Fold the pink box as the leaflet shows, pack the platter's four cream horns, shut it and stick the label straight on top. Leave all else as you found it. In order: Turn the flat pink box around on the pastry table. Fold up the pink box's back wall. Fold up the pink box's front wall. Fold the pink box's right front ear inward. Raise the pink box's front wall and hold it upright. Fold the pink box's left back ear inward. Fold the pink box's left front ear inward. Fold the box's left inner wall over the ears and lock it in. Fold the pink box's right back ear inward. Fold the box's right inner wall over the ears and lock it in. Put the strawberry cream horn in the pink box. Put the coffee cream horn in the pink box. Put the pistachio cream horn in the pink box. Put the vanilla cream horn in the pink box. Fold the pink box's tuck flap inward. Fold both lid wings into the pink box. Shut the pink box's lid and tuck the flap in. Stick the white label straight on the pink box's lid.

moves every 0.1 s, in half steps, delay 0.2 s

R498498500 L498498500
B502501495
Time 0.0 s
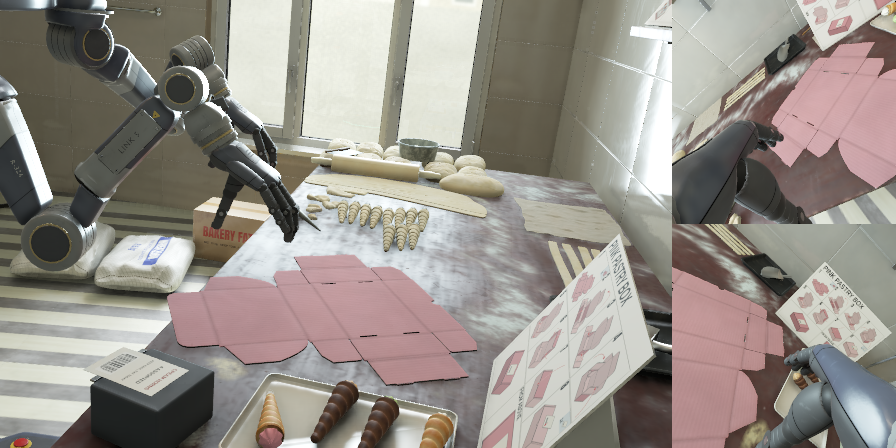C518 R479589508500600500600500491096t515488623i521606624m504606625r487607622l472604602e406597499 L461587596500600500400500509096t515512623i521394624m504394625r487393622l472396602e407574660

B507503482
B513505464
B519507449
B522509440
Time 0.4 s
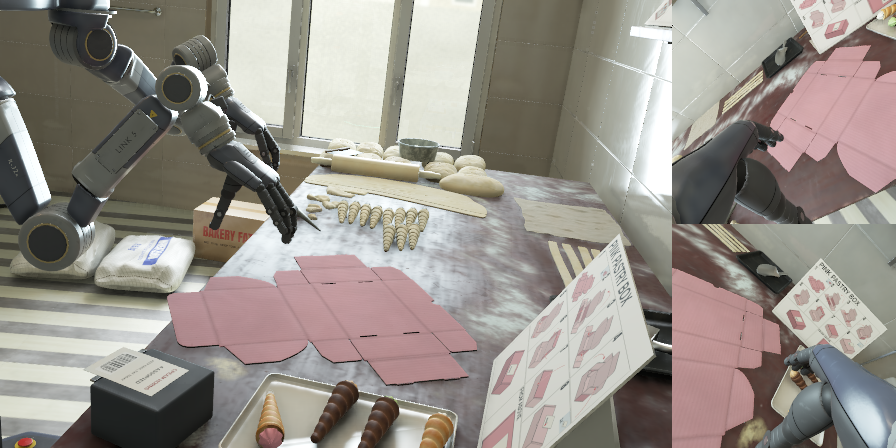C518 R479589504500600500599500488096t515488623i521606624m504606625r487607622l472604602e406597498 L464586592500600500401500512096t515512623i521394624m504394625r487393622l472396602e411574660

B524509436
B523509438
B520508445
B515506458
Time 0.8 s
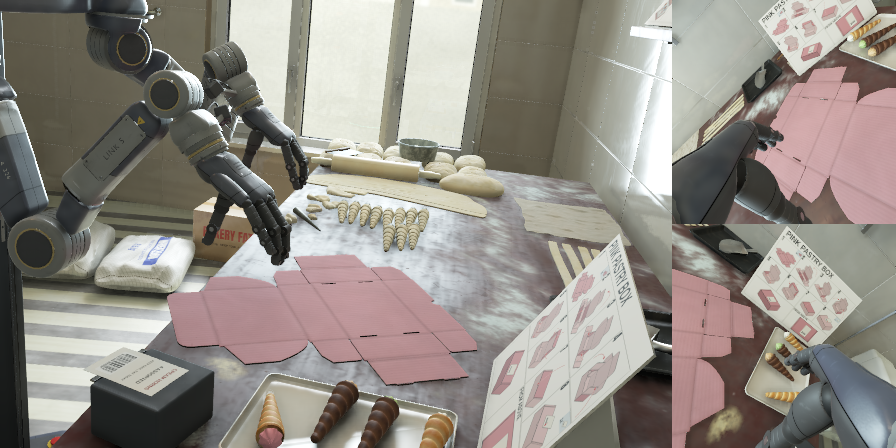C518 R479589484500600500595500470096t515488623i521606624m504606625r487607622l472604602e404597492 L480587573500600500405500530096t515512623i521394624m504394625r487393622l472396602e438574650

R494498501 B510503474
hold
hold
hold
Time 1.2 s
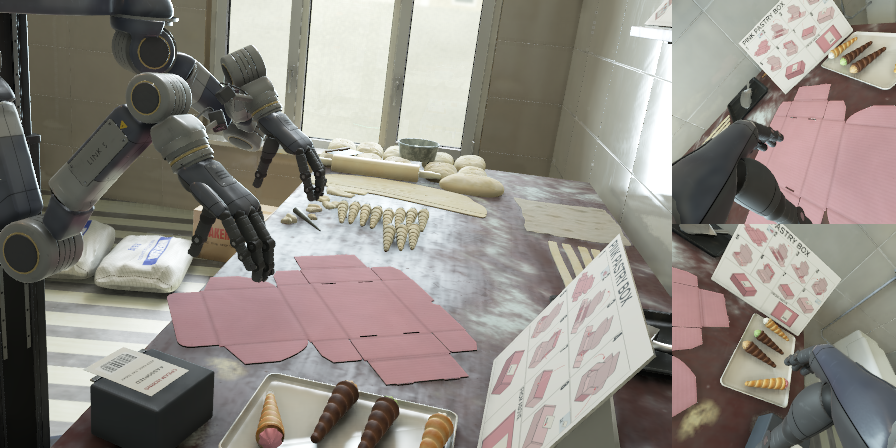C518 R476589472500600500591500459096t515488623i521606624m504606625r487607622l472604602e403597488 L487587560500600500409500541096t515512623i521394624m504394625r487393622l472396602e457574640

hold
hold
hold
hold
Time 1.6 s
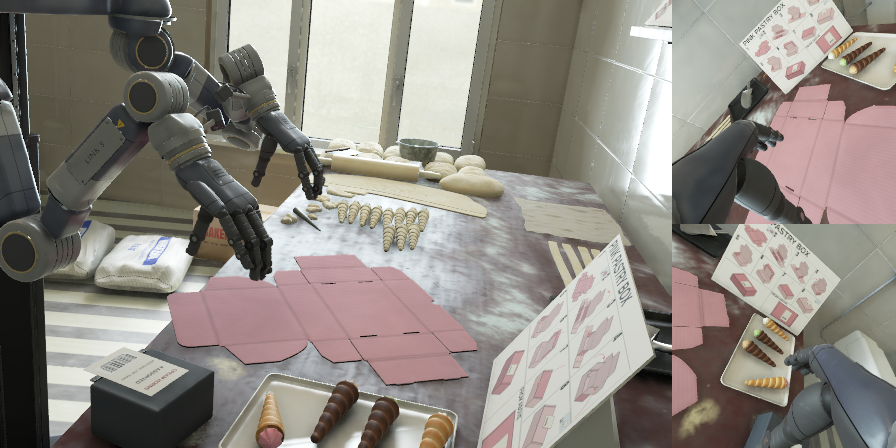C518 R475589472500600500591500459096t515488623i521606624m504606625r487607622l472604602e403597488 L486587561500600500409500540096t515512623i521394624m504394625r487393622l472396602e457574640

hold
hold
Lt509495502i500496498m500499500
Lt540471500i501488494m500489498r500496499l500499499
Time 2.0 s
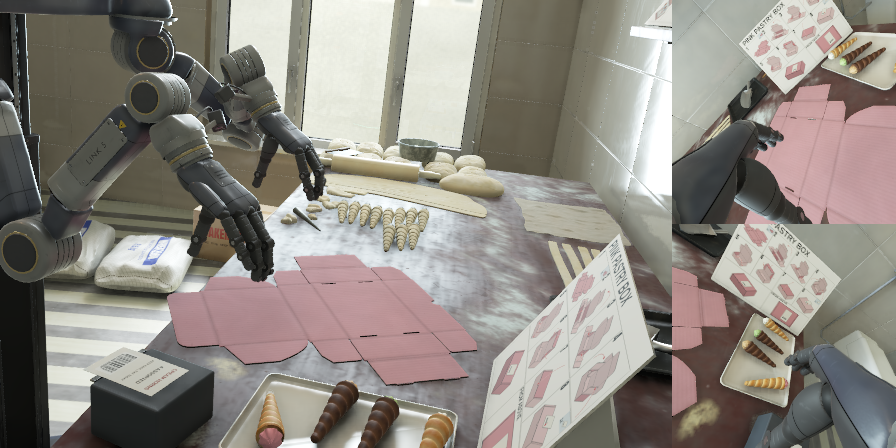C518 R475589472500600500591500459096t515488623i521606624m504606625r487607622l472604602e403597488 L487587561500600500409500540096t515512623i521394624m504394625r487393622l472396602e457574640

Lt559440485i504472483m500473493r498485494l497496497
Lt549415465i505464474m500465486r497476489l493488491
Lt507411452i505470476m500470483r496473484l489482485
Lt483438464i503486486r497482487l491484485
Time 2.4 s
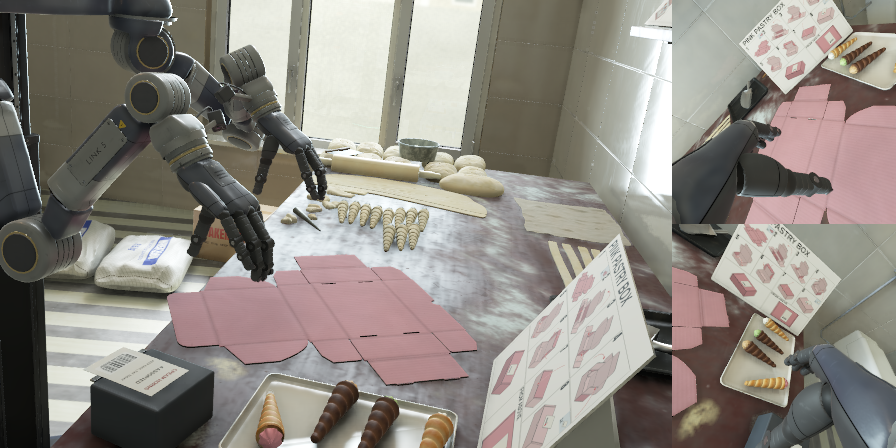C518 R475589472500600500591500459096t515488623i521606624m504606625r487607622l472604602e403597488 L487587561500600500409500540083t565474619i523378616m504375622r487384619l471396602e457574640

Lt478468481m500490491r498489491l494490488
Li500499499r499493493l498497496
Lt494497499m501496496r499494493l499498497
Rt509505502i500504498m500501500 Lm501497497
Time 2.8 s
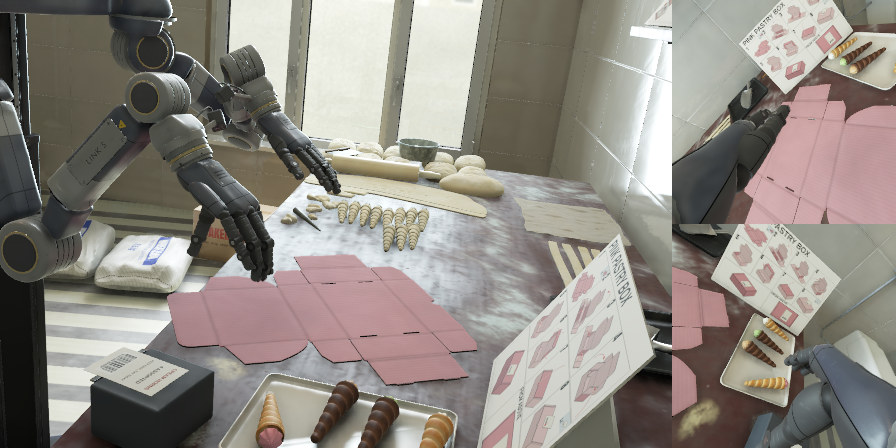C518 R475589472500600500591500459096t515488623i521606624m504606625r487607622l472604602e403597488 L487587561500600500409500540030t560398575i527357598m504350606r483359603l461379588e457574640

Rt540529500i501512494m500511498r500505499l500501499 Lt498499499i500499499
Rt559560485i504528483m500526493r498515494l497504497 Li500499498m500499499
Rt549585465i505536474m500535486r497524488l493512491 Lr500497496
Rt508589452i505530476m500531483r496526484l489518485 Lr500501500
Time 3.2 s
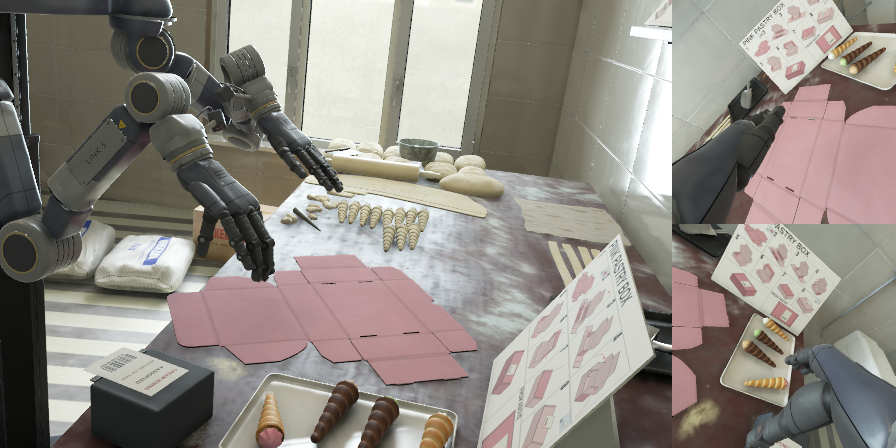C518 R475589472500600500591500459095t539502625i521610622m504612625r487609621l472604602e403597488 L487587561500600500409500540030t555396575i527356597m505347602r483358601l461379588e457574640

Rt483562463i503514486l491516485 Li500499498r500497496
Rm501512489r498510492l494510488 Li500499498
Rt487510496i500501498r499509491l498503496 Li500498497
Rt494503499i500501499l499502497 L498500500i500498497
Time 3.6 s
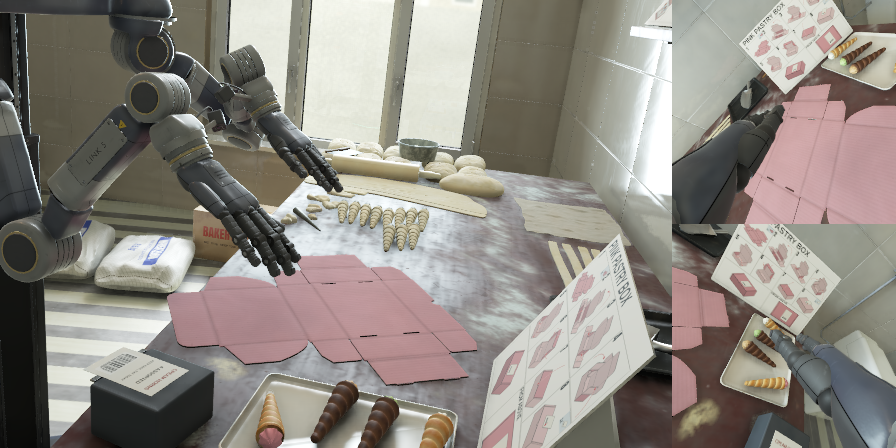C518 R475589472500600500591500459033t565598577i527643598m504648607r483637605l462620589e403597488 L487587561500600500409500540029t555396574i526358599m505347602r483359603l461379588e457574640

R491506514500488502500 L522512487501500502500
R478514534498474501500t499500500 L553526467503502505500
R471520545497466503500t499501499 L570536455505502505500
R470522549497464503500t498502499 L574538454505502503500e536488461
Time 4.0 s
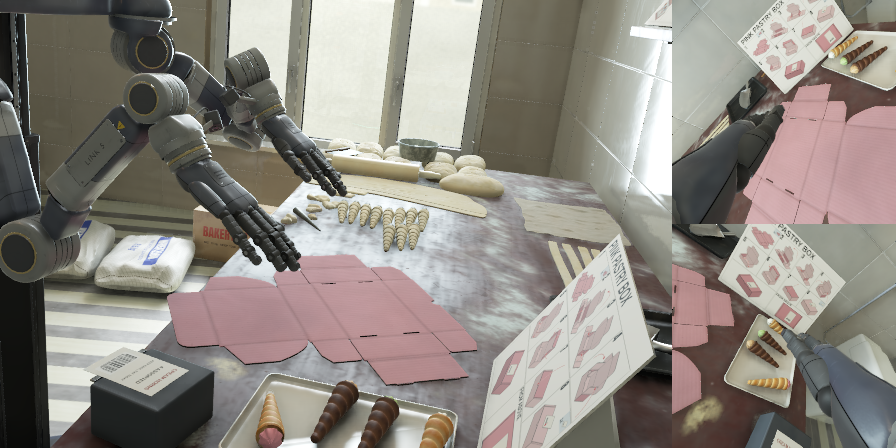C518 R474590474499600499594501465031t557603575i527644597m505653602r483645598l461621588e402598488 L490589559498600501409498541028t555396574i526359600m505347602r483358601l461379588e457574639

R470520549497462503500t499501499 L574538454505502503500e536484459
R470520549497462503500t501500500 L574538455503502503500r500501500e533486454
R470520549497464503500t500499500 L574536455503502503500r500497496e532486450
R470520549499464504500 L574536454503502503500e533484446
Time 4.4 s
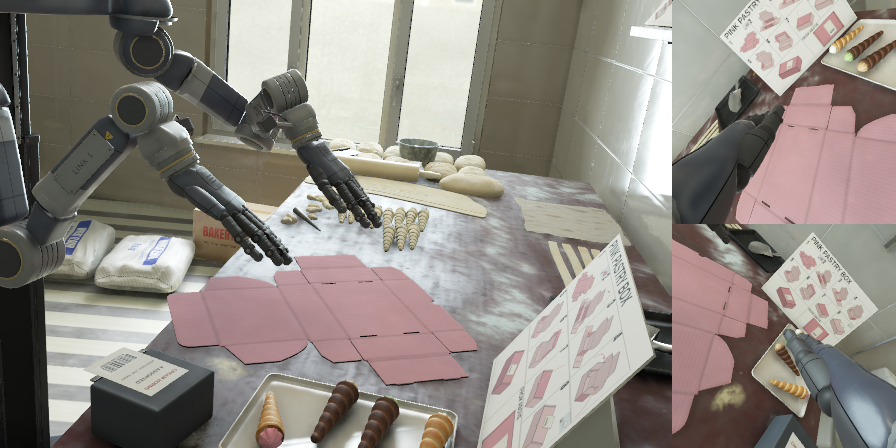C518 R468595485497600496600502493029t555604574i527644597m505653602r483645597l461621588e395601490 L507597549494600505410492542028t555396574i526359600m505347602r483358601l461379588e465572630

R470520549499464506500t499500500 L572538453503502505500e532482440
R471520547497464505500 L574538454503502505500
R470520549497464503500 L574536454503502503500
R468520548497464503500 L574536454505502503500
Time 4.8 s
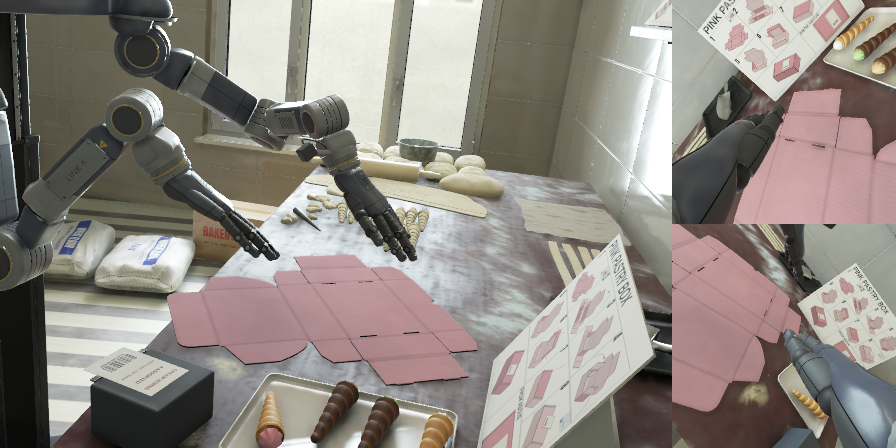C518 R462600495495600493598506520030t555604574i527644597m505653602r483645597l461621588e390604492 L523606539490599509411487543028t555396574i526359600m505347602r483358601l461379588e472568618

R469518546497464503500 L570536457503502503500
R472518543499466504500 L567534458503502503500
R474518543499468504500 L553526467
R473518545497466503500 L524510483
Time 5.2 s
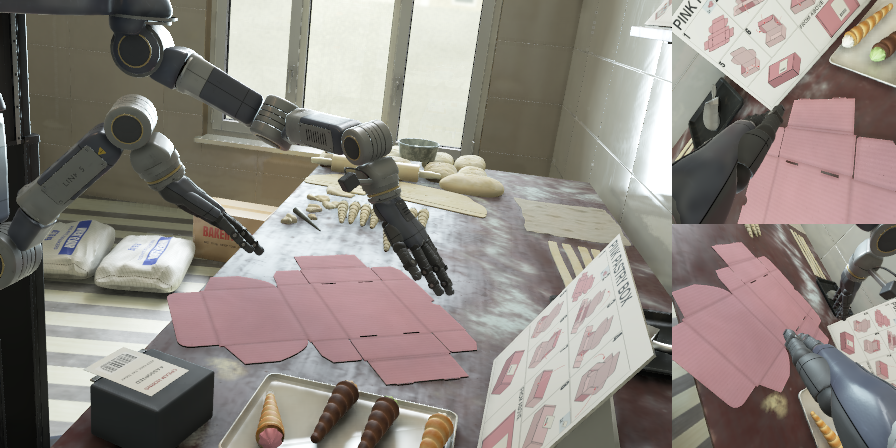C518 R456604506495599489588509546030t555604574i527644597m505653602r483645597l461621588e385606495 L540615529485598512412481544028t555396574i526359600m505347602r483358601l461379588e478564601

R470520549497464503500 L505500497500500498500
R470520551497464503500
R470520551497464503500 L498496501
R471520547497464503500
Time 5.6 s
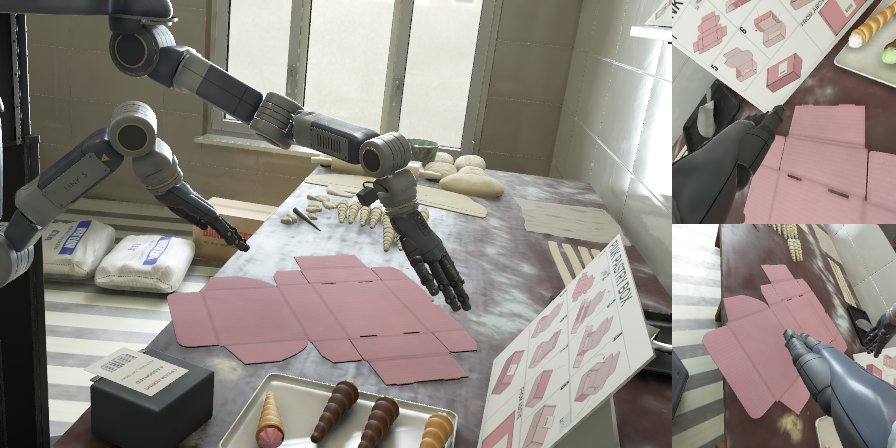C518 R450609516496599486573513568030t555604574i527644597m505653602r483645597l461621588e381607496 L545617526485598514413480544028t555396574i526359600m505347602r483358601l461379588e478561591

R471520547499464504500
R470520549499464504500
R468520548497464503500
R468520548497464503500
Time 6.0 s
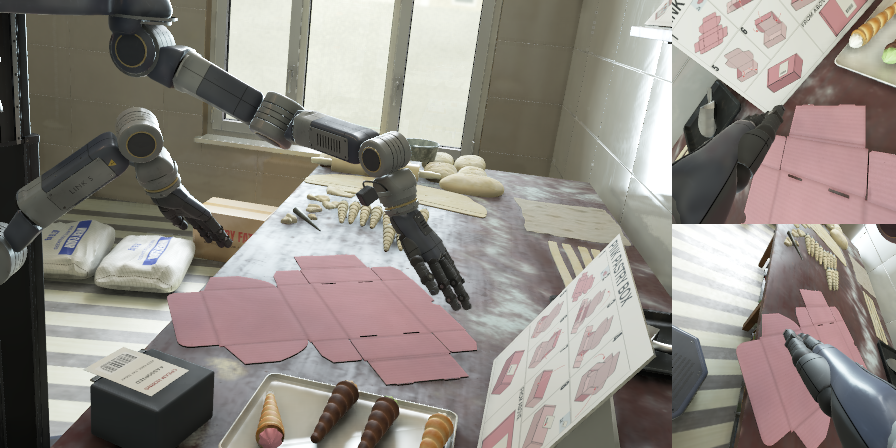C518 R444613526498599483551516585030t555604574i527644597m505653602r483645597l461621588e378607497 L545617526485598514412481544028t555396574i526359600m505347602r483358601l461379588e478561591

R475516537497470503500
R487508520
Lr500501500
Lr499497496
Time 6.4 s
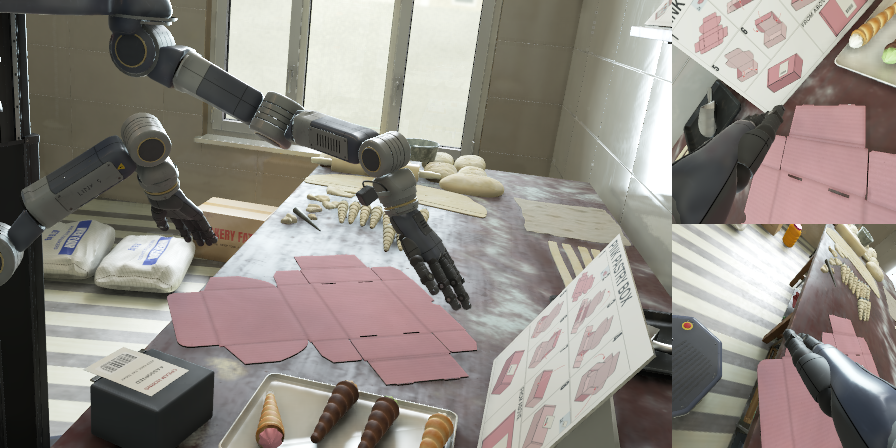C518 R438617535499598480529519594030t555604574i527644597m505653602r483645597l461621588e378607498 L545617526485598513412481544028t555396574i526359600m505347602r483358601l461379587e478561591

hold
hold
hold
R496498499 L496496501
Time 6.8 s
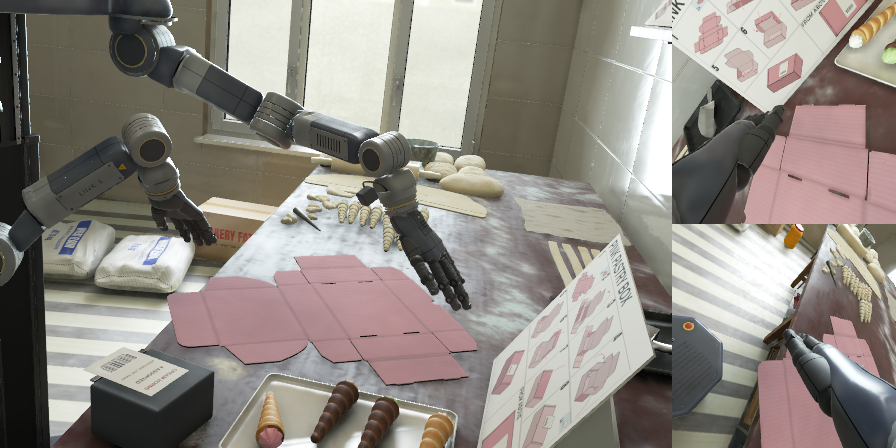C518 R438617535499598480529519594030t555604574i527644597m505653602r483645597l461621588e378607498 L545617526485598514412481544028t555396574i526359600m505347602r483358602l461378587e478561591

Lr500497496
L496498501l500500499
hold
hold
Ll500500499
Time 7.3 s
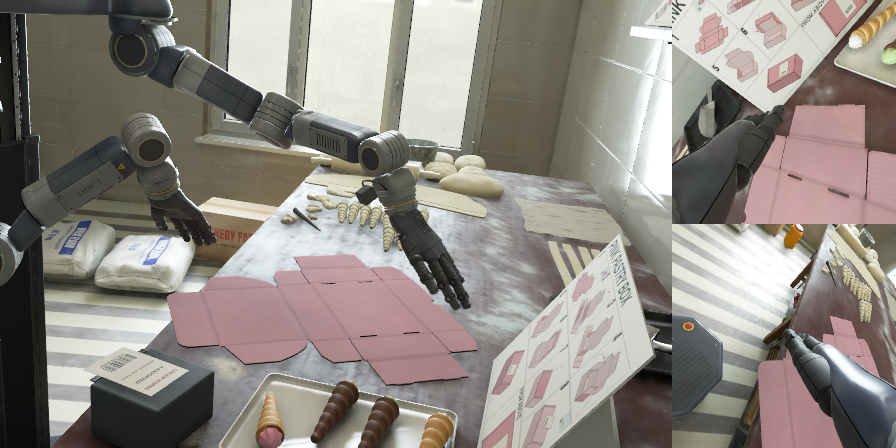C518 R438617535499598480529519594030t555604574i527644597m505653602r483645597l461621587e378607498 L545617526485598513412481544028t555396574i526359600m505347602r483358601l461379587e478561591

R498508501e502508499 L498506500e502502500
R498524501e502524499 L498522500e502518500
R498538500e500538500 L498538501l499496495e500536498
R499546498e498542501 L498546501e499544498
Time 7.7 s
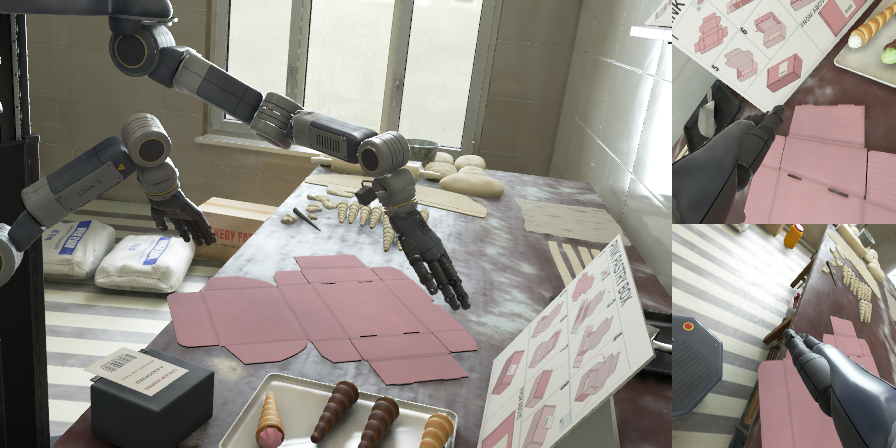C518 R438618535499598480529519594030t555604574i527644597m505653602r483645597l461621587e378608498 L545618526485598513412481544028t555396574i526359600m505347602r483358601l461381590e479561592

R498548500e498542501 L498546500e499544496
R498540501e502542499 L496540499e499542498
R498524500e511534498 L496524499e500534498
R498508500l500500499 Le503512497
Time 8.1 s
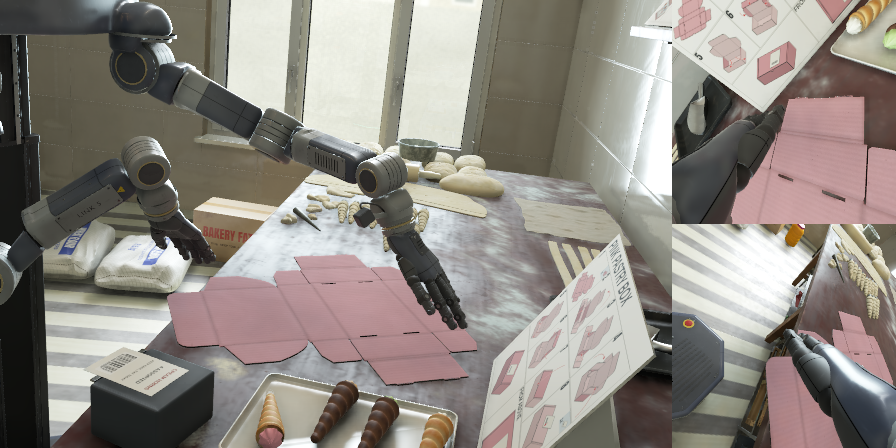C518 R438628535499598480529519594030t555604574i527644597m505653602r483645597l461622587e377617498 L545627526485598513412481544028t555396574i526359600m505347602r483358601l461380589e479570591

hold
Rl499502498
hold
hold
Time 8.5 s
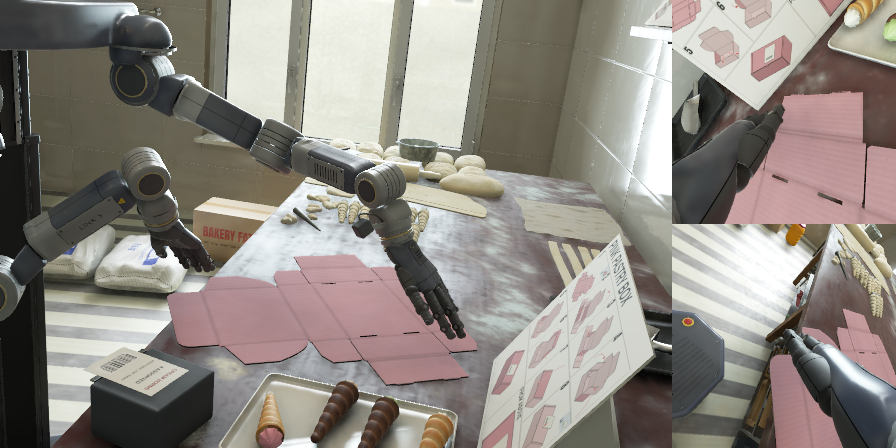C518 R438631535499598480529519594030t555604574i527644597m505653602r483645597l461620589e378621498 L545630526485598513412481544028t555396574i526359600m505347602r483358601l461380589e479574592

R502522500500498502500 L497528503498500500500
R506540501501498502500 L499552506496500501500
R503540503501500502500 L499554506
R500528500 L498540501
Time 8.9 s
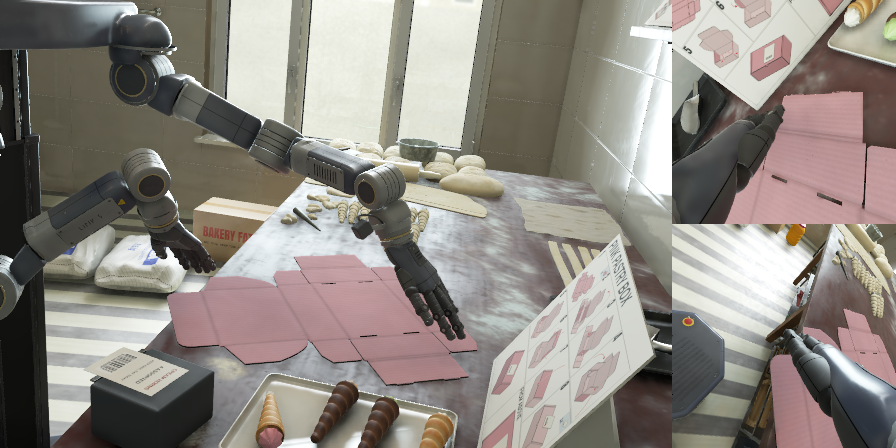C518 R438633535499598480528519594030t555604574i527644597m505653602r483645597l460622586e377621498 L545633526485598513412481545028t555396574i526359600m505347602r483358601l461380589e478575592

R498514500 L498522501
Li501498497r500497496
L498510501i501498497r500497496
Li501498497r500497495
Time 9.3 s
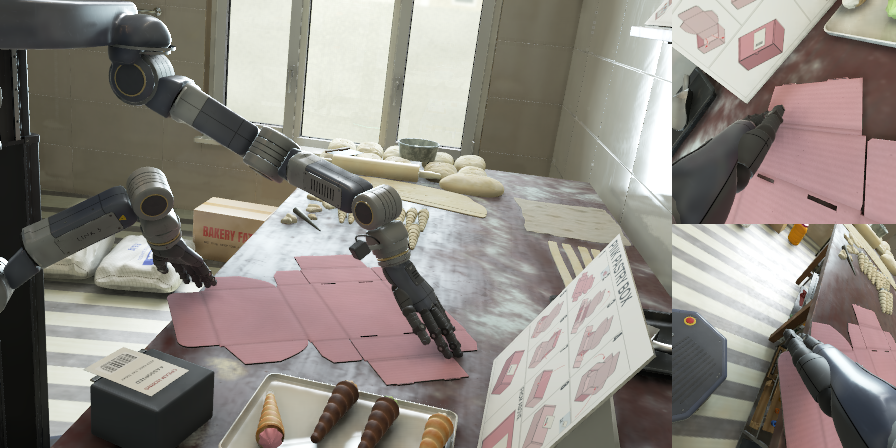C518 R439639536498598481528519594030t555604574i527644597m505653602r483645597l460622586e374622499 L545641527486598511412483545029t555396574i526358599m504346601r483358601l461380589e477579591

Li501498496m500501501r500497495
Li501498496r500497494
R500500498 Li501498495m500501502
R502500499 Li501499496r500498495
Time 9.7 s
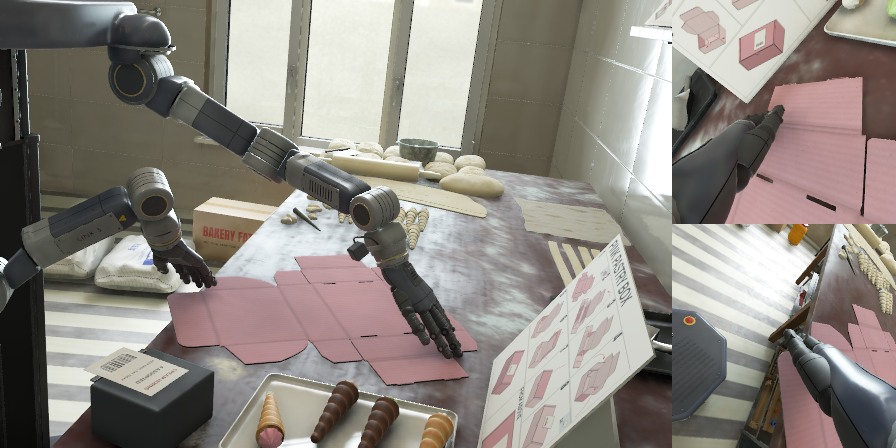C518 R439639536498598481528519594030t555604574i527644597m505653602r483645597l460622586e374622499 L545641527487599510412484545029t555396574i526358599m504346601r483357600l461380588e477579592

Lr500499499
Li500502503r500500502
Li500501503m501501501
Li500502503
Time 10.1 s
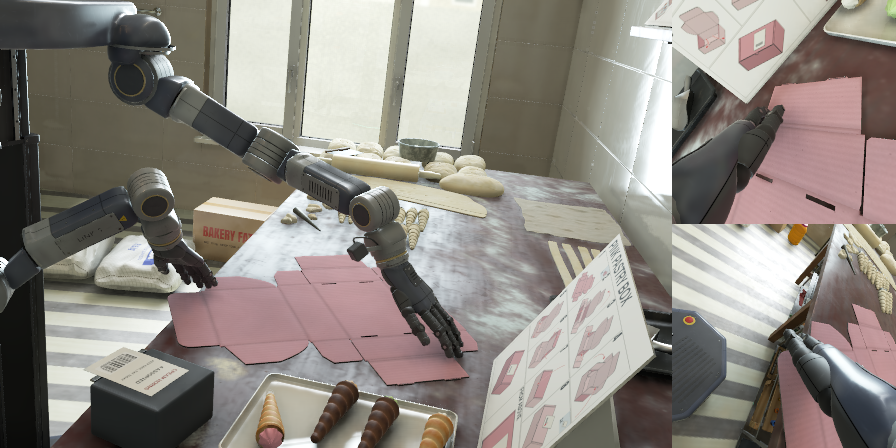C518 R439639536498598481528519594030t555604574i527644597m505653602r483645597l460622586e374622499 L545641527487599510412484545030t555396574i527356594m504346601r482354595l461379588e476579592

R500504500 L497504503i500500501r500501501
R502512499 L495500503i500499500m501502502
R504512499 L492498506
R504504499 L491498514m501503503
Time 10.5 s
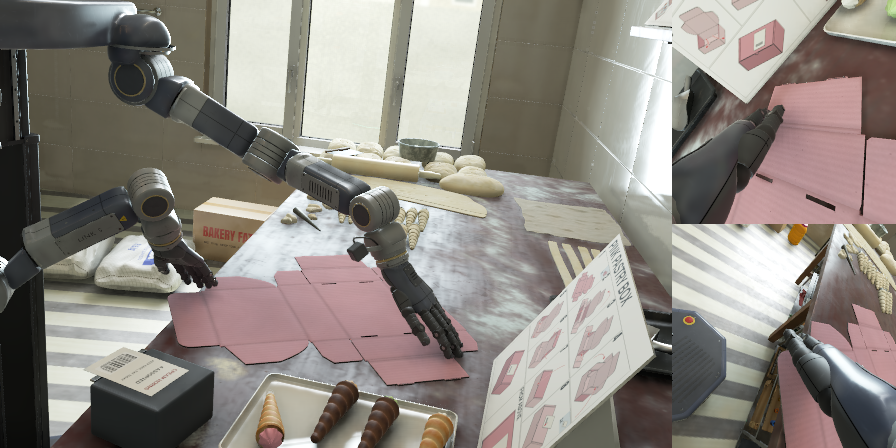C518 R439639536498598481528519594030t555604574i527644597m505653602r483645597l460622586e374622499 L545641527487599510412484545029t555396574i527358597m504346601r483355597l461379588e477579592

R500500498m499499501 L494498527i500500499
R497500497498502500500m498499501 L502498544503500505500i500499499m500504505
R493498494496502501500m497499501 L511498560i500500499
R492498490496502501500m497498502 L514498573503500505500i500501500m497504505
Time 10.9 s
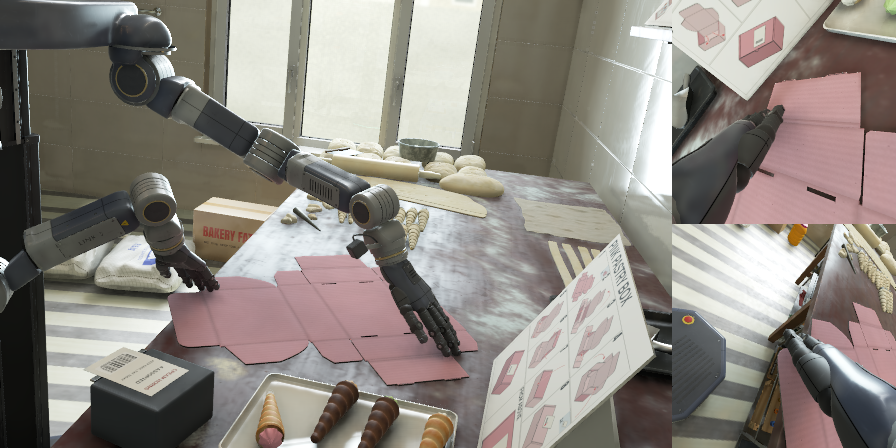C518 R440641535498598481528518594030t555604574i527644597m506654601r483645597l460622586e374622499 L544641529486598511413482545030t555396574i527356597m506345600r483355597l461379588e476580595

R495498485496502501500 L516500580e501498541
R497498479496502501500 L516500584503500505500m496505505e500496543
R500498471496502501500m497497503 L515498586503500505500m496505506e497498540
R504498466 L513498585503500507500i500500501m496505506e493498537
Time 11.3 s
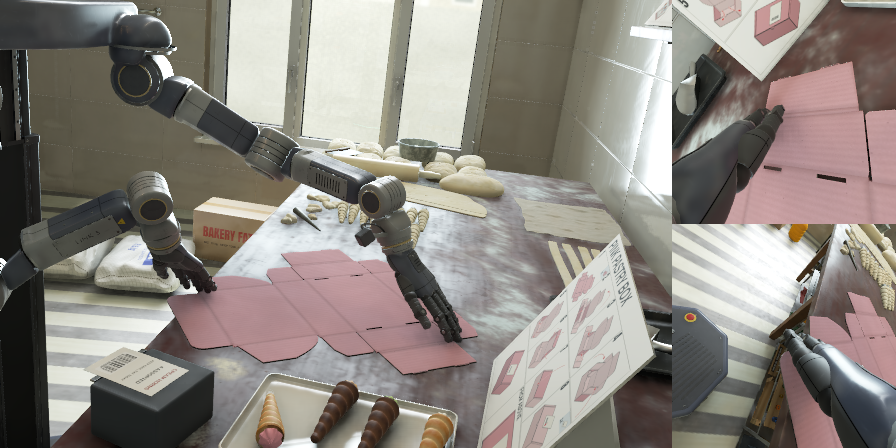C518 R439640533497598479529521594030t555604574i527644597m505655600r483645597l460622586e373622499 L547640544484598512413481546030t555396574i527357597m507345600r483355597l461379588e476581604

R507498461496502501500m497497504 L511498587m496505506e496498536
R508498455495504503500m497497504 L509498586503500505500i500499500e493498537
R512498449495504503500 L503500587503500505500e491500539
R516498448496504501500 L496498587503500505500
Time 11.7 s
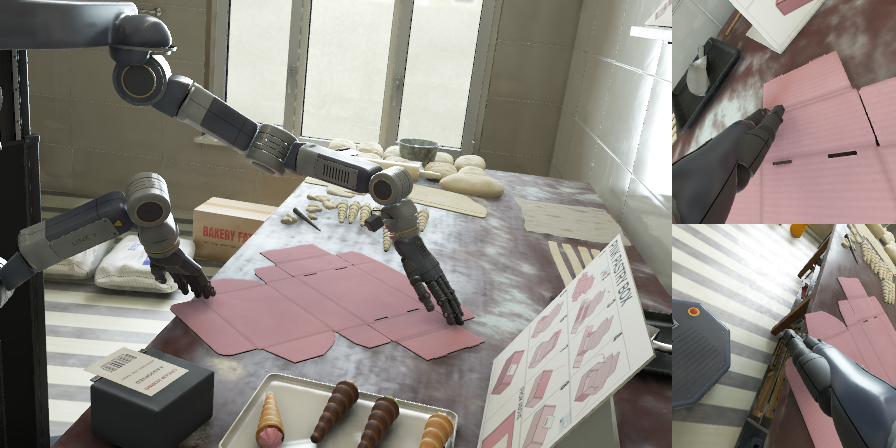C518 R440640526497597477529523593030t555604574i527644597m505654601r483645597l460622586e373622498 L551640562482598513414478546030t555396574i527357597m505345601r483355597l461379588e474581614

R516498448496508501500 L492500586503500505500i500501500l500501500
R516500450496512501500m497496504 L488500586503502505500
R515500452498516500500m497496504 L484500587503506505500m499505505
R517500455498520500500 L482502586501510502500l499496495
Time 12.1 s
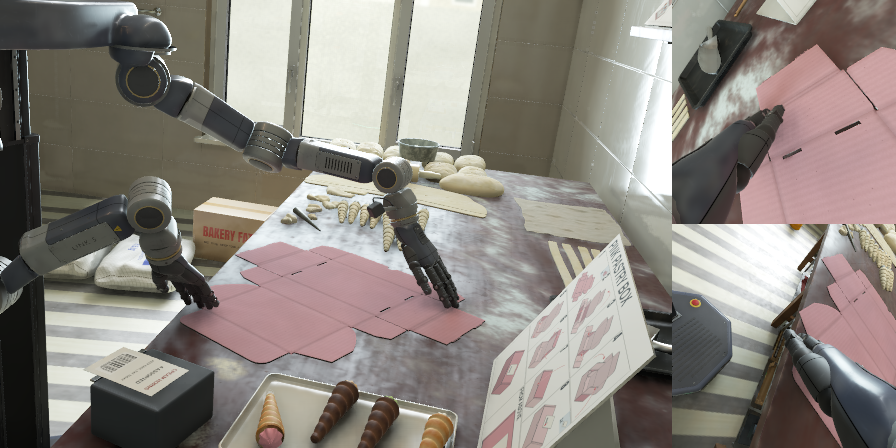C518 R443639515495597476532525592030t555604574i527644597m505654601r483645597l460622586e376622497 L551639581481597514415476547030t555396574i527356597m503346601r483355597l461379588e471582624

R518502457498520501500m497496504 L479502583501514502500
R522502458498520501500 L477502583501516502500m500505506l499496495e476498540
R526502459498520501500 L475502582501518502500
R530502460496520501500 L469500583503520503500
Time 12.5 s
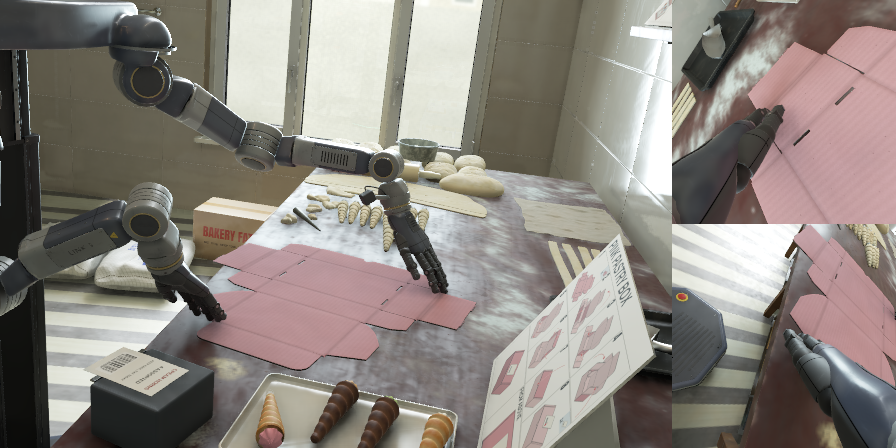C518 R447639505492597477543525587030t555604574i527644597m505654601r483645597l460622586e378621496 L548639599482597516419476553030t555396574i527357597m503346601r483355597l461380589e465584633

R535502463496520499500m497496505 L463502580503520503500m501505505
R539502466498522500500 L460502577501520502500
R542502469498524501500 L456502574501520504500m502505505
R548502472498522501500m496497503 L453502571501520504500m503506506
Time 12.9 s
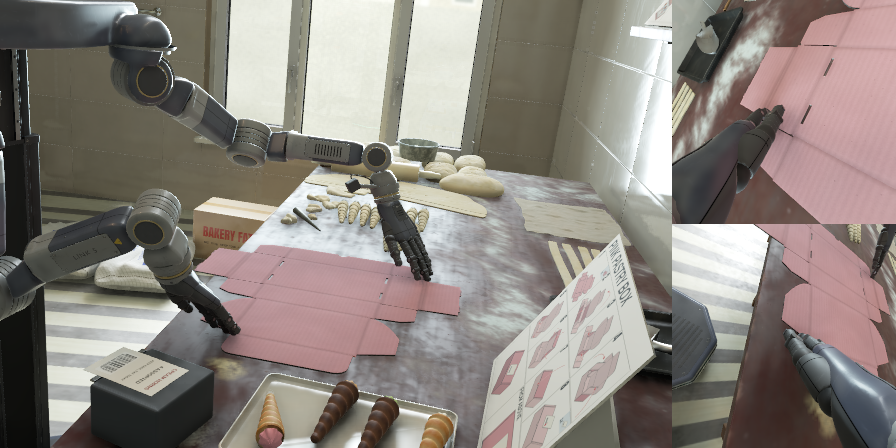C518 R454639497489597478554525580030t555604574i527644597m505653602r483645597l460622586e383620493 L542639617485597519427476564030t555396574i527357597m502346601r483355597l461380588e458585642

R552502477498522501500 L447500570501522502500e461500534
R557504482498526501500 L442502567503524503500e459500534
R563504486498528501500 L437502561503528503500m504505506e458502529
R569504487497528503500m496498502 L432502554503532503500m504506506
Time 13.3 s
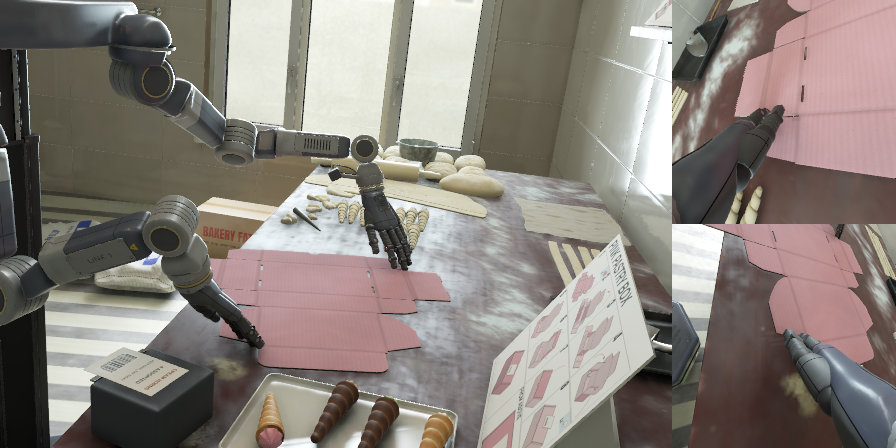C518 R464639490486597480567524571029t555604574i527644597m505652604r483645597l460622586e390617490 L533639633488597521438476574029t555396574i527357597m502347602r483355597l461380588e449586649

R575502495497528503500m496498501 L428502547501534502500m505505506
R581504506496530501500m496499501 L425502542501534502500m505505505
R582504519496530501500 L425502538503534503500
R579504531498528501500 L427502530503534505500m505504504e457500517
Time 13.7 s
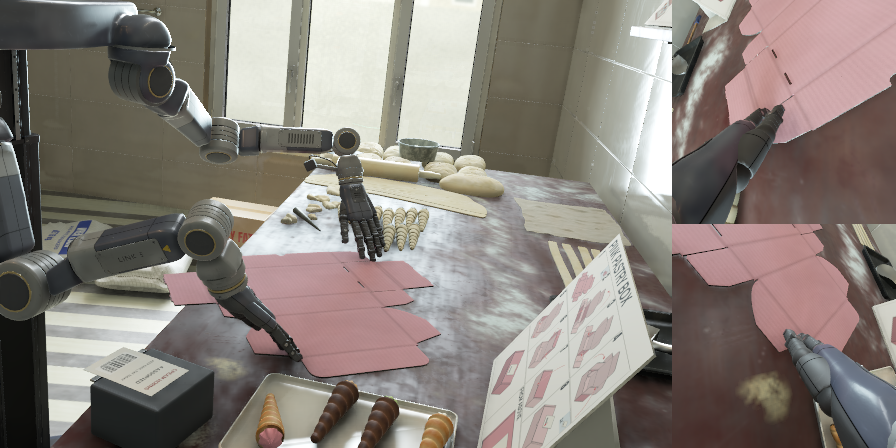C518 R479639488481597484579525556029t555604574i527644597m504652603r483645597l460622586e400613488 L519639645493597523455476586029t555396574i527357597m503348603r483355597l461380588e438588655

R572502535500526502500 L433502522503530505500e462498514
R561504537500522502500m500498502 L441502515503526503500m505503504e465502510
R548502532498516501500 L453502510503522503500m505503503
R533500524498512501500m501499502 L465498508503516503500
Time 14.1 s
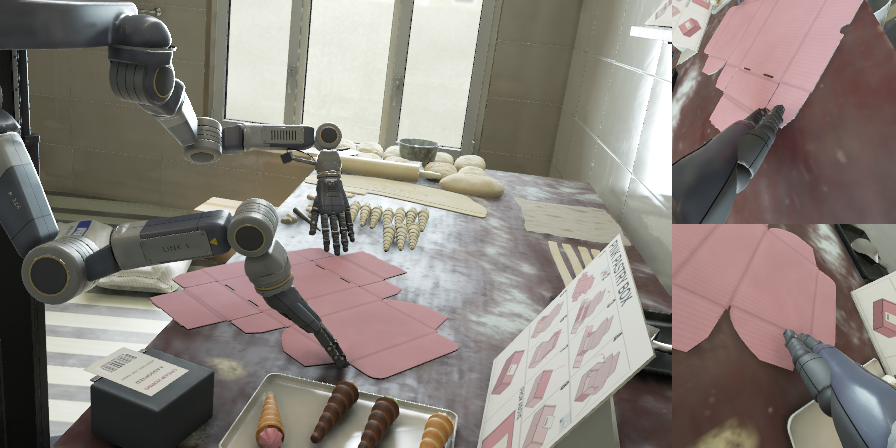C518 R496639493478597487589525538029t555604574i527644597m502653602r483645597l460622586e412606490 L505639652499597524476476594029t555396574i527357597m504348603r483355597l461379588e427589658

R520486513m502499501 L478484507503510503500m505503503
R507464504 L488464506
R499456498500502498500m502502497 L504456491500496500500m500499500
R491470494504506493500m501503496 L525470465497484497500m496497497
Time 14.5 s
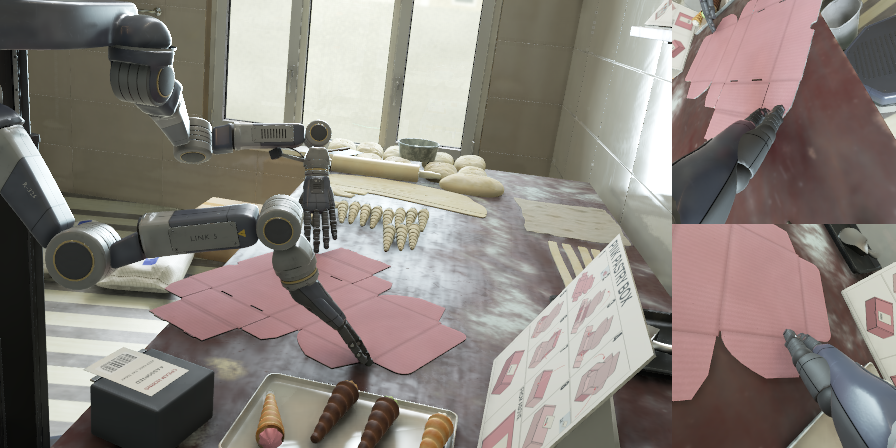C518 R504638498476597489592526529029t555604574i527644597m502653603r483645597l460622586e418601492 L497638654501597525487475596028t555396574i527357597m507349605r483355597l461379588e422590659

R486488491504510491500 L542490444493474496500
R484498490505512489500 L550502434489468495500m497497496e527514482
R485504493505512489500 L555506433487466493500m499497496e525516479
R483504492505512489500 L553506430487466493500m499497496e524520477
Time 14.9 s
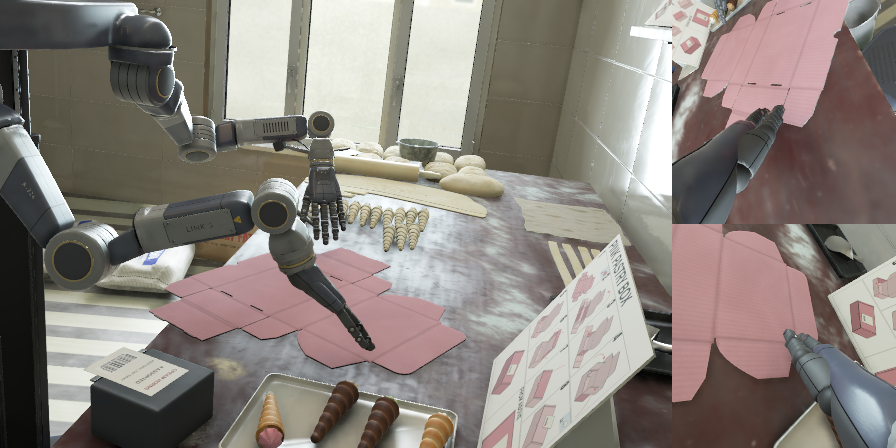C518 R503631497480598491594521526028t555604574i527644597m504650606r483645597l460622586e417602491 L502632647499598522476478595028t555396574i527357597m506349605r483355597l461379588e425590658

R482502490503512488500 L553506430487466493500e524522475
R484502490503512486500 L553506430489466493500e523520472
R483504492505512487500 L553506430489466493500e523520470
R484504490505512489500 L553506430488466491500e523518470
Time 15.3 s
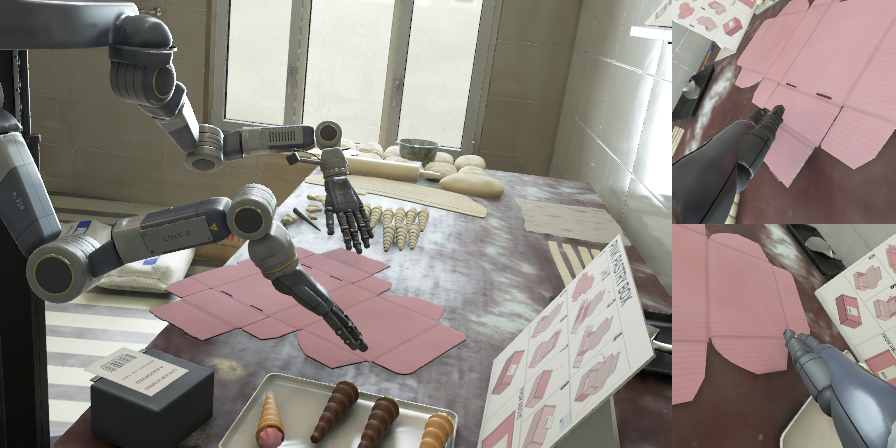C518 R501632495489599496598512517028t555604574i527644597m504650606r483645597l460622586e410608492 L515634632499599512451489587028t555396574i527357597m504349605r483355597l461379588e431594654

R484504490505510489500 L553506430488466491500
R484504490505510489500 L553506430487466493500
R483504492505512489500 L553506432489466493500
R483504492505512489500 L551508432489466493500
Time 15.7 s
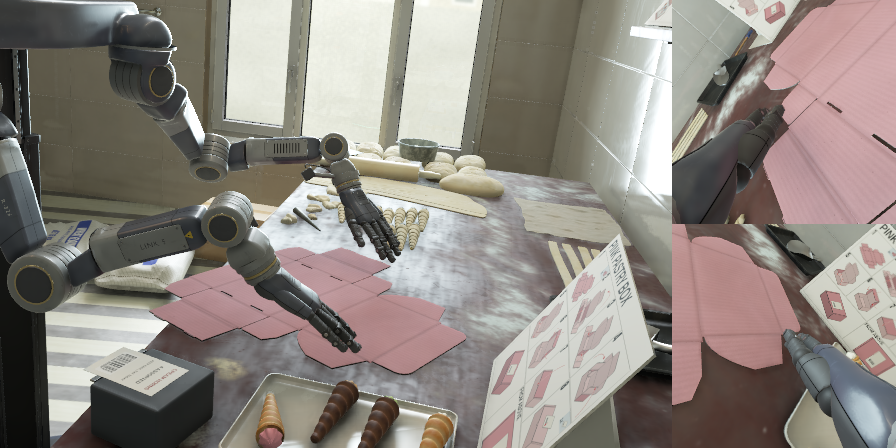C518 R498633494498600500600502509028t555604574i527644597m504650606r483645597l460622586e402612493 L527635616502600503430499572028t555396574i527357597m504349605r483355597l461379588e436598647

R482504490505512489500 L551506430488466491500
R482504490503512486500 L553506430488466491500
R483504492503512486500 L553506432489466493500l500501500e535504465
R483504492505512489500 L551508432489466493500e538502461
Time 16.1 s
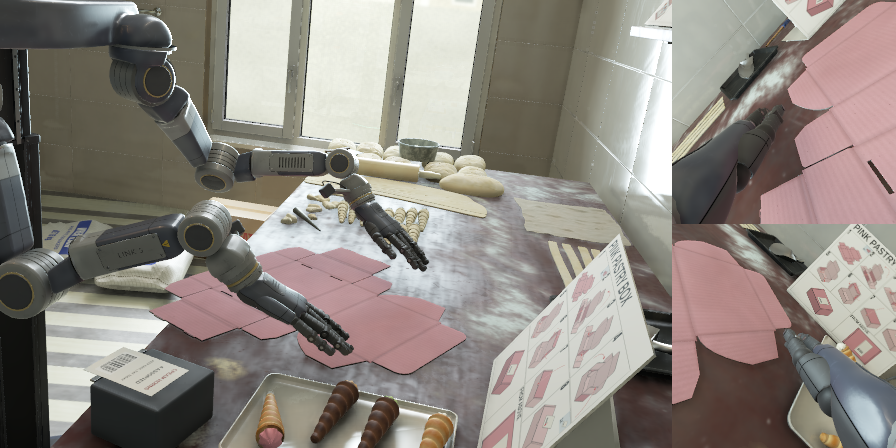C518 R495634492507600503600493499028t555604574i527644597m504650606r483645597l460622586e395616494 L540637601506600495414508551028t555396574i527357597m504349605r483355597l461379588e442601640

R487502493504508491500 L539506447491474494500e528502466
L518502473l499496495
hold
L498498501500500498500
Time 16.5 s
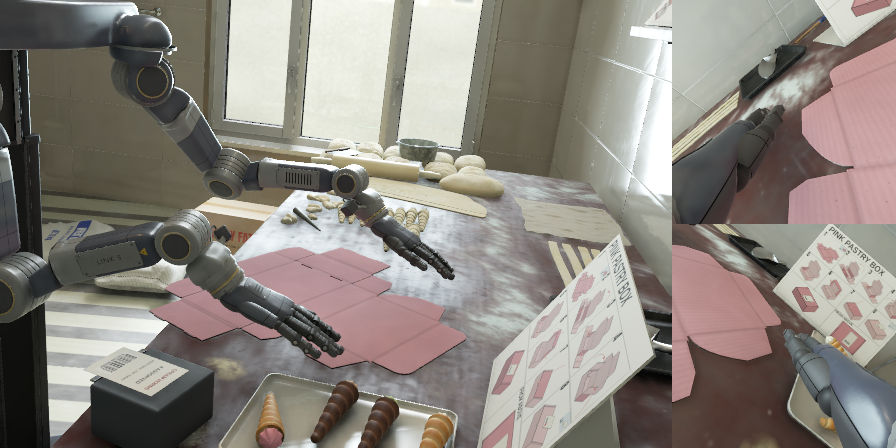C518 R492635490516599505598484491028t555604574i527644597m504650606r483645597l460622586e387619496 L551639587512599489405515528028t555396574i527357597m504349605r483355597l461382591e449602632

hold
hold
hold
R496500499500502500500
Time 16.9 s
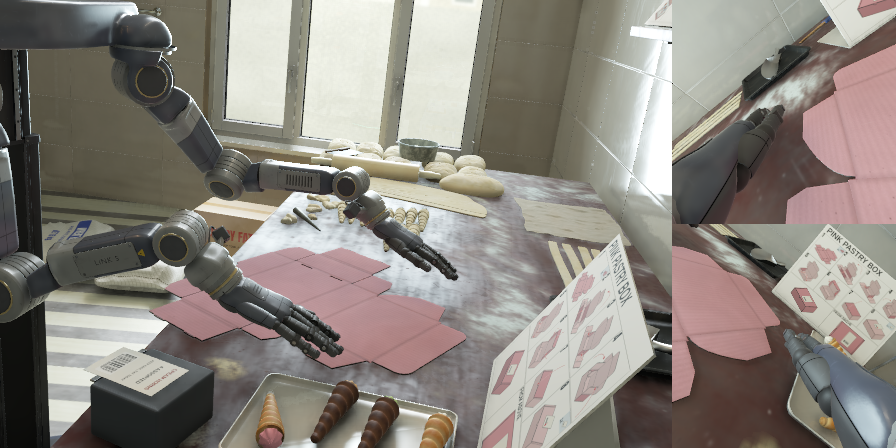C518 R492635490516599505598484491028t555604574i527644597m504650606r483645597l460622586e387619496 L552639586513598489405516527028t555396574i527357597m504349605r483355597l461379588e449602631

hold
hold
R496498499
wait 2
B499500500
B493503498
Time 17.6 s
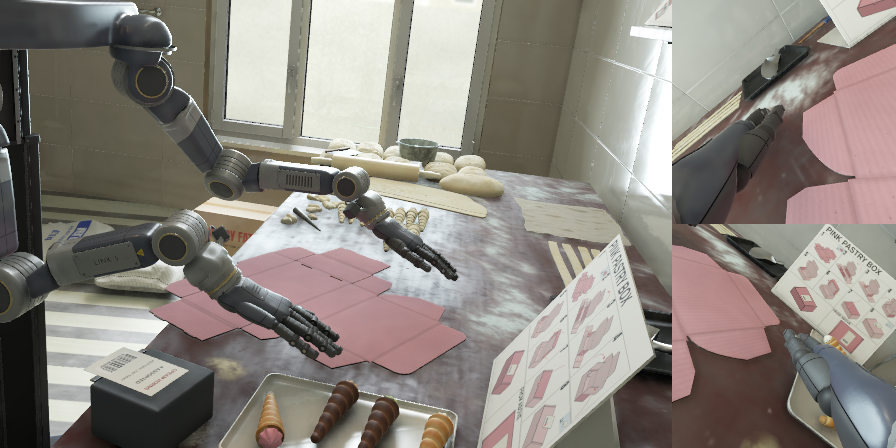C518 R492635490516599505598484490028t555604574i527644597m504650606r483645597l460622586e387619497 L552639586513598489405516527028t555396574i527357597m504349605r483355597l461379588e449602631

B482509495
B469516491
B459521488
B452525486
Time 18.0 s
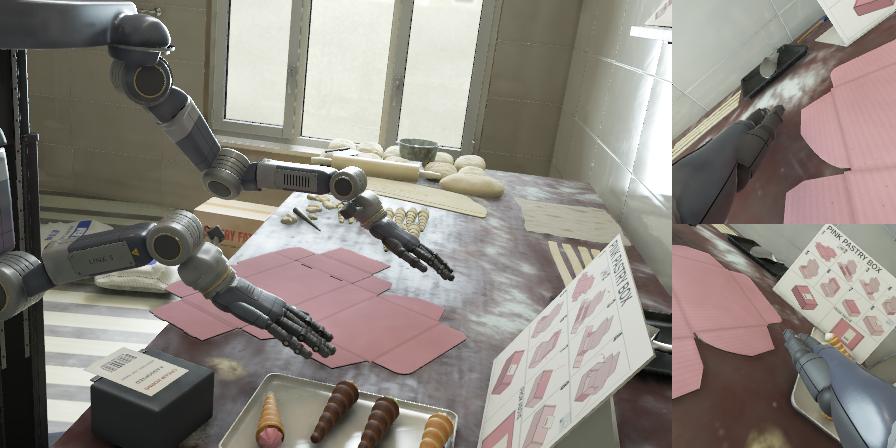C518 R488636492516599505598485489028t555604574i527644597m504650606r483645597l460622586e384619499 L549639588513599489405516529028t555396574i527357597m504349605r483355597l461379588e447602634

B448527486
B447527485
B450525486
Ll500501500 B456522487
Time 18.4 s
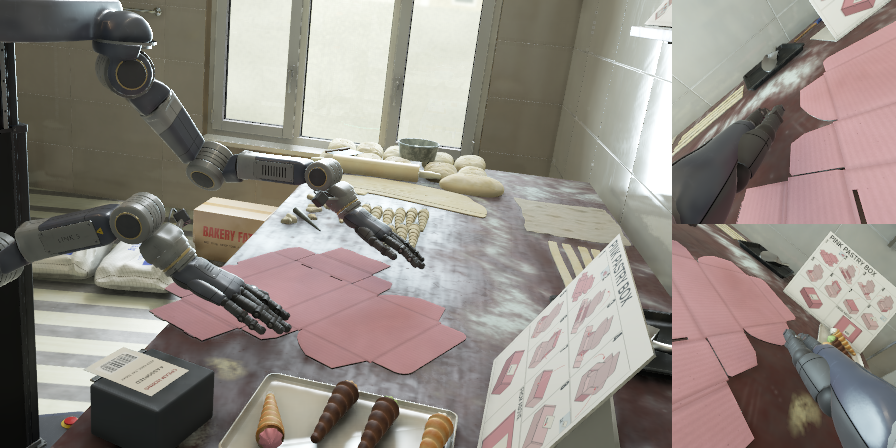C518 R469635507517599504598484485028t555604574i527644597m504650606r483645597l460622586e367619517 L534639600513598488407516532028t555396574i527357597m504349605r483355597l460379588e436602648

B465517490
B476512493
Ll499496495 B488506497
hold
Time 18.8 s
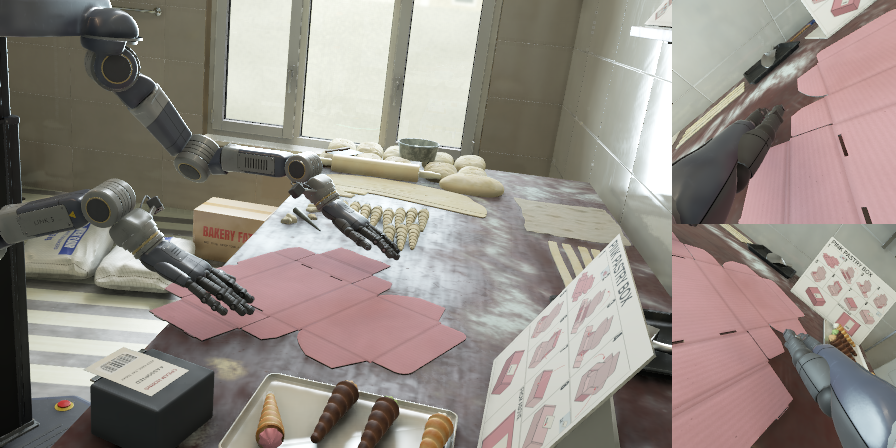C518 R454635520517598503597484481028t555604574i527644597m504650606r483645597l460622586e352619534 L522639610512598487408516536028t555396574i527357597m504349605r483355597l461382591e425602662

hold
hold
hold
hold
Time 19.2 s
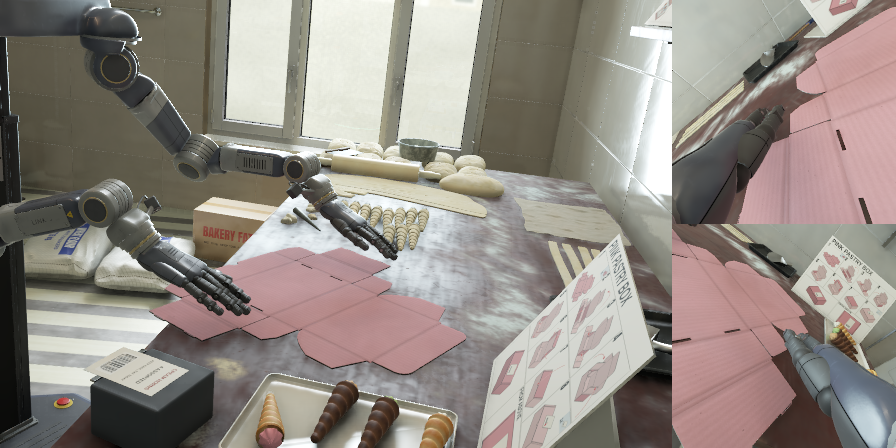C518 R454635520517599504597484481028t555604574i527644597m504650606r483645597l460622586e350619536 L522639610512598488408516536028t555396574i527357597m504349605r483355597l461380588e424602665

hold
hold
hold
hold
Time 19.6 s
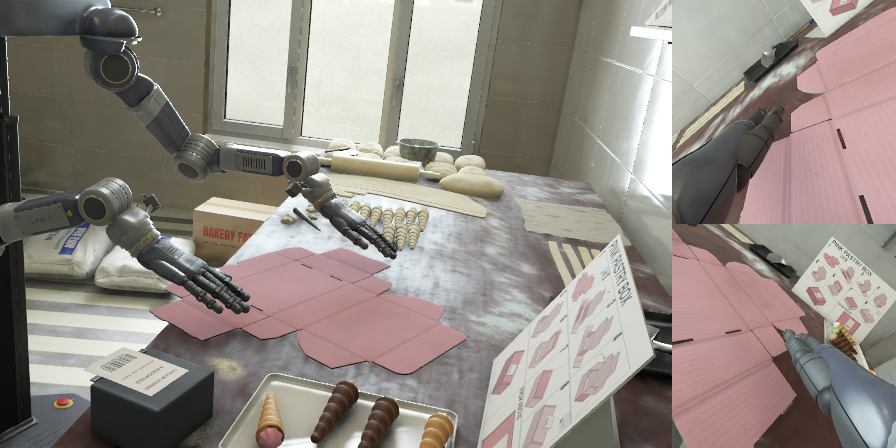C518 R453635521517599504597484481028t555604574i527644597m504650606r483645597l460622586e349619537 L522639611512598487408516536028t555396574i527357597m504349605r483355597l460379588e424602665

R495532497 L502516492
R493564496500502500500 L505534487
R492566498 L502542490
R493548503 L496540499
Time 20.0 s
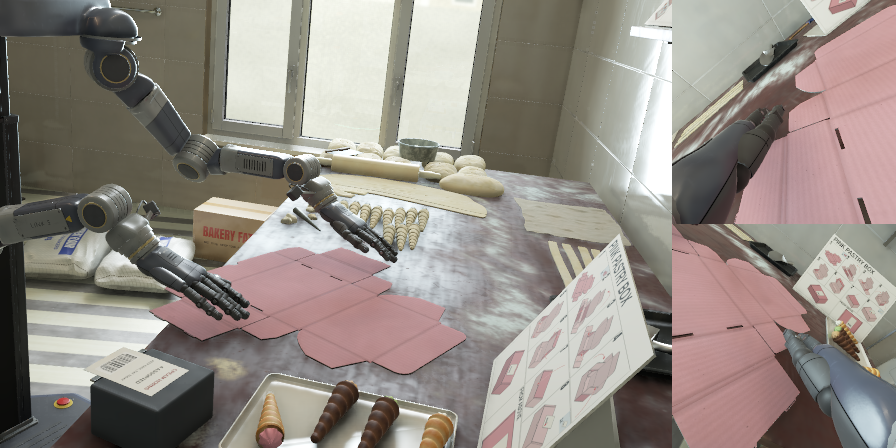C518 R453640520516599504597484481028t555604574i527644597m504650606r483645597l460622586e348620537 L522642610512598487408516536028t555396574i527357596m504349605r483355597l460379588e424602664

R494532509 L487530503
R491520514 L480518506
R488510509502494500500 L468510515501504502500
R489504504501488502500m503501498 L457504525501508502500m500501500
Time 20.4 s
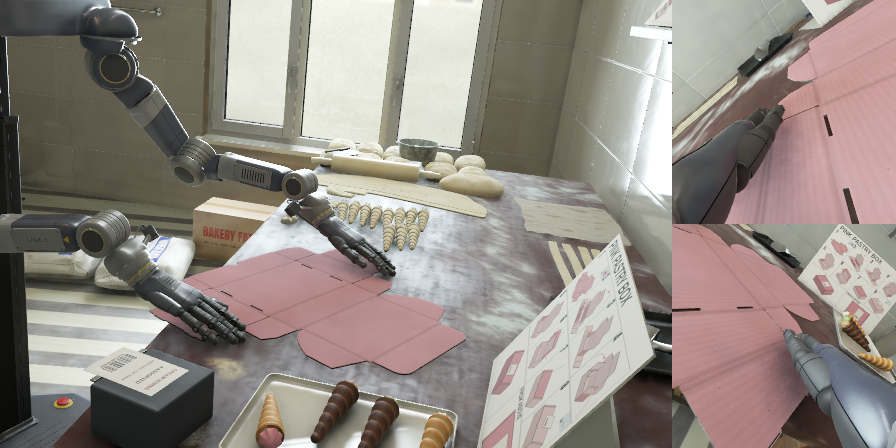C518 R452649521517598503597484480029t555604574i527644597m503652604r483645597l460622586e344621539 L521649609513598487408517536029t555396574i527357596m504347602r483355597l460379588e423604662

R490502491501482504500 L451502536501510504500m500504504e461512528
R489500485501478506500m504500499 L445502543501514504500m500501500
R490500481501476506500 L441500544503516507500m500504504r500501501
R491500477501474504500m504500499 L439500541503516507500m500501499
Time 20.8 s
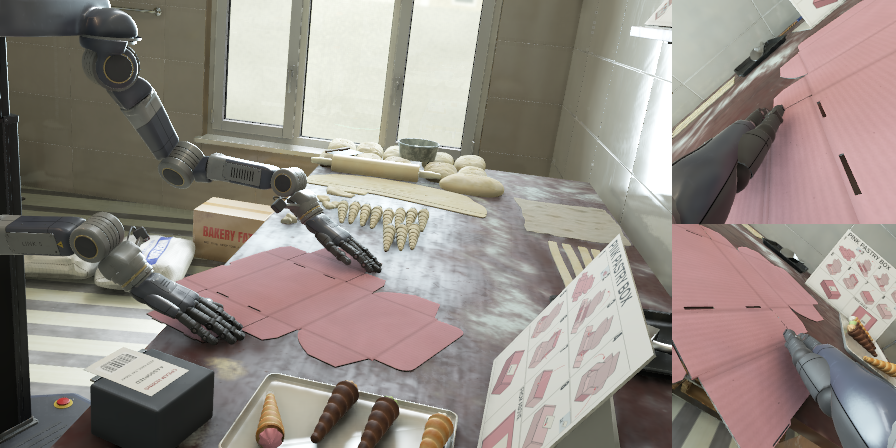C518 R450650520516599505598484489030t555604574i527644597m503654601r483645597l460622586e343621538 L513649615512598487411516542030t555396574i527357596m505346602r482355597l460379588e415607666

R493502476501472506500m504499499 L439502541503516507500m500505503
R495500476501470506500m503500498 L439500541503518507500m500502499
R497500477501470506500i500501499m503500499 L440500539503520507500i500499500r500502502e461502518
R501500478501470506500i500499500m503501497 L438500539503520507500i500500501m500498496l500501500e463500518
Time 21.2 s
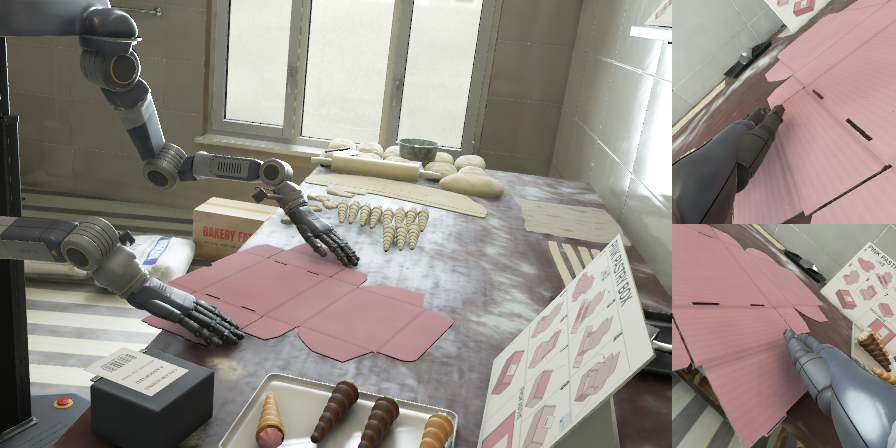C518 R449649515513599508599487508030t555604574i527644597m504654601r483645597l460622586e347620535 L501649624509599487416514552030t555396574i527357596m504346600r482354596l460379588e404611670

R503500480499468506500i500499500m502501497 L438498537503520507500m500502502r500502503
R504500482499470506500m502502495 L441498534503518505500m500502503
R503500488499482506500m502502495 L463500520503512505500m500502505l499496495
R499500498499492504500m502503493 L484502507l499495494
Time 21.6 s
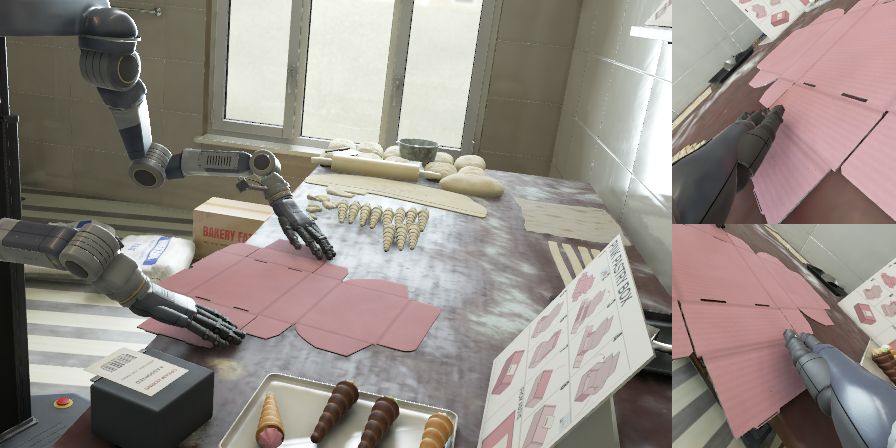C518 R450649510509599510595489529030t555604574i527643596m505655600r483645597l460622586e353617529 L488649633505599488424511564030t555396574i527356596m504346598r482354596l461381590e394612672

Ri500499501m501503493 Lm501503505r501501502l499495493
Rm500503494 Lm501505506l499497496
R498500500500498502500m498498503r500499501 L491502502m502503504r501501501l500501500
R499500498500490502500i501499502 L469502509i499501501m502503504r502503503
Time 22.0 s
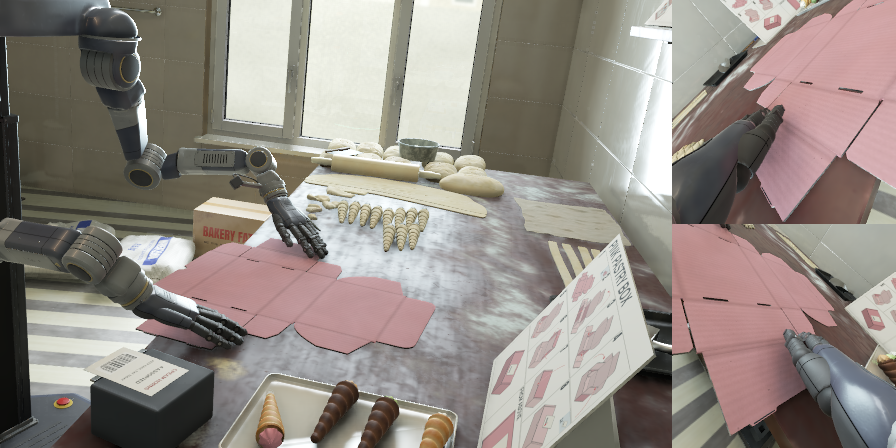C518 R450649509507599510594490534032t555604574i526643596m507658595r482646597l460622586e356615526 L485649634504599488426511566031t555396574i527356596m503344598r481354596l461379587e391612672

R499500494499480504500m498497505 L445502518503504505500m502504505l500501500e456524461
R502498492499476504500m499497505r501499502 L433502524503508505500m502505506r501502502l499496495e454530440
R504498493499476504500i501499501 L435500524503512505500m502505506r501501501e469528431
R506492493497480503500m500498502r501498502 L450494519504512507500m502505506e488520446
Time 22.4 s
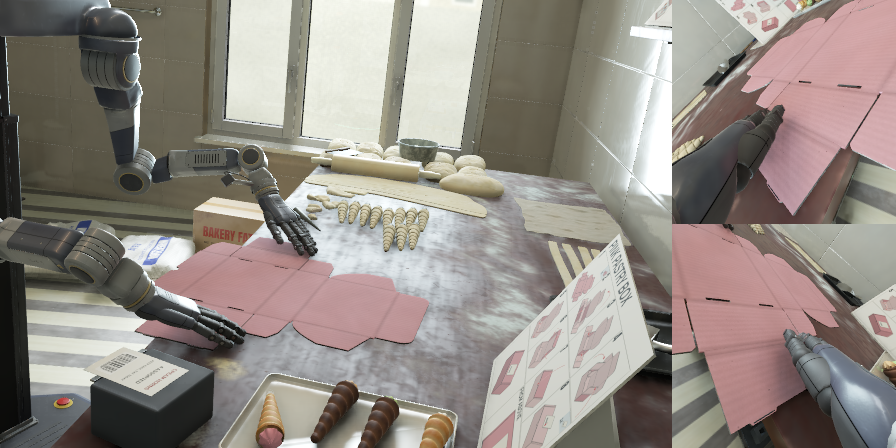C518 R451649508505599510590491542031t555604574i526644596m504656598r481645597l460622586e358614524 L478648637504599488427510567030t555396574i526357597m504345600r483356599l461382591e385615668

R507482497497484503500m501498503r501499501 L466486513504510507500m502505506r500500499e504508474
R508464502i501500500m502498503 L488468507r500499498e516500500
R506450512i500501500m501499501 L507454504501504502500r499497496e531494515
R496460544499500496500m500500499r500500499 L529460500499510498500m499498498e547488529
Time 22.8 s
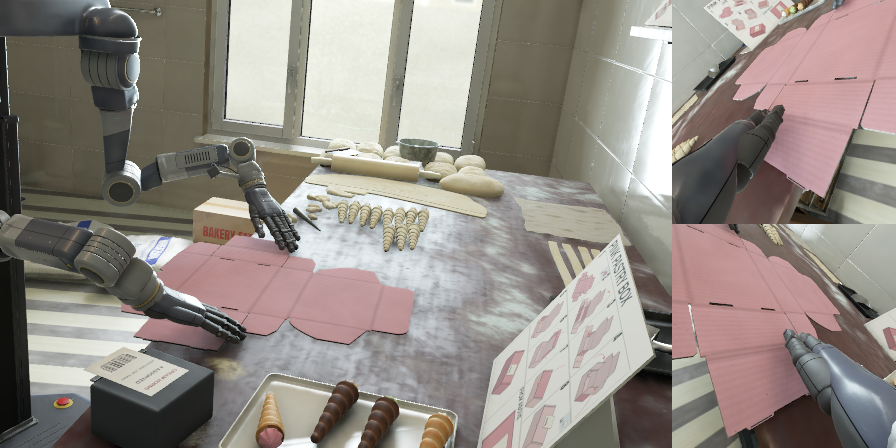C518 R452646507502599510584493554030t555604574i527643597m504654601r482644598l460622586e363610520 L469646640501599490431508572028t555396574i526357597m505349605r483359602l460379588e381620656

R490476578498502489500m500502497 L549476499497516493500m499497496e554482541
R486490597497502487500m500503497 L562490500498518491500m499497496
R484494605497500487500 L566494501498518491500
R482498605496500489500 L566496499498518491500
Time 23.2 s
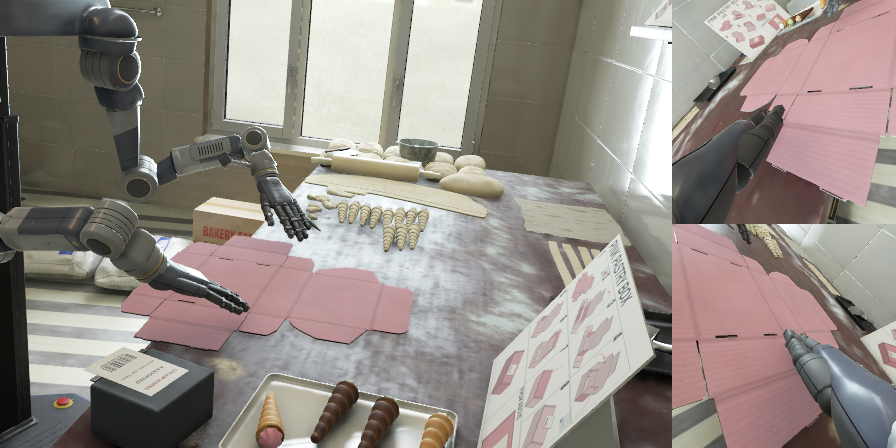C518 R452639519507599508584489554029t555604574i527644597m505652604r483644598l460622586e361612524 L477639640502599489438510578029t555396574i526357597m505348604r483359602l460379588e390618661

R482500605497500487500m500501498 L566498499498518491500
R486506606496498483500m500500499 L564506498496522491500l500501500
R488512604494492480500m500499500 L560514497494524492500
R489520602495488476500 L556524499493528494500l500498497
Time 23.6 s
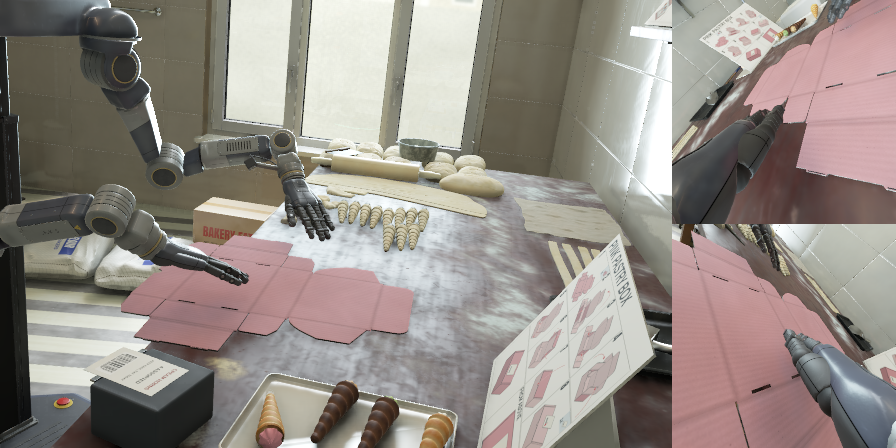C518 R449639542517598505582483554030t555604574i527644597m505654601r483644597l460622586e351619534 L493638640506599487451515586029t555396574i526357597m505347602r483359602l460379588e404610670

R490526598494486472500 L553528500493528496500
R492526588496486474500 L548526499493526496500
R493522576495488478500 L541522499495522497500l499497496
R494518562496490483500 L533518499495518497500
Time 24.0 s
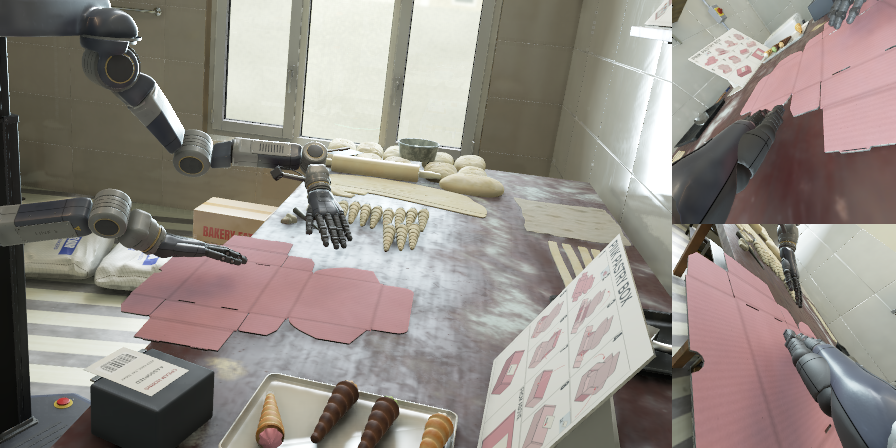C518 R447643565534594503573471562030t555604574i527644597m505653602r483644597l460622586e339622540 L506644640506598480471521593029t555396574i526357597m505347602r483359602l461380589e420601671

R494510536498494489500 L516510500497510497500
L502502500500504500500
R498498501
hold
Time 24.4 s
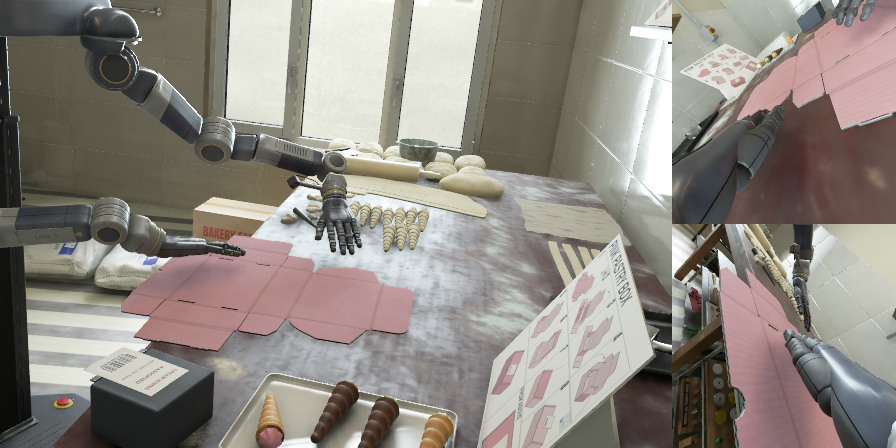C518 R447646575544590503566466567030t555604574i527644597m505653602r483644597l460622586e334622542 L512647639505597476482525595029t555396574i526357597m505347602r483359602l461380589e434590667

hold
R497518493500498500500 L498502491
R498534491500498498500 L498502483500498500500
R500532492498500489500 L498502481
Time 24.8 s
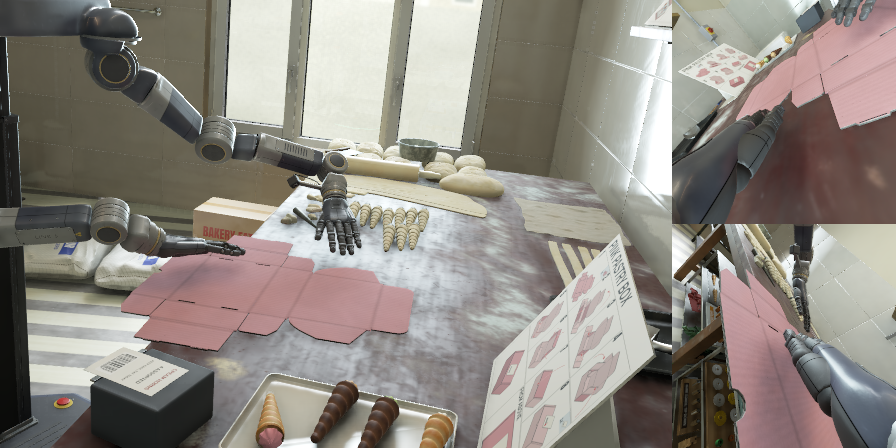C518 R447646576544590503566465567030t555604574i527644597m505653602r483644597l460622586e334622542 L512647639504597476482524595029t555396574i526357597m505347602r483359602l461380588e435590667

R501520494497500479500 L497502485
R502510499495498468500 L499500487
R504506499494500464500t502499501 L498500489
R505506497493500468500t502499501 L498500491
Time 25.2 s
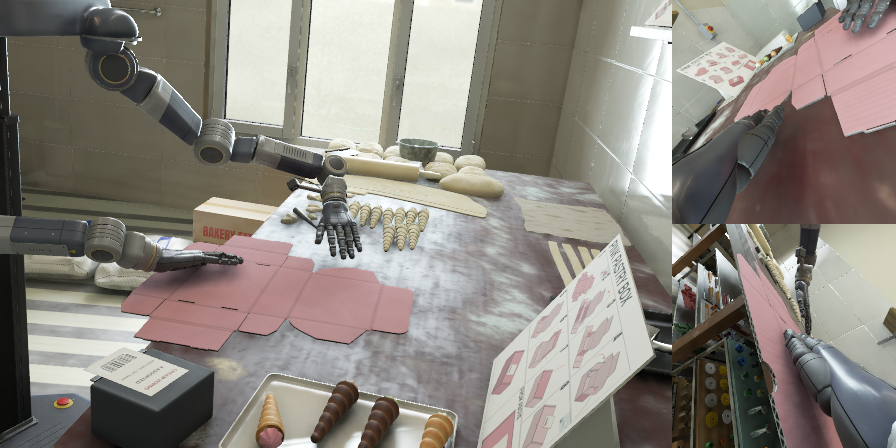C518 R448652574554584503561459568029t554604573i527644597m505653602r483644597l460622586e331622542 L512648636504597476481524595029t555396574i526357597m505347602r483359602l461380588e434591665

R505506497493500470500 L498500491
R505506497494500474500 L497502479
R503504497496500483500t502499502 L492502453
R500502498498500491500 L487500431499500498500
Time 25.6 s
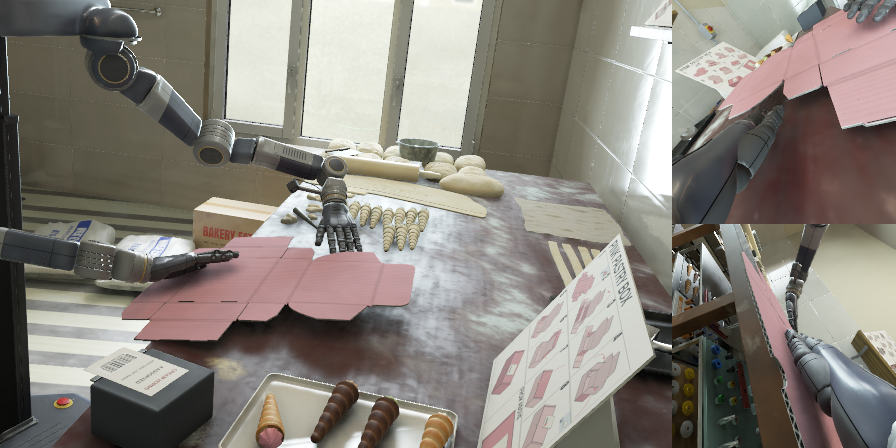C518 R450652574572569500550448570028t553605573i527644597m505653602r483644597l460622586e326622544 L512649634504597476481524595029t555396574i526357597m505347602r483359602l461379588e434592665

Rt503498502 L486500419e483526486
Rt502498502 L487502413496500499500
R500500498498500500500t503497502 L488502411
R500500498500498502500 L487500421
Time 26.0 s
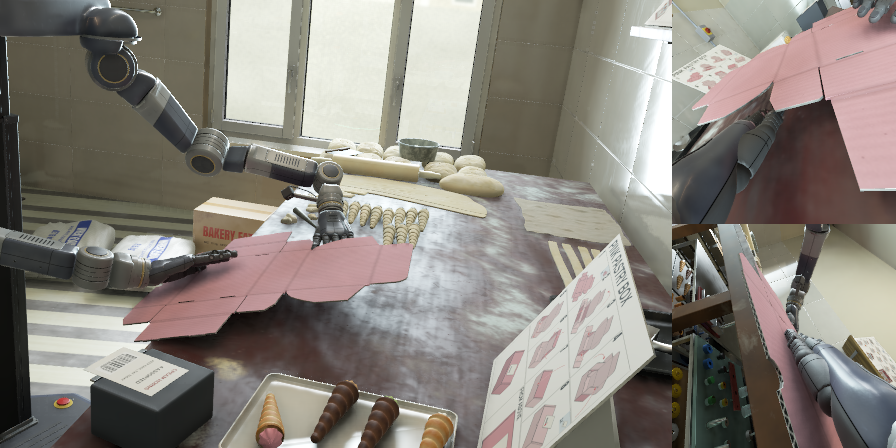C518 R451653574576565499547446570028t554605574i527644597m505653602r483644597l460622586e325622544 L510649618505597475481525595029t555396574i526357597m505347602r483358602l460379588e431597662

R498502500502496509500t503497502 L489500442498500500500
R498502500506494518500t503498502 L492500463
R496502499510492527500t505498502
R494500501511492533500t505498501 Lt499500500
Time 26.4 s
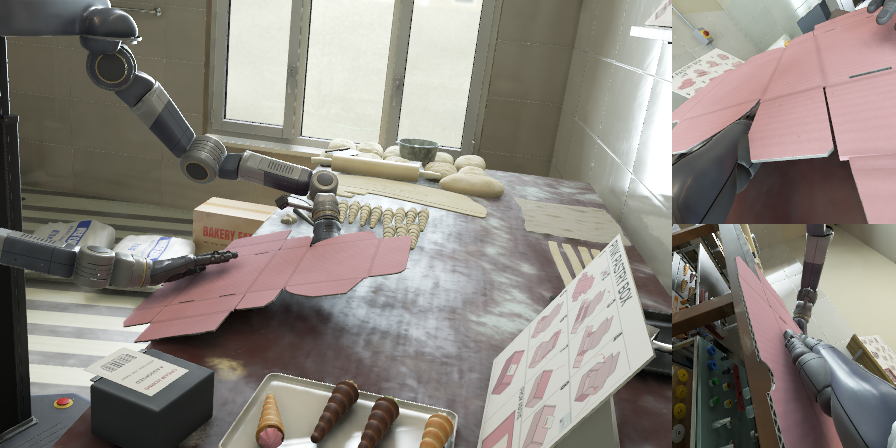C518 R451653574573569502548447570030t555603575i527644597m505653602r483644597l460622586e326622544 L508650603505596474481527594029t555396574i526357597m505347602r483358602l460379588e430600657

R492498500510494535500t501500500 Lt500500501
R489496502508498535500t498502499
R487498501508500537500t496502499i500497503
R490500498506496536500t497502499i499497502m500500501
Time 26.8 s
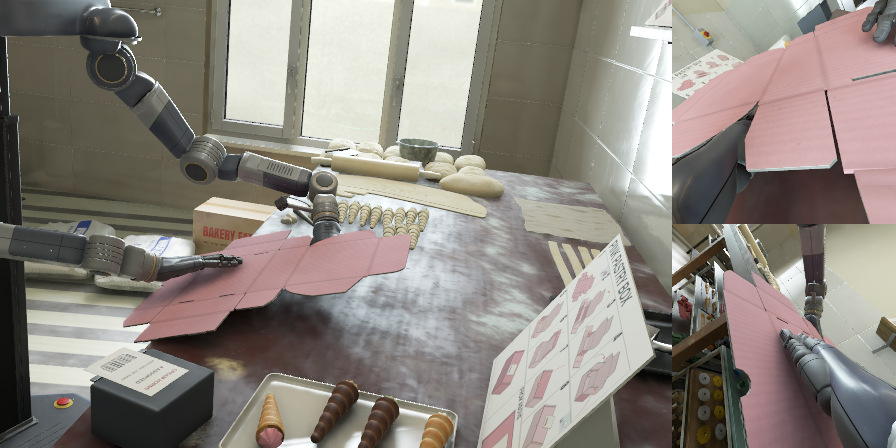C518 R449654574553584511557455569032t559602576i527644597m505654601r483644597l460622586e331622542 L508650602505596473481527594029t555396574i526357597m505347602r483358602l460379588e430601656

R497506493504488536500t499501499i500498501m500500501r500499502 Lt501500499
R503512488503482533500i500500499m500499502r500499502
R507516487499478533500i500499501m500496505r499499502
R509518490498480528500t499500500i499499501m499494507r499497504 Lt500500499l500501500
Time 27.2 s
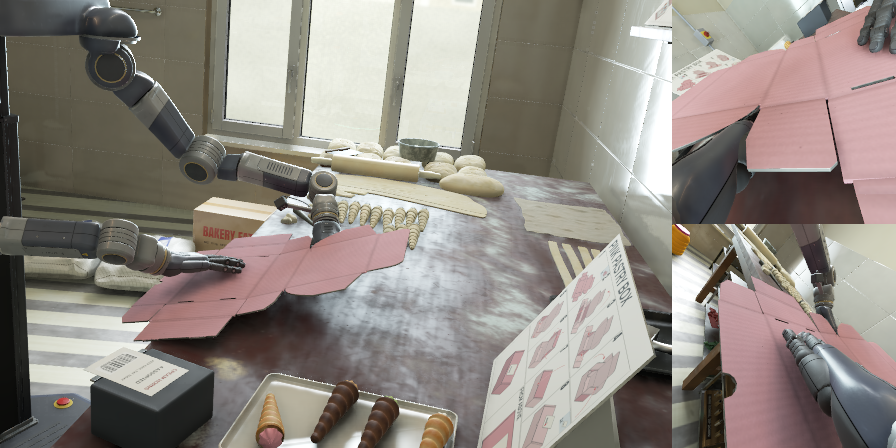C518 R447653574531593518562466571032t556604574i527644595m505657597r483647594l460623586e339621540 L508650602505596473481527594029t556396574i526357597m505347602r483358602l460379588e430601656

R503520495495490519500m500493508r498496505 Lt499500500
Rm500493509r498495506l499497502
Rm500493508r498495507 Lt501500501l499496495
Ri499498503m500493509r498494507l498497502
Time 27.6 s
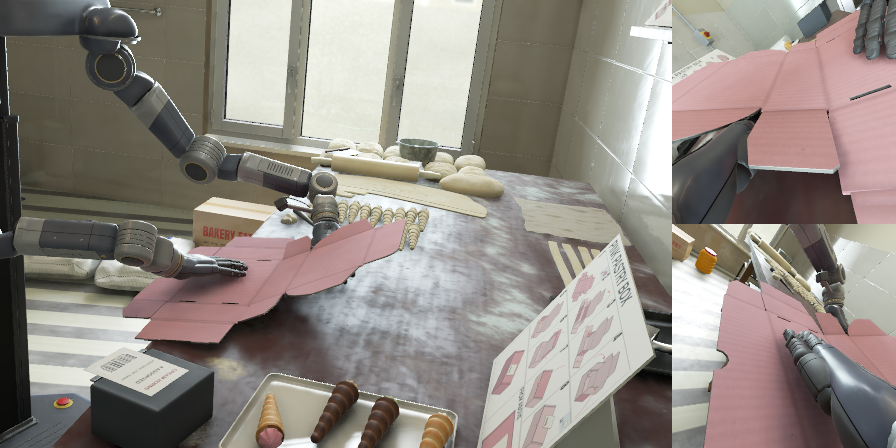C518 R448653572520596522557471577033t555604574i527645594m504658596r483649592l461624585e349619536 L508650602505596473481527594029t555396574i526357597m505347602r483358602l461382591e430601656

Ri499498503m500492510r498493508l497500499
Ri499497504m500491510r498492509l497500498 L495492497t499500500
R496520501m500490511l497500497 L481480495
Ri500496505m501490511r498492509 L466470496
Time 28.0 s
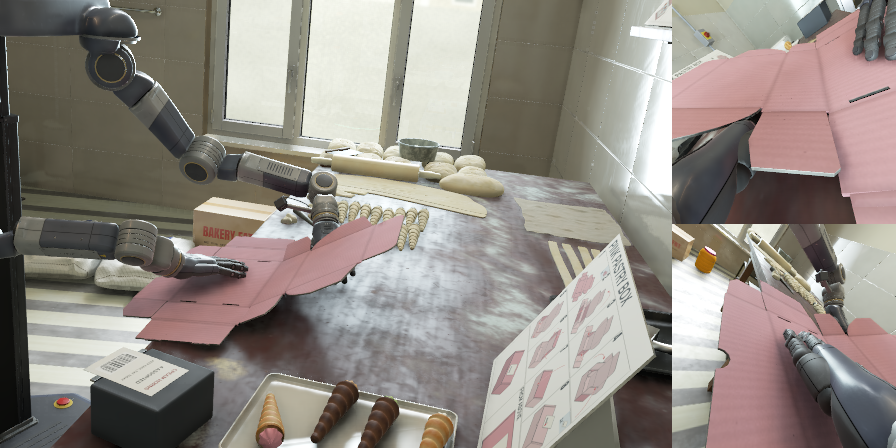C518 R448653572520596522557471577032t555604574i527645595m504657597r483648594l461622586e350619536 L508650602505596473481528594029t556396574i526357597m505347602r483358602l460380588e430601656

Rm501489512r498492509l498501496 L459466499t499500500
Ri500496505m501489512l500501499 L457468500t502500500e466518521
Rm501488513r498491510l501501500 L454474502
Rm501488513 L452480503
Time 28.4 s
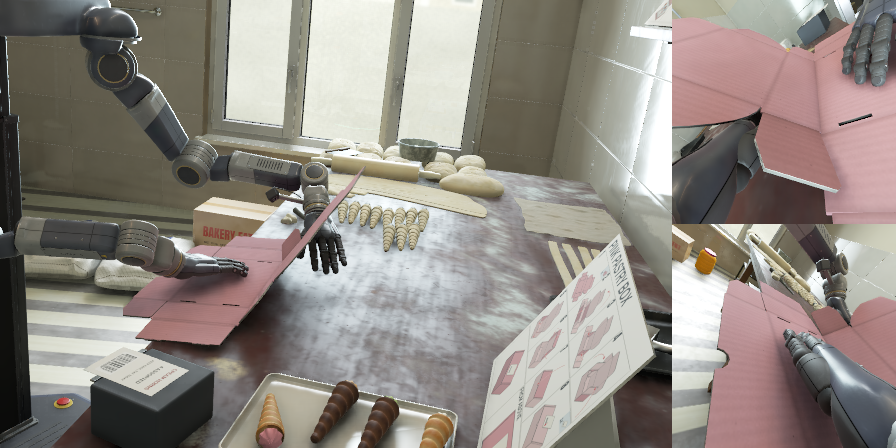C518 R448653572520595522557470577032t555604574i527644596m504656598r483647595l458623583e350619536 L502644602505596473481528594029t552395575i526357597m505347602r483358602l460380588e424604659

Ri499496505m501487514r498491509l501499502 L449488507t504501499
L449496507t503501499
Rm501487513l501500501 L451506507
Ri500495505r498493507 L453514508t505501499
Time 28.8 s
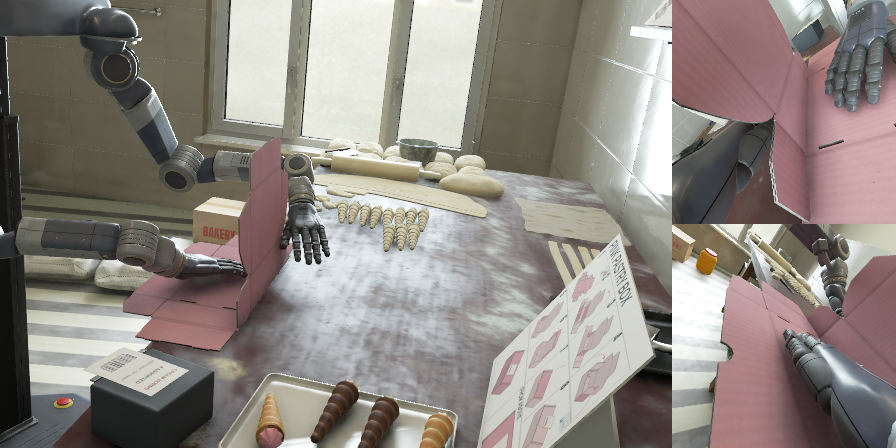C518 R448653572519596522557471577031t555604574i527644596m504655600r482645598l459623584e350619536 L492641603505596473481527594028t552395575i526357597m505347602r483358602l460379588e416609661

R494520499493500511500m502487513 L455522506t505501500
L462524506t506502500
Ri500496504m502487513 L477516503t508503500
Ri499497503 L492506500500502498500t507503501
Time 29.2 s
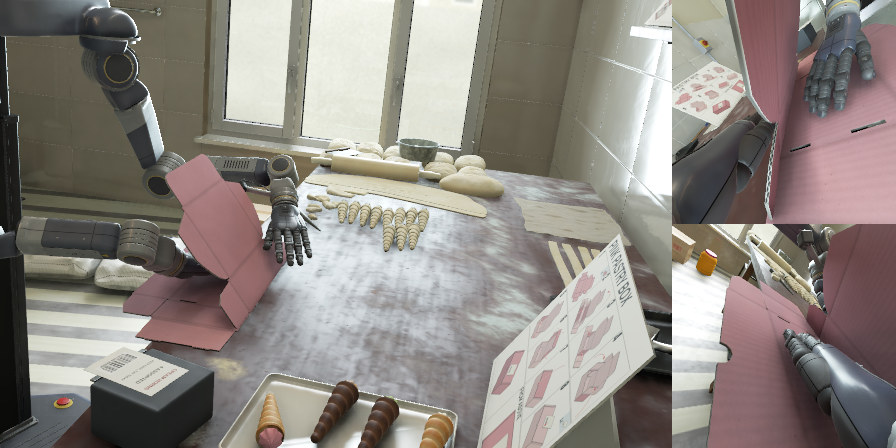C518 R448653572518596523557471577030t555604574i527643597m504654602r482644599l460623585e351619536 L483644605505596473480528594027t550393573i526357597m505347602r483358602l460379588e406614660

Rr499495506 Lt510504501
Ri499498503m501487512r499495505 Lt511505501
hold
Ri499498503 Lt512506501
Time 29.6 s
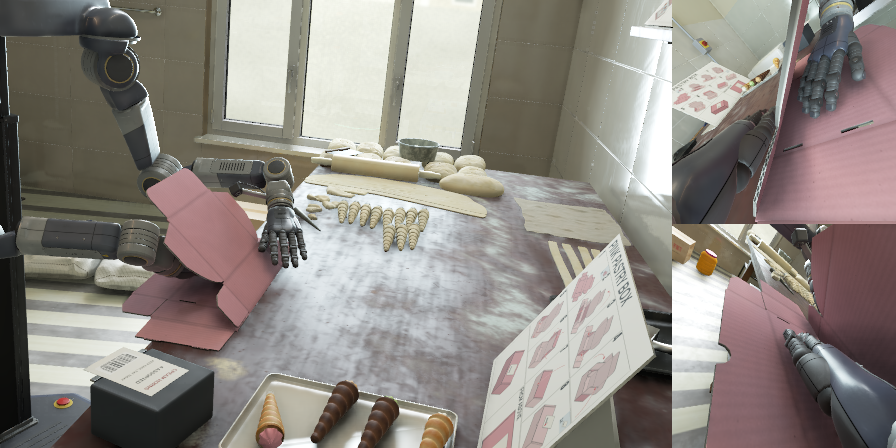C518 R448653572518596523557471577030t555604574i527643597m505654602r482644599l460623585e351619536 L482645605505596473480528594027t550394573i526357597m505347602r483358602l460379588e404615659

Ri499497503
Ri499496504r498495505 L507500497t513506501
Ri499495504m501486513 L541494493t514506501
Ri499498501 L572488490t514507501
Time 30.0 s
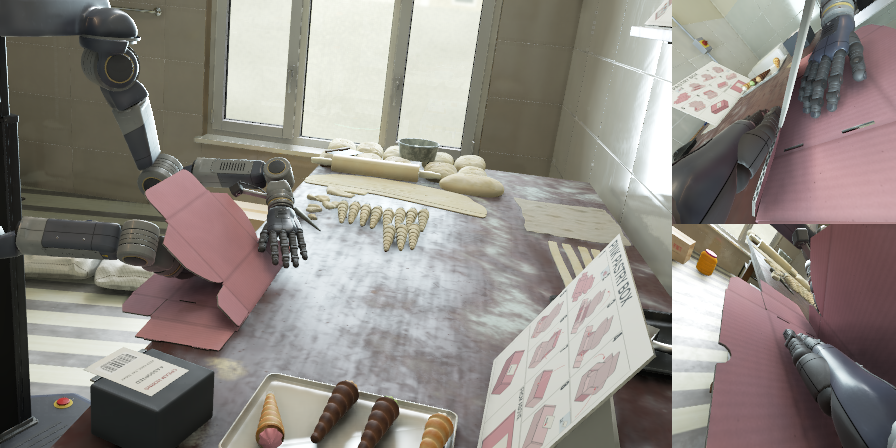C518 R448653572518596523557471577030t555604574i527643597m505654601r482644598l460623585e351619536 L482645605505596473480528594028t552395574i526357597m505347602r483358601l460379588e404615659

Ri499498502r499496504 L583494495t510505501e582454509
Ri499497503 L577504505t506503500
L561510528t502501500r500497496l500501500
Ri499497503m501486514r499496504 L544508551
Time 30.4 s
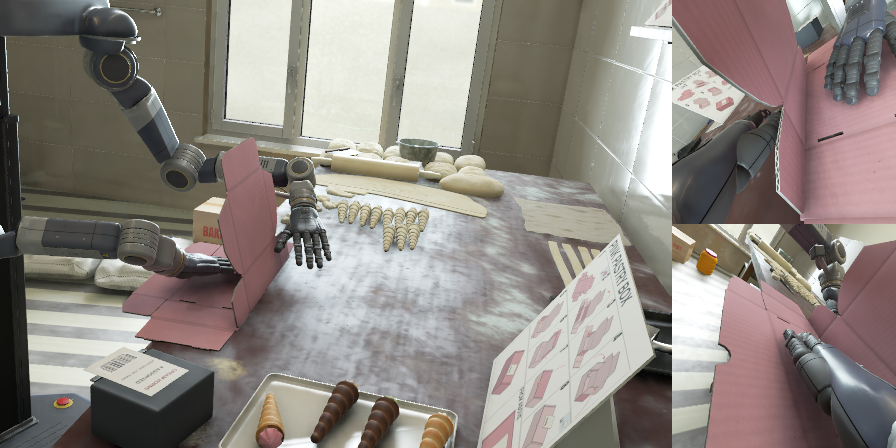C518 R448653572518596523557471577030t555604574i527643597m504654601r482644598l460623585e351619536 L497644604505596473481527594035t567402575i526357597m505347602r483358601l460379588e417608661

Ri499498503 L528502574502500499500t492496500
R490512500r499497504 L517494588t489494500l499496495
R482484500494500507500 L510490597t489494500
R467458499497500505500 L504488597504500501500
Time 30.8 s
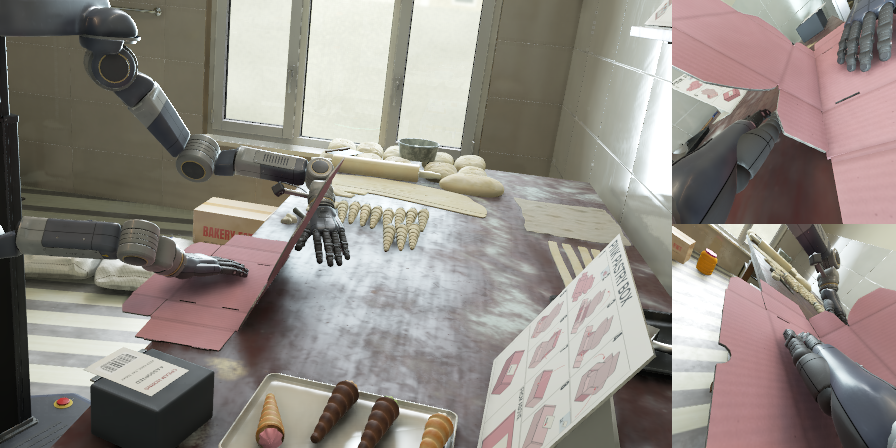C518 R448653572518596523557471577030t555604574i527643597m504654601r482644598l460623585e351619536 L505645617505596474482527595034t565401575i526357597m505347602r483358601l461382591e426601662

R446452494500506502500i501500499m502488511r500500499 L493486591e500476537
R425460487500514500500i501502498m501499501r501503496 L479484581504500501500t498499500
R409474483500520502500i501502497m499511490 L458484568506504499500t496499500
R401486483498522501500m499513487 L440482554510506500500
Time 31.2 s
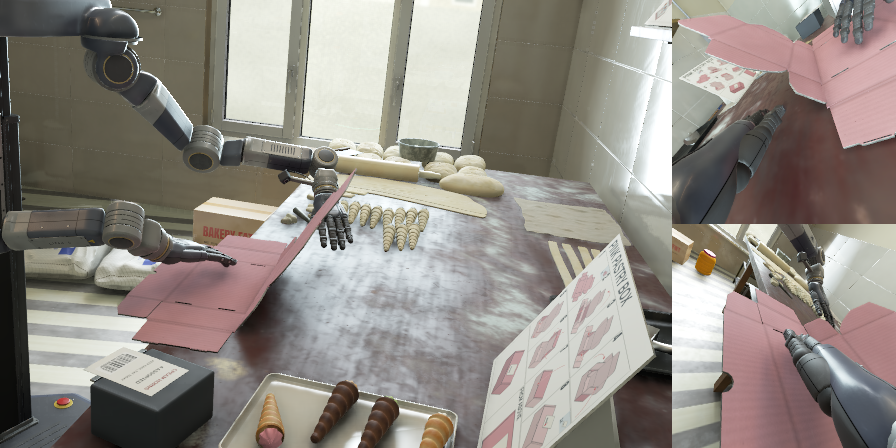C518 R440645571518596521561472574022t555604574i526641599m505640615r481641601l460623585e345620537 L506643638505597475481525595029t556396574i526357597m505347602r483358601l460380588e427597669

R399498485498522501500 L425482538512508503500t499500500
R398506487500522502500 L415482519512510503500t502501500
R398514489500526502500 L412484500512510503500
R397522491500530500500m500501499 L414486480514510503500e441530499
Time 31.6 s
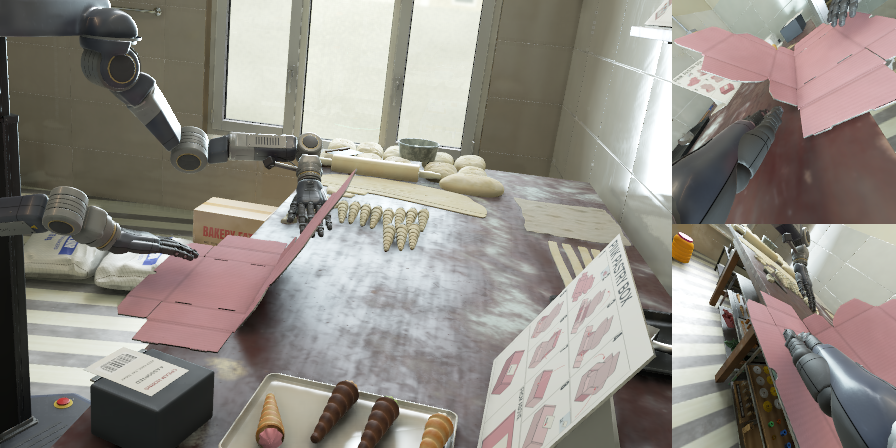C518 R419643567520596517573474563029t555604574i527643597m505652603r482644598l460623585e322622546 L492639649503598482486518597029t553396574i526357597m505347602r483358601l460380588e417600676

R399528493500530500500 L422486457516510502500t501500500e451528491
R413528494498526501500 L430488439516510502500e461528481
R451518497498514501500 L442492423516510504500e475524474
R486506499500504500500 L452498413514508503500e486520472
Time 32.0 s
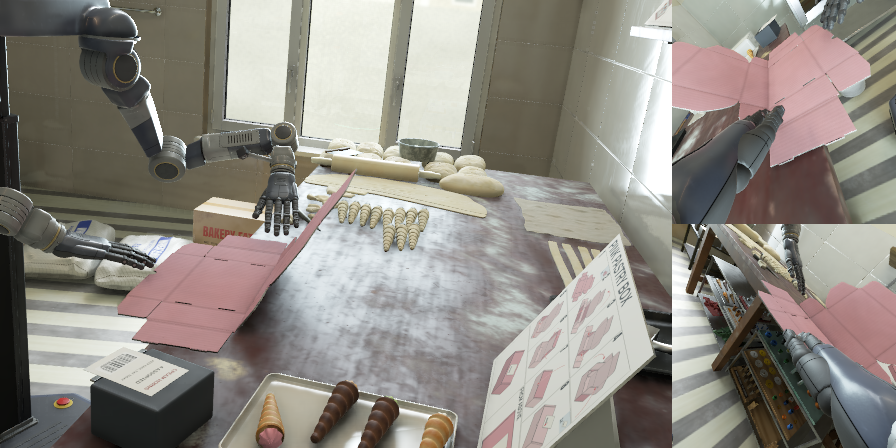C518 R397648565523596513585474546029t555604574i527643597m505654602r482644598l460623585e293611561 L474636643502600493493507600029t555396575i526357597m505347602r483358601l460379588e404607675

L462502405508504502500e491520469
L471502403e495518468
R498500500 L475504402502500500500e503514470
L478506400502500499500e511510472
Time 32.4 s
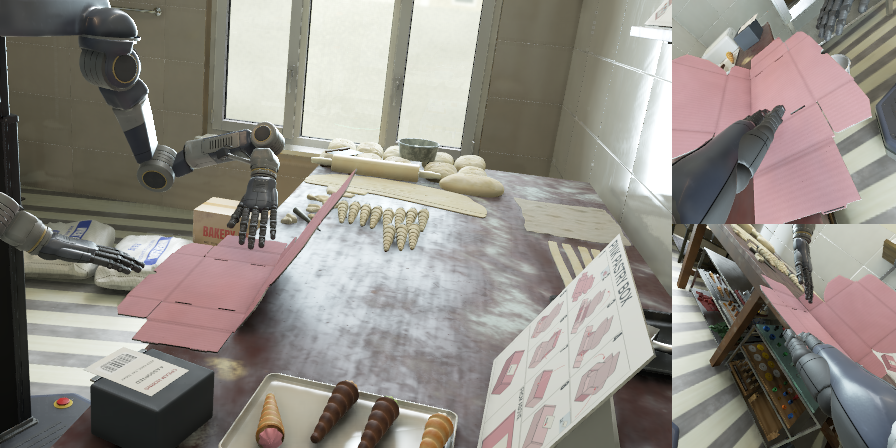C518 R393649565523597511587474542030t555604574i527643597m505654602r482644598l460623585e286605565 L464636624500600501498499600029t556396575i526357597m505347602r483358601l460379588e400612669

L480506399502500499500e516506475
L480506399502500500500
L480508399502500500500
L483506414502500499500
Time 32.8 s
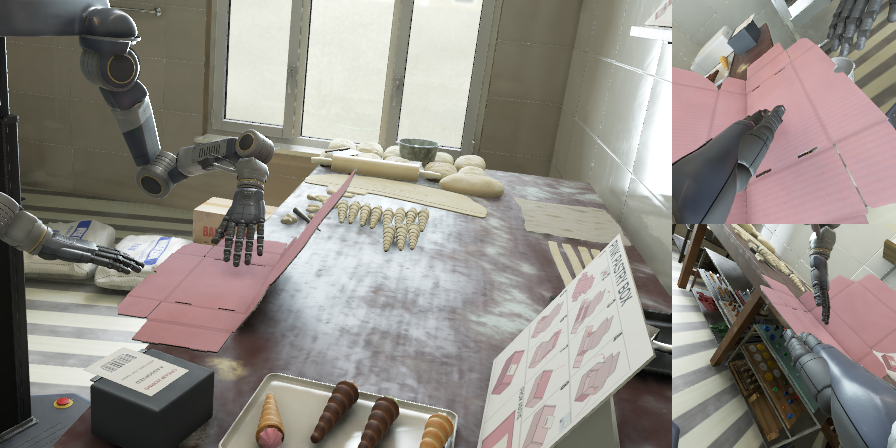C518 R393649565523597511587474542030t555604574i527643597m505654602r482644598l460623585e286605565 L460638602500600504498496600029t556396575i526357597m505347602r483358601l460379588e402614663

L490502453
hold
hold
L498498501
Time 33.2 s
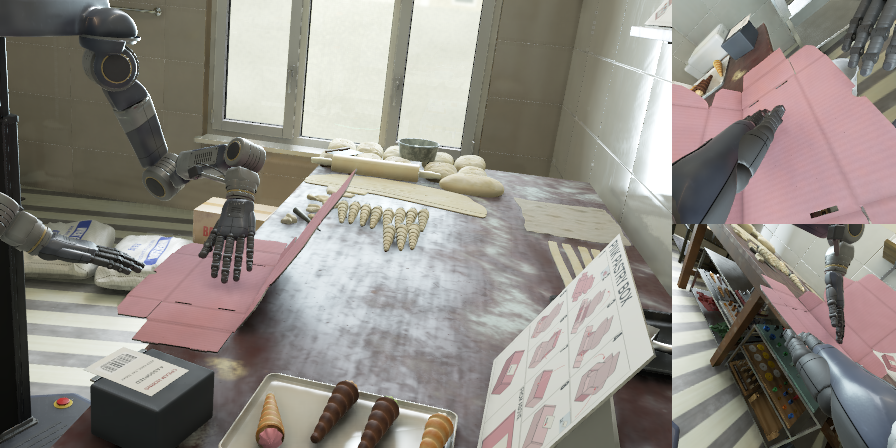C518 R393649564523597512587474542030t555604574i527643597m505654602r482644598l460623585e286605565 L458639587500600506498494600029t556396575i526357597m505347602r483358601l460379588e408614658

hold
hold
L500500500
R500500502
hold
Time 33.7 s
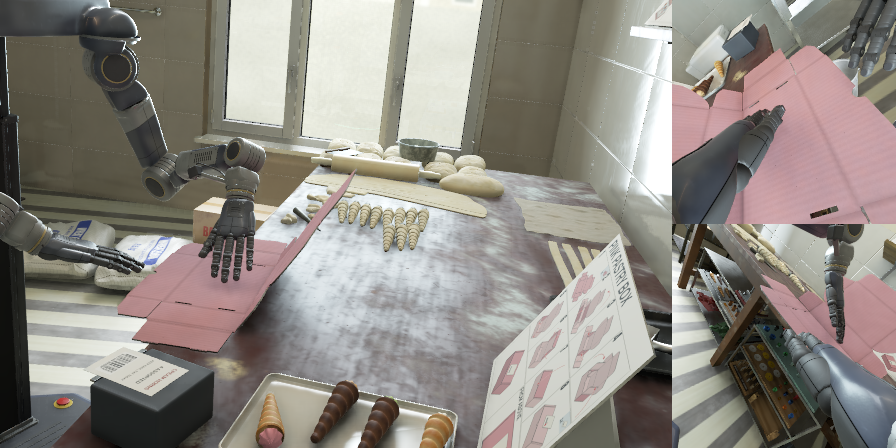C518 R393649565523597511587474542030t555604574i527643597m505654602r482644598l460623585e286605565 L458639587500600505498495600029t556396575i526357597m505347602r483358601l460379588e407614658

hold
R494520492500498500500 L491520502
R491540486500496500500 L487542503500498500500
R501540488 L487544505500496500500
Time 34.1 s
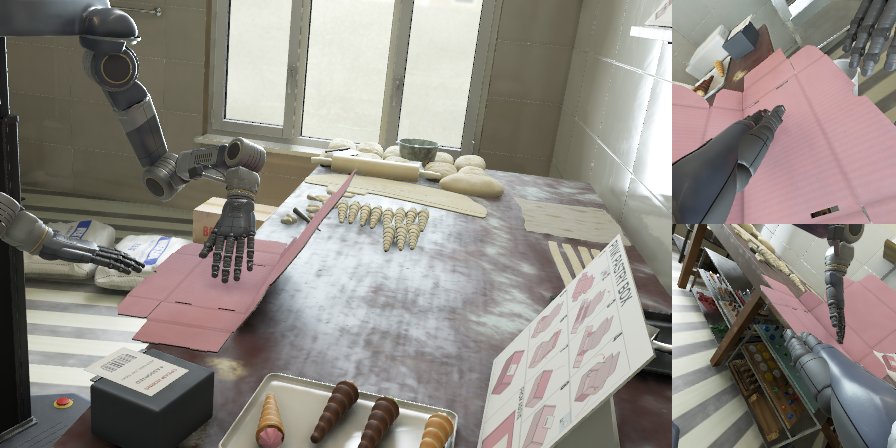C518 R393650565523597512587474543030t555604574i527643597m505654602r482644598l460623585e286605565 L458639588500600505498495600029t556396575i526357597m505347602r483358601l460379588e407614658

R515528495500498500500 L489532504500496500500r499498497
R537512509500498500500 L491526502i501500499m500502502r499498498
R556498517 Lm500502503r500499499
R547484517 Li501501501r500500499
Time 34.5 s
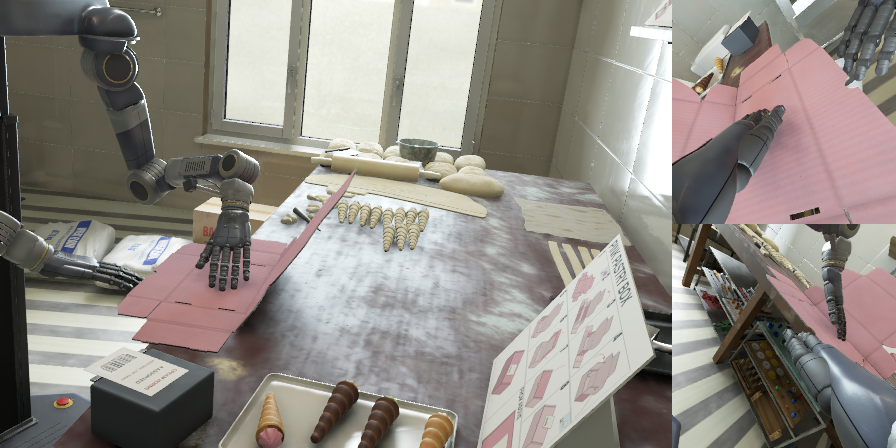C518 R395657563523597512586474545030t555604574i527643597m505654602r482644598l460623585e288607563 L456646588501600501495499600032t556396575i526356596m504343597r482355598l460379588e399617656

R526470510 Li502500501r500500499l500498497
R511460505r499502498 Li502500501m501505507r501502501
R506452501 Li502502503m501506508
R511452498r500503497 Lm501507509r501502501
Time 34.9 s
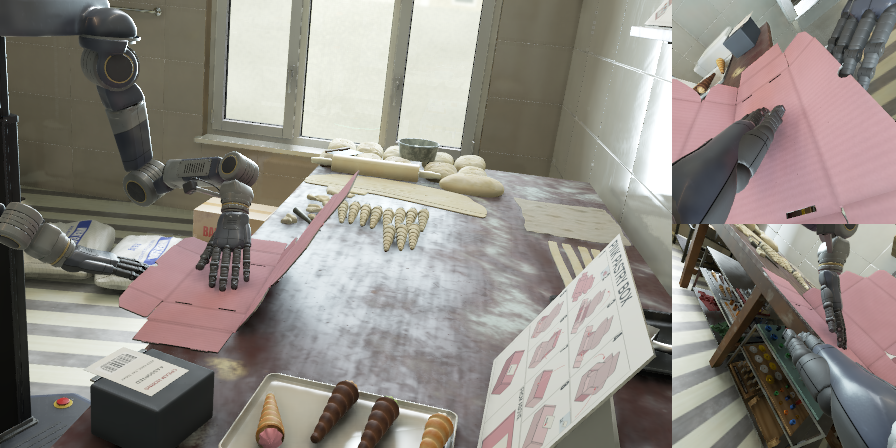C518 R403654566522597512586475545030t555604574i527643597m505654602r483643600l460622586e295612560 L456646588501600500494500600033t556396575i526354594m504341595r482353595l460379588e397618655

R517454496 Lm501508510r500501500
R526460496r500503497l499501498 Li502503504m501509511r500502500
R532464493r500503497l499502497 Li502504504m501509511r500500498
R539470493r499503496l499503496 Lm501510512r500500497
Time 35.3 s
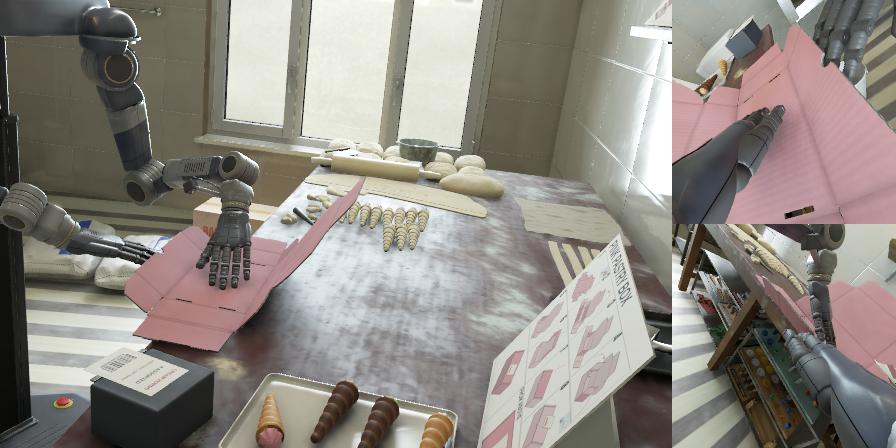C518 R406645566522597512586475545030t555604574i527643597m505654602r483642601l461621587e298614559 L456646588501600499494501600033t556396575i526354594m504342596r482354596l461380588e397618655

R543474493r499505494l499502497 Li502504504m501511513r500500498
R547482492r498506492 Li502506506m501512514r500500501
R545490492m499502498r497508491l500501499 Li502505506m502513514r500499501
R528496494r495508491l500500501 Li501505506
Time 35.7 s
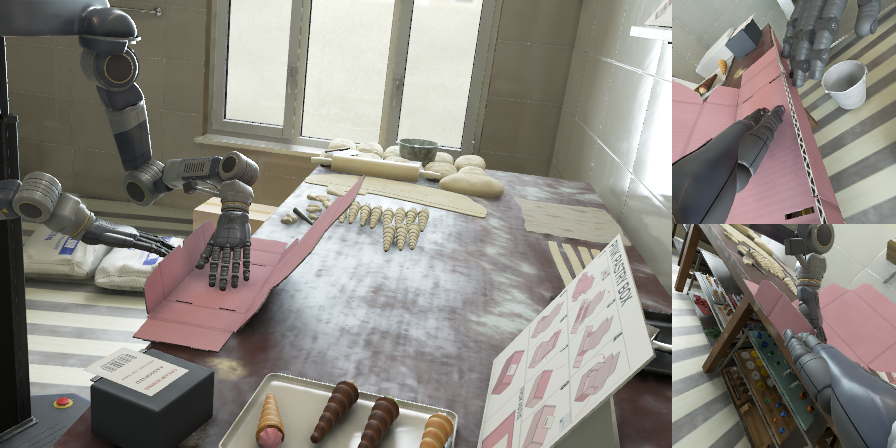C518 R414639565522597512586475545029t555604574i527643597m505652603r486639604l460623584e308618554 L456646588501600499494501600032t556396575i527356596m503343597r482354594l461380588e397618655

Rr494509489 Lm503513514r500502503
Lm503515515
Rr494508490 Lm503516516
Rr495504494 Li501503504
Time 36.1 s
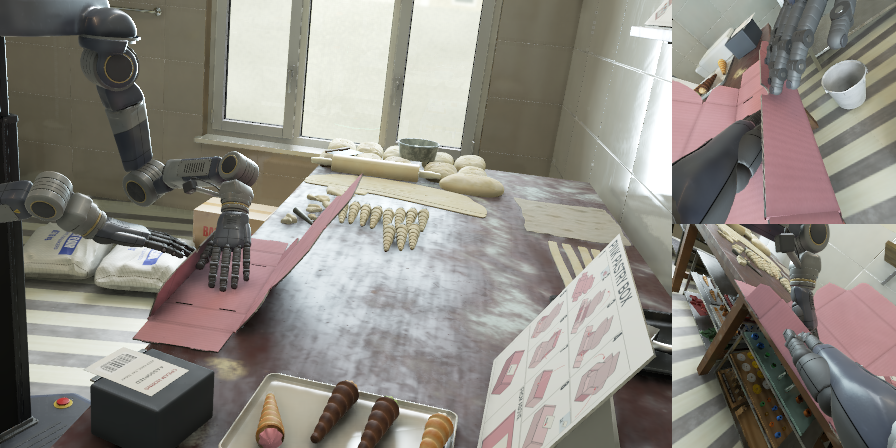C518 R419638564523597512585474545030t555604574i527643597m505654601r484645598l460623585e314620551 L456646588501600499494501600031t556396575i527357598m503344599r482354596l461379588e397618655

Rr496502496 Lm503517516
R495504497r496500499 Li501503503
R462504487 Li501502502m504518517
R430502474r496499501 Li501502502
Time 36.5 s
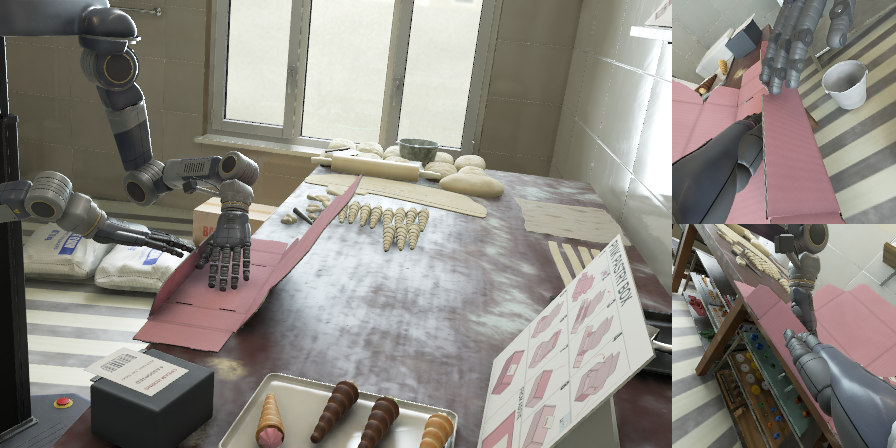C518 R419638564523597512585474545030t555604574i527643597m505654601r482649592l460623585e314620551 L456646588501600499494501600030t556396575i527357598m503345599r482355597l461379588e397618655

R422504457500494502500r497498502 Lm504518517
R431506443500486502500r498498503 Li501502502
R444508430499480504500r500498503 Li501502501m504519518
R455508420499474504500r502498503
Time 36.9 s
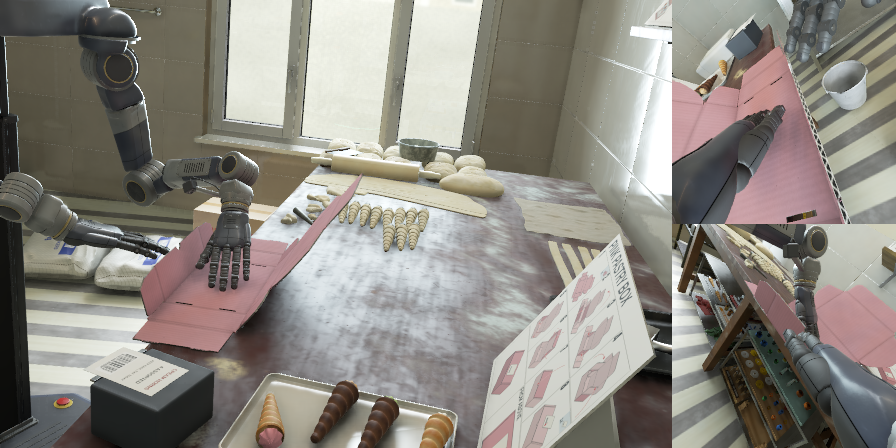C518 R405638558523596513584474548030t555604574i527643597m505654601r479648593l460623585e304617557 L456646588501600499494501600030t556396575i527357598m504345600r482355597l461379588e397618655

R467508412499472504500r503498503 Lm504520518
R478506409499472504500r503498502
R489508405499470504500 Li500501501m504521519
R496508409497468503500
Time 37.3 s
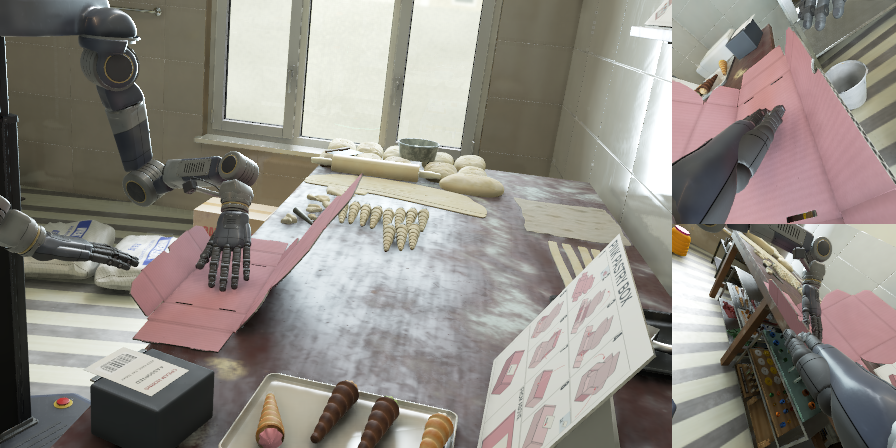C518 R397639540519597516573475563030t555604574i527643597m504654601r481646596l460623585e311619557 L456646588501600499494501600030t556396575i527358598m504345600r482355597l461379588e397618655

R501506426497474503500 Lm505521519
R504504448497482503500
R503502460500486502500 Li500500501
R505500462500488502500e528496459 Lm504522519
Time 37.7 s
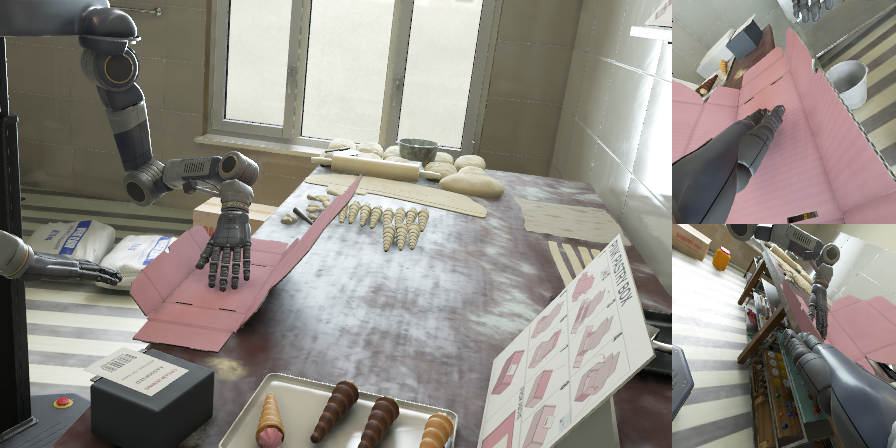C518 R397641522514597518559478577030t555604574i527643597m504654601r482645597l460623585e330622546 L456646587501600499494502600029t556396575i527358598m504345600r482355597l461379588e397618655

R506502466498490501500e512496458
R500502482498494501500e502498474
Li499500500m505523520
R500500502
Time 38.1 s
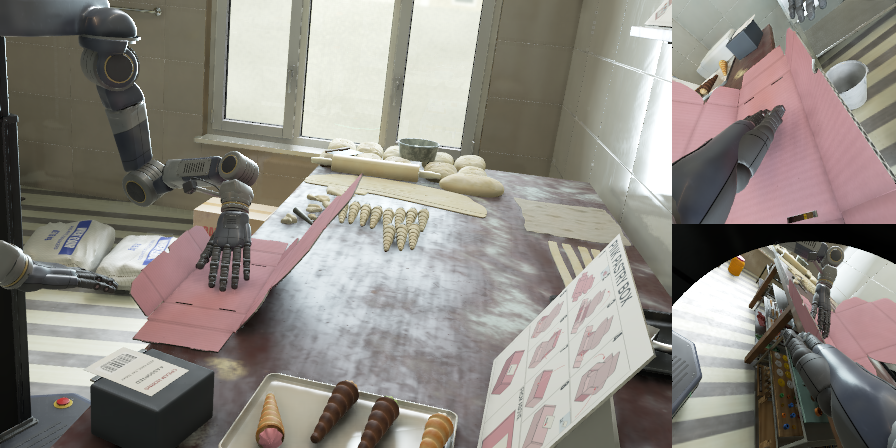C518 R398641515511598518553479582030t555604574i527643597m504654601r482645597l460623585e336622537 L456646587501600499494502600030t556396575i527358598m504346601r482355597l461379588e397618655

hold
R510498500 Li500500499
R531492499498500501500 Li500499499m505524520
R548490497
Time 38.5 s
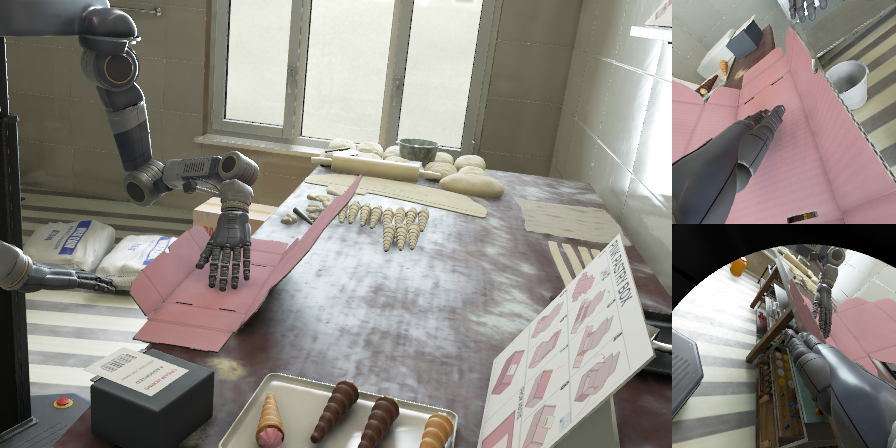C518 R398641515511598518552479583030t555604574i527643597m504654601r482645597l460623585e336622536 L456646587501600498494502600030t556396575i527358598m504346601r482355597l461379588e397618655

R554490496498500501500 Li500499499
R554488496496500501500r500501500 Ll500501500
R554486498495498503500 Lm505524520
R553486500495494503500r499500500
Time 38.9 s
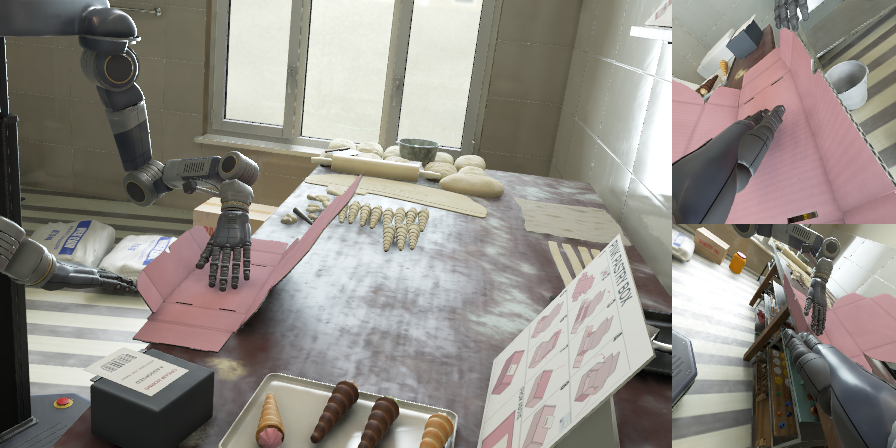C518 R408639514509598516552481583030t555604574i527643597m504654601r483644597l460623585e341620531 L456646587501600498494502600030t556396575i527357597m504346601r482355597l461379588e397618655

R555486500493492503500r498500500 Lm505524521l499496495
R554486504493490503500 Lm505525521
R554488508493490503500
R552488514493490503500
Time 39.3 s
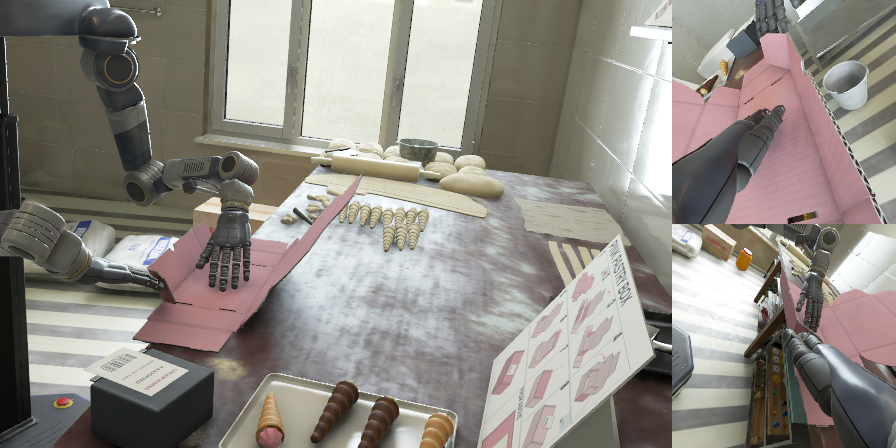C518 R420636513506599512548487587029t555604574i527643597m506653602r482645598l460623585e350617525 L456646587502600498494502600030t556396575i527356597m504346601r482355597l461381590e397618655

R548488523491490502500m498501499r501500500
R542490532491488502500
R534492541493488503500m498501498 Lm504525520
R522496546496488501500m499500499
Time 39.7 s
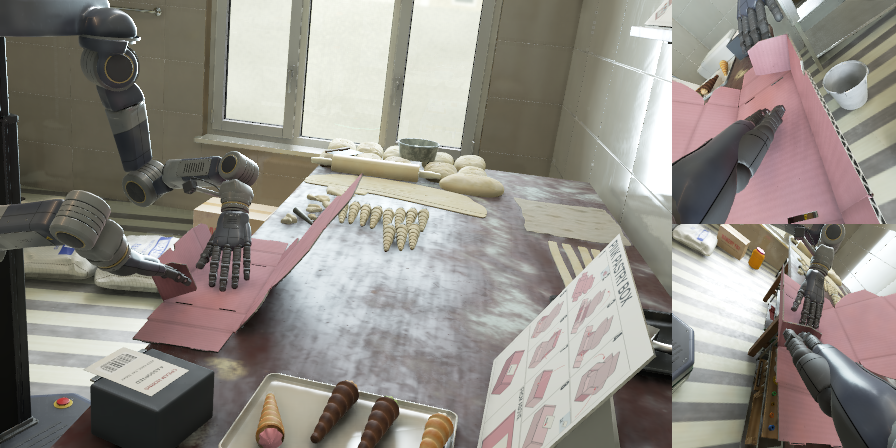C518 R431634517503600507541493591029t555604574i527643597m504653602r482645597l460623585e359612521 L456646587502600498494502600030t556396575i527356597m505346601r482355597l461380588e397618655

R509498551498488501500i500501500m500500499
R497502551498490501500m501500500 Lm504525520
R480510543498492500500
R468520532
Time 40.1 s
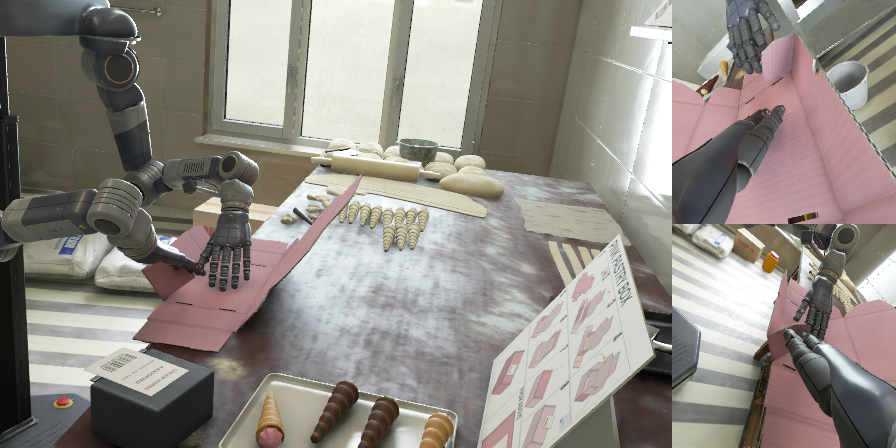C518 R435633527501600504533496594030t555604574i527643597m503653601r483645597l460623585e363611522 L456646587502600498494502600030t556396575i527356597m504346602r482355597l461380588e397618655

R461528520i501501499
R465528508
R481516504i501501499
Ri501499501
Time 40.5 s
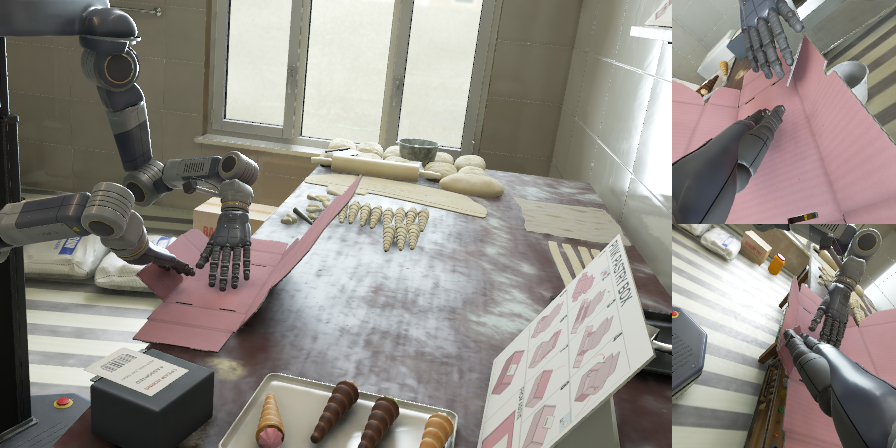C518 R428638533501600503530497595030t555604574i526645596m504654601r483645597l460623585e357615526 L456646587501600498494502600030t556396575i527356597m504346602r482355597l461380588e397618655

R500500500500498500500
Ri502499501
Ri502500500
Ri502499500
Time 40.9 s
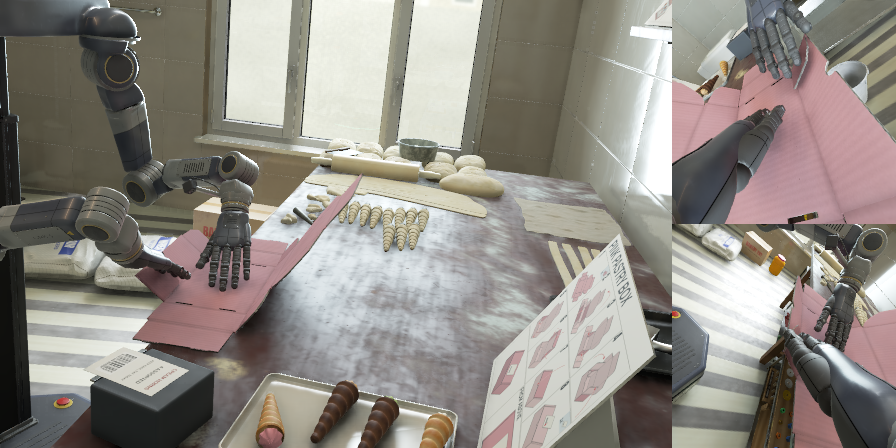C518 R427639533501600503530496595030t555604574i526645595m504654601r483645597l460623585e355616527 L456646587501600498494502600030t556396575i527356597m504346602r482355597l461380588e397618655

hold
Ri502498501
R507490496i502498502
R532464485i502499501
R546444478502502500500
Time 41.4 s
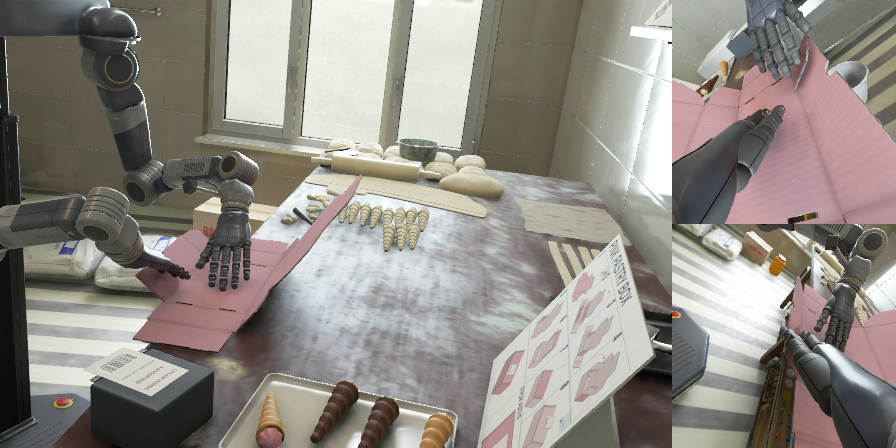C518 R427639533501600503530497595030t555604574i527644595m504654601r483645597l460623585e355616527 L456646587501600498494502600030t556396575i527356597m504346602r482355597l461380588e397618655

R532436479504510499500i499499501
R507436489509518498500i498500501 Lm505526521
R482442506512524501500
R466454523513528505500
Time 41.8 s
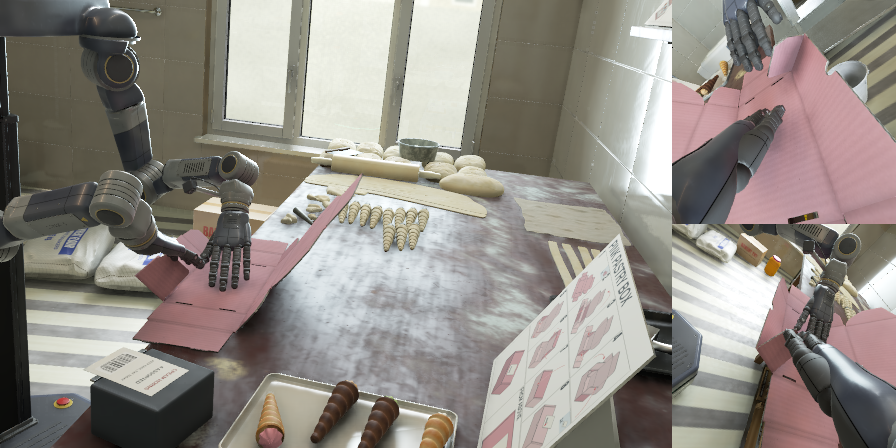C518 R434629529501600505533495594030t555604574i528643596m504654601r483645597l460623585e363611523 L456646587501600498494502600030t556396575i527356597m504346602r482355597l461380588e397618655

R457464535513530505500
R453468543513530505500
R452468546515530506500
R460474538513526505500
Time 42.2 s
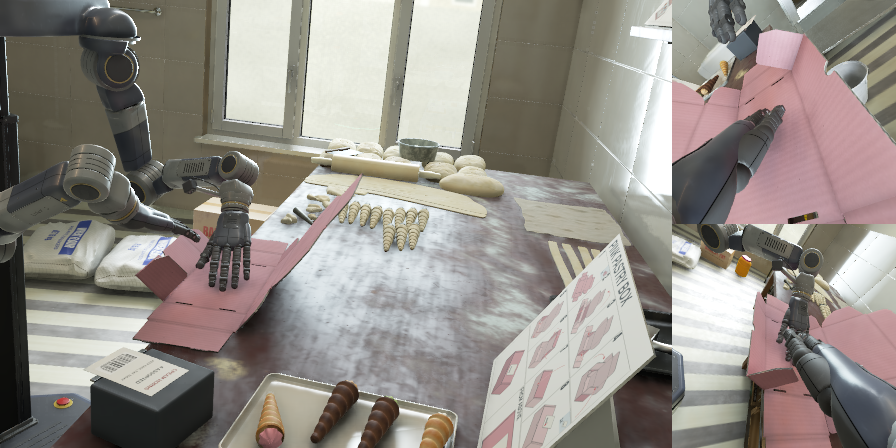C518 R428618534502599514552487585030t555604574i527643597m504654601r483645597l460623585e359614526 L456646587501600498494502600030t556396575i527356597m504347602r482355597l461380588e397618655

R479486520507514504500
hold
hold
hold
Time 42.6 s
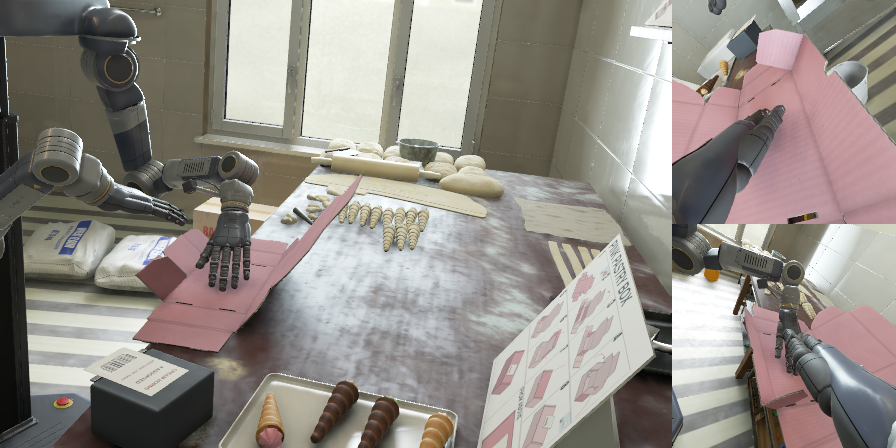C518 R420613541502597522566482573030t555604574i527643597m504654601r483645597l460623585e352618531 L456646587501600498494502600030t556396575i527356597m504347602r482355597l461380588e397618655

hold
Rt502499500
Rt521484506i499497502m500498502r500499500
Rt530453522i497493506m500492505r501497503l502500500
Rt516420536i495489508m500487505r503493504l505501500
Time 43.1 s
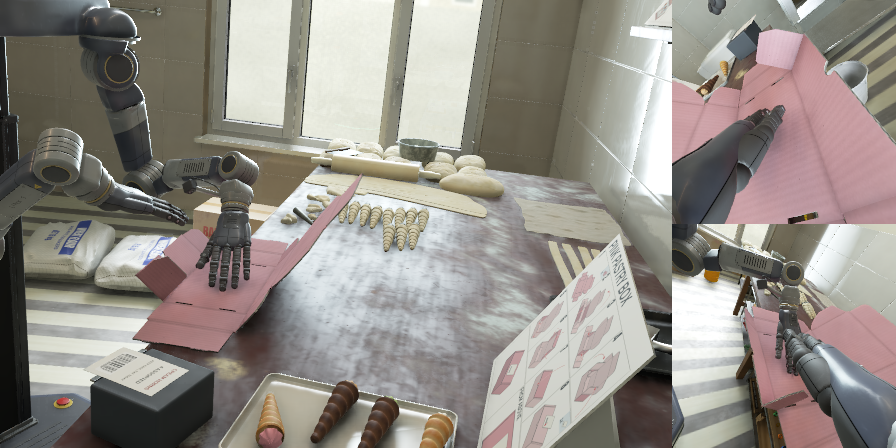C518 R420613541501597522566482573030t555604574i527643597m504654601r483645597l460623585e352618531 L456646587501600498494502600030t556396575i527356597m504347602r482355597l461379588e397618655

Rt475399535i496490507m500481504r504489506l507502499
Rt434402513m500488501r504492503l507502498
Rt442438500i499497502l505501499
Rt462467489m500497500r501497501
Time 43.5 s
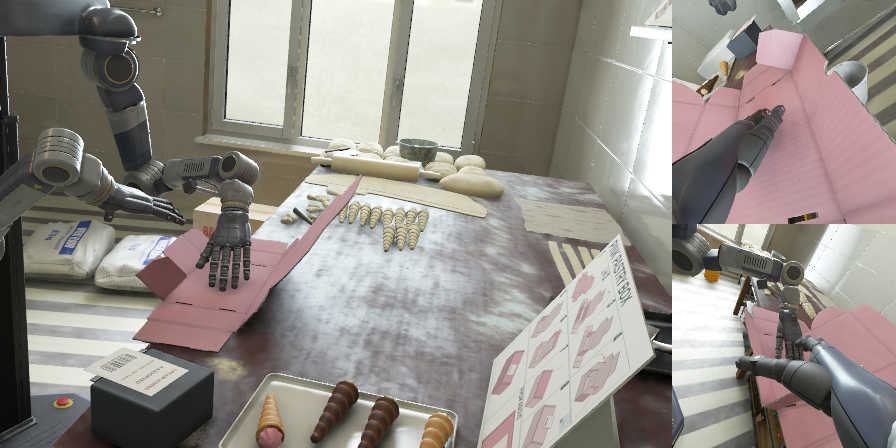C518 R420613541501597522566482573091t577530610i522633605m504639608r485637602l464624584e352618531 L456646587501600498494502600030t556396575i527356597m504347602r482355597l461379588e397618655

Rt486488492
Rr500498501 Lm504526521
R499500504500502500500t498502501i500496504m500494505r500494504l502497504
R501502515506514499500t499510508i500488510m500487510r500487510l503491510
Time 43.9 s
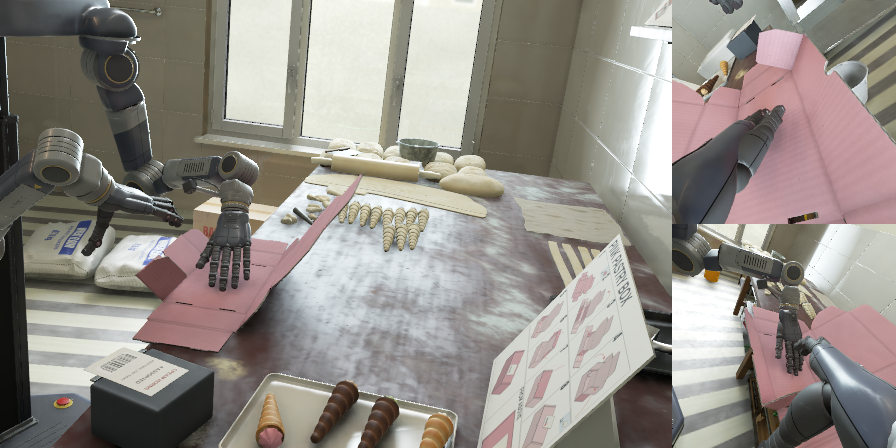C518 R420613541501597522566482573096t517466609i521630607m504631608r488632604l469625584e352618531 L456646587501600498494502600030t556396575i527356597m504347602r482355597l461380588e397618655

R500504525512526501500t500511509i500488510m500487510r500487510
R500504529516530500500t500510507i500486509m500487509r500488509l501490510
R500504529516530500500t500507504i500486508m500488507r500488508l500489509
R499504531515530499500i500487507m500488506r500488507l500489508
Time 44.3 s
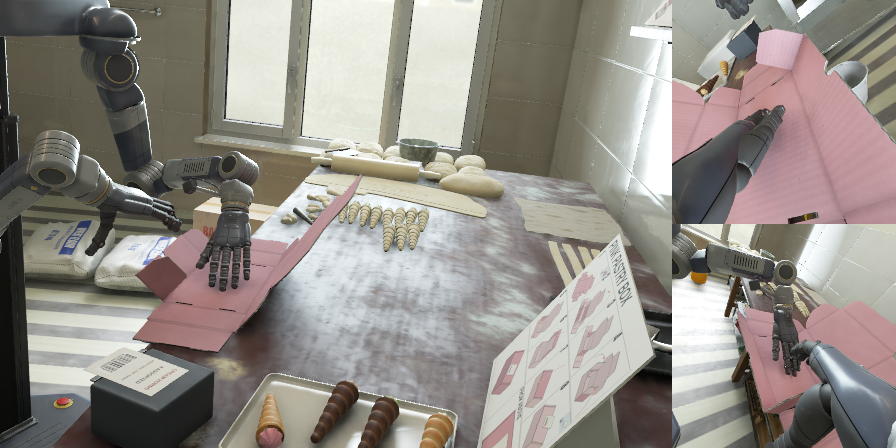C518 R420613544504596527573479565096t515472614i521621615m504620617r488621613l472618592e349619534 L456646587502600498494502600030t556396575i527356597m504347602r482355597l461379588e397618655

R501504531515530499500t500504502i500490505m500488504r500488504l501490507
R501506531516532500500t500504503i500490503m500489502r500488502l501490506
R503508533516532500500t500506504i500491502m500490501r500488500
R504516534515532499500t500508504i500489501m500487500r500488500l500493503
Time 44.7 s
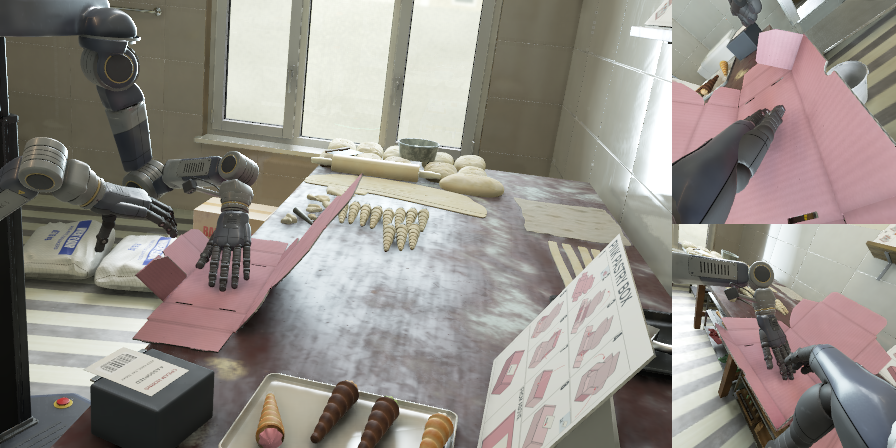C518 R421614551511593536586473543096t515480618i521606624m504606624r488606621l472605601e338622540 L456646587501600498494502600030t556396575i527356597m504347602r482355597l461379588e397618655

R508524537513532499500t500511504i500488500m500488500r500488500l500490504
R511534542511532498500t500513503i500489500m500488500r500488500
R515538542509530498500i500490499m500488500r500488500l500491502
R510526529505518497500t500513500i500489500m500488500r500488500l500486501
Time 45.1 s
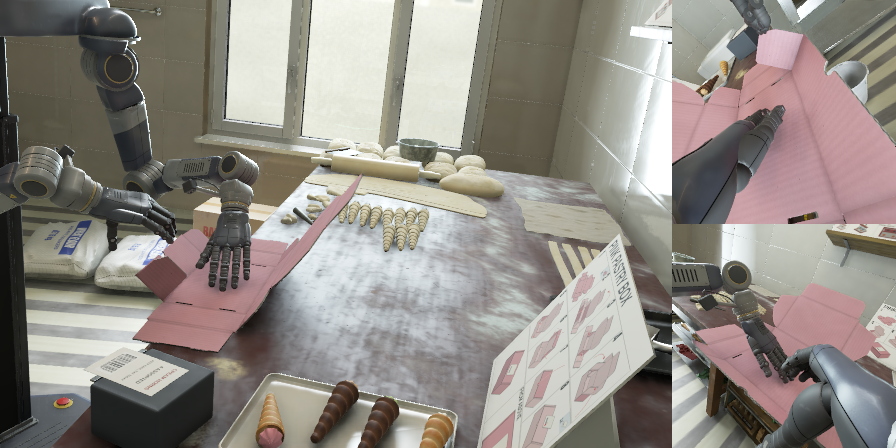C518 R423617559521588543593469518089t515488623i521592626m504591625r488591621l472595607e325622546 L456646587501600498494502600030t556396575i527356597m504346602r482355597l461379588e397618655

R502508511502506499500t500511500i500488500m500488500r500489500l500487500
Rt500510499i500490500m500495500r500495500l500490500
Rt500511500i500495500m500496500r500496500
Rt500511500i500497500
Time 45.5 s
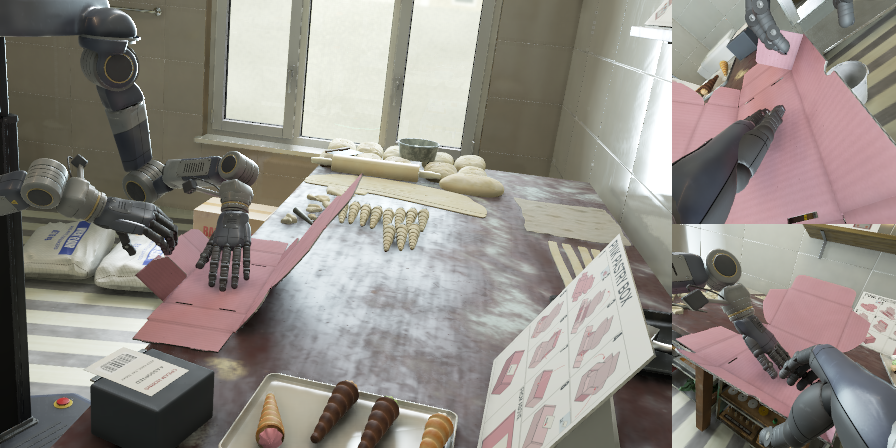C518 R425623565528586543595468503059t515504625i521578625m504577625r488576622l472579609e316621547 L456646587501600498494502600030t556396575i527356597m504346602r482355597l461379588e397618655

R500500500t500512500
Rt500505500i500496500m500498500
Rt501515498i500491499m500495499 Lm505527521
R494510501499500494500t500505500i500497500m499497500r500497500l500497500
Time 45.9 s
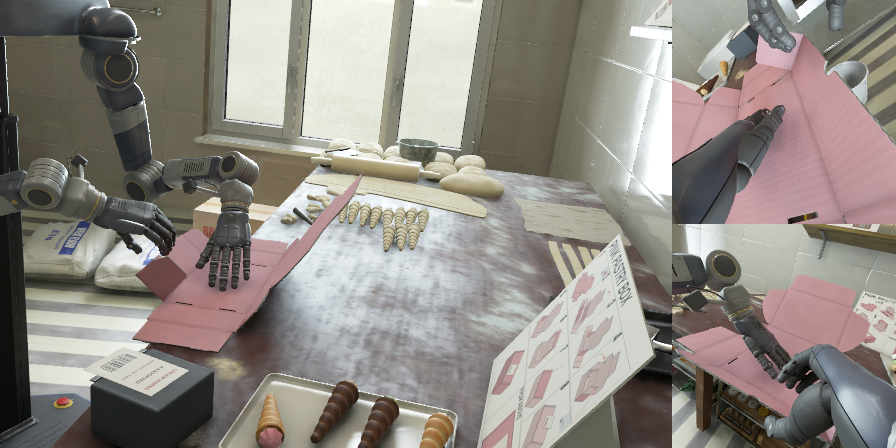C518 R425623565528586543595468503041t515516625i521572625m504573625r488573622l472575609e317621548 L456646587501600498494502600030t556396575i527356597m504346602r482355597l461379588e397618655

R483526502500500484500t500504500
R487534501500500482500t500506499i500498499m500498500
R509532498t499500500i500501500m500499500
R526530496
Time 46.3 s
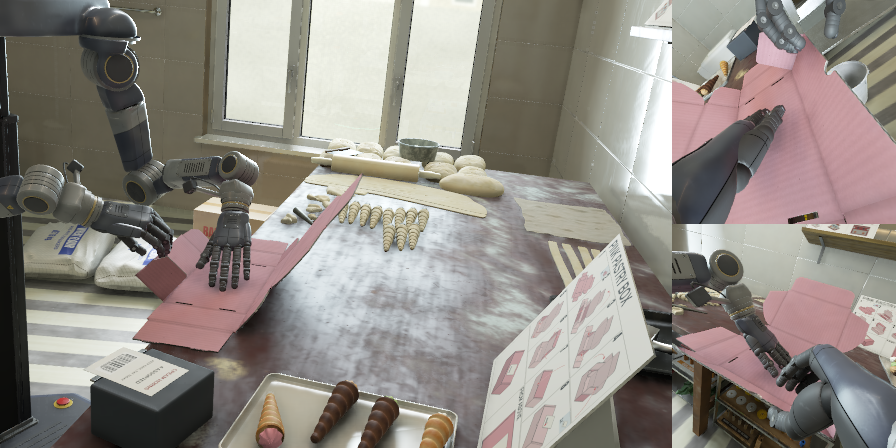C518 R424625565533584543593462503029t515525624i521567625m504569625r488570622l472573609e311620549 L456646587501600498494502600030t556396575i527356597m504347602r482355597l461379588e397618655

R534530496i500503501m500501500
R525524498
R510510500
hold
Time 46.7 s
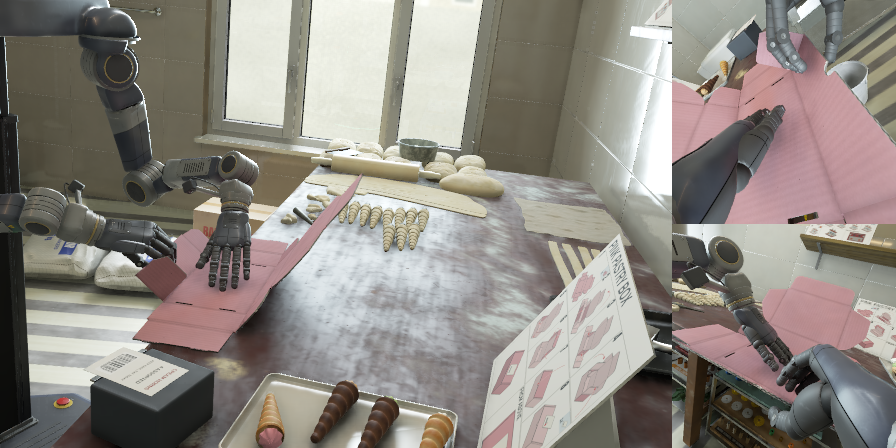C518 R428632565536583543591459503028t515526624i521568625m504568625r488570622l472572609e312620549 L456646587501600498494502600030t556396575i527356597m504347602r482355597l461379588e397618655

hold
Lm505526521
hold
Rt500504500i500494500m500496500r500495500l500495500
hold
Rt500504500i500494500m500496500r500495500l500495500
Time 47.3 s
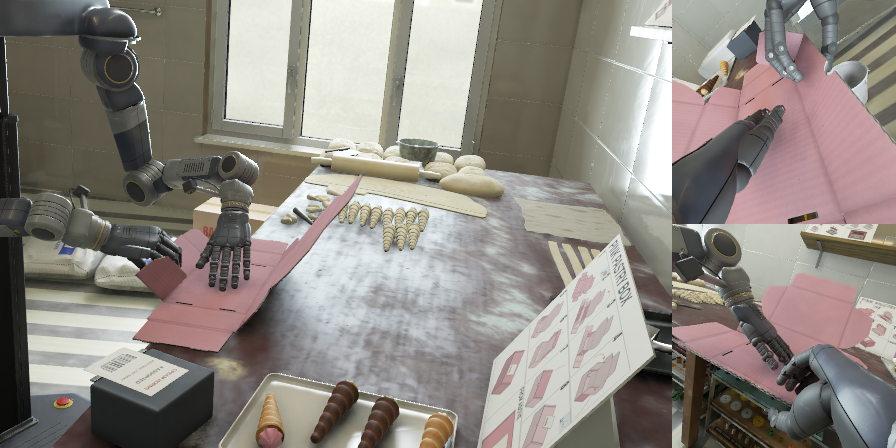C518 R429634565536583543591459503029t515525624i521569626m504569625r488570622l472572609e313620549 L456646587501600498494502600030t556396575i527356597m505347602r482355597l461379588e397618655

Rt500504500i500494500m500495500r500495500l500495500
Ri500494500r500495500l500495500
Rt500503500i500494499m500495500r500495500l500495500
Rt500503500i500494499m500495500r500495500l500495500
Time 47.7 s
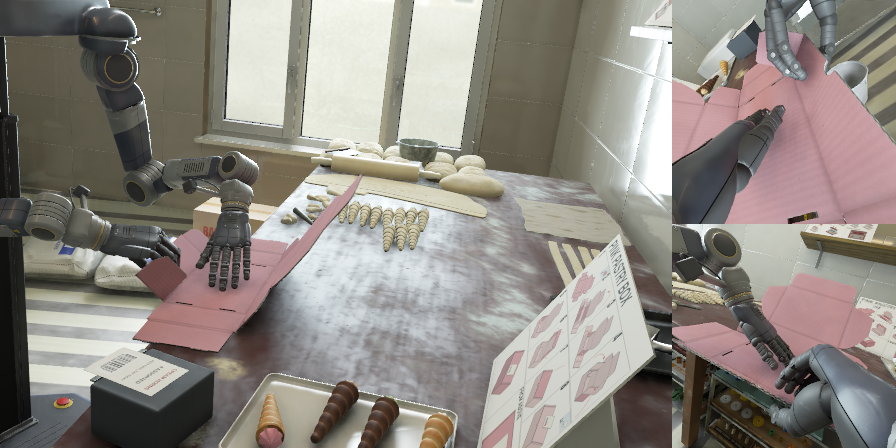C518 R429634565536583543591459503019t515529624i521562626m504564625r488564622l472566609e313620549 L456646587501600498494502600030t556396575i527356597m505346602r482355597l461379588e397618655

Rt500504500i500495500m500495500r500495500l501495500 Lm504527521
Rt500504500m500495500r500495500l501495500
Rt500504500i500496500m500495500r500495500l500495500
Rt500499500i500500499m500495500r500499500l500495500
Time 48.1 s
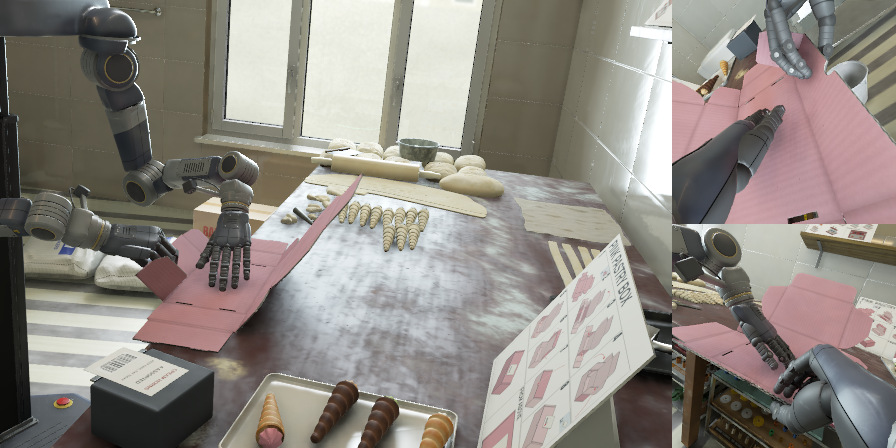C518 R429634565536583543591459503008t515533624i521555625m504558625r488557622l472560609e313620549 L456646587501600498494502600030t556396575i527356597m504346602r482355597l461379588e397618655

Rt501508498i500495498m500498499r500498499l500495500
R498502500500500500500t503524490i499487494m500495496r500496498
Rt505538481i498480491m501491494r500495498
R498502501t505537479i498477488m501488493r501493497
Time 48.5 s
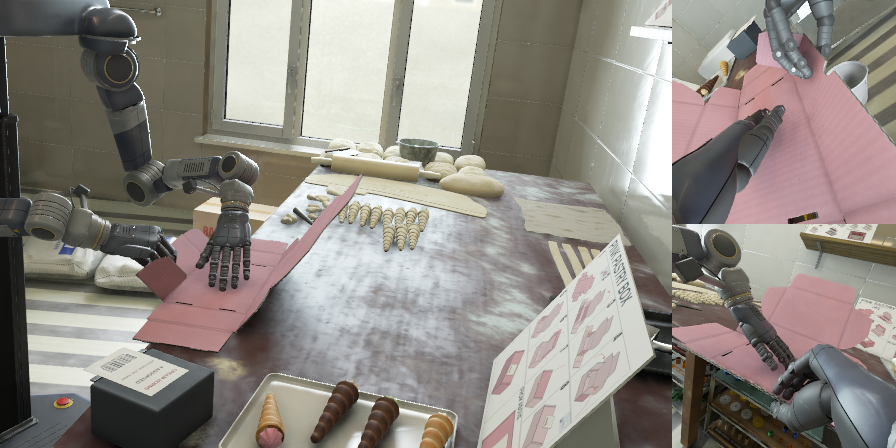C518 R429633564537582543591458503006t515534624i521554625m504555626r488555622l472553609e313620549 L456646587501600498494502600030t556396575i527356597m504347602r482355597l461379588e397618655

Rt505534481i497476488l500499500
Rm501487493r501492497
Ri498475487r501493497
hold
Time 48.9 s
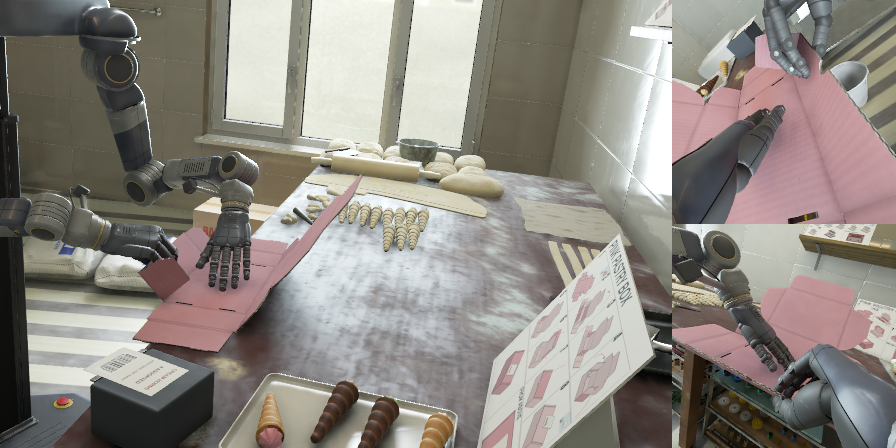C518 R430633564538582543590457502000t515540622i521554625m504556625r488555622l472552609e313620549 L456646587501600498494502600030t556396575i527356597m504347602r482355597l461379588e397618655

Rt504533481m499488494r501493497l501498499
hold
hold
R500502502499498512500 Lm504526521
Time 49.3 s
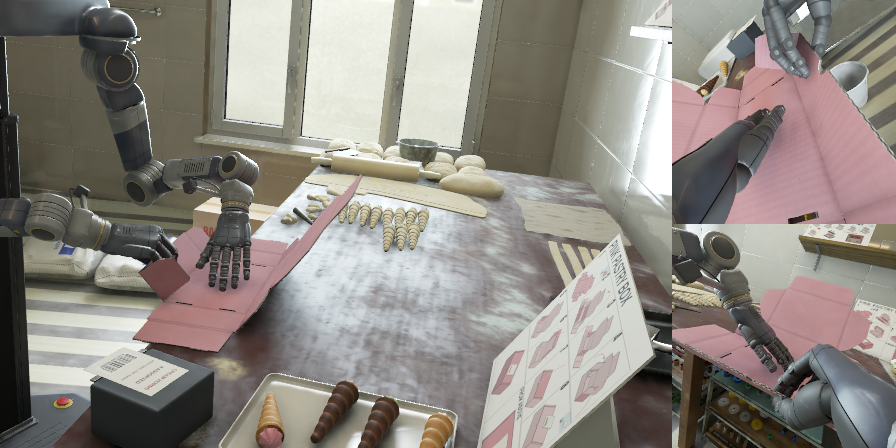C518 R430633564538582543590457502000t515540623i521553625m505555625r488554622l472551609e313620549 L456646587502600498494502600030t556396575i527356597m504347602r482355597l461379588e397618655

R510496500498498526500
R518492500498500536500
R523492499499502539500 Lm505526521
R523492499499500539500
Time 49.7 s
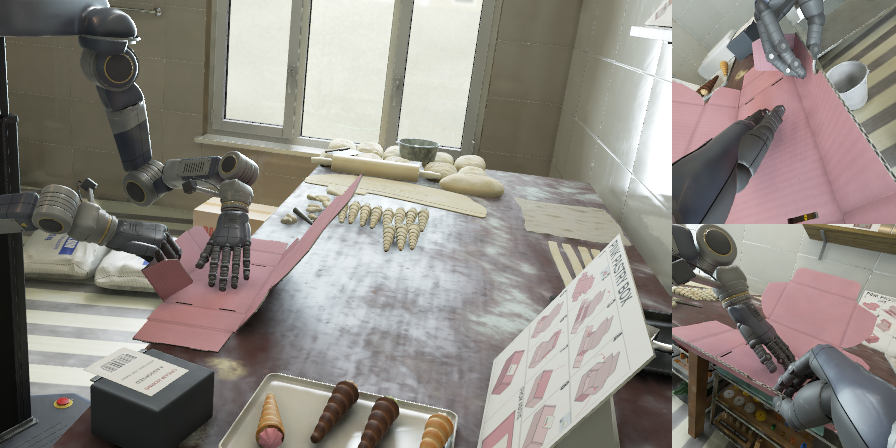C518 R431632564529586543594467503000t515540623i521553625m504554625r488553621l473550609e317621547 L456646587502600498494502600030t556396575i527356597m504347602r482355597l461379588e397618655

R523494497497500540500
R525496498497500538500
R523498499497500538500
R521502499498500534500
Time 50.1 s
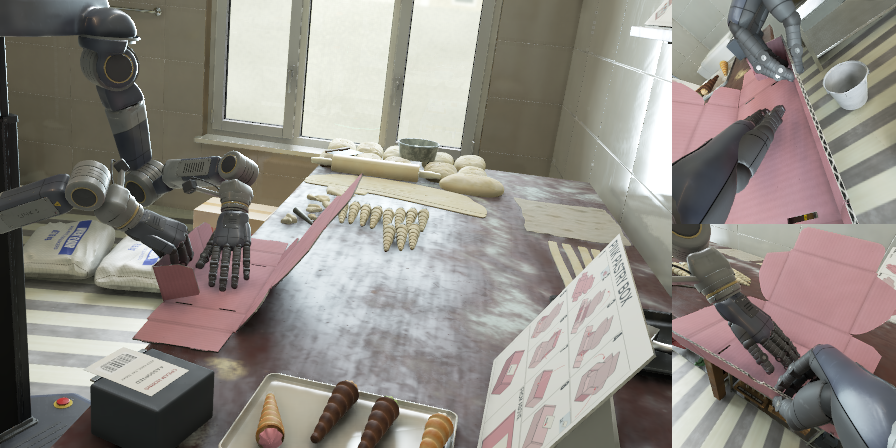C518 R436630564503590543600495503000t515540623i521553625m504553624r488552621l473549609e337622542 L456646587502600498494502600030t556396575i527356597m504346602r482355597l461379588e397618655

R519506498497500530500
R513510499497500520500m501492495
R504510499498500510500
hold
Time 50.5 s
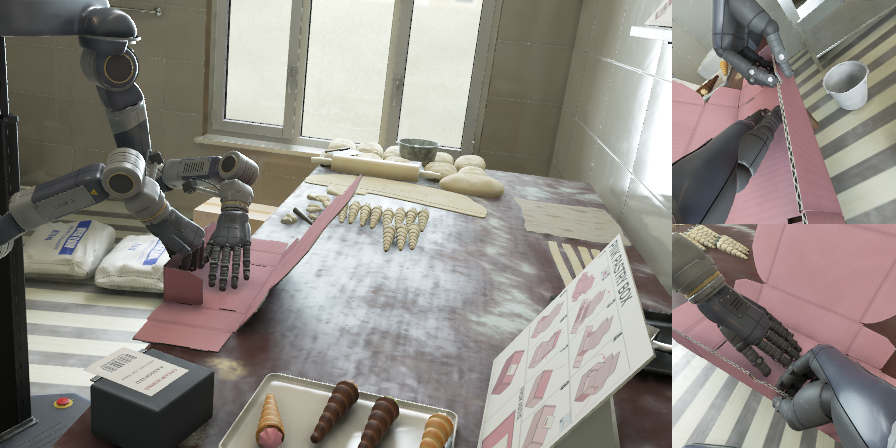C518 R439630563482589542598518502000t516540623i521552625m504552624r488551621l473549609e354618538 L456646587502600498494502600030t556396575i527356597m504346602r482355597l461379588e397618655

hold
L498488510
L500462518514502503500
L505464550508500502500m504524518e515488524
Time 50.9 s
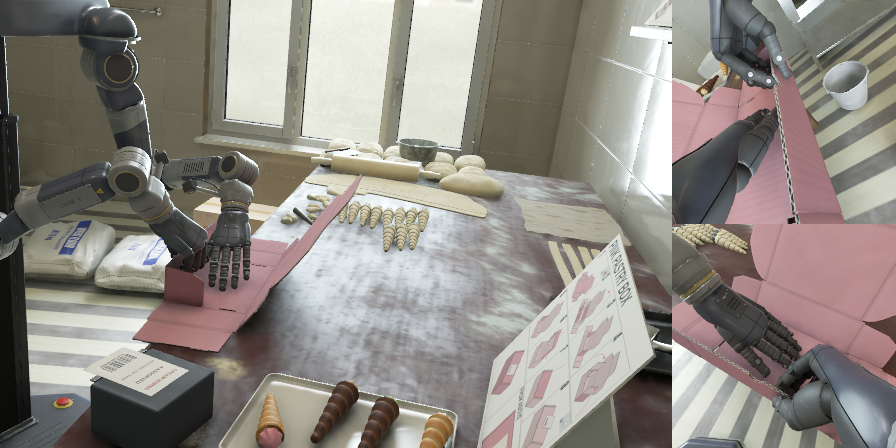C518 R439630563480588542598521502000t516540623i521552625m505552624r488551621l473549609e356617537 L456645587501600498494502600029t556396575i527356597m504347603r482355597l461379588e397618655

R498508501 L506478581502498500500m501513508e482496523
L508488598498496501500m501505502
L508492600494496501500m497489492
L509492603494496501500m496477483
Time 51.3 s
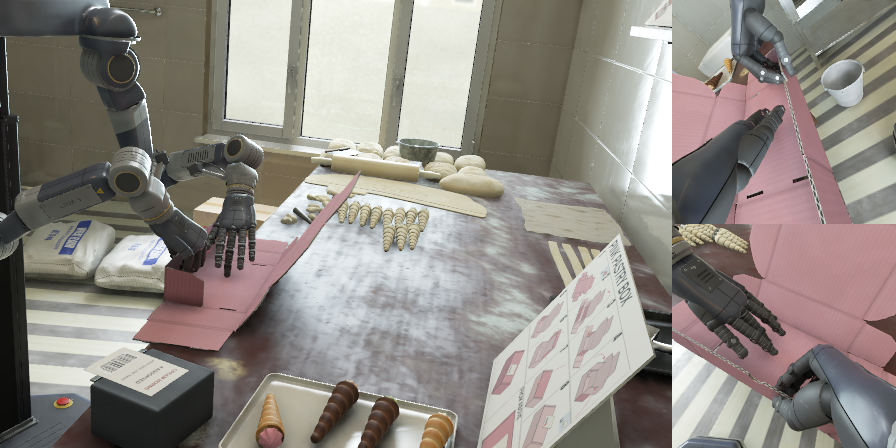C518 R439630563480588542598521502000t516539623i521552625m505552624r488551620l473549609e356617537 L457639600501600500493500600017t556396575i527356597m509372623r482355597l461379588e397617659

L511492603494494501500m495478482
L520492599494492499500m497486487
L529490595494490499500m499494494e507484539
L540488591496488499500e520476548
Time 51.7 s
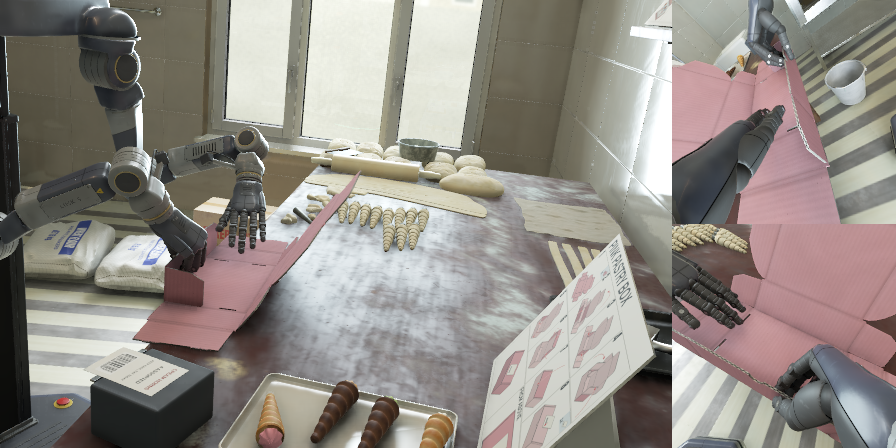C518 R439630563480588542598521502000t516539623i521552625m505552624r488551620l473549609e356617537 L460637622501600494488506599028t556396575i527356597m505351606r482355597l461379588e391617661

L550488587498484500500m500499499e527474545
L558494571496484499500e532474538
L564502550494484499500
L576514519494482499500
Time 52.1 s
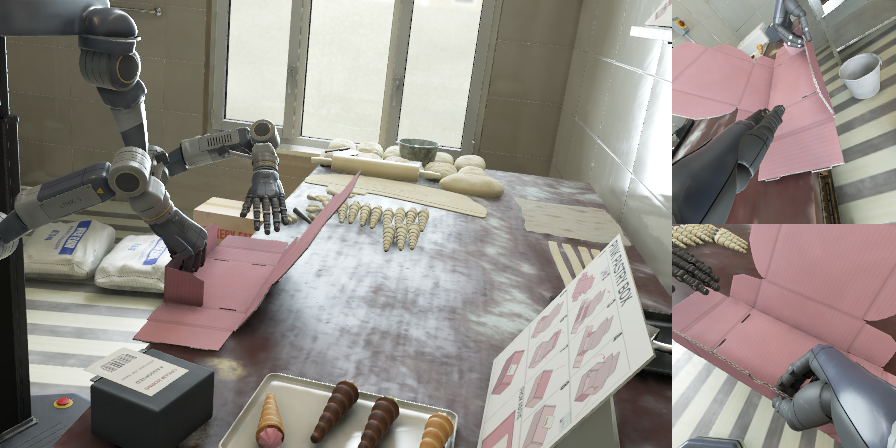C518 R439630563480588542598521502000t516539623i521552625m505552624r488551620l473549609e356617537 L469635642502600490478510597029t555396574i527356597m504347602r482355597l461379588e394613670

L582522492493480496500
L569524469495484497500
Rt503534481 L548520452497488497500
L518512439497492497500
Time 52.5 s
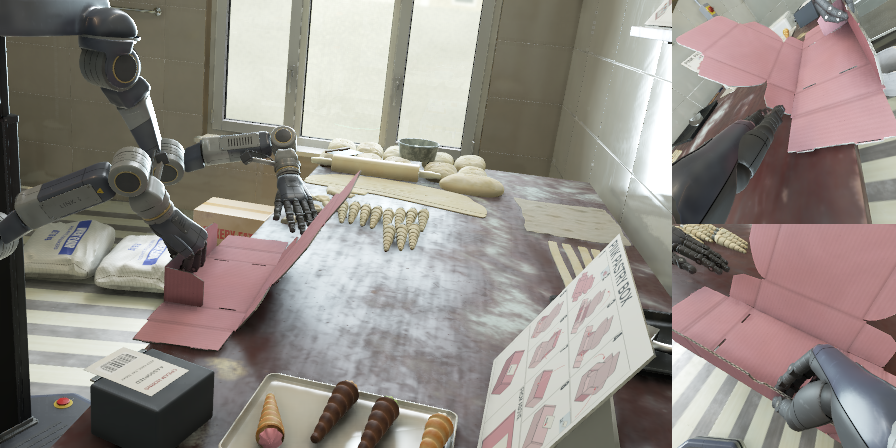C518 R439630563480588542598521502000t516539623i521552625m505552624r488551620l473549609e356617537 L486638645505599485466516593030t555396574i527356597m504347602r482355597l461379588e403609673

L493506433499498498500
L472498451500510498500e488510491
L461492475500520498500
L453490491500526500500
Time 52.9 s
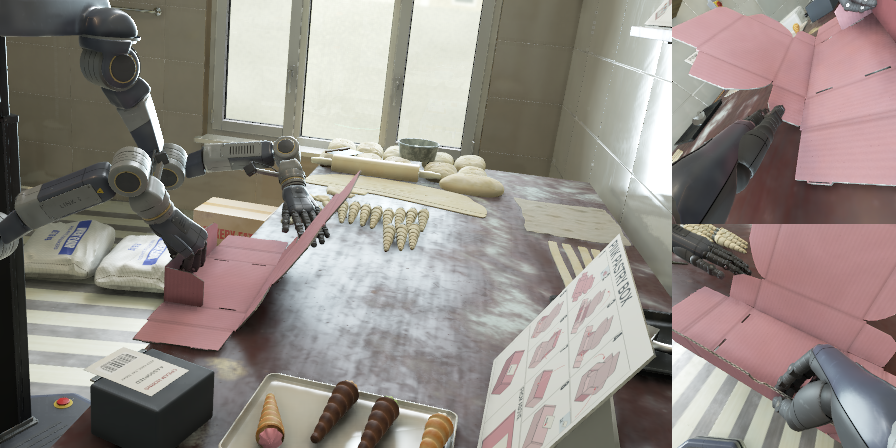C518 R439630563480588542598521502000t516539623i521552625m505552624r488551620l473549609e356617537 L489640632506598484463518591030t555396574i526356597m504347602r482355597l461379588e406610669

L446488494502528500500i503501501
L446486494506528501500
L450484486506528501500
L456486476504522501500i503500500
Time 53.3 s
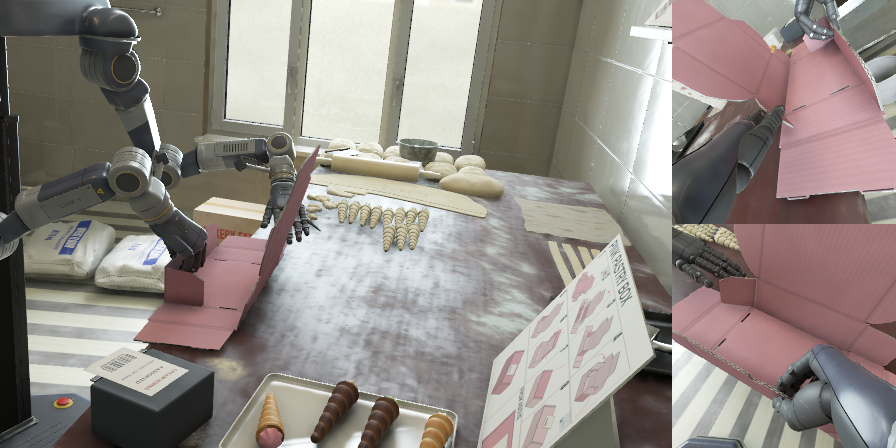C518 R439630563480589542598521502000t515539623i521552625m505552624r488551621l473549609e356617537 L479638630504599484480517597029t555396574i525357597m504347602r482355597l461379588e403611669

L463492463502514500500
L472496454502508500500
L481500448500506500500i500499500m502499499
L492504447i499499500
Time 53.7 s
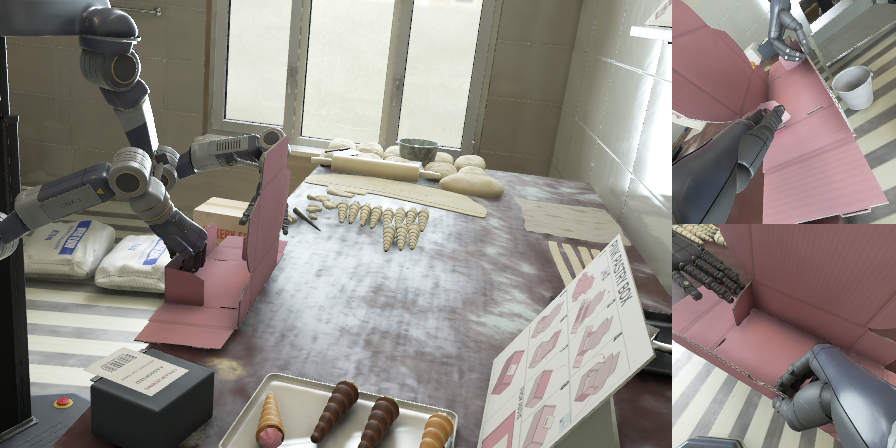C518 R439630563480589542598521502000t515539623i521552625m505552624r488551620l473549609e356617537 L470636624501599486494514599029t555396574i528357597m503348603r482355597l461379588e401612668

L500510449500500500500m501499499e504502491
L504516458501494494500i499500499e493508488
L505522468503486488500i499500500
L503526478502480482500l500501500
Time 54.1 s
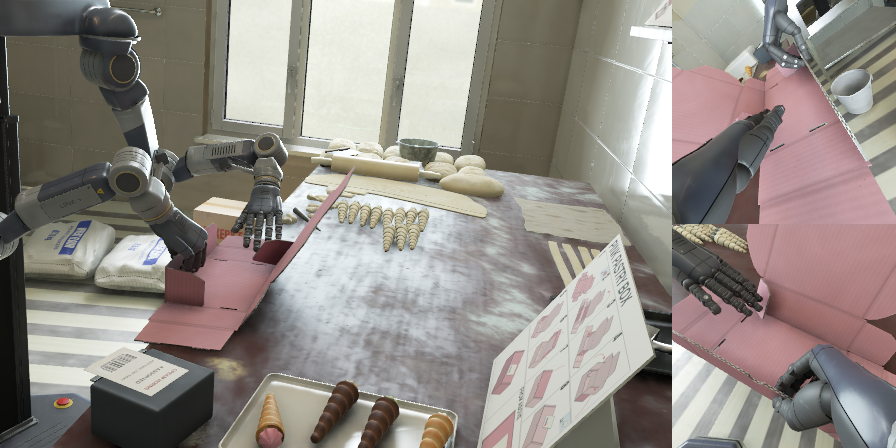C518 R440630563480589542598521502000t515539623i521552625m505552624r488551620l473549609e356617537 L469637613501599486495514599030t555396574i527357597m505346602r482355598l461379588e401614665

L501526486503478480500i500501500m499500500
L502516492501484486500i500500499l500498497
Lr500500501l499496495
Li500501500
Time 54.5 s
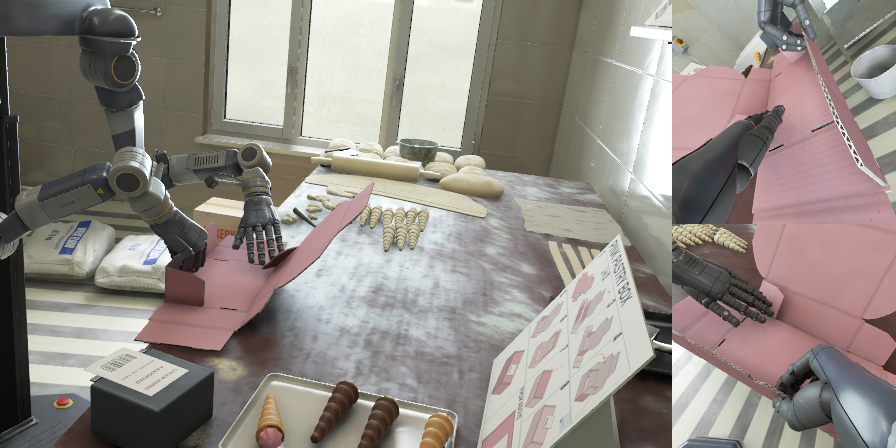C518 R439630563480589542598521502000t515539623i521552625m505552624r488551620l473549609e356617537 L471643609515598489483514597029t555396574i526359600m504346602r482355597l461382591e392618657

Li501497496r500501501
Li501496495r499500500
Lr499501500
Ri498476487m500493496 Lr499500500
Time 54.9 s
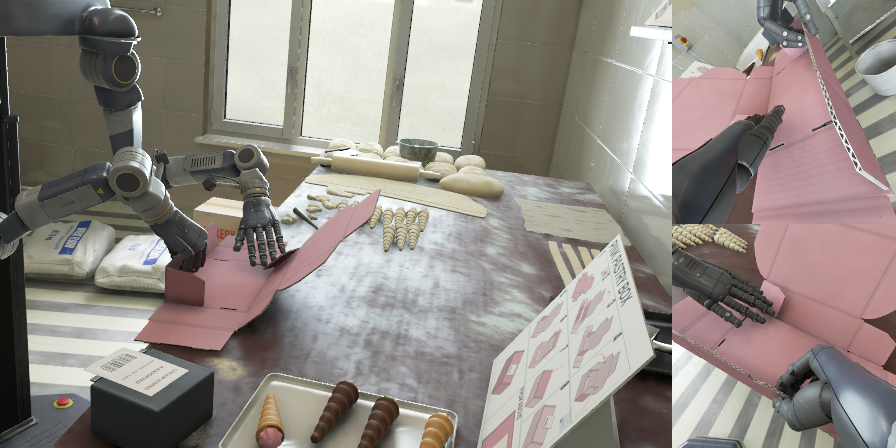C518 R440630563480589542598521502000t515539623i521552625m505552624r488551620l473549609e356617537 L471643609517598489482514597027t555396574i526361602m504346602r483355597l461380588e390619656

L495496503500502502500r499500499
L483474512499510512500r499501501
L472452524499518520500i500501500
L471438538498516518500i500497496
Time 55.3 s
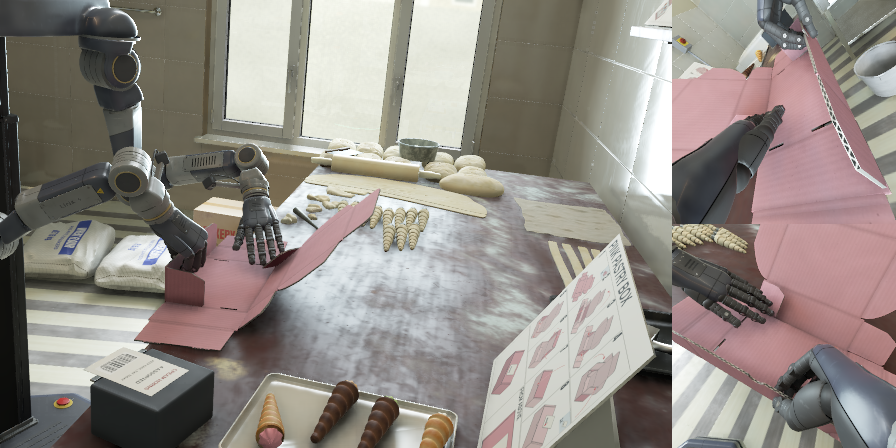C518 R439630563480589542598521502000t515539623i521552625m505552624r488551620l473549609e356617537 L470642609515598488483514598028t555396574i527359601m504346602r482354596l461380588e390619656

R500506500 L473434547497510514500r501500501
R506506501 L477438556r501500500e512482538
R514506501 L482448560500500502500
R533508501498502500500 L482472553498492500500i500501500
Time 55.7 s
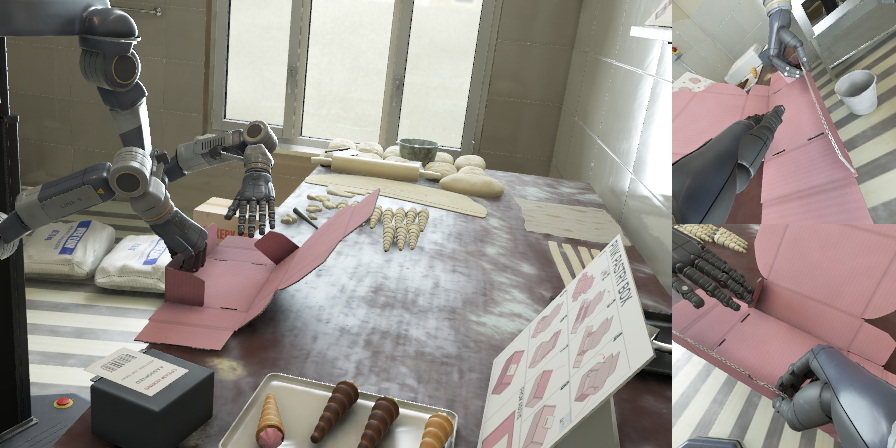C518 R440630563480589542598521502000t515539623i521551625m505552624r488551620l473549609e356617537 L464629618502599486491515599028t555396574i526360601m504346602r482355597l461379588e397615664

R551508503498506500500t503534481m500494497r500498499 L479494545498486501500i500497496r500501500
R559508503500506500500 L478506540496484501500r500501500
R565508503500506500500 L479512538496484499500r499497496
R567506501500508500500t504536480i498479488m500496498r501497499 L477514538496482499500
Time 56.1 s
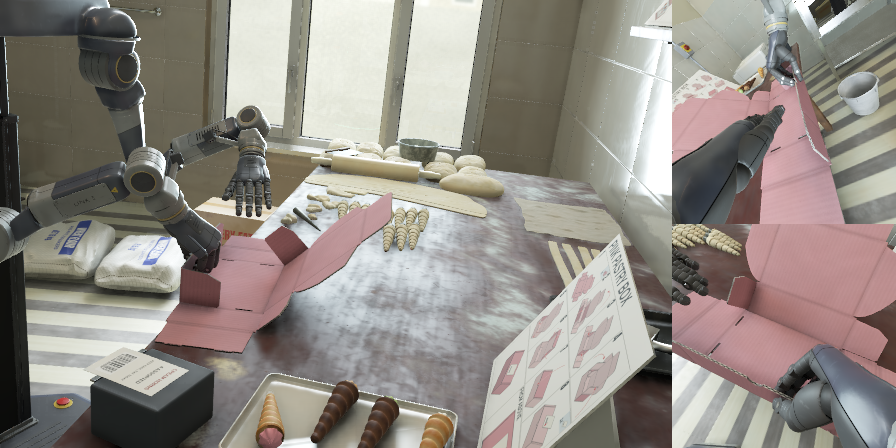C518 R447630564481589542598521500000t515538623i521549624m504551623r488551620l473549609e362615537 L459624629503599484484516597028t555396574i526361602m504346602r483359603l460379588e393615667

R564506500499508498500 L477516536496482499500i500501500e469518450
R553506502499506498500 L481524530496484499500i501497496r500496495e477518439
R543506502500506498500 L485538519496486499500i501497496e482516436
R527506500 L493558504496488499500e483514432
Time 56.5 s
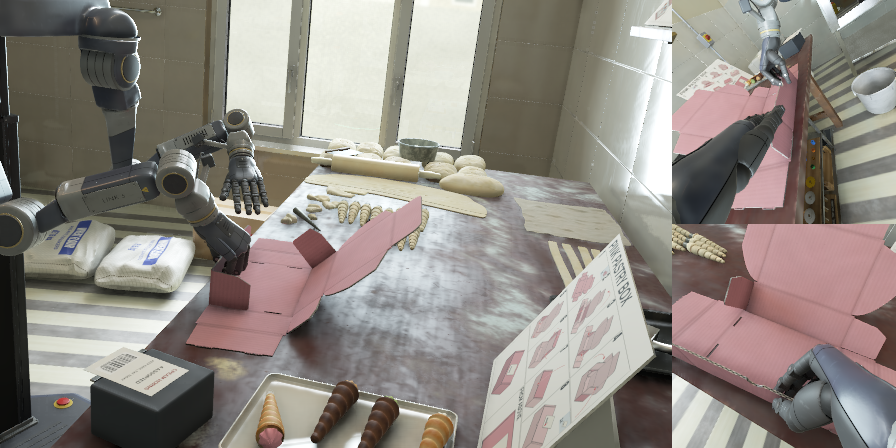C518 R462630564483589543598521495000t514538623i521550624m504551623r488551621l473550609e372609537 L455627638507598481472520594027t555396574i526361602m504346602r482359602l460379588e385619658

R510506500 L497568493494490499500e484508437
L497544493e488504462
R500506500 L499514498
hold
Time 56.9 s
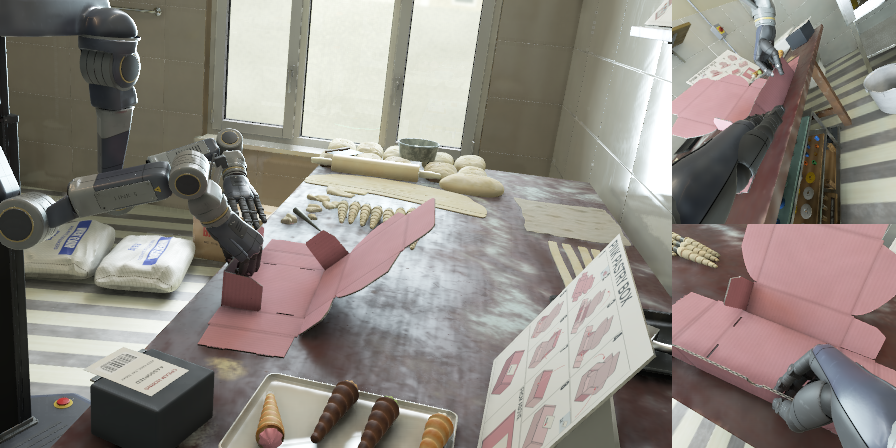C518 R466630564484588544597521493000t514538623i521550624m504551624r488551621l473550609e376606537 L453640638509597477464525590028t555396574i527360601m504346602r483358602l460379588e381622643

hold
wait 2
R498506500
R495506495t505536481i498480489m500496498l500499500 L497500495 B501500502
R490506491500502500500 L496500493500502500500 B503501505
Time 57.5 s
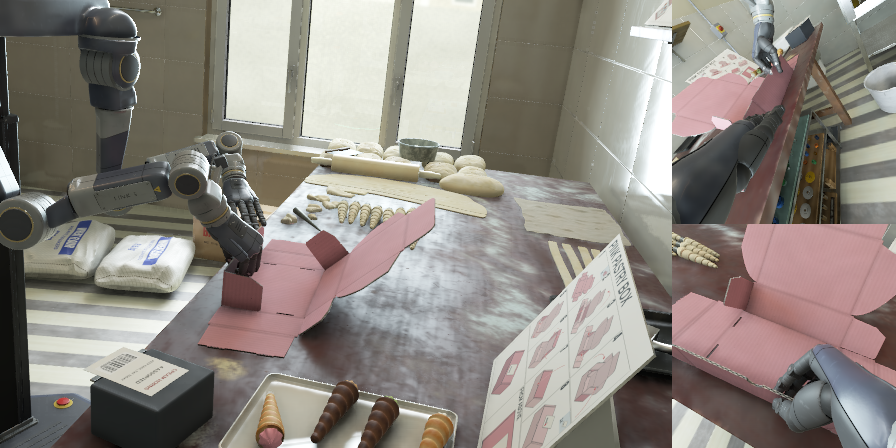C518 R466630564484589544597521493000t514538623i521550624m504551624r488551621l473550609e376606537 L454640638509597478464524590028t555396574i527360601m504346602r483358602l460379588e380622642

R487506487500504500500 L494498488500504500500 B504501508
R483506484500504500500 L493498486500504500500 B506502510
R478506479500506500500 L491500484500504500500 B507502512
R475506476500506500500 L492500480500506500500 B508502514
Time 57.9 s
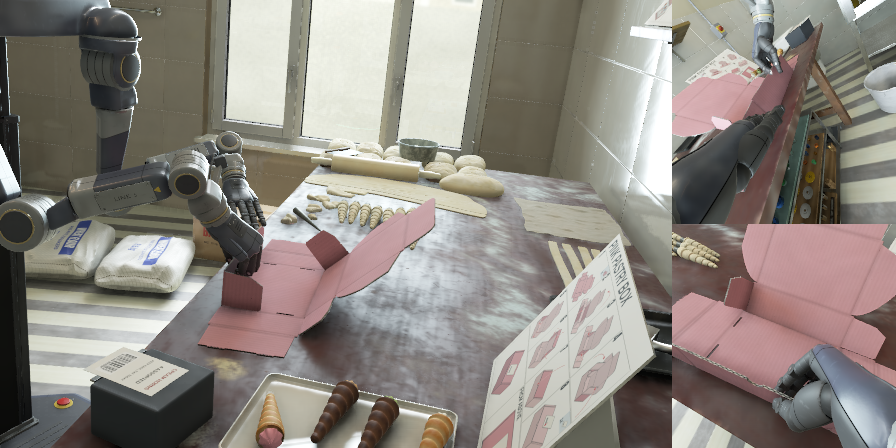C518 R466630564484589544597521493000t515538623i520550624m504552624r488551621l473550609e376607537 L453640638509597477464524590028t555396574i527360601m504346602r483358602l460379588e380622642

R471506473498508500500 L489500477500508500500 B509502517
R468506470498508500500 L487498475500508500500 B510503518
R466506468500508500500 L488498473500508500500 B510504519
R465506465500510500500 L486500472500508500500 B511504521
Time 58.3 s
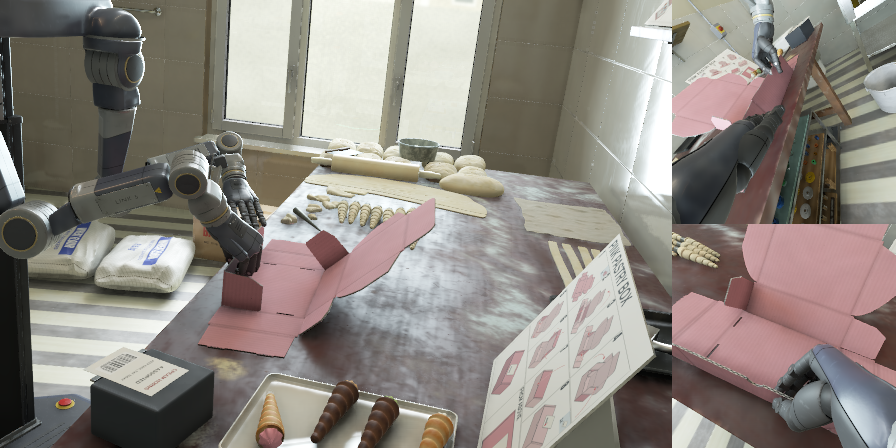C518 R466630564484589543598521493000t515538623i520550624m504552624r488551621l473550609e378610537 L453640638509597478464524590028t555396574i527360601m504346602r483358602l460379588e381622640

R461506464500510500500 L486500472500508500500 B512503522
R461506464500510500500t505535481m501497499 L486500470500508500500 B512503523
R460506462500510500500 L485498468500510500500 B512504523
R460506462500510500500 L485498468500510500500 B512504523
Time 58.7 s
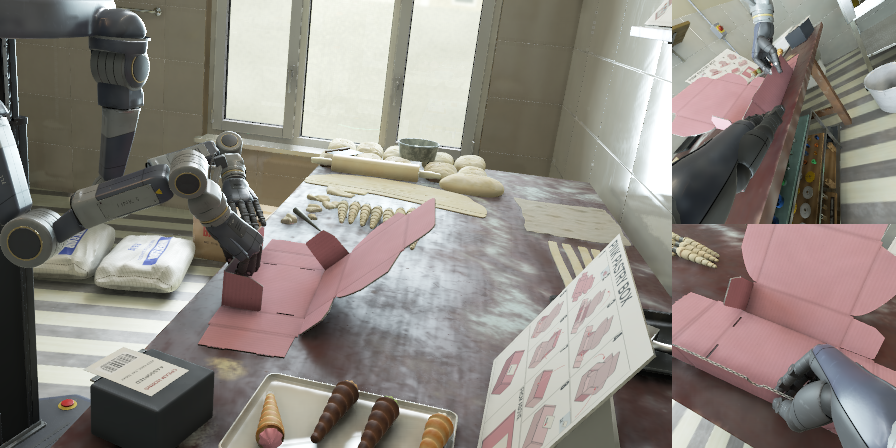C518 R466629564485589543598521493000t515538623i520550624m504552624r488551621l473550609e380614537 L453640638509597478464524590028t555396574i527360601m504346602r483358602l460379588e382622638

R459506464500510500500 L486500470500510500500 B512504522
R461506464500510500500 L486500470500508500500 B512504522
R461506464500508502500m500496498l501498499 L486498470500508500500 B512503522
R464506467500508502500 L486498472500508500500 B511503521
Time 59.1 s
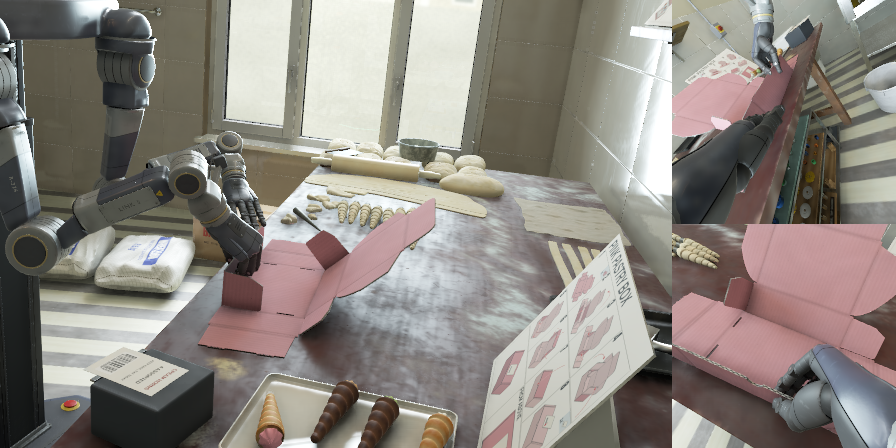C518 R466629564485589544598520493000t515538623i520550625m504552624r488551621l473550609e381618538 L453640638509597478464524590028t555396574i527360601m504346602r483358602l460379588e384622636

R466506470500508500500 L487500475500508500500 B510503519
R467506472500508500500 L489500477500508500500 B510503517
R471506475500506500500 L488500479500506500500 B509502516
R477506476500506500500 L490500481500506500500 B508502514
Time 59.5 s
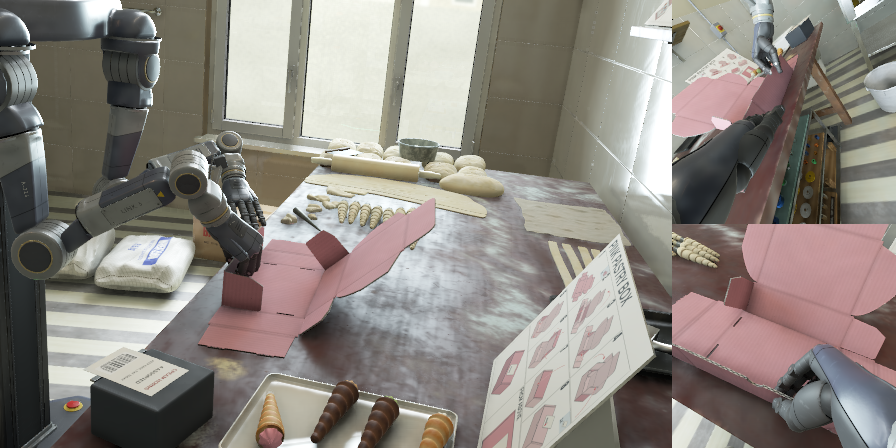C518 R466630564484589544598521493000t515538623i520550625m504552624r488551621l473549609e383620539 L453640638509597478464524590028t555396574i527360601m504346602r483358602l460379588e385622634

R480506481500506500500 L493498484 B506502512
R483506484 L495498487498504500500 B505502509
R489506487500504500500 L496500491 B504501507
R492506492 L497500495 B502501505
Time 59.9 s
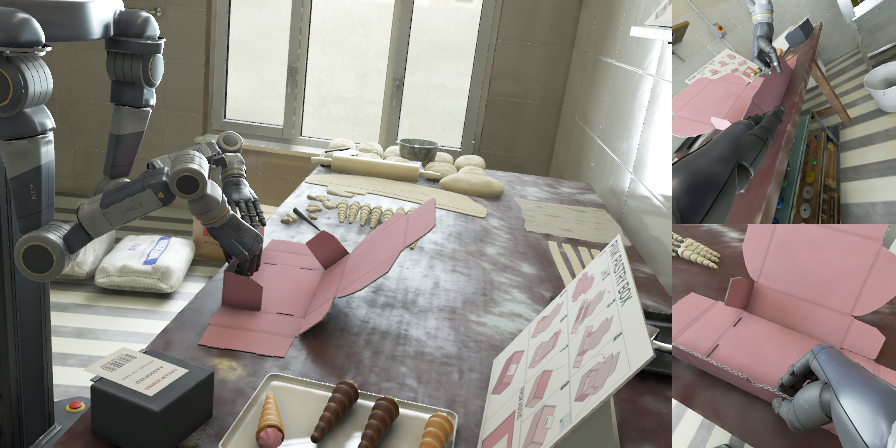C518 R466630564484589544598521493000t515538623i520550624m504552624r488551621l473549609e384621541 L454640638509597478464524590028t555396574i527360601m504346602r483358602l460379588e386621632

hold
hold
L498500500
hold
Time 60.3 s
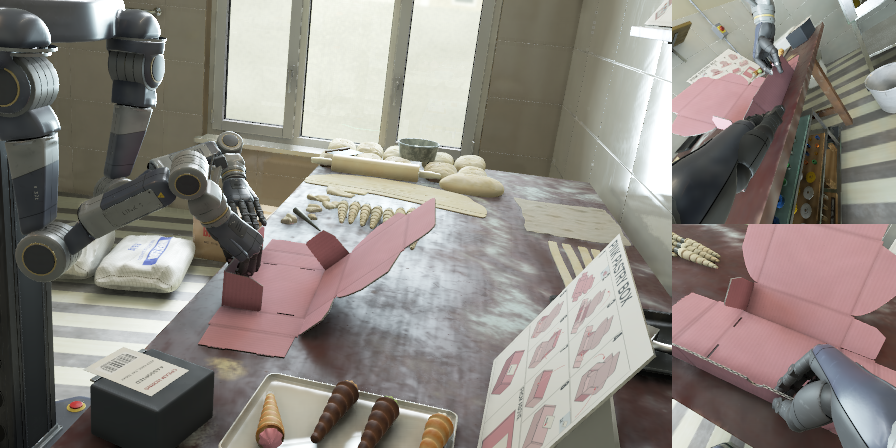C518 R466630564484589544598521493000t515538623i520550625m504552624r488551621l473549609e384622541 L454640638510597477464525590028t555396574i527360601m504346602r483358602l460379588e386621632

hold
hold
R500500500500486500500 L508498494502500500500
R500500500500472500500 L515496487503498503500
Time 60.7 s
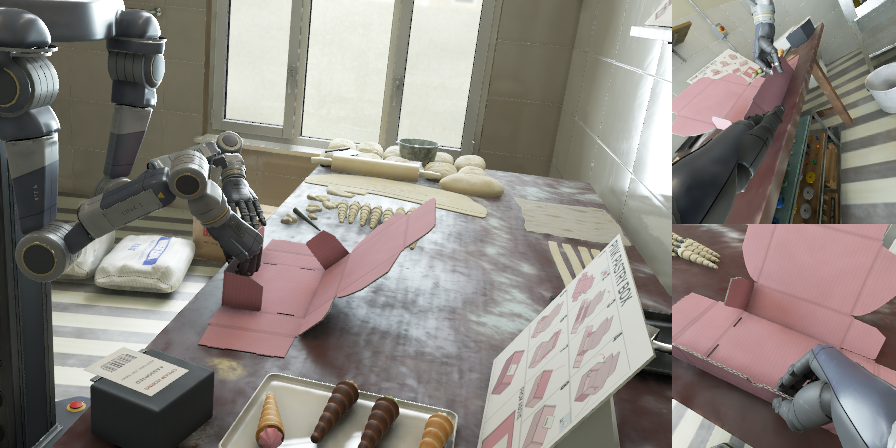C518 R466630564484589544598521493000t515538623i520550625m504552624r488551621l473549609e384622541 L453640638510597477464525590028t555396574i527360601m504346602r483358602l460379588e386621632

R502500500500468498500i498478488l500501500 L520494486505498503500
R500500500500470498500 L524492487508500502500
R500500502500480500500 L533490489508506502500r499496495
L545488490510514502500r499496494
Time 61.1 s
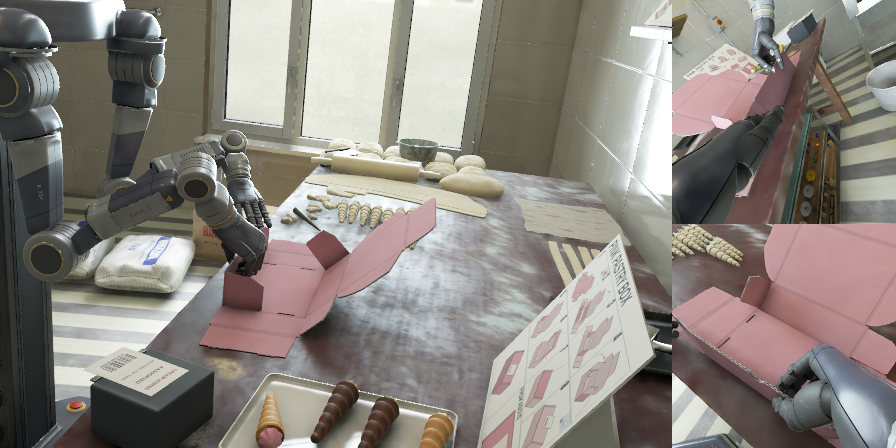C518 R467629564477589540597520511000t516539623i521552625m504552624r489549620l474549608e388621540 L457639636508598480462521590028t555396574i527360601m504346602r483359602l460379588e386621635

L551488491512516503500r498495493
L550488489512516503500r498496494
L546486480512516503500r500501500
L542484471512516503500r500501500
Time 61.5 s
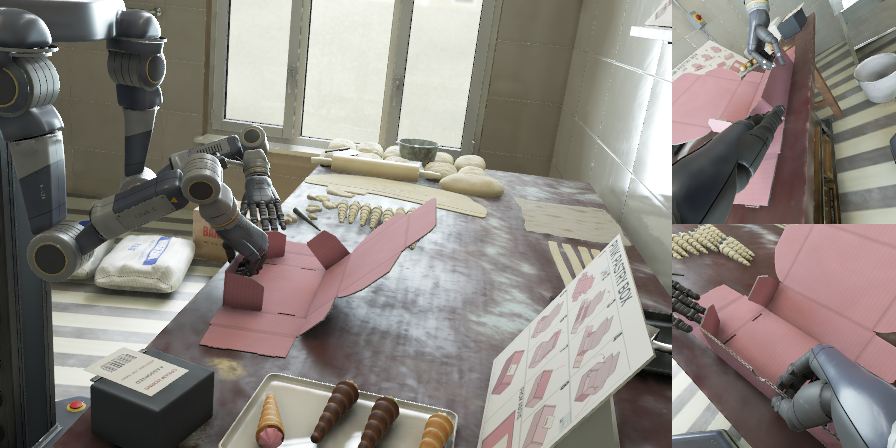C518 R467629564474589539596521517000t516539623i522553625m504551624r489548619l473550609e390620540 L467637634504599488471512595028t555396574i527360601m506347602r482357600l460379588e392622654

L537482463514516501500r501501500
L532484460514516501500r500495494e572468543
L517486455510514500500e558474526
L500492449506512499500i500496495l500501500
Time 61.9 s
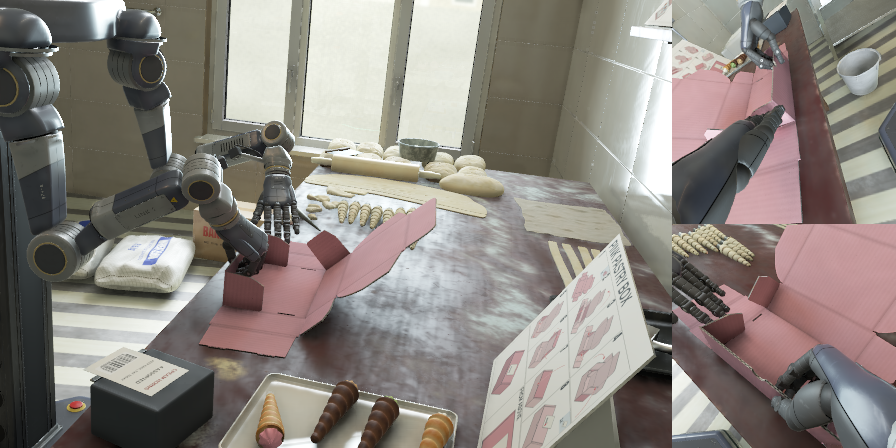C518 R467629564475589539596520516000t517539623i522553625m504551624r489548619l473550609e389620540 L476634628500600498484502599028t555396574i526360601m504347603r483361604l460379588e407617670

L485496447504510499500i501496494
Rt502534481i497475486m500498499 L479498456502510500500i501495494l500498497
L484498474500508500500i502496494r500501500
Li502496494
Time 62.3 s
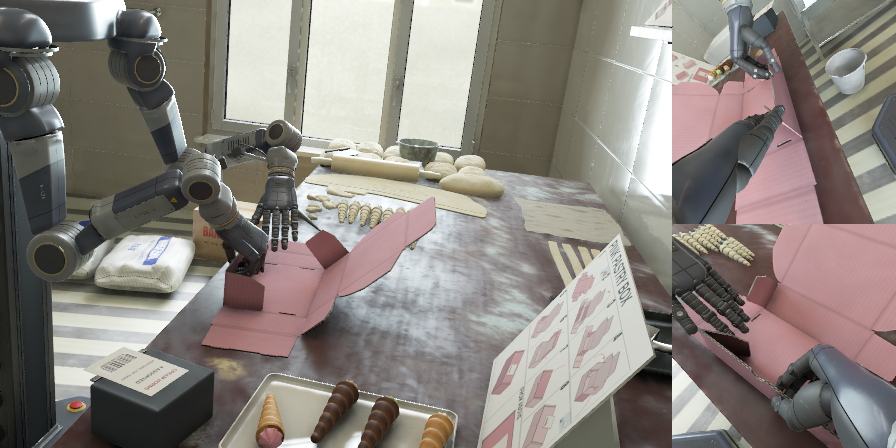C518 R467629564475589539596520517000t516539623i522553625m504551624r489548619l473550609e389620540 L476632617500600504493496600028t555396574i526359601m504346602r483358601l461382591e416613673

Rt502534482r500499499 Li502497494r500497496l499497496
Li502497494
Li501497493
R498500500
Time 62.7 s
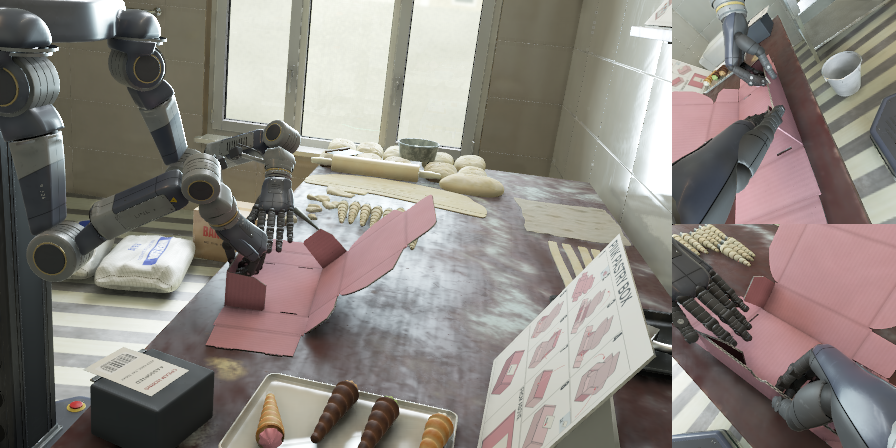C518 R467629564474589539596520517000t516539623i521552625m504551624r489548619l473550609e389620540 L475632615500600503495497600029t555396574i527358599m504346602r483360603l461380589e417613672

Li501498494
L503490507498496500500i501498495
L513468524492492498500
L516450539486486499500
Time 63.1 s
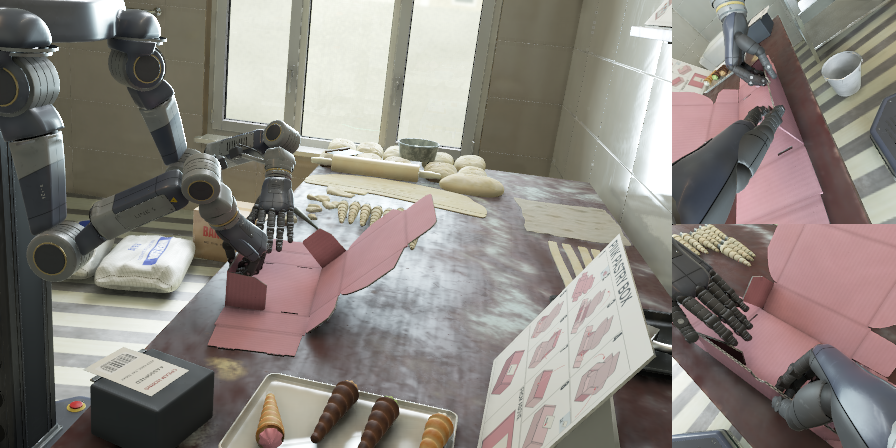C518 R467629564474589539596520517000t516539623i521552625m504552624r489548619l473550609e389620540 L475632615500600503495497600030t555396574i527356593m504346602r483358602l461380589e417613672

L507444543480482497500i500501503
L498456534482482498500i499502505
L496478516i499502505
Li499503505
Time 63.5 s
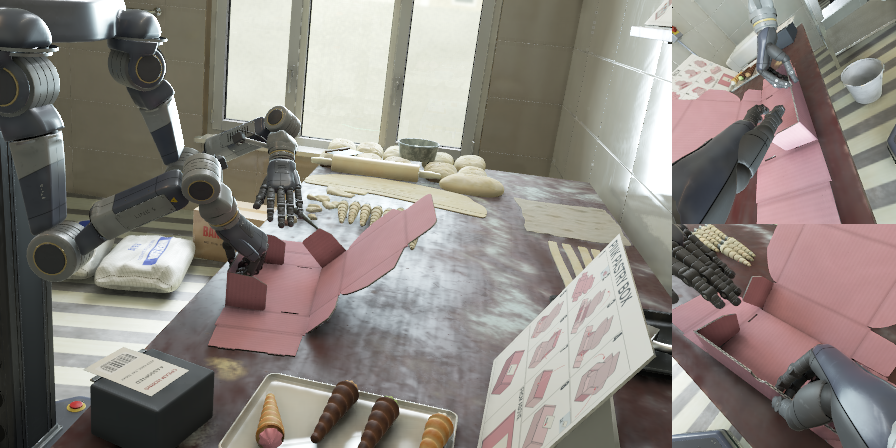C518 R467629564474589539596520517000t516539623i521552625m504552624r489548619l473550609e389620540 L478622623502600492483509598030t555396574i528355592m504346602r483358602l461380589e415613674

Li500501503
Li500500501
Lr499496495
Lt509505502i499501501m500501501
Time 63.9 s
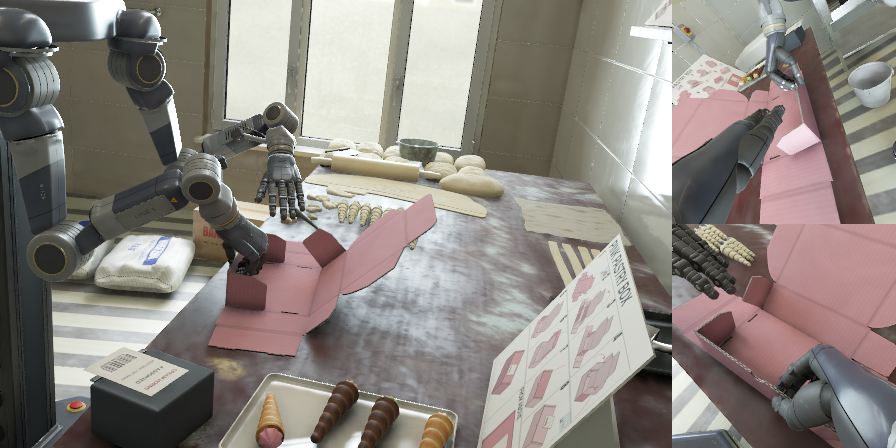C518 R467629564474589539596520517000t516539623i521552625m504552624r488548619l473550609e389620540 L477620624502599490481510598029t555396574i527357597m504346602r483358602l461380588e414614674

Rt501533482m500498500r500498499 Lt528530513i497505504m500502501r500499498l500497497
Lt527564530i496507506m500513506r502503501l502497497
Lt499594539i496509507m500519506r504506503l505496496
Lt453604526i497509506m500519503r504511505l508497497
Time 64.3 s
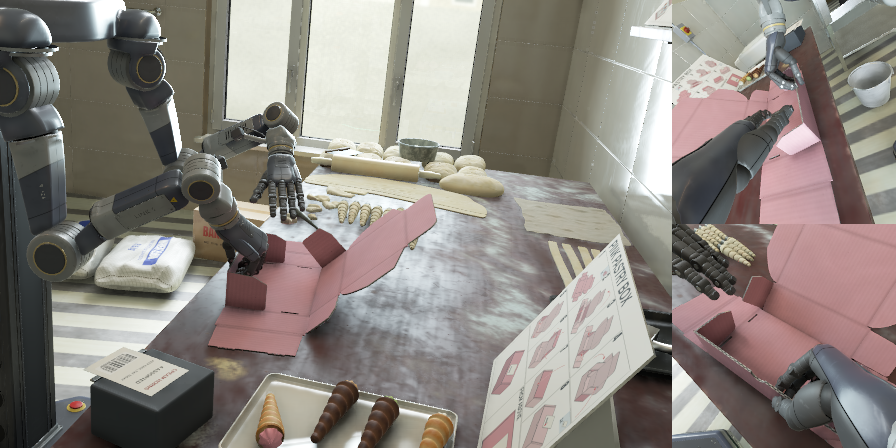C518 R467629564474589539596520517000t516539623i521552625m504552624r488548619l473550609e389620540 L477620624502599490481510598041t573410582i525360600m504348603r483358601l461379587e414614674

Lt433583505m500510500r503508501
Lt450545494m500504499
Lt475521489
Lt492508493
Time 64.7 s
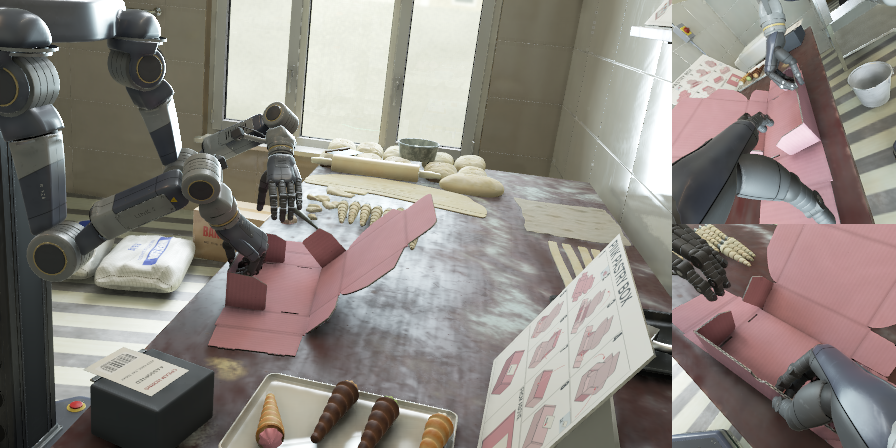C518 R467629564474589539596520517000t516539623i521552625m504552625r488548619l473550609e389620540 L477621624502599490481510598096t531524615i521370607m504369608r487369605l468375584e414614674

Lt496503496i500501501m500501501r500501501l501500500
L504492501495494503500t498493506i500510508m500509508r500510508l503507508
L516482504487484511500t499488509i500512510m500512510r500512510l503509510
L521476505482476516500t500489509i500513510m500512510r500512509l502508509
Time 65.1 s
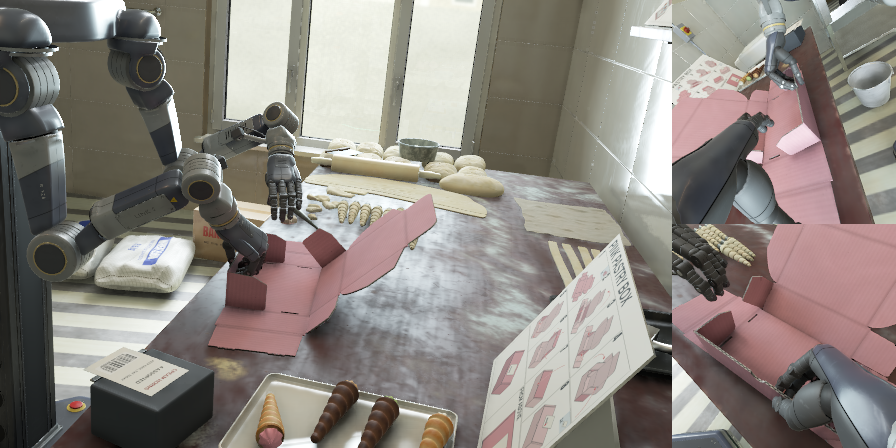C518 R467629564474589539596520517000t516539623i521552625m504552625r488548619l473550609e389620540 L477620624501599489481511598096t515536607i521371608m504370609r488369605l469376584e414614674

L522474503480474516500t500492505i500513508m500512508r500512508l501510509
L522474503480476516500t500495503i500513508m500512508r500512508l500511509
Rt501533482r501497499 L521476505480476516500t500496502i500505503m500506503r500510506l500510507
L519480508480476516500t500496502i500505503m500506503r500504503l500506504
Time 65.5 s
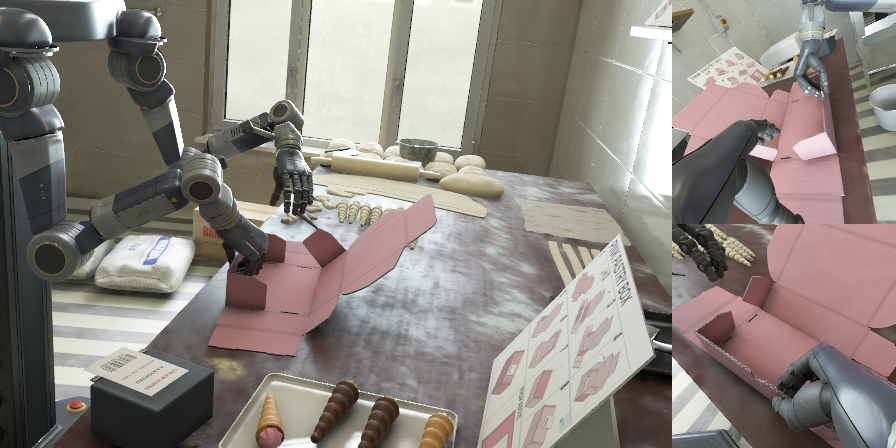C518 R467629564474589539596520517000t516539623i521552625m504552625r488548619l473550609e389620540 L482615624493597475462520590096t515523617i521387620m504386621r488385617l472387596e416613674

L514486509480476516500t500495502r500503501
L509494514478476515500t500495503i500502501m499500500
L502502519476478513500t500492502i500507502m500505501
L495510523473480508500t500499501i500501500m500501500
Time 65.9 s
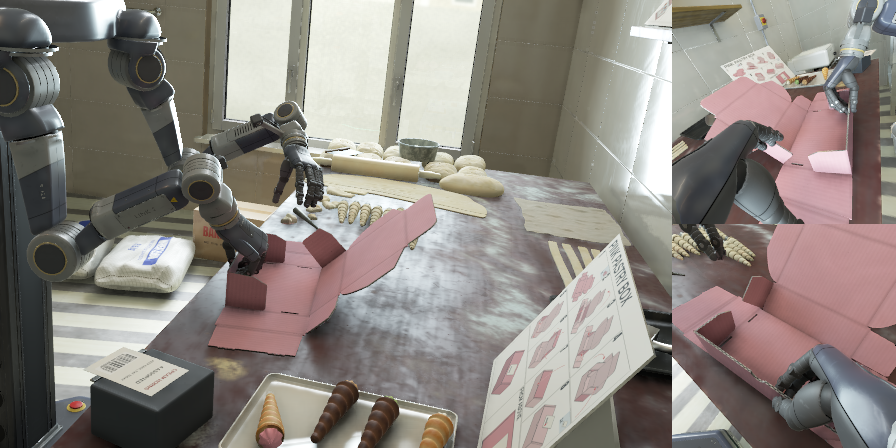C518 R467629564474589539596520517000t516539623i521552625m504552625r489548619l473550609e389620540 L486611625487590459444528578096t515517620i521394624m504393625r488392621l472395602e416613674

L490518526472482506500t500494502i500502501
L485524529472482506500t500499501i500496499m500499500
L483528531472482508500t500499501
L483530531470482507500
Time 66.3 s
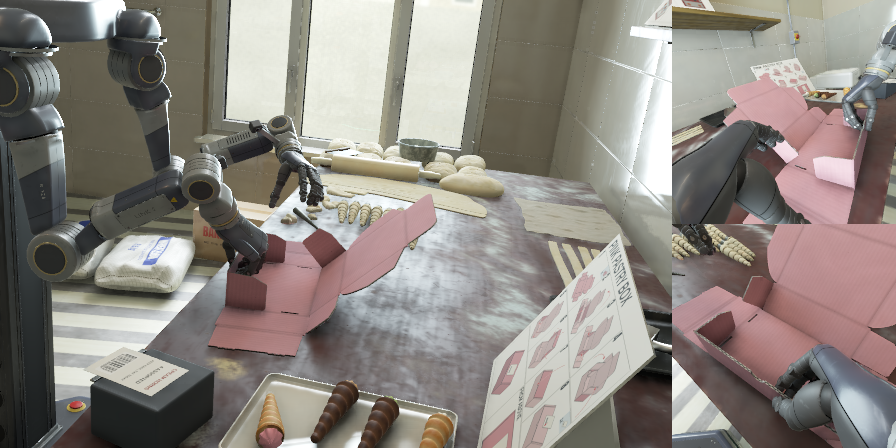C518 R467629564474589539596520517000t516539623i521552625m504552625r489548619l473550609e389620540 L485614630489579439431538561096t515512623i521396625m504394625r488393621l472395602e408617668

Rt500532482r500497498 L483530531470482507500
L483528531472482508500
L483528531472482506500
L487522522480486506500
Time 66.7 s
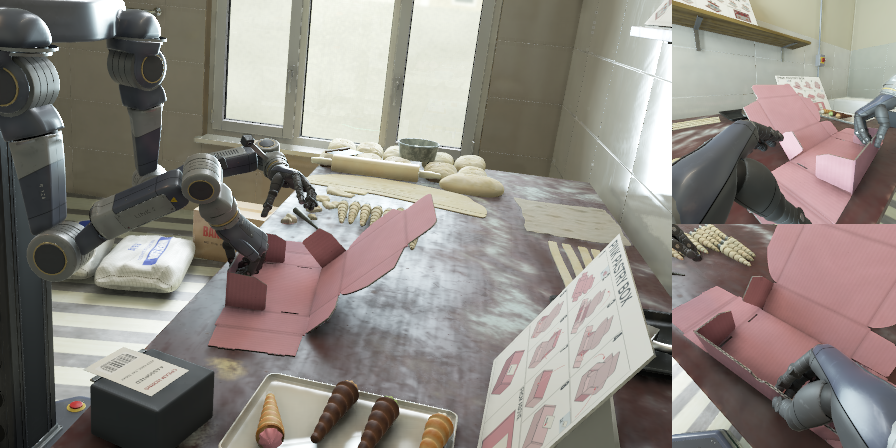C518 R467629564474589539596520517000t515539623i521552625m504552625r489548619l473550609e389620540 L482620637495562421421546541096t515512623i521394624m504394625r488393621l472395602e399621659

L494510509491494502500
hold
hold
R500496500 L497500497502500500500
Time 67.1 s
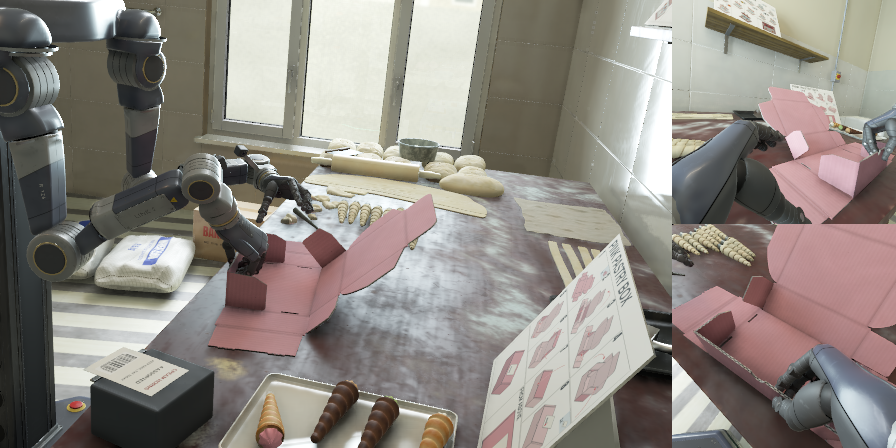C518 R467629564474589539596520517000t515539623i521552625m504552625r489548619l473550609e389620540 L480623640501551414417548528096t515512623i521394624m504394625r488393621l472395602e395622654

R506478499498500510500 L490510498502496500500
R513458499497500520500 L484522498500494500500
R515452499497500524500 L484528498500492500500
R512456501495500521500 L491526496500492500500
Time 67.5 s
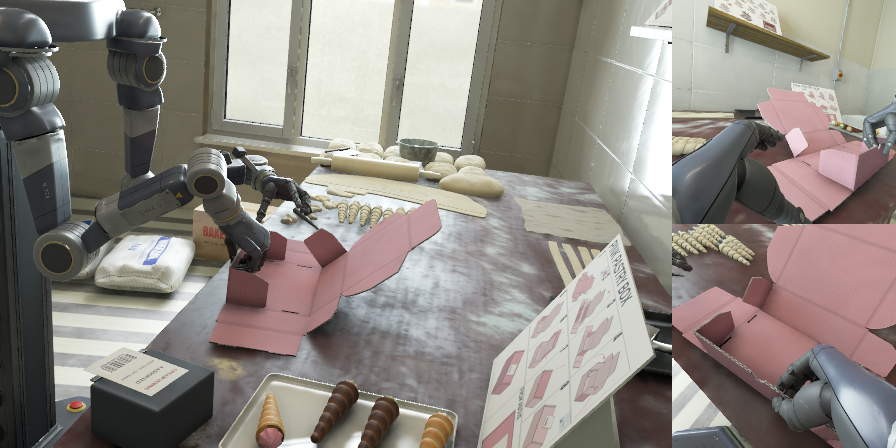C518 R468626564470588538595525516000t515539623i521552625m504552625r489548619l473550609e392620540 L479625640502552415416548527096t515512623i521394624m504394625r488393621l472395602e394622653

R506472499497498514500 L516516483
L543508473
L556504470
R496504499500500498500 L558500470500498502500
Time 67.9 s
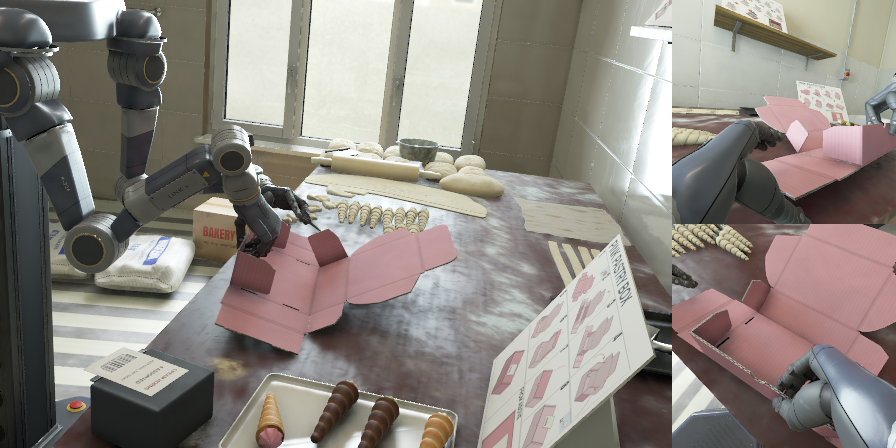C518 R470618564460584536591537516000t515539623i521552625m504552625r488548619l473550609e406614539 L481630638506552415415548523096t515512623i521394624m504394625r488393621l472395602e392622649

R492518500502496490500 L550490479501490506500
R485536503504492482500 L542482487502480511500e500500508
R481548502505490479500 L539478491501476513500t501498501
R479550501505490481500 L534476494499476514500
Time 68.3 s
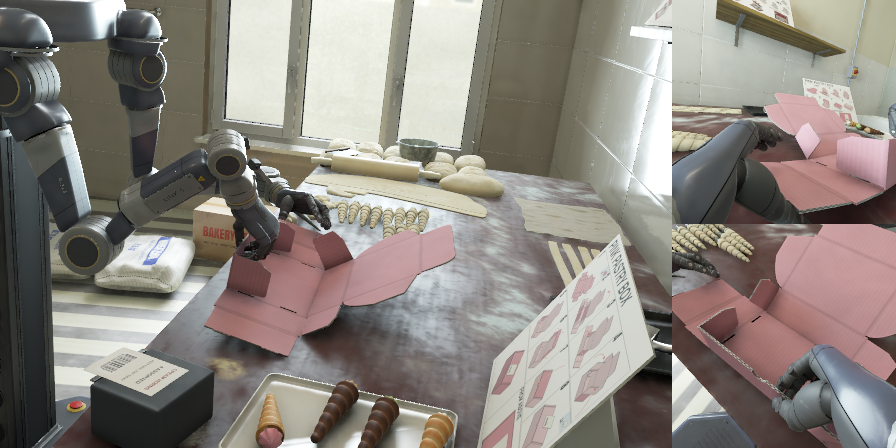C518 R469621564464586537593532517000t515539623i521553625m504551625r489547618l473550609e404615539 L493629633508552415413545520096t514514622i521394624m504394625r488393621l472395602e397622655

R485532501501492488500t500533483i497473485m500497498r499502502 L521484497500484508500
Lt502497501
L500498500500498500500
Rm501499499r500499500
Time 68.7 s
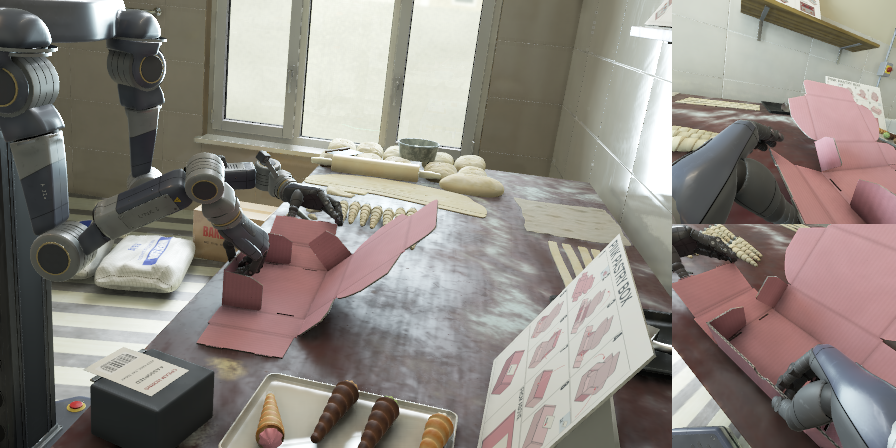C518 R467629564473589537595520522000t516539623i521553625m504551624r488546619l473550609e391620540 L500626632515553417408538508096t514513623i521394624m504394625r488393621l472395602e396622655

Lt502502499i500496498m500495498r500496498l500496497
L501498496t501513493i500485491m500487492r500491495l500489492
L505498495t503523486i500481487m500484489r500482488l499485487
L508498494t500527476i500481487m500483488r500480485l498484485
L508500494t497519478i500487489m500488491r500485488
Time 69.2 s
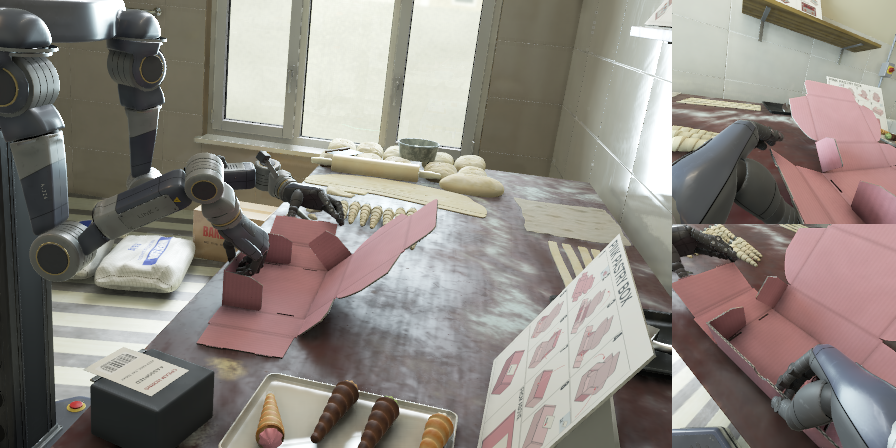C518 R467629564473589537596520522000t516539623i521553625m505551624r488546619l473550609e391620540 L500626632515553417408538507096t516515622i521391623m504389623r488390619l472391599e396622655

R498502500 L508500494t497510482m500492493
L512498493500500502500l499497496
L526496484498502510500m500498498
L543496475498504518500t508508489l500499499
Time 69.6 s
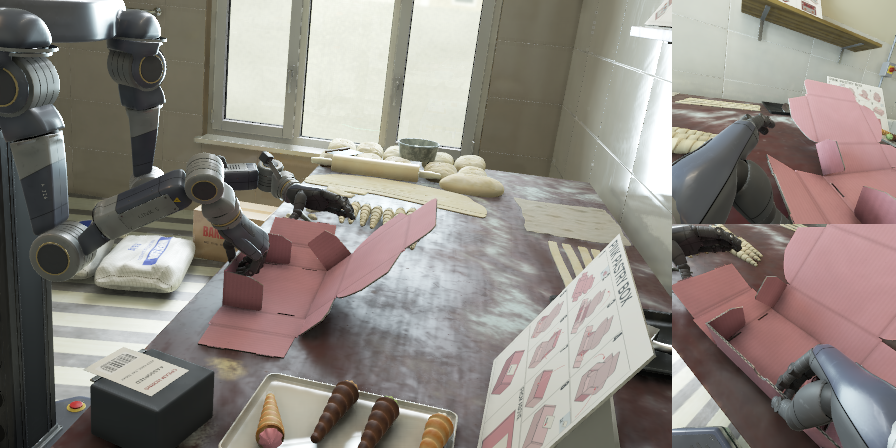C518 R467629564473589537595520522000t516539623i521553625m505551624r488546619l473550609e391620540 L502626631515553417408538507096t510537604i521371608m504372610r488370605l470376585e397622656

L552496471497504520500
L550496470497504520500t511508489
L541498473495506523500t510507490
L533500475493506529500t510507490
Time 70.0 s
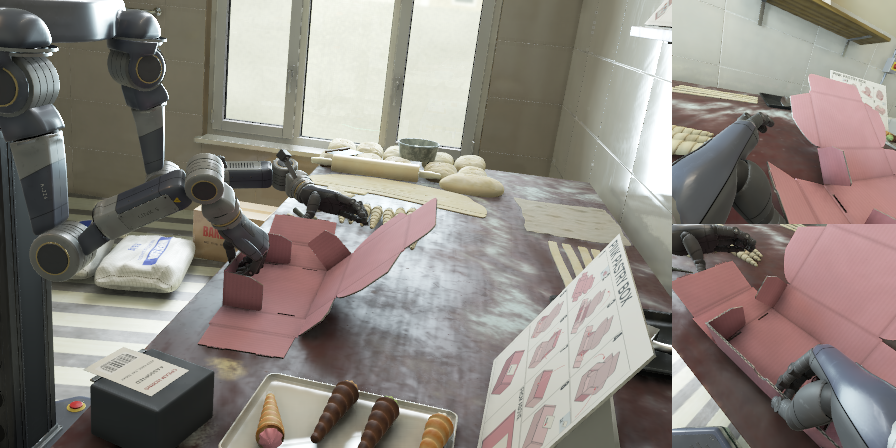C518 R467629564473589537595520522000t516539623i521553625m505551624r488546619l473550609e391620540 L510625626507553415404528509096t509537604i521370607m504370608r488369604l469375584e406619664

Rt498533483r500499500 L526504477494506534500t509507490
L519506478494506534500t508507490
L518506477492504533500t507506491
L518506475492504535500
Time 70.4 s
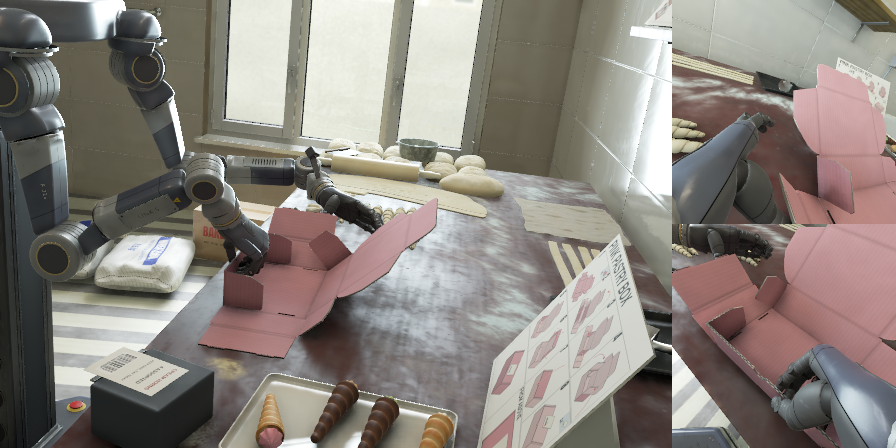C518 R467629564473589537596520522000t516539623i521553625m505551624r488546619l473550609e391620540 L518626621491548413401507514096t515537604i521370607m504370608r488369604l469375583e419613669

L512500468492506535500
Rt498532483r501497499 L503492460490506535500t505506492e543472502
L496486456488506532500t504505492
L490484455489506528500t504505493
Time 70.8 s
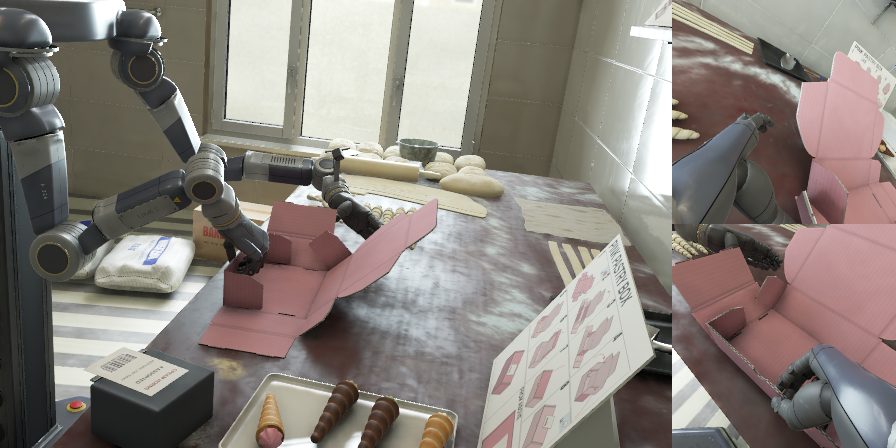C518 R467629564473589537596520522000t516539623i521553625m505551624r488545619l473550609e391620540 L521626615476538411403482519096t517538604i521370607m504370608r488369604l469375583e430608670

L485486449493508523500t503505493
L483488451494508519500
L486492470495504511500t503505494
Lt502504494
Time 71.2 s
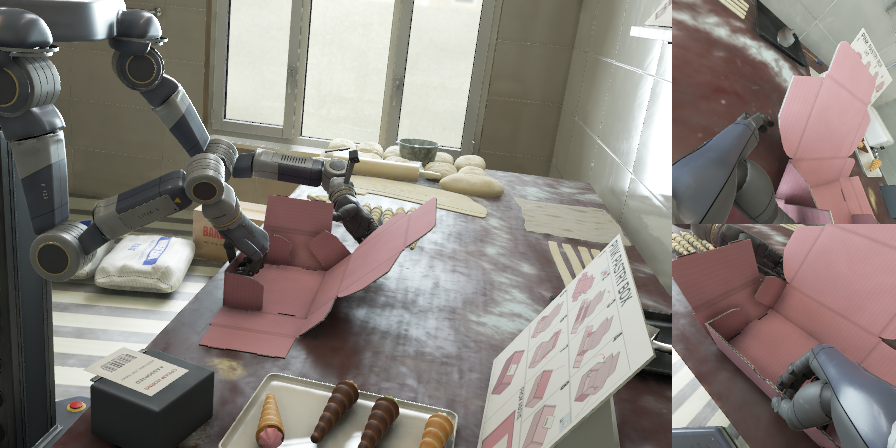C518 R467629564473589537595520522000t516539623i521553625m505551624r489544619l473550609e391620540 L519623605464524410411464526096t517538604i521370607m504370608r488369604l469375583e436604669

Rm499499500
L500498500t501504495
hold
L494494501500500498500t500495506i500508507m500507507r500507507l502506508
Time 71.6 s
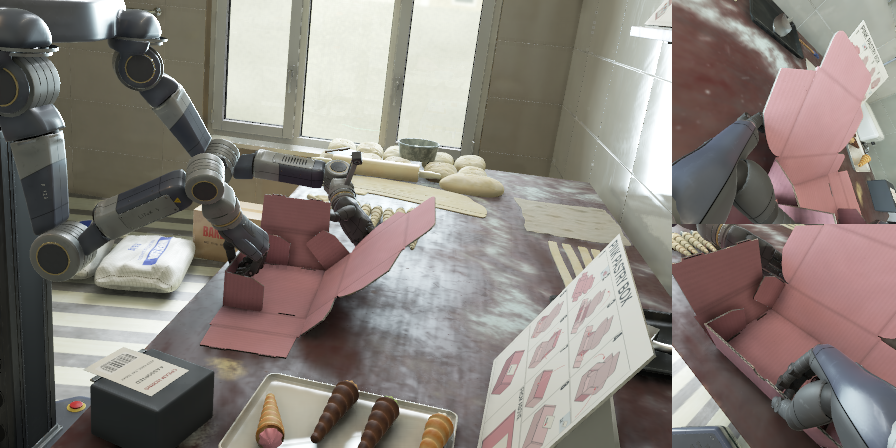C518 R467629564472589537595520522000t516539623i521553625m505551624r489545619l473550609e391620540 L518622601461520410413460529096t517538605i521370607m504370608r488369604l469375583e437604668

L482484506496502491500t499487511i500513510m500512510r500512510l503510511
L473476510493502486500i500513510m500512510r500512510l502510510
L469474511493502484500t499490508i500513509m500513509r500513509l501510509
L465478508493502484500t499494505i500504503m500512508r500512508l500511509
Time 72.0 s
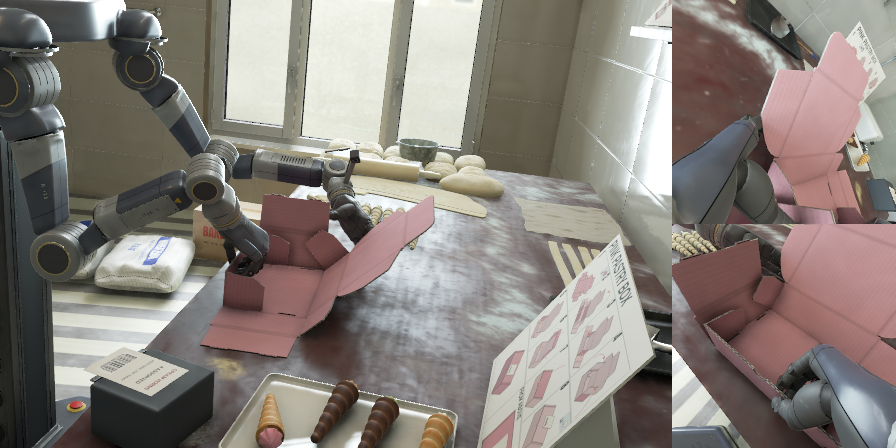C518 R467629564472589537595520522000t516539623i521553625m504551624r489545619l473550609e391620540 L516621602461520410412463530096t516534609i521376613m504375614r488375610l471380589e435605668

L462484504493502484500t500495503i500497497m500511506r500511506l500509507
L461488499493502484500t500496502m500506503r500506503l500504503
L459490499493502484500t500495502m500503501r500503501l500502502
Rm501500500r500497498 L463494493495498487500t500492504
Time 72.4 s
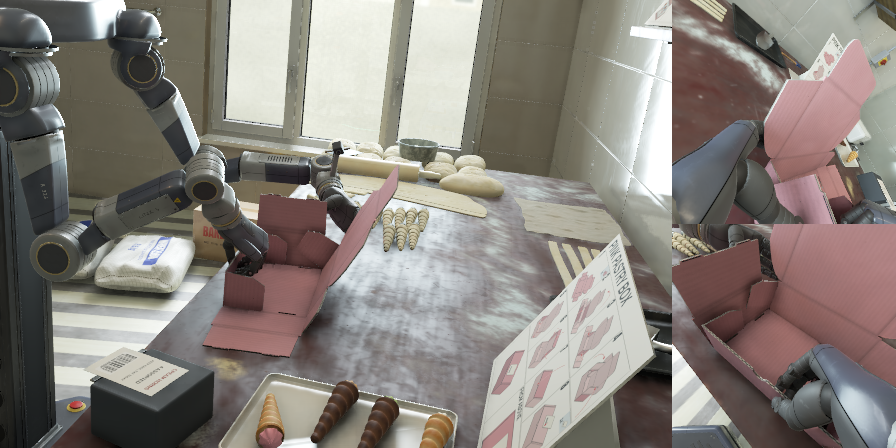C518 R466629564472589537595521523000t516538623i521552625m504551624r489545619l473550609e391620540 L509616604462520410409475532096t515522618i521385619m504391624r488390620l472393601e427610668

L470498479498488491500t500497501i500502502m500502501r500499500l501500500
L481506465499480494500t500500499m500502500l500499499
L490516455499476494500t500498499i500506504m500505500r500503500l500502501e452522475
L496528454502476492500t499498500
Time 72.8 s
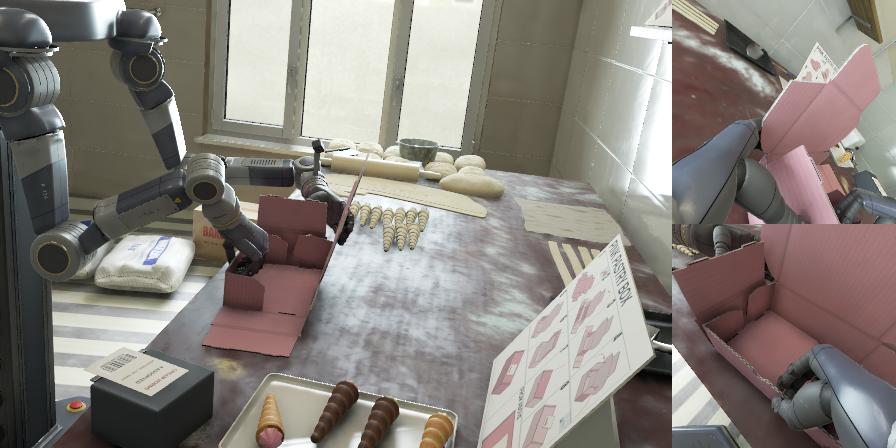C518 R467629564472589536595521522000t516538623i521552625m504551624r488544619l473550609e391620540 L502615602468520407406485529096t515515622i521381615m504394625r488393621l472395602e417615665

L499538461505476489500
R500500502502498500500 L501536469507480489500i500503501m500502500
L501522480t497495501r500501500l499498499
Li500502501m500502500
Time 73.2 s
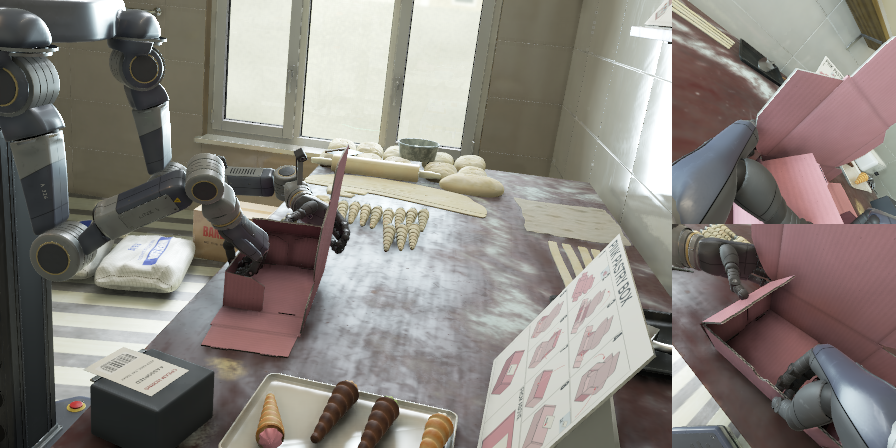C518 R467629564472589537595521522000t516538623i521553625m505551624r488544619l473550609e391620540 L503620595486522403401491512096t519516620i520386619m504398625r488396621l473400605e407620659

Lt496496501
L496506493
Lt496496501r500501500
R498500501 Li501501501
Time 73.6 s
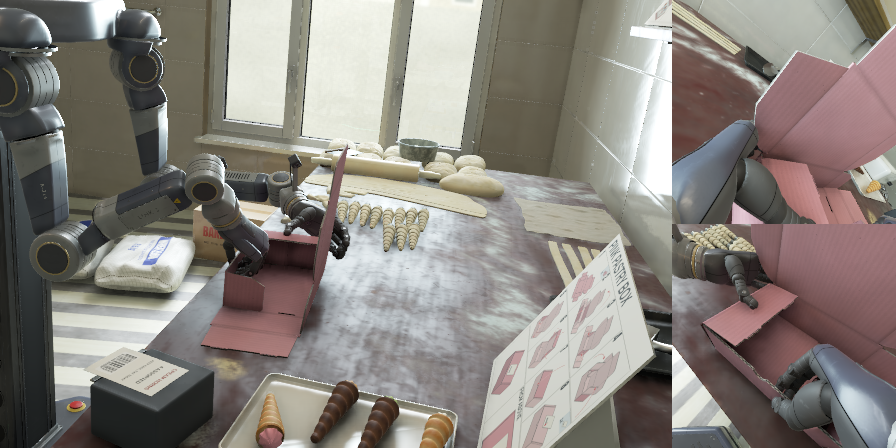C518 R467629564472589537595520523000t516538623i521552625m505551624r488544619l473550609e391620540 L503622593491524403401493507096t520514621i520389620m504400625r488396621l472400605e405620658

Lt496497501m500501500
Lt496497501
Rt499528486i497477488
Rt498513495i499490496r500499499 Lt496496501i500502500m500501500r500502500l500499500
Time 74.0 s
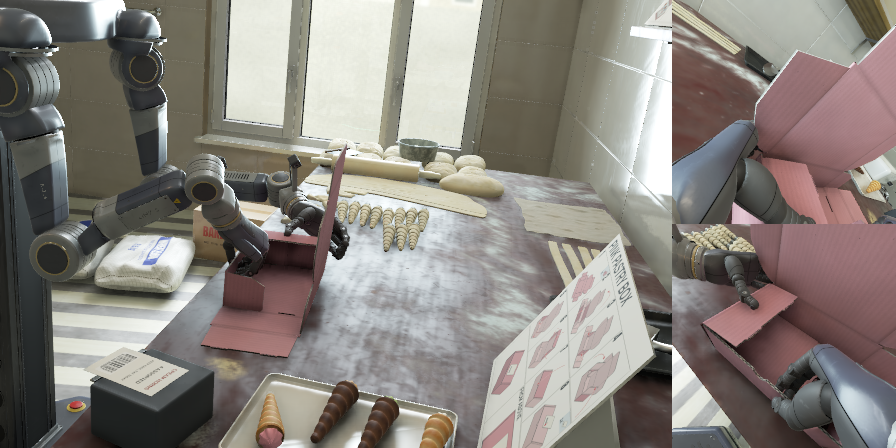C518 R467629564472589537595520522000t516538623i521553625m505551624r488544619l473550609e391620540 L503622593491524403401493507096t519513621i521389621m504400625r488397621l472400604e405620658

Rt500499500i500501500m500501500r500501500 Lt496496501
Rt500498500i500502500m500502500r500502500l500502500 Lm500501500
Rt500498500i500503500m500504500r500503500l500504500 Lt496497501i500500501
Rt500498499i500504500m500505500r500505500l500505500 Ll500501500
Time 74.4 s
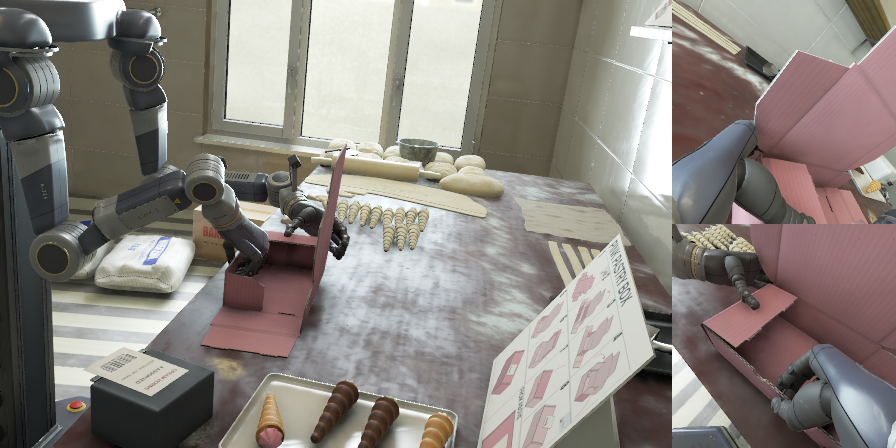C518 R467629564472589537595520523000t516537624i521553625m505551624r488544619l473550609e391620540 L503622593491524403401493507096t519512622i521391621m504402625r488399621l472399604e405620658

Rt499491500i500512500m500511501r499514501l499515501 Lm500501500
Rt499490500m500510501r500512501 Lt496496501i500502501m500502500r500501500l500501501
Rt499491500i500508500m500508501r500511502
Rt500496500r500509502l500505500 Lr500502500
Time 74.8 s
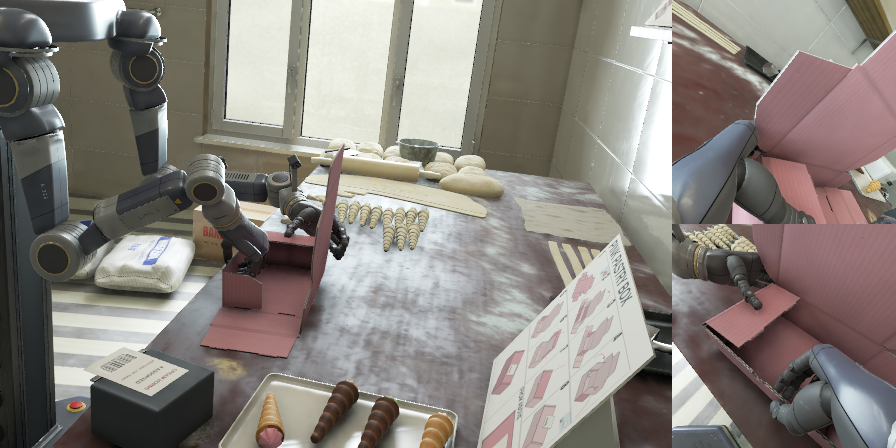C518 R466630565472588537595521523011t516532624i521558625m505557624r488551619l473556609e391620540 L503622593491524403401493508096t519511623i521391622m504402625r488399621l472400604e405620657

Rt500502500m499502500 Lt496491503i500507503m500507500r500507500l501506503
Rt500504501r500505501
hold
Li500504501m500503500r500504500l500503501
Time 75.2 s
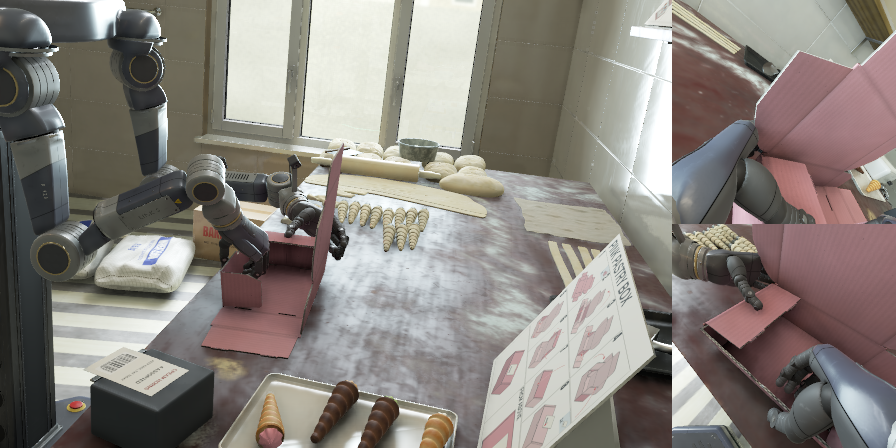C518 R467629565472588537595521523027t515524624i521566625m504565625r487564621l473568609e391620540 L503622592491524403401493508096t519510623i521393623m504405625r488402621l472401605e405620657

R498498500t500501500 Lt497495501i500501501
R498470500 Lt497496500
R500434500 Lt496497500i500499500
R506430508501510496500
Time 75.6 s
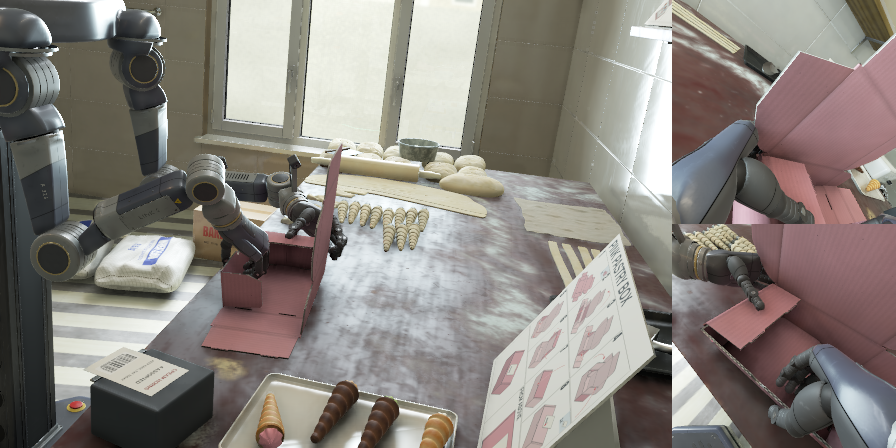C518 R466629564472588537595521523024t515527625i521566625m504566625r488566622l473568609e391620540 L503622592491524403401493508087t519507625i521400626m504411625r488408621l473407608e405620657

R514446520504522491500 Lt496498501m500499500
R520458529505528489500
R523464532507530487500
R537472543507530489500
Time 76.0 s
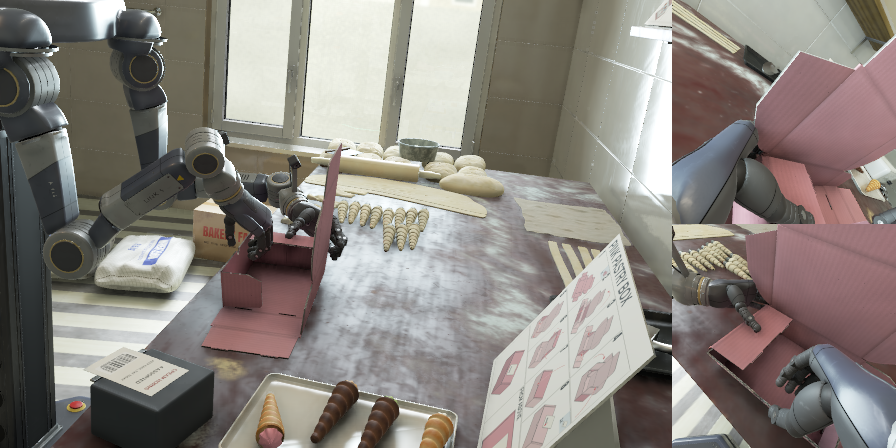C518 R469616567478589540597517516023t515528625i521566625m504566625r488566622l473568609e397618540 L503622592491524403401493508088t519508624i521398626m504411625r488409621l473407608e405620657

R552482559508528494500
R558496567508526494500 Li500499500
R555512566506522493500
R537530543503516495500
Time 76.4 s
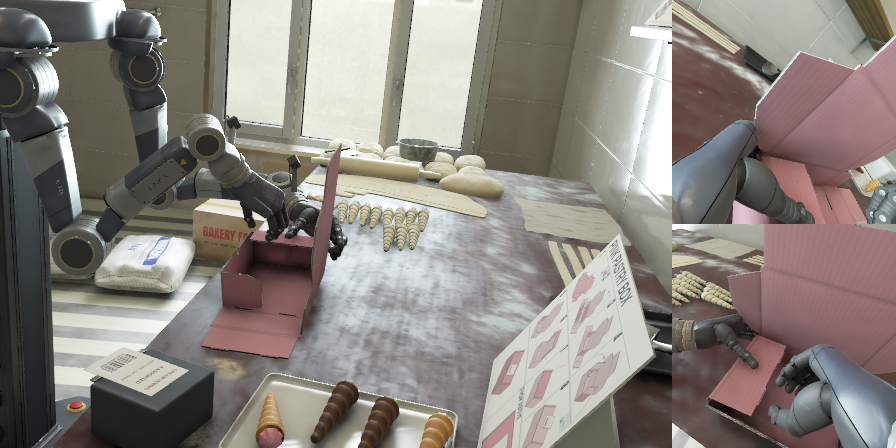C518 R478610577494588548599510494023t515528625i521566625m504566625r488566622l473568609e400617543 L503622592491524403401493508088t518508625i521398625m504411625r488409621l473407608e405620657

R518544519502512499500
R506550501502510499500 L499500498
R501550496500506498500 L500496500
R498544500500506498500 L501486506t499499500
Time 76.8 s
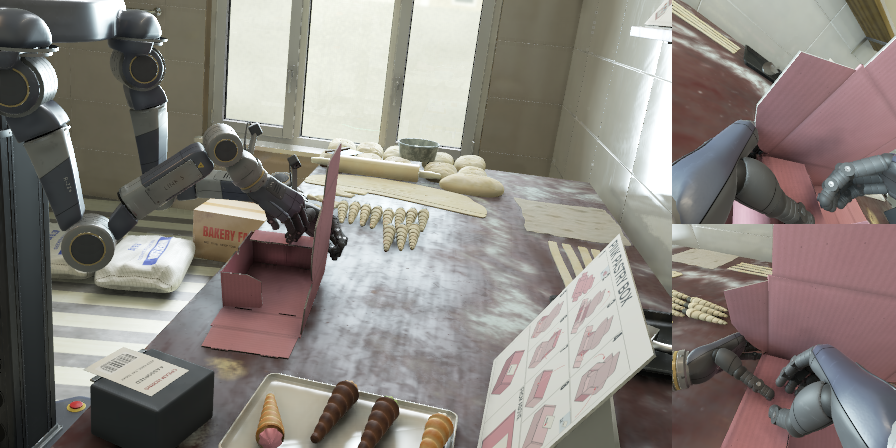C518 R487616587503586550598507481023t515528625i521566625m504566625r488566622l473568609e400617545 L503622592491524403401493508089t518508625i521397625m504411625r488409621l473407608e405620657

R497534503502508500500 L500476516t500506498i500498499m500484500r500489500l500490495
R497522503 L503478540t500507498i500496499m500483500r499484500l500489495
R499514504502502500500 L504492561
R499512506502500499500 L507512569r500494500
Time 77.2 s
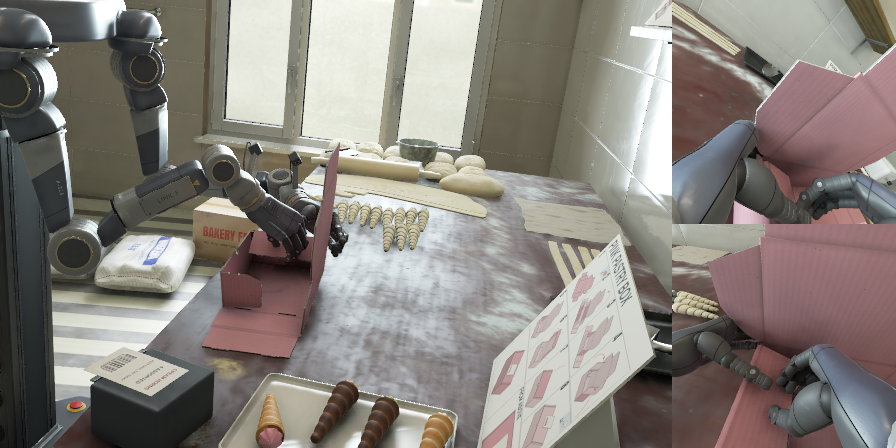C518 R488625587506586551597507476023t515528625i521566625m504565625r488566622l473568609e394619545 L503620594491524403401493508089t515506625i521397625m504408625r488407621l472406607e405620658

R498514508502500499500 L506528563i500498499l500499499
R500518510 L502538537506498491500
R499522512 L496546507515494481500
R499524514 L493532484515494479500
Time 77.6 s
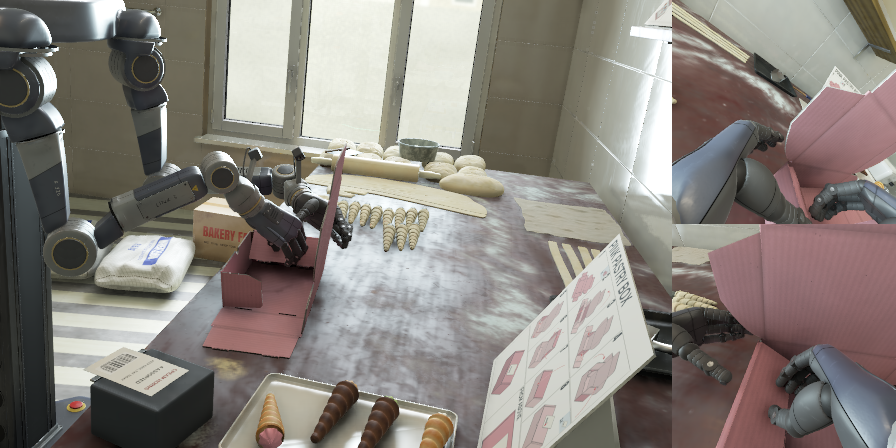C518 R488628588507585553597507475024t516528625i521566625m504566625r488566622l473568609e392620545 L505622608491524403401493507096t515512623i521396625m504394625r488393621l472396603e406620660

R498524516496500501500t499500500 L493508476513496480500
R500522518494500501500 L494498480509498486500
R501516521494498501500 L497498487506500491500
R501510521 L498498491
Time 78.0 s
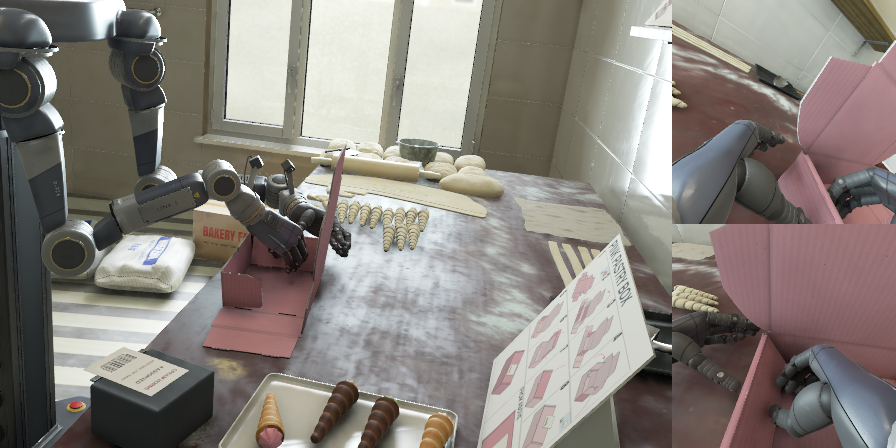C518 R488633591507585552597507475023t515528624i521566625m504566625r488566622l473568609e391620545 L504629607499534406400507504096t515512623i521399626m504394625r488394621l473399604e401621656

R501504521498500500500 L498500491
R501500521t501500500 L496502489
R499496522i500500501 L494504488
R499492522i500501501 L495506487t501498501
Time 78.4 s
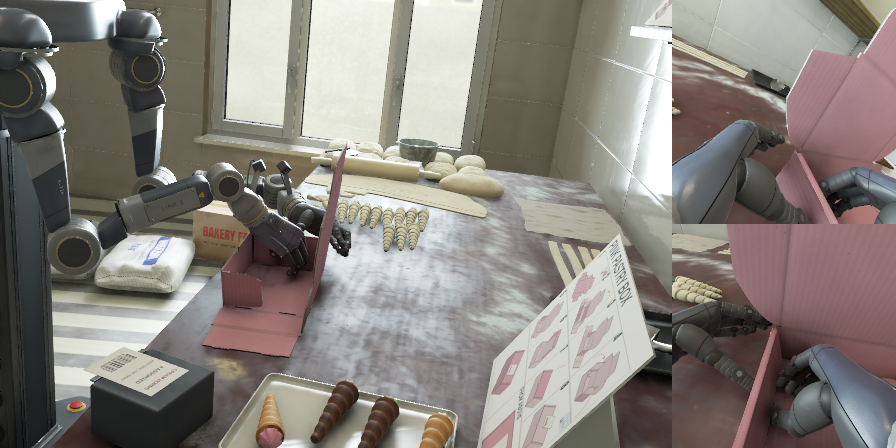C518 R489635595506587549597507476023t513528624i521565625m504566625r488566622l473568609e393619546 L504628605500537407401511504096t514513623i521399626m504394625r488394621l473399604e401621656

R500486518t503500500 L494506488
R500482516 L494506488t501496501
R501478515t505500500 Lt501495502
R499482512t506500500 L493506486t501494502
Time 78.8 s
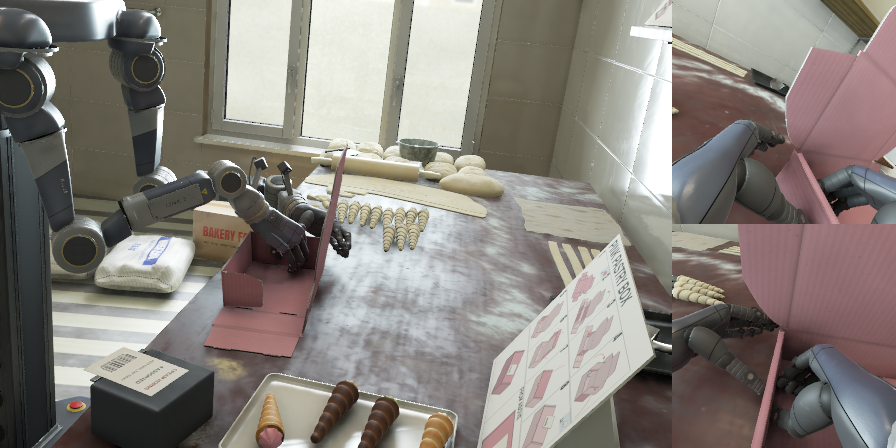C518 R489635598506588548597507475023t512528624i520565625m504566625r488566622l473568609e395619547 L504629605500537407401511505096t515515622i521399626m504394625r488394621l473399604e401621656

R498486510t507500500i502500500
Rt508499501 Lt501493502
Lt501492503
Rt509499501i502499499
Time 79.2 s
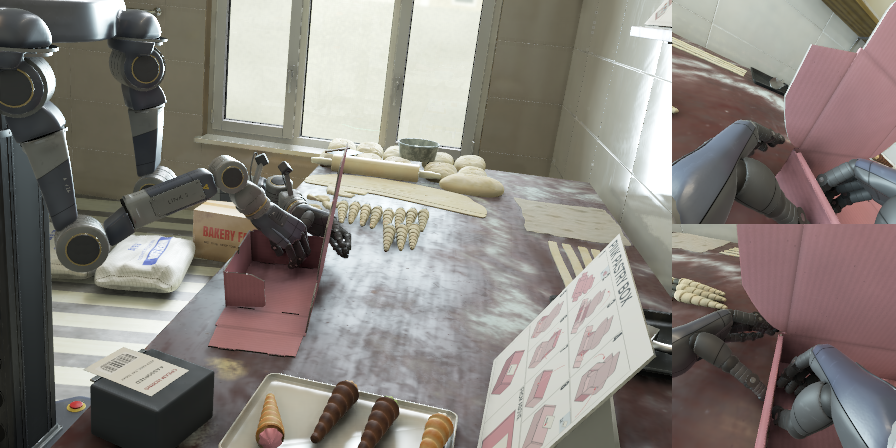C518 R489633598506588548597507475023t511529624i520567626m504566625r488566622l473568609e396619547 L504629605499537407401510505096t515515622i521399626m504394625r488394621l473399604e402621656

R499502512504498499500 Lt501491503
R499512512t510498500i502498499
R498514510504498499500t511498500i502498500 L494506488t501490502
R494512507504498499500 L496506491
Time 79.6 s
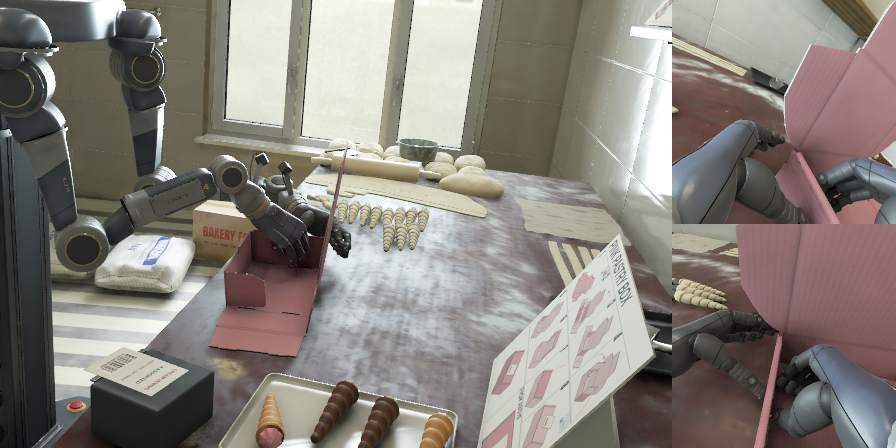C518 R489633598506587548597507475023t512528624i521567625m504566625r488566622l473568609e396619547 L504629605499537407401510505096t515515622i521399626m504394625r488394621l473399604e402621656

R495506503t508498501i501501501 L497504495t501490503
R496502501t503504500i499499500m500498500 L498502500t501490503
R496496493t502511498i498495499m500496499 L501498506
R495486485t500497501i499500500m501500500 L502490517
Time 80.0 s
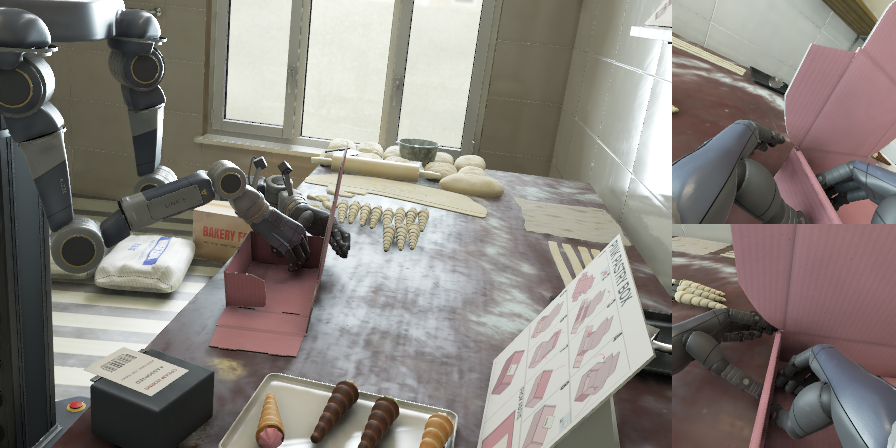C518 R489634598507587550597507476021t515530623i522566625m504566625r488566622l473568609e394619547 L504629605498537407401510506096t515513622i521399626m504394625r488394621l473399604e402621656

R496466481496502499500t499493501m500502500 L500478535502496500500
R496450483489500502500t499491502 L497468549504498501500t500499500
R498442491479498503500t499495501 L492468552508498502500t500504499
R500440502470498503500t500497501 L488470553512498503500t499507498
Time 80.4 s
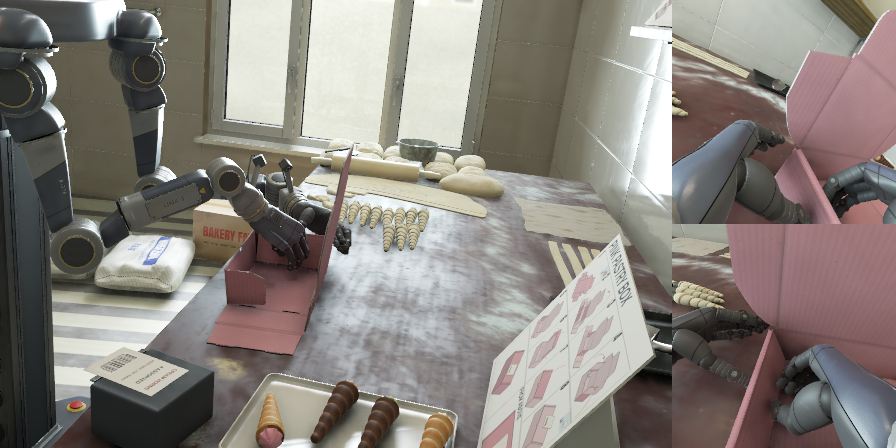C518 R489631595507587549597507476018t515531624i521565625m504565625r488566622l473568609e394619546 L504627610500538407401510504094t516505625i521399626m504394625r488394621l473399604e401621656

R501446513466498504500 L480472551514500503500t499507498e500498516
R502456519464500504500t501500500 L470472551517502506500
R503472530464502504500t500501500 L451474550521508507500
R505488540467502503500t500502500 L434476546524512510500t500501500
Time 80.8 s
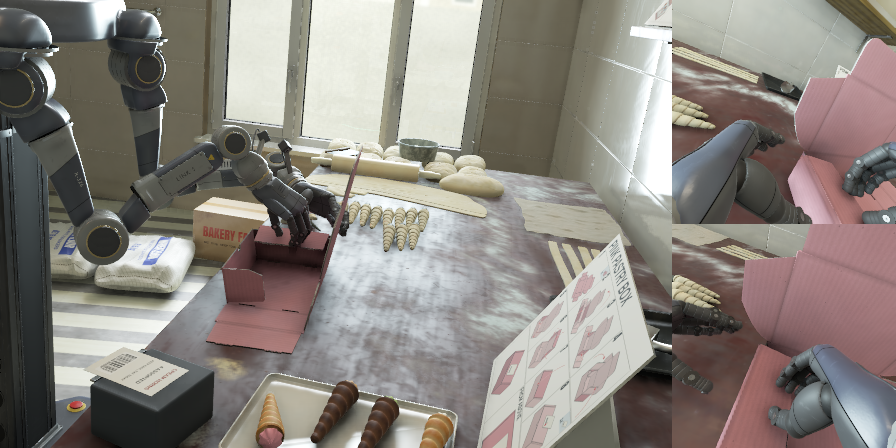C518 R489619594504595531597504476025t515526625i521566625m504566625r488566622l473568609e406614550 L502621621500545411400508504096t515510623i521399626m504394625r488394621l473399604e401621659

R503496531477502501500 L450484531519508508500
L479492512
R498500500498500500500 L494498499502502500500
R499500498
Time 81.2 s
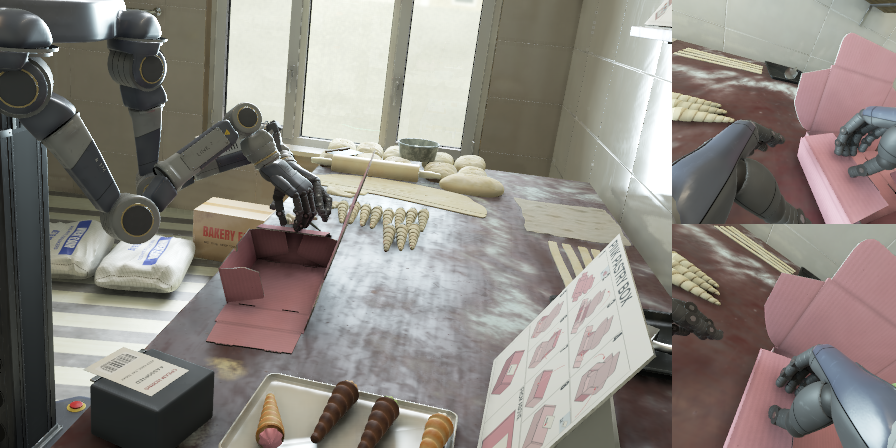C518 R490616601502600508596500474023t515528625i521566625m504566625r488566622l473568609e416607557 L491617631493558419400500509096t515513623i521399626m504394625r488394621l473398604e400621660

hold
L498498500
R499504504 L488494499506502499500t500494501i500504500m500507500r500507500l499507503
R505514515 L463486500518506502500t500488501i500509500m500512500r500512500l500511505
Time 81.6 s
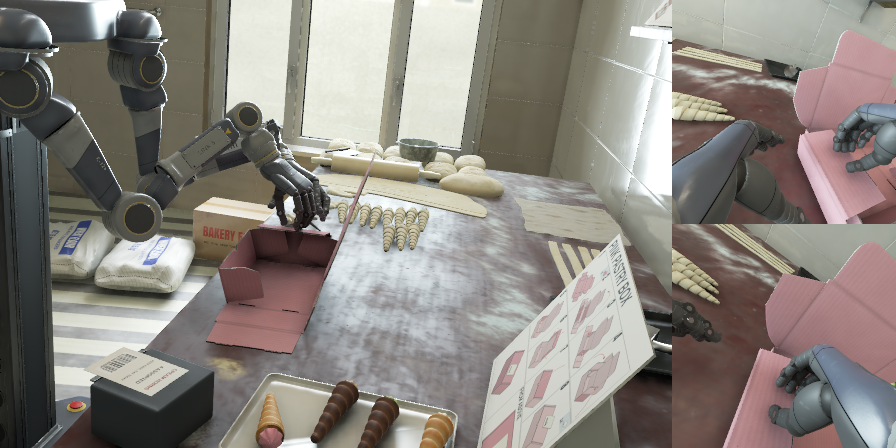C518 R490616601502600506596500473023t515528625i521566625m504566625r488566622l473568609e416607558 L490617631492559419401500510096t515512623i521399626m504394625r488394621l473398604e400621660

R507524522 L440482501528510504500t500490501m500512500r500512500l500512505
R503530515 L434480501532512503500t500487500i500504498m500512500r500512500l500513502
R499534504r500503501 L445482500528510502500t500487500i500506499m500512500r500512500l499511500
R496544501m500502502 L469492499516506504500t500487500i500510500m500512500r500512500l500509499
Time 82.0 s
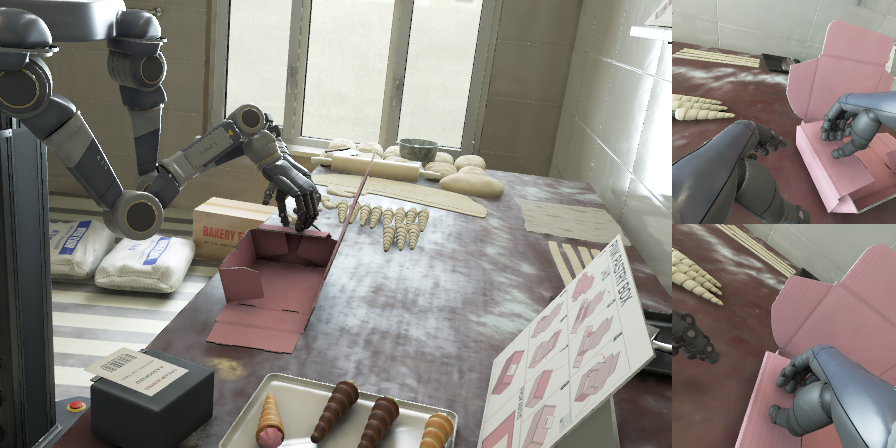C518 R491617604503600506596499473023t515528625i521566625m504565624r488564620l473568609e416606559 L483615632488568428401497514081t515502624i521408627m504404625r488404622l473410609e399621660

R496550499r499505503 Lt500488500i500512500m500512500r500512500l500508499
R496550499m501503503r499505503 Lt500489500i500511500m500512500r500512500l500505500
Rt502499500r500505503 Lt500490500i500512500m500512500r500511500l500505500
Rm501504503r500506503 Lt500492500i500505500m500505500r500505500
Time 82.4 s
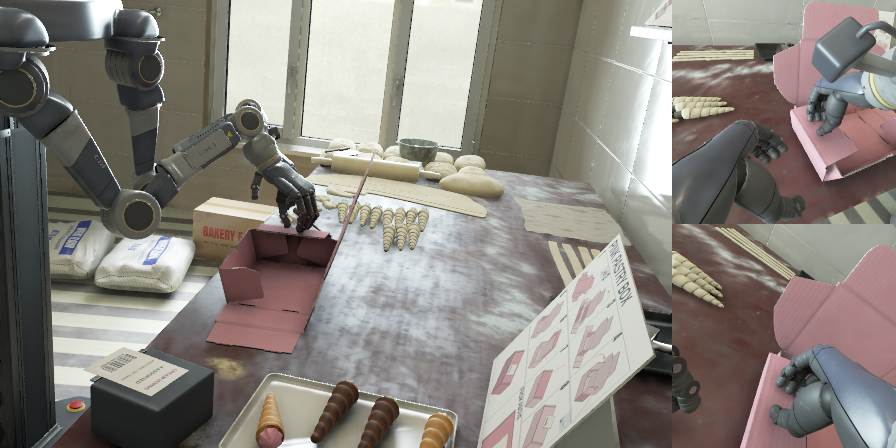C518 R491618604505600506596497473022t513528624i521566625m504564623r487564620l473568609e416606559 L475613632484577438402493518055t515488624i521417626m504418625r488419622l473423609e398621660

Rt504499501m500505504 L504500501500500500500t500497500i500506500m500504500r500503500
Rt505499501m500506504 Lt500497500
Rt507499501r500506502 Lt501495499i500505499m500503499
Rm500507504r500506502 Lt500499500i500502500m500501500
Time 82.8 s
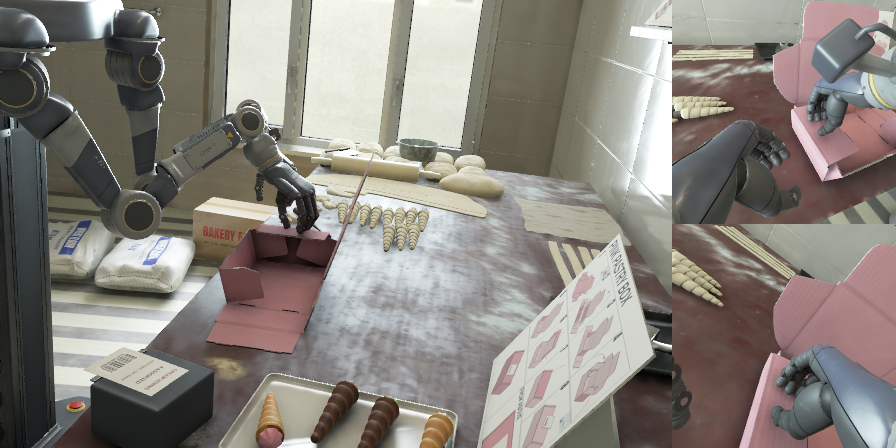C518 R492618604504600506596497473022t511528624i521566625m504563624r487565621l473568609e416606559 L475613632483576438402493518035t515478624i521427626m504428625r488428622l473428609e399621660

Rt508499501
Rt509499501m499508504 L508502500
Rm499508505r500507502 L510504500
Rt509498501m499509505
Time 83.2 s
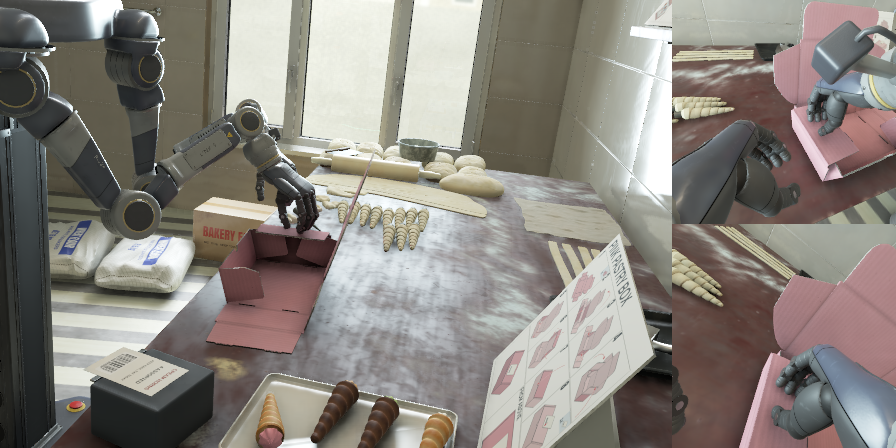C518 R492618604504600506596497473021t511528624i521566625m505563624r487565621l473568609e416606559 L475613632483576438402494518030t515476624i521431625m504430625r488429622l473428609e399621660

hold
Rm500510505
hold
R496544501t502499501m500511506 L513504499498502501500t500506500i500494500m500494500r500495500l500494500
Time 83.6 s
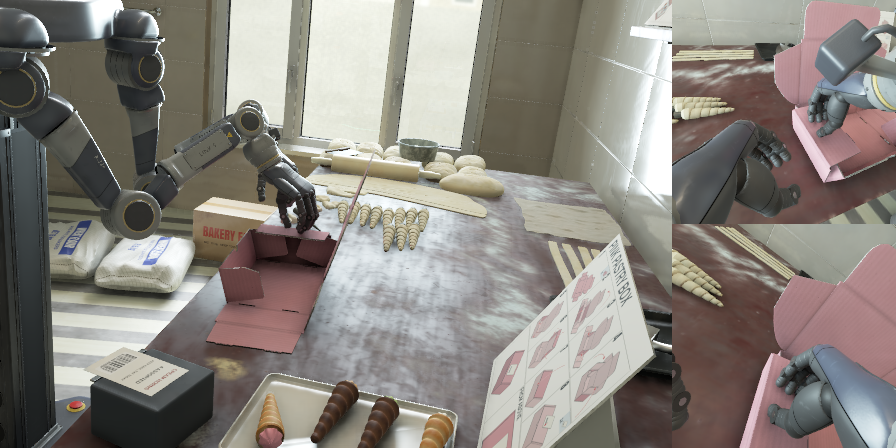C518 R492618604505600506596497473022t518528624i521566625m504563624r488567622l473568609e416606559 L476613632483576438402493518031t515476624i521430626m504430625r488429622l473428609e399621660

R496538501t500499501m501512506 L539512493489508502500t500514500i500485500m500485500r500487500l500486500
R496532501t498499501r500505502 L563518486481514502500t500522500i500478500m500481500r500481500l500482499
R496526501t497498501m501512506 L572522482479516503500t500521500i500479500m500480500r500482501l500483498e547480544
R496520501t496498501m501513506 L572522482477516503500r500486500
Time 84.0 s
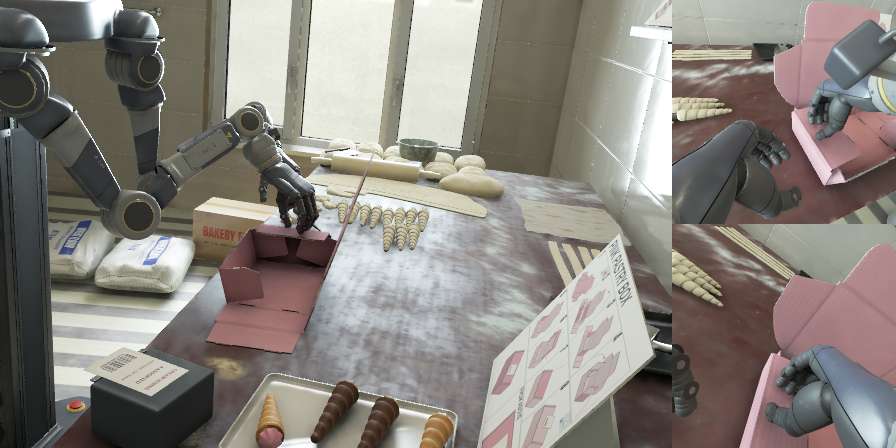C518 R491618604505600506596497473022t521528625i521566625m504564624r488567622l473568609e416607559 L479614632481574436402494521042t515482624i521425626m504425625r488424622l473422609e401620662

R496514501503498505500t495498501r499504501 L570522483477516503500
R496510501t496500500r499503501 L568520481477516503500l500497499
Rt498501499m500513505r499501500 L568520481479516501500m500499500
Rm500513504r500499500 L563522478481516502500
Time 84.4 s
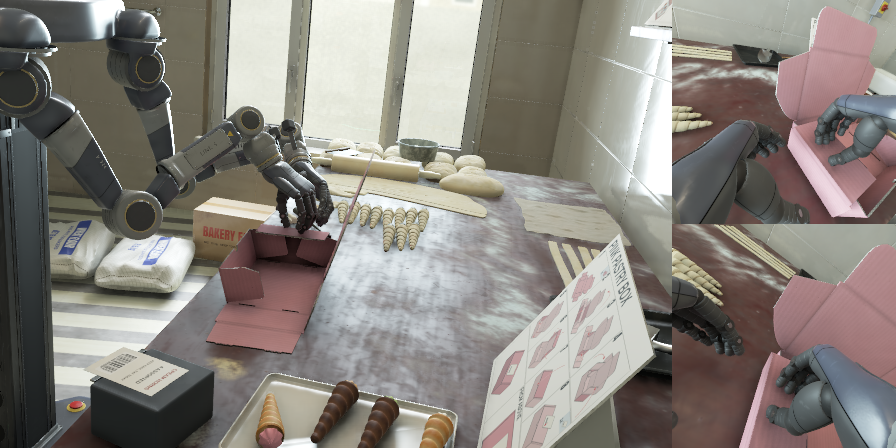C518 R491618604504600506596498473024t517526626i521566625m504565626r488570623l473568609e416606559 L494619628470562427406496535083t515502624i521404626m504405625r488405622l472405607e413615671

Rt500501499r500497499 L546520468483512504500
Rr500496499 L532518458488510507500
R497512497m500511503 L523518452491512510500
Rm500509503 L515518452491510510500
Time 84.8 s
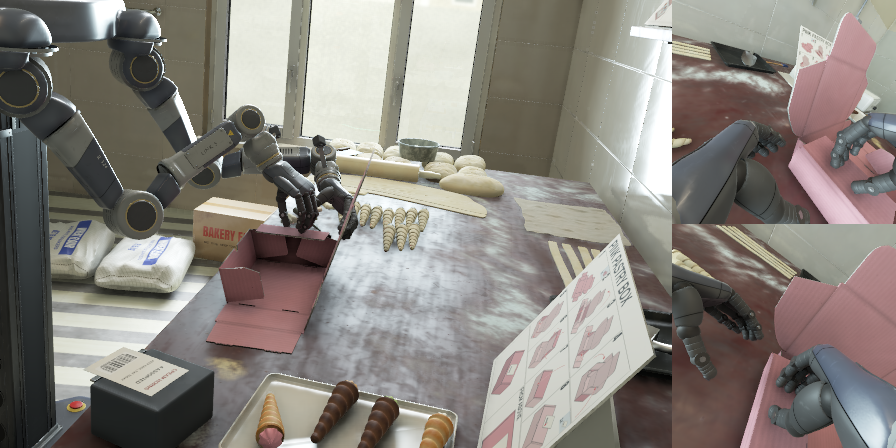C518 R491618604503600506596499474024t515527625i521566625m504567627r487570623l473568609e416606559 L507623622460549423411499546084t515503624i521404626m504404625r488404622l472403606e428608672

Rm500508502 L502516457494504509500
Rm500507502 L490512465496500507500
Rm500506502 L483508467499500506500
Rm500504502 L484508470499500506500
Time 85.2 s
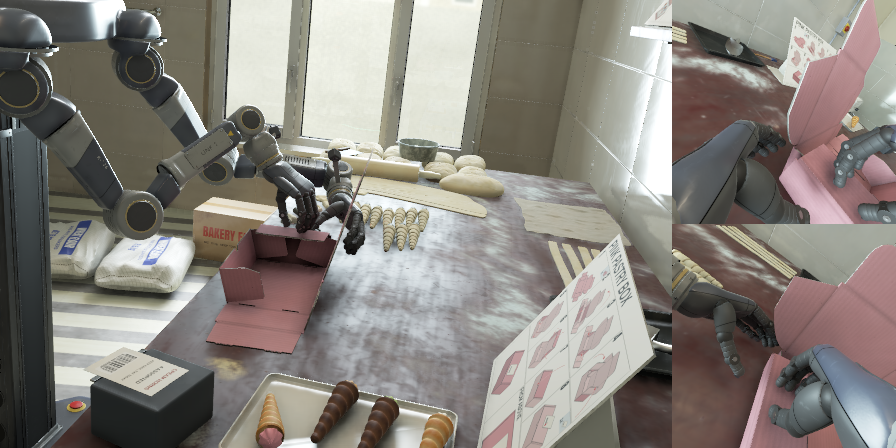C518 R491618604503600506596499474025t515528624i521566625m504569627r487567622l473568609e416606559 L510626613451541423415496553084t515503624i521404626m504404625r488404622l472403606e437604668

Rm500503501 L492504482
Rm500502501
Rm500501501
R497510497501500502500m500500501
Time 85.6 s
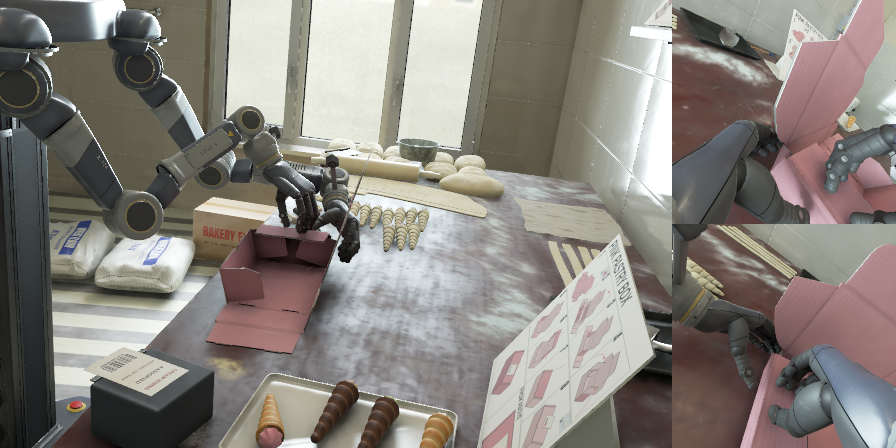C518 R491618604503600506597499474025t515528624i521566625m504570627r487567622l473568609e416606559 L508628607449538423415493553084t515503624i521404626m504404625r488404622l472403606e435606666

hold
Rm499499501
Rm499499500 L494500499
Rm500498500 L492498498
Rm500497500
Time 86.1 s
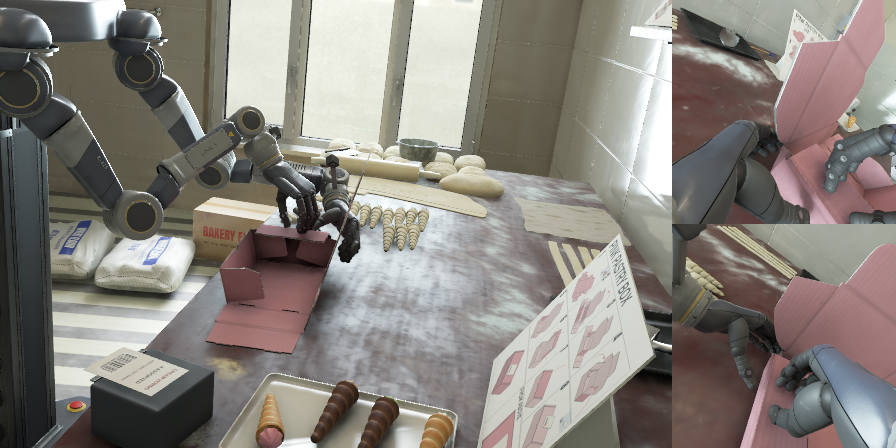C518 R491618604503600507597499474025t515528624i521566625m504569626r487567622l473568609e416606559 L508628607449538423415493553084t515503624i521404626m504404625r488404622l472403606e435606666

hold
Rm500496500
hold
R491504496501500502500t500495500i500505500m500501499r501505499l500506500
R484484488503498503500t500494500i500506500m500503499r501506499
R477462476506496499500m500505499
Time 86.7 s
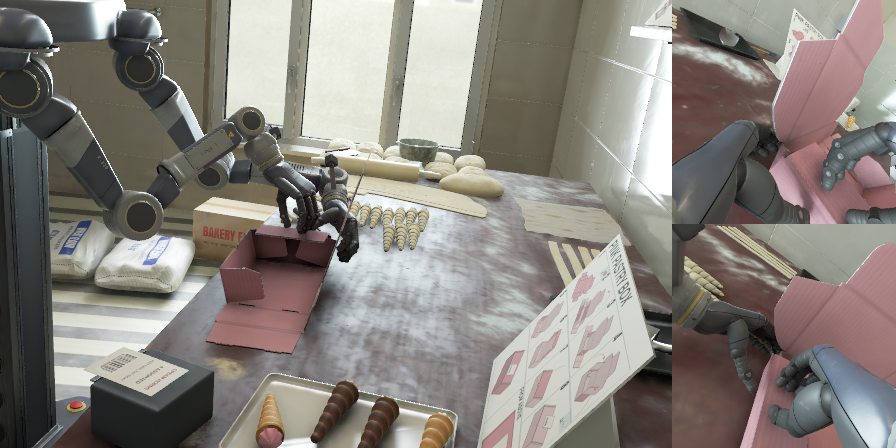C518 R492618604503600507597499474024t515528624i521566625m504568626r487567622l473568609e416606559 L507628607449538423415493553084t515503624i521404626m504404625r488404622l472403606e434607666

R466458461512492494500t500497500l500502500 L497498497
R454468450514488491500 Li500501500
R442482439517484488500
R434494431518480484500 Lt501498500
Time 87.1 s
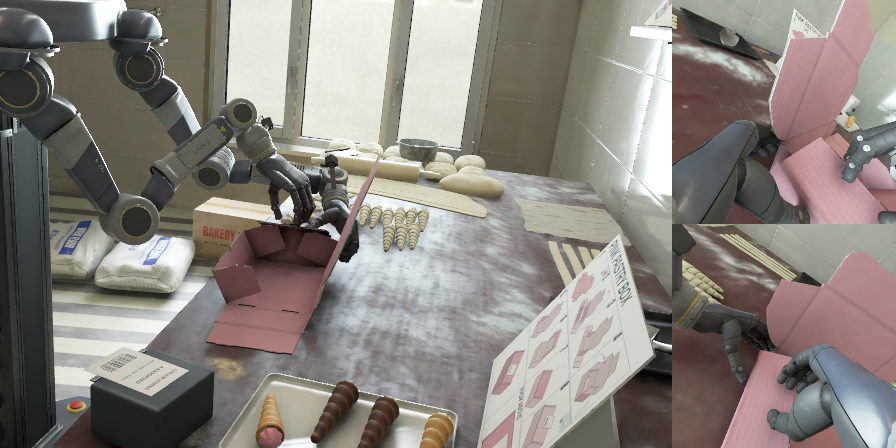C518 R487612600504599512597499478035t515522624i521572625m504572625r488572621l473574609e414609556 L507628607449538423415493553085t515503624i521403626m504404625r488404622l472403606e434607666

R430504428519478482500
R430510430519480482500m500499500 Li501502499
R431522435518482484500
R432534437516482485500
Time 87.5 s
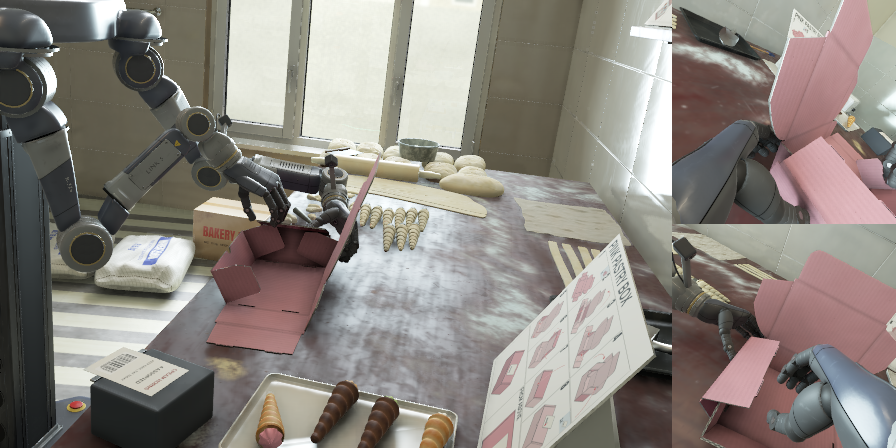C518 R474610586513596526599489491036t515522624i521572625m504573625r488573621l473574609e394619545 L507628607449538423415493553084t515503624i521403626m504404625r488404622l472403606e434607666

R434544440514482485500
R440542447513486487500 Li500501501
R464524467 Lt500498501
R488508489502498499500 Lt500497501
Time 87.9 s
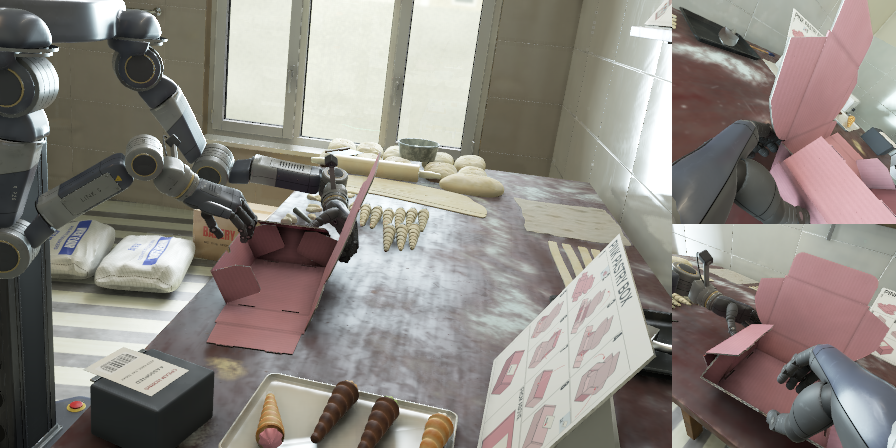C518 R460617573520590540597477503035t515522624i521572625m504572625r488573621l473574609e360622543 L507628607449538423415493553084t515503624i521404624m504404625r488404622l472403606e434607666

R500502500500498500500
R500502502
Lt501498500i499502501
hold
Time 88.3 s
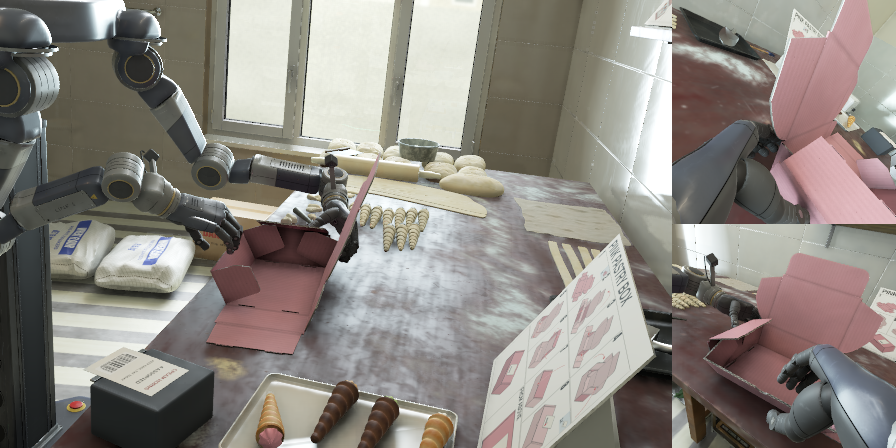C518 R456620569521587544596474505035t515522624i521572625m504572625r488573621l473574609e351619545 L507628607449538423415493553083t515502625i521404625m504404625r488404622l472403606e434607666

hold
R496500499 Li500502500
hold
hold
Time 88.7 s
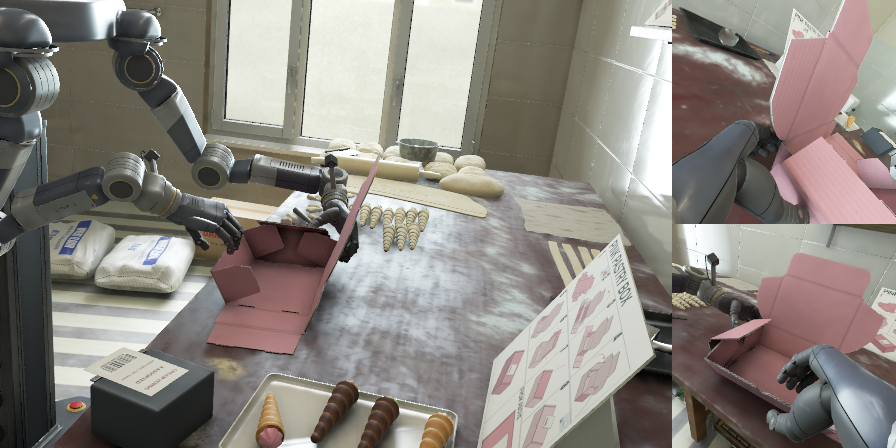C518 R455620569521587544596474505035t515522624i521572625m504572625r488573621l473574609e351619545 L507628607449538423415493553082t515502624i521404626m504404625r488404622l472403606e434607666

R500502500t500501500i500499500
R512518494500500502500t500505499i500498499r500497500l500497500
R524534487499498504500t501516496i500492498m500497499
R527544488t500505499i500498500m500499500 Lt501499500
R522546493t501514497i499493499m500496499
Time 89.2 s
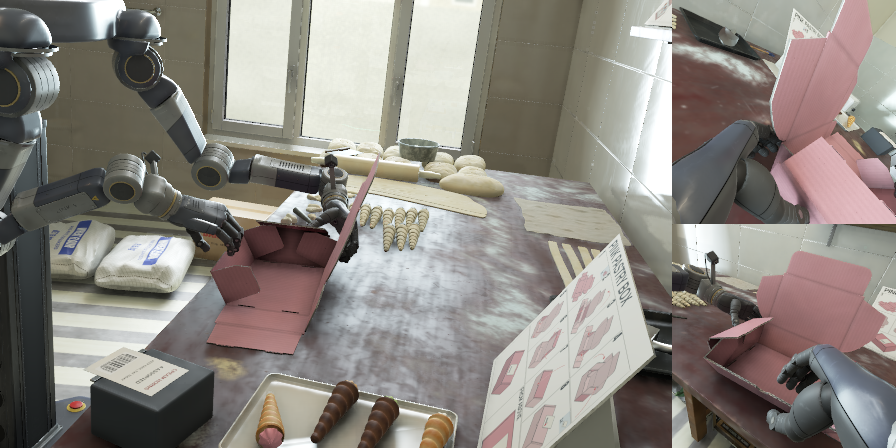C518 R456622568520588544597475505034t515523624i521571625m504572625r488572621l473574609e352620545 L507628607449538423415493553082t515502624i521405626m504404625r488404622l472403606e434607666

R511530496t500497502i500502501m500500501
Rt501508498i500495499m500497500
Rt499489502i500504501m500500501
Ri500503501
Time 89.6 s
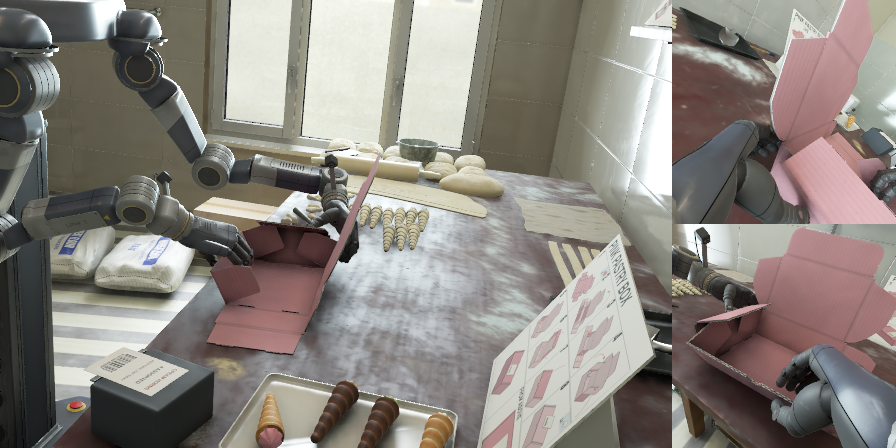C518 R461630567519588544597476506017t516535622i521565624m504569624r488570621l473571609e354620545 L507628607449538423415493553082t515502624i521405626m504404625r488404622l472403606e434607666

Rt499490502 Li501500500
hold
Rt500504500i500495500m500495500r500496500l500495500 Lt501499501
Rt500505500
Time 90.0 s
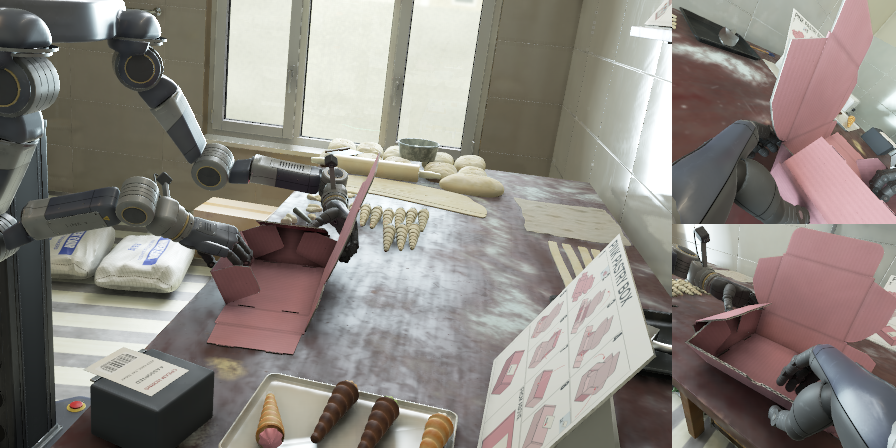C518 R461630567519588544597476506028t515526624i521568625m504569625r488570621l473571609e354620545 L507628607449538423415493553082t515502624i521405626m504404625r488404622l472403606e434607666

Ri500494500m500495500r500496500l500495500
Rt500504500i500494500m500495500r500496500l500495500 Lt500499500i499500500
Rt500503500i500494500m500495500r500496500l500495500 Lt499500500i499501500r500502500l500502501
Rt500503500i500494500m500495500r500496500l500495500 Lt500495501i499503501m500502500r500506500l500505502
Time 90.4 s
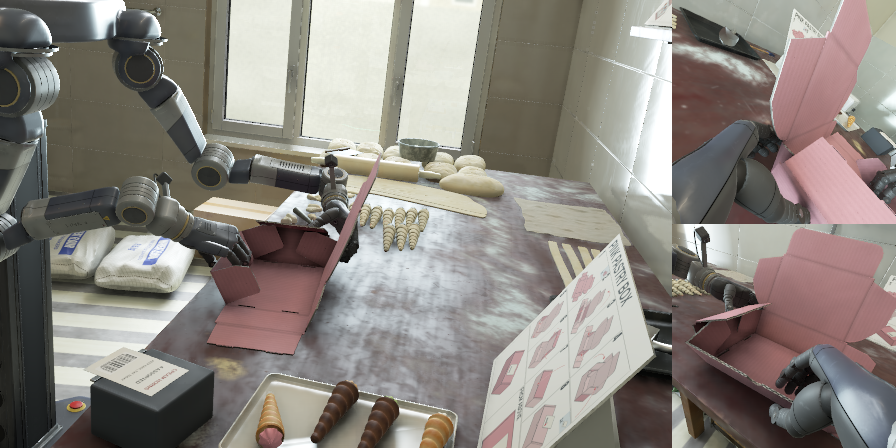C518 R461630567519588544597476506020t515529624i521564626m504564625r488566621l473567610e354620545 L507628607449538423415493553083t516502625i522404625m504404625r488404622l472403606e434607666

Rt500503500i500494500m500495500r500496500l500494500 Lt500489501i500506501m500503500
Rt500504500i500494500m500495500r500496500l500494500 Lt501487501i500507501m500504500
Rt500504500i500494500m500495500r500496500l500494500 Lt501487501i500507501
Rt500504500m500495500r500496500l500495500 Lt501495500i500504500m500501500
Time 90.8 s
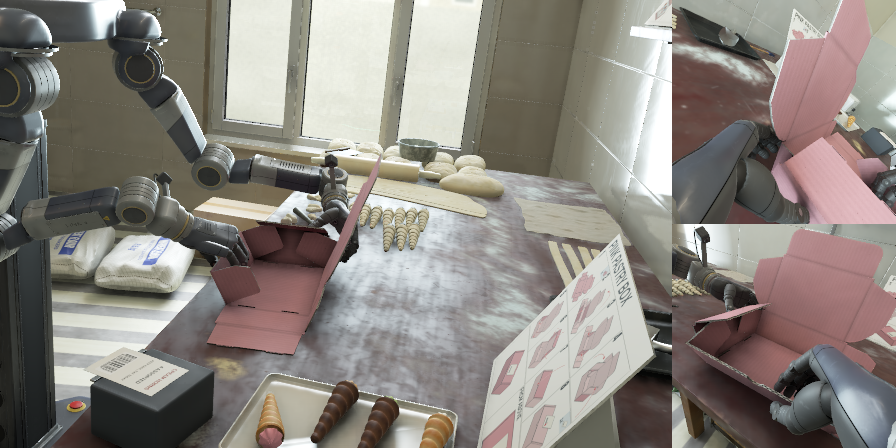C518 R461630567519588544597476506010t515533624i521557626m504558625r488561621l473561610e354620545 L507628607449538423415493553079t515500625i521405626m504406625r488408622l472407608e434607666

Rt500504500i500497499m500496500r500496500 Lt500498500m500501500r500502500l500502501
Rt501507498i500493498m500498499r500491500l500494500 Lt500502499i500501499
Rt503523490i499486493m501495496r500491500 Lt500503500r500503500l500502501
Rt505536480i498478489m501491494 Ll500502501
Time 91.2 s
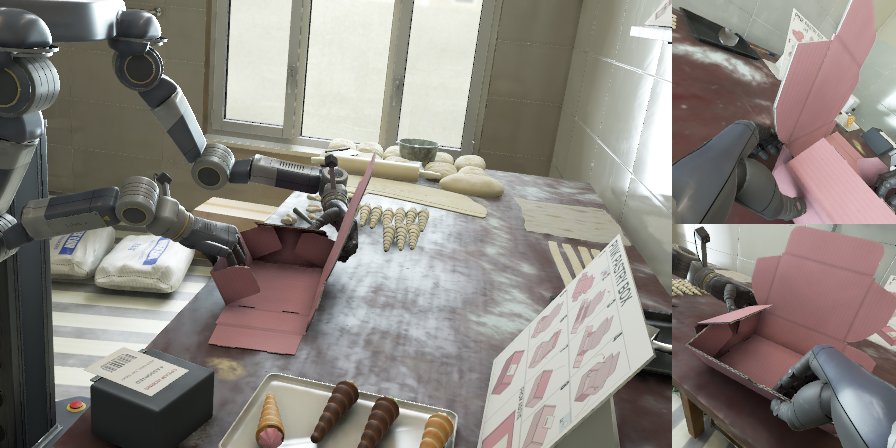C518 R461630567519588544597476506002t515536625i521552626m504553626r488556621l473554610e354620545 L507628607449538423415493553069t515493626i521409626m504408625r488410622l472408608e434607666

Rt505539477i497477487m501490494r501495497 Lt501504500i500498500m500496500r500497500l500499500
Ri497476488r501494497 Lt501501499i500501500m500501500r500502500l500502500
L498498500t501503499i500496500m500496500r500492500l500493497
Ri497475487r501495498 Lt501500499i500501500m500503500r500504500l500502500
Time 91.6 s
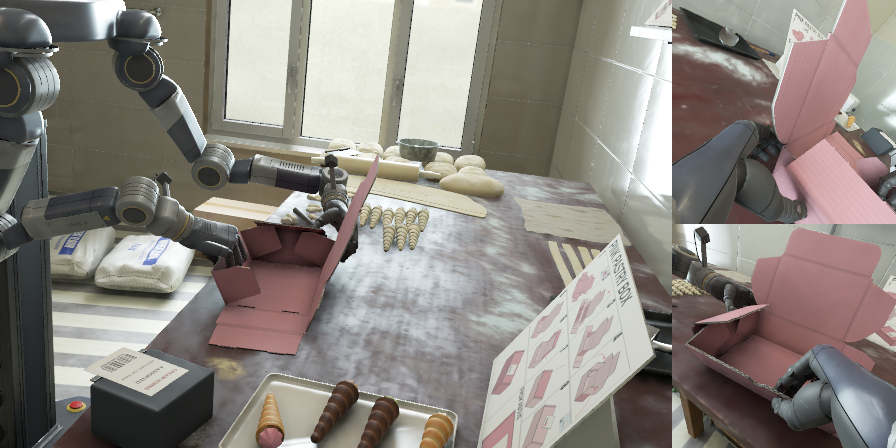C518 R461630566519588544597476506000t515539623i521551625m504551624r488550622l473549610e354620545 L507628607449538423415493553073t514497625i521409625m504408625r488412622l472410609e434607666

Rt505537479r501494497 Lt501503500i500498500m500497500r500497500l500497499
Lt501500500i500502500m500503500r500506499l500501500
Ll500499499
Lt501502500i500497500m500498500r500493500l499490496
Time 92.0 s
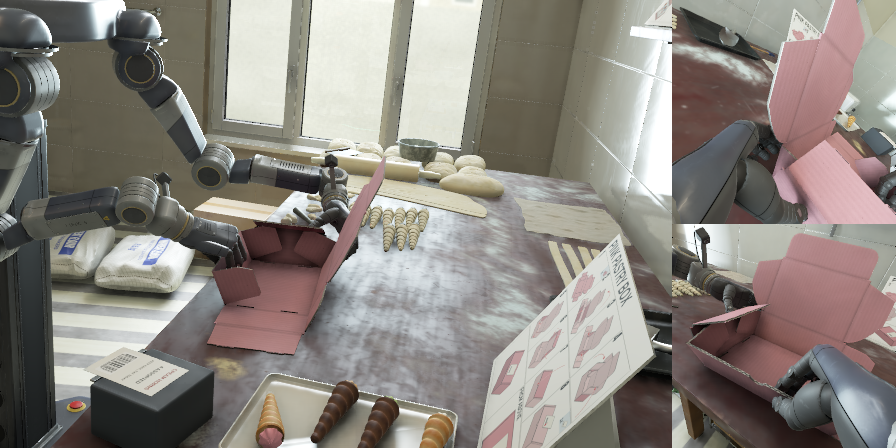C518 R461630567519588544597476506000t516539623i521551626m504551624r488550622l473549610e354620545 L507628607449538423415493553076t514499624i521408625m504408625r488411622l473413610e434607666

R504500501498500508500 L494498499500496500500t501499500i500501500m500501500r500501500l499498499
R512498501499500522500 L489500495498490501500t501502500i500499500m500496500r500496500l499496499e474514504
R516496500498500534500 L483500494497486503500t501499500i500503500m500502500r500506500l499502500
R520496501498498536500 L481500494498486501500
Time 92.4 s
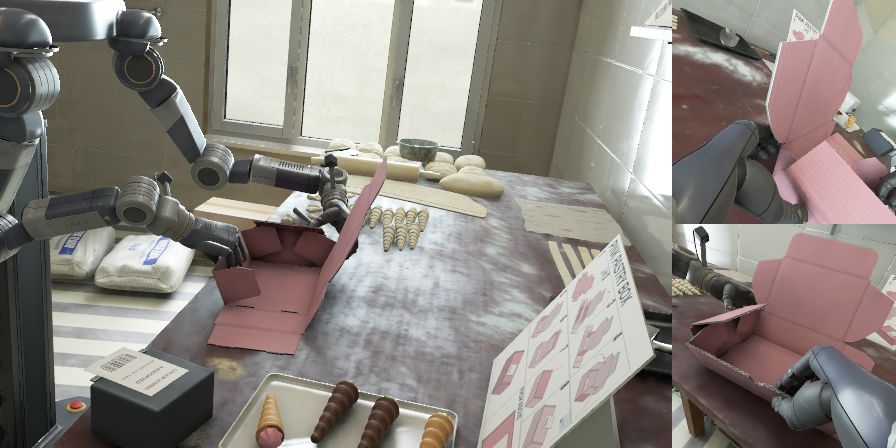C518 R462630566518588543597478506000t516539623i522551626m504551624r488550621l473549610e356621544 L507628607450538422415493552078t514500624i520406625m504407626r488408622l473410609e433607666

R521496499496498536500 L481500494496486501500
R518498500496498536500m501492496 L481498494495486503500
R515500499497498530500 L481498494495484503500
R510504500497498520500 L478496491493482503500
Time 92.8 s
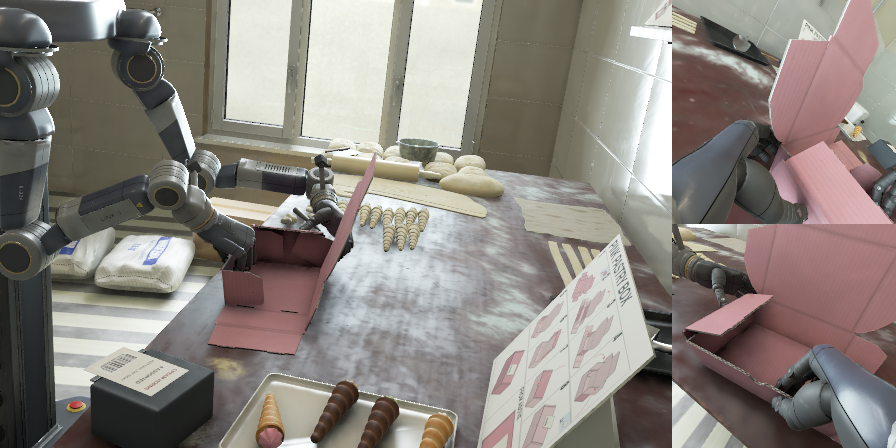C518 R465630566494590542600503507000t516539623i522551626m504551624r488550621l473549610e375622542 L504627606458535416410493542075t514498624i520407625m504408626r488414622l472412609e425612665

R506504499497498512500 L481496492496486501500
R502504500499500506500 L489496493
hold
hold
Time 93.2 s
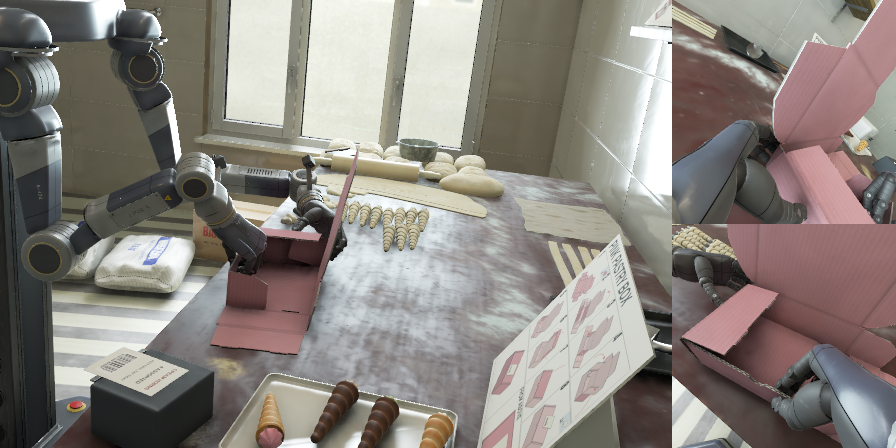C518 R467630566479589541598520508000t516538624i522550626m505551624r488550621l473549610e387621541 L501627605469531410405493531075t513498624i520408625m504409626r488414622l472412609e415617662

R500504502500502500500 L490496500500496500500l500499500
R500504502500506500500 L483490504500492500500i501501500r500497500l501499500
L483486504498492500500r500495500l500496499
L487482501498494500500t503500500m500499500r500495500l501497500
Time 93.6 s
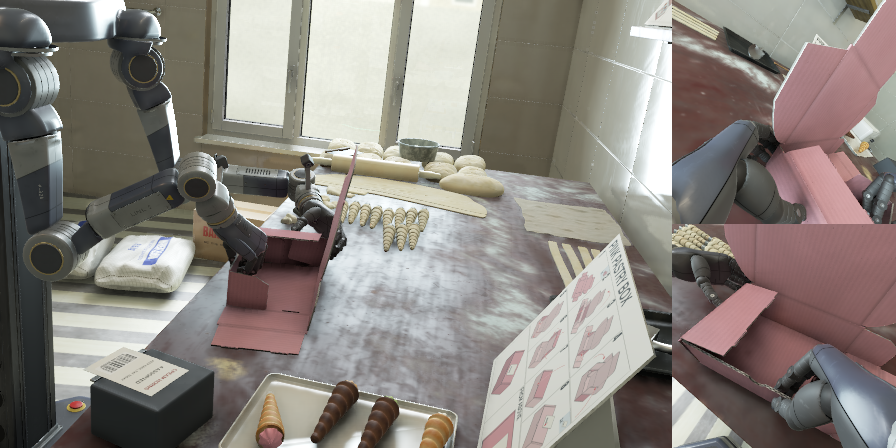C518 R467630566479589541598520507000t516538624i522550625m505551624r488550621l473549610e387621541 L501626605470531410405493530075t513498624i520408625m504409626r488414622l472412609e414617662

Rt505538478i497477488r501493496 L490480498500494500500
L491480494500492500500t504500500l500498499
L492486490500490500500t505499500
Ri498479489m499494497 L491494484500490500500t507499501m500502500
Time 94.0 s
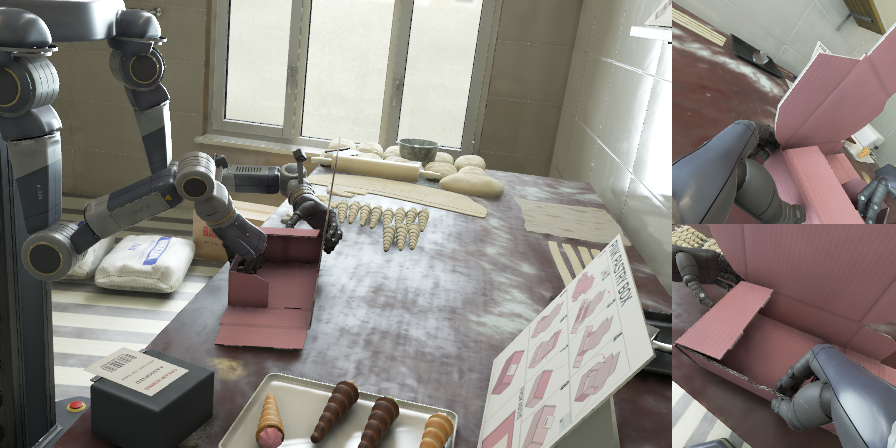C518 R467630566480589542598520505000t515537624i521549625m505551624r488550621l473549610e386621541 L499623606474531408403493525077t511499624i521407625m504407626r488408622l473408608e410619660

L492506482500492500500t510499501i500503500m500502499
L491514484500494502500t511499501
R499506506500500502500 L491512484500496502500t513498501
Rt508539478i498479489 Lt514498501i500502501
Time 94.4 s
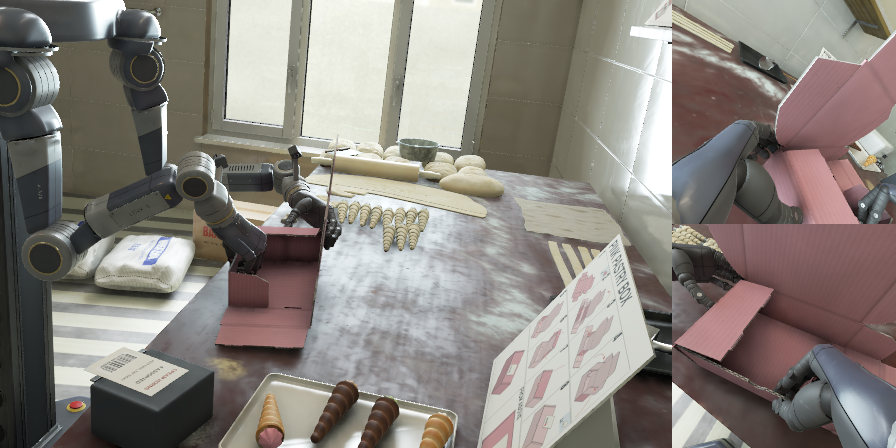C518 R467630565480589541598520504000t514537624i520549625m504550624r487550621l473549610e386621541 L498622605480532407402494519077t508499623i521407625m504408625r488408622l473410609e406620658

L491504484t514497501
Lt514497501
L491502484t515497501
L493502494500502502500t515496501i500503500
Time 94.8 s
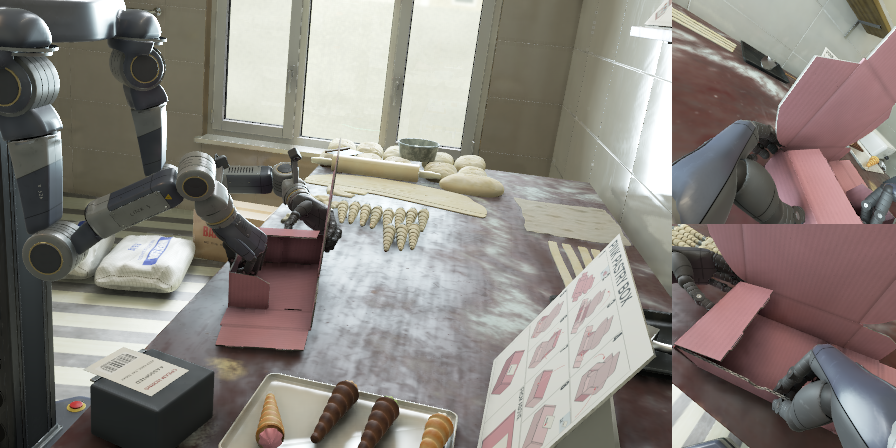C518 R467630565480589541598520504000t514537624i521549625m504550624r487550621l473549610e387621541 L499624605481531407402494518076t511499624i521408626m504408625r488408622l473410609e406620658

Rt508540477r502493496 L497498503500508502500t516496501m499501501
L501486506500506500500t513496501
L499478504500504500500t503498501m500500501
R497504503 L497476495500500500500t496500500
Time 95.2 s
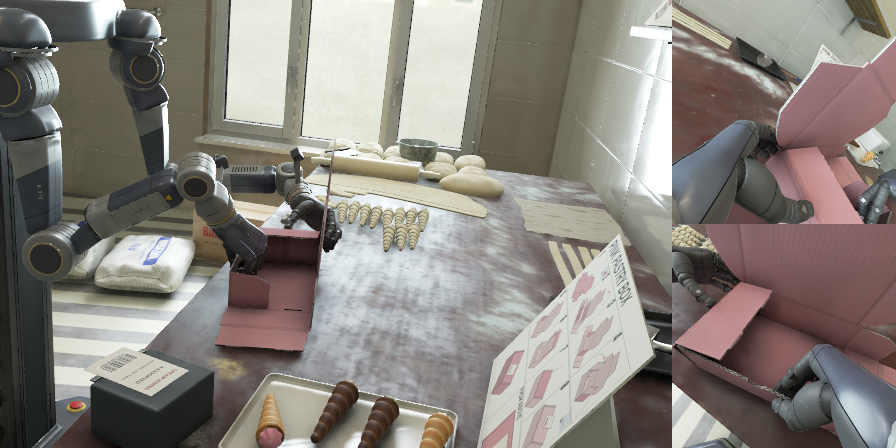C518 R467630566480589542598520504000t515537624i521549625m504550624r488550621l473549610e387621541 L499623606477531408403493522074t525497625i521409626m504409625r488408622l473410609e408620659

L497478487500496500500t495501500i500501500
L495490478500494500500t491502500r500502500l499499500
L494502474500492500500t492497500i500503500m500502499r500506500l499502500
L494510474500492500500t494492500i500505500m500503499
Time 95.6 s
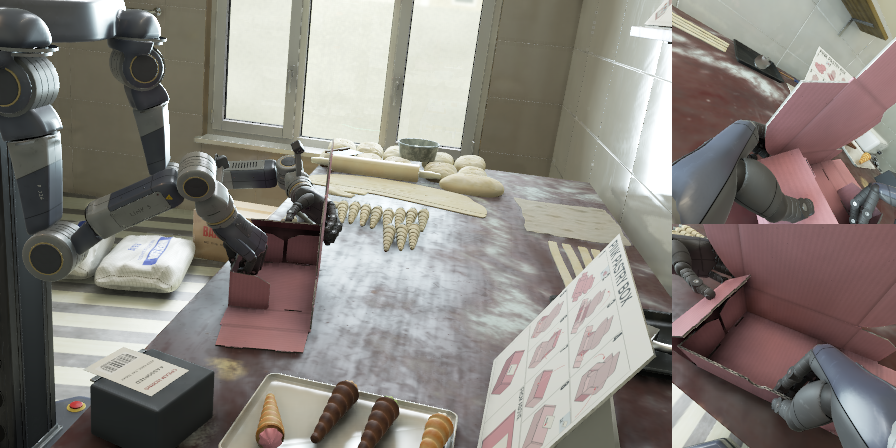C518 R467630566480589542598520504000t515537624i521549625m504551624r488550621l473549610e387621541 L498619604478531408403493521073t523497625i521409626m504408626r488408622l473410609e409619660

L493516478498492500500t497490500i500505500l500501500
L494518482500494500500t499495500i500502500m500501500r500501500l500500501
L495518485500496500500t499497499i500503500m500504500l500498500
Lt499503499i500498500m500499500r500496500l500498500
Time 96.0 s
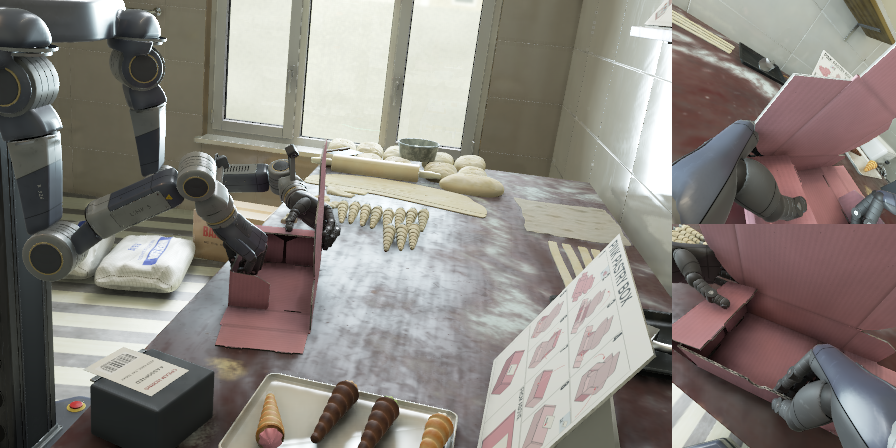C518 R467630566480589542598520504000t515537624i521549625m504551624r488550621l473549610e387621541 L498621600484531406401494515063t516490625i521413625m504411625r488413622l472411609e405621657

L496508493500500502500t499504500i500497500m500498500l499497499
Lt499505500i500496500r500496500
Lt499504500m500498500
Lt499503500l499500500
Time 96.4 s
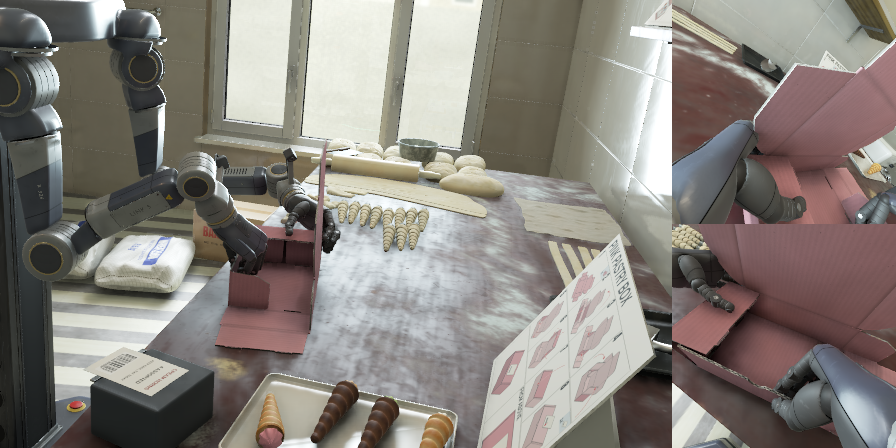C518 R467630566480589542598520504000t515537624i521549625m504551624r488550621l473549610e387621541 L498622599486531406401494513066t516492625i521412626m504411625r488409622l473407608e403621656

R495504503499500498500m501495498r501494496 L497504495500498502500t499504500i500498500m500498500r500499500
R493504503500500492500 L504502493498496501500t499506500i500496500m500496500r500497500l499498499
R491504502498500489500 L507500489496494501500t500508500i500493500m500494501r500494500l499497499
R493504503500500492500 L503500486496492501500t500508500i500494500m500494501r500494500l499495498
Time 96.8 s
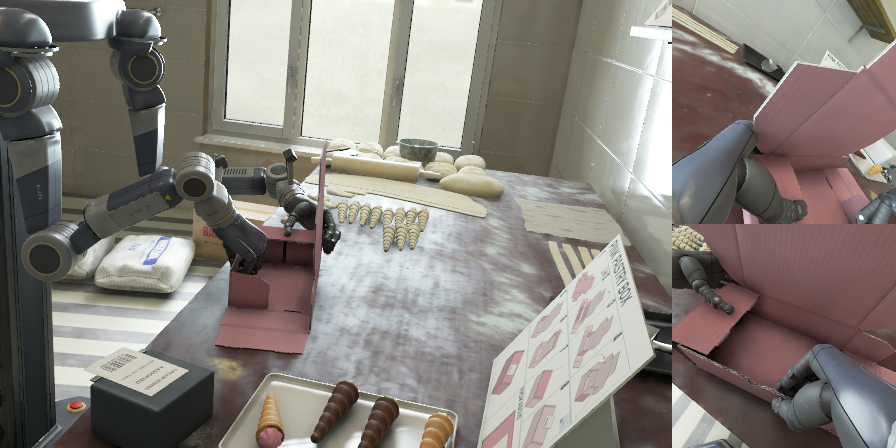C518 R467630566481589541598519504000t515538624i521549625m504551625r488550621l473549610e386621541 L499622599487531406401494512071t515495625i521409626m504409625r488408622l473406608e403621655

R495504503m500494496r500495497 L500500484496490501500i500496500m500496500
L496502481494490501500
R498504501498500500500 L494504480496492501500l500499499
L494508480498494501500
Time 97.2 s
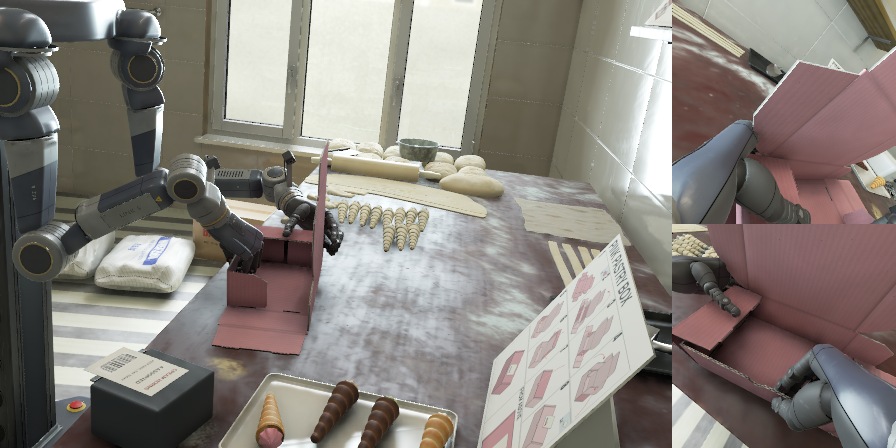C518 R466630566486590542599514504000t515538623i521550625m505551624r488550620l473549610e382622542 L500622597493527404400493505087t515504625i521402626m504402626r488402622l472402606e401621654

L494510480498496501500
hold
L491508486
Ll497498499
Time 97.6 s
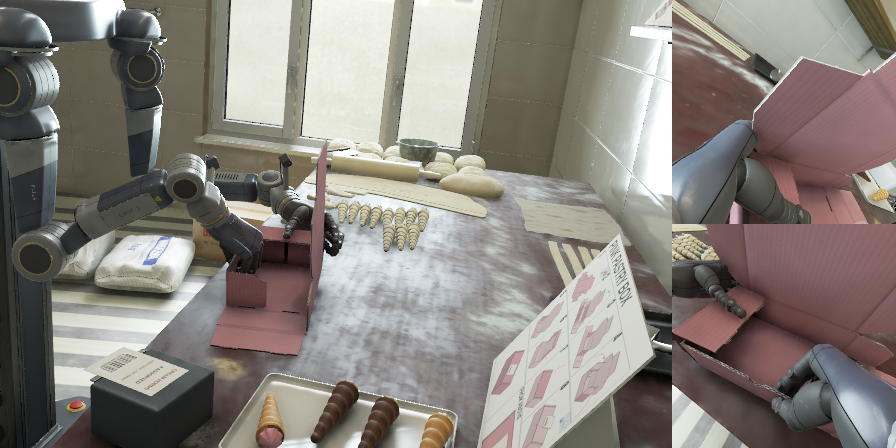C518 R466630566486590541599513504000t515538623i521550625m504551624r488550620l473549610e382622542 L501622595499524403400494500088t515505625i521402626m504402625r488402622l474403606e399622652

Ri497477488m500495498
L496506489l496498499
L506502491502500500500
L515500495504496501500l497497499
L520498501506490501500
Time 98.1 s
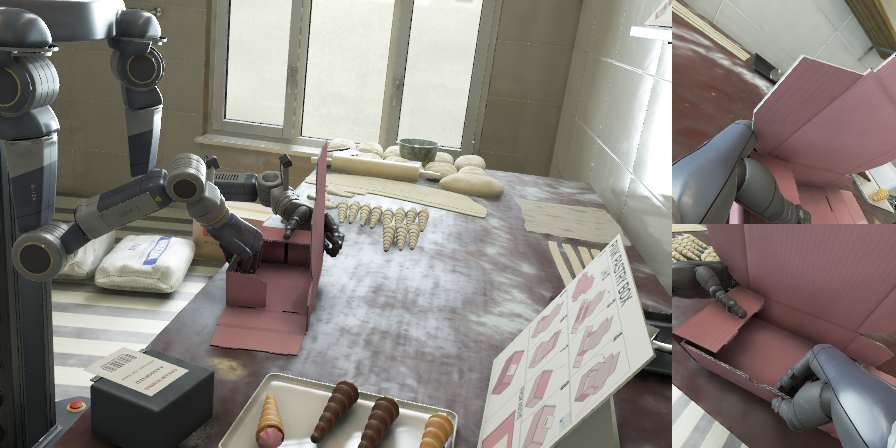C518 R466630566486590541599513504000t515538623i521550626m504551625r488550620l473549610e382622542 L501622595498524403400494500088t516505625i521402626m504402625r488402622l473403606e399622652

L516500502504488501500l500498499
L509506498502488500500t499499499l501500500
L504510493502488500500
L499510487504488501500
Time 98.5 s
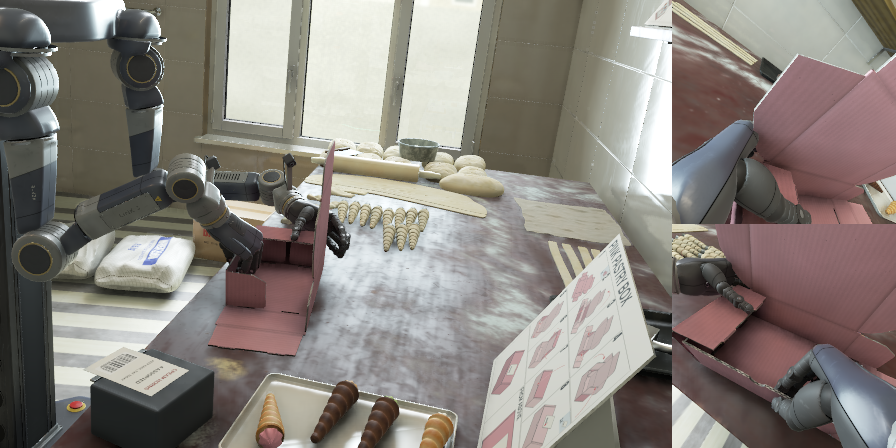C518 R466630566486590541599513504000t515538623i521550626m504551625r488550620l473549610e382622542 L505623595505527404400493493088t516505625i521402626m504402625r488402622l471401605e400622653

L495510485504488499500
L494510482502490499500
L492510482502494500500
Lt498499501
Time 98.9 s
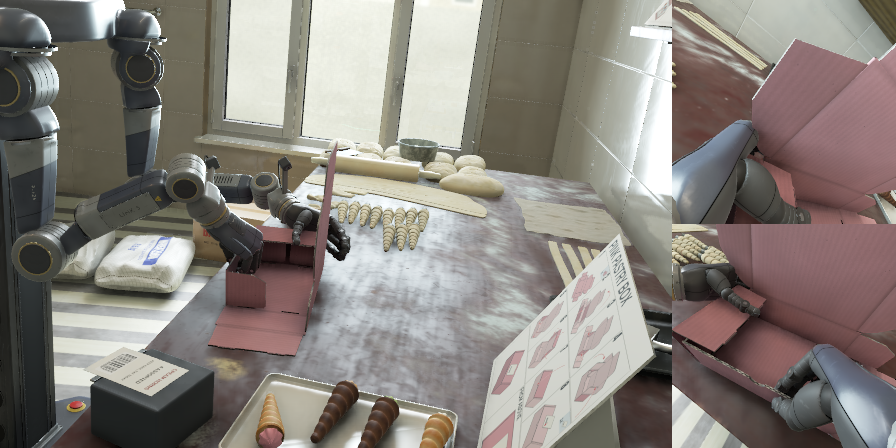C518 R466630566486590541599513504000t515538623i521550626m504551625r488550620l473549610e382622542 L506624593514528405402493484087t516504624i521402626m504402625r488402622l472401605e397622651

Lt497500501
L496504491502500499500
L496504491t496500500
hold
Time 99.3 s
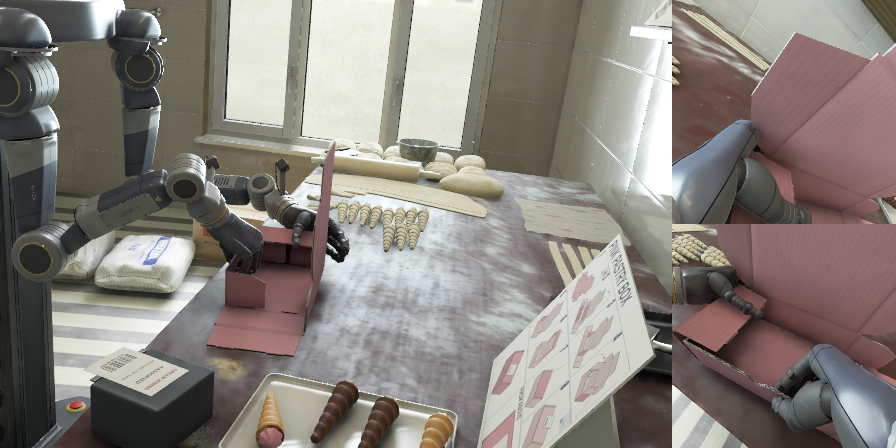C518 R466630566486590541599513504000t515538623i521550626m504551625r488550620l473549610e382622542 L506625592516528405402493481088t517505625i521402626m504402625r488402622l472401605e396622650

hold
L502486500502516500500t497497500i500502500m500502500r500502500l500502501
L507468512502532500500t498492501i500504500
L512464527504538501500t500481501i500510501m500506500e576486546
Ri497475486m501494497r501497499 L513470540503538503500t501469500i499515501m500509500e579478551
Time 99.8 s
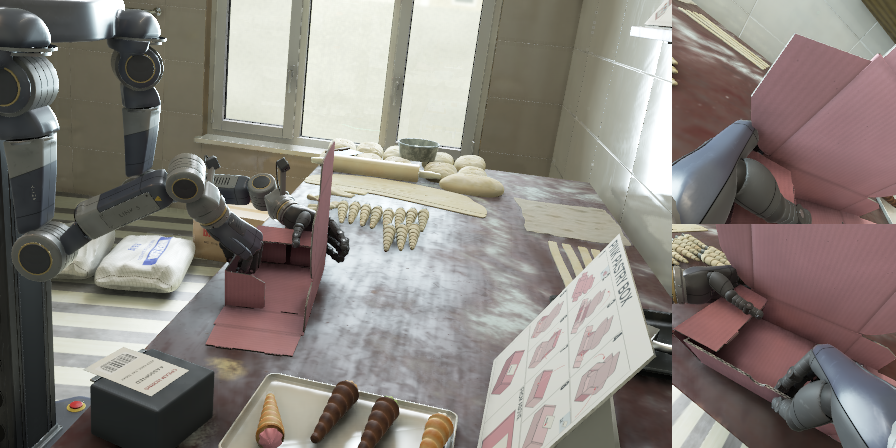C518 R466630566486590541599513504000t516538623i521550626m504551625r488549620l473549610e382622542 L506624592512528405401492486086t516504625i521403626m504402625r488402622l472401605e398622651

L513478540506536501500t500504499i500497500m500499500e577472547
L513486534504536499500m500496500
L513494532505536497500t499522498m500495500
L512500527505536495500i500497499
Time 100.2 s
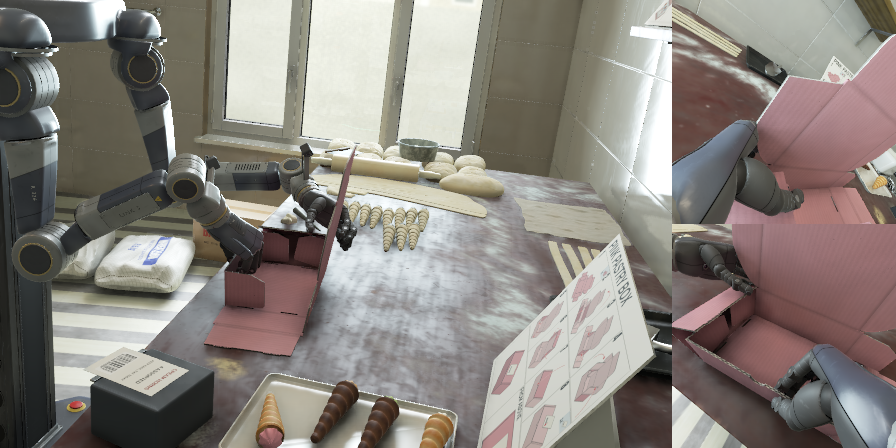C518 R467630566487590541599513504000t516538623i521551626m505551625r488549620l473549610e382622542 L508618599484531406401491514056t516482626i520414627m504409625r488403622l472403606e414618661

L513504525504536493500t499503499
L513508524502536490500
L512516521501534488500t500499500
L508522518499532485500
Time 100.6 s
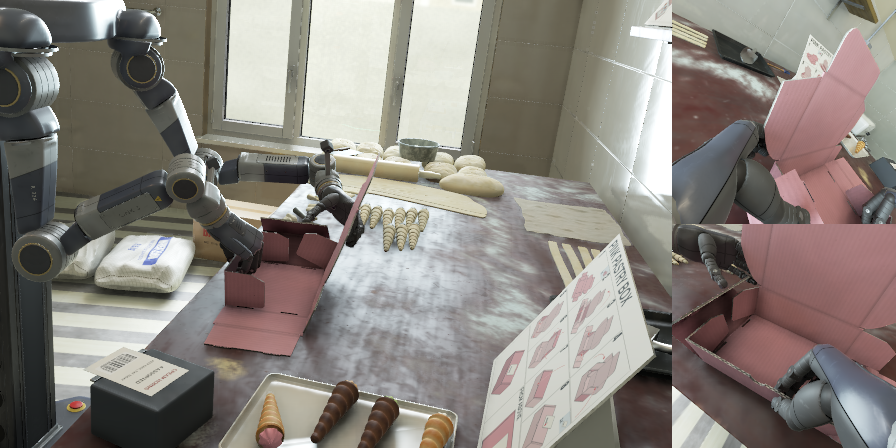C518 R467630566487590541599513504000t516538623i521551626m505551625r488549620l473549610e382622542 L510618605460535415409493540084t515504624i521404625m504404625r488403622l472403606e429609667

L507528514499530485500
L504528507499524487500
L499520494500510498500
L492512482504494507500
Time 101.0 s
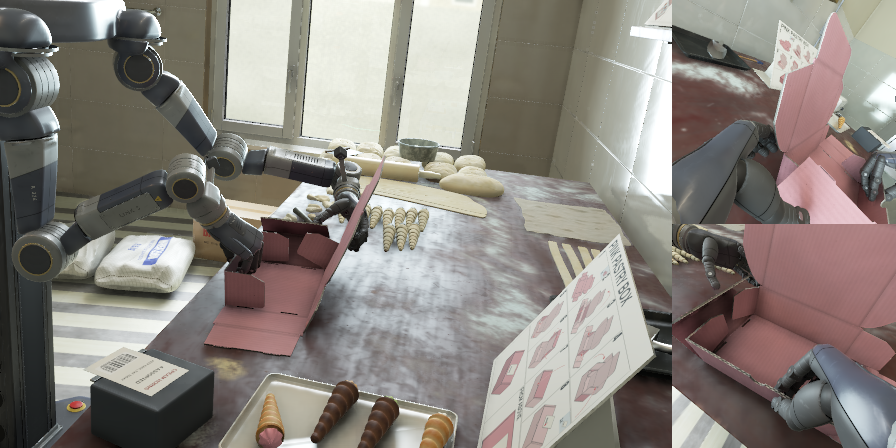C518 R467630566487590541599513504000t516538623i521551626m505551625r488549620l473549610e382622542 L512623610444539427421502562084t515503624i521404625m504404625r488403622l472403606e444598666

L482504479507482514500
L470500481507474516500t498499501
L459500480503470515500
L455500481499470512500t495501500e412560506
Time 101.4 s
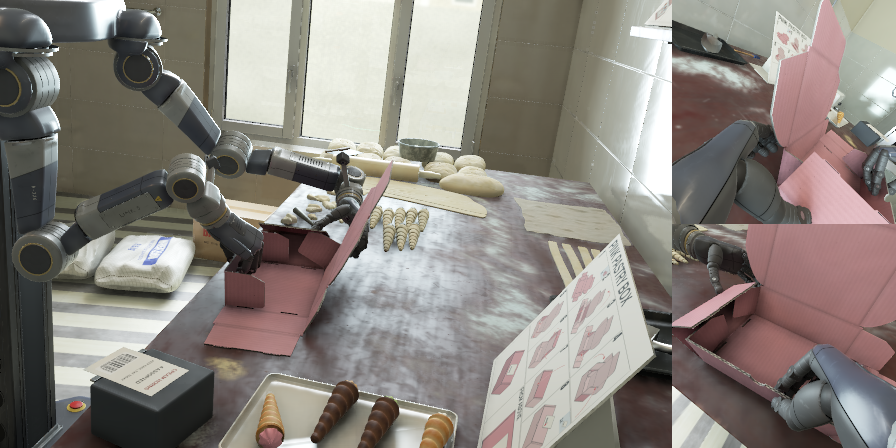C518 R467630566487590541599513504000t516538623i521551626m505551625r488549620l473549610e382622542 L511625608443539427420498561083t517502624i521404625m504404625r488403622l472403606e443599665

L455500483498472510500t493504499
L460496489496474507500t495503499
L473498492497482503500t497503499
Li501502501
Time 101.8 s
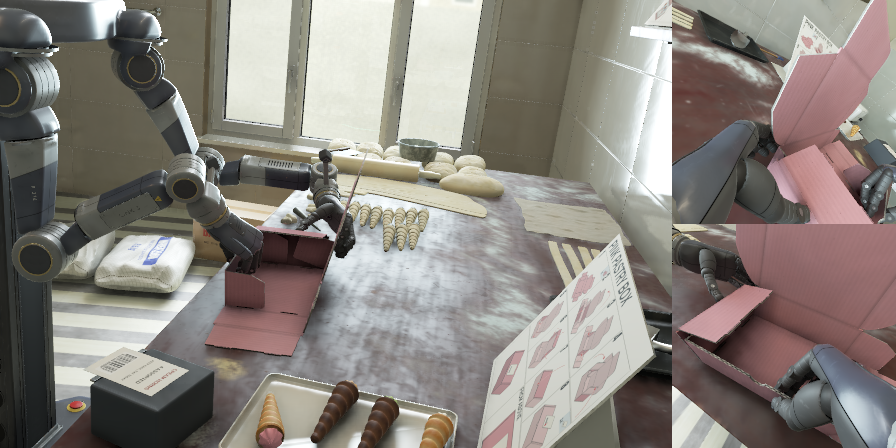C518 R467630566487590541599513504000t516538623i521550626m505551625r488549620l473549610e382622542 L504624605456534417410489542082t515501625i521403625m504404625r488403622l472403606e426611667

L495500497t500503500
hold
R497504503 L495498497t501502500i500502500
L497490497t501501500
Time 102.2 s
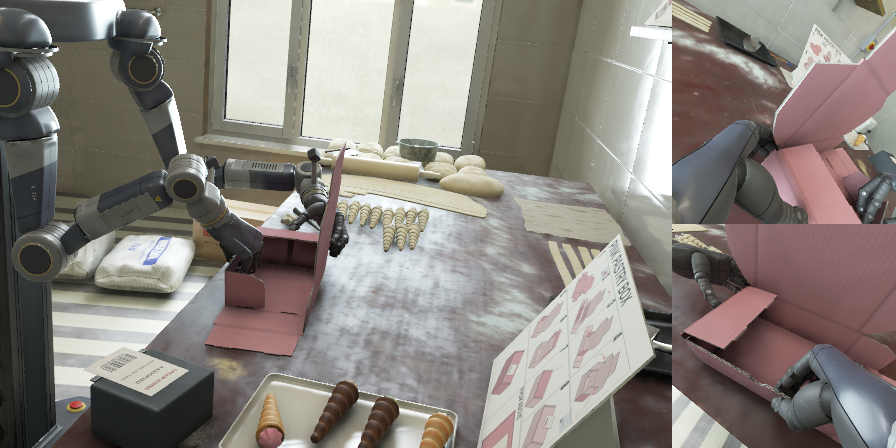C518 R467630566486590541599513504000t516538623i521550625m505551625r488549620l473549610e382622542 L501624604463533413407488535084t513503624i521403626m504404625r488403622l472403606e419615665

L497484495t502496501m500502500r500505500l501504502
L498486489t502488502i500505501m500503500
L500492484t502483501i500507501m500505500
L498496481t502486501i500506501m500503500
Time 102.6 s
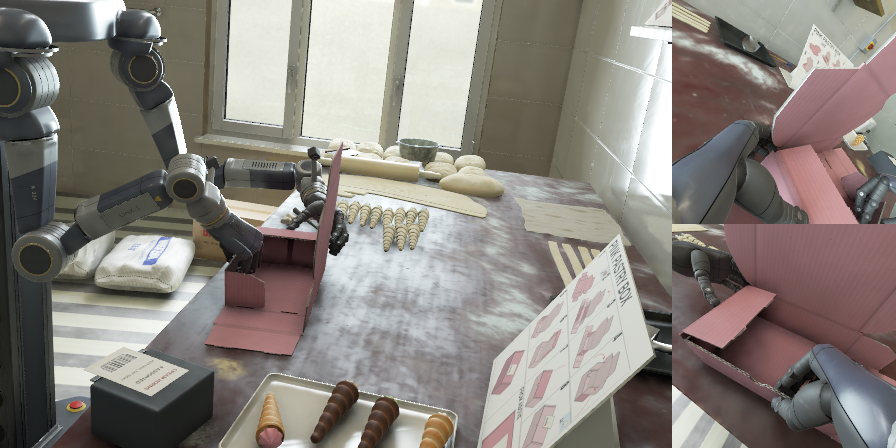C518 R467630566487590541599513504000t516538623i521550625m505551625r488549620l473549610e382622542 L501622604463533413407488536085t513504624i521404625m504404625r488404622l472404607e419615665

L496500481t501492500m500503500r500502500l500502501
Rt506539477i497475487r500498499 L495510485t501497500i500502500r500504500l500503501
L495516487t501500500i500501500
L494516488t500501499
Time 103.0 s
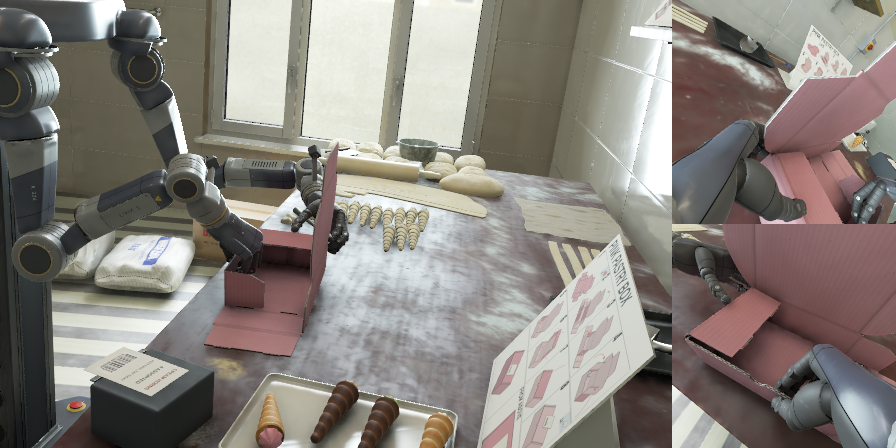C518 R467630566487590541599513504000t516538623i521550625m505551624r488549620l473549610e382622542 L502621601463533413407488535071t514494626i521409626m504408625r488408622l473407608e420615665

Lt498501499r499500500l500501500
L492508490t497504499i500496499m500496500r500493500l499493497
Lt497504500
Lt497504500
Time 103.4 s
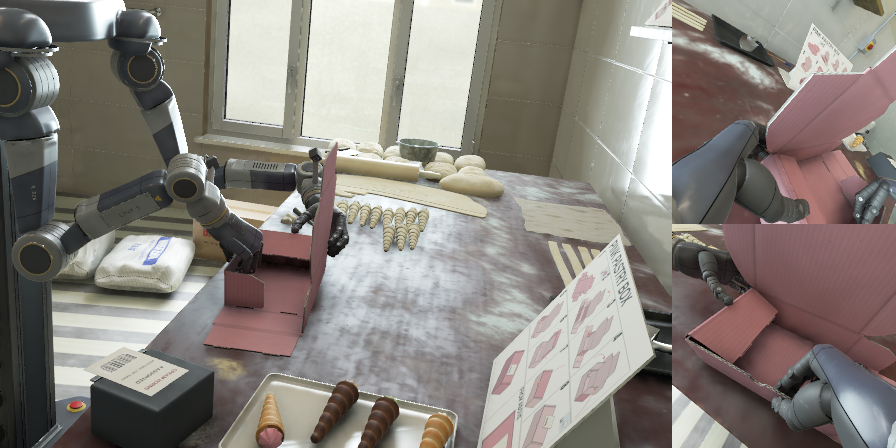C518 R466630566487590541599513504000t516538623i521551626m505551625r488549620l473549610e382622542 L502623600462532413407488536071t518495625i521409626m504409625r488411622l473410609e421614665

Lt496505500i500498500l500498500
Rt505538479i497476487 Lt495506499i500498500m500498500r500499500
Rt502519492i499488495m500497499r500499500 Lt494507499
Rt500499500i500501500m500501500r500501500 Lt493507499
Rt500499500i500502500m500502500r500502500l500502500 Lt492508499
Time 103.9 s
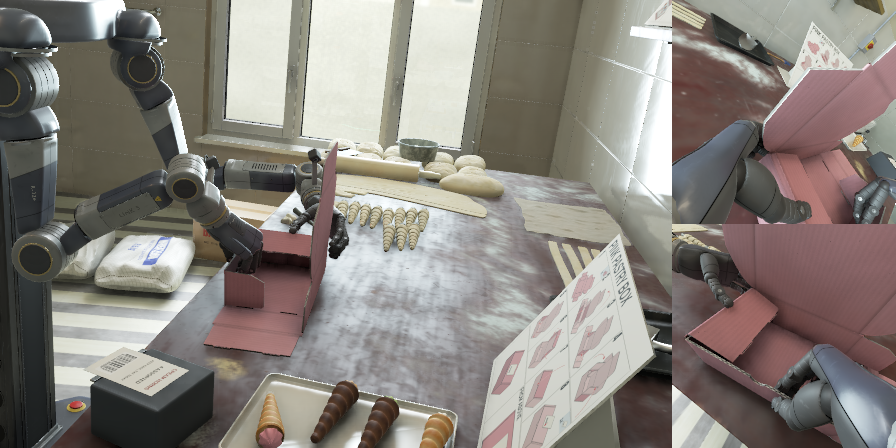C518 R466630566487590541599513504000t516538623i521551626m505551625r488549620l473549610e382622542 L502623599462532413407488536078t519498625i521405625m504405625r488404622l472403606e420615664

Rt500498500i499503500m500503500r500503500l500504500
Rt500498499i500505500m500505500r500504500l500505500 Lt491507498i500501500
Rt500493499i500512500m500510500r500509500l499513501 Lt490506498
Rt500490500i500513500m500511501r500510501l500513500
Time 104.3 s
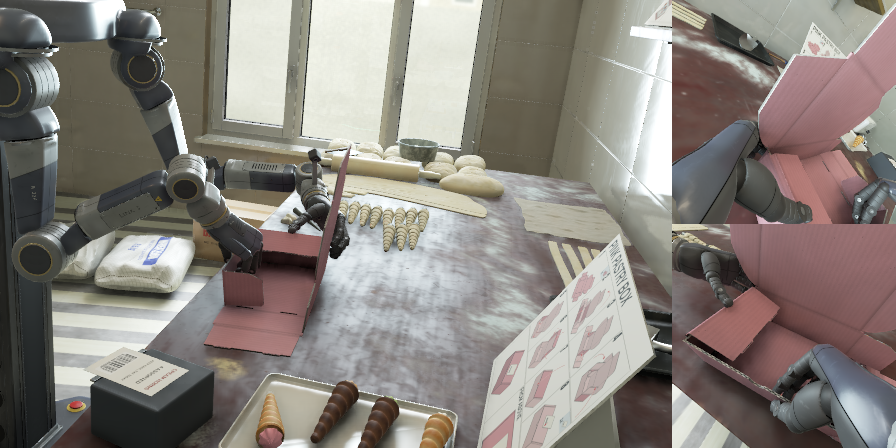C518 R466630566486590541599514504003t515534624i521552626m505552625r488551620l473551610e382622542 L502623599462532413407488535083t519501625i521403625m504404625r488404622l472403606e420615664

Rt500490501m499509501r500511501l500509500 Lt490505498
Rt500496501l500507499 Lt489504498
Rt500502501r500504501 Lt489503498i500501501
Rt500505500m500501500 Lt489502498
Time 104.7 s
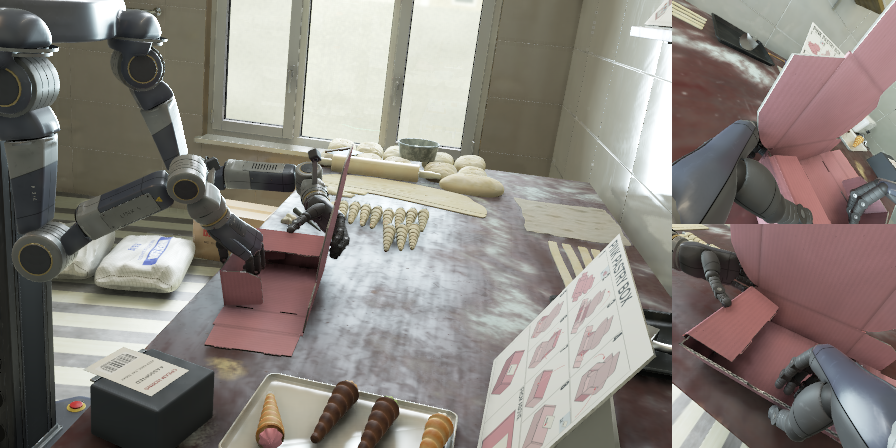C518 R466630566486590541599514504024t515525624i521565625m505564625r488562621l473564610e382622542 L502623599462532413407487535085t518504625i521404625m504404625r488404622l472403606e420615664

Rt500504500r500501500 Lt488501498
Li501502500
Lt488500499
R498476500
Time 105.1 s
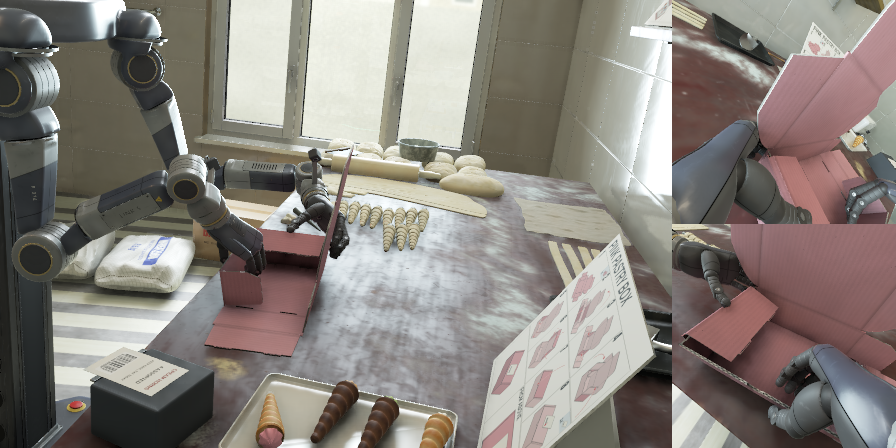C518 R466630566486590541599514504024t515527624i521566626m504566625r488566622l473568609e382622542 L502623599462532413407487535086t517505624i521403626m504404625r488404622l472403606e420615664

R498442500 Lt488499499
R512424511502502499500
R534428530505508495500 Lt488499499
R552446549508514494500 Lt488499499
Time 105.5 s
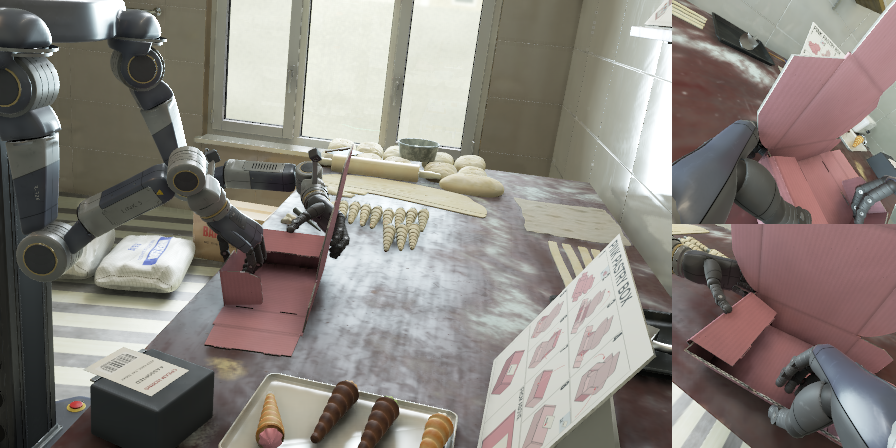C518 R466624566486590541599514504024t515527625i521566626m504566625r488566621l473568609e385621541 L502623599462532413407487535086t516505624i521404625m504404625r488404622l472403606e420615664

R562470561510520494500 Lt488498499i500502500
R563494566510522494500 Lt487498499
R557514563508522494500 Lt487497499
R543532547503520495500
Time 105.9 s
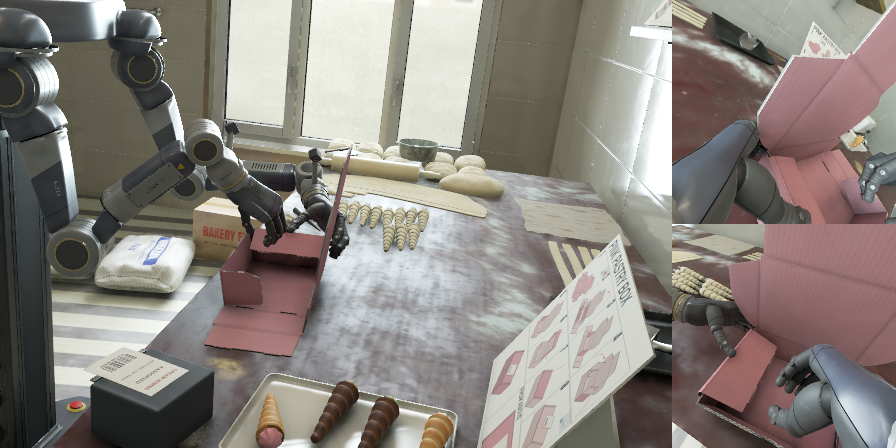C518 R477613576494588547599510495024t515528625i521566626m504566625r488566621l473568609e398618543 L502623599462532413407487535085t516504624i521404625m504404625r488404622l472403606e420615664

R525546526501514496500 Lt487497499
R509550512502512499500 Lt487496499
R503548507504512499500
R500542508505508497500 Lt486496499
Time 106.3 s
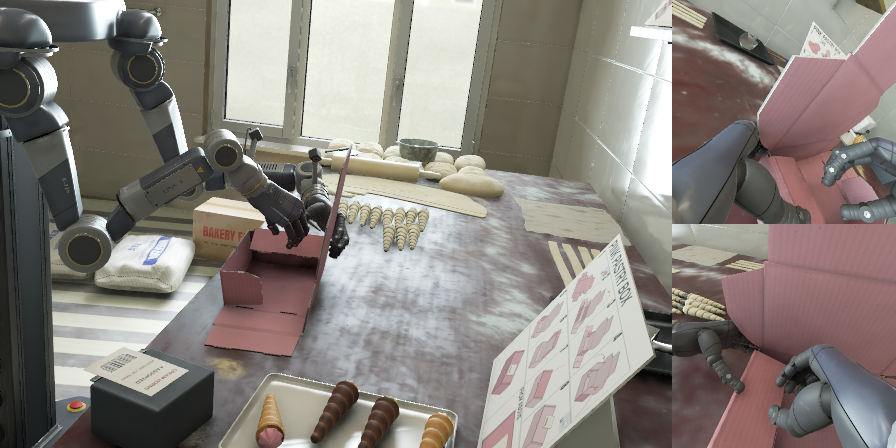C518 R487619587503587550598507482023t515528625i521566626m504566625r488566621l473568609e398618546 L502623599462532413407487535085t516504624i521404625m504404625r488404622l472403606e420615664

R499538512505504497500
R500534516
R500534516
R500536518496500501500 Lt487497499i501501501
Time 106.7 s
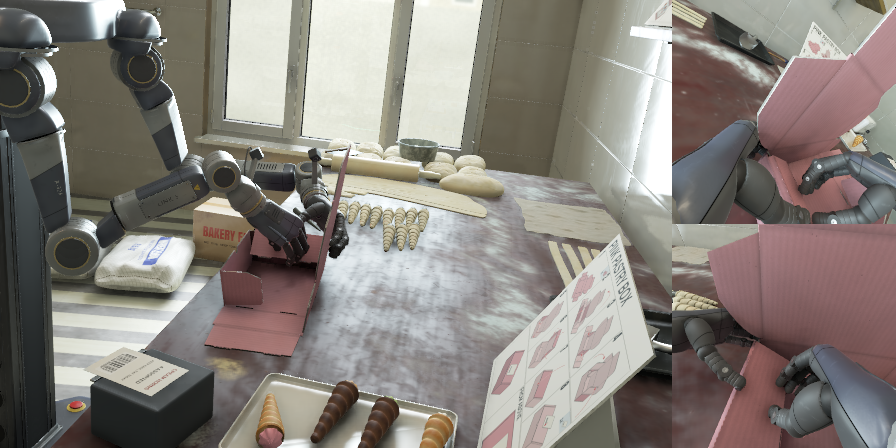C518 R488628589507585552597507476023t515528625i521566626m504566625r488566621l473568609e393620545 L501623599462532413407487535084t515503624i521404625m504404625r488404622l472403606e420615664

R501542523491500504500 Lt487497499
R501542531489500504500t499501500
R497540538t502499501
R496536542i500502501
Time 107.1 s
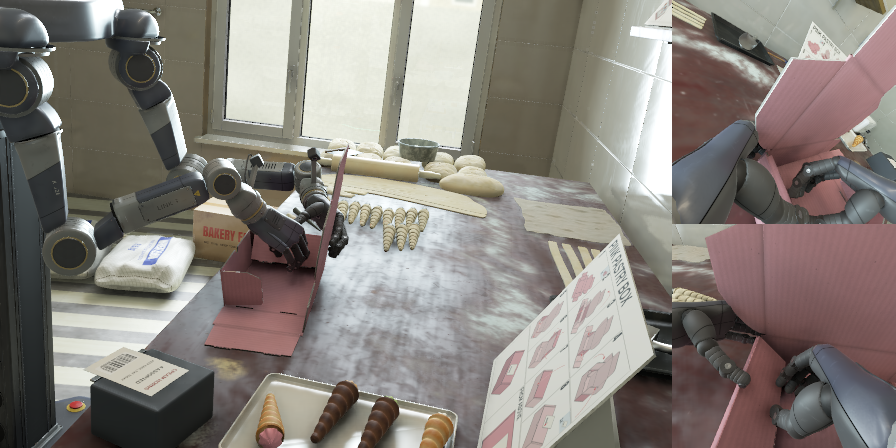C518 R489631590508586551597506475022t513529624i521566625m504566625r488566621l473568609e393619546 L501622599462533413407487535083t514502624i521404626m504404625r488404622l472403606e420615664

R494528542t504499501 Lt490497499i499500500
R494522534499496504500i500504502 Lt492496499i499499499
Rt501500500i500507502 Lt497497500
Ri500508502 Lt502499500
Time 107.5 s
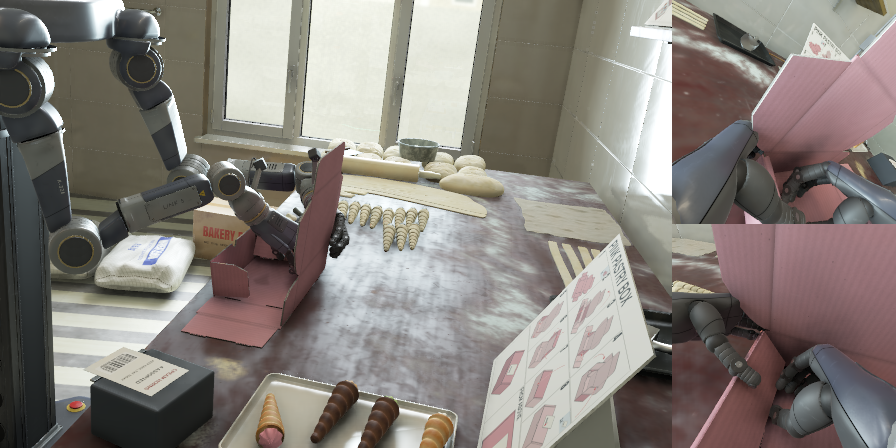C518 R490635596508587549597505474020t514528624i521561624m504566625r488566621l473568609e394619547 L502623600463532413407487535083t508503624i522405626m504404625r488404622l472403606e420615664

Ri501509502r499501501 Lt504500501
Ri501510502 Lt505500501
Ri501511503 L501494506500510498500t506501501
R498506501500500502500i501511503 L511486523500526500500t506502500
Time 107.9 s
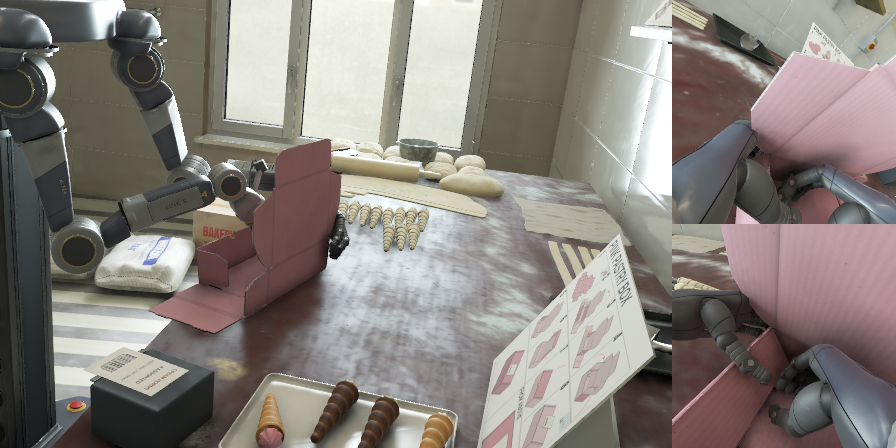C518 R489636598507587549597506475020t516528624i520561624m504566625r488566621l473568609e394619547 L502624600463532413407488535081t507500624i521404625m504404625r488404622l472403606e420615664

Ri501511503 L518484537500534500500t505502500
Ri501510502 L519490543500536498500
Ri501510501 L508506535498534491500
R498506500 L497524520493528484500
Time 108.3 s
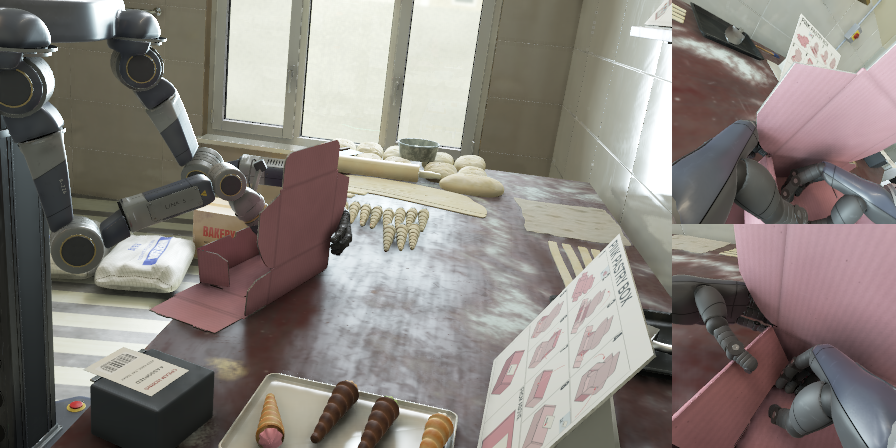C518 R489636598507587548597506475022t516528624i521565626m504566625r487566622l473568609e394619547 L503621604449532420414488550083t514502624i521404625m504404625r488404622l472403606e430609667

R497506503500504502500r500501501 L488534507490516479500
R496504507500508502500 L484534498490500479500i500502501
R493502515501518502500 L486524497493492486500
R490500524501528502500 L492510498497494493500i500503501
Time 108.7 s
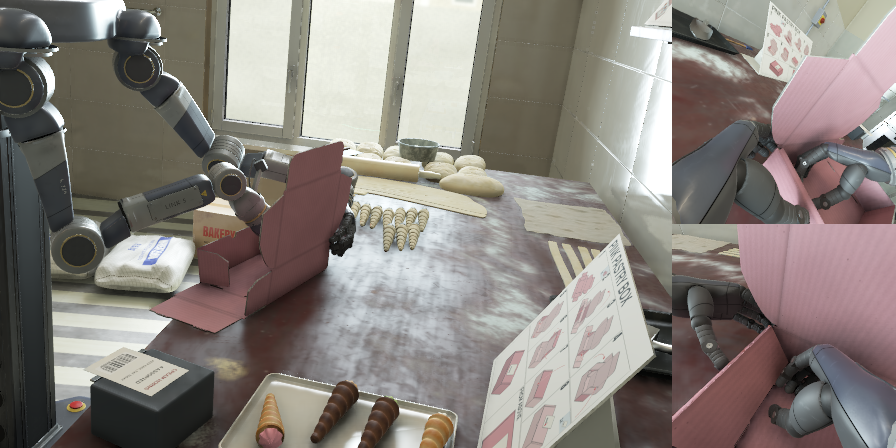C518 R489636598508587548596506474023t516528624i521566625m504566625r488566621l473568609e394619547 L503626610437535430425499566084t515502624i521402625m504404625r488404622l472403606e440602667

R488500532502534500500r499500500 L493506496499496496500i499504501
R490498537502534500500i502504501 L491506494501496496500
R494498536500526500500i502502501 Lt498496500i500504500
R501498533500514500500i503499500r500499500 L493506488t497494501i500503500
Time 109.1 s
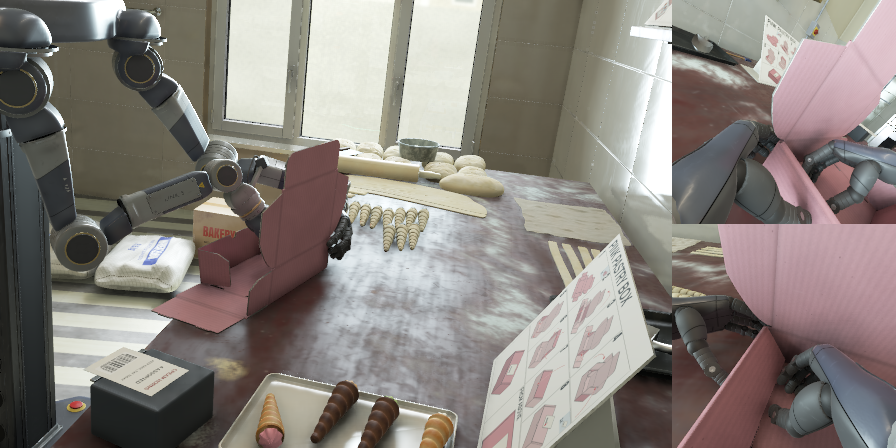C518 R488635601516587546589506456025t516528624i520571626m504566625r487567622l473568609e394619550 L502628610443537427423507563087t517505624i521403625m504404625r488404622l472403606e436605667

R505500532502504500500t503498501i502496500 L491508486t497492501
R506502534502500499500t506497501i502494500 L490510483t497491501
R508500537t508496502i503493500 L490512481t498489502
R511500542t511496502i503492499 L488516479t498487502
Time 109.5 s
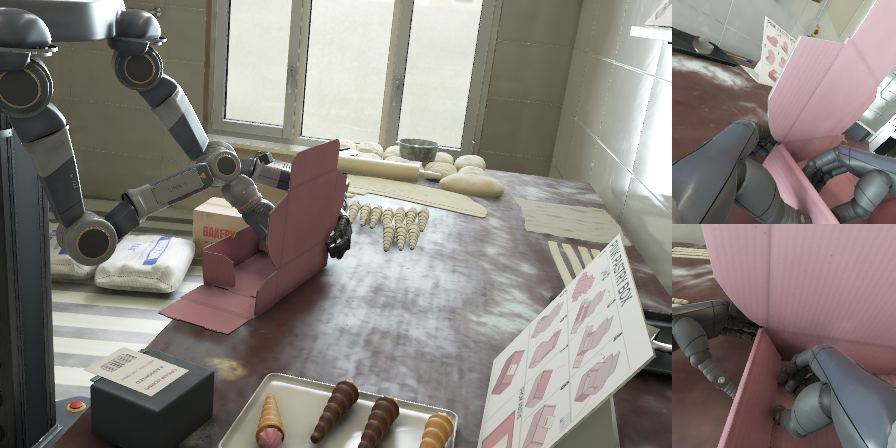C518 R488635605523588542582506443025t509530623i520574626m504566625r487567622l473568609e397618553 L502628610443538427423507563089t516509623i521405625m504404625r488404622l472403606e436605667

R508500537t514494502i502490498 Lt499485502i501501500
Rt518494503i502489498 Lt499483502
Rt520494503i503488498 Lt499481502i501500500
Rt522494503i502488498 Lt499480502
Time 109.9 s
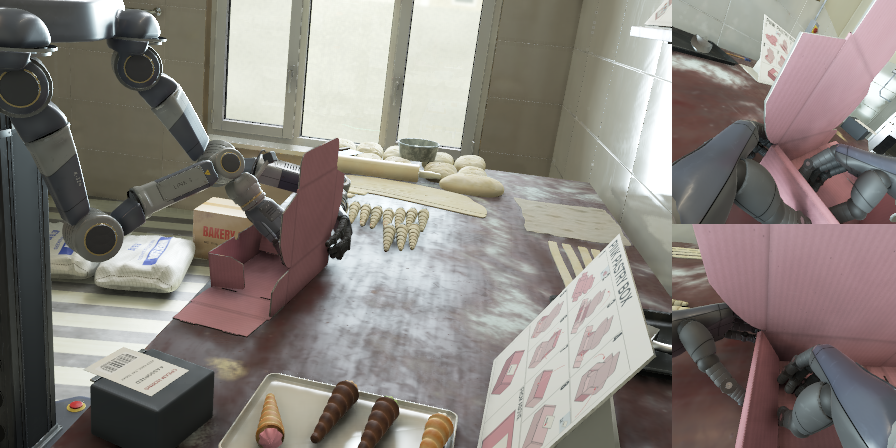C518 R489635607523588540581506441023t504531623i520572627m504566625r487566622l473568609e399617555 L502628610442538428424506564091t515510623i521405625m504404625r488404622l472403606e437605667

Rt525493502i502487497 Lt499478502
R503500531507492497500t526493502i502486497 L488514481t499477502i500501501
R505500530507490497500t528493501i502485496 L489516485498490500500t499476502
R506498528507488497500t529494501i501484496 L490516490498488500500t499476502
R508498528507488497500t529495501 L492516492499488498500t499475502
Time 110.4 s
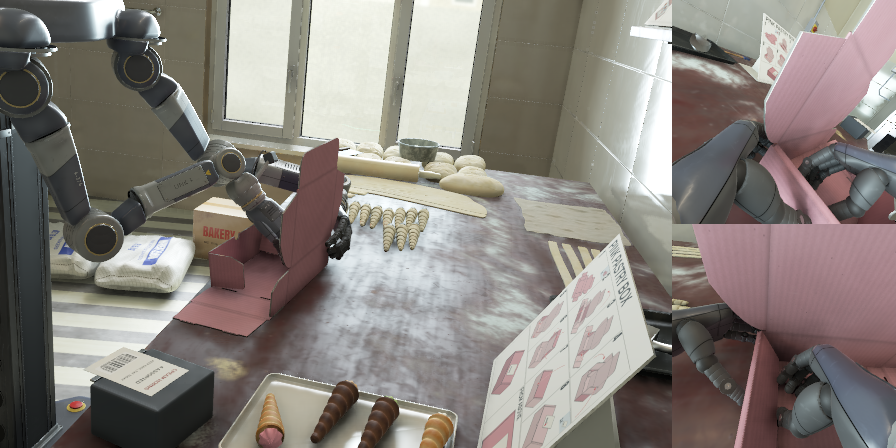C518 R490635606523589540581506442024t505529623i521571626m504566625r487566622l473568609e399617555 L502628611442538428424506565090t515508623i521404625m504404625r488404622l472403606e437604667

R506498526505490497500t528496500i500488497 L492514490499488498500t498474502
R504494528505490497500t528498500 L494514490499488498500t498474502
R503492530504490499500i500493498 L494512488499486498500t498473501i500503500e471520501
R503492531504492499500t526499500i500497500 L494512488498486500500t497472501
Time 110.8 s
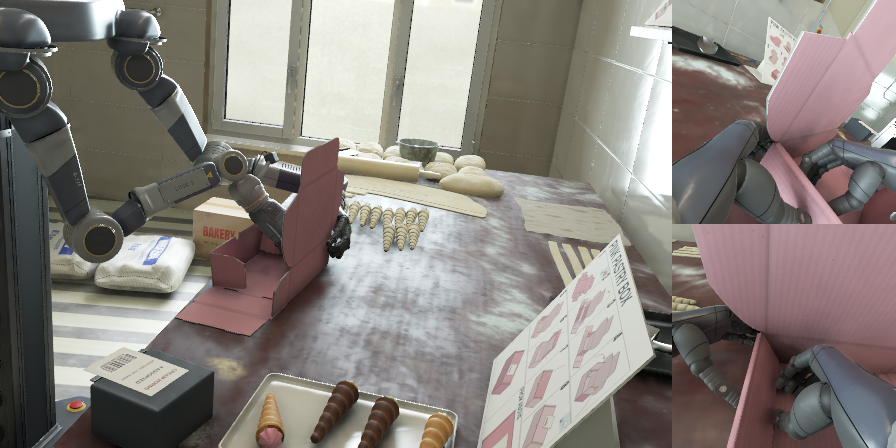C518 R491635606520588542585506447023t509526624i522561624m504566625r487566622l473568609e399617554 L502629612445538426422506562088t516507624i522403626m504404625r488404622l472403606e435606667

R503492533505492497500i500501500 L495512487498488500500i499503500
R502494535505492497500i500503501 L494512482499490498500t497471501
R502494537505494497500i500504501 L492512482499490498500
R501494539505494497500t524495500i500505502 L492512482499488498500t497470501
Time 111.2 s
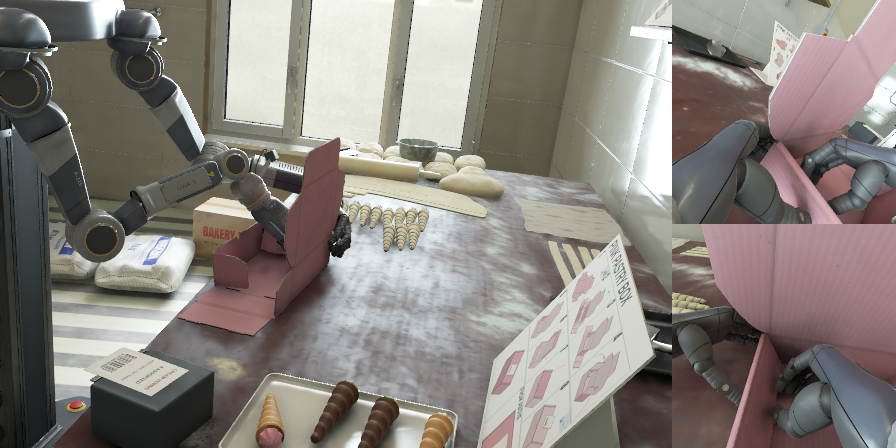C518 R491634608517588543588506452017t513529624i522557623m504566625r487566622l473568609e400616554 L503629614448537424419506558087t516506624i521404625m504404625r488404622l472403606e433606669

R502496537505494497500t523494501i500506502 L492514480499488498500t498469501
Rt523492501i501506502
Ri501507502 Lt499468501i501503500
Rt522490501i501508502 Lt499467501
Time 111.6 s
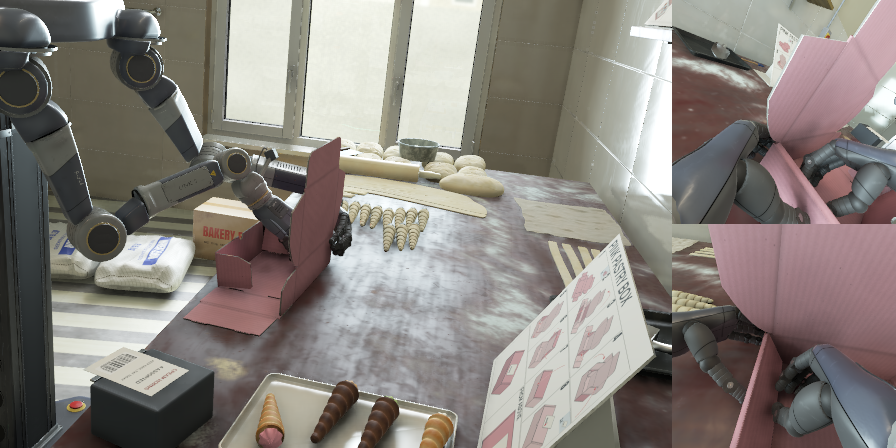C518 R491633609516588544589506455016t513532623i521560624m504566625r487566622l473568609e401616554 L503628615449538422418506556087t514506624i520404625m504404625r488404622l472403606e432607669

Rt522489501i502509502 Lt499468501i501502500m500499500r500499500l500499499
R500498525t522488502i502510502 L493514478497488497500t499478504i501492500m500491500r500491500l500493496
R496498516504496499500t522487502i502511503 L494510480497482497500t498482504i501490499m500490500l500492496
R494500507504494499500t521486502i502510502 L495508485497478495500t498485504r500492500l500496498
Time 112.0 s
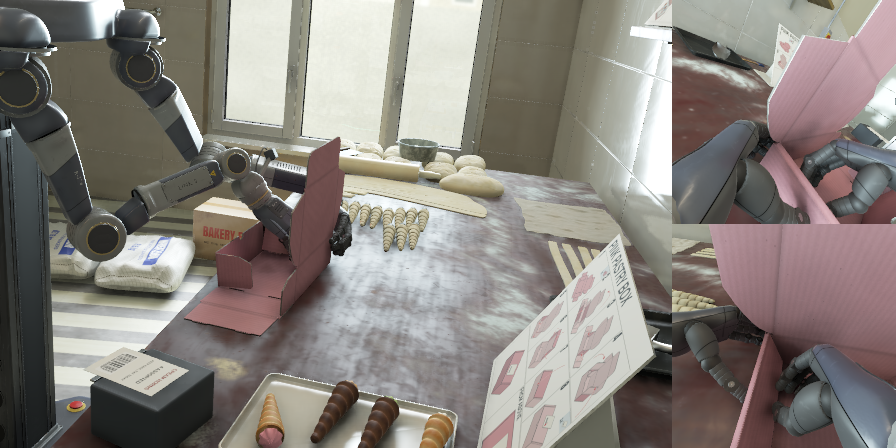C518 R491633609516588544589506455016t513533623i520560624m504566625r487566622l473568609e401616554 L503628615449538423418506556087t514506624i521404625m504403625r488404622l472403606e432607669

R492504498 L495506487497478495500t499486503i500497499l500499499
R491506496504496499500t518486501i499498499 L496504489497478495500t499486503l500499500
R490508498t513486501i499495499 L496502489497476495500t500486503l500499500
R490510500502496500500t511486501i499495499 L498502491497474495500t500487503l500501501
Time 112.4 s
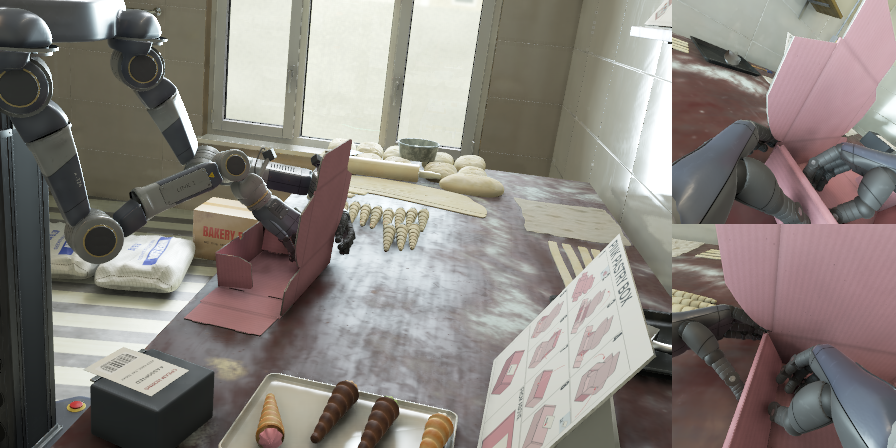C518 R491633608515588545590506458024t519530624i523571626m504566625r487566622l473568609e399617553 L504628615457538418413507549096t514508624i521397625m504394625r488394622l472397603e427610669

R492512500 L502504492497474495500l499500500
R493510503500498500500t505487502 L502506490499480498500t502486503i500501500l500499500
Rt501487502 L499506485499488498500
Rt499487502 Lt502484504
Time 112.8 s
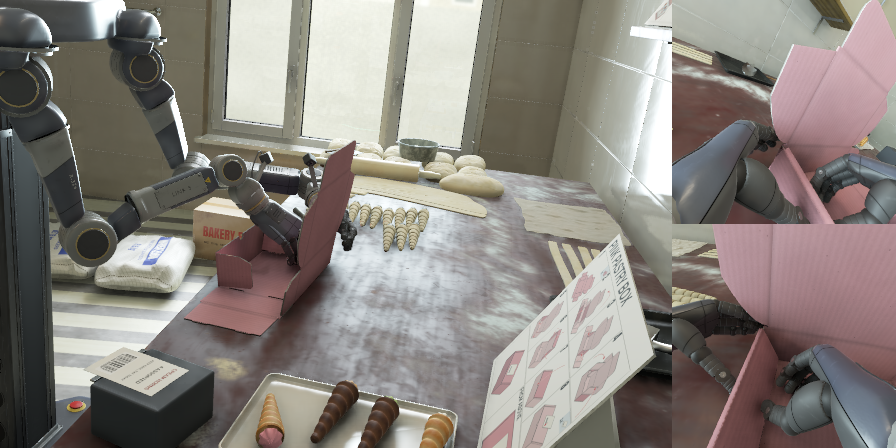C518 R490634606514587547591507460023t528528624i521567625m504566625r487566622l473568609e397618551 L506627617470538412407510536096t513512623i522394624m504394625r488393622l472397603e420614667

Rt497488502 Lt502483504
Rt496489501 Lt502483504
R495506511t495491501 L495506485498492500500t502482504
R495508519t495493500 L497506485500488500500t502483504
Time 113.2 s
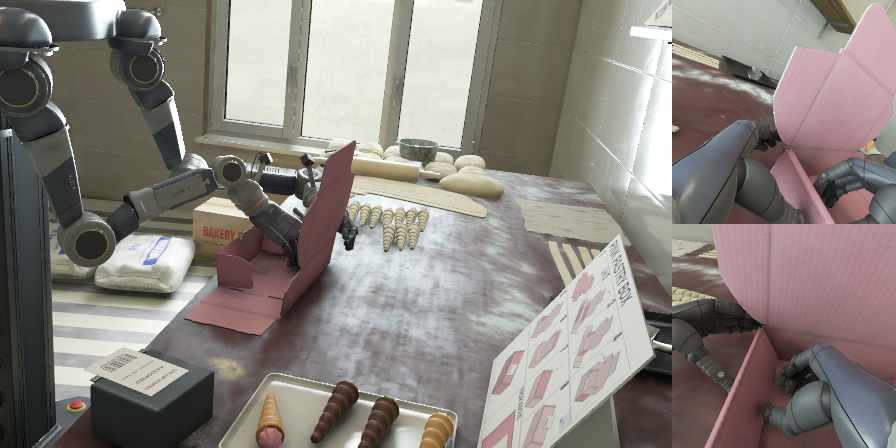C518 R490635606515587547591507460027t525524625i521566625m504566625r487566622l473568609e397618551 L506627617473538411406510533096t514514622i522395624m504394625r488393622l472396602e419615666

R496506526t494495500 L495508485500486500500
R500504527t497496500 L494510482499486498500
R502502527i500499500 L492512480499488498500
R500498529t503507499i500498500m500498499 L491512475t502482504
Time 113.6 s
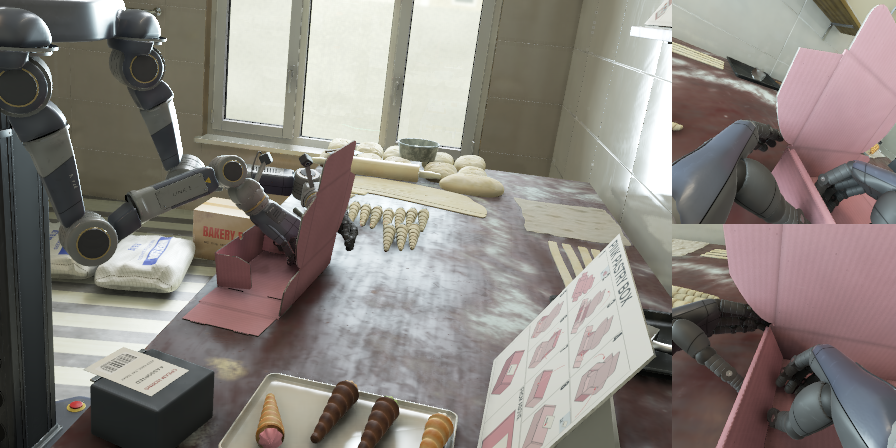C518 R490635608514587547591507460027t514524625i521566625m504566625r487566622l473568609e398617552 L506628617477538410405510529096t514513623i522395624m504394625r488393622l472395602e417615666

R500492529t505517497i501494499m500496499 L492514472
R501488529t506525493i501490497m500494498
R501488529i502489497 L490514471t502481505
R500492527t504509497i502492498m500499499 Lt501480505
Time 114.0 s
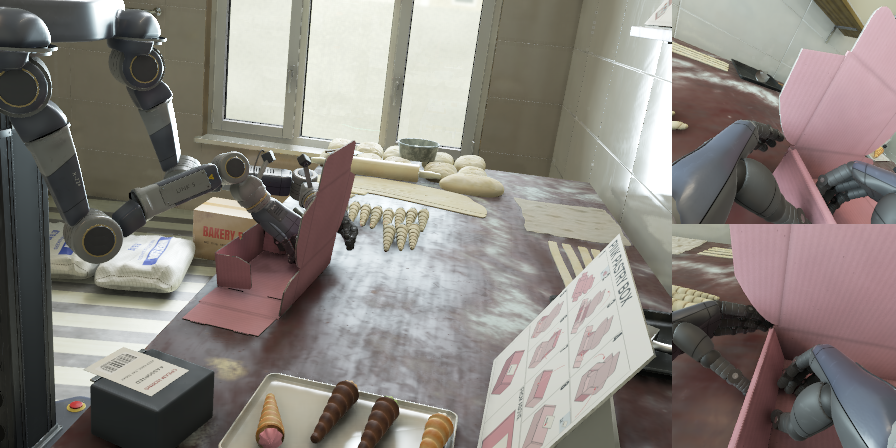C518 R490634610514588545591507458024t511527624i518566625m504564625r487566622l473568609e399616553 L507628617479538410404510527096t515514622i522395624m504394625r488393622l472395602e416616665

R495496519t505495503i502493499m500502501 L493510478
Rt504486506i502495499m500501501r501495500l500495500 Lt498479505
Rt504484507i501496500m500501501r501492499l500493500 Lt497478505i500499500m500501500l500499500
R494498515500490500500t504483507 L493506488500484498500t497483503i499506501m500509500r500509500l500505503
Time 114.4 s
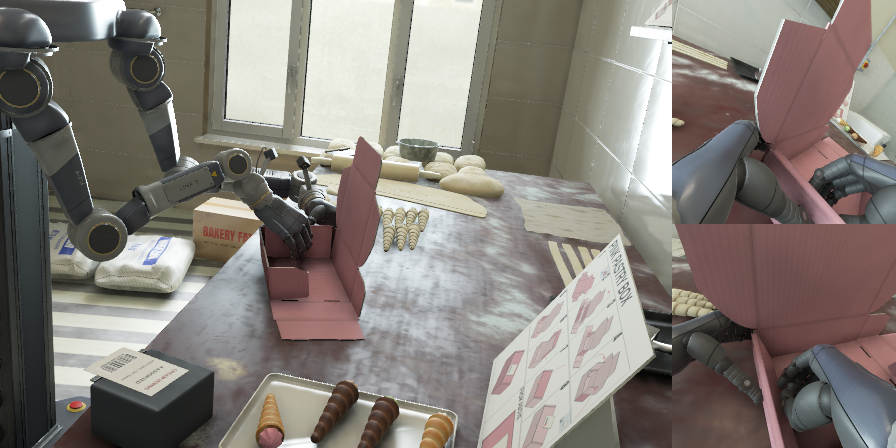C518 R491633611515588545591506458000t511550616i519566625m504561624r487566622l473568609e401616554 L506629616478537410404510527096t518514622i522395624m504394625r488393622l472395602e415616664

R495500511498482501500t504482507i501498500 L487506495500472498500t497483502i499510501m500512500r500512500l500508504
R494502507495480503500m500501501 L481504502499464496500t497487502m500512500l500509505
R495504505495478503500t504482506i501500500m500503501r500505500l500504500 L481502504499460496500t497485501i500511500m500512500r500510499l500508504
R495506503493478503500r500508500l500507500 L483502504499460498500t497484501i500501501m500512500r500511500l500501501
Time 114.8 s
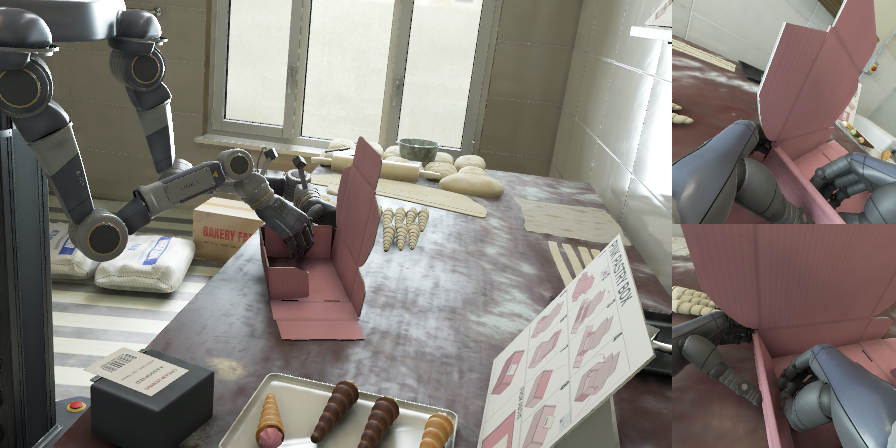C518 R492633611512588545593506463000t511548618i520564625m504562624r488559621l473561609e401616554 L505629618486538409402510519096t518512623i521400625m504401625r488401622l472400604e410618662

R494508499493478503500 L483502504499462498500t498484501m501500500r500511500l500506502
R495510497493478503500t502484505m500501500 L485500505501460496500t498485501m500497500r500505500l500511502
R497510495493480504500t502485505 L486500507501460496500t499485501r500505500l500509502
R497508495493480504500t502484505i500501500m500501500 L484498507499464498500t500485501i500499500l500507500
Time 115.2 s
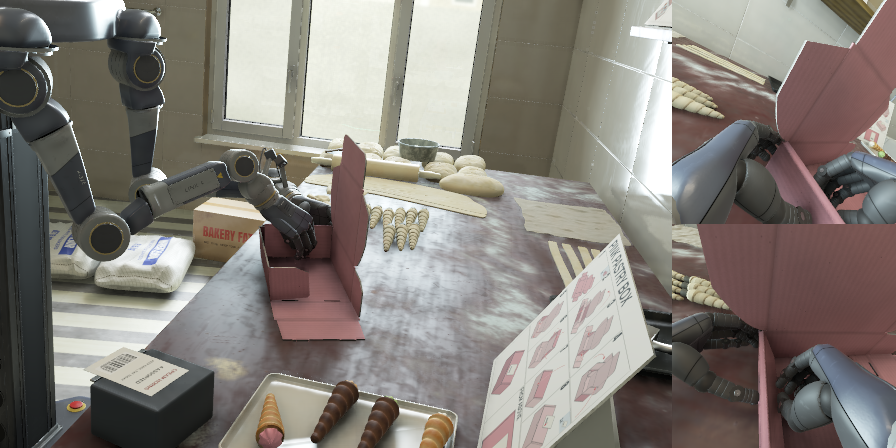C518 R492633610505591541597505476005t513544619i521564625m504565625r488565621l473567609e403615553 L503629622509537408401511494082t516504624i521404626m504410626r488414622l472406607e396622652

R497506495493480503500t503484504 L484498507499468498500t501497501i500499500m500501500r500494500l500498500
R495506495492480500500t504484503 L481498502499478498500t503481500i500510501m500506500l500493499
R495508497492482500500t505486503 L479500495500490498500t504466495i500520501m500511499
R492508498492482500500 L474504490500498498500t505456490i500525500m500514498r500499500l500497500
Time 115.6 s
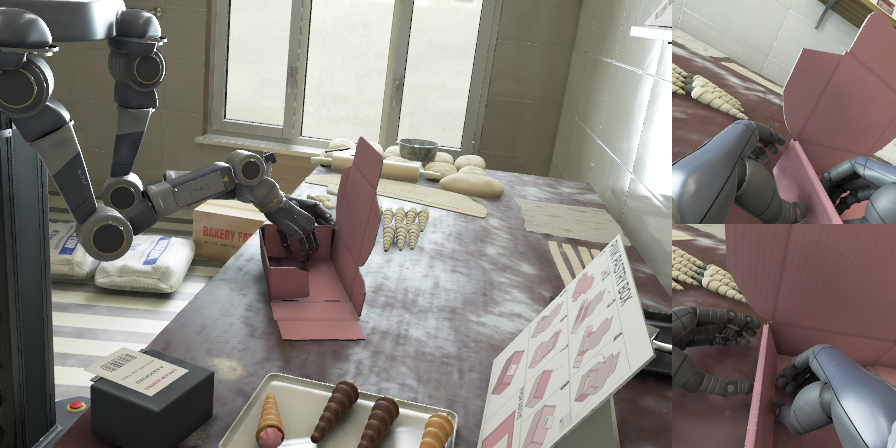C518 R492635608498593537599506490017t513534623i521565625m504565625r488567621l473568609e405614552 L500629624532538413405512471076t513495624i521401626m504407625r488417622l473416609e384622641

R492508498492482498500 L474504488499502496500t505462487i500524497m500516498r500507500l500506501
R494506499492482498500t503496500 L474504490t499522503i500500499m500502501r500508500l500506501
R494506499490482498500t502499500 L474504490500504498500i501493499
R495504497492488498500t501501500 L479502493t497533508i501488500l500502500
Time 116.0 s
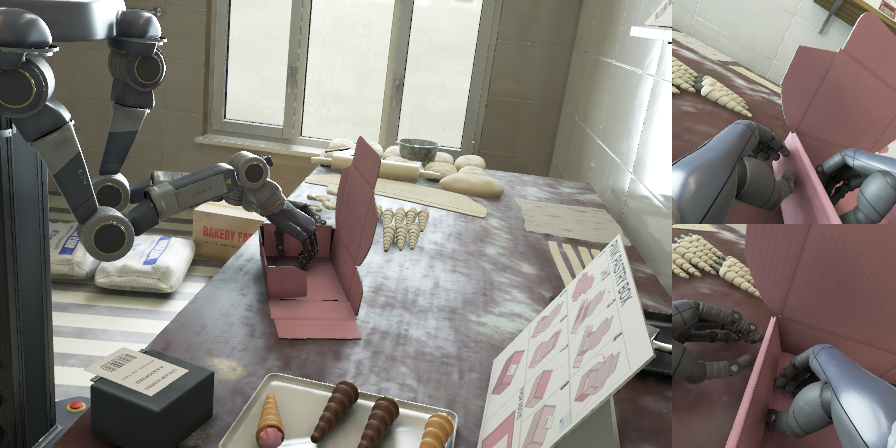C518 R491636607494595530600505503029t516522626i521565625m504566625r488567621l473568609e406614551 L495630623535537414406514468015t517454617i521426626m504422624r488412622l472411609e379620636

R499502498498494500500t501503500 Lt500518502i500495500l500502500
Rt501504499 L497500495t502511501i500499500
Rt500505499 Lt502509500i500501500
Rt500505499i500501500r499500501 Lt502508500
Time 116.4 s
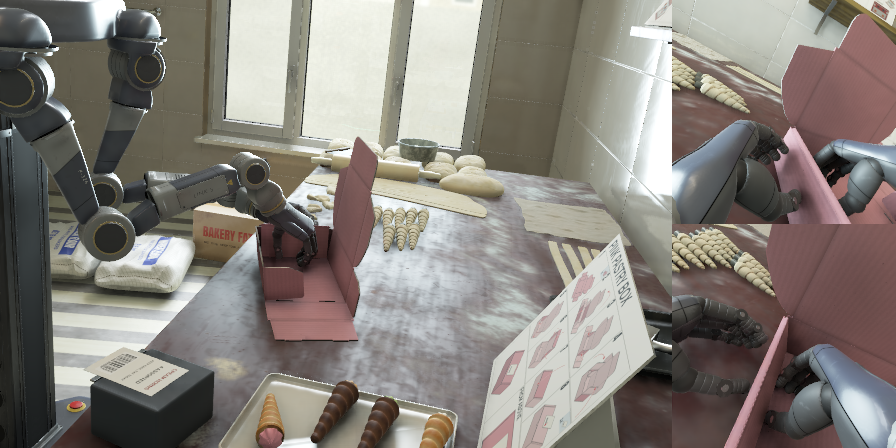C518 R490637607492597525599505512030t516521626i521565625m504565625r488566621l473568609e407614550 L491631622534537414406515470049t513483624i521418625m504420625r488419622l473416610e376619633

R497500505t500505499m500501500 L499498494t503506500i500501500
R495500513t500504499i501502501r499501501 L500500492t503504500
R494500519t500503499 L498500489
R493500523t499501500i501503501r500502501 L499500485t503501500
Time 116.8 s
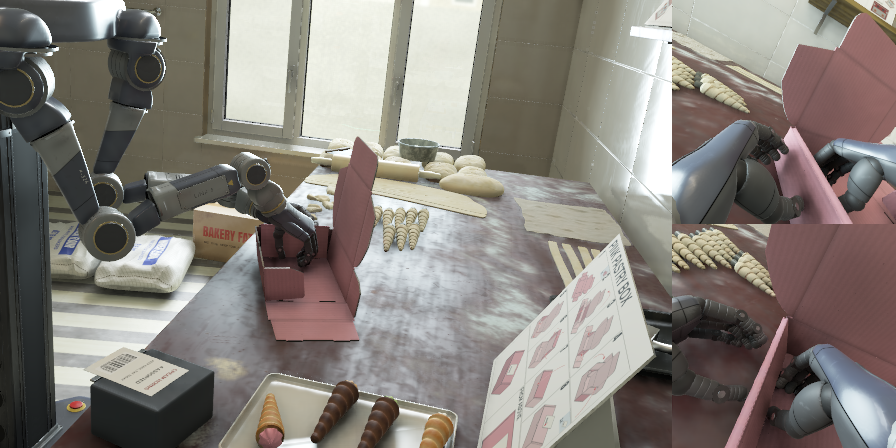C518 R491637607492597525599505512024t516526625i520564625m504566625r487565621l473568609e407614550 L491631622534537413406515470055t514490624i521419625m504420625r488419622l473417610e376620633

R492498525t499499500 L499502485
R492496527i502503500 L500502484t504499501
R492494525i502503500r501502501 L500504484t504498501
R492490525t501498501 L500504482
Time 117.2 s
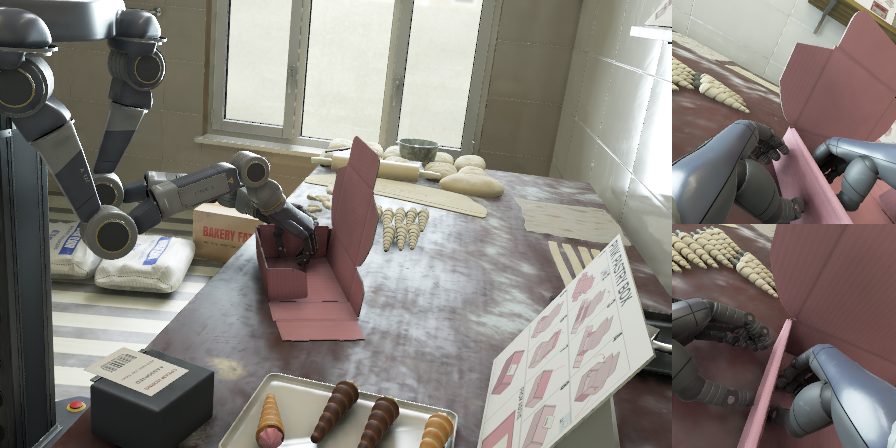C518 R490637609492597524599505511021t515529624i520565626m504566625r487566621l473568609e407613551 L491631622533537413406515470056t514491624i521419625m504420625r488419622l473417610e377620634

R492486527t502498501i503502500 L501506480t504497501
R492482525t503497501 Lt504497501
R494484519t504497501i503500500 L500506482t503497501
Rt504496501i503499500 Lt503497500i500501500
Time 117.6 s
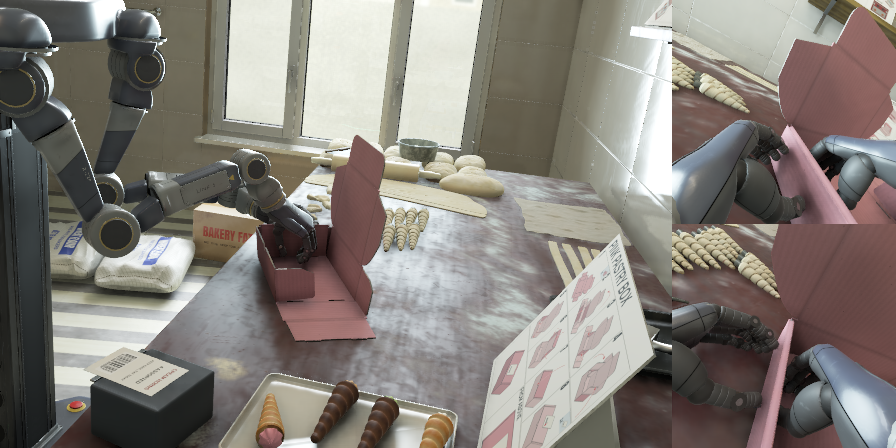C518 R490637611492597523599506511022t513530624i520568625m504566625r488567622l473568609e408613552 L492631622533537413406514470055t515489624i521419625m504420625r488419622l473417610e377620634

Rt505496501i503498500 L498504481
R493492515t505495501 Lt502498500
Rt506495501i503497500r499499500 Li500502501
R495498513506496499500t506495502 L497504485500492502500e488494481
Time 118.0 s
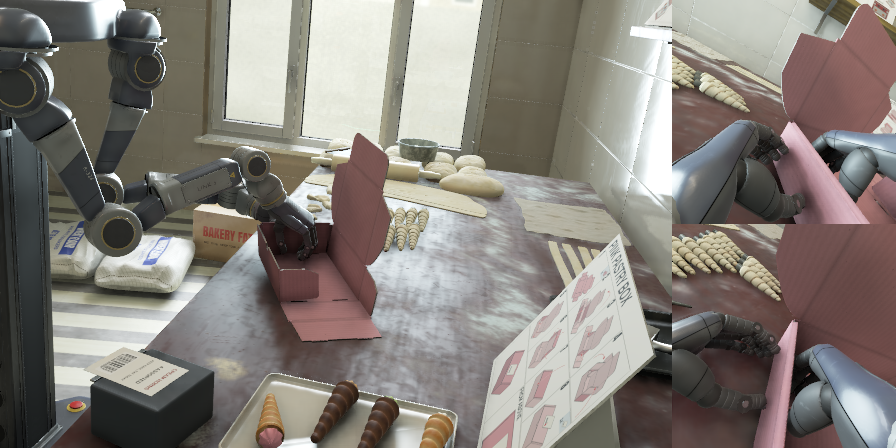C518 R490636612492597524599506511022t513530624i521568626m504566625r488567622l473568609e409612553 L492631622534537414406515469053t516487625i521419625m504420625r488419622l473417610e376620634

R498506508510494500500t506494502i503497500 L494506488500476502500t501497500
R500508502514494501500t507495501 L492506492500470500500
R499510498518496502500i501498500 L492502498500474498500
R499508498518498502500t508496500 L497490505500482500500t504497500i500499500
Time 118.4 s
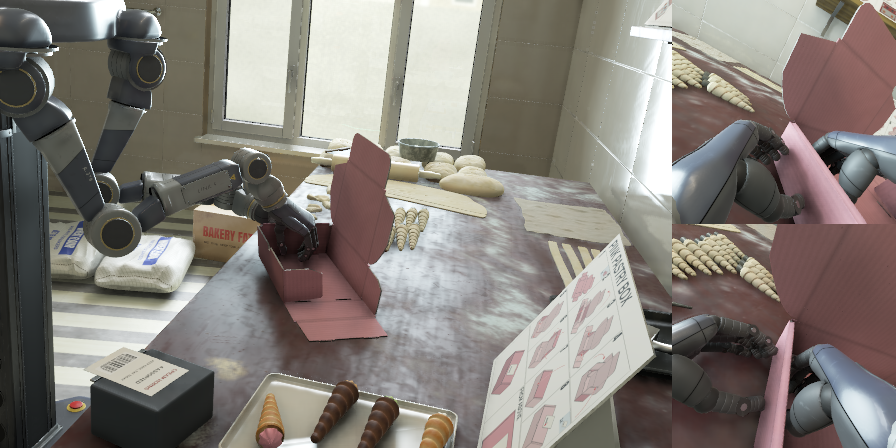C518 R491636612492596526599505512023t513528625i522566626m504566625r487566622l473568609e408613552 L491632622540537416409514462053t514488625i521420626m504420625r488419622l473417610e374618629

R497506497514500503500t508497500 L501474515i500499499
R497506497510500502500t508498500i500499499r499504501 L509460516499496504500t504498500
Rt508499500i499500499 L517450514502500509500t500501500
Rt507500501r499505501 L522446503505502515500t498502500
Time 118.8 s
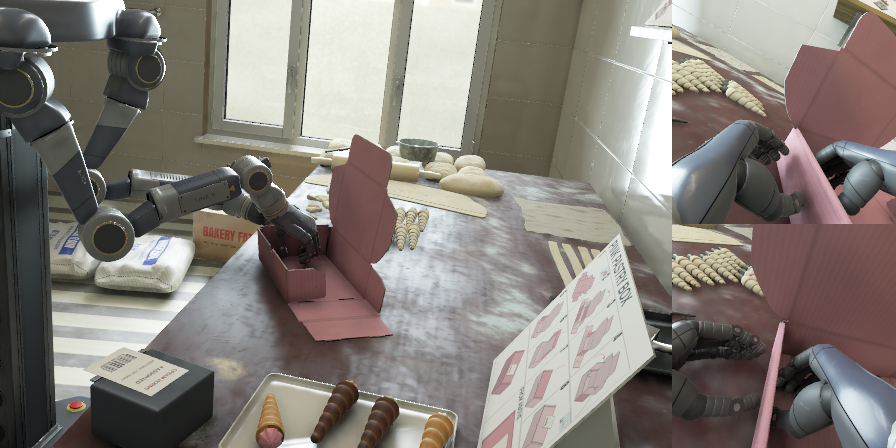C518 R491637611491593536599504515025t514526625i523565626m504566625r488563621l473568609e406614550 L491630624550538422414514451050t516485624i521420626m504420625r488419622l473417610e369616625

Ri498501500r499505502 L526450494506500518500
Rr499505502 L522466485505498513500
Rt505500500r499506502 L516490477
Rt504499500i500501500 L507508479500500502500
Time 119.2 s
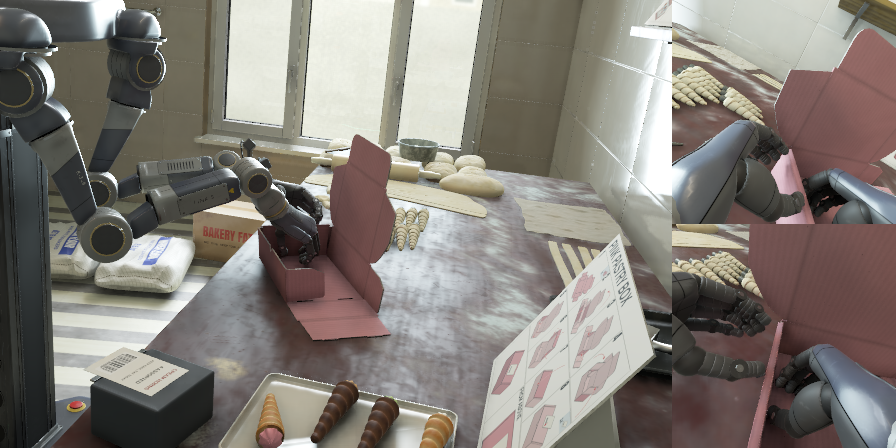C518 R491637611491592538599504515024t517527625i522565625m504566625r488564620l473568609e406614550 L495620624546545423413506452051t516486624i521420625m504420625r488419622l473417610e376619632

R494508501r499506502 L502518490500500502500
Rt503499500 L499524498
R493508503t502498500 L499528496
R495508505r499504502 L499528494
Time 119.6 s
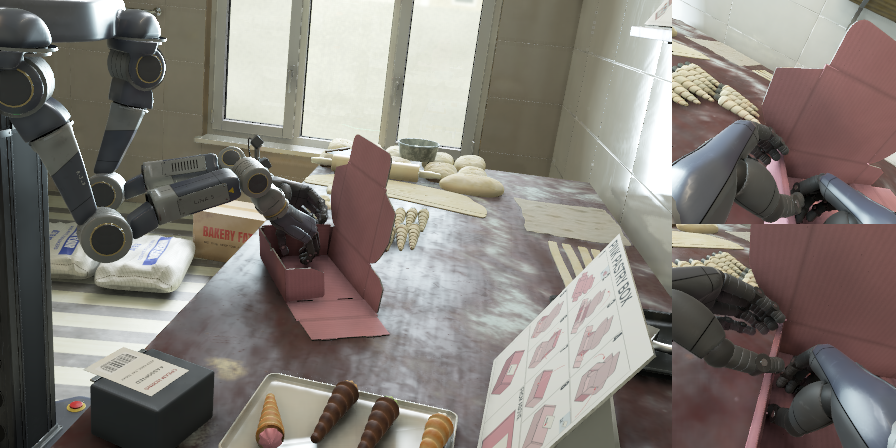C518 R491637611491592538599504515023t517528625i521566625m504566625r488566621l473568609e406614550 L498620621545547424413504451052t515486624i521420625m504420625r488419622l473417610e378620635

R494506509 L499526494t494500500
R493506511t502498500r499504503 L499524494t491500500
Rr499503502 Lt489500500
Rt501498500 Lt487500499
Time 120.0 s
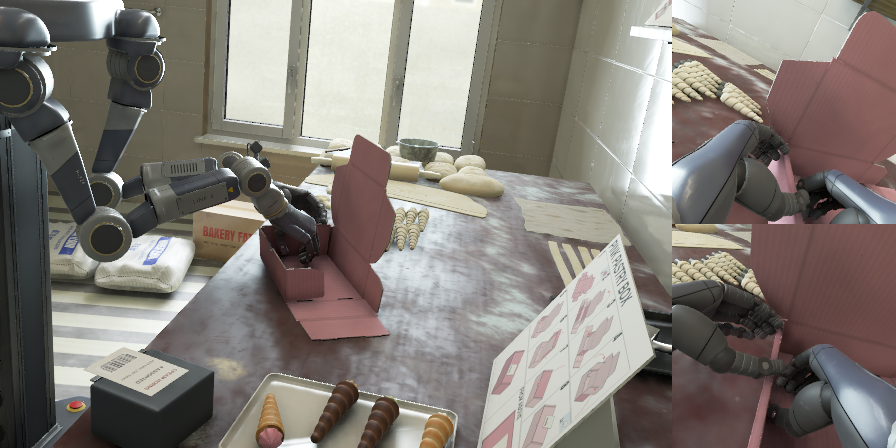C518 R491636611491592537599503514023t517528624i521566625m504566625r487568621l473568609e406614550 L498622622546546424413504450052t523486624i522420625m504419625r488419622l473417610e377620634

Rt502498501r500502501 Lt485501499i498500501
R497510503501500504500t502498501 Lt483501499
Rr500501501 Lt482501499
Rr500501501 Lt481500499i497500500
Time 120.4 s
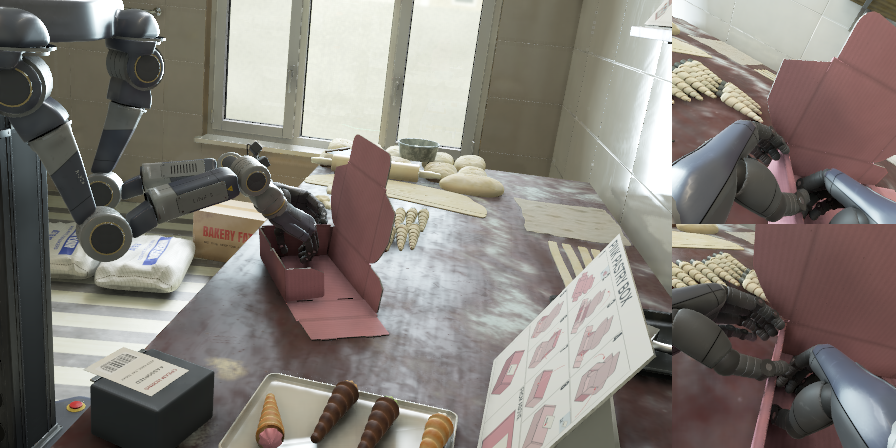C518 R491636612491592537599503515023t515528624i521566625m504566625r487568622l473568609e406614550 L498623622546546424413504450052t523486624i522420625m504419625r488419622l473417610e377620634

R498506501t502498501 L499514494t480500498m501501500
R498502501501498502500r500500501 L499502494501502502500t479500498
R500498500501496502500 L499488494501500502500t478501498
R500492498501496502500t501498500r500501500 L497478495502498500500t479500498
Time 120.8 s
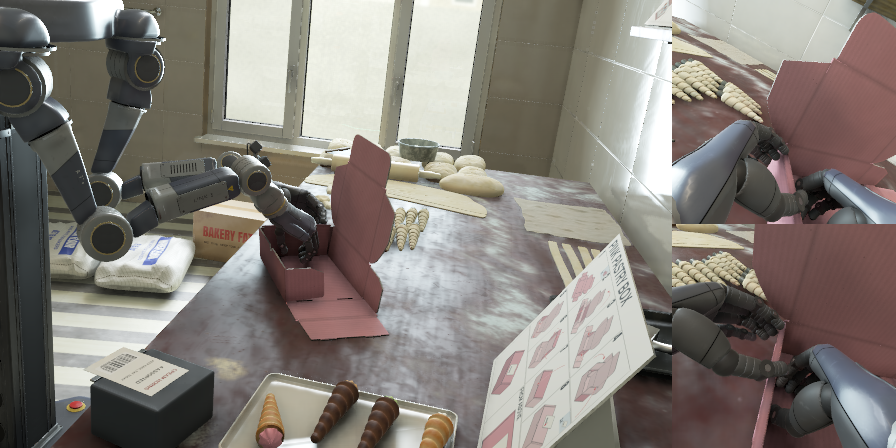C518 R491636612491592537599504515023t515528625i521566625m504566625r487568623l473568609e406614550 L498622622546546424413504450052t520486624i520419626m503419625r488419622l473417610e377620634

R501488494r500501500 L490478506i501500500
R502486490r500500499 L482484523t491501499i502500500
R503488488t500501499r500499499 L480488534t497501499
R505490489 L479490536t500501500
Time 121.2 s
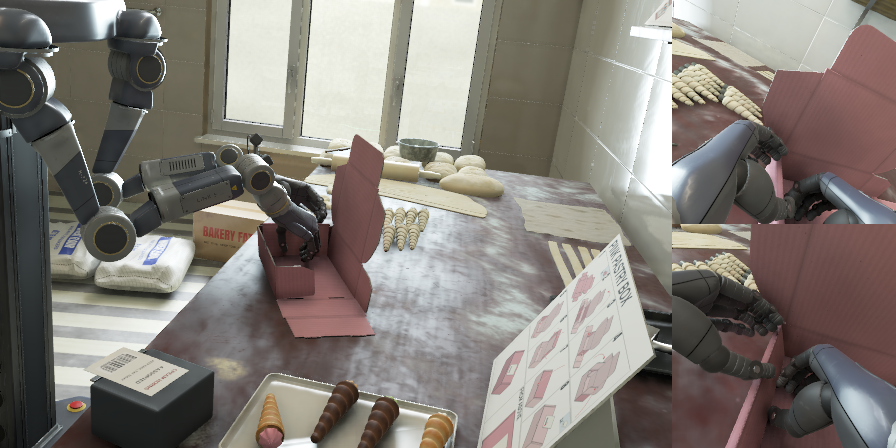C518 R491635611489592538598505517025t516526625i521566625m504566625r487568623l473568609e407614550 L497618622547547425414503449051t502486623i520420625m505420625r488419622l473417610e377620634

R504494493 L485492527t502500500m499499500
Rt499501500 Lt505500501
L498498501t510500501
R498498500 Lt512500501
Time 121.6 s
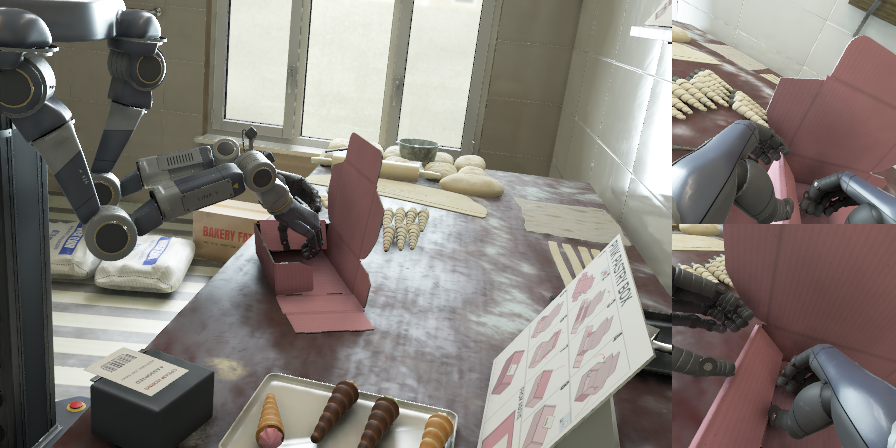C518 R492633609489592538598505517024t516527624i521566625m504566625r487567622l473568609e408613550 L494616629547547425414503449052t502487623i521420625m504420625r488419622l473417610e376619632

Lt509500501
L483508510499508498500
L460518530495520495500
L449532525494526490500e502494476
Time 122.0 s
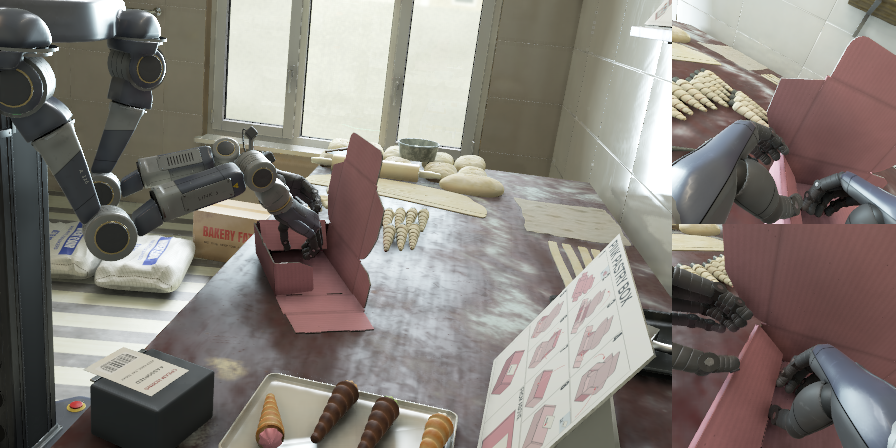C518 R493633609489592538598505517023t515528624i521566625m504566625r487567622l473568609e408613550 L493616629546547424414504450052t514487624i521420625m504419625r488419622l473417610e376619632

Ri500500501 L451546501493524488500e495492470
R494502501498500500500 L459548480492518490500e489492475
R491506504498502501500 L470540470493514494500e490492483
R487510511494500501500i500499500 L481526475497510497500
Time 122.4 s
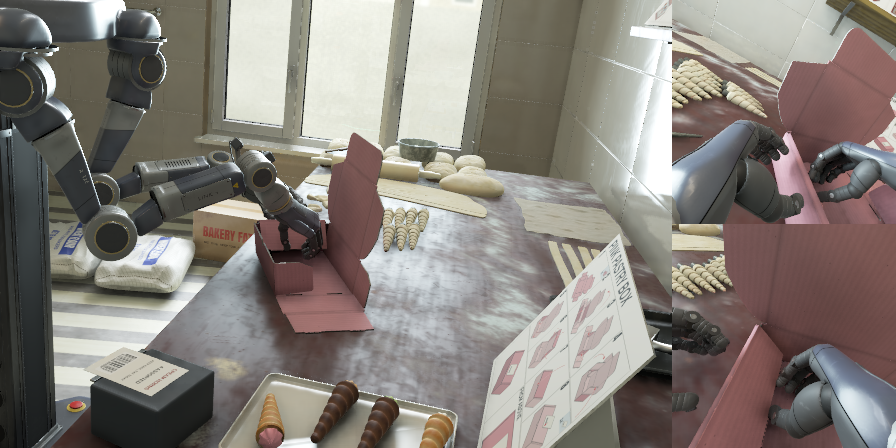C518 R492633609489592538598505517023t515528624i521566625m504566625r487567622l473568609e408613550 L483624631535540415407508465052t515487624i521420625m504419625r488419622l473417610e375618627

R486514517490498500500 L491514484
R485514521486496497500 L498506491
R487512522487492495500 L500502492500502500500
R487510522490492498500
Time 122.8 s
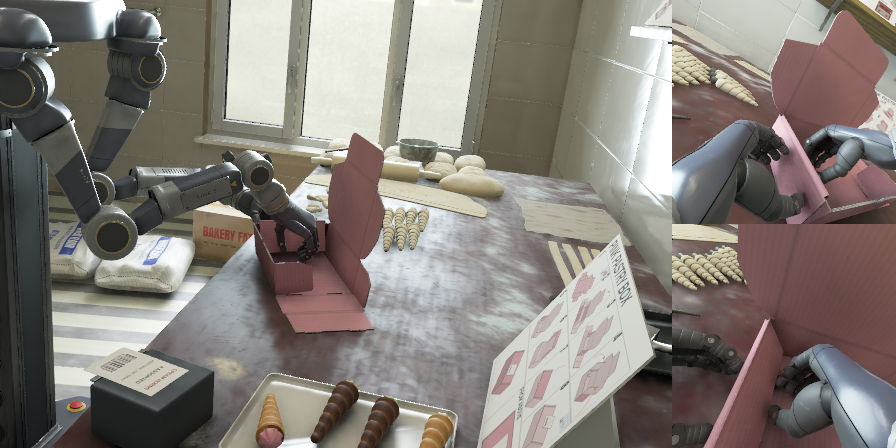C518 R490635612489594532598506517024t515528624i521566626m504566625r487567622l473568609e408613551 L480629627531537413405509470053t515487624i521419625m504419625r488419622l473417610e373616624

R488506524496496499500i501498499 L498500489
R488504526
R487500530 L501502488
R487498532 L502504484
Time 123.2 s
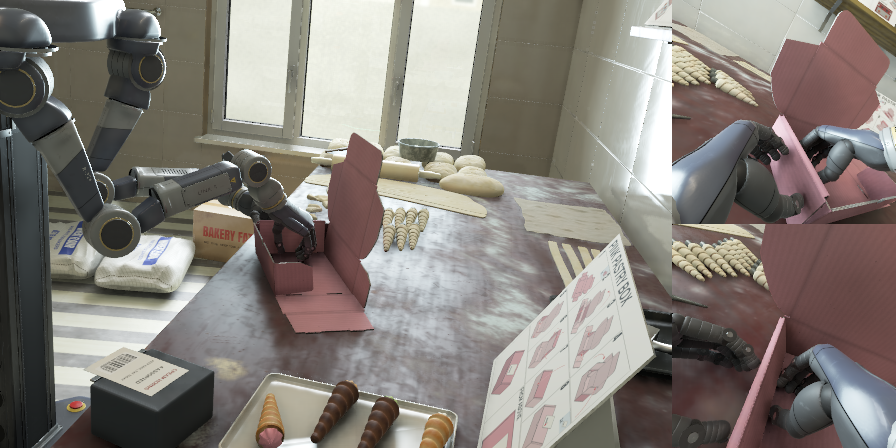C518 R489637614490596526598505519023t514528624i520566626m504566625r487567622l473568609e408613552 L480629627532537413405509469052t515487624i521420625m504419625r488419622l473417610e373616624

R486494534502496500500t503500501 L500506482
R487492532t504499501i503497500 Lt501499500
Rt505498501 Li501498501
Rt506497501i504495499
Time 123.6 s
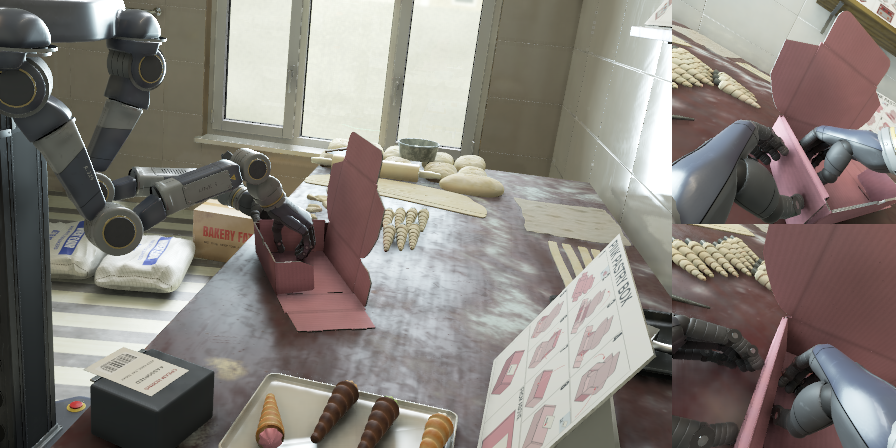C518 R488637617490596524598506517023t512529624i518568625m504566625r487567622l473568609e409612553 L480629628533537413406510468053t514488624i520421625m504419625r488419622l473417610e373616624

Rt507497501 Lt501498500i501498501
Ri504494499
R488490524t508496501i505494499 L500508473i501497501
R488486526t509496501i505493499 L500510473
R487484528 L500512473
R487484528i504493498 L499514471
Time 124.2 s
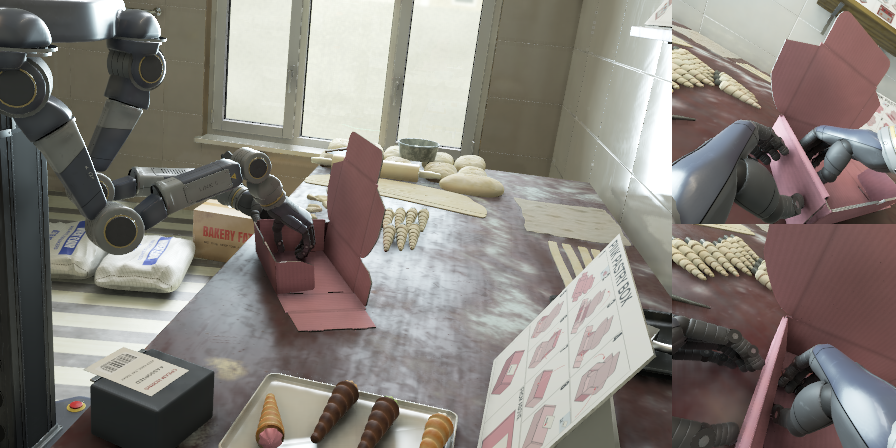C518 R488637617490597524598506517023t512530624i519568626m504566625r487567622l473568609e409612554 L480629628534537413406510468052t515487624i521421625m504419625r488419622l473417610e373616623

R486486525t509496500i504493498 L499512471
Ri504493498 Li502500501
R488490524
Rt509497501i503493499 Li502501502
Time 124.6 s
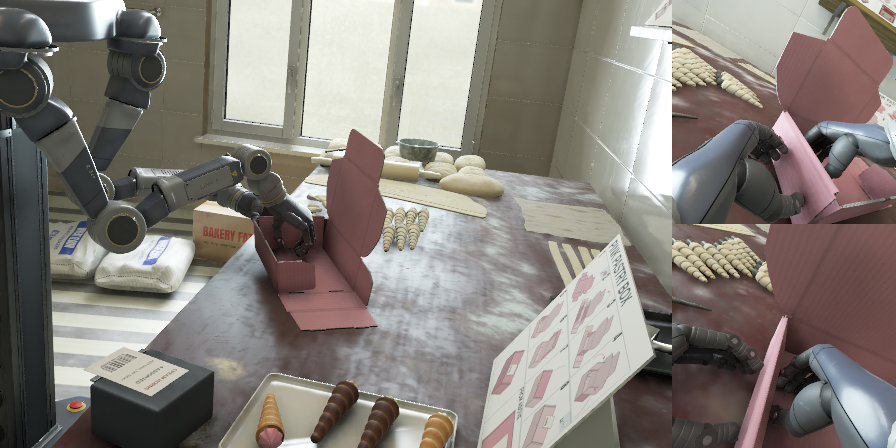C518 R488635617490597524598506517023t513528624i521567625m504566625r487567622l473568609e410611554 L480631629534537414406510467053t515486624i520418625m504419625r488419622l473417610e373616623

Rt509498501 Li503502501
R486494525 L499506467i503503501
R486496525t509499501 L500508463t501500500
R486498525 L501510461t501500500i503504501
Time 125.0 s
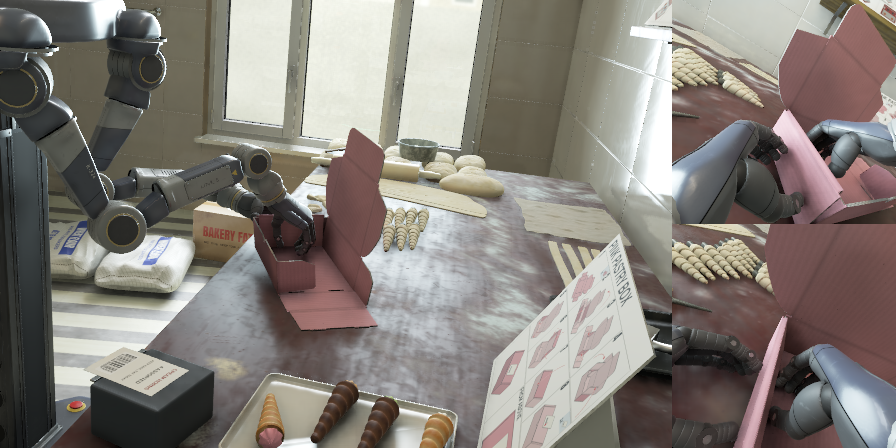C518 R488635617490597524598506517024t515526624i522565626m504566625r487567622l473568609e410611554 L480631629535537414406510466053t515486624i520417626m504419625r488419622l473417610e373616623

R486498525 L501512459
R485498527i502494498 L502512457i503505501
R485496529t509499500 L502512455t500500501
L502510455i502505500
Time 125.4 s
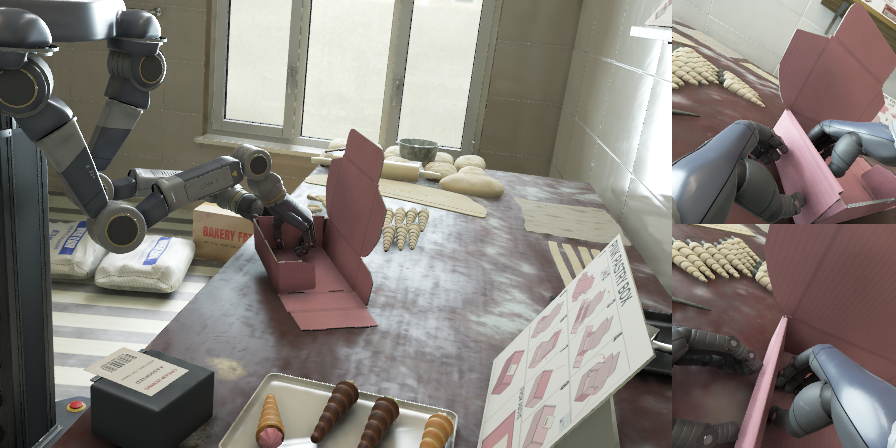C518 R488636617490597524598506517024t514527625i522566626m504566625r487567622l473568609e410612554 L480632629536537414407510466053t515486624i521418626m504419625r488419622l473417610e372616623

R485494531t510499500i502494498 Li502505500
Li502505500
Rt511500500 Lt500499500
Rr501500500
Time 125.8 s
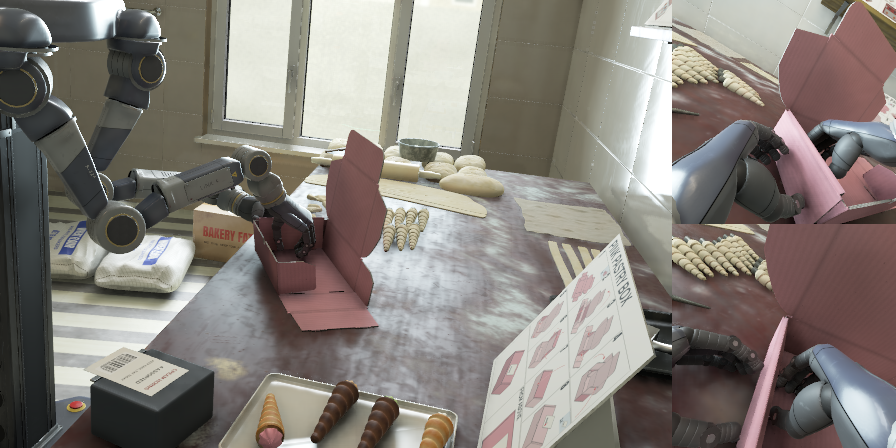C518 R488636617490597523598506517024t513527624i521565625m504566625r487566621l473568609e410612554 L481633628536537414407510466054t515488625i521419626m504419625r488419622l473417610e373616623

Rt512501501 Lt500498499i502505500
hold
R488494526t513501501 L498506463
R490496518511494498500 L497502470t501497500
R494500509513494499500r499500500 L498500481i502506501
R497502503t513501500 L499496487
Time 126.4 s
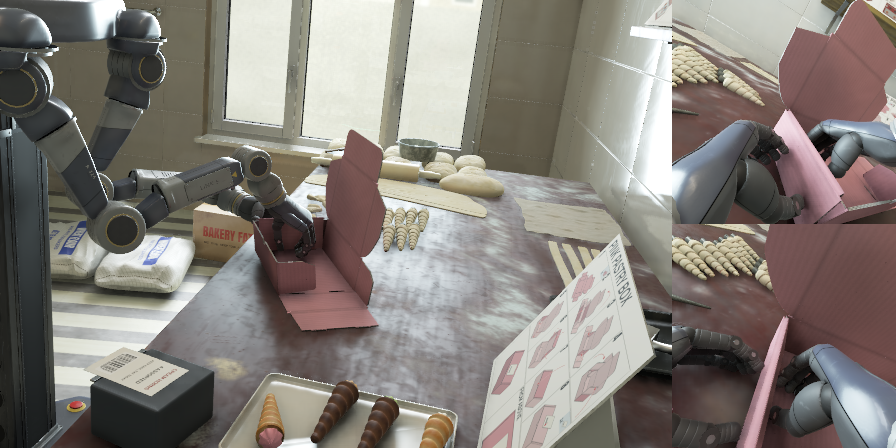C518 R488636617490597523598506518024t513527625i521566625m504566625r488566621l473568609e410612554 L481633628535537414407510466054t515488624i521419625m504419625r488419622l473417610e373616623

R498496501510498500500t512501499i502496499m500500501r499502501 L498492491t500501500
R495488505510500500500 L498490491
R494490507t509503499i501498500m500501501r499504502
Ri501499500 Li501504500
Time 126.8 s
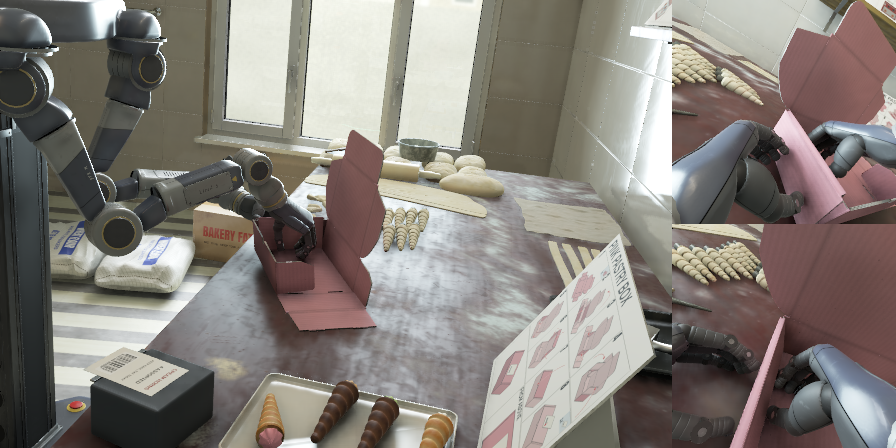C518 R489636616489595528598505520023t517526625i523563624m504565625r488564620l473568609e409612553 L481632629533537413406509468051t515485624i521420626m504419625r488419622l473417610e374617624

Rt506503499i500501501
R498498500500500500500i500502501r500504501 L498498500500500500500i500503500
Rt505503499i500503501
Rt503502500i499503501
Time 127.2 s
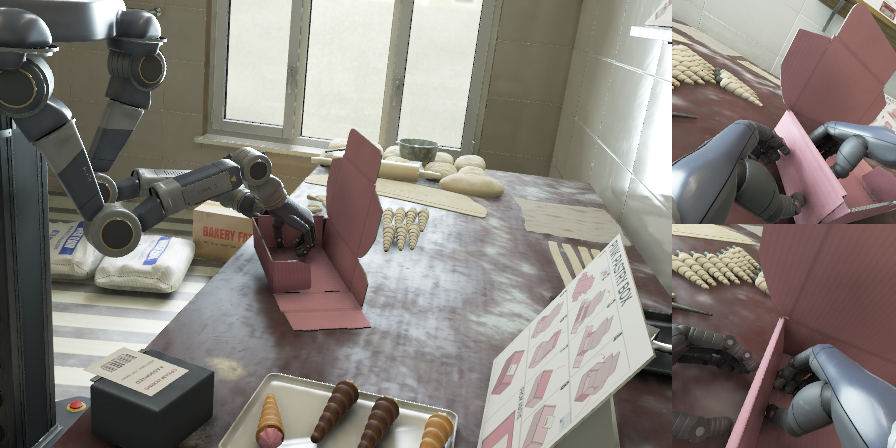C518 R489635616489595530598505519022t519527625i523561624m504566626r487565621l473568609e408613553 L481631629533537413406509469051t515486624i522421626m504419625r488419622l473417610e374617625

Rt501501500i498503501r500501500
Rt500501500i498502500r500499500 Li500500499
R499488504504500501500t499501500 L500494492
R496472509512502503500t499500500 L499488485502504500500i499499499
R494466515514504501500t499500500r500499500 L500488482
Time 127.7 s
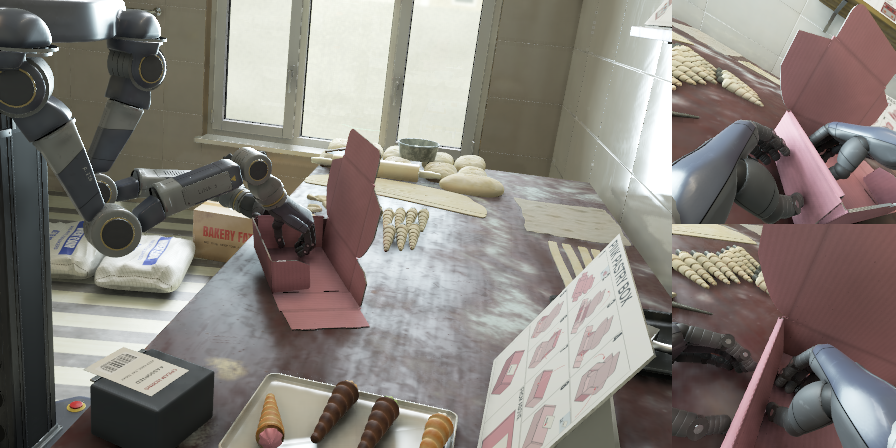C518 R489635616489595529598505520022t520529624i521565626m504566626r487568622l473568609e408613553 L481631630533537413406509468051t515486624i522422626m504419625r488419622l473417610e374617625

R492476519508502500500 L500492484500504500500i500498500
R491486522504500501500t501499500 L500498484
R490492526 L503500480t501501501i501498501
R488494526 L501502478i501497501
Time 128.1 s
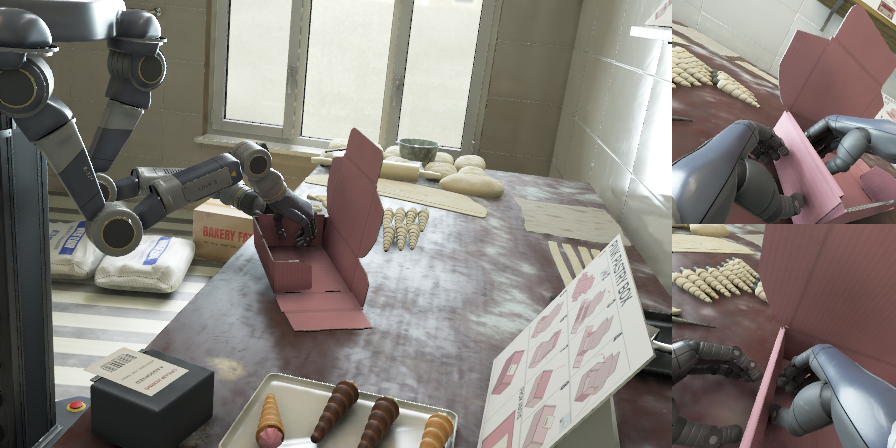C518 R488630618489593535598505518022t515529624i520566625m504566626r487567622l473568609e409612553 L481629628532538413405509469051t514486624i520422624m504419625r488419622l473417610e373617625

R486492524t503498500 L500504475
R487488522t505497501i502498500 L500506475i501496502
R489486522i503497500 L500508475t502500500i502496502
R489488522t507496501i503495499
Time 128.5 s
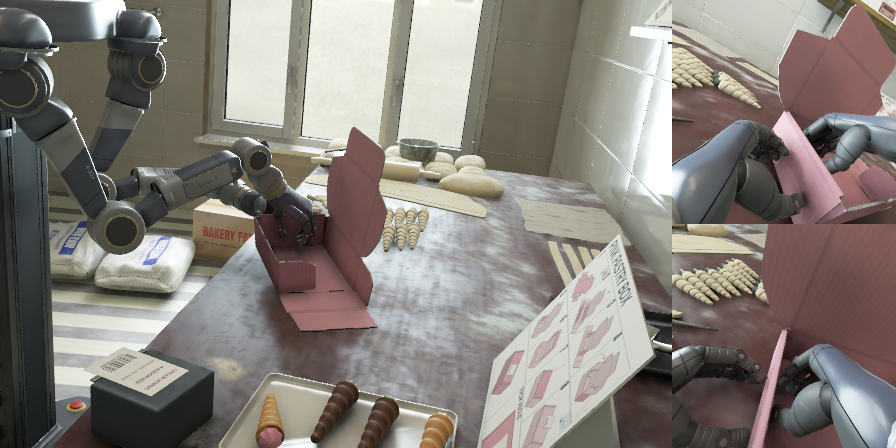C518 R488629620489593535599505516022t512530624i519568626m504566626r487567622l473568609e410612554 L481629628533537413406509468051t514487625i520422624m504419625r488419622l473417610e373617625

Rt508496501i504494499
Ri504493499 Lt502501500
Rt509497501i504493499 Li503498501
Rt509497501
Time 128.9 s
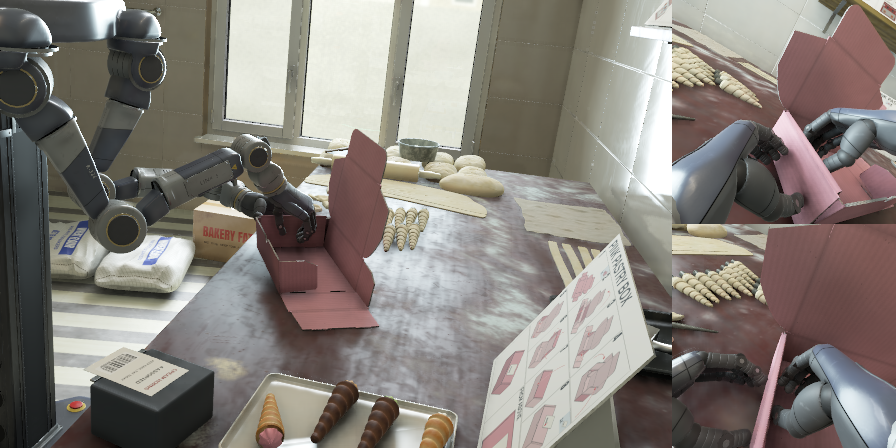C518 R488628620489593535599505516024t512529624i518569626m504566626r487567622l473568609e410611555 L481630628534537414406509467052t515486625i520420626m504419625r488419622l473417610e373617625

Rt509497501i504493499
R485498521t510497501 L500504473503508503500
R484500523i504493498 L500506471509506504500i503498500
R484500525i503492498 L499506467511506505500i503497500
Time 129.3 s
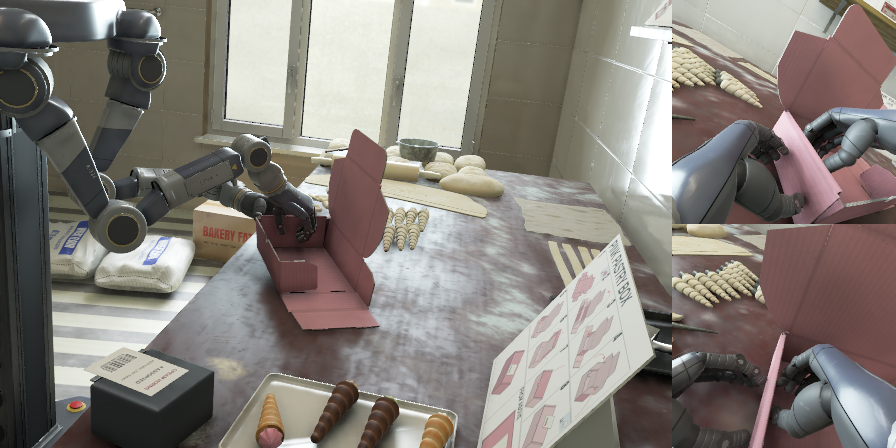C518 R488628620489593535599505516024t513527624i520568626m504566626r487567622l473568609e410611554 L481630628534537414406509467052t515487625i520420626m504419625r488419622l473417610e373617624

R486498525 L499508467511508505500t501500499
R486498525t509499500i502492498 L501510467511508505500
R485496527t510499500 L501510467511506507500t501499500
R484496527 L500510465511508507500
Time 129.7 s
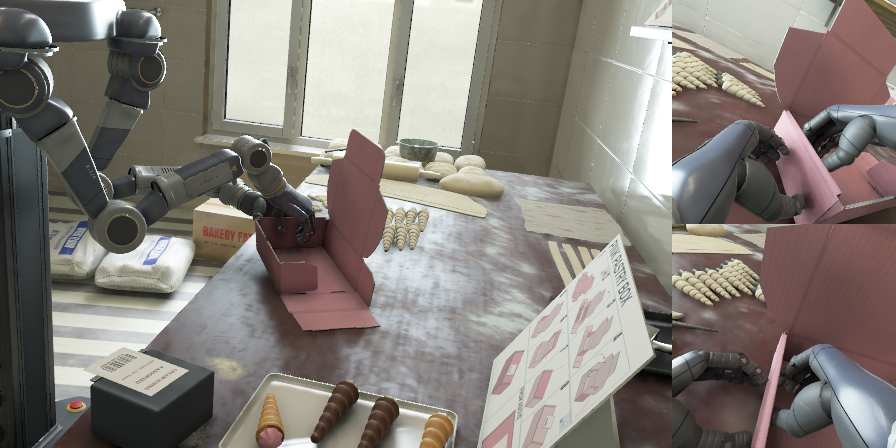C518 R488629620489593535599506516025t514527625i521567626m504566626r487567622l473568609e410611555 L481631628534545417406510466053t515488624i521420625m504419625r488419622l473417610e372616624

R483494529t510499500i502491498 L500512465511508507500t501498500i503496501
R483492529 L500510465507508504500t501498500
hold
Rt510499500i502490497 L500508465501510504500i503496502
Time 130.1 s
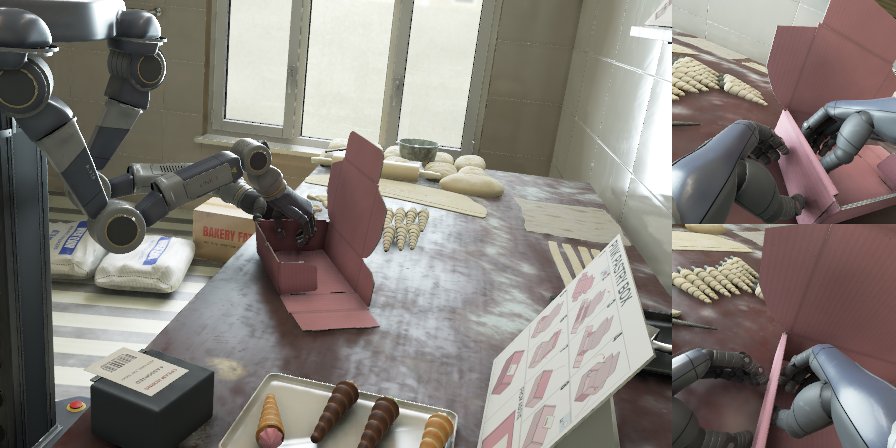C518 R488630620489593534599506515024t514527624i521568626m504566626r487567622l473568609e410611555 L482633628534553422407510466053t515488624i521420625m504419625r488419622l473417610e371616624

Ri502489497 Lt501498501
Rt510499501
Ri502488497
R486492525 L500506471498516510500
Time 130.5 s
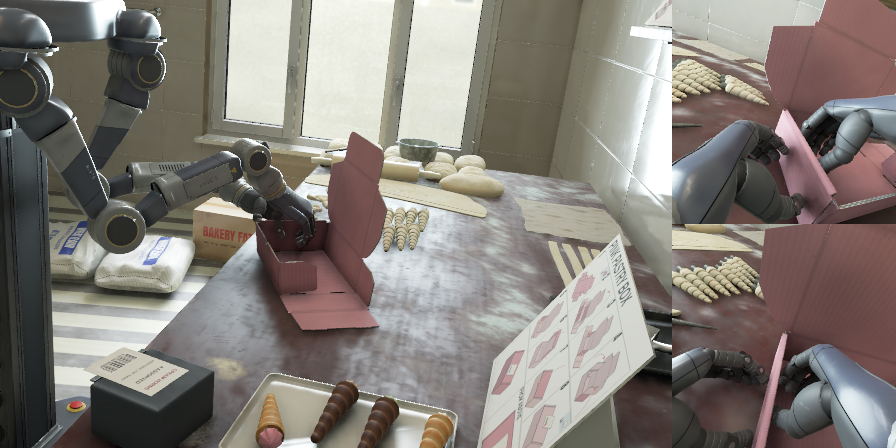C518 R488630620489593534599506515024t514528624i521568626m504566626r487567622l473568609e410612555 L482632628535555424407510465052t515487624i521420625m504419625r488419622l473417610e370616624

R489494522i502487497 L499500477496524518500t502498500
R490496518 L501498480495524523500i503496501
R490498516t508500500i501487497 L500496482494520527500t500500499
R490500518 L500494482494516534500t499501500
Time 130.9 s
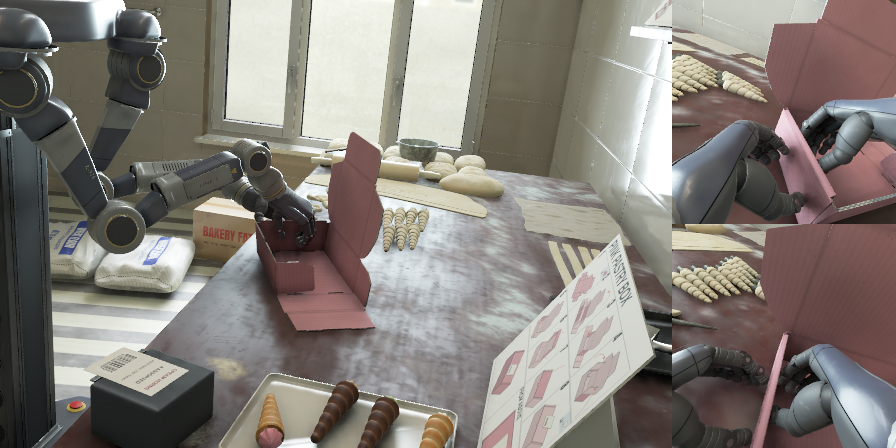C518 R488630620489593535599506516025t516527625i521567626m504566626r487567622l473568609e410611554 L481632628528555422405505470051t516486625i521420626m504419625r488419622l473417610e373617627

Rt506503500 L501492480493510537500t499502500
R488502518t505504499i501492497 L503490478491506539500
Rt505505499 L503490478491506539500i503497500
R488504518t504505499i501494498 L501490478491506537500
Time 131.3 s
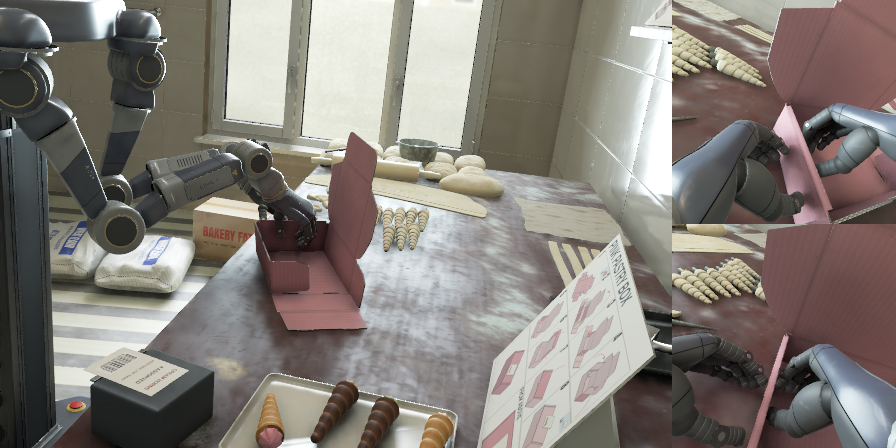C518 R489631620489593535599505516025t517524625i522562625m504566626r487567622l473568609e409612554 L481630629511556418405482475052t515486625i521419626m504419625r488419622l473417610e381621637

Rt504505499i501496499 L501490478491504537500
R488504516t503505499i501498500 L501490478490500537500
R488506516i501499500 L501492478488494534500
R488508516t502504499i501500501 L501492478487490532500i504500500
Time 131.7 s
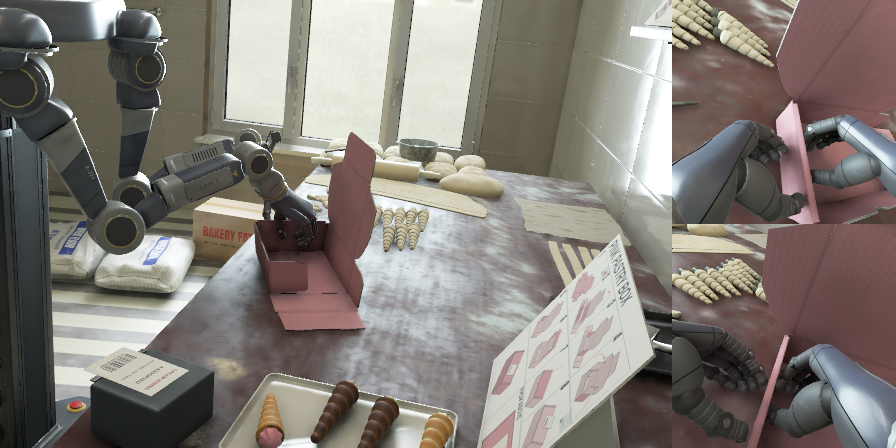C518 R489631620489593536598505517022t518526625i522560624m504566626r487567622l473568609e409612554 L482628629498552415414456475053t515487625i521418625m504419625r488419622l473417610e391622647

R486510515t501504499i501502501 L501492478487488530500
R486510515i501504501 L499494477488484524500i504502500
R488510516t500502500i501505502 L499496477490480516500
Rt499500500i501506502 L498498475492474508500i503504501
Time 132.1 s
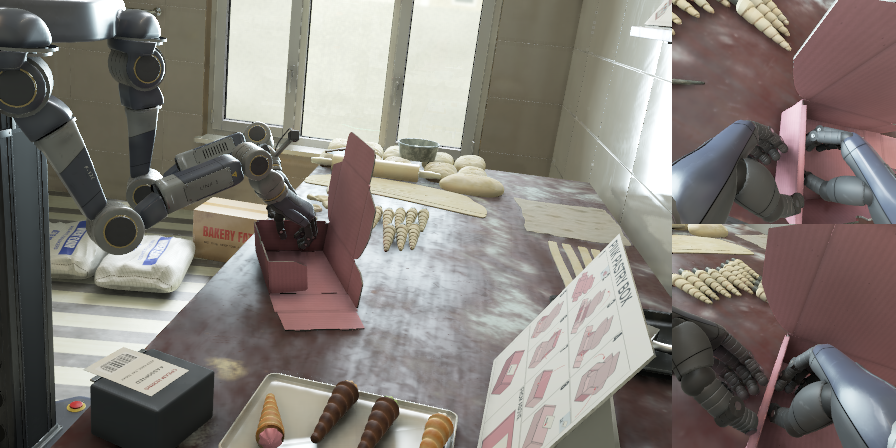C518 R489632620490593536598505517018t518529624i521559624m504566626r487567622l473568609e409612554 L483626628496544411430435471054t515487625i521416625m504419625r488419622l473417610e397622653

R489508514t499499500i501507502 L496498472493470504500i503505501
R489508514t499498500i502507502 L494498472494470501500i502506501
R491510514t498497501i502508503 L496500472496470501500i502507501
Ri502509503 L499500477496480501500i501508501
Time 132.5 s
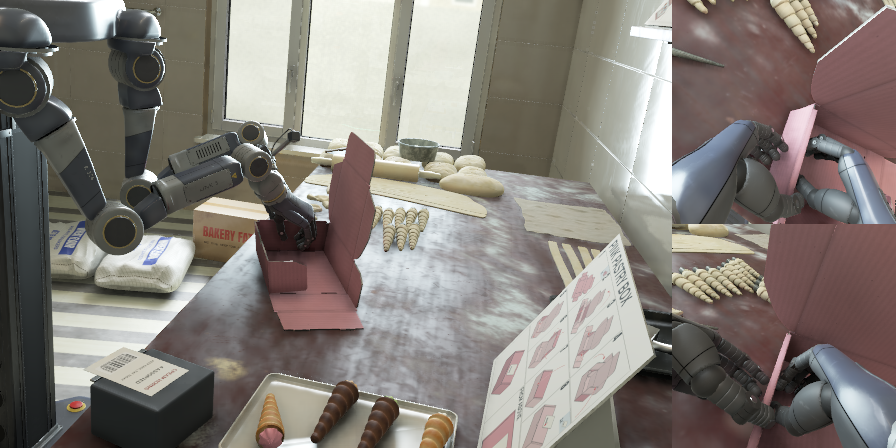C518 R489632621490593536598504517017t517531624i520561624m504566626r487567622l473568609e409612554 L483625627513541410444428459055t515487625i522415625m504419625r488419622l473417610e393622649

R491508512i502509502 Li500509500
Ri503508502 Li499511500
Rt500499500i503509502 Li499512499
Ri503509502 L500498484496506499500i499512499
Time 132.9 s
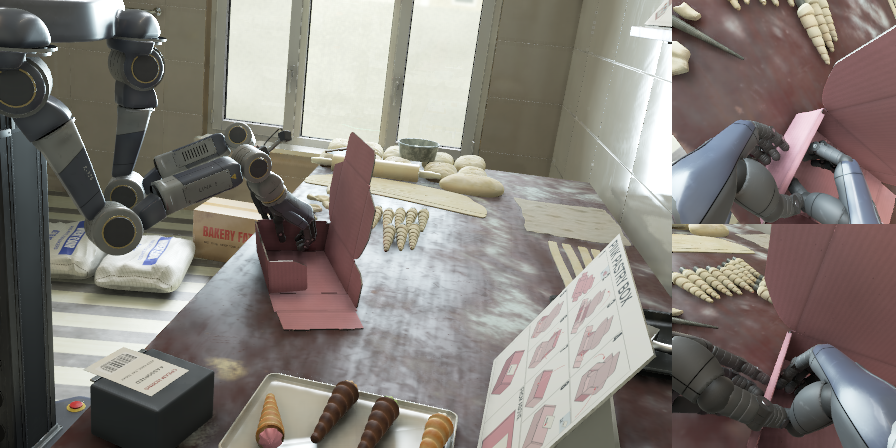C518 R489633621489593536598505517021t515528625i520563625m504566626r487567622l473568609e409612554 L483625625529541413453427450055t514487625i523415626m504419625r488419622l473417610e387622644

Ri503510502 L499500485496516499500i498513499
L500500490496528499500i498514499
Ri503511502 L500502490501532494500i498515499
L497506485505526487500
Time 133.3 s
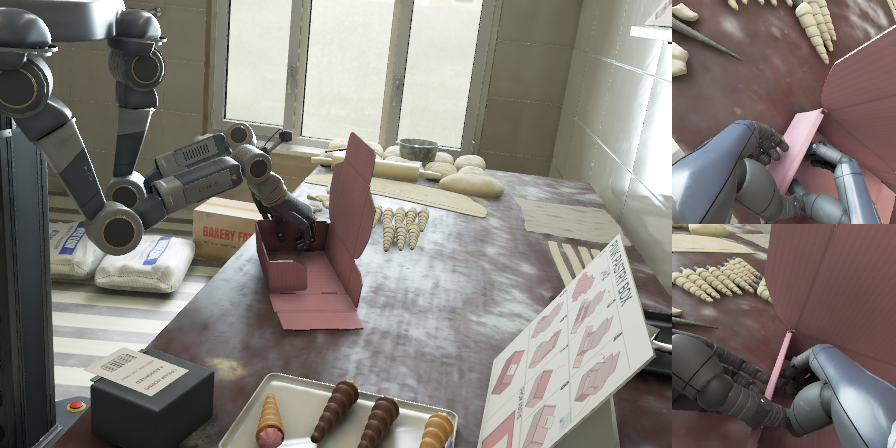C518 R489633621489593536598505517022t515528625i521563625m504566626r487567622l473568609e409612554 L483625626526541412451428452055t515487625i523415626m504419625r488419622l473417610e388622645

L494508482508520481500i500515499
Ri503512502 L490510479513516478500
Ri504512502 L490514479514514475500
Ri504512502 L492518480512512474500i500514499
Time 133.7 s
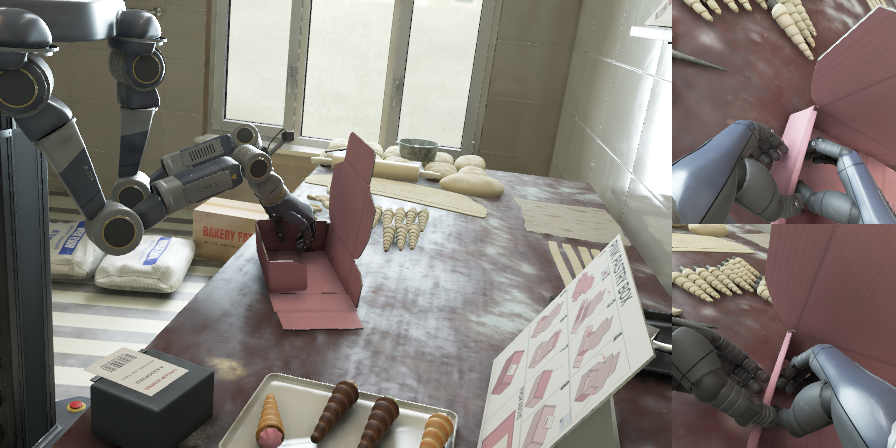C518 R489633621489593536598505517022t515527625i521564625m504566626r487567622l473568609e409612554 L484626627516544412438435456054t515487625i521418625m504419625r488419622l473417610e389622646

Ri504512503 L494516480508510483500t495497499i500513498
Lt491495499
Ri503512503 Lt489494499
Ri503512502 L494512480t487493500i501512499
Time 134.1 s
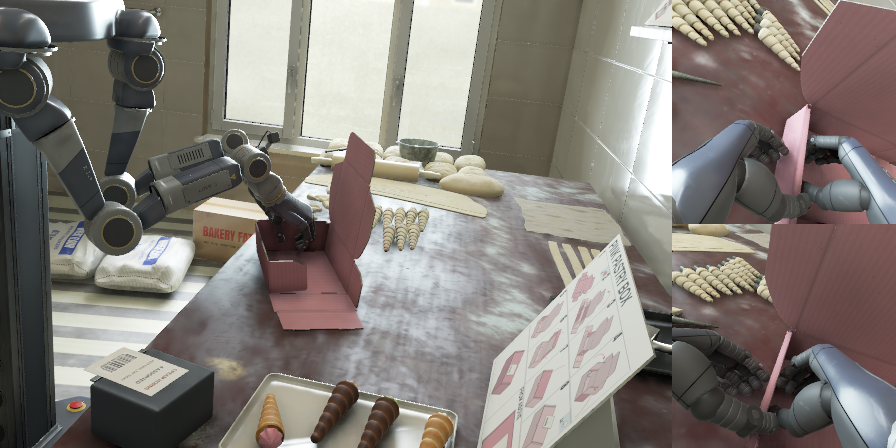C518 R488633620489593536598505517023t515527625i521565625m504566626r487567622l473568609e409612554 L483628627521551416426452453056t523491625i520420625m504419625r488419622l473417610e382621640

Lt486492500
Lt484491500
Ri503512502 Lt483490499
R494508515 L496514481500510500500t482489498i502511499
R495512513 L498516483500512498500t481489498
R493514513 L500518484501512496500t479488498i502511500
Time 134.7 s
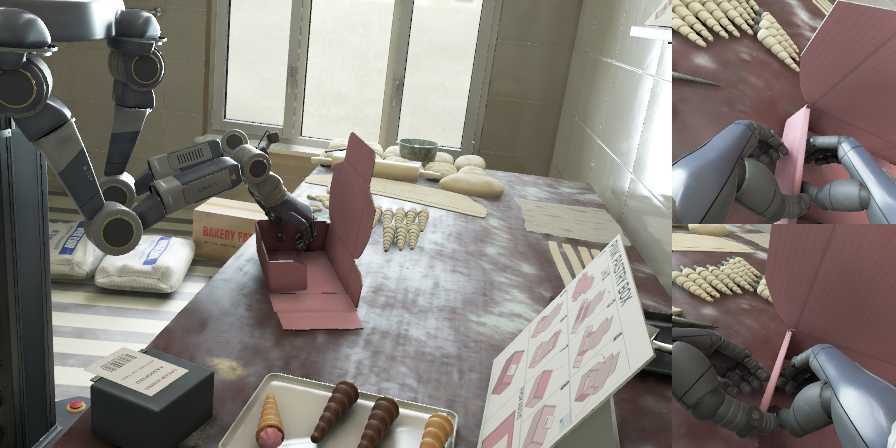C518 R488633620489593536598505517023t515528625i521565626m504566626r487567622l473568609e409612554 L483628627521551416426452453056t522491625i520420625m504419625r488419622l473417610e382621640

R493514513i503511501 L502520484501512494500t478486497
Lt476484497i503509500
R495508513i503507501 Lt476481496
Ri503505501 Lt476480496i504507500
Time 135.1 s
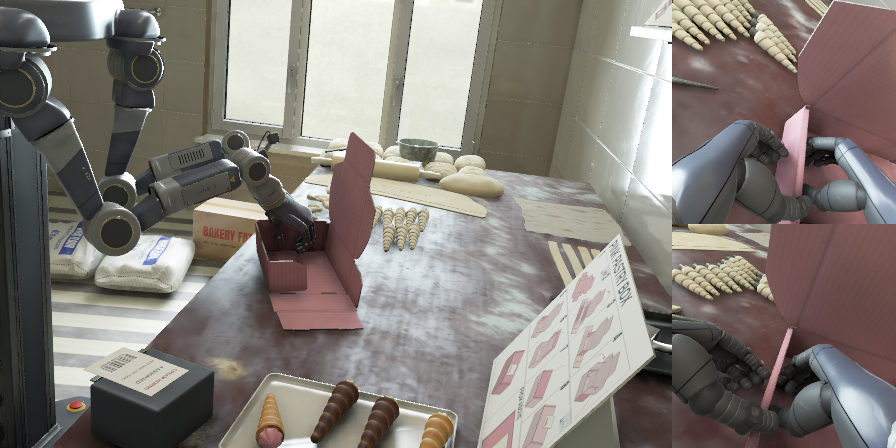C518 R488635620490593536598505517026t515528625i521570626m504566626r487567622l473568609e408612554 L484628627520551416424454454058t523494624i519423625m504419625r488419622l473417610e383622641

Lt476479496i504506500
Ri503504501 Lt475478496
Ri503503501 Lt475476496i505505501
Ri503502500 Lt475475495
R495506511i503501500 L498520483t475475495i505504501
R496504507 L498520483501506496500t475474494
R497502505i503499501 L497520485501504496500t475474494i505504500
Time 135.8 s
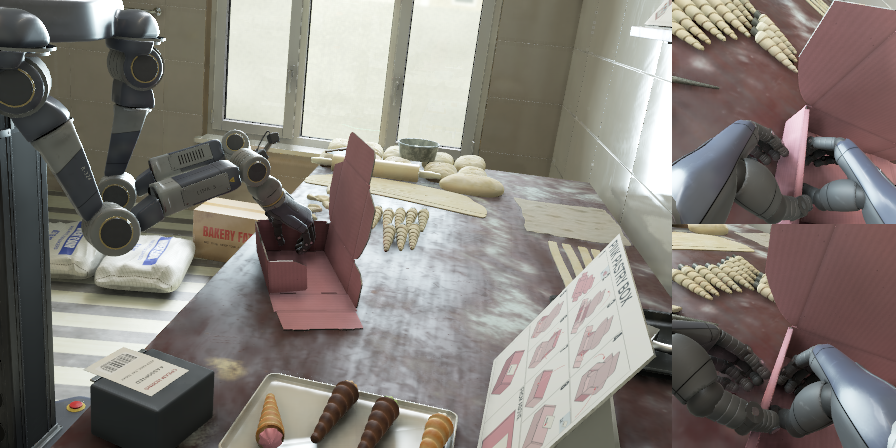C518 R488635620490593536599504517025t515528625i521570626m504566626r487567622l473568609e408613554 L484628627520551417425454453057t523492624i520422625m504419625r488419622l473417610e383622641

R497502503 L497520485500502498500t475473494
R498500501i501498500 L497520487500502498500i505504500
R498500500i501497500 L498518489501502496500t476474494i504504500
Ri500496499 Lt476474495
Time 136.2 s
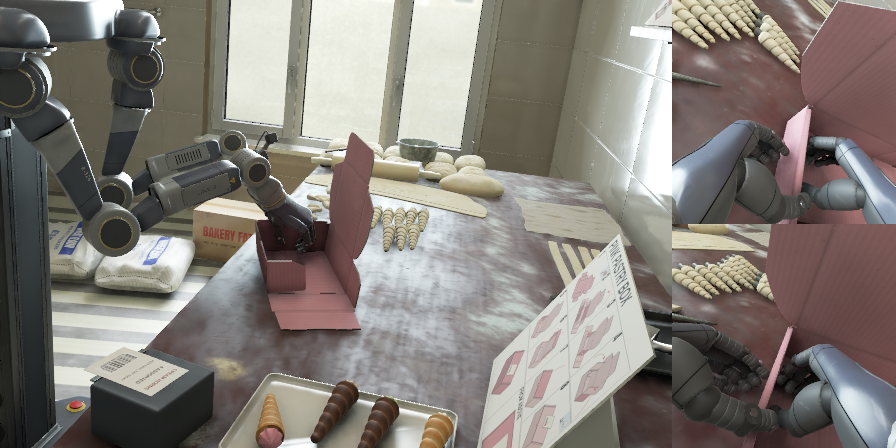C518 R488635620489593536598505517025t515528625i522570626m504566626r487567622l473568609e408613553 L483628627523551417427453450055t523490624i521421626m504419625r488419622l473417610e381621640

R498500501i500495499 L497520493501504496500t477474494i503504499
Ri500494499 L497520493i502504499
Ri500495499 L499520494t477474494
Ri500496499
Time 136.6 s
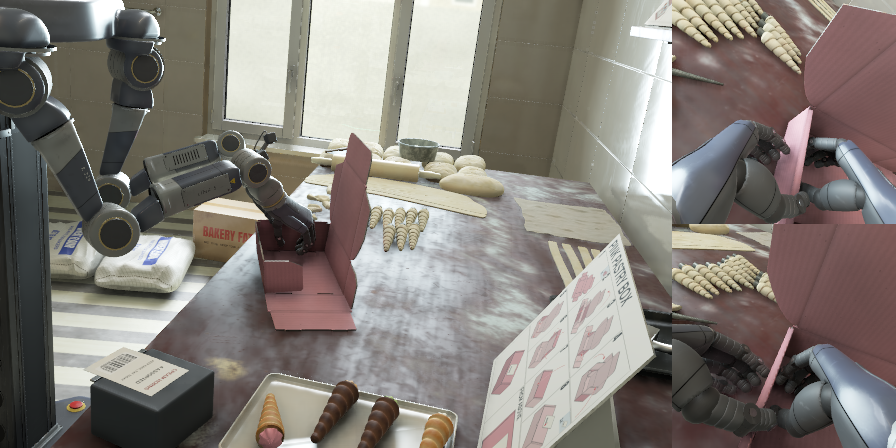C518 R488635619489592536598505518025t515528625i522569626m504566626r487567622l473568609e408613553 L483628626525551418428453449054t522488624i523420626m504419625r488419622l473417610e380621639

Ri500496499 Li501505500
Ri499497499 Li500505500
R500498498
R501494494 Lt477475495i500506500
R504494493 L499518496499504504500i499506500
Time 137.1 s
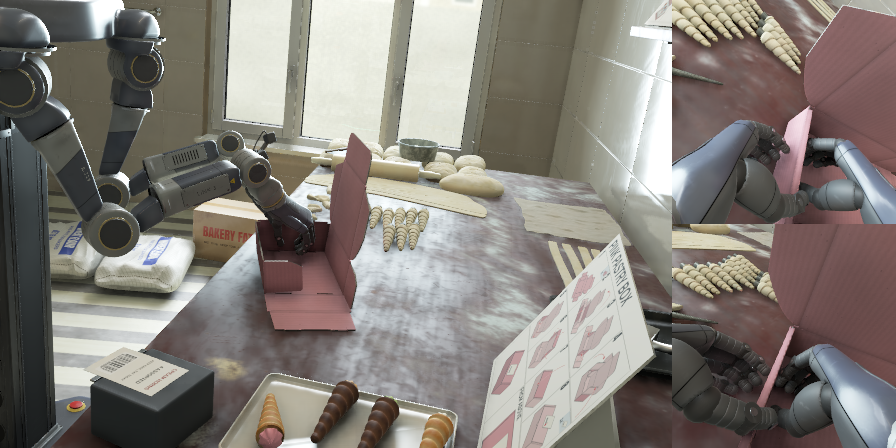C518 R488635619489592536598505518023t515528625i522565625m504566626r487567622l473568609e408613553 L483628626525550417427453450053t521487624i523419625m504419625r488419622l473417610e380621639

R503496495 L500512498496504509500
Ri500501500 L500506502492504517500i499507500
R500500498 L499498504487506522500t481477494
Ri500503501 L498492508487506520500i500509500
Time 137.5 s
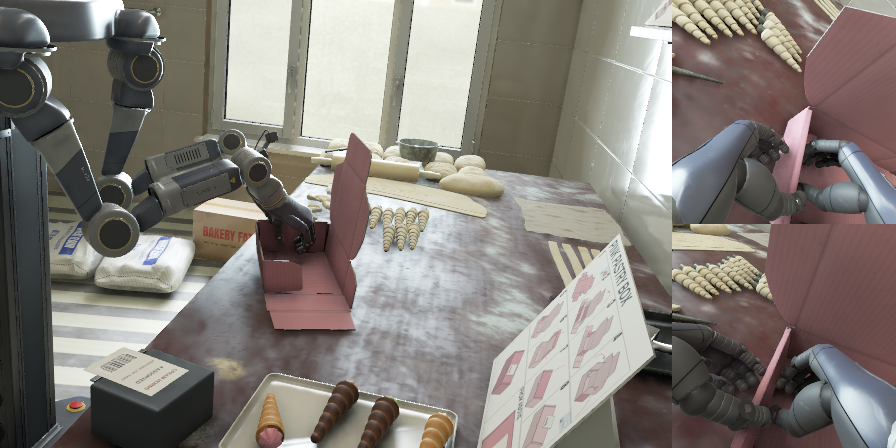C518 R488634618488592536598505518022t515528625i521563625m504566626r487567622l473568609e408613553 L483627626523549416429450451052t517486625i522418625m504419625r488419622l473417610e382621640

L497488514488506518500t490484495i500509500
Ri500503501 L495490511491504510500t493490496
Ri501503501 Lt498495498i500510499
Rr500501500 Lt502501500
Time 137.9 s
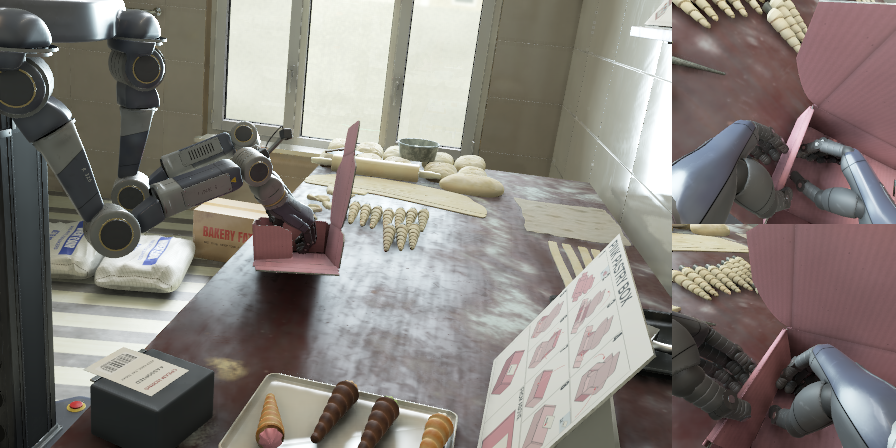C518 R489633618489592537598505518022t515528625i521564625m504566626r488565621l473568609e408613553 L483625628513544411437434458040t503473622i521417626m504419625r488419622l473417610e391622647

Ri501503501 Lt505503501i499508499
Lt507506502
Ri500503500 Lt507507502i499505499
Lt508510502i500502499
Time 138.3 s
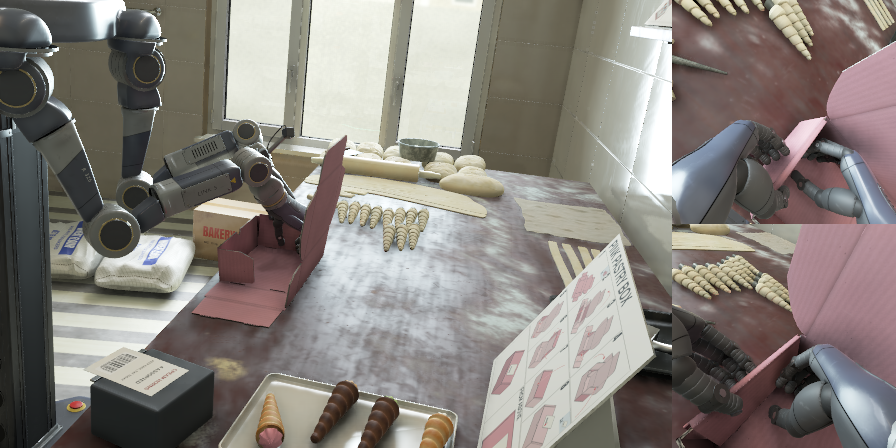C518 R489634618488592536598505518023t515528625i521565625m504566626r488566622l473568609e408613553 L482624629512543411438433459037t503473622i521422625m504419625r488419622l473417610e392622648

Lt507510502
Lt505507501i500499500
Lt503504500
R498500501500504500500 L498498500500508500500i500498501
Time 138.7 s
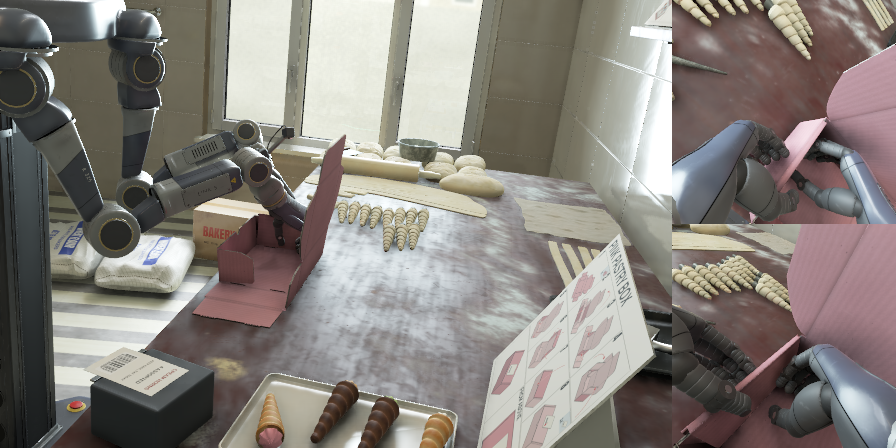C518 R489634618488592536598505518023t515528625i521566625m504566626r488566622l473568609e408613553 L482624629512543410438433459046t512483624i521424625m504419625r488419622l473417610e392622648

R496500501502512500500i500502501 L500500502500522498500
R493500503506518501500 L501500504500532498500i500499500e536496539
R493500504506520501500 L501500506500536500500i500499500
R493502504504522501500 L501500506500538498500
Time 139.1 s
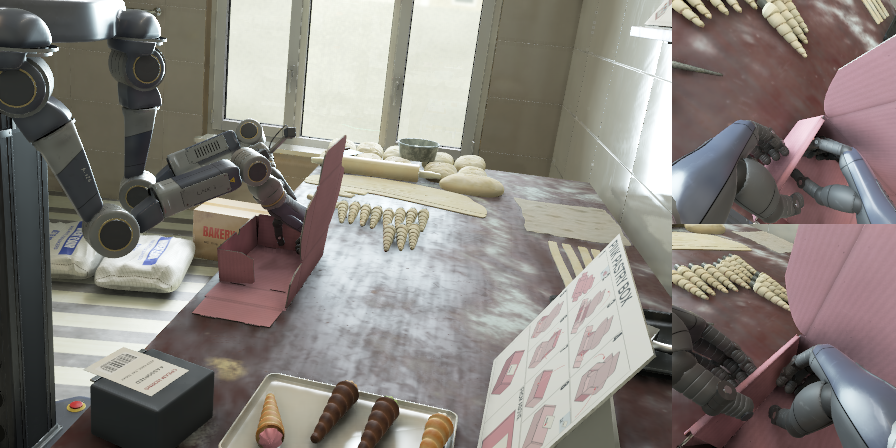C518 R488634618490592537599505514024t515528625i521567625m504566626r488566622l473568609e407613553 L482624629506543410434434464051t515487624i521421626m504419625r488419622l473417610e394622650

R493502503504522501500i500500499 L501498504500538498500
R493502503506522501500i500499500 L500500502500538498500
R495500503506522501500 L501504502499536494500i501500500
R496500501506522499500 L501506502498536489500
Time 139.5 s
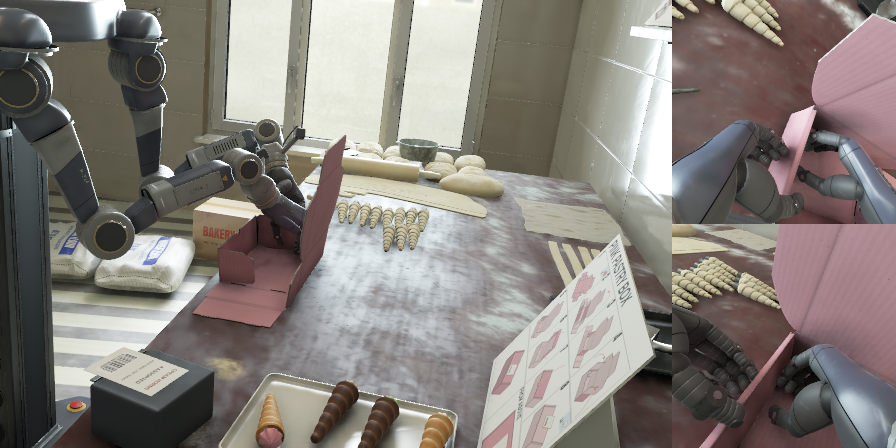C518 R488634619495591542600506498024t515528625i521567626m504566626r488566622l473568609e404614554 L482624631481543412426434484052t515487624i521420625m504419625r488419622l473417610e403620659

R496500501506522499500 L501508502499536487500
R495500503506522499500 L501508502501534488500
R495500503506520499500 L501508502500534490500
R497498505507518497500 L501508502498530489500
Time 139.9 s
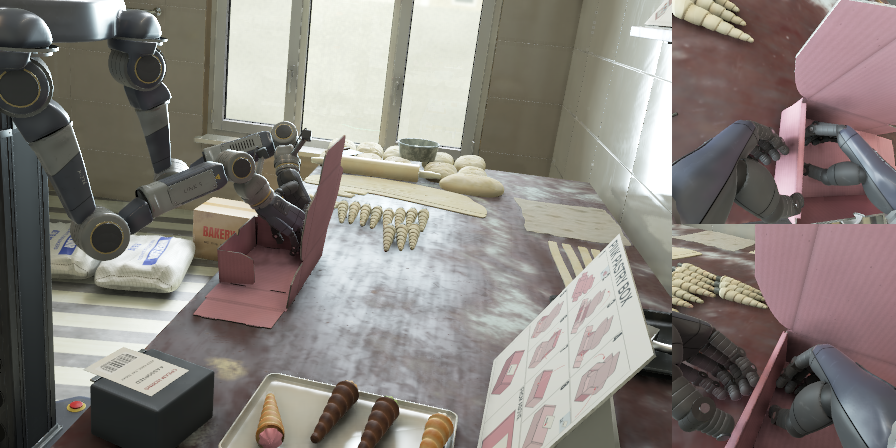C518 R487634620502589546598507481023t515528625i521565626m504566626r488566622l473568609e402615555 L482625632460545420421439505052t515487624i521420625m504419625r488419622l473417610e410618665

R497496512507514497500i501501500 L498512500497518485500
R498494516507510497500 L495512495497506485500i500499500
R500490516 L494506490
R500488518t503500500 L493502486
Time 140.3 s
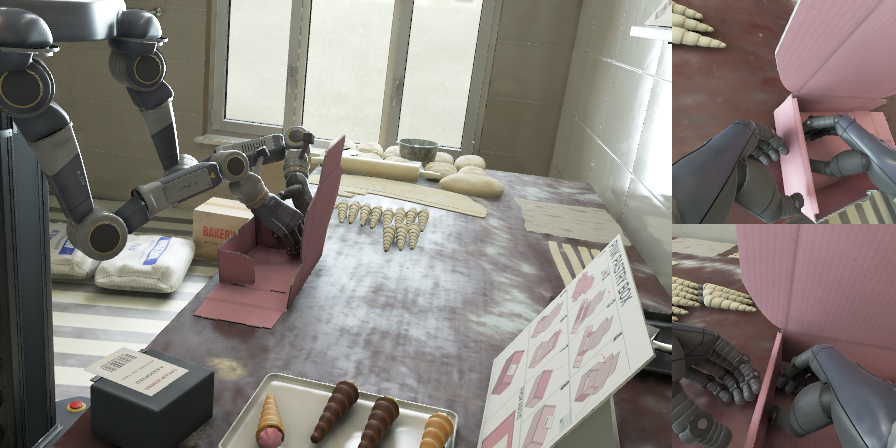C518 R487634622510586550595507468023t514528624i521566626m504566626r488566622l473568609e400616556 L482628633449549429418447523051t515487624i521421625m504419625r488419622l473417610e414616668

R500490516 L493502486
Rt506500500 Li502496501
Ri502500500 Li502495501
Rt508500501 L491502486498504501500i502494501
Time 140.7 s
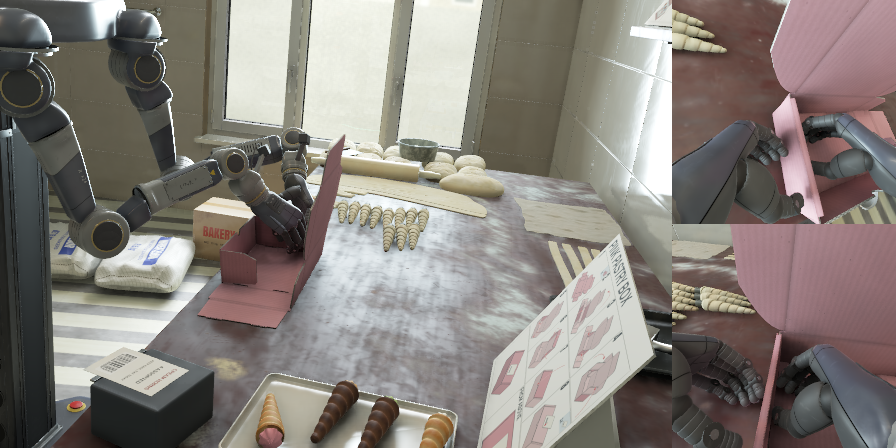C518 R487634623512586550593508465023t511528624i520566625m504566626r488566622l473568609e401615557 L482628634451551429416450522051t515487624i520423625m504419625r488419622l473417610e413617667

Rt509500501 Li503494501
Ri502499500 Li503493501
R499496512t510499501
R499504512t511498501i502498500 Li504493501
R498510510t511498500
R495518511t512498500
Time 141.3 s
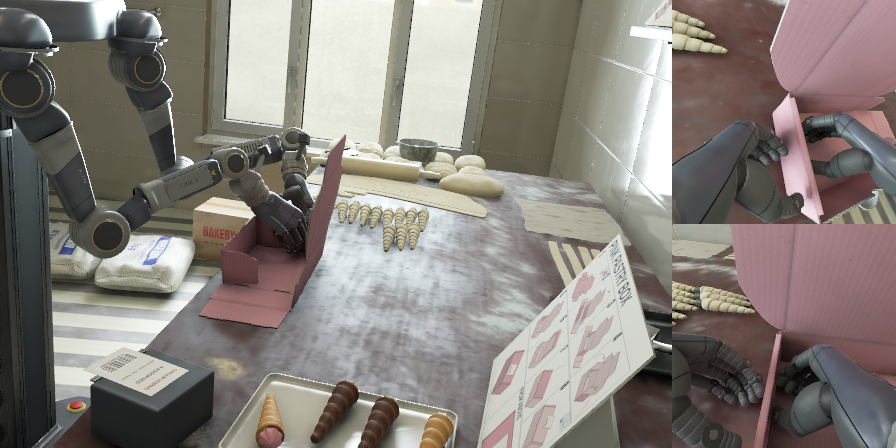C518 R488634623512586550594507465023t511529624i520567626m504566626r488566622l473568609e401615557 L482628634452551429416451522051t515487624i520421625m504419625r488419622l473417610e413617667

R495520511t512498500i502498500 L493502486i505494502
R496516509 L494502490
R496510507t511497501i501499500 L496500499
R494510509t511497501 L498492510498506500500
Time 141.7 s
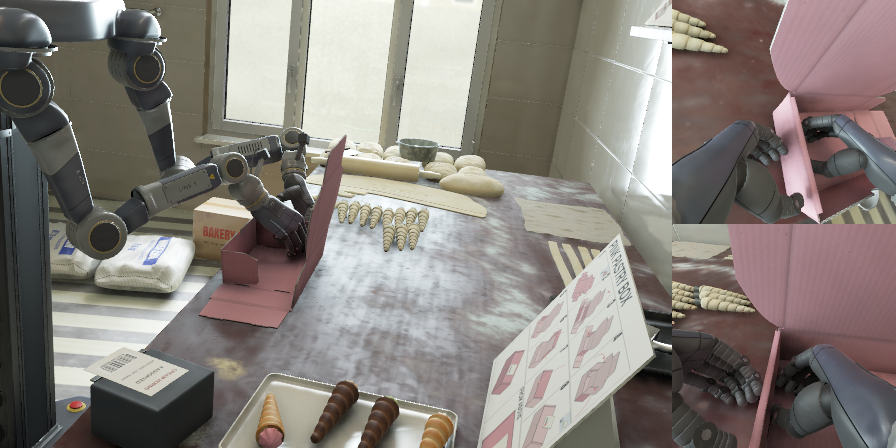C518 R488636622512585550594507466021t514529623i522566625m504566626r488566621l473568609e400616556 L482628634452551429416450522052t515487624i520420625m504419625r488419622l473417610e413617667

Rr499502501 L500484516499510494500i503495500
Rt510496501 L501484513499518485500
Ri499500500r498504502 L500488508499524479500i501500499
Rt508496501r498505502 L501488506500526475500i499502499
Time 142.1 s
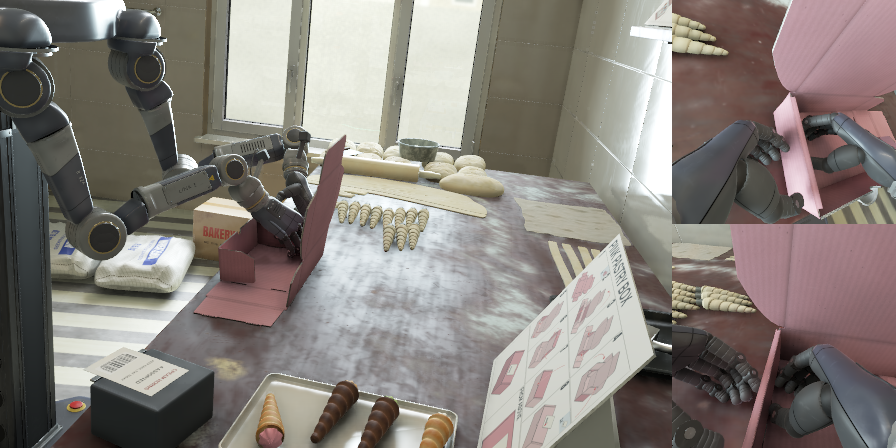C518 R488636623513585551594506466022t517529624i523565625m504566626r489564620l473568609e400616556 L482627637450552431416452525054t515487624i524415627m504419625r488419622l473417610e414616669

Rt507496501i499501500r497506502 L501490504500528475500i497504499
Rt506496501i499501500 L499490504500528475500i497504500
Rt505496501r498507503 L499490506500526475500
Rr498508503 L499490506500526475500i499502500e510490517
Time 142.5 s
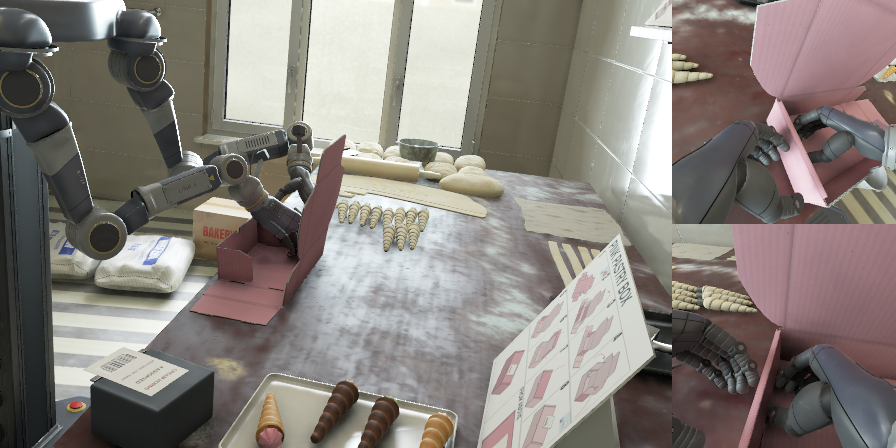C518 R488636623513585551594506467022t518528624i522565625m504566626r488563620l473568609e400616556 L483625639447560441416467542054t515487624i523417626m504419625r488419622l473417610e417614671

Rt504496501 L499490504499528477500
Rr498509503 L501490502499528477500
Rt503496501 L502488500500526475500
R496510499r498510503 L502488499500526475500
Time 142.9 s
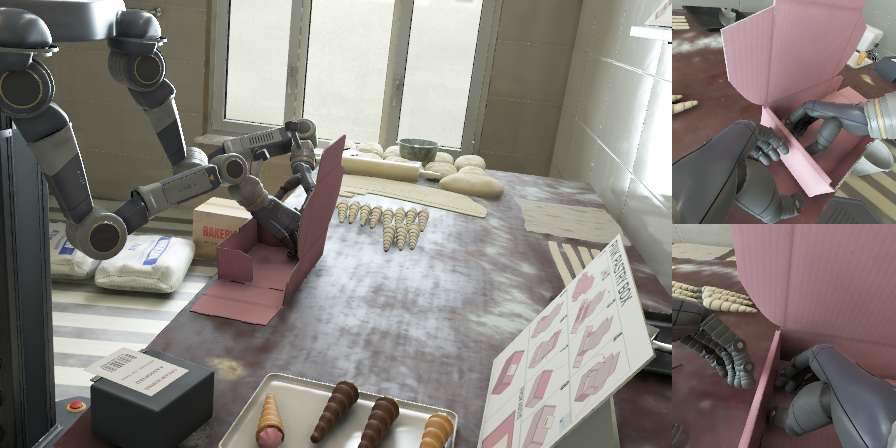C518 R488636623513585551594506466023t518528625i521566625m504566626r487564621l473568609e400616556 L483624640447570452422482560052t515487624i521420626m504419625r488419622l473417610e419612674

Rt502496501 L503488497500526475500
Rt502496500r498510503 L501488494500528475500
Rt501496500r499511503 L501488494499528477500
Rt501496500 L503486497499526477500
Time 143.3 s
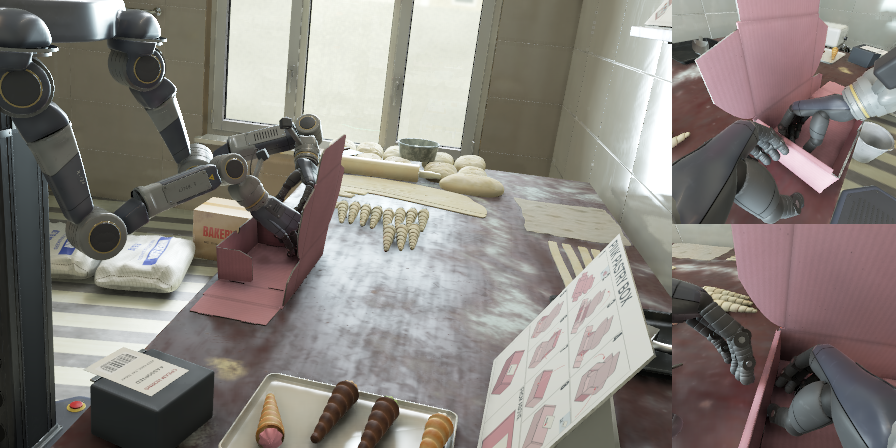C518 R488636623513585551594506466023t517528625i521566625m504566626r487564621l473568609e400616556 L484622641453579462434496575052t515487624i521420625m504419625r488419622l473417610e422610675

Rt500497500r499511503 L503486497500526475500e510484519
Rr499512503 L503488495500528475500e509482525
Rt500499500 L501490494499526477500e509486514
Rt500499500 L502494490499526477500e508492508
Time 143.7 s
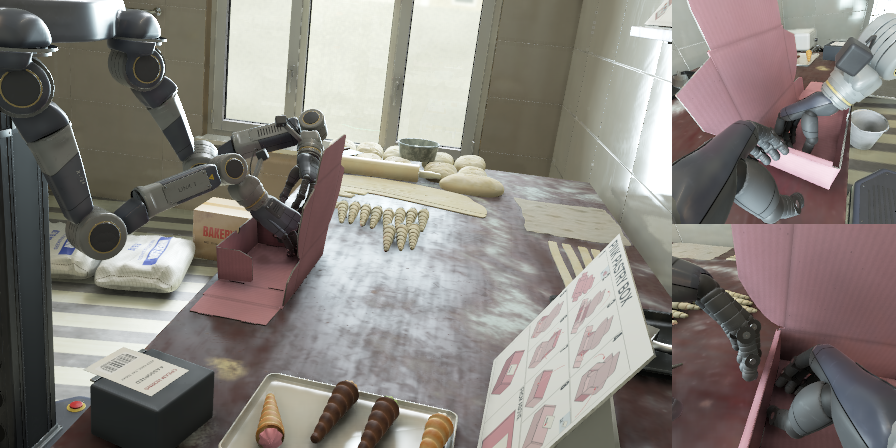C518 R487636623512585551594506466025t517526625i521566625m504566626r487565621l473568609e400616556 L485619640461587471451507587052t515487624i521420625m504419625r488419622l473417610e425607677

Rt499500500r498512503 L501496486500528475500e507490512
L504496484500528475500e507488514
Rr498512503 L504498484500526475500e506490508
Rt500501501 L501500486500526475500
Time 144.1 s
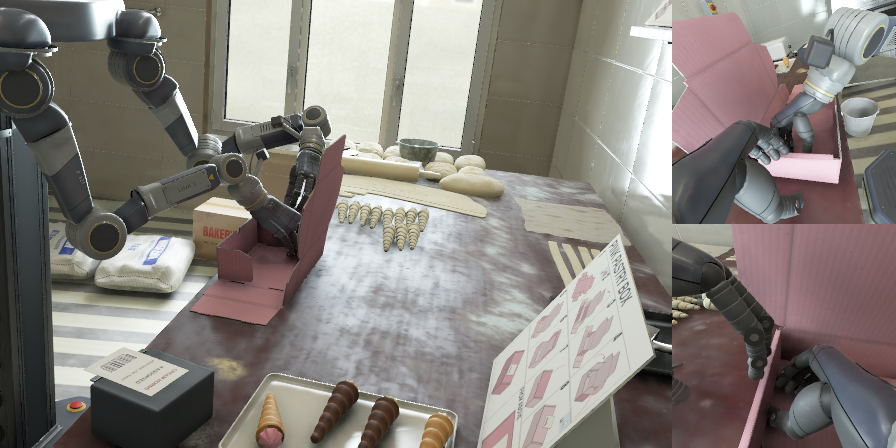C518 R487636623512585551594506466025t516526624i521566625m504566626r488565621l473568609e400616556 L486618639472594478472514595052t515487624i521420625m504419625r488419622l473417610e427605681

Rr499512503 L501498486500526475500
Rt501501500 L502498484499526477500
Rt501501500r499513503 L503498486500522482500
L501498494500512490500
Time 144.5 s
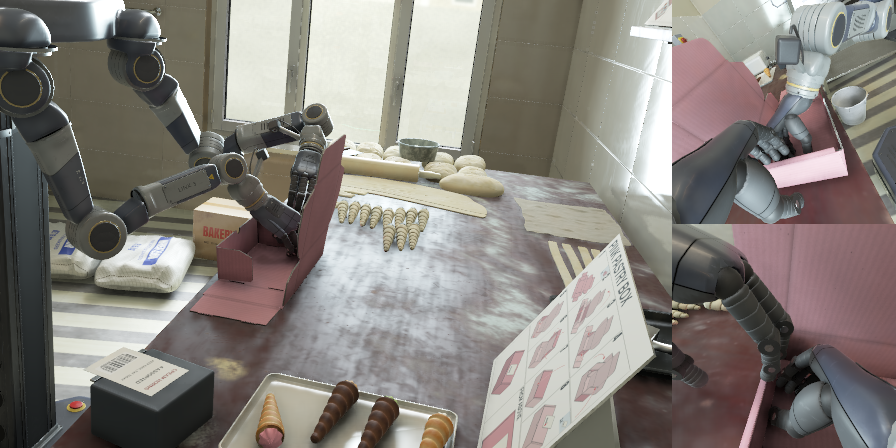C518 R487636623512585551594506466025t515526625i521566625m504566626r487566621l473568609e400616556 L487618636486597482495517598052t515487624i521420625m504419625r488419622l473417610e428603681

Rt501502500
hold
Rt502502499 L499500498500500500500
L500502500500502500500
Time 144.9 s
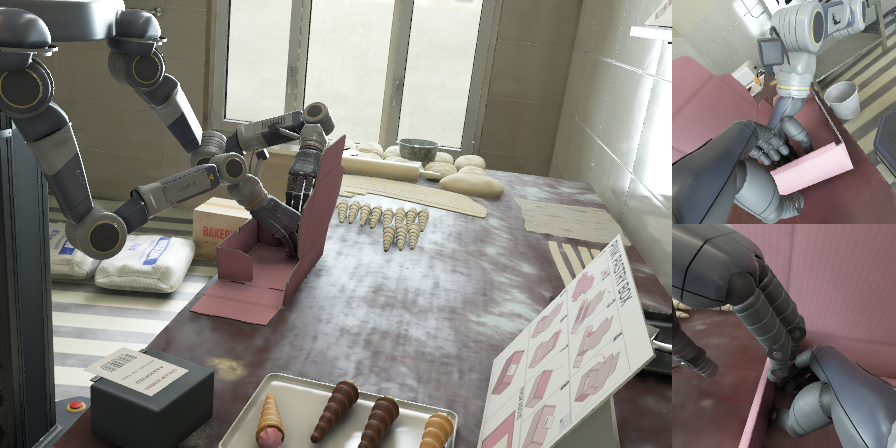C518 R487636623512585551594506466024t514527625i521566625m504566626r488566621l473568609e400616556 L488618634493598483507517598052t515487624i521420625m504419625r488419622l473417610e429603681

L503510507500508500500
Rr498512504 L504514511500510500500
L503518507500506500500
R500510498 L501516502
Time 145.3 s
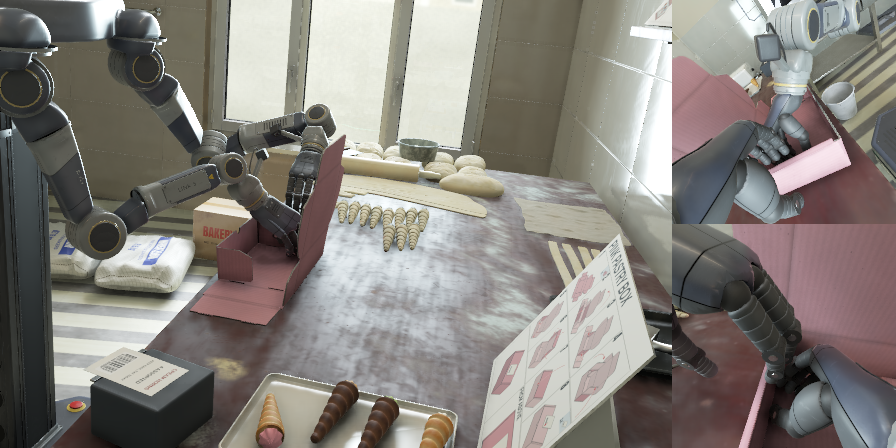C518 R487636623512585551594506466022t515528624i521566625m504566626r488566621l473568609e400616556 L488619635493598483511517598052t515487624i521420625m504419625r488419622l473417610e430602681

R500506500 L500512498
R500502502t501500500 L499508498m500501500
R501500504502502500500
R501500504t501499501r499509501
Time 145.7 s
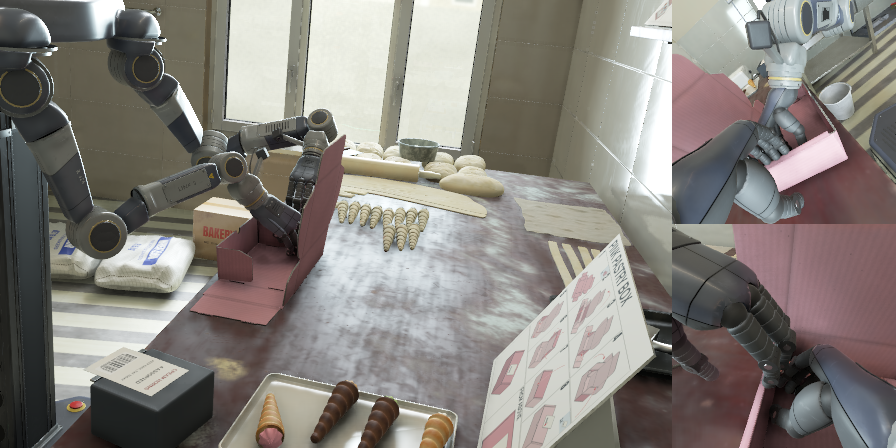C518 R487635624512585551594506466022t515529624i521566625m504566626r487569623l473568609e400616557 L489622636493598483513518598052t515487624i521420625m504419625r488419622l473417610e430602681

R501500506r499505500 Lm500501501
R502500509t502499501r500503500 L498506500502500500500
Rr500499499
Rt503498500
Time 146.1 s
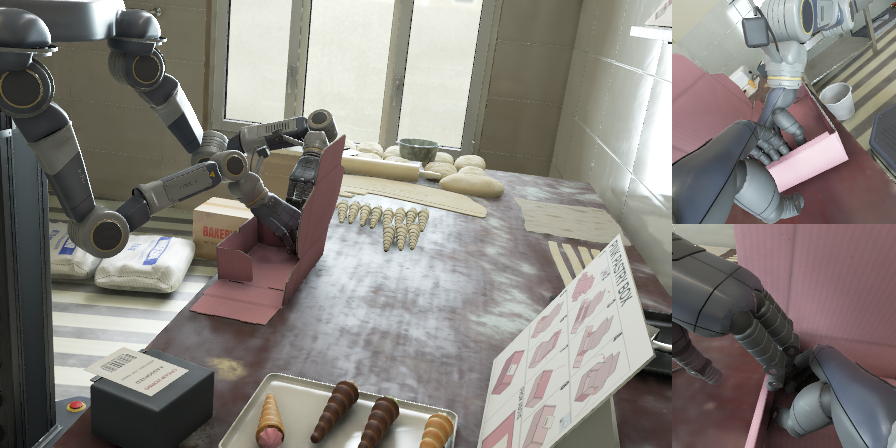C518 R488634625513585551593507465022t514529624i521566625m504566626r486576624l473568609e400615557 L489622636493598483513518598052t515487624i521420625m504420625r488419622l473417610e430603681

Rr500497499 L498500500
Rr501494499
Rr501493498 Lm500499500
Rt500499500r501494499
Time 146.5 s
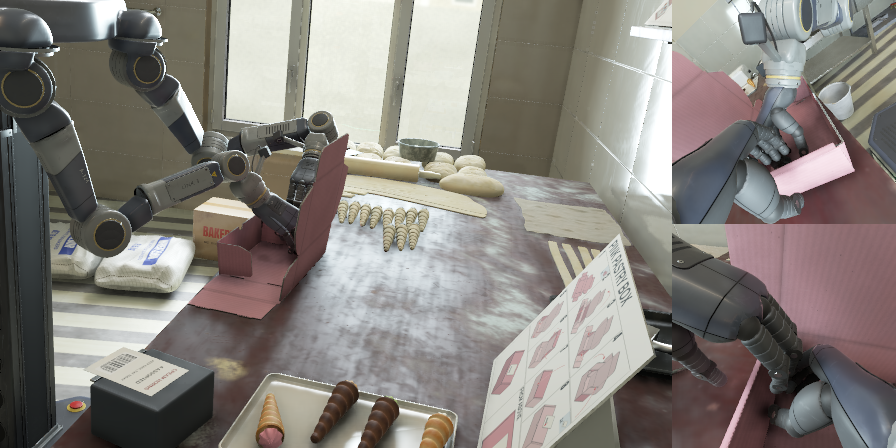C518 R488635626513585551594507465023t516528624i521566625m504566626r487573623l473568609e401615558 L489623636492598483513518598052t515487624i521420625m504420626r488419622l473417610e429603681

R499500498
Rt499500500 L496498499
hold
hold
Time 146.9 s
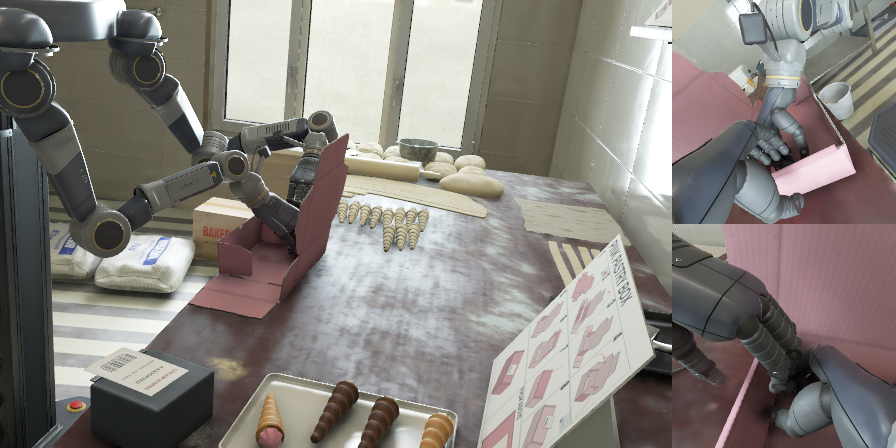C518 R488635625513585551594507465024t516527624i521566625m504566626r488567622l473568609e401615558 L489623636493598484513517598052t515487624i521420625m504419626r488419622l473417610e429603681

Rt499501500 L499498498
Lt500498500i500503500m500503500r500503500l500501500
Lt500489500i500511500m500511500r500511500l500510500
Lt500488500i500512500m500513500r500512500l500511500
Lt500489500i500511500m500511500r500512500l500510500
Lt500497500r500506500l500504500
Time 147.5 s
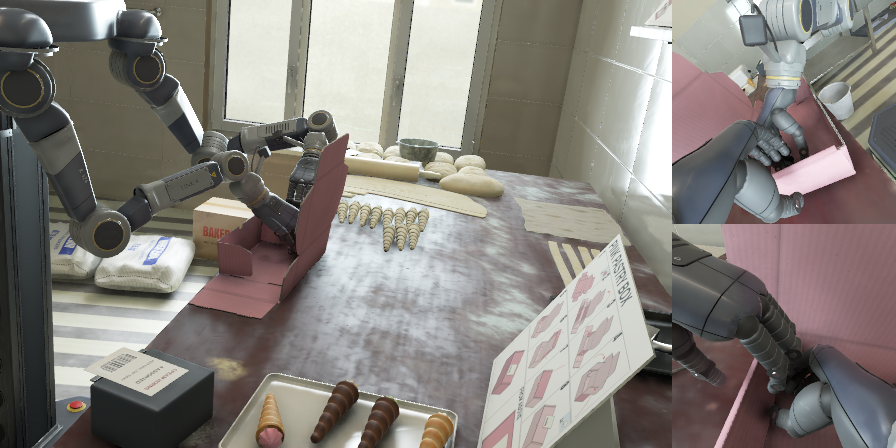C518 R488635625513585551594507465023t515528624i521566625m504566626r488566622l473568609e401615558 L489623636492598484513517598046t515484624i521423626m504423626r488422622l473420610e429603681

Lt500498500l500504500
Lt500501500m500501500
Lt501491498i500505499m500503499
Lt500499500i500501500m500501500
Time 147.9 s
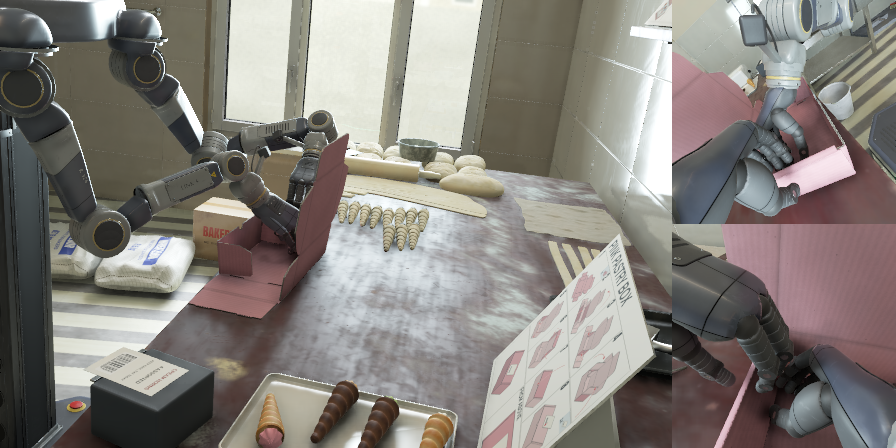C518 R488635625513585551594507465023t515528624i521566625m504566626r488566622l473568609e401615558 L489623636493598484513517598026t515475624i521434626m504434626r488433622l473430610e429603681

L498500500487502501500t500492498i500504499m500502499
R498500500498502501500 L500504500474502504500t499502501i500497500m500499500
L501506502468500505500
R498500500500502500500 L502506500466500504500
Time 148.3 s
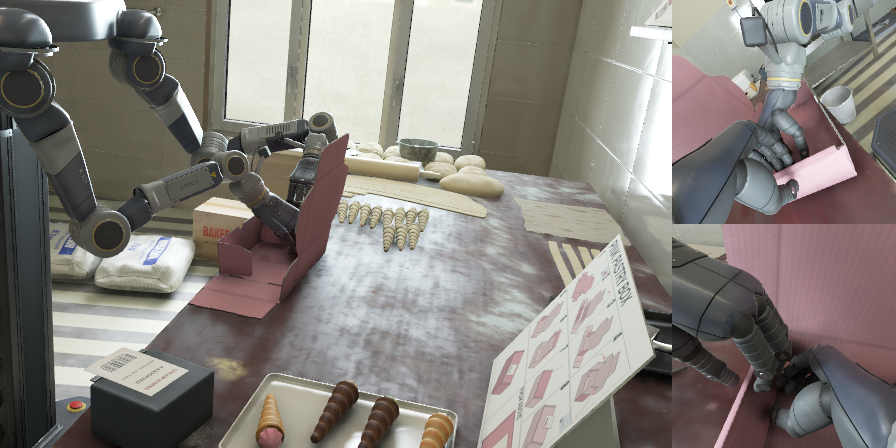C518 R488635625513585551593507465023t515528624i521566625m504566626r488566622l473568609e401615558 L489623636491597477513524596018t515469623i521437625m504436625r488433622l473431610e429603681

R498500500500504500500 L502506500464502504500
R498500500 L502506499466502504500
R498500500498502500500 L502506500466502504500
R500500500 L500508500466502504500
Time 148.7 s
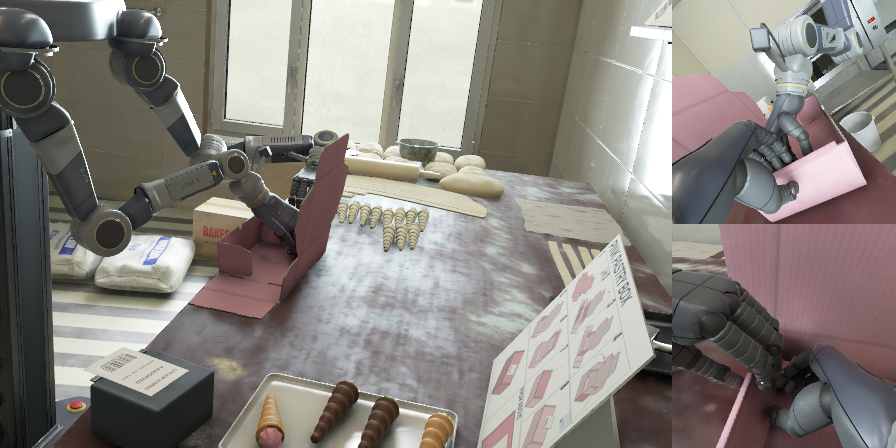C518 R488635625513586550592507463023t515528624i521566625m504566626r488566622l473568609e401615558 L490624635488587453513549586023t515472624i521434625m504435625r488433622l473431610e429605678

R501500504500502500500 L500506498474500504500
R502498511 L499504496485500503500
R501496515 L497502495494502501500
R503494515 L496504493
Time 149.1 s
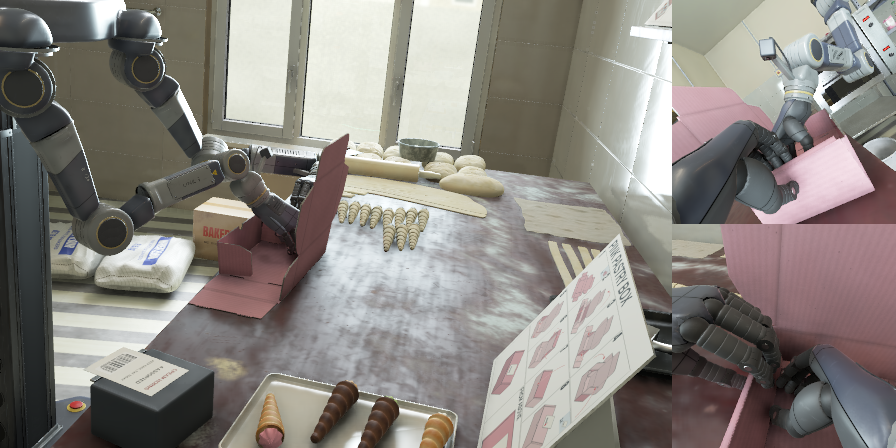C518 R488635626514586549592507461023t514528624i521566625m504566626r488566622l473568609e402615559 L490625635485574435511567574023t515472624i521434625m504435625r488433622l473431610e430605676

R502492517t501499500 L496504491
R502488517t502499500 L496504491
R502488517 L496504491
R503488515i501499500 L494504490500500502500
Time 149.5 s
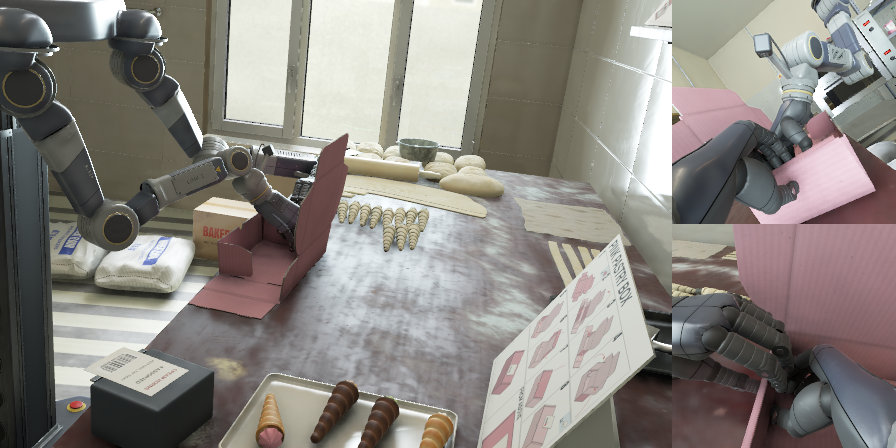C518 R489635629514586549592507461023t514528624i521566625m504566626r488566622l473568609e403613561 L490625634484573434512568572023t515472624i521434625m504435625r488433622l473431610e431605676

R501488513
R499488512t504499501
R500488510t505499501 Lt501498500
hold
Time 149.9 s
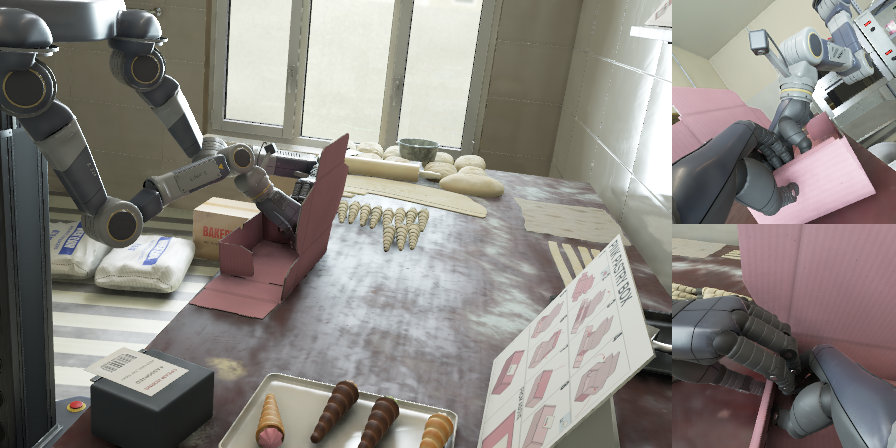C518 R490634630514587548592507460023t513528624i520567626m504566626r488566622l473568609e405612562 L490625634484573433512568572025t514474624i521434625m504435625r488433622l473431610e430605676

Rt506499501i502498500 Lt501499500i500501500m500502500r500503500l500503500
R498494508i502498499 L496506491504502501500t501500500i500504500m500504500r500505500l500505500
R499500504505498497500t507499500 L497506493510502500500e503494507
R500504502i502498499 L499506494512500501500i500504500
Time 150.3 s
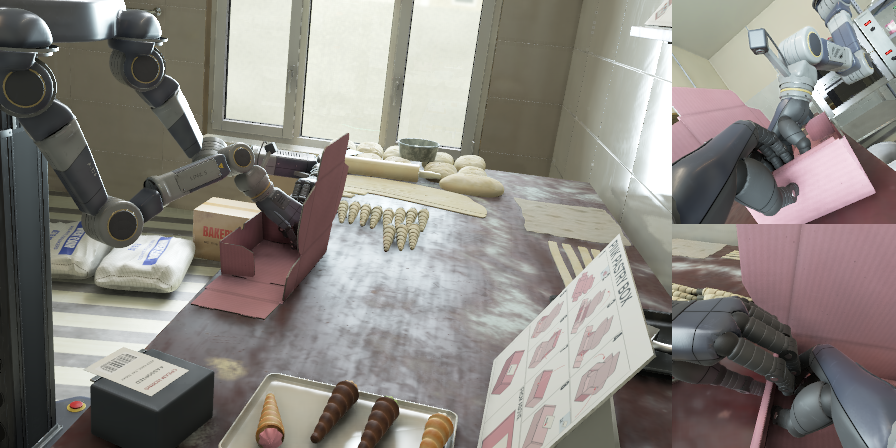C518 R490634630514587548592507461023t513528625i520566626m504566626r488566622l473568609e405612563 L490625634484573434512568572024t514474624i521434625m504435625r488435622l473433610e430605676

R500506500504498499500t507499500i502498500 L501506496515500499500t501493499i500501499r500503500l500503500
R500506502502498499500i501498500 L501504496521502499500t501494499
L499504494529504499500l500501500
Rt505500500 L498504489535506500500l500502499
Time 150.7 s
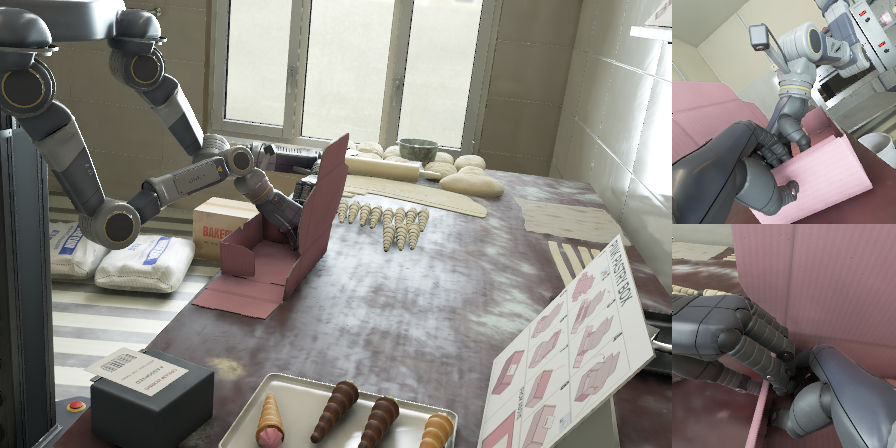C518 R490634630514585550592507462023t515527624i522565625m504566626r488566622l473568609e404613562 L491626634484580442512560579017t515471623i521439625m504438625r488439622l473437610e431604677

L496504489535506498500
L496504489535504498500t500497499
Ri499500500 L496504489535504498500l499500500
Rt504501500 L496506489535506498500t500497500
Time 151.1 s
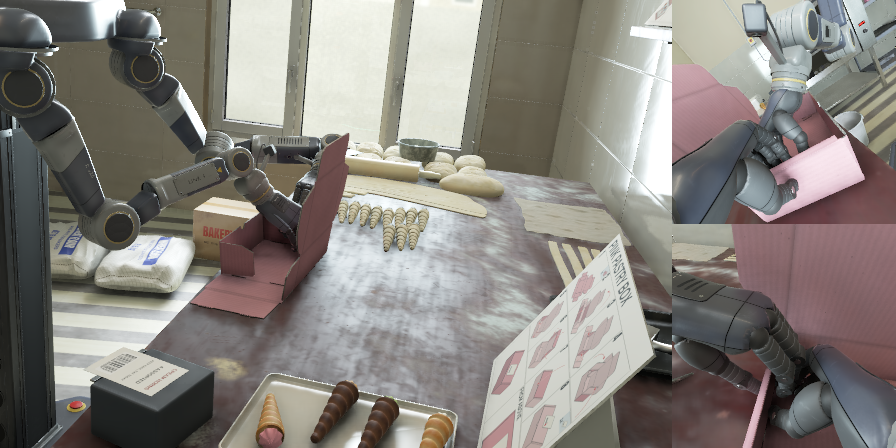C518 R490635630514585550592507462023t516527624i522565625m504566626r488566622l473568609e404613561 L491627634484592463516539591016t516470623i521438624m504439625r488440622l473438609e432602678

L496506489533506497500t500495499i500502500m500501499r500501500
Ri500501501 L496506491523504499500t500494499i500503500
Lt500493499i499504500m500502500
Rt503500500 L496504493504500501500t500492498m500501500
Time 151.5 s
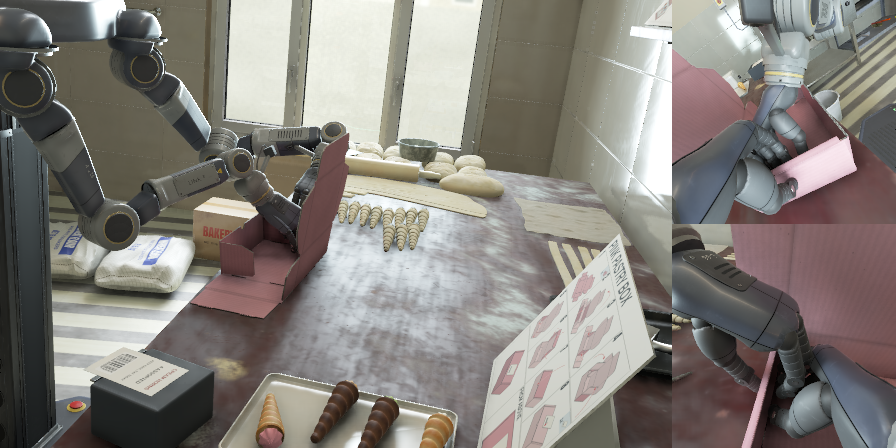C518 R490635630514585550592508462023t516528624i521565625m504566626r488566622l473568609e404613561 L491627634484598487520517597014t516468623i521439624m504440624r488443621l472438609e435600679

Ri500499500 Lt501490498i500503499m500502500r499499501
Rr499500500 Lt501488497i500504499m500503499r499500501
Ri500499499 L497504495t501487497i500504499
Rt503500501r500500499 L497506495t501486496i500504499m500502499e503496505
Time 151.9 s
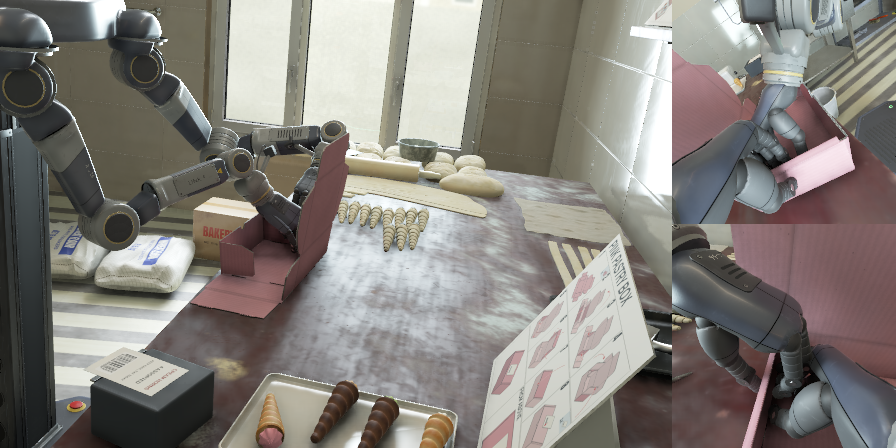C518 R490635630514585550592508462024t516528624i521567626m504566626r488566622l473568609e404613561 L491627634484598488520515597010t515467623i521443624m504442624r488444621l472438609e436599679

Rt503500501i500499499 Lt502486496i500504499m500502500r500502499
Ri500499500 L497506495t502485495m500503500r500503499l500501500
L497506497t502484494i500505498
Rr500500501 Lt502483494m500503499
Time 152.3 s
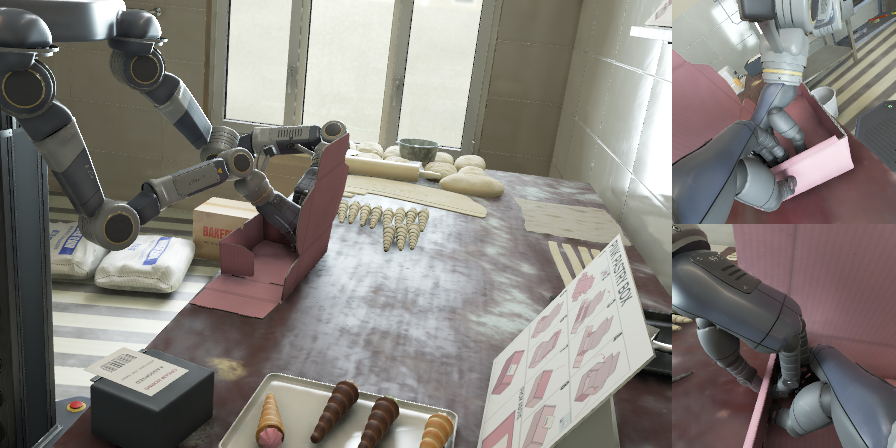C518 R490635630514585550592508462022t515529625i521566625m504566626r487566621l473568609e404613561 L491628634484598488520515597005t515465623i521445623m504444624r487444622l472438609e436599680

L497506497t502482494i499506498r501504499
Rt503499500 Lt502481493l500501500
Li499507497m501504498r501504498
Rt503498500i501499500 Lt502480492i500508497r500505498
Lt503479492l500501500
Lt503478491i500509497m500505498r500504498
R498496501t502501501i500497500m500497500r500497500l500497500 Lt503477490i500509496r501505498
R490490483t501504500i500495500m500494500r500494500l500495500 Lt503476489i499510495m500505497l500501500
R478480462t500505500l500495500 Lt503475489m500506497
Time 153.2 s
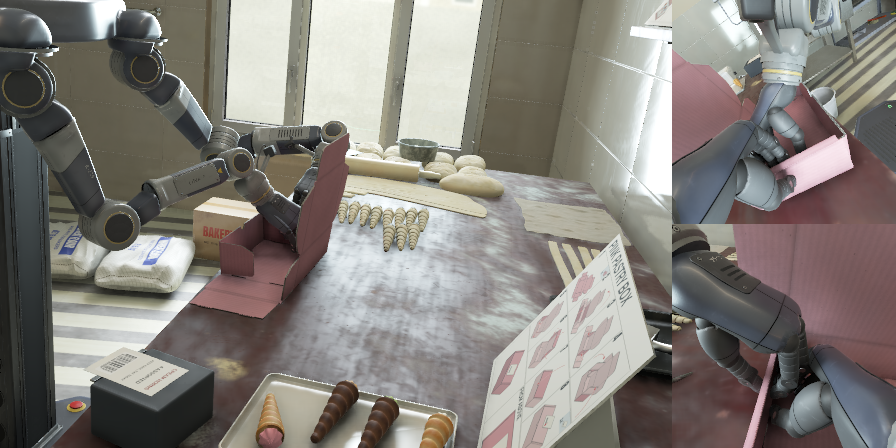C518 R490635630514585550592507462023t515528624i521566625m504566626r488566622l473568609e404613561 L491628634484598488520515597004t515464623i521445624m505445624r487444622l472441609e436598680

R470470452496502499500t499506500i500494500m500494500r500494500l500495500 Lt503475489i499511495
R468462460491502502500t499505500l500496500 Lt503474488i500512495l500501500
R466454478485500503500t500505499i500497499m500498499 Lt504473488m501507497
R464450494479500501500t502520492i499489496m500494497 Lt504472487i500513495l500502500
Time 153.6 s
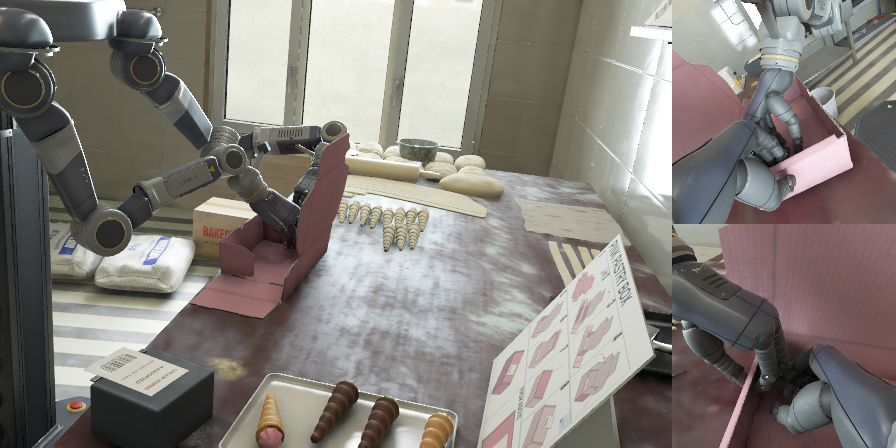C518 R486631624515586549592507461013t515533624i521561626m504560626r488560622l473563609e401615558 L491628634484598488520515597004t515464623i520445623m504444624r488444622l472441609e436598680

R462452512471502500500t500501500i500499500m500500499 Lt504471486i499514494
R464456524467506499500 Lt504470485m500508496r501506497
R473466539467508503500m500503502
R486478550468510505500t500496501m500501501 Lt504468484i499515493l501503499
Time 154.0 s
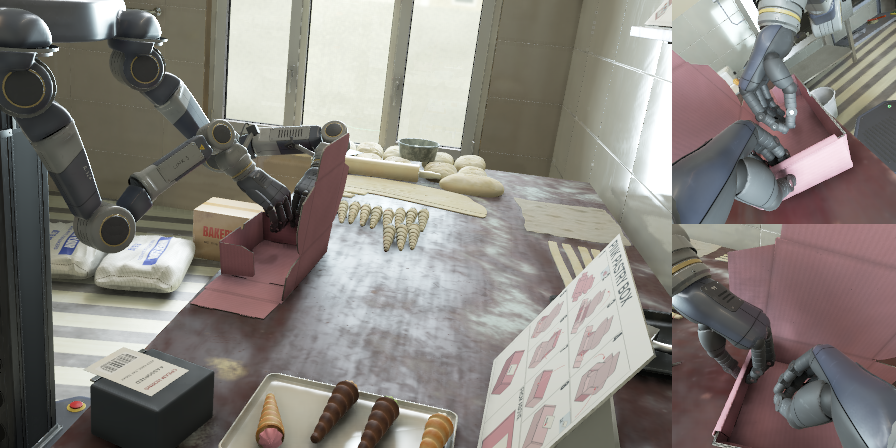C518 R479622622514592535592501460000t516544622i521554624m504555624r488558622l473560609e403613561 L491628634484598489520515597004t515464623i521445624m505444624r488444622l472442609e436598680

R499488559470512505500i500501500
R506496565472514508500 Lt505467482i500516492m500509495
R504498544482510506500
R501498515
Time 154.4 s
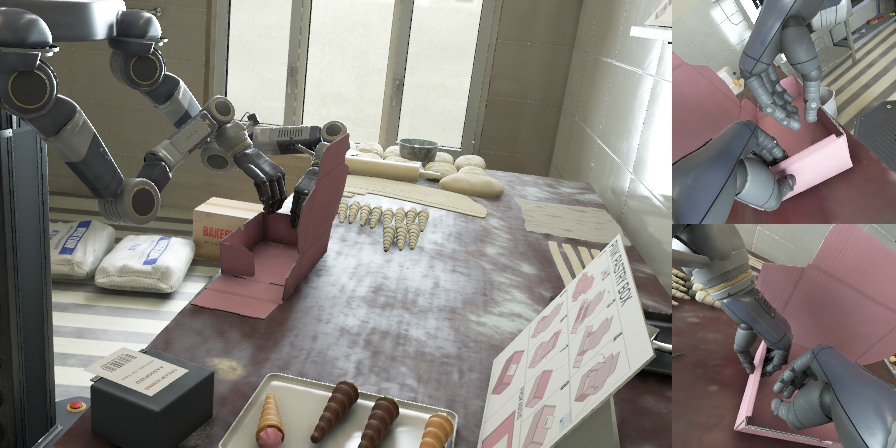C518 R476617631514598511588493454006t515536624i521557625m504558625r488558622l473560609e411603576 L491628634484598489521515597003t515463623i519445624m504445624r488444621l472442609e436598680

Li501517491l501502500
hold
R499502498500500500500
hold
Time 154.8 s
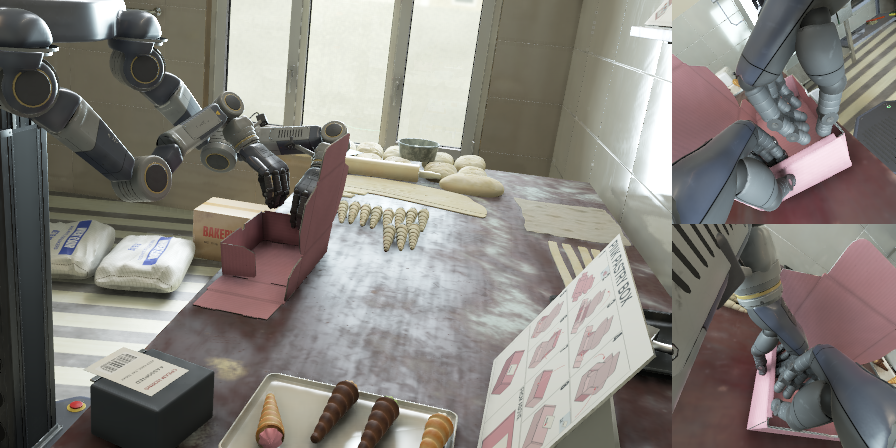C518 R476616637511599502586491450007t515536624i521557625m504558625r488558622l473560609e413596583 L491628634484598489521515597003t515463622i519445623m503445624r488444621l472442609e436598680

R501510496
R501518494
R499520494 L498506500
R499518498 L498508500
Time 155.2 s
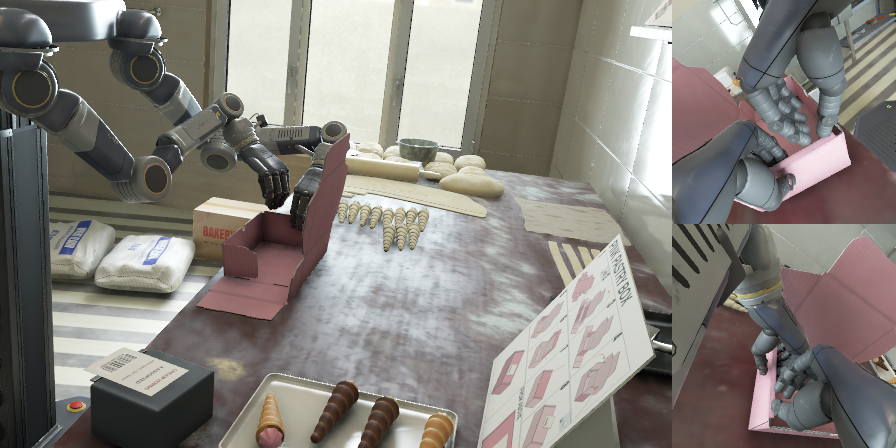C518 R476618637511599502586491450007t515536624i521557625m504558625r488558622l473560609e413596583 L491628634484598489521515597003t515462622i519445623m503444624r488444621l472443609e436598680

R499522498
R499530496 L498510500
R501538496 L498512500
R501542494
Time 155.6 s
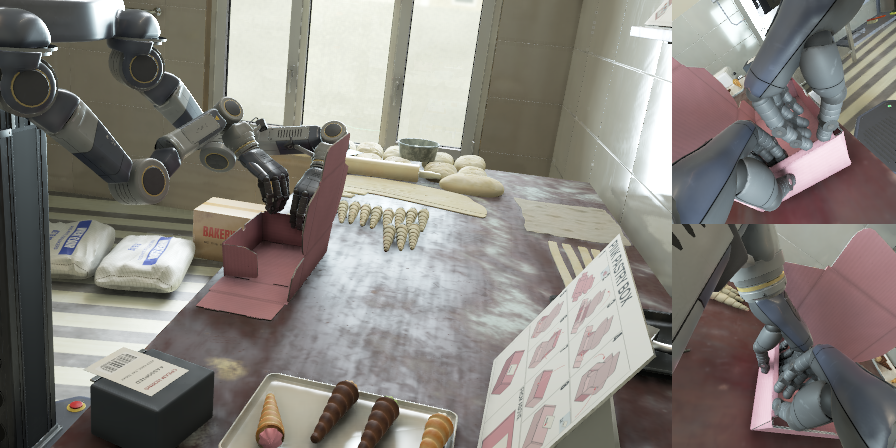C518 R476619637512599503586491450005t514537624i521557625m504558625r488558622l473560609e412597583 L491628634484598489521515597003t515462622i519445623m503444624r488444621l472443609e436598680

R502542492t503497502
Rt505495503 Lt504468484i501519492m501510495r500505498l501503499
hold
Rt506493503
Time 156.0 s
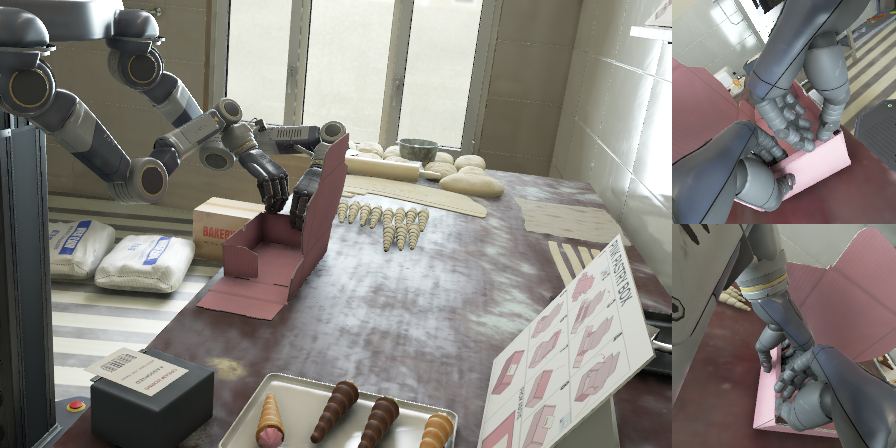C518 R476620637512599504586491451003t512540622i521557625m504558625r488558622l473560609e412597583 L490628634485598489521515597003t515462622i519444623m503444624r488444621l472442610e436598680

Rt507492503 Li503520491
Rt508491503
Rt508491503 Lt503478491i502513494m501507497r501504499l501502499
Rt509491503 Lt500495498i496504498m500502499r500501500l500501500
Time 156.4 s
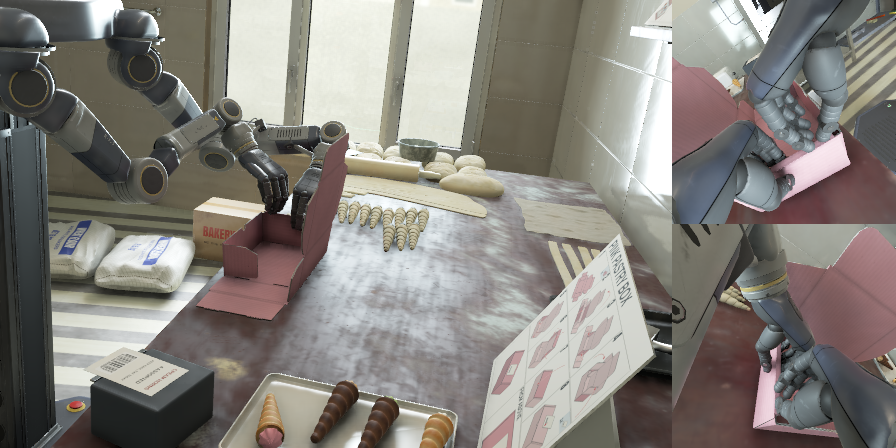C518 R476620637512599503586491451003t512540623i521557625m504558625r488558622l473560609e412597583 L490628634484598489521514597003t514462622i518444624m503444624r487444621l471443609e436598680

Rt509490503 L498512500t499501500i494499500m500499500r500499500l499499500
Rt509490503 Lt499502500i496498500m500497500r500497500l499497500
Rt509490503 Lt500502500i498497500m500497500r500497500l499497500
Rt510489503 Lt500501500l500497500
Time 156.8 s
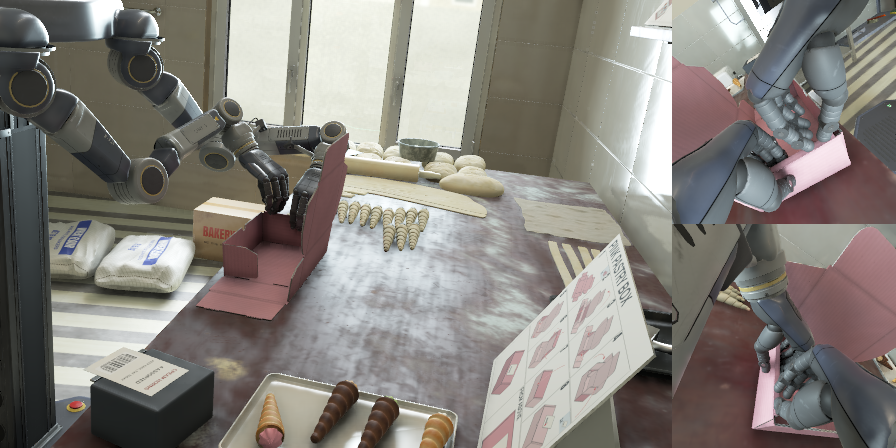C518 R476620637512599503586491450004t513539623i521557625m504558625r488558622l473560609e412597583 L490628634484598489521514597005t515464622i518444624m503443624r487443622l471442609e436598679

Li500499500
R499538494t510488503 L502500500i500501500
R499536496 L502498499
R500534498
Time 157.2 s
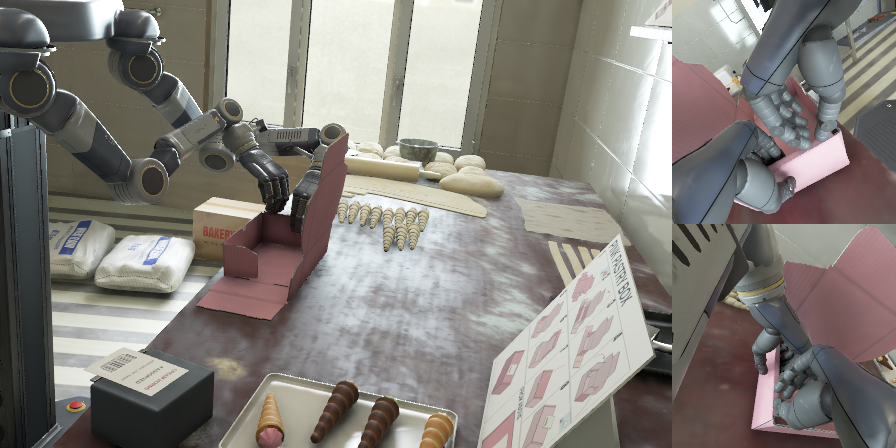C518 R476620637512599503586491450004t514538624i521557625m504558625r488558622l473560609e412597583 L490629634484598489520514597010t514466622i516441624m503441624r487440622l471439609e436599679

R499530498t509488503 L500498498t500499499
R499528498
R498526500t507488503 L500498498
R496524499t505489503 L499496498
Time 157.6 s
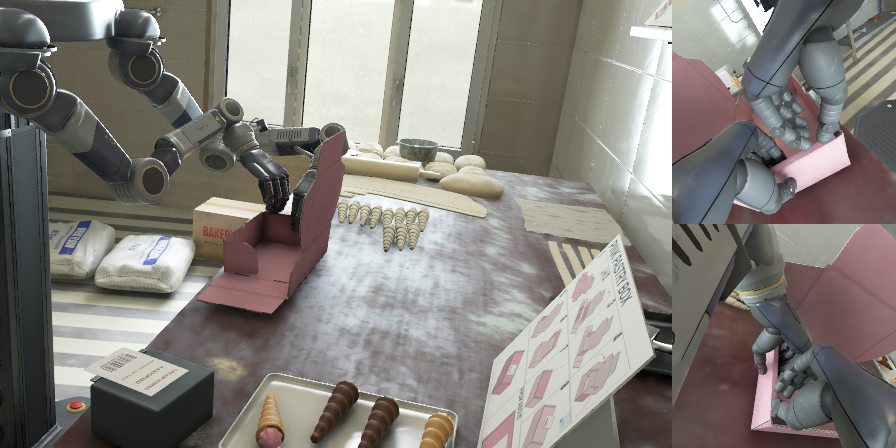C518 R477620637512599503586491450006t517537624i521557625m504558625r488558622l473560609e412597583 L490629634484598489520514597012t514468623i516442624m503441624r487440622l471439609e436599679

R494522499t503490502 Lt500494498
Rt501490502 L499500496t500492497
R494520499t500490502 L499504496502500499500t500491497
Rt499490502 L501514496t500490497
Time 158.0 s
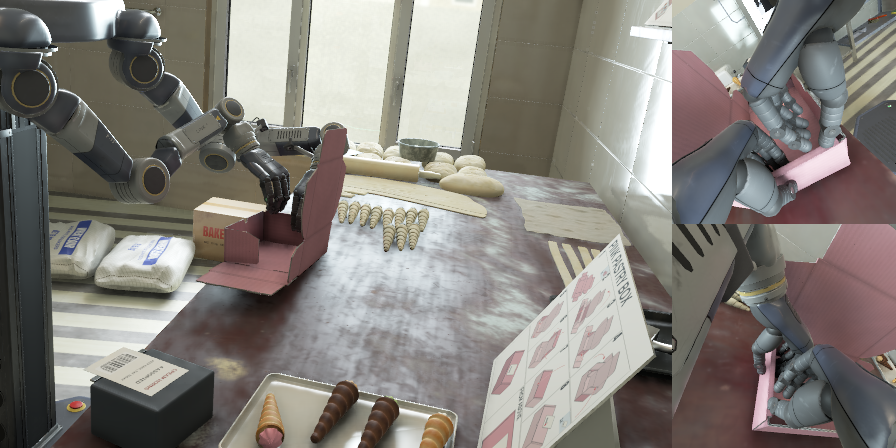C518 R477620637512599503586492450007t520535625i521557625m504558625r488558622l473560609e413597583 L490629634484598489520514597014t514470623i516442624m503441624r487440622l471439609e436599680

Rt498490502 L501522494504500499500t500491497
Rt498489502 L501530494t500492497
Rt499489502 L501530494504502499500t500501502i504499501m501499501r500501500l501500500
R496518499 Lt501499501i505502499m501501500r501503499l501503500
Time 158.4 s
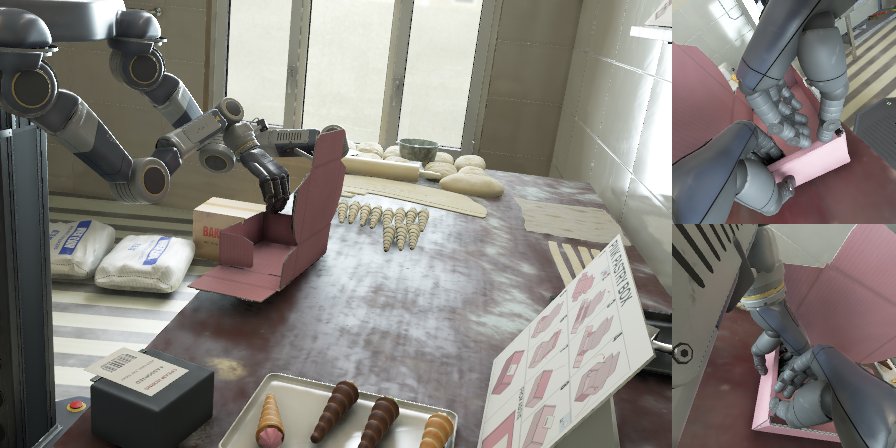C518 R477620637512599503586491450006t517537625i521557625m504558625r488558622l473560609e412597583 L491631634484598491520512597008t515464621i516442624m503441624r487440622l471439609e436599679

L500510498502500500500t501493500i504507498m501503499l501502500
Rt503488503 Li501505498
Rt504488503 Lt501495500i500502500m500502500r500501500l501502500
R494516499 Lt501491498i500505499m500503500
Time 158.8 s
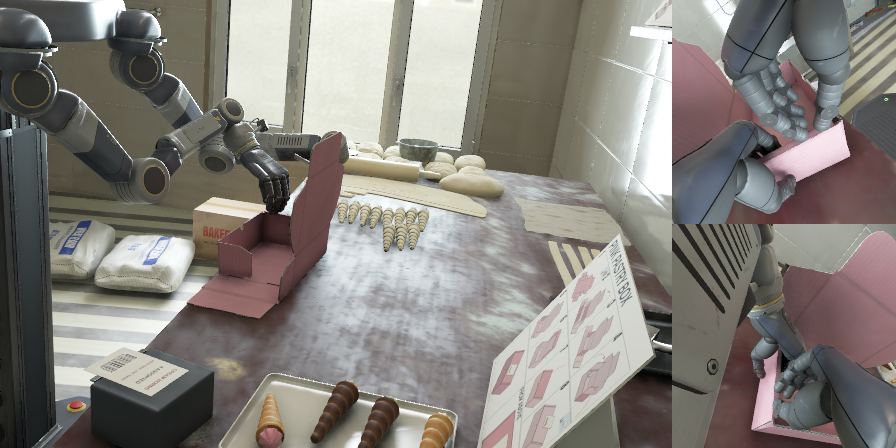C518 R477620637512599503586491450006t513537624i521557625m504558625r488558622l473560609e412597583 L491635633484599493521510597007t515464622i521443624m504441624r488441621l472440609e436600678

R496510499t504487502 Lt503478491i500512496m501506498r500504499l500503499
R496508499t504487502 Lt504467482i499518492m501509496r500506498l500504499
R496506499
Lt505466481i499520491m500511495
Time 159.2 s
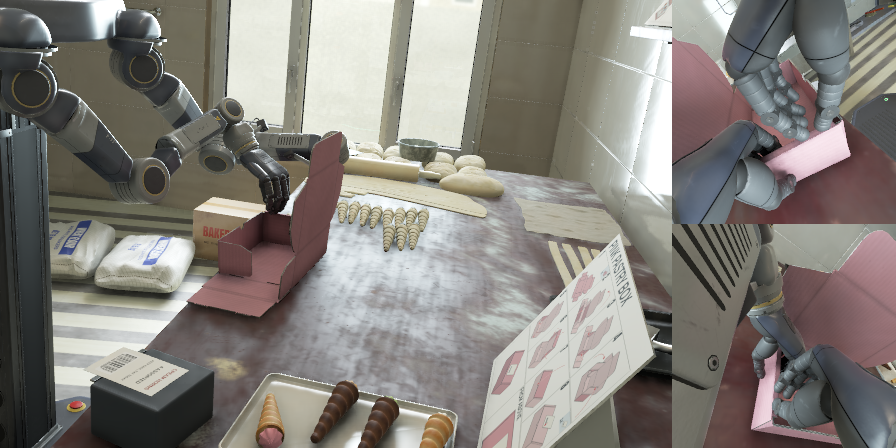C518 R477620637511599502586491450006t514536625i521557625m504558625r488558622l473560609e412597583 L491635633484599493521510597005t516463623i521444624m504442625r488441622l473440610e436600678

Rt502493501 L498502500t505467482r501506498
R496504499t500499500 Ll501504499
Rt500501500
Rt499502500
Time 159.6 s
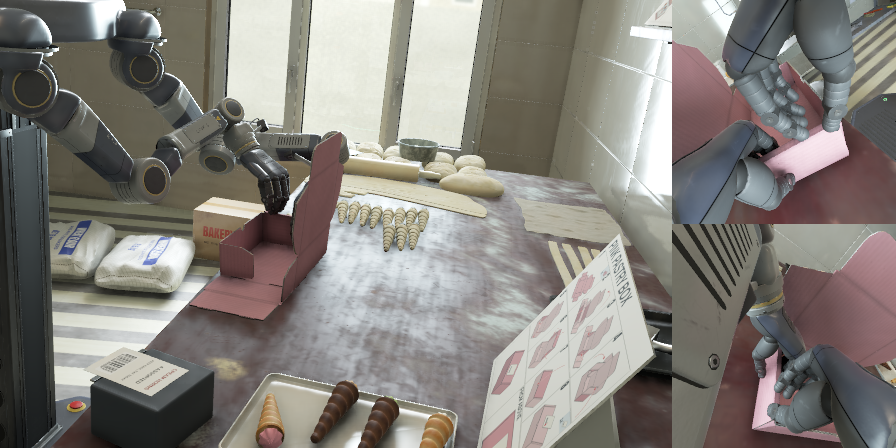C518 R477620637511599502586491450014t517529626i521557625m504558625r488558622l473560609e412597583 L491635633484599493521510597003t515462622i518444624m504443624r487442621l472441609e436600678

Rt499503500
Rt499503500
Rt499504500
Rt499505499
R499500496t499505499 Lt503477489i502514494m501507497r500503499l501502500
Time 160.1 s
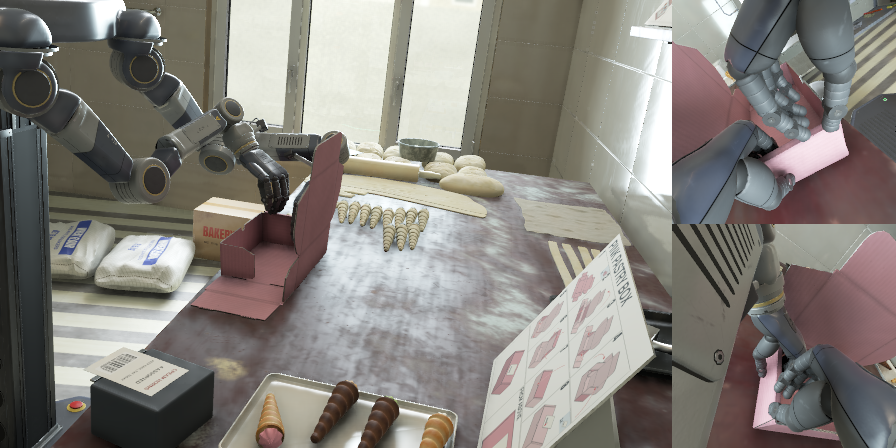C518 R476620637511599503586492450011t516531626i521557625m504558625r488558622l473560609e412597583 L491635633484598493521510597003t515462622i517444624m504443624r487443621l471442609e436600678

R499486494t499505499 L499500498t501494498i501503499m500502499r500501500l500501500
R496472489502498500500 L499498496t500501500i500499500m500499500r500499500l500499500
R493466476506492501500 L497496495t500502500i499498500m500497500r500497500l500498500
R490472457512486503500t500499500 L497494495t500503500i499497500m500496500r500496500l500498500
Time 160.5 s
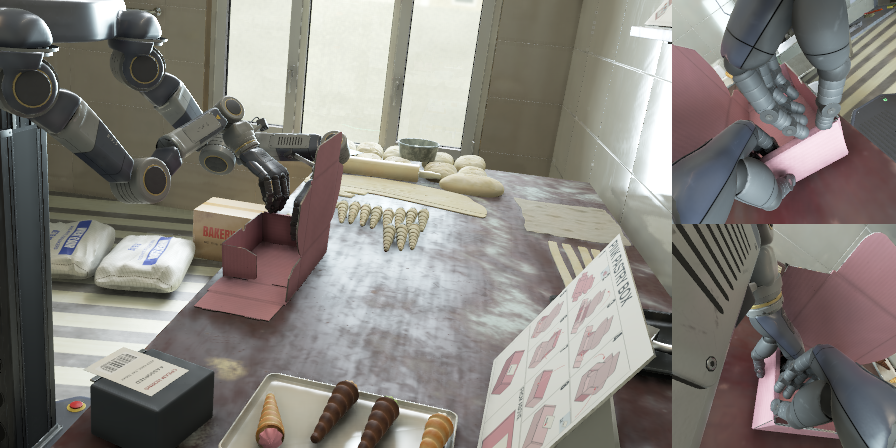C518 R476618637511599502586492450006t515536625i521557625m504558625r488558622l473560609e412597583 L491635633484598493521510597005t515463622i518443625m504443625r487442622l471442610e436600678

R487476440518482504500 Lt500505500i499495500m500494500r500493500l500493500
R485480439518480504500 Lt500507501i501493500m500494500r500494500l500493500
R490490463510488502500 Lt500505501i503495500l501493500
Li503497501m500498501
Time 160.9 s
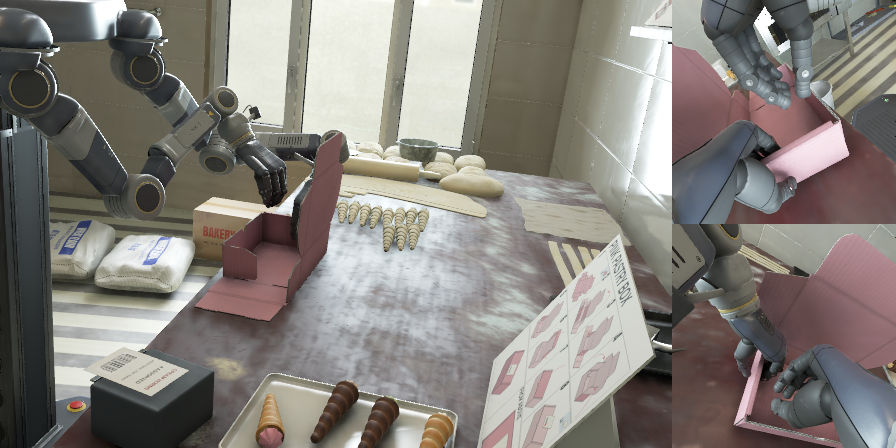C518 R474612627508599514592498460006t515536625i521557625m504558625r488558622l473560609e412603575 L491634633484599493520510597014t515468623i517439625m504438625r487437622l471437610e436600678

R498500501500500500500 Lt500501501i503499501
hold
R499498498
hold
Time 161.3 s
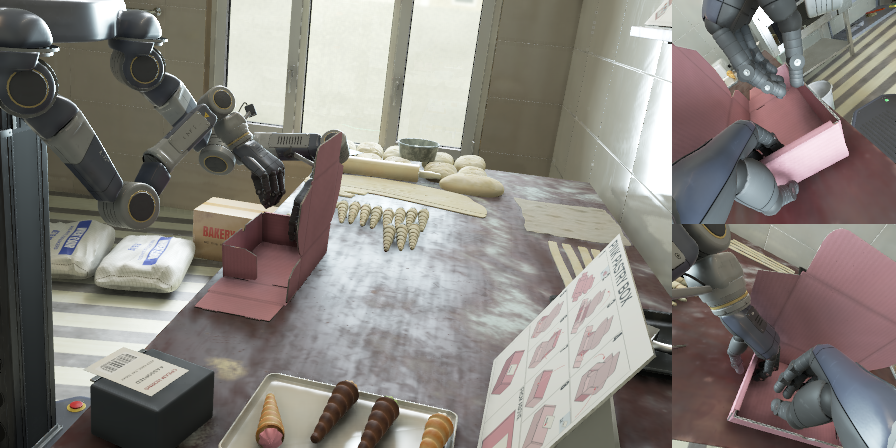C518 R474612625506598517593500463007t515536625i521557625m504558625r488558622l473560609e410606571 L491634633484598493520510597022t515472624i520434626m504434626r487434622l472432610e436600678

hold
R499498498
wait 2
R498498454508496502500t500495500i500505500m500505500r500506500l500505500 Lt500504500i500496500m500496500r500495500l500496500
R500496410516494504500t500486500i500514500m500514500r500509499l499512500 L496494499
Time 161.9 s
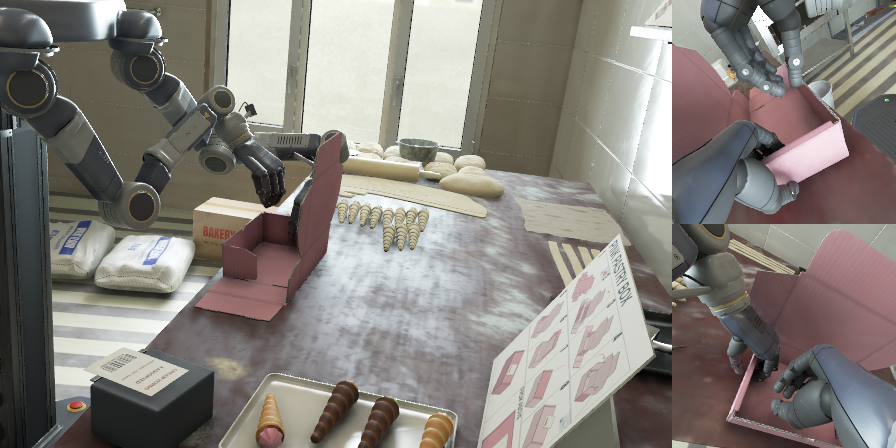C518 R474611624506598517593500463007t515536625i521557625m504558625r488558622l473560609e410606571 L491634633484599493520510597022t515472624i521434626m504434626r487434622l472432610e436600678

R500498391518492502500t500479500i500521500m500517500r500521500l500520500 L495466497500496500500
R500498393518492502500t500474499i500526500m500520500r500525500l498525500 L493438496500492500500
R500496395516492504500t500473499i500527500m500522501r500529500l499522498 L490430500500490500500
R500496395516492504500t500475500i500525500m500526501r500528500l501519495 L488434499500488500500e501484523
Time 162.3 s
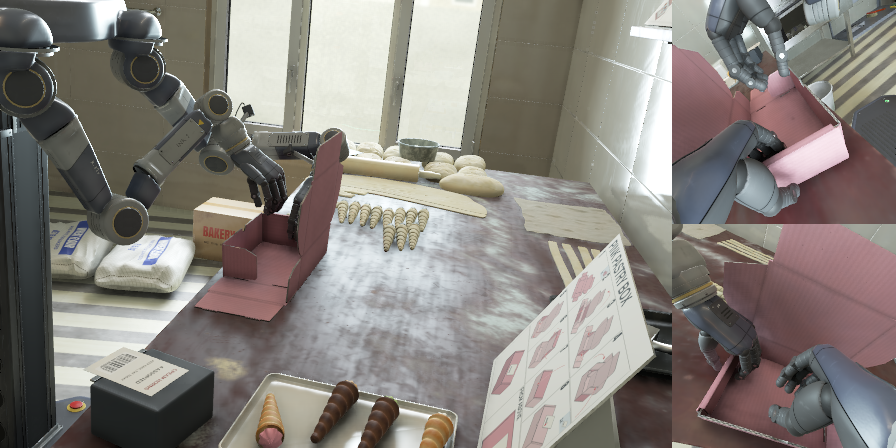C518 R474611609504597526594505467030t515524625i521570625m504569625r487567621l472571610e406612561 L491631632484598493519510598030t514475624i521431626m504431626r487430622l472428610e436600678

R502500396518492502500t500480498m500525499r500518500l501516493 L484448496501482504500e493484529
R503502398518492502500i500509499r500510499 L481464494500474508500e483498521
R506508401519496505500i500504499m500508499r500505499 L477480493500468508500
R509514406523500505500 L475488492502466511500
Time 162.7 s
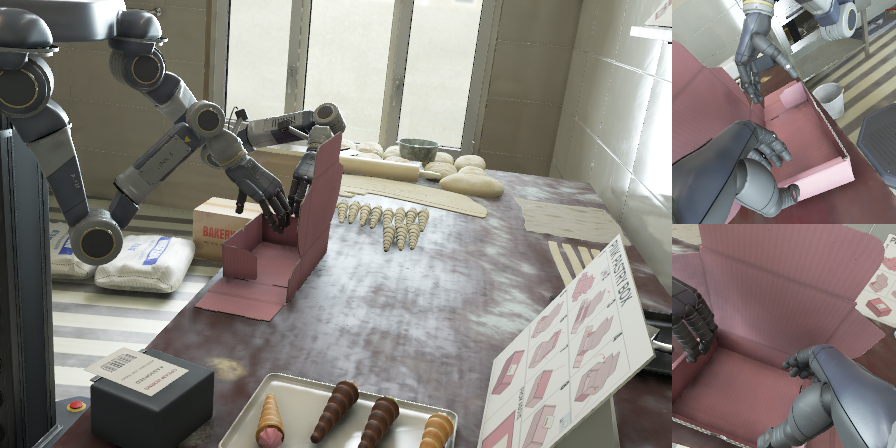C518 R475610587500592538596511474093t515493624i521602625m504599626r487602622l473598606e400617551 L489617632484598492509510599030t514476624i521431626m504431626r487429622l472428610e435597683

R512522411530502505500r500502500 L475490492502466511500
R516528413532506505500t500499500 L473492492502466511500
R519530416532508505500 L473494492502466511500
R519532418534508506500 L473494492502466511500
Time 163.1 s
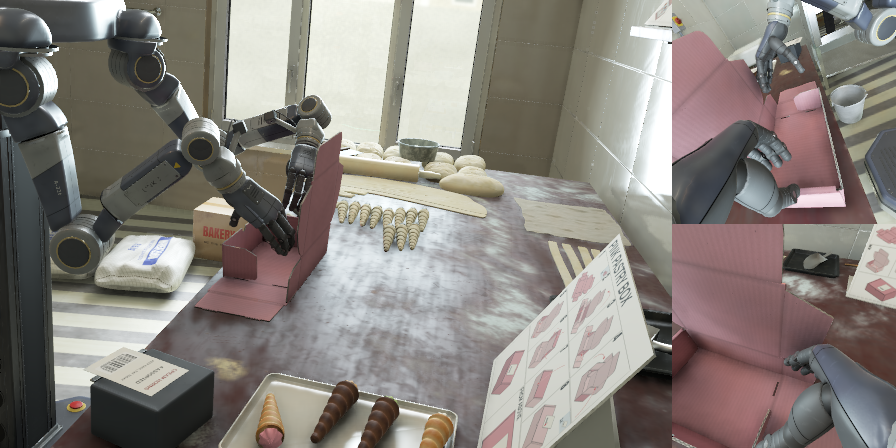C518 R477613567496584555596519478096t515488623i521605625m504607625r487607621l472603603e396619545 L484614631480597488483509598030t514476624i521431626m504431626r487429622l472428610e428601684

R519534418534508504500 L476496490502466511500
R518530424530508503500 L476498486501466513500
R509518453518504502500 L477502484501466513500
R502506484 L479506483502466511500
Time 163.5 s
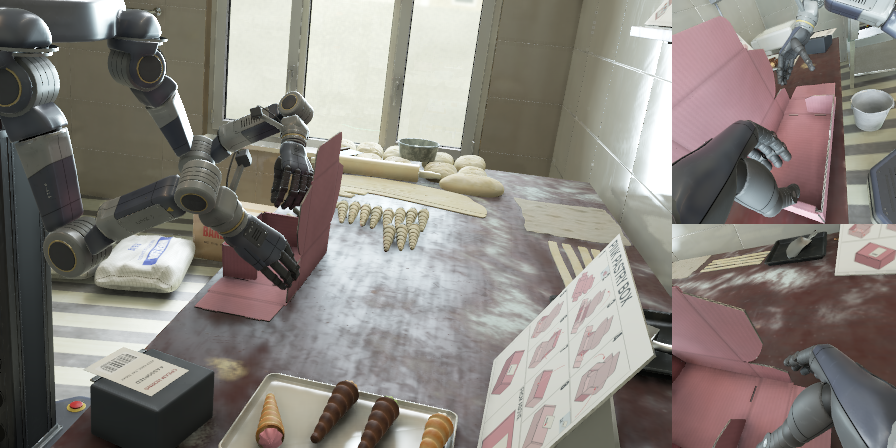C518 R482620549497567574594528479096t515488623i521604625m504607625r487607621l472603603e397618542 L478613629476595483457506590030t514476624i521431626m504431626r487429622l472428610e420607682

L479506483502466511500e471518485
L479506483504466511500
L479508483504466511500
L480508481502466511500
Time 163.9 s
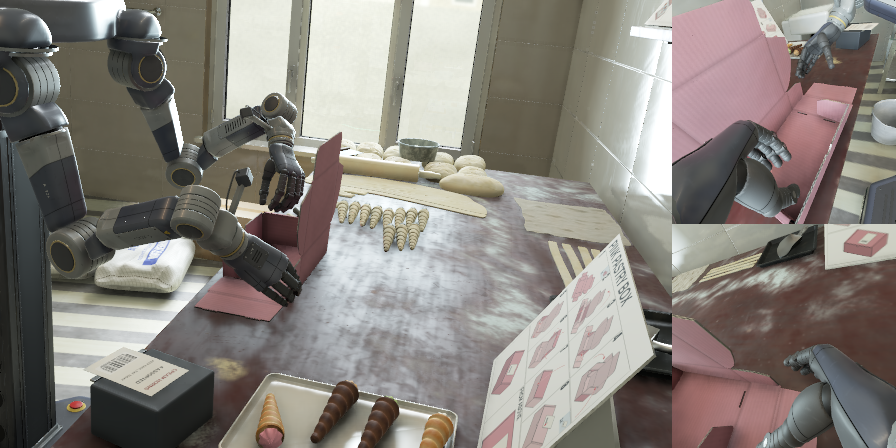C518 R483622543497560580593531480096t515488623i521604625m504607625r487607621l472603603e398618540 L474614625472593476435500576030t514476624i521431626m504431626r487429622l472428610e414612678

L480506481502466511500
L480506481502466511500
L477508482502466511500
L479506485502468509500
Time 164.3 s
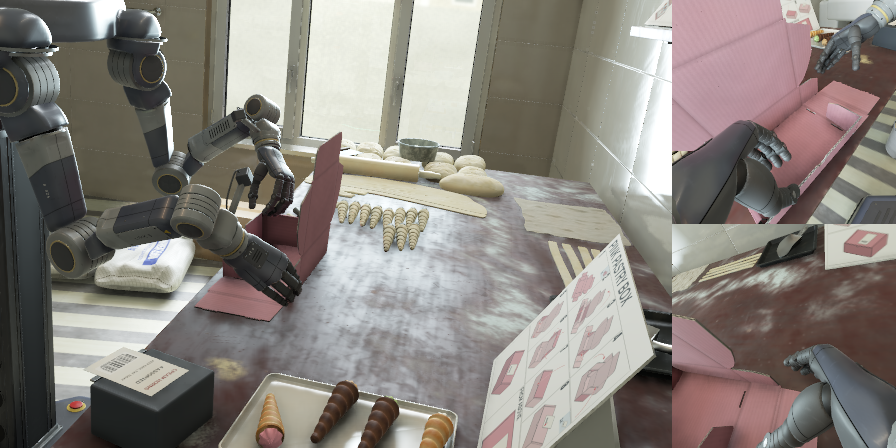C518 R483622543497561579593531480096t515488623i521604625m504607625r487607621l472603603e398618540 L470616620472591471418493556030t514476624i521431626m504431626r487429622l472428610e407616672

L488502489503482507500
L495500497501494502500
hold
hold
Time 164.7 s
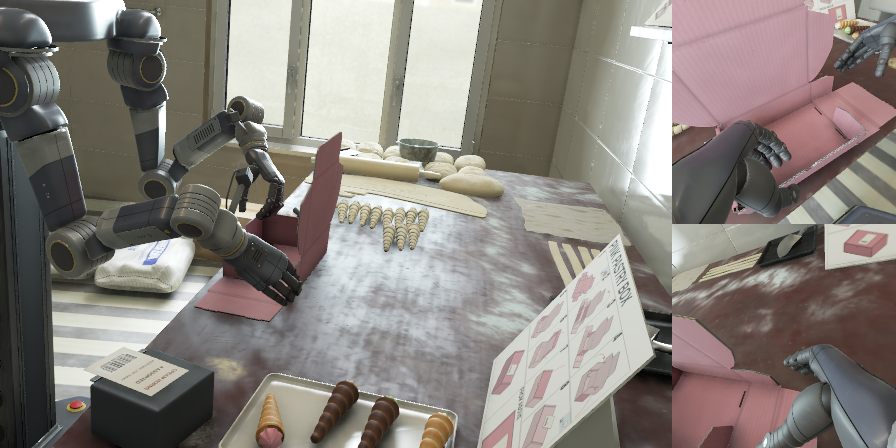C518 R483622543497561579593531480096t515488623i521604625m504607625r487607621l472603603e398618540 L466617617473590465408486537030t514476624i521431626m504431626r487429622l472428610e402619665

hold
hold
R498498501
R497500503 L500500502
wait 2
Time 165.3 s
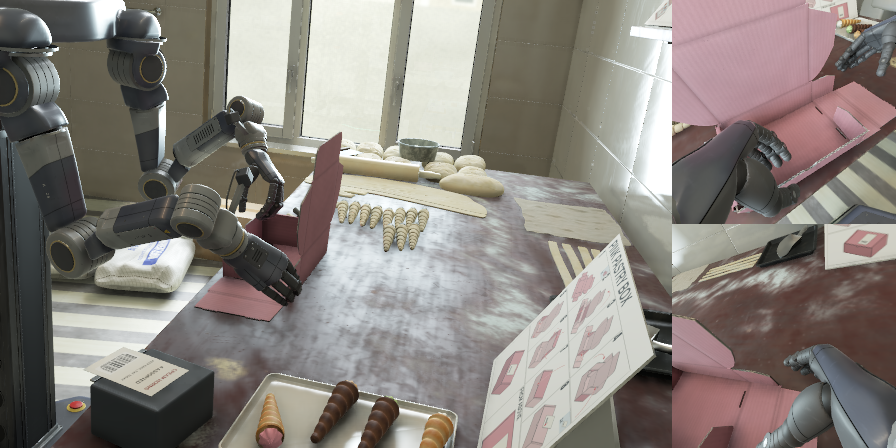C518 R483622543497561579593531480096t515488623i521604625m504607625r487607621l472603603e398618540 L466617617473590466408486537030t514476624i521431626m504431626r487429622l472428610e402619665

hold
L498522501t501496499i500502499m500502499r500503500l500502500
L498546501501502502500t501489498i500506499m500503499
L496554501501502504500t501495499i500503499m500502499
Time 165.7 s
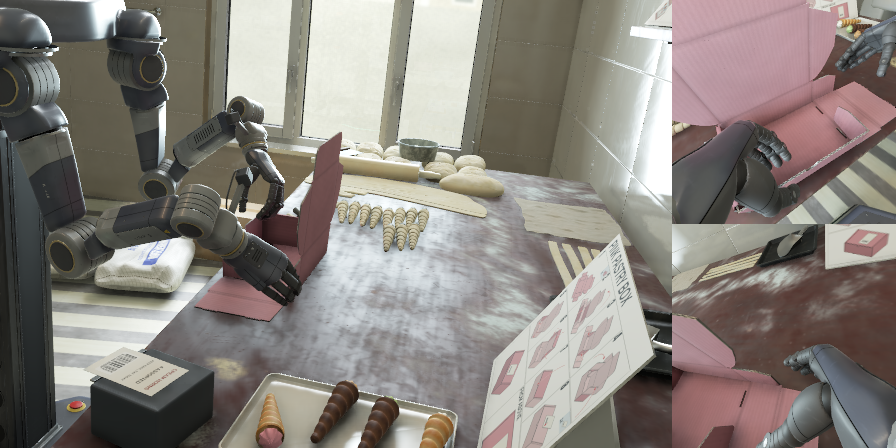C518 R483622544497561579593531480096t515488623i521604625m504607625r487607621l472603603e398618541 L466618617473590466408486537030t514476624i521431626m504431626r487429622l472428610e402619665

L498550500501500504500t501489497i500506499m500503499
L498532500t500505501i500498500m500499500
L498510501502500500500t500497500i500502500m500501500
Lt499508502i500497501m500499501
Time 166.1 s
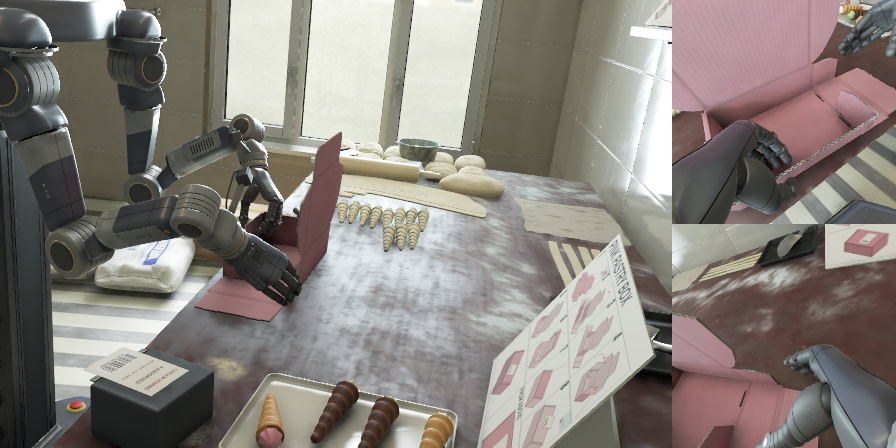C518 R483622544497561579593531480096t515488623i521604625m504607625r487607621l472603603e398618541 L466629617469589466409483537016t516466622i521436624m504434624r487432622l472430610e395621657

L498498500
Lt500500501i500501501m500503501r500504500l500505500
Li500504500m500505500r500505500
Li500505500m500505500r500505500l500506500
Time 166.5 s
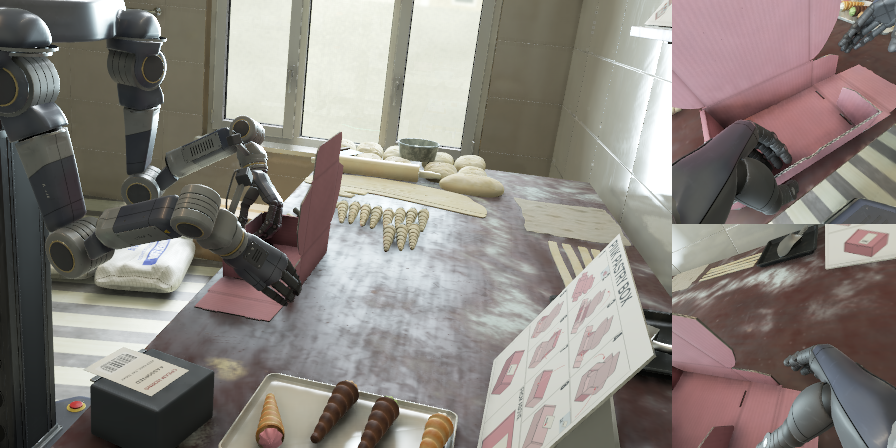C518 R483622544497561579593531480096t515488623i521604625m504607625r487607621l472603603e398618541 L466629618470589467409483537024t515472624i521434625m504433625r487432622l472430610e394622656

Lt500496500i500505500m500506500r500505500l500506500
Lt500497500i500505500m500505500r500505500l500506500
Lt500497500i500505500m500505500r500505500l500506500
Lt500496500i500505500m500506500r500505500l500507499
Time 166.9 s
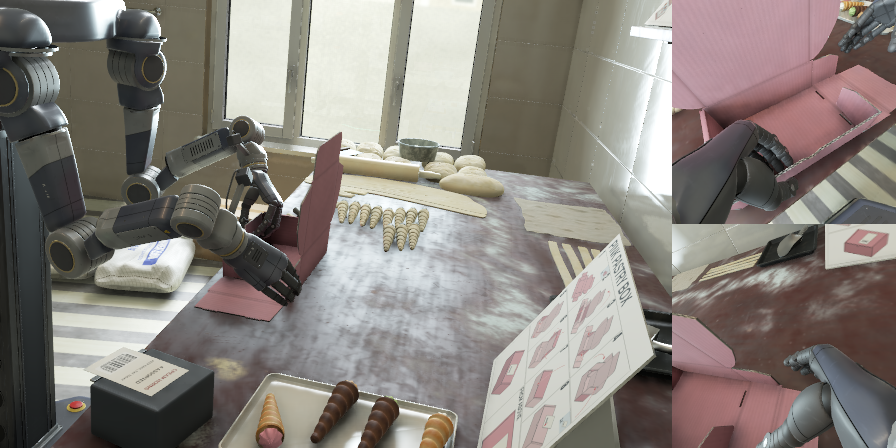C518 R483622544497561579593531480096t515488623i521604625m504607625r487607621l472603603e398618541 L466629618470589467409483537013t515467624i521439625m504440626r487439622l472438610e394622656

Li500505500m500505500r500505500l500507499
Lt499496500i500505500m500506500r500505500
Lt500496500i500505500r500505500
Lt500499499i500502499m500501499r500506500l501503500
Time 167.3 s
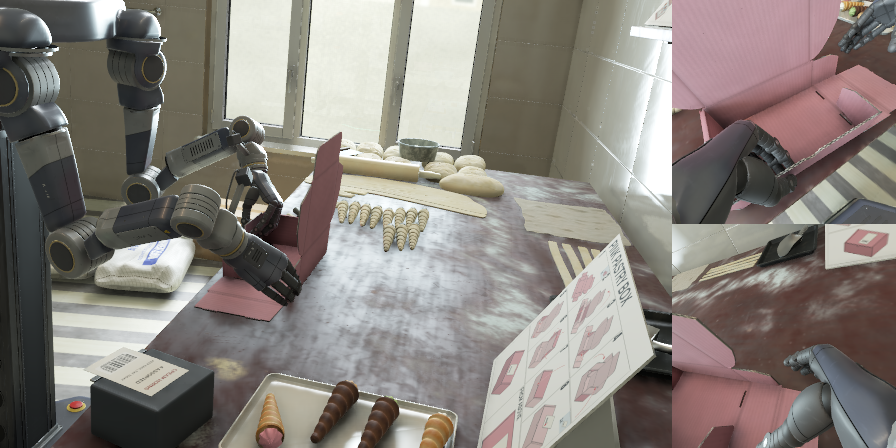C518 R483622544497561579593531480096t515488623i521604625m504607625r487607621l472603603e398618541 L466629618470589467409483537003t515463624i521445626m504446626r487445622l472446609e394622656

Lt502484494i499509496m501504497r500505500
Lt504469485i498516492m501508495
Lt506460477i498521489m501511494r502507497
Li499521489r502508496
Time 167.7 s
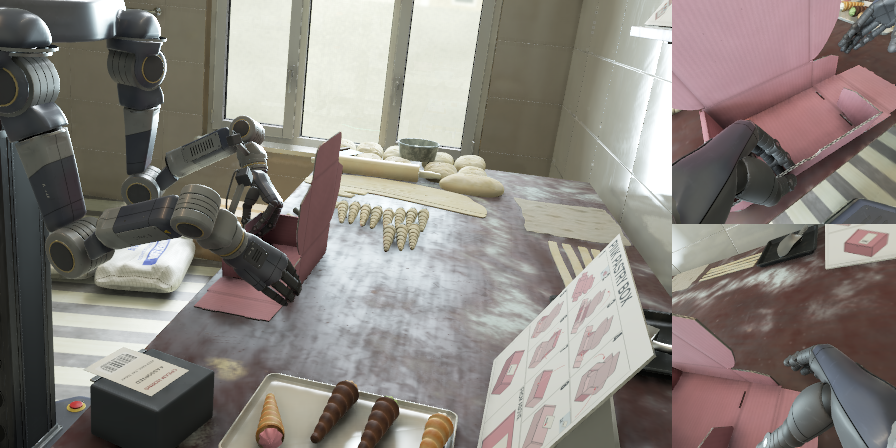C518 R483622544497561579593531480096t515488623i521604625m504607625r487607621l472603603e398618541 L466629618470589467409483537000t515462624i521448625m504448625r487450622l473449609e394622656

Lt506462478i501522489l500501500
R500498498 L500500498
R511498488500498500500 L506500485500496502500
R522500476500496500500 L513500472501494502500e522496528
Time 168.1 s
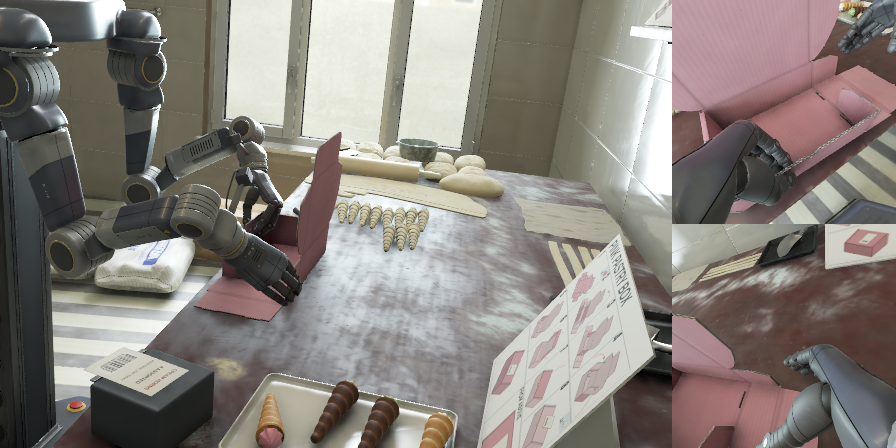C518 R483622544497561579593531480096t515488623i521604625m504607625r487607621l472603603e398618541 L466629618470589467409483537000t516461624i521448625m504449625r487451622l473450609e394622656

R529502472500496500500 L516502465501494502500
R530502470500496500500 L517502463501494504500
R528500469500494500500 L515502462501494504500
R527498471498494500500 L514502464501494502500
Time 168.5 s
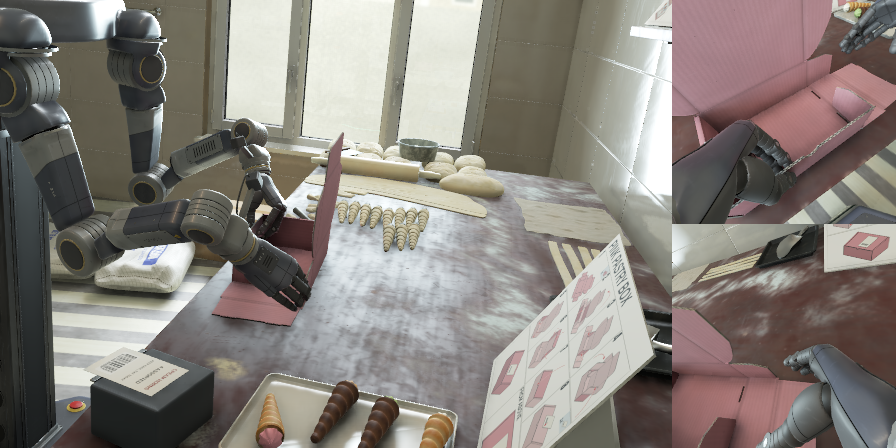C518 R488623539495561579593531482096t515488623i521604625m504607625r487607622l472603603e404616538 L469629611470589466408482534000t516461624i521448625m504449624r487452621l473451609e398621660

R527500471498496500500 L514502464501494502500
R527500473500496500500 L514502466
R516500483 L509502478500498502500
hold
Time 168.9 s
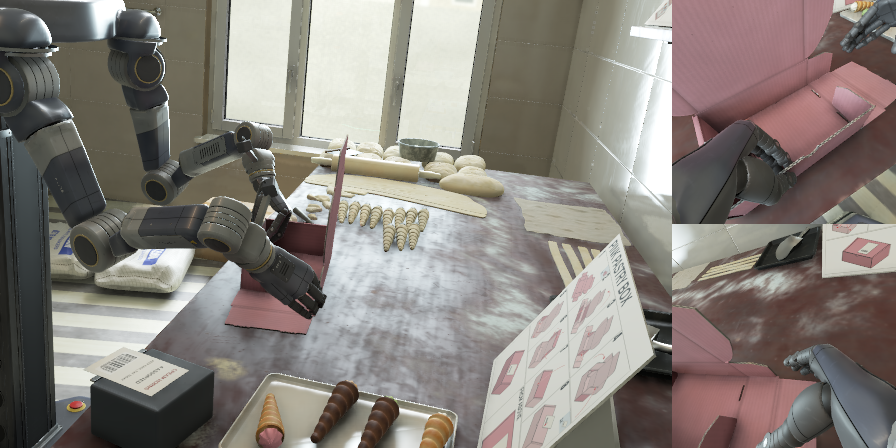C518 R494623532491561579594531486096t515488623i521604625m504607625r487607622l472603603e411611534 L473629604470589465407480529000t516461624i521448625m504449624r487452621l473451609e405619664

hold
L496502501502500500500
hold
Lt503462478m501509496
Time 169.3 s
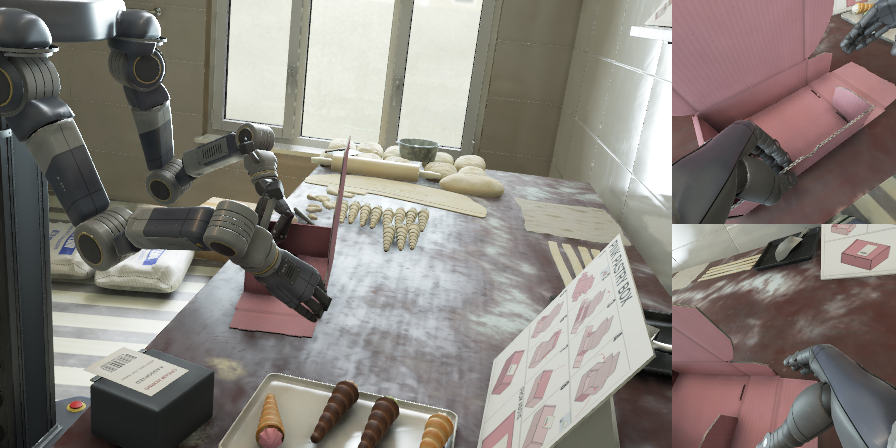C518 R496623531491561579594531487096t515488623i521604625m504607625r487607622l472603603e414609532 L474629602470589464406480529000t516461624i521448625m504449624r487452621l473451609e408618664

R501500506
R512504536500496500500
R524508565500490500500
R515508567500490500500
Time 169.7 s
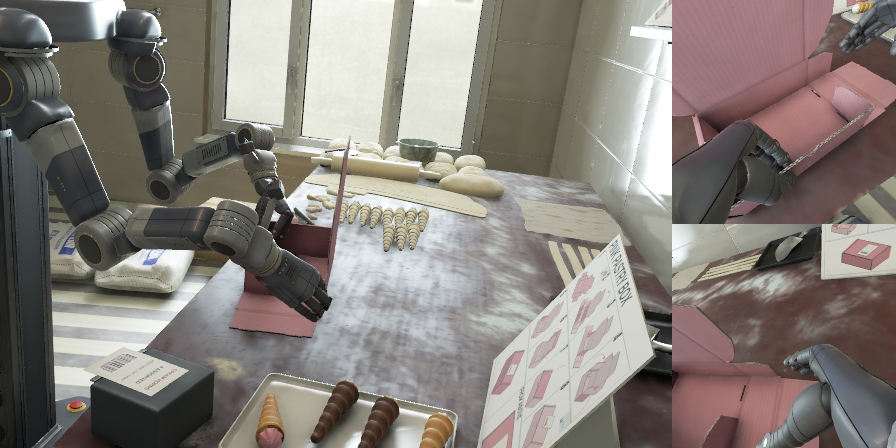C518 R496623532491561579594531487096t515488623i521604625m504607625r487607621l472603603e414609533 L474629602471589465406480528000t516461624i521448625m503449625r487452621l473451609e408618664

R496504552500494500500
R470500532
R453500518
R448500519
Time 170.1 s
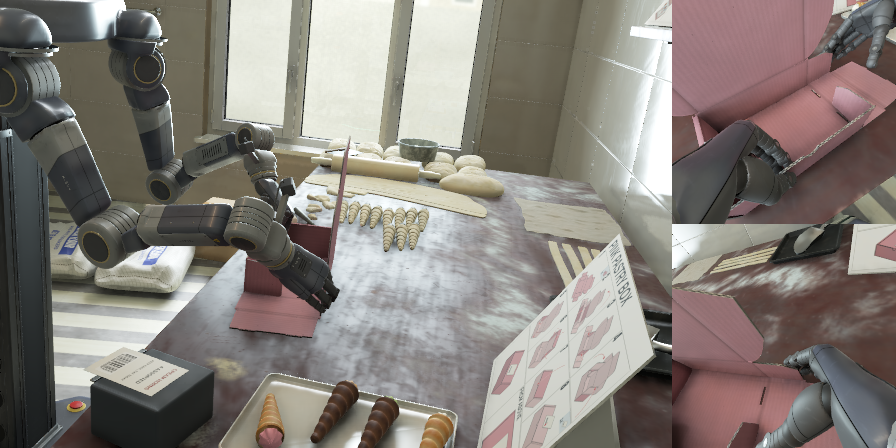C518 R498625545486561578595531493096t515488623i521604625m504607625r487607621l472603603e414610537 L474629602470589465406480528000t516461624i521448625m503449625r487452621l473451609e408618664

R453500526500498500500
R461500536
R472500543
R482498549
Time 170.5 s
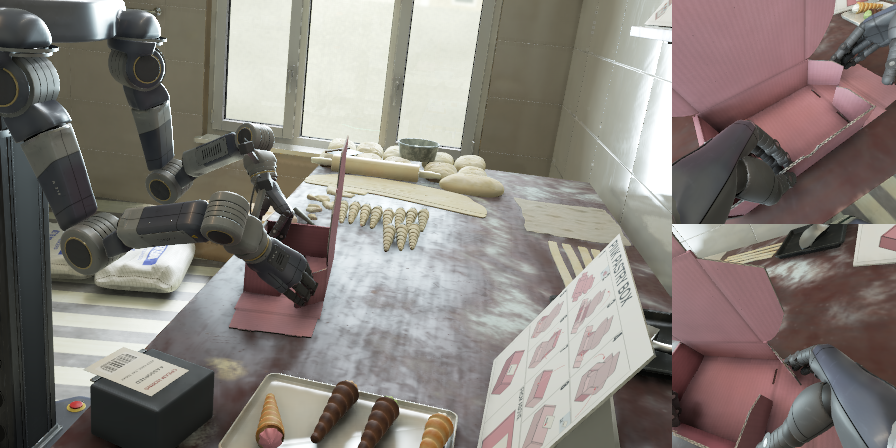C518 R488625550486561578595531493096t515488623i521606624m504607625r487607621l472603603e405615540 L474629602470589465406480528000t516461624i521448625m503449625r487452621l473451609e408618664

R492500552500500500500
R502500552500504498500
R509502551499510496500
R518504547498518491500
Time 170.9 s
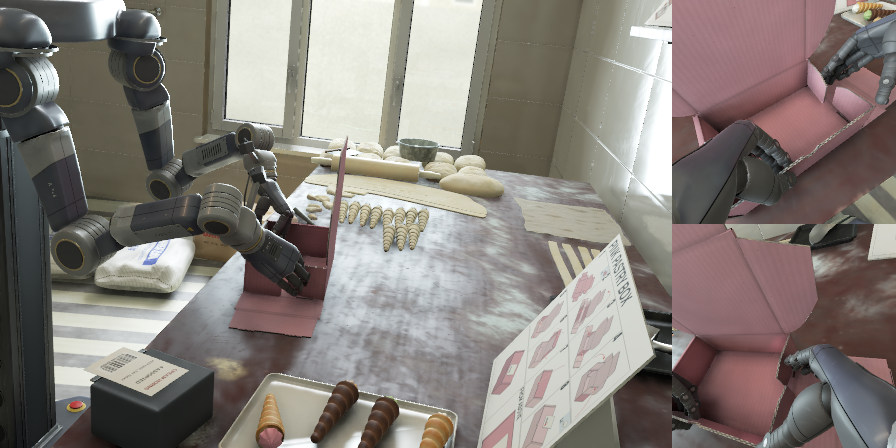C518 R485625560486561578595531492096t515488623i521606624m504607625r487607621l472603603e399617543 L474629602470589465406480528000t516461624i521448625m503449625r487452621l473451609e408618664

R523506544499522487500
R528504539499524487500
R531504534499524487500
R520502519498516491500i501503499
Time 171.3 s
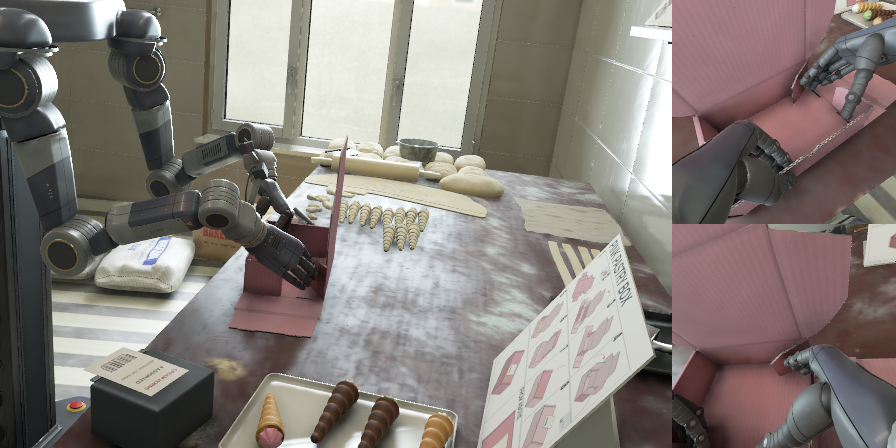C518 R490626571501563578595524479096t515488623i521604625m504607625r487607622l472603603e393619546 L474629602470589465406480528000t516461624i521448625m503449625r487452621l473451609e408618664

hold
Ri501505498
Ri501506498
hold
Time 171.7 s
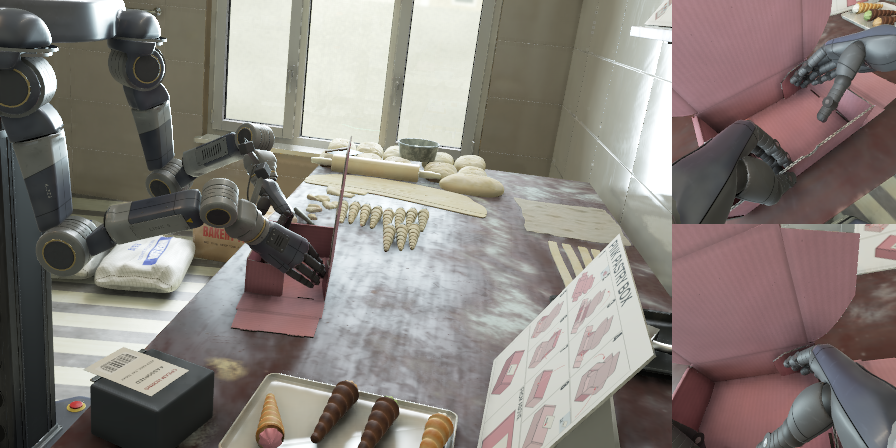C518 R494627574512563577593520470096t515488623i520603625m504607625r487607622l472603603e390620547 L474629602471589465406480528000t516461624i521448625m503449625r487452621l473451609e408618664

Ri502507498
hold
R490492491501494502500i502507497 Lt502462478
R471476475502482509500
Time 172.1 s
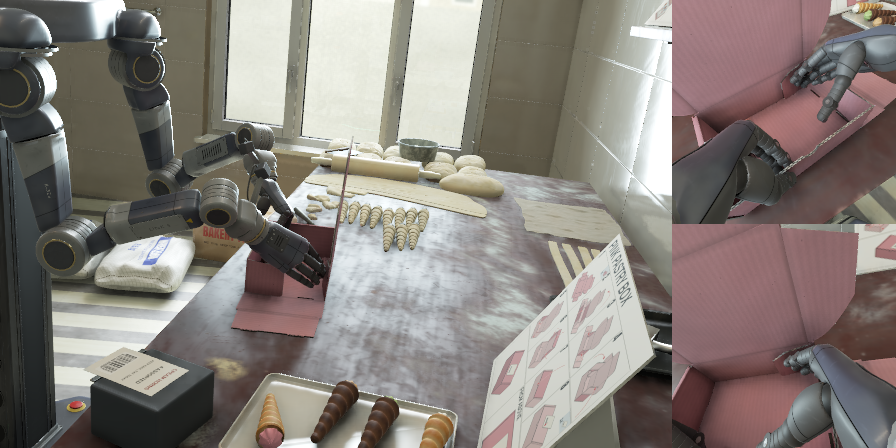C518 R494627574512563577593520470096t515488623i521604625m504607625r487607622l472603603e390620547 L474629602471589465406480528000t516461624i521447625m503449625r487452621l473451609e408618664

R454462459502474509500
R446454449500476498500i500505498
R448456443498478489500i500504498
R452464440498482483500i499500500
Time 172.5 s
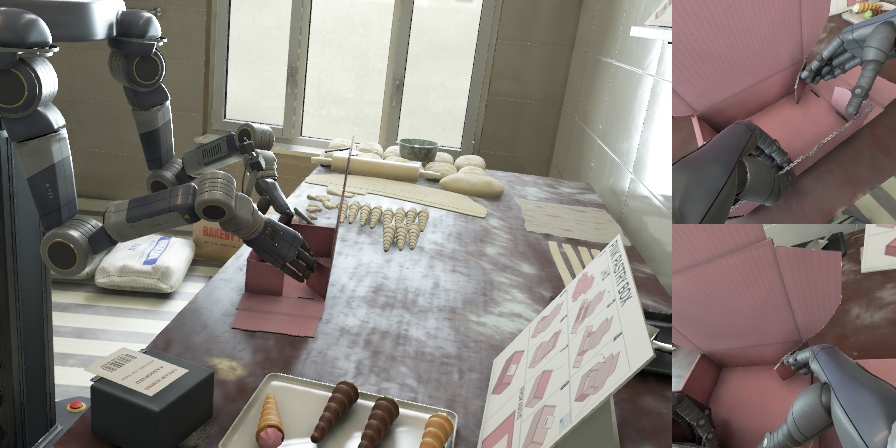C518 R487621568499562578596524482096t515488623i522606624m504607625r487607622l472603603e393619546 L474629602471589465406480528000t516461624i521448625m503449625r487452621l473451609e408618664

R461474436498486475500i499498501
R472486436497490470500
R480498436497492467500
R486508437498492465500
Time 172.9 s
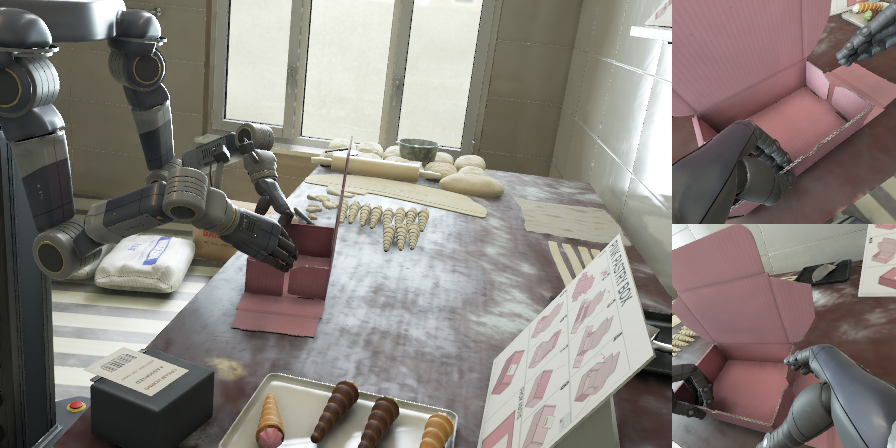C518 R478614554500564577599508493096t515488623i521606624m504607625r487607622l472603603e391620543 L474629602471589465406480528000t516461624i521447625m503449625r487452621l473451609e408618664

R490514438497492467500
R492516439497494467500
R492520439498494465500
R489526442500492465500
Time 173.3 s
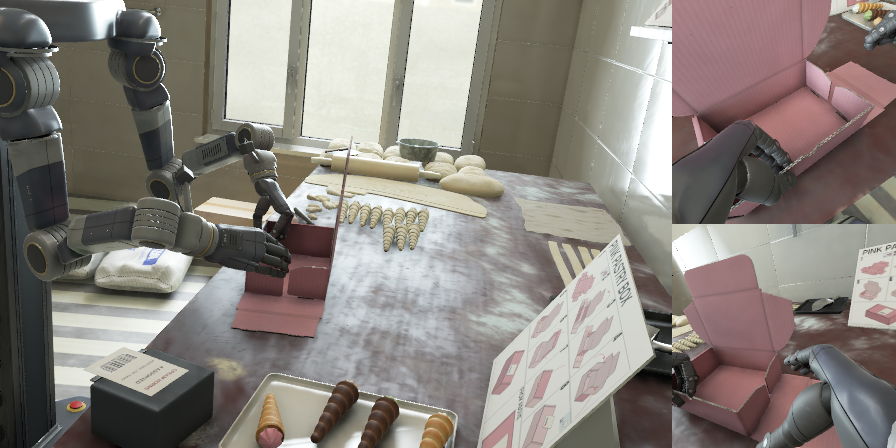C518 R476616540512564576598482499096t515488623i521606624m504607625r487607622l472603603e387621542 L474629602471589465406480528000t516461624i521448625m503449625r487452621l473451609e408618664

R490536444503488470500
R490546446508486473500
R491542459511488478500
R494522482507492487500
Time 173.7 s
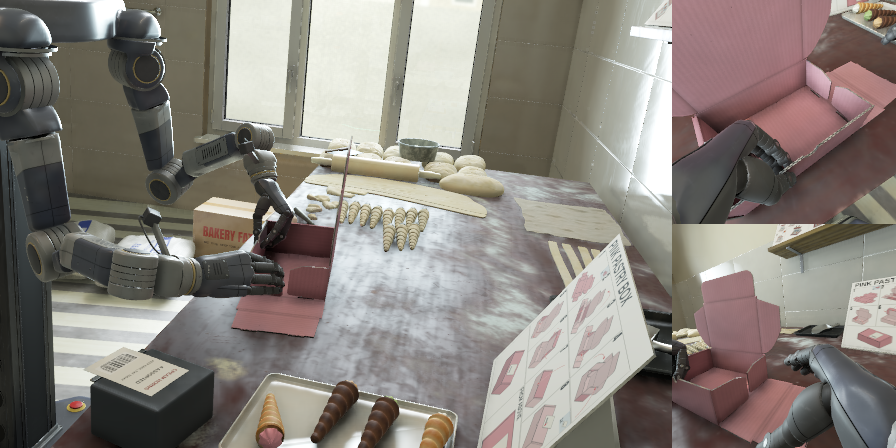C518 R474623528522558578591458506096t515488623i521606624m504607625r487607622l472603603e388621540 L474629602471589465406480528000t516461624i521447625m503449625r487452621l473451609e408618664

R499504498
hold
hold
hold
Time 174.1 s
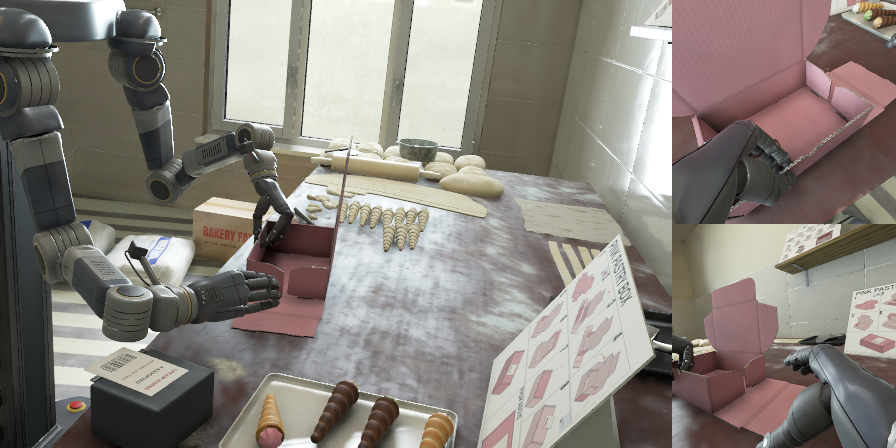C518 R473627524523553582587451508096t515488623i521606624m504607625r487607622l472603603e392619537 L474629602471589465406480528000t516461624i521447625m503449625r487452621l473451609e408618664

R501504502 L508484502502500509500
R503508503 L520464501505500515500t501463478m501508495
R507508504500498502500 L527452500505500515500
R509508504 L525452498505498515500
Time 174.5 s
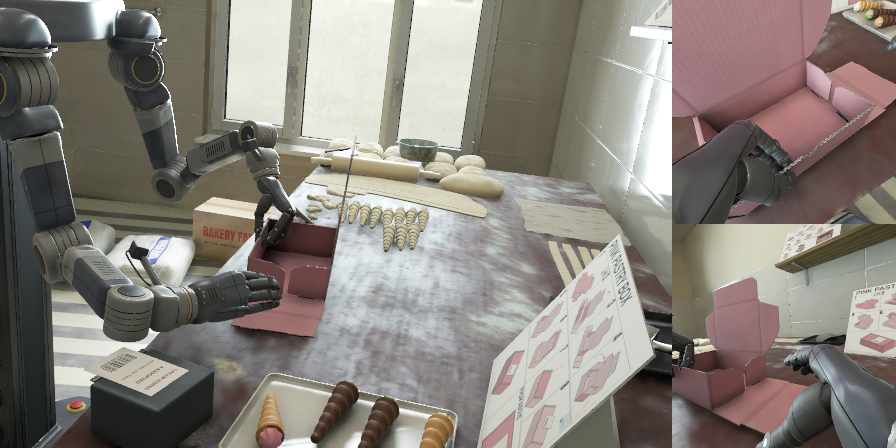C518 R474627524523553582587451508096t515488623i521606624m504607625r487607622l472603603e393619537 L475627602467588465407476528000t516461624i521448625m503449625r487452621l473451609e411617666

R521508509 L517464498504498511500
R534506514 L508476500503500507500
R547502519 L502488500
R556502523 L500498502t501464479i498524487
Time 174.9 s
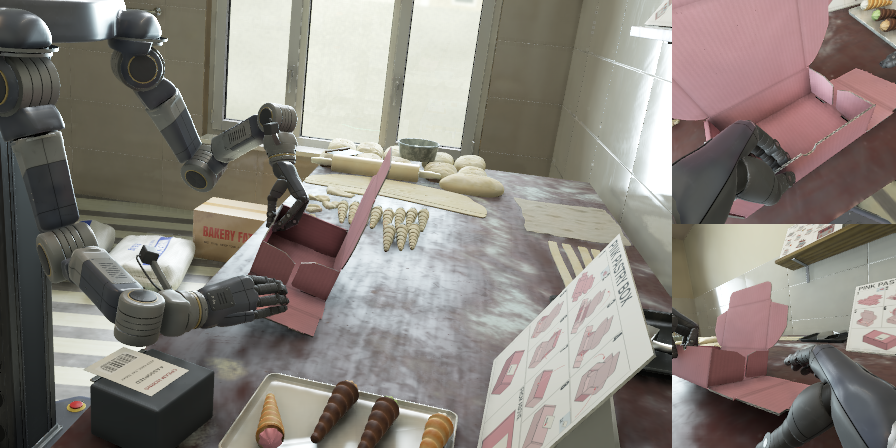C518 R478630526521553582587452509096t515488623i521606624m504607625r487607622l472603603e394619536 L480618601459585467409467526000t516460623i521447625m503449625r487452622l473451609e428609670

R557500521500502502500 L493508503499502494500
R550496514501506504500 L487518501497504487500e464518504
R539488507502510509500 L479530501492506480500e431534498
R532482505503514513500 L471542501490508471500e396548480
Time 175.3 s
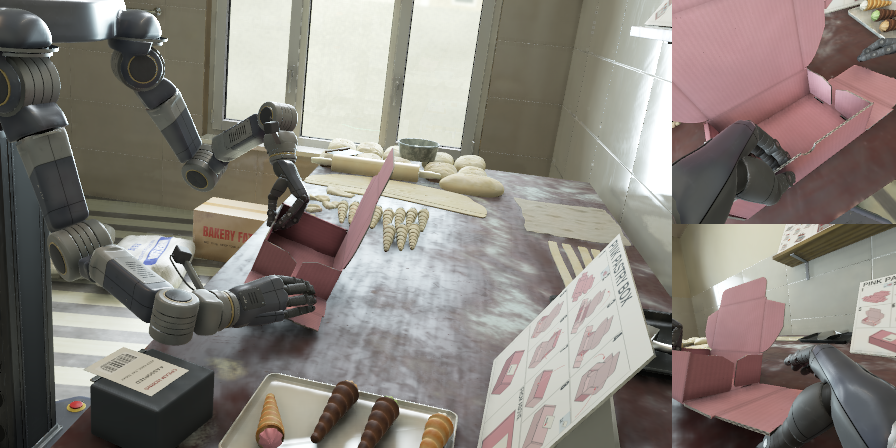C518 R490630530521553582588453508096t515487623i521606624m504607625r487607622l472603603e400617535 L480619602461586467409469527000t516460623i521447626m503449625r487453621l473451609e428609670

R530480503503516513500 L465548502489508469500
R527482500504516511500t501501501 L467542501491508469500m501508496r501502499
R517488498502510509500 L480524499496506481500
Rt504504502 L492510498i497527486m501507497r500500501
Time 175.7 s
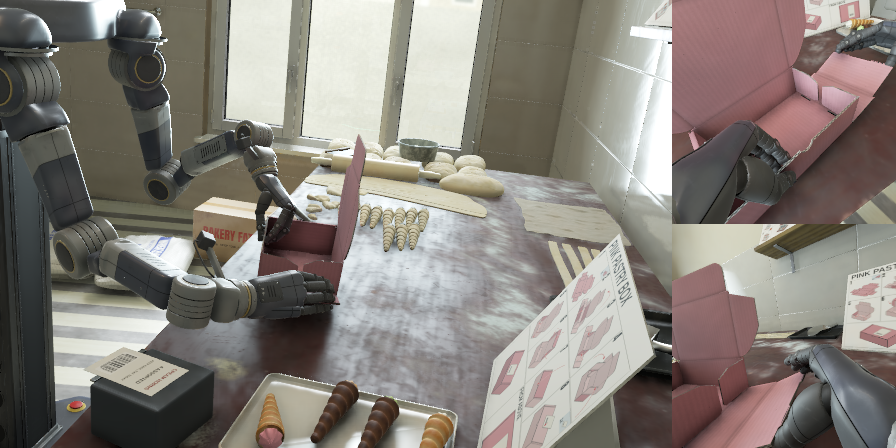C518 R498627531524553581592460498096t512485622i521606624m504607625r491609621l472603603e403616536 L475627602479590461406491532000t517459623i521445626m503450624r488456620l473451609e406619665

hold
R500498500500502500500t504505502 Lt498465480r500501499
Rm499499500
hold
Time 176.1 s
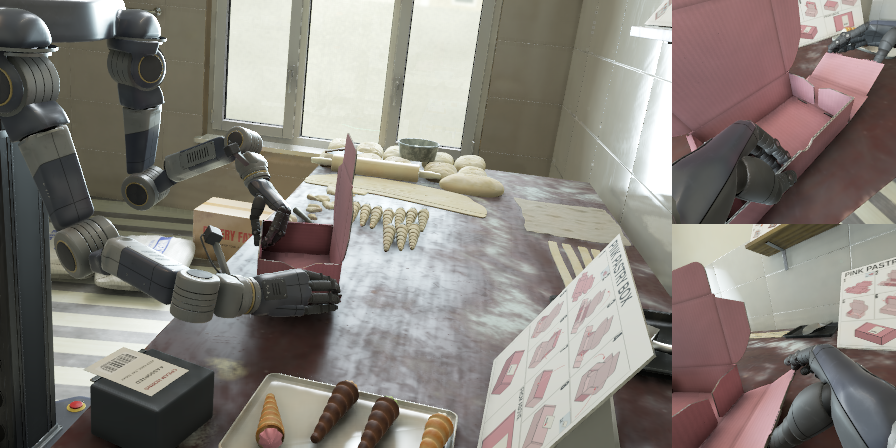C518 R499626530525553581593463495096t515488623i521606624m505607625r487607621l472603603e403615536 L474629602484591461406497533000t518459623i522445626m503451624r488456621l473451609e395621656

hold
R503498503t501492496i500508495m500508495r500508496l500507496
R507498506t500484491i500516490m500515491r500516490l499516487
R509498506t502474480i500524483m500523483r500519486l498518484
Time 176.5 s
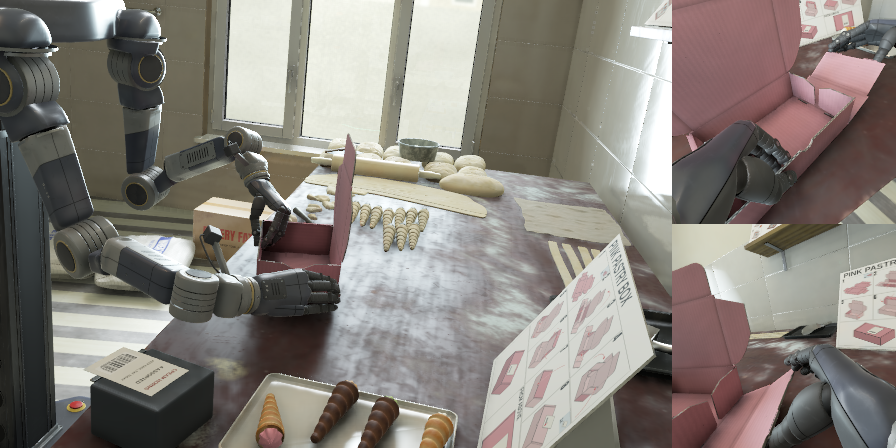C518 R499626530526553581593463495096t517489623i521606624m504606625r487607621l472604603e403615536 L474629602484591461406497533000t518460623i522445626m503451624r488456619l473451609e395622656

R507498506t499475476i500515489m500517487
R507500506t497482479i500510492r500508493l498508491
R507500506t503481480i500503497r500505496
R509500506t508487484 Lt497464479i497526486m501505497
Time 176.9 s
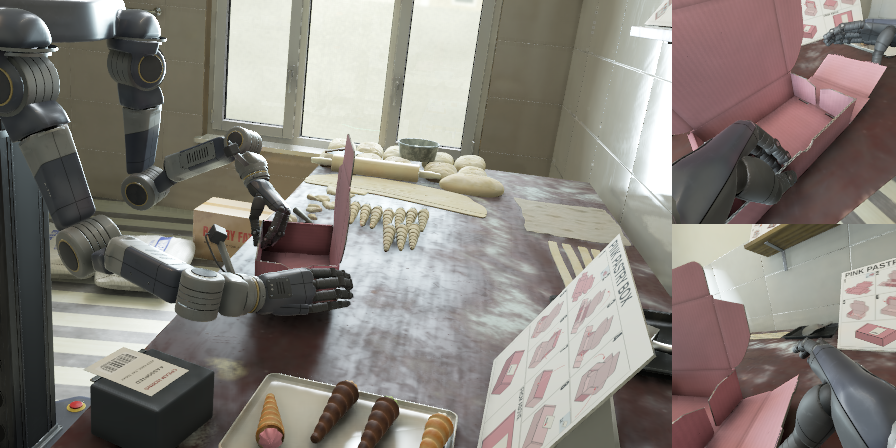C518 R501626531526553581593463495096t508473613i521627609m504629609r487626608l470622587e404615536 L474629602483591461406497533000t518460623i522446626m503451624r488456619l473451609e395622656

R509498506t510492488r500502498
R509498506t509493490
R510498509500500502500t510493490
R521496515501496506500t509493490 Lt496465480i497527486
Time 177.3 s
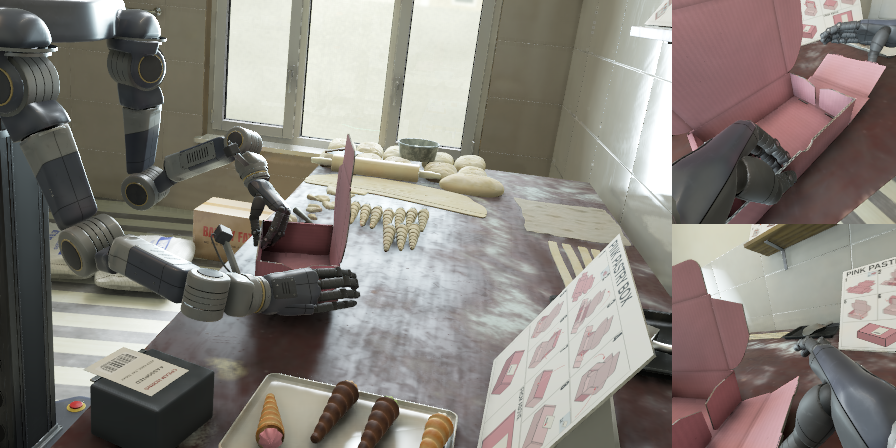C518 R503626532526553581593463495096t510463604i521630607m504630608r487630605l469625583e405614536 L474629601483591461406497533000t517460623i521446626m504451624r488456619l473451609e395622656

R536492523504490511500t508493490
R548488525505486513500t507494491
R545488527505488515500
R527488527510494521500
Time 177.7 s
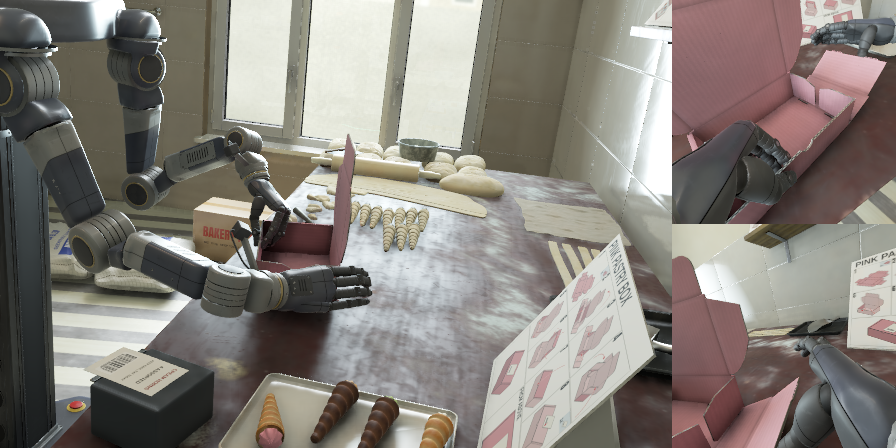C518 R509625536518553583595468500096t516462604i521630607m504630608r487631604l469625583e411611535 L474629602484591461406497533000t517460623i521445626m504451624r488456619l473451609e395622656

R508488527515500526500t505494492
R500488529518504529500t504495492 Lt495465480m501504498
R501488531518504529500
R502488535520504527500t503495493
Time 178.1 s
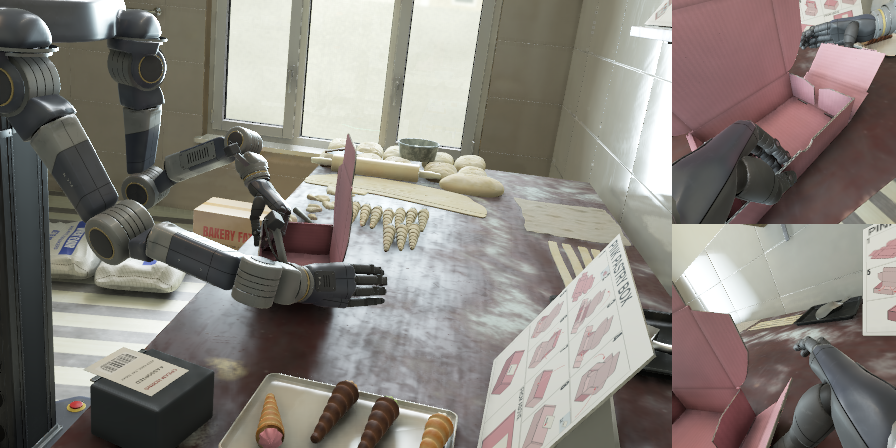C518 R514622541506547588599485501096t517462604i521630607m504630608r487631604l469625583e419606532 L474629602484591461406497533000t517460623i522445626m504451624r488456619l473451609e395622656

R501488541523504526500t503495493
R499490547525502526500t503495494
R501492548523502524500t502496494
R501496531513502513500
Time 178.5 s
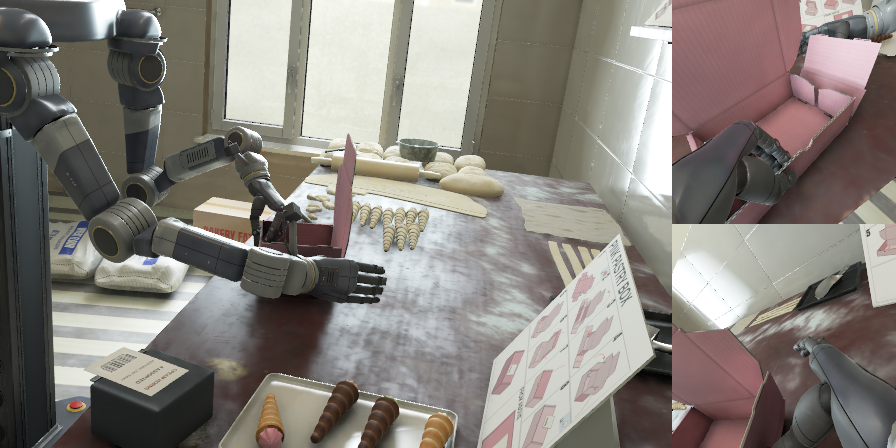C518 R514620550500532595600506498096t517462604i521630607m504630608r487631604l469625583e419606535 L474629602484591461406497533000t517460623i522445626m505450625r488456619l473451609e395622656

Rt501496495
R498498501
hold
Rt501497496
Rt500497496
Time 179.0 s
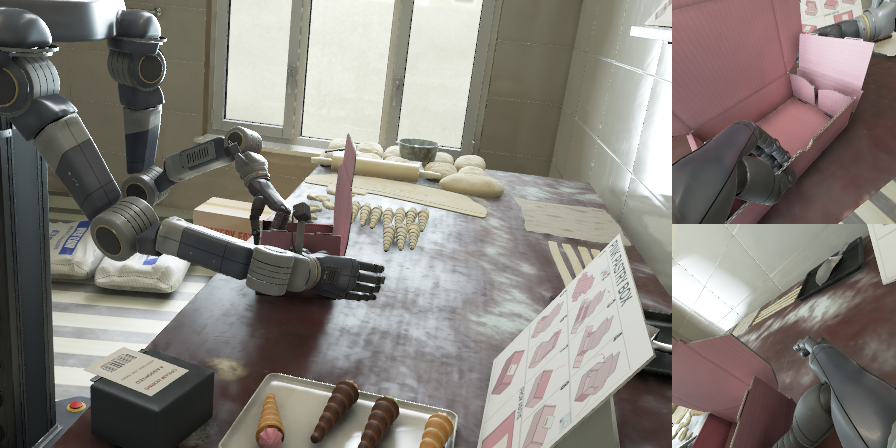C518 R514619555498524597599515499096t517462605i521630607m504630608r487631604l469625583e419606538 L474629602484591461406497533000t517460623i522445626m505450625r488456619l473451609e395622656

hold
R498494508t499507507i500491507m500492507r500492507l502494508 Lt494465480i497527485m500504498
R494488519501500496500t499513511i500488510m500488510r500488510l502491510
R491488529i500488510m500488510r500489509
R492496535t500510508i500488509m500487509r500488508l501491508
R493508539502500499500t500507505i500486508m500487507r500488508l501490508
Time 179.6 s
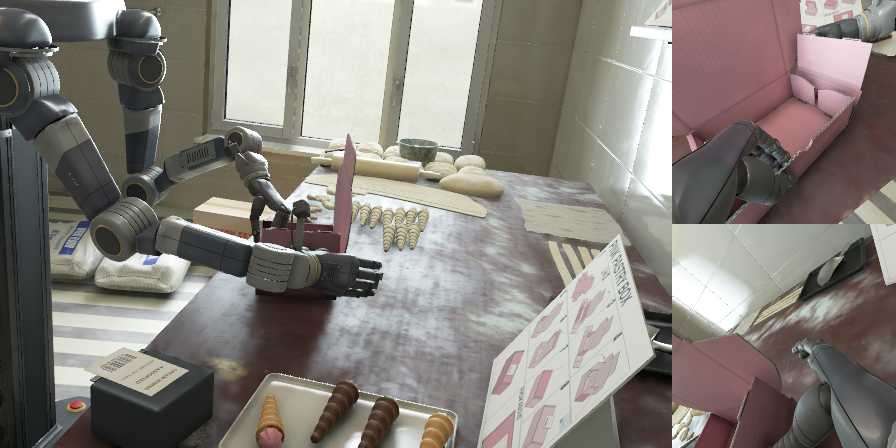C518 R514617557498524597599513499096t516466608i521623613m504624614r487624610l471620589e418607539 L474629602484591461406497533000t517460623i521446626m504450625r488456619l473451609e395622656

R491518541505500497500t500507504i500492504m500494503r500489507l500490508
R489524540503500495500t499507504i500493503m500495503r500496503l500495504
R488528542498498491500t497508505m500497502r500497502l500496503
R490526535494498492500t496511506
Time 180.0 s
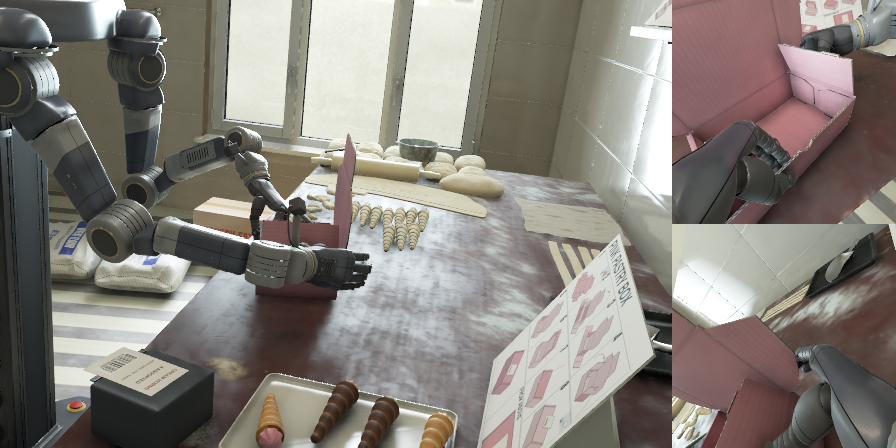C518 R513619565498522598599512500096t518474615i521608623m504609623r487610620l472609599e415609542 L474629602484591461406497533000t517460623i521446626m504450625r488456619l473451609e395622656

Rt497509504m500499500
Rt498519505i500491503m500494501r500499500
R499502504t498532505i499484504m500491501
Rt498533505i499484504m500491502
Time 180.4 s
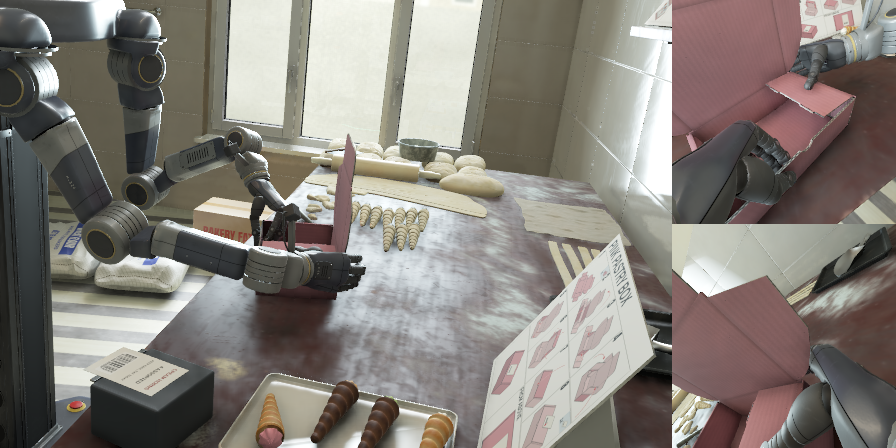C518 R511623571497524597600508501096t517480620i521606624m504607625r487607622l472605602e413611545 L474629602484591461406497533000t517460623i521445626m504450625r488456619l473451609e395622656

Rt497517503m500492500r500489500l500492504
Rt497508503i500491499m500489499r500481500l500485507 Lt494465480i497528485m500503499r500501499
Rt496498502i501496498m500492499
Rt496495500i501500497m500496499r500490500
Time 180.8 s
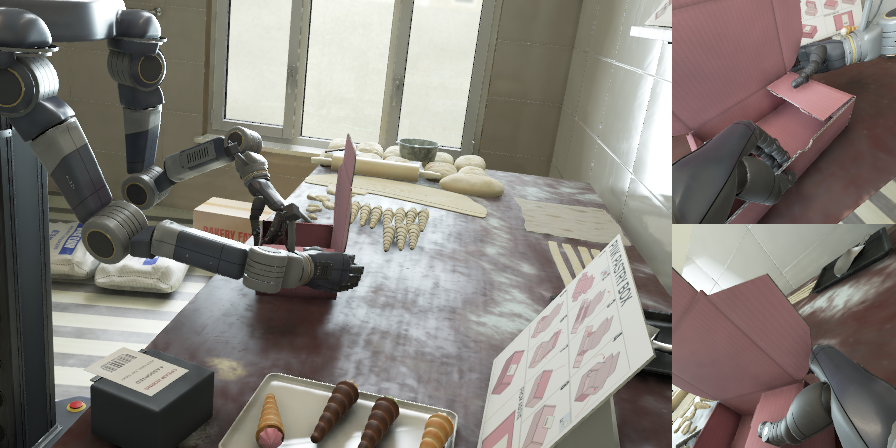C518 R511623571497524597600508501071t519508626i520590628m504597627r487605622l472603603e412611545 L474629602484591461406497533000t517460623i521445626m504450625r488456619l473451609e395622656

Rt497488498i501518498m500514500r500517500l500512494
Rt497486497i500515499m500511500r500512500l500510496
Rt496479495i500514499m500514500r500512499l500511495
Rt495480493i500508498r500506499l500505497
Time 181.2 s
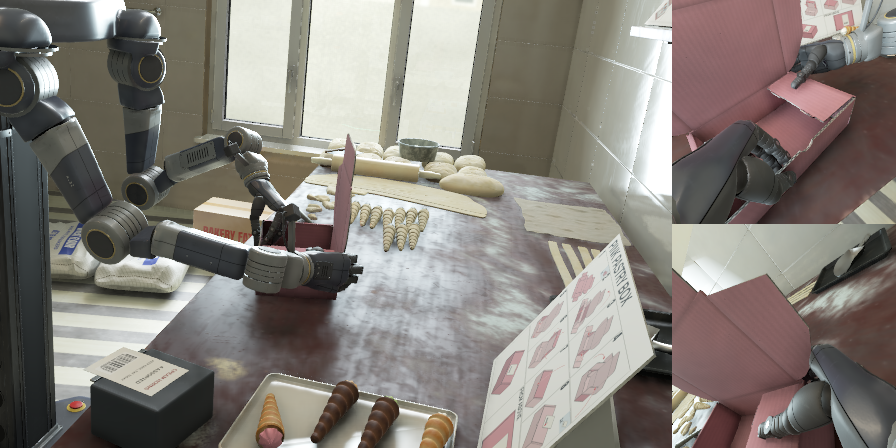C518 R511623571498524597600508501071t518505627i521589626m504592626r487591623l472592608e412611545 L474629602484591461406497533000t517460623i521446626m504450625r488457619l473451609e395622656

Rt495482494
Rt495487495
Rt495492497
Rt495496498
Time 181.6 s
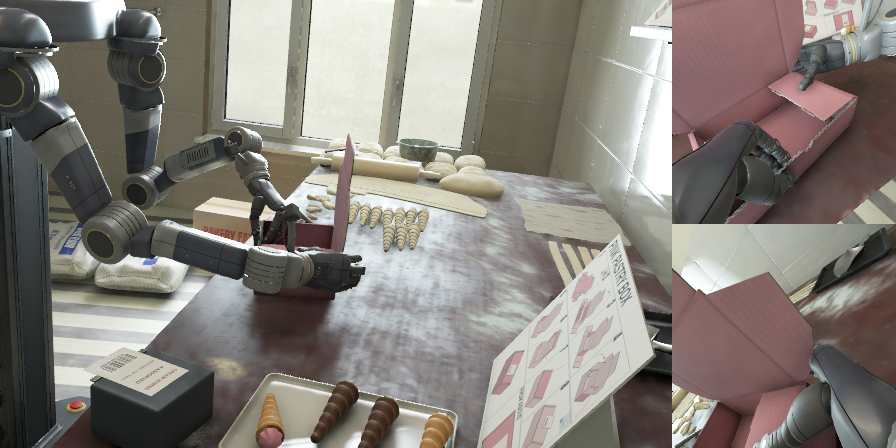C518 R511623571498524597600508500096t517486622i521604625m504606626r487606622l472602603e412611545 L474629602483591461406497533000t517460623i521446626m504450625r488457619l473451609e395622656

Rt495498499 Lt497471485i498523489m500502499
Rt494499499 Lt497488496i499509497m500501500
Rt494500499 Lt500501500i500499500m500499500r500499500l500499500
Rt494501500 Lt500502500i501498500m500498500r500498500l500498500
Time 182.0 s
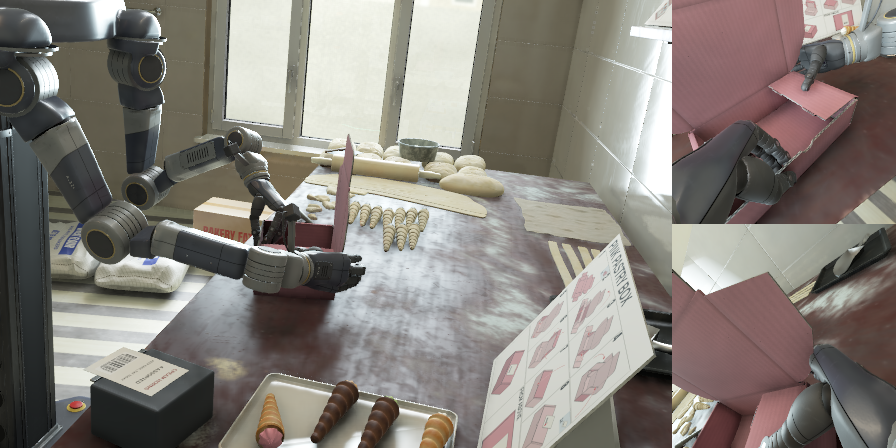C518 R511623571498524597600508500096t517482621i521604625m504606626r487607622l473602604e412611545 L474629602483591461406497533000t517460623i521446626m504450625r488456619l473451609e395622656

Rt495502500 Lt499503500i501497500m500496500r500496500l500496500
Rt496502500 Lt499503500i500496500m500495500r499495500l500495500
Rt496503501 Lt498511500i500489499m500486500r499484502l499486500
Lt499509500i500488499l499488500
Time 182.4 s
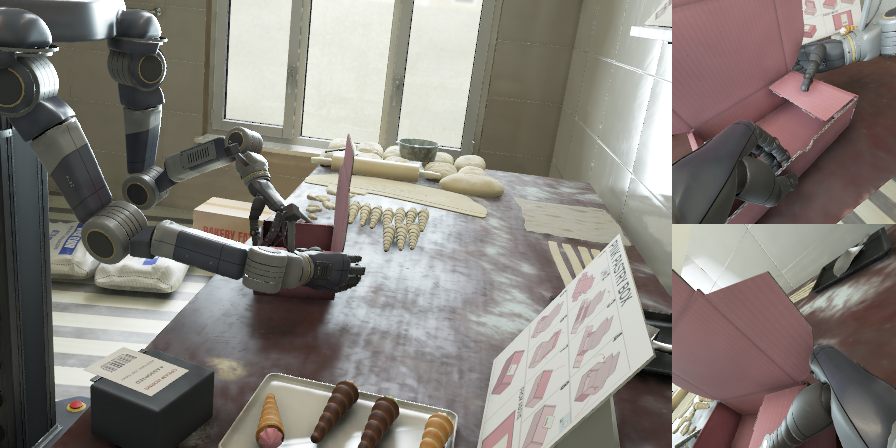C518 R511623571498524597600508500096t514484621i521604625m504606626r487607622l473602604e412611545 L474630602483591461406497534003t517463624i521443626m504447625r488454619l473448609e396621656

Rt496504501 Lt499506500i500493499r500489502
Rt497504501 Li500499500r500492501l500494500
Rt497504501
Rt497504502 Lr500496501
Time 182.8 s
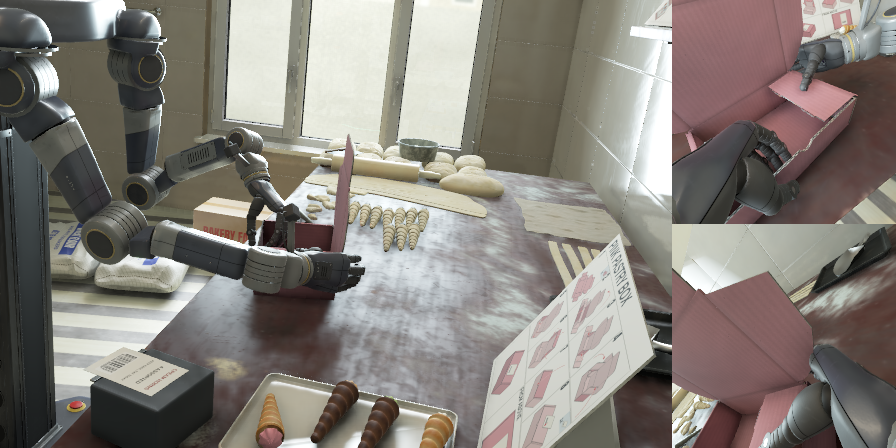C518 R511623571497524597600508501096t514485622i521604625m504606626r487607622l473602604e412611545 L474630602483591462406496534023t516472624i521432625m504435625r487439621l472435609e396621657

Rt497505502
hold
Rt498505502 L500496500
L500466502
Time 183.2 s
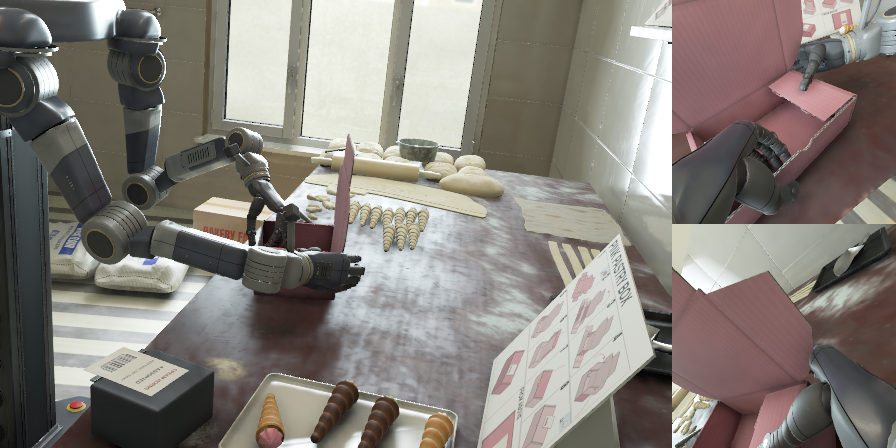C518 R511623571497524597600508501096t514486622i521604625m504606626r487607622l473602603e412611545 L474630602483591462406496534023t516472624i521434625m504434625r487434622l472432609e396621657

L500432500
Rt498505501 L507432489499490504500
L516450477499476506500
L521464470498468508500
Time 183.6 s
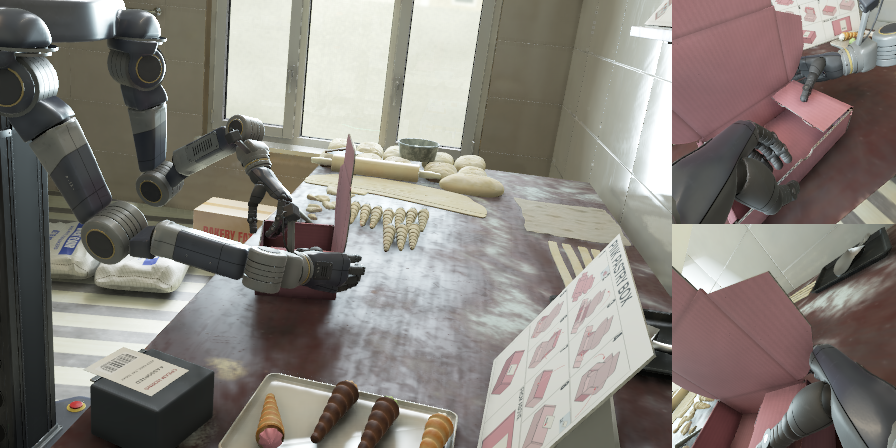C518 R511623571497524597600508501096t515488623i521604625m504606626r487607622l473602603e412611545 L474621602483591462406496533023t516472624i521434625m504434625r487434622l472432609e402620662

Rt497504501 L525468465496466507500
Rt496503501 L535474455495466505500
Rt497501500 L546482441493470503500e573472484
R498500500t497500499 L551494432492474498500e565474476
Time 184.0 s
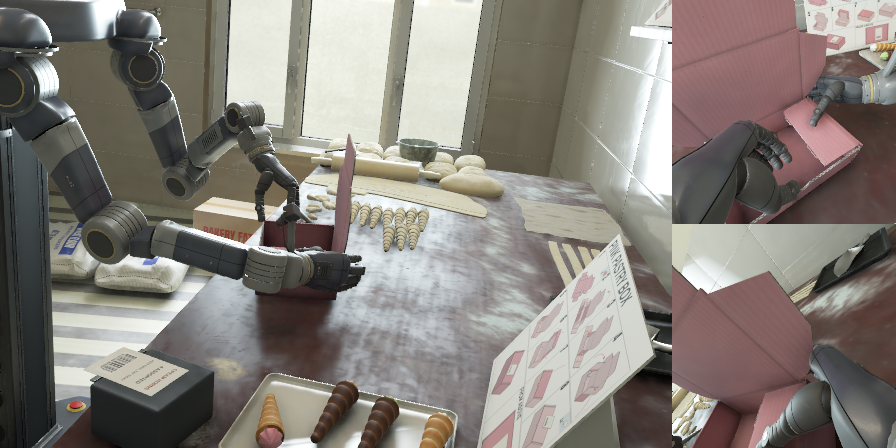C518 R511623571497524597600508501096t515489623i521604625m504606626r487607622l473603603e412611545 L480613594487589456401491510023t516472624i521434625m504434625r487434622l472432609e418615666

Rt496499499i500502499 L551508432493476494500
Rt498499499 L536526451495480495500
Rt496499499 L520540474497486497500
R498498501t499499499i500503499 L508550492498492500500
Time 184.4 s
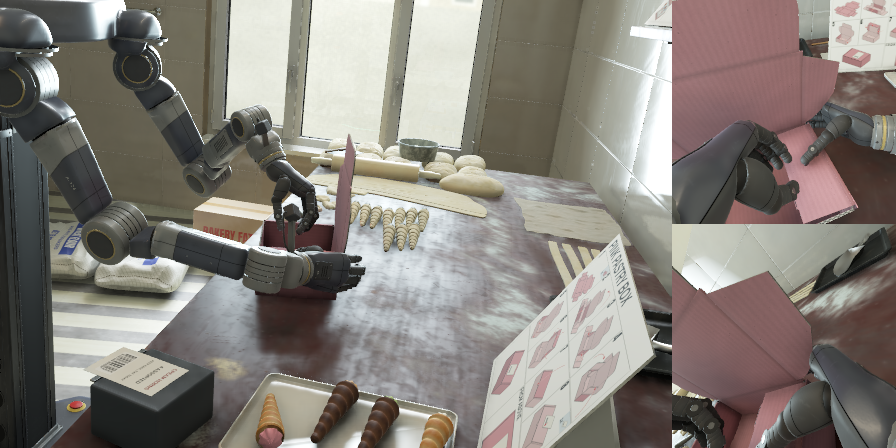C518 R511623571498524597600508500096t515487622i521604625m504606626r487607622l472603603e412611545 L491613580497587451401492492023t516472624i521434625m504434625r487434622l472432609e431610660

R498494501t497499499 L502552500498494500500
R497482495t502499499 L500546502499492498500
R499470485t500501501 L499536498498492500500m500499501
R500476463t502501502 L497522495498494500500
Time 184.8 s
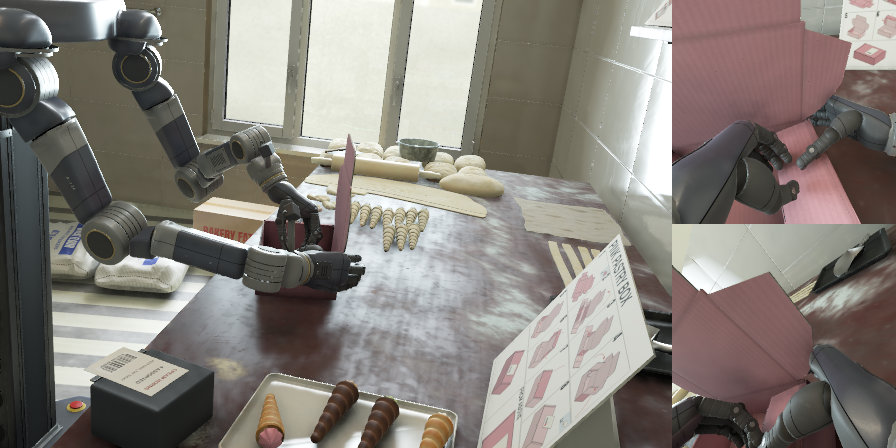C518 R511623571498524597600508500096t513486621i521605625m504606626r487607622l472603603e412611545 L494623578501586449401493485022t516472624i521434625m504435624r487434622l472432609e427613658

R502492439t503501502 L497514493m500498501
R500512430t500501501 L497512493498500500500m500498501
R498526436499500498500 L498514491
R493542461492504492500t499500500 L498518489498500500500e500500502
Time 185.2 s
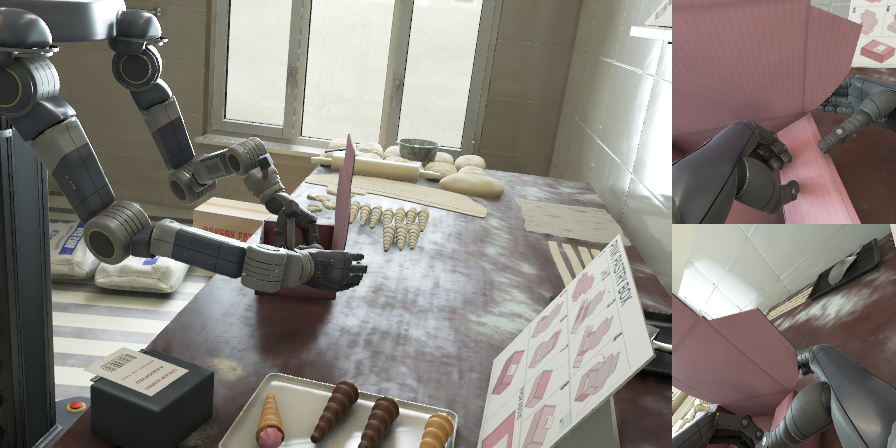C518 R511619561498524597600508500096t516487623i521605624m504606626r487607622l472603603e414610542 L494627577504585448402493482023t515472624i521434625m504434625r487434622l472432609e423615657

R488548491485506484500 L498520489t499501501
R487530513484504480500 L499522487502500500500
R491506522486502480500 L498524483504500501500
R495498521489502487500 L498522481506500499500
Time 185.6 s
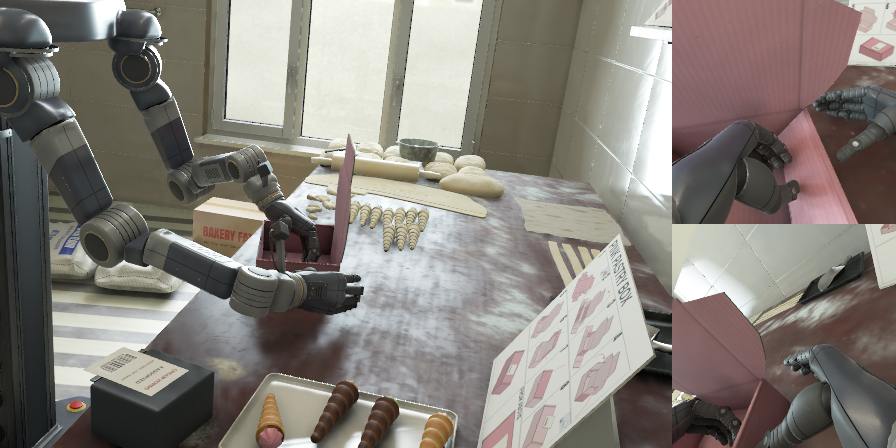C518 R510629555502531595600500498096t515488623i521605624m504606626r487607622l472603603e414610539 L494631575504585447402493482023t515472624i521434625m504434625r487434622l472432609e422615657

R497496514494502492500 L499518479506500499500
R498498510 L499512479504500501500
R497502512 L499506477r500499500
R499504514t501501501 L497504470i500499501
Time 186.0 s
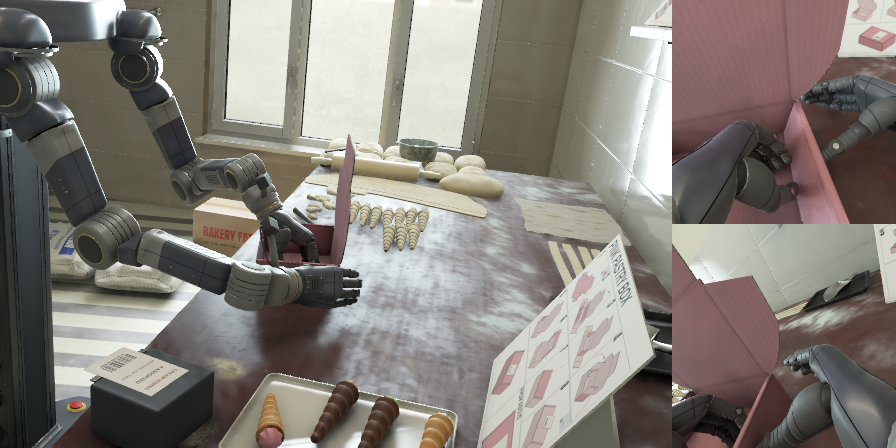C518 R510629558507537593599490497096t514487623i521605624m504606626r487607622l472603603e410613542 L494635571504587451402494481023t513473625i521435625m504434625r487435621l472432609e425615655

R498508516 L496502466t504499500i501497502r500498500
R495512519500500500500t504505502 L495498468r500499500
R493514521t506507503 L493494468t508499500i501495502
R495514523t506508504 L494488472t509500500i502495502
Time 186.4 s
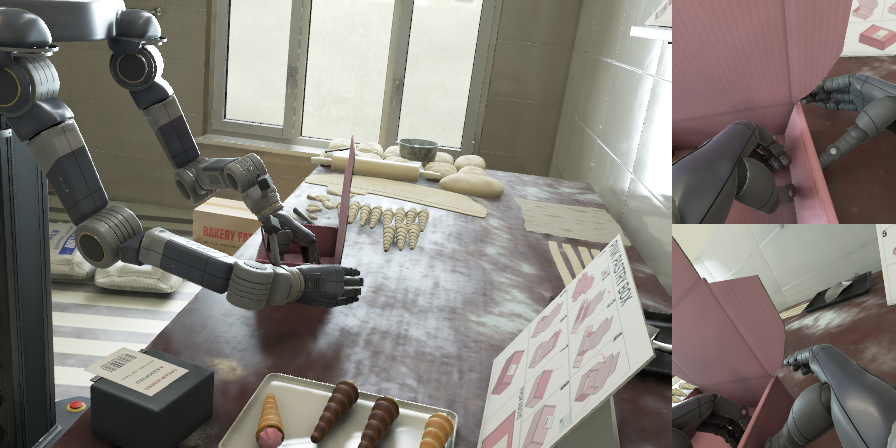C518 R510628558506537593599490498096t511483621i521605624m504606626r487607622l472603603e411612541 L495635569504588452402493480022t509473624i519437624m504434625r487433622l472432609e428613653

R495514523t507509504 L495484478t510501500i502495502
Rt506510504 L497484487i503496501
L497490493498502500500t510502501i502499500
Rt503509503 Lt510503501i503500500
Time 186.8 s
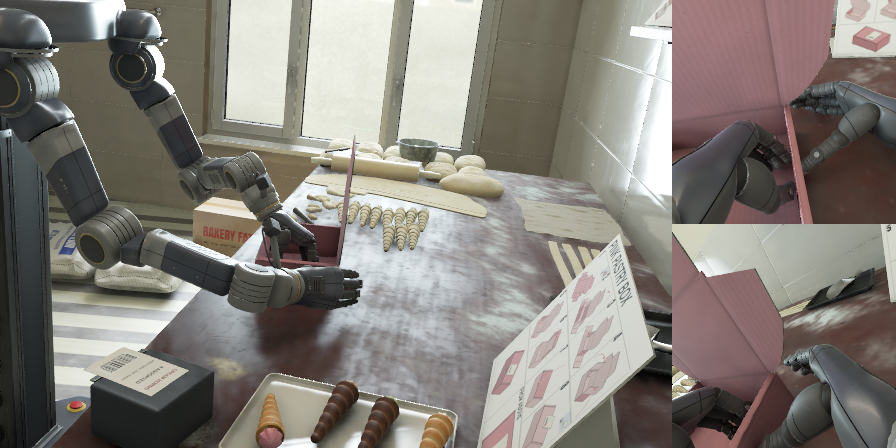C518 R510629558505538593600490499096t516484622i521605624m504606626r487607622l472603603e411612541 L494634566503588452402493481022t512470624i520433626m504434625r487433622l472432609e430612651

Rt503509503 Lt511503501i502501499
Rt502509503 Li502502499
Rt501509503i500497501m500497500r500497500l500497502 Lt512503501
R493504511500508500500t499514502i500488501m500489500r500488500l500490505 L496494491496504499500t512504501i501503499
R490504508500512500500t499515502i500488501m500489500r500488500 L497496493494508501500t513504501
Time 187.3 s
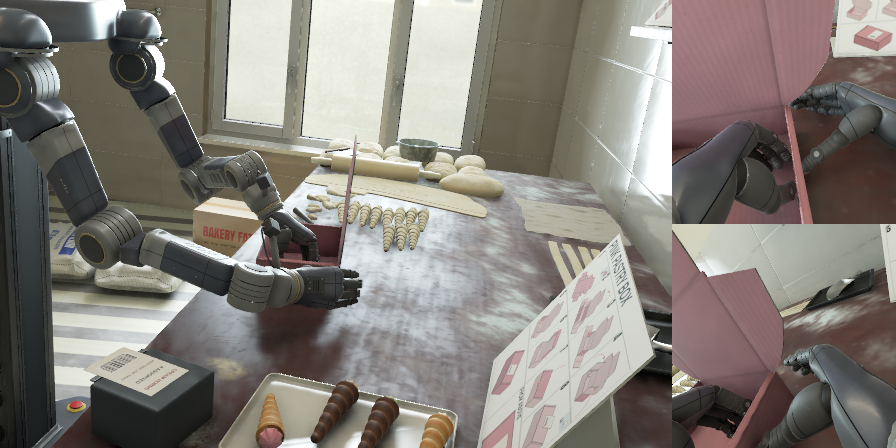C518 R510629559505538593600490499096t516486622i521605624m504606626r487607622l472603603e410612541 L495634566503588453402493481023t512471624i521431626m504434625r487433622l472432609e431612651

R488504506500514500500t500513502i500489500m500489500r500489500l500490504 L497498493493510503500i501504499
R488504506500516498500t500515502i500491500m500488500r500488500l500489502 L497500493493510503500t513504501
R490502506500516498500t502516501i500490500m500488500r500488500l500490501 L497500495495508503500i500504500
R490502506500514500500t502515501i500490500m500488500r500488500l500487500 L495502495495508503500
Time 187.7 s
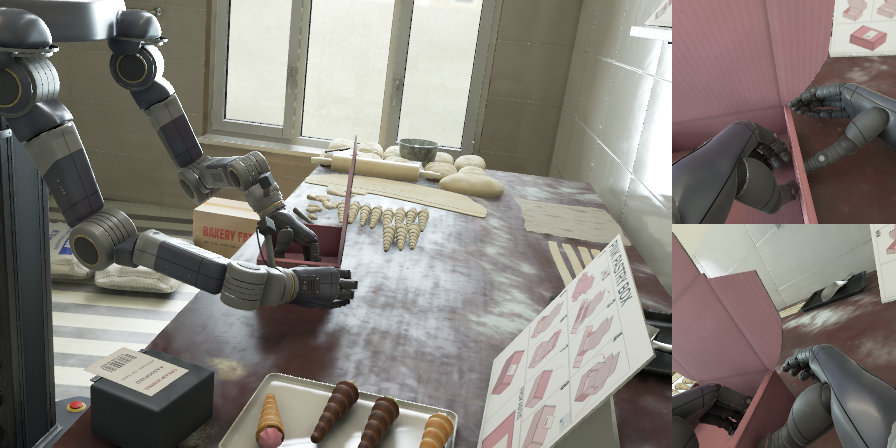C518 R508629557509538592599491494086t513492623i521592626m504595626r487594622l472593608e407614542 L495634567500587451401492485023t515471624i522432625m504434625r487433622l472432609e430612652

R490502510496510501500t503515501i500491500m500488500r500488500l500488500 L497500493495506505500i499503500
R489498512491508502500t503514501i500489500m500488500r500488500l500487500 L496498493497502505500t508505501
R487498513489506502500t503514501i500487500m500487500r500488500l500495500 L494498492497500505500t507506501
R487498513489506502500t504513501i500493500m500494500r500495500l500495500 L494498492495500505500
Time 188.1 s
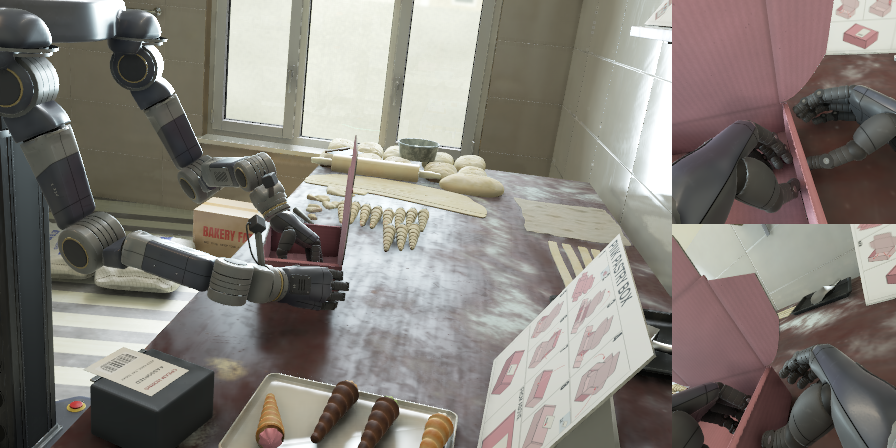C518 R507629556516540590599491486064t512501624i521580626m504580626r487580622l473577609e402616544 L496635567495586450401489490021t518470624i522435625m504434625r487433622l472432609e430612654

R489500514491506502500t504512500i500493499m500494499r500495500 L493496494495500505500t506508502
R489498514491504502500t504512500r500497500 L493496494497500505500i500499500
R489498514489504504500t505513500m500497500 L496496493497500505500t505508502
R489498512489504504500t505513500i500499500 L496498493495500505500t505508501
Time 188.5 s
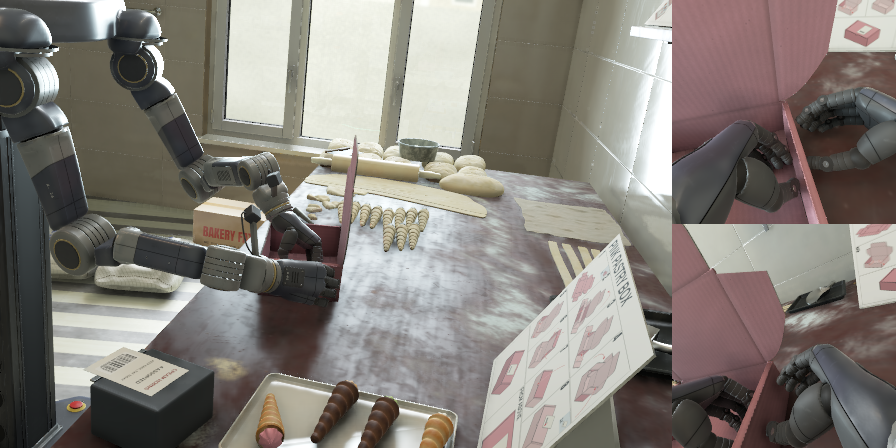C518 R504629556519547586598491484042t510512624i521569626m504569625r487569622l473570609e398618545 L496635567493585448402485490020t518470624i521436625m504434625r487433622l472432609e431612654

R489498514489502504500t505510499i500495499m500497499 L495498495495500505500t505508501e508494502
R487496513488502506500t506521495i500488497m500494498 L495496495497500505500t504506500
R489496514488502506500t508533487i499481493m500490496 L495496495497500505500
R489496512488500506500t507527490i499487495m500493497 L495498495497498505500t503503500i499500500
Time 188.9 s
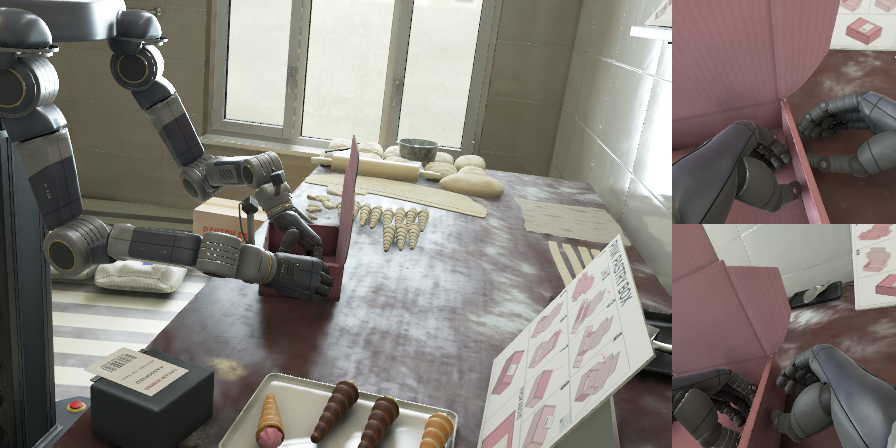C518 R502629557519556581598492483025t510525624i521565625m504565625r487567622l473569609e395619545 L496635567490584446402481489025t517474625i521435625m504434625r487433621l472432609e432611654

R488496509488498507500t501487505i500511503m500506502 L497498497497498503500t502501500i500499500
R488496509486498507500i501513504 L499498498497500503500t502499500i500498500r500499501
R487498511486498507500i502513504 L500498498497500505500t500498499
R487498511488498506500t501486504i501505501 L500496498495500505500t499491498i501501500m500502499
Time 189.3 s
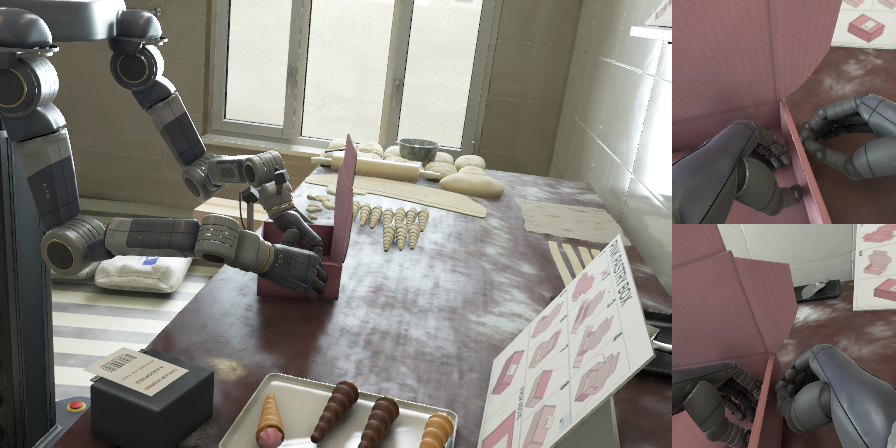C518 R500629558517564575598495483000t515547618i520557623m504558622r487567622l473569609e394619545 L495634566487583445403478489028t518478625i520436625m504434625r488434621l472432609e432610654

R489500512493498504500t502486503i500499499 Lt499484497i501503500m500503499
Rt504485503i500497499 L499496498498500500500t500480495i500506499m500505499
Rt505485503i500497499 L499496496t500483495i500506499m500505499
Rt506487503i500498500 Lt499508502i501492502m500498501
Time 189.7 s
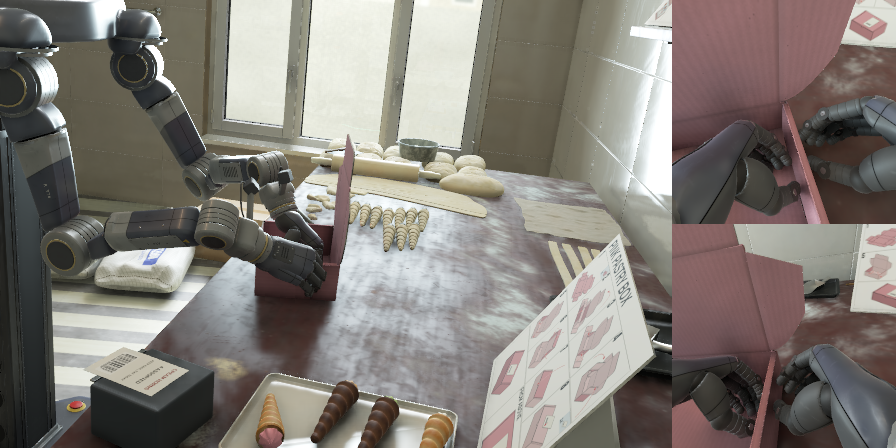C518 R498628558515571569598496483018t512535623i521568626m504566625r487567622l473569609e394619546 L495635567484581444404474489019t517471624i520439624m504435625r488436621l472432609e433610654

Rt507489502i500499500 Li502489503m500496501r500497501
Rt507490502 Li502486503r499496501
Rt508490502 Li502487502
Rt508491502 Lt500504501i502488502r499497500
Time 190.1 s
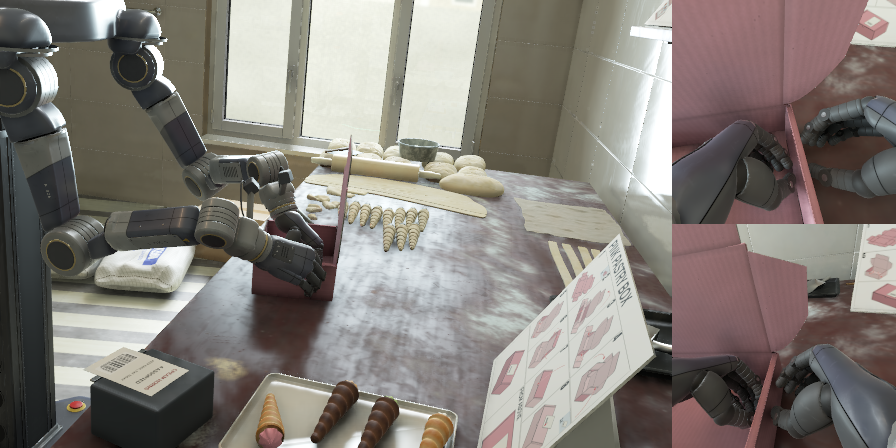C518 R498628558514571569599496483023t512528624i521565625m504566625r487567622l473569609e394619545 L495635567485581444404474488012t515466623i520442624m504436625r488435621l472432609e433610654

Rt508492501 Lt501504501i502490502
Rt509493501 Lt502504501r500497500
Rt509494501i500502501 Lt503504501i502494501
R495498511500500502500t509495501i500503501 Li502496501
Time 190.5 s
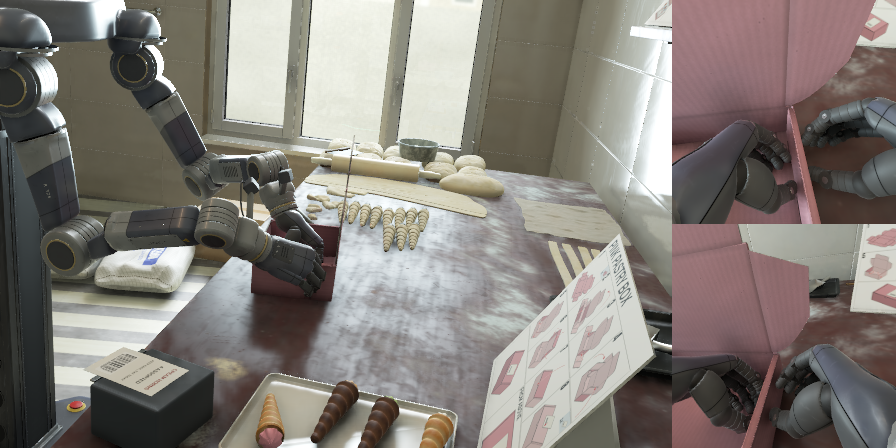C518 R498628558514571569599496483025t513525625i521564625m504566625r487567622l473569609e394619545 L495634567485581444404474488023t513471624i521432625m504434625r487433621l472432609e433610654

R493492513493500504500t509496501 Lt504503501i502497501r500499501
R489484514488502507500t509497501 Lt505503501i502499501
R488480516486502507500i501502501 L495498495i501500500
R488478516486502507500t509498500 Lt506502501i501500500r500499501
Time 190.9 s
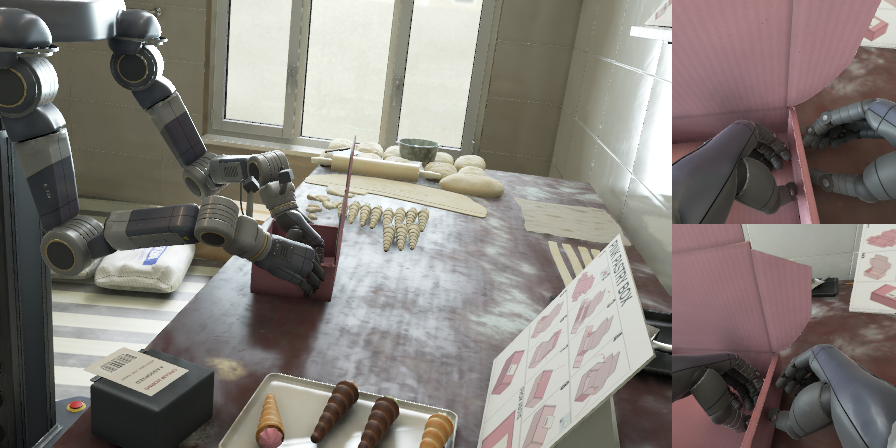C518 R497628557514573567598497483026t514525625i520565625m504566625r487567622l473569609e394619546 L495634567485581444404474489026t512473624i522430626m504434625r487433621l472432609e433610654

R491480514486500507500t510499500 Lt507501500i501501500
R493482515487500505500 Li500502500
R492484517487500505500t509500500i501498499 Lt508500500i500503500
R492486519487500503500t509500500 Li500503499
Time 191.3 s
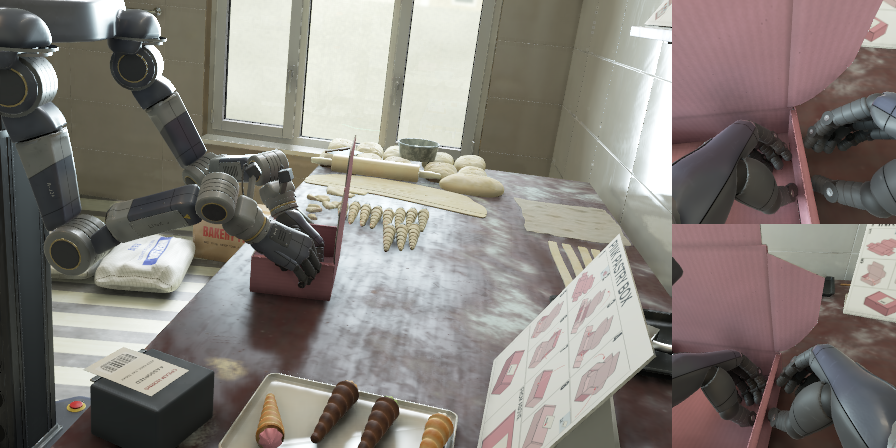C518 R495625558511581557598500481027t514525625i521568626m504566625r487567622l473569609e395619546 L495634567485581444404474489026t512474625i522430626m504434625r488434622l472432609e433610654

R494488519489498504500t509500500 Lt509499500i500503499
R493490521489498504500t509500500i500497499 Lt509498500
R495492521491498504500t507499500i500497499 Lt510498500i500503499
R495494523491498504500t502504500i500495499m500499500 Li499503499r499496501
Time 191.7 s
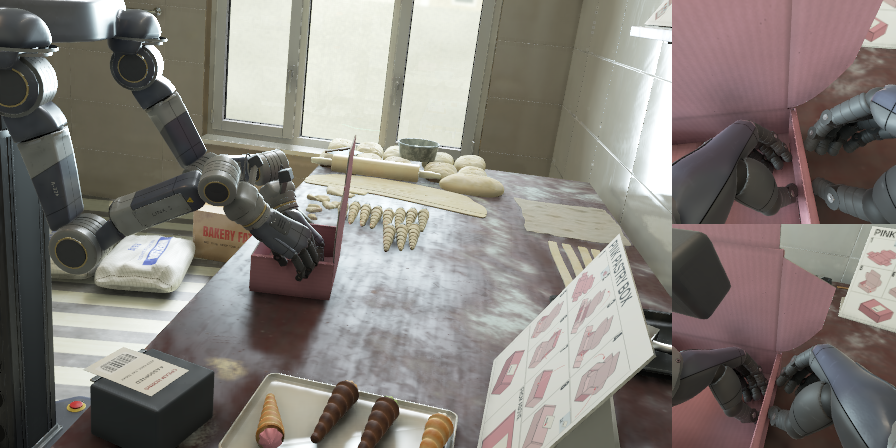C518 R494623558509587548598500481026t515527624i521568626m504566625r487567622l473569609e397618547 L496634567485582444404475489026t512474624i522433626m504434625r488435621l472432609e433610654

R494496525491498504500t502509498i500492498m500497499 Lt511497500
R495496523493498504500t502514496i501489497m500496498 Lr499495501
R495498521t503512497i501489498m500497499 Lt512498500i500501500
Rt502505499i502490498m500499500 Lt513498500
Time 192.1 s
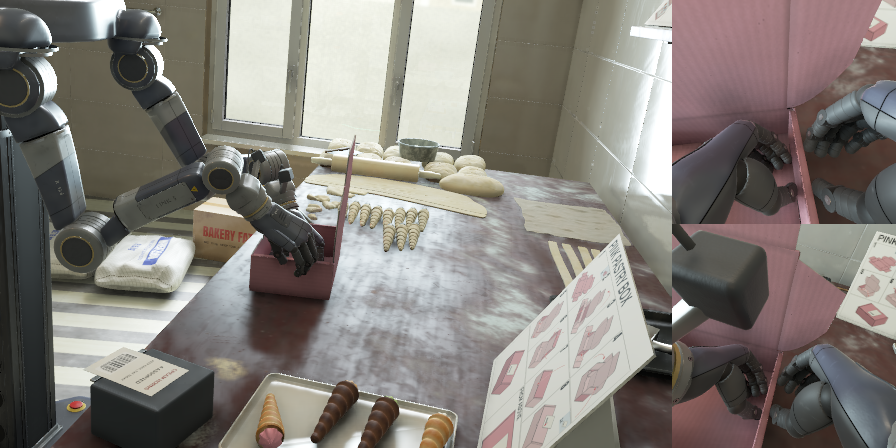C518 R493622560507592539598501480023t513530624i519570626m504565625r487567622l473569609e398617547 L496634567485582444404474489023t512473624i521435625m504434625r487435621l472432609e433610654

Rt501498501m500501501
Rt501495502i502492499 Lt514498500r500495502
Rt501493502i502493499m500502501 L496500491496500501500
R494496517502496499500t501492502i502494499 L496500493492498500500t515498500
R492496517502498499500 L495500495485498501500
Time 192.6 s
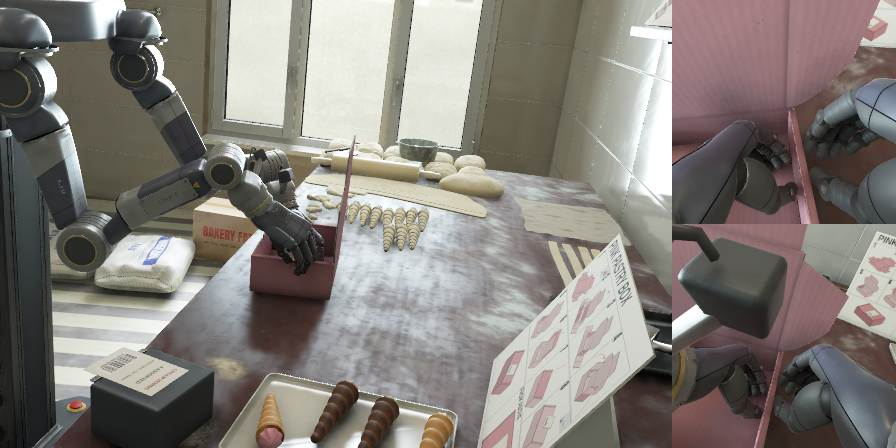C518 R493622560506593537598502479012t515539621i519570626m504563625r487567622l473569609e399617548 L496634567485582444404475489023t512472624i521435625m504434625r487434621l472432609e433610654

R491494514502498499500t501494502i502494499m500501500 L495500495483500502500t515498500i500499500r499494502
R491494514t502495502i502494499 L495500495485500503500t515498500
R490494516500498498500t502495501 L496502493r499493502
R490496518500498500500 L496502493494498501500t514500500r499493502
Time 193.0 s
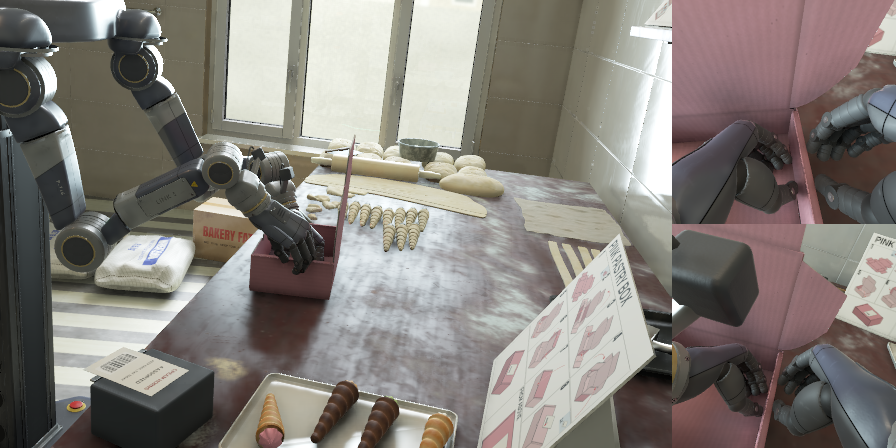C518 R492621560508593537598501478018t513534623i519571626m504565625r487567622l473569609e398618548 L496634568484578439404473491022t514471624i521435625m504434625r488435621l472432609e430612655

R489498520t503496501i502494499 Ll500499501
R489502522 L496502491496500501500r499492502
R493506523502496500500t503498501i502491499 Lt514501500
R495508523t503498501 Ll499498500
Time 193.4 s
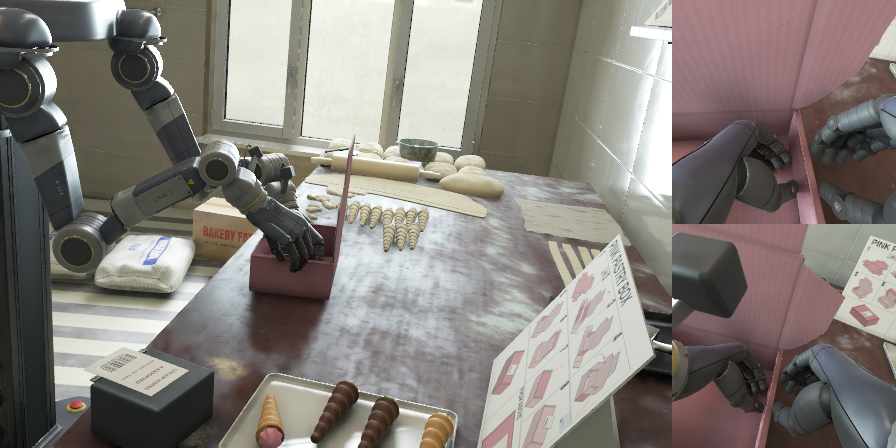C518 R491621560508593536597500477021t512533623i519573626m504565625r487567622l473569609e397618548 L495633568484576437404473491021t515471624i521434625m504434625r488435621l473433609e428613655

Lr499492502
R495506519501494502500t504497501i502491498 Lt515503500
Rt504496501
Lt515504500
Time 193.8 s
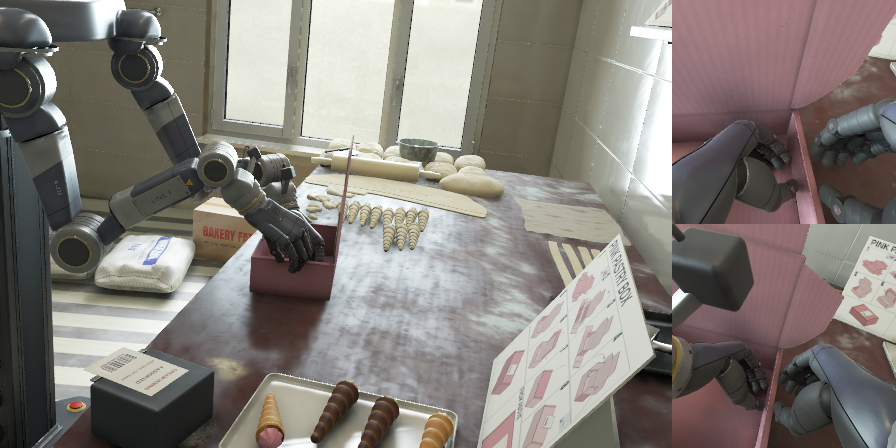C518 R491621561509593536597500476020t511534623i519573627m504565625r487567622l473569609e396618548 L496634568484576437404472492020t515470624i521434625m504434625r487434621l473432609e428612656

R494504517 Lt515504500i500500501
R497504512504494501500t504500501i502490499m500499500 L496500491t515505500r499493503
R500502508504492501500t505503499i502489498 L496502493
R501502504501492502500t504504499i502489498 L496506493i501499500l499499500
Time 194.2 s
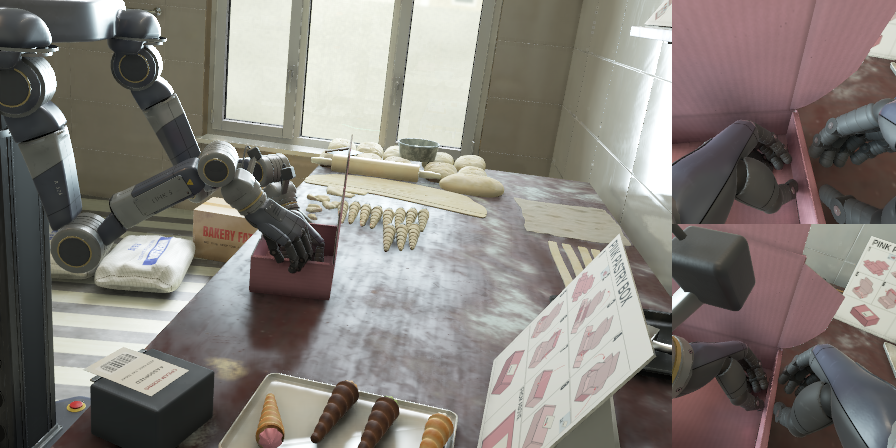C518 R491621561508593535597500477021t511533623i519572626m504565625r487567622l473569609e396618548 L495634568484576437404472491021t515471624i521435625m504434625r487434621l473432609e428613656

R501500502501492502500t504502500i502492499 L497506493t514504501
R501496504502494500500t503499501 L497508495r499491502
R501492506t502497501i501495499m500501500
R498488510t502496501i501496499 Lt511505501r498490502l498497501
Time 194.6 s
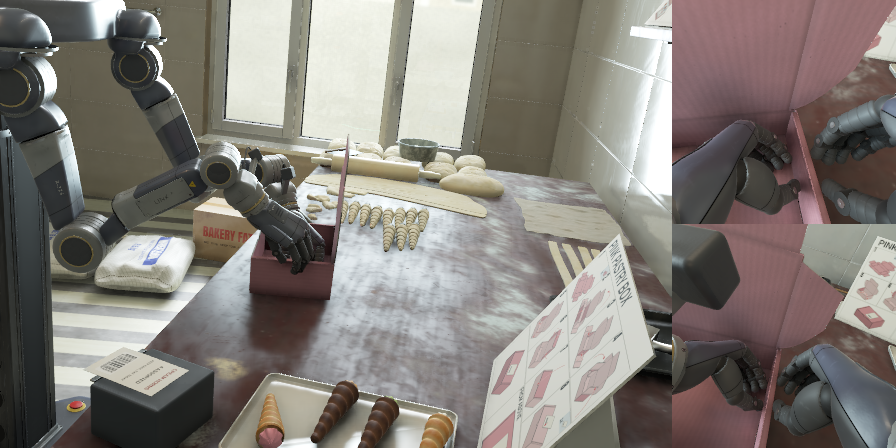C518 R492622560506593536598500481016t513535623i520568626m504564625r487567622l473569609e398618547 L496634569484575436404473492022t518472624i521434626m504434625r488436622l473433609e428613656

R497488514502498500500 Lt510505501r498489502
R498494516t502494501i500502500m500501500 Lt507505501
R499504512 Lt504503500r498491502l497498500
R499512506t500497501 Lt503502500
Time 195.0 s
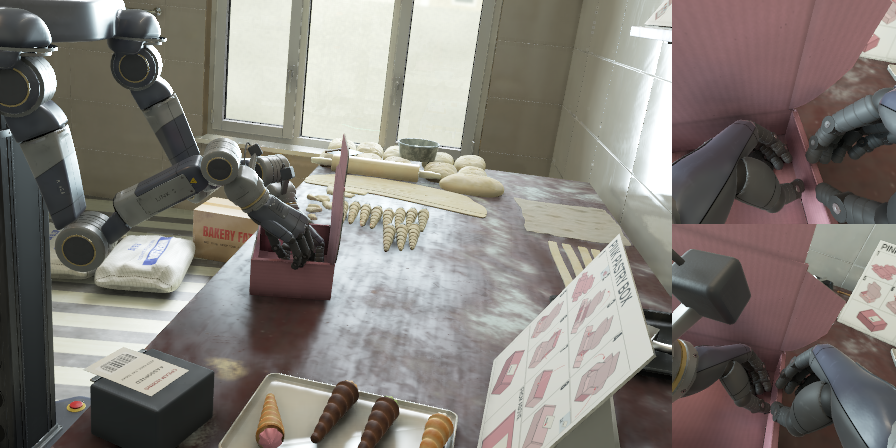C518 R491620562506593537598500482018t515532624i521564625m504565625r487567622l473569609e399617548 L496634568484575435404473492025t523474625i522434626m504434625r488433622l474431609e428613656

R497516503 Lt501501500r497492502
Lt500501500l497499500
Rm500502502 Lt499501500
Rm500503503 Lt497500500r498493502
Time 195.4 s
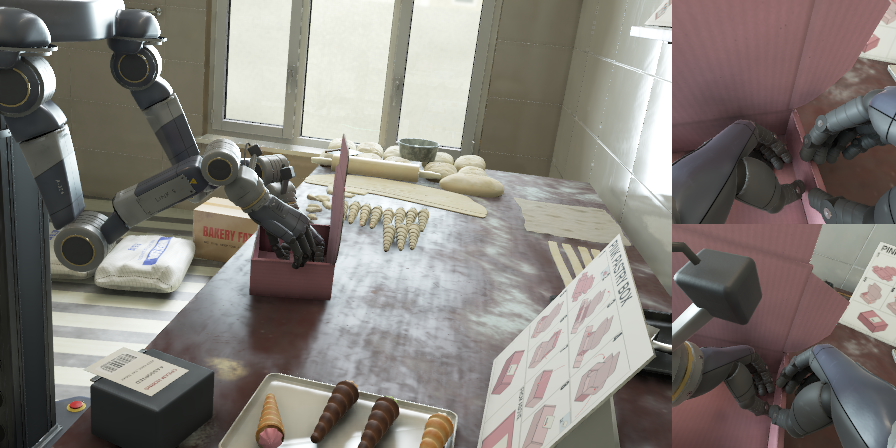C518 R492620563508593537598499482022t515528624i521566625m504564623r487567622l473569609e398618548 L496634568485575436404473492025t522474625i522434626m504434625r487433622l473431609e428613656

Rm499503503 Lt496500500
R496510501501498504500 Lt496499500l498500500
R496500499501492504500m499504504 Lt496498500
R499496494499488504500 Lr499494502
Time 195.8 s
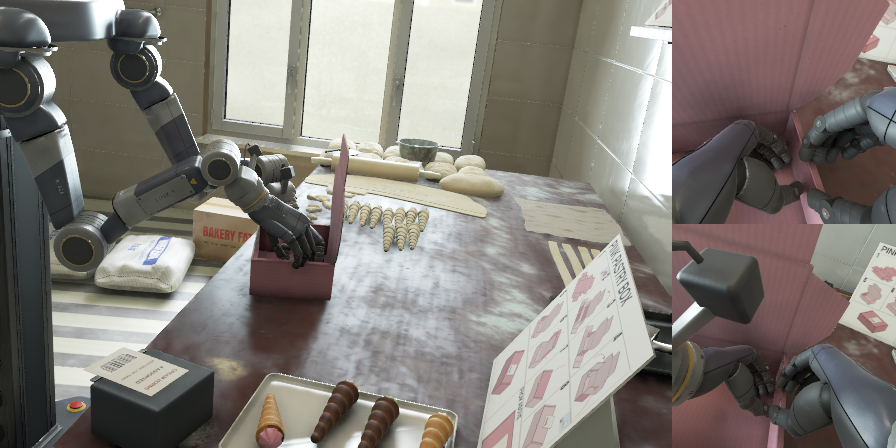C518 R492620563508593537598499482022t515528625i521566625m504564624r487567622l473569609e398618548 L496634568485575436404473492025t518474625i522434626m504434625r487433622l472431609e428613656

R500500490498486501500
R500506490498488501500m500503501 Ll498500501
R500514492499494504500 Ll498500501
R499518498
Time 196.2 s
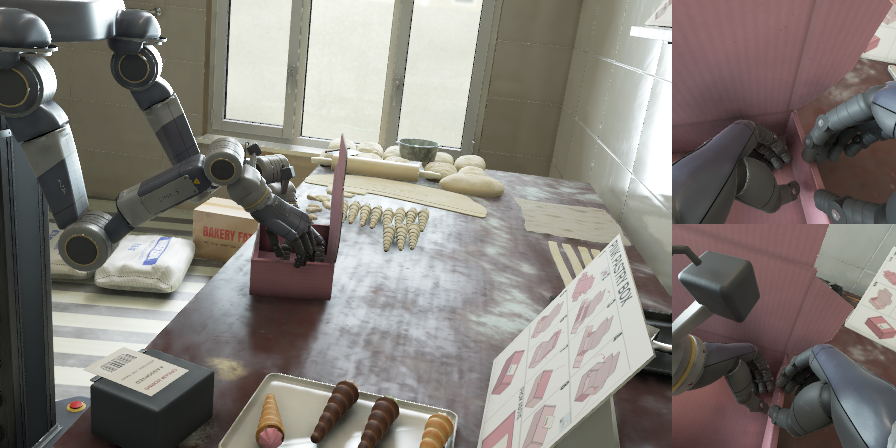C518 R491619562503593536600500491023t515528625i521566625m504566627r487567622l473569609e400617547 L496634568485575436404473492023t515473625i522434626m504434625r487433622l472431609e428613656

R498518500m500501500 Ll498501500
Lr499495501
Rm500499499
Rt497500500m500498499 Ll498500500
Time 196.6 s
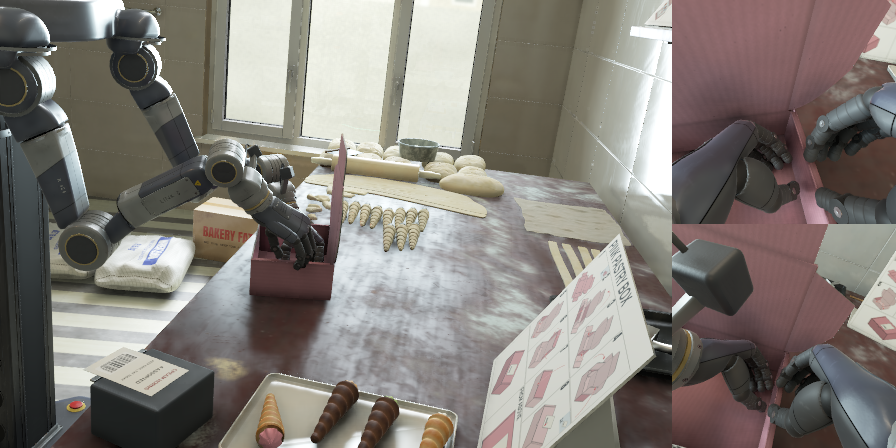C518 R491620561501593536600501493024t517528624i521566625m504568627r487567622l473569609e401616547 L496634568485575436404474492023t515473625i522434626m504434625r487432622l472432610e428613656

L495508497500496502500
Rt496500500 L491506494504486501500r499496502
L490502490506482499500r500496502
Rt495500500 L493504488l500500499
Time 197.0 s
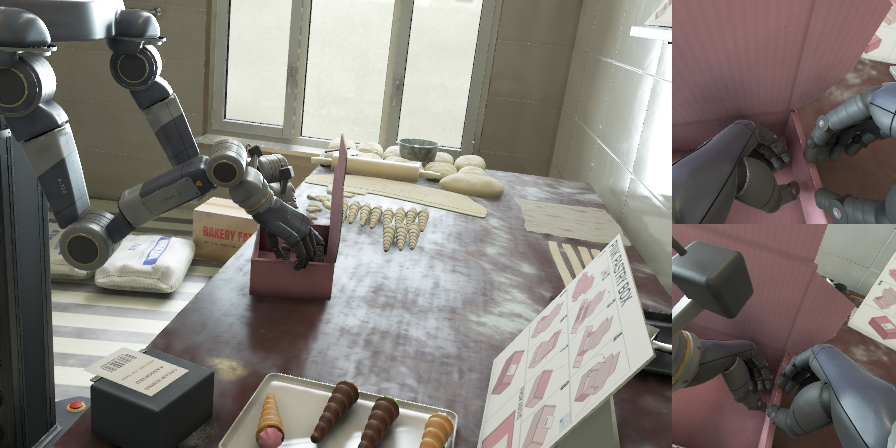C518 R492620561501593536600502493023t517528624i521566625m504566626r487567622l473569609e401616547 L496634568487576436404474489023t515473625i522434626m504434625r487432622l472432609e428613655

L496504489r500499501l502500500
L497504487
R498518501 L497504485r499500500
R498524501500500502500t495501500
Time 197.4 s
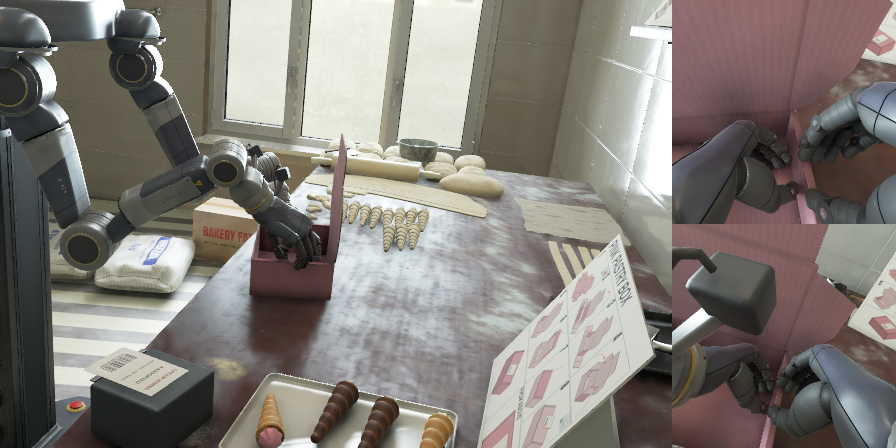C518 R492620562501593536600502493023t516528624i521566625m504566626r487567622l473569609e401616547 L495634567492577437405475482023t514472625i521434625m504434625r487431623l472432609e428613653

R498530501 Lt503499499i500499500
R498536501 L495504487r500501500
R496540501m501501500
Rt494501500 L497504487t504500500
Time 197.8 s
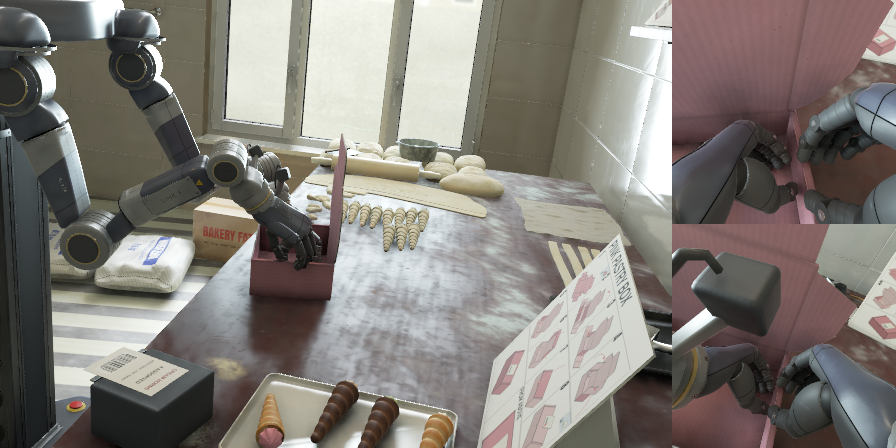C518 R492620562501593536600502492023t516527624i521566625m504565625r487567622l473569609e402616547 L495634567492578437405475481023t513472624i520434625m504434625r487431622l472432609e429613653

Li501501501r500501499
Rm500500499 Lt505501501
Rt493501500 Li502501501
Rt492501500 Lt505501501
Lt506501501
L499502487
R498540501t492500500 L498502489t506502501i502501500
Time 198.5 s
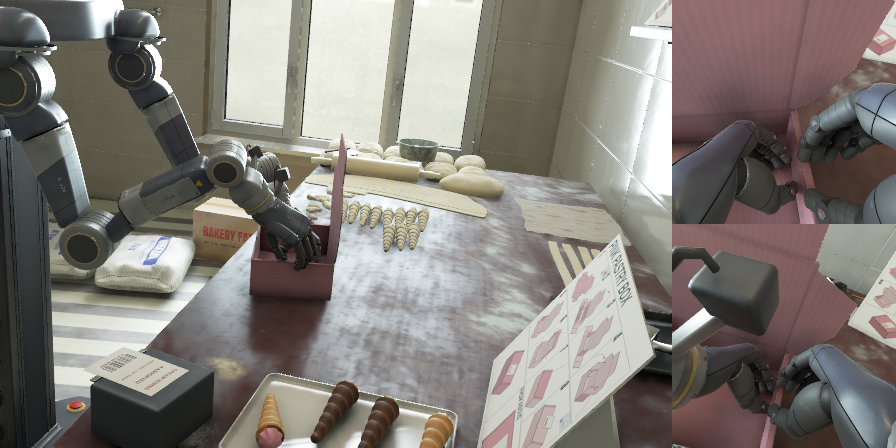C518 R491620562501593536600502493023t516528624i521566625m504567625r487567622l473569609e401616547 L495634567492577437405474481022t514471624i521434626m504434625r487433621l472432609e429613653

Rt491500500 L497502493
R497540503m500499501 L499500496i501501499
R497542503 L498500500
R497542503t490500500 L500498502
L500498502t504503501i499500500r500500501
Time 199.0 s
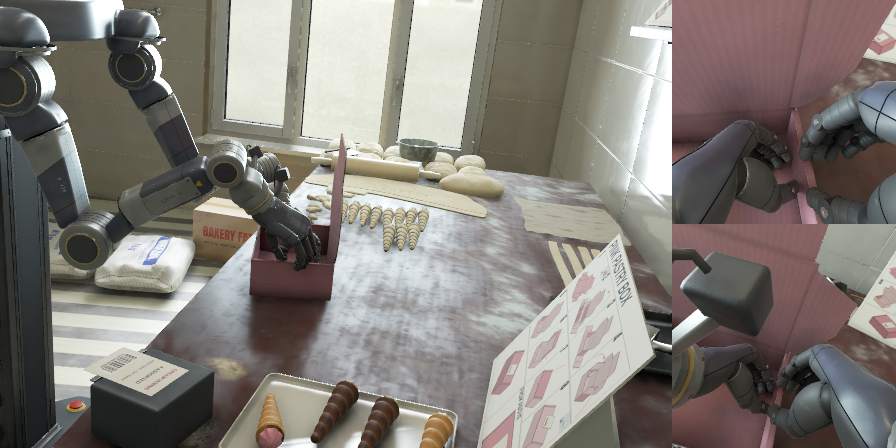C518 R491620562501593536600502492023t516528624i521566625m504566625r487567622l473569609e401616547 L495634567491577437405474482022t516471624i522434626m504434625r487433621l472432609e428613653

Lt503503500
Rt489501500 L502500500t502503500i499499500
Lt501503500
Lr500500499
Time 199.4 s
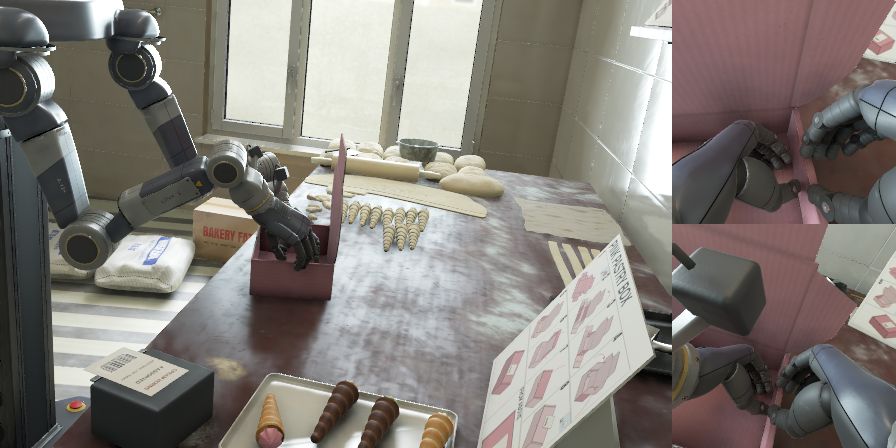C518 R492620562501593536600502492023t517528624i521566625m504566625r487567622l473569609e401616547 L494634568491577437405474482022t518472625i521435625m504434625r487433622l472432609e427613654

Rt488501500 Lt499502500
hold
L506504499t499501500
L508504500t498499500
Rt487500500 L508504502t498498500
R497544503498500500500t487500499
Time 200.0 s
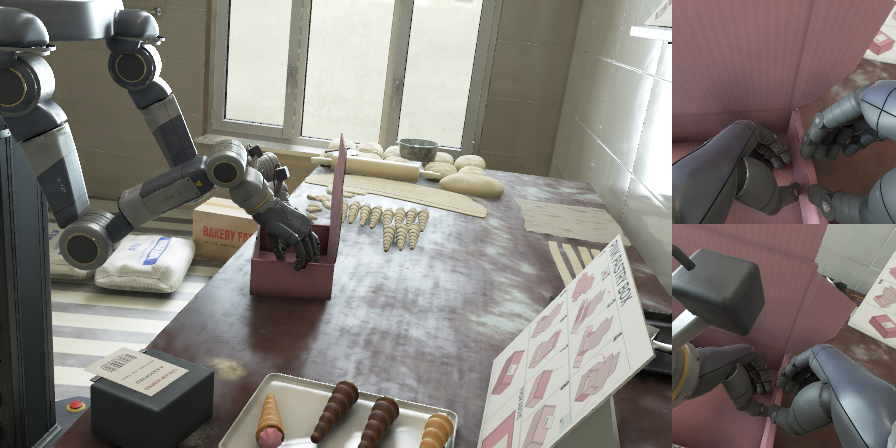C518 R491620562501593537600502492023t516528625i521566625m504566626r487567622l473569609e402616547 L495634568491577437405474482025t517475624i521434625m504434625r487433621l472432609e427613654

hold
R497544503498500501500
R497542503
hold
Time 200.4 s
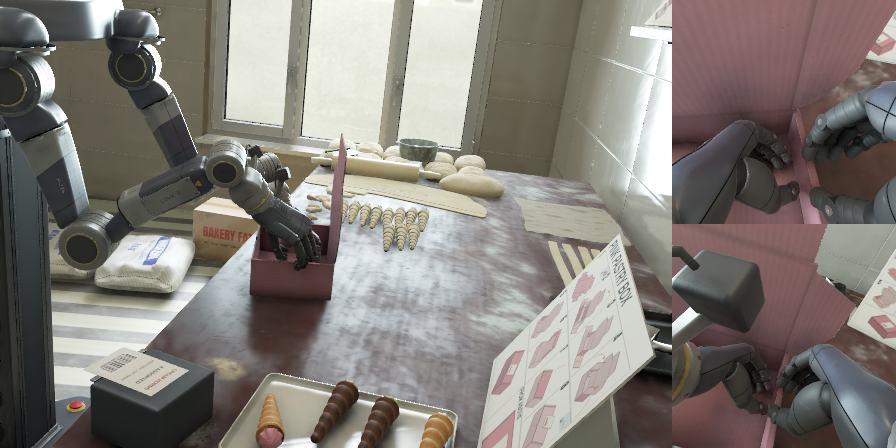C518 R492620562501593537600502492023t516528625i521566625m504566626r487567622l473569609e401616547 L495634568491577437405474482024t515473624i521434625m504434625r487433621l472432609e427613654

Rt487501499m501500500
R502502500500500500500
Rt486501499
Lr500500501l500499500
Rt503500500 Lr500499501
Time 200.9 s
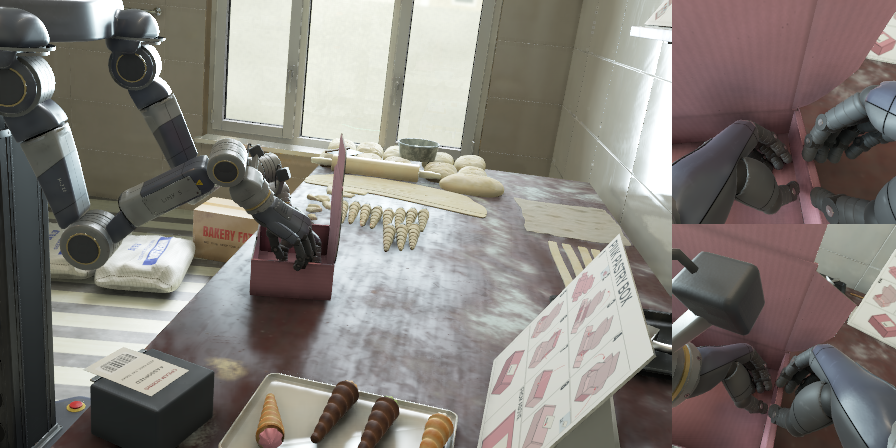C518 R492620561500593536600504492023t513529625i521566625m504566626r487567622l473569609e402616547 L495634568491577437405474482023t515473624i521434625m504434625r487434621l473432609e427613654

R496506499t506500500m499500500
Rt507499500 Lr500499501
R494506499t507499500 L496506499
R490504498499500498500t507500500 L492510500
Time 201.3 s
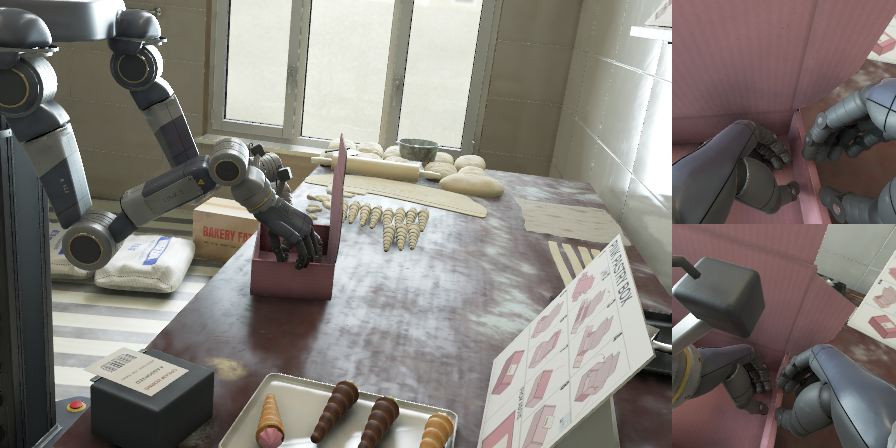C518 R492620562501593536600502492022t508528624i521566625m505566625r487567622l473569609e402616547 L496634568491577437405474482024t515473624i521434625m504434625r487434621l473432609e427613654

R491488496t506499501
R495474497t505498501 Lr500498501
R499476496t501499501
Rt499500500 Lr499498501l499500500
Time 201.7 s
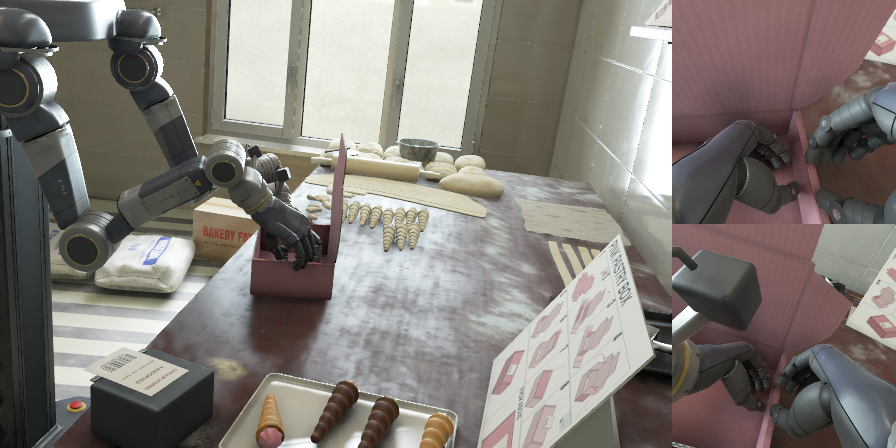C518 R491620561501593536600502492022t515529624i521566625m504566625r487567622l473569609e401617547 L495634568492577437405475482024t515473624i521434625m504434625r488434622l473432609e426614654

hold
Lr498497501l498500500
R500500500
R499510504
R501520506 L494510499
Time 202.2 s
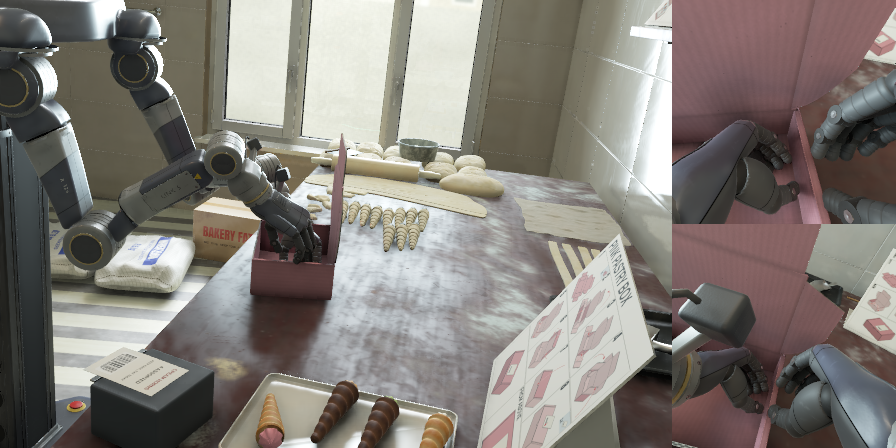C518 R491617560502593536600501492023t516528624i521566625m504566625r487567622l473569609e403616547 L495634568492577437405475482024t515473624i521434625m504434625r488434622l473432609e426614654

R501524506500498500500
R499524504
R497522503 Lr498497501
R497528503
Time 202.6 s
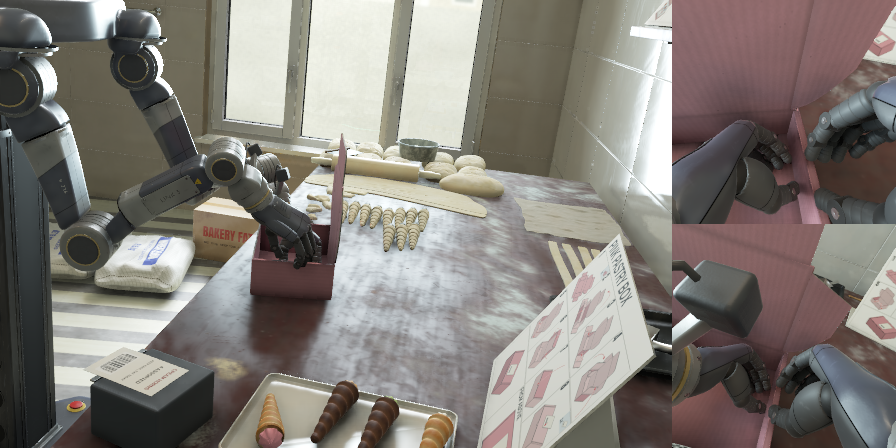C518 R491620561502593536600501492023t516528624i521566625m504566625r487567622l473569609e401617547 L495634568492577437405475482024t515473624i521434625m504434625r488434621l473432609e426614654

R499536504t498500500
R501542506t497500501 Ll501500500
R498544508t496500501
R498544508t495500501 Lr499500500
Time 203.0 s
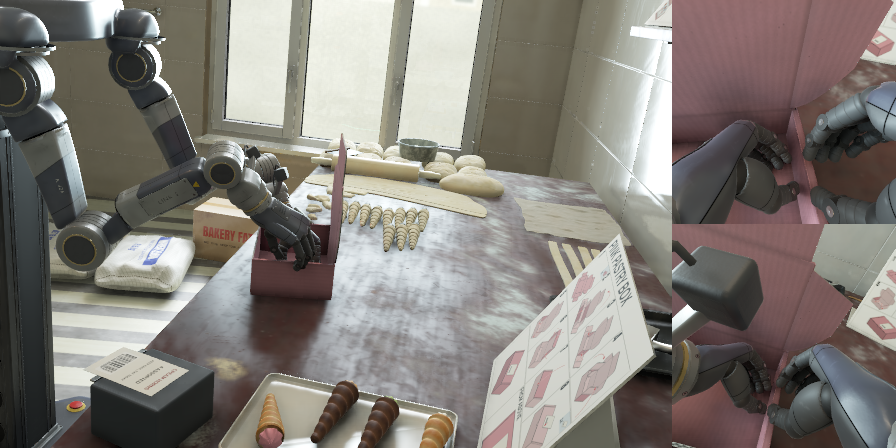C518 R491620561503593536600500492023t518528624i521566625m504566625r487567622l473569609e400617547 L495634568492577437405476482024t515473624i521434625m504434625r487432622l472432609e426614654

Rt494500501
hold
Rt493500501 Lr499500501
Rt492500501 Lr499500501
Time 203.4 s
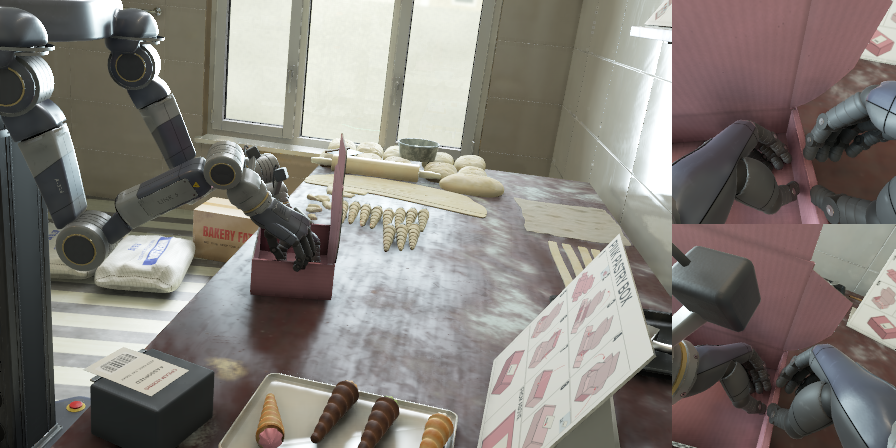C518 R491621561502593536600501492023t518528624i521566625m504566625r487567622l473569609e401617547 L495634568492577437405476482024t515473624i521434625m504434625r487433621l473432609e426614654

R498542508
R499532506t492500501 L500504502r499500501
R499516504t492500501 L499498506
R500502498t492499501 L501490515504500499500
R499490494t492499500 L499484522508502492500
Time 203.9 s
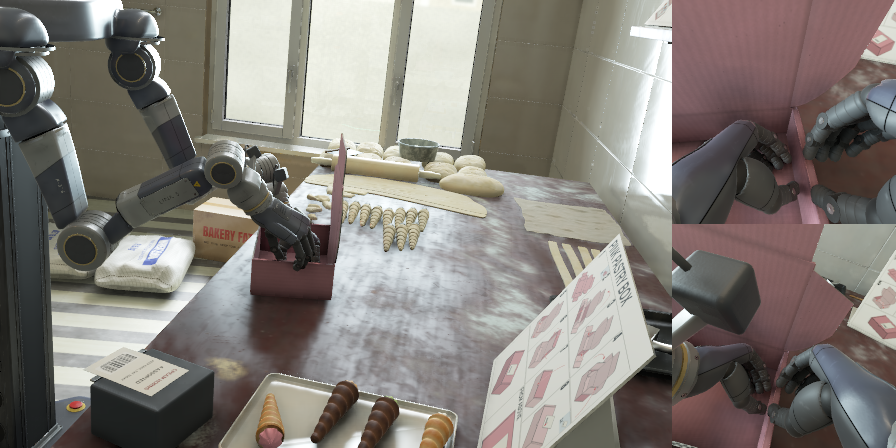C518 R491620561501593536600501493022t517529624i521566625m504566625r487567622l473569609e401617547 L494634568492577437405475482024t515473624i521434625m504434625r487434621l473432609e426614654

R496490493 L496486518r501500500
R495492497t500500499 L494494507503500497500
Rt505500499
Rt506500500
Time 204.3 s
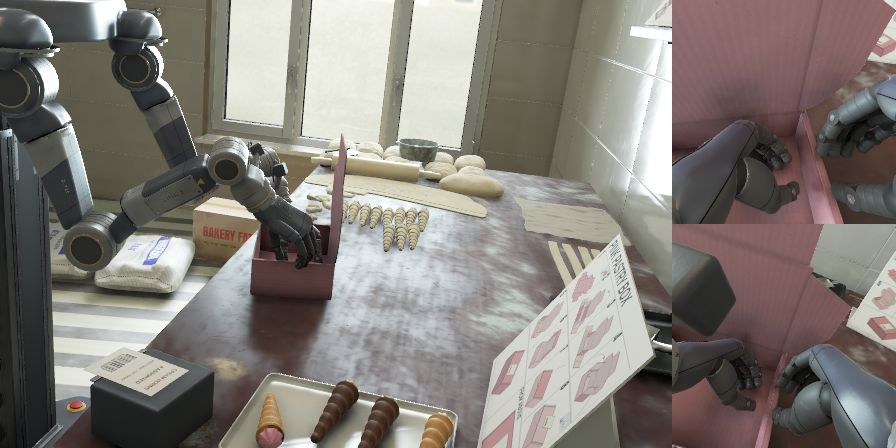C518 R492619561501593536600502493023t509527625i521566625m504566625r487567622l473569609e402616547 L495632572494580440404479482024t515473624i521434625m504434625r486433622l473432609e425614655

Rt504500500
Rt502500500
hold
L494498501
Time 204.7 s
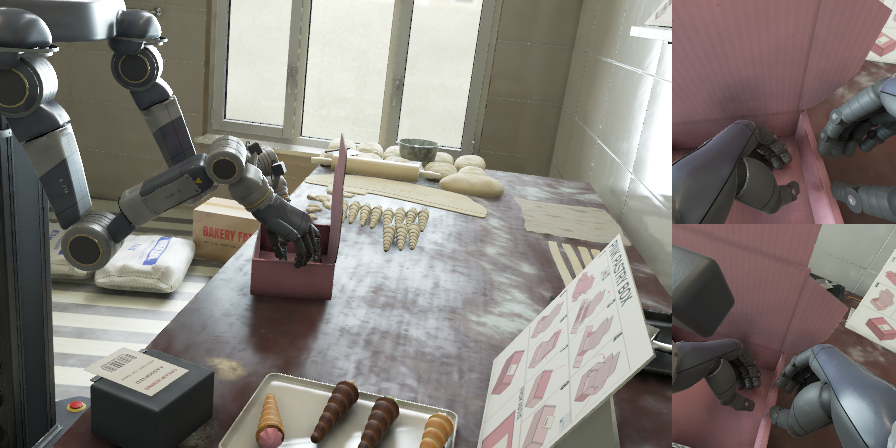C518 R492619560501593536600501493023t514528625i521566625m504566625r487567622l473569609e402616547 L495632572494580440404479482024t515473624i521434625m504434625r487433622l473432609e425614655

hold
hold
hold
R487484460t500494500i500506500m500506500r500506500l500506500
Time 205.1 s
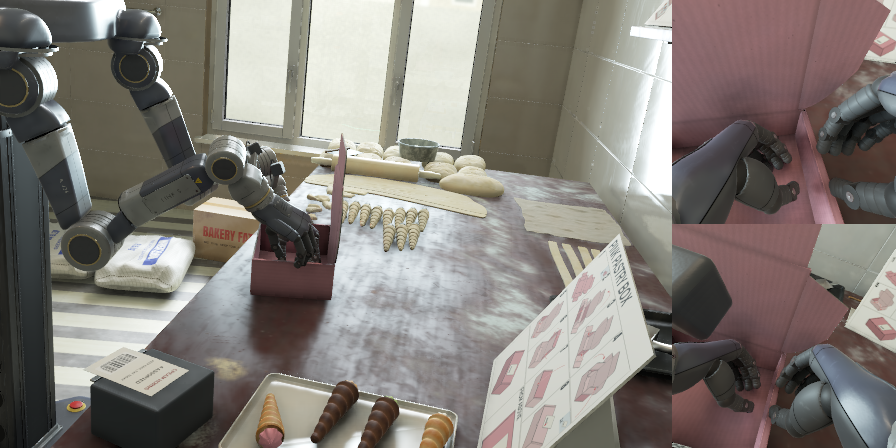C518 R491619560501593536600501493023t515528625i521566625m504566625r487567622l473569609e402616546 L494632572494580440404479482024t515473624i521434625m504434625r487433622l473432609e425615655

R477470421500498498500t500486500i500514500m500514500r500512500l500512500 L498494501
R469468405504492493500t500478500i500522500m500521500r500519500l499521500 L493472513505504495500
R465472404509486490500t500474500i500525500m500525500r500525500l499523497 L488450526510506492500
R460476405509486488500t500473498i500526499m500525500r500524500l500522493 L484440535512506491500
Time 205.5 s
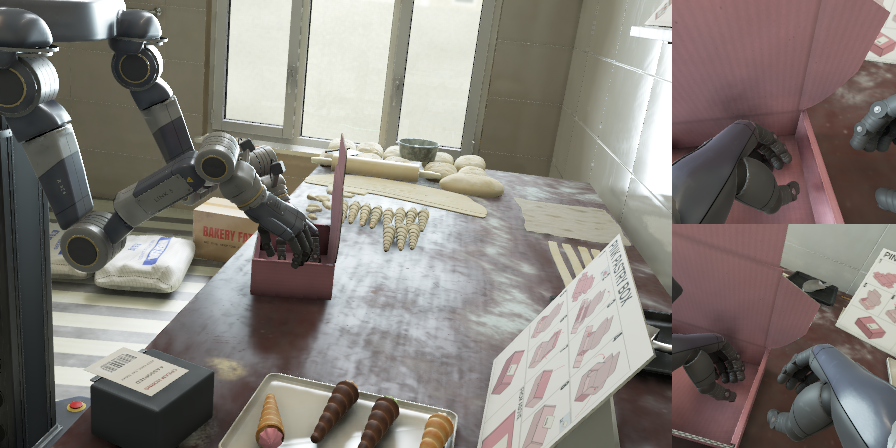C518 R489615549502593536600500494041t515519625i521575625m504575626r487575622l473577609e403616545 L494631572494580441404480482024t515473624i521434625m504434625r487433622l473432609e425614655

R463478411507486487500t500480498i500519499m500520500r500518499l501512495 L483440539513506489500e510492517
R475488447504490493500r500510499l500508496 L476442542516508483500e506494520
R491496484r500507500 L469444546519510480500e495498519
Rr500504500 L461448553520510476500e485504519
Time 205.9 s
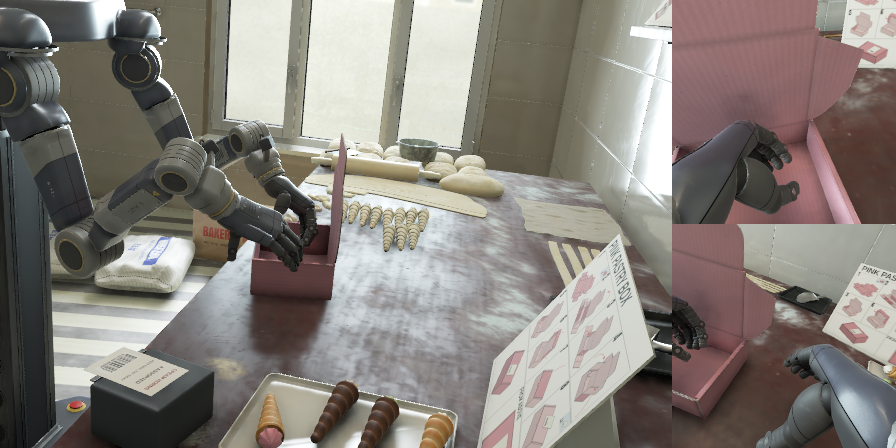C518 R481610530507590542600491504096t515489623i521605624m504604626r487602622l472601604e403616538 L491618581499586449402490485024t515473624i521434625m504434625r487433622l473432609e426613658

L460452558520512476500e477508521
L468458569515512481500e462510524
L480464579505512487500e445514526
L493472591496512493500e433516524
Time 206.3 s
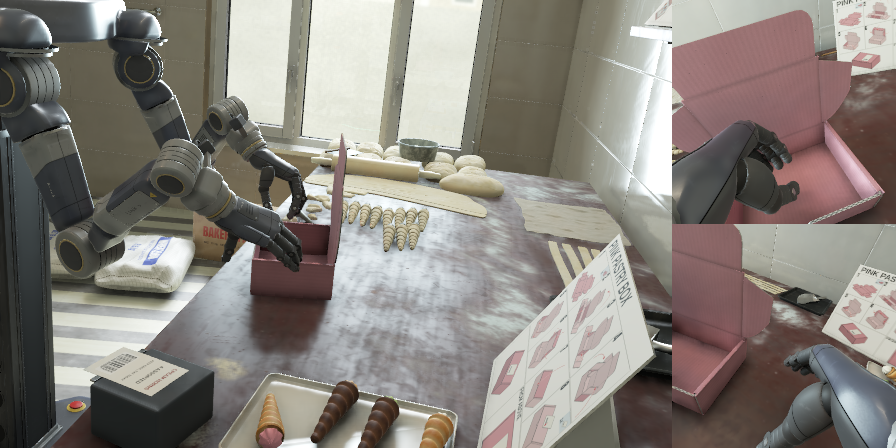C518 R481610529506590542599491505096t515487623i521604625m504606626r487607622l472604602e404616537 L483607593511592462401509493024t515473624i521434625m504434625r487433622l473432609e423614662

L506478600489512495500e434514518
L511480603486512499500
L513480606486514499500
L513482606484514498500
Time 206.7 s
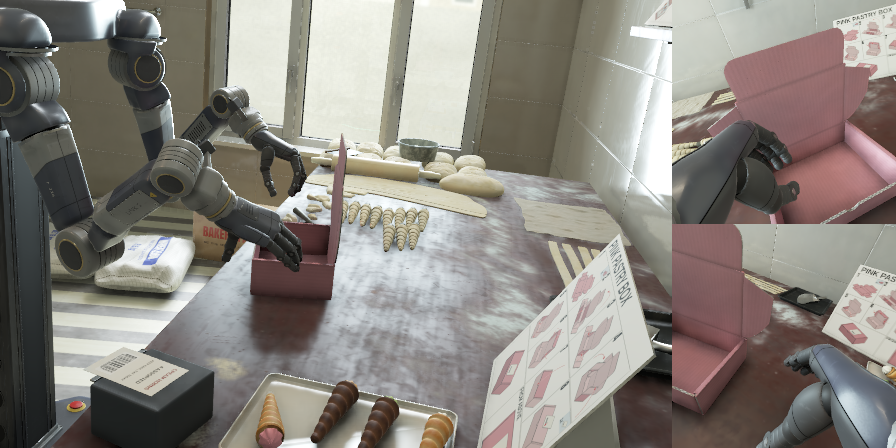C518 R481610529506590542599491505096t515487623i521604625m504606626r487607622l472604602e404615537 L483601613513589457401515501024t515473624i521434625m504434625r487433622l473432609e409617667

L513482606484512498500
L511480605486512499500
L509480596486512499500e504480546
L505488559
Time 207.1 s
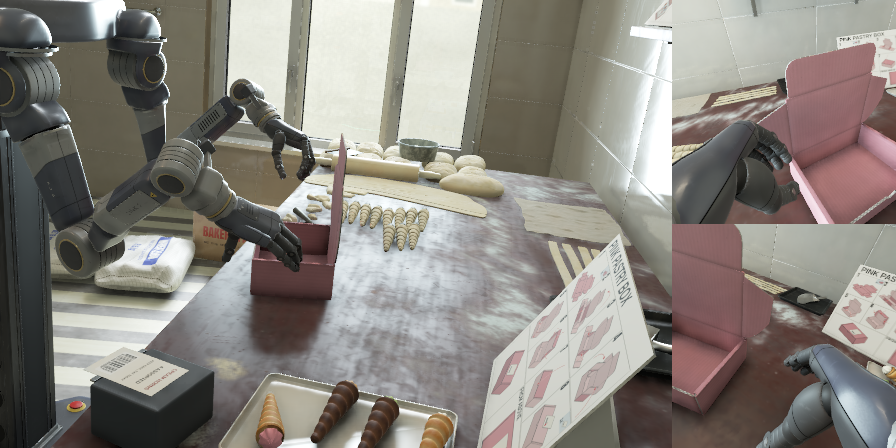C518 R481610529506590542600491505096t515487623i521604625m504606626r487607622l472604602e404615537 L486597636509584446402516509024t515473624i521434625m504434625r487433622l473432609e404617671

L500496518496502499500
hold
hold
hold
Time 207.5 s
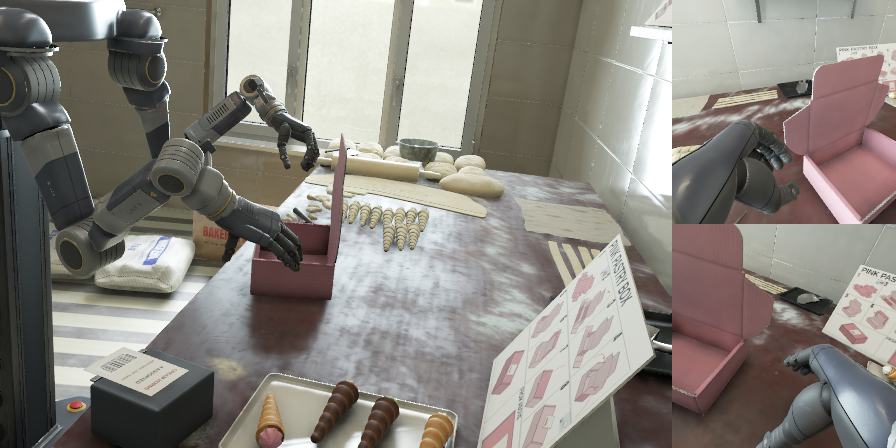C518 R481610530506590542600491505096t515487623i521604625m504606626r487607622l472604602e404615537 L487595647507580441402518513024t515473624i521434625m504434625r487433622l473432609e404614678

hold
hold
L499498498
hold
hold
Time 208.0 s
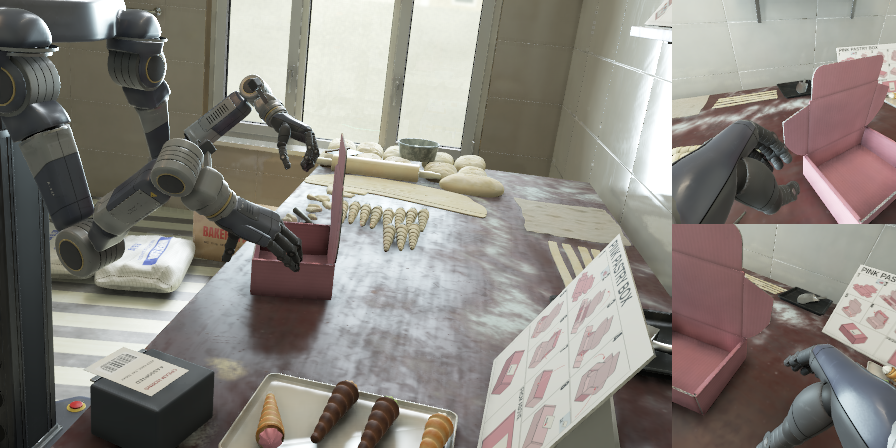C518 R481610529506590542600491505096t515487623i521604625m504606626r487607622l472604602e404615537 L487595647507580441402518512024t515473624i521434625m504434625r487433622l473432609e404614677

hold
B502496505
B508485519
B516472536
L500498490 B522463547
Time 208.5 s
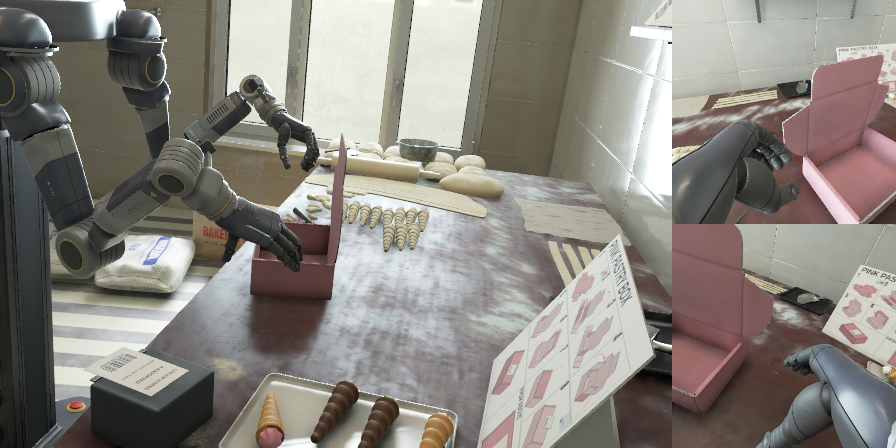C518 R481609530506591542599491505096t515487623i521604625m504606626r487607622l472604602e404615537 L487595647507580441402518512024t515473624i521434625m504434625r487433622l473432609e404614677

B523462548
B518468540
B510482523
hold
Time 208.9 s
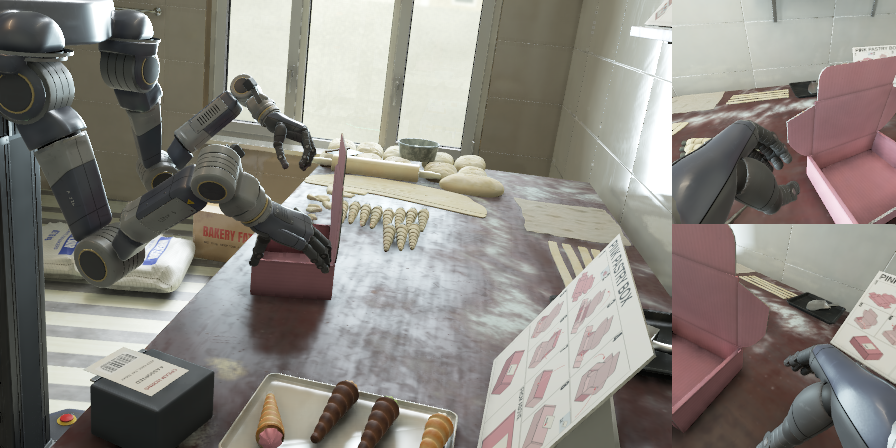C518 R495610529500590543598491518096t515487623i521604625m504606626r487607622l472604602e417615527 L486595646515581443402518500024t515473624i521434625m504434625r487433622l473432609e399614666

hold
hold
hold
hold
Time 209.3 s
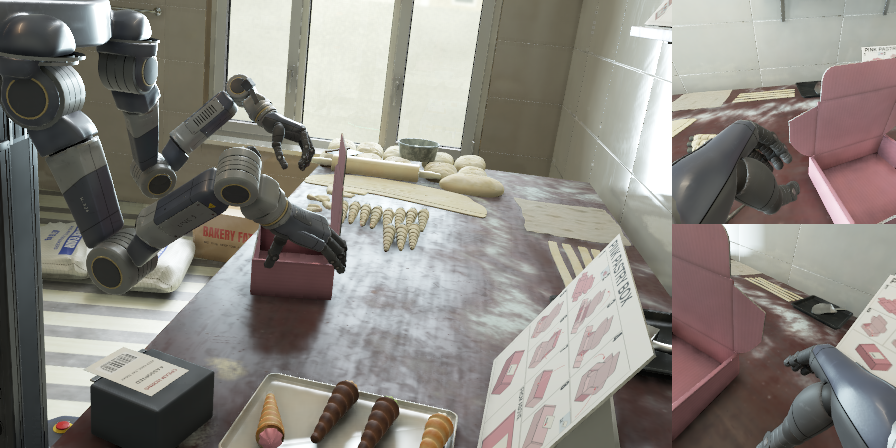C518 R499609530499591543597491522096t515487623i521604625m504606626r487607622l472604602e422615525 L485595647517580443402518495024t515473624i521434625m504434625r487433622l473432609e398615662

hold
hold
hold
hold
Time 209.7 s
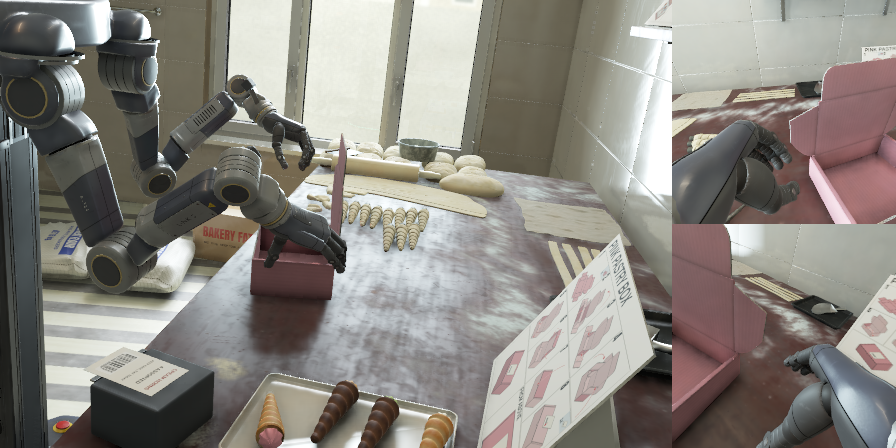C518 R499610530499590543597491522096t515487623i521604625m504606626r487607622l472604602e422615525 L485595646517580443402518496024t515473624i521434625m504434625r487433622l473432609e398614663

hold
hold
Ri501502499m501500499r500492501l500499501
Ri502502499r500462496l502480507
Ri503502499m502500499r502437471l505449498
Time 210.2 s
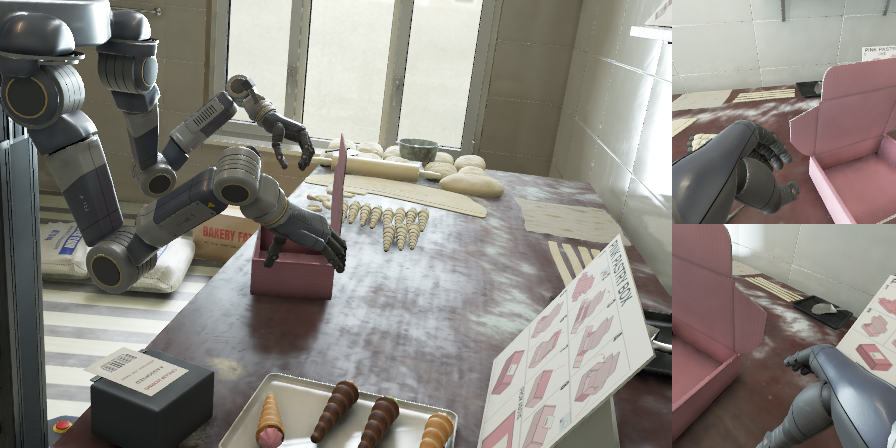C518 R499610530499590543597491522096t515487623i521604625m504606626r487607622l472604602e422615525 L485595646517580443402518496024t515473624i521434625m504434625r487433622l473432609e398614663

Ri502503499m502500500r503445450l507437472
Rr502472451l505458453
Rl502484461
Rr500500490l500501482
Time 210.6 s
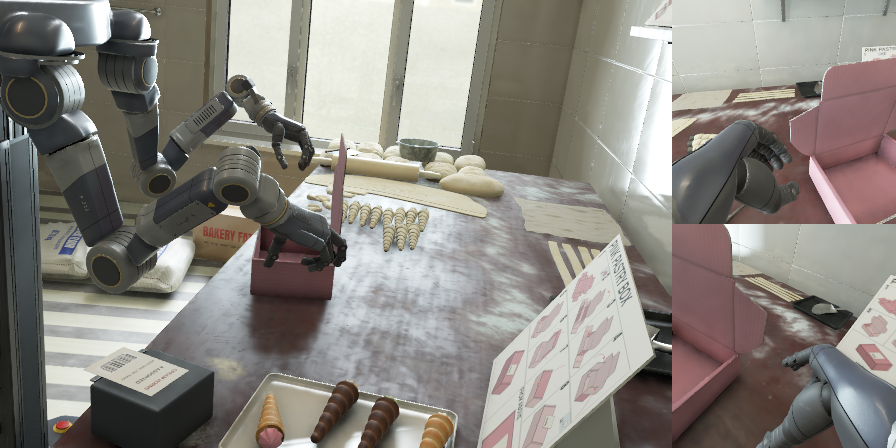C518 R499610530499590543597491522096t515487623i523602625m506606625r489541585l478544591e422615525 L485595646517580443402518496024t515473624i521434625m504434625r487433622l473432609e398614663

Rr500500497l500500494
R498500475496502499500t500508501i500493500m500491500l501500497
R495502433486504497500t500512501i500489500m500488500r500500499
R491502404481506495500t500512501i500489500m500488500
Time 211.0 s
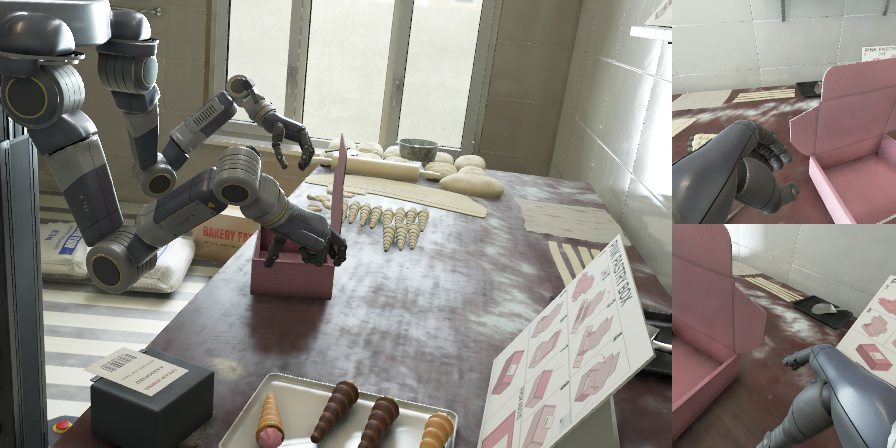C518 R499610530499591542597491522096t515487623i523603625m506606625r490540567l478539561e422615525 L485595646517580443402518496024t515473624i521434625m504434625r487433622l473432609e398614663

R491502395479506493500t500513500i500490499m500488500
R491504397479506493500t500513500i500488500m500488500
R493504398479506495500t500512500i500488500m500488500
R493504398479506495500t500512500i500487500m500488500
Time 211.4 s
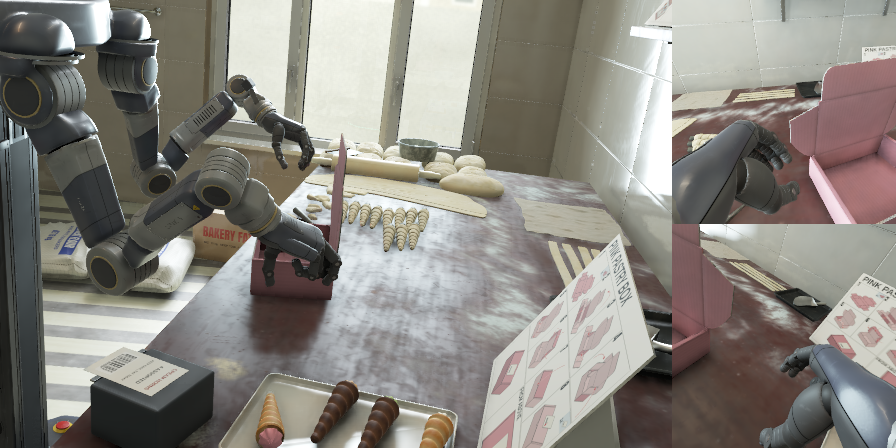C518 R498611509504596529598490519071t515503624i523589625m506590625r490540566l479539560e423614520 L485595646517580443402518496024t515473624i521434625m504434625r487433622l473432609e398614663

R493504398479506495500t500510500i500495500m500490500
R493504398479506495500t500503500i500495500m500495500
R493504398479506495500t500502500m500497500
R492504400479508493500t501502500
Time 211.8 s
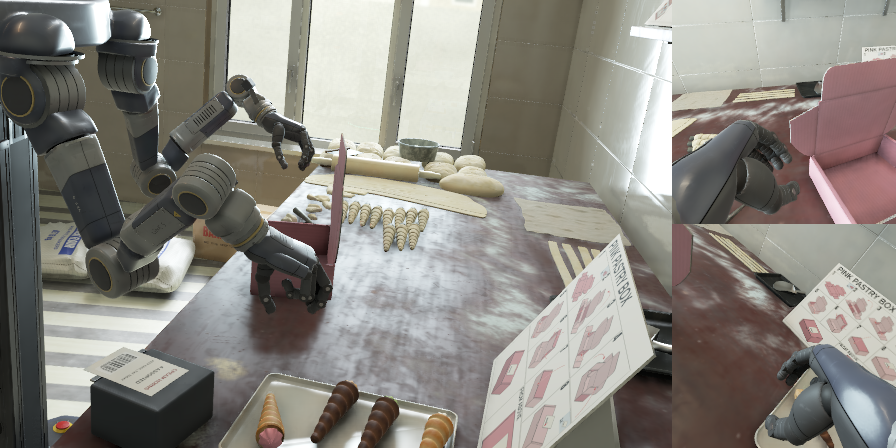C518 R497612485509599513598489516044t515517624i523576625m506576625r490540566l479539560e425613513 L485595646517580443402518496024t515473624i521434625m504434625r487433622l473432609e398614663

R490504399479508493500t501515498i500493499m500492498r500500498l500501498
R493504398479506495500t500503500i500498500m500498500r500500499l500500499
R493504398479506495500t500499500i500501500m500501500r501500500
R493504422484506496500m500504501r500500501
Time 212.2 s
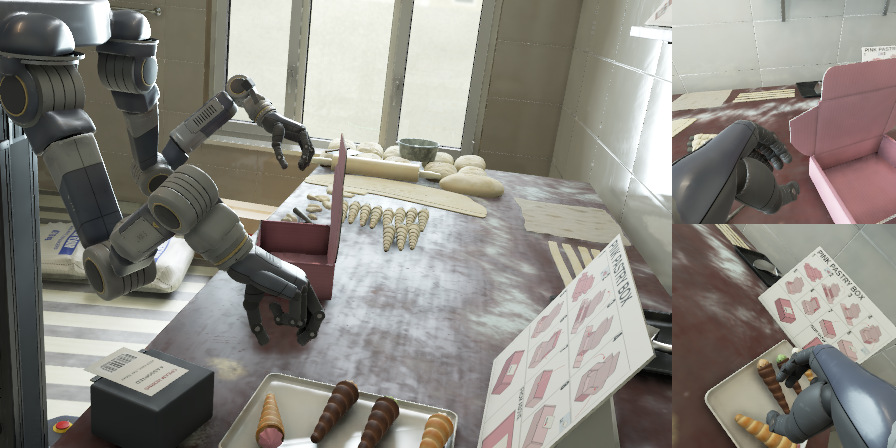C518 R496613462513599497598487512032t515524624i523571625m506571624r490540565l479539559e426610506 L485595646517580443402518496024t515473624i521434625m504434625r487433622l473432609e398614663

R496502464492502498500
hold
hold
hold
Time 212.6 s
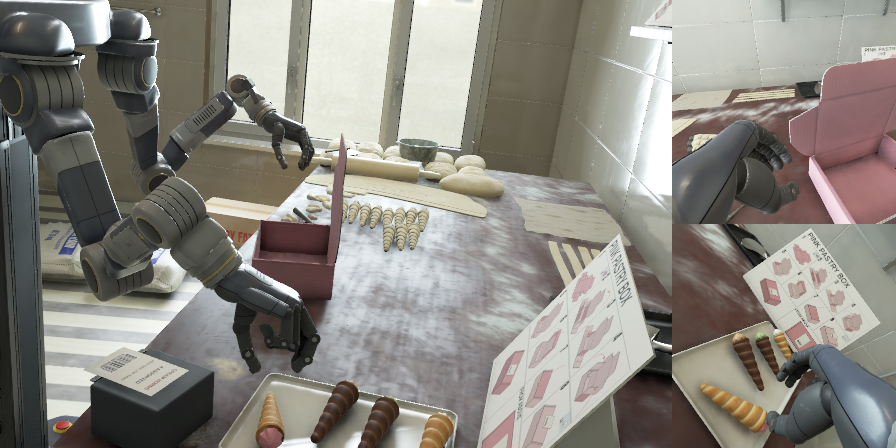C518 R496614448515598488598486511039t515520624i523574625m506574625r490540566l479539559e427608501 L485595646517580443402518496024t515473624i521434625m504434625r487433622l473432609e398614663

R498498501
R498504501
R497530505500502498500
R498558508
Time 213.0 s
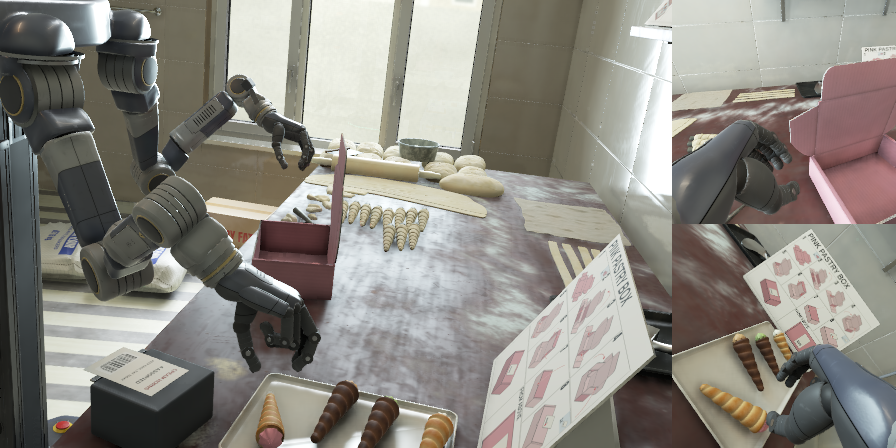C518 R496614449515598488598486511039t515520624i523574625m506574625r490540566l479539559e427608501 L485595646517580443402518496024t515473624i521434625m504434625r487433622l473432609e398614663

R499562506500502500500
R497552503
R497542503
R498538501
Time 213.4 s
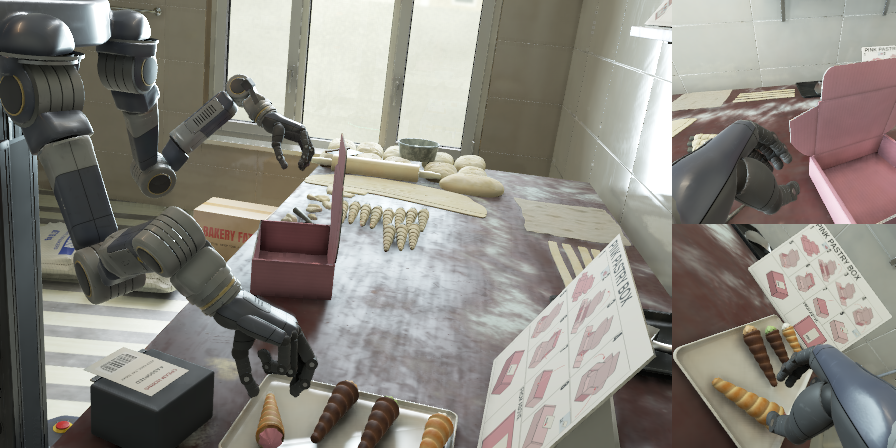C518 R496625450515598488599486510039t515520624i523574625m506574625r490540566l479539559e423612505 L485595646517580443402518496024t515473624i521434625m504434625r487433622l473432609e398614663

R500536500
R500534500
R498520501
hold
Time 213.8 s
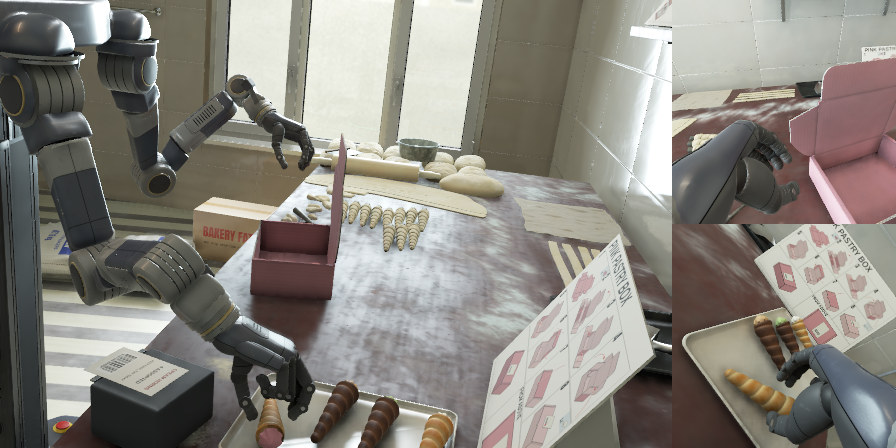C518 R496634450515598488599486510039t515520624i523574625m506574625r490540566l479539559e420614507 L485595646517580443402518496024t515473624i521434625m504434625r487433622l473432609e398614663

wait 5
L498498501
hold
hold
hold
Rt500505500i500496500m500495500
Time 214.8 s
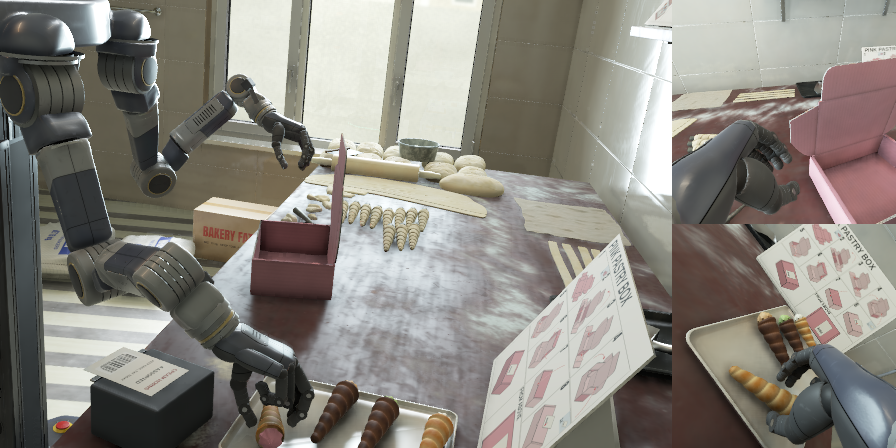C518 R495636450515598488599486510039t515520624i523574625m506574625r490540566l479539559e419614508 L485595646517580443402518496024t515473624i521434625m504434625r487433622l473432609e398614663

hold
Ri500496500
Rt500504500i500496500m500495500
Ri500496500m500495500
Rt500500501i500496500m500498500
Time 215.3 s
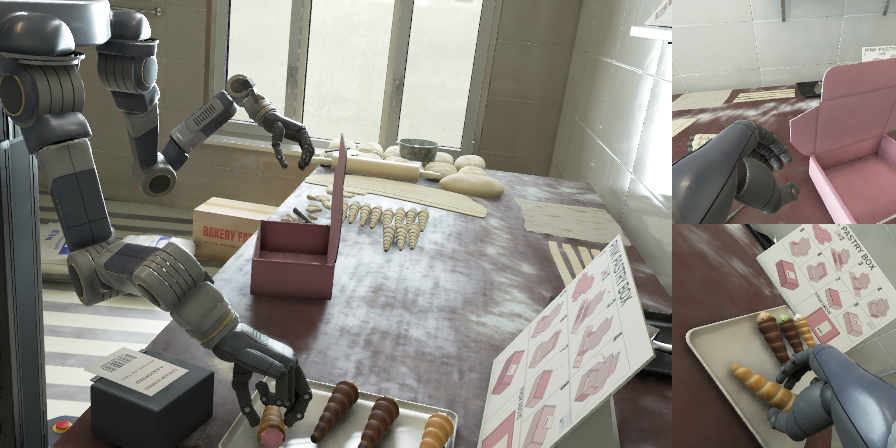C518 R495636450515598488599486510031t515524624i523570625m506569625r490540566l479539559e419614508 L485595646517580443402518496024t515473624i521434625m504434625r487433622l473432609e398614663

Rt500498500i500496500m500501500
Ri500496500
Ri500498500
Rt500507499m500497499
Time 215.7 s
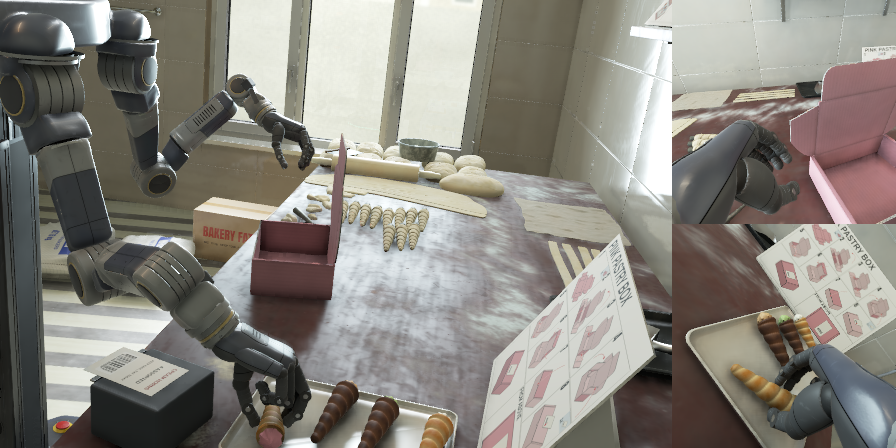C518 R496636450515598488599486510028t515523625i523566625m506568625r490540566l479539559e419614508 L485595646517580443402518496024t515473624i521434625m504434625r487433622l473432609e398614663

Rt500510499m500496499r500500497l501501498
Rt500507499m500497499
Ri500498499r500500497l501500497
Ri500497499m500497499r500500497l500500498
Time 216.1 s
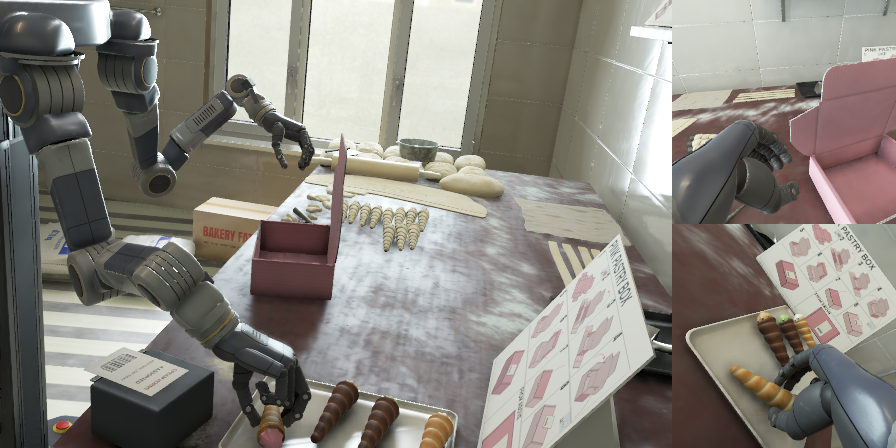C518 R495636450515598488599486510026t515526624i524565626m506567625r490540565l479539558e419614508 L485595646517580443402518496024t515473624i521434625m504434625r487433622l473432609e398614663

Rl500500498
Rr500501498l500501498
Rt501505499
Rr500501499
Rr500501498l500501499
hold
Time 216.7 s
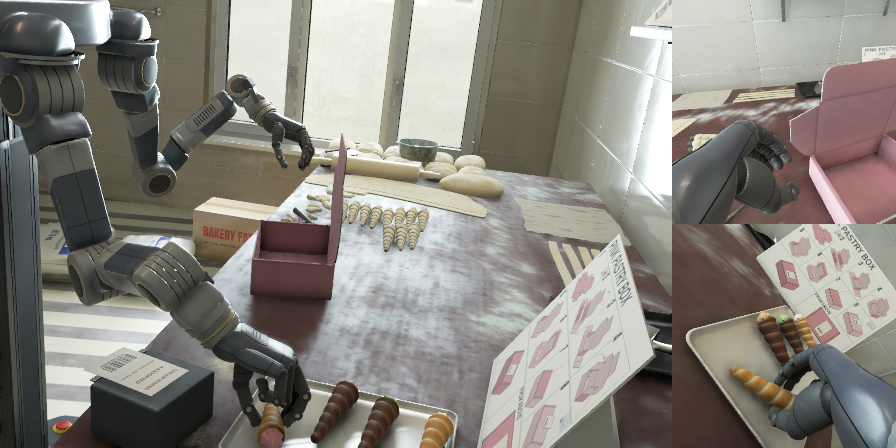C518 R495636450515598488599486510025t515526624i524565625m506567625r490541561l479540555e419614508 L485595646517580443402518496024t515473624i521434625m504434625r487433622l473432609e398614663

hold
R498472500t500506499i499497499m500497499
R498446501
R498434510r500501499l500500499
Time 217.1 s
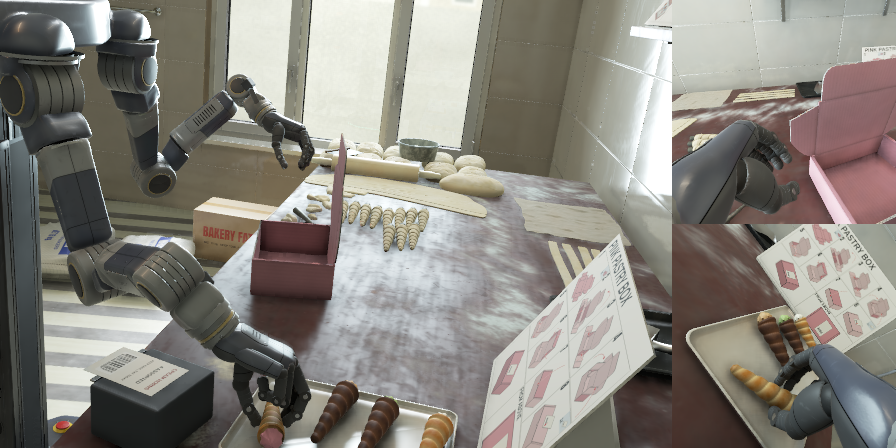C518 R495635450515598488599486510025t515526624i524565625m506567625r490541559l478541554e419614508 L485595646517580443402518496024t515473624i521434625m504434625r487433622l473432609e398614663

R499432522500496498500t501507499i500497499m500496499
R498438536500486498500
R497450551502476499500r500500499
R497462567502472499500
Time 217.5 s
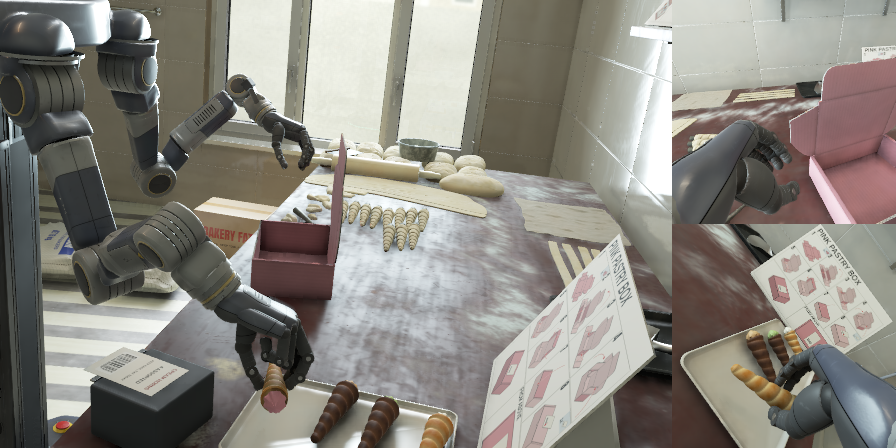C518 R495621453516598488598485513024t515526624i523565625m506566625r490542558l478541553e422613506 L485595646517580443402518496024t515473624i521434625m504434625r487433622l473432609e398614663

R495472583503472497500
R494484595505472497500e493510529
R495494600504472499500
R497500604502472499500
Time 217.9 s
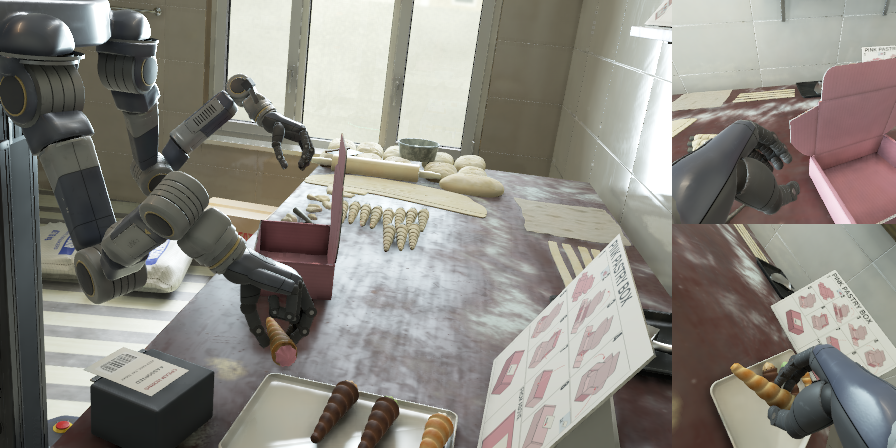C518 R495614469520598493593483532024t516526625i524564625m507566625r490542558l478541553e423613507 L485595646517580443402518496024t515473624i521434625m504434625r487433622l473432609e398614663

R497500604503472497500
R497498604505472497500
R495498603504472499500
R495500603502472499500
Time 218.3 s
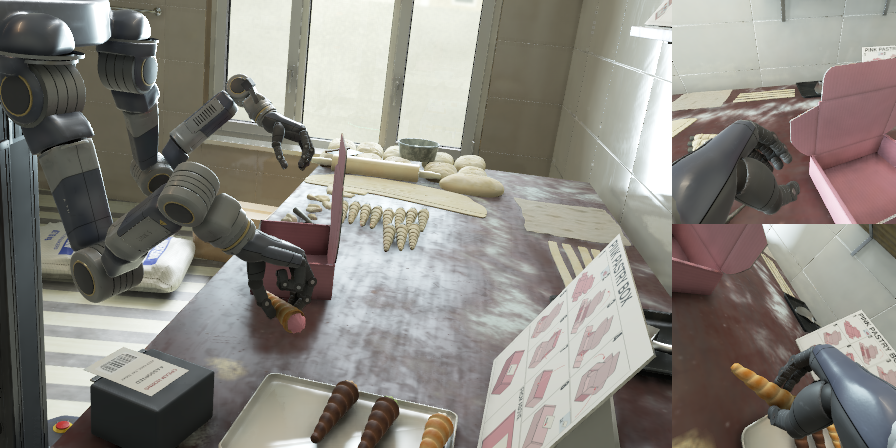C518 R494614493522597500584481551024t516526625i524564625m507566625r490542558l478541553e419616514 L485595647517580443402518496024t515473624i521434625m504434625r487433622l473432609e398614663

R497498604503472497500
R497498602505472497500
R497498602504472499500
R497500602502472499500
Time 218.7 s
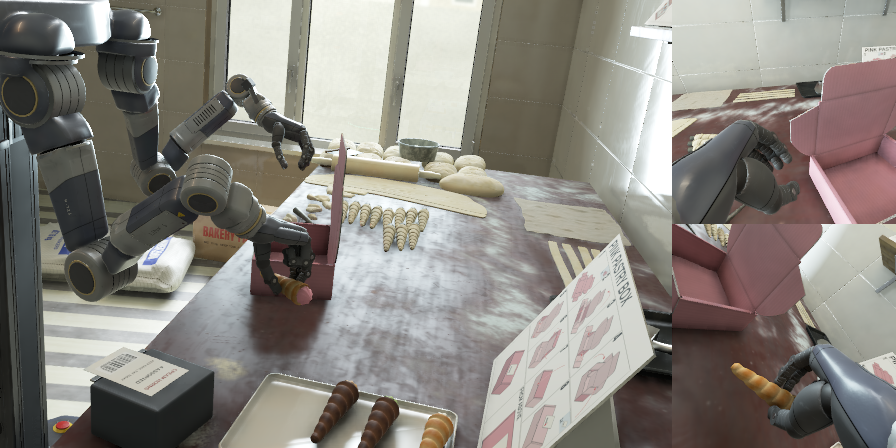C518 R494613516523597507571479567024t516526625i524564625m507566625r490542558l478541553e415618519 L485595647517580443402518496024t515473624i521434625m504434625r487433622l473432609e398614663

R499500602503472497500
R499498602505474497500
R498498604505474497500
R501500603503472497500
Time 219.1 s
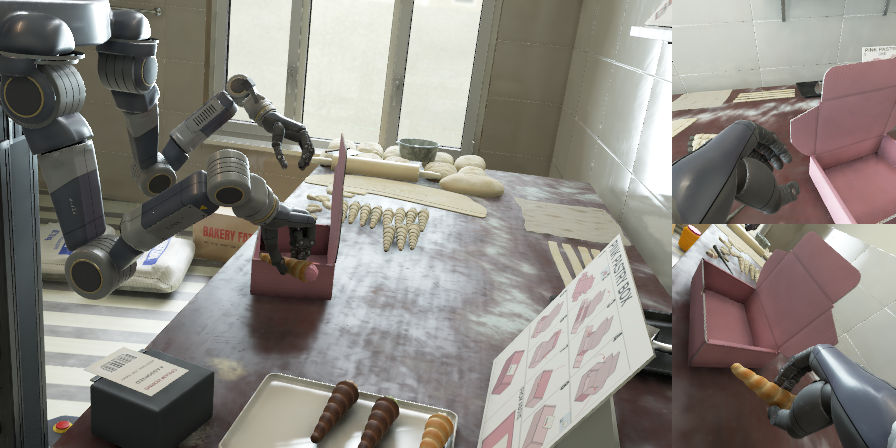C518 R494614539522597513555476580024t516526625i524564625m507566625r490542558l478541553e414618522 L485595647517580443402518496024t515473624i521434625m504434625r487433622l473432609e398614663

R501500603503472497500
R501498603503472497500
R501498603505472497500t499507498l501500499
R501500601505472497500
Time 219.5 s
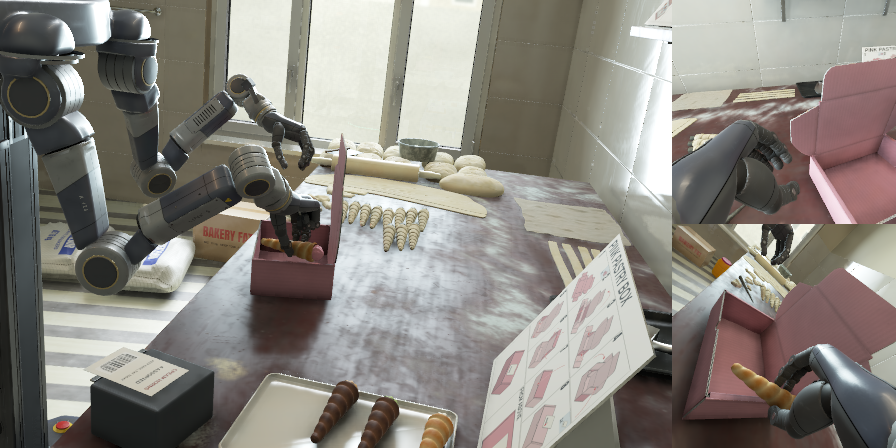C518 R494614563520596520536474589024t516526625i524564625m507566625r490542558l478541553e416618525 L485595647517580443402518496024t515473624i521434625m504434625r487433622l473432609e398614663

R501500601503472497500
R501498603503474497500
R501498603505474497500
R499500602505472497500
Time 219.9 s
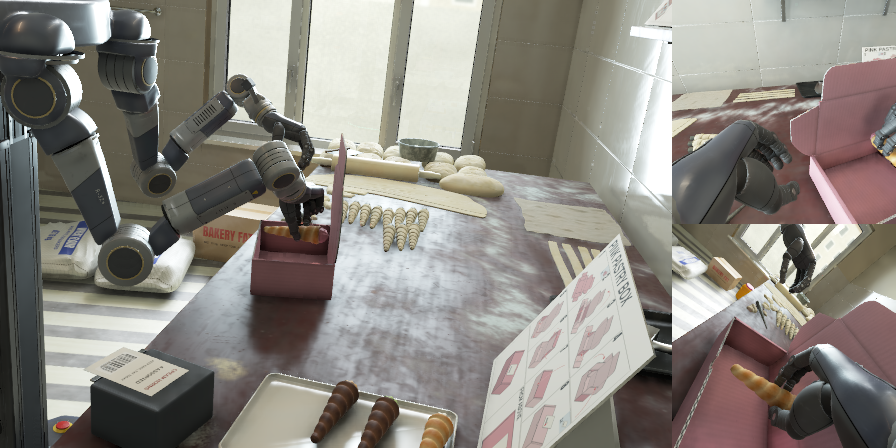C518 R494614586517595526516472595024t515526624i524564625m507566625r490542557l479541552e423615529 L485595647517580443402518496024t515473624i521434625m504434625r487433622l473432609e398614663

R501500595503474497500e536472539
R499498557502484499500
R498496516
hold
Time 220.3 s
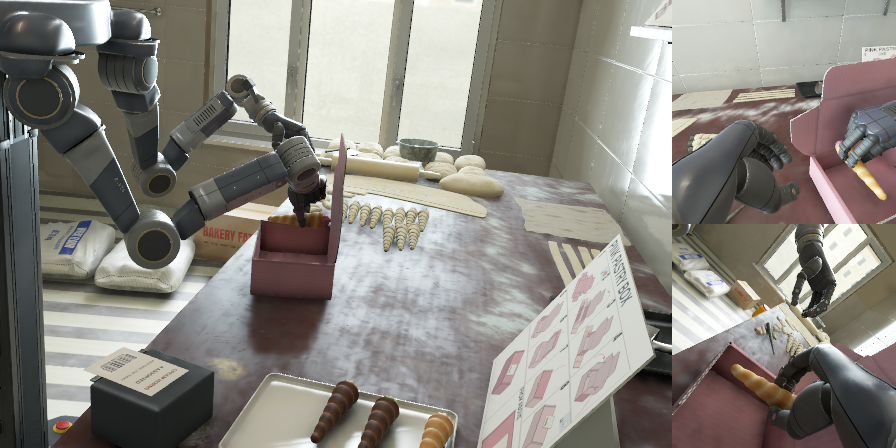C518 R495614608513594530497470595024t515526624i524564625m507566625r490542557l479541552e431609536 L485595647517580443402518495024t515473624i521434625m504434625r487433622l473432609e398614663

hold
hold
Rt501507499
R500514498
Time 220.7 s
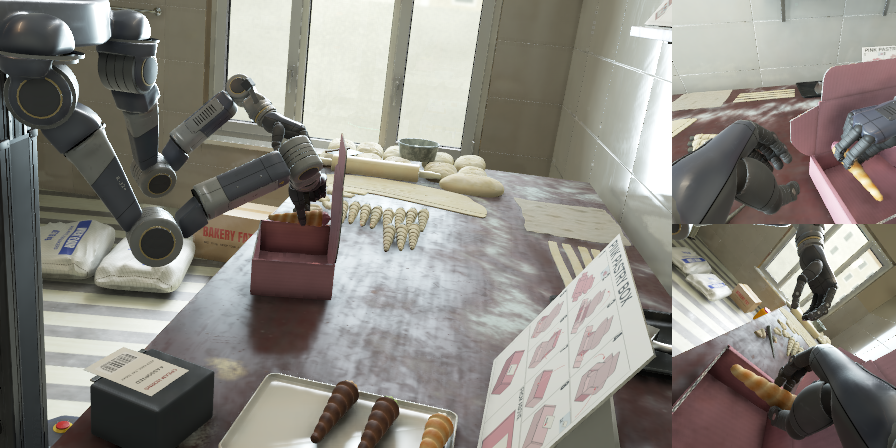C518 R495614608513594531496469595024t515526624i524564625m507566625r490542557l479541552e432608538 L485595647517580443402518496024t515473624i521434625m504434625r487433622l473432609e398614663

R505538497
R505554497
R501560496
R499560498
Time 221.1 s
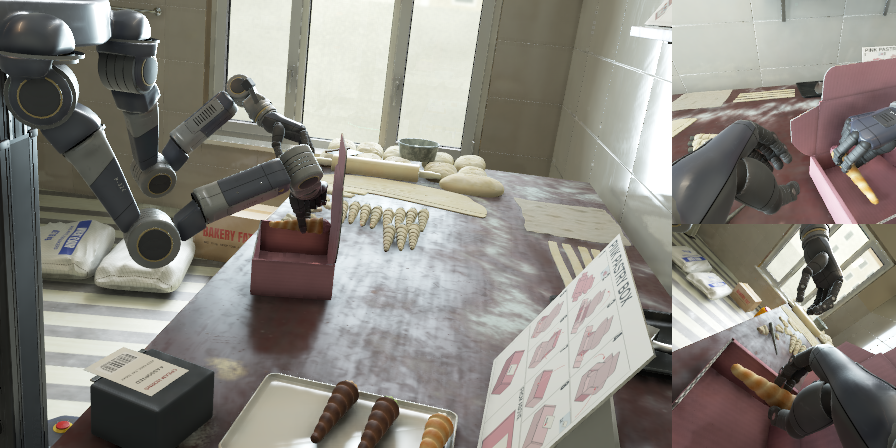C518 R496620608513594531496469595024t515526624i524564625m507566625r490542557l479541552e431609537 L485595647517580443402518495024t515473624i521434625m504434625r487433622l473432609e398614663

R500554500
R504544501
R510530502
R510516502
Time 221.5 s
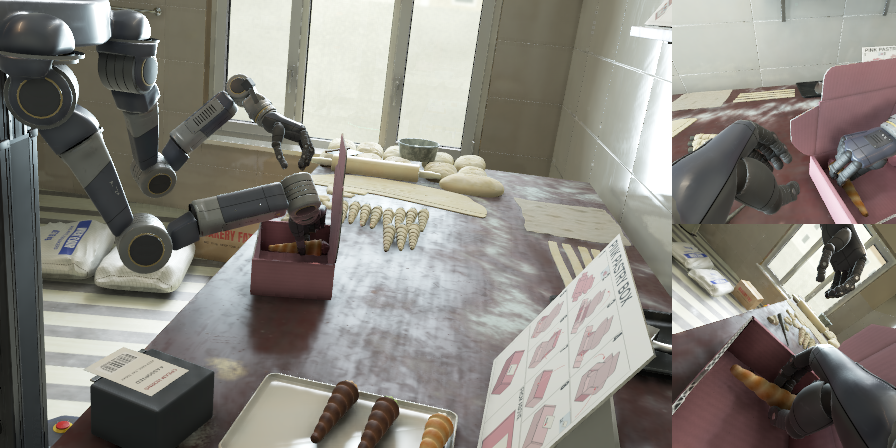C518 R496633608512594531496469595024t515526625i524564625m507566625r490542557l479541552e427611536 L485595647517580443402518496024t515473624i521434625m504434625r487433622l473432609e398614663

R504504501
hold
hold
hold
hold
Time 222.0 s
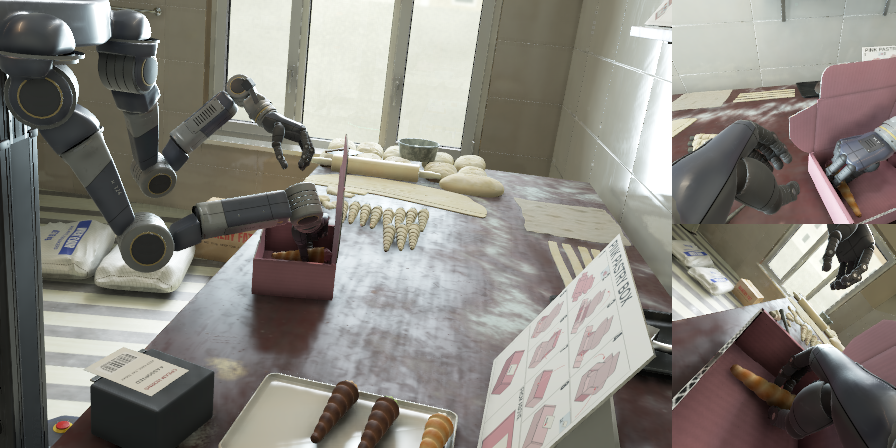C518 R498636609513594531496469595024t515526625i524564625m507566625r490542557l479541552e428611537 L485595647517580443402518496024t515473624i521434625m504434625r487433622l473432609e398614663

L499498498
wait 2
Rt500504499i500499500m500498499
Rt501500500i500500501m500499500
Rt500498500i500502500m500502500
Rt500497500i500503500m500503500
Rt500496500i500504499m500504500
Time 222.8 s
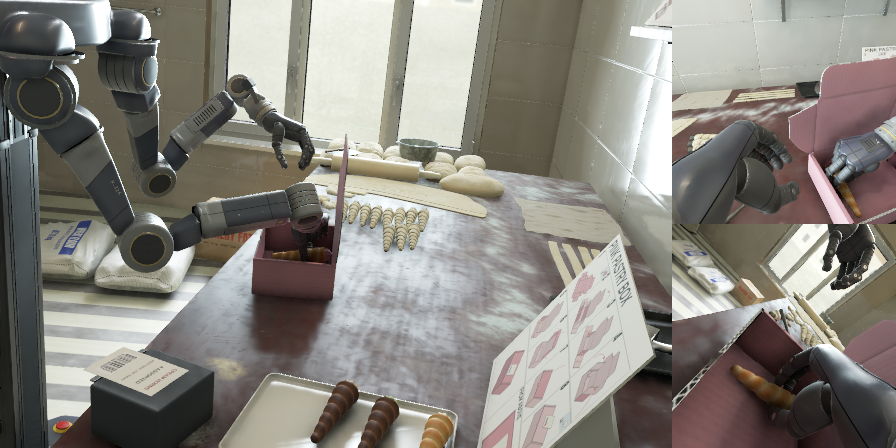C518 R498636609513594531496469595025t515526625i524565625m507566625r490542557l479541552e428611537 L485595647517580443402518496024t515473624i521434625m504434625r487433622l473432609e398614663

Rt500493500i500508500m500507500r500500502l500499502
Rm500506500l500499503
Rt500497500i500505501r500498506
Ri500503500r500499505l501498503
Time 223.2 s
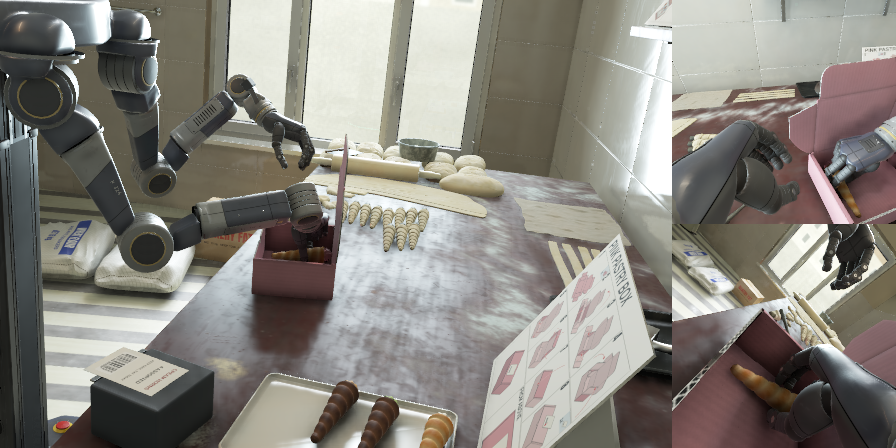C518 R498636609513594531496469595034t516521625i524569625m507571625r490542558l479541552e428611537 L485595647517580443402518496024t515473624i521434625m504434625r487433622l473432609e398614663

Rr499500504l501498503
Ri500501500r500500502
Rr500500502l500500502
R498484500
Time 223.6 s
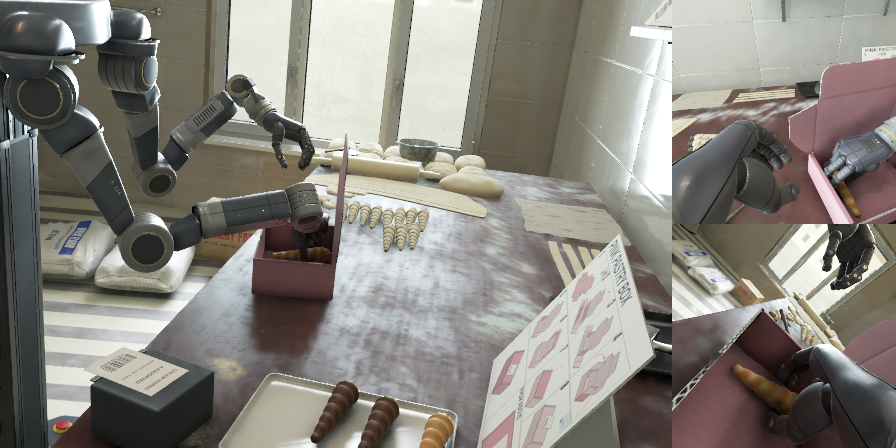C518 R498636609513594531496469595042t515518625i524575625m507575625r490541563l479538556e428611537 L485595647517580443402518496024t515473624i521434625m504434625r487433622l473432609e398614663

R496458499r500500502
R495438495l500501501
R494436490
R492440480500504500500
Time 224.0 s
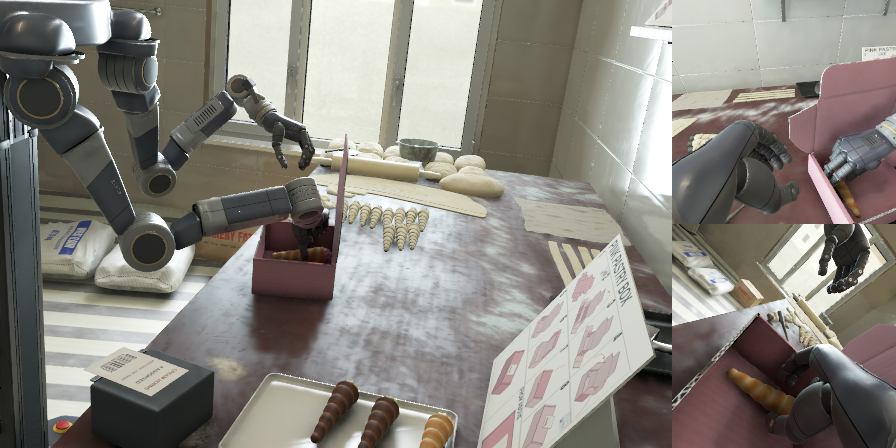C518 R498632609513594531496469595042t515518625i524576625m507575625r490541565l479538558e429610537 L485595647517580443402518496024t515473624i521434625m504434625r487433622l473432609e398614663

R491448467500510500500l500500501
R493458451500518502500
R492466437497528503500
R489478424497534503500
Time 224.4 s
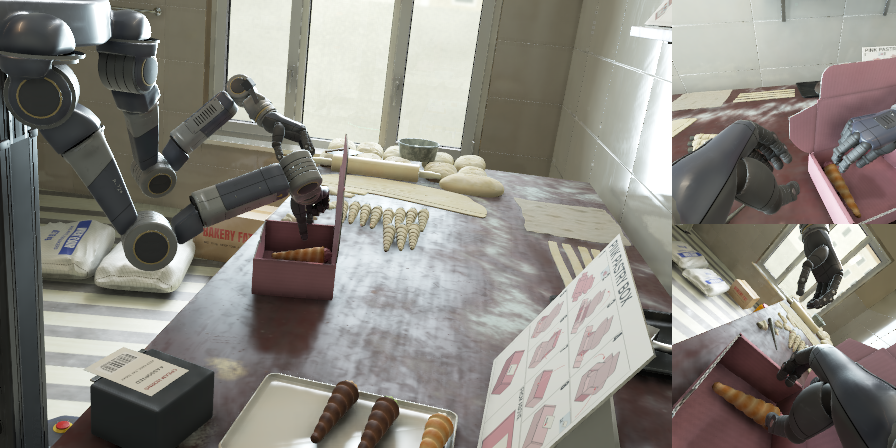C518 R496619605514594531500469595042t515518625i524576625m507575625r490541566l479539559e429610536 L485595647517580443402518496024t515473624i521434625m504434625r487433622l473432609e398614663

R489488413497536503500
R491494408497536503500
R491496406499534504500 L499498498
R491498406499534504500
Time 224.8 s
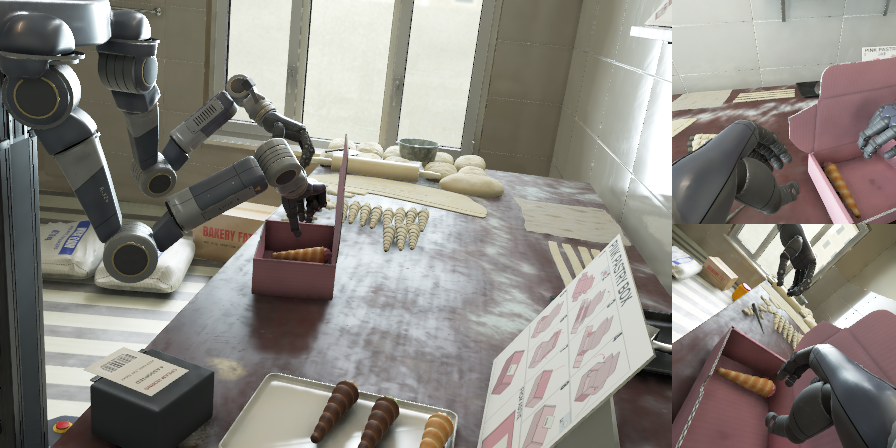C518 R495614589519595525523471593042t515518625i524576625m507575625r490541566l479539560e422615531 L485595647517580443402518496024t515473624i521434625m504434625r487433622l473432609e398614663

R491500406497536503500
R491500406497536503500
R491498406497534503500
R493498406497536503500
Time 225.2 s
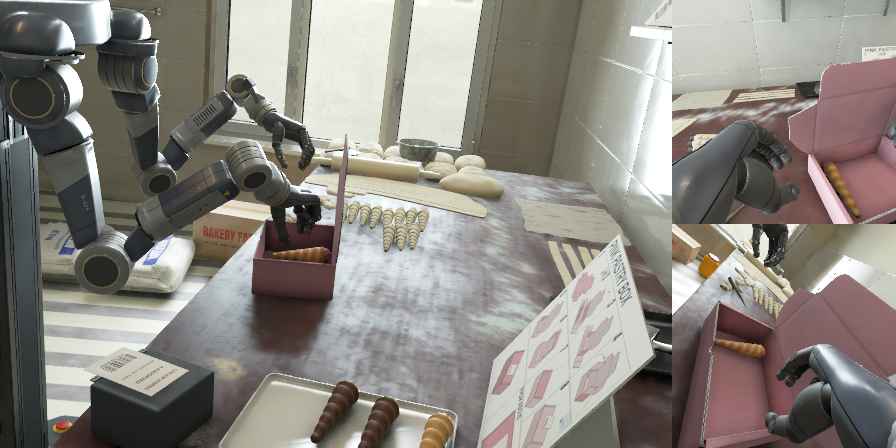C518 R493613568522596519548473583042t515518625i524576625m507575625r490541566l479539560e413619527 L485595646517580443402518496024t515473624i521434625m504434625r487433622l473432609e398614663

R493500406497536503500
R494500408495534503500
R501500408497536503500
R507500409497536503500
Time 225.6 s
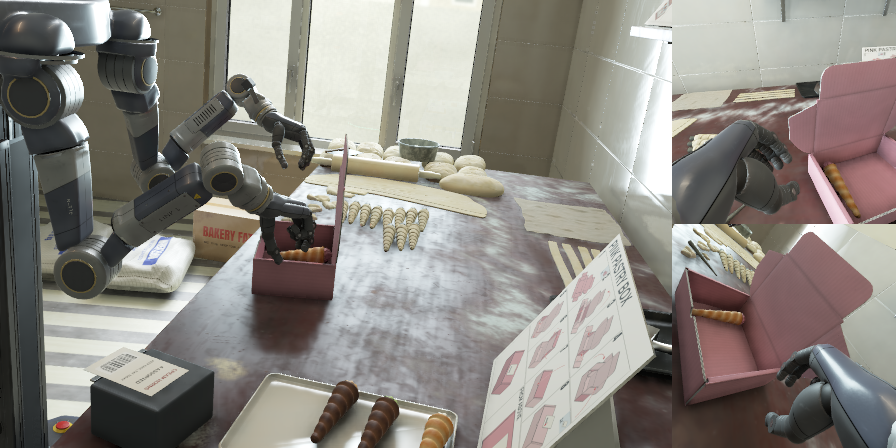C518 R492613547524597511570475567042t515518625i524576625m507575625r490541566l479539560e407620525 L485595646517580443402518496024t515473624i521434625m504434625r487433622l473432609e398614663

R515498409498536501500
R523498411498536501500
R527500412497536503500
R530500413497536503500
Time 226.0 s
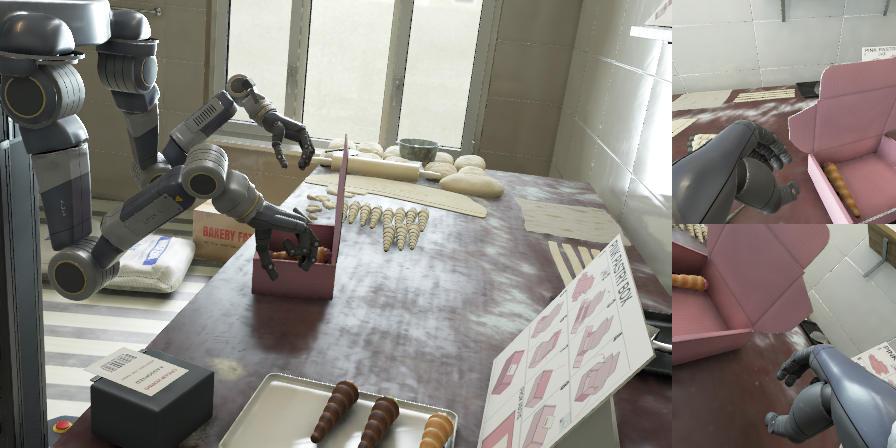C518 R494613526523597502586478546042t515518625i524576625m507575625r490541566l479539560e406620524 L485595646517580443402518496024t515473624i521434625m504434625r487433622l473432609e398614663

R534498414497536503500
R534498414497536503500
R535498412496536501500
R535498412496534501500
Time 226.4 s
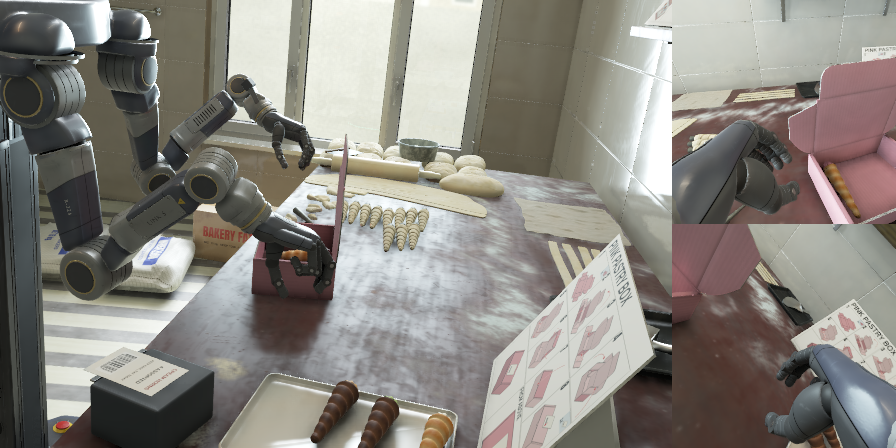C518 R501614507520598495596481521042t515518625i524576625m507575625r490541566l479539560e413619522 L485595646517580443402518496024t515473624i521434625m504434625r487433622l473432609e398614663

R534498414497534503500e545482494
R534500414497536503500
R534500414498536501500
R534498414498536501500
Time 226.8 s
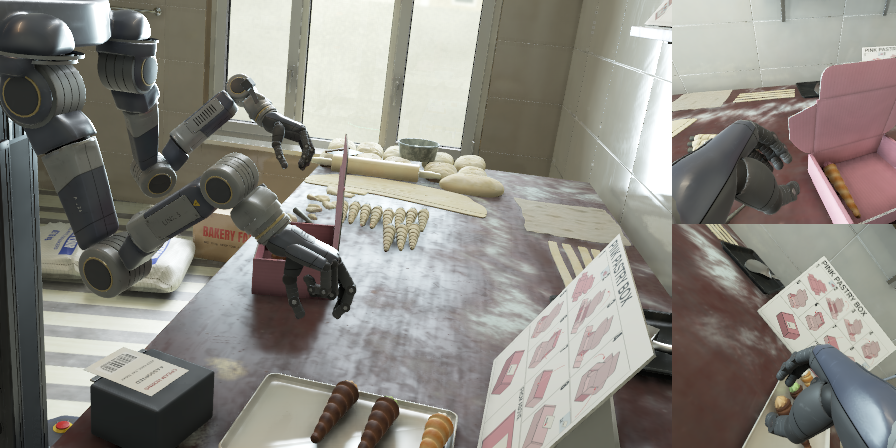C518 R509614487515598488599484495042t515518625i524576625m507575625r490541566l479539560e422615519 L485595646517580443402518495024t515473624i521434625m504434625r487433622l473432609e398614663

R534498414498536501500
R526498432496528501500
R511498470
R501498496498504500500
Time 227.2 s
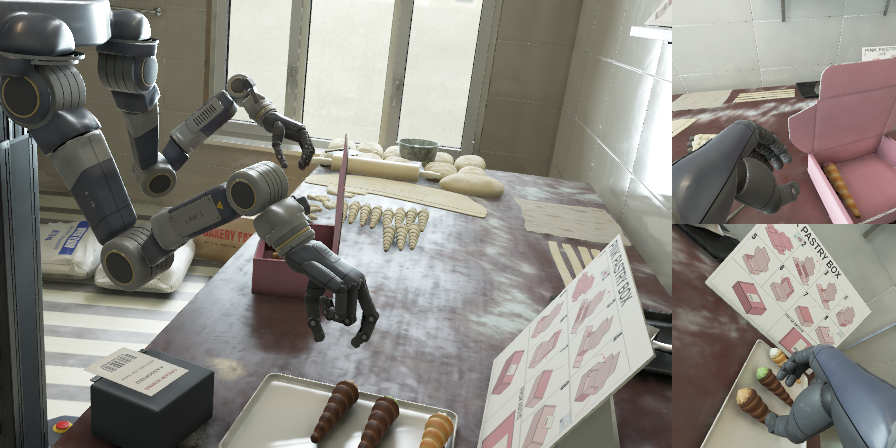C518 R517614468509598484594486469042t515518625i524576625m507575625r490541566l479539560e432609516 L485594646517580443402518496024t515473624i521434625m504434625r487433622l473432609e398614663

R498498501
hold
hold
R501532504500498500500
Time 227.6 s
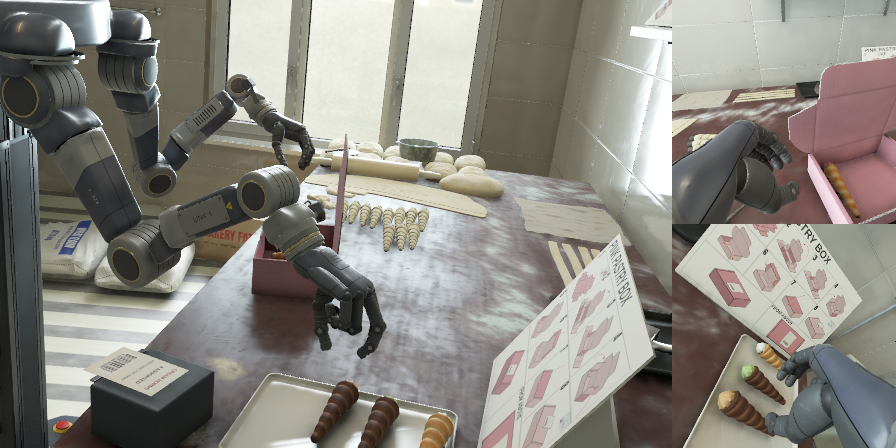C518 R518614464508598482592486463042t515518625i524576625m507575625r490541566l479539560e434607515 L485594646517580443402518496024t515473624i521434625m504434625r487433622l473432609e398614663

R503562507
R501566506
R499552504
R498544501
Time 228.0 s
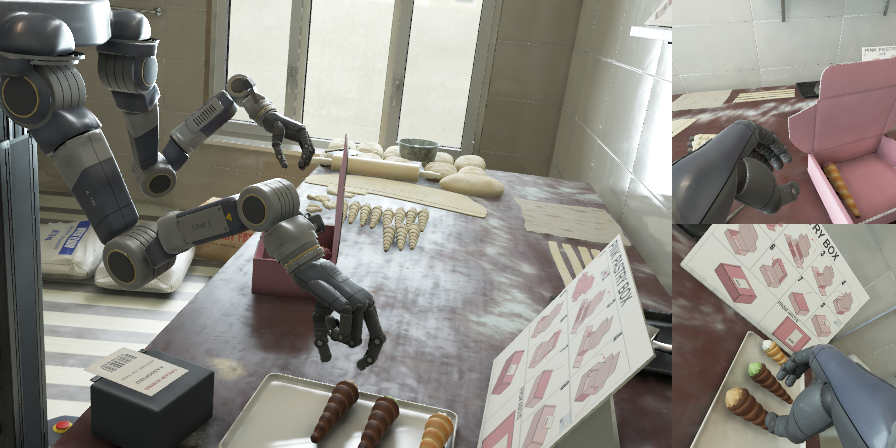C518 R519621464508598482592486463042t515518625i524576625m507575625r490541566l479539560e431609516 L485595646517580443402518496024t515473624i521434625m504434625r487433622l473432609e398614663

R498538500
R498536500
R498534500
R498520500
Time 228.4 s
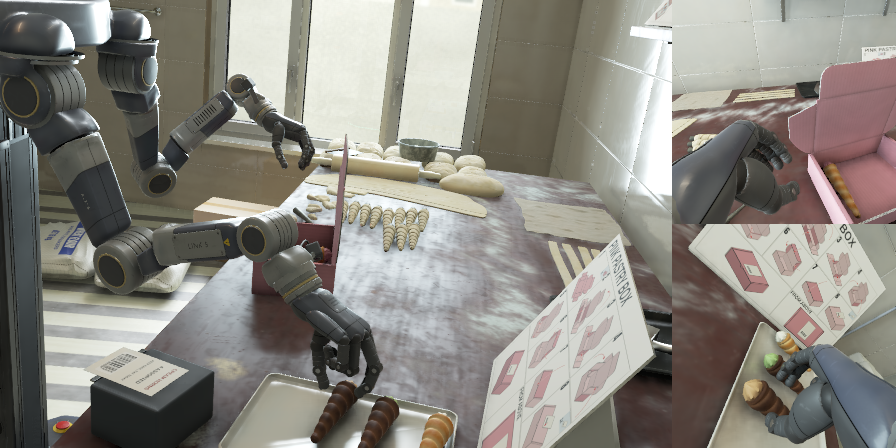C518 R519631465508598482592486463042t515518625i524576625m507575625r490541566l479539560e427612517 L485594646517580443402518496024t515473624i521434625m504434625r487433622l473432609e398614663

hold
hold
hold
hold
hold
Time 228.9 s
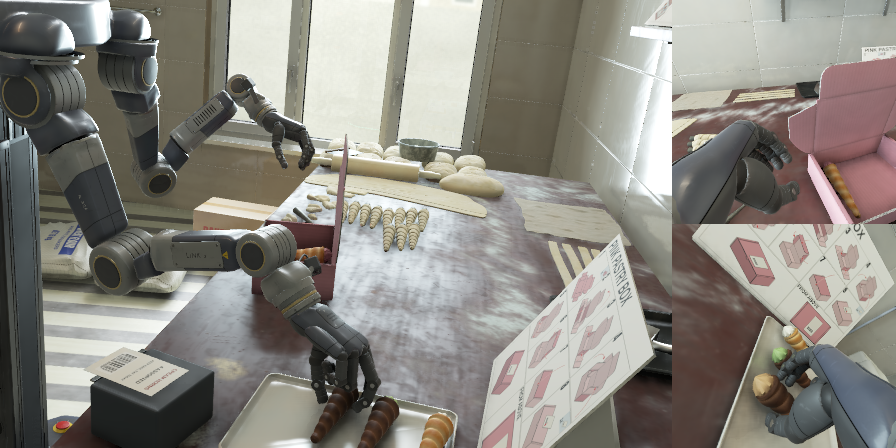C518 R519636465508598482592486463042t515518625i524576625m507575625r490541566l479539560e426613517 L485594646517580443402518496024t515473624i521434625m504434625r487433622l473432609e398614663

L498500501
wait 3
Rt500506500i500495500m500495500
hold
Ri500495500
Rt499505500i500495500m500495500
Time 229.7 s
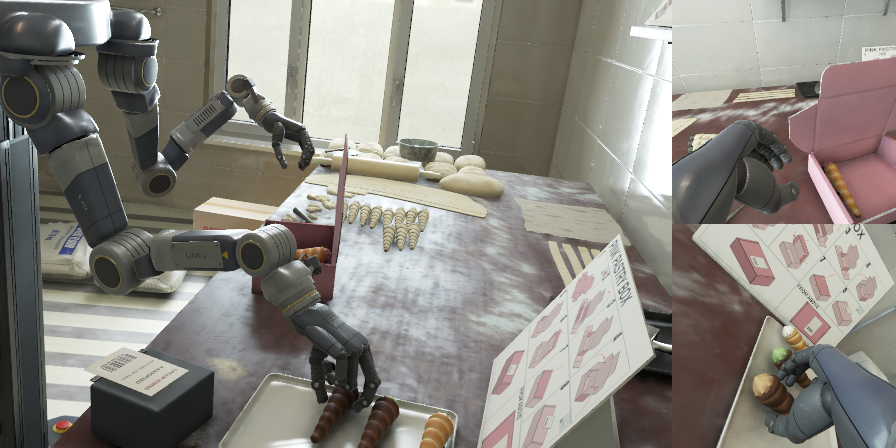C518 R519636465508598482592486463040t516519625i524575625m507574625r490541566l479539560e426613517 L485595647517580443402518496024t515473624i521434625m504434625r487433622l473432609e398614663

Rt499500500i500499500
R498500500m500495501
Rt500504499i499498500m499500500
Rt501510498i499495499m499499499r500500498l500500498
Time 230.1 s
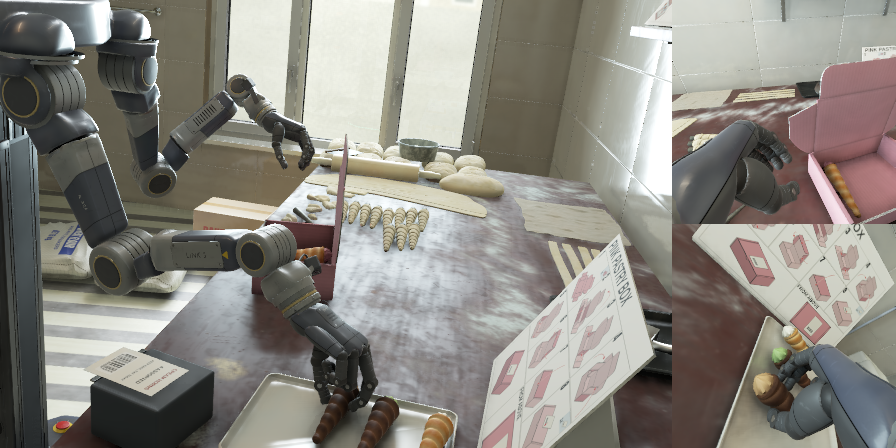C518 R519636465508598482592486463031t515523625i524570626m507568625r490541566l479539560e426613517 L485595647517580443402518496024t515473624i521434625m504434625r487433622l473432609e398614663

Rt501511498r500500497l501500497
Ri500495499m500497499
Rt501507499r500500497l501501497
Rm500496499r500500497
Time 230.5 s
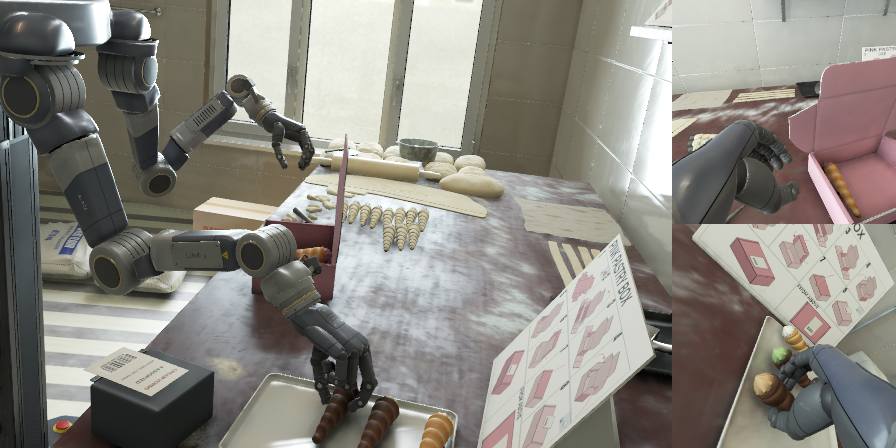C518 R519636465508598482592486463029t515525624i523570626m506568625r490541565l479539558e426613517 L485595647517580443402518496024t515473624i521434625m504434625r487433622l473432609e398614663

Rl500500498
Rm500497499r500500497l500500498
hold
hold
R498472500r500501498l500501499
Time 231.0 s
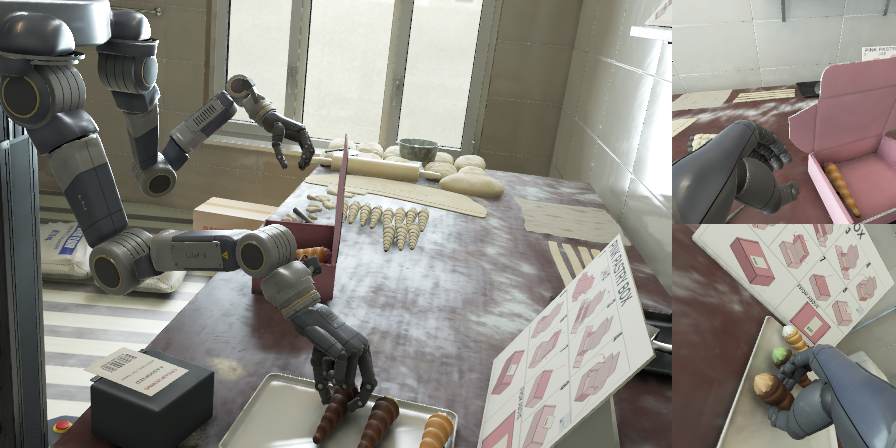C518 R519636465508598482592486463028t515525624i524569626m506567625r490540560l479540554e426613517 L485595647517580443402518496024t515473624i521434625m504434625r487433622l473432609e398614663

R498444501
R498432508500496500500
R494432517500492500500r499501499l500501499
R487440528500480498500
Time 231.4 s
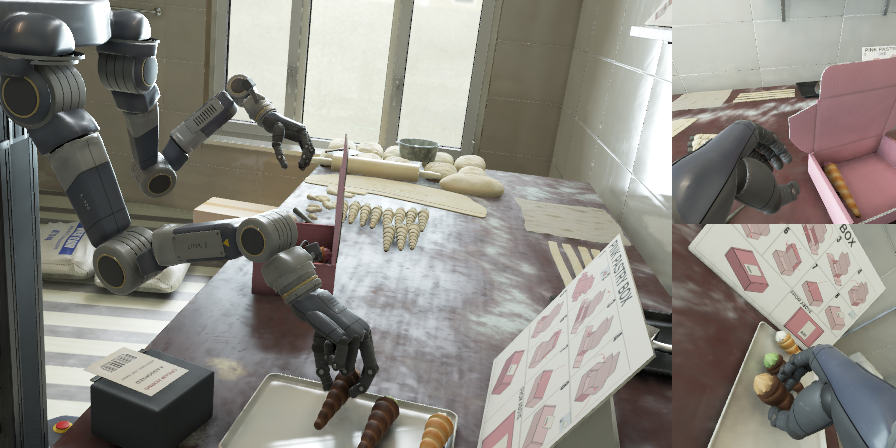C518 R519628465508598482592486464028t515526624i524569626m506567625r490541558l479541553e427612517 L485595647517580443402518496024t515473624i521434625m504434625r487433622l473432609e398614663

R482450541502468499500
R474464551502464500500
R467472562502464500500
R461484573502464499500
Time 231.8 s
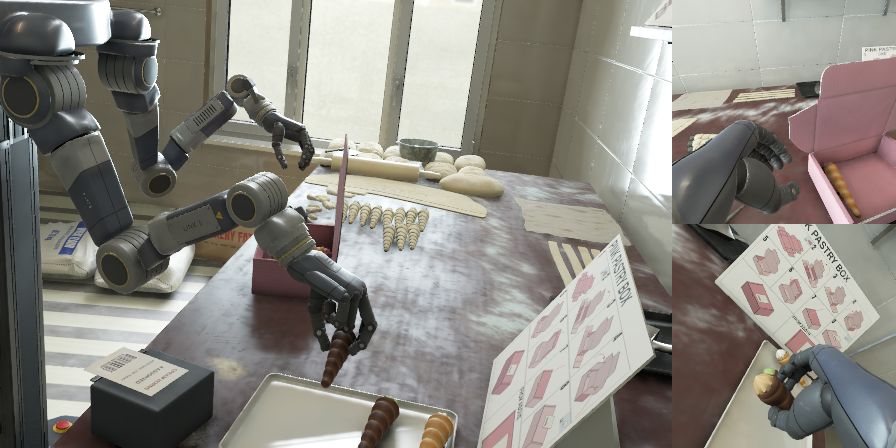C518 R516616473512598484597485481028t515526624i524569626m506567625r490542558l478541552e429611516 L485595647517580443402518496024t515473624i521434625m504434625r487433622l473432609e398614663

R457494578500464498500
R454498582500462498500
R454500582502462500500
R455500580502464500500
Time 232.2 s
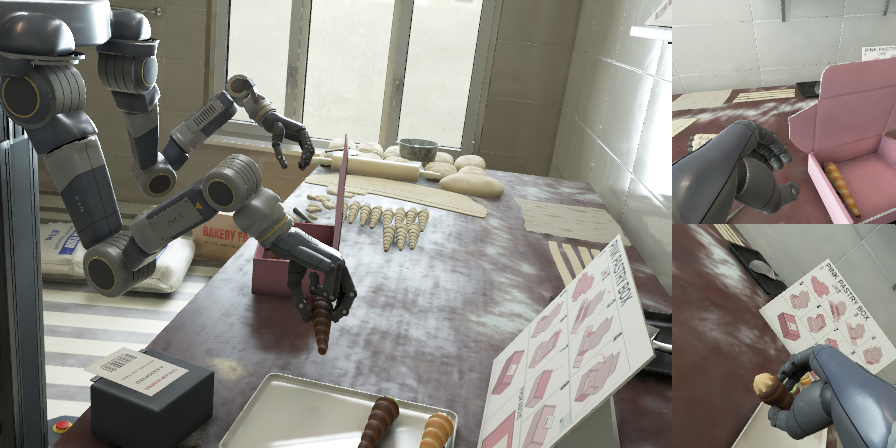C518 R508613489517598488598484508028t515526624i524569626m506567625r490542558l478541552e423615518 L485595647517580443402518496024t515473624i521434625m504434625r487433622l473432609e398614663

R455500580502464499500
R453500579502462499500
R455500580502462500500
R457500580502464500500
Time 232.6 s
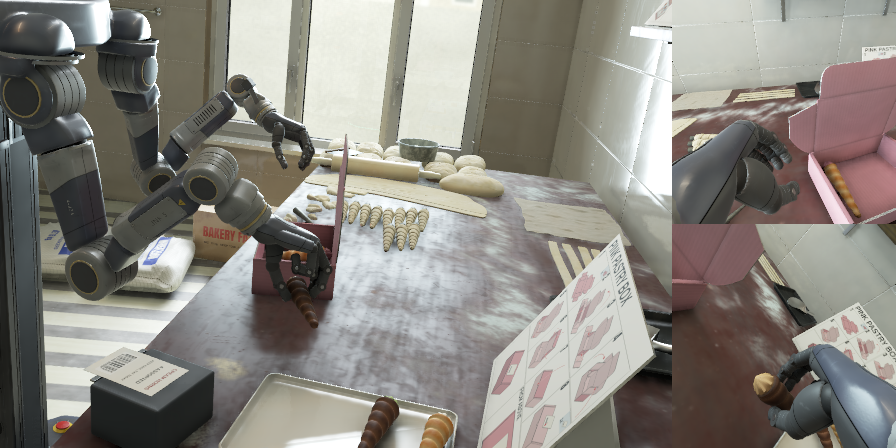C518 R498613507520598494592483535028t515526624i524569626m506567625r490542558l478541552e414618521 L485595647517580443402518496024t515473624i521434625m504434625r487433622l473432609e398614663

R461500581502464500500
R467500583502464500500
R472500584502464499500
R480498586502464499500
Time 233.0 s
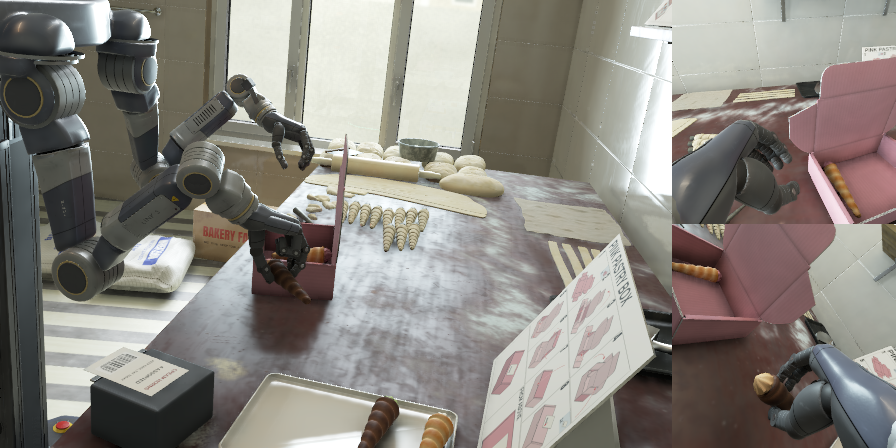C518 R489614525521598500579483559028t515526624i524569626m506567625r490542558l478541552e408620523 L485595647517580443402518496024t515473624i521434625m504434625r487433622l473432609e398614663

R488500588502462500500
R494500587502462500500
R498498588502464499500
R500498590502464499500
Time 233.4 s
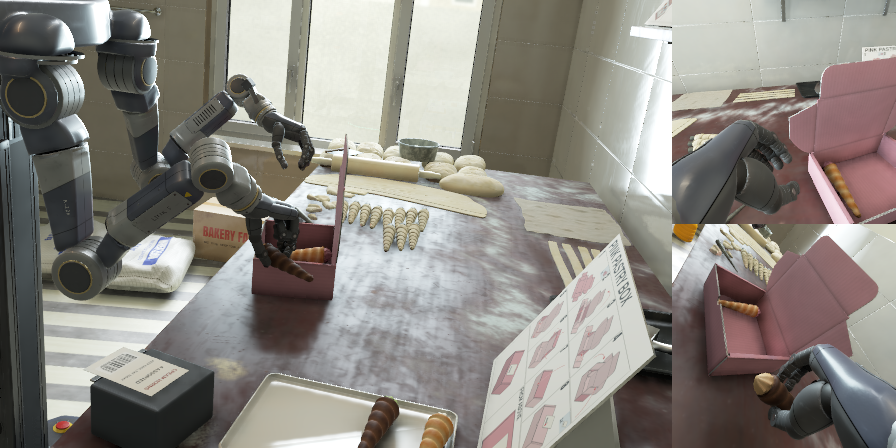C518 R486614545520598507559482579028t515526624i524569626m506567625r490542558l478541552e407620524 L485595647517580443402518496024t515473624i521434625m504434625r487433622l473432609e398614663

R502500591500464498500
R502500591502464499500
R500500588502464499500
R500498588502464499500
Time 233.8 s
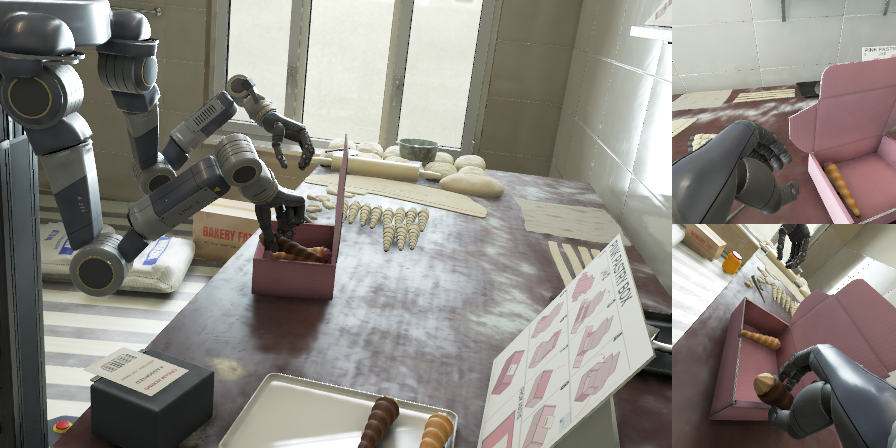C518 R486614566518597513535481592028t515526624i524569626m506567625r490542558l478541552e413619526 L485595647517580443402518496024t515473624i521434625m504434625r487433622l473432609e398614663

R502498589503464497500
R502498591503464497500e542478530
R499498584502466499500
R498498551500478498500
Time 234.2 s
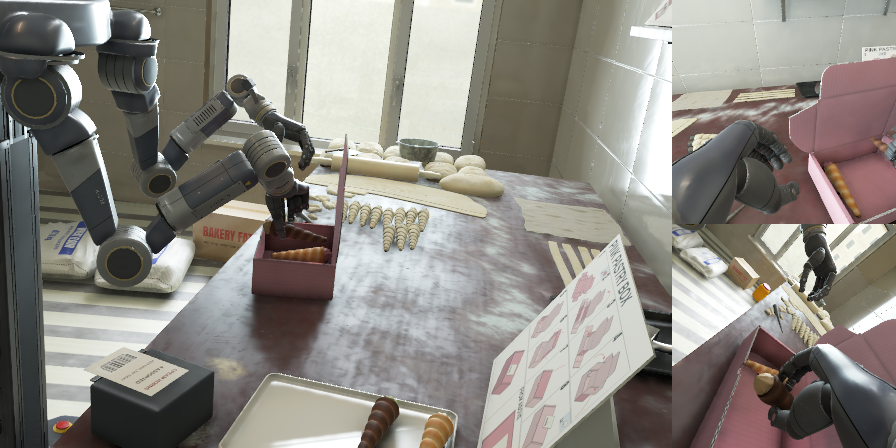C518 R487614586515597519508480598028t515526624i524569626m506567625r490542558l478541552e422615529 L485595647517580443402518495024t515473624i521434625m504434625r487433622l473432609e398614663

hold
hold
R497498495502502500500
hold
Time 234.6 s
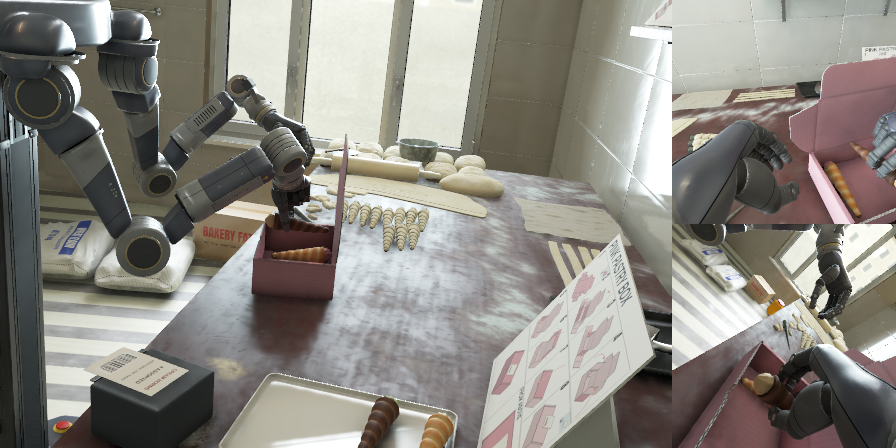C518 R487614595513597521495480598028t515526624i524569626m506567625r490542558l478541552e427612534 L485595647517580443402518495024t515473624i521434625m504434625r487433622l473432609e398614663

R500504500
R504522501500504500500
R506544501500506500500
R504554501
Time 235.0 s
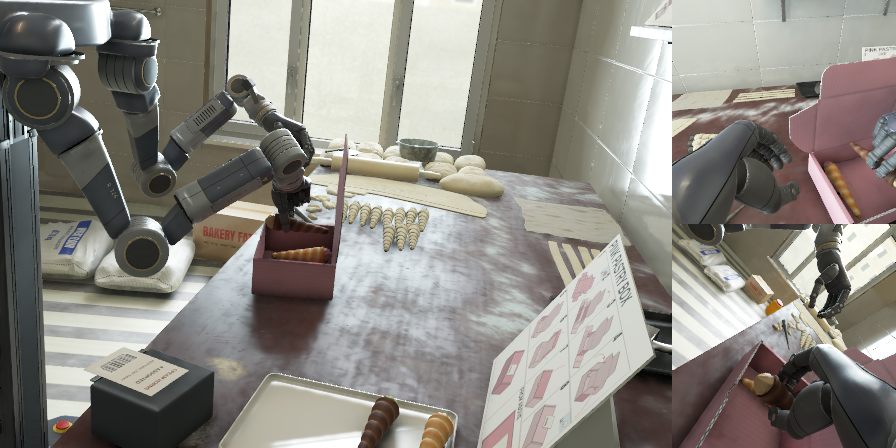C518 R487615595513597521496479598028t515526624i524569626m506567625r490542558l478541552e427612534 L485595647517580443402518496024t515473624i521434625m504434625r487433622l473432609e398614663

R500556500
R498556500
R500552500
R503538505
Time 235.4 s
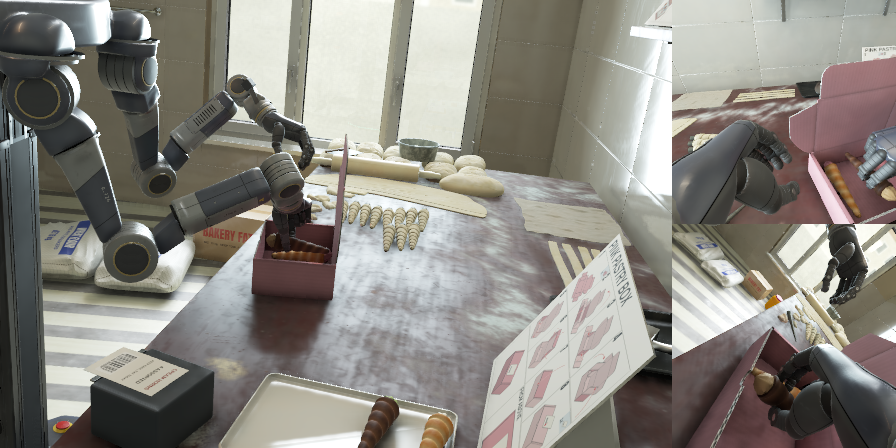C518 R488627596513597521498479598028t515526624i524569626m506567625r490542558l478541552e423614533 L485595647517580443402518496024t515473624i521434625m504434625r487433622l473432609e398614663

R505526513
R507514516
R505506513
R503500507
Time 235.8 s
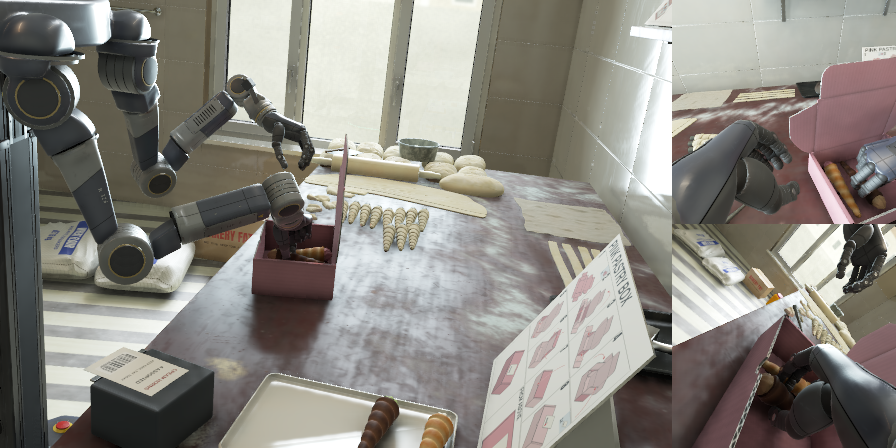C518 R489635598513597521498479598028t515526624i524569626m506567625r490542558l478541552e420615532 L485595647517580443402518496024t515473624i521434625m504434625r487433622l473432609e398614663

R500498502
hold
hold
hold
R499498498
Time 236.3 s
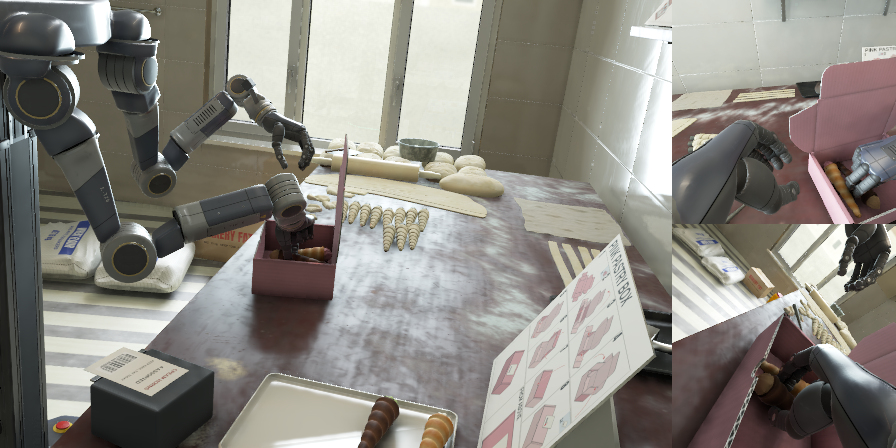C518 R490636600513597521498479598028t515526624i524569626m506567625r490542558l478541552e421615533 L485595647517580443402518496024t515473624i521434625m504434625r487433622l473432609e398614663

hold
R499498496i499495499
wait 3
Rt500503499i500498499m500499499
Rt500501500i501500500m500500501
Rt500499500i500502500m500502500
Rt500497500i500503500m500503500
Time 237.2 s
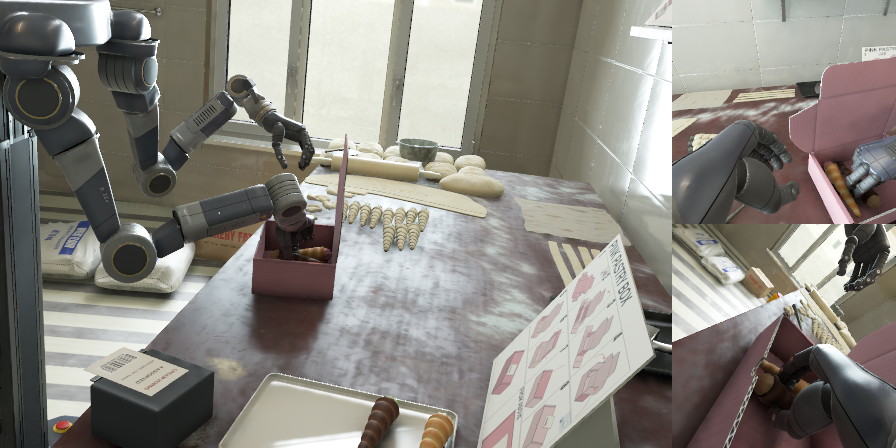C518 R490636600513597521498479598028t515525624i524569625m506567625r490542558l478541552e421615533 L485595647517580443402518496024t515473624i521434625m504434625r487433622l473432609e398614663

Rt500496500i499504500m500504500
Rt500494500i500505500m500506500r500500502l500500502
Ri500503500r500500503l500498504
Rr500499504l500499503
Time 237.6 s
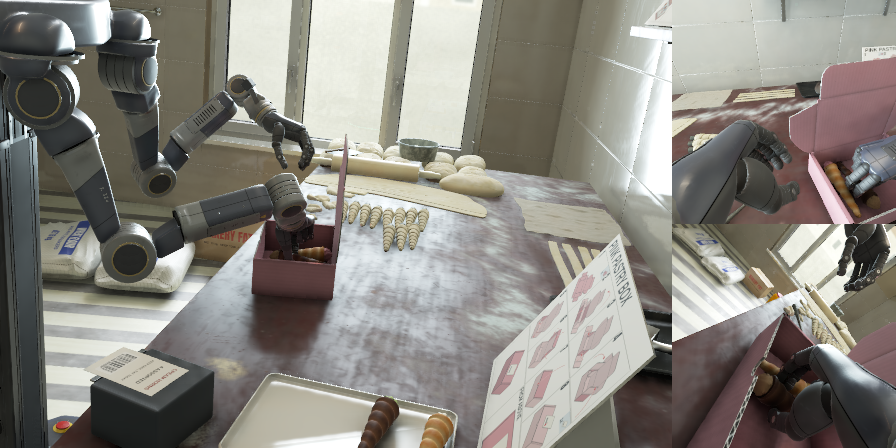C518 R490636600513597521498479598034t515522625i524572625m506570625r490542558l478541552e421615533 L485595647517580443402518496024t515473624i521434625m504434625r487433622l473432609e398614663

Rr500500504l501498504
hold
Rr500500502l501499503
Rr500500502
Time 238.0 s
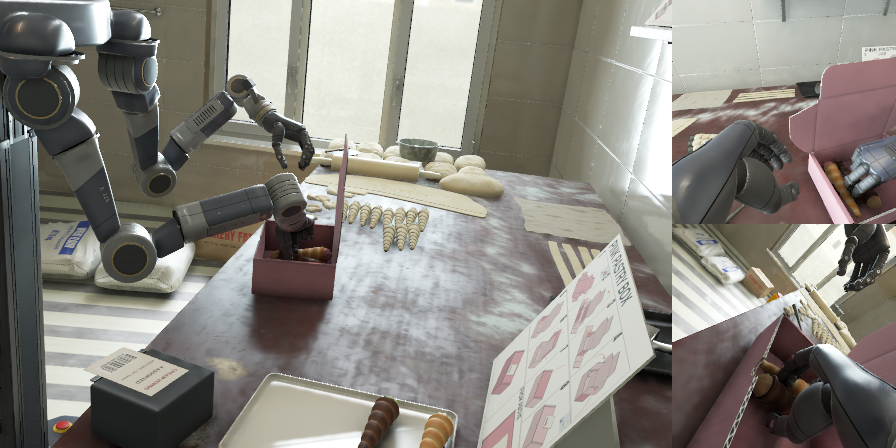C518 R490636600513597521498479598042t514518625i524575625m506575625r490541562l478540556e421615533 L485595647517580443402518496024t515473624i521434625m504434625r487433622l473432609e398614663

R498484500l500500502
R496458499r500500501
R495440495r500499501
R494436490
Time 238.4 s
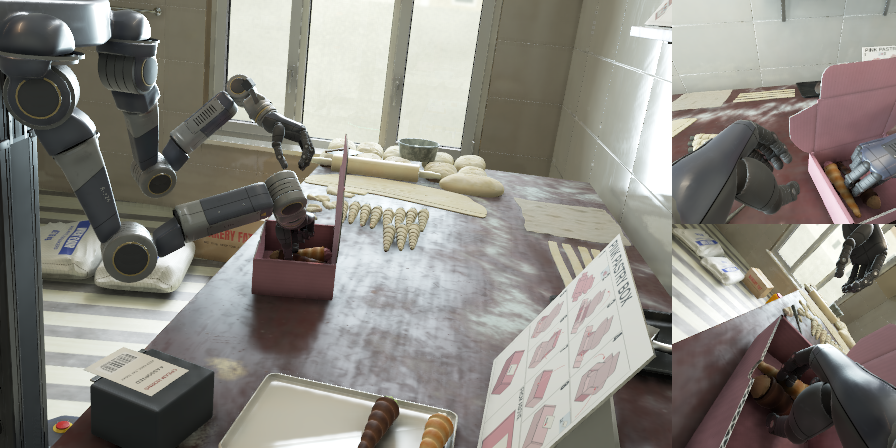C518 R490633600513597521498479598042t514518625i524575625m506575625r490541565l479539559e422615533 L485595647517580443402518496024t515473624i521434625m504434625r487433622l473432609e398614663

R494442480500504500500r500499501
R493448468500508500500
R493458451500516500500
R492468437500528502500
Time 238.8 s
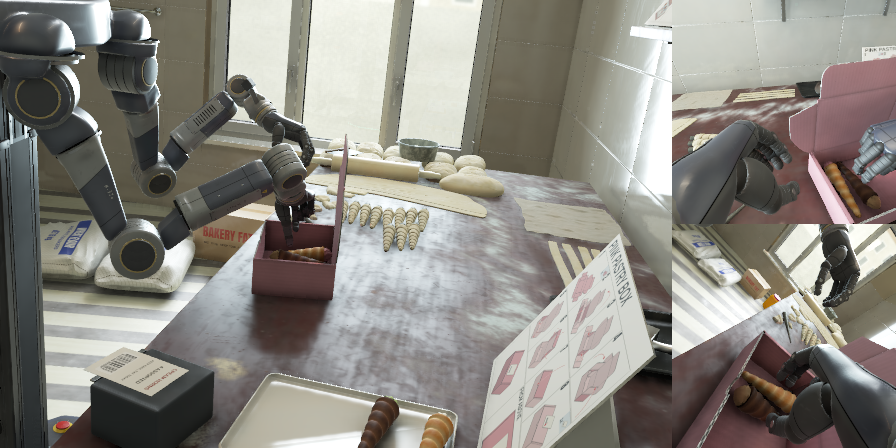C518 R489620597514597520500479598042t514518625i524575625m506575625r490540566l478539560e425613533 L485595647517580443402518496024t515473624i521434625m504434625r487433622l473432609e398614663

R494478421500534502500
R496486411500534502500
R497492405500536502500
R498498401498536501500
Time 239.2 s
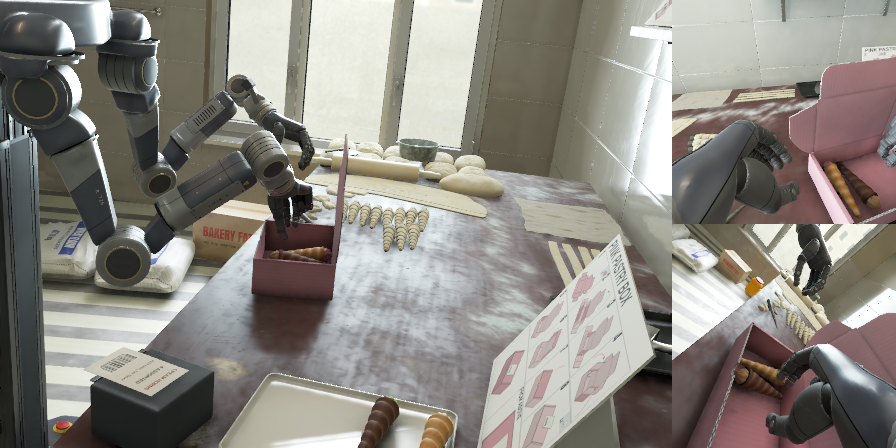C518 R488614582517597517521479596042t514518625i524575625m506575625r490540566l478539560e421616530 L485595647517580443402518496024t515473624i521434625m504434625r487433622l473432609e398614663

R500500402498534501500
R500500402500534502500
R500498402498534501500
R500498402498536501500
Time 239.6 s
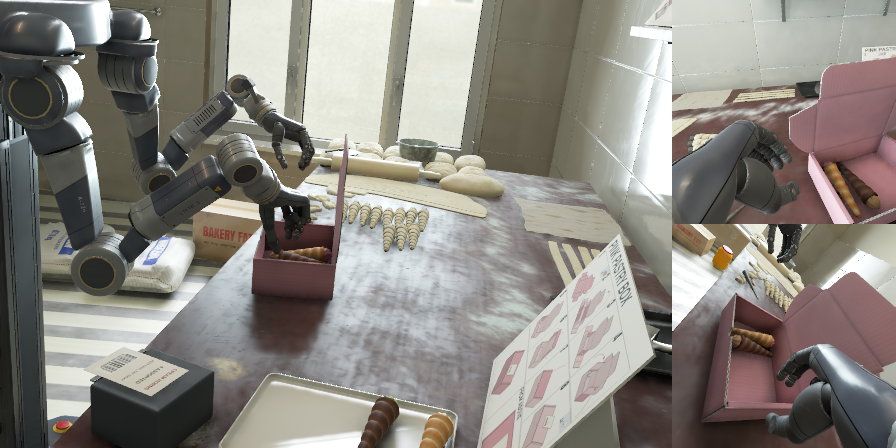C518 R489613560520597511546480587042t514518625i524575625m506575625r490540566l478539560e413619526 L485595647517580443402518496024t515473624i521434625m504434625r487433622l473432609e398614663

R506500403498536501500
R511500406500534502500
R519500408500534502500
R527500410498536500500
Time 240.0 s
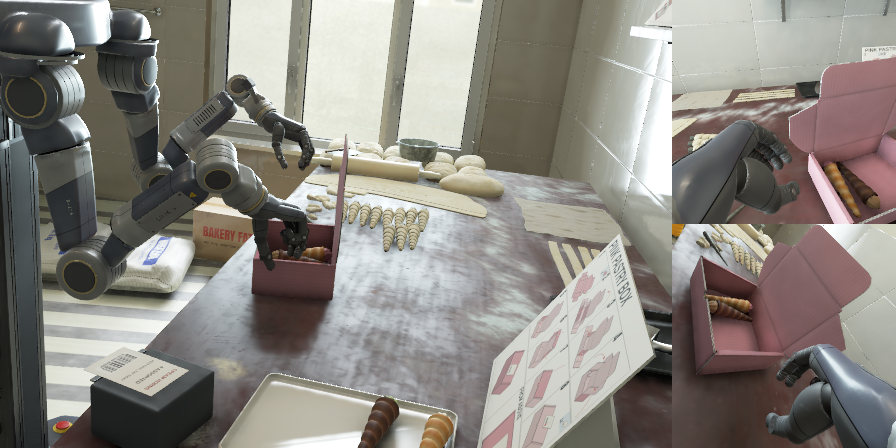C518 R490613538521598505568482571042t514518625i524575625m506575625r490540566l478539560e409620524 L485595647517580443402518496024t515473624i521434625m504434625r487433622l473432609e398614663

R535498412498536500500
R541498413498536501500
R546498414498536501500
R548500415498536501500
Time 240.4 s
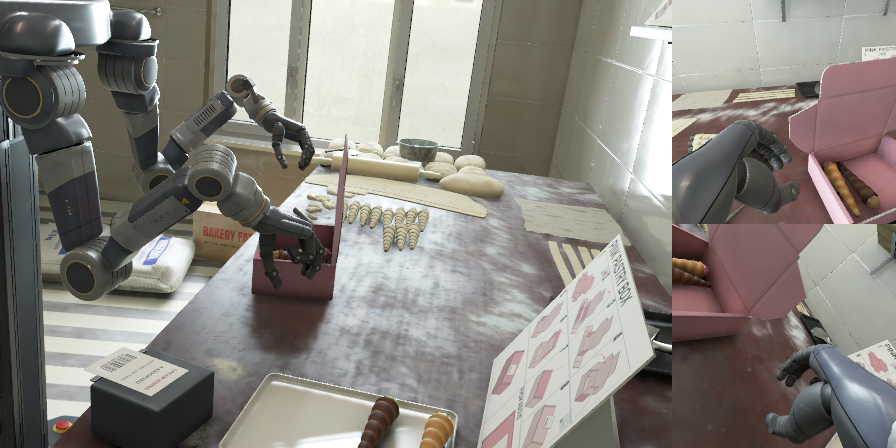C518 R497613518521598499585483551042t514518625i524575625m506575625r490540566l478539560e412619522 L485595647517580443402518496024t515473624i521434625m504434625r487433622l473432609e398614663

R548500417498534500500
R546500416498534500500
R546498416498536500500e543478491
R548498415498536500500
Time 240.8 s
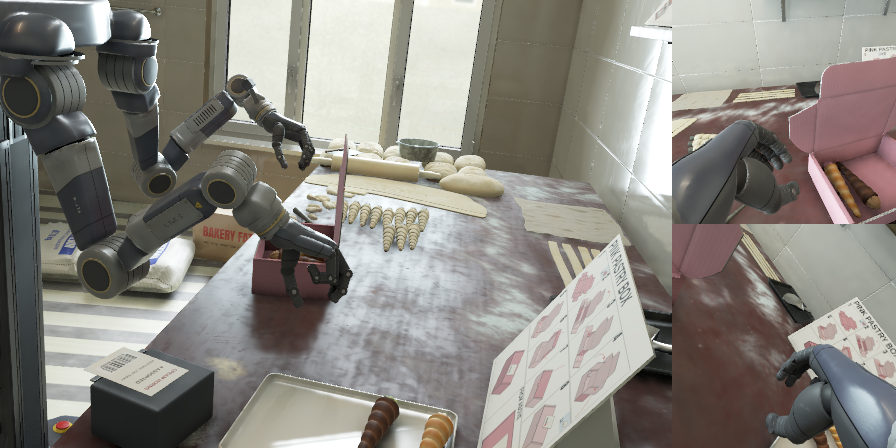C518 R508614499518598493595484526042t514518625i524575625m506575625r490540566l478539560e420616519 L485595647517580443402518496024t515473624i521434625m504434625r487433622l473432609e398614663

R550498417498536500500
R548500415498536501500
R548500417498534501500
R548498417498534500500
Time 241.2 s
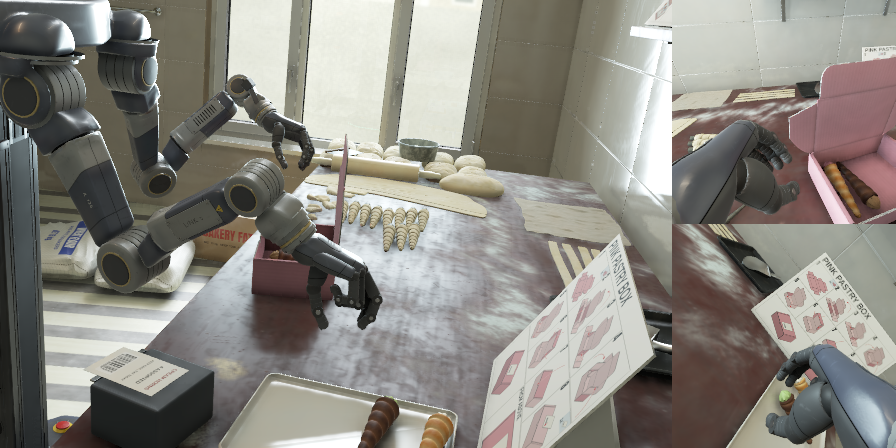C518 R519614480515598487599485499042t514518625i524575625m506575625r490540566l478539560e429611516 L485595647517580443402518495024t515473624i521434625m504434625r487433622l473432609e398614663

R548498415498536500500
R548498415498536500500
R538498435498528500500
R517498471
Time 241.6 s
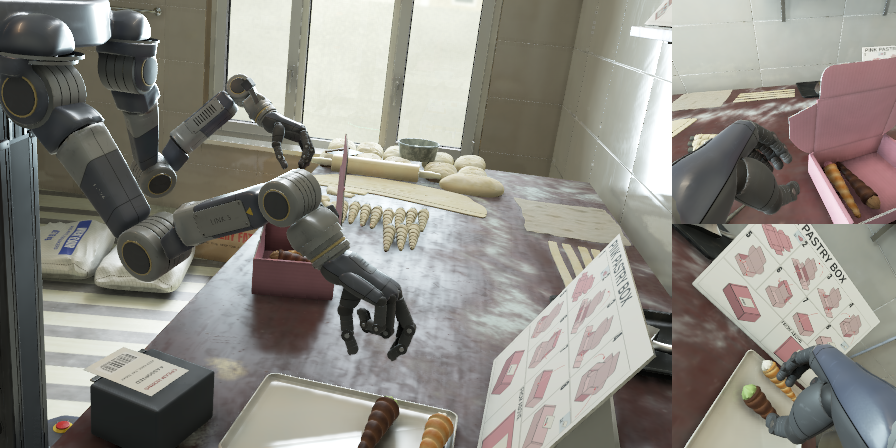C518 R529614461509598484596487474042t514518625i524575625m506575625r490540566l478539560e439603511 L485595647517580443402518495024t515473624i521434625m504434625r487433622l473432609e398614663

hold
hold
hold
hold
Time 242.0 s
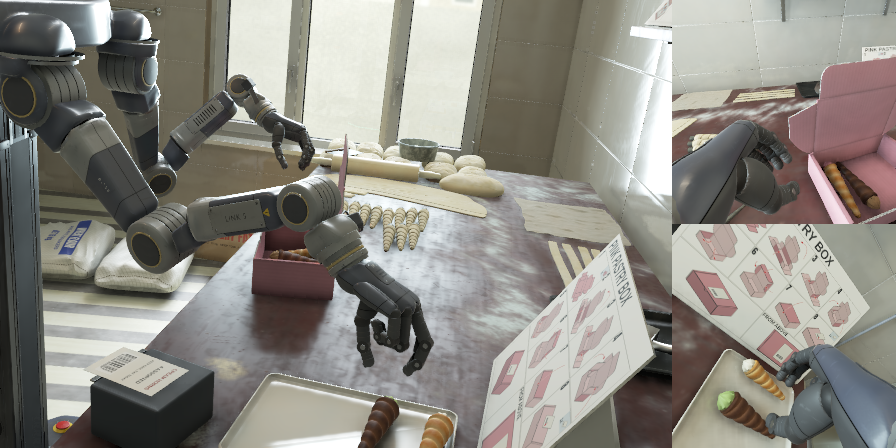C518 R533614455508598482593486465042t514518625i524575625m506575625r490540566l478539560e444597508 L485595647517580443402518496024t515473624i521434625m504434625r487433622l473432609e398614663

R500500502
hold
R498500501
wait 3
R497530503500502500500
R499560506
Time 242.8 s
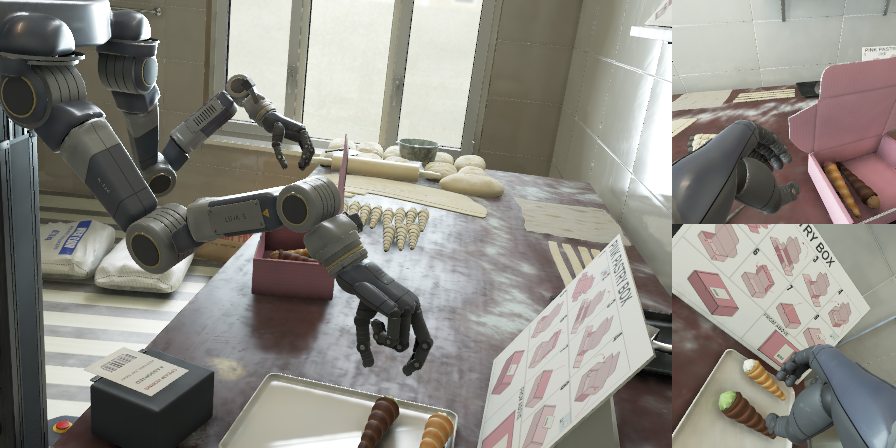C518 R533614456508598482593486465042t514518625i524575625m506575625r490540566l478539560e443598508 L485595647517580443402518496024t515473624i521434625m504434625r487433622l473432609e398614663

R499564506500502500500
R497550503
R498544501
R498538500
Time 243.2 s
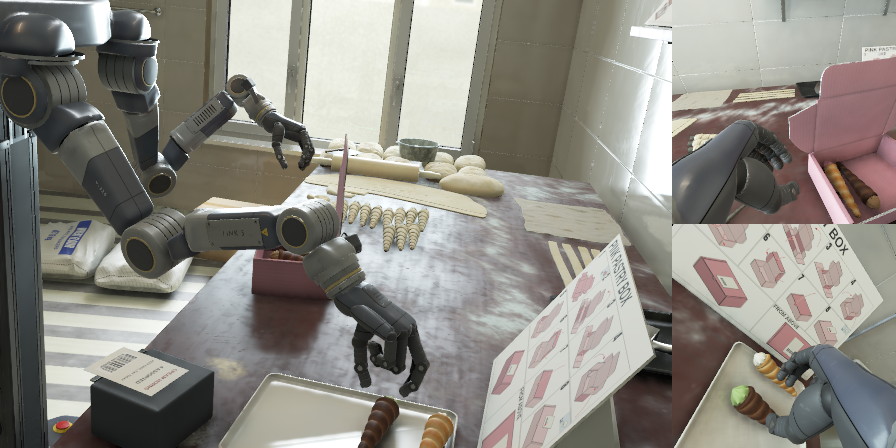C518 R533624456507598482592486464042t514518625i524575625m506575625r490540566l478539560e441601510 L485595647517580443402518496024t515473624i521434625m504434625r487433622l473432609e398614663

R498536500
R498532501
R498520501
hold
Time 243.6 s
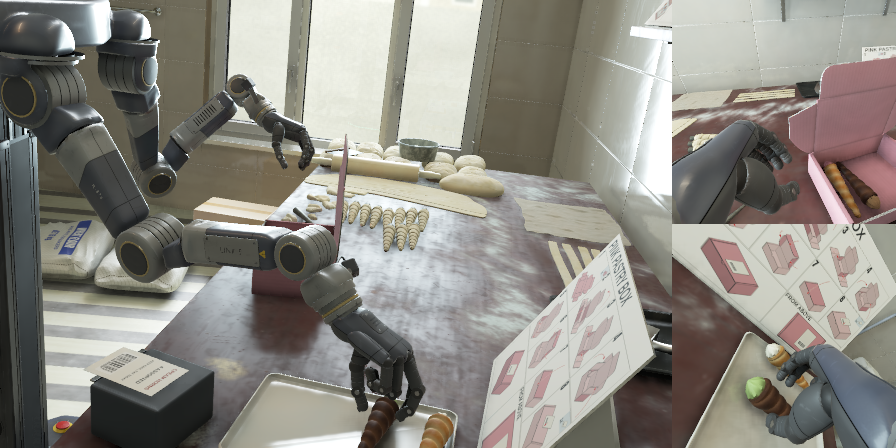C518 R533633456507598482592486464042t514518625i524575625m506575625r490540566l478539560e438603510 L485595647517580443402518496024t515473624i521434625m504434625r487433622l473432609e398614663

R498498500
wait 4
R498496500
hold
hold
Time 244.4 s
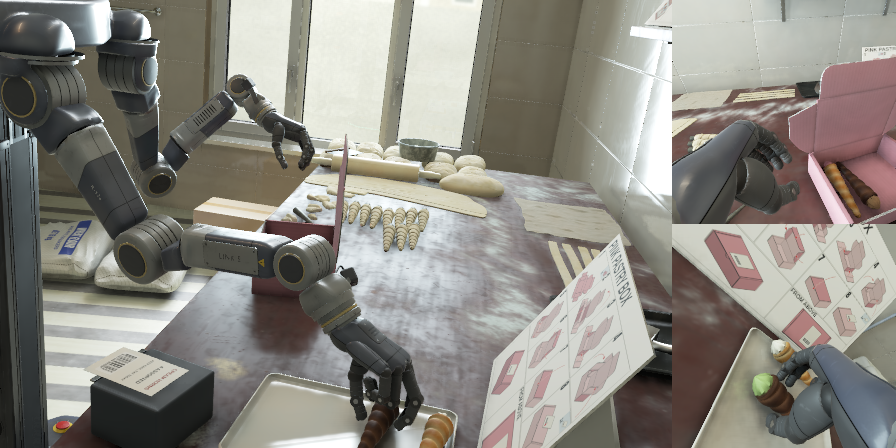C518 R533636457508598482592486464042t514518625i524575625m506575625r490540566l478539560e438603510 L485595647517580443402518496024t515473624i521434625m504434625r487433622l473432609e398614663

hold
Rt501506500i500495500m500495500
hold
Ri500495500m500495500
Rt500505500i500495500m500495500
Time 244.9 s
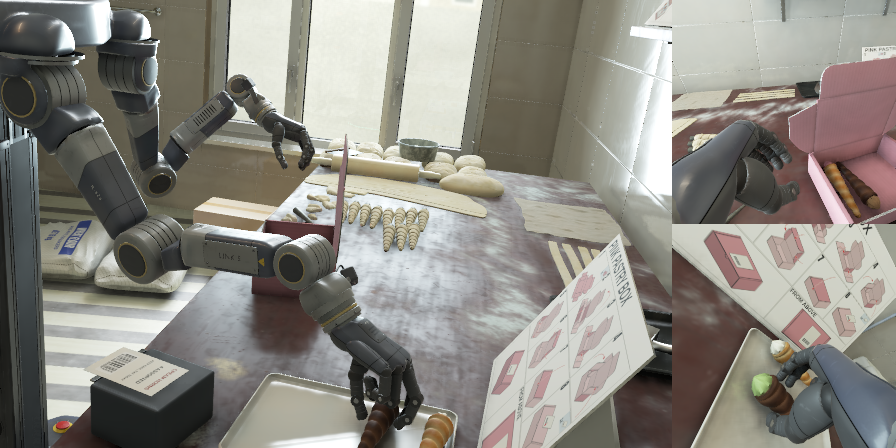C518 R533635457508598482592486464038t515520625i524573625m506573625r490540566l478539560e438603510 L485595647517580443402518496024t515473624i521434625m504434625r487433622l473432609e398614663

Rt500500499i500499500m500495500
Rm500495500
Rt500502500i500498500m500499500
Rt500508499i500496499m500499499r500500499l501500499
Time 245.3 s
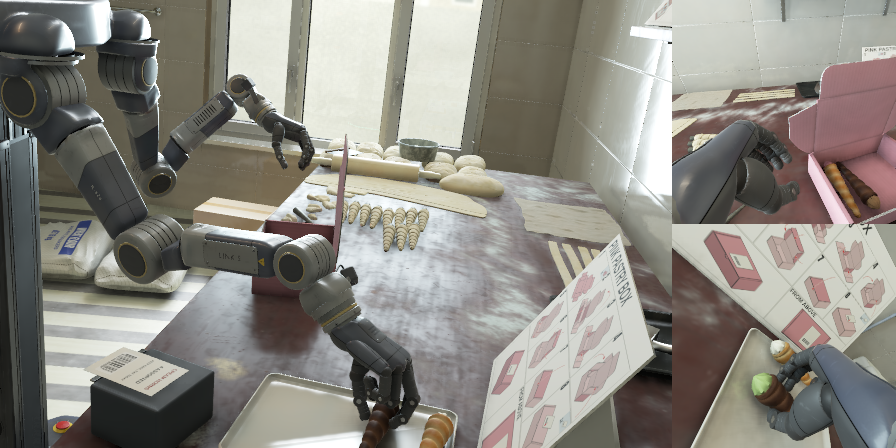C518 R533635457508598482592486464031t515522624i524570626m506567626r490540566l478539560e438603510 L485595647517580443402518496024t515473624i521434625m504434625r487433622l473432609e398614663

Rt500511499i499495499m500499499r500500497l501500497
Rt501509498m500498499
Rm500497499r500500497
Rm500496499r500500497l501500497
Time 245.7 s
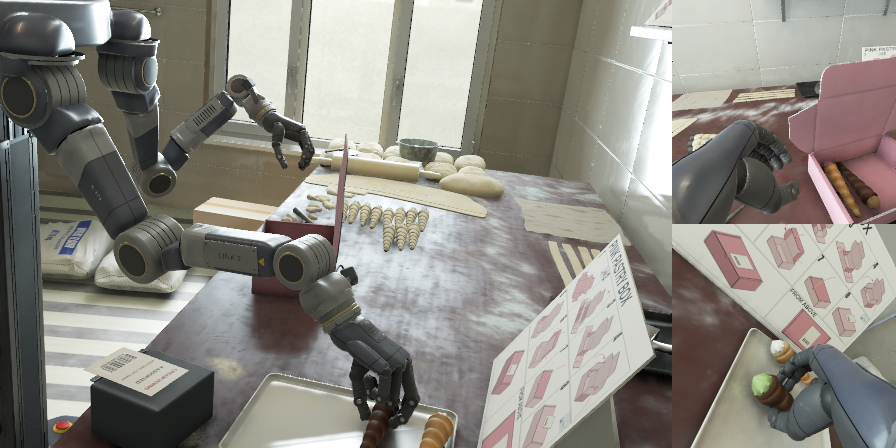C518 R533635457508598482592486464029t515524624i524569625m506567625r490540564l479539558e438603510 L485595647517580443402518496024t515473624i521434625m504434625r487433622l473432609e398614663

Rt501507499i500495499
R498498500r500500497
Rr500501497l500501498
hold
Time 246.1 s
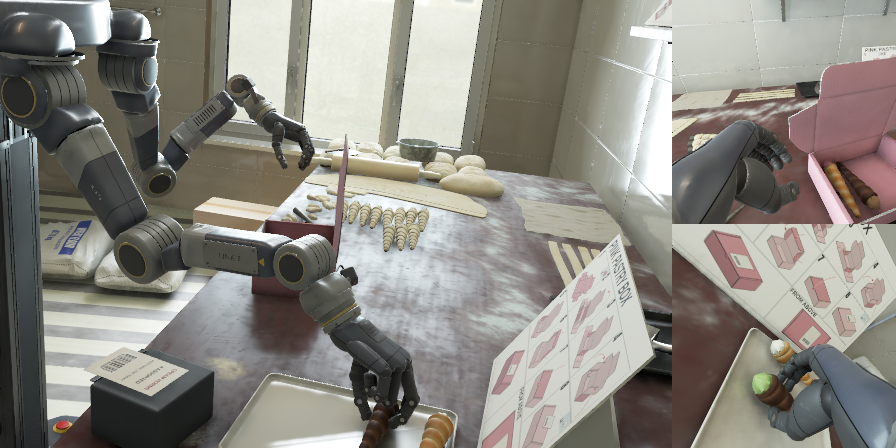C518 R533635457508598482592486464028t515525624i524569625m506566625r490540561l479539555e438603510 L485595647517580443402518496024t515473624i521434625m504434625r487433622l473432609e398614663

hold
Rr500501499l500501499
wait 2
R498472500
R498446501
R496432509500498498500
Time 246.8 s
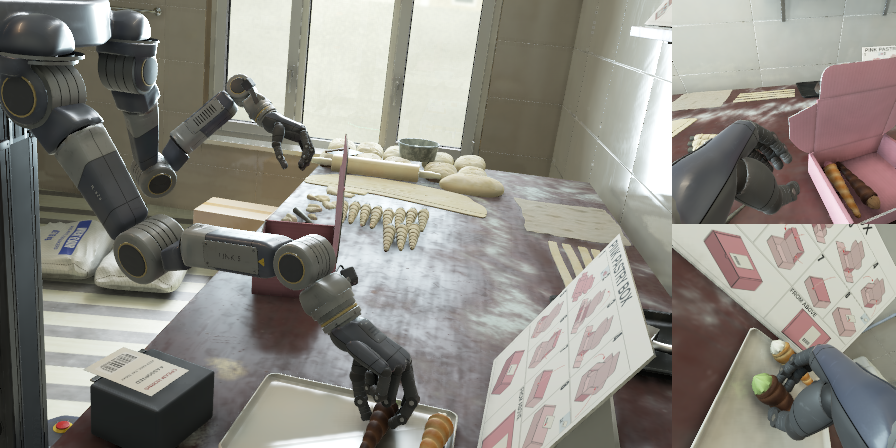C518 R533635456508598482592486464027t515525624i524568625m506566625r490541558l479541553e438603510 L485595647517580443402518496024t515473624i521434625m504434625r487433622l473432609e398614663

R494434519500494500500
R487440530500482500500
R478450540500470500500
R467462552500466502500
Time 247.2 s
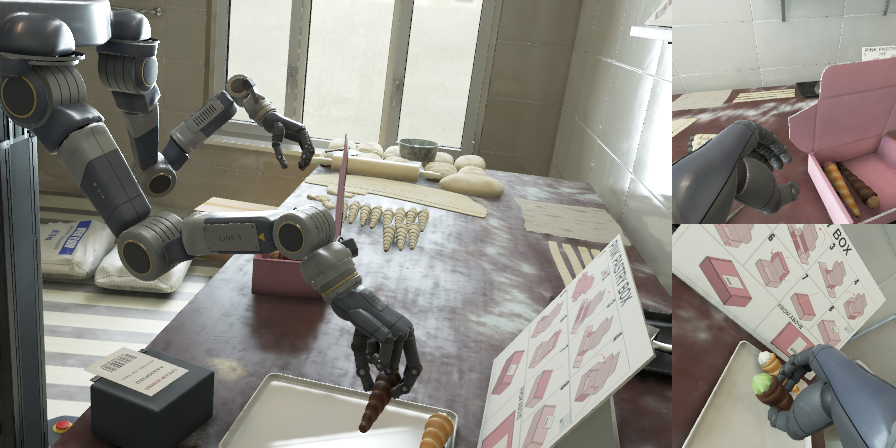C518 R533623458508598482593486466027t515525624i524568625m506566625r490541558l479541553e440602510 L485595647517580443402518496024t515473624i521434625m504434625r487433622l473432609e398614663

R459472562500464502500
R453484571500462500500
R448494576500464500500
R445500580501464502500
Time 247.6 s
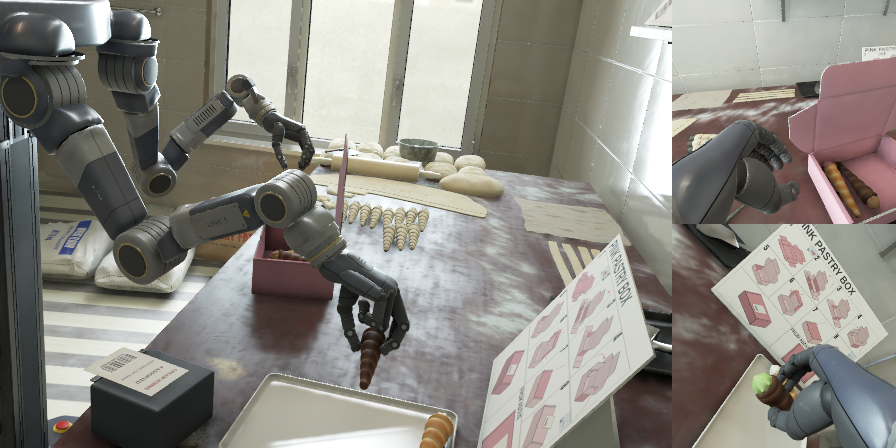C518 R526614470512598484598486489027t515525624i524568625m506566625r490541558l479541553e437605512 L485595647517580443402518496024t515473624i521434625m504434625r487433622l473432609e398614663

R442500581501464502500
R442500581500464502500
R444500582500464502500
R445500580501462502500
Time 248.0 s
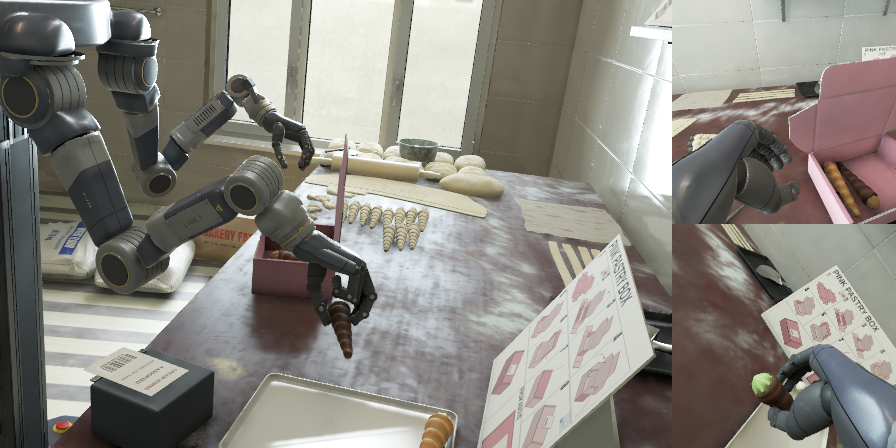C518 R515613487516598487598486517027t515525624i524568625m506566625r490541558l479541553e428611516 L485595647517580443402518496024t515473624i521434625m504434625r487433622l473432609e398614663

R445502580501462502500
R443502579501464502500
R442500581501464502500
R446500582500464502500
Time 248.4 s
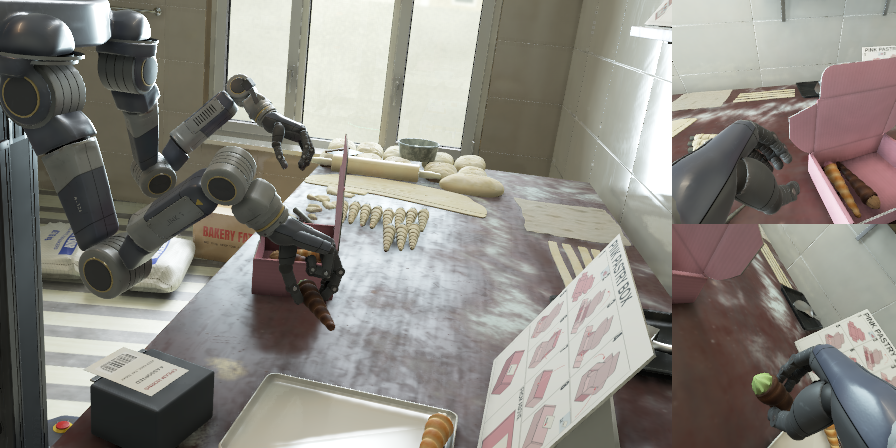C518 R503613505518598491589487543027t515525624i524568625m506566625r490541558l479541553e420616519 L485595647517580443402518496024t515473624i521434625m504434625r487433622l473432609e398614663

R449500580500464502500
R456500582501464502500
R466500585502464500500
R476500587502464500500
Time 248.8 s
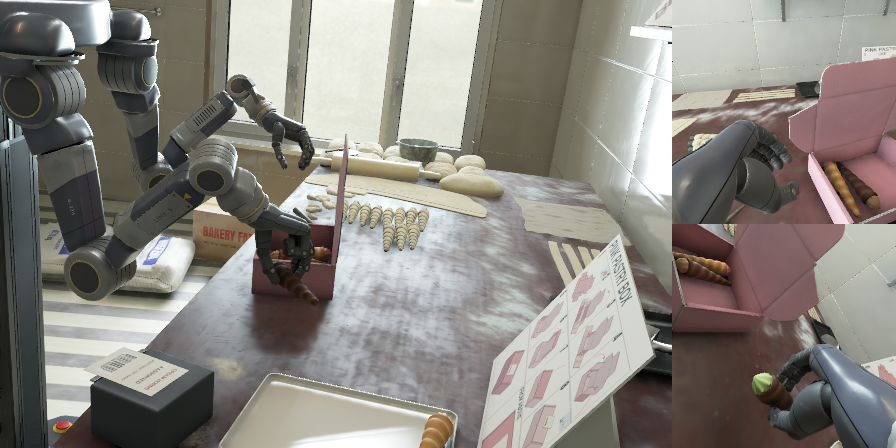C518 R491613523519598496574488566027t515525624i524568625m506566625r490541558l479541553e413619521 L485595647517580443402518496024t515473624i521434625m504434625r487433622l473432609e398614663

R486500589500464500500
R495500591500464502500
R503498595500464502500
R505500594500464500500
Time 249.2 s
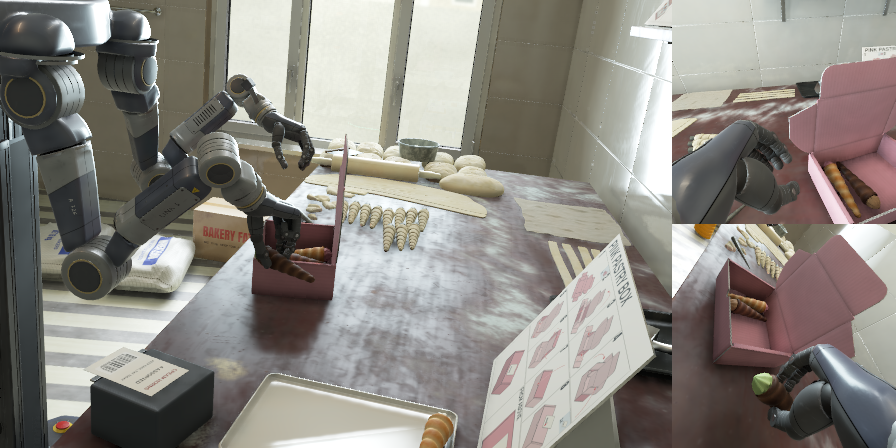C518 R486613542519598501554489584027t515525624i524568625m506566625r490541558l479541553e412619523 L485595647517580443402518496024t515473624i521434625m504434625r487433622l473432609e398614663

R505500594502464500500e534486522
R505498594502464500500
R507498594500464500500
R507500594500466500500
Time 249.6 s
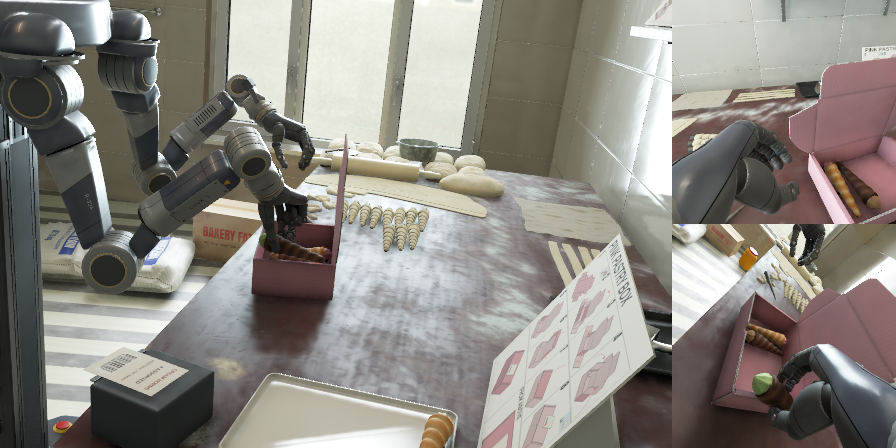C518 R487614564517598506529490595027t515525624i524568625m506566625r490541558l479541553e419617527 L485595647517580443402518496024t515473624i521434625m504434625r487433622l473432609e398614663

R506500588500468500500
R502498554502480499500
R498498516502494499500
hold
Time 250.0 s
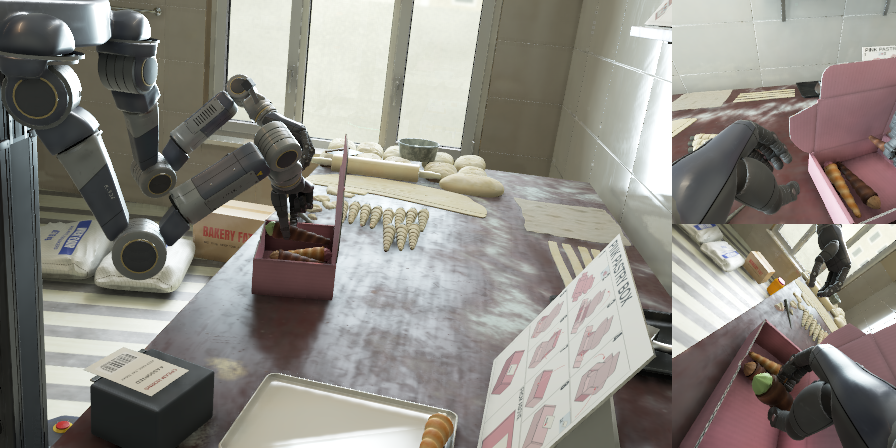C518 R489614585514599509503490600027t515525624i524568625m506566625r490541558l479541553e428611532 L485595647517580443402518495024t515473624i521434625m504434625r487433622l473432609e398614663

hold
hold
hold
hold
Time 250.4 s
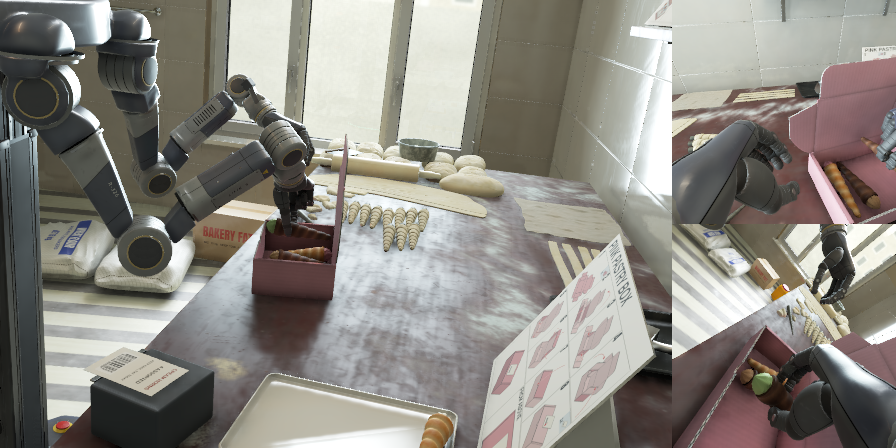C518 R489614587514598510500490599027t515525624i524568625m506566625r490541558l479541553e429611533 L485595647517580443402518496024t515473624i521434625m504434625r487433622l473432609e398614663

R499498496
hold
hold
hold
R500524498500498500500
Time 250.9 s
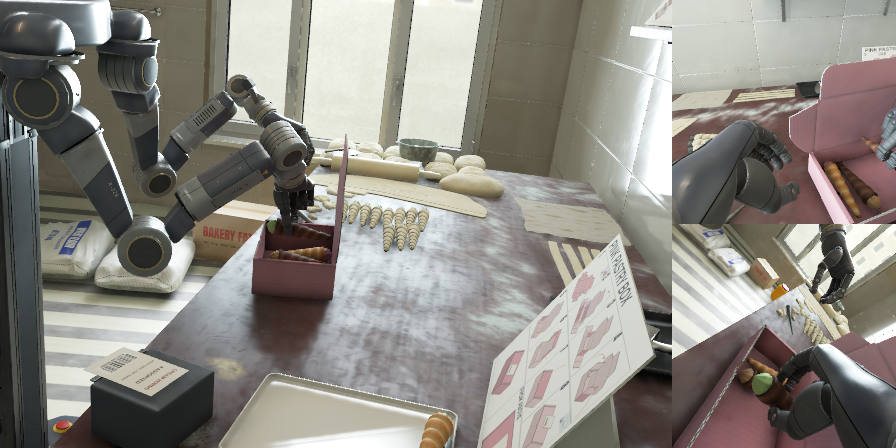C518 R489614587514598510500490599027t515525624i524568625m506566625r490541558l479541553e429611533 L485595647517580443402518496024t515473624i521434625m504434625r487433622l473432609e398614663

R502548499
R502558499
R500556498
R499554498
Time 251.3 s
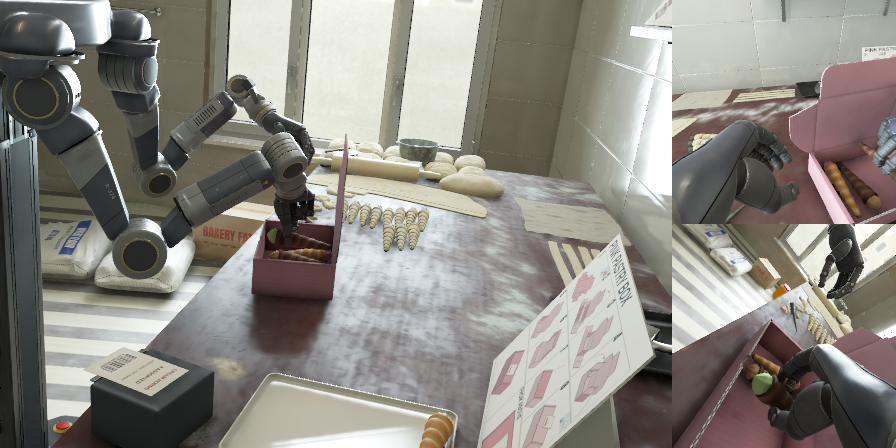C518 R490621587514599510499490599027t515525624i524568625m506566625r490541558l479541553e427612532 L485595647517580443402518496024t515473624i521434625m504434625r487433622l473432609e398614663

R498552500
R503540507
R505524513
R507512516
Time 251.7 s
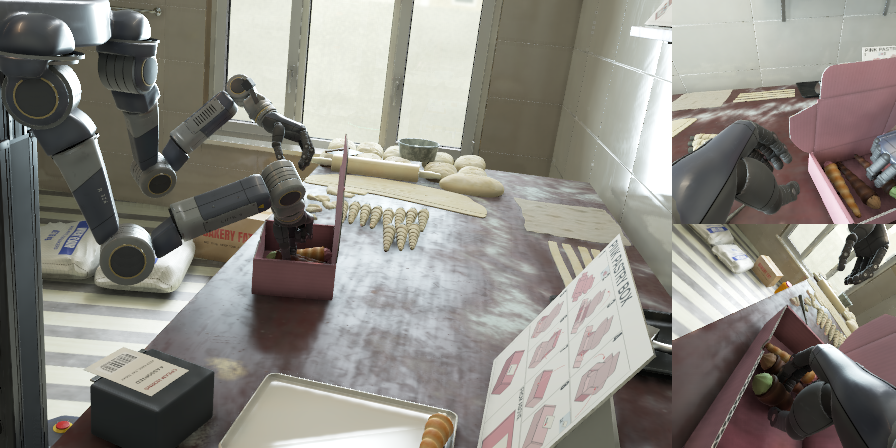C518 R490633587514599510499490599027t515525624i524568625m506566625r490541558l479541553e422615531 L485595647517580443402518496024t515473624i521434625m504434625r487433622l473432609e398614663

R505506515
R504500509
hold
hold
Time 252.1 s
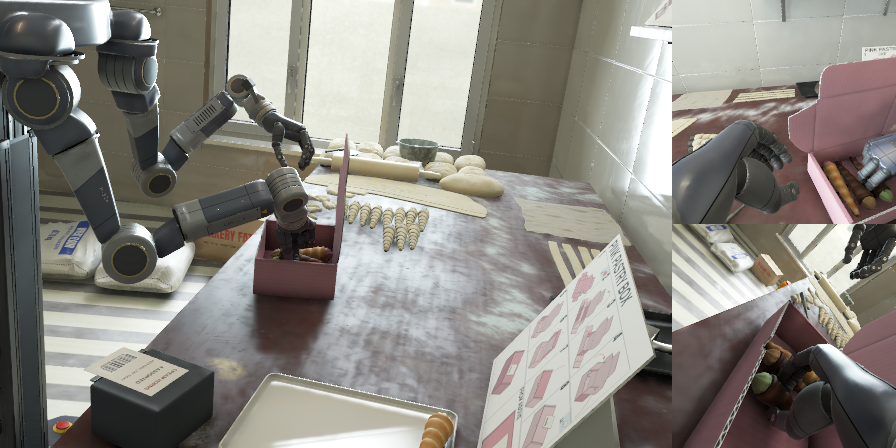C518 R491636590514599510499490599027t516525624i524568625m506565625r490541558l479541553e422615532 L485595647517580443402518496024t515473624i521434625m504434625r487433622l473432609e398614663

R498500500
Rt500505499i499497499m500499499r500501499
Rt500502500i500499500m500499500r500501500
Rt500499500i500501500m500501500r500499500
Rt500498500i500502500m500502500r500499500
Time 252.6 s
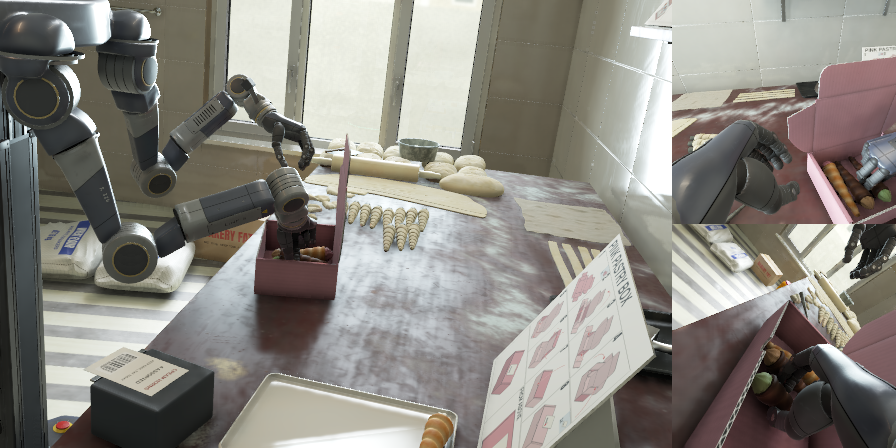C518 R492636591514598510499490599027t516525624i524568625m506566625r490542558l479541553e423615532 L485595647517580443402518496024t515473624i521434625m504434625r487433622l473432609e398614663

Rt500497500i500504500m500504500
Rt500496500i500505500m500505500
Rt499495500i500507500m500508500r500500502l500499502
Rt499497500i500507500r499501504l501498503
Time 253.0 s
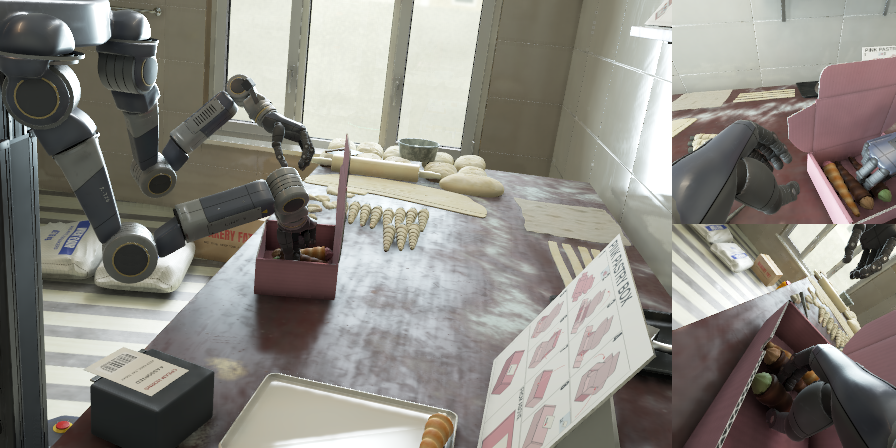C518 R492636591514598511499489599033t516522625i524571625m506568625r490541558l479541552e423615532 L485595647517580443402518496024t515473624i521434625m504434625r487433622l473432609e398614663

Rr500499506l500499505
Rl500499504
Ri500502500r500498503l500500503
Ri500501500r500500502
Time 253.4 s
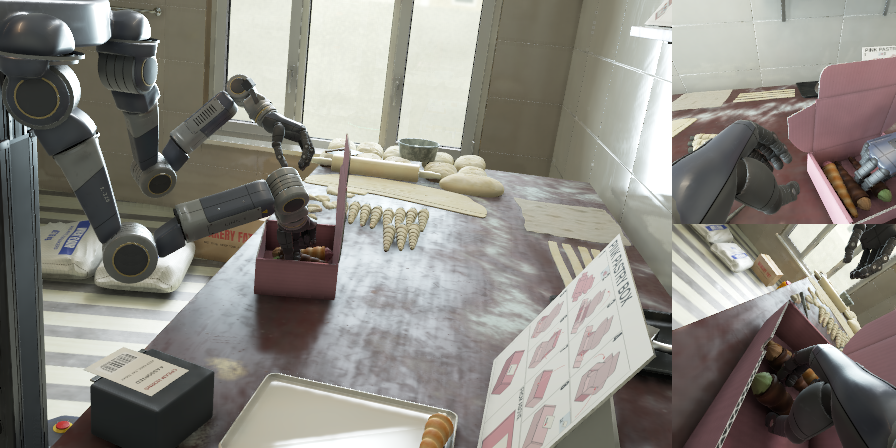C518 R492636591514598510499490599043t515518625i524577625m506575625r490541562l479539556e423615532 L485595647517580443402518496024t515473624i521434625m504434625r487433622l473432609e398614663

R499494498r500500502l500500502
R497470497
R495446497i500498500
R493438494i500497500
R495438487
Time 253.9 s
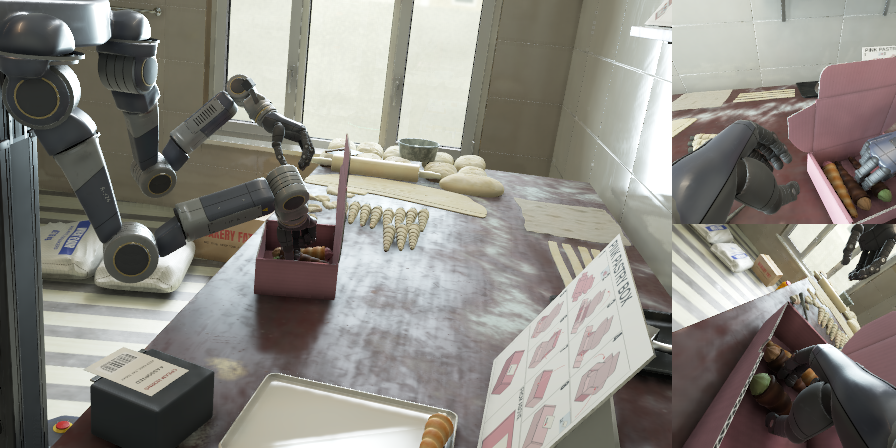C518 R491633591514598510499490599044t515518625i524578625m506575625r490540566l478539560e423614532 L485595647517580443402518496024t515473624i521434625m504434625r487433622l473432609e398614663

R494444472500506500500
R493452457500512498500
R491462440503522497500
R493472424503532497500
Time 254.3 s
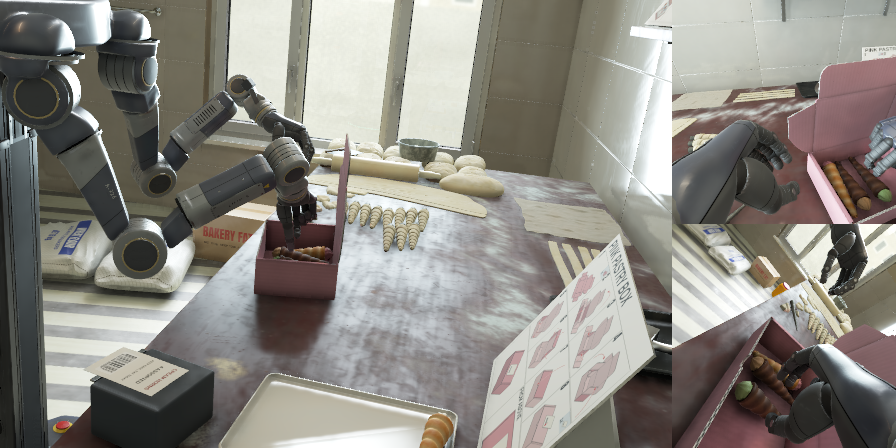C518 R491620588514598510501490599043t515518625i524576625m506575625r490540566l478539560e427612532 L485595647517580443402518496024t515473624i521434625m504434625r487433622l473432609e398614663

R494484410503534497500
R496492403503534497500
R497496397503536497500
R497498397503536497500
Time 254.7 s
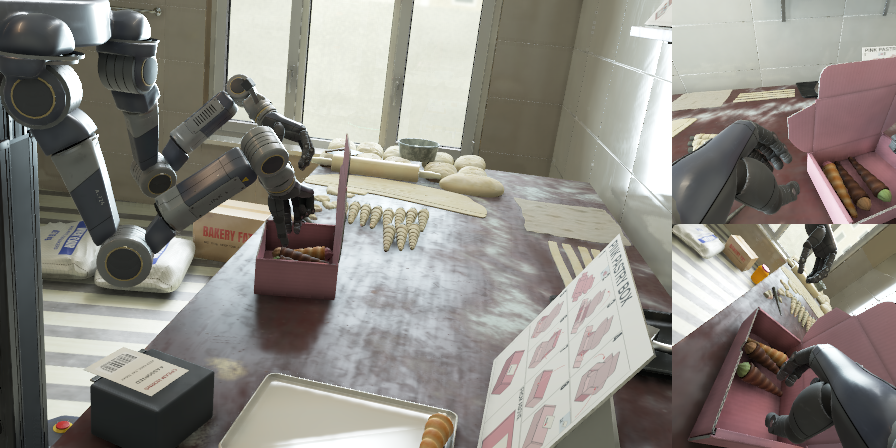C518 R490614572519598509521487597043t515518625i524575625m506575625r490540566l478539560e421616528 L485595647517580443402518496024t515473624i521434625m504434625r487433622l473432609e398614663

R499500397503534497500
R503500398501534496500
R510500402501536496500
R520500406503536495500
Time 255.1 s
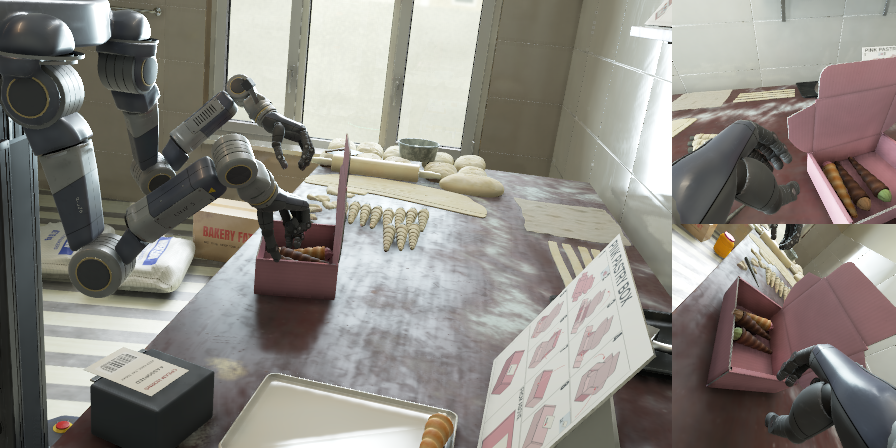C518 R490613549524597506546484587043t515518625i524575625m506575625r490540566l478539560e413619524 L485595647517580443402518496024t515473624i521434625m504434625r487433622l473432609e398614663

R529500408503534495500
R539500411501534496500
R548500415501536496500
R554498416503536495500
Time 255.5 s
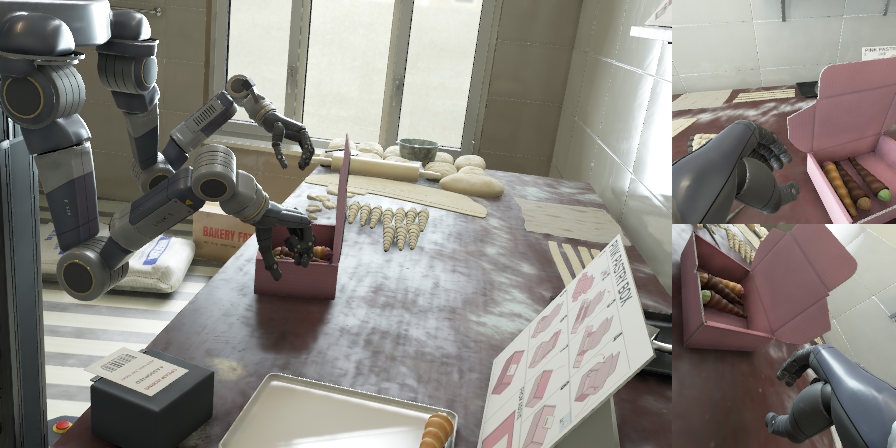C518 R494613528528596501567480571043t515518625i524575625m506575625r490540566l478539560e410619522 L485595647517580443402518496024t515473624i521434625m504434625r487433622l473432609e398614663

R556498417503536495500
R558498417501536494500
R558500419501536494500
R558500419503536495500e540482495
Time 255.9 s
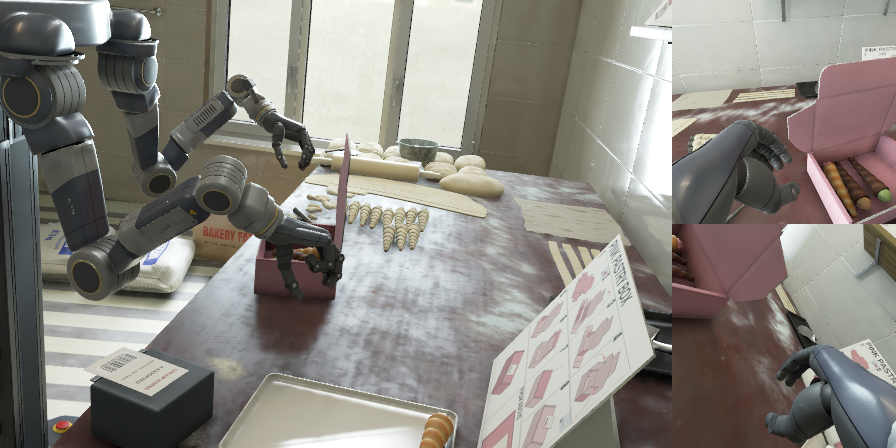C518 R506613509530595495583476550043t515518625i524575625m506575625r490540566l478539560e416617520 L485595647517580443402518496024t515473624i521434625m504434625r487433622l473432609e398614663

R558498419503534495500
R558498419501534494500
R558498417501536496500
R560498419501536496500
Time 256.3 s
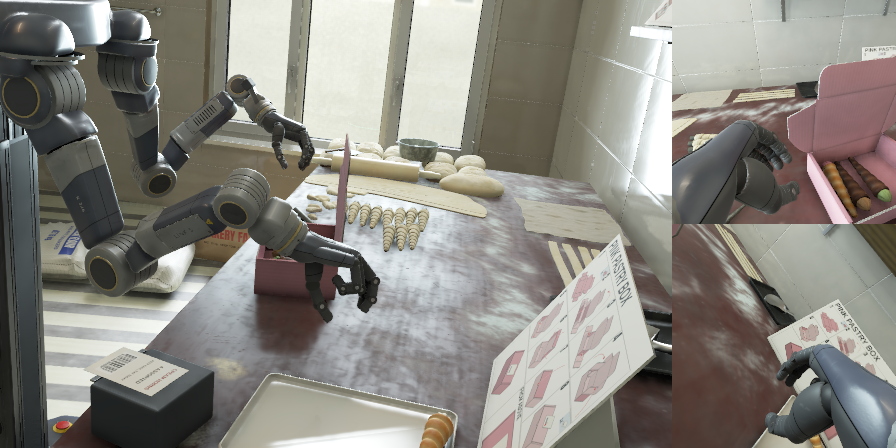C518 R520614491531594489593473526043t515518625i524575625m506575625r490540566l478539560e425614518 L485595647517580443402518495024t515473624i521434625m504434625r487433622l473432609e398614663

R560498419501536494500
R560498419501536494500
R560498419501536494500
R560498419501536494500
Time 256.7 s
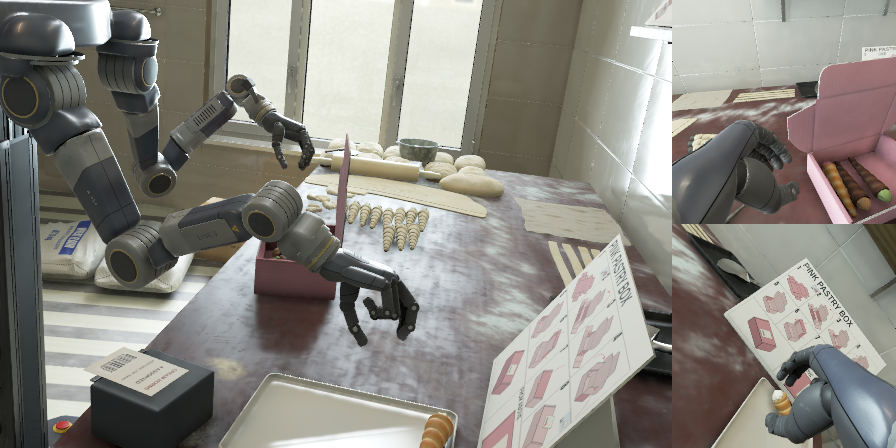C518 R533614472530594482595470500043t515518625i524575625m506575625r490540566l478539560e434607514 L485595647517580443402518496024t515473624i521434625m504434625r487433622l473432609e398614663

R560498419501536494500
R556498425501534494500
R533496454501520496500
R509496488
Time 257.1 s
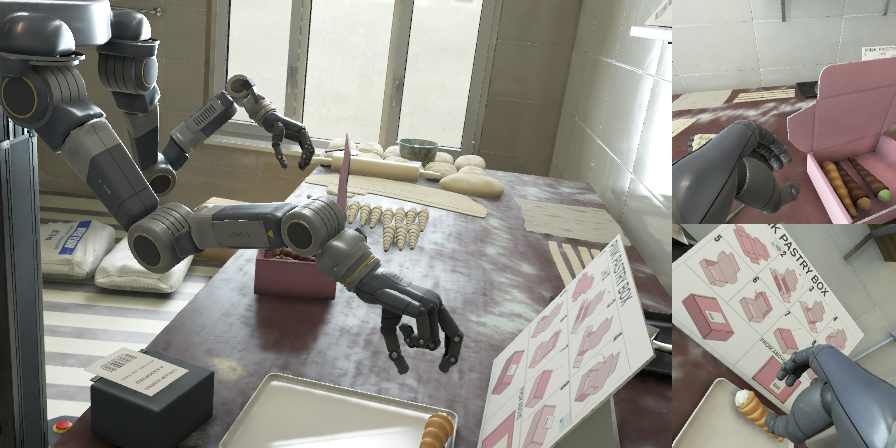C518 R546614454527593477591467474043t515518625i524575625m506575625r490540566l478539560e445596509 L485595647517580443402518495024t515473624i521434625m504434625r487433622l473432609e398614663

R500498500499502498500
hold
hold
R498500501
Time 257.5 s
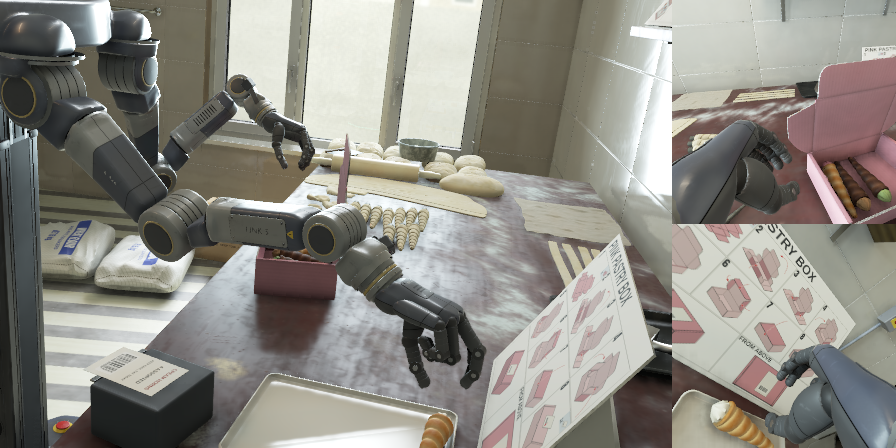C518 R551614447526593475587466465043t515518625i524575625m506575625r490540566l478539560e449591507 L485595647517580443402518496024t515473624i521434625m504434625r487433622l473432609e398614663

hold
R497516503
R497546505
R496564507502502500500
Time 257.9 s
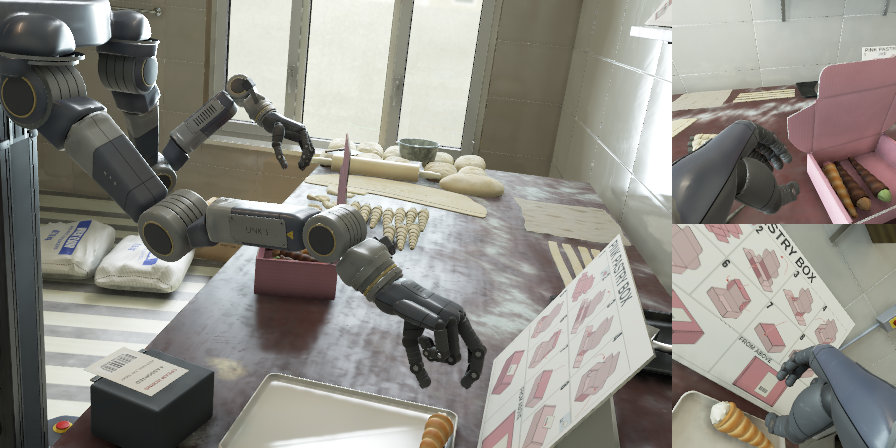C518 R551614448527593474587465465043t515518625i524575625m506575625r490540566l478539560e448591507 L485595647517580443402518496024t515473624i521434625m504434625r487433622l473432609e398614663

R497558505
R499548504500500500500
R498540501
R498536500
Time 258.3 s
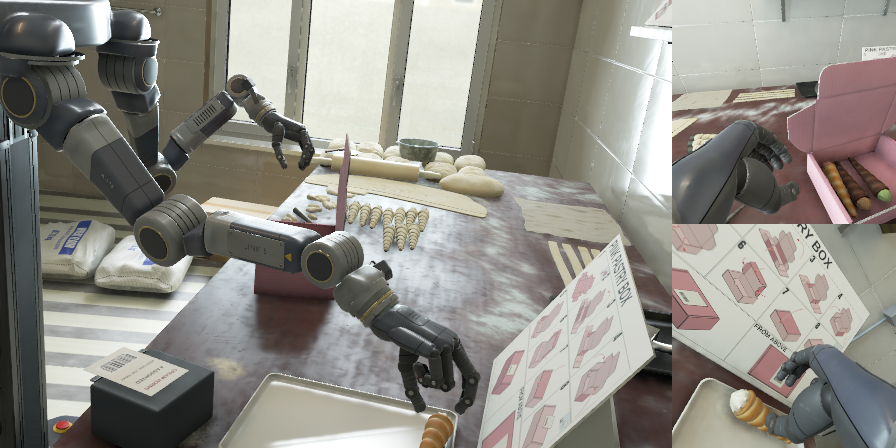C518 R551625449526593475587466464043t515518625i524575625m506575625r490540566l478539560e447594508 L485595647517580443402518496024t515473624i521434625m504434625r487433622l473432609e398614663

R498536500
R498526500
R498510501
R496502501
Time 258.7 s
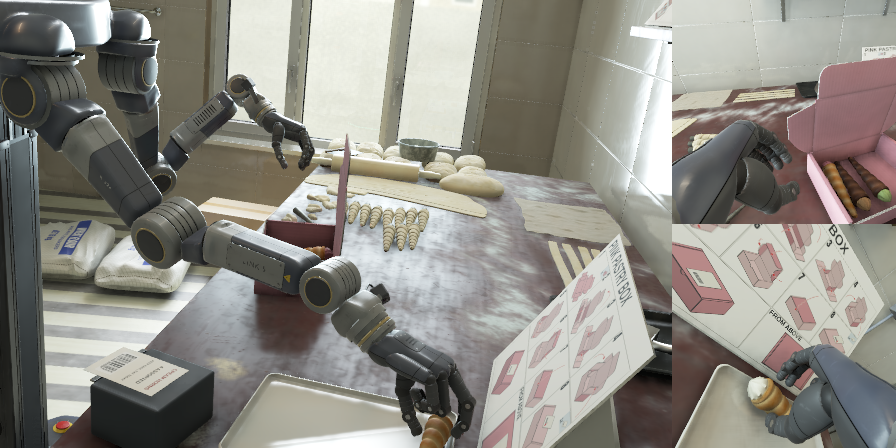C518 R551634449526593475587466464043t515518625i524575625m506575625r490540566l478539560e446594507 L485595647517580443402518496024t515473624i521434625m504434625r487433622l473432609e398614663

hold
Rt500499500
Rt500504500i500495500m500496500
hold
Rt500505500i500495500m500496500
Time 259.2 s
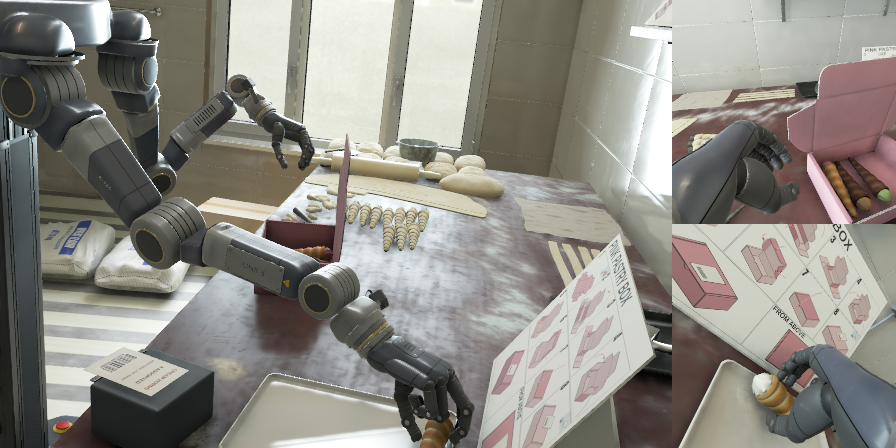C518 R551636449526593475587466464041t515519624i524575625m506575625r490540566l478539560e446595507 L485595647517580443402518496024t515473624i521434625m504434625r487433622l473432609e398614663

Rt500504500i500495500m500496500
Rt500504500i500495500m500496500
Rt500499500i499500500m500496500
Ri500501500m500496501
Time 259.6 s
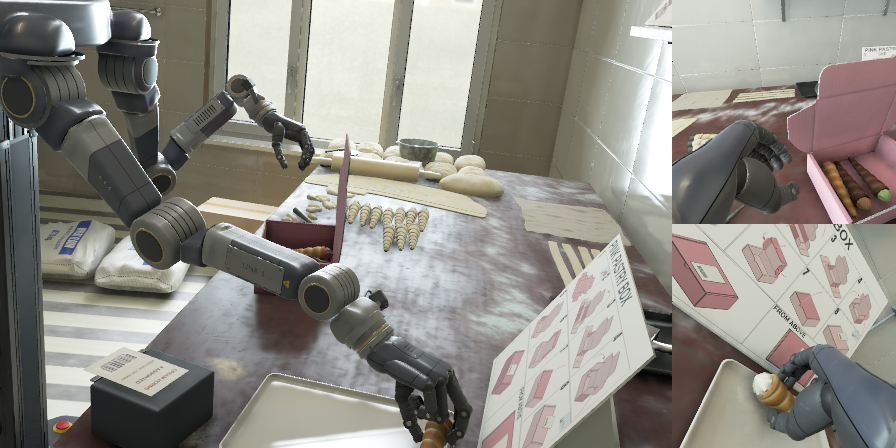C518 R551636449526593475587466464032t515524625i524570625m506571625r490540566l478539560e446595507 L485595647517580443402518496024t515473624i521434625m504434625r487433622l473432609e398614663

Rm500495500
Rt501506499i500496499m500499499l501500499
Rt501511498i499494499m500499498r500500497l501500497
hold
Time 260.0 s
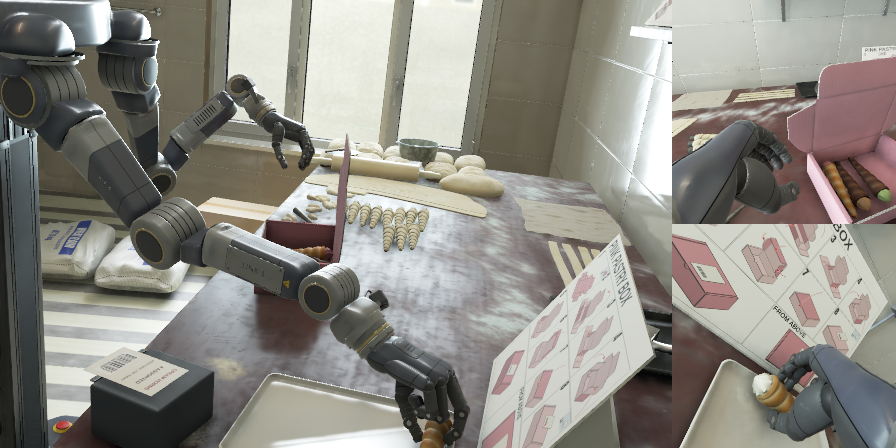C518 R551636449526593475587466464031t515522625i524570626m506566626r490540566l478539560e446595507 L485595647517580443402518496024t515473624i521434625m504434625r487433622l473432609e398614663

Rt500508498m500498499r500500497
Ri500495499r500500497l501500497
Rt501506499m500497499r500500497
Rr500500497
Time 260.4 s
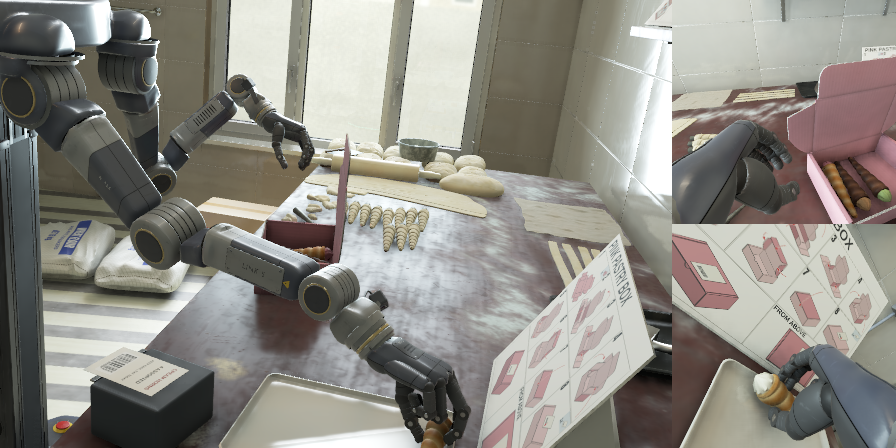C518 R551636449526593475587466464028t515526624i523569625m507568625r490540563l479539557e446595507 L485595647517580443402518496024t515473624i521434625m504434625r487433622l473432609e398614663

Rr500501497l500501498
hold
hold
Rt501507499r499501499l500501499
hold
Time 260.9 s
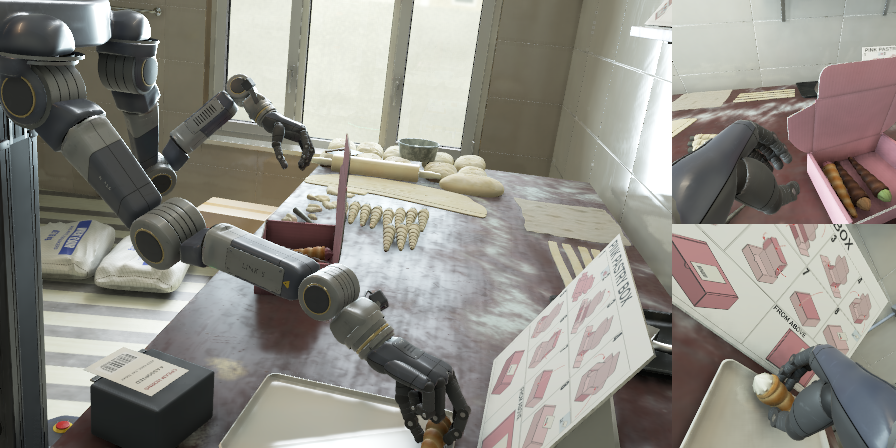C518 R551636449526593475587466464028t515525624i524568625m507567625r491541559l479540553e446595507 L485595647517580443402518496024t515473624i521434625m504434625r487433622l473432609e398614663

R498496501
hold
Rr500501499
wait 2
R498470501
R497444503
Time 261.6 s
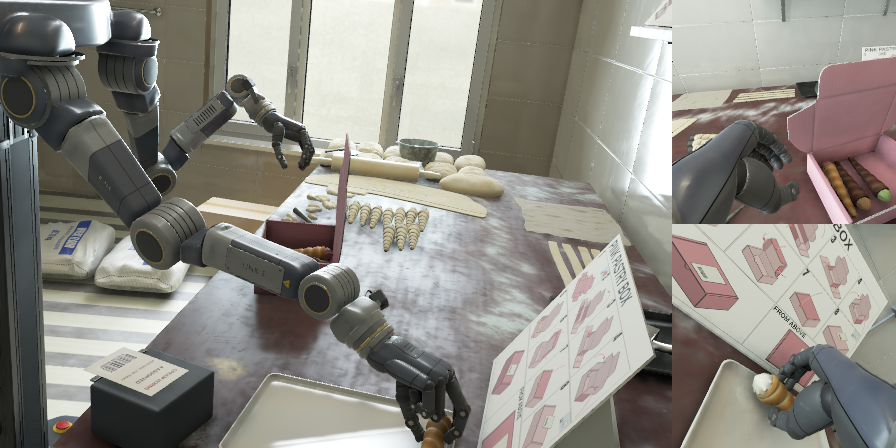C518 R551636449526593475587466464027t515526624i524568625m507567625r490542558l479541553e446595507 L485595647517580443402518496024t515473624i521434625m504434625r487433622l473432609e398614663

R494430509498498501500
R490432518497492503500
R483438531496480507500
R472450543493470511500
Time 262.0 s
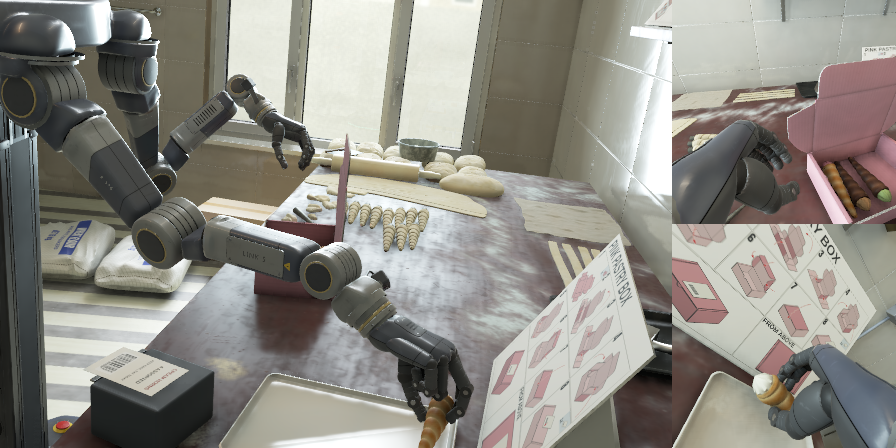C518 R550626450526593474587466465027t515526624i524568625m507567625r490542557l479541552e446595508 L485595647517580443402518496024t515473624i521434625m504434625r487433622l473432609e398614663

R461464555493466511500
R452474565493464511500
R442486573493464513500e470532522
R435494577493464513500
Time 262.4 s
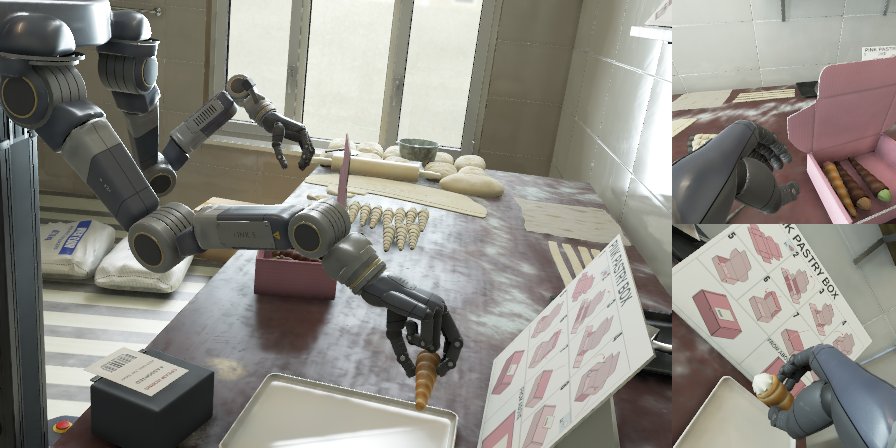C518 R545615459525594475594471484027t515526624i524568625m507567625r490542557l479541552e443599510 L485595647517580443402518496024t515473624i521434625m504434625r487433622l473432609e398614663

R433500579493464513500
R433500577493466513500
R433500577493466513500
R433500579493464513500
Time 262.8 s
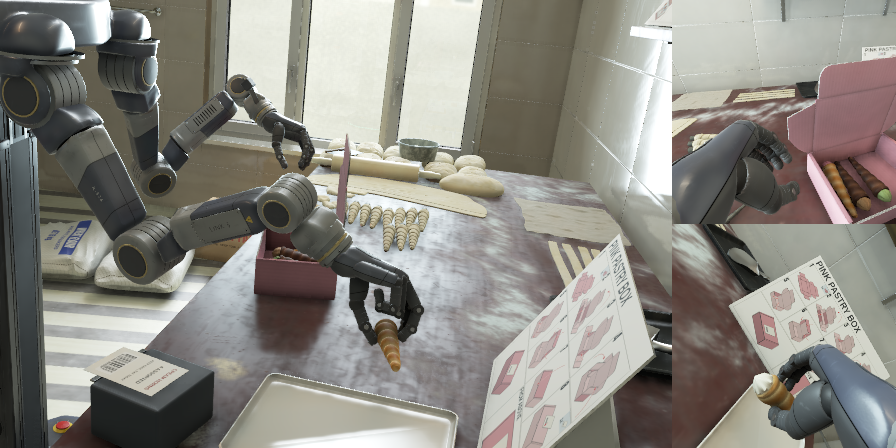C518 R531613476523594476597479512027t515526624i524568625m507567625r490542557l479541552e435606515 L485595647517580443402518496024t515473624i521434625m504434625r487433622l473432609e398614663

R433500579493464513500
R433500579493466513500
R433500577495466513500
R433500577495464513500
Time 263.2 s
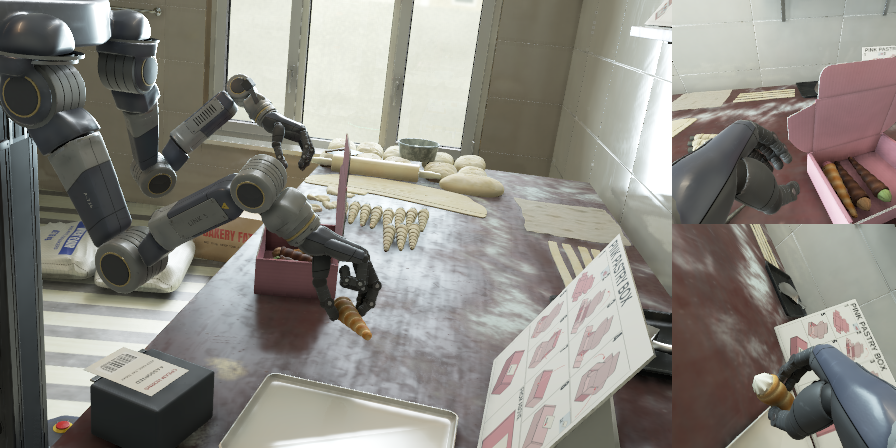C518 R517613493522595475592489538027t515526624i524568625m507567625r490542557l479541552e427612518 L485595647517580443402518496024t515473624i521434625m504434625r487433622l473432609e398614663

R433500577493464513500
R434500579493466513500
R434500579493466513500
R438500580493464513500
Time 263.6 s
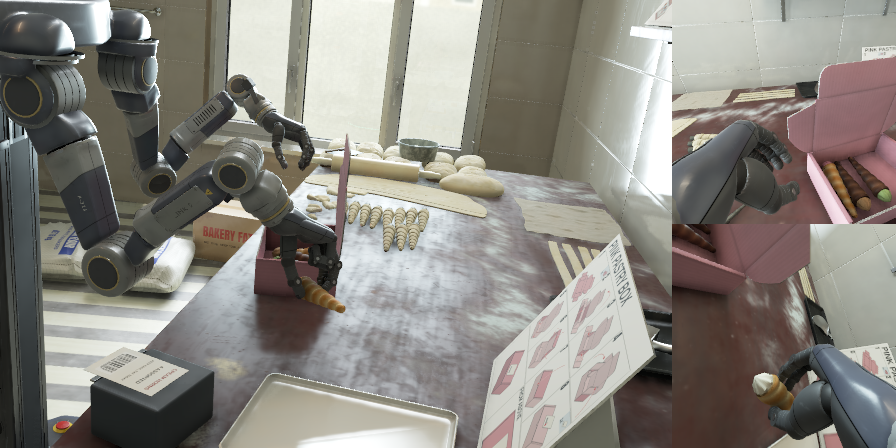C518 R502613510520595476579499562027t515526624i524568625m507567625r490542557l479541552e421615520 L485595647517580443402518496024t515473624i521434625m504434625r487433622l473432609e398614663

R448500582493464515500
R458500585493466515500
R471500590493466513500
R482500594493466513500
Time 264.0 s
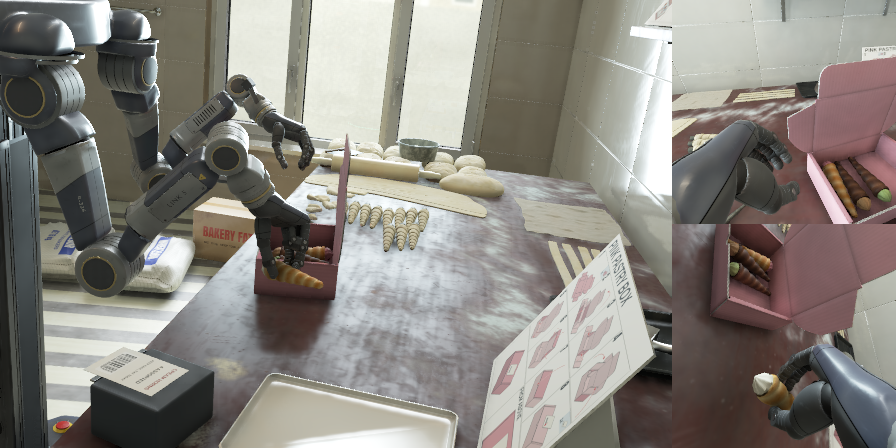C518 R489613528518595475559510580027t515526624i524568625m507567625r490542557l479541552e418617522 L485595647517580443402518496024t515473624i521434625m504434625r487433622l473432609e398614663

R494500597493466513500
R502500599493466511500
R506500600493466511500
R508500600493466511500
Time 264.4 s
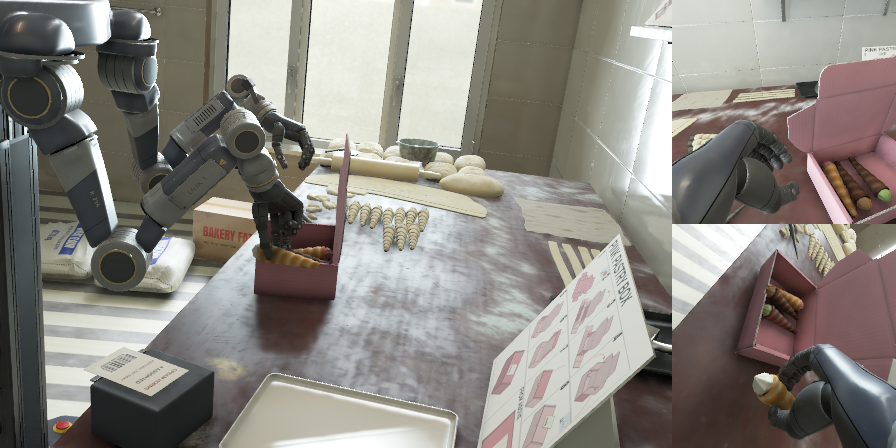C518 R485613549515595473535520591027t515526624i524568625m507567625r490542557l479541552e423615526 L485595647517580443402518496024t515473624i521434625m504434625r487433622l473432609e398614663

R506500600495464511500e543468543
R506500592495468511500
R503498556497480505500
R500498516
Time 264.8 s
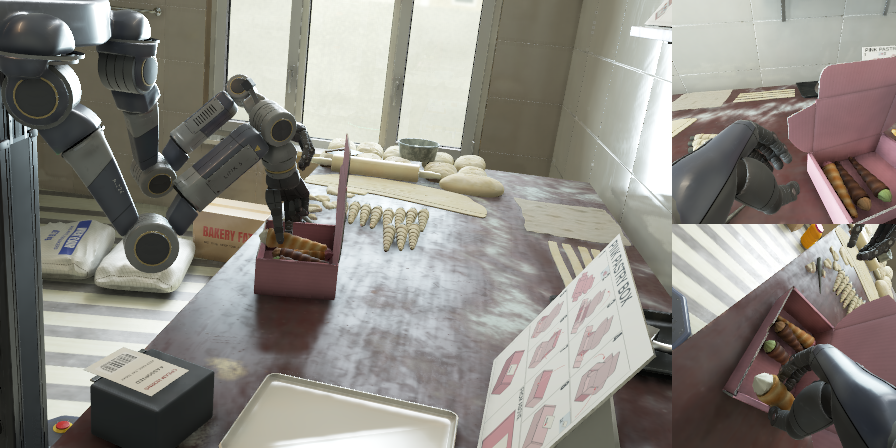C518 R487614571514595471507528596027t515526624i524568625m507567625r490542557l479541552e433608534 L485595647517580443402518495024t515473624i521434625m504434625r487433622l473432609e398614663

hold
R497500495
hold
hold
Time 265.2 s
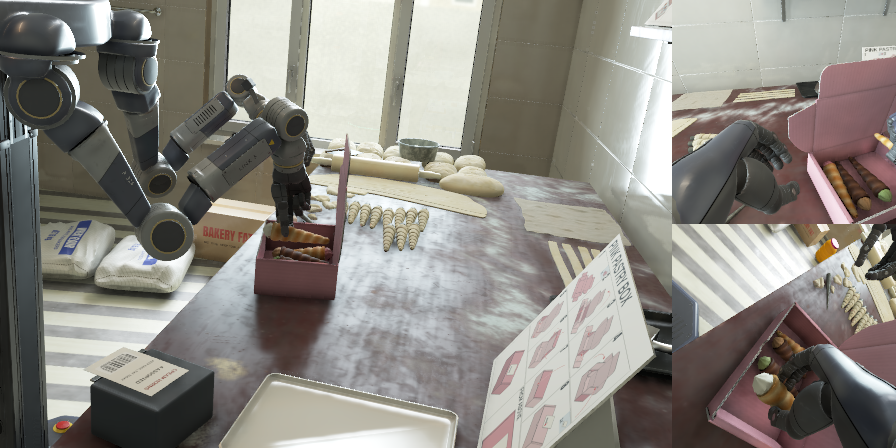C518 R488614579514595471498530595027t515526624i524568625m507567625r490542557l479541552e436605537 L485595647517580443402518496024t515473624i521434625m504434625r487433622l473432609e398614663

hold
R499500498
hold
hold
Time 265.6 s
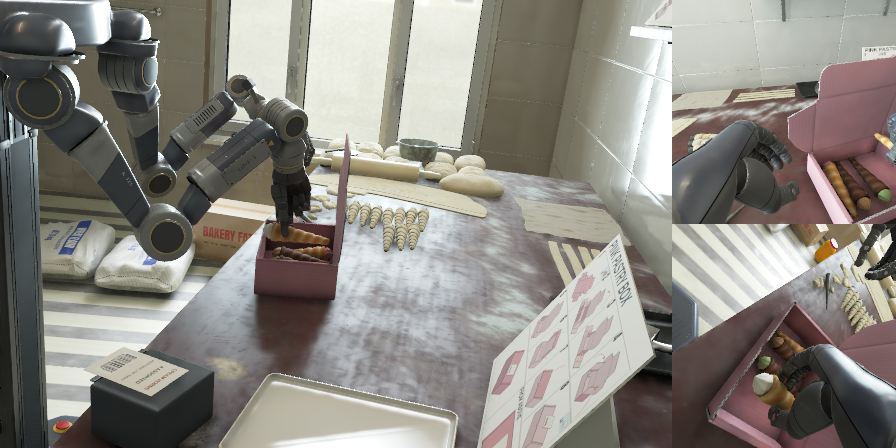C518 R488614579514595471498529596027t515526624i524568625m507567625r490542557l479541552e436606537 L485595647517580443402518495024t515473624i521434625m504434625r487433622l473432609e398614663

hold
R504524499500498500500
R510548500
R508560500500498500500
R502560500
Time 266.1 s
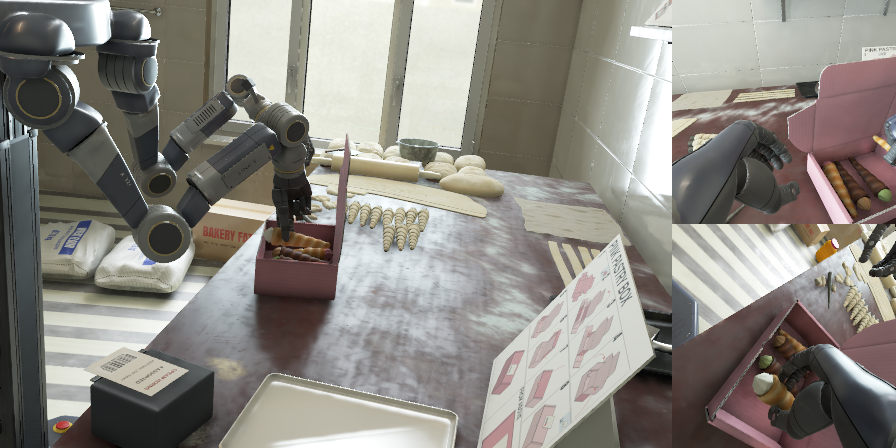C518 R488618579514595471497530596027t515526624i524568625m507567625r490542557l479541552e435606537 L485595647517580443402518496024t515473624i521434625m504434625r487433622l473432609e398614663

R500558500
R500552498
R505538497
R509526498m500501501
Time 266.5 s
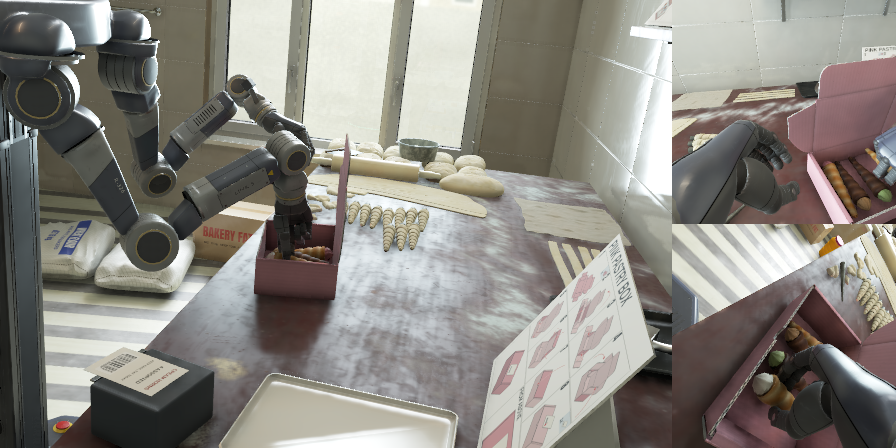C518 R490631579514595471497530595027t515526624i524568625m507567624r490542557l479541552e430610535 L485595647517580443402518496024t515473624i521434625m504434625r487433622l473432609e398614663

R506518499
hold
L499498498
hold
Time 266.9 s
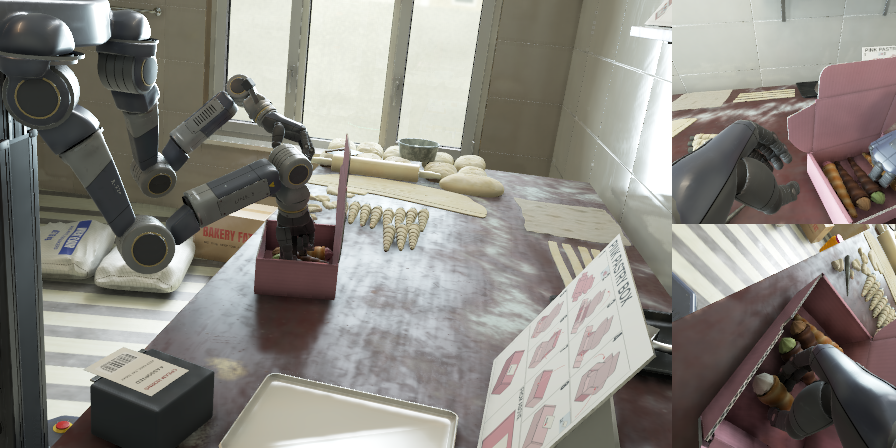C518 R491635579515595472497529596027t515525625i524568625m507566625r490542557l479541552e429611534 L485595647517580443402518496024t515473624i521434625m504434625r487433622l473432609e398614663

hold
hold
Rt501504500i500498500
Rt501500500i500499500
Rt500498500i500501500m500502500
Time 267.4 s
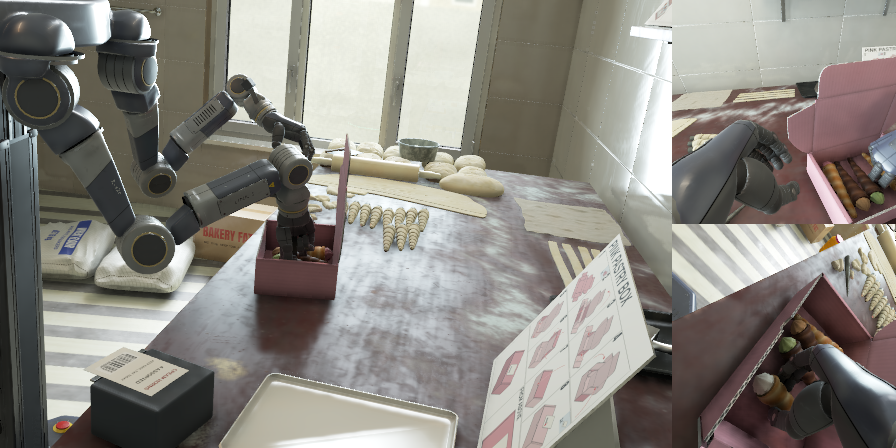C518 R491636579515595472497529596027t515525625i524568625m507567625r490542557l479541552e429611534 L485595647517580443402518496024t515473624i521434625m504434625r487433622l473432609e398614663

Rt500497500i500503500m500503500
Rt500497500i500504500m500505500
Rt500494500i500507500m500510501r500500502l500500502
Rm500512501r500498503l500500503
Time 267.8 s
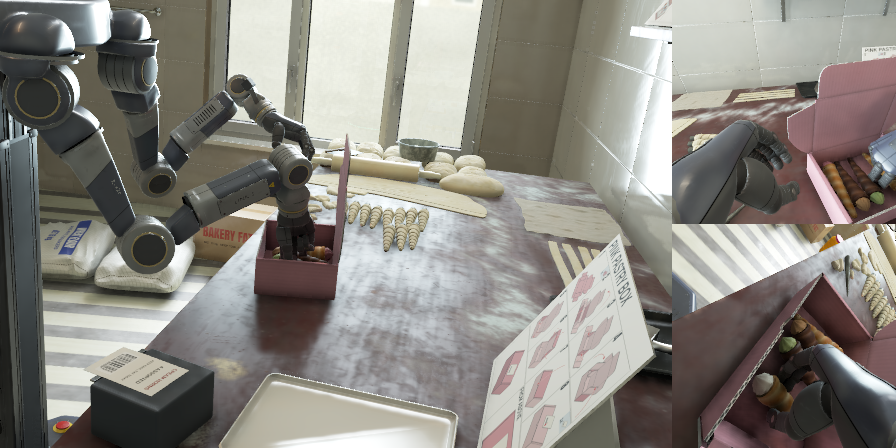C518 R491636579515595472497529596031t515522625i524570625m507567625r490542557l479541552e429611534 L485595647517580443402518496024t515473624i521434625m504434625r487433622l473432609e398614663

Rm500512501r500499506l500499503
Rt500499500m499509500l500500503
Rm499507500r500500504l500500502
Rl500500502
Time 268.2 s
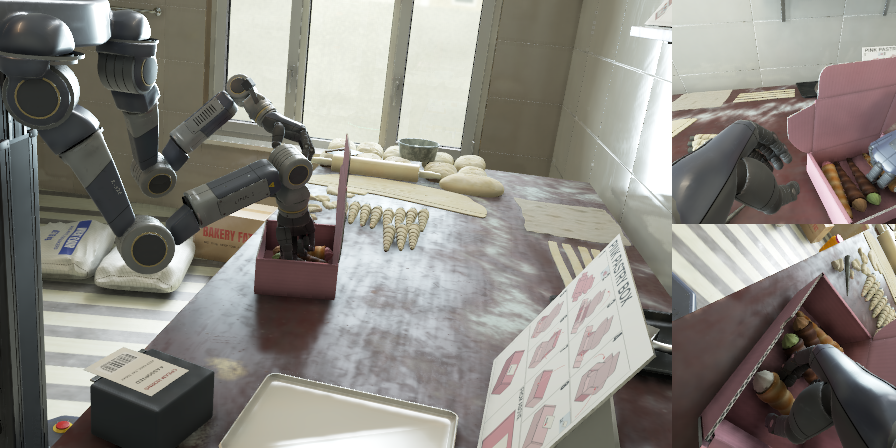C518 R491636579515595472497529596044t515517625i524576625m507576625r490540562l478540555e429611534 L485595647517580443402518496024t515473624i521434625m504434625r487433622l473432609e398614663

Rr500500502
R498484500m500502500r500500502
R496458501m500501500l500500501
R496438501m500497500
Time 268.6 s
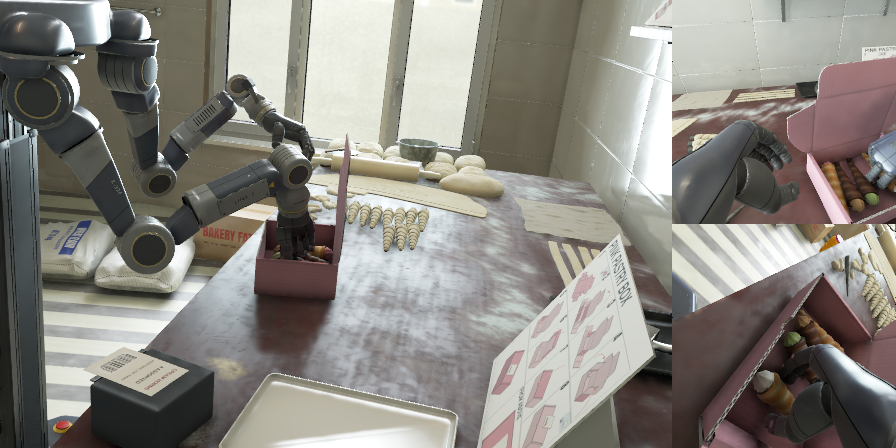C518 R491635579515595472497529596046t515517625i524576625m506580625r490540565l478540558e429611534 L485595647517580443402518496024t515473624i521434625m504434625r487433622l473432609e398614663

R494434499m500496500
R494436499502502500500m500496500l501499501
R496436501502508500500
R495436503504516501500
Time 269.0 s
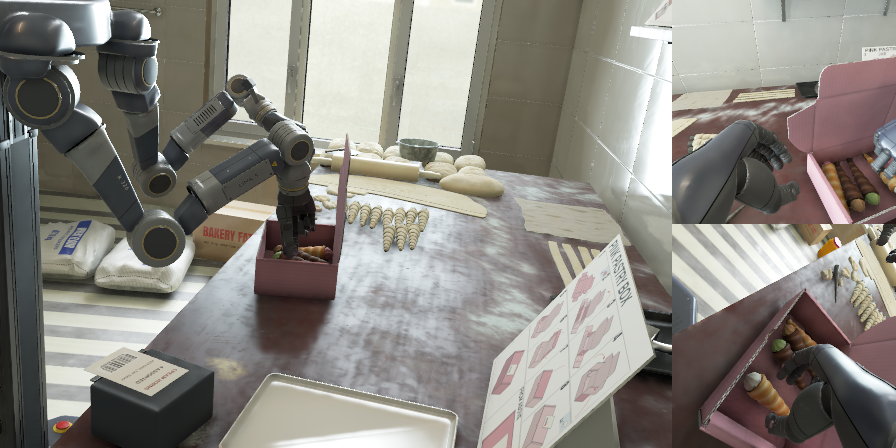C518 R491623579515595472497529596045t515517625i524576625m506578625r490540566l478540558e433608535 L485595647517580443402518496024t515473624i521434625m504434625r487433622l473432609e398614663

R495436505508526502500
R495436505510532502500
R495438505510532500500
R494438507510532500500
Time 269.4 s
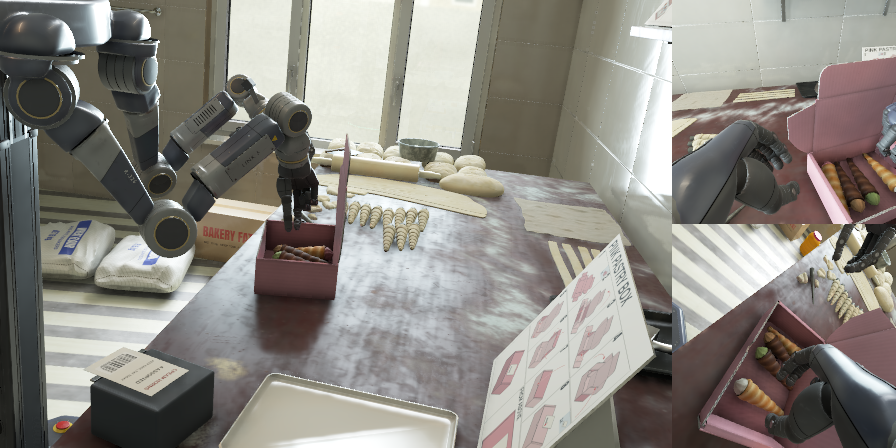C518 R490609580510596474511525596044t515517625i524576625m506576625r490540566l479539559e437604538 L485595647517580443402518496024t515473624i521434625m504434625r487433622l473432609e398614663

R496438507512534503500
R497452505508526502500
R498478501504512501500
hold
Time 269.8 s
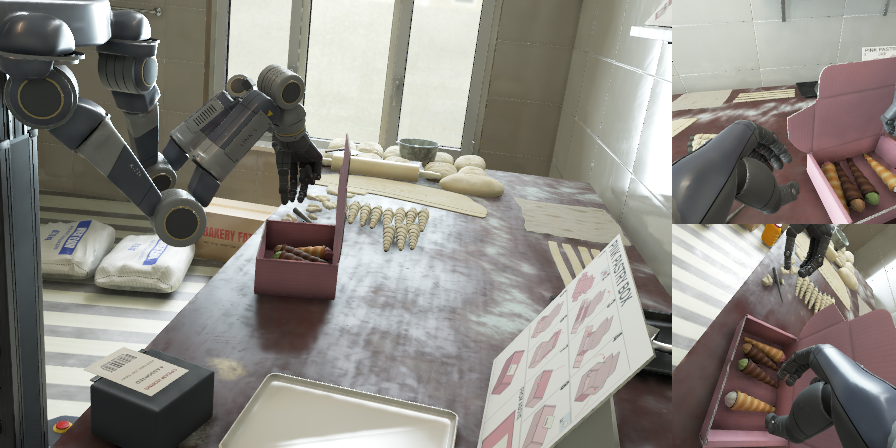C518 R489596582503598480535517592044t515517625i524576625m506576625r490540566l479539559e441600542 L485595647517580443402518496024t515473624i521434625m504434625r487433622l473432609e398614663

R497500497500500500500
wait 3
Rt500497500i499504501m500502500r500500501
Rt500488501i499514502m500509502r500498512l501498506
Rt500478500i498523500m499520501r498508537l501500526
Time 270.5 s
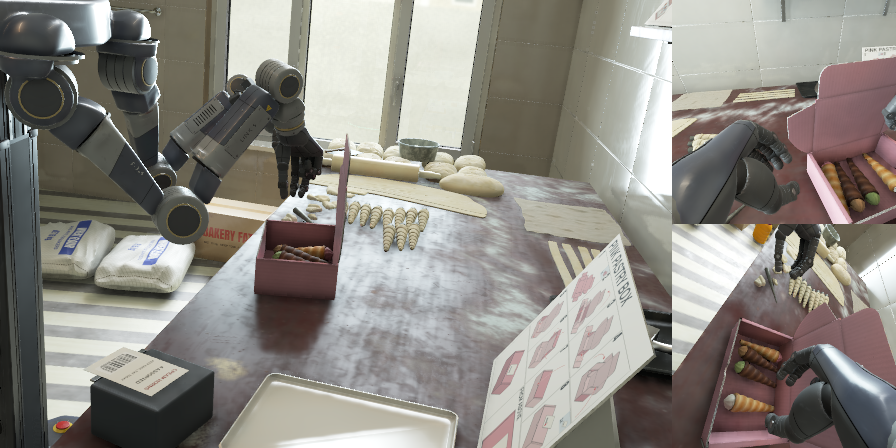C518 R489594583502598481537517591044t515517625i524576625m506576625r490540566l479539559e441599543 L485595647517580443402518496024t515473624i521434625m504434625r487433622l473432609e398614663

Rt500475498i498523498m498525500r497539553l497523546
Rt500481497i498515497m498521498r495565542l491556540
Ri499508498r498551520l492559519
Rr501526502l496541498
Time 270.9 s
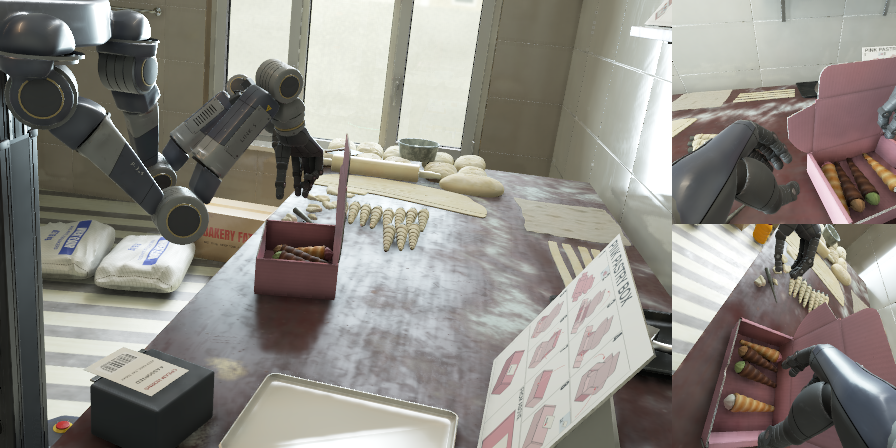C518 R489594583502598481537517591091t515494625i522601626m505599626r487559614l478547597e441599543 L485595647517580443402518496024t515473624i521434625m504434625r487433622l473432609e398614663

Rr502513498l500519493
hold
R500498498 L500498498
R505498497l500502499 L505498497 B497500500
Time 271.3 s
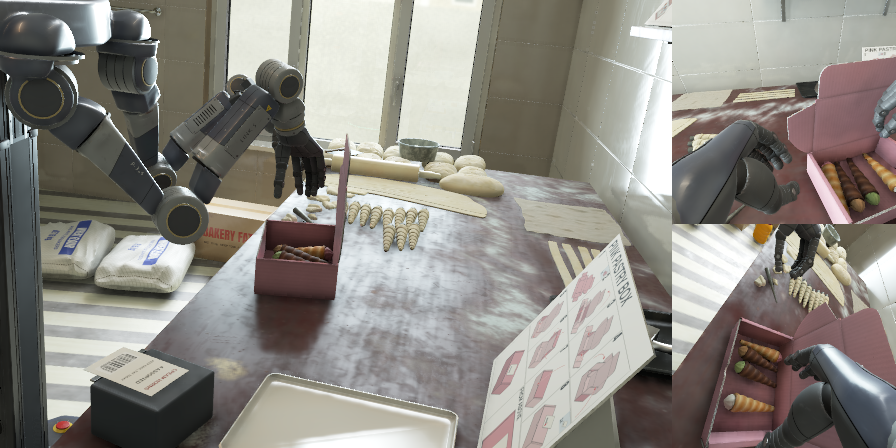C518 R489594583502598481537517591096t515488623i521606624m504606625r488603623l472601604e441599543 L485595647517580443402518496024t515473624i521434625m504434625r487433622l473432609e398614663

R511500496l500501500 L511498496 B493500500
R515498497 L515498497 B490501500
R517496498 L517498498 B488501500
R523498497 L521498497 B487501500
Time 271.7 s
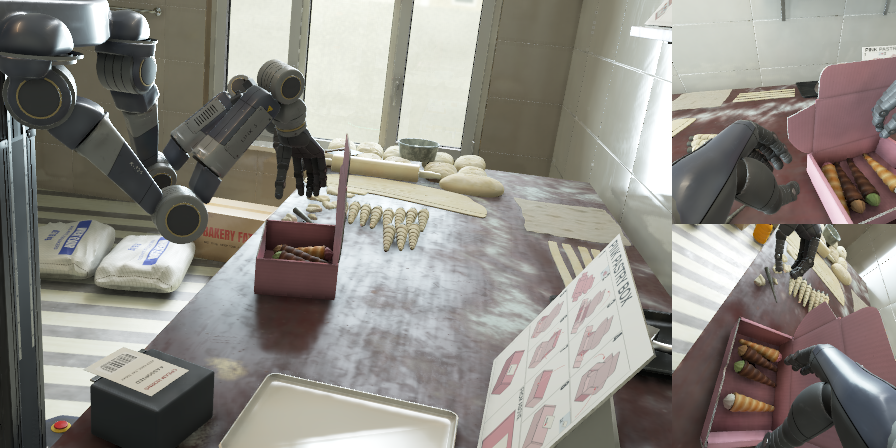C518 R489595582502598481537517591096t515488623i521606624m504606625r488607622l472605602e441598543 L485595646517580443402517496024t515473624i521434625m504434625r487433622l473432609e398614664

R526500496 L524498495 B487500500
R522500495 L522498495 B488500500
R517498496 L517500496 B490501500
R511498496 L513500497 B493501500
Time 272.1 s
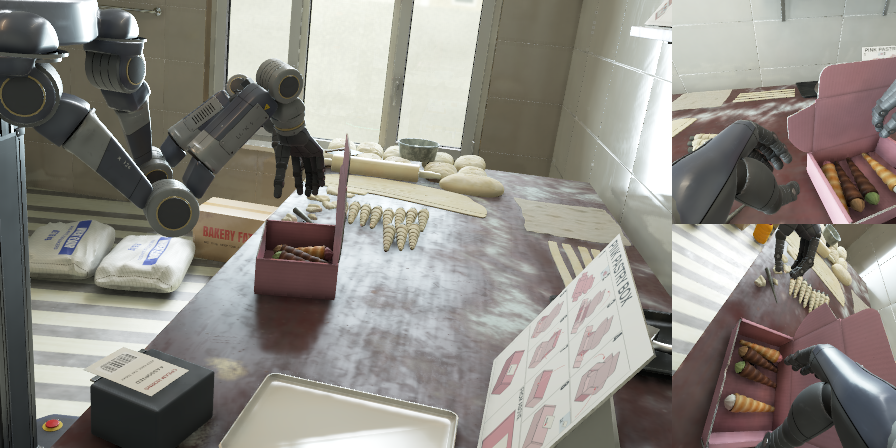C518 R489594583502598481537517591096t515488623i521606624m504606625r488607622l472603603e437596543 L485595647517580443402518496024t515473624i521434625m504434625r487433622l473432609e395612666

R506500499
R502500499
hold
hold
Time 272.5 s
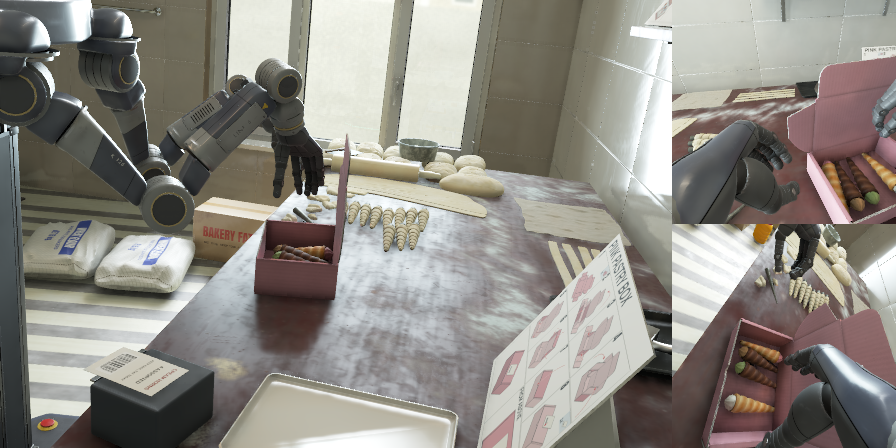C518 R489594583502598481537517591096t515488623i521606624m504606625r488607622l472603603e435595543 L485595647517580443402518496024t515473624i521434625m504434625r487433622l473432609e394611668

hold
L496496499
hold
hold
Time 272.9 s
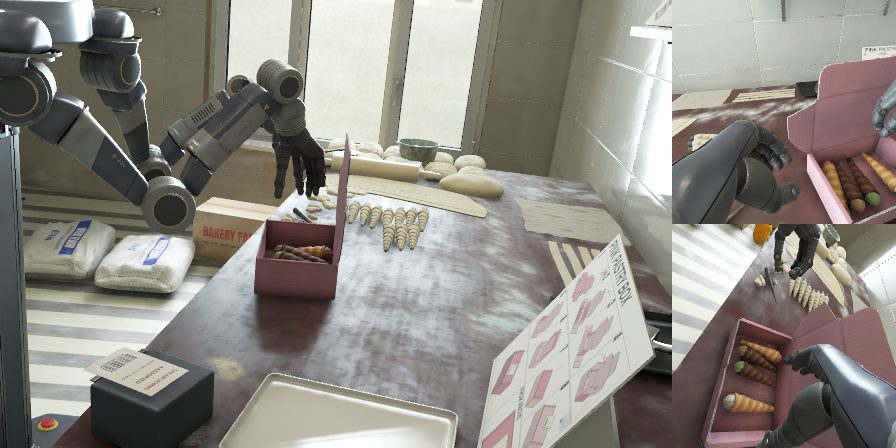C518 R489594583502598481537517591096t515488623i521606624m504606625r488607622l472603603e436595543 L485595647517580443402518496024t515473624i521434625m504434625r487433622l473432609e394612667

hold
R502472500504514501500t500513501i500492501m500490500r500492500l500493503 L500516475513496505500t500508500i500492500m500491500r500492499l500491500
R505446503510528500500t500517501i500488501m500487500r500488500l500490505 L501534451524494512500t500509500i500491500r500491499
R508436502512534501500t500515501i500487501m500487501r500489500l500490505 L501540441527492515500m500492500
R508438502510534500500t500512500i500488500m500487500r500489500l500488503 L503540443528490513500
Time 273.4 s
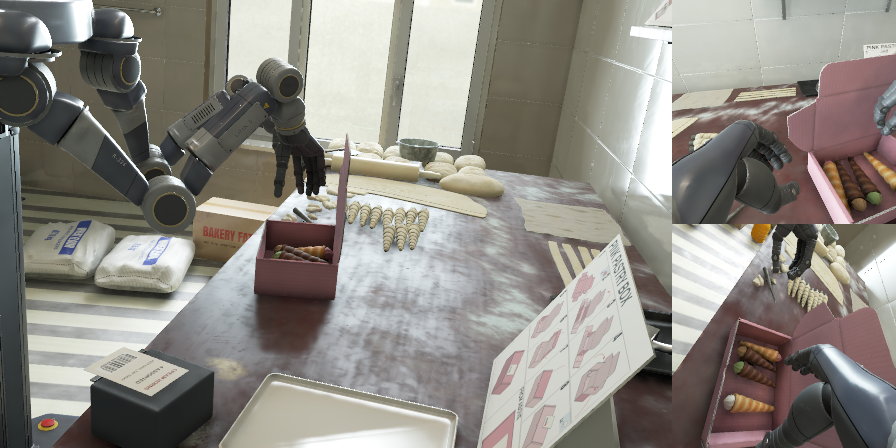C518 R489592583501598482541516590096t515490623i521604625m504604625r488605622l472602604e436594544 L485596645516583446401516495026t515474625i521433625m504433625r487432622l473430609e394612667

R507438504510534500500t500514500i500488500m500488500r500489500l500489501 L502540445528492513500
R507438504510534502500t500513500i500489500m500488500r500489500l500487500 L502540445527492515500
R512440503510532502500t500512500i500488500m500488500r500489500l500489500 L502540445528492513500
R516446504510532500500t500509500i500488500m500488500r500488500l500494500 L502538447526492512500e541486499
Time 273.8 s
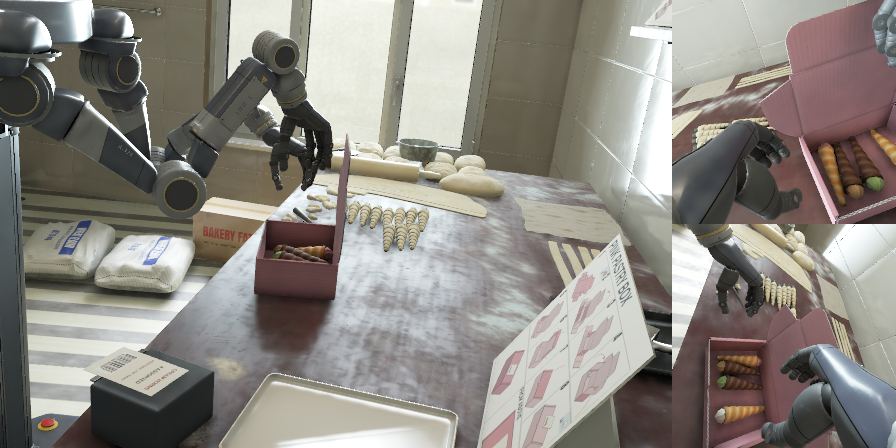C518 R491579584497600491563509577063t515509624i521587625m504587625r488589622l473585610e440587547 L486606634510593465401507491041t515481624i521425625m504425625r487425621l473423609e398612665

R520452503510534500500t500504500i500492500m500492500r500492500l500499500 L501522467517496508500e530488503
R526456504510534500500t501509498i500495499m500498499r500492500l500498500
R534462506510534500500t500501500i500497500m500497500r500497500l500497500
R540468505512532501500m500499500r500495500l500496500 L498498500
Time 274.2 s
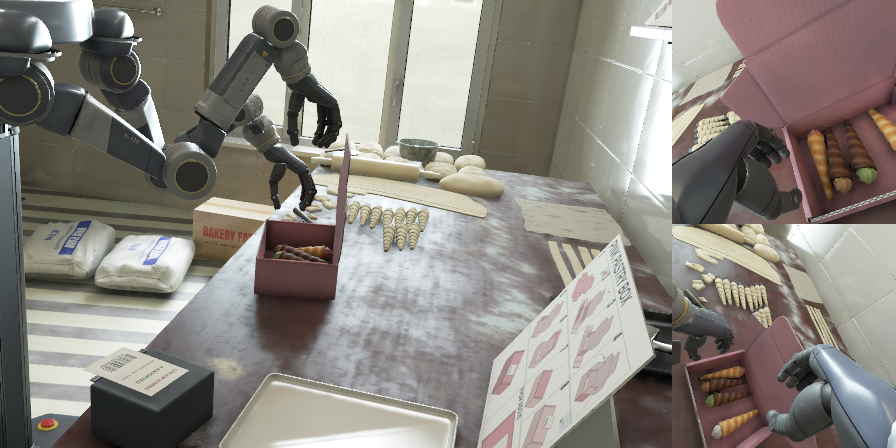C518 R495567586494600500580505559036t515522624i521573626m504573625r488576622l473575609e443579551 L487614624503598482401500487042t515482624i521425625m504425625r487425621l473423609e406610664

R549474503512532501500t501514496i499491498m500494499
R553480502510534500500t500501500i500498500m500498500
R554482504510534500500t501511498i500494499m500497500
R552484506510532500500t499493502i500503501m500502501
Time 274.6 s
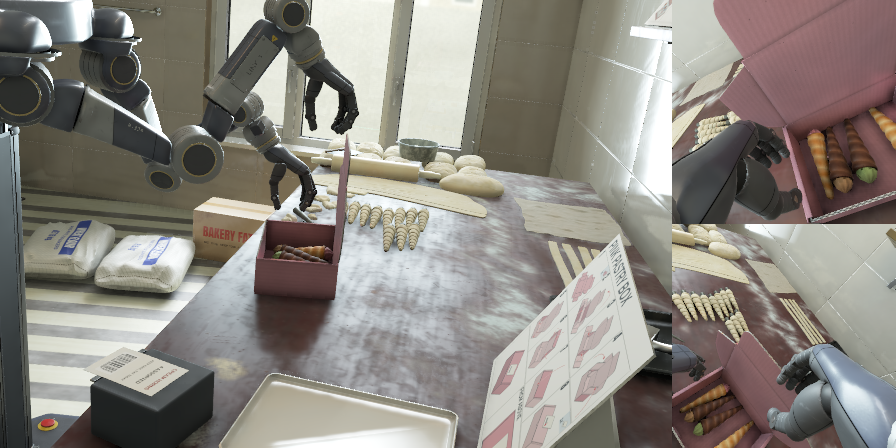C518 R504560588494599510593502538029t516526624i521569625m504570625r488570622l472572609e445572553 L487614624503598482401500487042t515482624i521425625m504425625r487425621l473423609e406610664

R530490503506518499500m500501501
R506496499502506499500
hold
R497498497 L497498497
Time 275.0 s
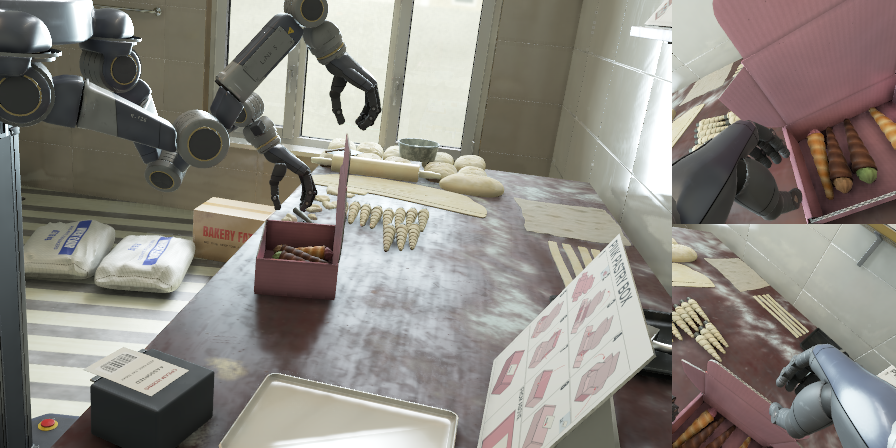C518 R515557589496598517598501517025t515528624i521567625m504569625r488570622l472572609e447566554 L487614624502598482401500487042t515482624i521425625m504425625r487425621l473423609e406610664

hold
hold
R500524498 L496514499502498500500
R502548499500498502500 L496528499
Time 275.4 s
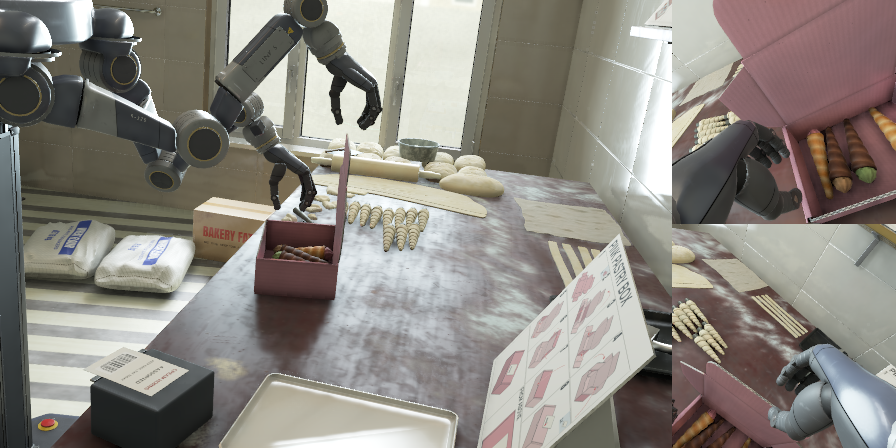C518 R515557589496598517599501517029t515525624i521568625m504569626r488570622l472572609e447566554 L487614624502598482401500487042t515482624i521425625m504425625r487425621l473423609e406610664

R501556496 L497528497
R497554495 L499520498
R497554497 L498518500
R496552499 L498516500
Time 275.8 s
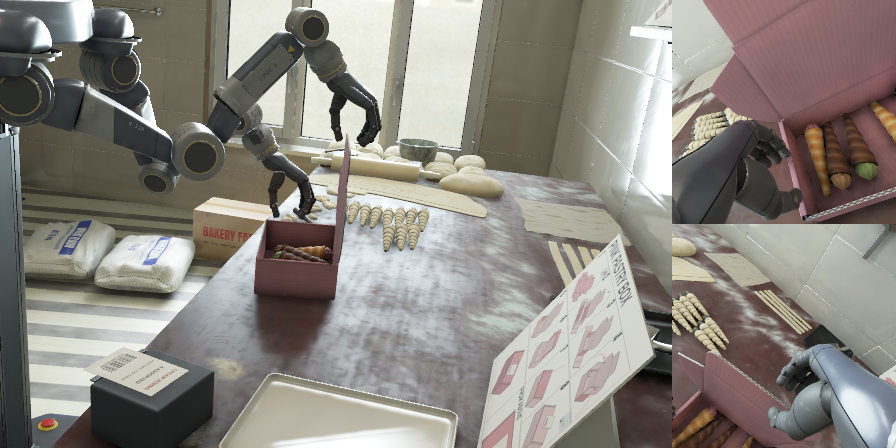C518 R516567589495598517598502518029t515525624i521568625m504569626r488570622l472572609e445572553 L486619624502599483401500486042t515482624i521425625m504425625r487425621l473423609e403612662

R498532500
L499514498
Lt498501500
hold
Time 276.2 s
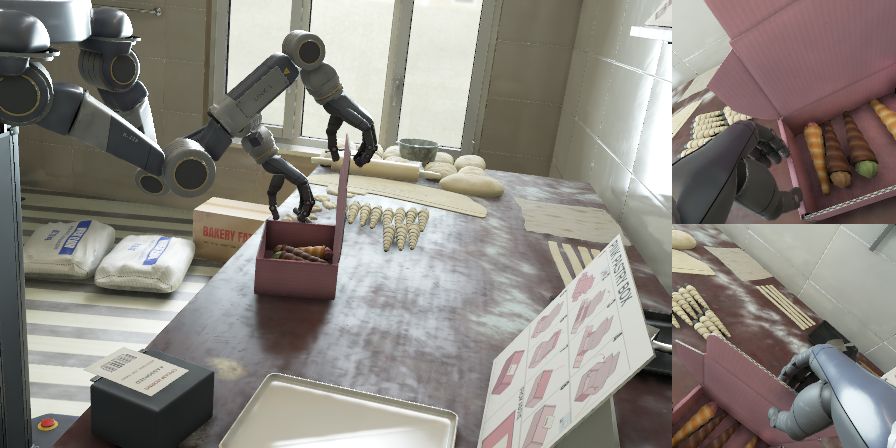C518 R515575589495598517598501518029t515525624i521568625m504569626r488570622l472572609e442579552 L486620624502598483401500486041t516481624i521425625m504425625r487425621l473423609e401613661

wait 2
Rt500504500i500496500m500494499r499494500l500495500 Lt497500501
hold
Rt500504500i500496500r500494500l500495500
Rt500504500i500496500m500495500r500494500l500495500
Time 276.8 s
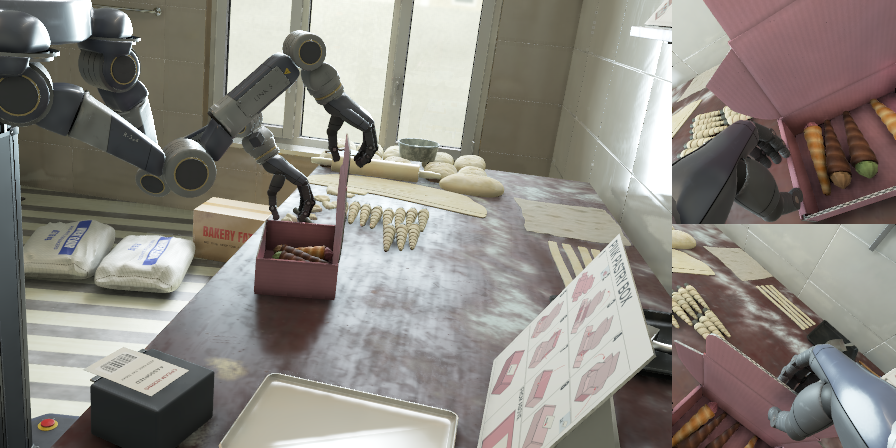C518 R515575589495598517598502518028t515526624i521568625m504568626r488569622l472571609e443579552 L486620624502599483401500486042t516482624i521425625m504425625r487425621l473423609e402613661

Ri500496500r500494500l500495500 Lt497500501
Rt500503500i500496500m500496500r500494500l500495500
Rt500503500i500495500m500495500r500494500l500495500 Lt496501500
Rt500504500i500495500m500495500r500494500l500495500 Lt496501500
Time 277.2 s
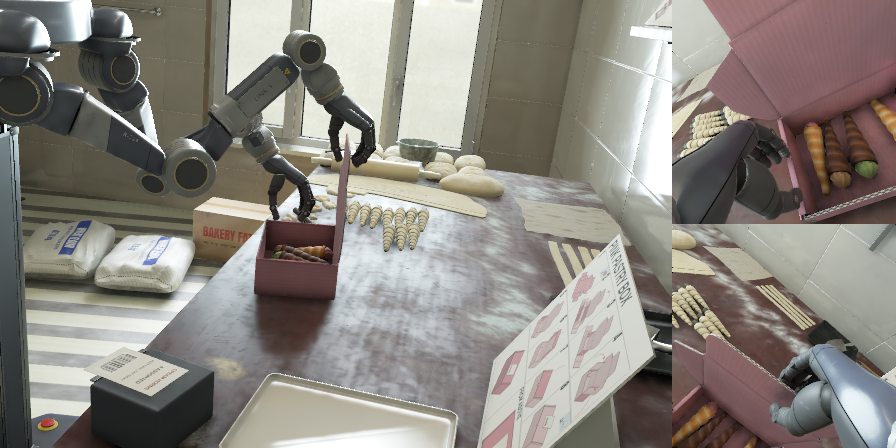C518 R515575589495598517598502518016t515531624i521562625m504561625r487560622l472564609e443579552 L486620624502598483401500486041t516481624i521425625m504425625r487425621l473423609e402613661

Rt500504500i500495500m500495500r500494499l500495500
Rt500504500i500495500m500495500l501495500
Rt500504500i500495500m500495500l501495500
Rt500504500i500495500m500496500
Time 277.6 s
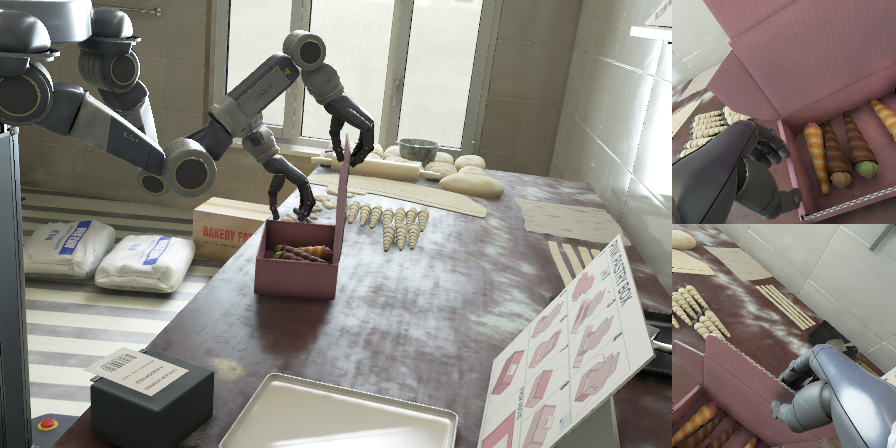C518 R515575589495598517598502518007t515535624i521557625m504556625r487553622l472558609e443579552 L486620624502598483401499486041t515481625i521425625m504425625r487425621l473423609e402613662

Rt500502500i500499500
Rt501515494i500492496m500497498r500496500l500496500
Rt503530486i499484492m501493496 Lt496501500
Rt506540476i498478488m501490493
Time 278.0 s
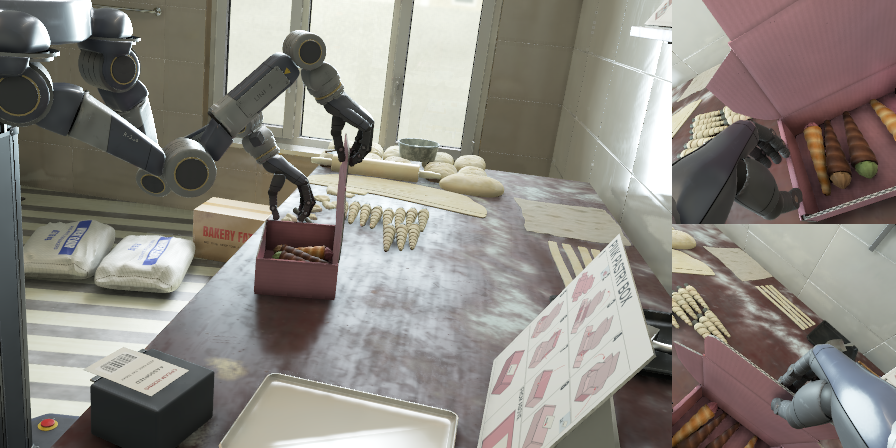C518 R515575589495598517598502518001t515537625i521553626m504551626r487551621l473553609e443579552 L486620624502598483401499486041t515481625i521425625m504425625r487425621l473423609e402613662

Rt505537478r502494497
Rt505538478i496477488m500489494l500499500
Rt504537478
hold
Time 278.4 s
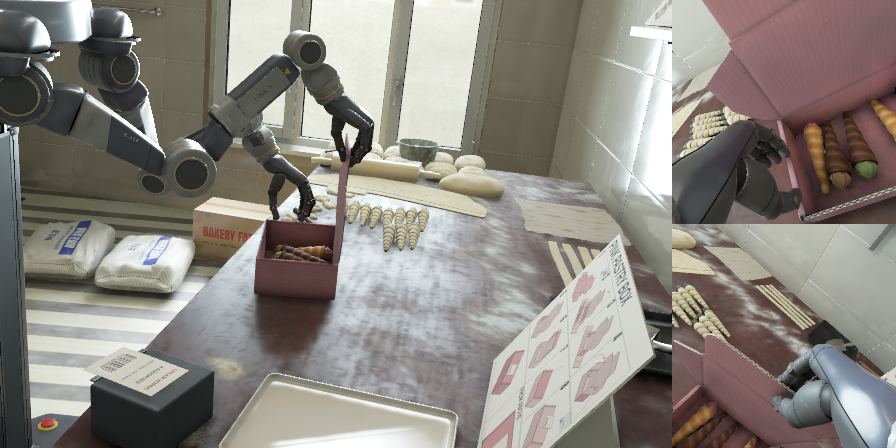C518 R515575589495598517598502518000t516540623i522553625m504551624r487549622l473550609e443579552 L486620624502598483401499486041t515481624i521425625m504425625r487425621l473423609e402613662

Rt505537478
hold
Re495498513
Re488496532
Re482494541
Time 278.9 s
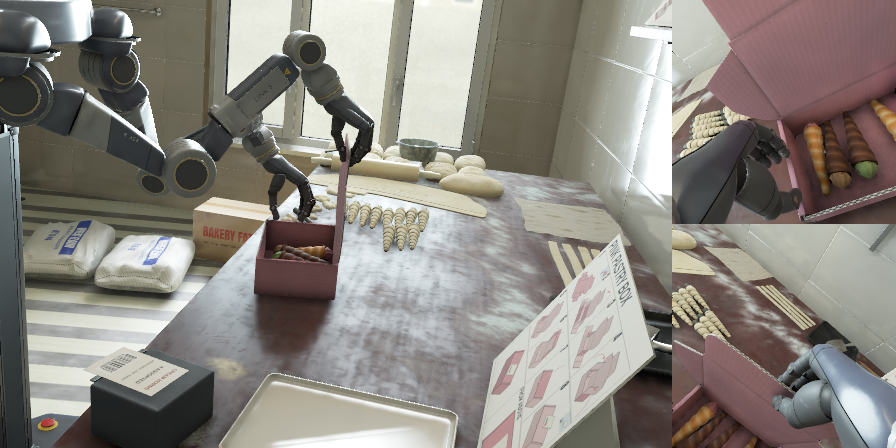C518 R515575589495598517598501518000t516540623i522553625m502550624r488548621l472549609e442579552 L486620624502598483401499486041t515481624i521425625m504425625r487425621l473423609e402613661

Re482490543
Re479488545
Re479484545 Lt497501500
Re480482543
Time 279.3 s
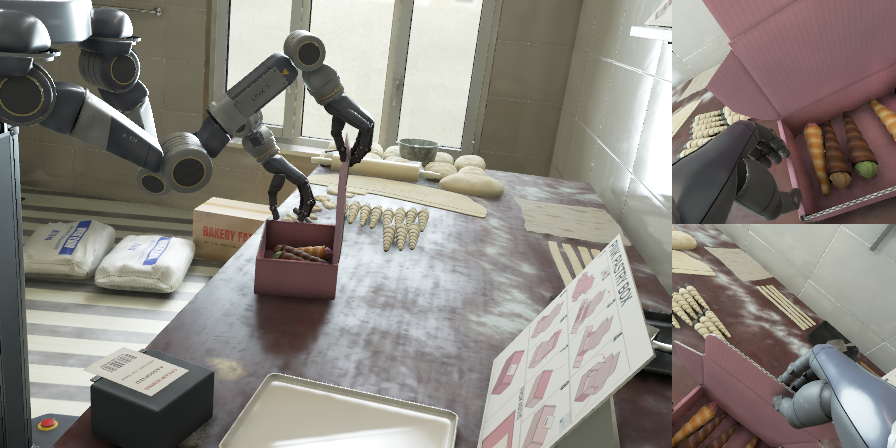C518 R515575589495598517598501518000t516540623i522553625m502550624r488548621l472549609e439579560 L486620624502598483401499486041t515481624i521425625m504425625r487425621l473423609e402613661

R498498500499502496500e479488538
R494500499502502484500e470518524
R488502499504500472500
R486502499506500466500t504537479i497476488m503489494
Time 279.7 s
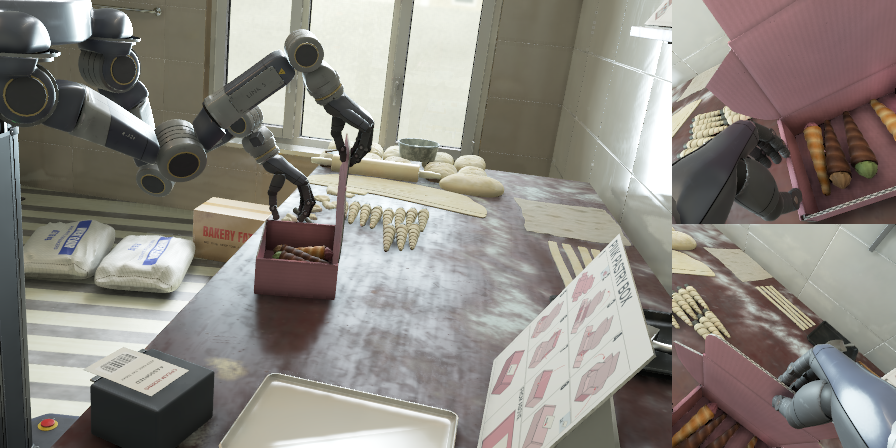C518 R515575589497598517598500518000t516540623i522553625m502550624r488548621l472549609e434576569 L486620624502598483401499486041t515481624i521425625m504425625r487425621l473423609e402613662

R486502499506500464500
R488504499506500464500 Lt496502501
R488506499506502466500
R488508499506502466500t504536479i497475486m504488493l501498499
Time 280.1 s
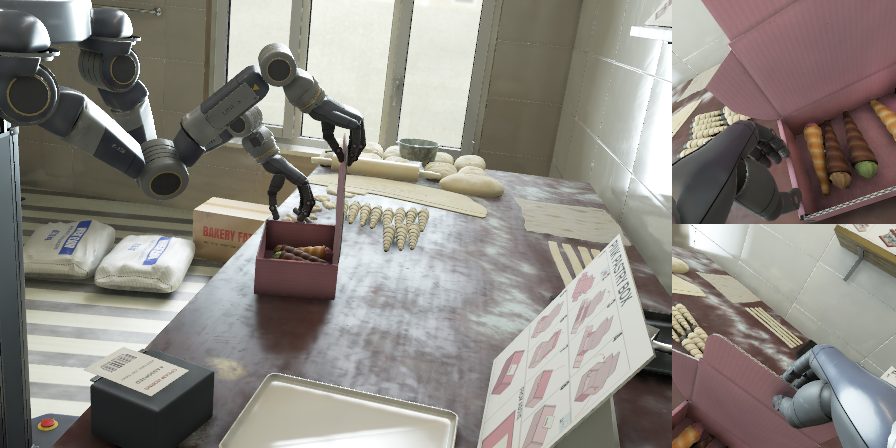C518 R514575589520596521596476517000t516541623i522553626m502550624r488548621l472549609e425588570 L486620624502598483401500486041t515481624i521425625m504425625r487425621l473423609e402613661

R488510499506500464500
R488512499508500465500
R486512499508500467500
R488514499508500467500
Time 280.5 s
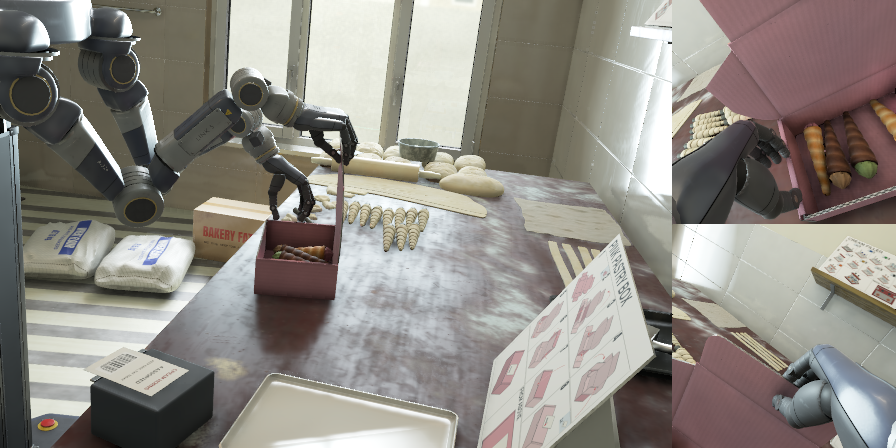C518 R512575589545586525586451516000t516541623i522553626m502550624r488548621l472549609e415601565 L486620624502598483401500486041t515481625i521425625m504425625r487425621l473423609e402613661

R488516499508502465500
R488518499508502465500
R490522500508500465500
R490524498510500465500 Lt497503500
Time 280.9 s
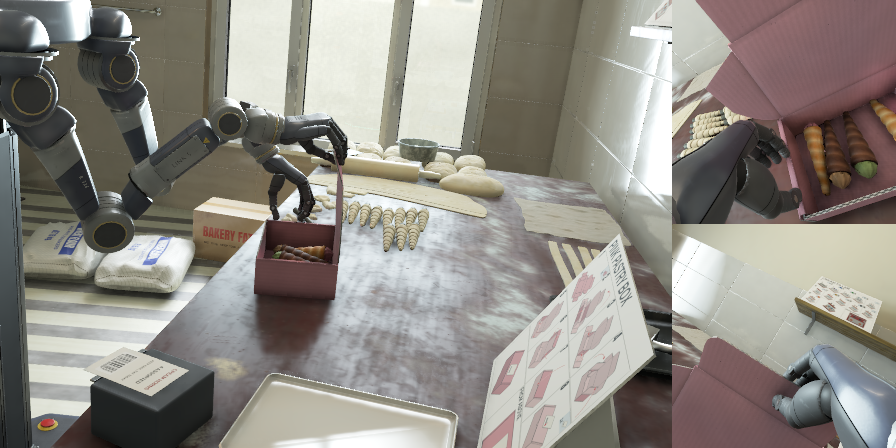C518 R509576589565570528570430513000t516541623i522553626m502550624r488548621l472549609e403612556 L486620624502598483401500486041t515481625i521425625m504425625r487425621l473423609e402613661

R490528498510500465500
R492530498510500465500
R494532499510500465500
R496538499510498467500 Lt496504500
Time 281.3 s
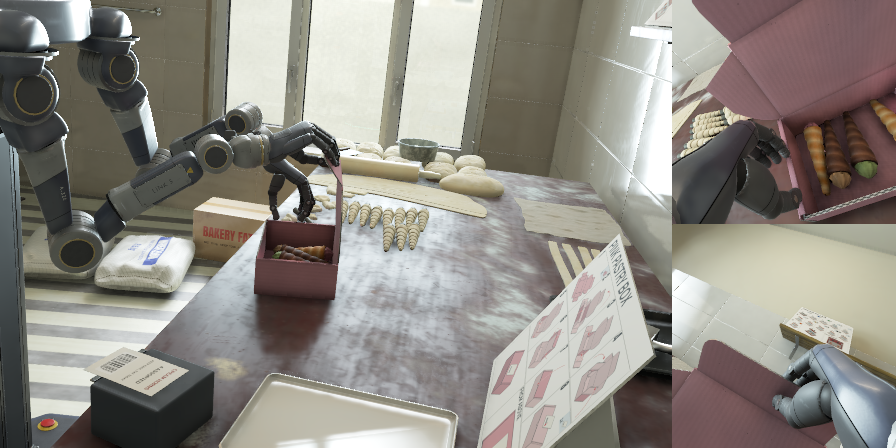C518 R506578589582549531548413510000t516541623i522553626m502550624r488549621l473550609e392618546 L486620624502598483401500486041t515481624i521425625m504425625r487425621l473423609e402613661

R500546500510498467500
R504554501512498468500t503535479m504486492l500497499
R506554499510498474500
R508540500507498487500
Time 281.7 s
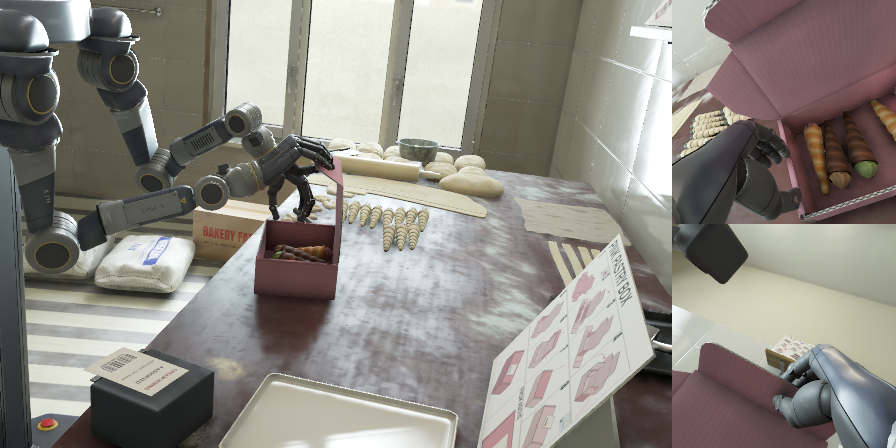C518 R504581588592523533522403506000t515541623i522553625m501551625r488550622l473550610e383619547 L486620624502598483401500486041t515481624i521425625m504425625r487425621l473423609e402613661

R508526500t505537479i498478488m503487493r501492496
R506518499505498505500
Lt496504501
Ri499479489m504486492r501493497l499499500
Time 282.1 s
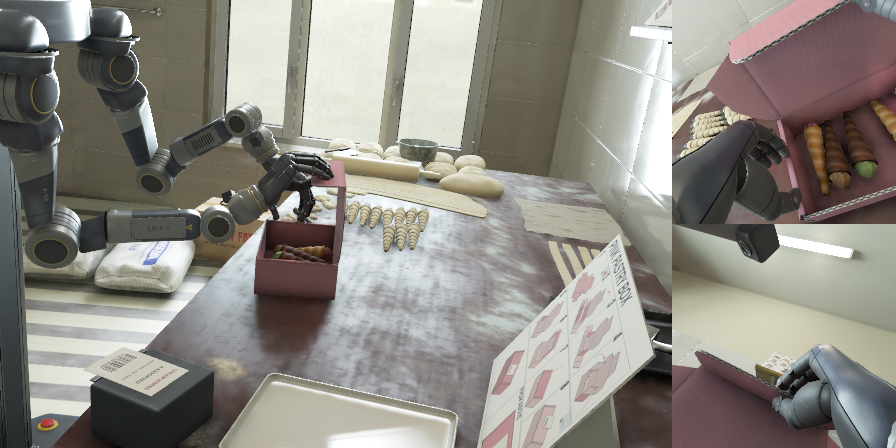C518 R504585589594507533506400503000t515539624i521551625m502551625r488551622l473549609e382618550 L486620624502598483401500486041t515481624i521425625m504425625r487425621l473423609e402613661

hold
R506514499502498509500t503528487i499485493m503489494r501495498 Lt498498500i500504500m500505500r500504500l500504500
R502500499501498523500t501509497i500496498m500497499r501498499l500499500 Lt500496500
R494484499498496536500t500499500i499501500m499501500r500501500l500501500 Li500504500m500505500r500504500l500504500
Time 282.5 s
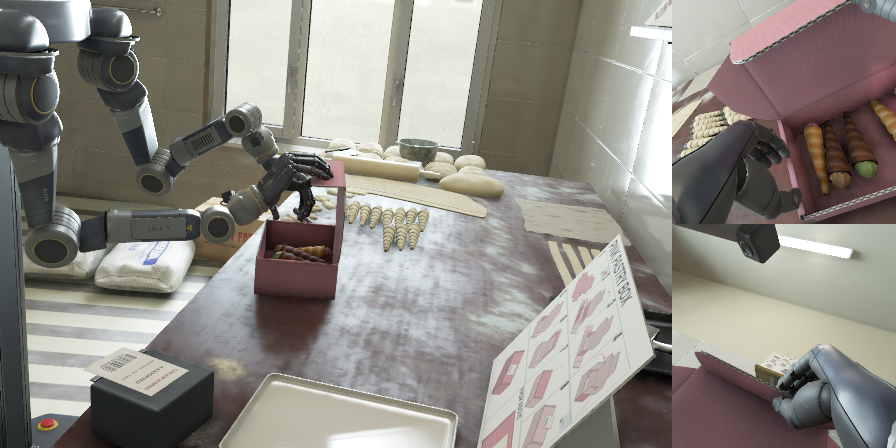C518 R504586589594507533507400503000t514539624i520551625m503551625r487551621l472549609e382618550 L486620624502598483401500486041t515481624i521425625m504425625r487425621l473423609e402613661

R490474500497496540500t500498500i496503500m499503500r500503500l500503500 Lt500496500i500504500m500504500r500504500l500504500
R488468499497500538500t500497500i498503500m499504500r500504500l499503500 Lt499496500i500504500r500504500
R478462497496500536500t500496500i499504500m499506500r500505500l499504500 Lt499495500
R466458496496500536500t500489500i500515500m499511500r500516501l499517500 Lt499494499m500502499
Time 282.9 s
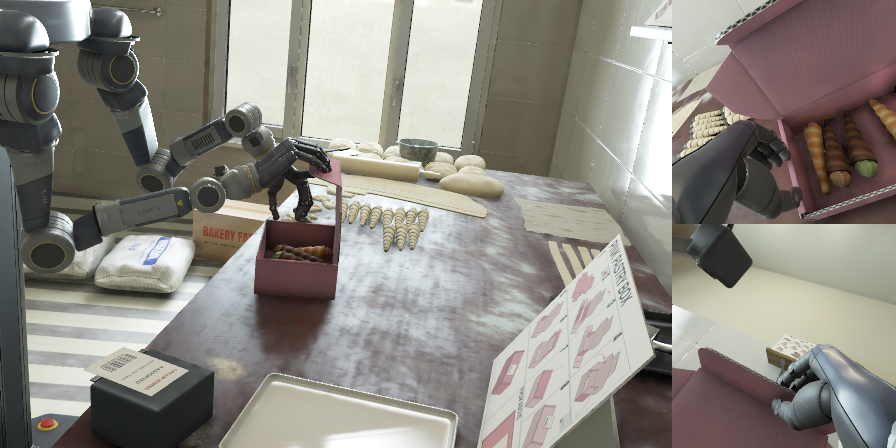C518 R503581589589530533530405506002t514536624i521554625m501553624r487552621l473551609e381619546 L486620624502599483401499486034t516480624i521431625m504431625r487430621l473428609e402613661

R460462489497498532500t500491500i501512500m501511500r499513501l499515500 Lt500479495i500508498m500505498
R462466477501496531500m502509501r500509500l500511500 L501508502t502465489i499515495m500509497
R481480459507494530500t501498500r501503500l501506500 L505478513497500497500t503459485i499518494m500510497
R496492446513492532500m502502500 L510446527489500495500t503476490i499511496m500505498
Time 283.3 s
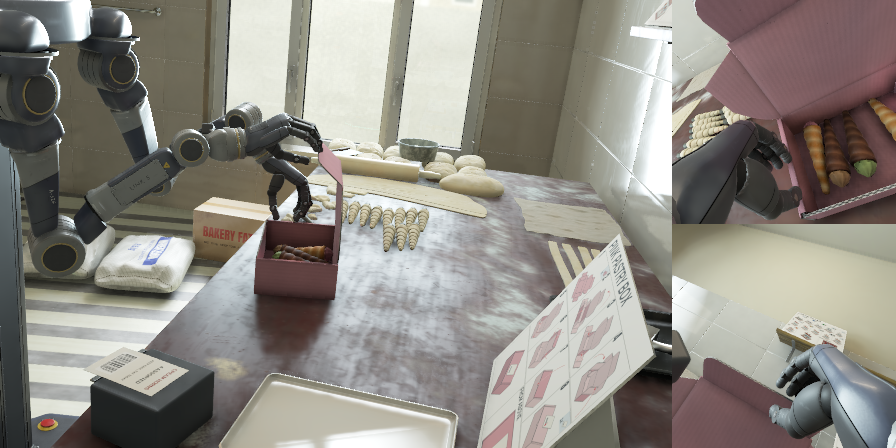C518 R495573586579552532553415509023t514527624i521566625m501564625r487566622l471565610e386620544 L486620624501599483401499486023t516474623i521437624m504435624r487432621l473430609e402613661

R502500437515490532500m502501500 L512438544479502495500t498521508i501489504m500492503e509480533
R506500431516490530500 L515446559468504495500t498524508i501489503
R508502432516492530500e558478524 L520450566466504496500t499521507i501491503
R509504432516492530500e564472523 L524452563466504496500
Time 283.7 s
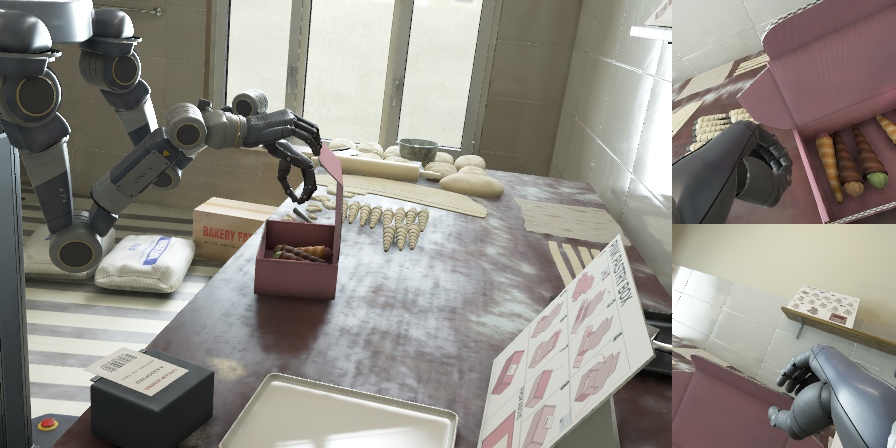C518 R494573575562566542571430505026t515526624i521567625m504567625r488567622l472569610e393618547 L489611632503596471401500487005t516458621i520439624m504438624r487432621l473430609e404610666

R513506433515490532500 L533450551466504494500
R517508436517490533500 L543442537466504494500
R522510441517492533500 L552434524466506494500
R529512445518494531500 L558432517466508494500
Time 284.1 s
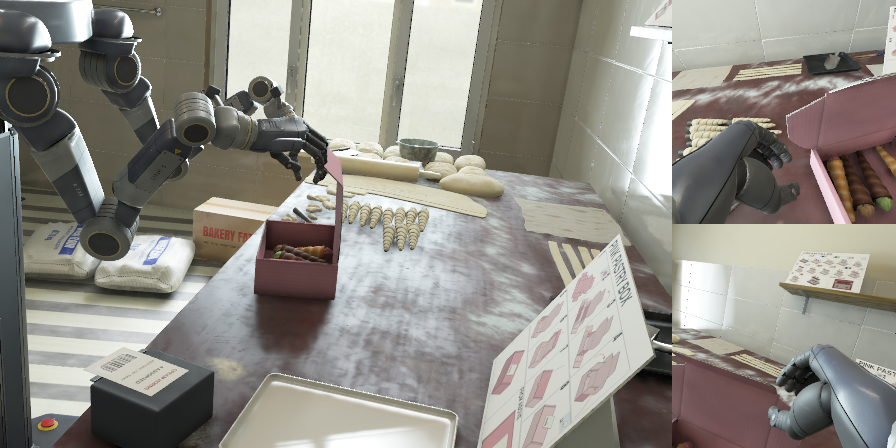C518 R496574561542572554585448503026t515526624i521567625m504567625r488567622l473569610e408612552 L496599644505585447400500491026t515474625i521433626m504433626r487432621l473430609e405606672

R538512451516496530500 L558432514466506494500
R543514457516496530500 L553438510468506495500
R544516459517496533500 L530462505
R546516459517496533500 L508486500494500499500
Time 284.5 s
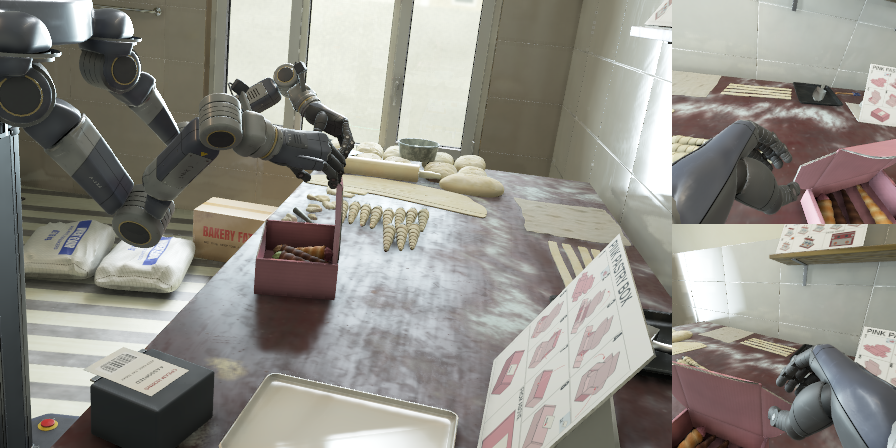C518 R503576550522572565595469502026t515526624i521567625m504567625r488567622l473569610e424603550 L509584647505568427400502496026t515474625i521433626m504433626r487432621l473430609e416597676

R546516459516496530500
R539514464515498526500
R521508478509500516500 L496500499
R506502491503500505500
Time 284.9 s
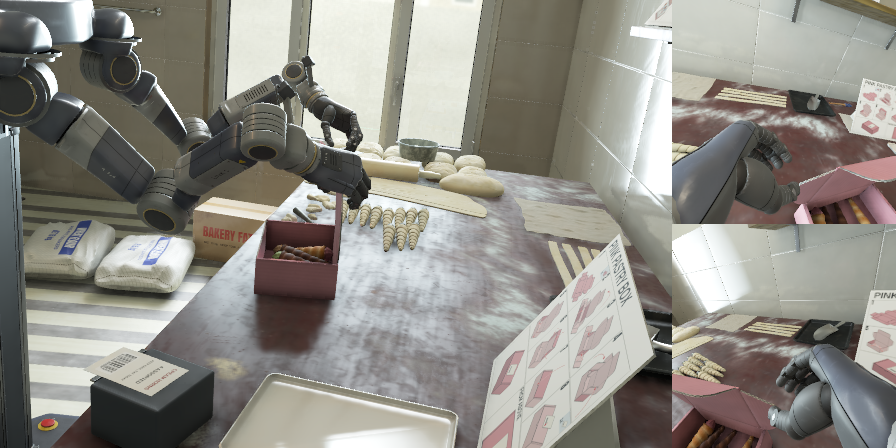C518 R513580542502566575600493503026t515526624i521567625m504567625r488567622l473569610e437593544 L511580648504564423400503497026t515474625i521433626m504433626r487432621l473430609e420594676

hold
hold
R494510515499502498500r500499500l500499500 L497508485500498498500t500499500i500501500m500502500r500501500l500502500
R493520531499504496500t500507499i500497500m500498500 L498518473501498496500
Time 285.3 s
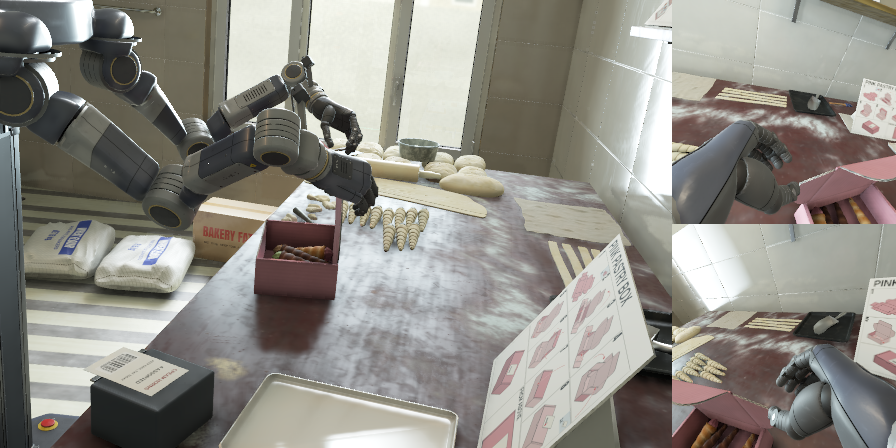C518 R515580540499564577600497504026t515526624i521567625m504567625r488567622l472569610e440590541 L511581648505564424400503496026t515474625i521433626m504433626r487432621l473430609e419594676

R495524540501504496500t500502500i500499500e472522531 L498524463e489520485
R498526545t501509498i500496499m500498499e475518529 L498526454500500498500e491518486
R497530547t500498501i500501500m499500500e474518525 L501528451
R497530547i500501500m500501500 L502528449
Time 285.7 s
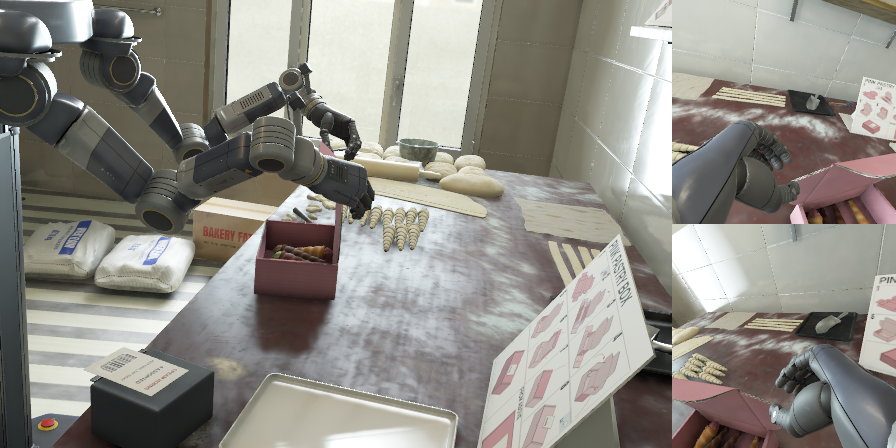C518 R514585548502564577600495501021t515530624i521565625m504566625r488566622l473569610e435594545 L511585642506565424400505495024t515473625i521434626m504434626r487433621l473431609e418597674

R499530547m500501501 L502528447
R500526543 L501528453
R498516526 L499516471
L498504489
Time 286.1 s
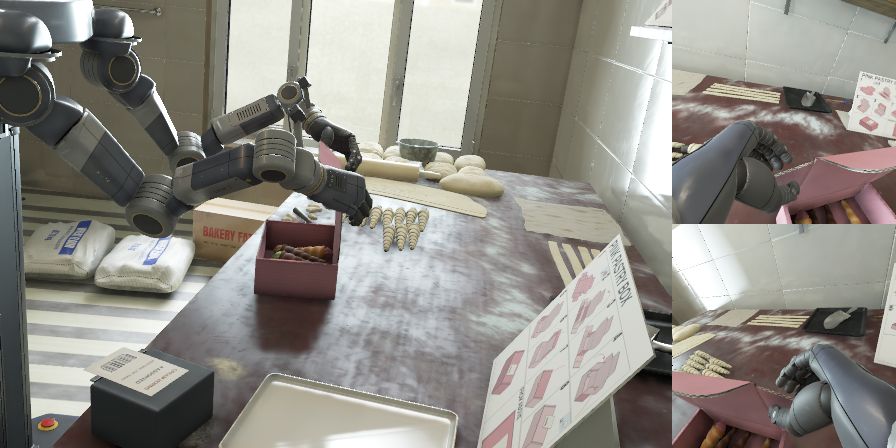C518 R514592558502564576600495501023t515528625i521566625m504566625r488566622l473569610e429598550 L512591631507564424400505496024t515473625i521434626m504434625r487433621l473431609e416602669

hold
hold
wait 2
Rt500506500i500496501m500494500r500494500l500494500 Lt500494500i500507500m500505500r500504501l500505500
hold
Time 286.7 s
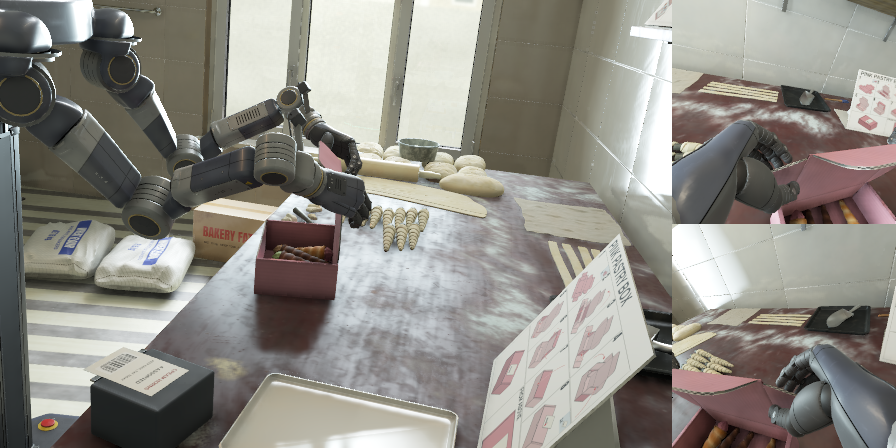C518 R514593561502564577600495501023t515528625i521566625m504566626r488566622l473569610e427600551 L512593628507564424400505495024t515473625i521434626m504434625r487433621l473431609e416603667

Rt500506500i500495500m500494500r500494500l500494500 Lt500494500i500507500m500506500r500504500l500505500
Rt500506500i500493500m500494500r500494500l500494500 Lt500494500i500506500m500506500r500506500l500505500
R498500500t500505498i500495498m500498499 Lt500496499i500504499m500501500r500507500l499505500
Rt502518493i500489496m500495497 Lt501483494i499511496m500505498
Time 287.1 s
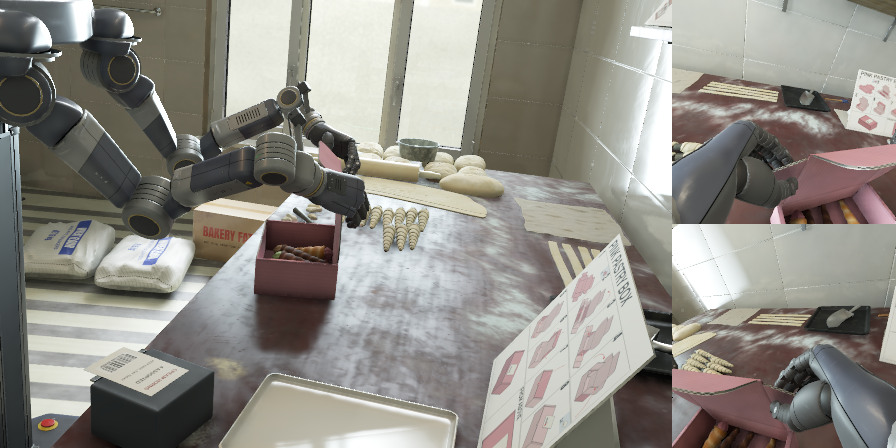C518 R514593561502564577600495501012t515534625i521561626m504560626r488560622l473562610e427599551 L512593628507564424400505495011t515467625i521441626m504440626r487437622l473437609e416603667

Rt500506498i500496499m500498499 Lt500498500i500501500m500502500l500502500
Rt501515495i499492498m500495499r500495499l500495500 Lm500502500
Rt503527487i499484493m500492497 Lt500499500i500503499r500505500l500505500
Rt504532482i499481491m501491496r501493497 Lt501489496i499507497m500502499
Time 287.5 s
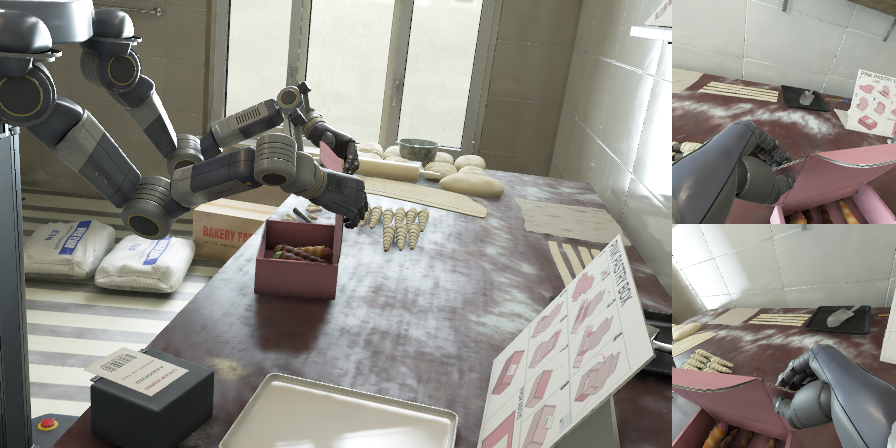C518 R514593561502564577600495501000t516541623i521556625m504556624r488556622l473558610e427600552 L512593628507564424400505495001t515460624i521445626m504444625r487444622l472441609e416603667

Rt503526487i499485493m501493497r501495498 Lt500501500i500500499m500500499r500499500l500499500
Rt502520491i499489496m501495498l500498499 Li500498500m500499500r500497499l500497500
Rt502516494i501491497m500496499r500498499 Lt499503501r500496499
Rt501512496i500493498m500497499 Lm500500501r500498500
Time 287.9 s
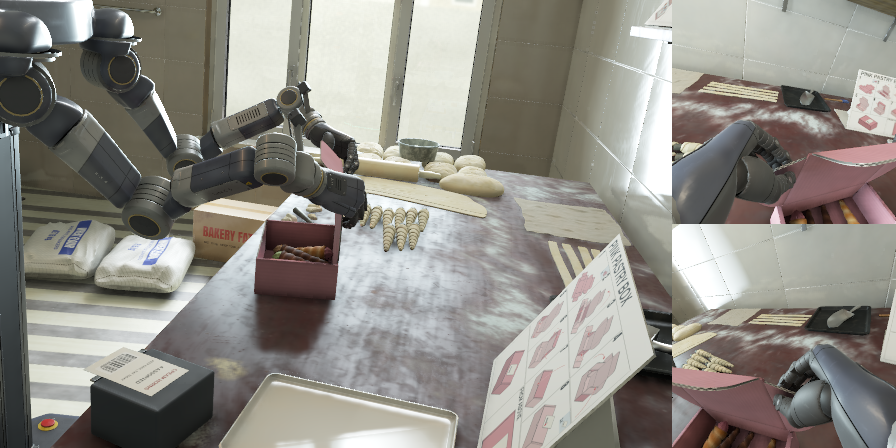C518 R514593561502564577600495501000t515542623i520554624m505555624r488554622l472554610e427600552 L512593628507564424400505495001t515461624i521445625m504444625r487445622l472444609e416603668

R494498499500508500500t500508497i500495498m500498499r500499499 L496498499500492500500
R492500500500522500500t500505498i500496498m500499499r500499500 L492500498500478500500i500501500r500501500
R487500501502532500500t500503499i500497499l501500500 L486500497498468500500
R485500501502534500500t500502499i500498499m499500500r500499500 L487498495498466500500
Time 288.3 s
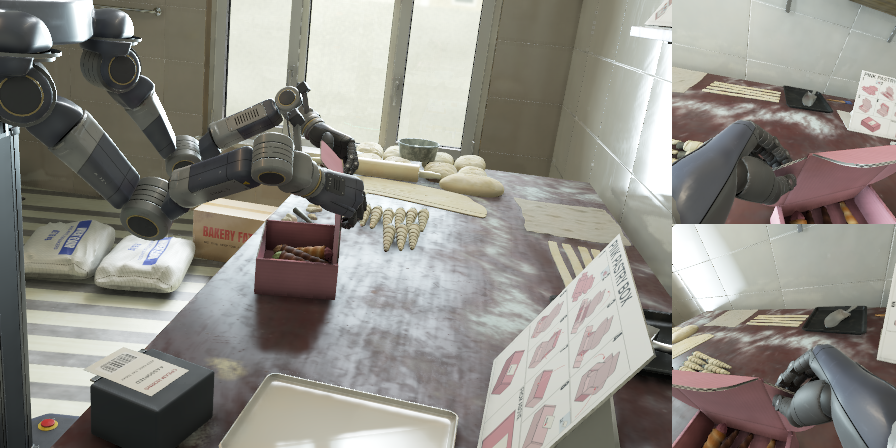C518 R514593561506564576600495497000t516541623i521555625m504555625r487554622l472553609e426600552 L512593629510564424401505491004t515463625i521443625m504444626r487443622l472442609e415604667

R487500501502534500500t500503499 L487498495498466500500t500499500
R489500504502534500500l500499500 L489500495498466500500
R489500504502534500500t500506498m500499500 L489500493500466500500
R489500504502534500500t501507498e456512521 L488500491500466500500l501501499
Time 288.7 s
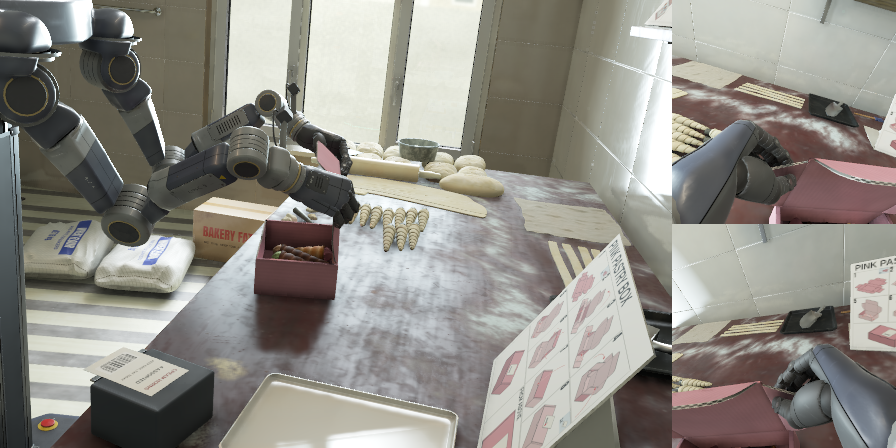C518 R513593561525563573596495471001t515539624i521554624m504555625r487555622l472555610e416606556 L511593628530563428406505465004t515463625i521444625m504444626r487443622l472441610e409610662

R488502506502534500500t501508498i499498500e458508523 L488500491498466501500l501502499
R488502506502534500500l501497499 L490500490498468501500t501499499
R490502506502534500500t501506498 L490500490498468500500r501502499
R490502508502534500500t501504498i500499499 L491500488498466500500l501503499
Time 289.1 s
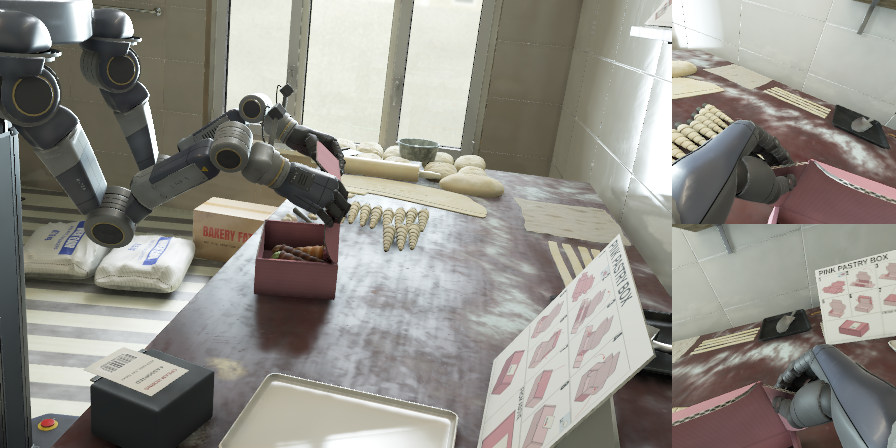C518 R511593561543562565585495448000t515540624i521554625m504555625r487555622l472556610e407609560 L509593628547562438418504442004t514463625i521444625m504444626r487443622l472440609e405614655

R490502508502536500500t501503499m501500500 L491500488500466502500l501504499e504504482
R492502508502536500500t500501500l500498499 L491500486500466502500t501498500e509500486
R491502510503534503500t500503499 L493500486498466500500e514500485
R491502510503534503500t501507498i500497499m500499499l500499500 L493500484498466500500t502497500
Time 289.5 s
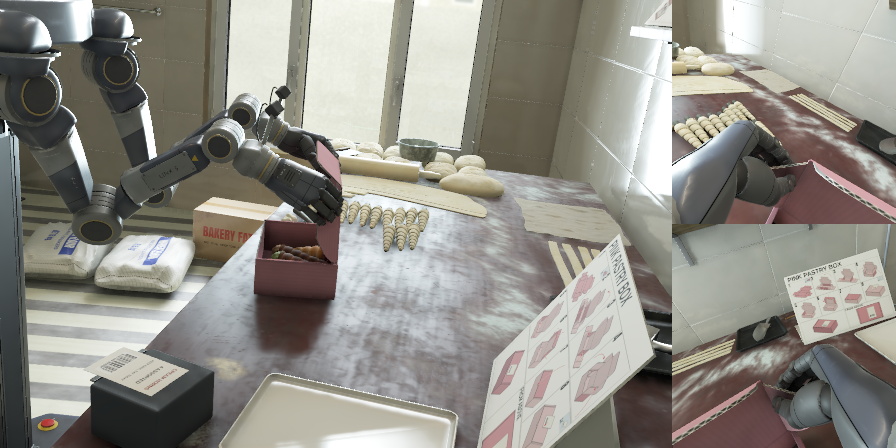C518 R510593562559561552569496427001t515539624i521555624m504555625r487555622l472555610e398609563 L508593627561562451435504424004t514463624i521444625m504444626r488443621l472441609e404617650

R493502511502534500500 L493500484498466501500
R493502511502534500500 L493500486498466501500l502503500
R494500509502526500500t501507498i500496499m500498499 L494500488500474500500r500501500
R497500505502514500500 L498500491500486500500
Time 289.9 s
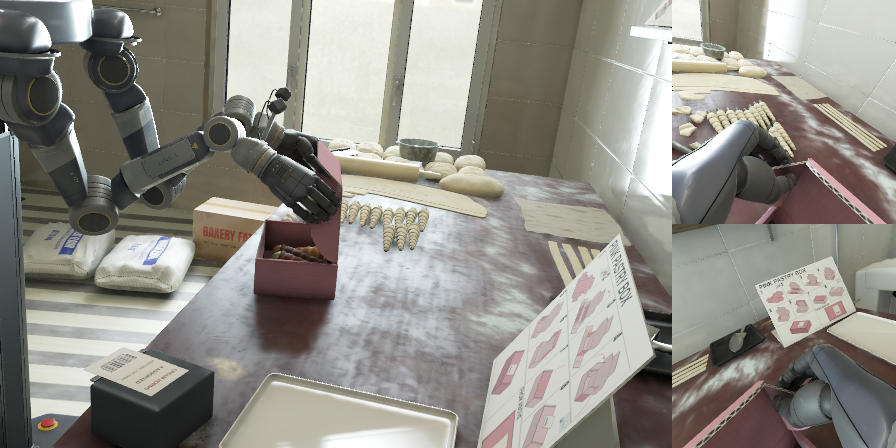C518 R509593563571561537548497412000t516540624i521555624m504556625r487555622l472555610e394607569 L507593625572561467457502410003t515462625i521444625m504444626r488443621l472441609e407616647

hold
Rt500505498
Rt500503499i499497499m500499500 Lr499502500l501502499
R500500500500492502500t500502500i500498500r500499500 L500500500501510502500t501507499i500492500m500492499r499493500l500494500
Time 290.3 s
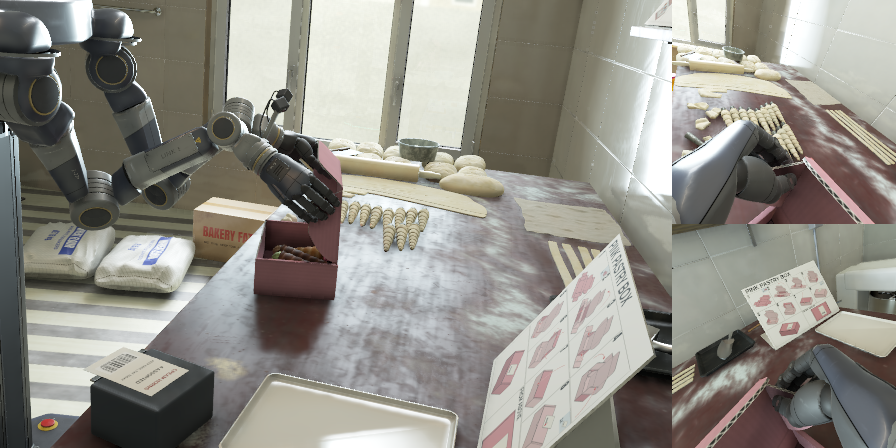C518 R509593564574560530540497408000t516541624i521555625m504556625r487555622l472555610e393605571 L507593625576560474466502406003t515462625i521444625m504444626r488443622l473442609e410616645

R501500494500478502500t500501500i501500500m500500499r500500501l500501500 L503498505501524502500t501518499i500484500m500484500r499486500l500486500
R502498490500468500500t500499500i500501500m500501500r500502500l500502500 L502498509502532500500t500523499i500481500m500485500r499478500l501481500
R502498490498464500500t500497500i500503500m500503500r500503499l500502500 L502496509502534500500t499515500m500487500r501485500l501484499
R503496488498464500500t500496500i500504500m500504500r500505500l501503500 L502496509500534500500l502487498
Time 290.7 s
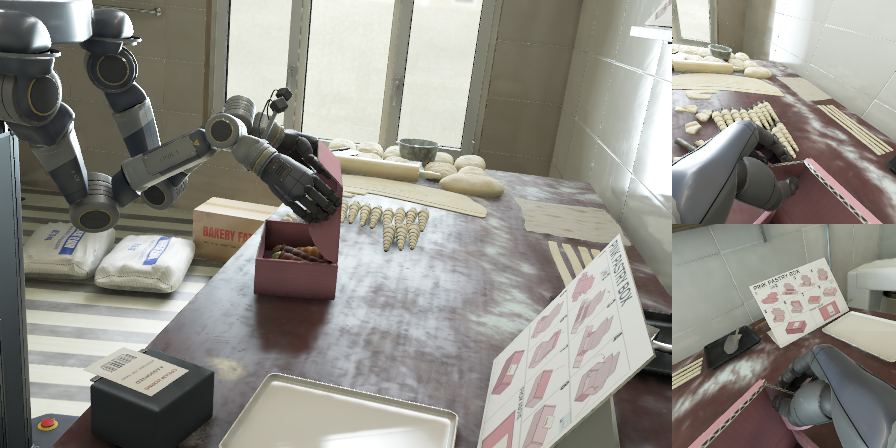C518 R509593563570561538549497413001t516540624i522555625m504556625r487556623l472555610e394606570 L507593625571561466455503411023t516472624i521434625m504434625r487434622l473432610e408616646

R503496488500466500500t500491500i500508500m500508500r500509499l500510500 L502496511500534500500m500496500l500494499
R499490485500470500500t500483500i500516500m500515500r501513499l501522498 L499490514502532500500l499500500e494494527
R492482480498474500500t500482500i500516500m500516500r500516499l501523498 L494482519502526499500l498503501e499492531
R486474472498478500500r500511500l500514499 L486474524500520498500l499503501
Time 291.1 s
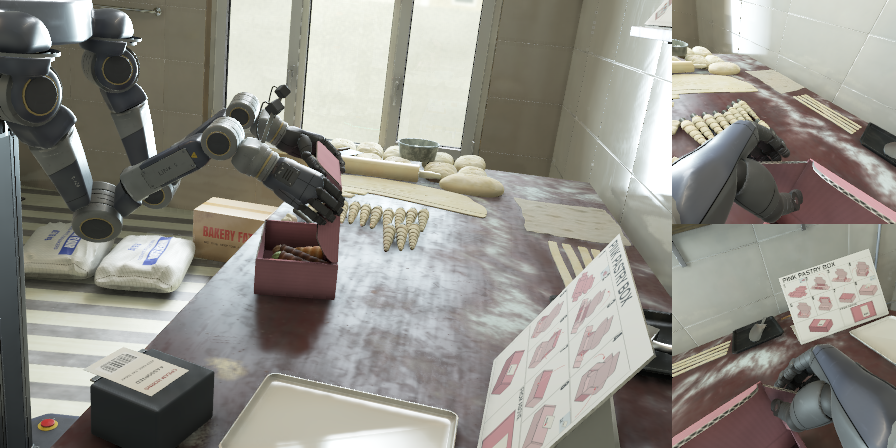C518 R510593562557562554570497429013t515534624i521562625m504562625r487563622l473563610e398609565 L508592627560562449434503425044t515483624i521424625m504424625r488423622l474418608e404617649

R481468467500484500500r500507500l499503500 L479466528500516500500
R479464464500486500500r500502500 L476464531500514500500
R478462464500486500500 L476462533500512500500
R482470471500490500500l500499500 L482470525502510500500
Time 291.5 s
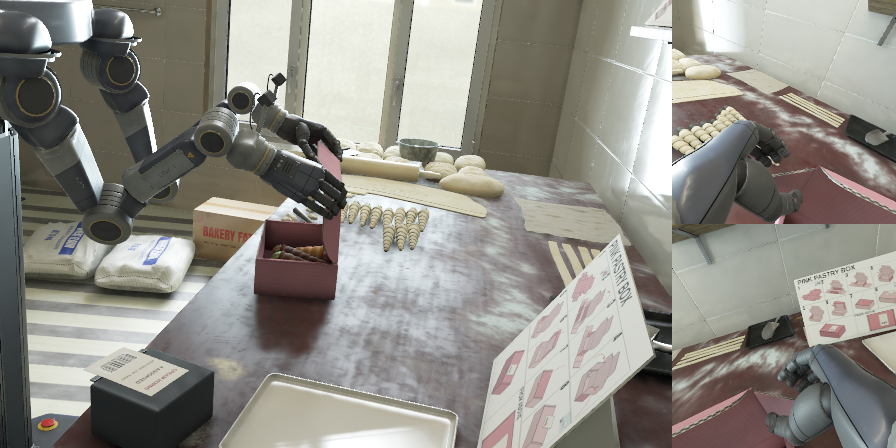C518 R507587556549562561580496440043t515518624i522576625m504576625r487576622l473580609e404608562 L504586633552562442423504436044t515483624i521424625m504424625r488423622l473421609e404615655

R491486486 L491486510
hold
hold
hold
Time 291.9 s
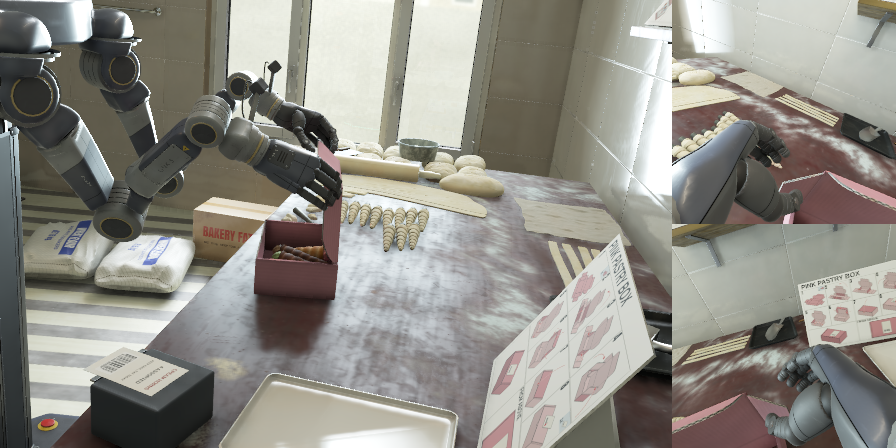C518 R504582552545562564584496445044t515518624i522576625m504576625r487577622l472579609e410606562 L501582637549563439420504440044t515483624i521424625m504424625r488423622l473421609e405613660

L497498497
R501502494 L501500502498498500500
R523510472500508500500e510492500 L520508527498492500500
R545518449502516499500e521490499 L540518550498484500500
R547528447502516499500e518496492 L543528553498482500500
R538536460500512500500 L536534539500486498500
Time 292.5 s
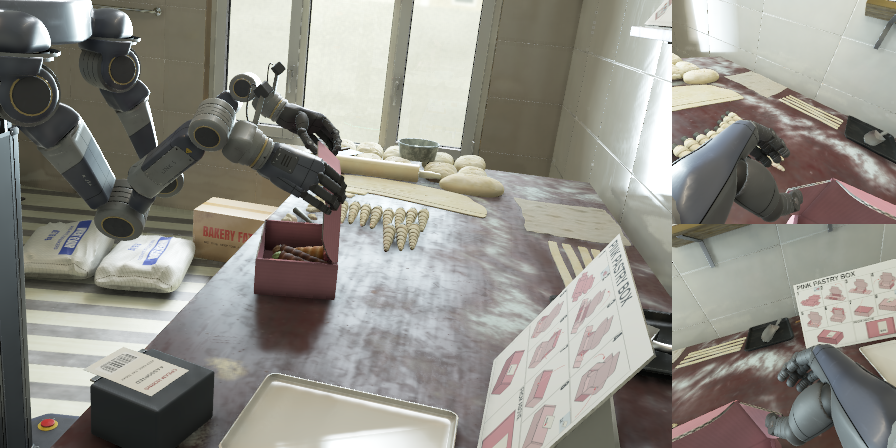C518 R508583548548562562581496442044t515517624i522576625m504576625r487577622l472579609e411605562 L505583641552562441423504437044t515483624i521424625m504424625r488423622l473421609e405612660

R520544486500508500500 L522542513500492498500
R504550509 L505548487
R493534523 L494532472
R487512530 L487512466
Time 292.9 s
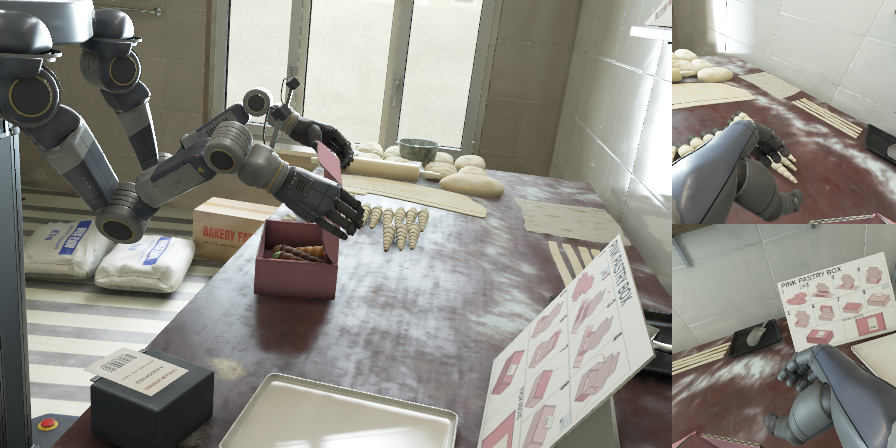C518 R515592542552562559577496436044t515518624i522576625m504576625r487577622l472579609e412606560 L512592648557561445428504431044t515483624i521424625m504424625r488423622l473421609e405614658

R481502528 L479502466
R475500527 L475500467
R475500529 L475498466
R479500530500498500500 L478500462
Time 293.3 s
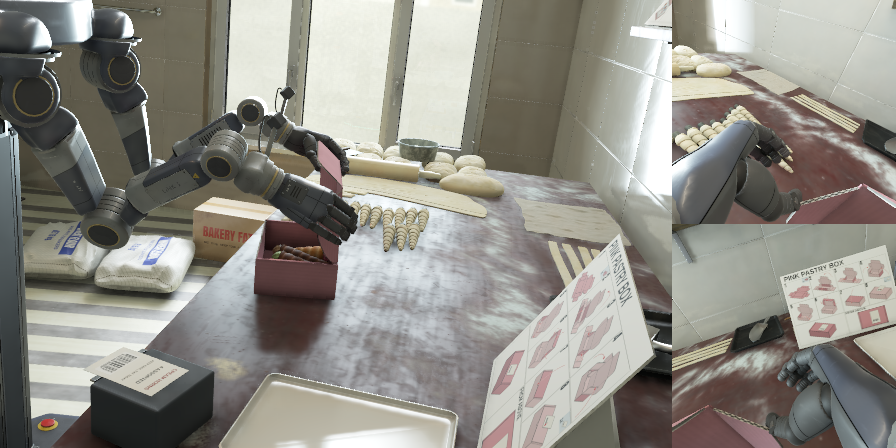C518 R512595548553562559576496436043t515518624i522576625m504576625r487577622l472579609e405609559 L509595641557561445428504430043t515482624i521424625m504424625r488423622l473421609e401617653

R487500528500490500500 L487500466502510500500t501501501
R495500521498480500500t500498500 L496500472504520501500e505494515
R502500517496470501500t500497501 L503498480504528501500t501502501
R507498516496466501500 L506498483503534503500t501503501
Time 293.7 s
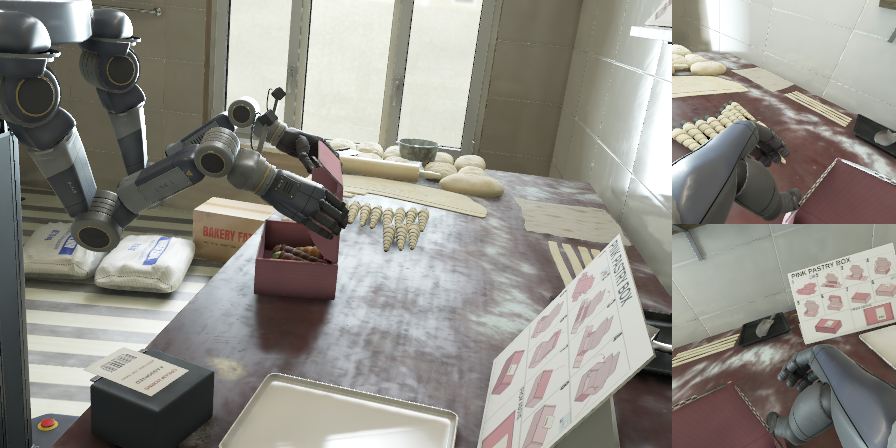C518 R508596554550562561580496440042t515519624i522576625m504576625r487577622l472579609e401611559 L505595634554562443425504434041t514481624i521424625m504424625r488423622l473421609e398618650

R507498516496464501500t501497501 L508498483504536501500t502503500
R507498516494462501500t501496500e546480496 L508498483506536501500t502504500
R507498514494462501500t502496500 L508498483506536501500
R507498516496464501500 L506498483504538501500
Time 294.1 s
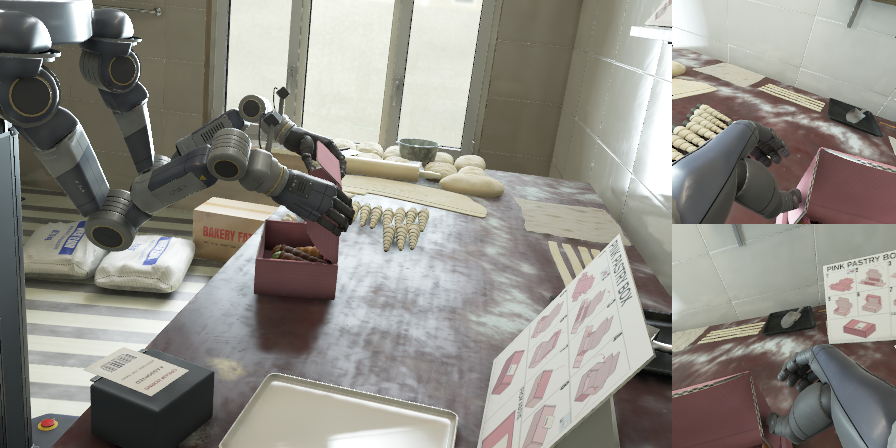C518 R509596558532565569593495463042t514519624i522576625m504576625r487577622l472579609e408609557 L506595630537564433411505456042t514481625i521424625m504424625r488423622l473421609e402615656

R505498513496464501500 L506496483504538501500
R503498513494464501500 L504496482506536499500t503503500
R501498515494464499500t503498501 L502496482506536499500
R500498516494464499500 L503498480506536499500
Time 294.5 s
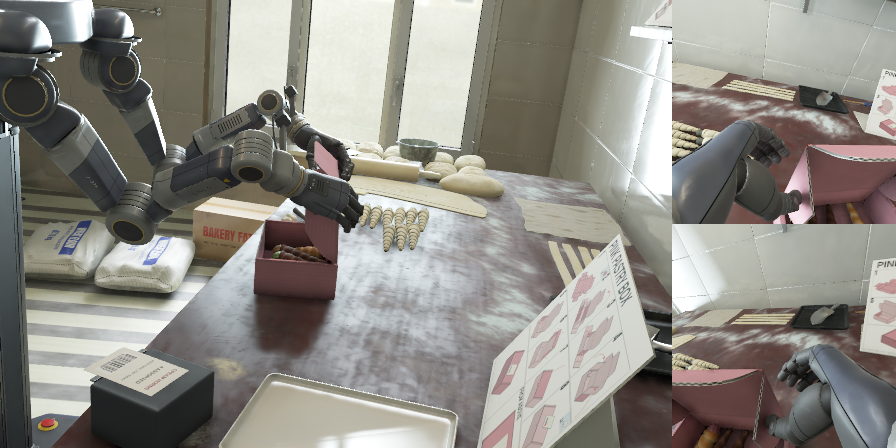C518 R510596562510568572599495491044t514517624i522576625m504576625r487577622l472579609e419605555 L508596627516568428402505483044t514483624i521424625m504424625r488423622l473421609e409609663

R501498515494464499500 L503496480506536499500t503501500
R501498515492464498500 L502496482506536499500
R503498515492466498500t503500500 L502498482507536497500t504499501e540464513
R500498516494466499500t503501500 L500498482507534497500e539464511
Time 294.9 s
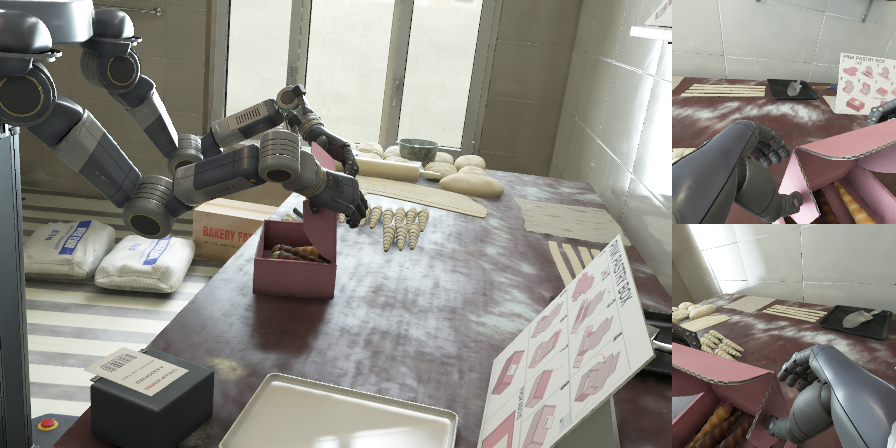C518 R510596565491572569598494519046t514515625i522576625m504576625r487577622l472579609e427599552 L508595623496571430401506512046t514485624i521424625m504424625r488423622l473421609e417603667

R494500515495468495500 L496500483507530496500t504498501
R487502511496474489500t503502500 L490502483505526489500t503498500
R474506504501486478500t503503499 L474506490501514478500
R463510500505496468500 L462510495497504469500t502497500
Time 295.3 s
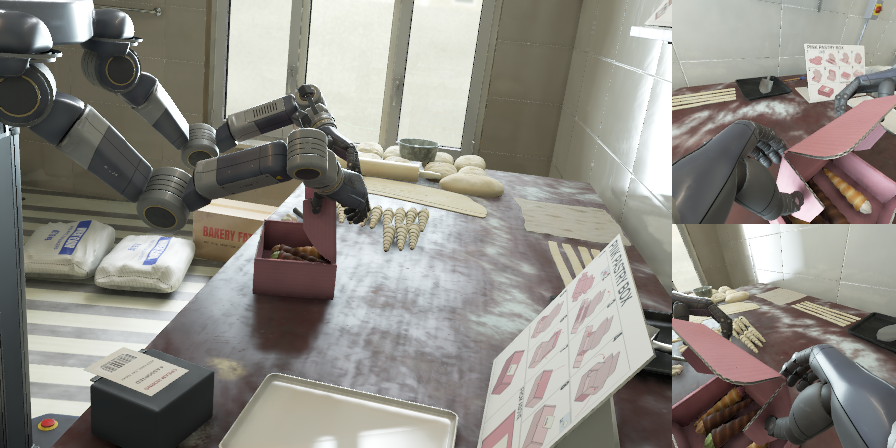C518 R510596568476576561590493544046t515515625i522576625m504576625r487577622l472579609e435594548 L508596620481575437407508537045t516485625i521424625m504424625r488423622l473421609e424596669

R457516498506500464500e440550513 L457516498496500464500t501498500
R458520496509500463500t502502500e436550510 L457520498494500462500
R462524497509498463500 L462524497494502462500
R464528498509498463500t501501501 L464526496494502464500
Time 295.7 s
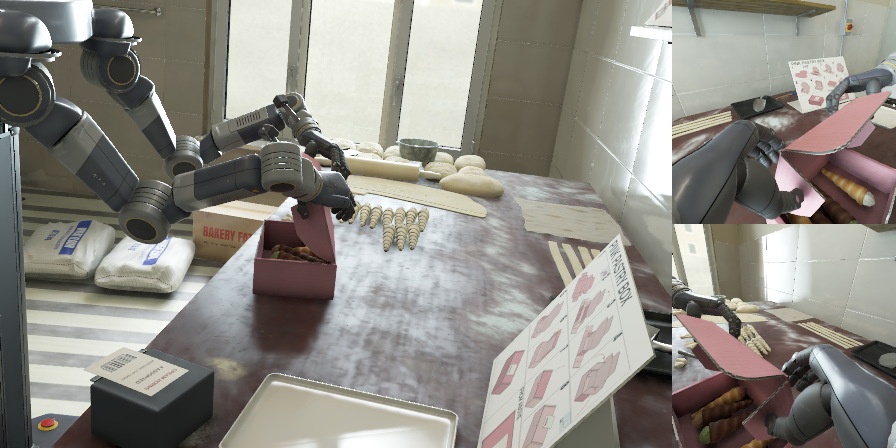C518 R503598568492578562583471547044t516518624i522576625m504576625r487577622l472579609e427601550 L501598620497577436414530541043t517482625i521424625m504424625r488423622l473421609e416604667

R466530496509498463500 L466530496494502464500t499500499
R468532497509496463500t499500500 L468532497496504464500
R470532497509496463500t499500500 L472532498496504462500
R476532497508496467500 L476532498496504464500t499500500
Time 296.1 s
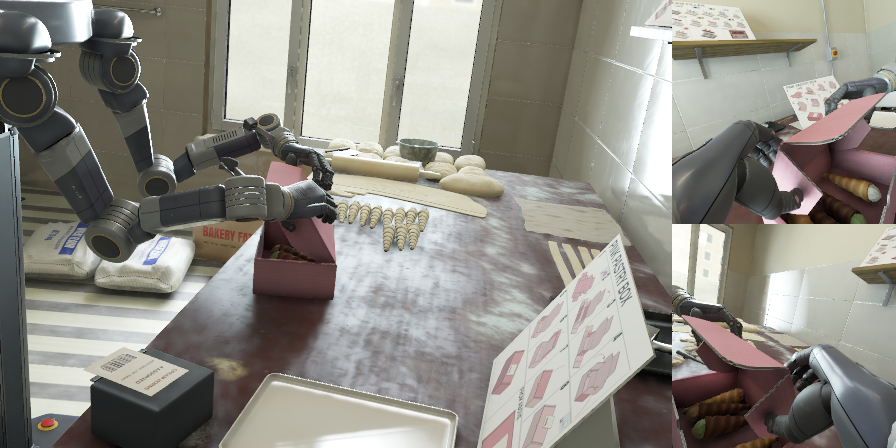C518 R496604568511573567570446547043t517518624i522576625m504576625r487577622l472579609e412611549 L494604619516573433427554541042t516482624i521424625m504424625r488423622l473421609e401615657

R486522497505498481500i499500500 L486522499497502479500
Rt499499500 L494510499t499500501
L500504500
Rt498499500 Lt499500501
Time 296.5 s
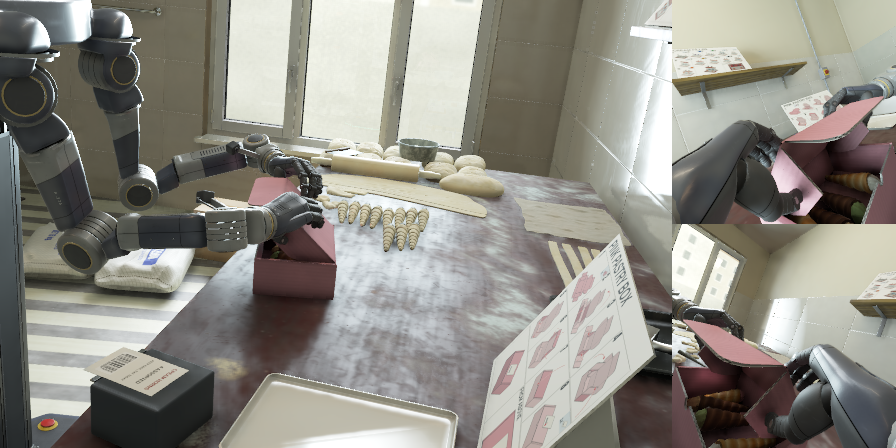C518 R492609568523567571557432546043t516518624i521576625m504576625r487577622l472579609e401617545 L490608619529566431440569541043t516482624i521424625m504424625r488423622l473421609e393620648

Lt499500500
R498500500
Lt499500500
R498500500500500498500
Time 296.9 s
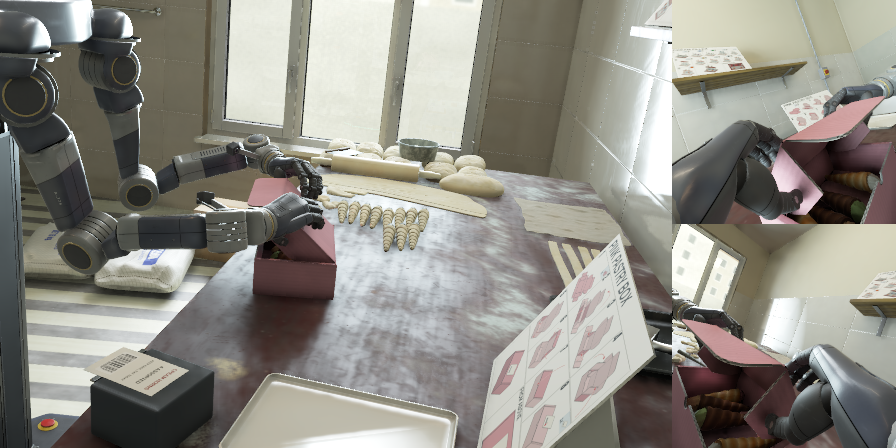C518 R493609568523567571557432546044t515517624i521576625m504576625r487577622l472579609e401617545 L490609619529567431440569541044t515483625i521424625m504424625r488423622l473421609e393620648

hold
R500492490500504500500t499501501
R502478474498508501500
R498470473495514505500
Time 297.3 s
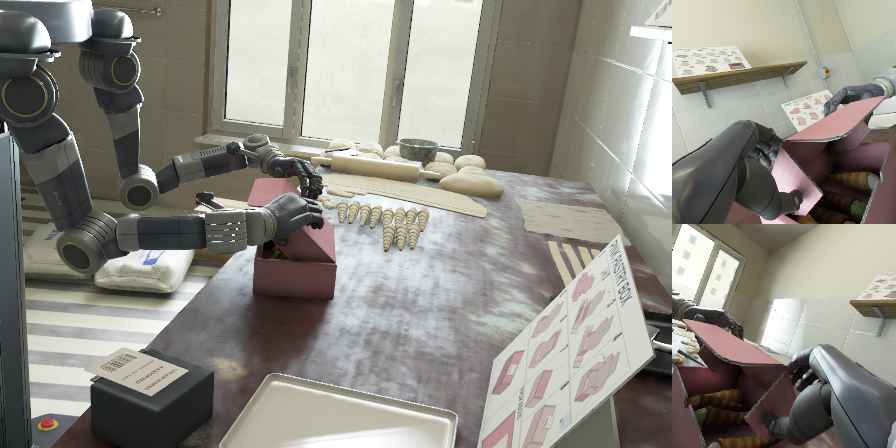C518 R492609567523567570557432546045t515517624i521576625m504576625r487577622l472579609e401617545 L490609619529567431440568541044t515483625i521424625m504424625r488423622l473421609e393620648

R489466485492524508500
R482466496488532509500t501500499
R482466500488534509500e465506502
R484466498487534511500 Li500502501
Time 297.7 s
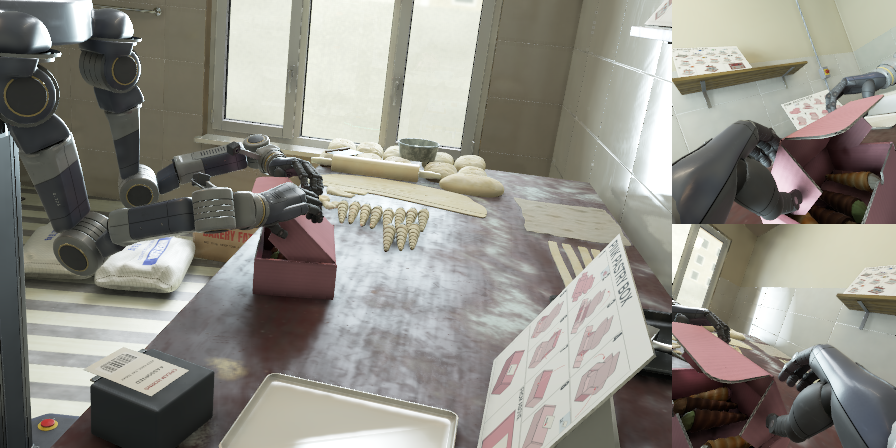C518 R492603563530572563566437541044t514518625i521576625m504576625r487577622l472579609e400617544 L490609619529567431440569541044t514483625i521423625m504424625r488423622l473421609e393620648

R484468498487532511500
R484468498490532510500 Lt501500499i500503500
R484468498490532510500
R484466500488534509500 Li500503499
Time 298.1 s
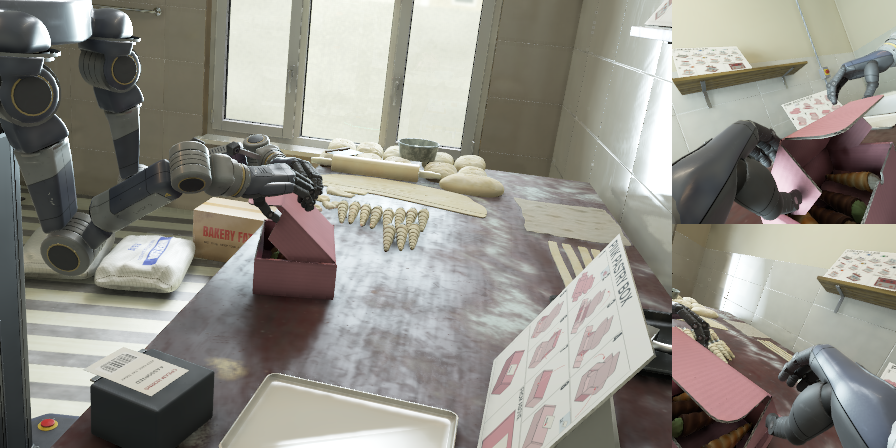C518 R489596562537580547580447528044t515517624i521576625m504576625r487577622l472579609e393618545 L490609619529566431440569541044t514483625i521423626m504424625r488423622l473421609e393619648

R484468498487534511500
R486472509489530512500 Li500503500
R485480527489524512500 Lt501499501i500504500
R481490555493514511500e496480544 Lt502499501
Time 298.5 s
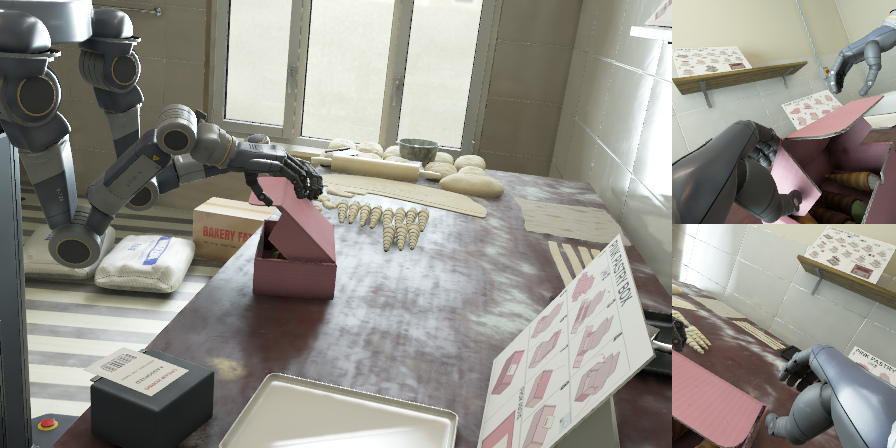C518 R486589562540586530589455510044t515517624i521576625m504576625r487577622l472579609e393617550 L490609619529566431440569541045t514483624i521423626m504424625r488423622l473421609e393619648

R481502582497506512500
R479508598497502512500 L506494510502502499500i500504499
R480510602497500512500 L518486531504504499500
R484514589500500510500 L545486535511508498500t500498500
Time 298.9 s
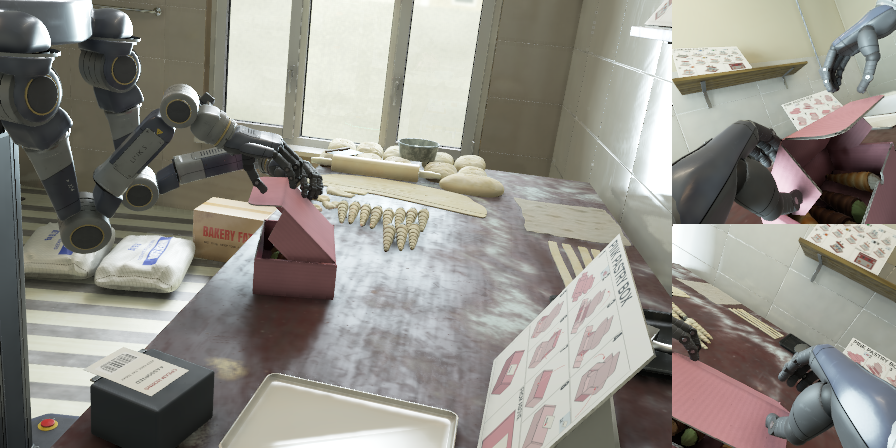C518 R482588577535591523593463504044t515517624i521576625m504576625r487577622l472579609e393613560 L491609620529567431440569541044t515483624i521423626m504424625r488423622l473421609e393619648

R491522566 L579494522519516498500
R495520538 L593504497523522497500t499500500i500498500e606434564
R499512512 L587512471524522495500e600432537
R498502500 L572520447524520495500i500497501
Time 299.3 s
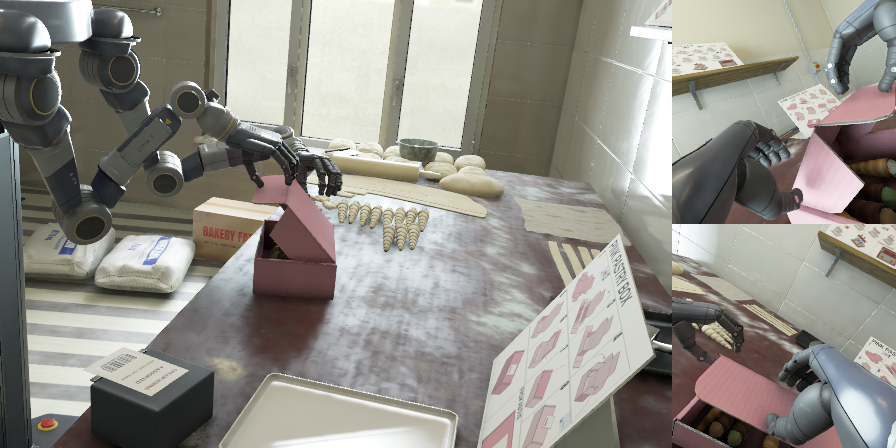C518 R479592594530593522595469504044t515518624i521576625m504576625r487577622l472579609e390611564 L503607626523573436445564554041t516482625i521427625m504424625r488423622l473421609e405613659

L556528425526522496500
L539532412526520496500i500499500
L520532412522518495500
L509532416519518496500
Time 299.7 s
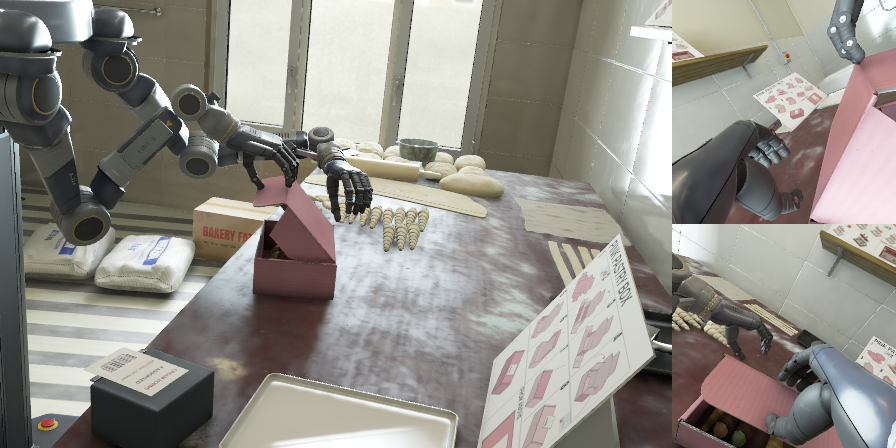C518 R479593595530593522595469504044t515518624i521576625m504576625r487577622l472579609e389611564 L518613614514584447458554573043t515482625i521424626m504424625r488423622l473421609e426599663

L505532417521518497500
Rt500499501 L494526435515514497500
L481520465
L478514489e486514507
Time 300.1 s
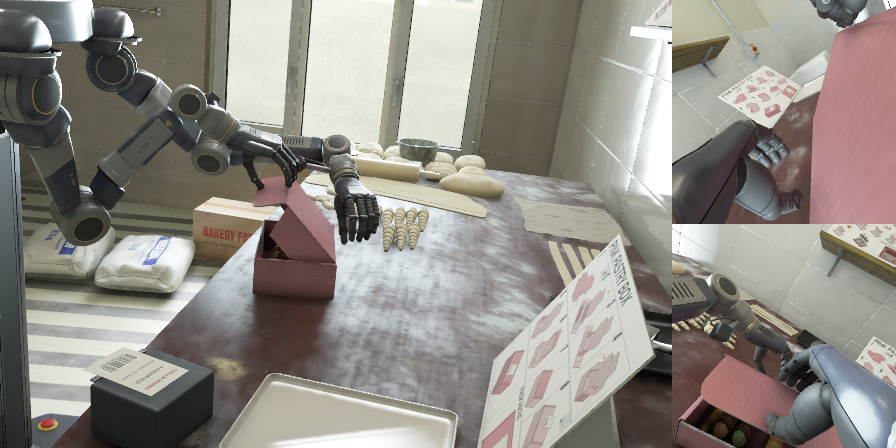C518 R479593595530593522595469504044t515518624i521576625m504576625r487577622l472579609e389611564 L521621596510591459470542586043t515482625i521424625m504424625r488423622l473421609e435594655

hold
R498500500
Rt500499500
hold
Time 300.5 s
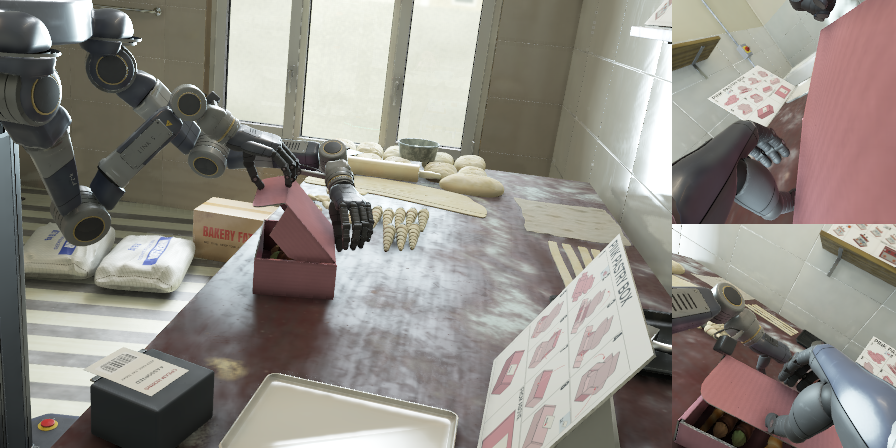C518 R479593595530593522595469504044t515518625i521576625m504576625r487577622l472579609e389611564 L518623594510591460471541586043t514481624i521424625m504424625r488423622l473421609e434596654

R498502500 L496498499t501502500
R501516502 L494498499
R507530506t500499499 L492500498502500500500
R511536505500500498500
R518536502500500492500m500500501 Lt503502500
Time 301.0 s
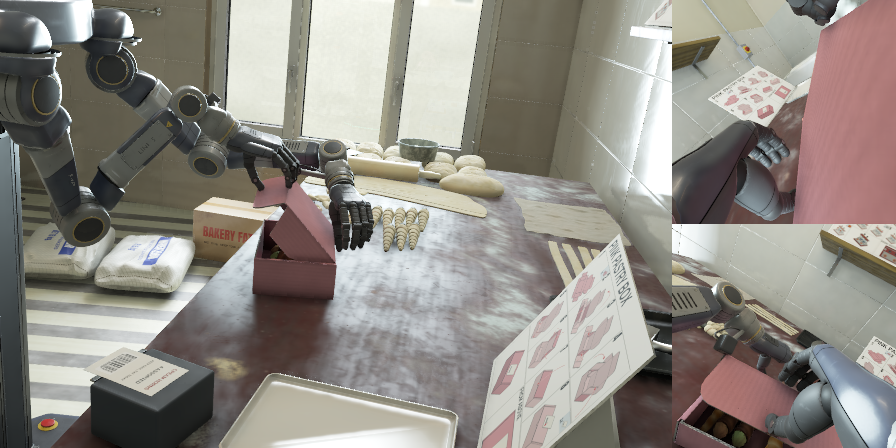C518 R479594595530593522595469504044t515517625i521576625m504576625r487577622l472579609e389612563 L518623594510591459471542586043t514482624i521424625m504424625r488423622l473421609e434596655

R527532500500500482500t501503500m500501501l500497500
R529526499501500478500t501510499i500497499m500499500r500499500l500495500 Lt504502500
R519514498502500484500i500496500l500501500
Ri500497500l500497500 Lt505502500
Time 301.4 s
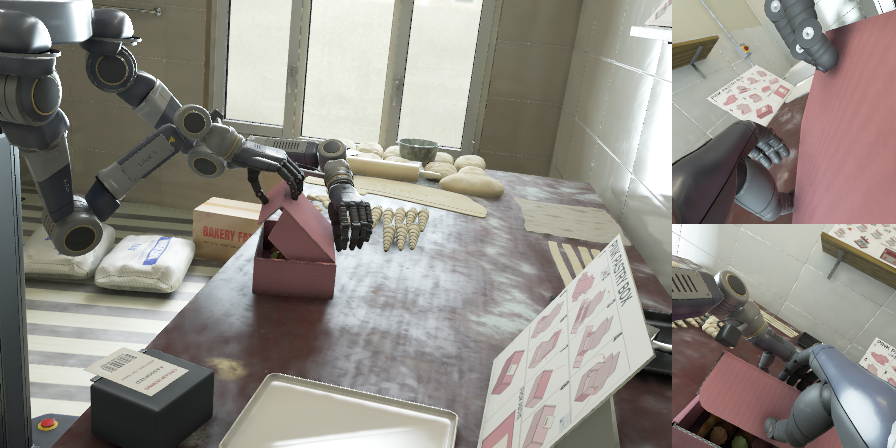C518 R483601596536591522593462504049t514513624i521576625m504577625r487577622l472578609e387615557 L517623594509591460471541587043t513482624i521424625m504424625r488423622l473421609e434596655

Rr500499500
Lt505502500
R499504498 Lt505502500
R496514499501502496500t501505500r500499500
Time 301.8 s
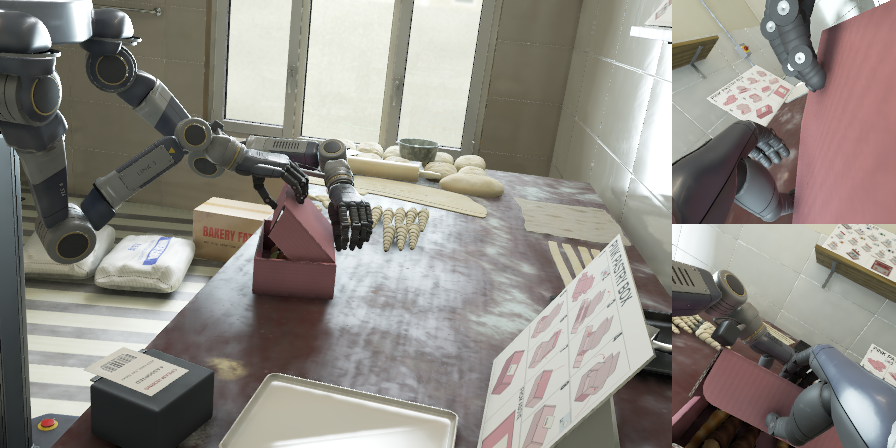C518 R486602596542588523590456504042t515518624i521574625m504576625r487576622l472575609e386617554 L518623594509591460471541587043t514482624i521424625m504424625r488423622l473421609e434596655

R492528498500502492500i500498500 Lt505503501
R486536497499500485500 Lt506503501
R484538496501500480500
R484538496502502476500
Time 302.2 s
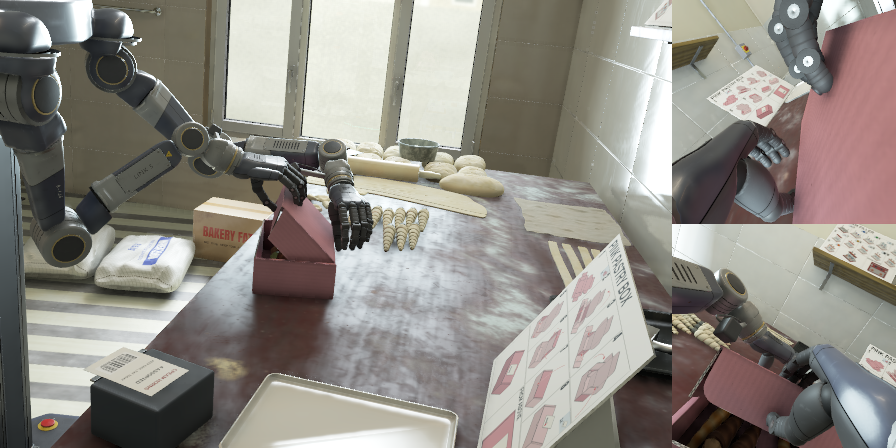C518 R485605596545587523588453504041t515519624i521574625m504576625r487575622l473574609e384618550 L518623594509591460471541587043t514482624i521424625m504424625r488423622l473421609e434596655

R486540497502502476500
R488540497502500476500
R490538498501500478500
R494526499499500487500 Lt506502500
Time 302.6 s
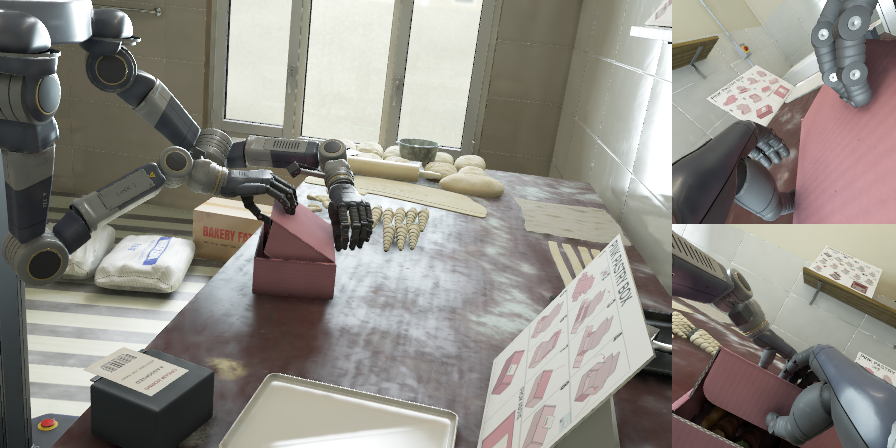C518 R482611596559577523579439503041t515518624i521573625m504576625r488575621l473574609e379622534 L518623594509591460471541587044t514482624i521424625m504424625r488423622l473421609e434596655

Lt507502500
R502506499500500500500
hold
hold
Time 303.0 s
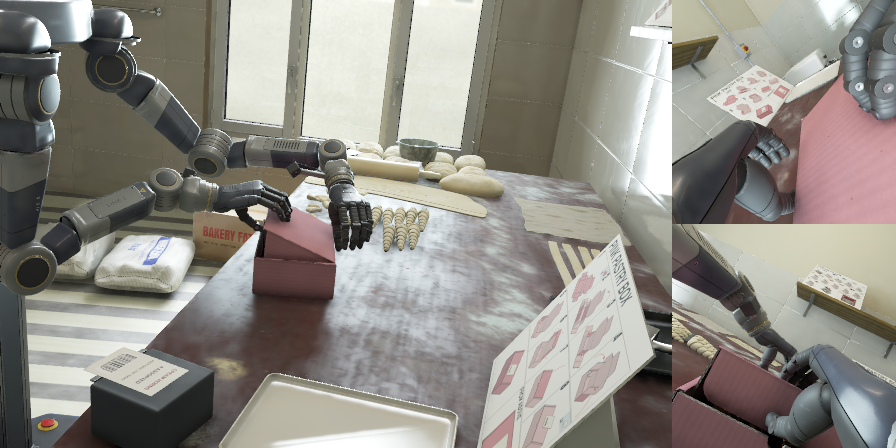C518 R480615596567570524572430503042t515518624i521573625m504576625r488575621l473574609e377622527 L518623594509591460471541587044t514483624i521424625m504424625r488423622l473421609e434596655

R502502499498502516500
R502502499497504530500
R502502499496504536500
R502502499495502538500e510490574 L494498499
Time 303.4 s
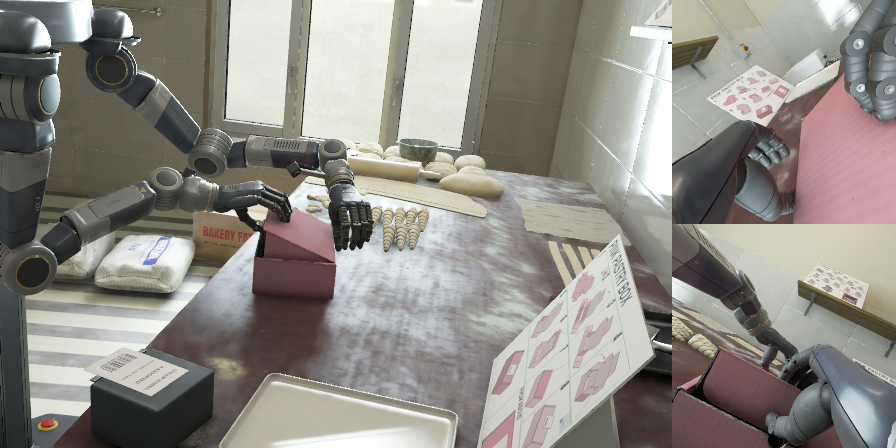C518 R480615596564573523574433503042t515517624i521573625m504576625r488575621l473574609e378622528 L518623594509591460471541587044t515483624i521424625m504424625r488423622l473421609e434596655

R502504499495502538500 L496496499
R502506499495502538500t501508499i500501500 L500492500
R502506499493502537500 L504486499
R502508499493502539500 L506480499
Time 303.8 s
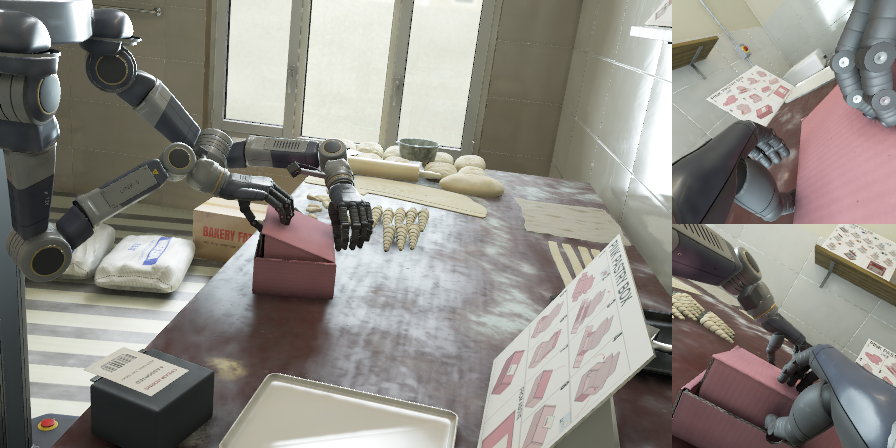C518 R480615596544588520589455504043t515516624i521572625m504577625r488575621l473574609e380621542 L518623594509591460471541587044t515482624i521424625m504424625r488423622l473421609e434596655

R502512499493502539500 L505472503
R502516499493500537500t500507499i500498500m500497501l500498500 L506466508t497499500
R504522499491500537500t500508499i500497500r500499500 L505452513t495499500
R504526501492502535500t500509499i500496500m500496501r500499500 L502442519t495498500
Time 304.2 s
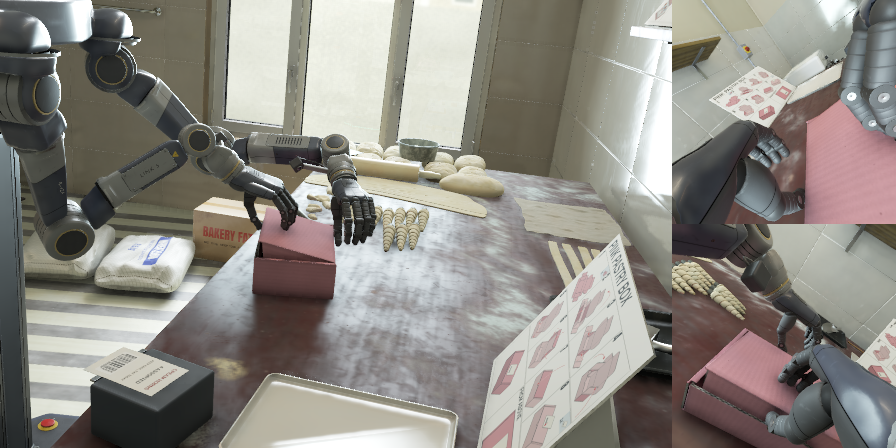C518 R479616596519597514598480504041t516519624i521573625m504577624r488575622l473574609e386615557 L519619594509591460471541587045t521484624i521424625m504424625r488423622l473421609e436594655

R500520500495502523500t500506499i500498500l500499500 L501460515t497499500
Rt500496501i500502501r500499500l500503500
hold
Ri500503500m499498501
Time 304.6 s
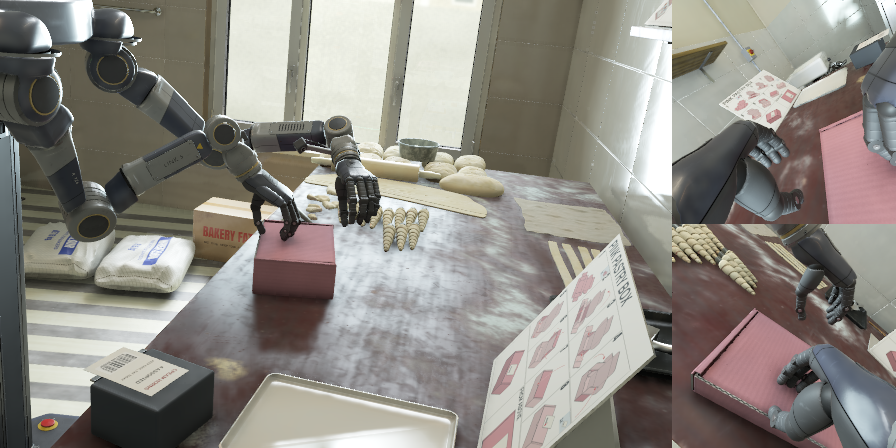C518 R480621597497600509600502504030t516527623i521570625m504574625r488574622l473572609e392609566 L520610598509591460471541587044t516483624i521424625m504424625r488423622l473421609e438591657

Rm499497501 L497498497
Rl500501500
hold
R499500498500500500500
Rm500498500
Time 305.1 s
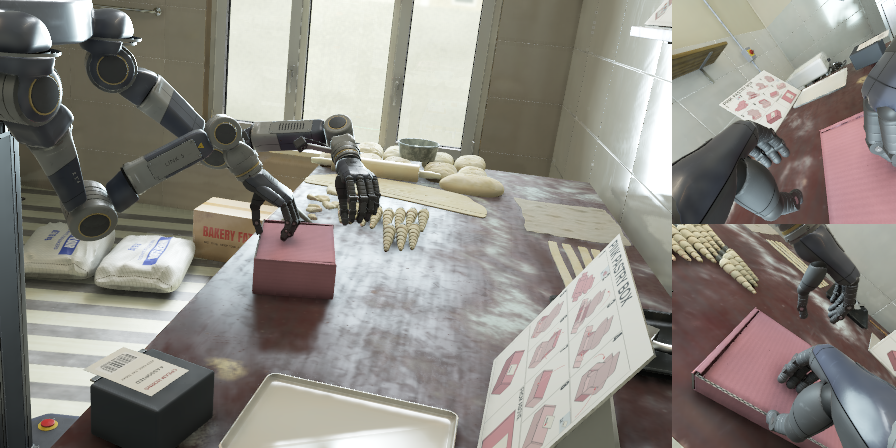C518 R479620597497600509600503504037t515521624i521573625m504573625r488573622l473575609e392609566 L520610598509591460471541587044t515483624i521424625m504424625r488423622l473421609e438591657

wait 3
R497500497m501500500
R495502497501500502500
R495502497 L498500500
R497502497
Rm499500500
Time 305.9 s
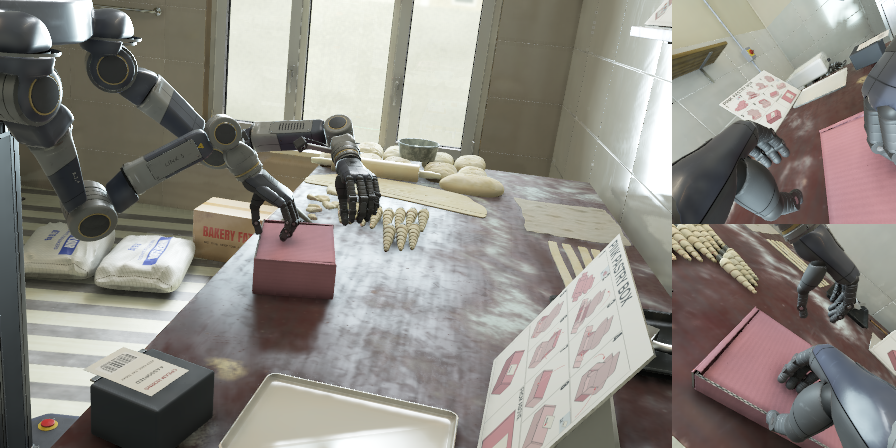C518 R479621596496600509600503504037t515521624i521573625m504572625r488573622l473575609e392609566 L520610598509591460471541587044t515483624i521424625m504424625r488423622l473421609e438591657

L499498498
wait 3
Rm500501501 L499498496
hold
L497498497
hold
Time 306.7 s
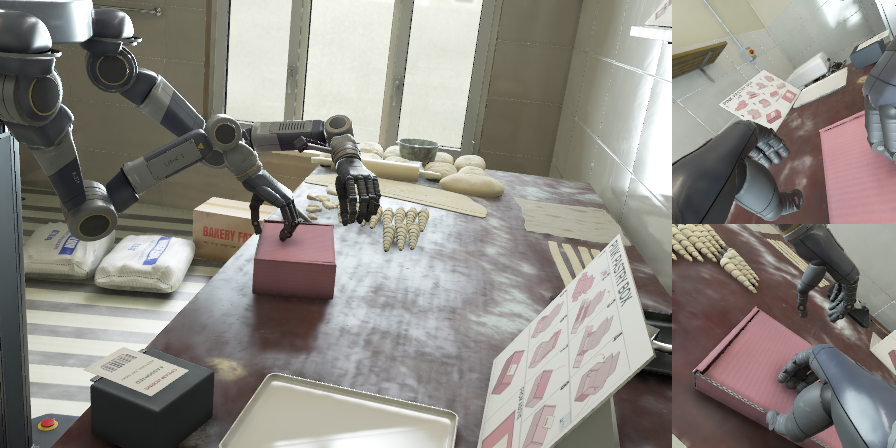C518 R479621596496600509600504504037t515521624i521573625m504572625r488573622l473575609e392609566 L520610598509591460471541587044t515483624i521424625m504424625r488423622l473421609e438590657

Rm500501501
R496486491t500503499i500499500m500500501r500498500l500498500 L486496515503494503500t500492500i500508500m500509500r500508500l500508500
R495458478t500510498i500496499m500498499 L465490545508484510500t500496500i500501500m500501500r500506500l500506500
R492440463499502494500t501518496i500491498m500495498 L449486568511478515500t501483497i500508499m500505499r500506500l500506500
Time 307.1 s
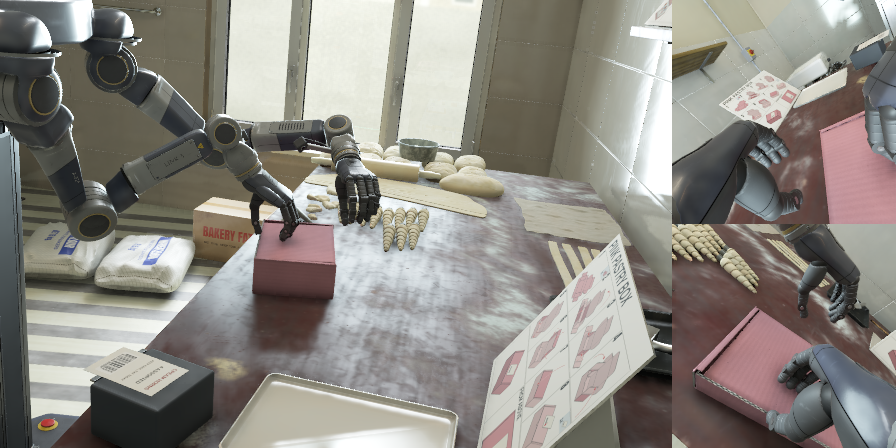C518 R479621596496600509600503504037t515521624i521573625m504572625r488573622l473575609e392609566 L520610598509591460471541587044t515483624i521424625m504424625r488423622l473421609e438591657

R486446445501502486500t501520495i500490498m500494498 L444484575512476517500t500496500i500504500m500506500r500505500l500504500
R482462426503504480500t499493502i500502501m500500501 L444484573512476517500t499497500i500504500m500505500r500505500l500505500
R481474414503504478500t499486503 L446486572512476517500t499501501i500503500m500504500r500505500e458506542
R482478408503504478500m500503501 L446486572510476517500t499500500i500502500m500501500e460502540
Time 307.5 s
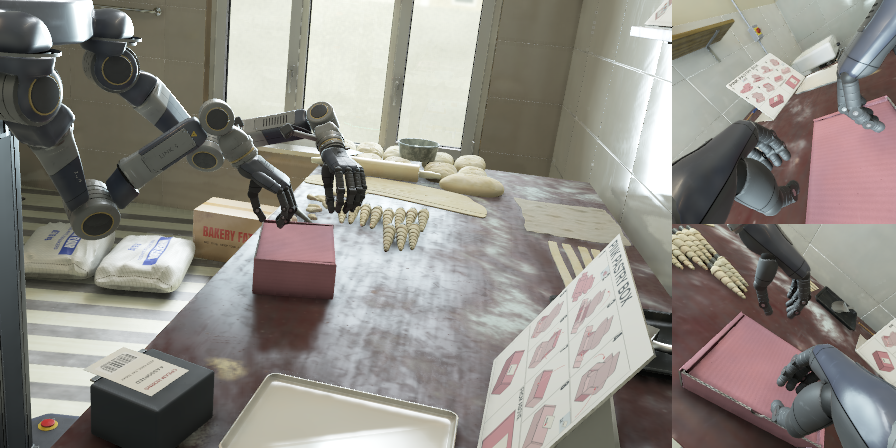C518 R478611589501600509600499503015t516537621i521565624m504569624r488572622l473574609e393609566 L511607611506595468454531583025t516470623i521431625m504430625r488430622l473428609e429595665

R480480407501504480500 L446486574510476517500t501484495i500508498m500505498l500501500
R484486428502502484500 L458490556509482514500t500499500i500501500m500502500
R492494465 L480494526t501491498i500503499m500503499
Lt502484495i499508498m500505499
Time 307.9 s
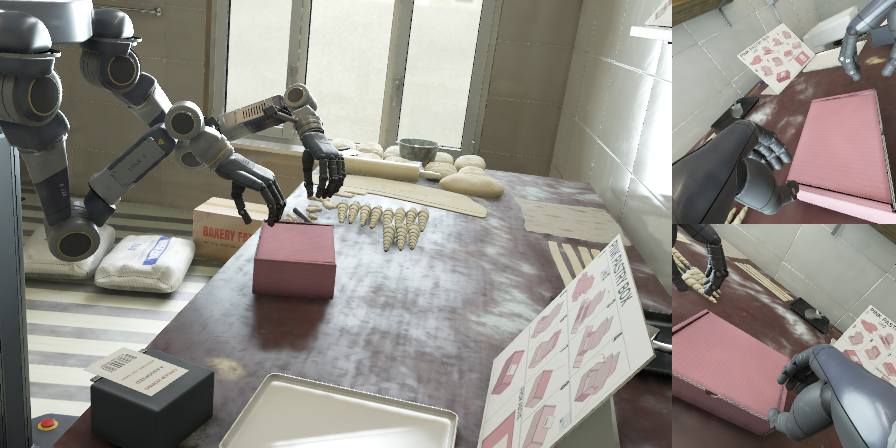C518 R474605569518598511598482500032t515523624i521571625m504571625r488572622l473574609e388617553 L499605628499597476436518575020t515470623i521435625m504435625r488435622l473432609e419597674

Lt500501501i500499501m500500501
Lt499510503m500497501
R498498500 L499498498m500496501
R500498498 L499498498500498500500 B499501499
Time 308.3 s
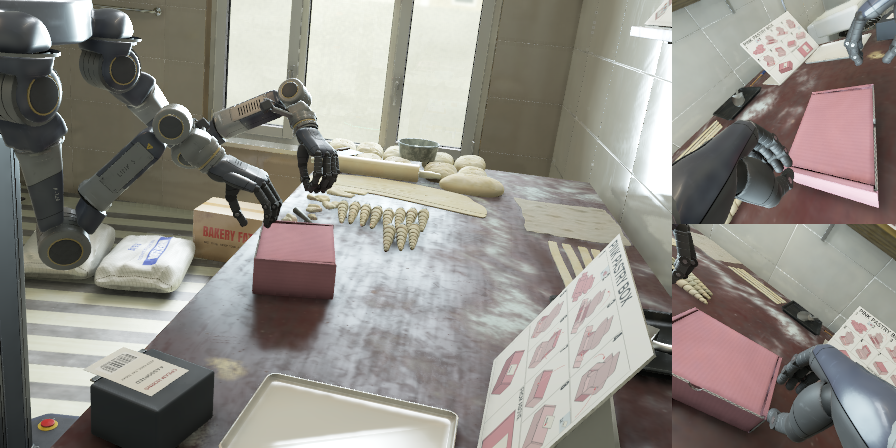C518 R474605565521597512598479500033t515523624i521571625m504571625r488572622l473574609e387618550 L496604631497597478433514573001t517456620i520441623m504439624r488435622l473432609e417597675

R502500499 L500498498 B498502497
R504500499500498500500 L500498500500498500500 B497504495
R506498499 L502498500 B496505494
R508498500500496498500 L501498502500496500500 B495506493
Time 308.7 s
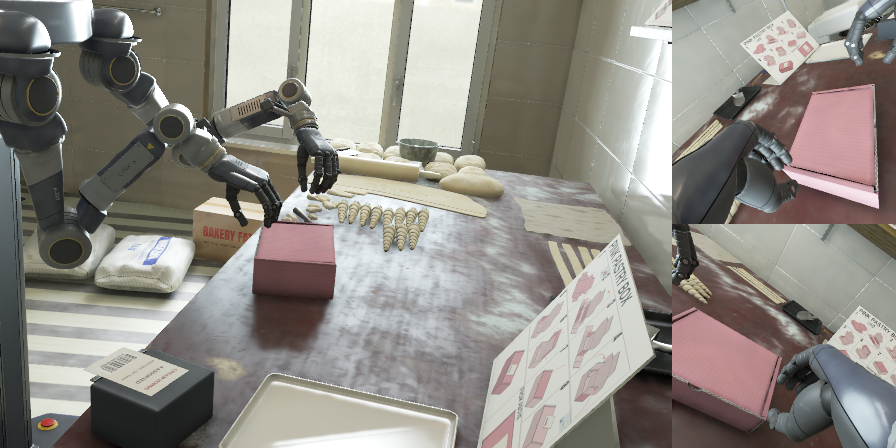C518 R474605565521597511598479499033t515523624i521571625m504571625r488572622l473574609e386618551 L496604631496597478433514573020t515471625i521435625m504435625r488435622l473432609e417597675

R511500498 L501498502 B494507491
R513500497500496500500 L504498501500496500500 B493508490
R515498499500496500500 L504498501500496498500 B493508489
R516498500500496500500e512490517 L503500503500496498500 B492509488
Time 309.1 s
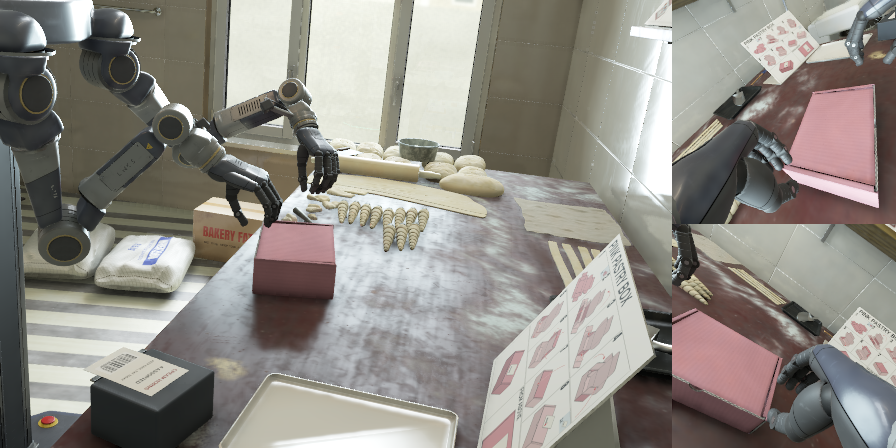C518 R474605565521597512598479499033t515523624i521571625m504571625r488572622l473574609e385617554 L496604632496597478433514573020t515471625i521435625m504435625r488435622l473432609e417597677

R517500498500494500500e512490517 L505500503502494500500 B491510486
R519500498500494500500 L505498503502494500500 B491511486
R519498498500494498500 L505498503500494500500 B491512485
R521498499500494498500 L508498502500494500500 B490512485
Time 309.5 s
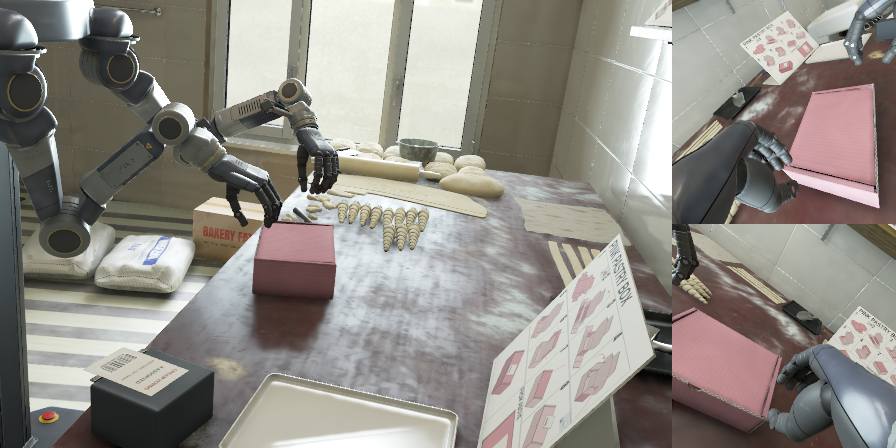C518 R474605565521597511598479500033t515523624i521571625m504571625r488572622l473574609e384616560 L496604631496598478433514573020t515471625i521435625m504435625r488435622l473432609e418596679

R521500499500494500500 L508498502500494500500 B490512484
R521500499500494500500 L505498503500494500500 B490512484
R521498497500494500500 L505500503500494500500 B489513484
R521498499500494500500 L505500503500494500500 B489513484
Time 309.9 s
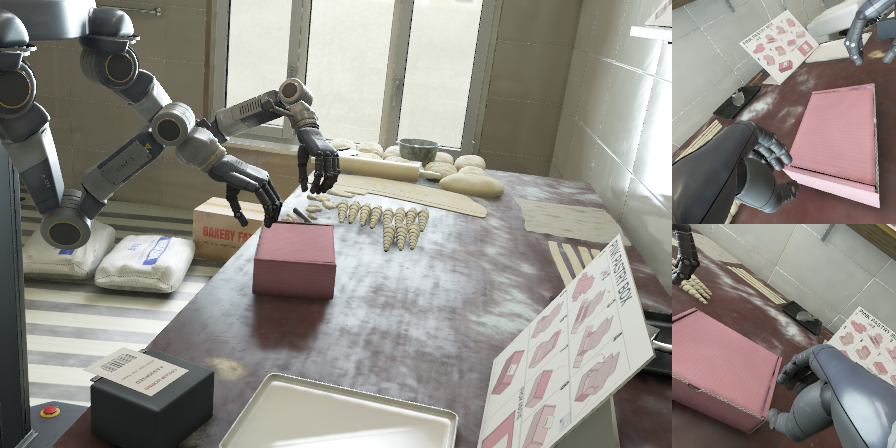C518 R474605565521597511598479500033t515523624i521571625m504571625r488572622l473574609e383614566 L497604631496598478433514573020t515471625i521435625m504435625r488435622l473432609e419596681

R521498499500494498500 L505498503500492498500 B490512484
R521500499500494498500 L505498503500492498500 B490512485
R519500496500494500500 L506498501500494500500 B490512485
R519498498500494500500 L505498503500496500500 B491511485
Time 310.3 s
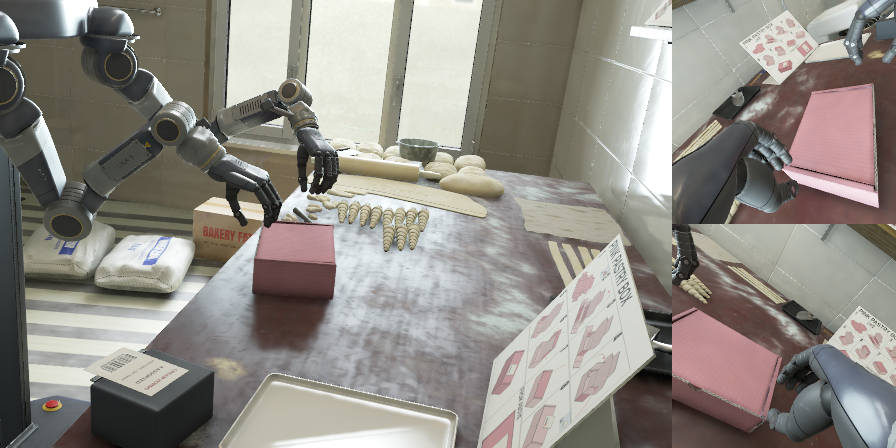C518 R474605565521597511598479499033t515523624i521571625m504571625r488572622l473574609e382612572 L496604631497598478433514573020t515471625i521435625m504435625r488435622l473432609e419596684

R516498500500494500500 L505498503500496500500 B491510486
R516498500 L504498501500494500500 B491510488
R515498497500496498500 L504498501500494500500 B492510488
R513498499500496498500 L503498503 B493508489
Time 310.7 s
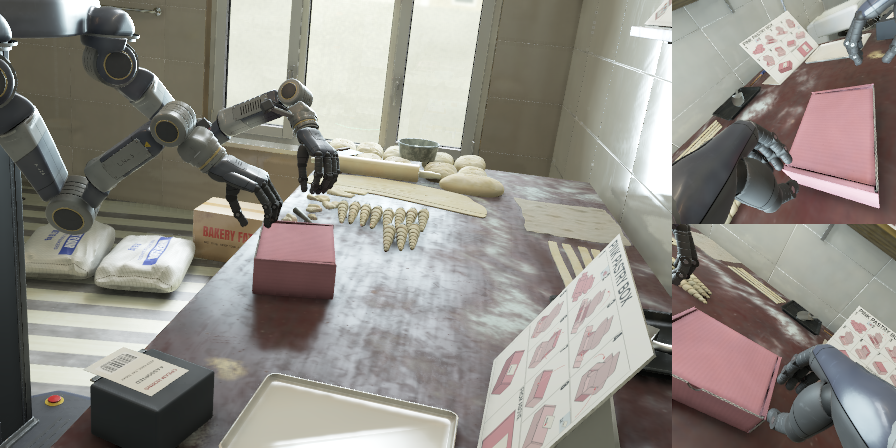C518 R474605565521597511598479500033t515523624i521571625m504571625r488572622l473574609e382610576 L496604631496598478433514573020t515471625i521435625m504435625r488435622l473432609e420596686

R511500498500496500500 L503498503500496500500 B494507491
R509500496500496500500 L502498500 B495506492
R507500497 B496506493
R506498499500498500500 L500498500500498498500 B496504495
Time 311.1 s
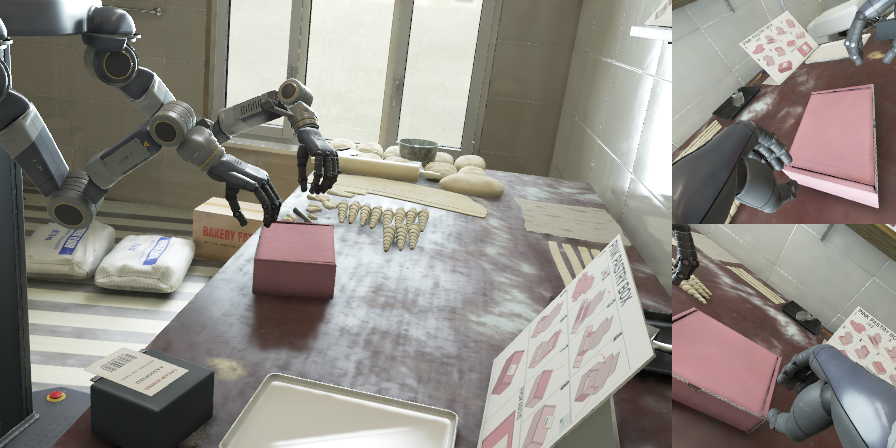C518 R474605565521597511598479499033t515523624i521571625m504571625r488572622l473574609e382608580 L496604631496597478433514573020t515471625i521435625m504435625r488435622l473432609e420596688

L500498500 B497503496
R500498498
hold
hold
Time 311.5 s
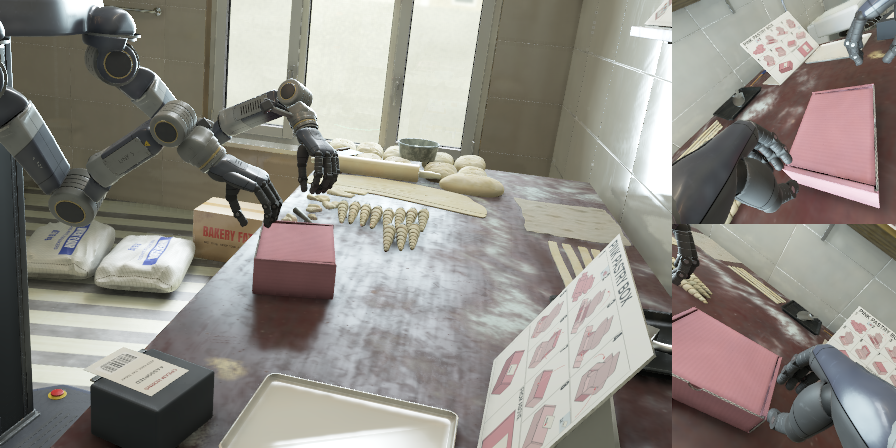C518 R474605565521597511598479499033t515523624i521571625m504571625r488572622l473574609e382608581 L496604631497598478433514573020t515471625i521435625m504435625r488435622l473432609e420596689

hold
hold
R494498492500500498500
R477502458500502490500
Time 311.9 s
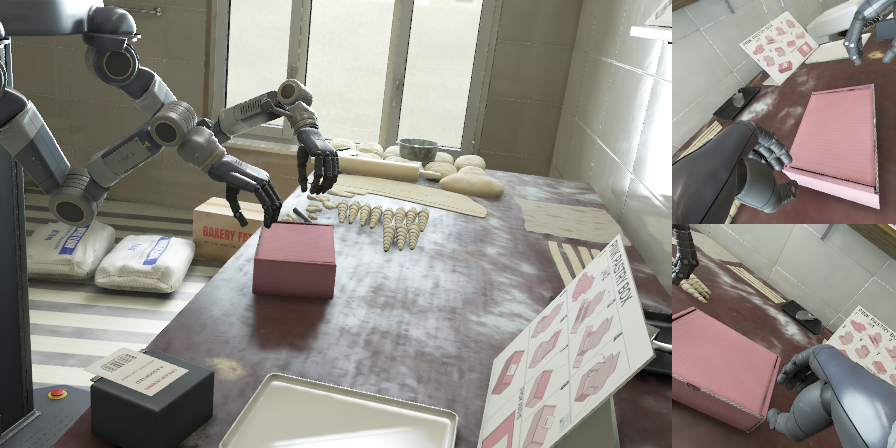C518 R474605565521597511598479499033t515523624i521571625m504571625r488572622l473574609e382607581 L496604631497598478433514573020t515471625i521435625m504435625r488435622l473432609e421596689

R459504419503504480500
R449506400503504476500
R448506398504504474500
R451506400502504474500e451528462
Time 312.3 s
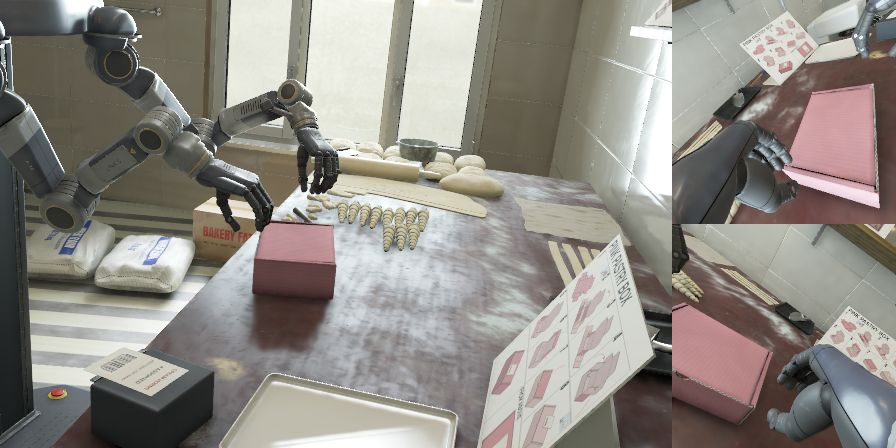C518 R470605556528595511596472498033t515523624i521571625m504571625r488572622l473574609e377612577 L496604631497597478433514573020t515471625i521435625m504435625r488435622l473432609e421596689

R451506402502504476500
R451506402503504476500
R451506402503504476500
R451508402503504476500
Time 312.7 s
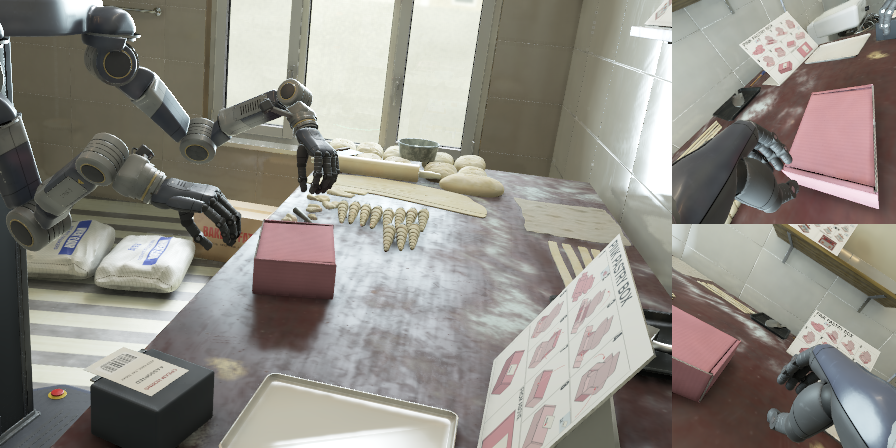C518 R460606534546588512589454494033t515523624i521571625m504571625r488572622l473574609e366618568 L496604631497598478433514573020t515471625i521435625m504435625r488435622l473432609e421596689

R451508402502504474500e495502485
R453506403502504474500
R454506405503504476500
R453508403503504476500
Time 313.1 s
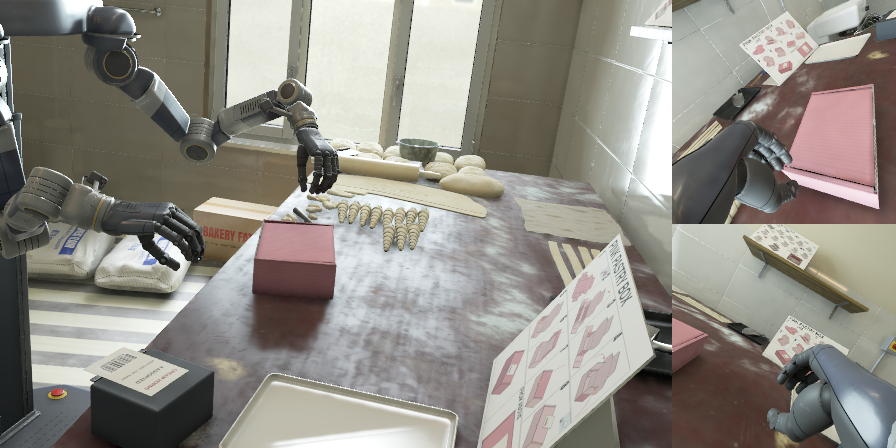C518 R450608512562578512578439491033t515523624i521571625m504571625r488572622l473574609e361621562 L496604631497598478433514573020t515471625i521435625m504435625r488435622l473432609e421596689

R451508402502504476500
R453506403502504476500
R453506403502504476500
R453508403503504476500
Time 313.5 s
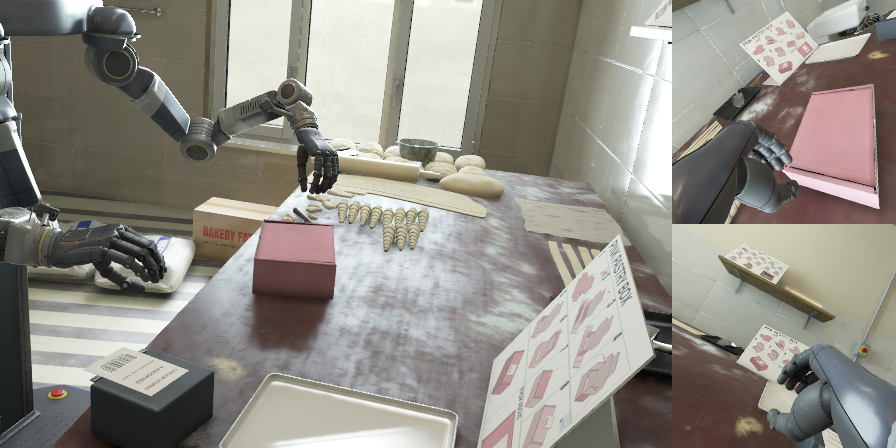C518 R440609491576564511565425487033t515523624i521571625m504571625r488572622l473574609e370618556 L496604631497598478433514573020t515471625i521435625m504435625r488435622l473432609e421596689

R451508402503506476500
R451508402502506476500e525466407
R455508410501504478500
R472504444501502486500
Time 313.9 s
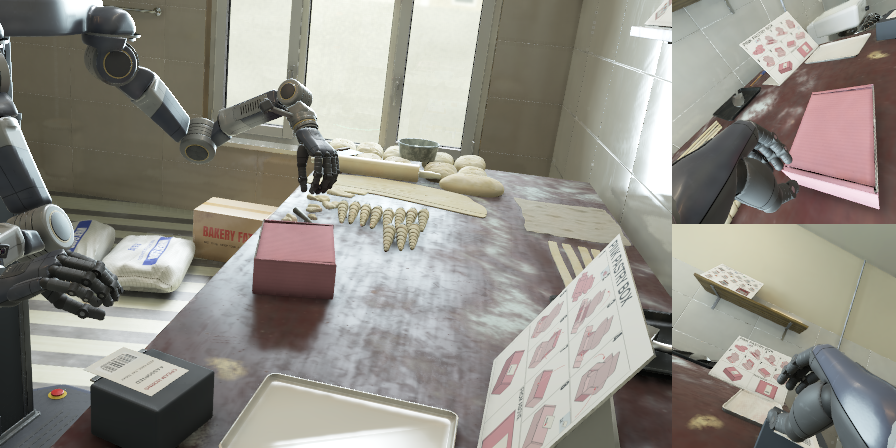C518 R431610469587548510549415483033t515523624i521571625m504571625r488572622l473574609e379613540 L496604631497598478433514573020t515471625i521435625m504435625r488435622l473432609e421596689

hold
hold
hold
hold
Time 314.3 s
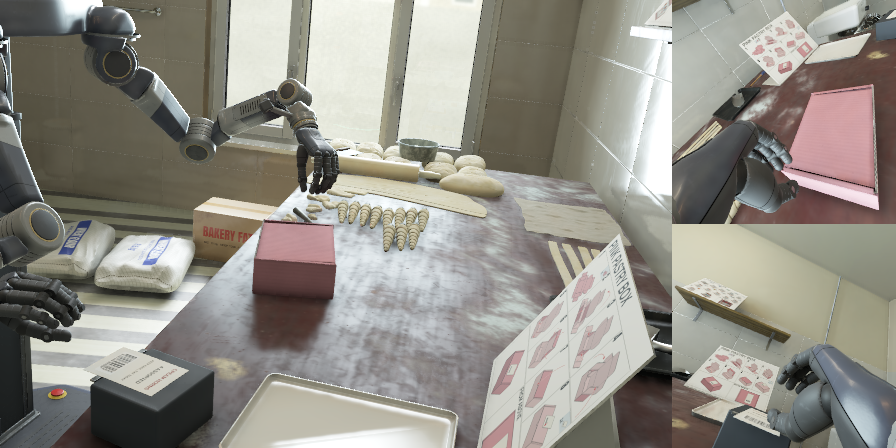C518 R425611456592538509539410482033t515523624i521571625m504571625r488572622l473574609e381608527 L496604630497598478433514573020t515471625i521435625m504435625r488435622l473432609e421596689

hold
R498498500
L500500502
hold
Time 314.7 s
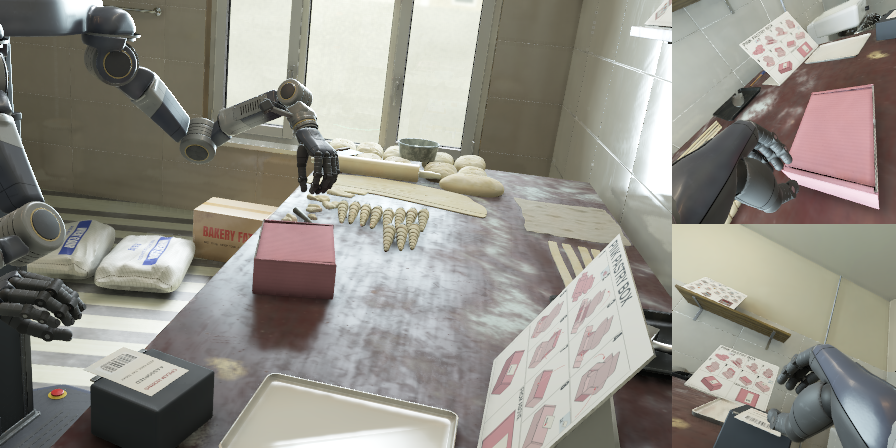C518 R425611457592539508539410482033t515523624i521571625m504571625r488572622l473574609e381608527 L496604631497598478433514573020t515471625i521435625m504435625r488435622l473432609e421596689

hold
L498498501
hold
R500516500t500501500r500496500l500496500
R504546501t501511498i500495499m500497499
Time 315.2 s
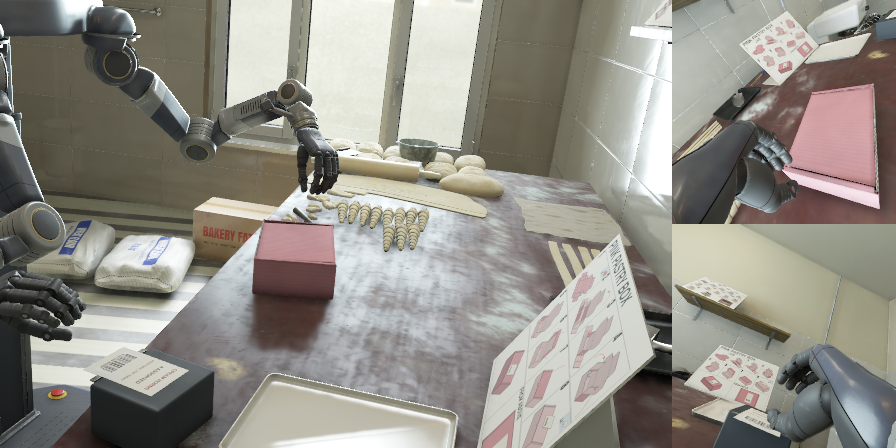C518 R425611456592539508539410482033t515523624i521571625m504571625r488572622l473574609e381608527 L496604631497598478433514573020t515471625i521435625m504435625r488435622l473432609e421596689

R512558501t500503500i500497500m500497500r500497500
R525548500t501509498i500495499m500497499
R533530497t502522493i500488497m500494498
R537514498t500502500i500499500m500499500
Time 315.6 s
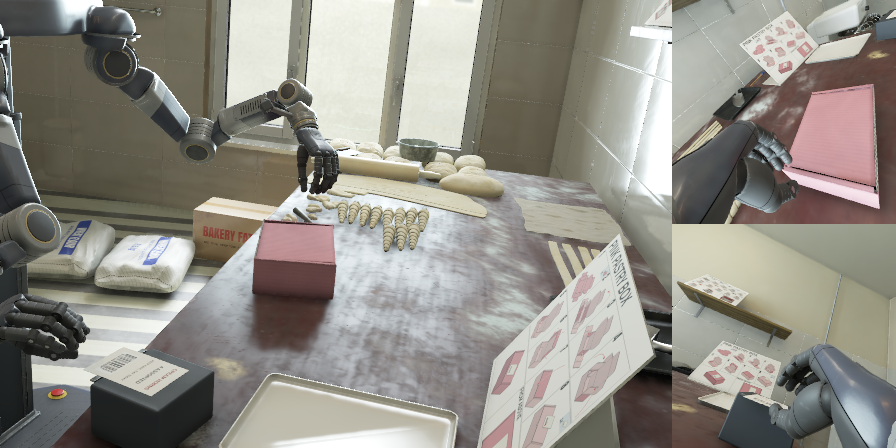C518 R427620456592538509539410482024t515529623i521568625m504568625r488568622l473570609e379609526 L496604631497598478433514573020t515471625i521435625m504435625r488435622l473432609e421596689

R537506498t501510497i500494499m500496500
R535502498t498485504i500506502m500502502
R527500500
R512498501
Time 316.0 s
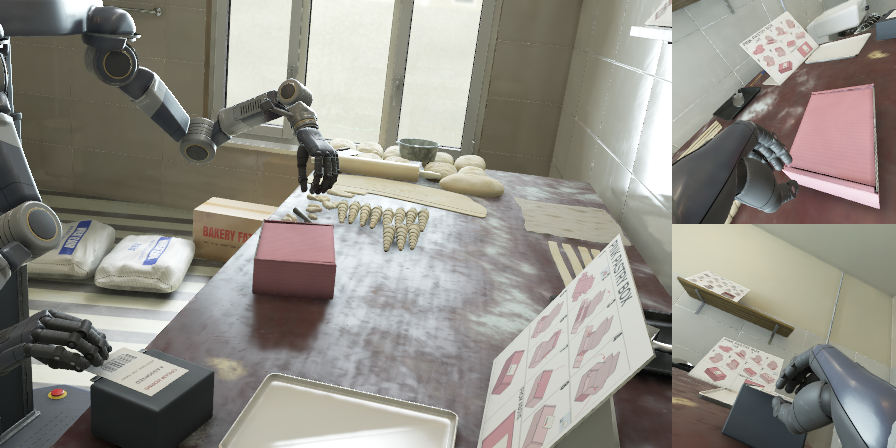C518 R436623456592538509539410482009t516539621i521561624m504565624r488568622l473570609e380608525 L496604631497598478433514573020t515471625i521435625m504435625r488435622l473432609e421596689

hold
Ri500501500
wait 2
R498498501
hold
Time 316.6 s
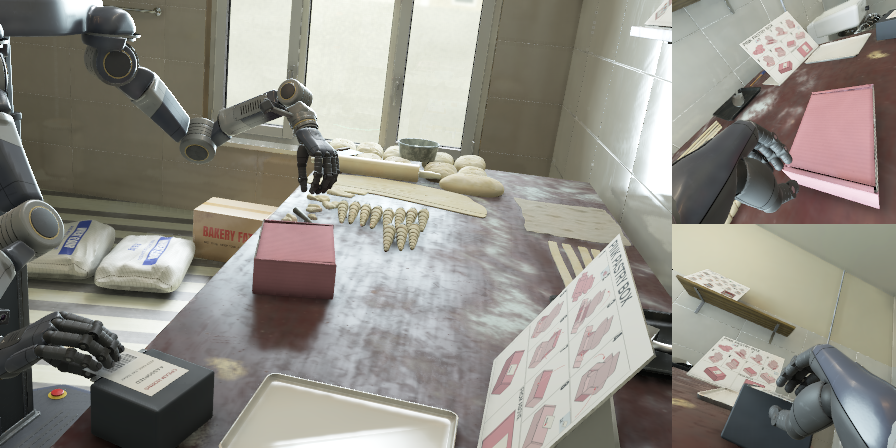C518 R438623455592539508539410482025t514527624i521567625m504567625r488568622l473570609e381607524 L496604631497598478433514573020t515471625i521435625m504435625r488435622l473432609e421596689

hold
Rt501504500i500496500m500495500r500495500l500495500
R498498501
Rm500495500r500495500l500495500
Rt500503500i500496500m500495499r500495500l500495500
Ri500496501m500495500r500495500l500495500
Rt500503500i500496500m500495500r500495500l500495500
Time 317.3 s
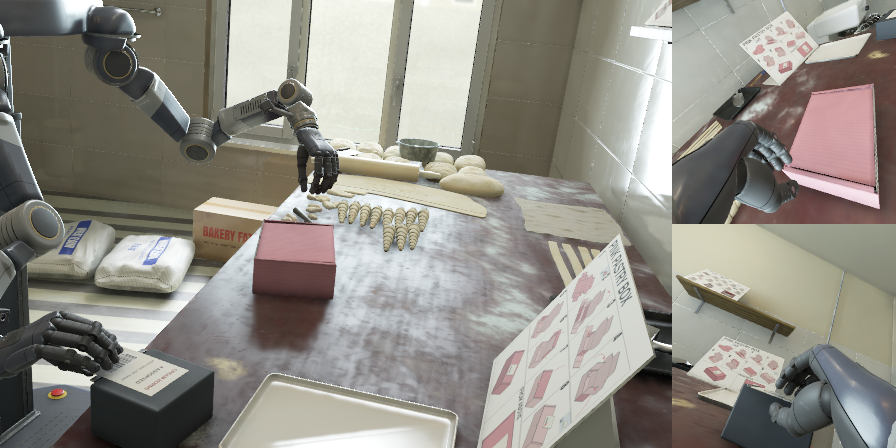C518 R438623456592539508539410482017t515531624i521563625m504562625r488563622l473565609e381607525 L496604631497598478433514573020t515471625i521435625m504435625r488435622l473432609e421596689

Rt500503500i500495500m500496500r500495500l500495500
Rt500503501i500493500m500495500r500499500l500495500
Rt500503501m500495500l500495500
Rt500504500i500494499m500500499l500495500
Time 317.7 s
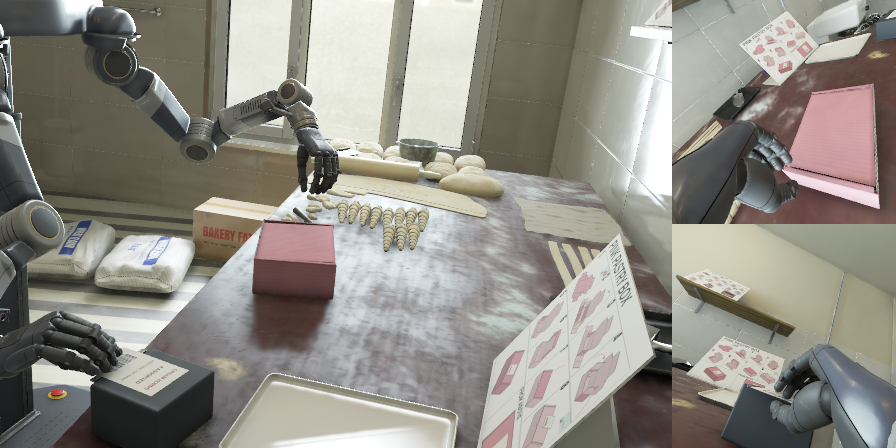C518 R438623456592539508539410482009t515534624i521558625m504557625r487558622l473559609e381607525 L496604631497598478433514573020t515471625i521435625m504435625r488435622l473432609e421596689

Rt500506500i500496499m500500499l500497500
Rt500506500
Rt500503499m500498499r500499500
Rt500507497i500494498m500496499r500498499
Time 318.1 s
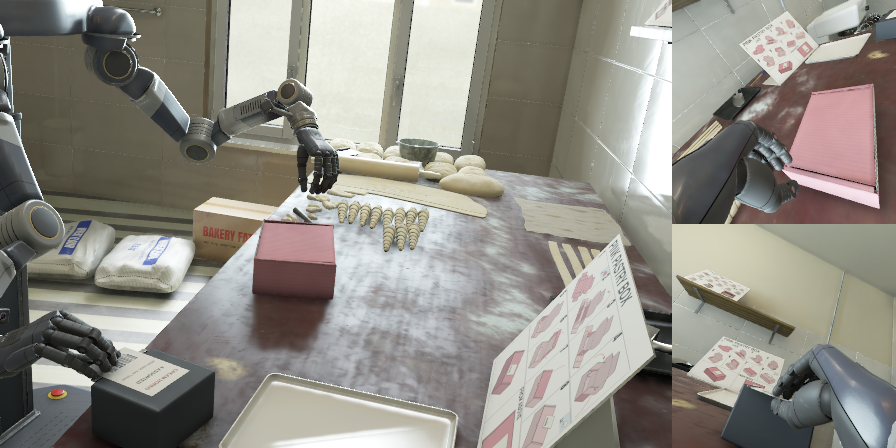C518 R438623456592538508539410482002t515537625i521552625m504556626r487558622l473554609e381607525 L496604631497598478433514573020t515471625i521435625m504435625r488435622l473432609e421596689

Rt501512495i499491497m500494498r500497499
Rt501513495i499491496
Rl500499500
Rm501494497
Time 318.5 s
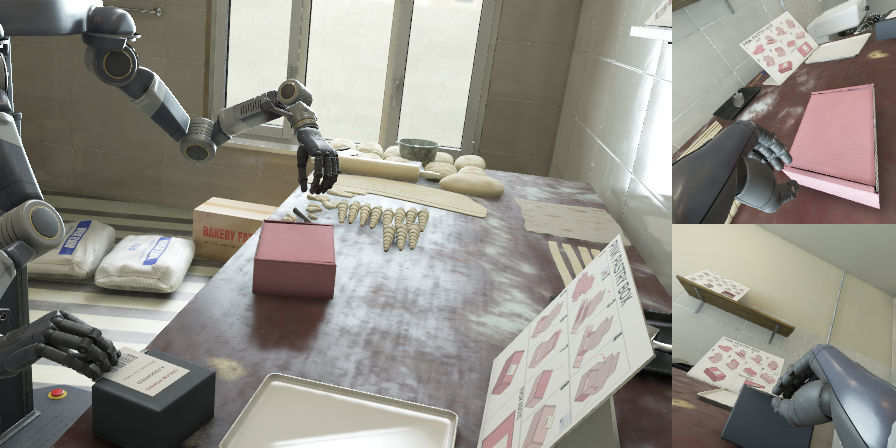C518 R438623456592538508539410482000t515539624i521552626m504556626r487558622l473553609e381607525 L496604631497598478433514573020t515471625i521435625m504435625r488435622l473432609e421596689

hold
hold
Rt501511496
hold
hold
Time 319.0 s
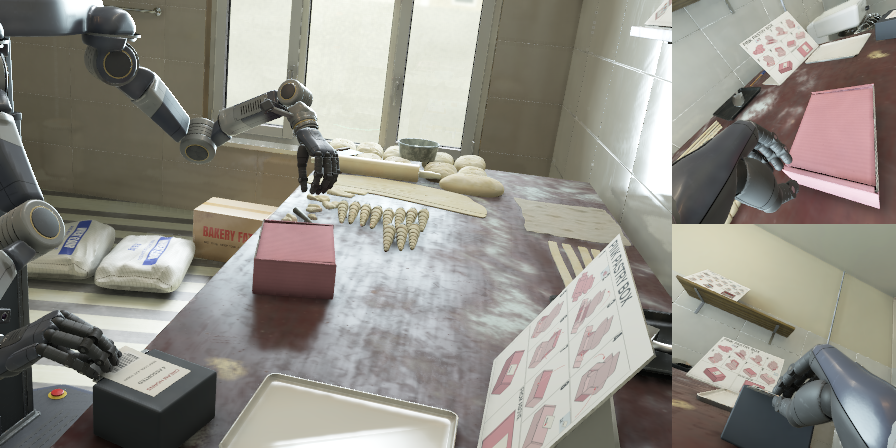C518 R439623456592538508539410482000t515540624i521552625m504556626r487557622l473553609e381607525 L496604631497598478433514573020t515471625i521435625m504435625r488435622l473432609e421596689

hold
R495490503501500502500
R495468503503500505500
R495450503
R497440505501500502500t502508497m500497499
R502436511503500507500t501505498i499493497m500498499
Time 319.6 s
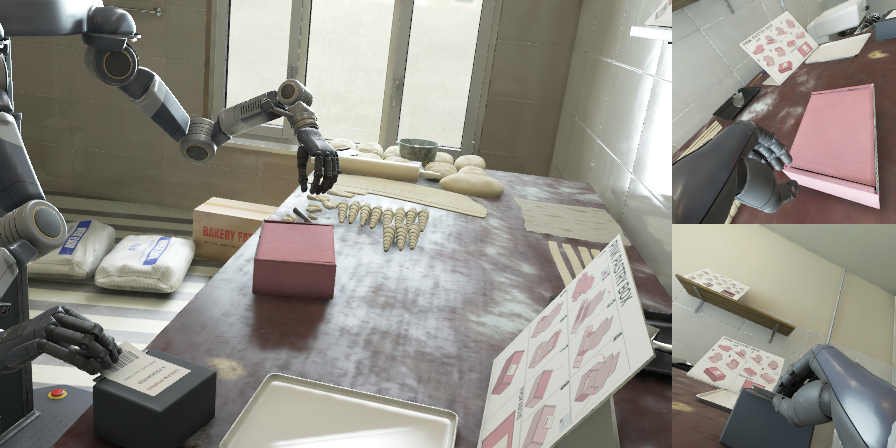C518 R439620456591540509541411481000t515541624i521552625m504554625r487556621l473552609e382607526 L496604631497598478433514573020t515471625i521435625m504435625r488435622l473432609e421596689

R506430518506498512500
R513430532507498514500t501506498e521496525
R520434548509496516500
R524444565509494516500
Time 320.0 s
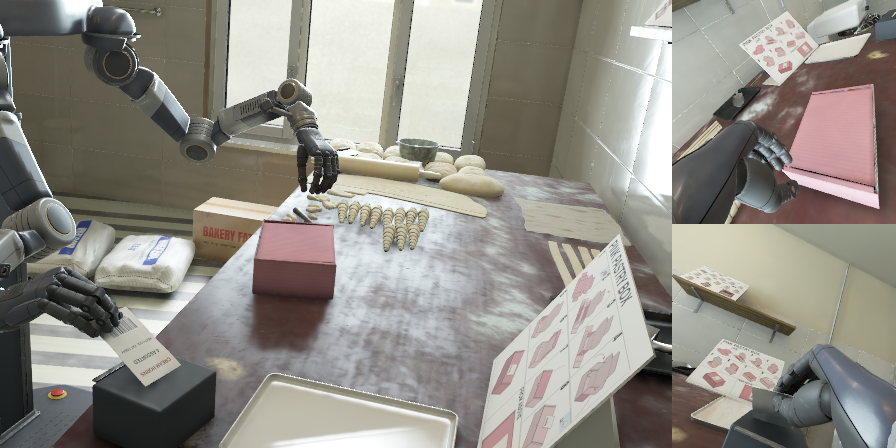C518 R439607458589545510546414479000t515540623i520551625m504554625r487556621l473552609e385607530 L496604631497598478433514573020t515471625i521435625m504435625r488435622l473432609e421596689

R531456581508490518500t502509497i500492497
R535464590508488518500t502510497m500498499
R538468595506490518500t502511496i500491497
R539472599507490516500m500497499e499508549
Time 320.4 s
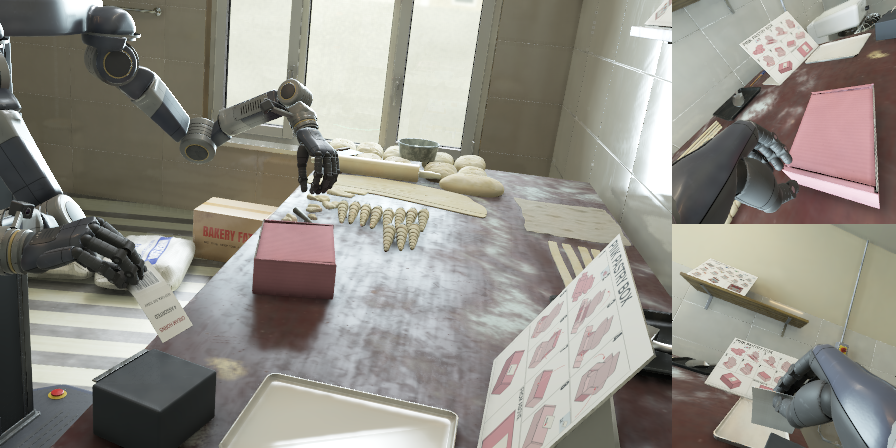C518 R444595472581556517558422477000t515540623i520551625m504554625r487556621l473552609e387608539 L496604631497598478433514573020t515471625i521435625m504435625r488435622l473432609e421596689

R538478601507488514500e497506547
R537484599504488509500e489510547
R537492599501488502500e479516548
R538498601500488498500t501508497i499492496m500498499e468518550
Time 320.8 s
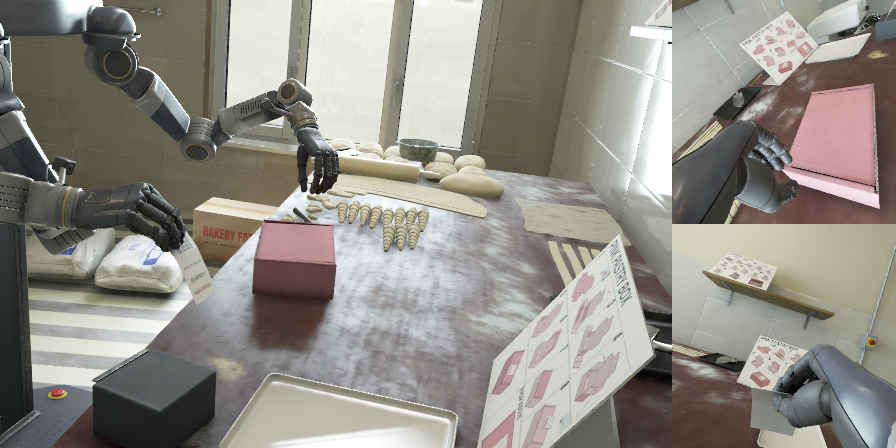C518 R453589494572564526569431478000t515541623i521551625m504554625r487556621l473552609e387610550 L496604631497598478433514573020t515471625i521435625m504435625r488435622l473432609e421596689

R538500603500490498500t501506498i499493497e463516547
R536502603500490498500e462514540
R536502601499488498500
R537502599499488498500
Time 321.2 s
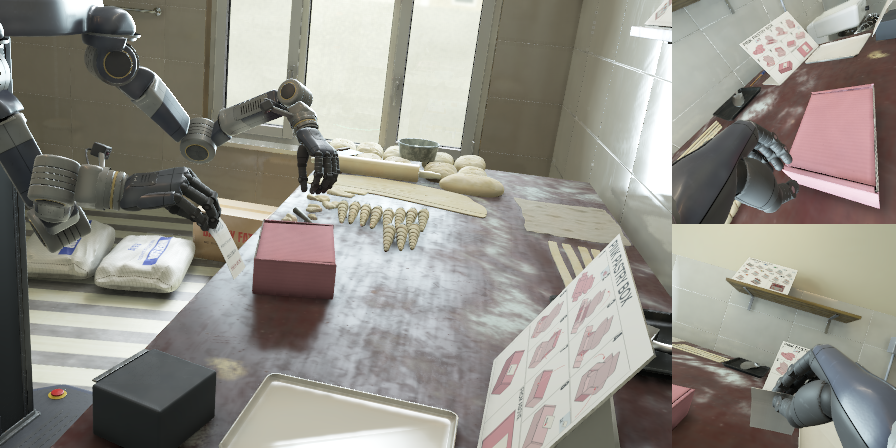C518 R462589517569565532572432484000t515540623i521551625m504554625r487556621l473552609e380614560 L496604631497598478433514573020t515471625i521435625m504435625r488435622l473432609e421596689

R536506601500490498500
R536510601502490492500
R537516599503490486500e461510520
R535524596505490479500e456510512
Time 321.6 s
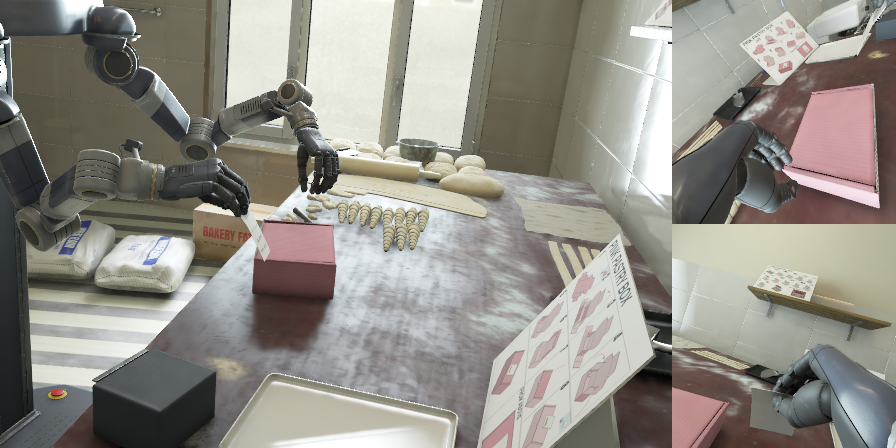C518 R470590539567564537572431490000t515540624i521551625m504554625r487556621l473552609e372617567 L496604631497598478433514573020t515471625i521435625m504435625r488435622l473432609e421596689

R533530598506490473500e454512504
R531534595507492469500e463510500
R534536594509492469500e482502508
R534540592509494469500e503494521
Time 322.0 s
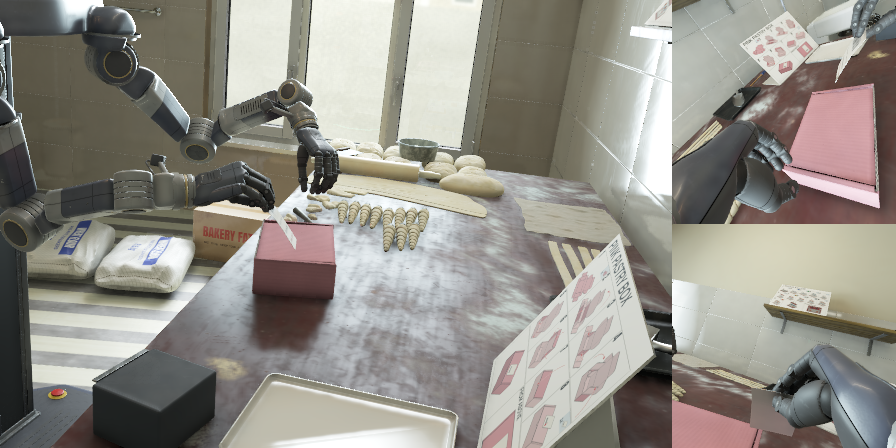C518 R478594562572553545561421493000t515540624i521551625m504554625r487556621l473552609e362619569 L496604631497598478433514573020t515471625i521435625m504435625r488435622l473432609e421596689

R534538594507492469500e524484540
R527526572505494477500e530482540
R511508533503498486500
hold
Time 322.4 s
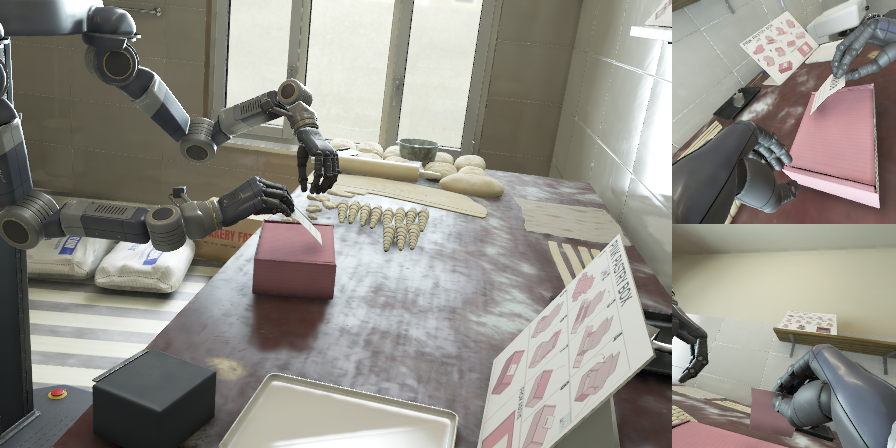C518 R486603583579532552543410491000t515540624i521551625m504554625r487556621l473552609e362618574 L496604631497598478433514573020t515471625i521435625m504435625r488435622l473432609e421596689

hold
hold
hold
hold
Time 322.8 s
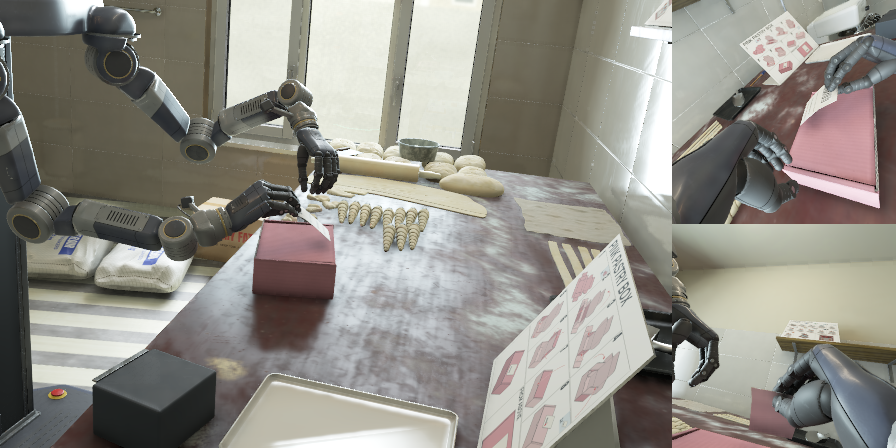C518 R488604588580527553538408490000t515540624i521551625m504554625r487556621l473552609e364617576 L496604631497598478433514573020t515471625i521435625m504435625r488435622l473432609e421596689

hold
hold
R499504496500504500500 L507506461509512498500
R499512494500508500500 L518514424517524496500
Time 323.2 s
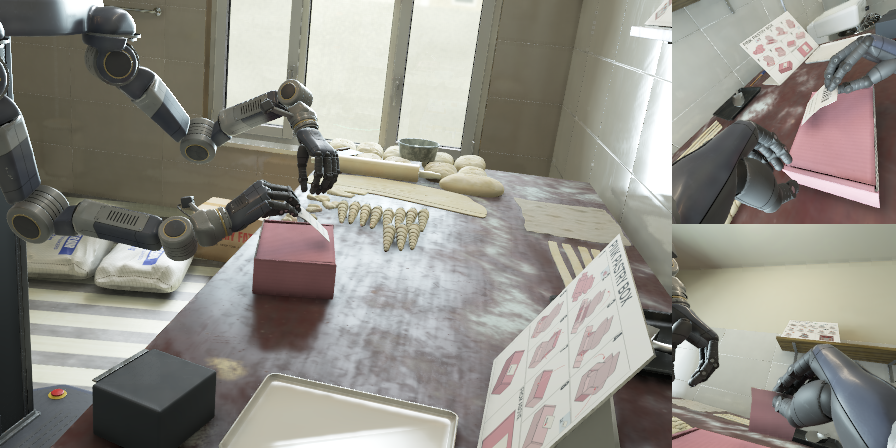C518 R488604588580527553538408490000t515540624i521551625m504554625r487556621l473552609e364617576 L496604631497598478433514573020t515471625i521435625m504435625r488435622l473432609e421596689

R496520493502508500500 L519518410515524495500
R491526494502506500500 L512518412511516496500
R486530497 L503520415
R482532500 L499522414500502498500
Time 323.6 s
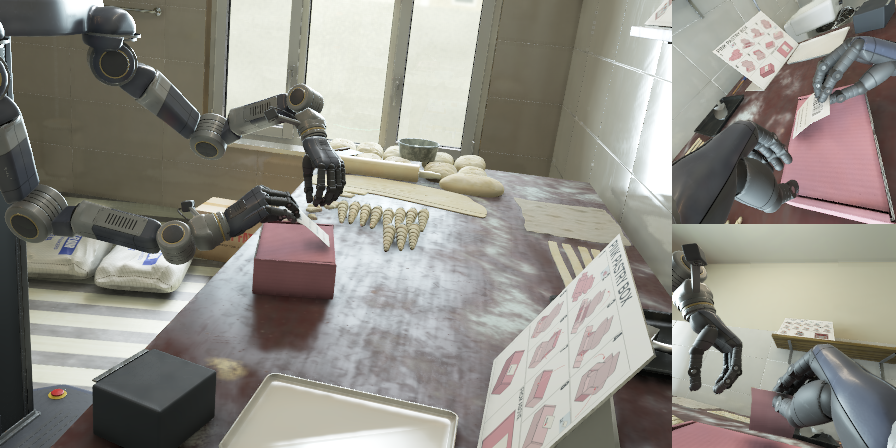C518 R488607587582527550537408488000t515540624i521551625m504554625r487556621l473552609e363617577 L500608616496599488445508583021t515471625i521435625m504435625r488435622l473432609e429592683

R480534499t502506499i499492497m500499500 L497526415e518496459
R480532497 L496528419
R484524498 L497530440
R490516500 L496532462
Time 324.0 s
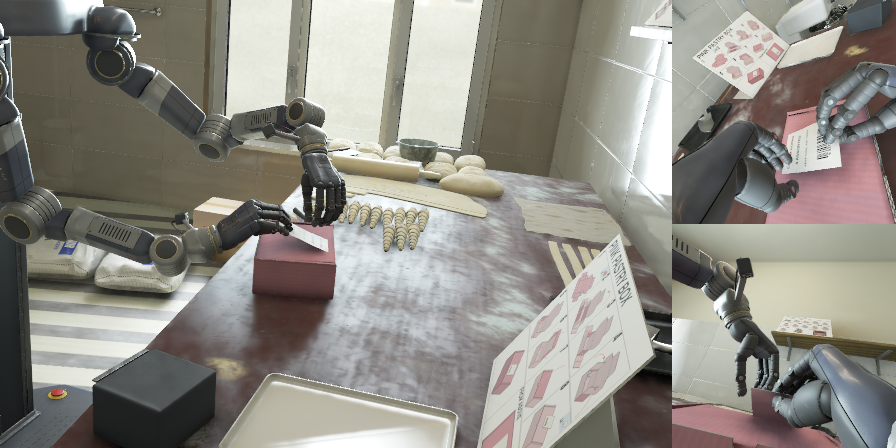C518 R485614586583527549537408487000t515540624i521551625m504554625r487556621l473552609e360618576 L501613598496599490447507585021t515471625i521435625m504435625r488435622l473432609e434590673

L498534483
L497532495
Rt503509497m500498499 L498522501
Rt503511496 L498522501
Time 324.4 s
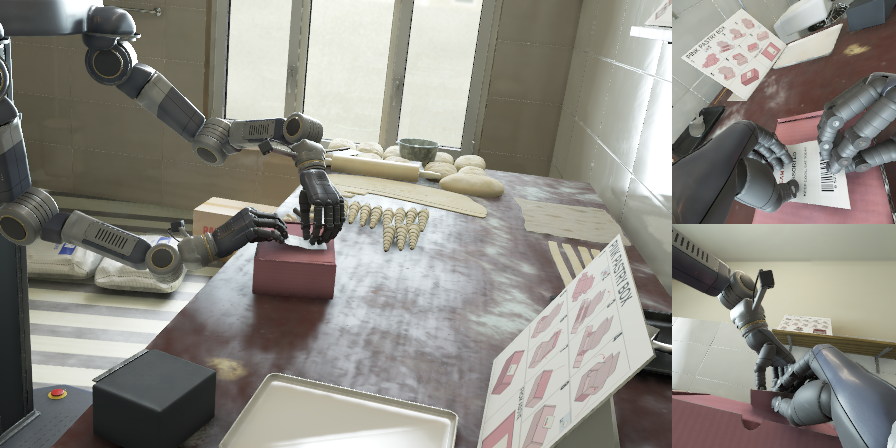C518 R483618587583527549538408488000t515539625i521550625m504554626r487556621l473552609e358618576 L501620590497599489447508584020t516471624i521435625m504436625r488435622l473432609e434591668

R499496498t503513495i499492496
Ri499491496m500498499 Lt498501500m500499501
Rt502509497i499493497
Rt501503499i500498499m500500499 Lt497502500
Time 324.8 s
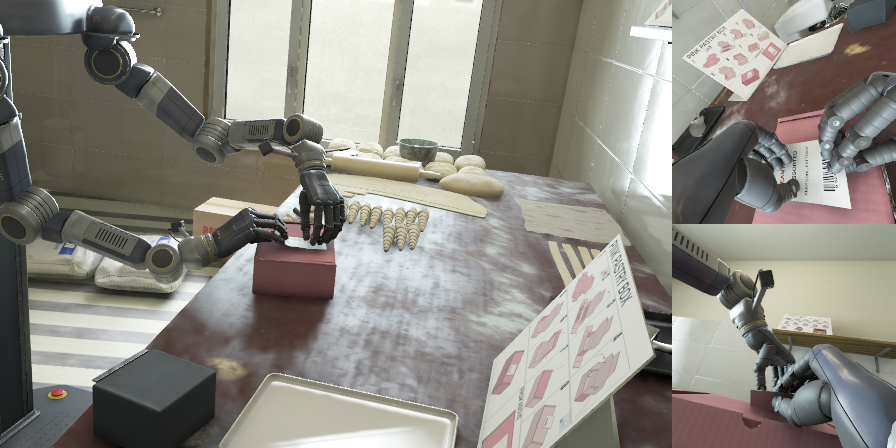C518 R483618587583527549538408488000t515539624i521550625m504554625r487556621l473552609e359618576 L501620590497599489447508584020t517470624i521435625m504436625r488435622l473432609e434591668

Rt500499500i500501500m500501500r500501500l500501500
Rt500497500i501502500m500503500r500503500l500503500 Lt497501501
Rt501497500i500504500m500504501r500504500l500504500 Lt498498500i500502500m500500501
Rt501497499i500505500m500505500r500505500l500505500 Lt499492498i500505499m500502500
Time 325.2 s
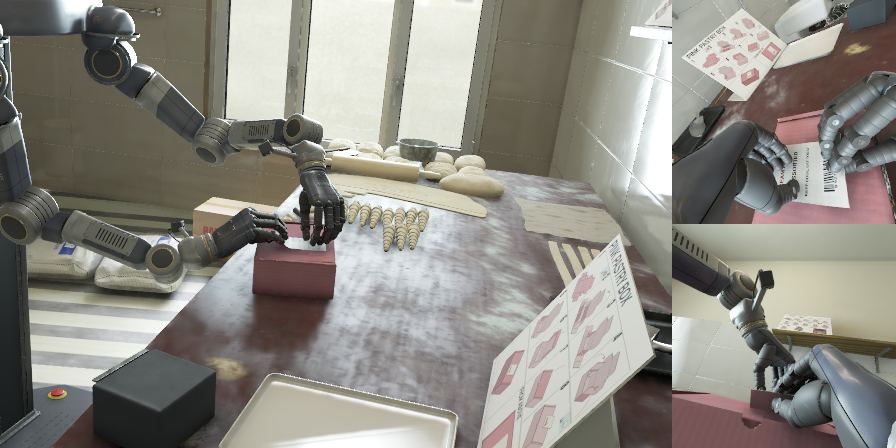C518 R483618586583527549538408488001t514537625i521551625m504554625r487556621l473553609e359618576 L501620590497599489447508584021t516471624i521435625m504436625r488435622l473432609e434591667

Rt502496499i500509500m500506500r500505500l500509500 Lt500486496i500508498m500503499
Rt502497499r500502500l500507500 Lt500488497i500505498
Rl500506500 Lt500496499i500501499m500501500
Rt503499499r500500501 Lt499511504i500493502m500497503
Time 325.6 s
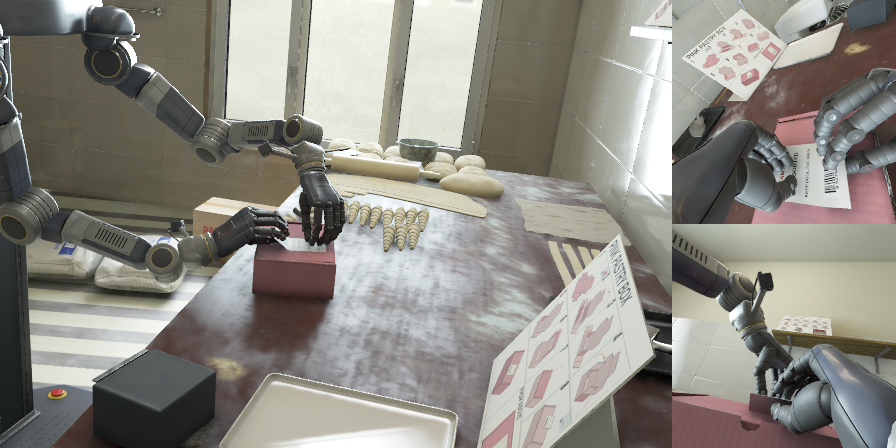C518 R483617586583527549537408487013t513531625i521558625m504560625r487562621l473560609e359618576 L501621590498599489447508584008t516462622i521441624m504438623r488435622l473432609e434592667

Lt499512503m500496503r500499500
Rt503500500 Lt499513504m500495504r499499500
Lt499514503m500494503r500499500
R494500501 Lt498514503m500494503
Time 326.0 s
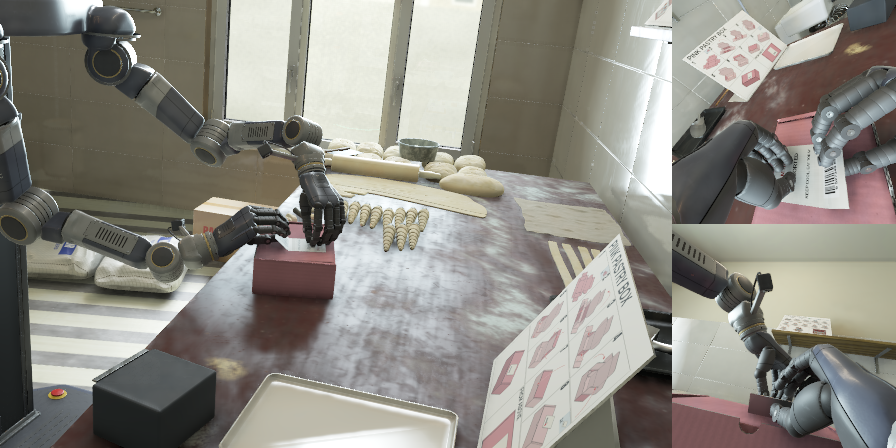C518 R483617586583527549537408487016t514530624i521561625m504562625r487562622l473564609e358618576 L501620590498599489447509584010t516462622i521436625m504438624r488435622l473432609e434592668

R496496501 Lt498515503m500493503
R494494501 Lt498516503
R490494500t503501500 Lt498516503m499493503
R476492498t503503500 Lt498517503m499493503
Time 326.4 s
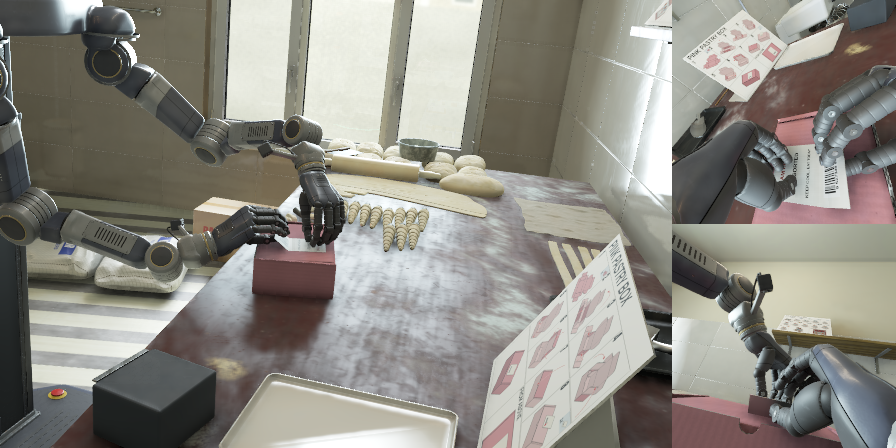C518 R483617586583527549537408488018t514529624i521561625m504562625r487562622l473564609e358618576 L501620590498599489447508584014t516466623i521435626m504437624r488435622l473432609e434592668

R457492492t504505499 Lt498517503
R439488478t505507499 Lt497517503
R431484461t506509498 Lt493514502m500495502
R448484441t500503499 Lt492513502
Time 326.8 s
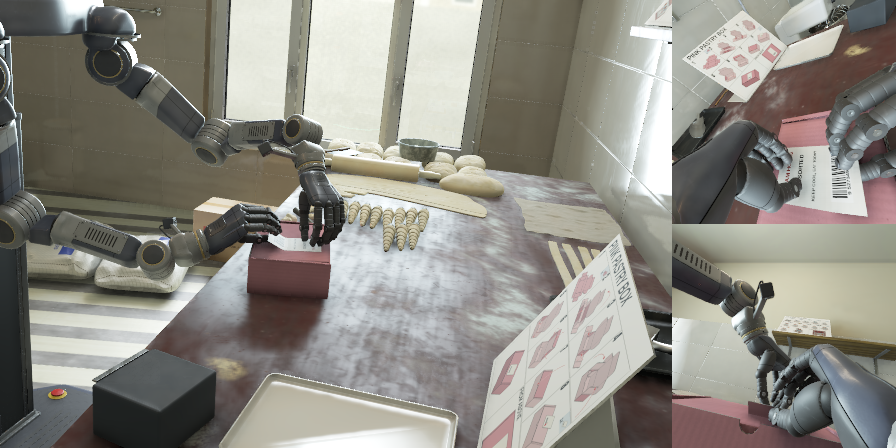C518 R477616586583527549537408487019t515527625i521561625m504562625r487562622l473564609e353619573 L501620589497599488447508584022t520471624i521435626m504434626r488434622l473432609e434592668

R472484416t498500500 Lt492513501m500498501
R482484401 Lt493511501
R482482401e497500497 Lt493509501m500501500
R487486433t499500500
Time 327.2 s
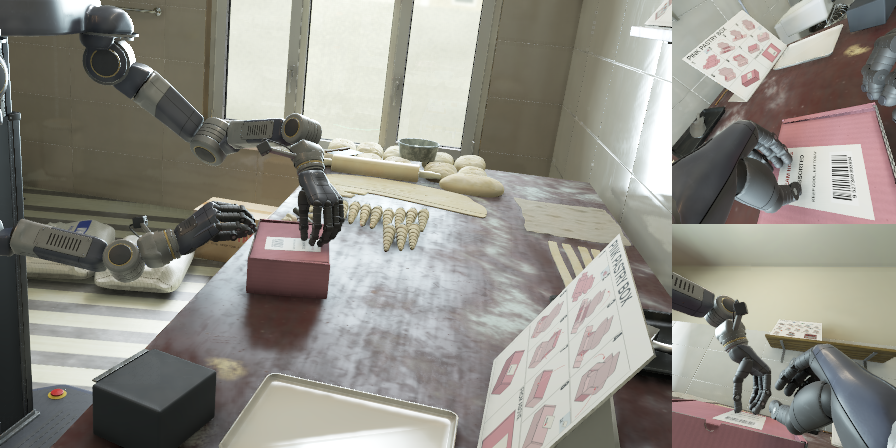C518 R467612570583527549537408488014t517533624i521561625m504562625r487562622l473564609e341622554 L500619589497599489447508584027t517475625i521435626m504431627r488434622l473432609e434592667

R496494474 Lt493505500m500502499
R500500500 L498524508t494504500m500503499
Lt495502500m500503499
Lt496501500m500502499
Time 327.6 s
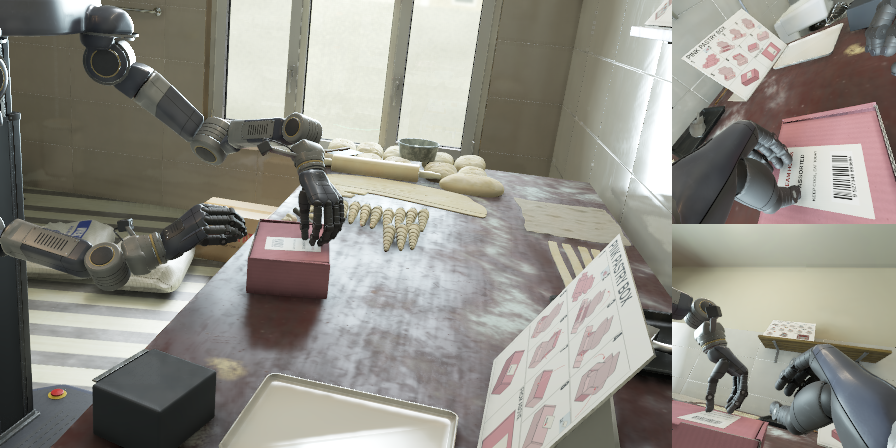C518 R465609558583527549537408487015t515532624i521561625m504562625r487562622l473564609e341622555 L501619590497599490447507584029t514478626i521435626m504433627r488434622l473432609e435591667

Lt497499499
Lt498498499
Lt498497499
R504502501 Lt498496500
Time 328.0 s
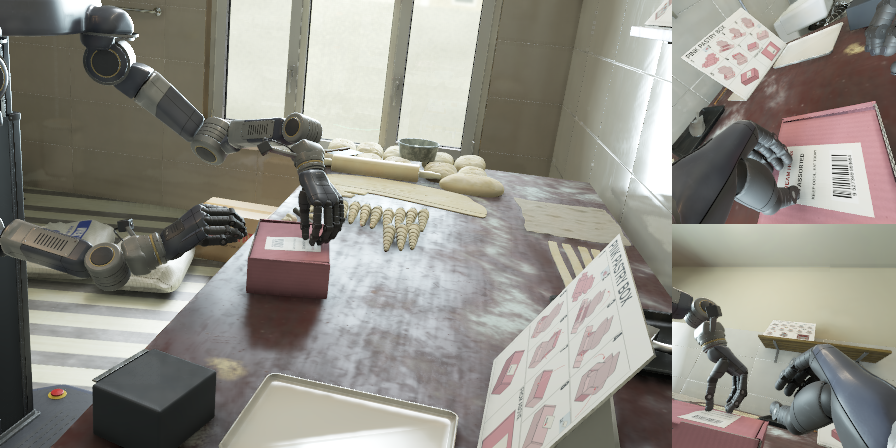C518 R465610558583527549537408488015t515532624i521561625m504562625r487562622l473564609e341622555 L500620590497599490447507584027t513477625i521435626m504435626r488434622l473432609e435591667

R504502501 Lt499496500
Lt499495500
Lt499494499
Lt499494499
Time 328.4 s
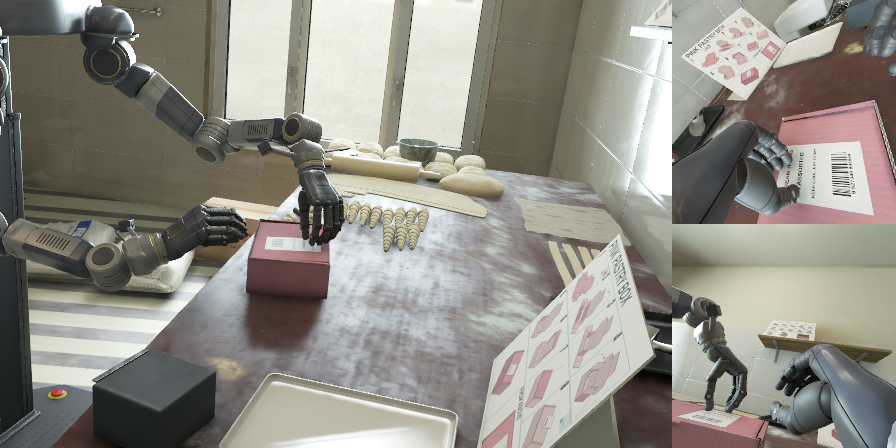C518 R465610558583527549537408488015t515532624i521561625m504562625r487562622l473564609e342622557 L500620590497599490447507584026t513476625i521435626m504435625r488434622l473432609e435591667

Rt500493500i500507500m500507500r500507500l499506500 L500516502t500493499
Rt500485500i500516500m500515500r500510500l499515500 L500494500t500492499
Rt500477500i500523500m500518500r500517500l499521500 L492478498t500492499
Rt500474500i500526500m500521500r500521500l499524498 L466476498t501497500
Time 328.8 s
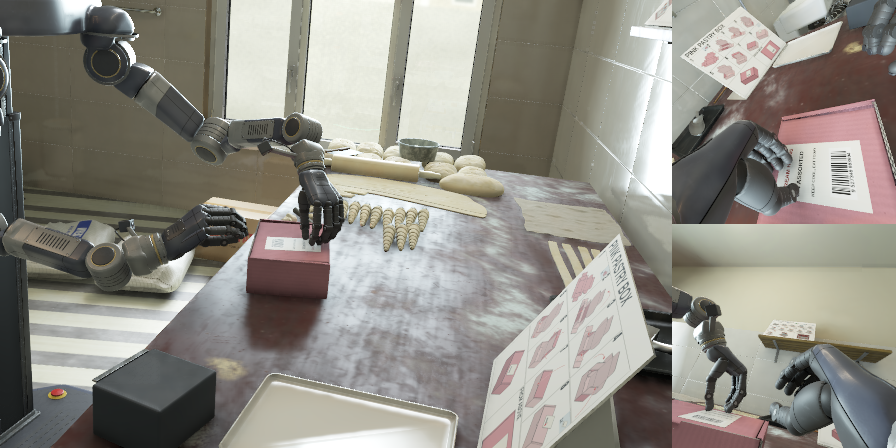C518 R465610558583527549537408488021t515529624i521564625m504565625r487565622l473567609e342622557 L500620591496599491447506584023t514474624i521435626m504435625r488434622l473432609e435591667

Rt500473500i500526500m500526500r500528500l500523495 L446494502t501502501
Rt500477499i500522499m500526500r500522500l500518493 L463522502e478522513
Rr500516499 L487536501t501503500
Rr500510499 L500526500
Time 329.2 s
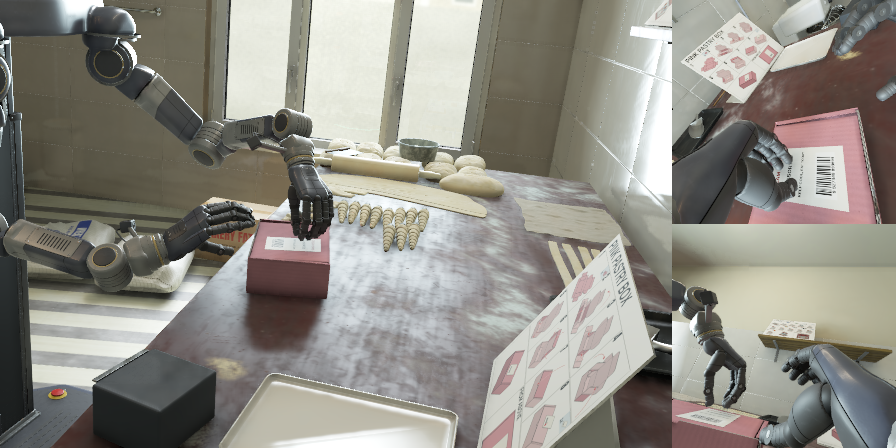C518 R466610558583527549537408488083t515497625i521597626m504593626r487593623l472597606e342622556 L494618590497599489447507584019t514469624i521435626m504435625r488434622l473432609e432594670

R500502500 L500512500
L500492498
L490476498t500502501
L466474498
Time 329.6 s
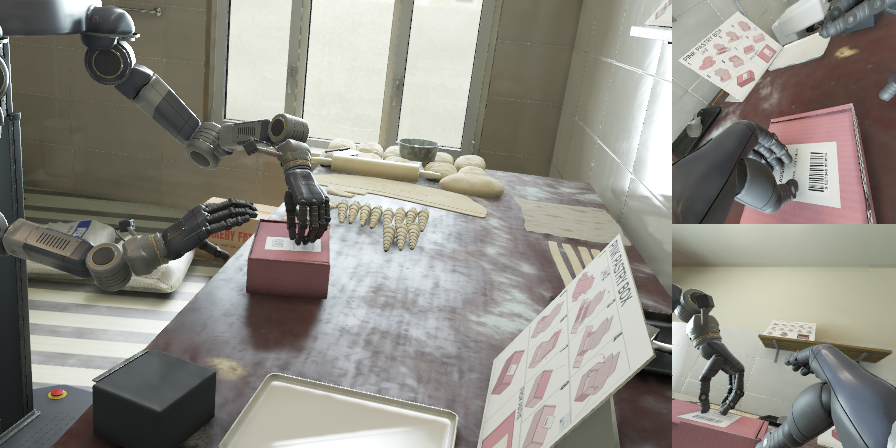C518 R466610558583527549537408488096t515488623i521606624m504606625r487606622l472604602e342622557 L493620590497599490447507584020t515470624i521435626m504435625r488434622l473432609e431595670

L449494500t500500501
L463524502t500499500
L488536499
L500526500
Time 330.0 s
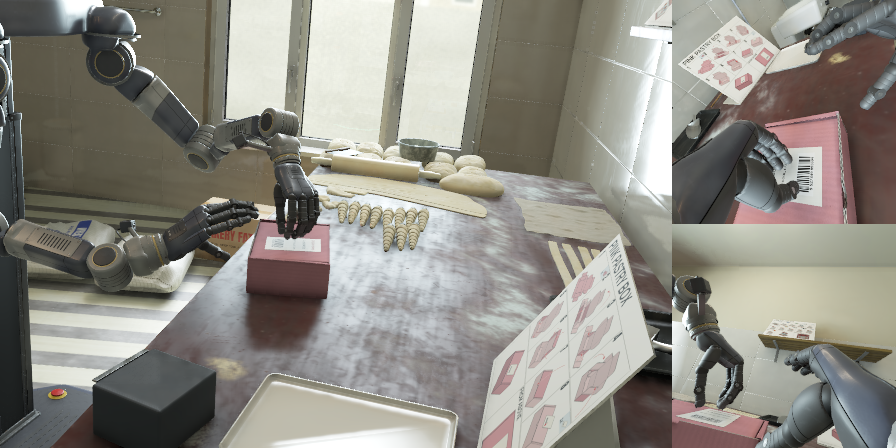C518 R466610558583527549537408488096t515488623i521606624m504606625r487607622l472604602e342622556 L486618590497599489447507584022t515472625i521435626m504435625r488434622l473432609e429597672

L500512500
L500490498
L492474498e511488505
L466476498
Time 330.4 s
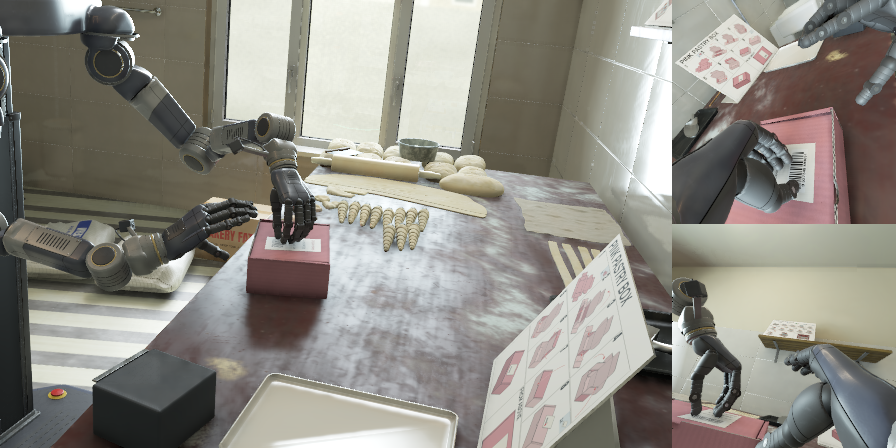C518 R465610559583527549537408488096t515488623i521606624m504606625r487607622l472604602e342622557 L486620590497599490447507584021t515471624i521435626m504435625r488434622l473432609e427599672

L449494500
L465522500
L488538499
L500528500
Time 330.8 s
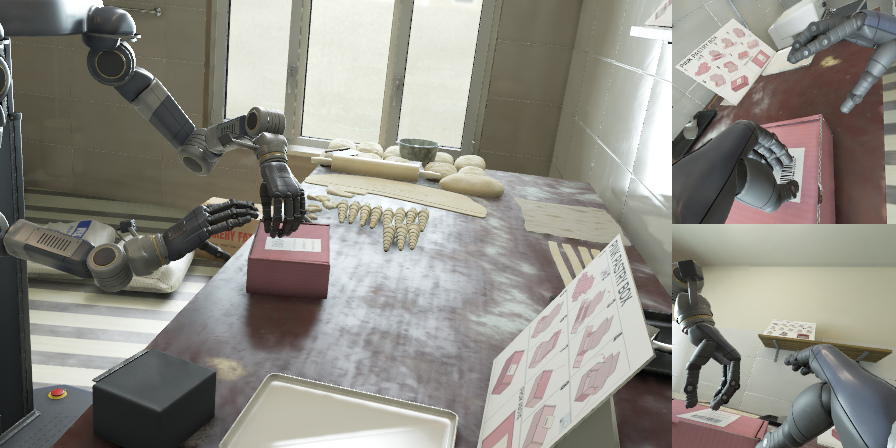C518 R466610558583527549537408488096t515488623i521606624m504606625r487607622l472604602e342622556 L479618589497599489447507584021t515471624i521435626m504435625r488434622l473432609e425600673

hold
hold
hold
Lt499501500
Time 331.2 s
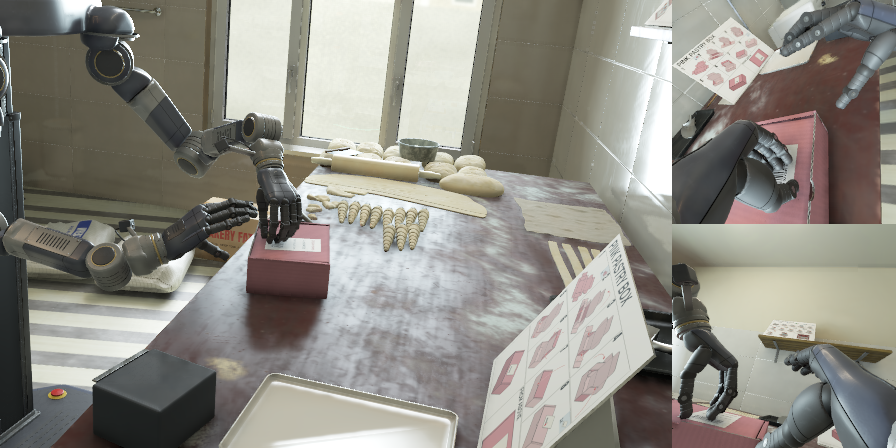C518 R465610559583527549537408488096t515488623i521606624m504606625r487607622l472604602e342622557 L479621589497599489447508584021t515471624i521435626m504435625r488434622l473432609e423602673

hold
Lm501500500
hold
R498498500
hold
Lt498500501
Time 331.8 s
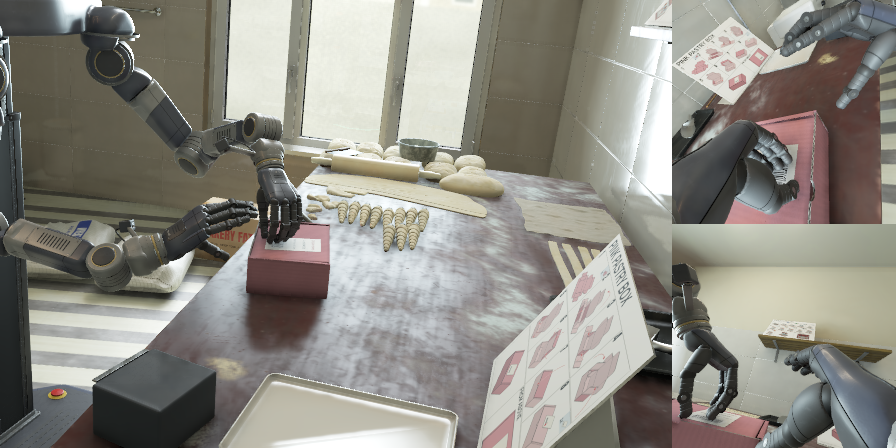C518 R465610558583527549537408487096t515488623i521606624m504606625r487607622l472604602e342622557 L479621589497599490447507584021t516471624i521435626m505436625r488434622l473432609e423602673

Lm499499501
hold
L500514502t498502501i500498500m499498501r500498500l500499500
L500492508t498512500i500490500m500488500r500490500l500490500
L497462520t498524500i500482500m500481500r500488500l500482500
L495440538496496501500t500530499i500476500m500476500r500481501l499476498
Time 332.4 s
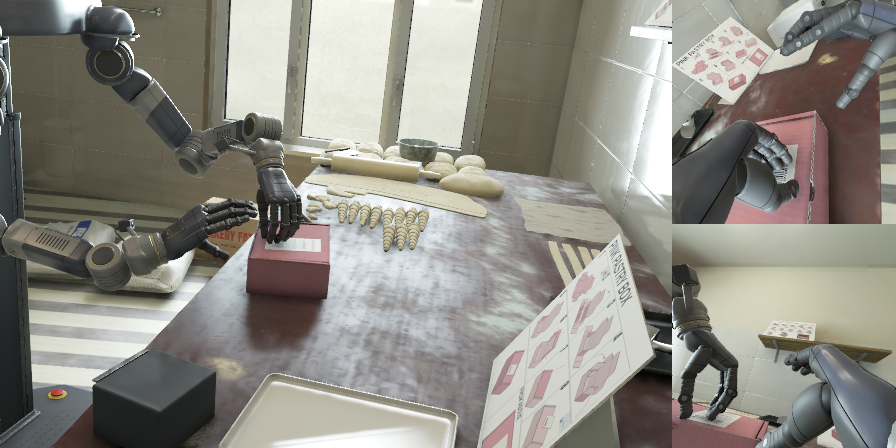C518 R465610558583527549537408488096t515488623i521606624m504606625r487607622l472604602e342622556 L479621589497599490447507584021t515471625i521435626m504435625r488434622l473432609e423602673

L490440553494492501500t501527499i500474500m500474500r500475500l499477495e495492532
L489448567494490501500t501522498i500476498m500476499r500477500l500481493
L489456575493490503500m500484499r500483499
L490460578493490503500r500490499l500494497
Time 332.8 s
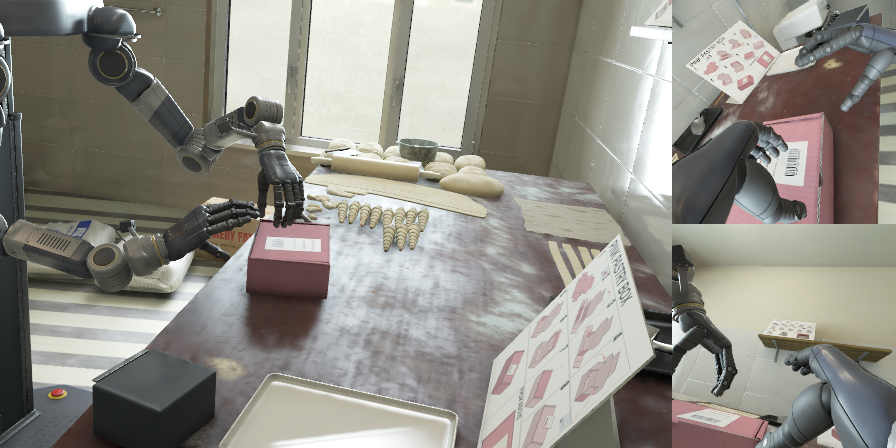C518 R466610558583527549537408488096t515488623i521606624m504606625r487607622l472604602e342622556 L478611597497599487444509583075t514500625i521409626m504409626r488413623l472407608e423600678

L490460580493490503500t501501500r500493499
L490460580493490503500r500496500
L488462579493490503500
L491474555498492501500e486494525
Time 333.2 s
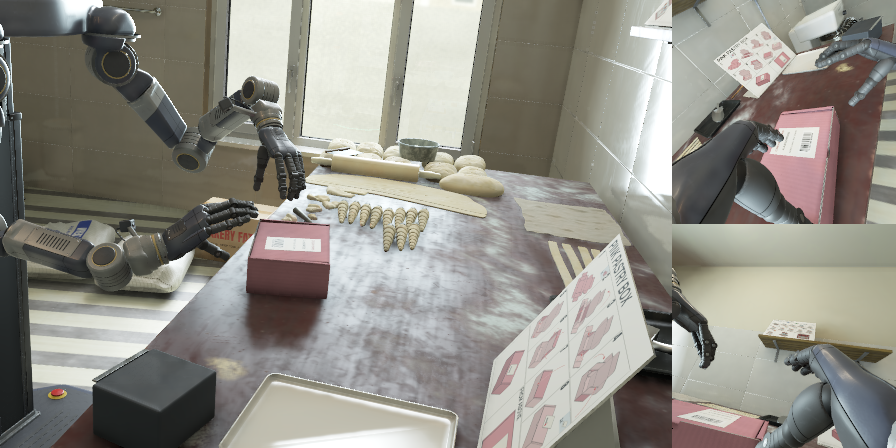C518 R466610558583527549537408488096t515488623i521606624m504606625r487607622l472604602e342622556 L476602614497598482438513577096t515513623i521395624m504394625r488395622l472396602e417602685

L495488521
hold
hold
hold
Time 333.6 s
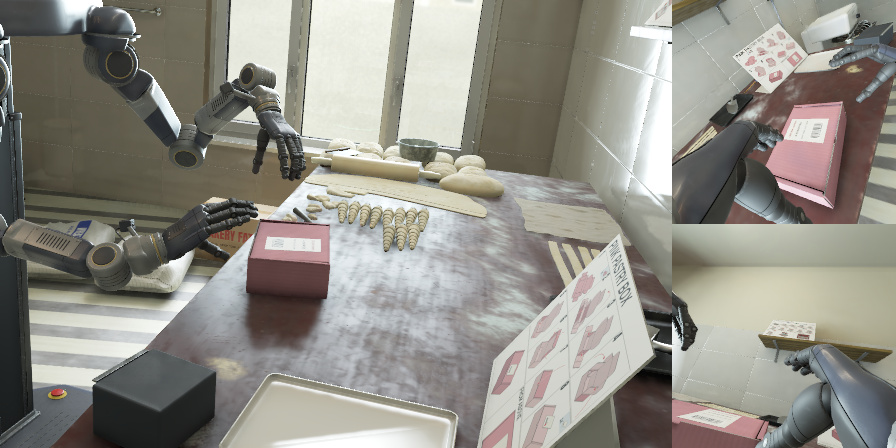C518 R466610559583527549537408488096t515488623i521606624m504606625r487607622l472604602e342622556 L474596626497598478433514573096t515512623i521394624m504394625r488393622l472396602e413601690

L498500500
hold
R494498501
hold
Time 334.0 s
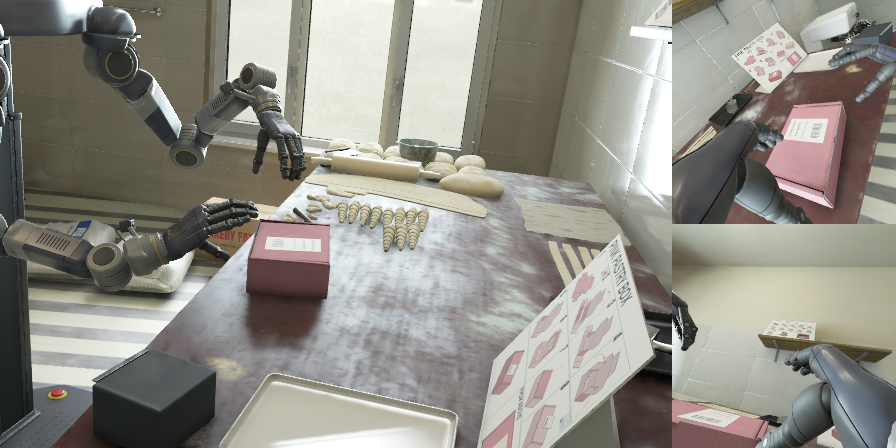C518 R466610558583527549537408488096t515488623i521606624m504606625r487607622l472604602e342622556 L474596626497598479433514573096t515512623i521394624m504394625r488393622l472396602e414601690

hold
hold
hold
hold
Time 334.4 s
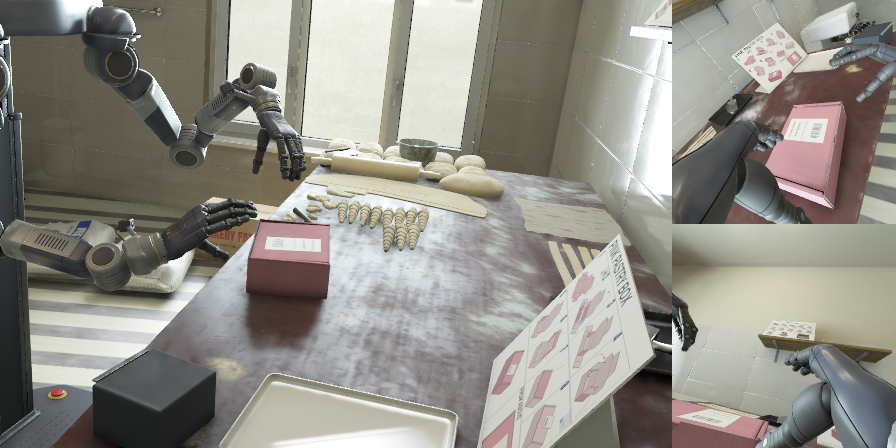C518 R465610558583527549537408488096t515488623i521606624m504606625r487607622l472604602e341622554 L474596625497598479433514573096t515512623i521394624m504394625r488393622l472396602e414601690

hold
hold
hold
hold
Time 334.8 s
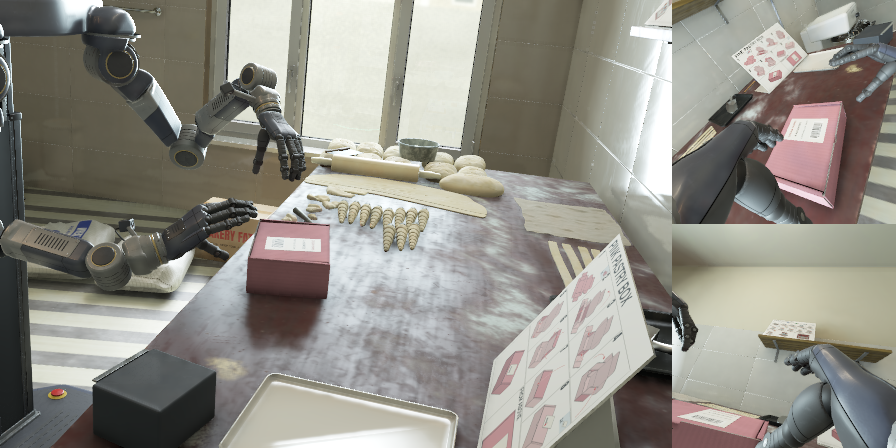C518 R465610558583527549537408488096t515488623i521606624m504606625r487607622l472604602e341622554 L474596625497598479433514573096t515512623i521394624m504394625r488393622l472396602e414601690

hold
hold
hold
hold
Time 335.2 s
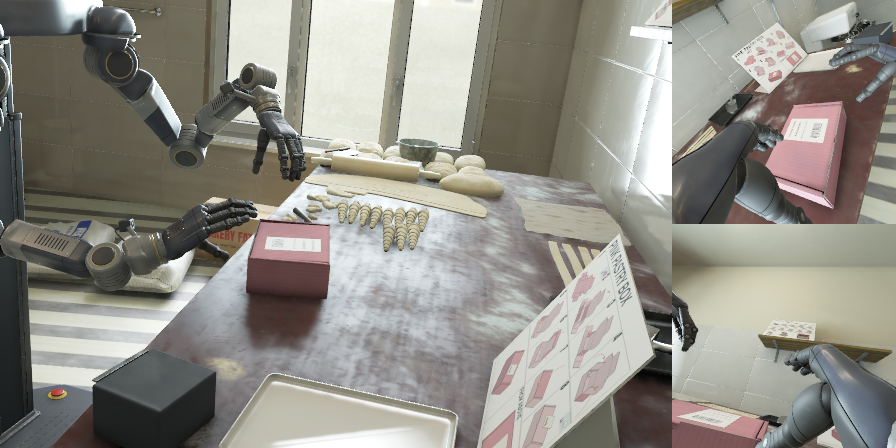C518 R465610558583527549537408488096t515488623i521606624m504606625r487607622l472604602e341622554 L474596625497598479433514573096t515512623i521394624m504394625r488393622l472396602e414601690

done
